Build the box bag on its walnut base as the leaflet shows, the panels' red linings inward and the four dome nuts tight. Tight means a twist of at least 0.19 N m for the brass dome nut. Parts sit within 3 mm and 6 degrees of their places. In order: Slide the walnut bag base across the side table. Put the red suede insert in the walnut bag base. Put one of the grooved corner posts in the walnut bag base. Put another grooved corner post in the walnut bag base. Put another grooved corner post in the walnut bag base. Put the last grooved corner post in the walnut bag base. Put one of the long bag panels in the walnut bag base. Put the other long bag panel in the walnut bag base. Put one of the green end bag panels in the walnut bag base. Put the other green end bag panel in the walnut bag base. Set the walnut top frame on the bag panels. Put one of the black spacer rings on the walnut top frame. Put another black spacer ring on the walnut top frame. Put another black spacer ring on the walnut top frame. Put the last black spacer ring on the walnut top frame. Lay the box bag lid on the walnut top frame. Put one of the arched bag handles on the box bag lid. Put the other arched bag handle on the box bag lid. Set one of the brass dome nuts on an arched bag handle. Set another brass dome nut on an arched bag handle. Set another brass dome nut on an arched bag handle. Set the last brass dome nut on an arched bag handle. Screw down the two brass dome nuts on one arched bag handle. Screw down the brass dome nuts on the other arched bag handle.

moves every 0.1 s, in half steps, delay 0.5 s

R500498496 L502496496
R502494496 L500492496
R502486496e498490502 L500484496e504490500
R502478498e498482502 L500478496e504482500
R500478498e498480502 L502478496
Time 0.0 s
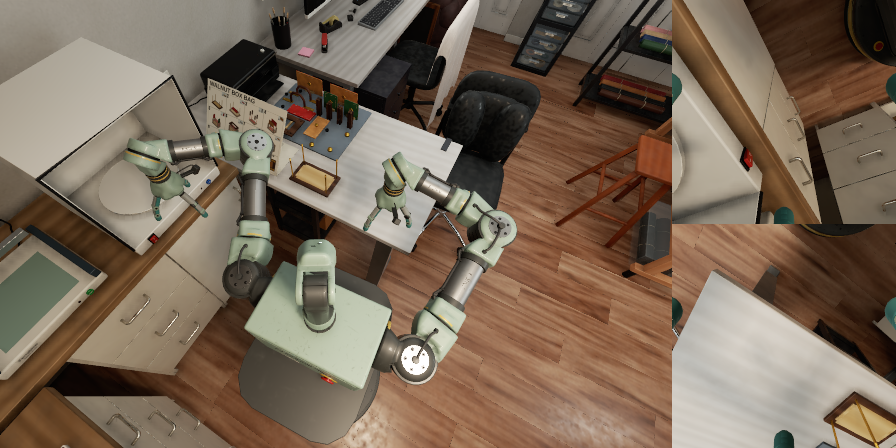C561 R545722381500600500410500543142t500418647i571541647m429541647e600671339 L380712384500600500591500458142t500582647i571459647m429459647e445668402

Re498488502
R500494496 L502494498
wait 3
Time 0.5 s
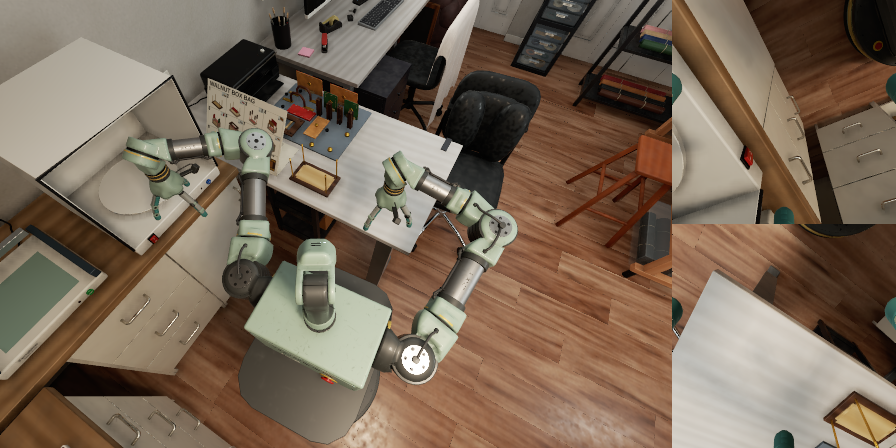C561 R545720381500600500410500543142t500418647i571541647m429541647e600670339 L380710384500600500591500458142t500582647i571459647m429459647e445666402

L500496496
hold
B500500495
B499498484
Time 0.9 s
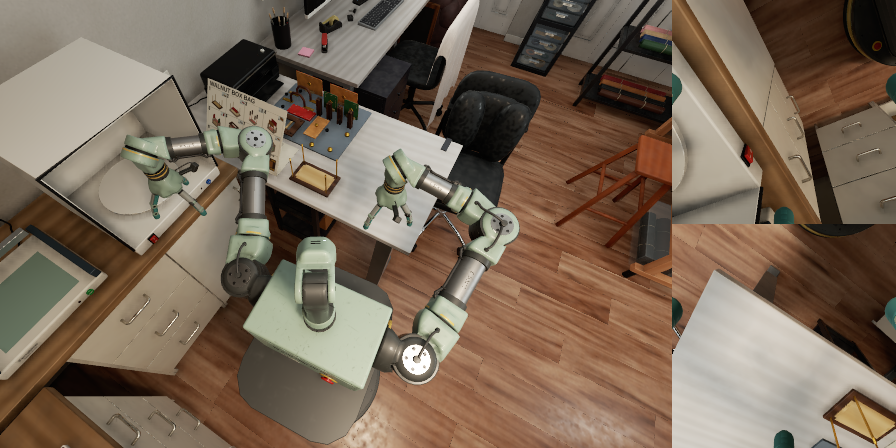C561 R545719381500600500410500543142t500418647i571541647m429541647e600668339 L380709384500600500591500458142t500582647i571459647m429459647e446665402

B497496468
B496495453
B495494442
B495493434
B494493430
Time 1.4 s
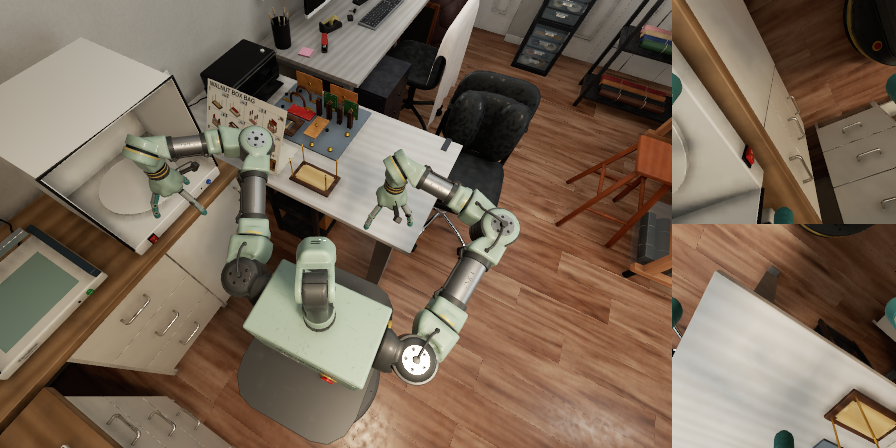C561 R546719381500600500410500544142t500418647i571541647m429541647e600668338 L381709386500600500590500457142t500582647i571459647m429459647e446665402

B494493430
B495493434
B496494442
B496495454
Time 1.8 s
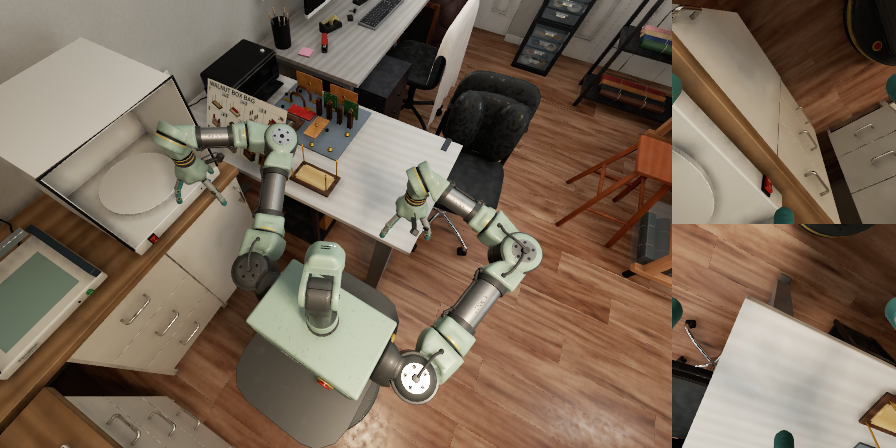C561 R561719369500600500417500556142t500418647i571541647m429541647e608668321 L399709398500600500583500444142t500582647i571459647m429459647e463665405

B497497469
B499499485
hold
hold
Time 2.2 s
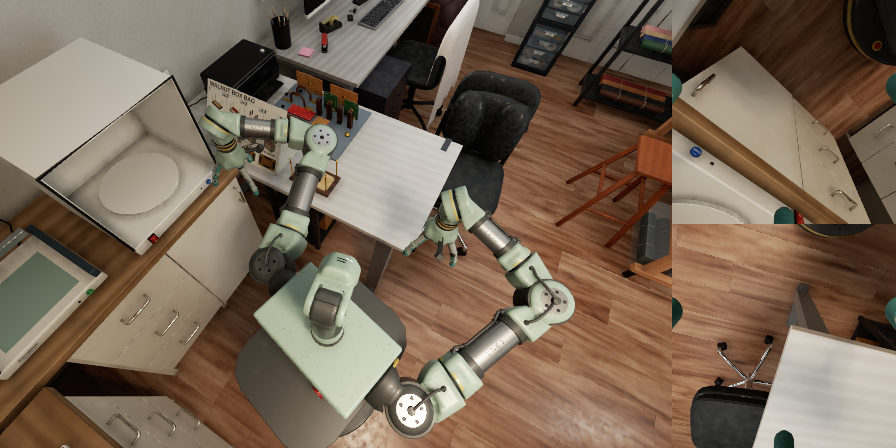C561 R579719350500600500430500572142t500418647i571541647m429541647e615668294 L426709411500600500570500429142t500582647i571459647m429459647e490665405

hold
hold
hold
hold
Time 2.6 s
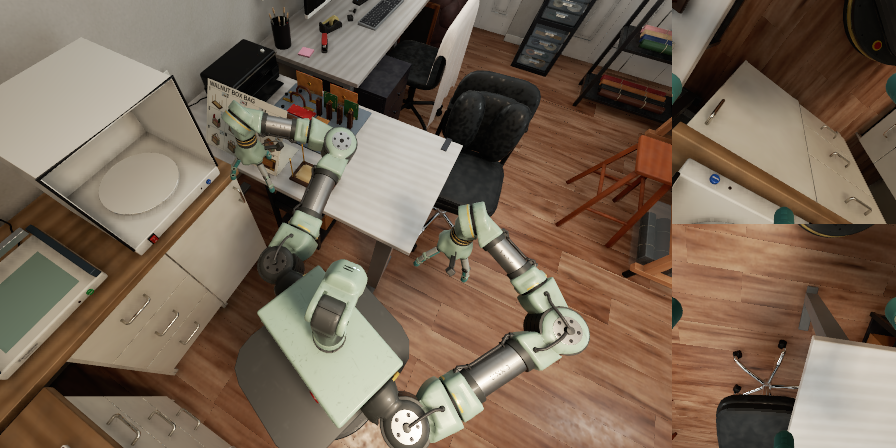C561 R585719341500600500436500577142t500418647i571541647m429541647e617668280 L437708414500600500564500423142t500582647i571459647m429459647e504665403

hold
hold
hold
hold
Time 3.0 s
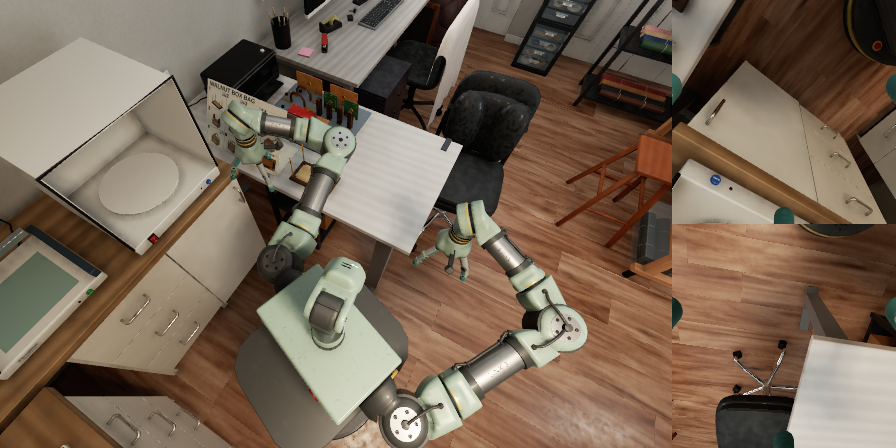C561 R585719342500600500436500577142t500418647i571541647m429541647e617668280 L437709415500600500564500423142t500582647i571459647m429459647e504665403

L499494494501498502500
L497492493499496503500
L494490492498494505500
L490488491498492505500
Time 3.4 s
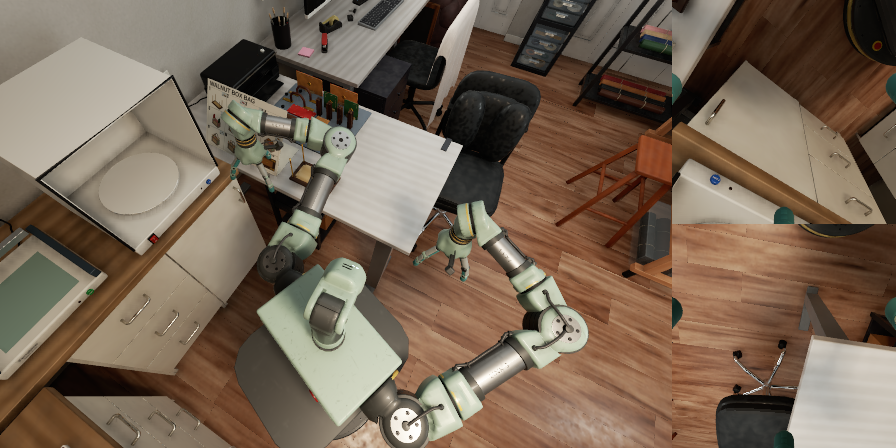C561 R585719342500600500436500577142t500418647i571541647m429541647e617668280 L437709414500600500564500423142t500582647i571459647m429459647e504665403

L487484490497490508500e503516503
L486480489496486511500e503518503
L484476488495484513500e502520504
L485472485496480515500e503520503
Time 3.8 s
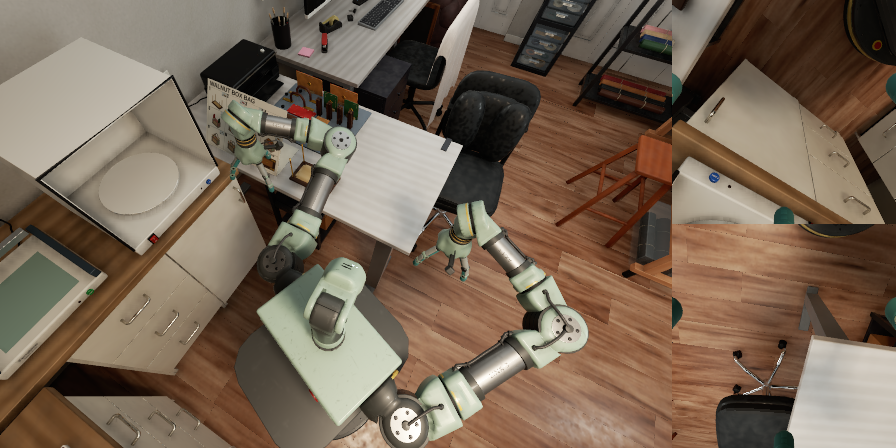C561 R585719342500600500436500577142t500418647i571541647m429541647e617668280 L437708414499600499565500424142t500582647i571459647m429459647e504665403

L482468484495478518500e504528505
L481466482496476521500e506530504
L480462480495474524500e506532504
L481458478494470527500e502530504
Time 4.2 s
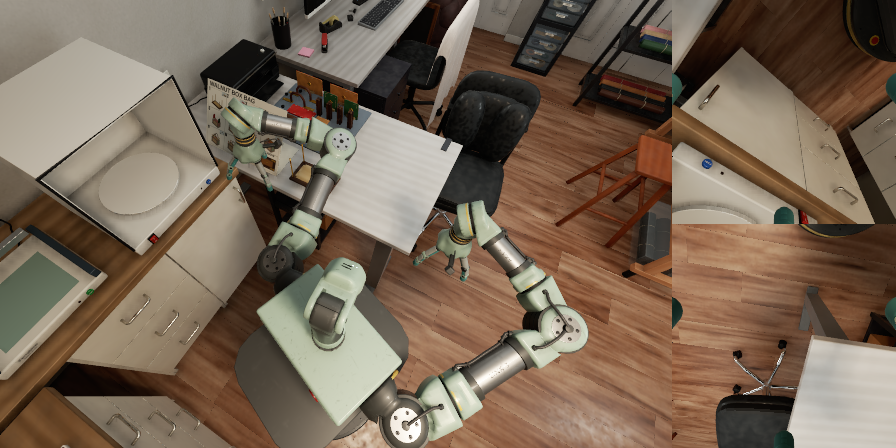C561 R585719342500600500436500577142t500418647i571541647m429541647e617668280 L435706413494600497570502428142t500582647i571459647m429459647e503666403

L483452477495466528500e500532504
L485448476496464530500e498534505
L489444474497462534500e498538505
L492440473497460538500e498542505
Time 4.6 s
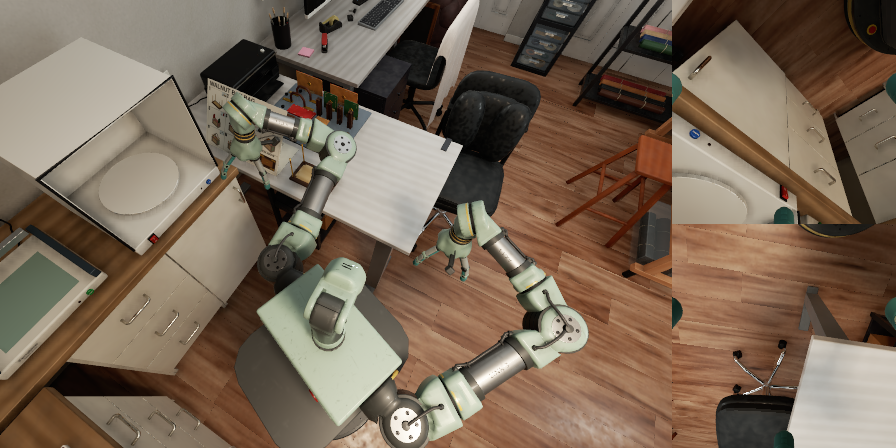C561 R585719342500600500436500577142t500418647i571541647m429541647e617668280 L432702411485599493577508437142t500582647i571459647m429459647e503670404

L499438472498458540500e502546504
L505434472501456543500e500550504
L511432471503454547500e497550503
L518428470505454552500e497552503
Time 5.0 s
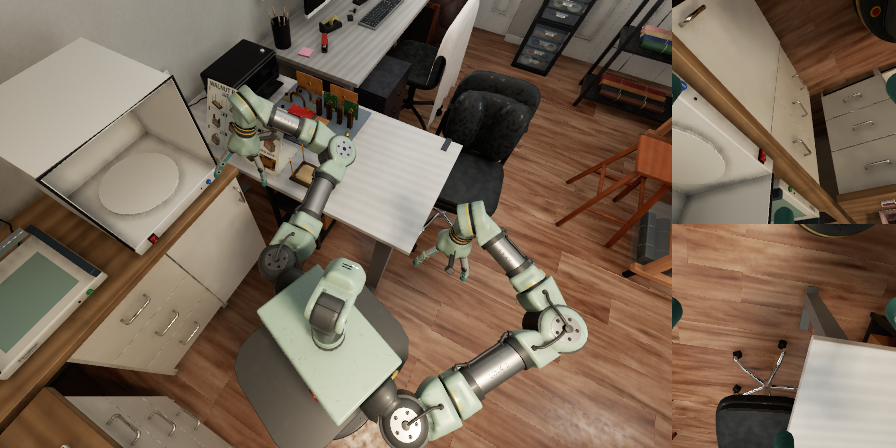C561 R585719342500600500436500577142t500418647i571541647m429541647e617668280 L429694408472595487585519452142t500582647i571459647m429459647e503675405

L527428471507452556500e496556500
L536428473510452559500e494560501
L547426473515450563500e491558500
L558432473517452569500e490564498
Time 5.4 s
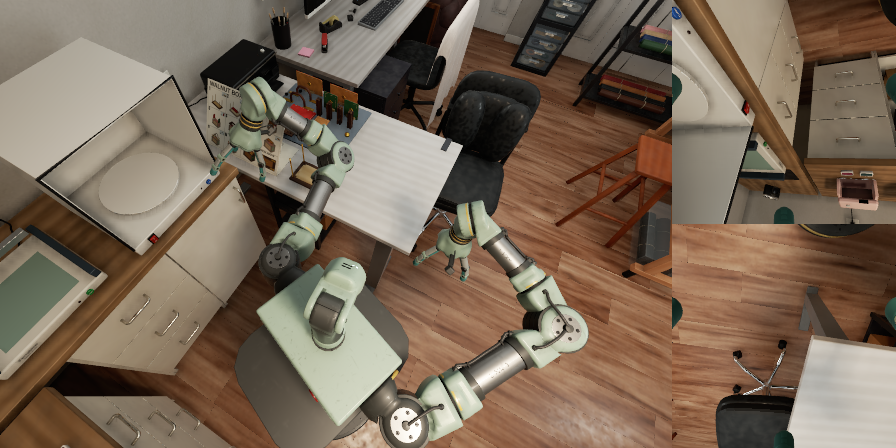C561 R585719342500600500436500577142t500418647i571541647m429541647e617668280 L428686404457588479588535469142t500582647i571459647m429459647e502681406

L571434473520452572500e488566497
L582440473525454577500e487568495
L595448472526456580500e484568494
L605458470527458582500e483568492
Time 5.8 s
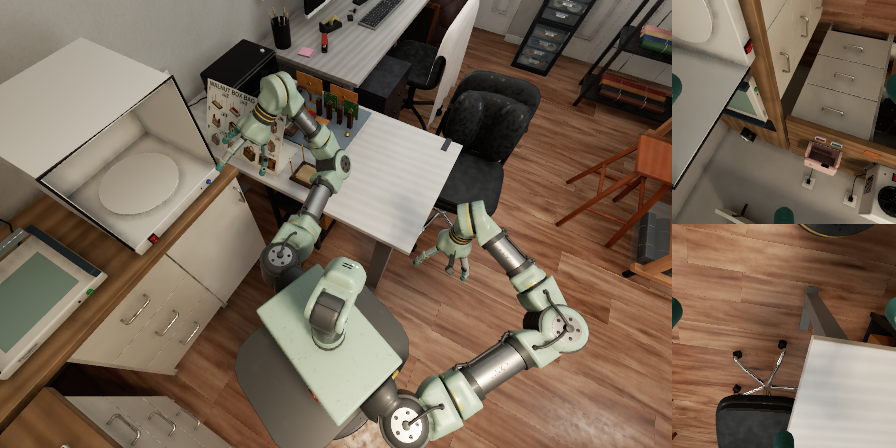C561 R585719342500600500436500577142t500418647i571541647m429541647e617668280 L432673399438571467576564496142t500582647i571459647m429459647e501690407

L615470463525462583500e479566492
L622482453522464580500e470568491
L623498437513466569500e464564492
L615514424498466546500e455552496
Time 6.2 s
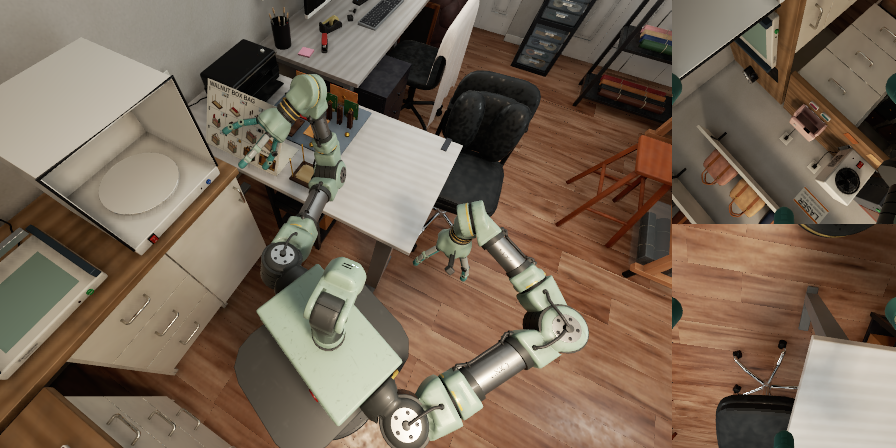C561 R585719342500600500436500577142t500418647i571541647m429541647e617668280 L443662395424548456543588521142t500582647i571459647m429459647e498700407

L593524418486470517500
L569528422477474493500
L546528430476478475500
L533526435474480466500
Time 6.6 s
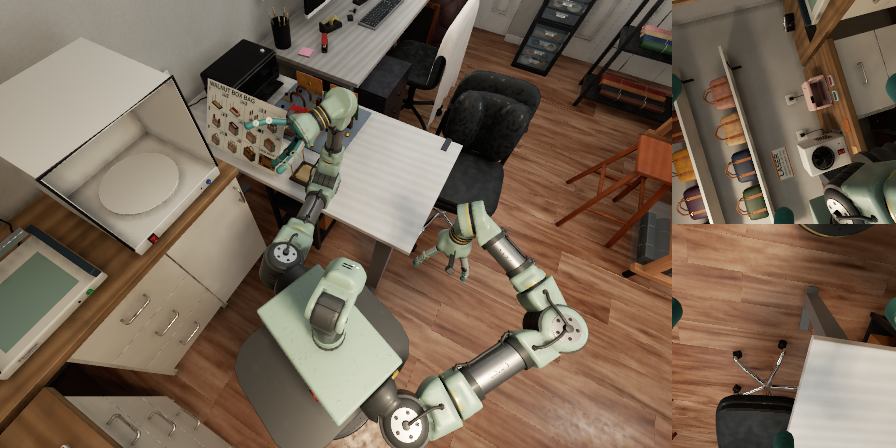C561 R585719342500600500436500577142t500418647i571541647m429541647e617668280 L461657390419519444495592538142t500582647i571459647m429459647e494710406

L524526439475484458500e472500506
L519526444474486457500e470496507
L514526448476490454500e470494507
L512526453474492455500e467496505
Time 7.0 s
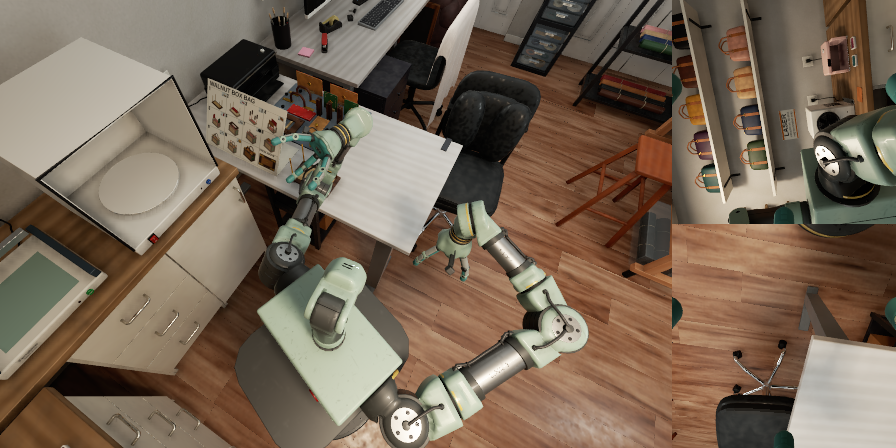C561 R585719342500600500436500577142t500418647i571541647m429541647e617668280 L476660378427505432479593529142t500582647i571459647m429459647e486717406

L508522457473496457500e465496504
L504518463469500463500e460498504
L501510471463502470500e453502503
L496500480454504481500e446504502
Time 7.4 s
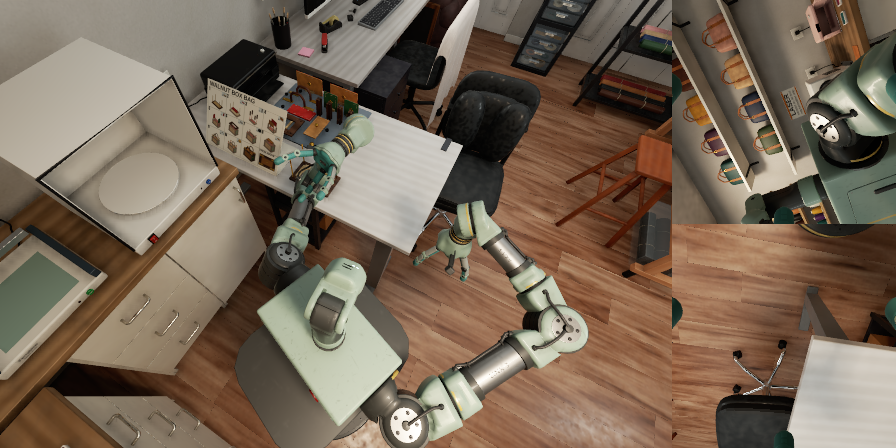C561 R585719342500600500436500577142t500418647i571541647m429541647e617668280 L480665370434509425495599516142t500582647i571459647m429459647e480717407

L496484491442502493500e441502500
L500462504430500511500e429504498
L515438524416494532500e417502495
L541418550407488558500e412496493
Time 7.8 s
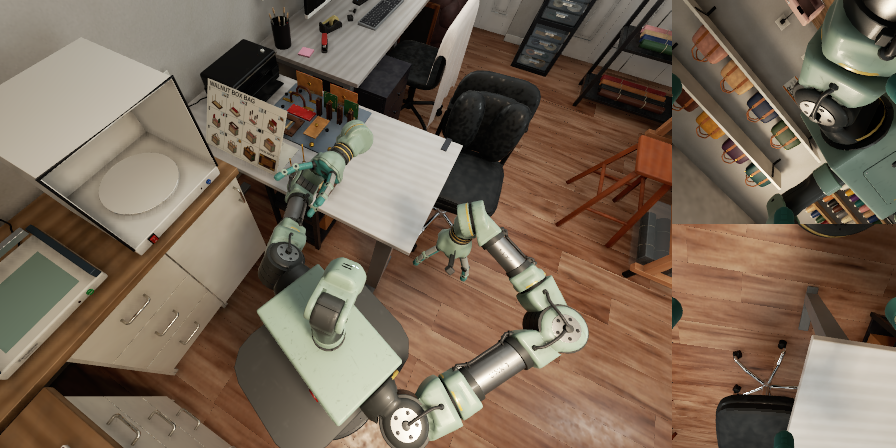C561 R585719342500600500436500577142t500418647i571541647m429541647e617668280 L482669363439512422520598499142t500582647i571459647m429459647e475716407

L575412572408482579500e411490491
L606422589415478596500e420482491
L630442594428482606500e427476493
L643466588443490610500e437470495
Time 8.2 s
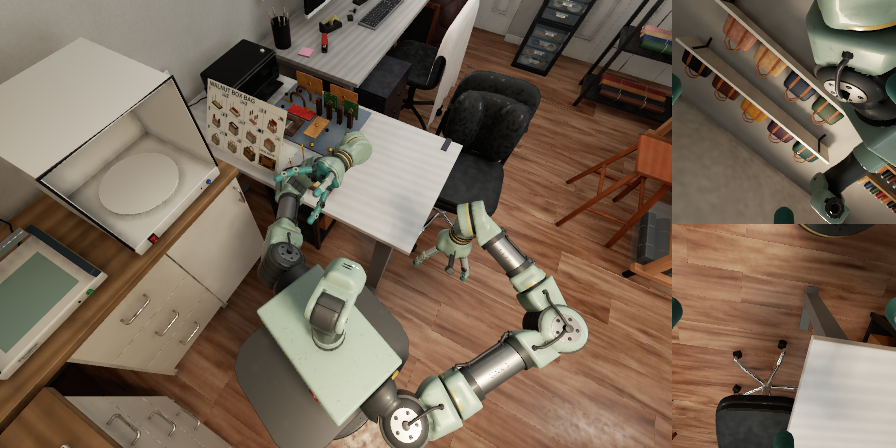C561 R585719342500600500436500577142t500418647i571541647m429541647e617668280 L481667362438493422524593473142t500582647i571459647m429459647e465717408

L647486576455500611500e448464496
L644502559465510609500e458460499
L638512540471520609500e465456500
L629520525474530605500e470454502
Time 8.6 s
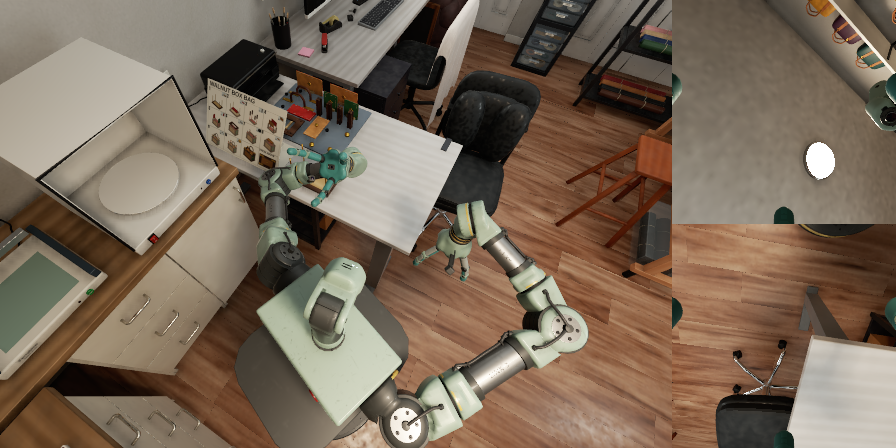C561 R585719342500600500436500577142t500418647i571541647m429541647e617668280 L493651374462431438492569428142t500582647i571459647m429459647e451715407

L619526513472534602500e475454502
L610532507469536599500e479454503
L602538503464536597500e479452503
L593544503455534596500e486454502
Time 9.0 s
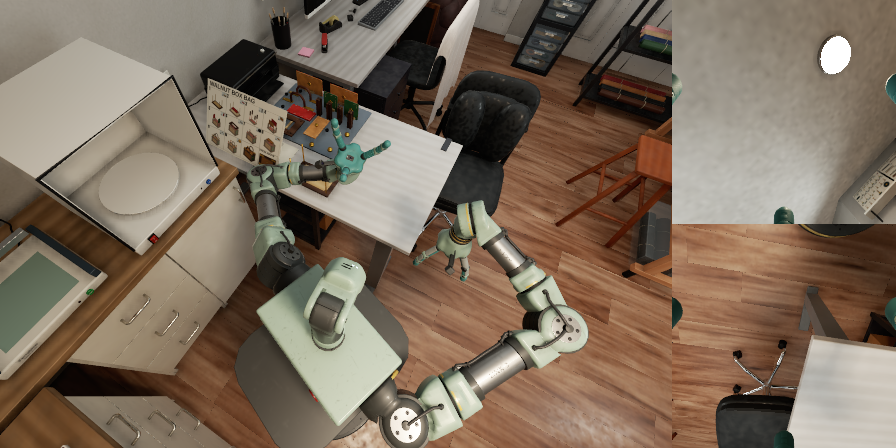C561 R585719342500600500436500577142t500418647i571541647m429541647e617668280 L518648387512410458460534415142t500582647i571459647m429459647e442710406

L586548506445532594500e490456502
L578552508435530592500e495460502
L570552506423530588500e502464504
L565554500410530588500e511466506
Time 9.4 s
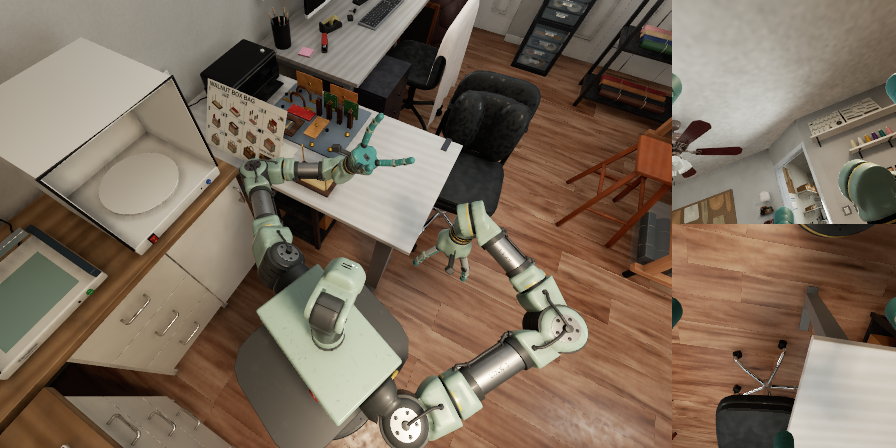C561 R585719342500600500436500577142t500418647i571541647m429541647e617668280 L538653391553422465437492422142t500582647i571459647m429459647e437703406

L562556486398530586500e519466509
Re498502501 L557558471392528587500e525464511
Re498502501 L549560452390526587500e532464512
Re498500501 L539560439392524588500e536464513
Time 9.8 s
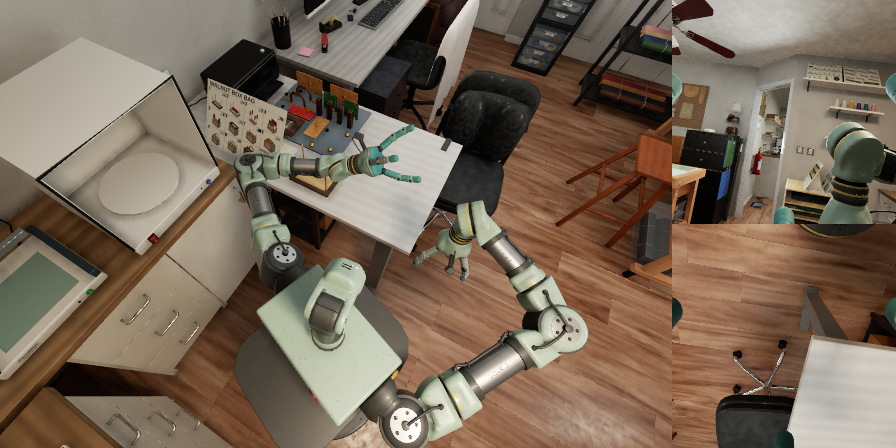C561 R585719342500600500436500577142t500418647i571541647m429541647e617668280 L553662393581448473443440444142t500582647i571459647m429459647e435696406

Re499502503 L526560425401522587500e541464513
L516558421415516585500
L505556421429512583500
L495554428445506579500
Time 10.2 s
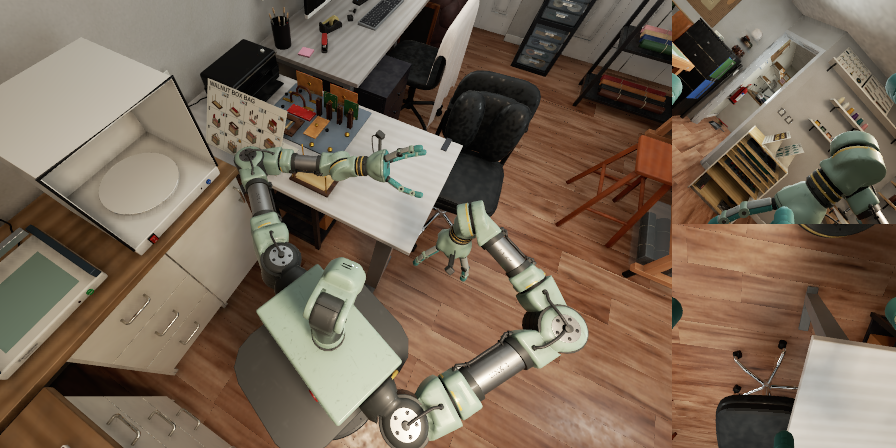C561 R585719342500600500436500577142t500418647i571541647m429541647e617668280 L563673392595477479476403497142t500582647i571459647m429459647e436690407

L486550438459502575500
L480546450470498570500e541476508
L474542461479494566500e540478507
L472538471485492561500e540484507
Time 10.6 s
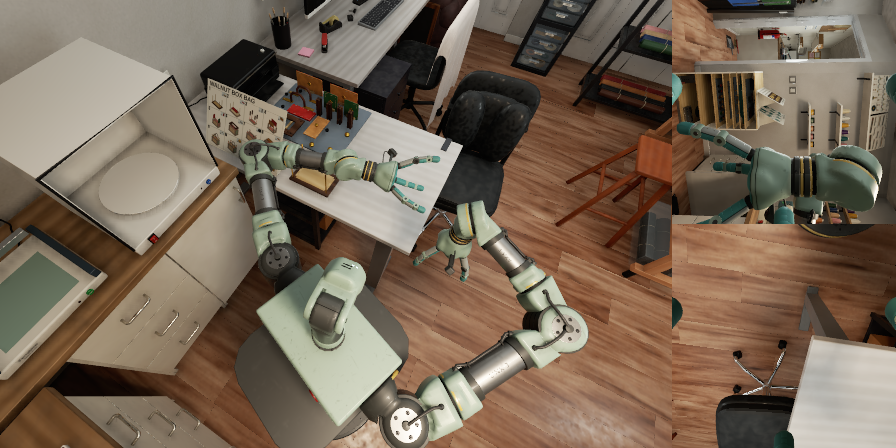C561 R585719342500600500436500577142t500418647i571541647m429541647e617668280 L568684381595510472523416549142t500582647i571459647m429459647e442685409

L469534479491488559500e537480506
L466528487494484555500e535480504
L465524494496482552500e538484503
L462520497497480549500e534486503
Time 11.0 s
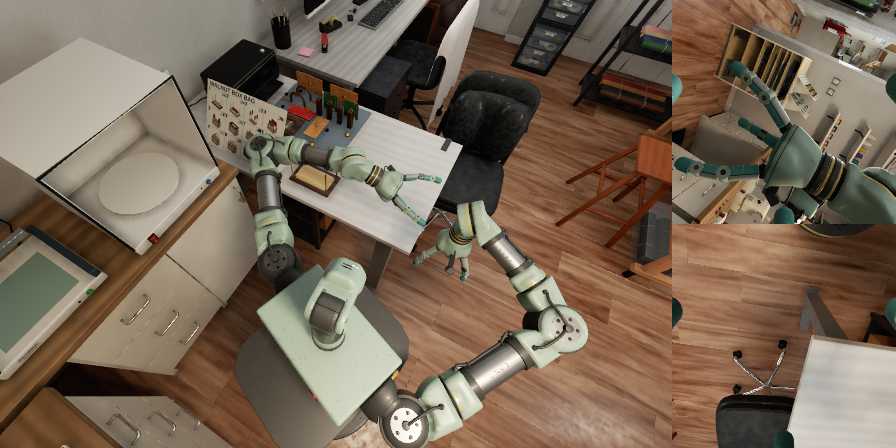C561 R585719342500600500436500577142t500418647i571541647m429541647e617668280 L566693372585539465552445565142t500582647i571459647m429459647e447680410

L463516501499478548500e537486504
L460512502500476546500e536486502
L460506502501474543500e531482502
L458504503502474540500e530482500
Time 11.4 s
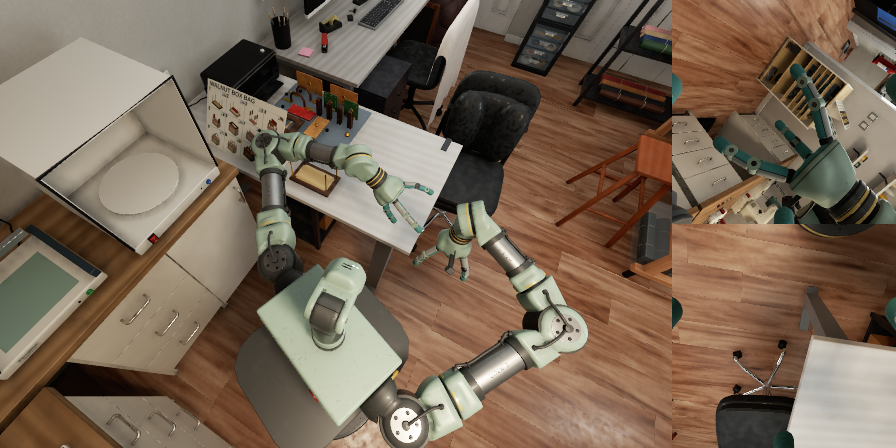C561 R585719342500600500436500577142t500418647i571541647m429541647e617668280 L560699369571562467561468572142t500582647i571459647m429459647e453677411

L460498502503472538500e529482501
L458496503503472536500e532486499
L460494502502472534500e532488499
L460492502503472531500e526488500
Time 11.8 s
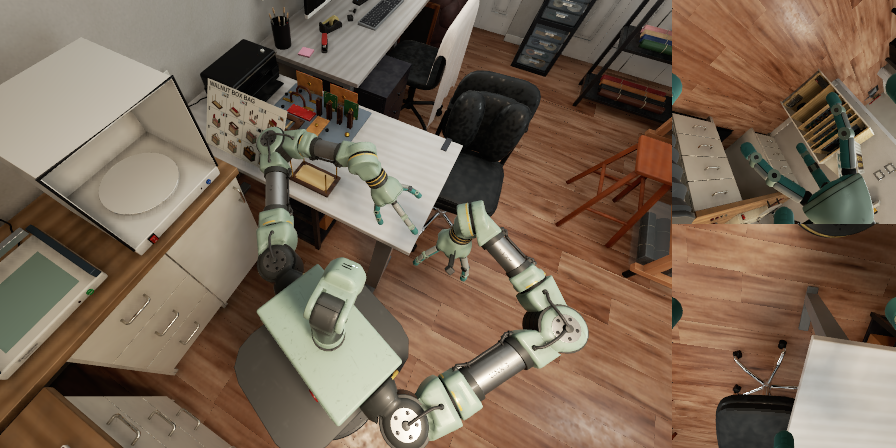C561 R585719342500600500436500577142t500418647i571541647m429541647e617668280 L554703370556578474559484580142t500582647i571459647m429459647e457674412

L461490500503472531500e528486499
L461488500504472529500e525484498
L462486497503472527500e525486498
L464484498504472524500e523488499
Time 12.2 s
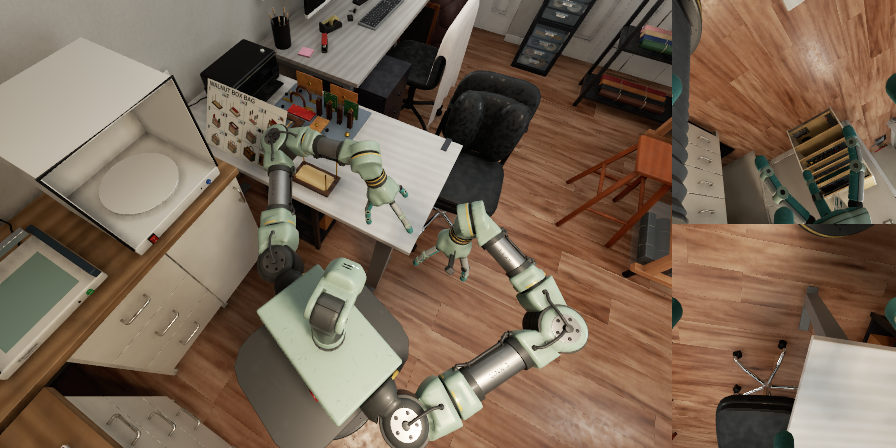C561 R585719342500600500436500577142t500418647i571541647m429541647e617668280 L547703371542589482548494588142t500582647i571459647m429459647e461672411

L465484496503472523500e523486497
L465484496503474523500e521488497
L467484495503474521500e519490498
L469484494504476518500e519492498
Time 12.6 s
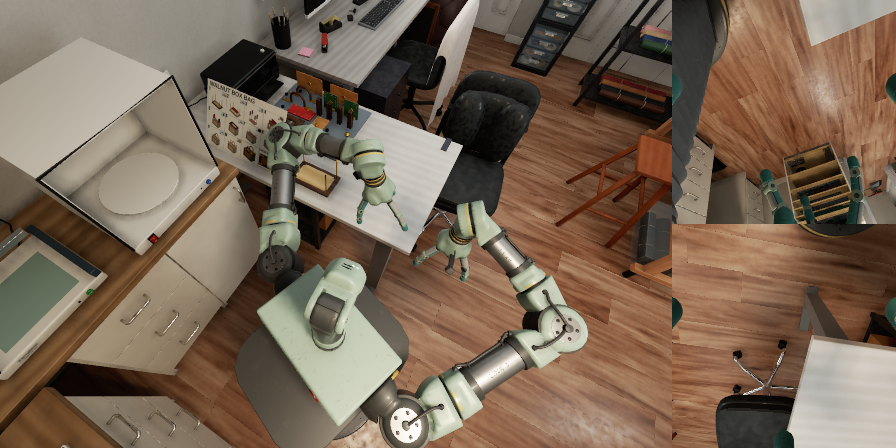C561 R585719342500600500436500577142t500418647i571541647m429541647e617668280 L541703372531594488536500593142t500582647i571459647m429459647e465669411

L473484492503478516500e519494498
L474486492502480514500e516492497
L476486491502480514500e514492498
L479486492503482512500e514494498
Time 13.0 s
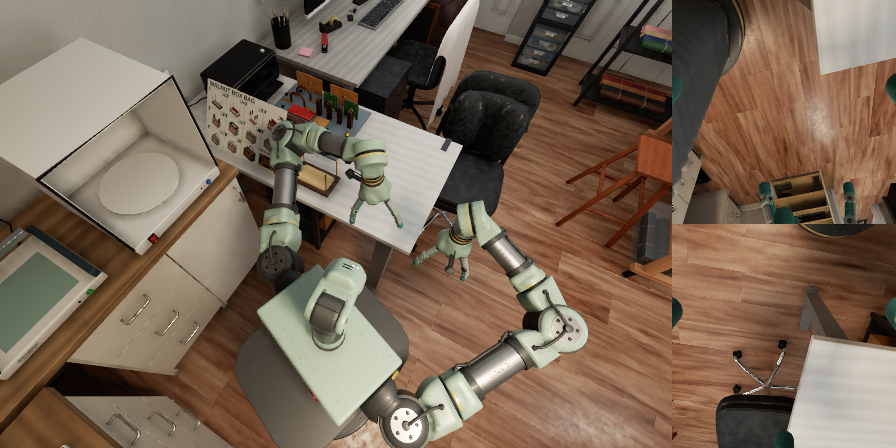C561 R585719342500600500436500577142t500418647i571541647m429541647e617668280 L534700373518598494519502598142t500582647i571459647m429459647e468667411

L479486492503484512500
L482488493502486510500
L483488492501486508500
L485490491501488508500
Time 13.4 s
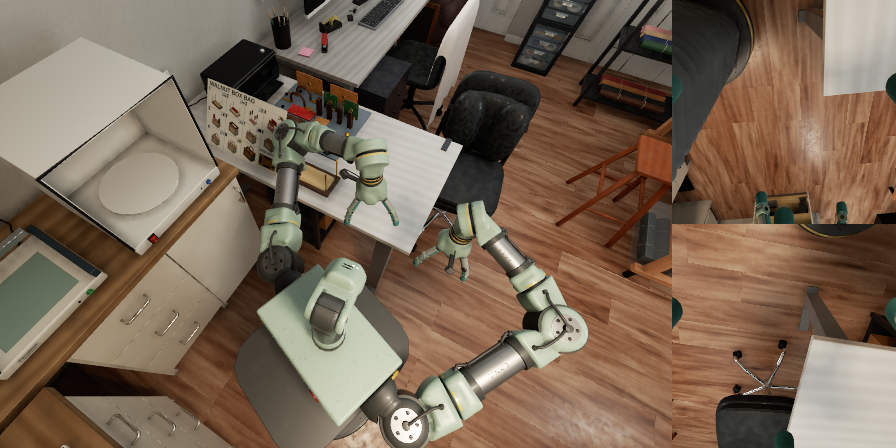C561 R585719342500600500436500577142t500418647i571541647m429541647e617668280 L529698372510599497507502600142t500582647i571459647m429459647e470666411

L488490492501490506500e511502500
L490492493501492506500e511502500
L493494494
hold
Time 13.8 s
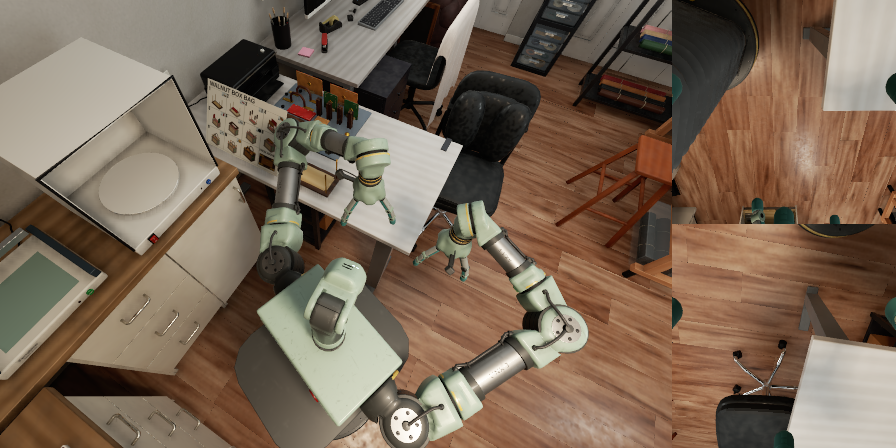C561 R585719342500600500436500577142t500418647i571541647m429541647e617668280 L526697371504600499498501600142t500582647i571459647m429459647e472665410

hold
hold
hold
hold
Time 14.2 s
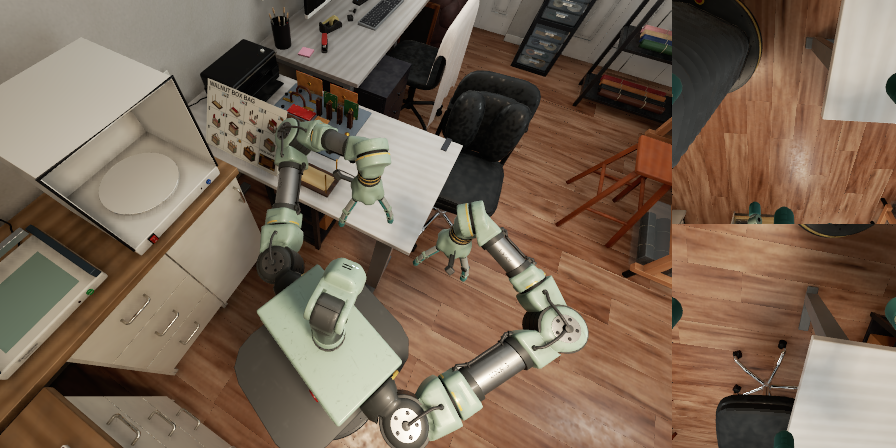C561 R585719342500600500436500577142t500418647i571541647m429541647e617668280 L524696371501600500492500600142t500582647i571459647m429459647e473664410

L499496494
L499494492
hold
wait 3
B503502498
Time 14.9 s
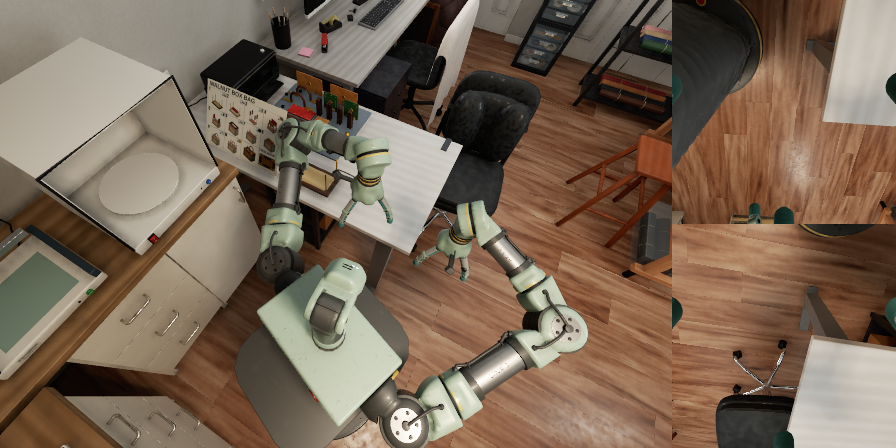C561 R585719342500600500436500577142t500418647i571541647m429541647e617668280 L524695371500600500492500600142t500582647i571459647m429459647e473664410

B512508492
B524517483
B533523477
B536525475
B532522478
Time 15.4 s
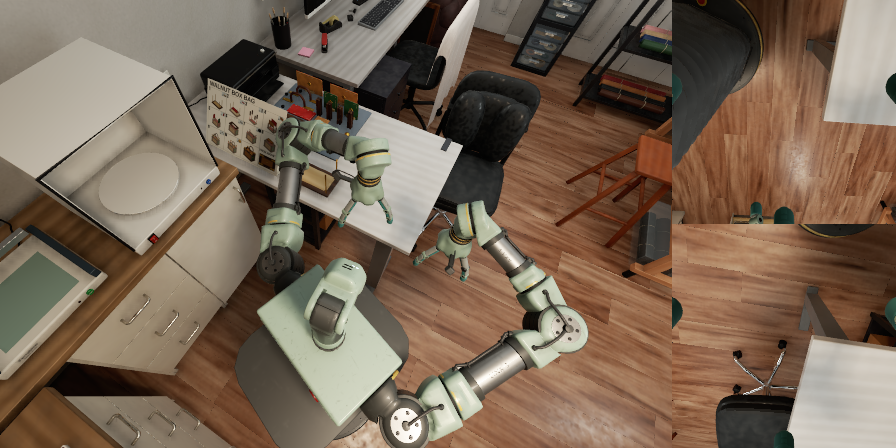C561 R585719342500600500436500577142t500418647i571541647m429541647e617668280 L524695370500600500492500600142t500582647i571459647m429459647e473664410

B521515485
hold
hold
hold
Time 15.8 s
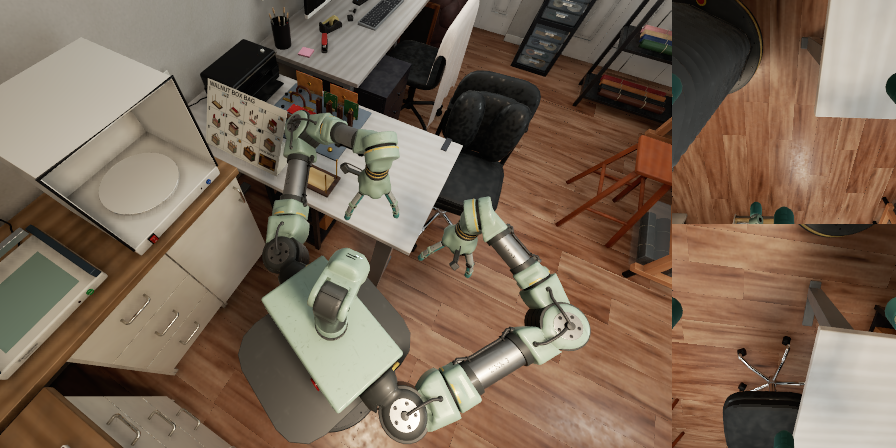C561 R590718347500600500440500580142t500418647i571541647m429541647e620668285 L531695378500600500496500600142t500582647i571459647m429459647e482664421

hold
L507504512498498501500
hold
hold
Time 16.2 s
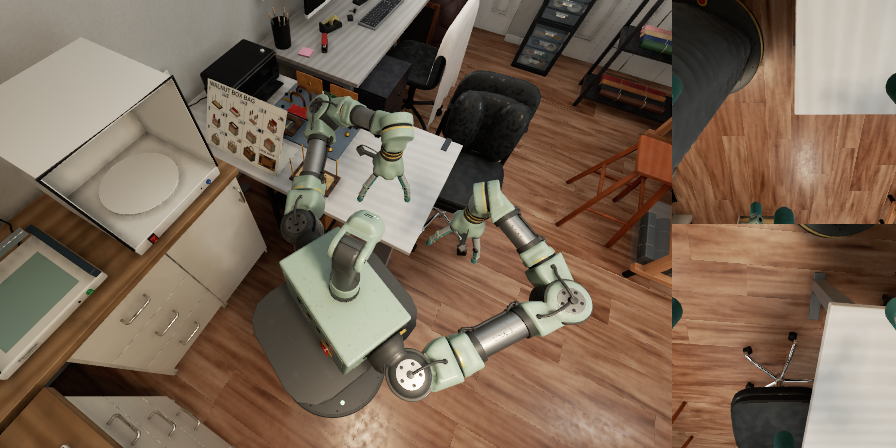C561 R598720357500600499443501582142t500418647i571541647m429541647e623668290 L540696391500600499501501600142t500582647i571459647m429459647e493663432

hold
hold
hold
hold
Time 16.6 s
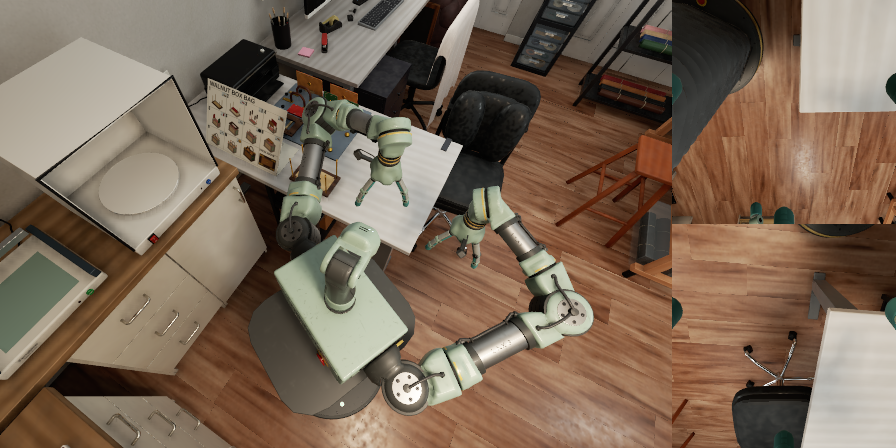C561 R596718353500600500443500582142t500418647i571541647m429541647e623668290 L538695387500600500500500600142t500582647i571459647m429459647e492664432

hold
hold
E512504
E538512
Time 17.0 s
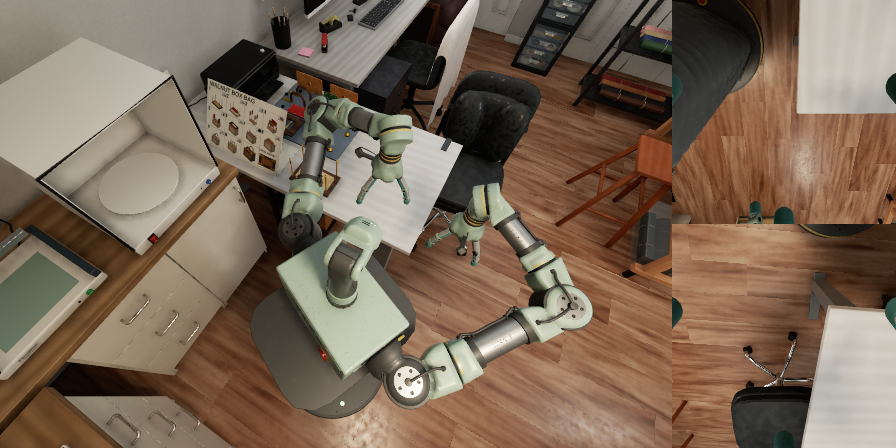C561 R597719355500600500443500582142t500418647i571541647m429541647e623668290 L538695388500600500500500600142t500582647i571459647m429459647e492663432

E571523
E598531
E608534
E597531
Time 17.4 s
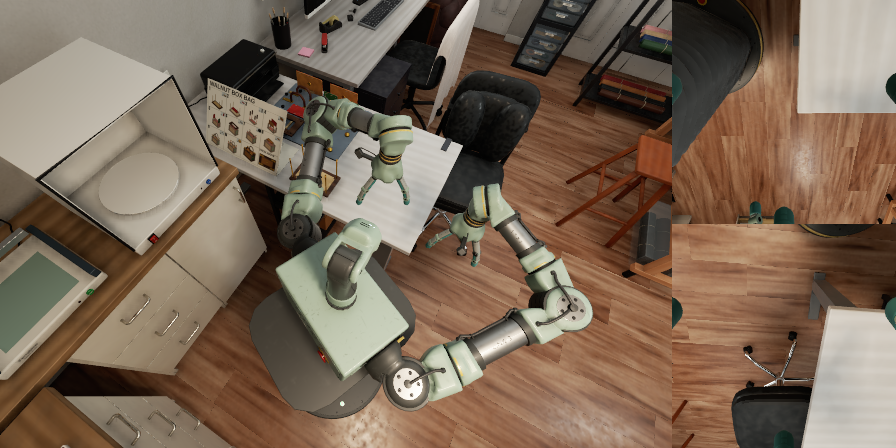C561 R597719355500600500443500582142t500418647i571541647m429541647e623668290 L539695388500600500500500600142t500582647i571459647m429459647e492664432

E568521
hold
hold
hold
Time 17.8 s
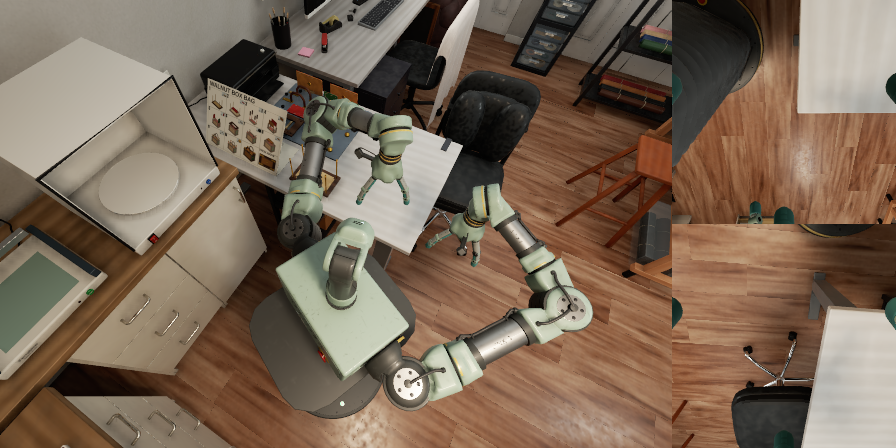C561 R597719355500600500443500582142t500418647i571541647m429541647e623668290 L538695388500600500500500600142t500582647i571459647m429459647e492664432

hold
hold
hold
hold
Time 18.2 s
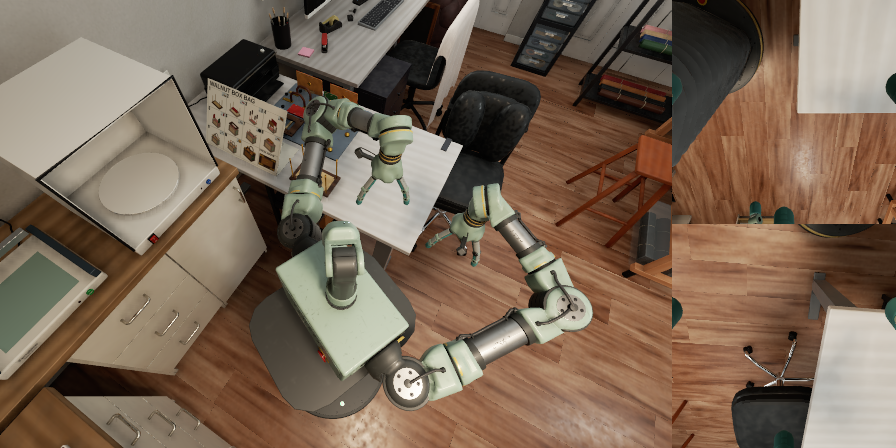C561 R597719355500600500443500582142t500418647i571541647m429541647e623668290 L538695388500600500500500600142t500582647i571459647m429459647e492664432

Lt500503499i502499499m498499499
Lt500511494i510494495m490494495
Lt500520487i518490488m482490488
Lt500522483i520488484m480488484
Lt500517486i515491487m485491487
Lt500508493i509495492m491495492
hold
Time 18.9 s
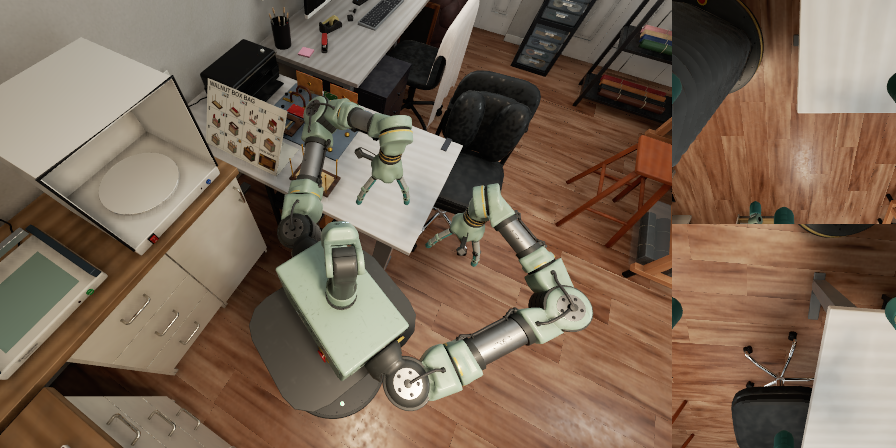C561 R597719355500600500443500582142t500418647i571541647m429541647e623668290 L538695388500600500500500600142t500584646i572458646m428458646e492664432

hold
R508500479500496500500 L489506511t500499500i499500500m501500500
R516502457500490500500 L477518528t500497502i497502503m503502503
R533506425500480500500 L458536556t500497502i497502502m503501502
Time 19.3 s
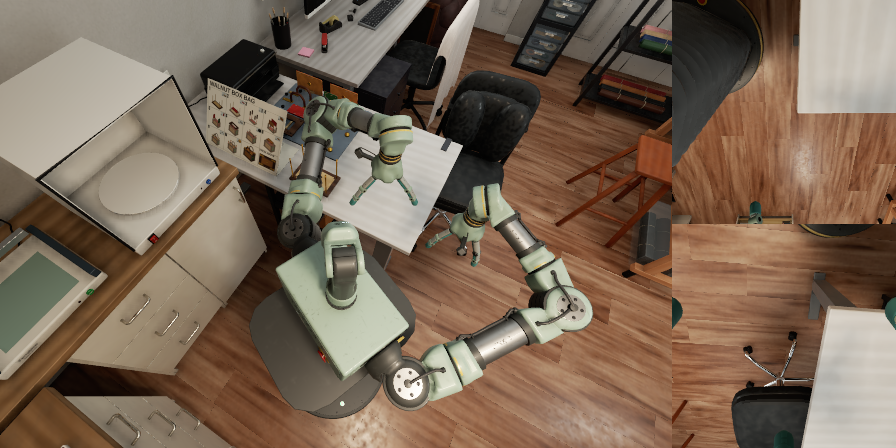C561 R597719355500600500443500582142t500418647i571541647m429541647e623668290 L538695388500600500500500600142t500608628i593446631m407446631e492664432

R544510396500472500500 L442552581t500496503i495503505m505503505
R559514367500466500500 L426566601i498501501m502501501
R567518348500460500500 L419574615t500496503i495503504m505503504
R572518338500458500500 L414580622t500489506i485508509m514508509
R575520332500456500500 L412580624t500495504i497502501m503502501
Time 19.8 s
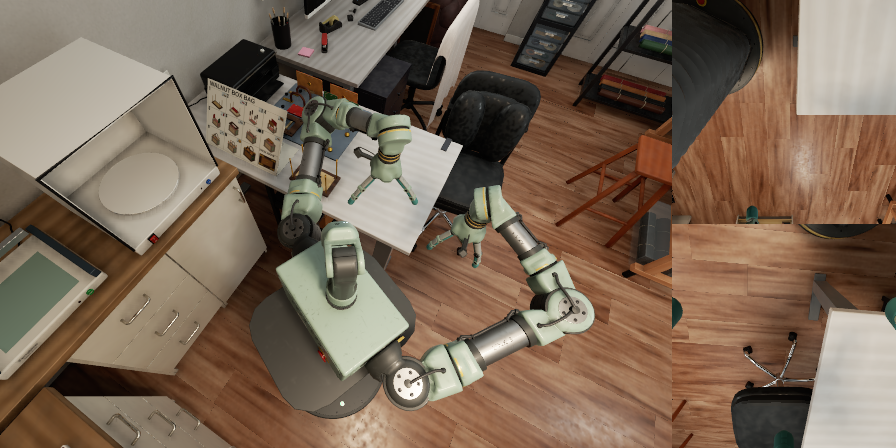C561 R598719352500600500442500581142t500418647i571541647m429541647e624668288 L537696390500600500500500600142t500608628i594446630m406446630e489664433

R575520332500456500500 L409582626i499500500m501501500
R575520332500454500500 L409582626t500501501i501500499m499500499
R573520332500454500500 L409582628t500498502i499501501m501501501
R575520332500454500500 L409582628t500496503i496502503m504502503
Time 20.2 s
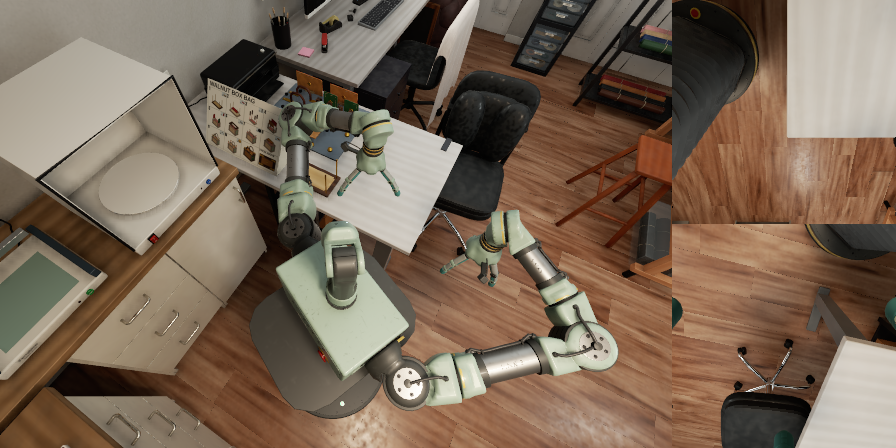C561 R606721334500600500429500570142t500418647i571541647m429541647e629669268 L527706405500600499500501600142t500604631i590448633m410448633e469672434

R575520332498456500500 L409582630t500495504
R574520334498456500500 L411582628t500496503i497502503m504502503
R567520346498458500500 L416576620504500500500t500496503i498502503m503502503
R560518363500462498500 L425570609t500494503i493504504m507504504
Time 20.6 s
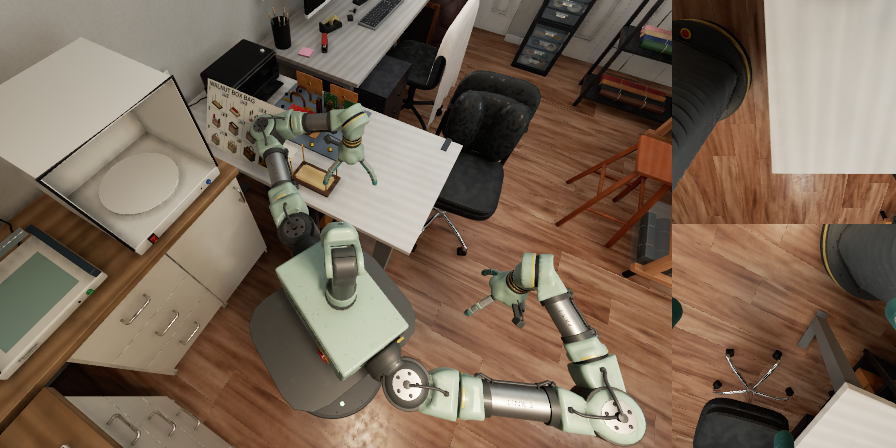C561 R618725308500600500414500551142t500418647i571541647m429541647e629671239 L514719425500600499500501600142t500599635i584451637m416451637e446680430

R547514392500470498500 L439554587t500486506i481511508m518511508
R534508421498478498500 L456540564t500499500i496502502m502501501
R521504454 L472522537t500494503i492504504m508504504
R510502477498494500500 L486510519t500506498i509494496m491495496
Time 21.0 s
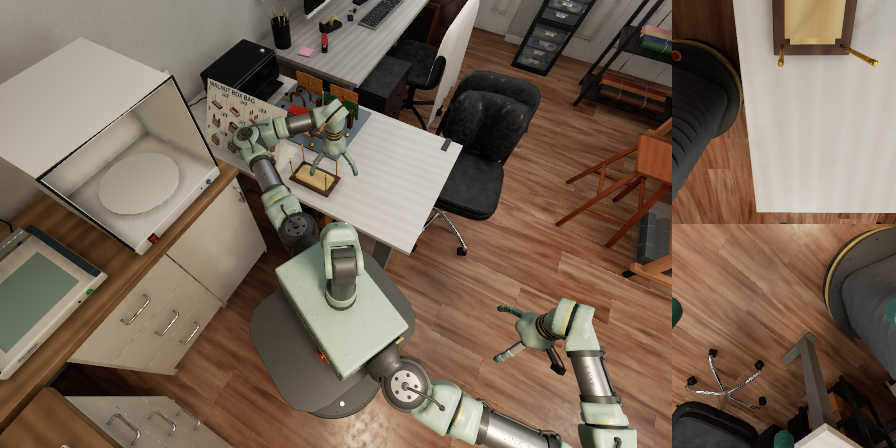C561 R629728285500600501405500531142t500418647i571541647m429541647e620675212 L501731443500600499500501600142t500594639i581453639m419453639e433685424

R503500490
hold
hold
hold
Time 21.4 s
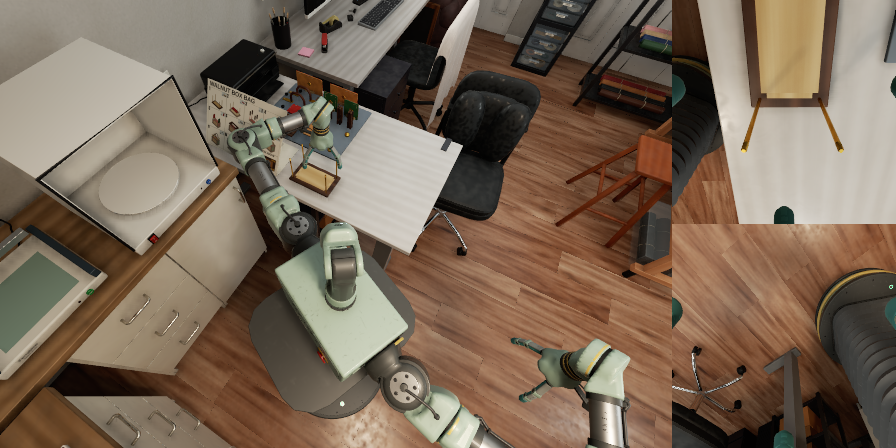C561 R638731265500600501401500512142t500418647i571541647m429541647e611679198 L490742460500600499500501600142t500584644i569460646m431460646e430686423

hold
hold
R498496498 L500496500
hold
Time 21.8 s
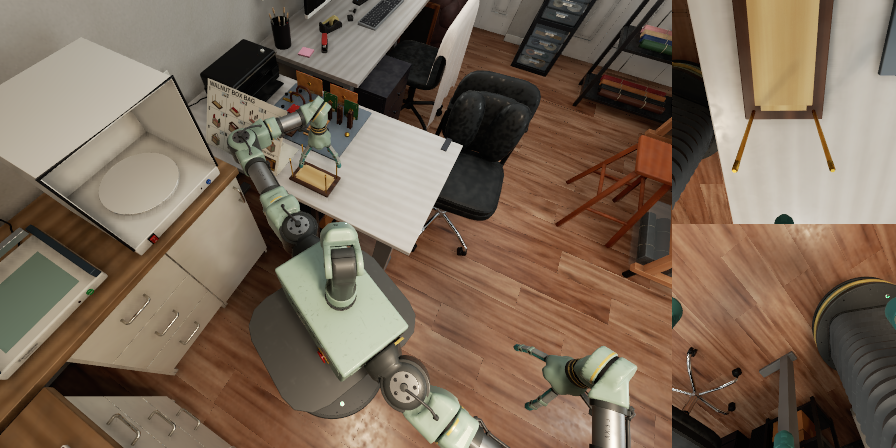C561 R640731261500600500400500508142t500418647i571541647m429541647e610679197 L487744463500600500500500600142t500589642i576455643m423456643e430686422

hold
R498496498
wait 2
L496514498
R498498498 L494532497
L494556497
L496574498
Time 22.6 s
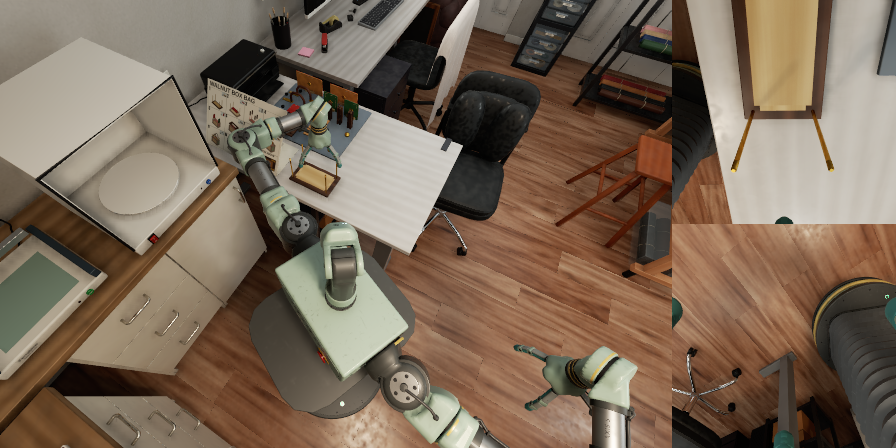C561 R640731260500600500400500508142t500418647i571541647m429541647e610679197 L488744464500600500500500600142t500590642i577455642m422455642e430686423

L496590498
L498602498
L498608498
L498608498
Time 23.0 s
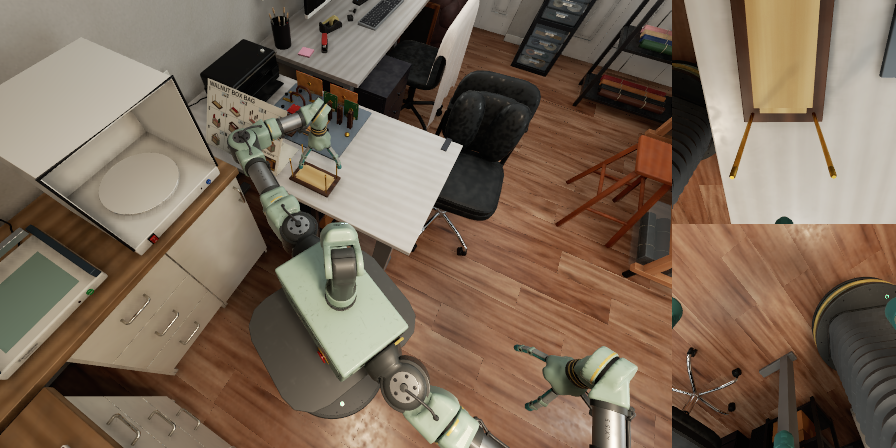C561 R640731260500600500400500508142t500418647i571541647m429541647e610679197 L487747464500600500500500600142t500590642i577455642m422455642e430686422

L498598498
L498586498
L498564498
L500544498
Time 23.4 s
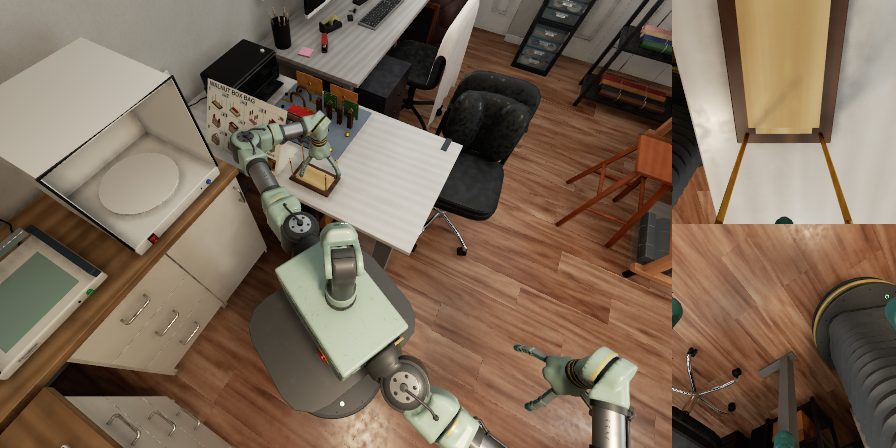C561 R640731260500600500400500508142t500418647i571541647m429541647e610679197 L487762464500600500500500600142t500590642i577455642m422455642e431687423

L498530498
L500522498
hold
hold
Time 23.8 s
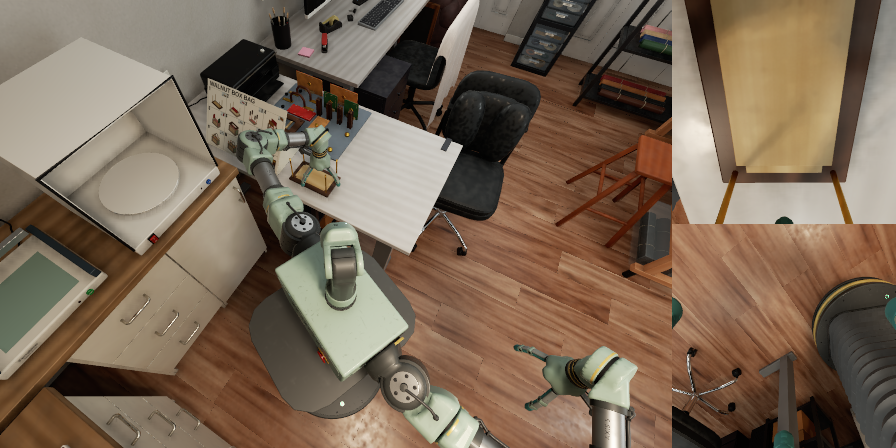C561 R640731261500600500400500508142t500418647i571541647m429541647e610679197 L487777464500600500500500600142t500590642i577455642m422455642e434690425

L498500498
Lt500495503i497502502m503501502
Lt500487505i490506505m509505505
Lt500488504i490506504m509505504
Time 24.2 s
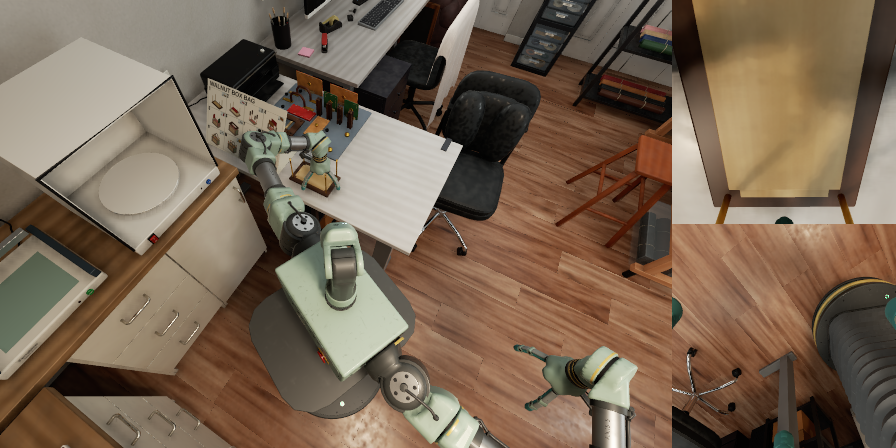C561 R640731260500600500400500508142t500418647i571541647m429541647e610679197 L487783464500600500500500600142t500590642i577455642m422455642e436692426

Lt500492502i492505503m509505503
Lt500502499i490506501m510506501
Lt500509497i499501500m511506500
Lt500505499i499502501m501501500
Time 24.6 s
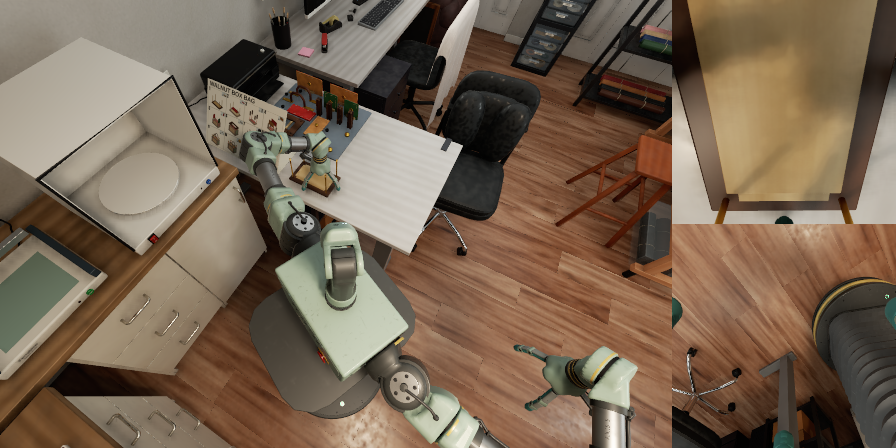C561 R640731260500600500400500508142t500418647i571541647m429541647e610679197 L487784464500600500500500600142t500587644i576456643m424456643e437692426

Lt500492503i487508504m512506503
Lt500479506i472517504m524514504
Lt500473506i462522502m535520501
Li466523502m532518501
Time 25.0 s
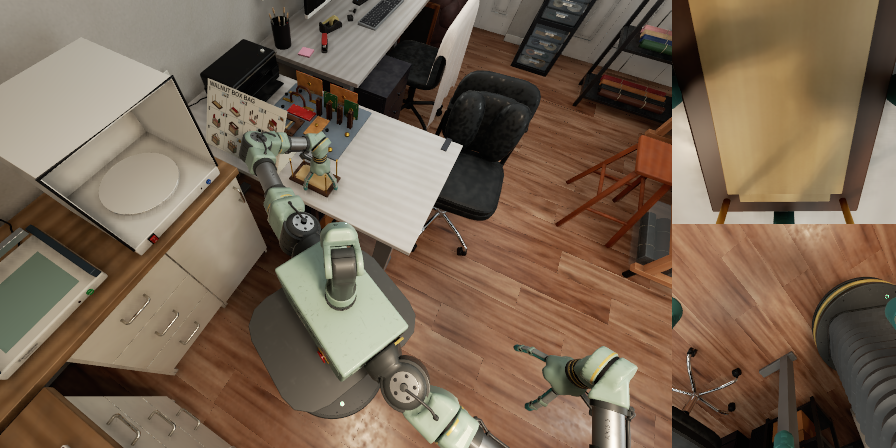C561 R640731260500600500400500508142t500418647i571541647m429541647e610679197 L487784463500600500500500600139t500581646i566461646m435463646e437692426

Lt500474505i469525501m528515500
Lt500473505i471528501m522511500
Li471529501
Li472530501
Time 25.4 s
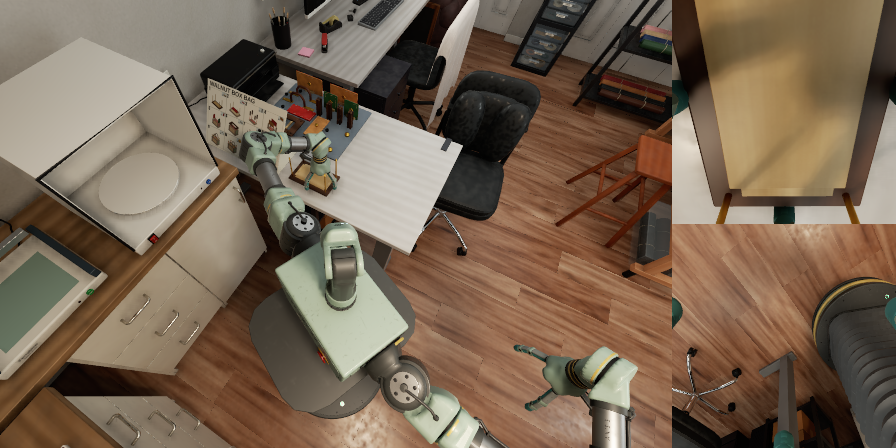C561 R640731260500600500400500508142t500418647i571541647m429541647e610679197 L487784463500600500500500600132t500581646i562461647m442467648e437692426

Li473531501
Li473532501
L500500500
L510500497i473533501m521510500
L525500494
L545500490i473533501m519510500
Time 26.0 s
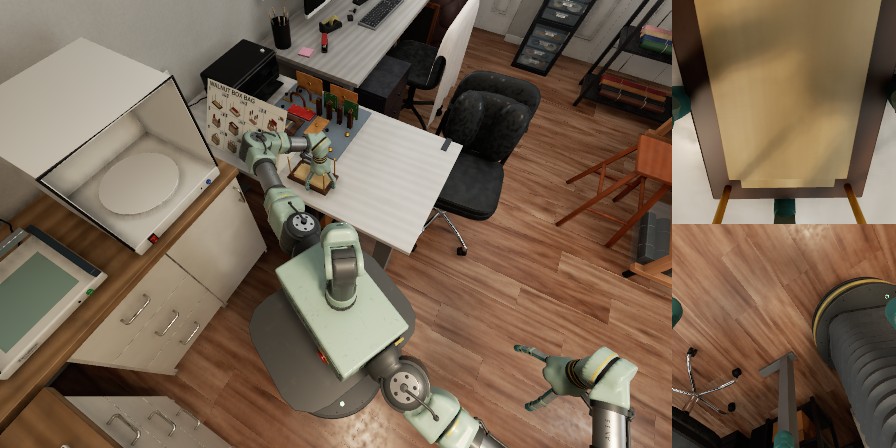C561 R640731260500600500400500508142t500418647i571541647m429541647e610679197 L487783463500600501500499600126t500580646i559460648m447470649e436692426

L561502488m515509500
L576502485
L580502484t501473506m513508500
L582502482t501472506i469531501m512508500
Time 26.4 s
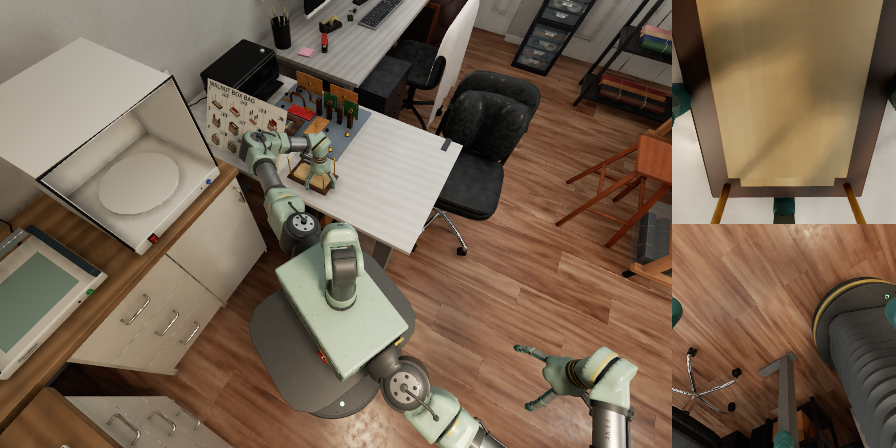C561 R640731260500600500400500508142t500418647i571541647m429541647e610679197 L487783463500600500500500600126t500581646i561462648m449470650e437692426

L582502480t502472506m512507500
L582502480t502471506i469532500m511507500
L582502480t502471506m510506500
L582502482t502471506
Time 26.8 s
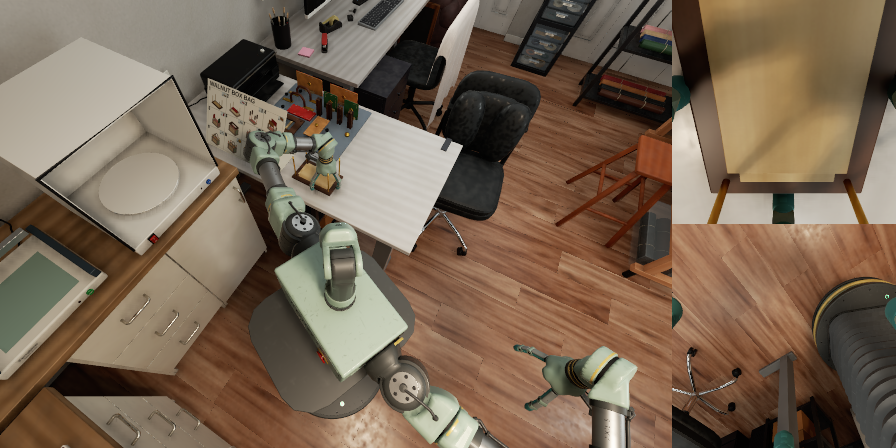C561 R640731260500600500400500508142t500418647i571541647m429541647e610679197 L495783462501600501499499600125t500581646i565464648m452472650e441693428

L582502482t502472506m509506500
L582502482t502472506m508506500
L584502482t503471506
L582502482t503471506i469533500m507505500
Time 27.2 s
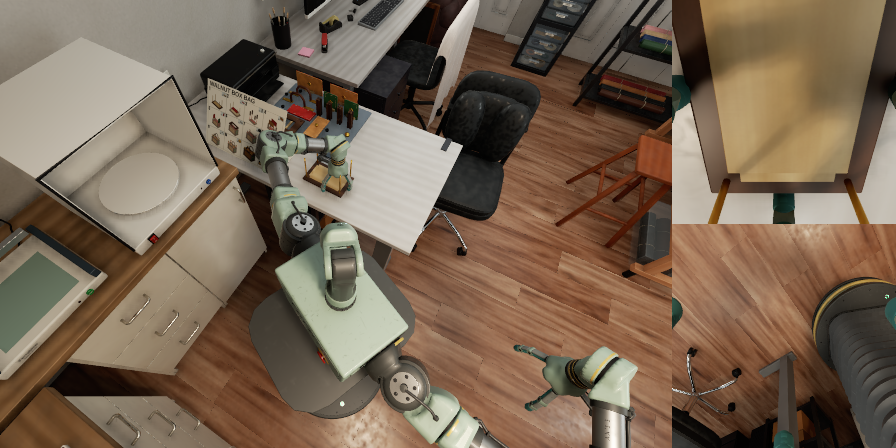C561 R640731260500600500400500508142t500418647i571541647m429541647e610679197 L507783460501600501500499600125t500582646i565465648m452472650e449696431

L582500482t503471506
L582500480t503471506m506505500
L582500480t503471506i469532500
L582500480t504471506m505505500
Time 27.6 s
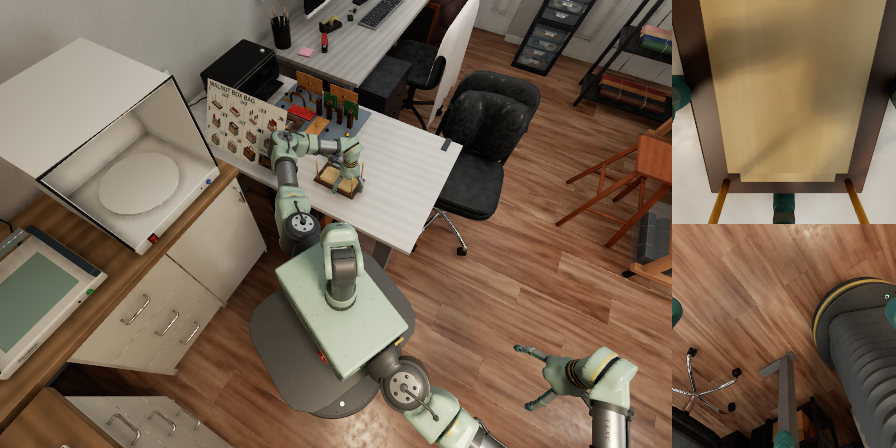C561 R640731260500600500400500508142t500418647i571541647m429541647e610679197 L520783458501600501500499600125t500582646i565465648m452472650e459698433

L582500482t504471506e586504500
L582500480t504471505e583508496
L582500482t504471505m505504500e587504494
L582500482t504471506e585510490
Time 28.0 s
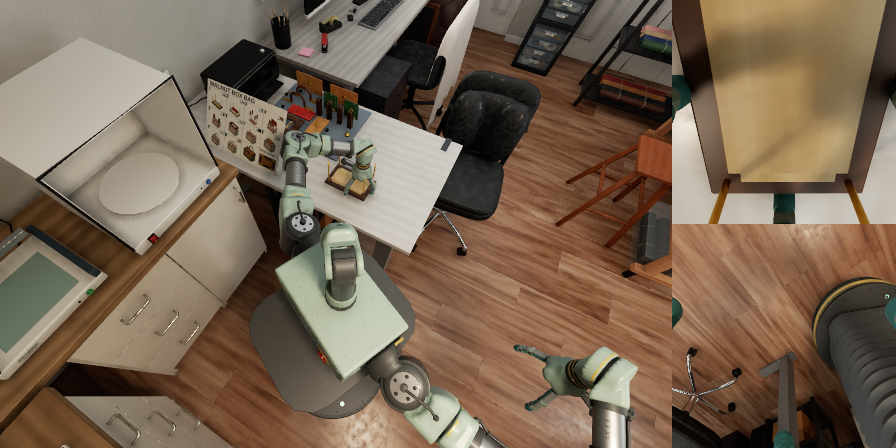C561 R640731260500600500400500508142t500418647i571541647m429541647e610679197 L531783456500600501500499600125t500582646i565465648m452472650e469700435

L580500482t504471506
L576500481t504471506
L572500483t504471506
L562500486t504471506m504505500
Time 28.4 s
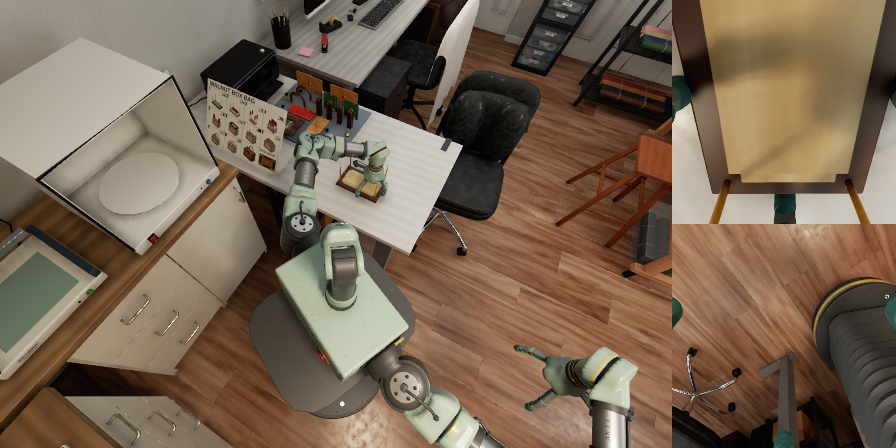C561 R640731260500600500400500508142t500418647i571541647m429541647e610679197 L545783453500600501500499600125t500582646i564465648m451473650e481701435

L547500489t504471506
L529500491t504471506
L515500493t504471506
Lt504471506
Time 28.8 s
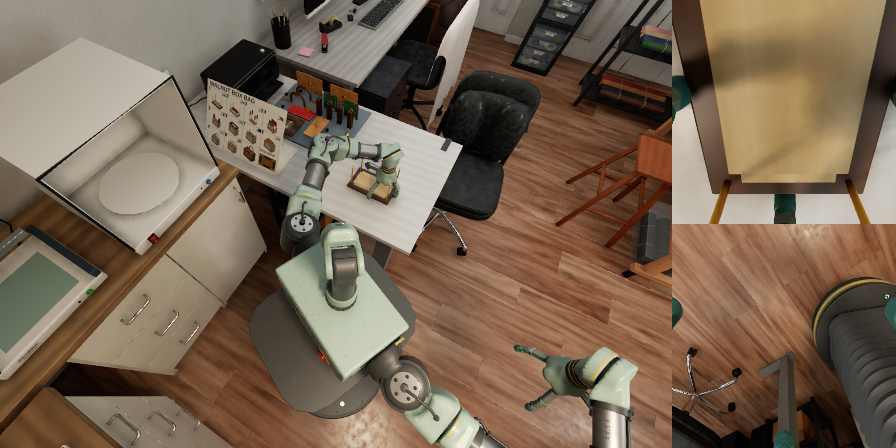C561 R640731260500600500400500508142t500418647i571541647m429541647e610679197 L558783450500600501500499600125t500582646i564465648m451473650e493702433

Lt504471506
Lt504470506
Lt504470506
L498498500500500500500t504470506
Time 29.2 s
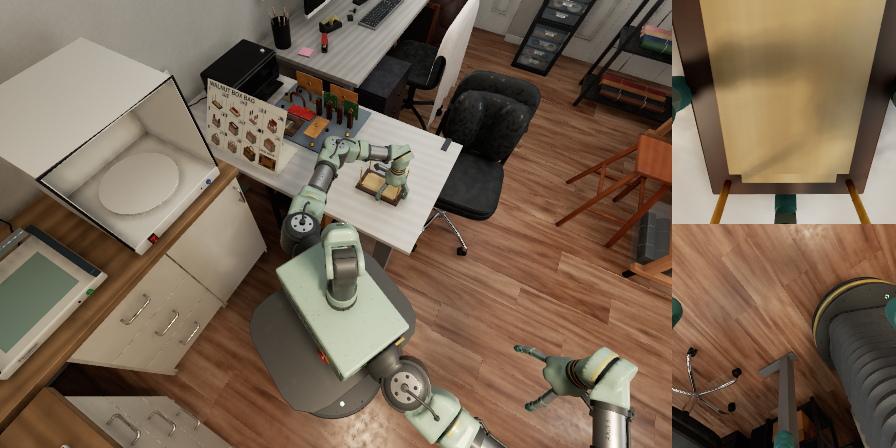C561 R640731260500600500400500508142t500418647i571541647m429541647e610679197 L566783449500600501500499600125t500582646i564465648m450473649e501703432

Lt504470506
Lt504470506
Lt504470506
Lt504470506
Lt504470506m505504500
Lt504470506
Lt504470506
Lt504472506i469530500
Lt502487504i485513503m502502500
Lt500501500i501500500m499500500
Lt500501500i502500500m499499500
Lt500502500i503500501m498498501
Lt500503500i503499501m497498501
Lt500505498i508496497m485491500
Lt500506497i511493494m474484493
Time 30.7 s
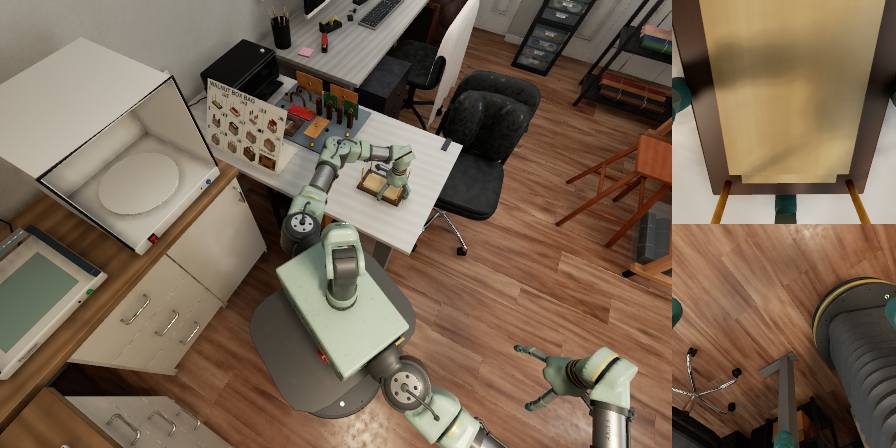C561 R640731260500600500400500508142t500418647i571541647m429541647e610679197 L567783449500600501500499600127t500583645i564463648m449473649e501703431

Lt500503498i507495495m477485491
Lt500500499i503497498m489493494
Lt500498500m498498498
Lt500498500
hold
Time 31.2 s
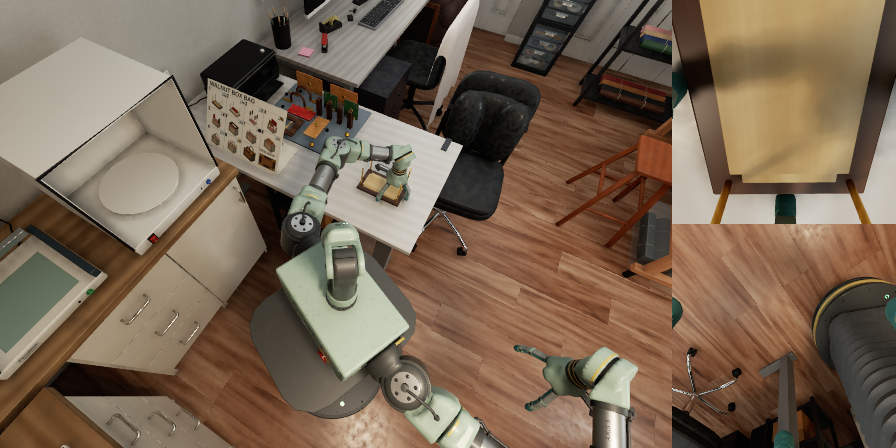C561 R640731260500600500400500508142t500418647i571541647m429541647e610679197 L567783449500600501500499600142t500589644i571460647m439466650e501703431

hold
hold
hold
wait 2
L496498500
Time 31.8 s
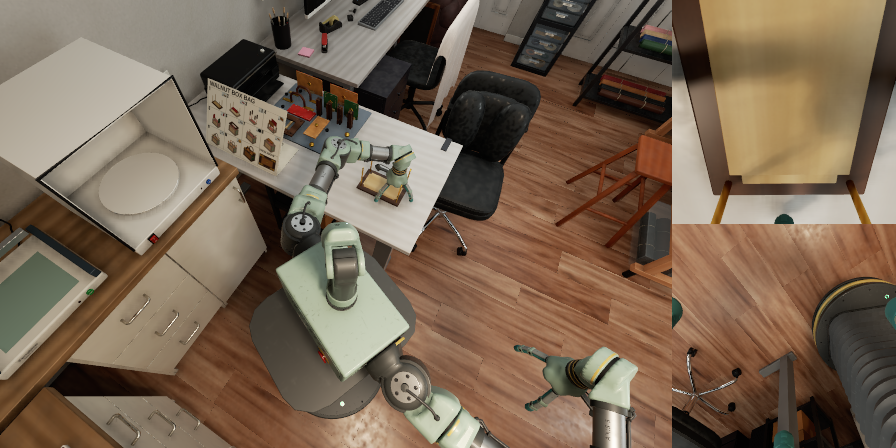C561 R640731260500600500400500508142t500418647i571541647m429541647e610679197 L567783449500600501500499600142t500589643i576456643m424456643e501703431

L496498500498500500500
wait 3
L498494500
L498480498
L498460498
L498430498
L498402500
L498372500
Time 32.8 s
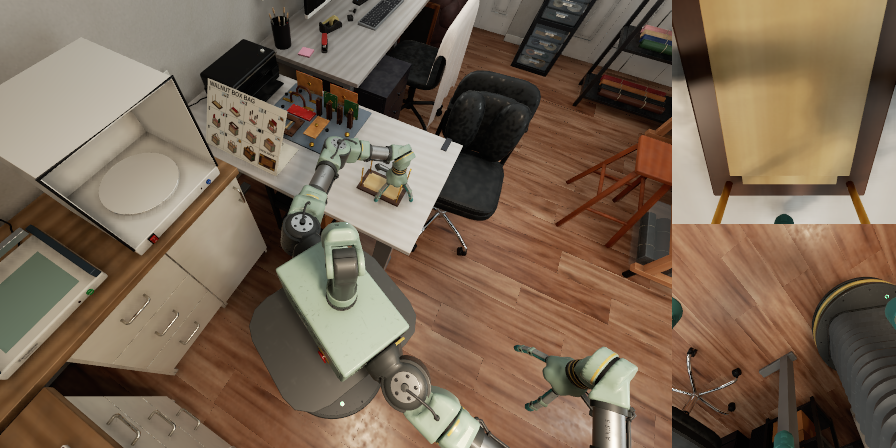C561 R640731260500600500400500508142t500418647i571541647m429541647e610679197 L567783449500600500500500600142t500589643i576456643m424456643e501703431

L498356498
L498354498
L498368498
L498394498498500502500
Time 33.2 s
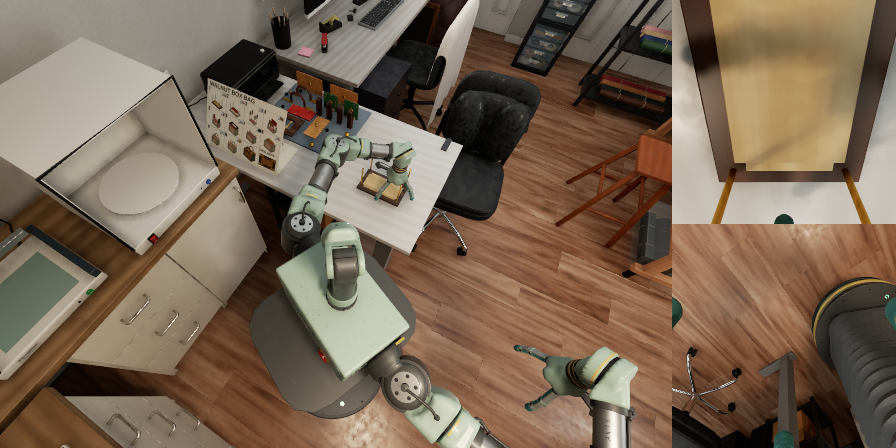C561 R640731260500600500400500508142t500418647i571541647m429541647e610679197 L567779449500600500500500600142t500589643i576456643m424456643e500700432

L496422500
L496452500
hold
hold
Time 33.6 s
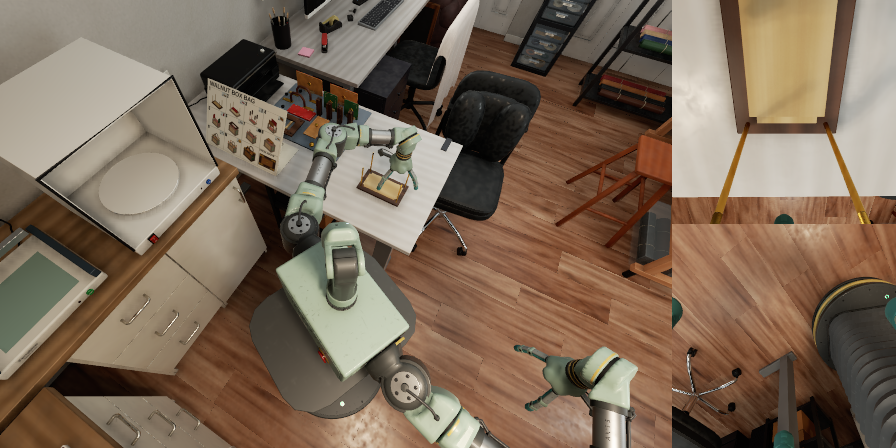C561 R640731260500600500400500508142t500418647i571541647m429541647e610679197 L567758449500600500500500600142t500589643i576456643m424456643e498689434

hold
hold
hold
Lt500499501i499501500m501500500
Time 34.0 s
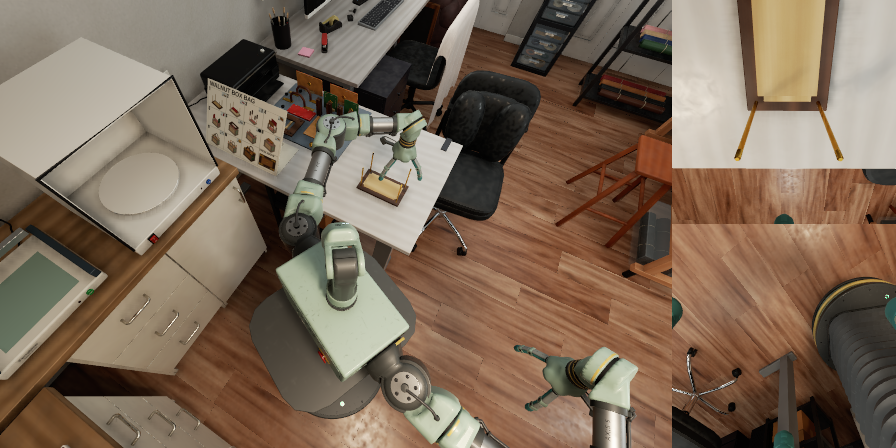C561 R640731260500600500400500508142t500418647i571541647m429541647e610679197 L567744449500600499499501600142t500589643i576456643m424456643e498681434

Lt500497502i498502501m502501501
Lt500495503i496502502m504502502
Lt500495503i496502503m504503503
hold
Lt500498501
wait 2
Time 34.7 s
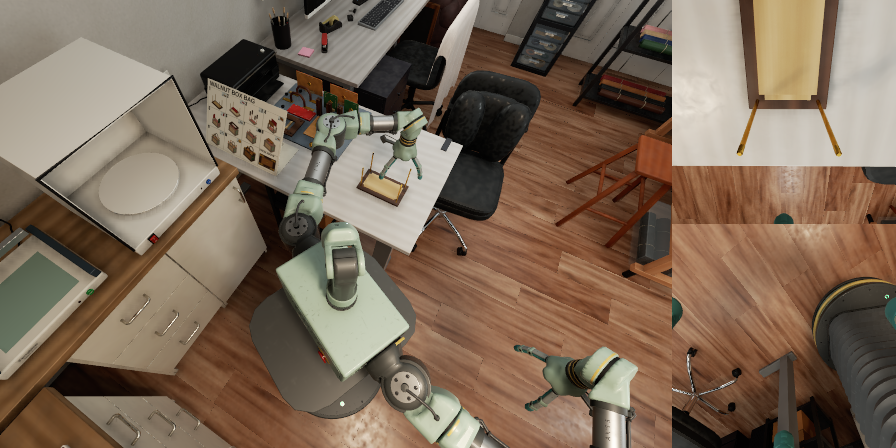C561 R640731260500600500400500508142t500418647i571541647m429541647e610679197 L567743449500600499500501600142t500587644i575457644m425456644e498680434

hold
B499504497
B497512493
B494522488
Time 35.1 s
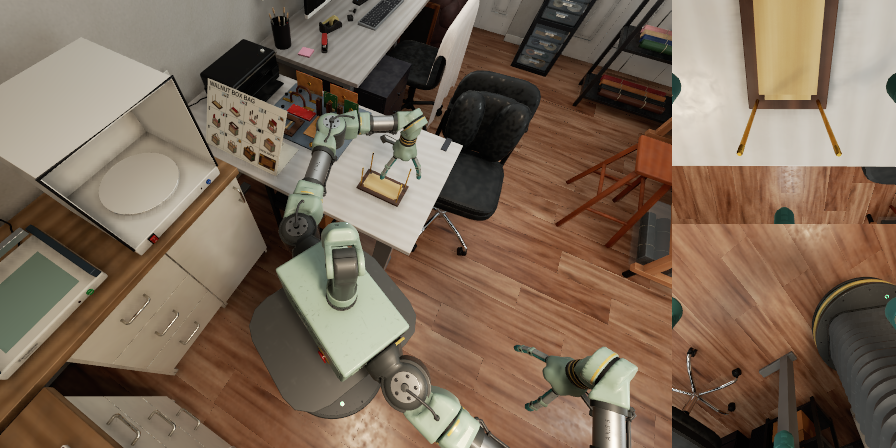C561 R640731260500600500400500508142t500418647i571541647m429541647e610679197 L567743449500600499500501600142t500582647i571459647m429459647e498680434

B492530484
B490538479
B489546475
B487552471
B486557468
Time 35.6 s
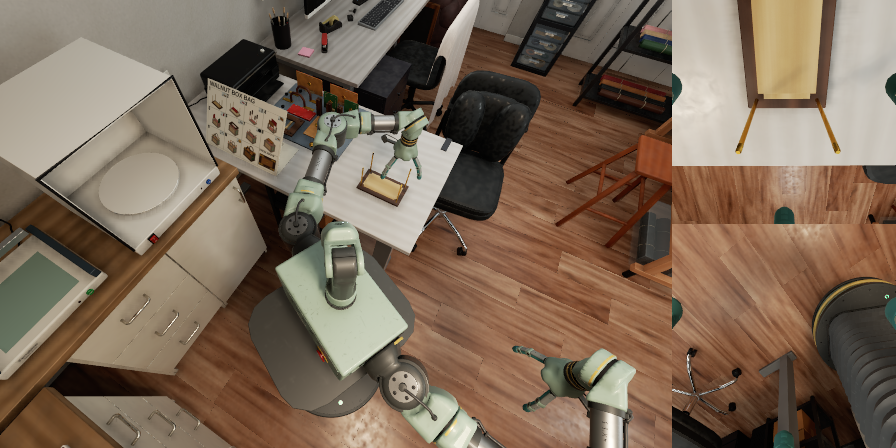C561 R638732260499600500400499510142t500418647i571541647m429541647e607679197 L567743449499600500501500600142t500582647i571459647m429459647e497680435

B485562466
L498498500 B485566464
B484568463
B484569462
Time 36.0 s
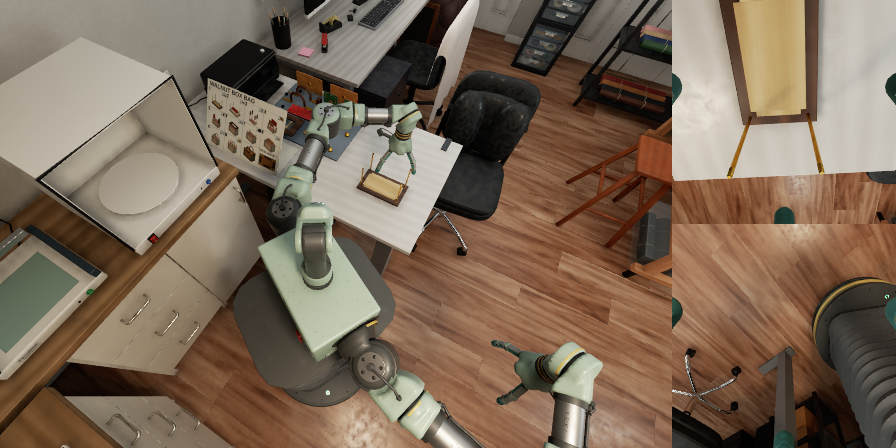C561 R621731263500600500401500516142t500418647i571541647m429541647e589679202 L563743457500600499508501600142t500582647i571459647m429459647e493680446

B484569462
B484567463
B484564464
B485561466
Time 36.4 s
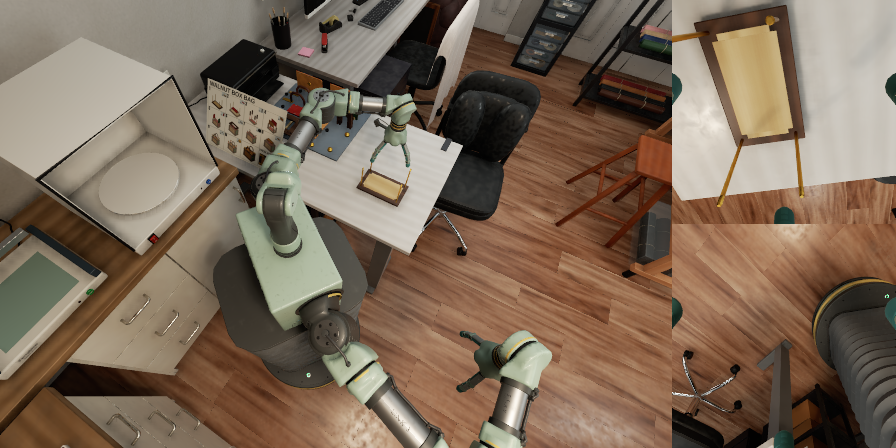C561 R597731270500600500404500527142t500418647i571541647m429541647e560679212 L559743468499600499518501598142t500582647i571459647m429459647e489680464

B486556469
B488550472
B489544476
B491536480
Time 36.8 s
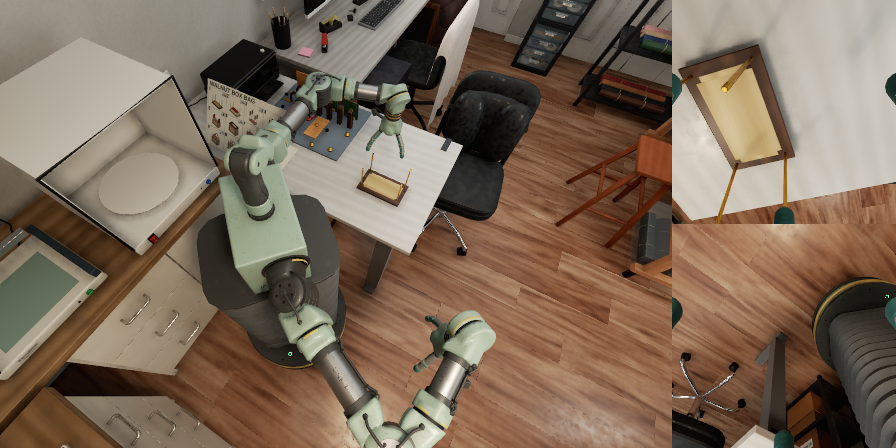C561 R571731280500600500407500537142t500418647i571541647m429541647e528679226 L557743482499600499529501596142t500582647i571459647m429459647e487680485

B493528485
B495519489
B497510494
hold
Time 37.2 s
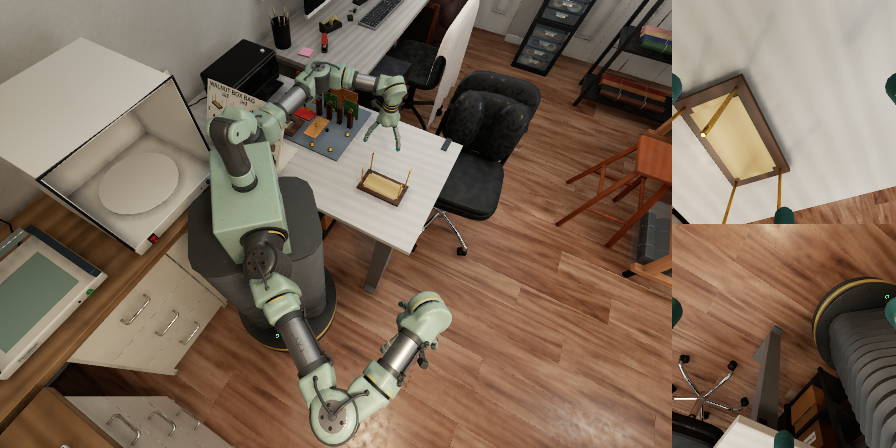C561 R552731290500600500411500545142t500418647i571541647m429541647e503679241 L555743492500600499537501593142t500582647i571459647m429459647e486680502

hold
hold
hold
hold
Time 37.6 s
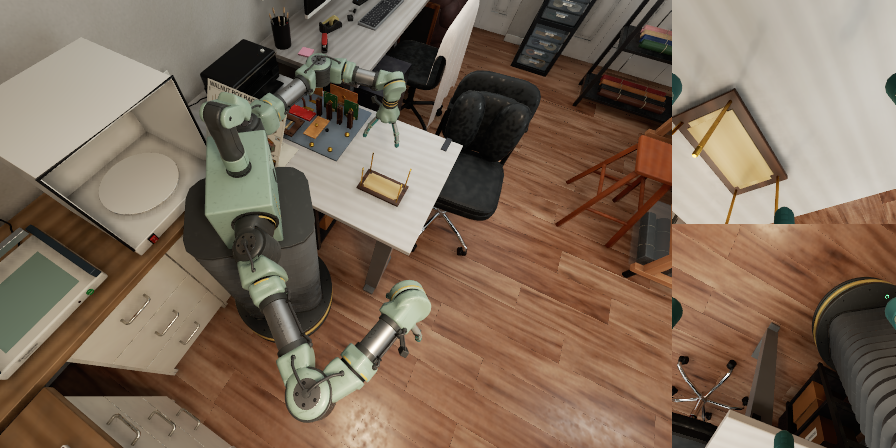C561 R543731296500600500413500549142t500418647i571541647m429541647e490679249 L555743497499600499541501591142t500582647i571459647m429459647e487680511

hold
hold
hold
hold
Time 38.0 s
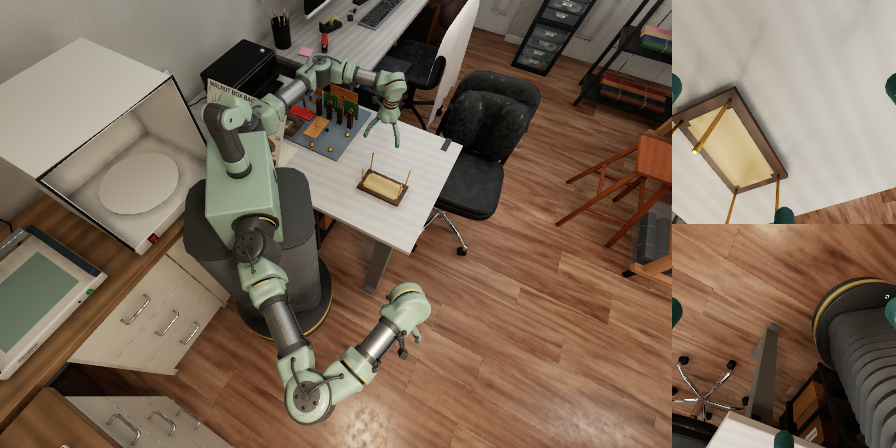C561 R544731294500600500413500549142t500418647i571541647m429541647e489679250 L556743496499600500541501591142t500582647i571459647m429459647e487680512

L489488506m501500500
L474480517t500498500i499501500
L447484542t500495501i494504502m506503502
L420494564500502500500t500497500i497502500m503502500
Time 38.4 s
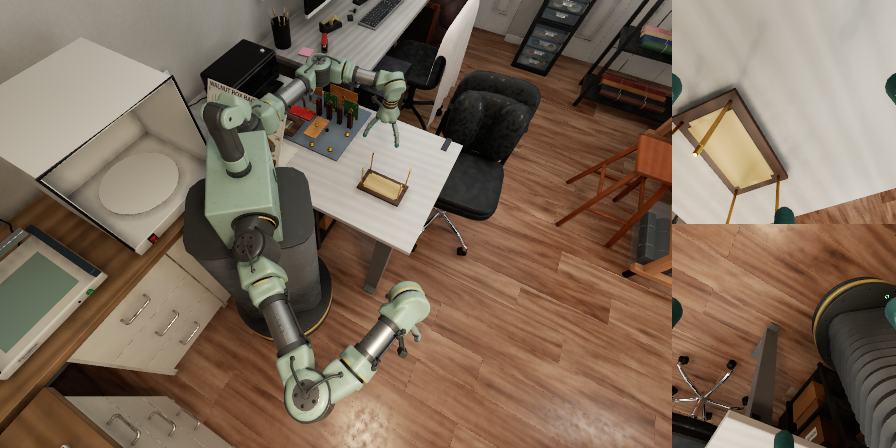C561 R543731295500600500413500549142t500418647i571541647m429541647e489679250 L555743497499600499541501591142t500582647i571459647m429459647e486680512

L392506586t500496501i495503502m506503502
L374514601500504500500t500489503i486508504m514508504
L364518608500504500500t500498500i500499500m500500499
L360520610500504500500t500496501i493504501m507504501
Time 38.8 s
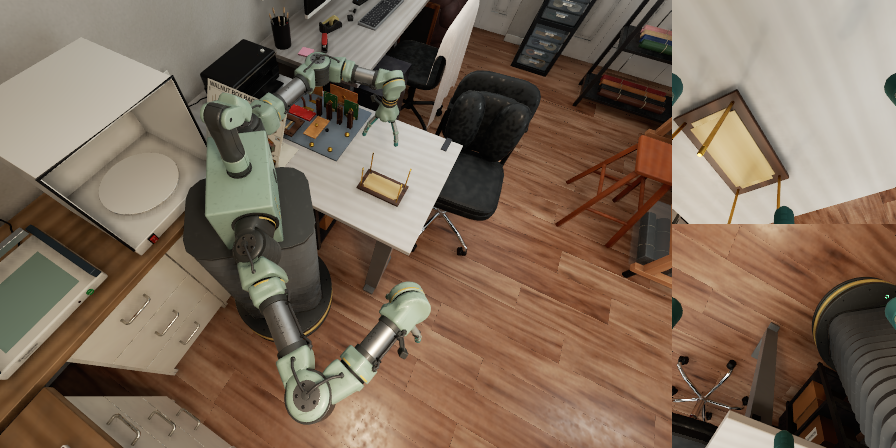C561 R543731295500600500413500549142t500418647i571541647m429541647e489679250 L554742498499600500541501591142t500580647i570460647m430460647e485680512

L360518610500504500500t500504498i506496497m494497497
L360518610500504500500t500499498i503498497m498499498
L358518610500504500500t500498498i503498497m498499498
L358520610t500495499i500501499m501501499
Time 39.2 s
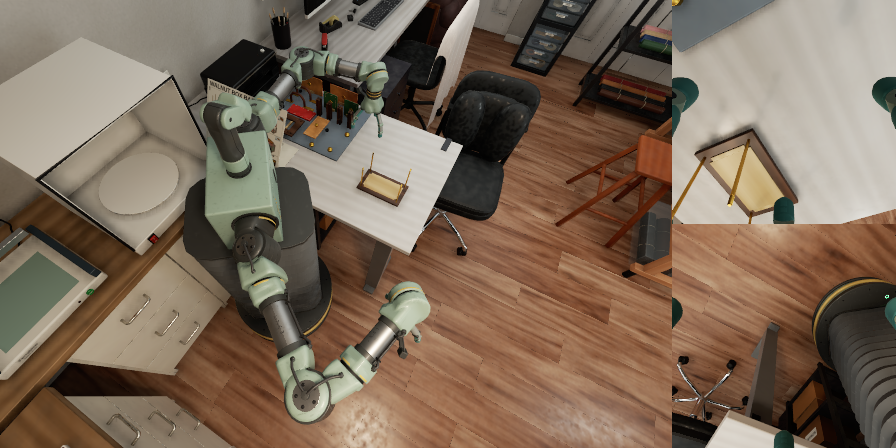C561 R543731295500600500413500549142t500418647i571541647m429541647e489679250 L537743511500600500543500590124t500572649i560466650m440465650e470680521

L359520612500504500500i497502499m503501499
L359518612t500496500i497502500m503502500
L358518610500504500500i496502500m504502500
L360520610i496502500m504502500
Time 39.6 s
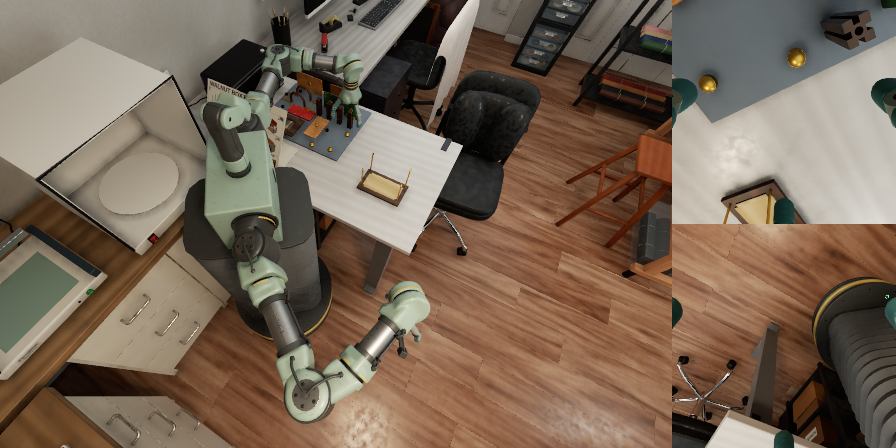C561 R543731295500600500413500549142t500418647i571541647m429541647e489679250 L516746529500600500545500589129t500572647i563463648m438464648e448683529

L360528608503504501500t500499500i496502500m504502500
L365536606t500498500i496502500m504502500
Re504500501 L378550595503504501500t500497500i496502500m503502500e450514490
L397560580t500497500i497502500
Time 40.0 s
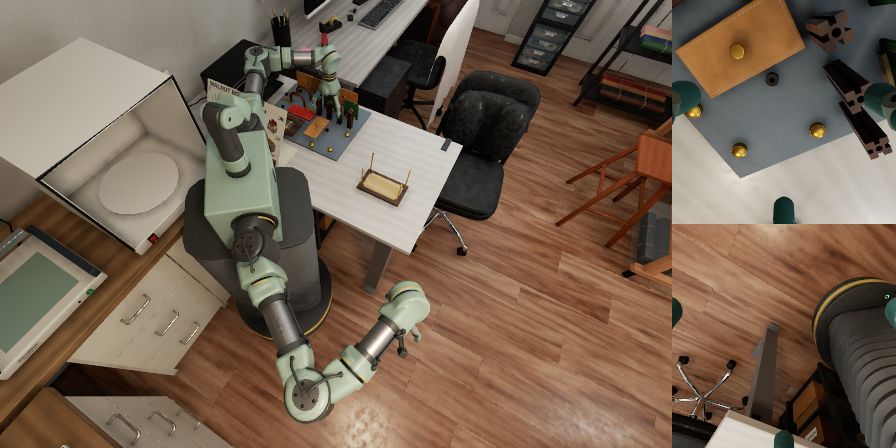C561 R543731295500600500413500549142t500418647i571541647m429541647e490679250 L494749547500600499546501589121t500567647i560465647m441466647e427686530

L428564555t500497500
L456558532t500496500i493504500m507504500
L479538514t500491500i486508500m515509500
L491520503t500499500i498501500m502501500
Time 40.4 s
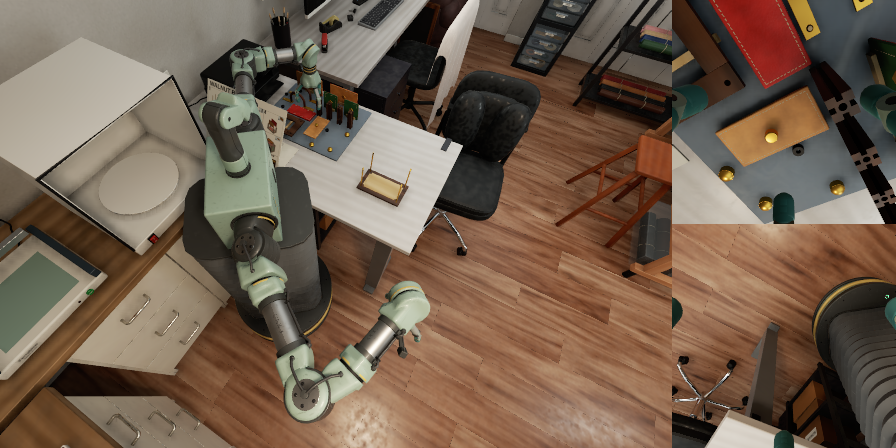C561 R543731295500600500413500549142t500418647i571541647m429541647e490679250 L472754564500600499548500588112t500565647i556468647m446468647e413688529

Lt500503500i505497500m494497500
hold
hold
hold
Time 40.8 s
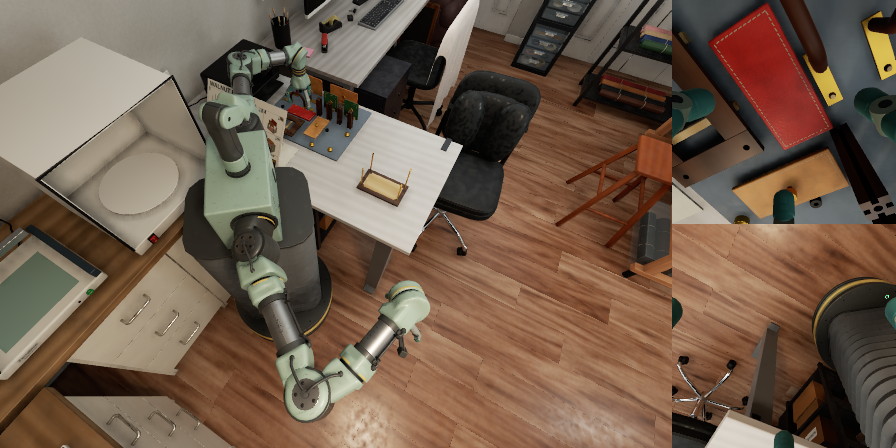C561 R543731295500600500413500549142t500418647i571541647m429541647e490679250 L461764573500600500549500587101t500560647i550471647m450471647e409690528

L499496498
hold
hold
L501494496
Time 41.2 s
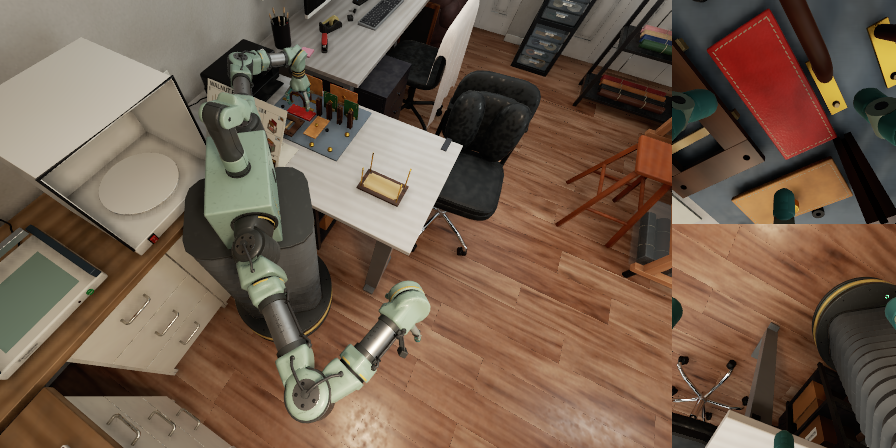C561 R543731295500600500413500549142t500418647i571541647m429541647e490679250 L460766574500600500549500587105t500561647i552470647m448470647e410690528

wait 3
L499482498
L497466497t500497500
L490452491i499501500m502501500
L484450484i498501500
L481476483t500496500i496503500m504502500
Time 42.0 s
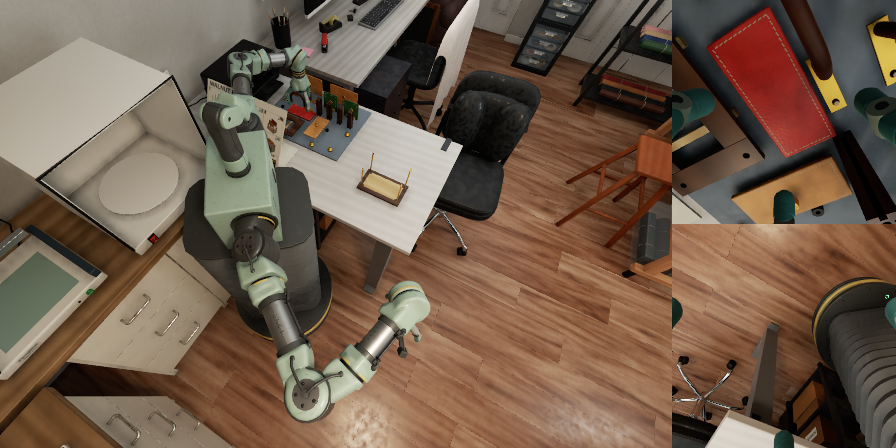C561 R543731295500600500413500549142t500418647i571541647m429541647e490679250 L461766573500600500549500587105t500561647i552470647m448470647e409690528

L486508484t500499500i499501500m501500500
L490544491t500497500i495503500m505503500
L495564493t500501500i501499500m499500500
L497564497e513510502
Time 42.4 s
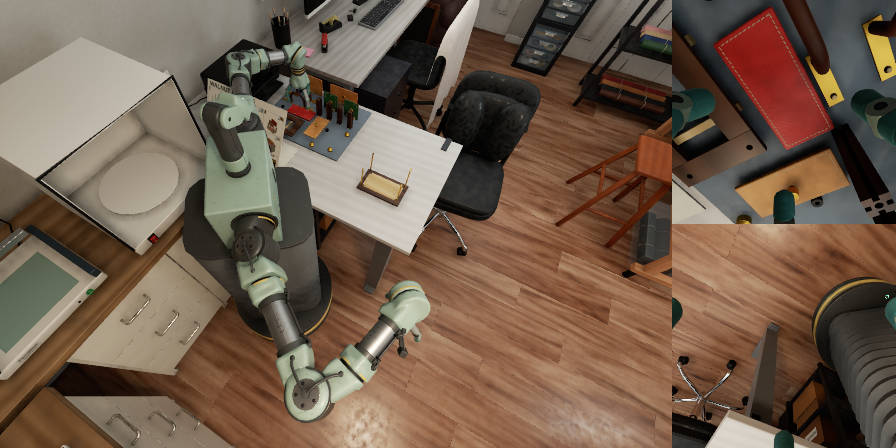C561 R543731295500600500413500549142t500418647i571541647m429541647e490679250 L460761573500600500549500587103t500559647i552470647m448470647e408689528

L497554499t500502500e513514502
L497532499e510508503
hold
hold
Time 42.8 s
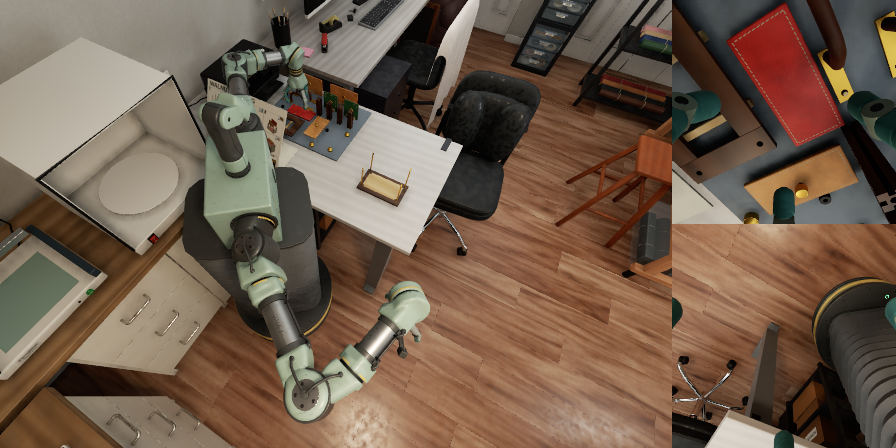C561 R543731295500600500413500549142t500418647i571541647m429541647e490679250 L458763571500600500549500587095t500556647i548473647m452472647e405690527

L499498498
hold
hold
L497514499
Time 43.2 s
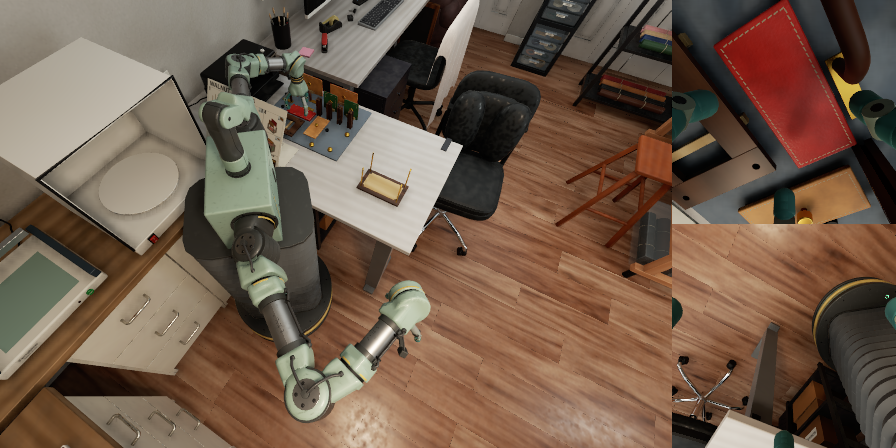C561 R543731295500600500413500549142t500418647i571541647m429541647e490679250 L458772571500600500549500587100t500558647i550471647m450471647e407691527

L497530499499500498500
L497542499
L500542500
L498530501
hold
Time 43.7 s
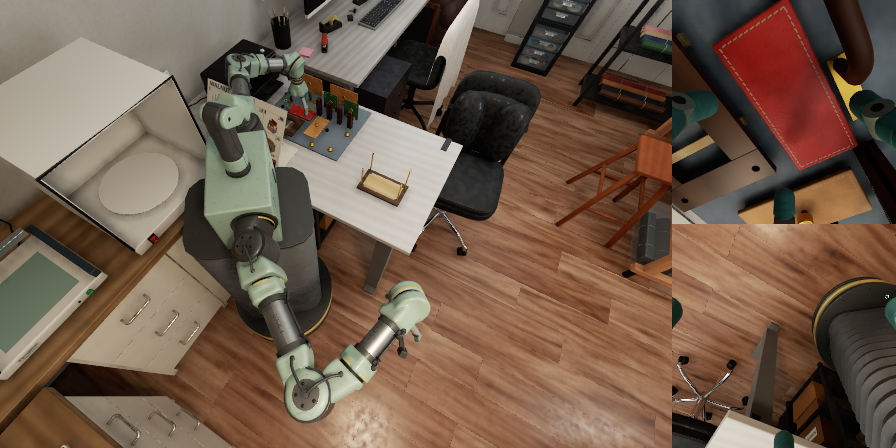C561 R543731295500600500413500549142t500418647i571541647m429541647e490679250 L458772571500600500549500587100t500558647i550471647m450471647e407691527

L497504499
L497500499500502500500
hold
hold
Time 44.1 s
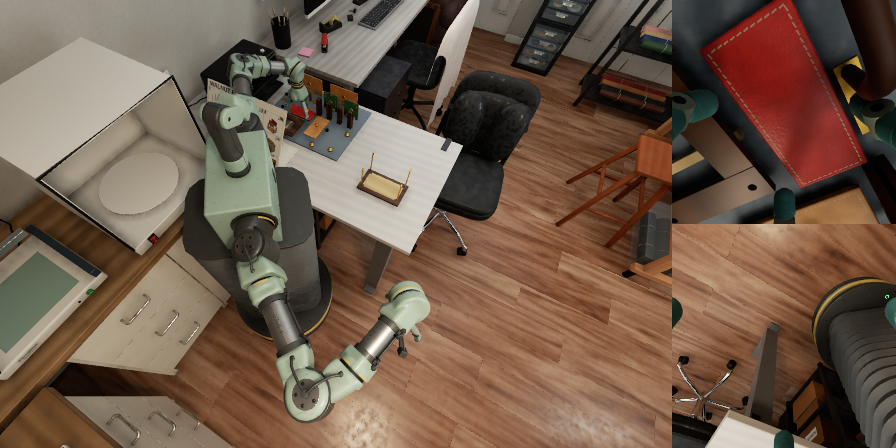C561 R543731295500600500413500549142t500418647i571541647m429541647e490679250 L458779571500600500549500587100t500558647i550471647m450471647e409691528

hold
hold
L499500498
L499504498
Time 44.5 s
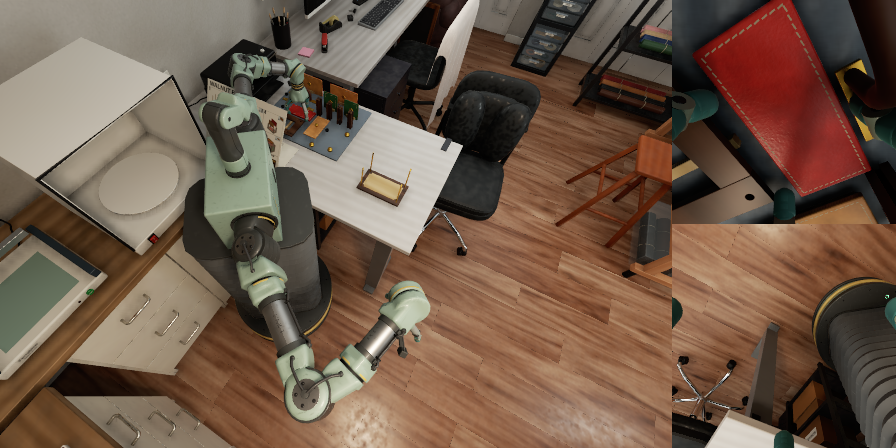C561 R543731295500600500413500549142t500418647i571541647m429541647e490679250 L458780571500600500549500587100t500558647i550471647m450471647e410691528

L499508498
L499510498
L497496499
L497496497
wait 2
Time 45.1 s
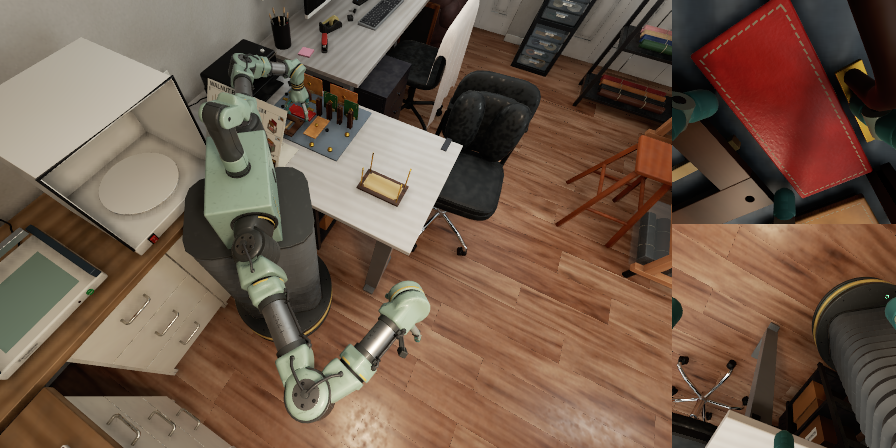C561 R543731295500600500413500549142t500418647i571541647m429541647e490679250 L458781571500600500550500587100t500558647i550471647m450471647e411691528

hold
hold
Lt500496500i496502500m503502500
Lt500494500i494503500m506503500
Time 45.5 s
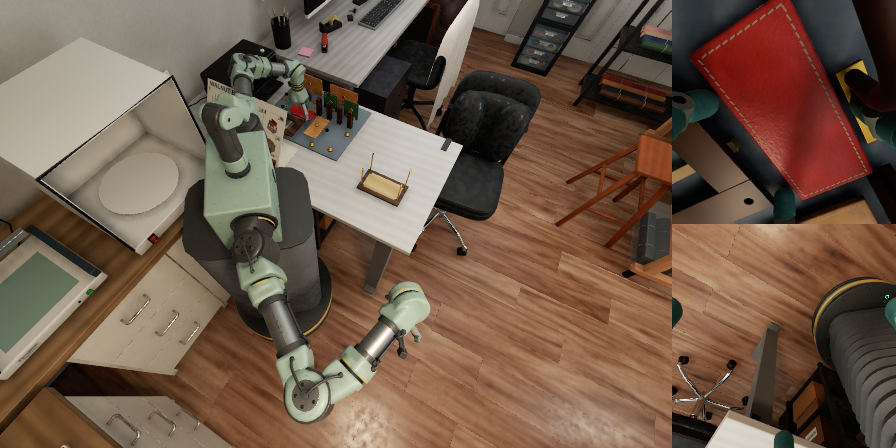C561 R543731295500600500413500549142t500418647i571541647m429541647e490679250 L458781571501600500550499587100t500558647i550471647m450471647e411691528

Lt500486499i485509499m515508499
Lt500479498i477513497m524513497
Lt500501500i503499500m497498500
Lt500504500i510497500m490496500
Lt500505500i513495500m486495500
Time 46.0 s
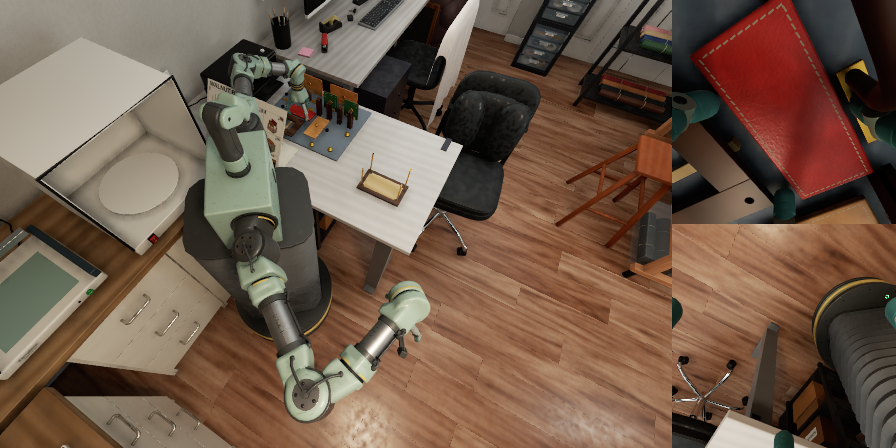C561 R543731295500600500413500549142t500418647i571541647m429541647e490679250 L458781571500600500550500587097t500557647i549472647m451472647e411691528

L499498498t500503500i508497500m493497500
Li501499500m499499500
L499496498m501501500
Lt500499500i498501500
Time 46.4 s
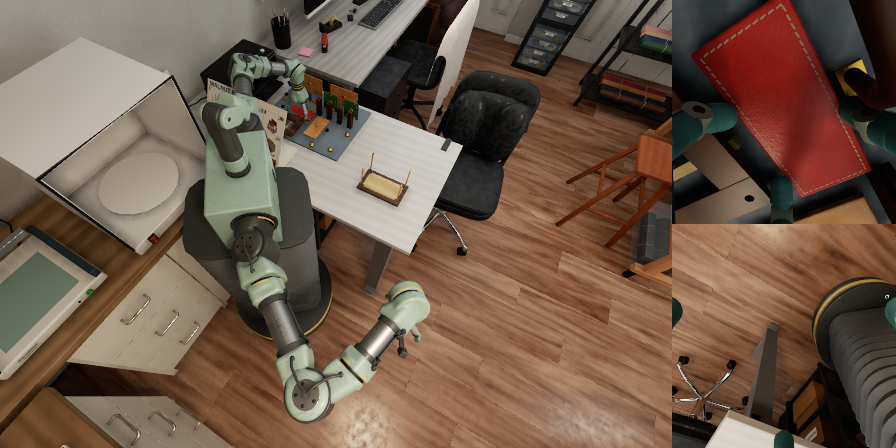C561 R543731295500600500413500549142t500418647i571541647m429541647e490679250 L458780571500600500550500587079t500551647i539476646m461476647e411691528

hold
Lm501500500
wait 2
Lt500496500i496502500m504502500
Lt500497500i495503500m505503500
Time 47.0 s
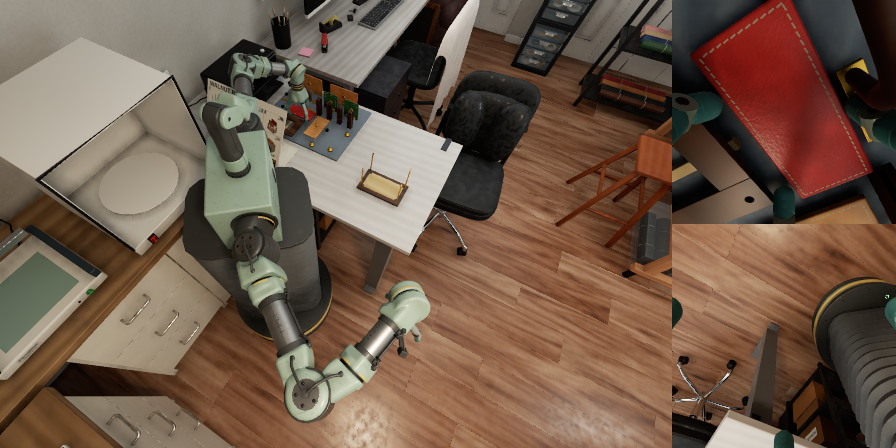C561 R543731295500600500413500549142t500418647i571541647m429541647e490679250 L458781571500600500550500587093t500554646i547473647m452473646e411691528

Lt500493500i491505500m509506500
Lt500495500i493504500m507504500
Lt500493499i492505499m507505499
Lt500492499m507504499
Li494505499m506505499
Lt500492500i494505500m506505500
hold
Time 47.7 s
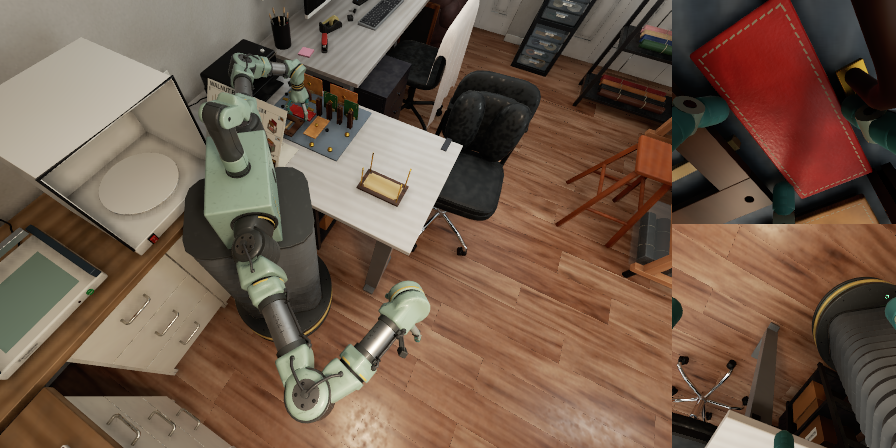C561 R543731295500600500413500549142t500418647i571541647m429541647e490679250 L458781571500600500550500587084t500552647i542475647m458475647e411691528

Lt500492500i495505500m505505500
Lt500491499i493506499m507505499
Lt500490499i492506498m508506498
Lt500489499i490507498m510507498
L498492501
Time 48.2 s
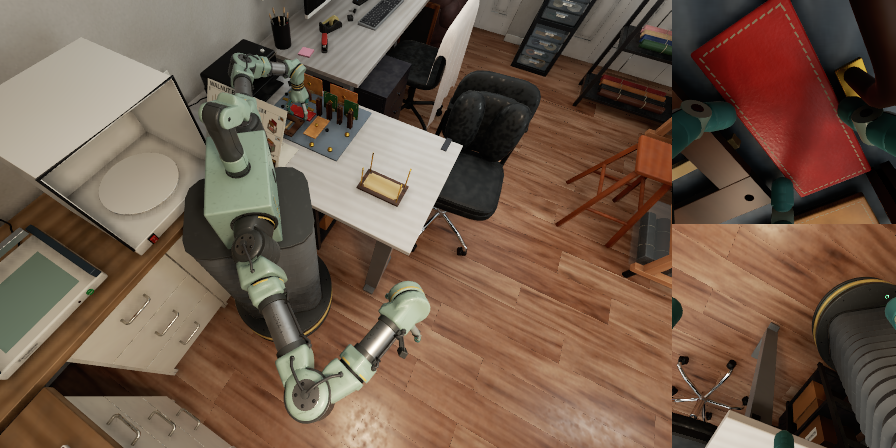C561 R543731295500600500413500549142t500418647i571541647m429541647e490679250 L458780571500600500550500587076t500549646i538477646m462477646e411691528

L498476501
L498452501
L497416499
L497384497
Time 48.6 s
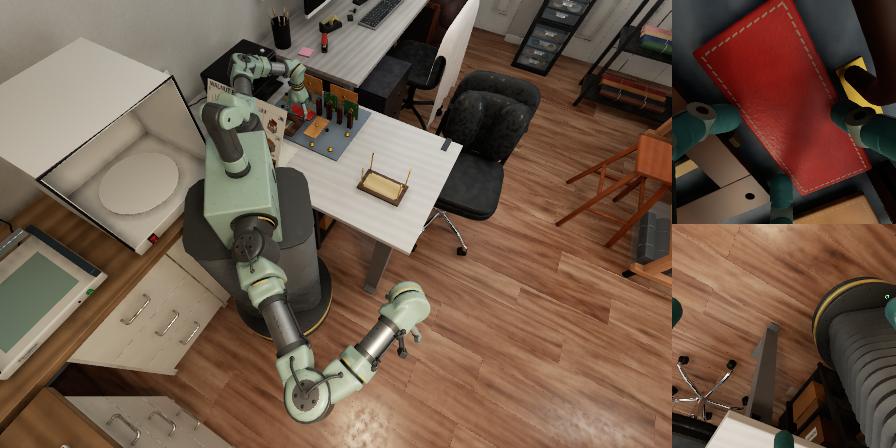C561 R543731295500600500413500549142t500418647i571541647m429541647e490679250 L458780570501600500550500587068t500544646i534478646m466478646e411691528

L497362497
L503362490
L517386475
L538418451e502494499
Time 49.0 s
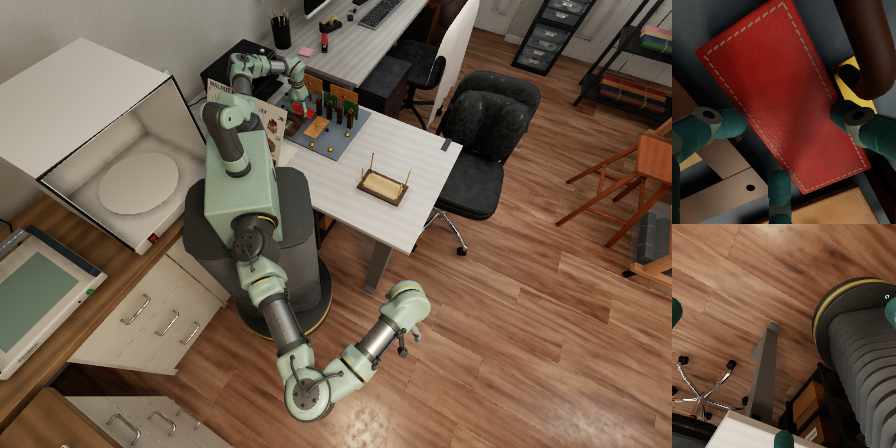C561 R543731295500600500413500549142t500418647i571541647m429541647e490679250 L458776571500600500550500587062t500544647i530479646m471479646e409691528

L564450421e514500504
L585470397e526502508
L600480379e542498511
L605484368e554494515
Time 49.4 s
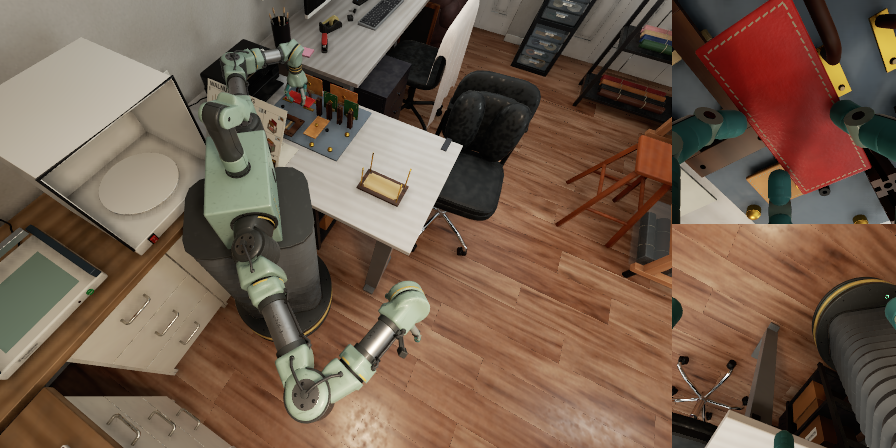C561 R543731295500600500413500549142t500418647i571541647m429541647e490679250 L458756570501600500550500587061t500544647i529479646m471479646e404689526

L605484364e569492516
L605486364
L605486364
L608486365
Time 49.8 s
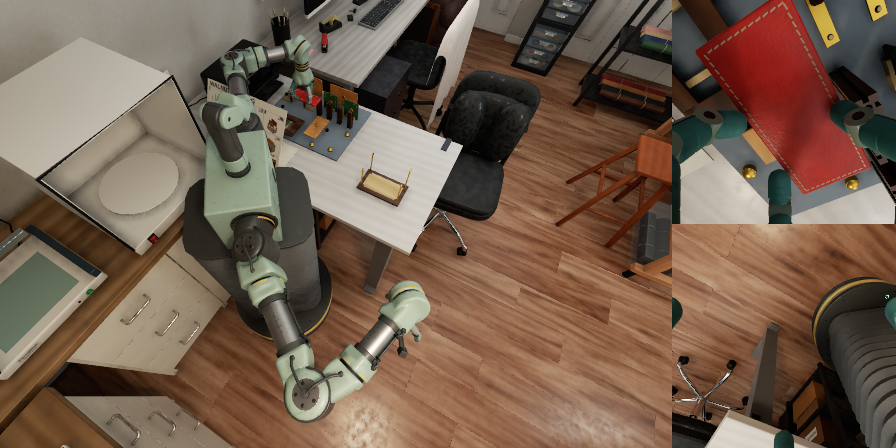C561 R543731295500600500413500549142t500418647i571541647m429541647e490679250 L469748558500600500550500587061t500544647i529479646m471479646e405688527

L607486363
L607486363e631484499
L607488363e639478492
L608486365e647478483
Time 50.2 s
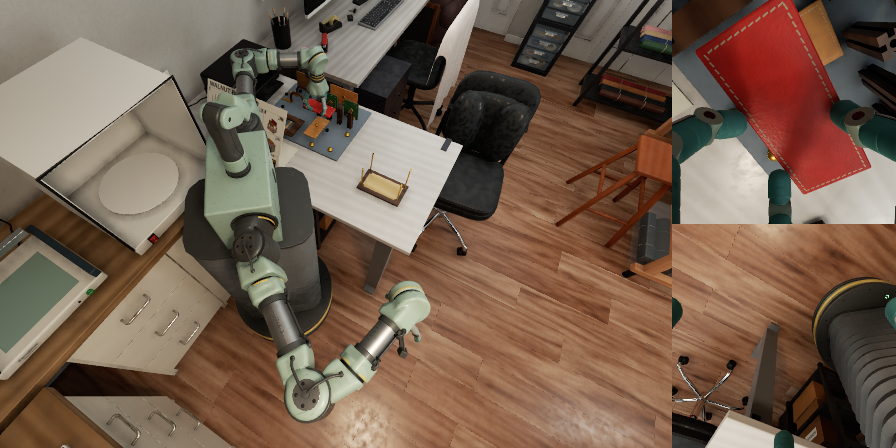C561 R543731295500600500413500549142t500418647i571541647m429541647e490679250 L486746537500600500550500587061t500544647i529479646m471479646e414687529

L606486366e651482473
L606486366
L606488366
L608490365
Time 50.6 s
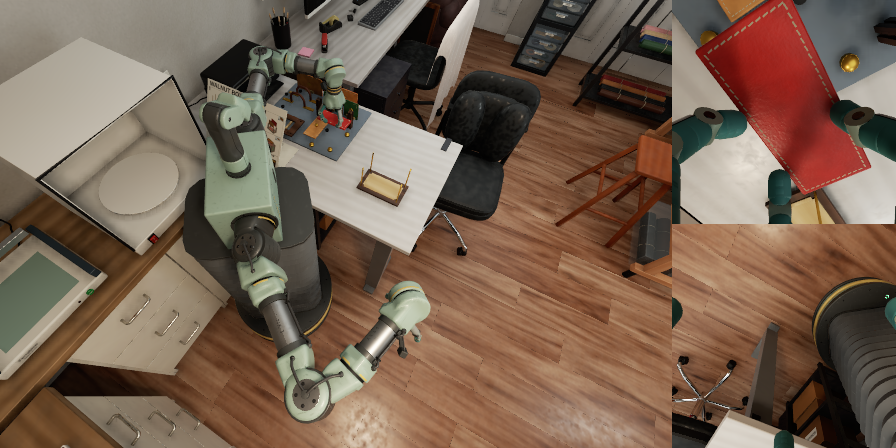C561 R543731295500600500413500549142t500418647i571541647m429541647e490679250 L503745516500600500550500587061t500544647i529479646m471479646e432685531

L608492365
L608490365
L606492366
L603492369
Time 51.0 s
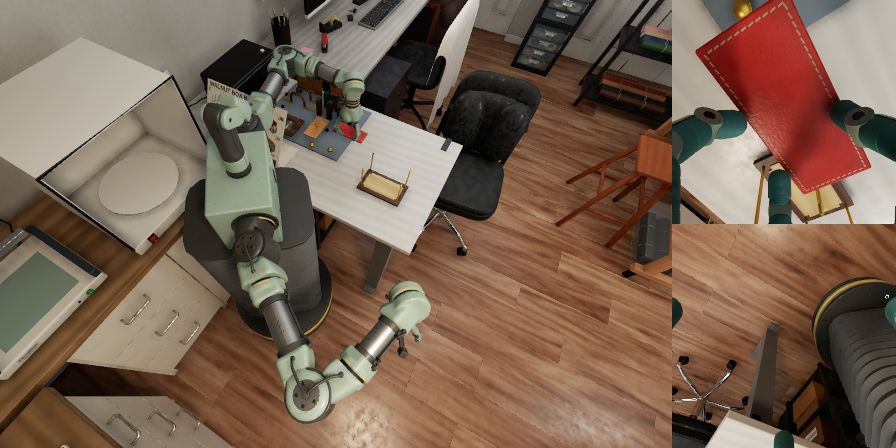C561 R543731295500600500413500549142t500418647i571541647m429541647e490679250 L521743495500600500550500587061t500544647i529479646m471479646e455682527

L594494381
L579498399
L555506428
L533514455
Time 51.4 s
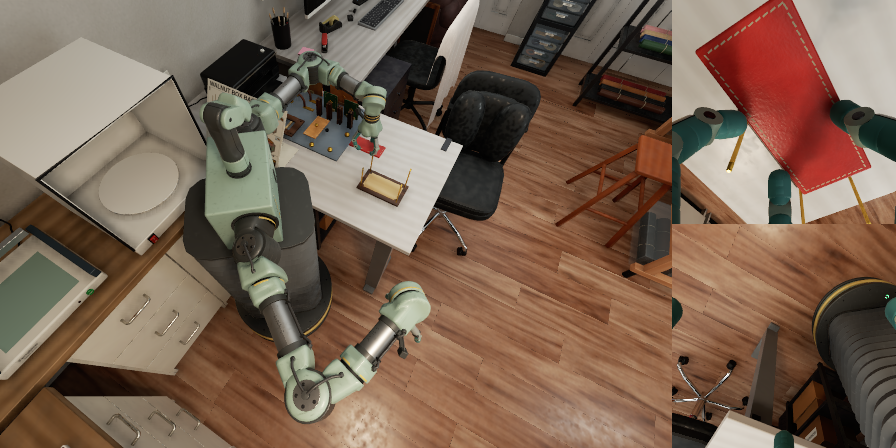C561 R543731295500600500413500549142t500418647i571541647m429541647e489679250 L539742474500600500550500587061t500544647i529479646m471479646e479681517

L516512478
hold
hold
hold
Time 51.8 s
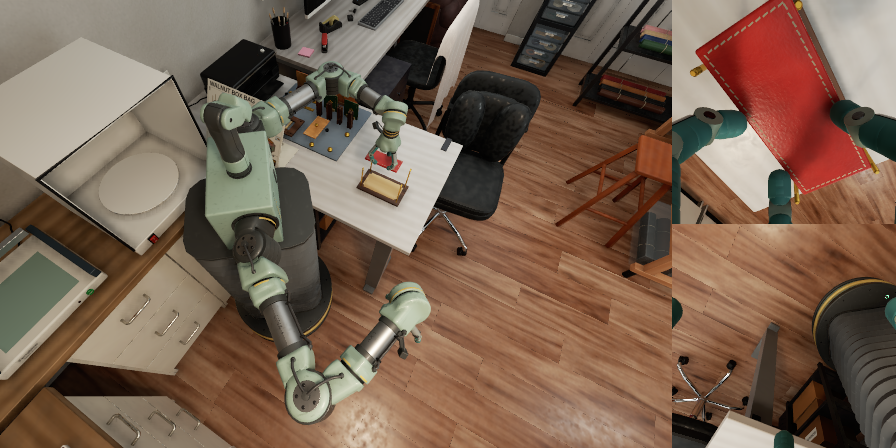C561 R543731295500600500413500549142t500418647i571541647m429541647e489679250 L554742455500600500550500587061t500544647i529479646m471479646e497681502

hold
hold
L497498503
L495500504
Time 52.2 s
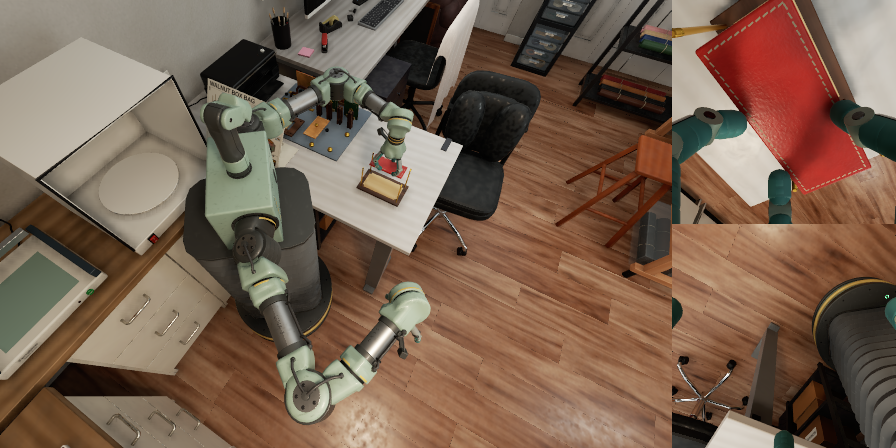C561 R543731295500600500413500549142t500418647i571541647m429541647e489679250 L557744451500600500550500587061t500544647i529479646m471479646e502683496

hold
L495498504
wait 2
L496500501
L497514499
L497532497501498502500
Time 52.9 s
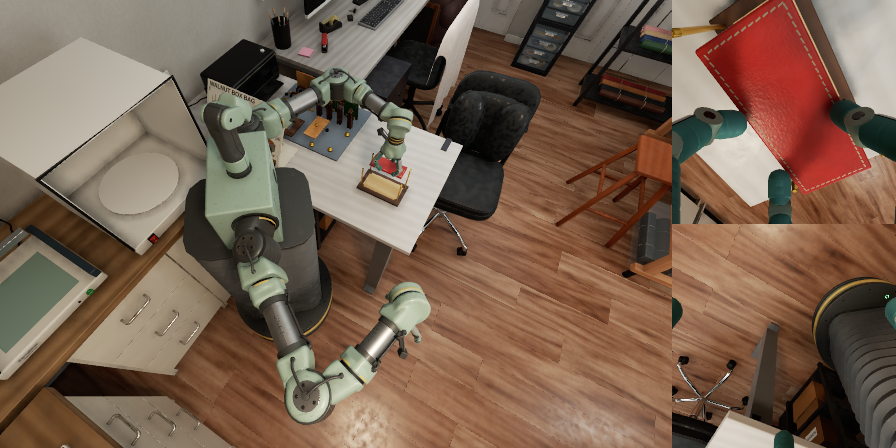C561 R543731295500600500413500549142t500418647i571541647m429541647e489679250 L557744451500600500550500587061t500544647i529479646m471479646e502683497

L497560497
L496584499
L496602501
L496610501
L498606501
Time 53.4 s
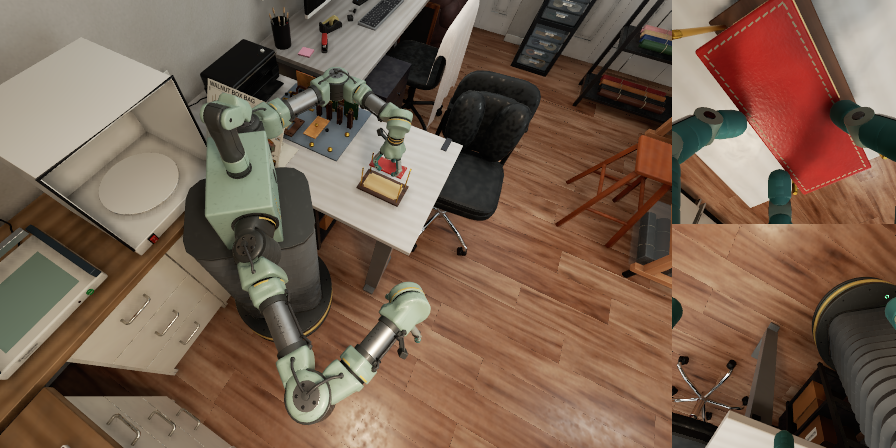C561 R543731295500600500413500549142t500418647i571541647m429541647e489679250 L557744451500600500550500587061t500544647i529479646m471479646e502683497

L498594501
L496574501
L496552501
L496530501
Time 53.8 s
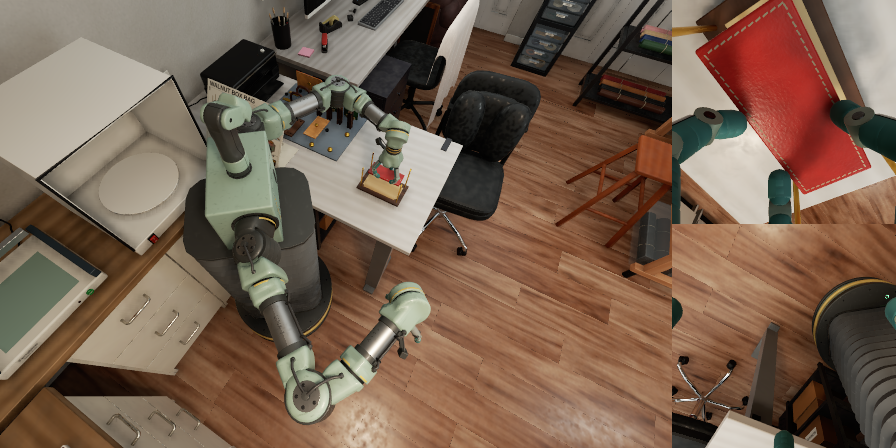C561 R543731295500600500413500549142t500418647i571541647m429541647e489679250 L557758451499600500549500587061t500544647i529479646m471479646e503690496

hold
hold
hold
hold
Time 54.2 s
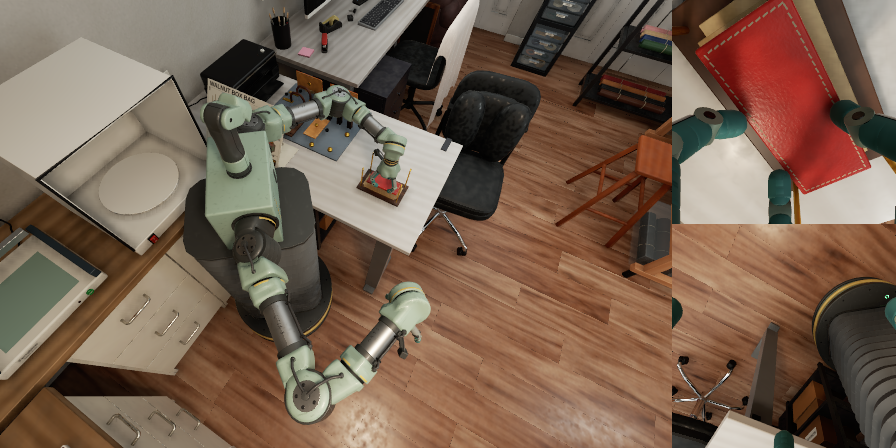C561 R543731295500600500413500549142t500418647i571541647m429541647e489679250 L557772451499600500549500587061t500544647i529479646m471479646e503700494

L496498508499502498500
L493496511
L494496513
hold
hold
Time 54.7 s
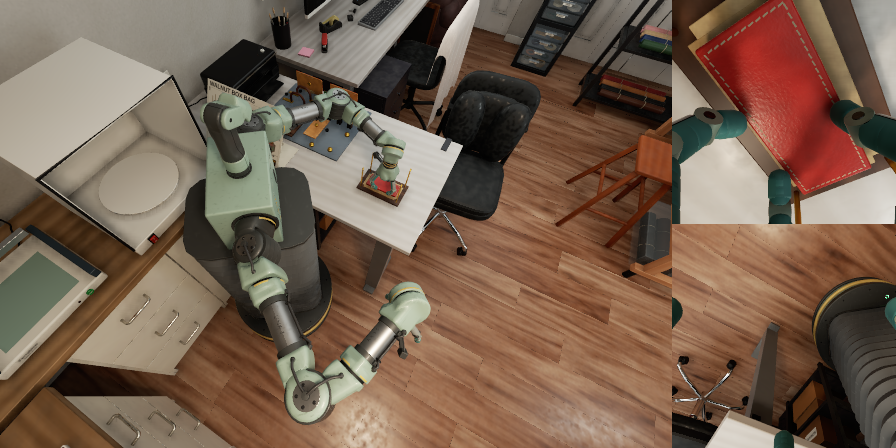C561 R543731295500600500413500549142t500418647i571541647m429541647e489679250 L556776451499600500549500587061t500544647i529479646m471479646e502703494

hold
L498498501
L498502501
L496506499500502500500
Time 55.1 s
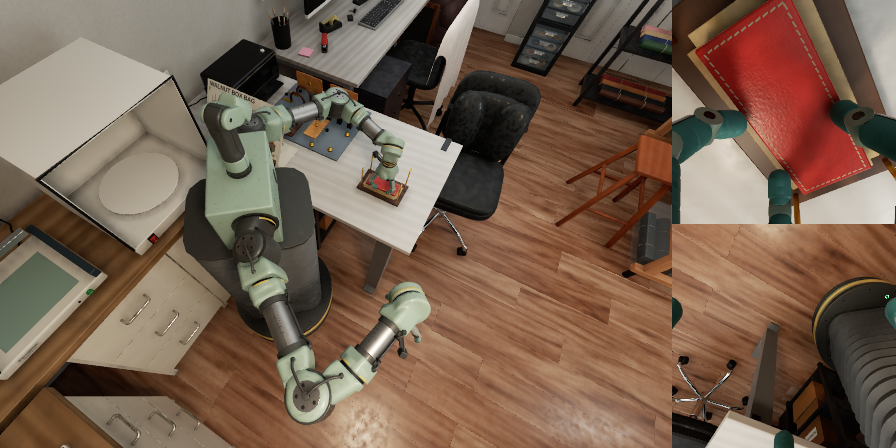C561 R543731295500600500413500549142t500418647i571541647m429541647e489679250 L556776452500600500550500587061t500544647i529479646m471479646e502703495

L496508499
L496506501
hold
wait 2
L498498501
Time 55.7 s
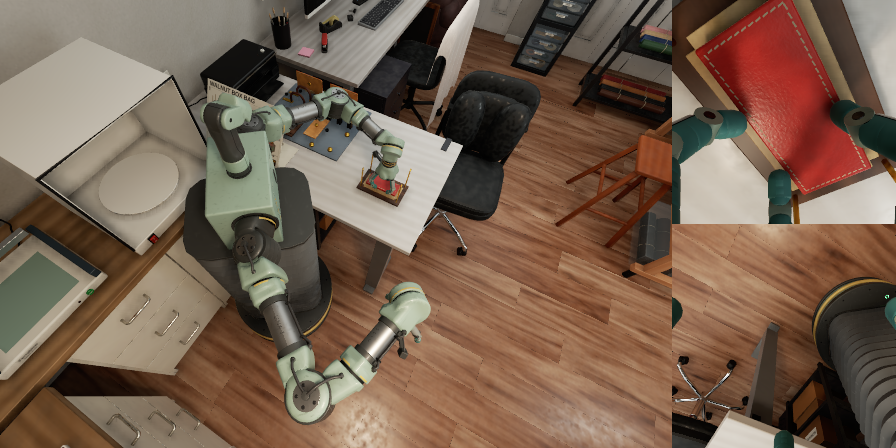C561 R543731295500600500413500549142t500418647i571541647m429541647e489679250 L556776452500600500550500587061t500544647i529479646m471479646e501703495

hold
L500498500500498500500
hold
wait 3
L499498503t500493499i499504499m501504499
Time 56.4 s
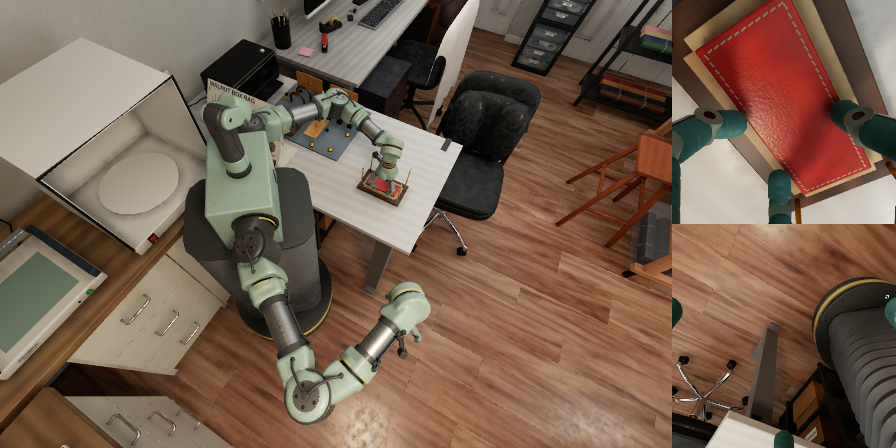C561 R543731295500600500413500549142t500418647i571541647m429541647e489679250 L556777452500600500550500586061t500544647i529479646m471479646e501703495

Lt500502500i508499501m492499501
L499496503t500511500i518493501m482493501
Lt500515500i521492501m479492501
Lt500515500i515493500m485493500
Lt500507500
Lt500501500
hold
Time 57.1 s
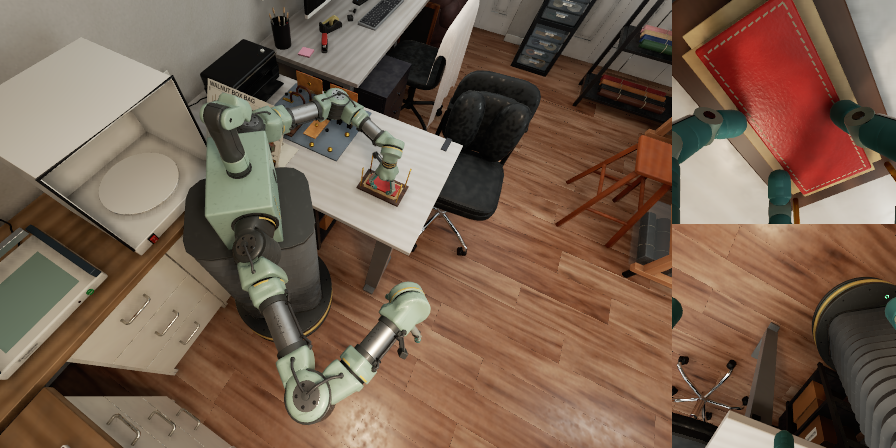C561 R543731295500600500413500549142t500418647i571541647m429541647e489679250 L556777452500600500550500587062t500544647i530479646m470479646e502703495

hold
L496478501
L496454501
L498414501
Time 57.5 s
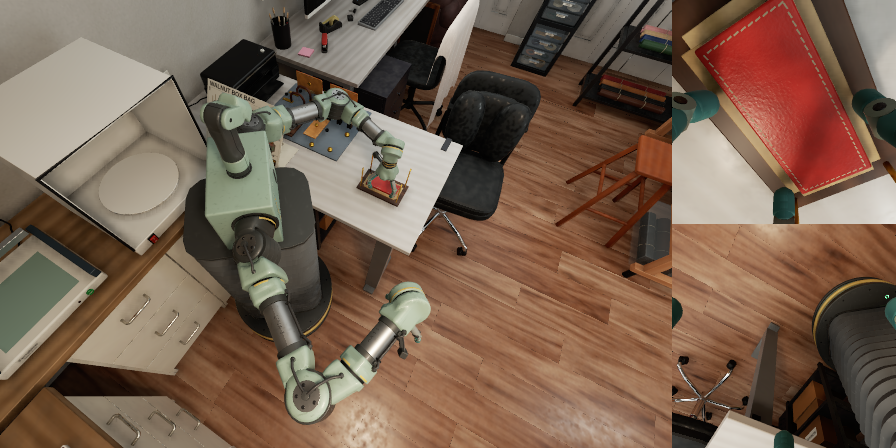C561 R543731295500600500413500549142t500418647i571541647m429541647e489679250 L556777452500600500550500587102t500560647i550471647m450471647e502703495

L496386501
L496370506
L493372515500504500500t500497500i497501500m502501500
L483396542500518500500t500494500i495503500m505503500
L474424571500534500500t500496500i497501500m503502500
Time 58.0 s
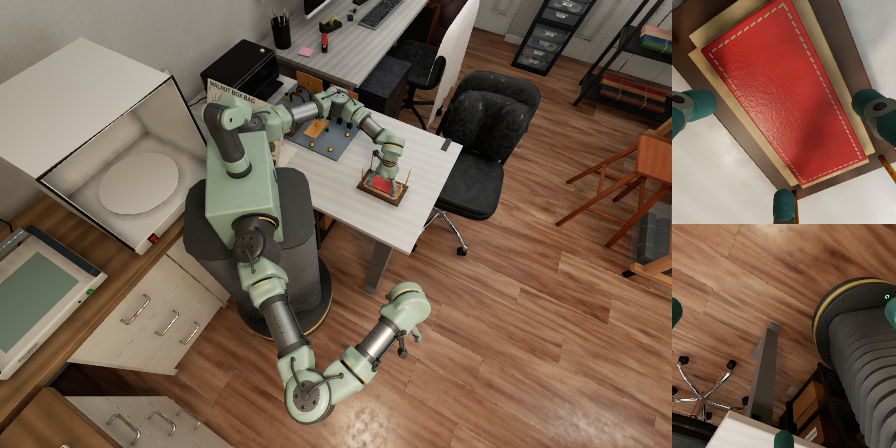C561 R543731295500600500413500549142t500418647i571541647m429541647e489679250 L556773452500600500550500587102t500559647i551471647m449471647e502702495

L461448607500552500500t500497500i496502500m504502500
L452462635500564500500i496503500m504502500
L445474654500572500500t500498500i496503500m504502500
L442484664500576500500t500494500i496503500m504503500
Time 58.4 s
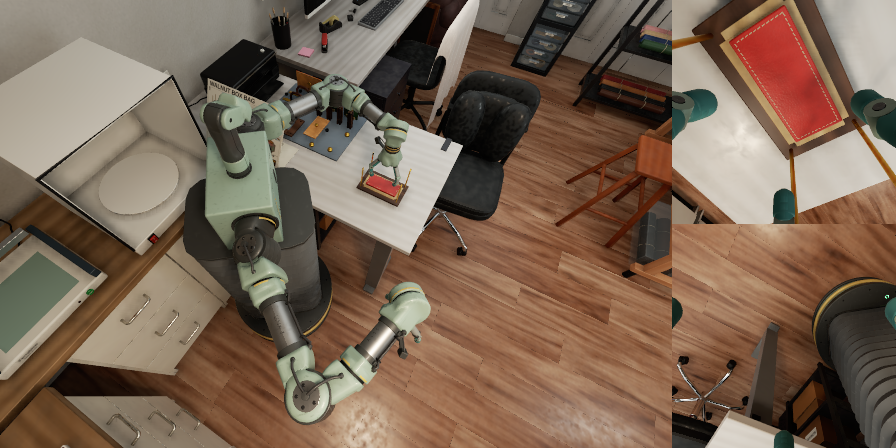C561 R543731295500600500413500549142t500418647i571541647m429541647e489679250 L556754453501600500551500586100t500558647i550471647m450471647e501691497

L441494666500578500500t500491500i496502500m504503500
L439502667500578500500t500494500i495502500m504503500
L439508667501578502500t500495500i496502500m504502500
L440512669500580500500t500495500i493504500m508504500
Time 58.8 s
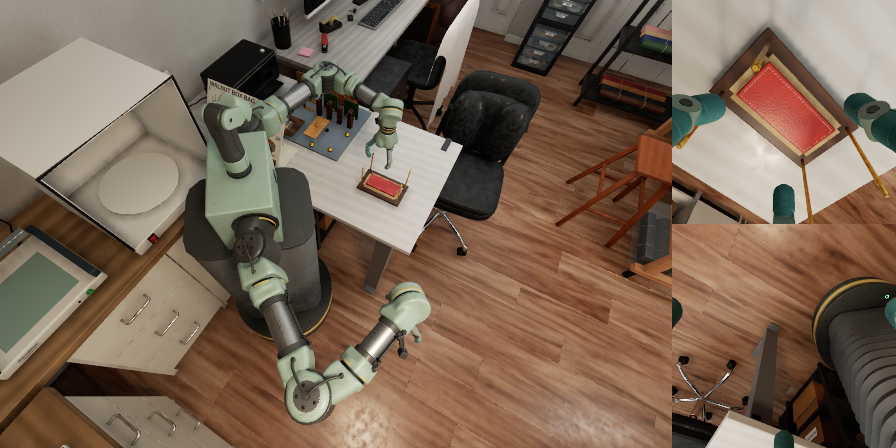C561 R543731295500600500413500549142t500418647i571541647m429541647e489679250 L550746470501600500572499569089t500554647i545474647m455474647e493683507

L441514666500580500500t500495500i496503500m504502500
L441516666502580499500t500495500i493504500m507504500
L442516662502578499500t500495500
L444514655502574499500t500495500
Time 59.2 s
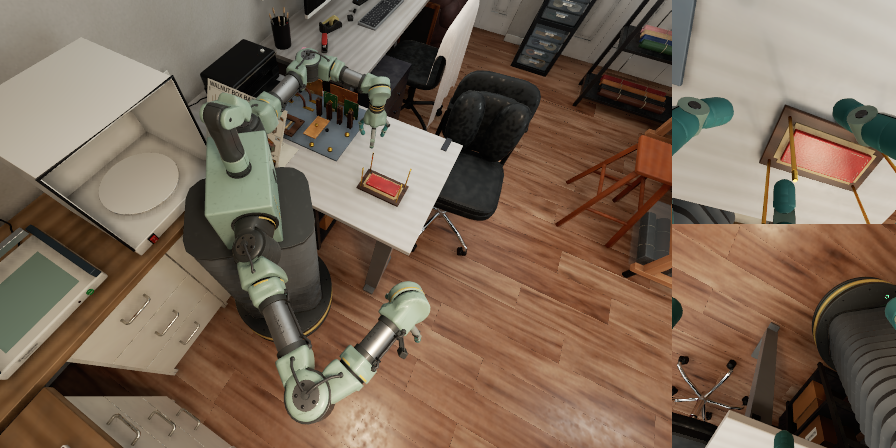C561 R543731295500600500413500549142t500418647i571541647m429541647e489679250 L542745496501600499594500534077t500546647i540477647m459477647e476680518

L450512638502566499500t500495500i495503500m505503500
L457512614502556499500t500494500m505503500
L471520580502540499500t500497499i497502499m503502499
L481526549502524499500t500494498i493504498m507504498
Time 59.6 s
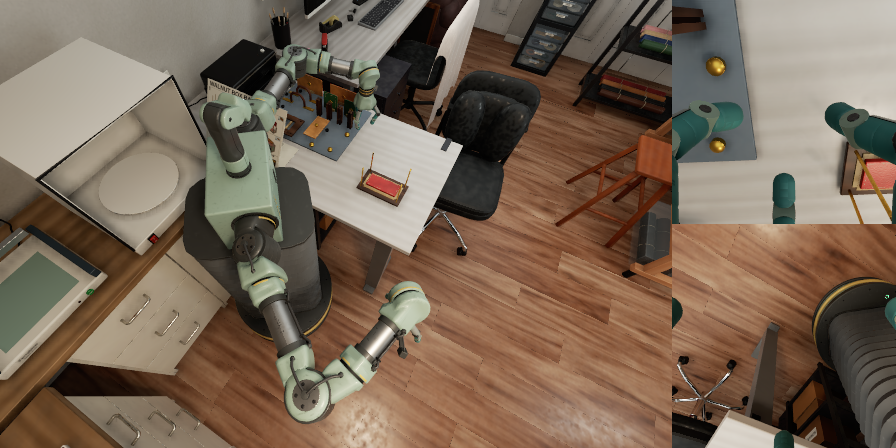C561 R543731295500600500413500549142t500418647i571541647m429541647e489679250 L533748523500600499600500491063t500540647i534481647m466480647e463680524

L490522525t500498500i498501500m502501500
Lt500496499i495503499m505503499
L496504501500502500500t500502501i502499501m498499501
hold
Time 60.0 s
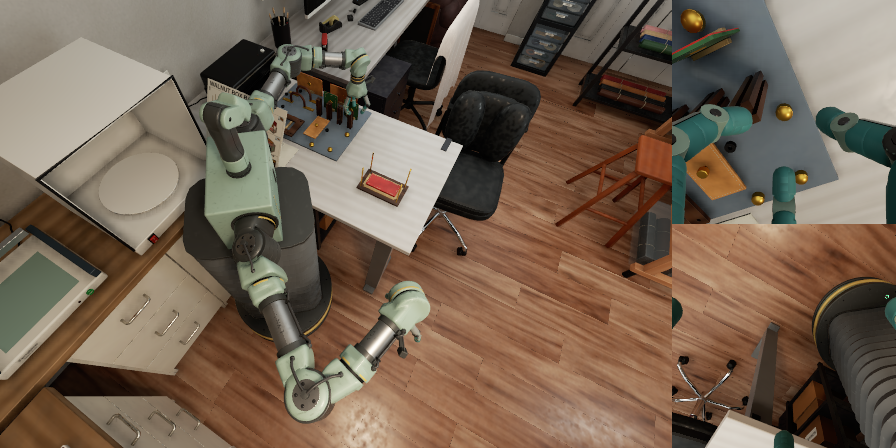C561 R543731295500600500413500549142t500418647i571541647m429541647e489679250 L525750544500600499590499457050t500533647i529483647m472484647e457681526

L497498499m497498501
hold
hold
L497514499
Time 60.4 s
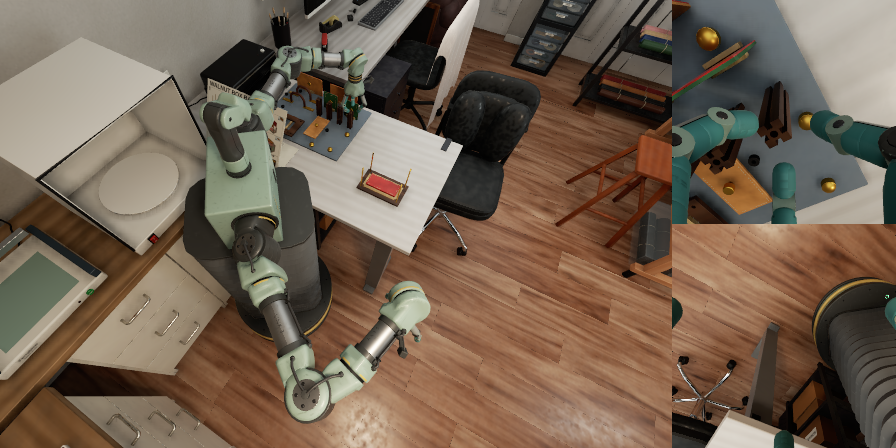C561 R543731295500600500413500549142t500418647i571541647m429541647e489679250 L524754549500600499587500451040t500529646i524486646m476486646e457683527

L497532497
L497554497
L499568496502500499500
L499570496
L499564496
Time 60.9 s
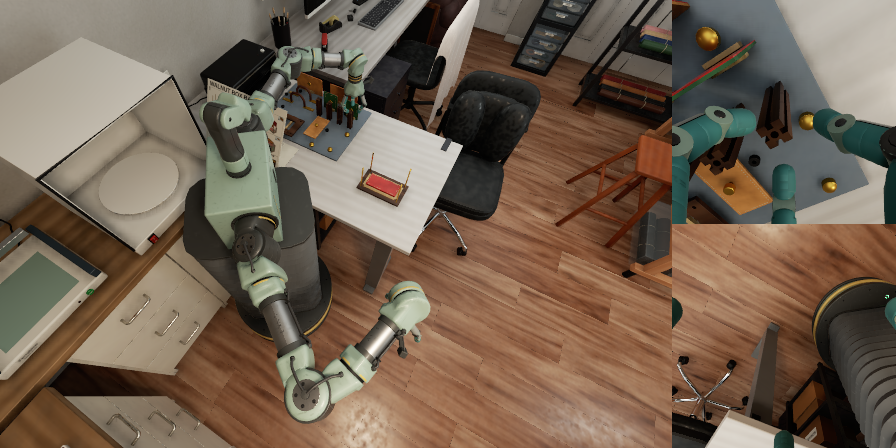C561 R543731295500600500413500549142t500418647i571541647m429541647e489679250 L524754549500600499587500451046t500531647i527485646m473485647e457683527

L497548497
L497532497
L497516499
hold
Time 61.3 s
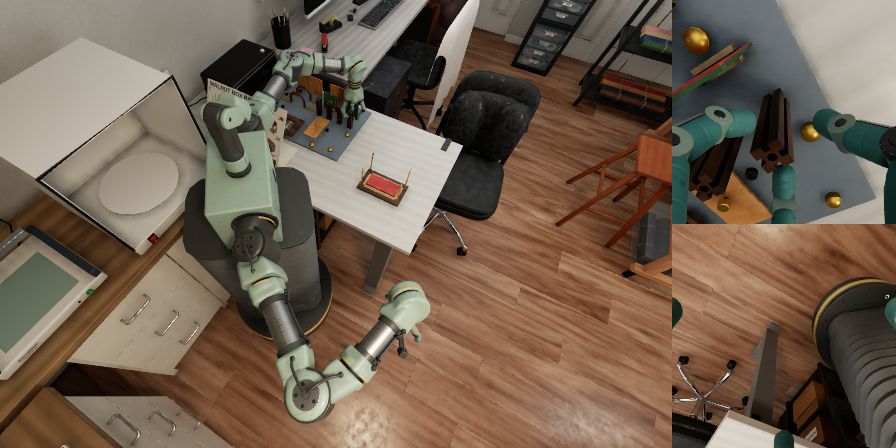C561 R543731295500600500413500549142t500418647i571541647m429541647e489679250 L524761548500600499587500451046t500531647i527485646m473484647e458686526

hold
L497498499t500496500i497502500m504502500
Lt500495500i496502500
Lt500495500i496502500m504503500
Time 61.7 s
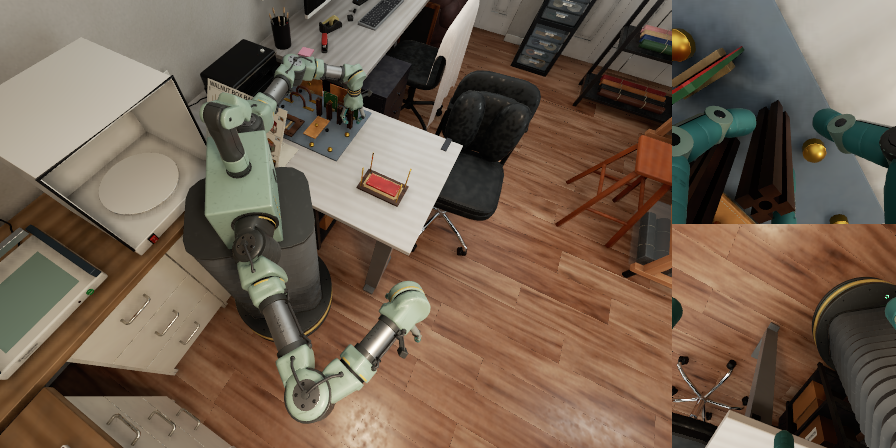C561 R543731295500600500413500549142t500418647i571541647m429541647e489679250 L524771548500600500587500450046t500531647i527485646m473484647e460690526

Lt500495500i496502500m504503500
Lt500495500i496502500m504503500
Lt500495500i496502500m505502500
Lt500495500i496502500m505502500
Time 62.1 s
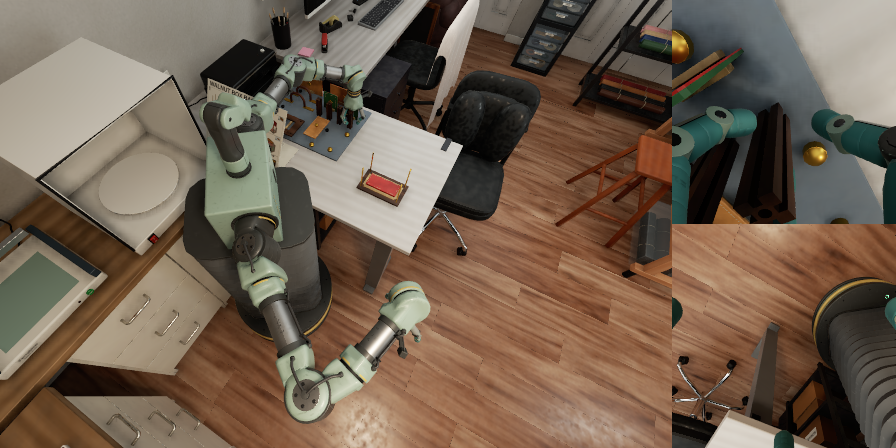C561 R543731295500600500413500549142t500418647i571541647m429541647e489679250 L524772548500600500587500450043t500529647i526485647m475485647e460691526

Lt500495500i496503500m505502500
Lt500495500i496503500m504503500
Lt500495500i500500499m500501500
Lt500495500i500499499m500500499
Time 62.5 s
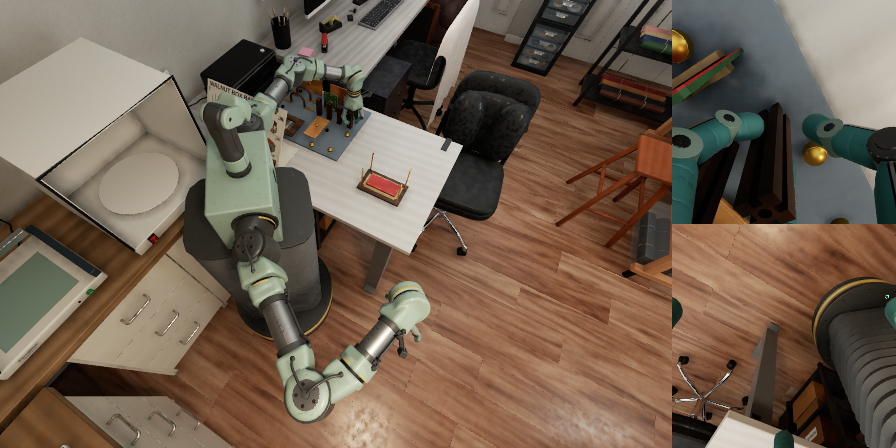C561 R543731295500600500413500549142t500418647i571541647m429541647e489679250 L524772548500600500587500450031t500523647i521488647m480489647e460691526

Lt500495500i500499500
Lt500495500
Lt500495500
Lt500495500
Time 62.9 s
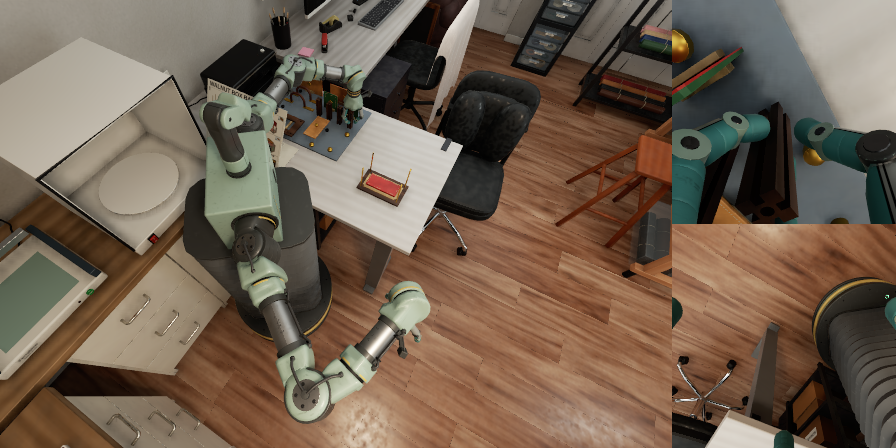C561 R543731295500600500413500549142t500418647i571541647m429541647e489679250 L524772548500600500587500451021t500516647i518491647m483491647e460691526

Lt500495500
Lt500498498i495503498m504502498
Lt500494496i488507495m511506495
Lt500491493i483510491m517509491
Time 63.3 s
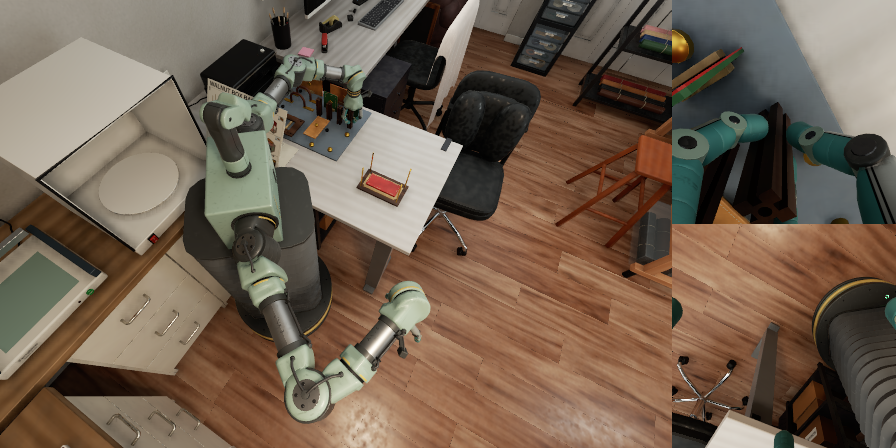C561 R543731295500600500413500549142t500418647i571541647m429541647e489679250 L524772548500600500587500451018t500510647i519489647m482491647e460691526

Lt500490494i483508491
hold
Lt500494497i483504492m516505492
Lt500497498m517504492
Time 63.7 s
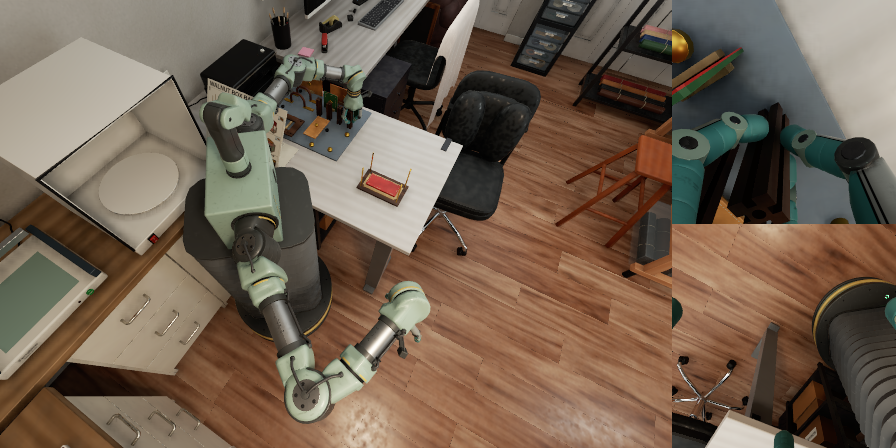C561 R543731295500600500413500549142t500418647i571541647m429541647e489679250 L524772548500600500587500450015t500506647i518490647m483490646e460691526

Li483503492
hold
Li482503492m518504492
hold
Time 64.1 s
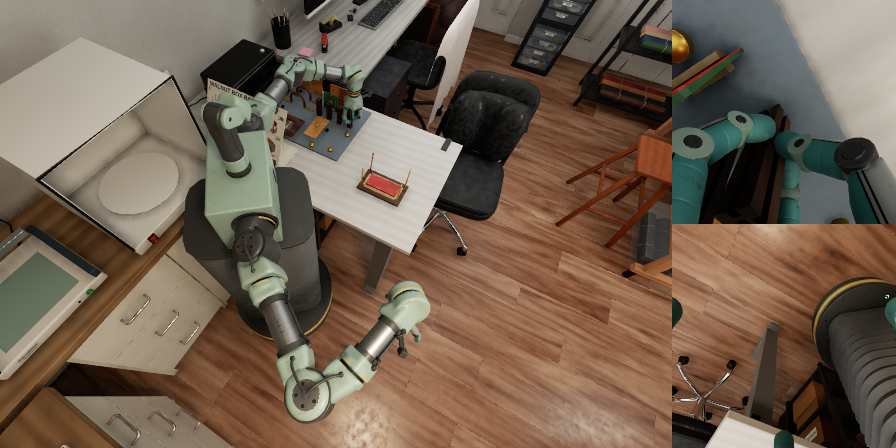C561 R543731295500600500413500549142t500418647i571541647m429541647e489679250 L524772548500600500587500450008t500501643i517494645m484494645e460691526

Lt500497499
Li482503491m518504491
Lt500498499i481502491
L499496496m519503491
Li482502492
Lm518502491
Lt500499499
Lm519502491
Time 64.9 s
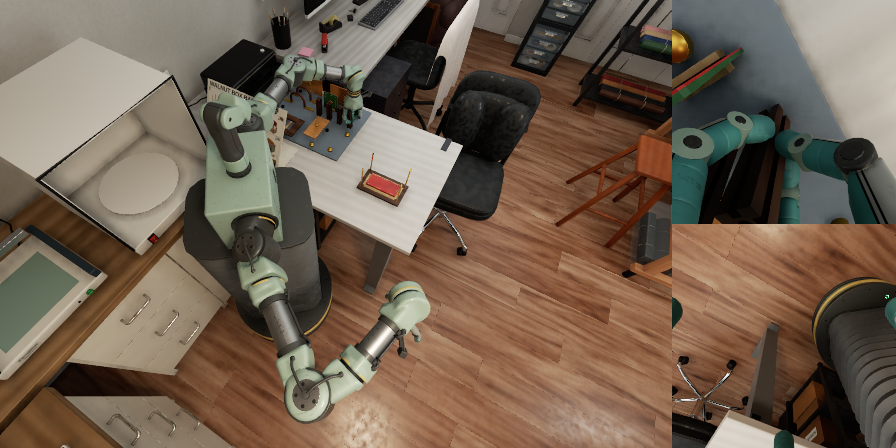C561 R543731295500600500413500549142t500418647i571541647m429541647e489679250 L524772548500600500587500450008t500501643i516493645m484494645e460691526

Li481502491
Lt500499500
L497486499
L497464499501500502500t499500500
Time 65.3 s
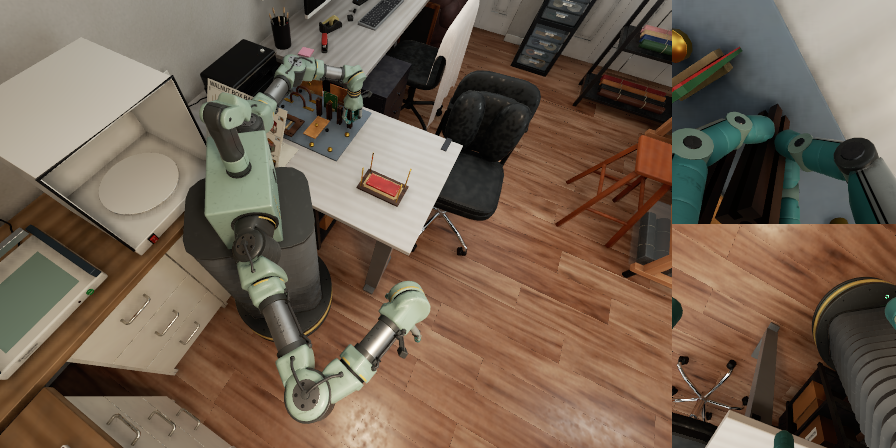C561 R543731295500600500413500549142t500418647i571541647m429541647e489679250 L524772548500600500587500450008t500501643i516493645m484494645e460691526

L500438494
L506412487
L520410461501500502500e515452495
L543422428503500503500t500500501i481501491m520502491e536458488
L566440392t500501501
L581452368504500505500i480501491
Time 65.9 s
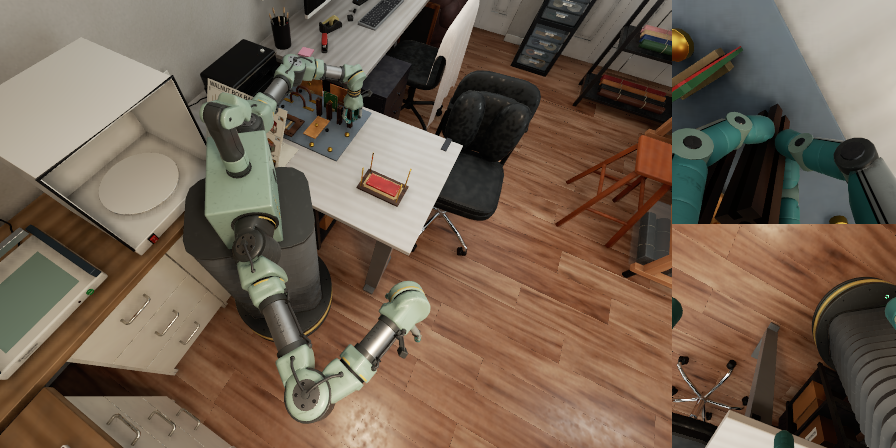C561 R543731295500600500413500549142t500418647i571541647m429541647e489679250 L524770548500600500587500451009t500502644i516493645m484494645e459690526

L591454354t500493495i485507492m515506492
L594454349501502504500
L593456347501502504500
L593458347501502504500t500496497i484505492m516505492
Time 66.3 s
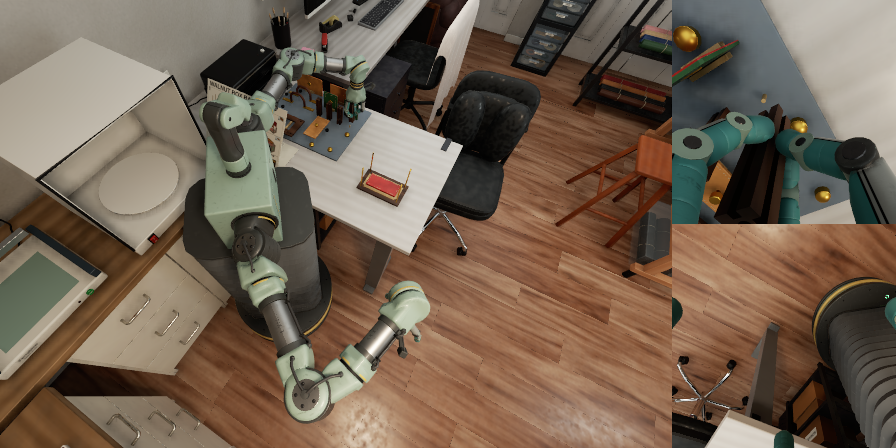C561 R543731295500600500413500549142t500418647i571541647m429541647e489679250 L527757543499600501587501451009t500502644i516493645m484494645e460684526

L594458345501500504500
L595456346501500504500
L595456346
L593458347501500504500
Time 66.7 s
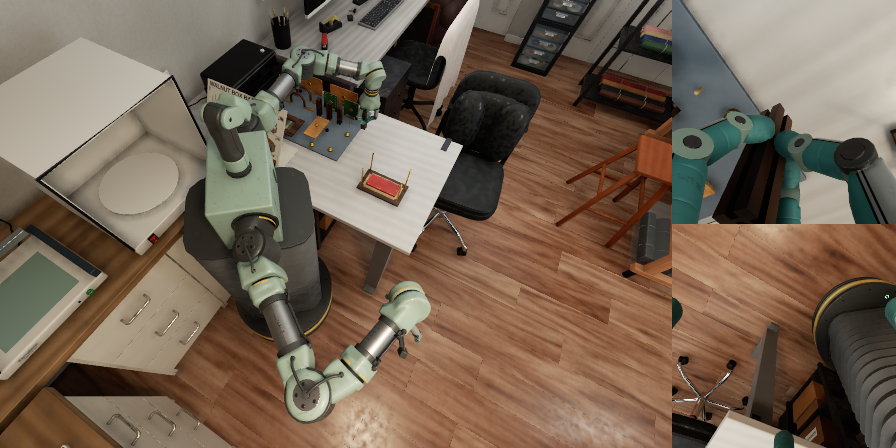C561 R543731295500600500413500549142t500418647i571541647m429541647e490679250 L541750522497600502587504450008t500501643i516494645m484495645e472679520

L593458347
L593458347501502504500m516504493
L589460353i484504493
L579464367503502501500
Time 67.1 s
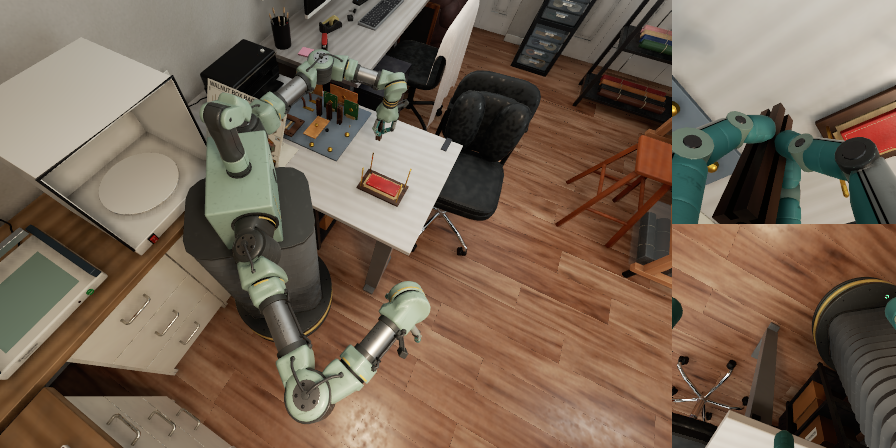C561 R543731295500600500413500549142t500418647i571541647m429541647e489679250 L556744498494600503586507450008t500501643i516494645m484495645e490676508

L563478394t500496498i483504492m517504492
L540498427
L522510459500500500500
L507512483
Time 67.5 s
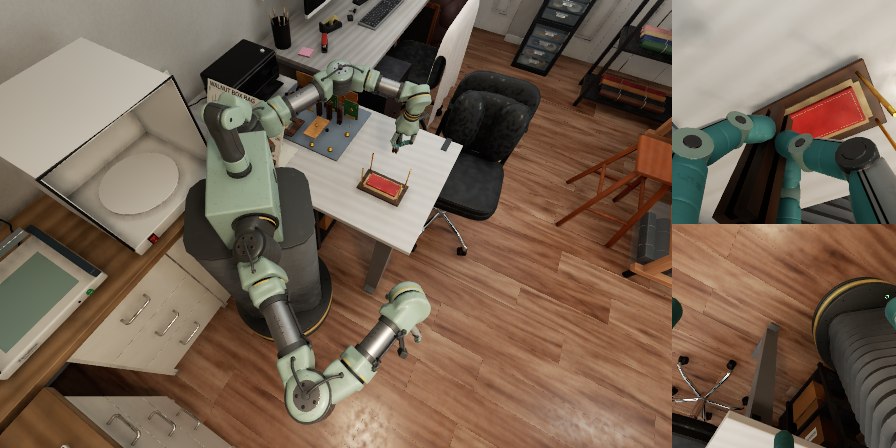C561 R543731295500600500413500549142t500418647i571541647m429541647e489679250 L571737474492600504586509450008t500501643i516494645m484495645e507672488

Li483504492
hold
hold
Li483503492
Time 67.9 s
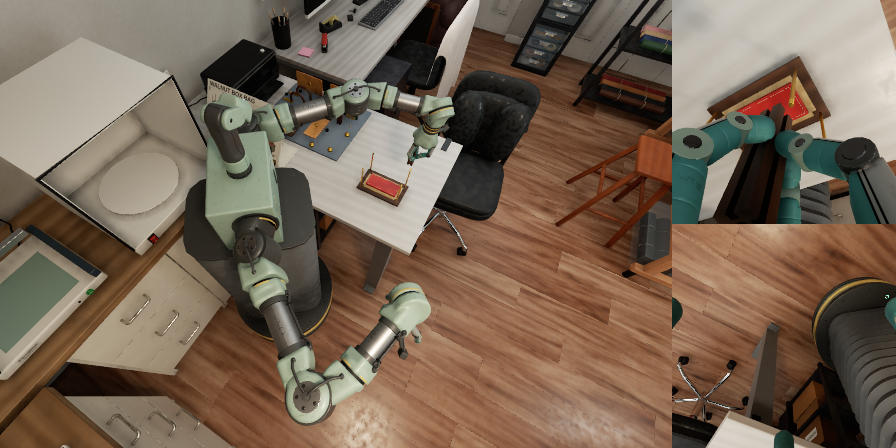C561 R543731294500600500413500549142t500418647i571541647m429541647e489679250 L583734455491599505586510449008t500501643i516494645m484495645e518673464

hold
hold
hold
L491498505m518503492
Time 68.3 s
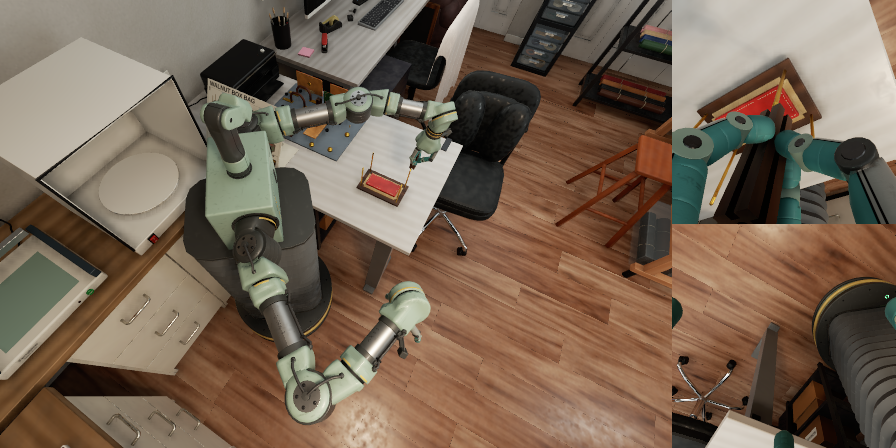C561 R543731295500600500413500549142t500418647i571541647m429541647e489679250 L585736453491599505586511449008t500501643i516493645m484495645e520675459

L489498506
hold
Lt500497498i482504492
hold
L494498500
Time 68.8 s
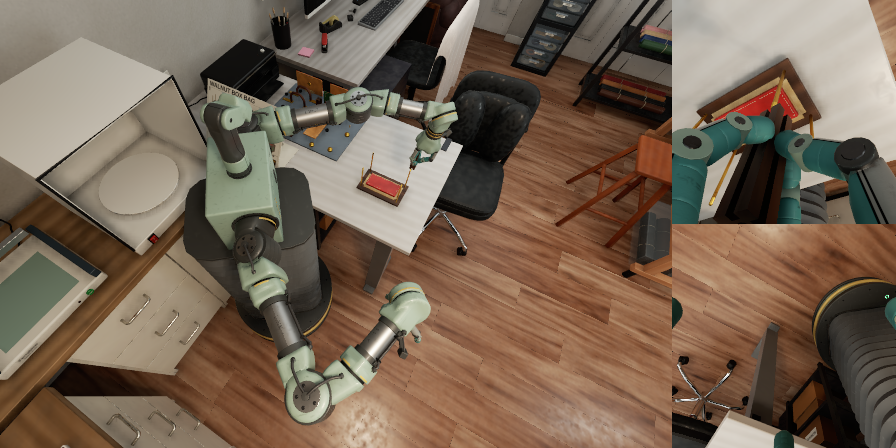C561 R543731295500600500413500549142t500418647i571541647m429541647e489679250 L585736453491599505586511449008t500501643i516493645m484495645e520675459

hold
hold
L494500502503502503500m518503491
L494502502505506507500
L496506501506506506500t500497499
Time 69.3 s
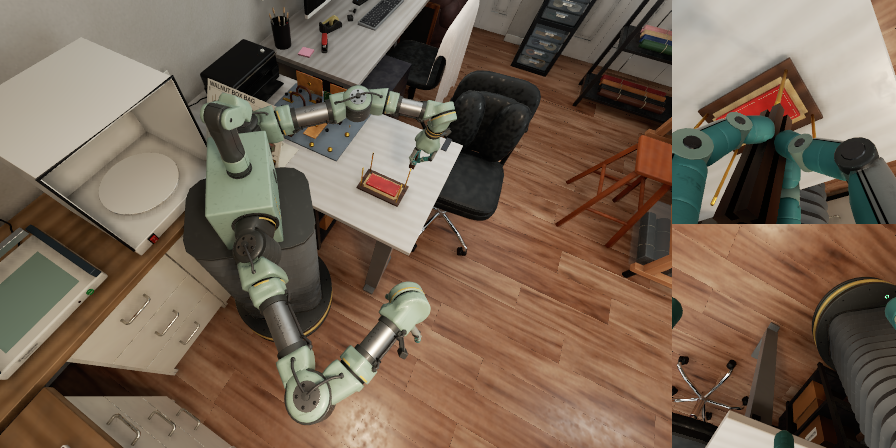C561 R543731295500600500413500549142t500418647i571541647m429541647e489679250 L584736453491599505586511449008t500501643i516493645m484495645e519675461

L496508499
L494510500i482504491
L492512503
L491514503t500498498
L491514503i481504491
L492514501
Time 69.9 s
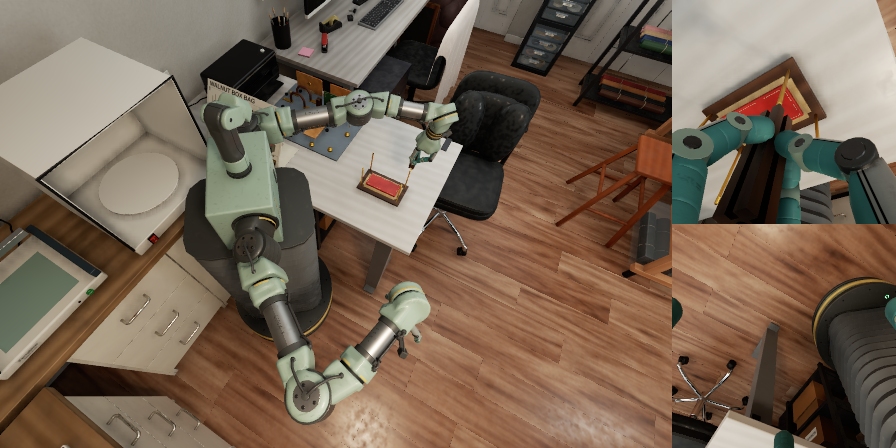C561 R543731295500600500413500549142t500418647i571541647m429541647e489679250 L585736453488599507584514448008t500501643i516493645m484495645e521676456

L492512501t500498499
L494508500
hold
hold
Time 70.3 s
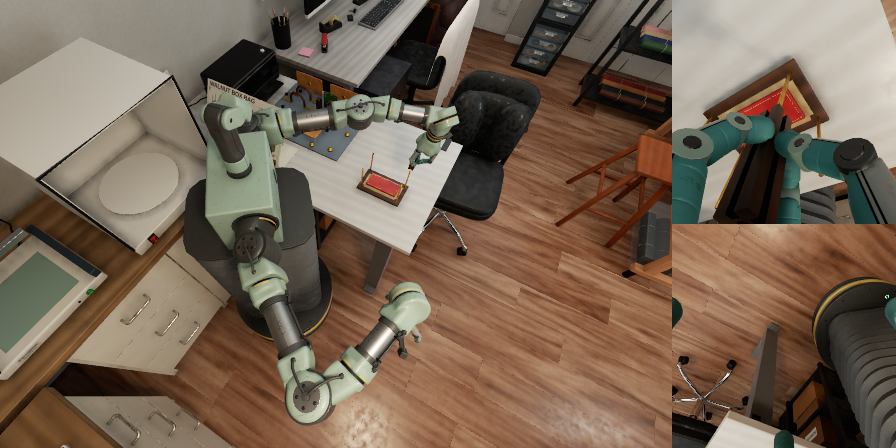C561 R543731295500600500413500549142t500418647i571541647m429541647e489679250 L585738453488599508584515447008t500501643i516493645m484494645e521678454

hold
L490518501
L490540501
L491568503
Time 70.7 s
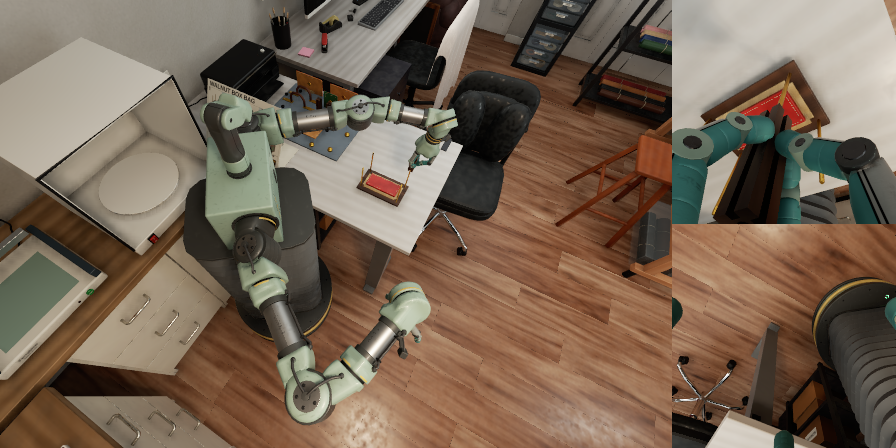C561 R543731295500600500413500549142t500418647i571541647m429541647e489679250 L585740453488599508584515447008t500502643i516493645m484495645e521679455

L492588503m519502491
L492604503
L492612501i481503491
L491602499t500499499e502588434
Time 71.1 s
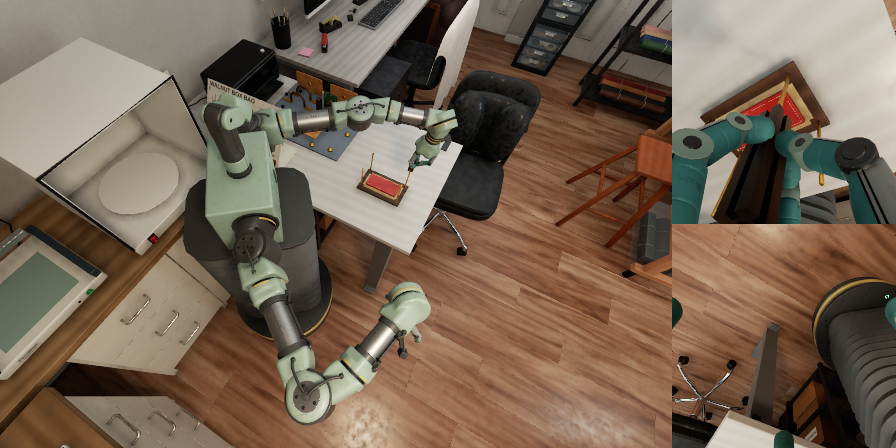C561 R543731295500600500413500549142t500418647i571541647m429541647e489679250 L585741453488599509584515447008t500502643i516493645m484495645e521679455

L489582499e500574439
L487552498
Lt500499500
hold
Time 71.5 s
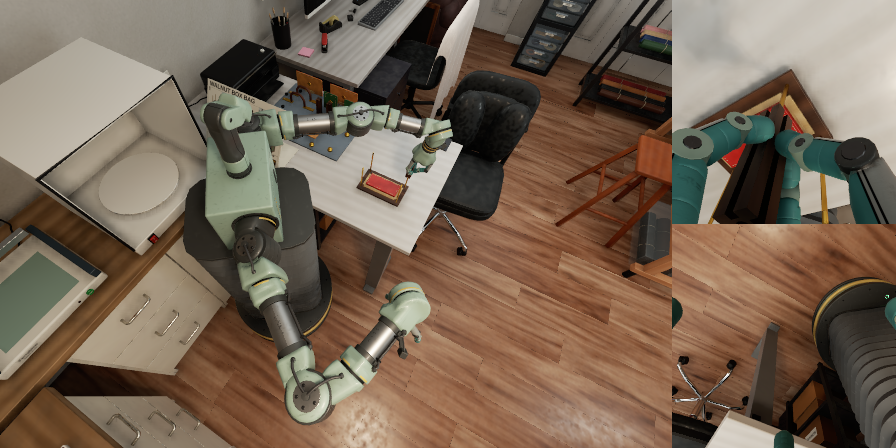C561 R543731295500600500413500549142t500418647i571541647m429541647e489679250 L585752453488599508584515447008t500502643i516493645m484494645e521687454

hold
hold
hold
hold
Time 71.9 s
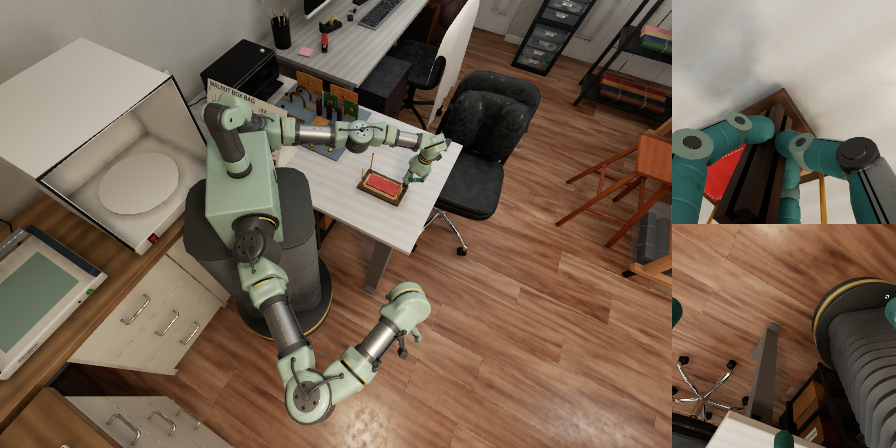C561 R543731295500600500413500549142t500418647i571541647m429541647e489679250 L584769453488599508584515447008t500502643i516493645m484494645e521699446

L490498501
L490500501e500508487
L490502501e499510484
L489504499e499506496
L487506500e498502518
hold
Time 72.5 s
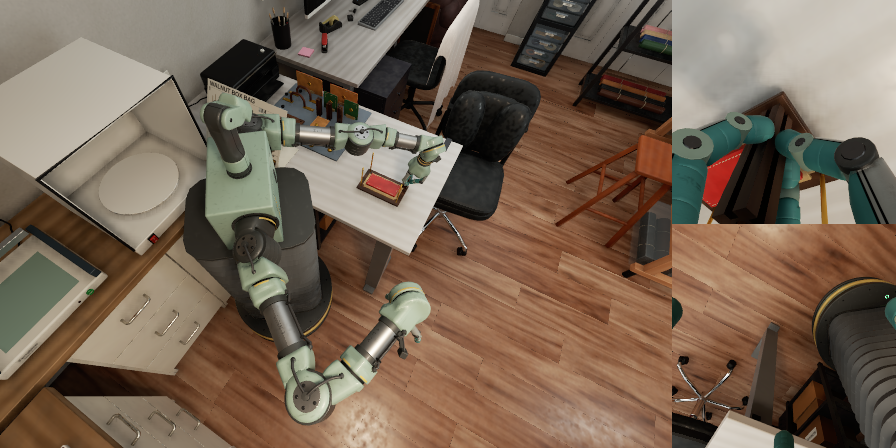C561 R543731295500600500413500549142t500418647i571541647m429541647e489679250 L584770453488599509584515447008t500502643i516493645m484494645e521700446

L488500502497500499500
hold
hold
hold
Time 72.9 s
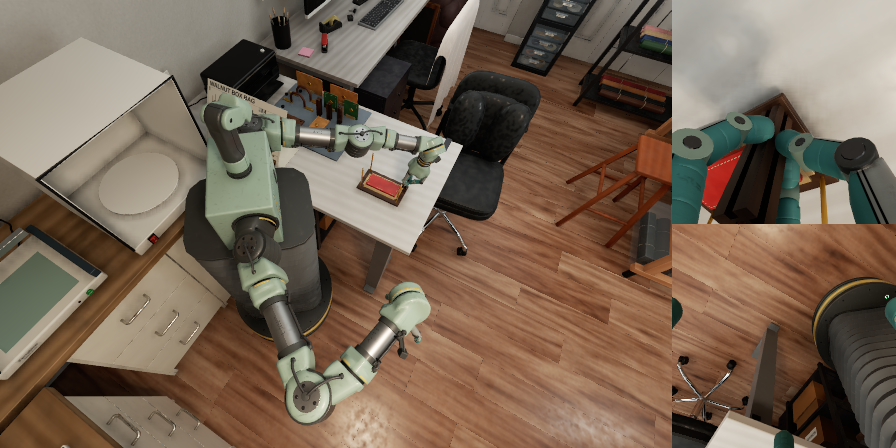C561 R543731295500600500413500549142t500418647i571541647m429541647e489679250 L584771453488599509584515447009t500502643i516493645m484494645e521700444

L490498501500500500500
hold
hold
hold
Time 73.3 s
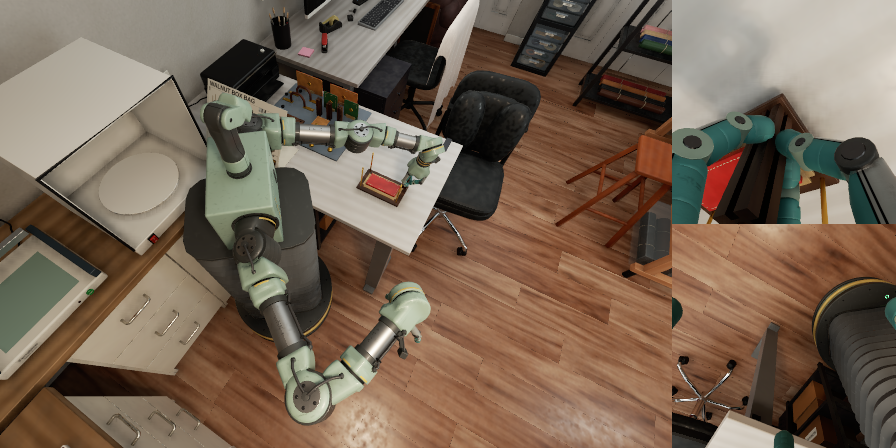C561 R543731295500600500413500549142t500418647i571541647m429541647e489679250 L584771453488599508584514447008t500502644i516493645m484495645e521700449

Lt500499500i486504494m514502494
Lt500499500i495501498m505501498
Lt500501500i500499500m499500500
Lt500502499i502498500m498498500
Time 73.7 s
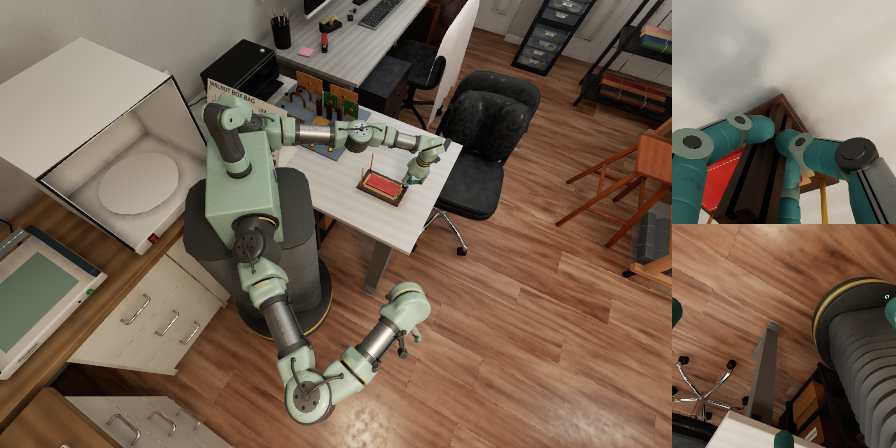C561 R543731295500600500413500549142t500418647i571541647m429541647e489679250 L584771453488599508584514447008t500502644i516493645m484495645e521700449

Lt500503500i502498500m498498500
Lt500504500i503497500m497497500
Lt500519502i510492501m490492501
Lt500519502i508493501m492492501
Lt500515502i504496501m496495501
Lt500507501i498500500m501499501
Lm503500501
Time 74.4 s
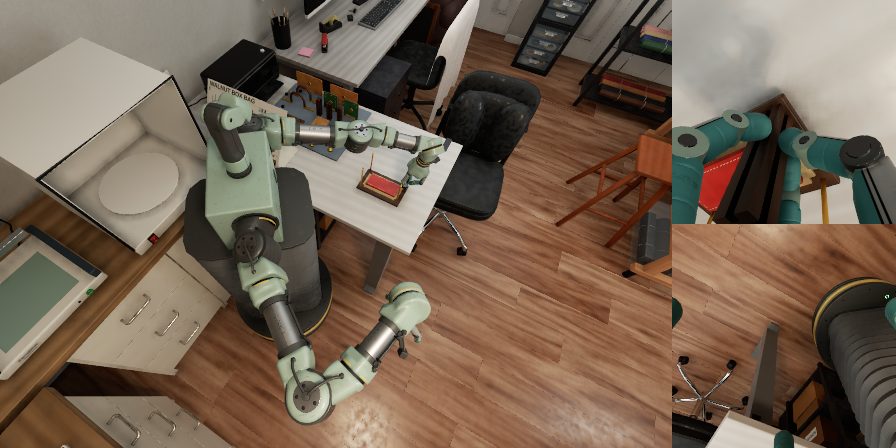C561 R543731295500600500413500549142t500418647i571541647m429541647e489679250 L584772453488599508584515447015t500505644i519492646m481493645e521700449

hold
Lm501500500
hold
hold
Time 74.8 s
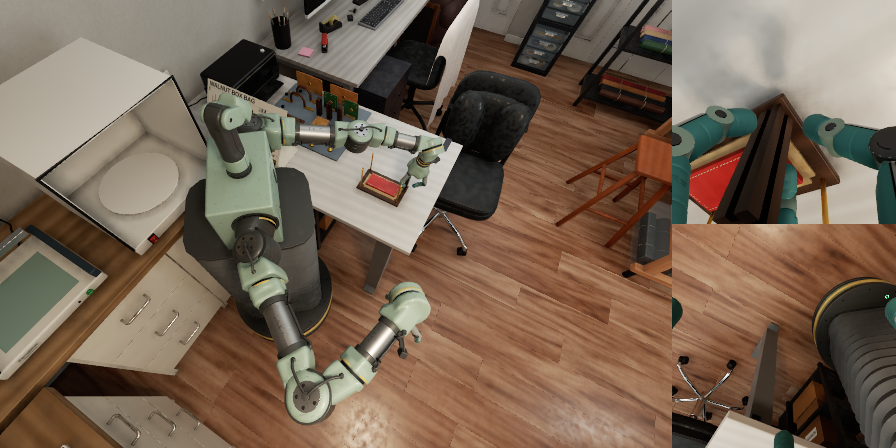C561 R543731295500600500413500549142t500418647i571541647m429541647e489679250 L584772453488599508584514447040t500525646i526485647m474486646e521700449

L492476501
L494452500
L492412503
L491384503
L486372509
L477384519t500501500
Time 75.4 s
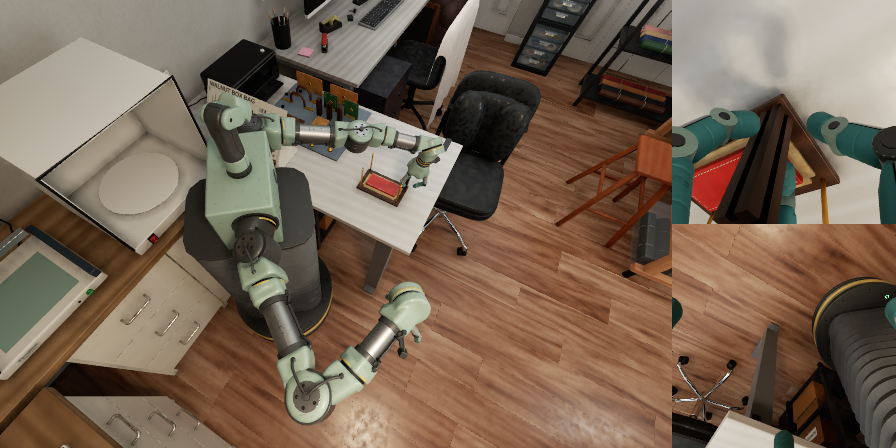C561 R543731295500600500413500549142t500418647i571541647m429541647e489679250 L584772453488599508584514447039t500527646i524486646m477486647e521700449

L459418546
L439454574497498499500
L418482607497498497500
L403496629496498495500t500501500i501500500m499500500
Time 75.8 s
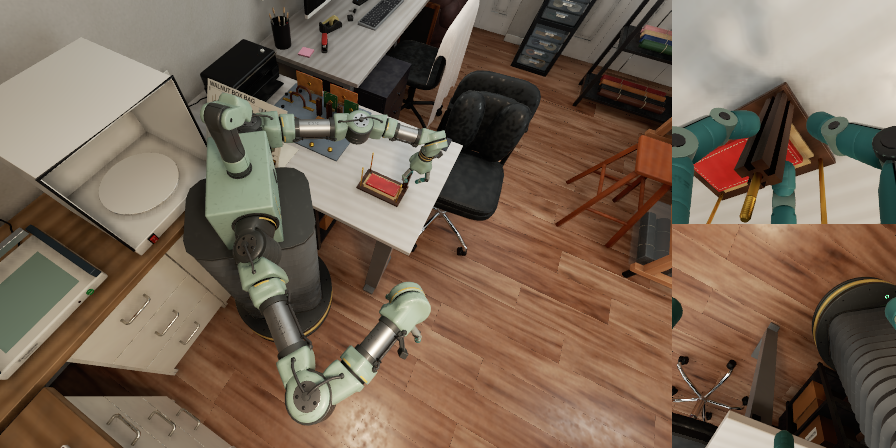C561 R543731295500600500413500549142t500418647i571541647m429541647e489679250 L584761453488599508584514447039t500527646i524486646m477486647e521692455

L395502642496498495500
L390504646496498495500i501499500m499499500
L390504646496498495500
L389504644t500501500m499499500
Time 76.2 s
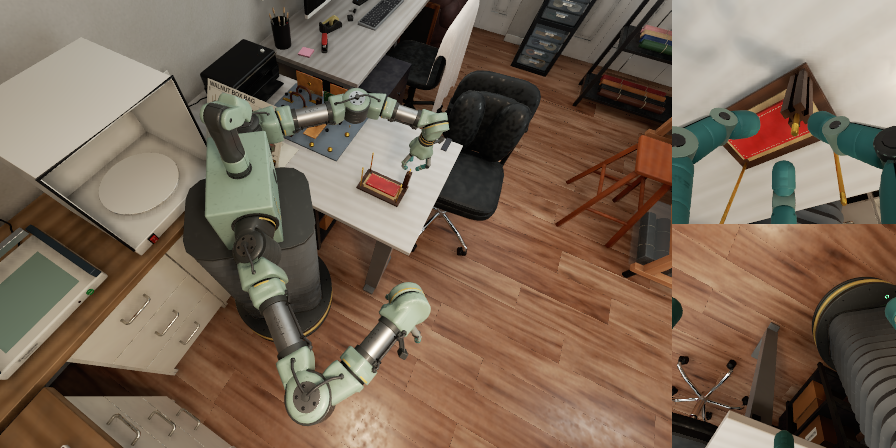C561 R543731294500600500413500549142t500418647i571541647m429541647e489679250 L580746458489599508584514447039t500528647i524486646m476486647e517681469

L390506646497498497500
L390506646497498497500i501500500
L390506648496498495500
L390506648496498495500t500501500m499500500
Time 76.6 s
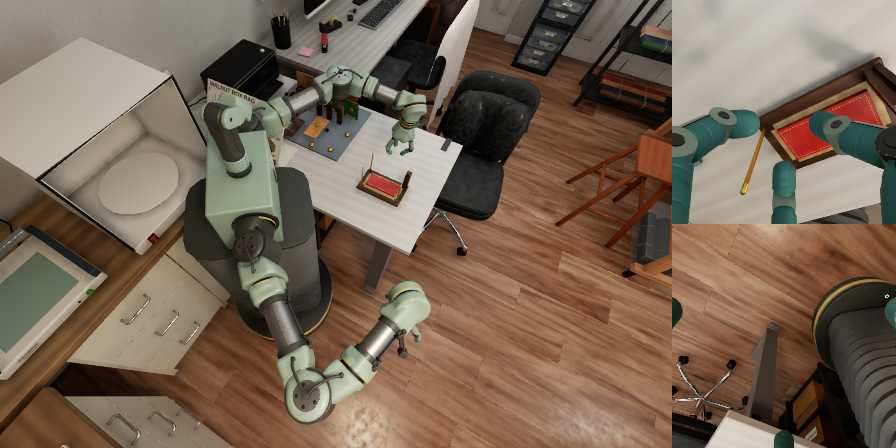C561 R543731295500600500413500549142t500418647i571541647m429541647e489679250 L565747480491599506585511448041t500528647i525486647m476486647e502678496

L390506648496498495500
L392506647t500501500i501499500
L392506645497498497500
L392506645497498497500t500501500m499499500
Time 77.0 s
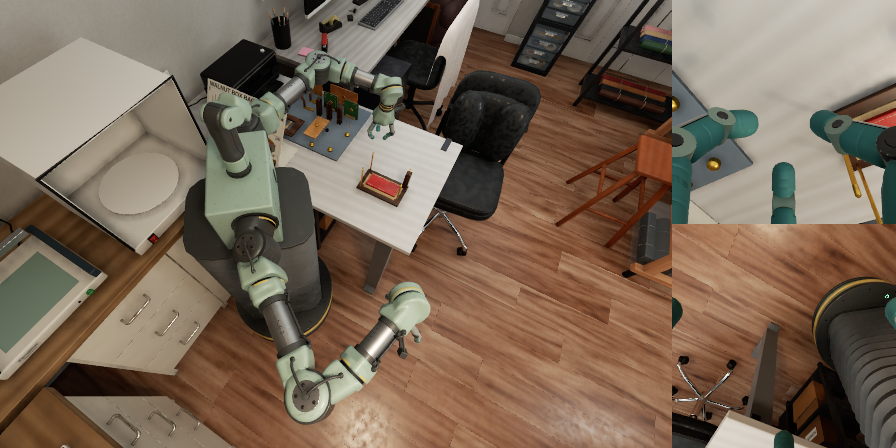C561 R543731295500600500413500549142t500418647i571541647m429541647e489679250 L548748503494600505586508449043t500529647i525485647m475485647e483678514

L398506635496498495500
L408506621
L431516589
L454524558501500497500
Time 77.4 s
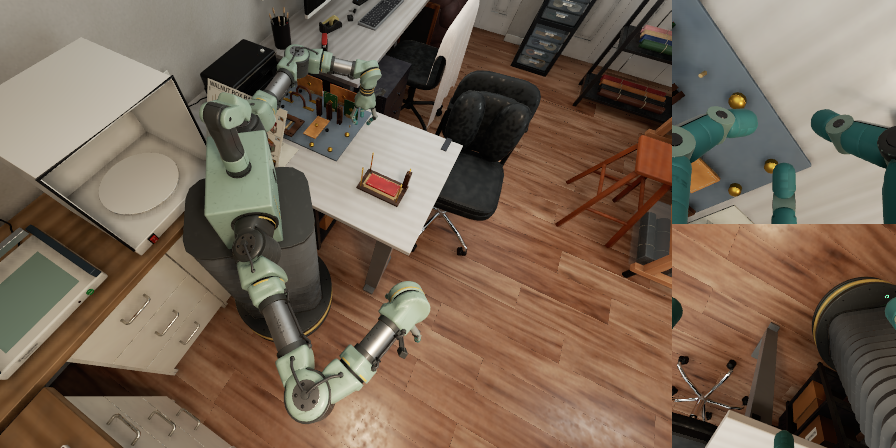C561 R543731295500600500413500549142t500418647i571541647m429541647e489679250 L531749526497600502586504450044t500530647i526485647m474485647e463680525

L476522529
hold
L495504504
hold
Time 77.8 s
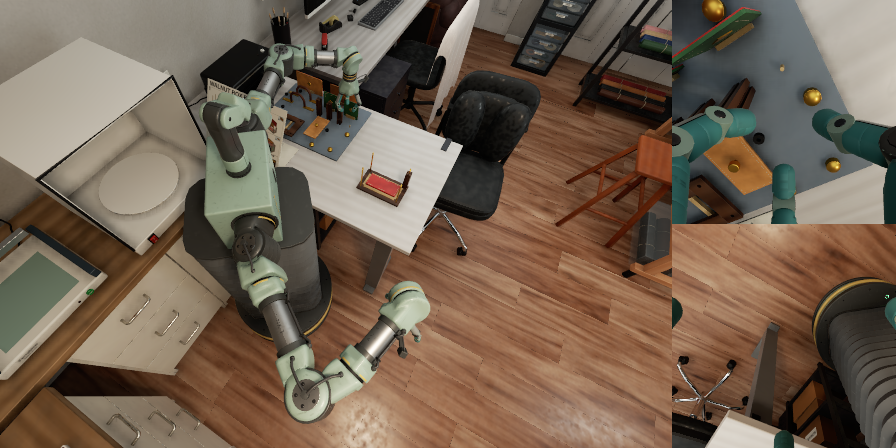C561 R543731295500600500413500549142t500418647i571541647m429541647e489679250 L515750548499600500587501450046t500531647i527485647m473484647e449682529

hold
hold
hold
hold
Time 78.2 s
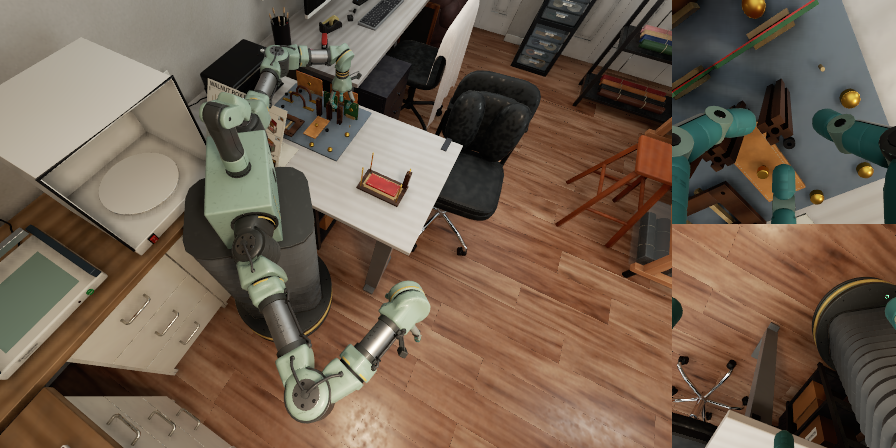C561 R543731295500600500413500549142t500418647i571541647m429541647e490679250 L510754556500600500587500450046t500531647i527485647m473484647e445684529

L501496496
L502496495
L502496495
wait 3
L499512498
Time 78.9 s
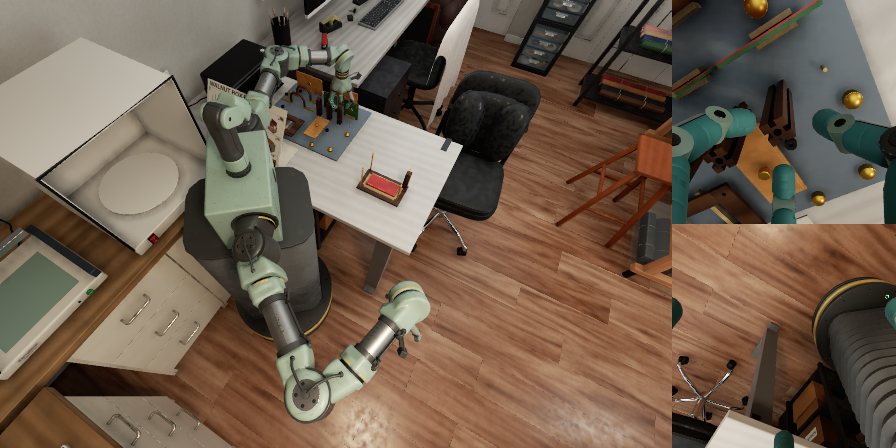C561 R543731295500600500413500549142t500418647i571541647m429541647e490679250 L510754556500600500587500450046t500531647i527485647m473484647e445684529

L499530498
L499554498
L497570499498498501500
L497572499
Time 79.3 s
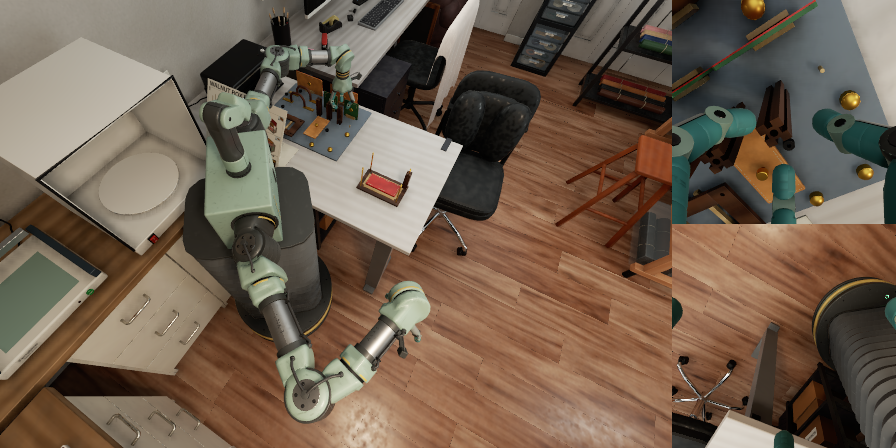C561 R543731295500600500413500549142t500418647i571541647m429541647e490679250 L510754556500600500587500450046t500531647i527485647m473484647e445684529

L499564498
L499546498
L497530499
L497516497
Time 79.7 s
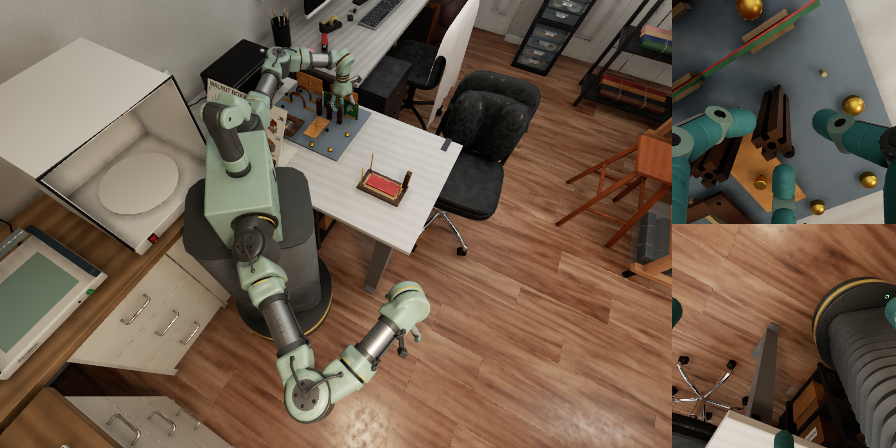C561 R543731295500600500413500549142t500418647i571541647m429541647e490679250 L511760556500600500587500450046t500531647i527485647m473484647e446685529

hold
hold
Lt500496500i496502500m504503500
Lt500495500m505503500
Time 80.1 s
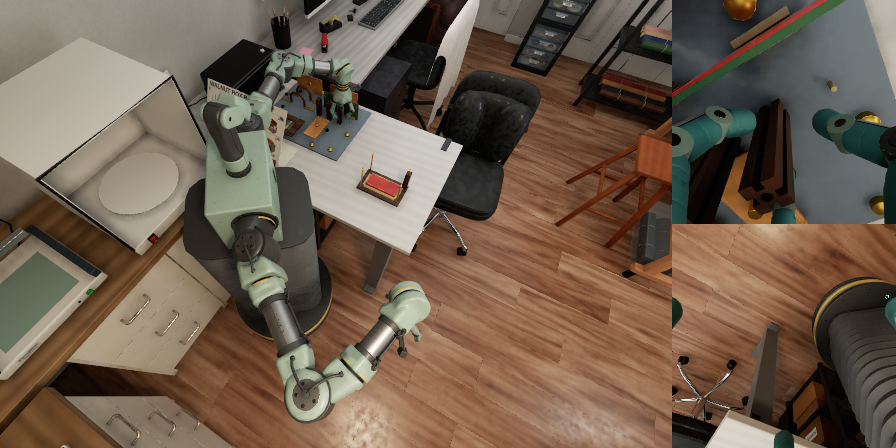C561 R543731295500600500413500549142t500418647i571541647m429541647e490679250 L511770556499600499587500451046t500531647i527485647m473484647e449689529

Lt500495500i496503500m505503500
Lt500495500i496503500m505503500
Lt500495500i496503500m505503500
Lt500495500i495502500m505503500
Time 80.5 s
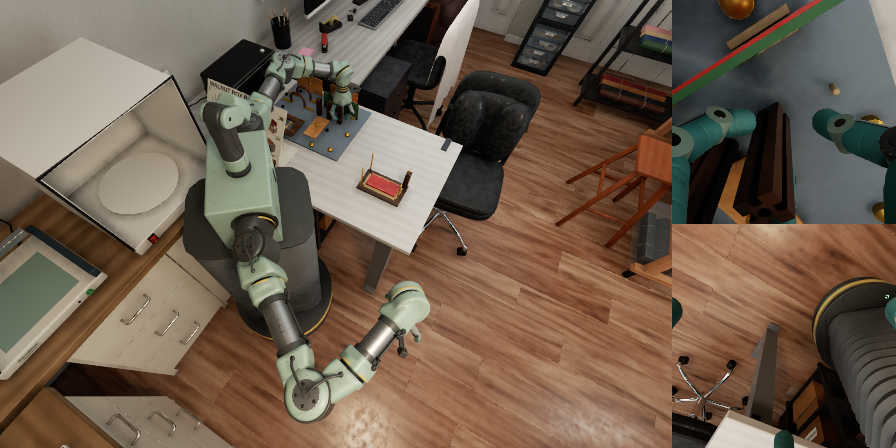C561 R543731295500600500413500549142t500418647i571541647m429541647e489679250 L511771555500600500587500451046t500531647i527485647m473484647e449690529

Lt500495500i495502500m505503500
Lt500495500i495502500m505503500
Lt500495500i499500500m501500499
Lt500495500m501500499
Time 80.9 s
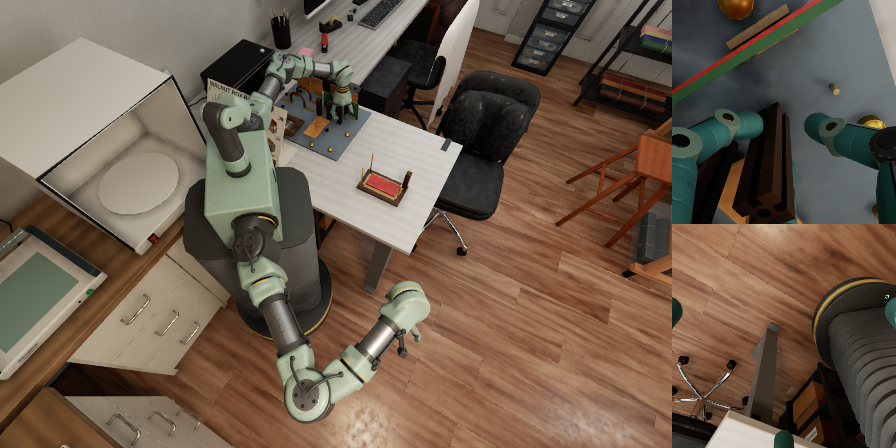C561 R543731295500600500413500549142t500418647i571541647m429541647e489679250 L511772555500600500587500451033t500524647i522488647m479488647e449690529

Lt500495500
Lt500495500
Lt500495500
Lt500495500
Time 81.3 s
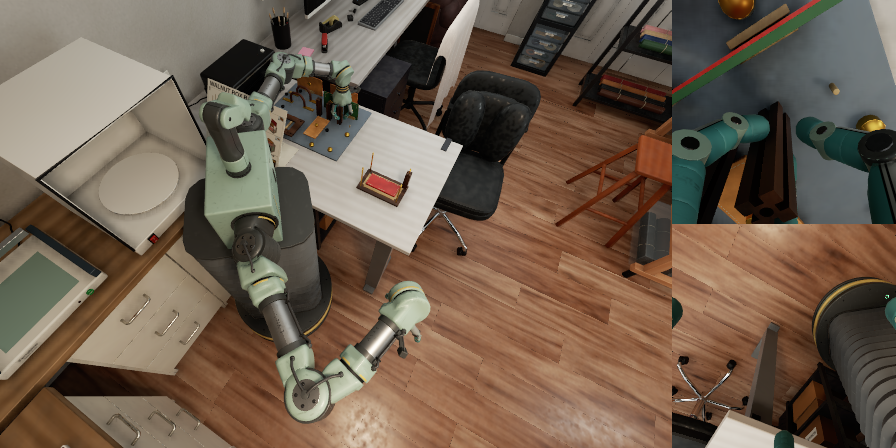C561 R543731295500600500413500549142t500418647i571541647m429541647e490679250 L511771555500600500587500451023t500518647i518490647m483491648e449690529

Lt500495500
Li498501499m502500499
Lt500496497i492505496m508504496
Lt500492495i486508493m514508493
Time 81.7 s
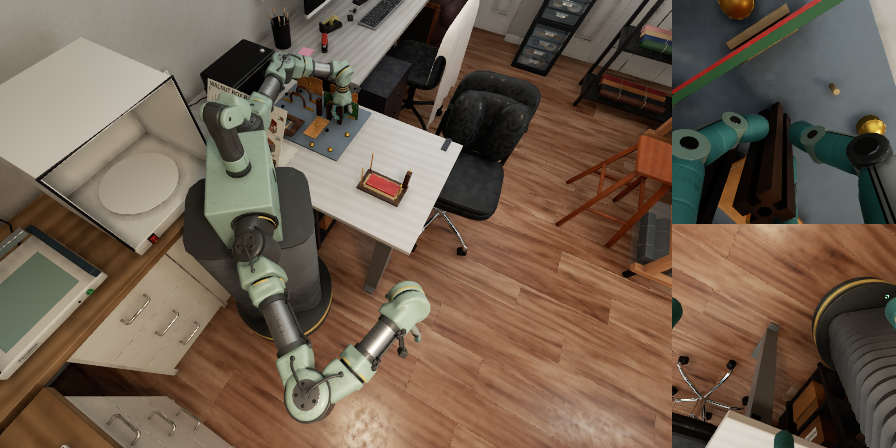C561 R543731295500600500413500549142t500418647i571541647m429541647e490679250 L511771555500600500587500451019t500511647i518490647m483491647e449690529

Lt500489493i482510491m518510491
Li483508491
Lm516508491
hold
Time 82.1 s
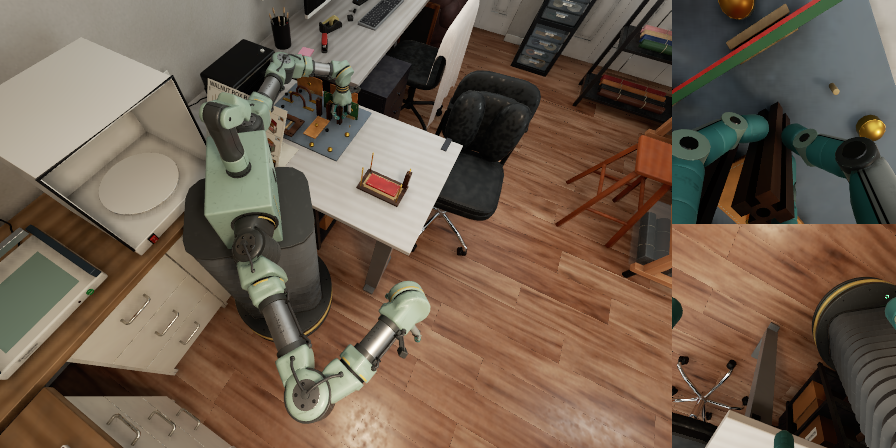C561 R543731295500600500413500549142t500418647i571541647m429541647e490679250 L511771555500600500587500451016t500507647i518489647m483490647e449690529

Lt500491494
Li483507491
hold
L499494498t500491495m517506492
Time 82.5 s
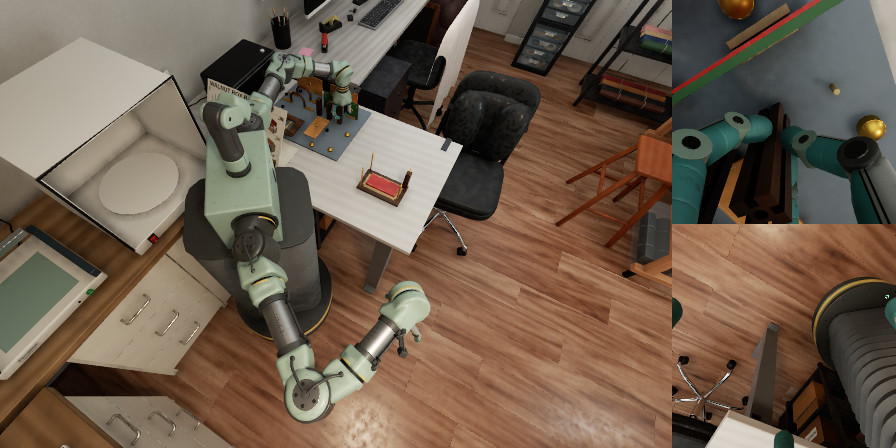C561 R543731295500600500413500549142t500418647i571541647m429541647e490679250 L510772556500600500587500451012t500505645i517492646m485493646e449690529

L499476498
L499456496
L504436488500494500500
L511426471500484500500
L523430443500466500500
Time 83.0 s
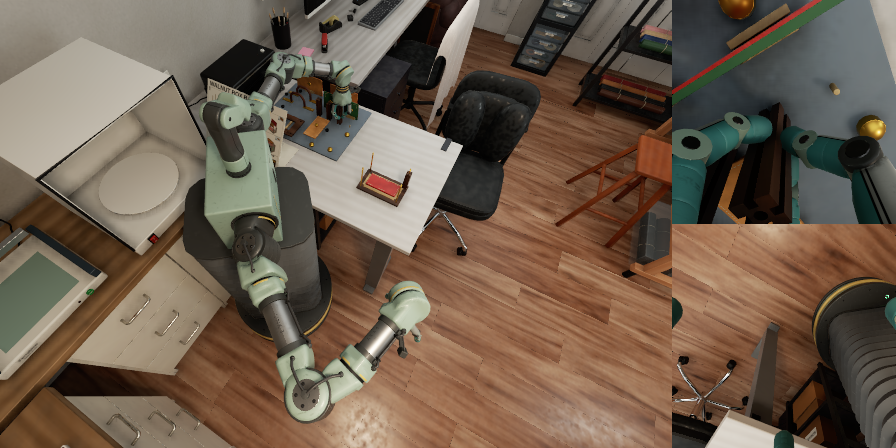C561 R543731295500600500413500549142t500418647i571541647m429541647e490679250 L510772556499600500587500451012t500505645i517491646m484494646e449690529

L536440414500450500500m518505491
L547446386499432503500
L558448368499422503500
L562444356499414503500
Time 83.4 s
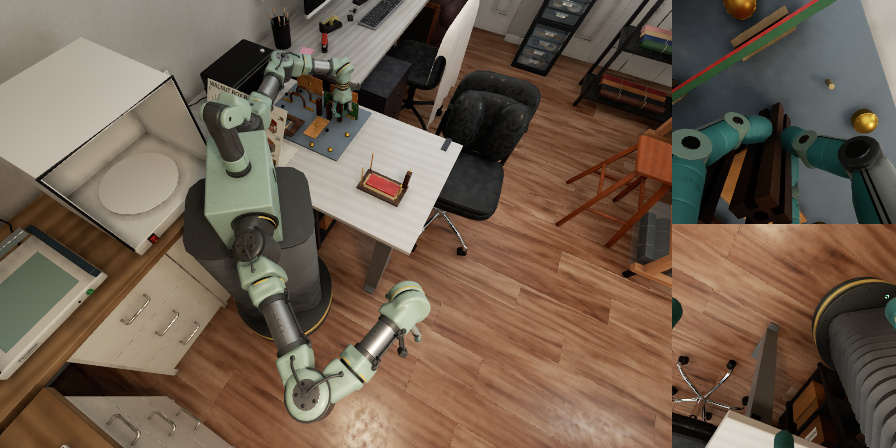C561 R543731295500600500413500549142t500418647i571541647m429541647e490679250 L511767555500600500587500451012t500505645i517491646m484493646e448688529

L565444351501410502500
L564444349501408502500e577480478
L564446349501408502500e583476471
L564444349501408502500e591476464
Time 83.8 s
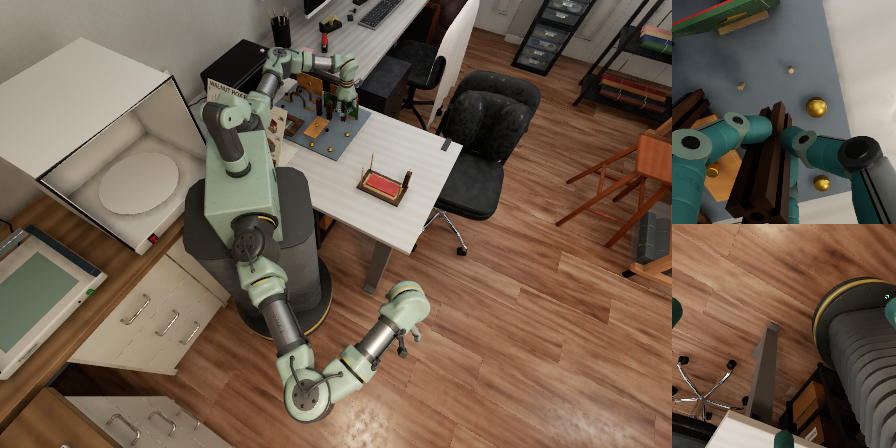C561 R543731295500600500413500549142t500418647i571541647m429541647e490679250 L516757544500600499596500473012t500505645i517491646m485493646e448685529

L563446351501408502500
L560448356499412503500
L556452368499420503500t500492496i482506492m518505491
L546460389500432500500
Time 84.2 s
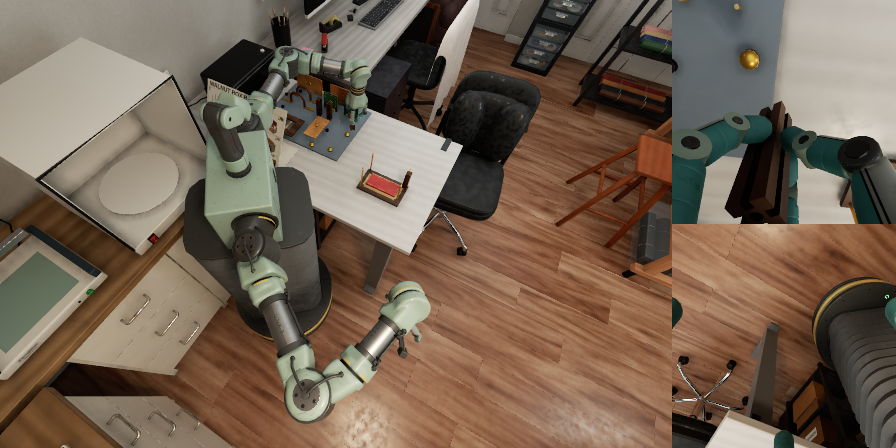C561 R543731295500600500413500549142t500418647i571541647m429541647e490679250 L526749521499600499598501520012t500505645i517491646m485493646e457683527

L536468409500444500500
L525484436500460500500
L515496459498474501500
L507504478
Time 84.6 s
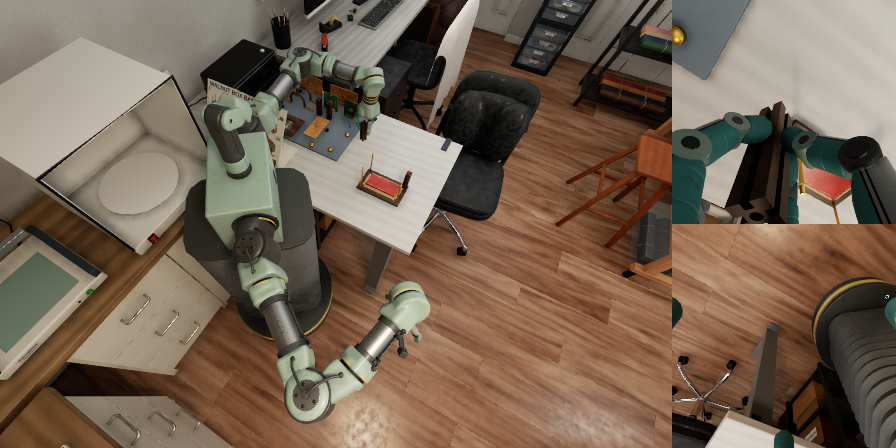C561 R543731295500600500413500549142t500418647i571541647m429541647e490680250 L537740498498600499577502564012t500505645i517491646m485493646e471679521

hold
L499500498t500493496i481507491
hold
hold
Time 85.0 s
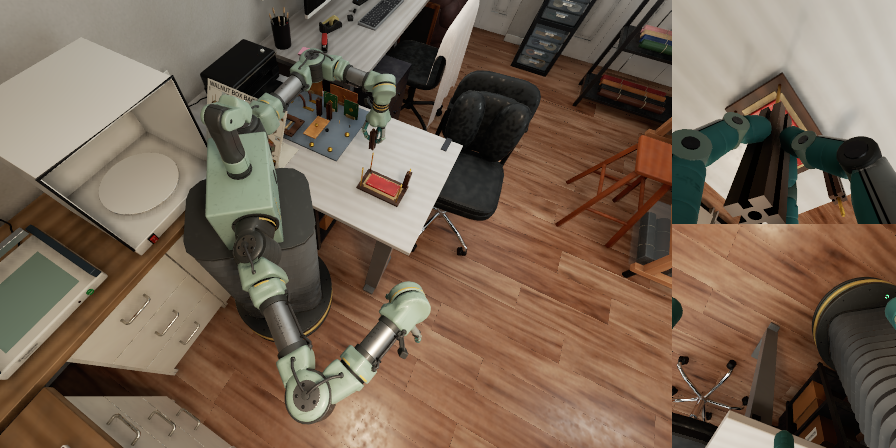C561 R543731295500600500413500549142t500418647i571541647m429541647e489680250 L544735482498600499551502586012t500505645i517491646m485492646e482678515

hold
hold
L497498503
hold
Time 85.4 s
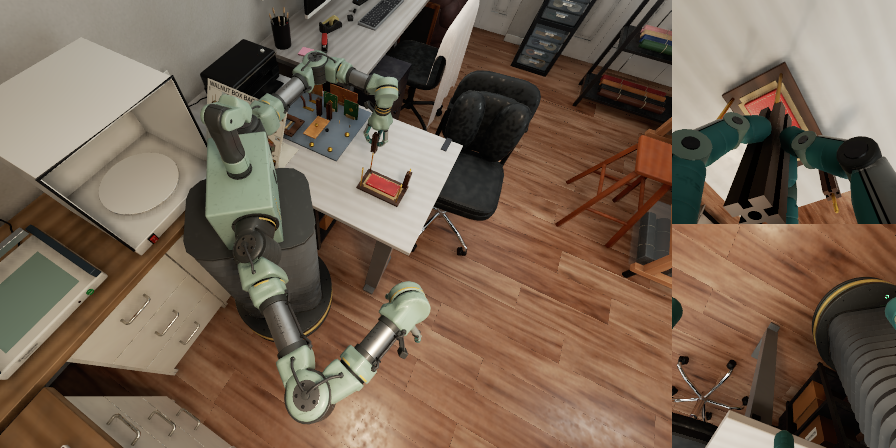C561 R543731295500600500413500549142t500418647i571541647m429541647e489680250 L545736479498600498546503589012t500505645i517491646m485492646e484679513

Li481507490m519505490
L496498501
L496498501
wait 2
L498500501500498500500
L499502503497494503500
L499504503495494504500
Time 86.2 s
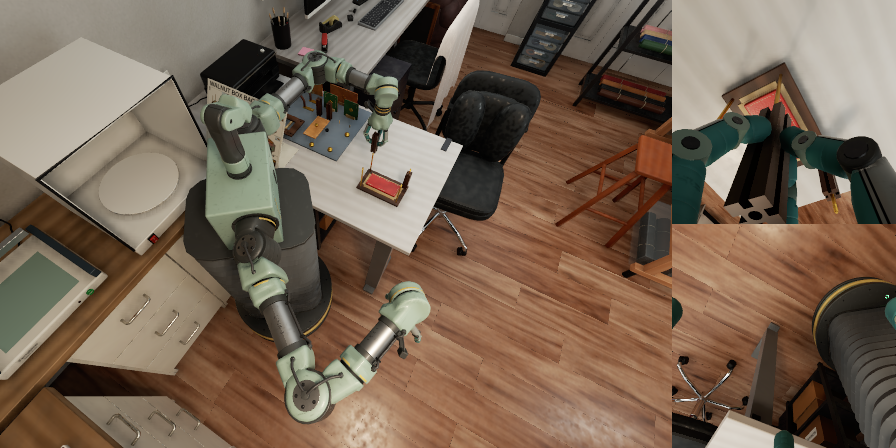C561 R543731295500600500413500549142t500418647i571541647m429541647e489680250 L545736479498600498546503589012t500505645i517491646m485492646e484679513

L498508501495494504500t500494497
L498510501
L498512501
L496512501
L496512501
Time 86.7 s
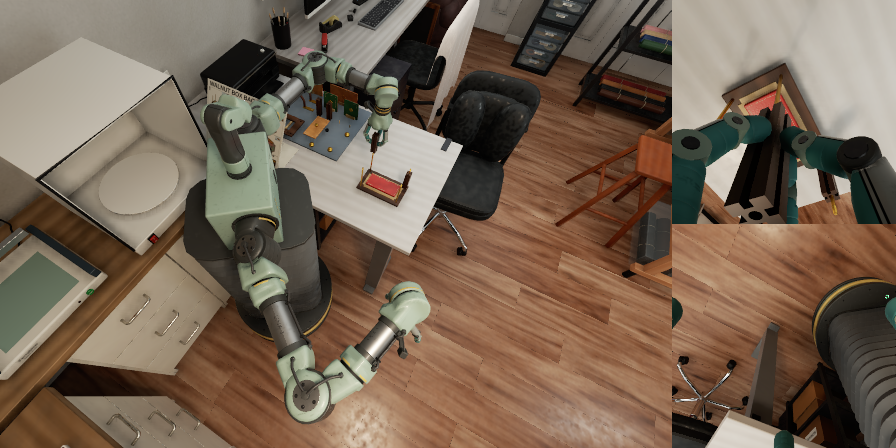C561 R543731295500600500413500549142t500418647i571541647m429541647e489680250 L545736479497600497545504589012t500505645i517491646m485492646e484679513

L496510501
hold
hold
hold
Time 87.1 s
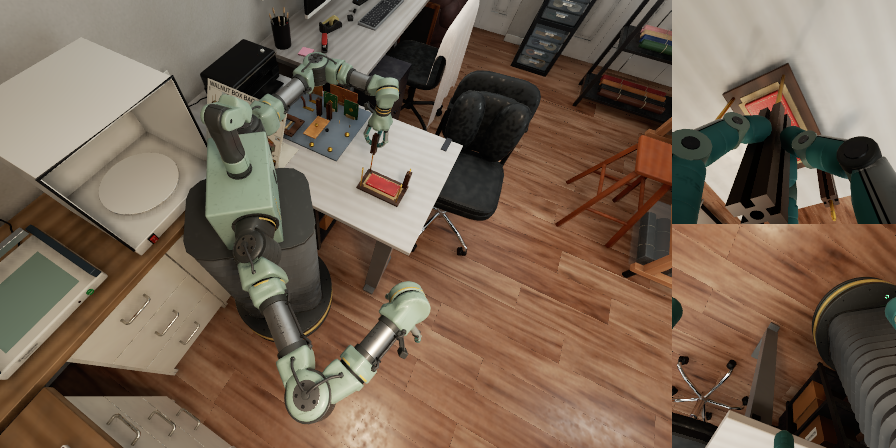C561 R543731295500600500413500549142t500418647i571541647m429541647e489680250 L545738479496600496543506590012t500505645i517491646m485492646e484680513

Li480506490
hold
hold
L497518499
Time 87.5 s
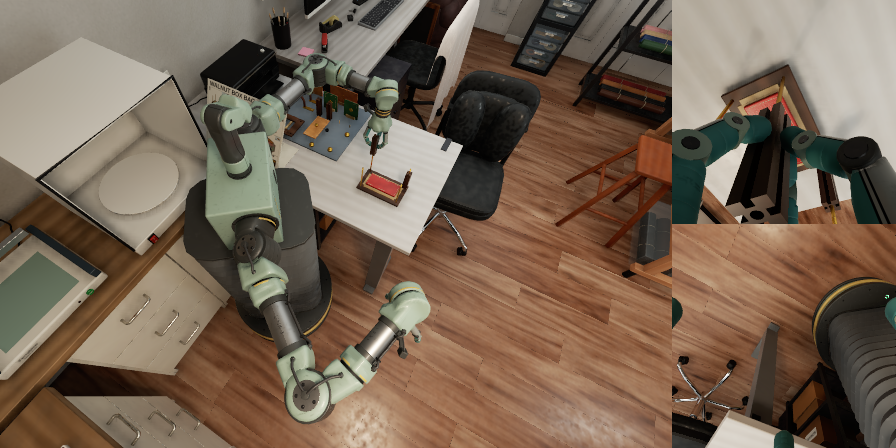C561 R543731295500600500413500549142t500418647i571541647m429541647e489680250 L545740479496600496543506590012t500505645i517491646m485492646e484681514

L497540499
L497568499
L498586501
L498604501
L498610501t501495497m519504490
L496602499
L496584501
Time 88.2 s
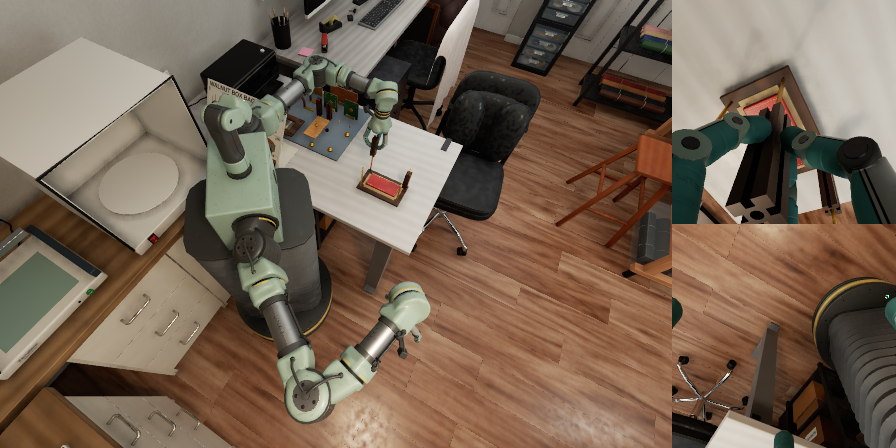C561 R543731295500600500413500549142t500418647i571541647m429541647e489680250 L545742479496600496543506590012t500505645i517491646m485492646e484683514

L496558501
L498536501
L498518501
hold
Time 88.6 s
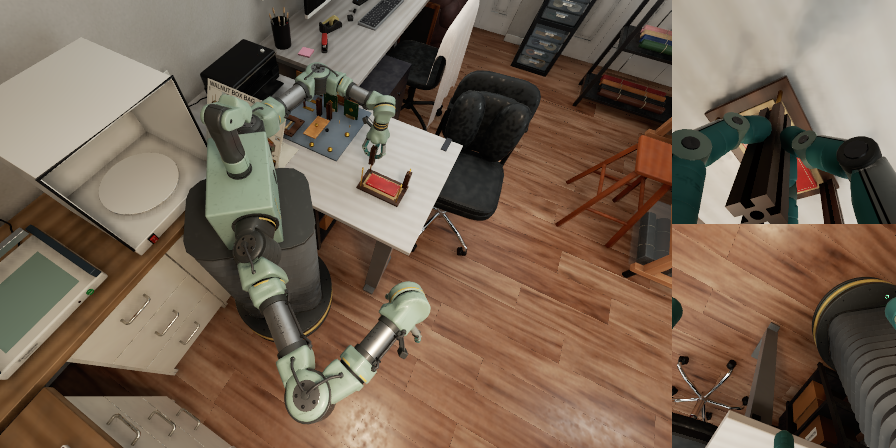C561 R543731295500600500413500549142t500418647i571541647m429541647e489680250 L545758479496600496543506590012t500505645i517491646m485492646e485691513

Lt501495498
Lt501495498
Lt501495498
Lt501495497
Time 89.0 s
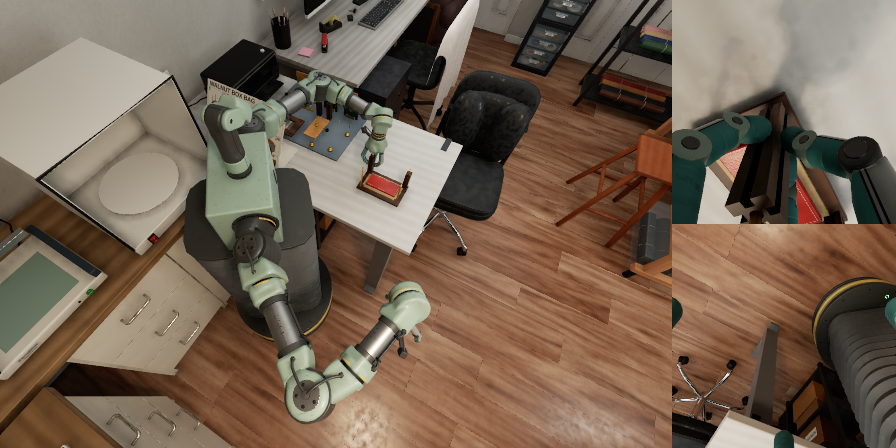C561 R543731295500600500413500549142t500418647i571541647m429541647e489680250 L545770479496600496543506590012t500505645i517491646m485492646e485698512

Lt501497498i485505493m514505493
Lt500499499i494502498m505501498
Lt500501500i501500500m499500500
Lt500502500i502499500m499499500
Lt500503500i502498500m498498500
Lt500504500i503498500m497498500
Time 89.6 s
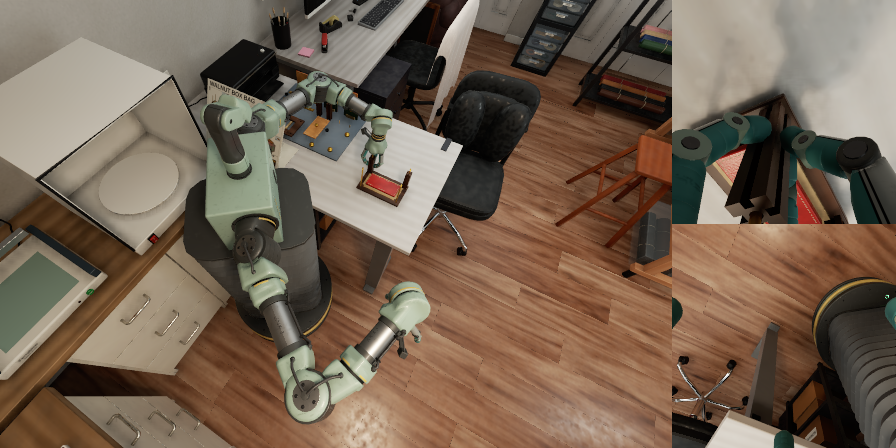C561 R543731295500600500413500549142t500418647i571541647m429541647e489680250 L545771479496600496543506590012t500505645i517491646m485492646e485698512

Lt500518501i510493500m489493500
Lt500517501i508495500m491494500
Li503497500m496497500
Lt500505500i498501500m502500500
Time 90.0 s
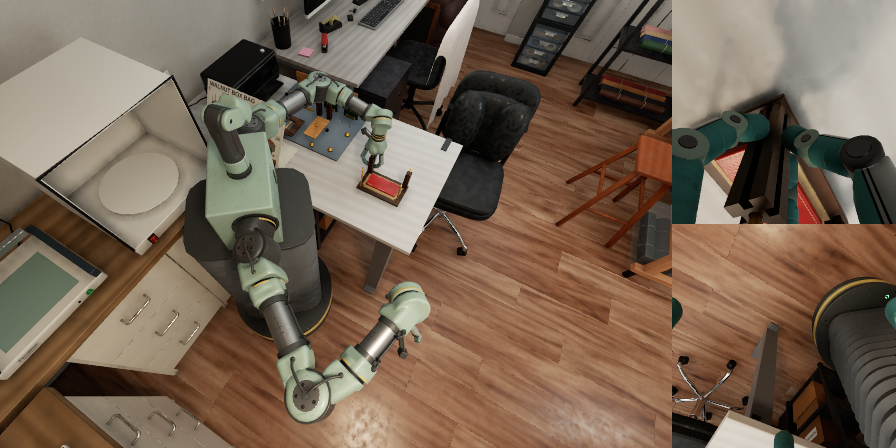C561 R543731295500600500413500549142t500418647i571541647m429541647e489680250 L545771479496600496543506590016t500507645i519490647m483492646e485698512

Li496502500
hold
hold
hold
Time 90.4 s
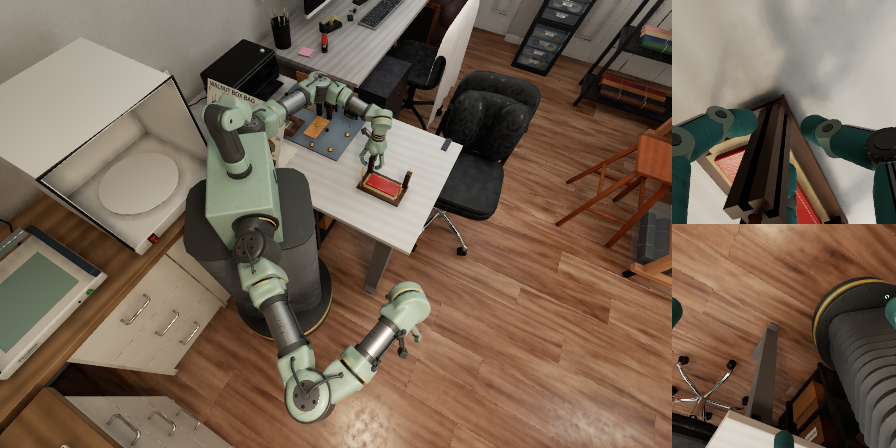C561 R543731295500600500413500549142t500418647i571541647m429541647e489680250 L545771479496600496543506590040t500524646i527485647m474486646e485698512

L497478499
L497454499
L498418501
L496390501
L496378506
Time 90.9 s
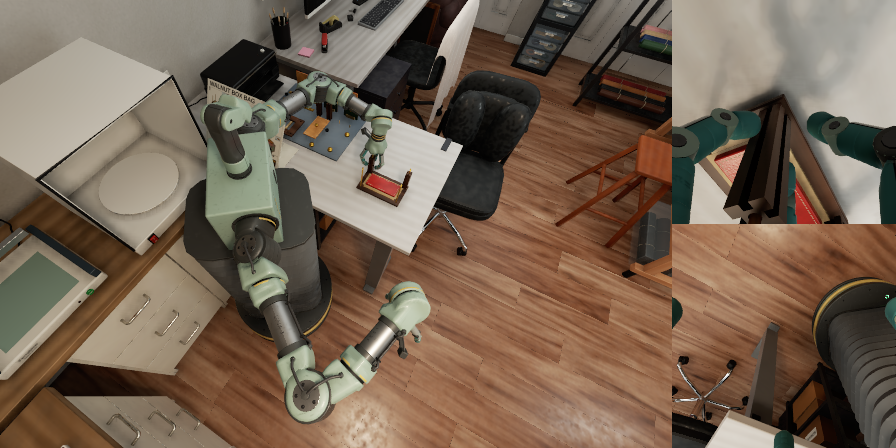C561 R543731295500600500413500549142t500418647i571541647m429541647e489680250 L545771479496600496543506590038t500527646i523487647m477487646e485698512

L491384511500504500500
L479414531500516500500
L468448554499532498500t500501500i501499500m499500500
L448478583499550498500
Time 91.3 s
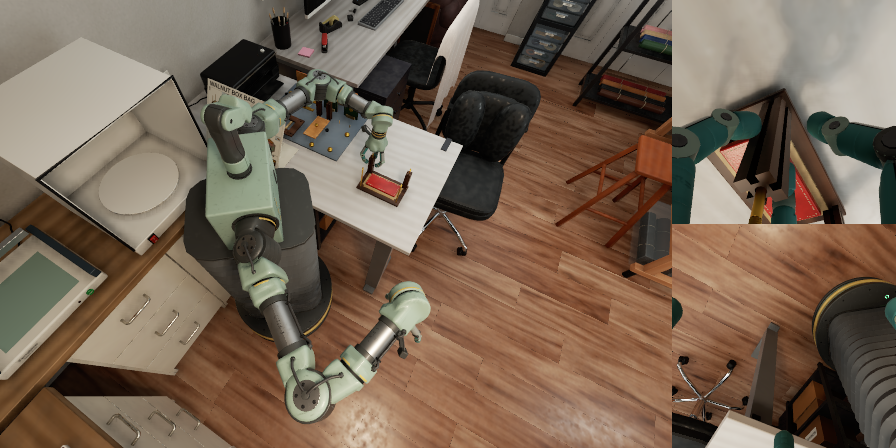C561 R543731295500600500413500549142t500418647i571541647m429541647e489680250 L545767479496600496543506590038t500527646i523487647m477487646e484695513

L436496609499562496500t500501500m499499500
L424504630499574496500
L416508643501580496500t500501500i501499500m499499500
L414508648501584496500
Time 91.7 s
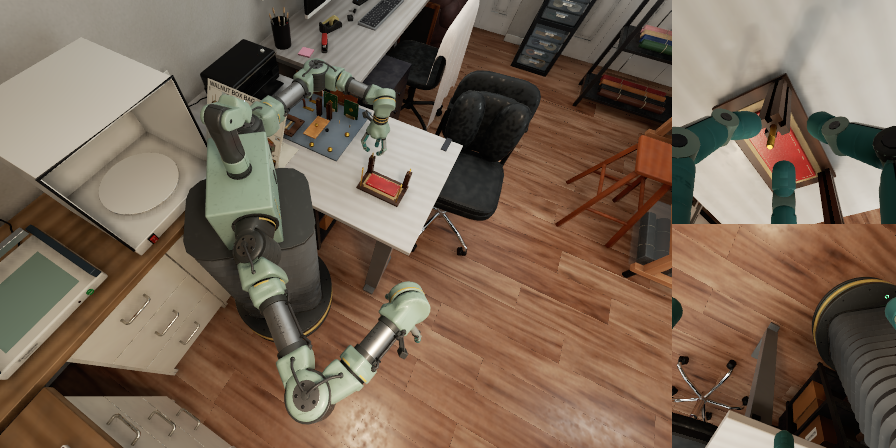C561 R543731295500600500413500549142t500418647i571541647m429541647e489680250 L544748481496600496545505589038t500527646i523487647m477487646e483686515

L410510650501584496500t500501500i501499500m499500500
L412510649501586496500i501500500
L410510650501586496500t500501500i501500500m499499500
L413508651503588497500i501500500
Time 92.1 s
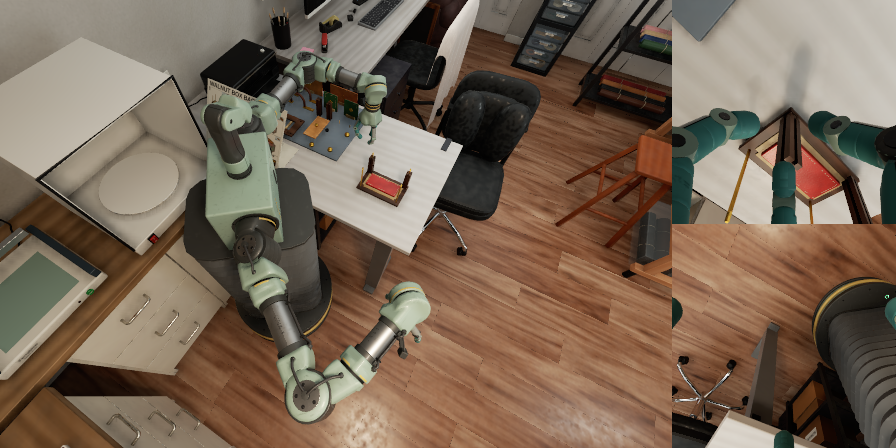C561 R543731295500600500413500549142t500418647i571541647m429541647e489680250 L536746496497600496570505571040t500528646i524486647m476486646e470683521

L410508650503586497500t500501500m499499500
L414508644503584497500t500501500
L418508636503578497500
L431508617504570499500
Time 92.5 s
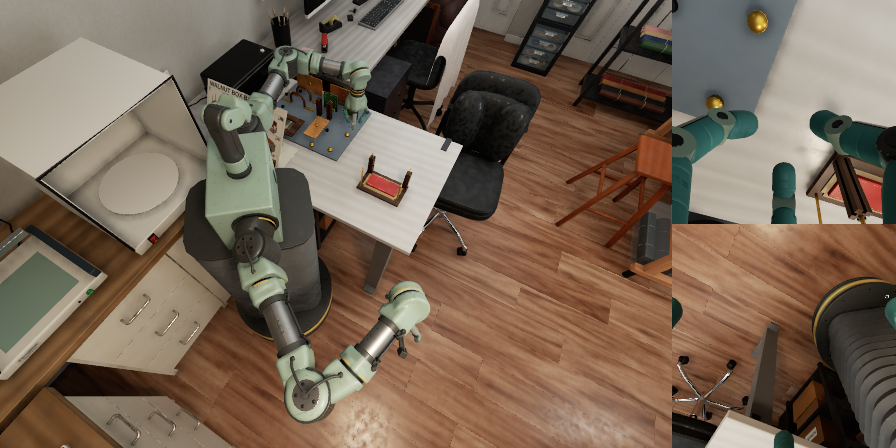C561 R543731295500600500413500549142t500418647i571541647m429541647e489680250 L522747520498600497594503533042t500529646i525485647m475486646e453683528

L442510596504558499500i501499500m499500500
L460518567502540499500
L474524541502524499500
L486520520
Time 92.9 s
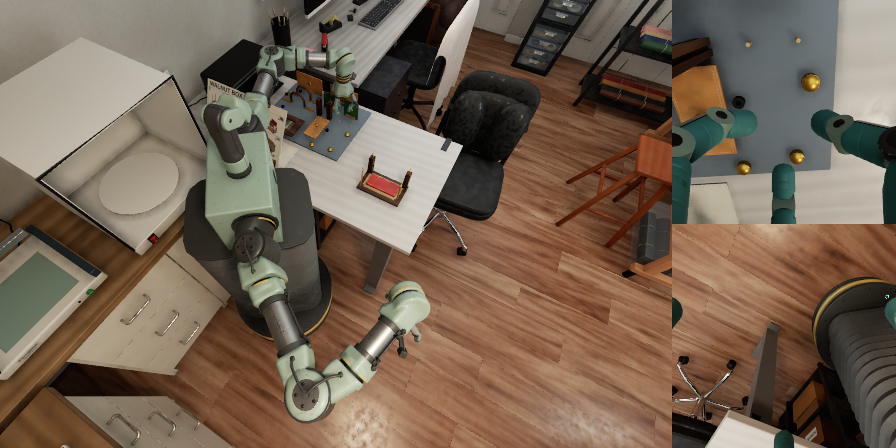C561 R543731295500600500413500549142t500418647i571541647m429541647e490680250 L509749544499600499599501487044t500530646i526485647m474485646e440685530

L492510507502506499500
hold
L497498499
L499498498500500500500
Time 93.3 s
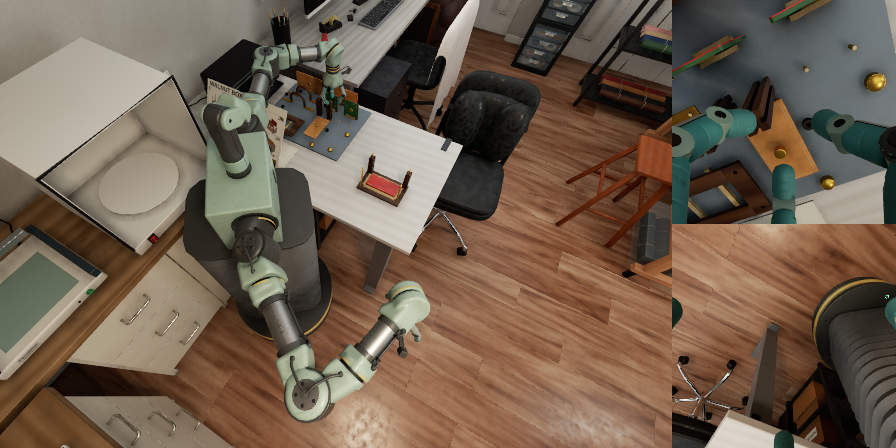C561 R543731295500600500413500549142t500418647i571541647m429541647e490680250 L499751561500600500589500455045t500530646i527484647m473485646e435686530

hold
hold
L499512498
L499530496
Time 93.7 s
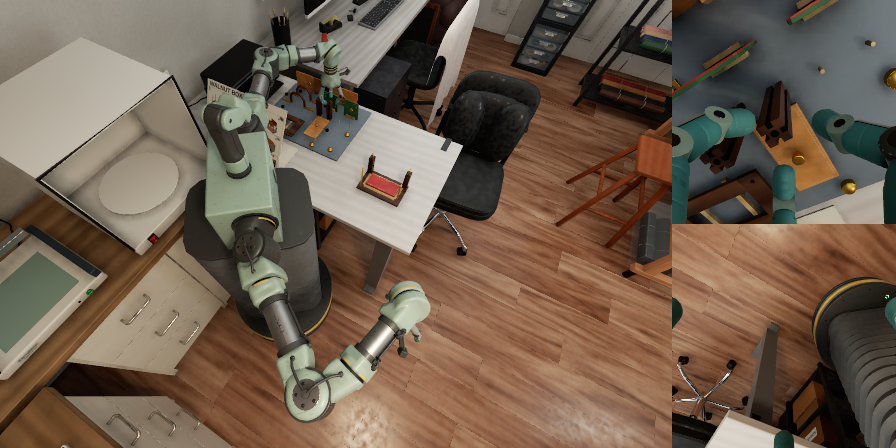C561 R543731295500600500413500549142t500418647i571541647m429541647e490680250 L497754563500600500587500451046t500530646i527484647m473485646e435686530

L499554496
L499568496
L499570498500500500500
L499562498
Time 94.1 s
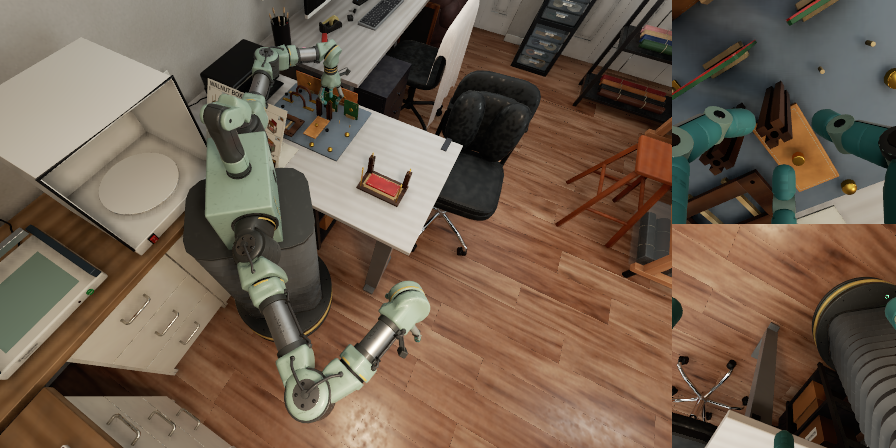C561 R543731295500600500413500549142t500418647i571541647m429541647e490680250 L498754563500600500587500450046t500530646i527484647m473485646e435686530

L497546499e517506500
L497532497
hold
hold
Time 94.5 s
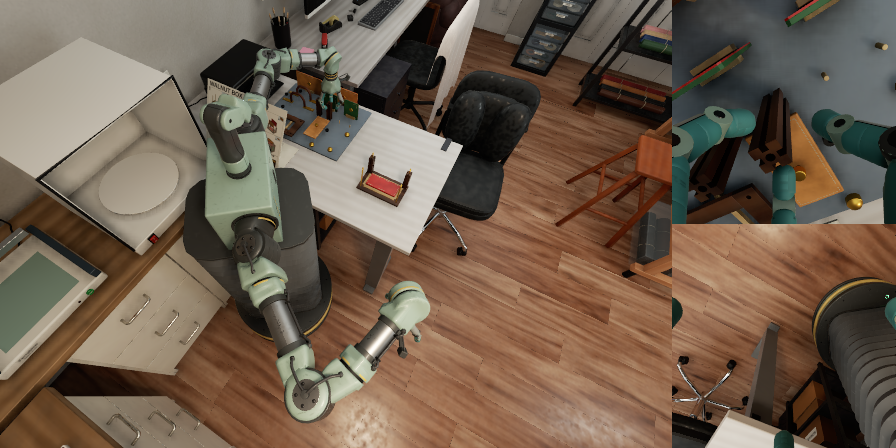C561 R543731295500600500413500549142t500418647i571541647m429541647e490680250 L498763563500600500587500450046t500530646i527484647m473485646e437688530

L499500498
Lt500496500i496502500m503502500
Li496503500m504502500
Lt500495500i496503500m504502500
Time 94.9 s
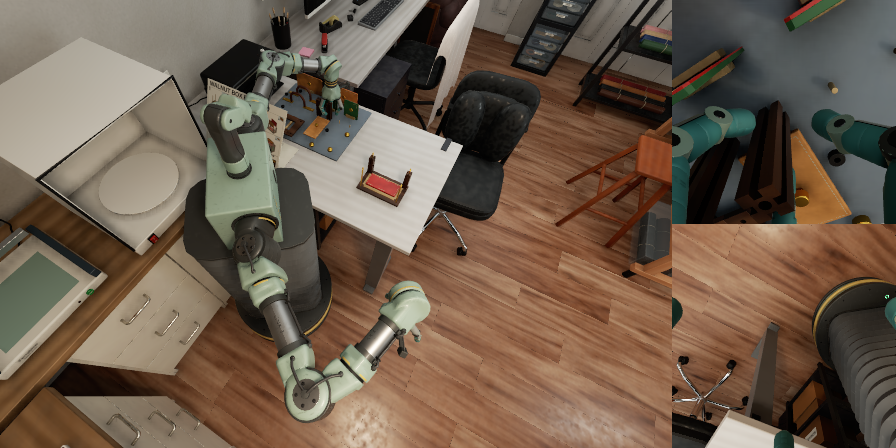C561 R543731295500600500413500549142t500418647i571541647m429541647e490680250 L498771563500600500587500451046t500530646i527484647m473485646e439690530

Lt500495500i495503500m504502500
L497496499t500496500i495503500m504502500
Lt500496500i495503500m504502500
Lt500496500i495503500m504502500
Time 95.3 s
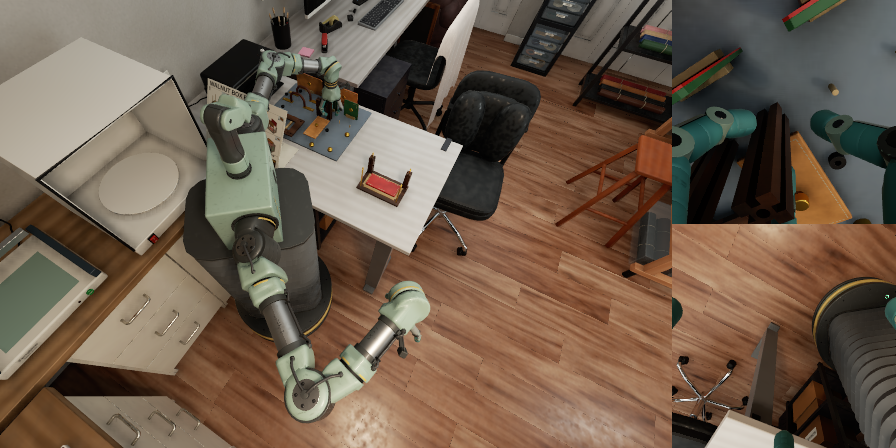C561 R543731295500600500413500549142t500418647i571541647m429541647e490680250 L498772563500600500587500451042t500528646i525485647m474485646e439690530

Lt500496500i495503500m504502500
Lt500495500i495503500m504502500
Lt500496500i499500499m499500500
Lt500495500i500499499m499500500
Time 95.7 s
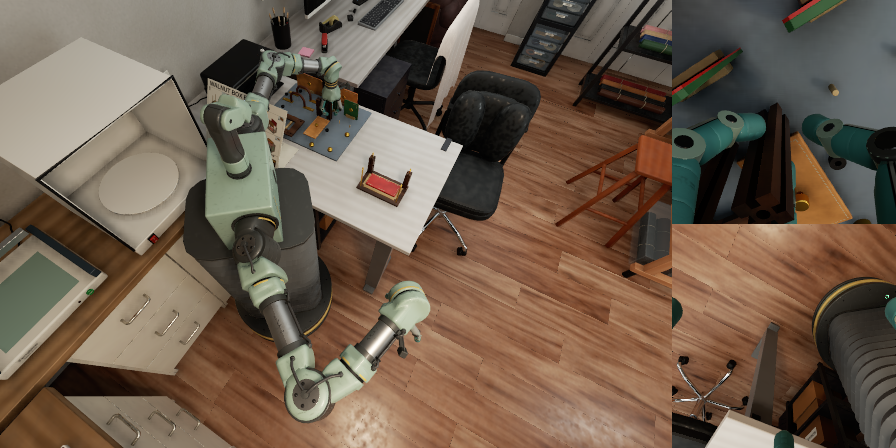C561 R543731295500600500413500549142t500418647i571541647m429541647e490680250 L498772563500600500587500451030t500523646i520489647m479488646e439690530

Lt500495500
Lt500495500
Lt500495500
Lt500495500
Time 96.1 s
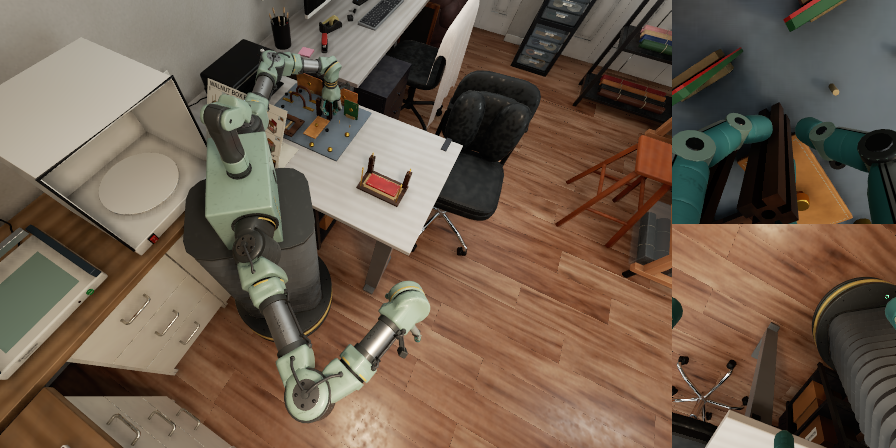C561 R543731295500600500413500549142t500418647i571541647m429541647e490680250 L498771563500600500587500451022t500517646i516491648m482490647e439690530

Lt500495500
Lt500495500
Lt500497498i493504497m507504497
Lt500493495i487507494m514507494
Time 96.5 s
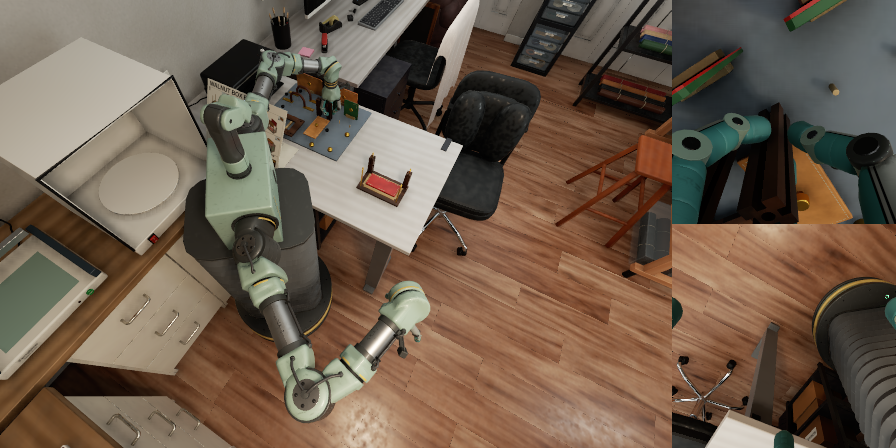C561 R543731295500600500413500549142t500418647i571541647m429541647e490680250 L498772563500600500587500451019t500511646i517490647m480489647e439690530

Lt500491493i483510491m518510491
Li484508492m517508492
hold
Lt500495497i483505491m516504492
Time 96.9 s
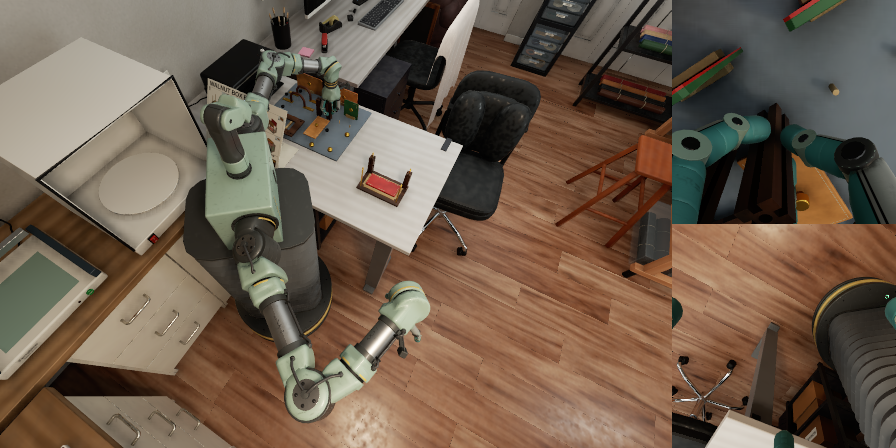C561 R543731295500600500413500549142t500418647i571541647m429541647e490680250 L498771563500600500587500451016t500506647i517490647m481489647e439690530

Lt500497498m516503492
Li482504491
Lm517502492
hold
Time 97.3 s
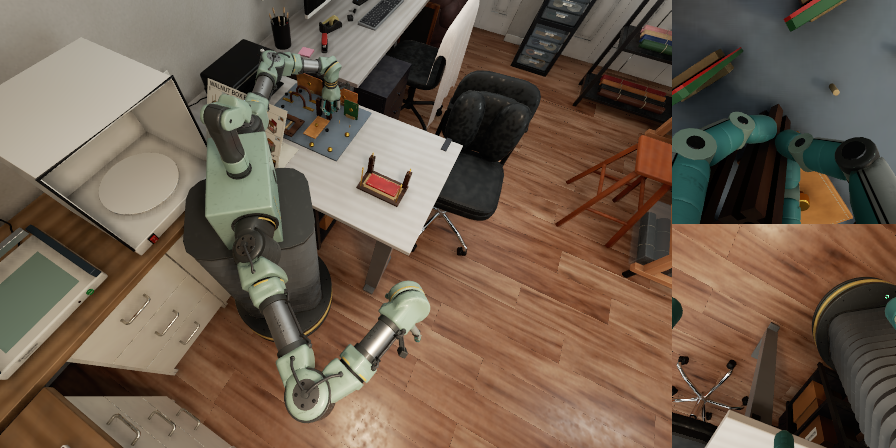C561 R543731295500600500413500549142t500418647i571541647m429541647e490680250 L498772563500600500587500451008t500501643i516495646m483494646e439690530

Lt500497499
Li482503491
L499496496t500498499
Li481503491m518503492
L499496496
hold
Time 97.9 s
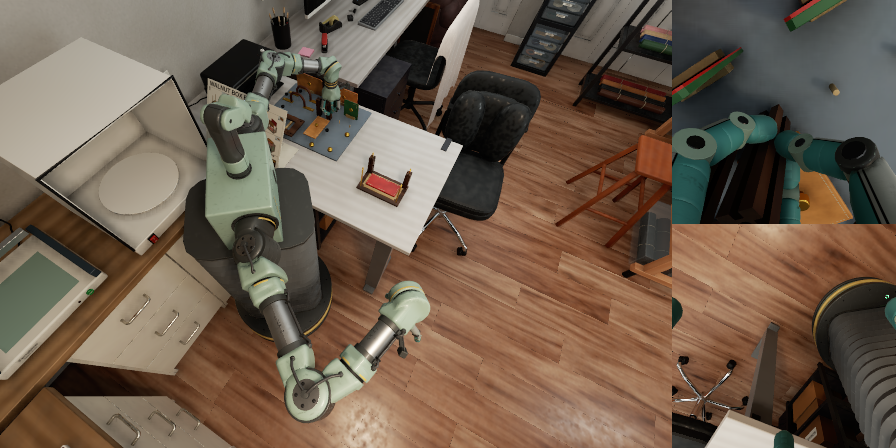C561 R543731295500600500413500549142t500418647i571541647m429541647e490680250 L498772563500600500587500451008t500501643i516495646m483494645e439690530

Lt500499500
Lm518503491
Li481502490m519503491
hold
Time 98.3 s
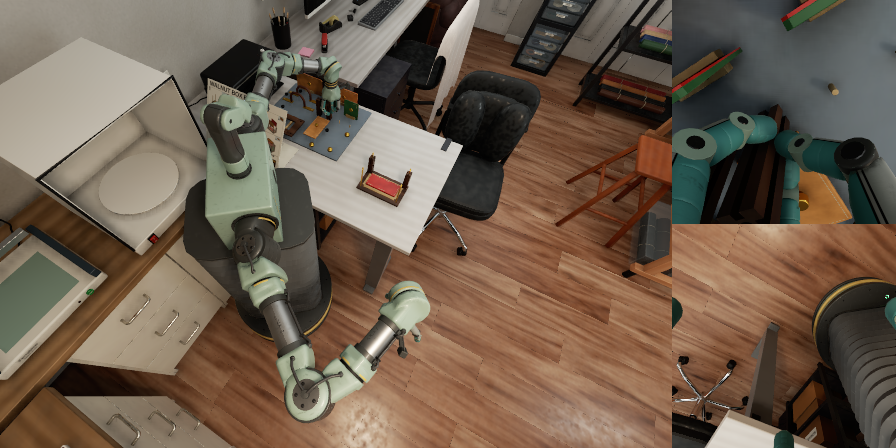C561 R543731295500600500413500549142t500418647i571541647m429541647e490680250 L498772563500600500587500450008t500501643i515494646m483493645e439690530

L499484498t500499499
L499464498
L502440493500502500500
L505420483502504499500t501500500m518502491
L516416461502512499500i480502490m519502491
L533426429502524499500
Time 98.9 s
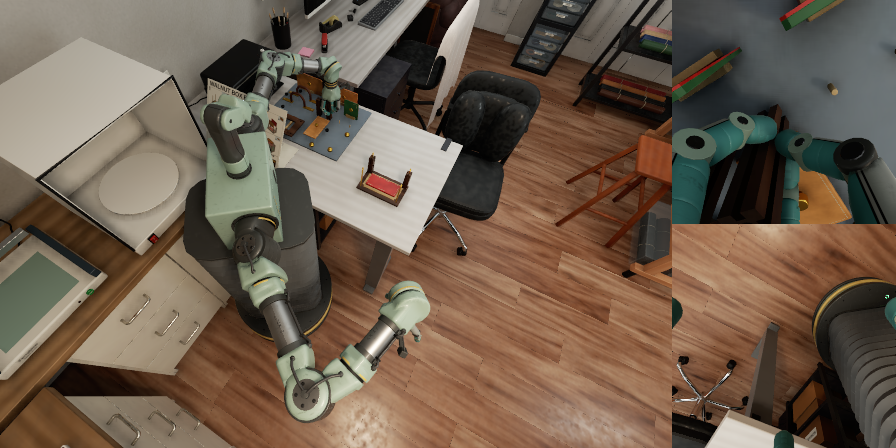C561 R543731295500600500413500549142t500418647i571541647m429541647e490680250 L498771563500600500587500450008t500502644i515494645m483493645e439690530

L551440396503534501500
L567448369503544501500t500501500
L575450356504548501500
L577450349504552499500
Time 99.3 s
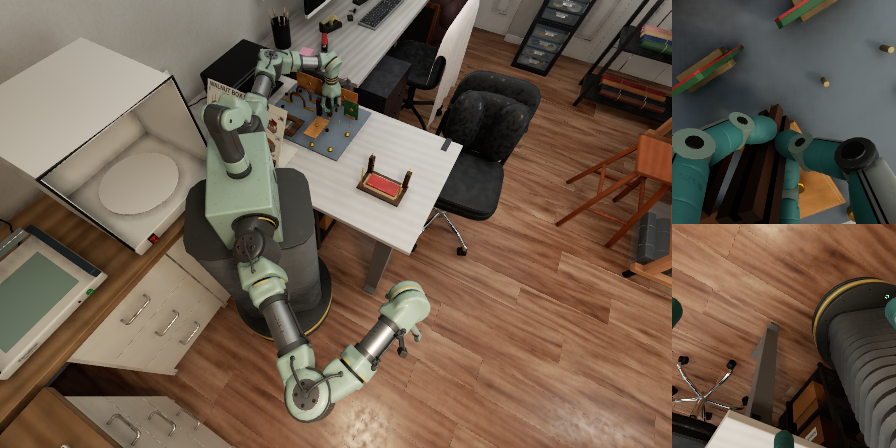C561 R543731295500600500413500549142t500418647i571541647m429541647e490680250 L498766562500600500587500450008t500502643i515494645m483493645e437688530

L578450346502552499500t500493496i485506492m515506492
L575452345503552501500e585466483
L576452347503552501500e600462476
L578452346503552501500t500495497i484505492e610460468
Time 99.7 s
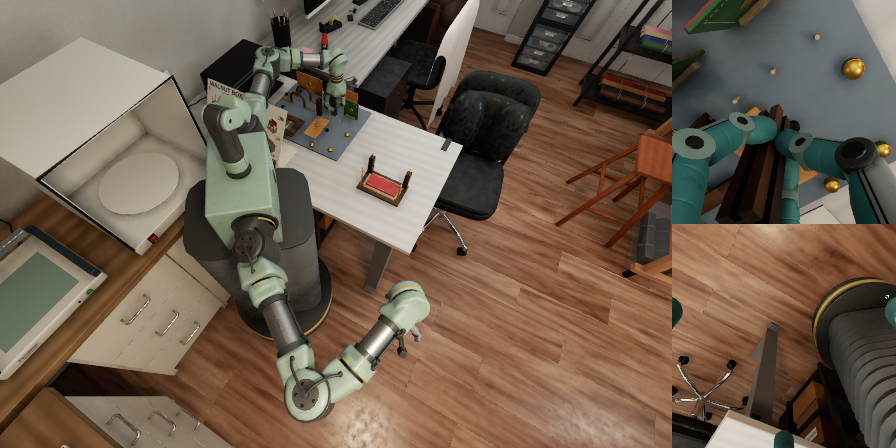C561 R543731295500600500413500549142t500418647i571541647m429541647e490680250 L505754548500600501578501437009t500502644i515494645m483493645e437685530

L578452346503552501500m516504493e613462461
L577452344503552501500e620462450
L577454344503552501500e625458438
L577458344503552501500i483504492e627460426
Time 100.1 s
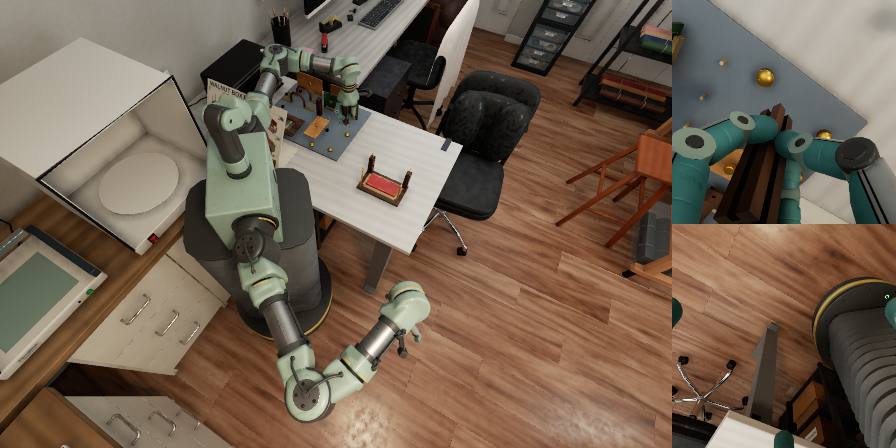C561 R543731295500600500413500549142t500418647i571541647m429541647e490680250 L518747525501600503557502418008t500501643i516495645m483494645e447682529

L577464344503552501500e627464416
L579472344503552501500e626472406
L579480344503554501500
L579488344503554503500
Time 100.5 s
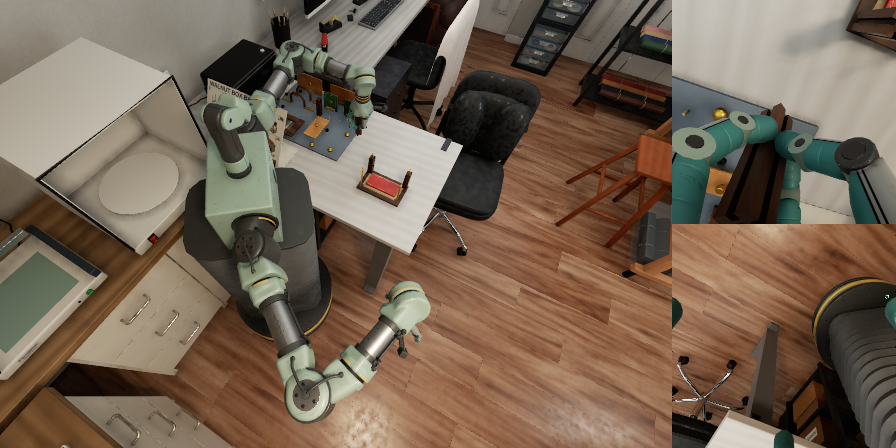C561 R543731295500600500413500549142t500418647i571541647m429541647e490680250 L531740500501600505531504405008t500501643i516495645m483494645e464676523

L579492343503554503500m516504493
L579496344503552503500
L572498354503548501500m517503493
L563498370503544501500
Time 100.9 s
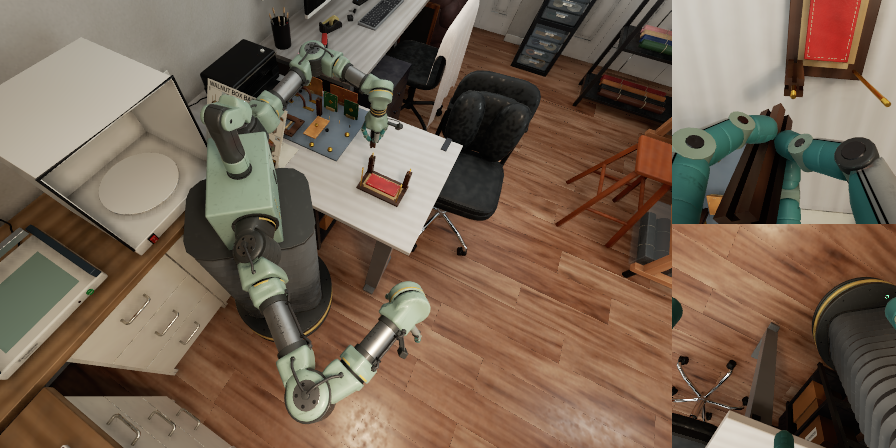C561 R543731295500600500413500549142t500418647i571541647m429541647e490680250 L544734476502600507503506400008t500501643i516495645m483494645e484669511

L548502401502534499500t500496498
L531512432502524499500m517504492
L517516462
L507514483
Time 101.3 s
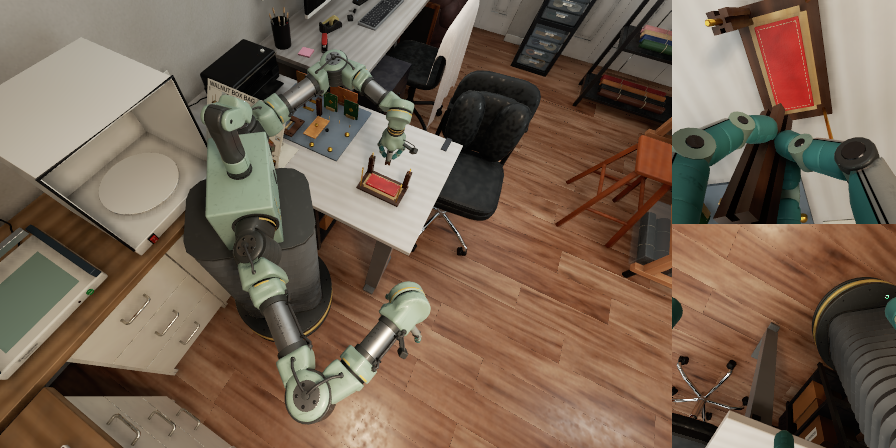C561 R543731295500600500413500549142t500418647i571541647m429541647e489680250 L557733451502600508473508404008t500501643i515495645m483494645e503666492

hold
L500500500499502498500i482503492
hold
hold
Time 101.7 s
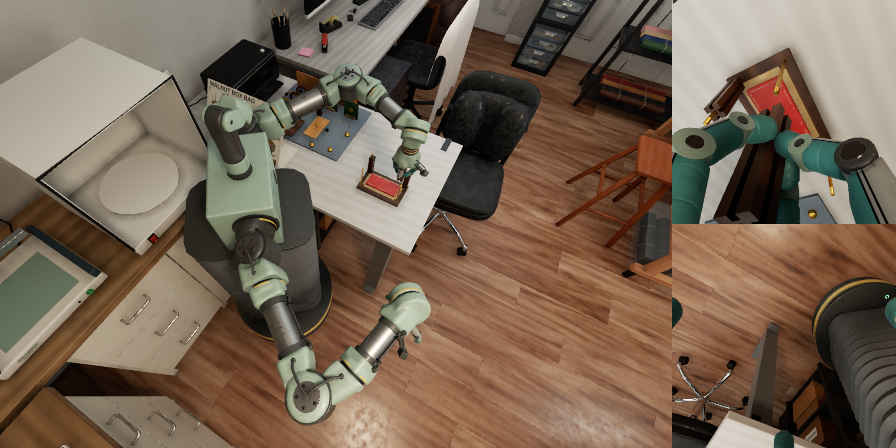C561 R543731294500600500413500549142t500418647i571541647m429541647e489680250 L566733433502600509454509412008t500501643i516495645m483493645e512666475

hold
hold
hold
L495498504i482504491
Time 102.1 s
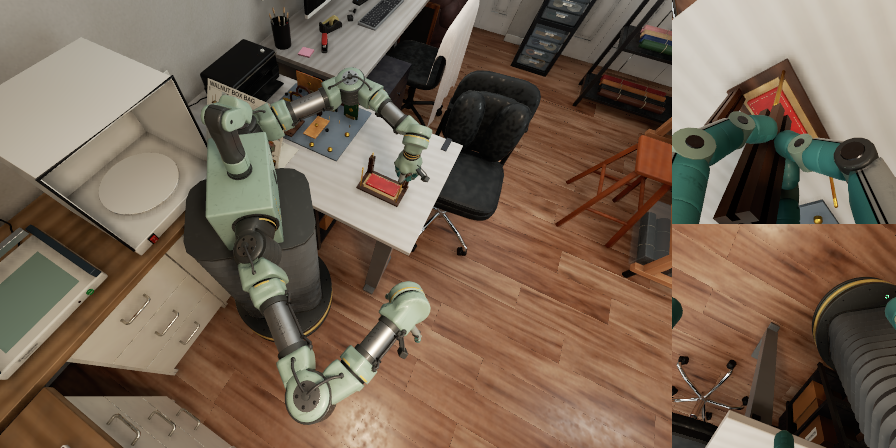C561 R543731295500600500413500549142t500418647i571541647m429541647e490680250 L568735431503600509452510413008t500501643i516495645m483493645e514668473

hold
L495498504m518503492
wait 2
L497498503t500497498
L497500503504500499500
L495502504507500495500
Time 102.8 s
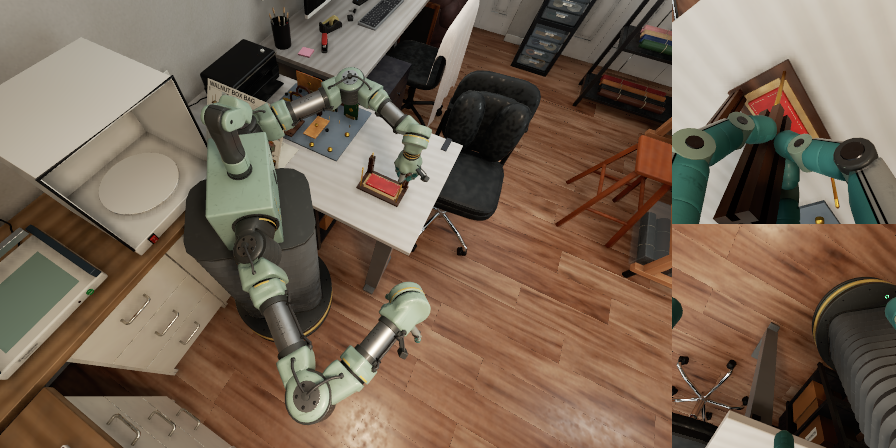C561 R543731295500600500413500549142t500418647i571541647m429541647e489680250 L568735431504600509452510413008t500501643i515494645m483493645e514668473

L495504504507502495500i481503491
L497508503505502496500
L497510503
L496512501i482503491
L496510501
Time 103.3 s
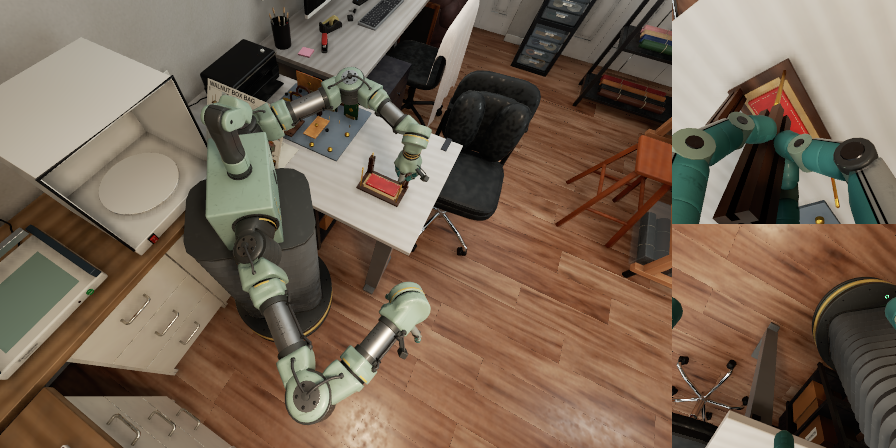C561 R543731295500600500413500549142t500418647i571541647m429541647e489680250 L567735431504600509452510413008t500501643i516494645m483493645e514668473

L496510501
L496510501
L496510501
L496510501
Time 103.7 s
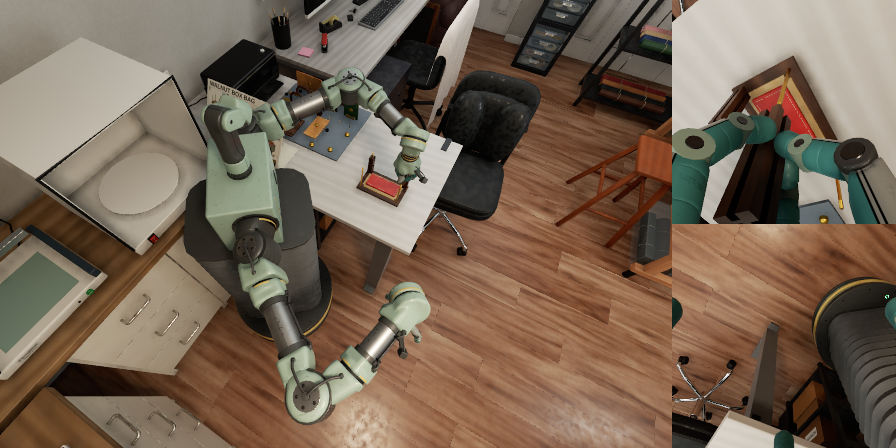C561 R543731295500600500413500549142t500418647i571541647m429541647e489680250 L567736431506599513451514414008t500501643i515494645m483493645e514668473

L497510503t500498499
hold
Li481503491
L498500501
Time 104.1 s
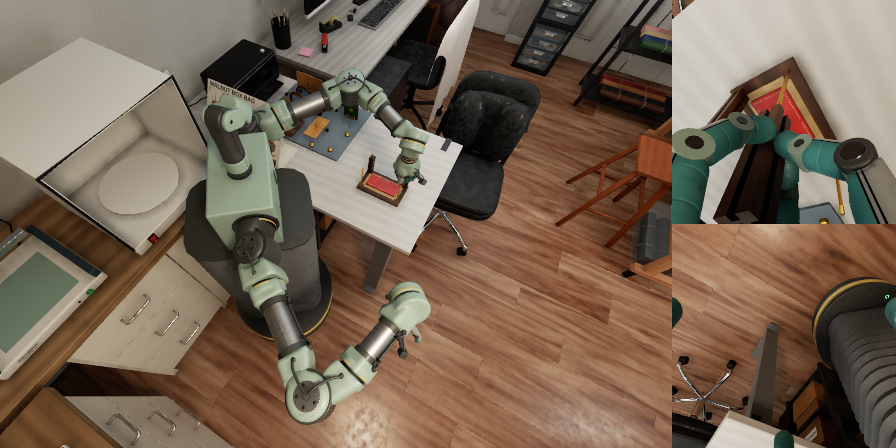C561 R543731295500600500413500549142t500418647i571541647m429541647e489680250 L567739431506599513451514414008t500501643i515494645m483493645e514669473

hold
hold
hold
L496516501
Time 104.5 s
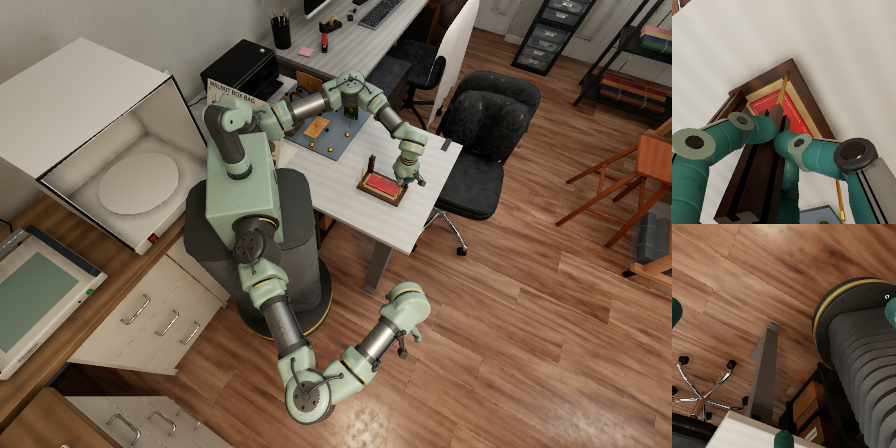C561 R543731295500600500413500549142t500418647i571541647m429541647e489680250 L567741431506599513451514414008t500501643i515494645m483493645e514670473

L497538499
L497566499
L498586501
L498604501
L496610501t500498499e510584492
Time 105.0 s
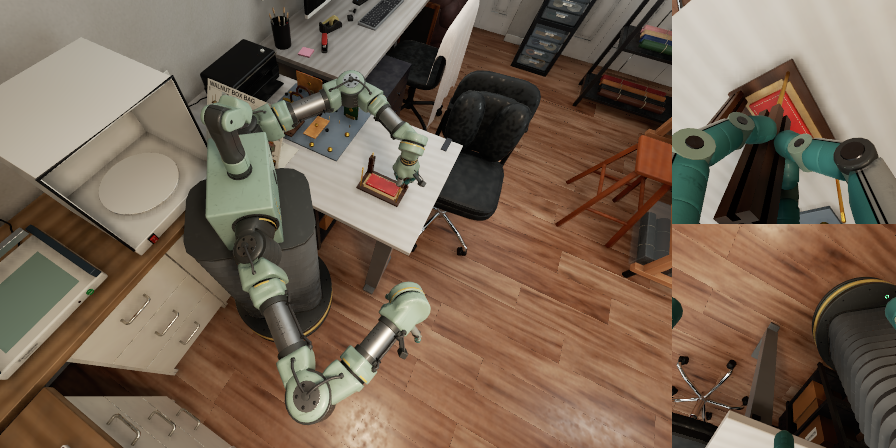C561 R543731295500600500413500549142t500418647i571541647m429541647e489680250 L567741431506599513451514414008t500501643i515494645m483493645e514670473

L496602501
L496584501
L496558501
L496536501
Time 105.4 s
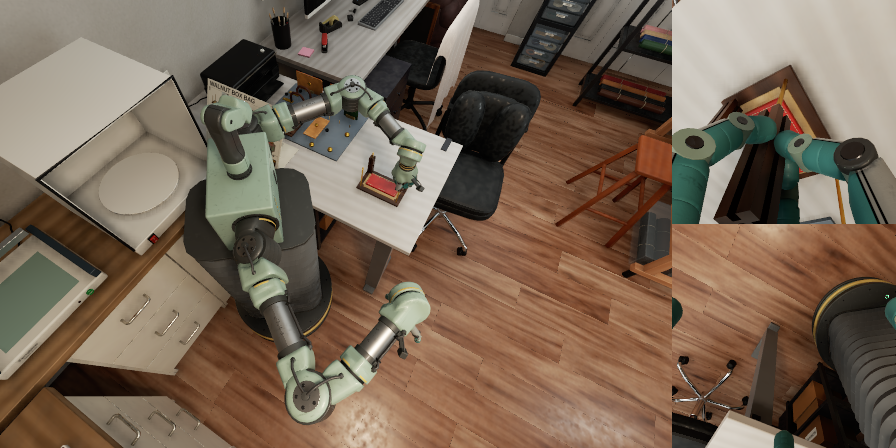C561 R543731295500600500413500549142t500418647i571541647m429541647e489680250 L567750431506599513451514414008t500501643i515494645m483493645e515676473

L496518501
Li481502491
Lt500499499
hold
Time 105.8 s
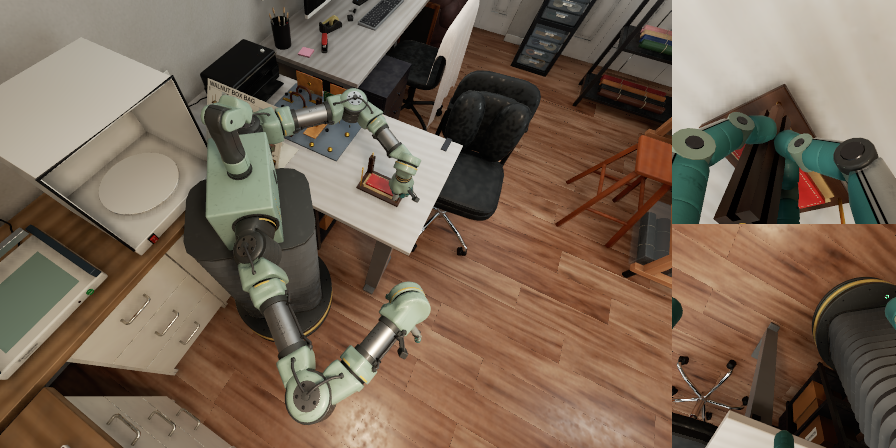C561 R543731295500600500413500549142t500418647i571541647m429541647e489680250 L567766431505599513451514414008t500501643i515494645m483493645e516687472

Lm518503492
hold
Li487504494m513504494
Lt500499500i495501498m505501498
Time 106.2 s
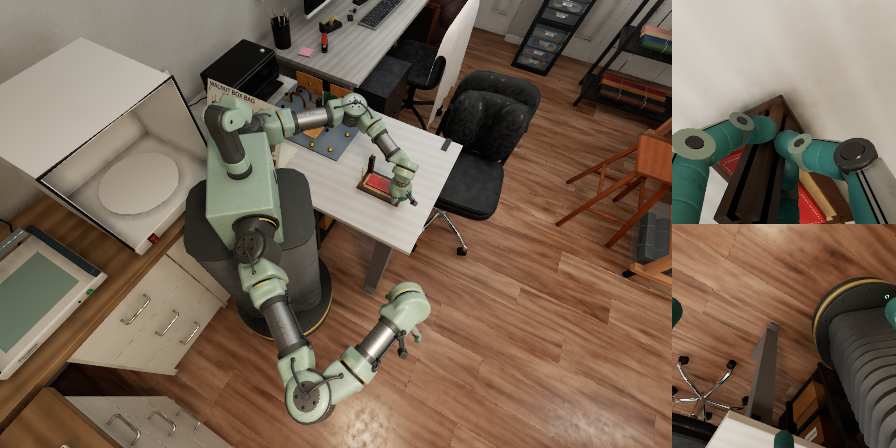C561 R543731295500600500413500549142t500418647i571541647m429541647e489680250 L567771431506599513451514414008t500501643i515494645m483493645e517691472

Lt500501500i500499500m499500500
Lt500502500i502498500m498499500
Lt500504500i502498500m498498500
Lt500505500i503498500m497497500
Lt500519502i510493500m491493500
Lt500519503i508493501m493494501
Lt500515503i504496501m497496501
Lt500507502i499499501m502499501
Lm503501500
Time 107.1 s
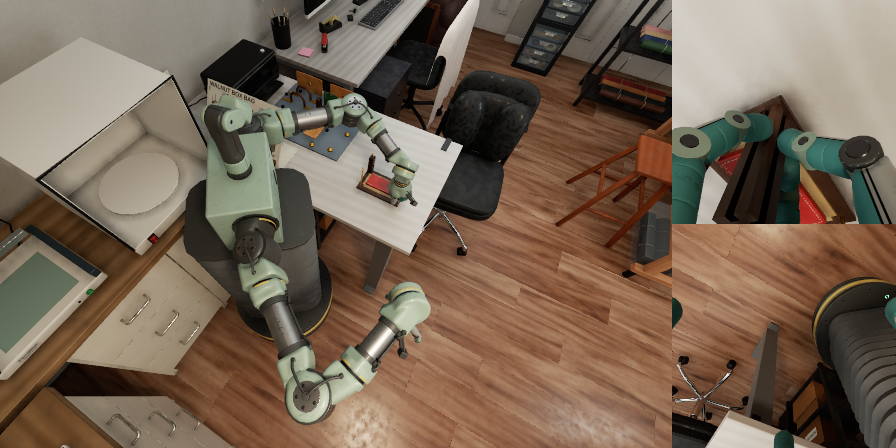C561 R543731295500600500413500549142t500418647i571541647m429541647e489680250 L567771431506599513451514414014t500504643i518492646m480492646e517691472

Lt500502500m502501500
hold
hold
L499478503
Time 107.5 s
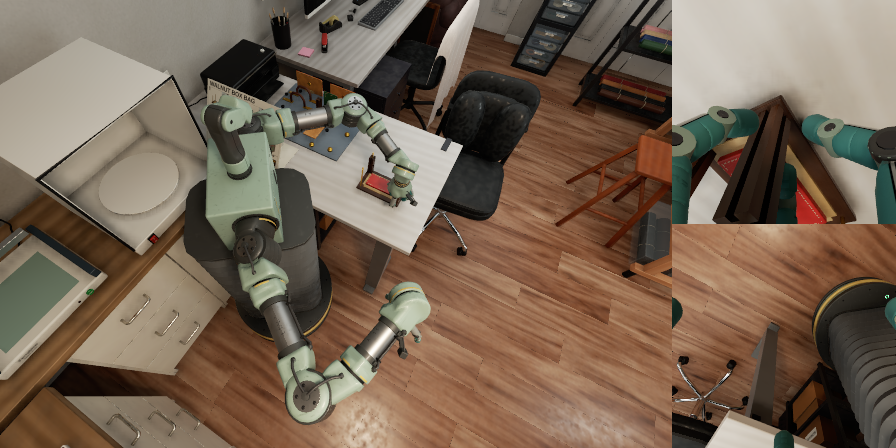C561 R543731295500600500413500549142t500418647i571541647m429541647e489680250 L567771431506599513451514414039t500524646i526486646m474486647e517691472

L499452503
L499412503
L496384501
L493370505
L489374512500498500500
L476404536499488498500
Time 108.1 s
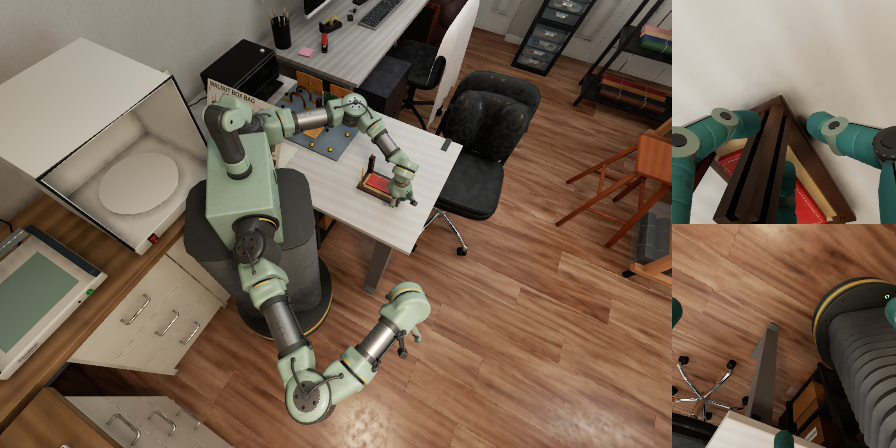C561 R543731295500600500413500549142t500418647i571541647m429541647e489680250 L567771431506599513451514414038t500527647i524487647m476487647e517691472

L459440565497478499500t500501500
L440472601495466498500
L424490628493460498500
L412498645493454498500
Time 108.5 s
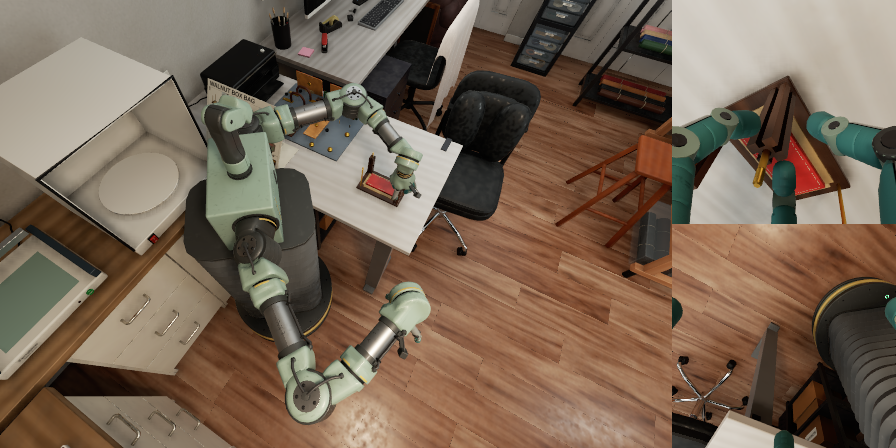C561 R543731295500600500413500549142t500418647i571541647m429541647e489680250 L567756431506599513451514414038t500527647i524487647m476487647e516680473

L408500650493452498500i501499500m499499500e397516631
L407502653495450498500
L405504654495450498500t500501500
L405504654495450498500
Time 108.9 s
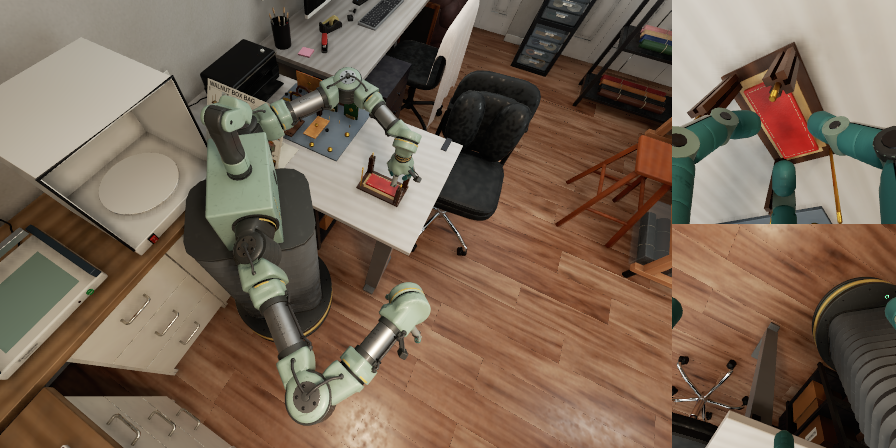C561 R543731294500600500413500549142t500418647i571541647m429541647e490680250 L564744437506599513457514411039t500527647i524487647m476487647e510672482

L406506655495450498500
L406506655493450498500
L406508655494450500500t500501500m499500500
L405508654494450500500
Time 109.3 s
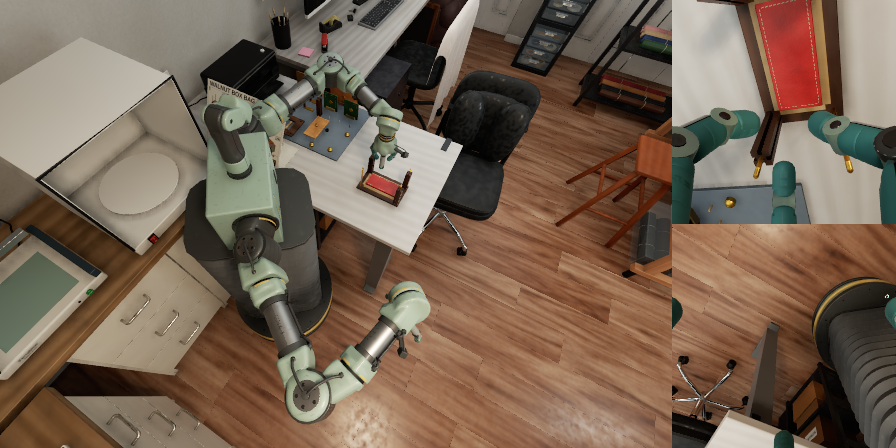C561 R543731295500600500413500549142t500418647i571541647m429541647e489680250 L549744462505599510484510402040t500528647i524486647m476486647e494673503

L407508653496450499500i501499500
L407508653496450499500
L405508654496452499500m499499500
L405508654496452499500
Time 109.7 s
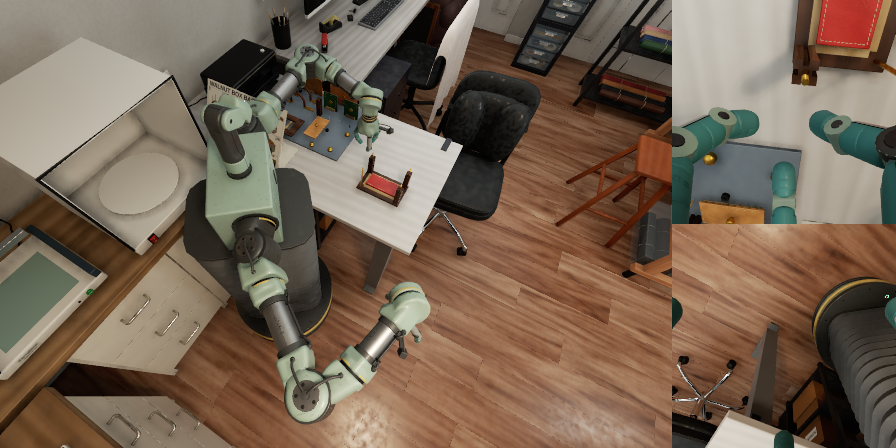C561 R543731295500600500413500549142t500418647i571541647m429541647e489680250 L535745487504600508512507401041t500529647i525486647m476486647e473676520

L405508654496450499500
L407508653496450501500
L407508653496450501500t500501500i501500500
L407508653496450501500
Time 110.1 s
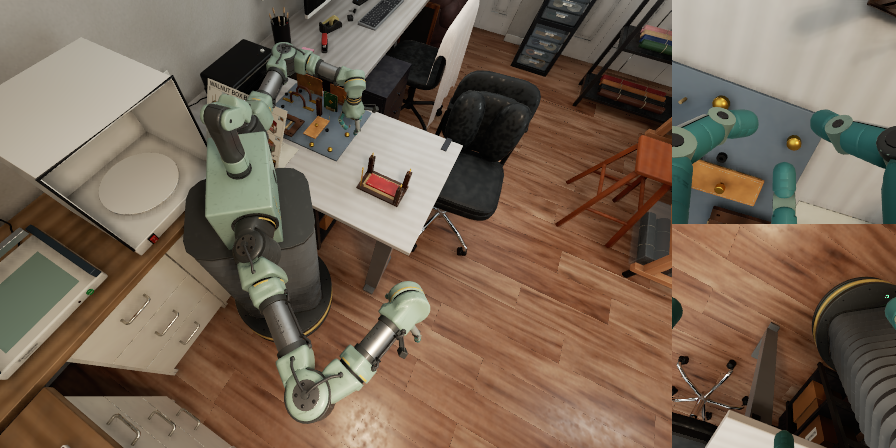C561 R543731295500600500413500549142t500418647i571541647m429541647e490680250 L522746508503600505535504406043t500530647i525485647m475486647e451680528

L407508648498452501500
L416506635498456501500
L427508614499462503500
L448516582499472503500
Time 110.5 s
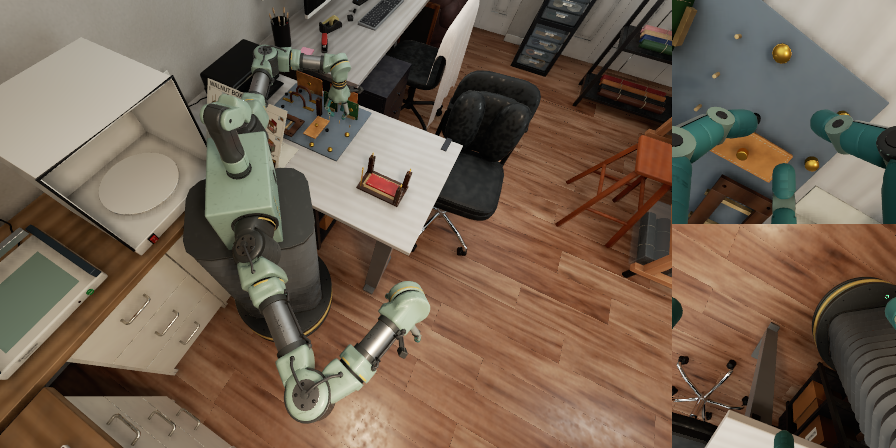C561 R543731295500600500413500549142t500418647i571541647m429541647e490680250 L507748533502600503559501419044t500530647i526485647m474485647e434685530

L467524552501482502500
L483520525
hold
L496502501
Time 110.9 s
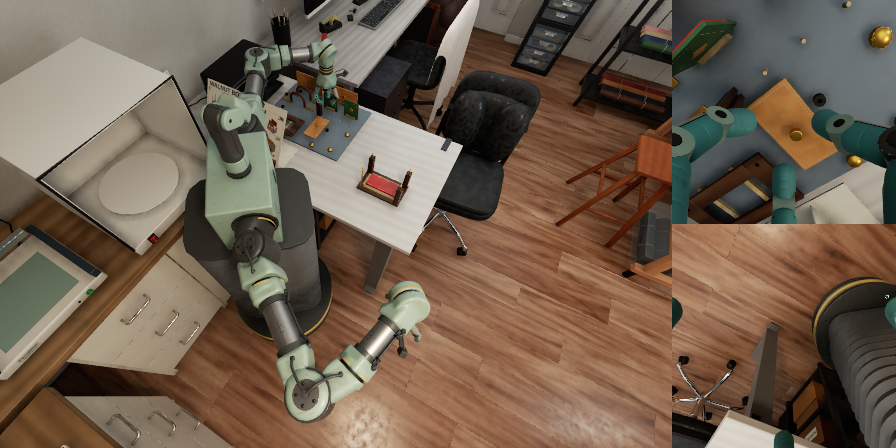C561 R543731295500600500413500549142t500418647i571541647m429541647e490680250 L491750560501600500580500440045t500530647i526485647m474485647e427687530

hold
hold
hold
hold
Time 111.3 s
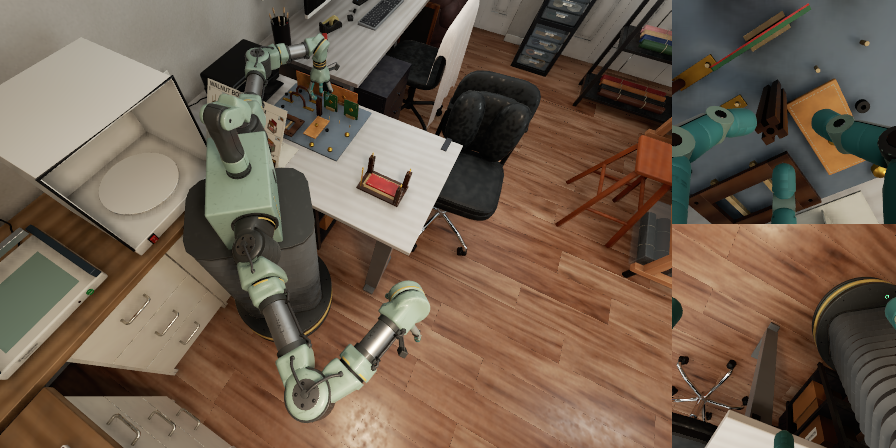C561 R543731295500600500413500549142t500418647i571541647m429541647e490680250 L485753571500600500587500451045t500530647i527485647m474485647e427687530

hold
L500498494
hold
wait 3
L497512499
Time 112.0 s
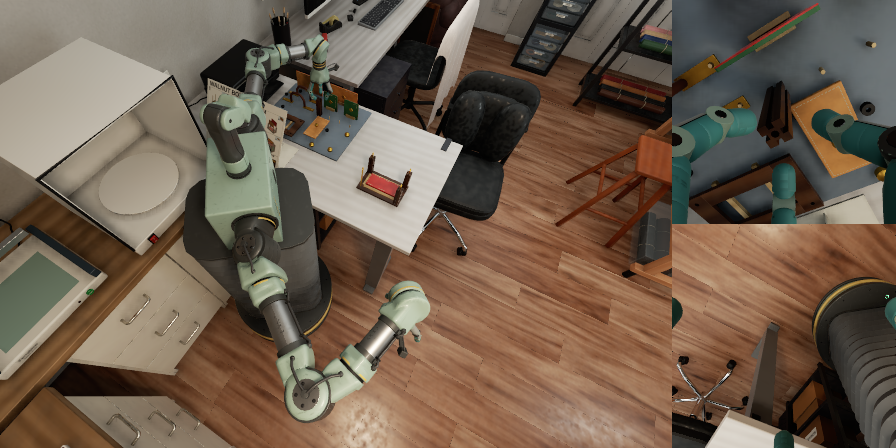C561 R543731295500600500413500549142t500418647i571541647m429541647e490680250 L485754571500600500587500451045t500530647i527485647m474485647e427687530

L497530499
L497554499
L497568499499502498500
L497570499
L497562499
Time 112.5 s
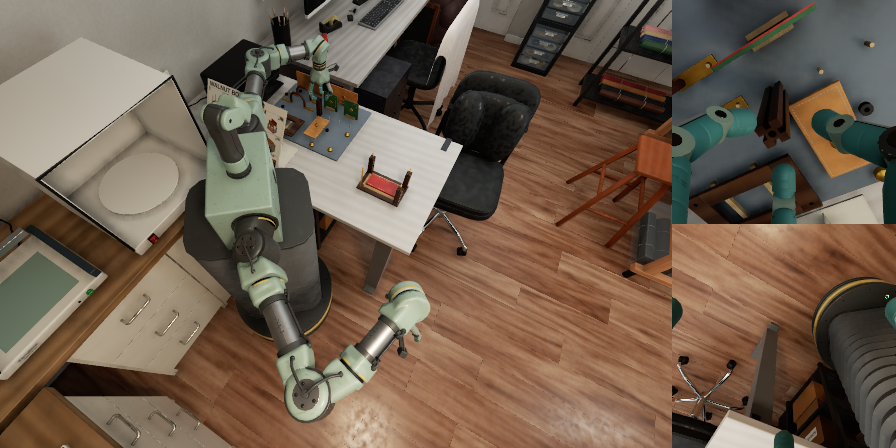C561 R543731295500600500413500549142t500418647i571541647m429541647e490680250 L485754570500600500587500451045t500530647i527485647m474485647e427687530

L497546497
L497530497
L497516499
L499506498
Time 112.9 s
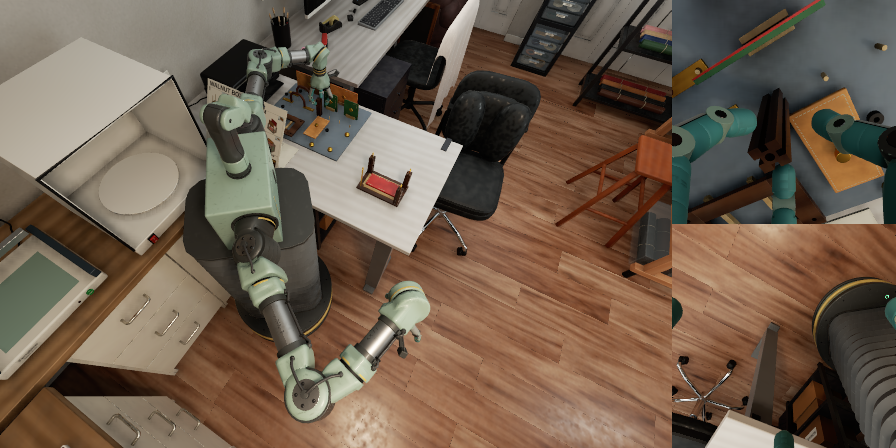C561 R543731295500600500413500549142t500418647i571541647m429541647e490680250 L485763570500600500587500451045t500531647i527485647m474485647e428688530

hold
Lt500496500i496502500m504502500
Lt500495500i495503500m505503500
Lt500495500i495503500
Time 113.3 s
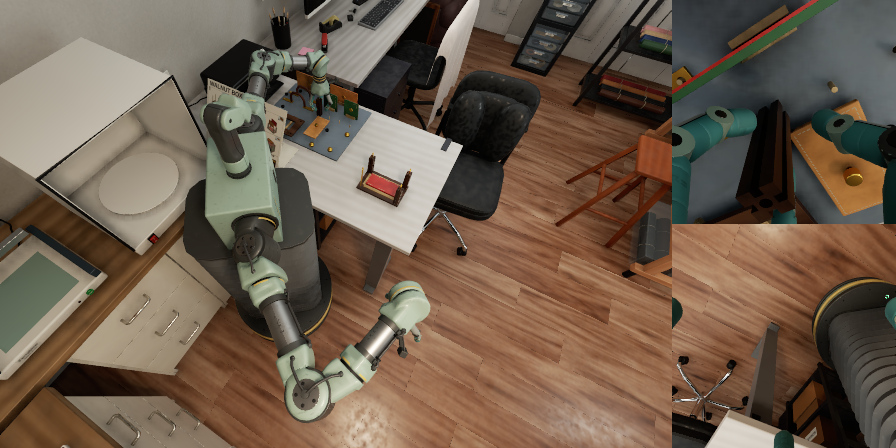C561 R543731295500600500413500549142t500418647i571541647m429541647e490680250 L484771570500600500587500450045t500531647i527485647m474485647e430690531

Lt500495500i495503500m505503500
L497496499t500495500i495503500m505503500
Lt500495500i495503500m505503500
Lt500495500i495503500m505503500
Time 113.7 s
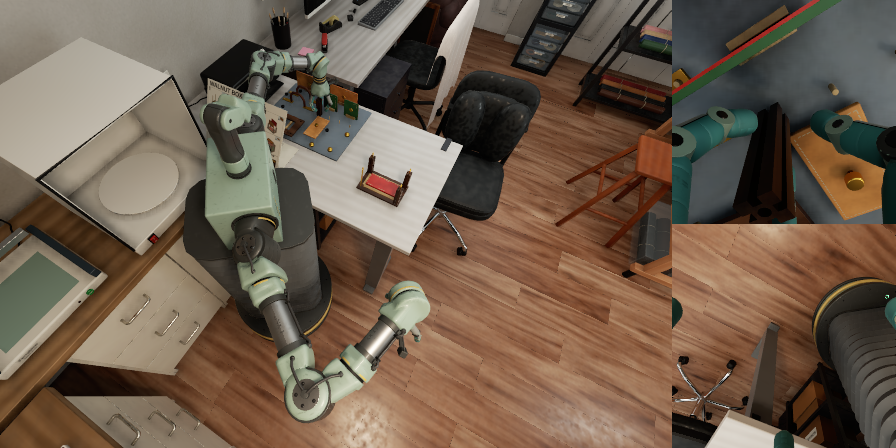C561 R543731295500600500413500549142t500418647i571541647m429541647e490680250 L485771570500600500587500450041t500528647i525486647m476486647e430690531

Lt500495500i494503500m505503500
Lt500495500i499500499m501500499
Lt500495500
Lt500495500
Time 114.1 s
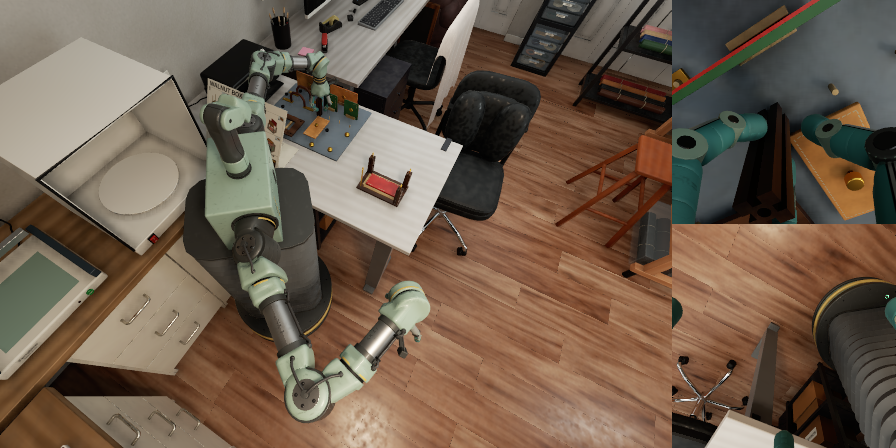C561 R543731295500600500413500549142t500418647i571541647m429541647e490680250 L485771570500600500587500450027t500522647i519489647m481489647e430690531

Lt500495500
Lt500495500
Lt500495500m501500500
Lt500495500
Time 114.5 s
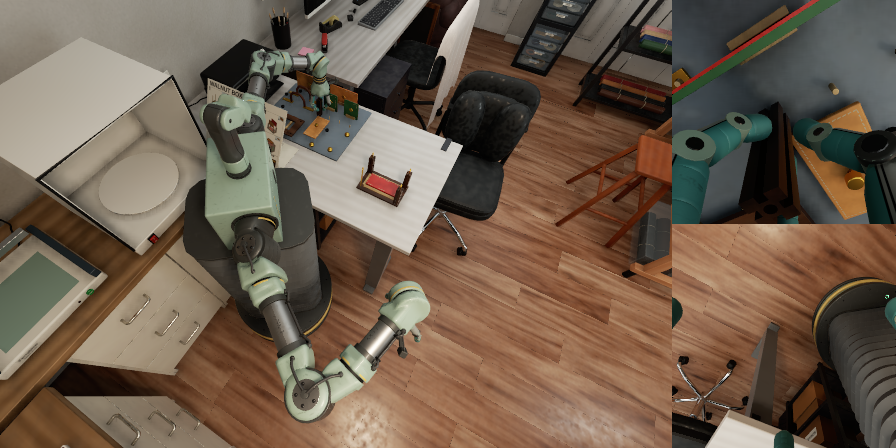C561 R543731295500600500413500549142t500418647i571541647m429541647e490680250 L485771570500600500587500450021t500516647i517491648m483491648e430690531

Lt500499499i497501499m503501499
Lt500495497i491505496m509505496
Lt500491494i485508492m515509492
Lt500489493i483509491m517509491
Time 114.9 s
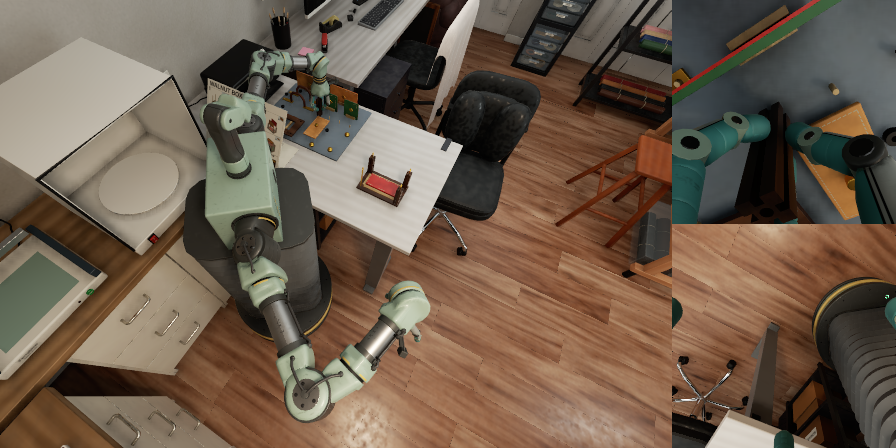C561 R543731295500600500413500549142t500418647i571541647m429541647e490680250 L485771570500600500587500450017t500509647i518491647m482490647e430690531

hold
hold
L499476498t500494497i483505492
L499454496t500497499i482504492m518504492
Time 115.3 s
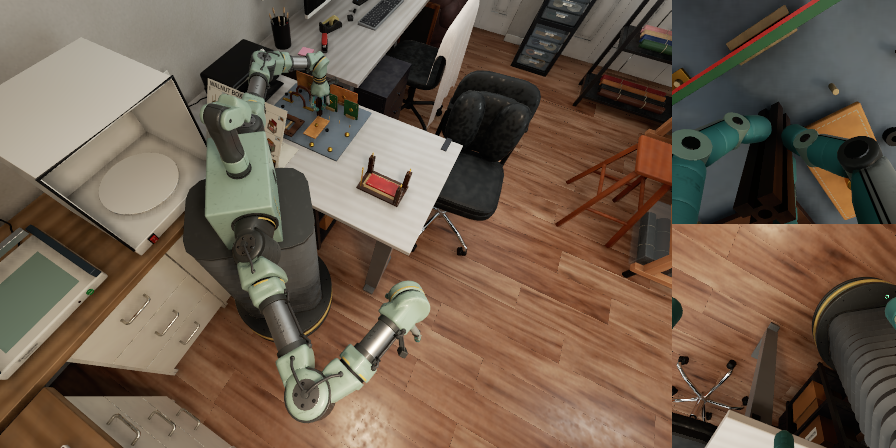C561 R543731295500600500413500549142t500418647i571541647m429541647e490680250 L485771570500600500587500450014t500507646i517491646m483491646e430690531

L505432483500494500500m518504491
L512424466500488500500i482503491
L527432431500474500500t500498498i481503491m519503491
L541444399500460500500t500498499
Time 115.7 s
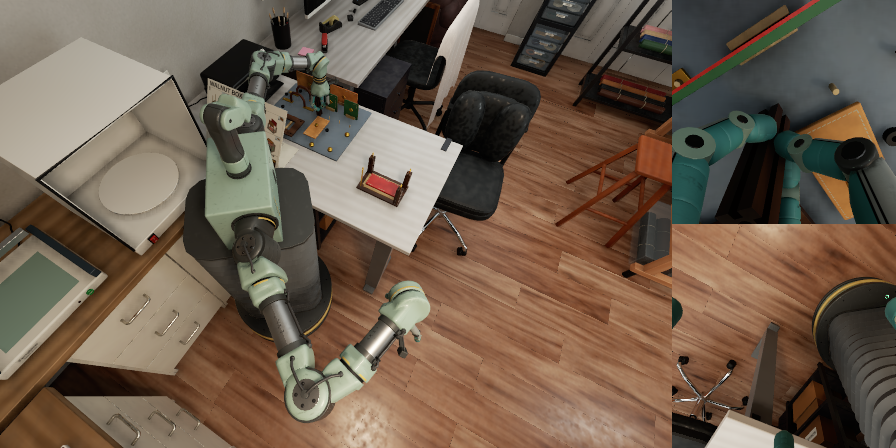C561 R543731295500600500413500549142t500418647i571541647m429541647e490680250 L484771570500600500587500450008t500501642i516495645m484494646e430690531

L554454369498450501500i482503491
L561458352498442501500i482502491
Re501500502 L566458344498440501500t500499499i481502491m519502491e530484500
L565458340498438501500e544482499
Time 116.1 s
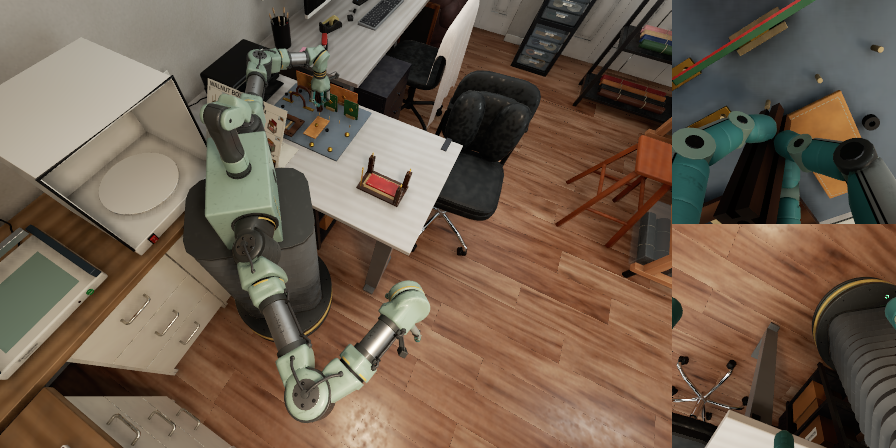C561 R543731295500600500413500549142t500418647i571541647m429541647e490680250 L486762568500600500589499454008t500501643i516494646m484494646e428689530

L566458337498436501500e563480499
L565458338498436501500t500499500e575478497
L565460338498436501500t500500501e591478494
L565458340498436501500e598472489
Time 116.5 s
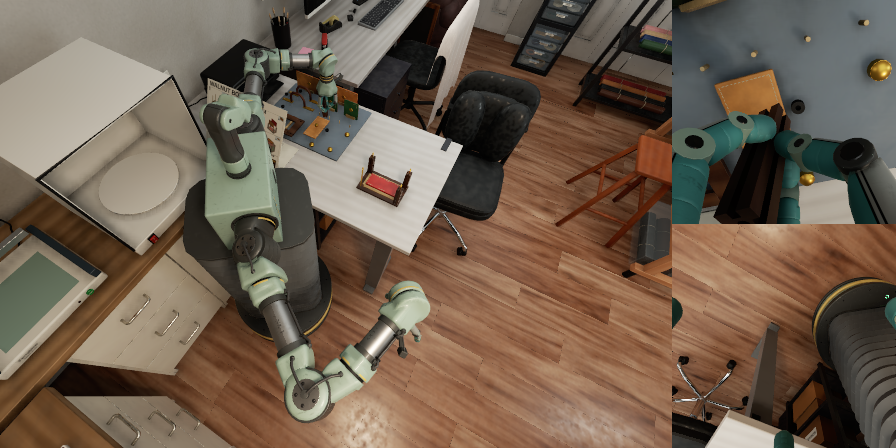C561 R543731295500600500413500549142t500418647i571541647m429541647e490680250 L495755548500600500598500479008t500501643i516494645m484494646e426688530

L567460339498436501500i480502491m520502491
L567458339498436501500
L566458337498436501500i480501491
L565460338497436499500t500501500
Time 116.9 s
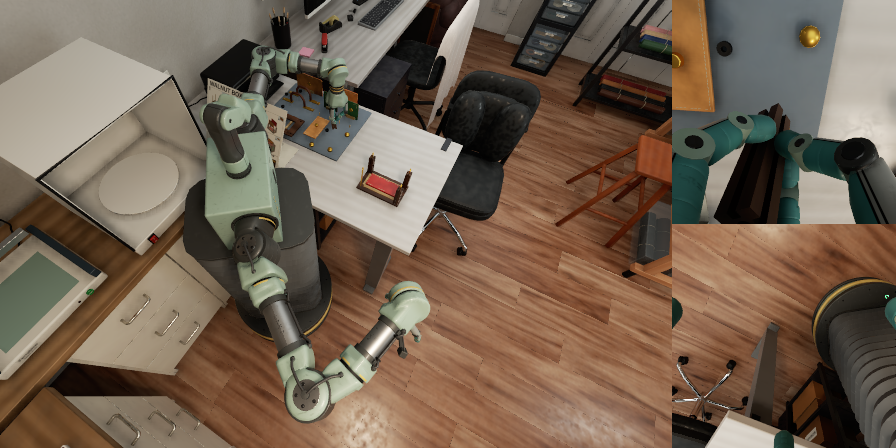C561 R543731295500600500413500549142t500418647i571541647m429541647e490680250 L506749522500600499599500513008t500501643i516494645m484494646e434685530

L564462342497436499500m520502490
L560462348497438499500t500494496i484506492m516506492
L553466365498446501500
L544472388498454501500
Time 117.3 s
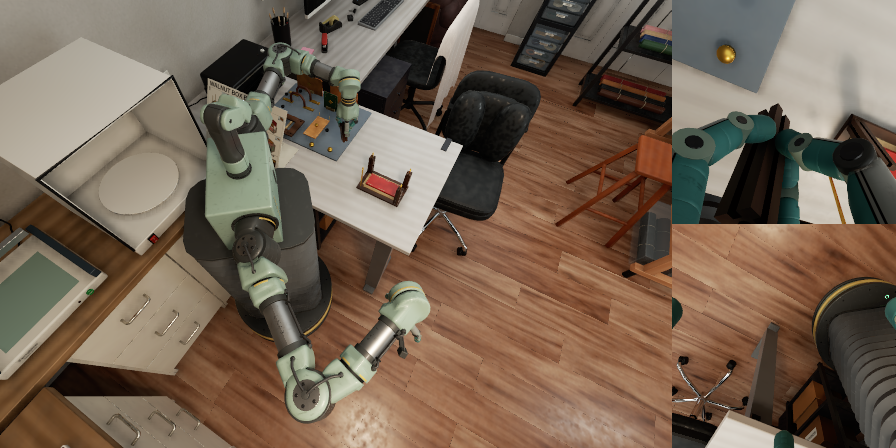C561 R543731295500600500413500549142t500418647i571541647m429541647e490680250 L517742497500600499589500546008t500502644i516494645m484493646e450681528

L531488419498468501500
L520502449498480501500t500496497
L508508474
L502506489497494499500
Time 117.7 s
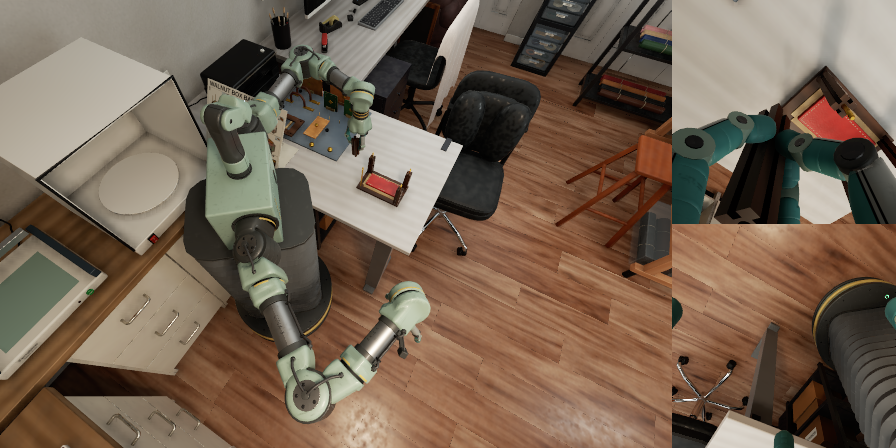C561 R543731295500600500413500549142t500418647i571541647m429541647e490680250 L527737472501600499569500573008t500501643i516495645m484494646e471678521

L499502498i483504492
Lm517505492
hold
hold
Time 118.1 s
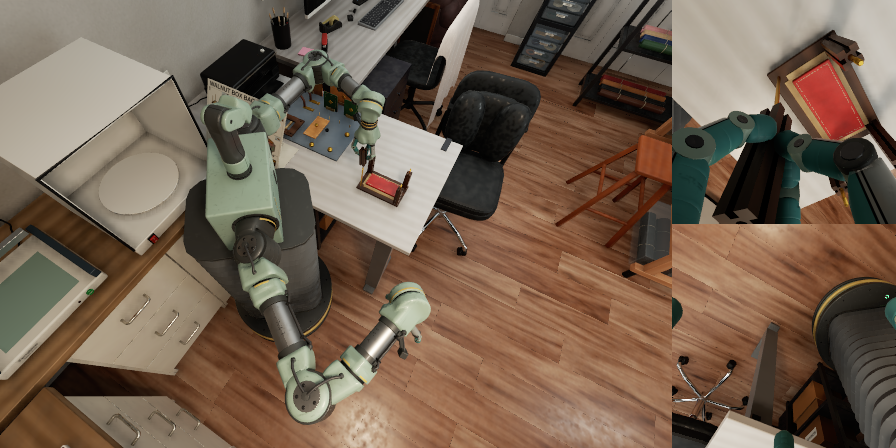C561 R543731295500600500413500549142t500418647i571541647m429541647e490680250 L533735459500600499555501584008t500501643i516495645m484494646e484677513

hold
Lt500496498
L498498505m517504492
hold
hold
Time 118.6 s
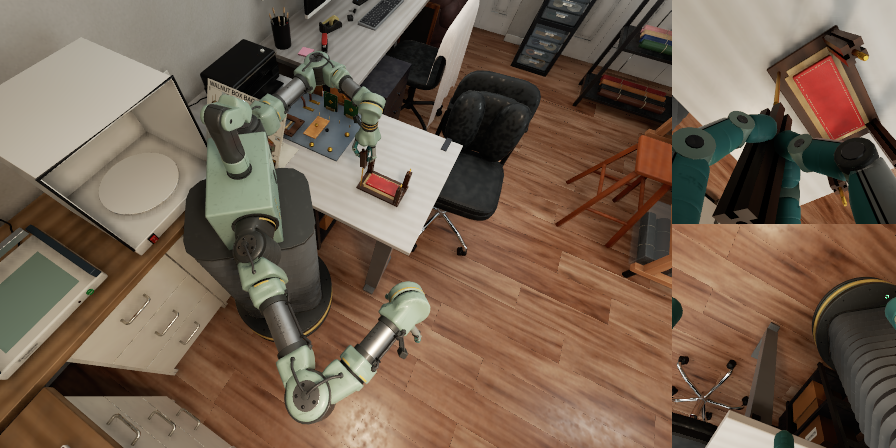C561 R543731295500600500413500549142t500418647i571541647m429541647e490680250 L533736458501600498553501585008t500501643i516495645m484494646e485679512

L497498503
L496498501i482503492
hold
hold
L499502504493498505500
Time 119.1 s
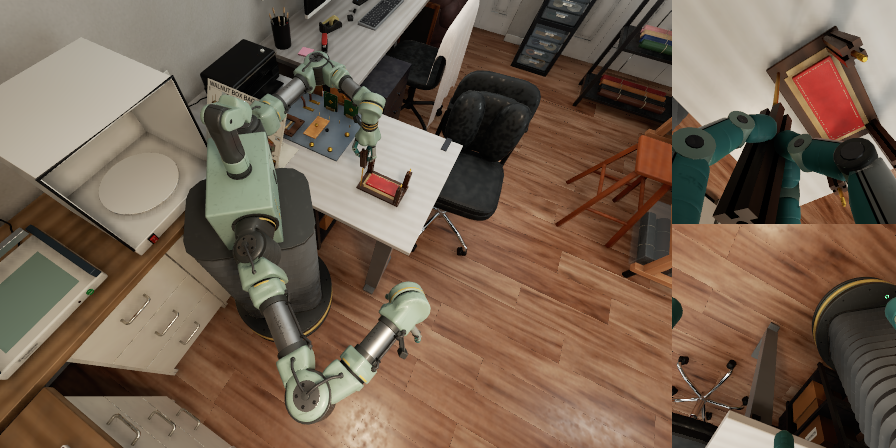C561 R543731295500600500413500549142t500418647i571541647m429541647e490680250 L533736459501600498553501585008t500501643i516495645m484494646e485679512

L501506508486496509500t500497498m518504491
L501510510483496512500
L503510509481496513500
Lm518503491
Li482503491
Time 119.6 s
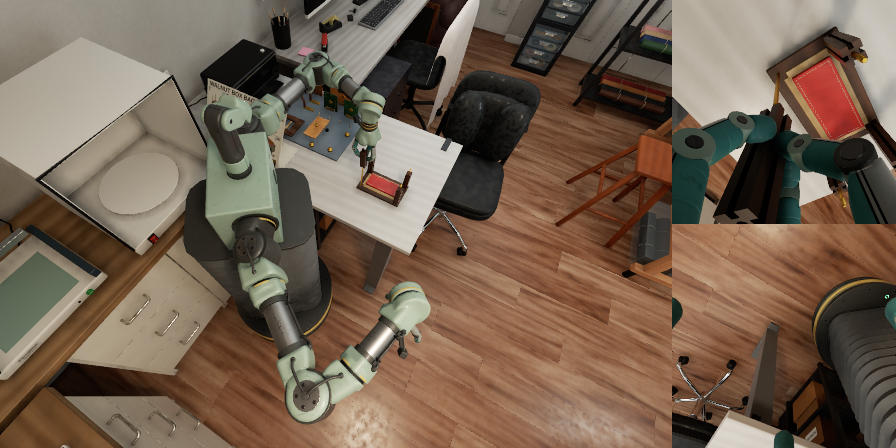C561 R543731295500600500413500549142t500418647i571541647m429541647e490680250 L533736459501600498553501585008t500501643i516494645m484494646e485679512

hold
hold
L496498501
hold
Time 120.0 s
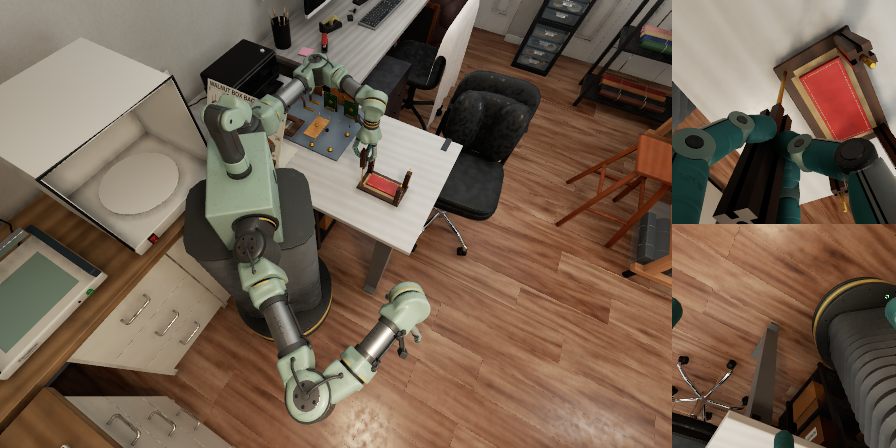C561 R543731295500600500413500549142t500418647i571541647m429541647e490680250 L533737460495599490551511585008t500501643i516494645m484494646e484681513

hold
hold
L498500501
L498504501501498502500
L498508501
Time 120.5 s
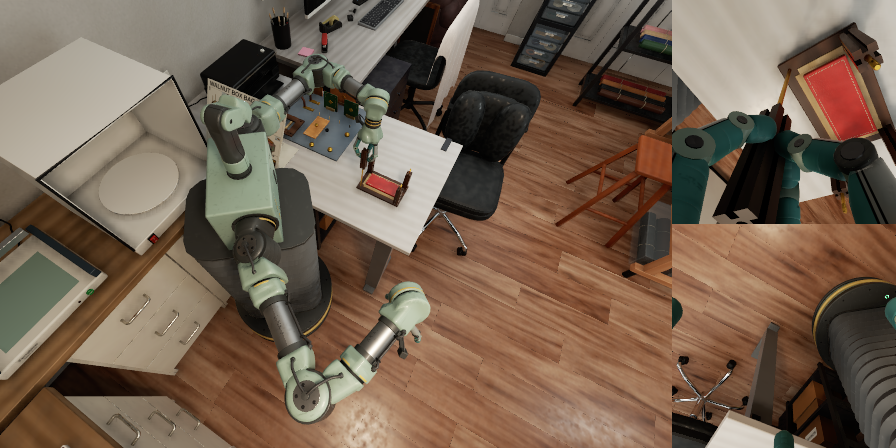C561 R543731295500600500413500549142t500418647i571541647m429541647e490680250 L534738460493599487550515585008t500501643i516494645m484494645e484682514

L498510501
L498510501
L498510501t500498499m519503491
L496508501
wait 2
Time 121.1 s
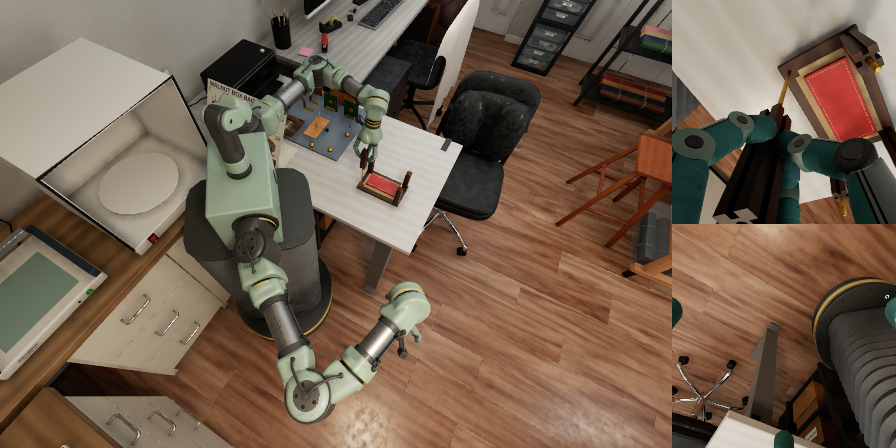C561 R543731295500600500413500549142t500418647i571541647m429541647e490680250 L534739460493599487550515586008t500501643i516494645m484494645e484682513

hold
Li481503491
hold
hold
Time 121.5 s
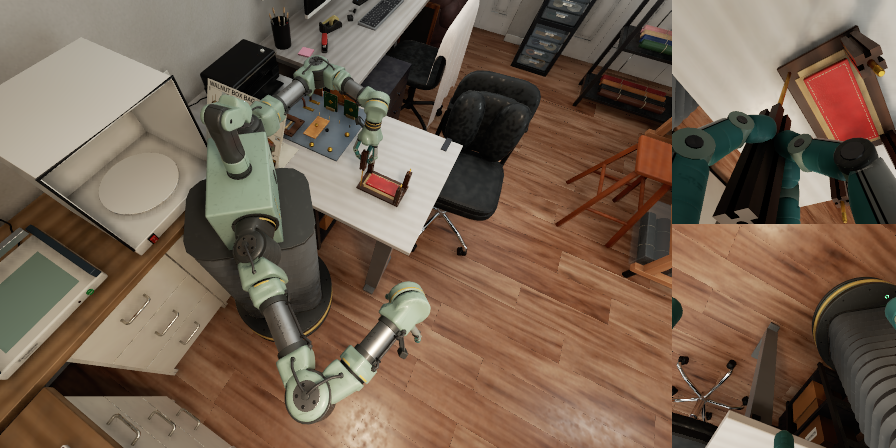C561 R543731295500600500413500549142t500418647i571541647m429541647e490680250 L534741460492599487549515586008t500501643i516494645m484494645e484683513

L498516501e502506499
L498538501e502514499
L498566501t500498499
L498588501
L498604501
L498610501
L496602501
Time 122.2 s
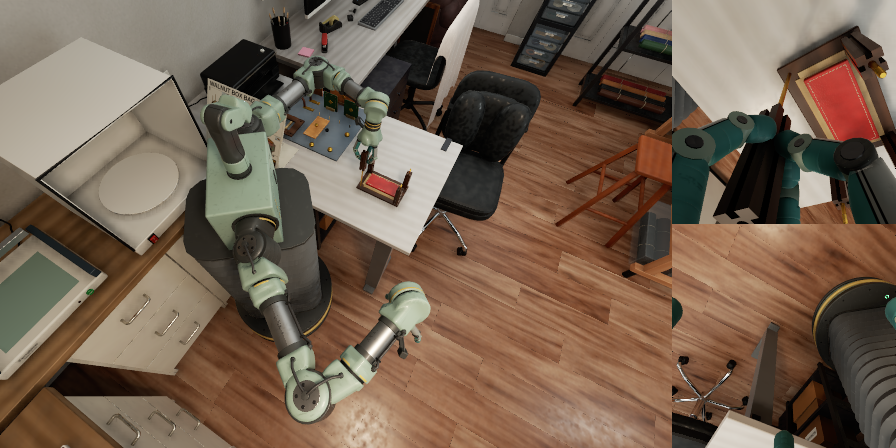C561 R543731295500600500413500549142t500418647i571541647m429541647e490680250 L534741460492599487549515586008t500501643i516494645m484494645e484684513

L496584501i481502491
L496558499t500499499
L496538501
hold
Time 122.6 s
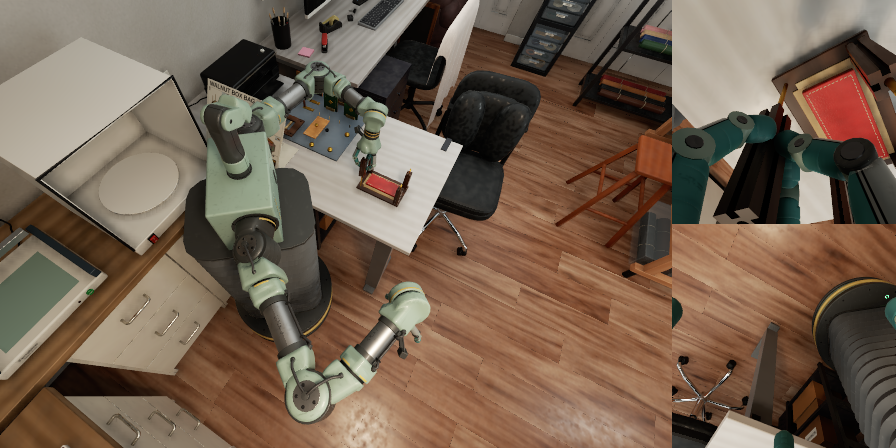C561 R543731295500600500413500549142t500418647i571541647m429541647e490680250 L534754460492599487550515586008t500501643i516494645m484494645e485690513

hold
L498500501m519502491
hold
hold
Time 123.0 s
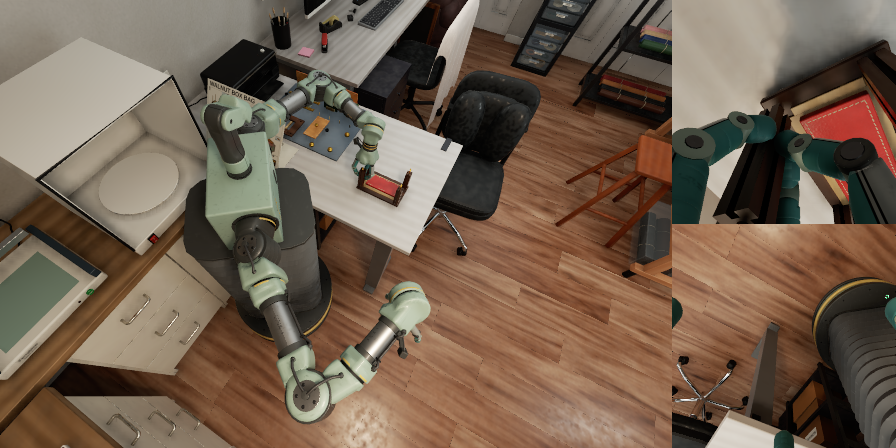C561 R543731295500600500413500549142t500418647i571541647m429541647e490680250 L533769460492599487550515586008t500501643i516494645m484494645e485698512

Lt500499500i490502496m510502496
Lt500501500i499500500m500501500
Lt500502500i501499500m499499500
Lt500503500i502498500m498498500
Lt500504500i503498500m497498500
Lt500513501i506495500m494495500
Lt500519503i509492501m492493501
Lt500517503i505494501m495494501
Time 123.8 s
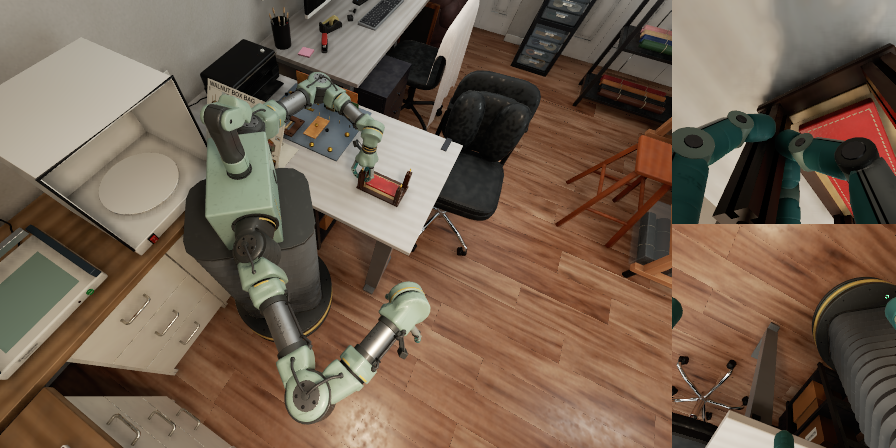C561 R543731295500600500413500549142t500418647i571541647m429541647e490680250 L533771460492599487549515586010t500502643i517494646m483494646e485699512

Lt500511502i501497501m499498501
Li498500500m502500500
Lt500504501
hold
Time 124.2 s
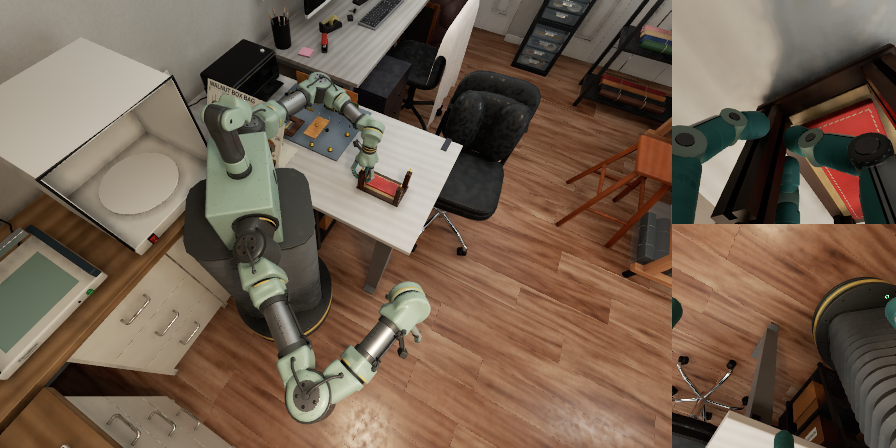C561 R543731295500600500413500549142t500418647i571541647m429541647e490680250 L533771460492599487549515586024t500512644i522491646m478490646e485699512

hold
L498480501501500497500
L498458501505500496500t500501500
L498424501508500493500
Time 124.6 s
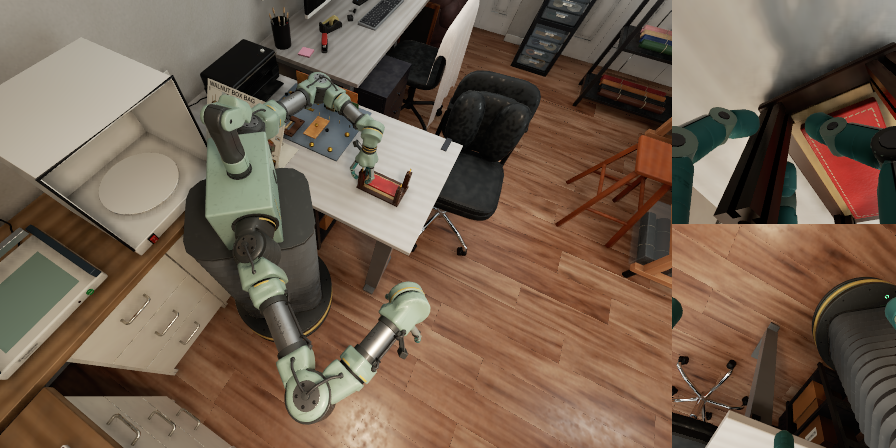C561 R543731295500600500413500549142t500418647i571541647m429541647e490680250 L533771460492599487549515586038t500526647i524486647m476487647e485699512

L496398499512500492500
L496382499514500491500
L495380498514500493500t500499500
L496398499513500494500
L497422499511500494500
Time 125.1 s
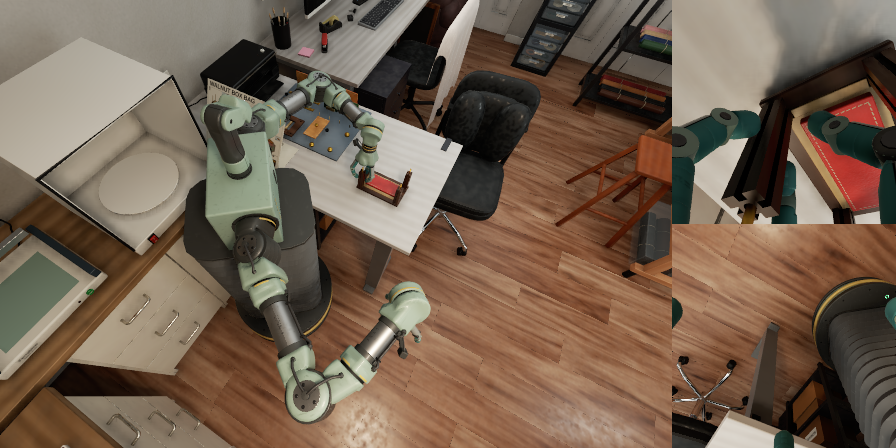C561 R543731295500600500413500549142t500418647i571541647m429541647e490680250 L534768460494599489550513586039t500528647i524487647m477487647e485698512

L498452501
hold
hold
hold
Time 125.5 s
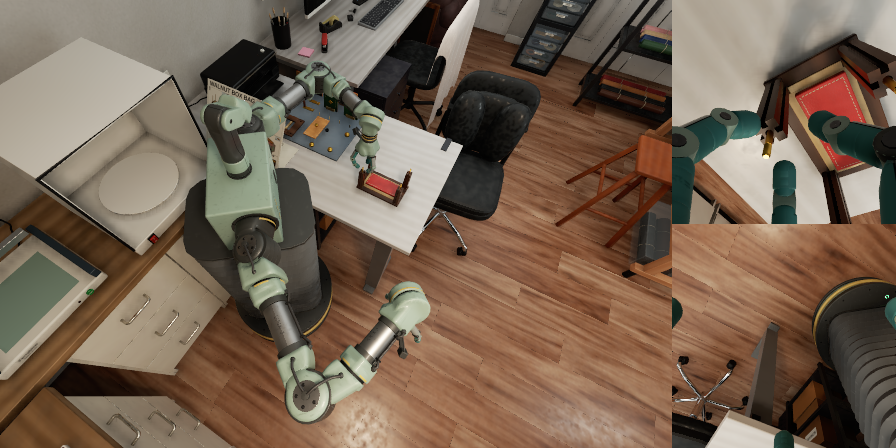C561 R543731295500600500413500549142t500418647i571541647m429541647e490680250 L534750460499600496550504586039t500528647i524487647m477487647e485688513

hold
B500500499
B500500493
B500500480
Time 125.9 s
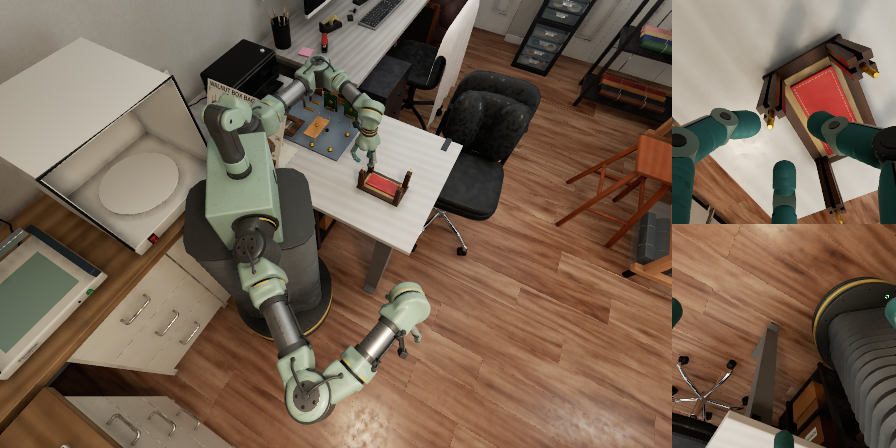C561 R543731295500600500413500549142t500418647i571541647m429541647e490680250 L534743460501600500550500587038t500527647i524487647m477487647e486682512

B500500465
B500500452
B501501442
B501501433
B500500428
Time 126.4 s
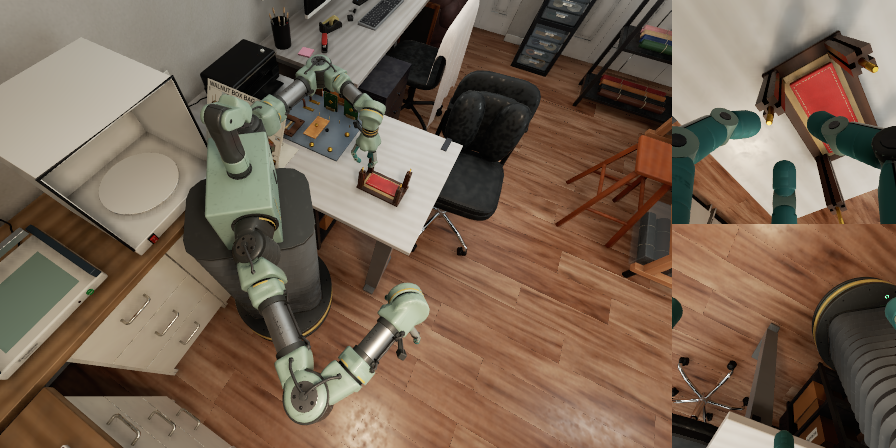C561 R542731293500600500414500550142t500418647i571541647m429541647e489680249 L535743459501600500551500586038t500527647i524487647m477487647e487682512

B500500426
L496496501 B501500427
B501500430
B500500438
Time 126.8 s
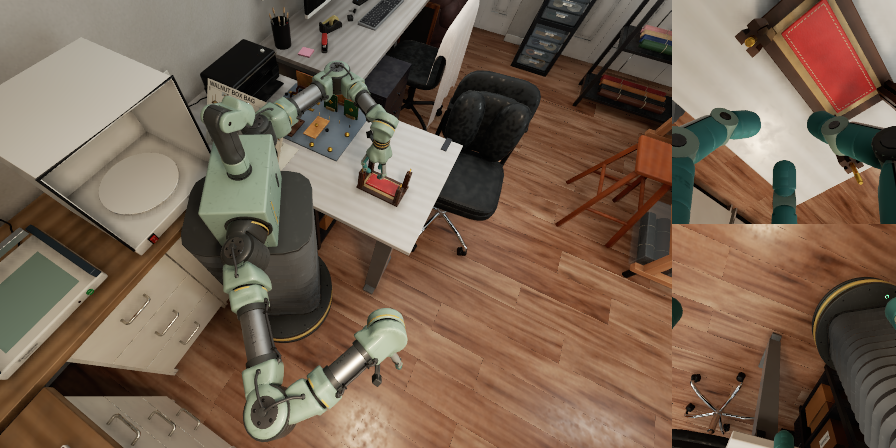C561 R527731278500600500422500563142t500418647i571541647m429541647e470680243 L545743442500600500564500577038t500527647i524487647m477487647e503682504

B500501448
B500501460
B500500473
B501500488
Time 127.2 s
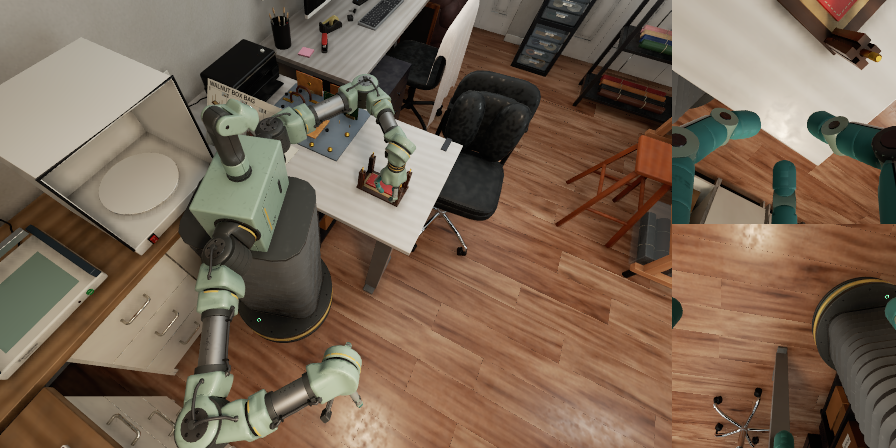C561 R502731259500600500438500578142t500418647i571541647m429541647e439680238 L555743416500600500579500561038t500527647i524487647m477487647e528682485

B504506497
B508515499
B510519498
B508514499
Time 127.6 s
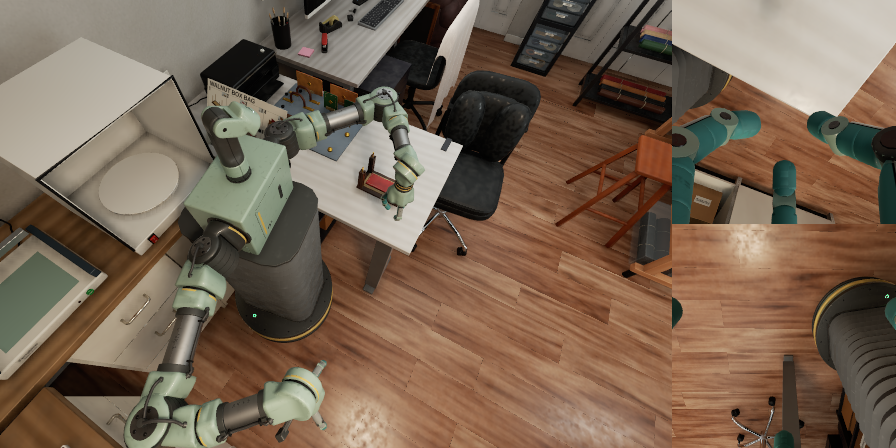C561 R483731251500600500450500586142t500418647i571541647m429541647e416680239 L558743398500600500587500549038t500527647i524487647m477487647e543682469

hold
hold
hold
hold
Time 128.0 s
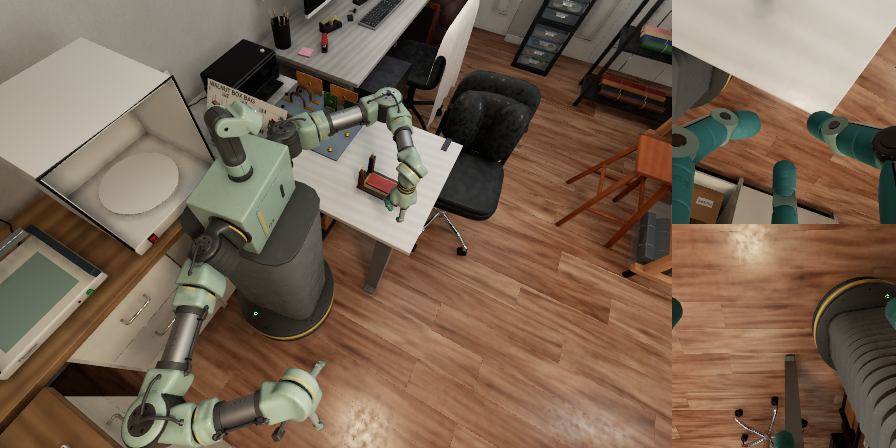C561 R484731252500600501451500587142t500418647i571541647m429541647e415680241 L561742398501600500588499548038t500527647i524487647m477487647e547682468

hold
hold
hold
hold
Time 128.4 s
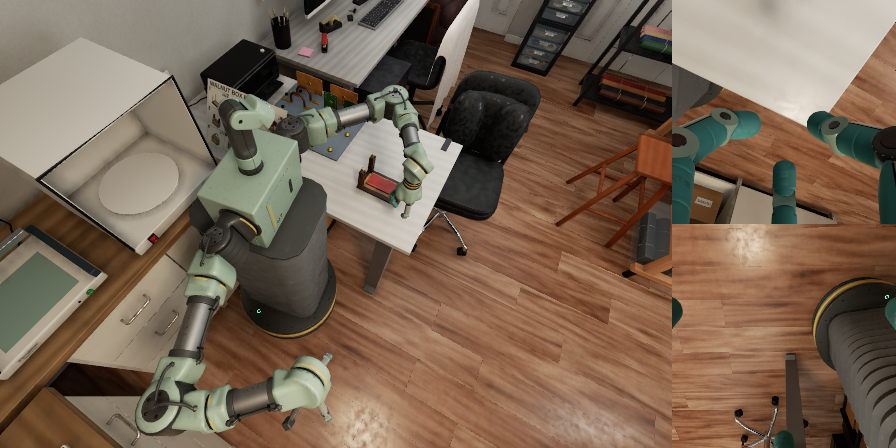C561 R488731256499600500451500587142t500418647i571541647m429541647e418680244 L565743402500600499588501548038t500527647i524487647m477487647e550682471

hold
hold
hold
hold
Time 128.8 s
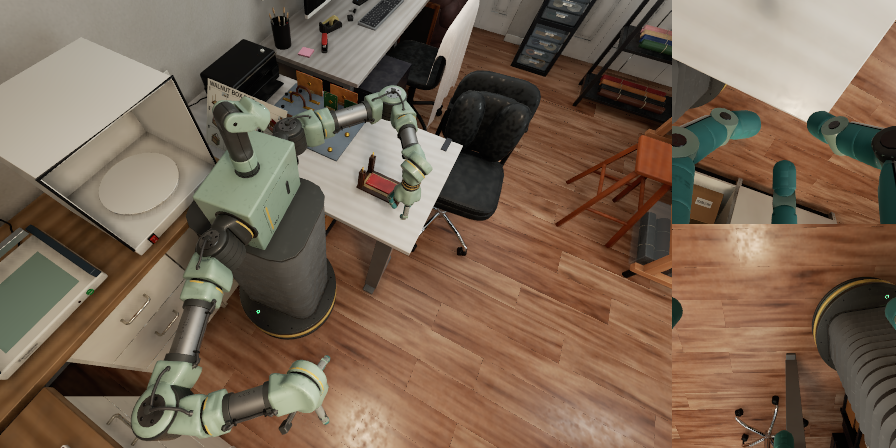C561 R487731254500600500451500587142t500418647i571541647m429541647e418680244 L564743401500600500588500548038t500527647i524487647m477487647e550682470

hold
L497488513500496500500
L491478526500490500500
L482478556501478498500
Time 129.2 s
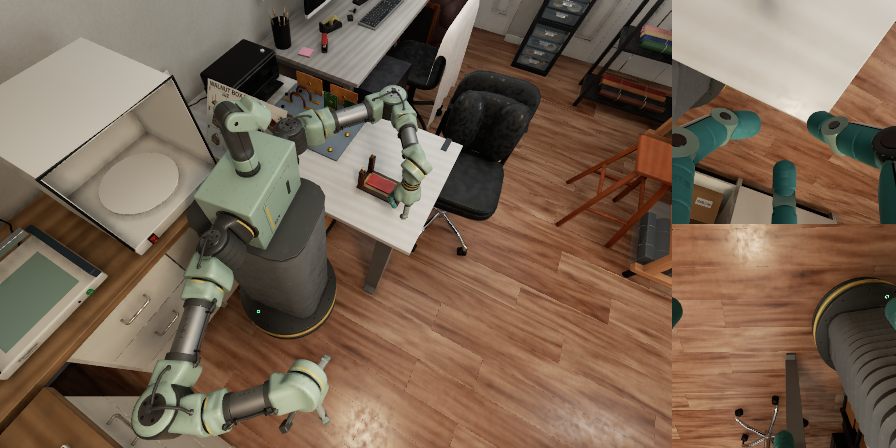C561 R487731254500600500451500587142t500418647i571541647m429541647e418680244 L564743401500600500588500548038t500527647i524487647m477487647e550682470

L474488588501466498500t500499500i499500500
L465498624501452498500
L460504651501442498500
L455508668501434498500
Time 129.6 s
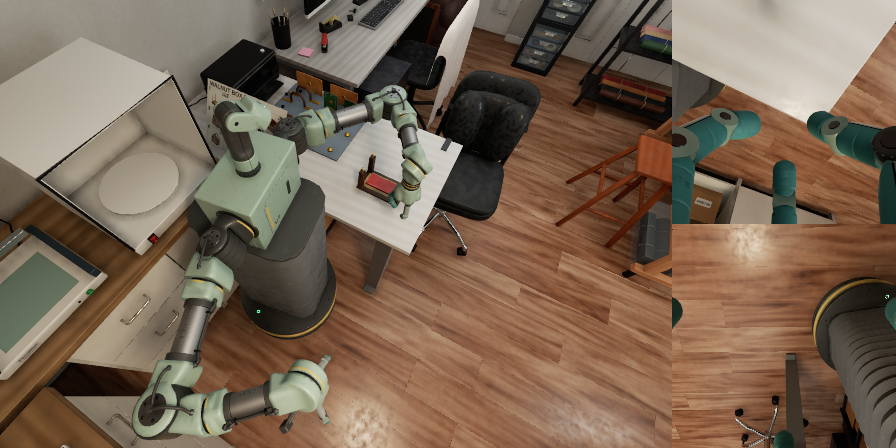C561 R487731254500600500451500587142t500418647i571541647m429541647e418680244 L564742401500600500588500548038t500527647i524487647m477487647e550682470

L451508675501430498500m501500500
L450508677501430498500
L450508677501430498500
L450510677501430498500
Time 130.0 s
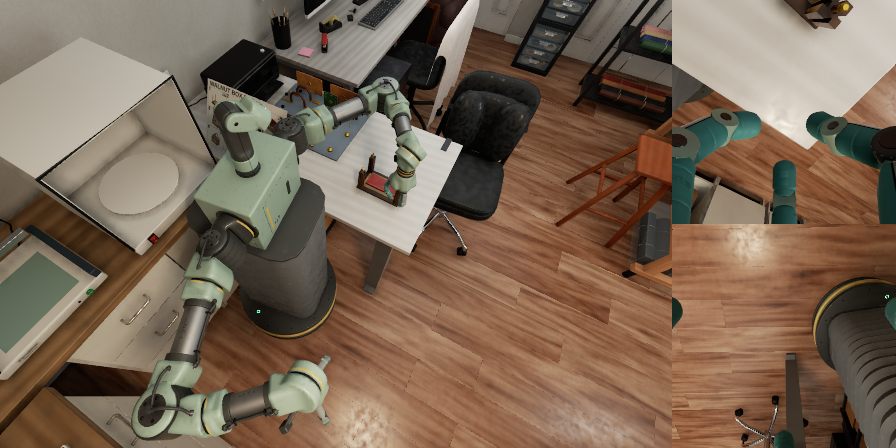C561 R487731254500600500451500587142t500418647i571541647m429541647e418680244 L560740415501600500576499565037t500526647i523487647m477487647e545681481

L450510677501428498500t500499500
L448508678503428497500i499501500
L450508679503428497500e337518559
L448508678503430497500e342520543
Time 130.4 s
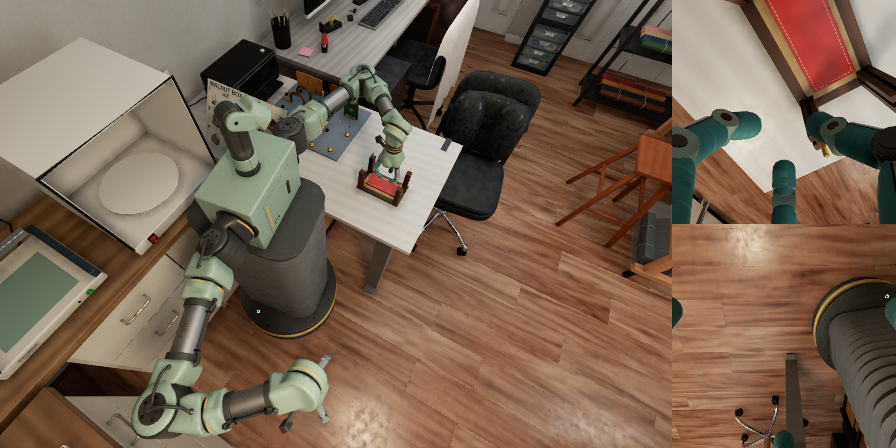C561 R487731255500600500451500587142t500418647i571541647m429541647e418680244 L553742443502600501547498588037t500526647i523487647m477487647e527684504

L450508677503430497500m501501500e351518532
L450508677503430497500e364514520
L450508677503430497500e380514510
L448508678501428496500
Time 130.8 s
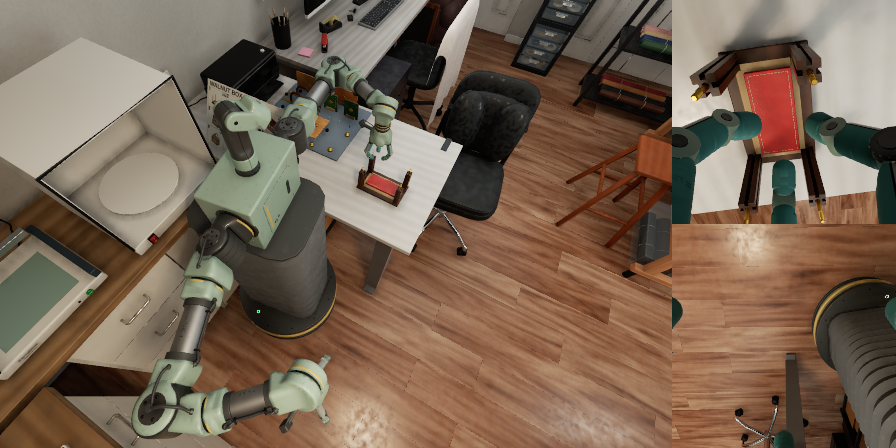C561 R487731255500600500451500587142t500418647i571541647m429541647e418680244 L546744471503600502510498600036t500525647i523487647m477487647e501687521

L450508677501428496500t500499500i499500500m501500500
L448510678502428494500
L448508678502430494500e441512496
L448508678502430494500e461510497
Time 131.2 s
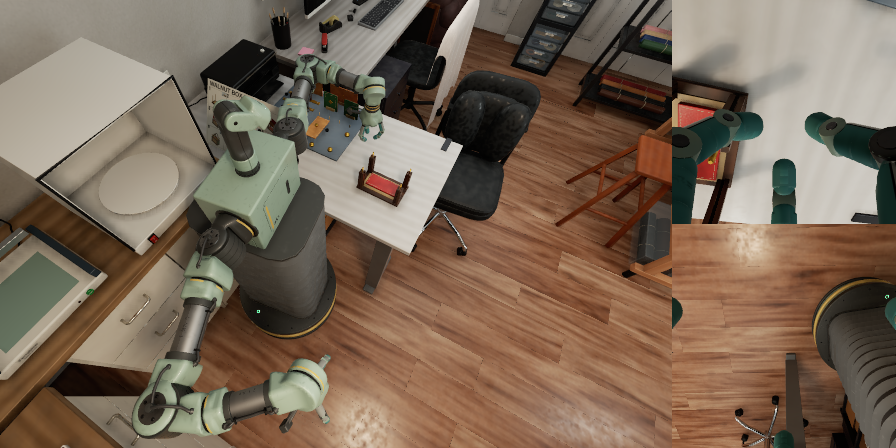C561 R487731255500600500451500587142t500418647i571541647m429541647e418680244 L538745499503600504471497596035t500525647i522487646m478488647e476690527

L450506677501430493500e478512498
L450506677501428493500e496510499
L450508677501428493500e519510503
L451508675501430493500e534506502
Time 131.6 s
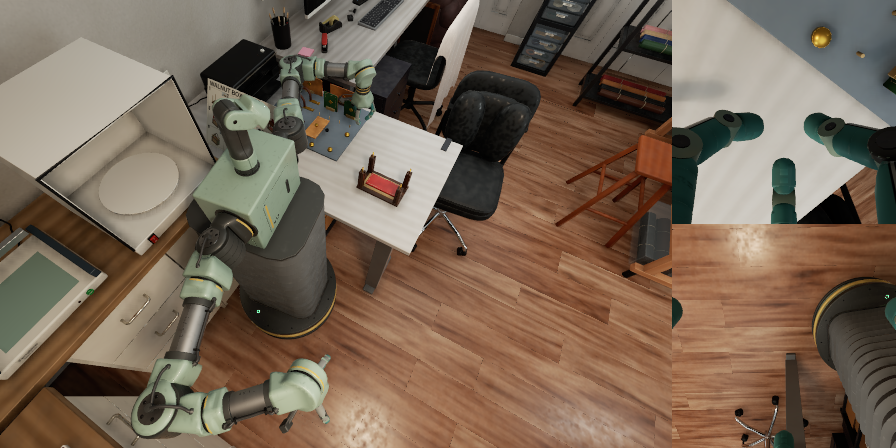C561 R487731255500600500451500587142t500418647i571541647m429541647e418680244 L531747527504600505436498577033t500524647i521487646m479488646e460692527

L452508668501434496500t500499500e557500503
L459508650501440496500i499501500e576498503
L465508627501448496500
L476516589503462497500
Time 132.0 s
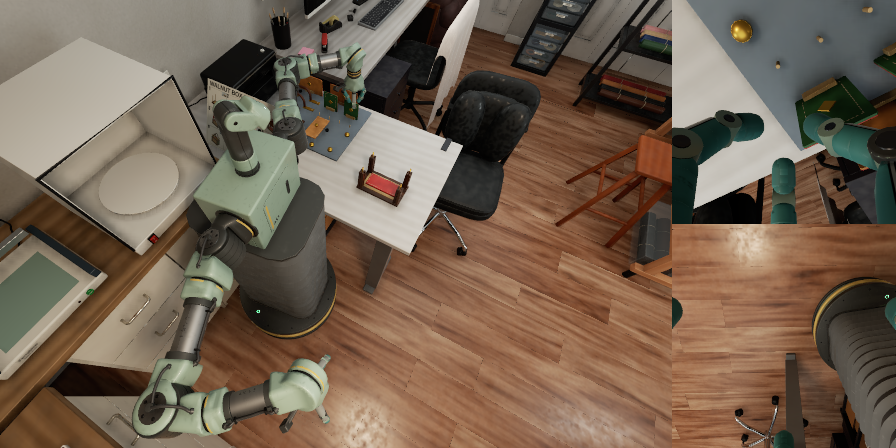C561 R487731255500600500451500587142t500418647i571541647m429541647e418681244 L524748552505600506414501551033t500524647i521488646m479488646e455694527

L484524554503476497500
L491520526
hold
hold
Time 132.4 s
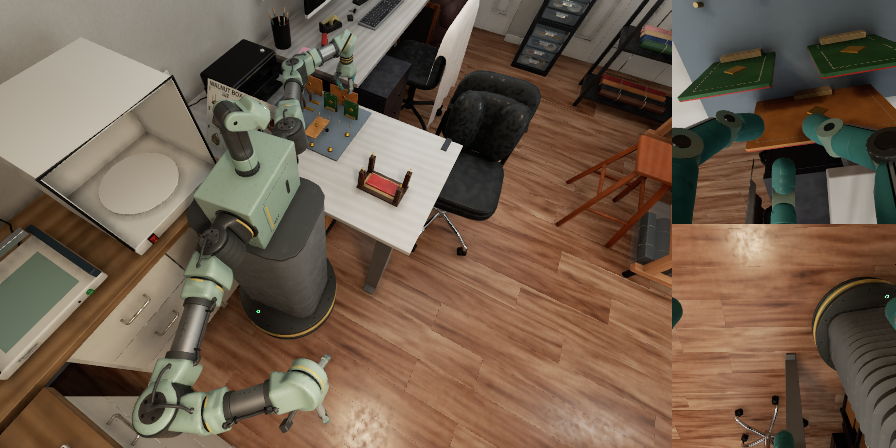C561 R487731255500600500451500587142t500418647i571541647m429541647e418681244 L516750582505600508401504513032t500524647i521488646m479488646e462694527

hold
hold
hold
hold
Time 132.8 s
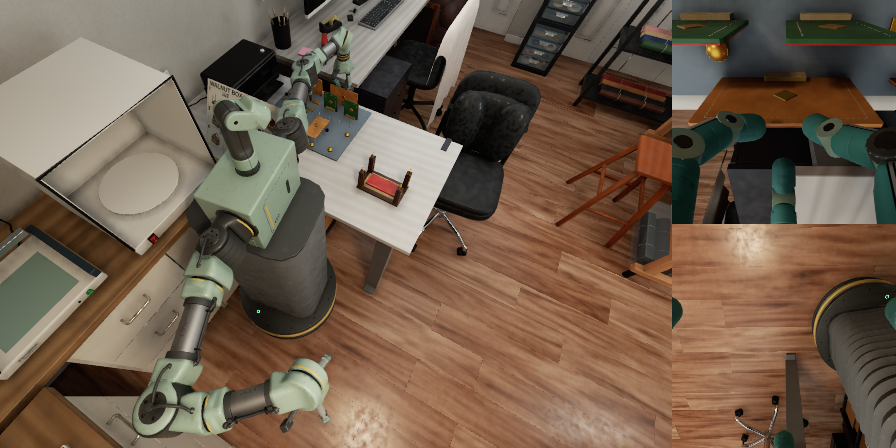C561 R487731255500600500451500587142t500418647i571541647m429541647e418680244 L514753591505600508400505500032t500523647i520488646m479488646e472695527

L500496497
L498496496
hold
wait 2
L497512497
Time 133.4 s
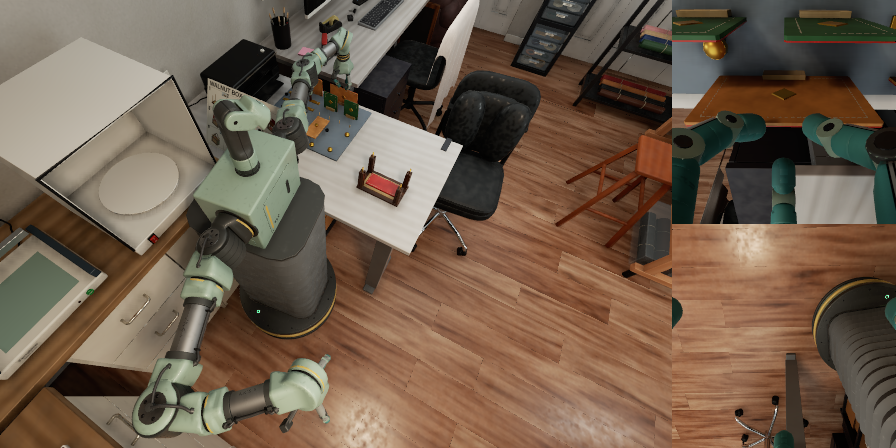C561 R487731255500600500451500587142t500418647i571541647m429541647e418680244 L514754591505599509400505499032t500523647i520488646m479488646e472695527

L497528497
L496542499500502500500
L496544499
L496538499
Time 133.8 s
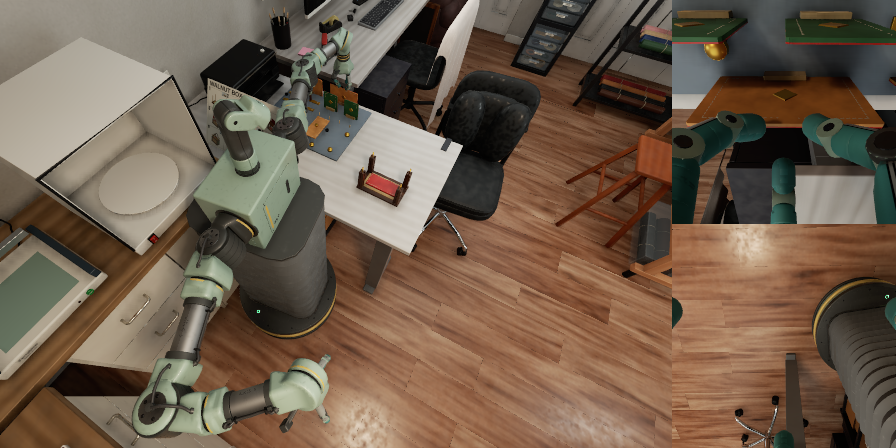C561 R487731255500600500451500587142t500418647i571541647m429541647e418680244 L514754591505599509400505499032t500523647i520488646m479488646e472695527

L496526499
L496514499
hold
L498500499
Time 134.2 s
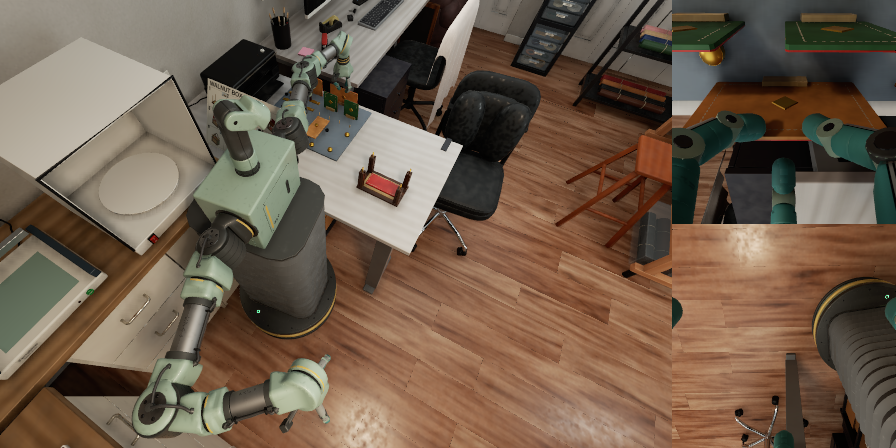C561 R487731255500600500451500587142t500418647i571541647m429541647e418680244 L513759591505599509400505500032t500523647i520488646m479488646e472697527

Lt500495500i497502500m503502500
Lt500494500i496502500m504503500
Lt500494500i496502500
Lt500494500i496502500m504502500
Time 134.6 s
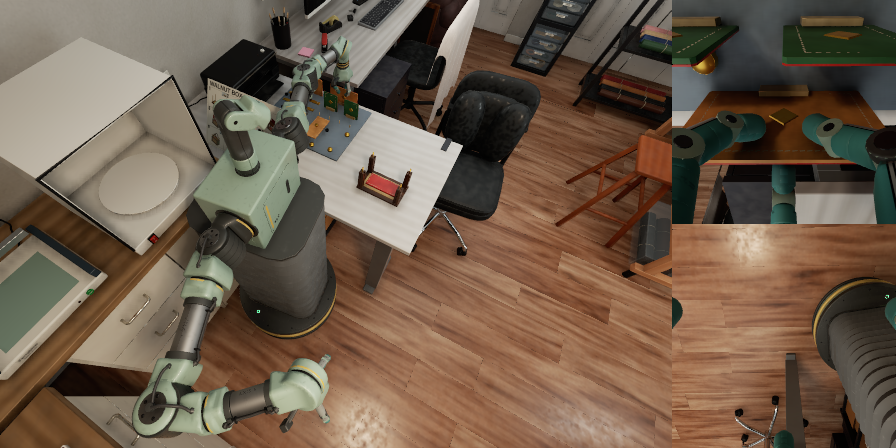C561 R487731255500600500451500587142t500418647i571541647m429541647e418680244 L513763591505599509400505500032t500523647i520488646m479488646e472700526

Lt500494500i496502500m504502500
Lt500494500i496502500m504502500
Lt500494500i496503500m504503500
Lt500494500i496503500m504503500
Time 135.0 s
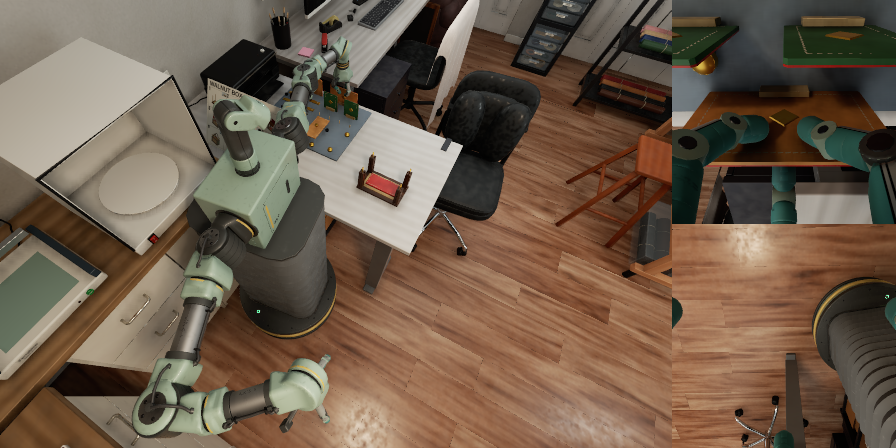C561 R487731255500600500451500587142t500418647i571541647m429541647e418680244 L513764591505599509400505500024t500519647i518490646m482490647e472700526

Lt500494500i496503500m504503500
Li495502500m501500500
Li495502500
Li495503500
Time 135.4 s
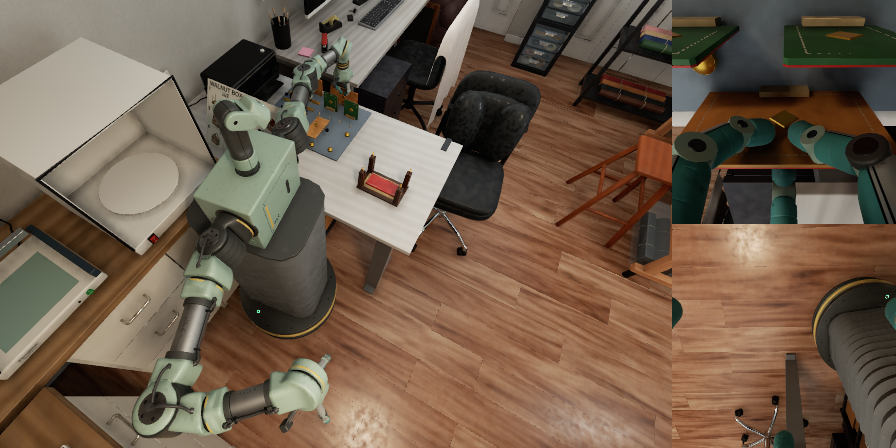C561 R487731255500600500451500587142t500418647i571541647m429541647e418680244 L513764591505599509400505500013t500511647i513492647m486492647e473700526

Lt500495497i496503497m506504497
Lt500489494i490507492m513508493
Lt500484491i483510487m519511488
Lt500483490i482511487m520512487
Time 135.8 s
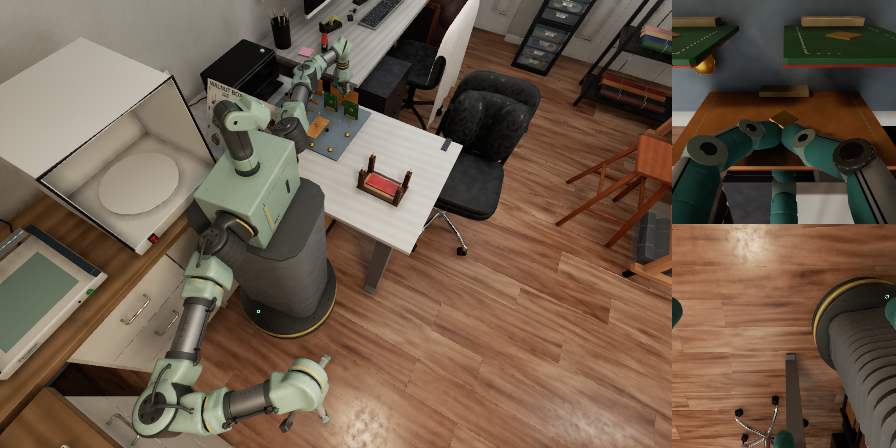C561 R487731255500600500451500587142t500418647i571541647m429541647e418680244 L513763591505599509400505500005t500506648i509495647m487493648e473700526

hold
hold
L497476500
L498454499
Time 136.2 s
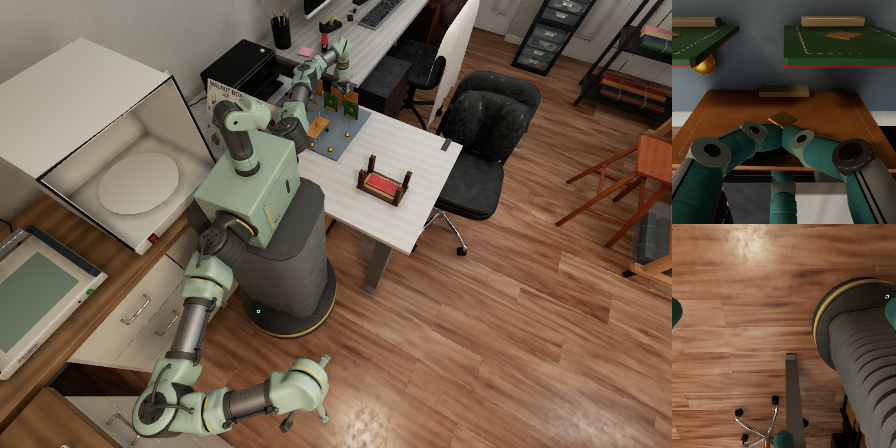C561 R487731255500600500451500587142t500418647i571541647m429541647e418680244 L513764591505599509400505500001t500505647i507496646m489493647e473700526

L500420490500506500500
L506394477500516503500e473454504
L516374453500532503500e461440506
L526368431501548506500e459438505
L533382410501562506500
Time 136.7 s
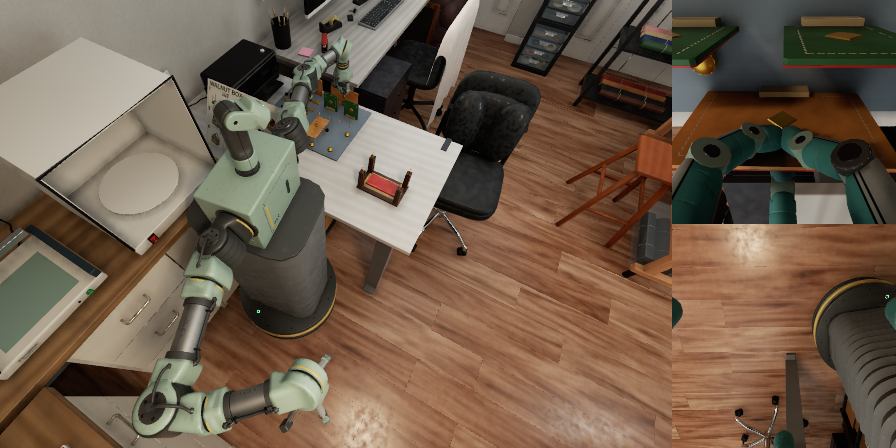C561 R487731255500600500451500587142t500418647i571541647m429541647e418680244 L513763591505599509400505500000t500504647i506495646m490493647e472700526

L539406397501574508500
L542438387501582508500
L544462381501588508500
L545478376499590507500
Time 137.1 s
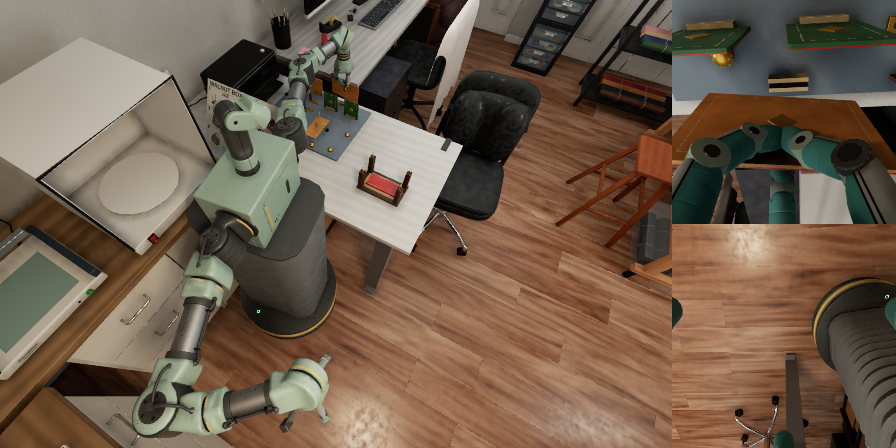C561 R487731255500600500451500587142t500418647i571541647m429541647e418680244 L514749588505599509400504507000t500504647i506496646m490493647e468693527

L547486375499592507500e498484499
L548488373499592507500e508488499
L548490373499592507500e518490500
L548488373498590506500e526492500
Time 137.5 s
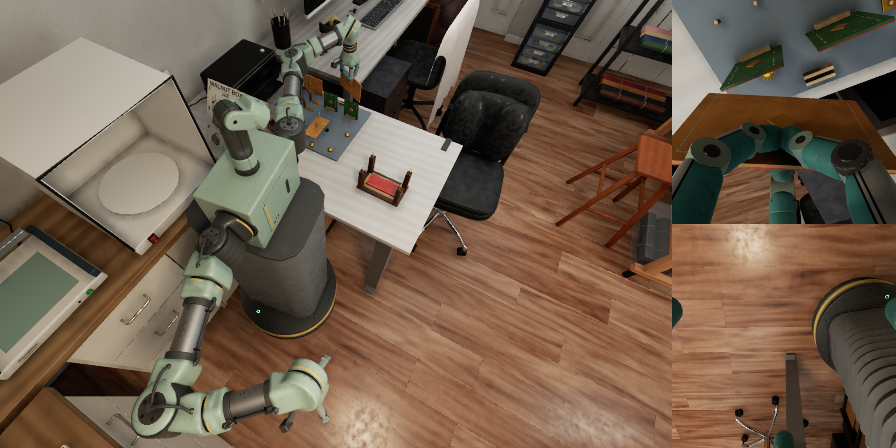C561 R487731255500600500451500587142t500418647i571541647m429541647e418680244 L521733573504600508410500543000t500504647i506496646m490493647e462684527

L547490375498590506500
L547490375498590506500
L548490376499592504500
L548490376499592504500
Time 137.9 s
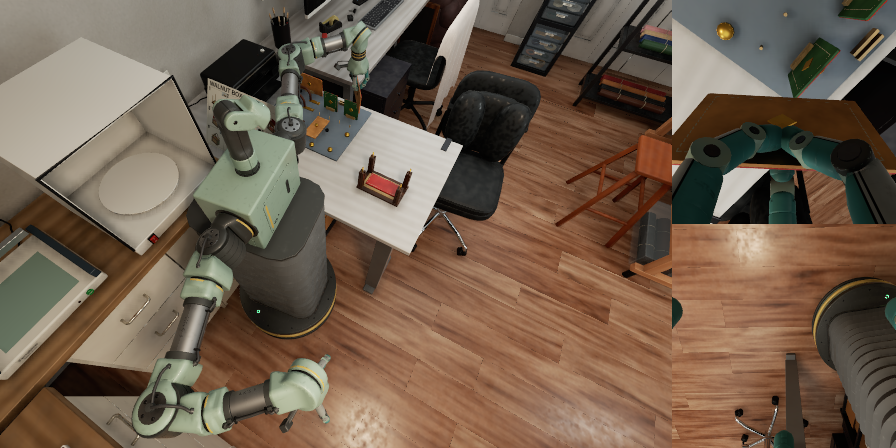C561 R487731255500600500451500587142t500418647i571541647m429541647e418681244 L528731554503600507441496581000t500504647i506496646m490493647e461681527

L547490375499592504500
L547490375499590504500e576504493
L547490375499590504500
L548488376497590503500
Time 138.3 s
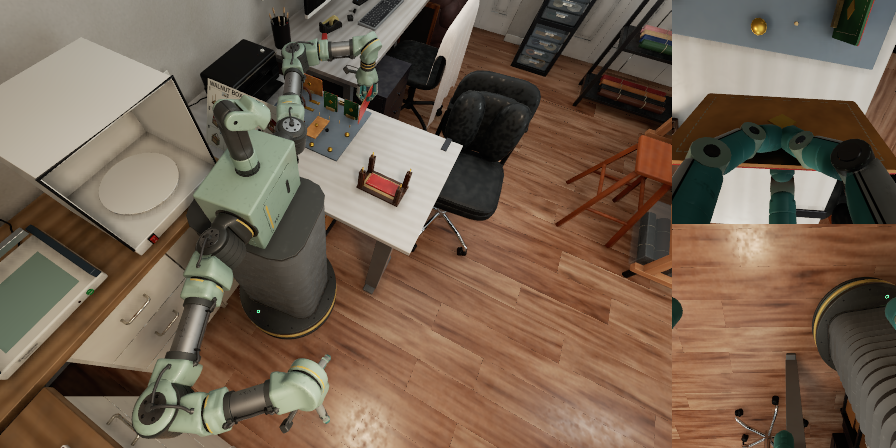C561 R487731255500600500451500587142t500418647i571541647m429541647e418680244 L536729534502600505487496599000t500504647i506496646m490493647e465679527

L548488376497592503500
L547490375497592503500
L547490375497592503500
L546490379497588503500
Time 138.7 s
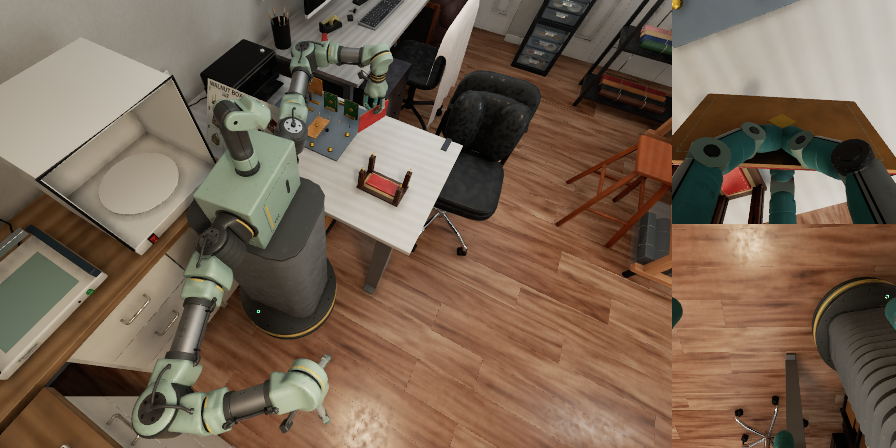C561 R487731255500600500451500587142t500418647i571541647m429541647e418680244 L544728514502600504537496593000t500504647i506496646m490493647e475678527

L545490384497584503500
L539492397497574500500
L532494415497562500500
L521502440497544500500
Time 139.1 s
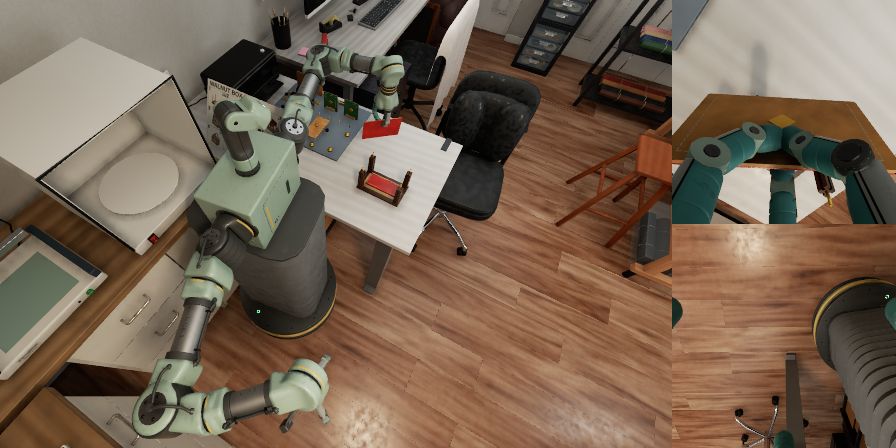C561 R487731255500600500451500587142t500418647i571541647m429541647e418680244 L552727494501600502577498563000t500504647i506496646m490493647e490680524

L512512461497528500500e537510481
L504512480500516500500
hold
hold
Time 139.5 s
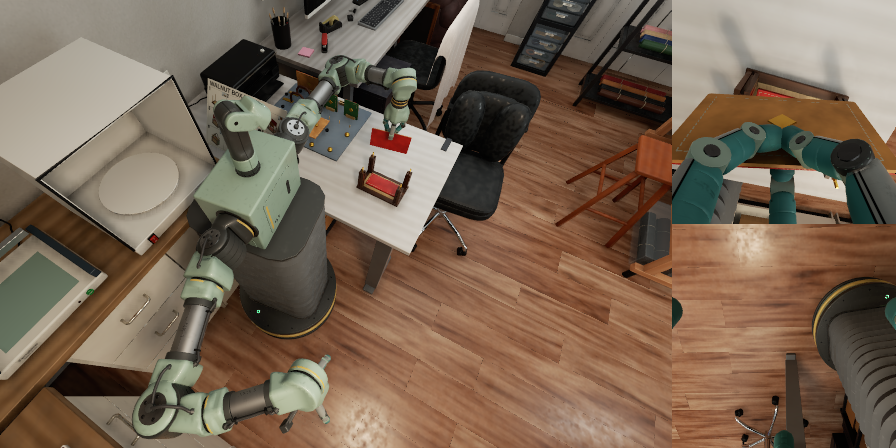C561 R487731255500600500451500587142t500418647i571541647m429541647e418680244 L560726476500600501598500521000t500504647i506496646m490493647e507686518

hold
hold
hold
hold
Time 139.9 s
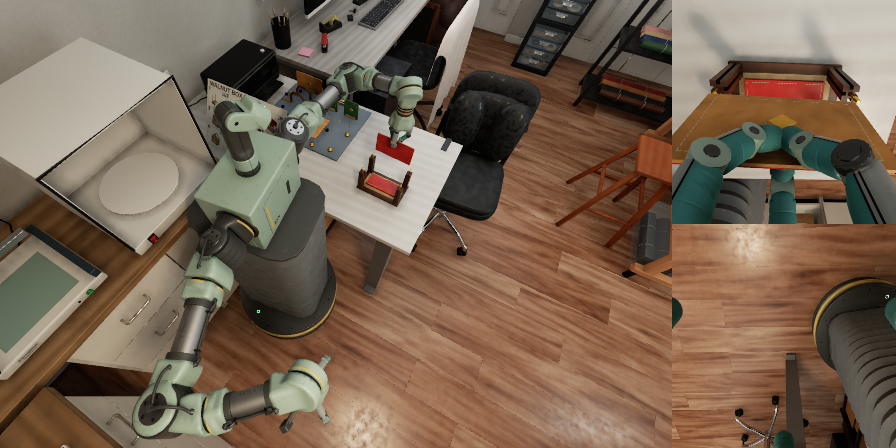C561 R487731255500600500451500587142t500418647i571541647m429541647e418680244 L563727468500600500600500501000t500504647i506496646m490493646e514689514

L497498503
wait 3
L497504500496496502500
L498512499492492504500
L497526500489490504500
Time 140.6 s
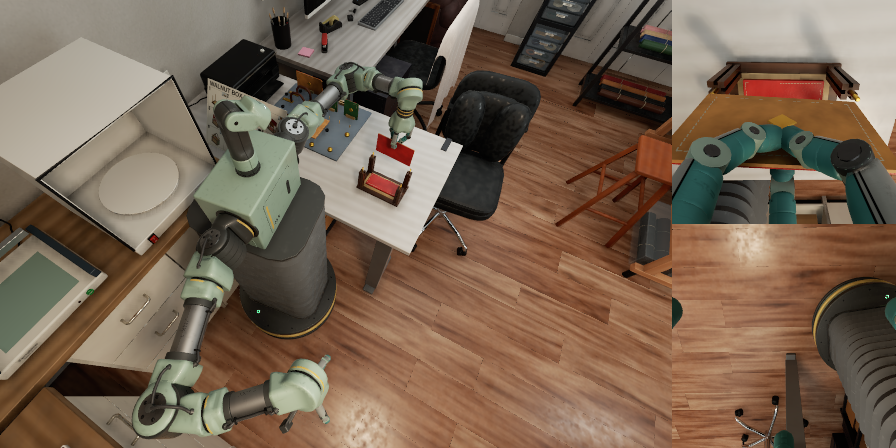C561 R487731255500600500451500587142t500418647i571541647m429541647e418680244 L563727467500600500600500500000t500504647i506496646m490493646e514689514

L499538502
L499540502
L497532500
L497520500
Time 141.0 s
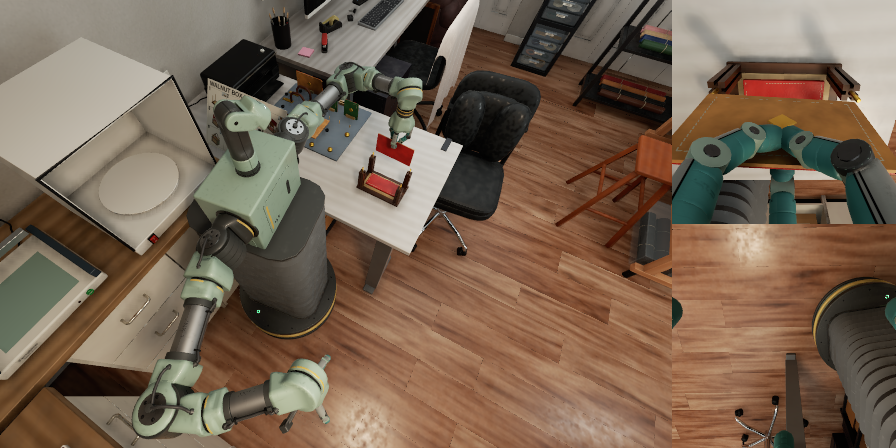C561 R487731255500600500451500587142t500418647i571541647m429541647e418680244 L563728468499600499600501501000t500504647i506496646m490493646e514689514

hold
hold
hold
hold
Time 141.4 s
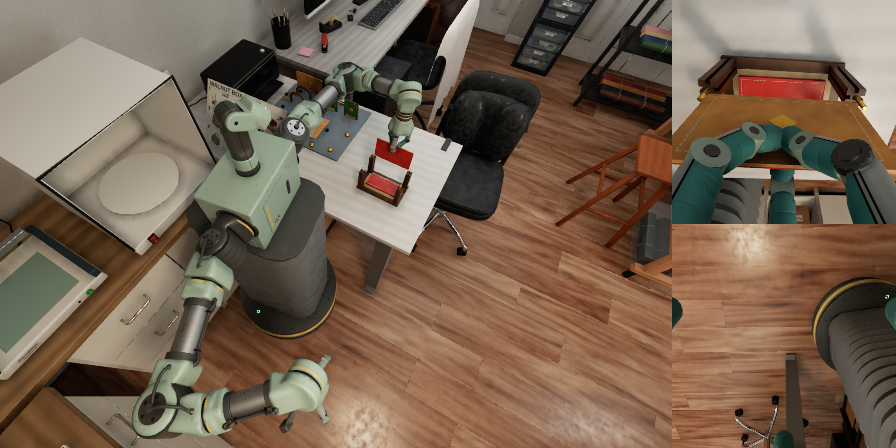C561 R487731255500600500451500587142t500418647i571541647m429541647e418680244 L563734468498600495600502505000t500504647i506496646m490493646e512690515

L498500499
L498504499
L498508499
L498510499
L497510500502500501500
L497510500
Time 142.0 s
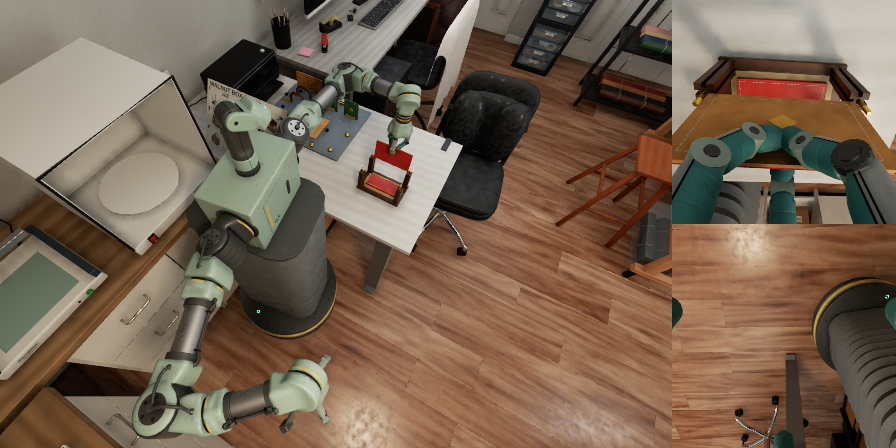C561 R487731255500600500451500587142t500418647i571541647m429541647e418680244 L563736467498600495600502505000t500504647i506496646m490493646e511690515

L497508500
hold
hold
hold
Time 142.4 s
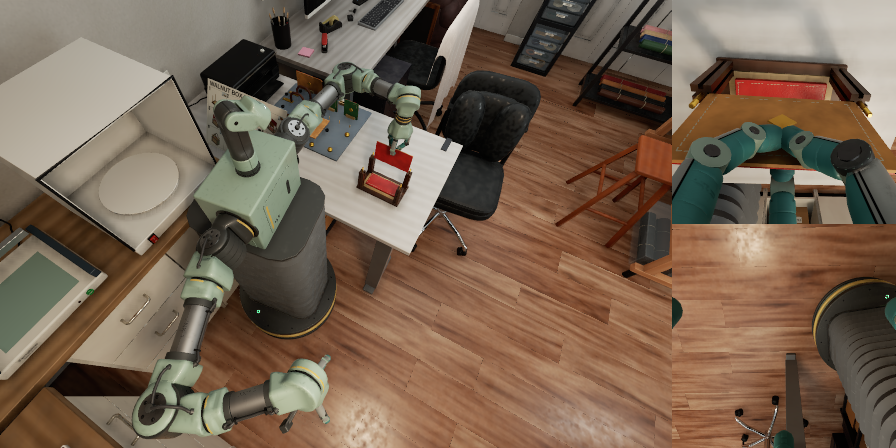C561 R487731255500600500451500587142t500418647i571541647m429541647e418680244 L563737467498600495600502505000t500504647i506496646m490493646e511690515

hold
L499514502
L499532502
L499552502
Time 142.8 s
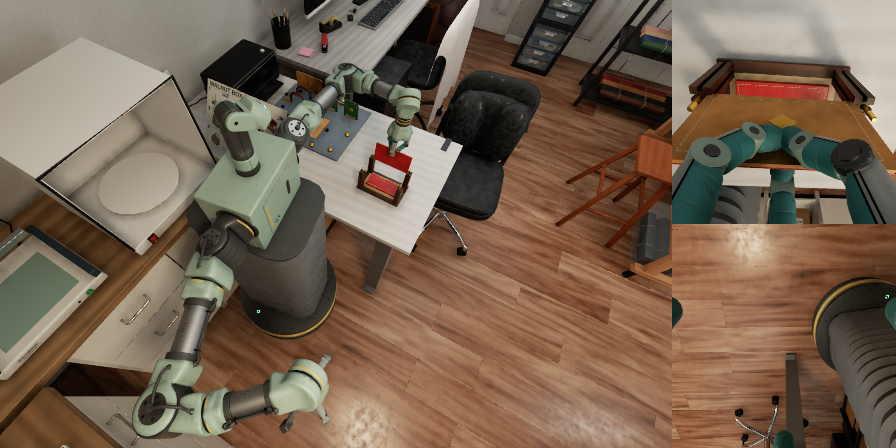C561 R487731255500600500451500587142t500418647i571541647m429541647e418680244 L563739467497600496600503505000t500504647i506496646m490493646e512690515

L499568502
L499580502
L499586502
L497576500
L498560499
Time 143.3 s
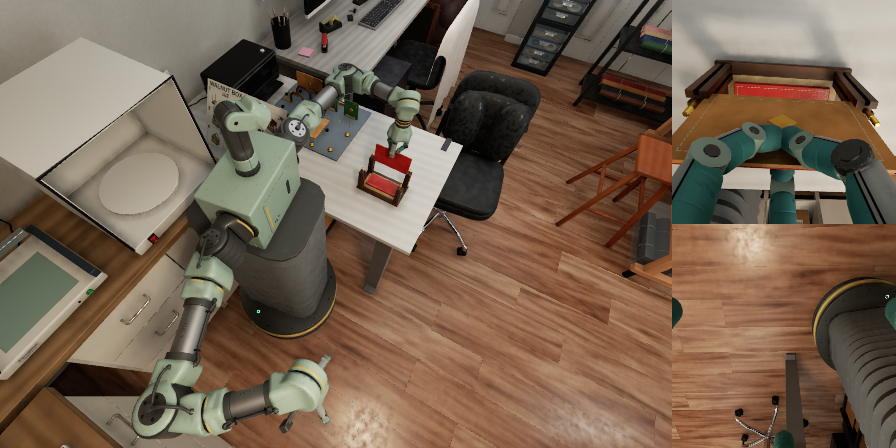C561 R487731255500600500451500587142t500418647i571541647m429541647e418680244 L563742467497600496600503505000t500504647i506496646m490493646e512691515

L498540499
L497526500
hold
hold
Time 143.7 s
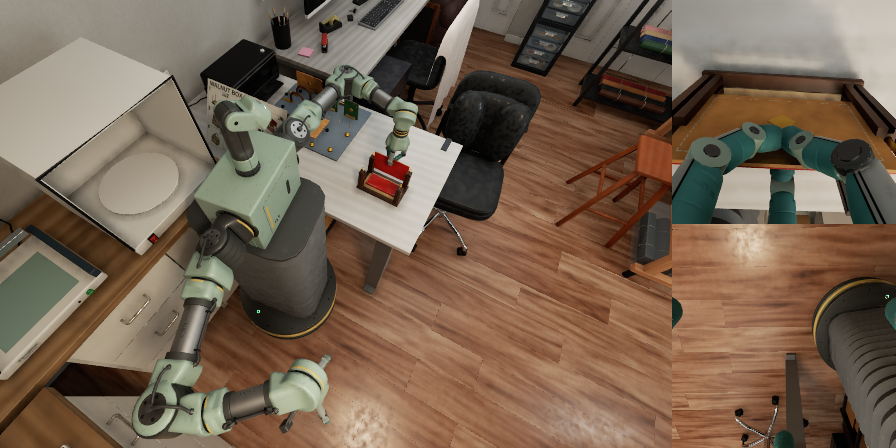C561 R487731255500600500451500587142t500418647i571541647m429541647e418680244 L563755467497600496600503505000t500504647i506496646m490493646e511693515

hold
hold
Lt500492495i491506494m510507494
Lt500499500i499500500m501500500
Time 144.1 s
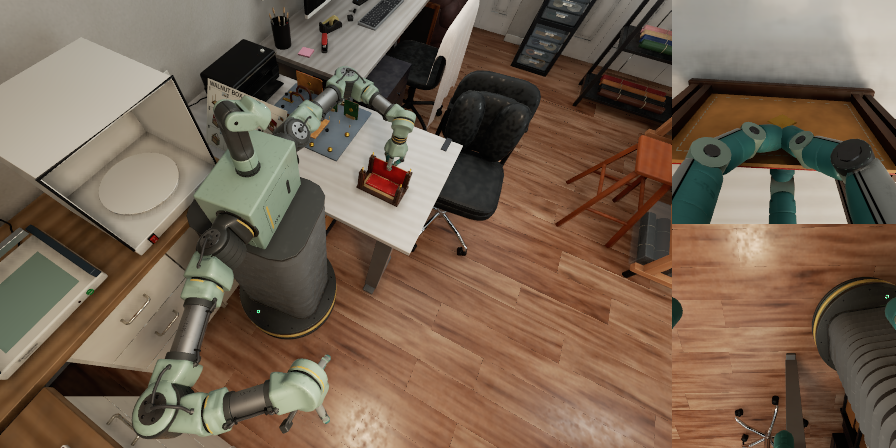C561 R487731255500600500451500587142t500418647i571541647m429541647e418680244 L564762467497600496600503505000t500504647i506496646m490493646e511695515

Lt500501500i501499500m499499500
Lt500503500i502499500m498499500
L499500502t500504499i503498499m497499499
Lt500510499i506497499m494497499
Lt500511500i507496500m493497500
Lt500508500i505498501m496499500
Lt500503500m501501500
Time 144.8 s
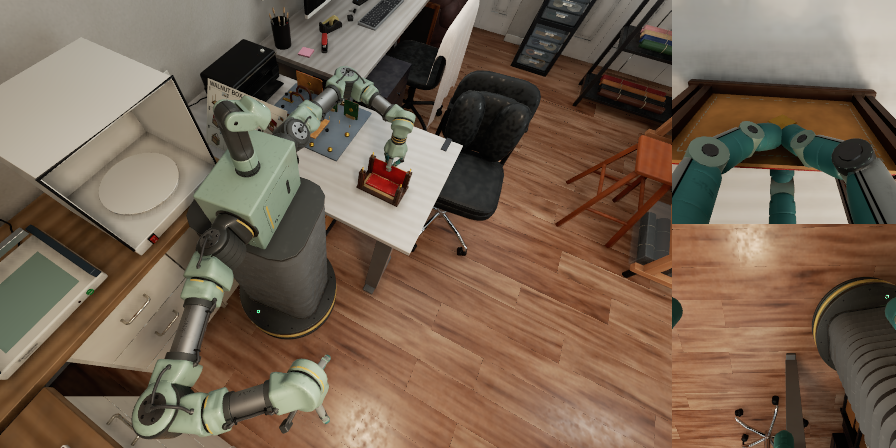C561 R487731255500600500451500587142t500418647i571541647m429541647e418680244 L563762467497600496600503505004t500506647i508495647m488491647e511695515

Lm503502500
hold
Lm501501500
hold
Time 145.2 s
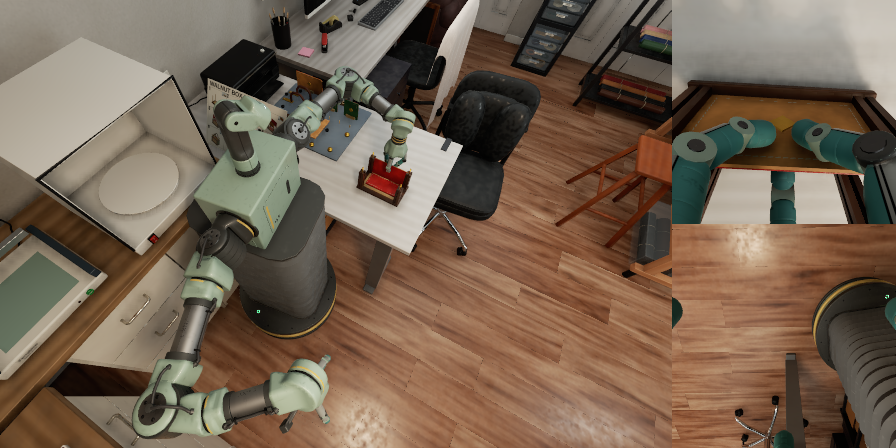C561 R487731255500600500451500587142t500418647i571541647m429541647e418680244 L563762468497600496600503505020t500517647i514491646m482489646e511695515

hold
L498478499
L497454500503500500500
L496424502506500499500
L492406509507500501500
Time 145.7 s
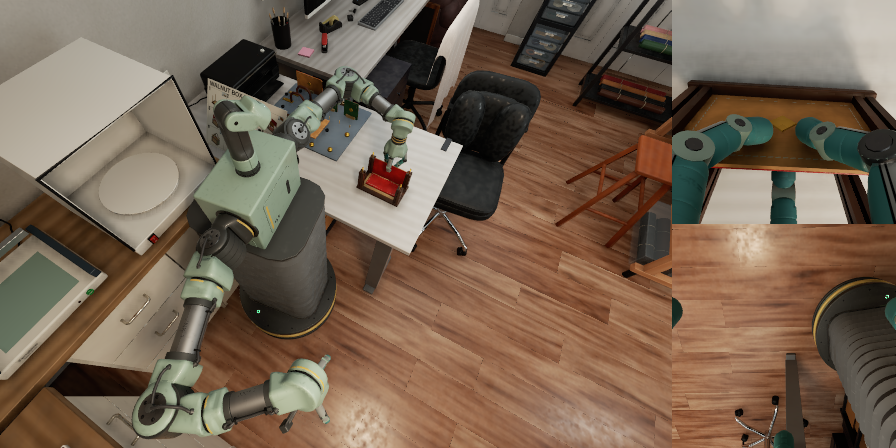C561 R487731255500600500451500587142t500418647i571541647m429541647e418680244 L563762468497600496600503505020t500518646i515491647m484491646e511695515

L476414532509500502500
L459434562509502502500t500501500i501499500
L435460597510502503500
L419476623512502502500m499500500
L408488639512502502500
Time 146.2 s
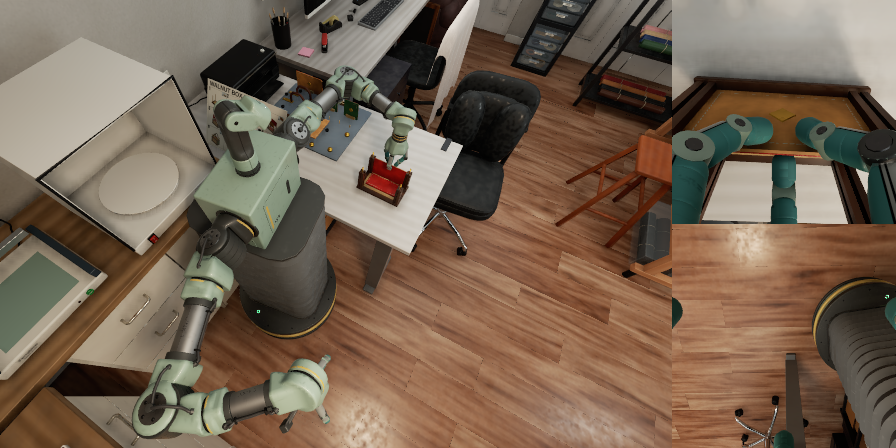C561 R487731255500600500451500587142t500418647i571541647m429541647e418680244 L564757468497600497600503505020t500518646i515491647m484491646e511694515

L406494645512502502500t500501500i501500500m499499500e372418532
L404498647512504502500
L404502647513502503500m499499500
L403504648513502503500
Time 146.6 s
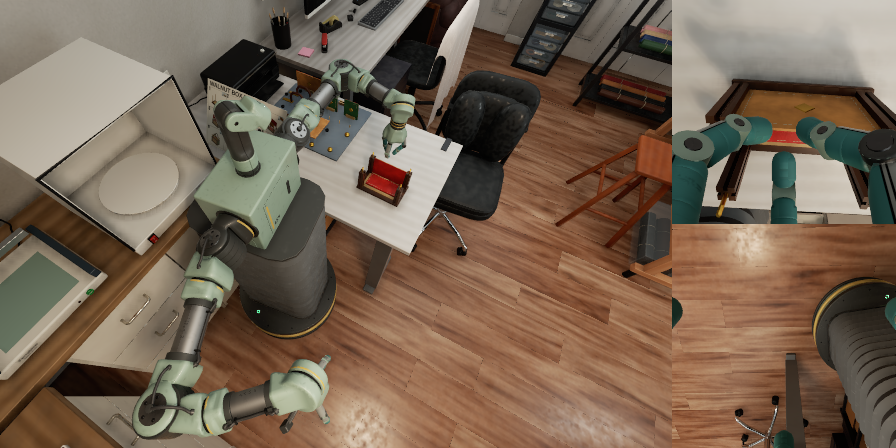C561 R487731254500600500451500587142t500418647i571541647m429541647e418680244 L559746475497600502600503504021t500519646i516491647m484491646e505687519

L403504648513502503500t500501500i501499500e395452498
L403504648513504503500e401458494
L403506648513504503500m499500500e408468492
L403506648513504503500e420478490
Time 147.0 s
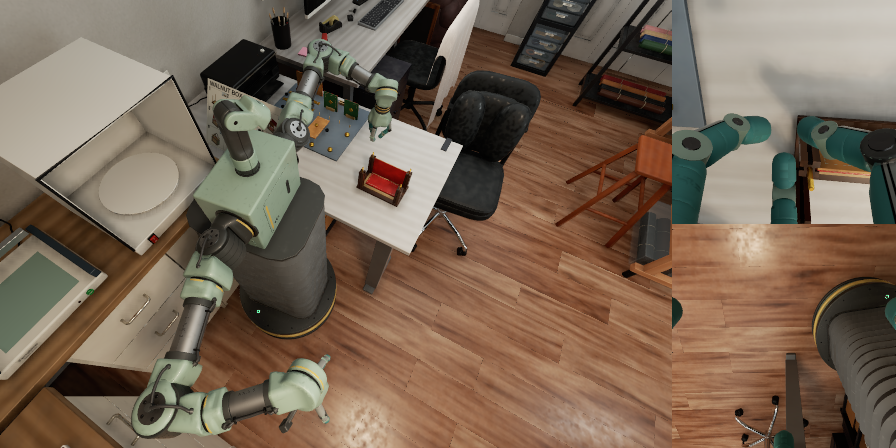C561 R487731255500600500451500587142t500418647i571541647m429541647e418680244 L546745495496600507600504503023t500519646i517490647m483490646e485674524

L403506648513502503500t500501500i501500500
L403504648513502503500
L403504648513502503500i501499500m499499500
L403504648513502503500e451504493
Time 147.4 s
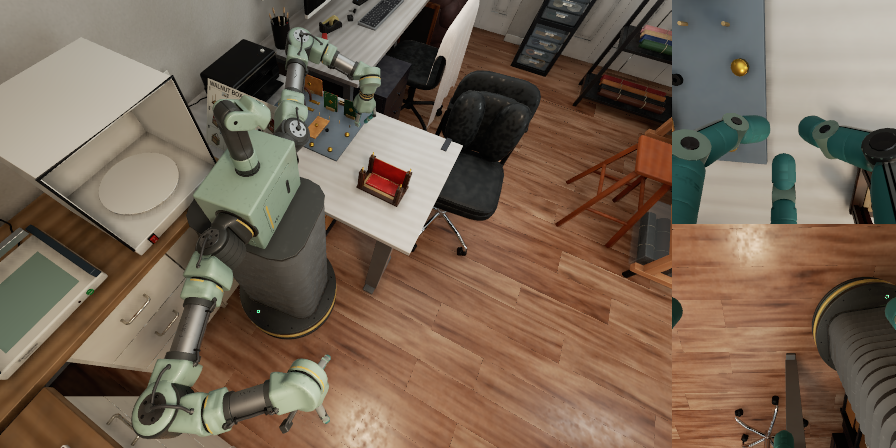C561 R487731255500600500451500587142t500418647i571541647m429541647e418680244 L530746522494599515600505502025t500521646i518490647m483490647e467665525

L403506648513502503500t500501500e459514497
L402506650513504503500e466524500
L403506648513504503500i501500500m499500500
L403506648513504503500
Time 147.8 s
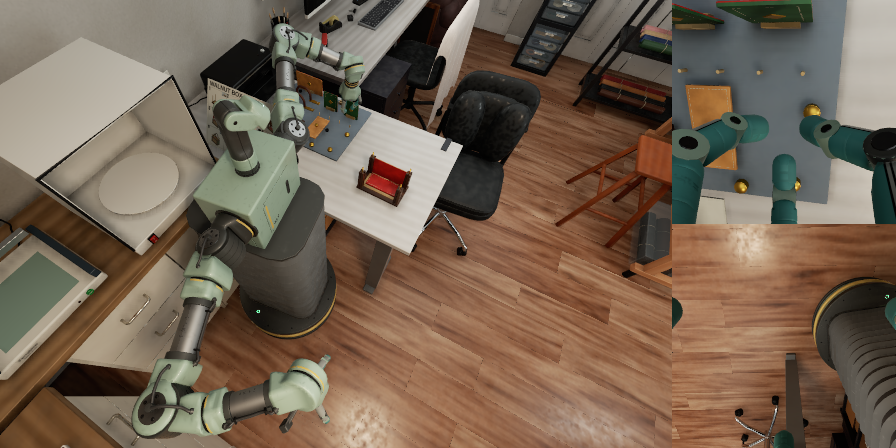C561 R487731255500600500451500587142t500418647i571541647m429541647e418680244 L517747542493598521600507501026t500521647i518490647m482490647e455662523

L403504648514502502500t500501500m499499500
L403504648514502502500
L404504644513502503500i501499500e516566516
L412506635513502503500
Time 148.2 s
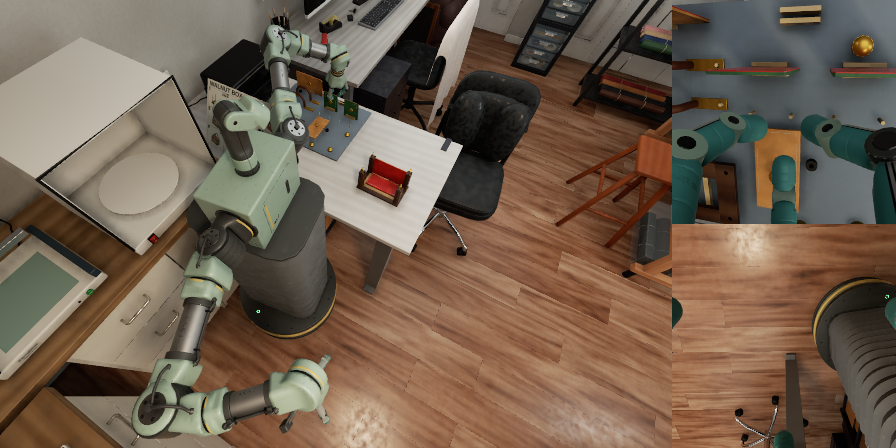C561 R487731255500600500451500587142t500418647i571541647m429541647e418680244 L500748569492596528600508500028t500522647i519489647m481489647e448663522

L421508617513502503500
L443516585
L464524553
L483520527
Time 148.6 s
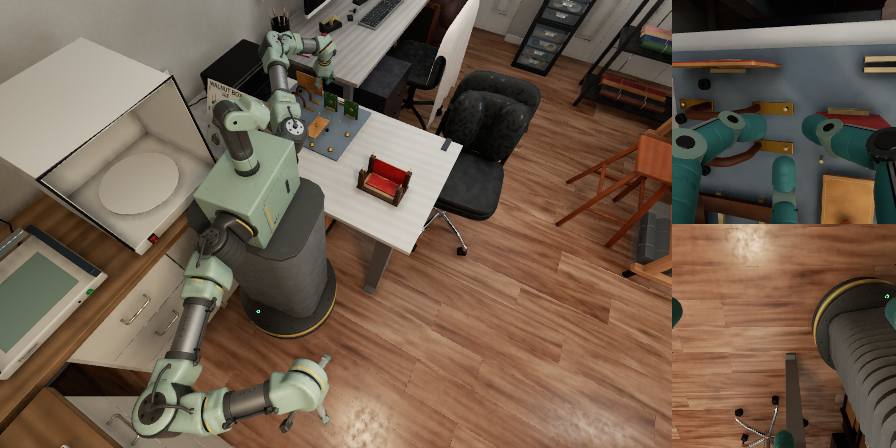C561 R487731255500600500451500587142t500418647i571541647m429541647e418680244 L485749593491594534600510499030t500523647i520489647m480488647e447669524

hold
hold
hold
hold
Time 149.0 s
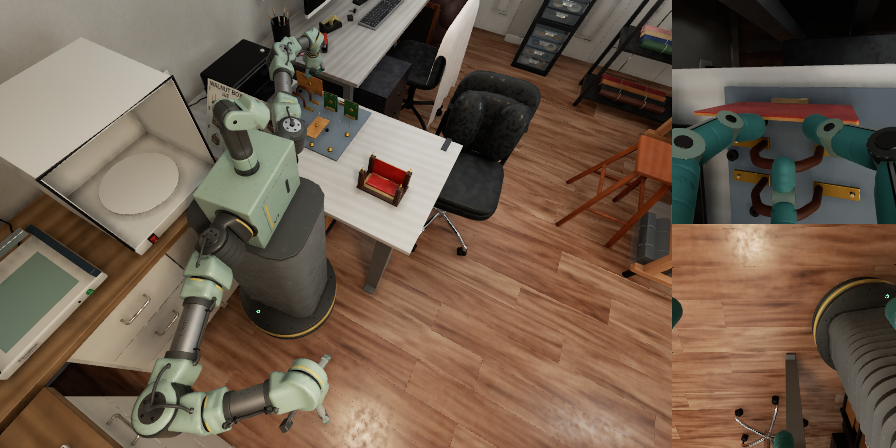C561 R487731255500600500451500587142t500418647i571541647m429541647e418680244 L472751613490591540599511498031t500523647i521488647m480488647e452681526

hold
L498514499
L498528499502500501500
L500542500
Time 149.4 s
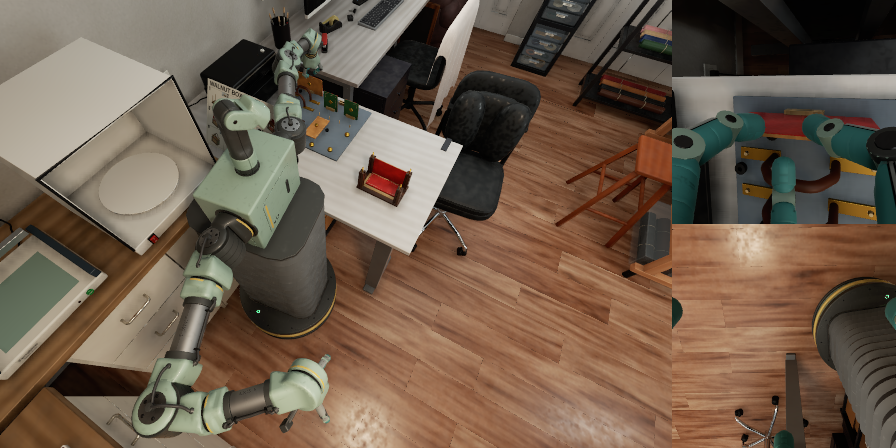C561 R487731255500600500451500587142t500418647i571541647m429541647e418680244 L470754616490591541599512498031t500523647i521488647m480488647e455686527

L500546500
L500538500
L498528499
hold
hold
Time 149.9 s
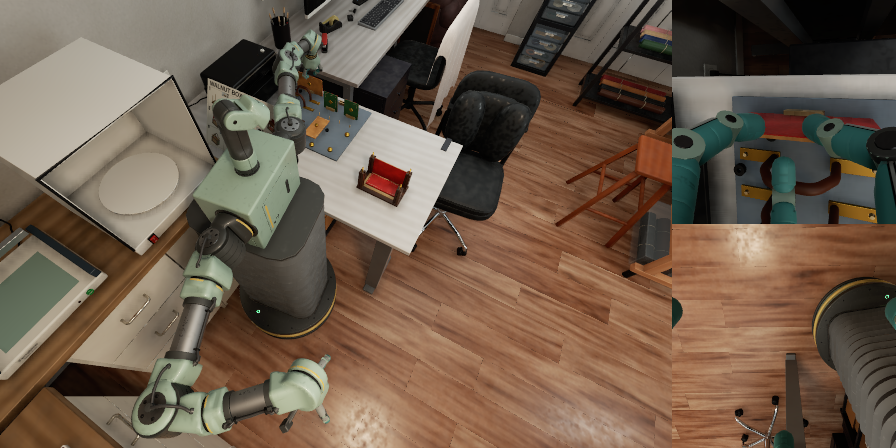C561 R487731255500600500451500587142t500418647i571541647m429541647e418680244 L470756616490591541599512498031t500523647i521488647m480488647e455687527

L498500499
Lt500496500i496502500m504502500
Lt500495500i495503500m504503500
Lt500495500i495503500m504503500
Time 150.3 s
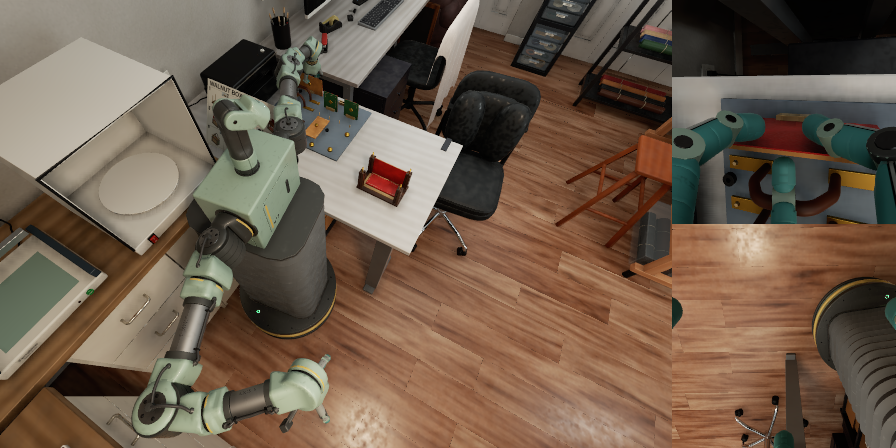C561 R487731255500600500451500587142t500418647i571541647m429541647e418680244 L470762617490590541599512498031t500523647i521488647m480488647e457691527

Lt500495500i495503500m504503500
Lt500495500i495503500m505503500
Lt500495500i495503500m505503500
Lt500495500i495503500m505503500
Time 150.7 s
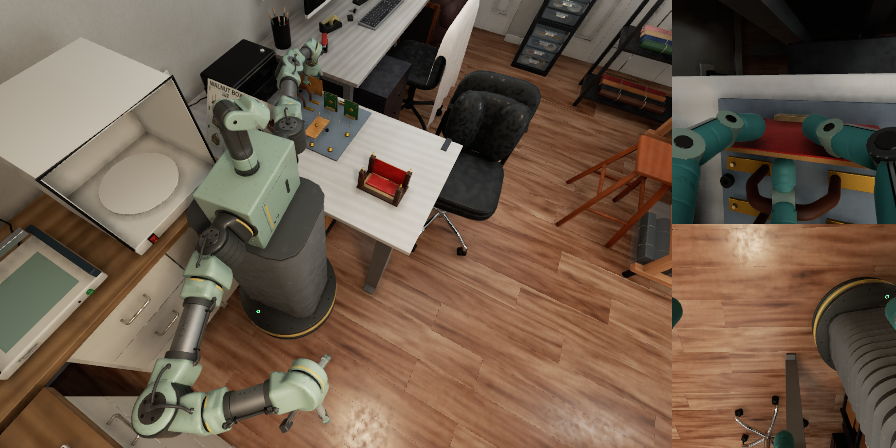C561 R487731255500600500451500587142t500418647i571541647m429541647e418680244 L470764616489590541599512498030t500522647i520488647m481488647e457692527

Lt500495500i495503500m505503500
Lt500495500i495503499m501500499
Lt500494500i494503499m500500499
Lt500494499i495503499
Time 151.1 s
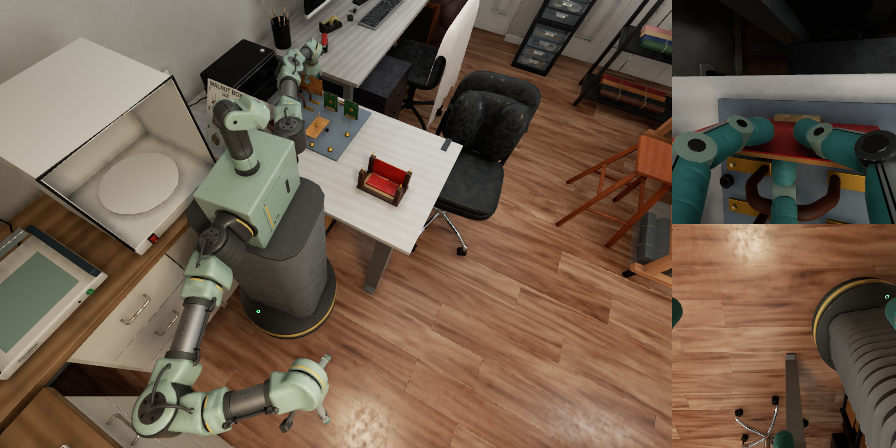C561 R487731255500600500451500587142t500418647i571541647m429541647e418680244 L470764616489590541599512498016t500516647i514492647m486492647e457692527

Lt500497498i495502497m507504497
Lt500492494i489506492m515509492
Lt500487491i483510487m521512487
Lt500486492i482510487m521512487
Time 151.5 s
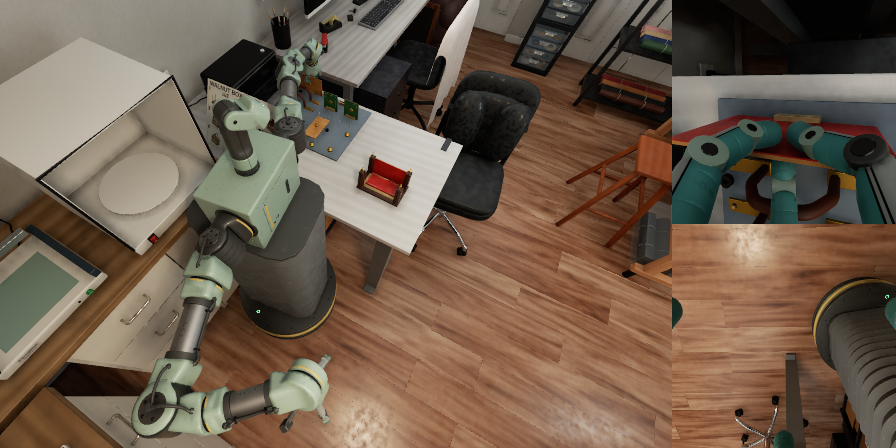C561 R487731255500600500451500587142t500418647i571541647m429541647e418680244 L470763616489590541599512498007t500511647i509495647m489493648e457692527

hold
hold
hold
hold
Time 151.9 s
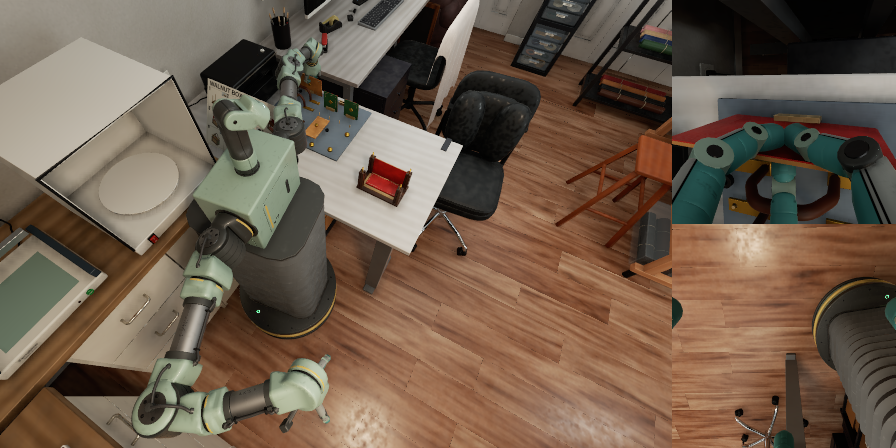C561 R487731255500600500451500587142t500418647i571541647m429541647e418680244 L470764616489590541599512498002t500508646i506497646m489493647e457692527

L498496499
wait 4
Le491510498
Lm520512487e488522498
Le485528496
Le488530495
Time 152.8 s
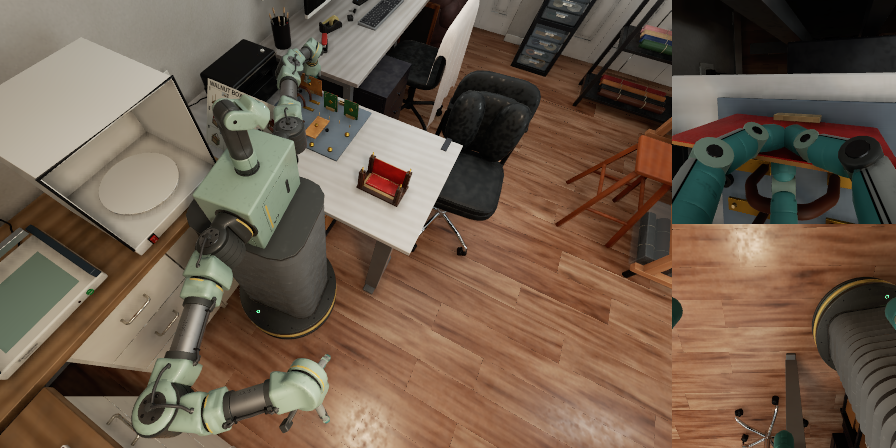C561 R487731255500600500451500587142t500418647i571541647m429541647e418680244 L470764616489591541599513498001t500507646i506497646m490494647e457692527

Le489530494
Le492532494
Le495534493
Le498530496
Le499530494
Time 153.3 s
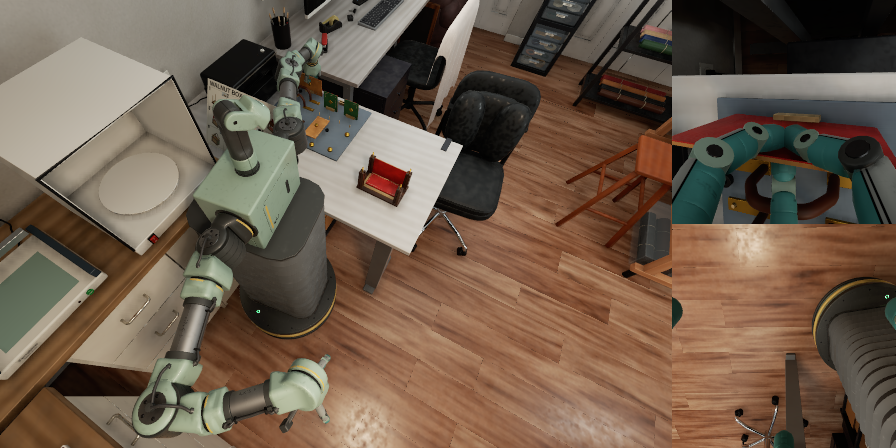C561 R487731255500600500451500587142t500418647i571541647m429541647e418680244 L470764616489591541599512498001t500507646i506497646m490494647e456695527

hold
hold
hold
hold
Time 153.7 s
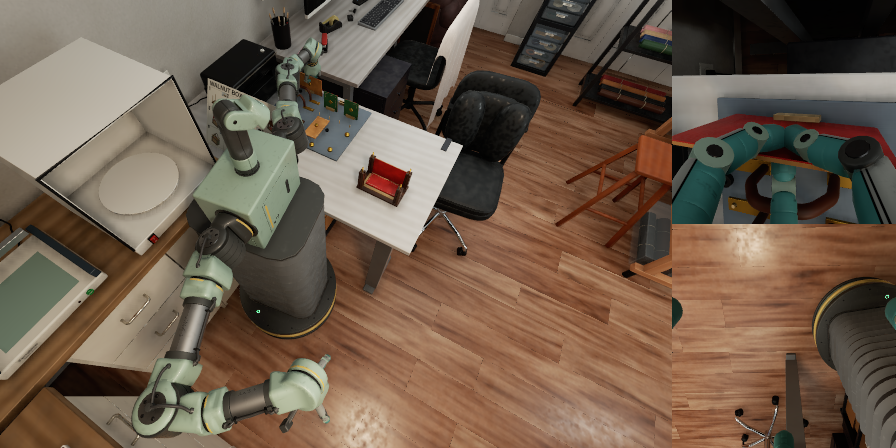C561 R487731255500600500451500587142t500418647i571541647m429541647e418680244 L470764616489591541599512498001t500507646i506497646m490494647e455699526

hold
L500476500m520513487
L500452500t500488493
L500418497
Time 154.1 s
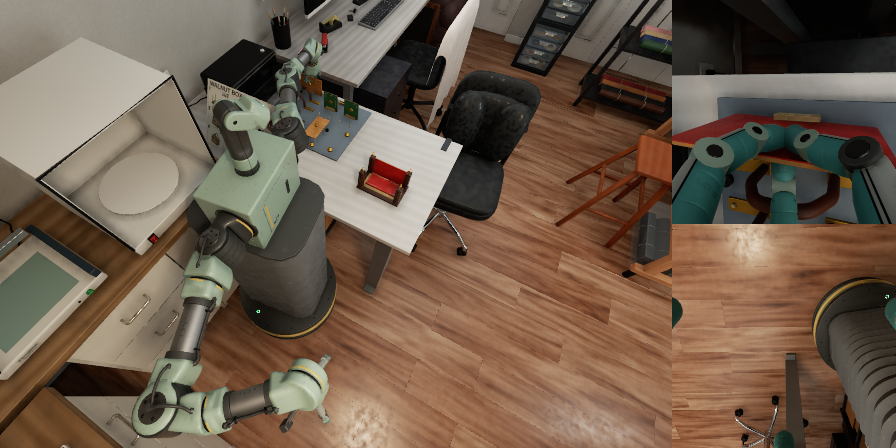C561 R487731255500600500451500587142t500418647i571541647m429541647e418680244 L470764616489591541599512498001t500507646i506497646m490494647e455703526

L502396491
L515392463499500502500t500487492m520511487
L531398432496500502500e435434493
L546408398495500503500e426436486
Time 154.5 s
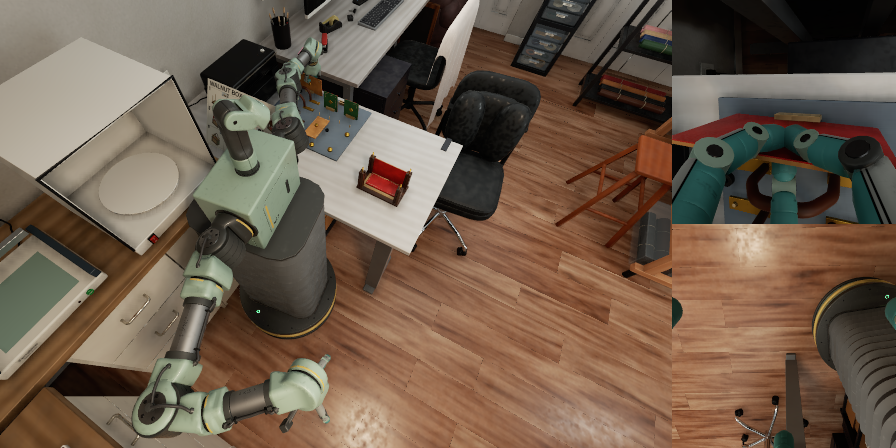C561 R487731255500600500451500587142t500418647i571541647m429541647e418680244 L470762616489591541599512498001t500507646i506497646m490494647e455703526

L558418374492500504500e436436483
Re500498500 L566432357491500505500e450440485
L570448347489500507500e466448488
L573464343489500507500
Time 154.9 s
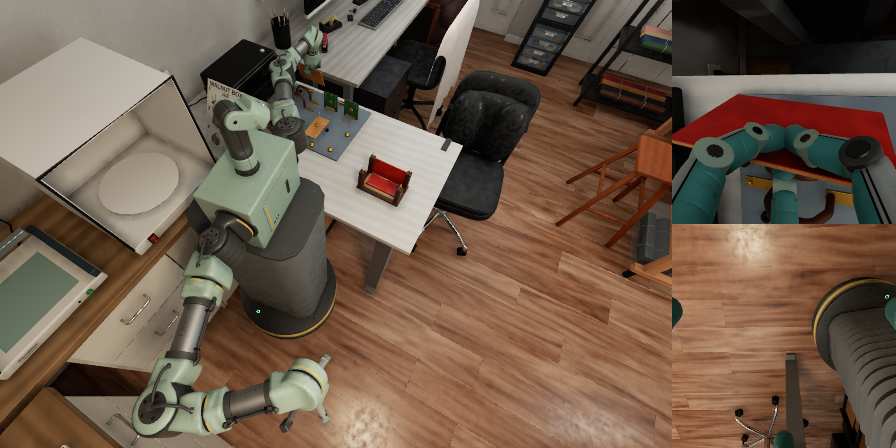C561 R487731255500600500451500587142t500418647i571541647m429541647e418680244 L472747614489591541599513498000t500507646i505497646m490495647e450694526

L575476341489498507500
L576486340488498505500
L574488338488498505500e527474505
L574488338488498505500e542480509
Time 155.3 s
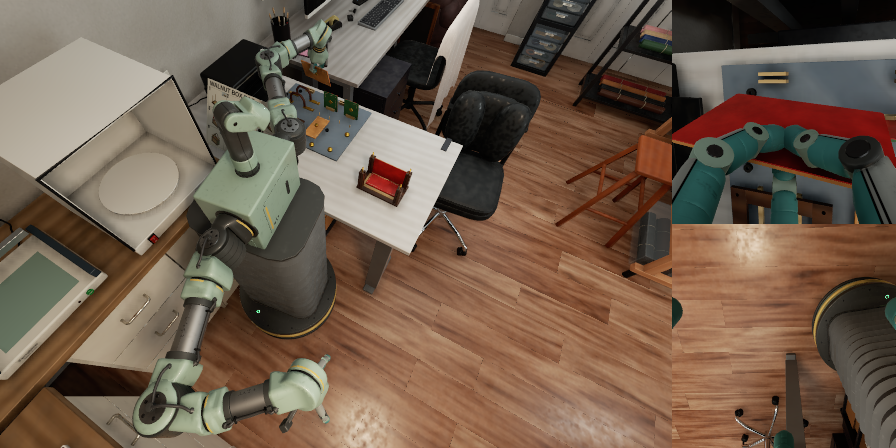C561 R487731255500600500451500587142t500418647i571541647m429541647e418681244 L481735594487592538599515497000t500507645i505497646m490495647e439684524

L574488338488500505500e555486512
L576488340489500507500e568488515
L576488340491500505500e582480514
L576488340491498505500e598484514
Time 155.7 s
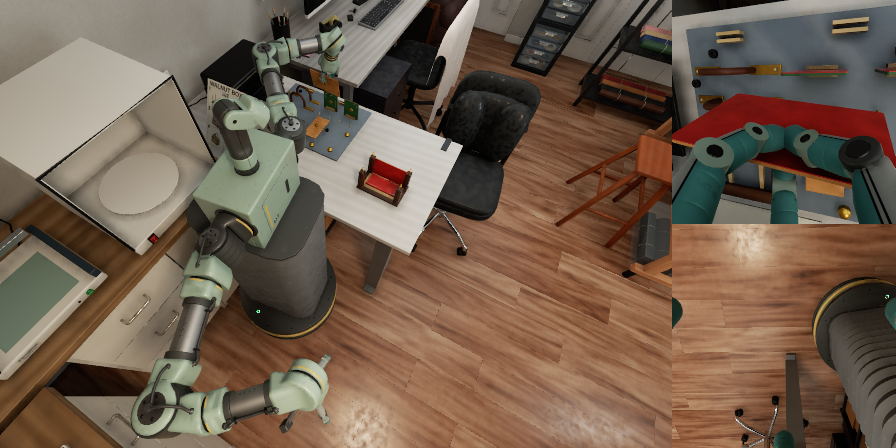C561 R487731255500600500451500587142t500418647i571541647m429541647e418680244 L493731570484593533598518497000t500507645i505497646m490495647e438677523

L575488341488498505500e612484509
L576488340488498505500e621490507
L575488341488498505500
L576488340489498507500e644506495
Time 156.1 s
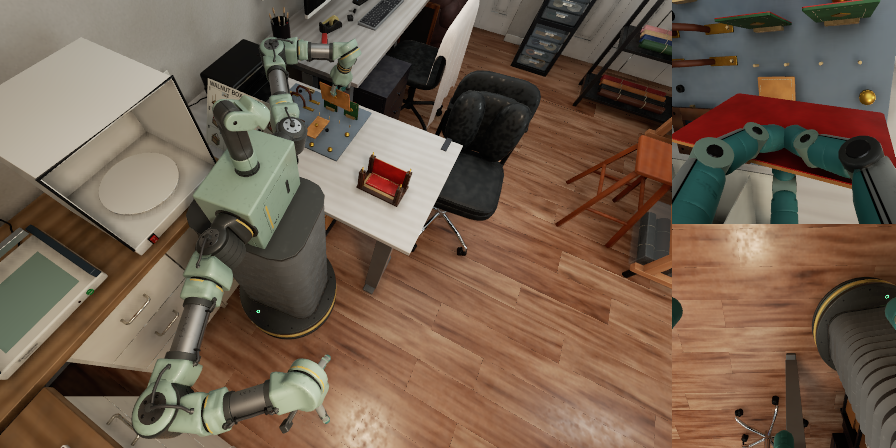C561 R487731255500600500451500587142t500418647i571541647m429541647e418680244 L504730547481594529598521496000t500507645i505497646m490495647e445674524

L573488343491500505500e652520486
L570490350491500505500e651528477
L565490362491500505500e648546469
L552492387
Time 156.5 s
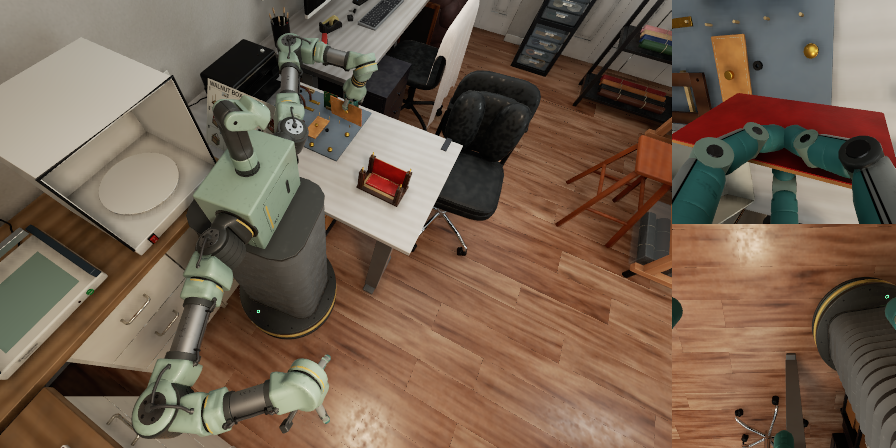C561 R487731255500600500451500587142t500418647i571541647m429541647e418680244 L518728519478595523597524496000t500507645i505497646m490495647e461671526

L533496423493498502500
L517498454
L508498475
L502498488497500500500
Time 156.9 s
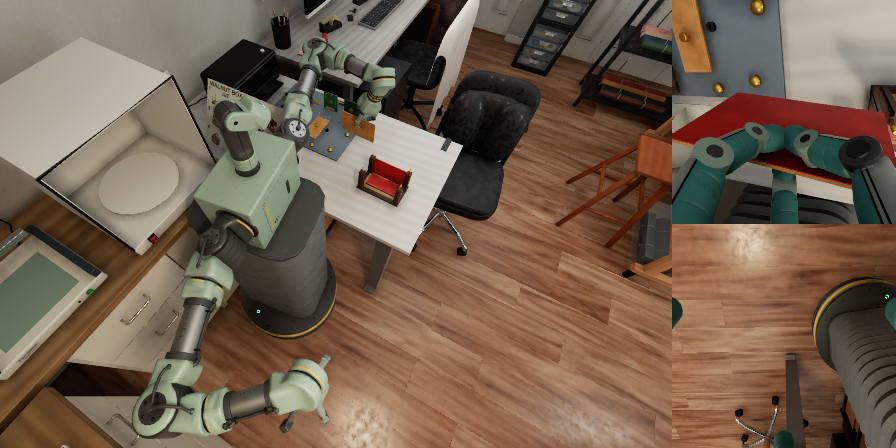C561 R487731255500600500451500587142t500418647i571541647m429541647e418680244 L530726494475595519596526495000t500507645i505497646m490495647e485673524

Re502500501 L499498502499500502500e504490498
L499498504e494458498
L502496494e497434495
L508498475497500500500e510426485
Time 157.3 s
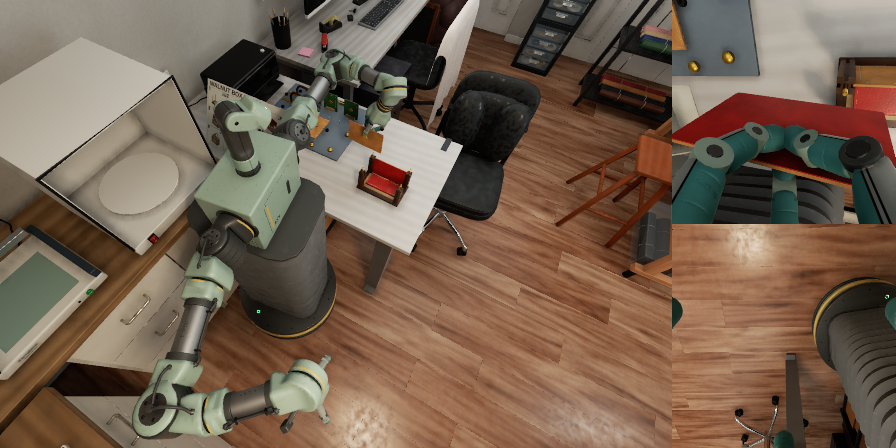C561 R487731255500600500451500587142t500418647i571541647m429541647e418680244 L536726481474595516596528495000t500507645i505497646m490495647e501680520

L511496468e517438483
L510498469
L508498478
L506498484
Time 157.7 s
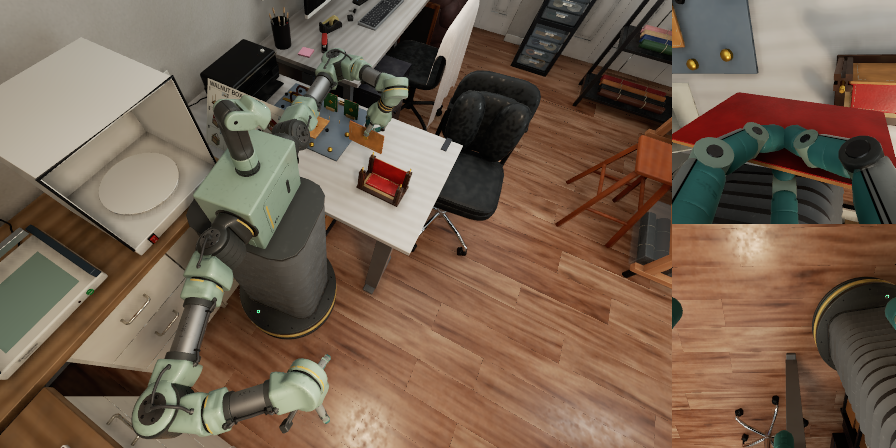C561 R487731255500600500451500587142t500418647i571541647m429541647e418680244 L536726481473595516596528495000t500507645i505497646m490495647e502680520

L504498485497500500500
L504496485
L504496485
L504496485
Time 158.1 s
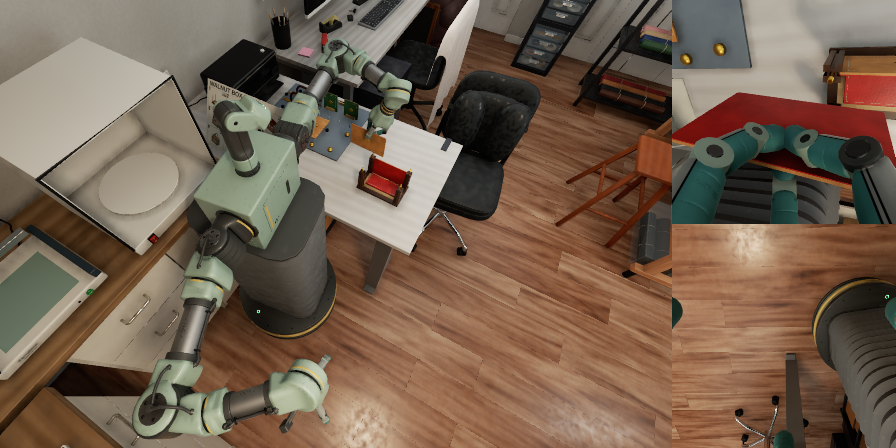C561 R487731255500600500451500587142t500418647i571541647m429541647e418681244 L538725477473595515596529494000t500507645i505497646m490495647e504670518

L504498485
L504498485
L505498488497500500500e513482487
L505496488e510476488
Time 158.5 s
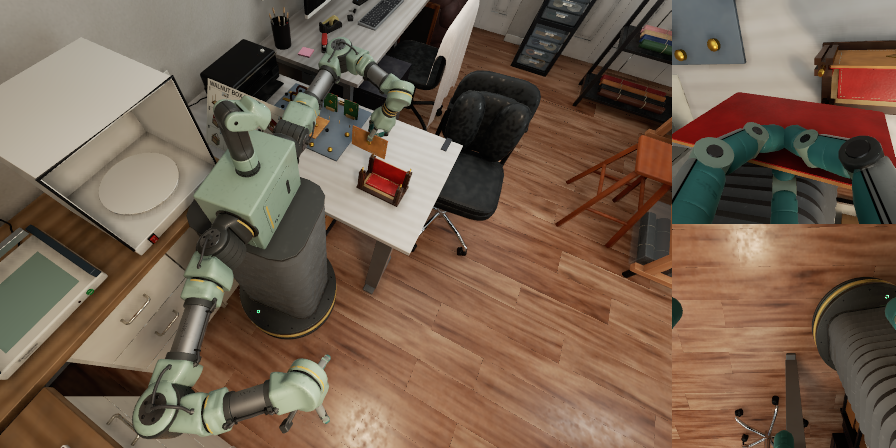C561 R487731255500600500451500587142t500418647i571541647m429541647e418681244 L539725474472595514596529494000t500507645i505497646m490495647e506668516

L514496470e526458472
L532496433496498502500e557436441
L550498396493498502500
L557500375492500504500
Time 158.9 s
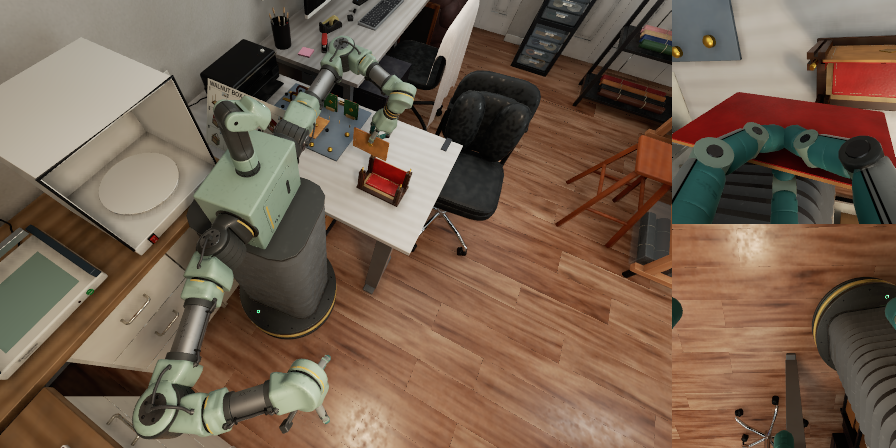C561 R487731255500600500451500587142t500418647i571541647m429541647e418681244 L541725472472595514596529494000t500507645i505497646m490495647e508666514

L553504380492500504500
L540514408493500502500
L524518442
L510516472
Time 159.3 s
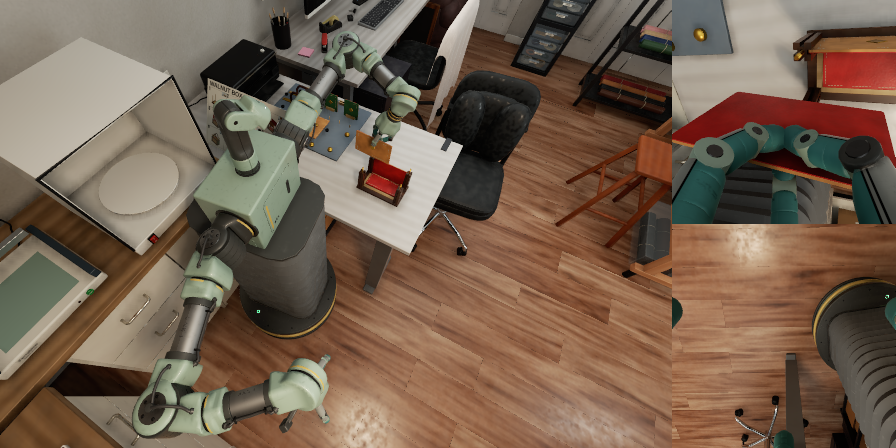C561 R487731255500600500451500587142t500418647i571541647m429541647e418681244 L544725466472595513595529494000t500507645i505497646m490495647e511661511

hold
L500502497497500500500
L500498500
hold
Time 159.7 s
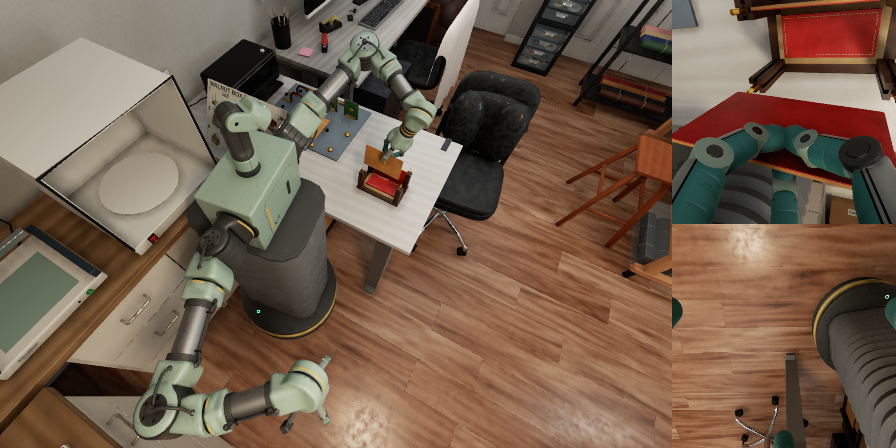C561 R487731254500600500451500587142t500418647i571541647m429541647e418681244 L552727448469595510595531493000t500507645i505497646m490495647e525652496

hold
L496502502506496499500
L496508502513492497500
L496522502515490497500
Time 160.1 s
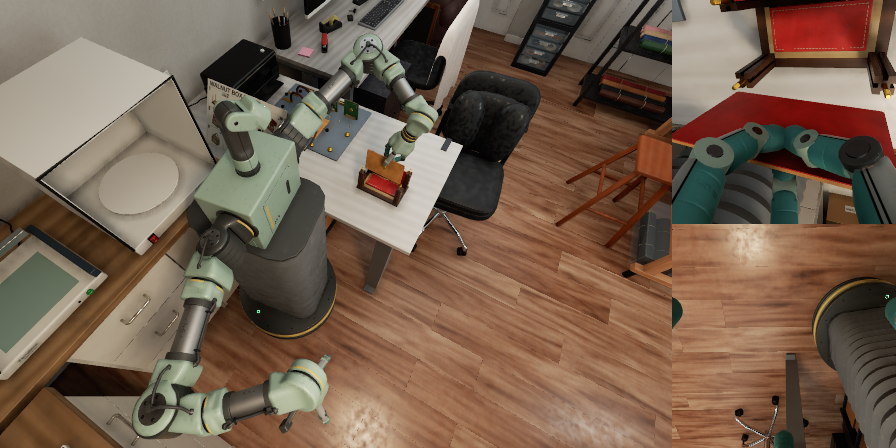C561 R487731255500600500451500587142t500418647i571541647m429541647e418681244 L553728446469595509595531493000t500507645i505497646m490495647e528653493

L496534502514490499500
L497538500
L499534502506496499500
L499522502
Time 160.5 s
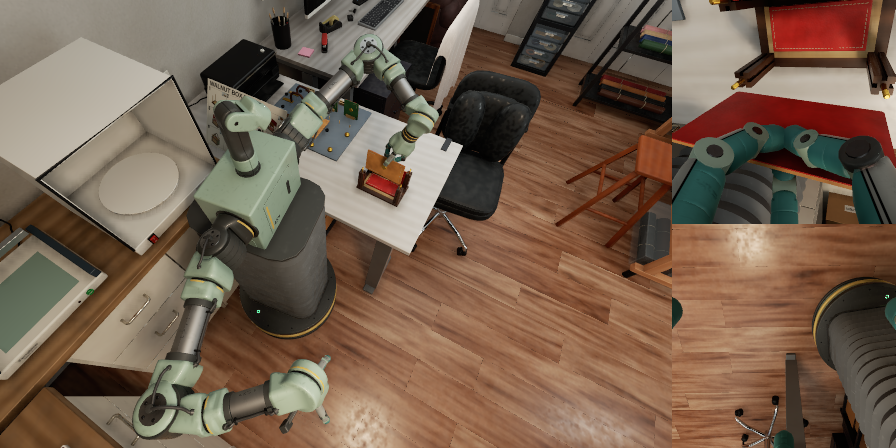C561 R487731255500600500451500587142t500418647i571541647m429541647e418681244 L553729446469595509595531494000t500507645i505497646m490495647e528653493

hold
hold
hold
hold
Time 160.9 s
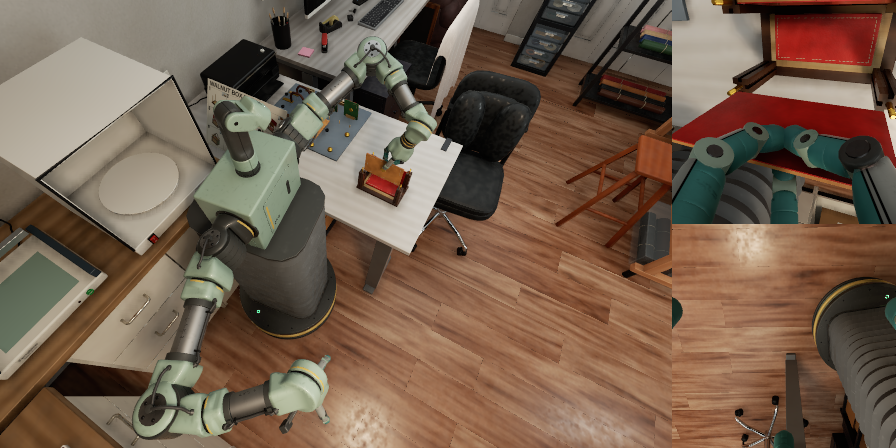C561 R487731254500600500451500587142t500418647i571541647m429541647e418681244 L553734446469594515595531501000t500507645i505497646m490495647e531653490

hold
hold
L497498503
hold
hold
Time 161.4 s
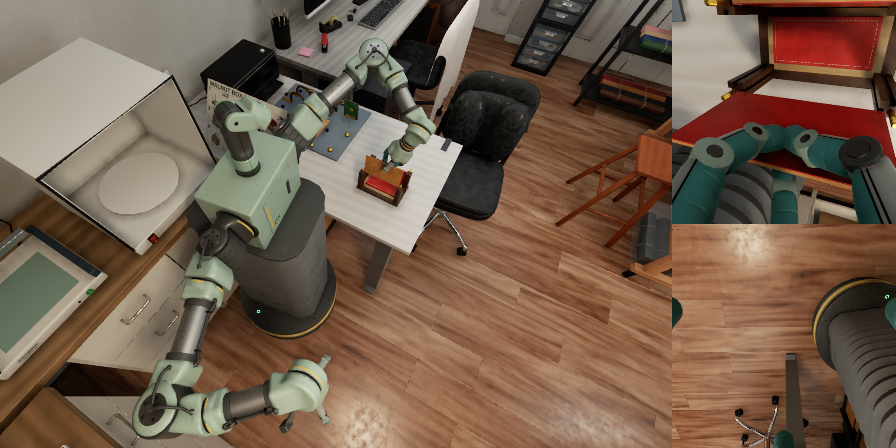C561 R487731254500600500451500587142t500418647i571541647m429541647e418681244 L553736446470594515595531501000t500507645i505497646m490495647e532654490

L497500500
L497504500
L497510500
L497510503
L497512503
L497510503e507516501
L497510500e507510498
Le506508499
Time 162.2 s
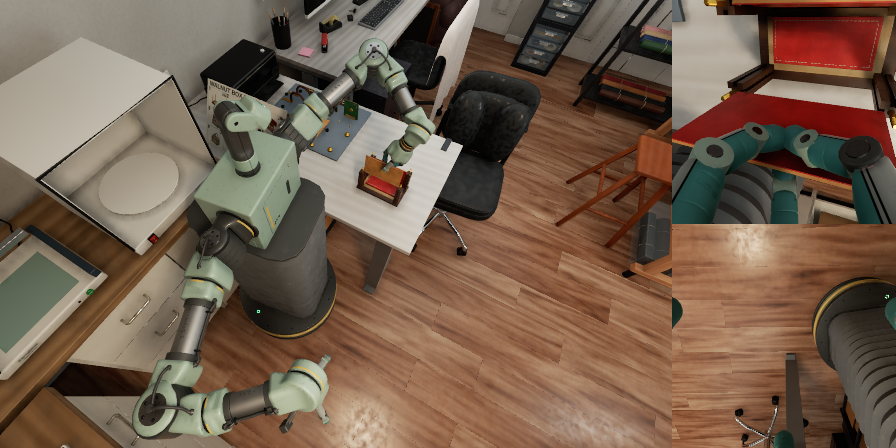C561 R487731255500600500451500587142t500418647i571541647m429541647e418681244 L553737446470594515595531501000t500507645i505497646m490495647e532654490

hold
hold
hold
hold
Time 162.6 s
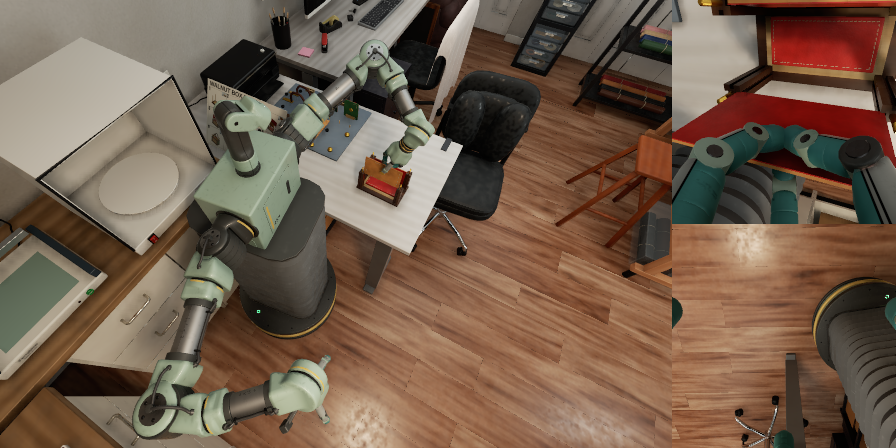C561 R487731254500600500451500587142t500418647i571541647m429541647e418681244 L553738446470594515595531501000t500507645i505497646m490495647e532655490

L499514502
L499530502
L499552502
L499566502
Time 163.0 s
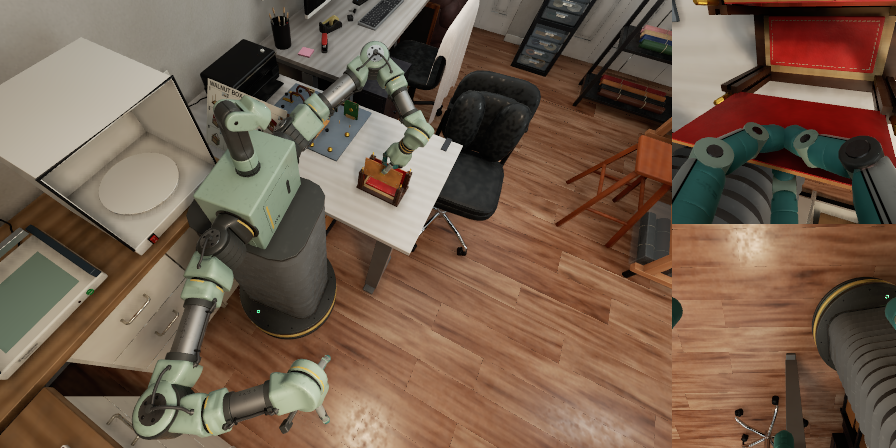C561 R487731255500600500451500587142t500418647i571541647m429541647e418681244 L553740446470594515595531501000t500507645i505497646m490495647e533656490

L499582502e527532480
L499586502e530524470
L499576502e528512466
L497560500e524508468
L497540500e516506477
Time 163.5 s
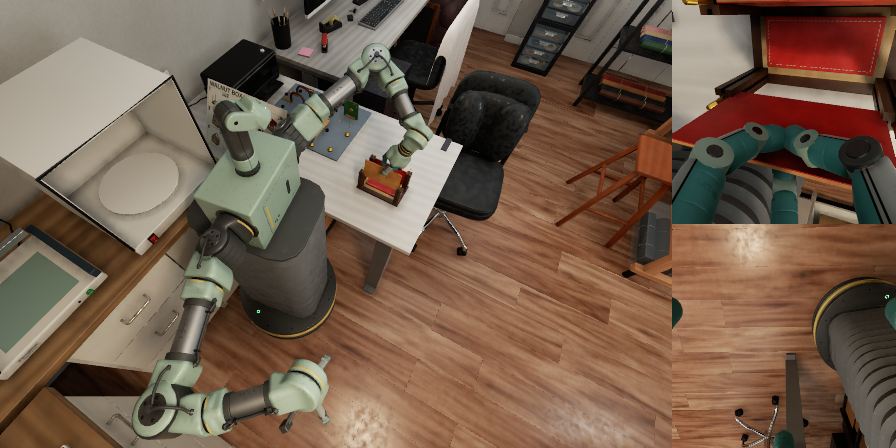C561 R487731255500600500451500587142t500418647i571541647m429541647e418681244 L553744446469594515595531501000t500507645i505497646m490495647e534658490

L496526502e511504483
Le507500488
L499504502
hold
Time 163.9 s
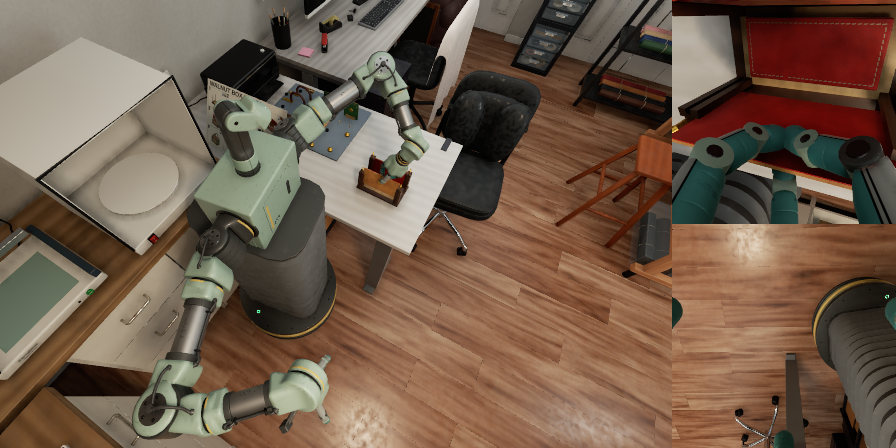C561 R487731255500600500451500587142t500418647i571541647m429541647e418681244 L553757446469594516595531501000t500507645i505497646m490495647e538662486

hold
hold
Lt500489493i485508489m518510488
Lt500498497i495503495m509505494
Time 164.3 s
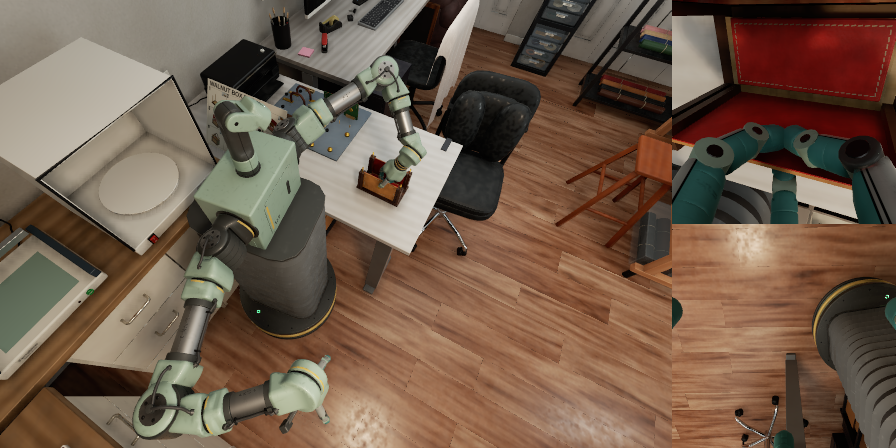C561 R487731254500600500451500587142t500418647i571541647m429541647e418681244 L553762446469594515595531501000t500507645i505497646m490495647e540663483

Lt500508501i506496500m498499499
Lt500511502i510494502m495496500
Li509493502m494496500
hold
Lt500501500i502498500m498499500
Li501500500
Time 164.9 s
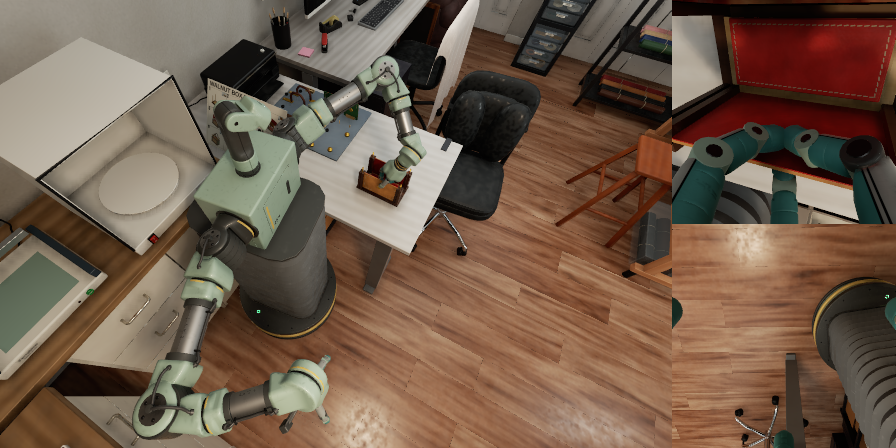C561 R487731254500600500451500587142t500418647i571541647m429541647e418681244 L553763446470594515595531501001t500507645i506497645m490495647e540663483

Lm501500500
hold
hold
L499478502
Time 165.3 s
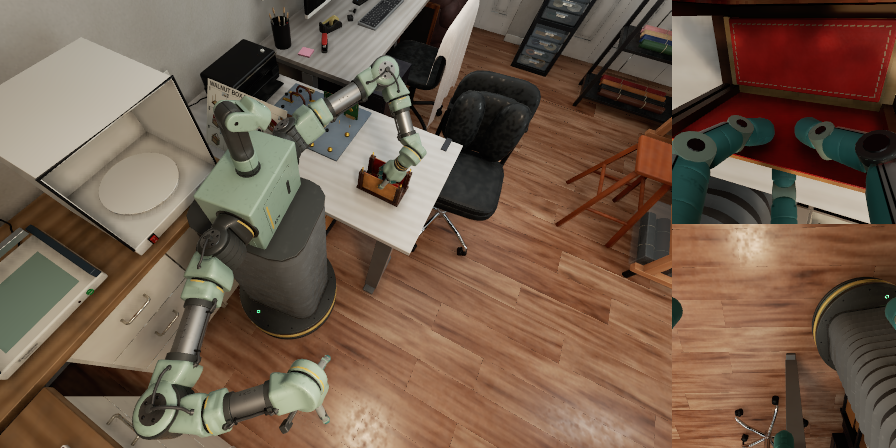C561 R487731254500600500451500587142t500418647i571541647m429541647e418681244 L553763446470594515595531501020t500518647i515491647m484491646e540663483

L497456503
L496424505
L493406512
L482412537500500497500m499500500
L470432571498500496500t500501500i501499500
L454456605497500495500e406504607
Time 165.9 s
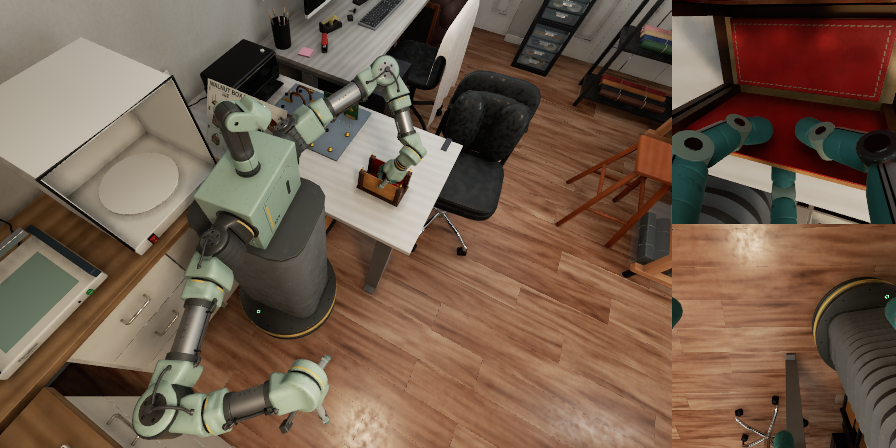C561 R487731255500600500451500587142t500418647i571541647m429541647e418681244 L553762446470594515595531501020t500518647i516491647m485491646e540662483

L448472626496500492500t500501500e384542630
L449484621496500492500e384574627
L454492602e399580603
L462496583498502496500e416550570
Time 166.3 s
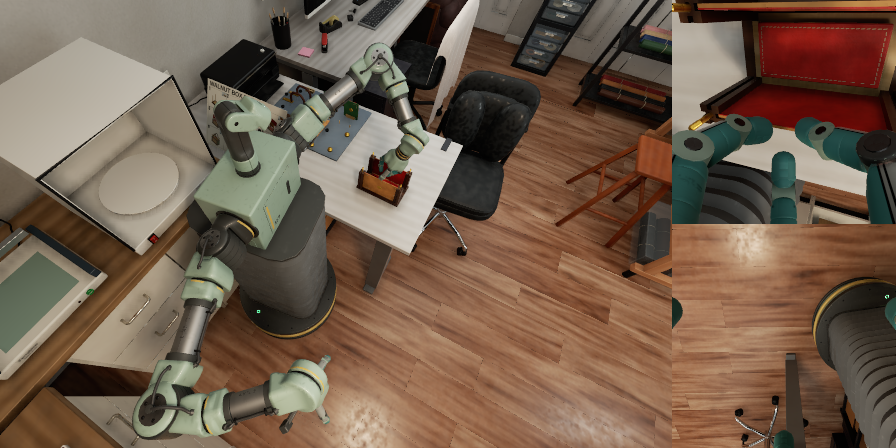C561 R487731254500600500451500587142t500418647i571541647m429541647e418681244 L552749449471594515596530501020t500518647i516491647m484491646e535655487

L468498573500502497500e431510542
L467498574501502496500t500501500i501500500m499499500e437464520
L461500587499500494500e430422507
L454500602498498493500e420406499
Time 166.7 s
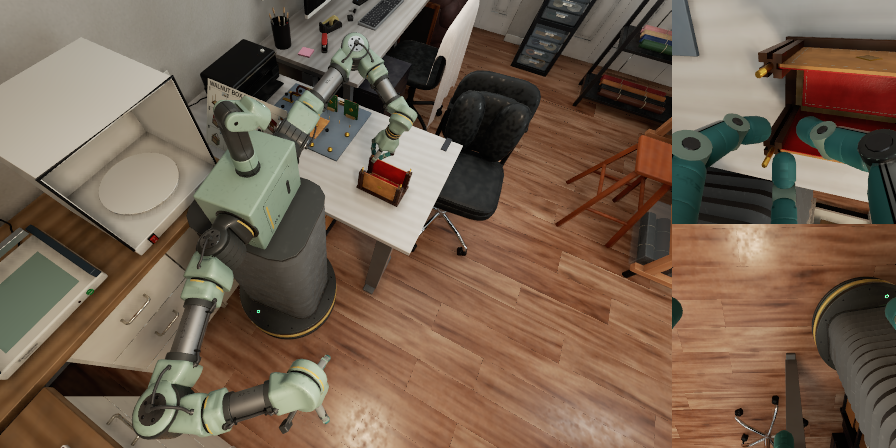C561 R487731255500600500451500587142t500418647i571541647m429541647e418681244 L545744465474596513597526501022t500519647i517490647m484491646e517659506

L446502619496498492500t500501500e410412498
L439504636496498492500e402432502
L433506653495498491500i501499500m499500500
L431508661496498489500
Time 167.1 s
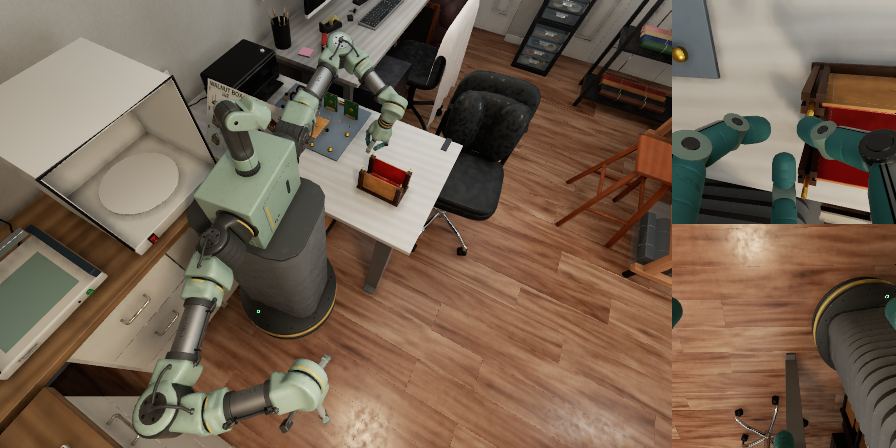C561 R487731255500600500451500587142t500418647i571541647m429541647e418681244 L540744478477597511597523500022t500519647i517490647m484491646e504664516

L429510664496498489500t500501500m499499500
L427510666496500489500
L427508666496500489500m499499500
L427508666496500489500i501500500
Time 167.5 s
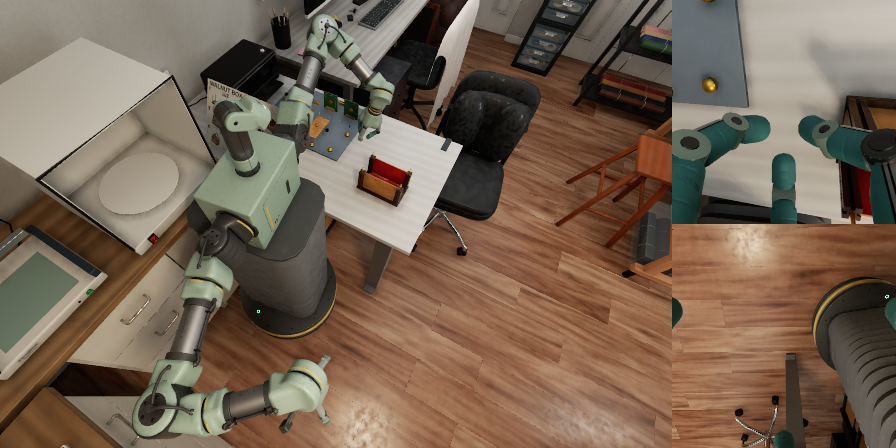C561 R487731255500600500451500587142t500418647i571541647m429541647e418681244 L532745498481598509598519500024t500520647i517490647m483490646e491650516

L427508666496500489500t500501500i501499500m499500500
L429508664496500489500m499500500
L429508664498500490500t500501500i501499500e461556525
L429508664498500490500
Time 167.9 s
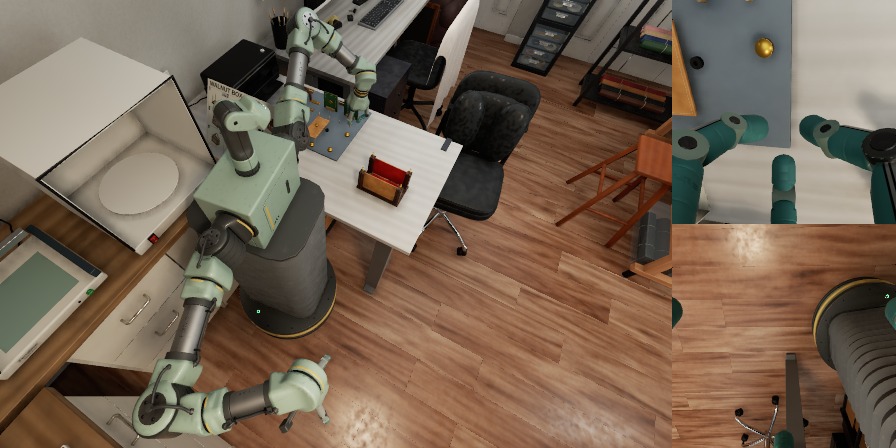C561 R487731255500600500451500587142t500418647i571541647m429541647e418681244 L522746524487599506599513500027t500521647i518489647m482489646e475645517

L431510658498500490500t500501500m499499500
L437510645496500492500i501500500
L449512621496500492500
L464520584
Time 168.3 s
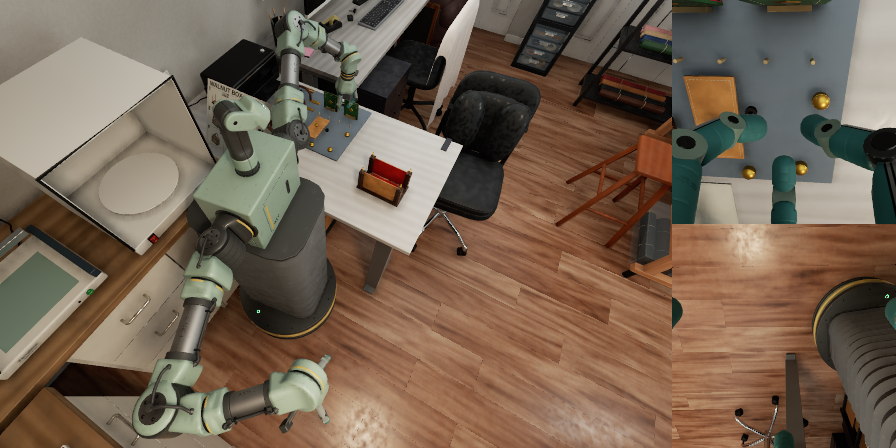C561 R487731255500600500451500587142t500418647i571541647m429541647e418681244 L511748550493600503600507500029t500522647i519489647m481489647e465649519

L479522550
L488518524
hold
hold
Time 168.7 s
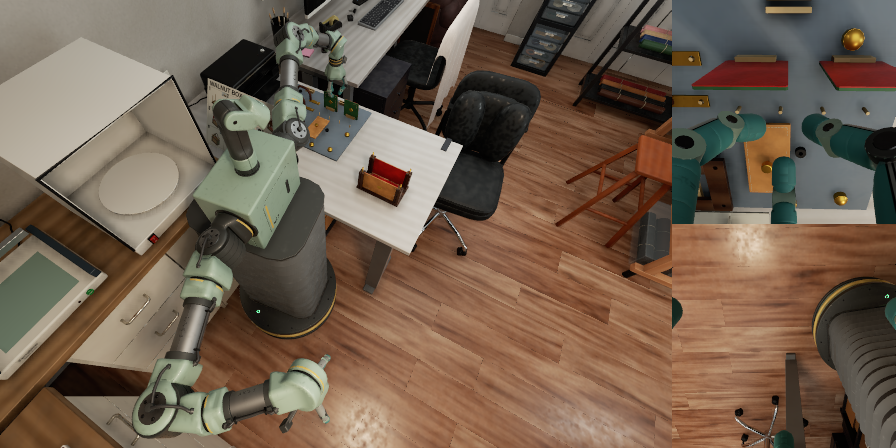C561 R487731255500600500451500587142t500418647i571541647m429541647e418681244 L501750574498600500600502501031t500523647i520488647m480488647e462660523

hold
hold
hold
hold
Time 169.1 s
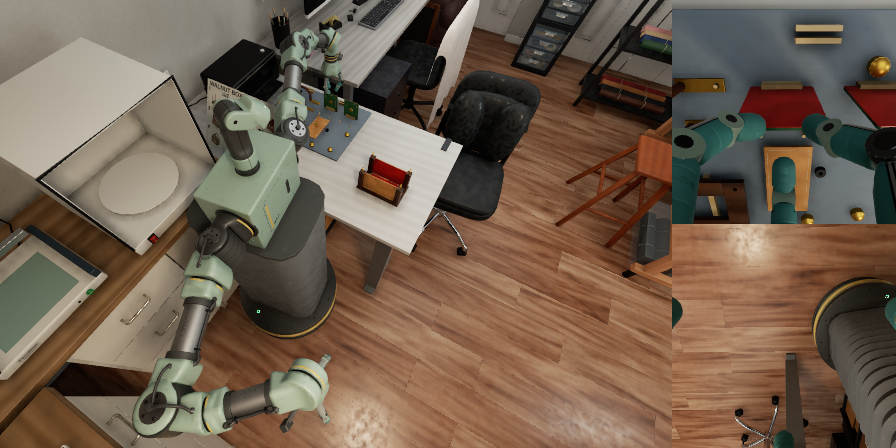C561 R487731255500600500451500587142t500418647i571541647m429541647e418681244 L498754583500600499600500500031t500523647i520488647m480488647e465669526

hold
hold
L496496499
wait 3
L498510499
L498526499501500498500
L500538497
L500542497
L497536497
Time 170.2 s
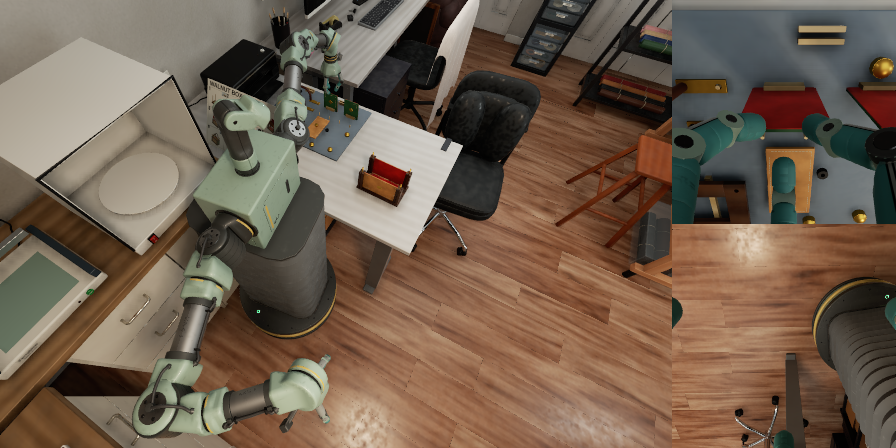C561 R487731255500600500451500587142t500418647i571541647m429541647e418681244 L497754583500600500600500500031t500523647i520488647m480488647e465670526

L498526499
hold
L498504499
hold
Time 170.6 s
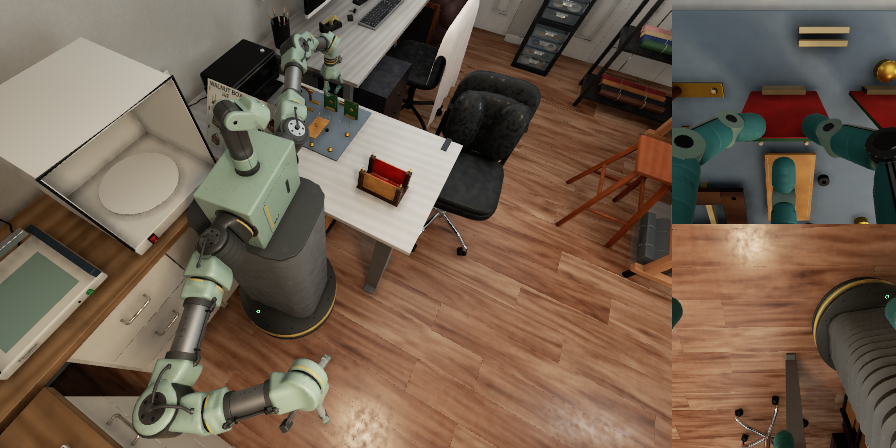C561 R487731255500600500451500587142t500418647i571541647m429541647e418681244 L497758583500600500600500501031t500523647i520488647m480488647e465672526

Lt500495500i496502500m503502500
Lt500494500i495502500m504503500
Lt500494500i495503500m504503500
L497498500t500494500i495503500m504503500
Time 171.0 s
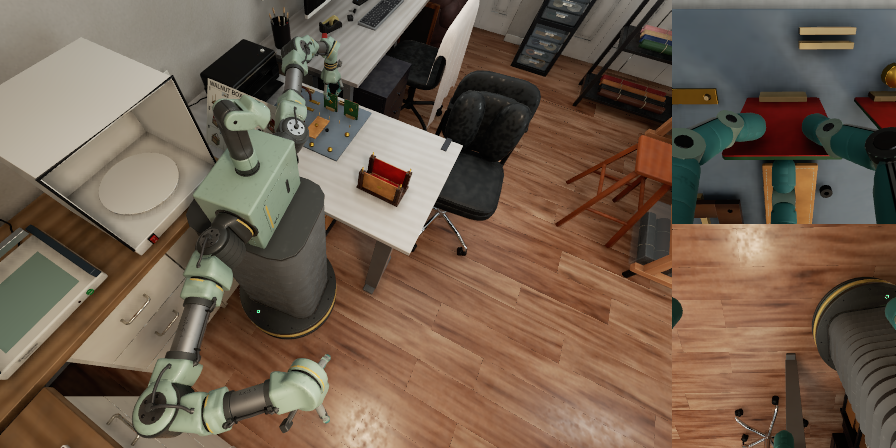C561 R487731255500600500451500587142t500418647i571541647m429541647e418681244 L497762583500600500600500500031t500523647i520488647m480488647e466675527

Lt500494500i495503500m505502500
Lt500494500i495503500m505502500
Lt500494500i495503500m505502500
Lt500494500i495503500m505503500
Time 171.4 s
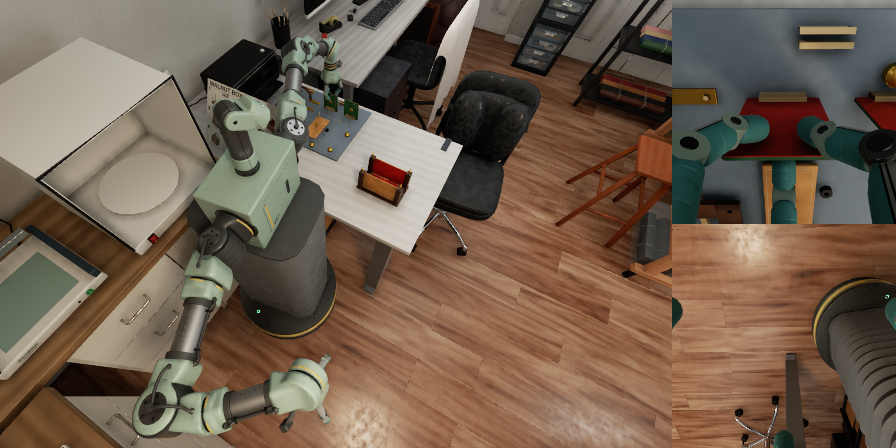C561 R487731255500600500451500587142t500418647i571541647m429541647e418681244 L497763583500600500600500500023t500518647i517490647m482490647e466675527

Lt500494500i495503500m505503500
Lt500500499i494503499m500501499
Lt500495497i495503497m506504496
Lt500489494i489506492m514508492
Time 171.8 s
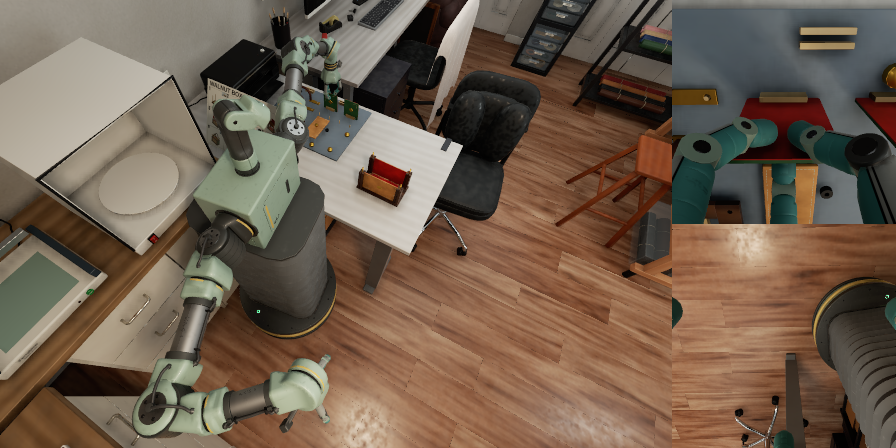C561 R487731255500600500451500587142t500418647i571541647m429541647e418681244 L497763583500600500600500500010t500511647i511493647m488493647e466675527

Lt500484491i483509487m520511487
Lt500484491i482510487m520512487
hold
hold
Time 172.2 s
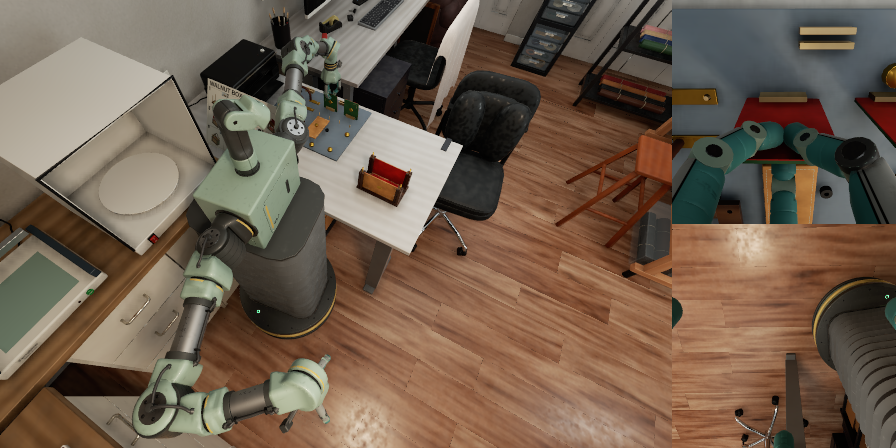C561 R487731255500600500451500587142t500418647i571541647m429541647e418681244 L497763583500600500600500500004t500508647i507496648m488493648e466675527

L498476499
L498454499
L499428494
L506412484500498500500
L521418455500488500500e477430484
L537434427500476500500
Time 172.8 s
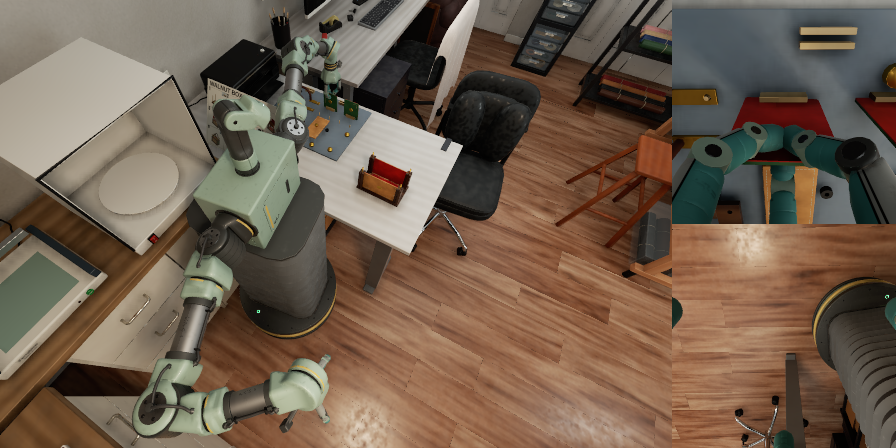C561 R487731255500600500451500587142t500418647i571541647m429541647e418681244 L497763583500600500600500500000t500506646i506497646m490493647e466675527

L557450394498464499500
L569456373500456497500
L576460358498452499500
L580460351498450499500
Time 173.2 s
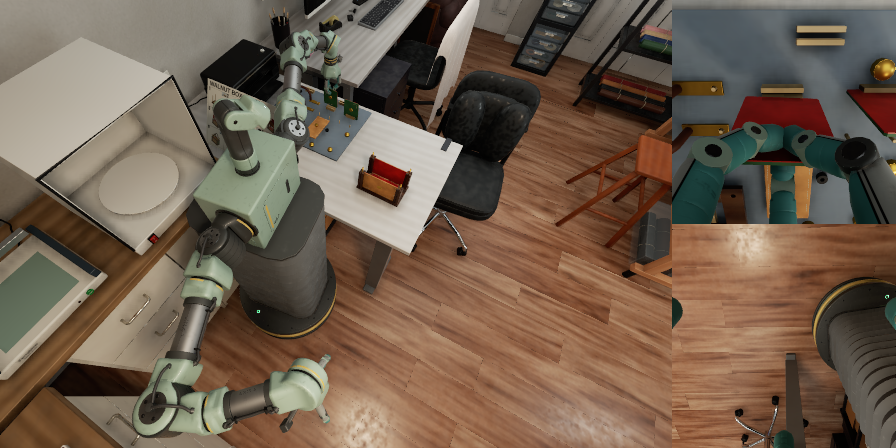C561 R487731255500600500451500587142t500418647i571541647m429541647e418681244 L498754582500600500600500501000t500506646i506497646m490493647e465669526

L581462349498450499500
L581460349498450499500
L580462351498450499500e536450473
L580462351497448497500e543456473
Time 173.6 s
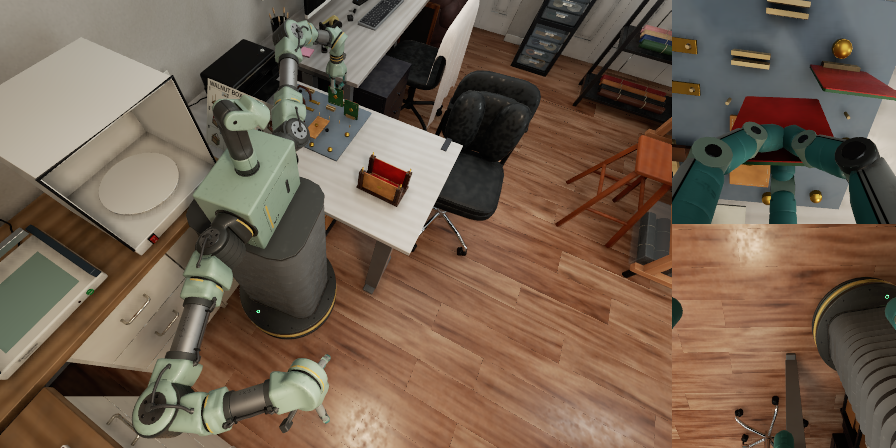C561 R487731255500600500451500587142t500418647i571541647m429541647e418681244 L505745568500600500599499517000t500506646i506497646m491493647e461656522

L580462351497448497500e550462474
L579462352498448499500
L580462351498450499500
L579462352498450499500
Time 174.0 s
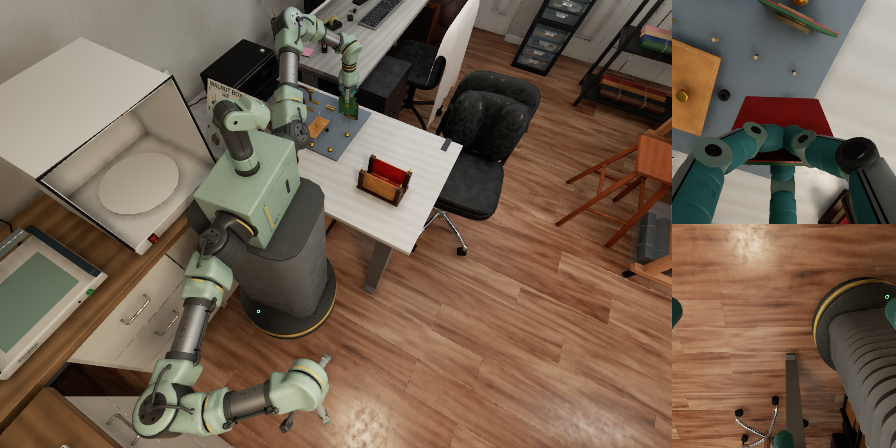C561 R487731255500600500451500587142t500418647i571541647m429541647e418681244 L519739545501600501591499542000t500506646i506497646m491493647e464644517

L580464351497450497500
L580466351497448497500
L580470351496448499500
L581476349496448499500
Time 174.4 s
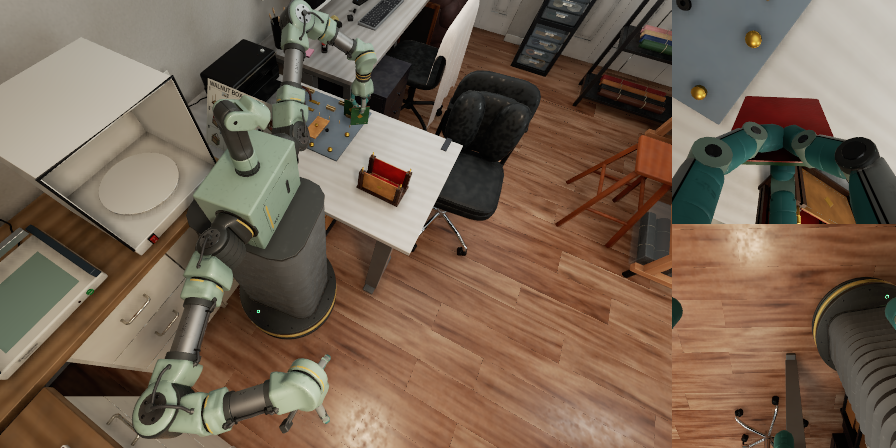C561 R487731255500600500451500587142t500418647i571541647m429541647e418681244 L530734524501600501578498563000t500506646i506497646m491493647e472637512

L581482349496448499500
L581488349497448497500
L581494349497448497500
L580498353497450497500e613504417
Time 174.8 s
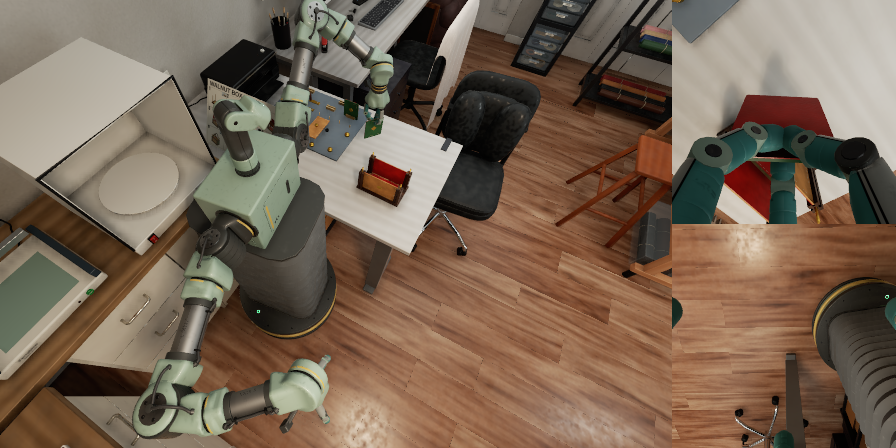C561 R487731255500600500451500587142t500418647i571541647m429541647e418681244 L545728498502600501555498584000t500505646i506497646m490493647e485632506

L571498367497456497500e598514428
L561500389496462499500e583526447
L544506422497472497500e563526461
L527514452497482497500
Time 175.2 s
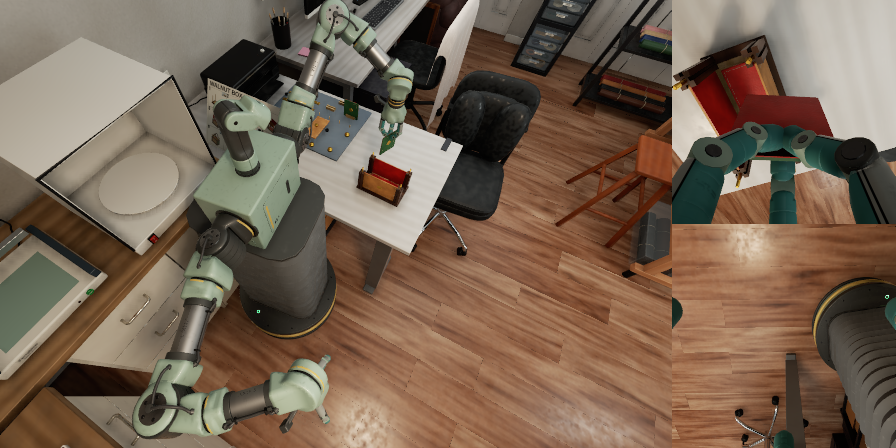C561 R487731255500600500451500587142t500418647i571541647m429541647e418681244 L558725474501600501530499596000t500505646i506497646m490493647e502629497

L514514477498490499500
L505508491
hold
hold
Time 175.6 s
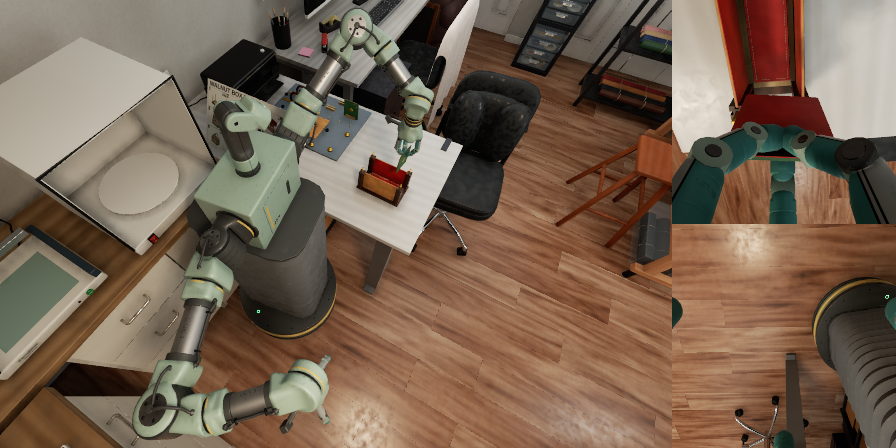C561 R487731254500600500451500587142t500418647i571541647m429541647e418681244 L570725452502600501505499600000t500505646i506497646m490493647e518630485

L499498502498500499500
L499498502
hold
L499500502
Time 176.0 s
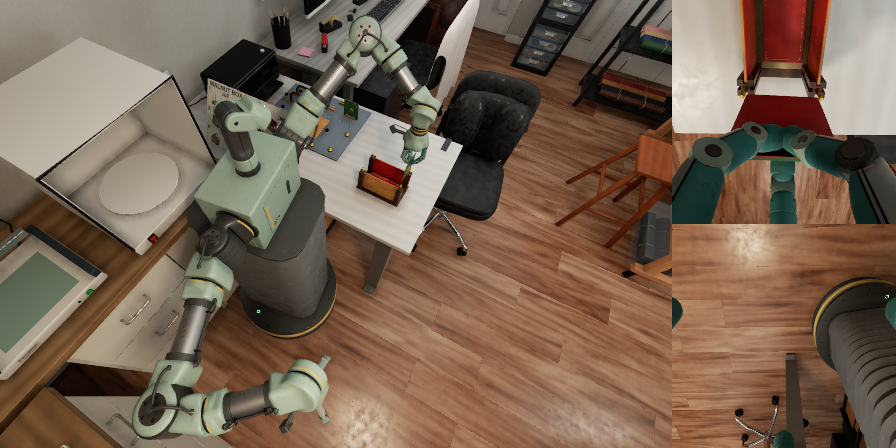C561 R487731255500600500451500587142t500418647i571541647m429541647e418681244 L574727446502600501497499600000t500505646i506497646m490493647e523632482

L497514503497498497500
L497530503495496496500
L497540503495496496500
L497540503
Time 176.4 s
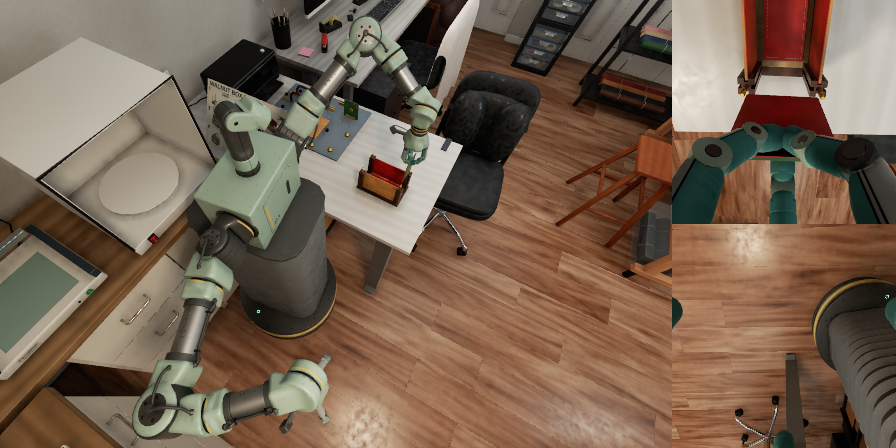C561 R487731254500600500451500587142t500418647i571541647m429541647e418681244 L574727446502600500497500600000t500505646i506497646m490493647e523633482

L497528503
hold
L497504500
hold
hold
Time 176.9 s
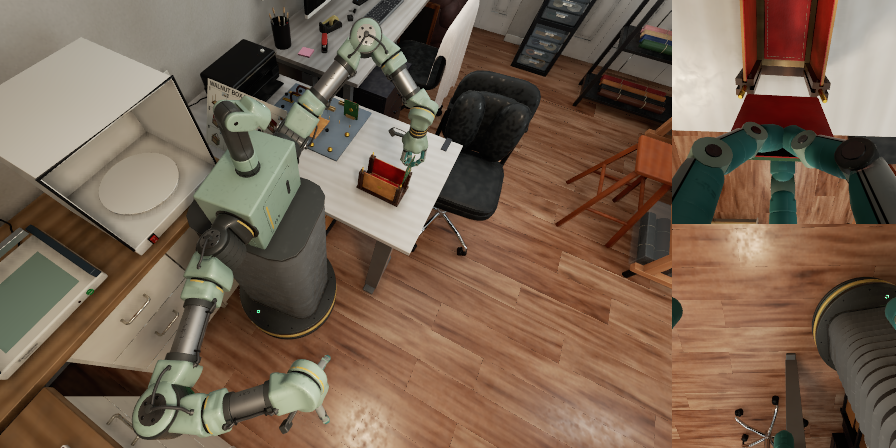C561 R487731254500600500451500587142t500418647i571541647m429541647e418681244 L574731446504600498495502600000t500505646i506497646m490493647e524635483

hold
hold
L499502502
L499506502502500501500
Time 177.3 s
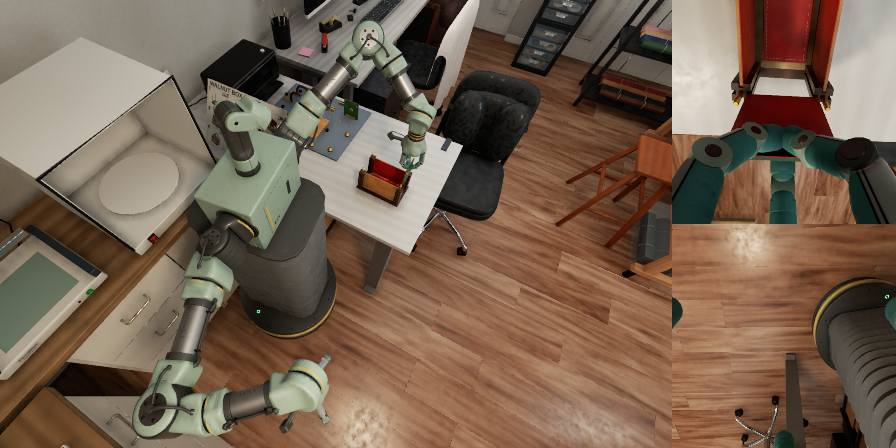C561 R487731255500600500451500587142t500418647i571541647m429541647e418681244 L574735446504600498495502600000t500505646i506497646m490493647e525636483

L499510502
L499508502
L497508500
L497506500
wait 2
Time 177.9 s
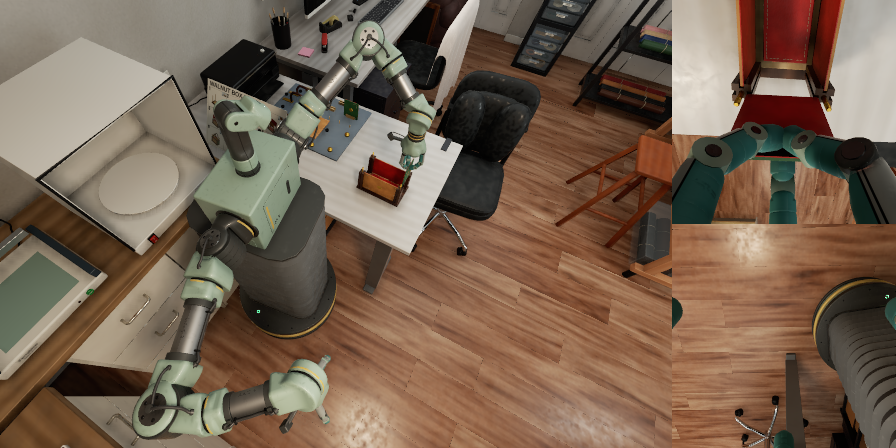C561 R487731255500600500451500587142t500418647i571541647m429541647e418681244 L574735446504600498495502600000t500505646i506497646m490493647e525636483

hold
hold
hold
hold
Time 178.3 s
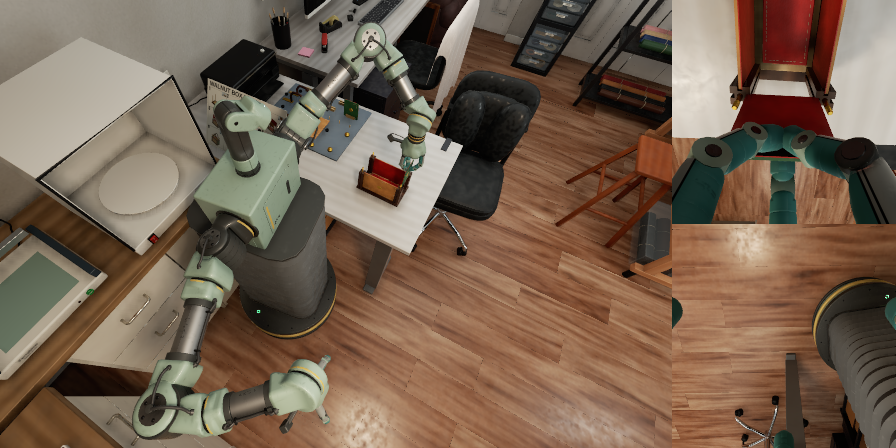C561 R487731254500600500451500587142t500418647i571541647m429541647e418681244 L574737446504600499495502600000t500505646i506497646m490493647e526637482

L499498504
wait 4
L497514500
L498532499
L498554499
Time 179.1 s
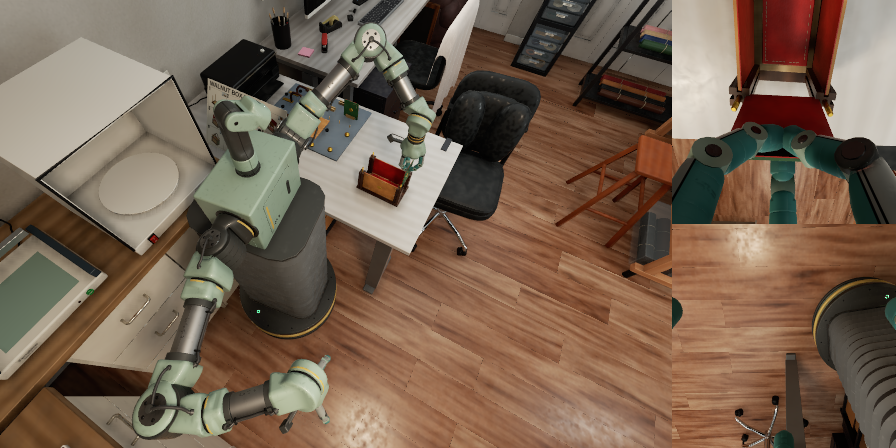C561 R487731254500600500451500587142t500418647i571541647m429541647e418681244 L574737446504600499495502600000t500505646i506497646m490493647e527637482

L500568500
L499582502
L499588502
L497578503
L497560500
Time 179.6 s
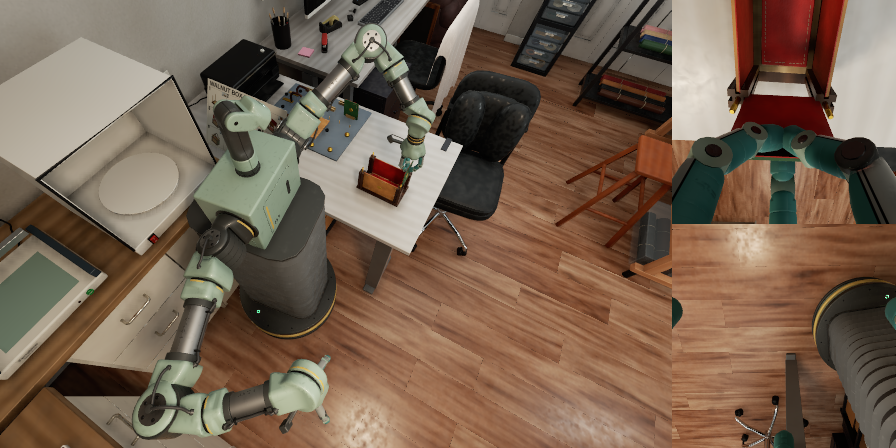C561 R487731254500600500451500587142t500418647i571541647m429541647e418681244 L574739446504600499495502600000t500505646i506497646m490493647e528638482

L497540500
L497524500
L497512500
hold
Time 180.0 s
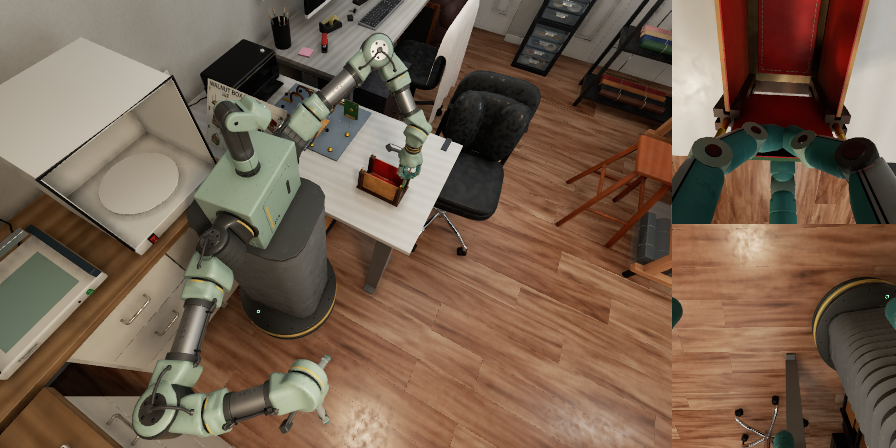C561 R487731254500600500451500587142t500418647i571541647m429541647e418681244 L574752446503600499495501600000t500505646i506497646m490493647e533644480

hold
hold
Lt500493496i491505494m510507494
Lt500499500i499500500m501500500
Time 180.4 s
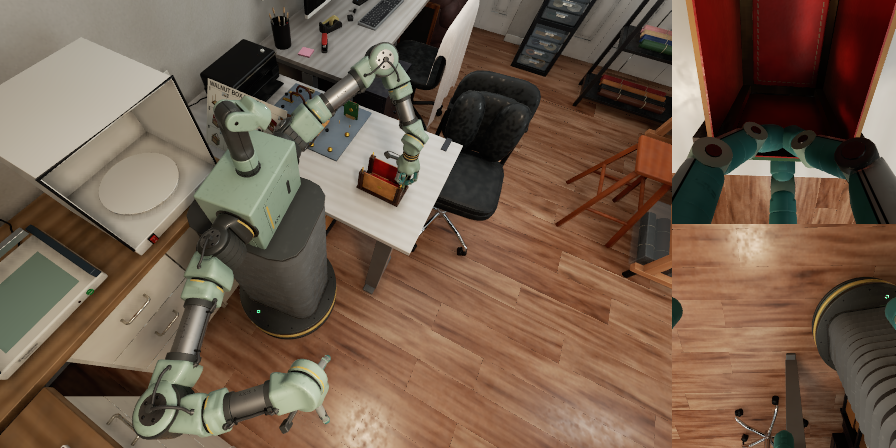C561 R487731255500600500451500587142t500418647i571541647m429541647e418681244 L574760446504600499495501600000t500505646i506497646m490493647e537649479

Lt500501500i501499500m499499500
Lt500503500i502499500m498499500
Lt500504499i503498499m497499499
Lt500507500i505497500m495498500
L499498502t500507500i505497500m496498499
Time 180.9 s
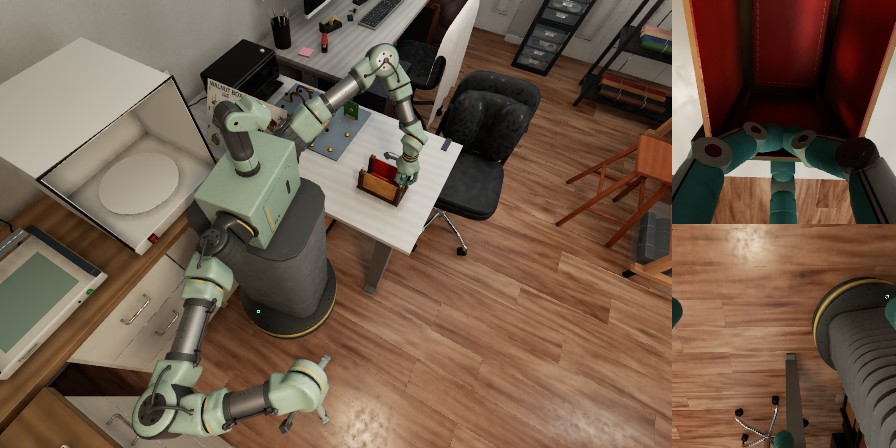C561 R487731254500600500451500587142t500418647i571541647m429541647e418681244 L574761446504600499495502600001t500506646i506497646m490493647e537649478

Lm499500500
Lm502501500
hold
Lm501501500
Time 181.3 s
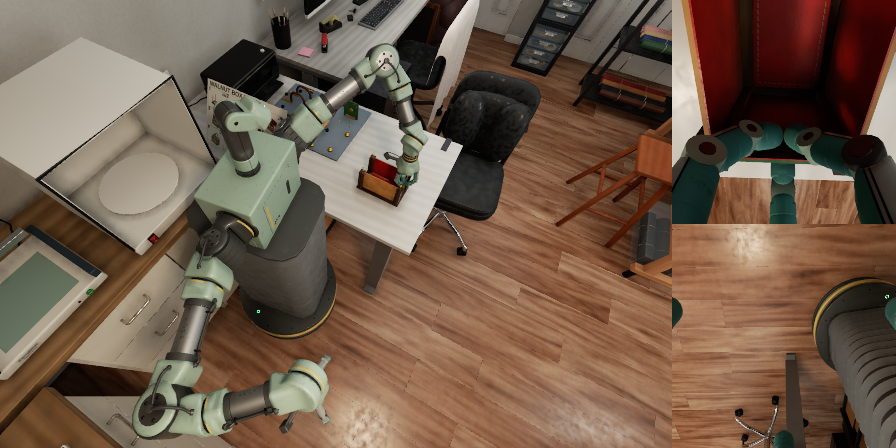C561 R487731254500600500451500587142t500418647i571541647m429541647e418681244 L574761446504600499495502600008t500510646i509495646m487492647e537649478

Li500500501
hold
hold
L499478502
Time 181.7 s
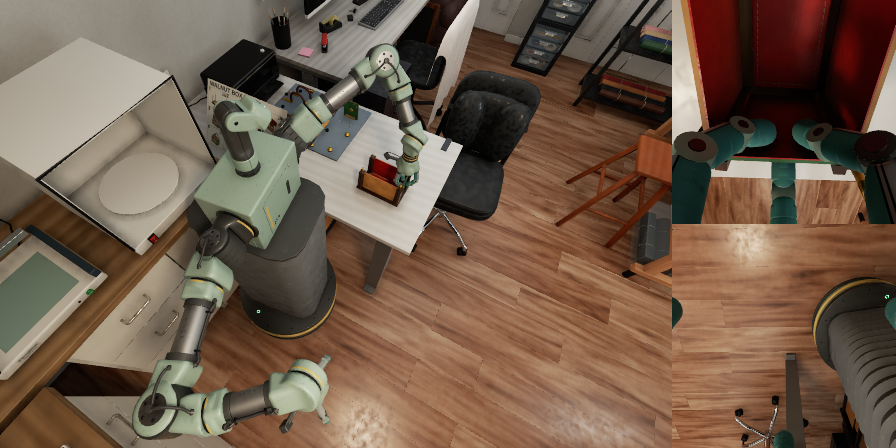C561 R487731254500600500451500587142t500418647i571541647m429541647e418681244 L574761446504600499495502600016t500516646i513492646m485491647e537649478

L497456503
L495432509
L489420519500496500500t500501500i501499500
L479434545502484501500
L466458576500472503500t500501500m499500500
L451482610500460503500e431498580
L442494636499452502500t500501500i501499500m498499500e416506594
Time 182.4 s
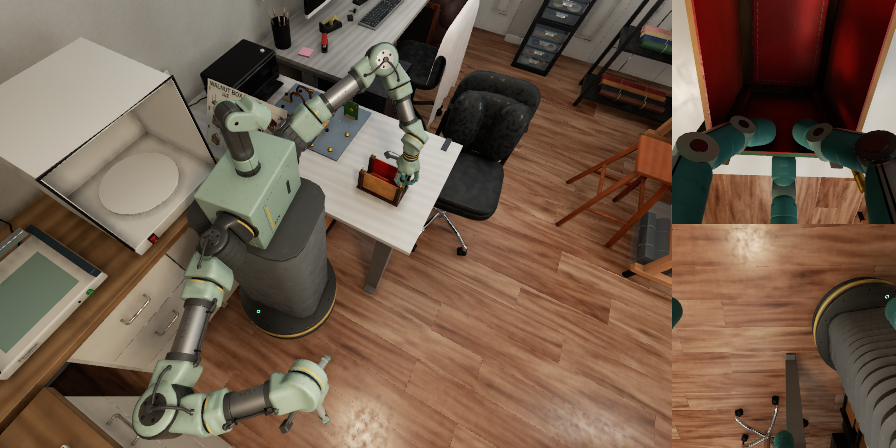C561 R487731254500600500451500587142t500418647i571541647m429541647e418681244 L575759446504600499495502600016t500516646i514492647m486492647e536648479

L435500651499446502500t500501500m499499500e406508594
L431504658499442502500t500502500i502499500m499499500e403506583
L430504660500442503500
L427504660500442503500t500502500i502499500m498499500
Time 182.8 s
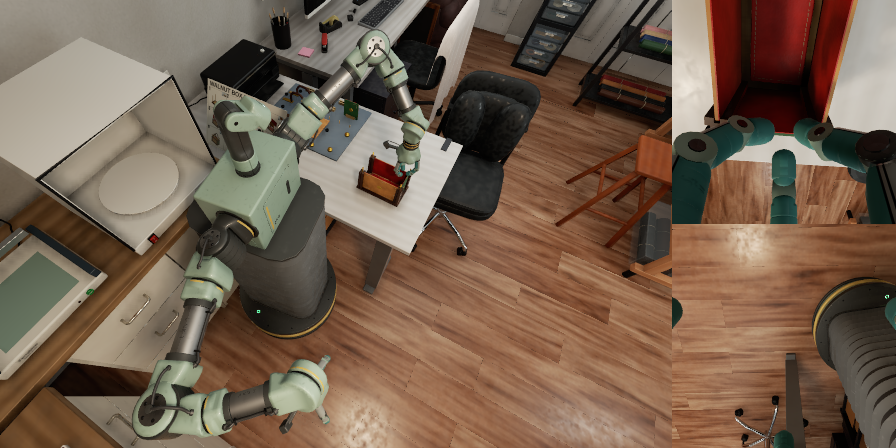C561 R487731254500600500451500587142t500418647i571541647m429541647e418681244 L572748451504600499488501599017t500517646i514492647m486492647e529642485

L428502661500442503500m499499500
L427504663500440503500t500501500m498499500
L427504663500440503500
L429502664500440503500t500501500i501499500
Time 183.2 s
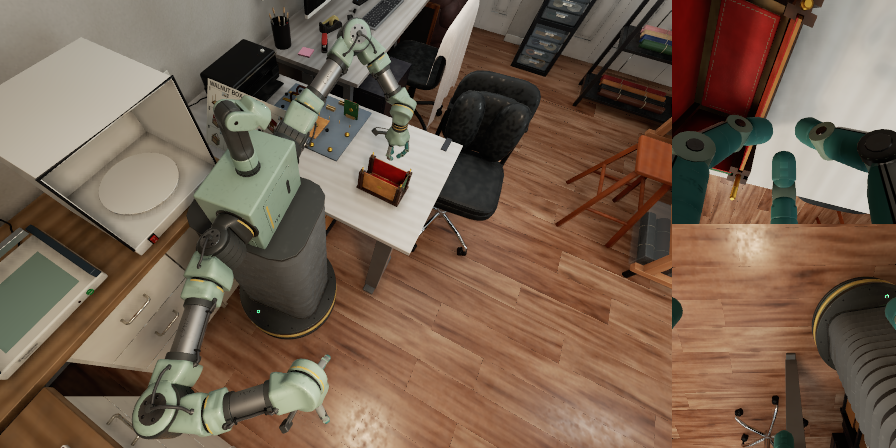C561 R487731255500600500451500587142t500418647i571541647m429541647e418681244 L563748474503600499461502592020t500518646i515491647m484491647e514642500

L429502664500442503500
L427502663500442503500t500502500i502499500m499499500
L427502663503442503500
L428502661503442503500t500502500m498499500
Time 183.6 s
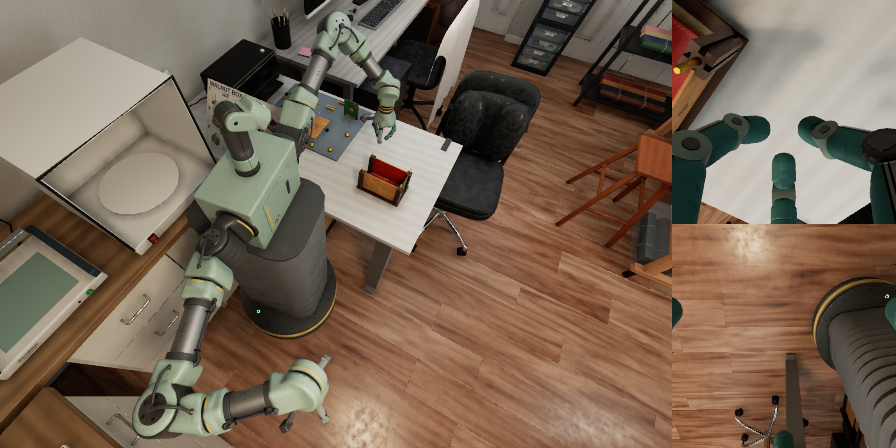C561 R487731255500600500451500587142t500418647i571541647m429541647e418681244 L552749499502600499434502575024t500520646i517490647m483490647e499643509

L430502660502442501500
L432502654502444501500i501500500
L439502639502450501500
L447504617502458501500
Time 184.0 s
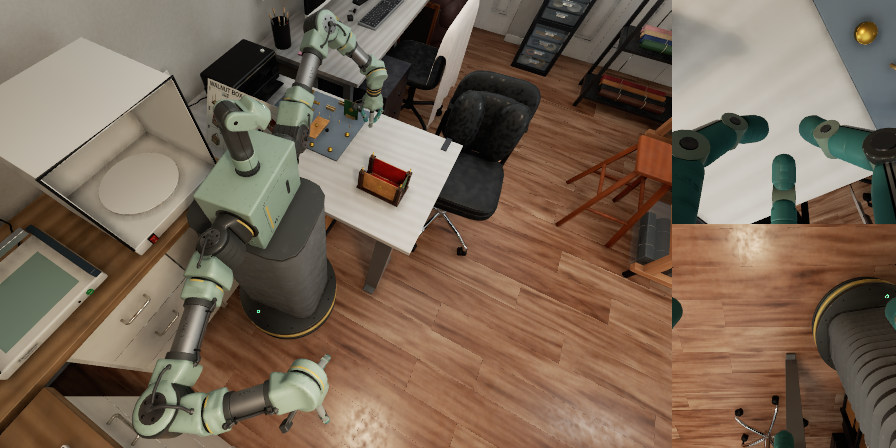C561 R487731255500600500451500587142t500418647i571541647m429541647e418681244 L541750525501600499414502550026t500521646i518489647m482489647e489644513

L462512583502470501500
L475522552502482501500
L487520525
hold
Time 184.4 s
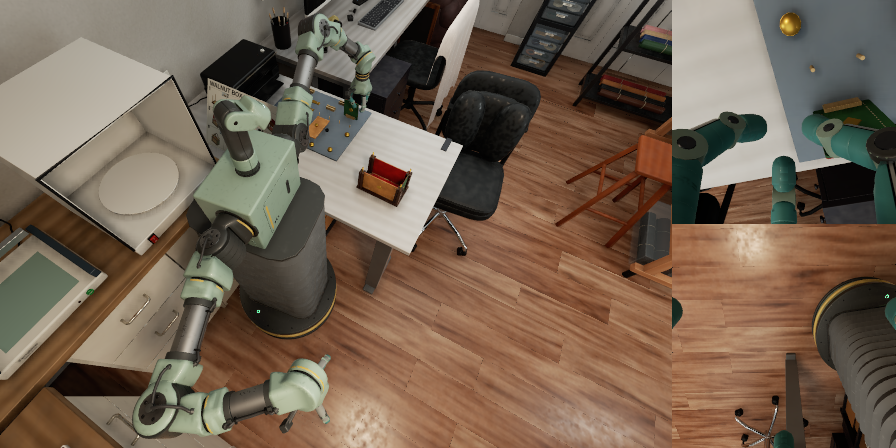C561 R487731255500600500451500587142t500418647i571541647m429541647e418681244 L530750551500600499402501520030t500523646i519489647m480488647e484650517

hold
hold
hold
hold
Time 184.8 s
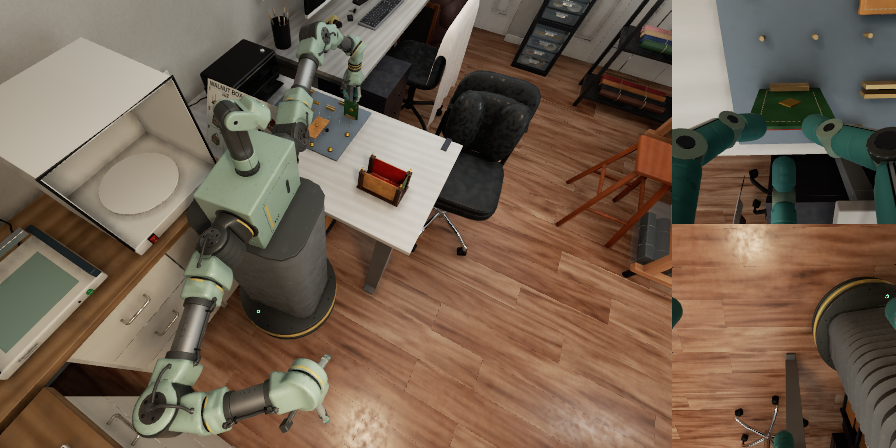C561 R487731255500600500451500587142t500418647i571541647m429541647e418681244 L524752565500600499400500502030t500523646i520489647m480488647e485657520

hold
L497496497
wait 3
L497512497
L497526497
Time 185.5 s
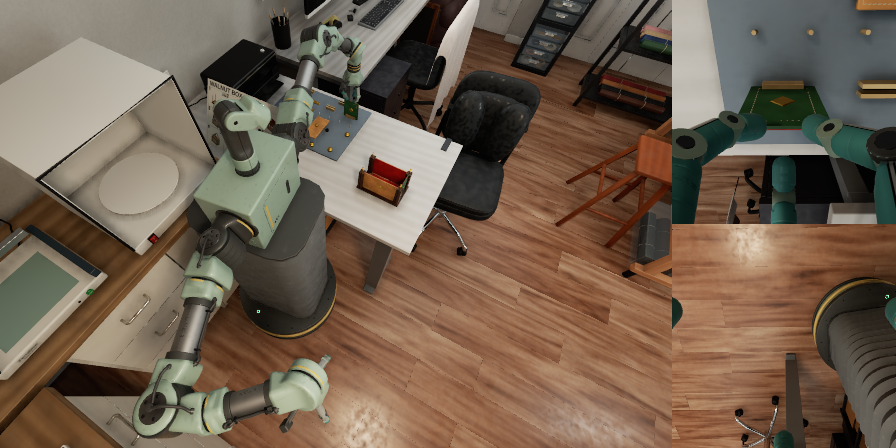C561 R487731255500600500451500587142t500418647i571541647m429541647e418681244 L523754568499600500400499500030t500523646i520489647m480488647e485659521

L497538497501498498500
L497540497
L497534497e501524508
L498524499
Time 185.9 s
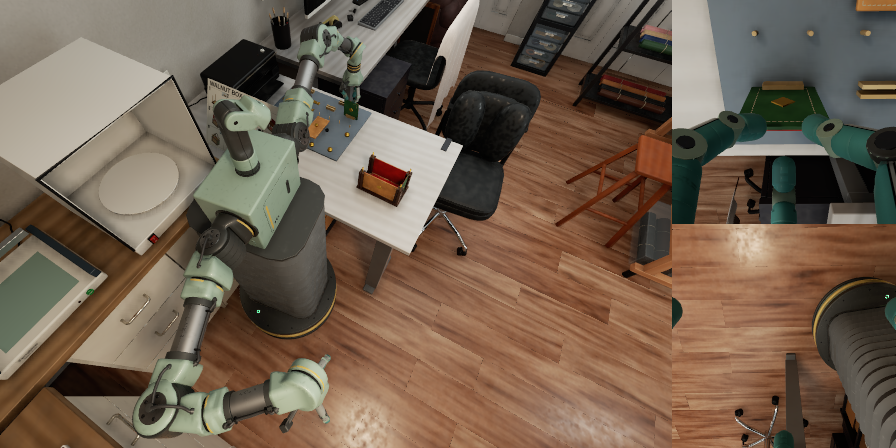C561 R487731255500600500451500587142t500418647i571541647m429541647e418681244 L523754567499600500400499500030t500523646i520489647m480488647e485659521

L498514499
hold
hold
Lt500496500i495503500m504502500
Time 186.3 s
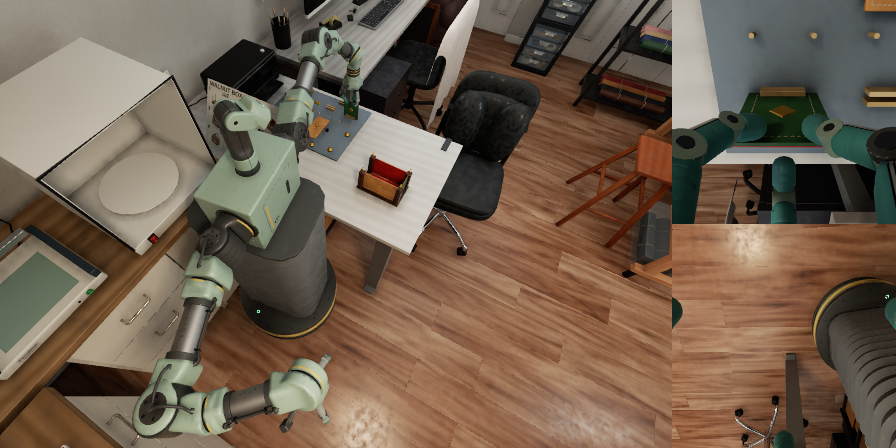C561 R487731255500600500451500587142t500418647i571541647m429541647e418681244 L523760567500600500400500499030t500523646i520489647m480488647e486661521

Lt500495500m505503500
Lt500495500i495503499
Lt500495500i494503499m505503499
L497496500t500495500i495503500m505503500
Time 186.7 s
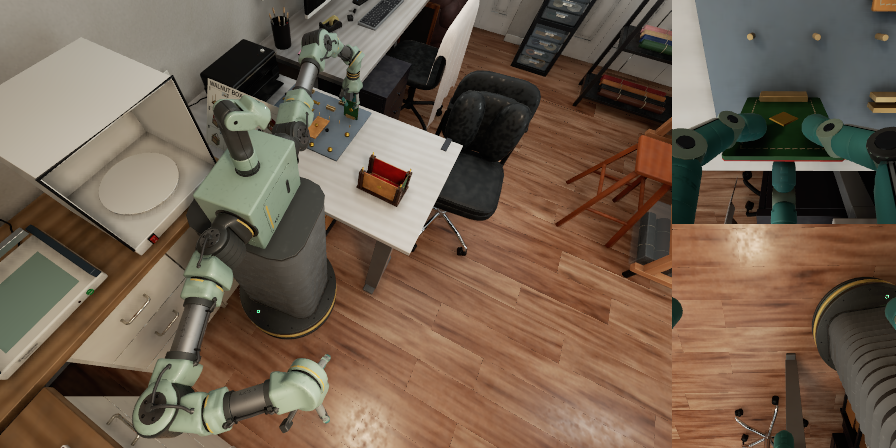C561 R487731255500600500451500587142t500418647i571541647m429541647e418681244 L523763567500600501400500499030t500523646i520489647m480488647e486664522

Lt500495500i496502500
Lt500495500i496503500m504502500
Lt500495500i495503500m505503500
Lt500495500i495503500m505503500
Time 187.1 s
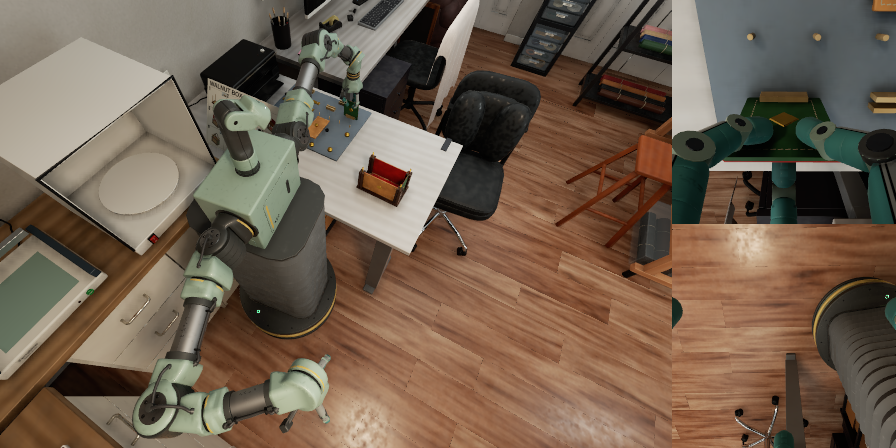C561 R487731255500600500451500587142t500418647i571541647m429541647e418681244 L523763567500600501400500499019t500518646i515492647m484491647e486664522

Lt500501500i494503499m500500499
Lt500497498i494502497m507504496
Lt500491495i489505492m514508491
Lt500485492i483509487m520512487
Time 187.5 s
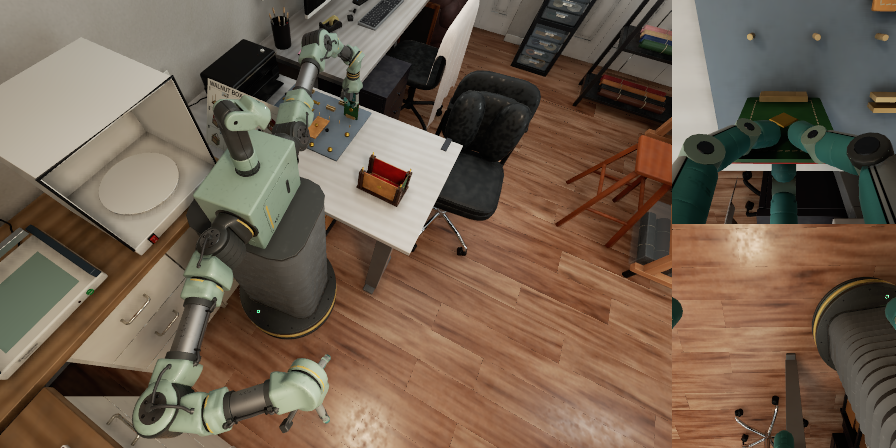C561 R487731255500600500451500587142t500418647i571541647m429541647e418681244 L523763567500600501400500499008t500512647i510495647m489494647e486664522

Lt500486492i482509487m521512486
hold
hold
L497476497498500499500
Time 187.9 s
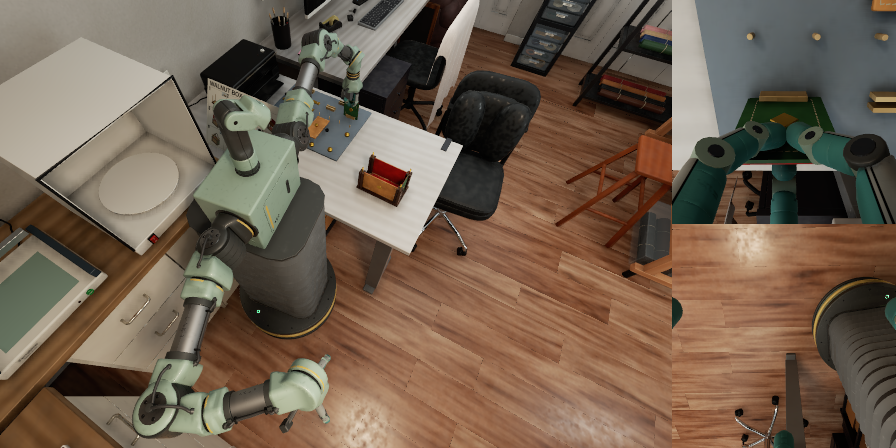C561 R487731255500600500451500587142t500418647i571541647m429541647e418681244 L523763567500600501400500499003t500510646i506497647m490494647e486664522

L497454497
L498426493498502499500
L500410482498506499500
L504416454500520497500
L508432421501536498500
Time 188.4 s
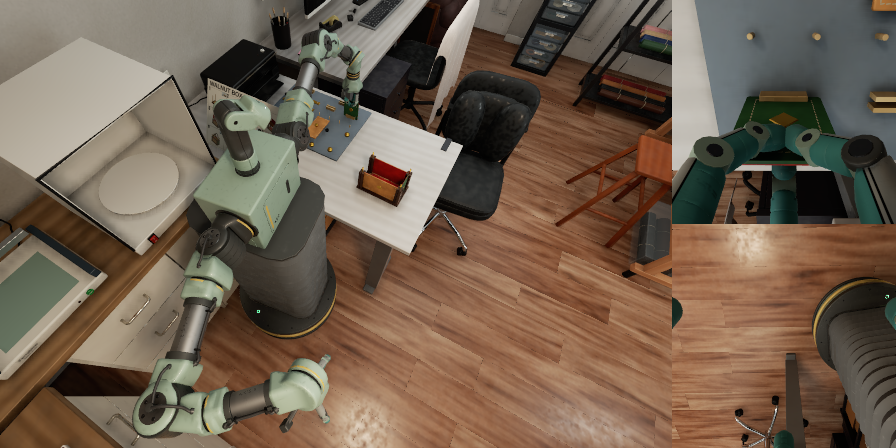C561 R487731255500600500451500587142t500418647i571541647m429541647e418681244 L523763567500600501400500499000t500508645i506498645m491495647e486664522

L515448385501554498500e469420469
L518454359498566499500
L521456340498574499500
L520456332500578497500
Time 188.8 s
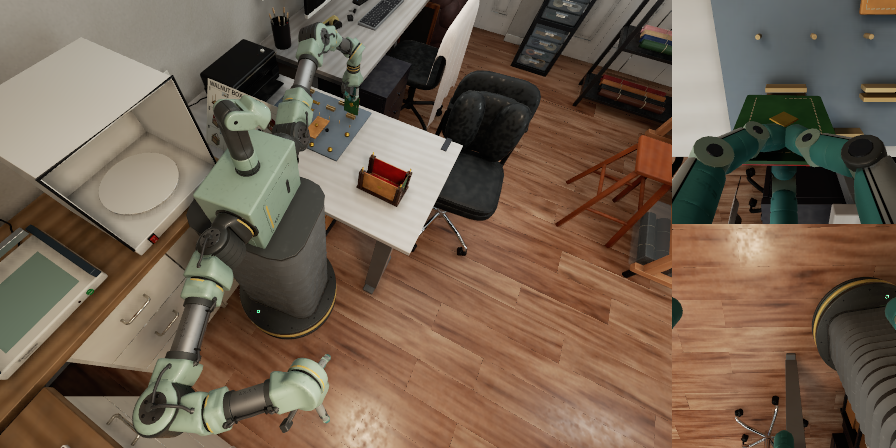C561 R487731255500600500451500587142t500418647i571541647m429541647e418681244 L523752566501600500400501501000t500508645i506498645m491495647e484658521

L521456328500580497500
L522456326500580497500
L521456328500580497500e500446459
L521458328500578497500e508454462
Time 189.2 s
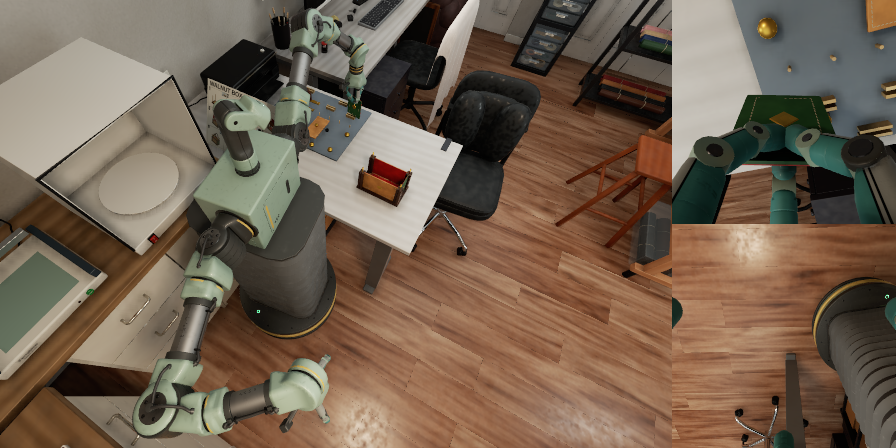C561 R487731255500600500451500587142t500418647i571541647m429541647e418681244 L525744548501600500404501529000t500508645i506498645m491495647e479645516

L521458328500578497500
L520458329500578497500
L519460334498576499500e524488484
L518462343498572499500e523512506
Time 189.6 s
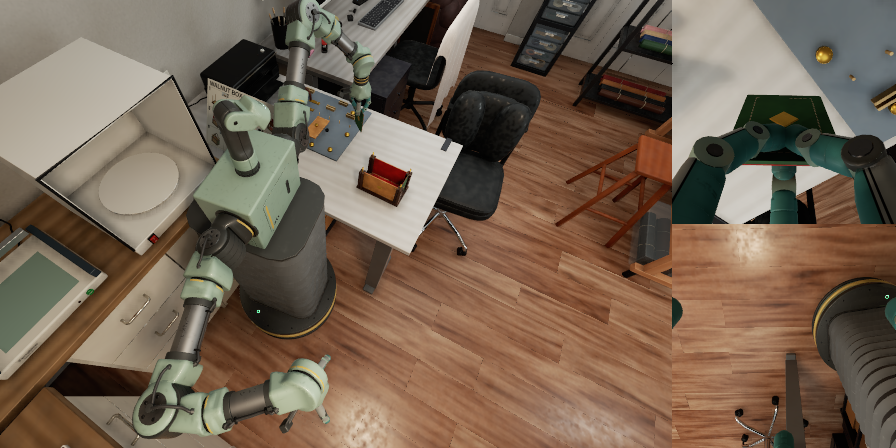C561 R487731255500600500451500587142t500418647i571541647m429541647e418681244 L530737521503600500425502567000t500508645i506498645m491495647e477633509

L515466367500564497500e527520512
L513472394500552497500e533514504
L507490425500536497500
L505504450498524499500
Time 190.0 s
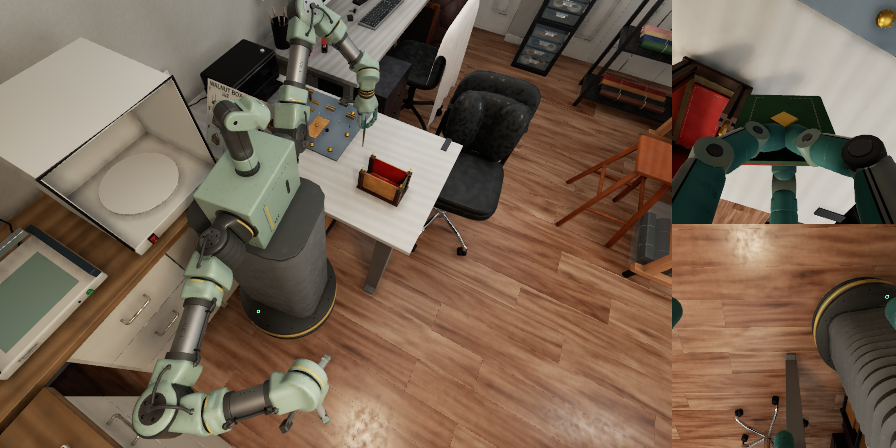C561 R487731255500600500451500587142t500418647i571541647m429541647e418681244 L533731494504600499460502592000t500508645i506498645m491495647e479625502

L502510473
hold
hold
hold
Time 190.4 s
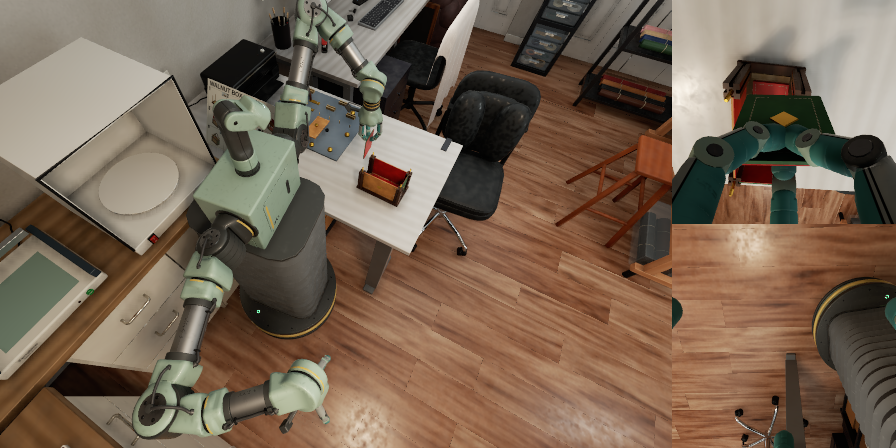C561 R487731255500600500451500587142t500418647i571541647m429541647e418681244 L536726473504600499493502600000t500508645i506498645m491495647e483626502

hold
hold
hold
hold
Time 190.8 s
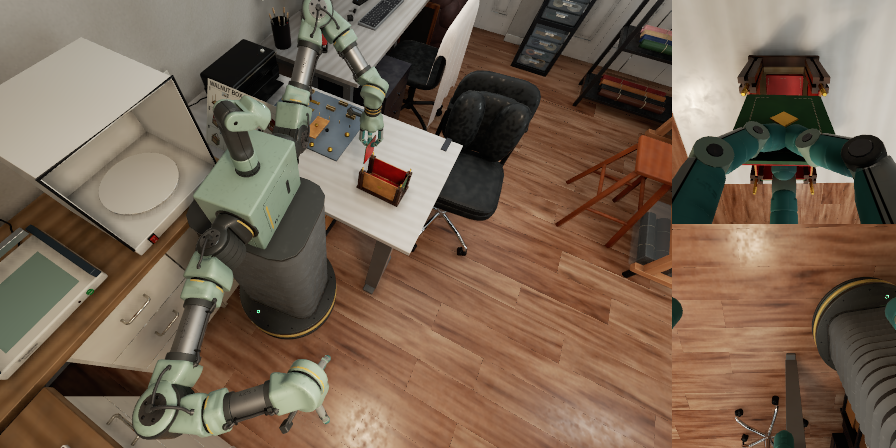C561 R487731254500600500451500587142t500418647i571541647m429541647e418681244 L537727468504600498501502600000t500508645i506498645m491495647e487627501

L499498504
hold
L499498504
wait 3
L497516500500498497500
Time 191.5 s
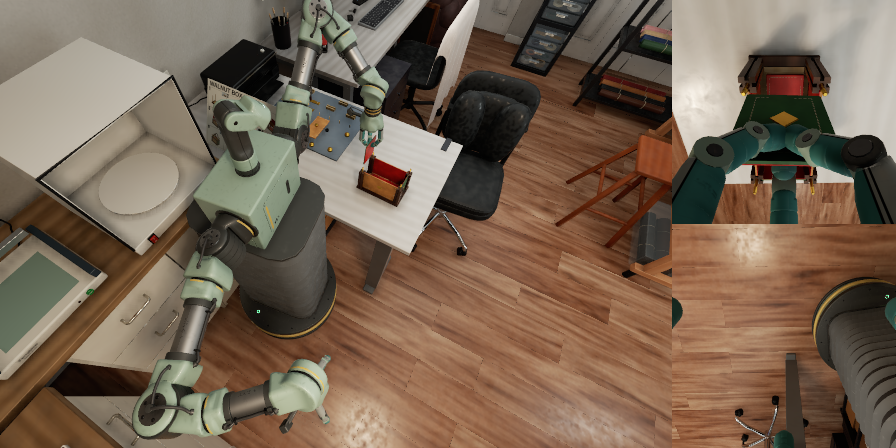C561 R487731255500600500451500587142t500418647i571541647m429541647e418681244 L537728468504600498501502600000t500508645i506498645m491495647e487627502

L497532500
L497542500
L497540500498498499500
L497528500
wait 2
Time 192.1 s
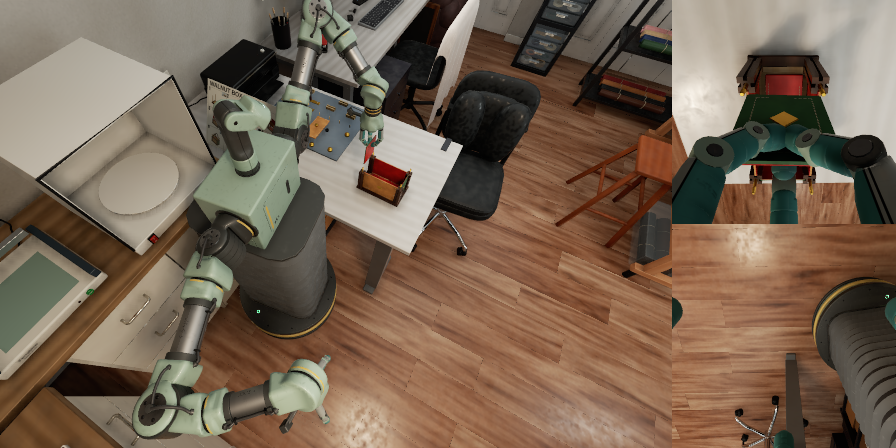C561 R487731255500600500451500587142t500418647i571541647m429541647e418681244 L537728468504600498501502600000t500508645i506498645m491495647e487627502

hold
hold
L499500502
L499504502
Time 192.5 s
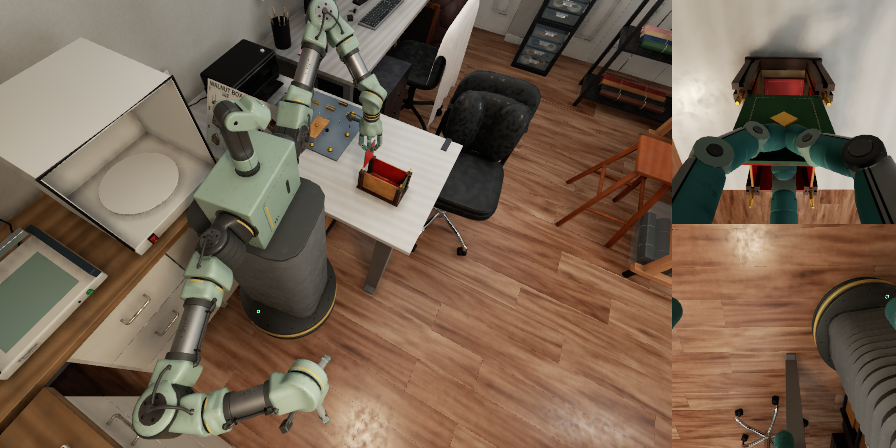C561 R487731255500600500451500587142t500418647i571541647m429541647e418681244 L537735468505600497500503600000t500508645i506498645m491495647e491630503

L497508503
L496510502
L496512502
L497512500
hold
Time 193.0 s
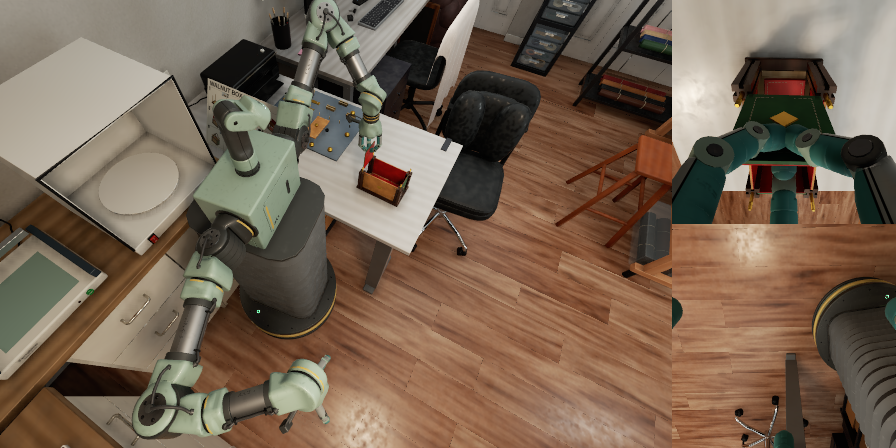C561 R487731255500600500451500587142t500418647i571541647m429541647e418681244 L537735468505600497499503600000t500508645i506498645m491495647e492631503

L497504500
hold
hold
hold
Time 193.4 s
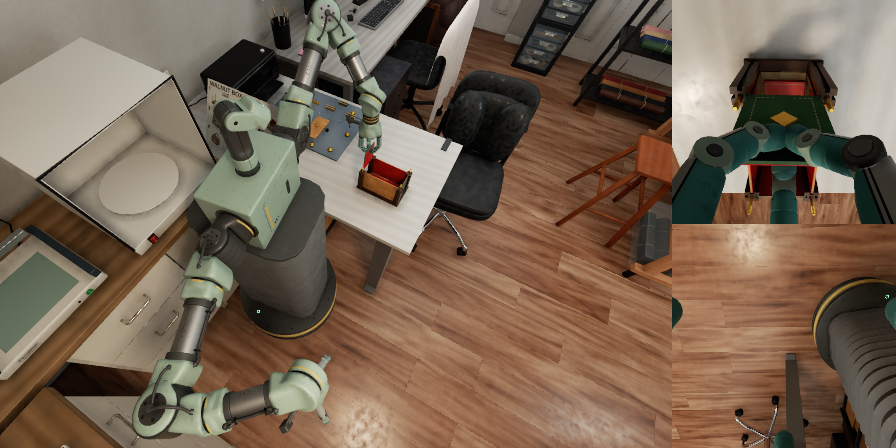C561 R487731255500600500451500587142t500418647i571541647m429541647e418681244 L537737468505600497499503600000t500508645i506498645m491495647e493631503

L499514502
L499532502
L500554503
L500570503
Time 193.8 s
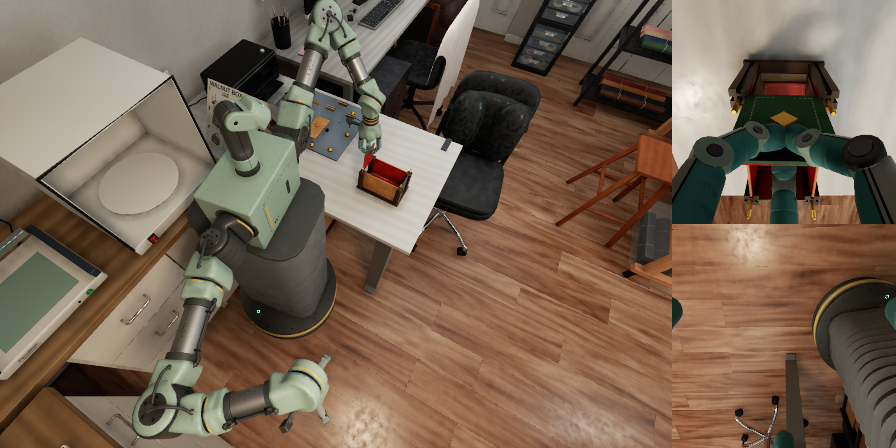C561 R487731255500600500451500587142t500418647i571541647m429541647e418681244 L537738468505600497499503600000t500508645i506498645m491495647e493632504

L499582502
L499588502
L497576500e546568517
L497560500e534556512
L497540500
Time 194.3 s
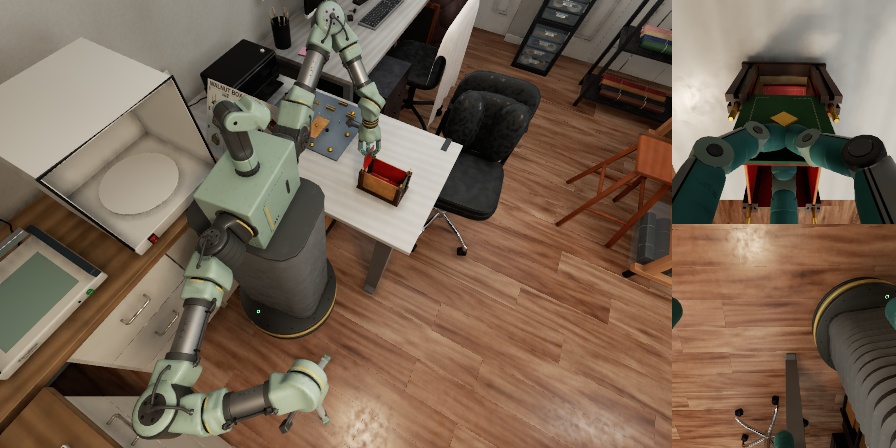C561 R487731254500600500451500587142t500418647i571541647m429541647e418681244 L537743468505600497499503600000t500508645i506498645m491495647e496635504

L497526500
L497514500501500498500
hold
hold
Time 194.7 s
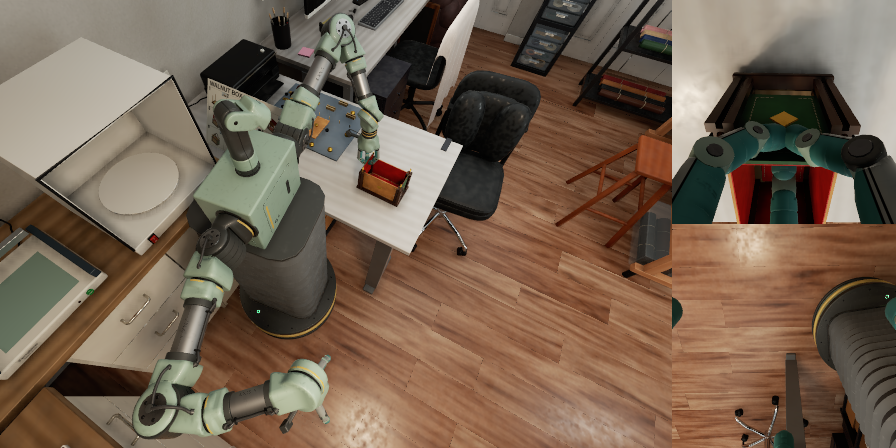C561 R487731255500600500451500587142t500418647i571541647m429541647e418681244 L537756468505600497500503600000t500508645i506498645m491495647e504645508

hold
L499500502
hold
Lt500490495i487506492m515509491
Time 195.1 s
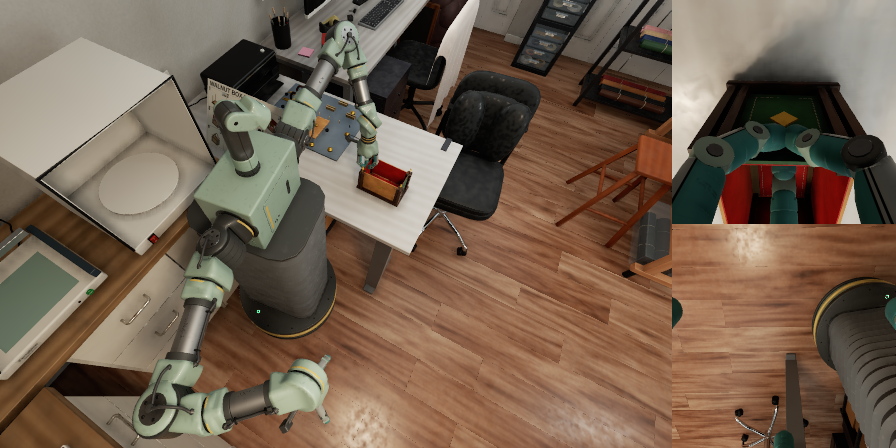C561 R487731255500600500451500587142t500418647i571541647m429541647e418681244 L537762468505600497499503600000t500508645i506498645m491495647e507651509

Lt500497498i495502497m505503497
Lt500501500i501500500m499500500
Lt500502500i502499500m498499500
Lt500503500i503498500m498499500
Lt500504500i503498500m497498500
Lt500504500i505496500m497498499
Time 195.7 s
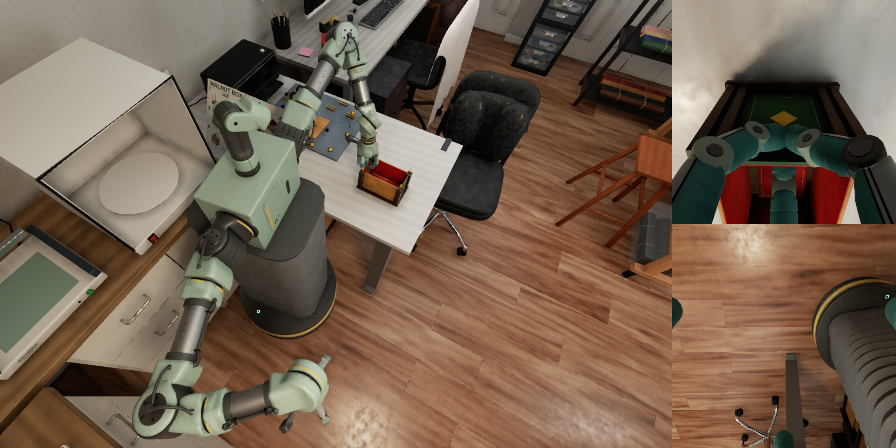C561 R487731254500600500451500587142t500418647i571541647m429541647e418681244 L537762468506600498499503600001t500508646i506498646m490494647e507651509

Lt500503501i505496501m499499500
Lt500502501
hold
Lt500501500
Li500499500
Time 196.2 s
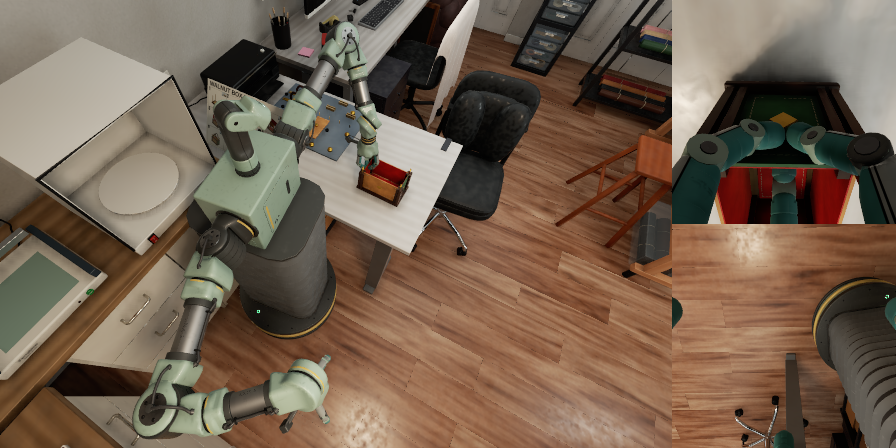C561 R487731255500600500451500587142t500418647i571541647m429541647e418681244 L537762468506600498499503600008t500512646i509496646m487493647e507651509

hold
hold
L497478500
L497458500
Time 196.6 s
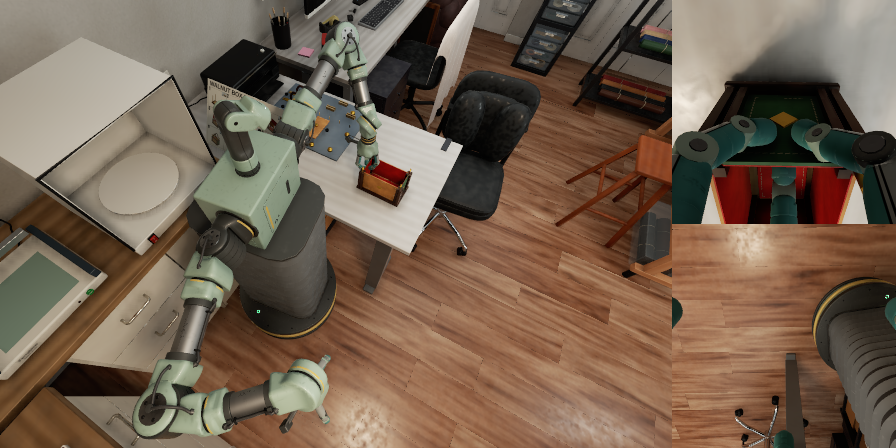C561 R487731255500600500451500587142t500418647i571541647m429541647e418681244 L537762468506600498499503600015t500515647i514493646m486492647e507651509

L496430502e471432479
L494416508e458420473
L485428524e447426479
L472454547500502500500e442446491
L453486578500506503500e437464504
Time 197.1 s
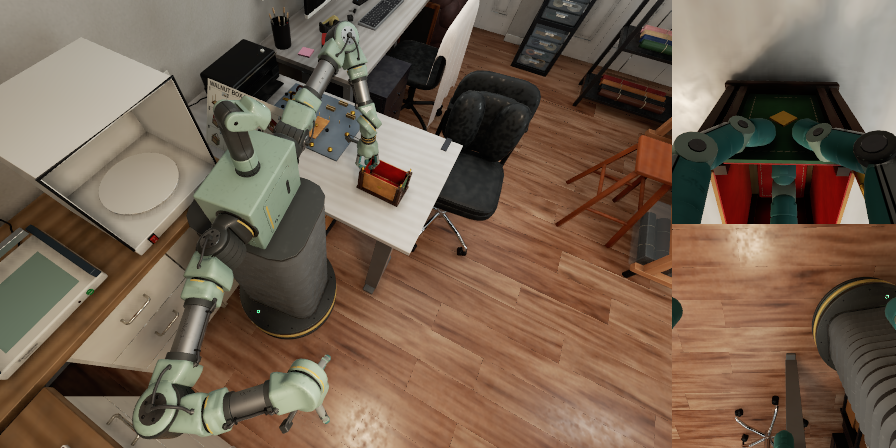C561 R487731255500600500451500587142t500418647i571541647m429541647e418681244 L537761468506600497499503600016t500516646i514492646m486492647e507651509

L439508608500508503500e431476511
L427518629500508503500
L421520639502508501500
L417518644503508503500
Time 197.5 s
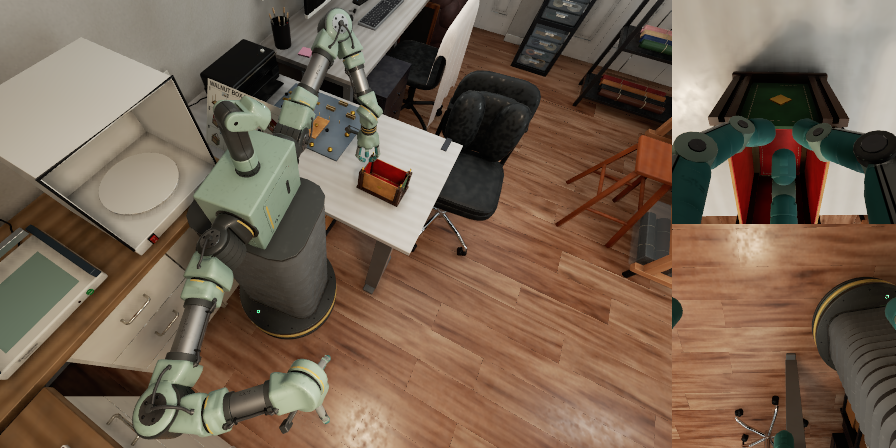C561 R487731254500600500451500587142t500418647i571541647m429541647e418681244 L536750470506600498499502600016t500516646i514492646m486492647e501639506

L416518646503510503500
L414518647503510503500
L414518647503510503500
L414520647503510503500
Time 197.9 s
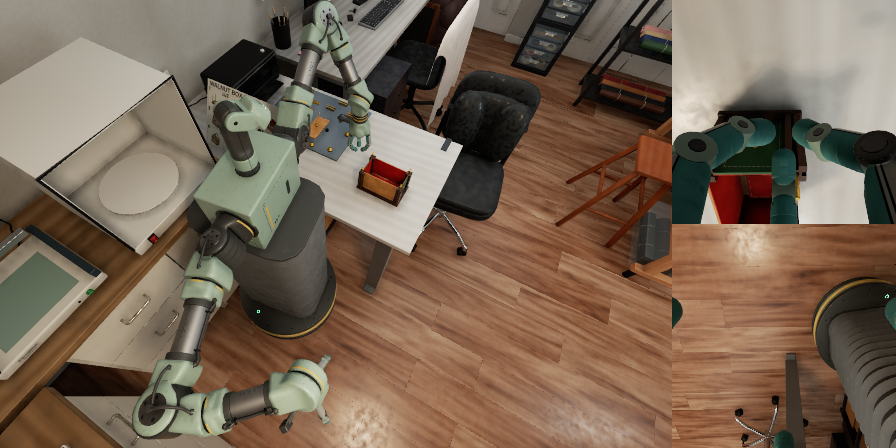C561 R487731255500600500451500587142t500418647i571541647m429541647e418681244 L527751486504600497503503600016t500516646i514492646m486492647e490634507

L414520647503512503500
L416520646502512504500
L417518644502512504500
L423516634502510504500
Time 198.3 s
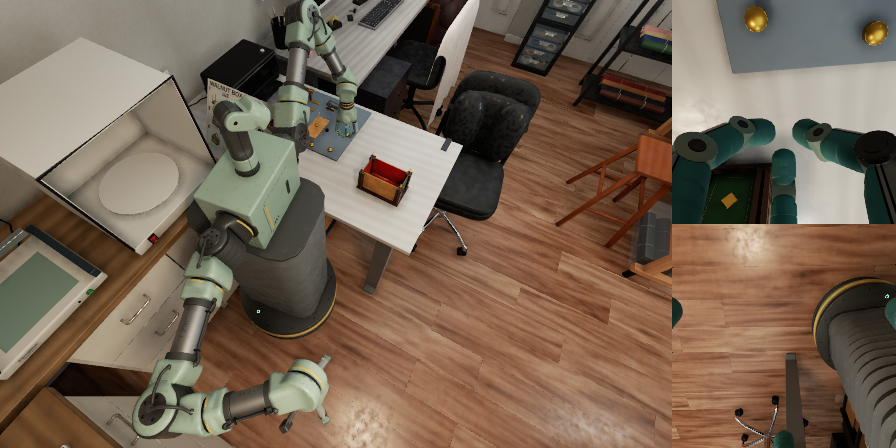C561 R487731255500600500451500587142t500418647i571541647m429541647e418681244 L514754509504600498508502600016t500516646i514492646m486492647e476635510

L430514619503508503500e451554522
L443512593503506503500
L458508569502506501500
L474504541
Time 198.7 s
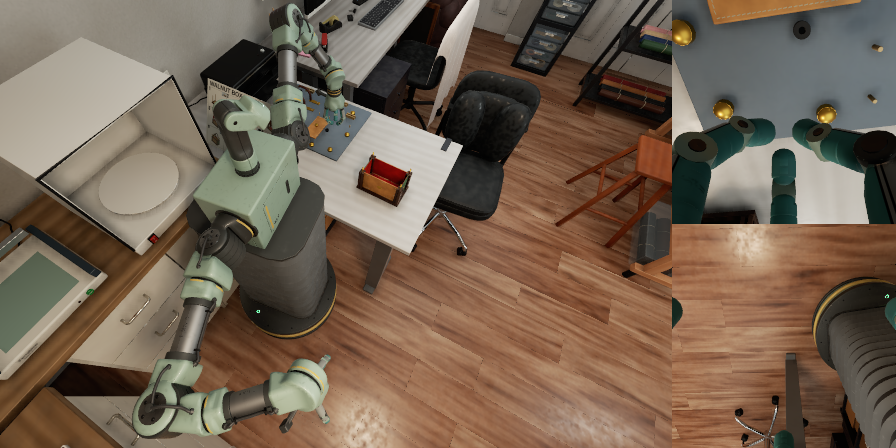C561 R487731255500600500451500587142t500418647i571541647m429541647e418681244 L501757533502600499514501599016t500516646i514492646m486492647e462641515

hold
hold
hold
hold
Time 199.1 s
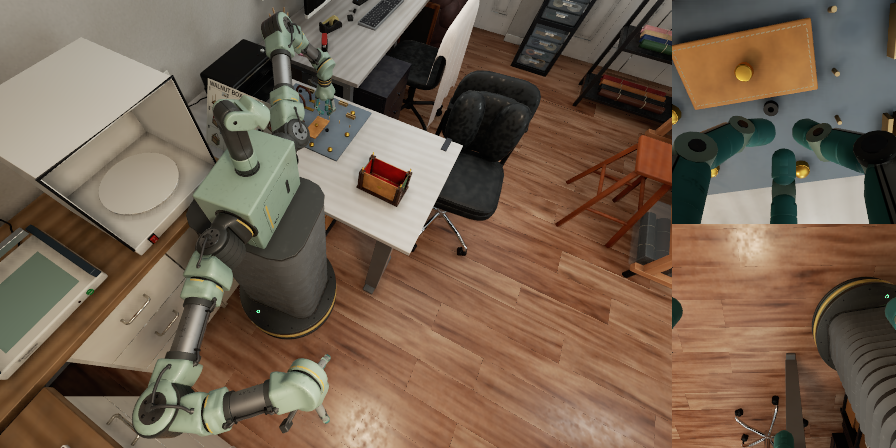C561 R487731255500600500451500587142t500418647i571541647m429541647e418681244 L491759550501600499517501598016t500516646i514492646m486492647e454650518

hold
hold
hold
hold
hold
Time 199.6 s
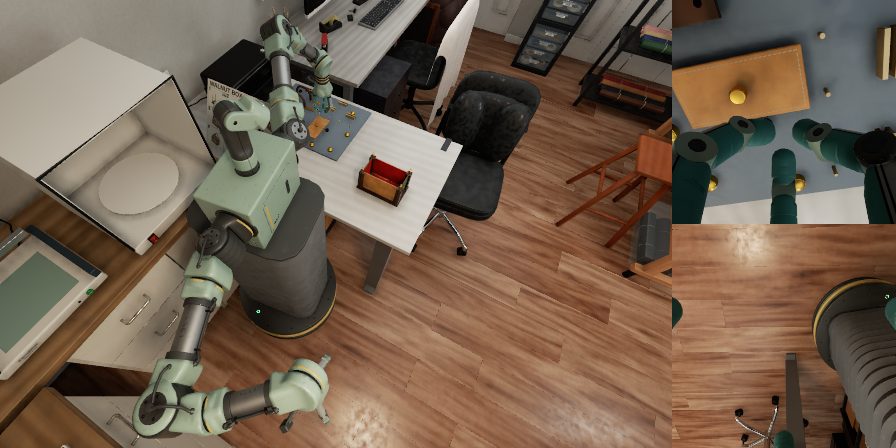C561 R487731255500600500451500587142t500418647i571541647m429541647e418681244 L488760555500600499519500598016t500516646i514492646m486492647e452652519

Lt500505502i505498502m496498501
Lt500529506i525486506m475486505
Lt500560500i555468500m445468499
Lt500576485i563463489m436463489
Lt500559478i555468477m443467476
Lt500534480i534481479
Lt500514489
hold
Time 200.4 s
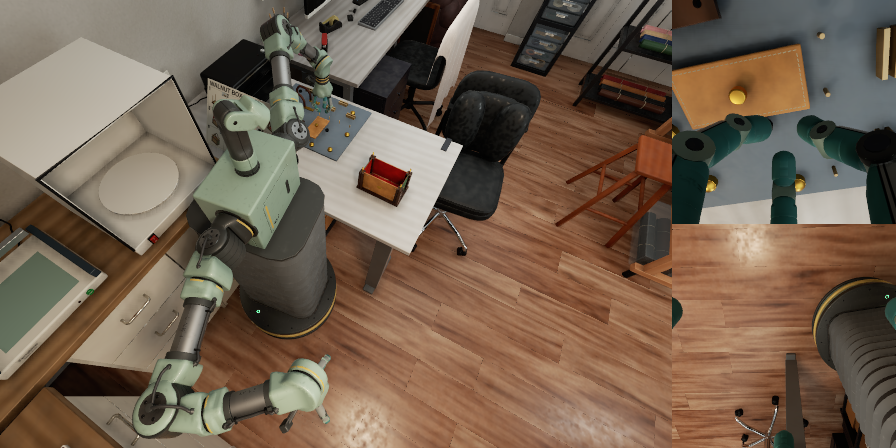C561 R487731255500600500451500587142t500418647i571541647m429541647e418681244 L488760555500600500519500598033t500525650i521488649m479488649e452652519

hold
Lt500501498
hold
B500499505
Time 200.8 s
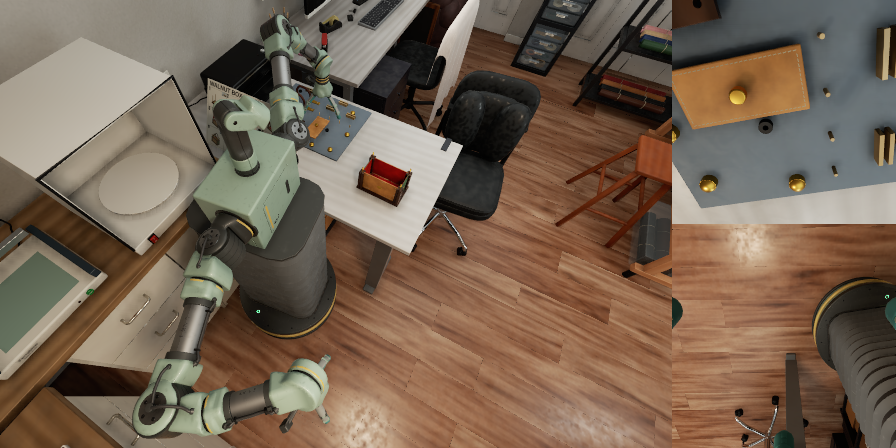C561 R487731255500600500451500587142t500418647i571541647m429541647e418681244 L488760555500600500519500598142t500602634i589449635m410448634e452652519

B500498519
B499496537
B499494549
B499493552
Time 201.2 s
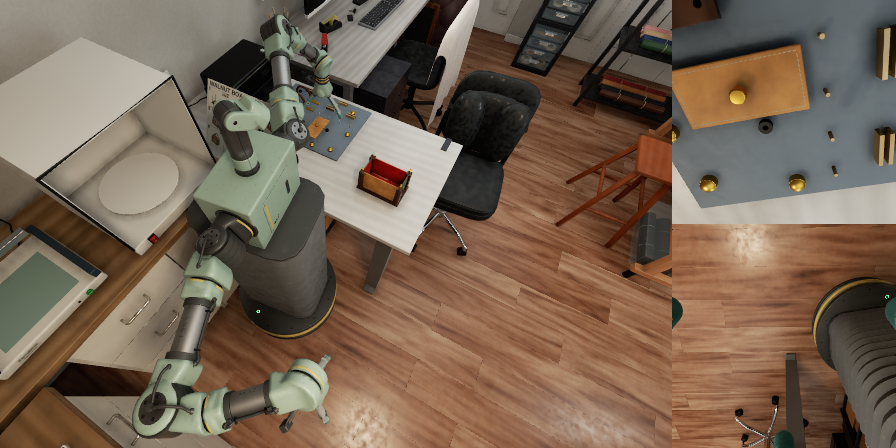C561 R487731255500600500451500587142t500418647i571541647m429541647e418681244 L488760555500600500519500598142t500609627i595445629m405445629e452652519

L497496497 B499494546
B499497532
hold
hold
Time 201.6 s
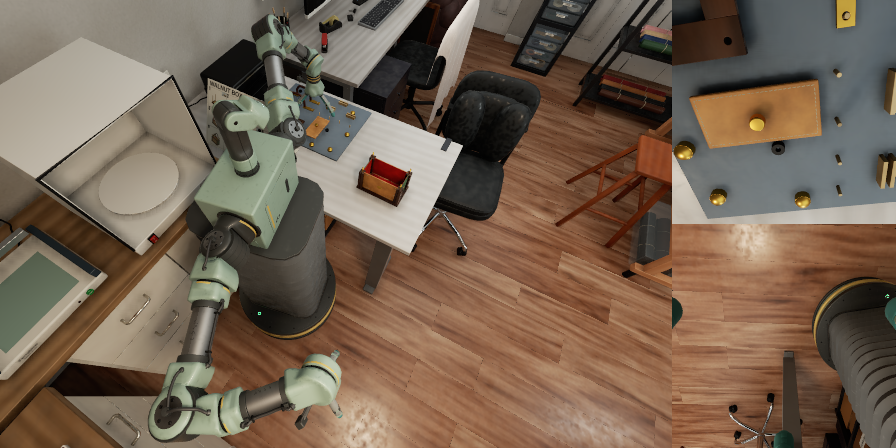C561 R497731258500600500445500583142t500418647i571541647m429541647e426681242 L475760557500600499512500599142t500609627i595445629m405445629e445652519

hold
hold
hold
L482500494t500498501i498500500m502501501
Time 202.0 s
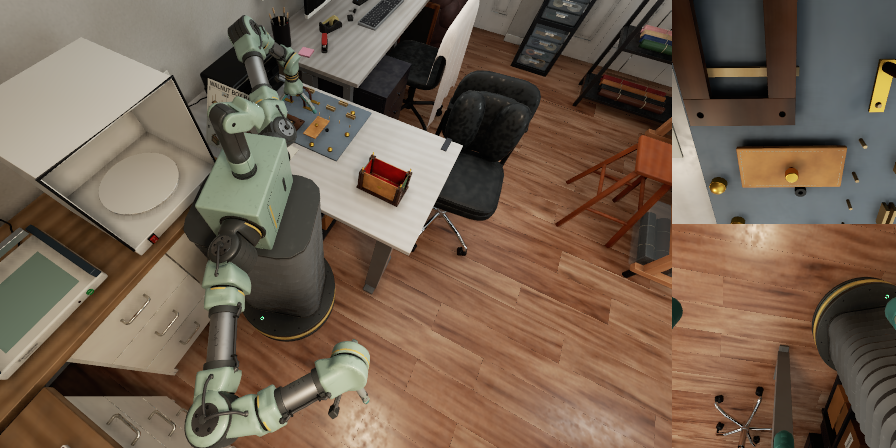C561 R510731263500600500435500576142t500418647i571541647m429541647e444681240 L454760558501600500500500600142t500609627i595445629m405445629e426652517

L470502491t500490508i491505506m509505507
L459504487t500488510i489506508m511507509
L453506487t500488509i489506508m511506508
L452510485t500488509i491505508m508505506
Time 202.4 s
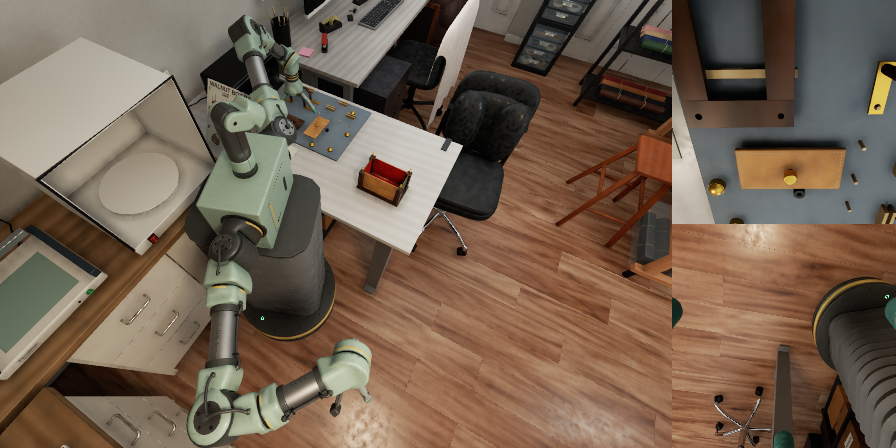C561 R510731264500600500435500576142t500418647i571541647m429541647e445681240 L455760559500600500500500600142t500609627i595445629m405445629e426652517

L456516484t500489508i494503505m507504505
L463534481t500497502i494504504
L469550481t500497502i494504504m505503504
L478558482501498502500t500500499i496503502m502501501
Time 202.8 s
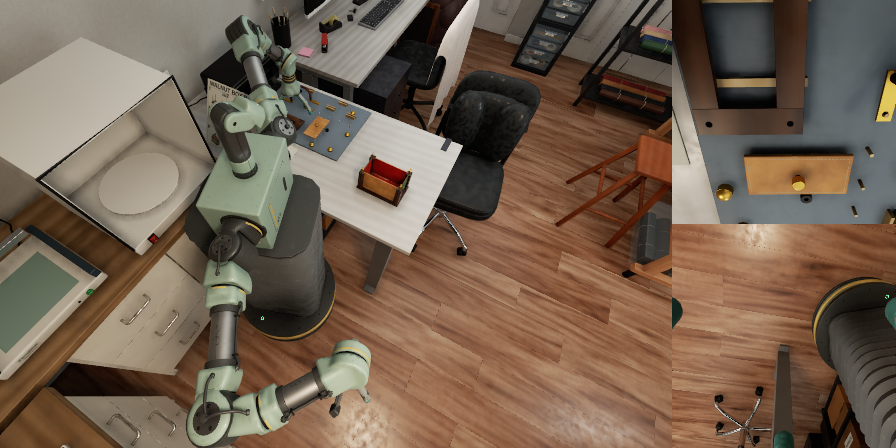C561 R510731264500600500435500576142t500418647i571541647m429541647e445681240 L450761557500600499500501600142t500599635i586450635m414451636e424652516

L484554484t500494502i490506504m508505503
L490538488t500501499i498501501m502501501
L494520492500500500500t500494503i491505504m510506505
Lt500500501i503498499m498499500
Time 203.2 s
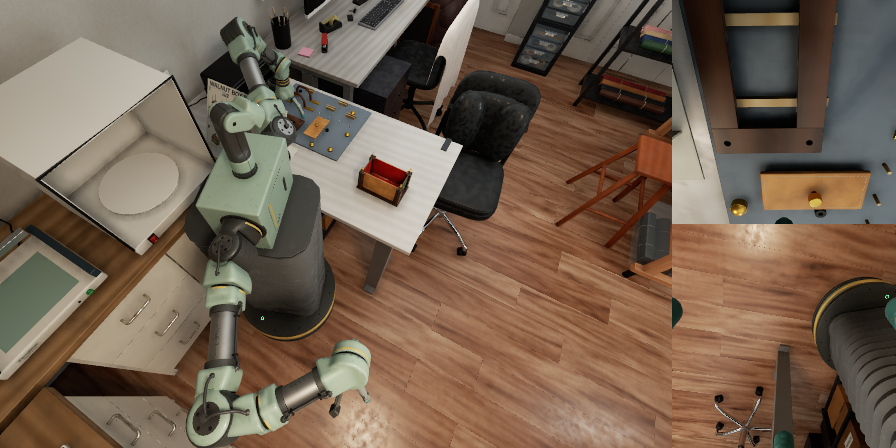C561 R510731264500600500435500576142t500418647i571541647m429541647e445681240 L444764555501600500500500600142t500589643i578455642m422455642e420653515

hold
hold
hold
L499512498t500501499i502499499
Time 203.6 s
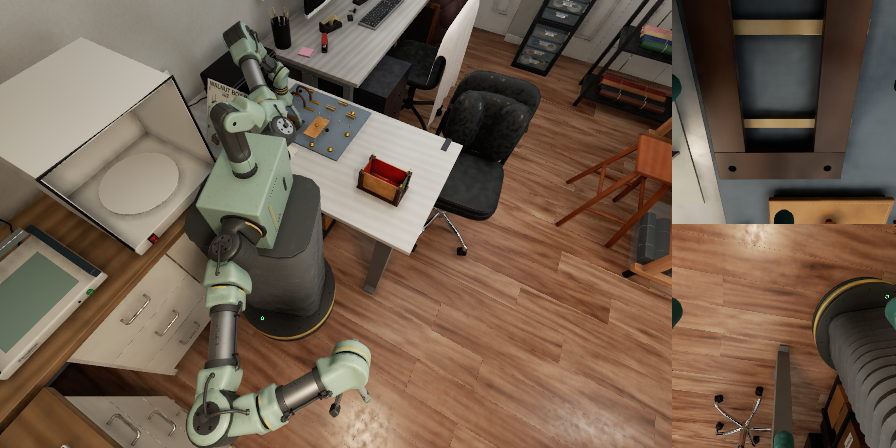C561 R510731264500600500435500576142t500418647i571541647m429541647e445681240 L442773552500600500500500600142t500587643i572459645m427458645e420657517

L499524498m498499499
L499536498
L496538498m499499499e500530510
L497532500
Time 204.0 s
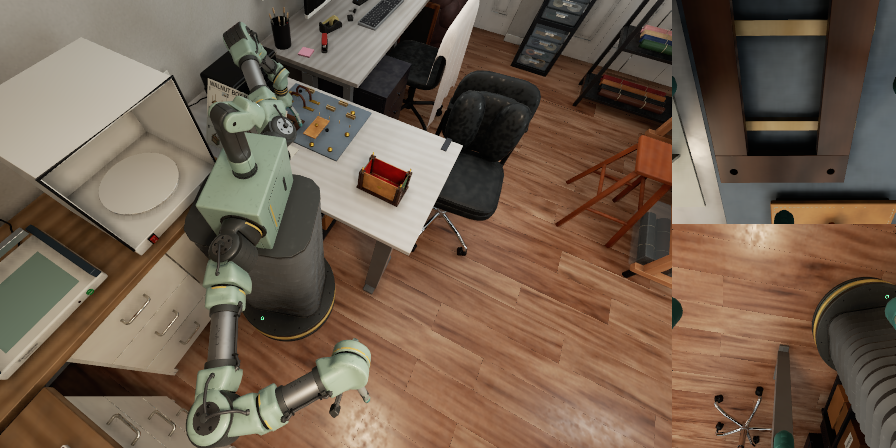C561 R510731264500600500435500576142t500418647i571541647m429541647e445681240 L441773552500600500500500600142t500586645i574458645m426458645e420657517

L497522500
L499512498
hold
hold
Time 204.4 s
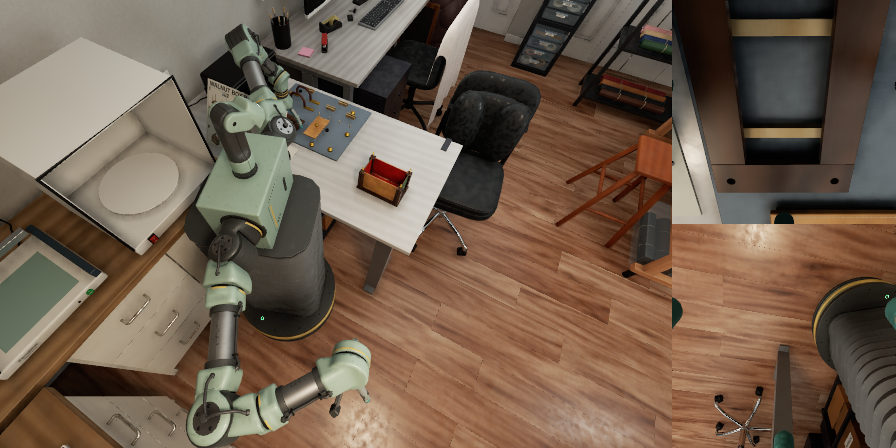C561 R510731264500600500435500576142t500418647i571541647m429541647e445681240 L442777552500600500500500600142t500586644i575457644m425457644e421659518

Lt500494503i497501502m503502502
Lt500487503i491505503m510506503
Lt500488502i490506502
Li491506501m509505501
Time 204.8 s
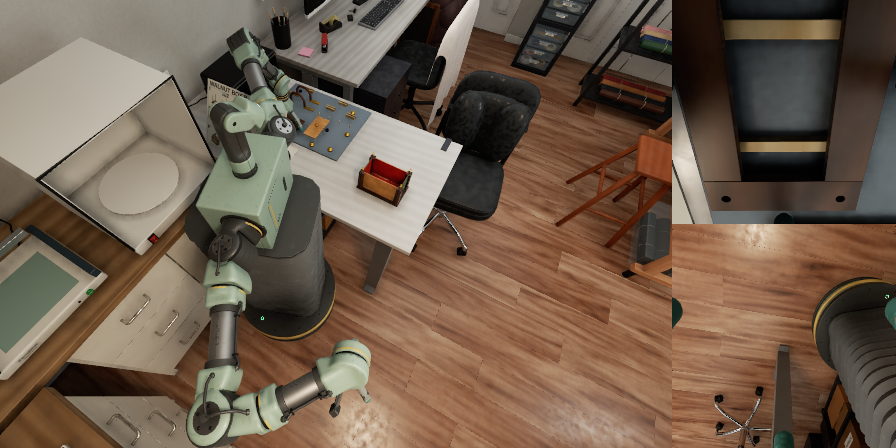C561 R510731264500600500435500576142t500418647i571541647m429541647e445681240 L441781552500600500500500600142t500587644i575457644m425456644e421663519

Lt500509499i500501501m511506500
L497498500t500503501i491506504m507504502
Lt500492504i483511506m510506504
Lt500484504i475515504m518511504
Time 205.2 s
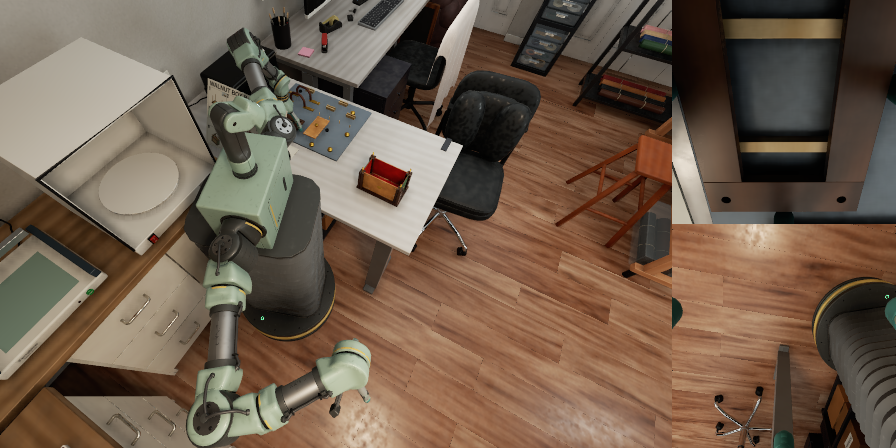C561 R510731264500600500435500576142t500418647i571541647m429541647e445681240 L441781552500600500500500600142t500578646i570459646m431460646e421663519

Lt500485504i479514504m519511503
Lt500482505i477516502m521511501
hold
Li479517502m519510500
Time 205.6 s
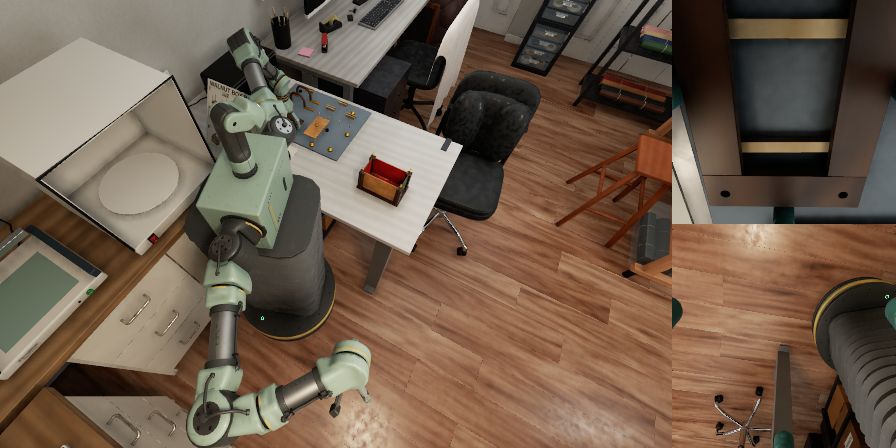C561 R510731264500600500435500576142t500418647i571541647m429541647e445681240 L441781552500600500500500600136t500583646i566461647m440465647e421663519

Lt500481505i481519502m514507500
hold
hold
L503480500i481520502
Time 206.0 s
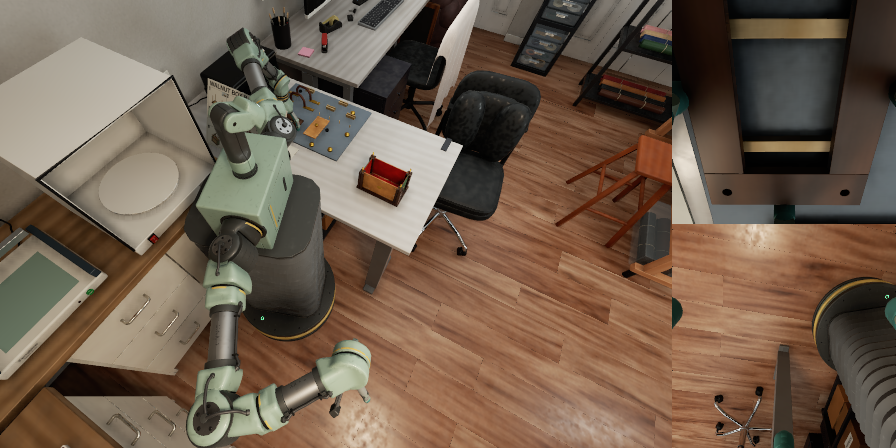C561 R510731264500600500435500576142t500418647i571541647m429541647e445681240 L441781552500600500500500600130t500581646i562461648m444468649e421663519

L513460494
L543448483
L580446468i480521502m511506501
L617448453e576444505
L642452443e592448507
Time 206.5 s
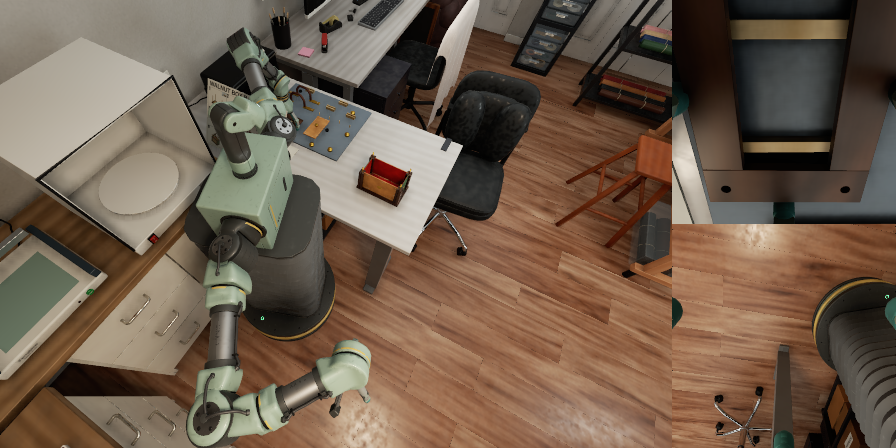C561 R510731264500600500435500576142t500418647i571541647m429541647e445681240 L441781552500600500500500600129t500581647i562461647m446469649e421663519

L654454435i480522503e598454505
L657454430e598460502
L655454424t500482505i480523502e595466499
L653452418e588472497
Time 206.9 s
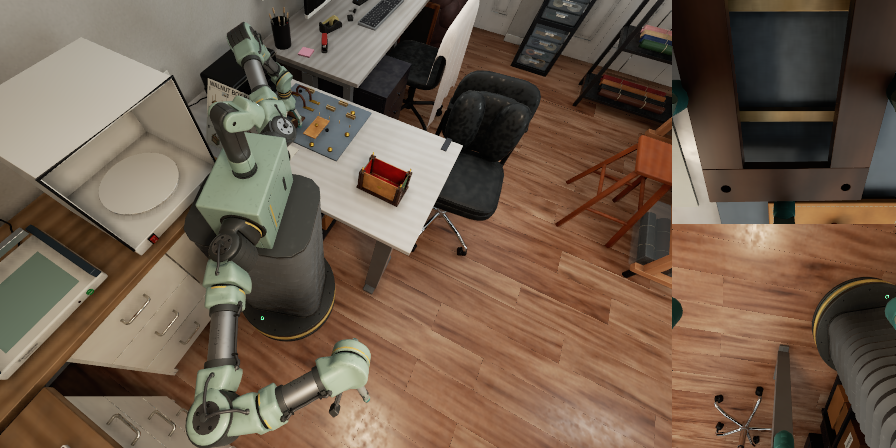C561 R510731264500600500435500576142t500418647i571541647m429541647e445681240 L447775550500600500500500600128t500581647i563462647m447470649e424657518

L651450412e583480497
L647450408m509506500e578490498
L644448405
L640448400
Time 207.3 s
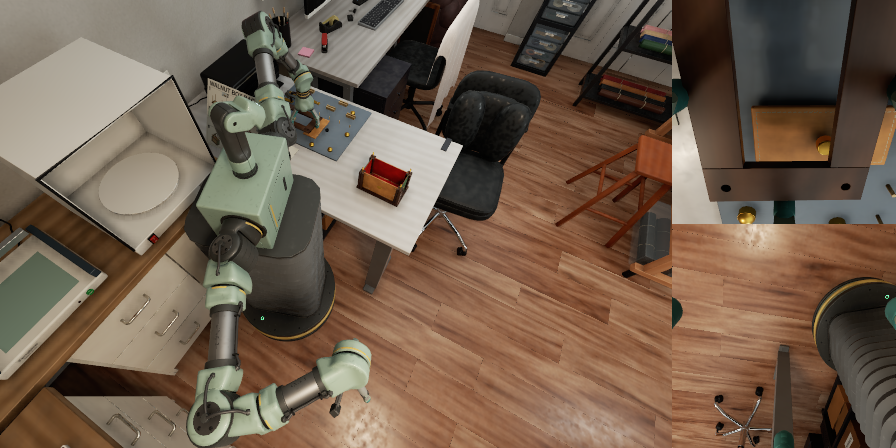C561 R510731264500600500435500576142t500418647i571541647m429541647e445681240 L470767541500600500500500600128t500581647i564463647m447470649e439649519

L637448395t501481505i479523502m508505500
L633448391
L628450385
L621454382t501480505i479523502m507504501
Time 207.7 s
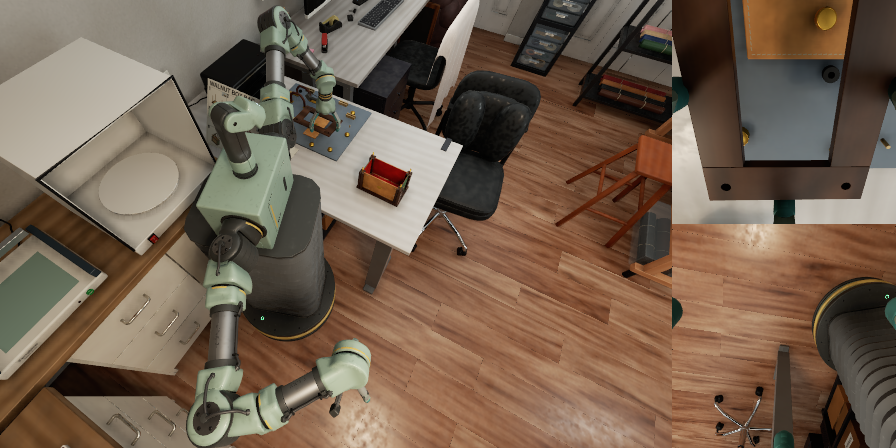C561 R510731264500600500435500576142t500418647i571541647m429541647e444681240 L495760528499600500500500600128t500582646i564464647m448470649e453645519

L614462378
L607470375500500497500t501480505e613520474
L604478368t501480505m507504500e628508454
L600486361t501480505m506504500e639490430
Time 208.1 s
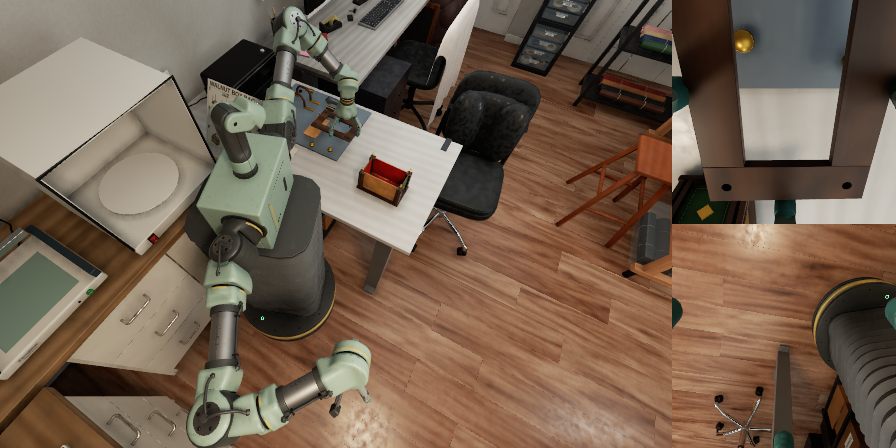C561 R510731264500600500435500576142t500418647i571541647m429541647e444681240 L517752512499600500500500600128t500582646i564464647m448471649e465646519

L600492351t502480505e645482409
L602496346497502497500t502480505
L595498352t502480505
L587498364t502480505
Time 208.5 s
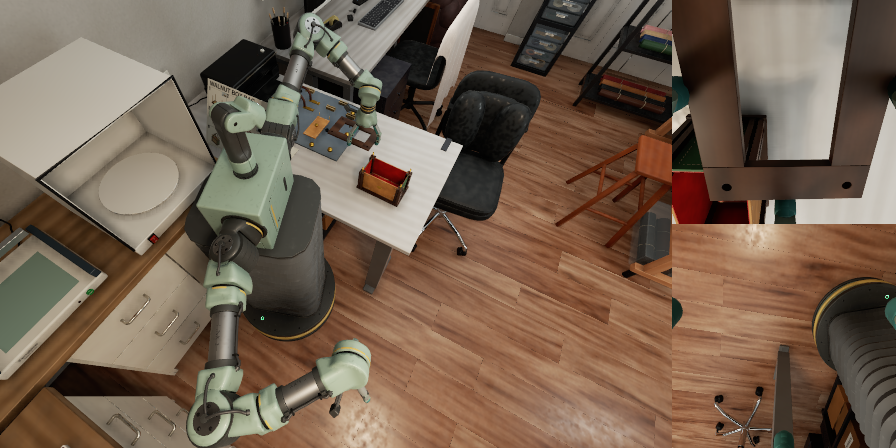C561 R510731264500600500435500576142t500418647i571541647m429541647e444681240 L536746493499600501499499600128t500582646i564464647m448471649e481650517

L567504393t502480505
L546512426t502480505m505504500
L525514458t502480505
Lt502480505i478522502
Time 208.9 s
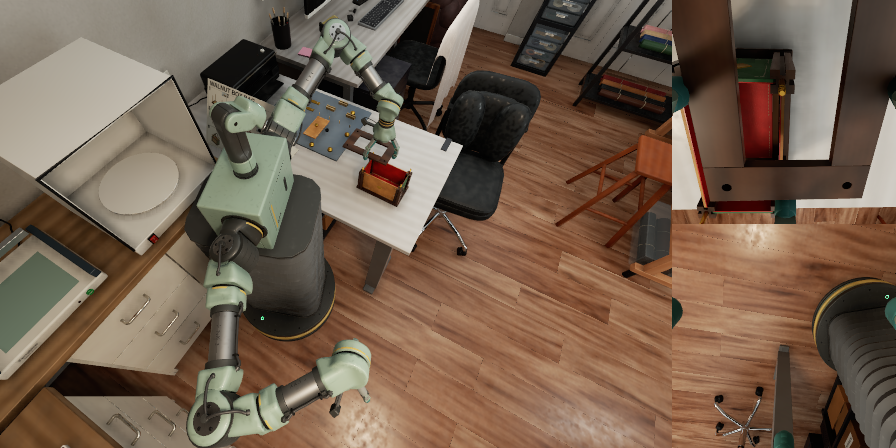C561 R510731264500600500435500576142t500418647i571541647m429541647e444681240 L552745471500600502499498600128t500582646i564464647m447471649e503648504

Lt502480505m505503501
Lt502480505
L500498500t502480505
Lt502480505
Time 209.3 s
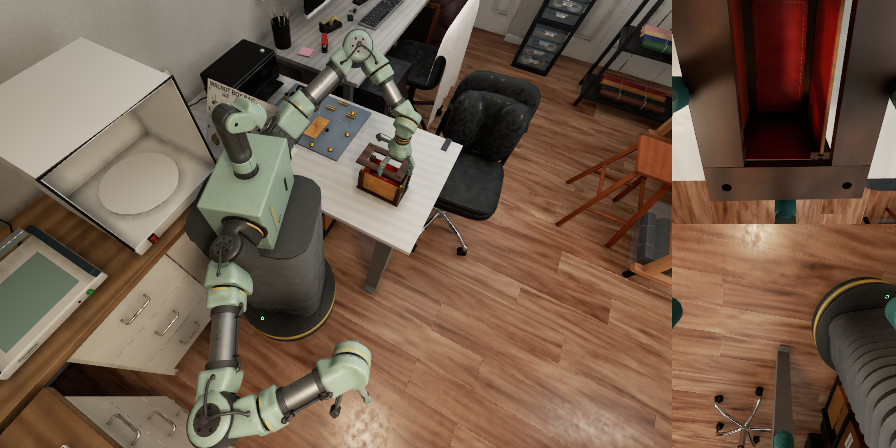C561 R510731263500600500435500576142t500418647i571541647m429541647e444681240 L564746453500600501500499600128t500582646i564464647m447471649e519647489

Lt502480505
L499500498501500502500t502480505m505503500
L502504496506502501500t503480505
L503506495507502502500t503480505
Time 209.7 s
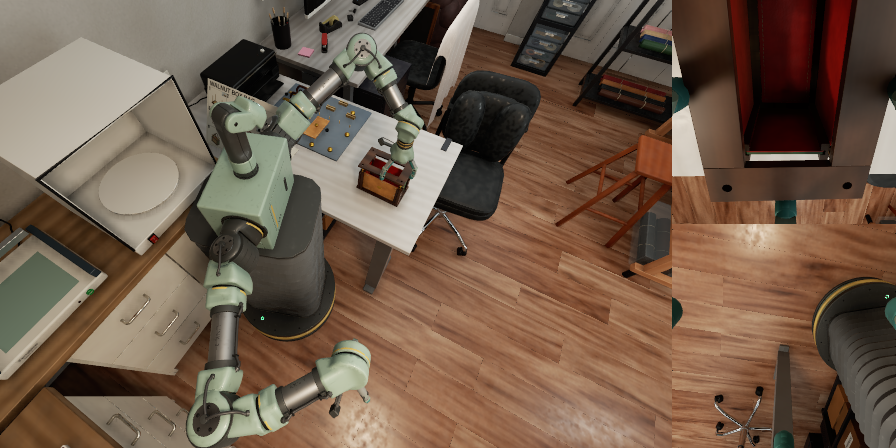C561 R510731264500600500435500576142t500418647i571541647m429541647e444681240 L566747450501600501500499600128t500582646i564464647m447471649e521648487

Lt503480505
Lt503480505m504503500
Lt503480505
Lt503480505
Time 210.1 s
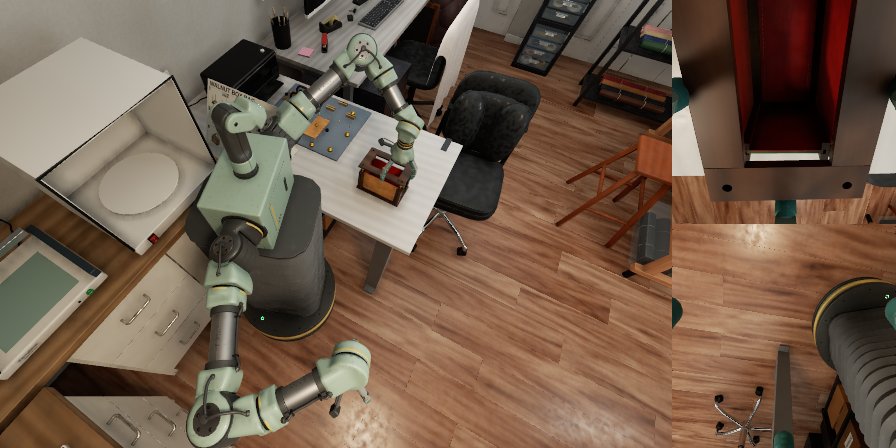C561 R510731263500600500435500576142t500418647i571541647m429541647e444681240 L566748450501600501500499600128t500582646i564464647m447471649e521648487

Lt503480505
Lt503480505
Lt503480505
Lt503480505
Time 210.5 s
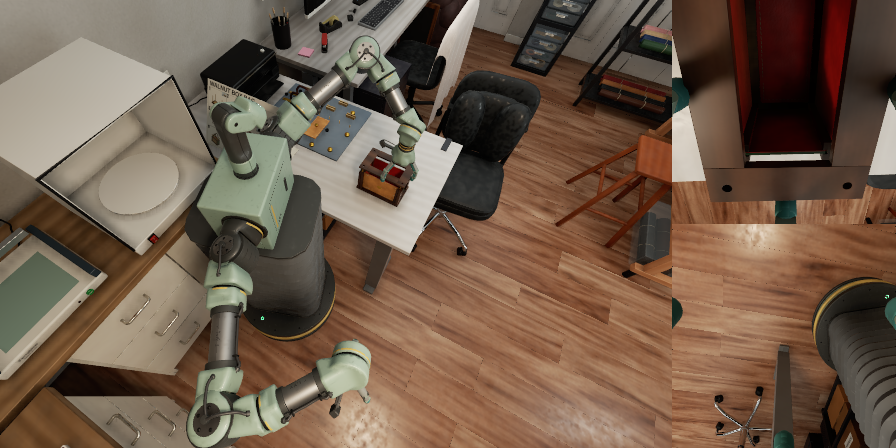C561 R510731263500600500435500576142t500418647i571541647m429541647e444681240 L567749449500600504501496600128t500582646i564464647m446471648e523648484

L498496504t503480505
Lt503480505
Lt503480505
Lt503480505
Lt503480505
Lt503480505m504502500
Lt503480505
L496498501t503480505m504502501
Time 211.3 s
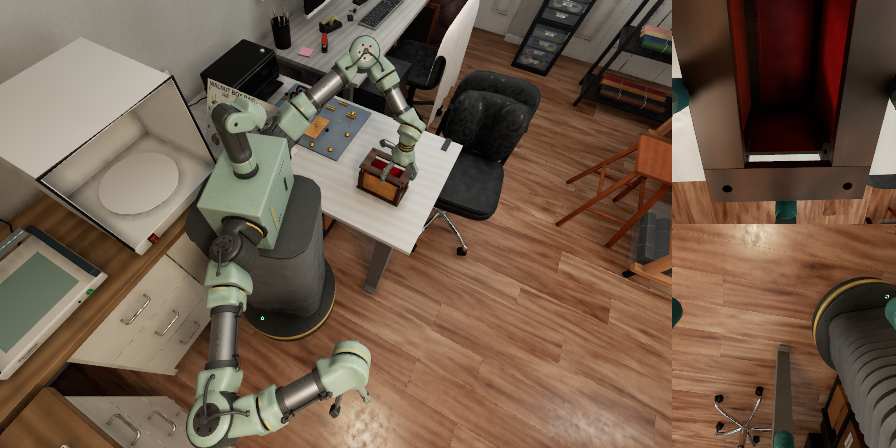C561 R510731263500600500435500576142t500418647i571541647m429541647e444681240 L567749449500600504501496600128t500582646i564464647m446471648e523648484

L496502501t503480505
L496508501t503480505
L496510501t503480505
L496512501t503480505
L497512500t503480505
L497512500t503480505
L498512501t503480505
L498510501t503480505
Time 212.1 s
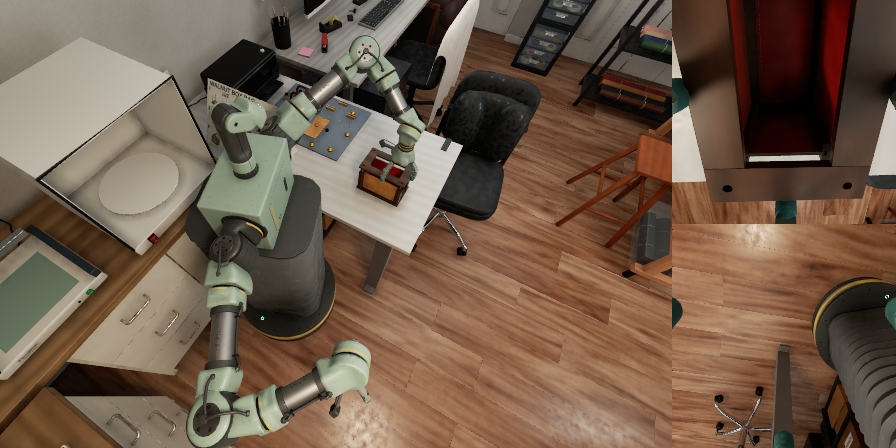C561 R510731263500600500435500576142t500418647i571541647m429541647e444681240 L567749449500600504501496600128t500582646i563463647m446471649e523648484

L498510501t503480505
L498510501t503480505
L498496501t503480505
Lt503479505
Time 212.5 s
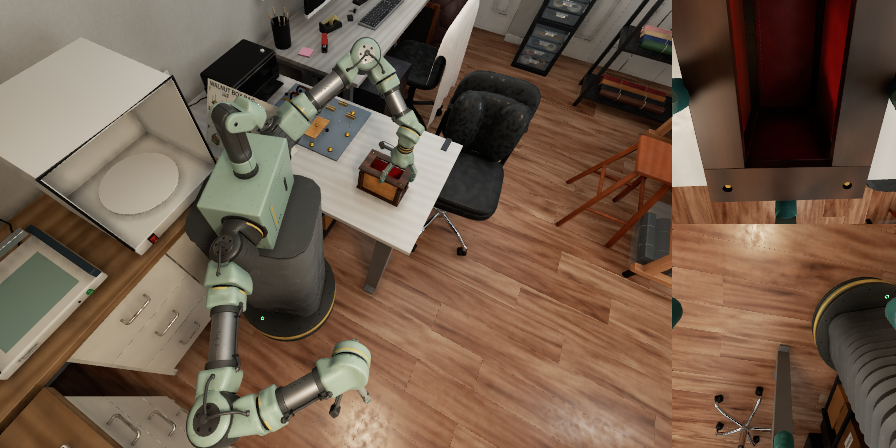C561 R510731263500600500435500576142t500418647i571541647m429541647e444681240 L566751449500600504501496600128t500582646i563463647m446471649e524649484

Lt503479505
Lt503479505
Lt503480505
Lt503480505
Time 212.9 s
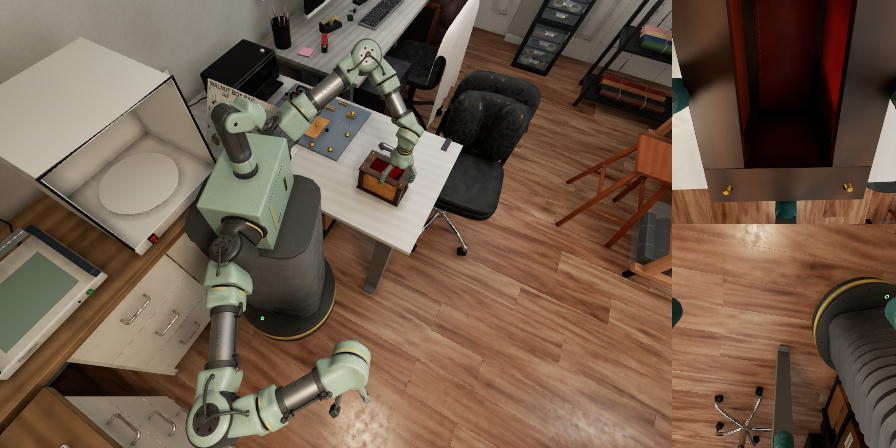C561 R510731263500600500435500576142t500418647i571541647m429541647e444681240 L566753449500600504501496600129t500582646i563464647m446471649e525650484

L497500503t503480505
L497510503t503480505m505502500
L497522503t503480505
L497526503t503480505
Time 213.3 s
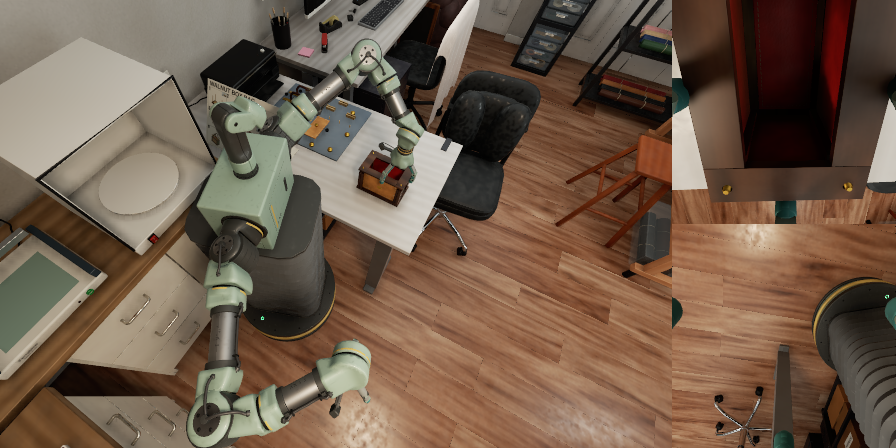C561 R510731264500600500435500576142t500418647i571541647m429541647e444681240 L566753449500600504501496600128t500582646i563463647m446471649e525650484

L497528503t503479505
L497524503t503479505m503502500
Lt503480505i480522502m505502501
Lt503481505m506503501
Lt503481505m506504501
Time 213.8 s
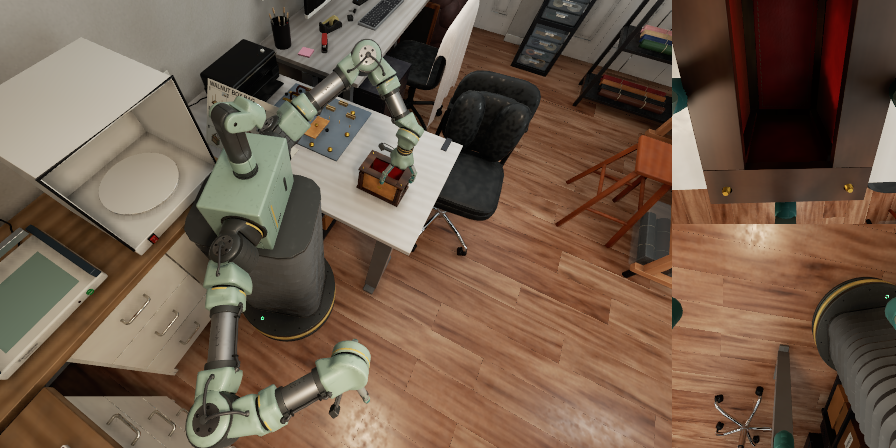C561 R510731263500600500435500576142t500418647i571541647m429541647e444681240 L566753449500600504501496600128t500583646i563464647m447471648e525650484

Lt502481505
L498498501t502481505
Lt502487505i485513503m504503501
Lt501496501i496504501m501501500
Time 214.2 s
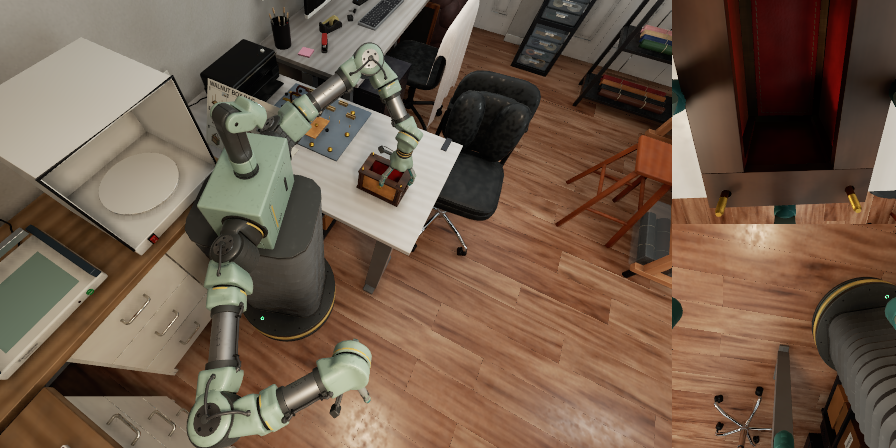C561 R510731264500600500435500576142t500418647i571541647m429541647e444681240 L566757449499600504501496600127t500582646i563463647m448471649e526652483

Lt500501500i501500500m499499500
Lt500502500i502499500m498498500
Lt500503500i503499500m497498500
Lt500503499i504499500m495497500
Lt500504498i507497500m485491499
Lt500499500m485491498
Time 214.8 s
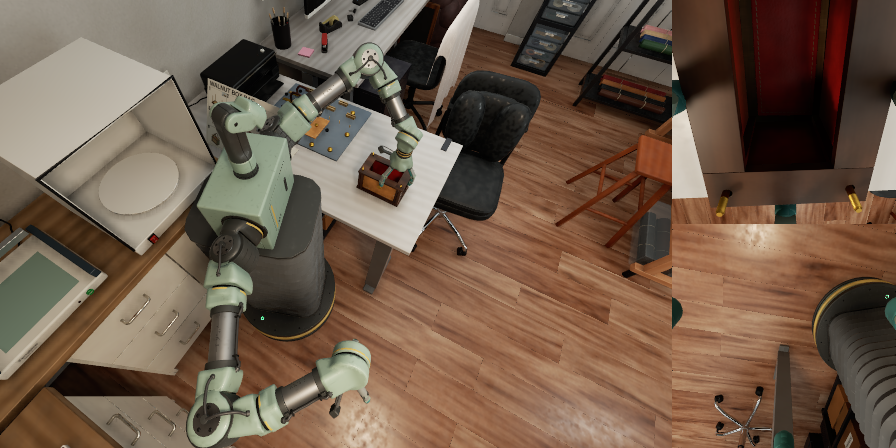C561 R510731263500600500435500576142t500418647i571541647m429541647e444681240 L566757449499600504501496600128t500583646i563462647m447471649e526652483

Lt500496501i503499499m489493497
hold
Lm498498498
hold
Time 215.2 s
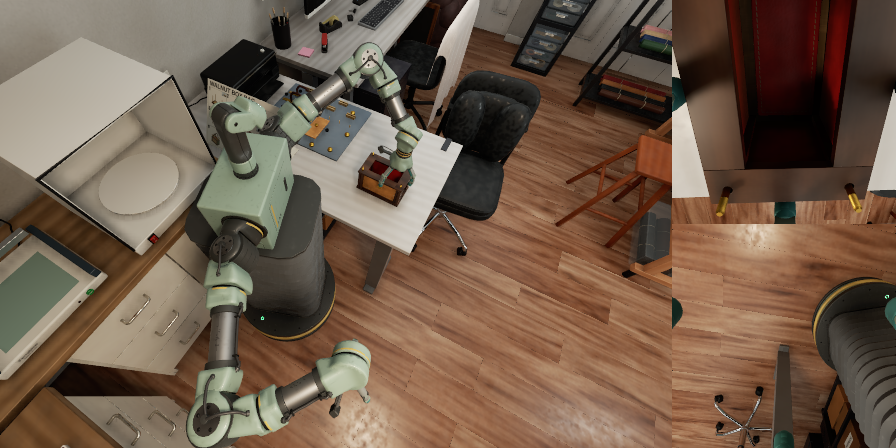C561 R510731263500600500435500576142t500418647i571541647m429541647e444681240 L566757449500600504501496600136t500587645i567461646m444469649e526652483

Lt500499500m499499499
hold
hold
L498484501
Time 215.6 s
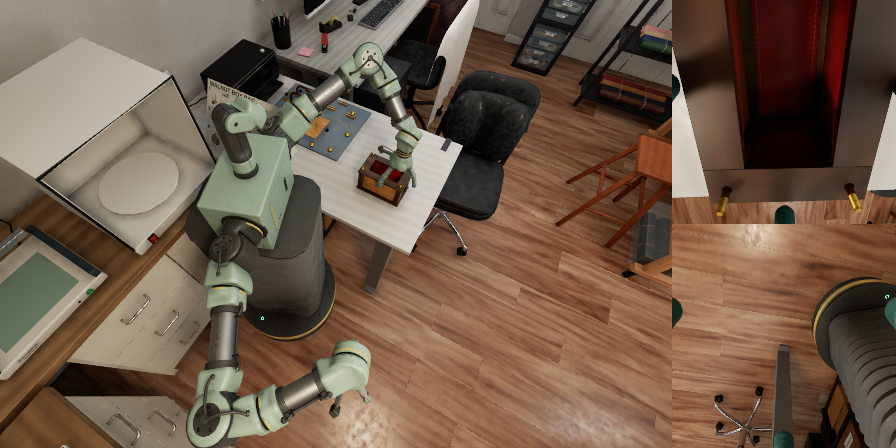C561 R510731263500600500435500576142t500418647i571541647m429541647e444681240 L566757449500600504501496600142t500585646i572459646m429460647e526652483

L498466501497500500500
L497444503494500499500
L497430503494500499500
L497432503494500499500
L497442503
L498462501497500500500
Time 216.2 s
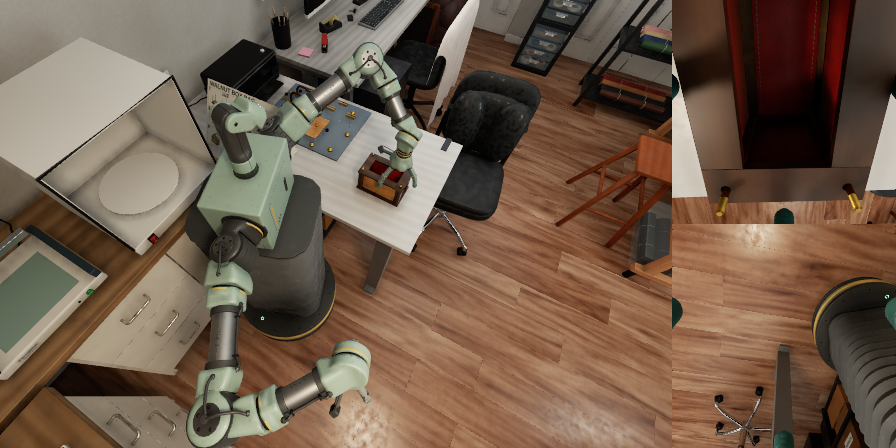C561 R510731263500600500435500576142t500418647i571541647m429541647e444681240 L566757449500600504501496600142t500584645i572458645m428459646e526652483

hold
L498492501
hold
hold
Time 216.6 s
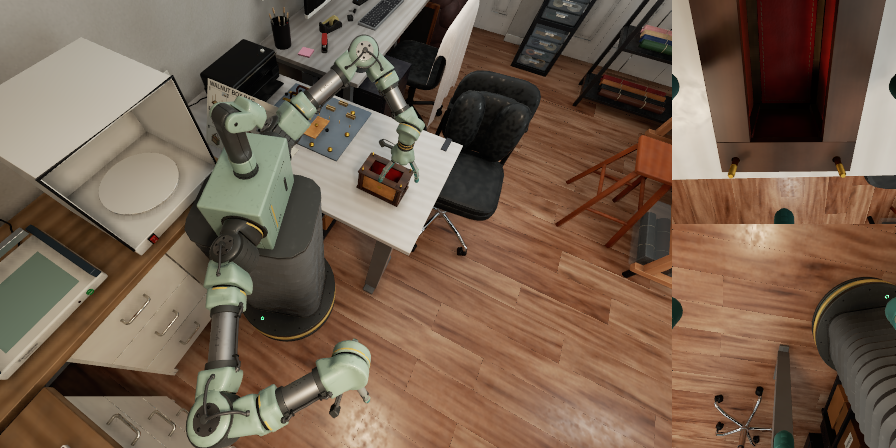C561 R510731263500600500435500576142t500418647i571541647m429541647e444681240 L566749449500600501501499600142t500584646i572458645m428459646e522647486

hold
hold
Lt500499501i499500501m500500501
Lm501500501
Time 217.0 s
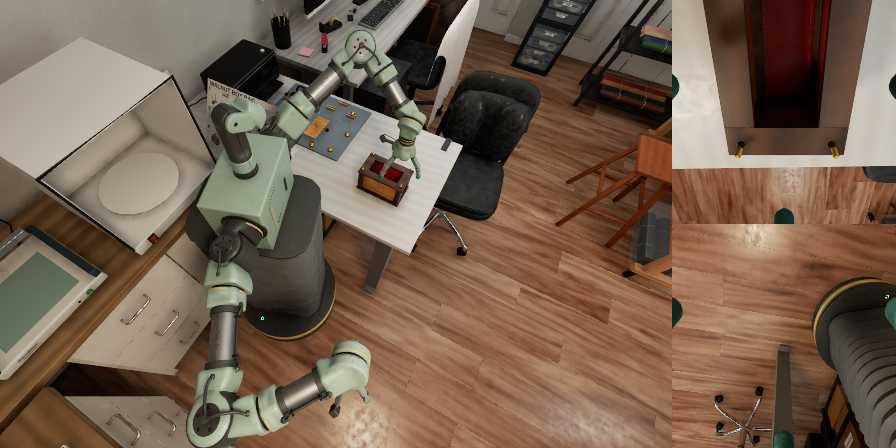C561 R510731263500600500435500576142t500418647i571541647m429541647e444681240 L566743449500600500501500600142t500584645i572458645m428459646e520645487

Lt500499501
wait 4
L491488508500496500500t500499500i499501500m501501500
L480478519500492500500t500496500i496502500m504502500
L457482543500480500500t500496501i495503502m505503502
L434494567500470500500t500498500i498502500m502501500e441500567
L409506593500458500500t500496500i497502500m503502500
L391514613500450500500t500493499i494504499m506504499
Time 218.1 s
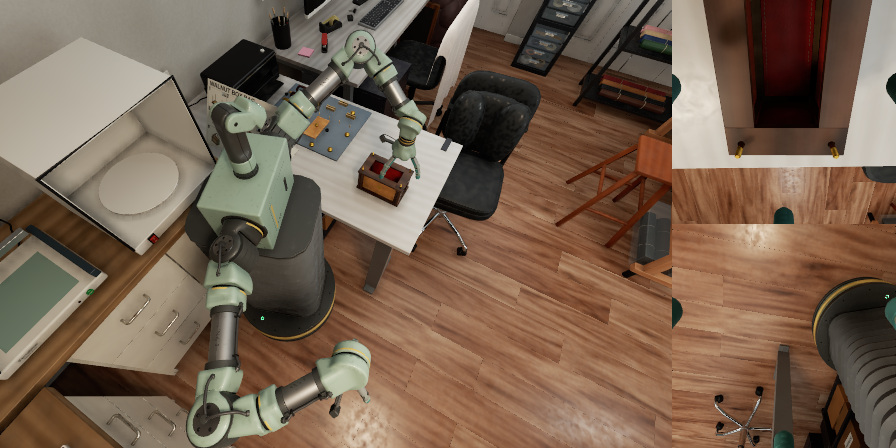C561 R510731263500600500435500576142t500418647i571541647m429541647e444681240 L566743449500600500501500600142t500582647i571459646m429459646e520645487

L379518623500444500500t500497500i498501500m501501500
L376520626500442500500t500495501i492504502m507504502
L378520619500444500500t500496500i497502500m503502500
L383520612500448500500t500491499m508504499e364524568
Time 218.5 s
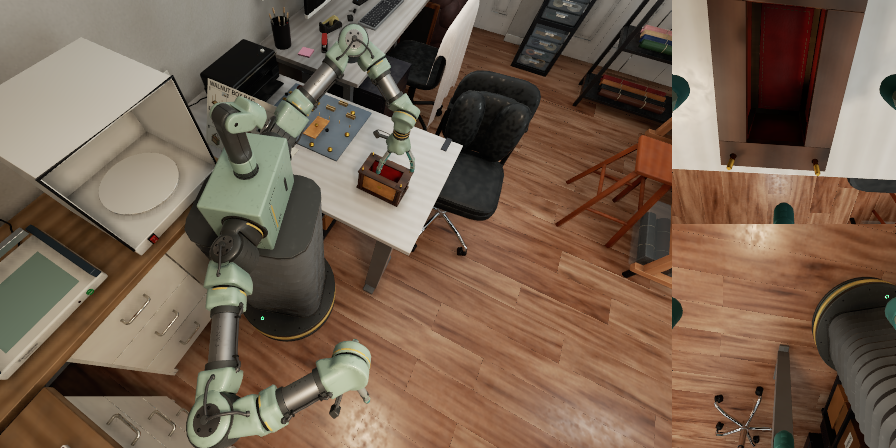C561 R510731263500600500435500576142t500418647i571541647m429541647e444681240 L560741456500600500490500599139t500578647i567462647m433461647e514644492

L386518607500450503500t500492499i493504498m506504498e376494538
L387518608501448502500t500494500i496502500m503501500e388464512
L387516614501446502500t500499501i495503501m503502501e395454498
L379516620501444502500t500501500i497502500m504502500
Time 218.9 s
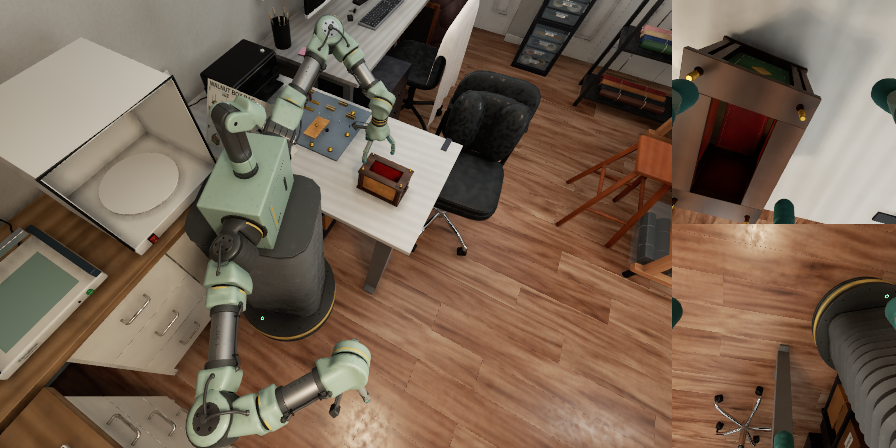C561 R510731264500600500435500576142t500418647i571541647m429541647e444681240 L541744476501600500460501592125t500572648i560465648m439465648e495647510

L376516626501442502500t500492499i491505499m509505499
L371518630501440502500t500490499m508505499
L369518631501440502500t500490500i490505500m510506500
L369520631501440502500t500493500i496503500m505503500
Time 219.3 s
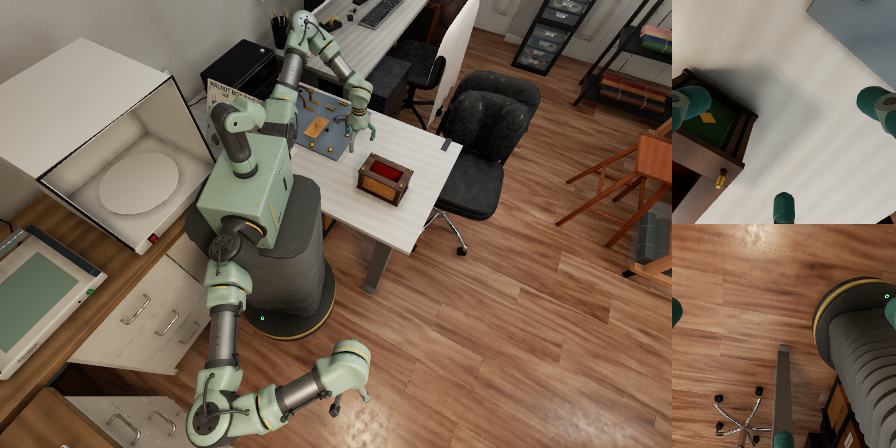C561 R510731264500600500435500576142t500418647i571541647m429541647e444681240 L524747493501600499437501577110t500562647i555469647m445468647e474648518

L369520631501440502500t500494500i491505498m504503500
L368518629501440502500t500494500i496503500m504502500
L369518631500440500500t500490495i491505493m509505492
L368518629500440500500t500490493i494503494m504502498e427534503
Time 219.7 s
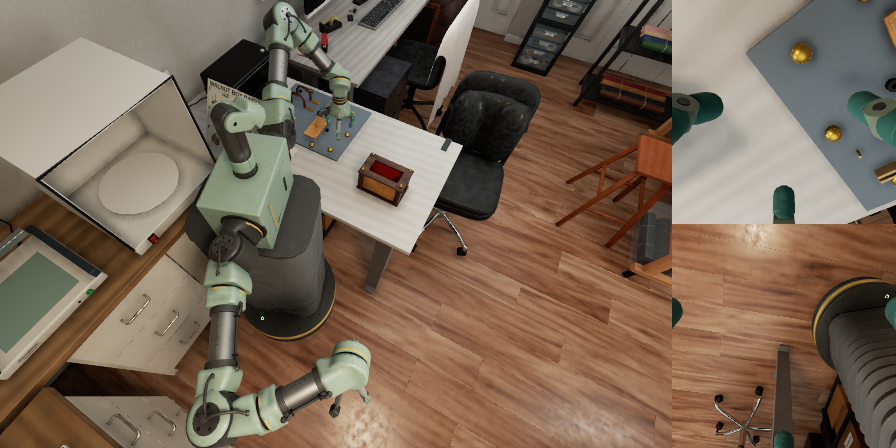C561 R510731264500600500435500576142t500418647i571541647m429541647e444681240 L505750513501600500416501554092t500555646i546473646m454473646e457642517

L369520631500440500500t500490490i495503494m505503494e434544508
L368520629501440502500t500495494i496502494m504503494e441550510
L370518628501440502500t500491493i496502494m510506490e449558514
L370518628501442502500t500493496i496502494m504502494
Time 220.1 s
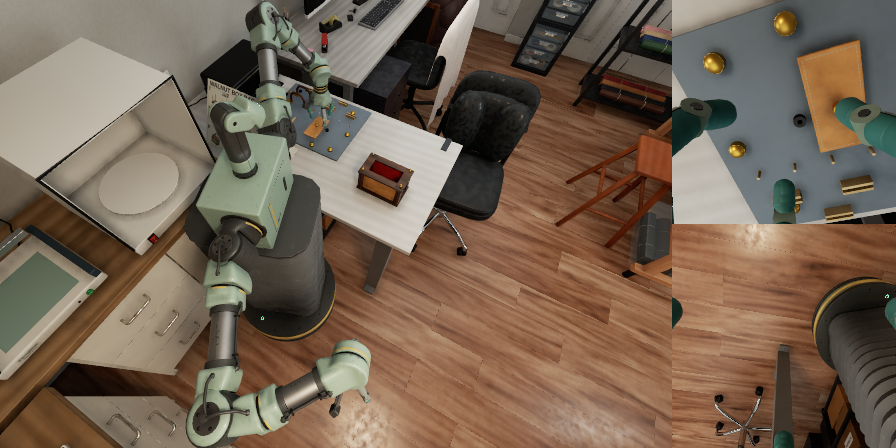C561 R510731264500600500435500576142t500418647i571541647m429541647e444681240 L485753533500600500403500523075t500547646i539478646m460477646e443641516

L372518628501442502500t500494497i492505497m507504496
L376518626501442502500t500496500i496502499m503501499
L385522615501446502500t500497500i495503500m505503499
L404534597503454500500t500496500i495503500m505503500
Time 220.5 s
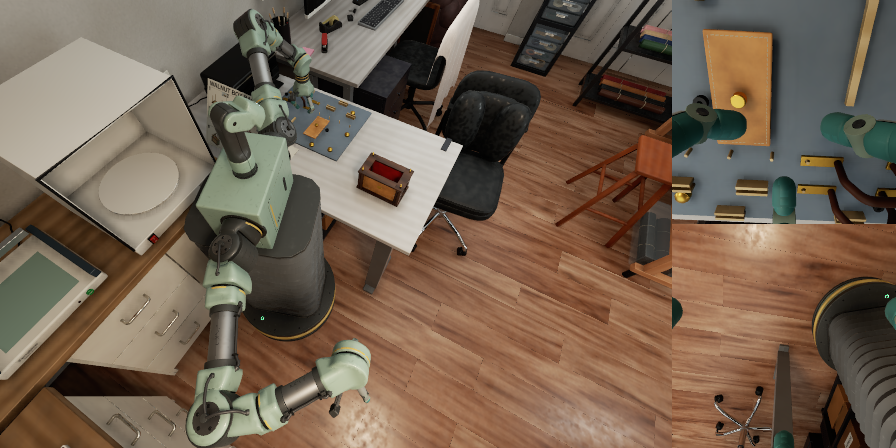C561 R510731264500600500435500576142t500418647i571541647m429541647e444681240 L467756552501600500400501494057t500535637i531482638m468481639e432647517

L428550573503466500500t500496500
L454570545t500501499i495503498m506503499
L475580523501490502500t500499498i493504497m508504497
L490578510t500501500i499500500m501500500e506578508
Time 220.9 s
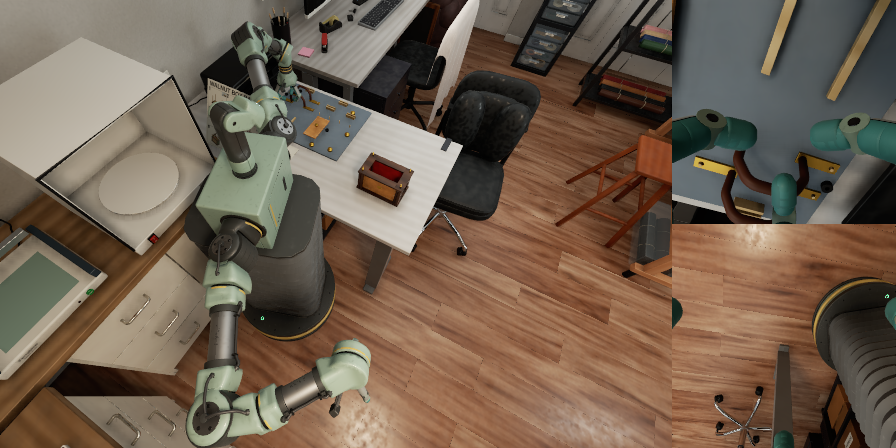C561 R510731264500600500435500576142t500418647i571541647m429541647e445681240 L444760574500600500409500459039t500527633i524486633m475486633e426659520

L497562503t500497500i498502499m502501499e500560503
L498538501t500498501i503498501m497498501
hold
hold
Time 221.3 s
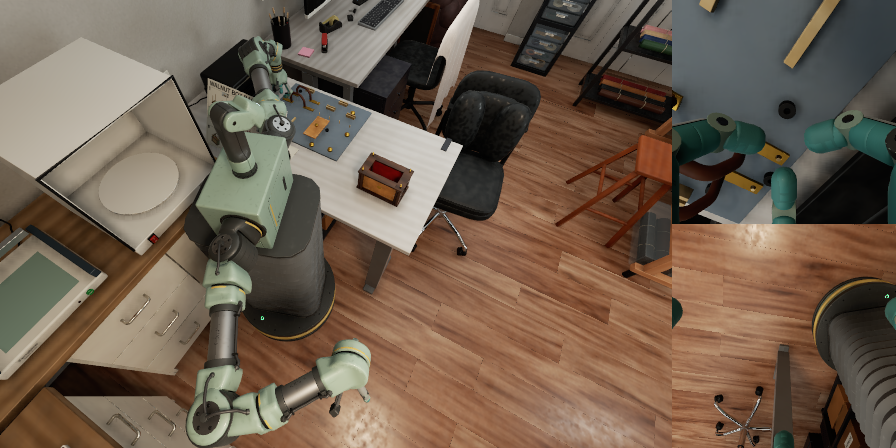C561 R510731264500600500435500576142t500418647i571541647m429541647e445681240 L433769586501600500418500443029t500524632i518489632m482489632e427674524

hold
L499498498i501500501
hold
L499498498500504500500
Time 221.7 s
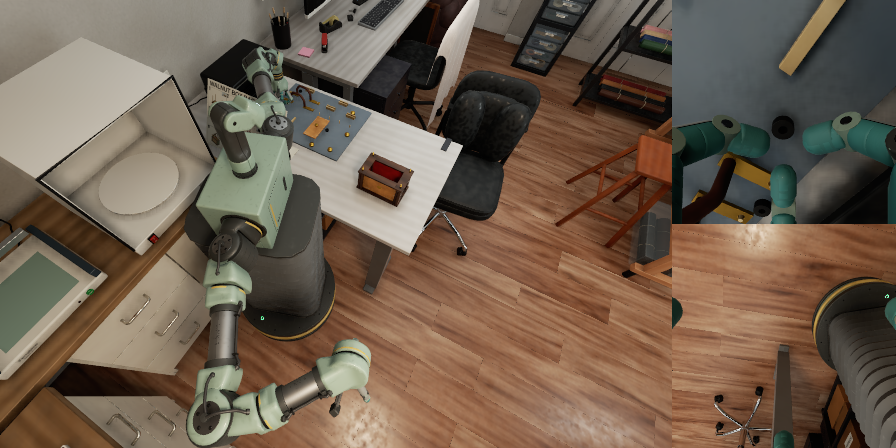C561 R510731264500600500435500576142t500418647i571541647m429541647e445681240 L433779587500600500418500442025t500522632i517490631m483490632e428685525

L499502498500510500500
L499504498500518500500
L499510498500530500500e490516498
L499514498500534500500e488526495
L499522498500528497500
L499526498
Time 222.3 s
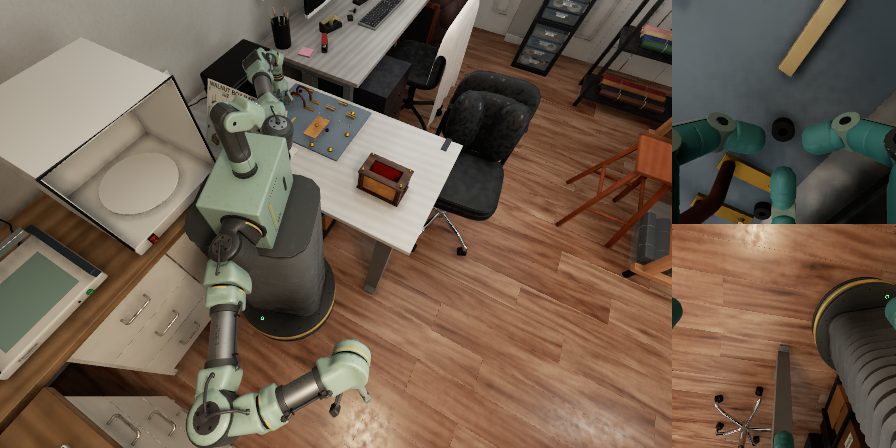C561 R510731264500600500435500576142t500418647i571541647m429541647e445681240 L433779587500600500418500443028t500522633i519489633m481489632e428686525

L499526498500508500500
L499520498e497526497
Le497516497
hold
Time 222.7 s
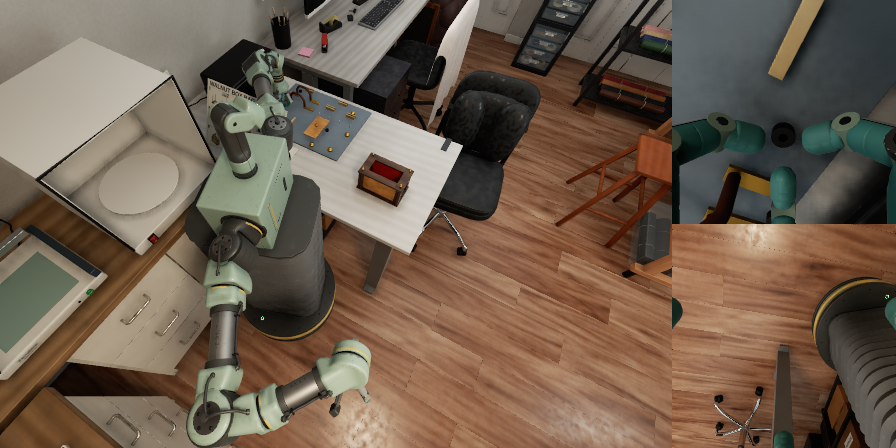C561 R510731264500600500435500576142t500418647i571541647m429541647e445681240 L433781586500600500410500456028t500522633i519489633m481489632e427688525

hold
Lt500495500i496502500m503502500
hold
Lt500496500i496502500m504503500
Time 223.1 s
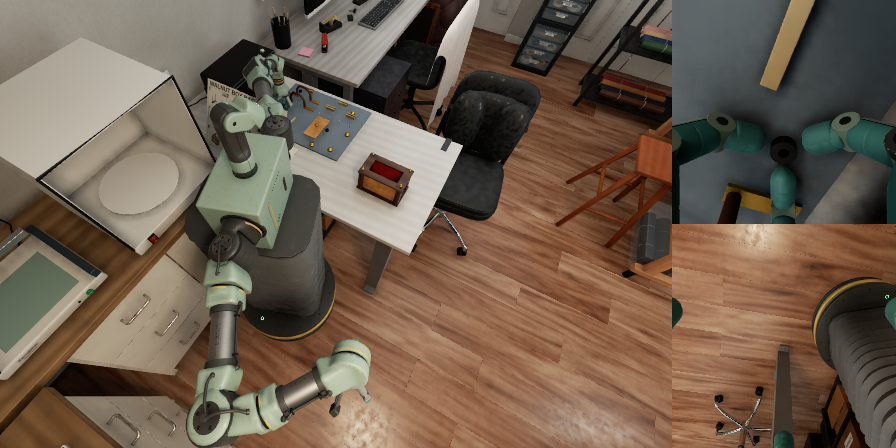C561 R510731264500600500435500576142t500418647i571541647m429541647e445681240 L433785586500600500408500461028t500522633i519489633m481489632e427693525

Lt500496500i496502500m504502500
Li496502500m504502500
Lt500496500i496502500m504502500
Lt500501500i499500500m500501500
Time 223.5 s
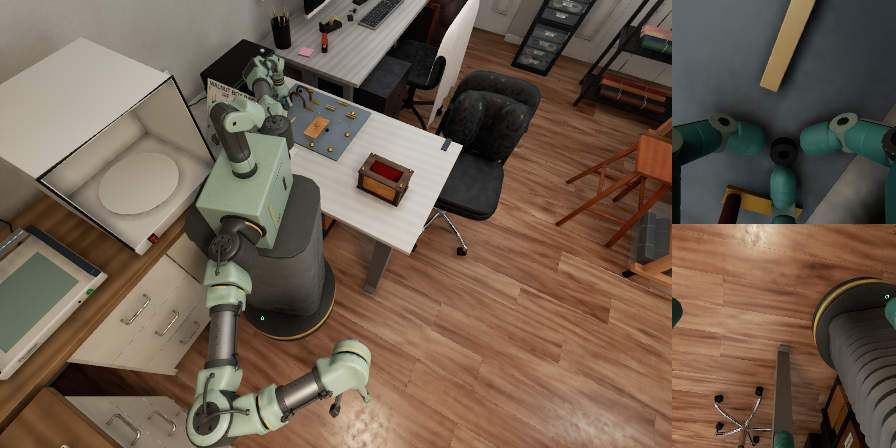C561 R510731264500600500435500576142t500418647i571541647m429541647e445681240 L433785586500600500408500461024t500519632i518490632m483490632e426694524

Lt500499499i497502498m503502498
Lt500497497i494503496m506503496
Lt500495497i494504495m507504495
Li494503496
hold
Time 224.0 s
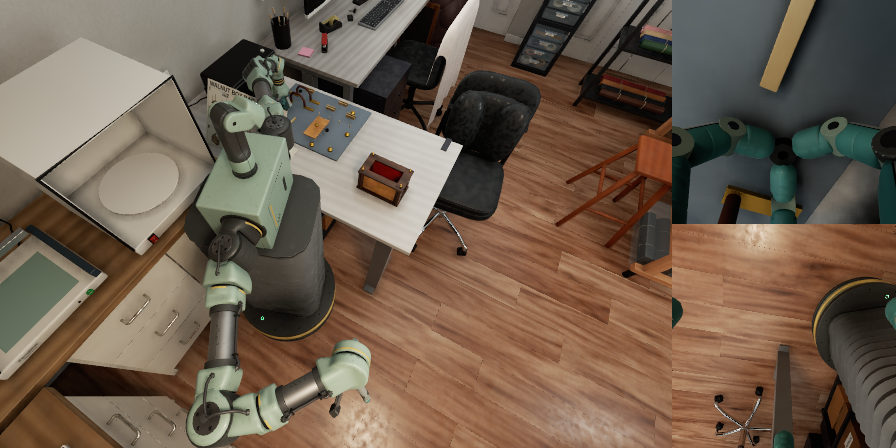C561 R510731264500600500435500576142t500418647i571541647m429541647e445681240 L433785586500600500408500461015t500515633i513492633m487492633e426694524

Lt500497498
hold
hold
hold
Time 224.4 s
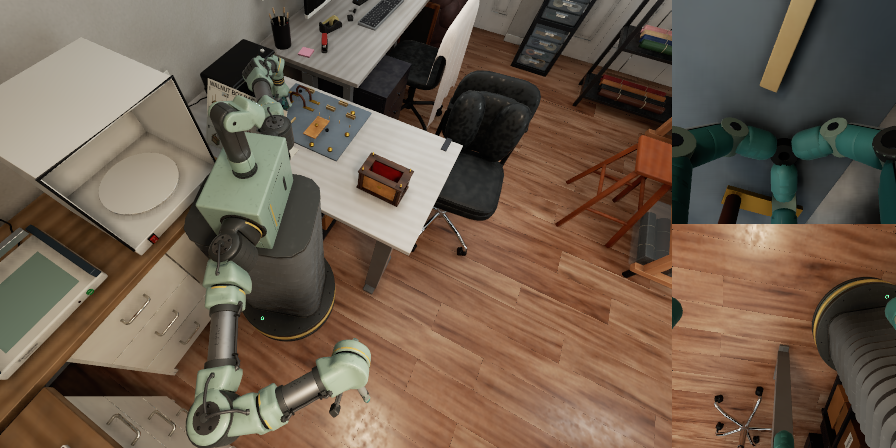C561 R510731264500600500435500576142t500418647i571541647m429541647e445681240 L433785586500600500408500461013t500514632i512493632m487493632e426694524

hold
L499498498
L497498497
hold
hold
L499498498
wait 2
L499476498
L499452498
L499418496
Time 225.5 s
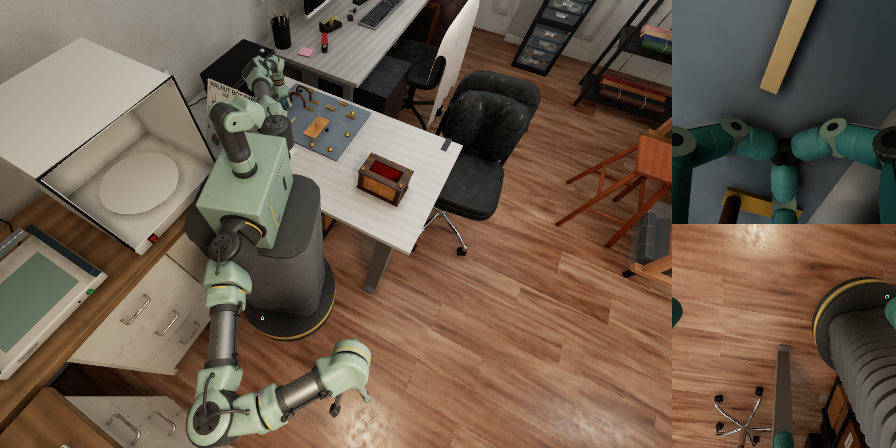C561 R510731264500600500435500576142t500418647i571541647m429541647e445681240 L433785586500600500408500461013t500514632i512493631m487493632e426694524

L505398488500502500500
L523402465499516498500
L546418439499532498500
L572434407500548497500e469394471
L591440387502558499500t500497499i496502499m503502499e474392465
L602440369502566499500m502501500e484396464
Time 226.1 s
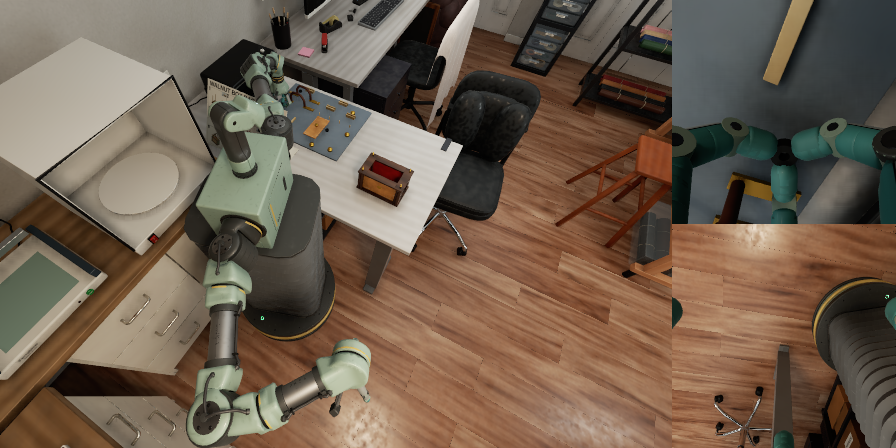C561 R510731264500600500435500576142t500418647i571541647m429541647e445681240 L433780586500600500408500461013t500514632i512493631m487493632e425688524

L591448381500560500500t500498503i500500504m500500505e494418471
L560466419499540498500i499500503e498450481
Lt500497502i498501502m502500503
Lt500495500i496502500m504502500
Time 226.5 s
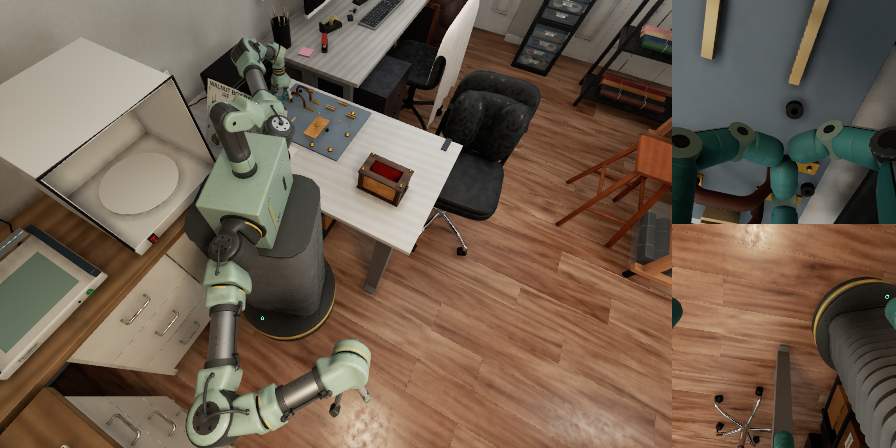C561 R510731264500600500435500576142t500418647i571541647m429541647e445681240 L439766578500600500404500473004t500512630i508495629m492496628e420671521

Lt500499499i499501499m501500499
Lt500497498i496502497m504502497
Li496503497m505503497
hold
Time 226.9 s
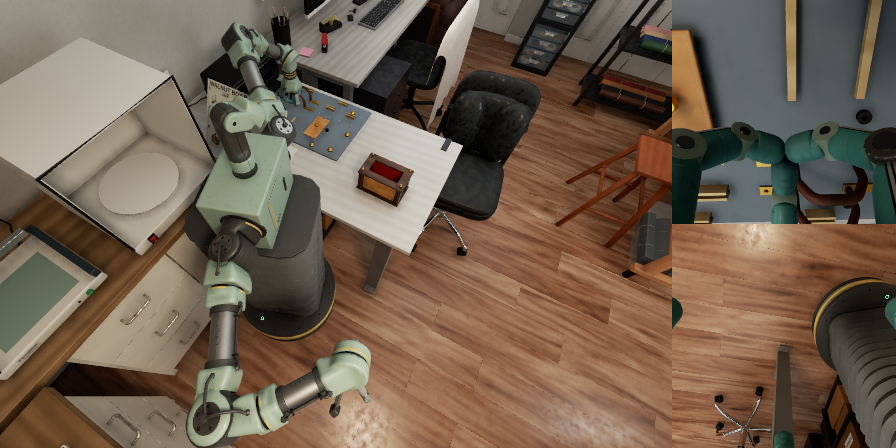C561 R510731264500600500435500576142t500418647i571541647m429541647e445681240 L453758560500600501400500505002t500510632i507496632m492496632e419657516

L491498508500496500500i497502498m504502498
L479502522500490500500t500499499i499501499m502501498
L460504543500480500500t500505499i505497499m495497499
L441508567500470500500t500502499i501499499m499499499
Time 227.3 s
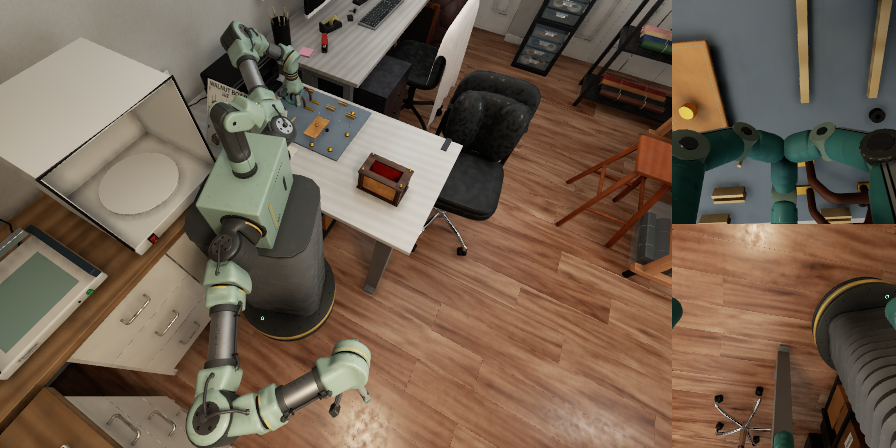C561 R510731264500600500435500576142t500418647i571541647m429541647e445681240 L454758559501600500400500508000t500508633i507496633m493496633e418656516

L427510584500460500500t500508500i507496500m493495500
L415514596500454500500t500504500i504498500m497498500
L422526590500458500500t500509500i509495500m492495500
L435542575501466502500t500507500i507496500m493496500
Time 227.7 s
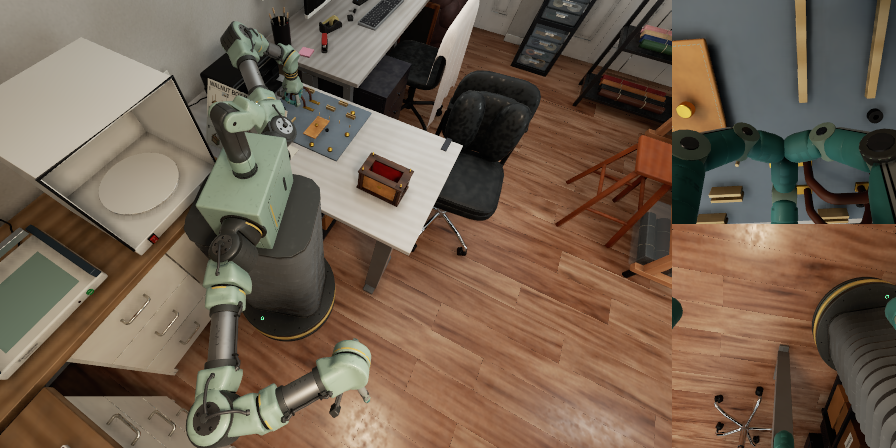C561 R510731264500600500435500576142t500418647i571541647m429541647e445681240 L454758560500600500400500506000t500508633i506496633m493496634e418657516

L455562550501476502500
L474580529e512582518
L489582512
L495574504
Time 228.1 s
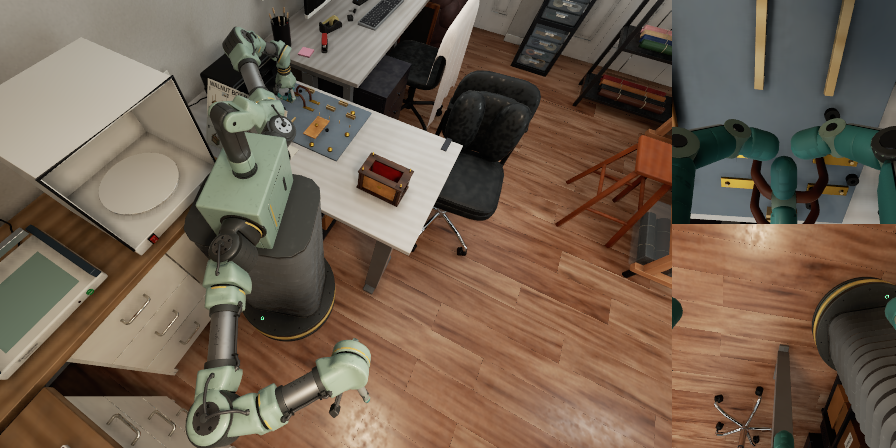C561 R510731264500600500435500576142t500418647i571541647m429541647e445681240 L443760572500600500401500487012t500515633i512493632m488493633e418663518

L498550501
L497526500
hold
hold
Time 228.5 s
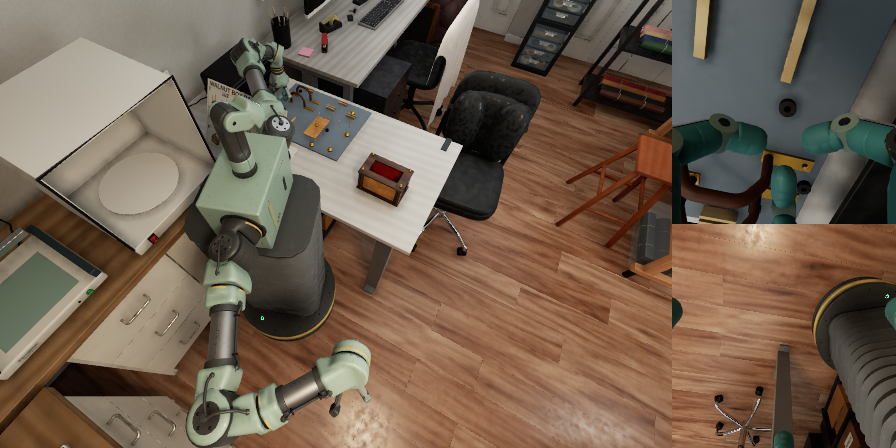C561 R510731264500600500435500576142t500418647i571541647m429541647e445681240 L435769581500600500404500471027t500522633i518489632m482489633e421675522

hold
L499516498
L500532497
L502540499
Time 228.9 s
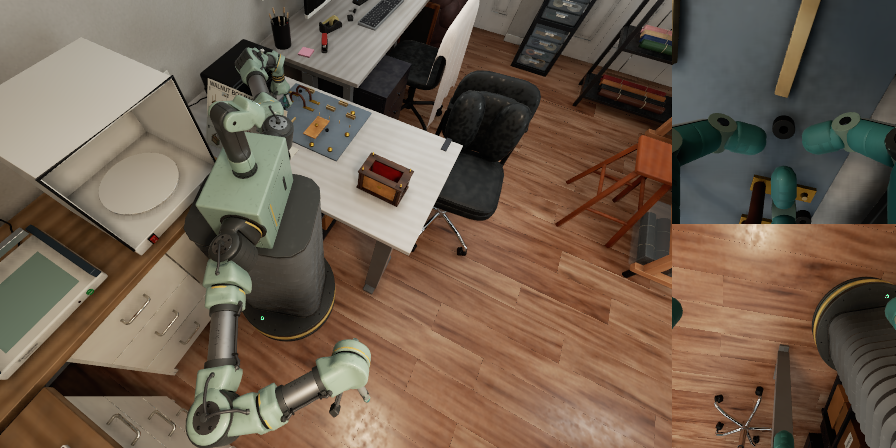C561 R510731264500600500435500576142t500418647i571541647m429541647e445681240 L435779582500600500405500470028t500522633i519489632m481489633e422683523

L500534500
hold
hold
hold
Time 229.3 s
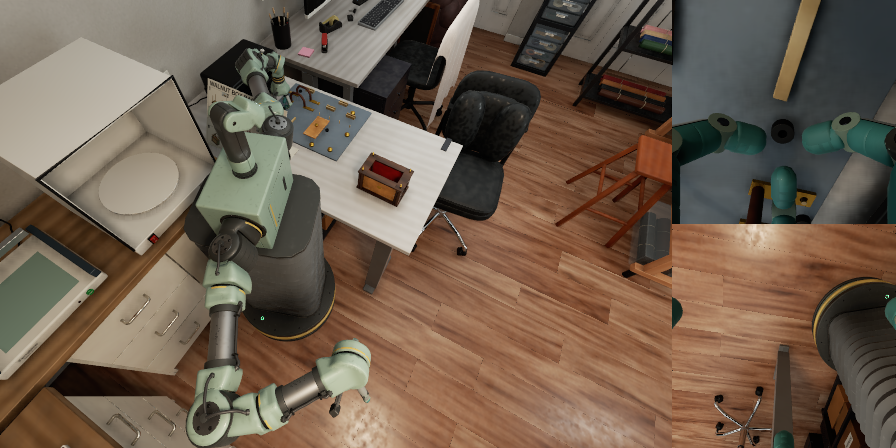C561 R510731264500600500435500576142t500418647i571541647m429541647e445681240 L435780582500600500405500470028t500522633i519489632m481489633e422684523

Lt500495500i497502500m503502500
Lt500494500i496502500m504503500
L499500498i496502500
Lt500496500i496502500m504502500
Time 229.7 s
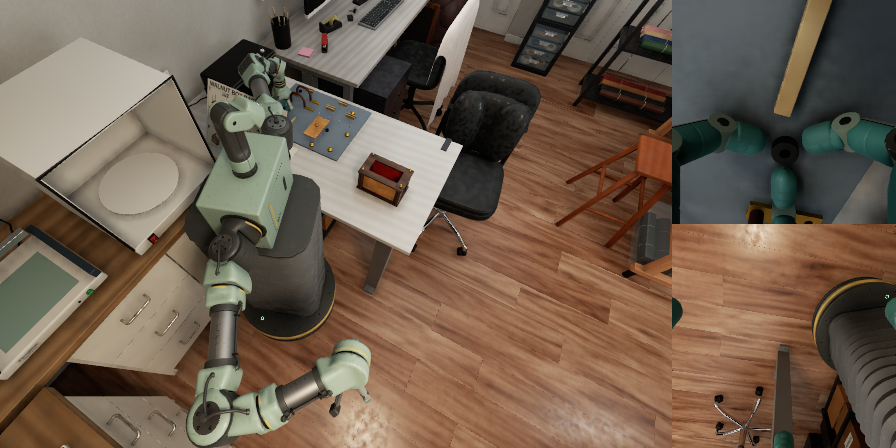C561 R510731264500600500435500576142t500418647i571541647m429541647e445681240 L435785582500600500404500470028t500522632i519489632m481489632e423689524

Li496502500m504502500
Lt500497500i496502500m504502500
Lt500500499i499501499m501501499
Lt500499498i497502497m504502497
Lt500497497i494504495m506503495
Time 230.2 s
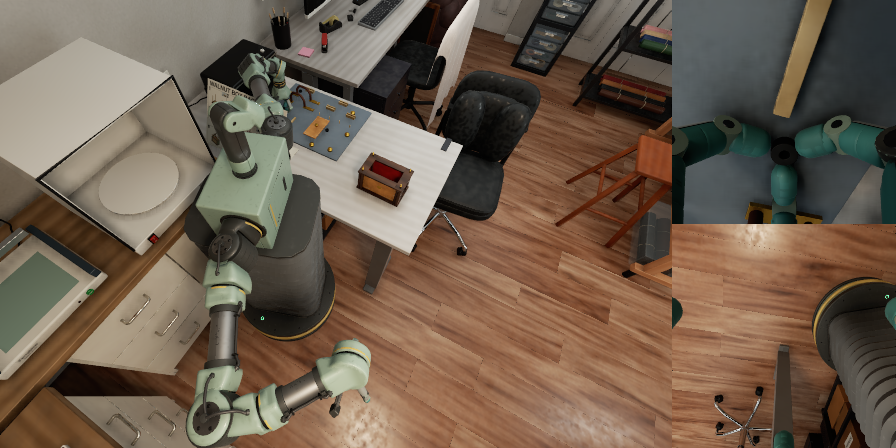C561 R510731264500600500435500576142t500418647i571541647m429541647e445681240 L435785582500600500404500470019t500516632i515491632m485491632e423689524

Lt500496497
Lt500496498
Li495502497
hold
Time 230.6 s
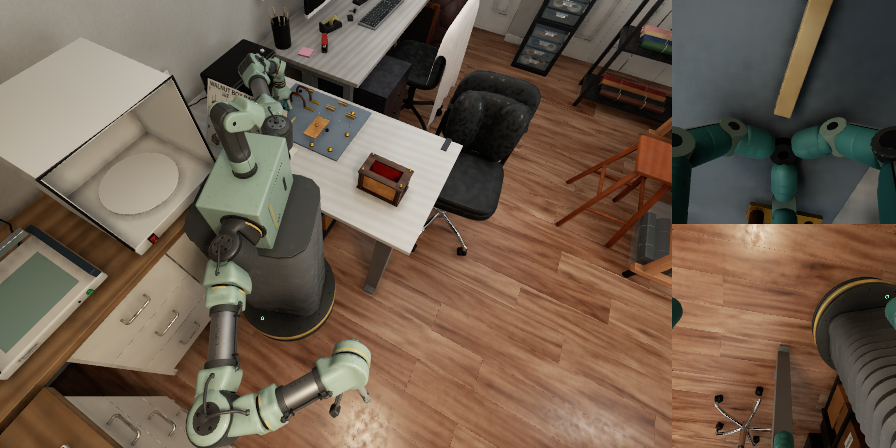C561 R510731264500600500435500576142t500418647i571541647m429541647e445681240 L435785582500600500404500470014t500515633i513492633m486492633e423689524

hold
L497478500
L499454498
L499422496
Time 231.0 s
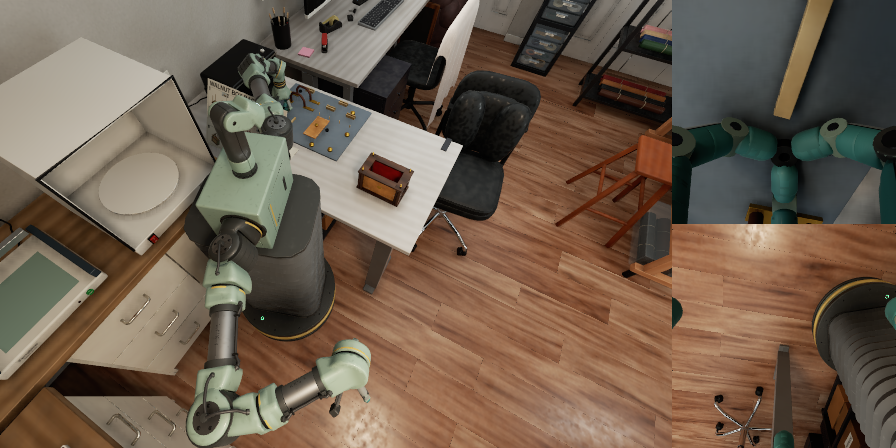C561 R510731264500600500435500576142t500418647i571541647m429541647e445681240 L435786582500600500404500470013t500514631i513493631m487493631e423689524

L505402491499504498500
L523406471499514498500
L544422446499528498500e478410477
L568440416500544500500e477410472
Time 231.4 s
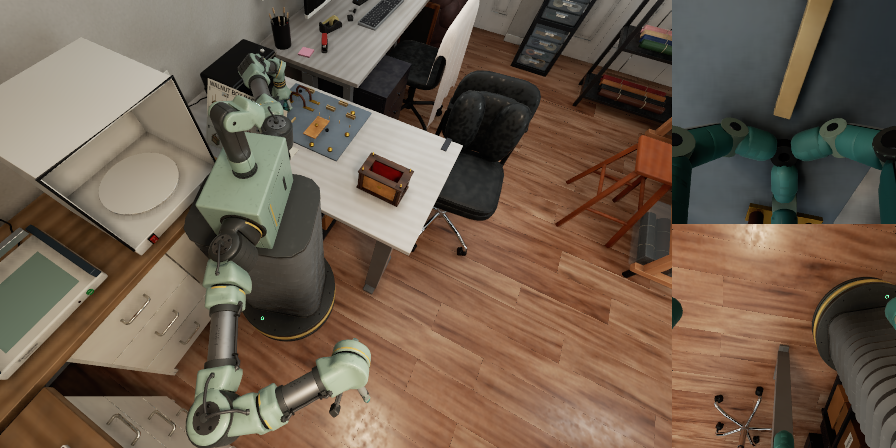C561 R510731264500600500435500576142t500418647i571541647m429541647e445681240 L435786582500600500404500470013t500514631i512493631m487493631e423689524

L587448395500556500500
L601450378500564500500
L607452368499566498500
L608452364499568498500e513426479
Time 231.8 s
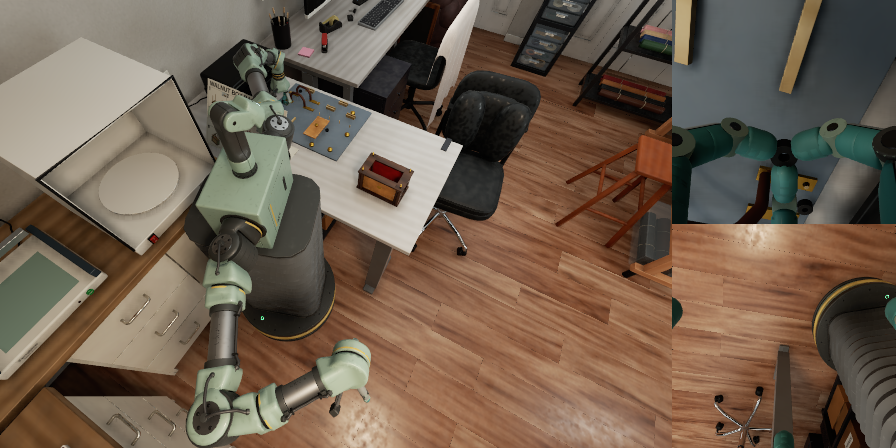C561 R510731264500600500435500576142t500418647i571541647m429541647e445681240 L436772581500600500404500472013t500514631i512493631m487493631e421677522

L607454363499568498500
L607452363499568498500
L606454361499568498500
L606454361499568498500e546458496
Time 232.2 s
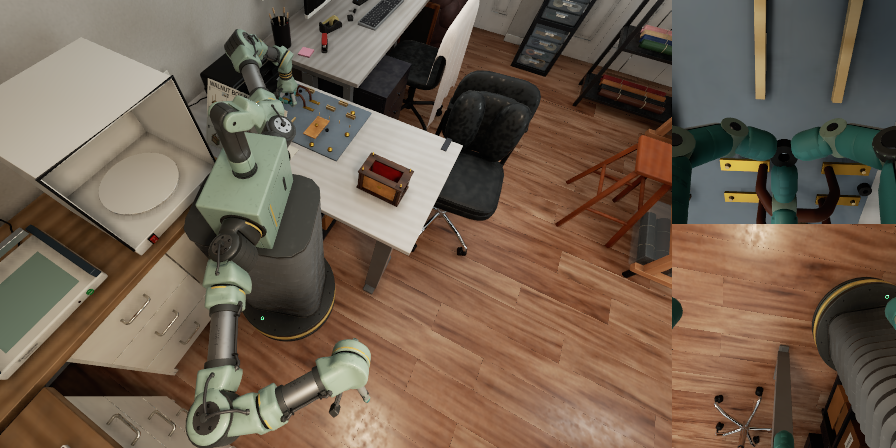C561 R510731264500600500435500576142t500418647i571541647m429541647e445681240 L448764566499600500400499499013t500514631i512493631m487493631e419662518

L606458361499568498500e552470504
L606462361497568500500m505504497e563482510
L605470360497568500500e575494519
L603480358497570500500e591510526
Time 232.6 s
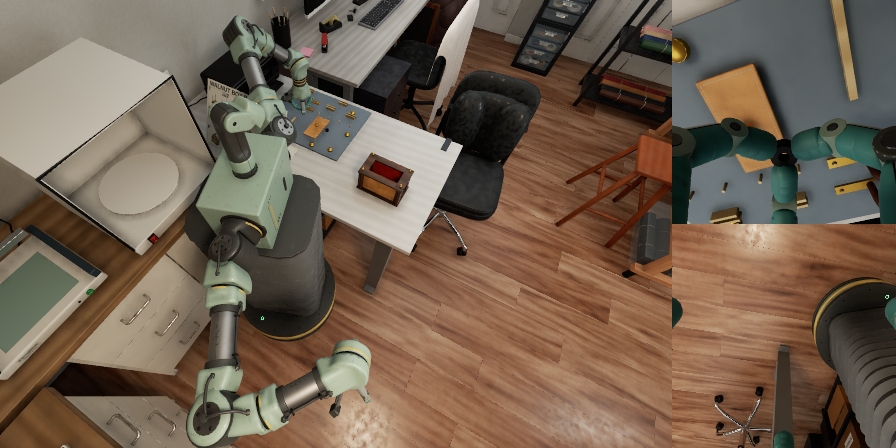C561 R510731264500600500435500576142t500418647i571541647m429541647e445681240 L466756545500600501406499535013t500514631i512493631m487493631e422651515

L603488358499570498500e605528533
L603494358499570498500
L603498358499568498500
L596500364499564498500
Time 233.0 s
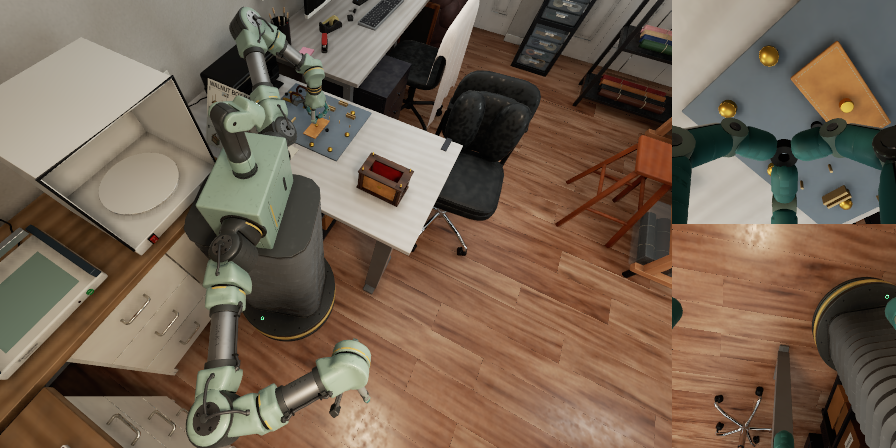C561 R510731264500600500435500576142t500418647i571541647m429541647e445681240 L483750523500600501426500567013t500514631i512493631m487493631e431645515

L588500374499560498500e629630537
L579500388499554498500e620680533
L569498402499548498500e614712515
L561498414499542498500e614728494
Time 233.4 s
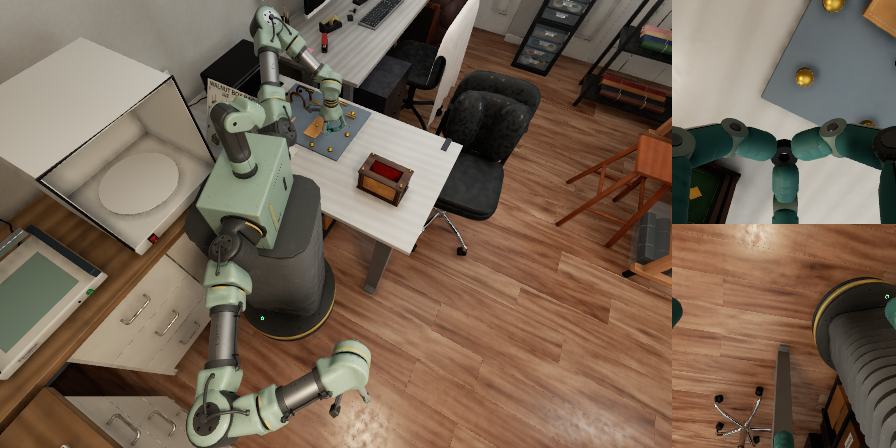C561 R510731264500600500435500576142t500418647i571541647m429541647e444681240 L500747500499600500457500590013t500514631i512493631m487494631e446647520

L555500419499536498500e615710467
L556498417499536498500e620670448
L555498416500536500500
L544506430500532500500
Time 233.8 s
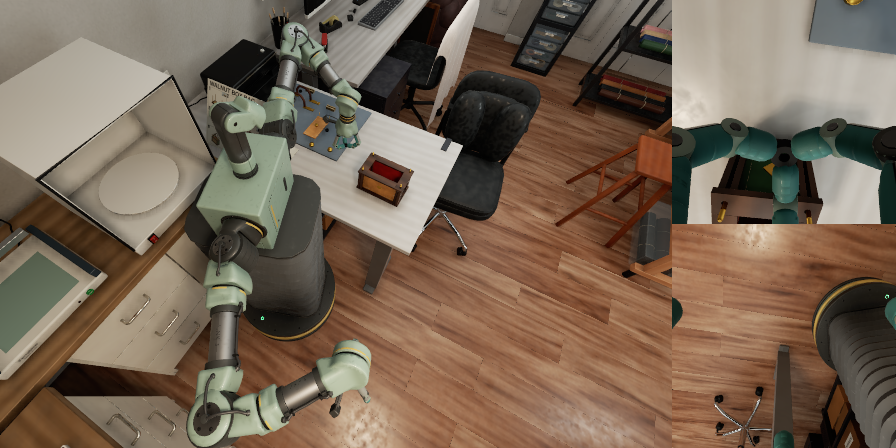C561 R510731264500600500435500576142t500418647i571541647m429541647e444681240 L515748480499600500490500599013t500514631i512493631m487494631e467665526

L529514450500522500500
hold
L502508490
hold
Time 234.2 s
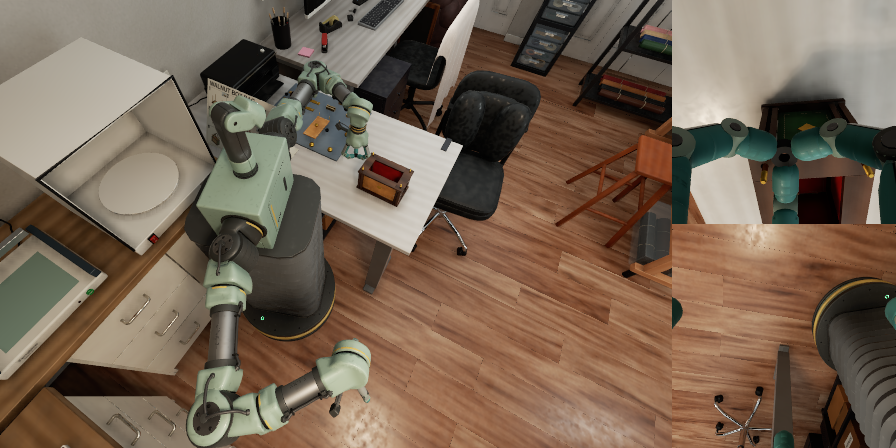C561 R510731264500600500435500576142t500418647i571541647m429541647e444681240 L525748467500600499512501599013t500514631i512493631m487494631e485698524

L498500501
hold
hold
hold
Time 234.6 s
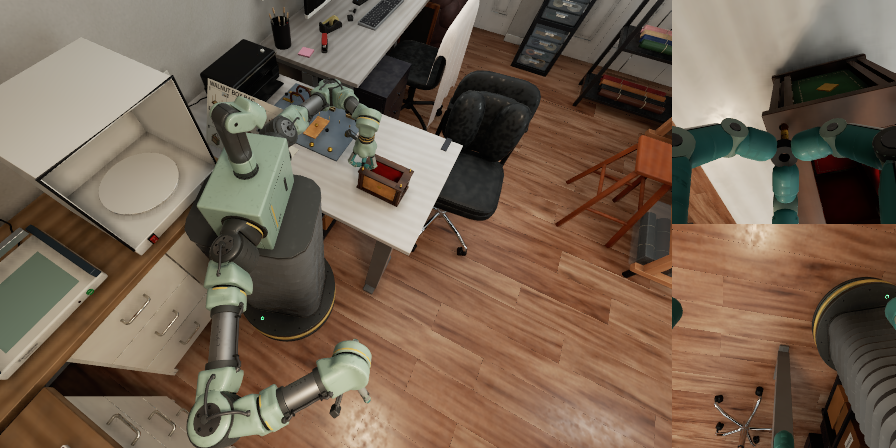C561 R510731263500600500435500576142t500418647i571541647m429541647e444681240 L531750457500600499526501596013t500514631i512493631m487494631e497708516

hold
hold
L497498503
Li496503498m506502497
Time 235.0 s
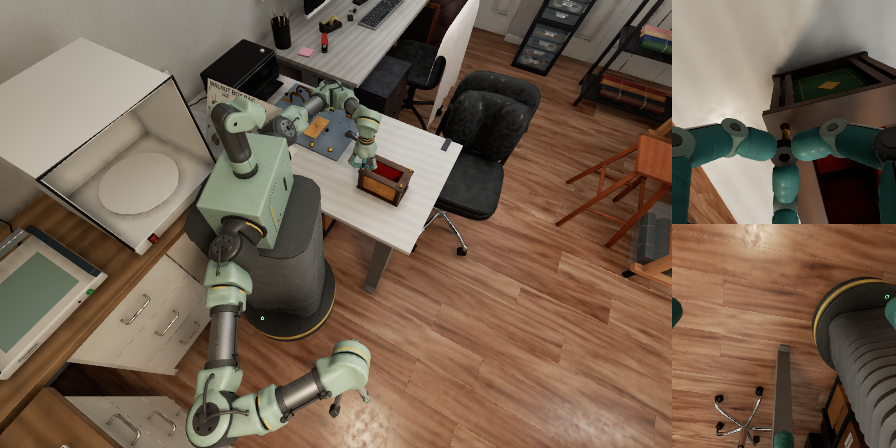C561 R510731264500600500435500576142t500418647i571541647m429541647e444681240 L531750457500600499527501596013t500514631i512493631m487494631e497708516

hold
L498498501
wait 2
L498500501
L500504503502500499500
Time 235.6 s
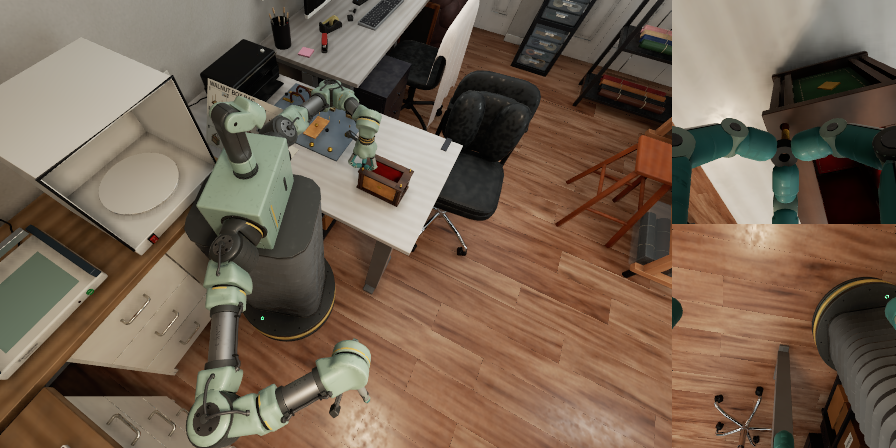C561 R510731264500600500435500576142t500418647i571541647m429541647e444681240 L531750457500600499527501596013t500514631i512493631m487493631e497708516

L500508503
L498512501
L498512501
L497512500
L498512501
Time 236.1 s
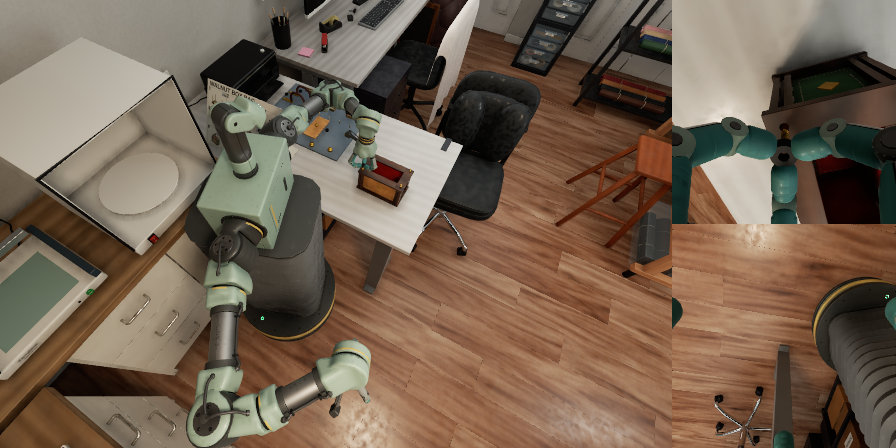C561 R510731264500600500435500576142t500418647i571541647m429541647e444681240 L532750457500600499527501596013t500514631i513493632m487493631e497708516

L497512500i494502497m505504497
L498510501
L498510501
L498510501
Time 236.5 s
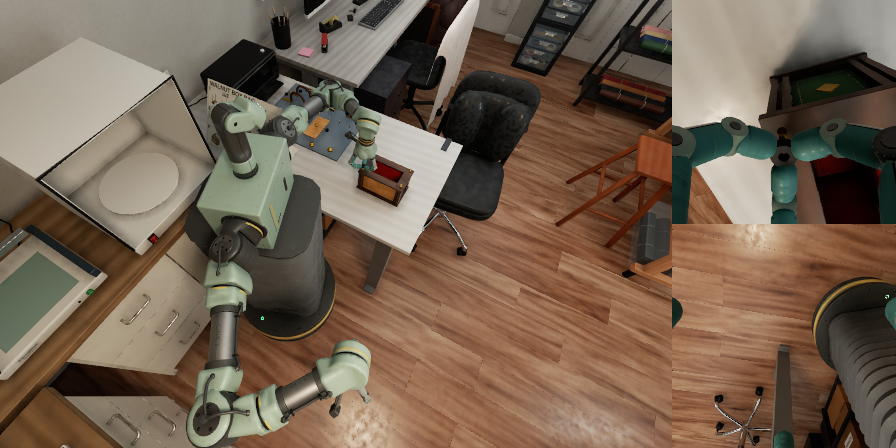C561 R510731264500600500435500576142t500418647i571541647m429541647e444681240 L532752457500600500527500596013t500514631i513493632m487493631e497709516

L498512501
L498512501
L498496501
hold
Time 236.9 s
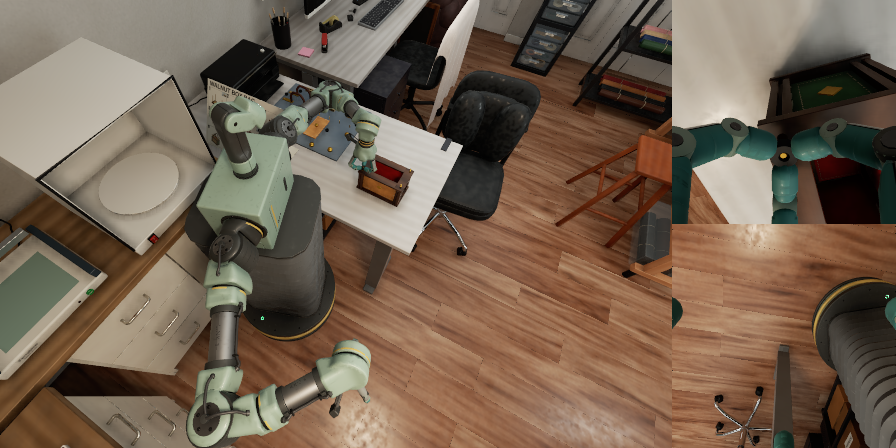C561 R510731264500600500435500576142t500418647i571541647m429541647e444681240 L532754457500600500527500596013t500514631i512493631m487493632e496710516

hold
hold
hold
hold
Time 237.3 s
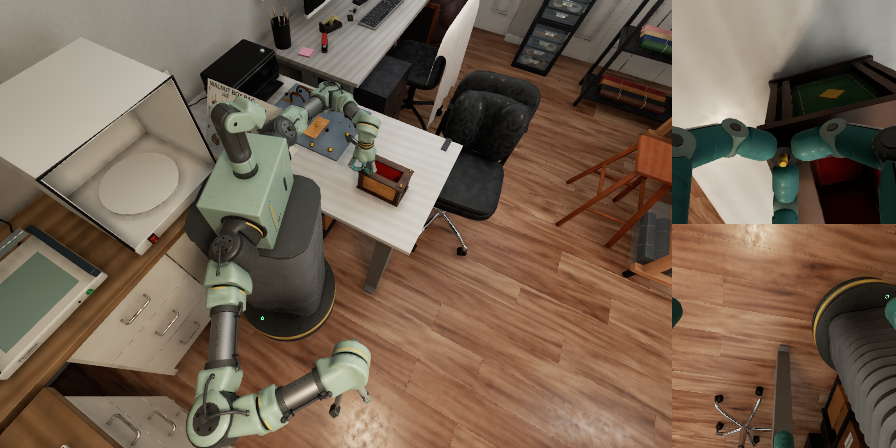C561 R510731264500600500435500576142t500418647i571541647m429541647e444681240 L532756457500600500527500596013t500514631i512493631m487494632e496711516

hold
L497502500
L497504500
L497506500i496503497m507503496
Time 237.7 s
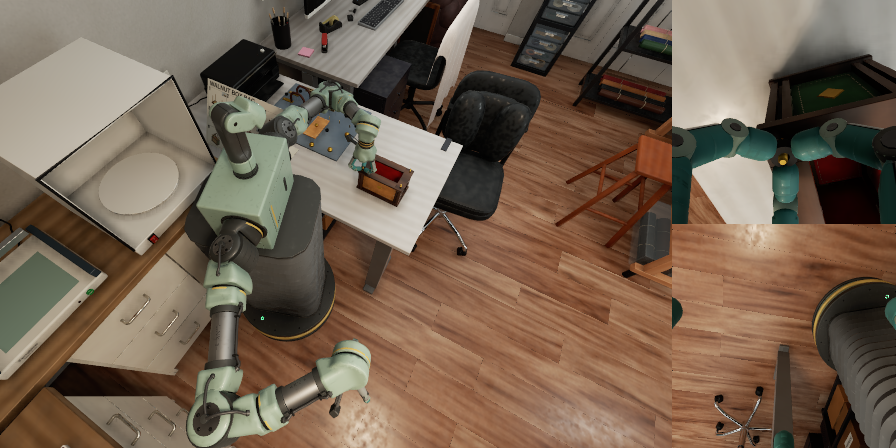C561 R510731264500600500435500576142t500418647i571541647m429541647e444681240 L532755457500600500527500596013t500514631i512493632m487494632e496710516

L498506501
L498506501
L498506501
hold
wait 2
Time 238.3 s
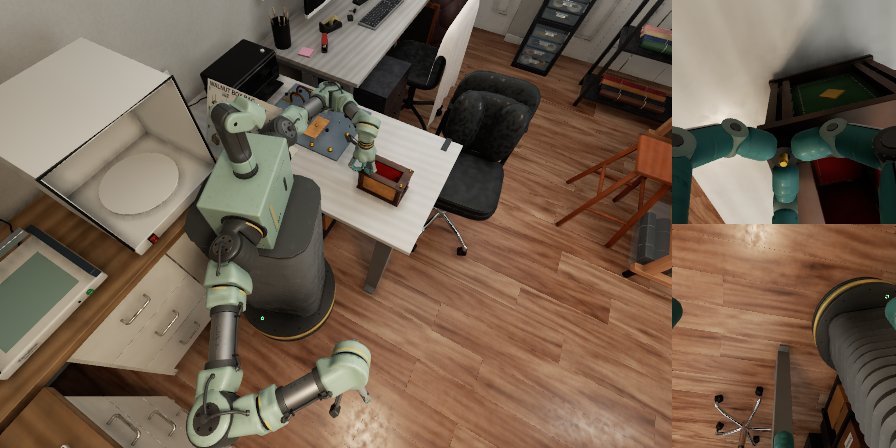C561 R510731264500600500435500576142t500418647i571541647m429541647e444681240 L532756457500600500527500596013t500514631i512493631m487493632e496711516

Lt500498499m504503497
Lt500499499i499501499m502501499
Lt500501500i501500500m499500500
Lt500502500i502499500m498499500
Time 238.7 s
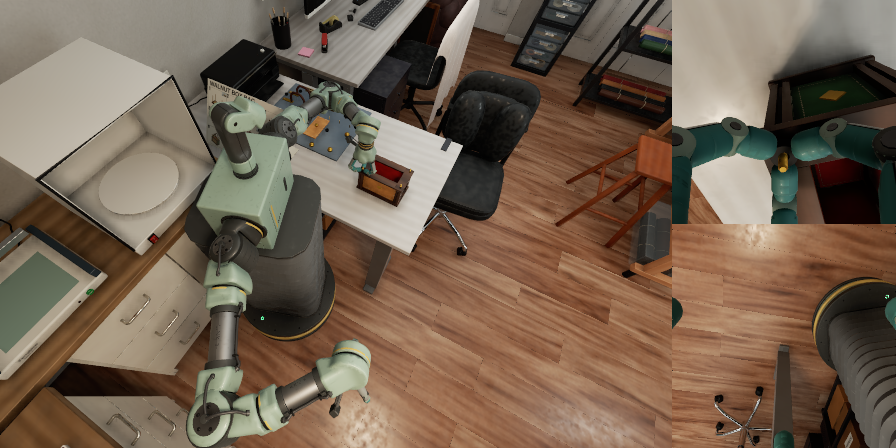C561 R510731264500600500435500576142t500418647i571541647m429541647e444681240 L532757457500600500527500596013t500514631i513493632m487493632e495711516

Lt500503500i503498500m497498500
Lt500504500i503498500m497498500
Li503498500m497498500
Lt500503500
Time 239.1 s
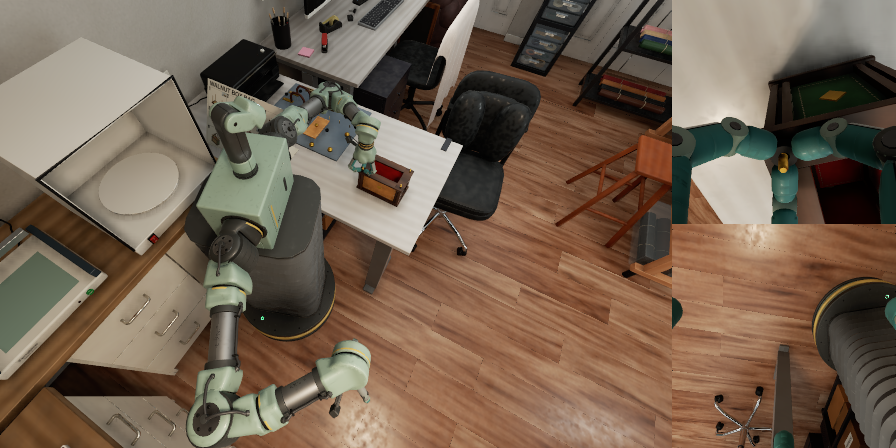C561 R510731264500600500435500576142t500418647i571541647m429541647e444681240 L532757457500600500527500596014t500515631i513493631m487493632e495711516

Li502499501m498499501
hold
L497494500i501499501
L497478500501502502500t500499500
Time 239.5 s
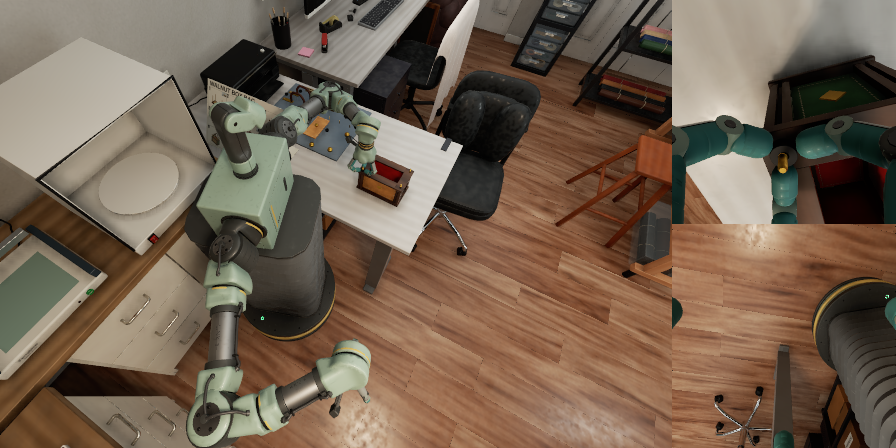C561 R510731264500600500435500576142t500418647i571541647m429541647e444681240 L532757457500600500527500596020t500518631i516492631m484491631e495711516

L498458501
L498434504503500503500t500500501
L493420511501498504500t500503501i502498500m498498500
L480434532502496506500
L466462559502494506500t500505501i504498501m497498501
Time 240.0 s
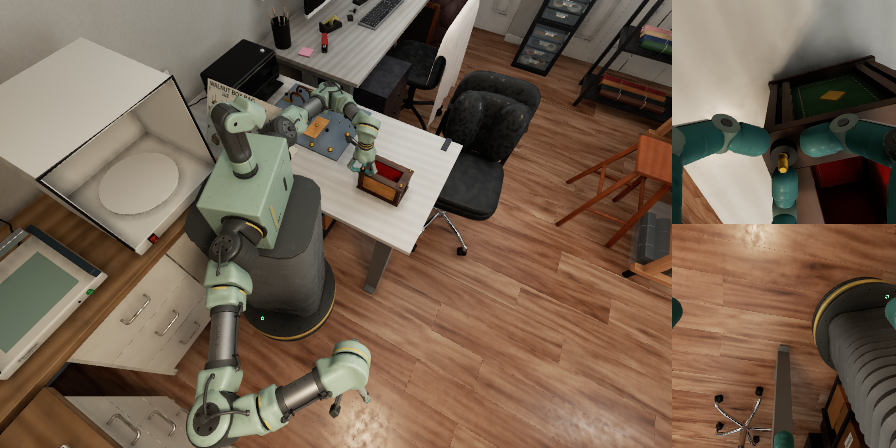C561 R510731264500600500435500576142t500418647i571541647m429541647e444681240 L532757457500600500527500596024t500520631i518490632m482490632e495711516

L447498593504490507500t500505501i504498501m496498501
L433520620504488507500t500504500
L426528633505486506500t500506500i505497500m494497500e351324552
L423530639505484506500t500502500i502499500m498499500e362310528
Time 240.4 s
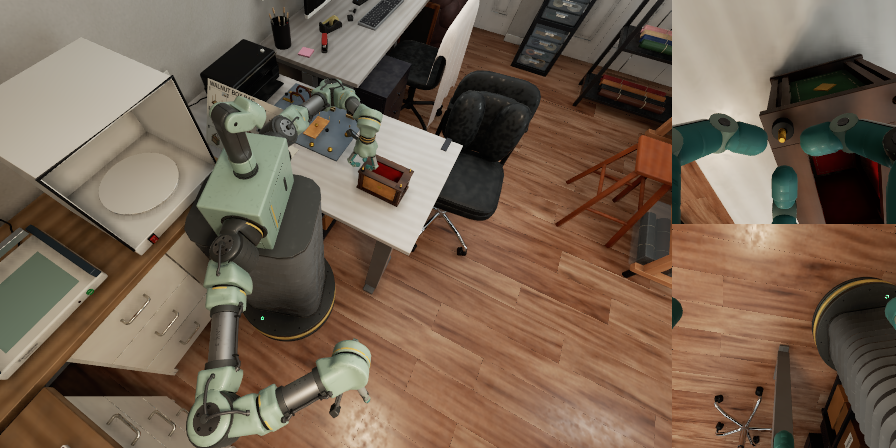C561 R510731264500600500435500576142t500418647i571541647m429541647e444681240 L531747458499600501527499596027t500521632i519489632m481489632e498707516

L423530639504484505500t500506502i506496502m494496502
L419532641504482505500
L419534644504484505500t500507506i508495507m492495507
L417536648505484506500t500504504i504498504m496498504
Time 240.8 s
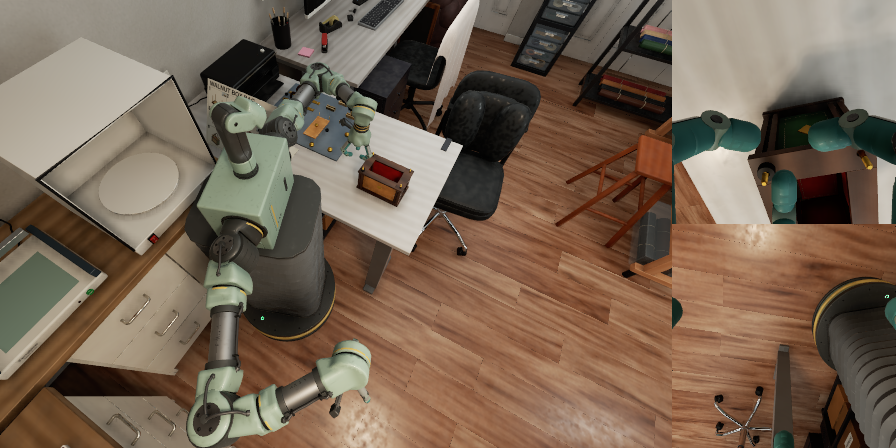C561 R510731264500600500435500576142t500418647i571541647m429541647e444681240 L523747473494600503522499598037t500527633i523487633m477487633e485696524

L417536648505484506500t500506508i507496508m494496508
L416536650505484506500t500502502i501500501m499500501
L417536648508484506500t500506506i506497507m494496507
L417536648508484506500t500502501i500500501m499500501
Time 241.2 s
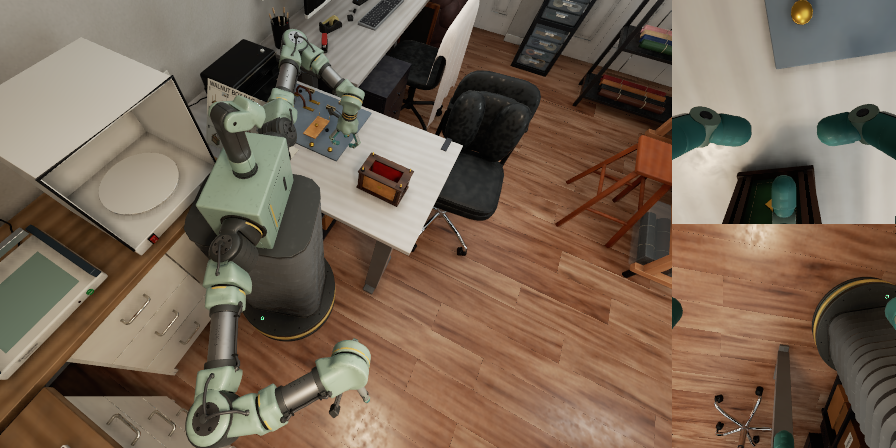C561 R510731264500600500435500576142t500418647i571541647m429541647e444681240 L513752492491599505515497599049t500532634i528484634m472484634e464668527

L420536641508484506500t500506504i507496504m493496504
L425534632508486506500t500501501i500500501m500500501e484514503
L438542608507488505500t500508502i506496502m494497502
L455548578t500506501
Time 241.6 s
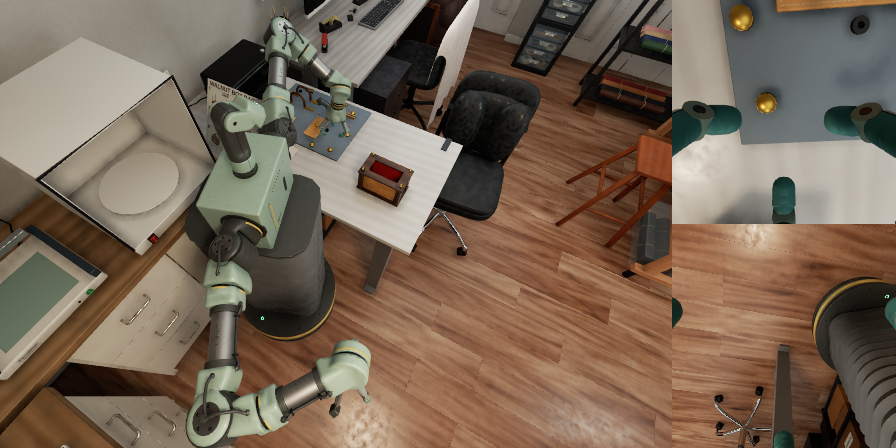C561 R510731264500600500435500576142t500418647i571541647m429541647e444681240 L498759518486599506505495600063t500539642i534480641m466480642e453657524

L471552547
L485550526503498500500
L492536509
L495520504
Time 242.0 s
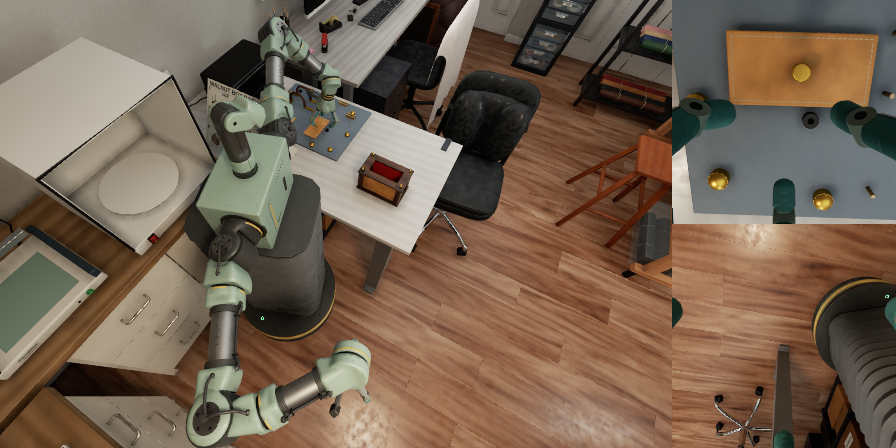C561 R510731264500600500435500576142t500418647i571541647m429541647e444681240 L486765540482598508497491600074t500544646i539478646m461477646e449657524

hold
L497500500
hold
hold
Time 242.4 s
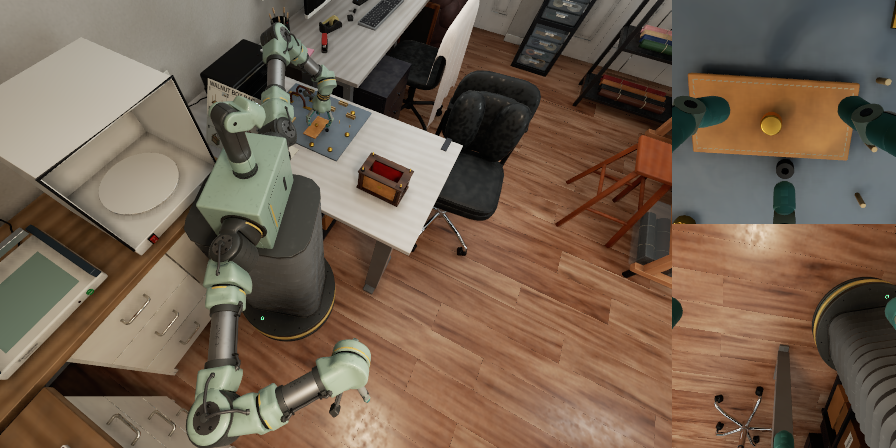C561 R510731264500600500435500576142t500418647i571541647m429541647e444681240 L482773549481598509494490599083t500550647i543475646m457476647e450662526

hold
hold
L499498498
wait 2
L499498498
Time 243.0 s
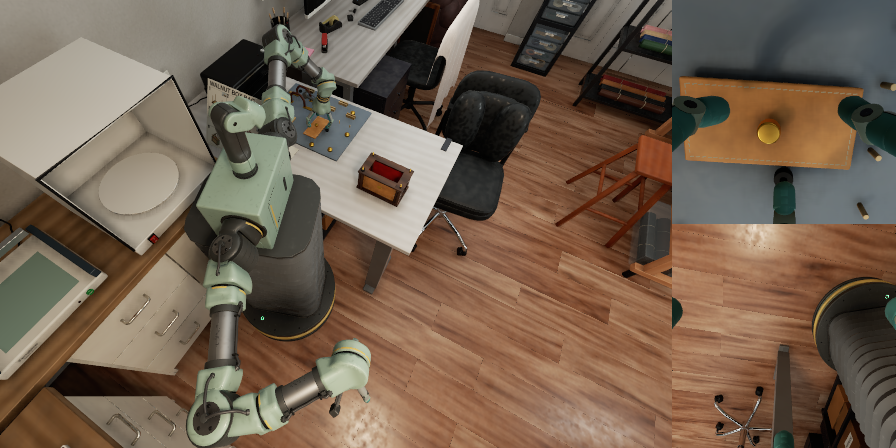C561 R510731264500600500435500576142t500418647i571541647m429541647e444681240 L482775549481598509494489599084t500550647i543475646m457475647e451664526

L500500497
L500504497
L500508497
L499510498
L500510500
L500510500
hold
L497496500m499499500
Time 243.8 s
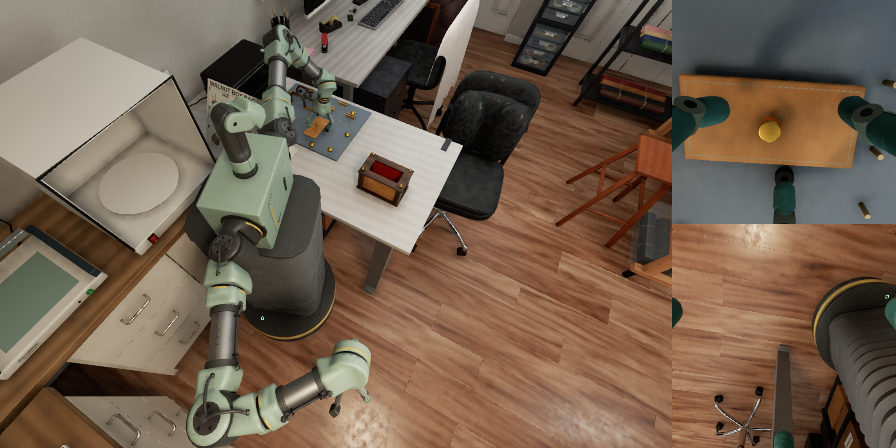C561 R510731264500600500435500576142t500418647i571541647m429541647e444681240 L482776548481598509494489599084t500550647i543475646m457475647e451664526

hold
Lm498499501
hold
hold
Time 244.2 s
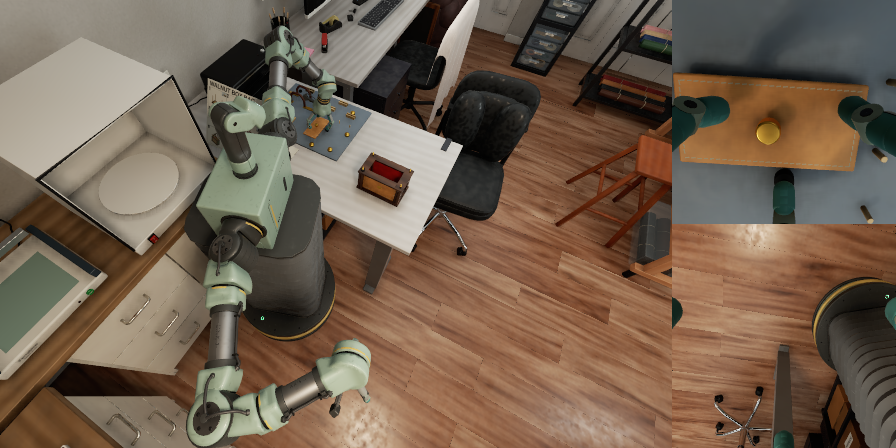C561 R510731264500600500435500576142t500418647i571541647m429541647e444681240 L482777548481598509494489599083t500550647i543475646m458476646e452665526

Lm499500500
L499500498
hold
hold
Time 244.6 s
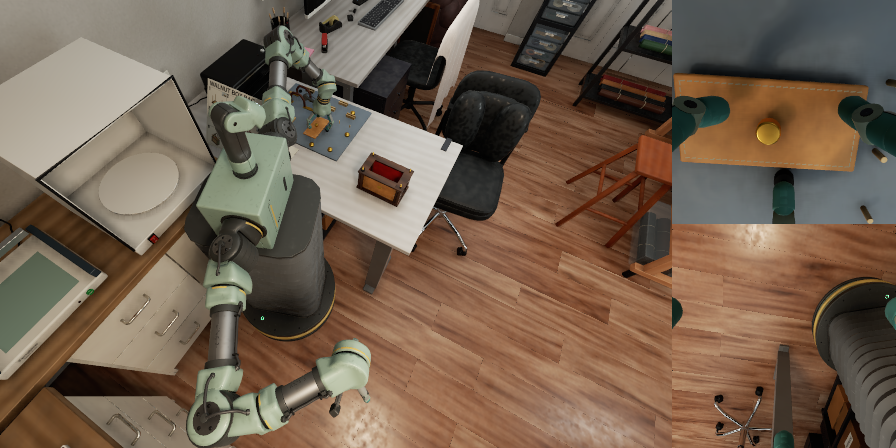C561 R510731264500600500435500576142t500418647i571541647m429541647e444681240 L482777548481598509494490599084t500550647i543475646m457475647e452665526

L497500500
L500500497
L508500494
L515500490m499499500
L521500488
L521500488
L521500488m498498500
L517500489
Lm497498501
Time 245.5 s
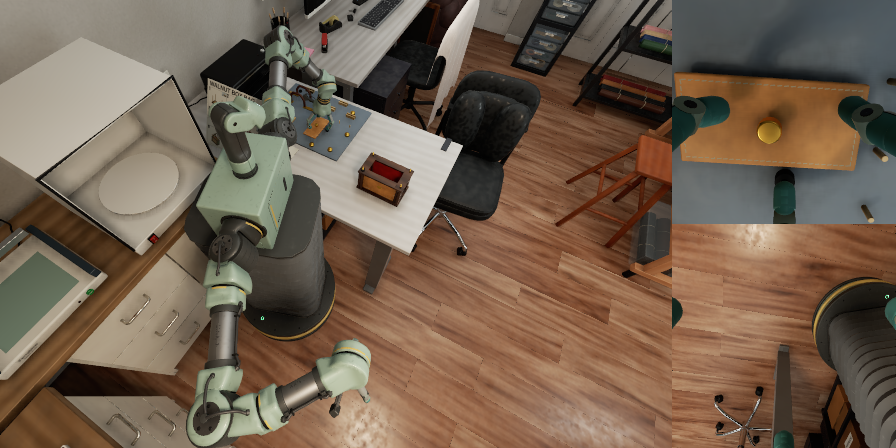C561 R510731264500600500435500576142t500418647i571541647m429541647e444681240 L482777548481598509494490599083t500550647i543475646m457476646e452665526

hold
hold
Lm496498500
hold
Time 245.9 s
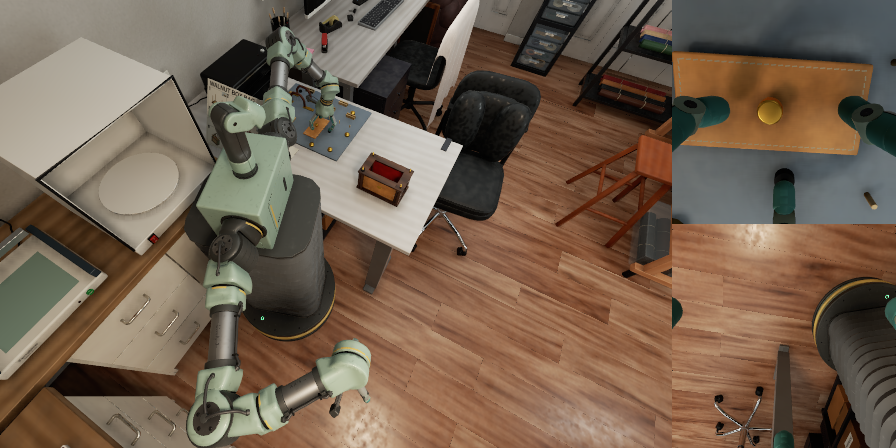C561 R510731264500600500435500576142t500418647i571541647m429541647e444681240 L486777546481598509494490599083t500550647i543475646m458476646e454666527

L500500500
Lm497498501
hold
hold
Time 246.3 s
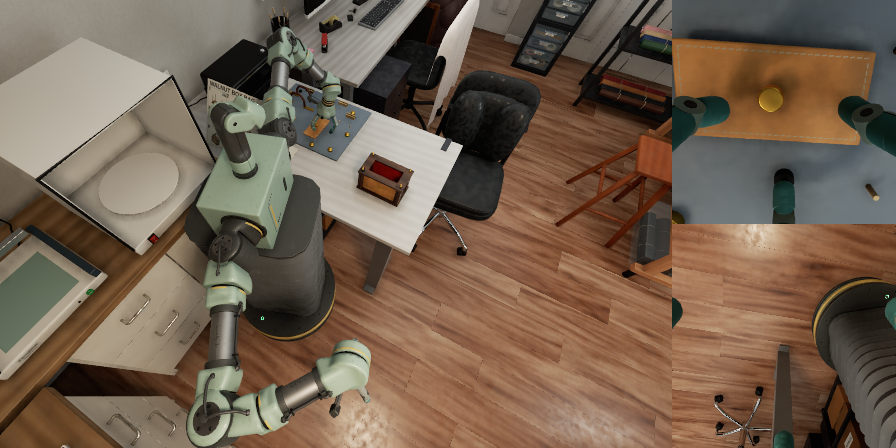C561 R510731264500600500435500576142t500418647i571541647m429541647e444681240 L487777545481598509494490599083t500550647i543475646m458475647e454666527

hold
L502484499500502500500
L505472496498508501500t500497500i498502500m501501500
L507470496496524501500t500496500i495503500m505503499
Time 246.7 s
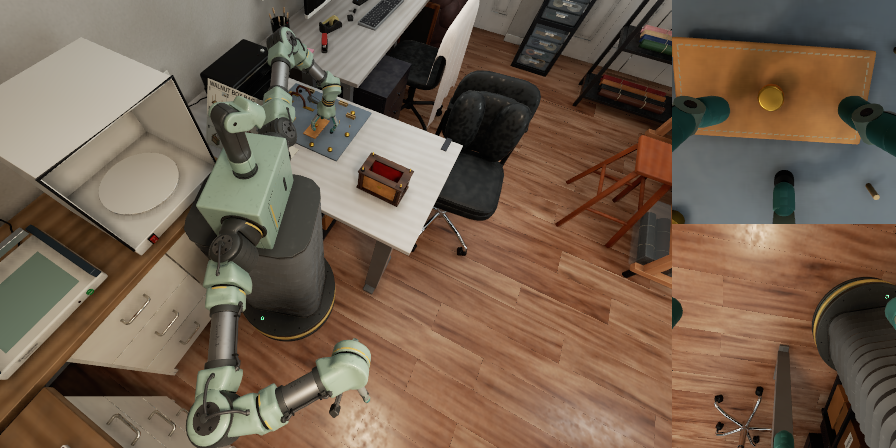C561 R510731264500600500435500576142t500418647i571541647m429541647e444681240 L487777545482598509494490599084t500550647i543475646m457475646e454666527

L506478495490544500500t500493499i491505499m510506498
L506486495487564500500t500497500i498501500m502501500
L506490495484576500500t500497500i497502500m502501500
L509492495483584498500t500494499i494504498m506504500
L511494494483586498500t500495494i496502494m505503494
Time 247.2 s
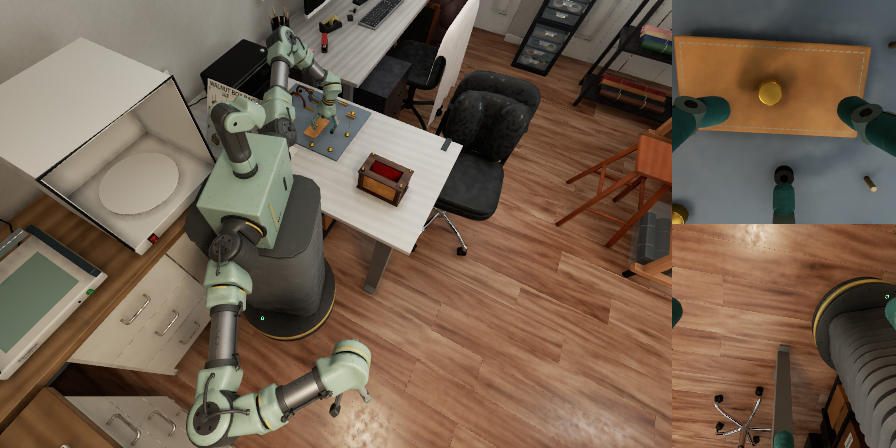C561 R510731264500600500435500576142t500418647i571541647m429541647e444681240 L488775545482598509496490599083t500548647i542476646m456475647e454665527

L512496493485588497500i498501494
L512496493485590497500t500498494i499500494m501501494e493502501
L512496493486590496500t500496494i497502494m503501494e493504501
L512498493488590495500i496502494m504502494e493504501
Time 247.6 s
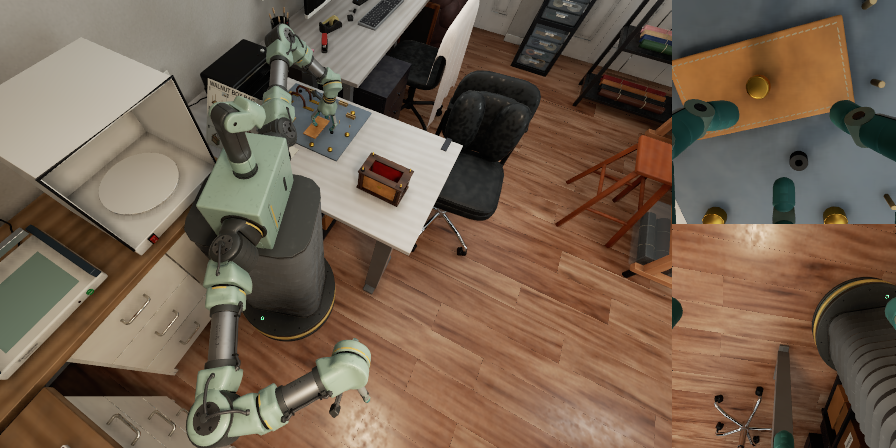C561 R510731264500600500435500576142t500418647i571541647m429541647e444681240 L490773544484598508529497596071t500543646i537479646m462478646e453663526

L511498494489590496500i496502495m504502494e496504501
L511500494491590495500t500495496i496502497m504502496
L511500494491588495500t500493497i496502499m504502498
L511502494492588494500t500495498i497502500m504502500
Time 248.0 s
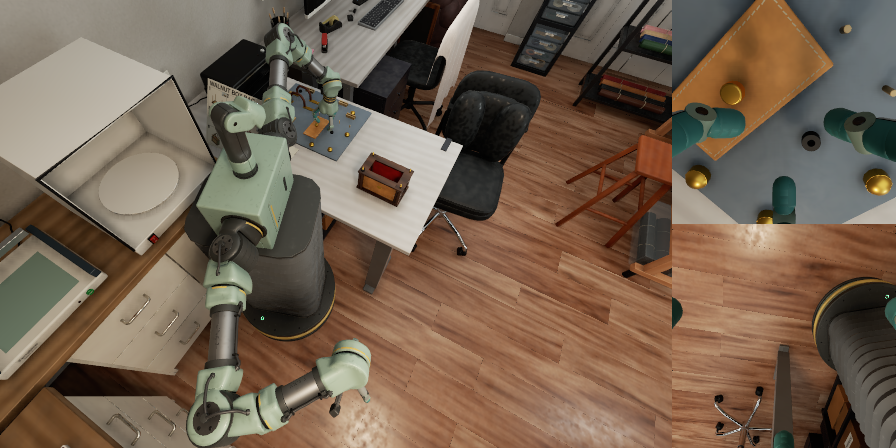C561 R510731264500600500435500576142t500418647i571541647m429541647e444681240 L492772543489599506571504571059t500537639i532482639m467481639e453662526

L509502495492588494500t500494500i496503500m504503500
L509504495492588494500t500493500i495503500m504503500
L509506495495578494500i495503500m504503500
L511512494496566495500t500500499i499501499m501501499
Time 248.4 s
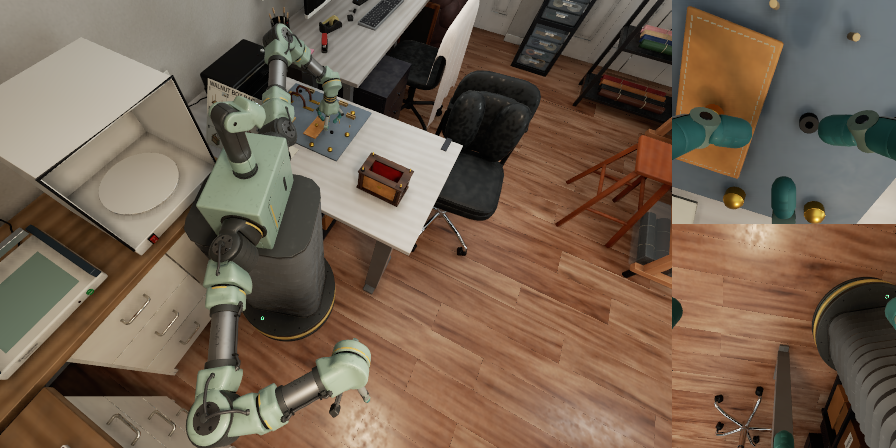C561 R510731264500600500435500576142t500418647i571541647m429541647e444681240 L494773542493600504596505529047t500532634i527484633m473484633e451663526

L511524494499544496500t500498499i497502498m504502498
L508534494t500501500i499501500m501500500
L505530496t500499499i496502499m504502499
Lt500500501i500500501m501500501
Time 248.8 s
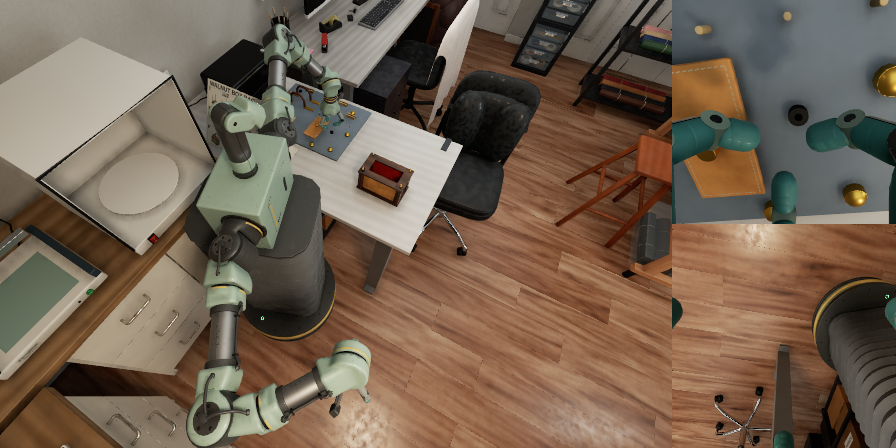C561 R510731264500600500435500576142t500418647i571541647m429541647e444681240 L496774541498600501598503481034t500523633i522488633m478487633e451663526

Lt500498499i498501499m502501499
Lt500500501i501499501m499500501
hold
hold
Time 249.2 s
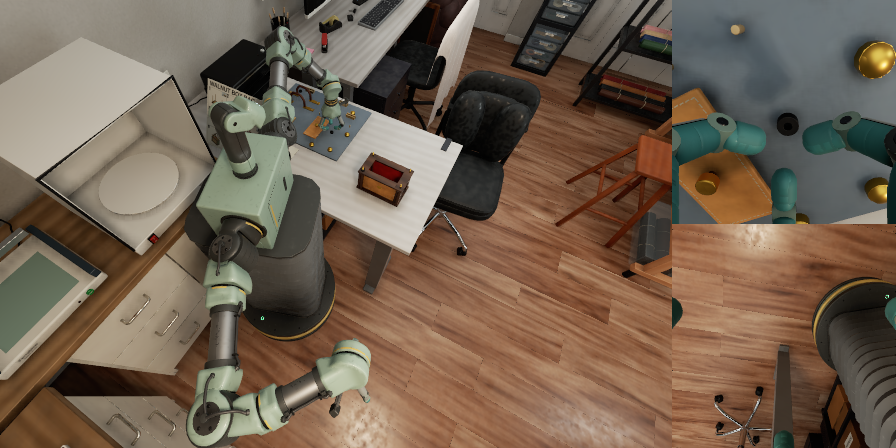C561 R510731264500600500435500576142t500418647i571541647m429541647e444681240 L498778540500600501591500458029t500523632i519489632m480489632e452666527

L499514498
L499530496497498500500
L499536496
L499530498
L499518498500500500500
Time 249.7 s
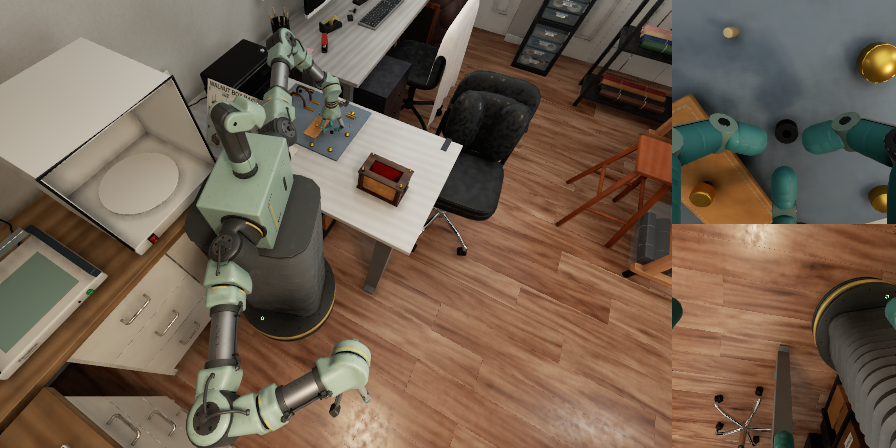C561 R510731264500600500435500576142t500418647i571541647m429541647e444681240 L498779540500600501591500458027t500522633i518489633m481489632e454667527

hold
hold
Lt500495500i496502500m504502500
Li496503500
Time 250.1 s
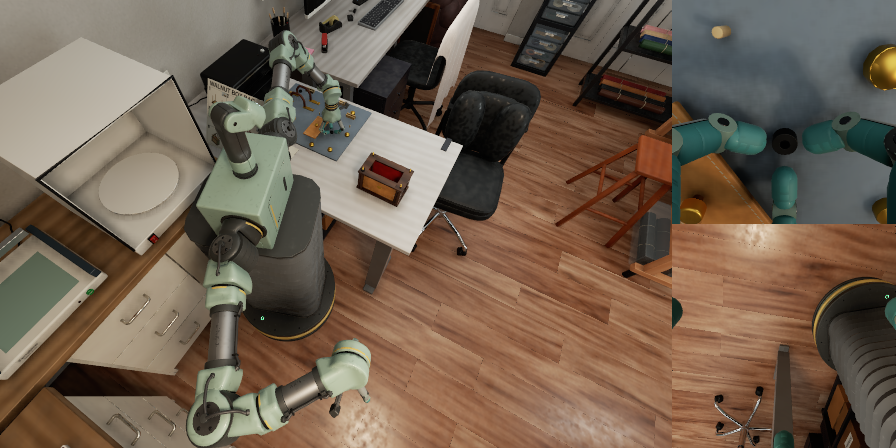C561 R510731264500600500435500576142t500418647i571541647m429541647e444681240 L498784540500600500591500458028t500522633i519489633m481489632e455669528

Lt500495500i496503500m504502500
Lt500496500i496503500m504502500
Lt500496500i496502500m504502500
Lt500496500i496502500m504502500
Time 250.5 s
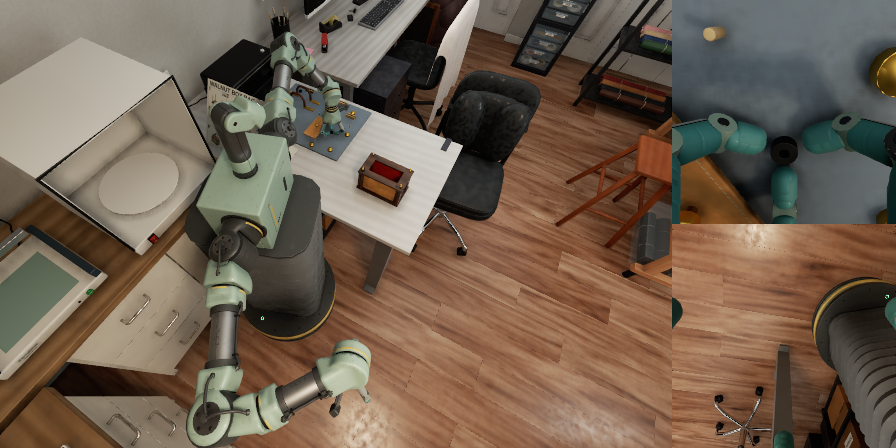C561 R510731264500600500435500576142t500418647i571541647m429541647e444681240 L498785540500600500591500458028t500522633i519489633m481489632e456671528

Lt500500499i498501499m502501499
Lt500499498i496502497m504502497
Lt500496496i493504494m507504494
hold
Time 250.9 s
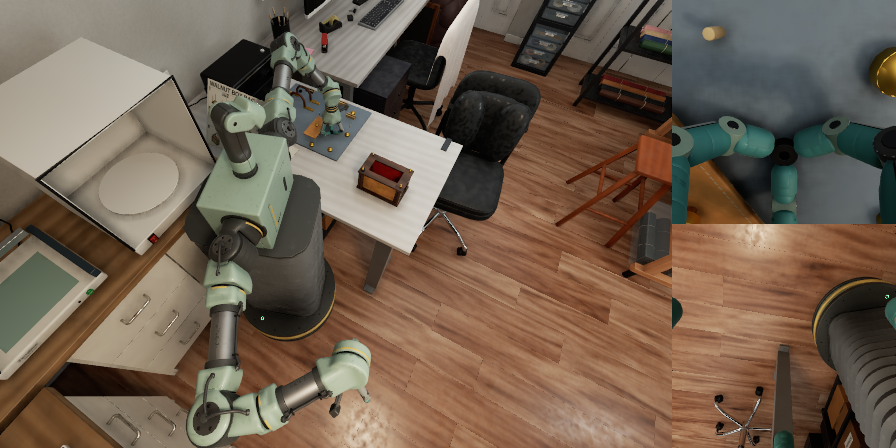C561 R510731264500600500435500576142t500418647i571541647m429541647e444681240 L498785540500600500591500458016t500516633i514492633m486492633e456671528

Li494503496
Lm506503497
hold
hold
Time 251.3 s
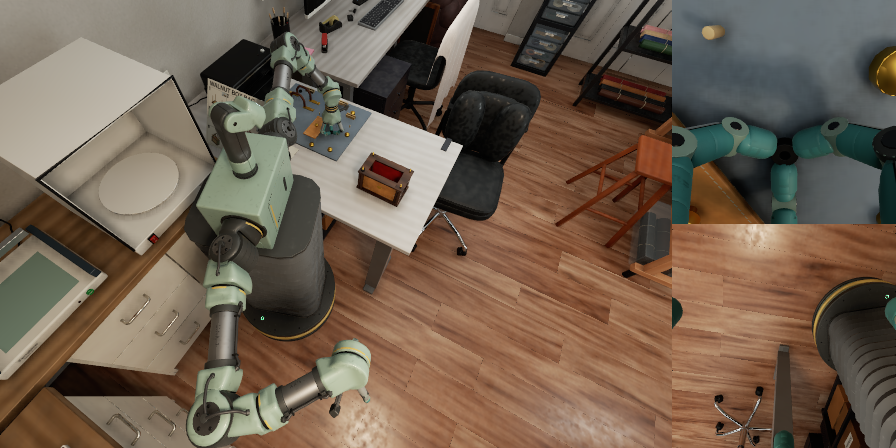C561 R510731264500600500435500576142t500418647i571541647m429541647e444681240 L498785540500600500591500458014t500515632i512493632m487493632e456671528

L503478497e489496499
L511460491500502500500
L534444472500510500500
L559440449500520500500
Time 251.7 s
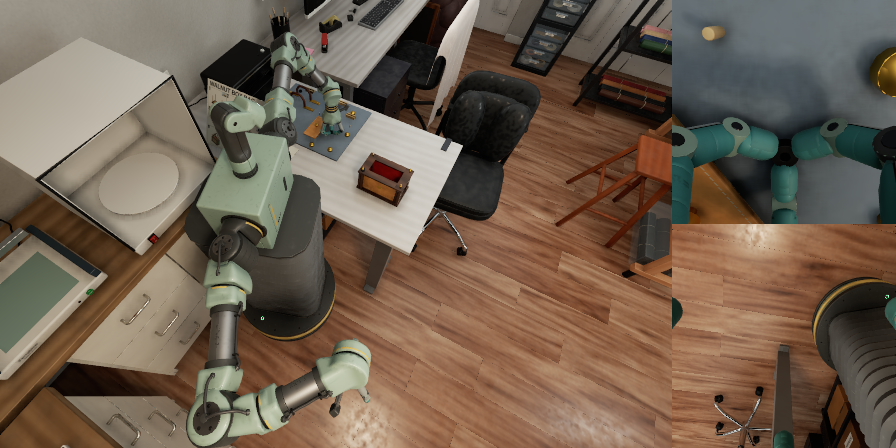C561 R510731264500600500435500576142t500418647i571541647m429541647e444681240 L498785540500600500591500458013t500514632i512494631m487493632e456671528

L587438423500532500500
L607438407500538500500
L617436393500540500500m506504496
L617434388500542500500
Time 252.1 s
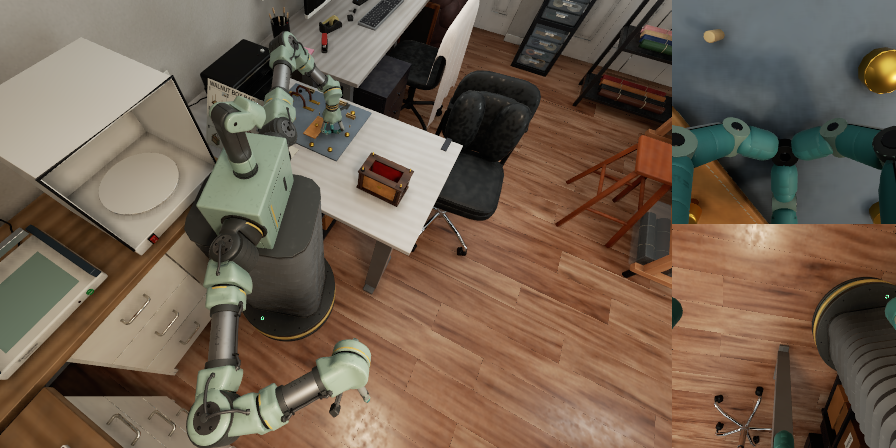C561 R510731264500600500435500576142t500418647i571541647m429541647e444681240 L499782539500600500591500458013t500514631i512494631m487493632e455670528

L614434383500542500500
L608432380500542500500
L606432377500542500500
L603430374499542498500
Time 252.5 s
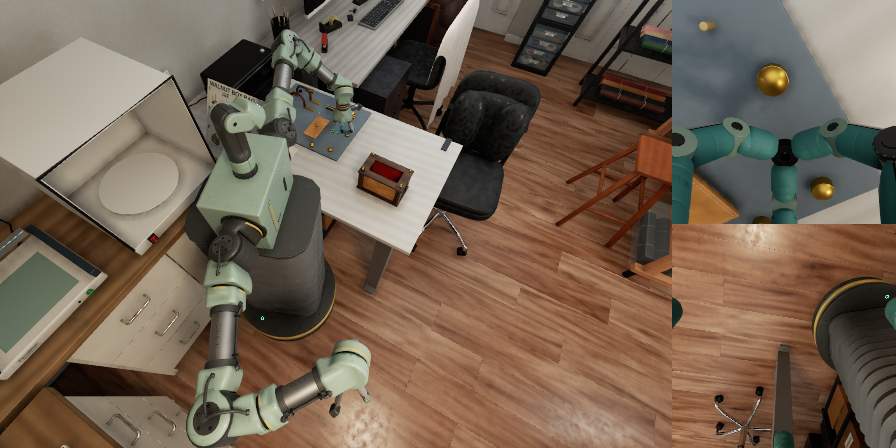C561 R510731264500600500435500576142t500418647i571541647m429541647e444681240 L513773527500600500582500443013t500514631i512494631m487493632e458669527

L598430370499542498500e612618473
L591432365499542498500e630610453
L586442356500542500500
L580456349500544500500
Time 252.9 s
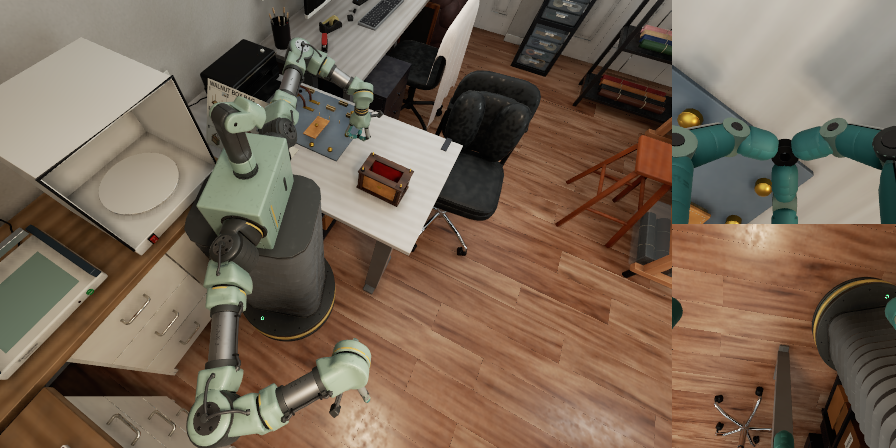C561 R510731264500600500435500576142t500418647i571541647m429541647e444681240 L530764511499600500569500428013t500514631i512494631m487493632e468676528

L574470341500544500500
L568480338500546500500
L560486334500544500500
L554490336502544499500e621500395
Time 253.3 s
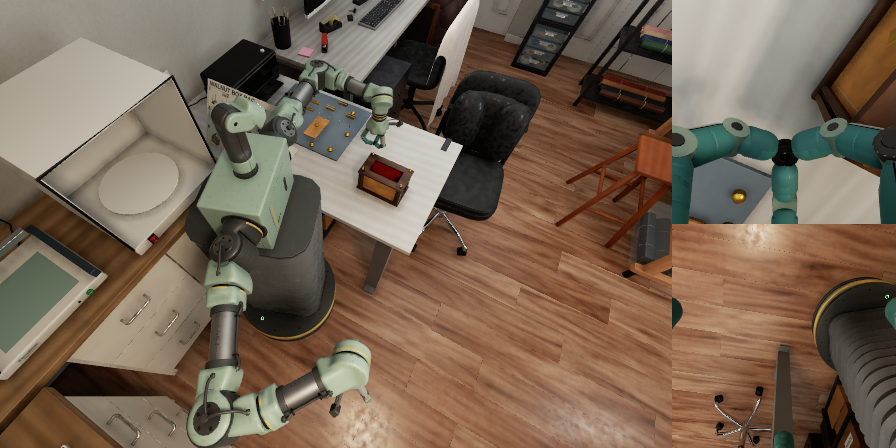C561 R510731264500600500435500576142t500418647i571541647m429541647e444681240 L548753489500600499548500412013t500514631i512494631m487493632e483694524

L546492351502540499500e605486401
L535494373502534499500e584482413
L526502409499524498500
L516512440499516498500
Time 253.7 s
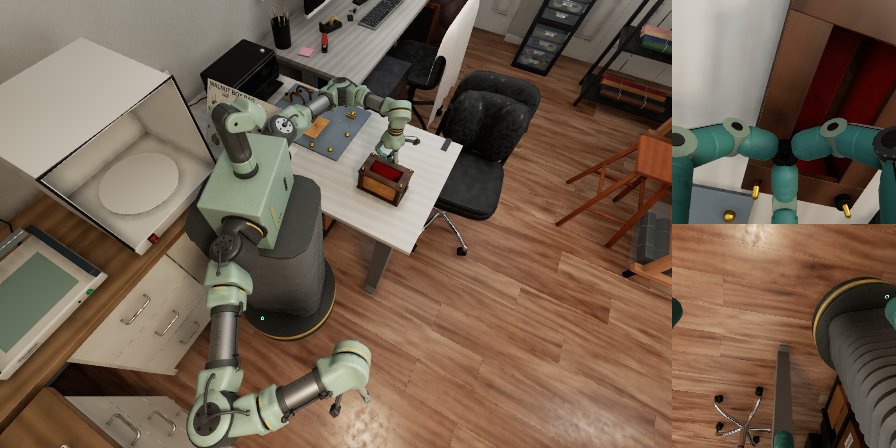C561 R510731264500600500435500576142t500418647i571541647m429541647e444681240 L560748464499600499525500403013t500514631i512494631m487493632e506704512

L507514471
hold
Lt500497499i494502497m507504495
hold
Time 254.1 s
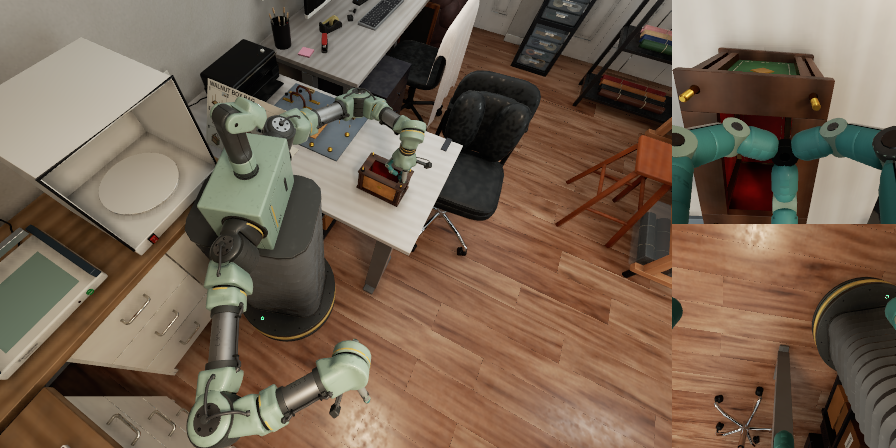C561 R510731263500600500435500576142t500418647i571541647m429541647e444681240 L567748440499600500504500400013t500514631i512494631m487493632e524703496

hold
hold
hold
hold
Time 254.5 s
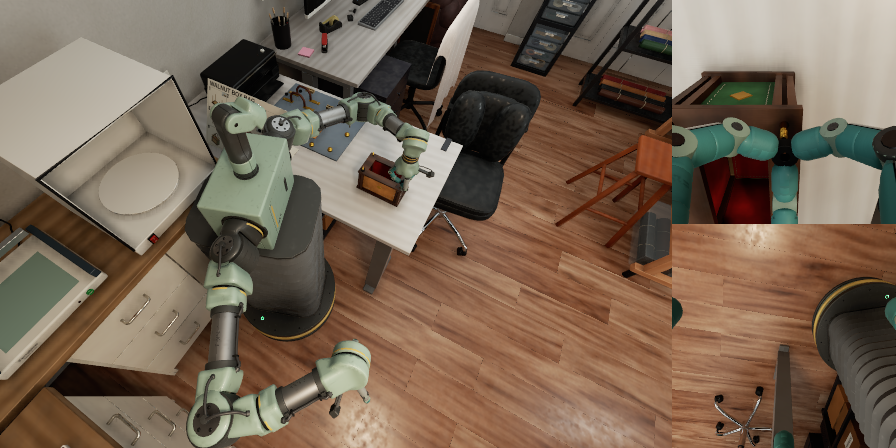C561 R510731263500600500435500576142t500418647i571541647m429541647e444681240 L569750435500600500499500400013t500514632i512494631m487493632e528703491

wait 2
L498500504
L501504504
L501508504
L500510503
L498512501500502500500
L498512501
L498512501
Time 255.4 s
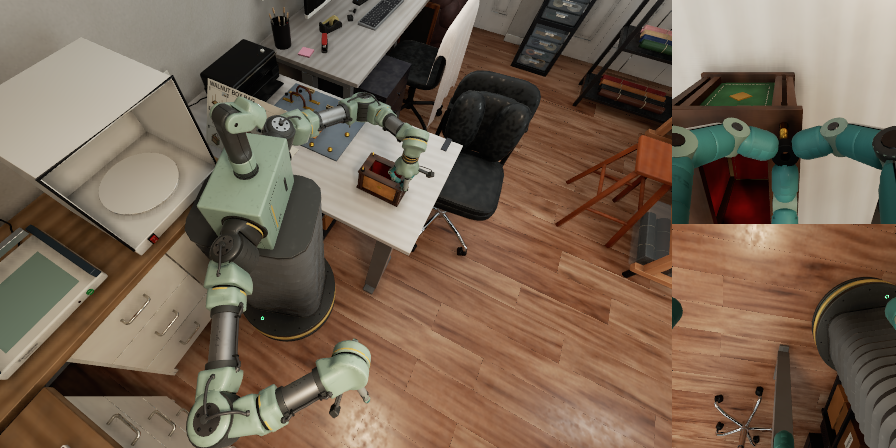C561 R510731263500600500435500576142t500418647i571541647m429541647e444681240 L569750435500600500499500400013t500515632i512494632m487493632e528703491

L498512501
L498514501
L498512501
L498512501
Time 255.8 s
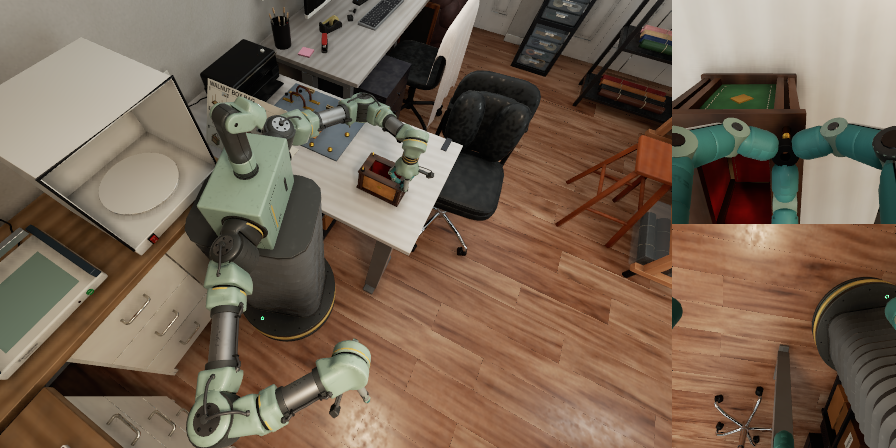C561 R510731263500600500435500576142t500418647i571541647m429541647e444681240 L569752435500600500499500400013t500515632i512494632m487493632e527704491

L498512501
L497512503
L498498501
L498494501
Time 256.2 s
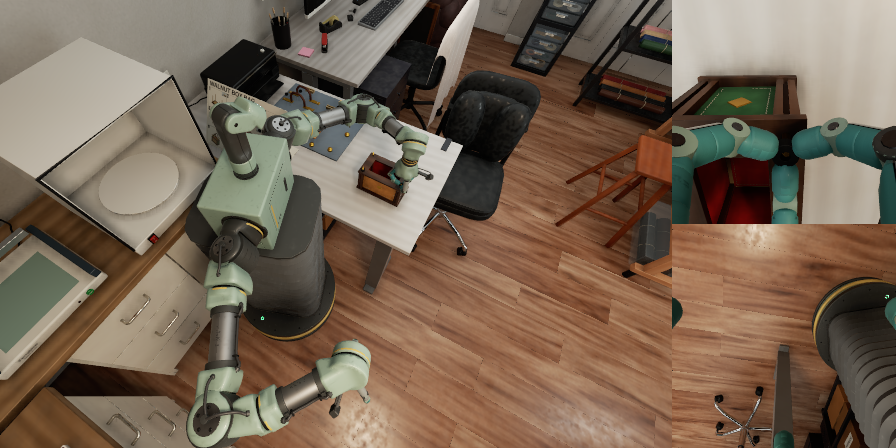C561 R510731263500600500435500576142t500418647i571541647m429541647e444681240 L569754435500600500498500400013t500515632i512494632m487493631e527706491

Lt500496497i495503497
hold
hold
hold
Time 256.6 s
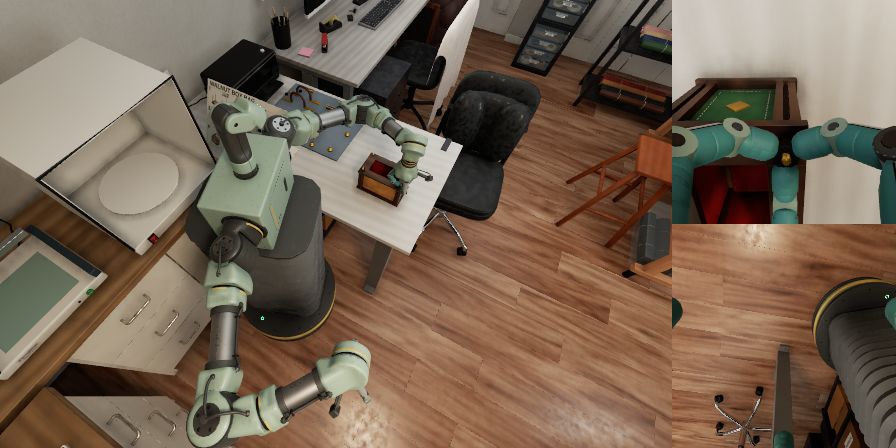C561 R510731263500600500435500576142t500418647i571541647m429541647e444681240 L570756435500600500498500400013t500515632i512494632m487493631e527707491

hold
L497500503
L497502503
L497506503
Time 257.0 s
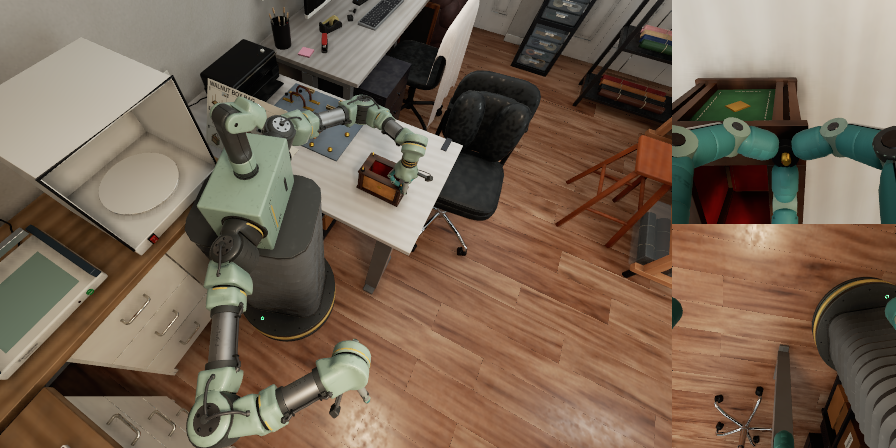C561 R510731263500600500435500576142t500418647i571541647m429541647e444681240 L570756435500600500498500400012t500515632i512494632m487493631e527706491

L498506501
L498508501
L498508501
hold
hold
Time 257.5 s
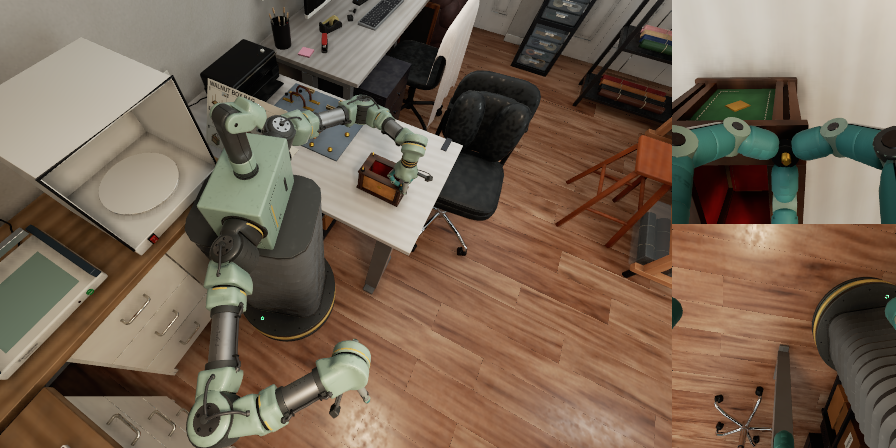C561 R510731263500600500435500576142t500418647i571541647m429541647e444681240 L569756435500600500498500400012t500515631i512494632m487493631e527706491

Li495502498m506503497
Lt500499499i498501499m503501499
Lt500501500i501500500m499500500
Lt500502500i502499500m498499500
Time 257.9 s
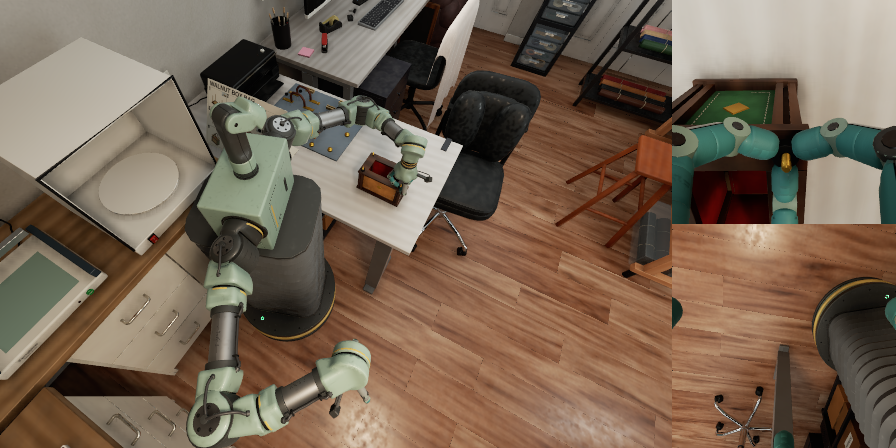C561 R510731263500600500435500576142t500418647i571541647m429541647e444681240 L569757435500600500498500400012t500515631i512494631m487493631e527707491

L498500501t500503500i503498500m497498500
Lt500504500i503498500m497498500
Li503498500m497498500
Lt500503501i503498501m497498501
hold
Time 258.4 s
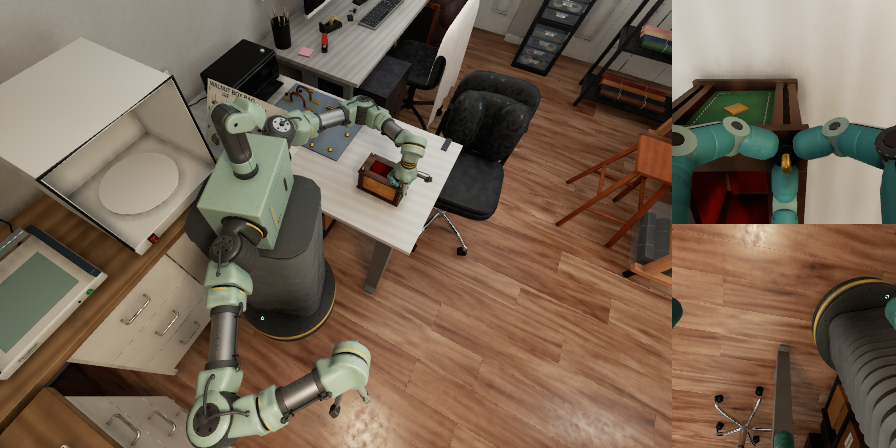C561 R510731263500600500435500576142t500418647i571541647m429541647e444681240 L569757435500600500498500400014t500516631i513494632m486493632e527707491

Lt500502501m498499501
Li502499501
hold
L498496501
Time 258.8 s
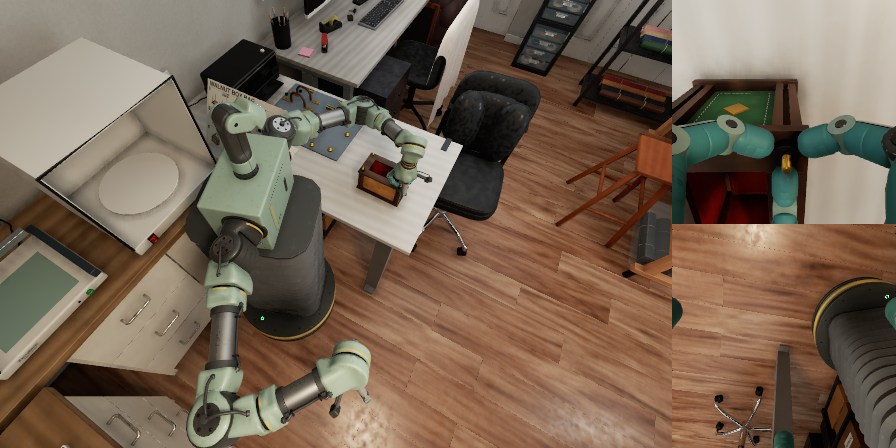C561 R510731263500600500435500576142t500418647i571541647m429541647e444681240 L569757435500600500498500400021t500519631i516492631m483491631e527707491

L497478503
L498456504
L493426511500498500500i501499500
L486410524500496500500t500503500i503497500m497498500
L472420554500486500500m497498501
L455444587500476500500t500504501i504497501m497497501
L436468620500466500500t500505501i505497501m496497501
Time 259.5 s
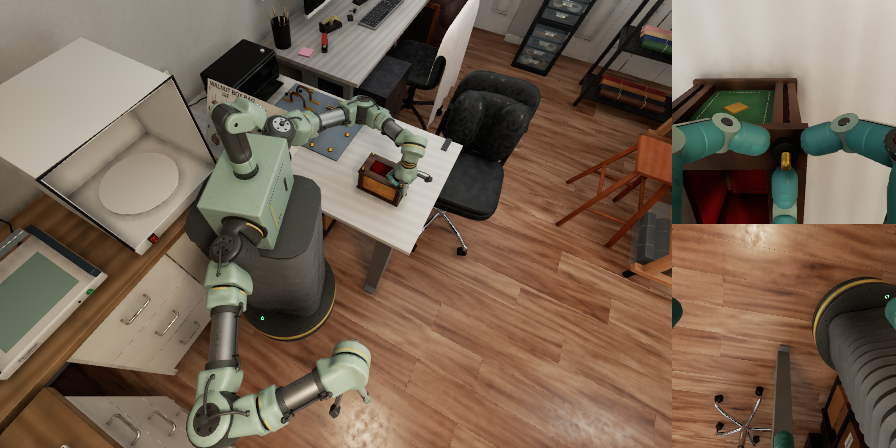C561 R510731263500600500435500576142t500418647i571541647m429541647e444681240 L569756435500600500498500400025t500521632i518491632m482490632e527707491

L426482643500460500500t500503500i503498500m497498500
L418490655500458500500t500506500i506496500m494497500
L416492660500456500500t500502500i502498500m497499500
L416492660500456500500t500506504i507496505m493496505
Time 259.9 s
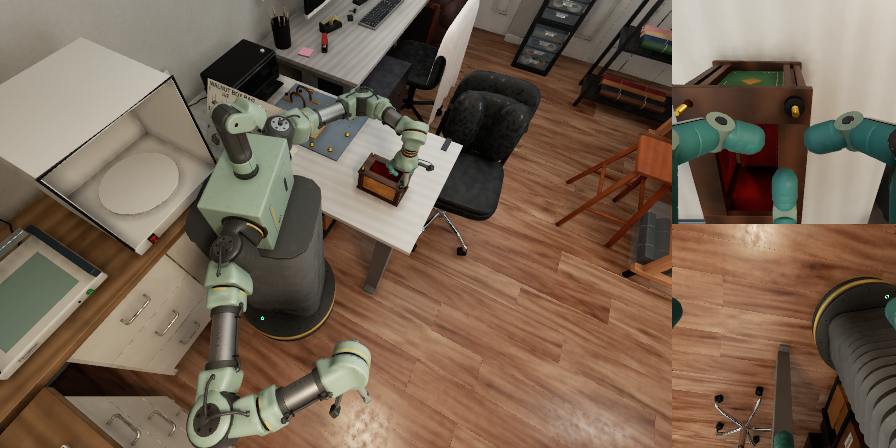C561 R510731263500600500435500576142t500418647i571541647m429541647e444681240 L567744440500600500502500400031t500524632i520489632m479489632e526700494

L416490660500456500500t500504503i505498504m495497504
L416490660500458500500t500507507i507496508m493495508
L416490660501458502500t500504504i503498503m497498503
L415492658501456502500t500508509i506496509m494496509
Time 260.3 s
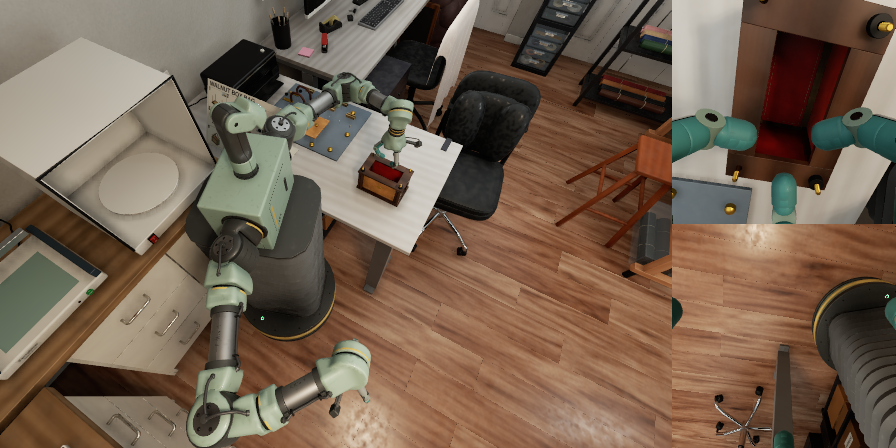C561 R510731264500600500435500576142t500418647i571541647m429541647e444681240 L556741462500600500523500403043t500530633i526485632m475485633e511696510

L415492658501456502500t500503503i501499502m499499502
L411494656500456500500t500509505i507496505m493496505
L409494657500456500500t500501501i501500501m499500501
L407494654500456500500t500508502i508496502m492496502
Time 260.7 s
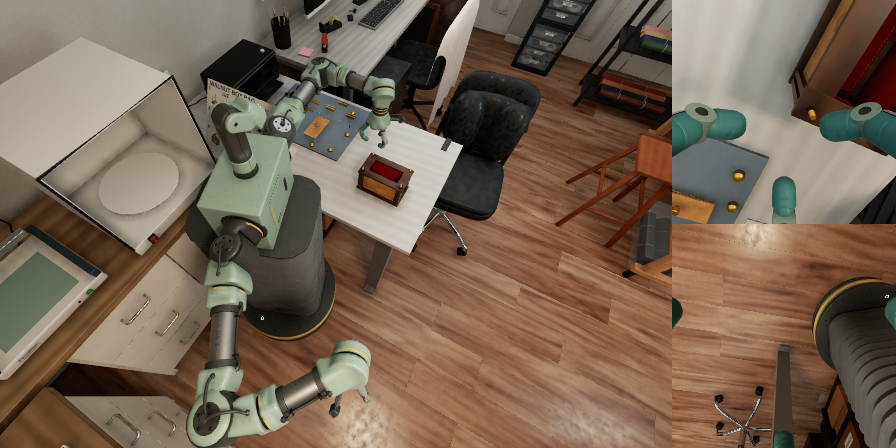C561 R510731264500600500435500576142t500418647i571541647m429541647e444681240 L543740487501600500545499411059t500536639i533481639m467481640e487690524

L406496653503456500500t500511501i509495501m491495501
L404498651507456502500
L402500648515458506500t500503500i502499500m498499500e438476491
L399500648525458511500t500506500i505497500m495497500e454478491
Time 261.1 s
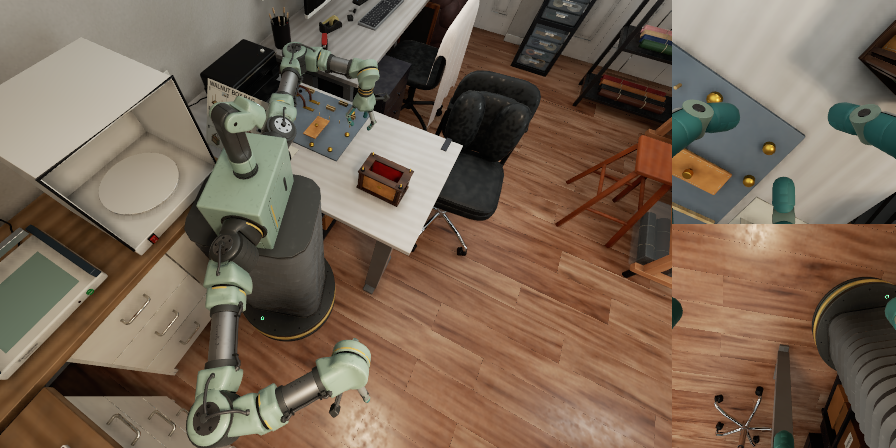C561 R510731264500600500435500576142t500418647i571541647m429541647e444681240 L530740512500600500565500424072t500544645i538478645m462478645e464680529

L398500644534458516500t500504500i504498500m496498500e467478491
L395502640540456517500t500508500i508495500m492495500e475480492
L394504639545456517500t500503500i503498500m497498500e482484494
L391506639548458515500t500508500i507496500m493496500e481492495
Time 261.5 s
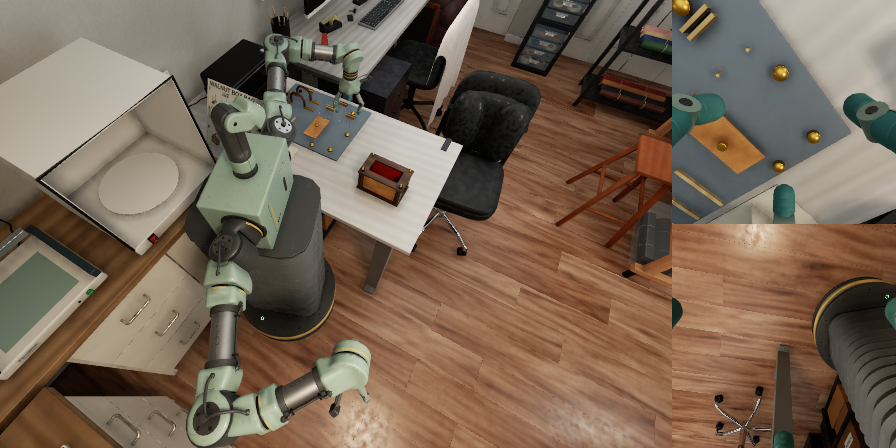C561 R510731264500600500435500576142t500418647i571541647m429541647e444681240 L515739537499600501582501442092t500554647i547473646m453473647e448673528

L390508637550460513500t500502500i502499500m498499500
L388508634550460511500t500508500i508495500m492496500
L386510632552462509500t500502500i502499500m498499500
L385510634552464506500t500509500i508495500m492495500e493520504
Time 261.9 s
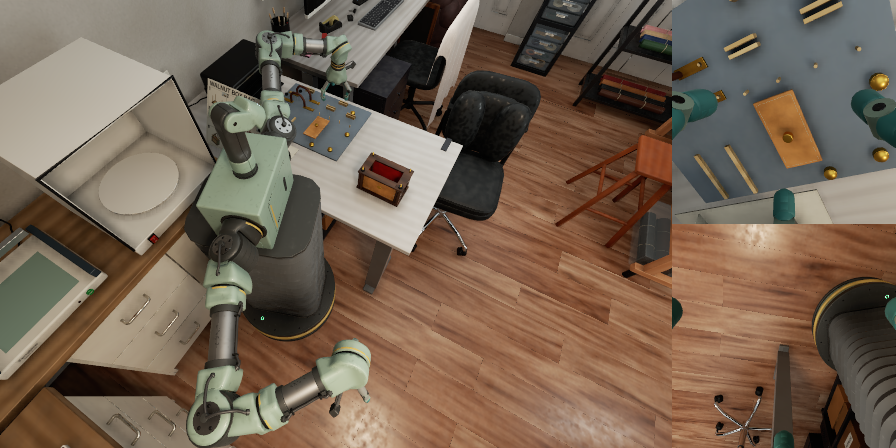C561 R510731264500600500435500576142t500418647i571541647m429541647e444681240 L499740560489598517592516464105t500560647i552470647m448470647e441669526

L386510632555466504500t500502500i502499500m498499500e494528505
L386512632555466501500t500509500i508495500m492495500e498540507
L389512630555468501500t500502500i502499500m498499500e508548509
L399520617554472500500t500507500i507496499m493496499e519546510
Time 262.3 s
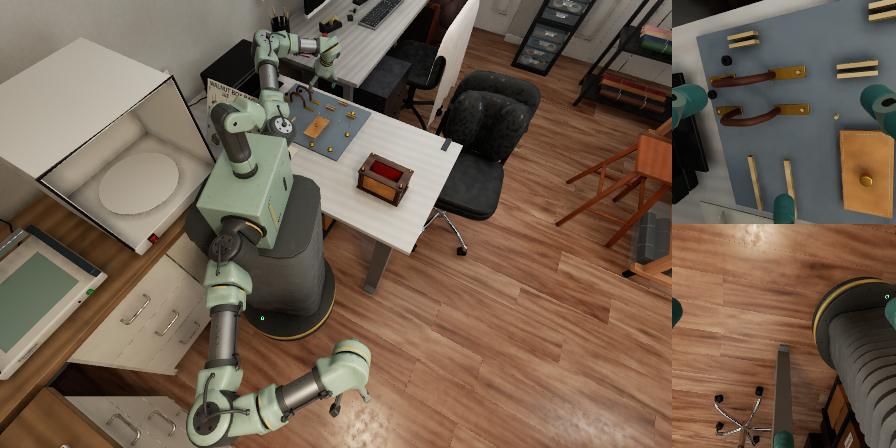C561 R510731264500600500435500576142t500418647i571541647m429541647e444681240 L482742583476590538596528492118t500567647i558466647m442467647e438668526

L414528600548478499500t500506500i505497500e529550513
L429544577536486499500e530554511
L442556558522492498500m498499500
L456560538
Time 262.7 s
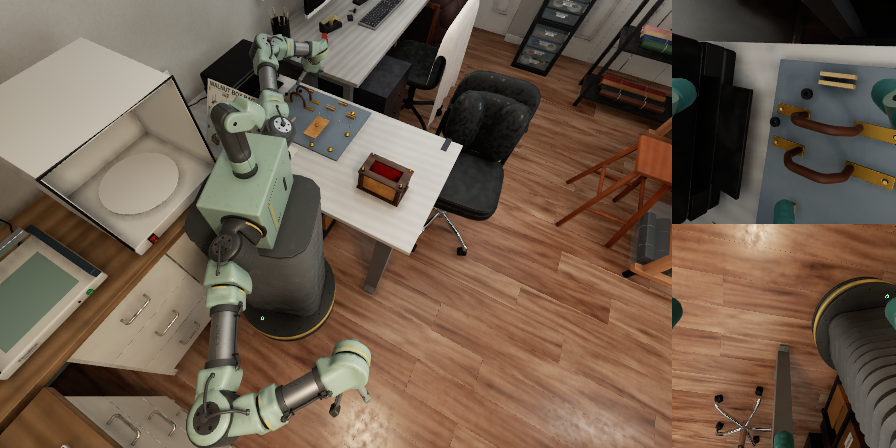C561 R510731264500600500435500576142t500418647i571541647m429541647e444681240 L463743605465575556594529519134t500575647i565463647m435463647e437672526

L471556524
L482536512
hold
hold
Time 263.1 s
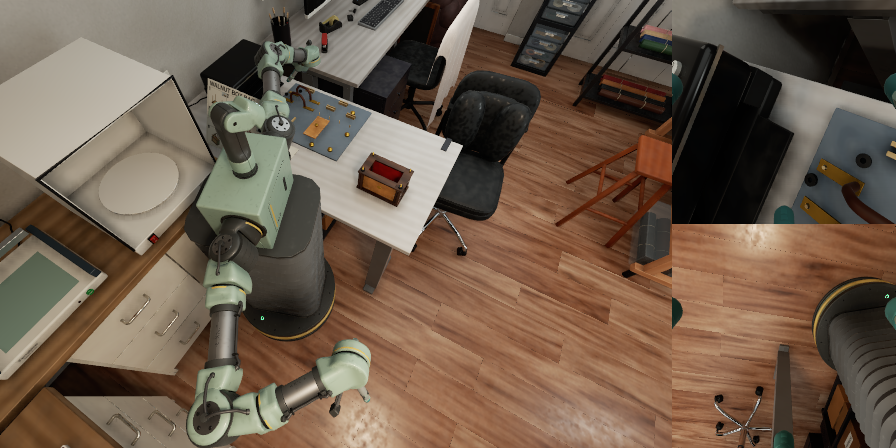C561 R510731264500600500435500576142t500418647i571541647m429541647e445681240 L450747620458561567590523536142t500581647i571459646m431460646e440680528

L499500498
hold
hold
Re503490500 L499512498
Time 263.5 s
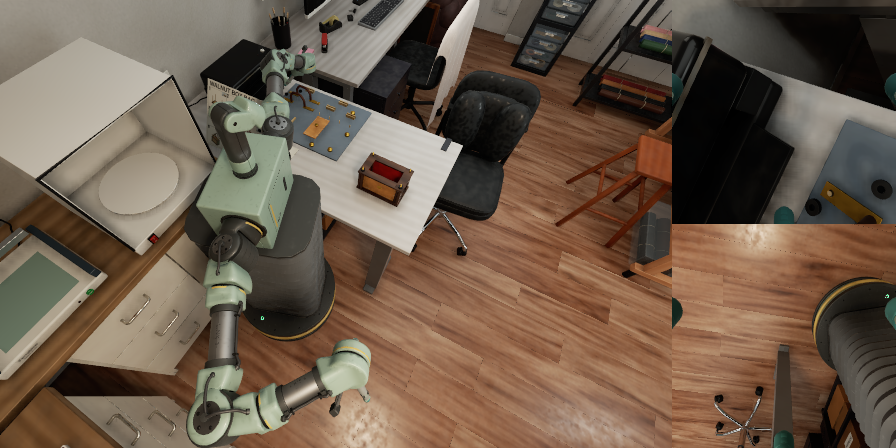C561 R510731264500600500435500576142t500418647i571541647m429541647e445681240 L444757625457559569590521539142t500582647i571459647m429459646e444688529

L499528496
L499544496
L500550497
L499542498e509544498
L502532499e493552495
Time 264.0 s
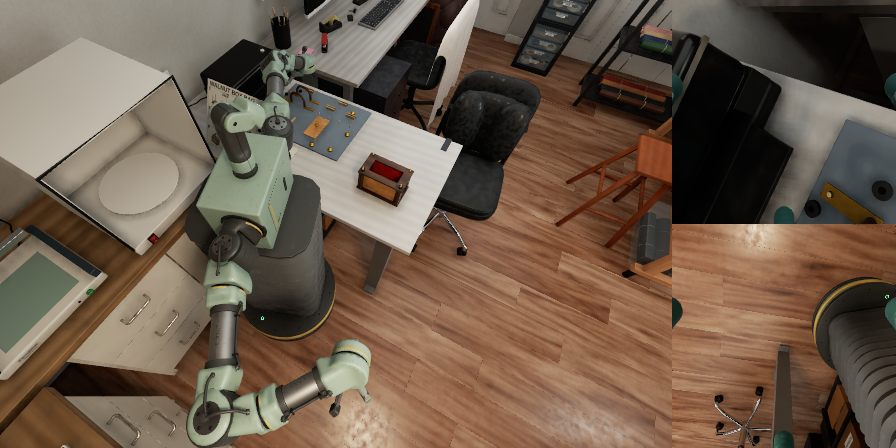C561 R510731264500600500435500576142t500418647i571541647m429541647e445681240 L444757625457559569590521538142t500582647i571459647m429459646e444689529

Le486542496
L497510497
hold
hold
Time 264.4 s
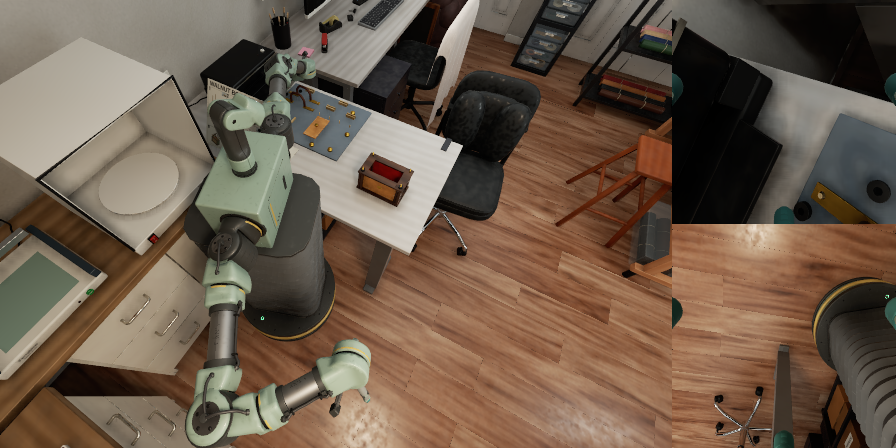C561 R510731264500600500435500576142t500418647i571541647m429541647e444680240 L444764625457559569590521538142t500581647i571459647m429459646e447692529

hold
hold
hold
hold
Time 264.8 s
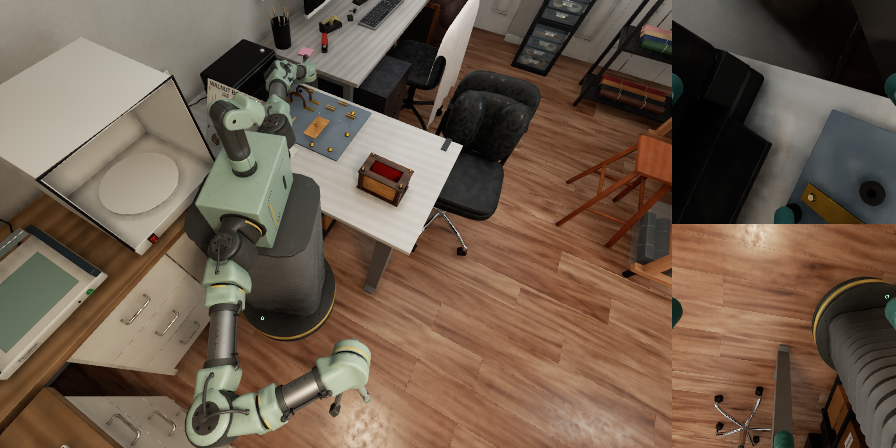C561 R510731264500600500435500576142t500418647i571541647m429541647e444680240 L445768625457559569590521538142t500582647i571459647m429459646e446698528

L497496497
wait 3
L499496498
hold
hold
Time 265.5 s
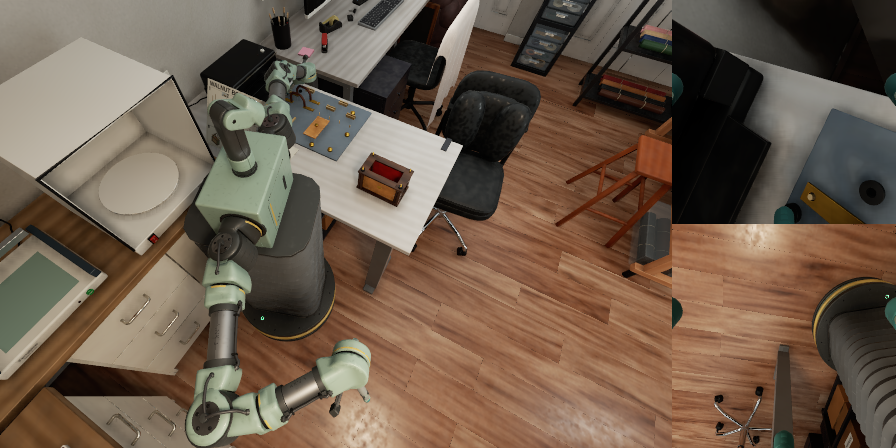C561 R510731264500600500435500576142t500418647i571541647m429541647e444680240 L445768625457559569590521538142t500582647i571459647m429459646e445699528

hold
L497498500
L497500500
L497504500
L499506498
L499506498
L497506500
L497496500
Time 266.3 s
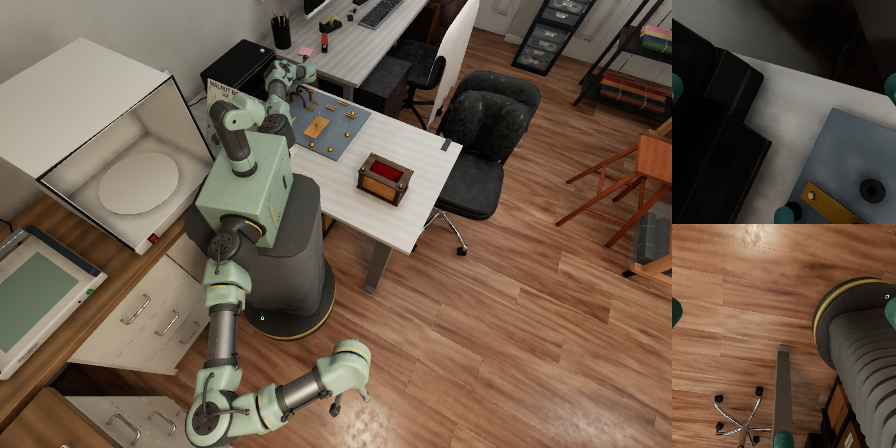C561 R510731264500600500435500576142t500418647i571541647m429541647e444680240 L445768625457559569590521538142t500582647i571459647m429459646e445698528

hold
Lm498501500
hold
hold
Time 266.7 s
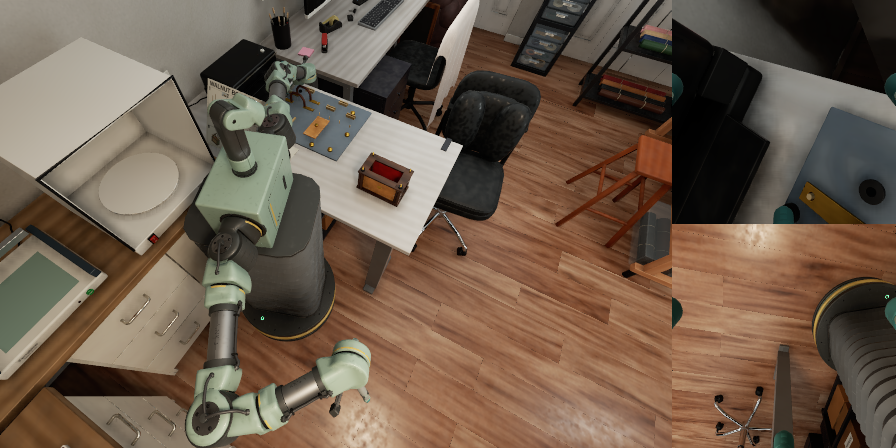C561 R510731264500600500435500576142t500418647i571541647m429541647e444680240 L445769625457559569590521538142t500582647i571459647m430459647e446699528

hold
hold
L497500500m499500499
L497502500
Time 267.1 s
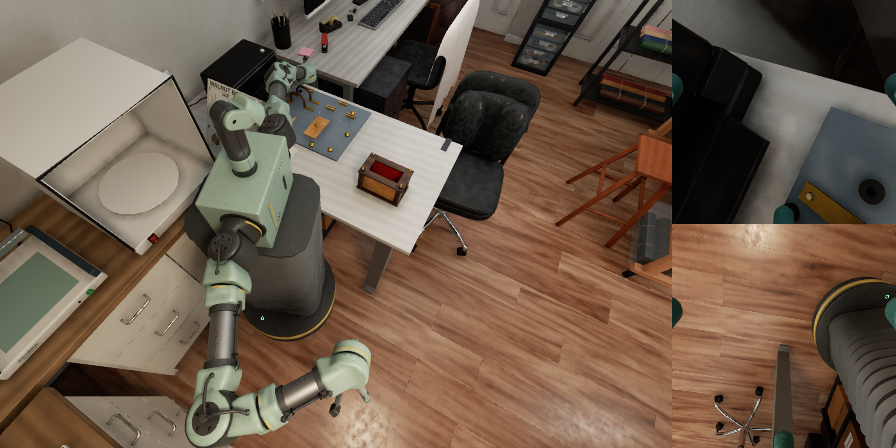C561 R510731264500600500435500576142t500418647i571541647m429541647e444680240 L445769625457559569590521538142t500582647i571459647m430459647e445700528

L499504498
L499502498
L503498497
L506498495m497501499
L514498491m496501499
L521500488
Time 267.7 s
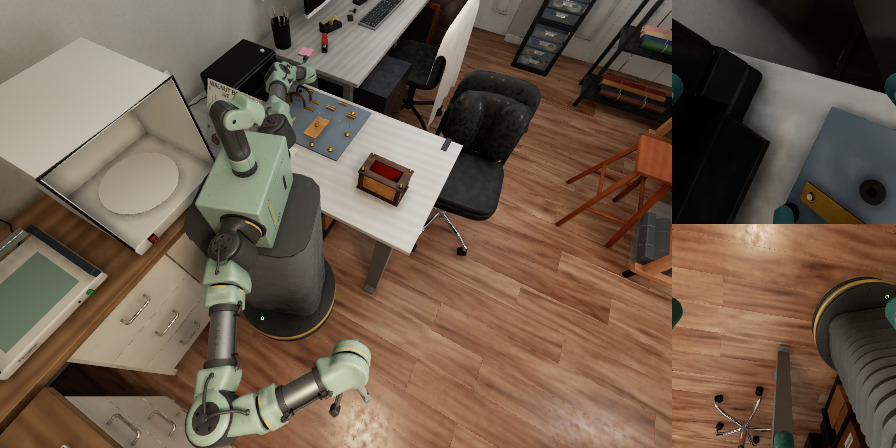C561 R510731264500600500435500576142t500418647i571541647m429541647e444680240 L444769625457559569590521538142t500582647i571459647m431459647e445700528

L524500485
L526498484m495501499
L523498487
L518500488
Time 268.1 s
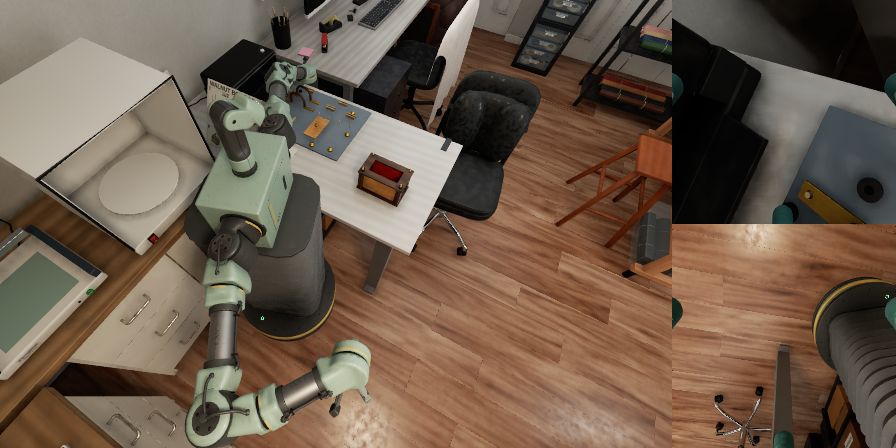C561 R510731264500600500435500576142t500418647i571541647m429541647e444680240 L445769624457559569590521538142t500582647i571459647m431459647e446700528

Lm495502499
L506500495
hold
hold
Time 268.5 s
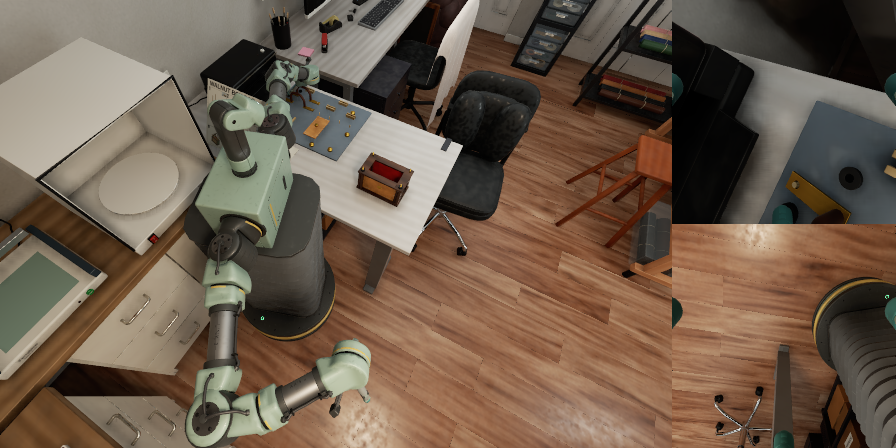C561 R510731264500600500435500576142t500418647i571541647m429541647e444680240 L448769622457559569590521538142t500582647i571459647m431459647e446699528

Lm494503499
hold
Lm494503498
hold
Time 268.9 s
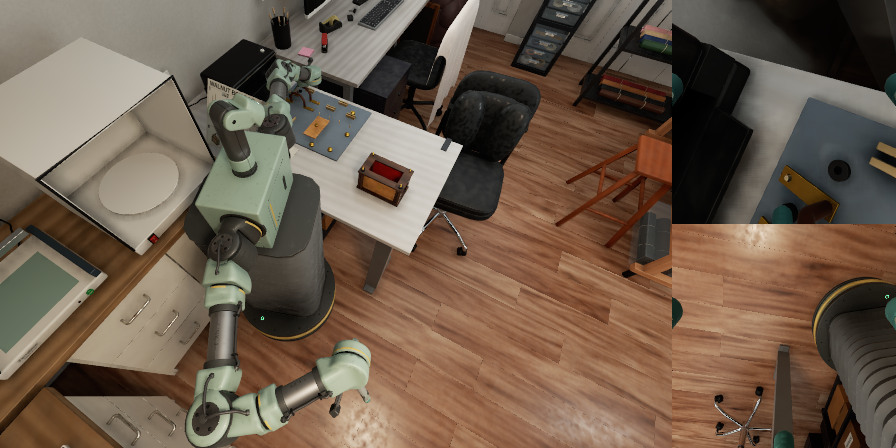C561 R510731264500600500435500576142t500418647i571541647m429541647e444680240 L451769621457559569590521538142t500582647i571459647m431458647e447697528

hold
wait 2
Lm494503498
hold
hold
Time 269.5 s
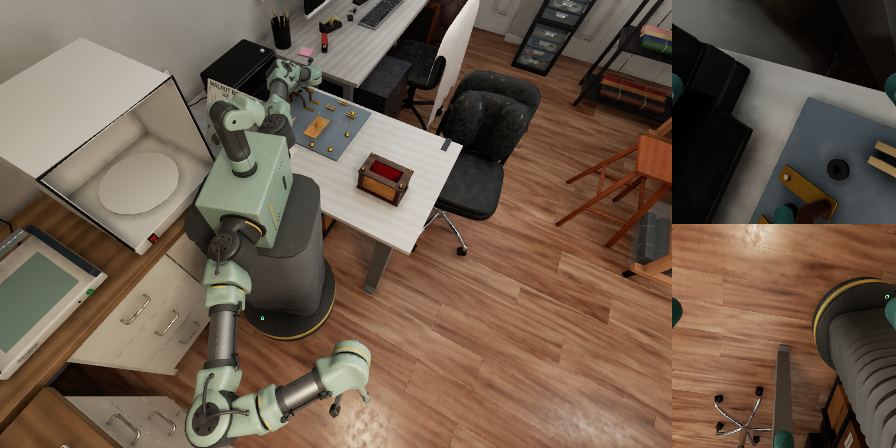C561 R510731264500600500435500576142t500418647i571541647m429541647e444680240 L451769621457559568590522538142t500582647i571459647m430459647e447697528

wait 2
L505502496
L511500494
L521500491
L528500487
L537500482m494502499
L543500477
L548500473
L551500471
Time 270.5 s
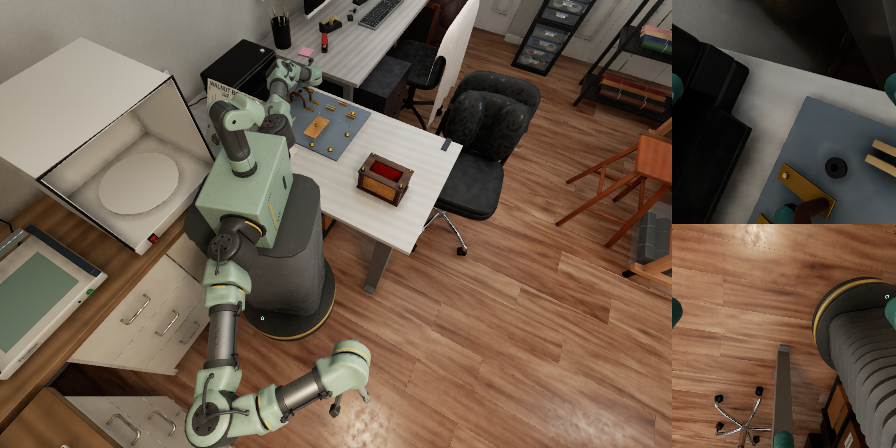C561 R510731264500600500435500576142t500418647i571541647m429541647e444680240 L452769620457559568590522538142t500582647i571459647m430460646e447697528

L551500471m494502498
L551500471m495502498
L551500471
L553500470
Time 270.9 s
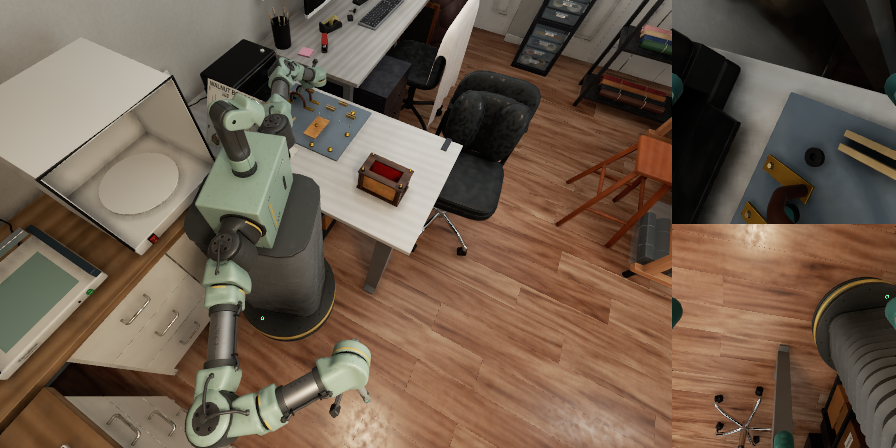C561 R510731264500600500435500576142t500418647i571541647m429541647e444680240 L458769618457559569590522538142t500582647i571459647m430459647e450696529

L551500468
L551500468
L553500470m494501498
L551500471
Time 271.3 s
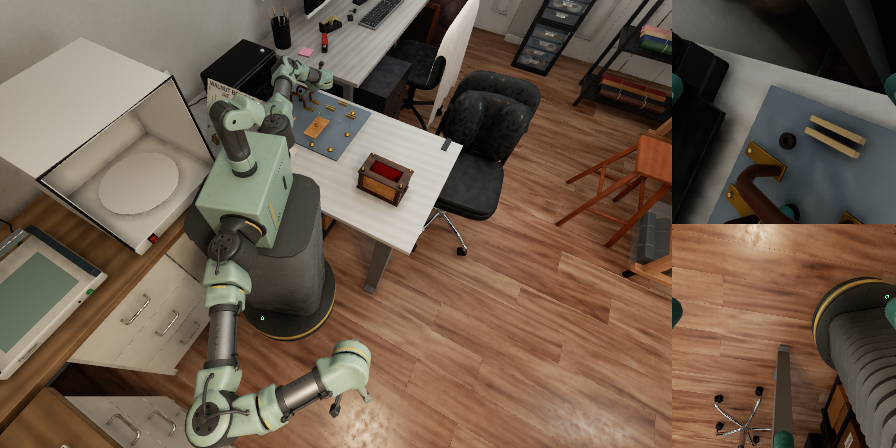C561 R510731264500600500435500576142t500418647i571541647m429541647e444680240 L464769614457559569590522538142t500582647i571459647m429460647e453694529

L553500470
L553500470
L550500469
L548498471
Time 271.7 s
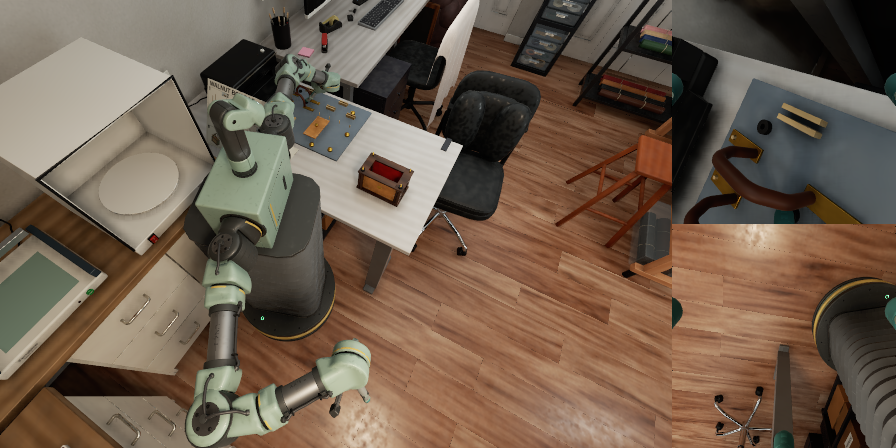C561 R510731264500600500435500576142t500418647i571541647m429541647e444680240 L474769608457559569590521538142t500582647i571459647m430460647e458692529

L547500472
L544500474
L535500479m495502498
L526500484
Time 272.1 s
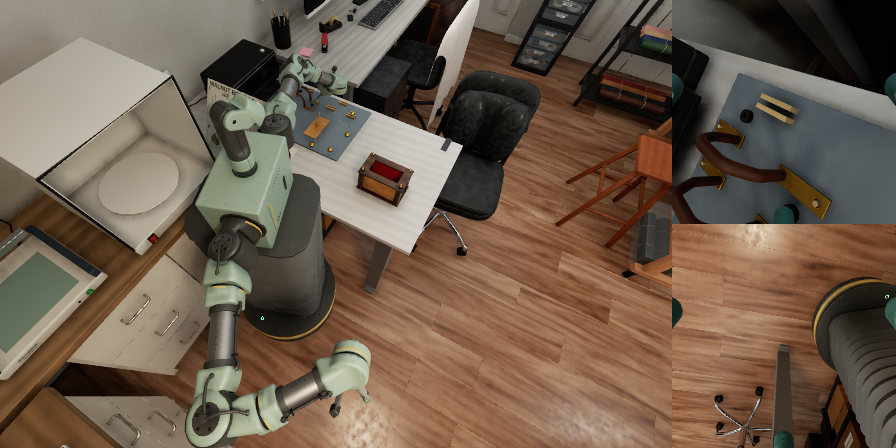C561 R510731264500600500435500576142t500418647i571541647m429541647e444680240 L482769604457559569590521538142t500582647i571459647m430459647e463692529

hold
L506498495
hold
hold
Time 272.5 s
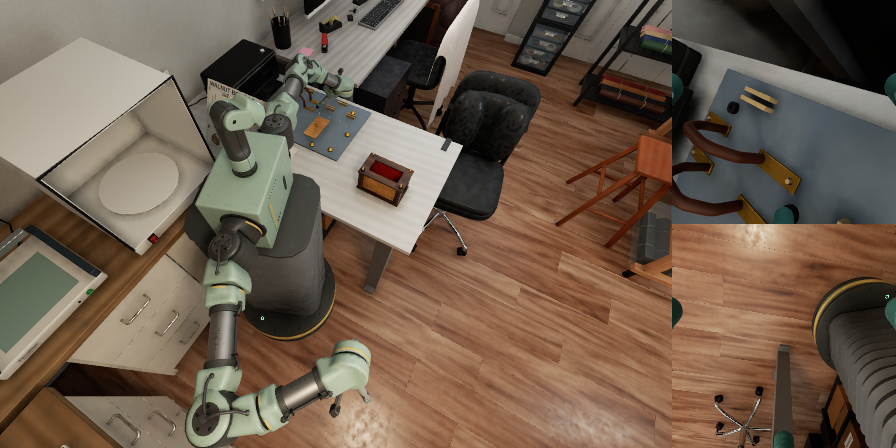C561 R510731264500600500435500576142t500418647i571541647m429541647e444680240 L489769600457559569590521538142t500582647i571459647m429459646e468691528

Lm495502499
hold
hold
hold
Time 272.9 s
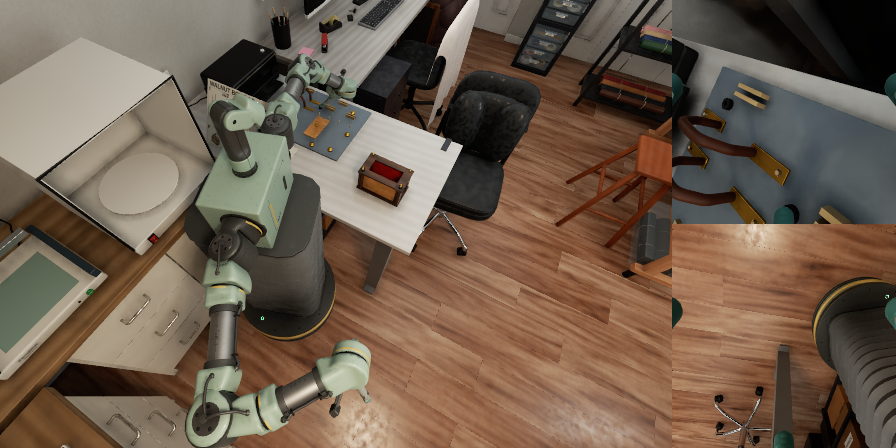C561 R510731264500600500435500576142t500418647i571541647m429541647e444680240 L492769598457559568590521538142t500582647i571459647m429459646e470691528

Lm496502499
hold
L497492500500500500500
L496478498502500499500
L496466495497502500500t500496500i496502500m503502500
L492466494488510505500t500497501i495503502m508501503e462486508
L491472492475518508500t500500499i500500499m504498501e462482508
L490482490463526512500t500497499i497502499m505501500e465478505
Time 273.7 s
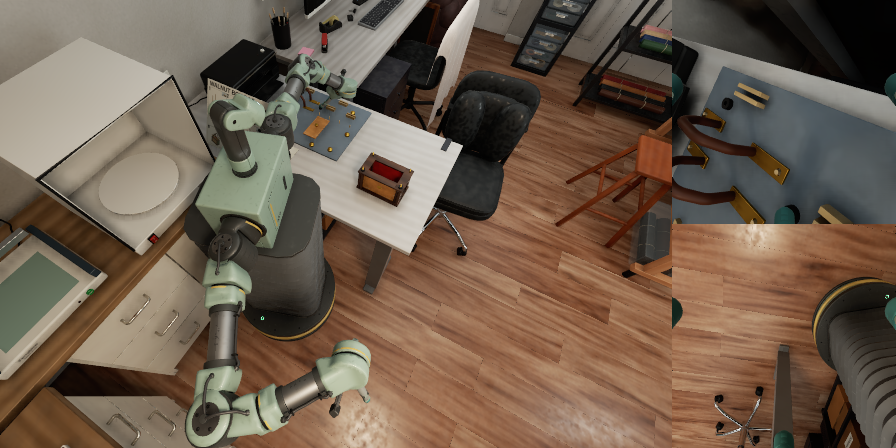C561 R510731264500600500435500576142t500418647i571541647m429541647e444680240 L492769598457559568590521538142t500582647i571459647m429460646e470691528

L491488489457532514500t500491499i493504499m508504499e465480505
L491494489453536515500t500489500i491505499m509505499
L490498488452540514500t500498501i497502501m502501501
L488500489452542511500t500504500i499500500m499500500
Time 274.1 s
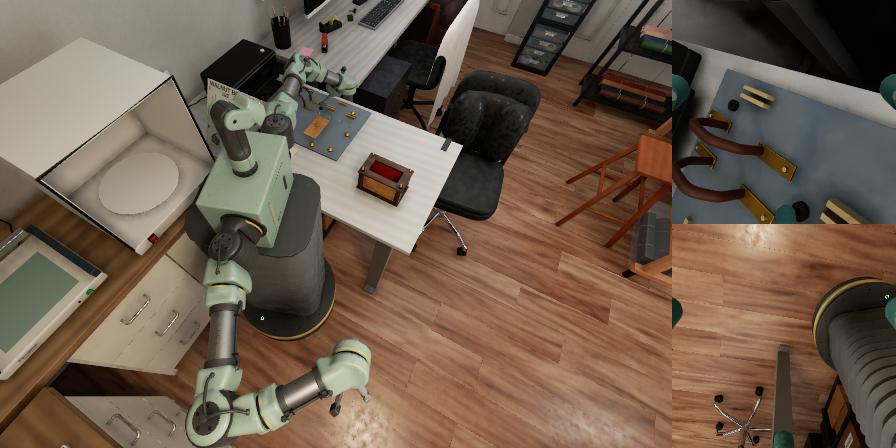C561 R510731264500600500435500576142t500418647i571541647m429541647e444680240 L492765598458561567591523535140t500579647i567461648m431462647e466691529

L487500487454544510500t500496500i493504500m507504500
L487500487457544507500t500489499i491505499
L487500487455546506500t500488500i491506500m509505500
L487502487457548504500t500491500i490506500m510505500
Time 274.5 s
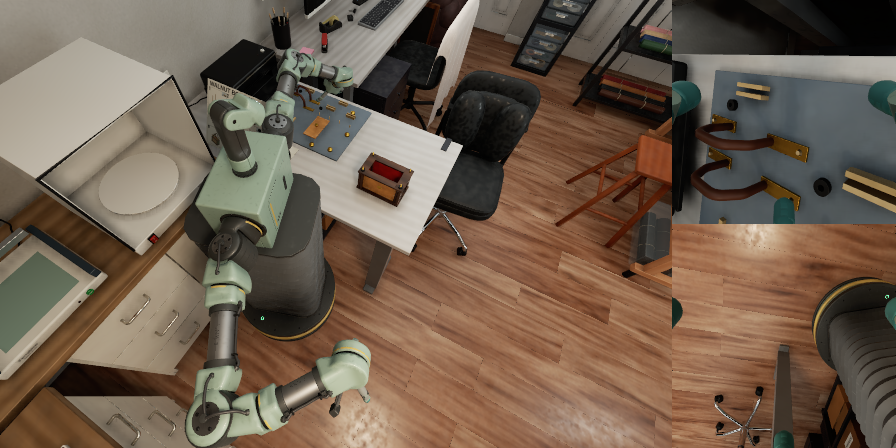C561 R510731264500600500435500576142t500418647i571541647m429541647e444680240 L490764596464573558592537512122t500569647i559466647m440466647e460687529

L487502487457548502500t500494500i489506500m510505500
L489502486460550499500t500495500i490505500m509505500e474504500
L489502486462550498500t500494500i490506496m510506499e480506498
L487504487463552496500t500492500i496503500m510506495e487508500
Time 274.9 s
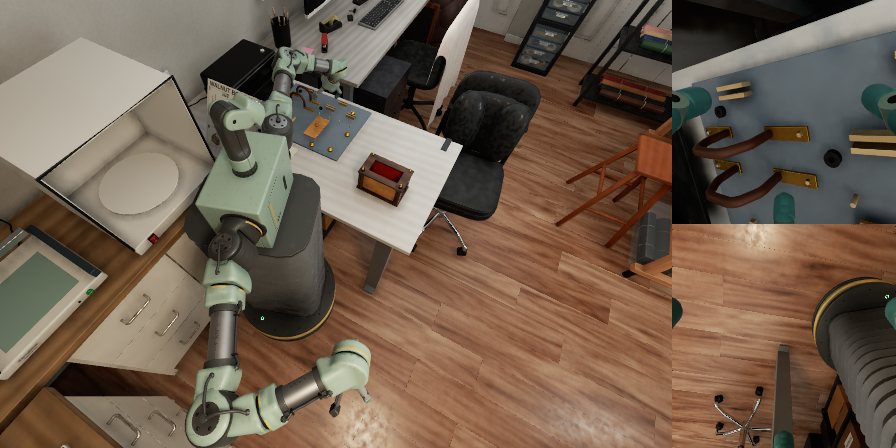C561 R510731264500600500435500576142t500418647i571541647m429541647e444680240 L489765593472584546589541481109t500564647i553469646m446469647e454686529

L488506489462552495500t500491500i494504494m510506490e494508499
L490506490465554492500t500489497i495503494m505503494e503512500
L490506490465554490500t500488492i491505488m507504491e502518499
L490506490467556488500t500488488i492504491m504502494
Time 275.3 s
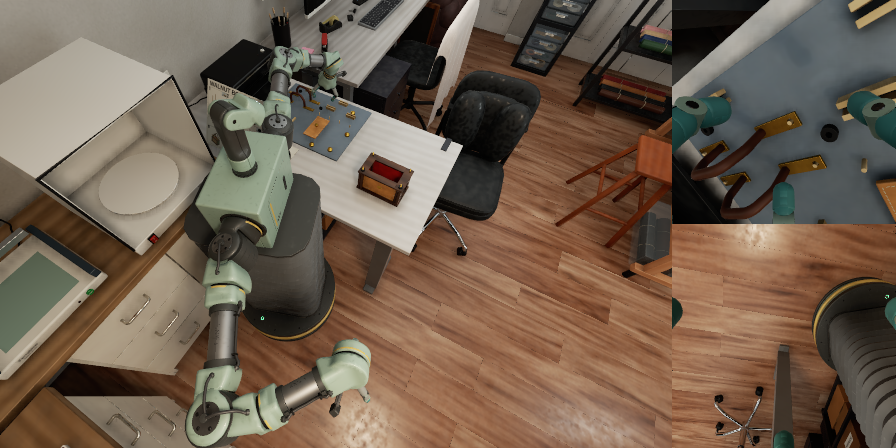C561 R510731264500600500435500576142t500418647i571541647m429541647e444680240 L488766591481593532579534449086t500556647i541476646m457475647e451685529

L488512489470552486500t500489489i493504495m508505495
L488530482478540489500t500491494i497502499m503502498
L484546477485526491500t500494498i495503500m505503500
L484554477t500496500i495503500m505503500
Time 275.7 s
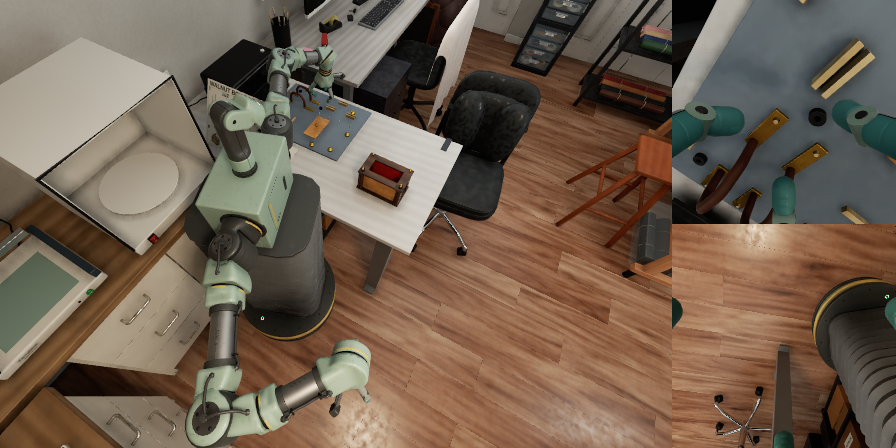C561 R510731264500600500435500576142t500418647i571541647m429541647e444680240 L486768589490598516562519424062t500543645i532482640m468481639e449686529

L486550483t500496500i495503500
L491532489t500496500m504502500
Lt500504501i499501499m501501499
L497504497t500500499i496502498m505503498
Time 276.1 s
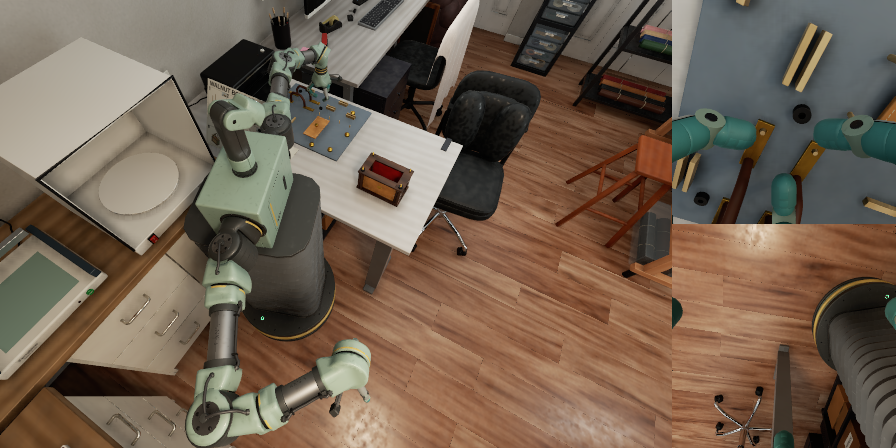C561 R510731264500600500435500576142t500418647i571541647m429541647e444680240 L485771587499600502540503409041t500529633i525486633m475486633e450690529

Lt500499499i499500500m501501500
Lt500495498i497501499m503502499
Lt500497500i502499501m498499501
L499502498500502500500
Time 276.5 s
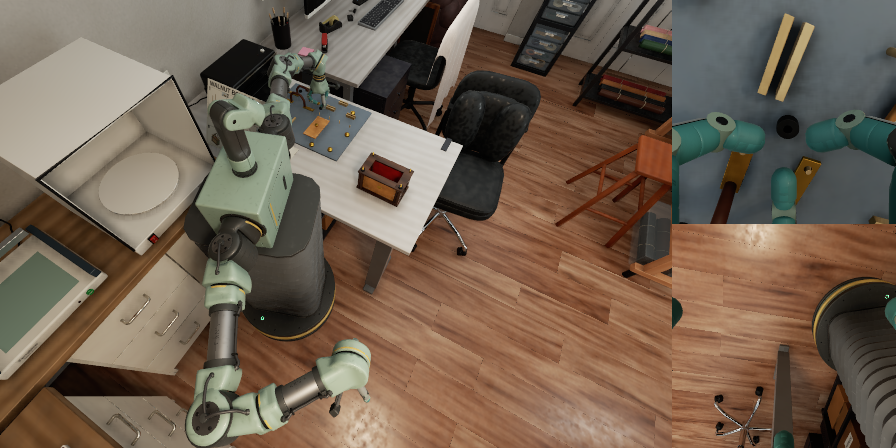C561 R510731264500600500435500576142t500418647i571541647m429541647e444680240 L483778584500600500537500407031t500525633i520489633m480488633e449693529

L502516496500504500500i502499501
L503530495501506502500
L502532496
L500526497
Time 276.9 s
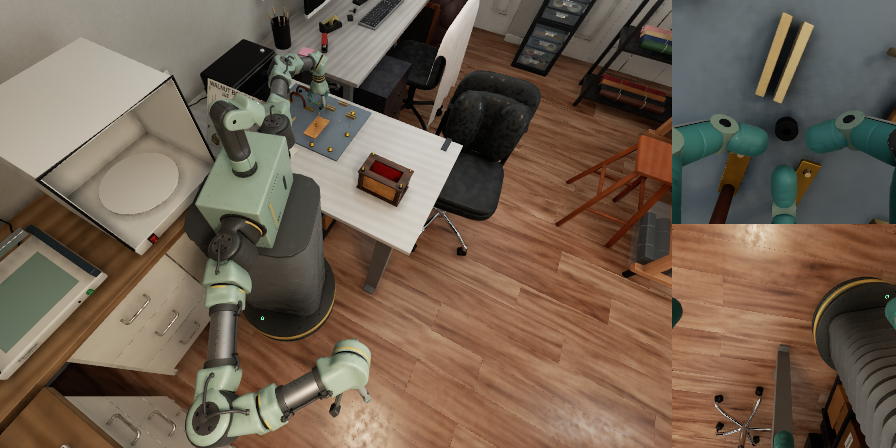C561 R510731264500600500435500576142t500418647i571541647m429541647e444680240 L483779584500600500537500407026t500523632i517490632m483490632e449693529

L499516498
hold
hold
Lt500495500i496503500m504502500
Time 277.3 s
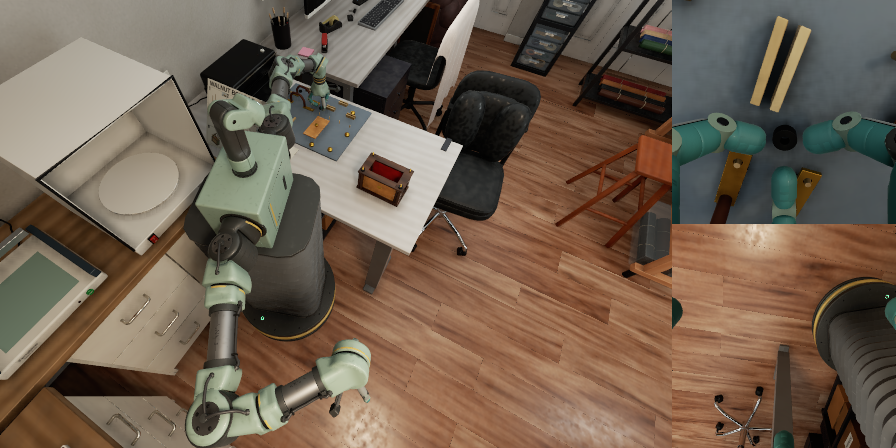C561 R510731264500600500435500576142t500418647i571541647m429541647e444680240 L484782584500600500535500406028t500522633i519489633m481489633e450694529

hold
Lt500495500i496502500m504503500
Lt500496500i496502500m504503500
Lt500497500i496502500m504502500
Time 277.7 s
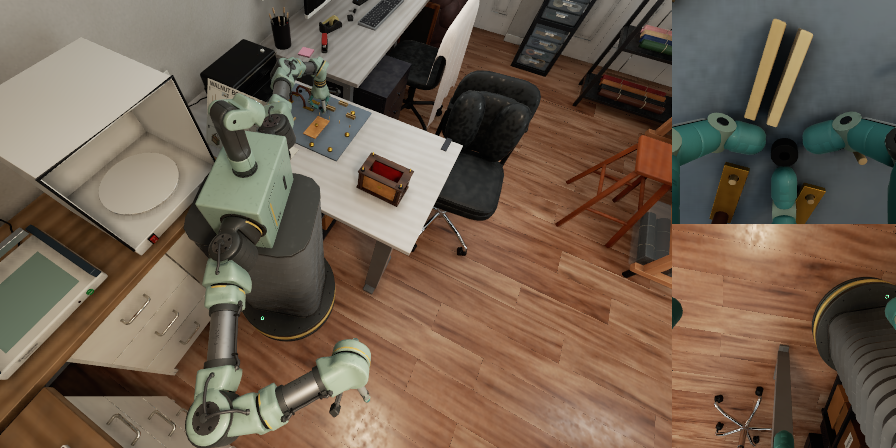C561 R510731264500600500435500576142t500418647i571541647m429541647e444680240 L484785583499600500534500406028t500522633i519489633m481489633e452696529

Lt500496500i496502500m505502500
Lt500500499i499501499m502500499
L497498500t500499498i496502497m504502497
Lt500497497i493504495m506504495
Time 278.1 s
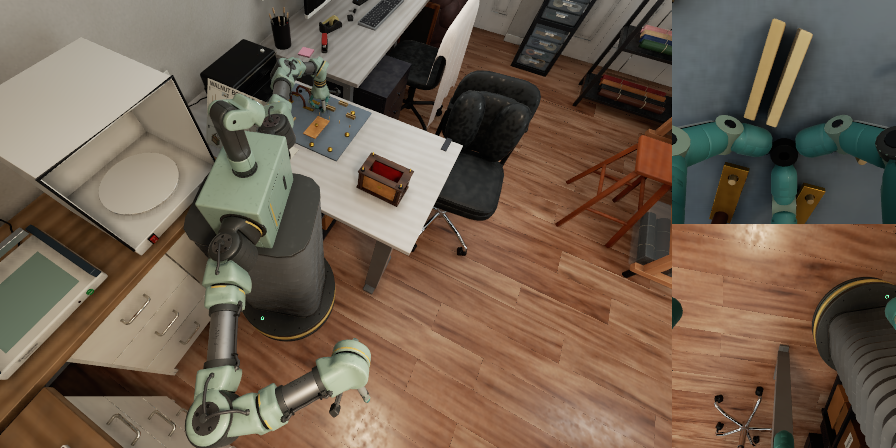C561 R510731264500600500435500576142t500418647i571541647m429541647e444680240 L484785583499600500534500406019t500517632i515491633m485491633e452696529

Lt500496497m507504495
hold
hold
L497478497m506503496
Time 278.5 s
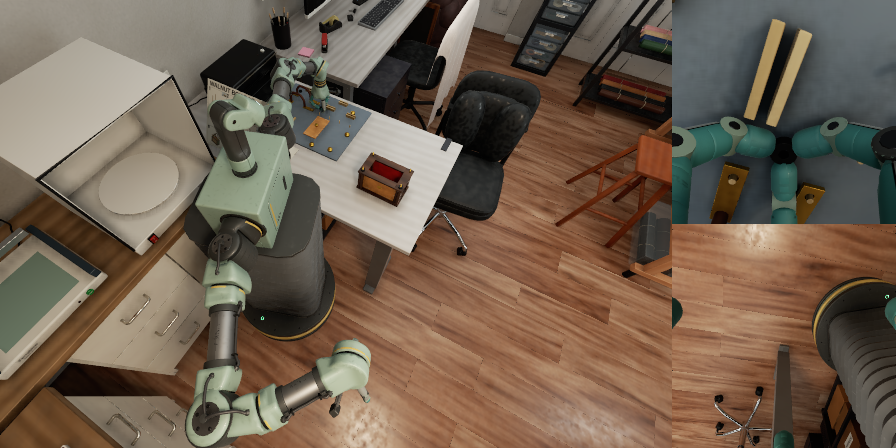C561 R510731264500600500435500576142t500418647i571541647m429541647e444680240 L484785583499600500534500406015t500515633i513493633m487492633e452696529

L497456497
L501430492i494502496
L509414482500498500500e462458501
L531422456500494500500e459456497
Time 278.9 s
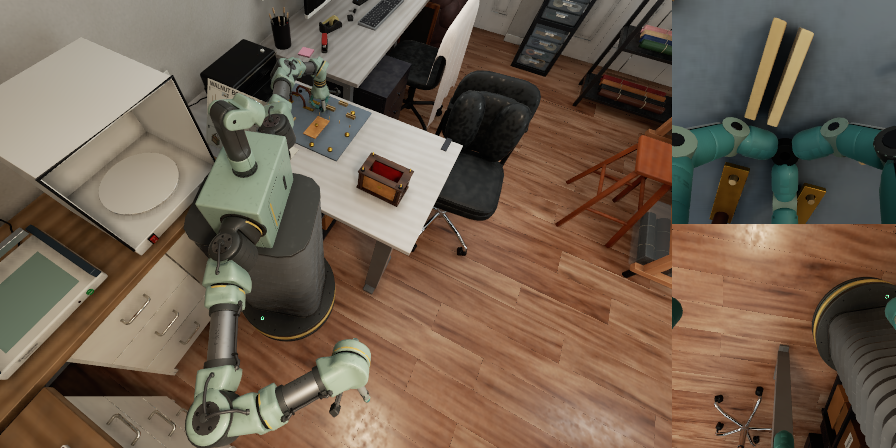C561 R510731264500600500435500576142t500418647i571541647m429541647e444680240 L484785584499600500534500406013t500515631i512494632m487493632e452696529

L554438427502488499500e463462499
L577456398500484500500e473470499
L591466378500482500500
L598470367500480500500
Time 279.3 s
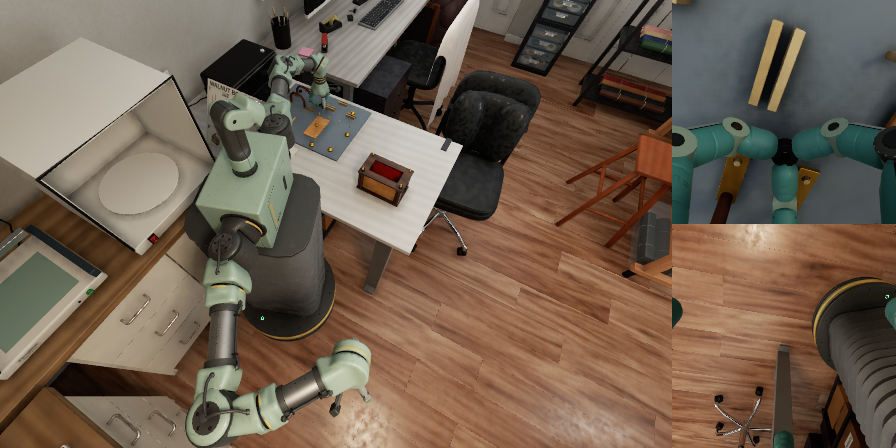C561 R510731264500600500435500576142t500418647i571541647m429541647e444680240 L484779583500600500534500406013t500515631i512494632m487493632e449693529

L601470362500480500500
L600470361499478498500e535498505
L602470359499478498500e548506505
L601470362499478498500
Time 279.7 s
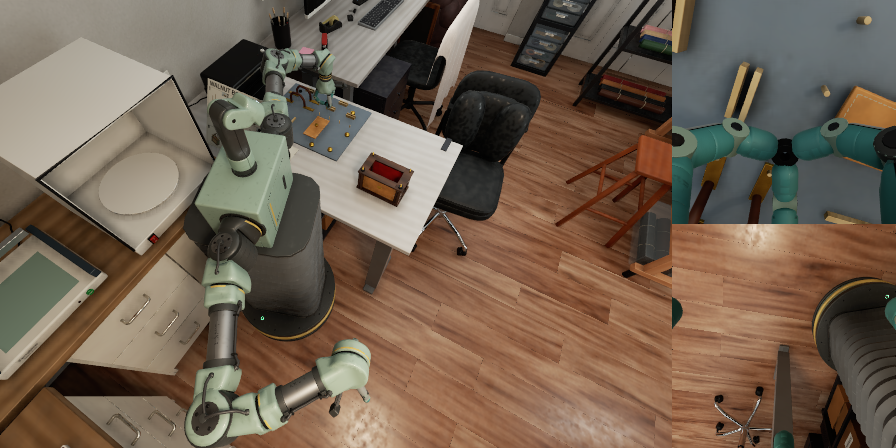C561 R510731264500600500435500576142t500418647i571541647m429541647e444679240 L493770572500600500540501408013t500515631i512493632m487493632e443687529

L603470361499478498500
L601470362500478500500
L601472362500480500500
L601472362500480500500
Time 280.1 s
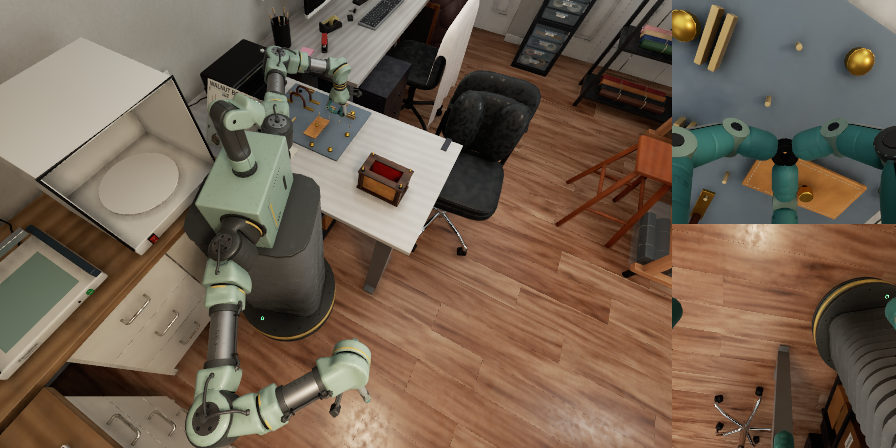C561 R510731264500600500435500576142t500418647i571541647m429541647e444680240 L507766553499600501548501413013t500515631i512493631m487493632e445684529

L600472361499480498500
L600470361499478498500
L600470361499478498500
L603470361497478500500
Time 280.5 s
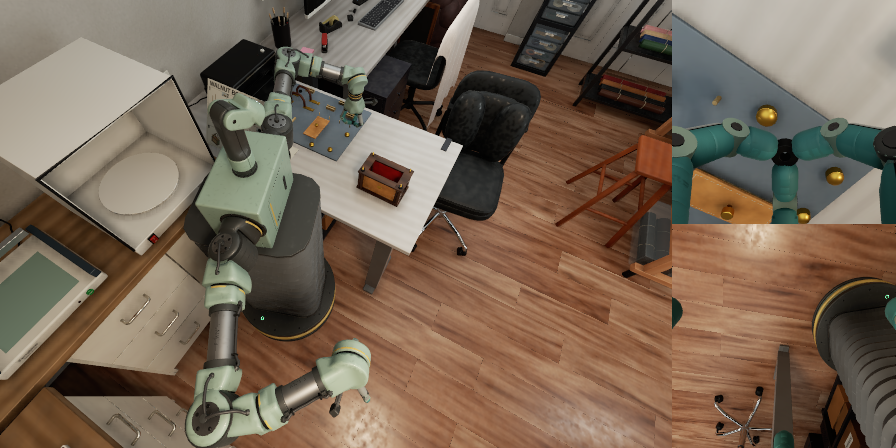C561 R510731264500600500435500576142t500418647i571541647m429541647e444680240 L526761528500600501560501420013t500515631i512493631m487493632e456685529

L603470361500480500500
L603470361500480500500e644498436
L601470362500480500500
L600470363500478500500
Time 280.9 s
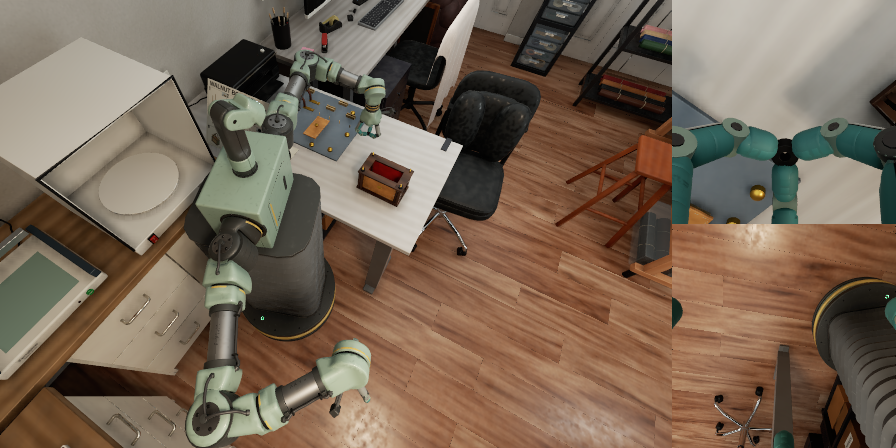C561 R510731264500600500435500576142t500418647i571541647m429541647e444680240 L542757507500600501569501427013t500515631i512493631m487493632e473687527

L598472365499480498500t500497499i495503497m506504496
L589474375499480498500
L577478392499484498500
L555492421500488500500
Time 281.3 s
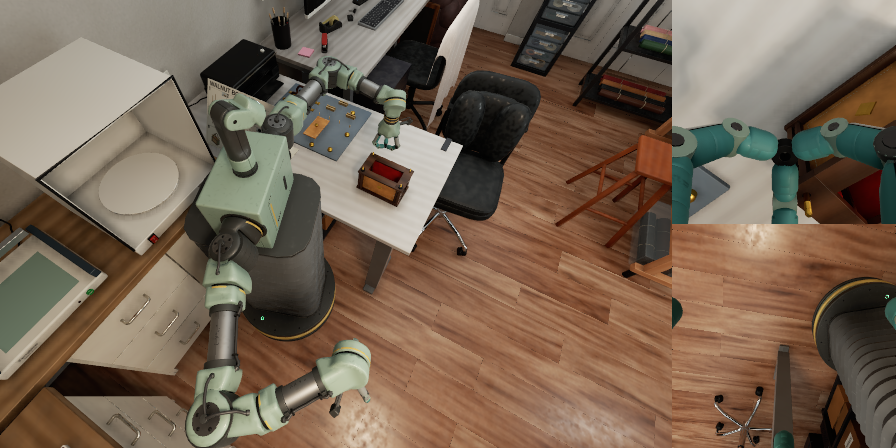C561 R510731264500600500435500576142t500418647i571541647m429541647e444680240 L559753485499600500576501435013t500515631i512493631m487493632e495688520

L536504450
L517510473500496497500
L507506489
hold
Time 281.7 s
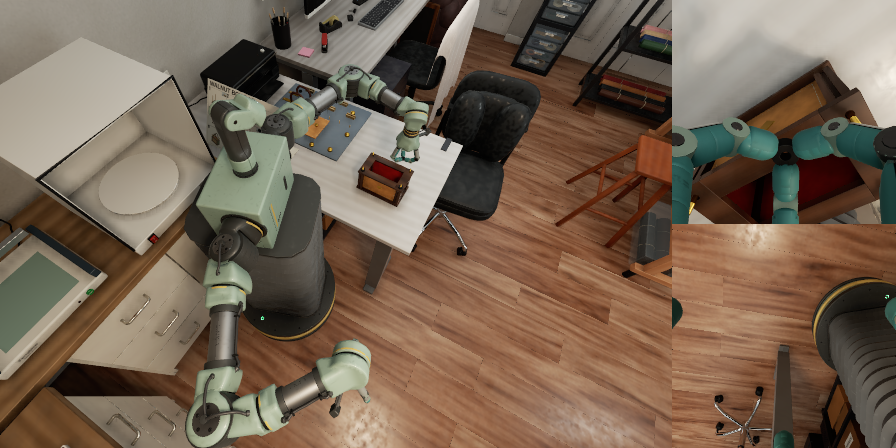C561 R510731264500600500435500576142t500418647i571541647m429541647e444680240 L575749464499600500583500445013t500515632i512494632m487494632e515687506

hold
L498498501500500500500
hold
hold
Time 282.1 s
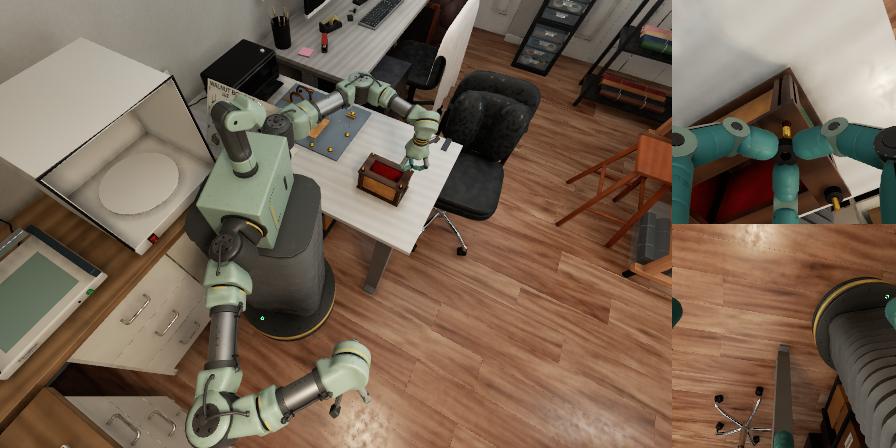C561 R510731263500600500435500576142t500418647i571541647m429541647e444680240 L581750455500600500585500448013t500515632i512494632m487494632e524687498

hold
L497502503
L497506503498498501500
L495510504
L497512503
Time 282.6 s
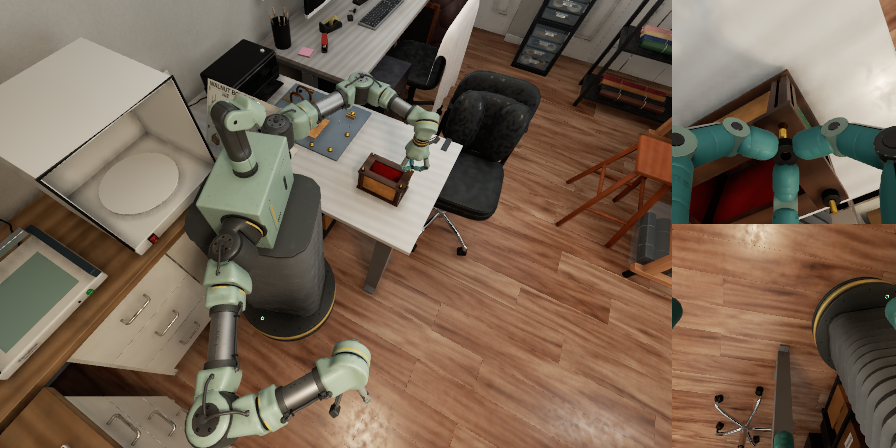C561 R510731264500600500435500576142t500418647i571541647m429541647e444680240 L581750455500600500586500448013t500515632i512494632m487494632e524688497

L497512503500500500500
L498512501
L498512501
L498514501
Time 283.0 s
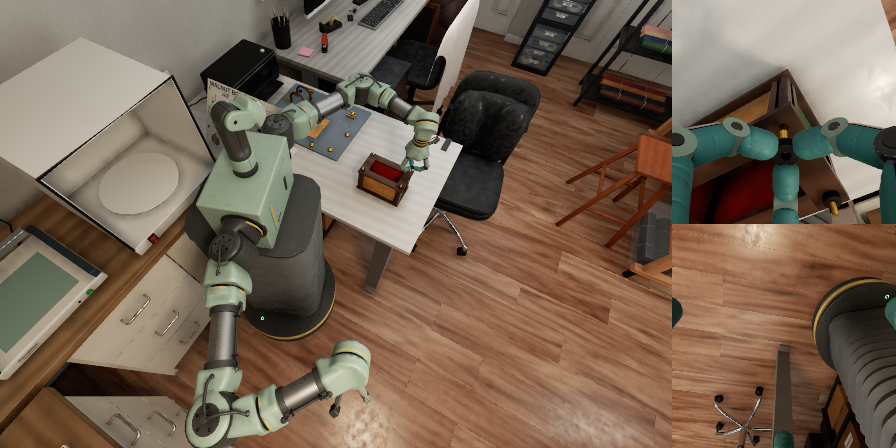C561 R510731264500600500435500576142t500418647i571541647m429541647e444680240 L581751455500600500586500449013t500515632i512494632m487494632e524688497

L498514501
L498512501
L497512500
L497512500
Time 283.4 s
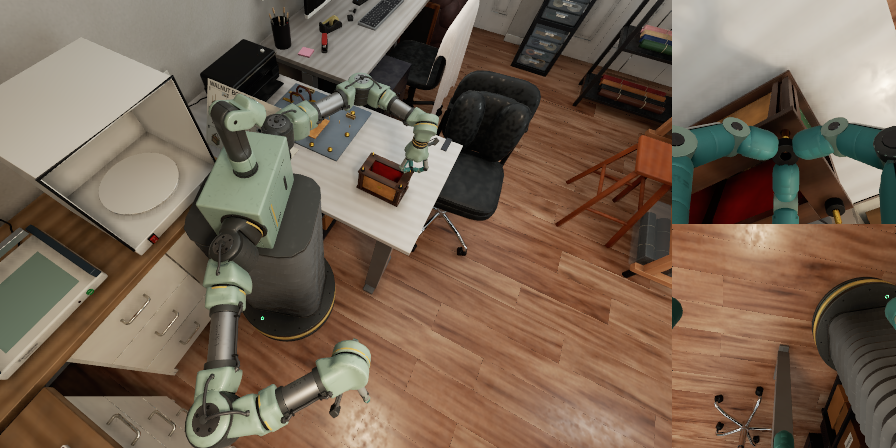C561 R510731264500600500435500576142t500418647i571541647m429541647e444680240 L581753455499600500586500449013t500515632i512494632m487494632e524689497

L497512500
L498512501
hold
hold
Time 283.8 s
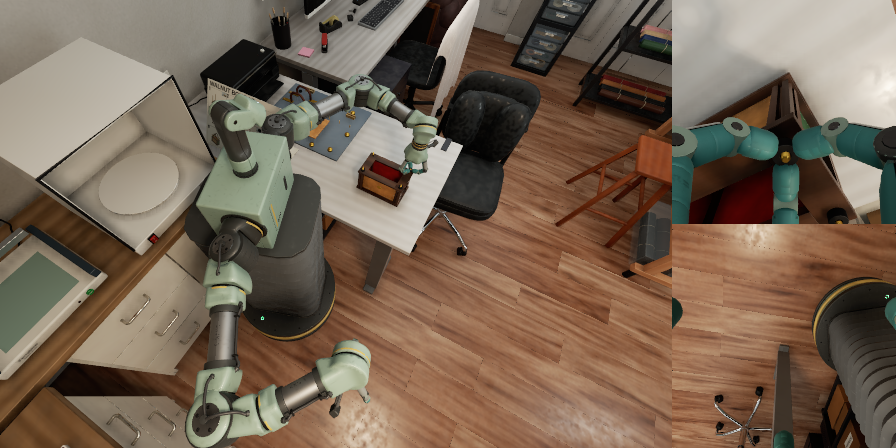C561 R510731264500600500435500576142t500418647i571541647m429541647e444680240 L581755455499600500586500449013t500515632i512494632m487494632e524690497

L498498501
hold
hold
hold
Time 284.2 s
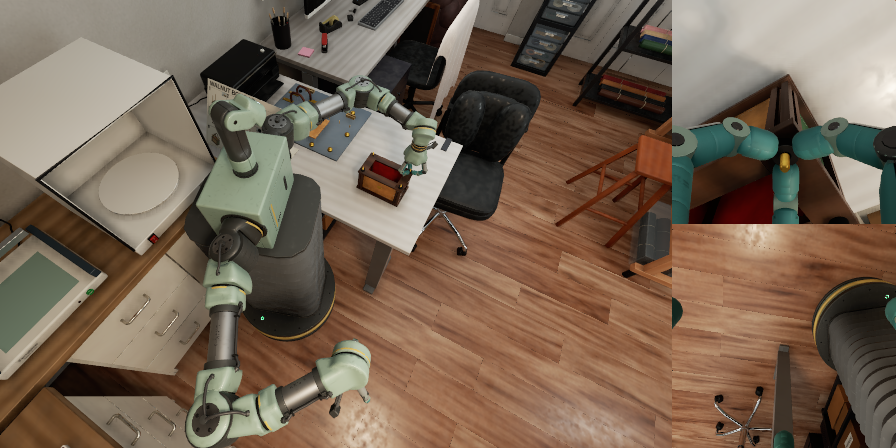C561 R510731264500600500435500576142t500418647i571541647m429541647e444680240 L581757455500600500586500449013t500515632i512494631m487494632e524691497

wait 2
L497496503t500498499i498501499m503502498
Lt500500499i499500500m501500500
Lt500502500i501499500m499499500
Lt500503500i502499500m498499500
Lt500504500i503498499m497498499
Li503498500m497498500
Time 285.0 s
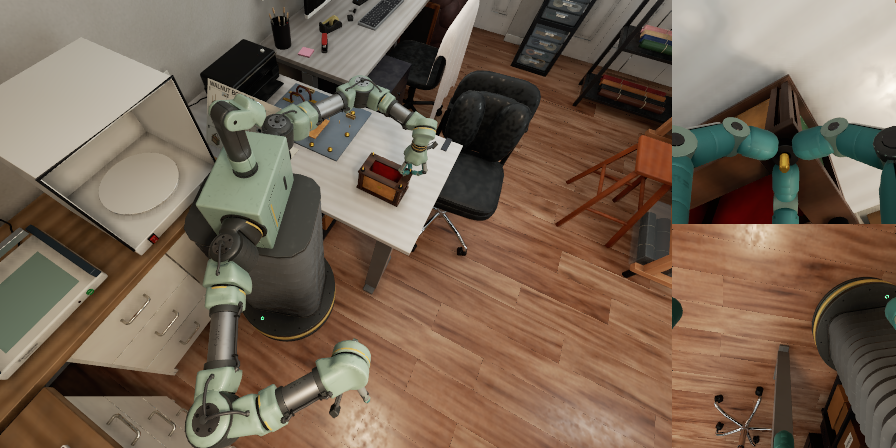C561 R510731264500600500435500576142t500418647i571541647m429541647e444680240 L581757455500600500586500449013t500515632i512494632m487494632e524691497

Li503498500m497498500
Lm498498501
Lt500501501i502498501
hold
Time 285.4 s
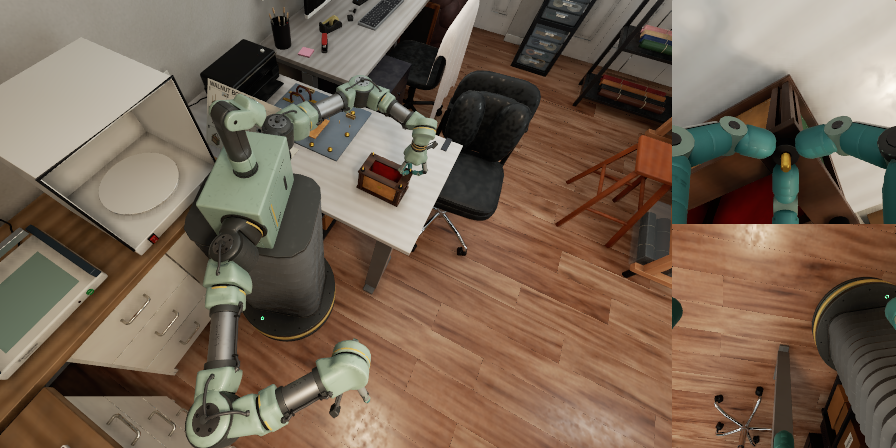C561 R510731264500600500435500576142t500418647i571541647m429541647e444680240 L581757455500600500586500449017t500518632i514493632m485493632e524691497

hold
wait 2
L498498501
hold
hold
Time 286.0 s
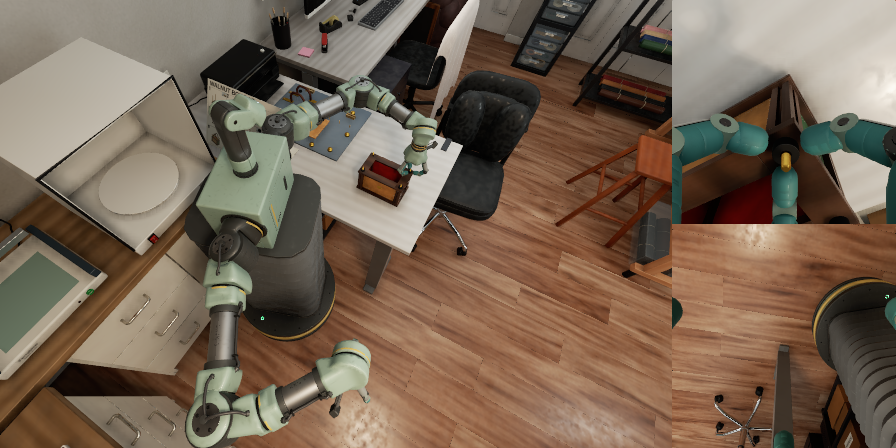C561 R510731264500600500435500576142t500418647i571541647m429541647e444680240 L581757456500600500586500449026t500521633i518490632m482490632e524691497

Le503512495
Le503524495
Le502538493
Le501550492
Le500554490
Le500556487
Le500556484
Le502552483
Le502552480
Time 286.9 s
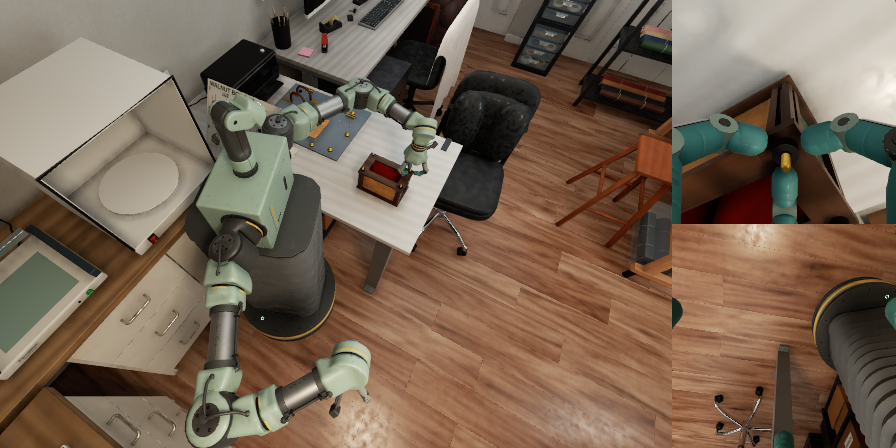C561 R510731264500600500435500576142t500418647i571541647m429541647e444680240 L581757456500600500586500449026t500521633i518490632m482490632e524694497

Le502548480
Le502548477
Le502542477
hold
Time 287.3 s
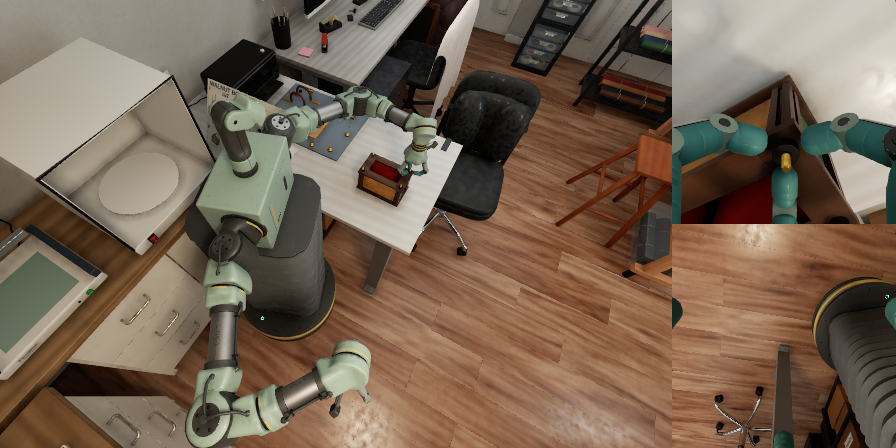C561 R510731264500600500435500576142t500418647i571541647m429541647e444680240 L581757456500600500586500449026t500521633i518489633m482490632e523702496

hold
hold
hold
hold
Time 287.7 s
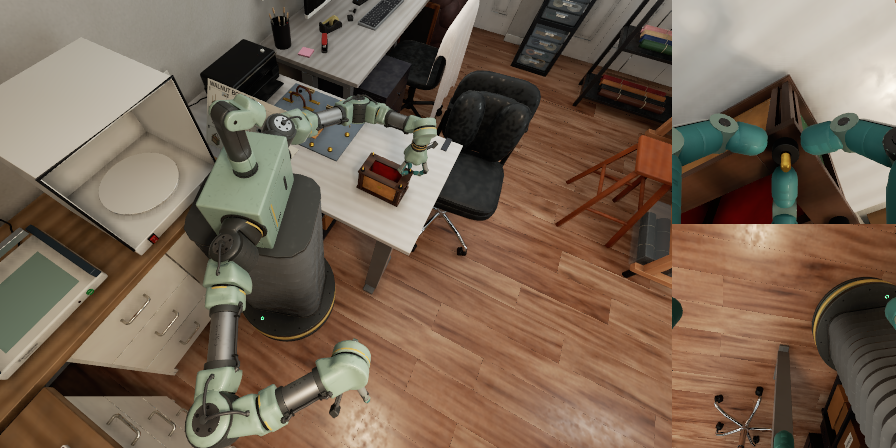C561 R510731264500600500435500576142t500418647i571541647m429541647e444680240 L581757455500600500586500449026t500521633i518489633m482490632e523710494

L497478503
L497456503e511460507
L495426509e508438516
L487410521502498499500t500504500i503498500m497498500e503416529
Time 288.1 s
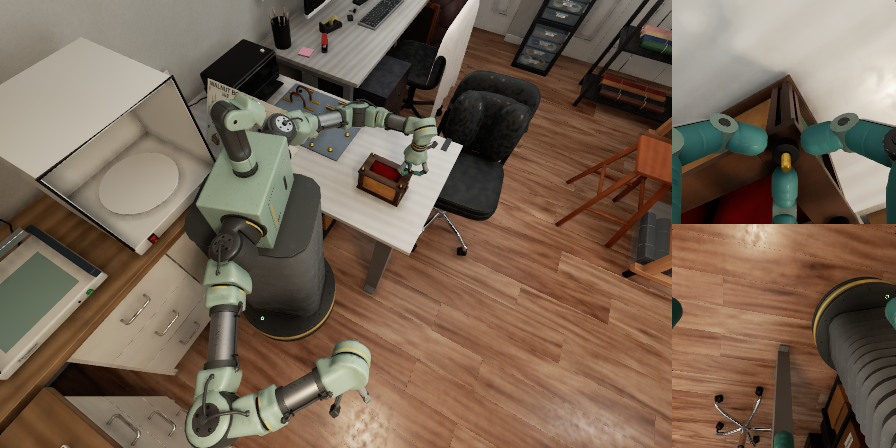C561 R510731264500600500435500576142t500418647i571541647m429541647e444680240 L581757455500600500586500449026t500521633i518490633m482490632e523714492

L471420553500496500500e477422550
L455442587500492500500m497498500e449432570
L439466620500488500500t500505500i505497500m495497500e425448585
L427480641500486500500t500503500i503498500m497498500
L421490653498484501500t500507501i507496501m493496501
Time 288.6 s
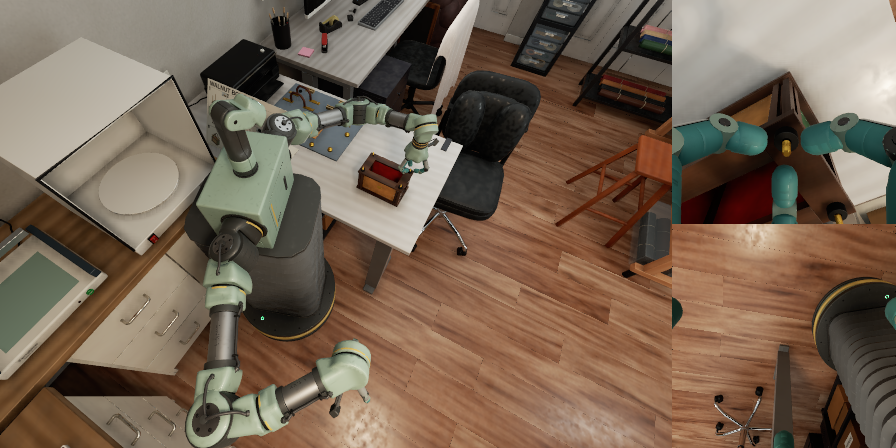C561 R510731264500600500435500576142t500418647i571541647m429541647e444680240 L581752456500600500586500449026t500521633i518489633m482490632e524709493

L420490654498484501500t500502500i503499500m498498500
L421490656500484500500t500506504i508496506m493495506
L418492655500486500500t500504503i504498504m496497504
L418492655500486500500t500507508i508495509m492495509
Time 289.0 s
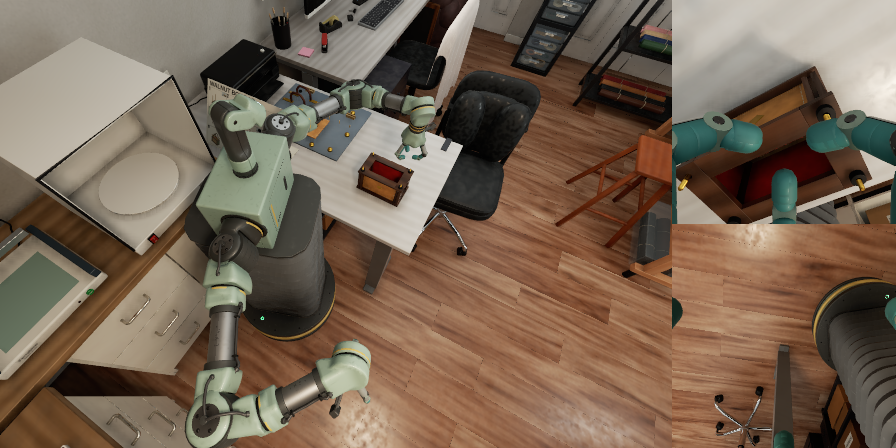C561 R510731263500600500435500576142t500418647i571541647m429541647e444680240 L576741467500600501587500452035t500526633i522487633m478488633e517697504

L418492655500486500500t500504504i503498503m497499503
L418492655500484500500t500509509i507496508m492496508
L415492655500484500500t500503502i501499501m499500501
L413492652500484500500t500507504i507496504m493496504
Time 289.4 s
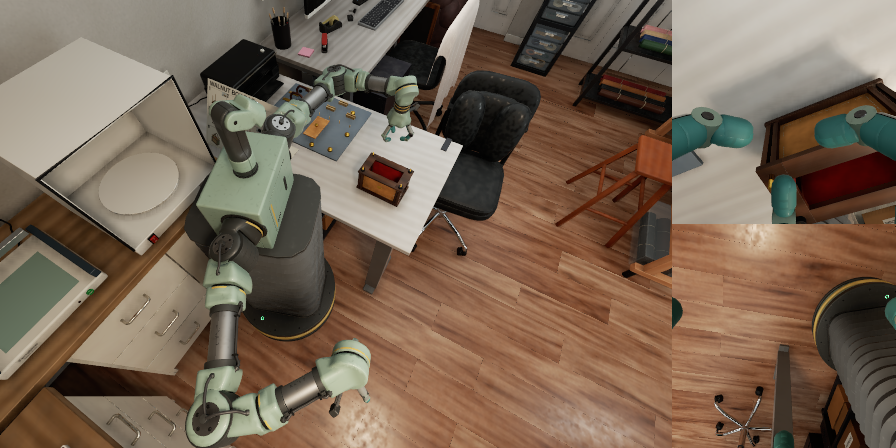C561 R510731264500600500435500576142t500418647i571541647m429541647e444680240 L564740491500600500591500459048t500531634i528484634m473484634e499693517

L410494652503484500500t500499500i500500501m500500501
L409496650503486500500t500508502i507496502m493496502
L405498648504486502500t500511501i508495501m491495501
L404498644514486504500t500513501i510494501m490494501
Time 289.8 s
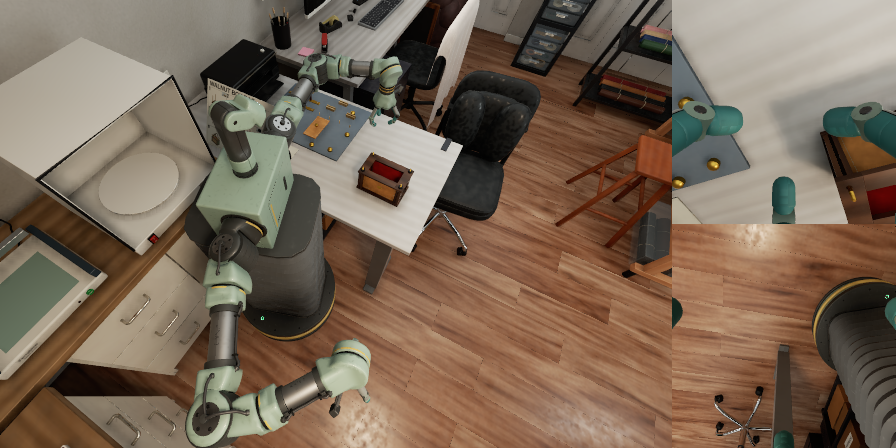C561 R510731264500600500435500576142t500418647i571541647m429541647e444680240 L551740516500600500594500467064t500539642i535480642m465480642e482687525

L401498641526484507500t500503500i502499500m498499500
L400500637537484511500t500507500i506497500m494497500
L397502636544484513500t500504500i504498500m496498500
L395504633547486516500t500510500i509495500m491494500
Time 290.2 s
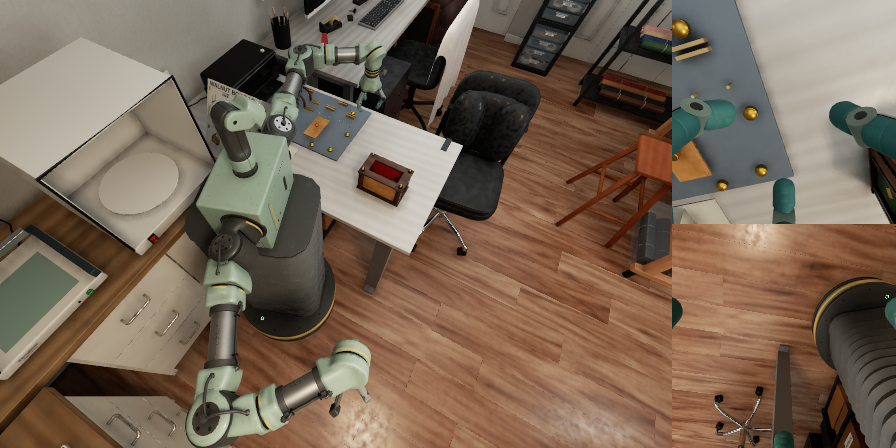C561 R510731264500600500435500576142t500418647i571541647m429541647e444680240 L538739540500600500597500475074t500544645i540477646m461477646e468681528

L391506631548486515500t500502500i503498500m498498500e460488499
L389506630550486513500t500509500i508495500m492495500e464494501
L387508630549486512500t500502500i502499500m498499500e467500501
L385510628550486511500t500510500i508495500m492496500e470506501
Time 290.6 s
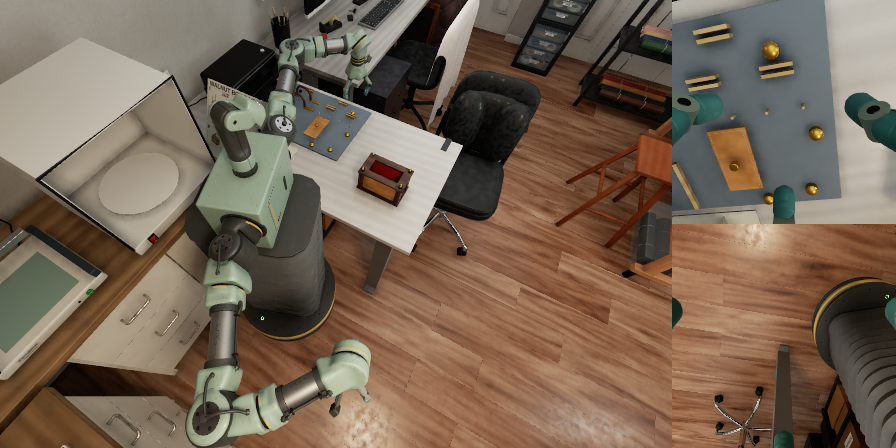C561 R510731264500600500435500576142t500418647i571541647m429541647e444680240 L522739563496599510598505483094t500555646i547473647m452473646e460677529

L387510627550488511500t500502500i502499500m498499500
L387510627550488511500t500509500i508495500m492495500
L387512624549490509500t500502500i502499500m498499500
L395518615548490507500t500509500i508495500m492495500
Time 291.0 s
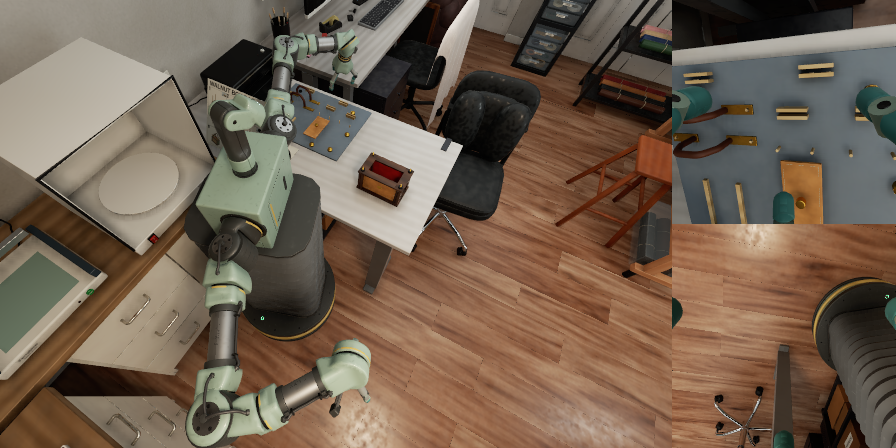C561 R510731264500600500435500576142t500418647i571541647m429541647e444680240 L506741585487593534598516494111t500563647i555468647m445468647e454674529

L405528602543492506500t500502500i502499500m498499500
L423542579532494505500t500507500i506497500m494497500
L440556560521498503500
Re503498500 L456558538e533550502
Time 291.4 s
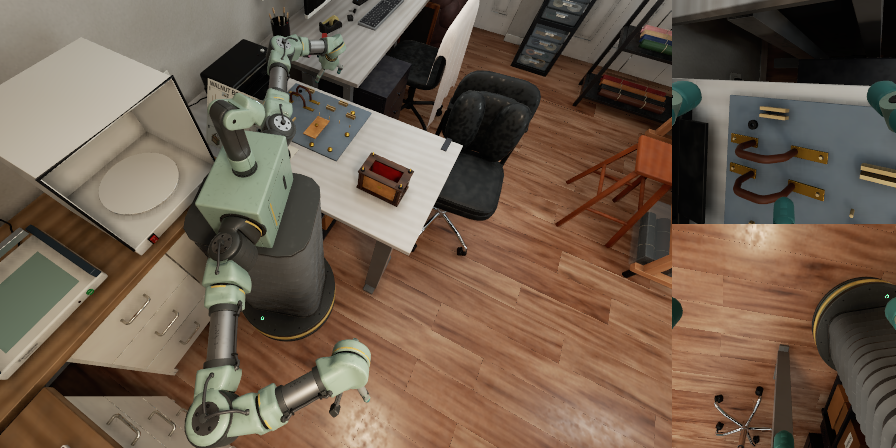C561 R510731264500600500435500576142t500418647i571541647m429541647e444680240 L488742607478580556597522507126t500571647i561464647m439464647e450675529

L472552523
L485532510
L493514504502500499500
hold
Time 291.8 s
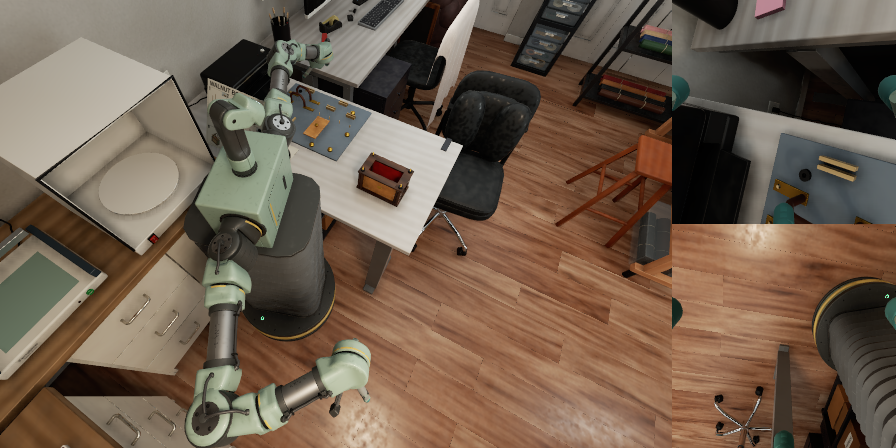C561 R510731264500600500435500576142t500418647i571541647m429541647e444680240 L472747624472564572596523517141t500578647i568461647m433461647e452680529

hold
hold
hold
hold
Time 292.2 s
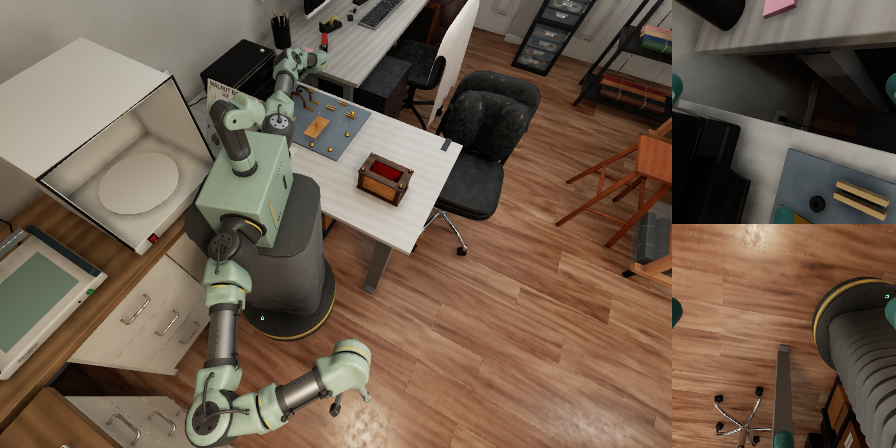C561 R510731264500600500435500576142t500418647i571541647m429541647e444679240 L466755630471560574596523518142t500582647i571459647m429459647e457687529

hold
hold
L497496497
hold
L497496497
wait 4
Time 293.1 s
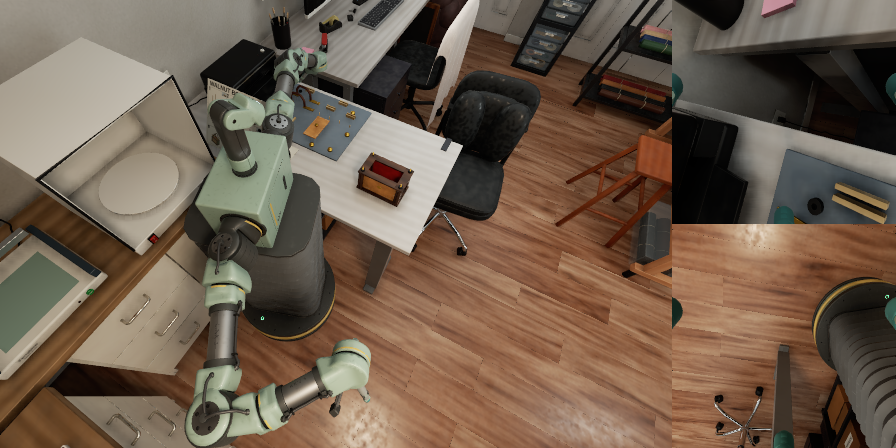C561 R510731264500600500435500576142t500418647i571541647m429541647e444679240 L466756630471560575596523518142t500582647i571459647m429459647e457688529

Le511492501
hold
Re501498502 Le520488499
hold
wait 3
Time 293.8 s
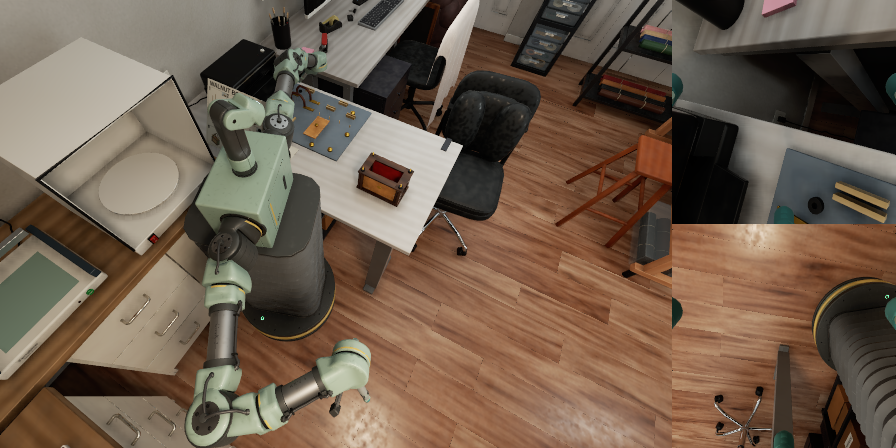C561 R510731264500600500435500576142t500418647i571541647m429541647e444679240 L466756630471560575596523519142t500582647i571459647m429459647e457687529

hold
hold
hold
Le510498500
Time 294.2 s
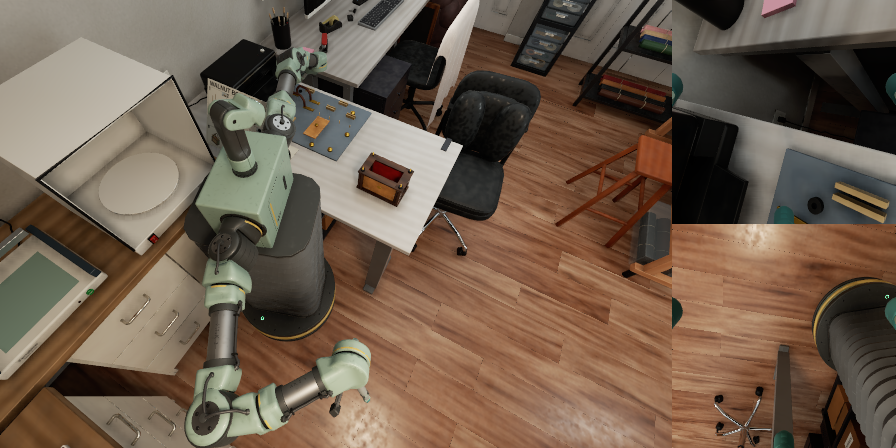C561 R510731264500600500435500576142t500418647i571541647m429541647e444679240 L466756630471560575596523518142t500582647i571459647m429459647e459686529

Re503502500
Re504502502 Le520492499
hold
hold
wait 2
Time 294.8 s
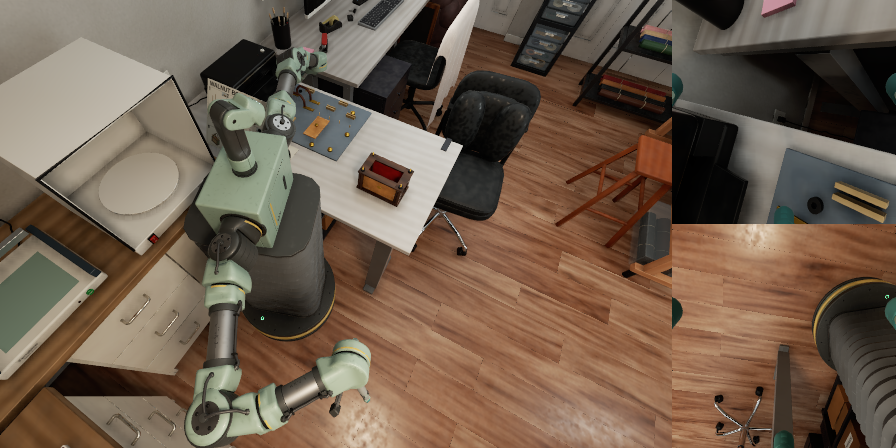C561 R510731264500600500435500576142t500418647i571541647m429541647e444679240 L466756630471560575596523519142t500582647i571459647m429459647e460686529

hold
hold
L499514498
L499532498
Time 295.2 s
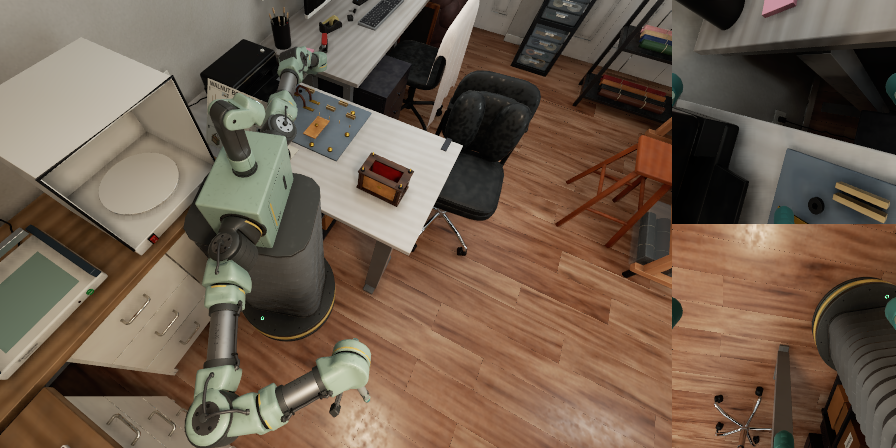C561 R510731264500600500435500576142t500418647i571541647m429541647e444679240 L466756630471560575596523519142t500582647i571459647m429459647e462685529

L499548498
L499552498
L499546498
L499536498
L497520500
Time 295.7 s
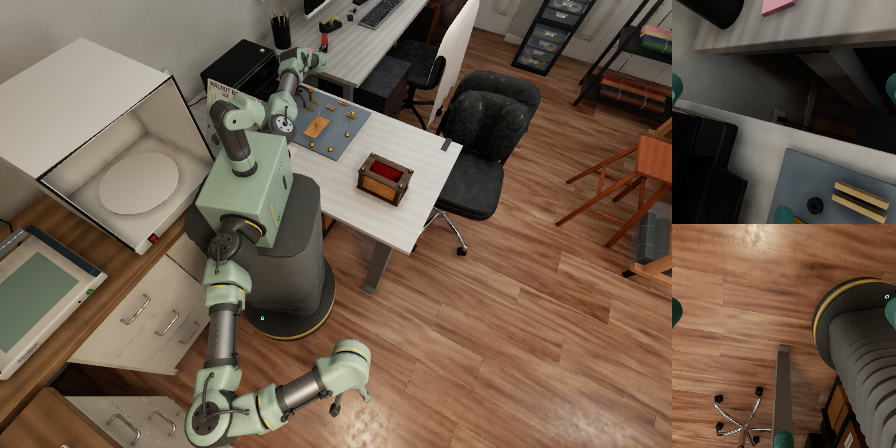C561 R510731264500600500435500576142t500418647i571541647m429541647e444679240 L466757630471560575596523519142t500582647i571459647m429459647e462685529

hold
hold
hold
hold
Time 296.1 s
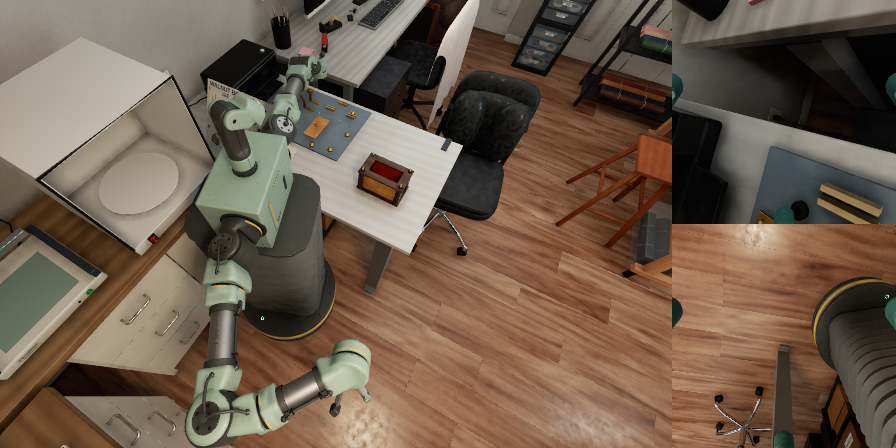C561 R510731264500600500435500576142t500418647i571541647m429541647e444679240 L466766630471560575596523518142t500582647i571459647m429459647e469691528

hold
L499498498
L499500498
L499502498
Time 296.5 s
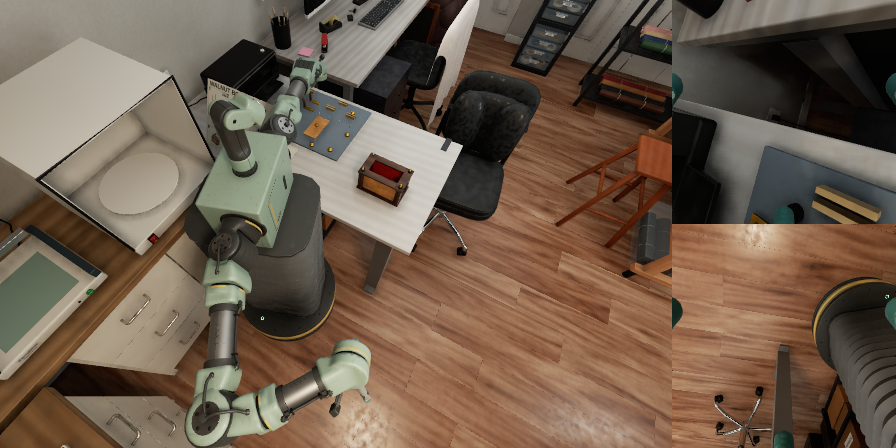C561 R510731264500600500435500576142t500418647i571541647m429541647e444679240 L466768630471560575596523518142t500582647i571459647m429459647e472695527

L499504498
L499504498
L497506500
hold
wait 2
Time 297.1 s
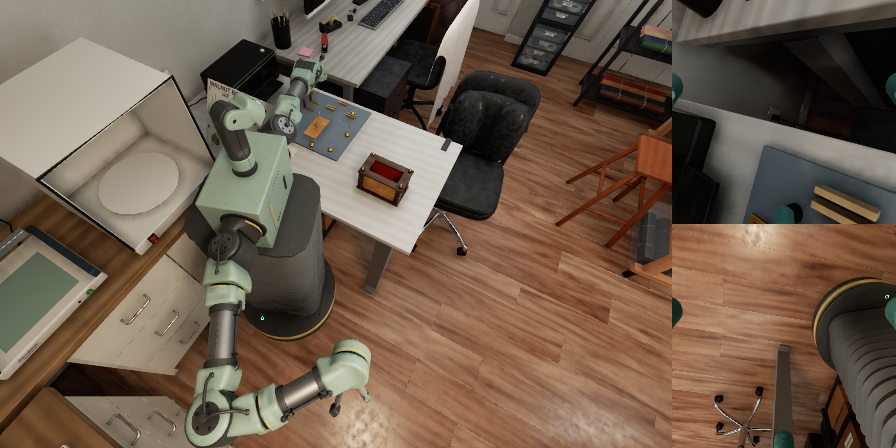C561 R510731264500600500435500576142t500418647i571541647m429541647e444679240 L466768630471560575596523518142t500582647i571459647m429459647e472695527

L499500498m498500499
hold
hold
Lm497501499
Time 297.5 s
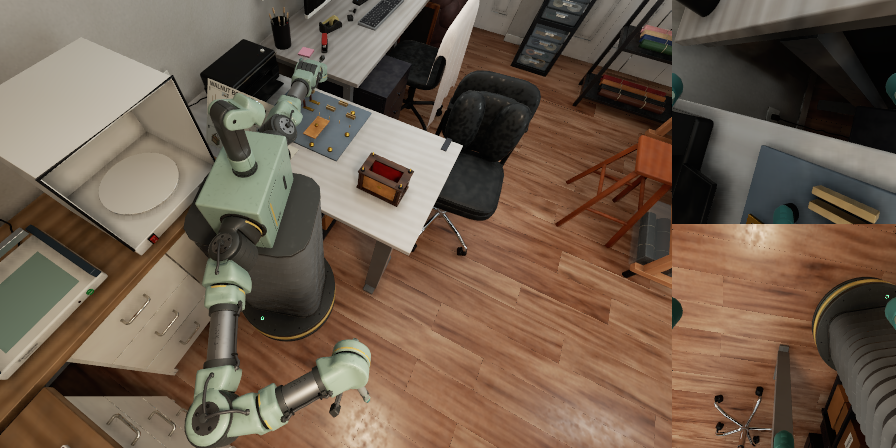C561 R510731264500600500435500576142t500418647i571541647m429541647e444679240 L466769630471560575596523519142t500582647i571459647m430459647e473697527

Lm496501499
L502498499
L506500498
L515500496m496501499
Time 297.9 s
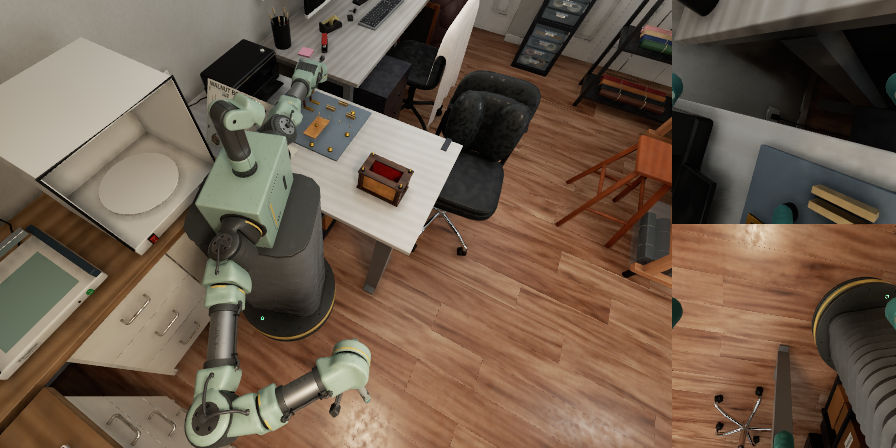C561 R510731264500600500435500576142t500418647i571541647m429541647e444679240 L466769629471560575596523518142t500582647i571459647m431459647e474697527

L524500491m496501499
L533500486m495502499
L540500480m495502499
L547500475m496502499
L551500471m496503498
L555500470
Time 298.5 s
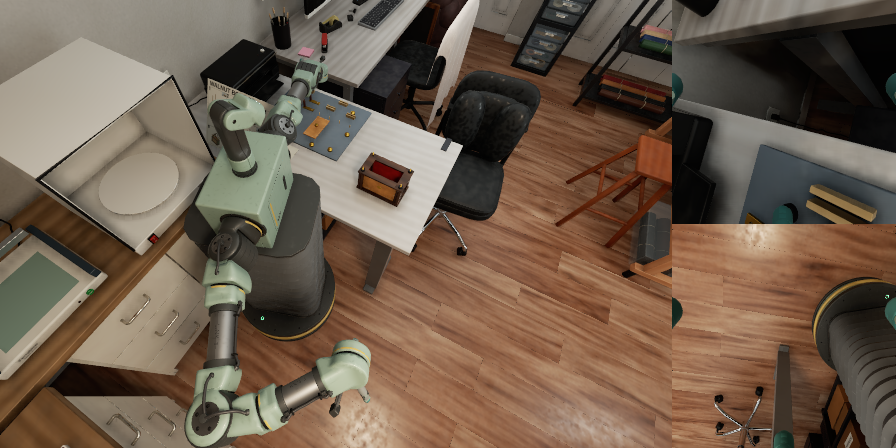C561 R510731264500600500435500576142t500418647i571541647m429541647e444679240 L467769629471560575595523518142t500582647i571459647m430458647e474697527

L555500470m495503498
L555498470
L555500470m494503499
L554500468
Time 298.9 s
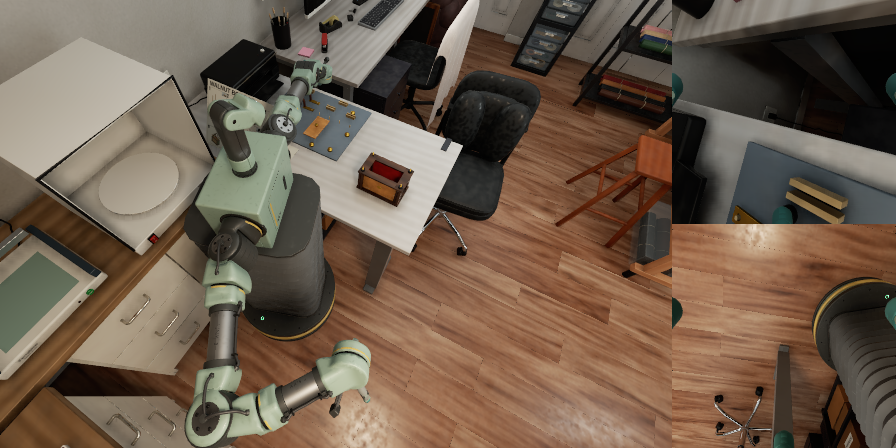C561 R510731264500600500435500576142t500418647i571541647m429541647e444679240 L472769627471560574595524518142t500582647i571459647m430458647e473695527

L554500468
L554500468
L554500468m494504499
L552500465
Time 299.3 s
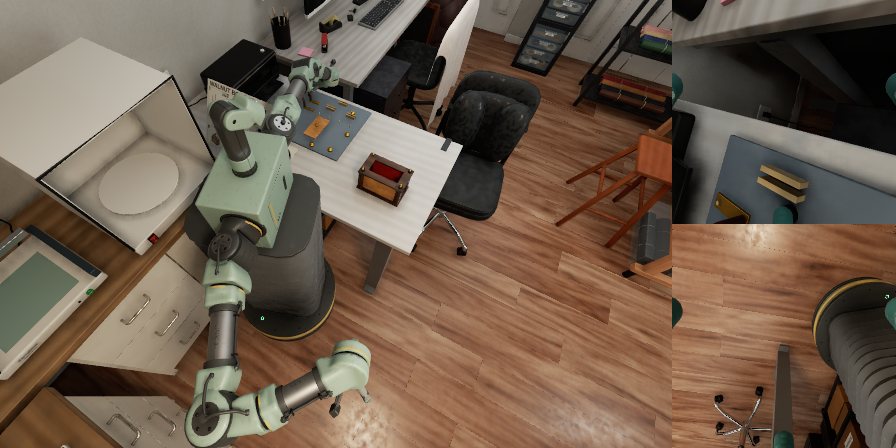C561 R510731264500600500435500576142t500418647i571541647m429541647e444679240 L481770622471560574595524518142t500582647i571459647m430458646e473693527

L551500461
L540500454
L529500450
L512500446
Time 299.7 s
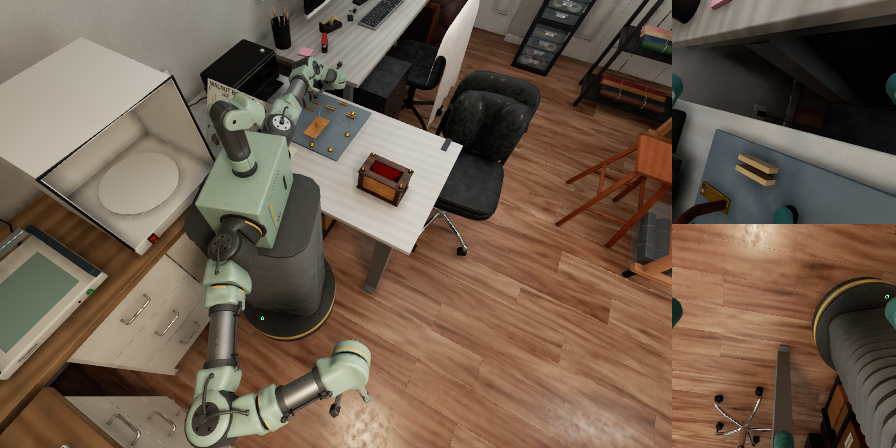C561 R510731264500600500435500576142t500418647i571541647m429541647e444679240 L489770617471560574595524518142t500582647i571459647m429458646e474692527

L497500443
L485500445m493503497
L479500450m492502497
L478500458
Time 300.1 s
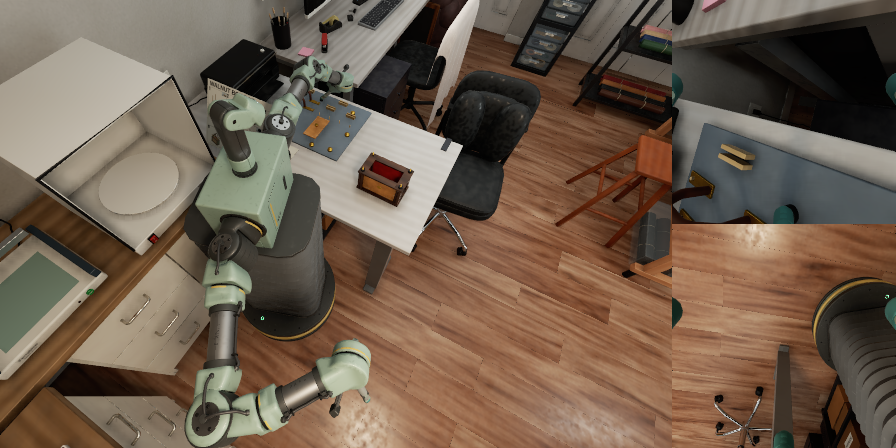C561 R510731264500600500435500576142t500418647i571541647m429541647e444679240 L497770611471560574595524518142t500582647i571459647m430459647e475692527

L479500465m491500497
L485500476m490499496
L489500486m490498496
Lm490498496
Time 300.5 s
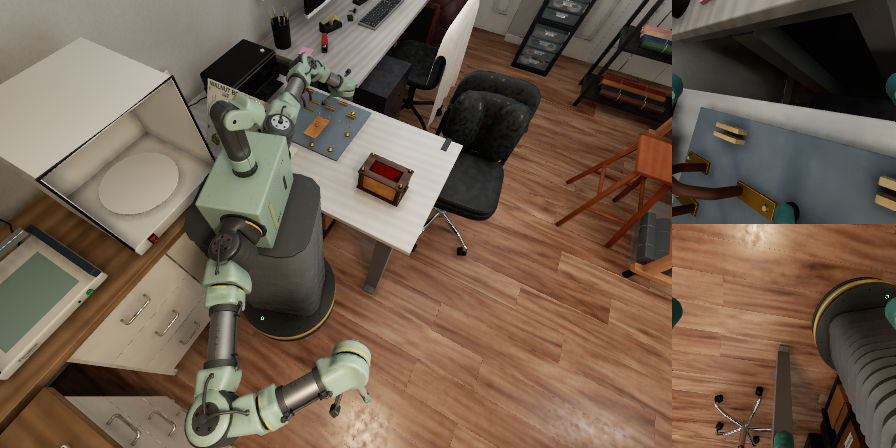C561 R510731264500600500435500576142t500418647i571541647m429541647e444679240 L498770603471560574595524518142t500582647i571459647m432461648e470690528

Lm490498496
Lm490498496
hold
Lm491498496
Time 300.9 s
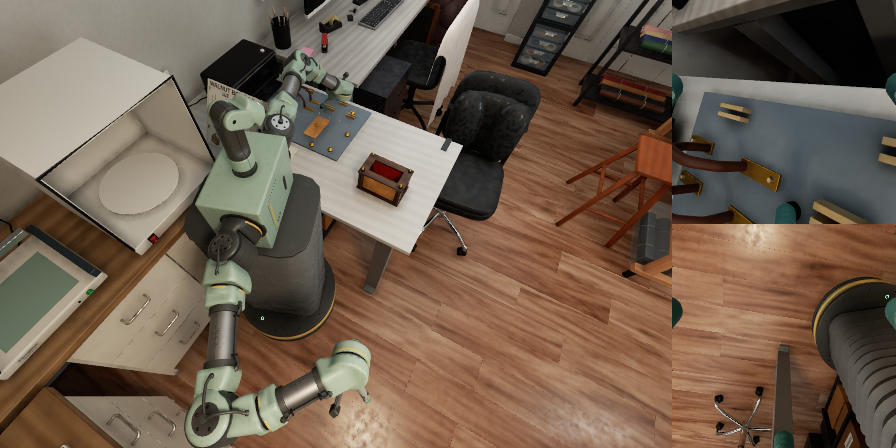C561 R510731264500600500435500576142t500418647i571541647m429541647e444679240 L495769597471560575595524518142t500582647i571459647m431462647e465688529

hold
L497490500
L496472498
L492464496498496494500t500497500i499501500m501501501
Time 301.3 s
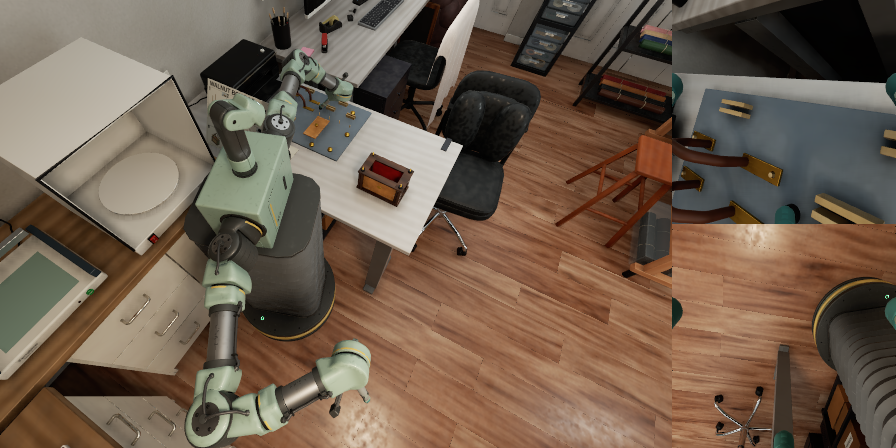C561 R510731264500600500435500576142t500418647i571541647m429541647e444679240 L495769596471560574595523518142t500582647i571459647m429460647e464687529

L489466493491492486500t500495501i494503502m512504505
L488478492485488479500t500492503i489506504m518507507
L488486492480484472500t500498499i499500499m504501500
L488492492479482471500t500492498i495503497m506503498
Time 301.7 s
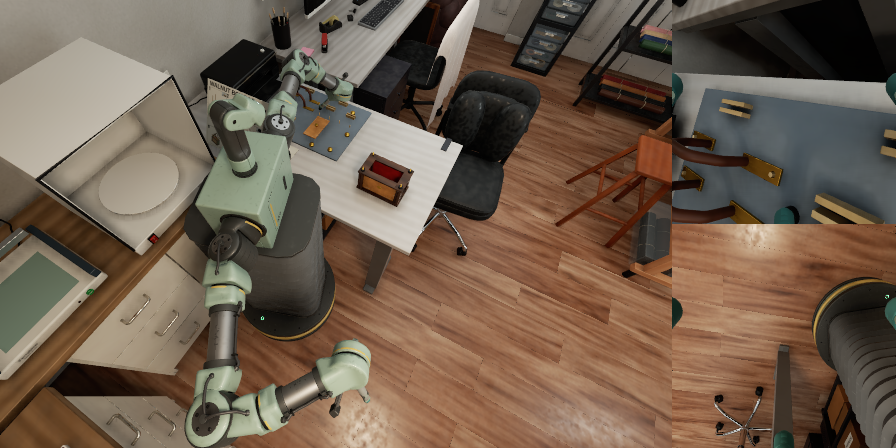C561 R510731264500600500435500576142t500418647i571541647m429541647e444679240 L495769596471560574595524518142t500582647i571459647m427458646e464687529

L488496492476480471500i496502497m504503497
L487498490476480471500t500492500i493504499m508504499
L487500490476480471500t500492500i492505500m508505500
L485500489476480473500t500493500i490506500m510506500
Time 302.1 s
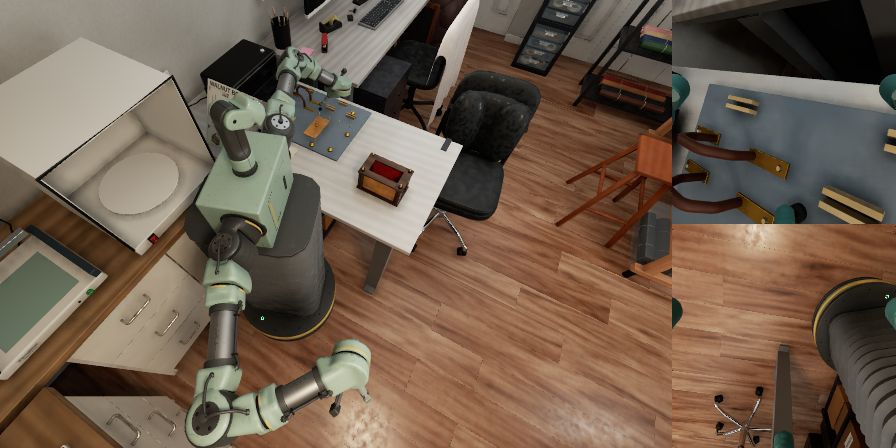C561 R510731264500600500435500576142t500418647i571541647m429541647e444679240 L494765595472564571596519521137t500577648i566462649m433462648e459685529

L485500489474478475500t500494500i492505500m508505500e469512500
L485500489474476475500t500494500i490505500m510505500
L485502489474476475500t500494500i496502500m504502500
L485502489472476476500t500493500i491505500m509505500
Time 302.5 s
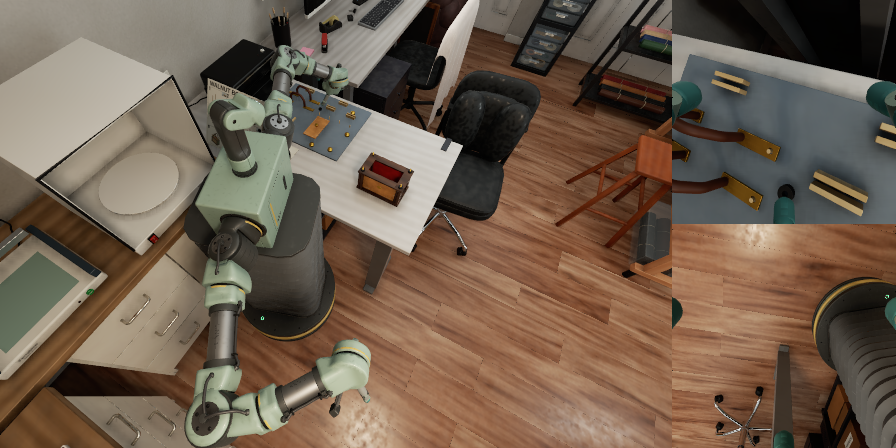C561 R510731264500600500435500576142t500418647i571541647m429541647e444679240 L492765594476577560595507529121t500568647i559466647m441466647e453684529

L484504490472476479500t500492500i496503500m504502500
L487504490472476479500t500492500i490506495m510506495
L488504492472474479500t500492500i496503500m504503500
L488504492472474482500t500489494i493504494m507504494
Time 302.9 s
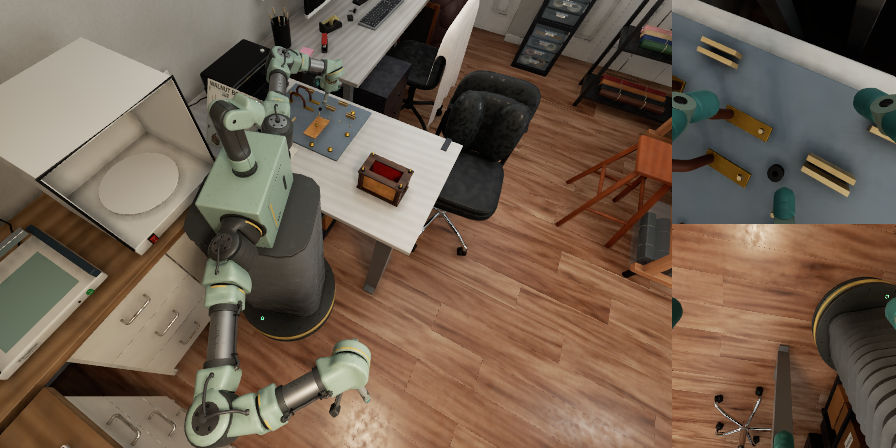C561 R510731264500600500435500576142t500418647i571541647m429541647e444679240 L490766592482587546592498540098t500560647i548472647m452472647e448685529

L486504493470474483500t500488490i495503494m505503494
L488506492470474483500t500489488i490506488m510506488
L489508493472474484500t500490494i499500500m501501500
L487518490474476488500t500497501i497502500m503502500
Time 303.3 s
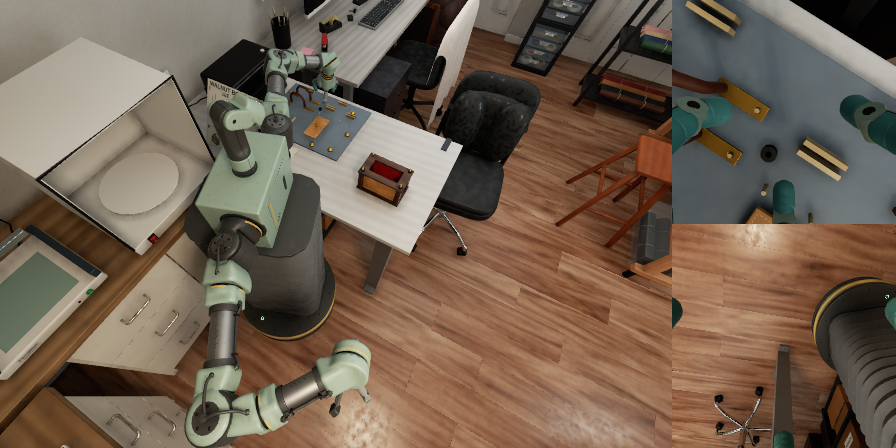C561 R510731264500600500435500576142t500418647i571541647m429541647e444679240 L489767590488595530585494553079t500550647i540477646m460477646e445687529

L482534484480482491500t500502502i495503496m505503496
L479548481t500496497i492505494m508505494
L482554481t500493495i493504496m507504496
L486544486499498498500t500491497i494503499m506503499
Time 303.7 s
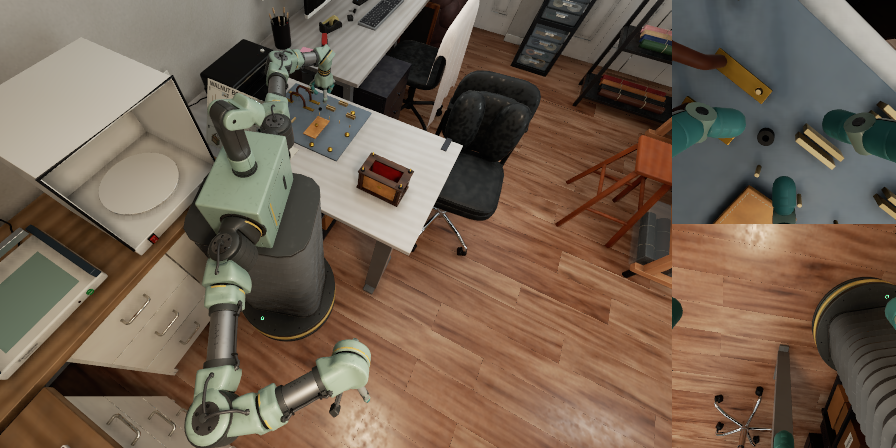C561 R510731264500600500435500576142t500418647i571541647m429541647e444679240 L487768588493599515577495564058t500537639i532482640m468481640e447689529

L492526491e493522498
Lt500504501i499501499m501500499e497512500
Lt500498500i499501500m501500500
Lt500497499
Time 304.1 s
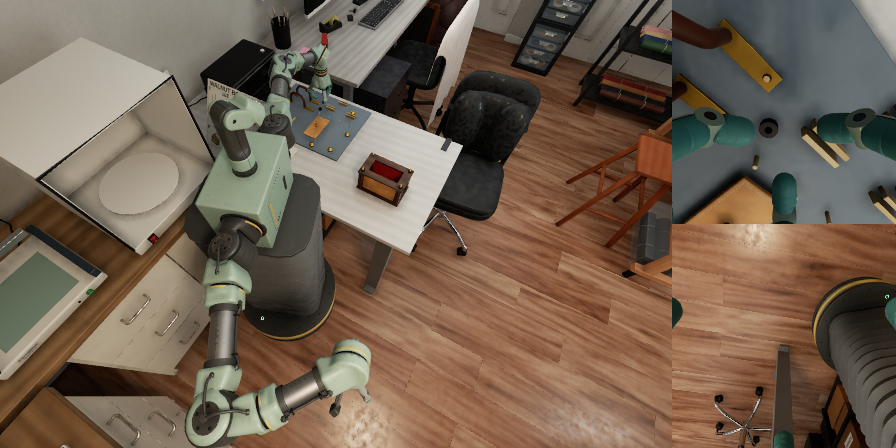C561 R510731264500600500435500576142t500418647i571541647m429541647e444679240 L485773586499600501568500573044t500532636i525486634m475486634e449693529

L497498500t500496499
hold
hold
L497512490
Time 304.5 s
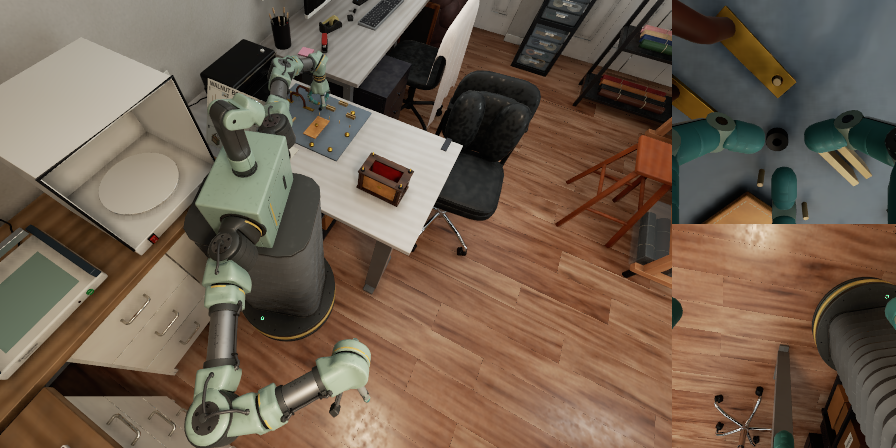C561 R510731264500600500435500576142t500418647i571541647m429541647e444679240 L484779584500600500567500574031t500525633i520489633m480489633e448696529

L494526484
L494534484
L497530490
hold
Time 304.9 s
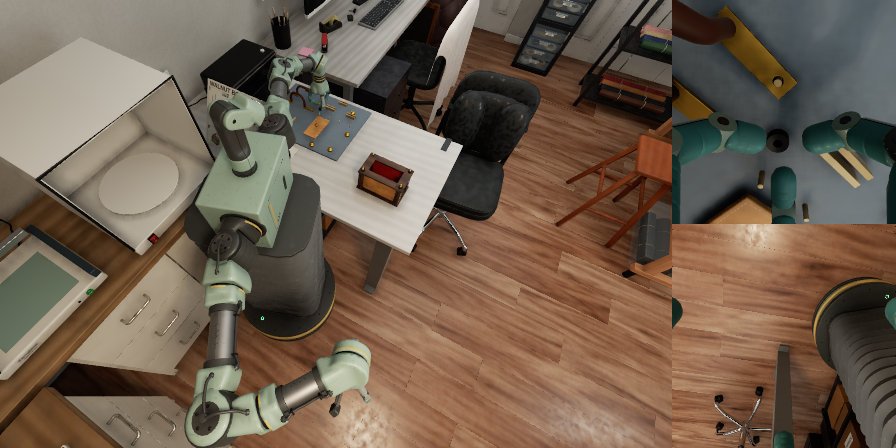C561 R510731264500600500435500576142t500418647i571541647m429541647e444679240 L483779584500600500567500574028t500522633i519489633m481489633e448696528

L499508498
hold
Lt500496500i496502500m504503500
Li495502500
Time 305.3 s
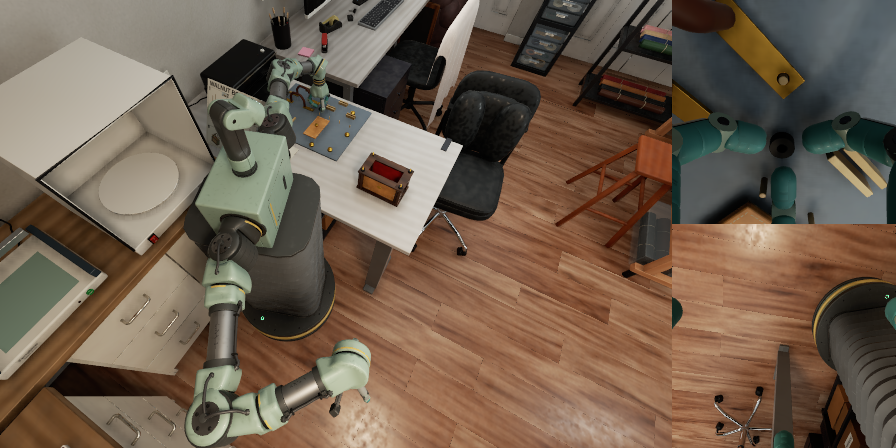C561 R510731264500600500435500576142t500418647i571541647m429541647e444679240 L483784582500600500567500574028t500522633i519489633m481489633e447697528

Lt500496500i495502500m504503500
Lt500496500i496502500m504502500
Lt500496500i496503500m504502500
Lt500496500i496503500m504502500
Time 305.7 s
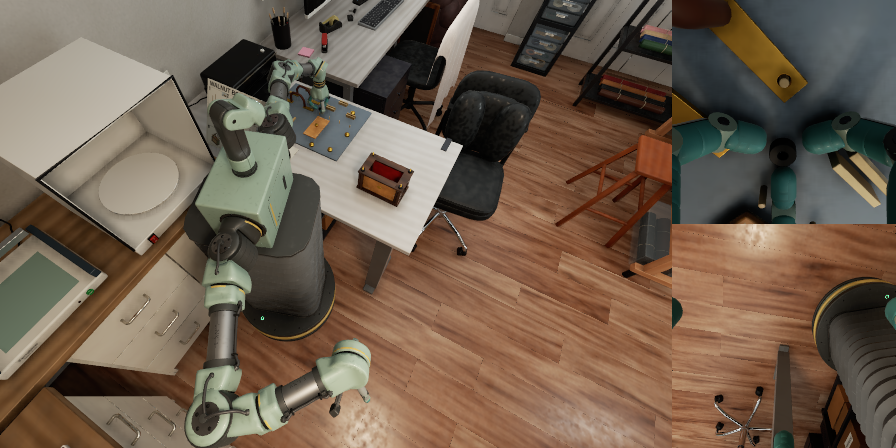C561 R510731264500600500435500576142t500418647i571541647m429541647e444679240 L483785582500600500567500574028t500522633i519490633m481489633e448699528

Lt500500499i499501499m501501499
Lt500499498i497502497m503502497
Lt500496497i494503495m506503495
Lt500495497i493504496m507504496
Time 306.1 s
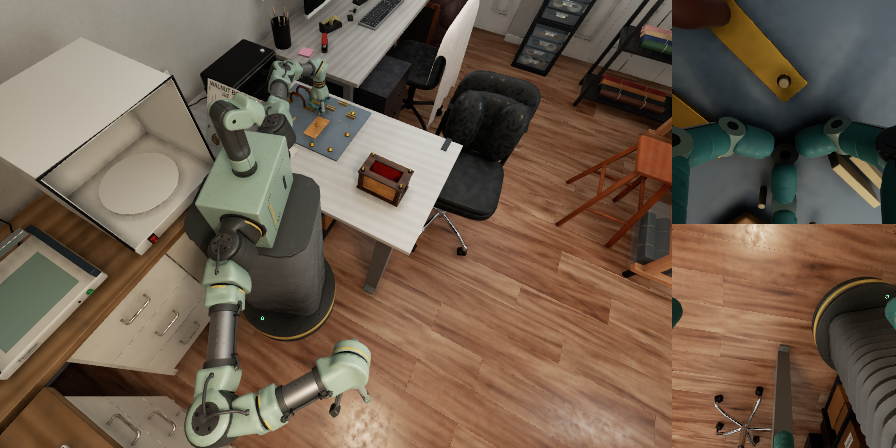C561 R510731264500600500435500576142t500418647i571541647m429541647e444679240 L483785582500600500567500574016t500516633i513492633m486492633e448699528

hold
Li495503497m506503497
hold
hold
L497476500
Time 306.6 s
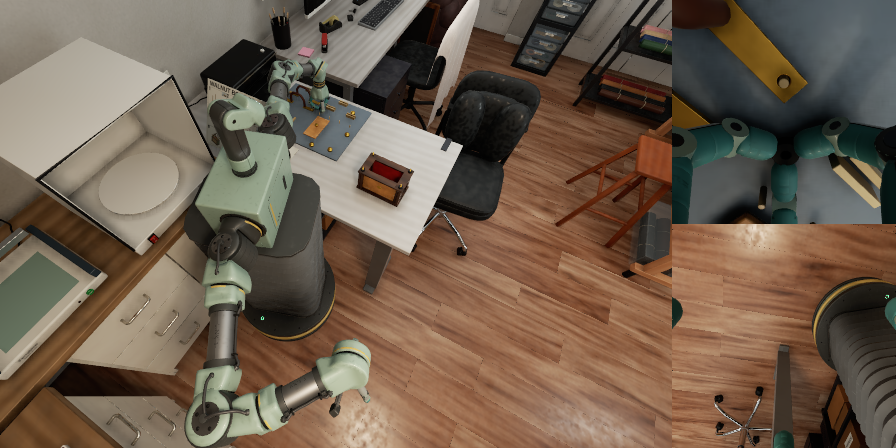C561 R510731264500600500435500576142t500418647i571541647m429541647e444679240 L483786582500600500567500574013t500516632i512493632m487493632e448699528

L499454498
L501428492
L509414480e463454499
L528420449e452460495
L545436416500502500500e455462496
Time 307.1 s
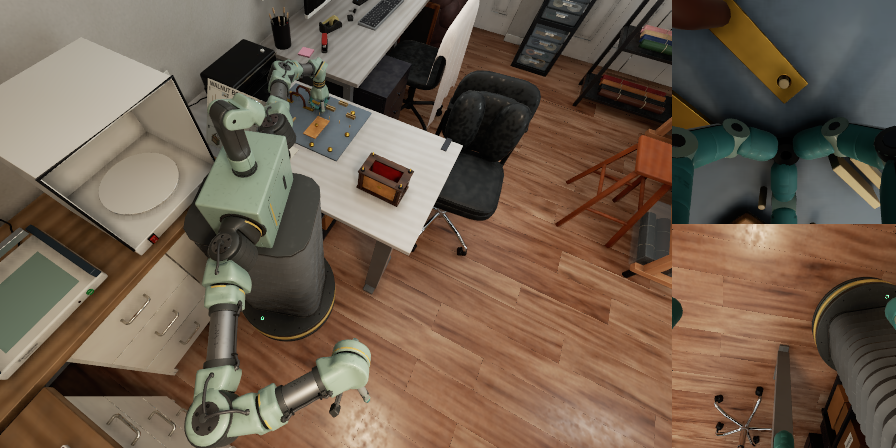C561 R510731264500600500435500576142t500418647i571541647m429541647e444679240 L483785582500600500567500574013t500515632i511493632m488493632e448699528

L564450385e463472496
L576458365
L582462355500502500500
L584462350
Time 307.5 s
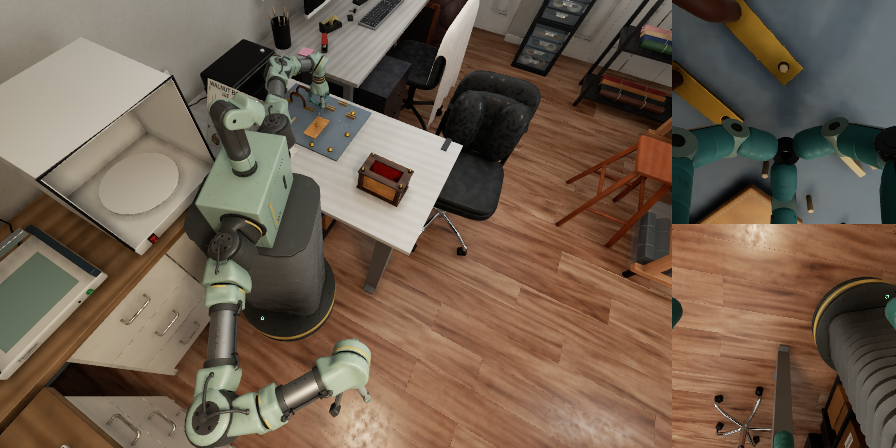C561 R510731264500600500435500576142t500418647i571541647m429541647e444679240 L483777581500600500567500574013t500515632i511493632m488493632e444693528

L583464349499504498500i495504496m505504496e524490507
L583464349e536498506
L583464349e553504508
L583464349497502500500e569504508
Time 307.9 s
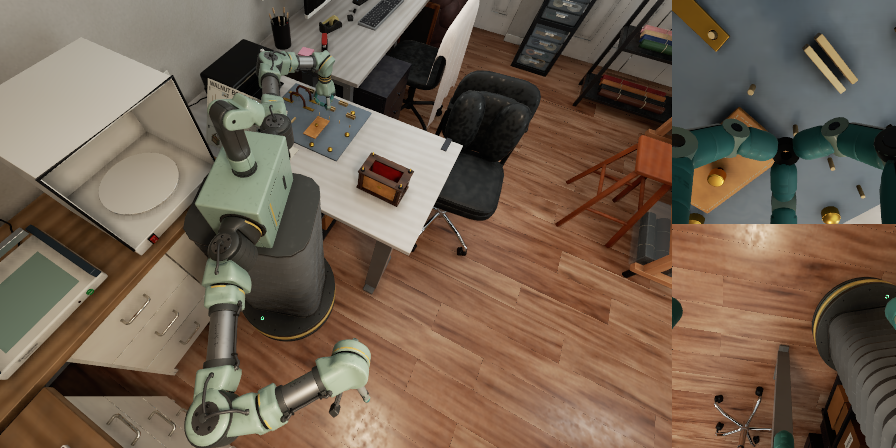C561 R510731264500600500435500576142t500418647i571541647m429541647e444680240 L492768566500600500568500573013t500515632i511493632m488493632e437688528

L583464349e584504508
L583464349500504500500e599504504
L583464349500504500500
L583464349
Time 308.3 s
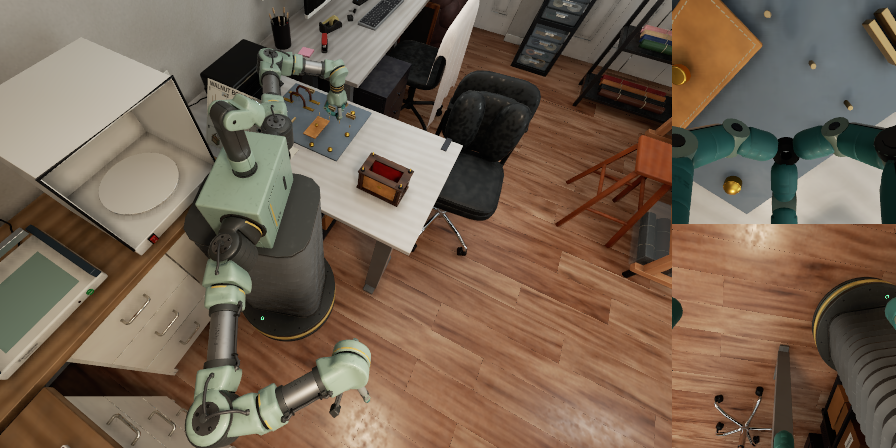C561 R510731264500600500435500576142t500418647i571541647m429541647e444680240 L506763543500600501569499572013t500515632i511493632m488493632e439686528

L584464350
L581464353499502498500
L574466364
L566472381
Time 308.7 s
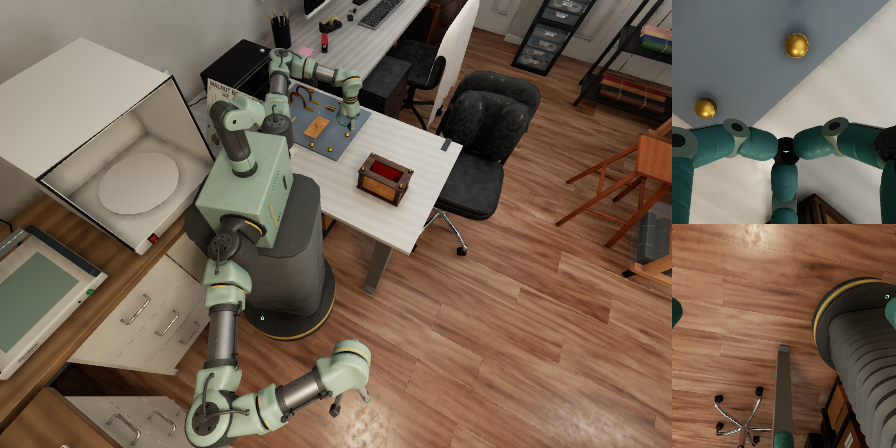C561 R510731264500600500435500576142t500418647i571541647m429541647e444679240 L518758522500600500570500572013t500515632i511493632m488493632e451687529

L548484411498502501500
L531496441
L515502467
hold
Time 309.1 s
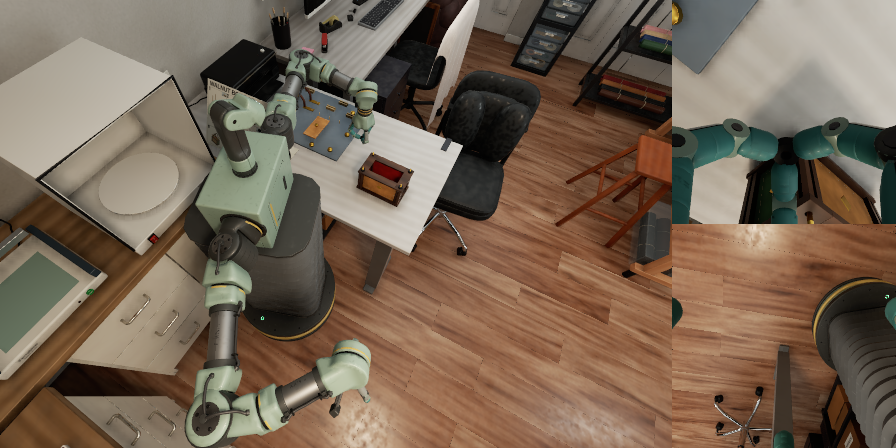C561 R510731264500600500435500576142t500418647i571541647m429541647e444679240 L534752495500600501571500571013t500515632i511493632m488493632e472687528

hold
L499498498
hold
hold
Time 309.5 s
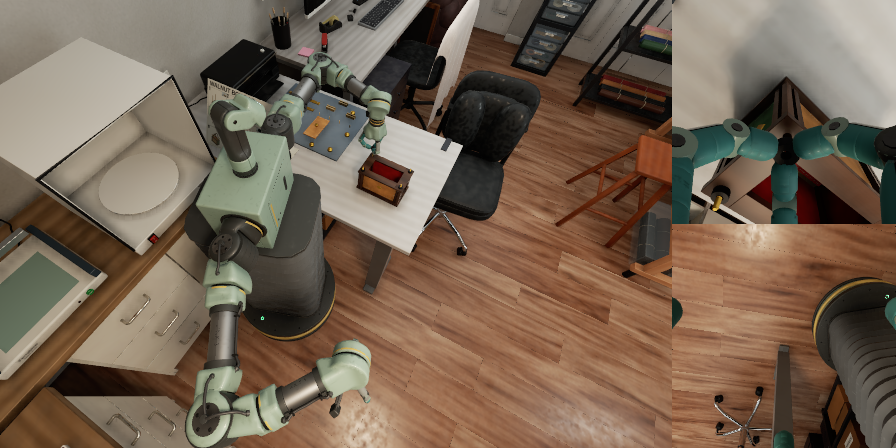C561 R510731264500600500435500576142t500418647i571541647m429541647e444679240 L543749479500600500572500570013t500515632i511493632m488493632e488686523

hold
L498498501
L498498504
hold
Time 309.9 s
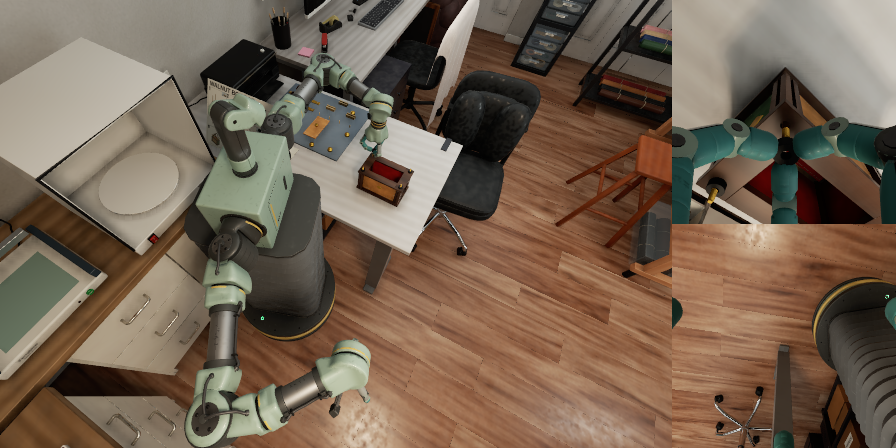C561 R510731264500600500435500576142t500418647i571541647m429541647e444679240 L543750477500600500572500570013t500515632i511493632m488493632e490687522

hold
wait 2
L497500500
L497504500500500497500
L496508498
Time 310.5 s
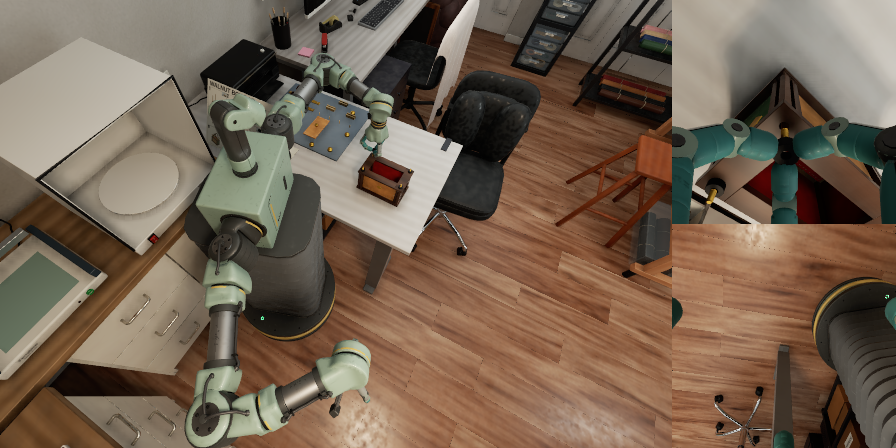C561 R510731264500600500435500576142t500418647i571541647m429541647e444679240 L544750477500600500572500570013t500515632i511493632m488493632e490687522

L496512498
L497512500
L497512500
L500512500
L497512500
L497512500i495505496m504504497
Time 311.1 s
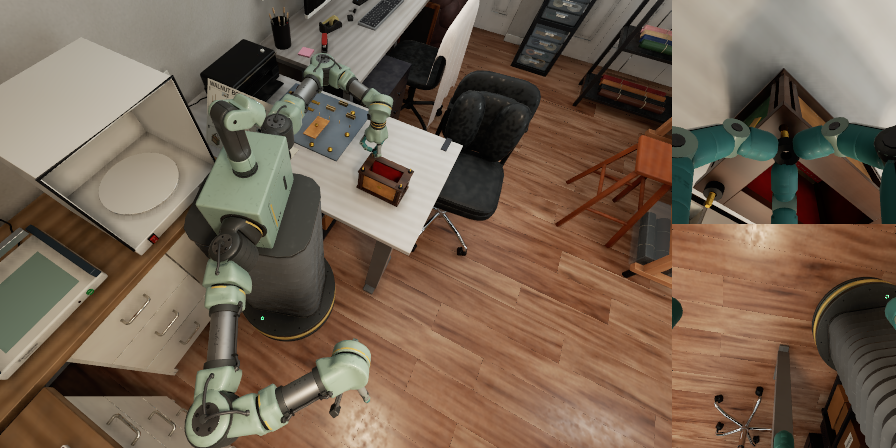C561 R510731264500600500435500576142t500418647i571541647m429541647e444679240 L544751477501600500572500570013t500515632i511493632m488493632e489687523

L497512500
L497512500
L498510501
L498510501
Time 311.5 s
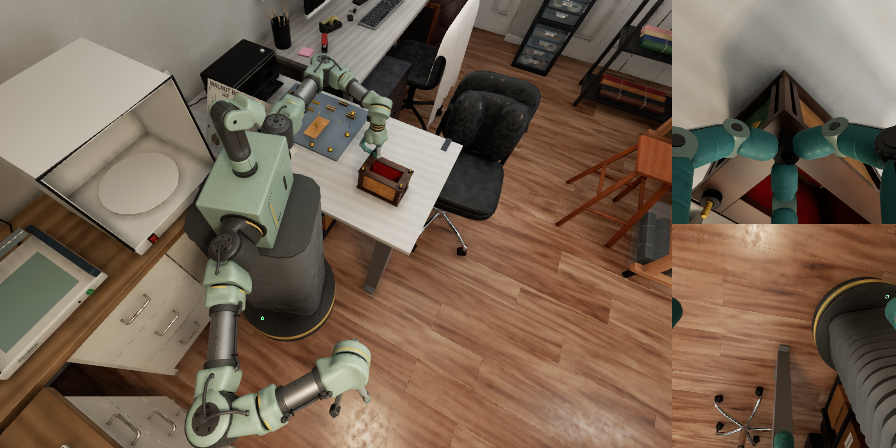C561 R510731264500600500435500576142t500418647i571541647m429541647e444679240 L544753477501600500572499570013t500515632i511493632m488493632e489687523

L498512501
L497510500
hold
L497498500
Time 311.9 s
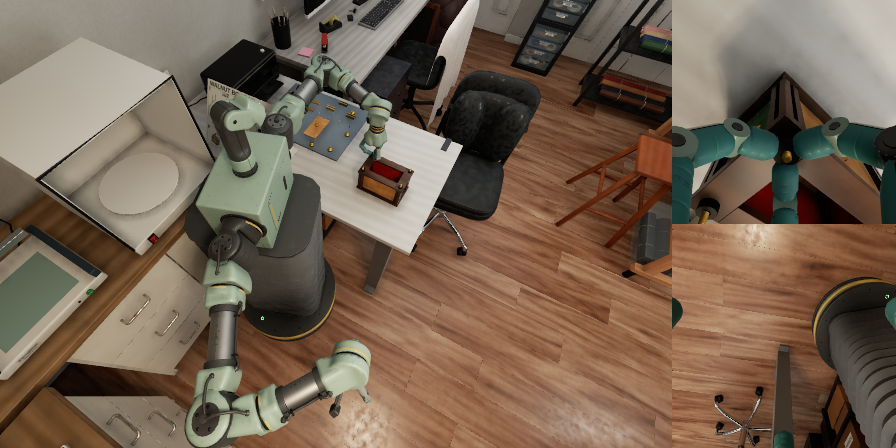C561 R510731264500600500435500576142t500418647i571541647m429541647e444679240 L543756477501600500572499570013t500516632i512494632m488494632e490688522

hold
hold
hold
hold
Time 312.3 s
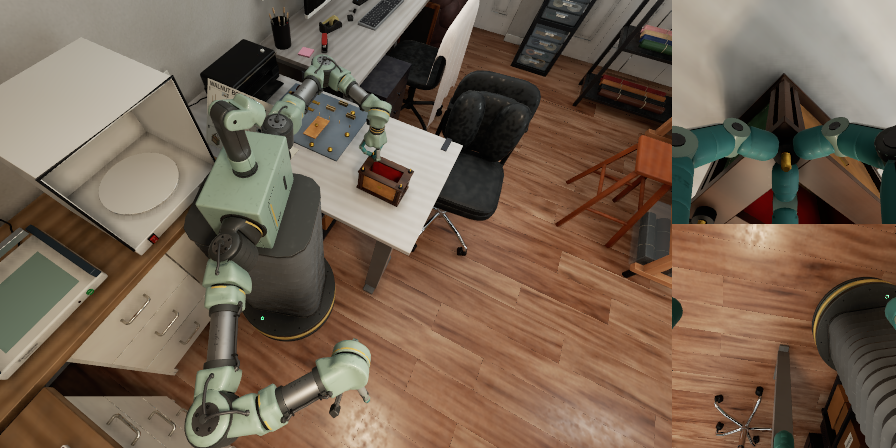C561 R510731264500600500435500576142t500418647i571541647m429541647e444679240 L543757477501600500572499570013t500516632i512494631m488494632e490688522

hold
Lt500497499i497503498m503503498
L498496501t500499499i499501499m501501499
Lt500501500i501500500m499500500
Lt500502500i502499500m498499500
Lt500503500i503498500m497498500
Lt500504500i503498500m497498500
Lt500502500i504498500m497498500
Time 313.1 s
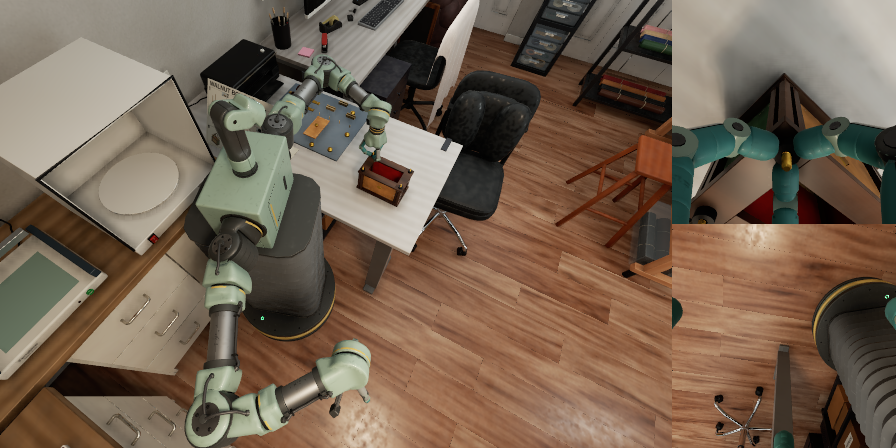C561 R510731264500600500435500576142t500418647i571541647m429541647e444679240 L543757477501600500572499570013t500516632i512494631m488494632e490688522

Lt500501500i503498500m498498500
hold
Li501499501m499499501
L499494498m499499501
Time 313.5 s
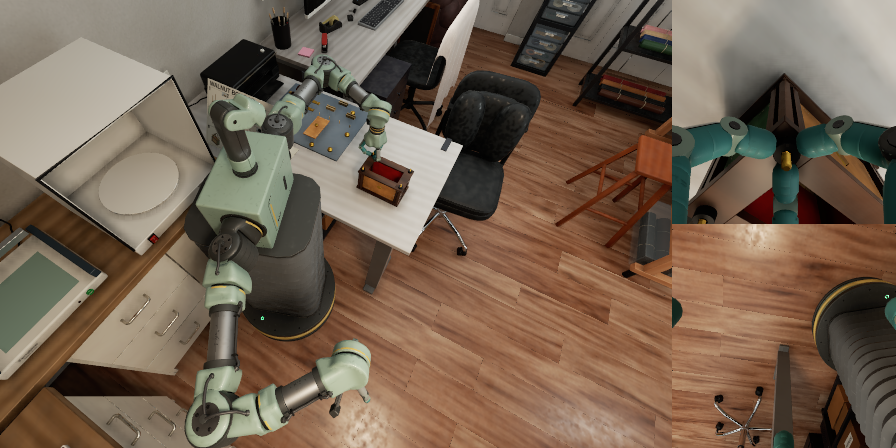C561 R510731264500600500435500576142t500418647i571541647m429541647e444679240 L543757477501600500572499570018t500518632i514493632m485493632e490688522

L497478500
L496458501
L486446511500498500500
L475448526500492500500t500501501i501499500
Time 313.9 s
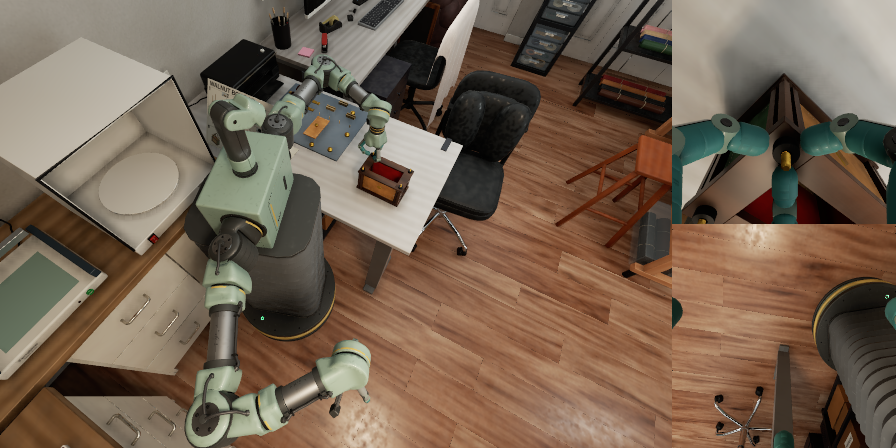C561 R510731264500600500435500576142t500418647i571541647m429541647e444679240 L543757477501600500572499570025t500521632i518490632m483490632e490688522

L451472551500484500500
L429498577500474500500t500501500m499499500
L406522600500468500500
L392534615498462501500
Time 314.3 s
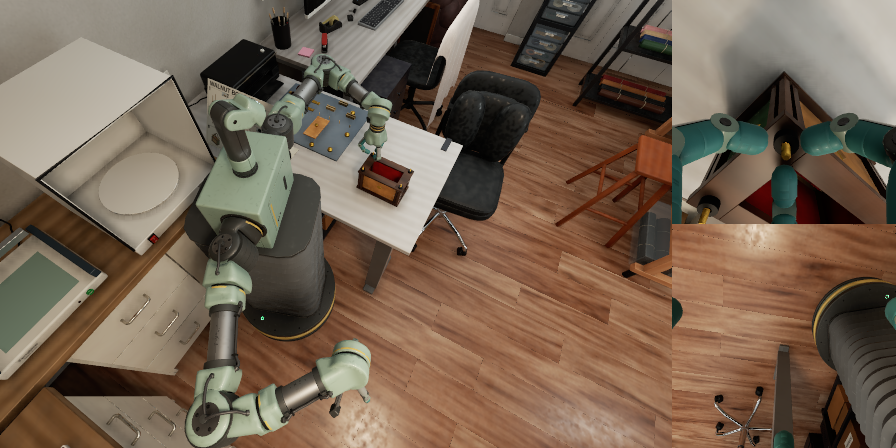C561 R510731264500600500435500576142t500418647i571541647m429541647e444679240 L543755477501600500572499570026t500521632i518490633m482490633e489688523

L383540622498460501500e345494519
L381542623500458500500t500501500i501499500m499500500e346496508
L380542625500458500500e350498497
L383542625501458502500m499499500e362498489
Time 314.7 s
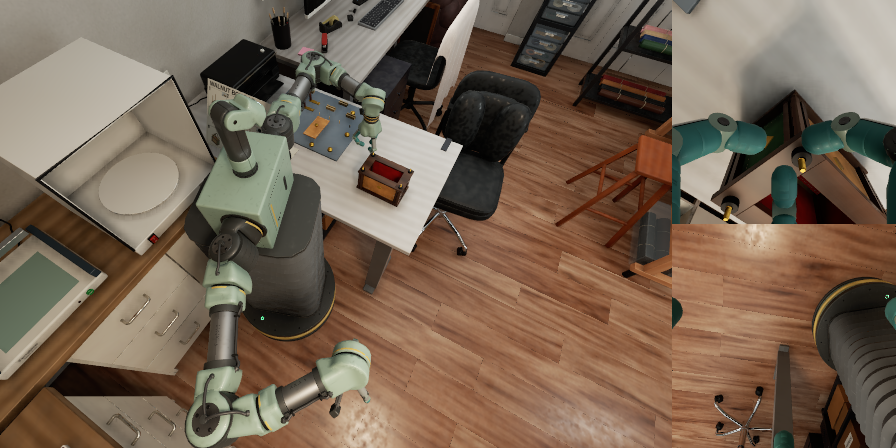C561 R510731264500600500435500576142t500418647i571541647m429541647e444679240 L536750486501600500565499576027t500522633i519489633m481489633e480686526

L381542626501458502500e374500482
L381542626500458500500t500501500i501500500e380504477
L380544625500458500500
L381542623500458500500m499500500
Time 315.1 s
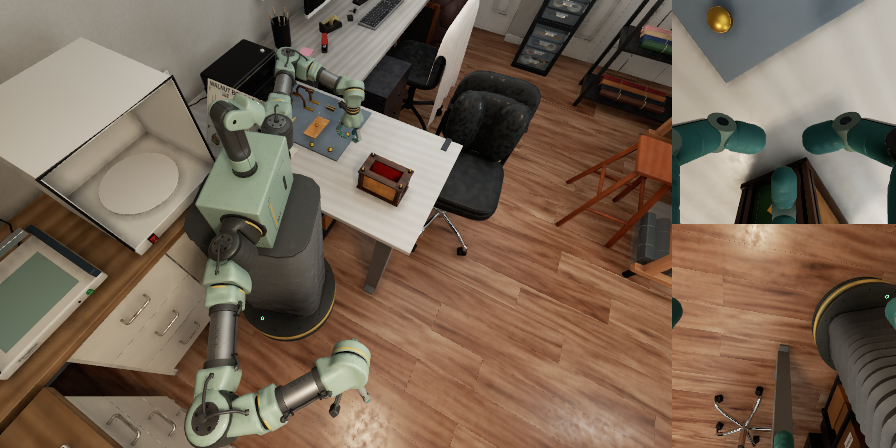C561 R510731264500600500435500576142t500418647i571541647m429541647e444680240 L518756505501600500547500588029t500522632i519489633m481489633e456685529

L389540614501462502500
L404536600501466502500e447514479
L429538571503476500500
L454538545502486499500
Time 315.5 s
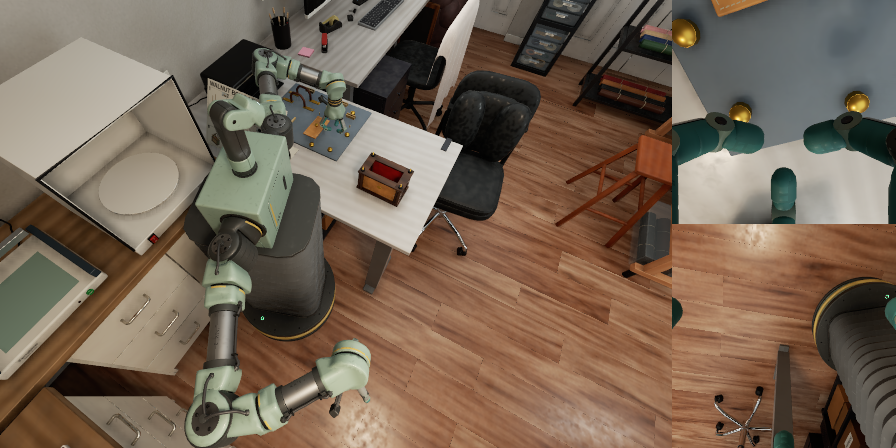C561 R510731264500600500435500576142t500418647i571541647m429541647e444679240 L500763525500600499525501597031t500523632i520488633m480488633e434685527

L477528522
L489516509
hold
hold
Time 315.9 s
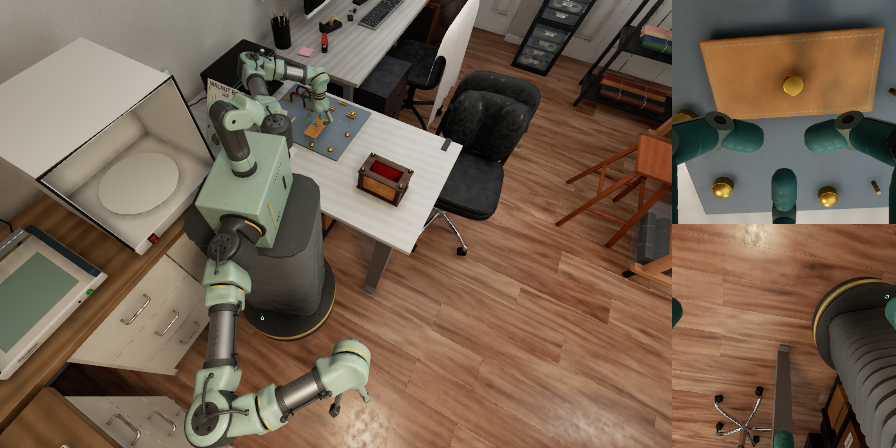C561 R510731264500600500435500576142t500418647i571541647m429541647e444679240 L483770543500600499505501600032t500524632i521488633m479488633e421686523

hold
L498516501501498502500
L498532501
L498538501
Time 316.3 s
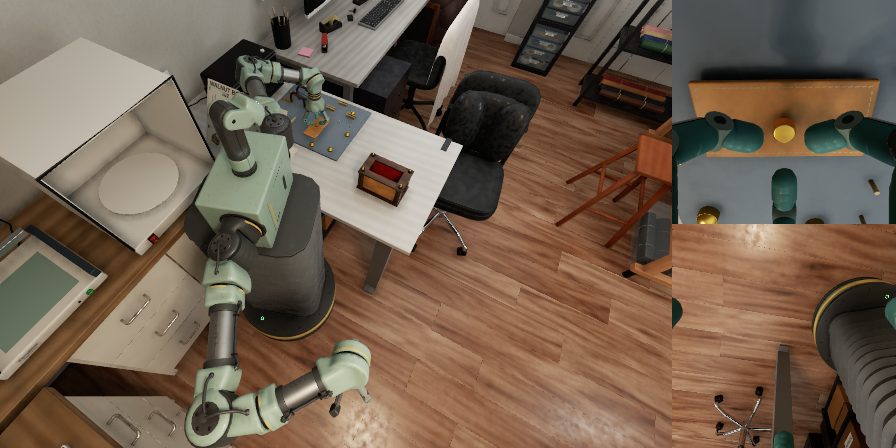C561 R510731264500600500435500576142t500418647i571541647m429541647e444679240 L479775547500600500501500600032t500524632i521488633m479488633e419689522

L498532501500498500500
L497520500
hold
hold
Lt500496500i496502500m504502500
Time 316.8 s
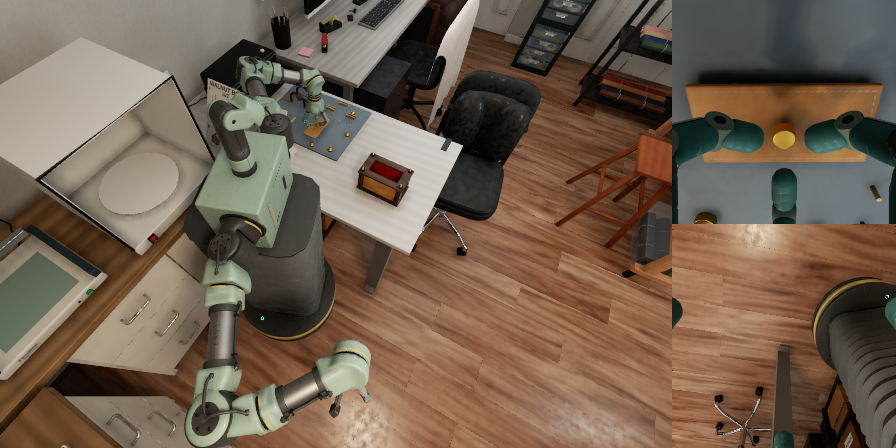C561 R510731264500600500435500576142t500418647i571541647m429541647e444679240 L479777547500600500500500600032t500524632i521488633m479488633e420690522

Lt500495500i495502500m505503500
Li495502500
Lt500496500i495503499m505503499
Li495503500m505503500
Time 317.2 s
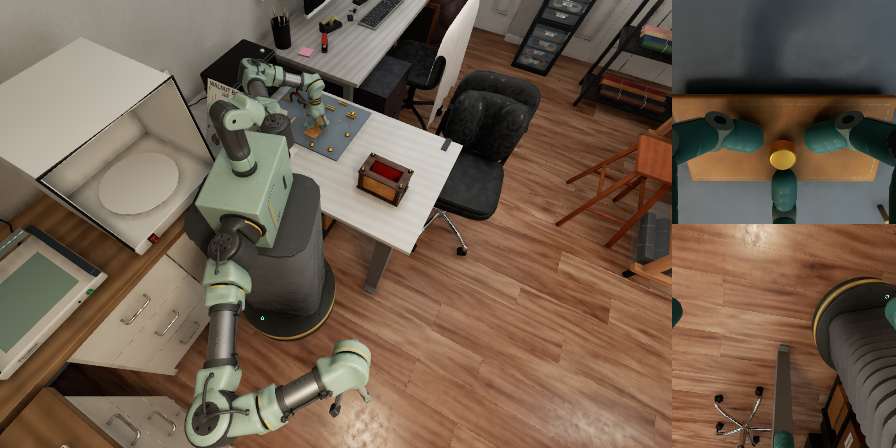C561 R510731264500600500435500576142t500418647i571541647m429541647e444679240 L479781547500600500499500600032t500524632i521488633m479488633e421692522

Lt500497500i496503500m505502500
Lt500496500i500501500m501500500
Lt500496500i501500499m500499499
Lt500500499i497502498m503502498
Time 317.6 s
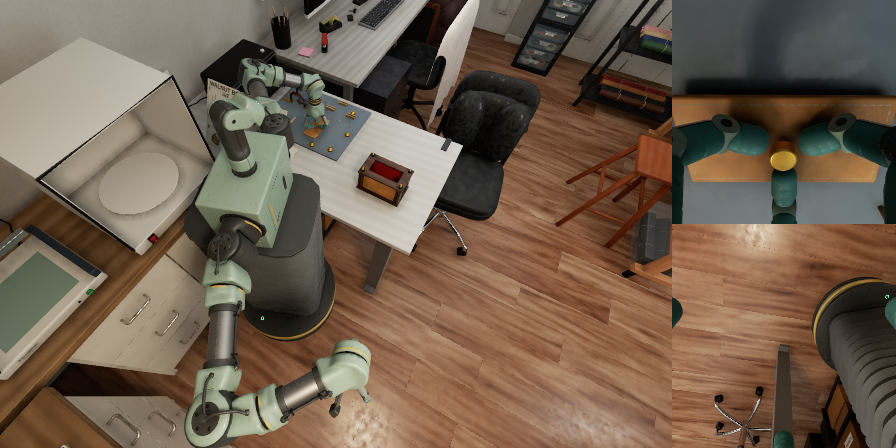C561 R510731264500600500435500576142t500418647i571541647m429541647e444679240 L479781547500600500499500600024t500520632i517490633m483490633e421692522

Lt500497497i491505495m509505495
Lt500494495i487507491m513508491
Lt500492495i486507491m513507491
Li487506491
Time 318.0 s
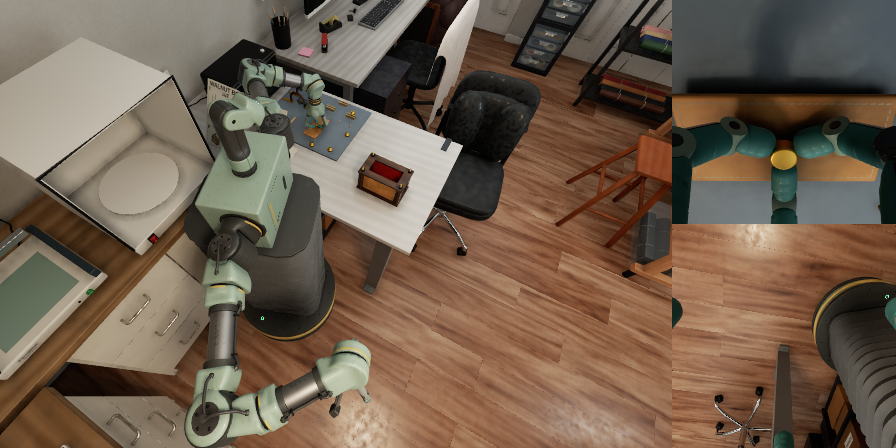C561 R510731264500600500435500576142t500418647i571541647m429541647e444679240 L479781547500600500499500600015t500515633i514492633m486492633e421692522

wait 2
L502480496
L507462489500502500500
L524448470500514500500e501480502
L542442447500526500500e514474507
L565438421500540500500e529470513
L580436403500550500500e544472518
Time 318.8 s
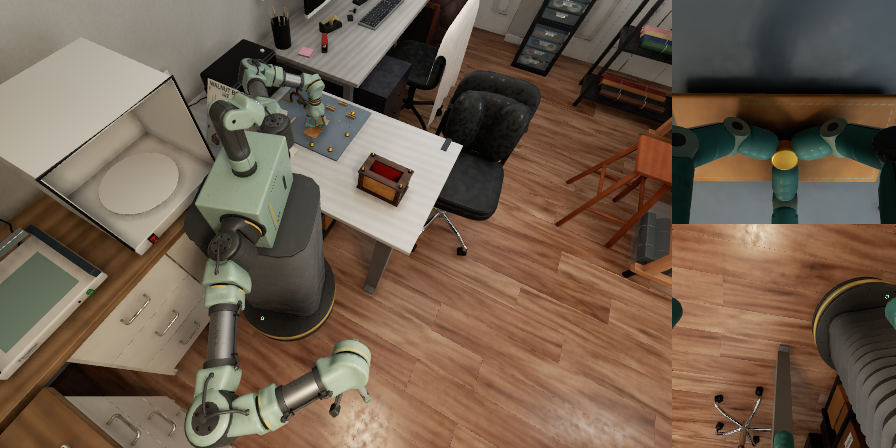C561 R510731264500600500435500576142t500418647i571541647m429541647e444679240 L479781547500600500499500600012t500514632i512494632m488494632e421692522

L592434388500556500500
L595434383500558500500
L598432380500560500500
L598432380500560500500
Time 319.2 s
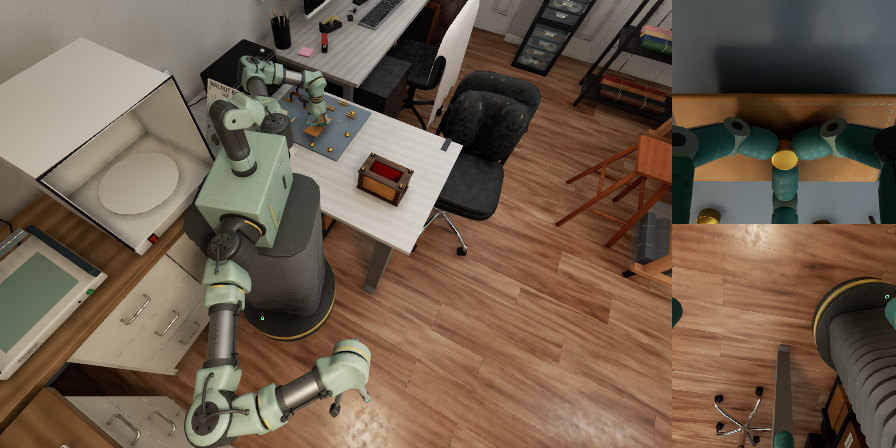C561 R510731264500600500435500576142t500418647i571541647m429541647e444679240 L482775543500600500505500600012t500514632i512494632m488494632e421689523

L597432379500560500500e613496518
L597432379500560500500e621506515
L597432379499560498500
L600434379499560498500
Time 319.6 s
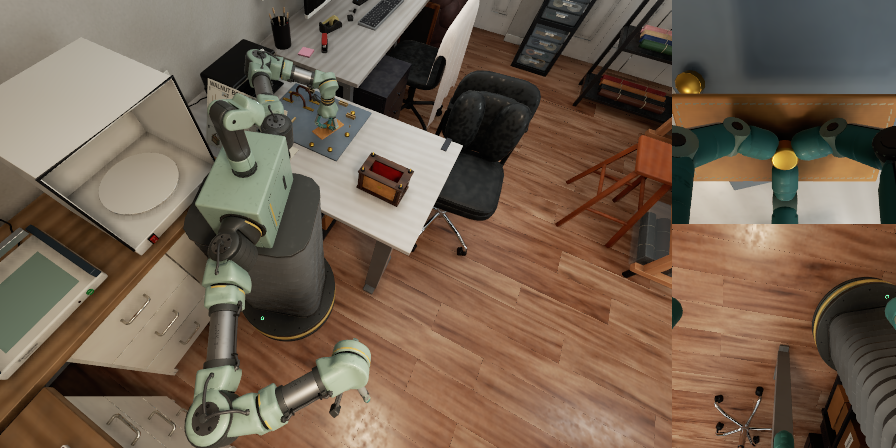C561 R510731264500600500435500576142t500418647i571541647m429541647e444679240 L496765527500600501533500595012t500514632i512494632m488494632e429685526

L600444376498560501500
L603454374498562501500
L605466372500564500500
L606474371500564500500
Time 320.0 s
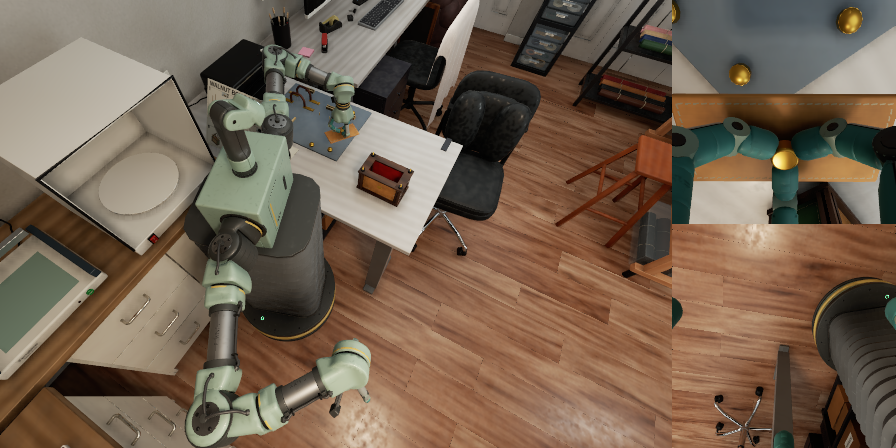C561 R510731264500600500435500576142t500418647i571541647m429541647e444680240 L512755508500600501562499579012t500514632i512494632m488494632e446683529

L603484374500562500500t500492494i488505492
L597490379500560500500
L586494393500554500500e631502429
L571498410499544498500
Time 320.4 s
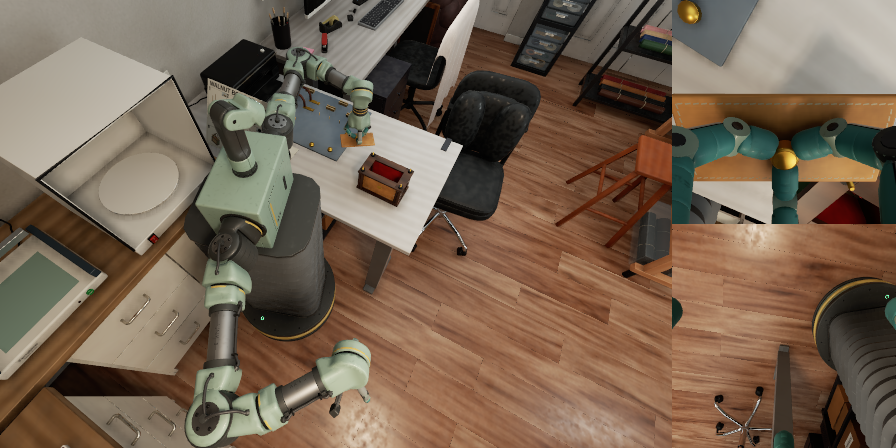C561 R510731264500600500435500576142t500418647i571541647m429541647e444679240 L529746489500600501584500554012t500514632i512494632m488494632e470685528

L550506438499532498500
L529514460499520498500
L515514480
hold
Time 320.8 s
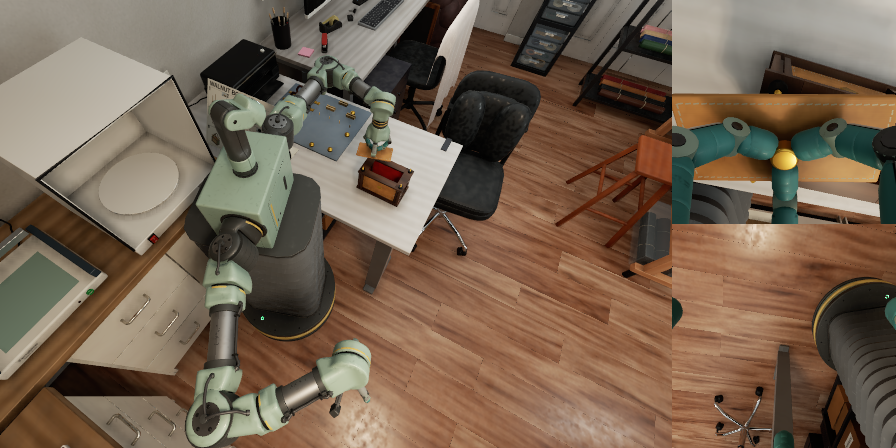C561 R510731264500600500435500576142t500418647i571541647m429541647e444679240 L546743469499600501597500522012t500514631i512494632m488494632e497688519

hold
hold
hold
L498508501500502503500
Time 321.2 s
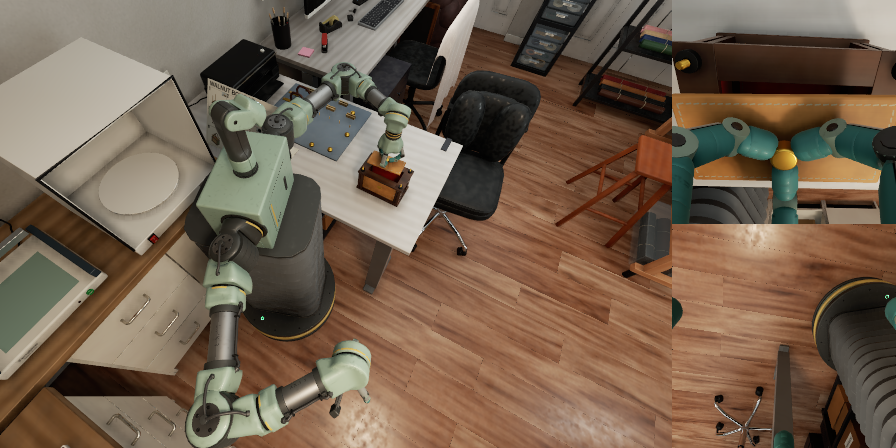C561 R510731263500600500435500576142t500418647i571541647m429541647e444679240 L555744457500600501600500502012t500514631i512494632m488494632e510688511

L498520501499504506500t500493495m513505491
L498530501
L498530501
L496522501
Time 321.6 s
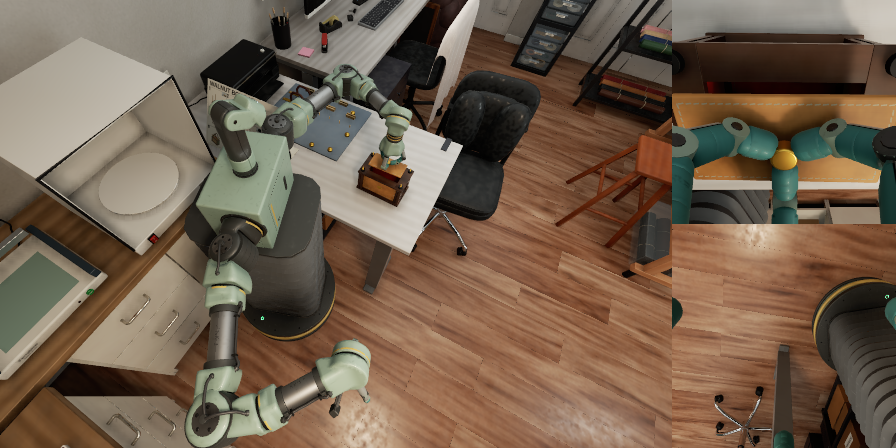C561 R510731264500600500435500576142t500418647i571541647m429541647e444679240 L556746456500600501600500500012t500514631i512494632m488494632e511689510

hold
hold
hold
hold
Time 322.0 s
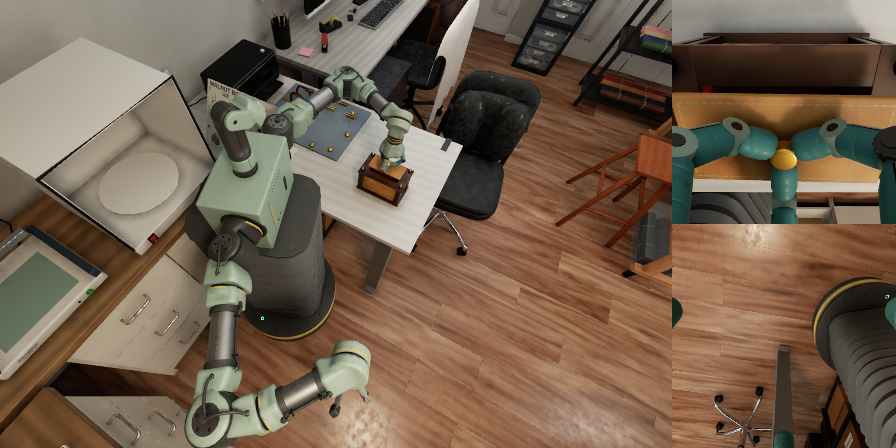C561 R510731264500600500435500576142t500418647i571541647m429541647e444679240 L556749456498600500600502498012t500514631i512494632m488493632e512690509

L500498500
L500504500501498502500
L500508500
L498510501
L498508501
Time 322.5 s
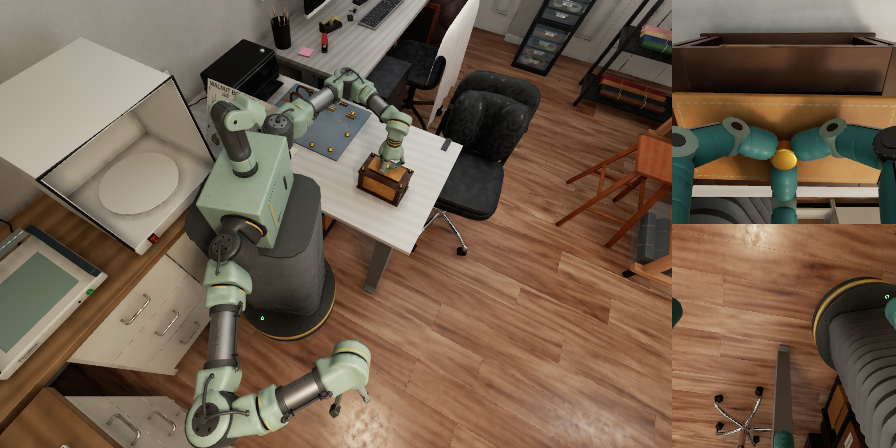C561 R510731264500600500435500576142t500418647i571541647m429541647e444679240 L556752456497600500600503498012t500514631i512494632m488493632e512691509

L498508501
L497508500
L497508500
L498506501
L498502501
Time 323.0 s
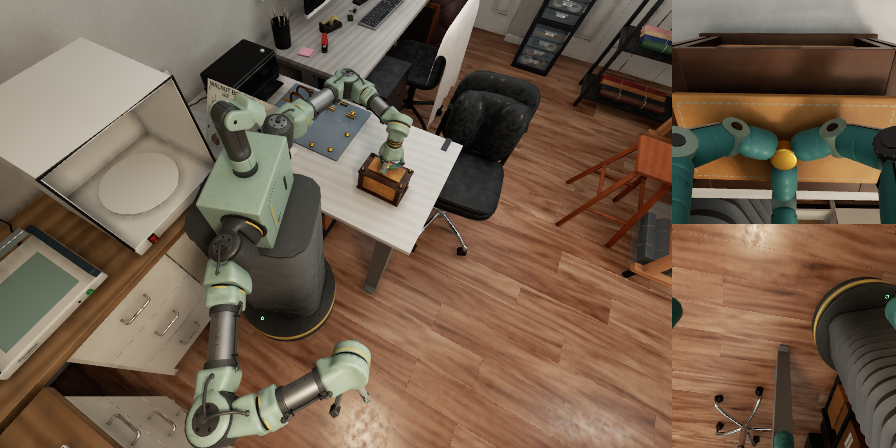C561 R510731264500600500435500576142t500418647i571541647m429541647e444679240 L556753456497600501600503499012t500514631i512494632m488493632e512692509

L498496501
hold
hold
hold
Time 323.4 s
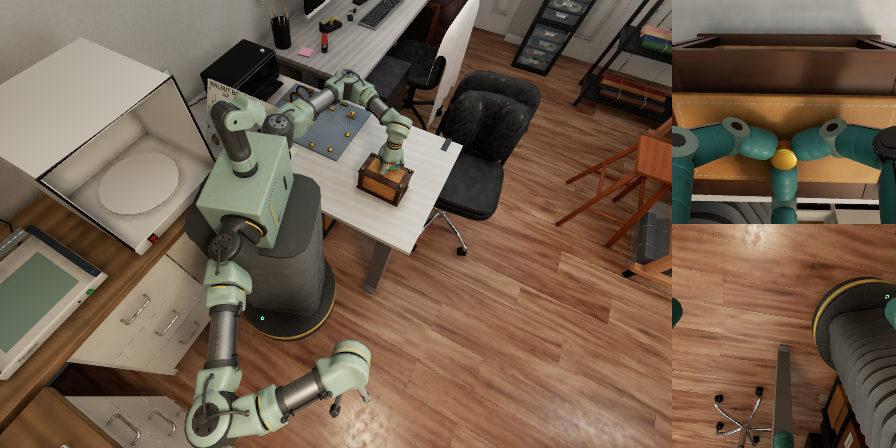C561 R510731264500600500435500576142t500418647i571541647m429541647e444679240 L556755456497600501600504499012t500514631i512494632m488493632e512692509

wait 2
L497498500t500495497i491504494m509504494
Lt500499499i497501498m503501498
Lt500501500i501500500m499500500
L498498501t500502500i501499500m498499500
Lt500503500i502498500m498498500
Lt500504500i504497500m496497500
Lt500505501i505497500m495497500
Lt500503501
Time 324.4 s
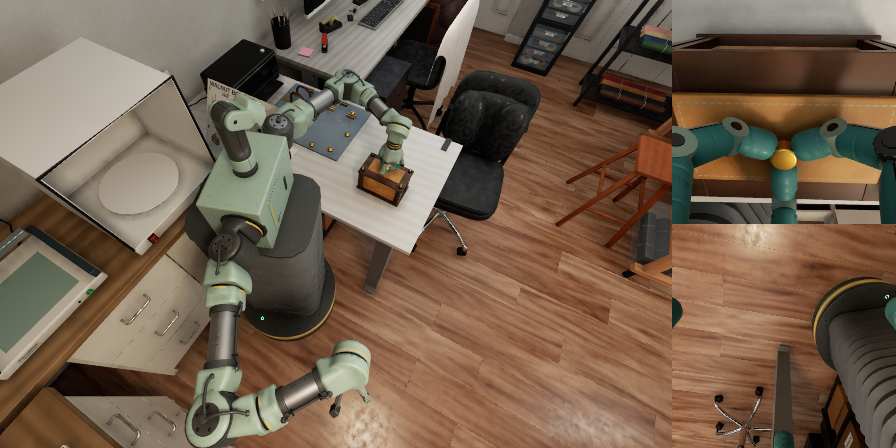C561 R510731264500600500435500576142t500418647i571541647m429541647e444679240 L556755456497600501600503499013t500515631i513493632m488493632e512692509

Li502499500m498499500
hold
hold
hold
L497478500
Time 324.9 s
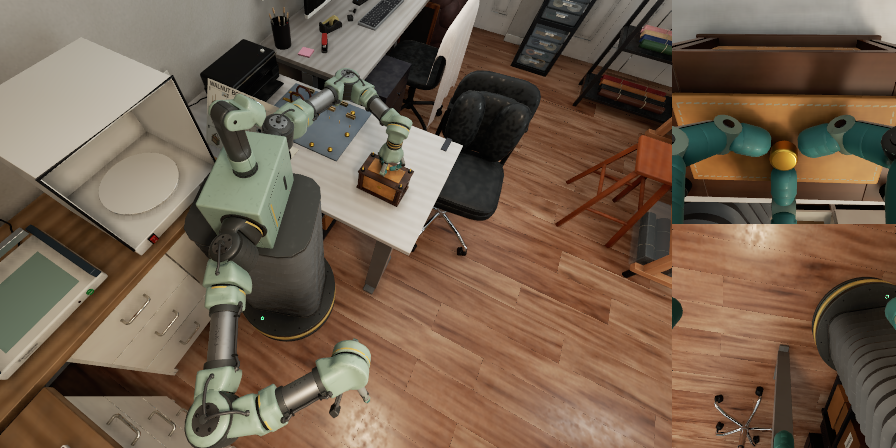C561 R510731264500600500435500576142t500418647i571541647m429541647e444679240 L556755456497600501600503499023t500520632i517490632m483490632e512692509

L495456504
L487440513
L474440532
L450460562
L430484591499500498500t500501500
L410504618
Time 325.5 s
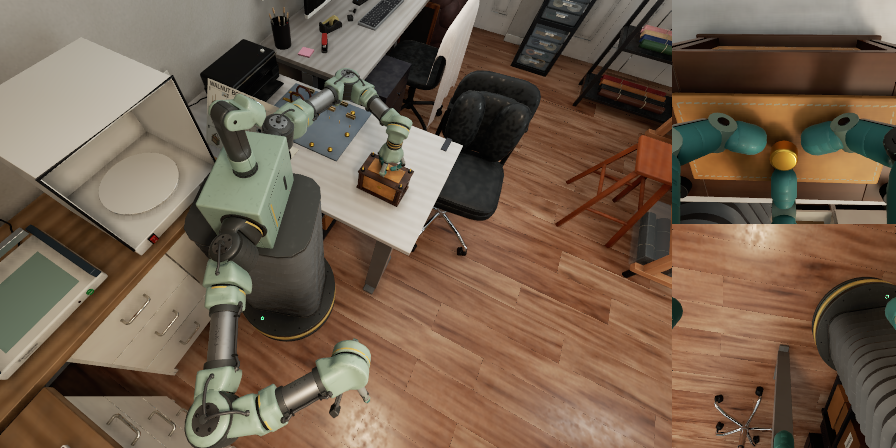C561 R510731264500600500435500576142t500418647i571541647m429541647e444679240 L556755456497600501600503499027t500521632i519489632m481489632e512692509

L399514632
L393516640
L391516641m499500500
L390514643500498500500
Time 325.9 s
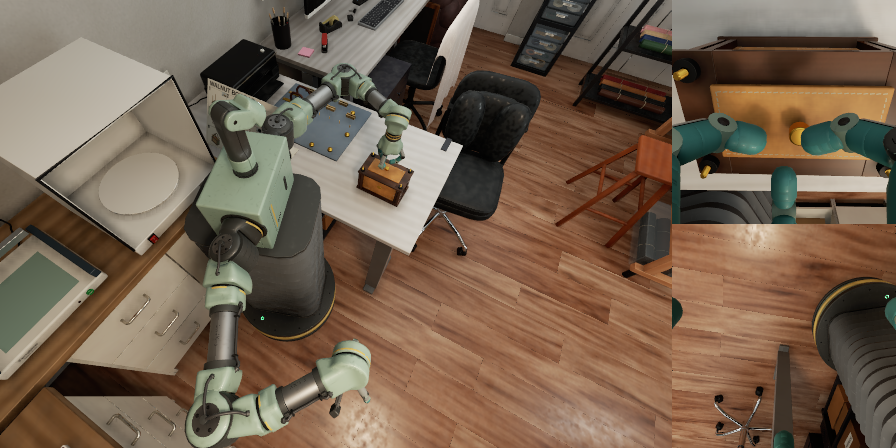C561 R510731263500600500435500576142t500418647i571541647m429541647e444679240 L554747459497600501600503499027t500521632i519489632m481489632e508688512

L391514641
L390514643e340480513
L390512643502500499500e348484501
L390512643
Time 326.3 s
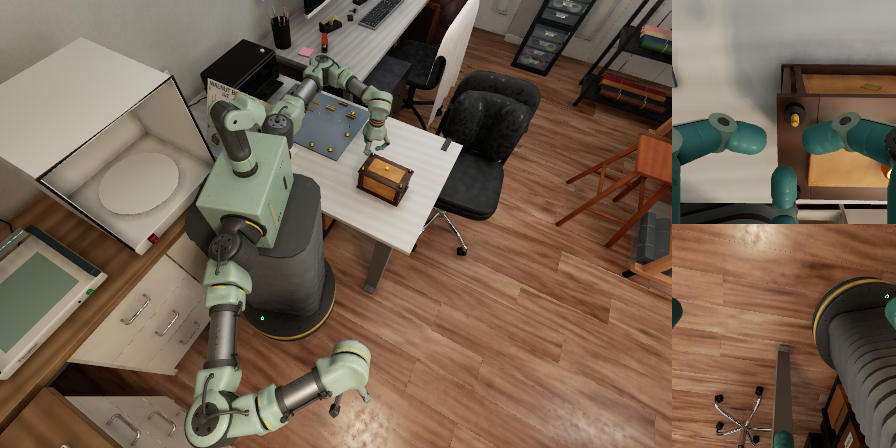C561 R510731264500600500435500576142t500418647i571541647m429541647e444680240 L539748480498600500600502499027t500522632i519489632m481489632e485687524

L388514641t500501500i501499500m500499500
L388514641
L390512643502500499500
L390512643500498497500e413490476
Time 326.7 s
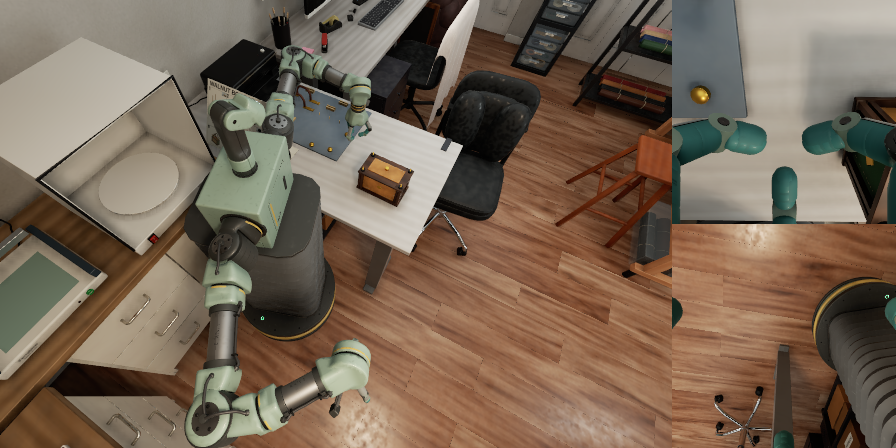C561 R510731264500600500435500576142t500418647i571541647m429541647e444679240 L524750499498600500600502500028t500522632i519489632m481489632e459683529

L390512643e431498479
L390514643e446502482
L390512643m499500500e463500486
L390514643e482504494
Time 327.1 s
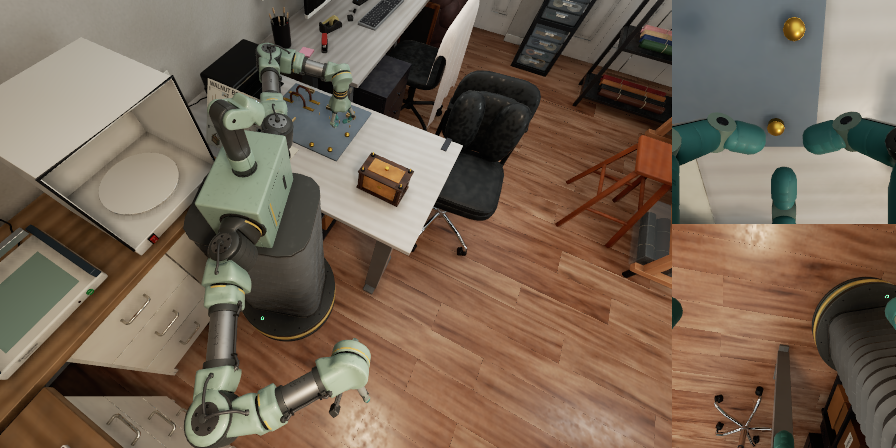C561 R510731264500600500435500576142t500418647i571541647m429541647e444679240 L505753525498600500600502499029t500523632i519489633m481489632e437680527

L390512643e497510500
L390512643e512518505
L391512639502500499500
L400510627
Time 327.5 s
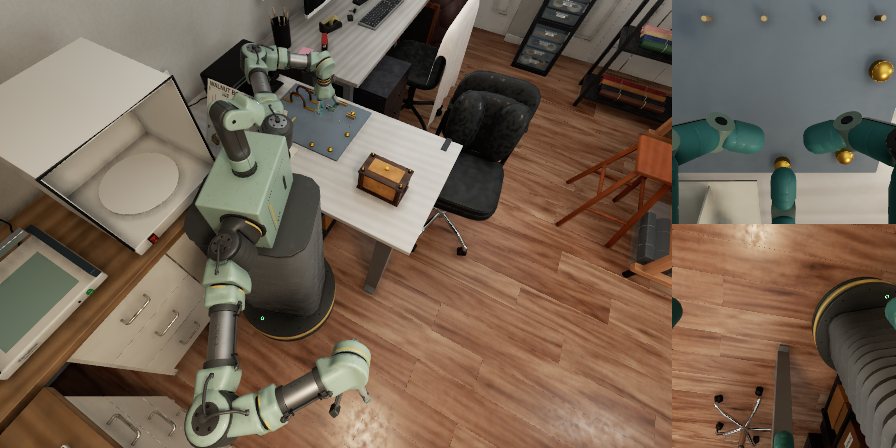C561 R510731264500600500435500576142t500418647i571541647m429541647e444679240 L488755548499600499600501500030t500523632i520489633m481488632e424679524

L411512612
L434518583
L458524556
L477522529
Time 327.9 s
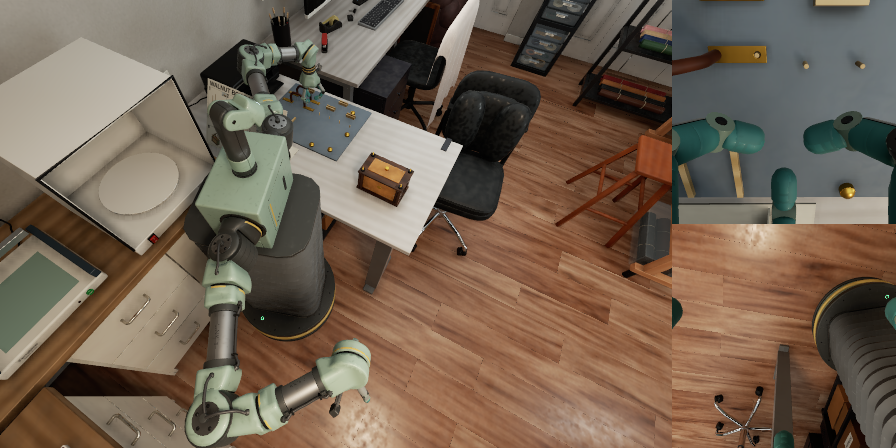C561 R510731264500600500435500576142t500418647i571541647m429541647e444680240 L471758571500600499600500501030t500523632i520489633m480488633e423680523

hold
hold
hold
L497498500
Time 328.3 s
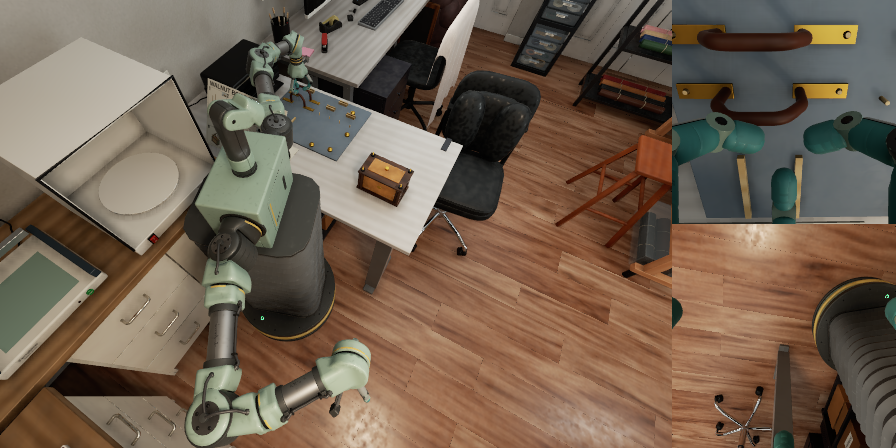C561 R510731264500600500435500576142t500418647i571541647m429541647e444680240 L457760589500600499600500501030t500523632i520489633m480488633e431685526

hold
hold
L497516497
L499532496
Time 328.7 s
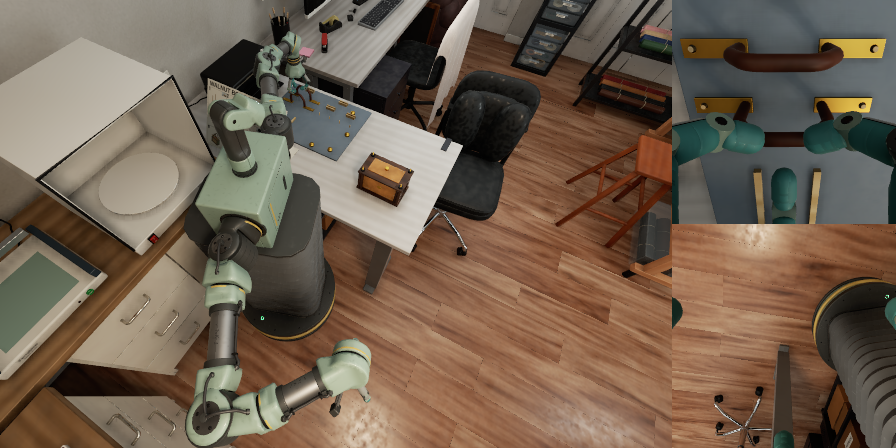C561 R510731264500600500435500576142t500418647i571541647m429541647e444680240 L454763593500600499600500501030t500523632i520489633m480488633e436689527

L499538496
L497532497
hold
hold
L499500498
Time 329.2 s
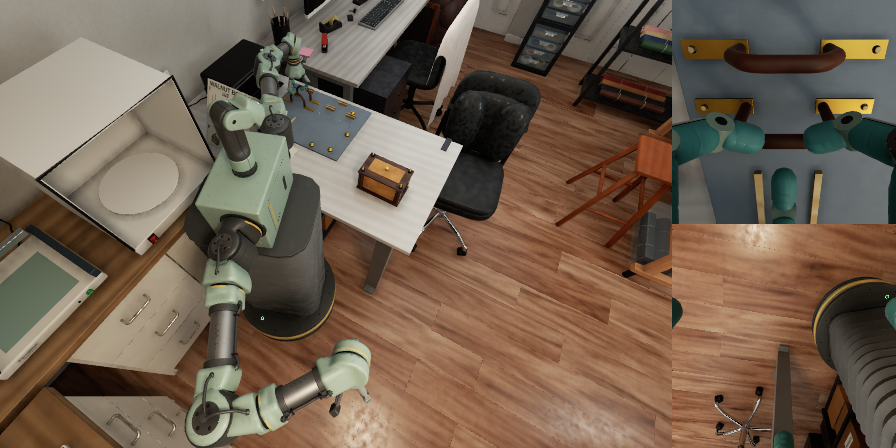C561 R510731264500600500435500576142t500418647i571541647m429541647e444680240 L454765593500600500600500501030t500523632i520489633m480488633e436689527

Lt500496500i496502500m504502500
Lt500495500
Li496503500m504502500
L497498500t500497500i496503500m504503500
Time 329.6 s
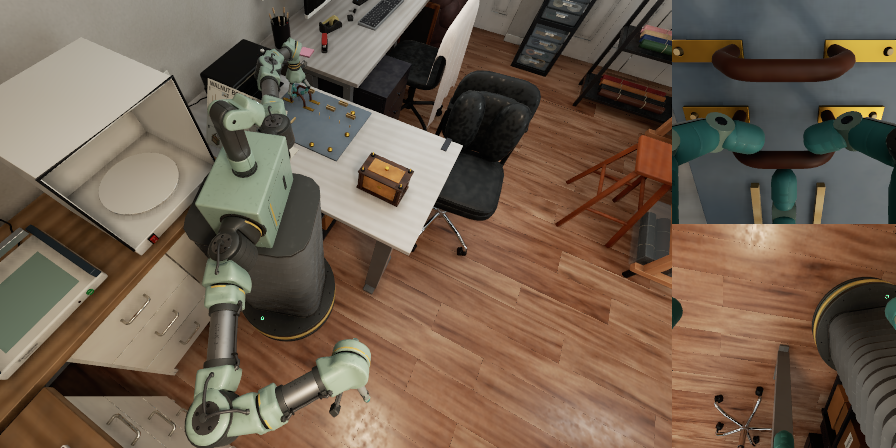C561 R510731264500600500435500576142t500418647i571541647m429541647e444680240 L454770593500600500600500501030t500523632i520489633m480488633e436693527

Lt500497500i496503500m504503500
Lt500497500i496502500m504503500
Lt500496500i495502500m500499500
Lt500501500i495502499
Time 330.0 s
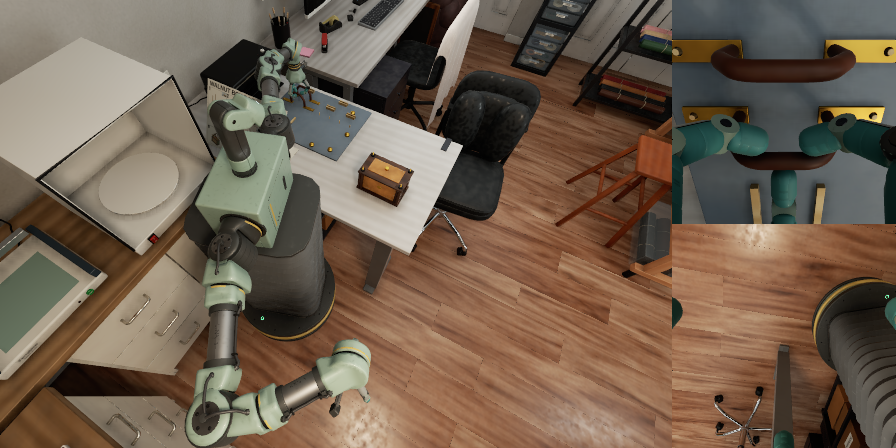C561 R510731264500600500435500576142t500418647i571541647m429541647e444680240 L454770592500600500600500501024t500520632i517490633m482490633e436693527

Li494502499
Li495502499
Li495502500
Li495502499m501501499
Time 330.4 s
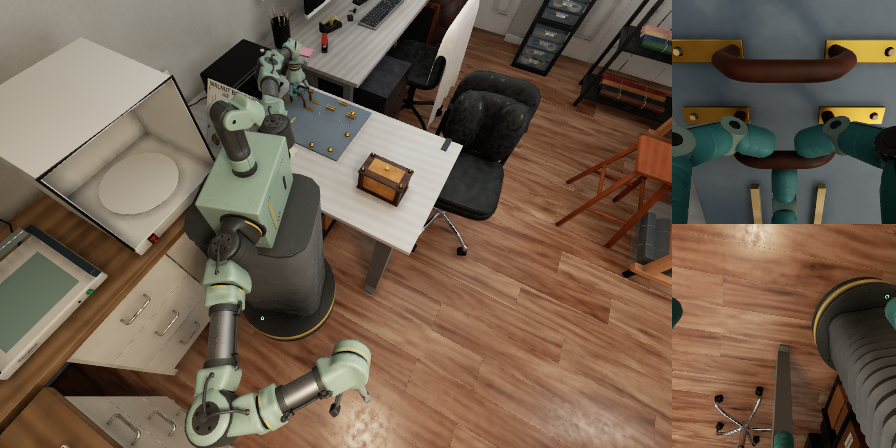C561 R510731264500600500435500576142t500418647i571541647m429541647e444680240 L454770593500600500600500501016t500516633i513493633m485492634e436693527

Lt500499500i498500499m502501499
Lt500495498i494502495m507504496
Lt500492495i490505491m512507492
Lt500491494i487506489m514508490
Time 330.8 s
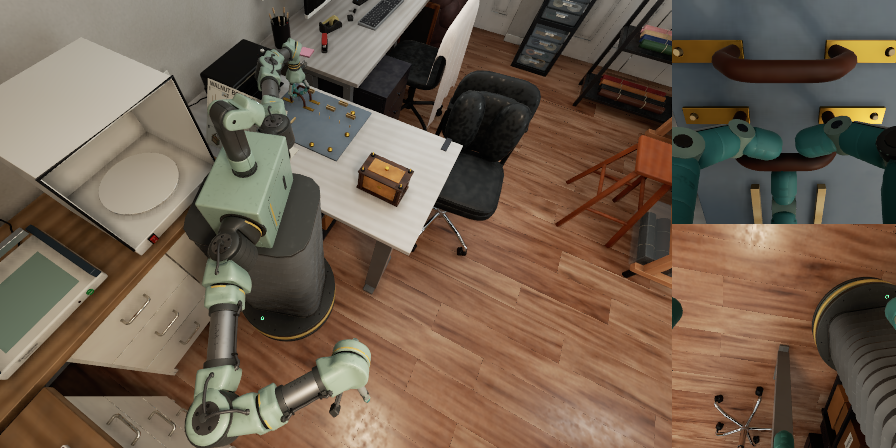C561 R510731264500600500435500576142t500418647i571541647m429541647e444680240 L454770593500600500600500501015t500517633i509496633m483490634e436693527

Lt500494496i488504491
Lm514507491
Lt500495498
hold
hold
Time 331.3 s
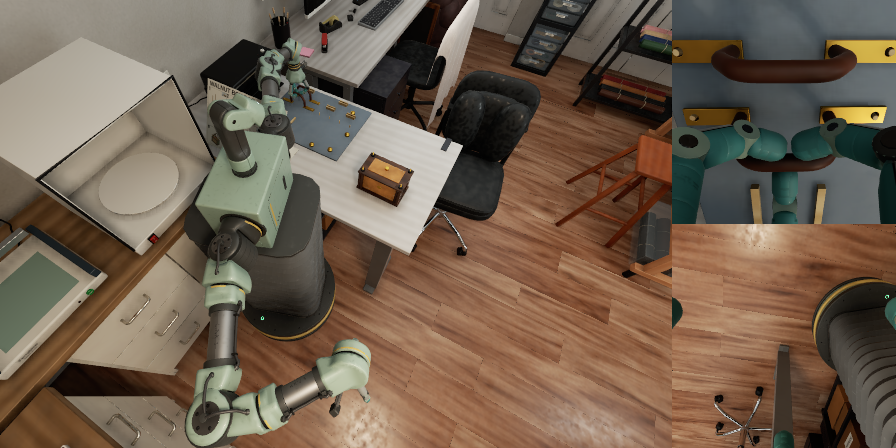C561 R510731264500600500435500576142t500418647i571541647m429541647e444680240 L454770593500600500600500501009t500513631i507499632m484492633e437693527

hold
hold
L497496497
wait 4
L499476498t500491494i484506486m519510485
L501458494t500489492i481507483m522512482
L513442481t500488492i480508482m523512481
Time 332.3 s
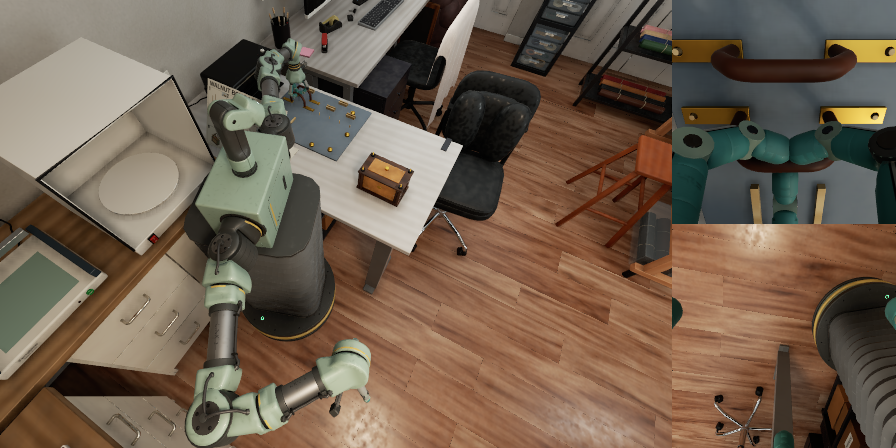C561 R510731264500600500435500576142t500418647i571541647m429541647e444680240 L454770592500600500600500501007t500511630i506500630m485492632e436693527

L531436459e453450490
L558442429500498500500
L580450403m522513482
L598458386498498501500
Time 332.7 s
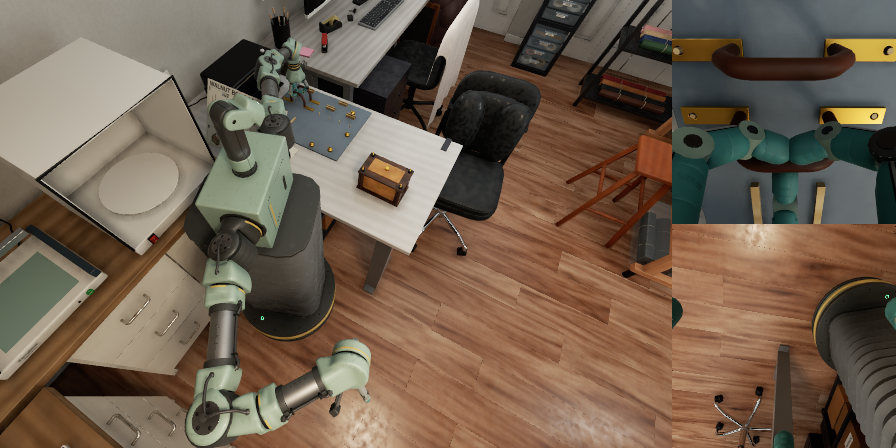C561 R510731264500600500435500576142t500418647i571541647m429541647e444680240 L454769592500600500600500501006t500511629i506500630m485492632e436692527

L606462374498498501500e475464489
L608464370498498501500e495472497
L609464369498496501500e504478499
L608464370e524484507
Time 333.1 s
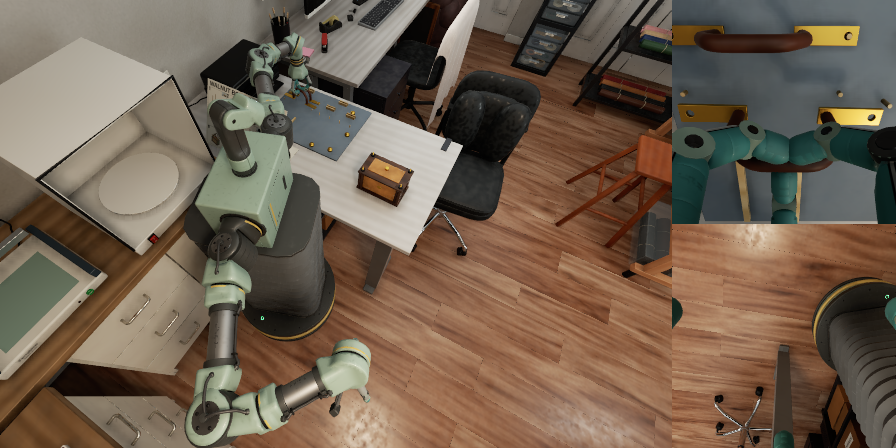C561 R510731264500600500435500576142t500418647i571541647m429541647e444679240 L460760586500600500600500501006t500510630i506500630m486492632e429685526

L608464370e535492510
L609466371498498501500e551496515
L609466371498496501500e564502518
L609466371e578504519
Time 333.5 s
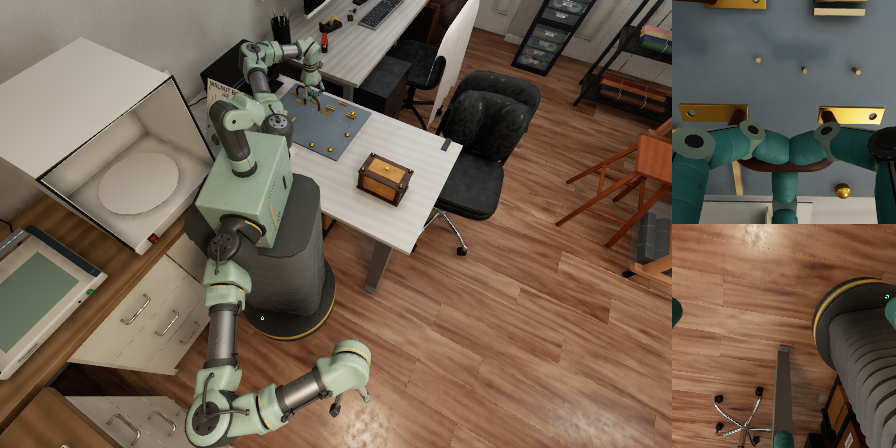C561 R510731264500600500435500576142t500418647i571541647m429541647e444679240 L476755567499600500600501502006t500510630i506500630m485492632e424678524

L608464370497496503500e591508519
L608464370e605514517
L608464370e611520515
L609466371498498501500e623528510
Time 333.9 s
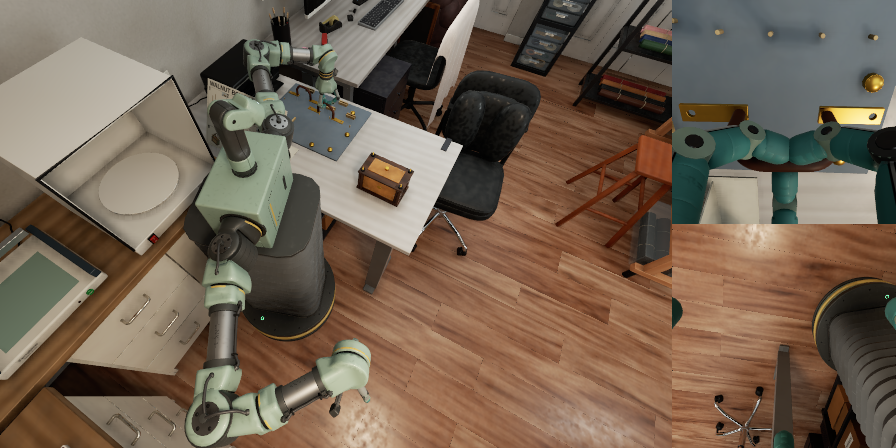C561 R510731264500600500435500576142t500418647i571541647m429541647e444679240 L494749546498600500600502504006t500510630i506500630m485492632e429676525

L609464371
L609464371498496501500
L608464370
L608466370498496501500
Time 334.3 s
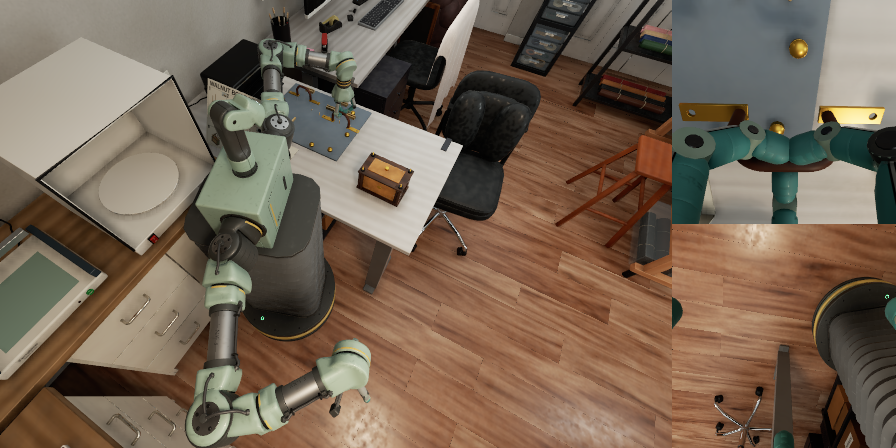C561 R510731264500600500435500576142t500418647i571541647m429541647e444680240 L512744526497600499600503506006t500510630i506500630m485492632e442677528

L608466370
L609468371498496501500
L608470373
L600476382
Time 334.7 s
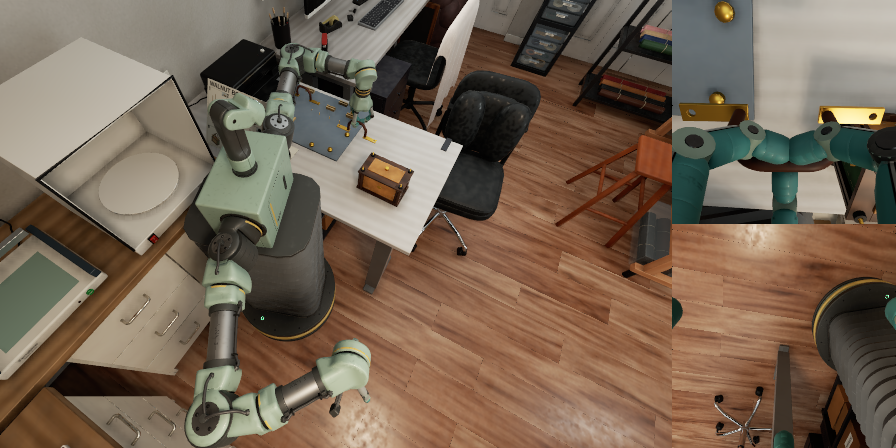C561 R510731264500600500435500576142t500418647i571541647m429541647e444679240 L530739506496600498600504507006t500510630i506501630m485492632e462681529

L585484396498498501500
L561498424
L539512450
L518514475
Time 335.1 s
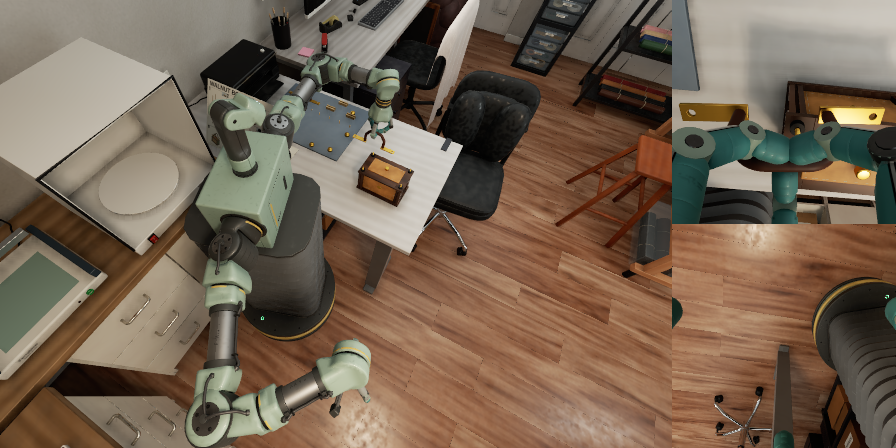C561 R510731264500600500435500576142t500418647i571541647m429541647e444679240 L547735485495600498599505509006t500510630i506501630m485492632e487687523

hold
hold
hold
hold
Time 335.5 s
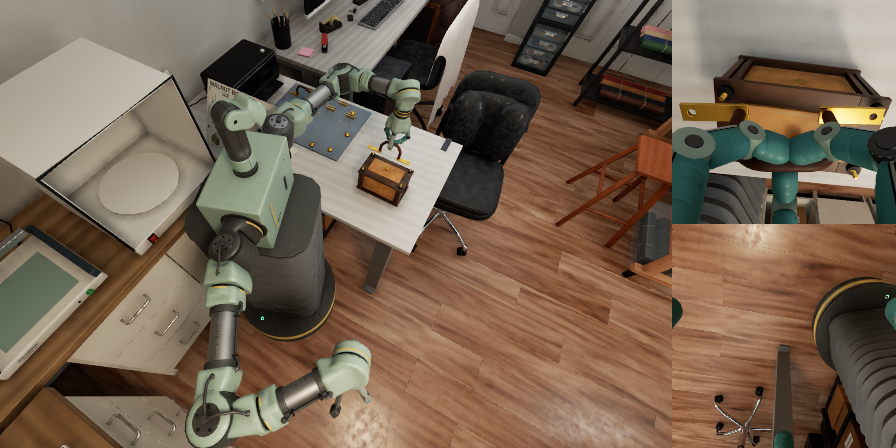C561 R510731263500600500435500576142t500418647i571541647m429541647e444679240 L561733470494600497599506510006t500510630i506501630m485492632e507689513

hold
hold
hold
L498498501
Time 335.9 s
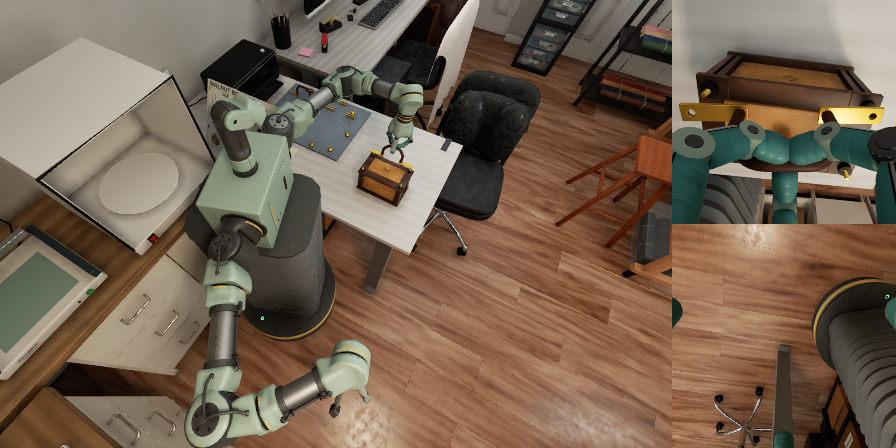C561 R510731264500600500435500576142t500418647i571541647m429541647e444679240 L562735468494600497599506510006t500510630i506501630m485492632e510690510

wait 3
L497500500499504496500
L497502500500508490500
L496502501498512488500
L496502501498512488500
L498500501498510491500
hold
L498498501500502497500
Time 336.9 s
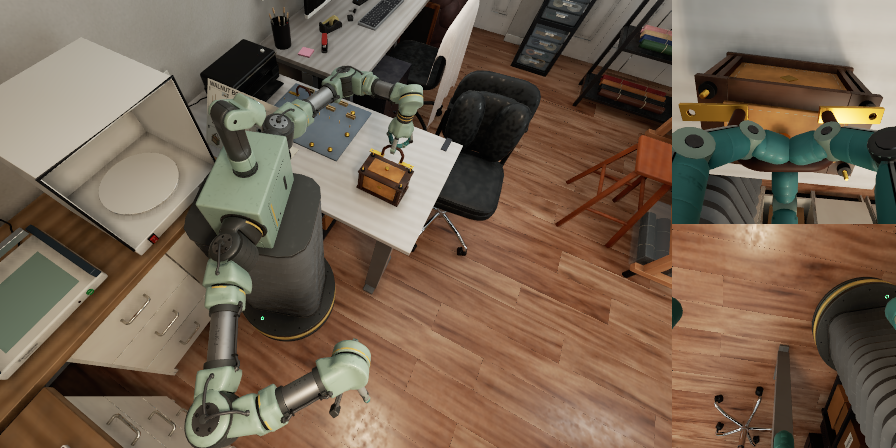C561 R510731264500600500435500576142t500418647i571541647m429541647e444679240 L563735467494600497599506510006t500510630i506501630m485492632e510691510

hold
hold
hold
L497500500
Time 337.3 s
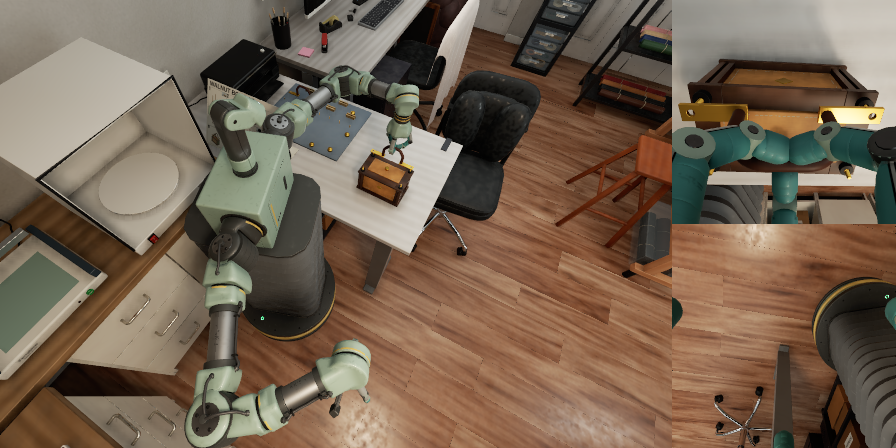C561 R510731264500600500435500576142t500418647i571541647m429541647e444679240 L563736468500600496600500503006t500510630i506501630m485492632e508691512

L497504500
L497508500
L499510498
L498512501
L498512501
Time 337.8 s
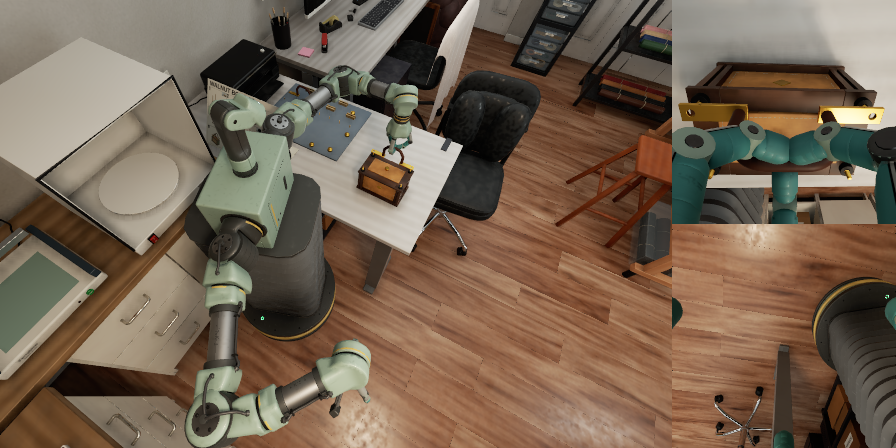C561 R510731264500600500435500576142t500418647i571541647m429541647e444679240 L563736468501600496600499503006t500510630i506501630m485492632e507691512

L498512501
L497512500
L497510500
hold
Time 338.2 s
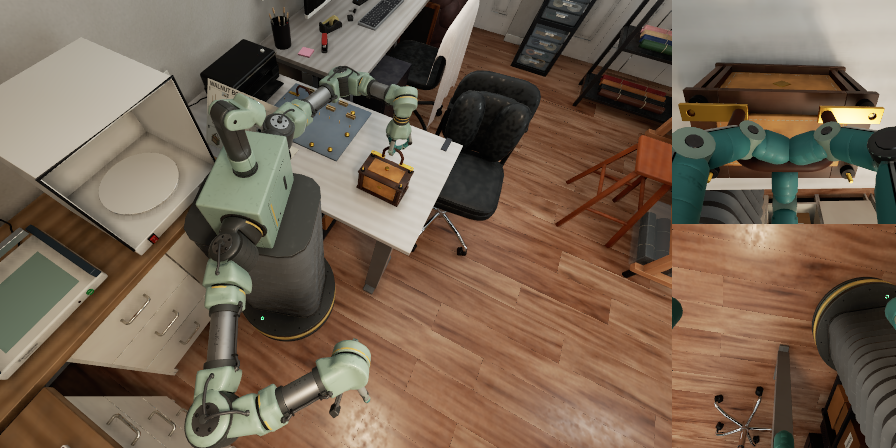C561 R510731264500600500435500576142t500418647i571541647m429541647e444679240 L563737468501600497600499502006t500510630i506501630m485492632e507692512

L497496500
hold
hold
hold
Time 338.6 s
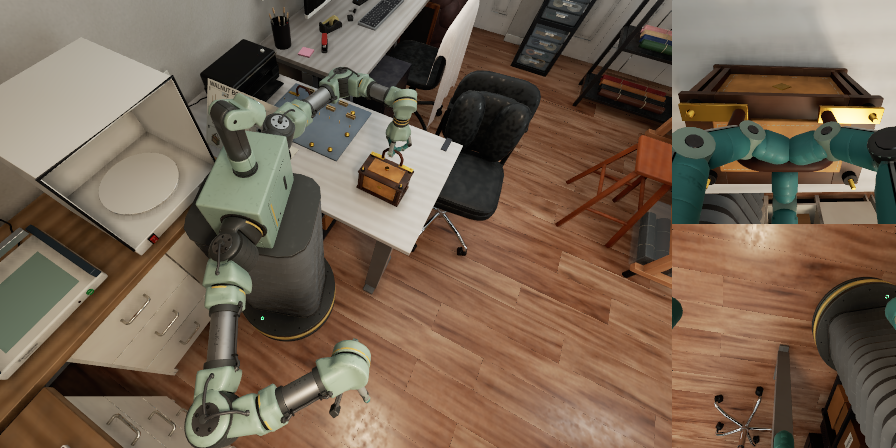C561 R510731264500600500435500576142t500418647i571541647m429541647e444679240 L563740468501600496600499503006t500510630i506501630m485492632e507693512

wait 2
L498498501t500490493i482507485m519512484
Lt500496497i492503494m509506494
Lt500501500i500499500m501500500
Lt500502500i501499500m499499500
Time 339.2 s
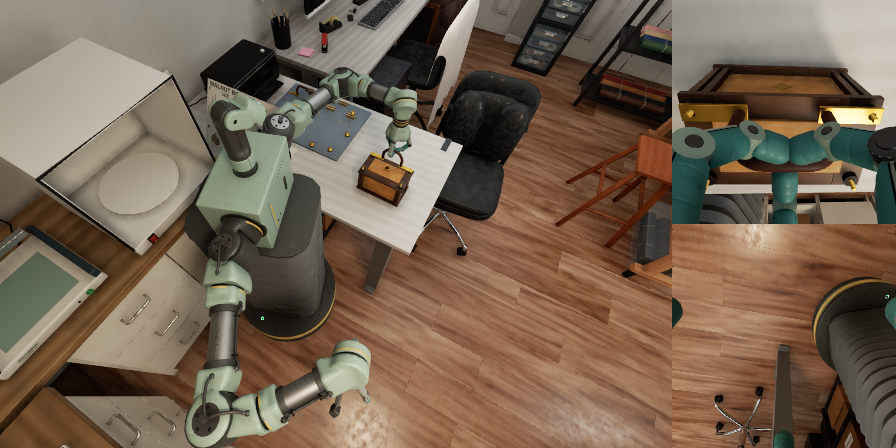C561 R510731264500600500435500576142t500418647i571541647m429541647e444679240 L563740468501600496600499503006t500510630i506501630m485492632e507693512

Lt500503500i502498500m498499500
Lt500504500i503498500m498499499
Lt500505501i511492501m496497499
Lt500505502i512489501
Li507492501m499499500
Li502497501m502501500
Lt500501501m503502500
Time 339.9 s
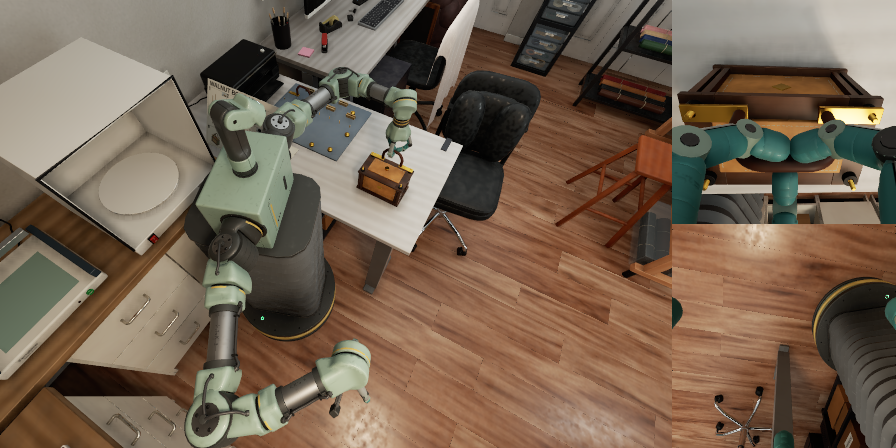C561 R510731264500600500435500576142t500418647i571541647m429541647e444679240 L563740468501600496600499503012t500514630i508500631m483491633e507693512

hold
hold
L497476500
L496454501
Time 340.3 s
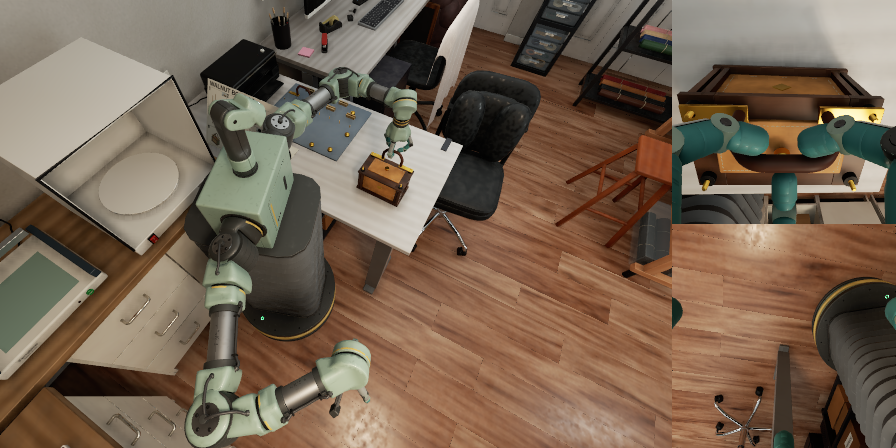C561 R510731264500600500435500576142t500418647i571541647m429541647e444679240 L563740468501600496600499503026t500519632i518490632m480489632e507693512

L490436510502500499500
L479434525503500497500
L456456554506500498500
L433486586506500498500t500501500i500499500m500499500
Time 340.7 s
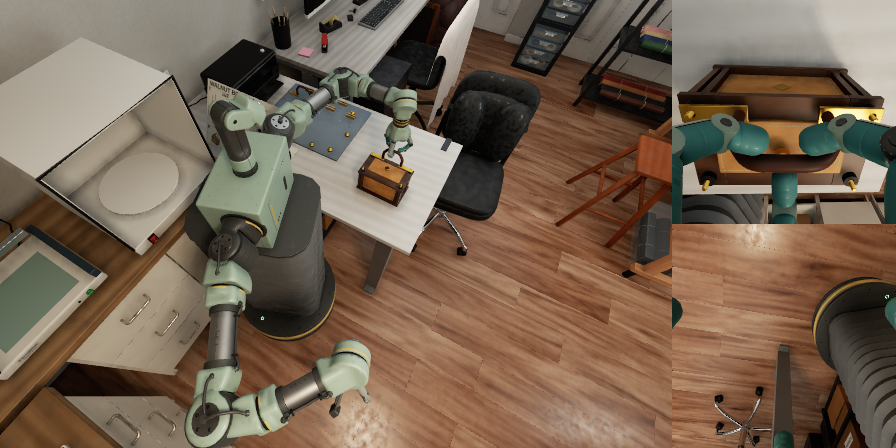C561 R510731264500600500435500576142t500418647i571541647m429541647e444679240 L563740468501600496600499503024t500520633i518490632m482490632e507693512

L414512615506500498500
L402524633506502498500
L394528642506502498500
L392530643507500496500i501500500m499500500
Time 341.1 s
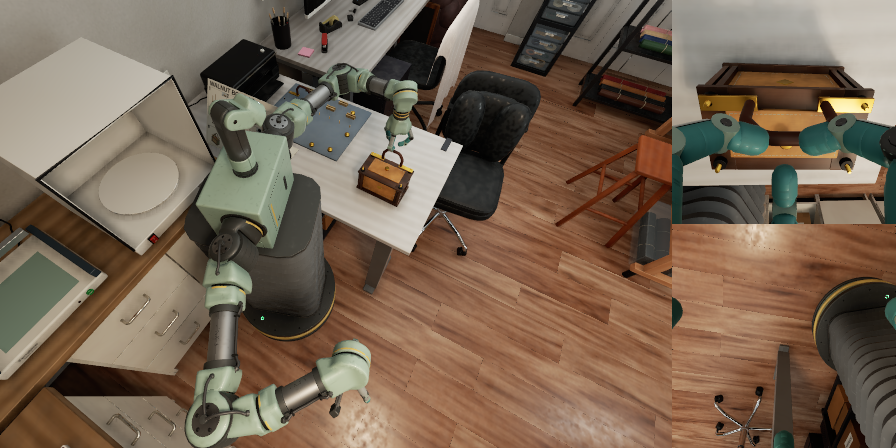C561 R510731264500600500435500576142t500418647i571541647m429541647e444679240 L562733469502600497600498502024t500520633i518490632m483490632e507690513

L390530643507500496500
L390530643507500496500
L390530643507500496500e354466509
L391530644509500498500t500501500
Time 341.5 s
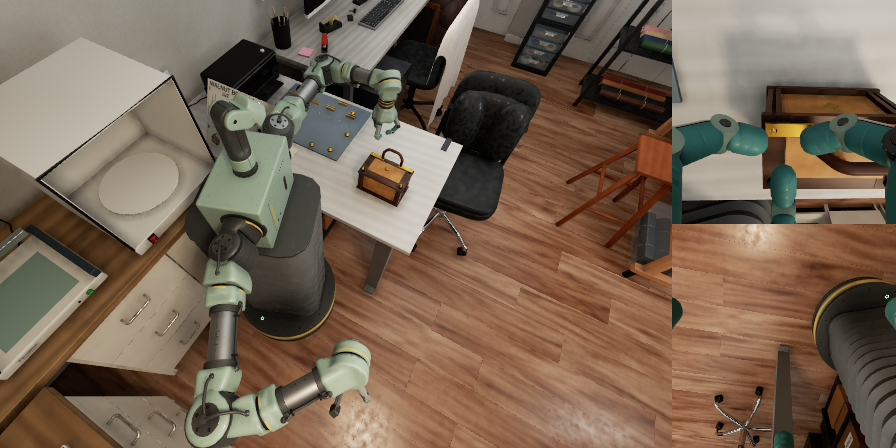C561 R510731264500600500435500576142t500418647i571541647m429541647e444679240 L549733487504600501600496502025t500521633i517490632m483490632e490687522

L391530644507500496500
L389530646507500496500
L389530646507500496500e395486483
L389530646507500496500t500501500i501499500m499499500e414496483
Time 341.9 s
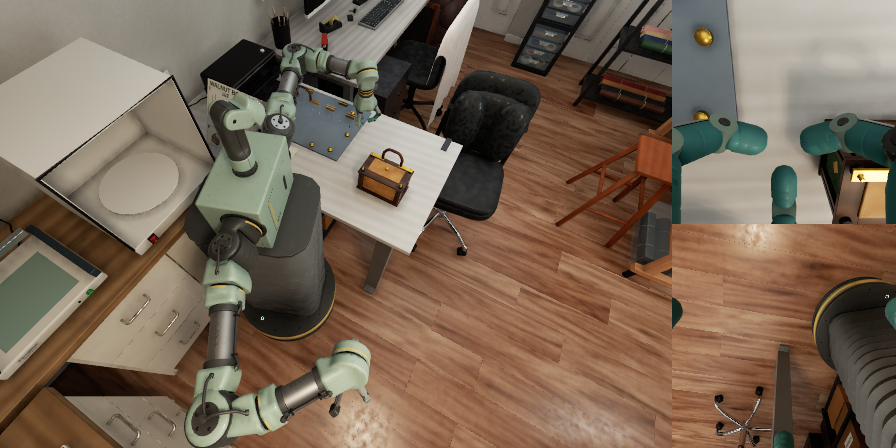C561 R510731264500600500435500576142t500418647i571541647m429541647e444679240 L532738510505600505600495501026t500521633i518490632m482490632e464681529

L390530643509500498500e424504483
L390532643509502498500e435510484
L390532643509502498500
L389532646507500496500i501500500m499500500
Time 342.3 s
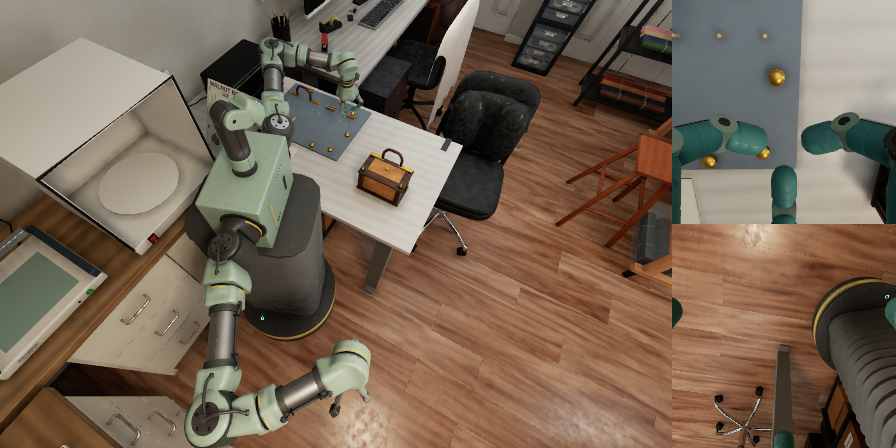C561 R510731264500600500435500576142t500418647i571541647m429541647e444679240 L515743534507599508600493501027t500521633i518490632m482490632e443676528

L389530646507500496500
L389530646507500496500e487534497
L388530644510500497500
L391530641t500501500
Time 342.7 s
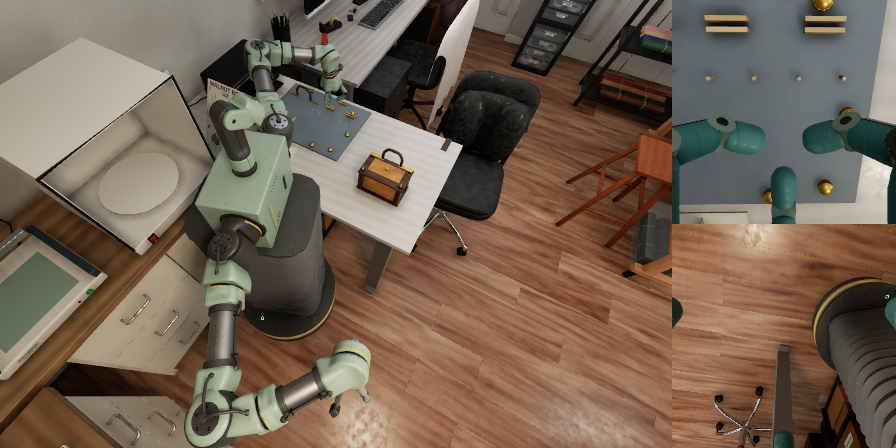C561 R510731264500600500435500576142t500418647i571541647m429541647e444679240 L498749557508599512600492500029t500522633i519489633m481489632e430676525

L401528628509500498500
L412526614509500498500
L433526586
L455532558
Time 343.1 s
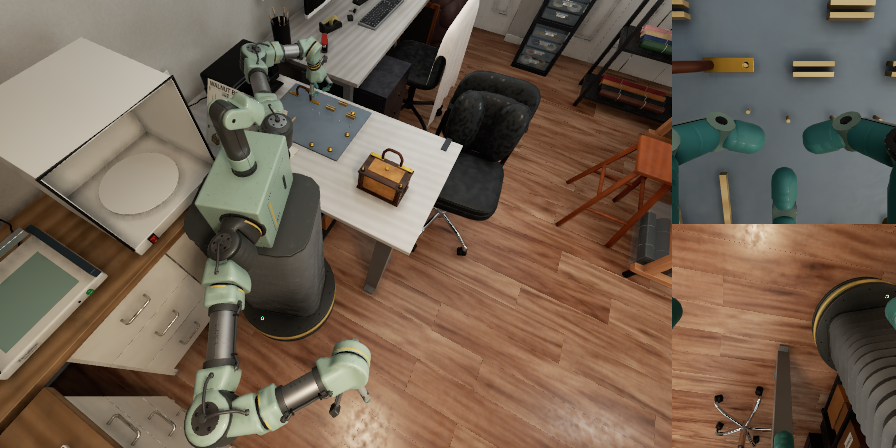C561 R510731264500600500435500576142t500418647i571541647m429541647e444679240 L483753577510598515599490500029t500522633i520489633m480489633e425679524

L474526532
L487516516
hold
hold
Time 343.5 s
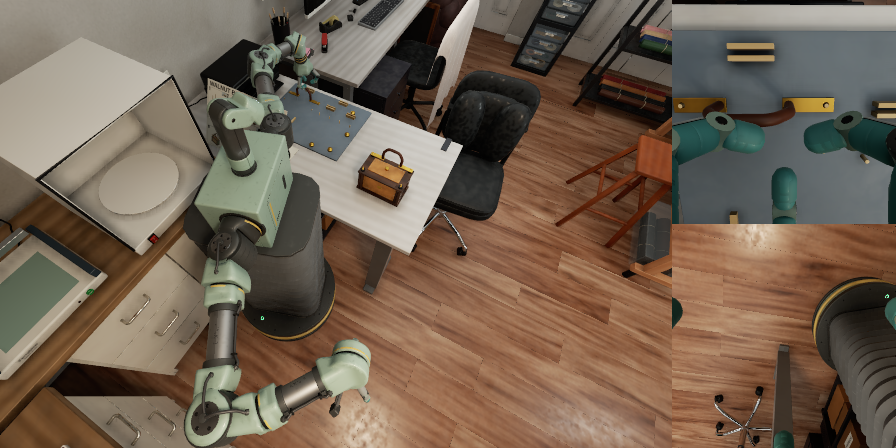C561 R510731264500600500435500576142t500418647i571541647m429541647e444679240 L466759600512598519599488500030t500523633i520489633m480489633e430686526

hold
hold
L500516497
L499532496503500500500
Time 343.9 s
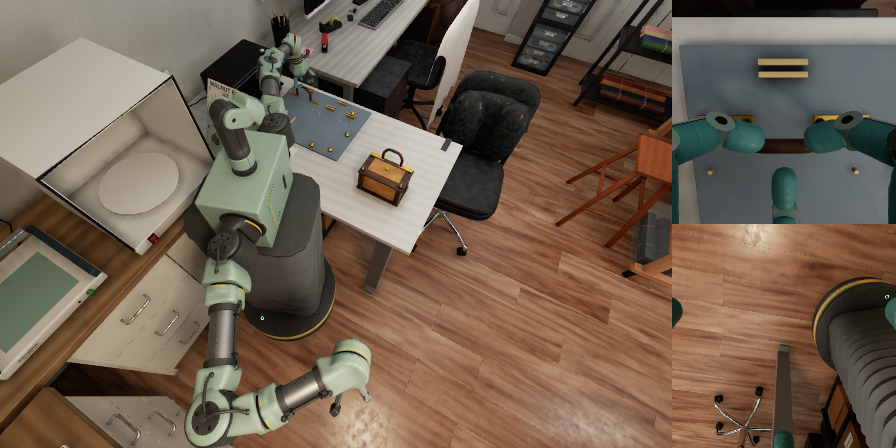C561 R510731264500600500435500576142t500418647i571541647m429541647e444679240 L461763606512597520599488499030t500523633i520489633m480489633e437692527

L499538496
L497530497
L499518498
hold
hold
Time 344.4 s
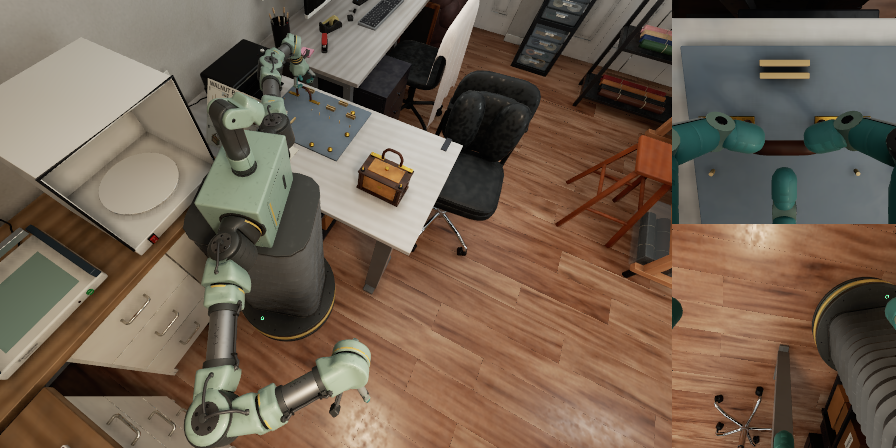C561 R510731264500600500435500576142t500418647i571541647m429541647e444679240 L461764606512597520599488499030t500523633i520489633m480489633e438693527

Lt500495500i496502500m504502500
hold
Lt500495500i496502500m504502500
Lt500496500i495502500m504502500
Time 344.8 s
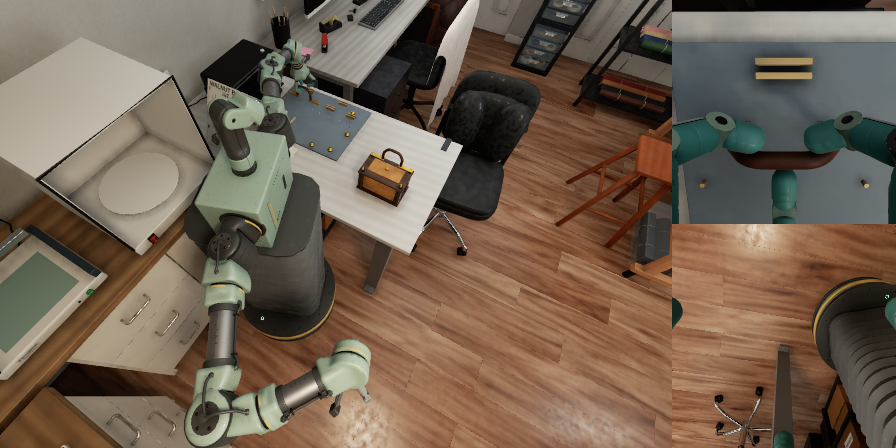C561 R510731264500600500435500576142t500418647i571541647m429541647e444679240 L461770606512597521599488499030t500523633i520489633m480489633e438696527

Lt500496500i496502500m504502500
Lt500496500i496503500m501500500
Lt500496500i495503500
Lt500495499m500500499
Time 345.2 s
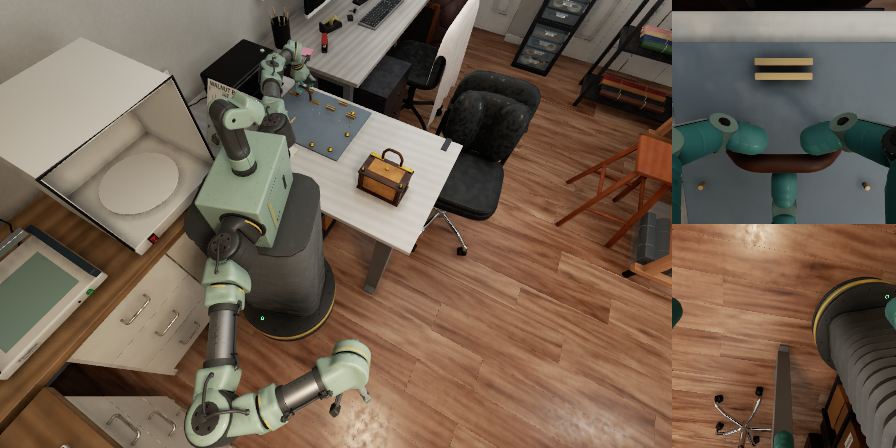C561 R510731264500600500435500576142t500418647i571541647m429541647e444679240 L462770606512597521599488499024t500520633i518490633m483490633e438696527

Lt500495499i495502499
Lt500495499i495503499
Lt500495500i495502500
Lt500495500i495502500
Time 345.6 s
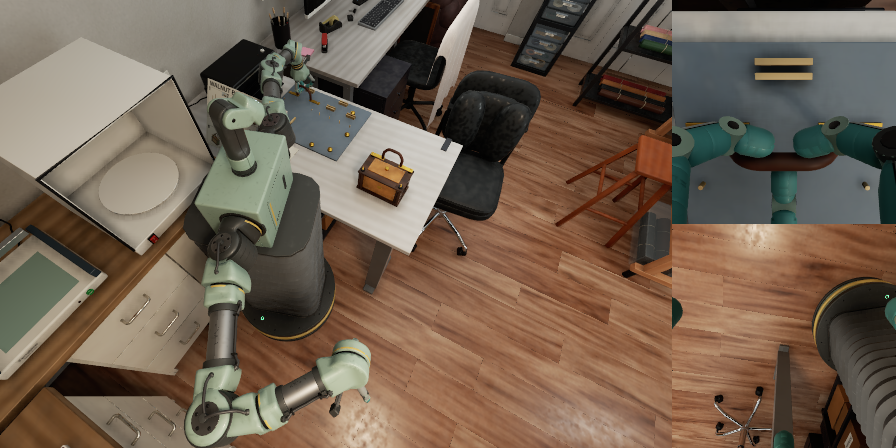C561 R510731264500600500435500576142t500418647i571541647m429541647e444679240 L462770606512597521599488499016t500515633i514493633m485491633e438696527

Lt500495499m501501499
Lt500497496i495502495m506504496
Lt500494494i490505491m511507493
Lt500492492i487507488m515509490
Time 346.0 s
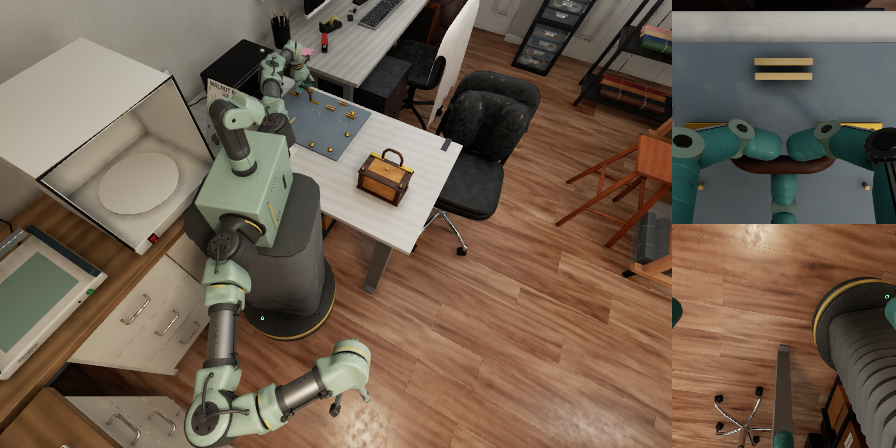C561 R510731264500600500435500576142t500418647i571541647m429541647e444679240 L462770606512597521599488499011t500510633i509496633m483490633e438696527

Lt500492494m514508491
hold
hold
hold
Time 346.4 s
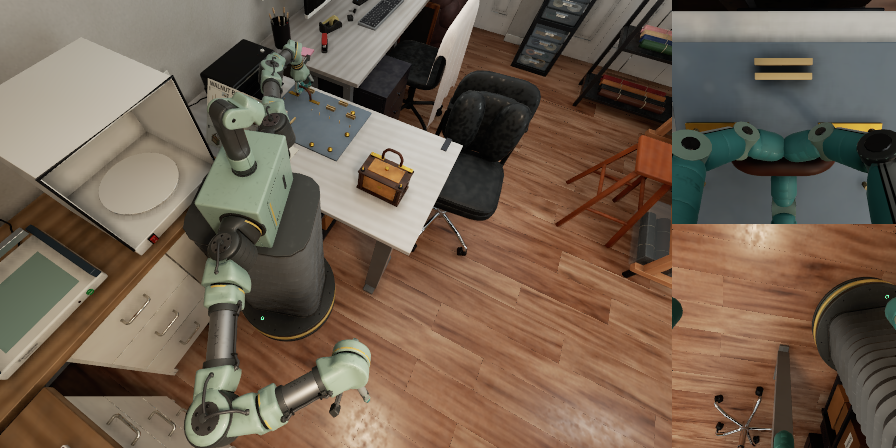C561 R510731264500600500435500576142t500418647i571541647m429541647e444679240 L462770606512597521599488499008t500507634i507496634m482490633e438696527

hold
L497496497
hold
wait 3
L501476494t500488491i483509484m519511486
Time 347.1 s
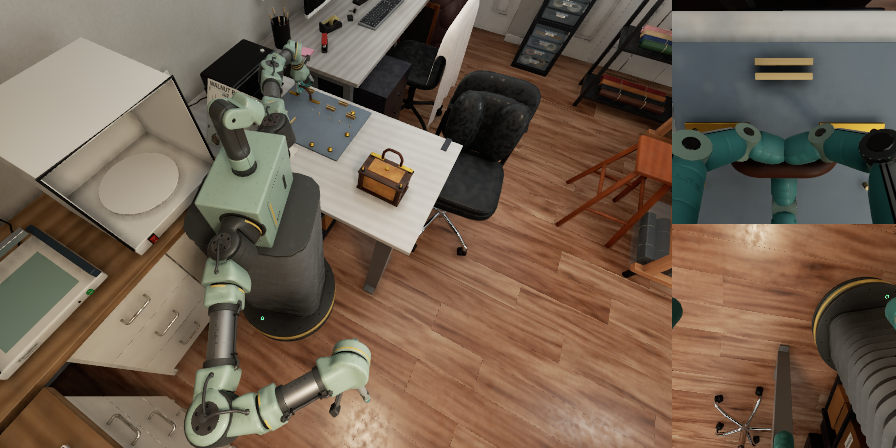C561 R510731264500600500435500576142t500418647i571541647m429541647e444679240 L462770606512597521599488499005t500507631i506497632m484491632e438696527

L505458488t500485488i480511480m522512482
L519446463m522513482e444456492
L532444438i480511480e426452486
L550444407t500486489m515509488
L562442384500502500500i481513480m515509487
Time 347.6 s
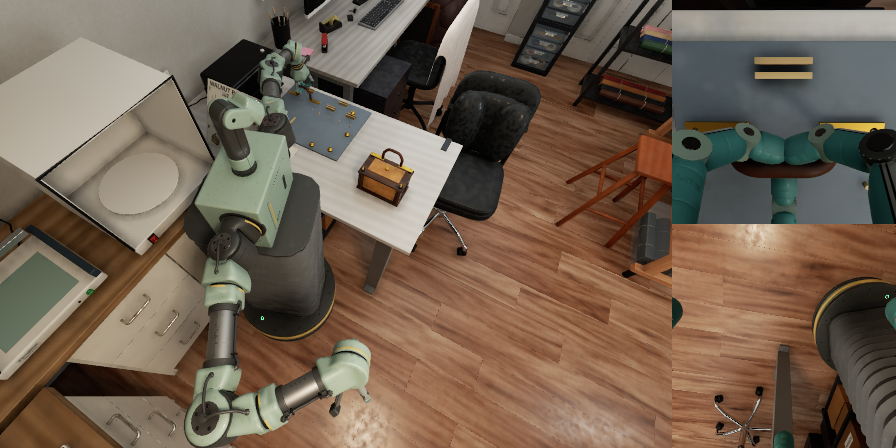C561 R510731264500600500435500576142t500418647i571541647m429541647e444679240 L462770606512597521599488499005t500507631i506497632m484491632e438696527

L574440367497502500500i480513480
L579442357t500485489m515509486e454440478
L581442353e473452486
L580444351t500485488m516509485
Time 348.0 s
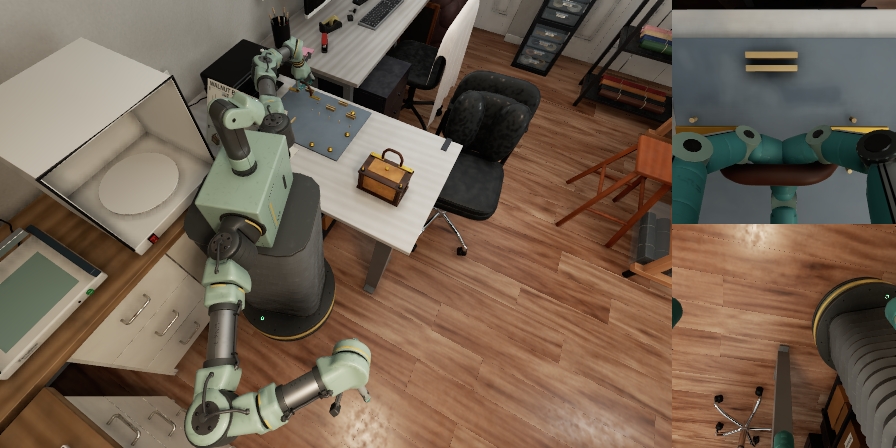C561 R510731264500600500435500576142t500418647i571541647m429541647e444679240 L464764602511597521599488499000t500505631i504496631m491495629e431691526

L580444351i480514479
L578444353498500501500t500485488
L579444354e526470507
L580446354496502501500e541478513
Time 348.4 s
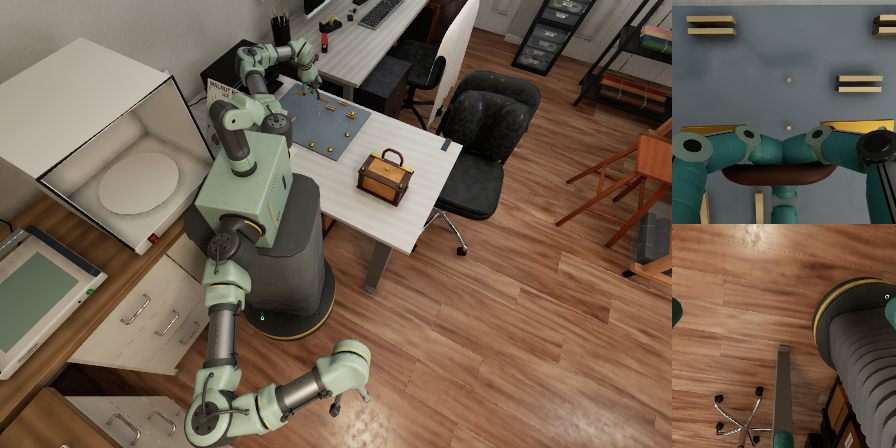C561 R510731264500600500435500576142t500418647i571541647m429541647e444679240 L475755583511597521599489499000t500505631i504496631m492495630e420680522

L580446354e552484516
L578446356i479515479e566490521
L578444356498500501500
L578444356498500501500
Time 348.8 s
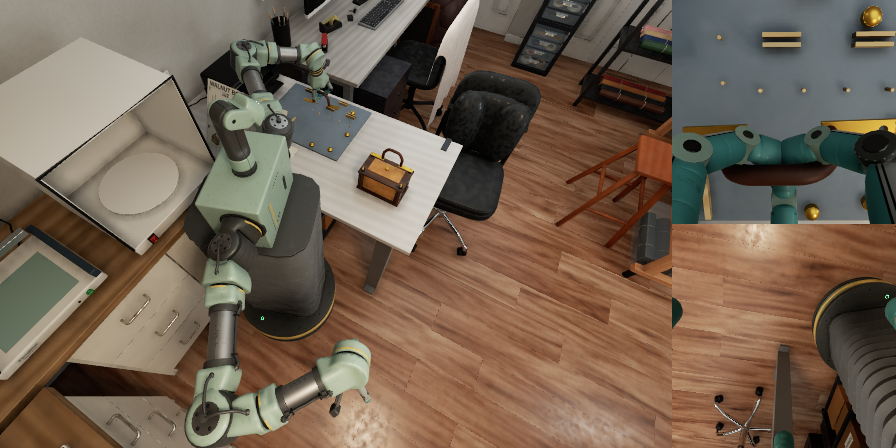C561 R510731264500600500435500576142t500418647i571541647m429541647e444679240 L488747560511597521599489499000t500504631i504495631m492495630e418673521

L579446357
L578446356
L579446357e656536519
L578448356496500501500
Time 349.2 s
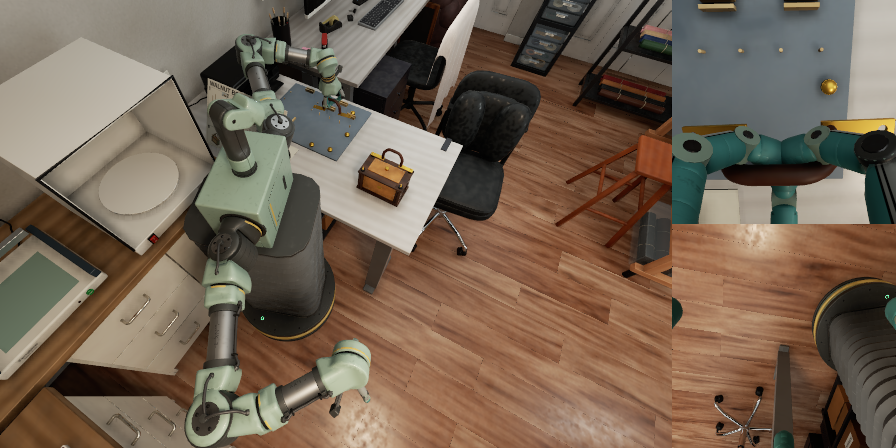C561 R510731264500600500435500576142t500418647i571541647m429541647e444679240 L501738537511597520599489498000t500504631i504495632m492495630e425670523

L578458358
L576472360
Re501500502 L575490358e712596452
L577508354496500501500e703572432
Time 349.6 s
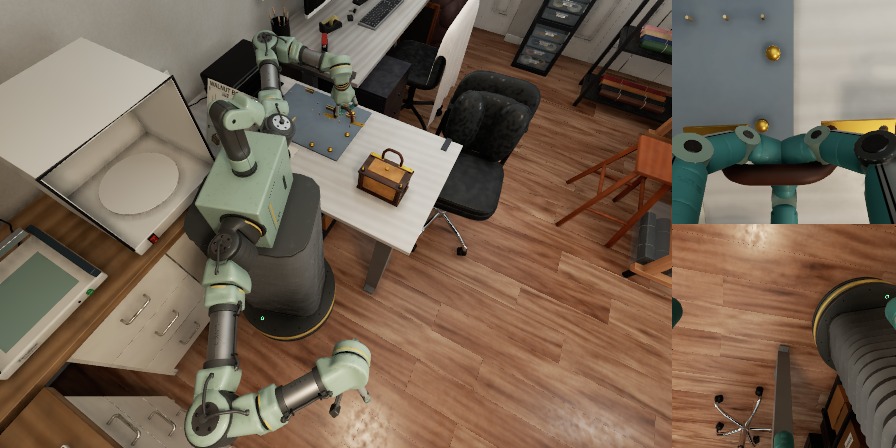C561 R510731264500600500435500576142t500418647i571541647m429541647e444679240 L514730514510598520599490498000t500504631i504495632m492495630e442669527

L577520351e684538418
L580530351e668514408
L576536360e647502405
L569538370e624492408
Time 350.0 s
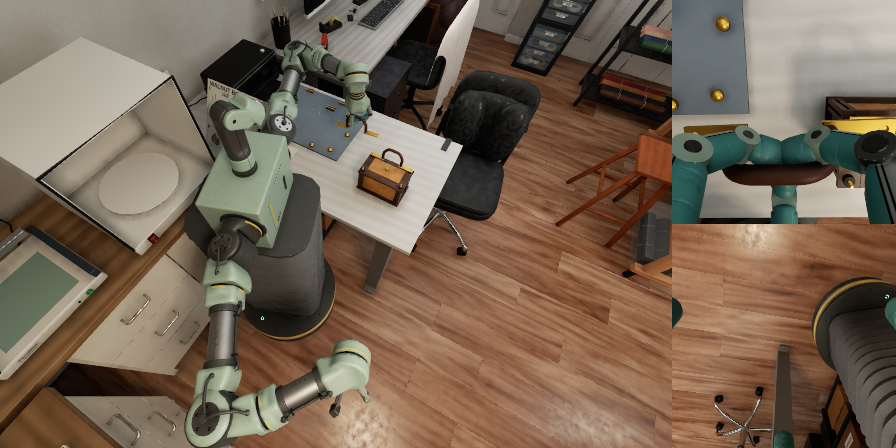C561 R510731264500600500435500576142t500418647i571541647m429541647e444679240 L527723492510598519600490498000t500504631i504495632m492495630e471680528

L556538395500502500500e594492422
L538536427e561494448
L521530459e535500466
L509520482497500500500e514502486
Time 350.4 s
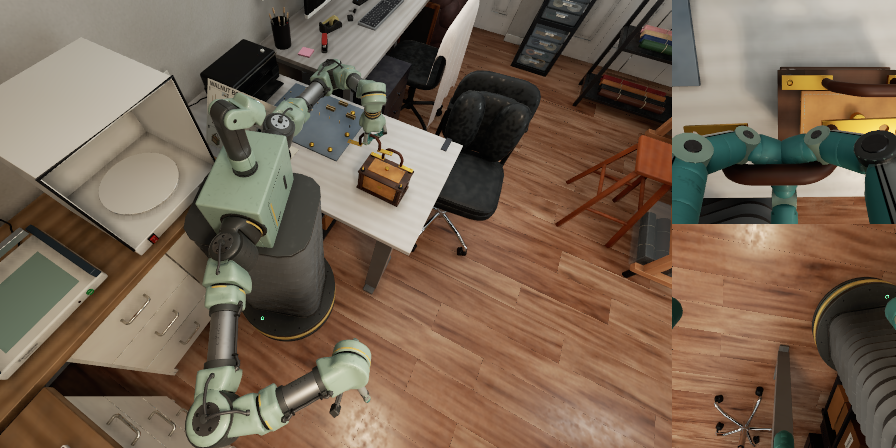C561 R510731264500600500435500576142t500418647i571541647m429541647e444679240 L540726468509598517600491498000t500504631i504495632m492495630e501689516

hold
hold
hold
hold
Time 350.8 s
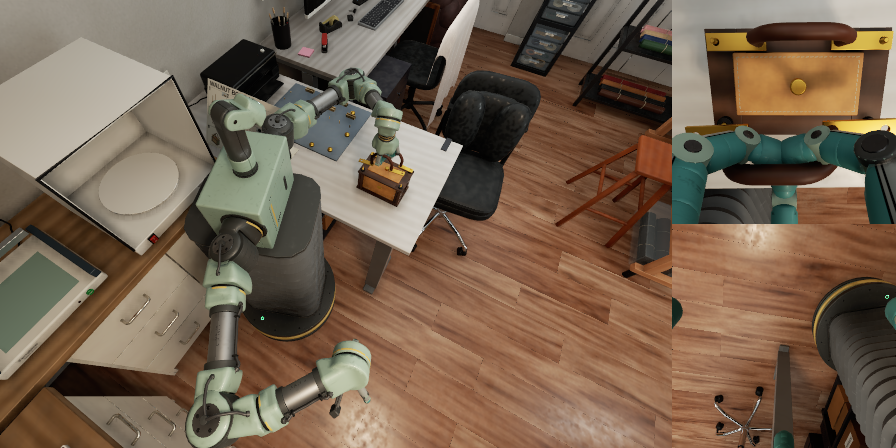C561 R510731263500600500435500576142t500418647i571541647m429541647e444680240 L550732450509598518600492497000t500504631i504495632m492495630e518688504

hold
hold
hold
L497498503
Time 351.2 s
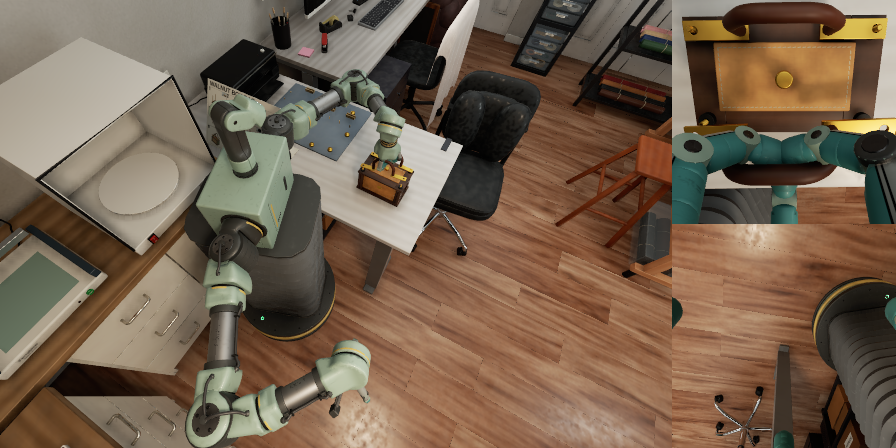C561 R510731264500600500435500576142t500418647i571541647m429541647e444680240 L552735448509598517600492497000t500504631i504495632m492495630e520688502

hold
hold
hold
L500502500502506506500
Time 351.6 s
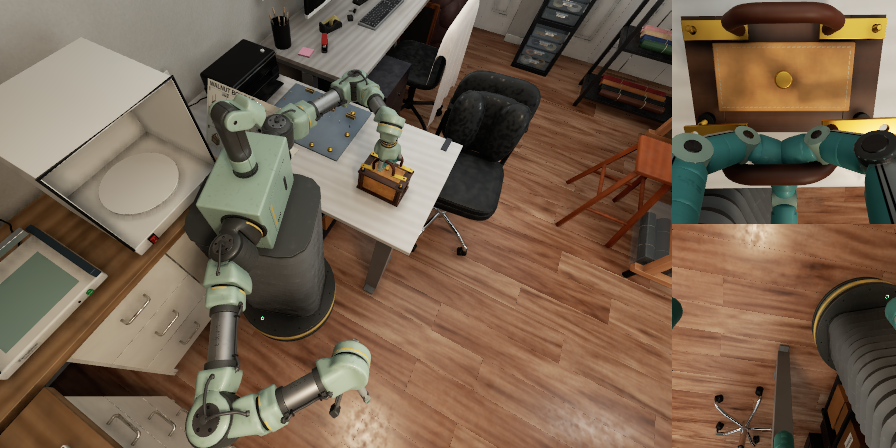C561 R510731263500600500435500576142t500418647i571541647m429541647e444680240 L552735448509598517600492497000t500504631i504495632m492495630e520688502

L500506497505510512500e512488490
L502512496503512513500
L500516497503510510500
hold
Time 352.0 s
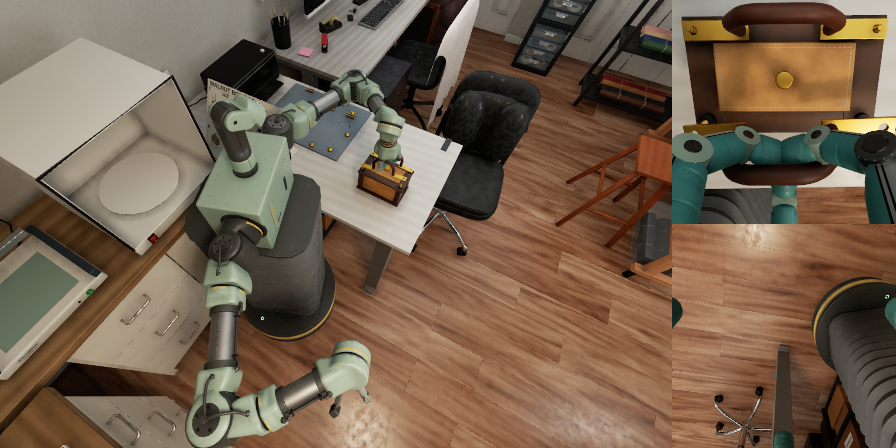C561 R510731264500600500435500576142t500418647i571541647m429541647e444680240 L552735448509598517600491497000t500504631i504495632m492495630e520688502

L497506500
hold
hold
L497500500
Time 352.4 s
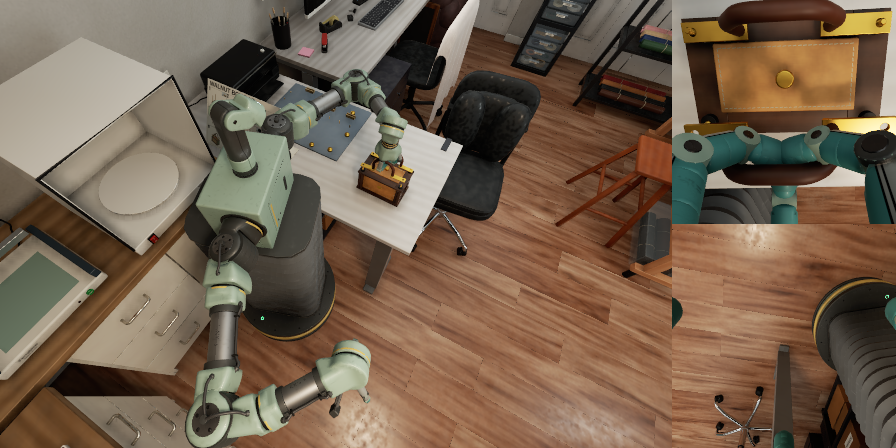C561 R510731264500600500435500576142t500418647i571541647m429541647e444680240 L552736448505598518600496493000t500504631i504495632m492495630e521687501

L496502498500502500500
L496504498
L496504498
hold
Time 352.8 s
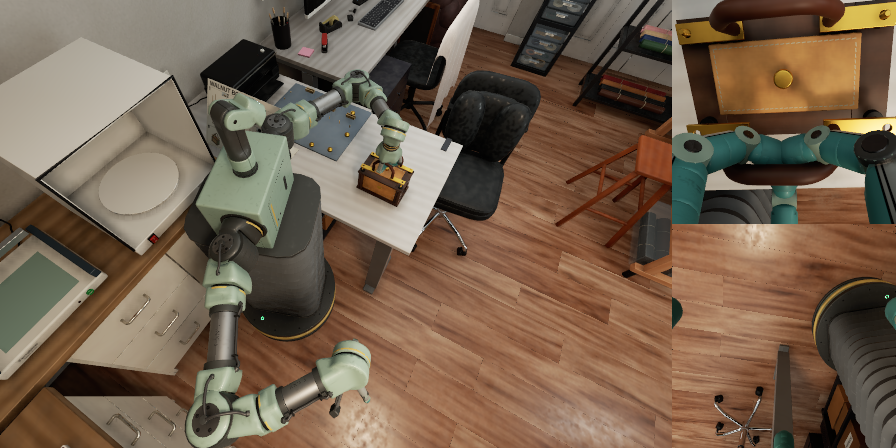C561 R510731264500600500435500576142t500418647i571541647m429541647e444680240 L552738447503598519600499491000t500504631i504495632m492495630e522687500

hold
hold
hold
L497498503
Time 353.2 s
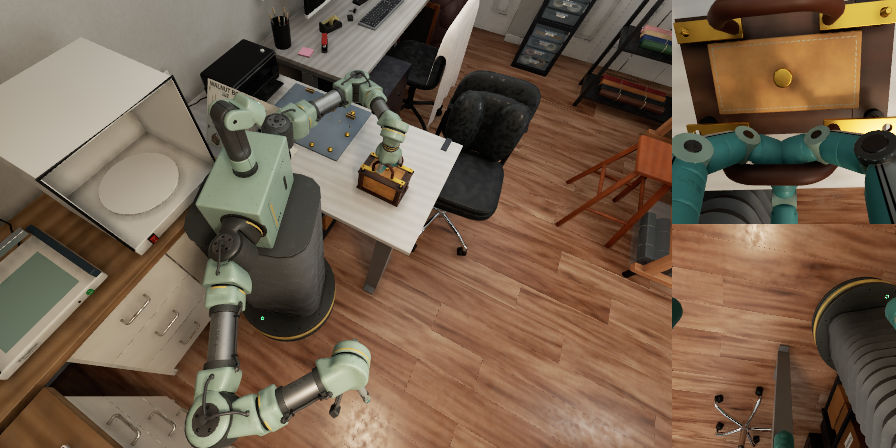C561 R510731263500600500435500576142t500418647i571541647m429541647e444680240 L552739447503598519600499490000t500504631i504495632m492495630e522688500

L497500503
L497502503
L497506503
L497508503
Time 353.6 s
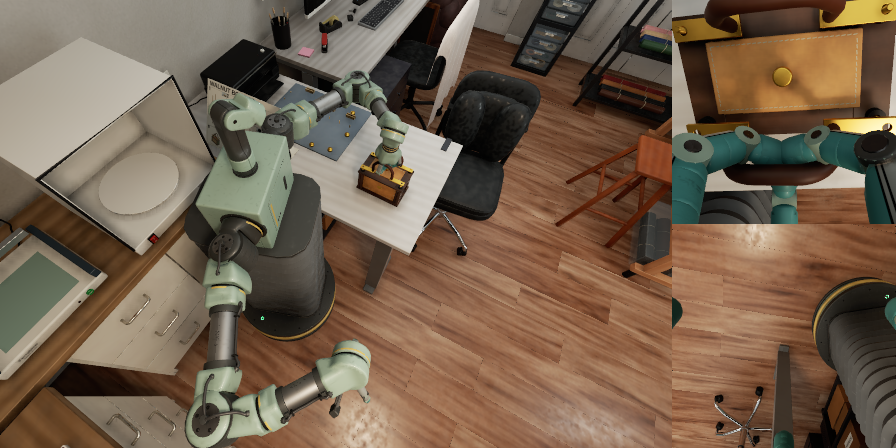C561 R510731264500600500435500576142t500418647i571541647m429541647e444680240 L552739447503598519599499490000t500504631i504495632m492495630e522688500

L498508501
L498508501
L498508501
hold
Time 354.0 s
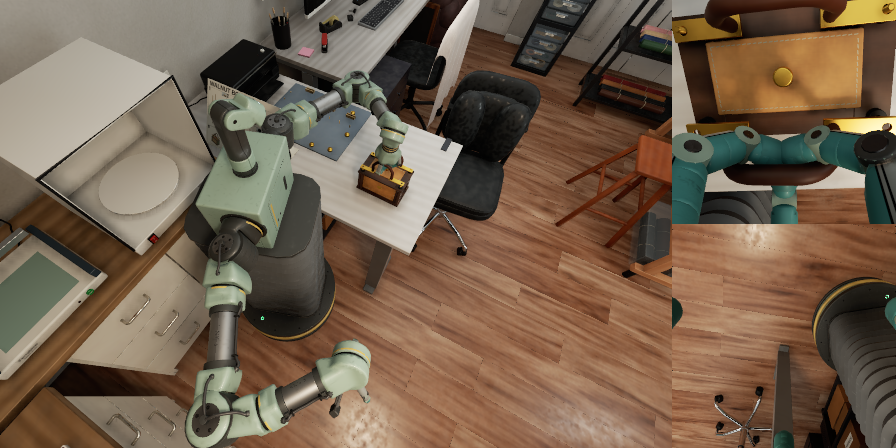C561 R510731264500600500435500576142t500418647i571541647m429541647e444680240 L552740447503598519599499490000t500504631i504495632m492495630e522688500

hold
hold
hold
L498500501
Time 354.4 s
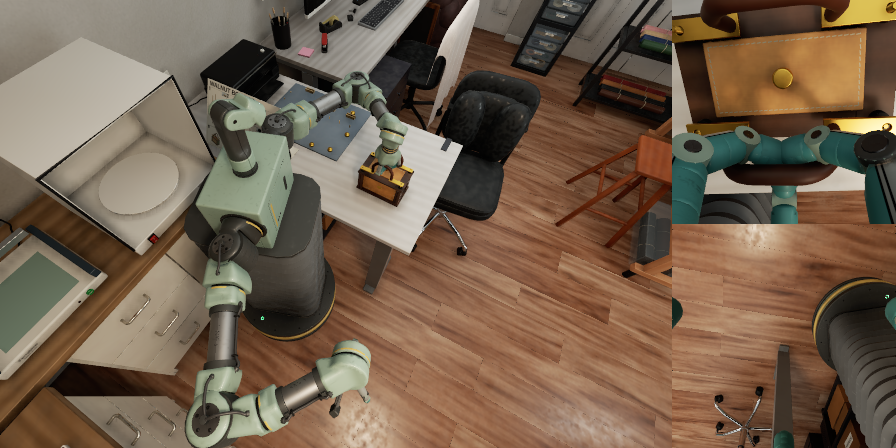C561 R510731264500600500435500576142t500418647i571541647m429541647e444680240 L552741447503598519599499490000t500504631i504495632m492495630e521689500

L498502501
L498504501
L498504501
hold
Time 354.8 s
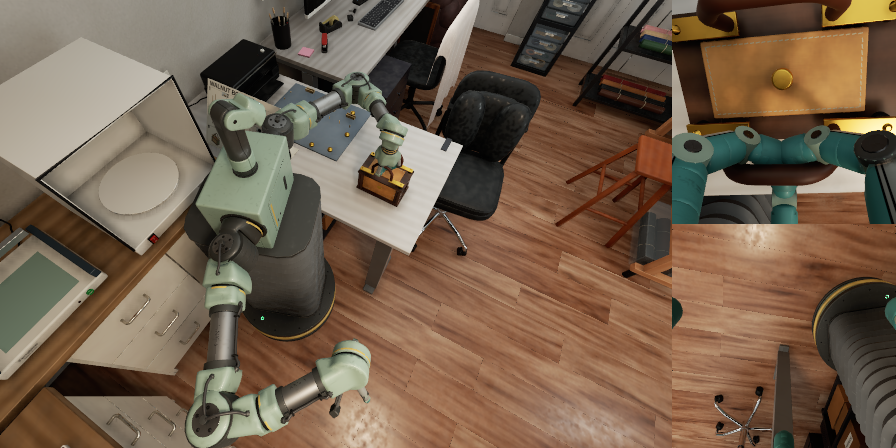C561 R510731264500600500435500576142t500418647i571541647m429541647e444680240 L552742447503598519599499490000t500504631i504495632m492495630e521690500

hold
hold
hold
L496500501t500488490i482513482m514508487
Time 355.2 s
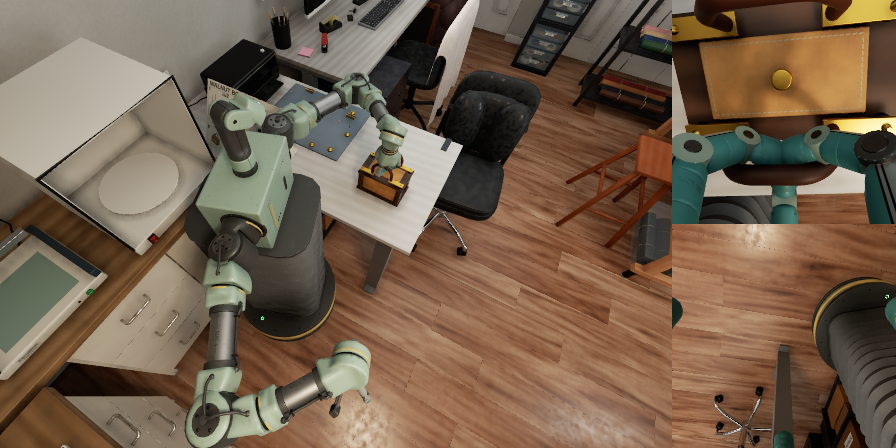C561 R510731264500600500435500576142t500418647i571541647m429541647e444680240 L552743447503598519599499490000t500504631i504495632m492495630e521690500

Lt500500497i495505493m504502495
Lt500514501i512496500m491495501
L498498501t500518503i518492501m487492503
Lt500517504
Lt500509501
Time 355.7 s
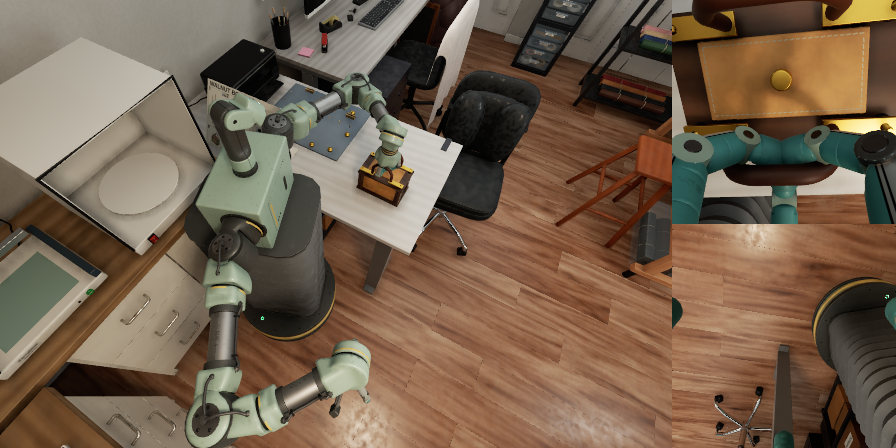C561 R510731264500600500435500576142t500418647i571541647m429541647e444680240 L552743447503598519599499490000t500504631i504495632m492496630e521690500

Lt500503499
hold
hold
hold
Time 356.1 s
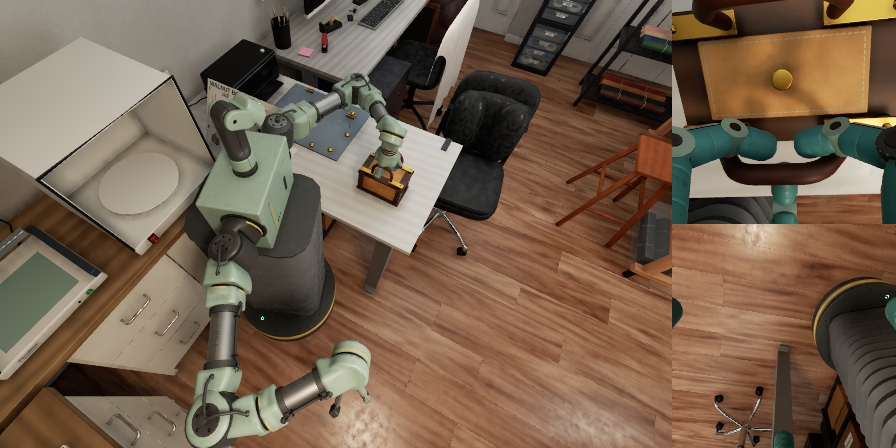C561 R510731263500600500435500576142t500418647i571541647m429541647e444680240 L551743447503598519599499490015t500516632i512493631m486492631e521691500

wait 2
L500484503
L501466504
L499438506
L498420507
L492424525498504501500
L487442547497508503500t500501500m499499500
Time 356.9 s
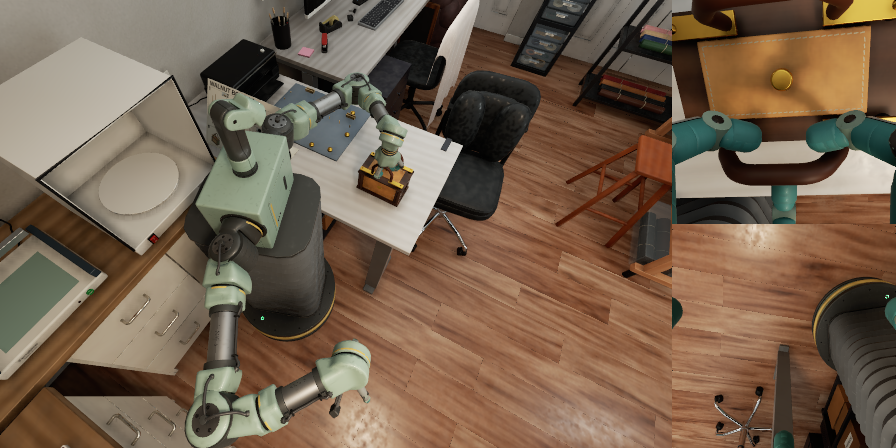C561 R510731263500600500435500576142t500418647i571541647m429541647e444680240 L552743447503598519599499490033t500525633i522488633m479488633e521691500

L479470585497516505500
L474496617497522505500t500501500i501499500m499499500
L469514645497528505500
L466526657494530505500t500501500m499500500
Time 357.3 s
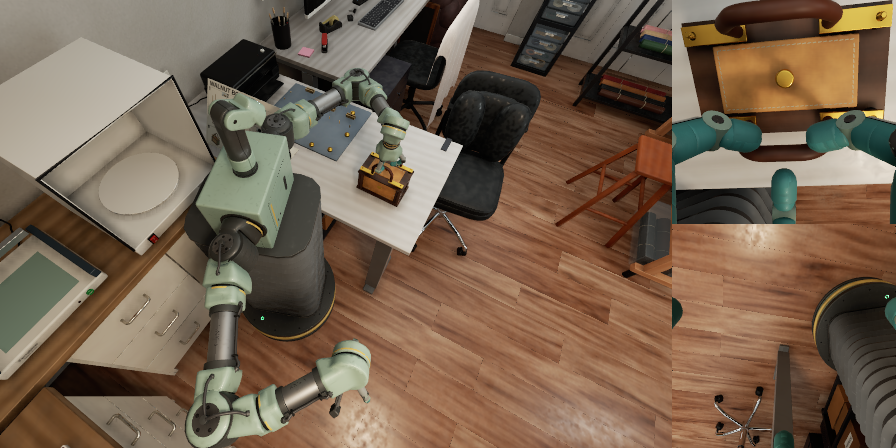C561 R510731264500600500435500576142t500418647i571541647m429541647e444680240 L552734448503598519599499490033t500525633i522488633m479488633e521686501

L463536663494530505500
L464546661494530505500t500501500i501500500
L466556660495530504500
L466562657495530504500t500501500m499499500
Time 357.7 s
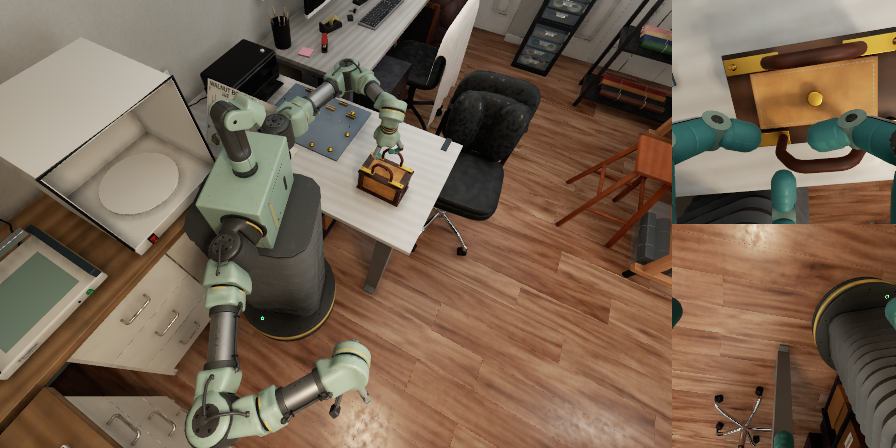C561 R510731263500600500435500576142t500418647i571541647m429541647e444680240 L549730461502599517598501481035t500526633i522487633m478487633e513682508

L466564657495530504500i501499500
L465564659495530504500t500501500
L465564659494530502500
L465564659494530502500t500501500m499500500e442502511
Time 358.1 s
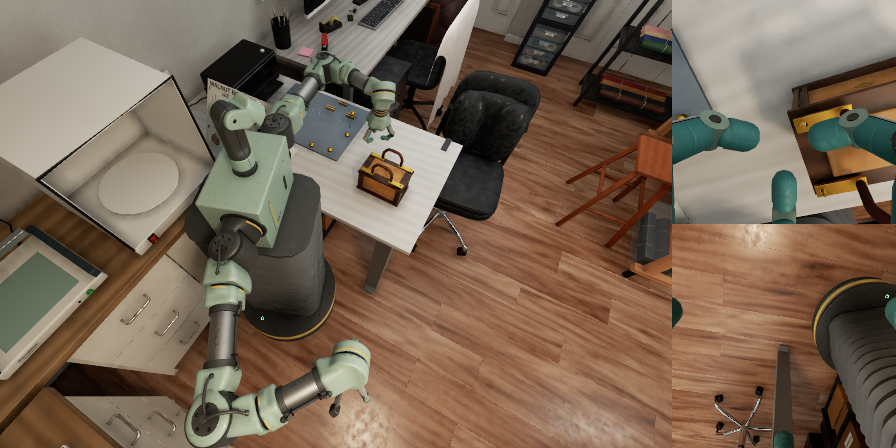C561 R510731264500600500435500576142t500418647i571541647m429541647e444680240 L544736486502599512594503465037t500527633i523487633m477487633e491684522

L466564657494530502500e458504509
L466564657496530501500t500501500i501500500e475506505
L466564657496530501500e494506502
L466562657496530501500t500501500i501499500m499499500e513506497
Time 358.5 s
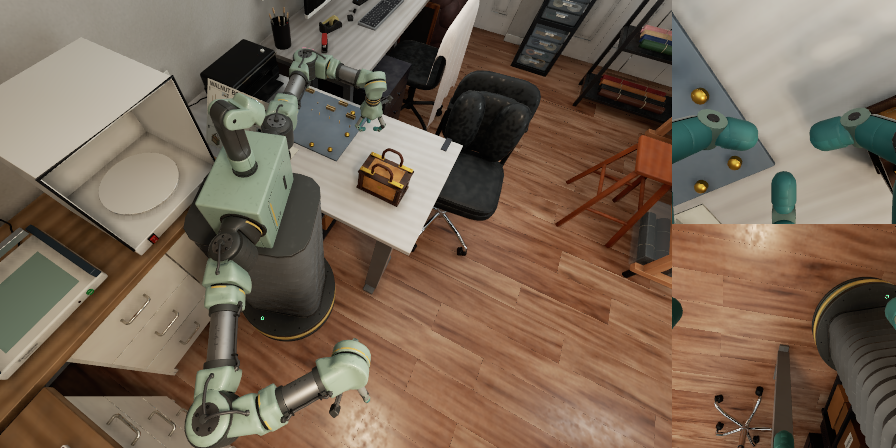C561 R510731264500600500435500576142t500418647i571541647m429541647e444680240 L539747511501600509587504450039t500527633i524486633m476486633e473685527

L467562652496530501500e535508495
L467560646496530501500m499499499e555512491
L472554632497526500500
L473546618497522500500
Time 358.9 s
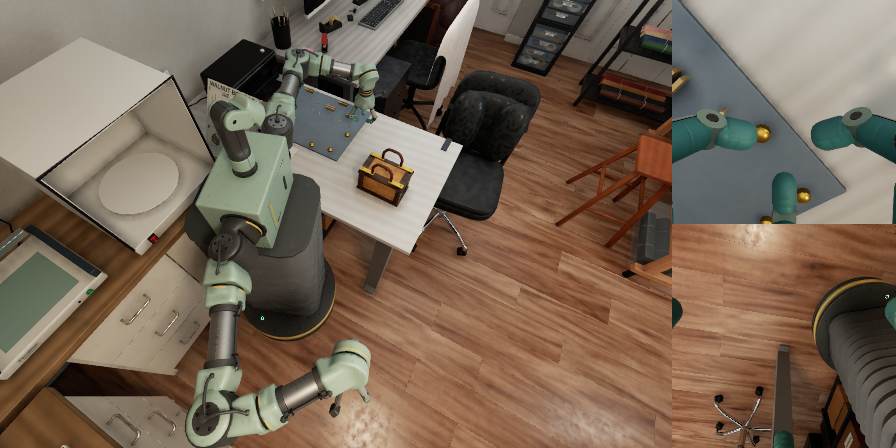C561 R510731264500600500435500576142t500418647i571541647m429541647e444680240 L534758536500600505577503436040t500528633i524486633m476486633e465686529

L479540595499518498500
L485538567502514499500
L491534539
L495522519
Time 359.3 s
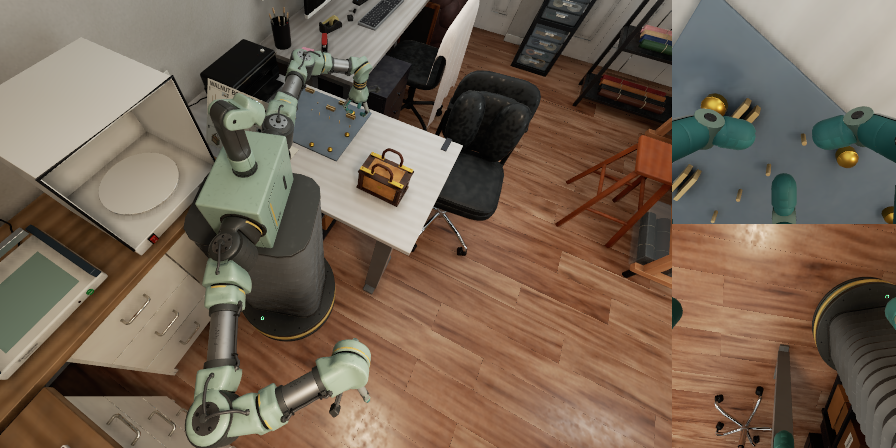C561 R510731264500600500435500576142t500418647i571541647m429541647e444680240 L529768559499600501566501425042t500529633i525485633m475485633e469687528

hold
hold
hold
hold
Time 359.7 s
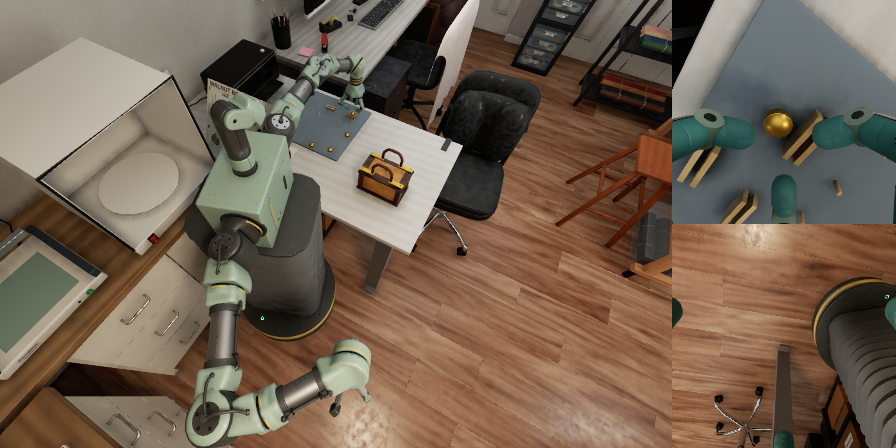C561 R510731264500600500435500576142t500418647i571541647m429541647e444680240 L526776574499600499558500419043t500529633i525485633m474485632e482692525

hold
hold
L497496497
L498496494
hold
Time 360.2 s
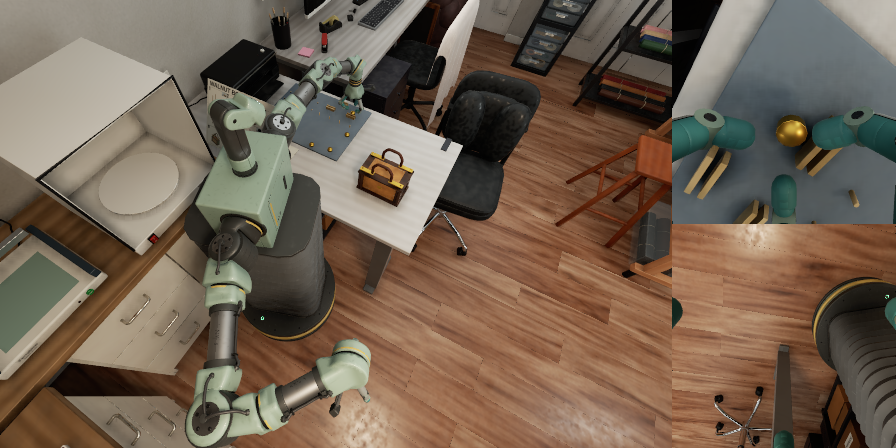C561 R510731264500600500435500576142t500418647i571541647m429541647e444680240 L526778576500600500557500418043t500529633i525485633m474485632e485695524

hold
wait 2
L499498498
L497502500
L498508501
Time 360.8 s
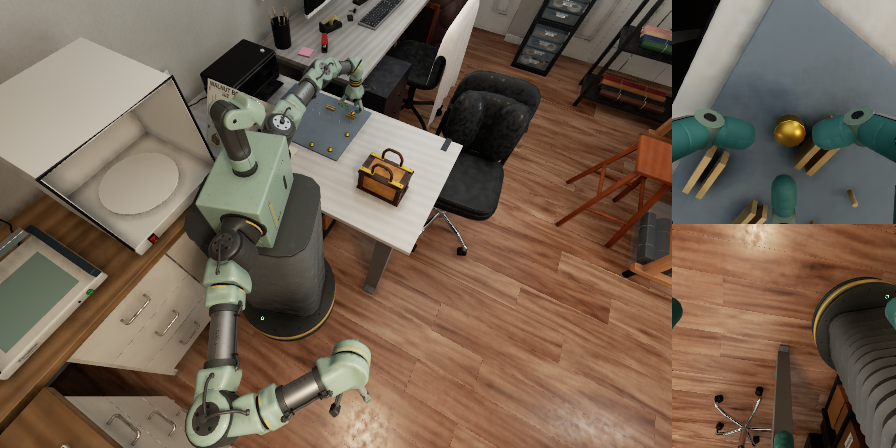C561 R510731264500600500435500576142t500418647i571541647m429541647e444680240 L526778575500600500557500418043t500529633i525485633m474485632e485694524

L497510503
L497512503499500498500
L497512500
L499512498
L499512498
L499512498
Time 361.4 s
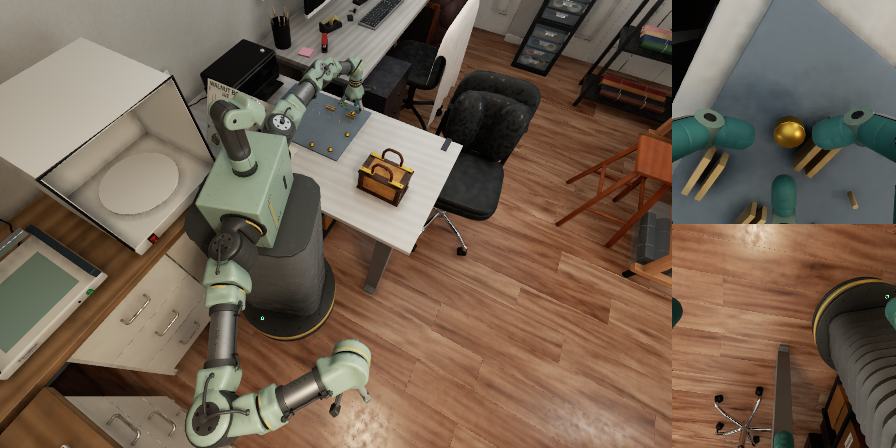C561 R510731264500600500435500576142t500418647i571541647m429541647e444680240 L526779575500600500558500418043t500529633i525485633m474485632e485695524

L499512498
L497512497
L497512500
L496510498
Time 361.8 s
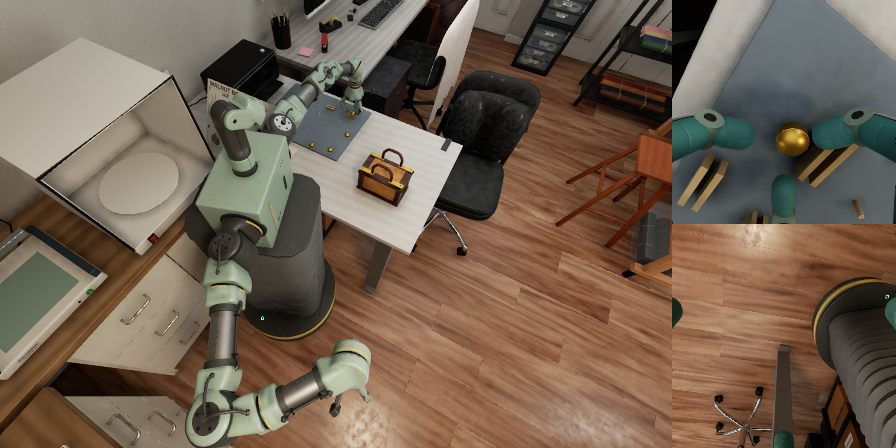C561 R510731264500600500435500576142t500418647i571541647m429541647e444680240 L526781576500600500558500418043t500529633i525485633m474485632e487697523

L499506498
hold
hold
Li501500500
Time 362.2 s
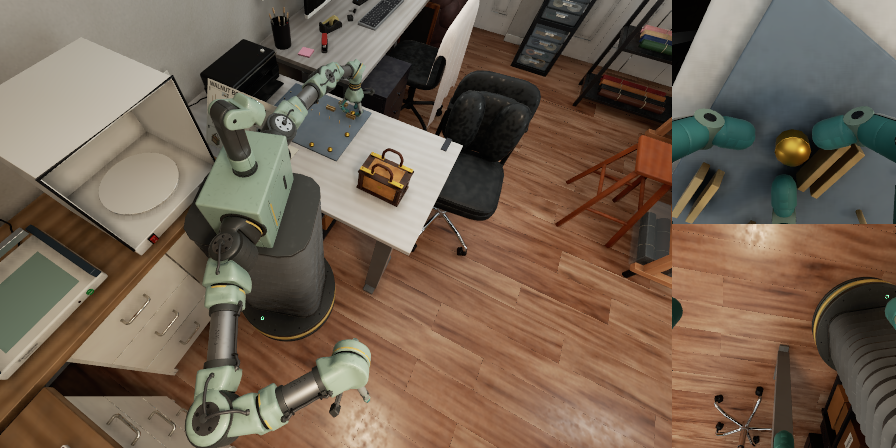C561 R510731264500600500435500576142t500418647i571541647m429541647e444680240 L526784576500600499558499418043t500529633i525485633m474485632e489699522

hold
hold
Li501500500
Lt500495500i497502500m503502500
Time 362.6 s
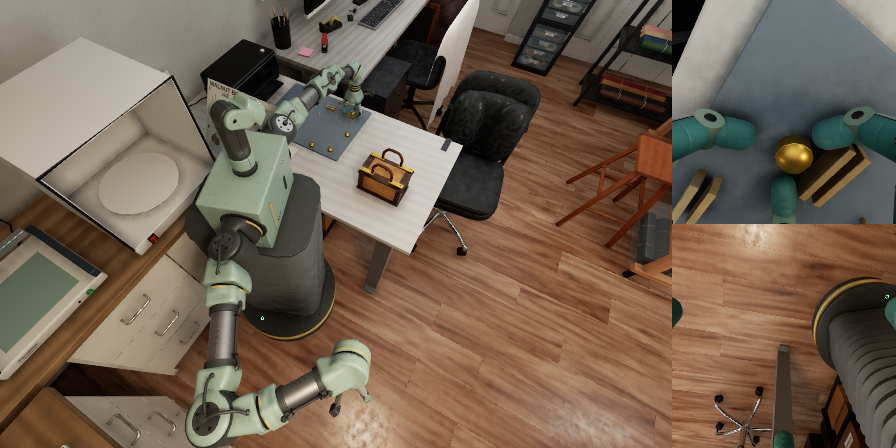C561 R510731264500600500435500576142t500418647i571541647m429541647e444680240 L526785576500600500558500418042t500529633i525485633m474485632e490701521

Li496502500m504502500
Lt500495500i496502500m504502500
Lt500497500i496502500m504502500
Lt500497500i496502500m504502500
Li496502500m504502500
Lt500497500i496503500m504502500
Lt500497500i496503500m504503500
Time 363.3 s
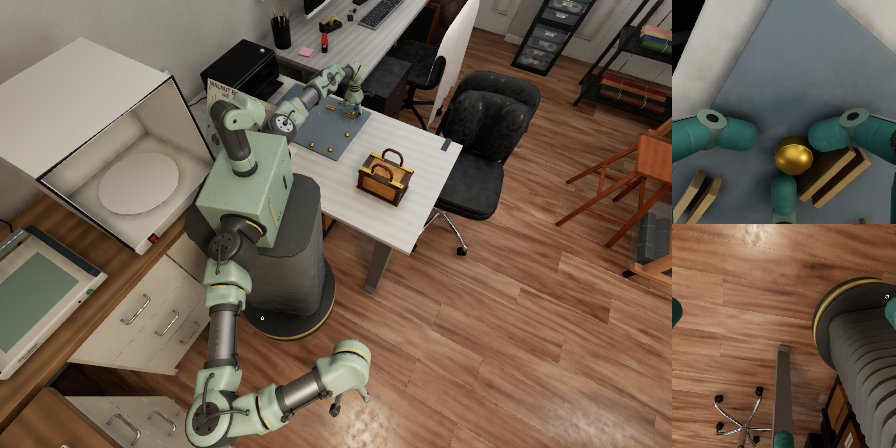C561 R510731264500600500435500576142t500418647i571541647m429541647e444680240 L526785576500600500558500418037t500525633i523487632m477486632e490701521

Lt500502500i496503500m499500500
Li496502500
Li496502501
Li496502500
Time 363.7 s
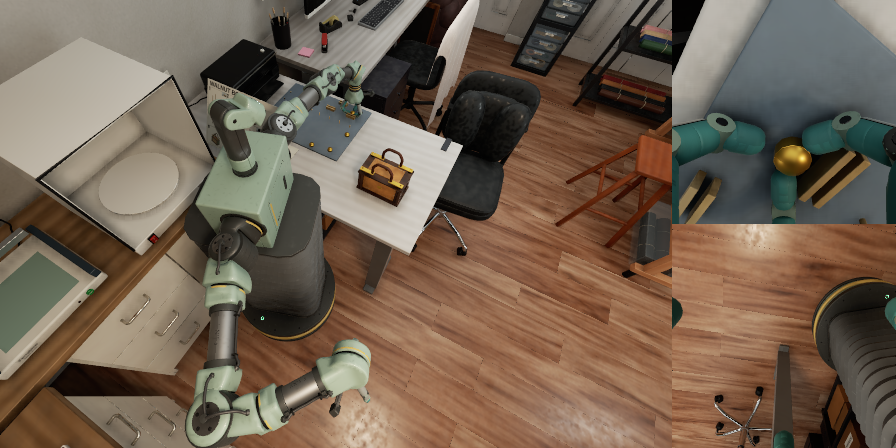C561 R510731264500600500435500576142t500418647i571541647m429541647e444680240 L526785576500600500558499418028t500522633i519489632m481489632e490701521

Li496503500
Li495503500
hold
hold
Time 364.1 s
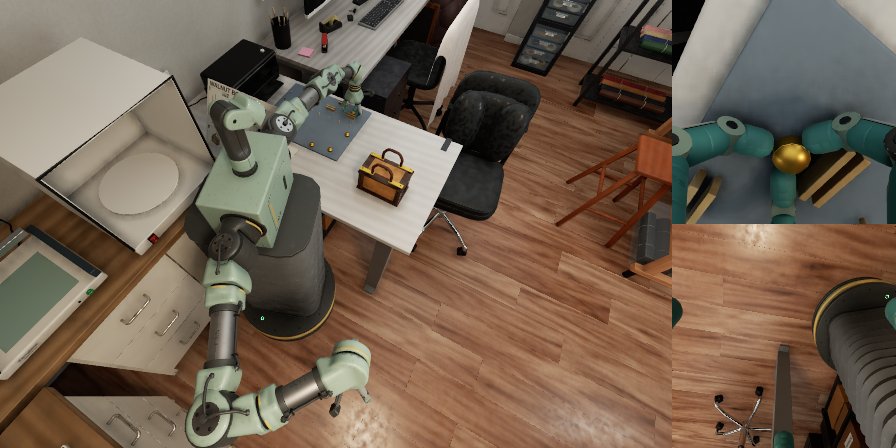C561 R510731264500600500435500576142t500418647i571541647m429541647e444680240 L526785576500600500558499418024t500523633i514492632m482489633e490701521

Lt500496498i498501497m504502498
Lt500493497i495503495m507504496
Lt500493497i494503495m508505496
hold
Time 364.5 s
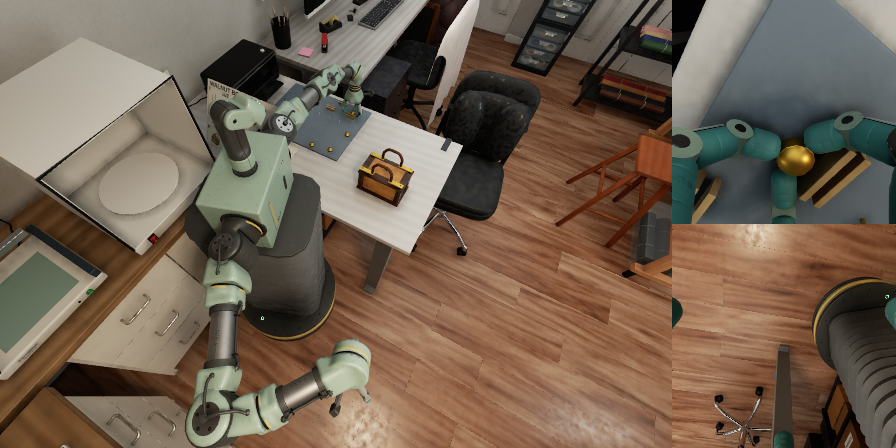C561 R510731264500600500435500576142t500418647i571541647m429541647e444680240 L526785576500600500558500418022t500523633i509495633m481489633e490701521

Lm506506496
Lt500494497
Li497502498
hold
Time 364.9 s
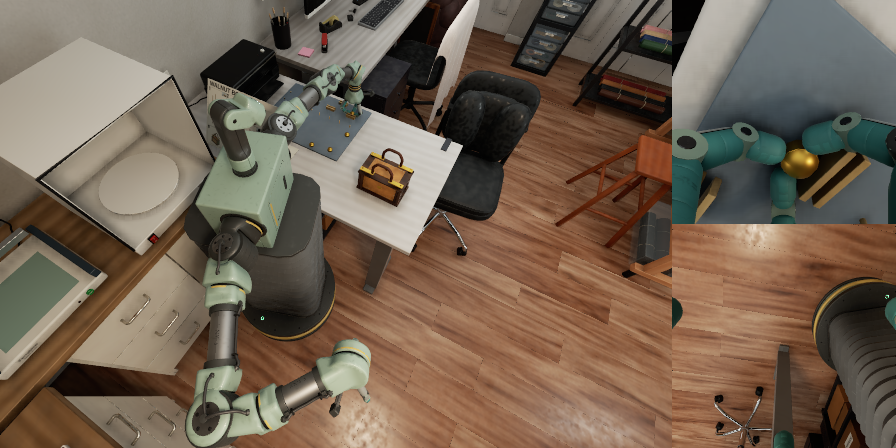C561 R510731264500600500435500576142t500418647i571541647m429541647e444680240 L526785576500600500558499418018t500522632i506496631m482489632e490701521

hold
L500496500502500499500m506507495
L504496502506500498500
L513494503507506496500m506508495
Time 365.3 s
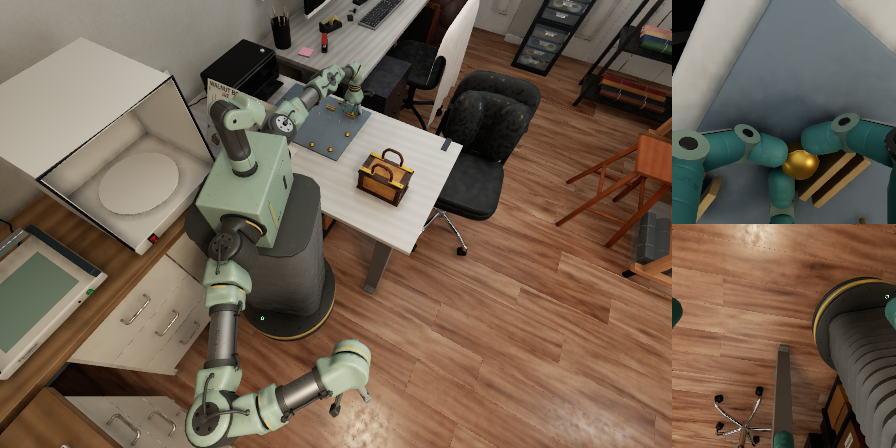C561 R510731264500600500435500576142t500418647i571541647m429541647e444680240 L526785576500600500558499418016t500521632i505497630m483488632e490701521

L520494499507512496500
L528496493506522498500t500493496i496502497
L535496486504530499500m507508494
L542496478503536500500
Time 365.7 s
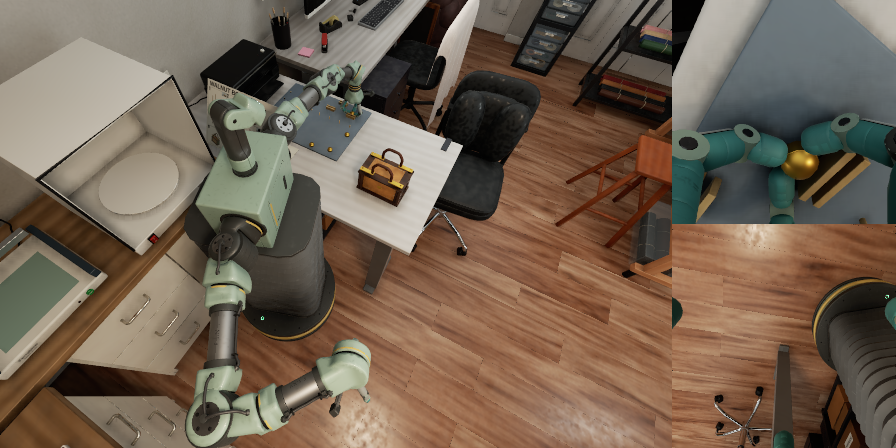C561 R510731264500600500435500576142t500418647i571541647m429541647e444680240 L526785576500600500558500418016t500521632i505497630m483488632e490701521

L544496474501540502500
L541496474501540502500
L537498475501540502500
L529498479500534500500
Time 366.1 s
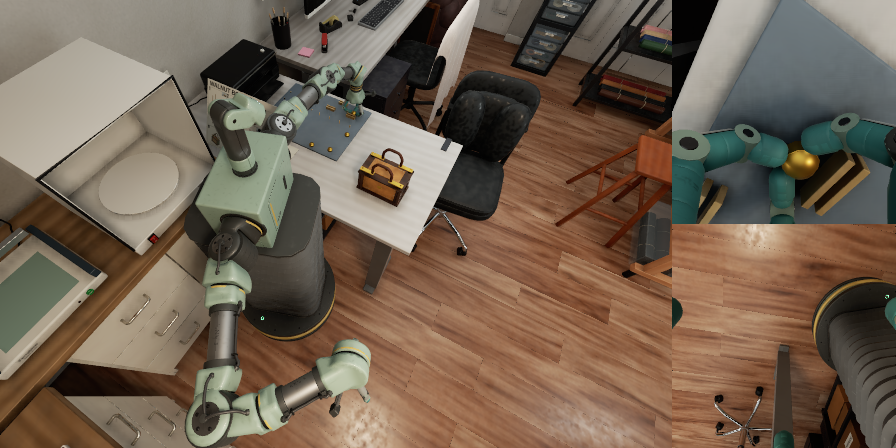C561 R510731264500600500435500576142t500418647i571541647m429541647e444680240 L529785576502600503553502415016t500521632i505497630m483488632e489700521

L522498482498526501500i497502498m507509494
L513500487498516501500
L507500489t500495497i498502499m506506496
Lt500498499i499501500m502503499
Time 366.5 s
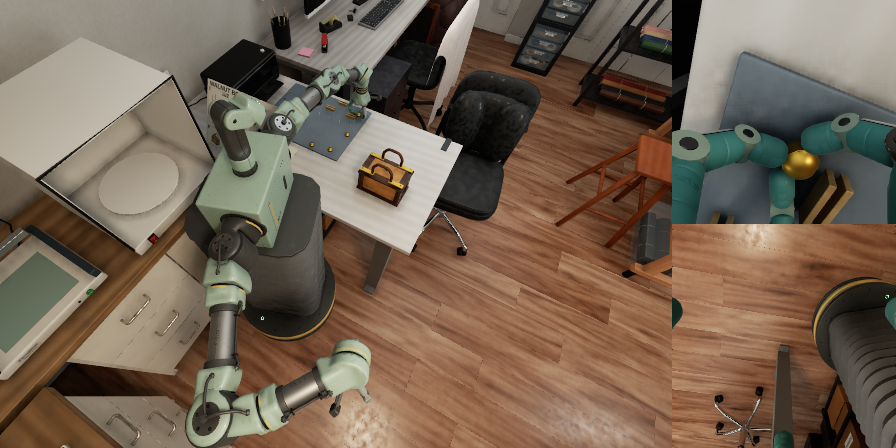C561 R510731264500600500435500576142t500418647i571541647m429541647e444680240 L536785573502600504535503406016t500521632i505497630m483488632e493700519

Lt500501500i501500500m499500500
Lt500502500i502499499m498499500
Lt500504500i503498499m497498500
Lt500505500i504497500m496498500
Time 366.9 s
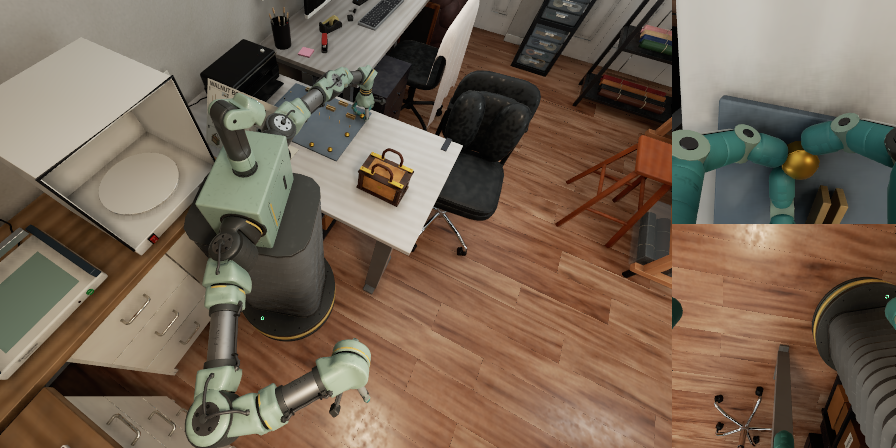C561 R510731264500600500435500576142t500418647i571541647m429541647e444680240 L540785570502600503519503402016t500521632i505497630m483488632e496702518

Lt500509500i515491501m492496500
Lt500509501i515492502
L496496498t500507501m494498500
L492498494498500501500t500502501i506497501m500501500
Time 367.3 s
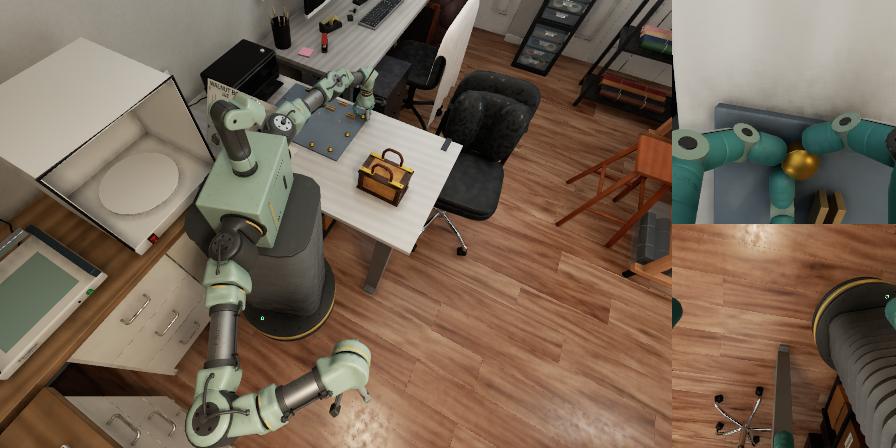C561 R510731264500600500435500576142t500418647i571541647m429541647e444680240 L541785569502600503518502402018t500522632i506496631m482488632e497702518

L487498490497500503500t500497501
L484498487t500499502i500500499m501501500
L484498490497500503500t500497500i495503498m504503498
Lt500494497i492505496m509505496
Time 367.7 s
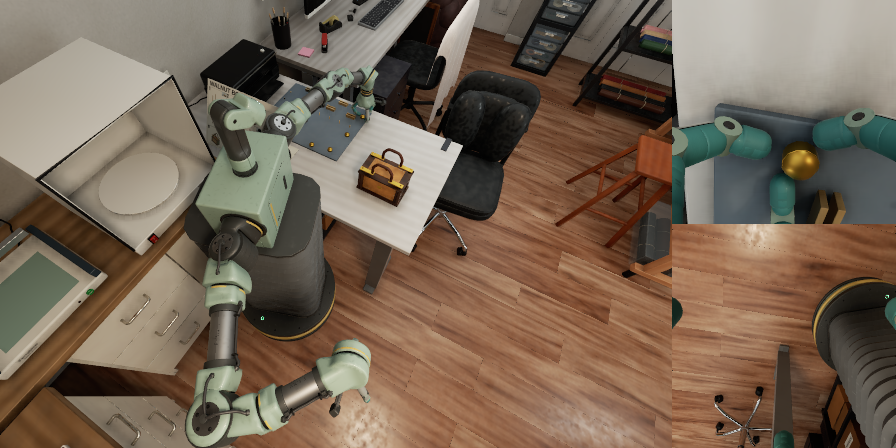C561 R510731264500600500435500576142t500418647i571541647m429541647e444680240 L541785569502600503518502402038t500531632i518489631m475485632e497702518

L493498495t500498500i502499501m500500501
hold
hold
hold
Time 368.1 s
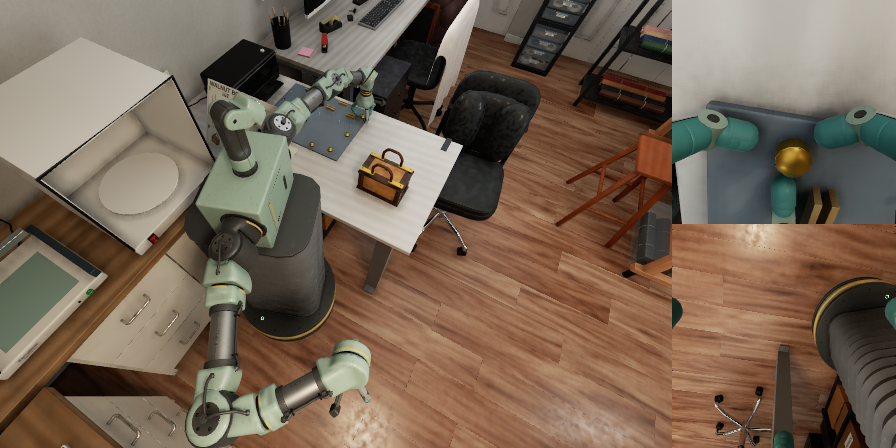C561 R510731264500600500435500576142t500418647i571541647m429541647e444680240 L540785568501600502518501402042t500530633i523487632m475485632e495700519

Lt500501501
Lt500497500i497502500m503502500
Lt500495500i496502500m504502500
Li496502500m504502500
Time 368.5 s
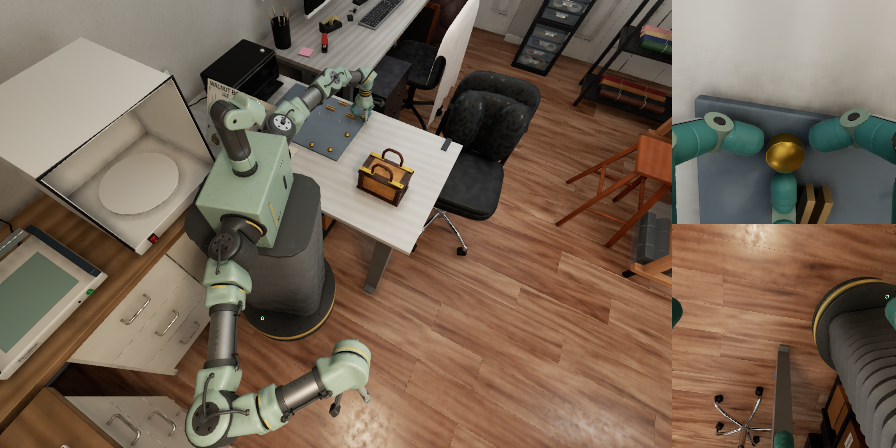C561 R510731264500600500435500576142t500418647i571541647m429541647e444680240 L538786567500600501518501402036t500527632i522488632m478487632e494700519

L497498497t500497500i496502500m504502500
Lt500497500i496502500m504503500
Li496502500m504503500
Lt500497500i496502500m504502500
Lt500497500i496502500m504502500
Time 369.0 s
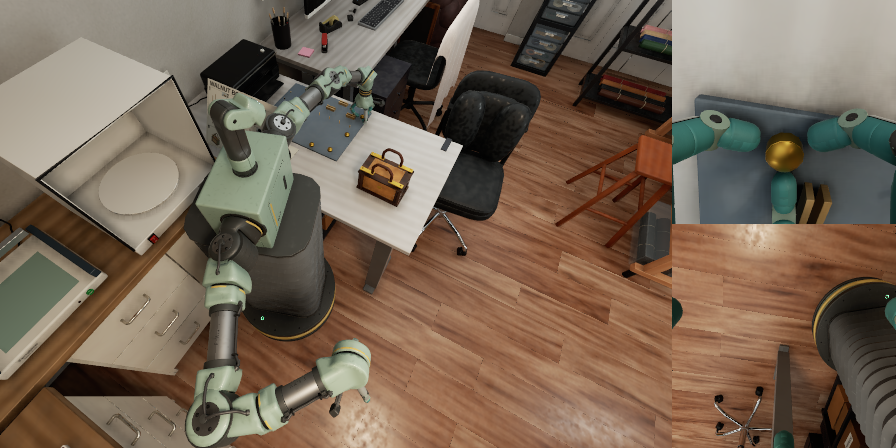C561 R510731264500600500435500576142t500418647i571541647m429541647e444680240 L538785567500600500518501402034t500525632i522488632m478487632e494700519

Lt500496500i501500500m500499500
Lt500500499i498501498m502501498
Lt500498498i494504496m506503496
Lt500496496i490506494m509506494
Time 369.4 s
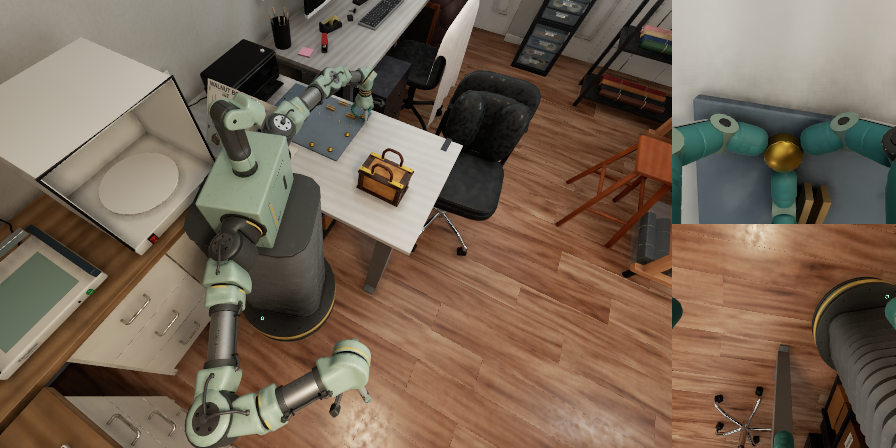C561 R510731264500600500435500576142t500418647i571541647m429541647e444680240 L538785567500600501518501402024t500521632i517490632m483490632e494699520

Lt500495497
Li492504495
hold
hold
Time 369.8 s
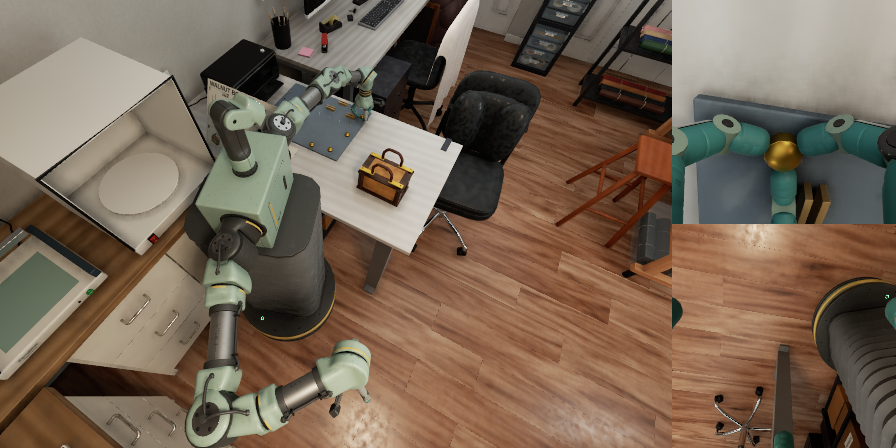C561 R510731264500600500435500576142t500418647i571541647m429541647e444680240 L538785567500600501518501402022t500518633i517490633m484490633e493699520

L497476500
L498456494500498500500
L502434475500492500500
L510424446500484500500
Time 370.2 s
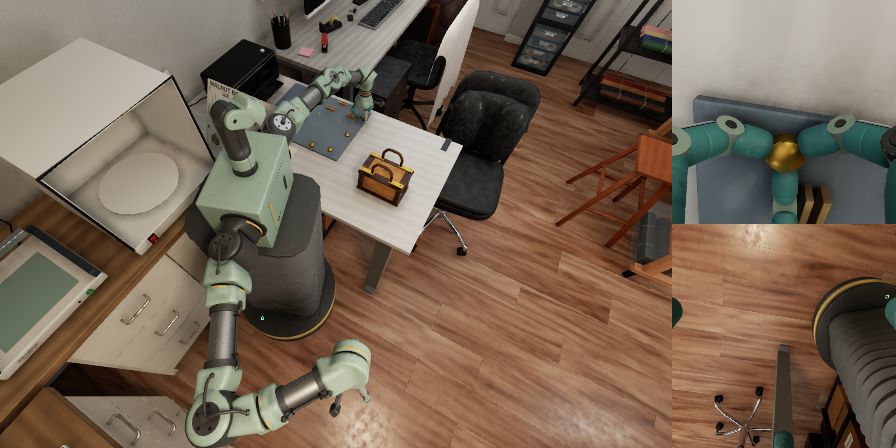C561 R510731264500600500435500576142t500418647i571541647m429541647e444680240 L538786567500600501518501402019t500519631i515492632m485492632e494699520

L519418409499472498500
L526418380499464498500
L531418361500458500500
L533418351500454500500
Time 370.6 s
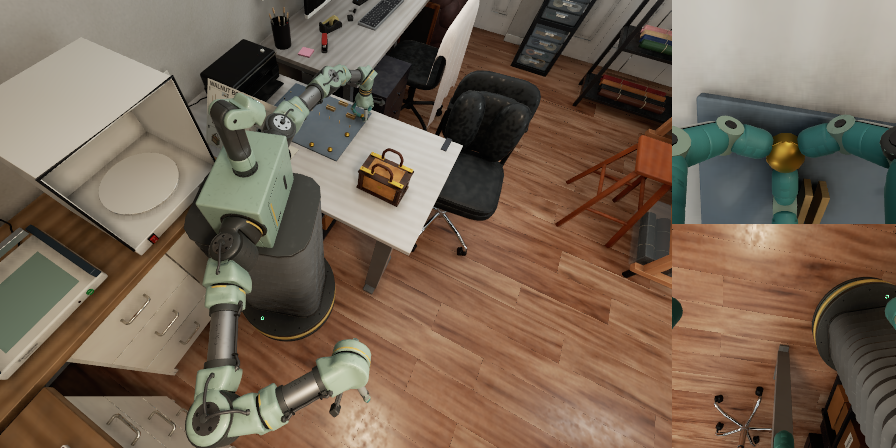C561 R510731264500600500435500576142t500418647i571541647m429541647e444680240 L538783567500600501518501402019t500519632i515492632m485492632e492698520

L533416348500452500500
L530416348500452500500
L532418347500452500500
L530420348500452500500
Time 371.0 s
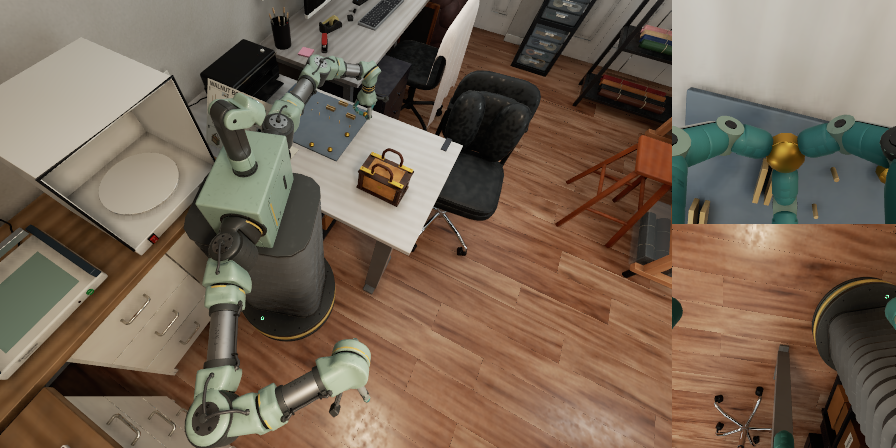C561 R510731264500600500435500576142t500418647i571541647m429541647e444680240 L541772556500600500530500405019t500519632i515492632m485492632e482689525

L532420347500452500500
L530420348500452500500
L532420347499452498500
Re504500502 L532422347497452500500e584478467
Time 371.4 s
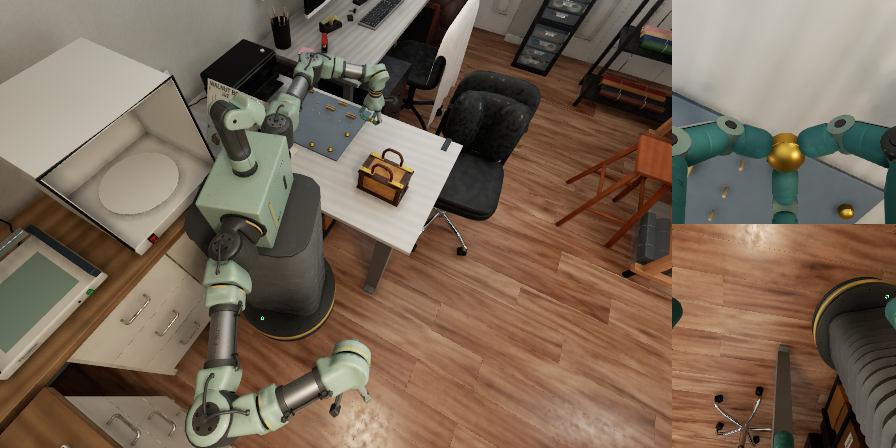C561 R510731264500600500435500576142t500418647i571541647m429541647e444680240 L547759532500600500553500415019t500519632i515492632m485492632e477687526

L532428344497452500500
L532438341498452501500
L534452337500450500500
L535466334500448500500
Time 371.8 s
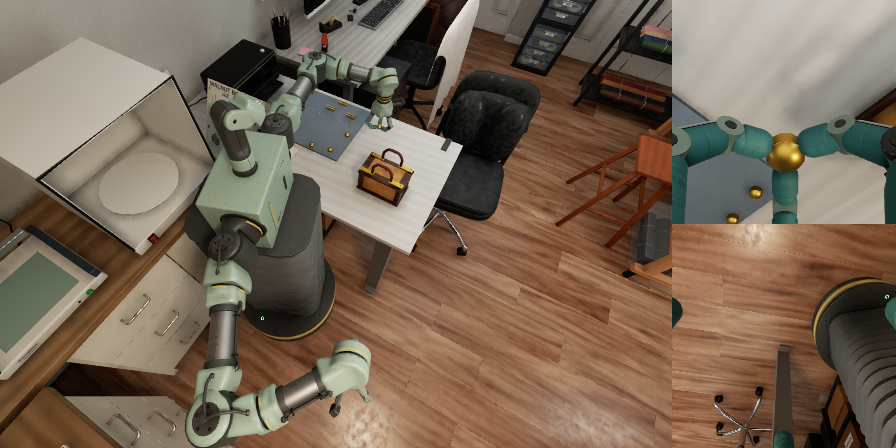C561 R510731264500600500435500576142t500418647i571541647m429541647e444680240 L552747508500600501573500431019t500519632i515492632m485492632e483686525

L535478331500446500500
L535482334498446501500
L532476347498450501500
L527466363497456500500
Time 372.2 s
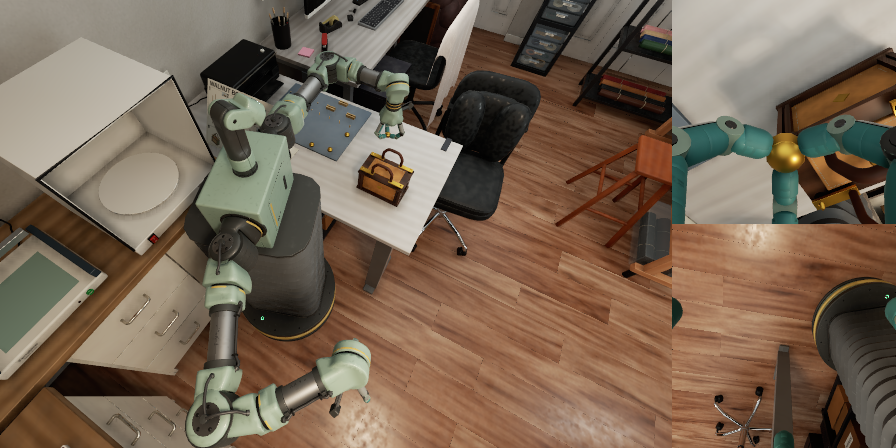C561 R510731264500600500435500576142t500418647i571541647m429541647e444680240 L557737487501600500586500450019t500519632i515492632m485492632e497683519

L520478393499466498500
L514500419499474498500
L507536452
L504568476
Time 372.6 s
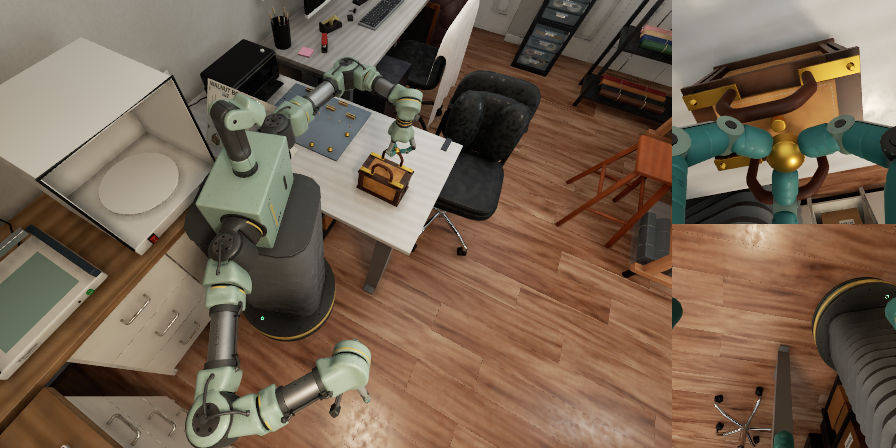C561 R510731264500600500435500576142t500418647i571541647m429541647e444680240 L564732457500600501598500480019t500519632i515492632m485492632e515681507

L501588492
L499594498
L498584501i493504496m508503496
L497568503
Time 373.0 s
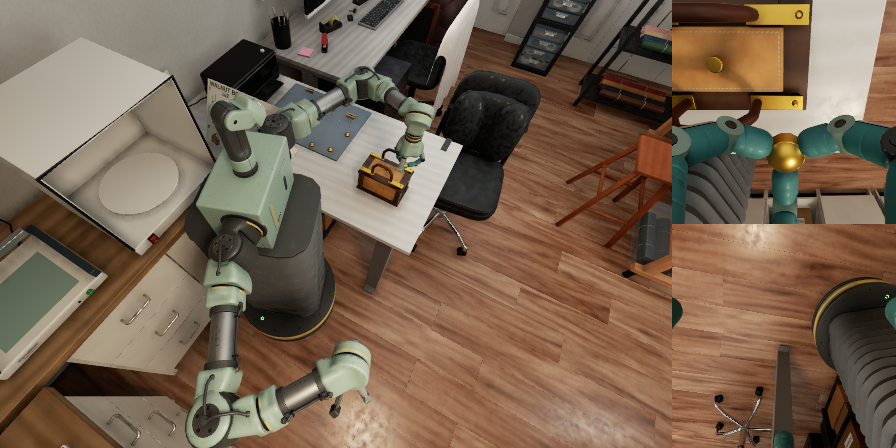C561 R510731263500600500435500576142t500418647i571541647m429541647e444680240 L568729438500600500600500501019t500519632i515492632m485492632e527680494

L497542503
hold
hold
L498500501
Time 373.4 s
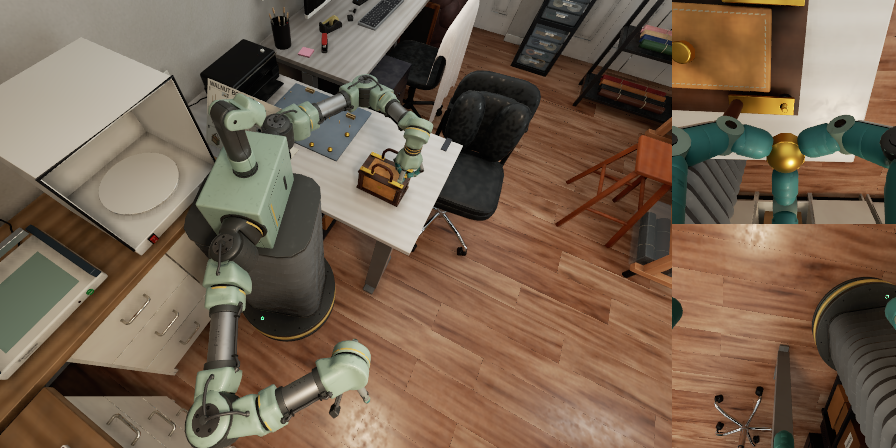C561 R510731263500600500435500576142t500418647i571541647m429541647e444680240 L569741434500600500600500504019t500519632i515492632m485492632e528688492

hold
hold
hold
hold
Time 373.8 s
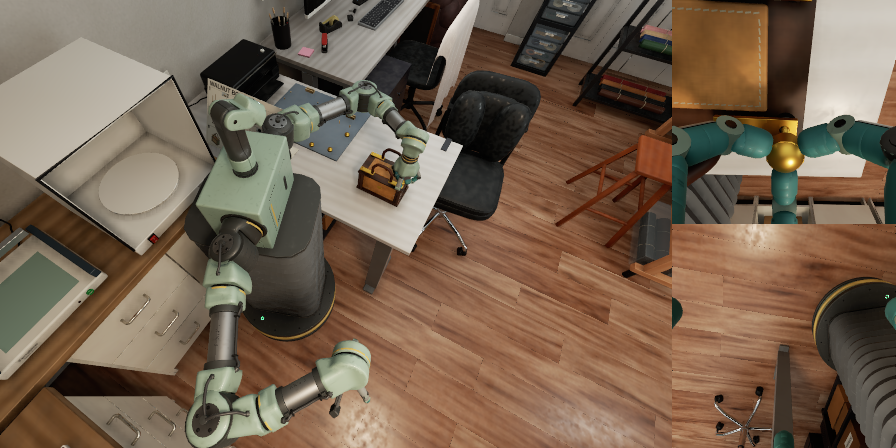C561 R510731263500600500435500576142t500418647i571541647m429541647e444680240 L569750435500600500600500504019t500519632i515492632m485492632e528693492

L498498504
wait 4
L498500501
L498504501
L498508501
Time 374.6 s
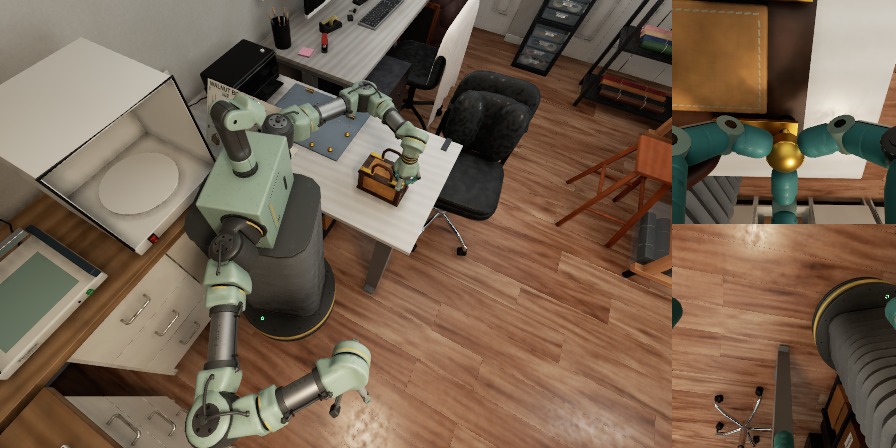C561 R510731263500600500435500576142t500418647i571541647m429541647e444680240 L569750435500600500600500504019t500519632i515492632m485492632e528693493

L498510501
L498508501
L498508501
L498508501
L498508501
L498506501
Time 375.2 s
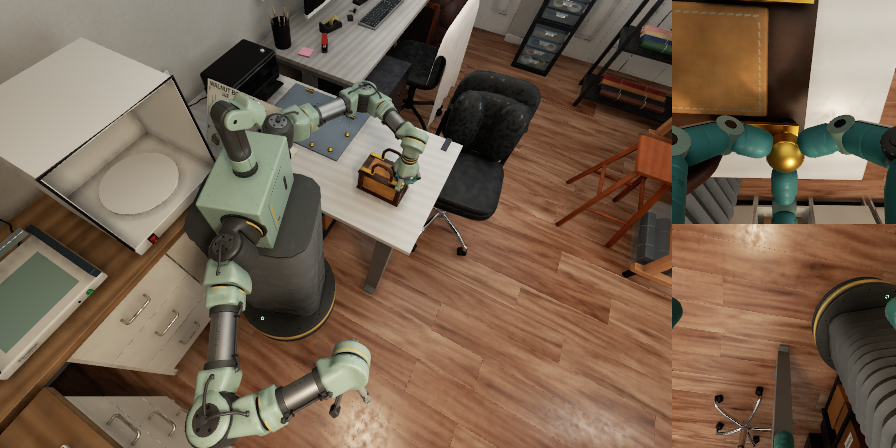C561 R510731263500600500435500576142t500418647i571541647m429541647e444680240 L569751435500600500600500504019t500519632i515492632m485492632e528693493

hold
L498498501
hold
hold
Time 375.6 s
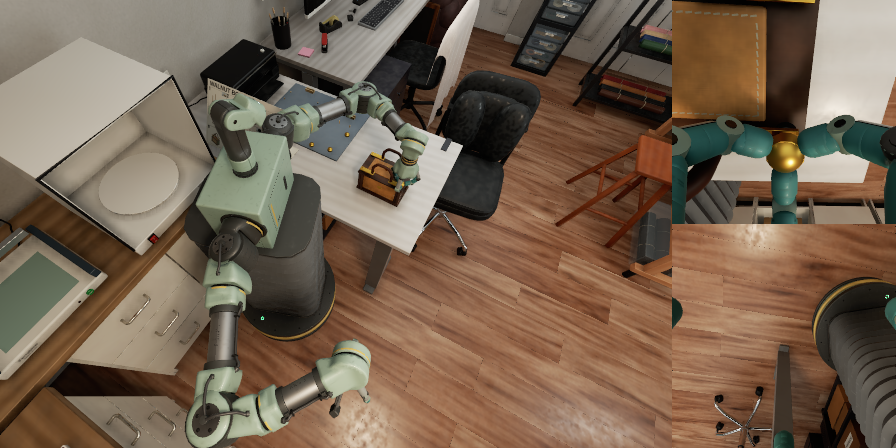C561 R510731263500600500435500576142t500418647i571541647m429541647e444680240 L569753435500600500600500504019t500519632i515492632m485492632e528694493

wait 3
L497498503500542500500
L497498503500584500500
L497498503500620500500
L498498501500632500500
L498498501500638500500
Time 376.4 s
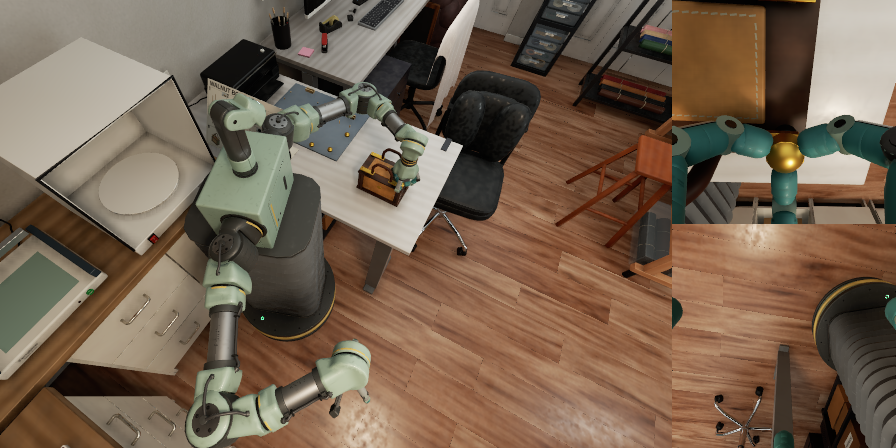C561 R510731263500600500435500576142t500418647i571541647m429541647e444680240 L569753435500600500600500504019t500519631i515492632m485492632e528695492

L498498501500632500500t500496498i494503497m506503497
L497498500500598500500t500499499i498501499m502501499
Lt500501500i501500500m499500500
L496498501500524500500t500502500i502499500m498499500
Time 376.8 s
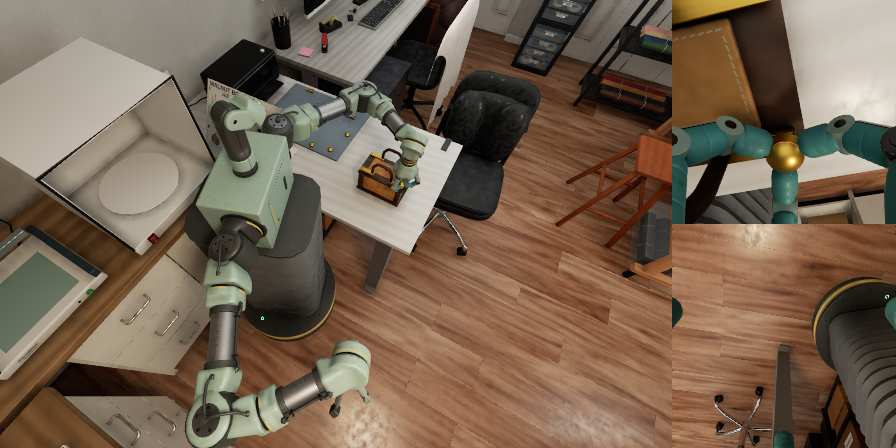C561 R510731263500600500435500576142t500418647i571541647m429541647e444680240 L569753435500600500595500470019t500519632i515491632m485492632e528693493

Lt500503500i502499500m497498500
L498498501t500503500i502499500
hold
Lm499499500
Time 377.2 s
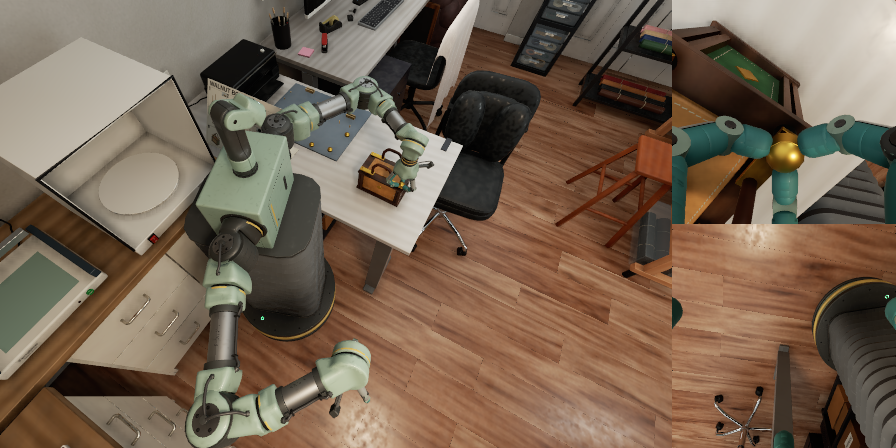C561 R510731264500600500435500576142t500418647i571541647m429541647e444680240 L569753435500600500554500416020t500519632i515491632m485492632e528689493

Li502499500m499499500
Lm499498500
hold
Lt500500501
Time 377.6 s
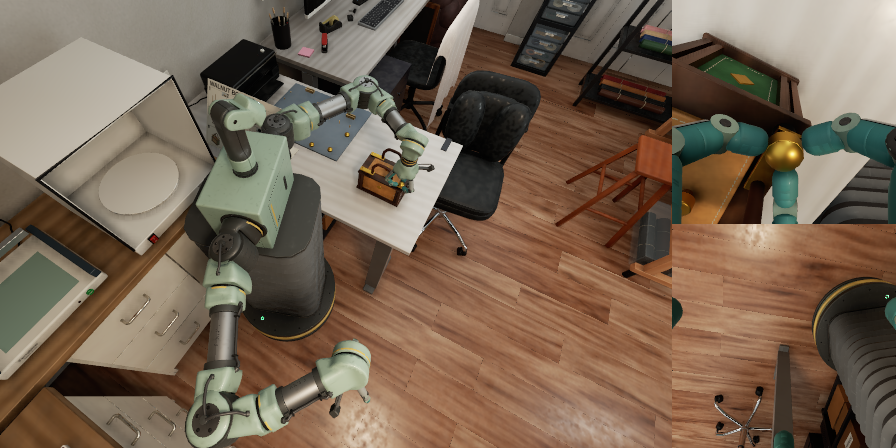C561 R510731263500600500435500576142t500418647i571541647m429541647e444680240 L569753435500600500544500410027t500523632i518489632m482490632e528688493

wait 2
L498476501
L498452501
L498414501
L495388504
L492380509
L485390523500496500500
L471426553500490500500
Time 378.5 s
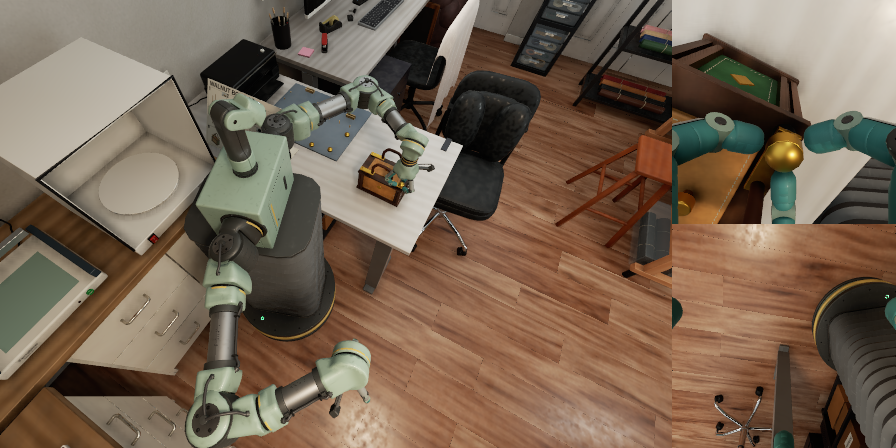C561 R510731263500600500435500576142t500418647i571541647m429541647e444680240 L569753435500600500545500410030t500523633i520488632m480488632e528688492

L456462585500484500500t500501500i501500500m499500500
L440492619500478500500
L428506642500472500500
L420512654500470500500
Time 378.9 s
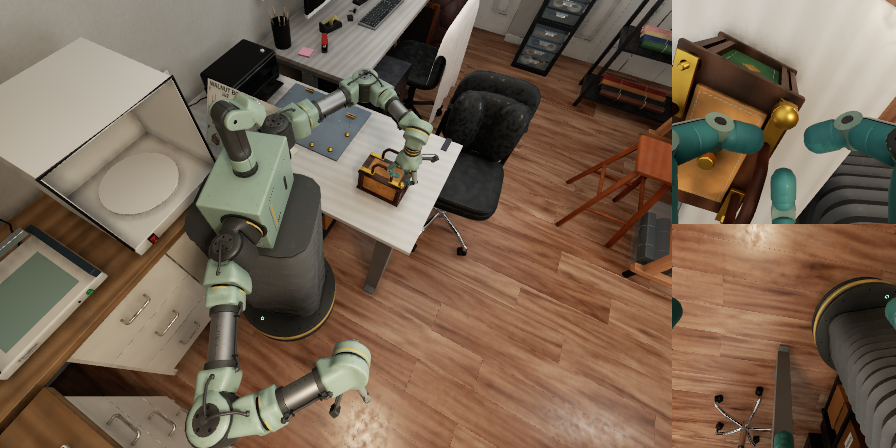C561 R510731263500600500435500576142t500418647i571541647m429541647e444680240 L569738435500600500545500410030t500523633i520488632m480488632e528680493

L415516658501468502500
L415524658501470502500
L418532655501470502500
L421552650501470502500
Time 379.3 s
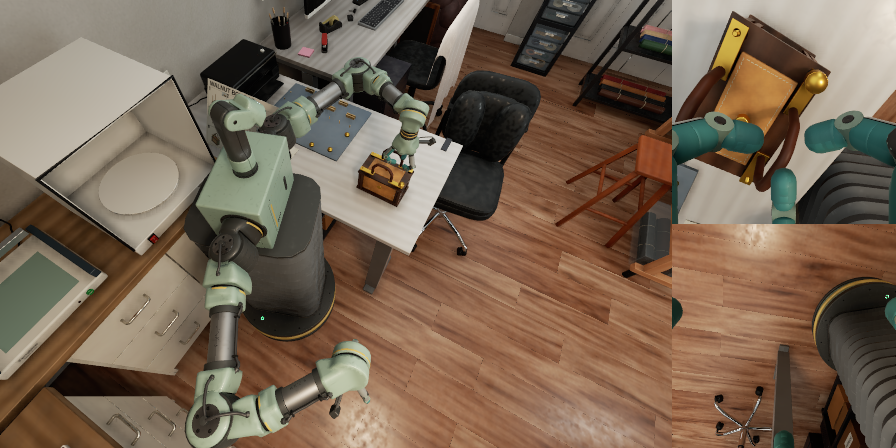C561 R510731263500600500435500576142t500418647i571541647m429541647e444680240 L565729443500600500549500413031t500524633i520488632m480488632e519676502

L424570643500472500500t500501500i501499500m499499500
L427588638500474500500
L429596634500474500500
L429600631501474502500
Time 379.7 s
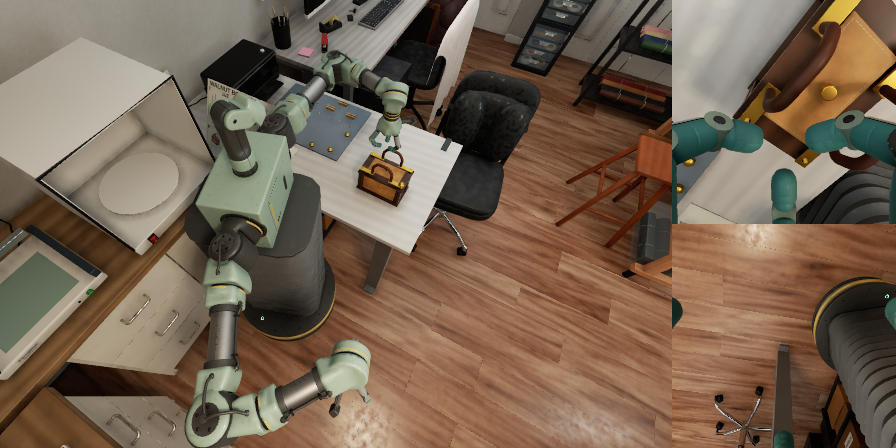C561 R510731264500600500435500576142t500418647i571541647m429541647e444680240 L551732471500600500565500424032t500524633i521488632m479488632e499680518

L429600631501474502500e407516509
L429600631502474499500e417518506
L431600630502474499500e427518503
L436596620502476499500
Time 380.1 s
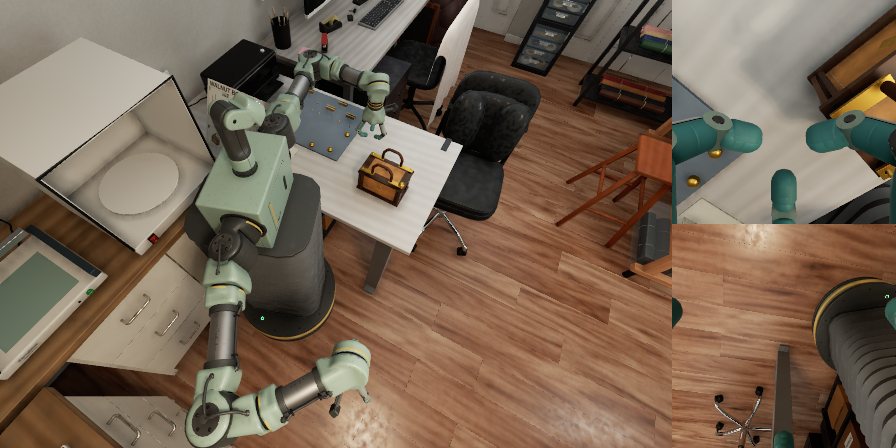C561 R510731264500600500435500576142t500418647i571541647m429541647e444680240 L541740491500600500574500433033t500525633i521488632m479488632e476685527

L443588607502480499500
L457574580502484499500
L471560550
L483538524
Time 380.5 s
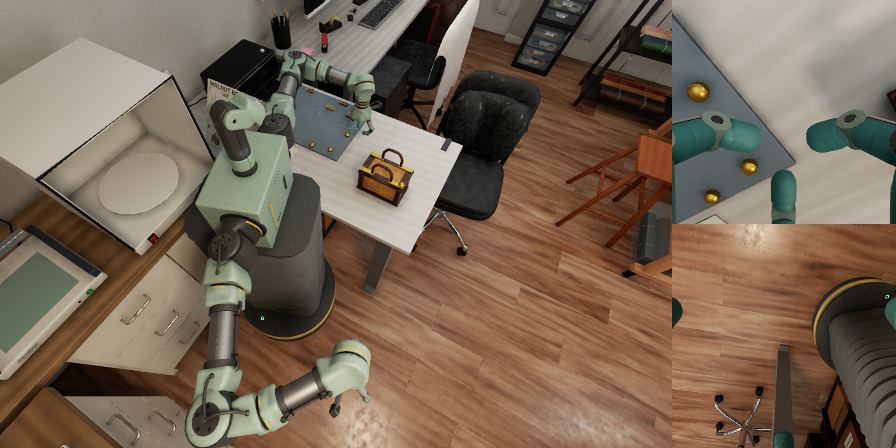C561 R510731264500600500435500576142t500418647i571541647m429541647e444680240 L528758515499600500584500446034t500525633i522487633m478487632e461688529

hold
hold
hold
hold
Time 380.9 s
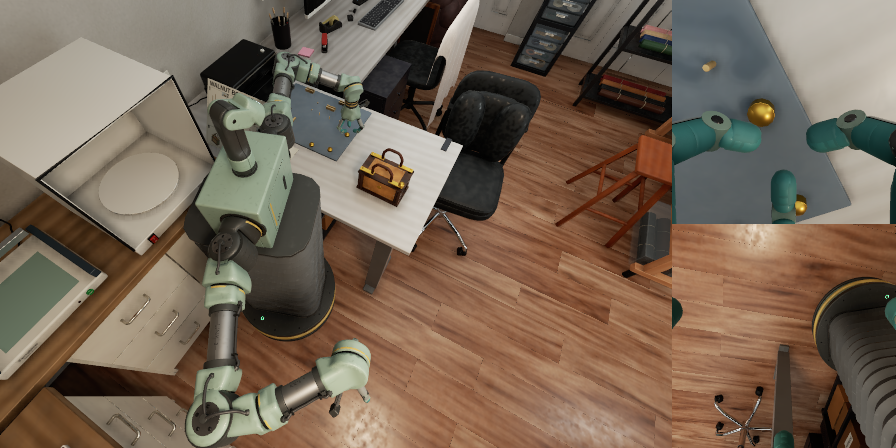C561 R510731264500600500435500576142t500418647i571541647m429541647e444680240 L519773532500600500590500456034t500525633i522487633m478487632e453690529

hold
hold
hold
L500498497
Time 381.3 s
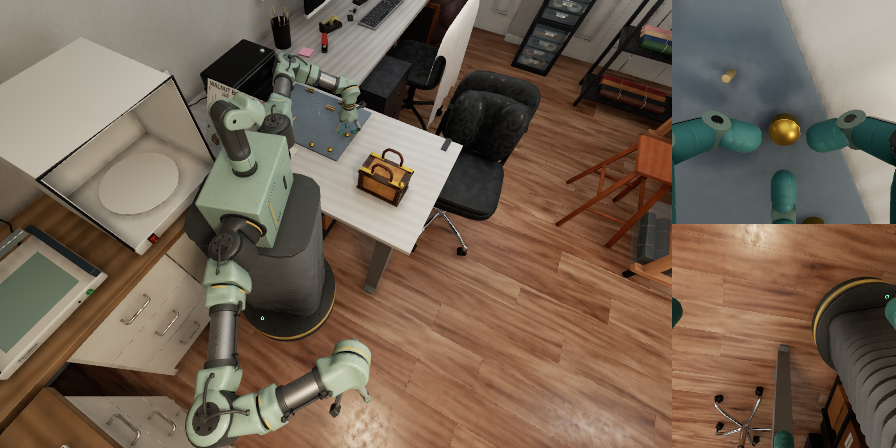C561 R510731264500600500435500576142t500418647i571541647m429541647e444680240 L518778536500600500591500458034t500525633i522487633m478487632e454691529

hold
hold
L499496498
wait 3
L497504500500492500500
L497512500500484500500
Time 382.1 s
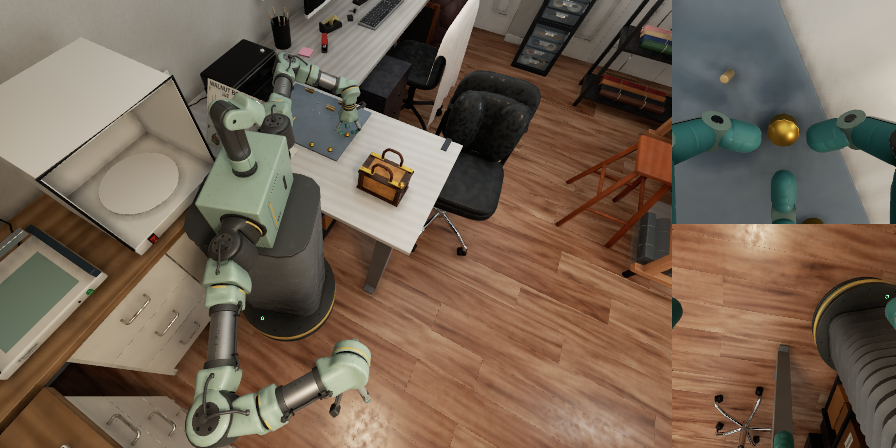C561 R510731264500600500435500576142t500418647i571541647m429541647e444680240 L518778535500600500591500458034t500525633i522487633m478487632e454691529

L497524500500482500500
L497532500498484501500
L497532500e517510499
L497526500
hold
L497506500
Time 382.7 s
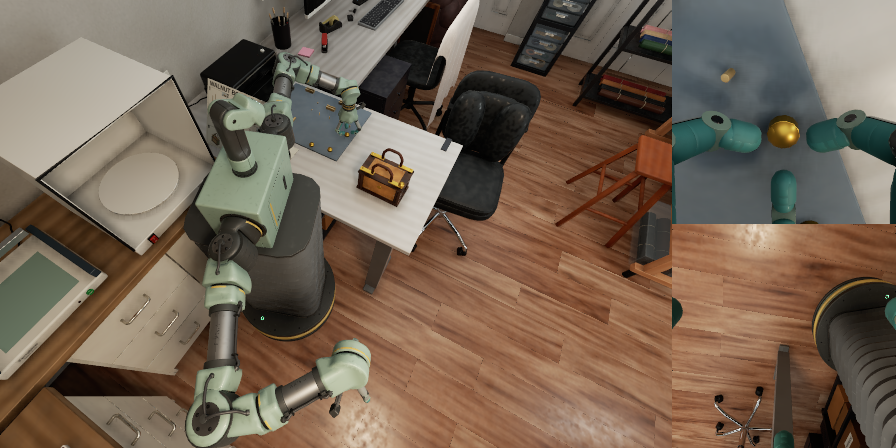C561 R510731264500600500435500576142t500418647i571541647m429541647e444680240 L518780535500600500593500463034t500525633i522487633m478487632e454691529

hold
Lt500495500i496502500m503502500
Lm504502500
Lt500495500i496502500m504502500
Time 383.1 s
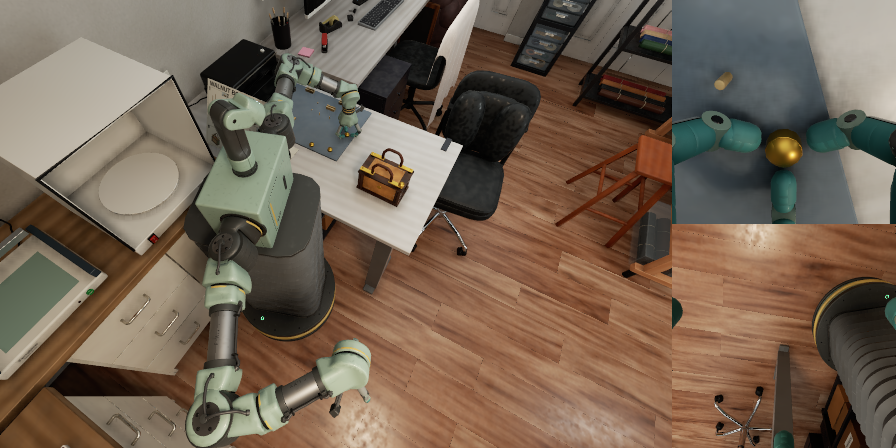C561 R510731264500600500435500576142t500418647i571541647m429541647e444680240 L518785535499600500595501468034t500525633i522487633m478487632e456692529

Lt500497500i496503500m504502500
Lt500497500i496503500m504503500
Lt500497500i496503500m504503500
Lt500500499i498501499m501501499
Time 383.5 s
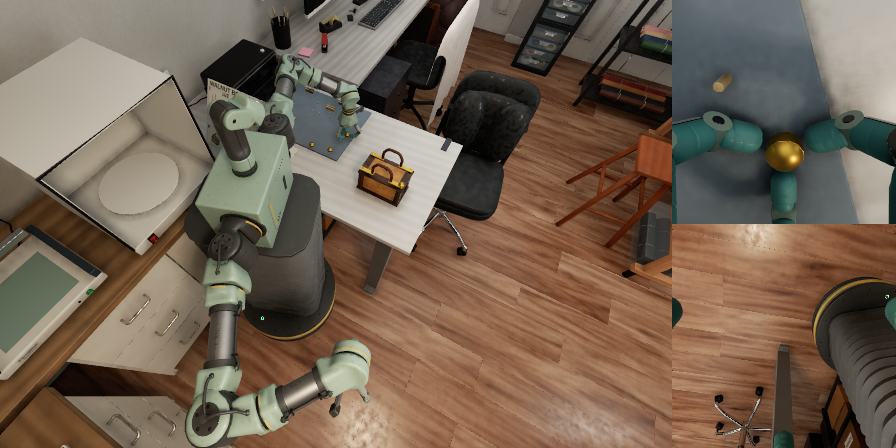C561 R510731264500600500435500576142t500418647i571541647m429541647e444680240 L517785535499600500595501468030t500522633i520488632m480488632e457692529

Lt500498497i495503496m505503496
Lt500495496i492504494m508504494
hold
hold
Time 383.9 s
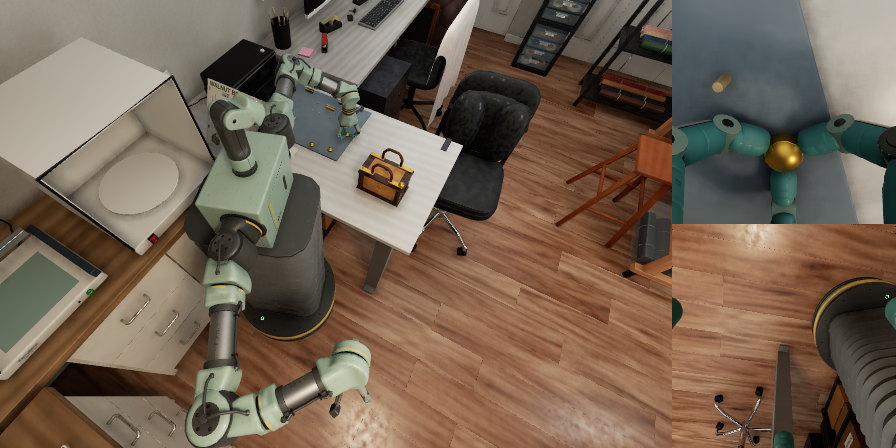C561 R510731264500600500435500576142t500418647i571541647m429541647e444680240 L517785535499600500595500468021t500518633i516491633m484491633e457692529

Lm507504496
hold
hold
L502476496
L507454489
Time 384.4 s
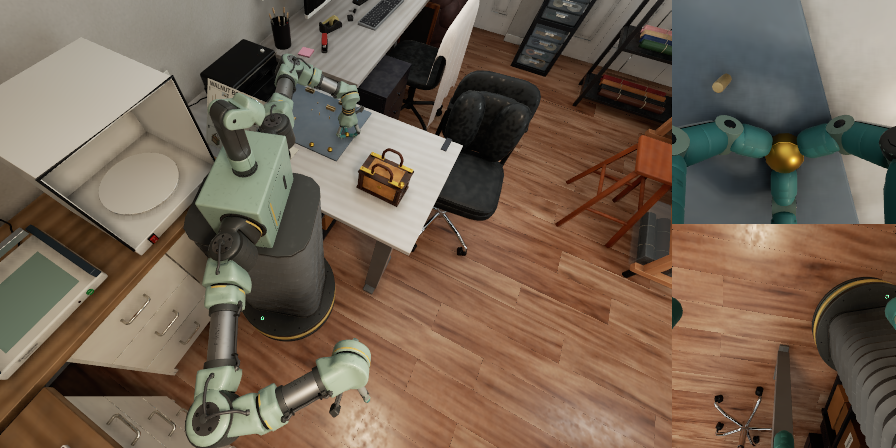C561 R510731264500600500435500576142t500418647i571541647m429541647e444680240 L517786535499600500595501468020t500518631i515492632m485491631e457692529

L526430466502496499500
L546414439502492499500
L567402411500488500500
L580396395500486500500
L586394388500484500500
L588394383500484500500
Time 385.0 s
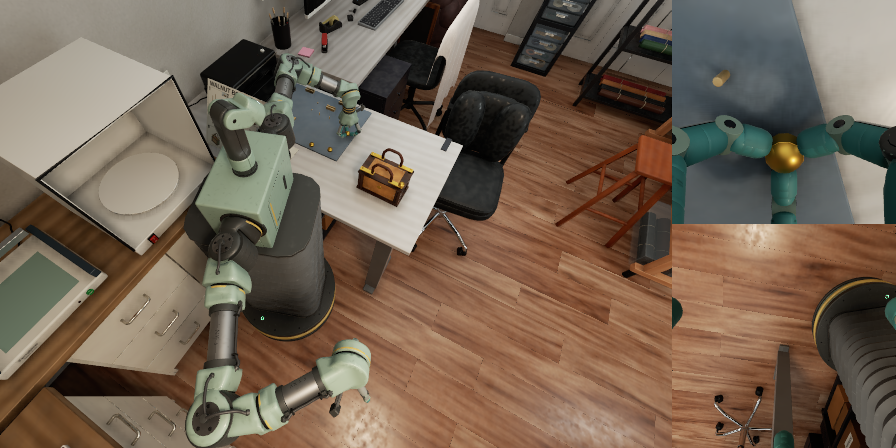C561 R510731264500600500435500576142t500418647i571541647m429541647e444680240 L518782535499600500595500468020t500518631i515491631m485491631e456692529

L590394382500484500500
L588392381498486501500
L590392382500486500500
L590394379500484500500e625462457
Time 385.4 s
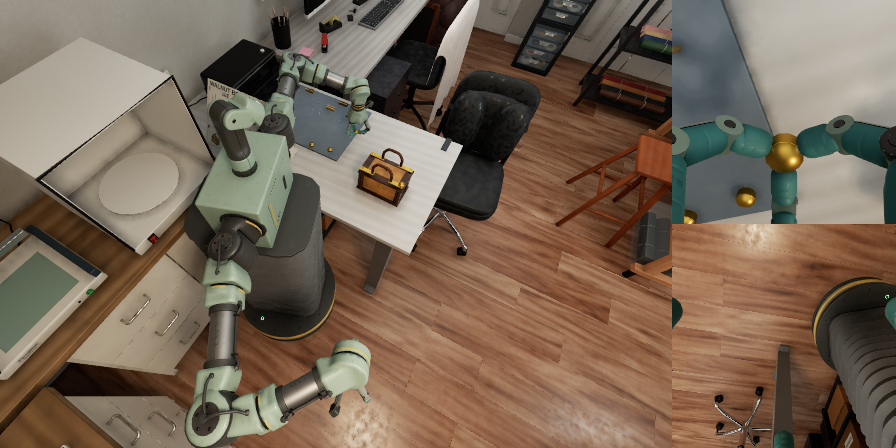C561 R510731264500600500435500576142t500418647i571541647m429541647e444680240 L529767521500600500596500474020t500518631i515492631m485491631e460690529

L591400378500484500500e630452447
L594406376500484500500
L596416372500484500500
L599424369500482500500
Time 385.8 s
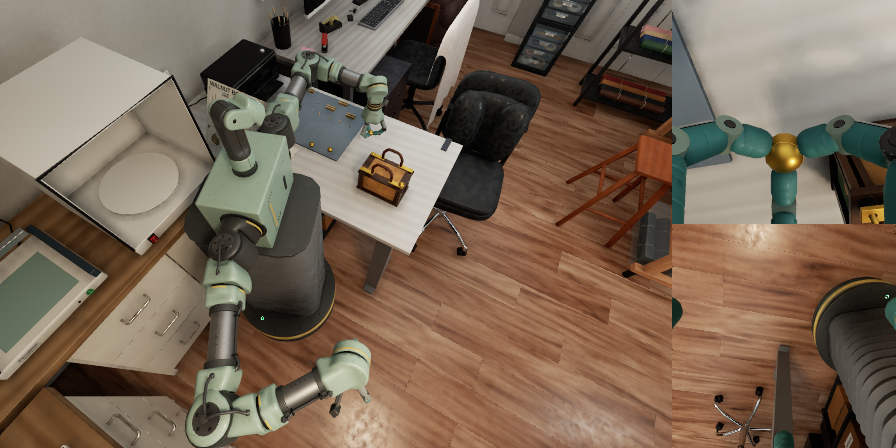C561 R510731264500600500435500576142t500418647i571541647m429541647e444680240 L544751503500600500598500482020t500518631i515492631m485491631e475687527

L598436370499482498500
L594448376499484498500
L579480394499486498500
L559512418500490500500
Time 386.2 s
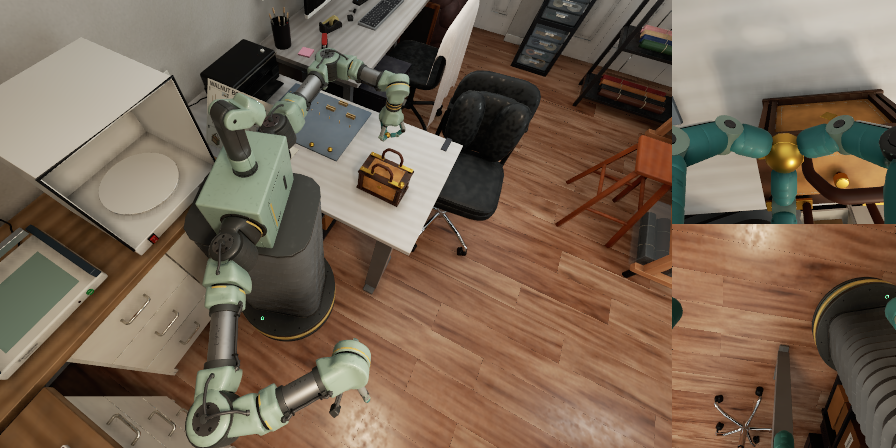C561 R510731264500600500435500576142t500418647i571541647m429541647e444680240 L559735484500600500600500491020t500518631i515492631m485491631e495680520

L536552450
L517578476
L505594493499498498500
L500598500
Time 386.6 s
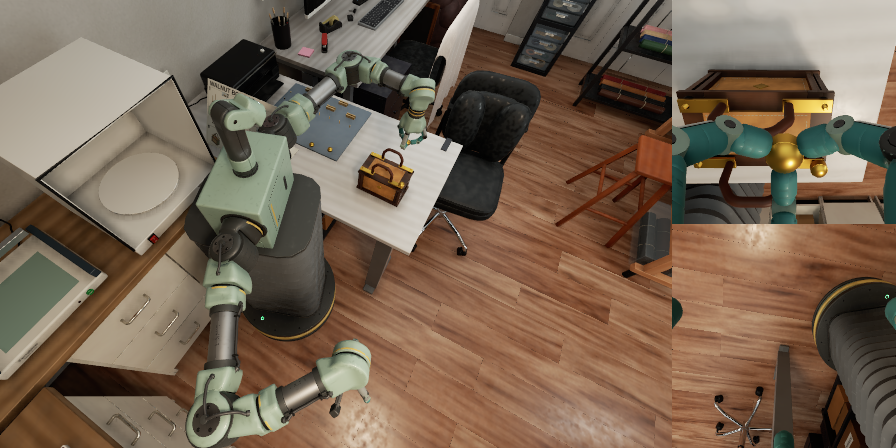C561 R510731264500600500435500576142t500418647i571541647m429541647e444680240 L575726464500600500600500500020t500518631i515492631m485491631e515673506

L498588501
L497574500
L497546500
hold
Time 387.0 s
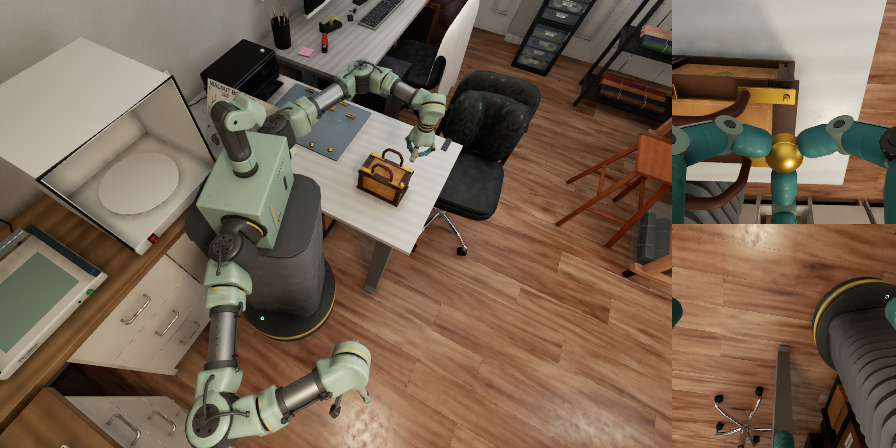C561 R510731263500600500435500576142t500418647i571541647m429541647e444680240 L581734455499600500600501504020t500518631i515492631m485491631e524675497

hold
hold
Li493505496m507505496
hold
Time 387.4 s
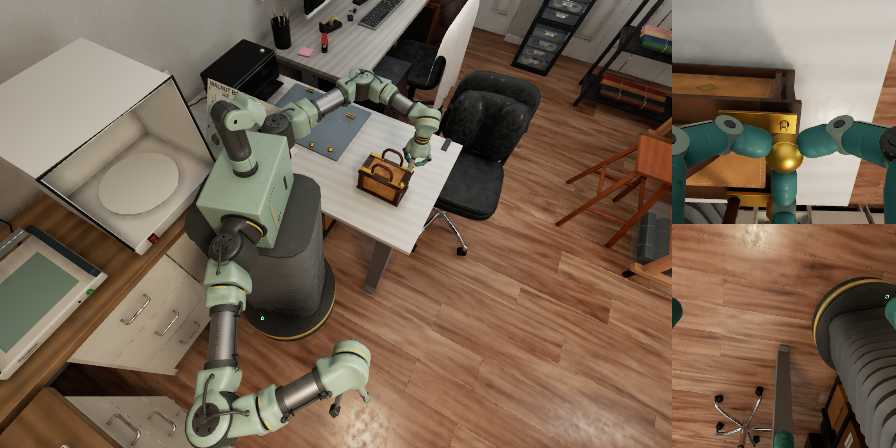C561 R510731264500600500435500576142t500418647i571541647m429541647e444680240 L581748455499600500600501504020t500518631i515492631m485491631e525683497

hold
hold
L497498503
hold
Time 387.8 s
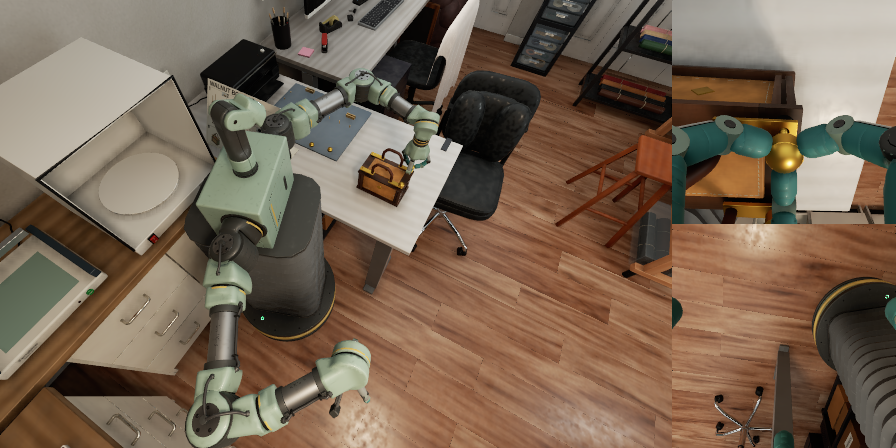C561 R510731264500600500435500576142t500418647i571541647m429541647e444680240 L581750455500600500600500504020t500518631i515492631m485491631e524684497

hold
L497500503
L497504503
L497508503
L497510503
L497510503
L498508501
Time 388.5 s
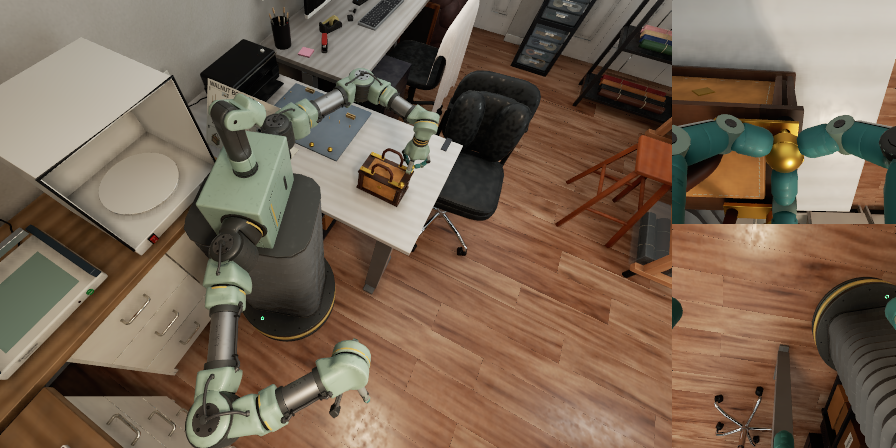C561 R510731264500600500435500576142t500418647i571541647m429541647e444680240 L581750455500600500600500504019t500518632i516492632m485492631e524684497

L498508501
L498508501
L498508501
L498496501
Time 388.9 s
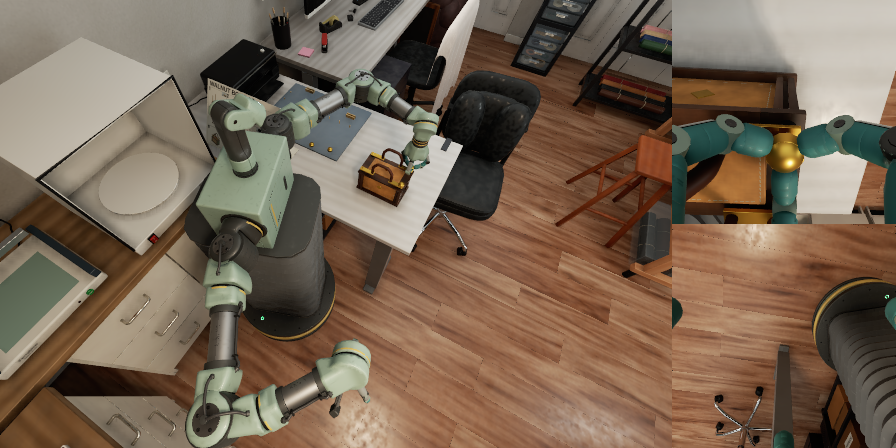C561 R510731264500600500435500576142t500418647i571541647m429541647e444680240 L581752455500600500600500504019t500518632i516492632m485492631e524685497

hold
hold
hold
hold
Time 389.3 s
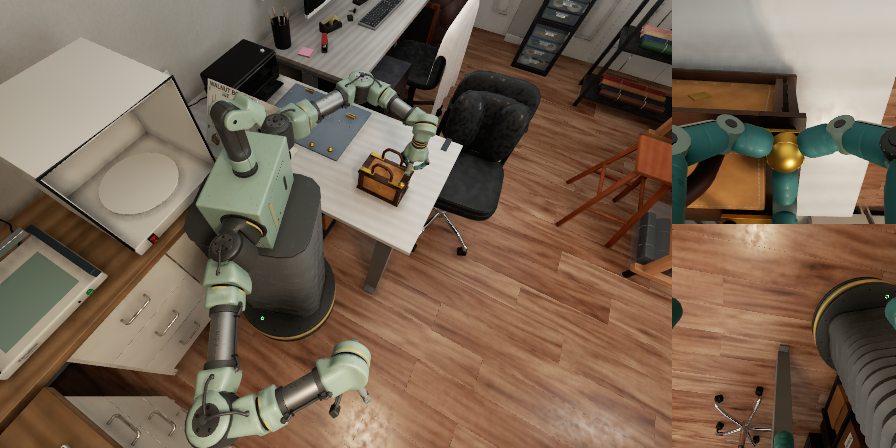C561 R510731263500600500435500576142t500418647i571541647m429541647e444680240 L581753455500600500600500504019t500518632i515492632m485492632e524686497

hold
L497494503500544500500
L497494503500586500500
L496496501500620500500
L497498500500634500500
L497498500500638500500
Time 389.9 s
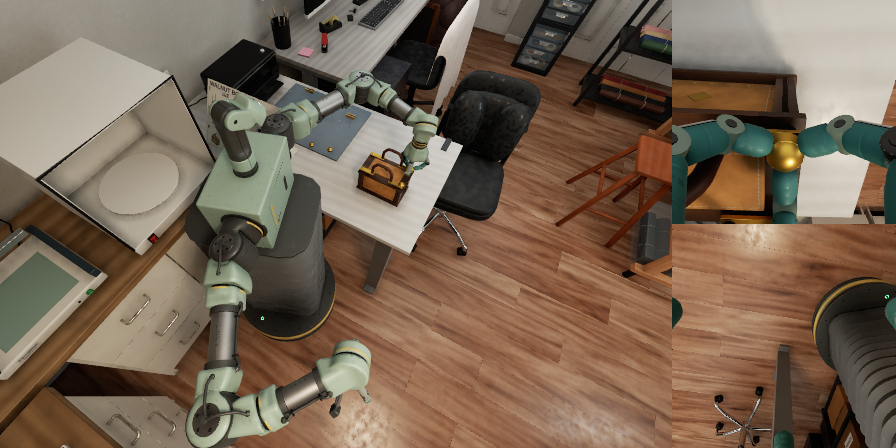C561 R510731264500600500435500576142t500418647i571541647m429541647e444680240 L581753455500600500600500504020t500519632i515492632m485492632e524686497

L498498501500632500500t500496498i494503497m505503497
L498496501499598498500t500499499i498501499m502501499
Lt500501500i501500500m499500500
Lt500502500i502499500m498499500
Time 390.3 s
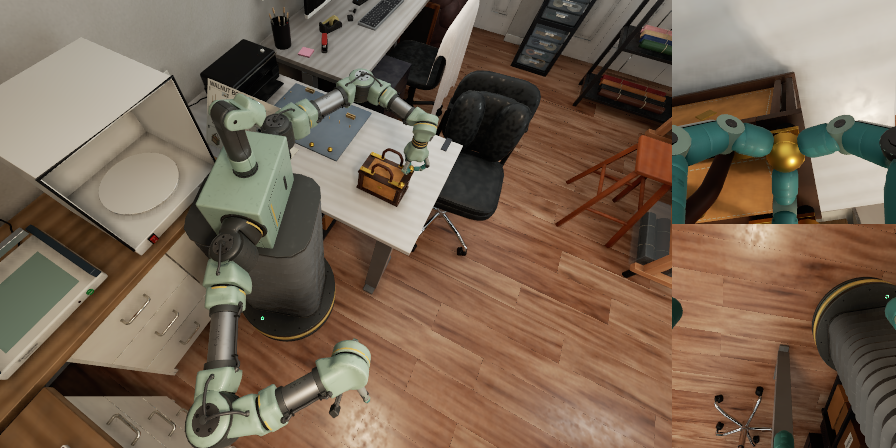C561 R510731264500600500435500576142t500418647i571541647m429541647e444680240 L581753455500600500595500470020t500519632i515492632m485492632e524685497

L498498501500508500500t500503500i503498500m497498500
Lt500503500
Li502498500m498498500
Lm498499500
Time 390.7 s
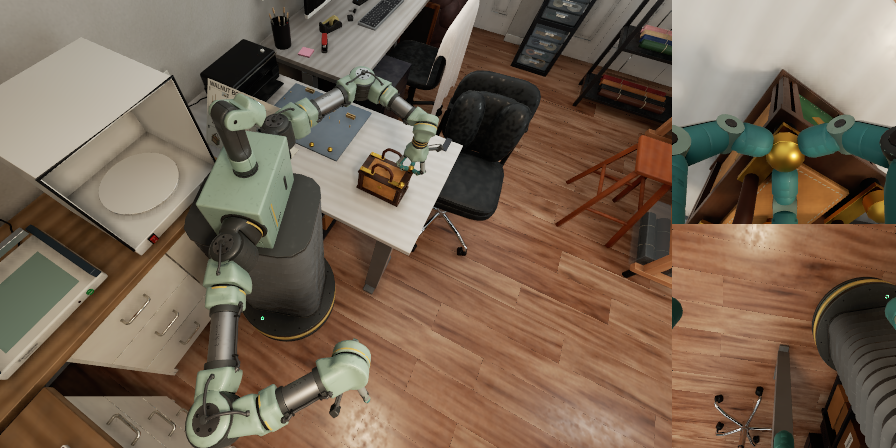C561 R510731264500600500435500576142t500418647i571541647m429541647e444680240 L581753455500600500553500415020t500519632i516492632m484492632e525682497

hold
Li501499500m499499500
hold
hold
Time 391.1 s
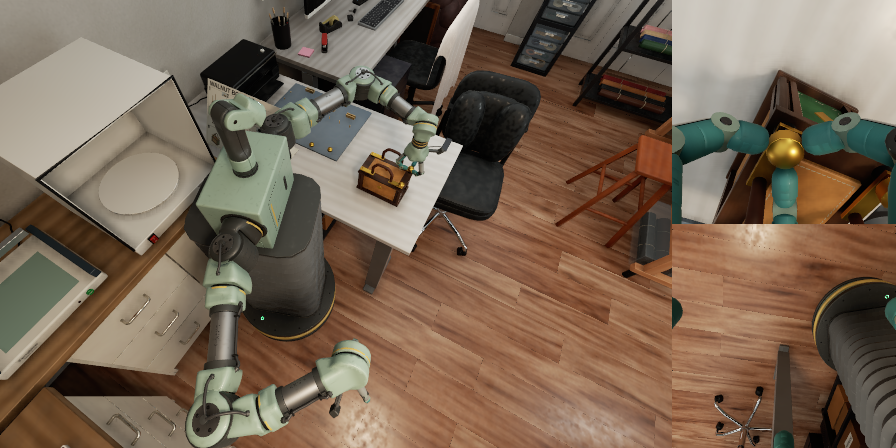C561 R510731264500600500435500576142t500418647i571541647m429541647e444680240 L581753455500600500544500410027t500522632i519491632m482490632e524682497

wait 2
L497496500e501524502
Re506498501 Le500538500
Re506498501 L496498501e500550500
Le499552498
Le500550497
Le501550494
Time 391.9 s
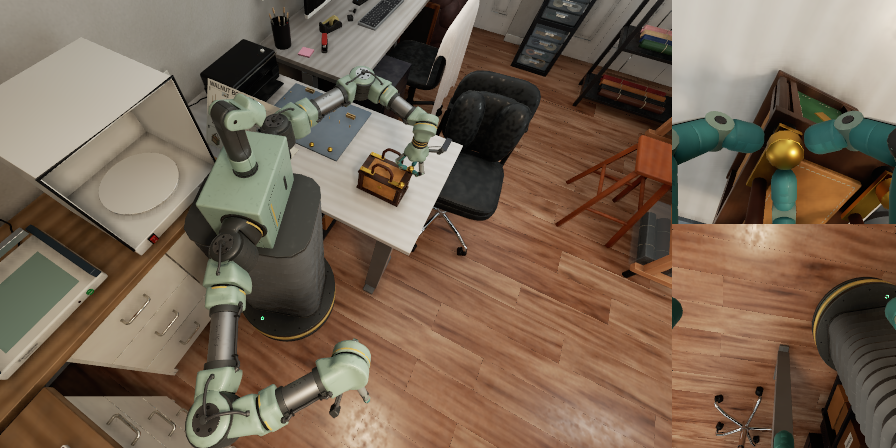C561 R510731264500600500435500576142t500418647i571541647m429541647e444680240 L581753455500600500544500410031t500523632i520489633m480488632e525682497

Le501552492
Le501552489
Le503548487
Le503544487
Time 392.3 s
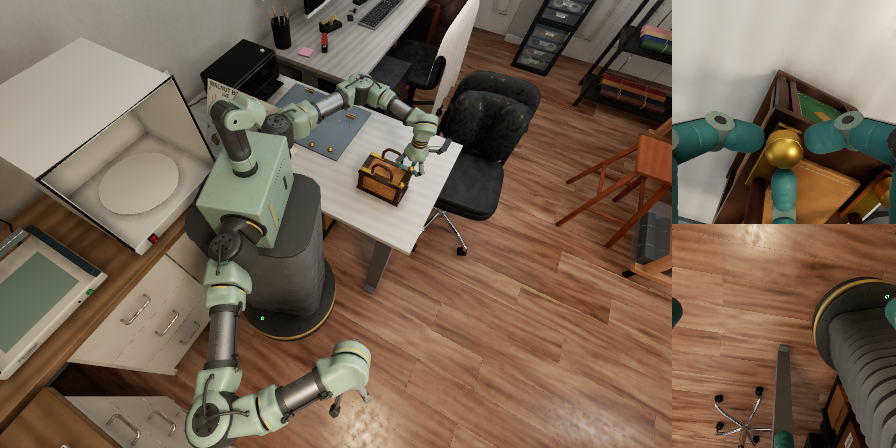C561 R510731264500600500435500576142t500418647i571541647m429541647e444680240 L581752455500600500544500410031t500523632i521489633m480488632e524689497

hold
hold
hold
hold
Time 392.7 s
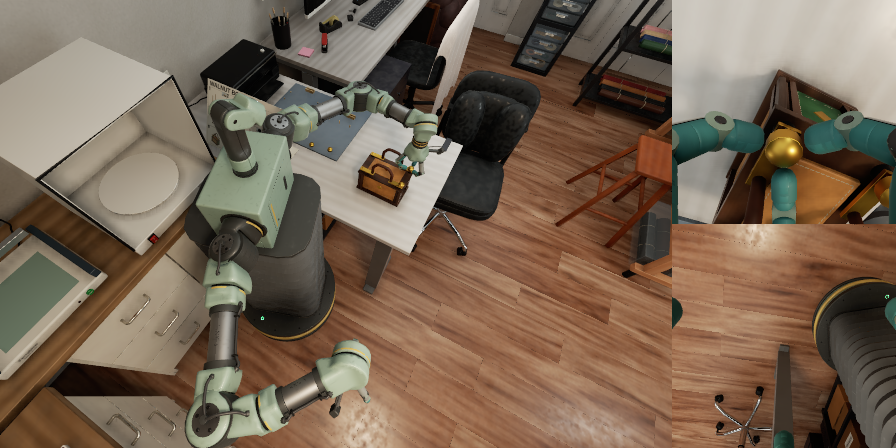C561 R510731264500600500435500576142t500418647i571541647m429541647e444680240 L581752455500600500544500410031t500523632i521489633m480488632e524696497

hold
L498476501
L498452501
L498416501
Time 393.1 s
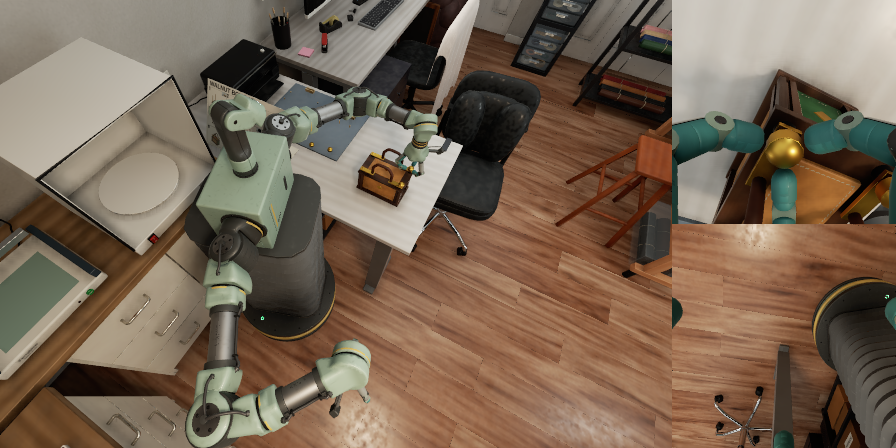C561 R510731264500600500435500576142t500418647i571541647m429541647e444680240 L581753455500600500544500410031t500523632i521489633m480488632e524702496

L496390501
L491382505500498500500
L482392510500494500500
L464426522500480500500
L442460537500464500500i500499500
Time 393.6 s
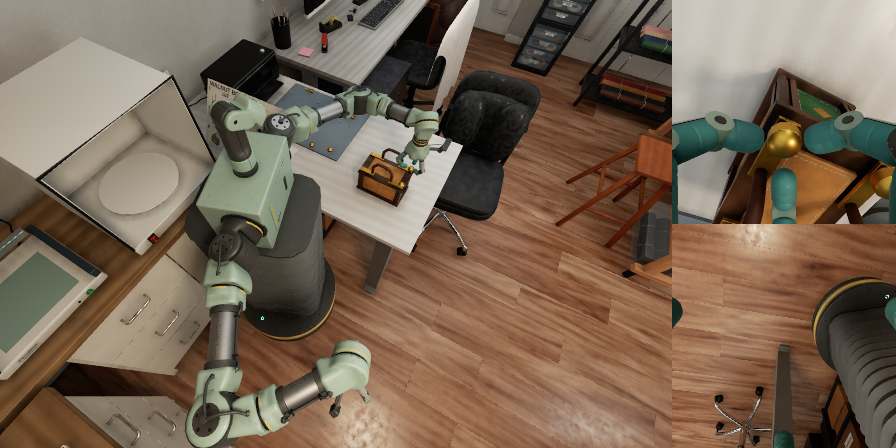C561 R510731264500600500435500576142t500418647i571541647m429541647e444680240 L581749455500600500544500410031t500523632i521489633m480488632e524700496

L415488557500446500500
L389506573500432500500
L371514586500422500500
L359520593500414500500t500501500i501500500m499499500
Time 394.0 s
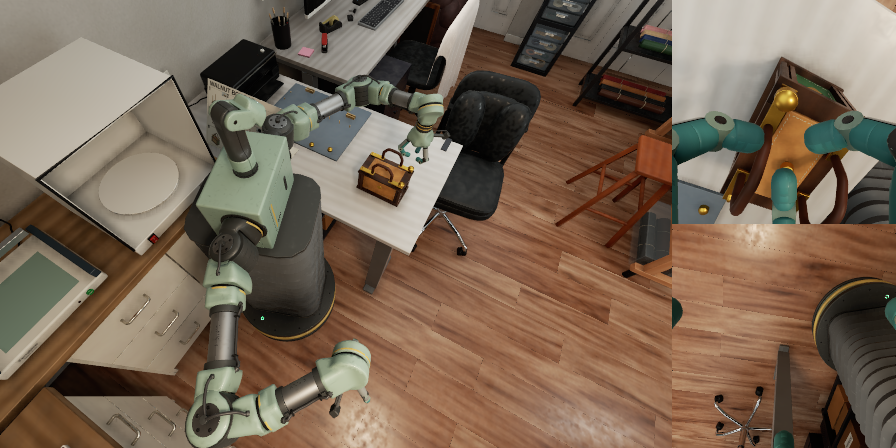C561 R510731263500600500435500576142t500418647i571541647m429541647e444680240 L580732456500600500546500411031t500523632i521489633m480488632e525690497

L356528593501412502500
L358542591500412503500
L364562586500416503500
L376574579500422500500
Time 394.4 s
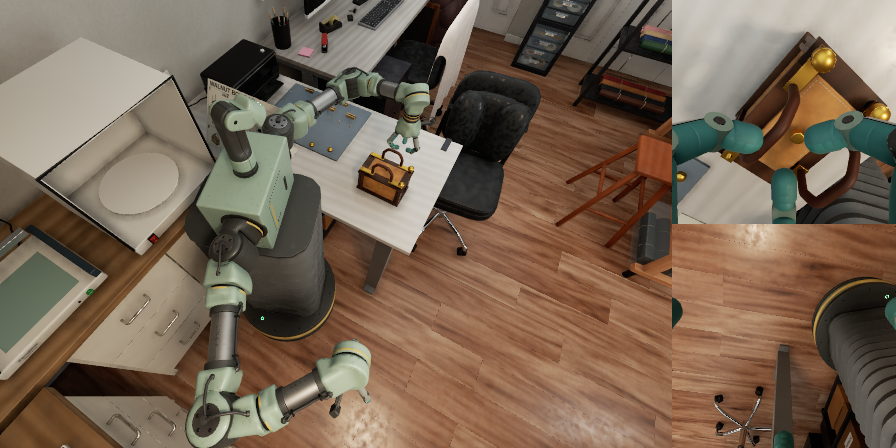C561 R510731264500600500435500576142t500418647i571541647m429541647e444680240 L567730465501600500569500428031t500523632i520488633m480488632e516689506

L410558554500444500500
hold
L479510509
hold
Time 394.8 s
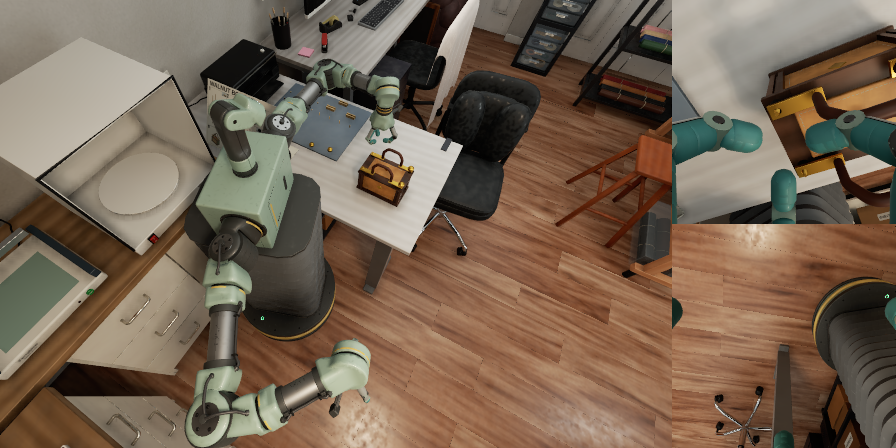C561 R510731264500600500435500576142t500418647i571541647m429541647e444680240 L544735480500600500595500468033t500524632i521488633m479488632e493691521

hold
hold
hold
hold
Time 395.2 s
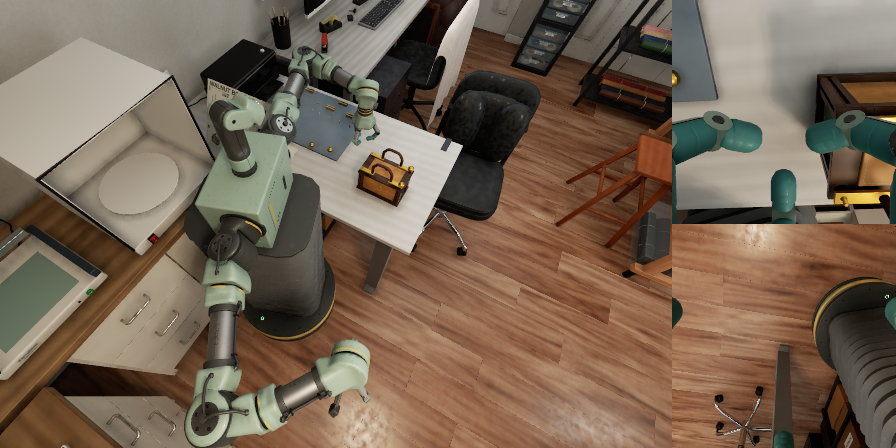C561 R510731264500600500435500576142t500418647i571541647m429541647e444680240 L531744488500600501600500496033t500524632i521488633m479488632e473682527

L462530523500478500500
L426564548500454500500
L395590568500436500500e401446506
L382598574499428498500t500501500m499500500e396452503
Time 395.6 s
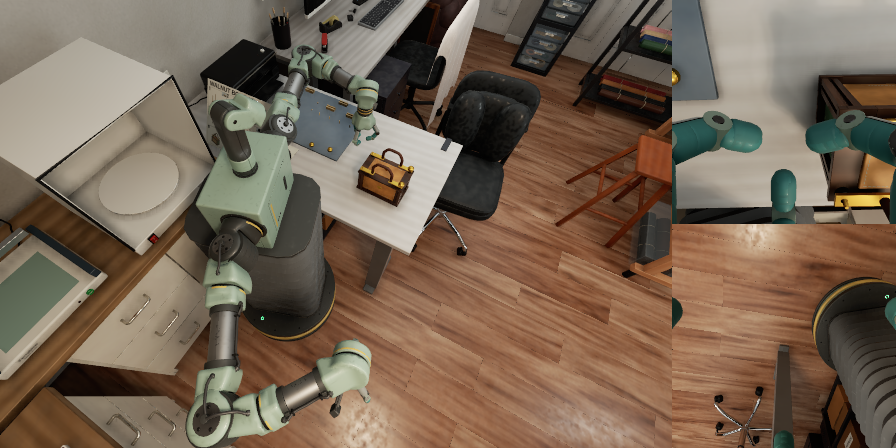C561 R510731264500600500435500576142t500418647i571541647m429541647e444680240 L531744488500600500600500497033t500524632i521488633m479488632e472682527

L380600575499428498500
L384598573499430498500
L397588564500436500500
L412576554500446500500
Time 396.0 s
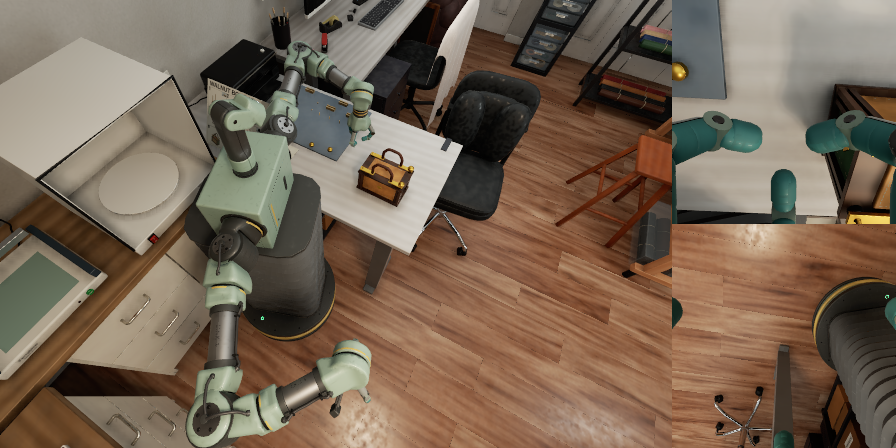C561 R510731264500600500435500576142t500418647i571541647m429541647e444680240 L525750492500600501599500511033t500524632i521488633m479488632e468679528

L438562538500462500500
L461552525500478500500
L480534511
hold
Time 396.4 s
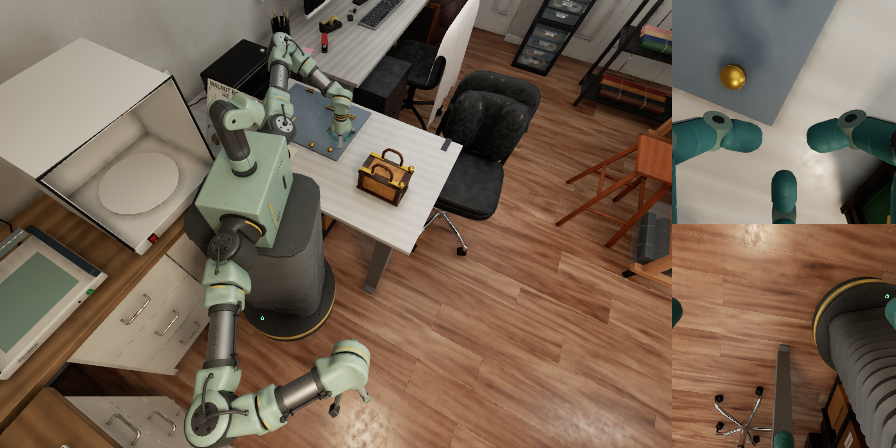C561 R510731264500600500435500576142t500418647i571541647m429541647e444680240 L506766504500600500588500548034t500525632i521488633m478488632e452672528

L496506501
hold
hold
hold
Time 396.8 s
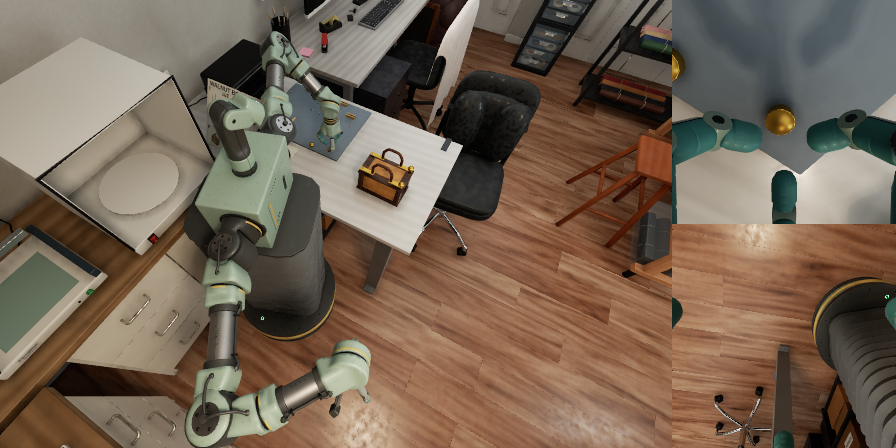C561 R510731264500600500435500576142t500418647i571541647m429541647e444680240 L497777510500600500576500565034t500525632i521488633m478488632e447671528

L499504498500492500500
L499512498500484500500
L499524498499480498500
L500534500500482497500
L500534500
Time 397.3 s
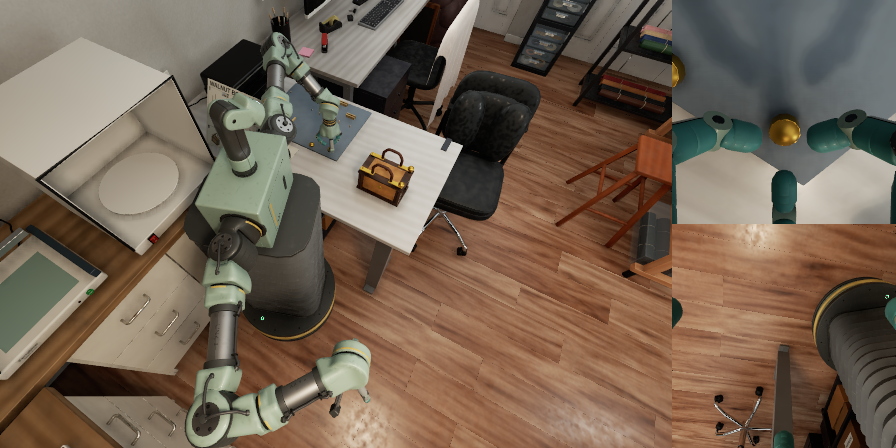C561 R510731264500600500435500576142t500418647i571541647m429541647e444680240 L496778511500600500576500565034t500525632i521488633m478488632e448672528

L500528500
L499516498500498500500
L497506500
hold
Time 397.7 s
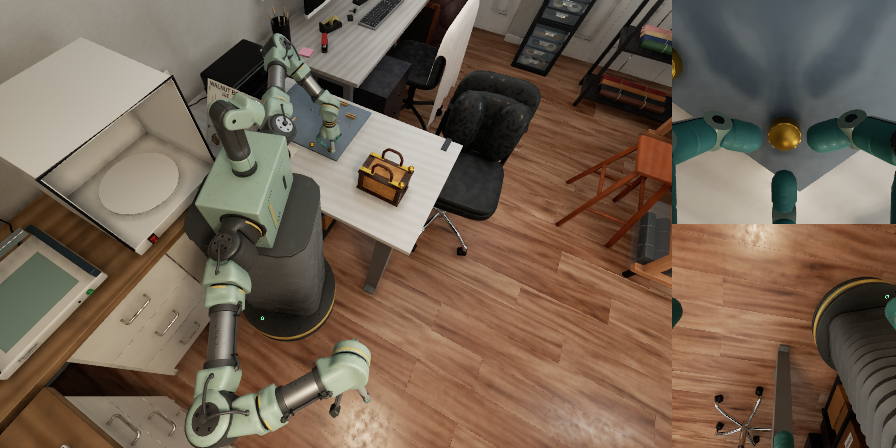C561 R510731264500600500435500576142t500418647i571541647m429541647e444680240 L496781510500600500570500571034t500525632i521488633m478487632e448673528

Lt500496500i496502500m503502500
Lt500495500m504502500
Li496502500m504502500
Lt500497500i496502500m504502500
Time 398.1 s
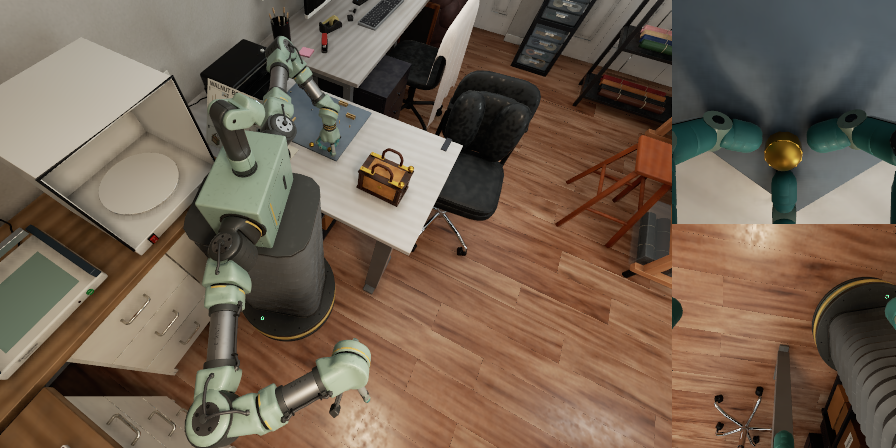C561 R510731264500600500435500576142t500418647i571541647m429541647e444680240 L497785510500600500568500573034t500525632i521488632m478487632e451675529

Lt500497500i496502500m504502500
Lt500497500i496502500m504502500
Lt500501500i499500500m501500500
Lt500499498i496502497m504502497
Lt500496497i493504495m507504495
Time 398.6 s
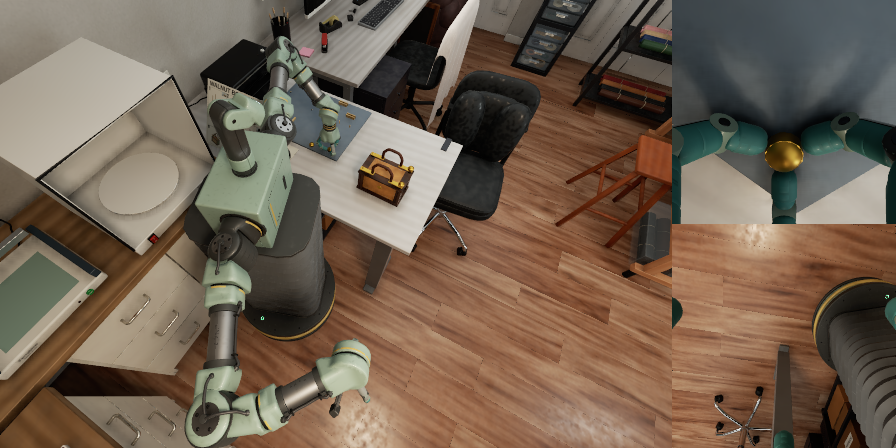C561 R510731264500600500435500576142t500418647i571541647m429541647e444680240 L496785510500600500568500574026t500521632i518490632m481489632e451675529

Lt500494496i491505494m508505494
hold
Li493504496m507504496
Lt500495498
hold
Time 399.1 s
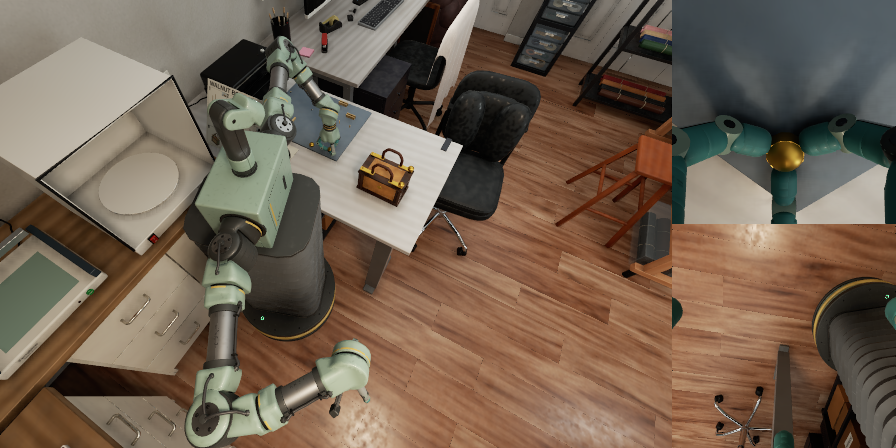C561 R510731264500600500435500576142t500418647i571541647m429541647e444680240 L496785510500600500568500574022t500520632i515491633m484491633e451675529

hold
L500478497
L505458491e480490498
L519434469500496500500e480490498
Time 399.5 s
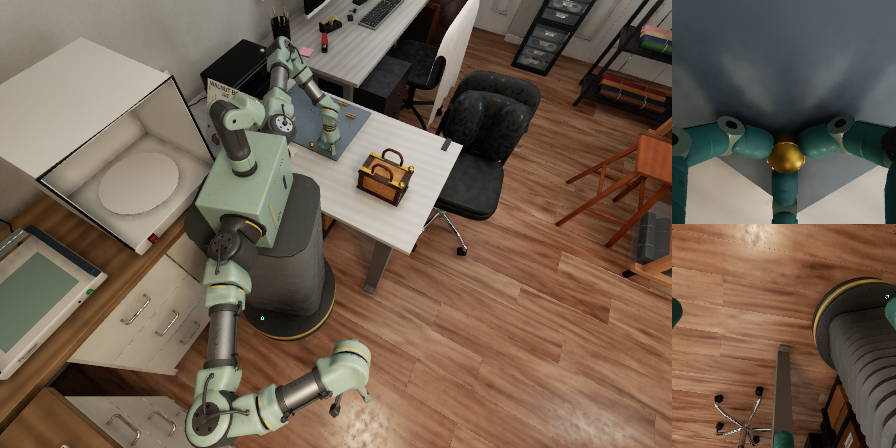C561 R510731264500600500435500576142t500418647i571541647m429541647e444680240 L496786510500600500568500574019t500519631i514492632m485492631e451676529

L532416445500492500500
L549404421500488500500
L559394405500486500500
L566390394500486500500
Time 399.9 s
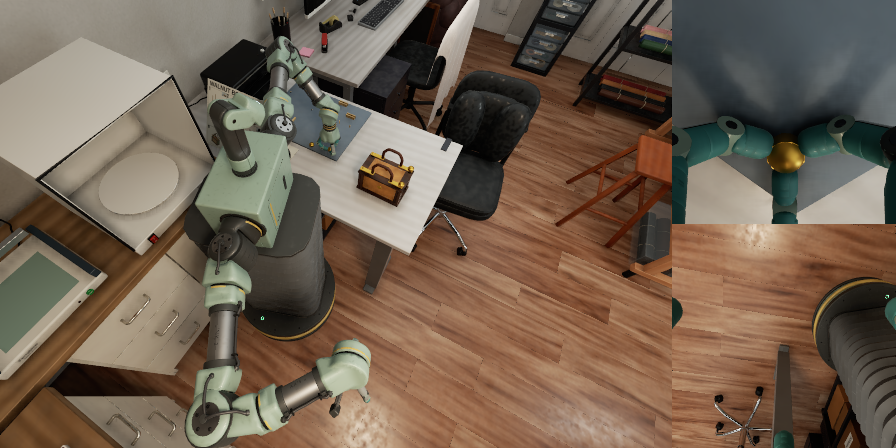C561 R510731264500600500435500576142t500418647i571541647m429541647e444680240 L497785510500600500568500574020t500519632i514492632m484492631e451675529

L567388393500486500500
L566386391500486500500
L566386391500484500500
L568386390498484501500
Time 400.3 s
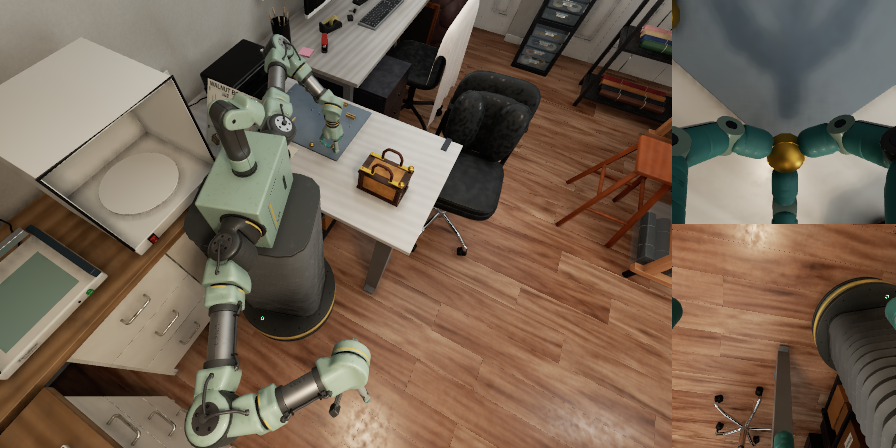C561 R510731264500600500435500576142t500418647i571541647m429541647e444680240 L501774504500600500565500576020t500519632i514492632m484492631e449674528

L568388390498484501500
L564392395498484501500
L559400402498486501500e656532447
L551428417500488500500e633518445
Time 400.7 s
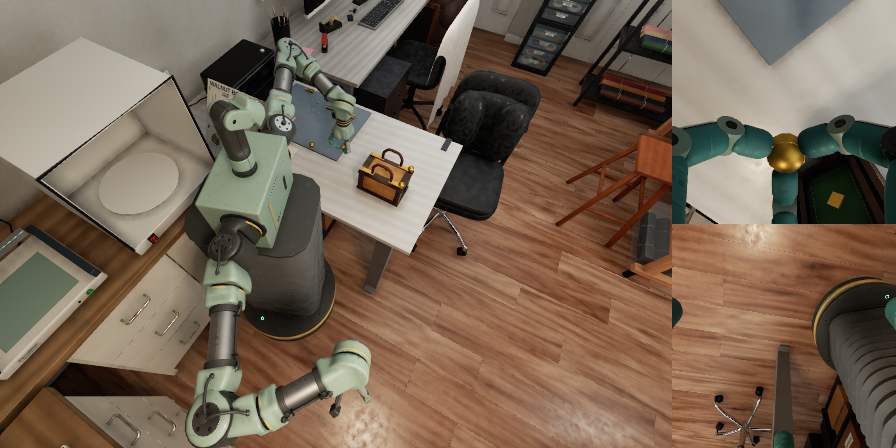C561 R510731264500600500435500576142t500418647i571541647m429541647e444680240 L512756487501600501559499581019t500519632i514492632m484492631e459678529

L539462431500490500500t500495497i493505495
L526512456
L514550476
L505580491
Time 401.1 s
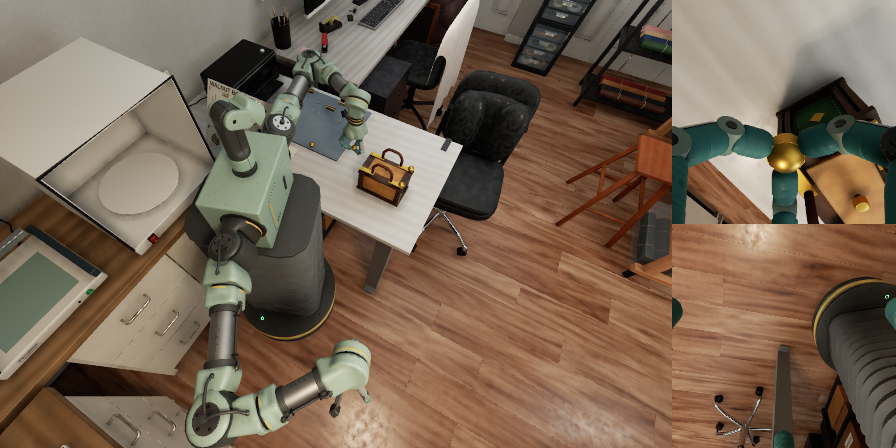C561 R510731264500600500435500576142t500418647i571541647m429541647e444680240 L523739470500600500552500586019t500519632i514492632m484492631e481686525

L500590497
L497582500
L497566500
L498542501
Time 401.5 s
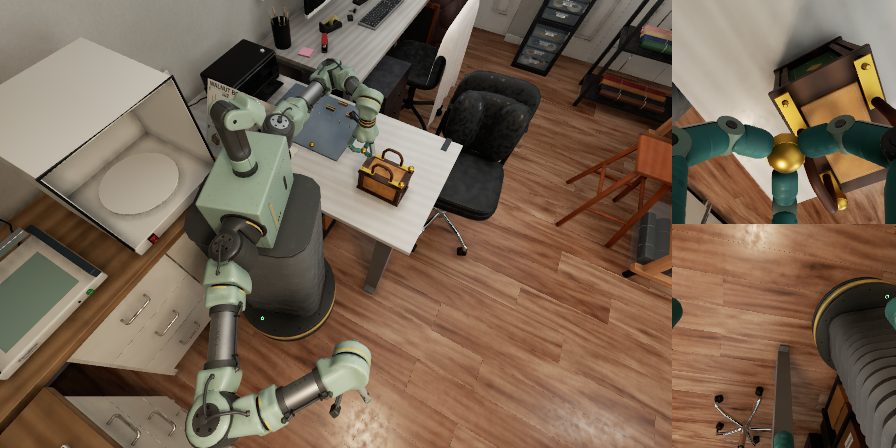C561 R510731263500600500435500576142t500418647i571541647m429541647e444680240 L531731458500600500546500589019t500519632i515492632m485492631e498689518

hold
hold
hold
hold
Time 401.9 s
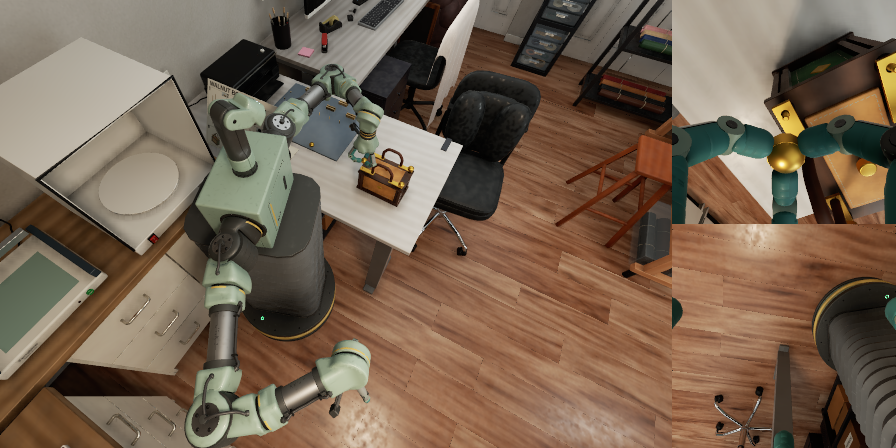C561 R510731264500600500435500576142t500418647i571541647m429541647e444680240 L532744457500600500546500589019t500519632i515492632m485492631e499694518

hold
L496500501
L497504503
L497508503
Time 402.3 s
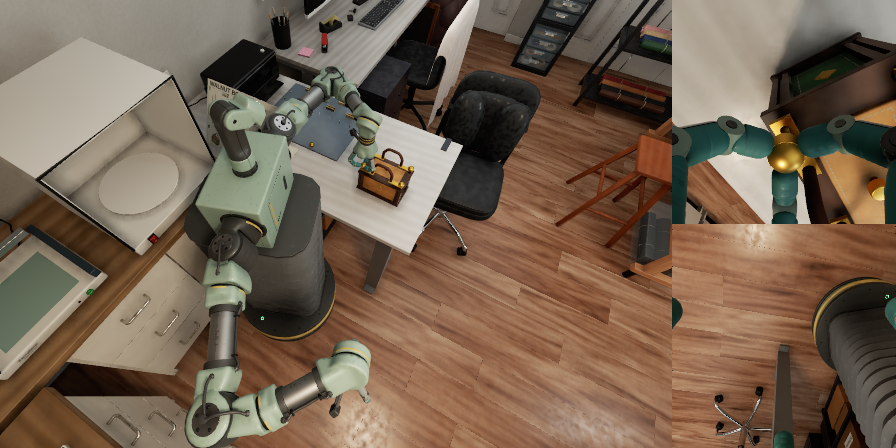C561 R510731264500600500435500576142t500418647i571541647m429541647e444680240 L532750457500600500546500589019t500519632i515492632m485492631e498696518

L497510503
L498510501
L498510501
L497510500
L497510500
L497508500
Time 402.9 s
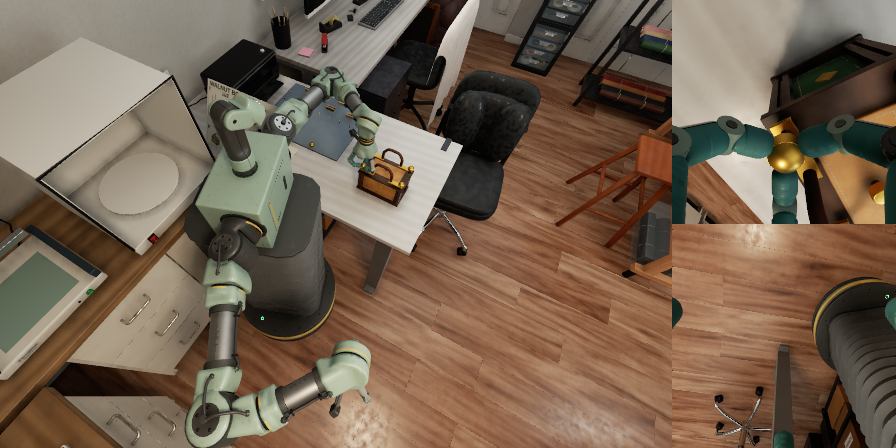C561 R510731264500600500435500576142t500418647i571541647m429541647e444680240 L531751457500600500546500589019t500519632i515492632m485492631e497696518

hold
L497496500
hold
hold
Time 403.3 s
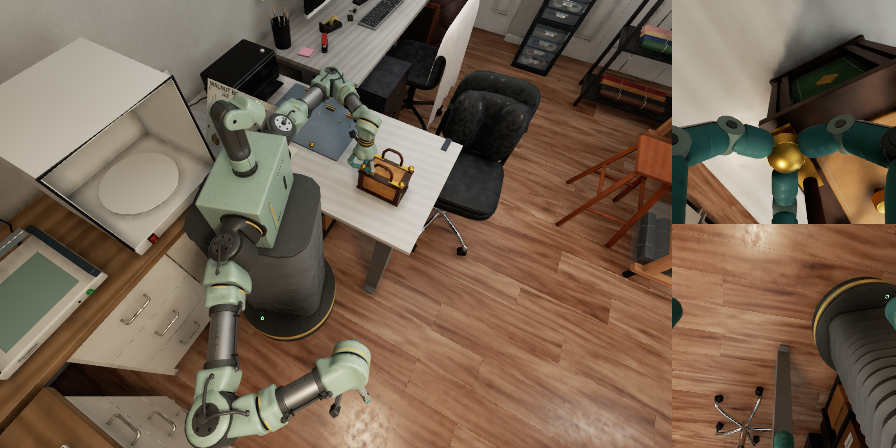C561 R510731264500600500435500576142t500418647i571541647m429541647e444680240 L531753457500600500546500589019t500519632i515492632m485492631e497697518

hold
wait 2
L498498501500528500500
L498498501500558500500
L497498503500582500500
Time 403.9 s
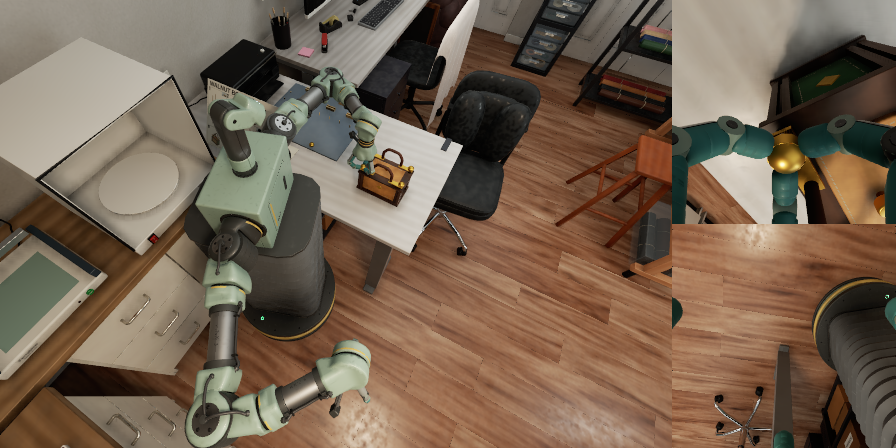C561 R510731264500600500435500576142t500418647i571541647m429541647e444680240 L531753457500600500546500589019t500519631i515492631m485492631e497697518

L497498503500592500500
L497498503500594500500i494505496m507503496
L497498503500590500500t500496498i496504497m506502497
L498498501500566500500t500499499i498501499m502501499
Lt500501500i500499500m499500500
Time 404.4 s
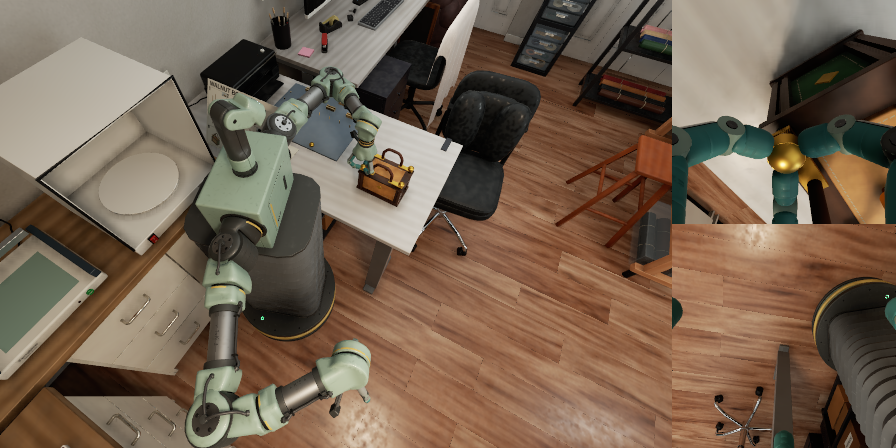C561 R510731264500600500435500576142t500418647i571541647m429541647e444680240 L531753457500600500556500583019t500519631i514492631m484492631e497697518

Lt500502500i502499500m498499500
Lt500503500i503499500m497498500
Lt500504500i504498500m497498500
Lt500504500i505497500m496497500
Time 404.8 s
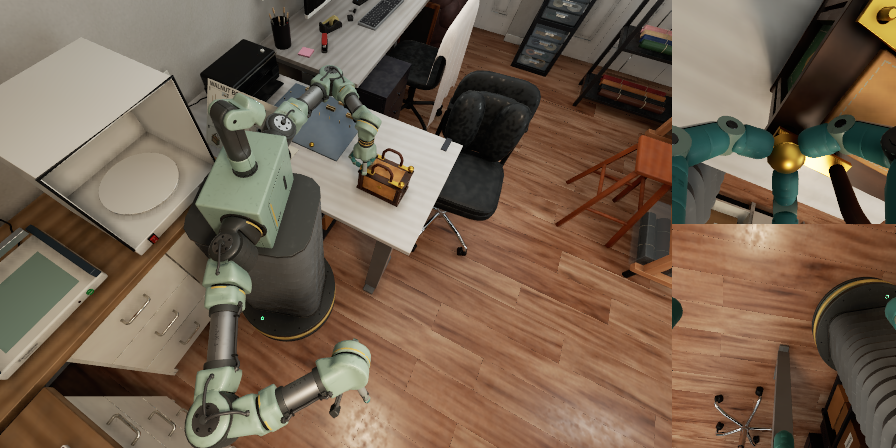C561 R510731264500600500435500576142t500418647i571541647m429541647e444680240 L531753457500600500589500546019t500519631i515492631m484492631e497696518

Lt500502501i504497501
Lt500501501m498498501
hold
hold
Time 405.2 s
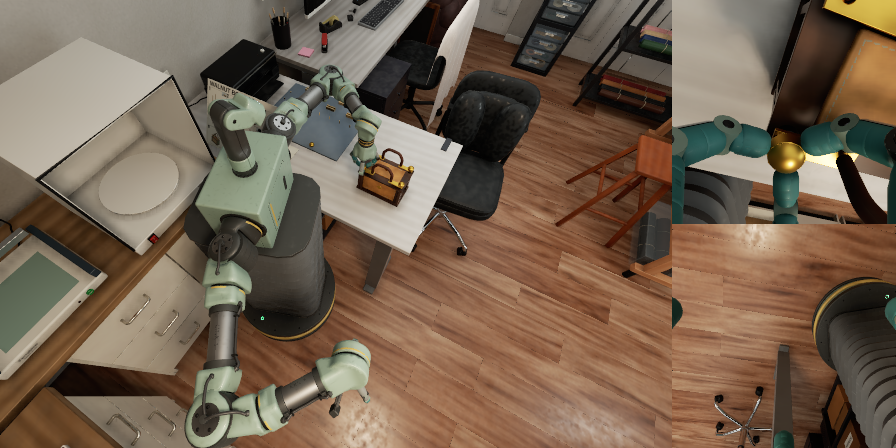C561 R510731264500600500435500576142t500418647i571541647m429541647e444680240 L531753457500600500595500531023t500521632i516491632m482491632e497695519

Li501500500
hold
hold
hold
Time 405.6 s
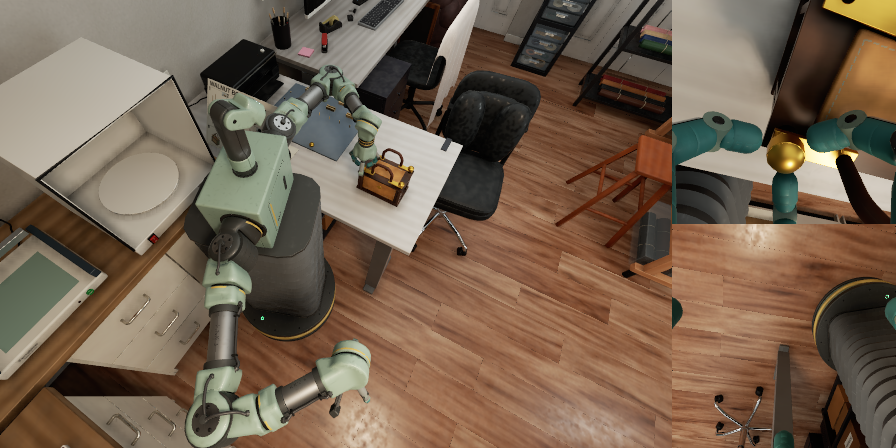C561 R510731264500600500435500576142t500418647i571541647m429541647e444680240 L531753457500600500595500531034t500525633i522487633m478488633e497695518

L496476501
L495458504
L487452519
L473462540
L452494571
L432524597
L413546618500502500500
L402554630
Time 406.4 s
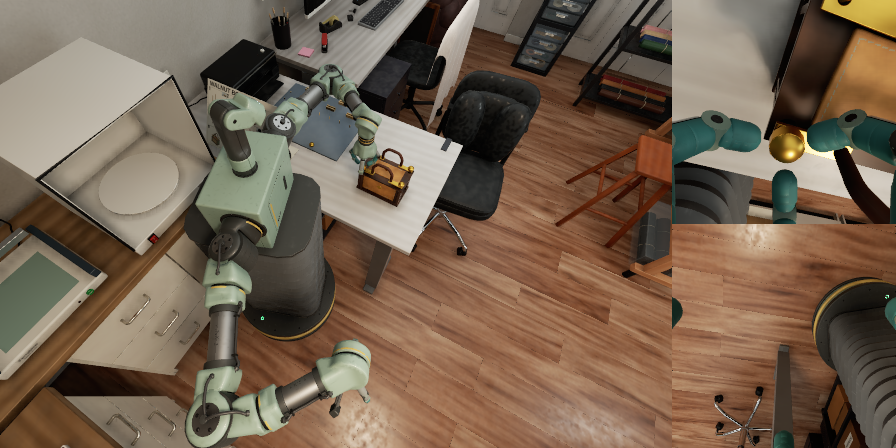C561 R510731264500600500435500576142t500418647i571541647m429541647e444680240 L531750457500600500595500531035t500525633i522488633m478488633e497694519

L392556633e330412520
L386556632e338418504
L380556628e346422492
L374554624e360434481
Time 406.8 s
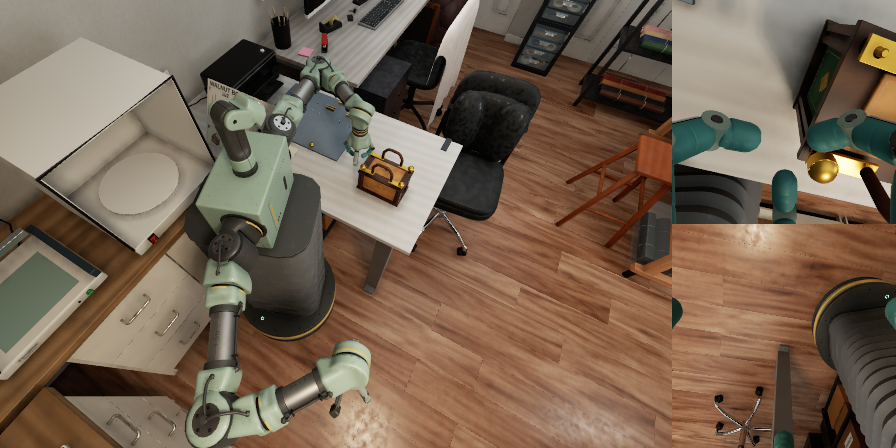C561 R510731263500600500435500576142t500418647i571541647m429541647e444680240 L526748466500600500595500531035t500525633i522488633m478488633e485689524

L368552619500500500500e375438474
L365552613e388452471
L371552601e409466471
L383552588e428482476
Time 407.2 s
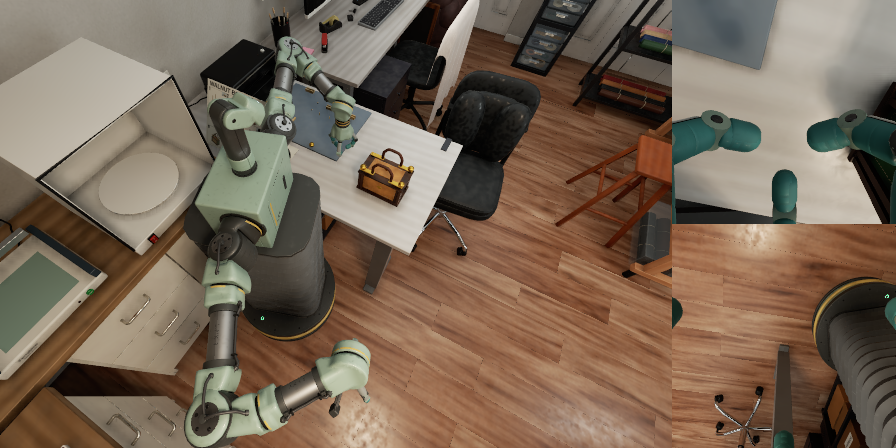C561 R510731264500600500435500576142t500418647i571541647m429541647e444679240 L508759489500600500596500530035t500525633i522488633m478488633e458676529

L416554561
L448552538
L476538518
hold
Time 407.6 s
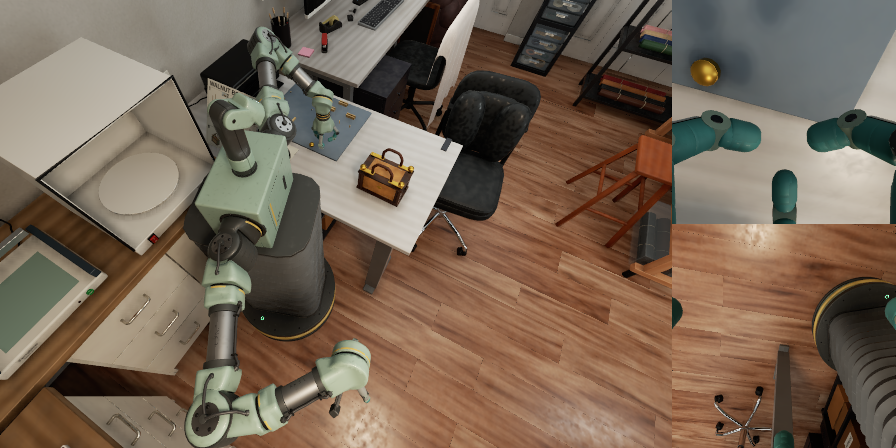C561 R510731264500600500435500576142t500418647i571541647m429541647e444679240 L487768508500600500595500530035t500525633i522488633m478488633e437666525

hold
L497500500500500500500
hold
hold
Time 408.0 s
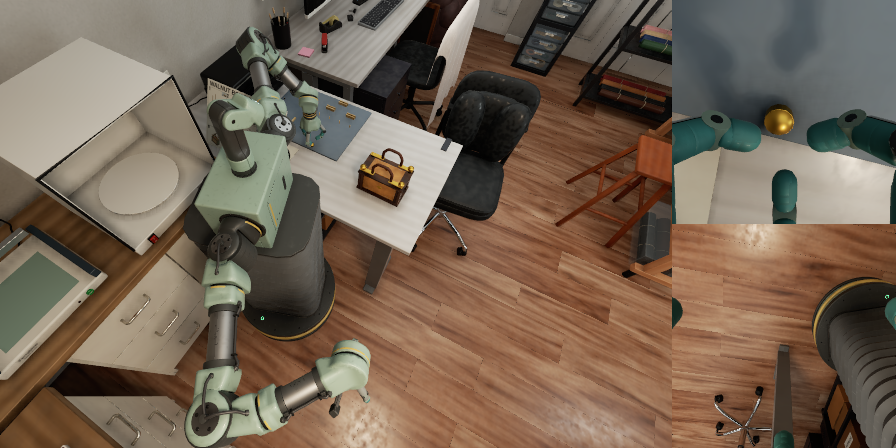C561 R510731264500600500435500576142t500418647i571541647m429541647e444680240 L474777518500600500595500530035t500525633i522488633m478488633e428664523

L500516500
L500534500
L502540499
L502534499
L499522498
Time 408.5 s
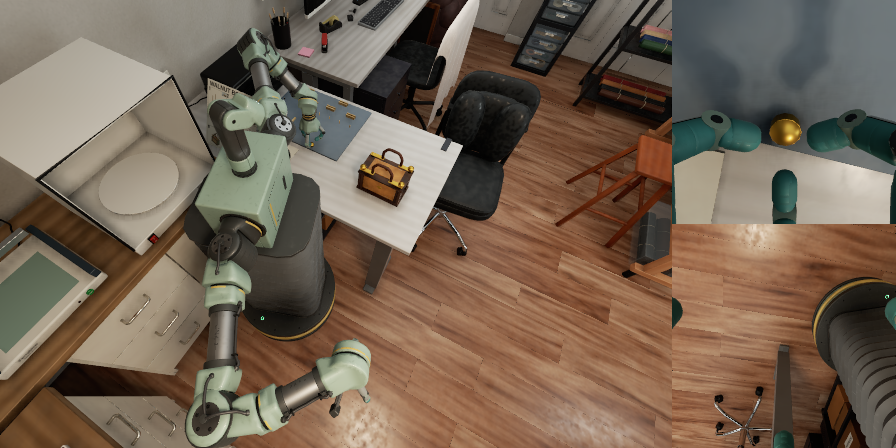C561 R510731264500600500435500576142t500418647i571541647m429541647e444680240 L474778518500600500596500530035t500525633i522488633m478488633e429666523

L497510500
hold
Lt500496500i496502500m504502500
Lt500495500m505502500
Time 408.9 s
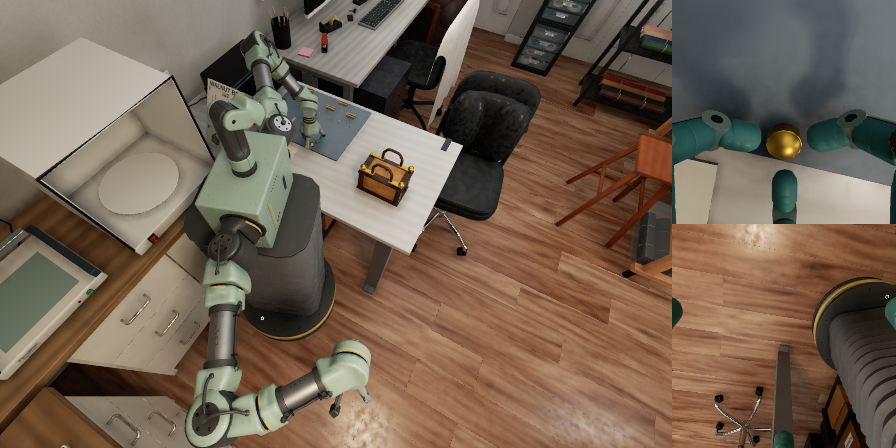C561 R510731264500600500435500576142t500418647i571541647m429541647e444680240 L474782518500600500596500530035t500525633i522488633m478488633e431669524

Lt500495500i496502500m505502500
Lt500496500i496502500m505502500
Lt500497500i496502500m504503500
Lt500499500i496502500m500501500
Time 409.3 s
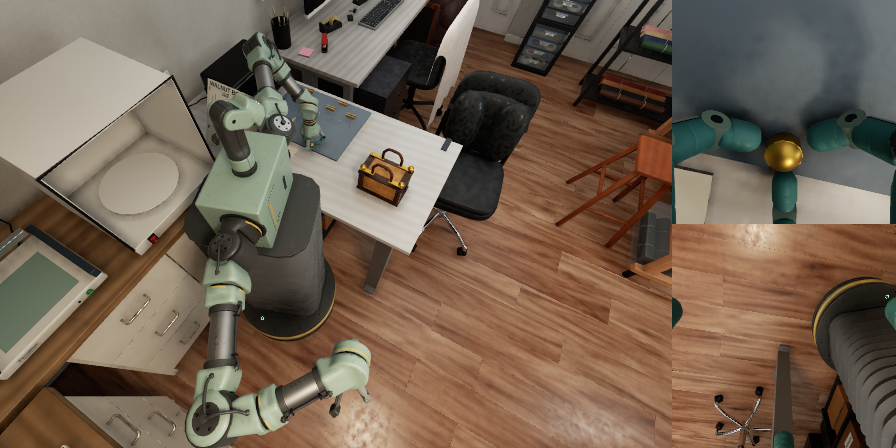C561 R510731264500600500435500576142t500418647i571541647m429541647e444680240 L474785518500600500596500530034t500525633i522488633m478488633e432670525

Lt500500499i497502498m503502498
Lt500497497i494503496m507504496
Lt500495496i493504494m509504494
Lt500496497i495503496m506503496
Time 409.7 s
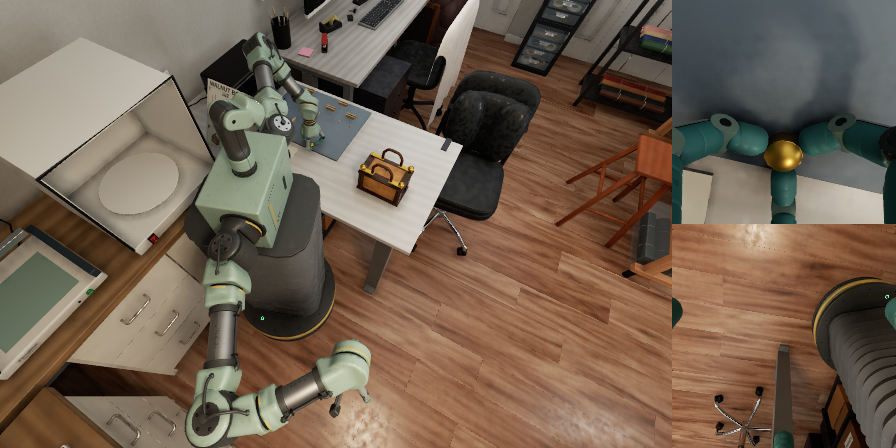C561 R510731264500600500435500576142t500418647i571541647m429541647e444680240 L474785518500600500596500530024t500520633i518490633m483490633e432670525

Lt500497498i496503497
hold
hold
L500478500i495503497
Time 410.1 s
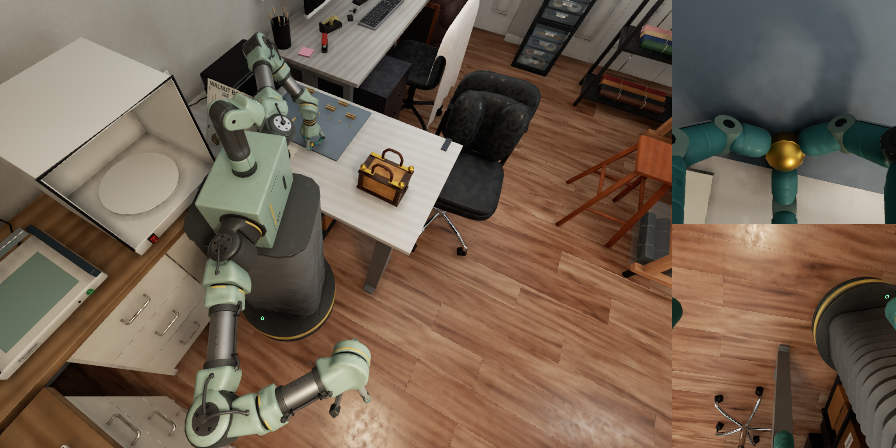C561 R510731264500600500435500576142t500418647i571541647m429541647e444680240 L474785518500600500596500530021t500519632i516491632m485492632e432670525

L505458496t500496498
L524434485500492500500m506503496
L548418471500484500500i494503497
L579408451500474500500e514488501
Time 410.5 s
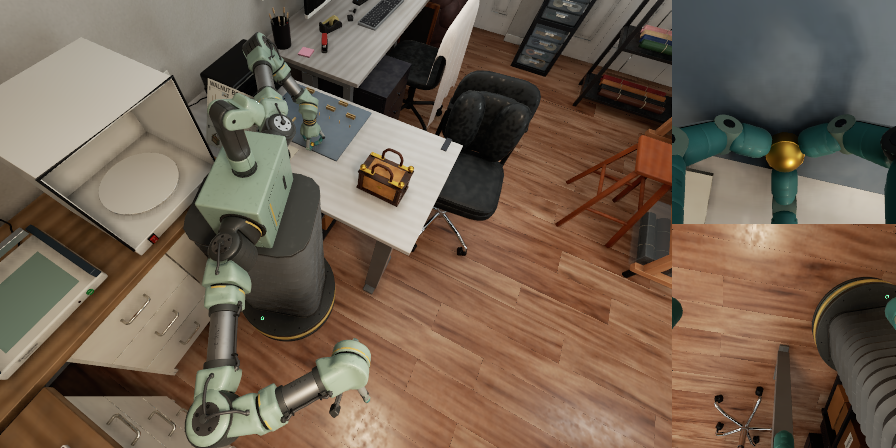C561 R510731264500600500435500576142t500418647i571541647m429541647e444680240 L474785518500600500596500530020t500519632i516491631m485492632e432670525

L600404439500466500500e533504509
L616404430500462500500t500495498m507504496
L621404426500460500500i493504496
L622404425500460500500t500495497
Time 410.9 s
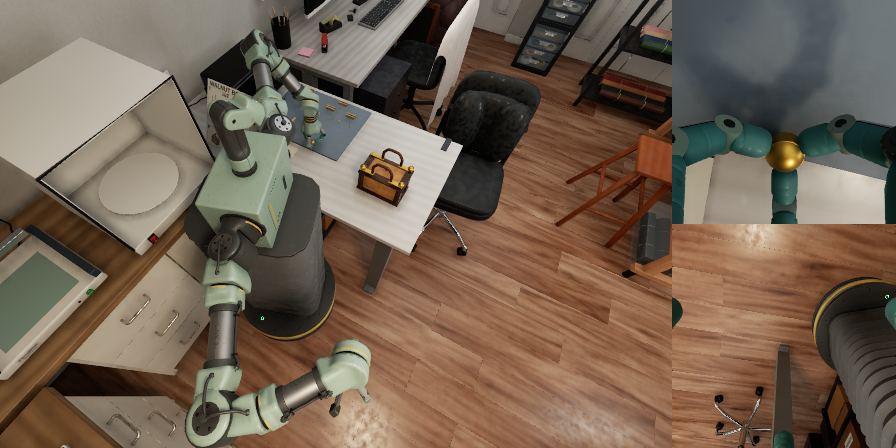C561 R510731264500600500435500576142t500418647i571541647m429541647e444680240 L476779517500600500595500531020t500519632i516492631m485492632e431668524

L622402425500458500500
L622402425499458498500
L622402425499458498500
L622402425499460498500
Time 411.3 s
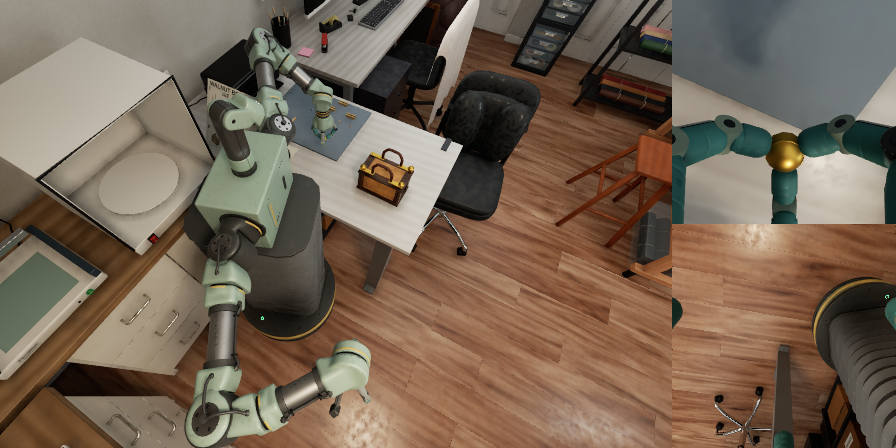C561 R510731264500600500435500576142t500418647i571541647m429541647e444680240 L492764508500600500588500548020t500519632i516491632m485492632e435666525

L621402424500460500500
L616406427500460500500
L607414432500462500500
L589442442497468500500e632552462
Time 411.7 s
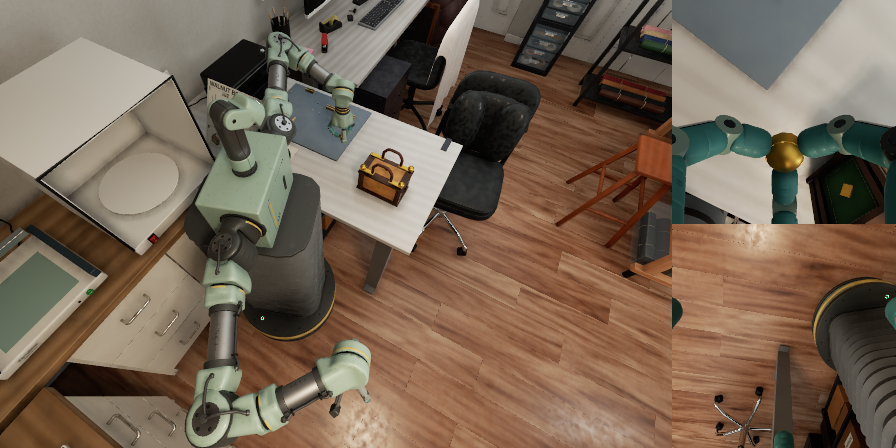C561 R510731264500600500435500576142t500418647i571541647m429541647e444680240 L510751498500600500577500564020t500519632i516491632m485492632e450671528

L570474453497474500500e600534464
L544520469
L523558484
L508584494
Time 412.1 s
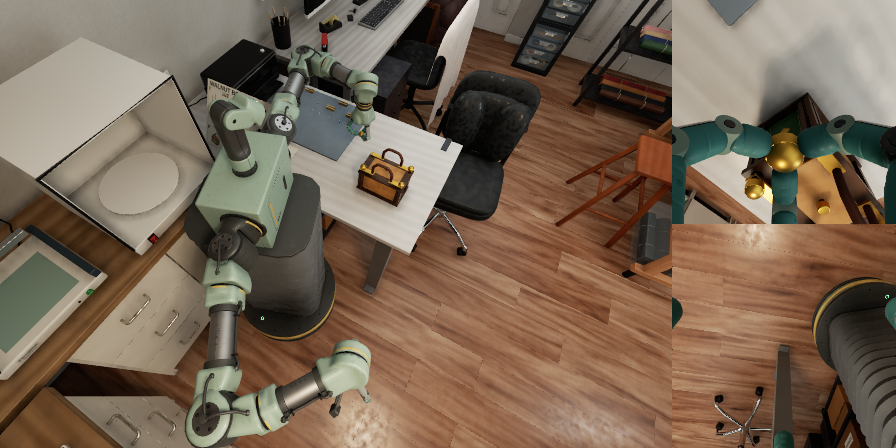C561 R510731264500600500435500576142t500418647i571541647m429541647e444680240 L532734485500600501559499581020t500519631i516491632m485492632e473682527

L502592499500498500500
L497584500
L497568500
L497542500
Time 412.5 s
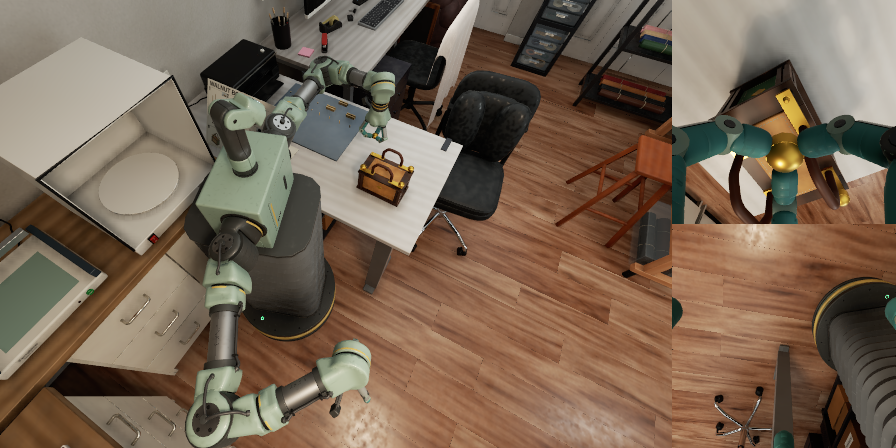C561 R510731264500600500435500576142t500418647i571541647m429541647e444679240 L543731478500600499547500588020t500519631i516491632m485492632e490689522

L497520500
hold
hold
hold
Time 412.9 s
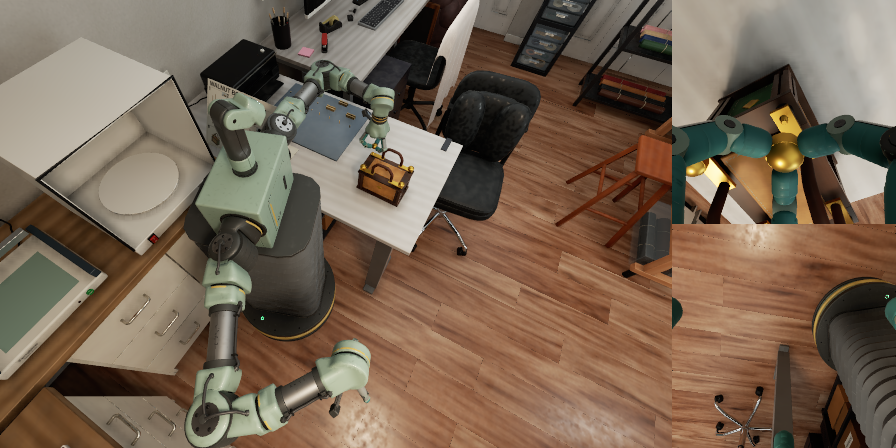C561 R510731264500600500435500576142t500418647i571541647m429541647e444680240 L544746477500600500546501589020t500519631i516491632m485492632e490692522

L497498500
L497502500502500499500
L497506500i494505496m508504495
L497510500
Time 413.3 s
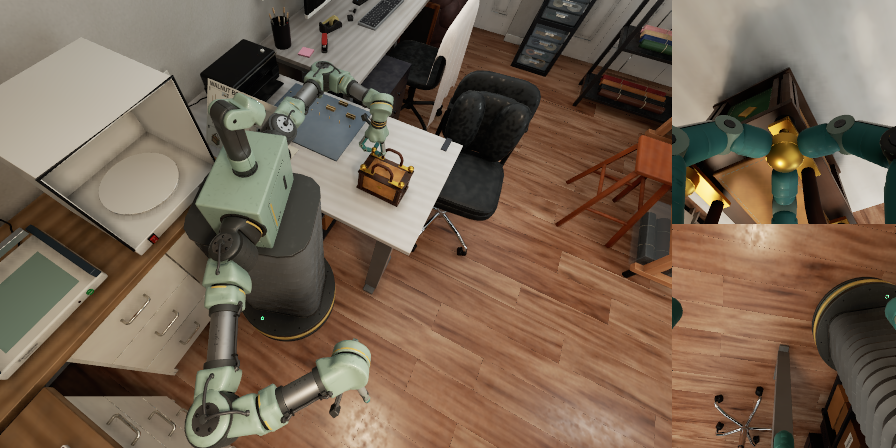C561 R510731264500600500435500576142t500418647i571541647m429541647e444679240 L544750477500600500546500589020t500519631i516491632m485492632e489694522

L497510500
L497510500
L498510501
L498510501
L498510501
hold
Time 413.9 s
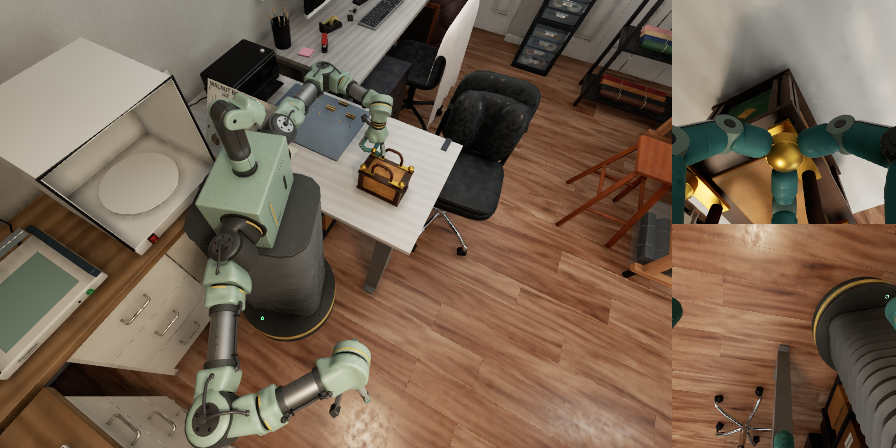C561 R510731264500600500435500576142t500418647i571541647m429541647e444679240 L544751477500600500546500589020t500519632i516492632m485492632e489694522

hold
L497498500
hold
hold
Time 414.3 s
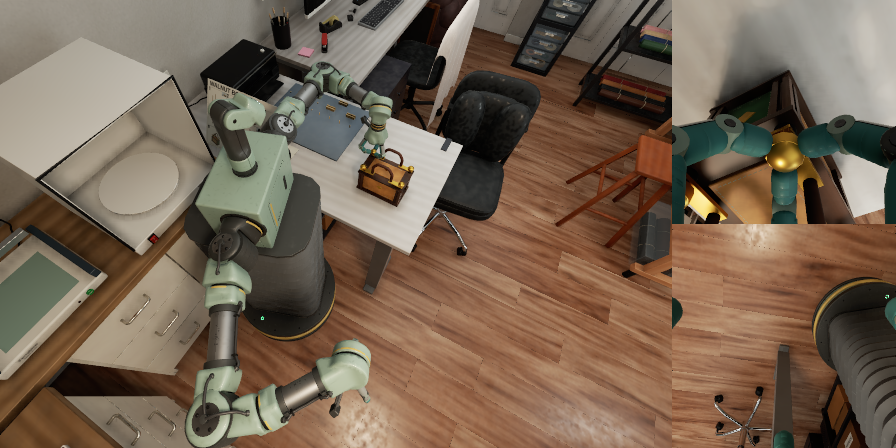C561 R510731264500600500435500576142t500418647i571541647m429541647e444679240 L544753477500600500546500589020t500519632i516492632m485492632e489694522

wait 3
L496498501500530500500
L496498501500558500500
L496498501500582500500
L496498501500592500500
L496498501500594500500
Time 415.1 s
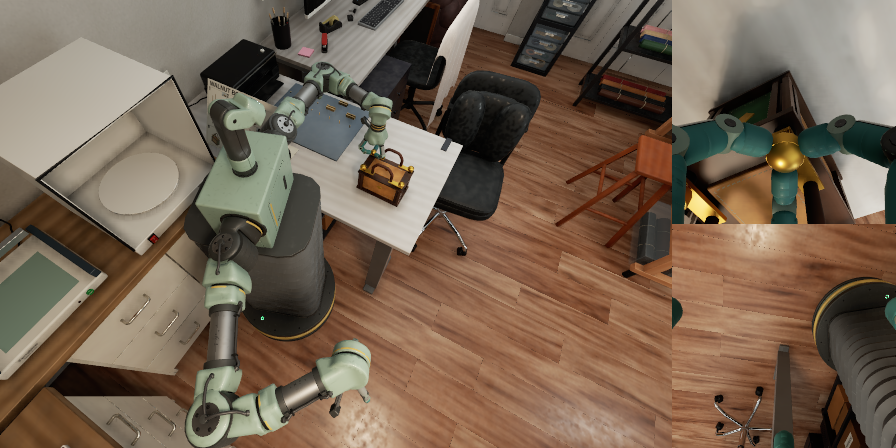C561 R510731264500600500435500576142t500418647i571541647m429541647e444679240 L544753477500600500546500589020t500519631i516492631m485492631e489695522

L496498501500590500500t500496498i495503497m505503497
L496498501500566500500t500499499i498501499m502501499
Lt500501500i501500500m500499500
Lt500502500i502499500m499499500
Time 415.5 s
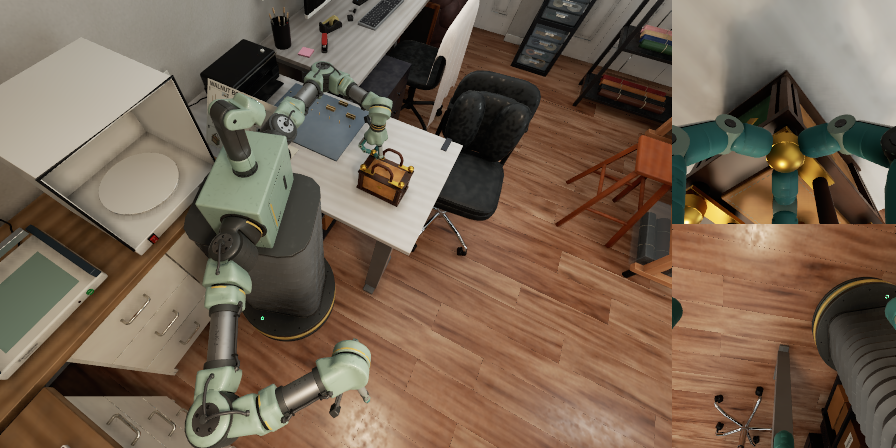C561 R510731264500600500435500576142t500418647i571541647m429541647e444679240 L544753477500600500566500575020t500519631i516492631m485492631e489694522

L498498501499506498500t500503500i503498500m498498500
Lt500504500i504498500m496498500
hold
Li503498500m496498500
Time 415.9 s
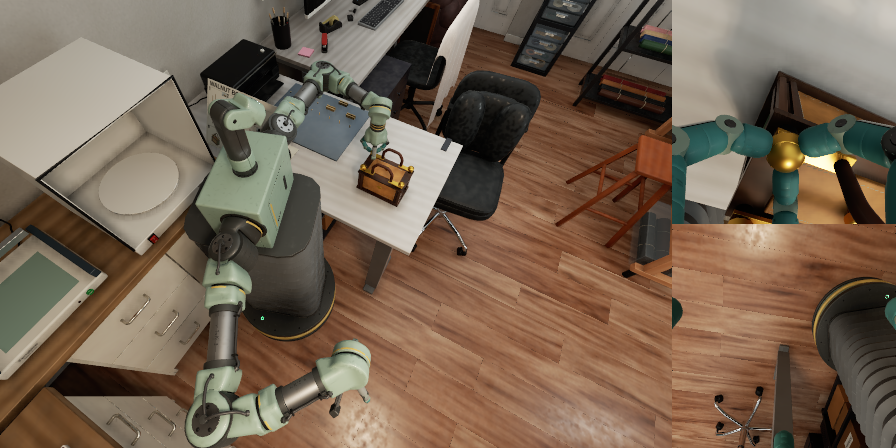C561 R510731264500600500435500576142t500418647i571541647m429541647e444679240 L543753477500600500593500537020t500520632i516492631m485493632e489694522

Li502498501m498498501
Lt500500501m498498501
hold
hold
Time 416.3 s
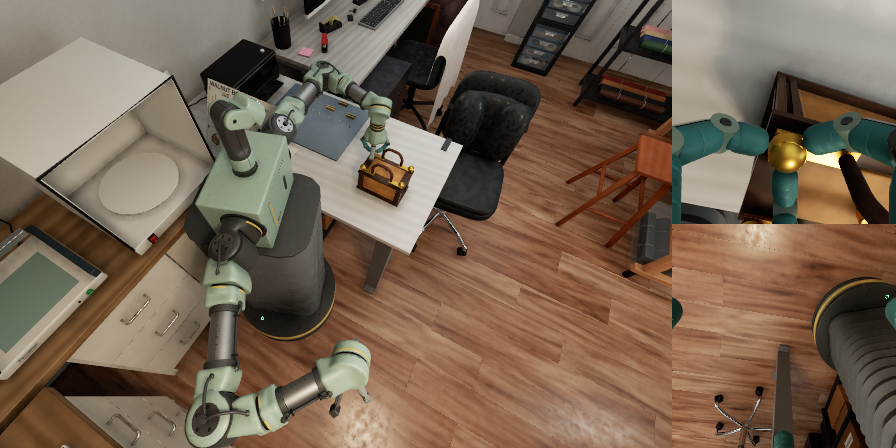C561 R510731264500600500435500576142t500418647i571541647m429541647e444680240 L543753477500600500595500530027t500523632i519490632m482491632e489693522

L497482500
L497464500
L497436500501500502500
L497416500
L499402498
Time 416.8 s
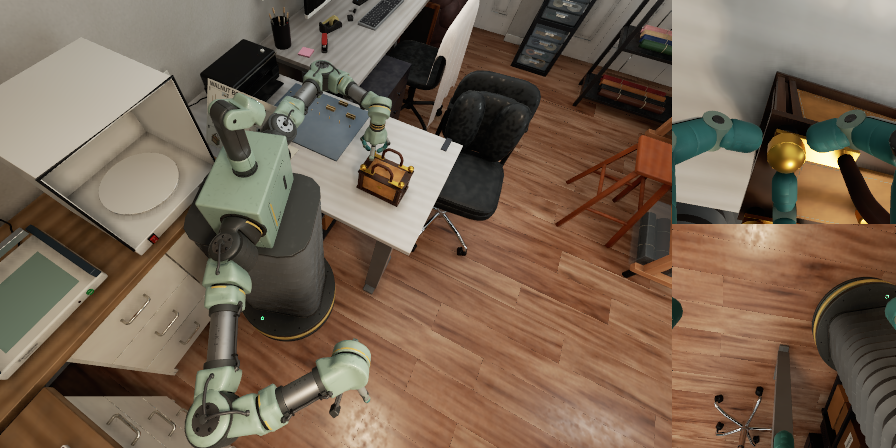C561 R510731264500600500435500576142t500418647i571541647m429541647e444679240 L543753477501600499596500530034t500525633i521488632m478488633e488693523

L499402498
L497416500
L497436500
L497460500
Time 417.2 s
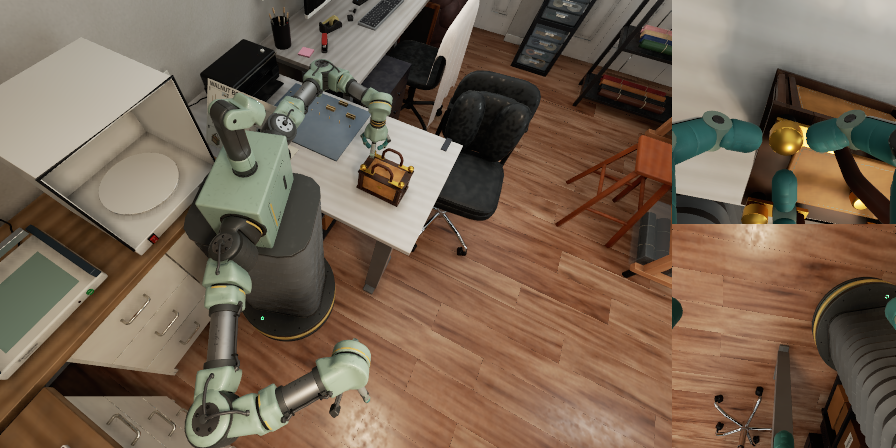C561 R510731264500600500435500576142t500418647i571541647m429541647e444679240 L543747477500600500595500530034t500525633i521488632m478488633e489692523

hold
hold
hold
hold
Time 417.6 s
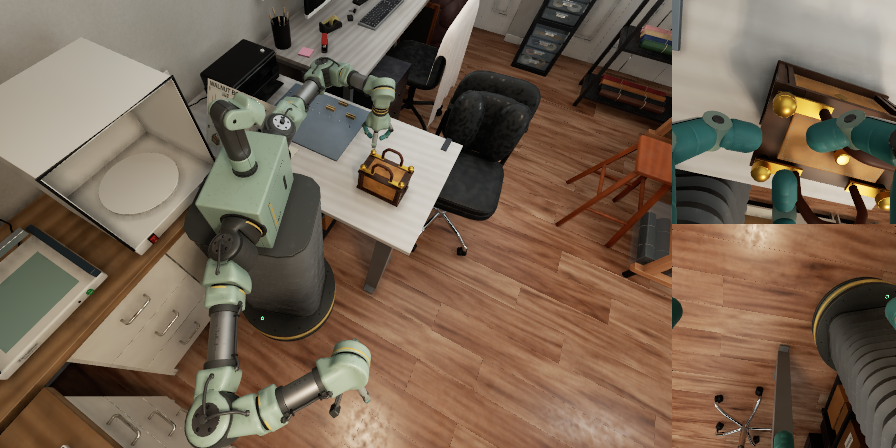C561 R510731264500600500435500576142t500418647i571541647m429541647e444679240 L543733477500600500595500530034t500525633i521488632m478488633e491690522

hold
hold
L499498498 B500500501
L500498497 B500500502
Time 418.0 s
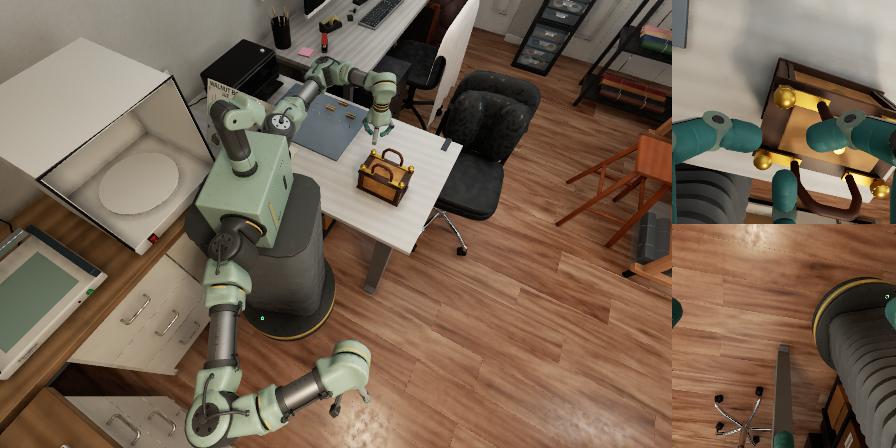C561 R510731264500600500435500576142t500418647i571541647m429541647e444679240 L543730477500600500595500530034t500525633i521488632m478488633e492689522

L502498496500502500500 B500499503
L503498495 B501499504
L505498493 B501499505
L507498492500504500500 B501499506
L507498492 B501499507
L508496491500504500500 B501499507
L510498490500504500500 B500498508
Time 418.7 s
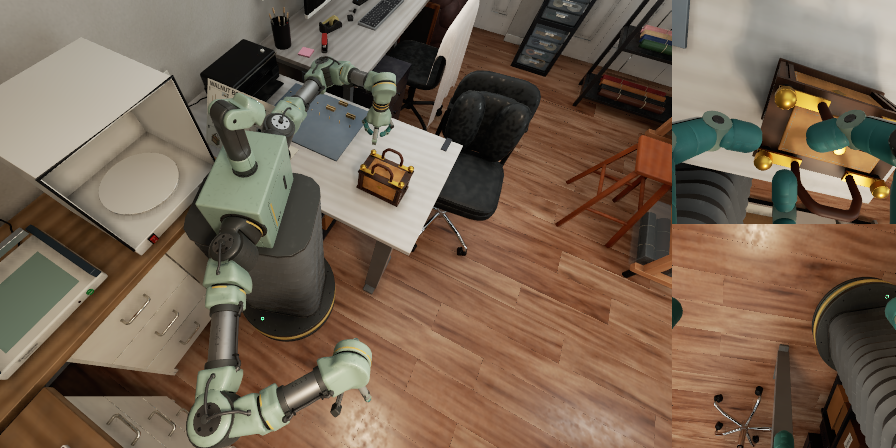C561 R511731264500600500435500576142t500418647i571541647m429541647e445679240 L543730477500600500595500530034t500525633i521488632m478488633e491689521

L511498489500504500500 B501498509
L512496486502506499500 B501498510
L514498485 B501498510
L515498484500506500500 B501498511
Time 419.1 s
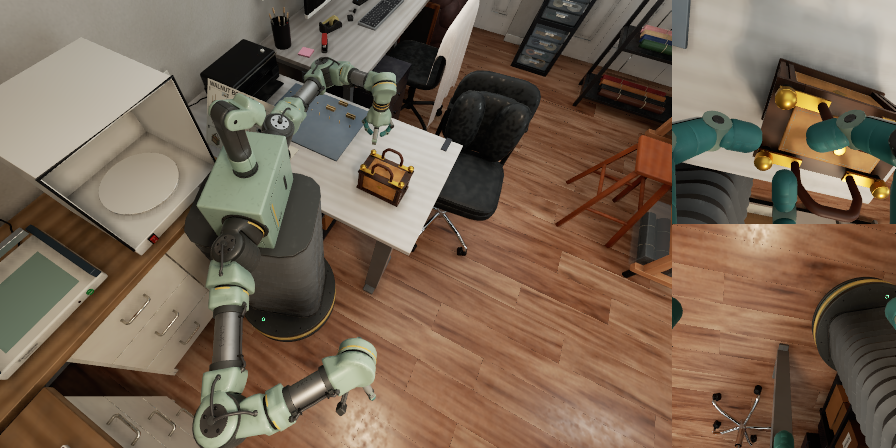C561 R513731265500600500434500575142t500418647i571541647m429541647e448679240 L543730478500600500595500530034t500525633i521488632m478488633e491689521

L514498482500506500500 B502498512
L516498481500508500500 B502497513
L518498480500508500500 B501497514
L520498479500508500500 B501497515
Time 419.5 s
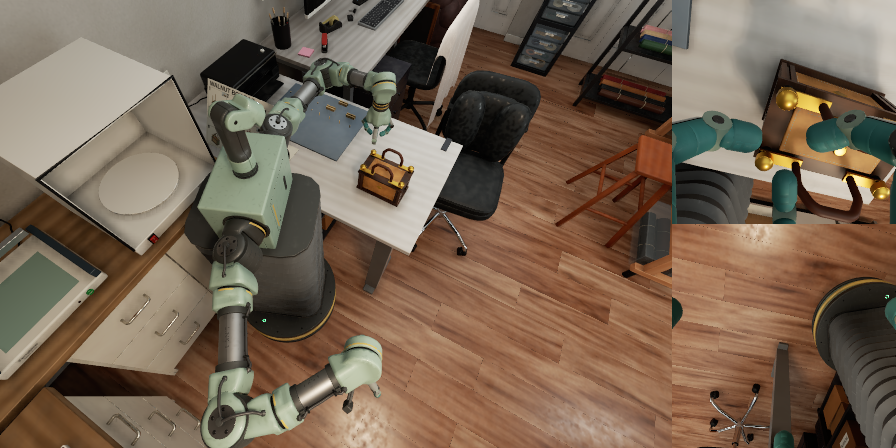C561 R517731266500600500432500573142t500418647i571541647m429541647e452679239 L543730478500600500595500530034t500525633i521488632m478488633e491690520

L519496478499508498500 B502497515
L522498478499508498500 B502497516
L523498476500508500500 B502497517
L525498475500508500500 B502497517
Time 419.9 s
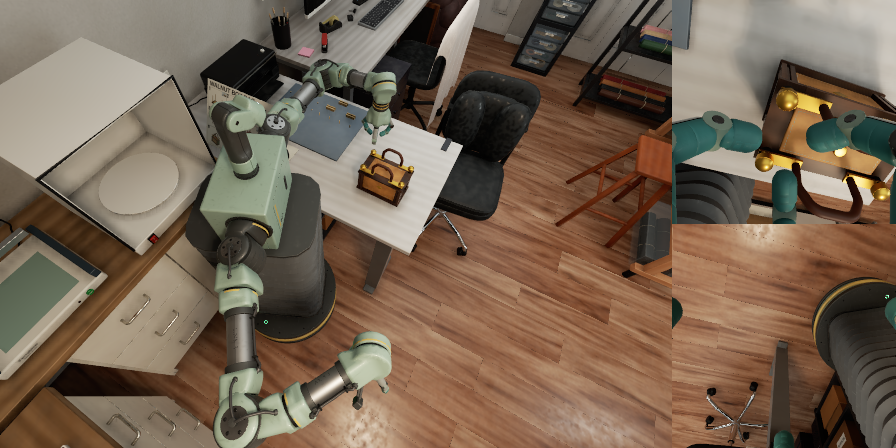C561 R522731268500600500429500570142t500418647i571541647m429541647e457679239 L543730478499600501595500530034t500525633i521488632m478488633e490690519

L524498474500510500500 B502496517
L524498474500510500500 B502496518
L525496472500510500500 B502496519
L527496471500510500500 B502497520
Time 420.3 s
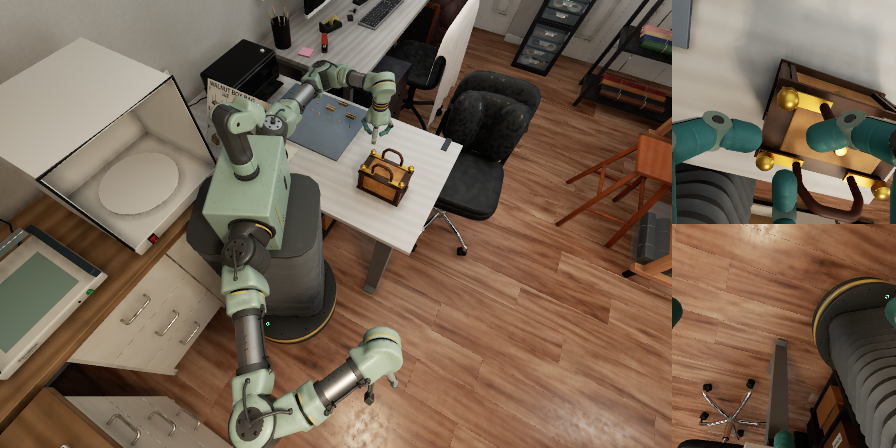C561 R528731271500600500426500567142t500418647i571541647m429541647e464679238 L543730478500600500595500531034t500525633i521488632m478488633e489691518

L528498471499512498500 B502496521
L528498472499512498500 B502496521
L530498470499512498500 B503496521
L531496467502512499500 B503496521
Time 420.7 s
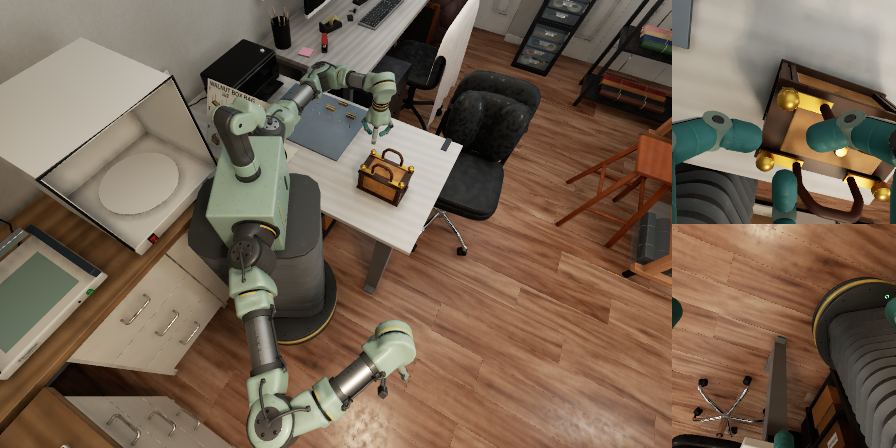C561 R534731274500600500422500563142t500418647i571541647m429541647e473679238 L543730478499600500595501531034t500525633i521488632m478488633e488691517

L532498468500512500500 B502496522
L531498467500512500500 B502496523
L529498466500512500500 B503495523
L532498466500512500500 B503495523
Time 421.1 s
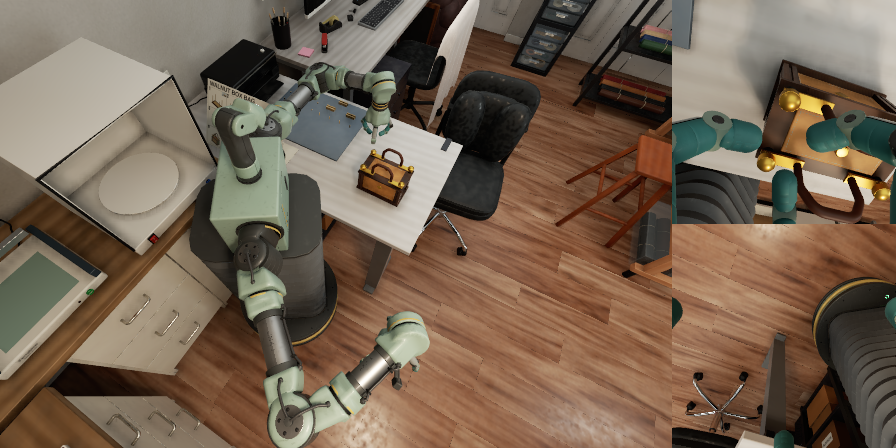C561 R542731279500600500418500558142t500418647i571541647m429541647e482679239 L542730478500600500595500531034t500525633i521488632m478488633e486691515

L536498465500512500500 B503495524
L534498464499512498500 B503495524
L535498465499514498500 B503495524
L533498464499514498500 B502496525
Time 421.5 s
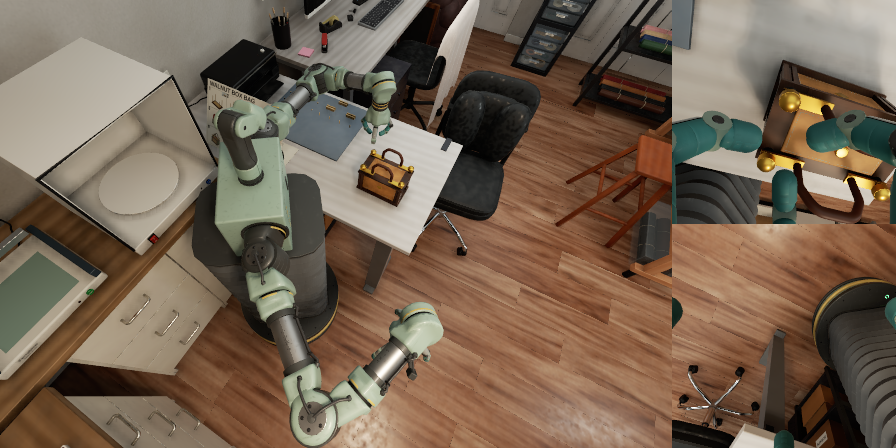C561 R549731284500600500415500552142t500418647i571541647m429541647e493680241 L542730478500600500595500531034t500525633i521488632m478488633e485691514

L533496465500514500500 B502496525
L534496464500514500500 B503495525
L536498464500514500500 B503495525
L538498462500514500500 B503495526
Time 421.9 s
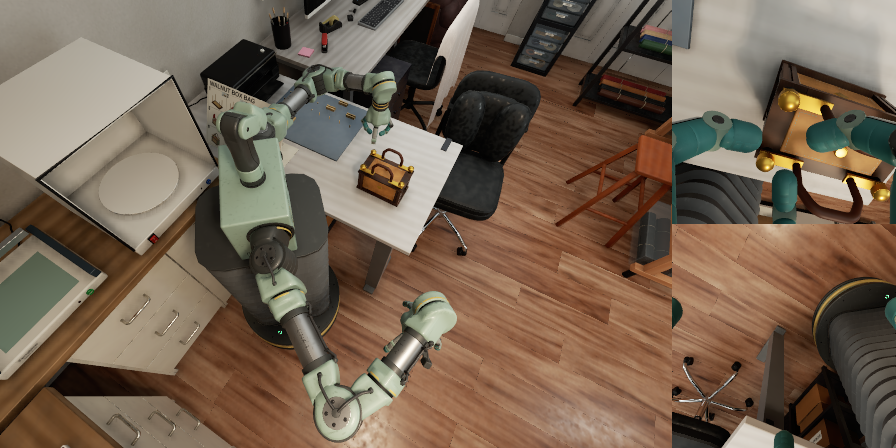C561 R556731289500600500412500547142t500418647i571541647m429541647e504679243 L543730478499600500595501531034t500525633i521488632m478488633e484691511

L537498461500514500500 B503495526
L535496462500514498500 B503495526
L534498462500514498500 B503495525
L535498462500514498500 B503495525
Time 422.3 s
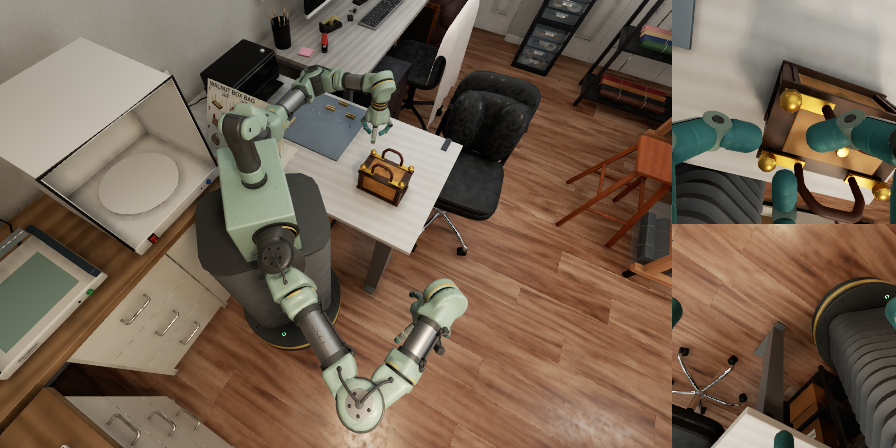C561 R565731297500600500408500539142t500418647i571541647m429541647e515680246 L542730479500600500595500531034t500525633i521488632m478488633e482690509

L535498463500514500500 B503495526
L536498464500514500500 B503495526
L536498462500514500500 B503495526
L535498463500514500500 B503495525
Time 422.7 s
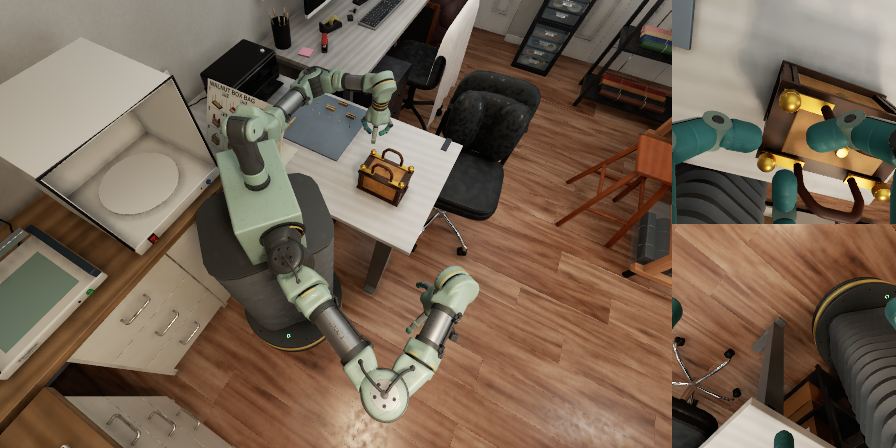C561 R572731305500600500405500532142t500418647i571541647m429541647e526680251 L542730479500600500595500531034t500525633i521488632m478488633e480689506

L536498464500512500500 B503495525
L535498463500514498500e545502472 B503495525
L535496463500514498500e545506471 B503495526
L534498464500514498500e546502472 B503495525
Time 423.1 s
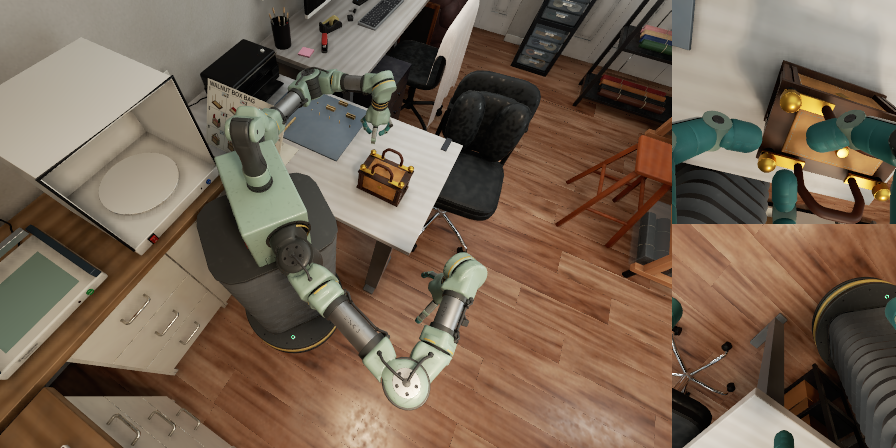C561 R579731314500600500403500525142t500418647i571541647m429541647e538680256 L542730479499600500595501531034t500525633i521488632m478488633e479689503

L535498465500512500500e542498473 B503495525
L533498465500512500500e545498472 B502495524
L532496464500512500500 B502496524
L531496464500514498500 B503496524
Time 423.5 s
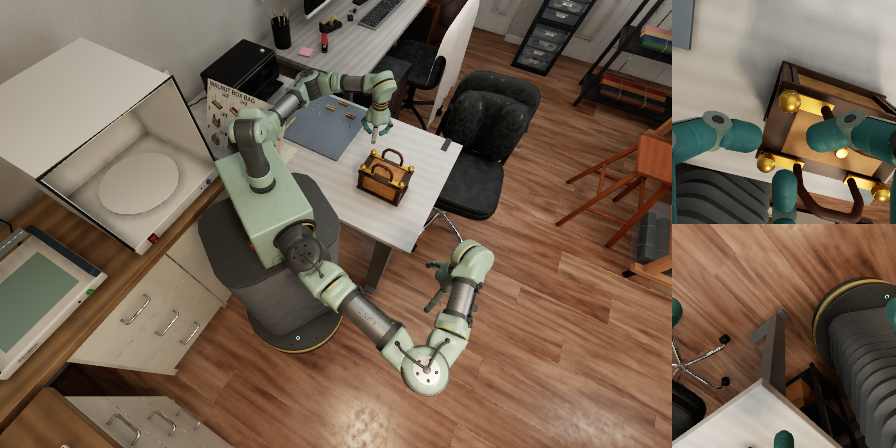C561 R585731322500600500402500517142t500418647i571541647m429541647e548680261 L542730479500600500595500531034t500525633i521488632m478488633e478688500

L531498465500514498500 B503495524
L532500467500512500500 B503495523
L533498466500512500500 B503496522
L531496466500512500500 B502496522
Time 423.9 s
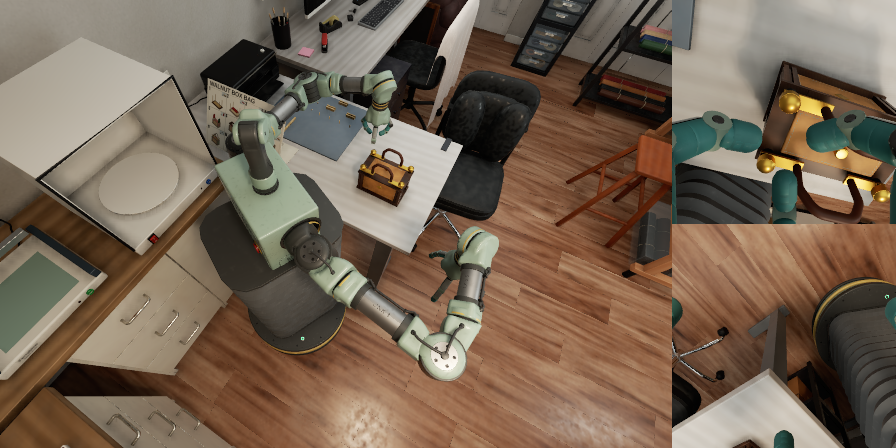C561 R590731330500600500401500511142t500418647i571541647m429541647e558680268 L542730479499600500595501531034t500525633i521488632m478488633e477688497

L529498468500512500500 B502496522
L528496468500512498500 B502496521
L528498471500512498500 B502496520
L529498471500512500500 B502496520
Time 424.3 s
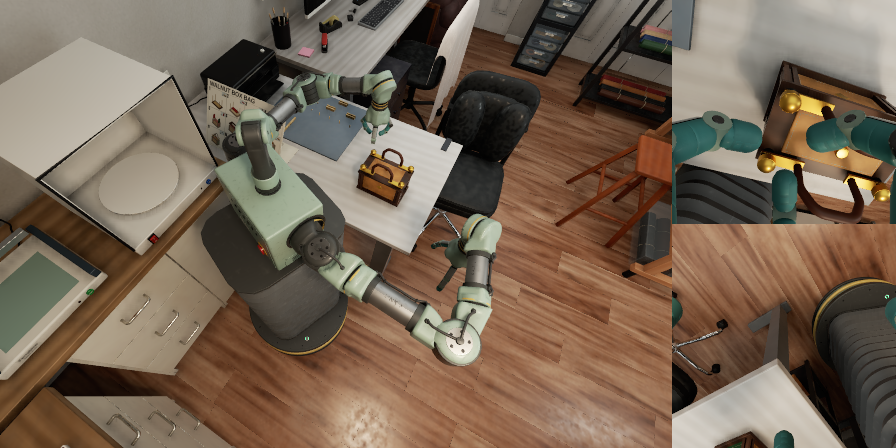C561 R595731340500600500400500503142t500418647i571541647m429541647e567679275 L542730479500600500595500531034t500525633i521488632m478488633e476687494

L527498469500510500500 B503496520
L526496471500510500500 B503496519
L524498473500510500500 B502496519
L524498473500510500500 B502497518
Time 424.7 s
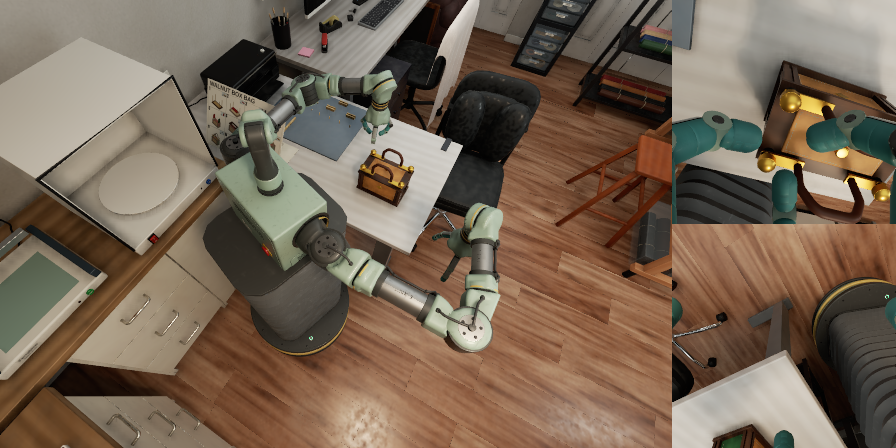C561 R598731349500600500400500496142t500418647i571541647m429541647e574679282 L542730479500600500595500531034t500525633i521488632m478488633e475686492

L522498473501510498500 B502497517
L522498475501510498500 B502497516
L521498475500508500500 B501497516
L520496477500508500500 B502497515
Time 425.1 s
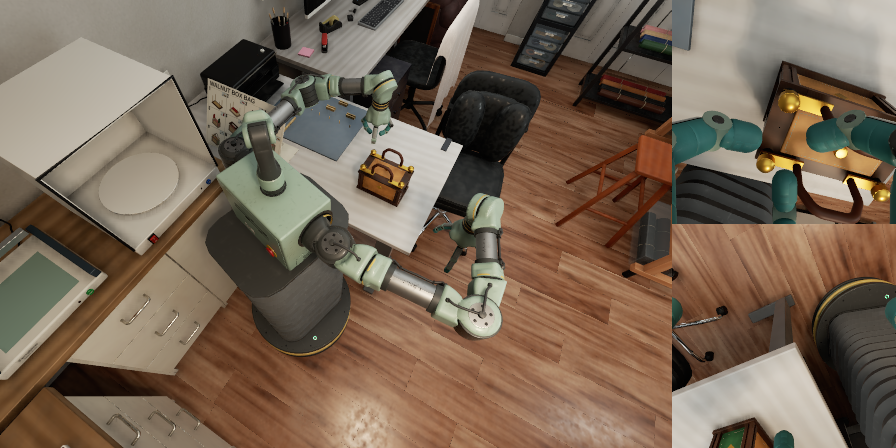C561 R601731357500600500400500491142t500418647i571541647m429541647e581679288 L543730479499600500595500531034t500525633i521488632m478488633e474686489

L519496477500508500500 B502497515
L518496479501508498500 B502497514
L518498481500508500500 B501497513
L515496482 B501497512
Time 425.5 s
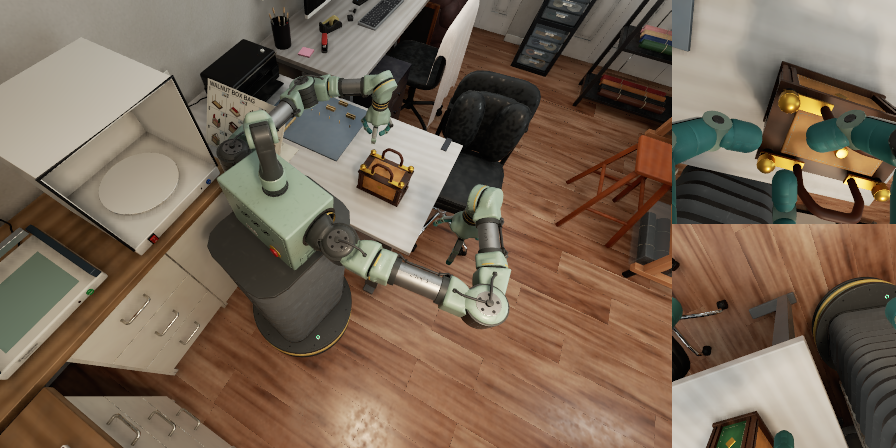C561 R602731364500600500401500486142t500418647i571541647m429541647e587679294 L542730479500600500595500530034t500525633i521488632m478488633e474685487

L514496482500506500500 B501498511
L514496482501506498500 B501498511
L511498485501506498500e522508488 B501498510
L510498487 B501498509
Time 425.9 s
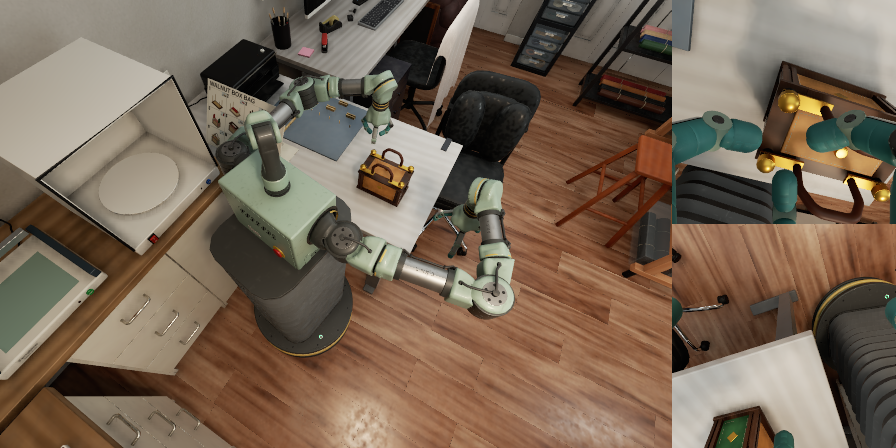C561 R604731370500600500402500481142t500418647i571541647m429541647e591679300 L543730478500600500595500530034t500525633i521488632m478488633e474685485

L510498487500504500500 B501499508
L509498489500504500500 B501499507
L507498490500504500500 B501499506
L504498491500504500500 B501499506
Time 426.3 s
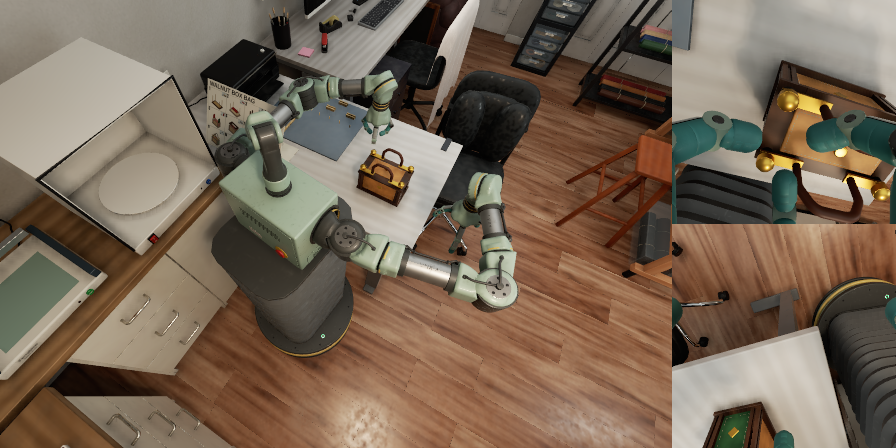C561 R604731374500600500402500478142t500418647i571541647m429541647e594679304 L543730478500600501595500531034t500525633i521488632m478488633e474684483

L504498491 B500499505
L503498493 B500499504
L502496492500502500500 B500499503
L501496494
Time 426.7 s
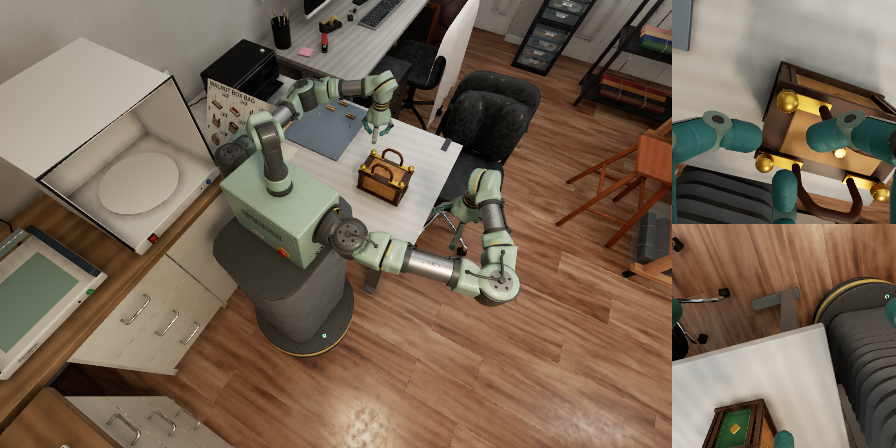C561 R605731377500600500403500476142t500418647i571541647m429541647e597680307 L543730478500600501595500531034t500525633i521488632m478488633e474685482

B500500501
hold
hold
hold
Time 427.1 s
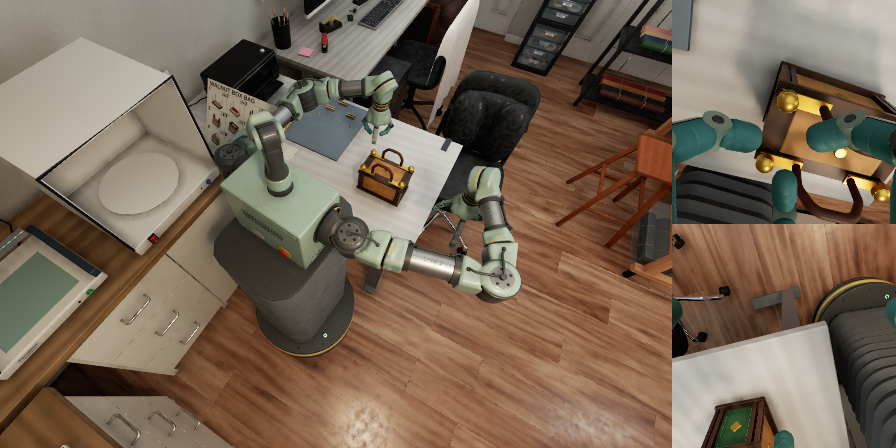C561 R605731379500600500403500474142t500418647i571541647m429541647e598680309 L543730478500600501595500530034t500525633i521488632m478488633e474685481

hold
E496500
E480500
E453500
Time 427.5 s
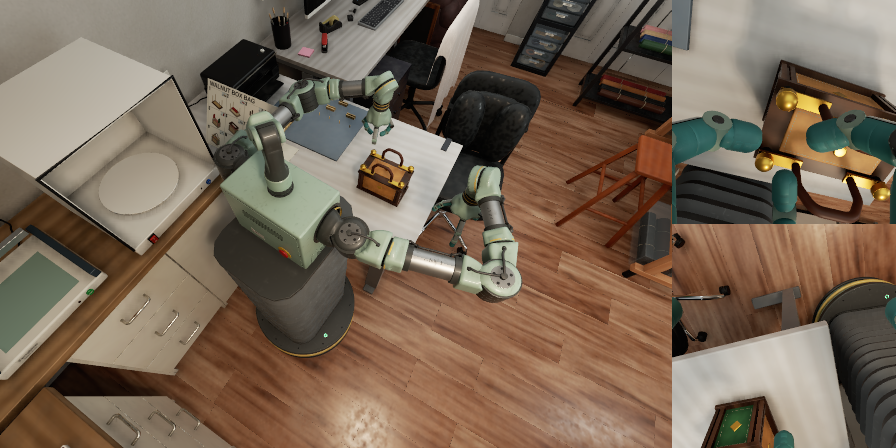C561 R605731380500600500403500474142t500418647i571541647m429541647e598679310 L543730478499600501595500530034t500525633i521488632m478488633e474684481

E420500
E389500
E365500
E352500
E350500
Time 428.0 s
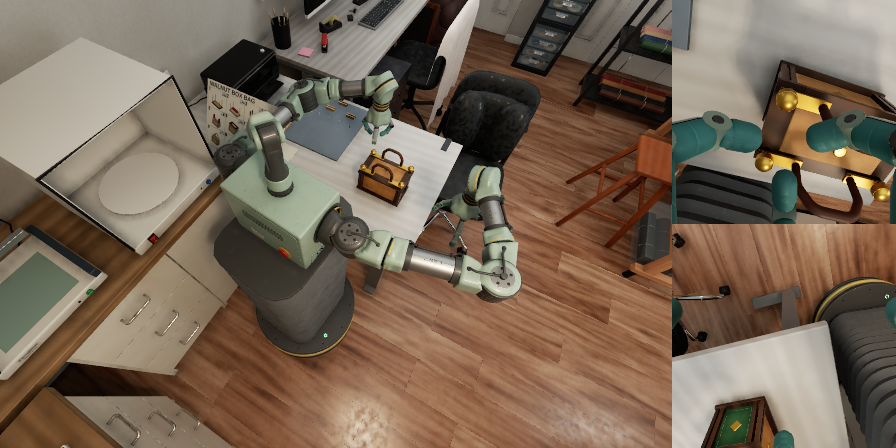C561 R605731380500600500403500474142t500418647i571541647m429541647e598680310 L543730478499600501595500530034t500525633i521488632m478488633e474684481

E359500
E379500
E409500
E444500
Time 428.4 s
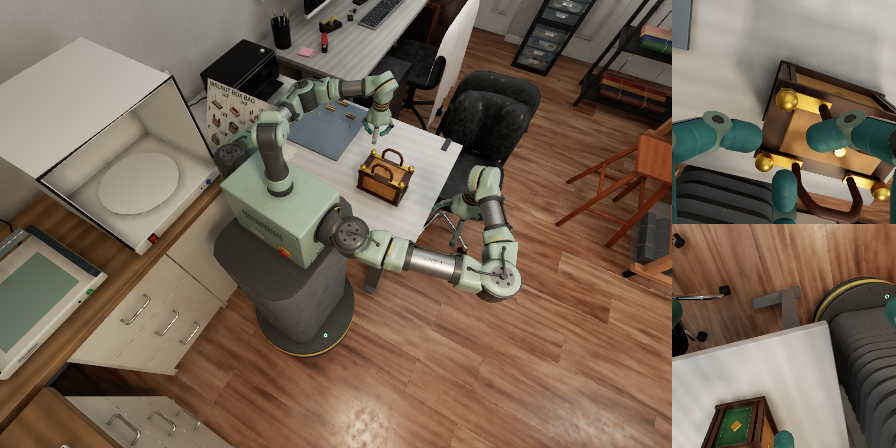C561 R605731380500600500403500474142t500418647i571541647m429541647e598680310 L543730478499600501595500530034t500525633i521488632m478488633e474684481

hold
hold
hold
hold
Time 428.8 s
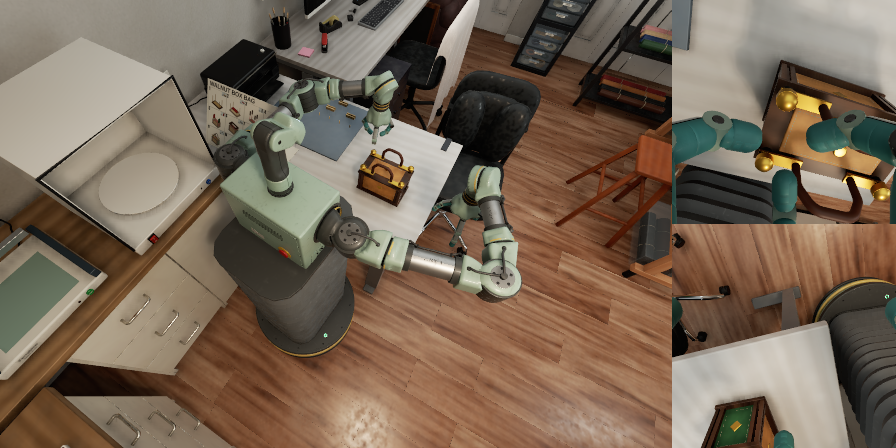C561 R605731380500600500403500474142t500418647i571541647m429541647e598680310 L543730478499600501595500530034t500525633i521488632m478488633e474684481

hold
hold
hold
hold
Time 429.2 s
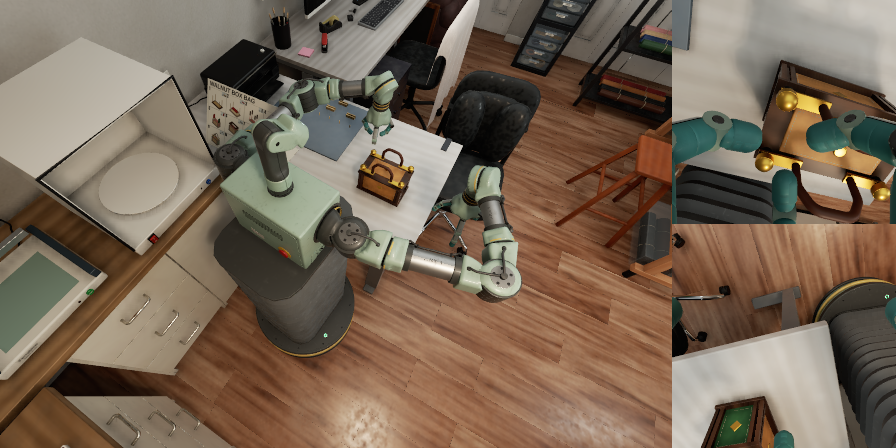C561 R605731380500600500403500474142t500418647i571541647m429541647e598680310 L543730478499600501595500530034t500525633i521488632m478488633e474684481

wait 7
R494490509500494500500t500501500 L496494499500498500500
R489484520500488500500t500505502i493496503m507496503 L496490499500492500500
R482484544500474500500t500503500i497498500m503498500 L499494499500480500500
R477492564500462500500t500508499i493496499m507496499 L499502499499468499500t500501500i501499500e504498496
R473498580500452500500t500506500i499499500m501499500 L499516499499452499500
R469502587500448500500t500511502i487492503m513492503 L499524499499440499500e501514499
R467502591501446499500t500503499i496498499m504498499 L499532499500438500500e503520497
R465502591501446499500t500507499i494497498m506497498 L499538496500446500500
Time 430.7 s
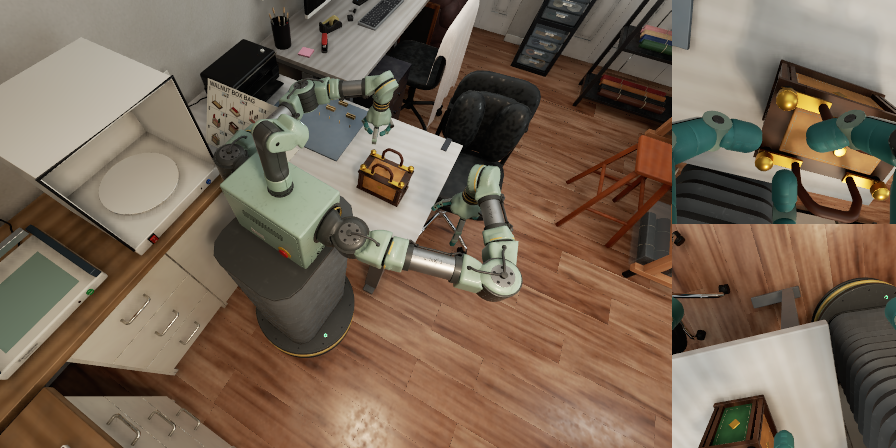C561 R605730381500600500404500472142t500420647i570540647m430540647e599679311 L543729478499600501595500531034t500525633i521488632m478488633e474684481

R466504590501444499500t500506499i496498498m504498498 L497556497501464499500
R466504590500444500500t500507500i492496499m508496499 L497570497
R467504591500444500500t500507500i491495500m509495500 L497570500
R466502592501446501500t500507500i490494500m510494500 L497560500
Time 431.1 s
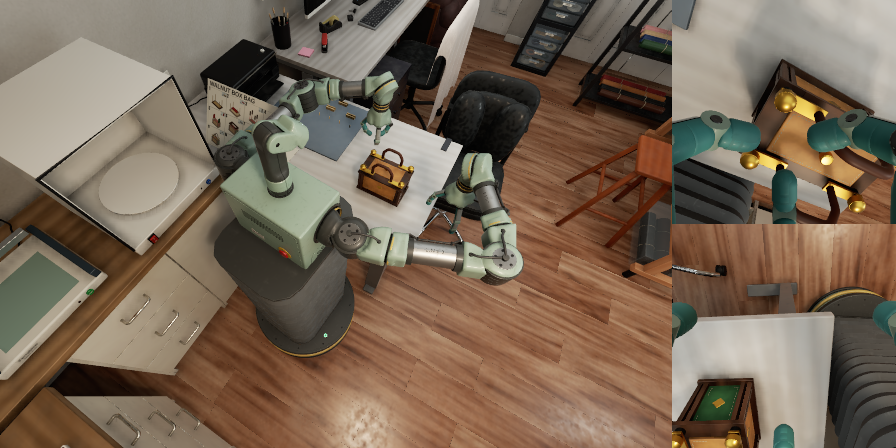C561 R602730392499600500413499451127t500429648i562536648m438536648e601677322 L543731478500600500586500552035t500526633i522487632m478488633e474685481

R466502592503446500500t500507500i491495500m509495500 L497538497
R467502591503446500500t500506500
R467502591501444499500t500507500i496497500m504497500 L497504497500500500500
R467502591501444499500t500507500i493496497m507496497
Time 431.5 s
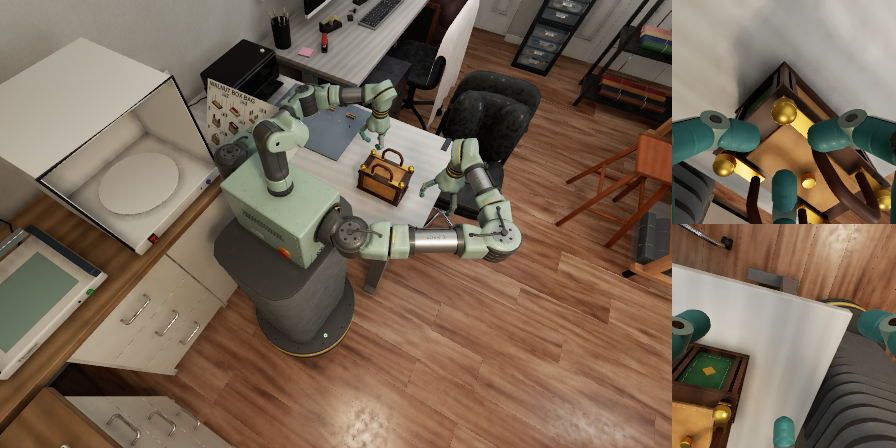C561 R597731405500600500429500429111t500437647i555532647m445532647e603675336 L544738477500600500572500570035t500526633i522487633m478488633e474691481

R466502592501444499500t500508499i490494492m510494492
R466504592501444499500t500511493i490494489m510494489
R467504591500446500500t500512490i495497494m505497494
R469504590500446500500t500512488i494497493m506497493
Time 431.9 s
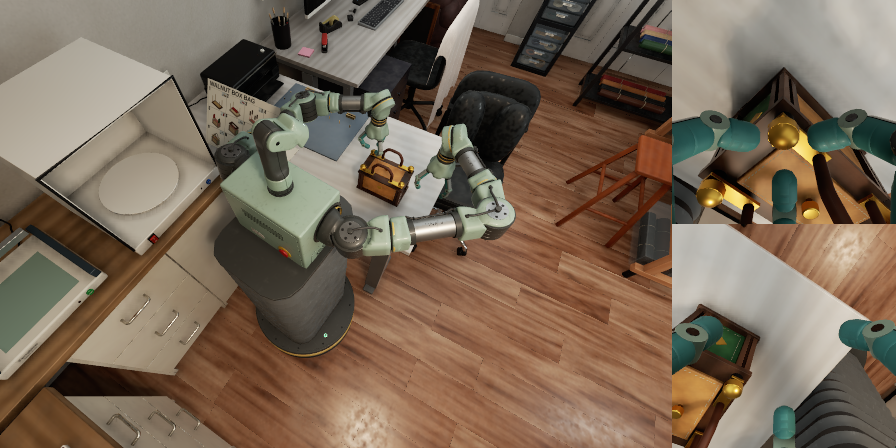C561 R592732421500600500457500410086t500446647i543525647m457525647e603673351 L544747478500600500570500571035t500526633i522487633m478488633e473696480

R469508584500446500500t500511492i496498496m504498496
R471516575501448499500
R475540560503460500500t500504499i497498499m503498499
R482560544503476500500t500502500
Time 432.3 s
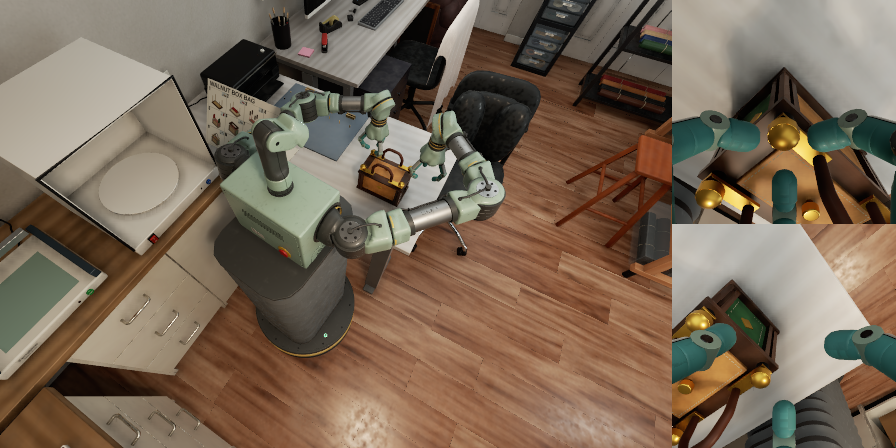C561 R587733436500600500486500401062t500457645i532518639m468518639e599672366 L544747477500600500570500571035t500526633i522487633m478488633e473696480

R488570524t500497503i492495496m508495496
R495562511501496499500t500493503i497498500m503498500
R496542501t500499499
Rt500505497
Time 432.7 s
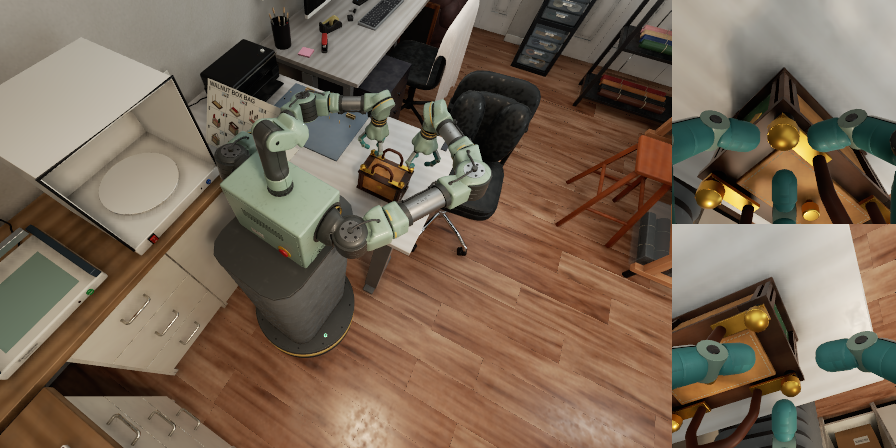C561 R583734450500600499516499401044t500472633i527516633m473516633e594671380 L544747478500600500570500571035t500526633i522487633m478488633e473696480

hold
R496500499500500500500t500503499
R497498500
hold
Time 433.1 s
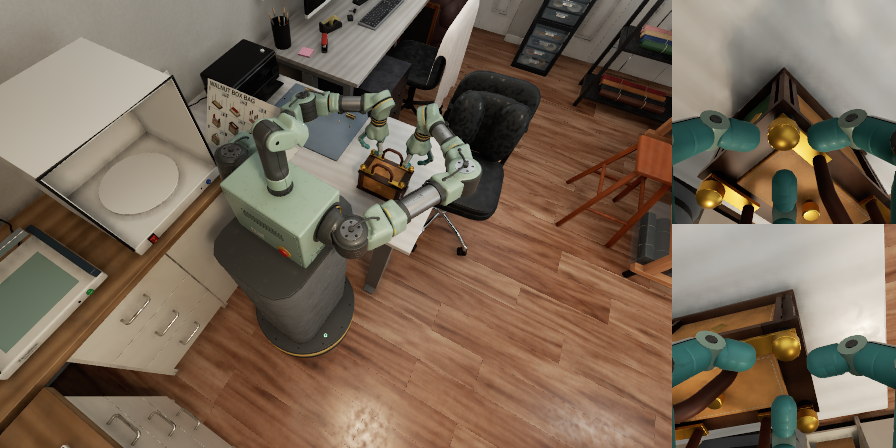C561 R581744455500600500526500404037t500469635i521512631m479512631e592677386 L544747478500600500570500571035t500526633i522487633m478488633e473696480

hold
R499504496500490500500 L496504499499488499500
R499510496500478500500i499500499m501500499 L497512497499476499500t500499500i499501500
R500522494500462500500t500501500i499500500m501500500 L496524499499462499500e501510499
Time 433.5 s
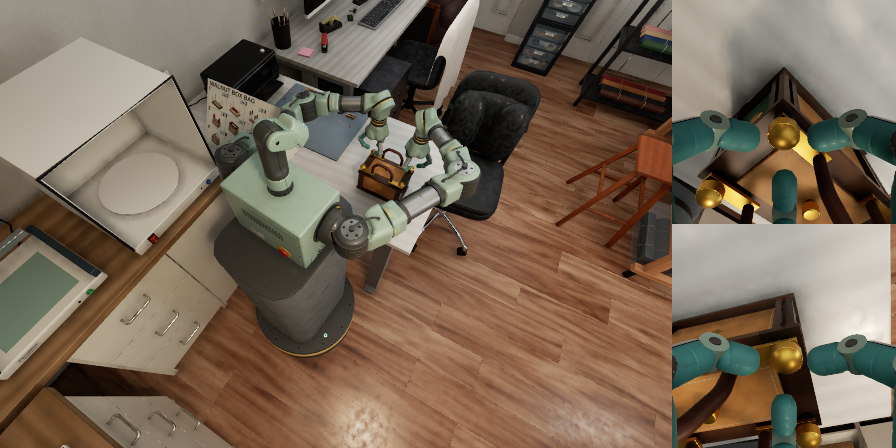C561 R581747455500600500527500404036t500474632i522513633m478513633e592679386 L544747477500600500570500571035t500526633i522487633m478488633e473696480

R500528497500452500500t500499500 L497530497500452500500m501500500
R500528497500452500500t500502499i497498498m503498498 L496530499500452500500
R499522499500460500500t500501500i500499500m500499500 L497524497500460500500
R497514500501474499500 L497514497500474500500
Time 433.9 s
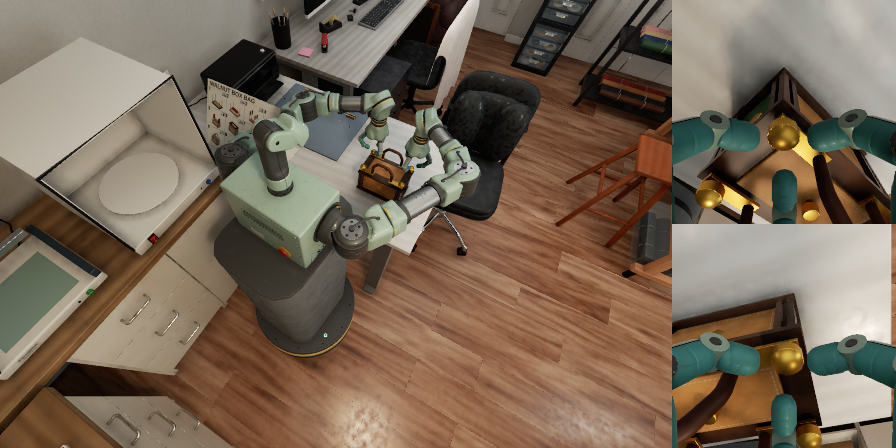C561 R581748456500600500528500404036t500474632i522513633m478513633e592679386 L544748478500600500570500572035t500526633i522487633m478488633e473696480

hold
hold
hold
L497498500
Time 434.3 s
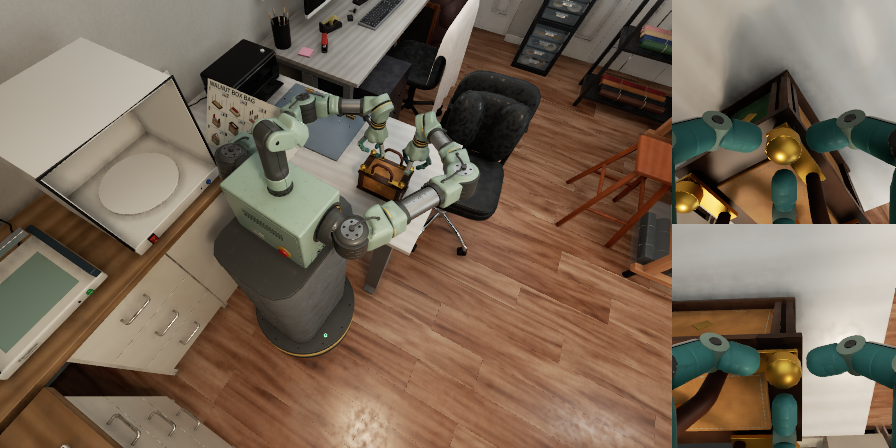C561 R582752455500600500548500412034t500474632i521512632m479512632e592681386 L544752477500600500551500586033t500525633i522488632m479488633e473698480

hold
Lm499500500
hold
R496496499
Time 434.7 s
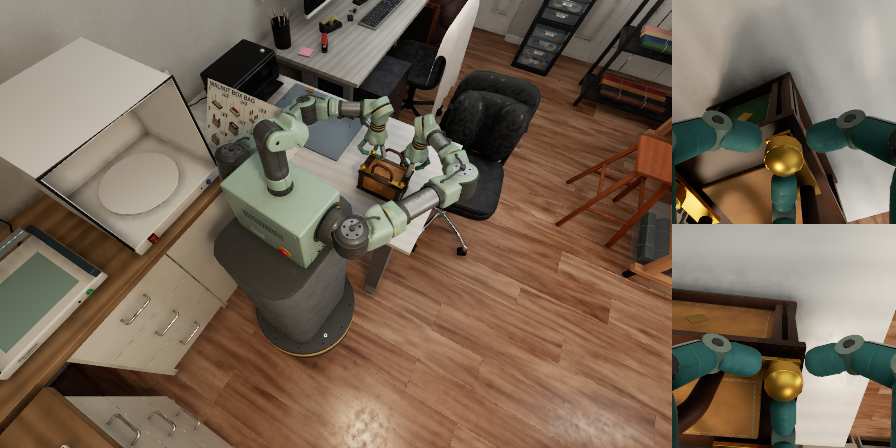C561 R582754455500600500558500419033t500475632i521512633m479512633e592682386 L544754477500600500541500591033t500525633i521488632m479488633e473700480

L494498500
hold
R496496499
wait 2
R496496499500502500500t500505500i495498500m505498500 L499498499500502500500t500495500i496502500m504502500
R496498499500512500500 L499498499500512500500
R497498500500550500500t500504500 L499498499500550500500t500496500i496502500m504502500
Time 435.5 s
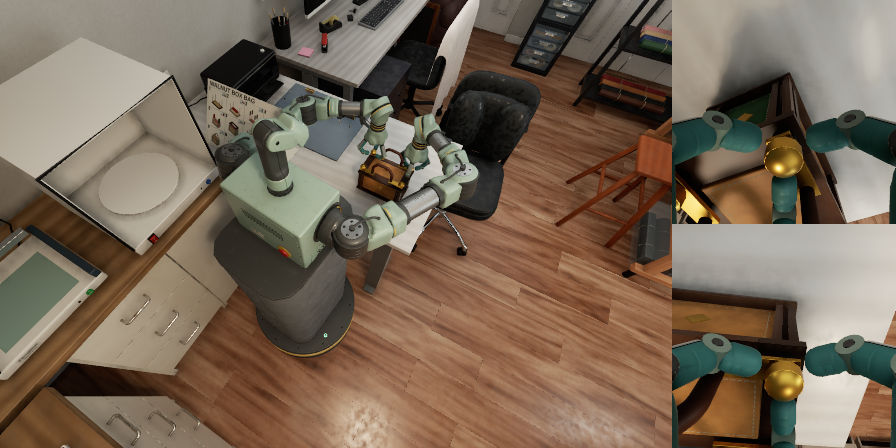C561 R581754455500600500558500419033t500475632i521512633m479512633e592682386 L544754478500600500541500591033t500525633i521488632m478488632e473700480

R499498499500594500500t500503500i496498500m504498500 L496498499500592500500t500497500i496502500m504502500
R499496499499626501500t500503500i500500499m503498500 L496496499500626500500t500497500i496502500m504502500
R497496497499642501500t500503500i501500500m500499500 L496496499500642500500t500496500m499499501
R497496500500648500500t500501499i496498498m503497498 L496498499500648500500t500499498i497502498m503501498e506478500
R497498500499642499500t500501498m504497497 L497498500499642499500t500499498m504501498
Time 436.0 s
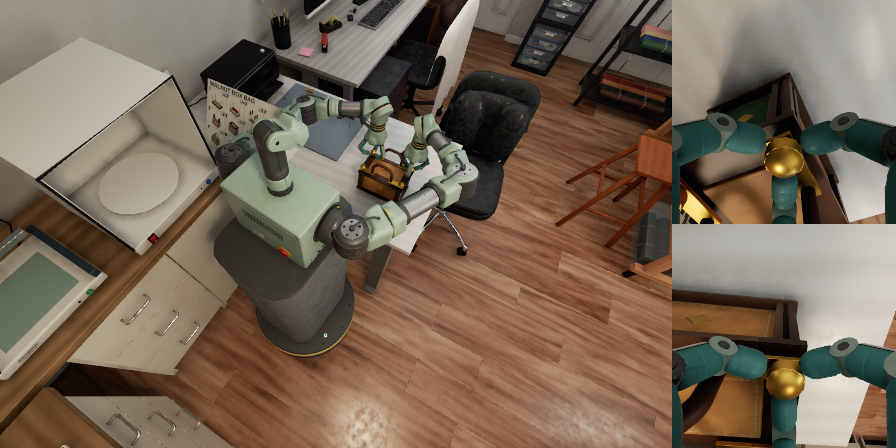C561 R581754455500600500555500417025t500479632i518510633m483510633e592682386 L544754477500600500545500590026t500520633i518489632m481490632e473700480

R496498499499602499500t500500499i498499499m502500499 L496498499499602499500t500500499i499501499m502501499
R496496499500548500500t500499501i501501501m499501501 L496496496499548499500t500499500i502499501m501500500
R496496499500474500500t500497501i503502500m497501501 L496496493500476500500t500501500i504498501m501500499
R497498497500416500500i503502500 L497498494500416500500t500501500i504498501m501500499
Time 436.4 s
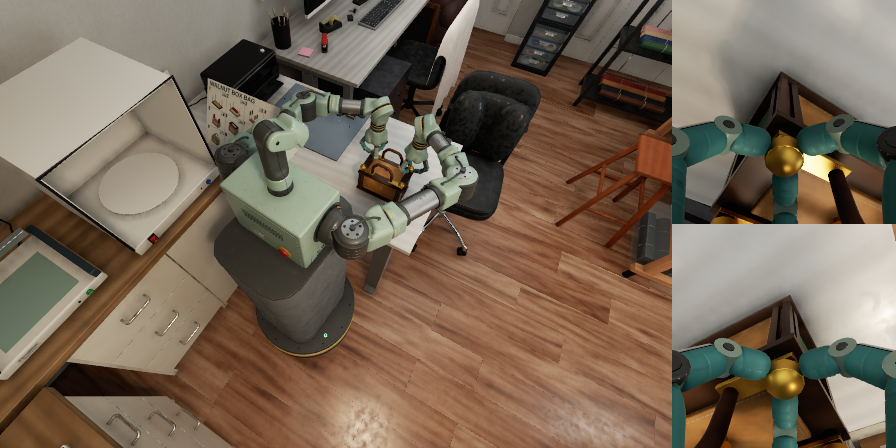C561 R581754455500600500493500400023t500481633i518510633m484510633e593684386 L544754477500600500590500544022t500518634i515490633m482491633e473696481

R499498499500376500500m498501500 L497498494500376500500m501500499
R499498499501360499500i500501500 L499498499500358500500
R497498500501352499500 L499498499500354500500
R497498500500358500500t500505500i496498500m504497500 L497498500500360500500t500495499i496503500m504501500e507536490
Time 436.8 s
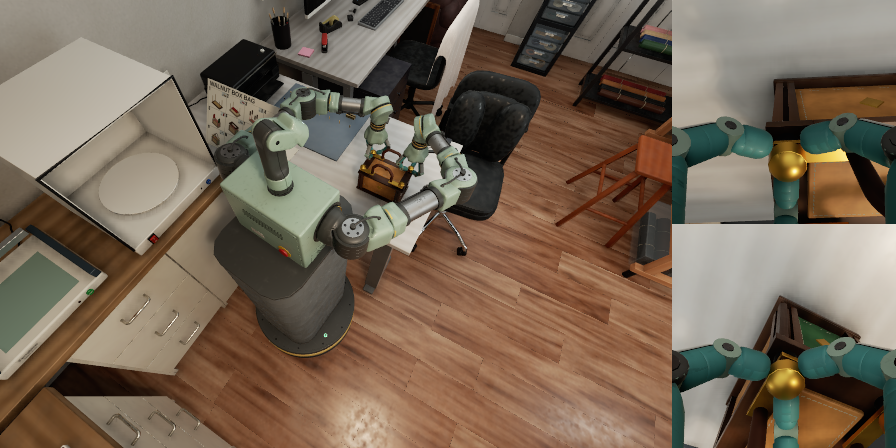C561 R581754455500600500445500416023t500481633i518509633m484511633e593686386 L543754478500600500600500495025t500521634i515491632m479490634e473693481

R497496500500398500500i495497500 L496498499500398500500m505502500
R497496497500452500500t500501499m501499499 L496498499500452500500t500498499i498501499m501500500
R494498494500526500500t500502497i499499498m506498496 L497498500501524499500t500500499i497501497m502502498
R494498494500584500500t500504496i497498497m509496494 L497498500501584499500t500498497i494502495m505504496
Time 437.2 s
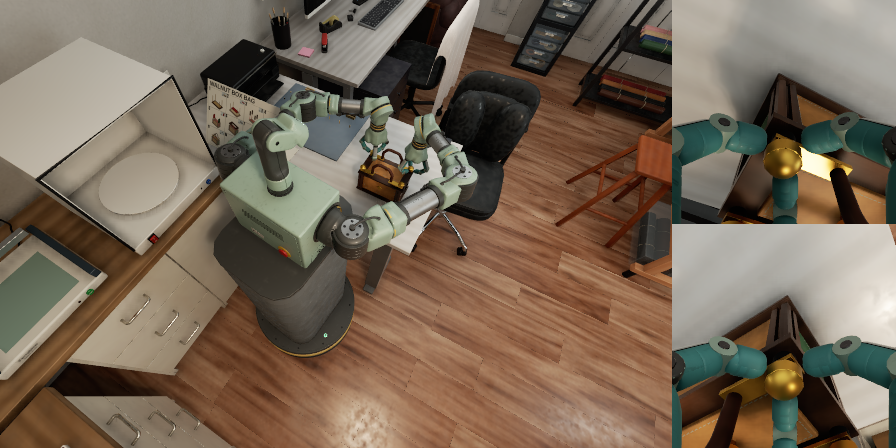C561 R581754455500600500495500400028t500479633i520511633m482511633e592684386 L543754477500600500588500547027t500522633i518489633m480490633e473696481

R494496497500624500500t500507496i494497495m512494493 L497498500501624499500t500495497i491504494m509505495
R496496499500642500500t500507496i493497495m511492493 L497496500500642500500
R497496500500648500500m509493494 L497496500500648500500
R497496500500642500500 L497496500500642500500e503474500
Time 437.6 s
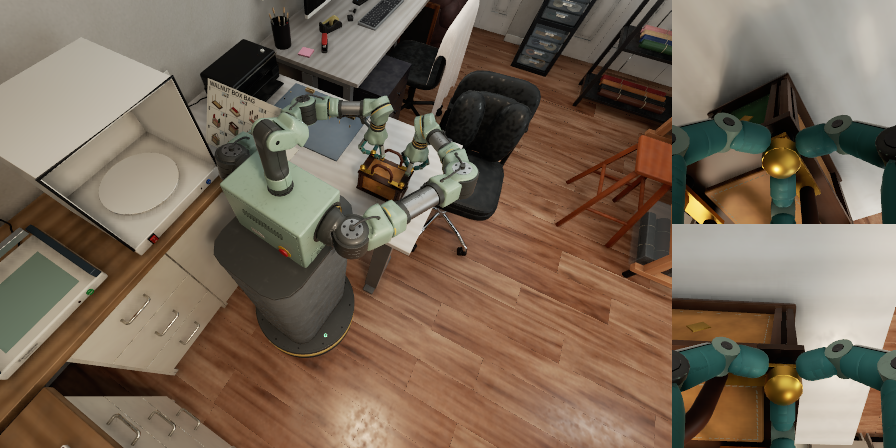C561 R582754456500600500553500415025t500479634i515509633m480511635e592681387 L543754477500600499546501589022t500518632i517491633m482489633e473700480

R497494500500604500500i493498496 L496496499500604500500m509503495
R497496500500560500500 L496496499500560500500
Rm506489494
hold
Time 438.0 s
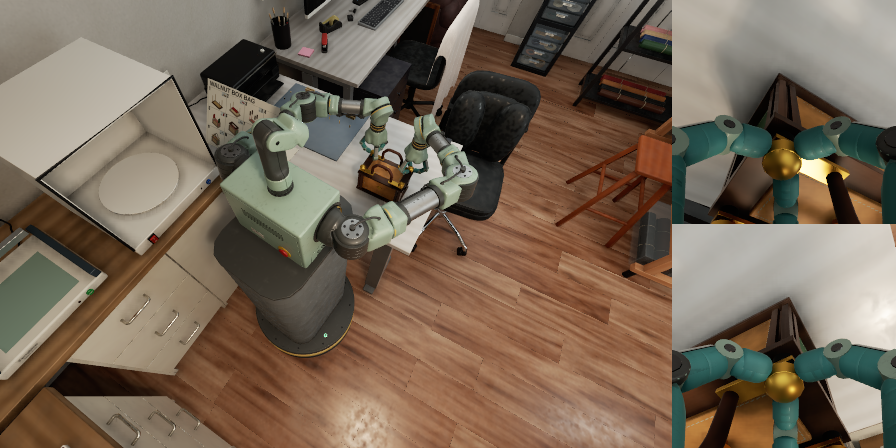C561 R581754455500600500492500400020t500483631i515507631m484511633e592683386 L544754477500600500590500544020t500516631i516491632m483492632e473696481

Ri494500497m505487494
hold
hold
R494496500500496500500t500505497i496500498m505493495 L494496500500496500500t500498499i495502497m506501497
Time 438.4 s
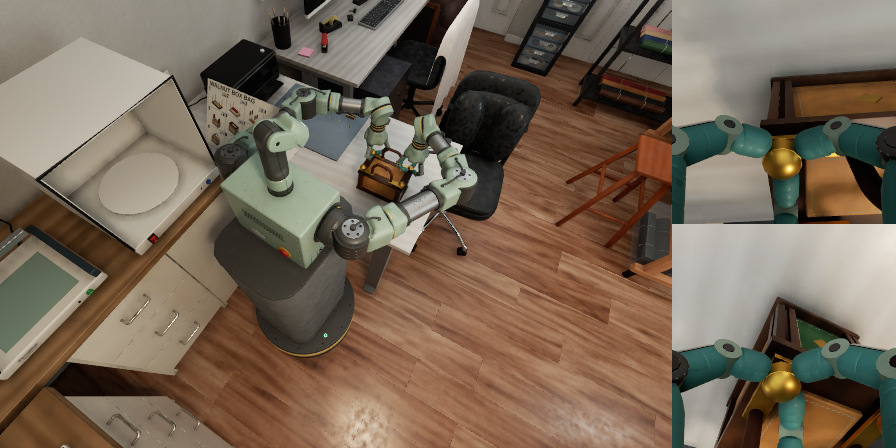C561 R581754455500600500442500418020t500482632i515506630m486514633e593686386 L544754477500600500600500491020t500516631i516491632m483492632e473693481

R493496502500484500500t500502499i499500499m501496498 L494496500500484500500t500499499i498501499m502500499
R493496502500446500500t500499500i501500500m499500500 L494496500500446500500t500501500i501500500m499500500
R493496502501406499500t500498500i502501500m498501500 L494496500500406500500t500502500i502499500m498499500
R494496500501374499500t500498500m498502500 L494496500500374500500t500502500
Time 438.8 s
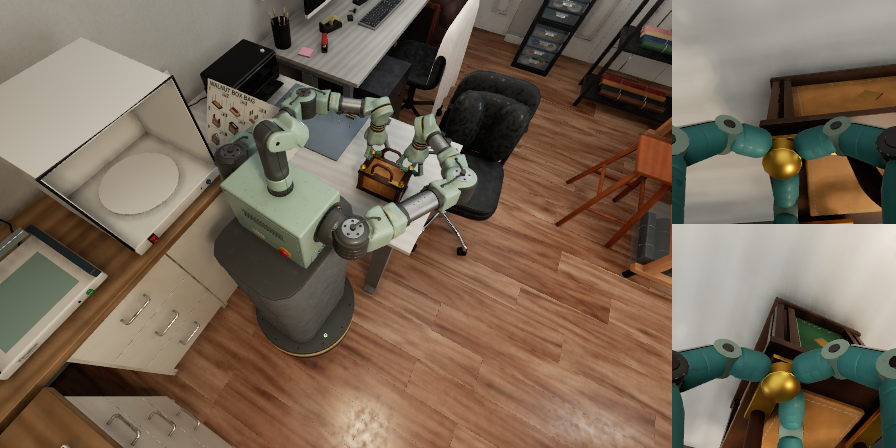C561 R581754455500600500441500420020t500482632i514507630m486514633e593686386 L544754477500600500599500489020t500516631i516491632m483492632e473692481

R496496499501358499500 L496498499500358500500e501534493
R497496497500352500500t500499500 L496498499500352500500
R497496500500358500500t500505500i501502501m501493500 L497498497500358500500t500497501i497501501m504501501
R497496500500398500500t500505501 L496498499500398500500i496501501
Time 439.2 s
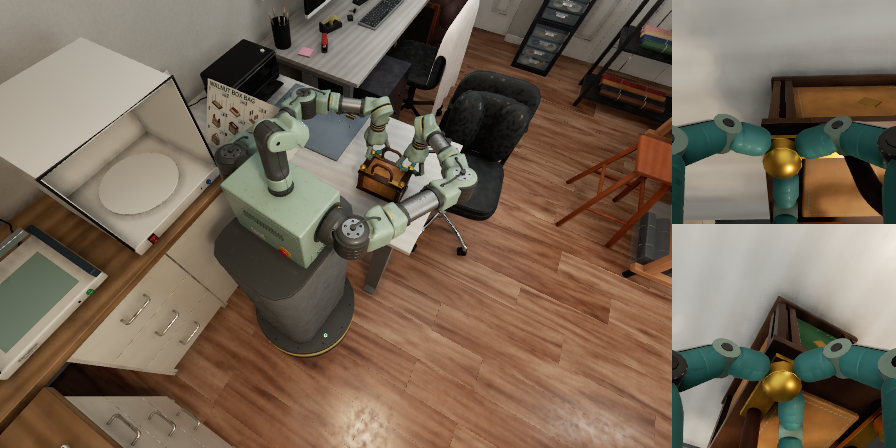C561 R581754455499600500453500412022t500480632i516507631m486514633e593686386 L543754478500600500600500504022t500517631i517491632m481491632e473693481

R496498499500452500500t500502501m500495500 L496498499501452499500m504501500
R497498497500526500500t500500499i497498499m502498498 L497498500501526499500t500500499i498501498m502501499
R499498496500584500500t500503496i493496496m505497495 L497498500500584500500t500497497i495503495m505503496e504490499
R499498499500624500500t500505496i491495495m507496494e500528503 L497498500500624500500t500496497i494504495m506504496
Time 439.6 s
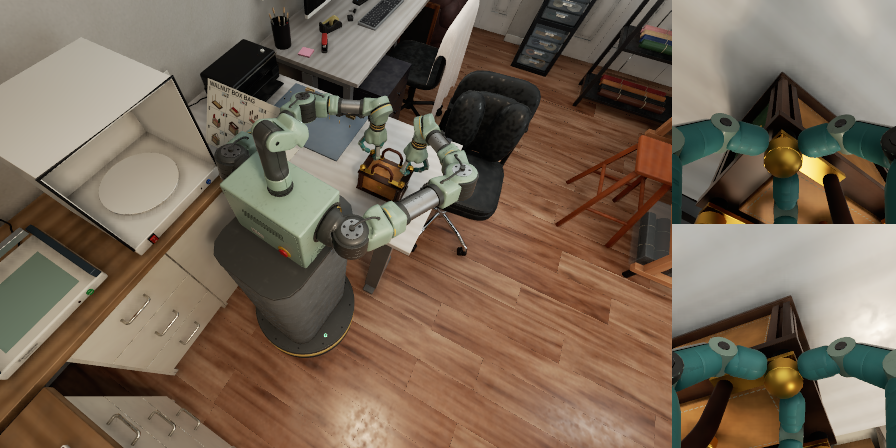C561 R581754455500600500527500404026t500479632i518509631m484516633e592682386 L543754478500600499570501572025t500519631i518490632m480490632e472697481

R499496499500642500500t500503498i494498498m504498498 L499498499500642500500
R499496499499648499500t500503498 L497496500501648499500t500496498i494504496m507503496
R497496497499642499500i496499498m503498498 L497496500500642500500t500497498i495503497m505502497
R497496497500602500500t500501499i499499499m501499499 L497496500500602500500t500499499i498501499m502501499
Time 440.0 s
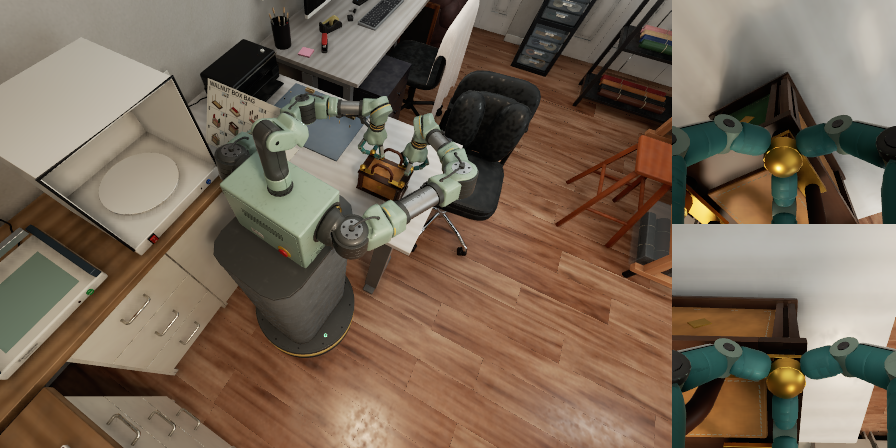C561 R581754455500600500547500412022t500481633i518510632m485510632e592681387 L543754478500600500553500585021t500518632i516491633m483491633e472699481

R497496497500548500500t500499500i501500500m500500499 L497496500500548500500t500501500i501499500m499500500
R497496497500476500500t500498500i502501500m499501500 L496496499500474500500t500502500i502499500m499499500
R497496497500416500500m499501499 L496496499500414500500t500502500i503499500m499498500
R497496500501376499500 L496498499500376500500e503532494
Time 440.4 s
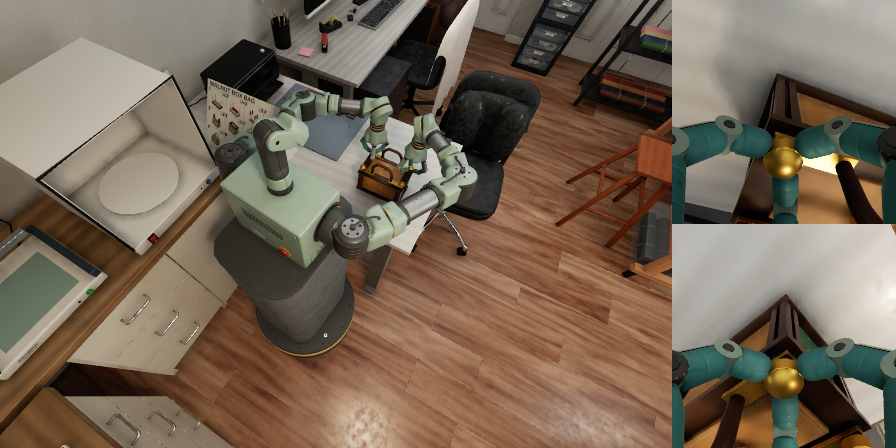C561 R581754456500600500474500403021t500482632i516509632m485509631e592684386 L543754478500600500597500526020t500517632i515491632m483491632e472695481

R497498500501358499500i500500499 L496498499500358500500
R497496500501352499500 L497498497500354500500
R496498499500358500500t500504501i497499501m501499502 L497498497500360500500t500496501i497502501m504501501
R497496497500398500500t500505501m502498502 L499498499501398499500i496502501m504502501
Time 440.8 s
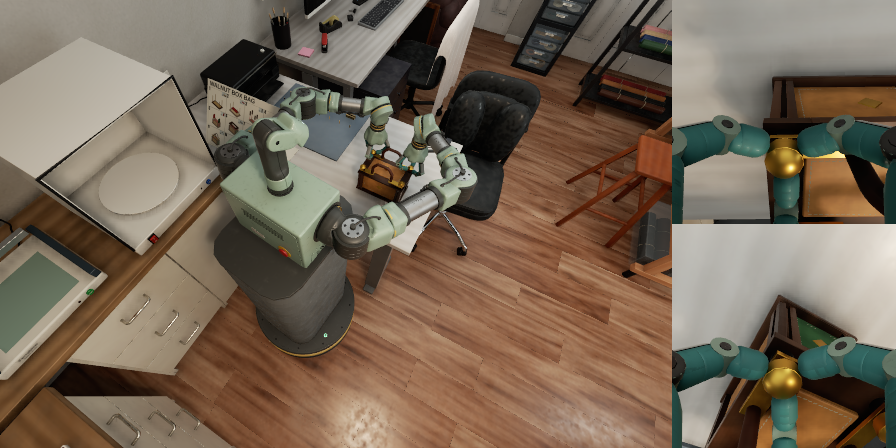C561 R581754455500600500454500411024t500479632i518509632m484510631e592686386 L543754478500600500600500505024t500519632i517490632m481491632e473693481

R497496497500452500500t500501500i501501501 L499498499501452499500i496502500m500499500
R497498497500526500500t500501499i498499499m501499499 L496498499500524500500t500499498i497501497m502502498
R499498499500584500500t500504497i494497496m504498497 L497498500500584500500t500497497i494503495m505504496
R499498499500624500500t500506496i491495494m506497495 L499498499500624500500t500496496i493504494m507505495e506478500
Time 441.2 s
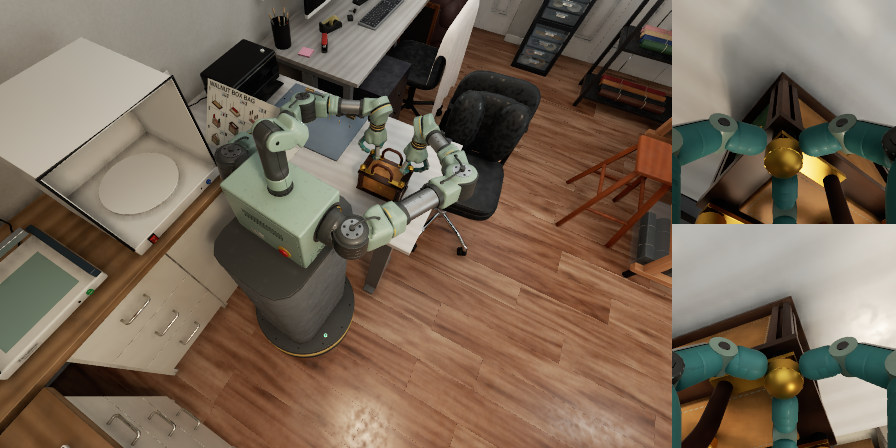C561 R581754455500600500527500404025t500479632i518509631m483510631e592683386 L543754478500600499570501572026t500520632i518490632m481489632e472697481

R499496499500642500500t500504497i494497496m504498497 L499496499500642500500i494504496m507503496
R497496497500648500500i494497497m505497497 L497496500500648500500t500496497i494504496m508503496
R497496497500642500500t500503498i495497497m504498497 L496494499500642500500t500497498i495503497m506503497
R497496497500602500500t500501499i498499499m501499499 L496496499501602499500t500499499i498501499m502501499
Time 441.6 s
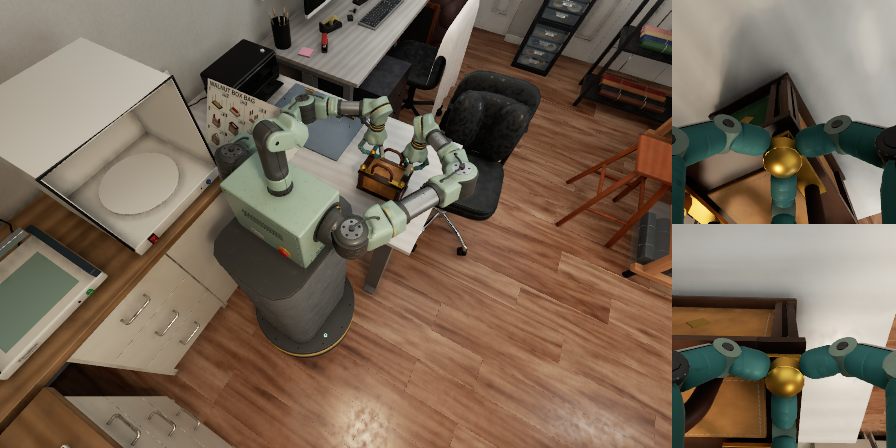C561 R581754455500600500547500412022t500481633i518509632m484509632e592681387 L543754478500600500552500585022t500517632i516491633m482490632e472699481

R497496497500548500500t500499500i501500500m500501500 L496496499501548499500t500501500i501499500m499500500
R497496497500476500500t500498500i502501500m498501500 L496496499500474500500t500502500i502499500m498499500
R496496499500416500500 L496496499500416500500i502499500e506524494
R497496500500376500500i501501500 L496496499499376499500
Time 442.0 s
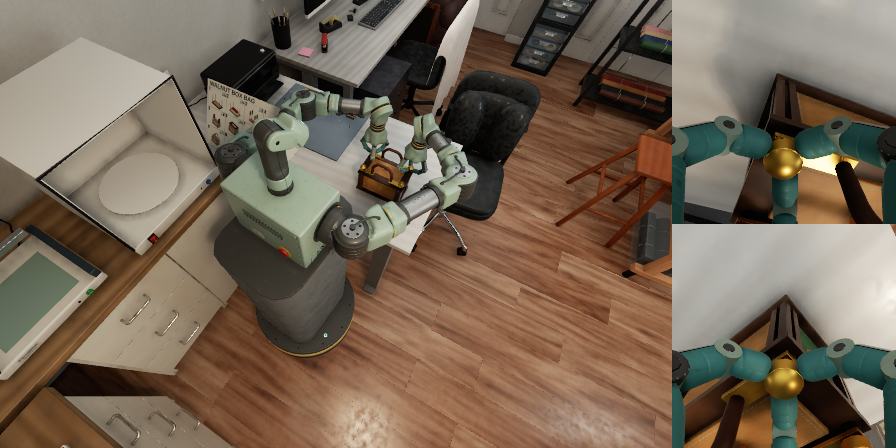C561 R581754455500600500474500403020t500482632i516509632m485509631e592684386 L543754478500600499597501526020t500517631i515491631m483491632e473695481

R497496500500358500500 L496498499499358499500
R497498500501352499500 L497498500500352500500m501500500
R496496499501358499500t500504500i497499501m502499501 L497498500500358500500t500497501i497502501m503500501
R496496499501398499500t500505500i496499501m503498501 L499498499500398500500m504501501
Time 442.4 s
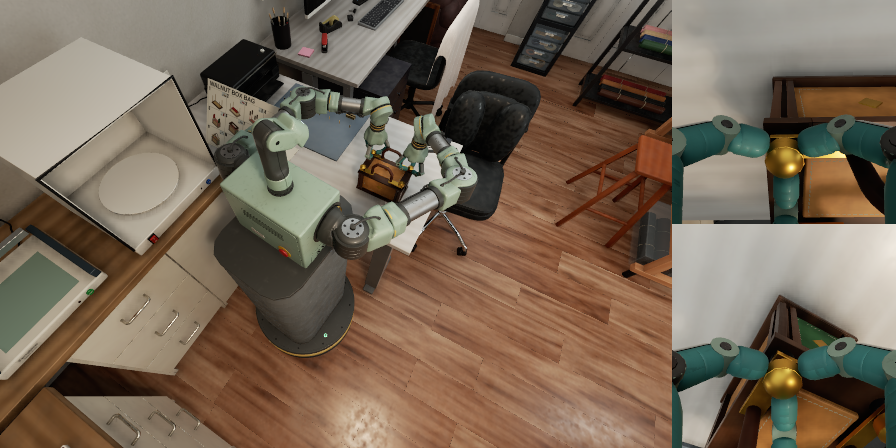C561 R581754455500600500454500411024t500479632i518509632m483510631e593685386 L543754478500600500600500505024t500519632i517490632m481491632e472692481

R497496497500452500500i500501501m503498501 L497498497500452500500t500501501i501500500m500499500
R499498499500526500500t500501499i497498498m502499499 L497498497500526500500t500499498i497501497m503502497
R499498499500586500500t500503497i494495495m505498496 L499498499500586500500t500496497i493503495m506504496e504488499
R499498499500624500500 L497496500500624500500t500494497i492505495m508505495
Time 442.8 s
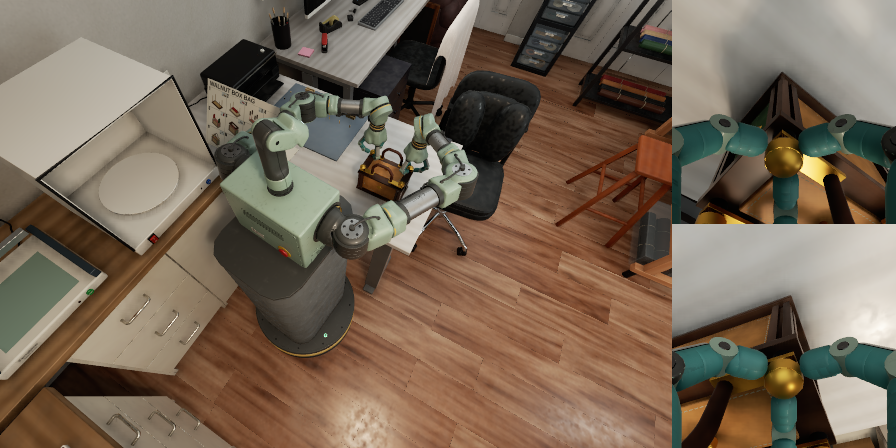C561 R581754455500600500527500404025t500479632i518510632m483510631e592682387 L543754478500600499570500572025t500519632i518490632m481490632e472697481

R499496499500642500500i494497496e500532503 L497496500500642500500t500496498i494504497m506503497
R497496497500648500500i494497496 L496496499501646499500i494504496m507503496
R497496497500642500500i495497497 L496496499501640499500t500497498i495503497m506502497
R497496497500602500500t500501499i498499499m501499499 L496496499500602500500t500499499i498501499m502501499
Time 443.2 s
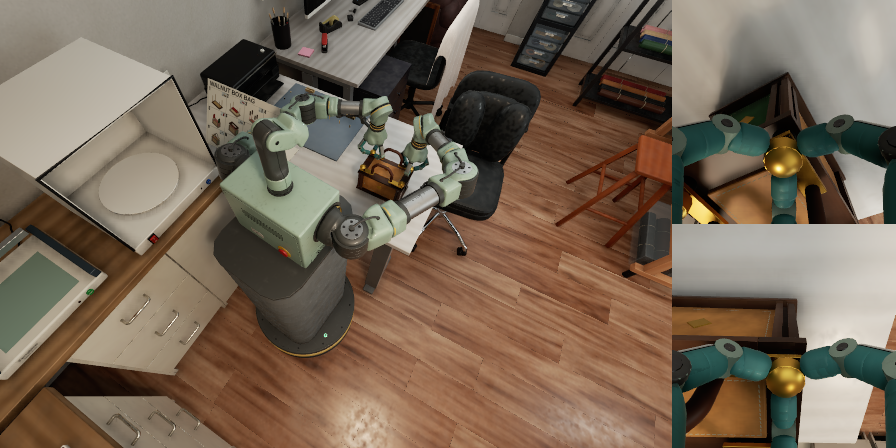C561 R581754455500600500547500412021t500482632i517510633m484509633e592680387 L543754478500600500552500585022t500518632i516490632m483490632e472699481

R497496497500548500500t500499500i501500500m500501500 L496496499500548500500t500501500i501500500m499500500
R497496497500474500500t500498500i502501500m498501500 L496496499500476500500t500502500i502499500m498499500
R497496497500416500500i502501500m499501500 L496496499500416500500e506526494
R497496500500376500500m499501500 L497498500500376500500
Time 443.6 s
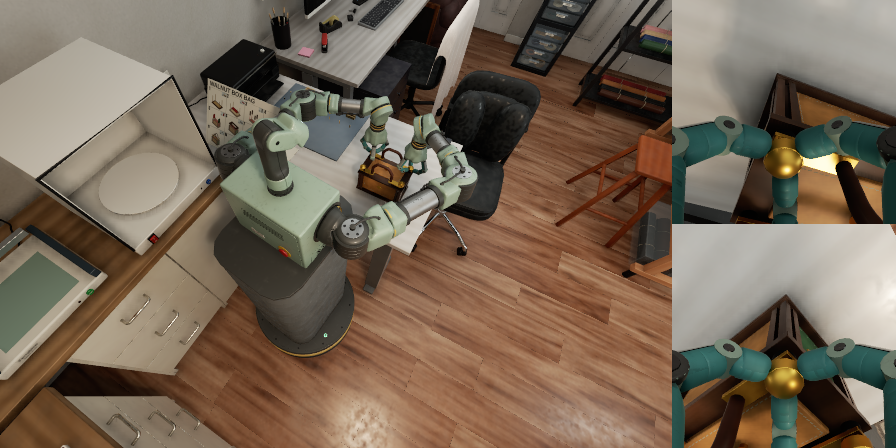C561 R581754455500600500474500403020t500482632i516509632m485509632e592684386 L543754478500600500596500526020t500517632i515491631m483491632e472695481

R497496500500358500500 L497498500500358500500
R497496500501352499500 L497498500500352500500t500501500m501500500
R496498499501358499500t500504501i497499501m503498501 L497498497500358500500t500496501i497501501m503501501
R496498499501398499500t500505501i496499501 L497498497501398499500t500496501i497502501m504501501
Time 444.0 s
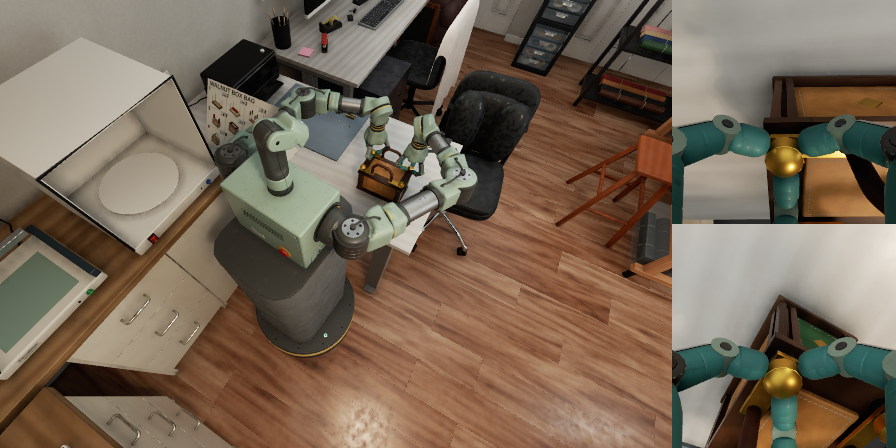C561 R581754455500600500454500411024t500479632i518509632m483510632e593686386 L543754478500600500600500505024t500519632i517490632m481491632e472692481

R497496497500452500500t500500501i496498500 L497498497501452499500t500499500i499500500m501500500
R499498499500526500500t500501498i497498497m502498497 L497498497500526500500t500499498i496502497m504502497
R499498499500586500500t500504496i494496495m506497495 L497498500500586500500t500496496i492504494m506504495
R497498500500624500500 L497496500500624500500t500495496m507504495
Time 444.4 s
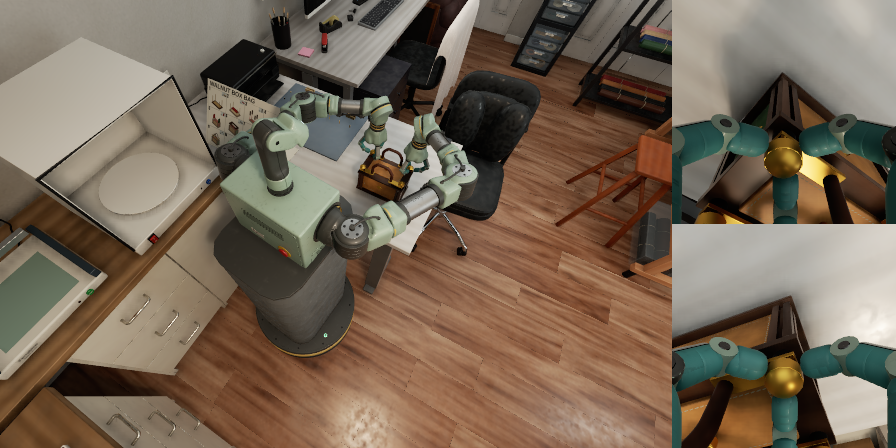C561 R581754455500600500527500404025t500479632i519510632m483510632e592683386 L543754478500600500570500572025t500520632i517490632m481490632e472697481

R496496499500642500500t500504498 L497496500500642500500t500494497i492505495m508504496e506478500
R497494497500648500500t500504498i494497496 L499496499500646500500
R497496497500642500500t500505497i493496495m506496496 L499496499500642500500
R497496497500604500500i492496495m507496495 L496496499500604500500
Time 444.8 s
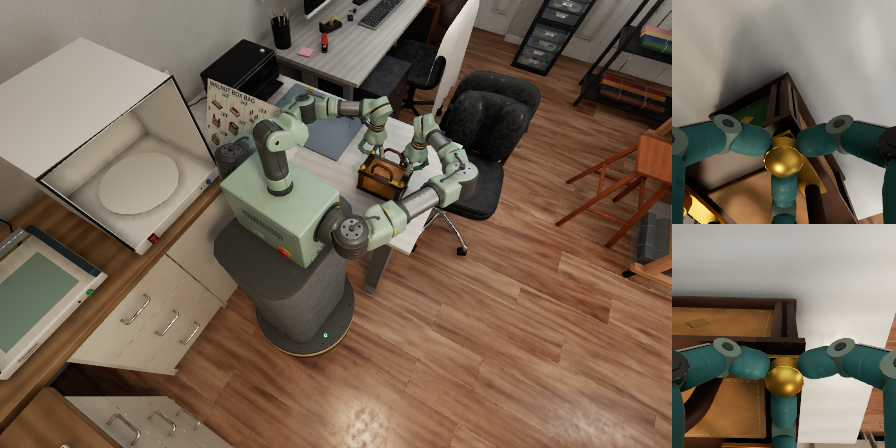C561 R581754455500600500547500412021t500481633i517509633m485509632e592681387 L543754478500600500552500585022t500518632i516491632m483491632e472699481

R497494497500560500500
L496496499500526500500t500496498i494503496m507503496
Ri493496496m507496496 Li495503497m506503497
Li494503497m507503497
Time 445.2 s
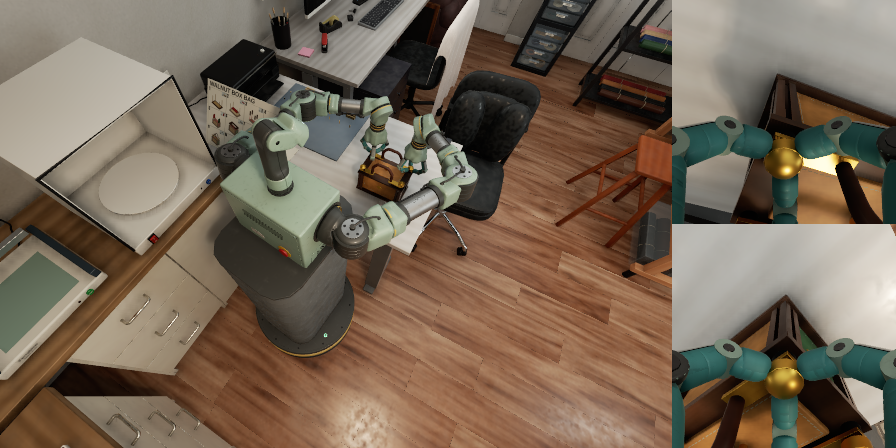C561 R581754455500600500484500401020t500482632i516509632m485509632e592684386 L543754478500600500593500536020t500517631i515491631m483491632e473695481

Lt500495498i493504496m508503496
Rt500504498i495497497m505497497 Lt500496498i494503497m507503497
R499496499500498500500t500501499i498499499m502499499 L496496499499496499500t500499499i498501499m502501499
R499496499500488500500t500499500i501500500m499500500 L494496497499486499500t500501500i501500500m499500500
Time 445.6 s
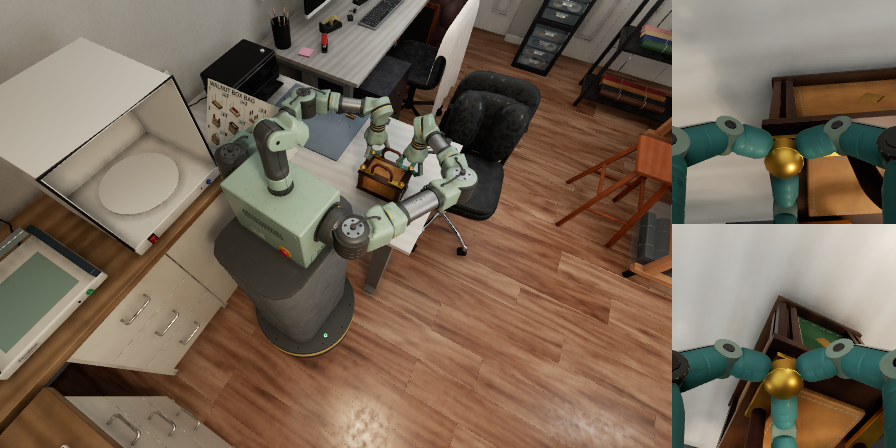C561 R581754455500600500442500418020t500482632i516509631m485509631e593686386 L543754478499600500600501491020t500517632i515491631m483491632e473692481

R499496499500450500500t500498500i502501500m498501500 L494496497500450500500t500502500i502499500m498499500
R497496500500408500500t500498500 L494498497500408500500t500502500
R497496500500374500500 L496498499500374500500i501499499
R497496500500358500500 L496498499501358499500
R496498499501354499500 L497498500501354499500t500500499m501500500e504536493
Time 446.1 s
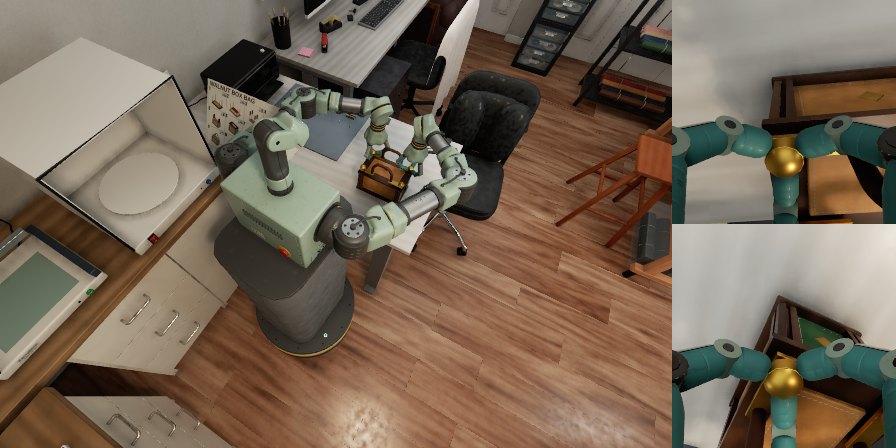C561 R581754455500600500442500418021t500481632i516509632m484509632e593686386 L543754478500600499600500491021t500518632i515491632m482491632e473692481

R497498497501360499500t500505500i497499500m503498500 L497498500500360500500t500496500i497501501m504501500
R497496497501400499500t500502499i498500499m502499499 L497498500500400500500i497502501m505501500
R499496499500452500500t500503498i495498497m505498497 L496498499500452500500t500499501i499501501m500499500
R499496499500524500500t500505497i493496495m507496495 L497498497500524500500t500499499i498501498m503502498
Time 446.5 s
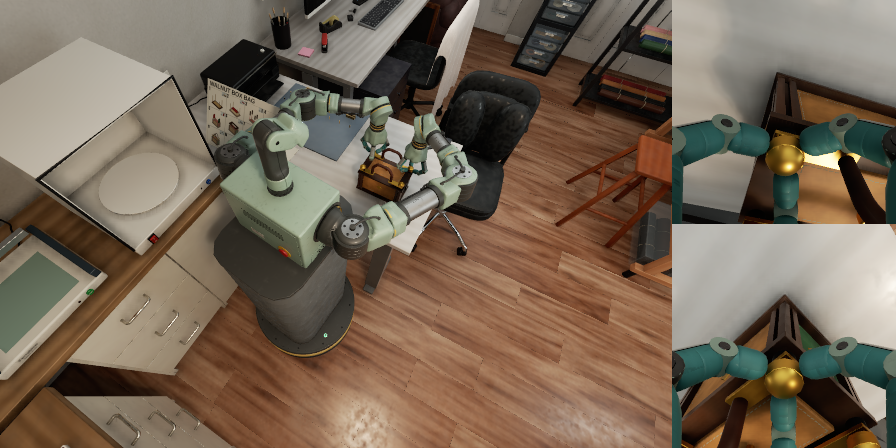C561 R581754455500600500487500401025t500479632i518510632m482510632e592684386 L543754477500600499592500539025t500520632i517490632m481490632e472694481

R497496500500584500500i493495495m508496495 L497498500500584500500t500497497i494503495m506505495
R497496500500624500500t500506498i493495496 L497498500500624500500t500496496i494503495
R497496500500642500500 L497496500500642500500t500497498i496502497m505503497e506476500
R499496499500648500500m507495496 L497496500500648500500t500497498i496503497m506503497
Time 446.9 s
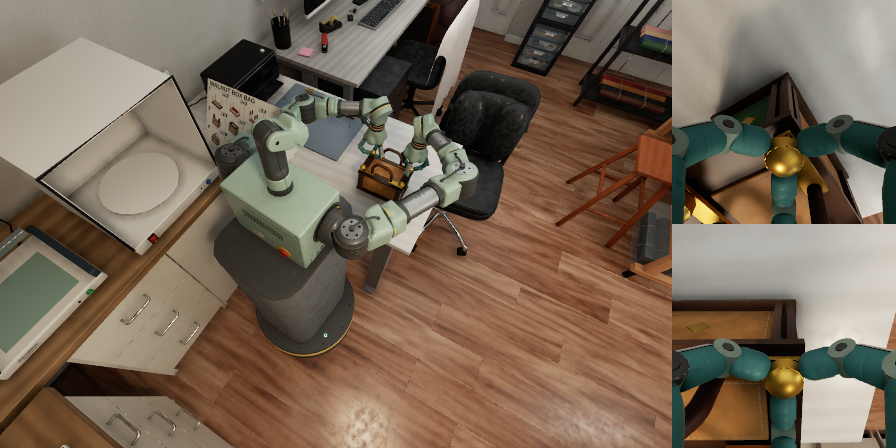C561 R581754455500600500552500415022t500481632i517510632m484509632e592681387 L543754477500600500547500588022t500518633i516491633m483490633e472699481

R497496497500642500500t500503498i494497497m505496497 L497496497500642500500i496502498m505502498
R497496497500602500500t500501499i498499499m502499499 L497496497500602500500t500499499i499501499m502501499
R497496497500548500500t500499500i501500500m500501500 L496496499500548500500t500501500i501500500m499500500
R497496497500474500500t500498500i502501500m498501500 L496496499500474500500t500502500i502499500m498499500
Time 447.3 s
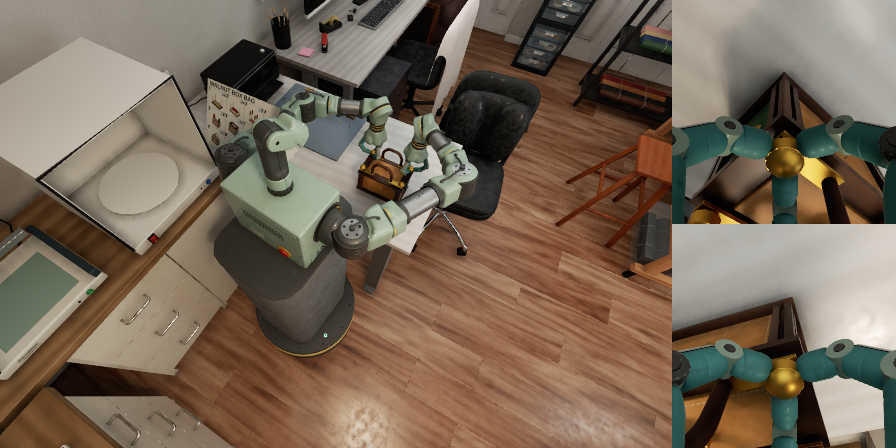C561 R581754455500600500514500401020t500483632i516509631m485509631e592682387 L543754477500600500579500561020t500518631i515491631m483491631e472697481

R496496499500416500500 L496496499500416497500
R497496500500376500500e494490509 L496496499500376497500
R497498500500358500500 L496498499500358500500m501500500
R496498499500352500500 L497498500500352500500
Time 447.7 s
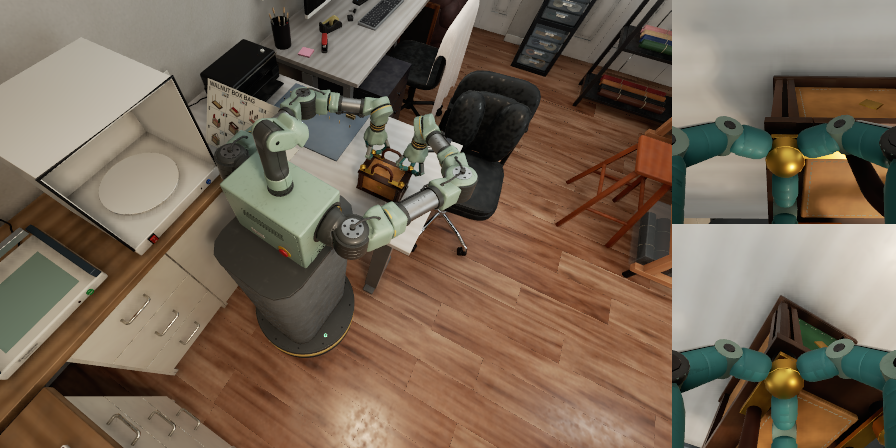C561 R581754455500600500447500415021t500482632i516509632m484510632e593685386 L543754478499600500600501497021t500519631i515491631m483491632e473693481

R499496499501360499500t500504501i497499501m503498501 L499498499500358500500t500496501i498501501m503501501e507534490
R499496499501400499500 L499498499500398500500i497502501m504501501
R497498497500452500500t500501501i496498501m499500501 L496498499500452500500t500500501i500500501m501500499
R497498497500524500500t500502498i498499498m503499498 L496498499500526500500t500499498i497502497m504502497
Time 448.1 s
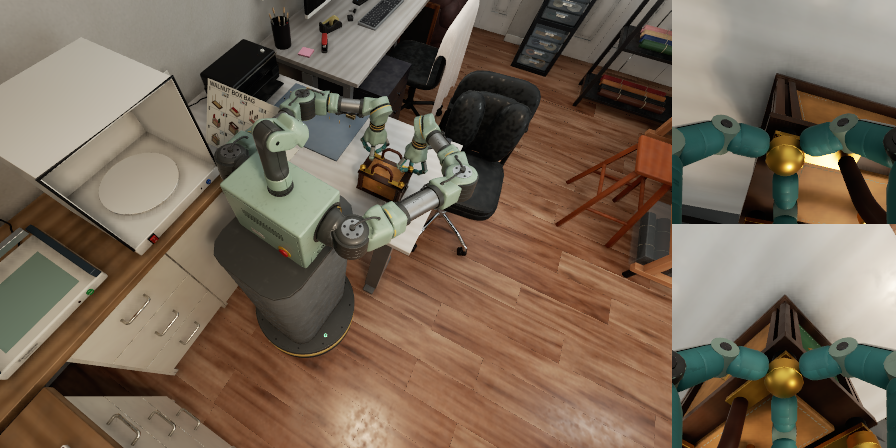C561 R581754455500600500487500401024t500480632i518510632m483510632e592684386 L543754477500600500592500538025t500521632i517490631m481490632e472694481

R497498497500584500500t500504496i495497495m506497495 L497498500500584500500t500496496i494503495m506505495
R496498499500624500500 L497496500500624500500
R497496500500642500500t500505497i494497497m506496497 L497496500500642500500t500495498i494504497m507504497
R499496499500648500500t500506498i494496497m506496497 L497494500500648500500t500495498i493504497m508504496e507476498
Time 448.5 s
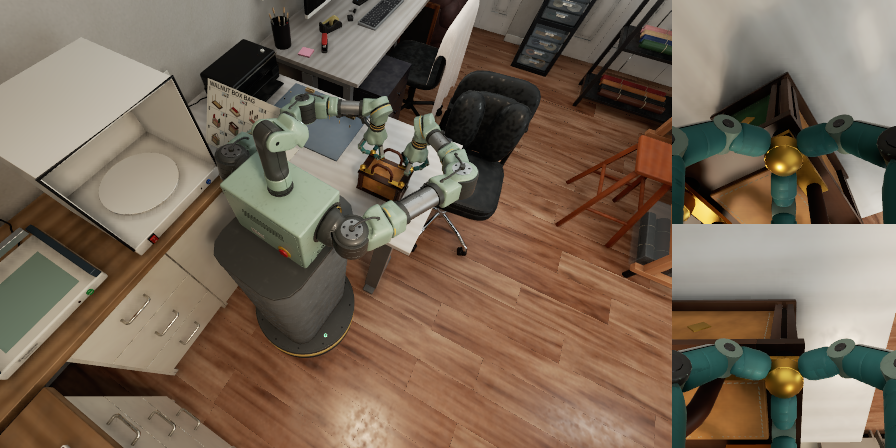C561 R581754455500600500552500415022t500482634i516510633m483509633e592681387 L543754477500600500547500588022t500518633i516491633m483490633e472699481

R499496499500642500500t500504498i495497497m505497497 L496496499500642500500t500496498i495503497m506503497
R497496497500602500500t500501499i498499499m502499499 L496496499501602499500t500499499i498501499m502501499
R497496497500548500500t500499500i501501500m499500500 L496496499501548499500t500501499i501499499m499500499
R496496499500474500500t500498500i502501500m498501500 L496496499499474499500t500502499i502499499m498499499
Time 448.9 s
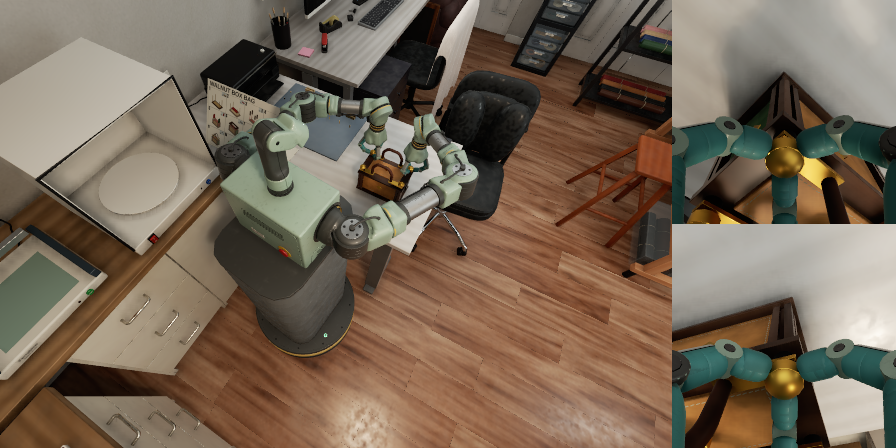C561 R581754455500600500523500403020t500482632i516509631m485509632e592682386 L543754477500600500572500569020t500518631i515491631m483491631e472697481

R496496499500416500500t500498499m498501499 L497496497499416499500
R496496499500376500500 L496498499500376500500
R497496500500358500500 L496498499500358500500m501500500
R497498500500352500500 L497498500500352500500m501500500
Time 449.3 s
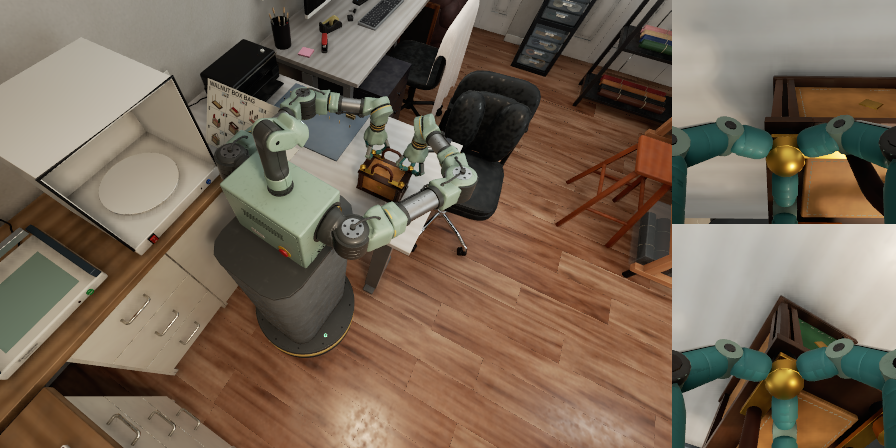C561 R581754455500600500447500415021t500482632i516509632m484510632e593685386 L543754478500600500600500497021t500519632i515491632m483491632e472693481

R499498499501360499500t500504501i497499501m502498501 L499498499500358500500t500497502i499501502m502500502
R499496499501400499500i496498501m503498501 L499498499500398500500t500496502i498501502m503501502
R497496497501452499500m503498501 L499498499500452500500t500496501i497502502m499499501
R497496497500524500500t500501499i498499498m501499499 L496498499500526500500t500500499i498501498m502502498e506502497
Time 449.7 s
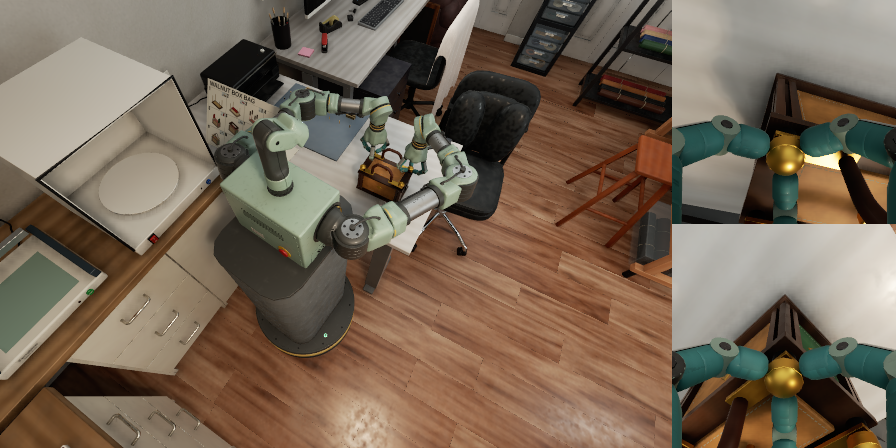C561 R581754455500600500487500401025t500480632i518510632m482511631e592684386 L543754477500600500592500538025t500520631i516490631m481490631e472694481

R497498497500584500500t500503497i495497495m505498496 L496498499500586500500t500498496i495503495m506504495
R497498497500624500500t500506495i492495493m508496494e500528503 L497498497500624500500t500496496i494503494m507505495
R499496499500642500500i491495494 L499496499500642500500t500497498i497503497m505502497
R496496499500648500500 L497496500500646500500i496503498m506502498
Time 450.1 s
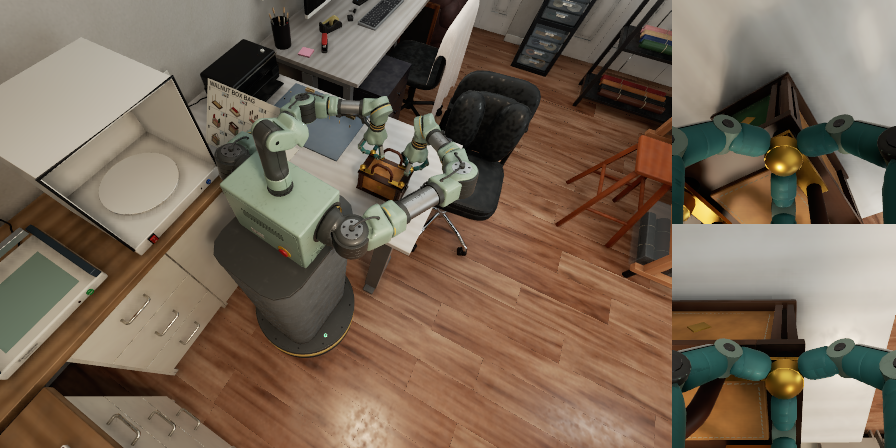C561 R581754455500600500552500415022t500482633i516509633m483510633e592680387 L543754477500600500547500588022t500518633i516491633m483489633e472698481

R496494499500642500500t500504498i494497497m505497497 L496494499501642499500i497502498m505502498
R496494499500602500500t500501499i498499499m502499499 L496494499501602499500t500499499i499501499m502501499
R496494499500548500500t500499500i501500500m499500500 L496496499499548499500t500501500i500499500m499500500
R496496499500474500500t500498500i502501500m498501500 L496496499499474499500t500502500i501499500m498499500e503514497
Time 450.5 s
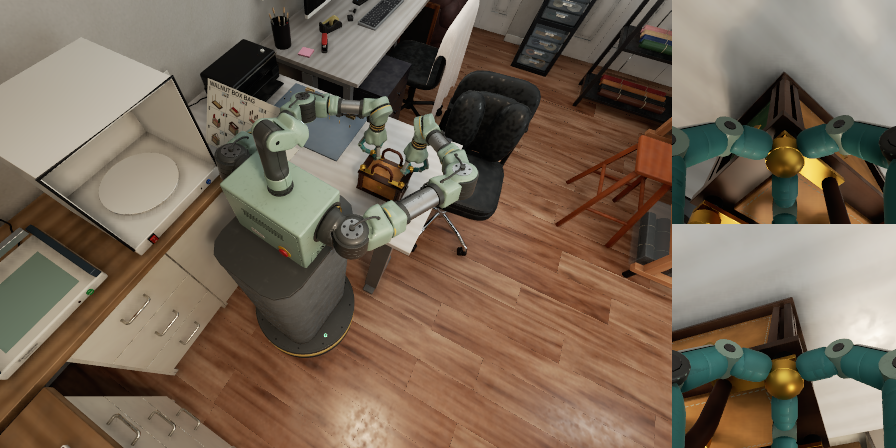C561 R581754455500600500514500401020t500482632i516508632m485509631e592682386 L543754477500600500579500561020t500518631i515491631m483491631e472697481

R496496499500416500500t500498500 L496496499500416500500
R497496500500376500500 L496498499500376500500
R499498499500358500500 L496498499500358500500m500500499
R499498499501352499500 L497498500500352500500
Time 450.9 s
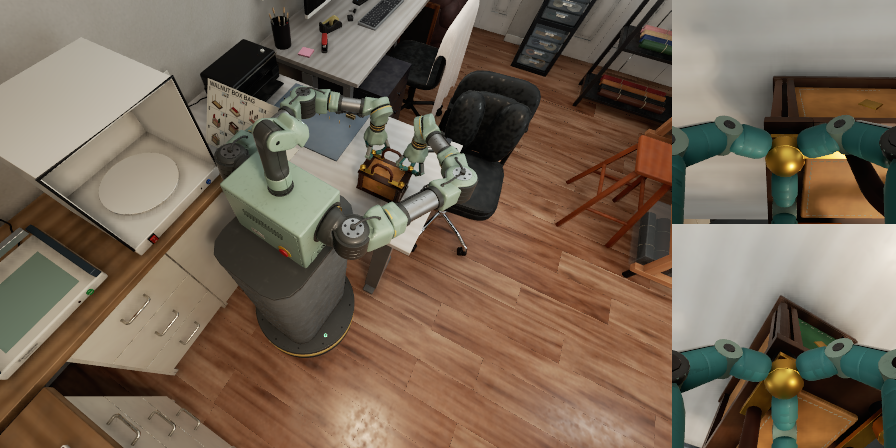C561 R581754455500600500447500415021t500482632i516508632m484510632e593685386 L543754477500600500600500497021t500519632i516491631m483491632e472692481

R499498499501360499500t500504500i496499500m502498501 L497498500500358500500t500496501i498502501m503501501e506534491
R496496499501398499500m503498501 L499498499500398500500
R497496497500452500500i499500500 L499498499500452500500t500499500i499500500m501500500
R497496497500524500500t500501499i498498498m503499498 L497498497500526500500t500499498i496502497m504502497
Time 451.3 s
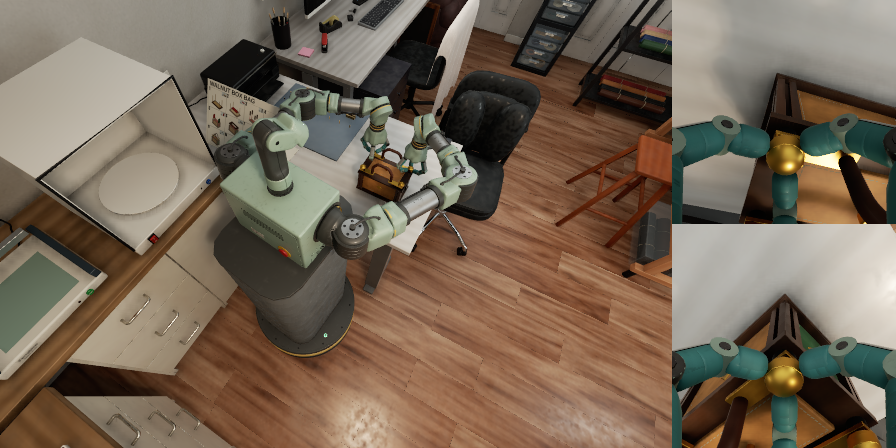C561 R581754455500600500486500401025t500479632i518509632m483510632e592684386 L543754477500600500592500538025t500521632i516490631m481490632e472694481

R499498499500584500500t500504497i494495495m506497495 L496498499500586500500t500497497i493503495m506504495
R499498499500624500500t500506496i491494494m508496494 L497496500500624500500t500497498i495502497m504503497
R497496500500642500500m507496495 L497496500500642500500t500496498i495503497m505503497
R499496499500648500500i492496495 L499496499500646500500t500495498i494504497m506503497e507474498
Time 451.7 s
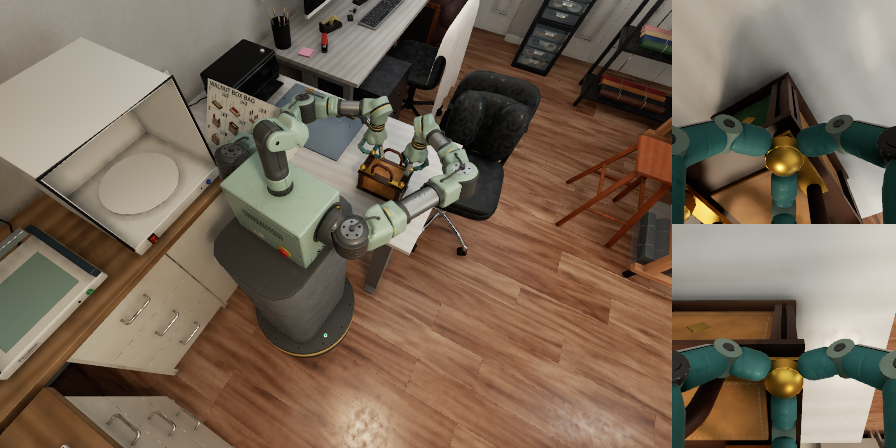C561 R581754455500600500553500415022t500482633i516510633m483509633e592681387 L543754478500600500547500588022t500518633i516491633m483490633e472699481

R497496500500642500500 L497496497501642499500m507503497
R497496497500606500500 L497496497500604497500t500494497i493505496m508504496
Rt500505497 L496496499499560499500i493505495
Lt500496498i494504496m506503497
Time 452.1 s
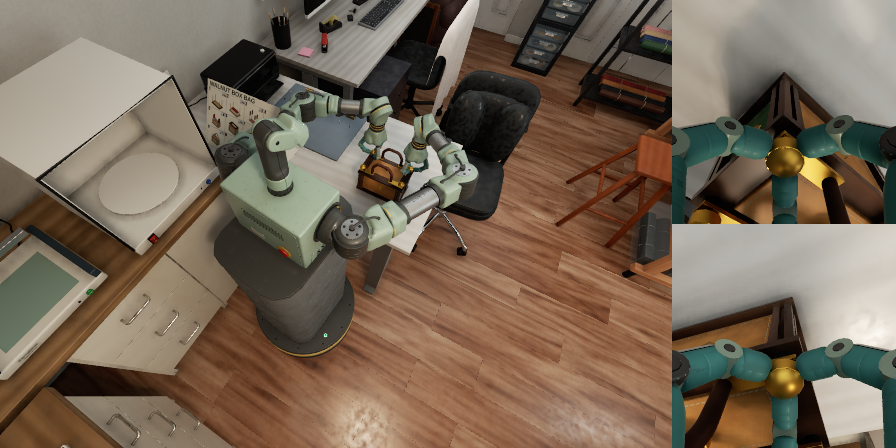C561 R581754455500600500514500401020t500482632i516508632m485509632e592682386 L543754478500600500579501561021t500518631i515491631m483491631e472697481

L496496499500508500500i495503497
Lm505502497
hold
Rt500504498i494497497m505497497 Lt500497499i496502498m504502498
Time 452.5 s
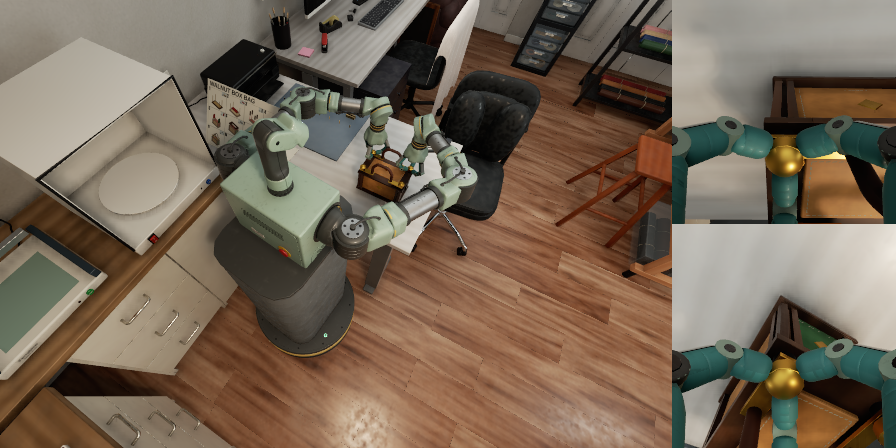C561 R581754455500600500451500413020t500483632i516509632m485509632e592685386 L543754478500600500600500501020t500518632i515491632m483491632e472692481

R499494499500498500500t500501499i498499499m502499499 L496496499500498500500t500499499i499501499m501501499
R499496499500488500500t500499500i501500500m499500500 L496496496500488500500t500501500i501500500m499500500
R499496499500450500500t500498500i502501500m498501500 L496498496500450500500t500502500i502499500m498499500
R499496499500408500500t500498500 L497498497500406500500t500502500
R496496499500374500500 L497498497500374500500
R497496500500358500500 L497498500500358500500e504534493
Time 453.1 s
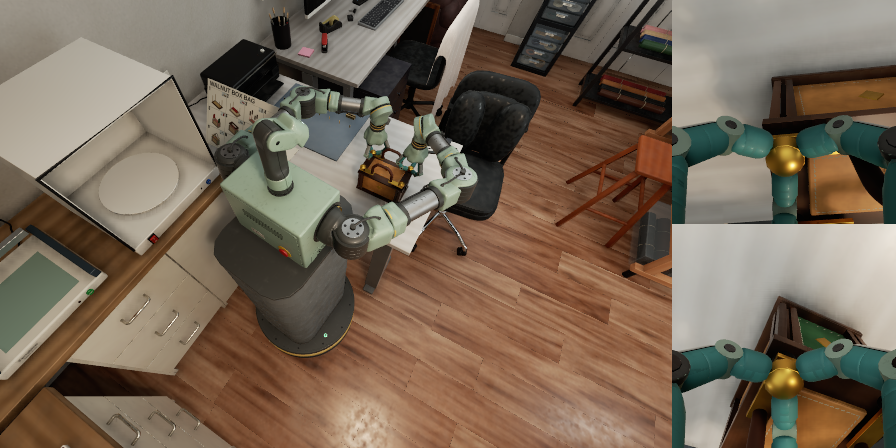C561 R581754455500600500441500419020t500482632i516509632m485509632e593685386 L543754478500600500600500490020t500518632i515492632m483491632e472692482

R496498499500352500500 L496498499500352500500
R499496499501358499500t500504501i497499501m503498501 L497498500500358500500t500495500i497501500m503501500
R497498497501398499500i496498501m504498501 L497498497500398500500m504501500
R497496497500452500500t500501500i499500500m500500499 L499498499500452500500
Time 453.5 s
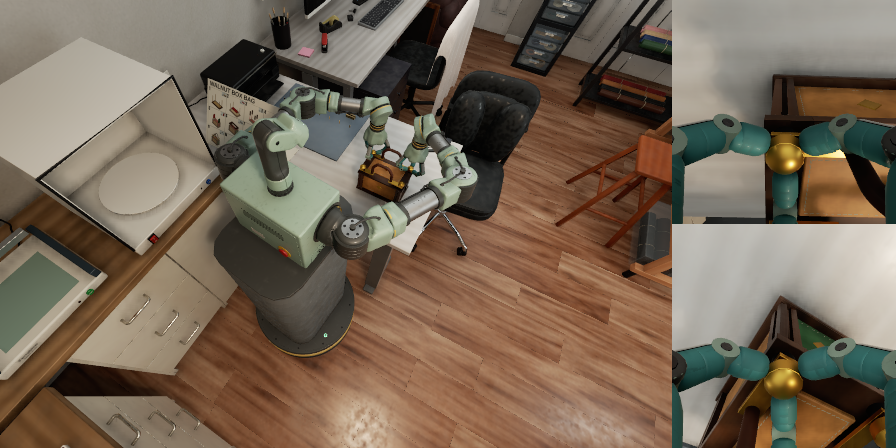C561 R581754455500600500460500408024t500480632i517509632m482510632e592684386 L543754477500600500599500511025t500520632i517491632m481490632e472693481

R497498497500526500500t500502498i497498497m503498497 L497498497500526500500t500499499i498501499m501501499
R497498497500584500500t500505496i494496494m507497495 L497498497500586500500t500497497i495503496m504503497
R499498499500624500500t500506496i492495494m508496495 L496498499500624500500t500494496i491505494m507505495e501478501
R499496499500642500500 L497496497500642500500t500494496
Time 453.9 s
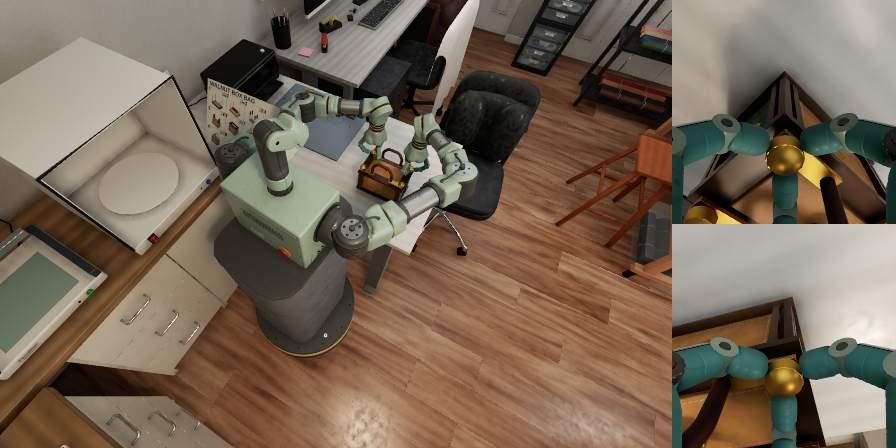C561 R581754455500600500526500404025t500480632i518510632m482510632e592681387 L543754477500600500570500571025t500521632i517491632m481490632e472698481

R499496499500648500500 L497496497501646499500
R499494499500642500500t500504498i495497497m504497497e500528503 L497496497501642499500t500496498i495503497m506503497
R499494499500602500500t500501499i498499499m502499499 L497496497500602500500t500498499i498501499m502501499
R496496499500548500500t500499500i501500500m499500500 L497496494500550500500t500500499i502499500m502500499
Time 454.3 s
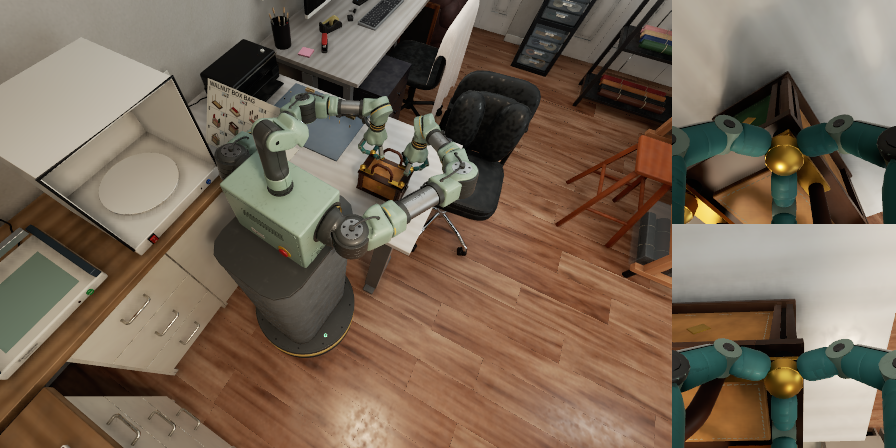C561 R581754455500600500540500408020t500482632i516509632m484509632e592681387 L543754477500600500559500581021t500518633i515491632m483491632e472698481

R497496500500474500500t500497500i502501500m498501500 L497496494500476500500t500502500i504498501m502500499
R496496499500416500500 L497498494499416499500t500502499i505498501m502500498
R497496500500376500500 L497498497500376500500e500532494
R497496500501358499500 L497498500500358500500t500501500
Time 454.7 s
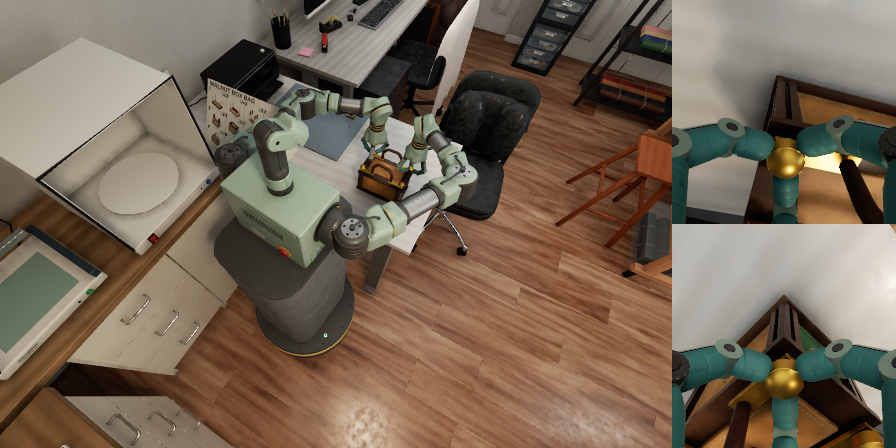C561 R581754455500600500464500407020t500482632i516508632m485510631e592684386 L543754478500600500599500517020t500518632i513492631m481491632e472693481

R497498500501352499500 L497498500500352500500
R497498497501358499500t500505501i497499501m502498501 L497498500500360500500t500496501i497502501m500499501
R497498497500400500500i496499501m503497501 L497498500500398500500t500498500i499501500m502500500
R497498497500452500500t500501500i499500500m500499500 L497498500500452500500t500497498i496502498m505502498
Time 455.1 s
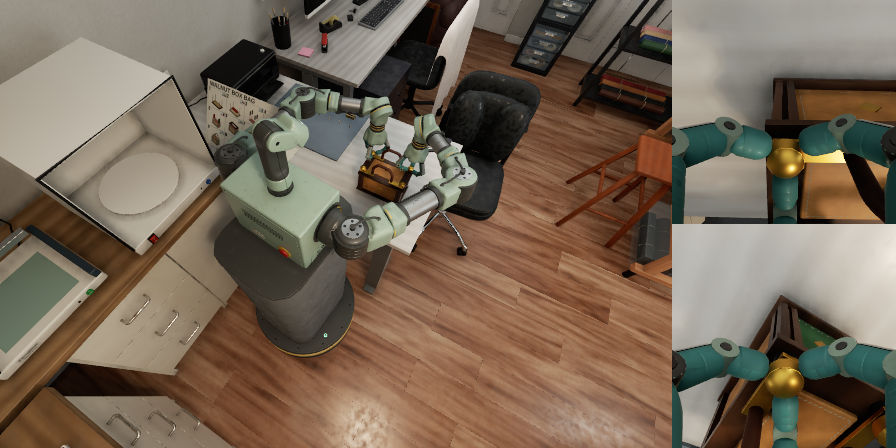C561 R581754455500600500460500408024t500480632i518509632m483511632e592685386 L543754477500600500599500511025t500520632i515491631m480489632e472692481

R499496499500526500500t500501497i497498496m503498497 L499498499500524500500t500496497i493503495m508504496
R499498499500584500500t500504496i493495494m507497495 L499498499500584500500t500495497i492504495m508505495
R499496499500624500500t500505496i492495494m508496494 L497496500501624499500t500496498i492504495m508505496e504480501
R497496500500642500500t500506497m508496495 L497496500500642500500
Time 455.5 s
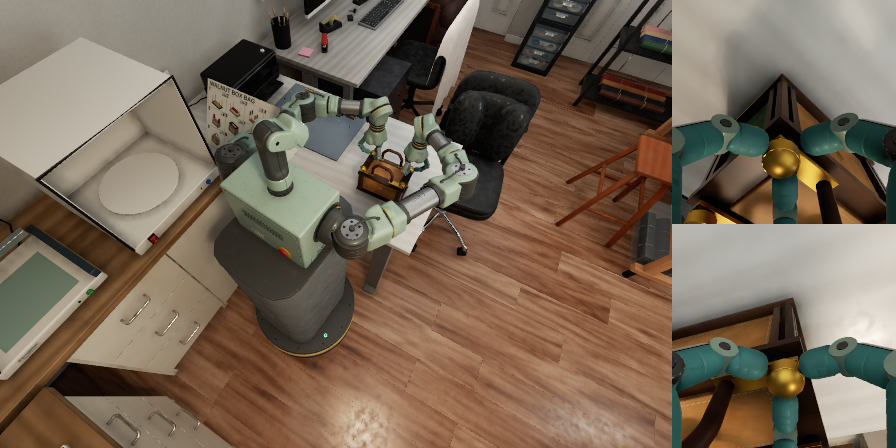C561 R581754455500600500536500407024t500480632i518509632m483511632e592681386 L543754477500600500563500578026t500520632i517490632m480489632e472697481

R497496500500648500500i492496496m507496496 L497496500500648500500
R496494499500642500500t500504498i494497497m505497497 L497496500500642500500t500498499i495503497m507502497
R496496499500602500500t500501499i498499499m502499499 L496496501500602500500t500499500i498501499m503500499
R496496499500548500500t500499500i501500500m499500500 L496496501499548499500t500501500i501500500m500499500
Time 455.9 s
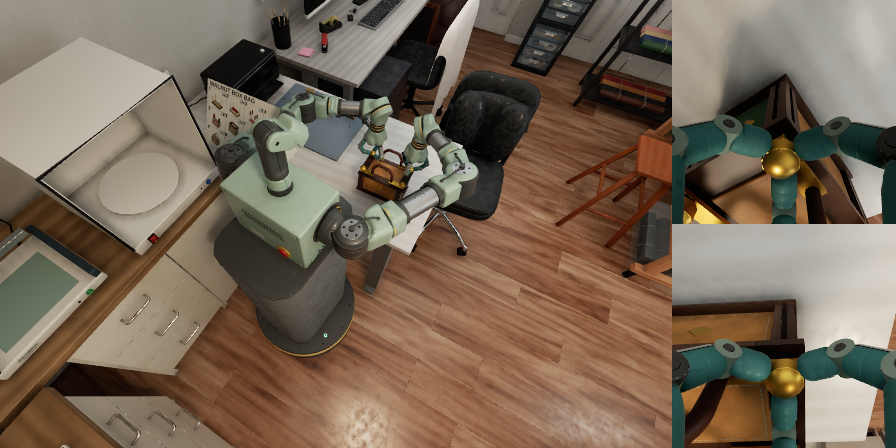C561 R581754455500600500540500408021t500482631i516509631m484510631e592681386 L543754477500600500559500581020t500516630i516491631m482490631e472697481

R496496499500474500500t500498500i502501500m498501500 L494496500499474499500t500502500i502499500m499498500
R496496499499416499500 L494496500500416500500
R497496500499376499500 L494498500500376500500e501530496
R497496500500358500500 L496498499500360500500m500500499
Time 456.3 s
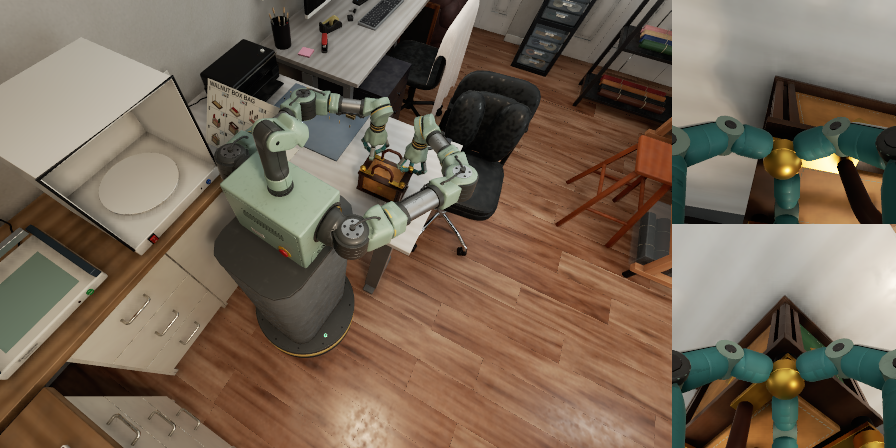C561 R581754455500600500464500407020t500483631i516509632m484510631e592684386 L543754477500600500599500517020t500516631i515492631m481492631e473693481

R499496499500352500500 L496498499500352500500
R499496499500360500500t500504501i497499500m502498501 L497498500500358500500t500498502i498501502m500499501
R497498497500400500500i496499501m503498501 L499498499500398500500t500500501i499500500m502500500
R497498497500452500500t500499501m501499501 L499498499500452500500t500498499i496502498m505502498
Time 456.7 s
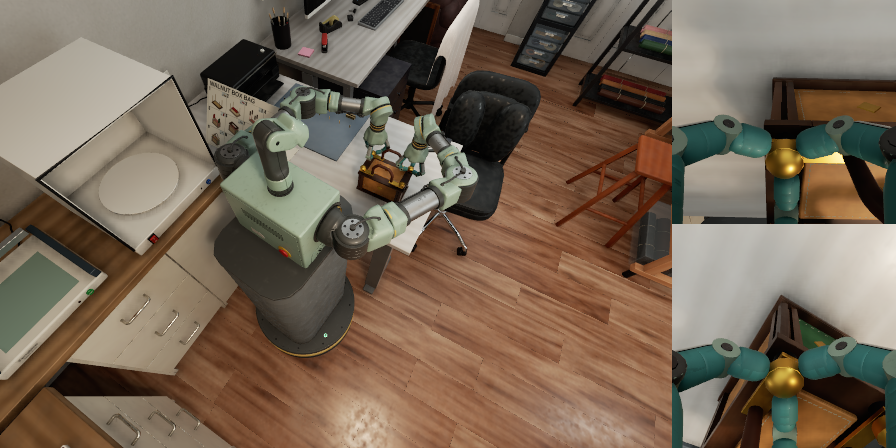C561 R581754455500600500460500408024t500481632i518509632m483511632e592684386 L543754477500600500599500512024t500518631i516491631m479490632e472692481

R497498497500524500500t500501498i498499498m503499497 L497496497500526500500t500496497i493504495m509504496e507502496
R497498497500584500500t500504496i495496495m506497495e500524503 L497496497500584500500t500495497i492504495m509505495
R497498500500624500500t500505497 L499496499500624500500t500496498i492503495
R499496499500642500500t500504498i495498497m504497497 L497496500500642500500m508503496
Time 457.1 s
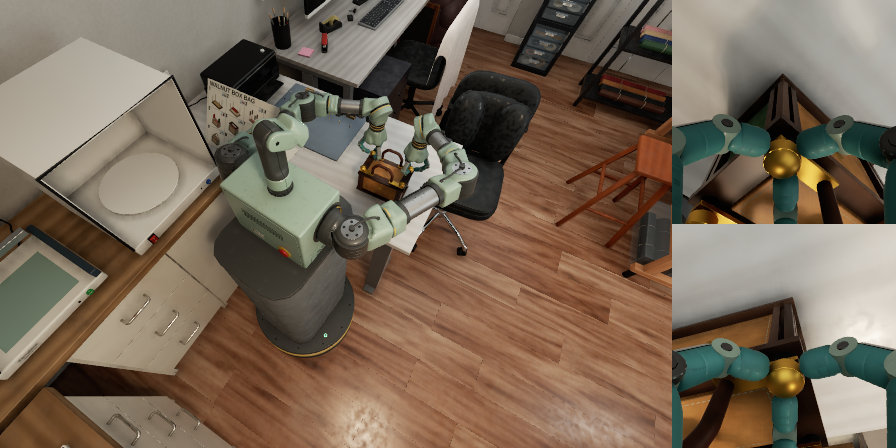C561 R581754455500600500536500407024t500481632i518509632m482511632e592681387 L543754477500600500563500578024t500518631i517491632m479489632e472697481

R497496497500648500500i494498497m505496497 L496496499501648499500
R497496497500642500500i495498498m504497498 L496496499501642499500t500497499i494503497m507502497
R496496499500602500500t500501499i499499499m502499499 L494496500500602500500t500499499i498501499m503501499
R496496499500548500500t500499500i501500500m500501500 L494496500500548500500t500501500i501500500m500499500
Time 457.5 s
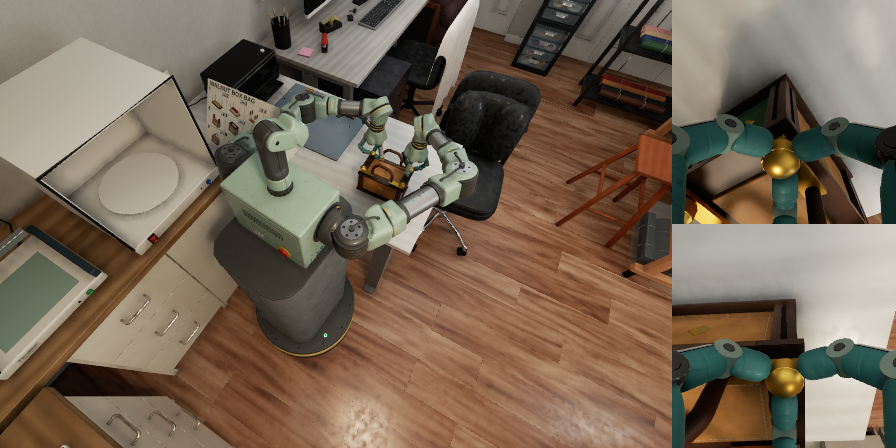C561 R581754455500600500540500408021t500482632i516509632m484510632e592681387 L543754477500600500559500581020t500515630i516492631m481491631e472698481

R496496499500474500500t500498500i502501500m498501500 L493496502500474500500t500502500i502499500m499498500
R496496499501416499500 L494498500499414499500e503524497
R497496500501376499500 L494498500499376499500m500499499
R497496500501358499500m500500499 L497498500500358500500t500500499i501499500
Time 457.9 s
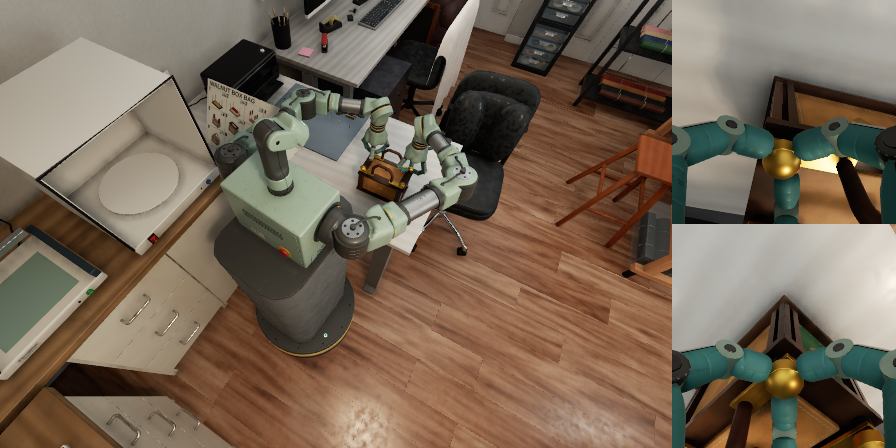C561 R581754455500600500465500407020t500483632i516508632m484510631e593685386 L543754477500600500599500516019t500515631i515492631m481491631e473693481

R497496500500352500500m501500500 L497498500500352500500
R497496497499360499500t500504501i497499501m502498501 L499498499500358500500t500498502i497500501m500499501e506534491
R497496497500400500500i496499501m503498501 L497498497500398500500t500500501i497500500m503500500
R497498497500452500500t500499500i498500500m499500500 L497498497500452500500t500498499i494502497m506502497
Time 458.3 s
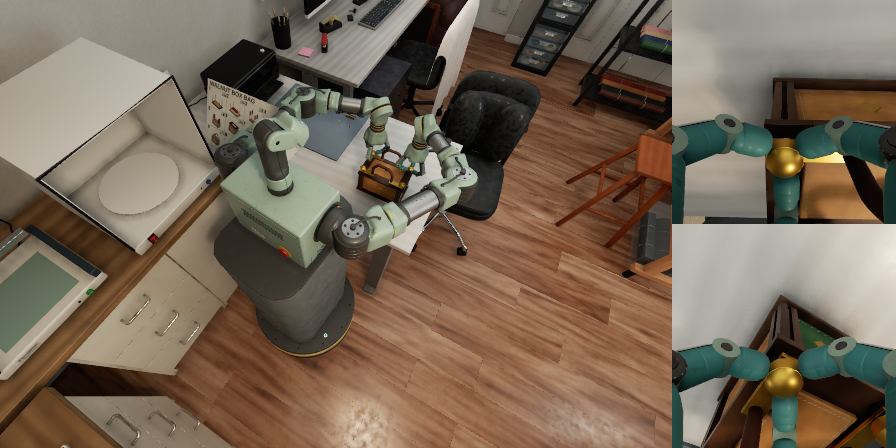C561 R581754455500600500460500408024t500481632i518509632m482511632e593685386 L543754477500600500599500511024t500518631i516492631m479490632e472692481

R499498499500524500500t500501498i497499497m503499498 L497496497500526500500t500496497i492504495m508504496
R499498499500584500500t500503497i495496495m506497496 L499496499500586500500m507504496
R499496499500624500500 L499496499500624500500t500497499m506503497
R497496500500642500500t500504498i494497497m505496497 L497496500500642500500t500499500i495502497m505501498
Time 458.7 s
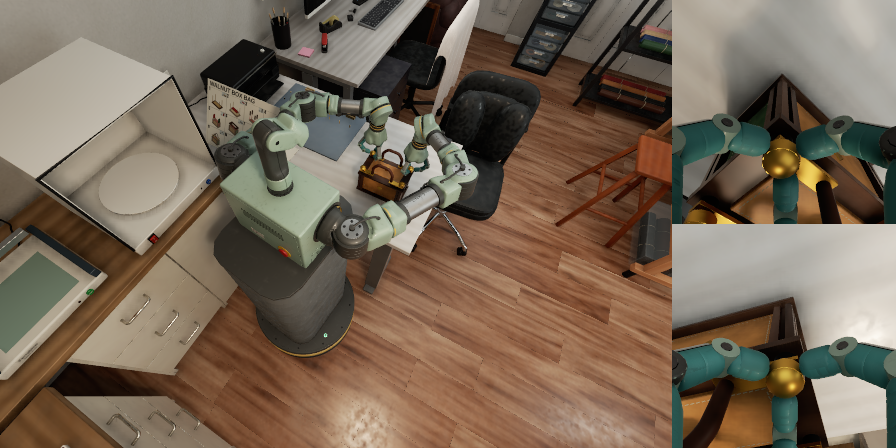C561 R581754455500600500536500407024t500481632i518509632m483510632e592681387 L543754477500600500563500578024t500517631i517491632m479489632e472697481

R497496500500648500500t500505498i493498497m506496497 L497496500501648499500t500498499i494502497m506502498e506478500
R497496500500642500500i492497496m506495496 L496496499500642500500t500497499i494503497m507502497
R496496499499604499500t500505497i492496495m508495495 L494496500500604500500t500496498i493503496m509502496
R496496499499560499500t500505497 L494496500500560500500
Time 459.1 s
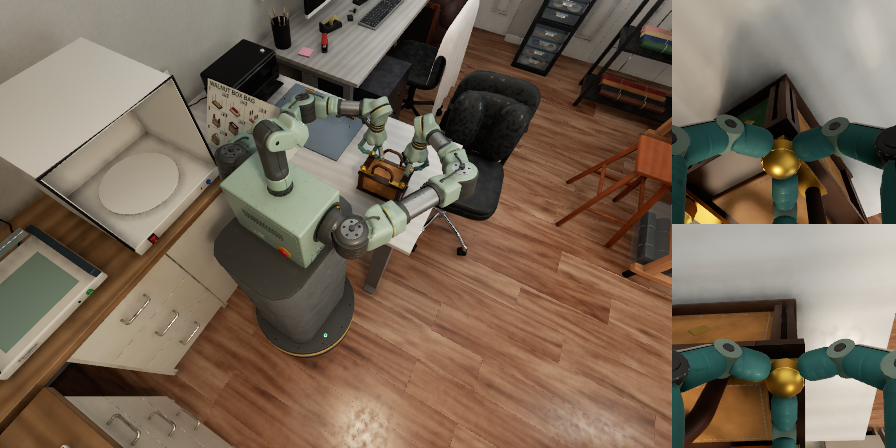C561 R581754455500600500540500408021t500482632i516509632m484510632e592681387 L543754477500600500559500581020t500515630i515492631m481490631e472698481

Rt500504498i494497497m507496496
Rt500503498i495498497m505497497
hold
hold
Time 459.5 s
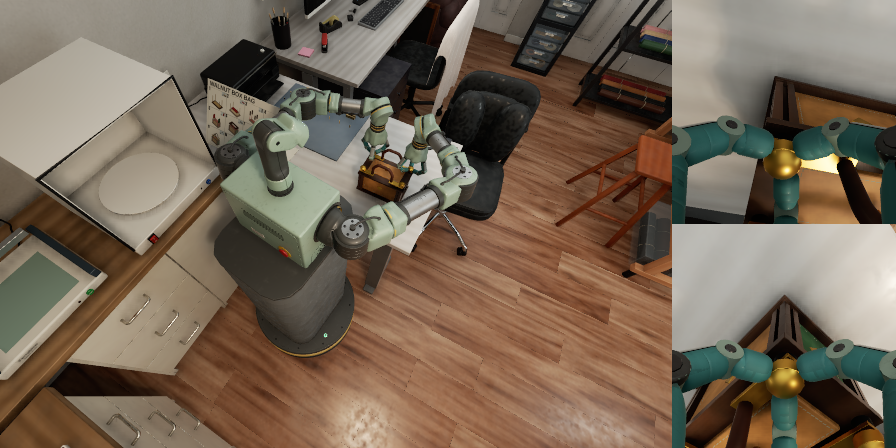C561 R581754455499600500464500407020t500483632i516509632m484509632e592684386 L543754477500600500599500516020t500515631i515492631m481491631e473693481

R497496497500496500500t500503499i496498498m504497498 L494496500500494500500t500497498i495502497m507501497
R497496497500484500500t500501499i499499499m501499499 L493496499500482500500t500499499i498501499m502500499
R497496497500446500500t500499500i501500500m499500500 L493496499500444500500t500501500i501500500m499500500
R496496499501404499500t500498500i502501500m499501500 L493496499500402500500t500502500i502499500m498499500
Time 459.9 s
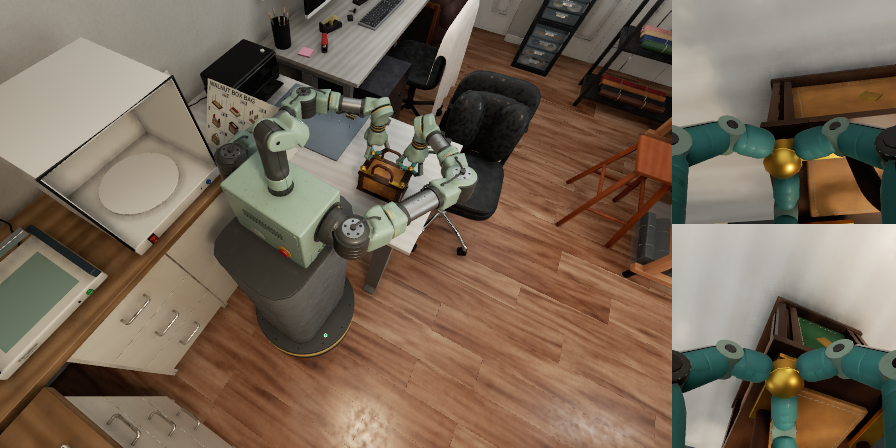C561 R581754455500600500442500419020t500483632i516509632m484509632e592685386 L543754477500600500599500490019t500516631i515493631m481491631e473692481

R496496499501372499500t500498500i502501500m499502500 L493498499500370500500t500502500i501498500m498499500
R496496499500358500500 L496498499500356500500
R496498499500352500500 L496498499500352500500e501538493
R499498499500358500500t500504500i497498500m503498500 L497498500501358499500t500497501i497500501m504500501
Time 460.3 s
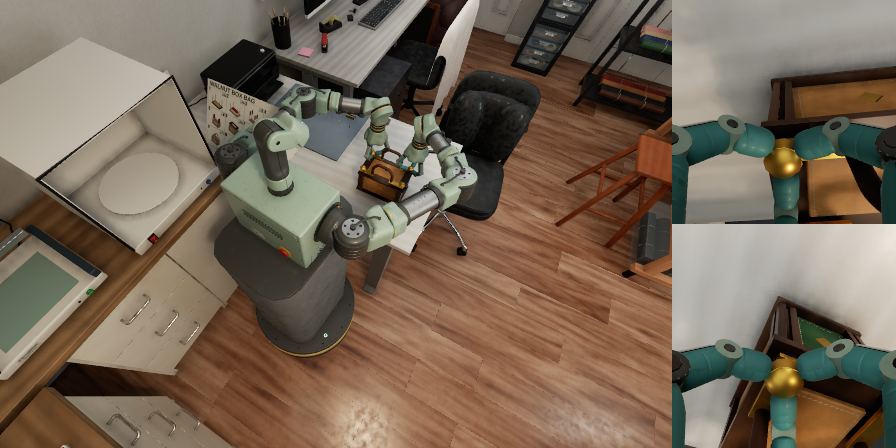C561 R581754455500600500445500416021t500482632i516509632m483509632e592685386 L543754477500600500600500494020t500516631i515493632m481491632e473692481

R499498499500398500500i496498500 L496498499500398500500
R497496497500452500500t500501500m504497500 L499498499500452500500t500498501i500499501m504501501
R497496497500526500500t500501499i498499498m502499498 L497498497500526500500t500500499i498501498m501501499
R497496497500584500500t500504497i495496496m506497496 L499498499500586500500t500498498i494503496m503503497
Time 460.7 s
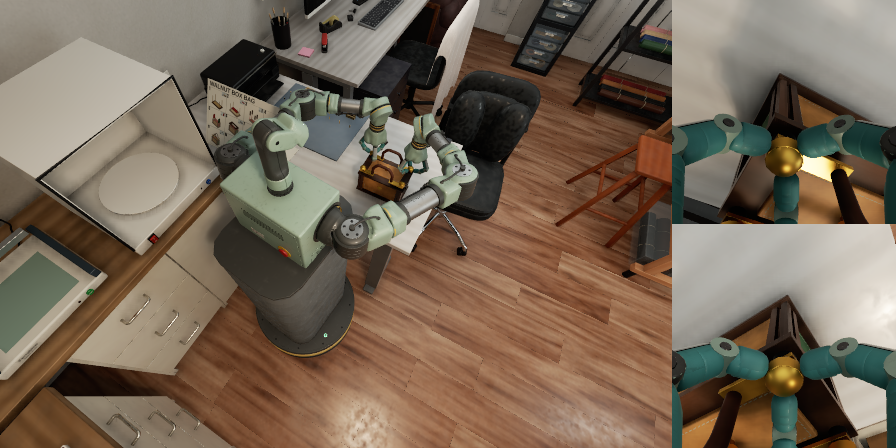C561 R581754455500600500498500400025t500480632i518510632m482511632e592682386 L543754477500600500587501549025t500519631i517492632m479490632e472695481

R499498499500624500500t500507496i492495494m508496494 L497498500500624500500t500496497i492504495m505503496
R499496499500642500500m507496495 L497496500500642500500m505502497
R499496499500648500500m506496496 L496496499501646499500i493504496m506502497
R497496497500642500500t500504498i494497497m505497497 L496496499501640499500i495503497m505502498e501476501
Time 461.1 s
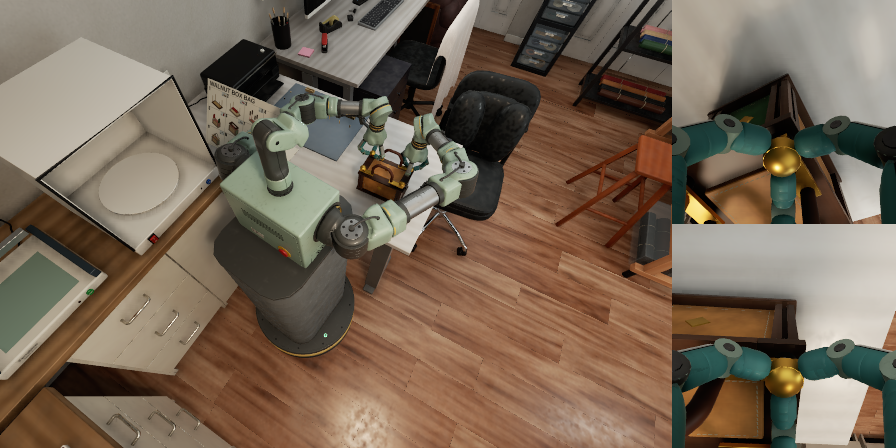C561 R581754455500600500556500417022t500481633i516510633m484509633e592680387 L543754477500600500543500590022t500517633i517491633m482489633e472699481

R497496497500602500500t500501499i498499499m502499499 L496496499500602500500t500499499i499501499m502500499
R497496497500548500500t500499500i501500500m499500500 L496496499500548500500t500501500i501499500m500499500
R497496497500476500500t500498500i502501500m498501500 L496496499500476500500t500502500i502498500m499498500
R496496499500416500500t500498500i502501500 L496496499499416499500i502498500m499498500
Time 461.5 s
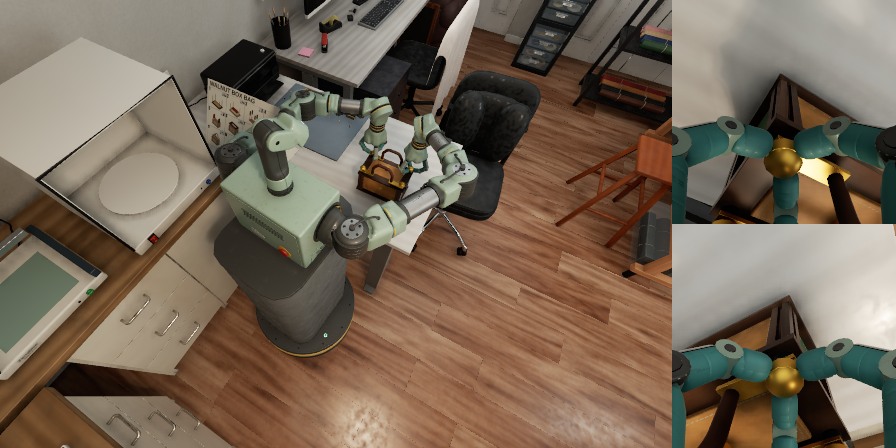C561 R581754455500600500496500400019t500483632i516508632m485509632e592682386 L543754477500600500589501546020t500516631i514492632m481491632e472695481

R496496499501376499500 L496498499499376499500
R497496500501358499500 L496498499500358500500e504536493
R497496500501352499500 L496498499500352500500m502501500
R497496500500358500500t500505500i496499500m503498500 L496498499500358500500t500497501i497502501m503501501
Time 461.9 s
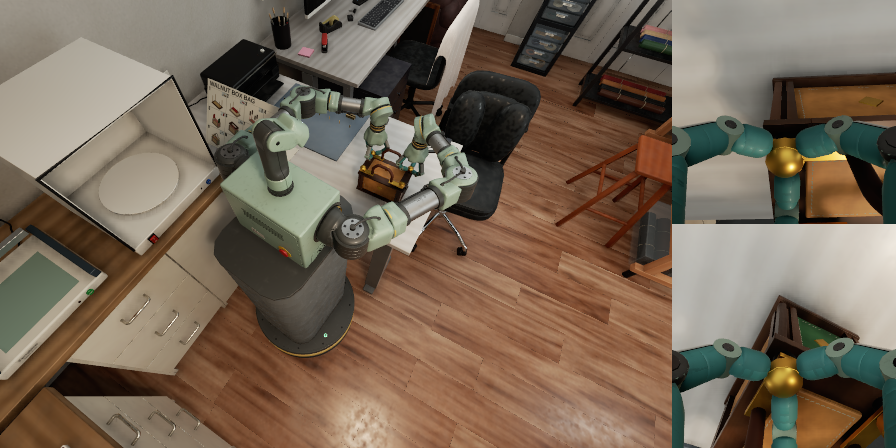C561 R581754455500600500448500415022t500481632i517509632m484510632e593684386 L543754477500600500600500498022t500518632i515491632m480491632e472691481

R496498499500398500500t500502499i498500499m501499499 L499498499500398500500m504501501
R497498497500452500500t500504498i495498497m504497498 L499498499500452500500t500501500i499501500m501500500
R497498497500526500500t500505497i493495495m507496496 L499498499500526500500t500499498i496502496m504502497
R499496499500584500500e500524503 L499498499500584500500t500496496i493503494m507504495
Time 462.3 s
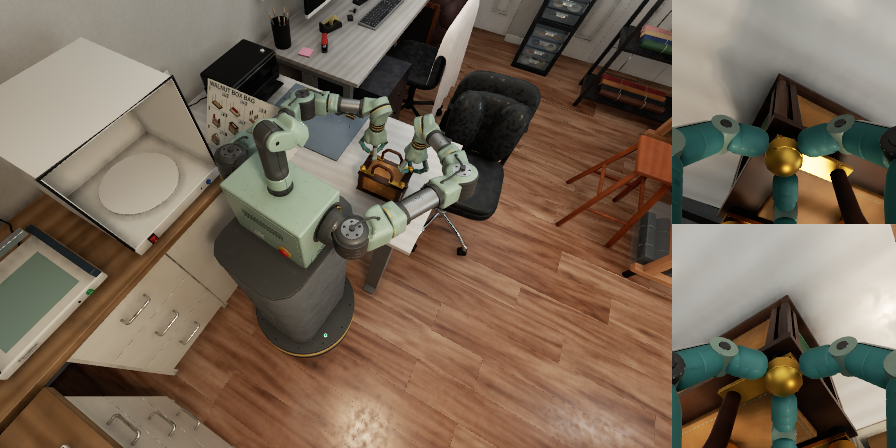C561 R581754455500600500498500400025t500479632i518509632m483510632e592682386 L543754477500600500587500549025t500519632i517490632m479489632e472694481

R499496499500624500500t500503499i495497498m504498498 L497498500501624499500t500495497i492504494m508505495
R499496499500642500500t500503498i495498497 L497496500501642499500m508504496e507474501
R499496499500648500500 L496496499500648500500m508503496
R499496499500642500500t500503498i496498497 L496496499500642500500t500497499i495503497m506502497
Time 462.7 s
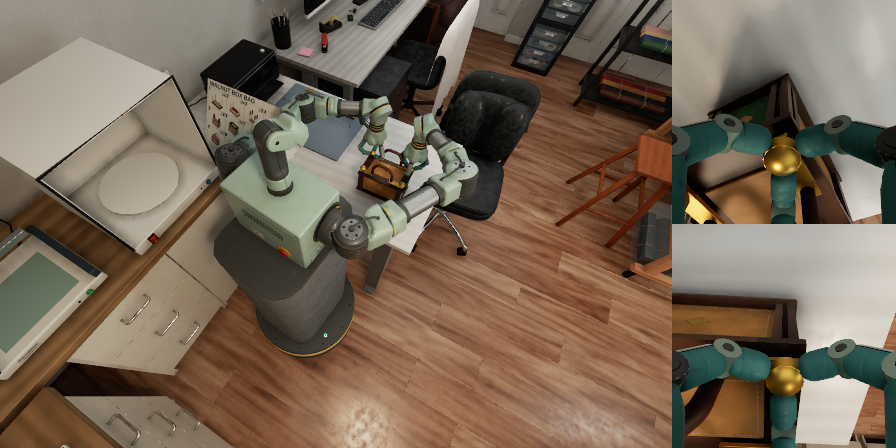C561 R581754455500600500556500417021t500482632i516510632m484509631e592680387 L543754477500600500543500590023t500518633i516491633m482489633e472699481

R497496497500602500500t500501499i499499499m501499499 L496494499500600500500t500499499i498501499m502501499
R497496497499548499500t500499500i501500500m500501500 L494496500500548500500t500501500i501499500m500499500
R497496497499476499500t500498500i502501500m499501500 L494496500500474500500t500502500i502498500m498499500
R496498499500416500500t500498500i502501500m499501500 L494496500500416500500
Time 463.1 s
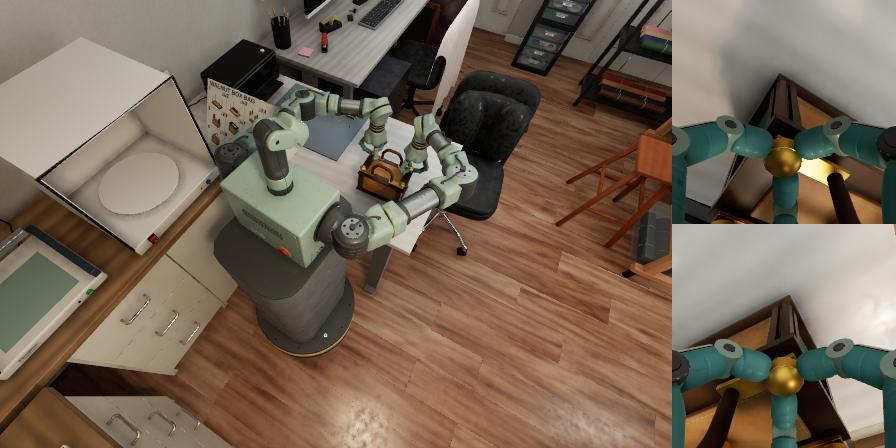C561 R581754455500600500496500400020t500482632i516509632m485509632e592683386 L543754477500600500589500546020t500516631i515492631m482491631e472695481

R497498500500376500500 L496498499500376500500e503534494
R497496500500358500500 L497498500500358500500t500500499
R497496500501352499500 L499498499500352500500
R496496499501358499500t500504501i497499501m503498501 L499498499500358500500t500497501i498501501m503500501
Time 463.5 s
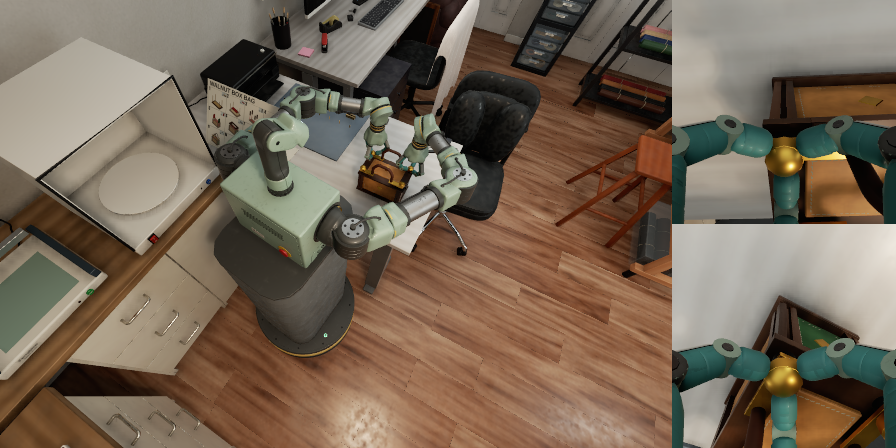C561 R581754455500600500448500415022t500481632i517509632m484510632e593686386 L543754477500600500600500498022t500518632i516492632m481491632e472691481

R496496499500398500500t500505501i496499501 L497498497500398500500i497502501m504501501
R497498497500452500500t500504500m499500500 L496498499501452499500m504501501
R499498499500526500500t500501498i498499498m502499498 L496498499501526499500t500501500i498500499m502501499
R499498499500586500500t500503497i495496496m506497496 L497498500500586500500t500498497i494501496m504503496
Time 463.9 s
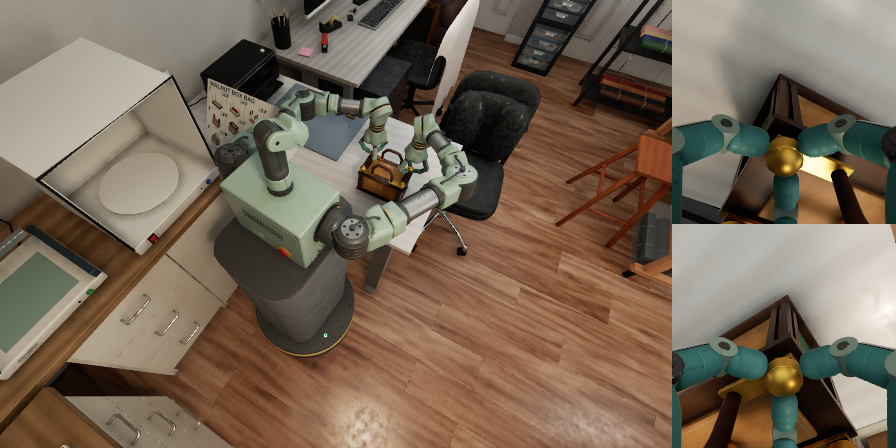C561 R581754455500600500509500400025t500479632i518510632m483510632e592683386 L543754477500600500582500558025t500519631i517490632m480490632e472695481

R497498497500624500500t500504497i495496496m507496496 L497498500500624500500t500495496i491503494m508504494
R497496497500642500500 L497498500500642500500t500497498i495503497m506502497e506476500
R497496497500646500500i494497496 L497496500500648500500
R499496499500642500500i495498497m505497497 L496496499500642500500i497503498m505501498
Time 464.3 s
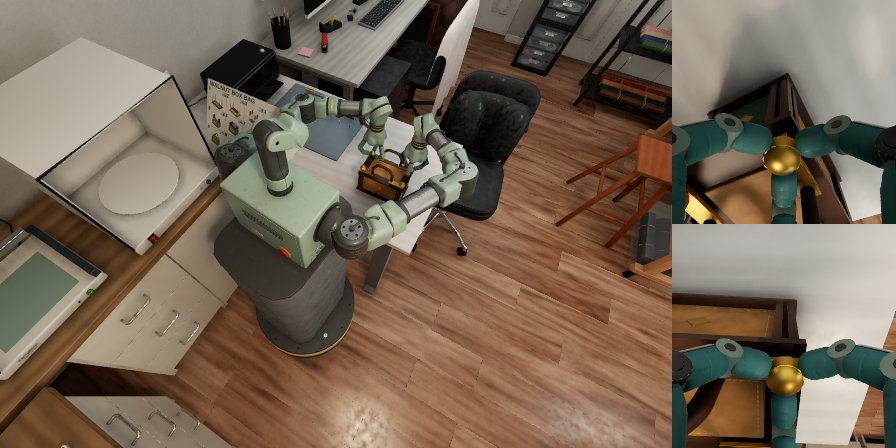C561 R581754455500600500556500417022t500482633i516510633m483510633e592681387 L543754477500600500543500590022t500517633i517492633m482490633e472698481

R499496499500602500500t500501499i498499499m502499499 L496496499500600500500t500499499i499501499m502500499
R499496499500548500500t500499500i501500500m499501500 L496496499500546500500t500501500i500499500m500499500
R497496497500476500500t500498500i502501500m498501500 L494496500500474500500t500502500i502498500m498499500
R496496499500416500500t500498500i502502500m498501500 L496496499500416497500
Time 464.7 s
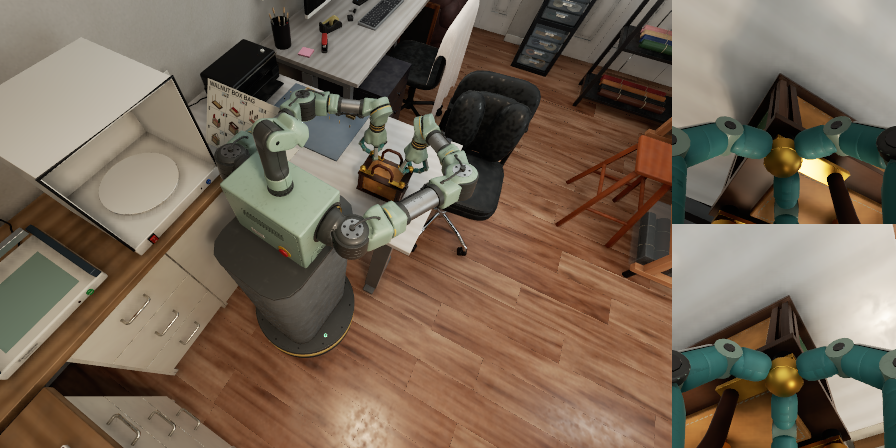C561 R581754455500600500496500400020t500482632i516508632m485509632e592683386 L543754477500600500589500546020t500517631i515491632m481491632e472695481

R496496499500376500500i502501500 L496498499500378497500
R497496500501358499500 L497498500500360500500e504538493
R497498500501352499500 L497498500500352500500t500501500i501499500m502500500
R497498500500358500500t500505500i497499500m503498500 L499498499500358500500t500497501i498502501m504500501
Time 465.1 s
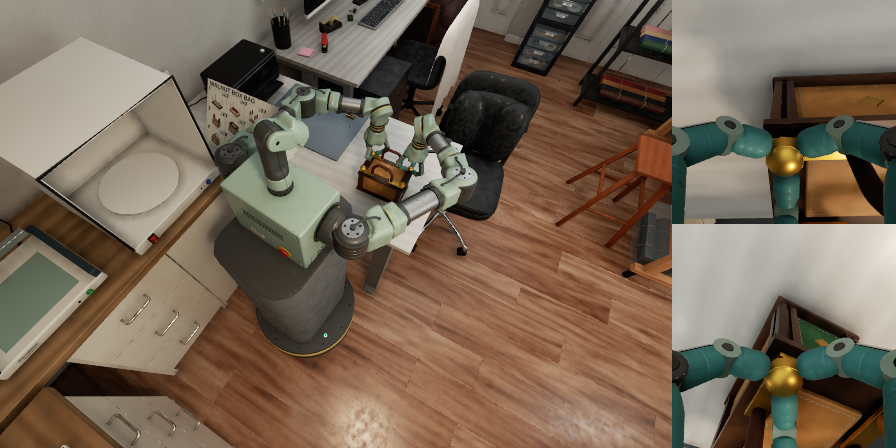C561 R581754455500600500448500415023t500481633i517509632m483510632e593685386 L543754477499600500600501498023t500519632i515491632m481491632e473691481

R496498499500398500500i496499500m504497500 L497498497500398500500i497502501m505500501
R497496497500452500500t500501500 L496498499500452500500t500501500i500501500m501499500
R497496497500526500500t500500499i499499499m502499499 L497498500500526500500t500500498i497501497m503502497
R499498499500586500500t500503497i496497496m505498496 L497498500500584500500t500497497i494503495m506504495
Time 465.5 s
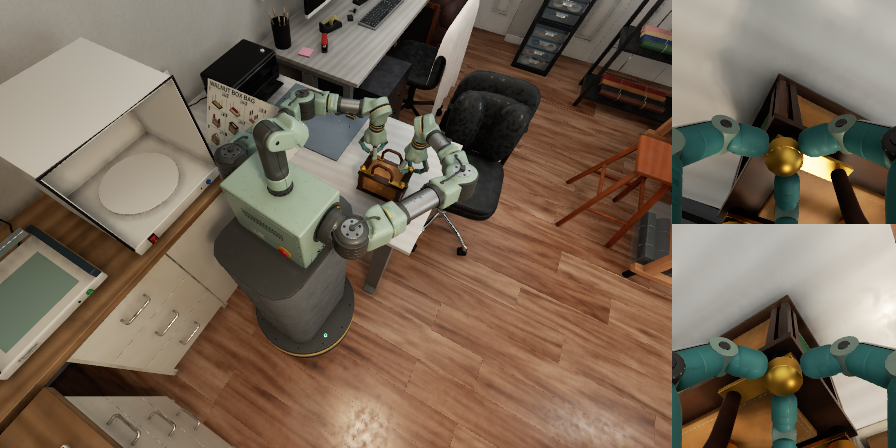C561 R581754455500600500509500400026t500479632i519510632m482511632e592683386 L543754477500600500582500557025t500519632i517490632m479490632e472694482

R499498499500624500500t500507496i492495495m508497494 L497498500500624500500i495502497m505503497
R499496499500642500500i491496495m508496494 L497496500500640500500i495503497m506503497
R499496499500648500500m507496495 L497496500500648500500t500497499i495504497m506503497
R497496497500642500500 L497496500500642500500t500496498i494504496m508503496e504476499
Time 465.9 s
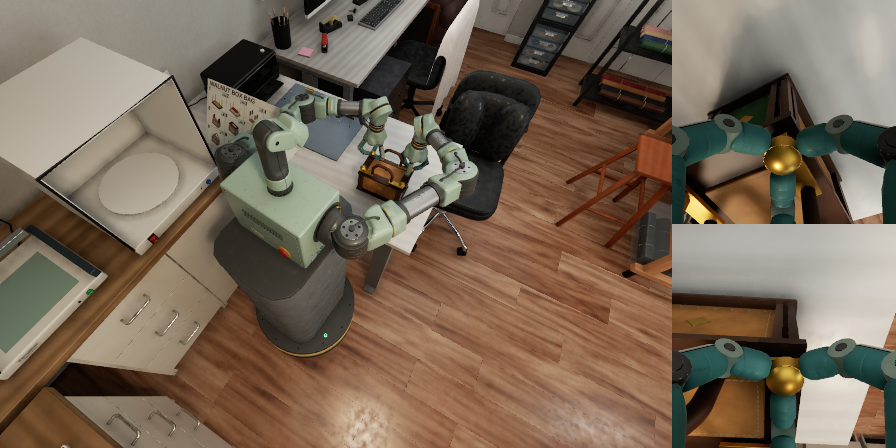C561 R581754455500600500556500417022t500481633i517510633m484509633e592680387 L543754477500600500544500590023t500519632i517491633m482489633e472699481

R497496497500604500500i493496496 L497496500501604499500i495504496
R497496497500560500500 L497496500501560499500
hold
hold
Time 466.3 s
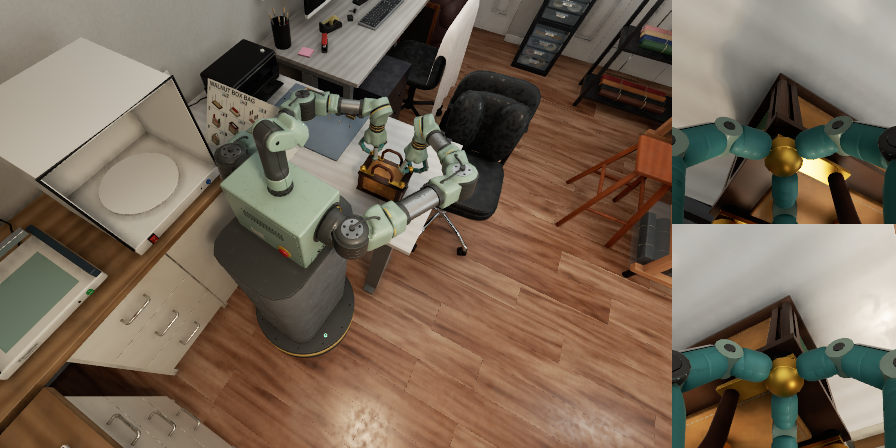C561 R581754455500600500496500400020t500482632i516508631m485509632e592682386 L543754477500600499588501547020t500517631i515491631m482491631e472695481

hold
hold
R497496497500496500500t500504498i495497497m506497497 L494496500499496499500t500497498i496503497m506502497
R497496497500486500500t500501499i498499499m502499499 L496496499499486499500t500499499i499501499m502501499
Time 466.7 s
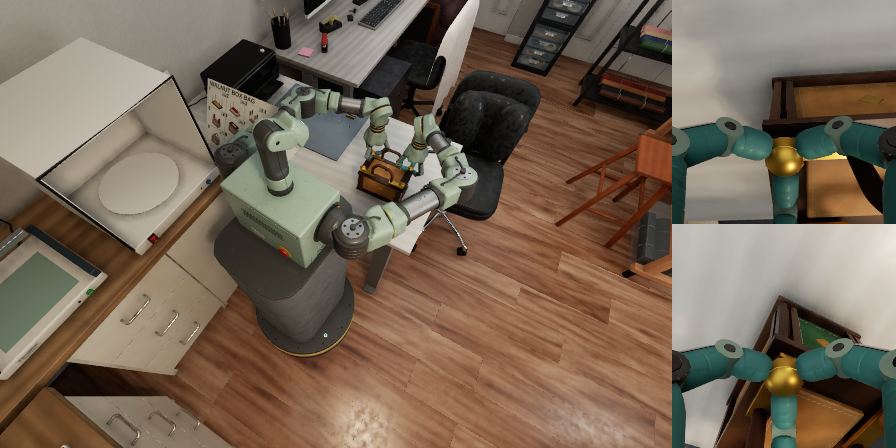C561 R581754455500600500445500417020t500482632i516508631m485509632e593685386 L543754477500600500600500494020t500517631i514491631m483491631e472692481

R497496497500448500500t500499500i501500500m499500500 L496496499500448500500t500501500i501500500m499500500
R496496499500406500500t500498500i502501500m498501500 L496496499500406500500t500502500i502499500m498499500
R497496500500374500500t500498500i502501500 L496496499500374500500
R497496500500358500500 L496496499500358500500
R497496500501352499500 L496498499500352500500e504534493
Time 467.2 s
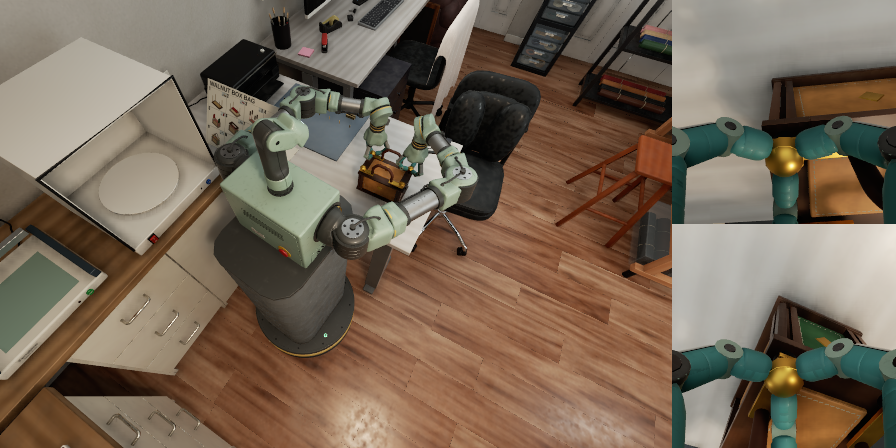C561 R581754455500600500443500418020t500482632i516508631m485509632e593685386 L543754477500600500600500492020t500517631i514491631m483491631e472691482

R497496500501358499500t500505500i497499501m503499500 L496498499500358500500t500497501i498501501m503500501
R497498497501398499500i496499501m504498500 L497498497500398500500t500500501i500500501m501499500
R497496497500452500500 L499498499500452500500t500498500i497502499m504501499
R497498497500526500500t500501499i498499498m503499498 L499498499500526500500t500496498i494504496m506504496
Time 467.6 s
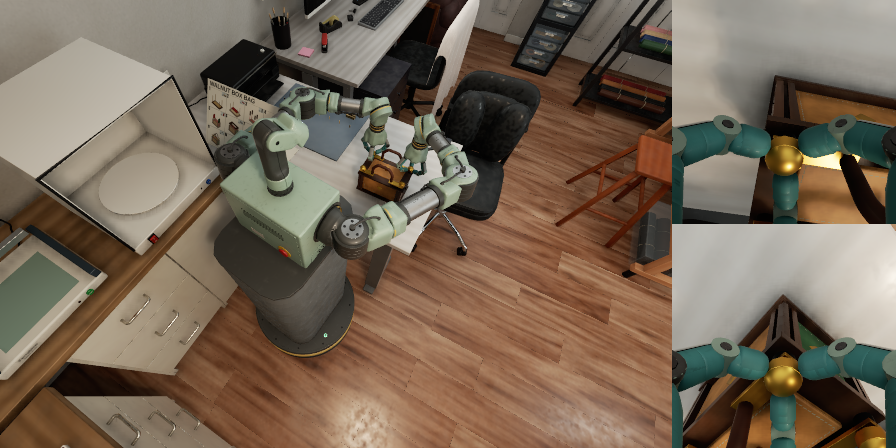C561 R581754455500600500470500405024t500480632i517509632m483509632e592683386 L543754477500600500598500522024t500519631i516491631m481490632e472693482

R497498497500584500500t500504496i495496495m506497495 L499498499500584500500i494503496
R499498499500624500500t500506495i492495493m509496493 L499496499500624500500t500495498i493504497m507504497e503480500
R499496499500642500500m507496495 L497496500500642500500i494504497m507503497
R499496499500648500500t500504498i493497496 L497496500500648500500t500495497i493505496m508503496
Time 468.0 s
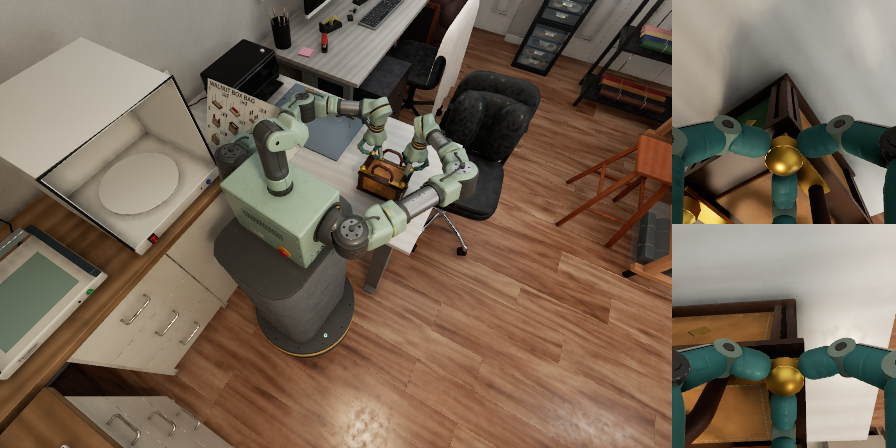C561 R581754455500600500545500411022t500482633i517509633m483509632e592680387 L543754477500600500554500584023t500518632i516491632m481490632e472698481

R497494497500642500500i495497497m505497497 L496496499500642500500t500496498i495504497m506502497
R497494497500602500500t500501499i498499499m502499499 L496496499500600500500t500499499i498501499m502501499
R497496497500548500500t500499500i501500500m499500500 L496496499499548499500t500501500i501499500m499500500
R497496497500476500500t500498500i502501500m499501500 L496496499499474499500t500502500i502499500m498499500
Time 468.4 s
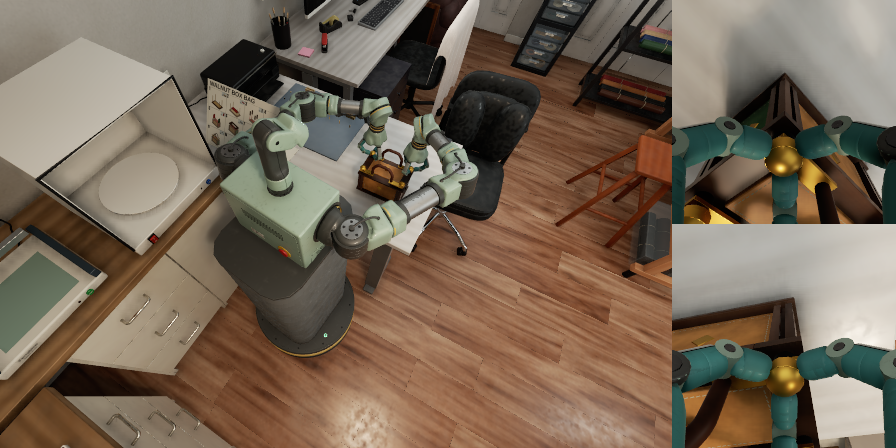C561 R581754455500600500525500403020t500482632i516508632m485509631e592681387 L543754477500600500571500571020t500517631i515491631m483491631e472696481

R496496499500416500500m499501500 L496498499499416499500i502499500
R496496499500376500500t500499499m499501499 L496498499500376500500
R497496500500358500500 L496498499500358500500e503534494
R497496500501352499500 L496498499500352500500
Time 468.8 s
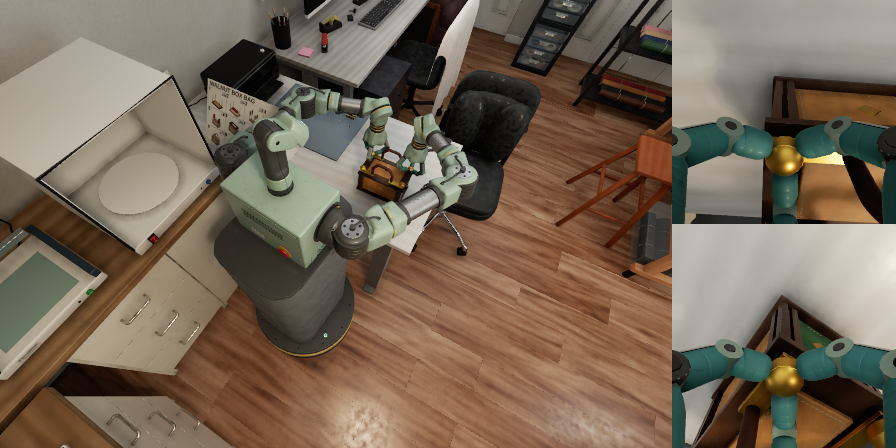C561 R581754455500600500459500409020t500482632i516508632m485509632e592684386 L543754477500600500600500510020t500517632i514491631m483491632e472692481

R499498499501358499500t500504501i497499501m502498501 L497498497500358500500t500497501i498502501m503501501
R497498500501398499500i496499501 L499498499500398500500i497502501m504501501
R497498497500452500500t500501501m503498501 L499496499500452500500
R497498497500526500500t500501499i498499498m501499499e499514504 L497498500500526500500t500499499i498501498m501501499
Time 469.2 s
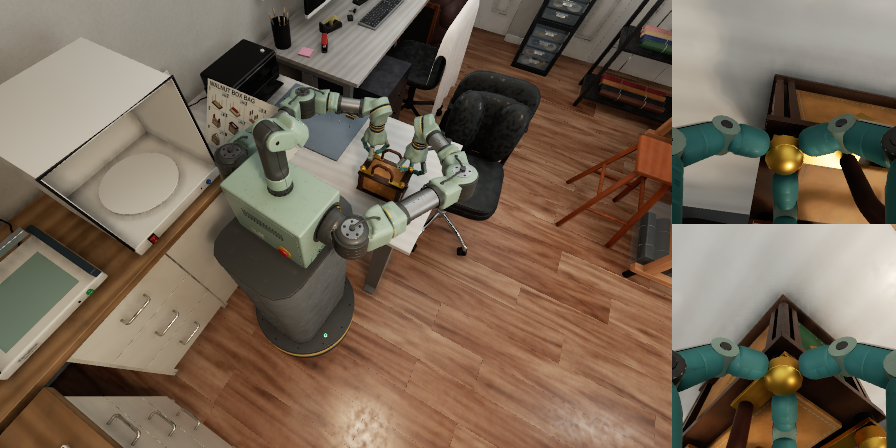C561 R581754455500600500479500402025t500480632i518509632m483510632e592683386 L543754477500600499595500531025t500520632i516490632m481490632e472693482

R497498497500584500500t500503497i495496495m505498496 L497498500500586500500t500497497i494503495m504504496
R499498499500624500500t500505497i494496495m505498496 L497498500500624500500t500494495i491505493m507505494e506480500
R499496499500642500500 L497496500501642499500m508504495
R497496500500648500500 L496496499501646499500t500495497i493505495
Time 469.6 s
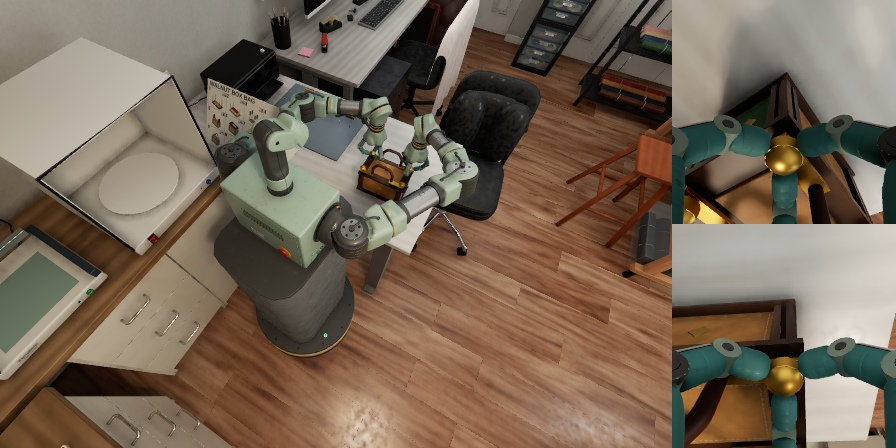C561 R581754455500600500551500414022t500482633i517509633m483510632e592679387 L543754477500600500548500587022t500518633i516491633m482490633e472698481

R497496497500642500500t500503498i495498498 L496494499500640500500t500496498i495504497m506503497
R497496497500602500500t500501499i498499499m501499499 L496496499500602500500t500499499i498501499m502501499
R497496497500548500500t500499500i501500500m499500500 L496496499500548500500t500501500i501499500m500499500
R496496499500474500500t500498500i502501500m498501500 L496496499500476500500t500502500i502499500m498498500
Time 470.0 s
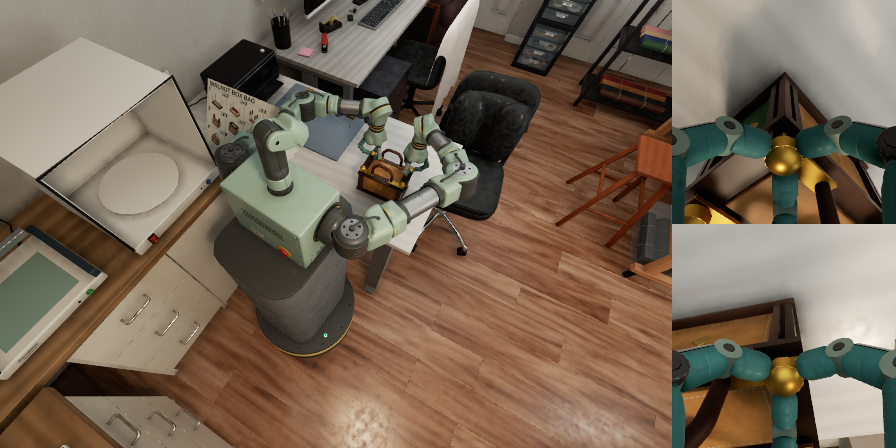C561 R581754455500600500525500403020t500482632i516508632m485509631e592681386 L543754477500600499571500570020t500517632i515491632m483491632e472696481

R496496499500416500500t500498500i502501500 L496496499500416500500i502499500
R497496500500376500500 L496498499500376500500e506532494
R497496500500358500500 L496498499500358500500m501500500
R497496500501352499500 L497498500500352500500m501501500
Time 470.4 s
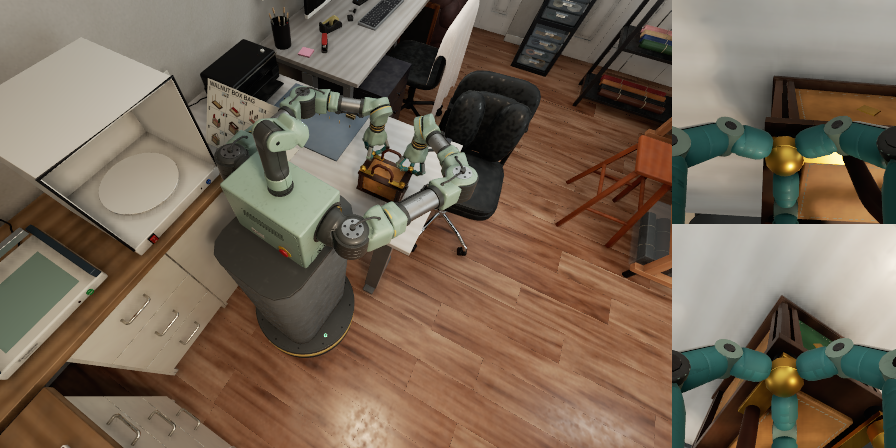C561 R581754455500600500453500412021t500482632i516508632m484510632e593685386 L543754477500600500600500504020t500517632i514491632m482491632e472692482

R497496500501360499500t500505500i496499500m502498501 L499498499500358500500t500496501i497502501m503501501
R497498497500400500500m503498501 L499498499500398500500t500499501i499501501m500499501
R497496497500452500500i498500500 L497498497500452500500t500499499i498502498m503501498
R497498497500524500500t500501499i498498498m503499498 L496498499501526499500t500497497i495503495m505503496
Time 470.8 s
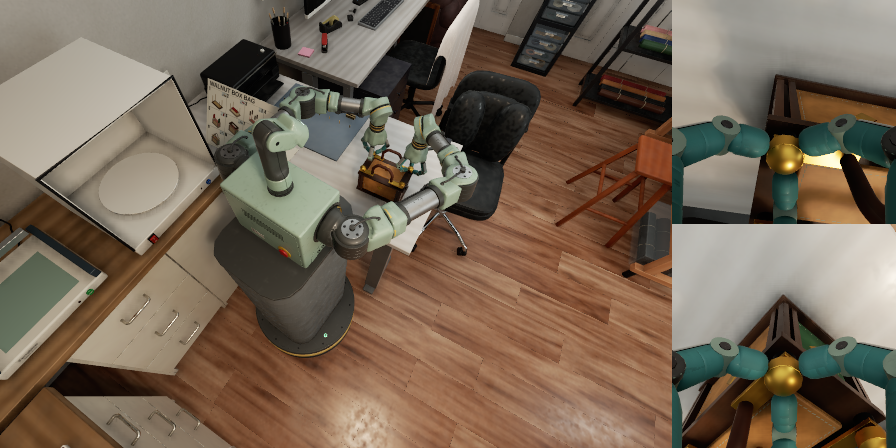C561 R581754455500600500479500402025t500479632i518509632m482510632e592683386 L543754477500600500595500531025t500520632i516490632m480490632e472693482

R497498497500584500500t500503497i494496496m506497496 L497498497501586499500
R497498497500624500500t500506496i491494494m508496494 L499496499500624500500i496502497e503476500
R499496499500642500500t500506496 L499494499500642500500i496503498m505502498
R499496499500648500500i492496495 L497494500500646500500i495503497m506502497
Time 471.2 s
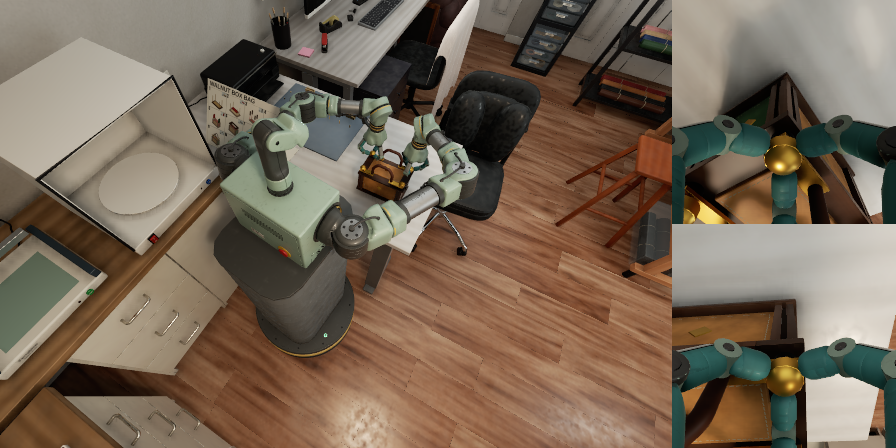C561 R581754455500600500551500414022t500482633i517509633m483509633e592680387 L543754477500600499548500587023t500518633i516490633m482489633e472698481

R497496497500642500500t500504498i494497497m505497497 L496494499500642500500i496503498m505502498
R497496497500602500500t500501499i498499499m502499499 L496496499500602500500t500499499i499501499m502501499
R497496497500548500500t500499500i501500500m499500500 L496496499500548500500t500501500i501499500m499500500
R496496499500474500500t500498500i502501500m498501500 L496496499500474500500t500502500i502499500m498499500e504516496
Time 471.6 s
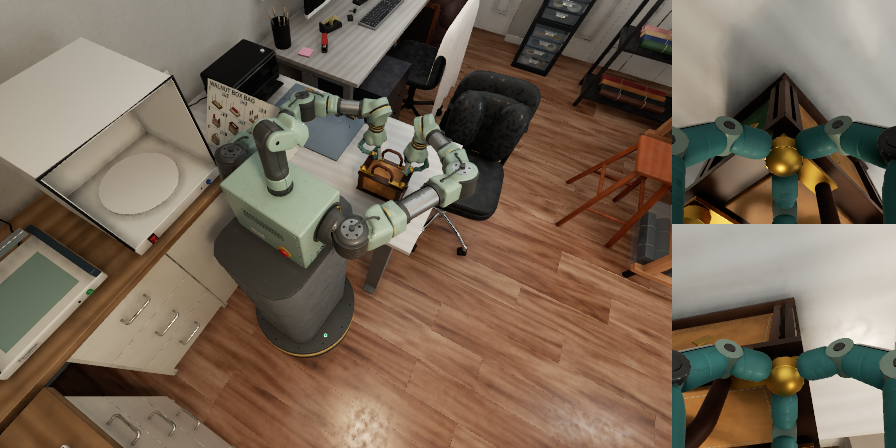C561 R581754455500600500525500403020t500482632i516508632m485509632e592681386 L543754477500600500571500570021t500517631i515491631m482491631e472696481

R496496499500416500500t500498500i502501500 L496496499500414500500
R497496500500376500500 L496498499500376500500
R497498500500360500500 L497498500501358499500m501500500
R497498500501352499500 L497498500500354500500m502500500
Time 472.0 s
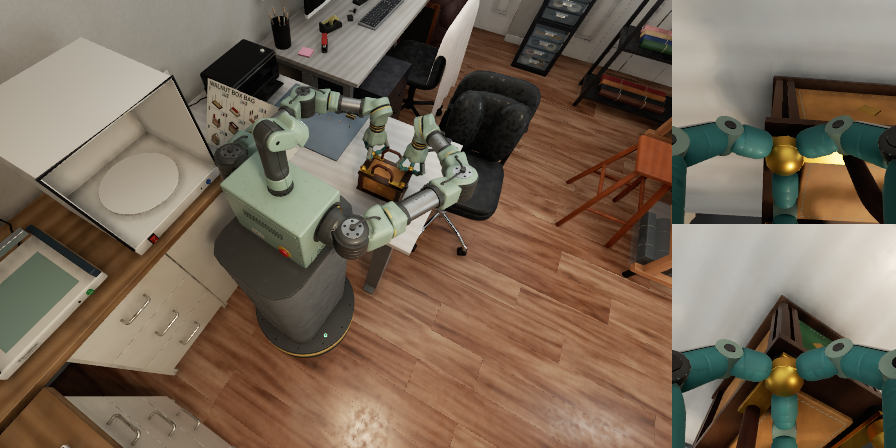C561 R581754455500600500453500412020t500482632i516508632m484509632e593684386 L543754477500600500600500503021t500518632i515491631m482491631e472691482

R499496499501358499500t500505500i496499500m503498500 L497498500501360499500t500496501i498501501m503500501
R497496497501398499500t500502499i498500499m502499499 L496498499500398500500t500500501i501499501m500499501
R497496497500452500500t500504498i495498497m504497497 L497498497500452500500t500499499i498501499m502501499
R496496499500526500500t500505496i493496495m507496495 L497498497500524500500t500497497i495503496m505503496
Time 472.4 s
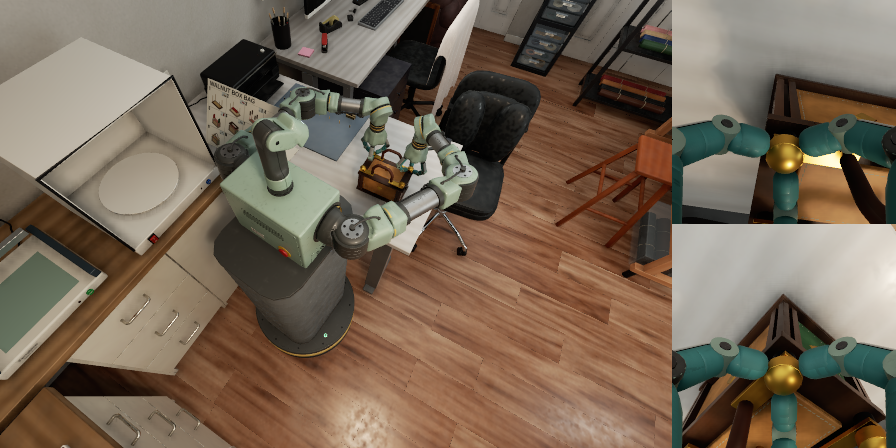C561 R581754455500600500479500402025t500479632i518509632m483510632e592683386 L543754477500600500595500531025t500520632i517490631m480490631e472693481

R499496499500584500500t500506496i492495495m507496495 L499498499500584500500t500495497i493504495m507505495
R499496499500624500500t500503498i496497497m504498498e499526504 L497496500500624500500t500498499i496502498m504503498e503480500
R499496499500642500500i496498498 L497494500500642500500
R497496497500648500500t500503498i495497497 L497496500500648500500t500498499i496503498m505502498
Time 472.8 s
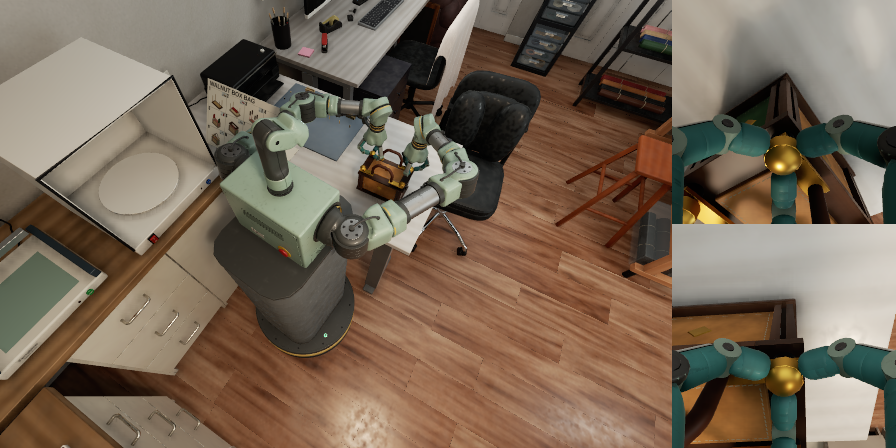C561 R581754455500600500551500414022t500481633i517510632m483510632e592680387 L543754477500600500549500587023t500518632i517491632m482489632e472697481

R499496499500642500500t500504498i494497497m505496497 L497496500500642500500t500497498i495504497m506502497
R497496500500604500500t500505497i493496496m506496496 L496496499499604499500t500496498m508502496
R496496499500560500500 L496496499499560499500
hold
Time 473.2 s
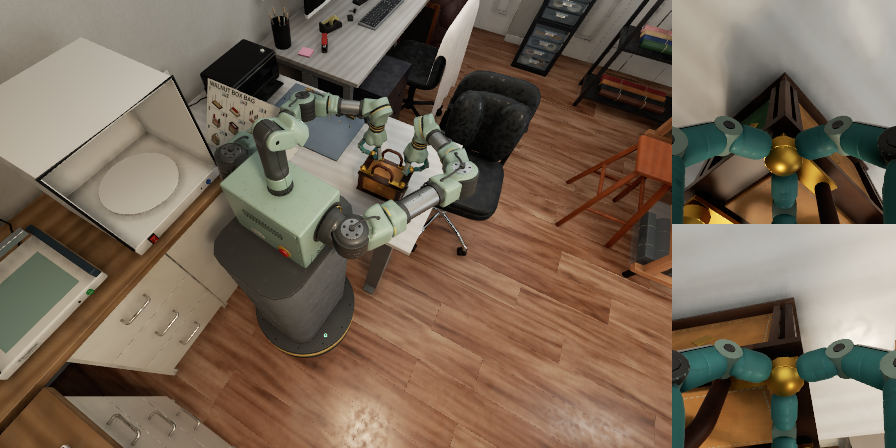C561 R581754455500600500525500403020t500482631i516509631m485509631e592681386 L543754477500600500571500571020t500517631i515491631m483491631e472696481

hold
Lm506503496
Rt500503499i497498498m504498498
Rt500502499m503498499 Lt500497498i496502497m505502497
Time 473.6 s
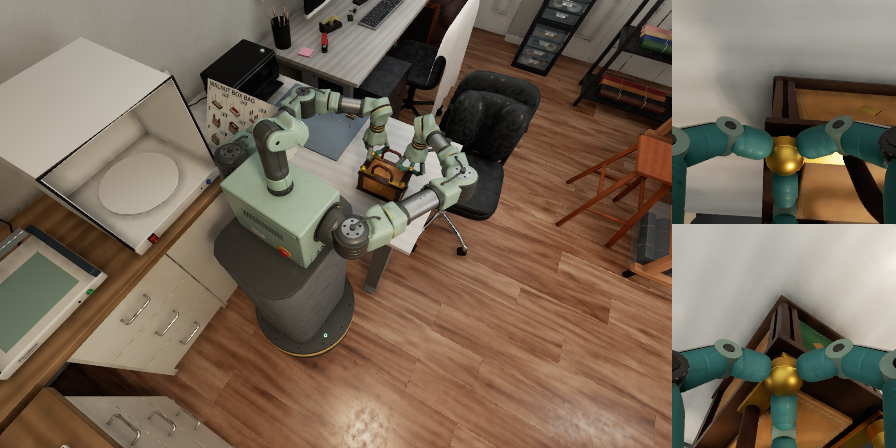C561 R581754455500600500458500409020t500482632i516509631m484509631e593684386 L543754477499600500600501510020t500518631i515491631m483491631e472691481

R497496500500498500500t500501500i499499500m501499500 L496496499500498500500t500499499i499501499m502500499
R499496499500488500500t500499500i500501500m499500500 L496496499500488500500t500501500i501500500m500499500
R499496499500450500500t500498500i501501500m498501500 L496496499500450500500t500502500i502499500m498499500
R497496497499408499500t500498499i501501499 L497496497500406500500
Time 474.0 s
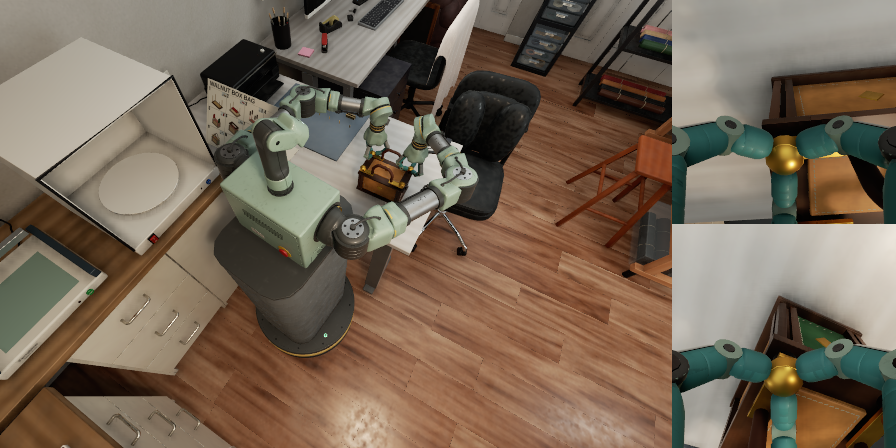C561 R581754455500600500443500418020t500482632i516509631m484509631e593685386 L543754477500600499600500492020t500518631i515492631m483491631e472691482

R496496499499374499500 L496498499500374500500e501532496
R496498499500358500500 L497498497500358500500
R497498500500352500500 L496498499500352500500
R497496500500358500500t500504501i498499501m503499501 L499498499500358500500t500496501i498501501m503501501
R497496497501398499500i497498501m503498501 L499498499500398500500i497501501
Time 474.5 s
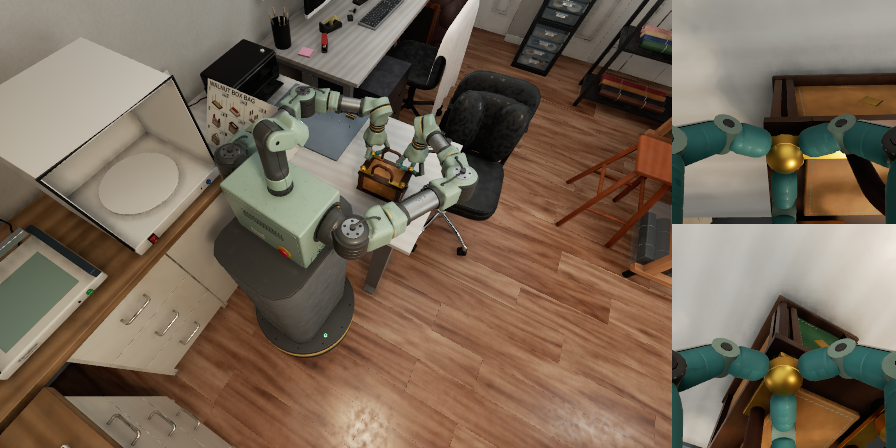C561 R581754455500600500455500411024t500480632i517510632m483510632e593684386 L543754477500600499600500506024t500520632i517491631m482490632e472691482

R499496499501452499500t500501501i501501501m501499501 L499498499500452500500i497501501m504502501
R497498497500526500500t500501499i498499498m503499498 L496498499500526500500t500500499i499500499m501501499
R499498499500584500500t500503497i495496496m506498495 L496498499500586500500t500497498i495502497m504503497
R499498499500624500500t500505497i493496496m507497495 L496498499501624499500t500494496i492504494m507504495e504480501
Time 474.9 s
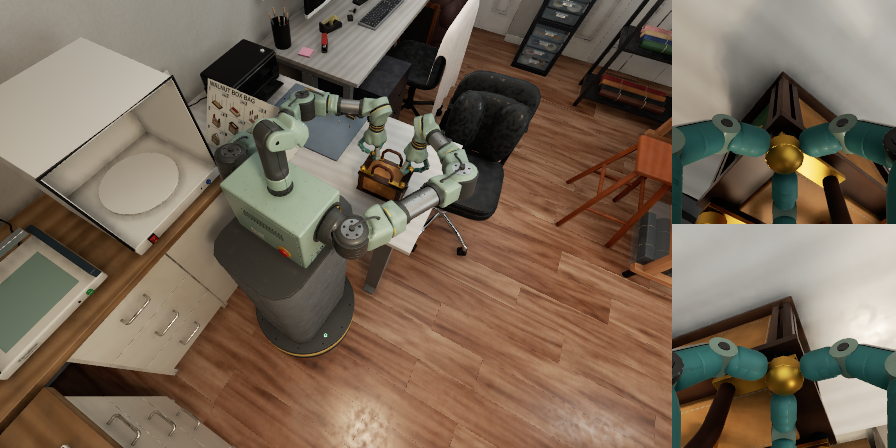C561 R581754455500600500528500404025t500479631i518510631m482510632e592681387 L543754477500600499568500573025t500520631i517491631m481490631e472696481

R499496499500642500500t500503498i495498497m504497497 L497496500501642499500t500496498i495503497m505502497
R499496499500648500500 L497496497501648499500t500496497i495504496m506503496
R497496497500642500500i496498498 L496496499500642500500t500497498i496503497m505502497
R497496497500602500500t500501499i499499499m502499499 L496496499500600500500t500499499i499501499m502501499
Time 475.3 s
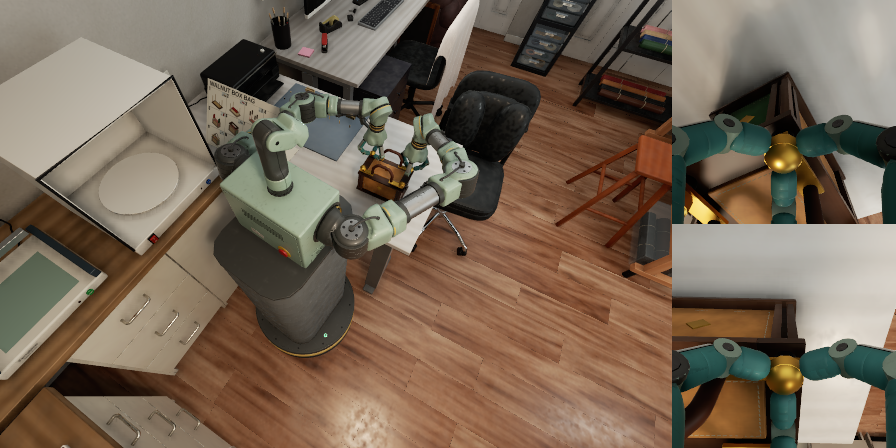C561 R581754455500600500549500413022t500482632i517510632m484509632e592680387 L543754477500600499551501586022t500518633i516491632m483490632e472697481

R497496497500548500500t500499500i501500500m500501500 L496496499500546500500t500501500i500499500m499499500
R496496499500476500500t500498500i502501500m498501500 L496496499500474500500t500502500i502499500m498498500
R496496499500416500500 L496496499500416500500t500502500i502499500e504524496
R497496500500376500500 L496498499500378500500m499499500
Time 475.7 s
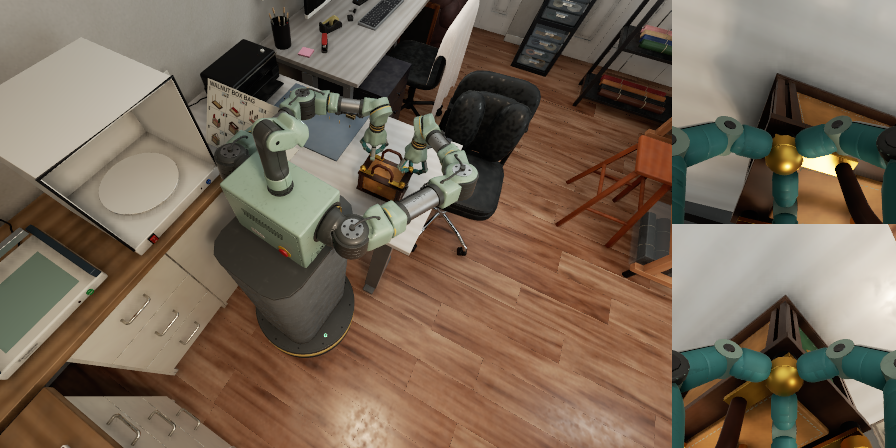C561 R581754455500600500476500403020t500482631i516509631m484509632e592682386 L543754477500600500596500528020t500517632i515491631m483491632e472693482

R497496500500358500500 L497498500500360500500m500501500
R497498500501352499500 L497498500500352500500m501501500
R497498497501358499500t500504501i498499501m503498501 L499498499500358500500t500496501i498502501m503501501
R497498497500398500500i497499501 L497498497500398500500i497502501m500499501
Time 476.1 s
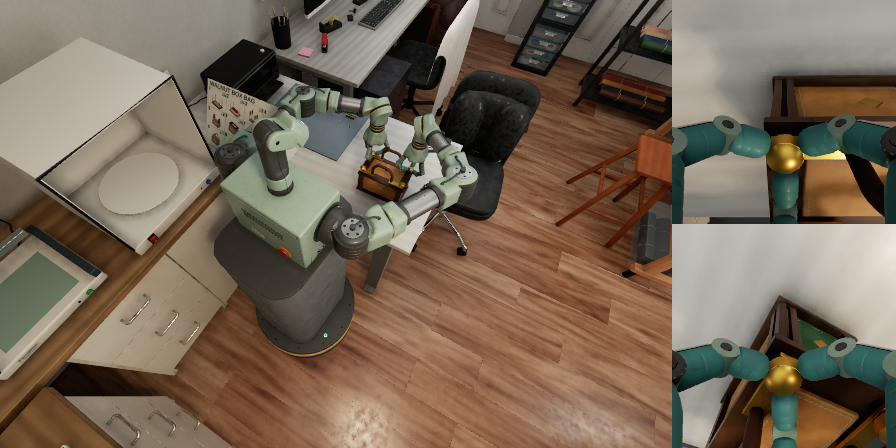C561 R581754455500600500455500411024t500480632i517509631m483510632e592684386 L543754477500600500600500507024t500520632i516490632m481490632e472691482

R497496497500452500500t500501501 L497498497500452500500t500501500i500500501m500499500
R499498499500526500500t500501499i499500499m502499498 L497498497501526499500t500499498i497501498m503502498
R499498499500584500500t500504497i496497497m505498496 L499498499501584499500t500497497i495502496m506504496e503486500
R499498499500624500500t500505497i495496496m506497496 L497496500501624499500t500498498i497501497m504502498
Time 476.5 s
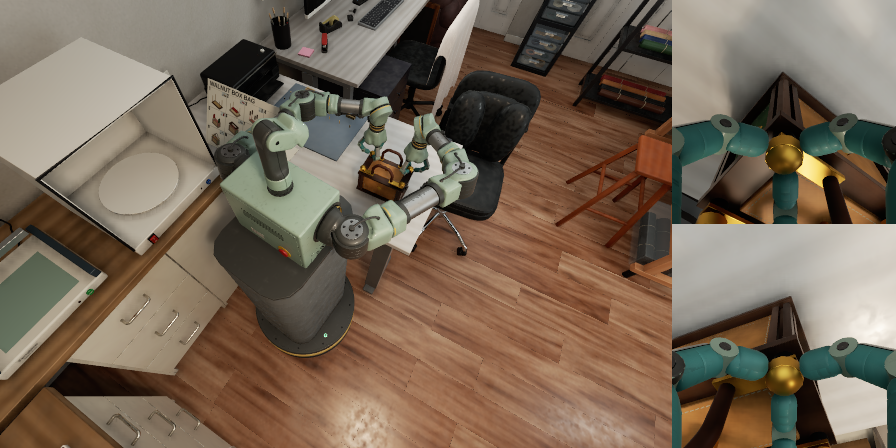C561 R581754455500600500528500404025t500480632i518510631m482510632e592681387 L543754477500600499569500573025t500520632i517490632m481490632e472695481

R499496499500642500500 L497496500500642500500t500498499i497502498
R499496499500648500500i494497496m506496496 L497496500500648500500i497503498m504501498
R499496499500642500500i495498497m505497497e500530503 L497496500500640500500e504476499
R497496497500602500500t500501499i498499499m502499499 L496496499500600500500t500499499i499501499m501500499
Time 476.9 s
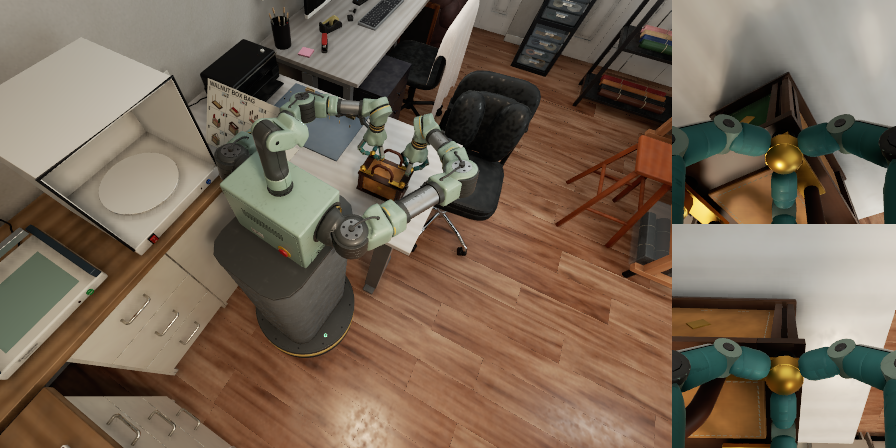C561 R581754455500600500549500413022t500481633i517510632m484509633e592679387 L543754477500600500551500586022t500519632i516491632m483490632e472697481

R497496497500548500500t500499500i501500500m499500500 L496496499500548500500t500501500i501499500m500499500
R497496497500476500500t500498500i502501500m498501500 L496496499500476500500t500502500i502499500m499499500
R496496499500416500500t500498500i502502500 L497496497500416500500
R496496499500376500500 L496498499500376500500
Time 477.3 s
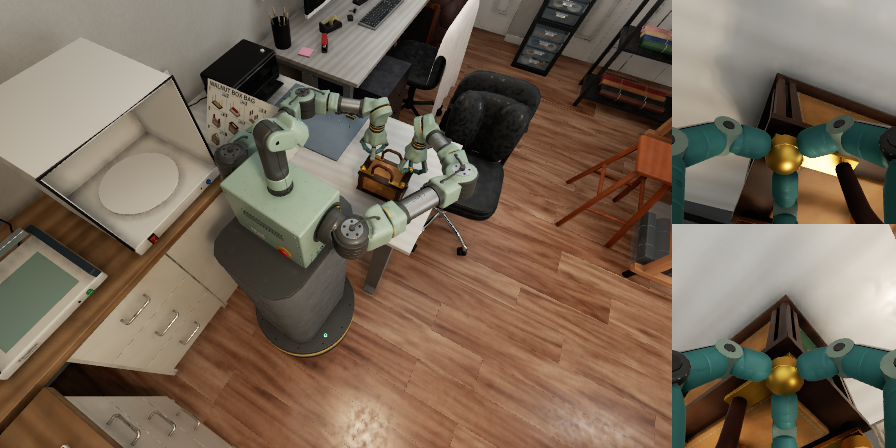C561 R581754455500600500476500403020t500482632i516509631m485509632e592682386 L543754477500600500596500528021t500518632i515491631m483491631e472693482

R496496499501358499500i501500500 L497498500500358500500e503534494
R497496500501352499500 L497498500500352500500t500501500i501499500m500499500
R497496500501358499500t500505500i497499501m503498500 L496498499500360500500t500496501i498502501m503501501
R497498500500398500500i496499501 L497496497500400500500i497502501m500499501
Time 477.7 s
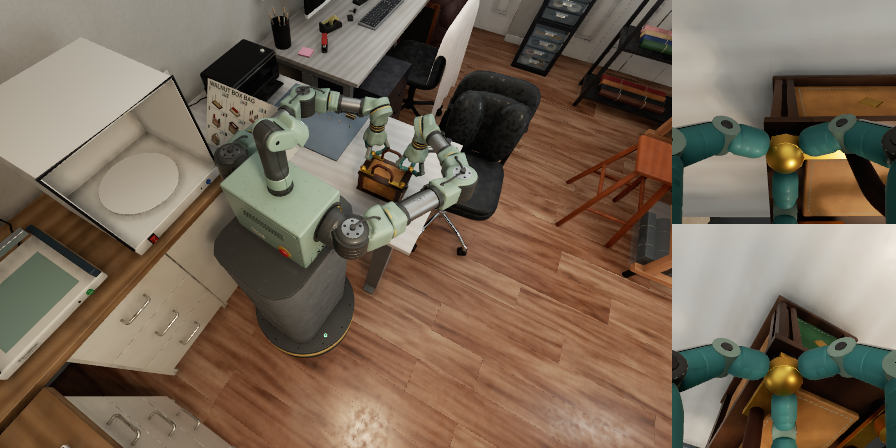C561 R581754455500600500455500411024t500480633i518509632m483510632e593684386 L543754477500600500600500506024t500520632i516490632m481490632e472691482

R499496499500452500500t500499500m503498500 L497498497500452500500
R499498499500526500500t500501498i498499498m502499498 L499498499500524500500t500499498i498501498m503502498
R497498497500584500500t500504497i496497496m506497496 L499498499500584500500t500497497i495502496m507504496
R497498497500624500500t500507496i492495494m509495494 L499498499501624499500t500498497
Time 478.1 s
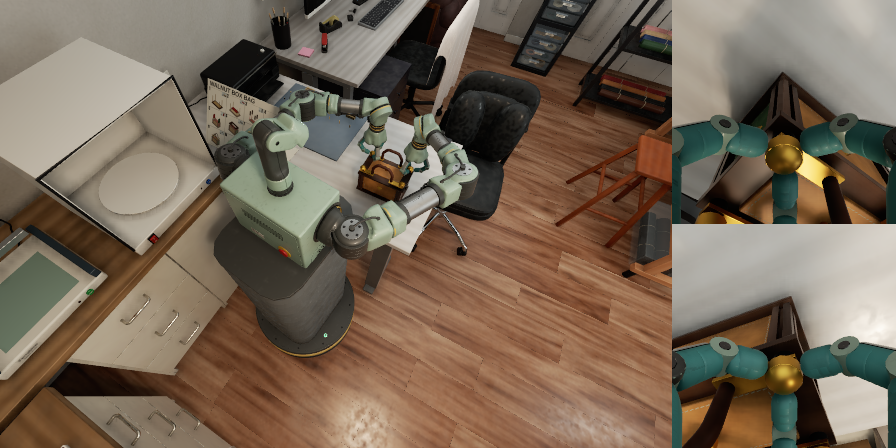C561 R581754455500600500528500404025t500479633i519510632m483510632e592681386 L543754477500600499568500573026t500521632i517489632m481490632e472695481

R497496497500642500500 L497496497501642499500t500497498e508476500
R499496499500648500500t500503498i494499497m505496497 L496496499501648499500t500497498i495504497
R499496499500642500500 L496496499500642500500t500496498i496505497m506502497
R499496499500604500500t500504498 L497496500500604500500m507501497
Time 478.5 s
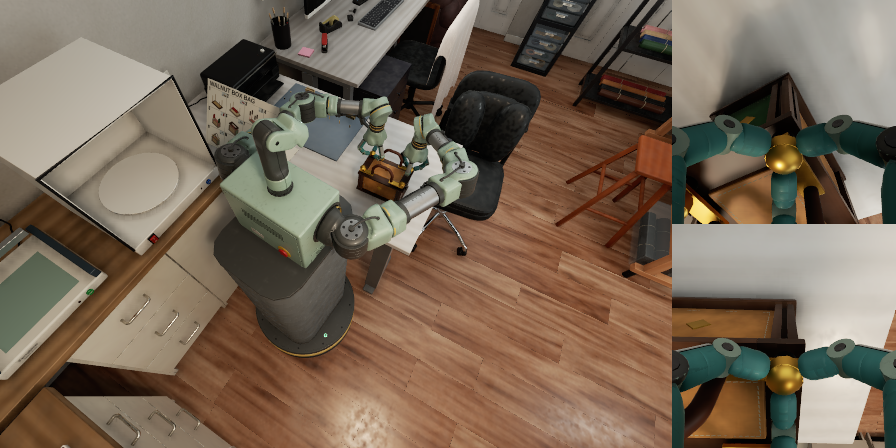C561 R581754455500600500549500413022t500481632i517509632m484509633e592680387 L543754477500600499551501586022t500518632i516491632m482490632e472697481

R497496497500562500500 L497496500500560500500i496506497
Lt500495497i495506496m507501496
Ri494498497m505494496 Lm508502496
Rt500505497i493498497m506493495 L496496499
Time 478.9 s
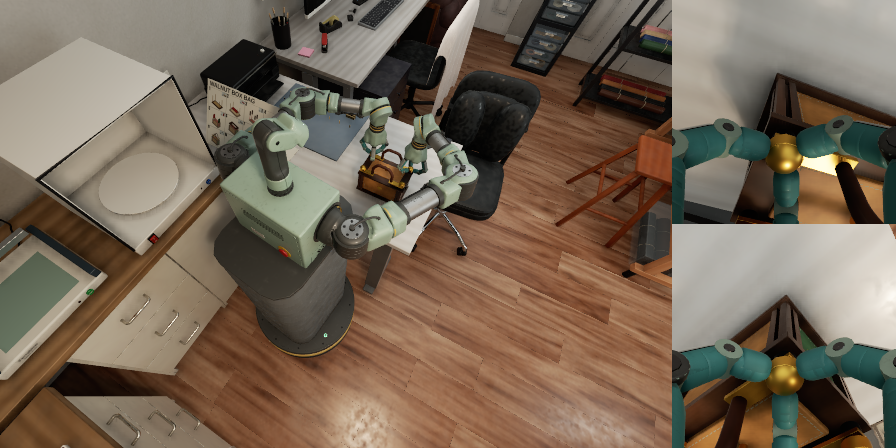C561 R581754455500600500476500403020t500482632i517508632m485510632e592683386 L543754477500600500596500528020t500518632i514490631m483492631e472693482

Rt500506497i492498496m507493494
Lt500496498i496505497m506501497
Rm506493495 L496496499500498500500t500499499i499502499m502500499
L496496499500488500500t500501500i501500500m499500500
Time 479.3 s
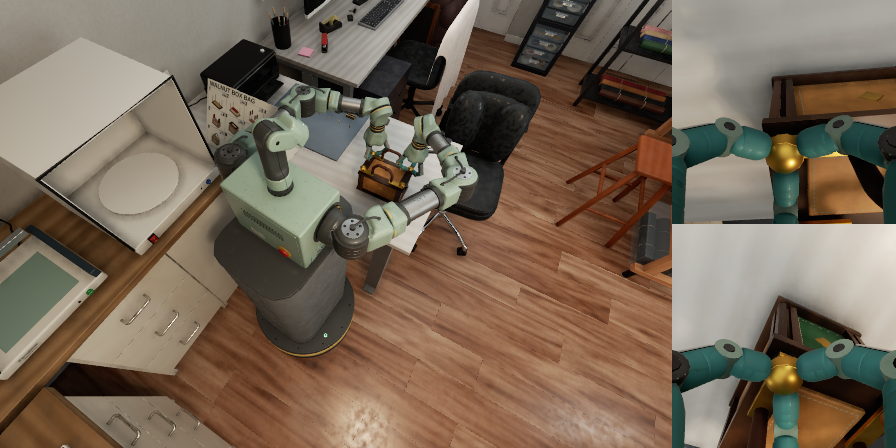C561 R581754455500600500443500418020t500482632i516509631m485510632e593684386 L543754477500600500600500493020t500518632i514490631m483492631e472690482

L496496499500452500500t500502500i502499500m498499500
L496498499500410500500t500502500i502499500
L497498497500378500500e503534494
L497498497500362500500
L497498497500358500500
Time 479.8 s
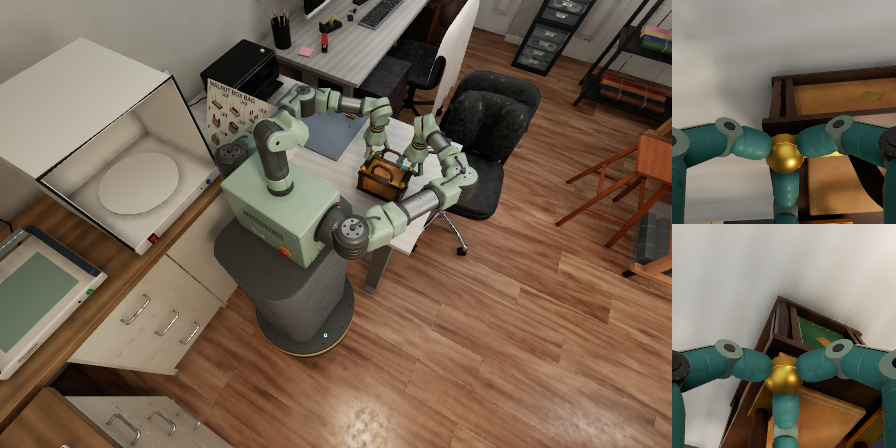C561 R581754455500600500443500418020t500482632i516509631m485510632e593684386 L543754477500600500600500493020t500518632i514490632m483492631e472690482

Rm506492495 L497498497500362500500i501500500
L496498499500400500500t500501500m500499500
L497496500500442500500
L497496500i501500501m500499501
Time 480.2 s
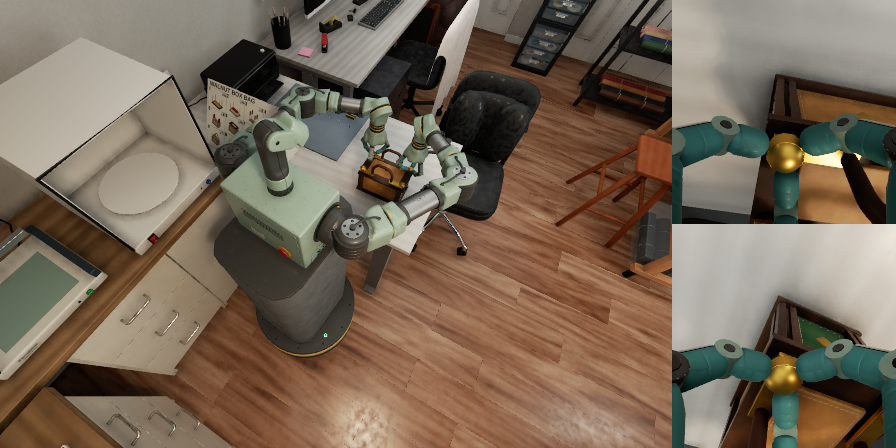C561 R581754455500600500443500418020t500482632i516509631m485510632e593684386 L543754477500600500595500530025t500521632i517489632m481491632e472692482

Lt500496501i498502501m503501501
Rt500506496i493499497 Lt500495501i497503501m504501501
Lt500495500i496503500m504502500
Lt500501500i498501500m500499500
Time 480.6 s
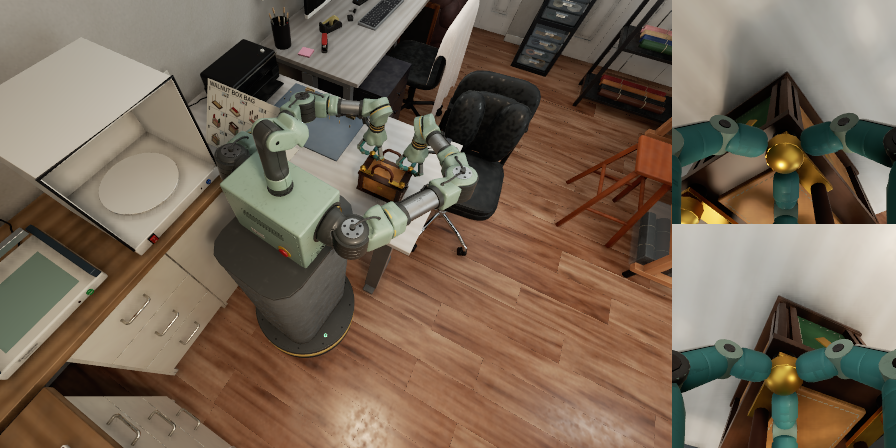C561 R581754455500600500443500418020t500482632i516509631m485509632e593684386 L543754476500600500551500586026t500521632i517489632m481491632e472697481

Lt500495496i491505494m509505494
Lt500488491i484509486m517509487
Lt500487491i483509486m518510486
Lt500489493i485508489m515509489
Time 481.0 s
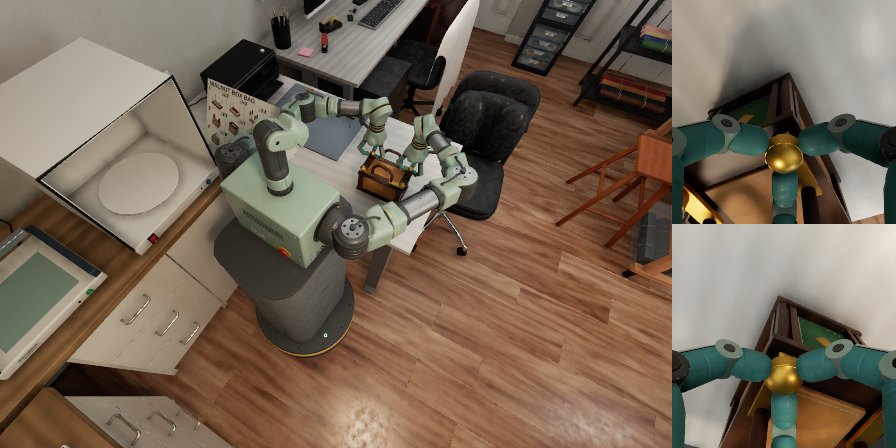C561 R581754455500600500443500418020t500482632i515509631m485509632e593684386 L543754477500600500542500591022t500519633i516491633m483490633e472698481

hold
hold
hold
hold
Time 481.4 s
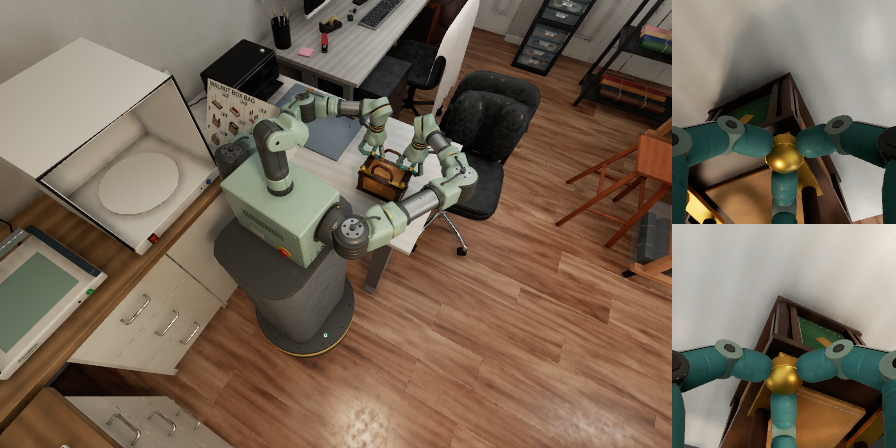C561 R581754455500600500443500418019t500482632i515509631m485509632e593684386 L543754477500600499542501591019t500517632i515492632m484491632e472698481

L497494497
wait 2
L497494497501514499500
L497494497501530499500
L497494497500544500500
L497494497500550500500t500488492i484510487m518510487
R497496500 L499494499500552500500t500486491i482511485m520511485
L497494497500554500500t500485490i480512483m522512483
L497494497500554500500
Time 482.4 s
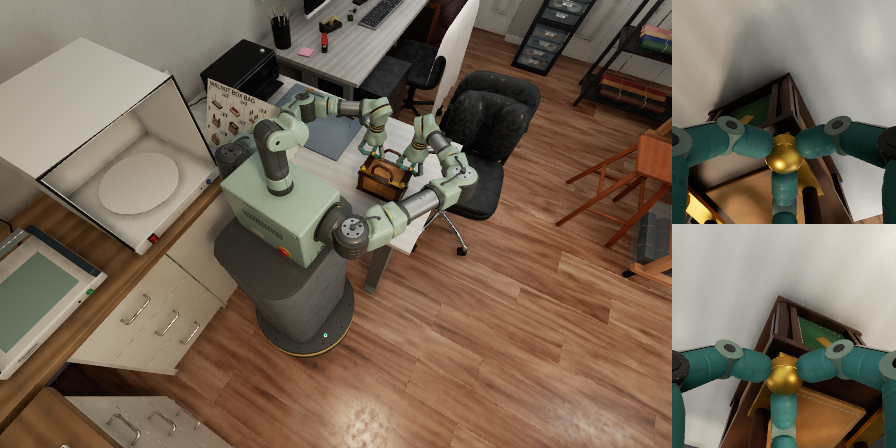C561 R581754455500600500443500418019t500482632i515509632m485509632e593684386 L543754477500600500545500589019t500517632i514492632m484491632e472698481

L497494497500554500500
L497494497500552500500i480512482
L497496497500552500500
L497496497500552500500
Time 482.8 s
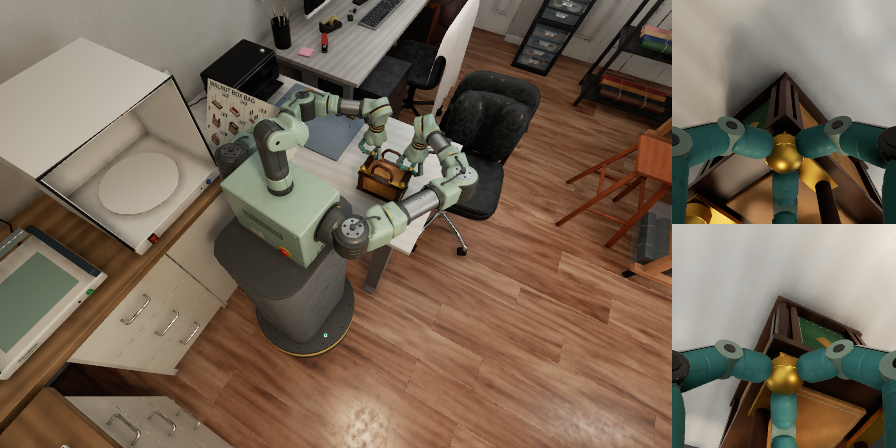C561 R581754455500600500443500418019t500482631i515509632m485509632e593684386 L543754477500600500567500574019t500517632i514492632m484492632e472696481

L497496497500554500500
L497494497500554500500
L497494497500554500500
L497494497500552500500e503496497
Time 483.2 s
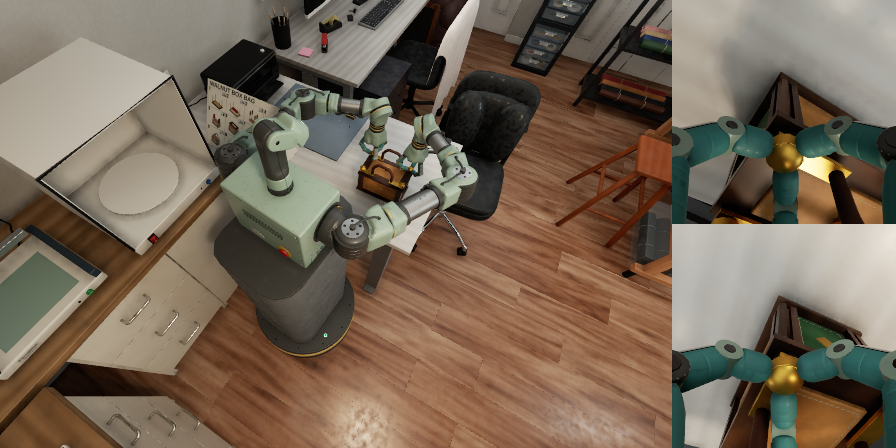C561 R581754455500600500443500418019t500483631i516509632m485509632e593684386 L543754476500600500585500552019t500517632i514492632m484492632e472694481

L497496497500550500500
L497496497501538499500
hold
Lt500484489i481514482m523510482
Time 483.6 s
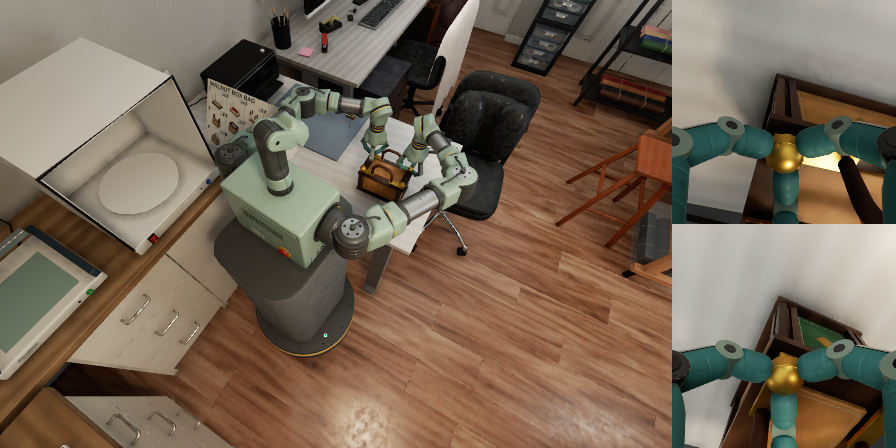C561 R581754455500600500443500418019t500483631i516509632m485509632e593684386 L543754476500600500596500529019t500517632i514491632m484492632e472692482

hold
hold
L496496499500500500500
L496496499500498500500
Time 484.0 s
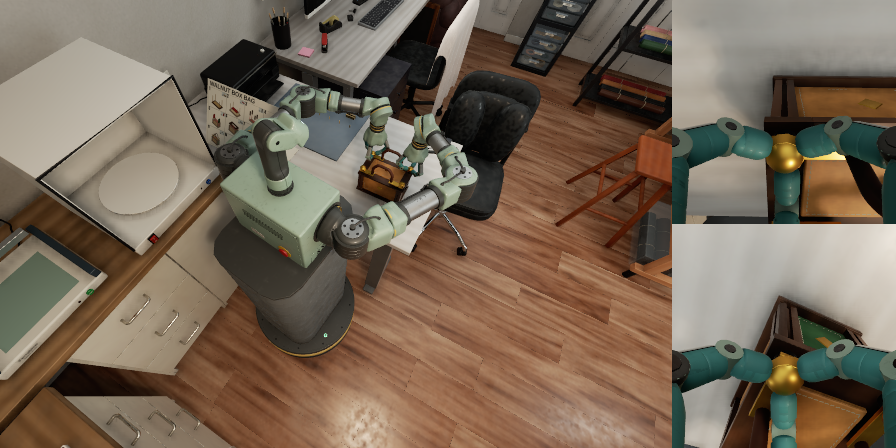C561 R581754455500600500443500418019t500483631i516509632m485509632e593684386 L543754476500600500600500501019t500517632i514491632m483493632e472691482

L496496499500488500500
L496496499500478500500t500488492i485512487m518507487
L496496499500476500500t500496497i494504496m507503496
L496496499500474500500t500501500i500499500m499500500
L496496499500452500500t500502500i501498500m497500500
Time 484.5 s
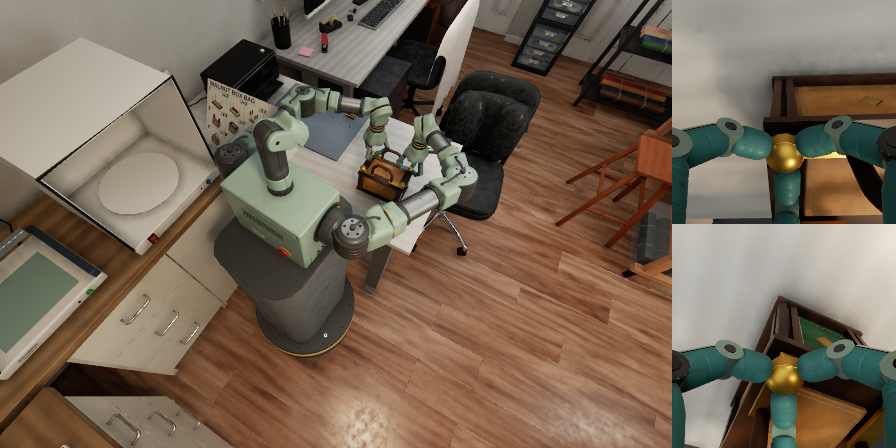C561 R581754455500600500443500418019t500483631i516509632m485509632e593684386 L543754476500600500600500499019t500517632i514490632m483493632e472691482

L496496499500420500500t500503500i502498500m497499500
L496496499500396500500t500503500i502498500m497499500
L496496499500384500500e506530494
L496498499500380500500i502499500m500499500
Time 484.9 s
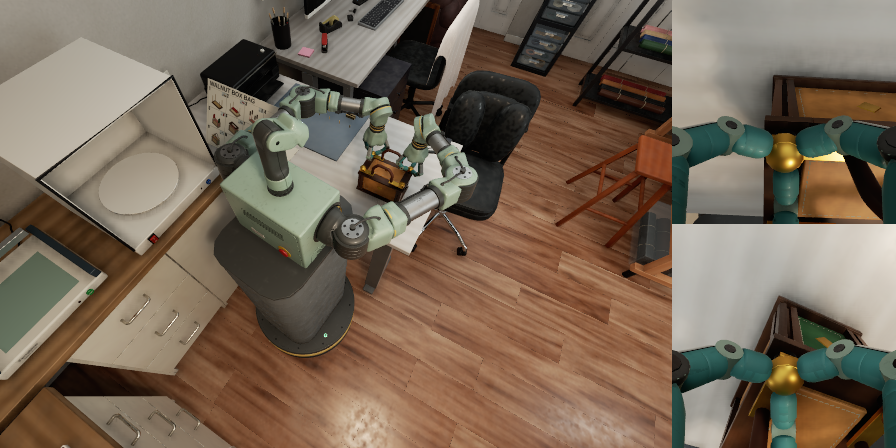C561 R581754455500600500443500418019t500483631i516509632m485509632e592684386 L543754476500600500600500509019t500518632i515491633m484492632e472691482

L497498497500384500500m501499500
L499498499500414500500i501500500m501499500
Lm501499500
L497498500
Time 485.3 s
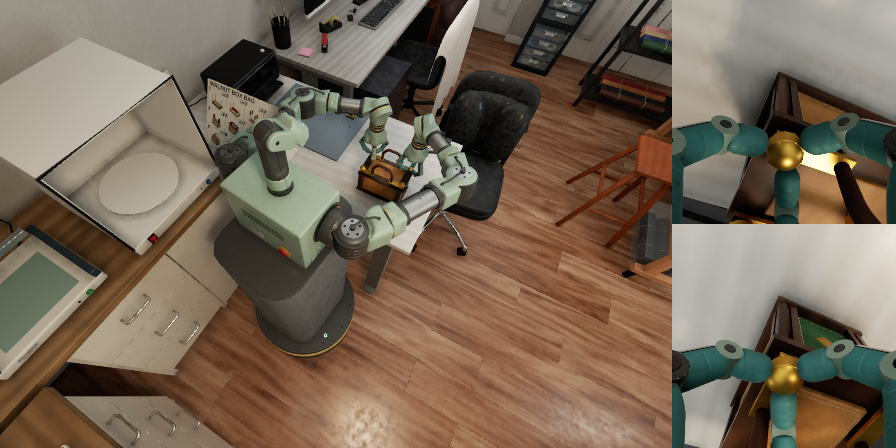C561 R581754455500600500443500418019t500483631i516509632m485509632e592684386 L543754476500600500587500549027t500521633i517489633m480491633e472693482

Lt500495500i496503500m504502500
Lm505502500
Lt500495500i496503500m505502500
Lt500501499i499501499m501500499
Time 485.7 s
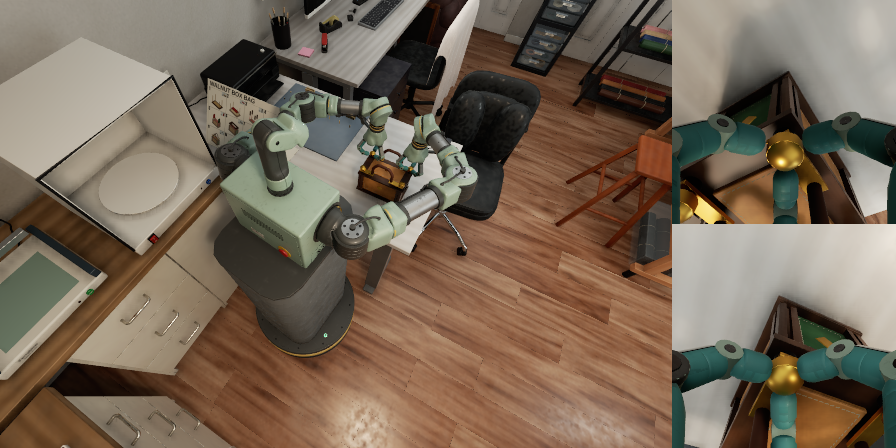C561 R581754455500600500443500418019t500483631i516509632m485509632e592684386 L543754476500600499547500588028t500522633i518488633m480490633e472697481

Lt500495496i491506494m509505494
Lt500488491i483510486m517510486
Lt500484489i479512481m522513481
Lt500486491i481511484m520511484
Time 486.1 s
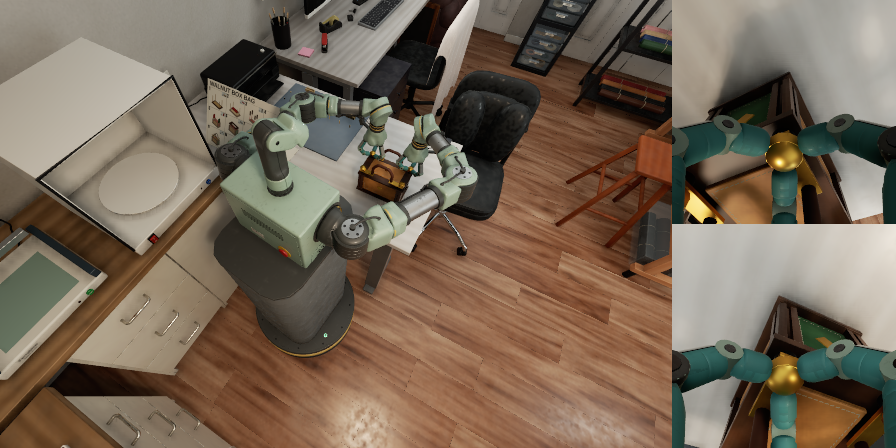C561 R581754455500600500443500418019t500483631i516509632m485509632e592684386 L543754476500600499542500591021t500518633i516490634m483491634e472698481

Lt500489493i484509488m516509488
Lt500487492i482510486m518510486
Lt500486490i481511483m520512483
Lt500485490i480512482m521512482
hold
L496496499501502499500
L496496499501516499500
L496496499500532500500
L497496500500544500500
L497496500500550500500
L499496499500552500500
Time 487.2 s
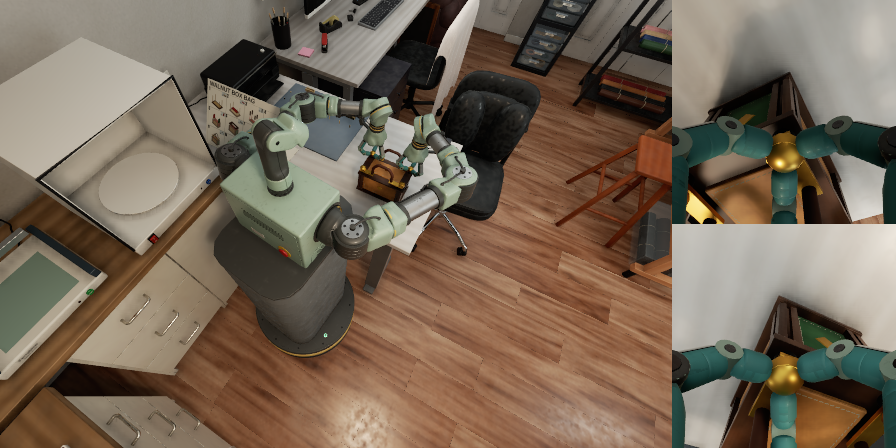C561 R581754455500600500443500418019t500483631i516509632m485509632e592684386 L543754476500600500542500591019t500517632i514491632m484491632e472698481

L497496497500552500500
Ri492499497m507493494 L497496497500544500500
L496496499500532500500i482516482m524508482
L496496499500524500500i483518482
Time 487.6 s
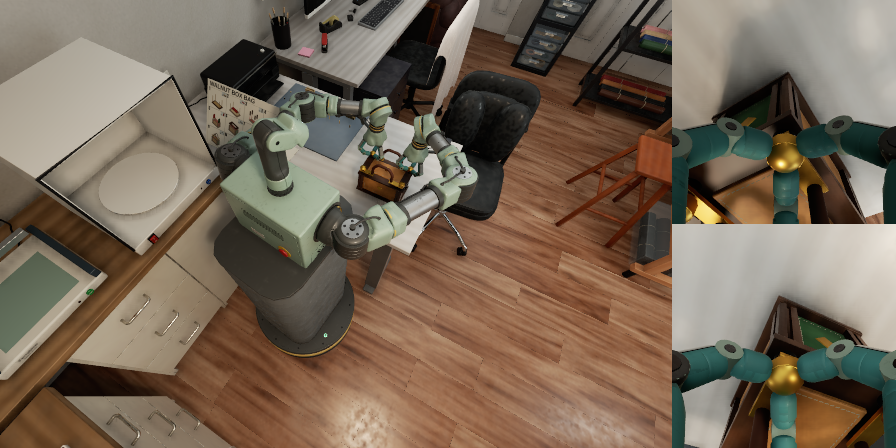C561 R581754455500600500443500418019t500483631i516509632m485509632e592684386 L543754476500600500553500585019t500518632i513490632m483492632e472697481

L496496499500520500500
L496496499501518499500m525505482
L497496500501520499500
L497496500500528500500i484520482m525504482
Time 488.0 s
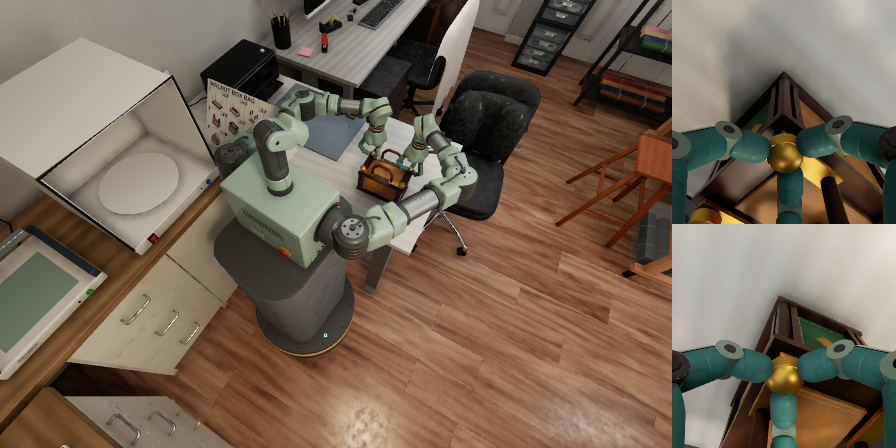C561 R581754455500600500443500418019t500483631i515510632m485509632e592684386 L543754476500600500574500568020t500518632i512488632m482495632e472695481

L496496499500538500500
L496496499500538500500t500484489m525503483
L496496499499532499500
L496496499499524499500i485521482m525503483
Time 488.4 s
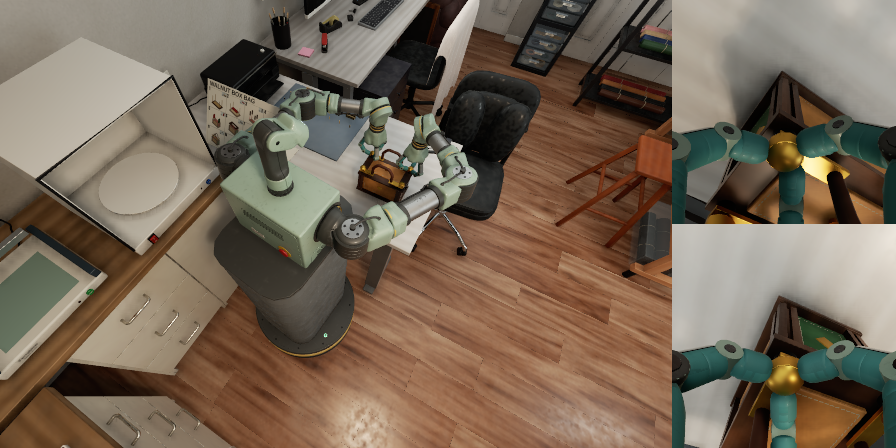C561 R581754455500600500443500418020t500483631i515510632m485509632e592684386 L543754476500600500581500558020t500518632i512487632m482496632e472694481

L496496499500520500500
Rm508494494 L496496499500520500500
L496496499500520500500i485522482m524505483
L496496499500520500500
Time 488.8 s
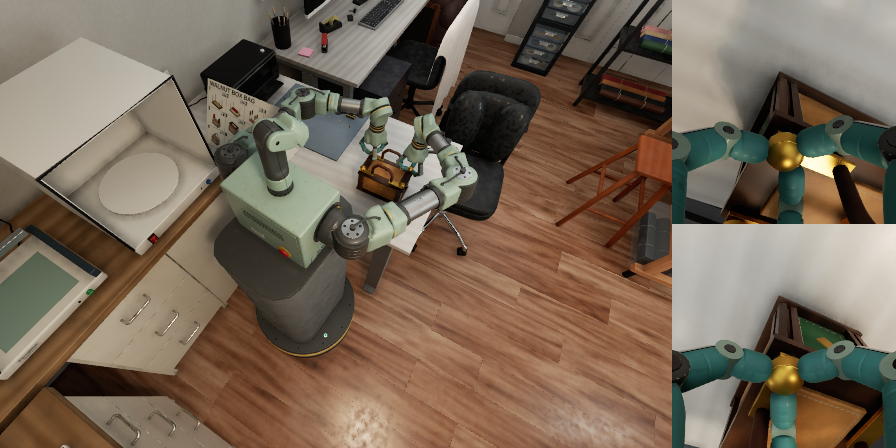C561 R581754455500600500443500418020t500483631i515510632m485508632e592684386 L543754476500600500590500544019t500518632i512488632m483496632e472693481

L496496499500518500500
L496496499500518500500
L496496499500518500500
L496498499500498500500
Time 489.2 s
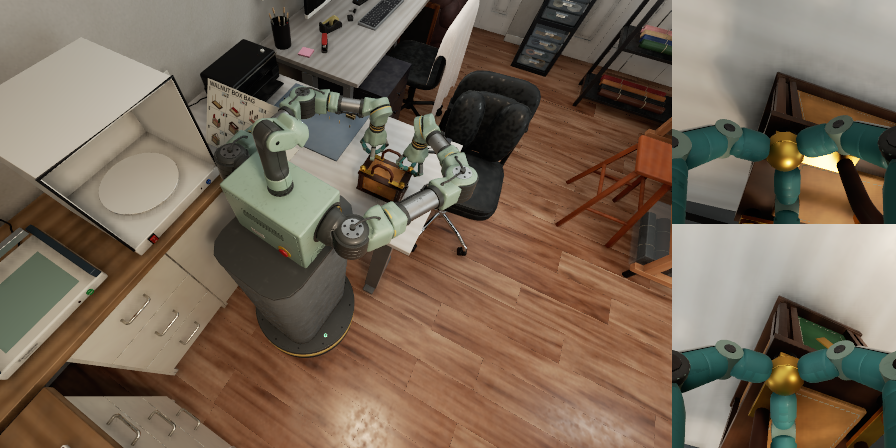C561 R581754455500600500443500418020t500483631i515510632m485509632e592684386 L543754476500600500594500533019t500518632i514490632m484493632e472692482

Ri493497496
hold
hold
hold
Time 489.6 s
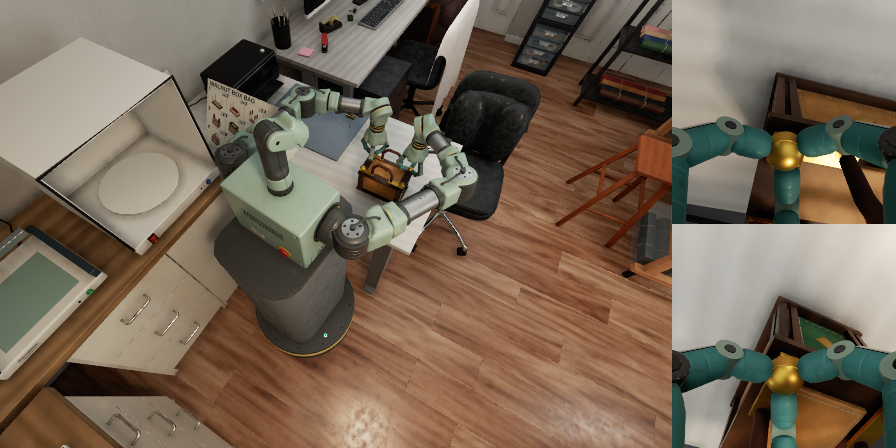C561 R581754455500600500443500418019t500483631i515510632m485509632e592684386 L543754476499600500597501524019t500518632i514491632m484493632e472691482

L497498500500492500500
Rt500505497m507495495 L497498500500484500500t500487491i484511487m516507488
R496496499500498500500t500502499i498499499m503498499 L497498500500484500500t500496497i494505496m506502496
R496496499500488500500t500499500i501500500m499500500 Lt500501500i500499500m499500500
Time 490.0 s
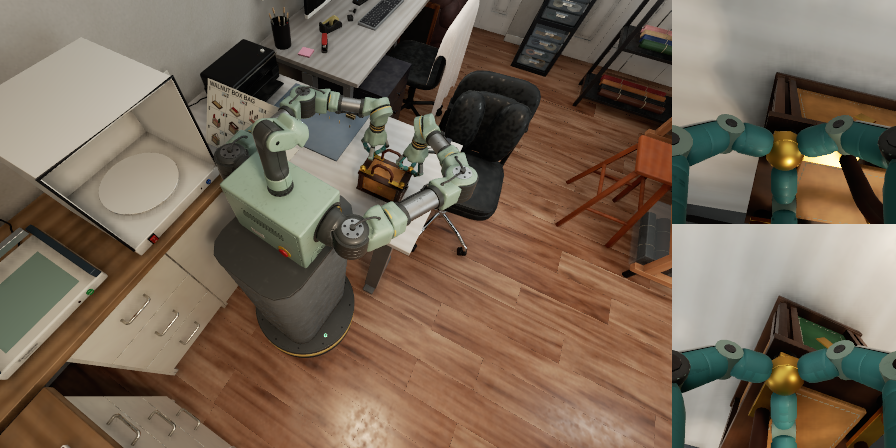C561 R581754455500600500443500418019t500483631i515510632m485509632e592684386 L543754476499600500597501525019t500518632i516493632m486492632e472691482

R496496499500450500500t500498500i502501500m498501500 Lt500502500i501499500m498500500
R496498499500410500500t500497500i502502500m498501500 Lt500499500i499500500m500501500
R497498500500378500500i501501500 L496498499t500499500i499501500
R499498499500362500500 Li498499499m500501500
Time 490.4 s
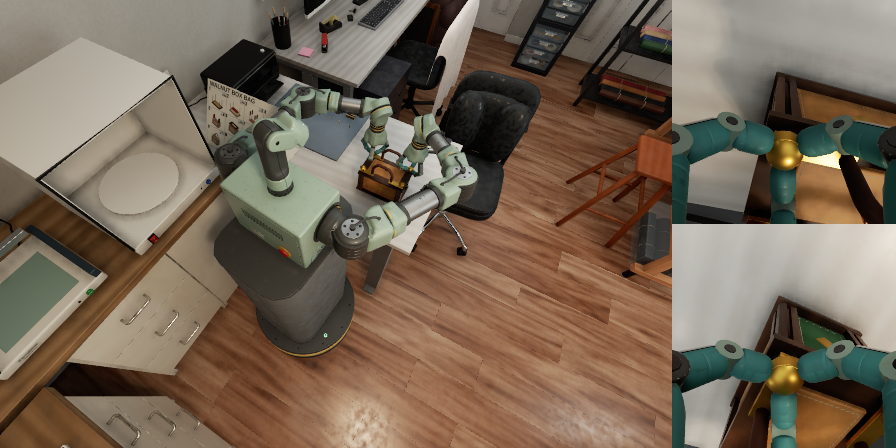C561 R581754455500600500443500418019t500483631i515510632m485509632e592684386 L543754476499600500596501529019t500518632i516493632m486491632e472691481

R499496499501356499500 Lt500497498i495500497m503502498
R497496497501362499500m499501500 Lt500496498i494501497m504502498
R496496499500400500500i501500500 Li495502498
R497496497500442500500 Lm504502498
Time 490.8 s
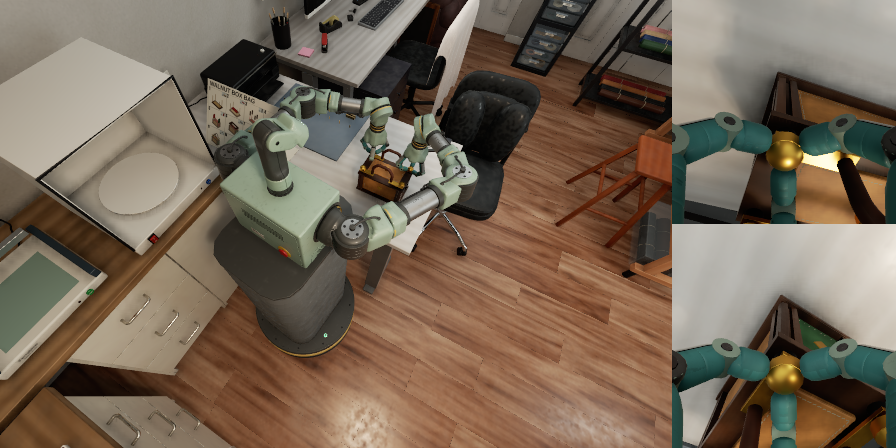C561 R581754455500600500461500408024t500480632i517511632m483510632e592683386 L543754476499600500594501533022t500520633i517493633m484490632e473692481

hold
Rt500504501i497498500m503498500 Lt500498499i497502498m503502498
Ri496497500m504497500 Li498501499m502501499
Rt500504500
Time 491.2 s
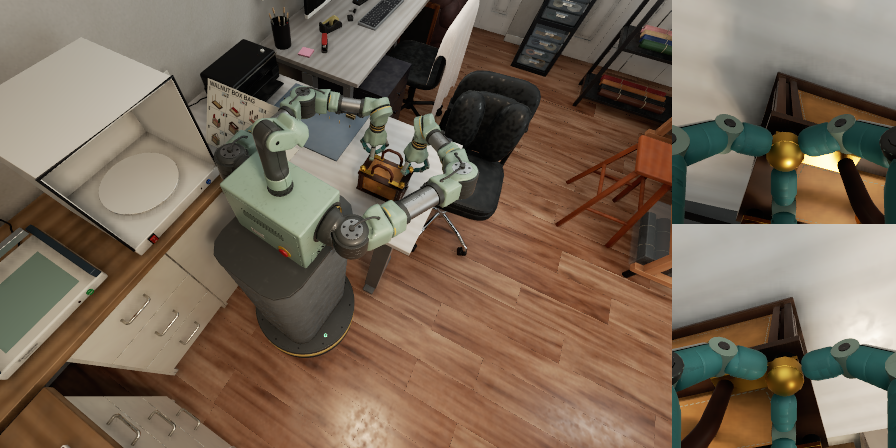C561 R581754455500600500535500406026t500479632i518511632m482510632e592680387 L543754476499600500594501533021t500519632i516492632m484491632e472692481

Rt500500499i500499500m501500500
Rt500506496i492495494m509495494
R497498500t500512492i484491487m516491487
Rt500516489i479488482m521488482
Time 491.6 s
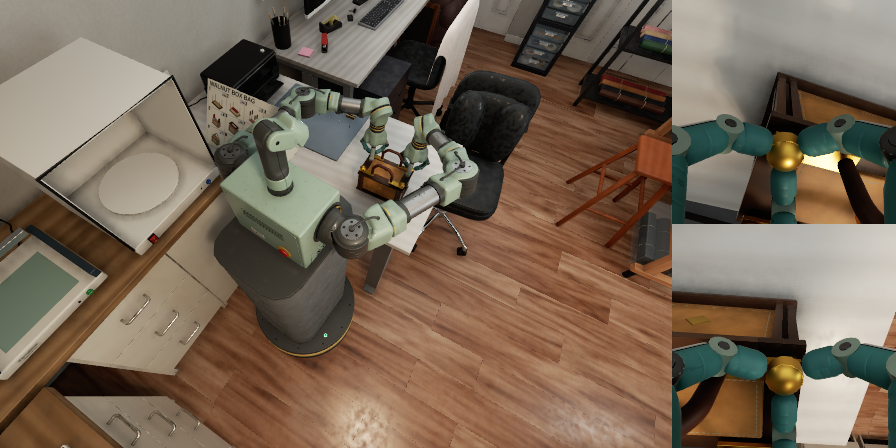C561 R581754455500600500557500418026t500480632i518511632m482511632e592679387 L543754476499600500594501533020t500519632i516492632m485491632e472692481

Ri480488484
hold
hold
hold
hold
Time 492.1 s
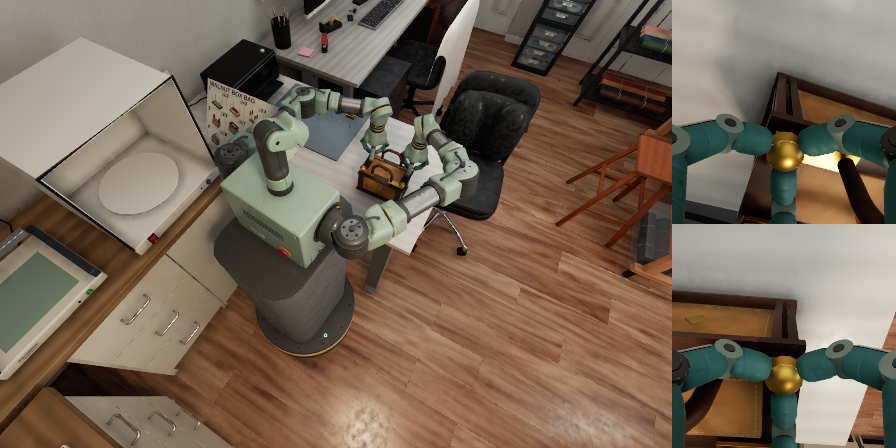C561 R581754455500600500557500418019t500482632i515509631m485509632e592679387 L543754476499600500594501533021t500519632i516492633m485491632e472692481

L496498499
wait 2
R497496500500516500500
R496496499500532500500
R497496497500544500500
R499496499500550500500
R499496499500552500500
R497496500500552500500i479490483m518487483
R499496499500552500500 Li498503499m503501499
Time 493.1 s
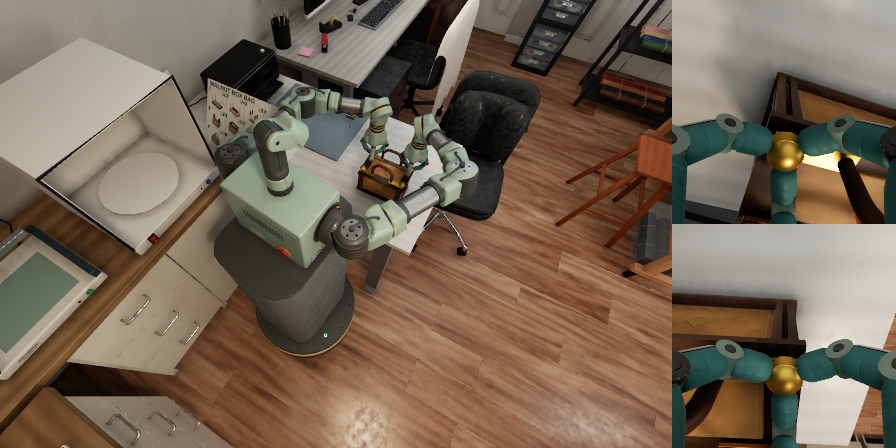C561 R581754455500600500556500417019t500483632i515509632m485509632e592679387 L543754476499600500594501533021t500519632i516492633m485491632e472692481

R499496499500554500500 Li497503498
R499496499500554500500
R497496500500552500500 Li497502498
R497496500500542500500i478492483m518485483
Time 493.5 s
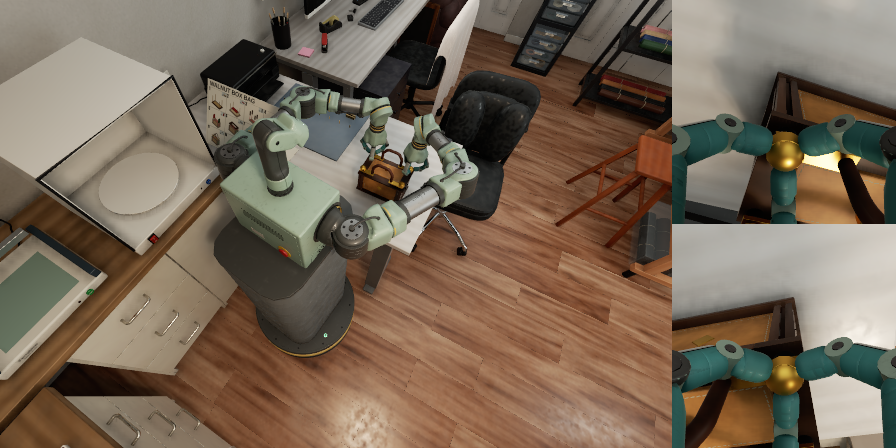C561 R581754455500600500530500405019t500483632i516508632m486510632e592680387 L543754476499600500594501533021t500519632i516492633m485491632e472692481

R499496499500532500500
R499496499500524500500 Li498501499m502501499
R499496499500522500500i476494483m517483483
R499496499500520500500
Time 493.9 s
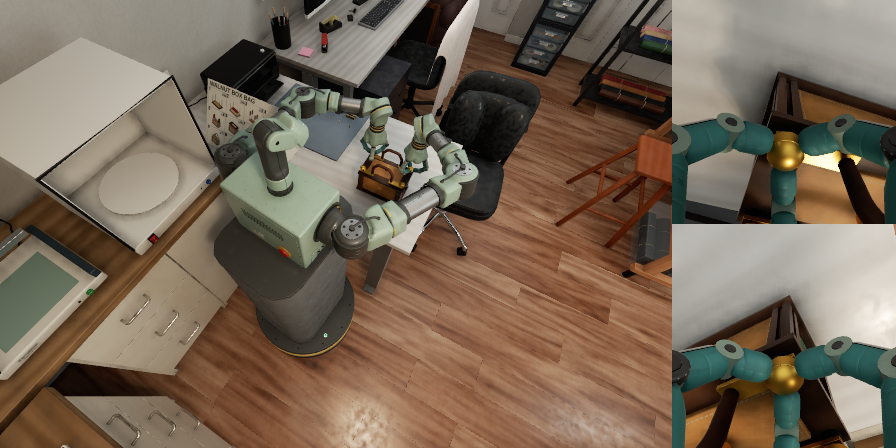C561 R581754455500600500502500400019t500483632i517507632m486511632e592681386 L543754476499600500594501533021t500519633i516493632m485491632e472692481

R499496499500520500500
R497496500500520500500m516482482
R497496500500520500500
R496496499500520500500
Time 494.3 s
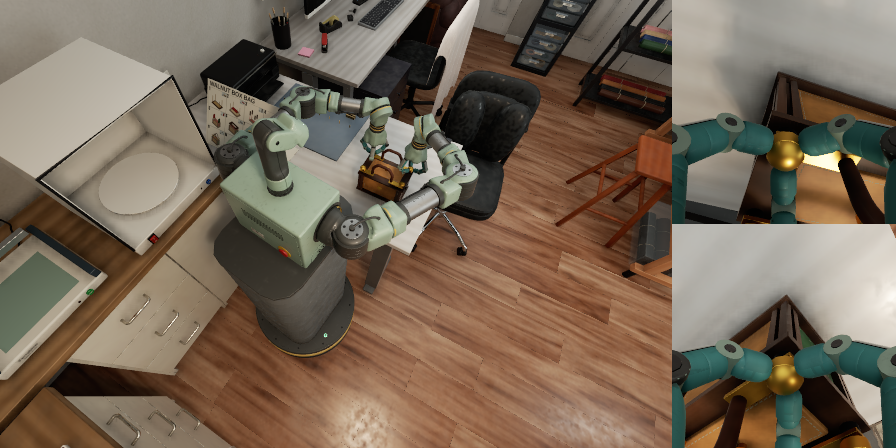C561 R581754455500600500485500401020t500483632i517506632m487512632e592682386 L543754476499600500594501533021t500519633i516493632m485491632e472692481

R496496499500520500500i475496482m516480482
R496496499500520500500
R496496499500520500500
R496496499500528500500
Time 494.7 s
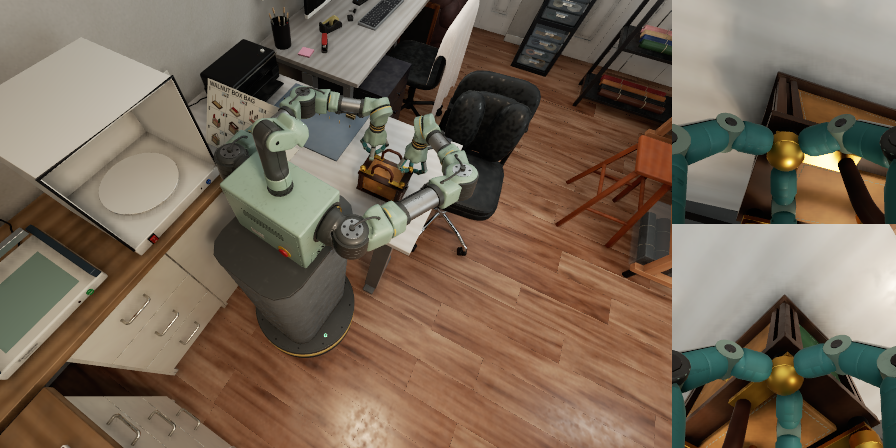C561 R581754455500600500475500403020t500483632i517506632m487512632e592682386 L543754476499600500594501533021t500519633i516493632m485491632e472692481

R496496499501536499500i476496483m516479481
R497496500501532499500
hold
hold
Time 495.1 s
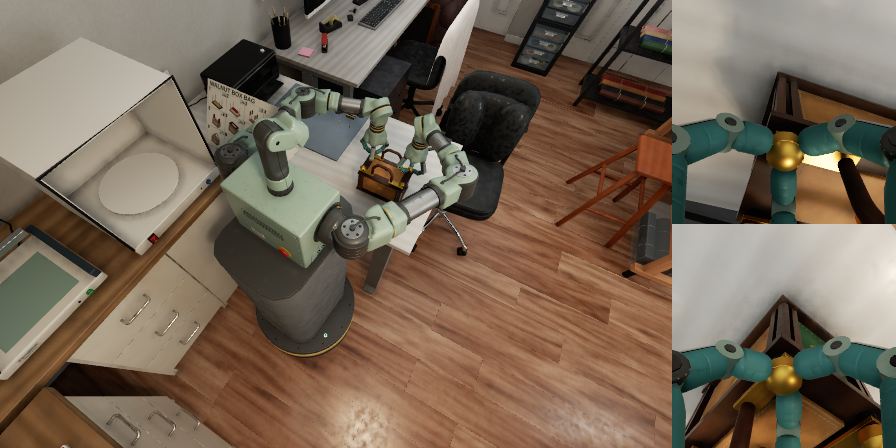C561 R581754455499600500466500406020t500483632i516506632m486512632e592683386 L543754476499600500594501533021t500519632i517493632m485491632e472692481

hold
hold
hold
R497498500500486500500i479492484m518485482
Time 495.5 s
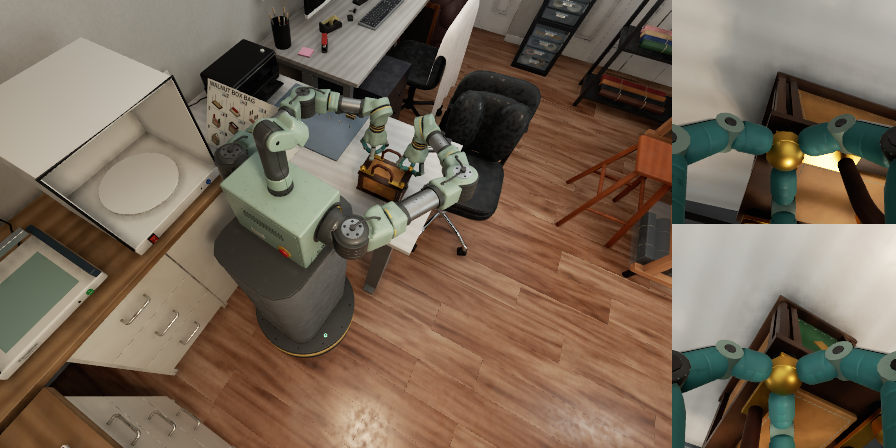C561 R581754455500600500451500413019t500483632i514510631m484507632e593683386 L543754476499600500594501533021t500519633i517493632m485491632e472692482

R497498500500472500500t500512492i484493488m515489487 Lt500498499i498501499
R497496500499472499500t500504498i494498497m506495497 Lt500499500i499500500m501500500
Rt500499500i501500500m500501500 Lt500501500i501500500m499500500
R496498499t500498500i502500500m499502500 Lt500502500i502499500m498499500
R496498499500498500500t500497500i503501500m498502500 Lt500504500i503498500m497498500
Rt500496500i504501500m497502500 Lt500505500i504498500m496498500
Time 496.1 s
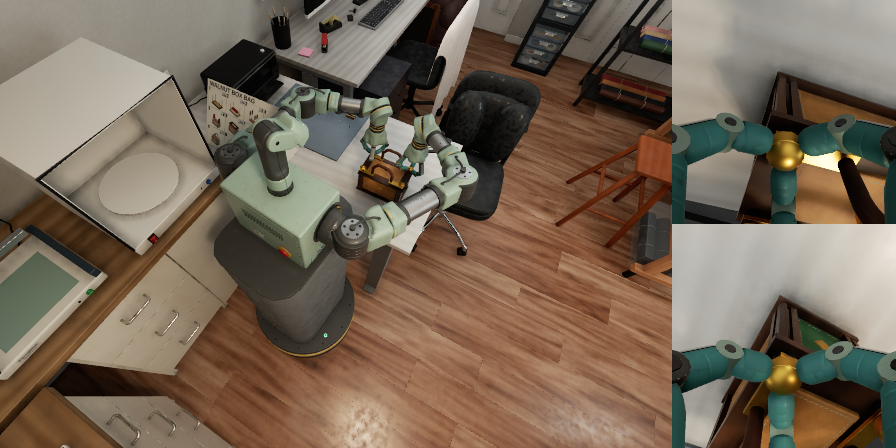C561 R581754455500600500451500413019t500483632i514510631m484507632e593684386 L543754476499600500594501533021t500519633i517493632m485491632e472692481

Rt500494500i506502500m496504500 Lt500506500i504497500m495497500
Lt500502500i503497500
Li501497500
Ri501500501
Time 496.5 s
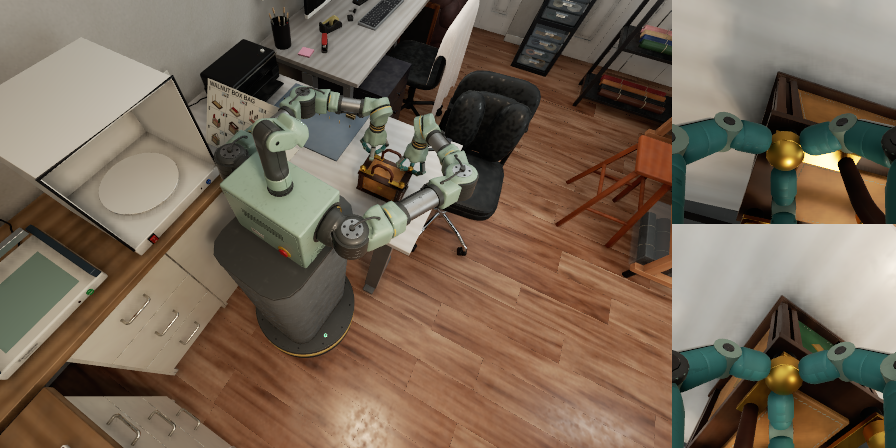C561 R581754455500600500462500408022t500481632i515511632m482508633e592683386 L543754476499600500594501533023t500521633i518492633m484490632e472692481

hold
Rm500501500
hold
hold
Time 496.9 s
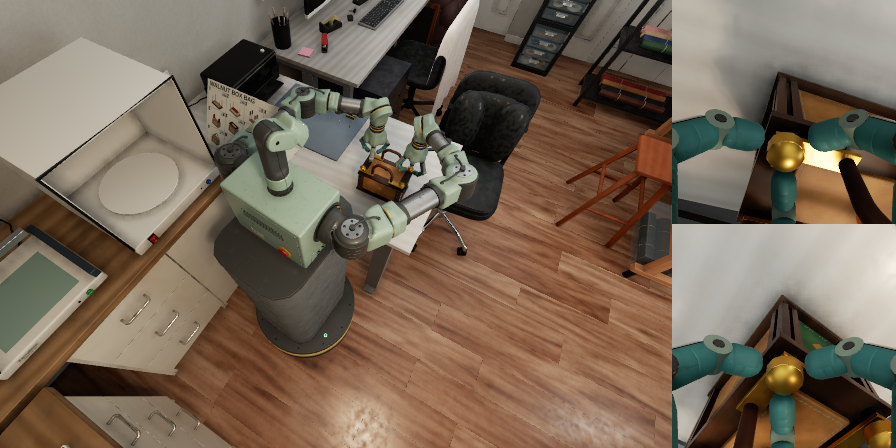C561 R581754455500600500462500408033t500475632i521513632m479511632e592683386 L542754476499600500594501533034t500526633i522489633m479488632e472692481

R499478499 L497478500
R499456499 L496454499
R497422500 L497422497
R494400497 L494402492501498499500
R491400489500492500500 L487406479501488499500
R484418476500482500500 L475424462501474499500
R474446458500464500500 L461452434500456500500
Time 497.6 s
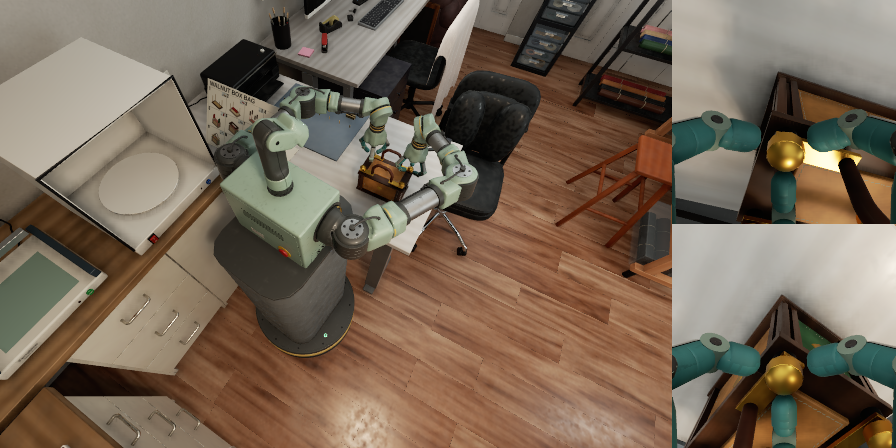C561 R581753455500600500462500408035t500474632i522513633m478513632e592683386 L542754476499600500594501533035t500526633i522487633m478487632e472692482

R465470444500446500500i501500500 L451470416500442500500e480512512
R458486429500430500500 L449488412500436500500
R452494420500422500500 L454504422500438500500
R455504423500422500500 L464534440500456500500
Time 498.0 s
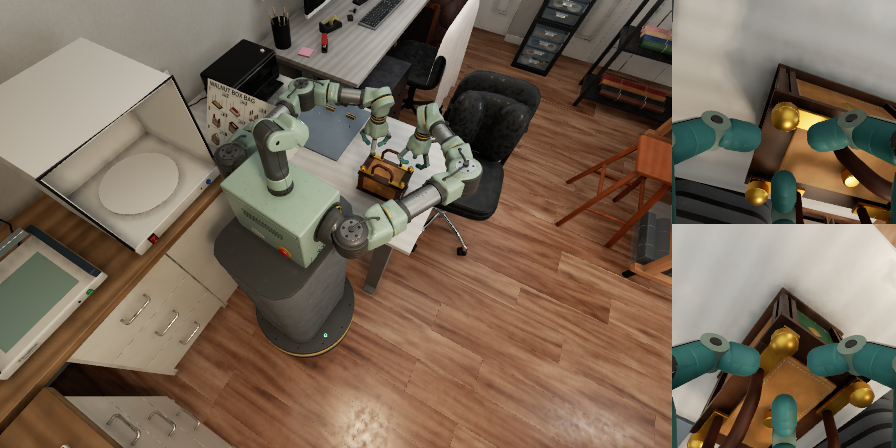C561 R581740455500600500462500407035t500474632i522513633m478513632e592675385 L542741476500600500594500534035t500526633i522487633m478487632e472683482

R462514436500430500500 L475558459
R471538452500452500500 L486568478
R478560468497474500500 L491562489
R486568480 L496542496
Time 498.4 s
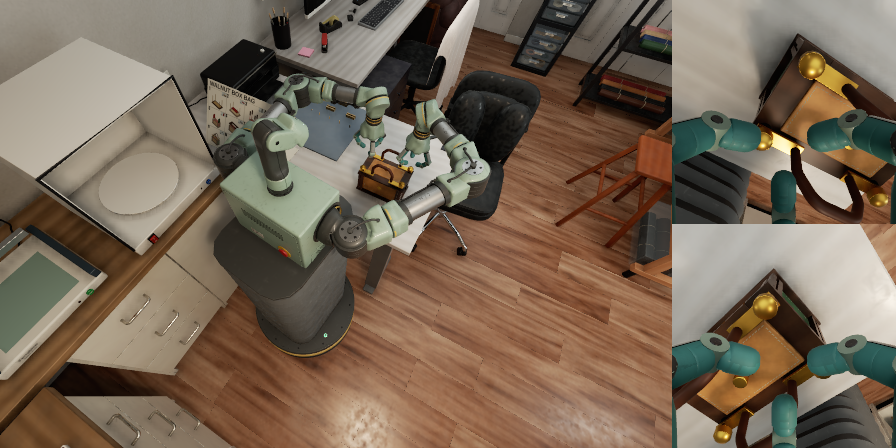C561 R577734448500600500487500401035t500474632i522513633m478513632e594670379 L536735464500600501581500558035t500526633i522487633m478487632e469682484

R490562490
R494538497 L496508499499500499500
R496520499 L496500499
hold
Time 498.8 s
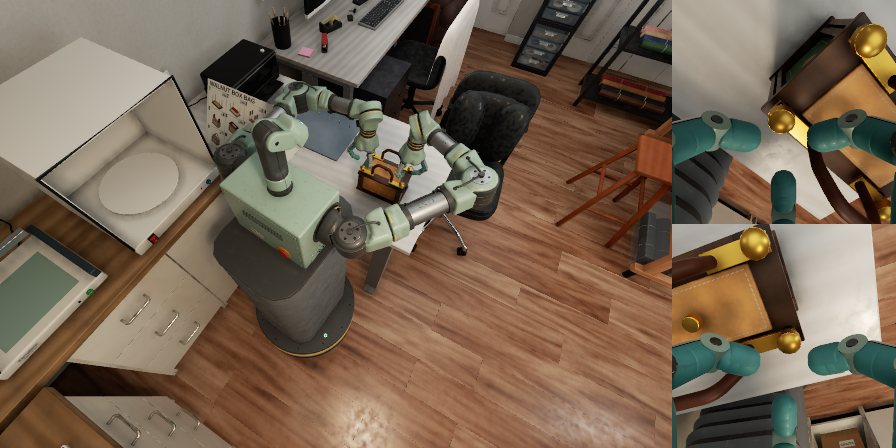C561 R571736437500600501525501403036t500474632i523513633m478513632e597669372 L532742456500600501569499573035t500526633i522487633m478487632e468690484

hold
hold
hold
R500502500503490500500 L499504499500490500500
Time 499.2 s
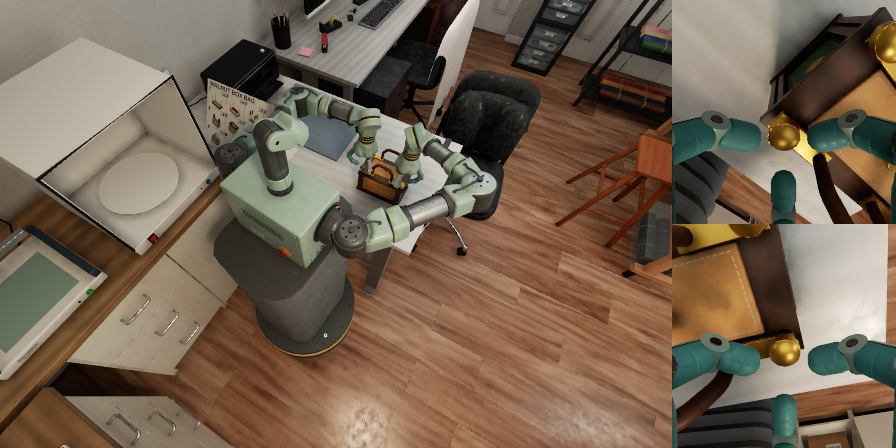C561 R569746435500600499529499404036t500474632i523513633m478513632e598675372 L531748456500600500569500573035t500526633i522487633m478487632e467694484

R501510501503478500500t500501500i499499499m501499500 L500512500500476500500t500499500m500501500
R503522500501460499500i499500500 L499522499500460500500
R501528501500450500500i499500500 L499528499500450500500i499501500
R500528500500452500500i499500500 L499528499500452500500m501500500
R497522500500460500500 L499522499500460500500
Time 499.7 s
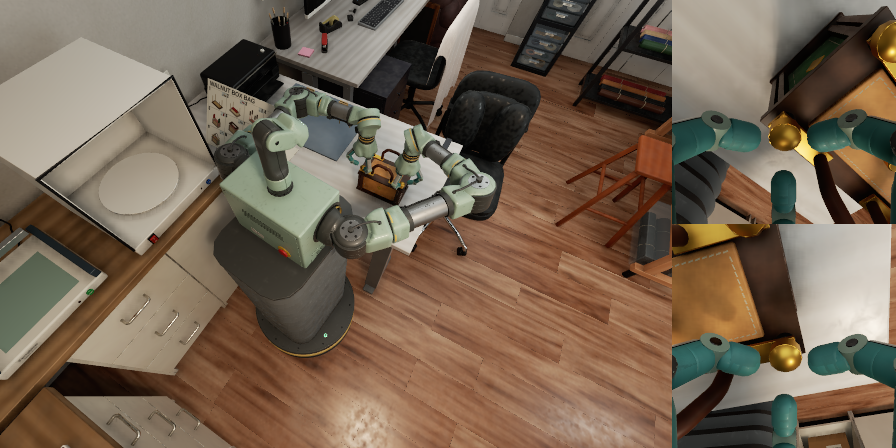C561 R569747435500600500529500404036t500474632i523513633m478513632e598676372 L531748456500600500568500573035t500526633i522487633m478487632e467694484

R497514500500474500500 L497514500500474500500
hold
L496500499
hold
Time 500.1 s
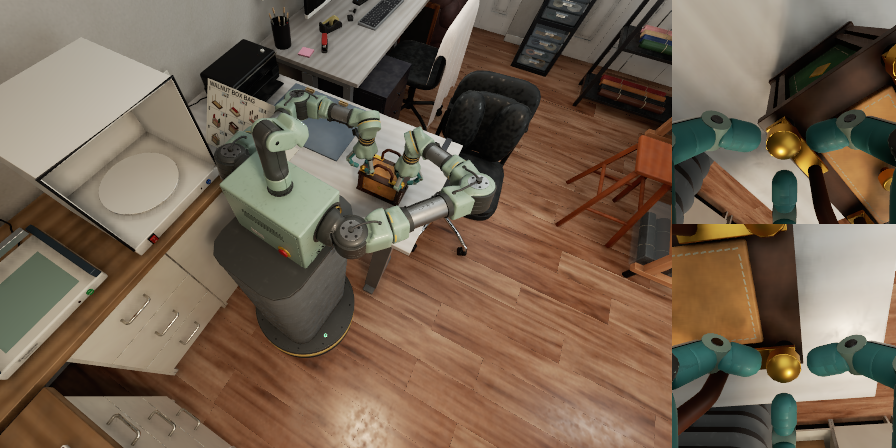C561 R570750435500600500545500411034t500475632i522513633m479512632e598677372 L531751456500600500555500584034t500525633i522487633m478488632e467697484

hold
hold
R497498497501504499500t500504500i497498500m503498500 L499498499500502500500t500496500i496502500m503502500
R497498497501514499500t500505500i496497500m504498500 L499498499500512500500t500495500i495502500m504502500
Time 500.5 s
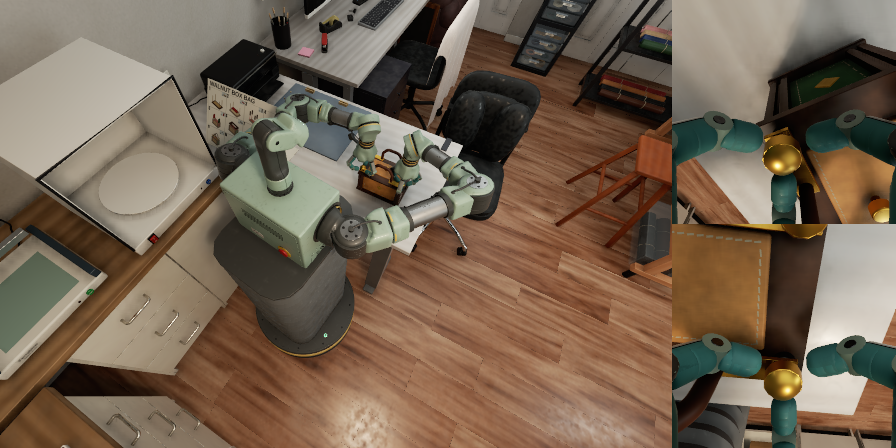C561 R570754435500600500560500420033t500475632i521513633m479512632e598678372 L532754456500600500539500592033t500525633i521488633m479488632e467701483

R497496497500550500500i496497500m504498500 L499498499500550500500i495502500m504502500
R497496500500592500500t500503500i496497500m504498500 L497496500500594500500t500496500i496503500m504502500e503478503
R497496500500626500500t500503500i496498500m504498500 L497496500500626500500t500497500i500500499m504502500
R497498500500642500500t500501500m500499500 L497496500500642500500t500499500i499501499m501501500
R497498500500648500500t500500499i497499498m503497497 L497498500500648500500t500499498i495503497m503502498
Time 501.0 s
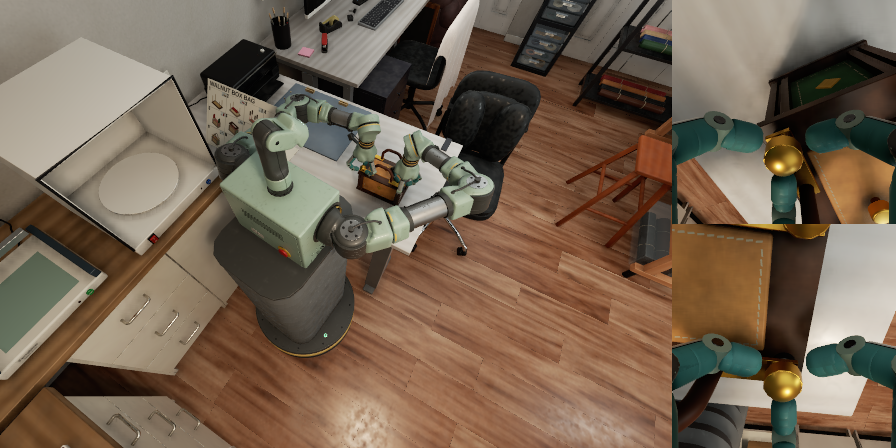C561 R570754435500600500560500420032t500476632i521512633m480512632e598678372 L532754456500600500539500592031t500524633i520489633m479488632e467701483

R497498500500642500500t500501498i496498497m504497497 L497498500500642500500
R497496500500602500500t500501499i499500499m502499499 L497498500500602500500t500499500i499501499m501500499
R499496501500548500500t500500501i501501501m499499501 L497496500499548499500t500501501i502499500m499499500
R499496501500474500500t500498501i503502501m496499501 L497496500499474499500t500502501i504499500m498498500
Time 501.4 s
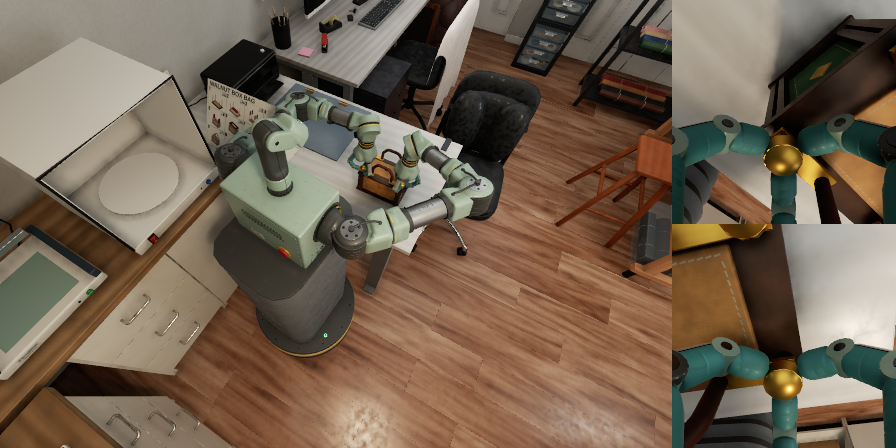C561 R570754435500600501525501403023t500481633i516509633m483511633e599680372 L532754456500600500571500570022t500519633i517490633m484490633e467698484

R499498501500416500500t500498500m496499500 L497498500499414499500t500503500m498498500e500534497
R497498503501376499500t500498500 L497498500500376500500t500502500
R497498500501358499500t500499500m498499500 L497498500500358500500
R496496499501352499500i501501500 L496498499500352500500
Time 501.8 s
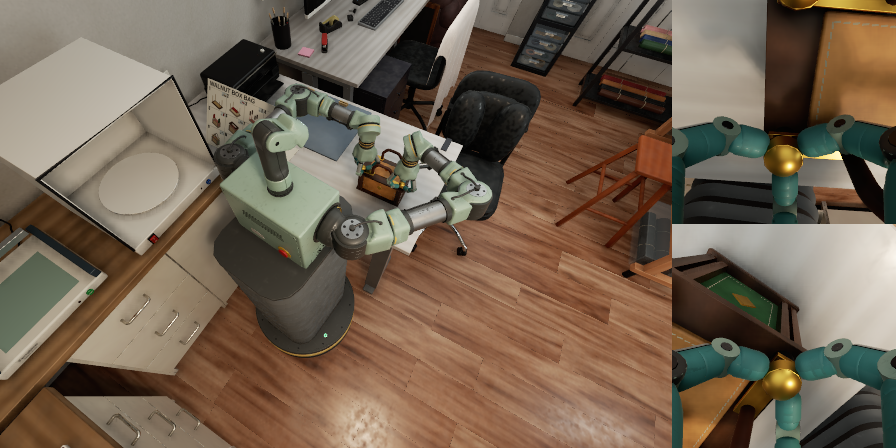C561 R570754434500600500453500412022t500480632i516508632m485513633e599685371 L531754456499600500600501503022t500519632i516489633m484491632e468691484

R497496497500360500500t500505500i495498499m504496499 L497498497500358500500t500495500i496503500m503502500
R497496497500400500500i495498499 L497498497500398500500m504502500
R497496497500452500500t500505500m504497500 L497498497500452500500i496503500m504502500
R497496500500524500500t500501498i498498498m503499498 L497498500500526500500t500499499i498501499m501501499
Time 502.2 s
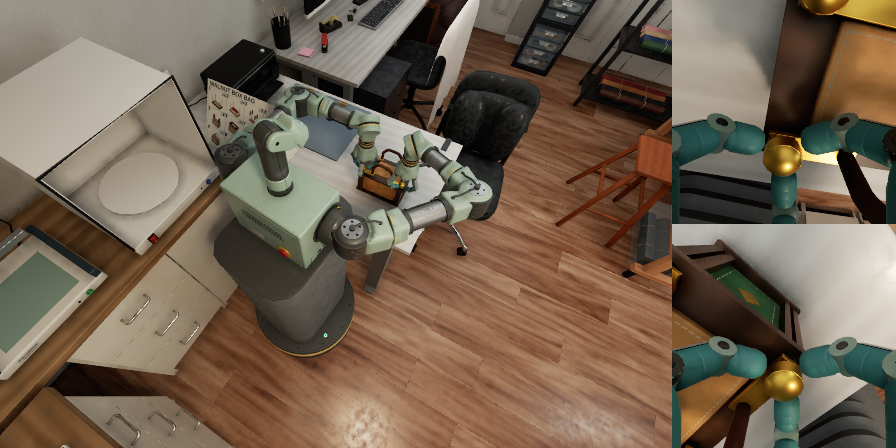C561 R570754435500600500479500402027t500478633i518510633m482513633e599683372 L532754456500600500595500531028t500521633i519488633m482489632e467694484

R497498500500584500500t500503496i495496495m506497495 L496498499500586500500t500497497i495503496m504503497e504480501
R497498500500624500500t500505495i492494493m509495493 L497498500500624500500t500494495i492504493m507505494
R497496500500642500500t500505497i492496495 L497496500501642499500i492505494m508504495
R497496500500648500500 L497496500501648499500
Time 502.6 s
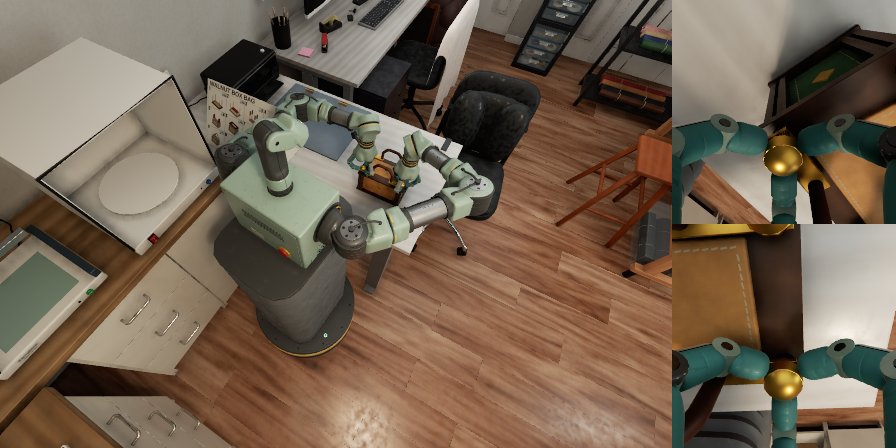C561 R570754435500600500551501414022t500481633i516509633m483510633e599679372 L532754456500600500549500587023t500518633i517490633m483490633e467700483

R497494500500642500500m507495496 L496494499501642499500t500495497i493505496
R497496500499604499500 L496496499500604500500
R497496500499560499500 L496496499500560500500
Lt500496498i495504497m506503497
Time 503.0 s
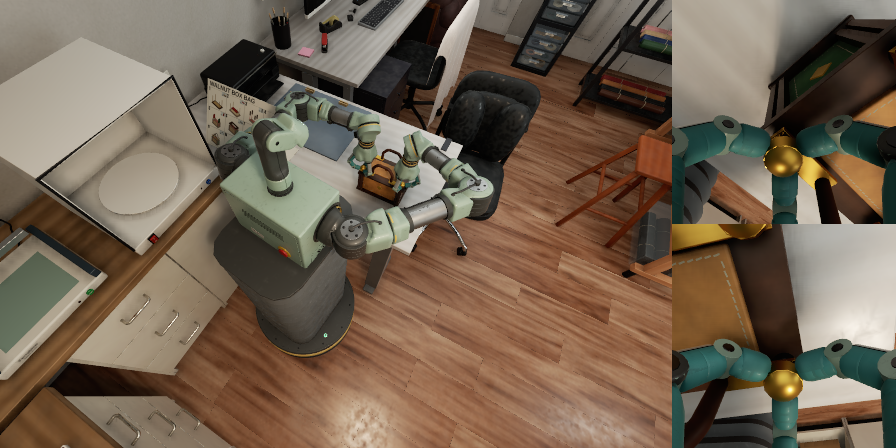C561 R570754435500600501525501403020t500482631i515508632m485510632e599681372 L532754456500600500571501570020t500518632i516490632m484492632e467698484

Lt500497498i496503497m505502497
hold
hold
R497496500500498500500t500503498i494497496m505496496 L497496500500496500500t500497499i497502498m504501498
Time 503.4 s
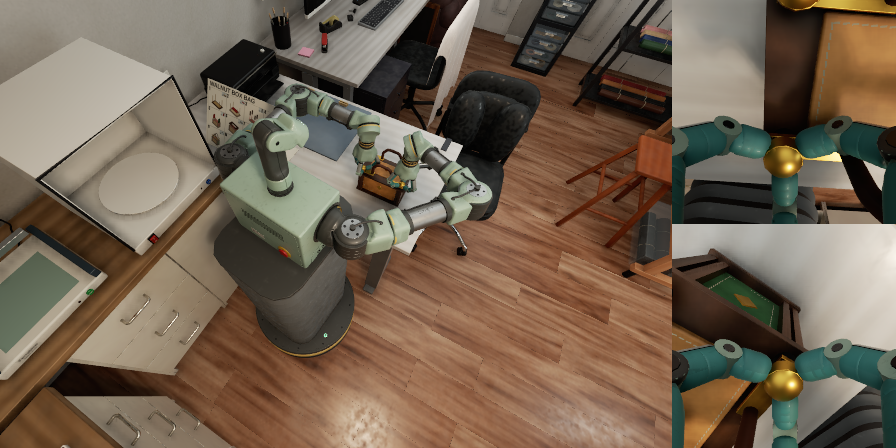C561 R570754435500600500453500412020t500482631i515508632m485510632e599685371 L532754456500600500600500503020t500517632i515491632m484492631e467691484

R497496500500488500500t500501500i498499499m502498499 L497496500500488500500t500499499i499501499m501500499
R497496500500450500500t500499500i501500500m499500500 L497496500500450500500t500501500i501500500m499500500e499524499
R497496500500408500500t500498500i502501500m498501500 L497496500500408500500t500502500i502499500m498499500
R497496500500374500500t500497500 L496498499500374500500t500503500
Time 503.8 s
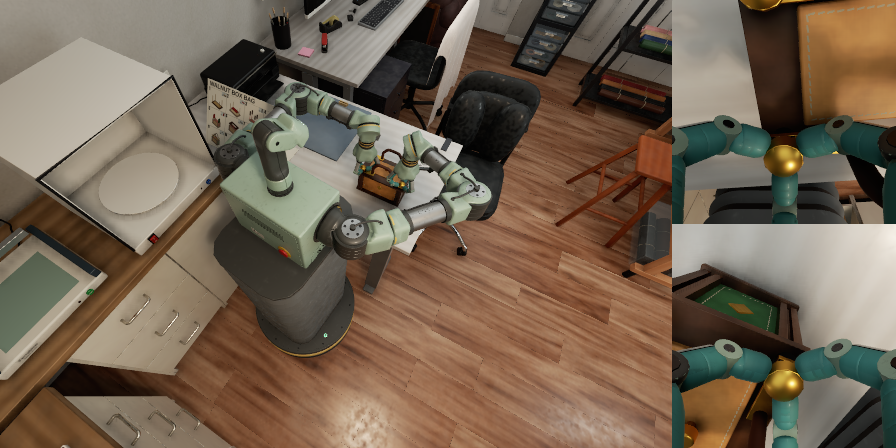C561 R570754435500600500443500418020t500482631i515508632m485510632e599685372 L532754456500600500600500492020t500518632i516491632m484491632e467690484

R497496500500358500500 L497498500500358500500t500502500i501499500
R496496499500352500500t500499500m500501500 L496498499500352500500
R496498499500358500500t500505501i496499501m503498501 L499498499500358500500t500495500i497502500m503501500
R496498499500398500500t500501500i498500499m501499499 L496498499500398500500i496502500
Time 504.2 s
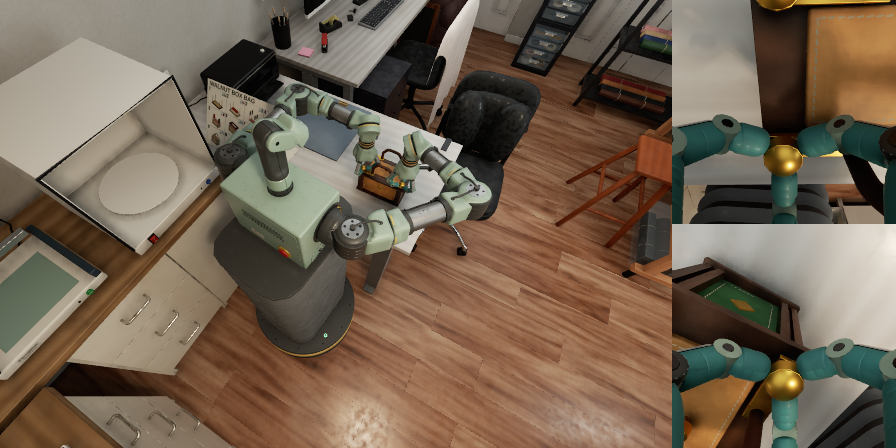C561 R570754435500600500455500411022t500481632i517509632m483510632e599685372 L532754456500600500600500505023t500519632i517491632m483491632e467691484

R497498497500452500500t500502499i496498498m504497498 L497498500500452500500m504502500
R497496500500526500500t500504497i494496495m506496495 L497498500500526500500t500499499i498501499m502501499
R497496500500584500500t500505497i492495495m508495495 L496498499500584500500t500497497i494503496m505504496
R497496500500624500500t500503498i494496496m506497496 L496498499501624499500t500495496i491505494m508505494e501470504
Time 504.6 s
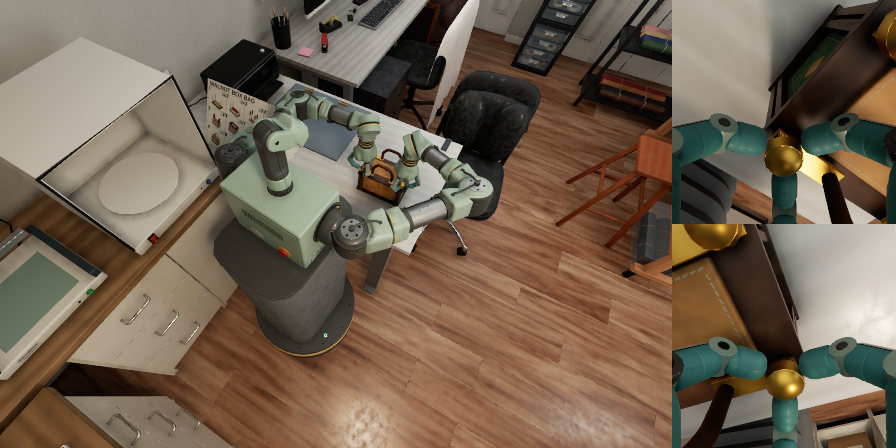C561 R570754435500600500529500404025t500479632i518509632m482511632e599681372 L531754456500600500569500573026t500521632i518490632m482490632e467697484

R497496500500642500500t500502499i495498497m504497498 L497496500501642499500
R497496500500648500500m504497497 L497496500500648500500i493504495
R497496500500642500500m504497498 L497496500500642500500t500496498i495503497m506503497
R497496500500602500500t500501499i498499499m501499499 L497496500500600500500t500499499i498501499m502501499
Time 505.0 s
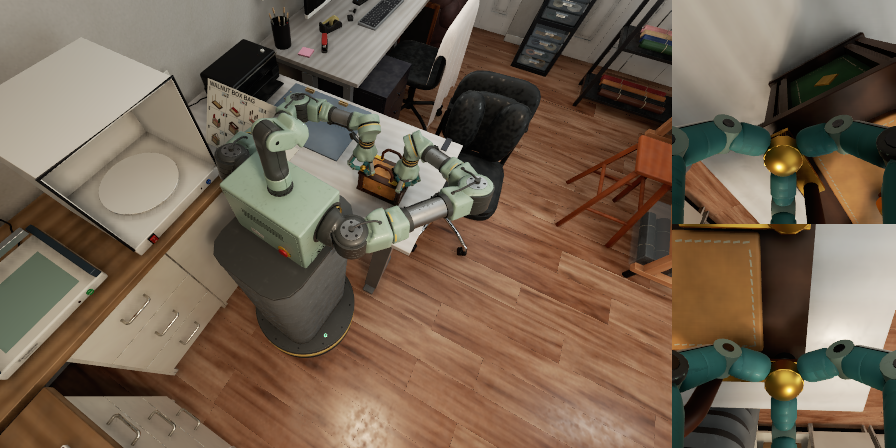C561 R570754435500600500549500413020t500482631i516509632m484509631e598679372 L532754456499600500551500586021t500518633i516491633m484490632e467700483

R497496500500548500500t500499500i501500500m499500500 L496496499499548499500t500501500i501500500m499500500
R497496500500474497500t500498500i502501500m498501500 L496496499499474499500t500502500i502499500m498499500
R497496500500416497500t500498500 L496496499500416500500t500502500
R496496499500376497500 L497498500500376500500e503544494
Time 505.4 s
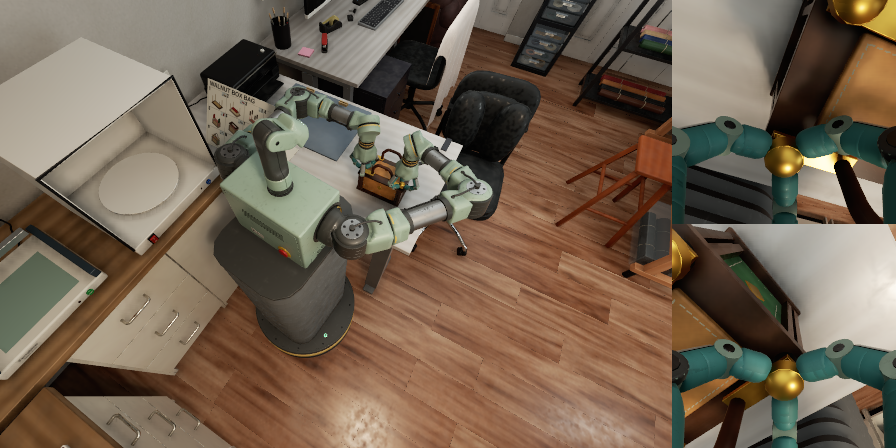C561 R570754435500600500486500401020t500482631i516509632m484510632e599683372 L531754456500600500593500537020t500518632i515491632m484491631e467694484

R496496499500358500500 L499498499500358500500
R497498497500352500500 L499498499500352500500
R499498499500360500500t500504501i497499501m503498501 L497498500500358500500t500496501i497502501m503501501
R499498499500400500500i496498501 L497498500500398500500m504501501
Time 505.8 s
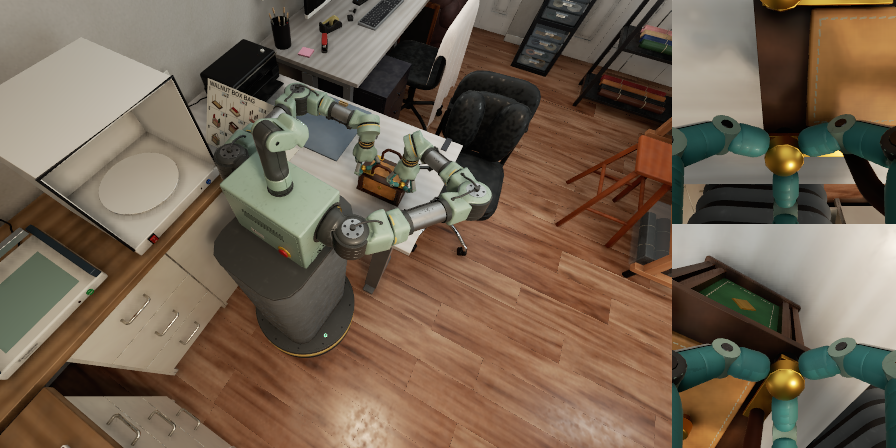C561 R570754435500600500456501410024t500481631i518510632m483510632e599685371 L531754456500600500600500506024t500520632i517490632m482491632e467691485

R497496500500452500500t500501501i498499500m501499500 L496498499500452500500i501500500
R497496500500524500500t500501498i498499497m503498497 L499498499500526500500t500499498i497502497m503501497
R497498500500584500500t500503497i495497495m506497495 L497498497500586500500t500496496i493504495m505504495
R497498500500624500500i495497496 L497498500500624500500i493503496
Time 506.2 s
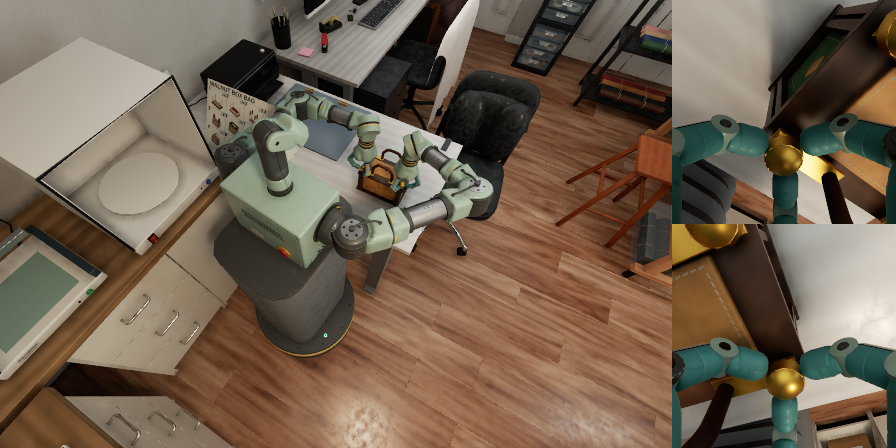C561 R570754435500600501519500402025t500480631i518510632m482511632e599681372 L532754456500600500576500566025t500520632i517490632m482490632e467697484

R496496499500642500500t500504499i495497498m506496497 L497496500501642499500m504503497e501464504
R497496500500648500500t500504498i494497497m506496496 L497496500501648499500m505503497
R496496499500642500500i495497497m505496497 L496496499500642500500t500497498i495503497m505502497
R497496500500602500500t500501499i498499499m501499499 L496496499500602500500t500499499i499501499m502501499
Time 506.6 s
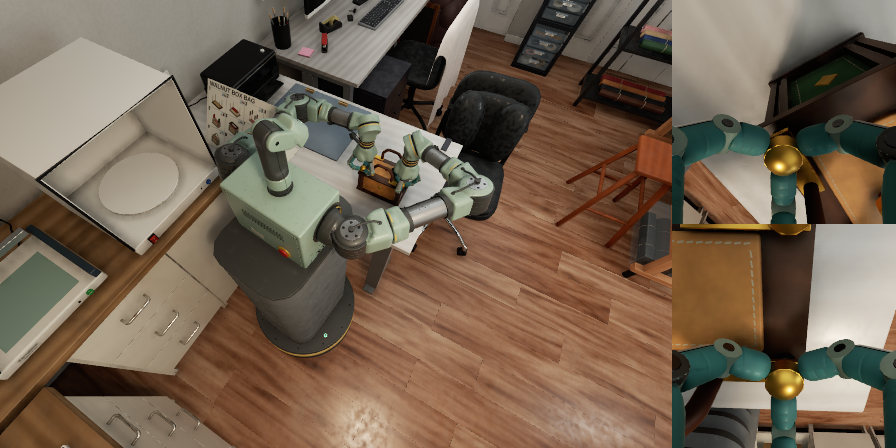C561 R570754435500600500549500413021t500482632i516509632m483510632e598679372 L532754456500600500551500586021t500518633i516491632m484491632e467700483

R497496500500548500500t500499500i500501500m499500500 L496496499500548500500t500501500i501500500m500499500
R496496499500474500500t500497500i502501500m498501500 L497496500499474499500t500502500i502499500m498499500
R496496499500416500500 L497496500499414499500t500502500i502499500m498499500
R496496499499376499500 L497498500500376500500
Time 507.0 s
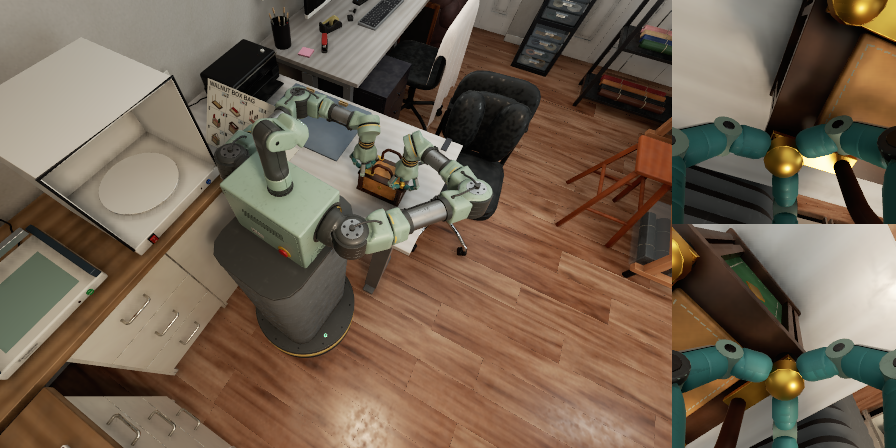C561 R570754435500600501476501403020t500483632i516509632m485510632e599683372 L532754456500600500596500527020t500517632i515490632m483492632e467694484

R497496500501358499500 L497498500500358500500t500501500m500499500
R499498499500352500500 L499498499500352500500t500501500i501500500e501548493
R499498499500358500500t500504501i497499501m503498501 L499498499500358500500t500496501i497503501m503501501
R499498499500400500500i496499501m503497501 L497498497500398500500m504502501
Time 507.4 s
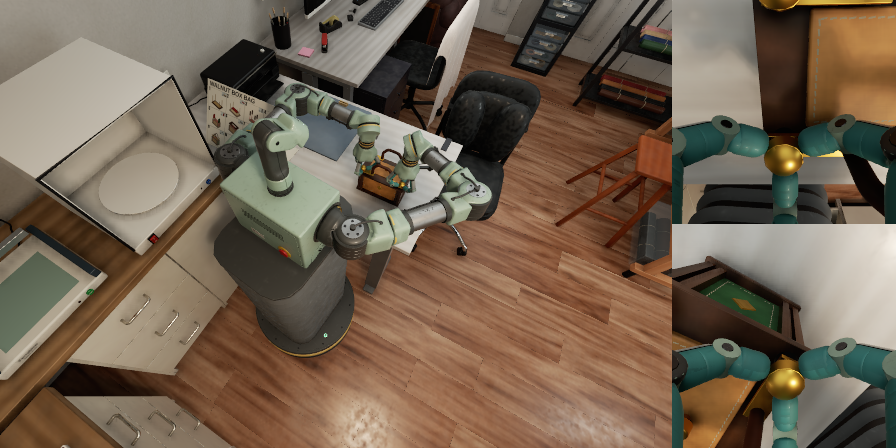C561 R570754435500600501450501413023t500481632i517509632m483511632e599685371 L532754456500600500600500500023t500519632i516490632m482491632e467691484

R497496500500452500500i496498500m499499500 L496498499500452500500t500496500i496502500
R497498500500526500500t500501498i498499497m503498497 L496498499500526500500t500499498i497501497m502501498
R497498500500584500500t500503497i495496496m507497495 L497498500500586500500t500497497i494503495m505503496
R496498499500624500500 L497498500500624500500
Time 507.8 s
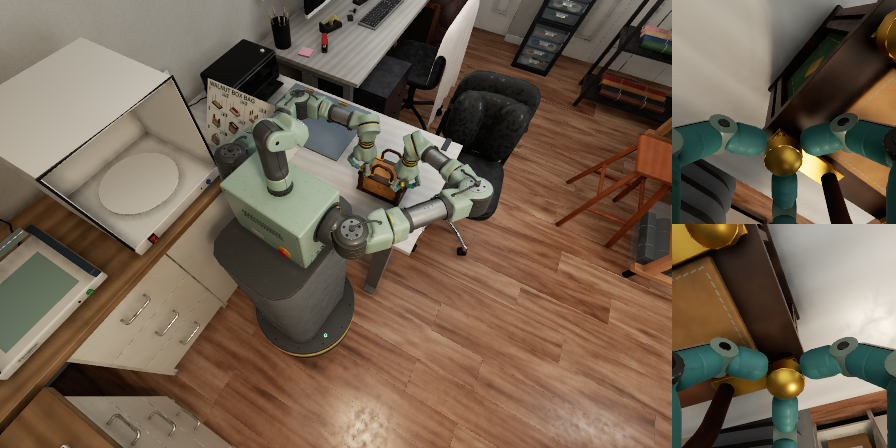C561 R570754435500600500529500404025t500480632i518510632m483511632e599681372 L532754456500600500569500573026t500521632i518489632m482490632e467696484

R496496499500642500500i495497497 L497496500501642499500e501462504
R497496500500648500500t500504498 L497496500501648499500t500496497i494504496m506503496
R497496500500642500500t500503498i495498497m504497497 L497496500500642500500t500497498i495503497m505502497
R497496500499602499500t500501499i498499499m501499499 L497496500500600500500t500499499i498501499m502501499
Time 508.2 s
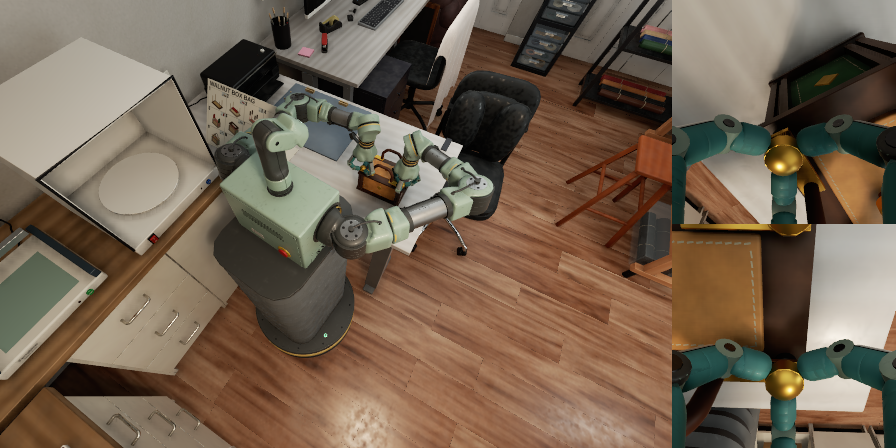C561 R570754435500600500549500413021t500482632i516509632m483510632e598679372 L531754456500600500551500586021t500518633i516491633m483491633e467700483

R496496499499548499500t500499500i501500500m499500500 L496496499500546500500t500501500i501500500m499500500
R496496499499474499500t500498500i502501500m498501500 L496496499499474499500t500502500i502499500m498499500
R497496500500416500500t500498500m498501500 L496496499499416499500t500503500i502499500
R499496499500376500500 L496498499500376500500t500502500m499499500e501540496
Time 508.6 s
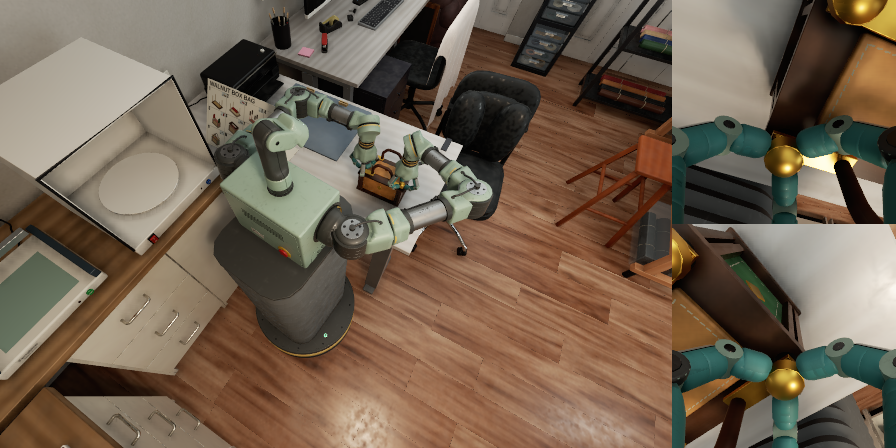C561 R570754435500600500476500403020t500482632i516508632m485510632e599683372 L532754456500600500596500527020t500518632i515491632m484491632e467694484

R499496499501360499500t500499500 L499498499500360500500i501499500
R497498497501352499500 L499498499500354500500
R497496500500358500500t500504501i496499501m503498501 L499498499500360500500t500496500i497502500m504501500
R496496499500398500500m503497501 L497498500500398500500t500495500i496503500
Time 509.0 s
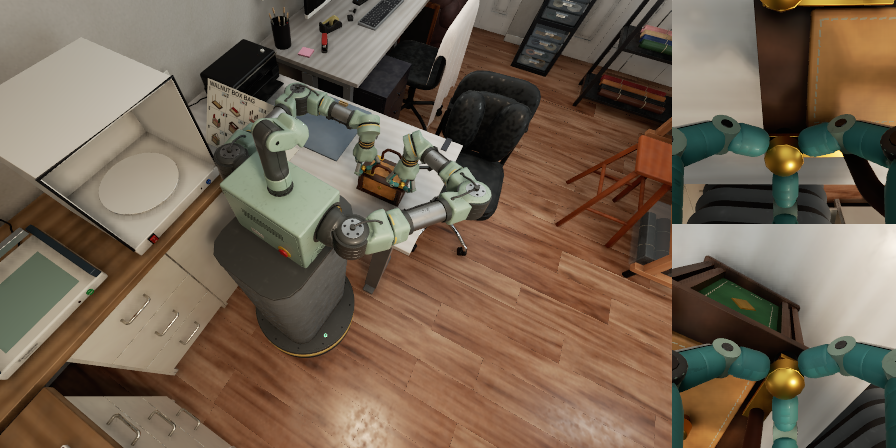C561 R570754435500600500455500410024t500481632i518509632m483511632e599685372 L532754456500600500600500506024t500520632i517490632m482491632e467691484

R497496500500452500500i496499500m504497500 L497498500500452500500m504502500
R499498499500526500500t500501498i497499497m503498497 L497498500500524500500t500499499i498502498m502501498
R499498499500584500500t500503497i494496495m506497495 L499498499500584500500t500497497i494503495m505504495e500480503
R499498499500624500500t500505495i492495493m508496493 L497498500500624500500m505504496
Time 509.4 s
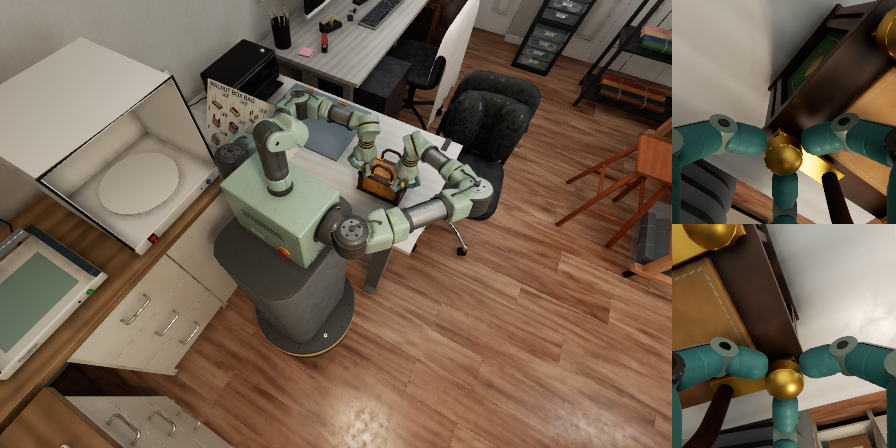C561 R570754435500600500528500404026t500480632i519509632m482511632e599681372 L532754456500600500569500572026t500521632i518489632m481490632e467697484

R497496500500642500500i492496495 L497496500500642500500i495502497m505503497
R497496500500648500500t500505497m507496495 L497496500501648499500i495503497
R497494500500642500500m507496496 L497496497501642499500t500496498i494504496m507503496
R496494499500604500500 L496496499500604500500i493505496m508504496
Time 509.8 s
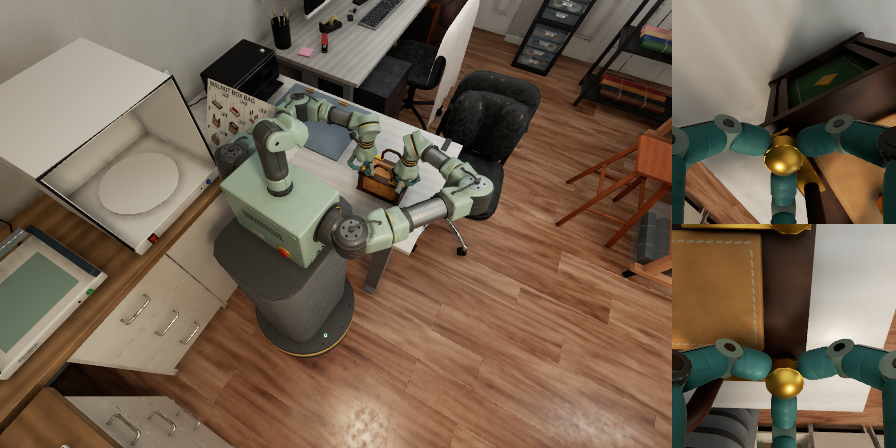C561 R570754435500600500549500413021t500482633i516509633m484510633e598679372 L531754456500600500551500586021t500518632i516491633m484491632e467700484

R496496499500560500500 L496496499500560500500
Rt500503498i494497496m506496496 Lt500497498i495503497m506503497
Ri495497497m504497497 Lt500498498i496502497m504502497
hold
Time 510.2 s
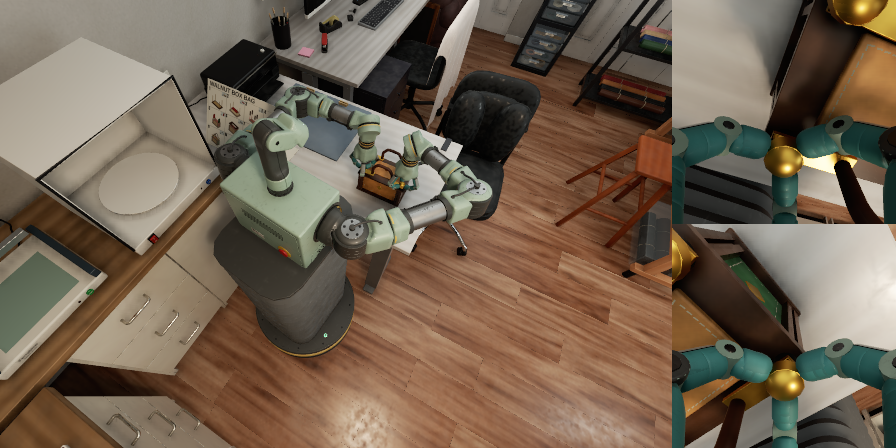C561 R570754435500600500476500403020t500483631i516508632m485510631e599683372 L532754456500600500596500527020t500518631i515490632m484491632e467694484

Ri495498497
Rt500502499i496498498m503498498 Lt500498499i497502498m504502498
R497496500500498500500t500501499i499499499m501499499 L497496500500496500500t500499500i499501500m501501500
R497496500500488500500t500499500i501500500m499500500 L497496500500486500500t500501500i501500500m499500500
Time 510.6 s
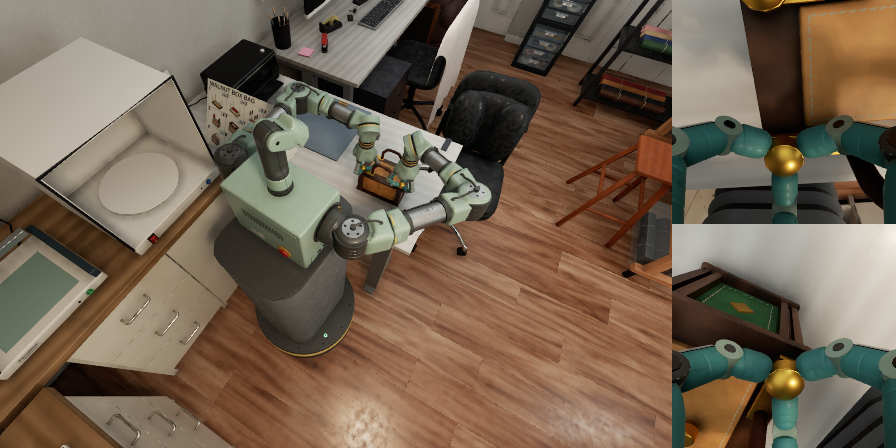C561 R570754435500600500444500417020t500482632i516508632m485510632e599686371 L532754456500600500600500492020t500518632i515491632m484491632e467690484

R497496500501450499500t500498500i502501500m498501500 L499496499500450500500t500502500i502499500m498499500e503520497
R497496500501406499500t500498500m498501500 L499496499500408500500
R497496500501374499500 L499498499500374500500
R499496499499358499500 L496498499500358500500
R497498497499354499500 L496498499500352500500e501548493
R499496499500358500500t500504501i496499501m503498501 L496498499500358500500t500496501i497502501m503501501
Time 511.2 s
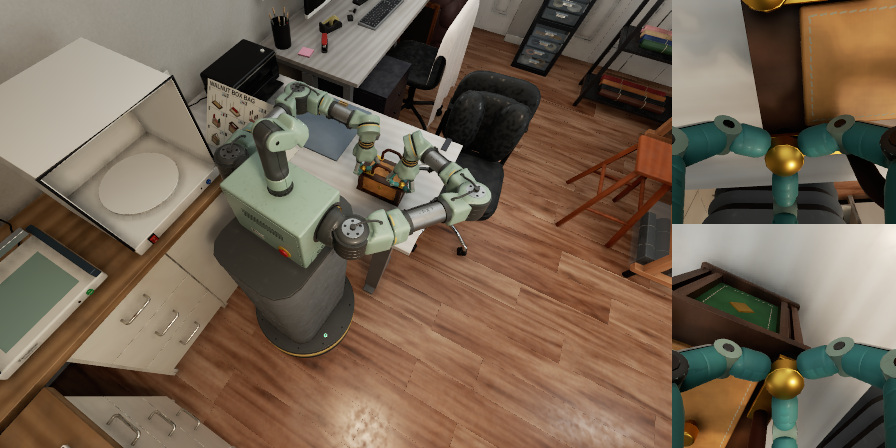C561 R570754435500600500445500417022t500481632i517508632m484510632e599686371 L531754456500600500600500494022t500519632i516491632m483491632e467690484

R496496499500398500500 L497498500500398500500i496502501m504501501
R497496500500452500500i496499500m504497500 L497498500501452499500
R497498500500526500500t500501498i497499497m503498497 L499498499501526499500t500499498i497501497m502501497
R499498499500584500500t500503496i495497495m505497495 L499498499500586500500t500496497i494503495m505504495
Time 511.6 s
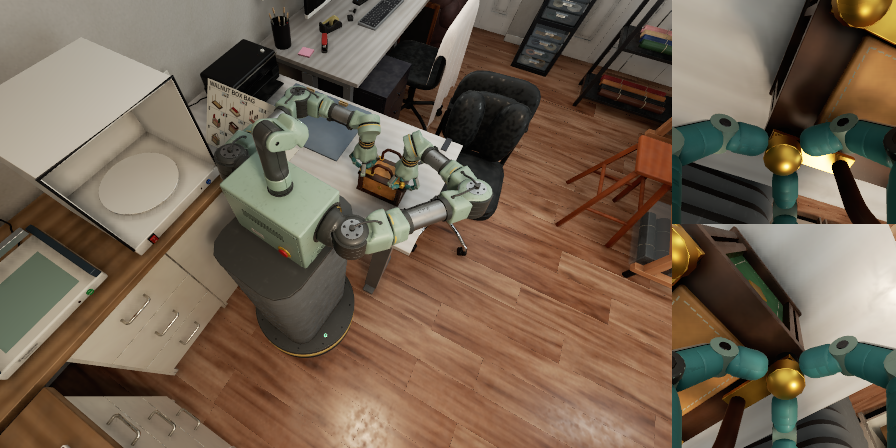C561 R570754435500600501489501401026t500480632i519509632m482511632e599682372 L532754456500600500592500540025t500521632i518490632m482490632e467694484

R499498499500624500500m506497496 L497498500500624500500t500494496i492504493m508506494
R496496499500642500500t500503498i495497497m505497497 L497496500500642500500m507504496
R497496500500648500500t500504498i494497497m506497496 L497496500500648500500t500495497i493505495m507504496e503462503
R496496499500642500500t500503498i495498497m505497497 L496496499500640500500t500497498i495504497m506503497
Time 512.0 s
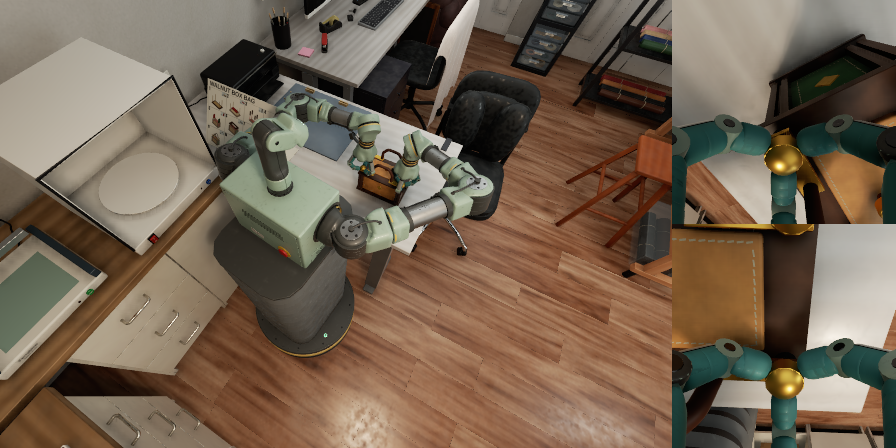C561 R570754435500600500556500417021t500482633i516509633m483509633e598679372 L531754456500600500543500590021t500518633i516491634m484490633e467700483

R497496500500602500500t500501499i498499499m501499499 L496496499500600500500t500499499i498501499m502501499
R497496500500548500500t500499500i500501500m499500500 L496494499499548499500t500501500i501500500m499500500
R497496500500474500500t500498500i502501500m498501500 L497496500499476499500t500502500i502499500m498499500
R496496499501416499500t500498500m498501500 L497496500500416500500t500502500
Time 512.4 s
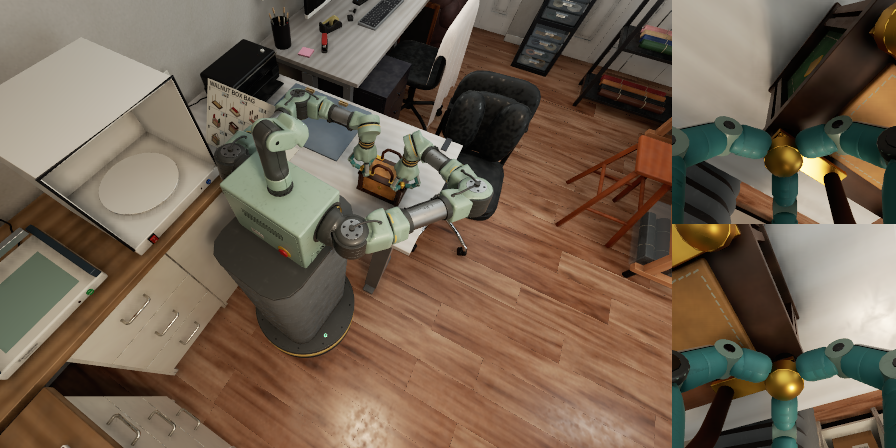C561 R570754435500600500506500400020t500482631i516508632m484510632e599682372 L532754456500600500584500555020t500517632i515491631m484492631e467695484

R496496499501376499500 L496498499500376500500
R496496499501360499500m499500500 L499498499500358500500
R499498499499352499500 L499498499500352500500e501548493
R499498499499358499500t500504501i496499501m503498501 L497498500500358500500t500496501i497502501m503501501
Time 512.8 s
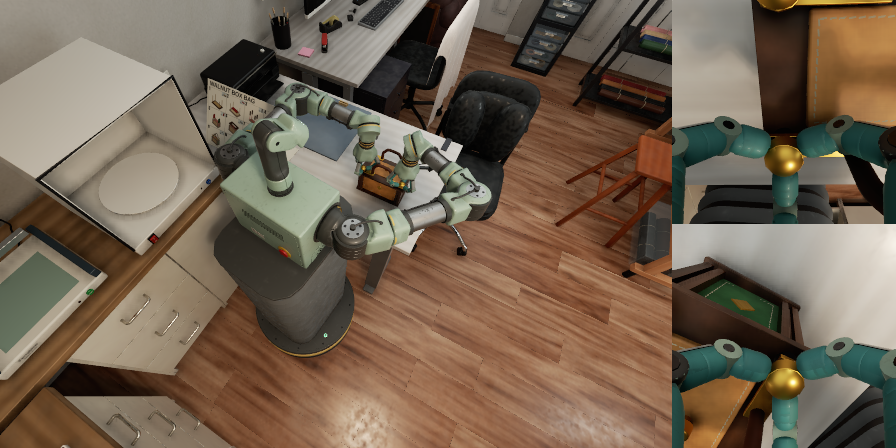C561 R570754435500600500448500415022t500482632i517508632m484510632e599686371 L532754456500600500600500498022t500518632i516490632m483491632e467690484

R499498499500398500500 L496498499500398500500m504501501
R497496500500452500500t500501500i496499500m504497500 L496498499500452500500i501500500
R496496499500526500500t500501498i498499497m503498497 L497498497500526500500t500499498i497502497m503501497
R497496500500584500500t500503497i495496495m506497495 L499498499500586500500t500496496i494503495m505504495
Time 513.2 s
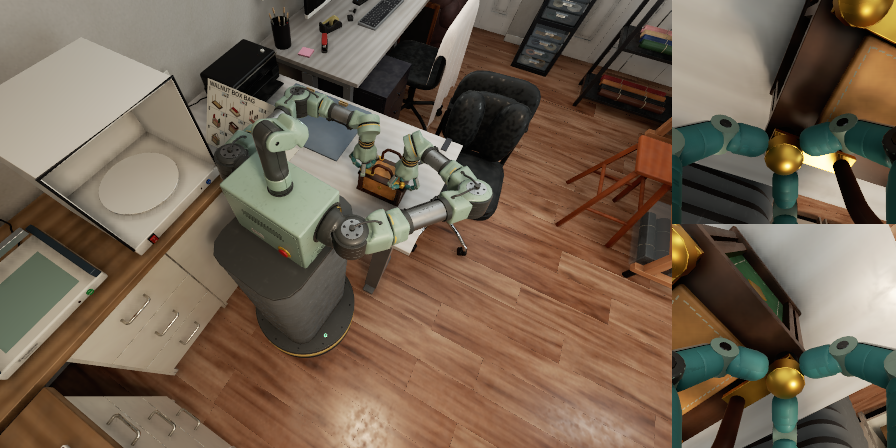C561 R570754435500600501499501400025t500480632i518509632m482511632e599683372 L531754456500600500587500549025t500520632i517490632m482490632e467694484

R497496500500624500500t500506496i492495494m508496494 L497498500500624500500
R497496500500642500500 L497496500501642499500m504503497
R497496500500648500500 L497496500501648499500i494504497m505503497e503462503
R496496499500642500500t500503498i494497496m505496496 L496496499500640500500t500497498i495503497
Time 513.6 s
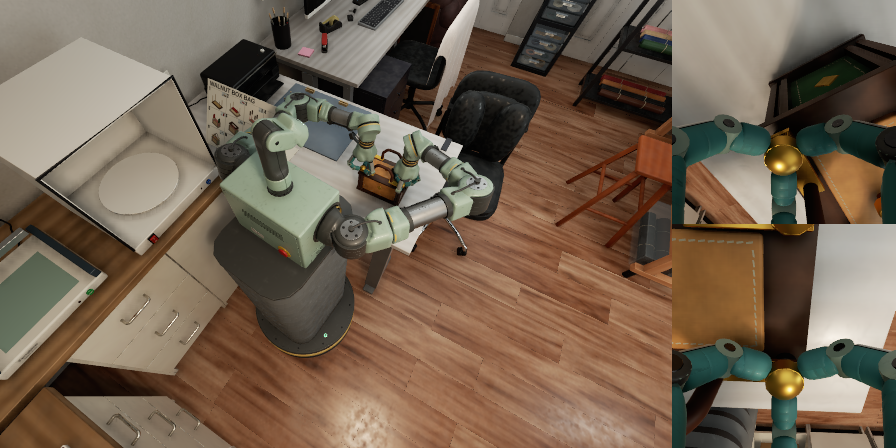C561 R570754435500600500555500416022t500482633i516509633m483510633e598679372 L531754456500600500545500589022t500518633i516491633m483490633e467700484

R496494499500602500500t500501500i498499499m502499499e500514503 L496496499500600500500t500499499i499501499m502501499
R497496500500548500500t500499500i501500500m499500500 L496494499500548500500t500501500i501500500m500499500
R497496500499474499500t500498500i502501500m498501500 L496496499499476499500t500502500i502499500m498499500
R496496499500416497500m498501500 L497496500499416499500t500502500i502499500
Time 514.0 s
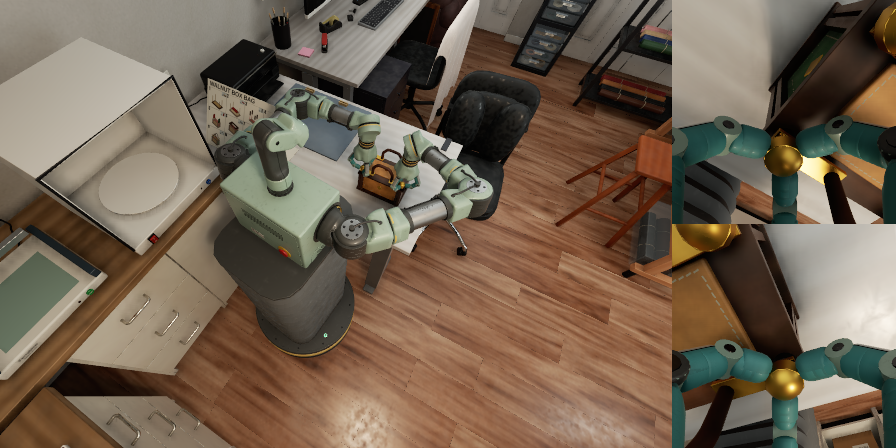C561 R570754435500600500516500401020t500482631i516508632m485510632e599682372 L532754456499600500578501563020t500518632i516491631m484491631e467695484

R496496499501376499500t500499500 L497498500500376500500
R497498500500358500500 L497498500500358500500e499546496
R499498499500352500500 L499498499500352500500
R499498499500360500500t500504501i496499501m503497501 L497498497500358500500t500496501i497502501m503501501
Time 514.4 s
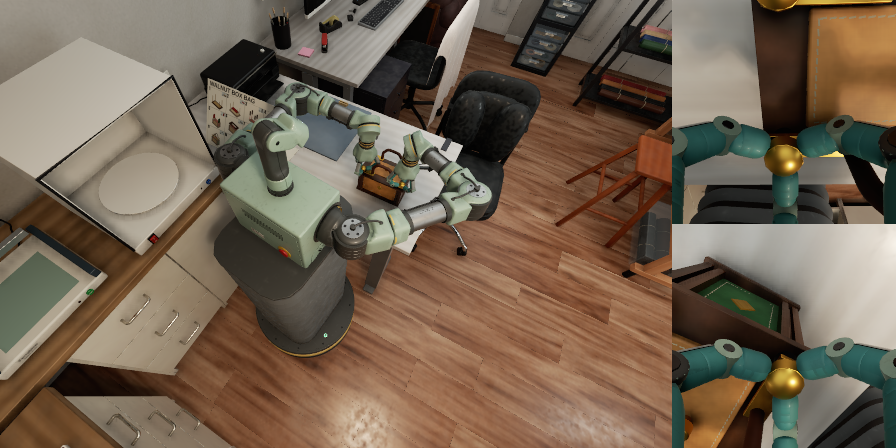C561 R570754435500600500448500415022t500482632i517508632m484510632e599685371 L532754456500600500600500498022t500519632i516490632m483491632e467690484

R499496499500400500500 L497498500500398500500m504501501
R496496499500452500500t500499500i500501500m500499499 L496498499500452500500i496503500
R499496499500524500500t500501498i497499497m504498497 L496498499500526500500t500499498i498502498m502501498
R499498499500584500500t500504497i495496495m507497495 L499498499500586500500t500496496i495503495m505504495
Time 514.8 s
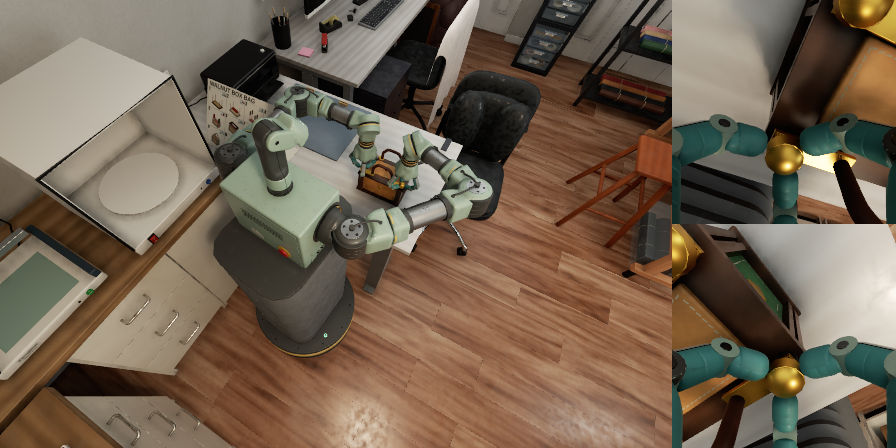C561 R570754435500600501499501400025t500480632i519509632m482511632e599682372 L531754456500600500587500549026t500520632i518489632m481490632e467694484

R499498499500624500500t500503498i496498497m504498497 L497498500500624500500t500494495i492504494m508505494
R497496500500642500500i496498498m504497497 L497496500500642500500e501462504
R497496500500648500500t500503498i495498497m505496496 L497496500501646499500
R497496500500642500500i496498498m504497498 L497496500501640499500t500496498i495503497m506503497
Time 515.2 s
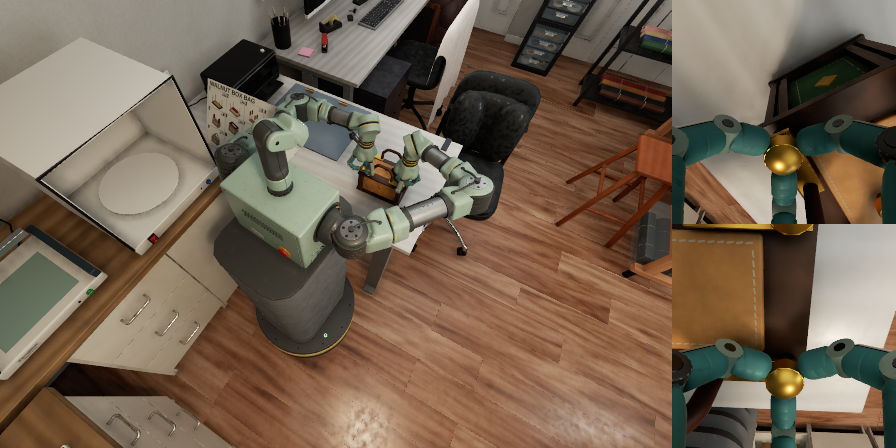C561 R570754435500600500556500417022t500482633i517510633m483509634e598678372 L531754456500600500543500590021t500518634i516491633m483490633e467700484

R497496500500602500500t500501499i498499499m501499499 L497494500500602500500t500499499i498501499m502501499
R496496499500548500500t500499500i501500500m499500500 L496494499500548500500t500501500i501500500m499500500
R496496499499474499500t500497500i502501500m498501500 L496496499500476500500t500502500i502499500m498499500
R496496499499416499500t500498500 L497496500499416499500t500502500
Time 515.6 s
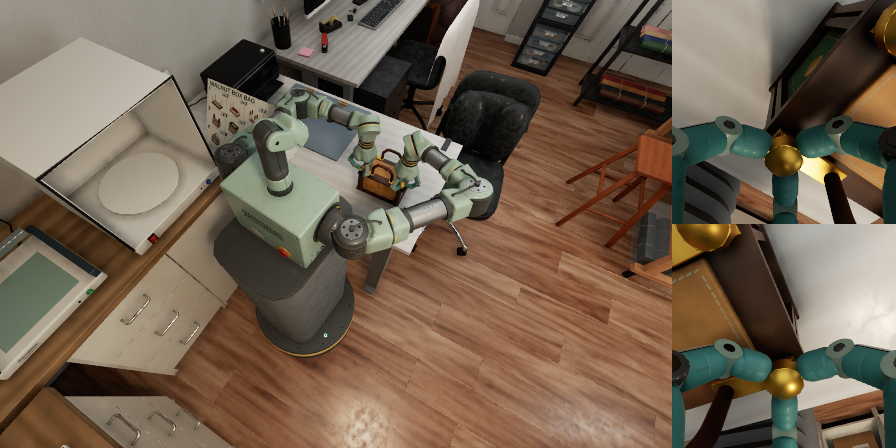C561 R570754435500600500516500401021t500482632i516509631m484510632e599681372 L531754456500600500578501563020t500517632i515491631m484492631e467695484

R497496500500376500500 L497498500499376499500e501542496
R497498500500360500500 L496498499500358500500i501500500
R497498500501352499500 L497498497500352500500
R497498497501358499500t500504501i497499501m503498501 L497498497500358500500t500496501i497502501m504501501
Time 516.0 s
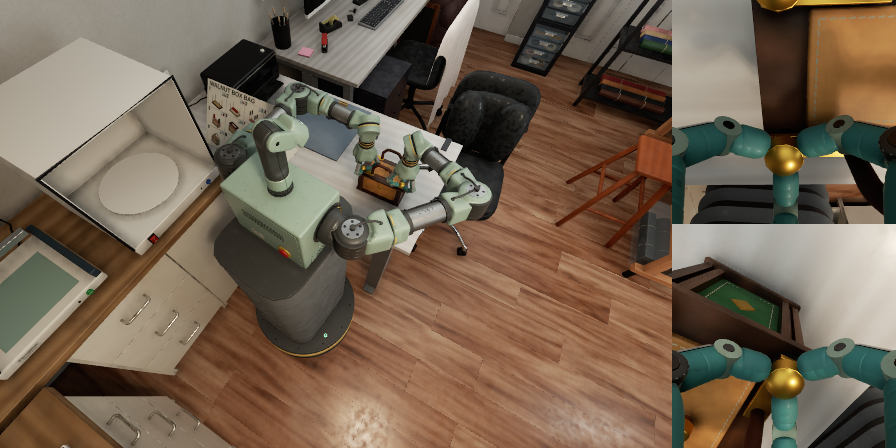C561 R570754435500600501448500415022t500482632i517509632m483510632e599685371 L532754456500600500600500497022t500519632i516490632m483492632e467690484

R497496497500398500500i496499501 L499498499500398500500
R497496497500452500500i496498501m500500501 L497498500500452500500t500499500m504501500
R497496500500526500500t500501499i498499498m503499498 L497498500500526500500t500499498i497502497m503501497
R499498499500584500500t500503497i495497495m506497495 L497498500500586500500t500496496i494503494m505504495
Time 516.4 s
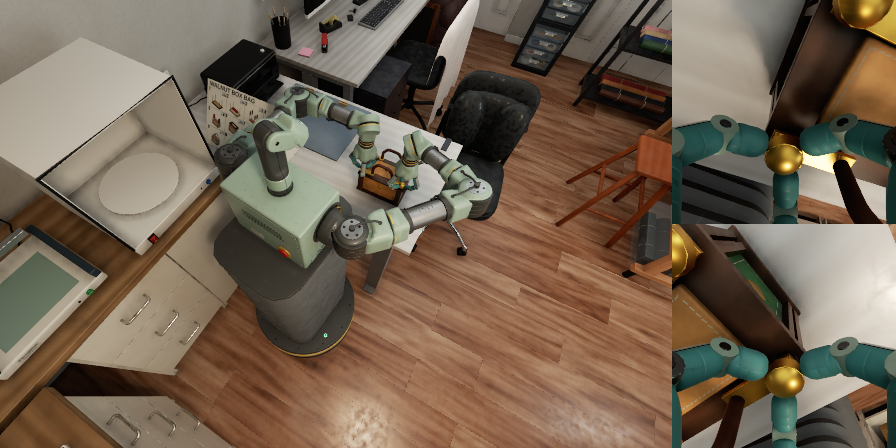C561 R570754435500600500499500400025t500480632i518510632m482511632e599682372 L531754456500600500587500549025t500520632i517490632m481491632e467694484

R497498500500624500500i495496495m507496495 L497498500500624500500t500494496i492505493m508505494e503470503
R497496500500642500500t500505497i494496496 L497496500500642500500i492505495
R497496500500648500500t500505497i493496496m507495496 L497496500501646499500i493505496
R497496500500642500500t500506497i492496496 L497496500501642499500
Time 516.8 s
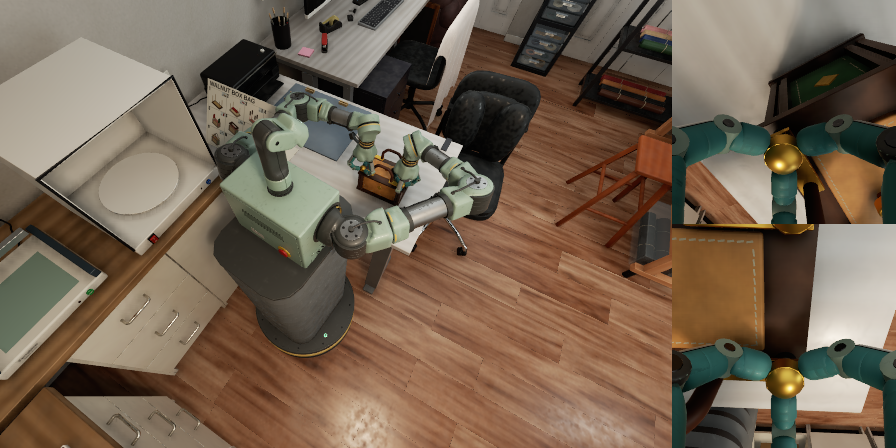C561 R570754435500600500556500417022t500482633i516510633m483510634e598678372 L532754456500600500543500590022t500518633i516491634m484490633e467699484

R497496500500604500500i491496495m508494495 L497496500500604500500
R496496499500560500500t500506497 L497496500500560500500
Rt500505497i493496496m507495496
Rt500504498i494497497m505496497 Lt500496498i494504496m506503497
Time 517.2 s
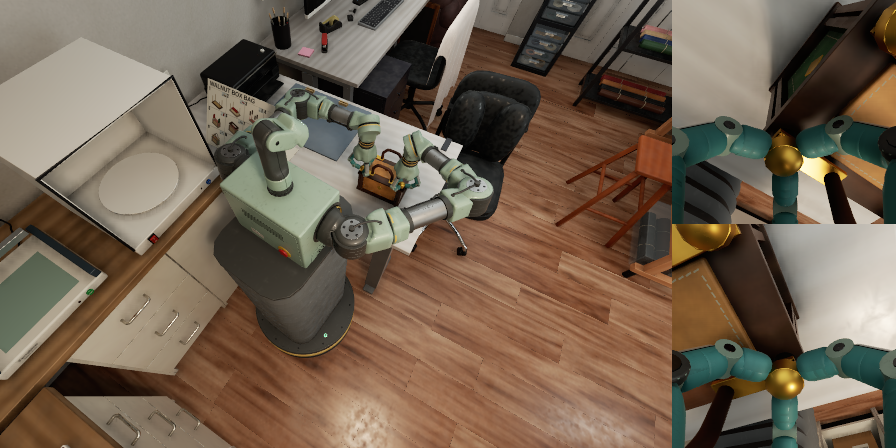C561 R570754435500600500506500400020t500482632i516509632m484510632e599682372 L531754456499600500584501555020t500518631i515491631m484492632e467695484

hold
hold
R499496499500498500500t500503498i495498497m504497497 L497496497500498500500t500497498i496503497m505502497
R497496500500488500500t500501499i498499499m501499499 L497496497500488500500t500499499i498501499m502501499
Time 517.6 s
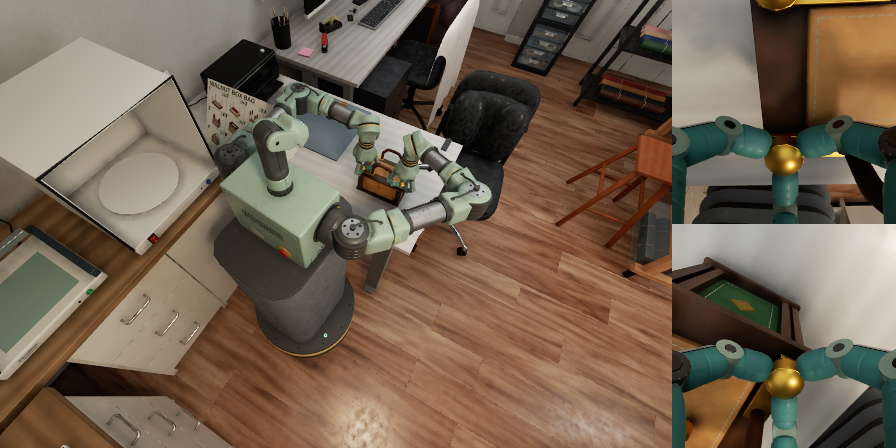C561 R570754435500600500446500416020t500483632i516509632m485509632e599685372 L532754456500600500600500496020t500518632i515491632m484492632e468690484

R497496500500450500500t500499500i501500500m499500500 L497496497500450500500t500501500i501500500m499500500
R497496500501408499500t500498500i502501500m498501500 L496496499500408500500t500502500i502499500m498499500
R497496500501374499500t500497500i503501500m498502500 L497496500500374500500t500502500m498499500e497544497
R497496500501358499500 L496498499500358500500
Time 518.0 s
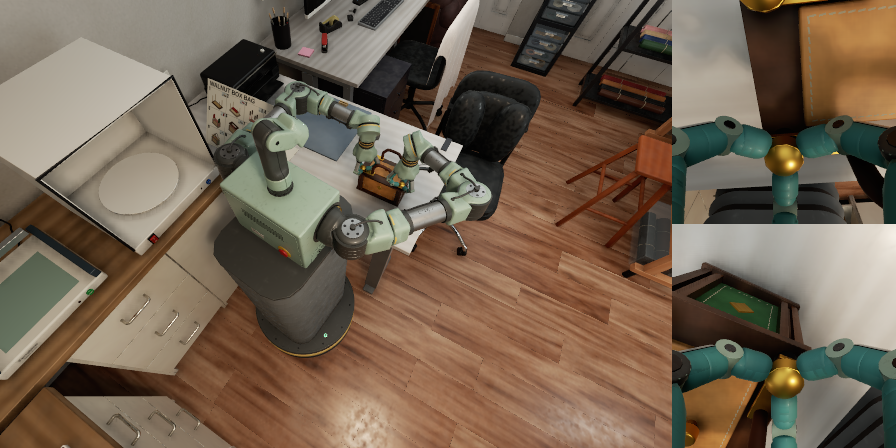C561 R570754435500600500443500418020t500483632i516509632m485509632e599685372 L532754456500600500600500492020t500518632i515491632m484492632e467689484

R497498497499354499500 L497498500500352500500
R497498497500360500500t500505500i496498500m504498500 L497498500500360500500t500496501i497502501m504501501
R497498497500400500500m504497500 L497498500500400500500i496502501
R497496500500452500500i495498500 L497498497500452500500t500499500i499501500m502501500
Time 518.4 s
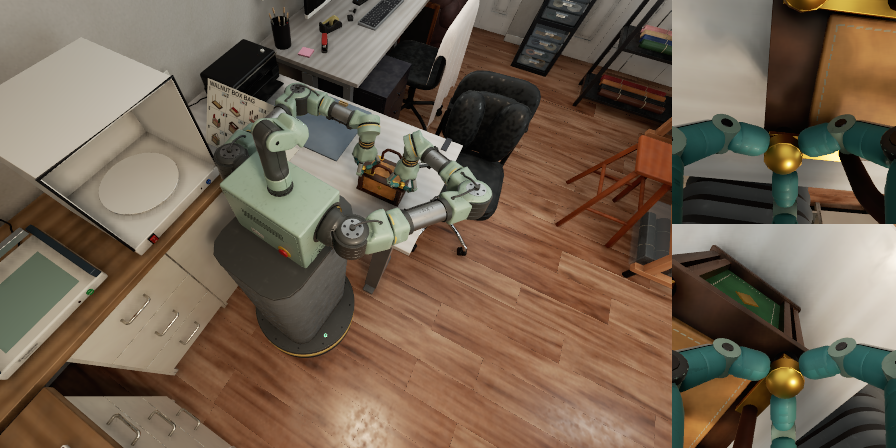C561 R570754435500600501470501405024t500481632i518510633m483510633e599684372 L532754456500600500598500522024t500520632i517490632m482491632e467691484

R497496500500524500500t500501499i498499498m502499498 L497498497500524500500t500499498i497501497m503502497
R499498499500584500500t500503497i495497496m506497496 L499498499501584499500t500496497i494503495m506504495
R499498499500624500500m506497495 L497498500501624499500t500494496i492504494m507505494
R497496500500642500500 L497496500500642500500m507504495
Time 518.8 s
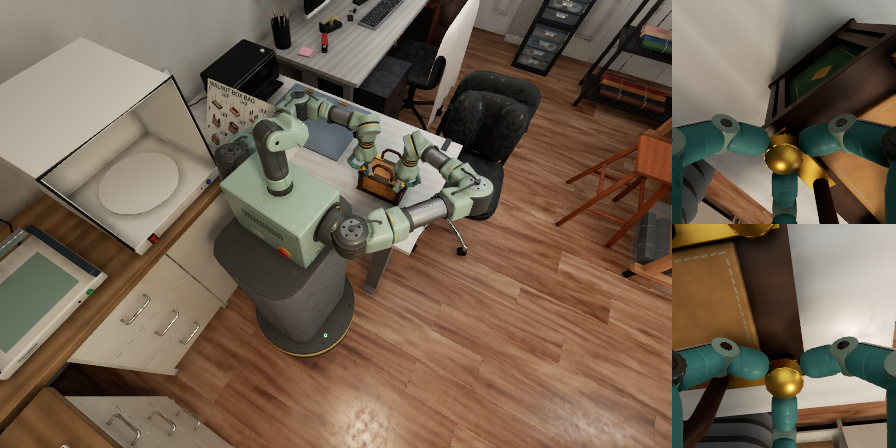C561 R570754435500600500545500411023t500481633i518509633m483510633e599680372 L531754456500600500555500584023t500519633i517490633m483490633e467698484

R497496500500648500500t500504497i494497496m506496496 L497496500500648500500e503462503
R497496500500642500500t500503498i495498497m505497497 L497496500500642500500t500496498i495504497m505503497
R499496499500602500500t500501499i498499499m502499499 L497496500500602500500t500499499i498501499m502501499
R496496499500548500500t500499500i501500500m499500500 L497494500500548500500t500501500i501500500m499500500
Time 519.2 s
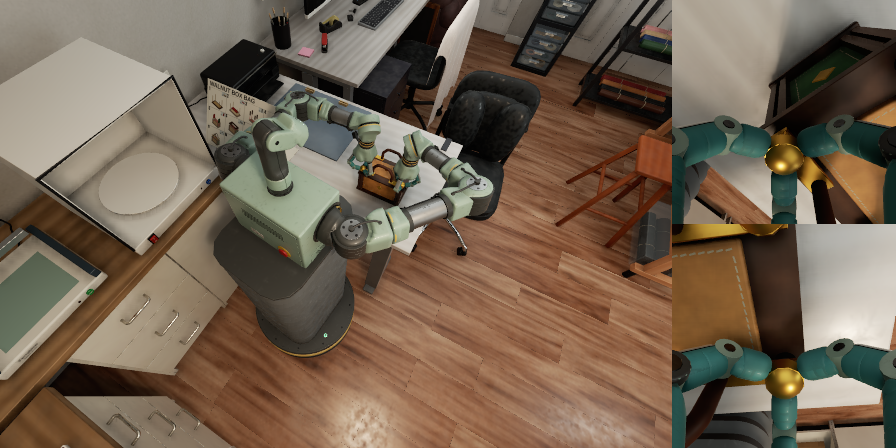C561 R570754435500600500534500406021t500482632i516509632m484510632e599680372 L531754456500600500564500576020t500518632i516491632m484491632e467698484

R496496499499474499500t500498500i502501500m498501500 L497496497500474500500t500502500i502499500m499499500
R496496499499416499500t500497500m498501500 L497496497499416499500t500502500m499499500
R497496500500376500500t500498500i501501500 L496498499499376499500
R497496500500360500500 L496498499500358500500
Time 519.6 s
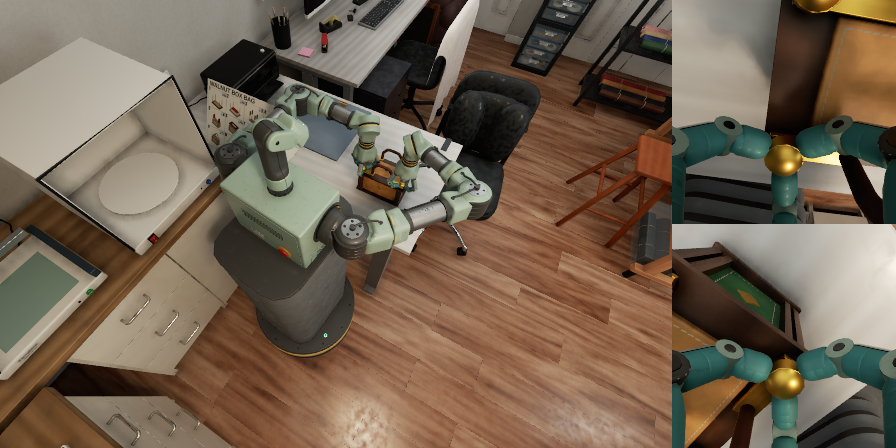C561 R570754435500600500458500409020t500483632i516509632m485510632e599684372 L532754456500600500600500509020t500518632i515491632m484491632e467692484

R499498499500352500500 L497498500500352500500e500548494
R499496499501358499500t500504500i496499500m503498500 L499498499500358500500t500496501i497502501m503501501
R497498497501398499500t500505500m504497500 L497498500500398500500m504502501
R496496499500452500500t500502500i498500500m502498500 L497498500500452500500t500499500i500501500m501500500
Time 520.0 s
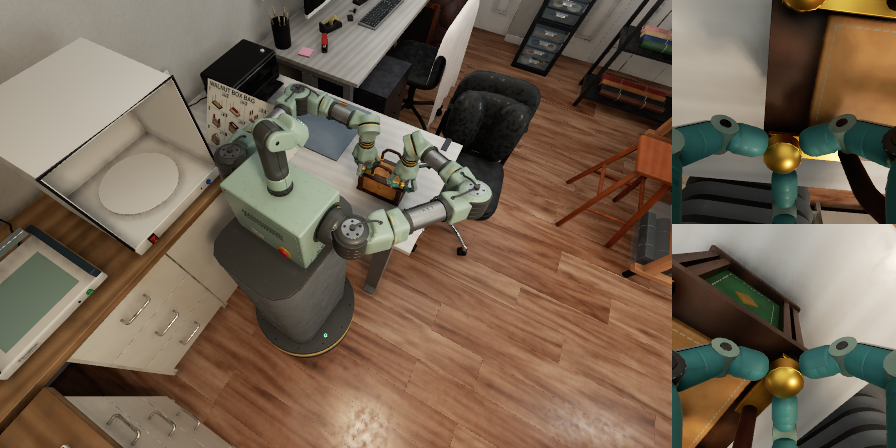C561 R570754435500600500470500405025t500480632i518509632m483511632e599684372 L532754456500600500598500521024t500520632i517490632m482490632e467691484

R497496500500526500500t500501499i498499498m503498498 L496498499500526500500t500498498i497502497m503502497
R497498500500584500500t500503498i495496496m505497496 L496498499500584500500t500496496i494503495m505504495
R497498500500624500500e500518503 L497496500500624500500t500496497
R497496500500642500500t500504498i494496497m506497496 L499496499500642500500t500496498i494503497m506503497
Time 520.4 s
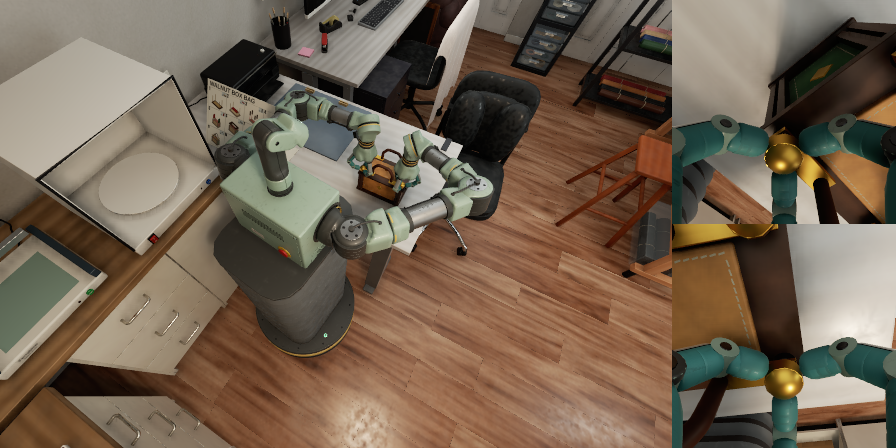C561 R570754435500600500545500411023t500481632i517509632m483510633e599680372 L532754456500600500555500584023t500519633i517490633m483490633e467698484

R497496500500648500500t500505497i493496496m507496496 L497496500500648500500t500495498i494504497m507503497
R497496500500642500500t500504498i495497497m505497497 L497496500501642499500t500496498i495503497m505503497e506466500
R499496499500602500500t500501499i498499499m502499499 L496496499501602499500t500499499i498501499m502501499
R499496499500548500500t500499500i501500500m499500500 L496496499500548500500t500501500i501500500m499500500
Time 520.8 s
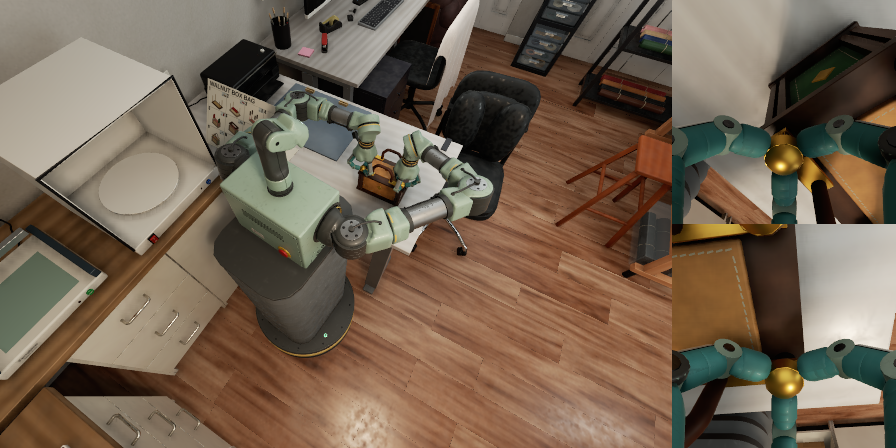C561 R570754435500600500534500406021t500482632i516509632m484509632e598680372 L531754456500600500564500576020t500518632i516491632m484491632e467698484

R497496500500474500500t500497500i502501500m498501500 L496496499499474499500t500503500i502499500m498499500
R496496499500416500500m498500500 L497496500499416499500
R496496499501376499500 L497498500500376500500
R496498499501358499500 L497498500500358500500
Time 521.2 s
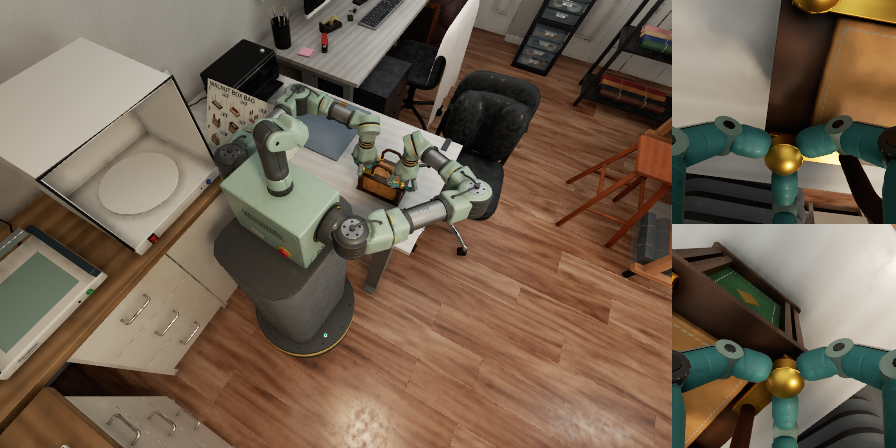C561 R570754435500600500458500409020t500482632i516509632m485510632e599683372 L532754456500600500600500509020t500518632i515490632m484491632e468691484

R499498499501352499500 L499498499500352500500i501500500
R499498499500358500500t500504500i497499500m503498500 L497498497500358500500t500495501i497502501m504501501e501546493
R497496500500400500500i496499500m504498500 L496498499500398500500
R497496500500452500500t500501501i498500501m501500500 L496498499500452500500t500501500i500501500m501500500
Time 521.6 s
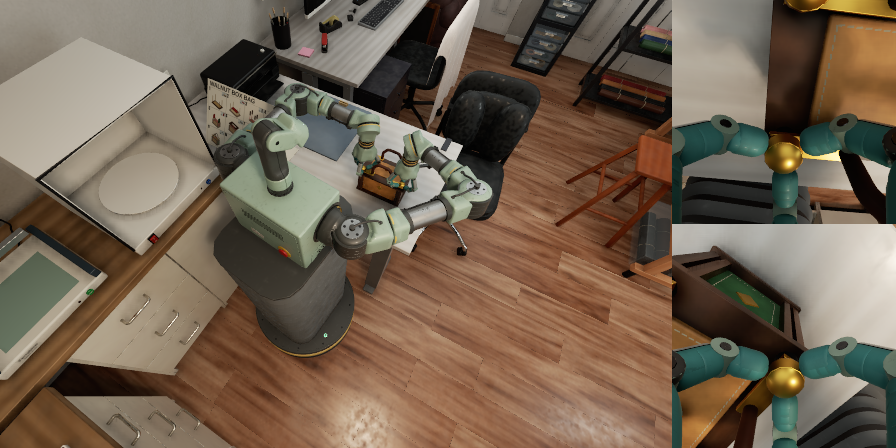C561 R570754435500600500470500405025t500480632i518509632m483511632e599683372 L531754456500600500598500521025t500521632i517490632m482490632e467691485

R497496500500526500500t500501499i498499498m503498497 L496498499500526500500t500499498i497502497m503502497
R499498499500584500500t500504497i495496495m507496495 L499498499500584500500t500496496i493503495m506505495
R497498497500624500500t500506496i492495494m509495494 L497498500500624500500i495502496m505504496
R497496500500642500500t500504498i494497497m507496496 L497496500500642500500t500495498i495503497m506503497
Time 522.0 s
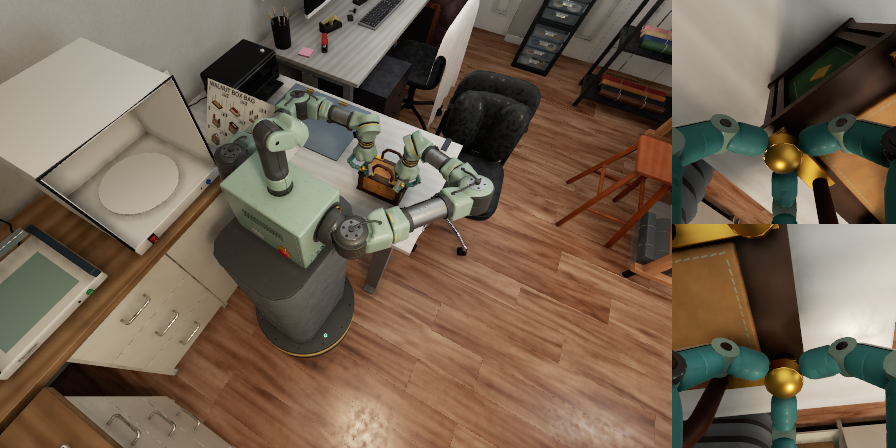C561 R570754435500600501545501411023t500481632i517509632m483510633e599679372 L532754456500600500555500584023t500519633i517490633m483490633e467697484

R497496500500648500500t500504497i494497496m507495495 L497496500500648500500t500495498i494504497m506503497
R497496500500642500500t500503498i495497497m505496497 L497496500500642500500t500496498i495503497m505503497e506468500
R497496500500602500500t500501499i498499499m502499499 L497496500500602500500t500499499i498501499m502501499
R496496499499548499500t500499500i501500500m499500500 L496496499499548499500t500501500i501500500m499500500
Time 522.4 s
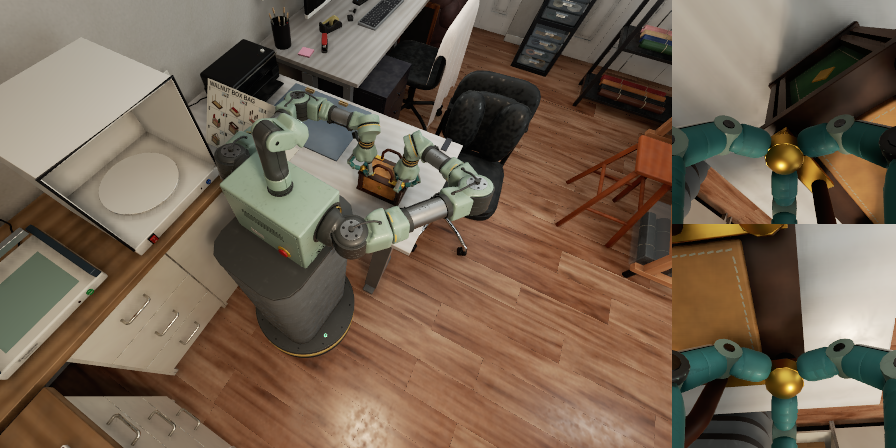C561 R570754435500600501534501406020t500482632i516508631m484509632e598679372 L531754456500600500564500576020t500518632i515491632m484491632e467698484

R497496500499474499500t500498500i501501500m498501500 L496496499499474499500t500503500i502499500m498499500
R496496499500416500500t500498500i501501500 L499496499501414499500
R497496500500376500500 L497498500500376500500
R497498497500358500500i500500499 L497498497500358500500
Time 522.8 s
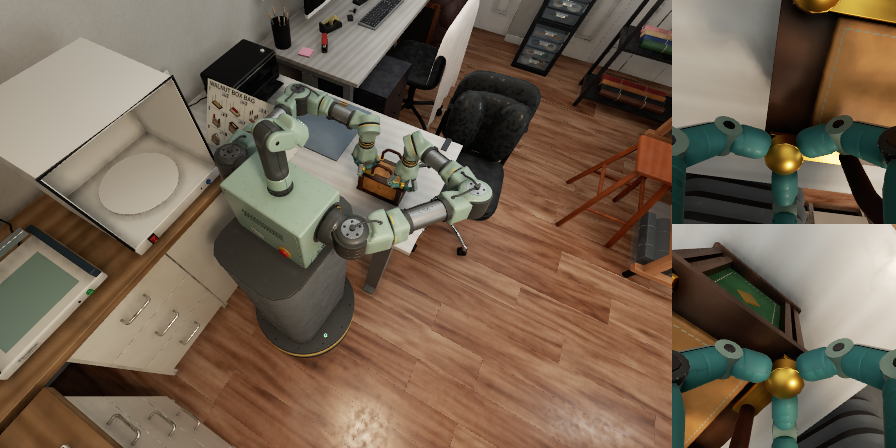C561 R570754435500600501458501409020t500482631i516508631m485510632e599683372 L532754456499600500600501509020t500518632i515490632m484491632e468691484

R499496499500352500500i500500499 L497498500500352500500
R496498499500360500500t500504501i497499501m503498501 L496498499500358500500t500495501i497502501m504501501
R497496500501400499500m503497500 L497498500500400500500t500498499i499501499m502500499
R497498500500452500500t500501501i497499501m499500500 L496498499500454500500t500497498i496503497m505502497
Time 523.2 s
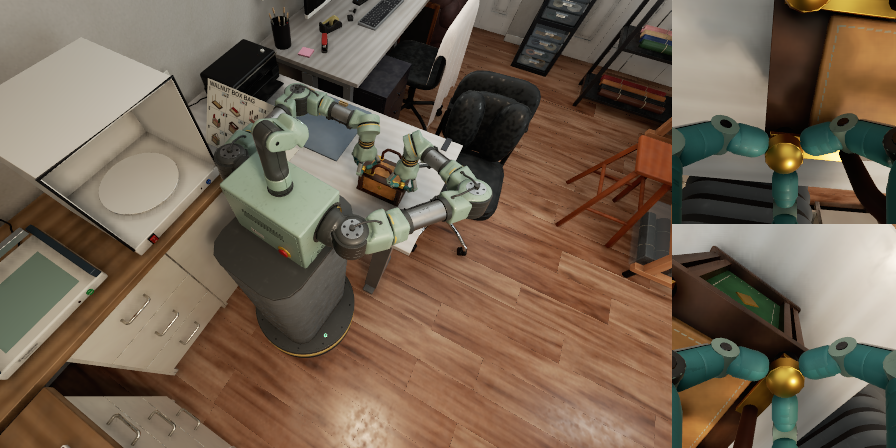C561 R570754435500600500470500405024t500480632i518510632m483511632e599684372 L531754456500600500598500522025t500521632i517490632m482490632e467691485

R499496499500524500500t500501499i498499498m503498498 L499498499500526500500t500495497i493504495m507505495
R499498499500584500500t500503497i495496495m507497495 L499498499500584500500t500496498i494503497m506504496e501484501
R497498497500624500500 L499496499500624500500i496502498m504503497
R497496500500642500500 L499496499501640499500
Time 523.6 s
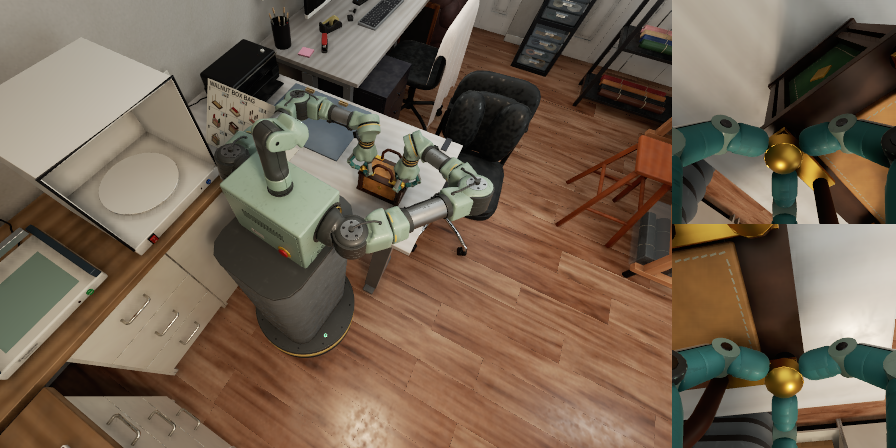C561 R570754435500600500545500411023t500481632i517509632m483510633e598679372 L531754456500600500554500584023t500519633i516490633m483490633e467697484

R497496500500648500500t500504498i494498497 L497496500501648499500i495503497m505503497
R497496500500642500500t500505497i493498496m507496496 L496496499500642500500t500496498i494504497m506503496
R497496500500604500500i492497495m507495496 L496496499500604500500i494504496m507504496
R496496499500560500500 L496496499500560500500
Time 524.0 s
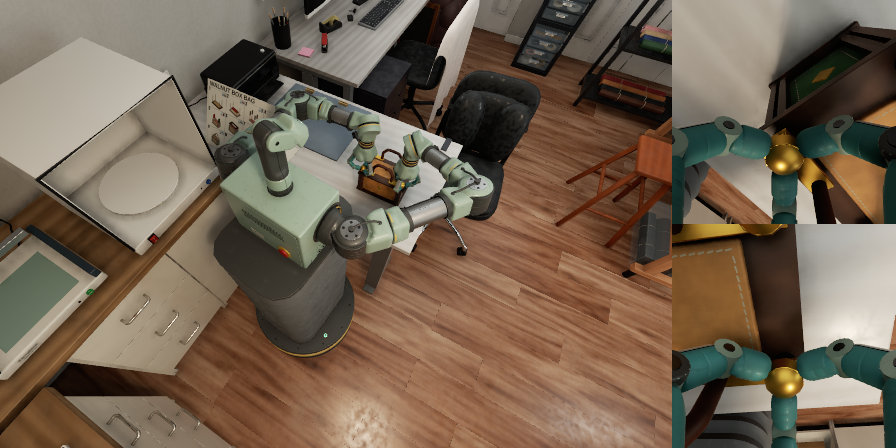C561 R570754435500600500534500406021t500482632i516508632m484509632e598679372 L531754456500600500565500576020t500518631i515491631m484491632e467697484

hold
hold
hold
hold
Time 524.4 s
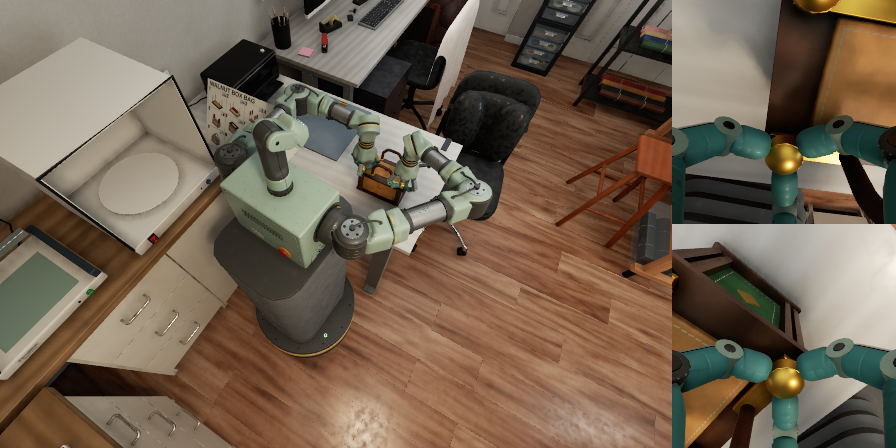C561 R570754435500600500458500409020t500483632i516509632m485510632e599684372 L532754456500600500600500509020t500518632i515491631m484491632e467691484

R497494500500498500500t500503498i494497497m505497497 L499496499500498500500i496503497m505503497
R497494500500488500500t500501499i498499499m502499499 L499496499500488500500t500499499i498501499m502501499
R497494500500450500500t500499500i501500500m499500500 L499496499500448500500t500501500i501500500m499500500
R497496500501406499500t500498500i502501500m498501500 L496496499500406500500t500502500i502499500m498499500
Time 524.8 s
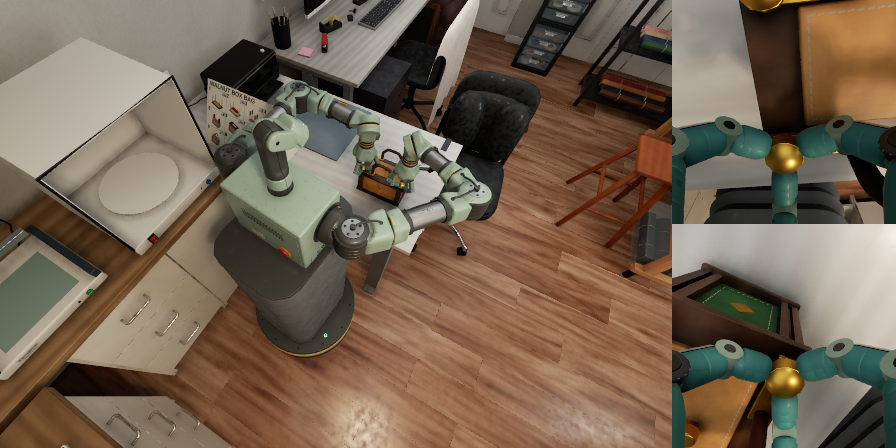C561 R570754435500600500443500418020t500483632i516509631m485509632e599685371 L531754456500600500600500491020t500518632i515491631m484491632e467689485

R499496499501374499500t500498500 L496498499500374500500t500502500e496542499
R497498497500358497500 L497498500500358500500
R497498497499354499500 L497500500500352500500
R496498499500358500500t500504501i497499501m503498501 L497498500500358500500t500496501i498501501m503501501
R497496500500398500500i496499501m504498501 L497498500500398500500i497502501m504502501
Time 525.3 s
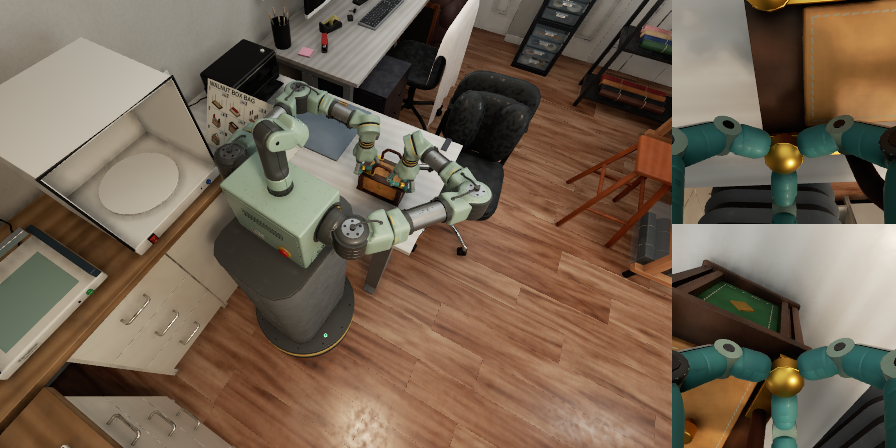C561 R570754435500600500449500414022t500482632i517509632m484509632e599685372 L532754456500600500600500499022t500519632i516491632m483491632e468689484

R497498500500452500500t500501500m501499500 L497498497500452500500
R499496499500526500500t500501498i497498497m503498497 L497498497500526500500t500499498i498501498m502502497
R499498499500584500500t500504497i495496495m507497495 L496498499500586500500t500496496i494502495m505504495
R497498500500624500500t500506496i492495493m509495493 L497498500501624499500t500494495i492504494m508505494e503470503
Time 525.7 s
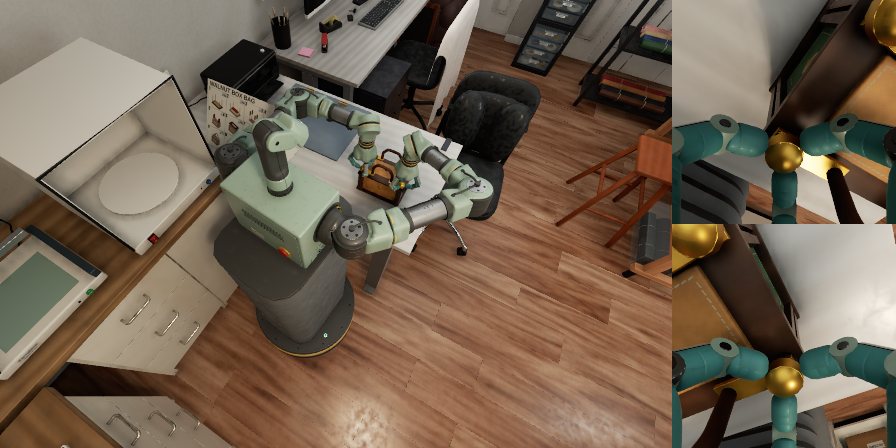C561 R570754435500600500518500402025t500480632i518510632m482510632e599680372 L532754456500600500576500565025t500520632i517490631m482490632e467695484

R497496500500642500500i493496495m508495494 L497496500501642499500
R497496500500648500500 L499496499500648500500
R497494500500642500500t500504498i495497497m506496497 L497496500500642500500t500496498i495503497m506503497
R497494500500602500500t500501499i498499499m502499499 L497496500500600500500t500499499i498501499m502501499
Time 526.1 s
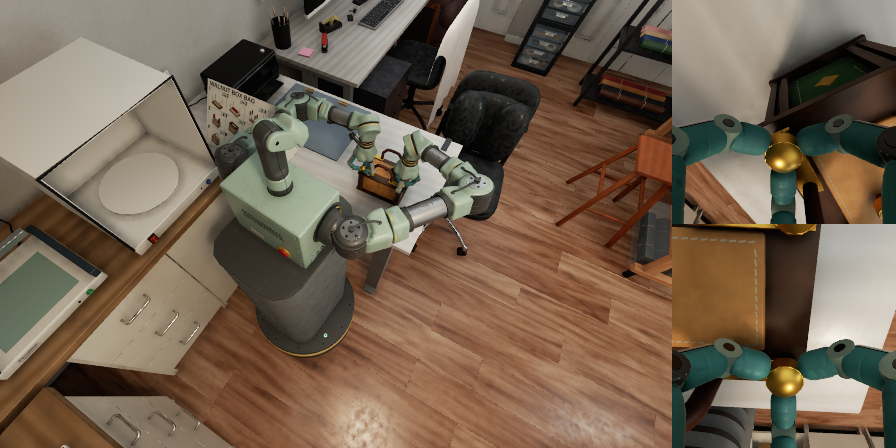C561 R570754435500600500553500415022t500482632i516510633m483509633e598678372 L532754456500600500547500589021t500518633i516491633m484491633e467698484

R496494499500548500500t500499500i500501500m499500500 L497496500499548499500t500501500i501500500m499500500
R496496499500474500500t500498500i501501500m498501500 L496496499499474499500t500502500i502499500m498499500
R496496499499416499500t500498500i501501500 L496496499500416500500t500502500
R497496500500376497500 L496496499500376500500e500538497
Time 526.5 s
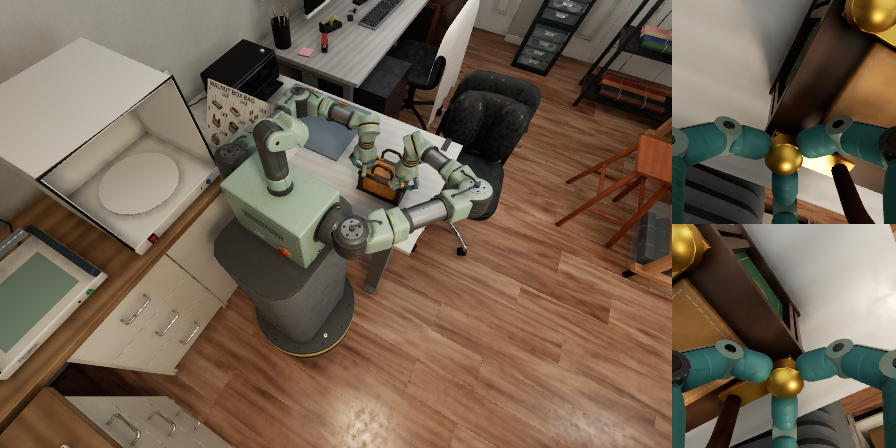C561 R570754435500600500485500401020t500483631i516508631m485509632e599683372 L532754456500600500593500537020t500518631i515491631m484492632e467693484

R499498499501358499500i501500499 L497498500500358500500
R499498499500352500500 L497498500500352500500
R497498497500358500500t500504501i497499501m503498501 L497498500500358500500t500496501i498502501m503501501
R497496500500398500500m504497500 L499498499500398500500i497502501m504501500
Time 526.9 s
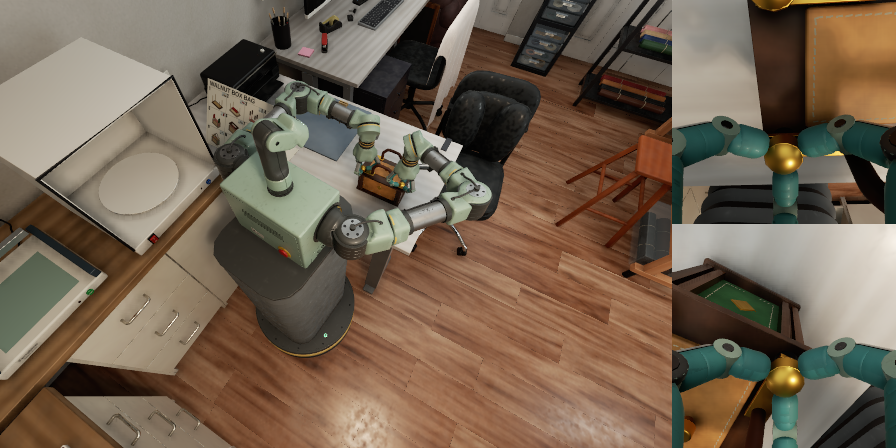C561 R570754435500600501448500415022t500481632i517509632m484510632e599685372 L532754456500600500600500497022t500519632i516490632m483491632e467689485

R496498499500452500500t500501501i496499501m499500500 L497498497500452500500i499501501m500499500
R497498500500526500500t500501498i498499498m502499498 L497498497500526500500t500499498i498501498m503502497
R499498499500586500500t500503497i495496496m507497496 L496498499500586500500t500496496i494503495m506504495e500480503
R499498499500624500500t500504497i495496496m508496496 L496498499500624500500m506504496
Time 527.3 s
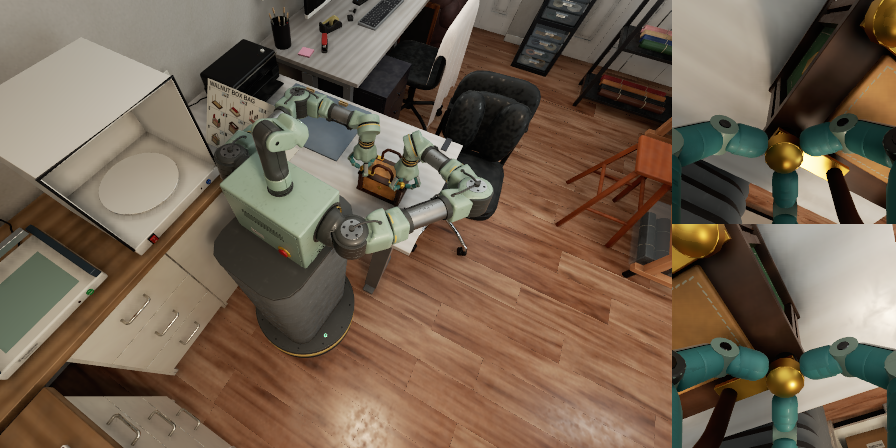C561 R570754435500600500519500402025t500480632i518510631m483511632e599681372 L531754456500600500576500565025t500520632i517489631m482491632e467695484

R499496499500642500500m506496496 L497496500501642499500i496503497m505503498
R497496500500648500500t500504498i494497496m506496496e500524503 L499496499501648499500i495503497m506503497
R497496500500642500500i495498497m505496497 L499496499501642499500i496503498m505502498
R497496500500602500500t500501499i498499499m502499499 L496496499500602500500t500499499i499501499m502501499
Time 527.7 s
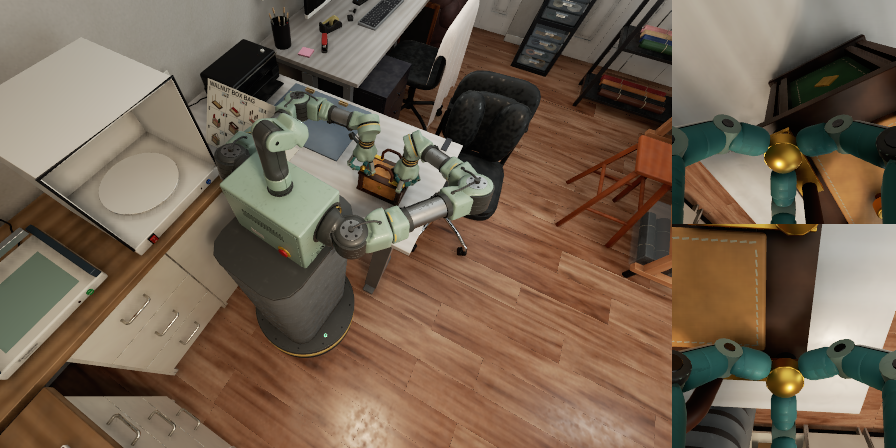C561 R570754435500600500556500417022t500482633i516510633m483510633e598679372 L532754456500600500544500590022t500518633i517490633m483490633e467698484

R496496499500548500500t500499500i501500500m499500500 L496496499500548500500t500501500i501500500m499500500
R496496499500474500500t500497500i502501500m498501500 L497496500500474500500t500502500i502499500m498499500e501516499
R496496499500416500500m498501500 L497496500500414500500t500502500
R497496500501376499500m498501500 L497498500500376500500
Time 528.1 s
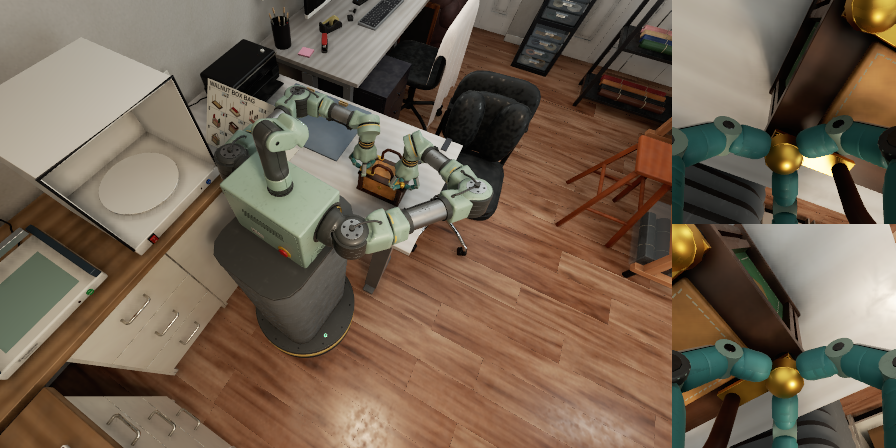C561 R570754435500600500485500401020t500482632i516508632m485510632e599683372 L532754456500600500593500537020t500518632i515491631m484491632e467692484

R499496499501358499500i501501500 L497498500500358500500
R499496499501352499500 L497498500500352500500
R497498497499358499500t500504500i496499500m503497500 L496498499500358500500t500496501i498502501m503501501
R496498499499400499500m504497500 L496498499500398500500t500495501i497502501m504502501
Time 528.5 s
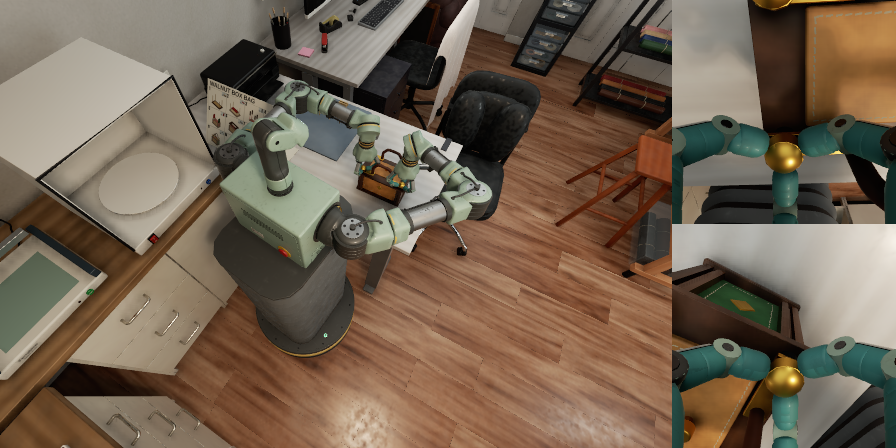C561 R570754435500600500450500413023t500481632i518509633m484510633e599684372 L532754456500600500600500500023t500519632i517490632m483491632e468689484

R497498500500452500500t500501500i495498500m504497500 L496498499500452500500
R497498500500526500500t500501499i498499498m502499498 L499498499500526500500t500499498i498501498m503501498
R499498499500584500500t500503497i495497495m506497495 L497498497500586500500t500497496i494503495m506504495e501482501
R497498500500624500500t500506496i492495494m509496493 L497498500501624499500t500494495i492504494m508505493
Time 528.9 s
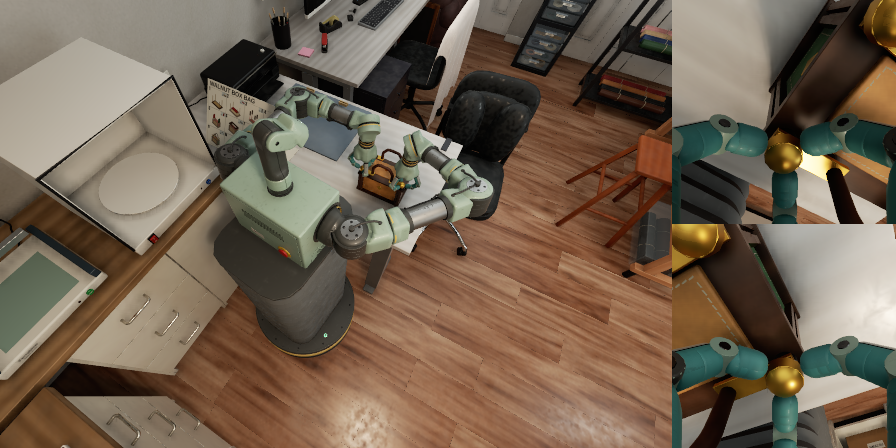C561 R570754435500600501519501402026t500479632i519510632m482511633e599680372 L532754456500600500576500565025t500521632i518489632m482490632e467695484

R497496500500642500500m508495495 L497496500501642499500
R497496500500648500500i493496496 L497496500501646499500m507504495
R497494500500642500500t500503499i495497497m505496497 L497496500500640500500t500496498i495503497m505503497
R496496499500602500500t500501499i498499499m502499499 L496496499500602500500t500499499i498501499m502501499
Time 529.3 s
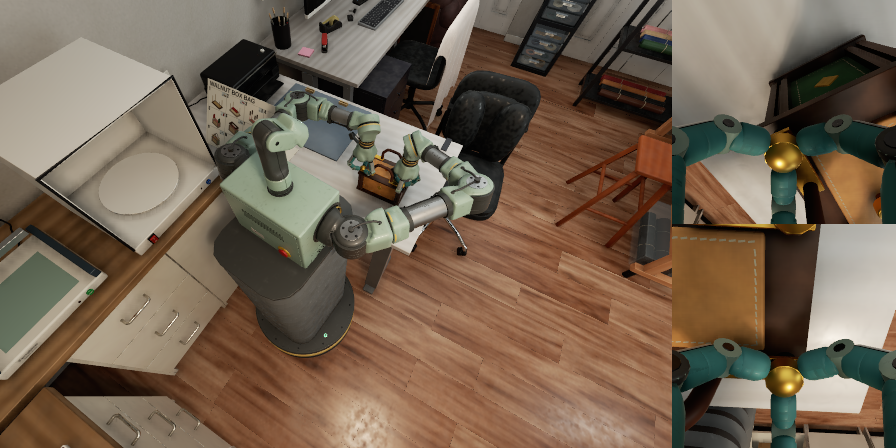C561 R570754435500600500553500415022t500481632i516509633m483509633e598678372 L532754456500600500547500588021t500518633i516491633m484491633e467698484

R497494500500548500500t500499500i500501500m499501500 L497496500500548500500t500501500i501500500m500499500
R497496500500474500500t500498500i501501500m498501500 L496496499500476500500t500502500i502499500m499499500
R497496500500416500500 L497496500500416500500t500502500i502499500m499499500e499532499
R496496499501376499500i501500499 L497496500499376499500
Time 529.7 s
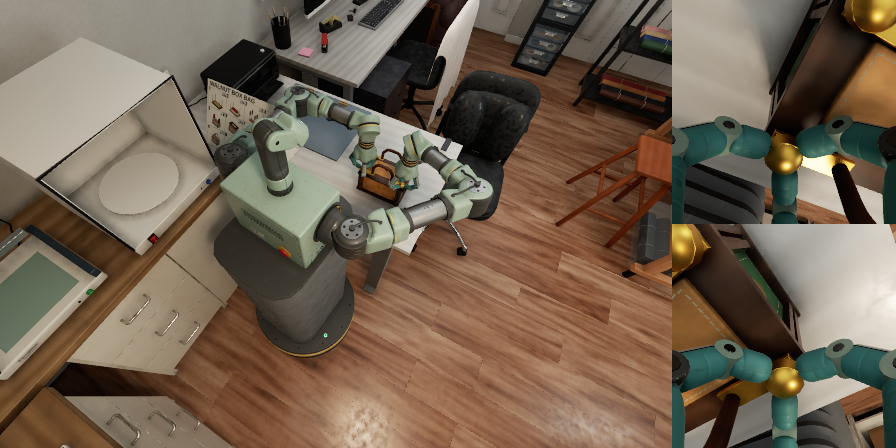C561 R570754435500600500485500401020t500482631i516508631m485509632e599682372 L532754456500600500593500537020t500518632i515491631m484492632e467692484

R496498499501358499500 L497498500499358499500
R497496500501352499500 L497498500500352500500
R497498497499358499500t500504501i497499501m503498500 L496498499500358500500t500496501i498502501m503502501
R499496499500400500500 L497498497500398500500i497502501m504502501
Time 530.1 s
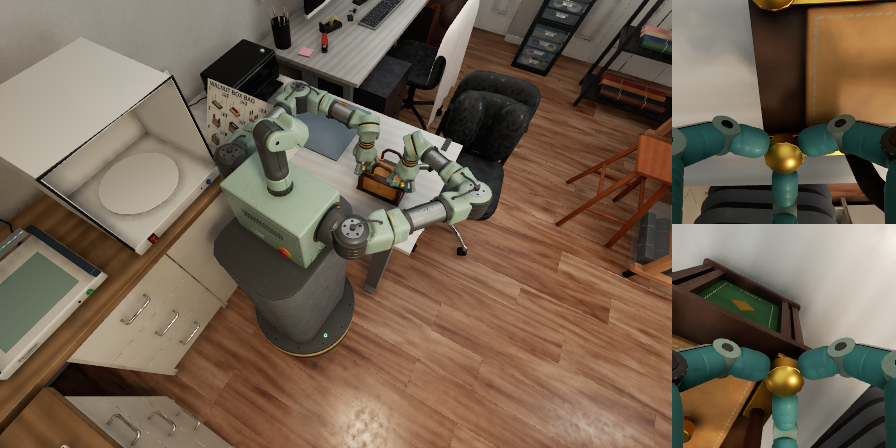C561 R570754435500600500450500413023t500481632i517509632m483511632e599684372 L532754456500600500600500500023t500519632i517490632m483491632e468689484

R497498497500452500500t500500501i496499501m499500500 L497498497500452500500i496503500m500499500
R499498499500526500500t500501499i498499499m502499499 L497498500500526500500t500499498i498501498m503502497
R499498499500584500500t500503497i496497496m506497496 L497498500500584500500t500496496i495503495m506504495
R496498499500624500500t500505497i495497496m507496496 L497498500500624500500
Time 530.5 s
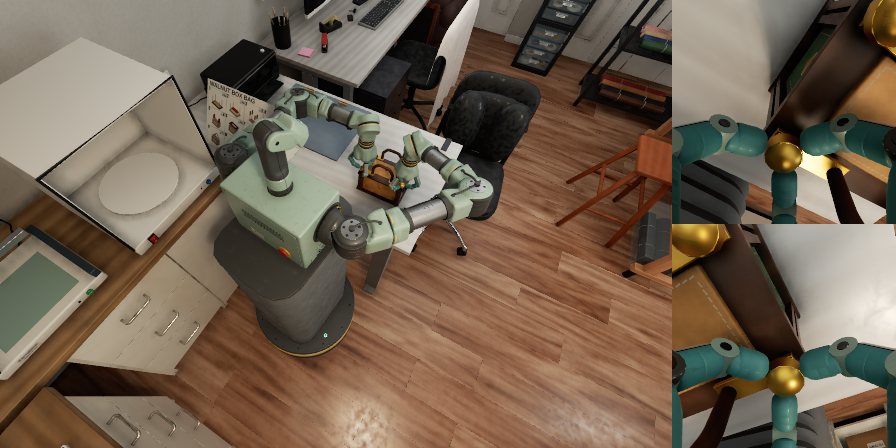C561 R570754435500600501519501402025t500480632i518510631m483511632e599680372 L532754456500600500576500565025t500520632i518489632m482490632e467695484

R497496500500642500500 L499496499500642500500e503462503
R497496500500648500500t500504497i494497496m506496496 L499496499500648500500i495503497
R497496500500642500500t500505497m507496496 L497496500500642500500t500495498m507504496
R497496500500604500500i493496495m508495495e499516504 L497496500501604499500t500495497i493504496m508505495
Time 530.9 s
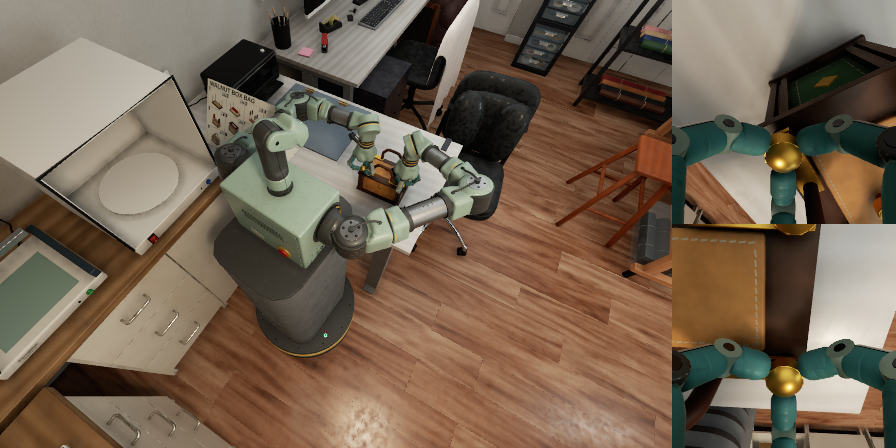C561 R570754435500600501553501415022t500481633i516509633m483510633e598678372 L531754456500600500547500588022t500518633i516491633m483490633e467698484

R496496499500560500500t500505497 L496496499501560499500
Rt500504497i494497496m506496496
Rt500503498i495498497m504496497 Li494505496
Lt500497498i497503498m505502497
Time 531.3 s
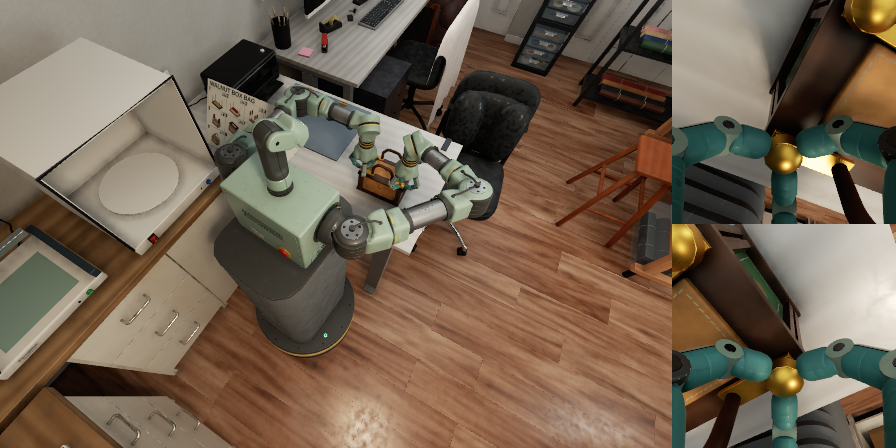C561 R570754435500600500485500401020t500482632i516509632m484509632e599683372 L532754456499600500593501537020t500518632i515491631m484491632e467692484

hold
hold
Lm505503497
Rt500502499i497499499m502498499 L497496500500498500500t500498499i498501499m503501499
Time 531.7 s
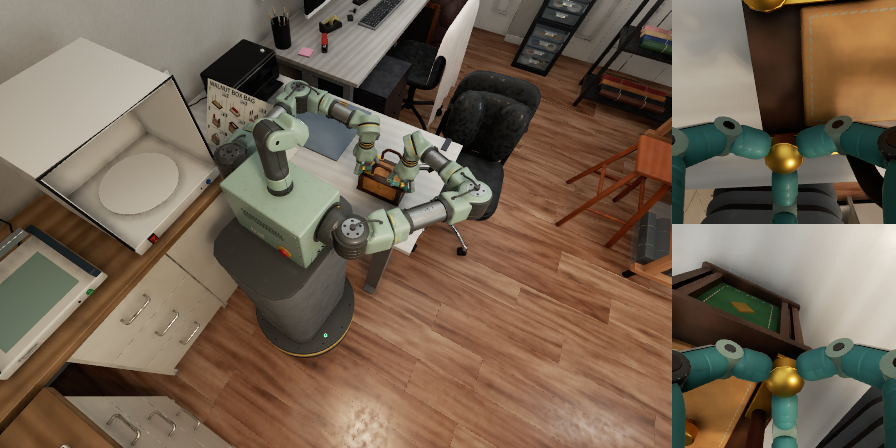C561 R570754435500600500444500417020t500483632i516508632m485509632e599684372 L532754456500600501600500493020t500517632i515490631m484491632e468688484

R497496500500496500500t500501500i499500500m501500500 L497496500500496500500t500499500i499500500m501500500
R497496500500470500500t500498500i501501500m499501500 L497496500500470500500t500502500i501499500m499499500
R497496500499428499500t500497500i502501500m498501500 L497496500499428499500t500503500i502499500m498499500
R497496500500388497500 L497498500499388499500m498499499e499538499
R499498499501364499500 L496498499500364500500
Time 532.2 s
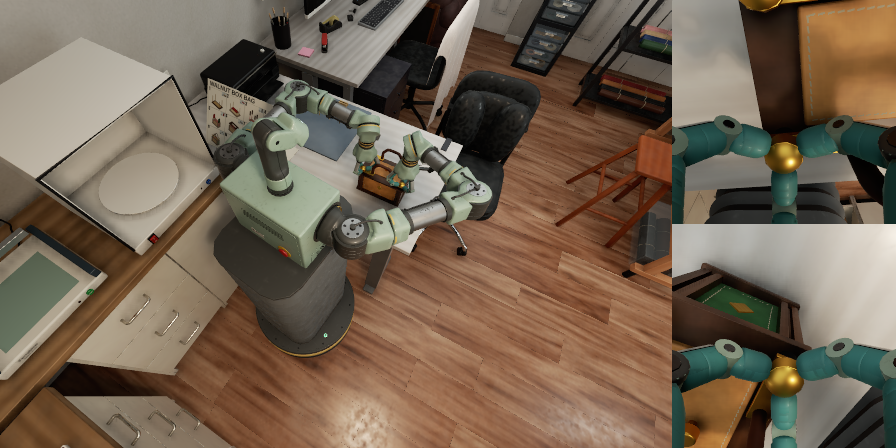C561 R570754435500600500443500418020t500482632i516508632m484509632e599684372 L532754456500600501600500492020t500518632i516491632m484491632e468688484

R497498497500356500500 L496498499500356500500
R497498497500352500500 L499498499500352500500
R497496500500376500500t500505500i496499500m504498500 L497498497500376500500t500495501i496502501m503502501
hold
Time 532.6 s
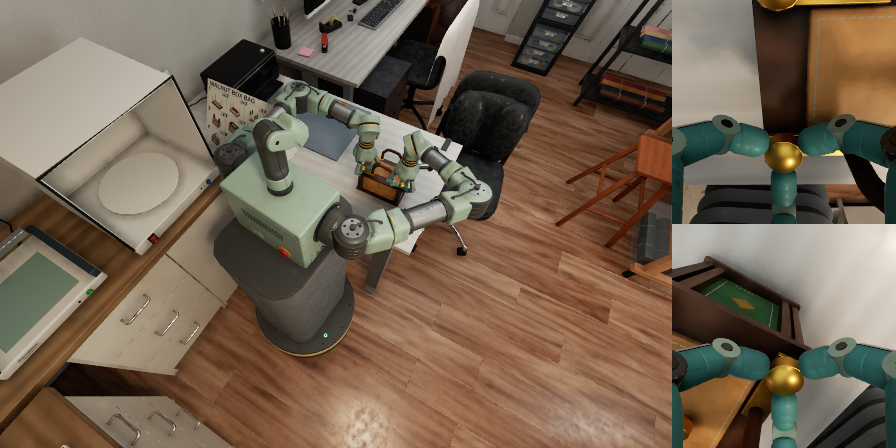C561 R570754435500600500455500411024t500480632i518510632m483510632e599684372 L532754456500600500600500506024t500520632i517490632m483490633e467689484

R497496500500490500500t500502500i498500500m501499500 L496498499500490500500t500496500m504502501
R499498499500558500500t500501499i498498498m503498498 L497498500500558500500t500499498i498501498m501501499e503490500
R499498499500608500500t500503497i494496496m507497495 L497498500500608500500t500496496i494503495m505503496
R499498499500634500500t500505496i492495494m509495493 L497498500500634500500i494504495
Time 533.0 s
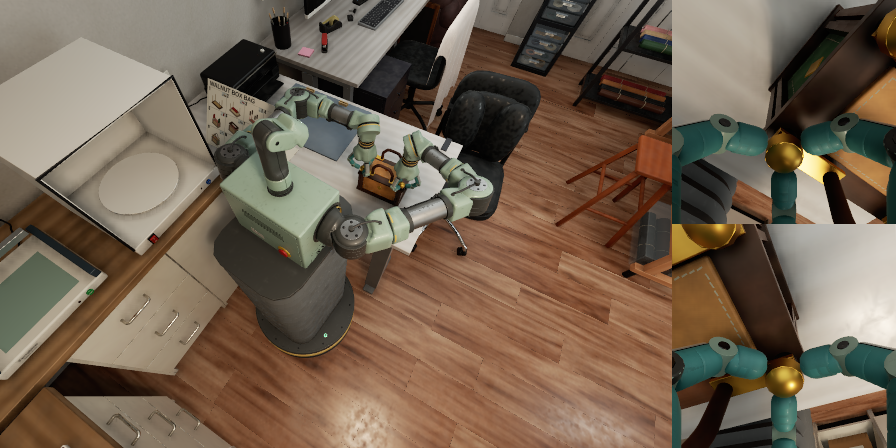C561 R570754435500600500528500404026t500479632i519510632m482510632e599679372 L532754456500600500569500572026t500521632i518490632m481489632e467695484

R497496500500644500500i493497496m507496495 L497496500500644500500m506502496
R496496499500648500500i493497495m507495495 L497496500500648500500t500495498i494505496m507503496
R496494499500624500500t500502499i496498498m504497498 L499496499500624500500t500498499i497503498m504501498
Rt500500501i500500501m500500501 Lt500501500i500500501m500500501
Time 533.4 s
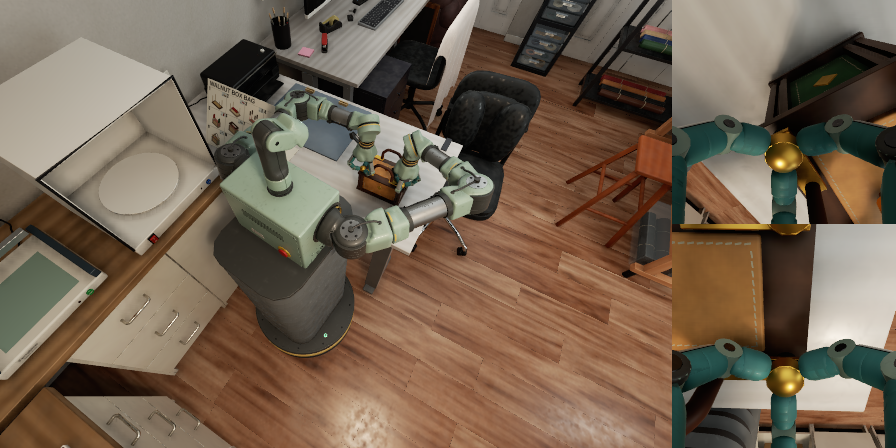C561 R570754435500600500548500412022t500482633i517510633m483510633e598678372 L531754456500600500552500586021t500518633i516490633m483491633e467697484

R497496500500512500500t500498500i501501500m499501500 L496496499499510499500t500502500i501499500m499499500
R497496500500444500500t500498499i502501499m498501499 L496496499499442499500t500503500i502499500m498499500e497526500
R497498500500394500500t500498499i501501499m498501499 L496498499500394500500i502499499m498499499
R497496500501366499500 L497498500500366500500
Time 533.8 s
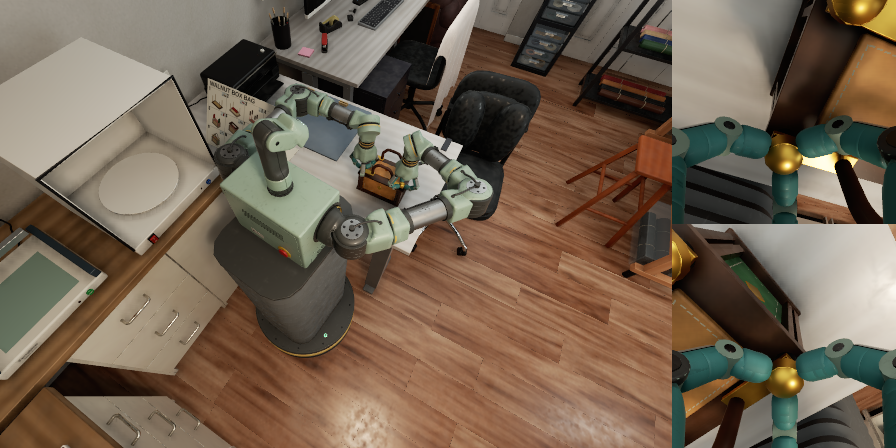C561 R570754435500600500476500403020t500483631i516508631m485509632e599683372 L532754456499600500596501527020t500518632i515491632m484491632e467691484

R497496497501354499500 L497498500500356500500
R497496497501350499500 L497498500500352500500i501500500
R497498497500376500500t500505501i496499501m503498501 L496498499500376500500t500495501i497503501m504501501
hold
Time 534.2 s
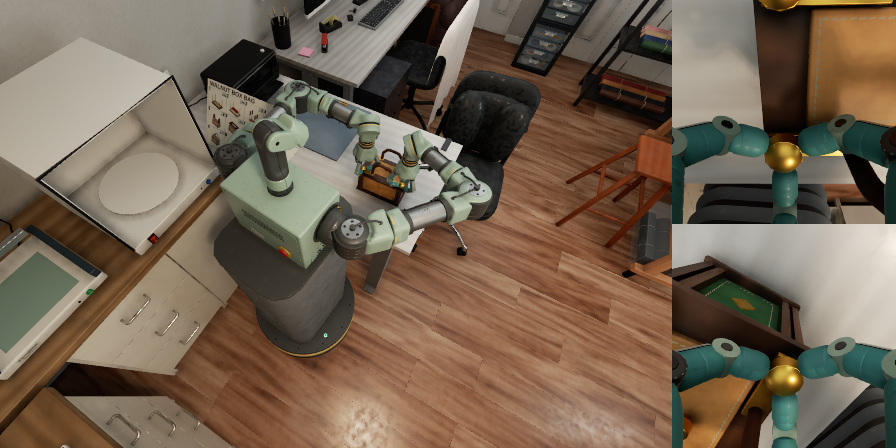C561 R570754435500600500455500411024t500480632i518509632m483510632e599684372 L532754456500600500600500506024t500520632i516489633m482490632e467689485

R497498500500490500500t500501501m503497501 L497498497500488500500t500496500i496503500m504502500
R497498500500558500500t500500499i498499498m501499498 L499498499500556500500t500499498i498501498m502501498
R497498500500606500500t500503497i495496496m505497496 L499498499500606500500t500497497i495503496m505503496e504474501
R497498500500634500500t500506496i492495494m508495494 L499498499501636499500t500494495i492505493m508504494
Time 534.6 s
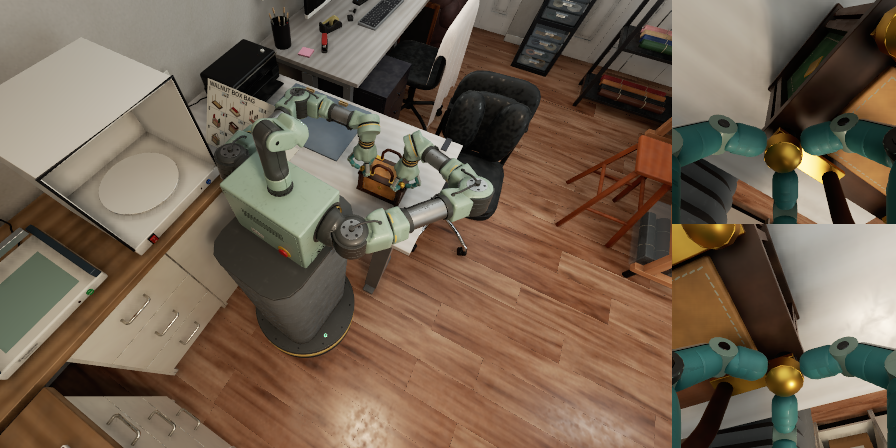C561 R570754435500600501528501404026t500479631i518510632m482511632e599680372 L532754456500600500569500572027t500521632i518489632m481490632e467695484

R497496500499644499500 L497496500501646499500m508504495
R497496500499648499500 L497496500501650499500i492505495
R496496499500624500500t500502499i496498498m503498498 L497496500500624500500t500497499i496502498m504502498
Rt500499500i499500500m500500501 Lt500500501i500500501m501500500
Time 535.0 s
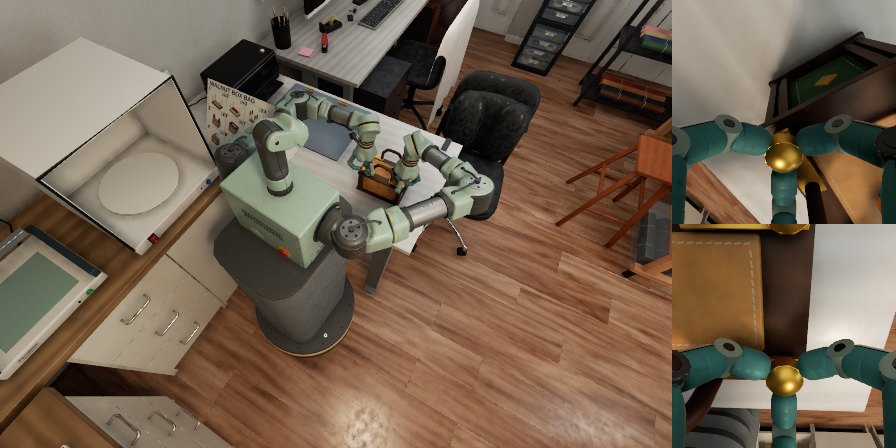C561 R570754435500600501548501412022t500481633i516509633m484510633e598679372 L531754456500600500551500586021t500518633i516491633m483491633e467697484

R496496499500512500500t500498500i501501500m498501500 L496494499500510500500t500502500i502499500m499499500
R497496500500444500500t500498500i502501500m498501500 L496496499500442500500t500503500i503499500m498499500e497524500
R497496500499394499500 L496498499500392500500
R497496500501366499500 L497498500500366500500
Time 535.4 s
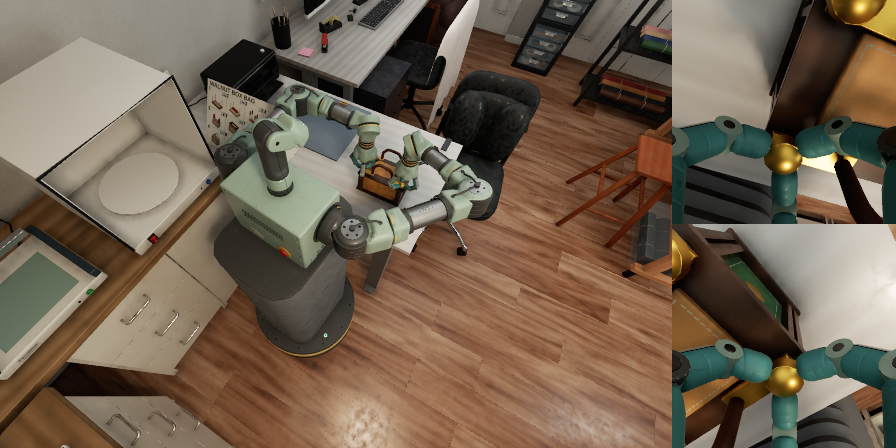C561 R570754435500600500476500403020t500483631i516508632m485509632e599683372 L532754456500600500596500527020t500517632i515491632m484491631e467691484

R497496500501354499500 L497498500500356500500t500501500
R499498499500352500500 L497498500500352500500t500501500
R497498497500376500500t500501500i499500500m500499500 L496498499500376500500t500495500i496502500m504502500
Rt500503499i496499498m503498498 Lt500495500
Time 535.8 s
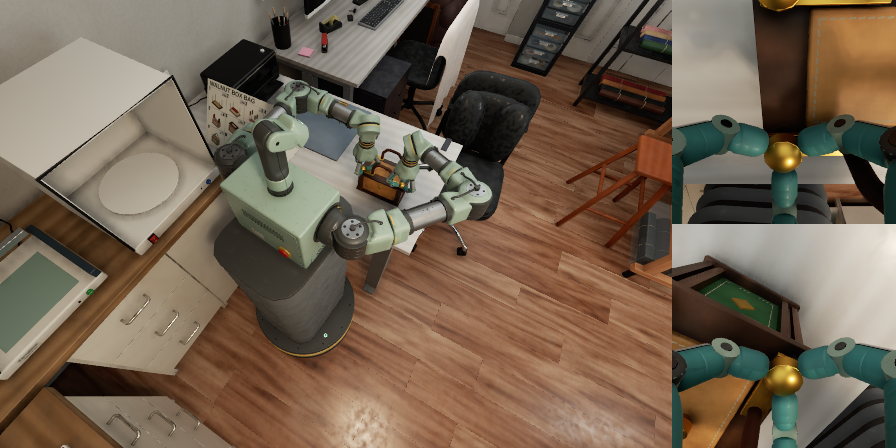C561 R570754435500600500455500411024t500480632i518509632m483510632e599684372 L532754456500600500600500506024t500519632i517490632m482490632e468689484

R497496500500488500500t500505498i493497496m506496496 L497498500500488500500i496502500
R497496500500556500500t500506497i491495495m509495495e499504504 L499498499500558500500t500500499i498501498m502501498
R497496500500608500500i493496496m507496496 L499498499500608500500t500498497i495503496m505503496
R497496500500636500500i493496496m507495496 L497498497501634499500t500497497e504468501
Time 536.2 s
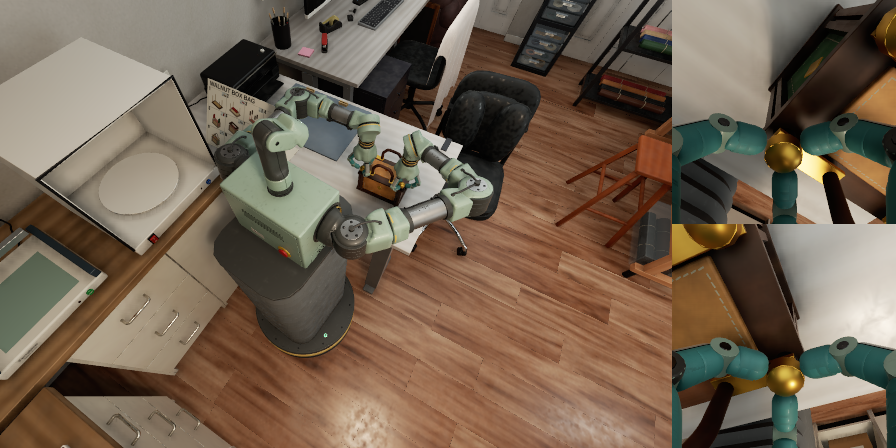C561 R570754435500600501519501402025t500480632i518510632m482511632e599680372 L532754456500600500576500565026t500521632i518489632m482490632e467695484

R497496500500646500500t500505498 L497496500501644499500
R497496500500648500500 L497496500500648500500t500496498i494504496m506503497
R497496500500624500500t500502499i496498498m503498498 L497496500500624500500t500498499i497502498m503502498
Rt500500499i499500500m501500500 Lt500501500i500500501m501500500
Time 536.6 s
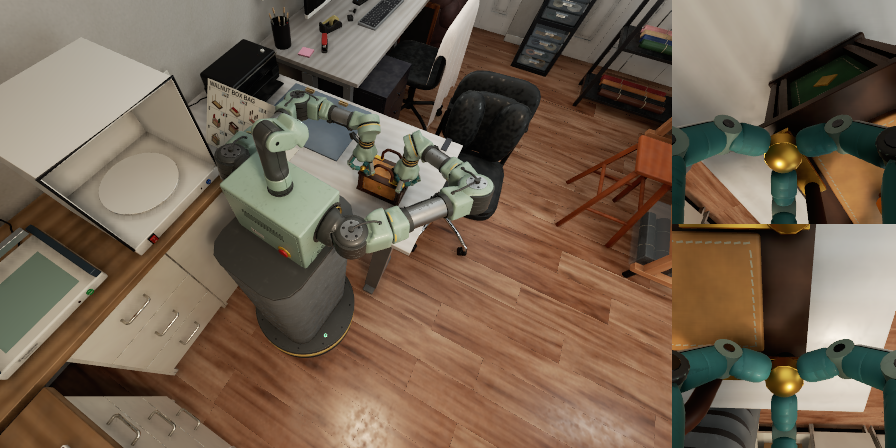C561 R570754435500600500549500413020t500482631i516509631m484509631e598679372 L532754456500600500552500586021t500518633i516490633m483491633e467697484

R496496499499512499500t500498500i501501500m499501500 L497496500499512499500t500502500i502499500m499499500
R496498499499442499500t500498500i501501500m498501500 L497496500499444499500t500502500i502499500m498499500
R496498499499392499500 L497498500500394500500
R497496500500366500500 L496498499500364500500t500501500e501546496
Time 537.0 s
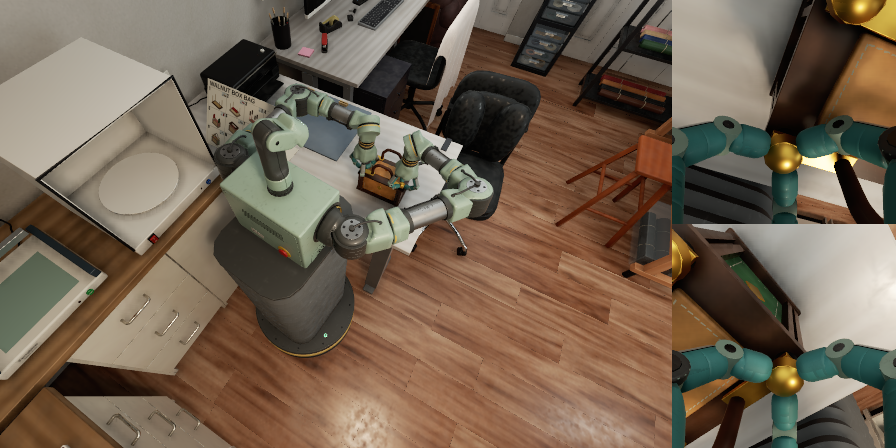C561 R570754435500600501476500403020t500483631i516509631m485509631e599682372 L532754456500600500596500527020t500518632i515490632m484491631e467691484

R499496499500356500500i500500499 L496498499500354500500
R499496499500352500500 L496498499500352500500
R499498499500376500500t500504501i501501501m503497501 L497498500500376500500t500496501i496503500m504501501
hold
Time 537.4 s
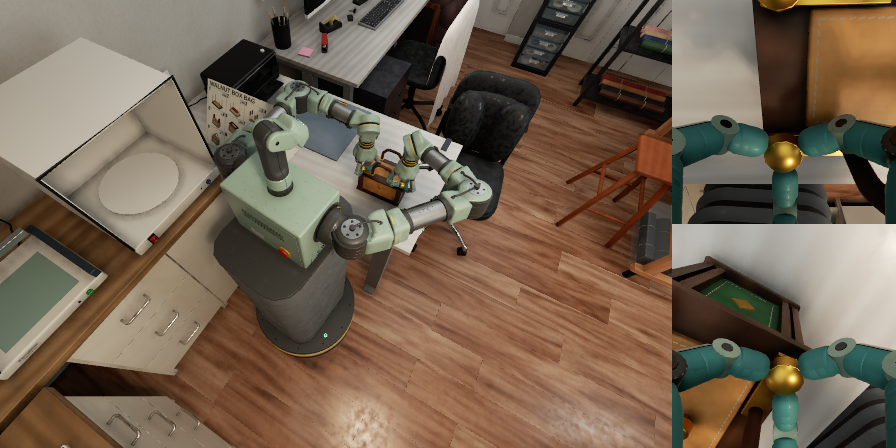C561 R570754435500600500455500411023t500481632i517510632m483511632e599683372 L532754456500600500600500506024t500520632i517489632m482491632e467689484

R496498499500490500500t500500501m501499501 L499498499500488500500m504502500
R499498499500558500500t500501499i497498499m502499498 L499498499500558500500t500499499i498501498m502502498
R499498499500606500500t500503497i494496497m505497496 L499498499500608500500t500497497i494503495m506504495
R499498499500634500500i494496496m505497495 L499498499500634500500t500494495i491505493m509505493
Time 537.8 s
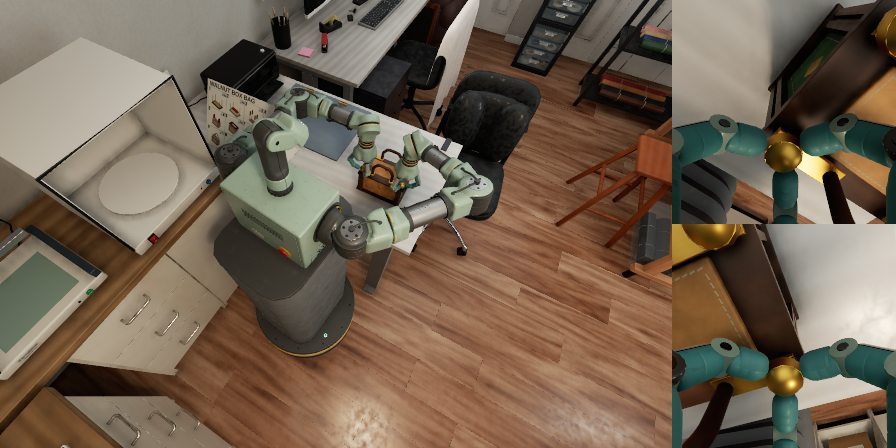C561 R570754435500600500528500404025t500480632i518510631m483511632e598679373 L532754456500600500569500572026t500520632i518489632m481490632e467696484

R499496499500644500500t500504497 L497498500500644500500i492505495m508504495
R497496500501648499500i495498497m506496496 L497496500500648500500t500495497e500462503
R497496500501626499500t500505497i494497497 L496496499500626500500
R496496499500582500500m507495496 L496496499500582500500
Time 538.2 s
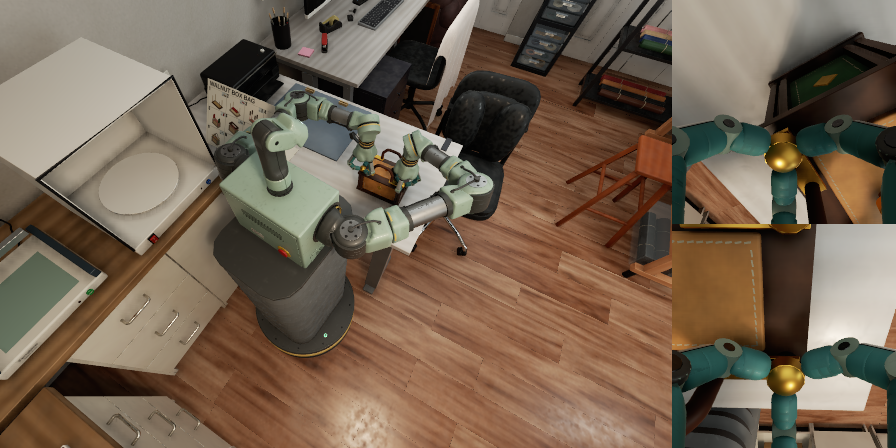C561 R570754435500600500548500412023t500482633i518510632m484510633e598678373 L531754456500600500552500586021t500518633i516491633m483491633e467697484

R496494499500542500500
Ri495498498m505496497 Lt500497498i496503497m505502497
Rt500503498i496498498m504497498
hold
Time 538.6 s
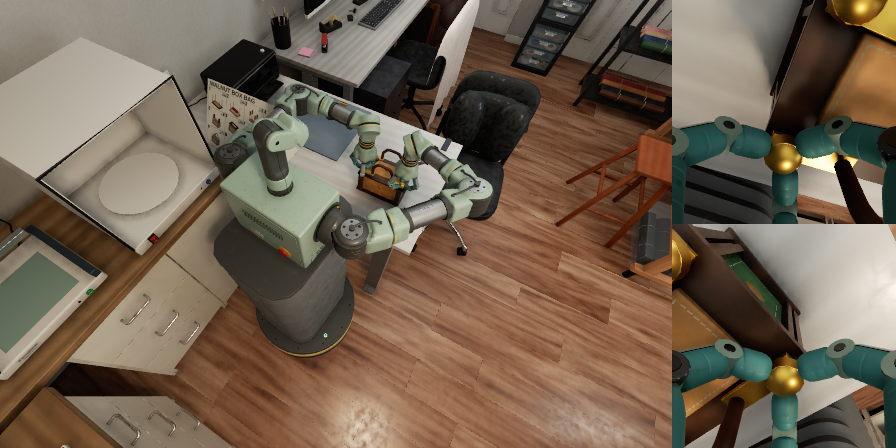C561 R570754435500600500476500403020t500482632i516509631m484509631e599682372 L532754456499600500596501527020t500517632i515491632m484492632e468690484

Rm504497497
hold
R499496499500498500500t500502499i498499499m502499499 Lt500498499i498502499m503501499
R499496499500494500500t500501500i499500500m500500501 L497496500499496499500t500501500i499500500m501500500
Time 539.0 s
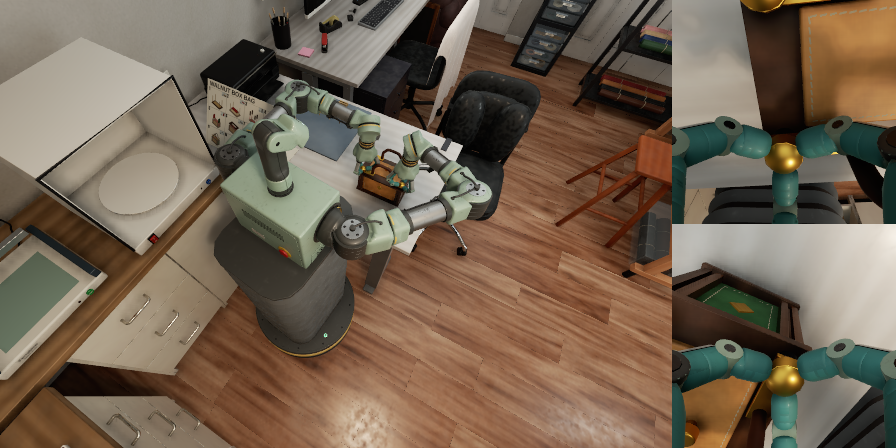C561 R570754435500600500443500418020t500482632i516509632m485509631e599684372 L532754456499600500600501492020t500517632i515491632m484492632e468688484

R499496499500470500500t500498500i501501500m499501500 L497496500499470499500t500502500i501499500m499499500
R499496499500428500500t500497500i502501500m498501500 L497496500500428500500t500503500i502499500m498499500
R499498499500388500500 L497498500500388500500
R497498500501364499500 L497498500500364500500t500501500
R497498500501354499500 L499498499501354499500e499548496
R496496499501352499500 L496498499500352500500
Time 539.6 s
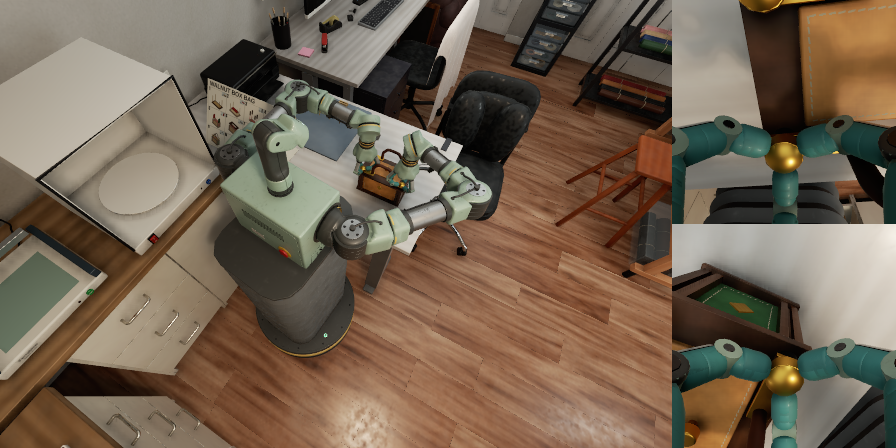C561 R570754435500600500444500417021t500482632i517509632m484510632e599684372 L532754456499600500600501492021t500518632i516491632m483491632e468688484

R496496499500376500500t500505500i496498500m504497500 L497498497500376500500t500495500i496502500m505502500
hold
R499498499500490500500i496498500 L497498497500490500500t500500501i500500499m501500499
R499498499500558500500t500501499i498499499m503499498 L497498500500558500500t500499498i497502497m503502497
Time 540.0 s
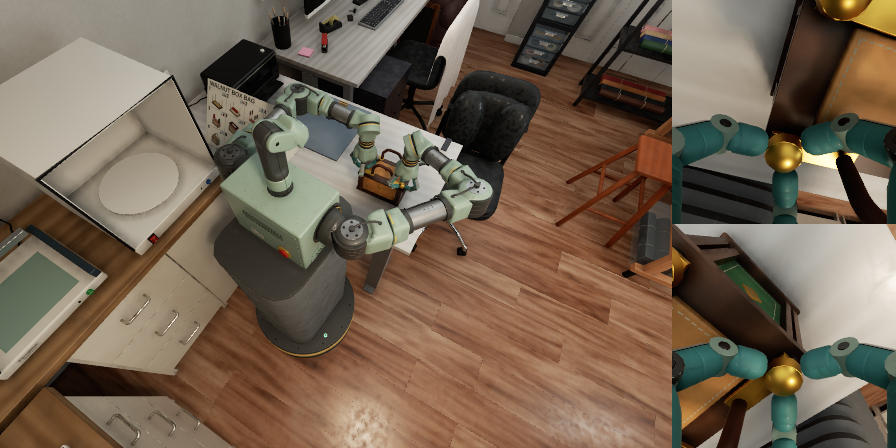C561 R570754435500600500489500401026t500479632i518510632m482511633e599682372 L532754456500600500592500540026t500521632i517490632m481490632e467691484

R499498499500608500500t500503497i495496496m506497495 L497498500500608500500t500496497i493504495m506504495
R499498499500634500500t500506495i492495493m509495493 L497498500501634499500t500494496i492505495m508504495
R499496499500644500500t500506496i492496494 L497496500501644499500t500495497m507503496
R497496500500648500500i493497496m508496495 L497496500500648500500e506464500
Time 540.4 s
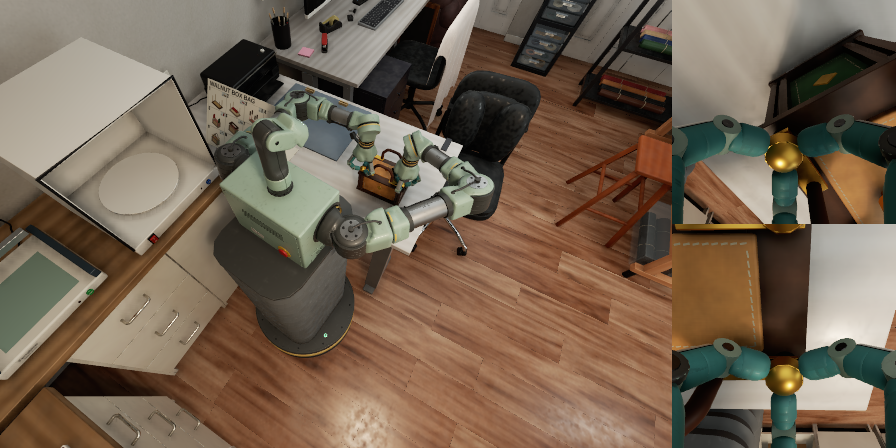C561 R570754435500600500555500416021t500482633i517510633m484509633e598678372 L532754456500600500545500589021t500518632i516491633m484491633e467698484

R497496500500624500500t500503499i496498498m504498498 L497496500500624500500t500498499i497502498m504502498
Rt500500501i500500501m500500501 Lt500501500i500500501m501500500
R499496499500512500500t500498500i501501500m499500500 L497496500500512500500t500502500i501499500m499499500
R499496499500444500500t500497499i502501499m498501499 L497496500500442500500t500502500i502499500m498499500
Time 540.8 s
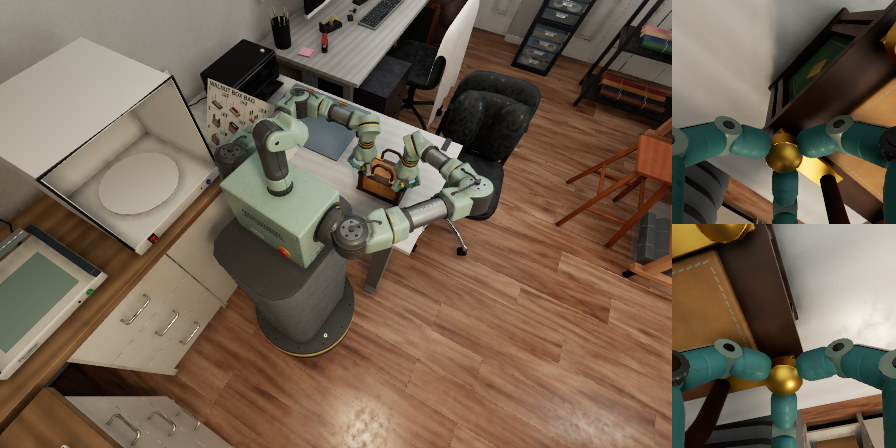C561 R570754435500600500516500401020t500482632i516508632m485509632e599680372 L531754456500600500578500563020t500518632i515491631m484492631e467694484

R499496499500394500500t500498499 L497498500500392500500
R497496500500366500500 L497498497500366500500
R497496500501354499500 L499498499500356500500
R496498499501352499500 L496498499500352500500
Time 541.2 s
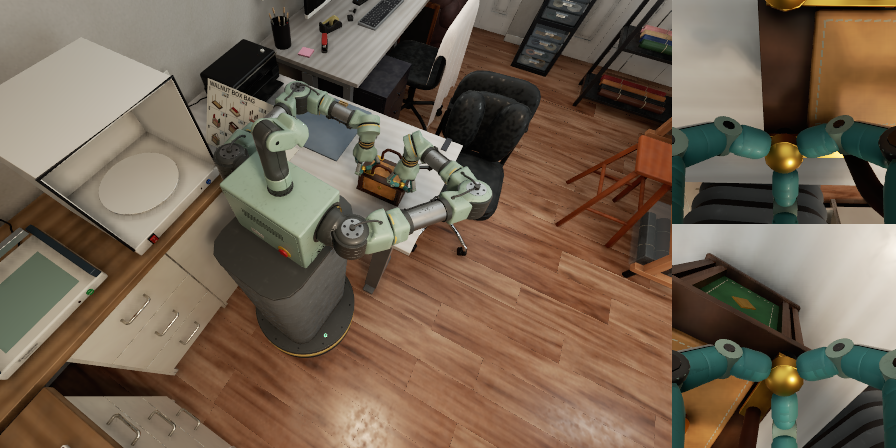C561 R570754435500600500449500414021t500482632i516509632m484509632e599684372 L532754456500600500600500499021t500518632i515490632m483492632e467689484

R496498499501376499500t500505501i497499501m503498501 L496498499500376500500t500496501i497503501m504501501
Rm499500501
R497496500500488500500t500501501i497499501 L499498499501488499500t500499500i499501500m502500500e503512497
R499498499500556500500t500500499i499500499m502499499 L499498499501556499500t500499498i497501497m503502497
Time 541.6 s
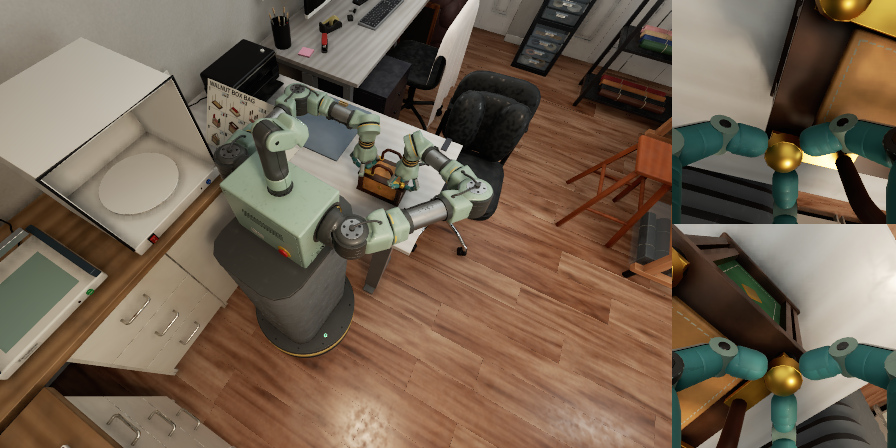C561 R570754435500600500489500401025t500479632i518510631m482510632e599682372 L532754456500600500592500540025t500520632i517489632m481490632e467692484

R497498497500606500500t500503497i496498497m506497497 L499498499500608500500t500496496i494503495m506504495
R497498497500634500500e500520503 L497496500500636500500t500494496i492504494m508505494
R499496499500646500500t500504498i496497497m505496497 L497496500500646500500
R499496499500650500500t500504498i495497497m505496497 L497496500500648500500m507504496
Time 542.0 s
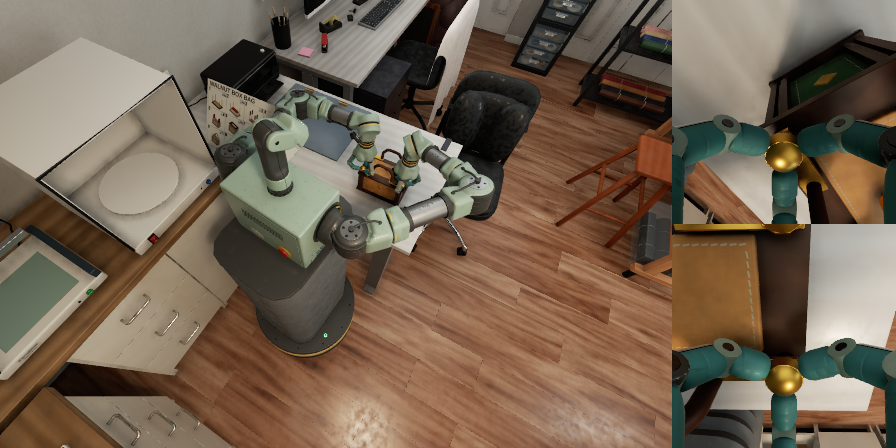C561 R570754435500600501554501416022t500482633i517509632m483510633e598678372 L531754456500600500545500589022t500518633i516491633m483490633e467697484

R497496500500624500500t500502499i497499499m503498499 L497496500500622500500t500498499i497503498m504502498
R497496500500578500500t500499500i500501500m500500501 L497496500500578500500t500501500i500501500m501500500
R497496500500512500500t500498500i501501500m499501500 L497496500500510500500t500502500i502500500m499499500
R497496500500444500500t500498500i502502500m498501500 L496496499499444499500t500502500i502499500m499499500
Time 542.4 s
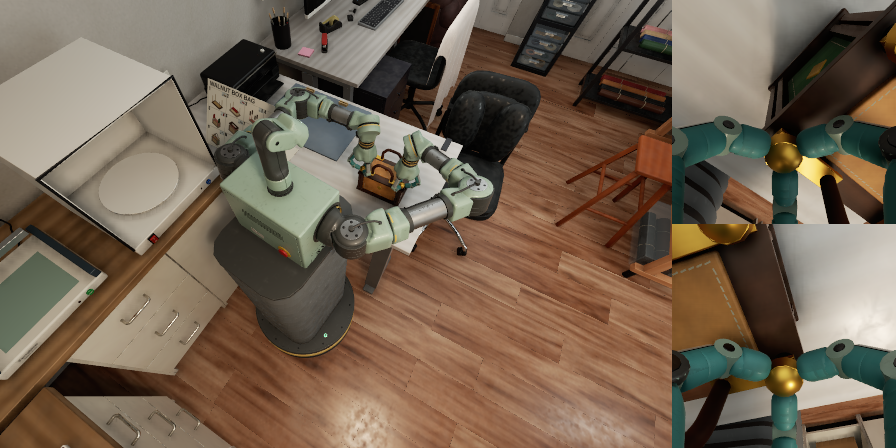C561 R570754435500600501516501401021t500482632i516509632m484510632e599680372 L531754456500600500578500563020t500518631i515491631m484492631e467694484

R497498500500394500500m498500499 L496496499500392500500e499534499
R497498500500366500500 L497498500500366500500
R496498499500354500500t500499500m499500500 L497498500500354500500
R497496497501350499500 L499498499500352500500
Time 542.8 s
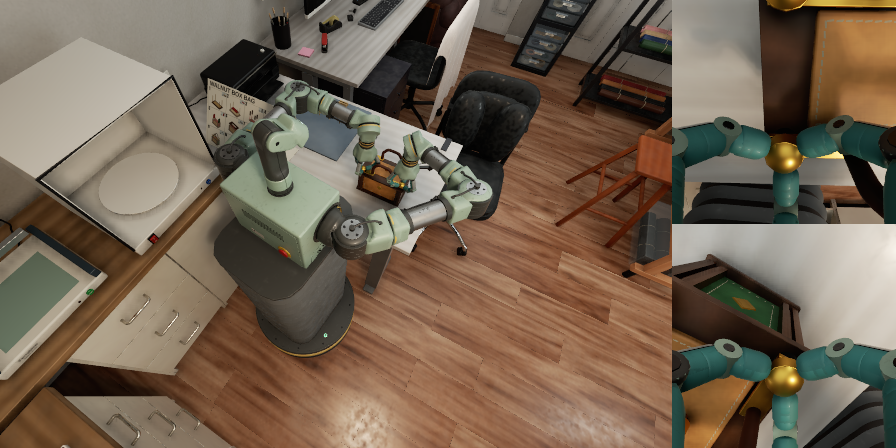C561 R570754435500600501449501414022t500481632i517508632m484511633e599683372 L532754456499600500600501499021t500518632i515490632m483492632e468688484

R497496497501376499500t500505501i496498501m504498501 L497498497501376499500t500496501i497502501m504501501
Rt500505500
R497498500500490500500t500501500i496498500m504497500 L496498499500490500500t500499500i501500500m501499500
R497498497500558500500t500501498i498499498m503498497 L497498500500558500500t500499498i498502497m503502497e503490500
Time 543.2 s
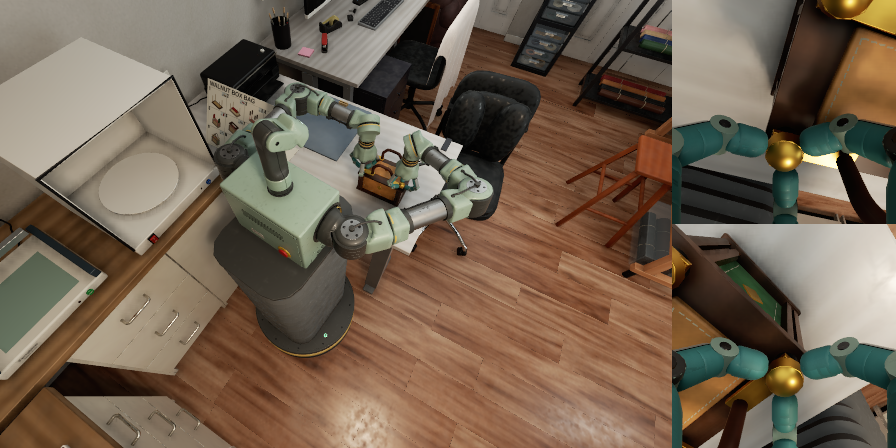C561 R570754435500600501479501402026t500480632i518510632m482511632e599681372 L531754456500600500595500531025t500520632i517489632m482491632e467691484

R499498499500606500500t500504497i495497496m506496495 L497498500500606500500t500496496i494503495m506504495
R497498500500634500500t500507496i492496494m508495493 L497498500500634500500i494503497
R497496500500644500500 L496496499500644500500t500497499m506502497
R497496500500648500500 L497496500500648500500t500497499i495505497m507501497
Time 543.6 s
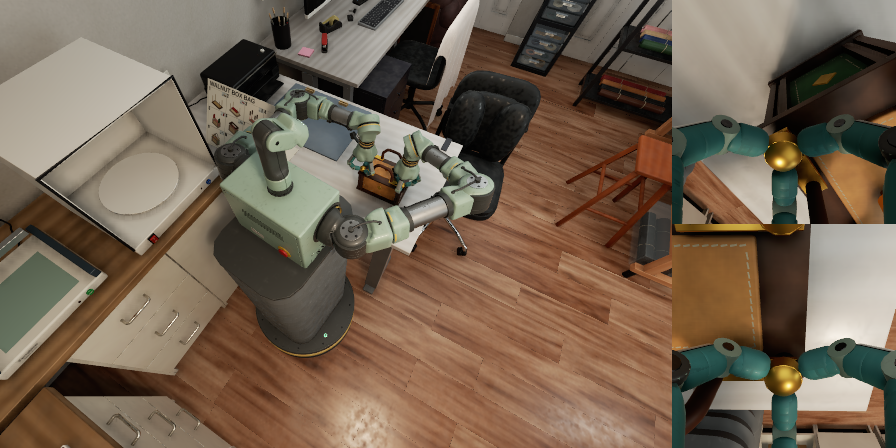C561 R570754435500600501555501416022t500482633i516509633m483510633e598677372 L532754456500600500545500589022t500518633i516490633m484491633e467697484

R497496500500626500500m506494496 L497496500500626500500i497504498m506501497
R497496500500584500500 L497496500500582500500
Rt500503498i495499498m503495498
Rm503494497 L497498500499516499500i497505497m506500497
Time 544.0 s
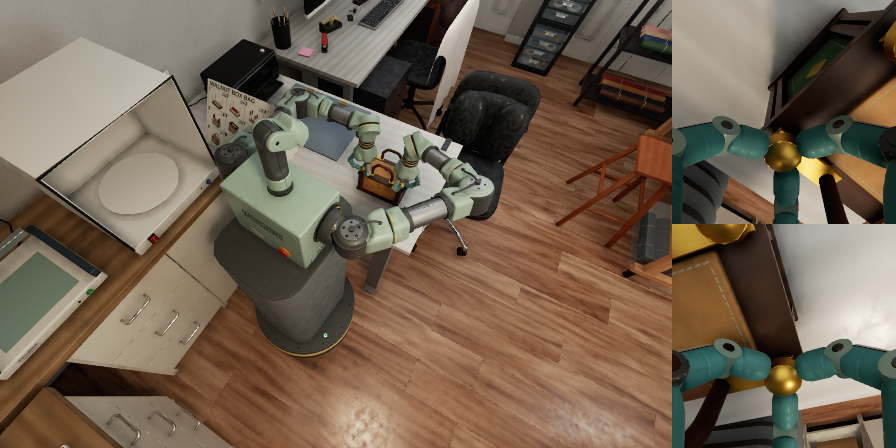C561 R570754435500600501516501401020t500482632i515508632m485510632e599680372 L532754456500600500578500563020t500518631i515490631m484493632e467694484

Rt500504497i493499496m504493496 Lt500496498m507501497
Rt500505497i492499496m505493496 Li496506496m508501496
Ri491499495m506493495 Lt500495497i495506496m509502495
hold
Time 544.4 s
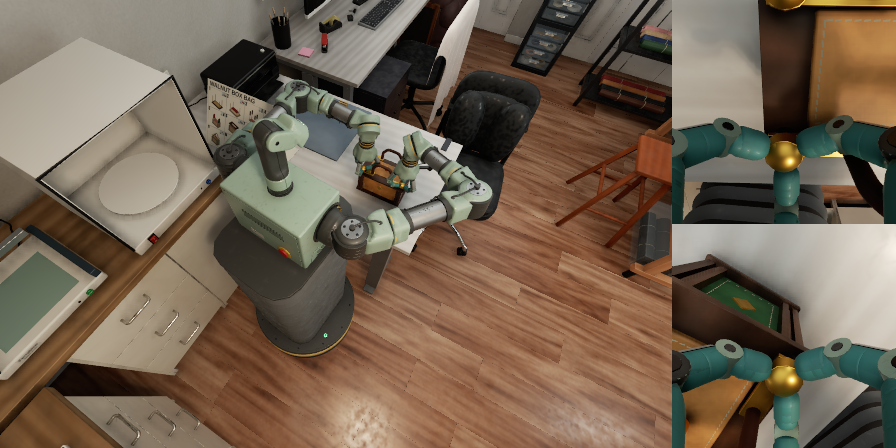C561 R570754435500600501449501414020t500482632i516507632m485511632e599684372 L532754456499600500600501499020t500518632i515489631m483493632e468688484

L497496500500498500500t500497499i497503498m505501498
L497496500500496500500t500500501i499500500m500500501
L497496500500472500500t500502500i501499500m499499500
L496498499500430500500t500503500i502499500m498499500e501524499
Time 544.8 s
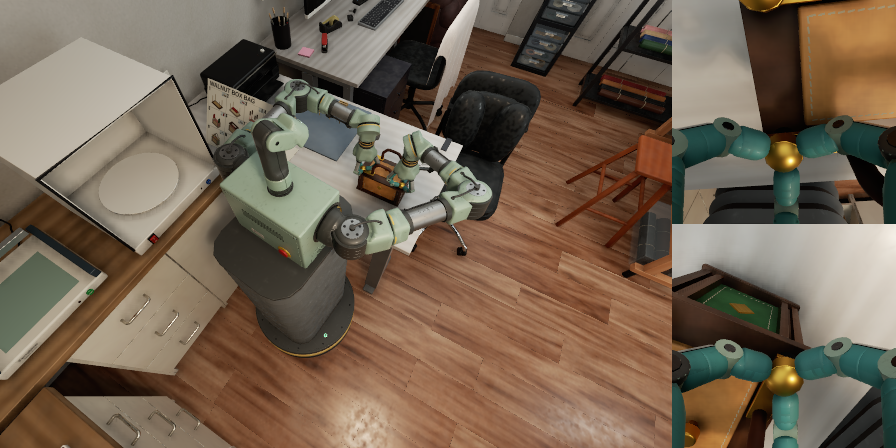C561 R570754435500600501443501418020t500482632i516507632m485510632e599684372 L532754456500600500600500492020t500518632i515490631m483492632e468687484

L496498499500392500500m499499499
L496498499500368500500
L497498500500360500500i501500500
L497498500500356500500m500499500e499544496
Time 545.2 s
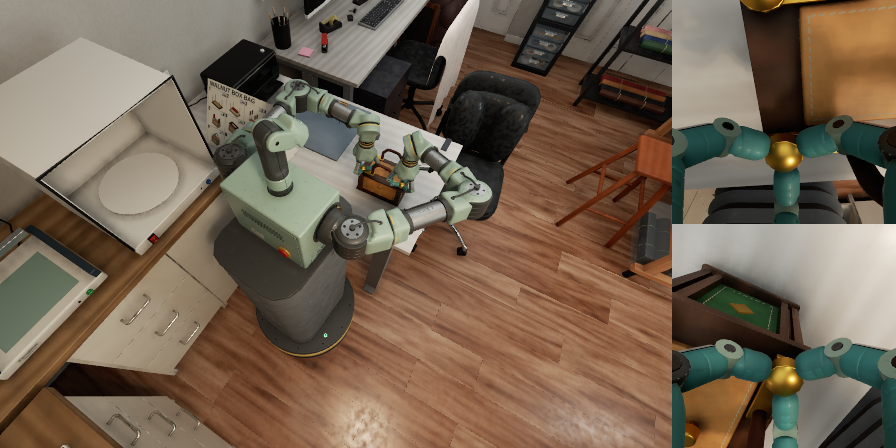C561 R570754435500600501443501418020t500482632i516508632m485510632e599684372 L532754456500600500600500493021t500518632i515489631m483492632e468687485

L497498500500378500500t500501500i502501500
Ri491499495m505492496 L497498497500420500500
L497498497i501500501m500499501
hold
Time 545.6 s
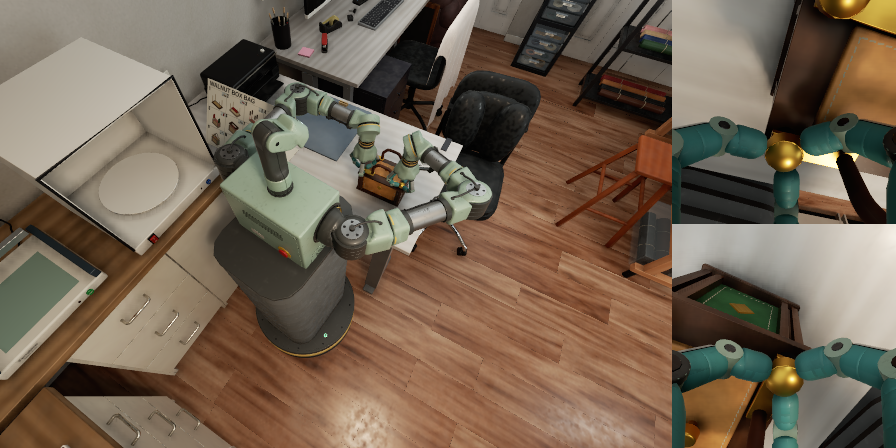C561 R570754435500600500443501418020t500482632i516508632m485510632e599684372 L532754456500600500592500539025t500521632i517488632m481491632e467691485

Lt500495501i497502501m504501501
Li496503500
Lt500495500i496503500m505502500
Lt500500499i499501499m501501499
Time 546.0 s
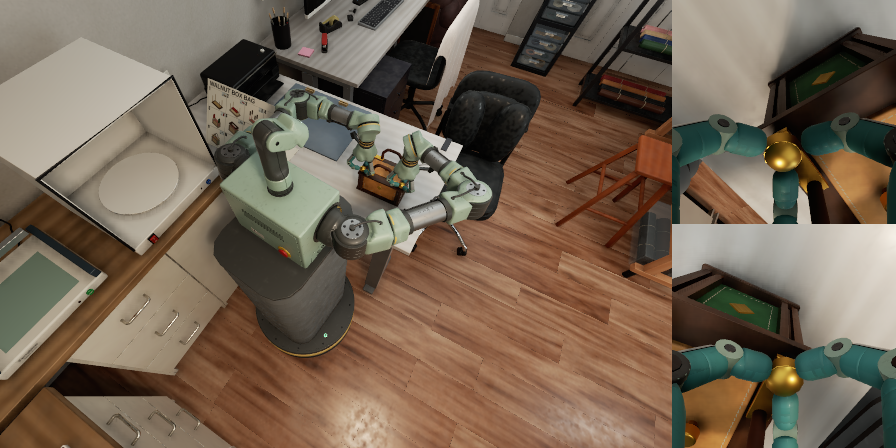C561 R570754435500600501443501418020t500482632i516508632m485510632e599684372 L532754456500600500548500588027t500522632i518489632m481490632e467697484

Lt500494495i491505493m509506493
Lt500488491i483510486m517510486
Lt500484488i479512482m521512481
Lt500484490m521512483
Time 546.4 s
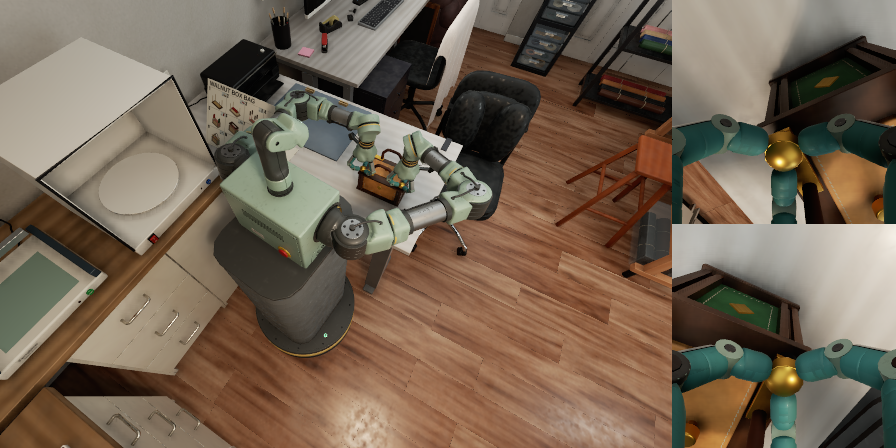C561 R570754435500600501443501418020t500482632i515508632m484509632e599684372 L532754456500600500542500591022t500519633i517490633m484491633e467697484

Li480512484
hold
Lt500485489i480512483
hold
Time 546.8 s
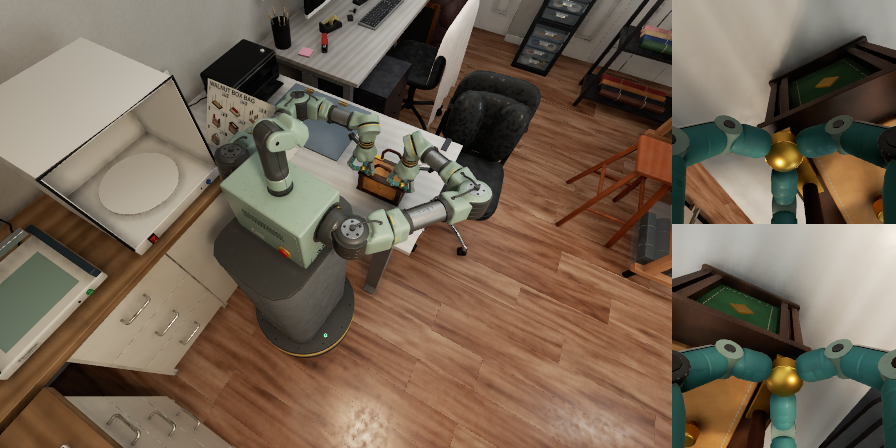C561 R570754435500600501443501418020t500483632i515508632m484509632e599684372 L532754456500600500542500591019t500518632i515491632m485492632e467698484

hold
Rm507494495 L497496500500516500500
L497496500500532500500
L497496500500544500500
L497496500500550500500
L497496500500552500500
L497496500500552500500
L497496500500552500500
L497496500501552499500
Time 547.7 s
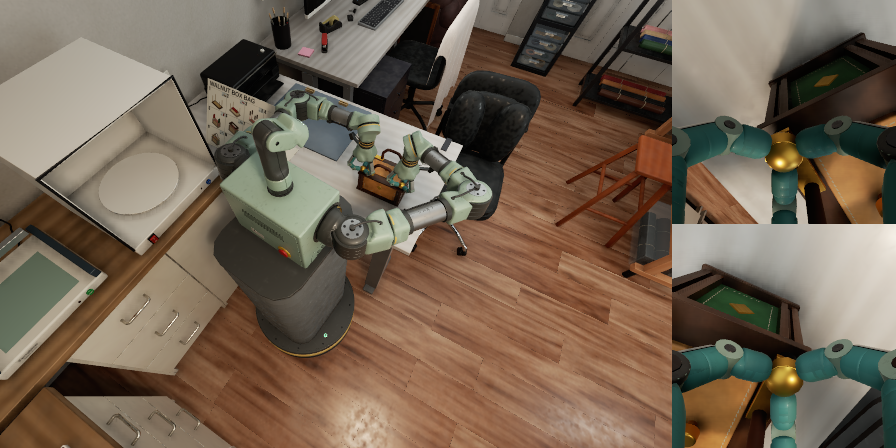C561 R570754435500600501443501418020t500483632i515508632m484509632e599684372 L532754456500600500548500588019t500517632i515491632m485492632e467697484

L497496497501544499500
L497496497501532499500
L497496497500524500500
L497496497500520500500
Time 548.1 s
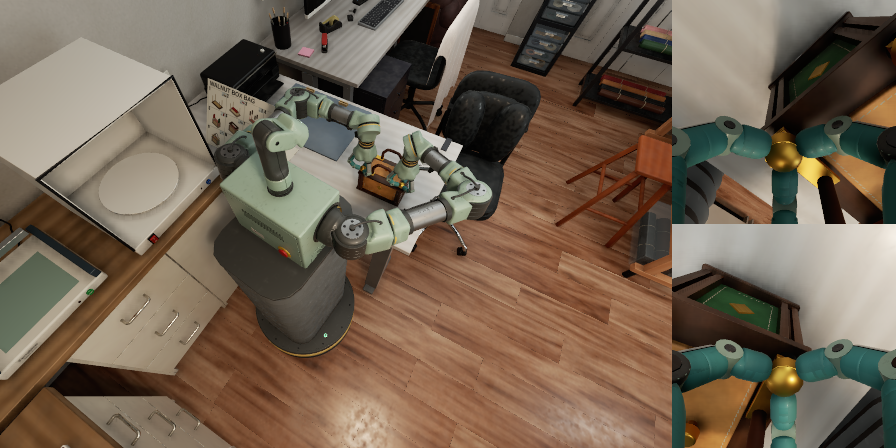C561 R570754435500600501443501418020t500483632i515508632m484509632e599684372 L531754456500600500570501572019t500517632i515491632m485492632e467694484

L497496497500520500500
L497496497500520500500
L497496497500518500500
L497496497500518500500i481514483m522510482
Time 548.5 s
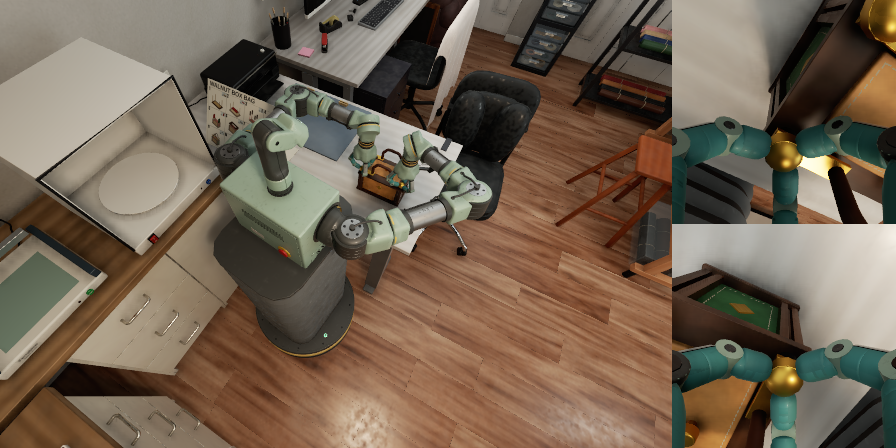C561 R570754435500600501443501418020t500483632i515509632m484509632e599684372 L531754456500600500584500554019t500517632i515490632m485492632e467692484

L497496497500518500500
L497496497500520500500
L497496497500520500500
L497496497500520500500
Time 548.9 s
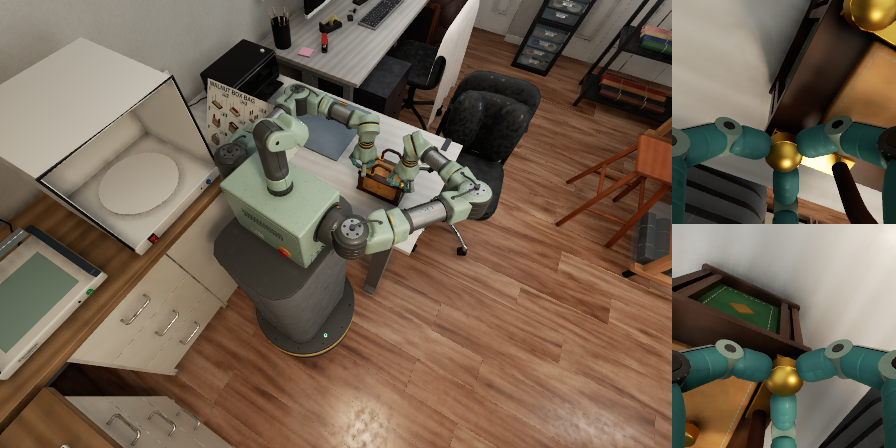C561 R570754435500600501443501418020t500483632i515509632m484509632e599684372 L531754456500600500590500543019t500517632i515490632m484493632e467691485

L497496497501518499500
L497496497501518499500i482516483e500502500
Rm507495495 L497496497501518499500
L497496497500520500500m523508482
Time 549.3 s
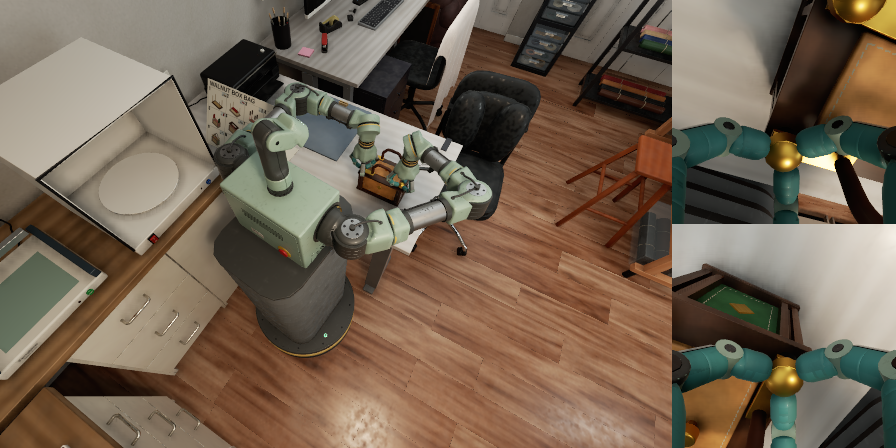C561 R570754435500600501443501418020t500483632i515509632m484509632e599684372 L531754456500600500594500535019t500517632i514490632m484493632e467690485

L497498500500500500500
hold
hold
hold
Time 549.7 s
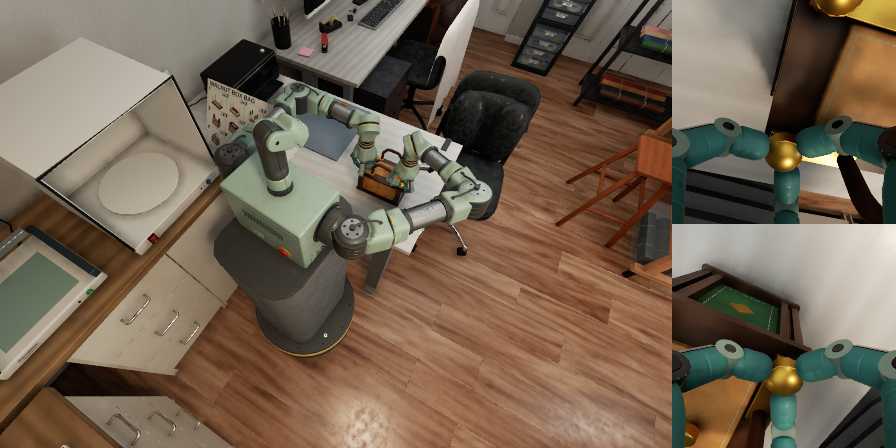C561 R570754435500600501443501418020t500483632i515509632m484509632e599684372 L531754456500600500597500526019t500517632i514489632m484493632e467690485

hold
L497498500500488500500
Ri493497496m506495496 L497498500500478500500t500488492i485512488m518507487
R497498500500498500500t500502499i497499499m502498499 L497498500500478500500t500496498i495505497m507502497
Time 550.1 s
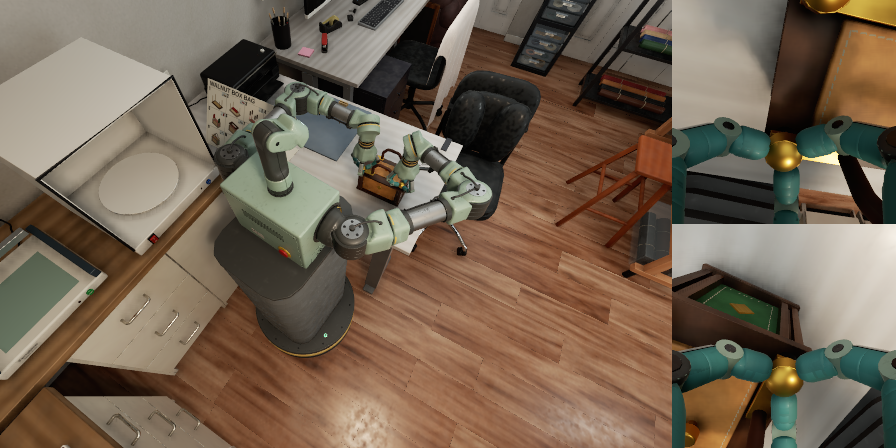C561 R570754435500600501443501418020t500483632i515509632m484509632e599684371 L531754456500600500598500522019t500517632i515490632m484493632e467690485

R497498500500488500500t500499500i501500500m499500500 Lt500501500i500499500m499500500
R497498497500450500500t500498500i502501500m498501500 Lt500503500i501498500m498500500
R497498497500410500500t500497500i502502500m498501500 Lt500500499i499500500m500501500
R496498499500378500500 Lt500499500
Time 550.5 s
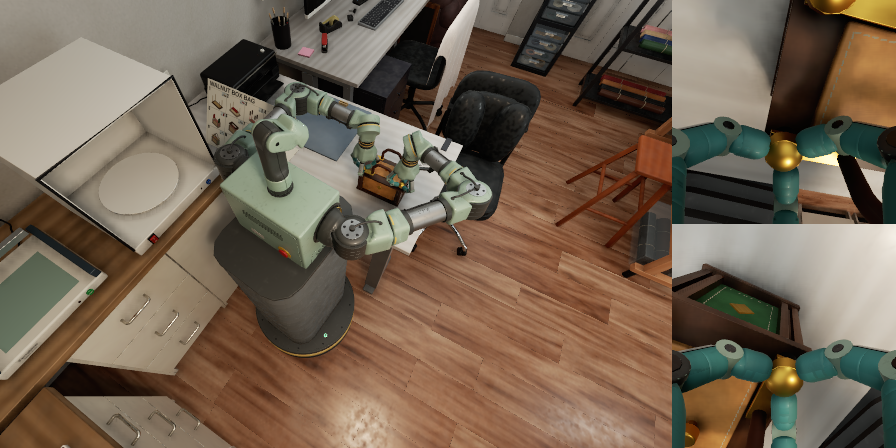C561 R570754435500600501443501418020t500483632i515509632m484509632e599684372 L531754456500600500597500525019t500517632i515490632m485493632e467690485

R497496500500362500500 Lt500498500i498502499m503501499
R497496500501358499500 Lt500496498i496504497m506502496
R499496499501362499500t500499500
R496496499500400500500i501500500 Lm505502497
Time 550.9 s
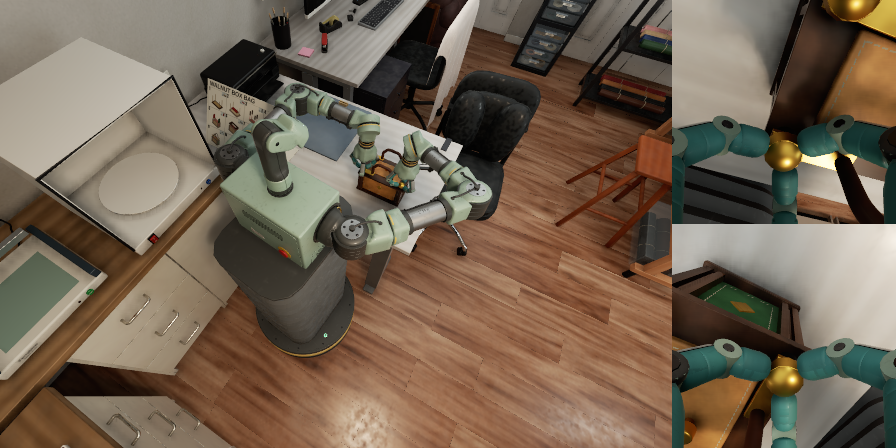C561 R570754435500600501449501414023t500481632i517509632m483510632e599684372 L532754456500600500594500534022t500519632i516489633m483491633e467691484

R497496500500442500500 Lt500499500i498501499m503501499
hold
Rt500504501i497498501m503498501
Rt500505501i496498501m504498501
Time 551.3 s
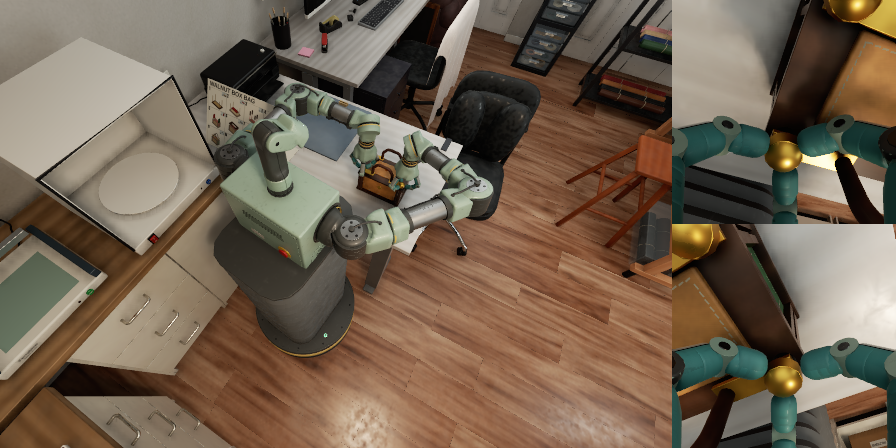C561 R570754435500600500507501400026t500479632i518510632m481511632e599680372 L532754456500600500594500534021t500519632i516490633m484491633e467691484

Ri496498500m504498500
Rt500499500i495497500m500500499
Rt500503497i495497496m506497496
Rt500510493i487493490m514492490
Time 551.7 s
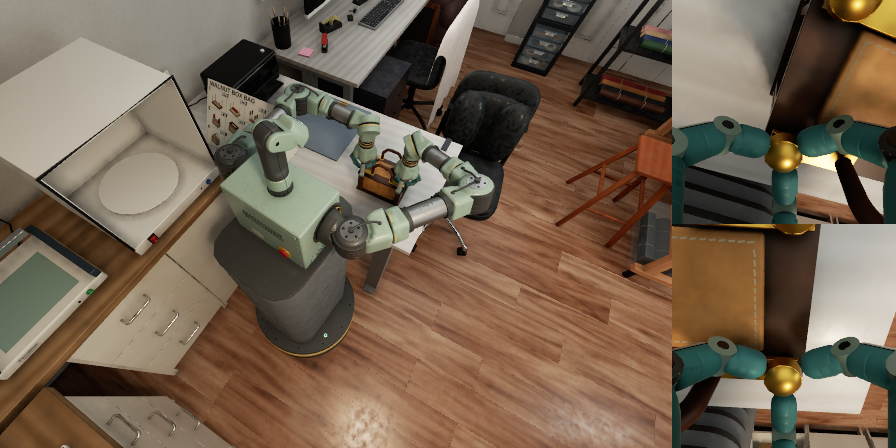C561 R570754435499600501557501418027t500478632i519511632m481511632e598678372 L532754456500600500594500534021t500518632i516490632m484491633e467691484

Rt500513492i484491487m517490487
Rm516491488
Ri484491487m517490487
Rt500514491i483490485m519489485
Rt500515489i481489483m521488483
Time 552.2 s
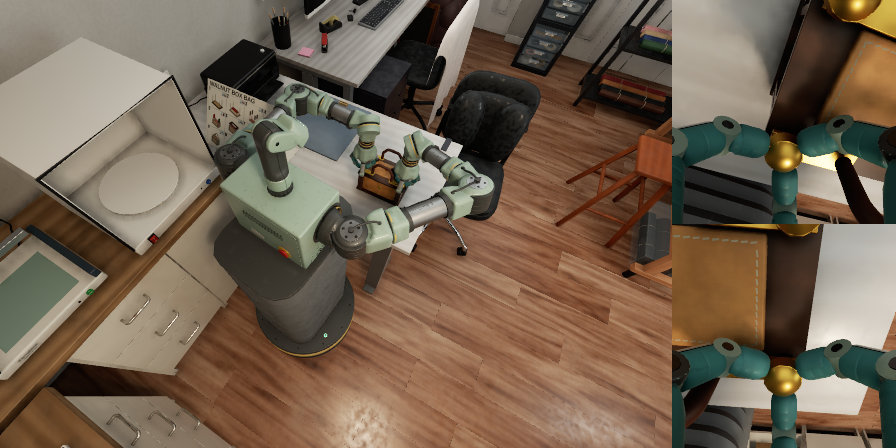C561 R570754435499600501557501418021t500481633i515508633m483510633e598678372 L532754456500600500594500534021t500518632i516490632m484491633e467691484

Rt500516489i480488482m522487482
hold
Lt500498499i498501499m502502499
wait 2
R496496499500514500500
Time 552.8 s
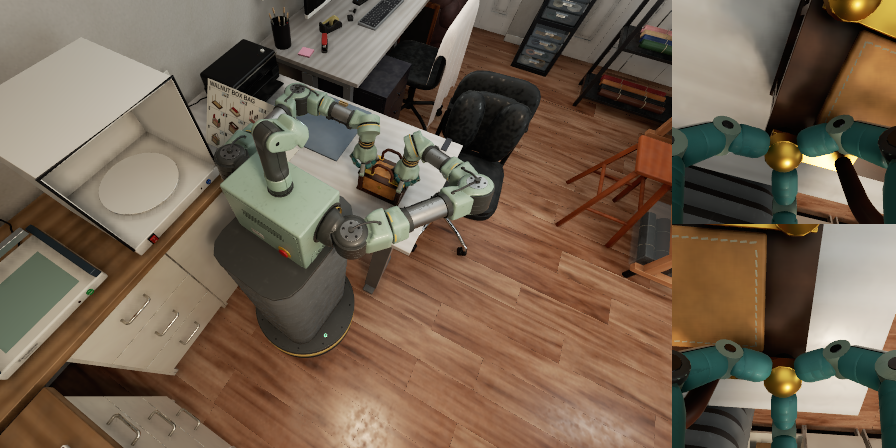C561 R570754435499600501557501418019t500483632i514508632m484509632e598678372 L532754456500600500594500534021t500518632i516490632m484491633e467691484

R496496499500530500500
R496496499500544500500
R497496500500550500500t500514490i480490484m518487484
R497496500500552500500t500515490i479490483m519486484
R497496500500552500500t500516489i478490482m520486483
R497496500500552500500
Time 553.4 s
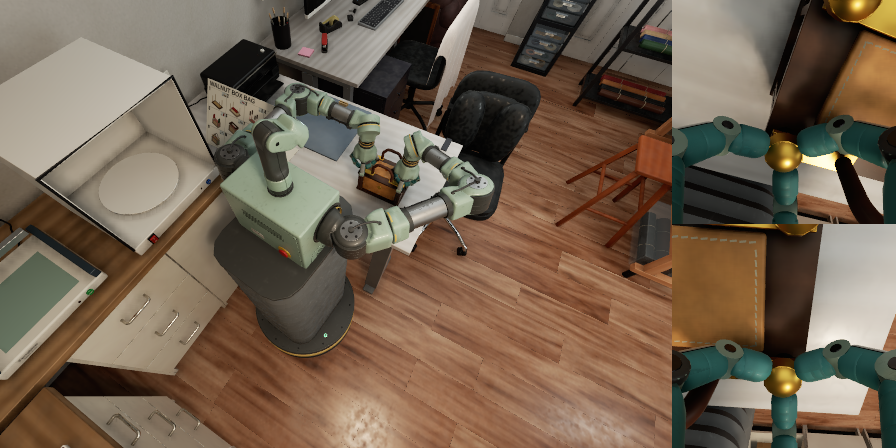C561 R570754435499600501556501417019t500483632i515508632m485509632e598678372 L532754456500600500594500534021t500518632i516490632m484492633e467691484

R497496500500552500500
R497496500500554500500
R497496500499554499500m519485482
R497496500499554499500
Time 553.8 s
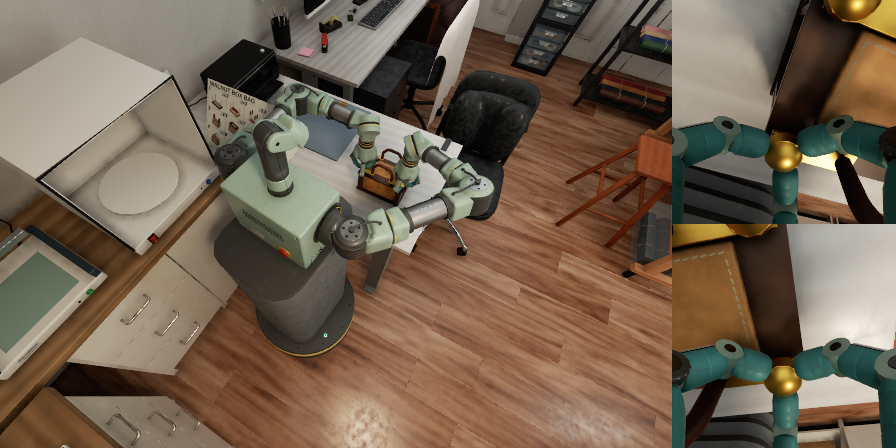C561 R570754435499600501534501406019t500482632i515507632m485510632e599679372 L532754456500600500594500534021t500518632i516490632m484492633e467691484

R497496500501552499500
R497496500501542499500
R497496500500532500500
R497496500500524500500i477492481m518483482
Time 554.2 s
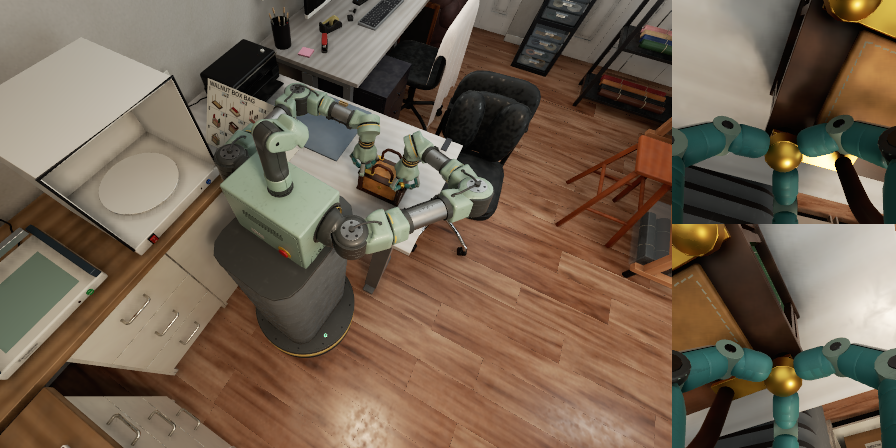C561 R570754435499600501506501400019t500483632i515507632m486510632e599681372 L532754456500600500594500534021t500518632i516490632m484492633e467691485

R497496500500522500500
R499496499500520500500
R499496499500520500500
R497496500500520500500i476493481m517481482
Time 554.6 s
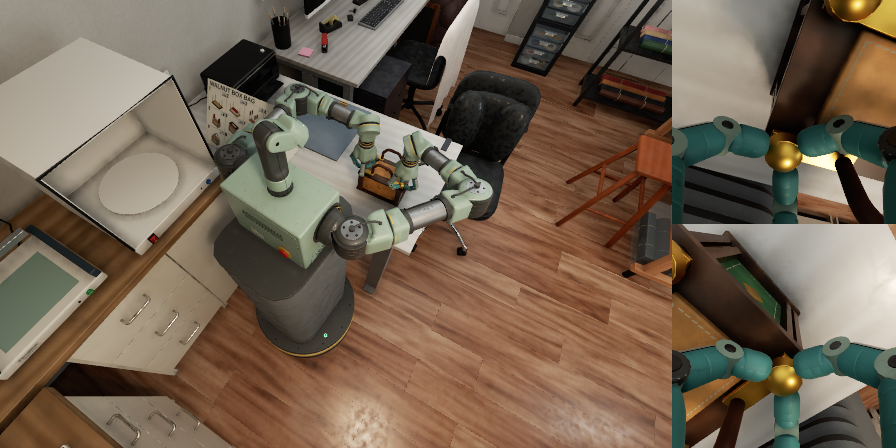C561 R570754435500600501481501402019t500482632i516507632m486511632e599682372 L532754456500600500594500534021t500518632i516490632m484492633e467691484

R497496500500520500500
R497496500500520500500
R497496500500518500500
R497496500501520499500
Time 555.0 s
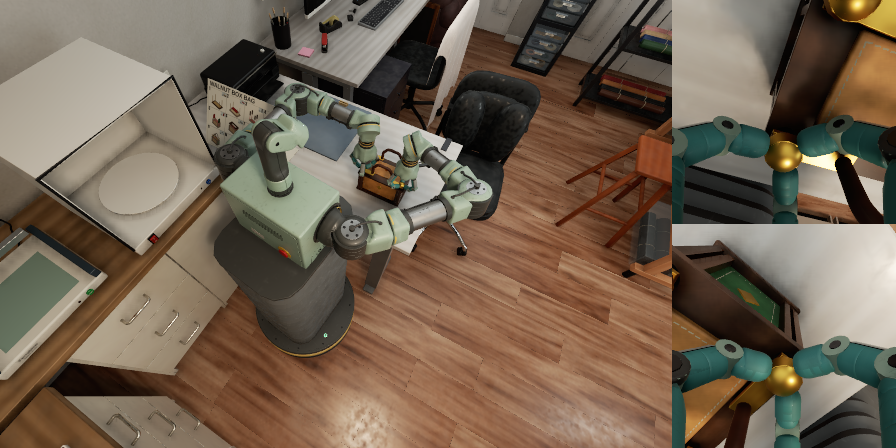C561 R570754435500600501467501406019t500482632i516506633m486511632e599683372 L532754456500600500594500534021t500518632i516490632m484492633e467691484

R497496500501518499500
R497498500500498500500i475494481m517480482
hold
hold
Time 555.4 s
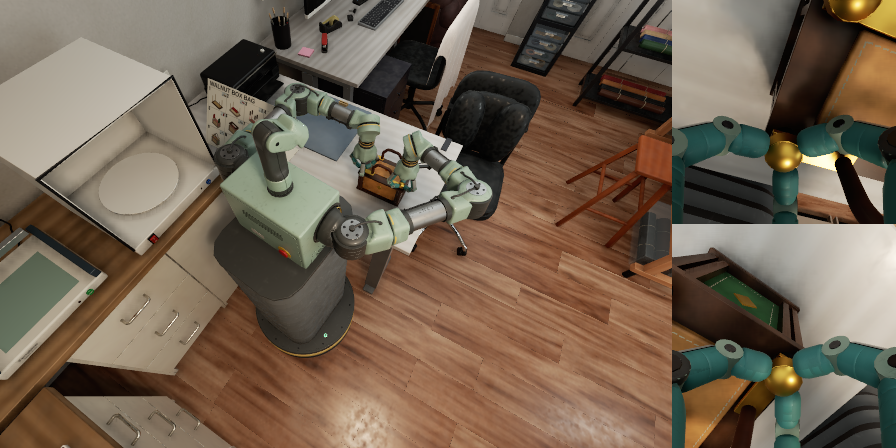C561 R570754435500600500458500409019t500482632i516506633m486511632e599684372 L532754456500600500594500534021t500518632i516490632m484492633e467691484

hold
hold
R496496499500490500500
R496496499500482500500t500512492i483493487m516488487 Li498500499m502501499
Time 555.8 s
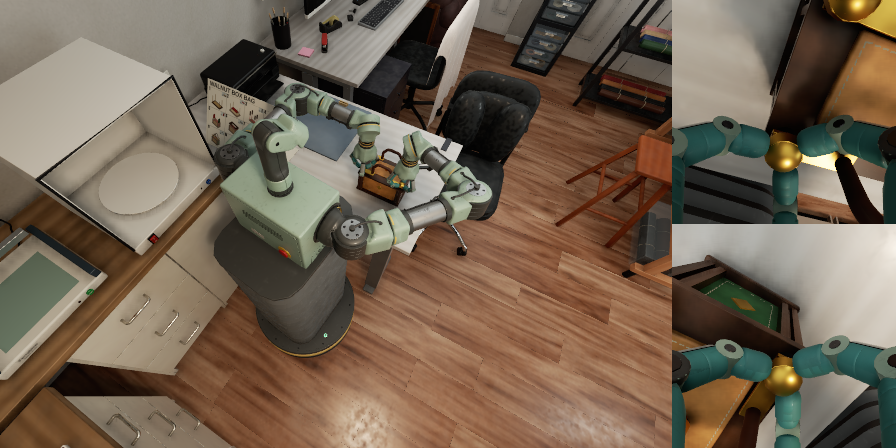C561 R570754435501600500452501412019t500482632i516506633m486511632e599684372 L532754456500600500594500534021t500518632i516490632m484492633e467691485

R496496499500482500500t500504497i493498496m506495496 Lt500499500i499500500m501500500
Rt500499500i501500500m500501500 Lt500501500i501500500m499500500
Rt500498500i502500500m499502500 Lt500503500i502499500m498499500
Rt500497500i503501500m498502500 Lt500504500i503498500m497498500
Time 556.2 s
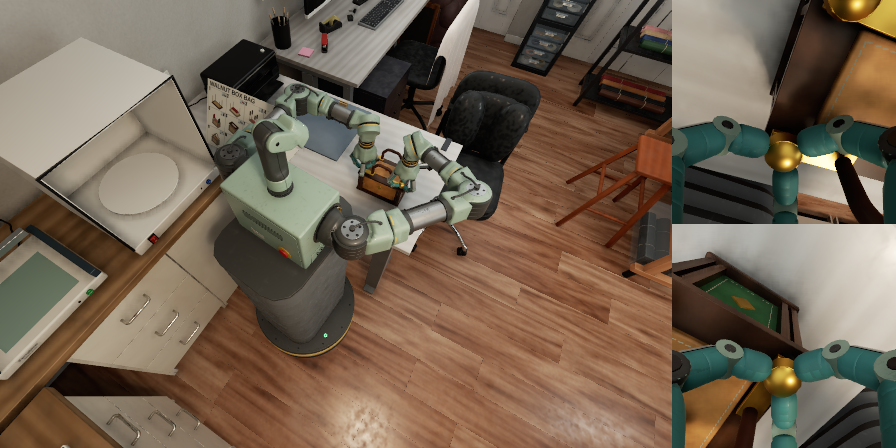C561 R570754435500600500455500411019t500483632i514508632m484509633e599684372 L532754456500600500594500534021t500518632i516490632m484492633e467691485

R497498500t500496500i503502500m497502500 Lt500505500i504498500m496498500
R497498500t500494500i507504500m495503500 Lt500504500i504498500m496497500
Rt500496500i505503500 Lt500503500i503499500
Li502500500
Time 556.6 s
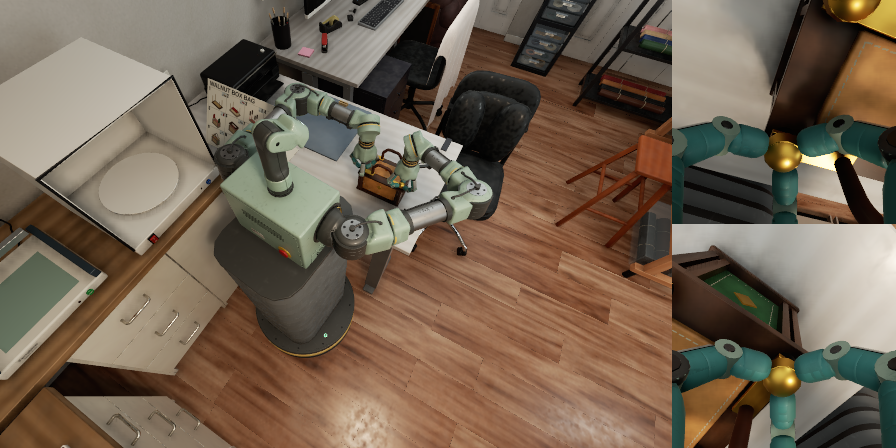C561 R570754435500600500463500407020t500482632i514509633m483509633e599683371 L532754456500600500594500534022t500519633i516489633m483491633e467691485

hold
hold
hold
R496474499 L497474500
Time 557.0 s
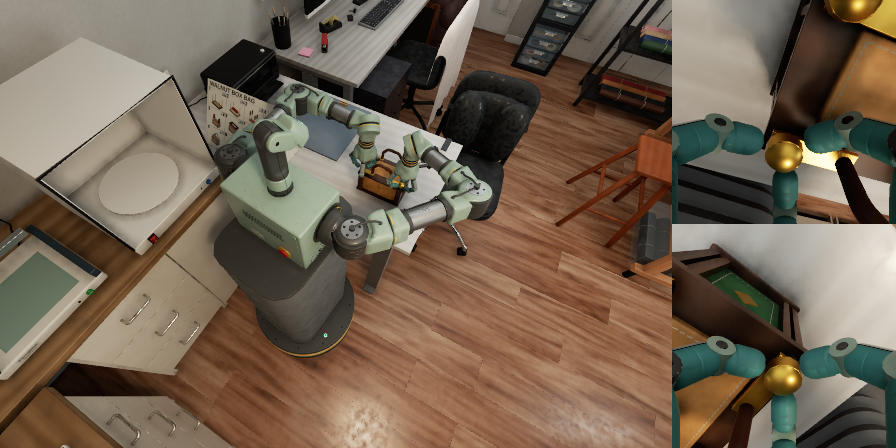C561 R570754435500600500463500407029t500477633i519511633m480511633e599683372 L531754456500600500594500534032t500524632i520487633m479489633e467691485

R499448499 L496448499
R504410496 L492410503
R514382486t500497500i503502500m497502500 L479382510t500504500i503498500m497498499
R540374467t500494500i505503500m495503500 L451374530t500506500i505497500m495497499
R568382447t500497500i503502500m498501500 L423382551t500503500i503498500m497498500
R591400432t500494503i507504504m494504504 L401400565t500505503i507496505m493496505
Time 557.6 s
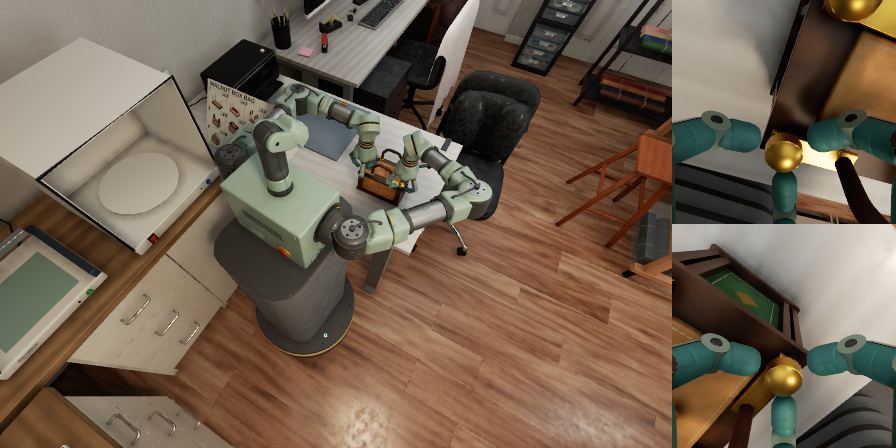C561 R570754435500600500463500407035t500474633i522513633m478513633e599683372 L531754456500600500594500534035t500525632i522487633m478488633e467691485

R598414428i505503503m496503503 L396414570t500504503i505497504m495497504
R584434436t500494506i506504506m494503506 L409434559t500506506i506497506m494496506
R564450451t500496504m496502504 L430452546t500504504
R538470470t500497503 L457470528t500503503i502499502
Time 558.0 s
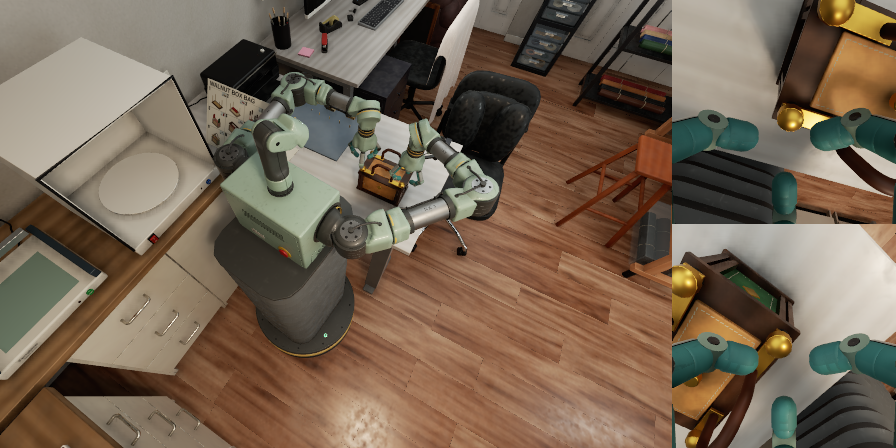C561 R572741434500600500463500407039t500473632i523513633m476514633e599674368 L530741457500600500594500534038t500528632i523486633m476487633e464680486

Lt500502501
R506492494t500500499 L489492506t500500499
Rt500500499 Lt500500499
Rt500499501 Lt500501501
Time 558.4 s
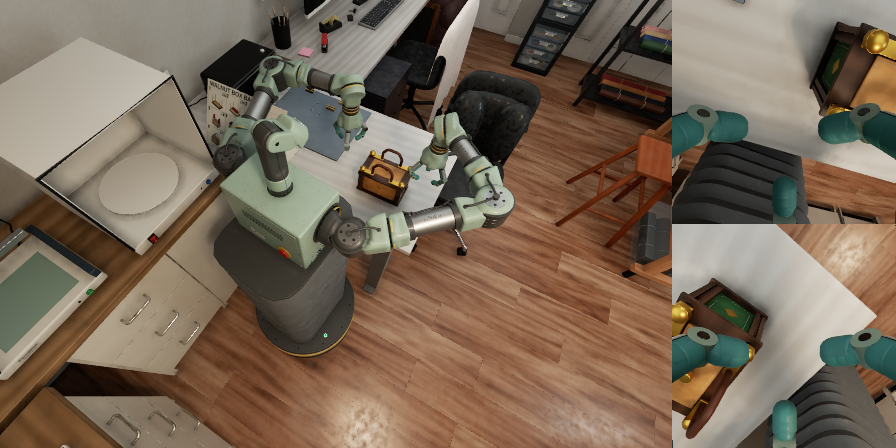C561 R586725424500600501463500407053t500466635i530517636m471517636e601666353 L516725467500600500594500534053t500533635i530483637m470483636e448670491

Rt500499501 Lt500501501
hold
hold
hold
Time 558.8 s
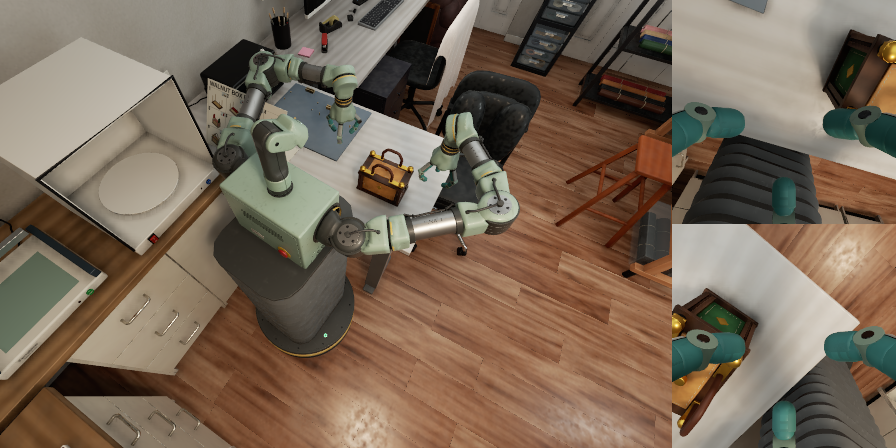C561 R592720419500600500463500407060t500463639i533519640m467519640e601665349 L509720472500600500594500534060t500537639i533481640m467481640e442667492

hold
hold
hold
hold
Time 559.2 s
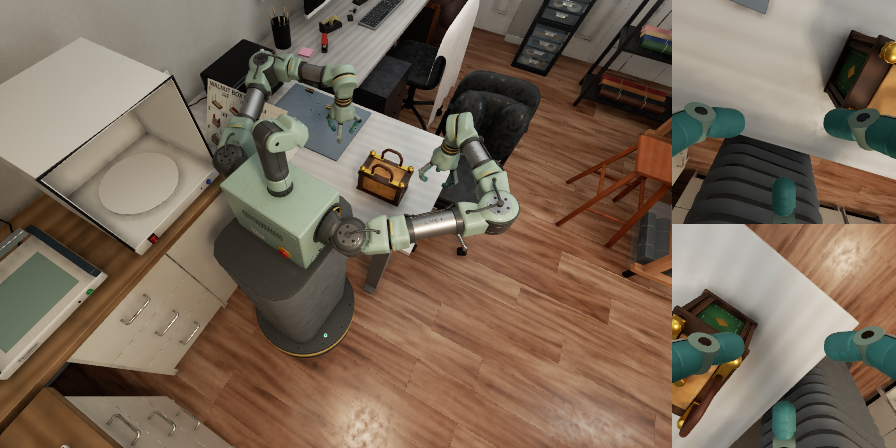C561 R592720419500600500463500407060t500462640i533519640m467519640e601665349 L509720472500600500594500534060t500538639i533481640m467481640e442667492

hold
hold
hold
hold
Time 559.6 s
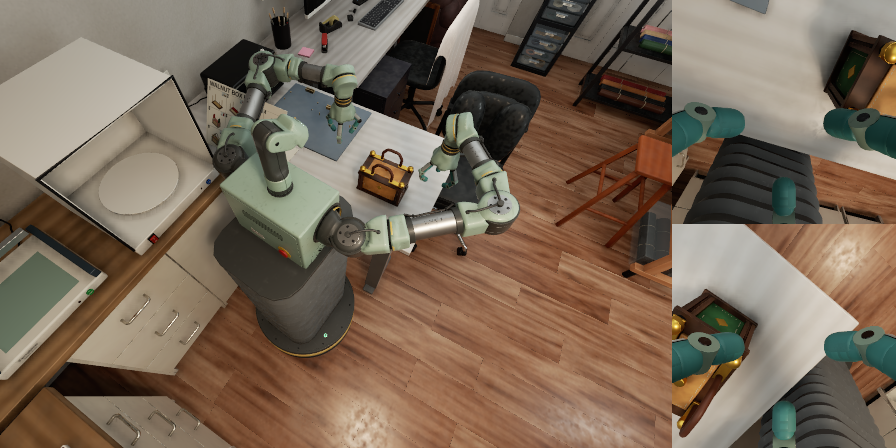C561 R592720419500600500463500407060t500462639i533519640m467519640e601665349 L509720472500600500594500534060t500538639i533481640m467481640e442667492

done
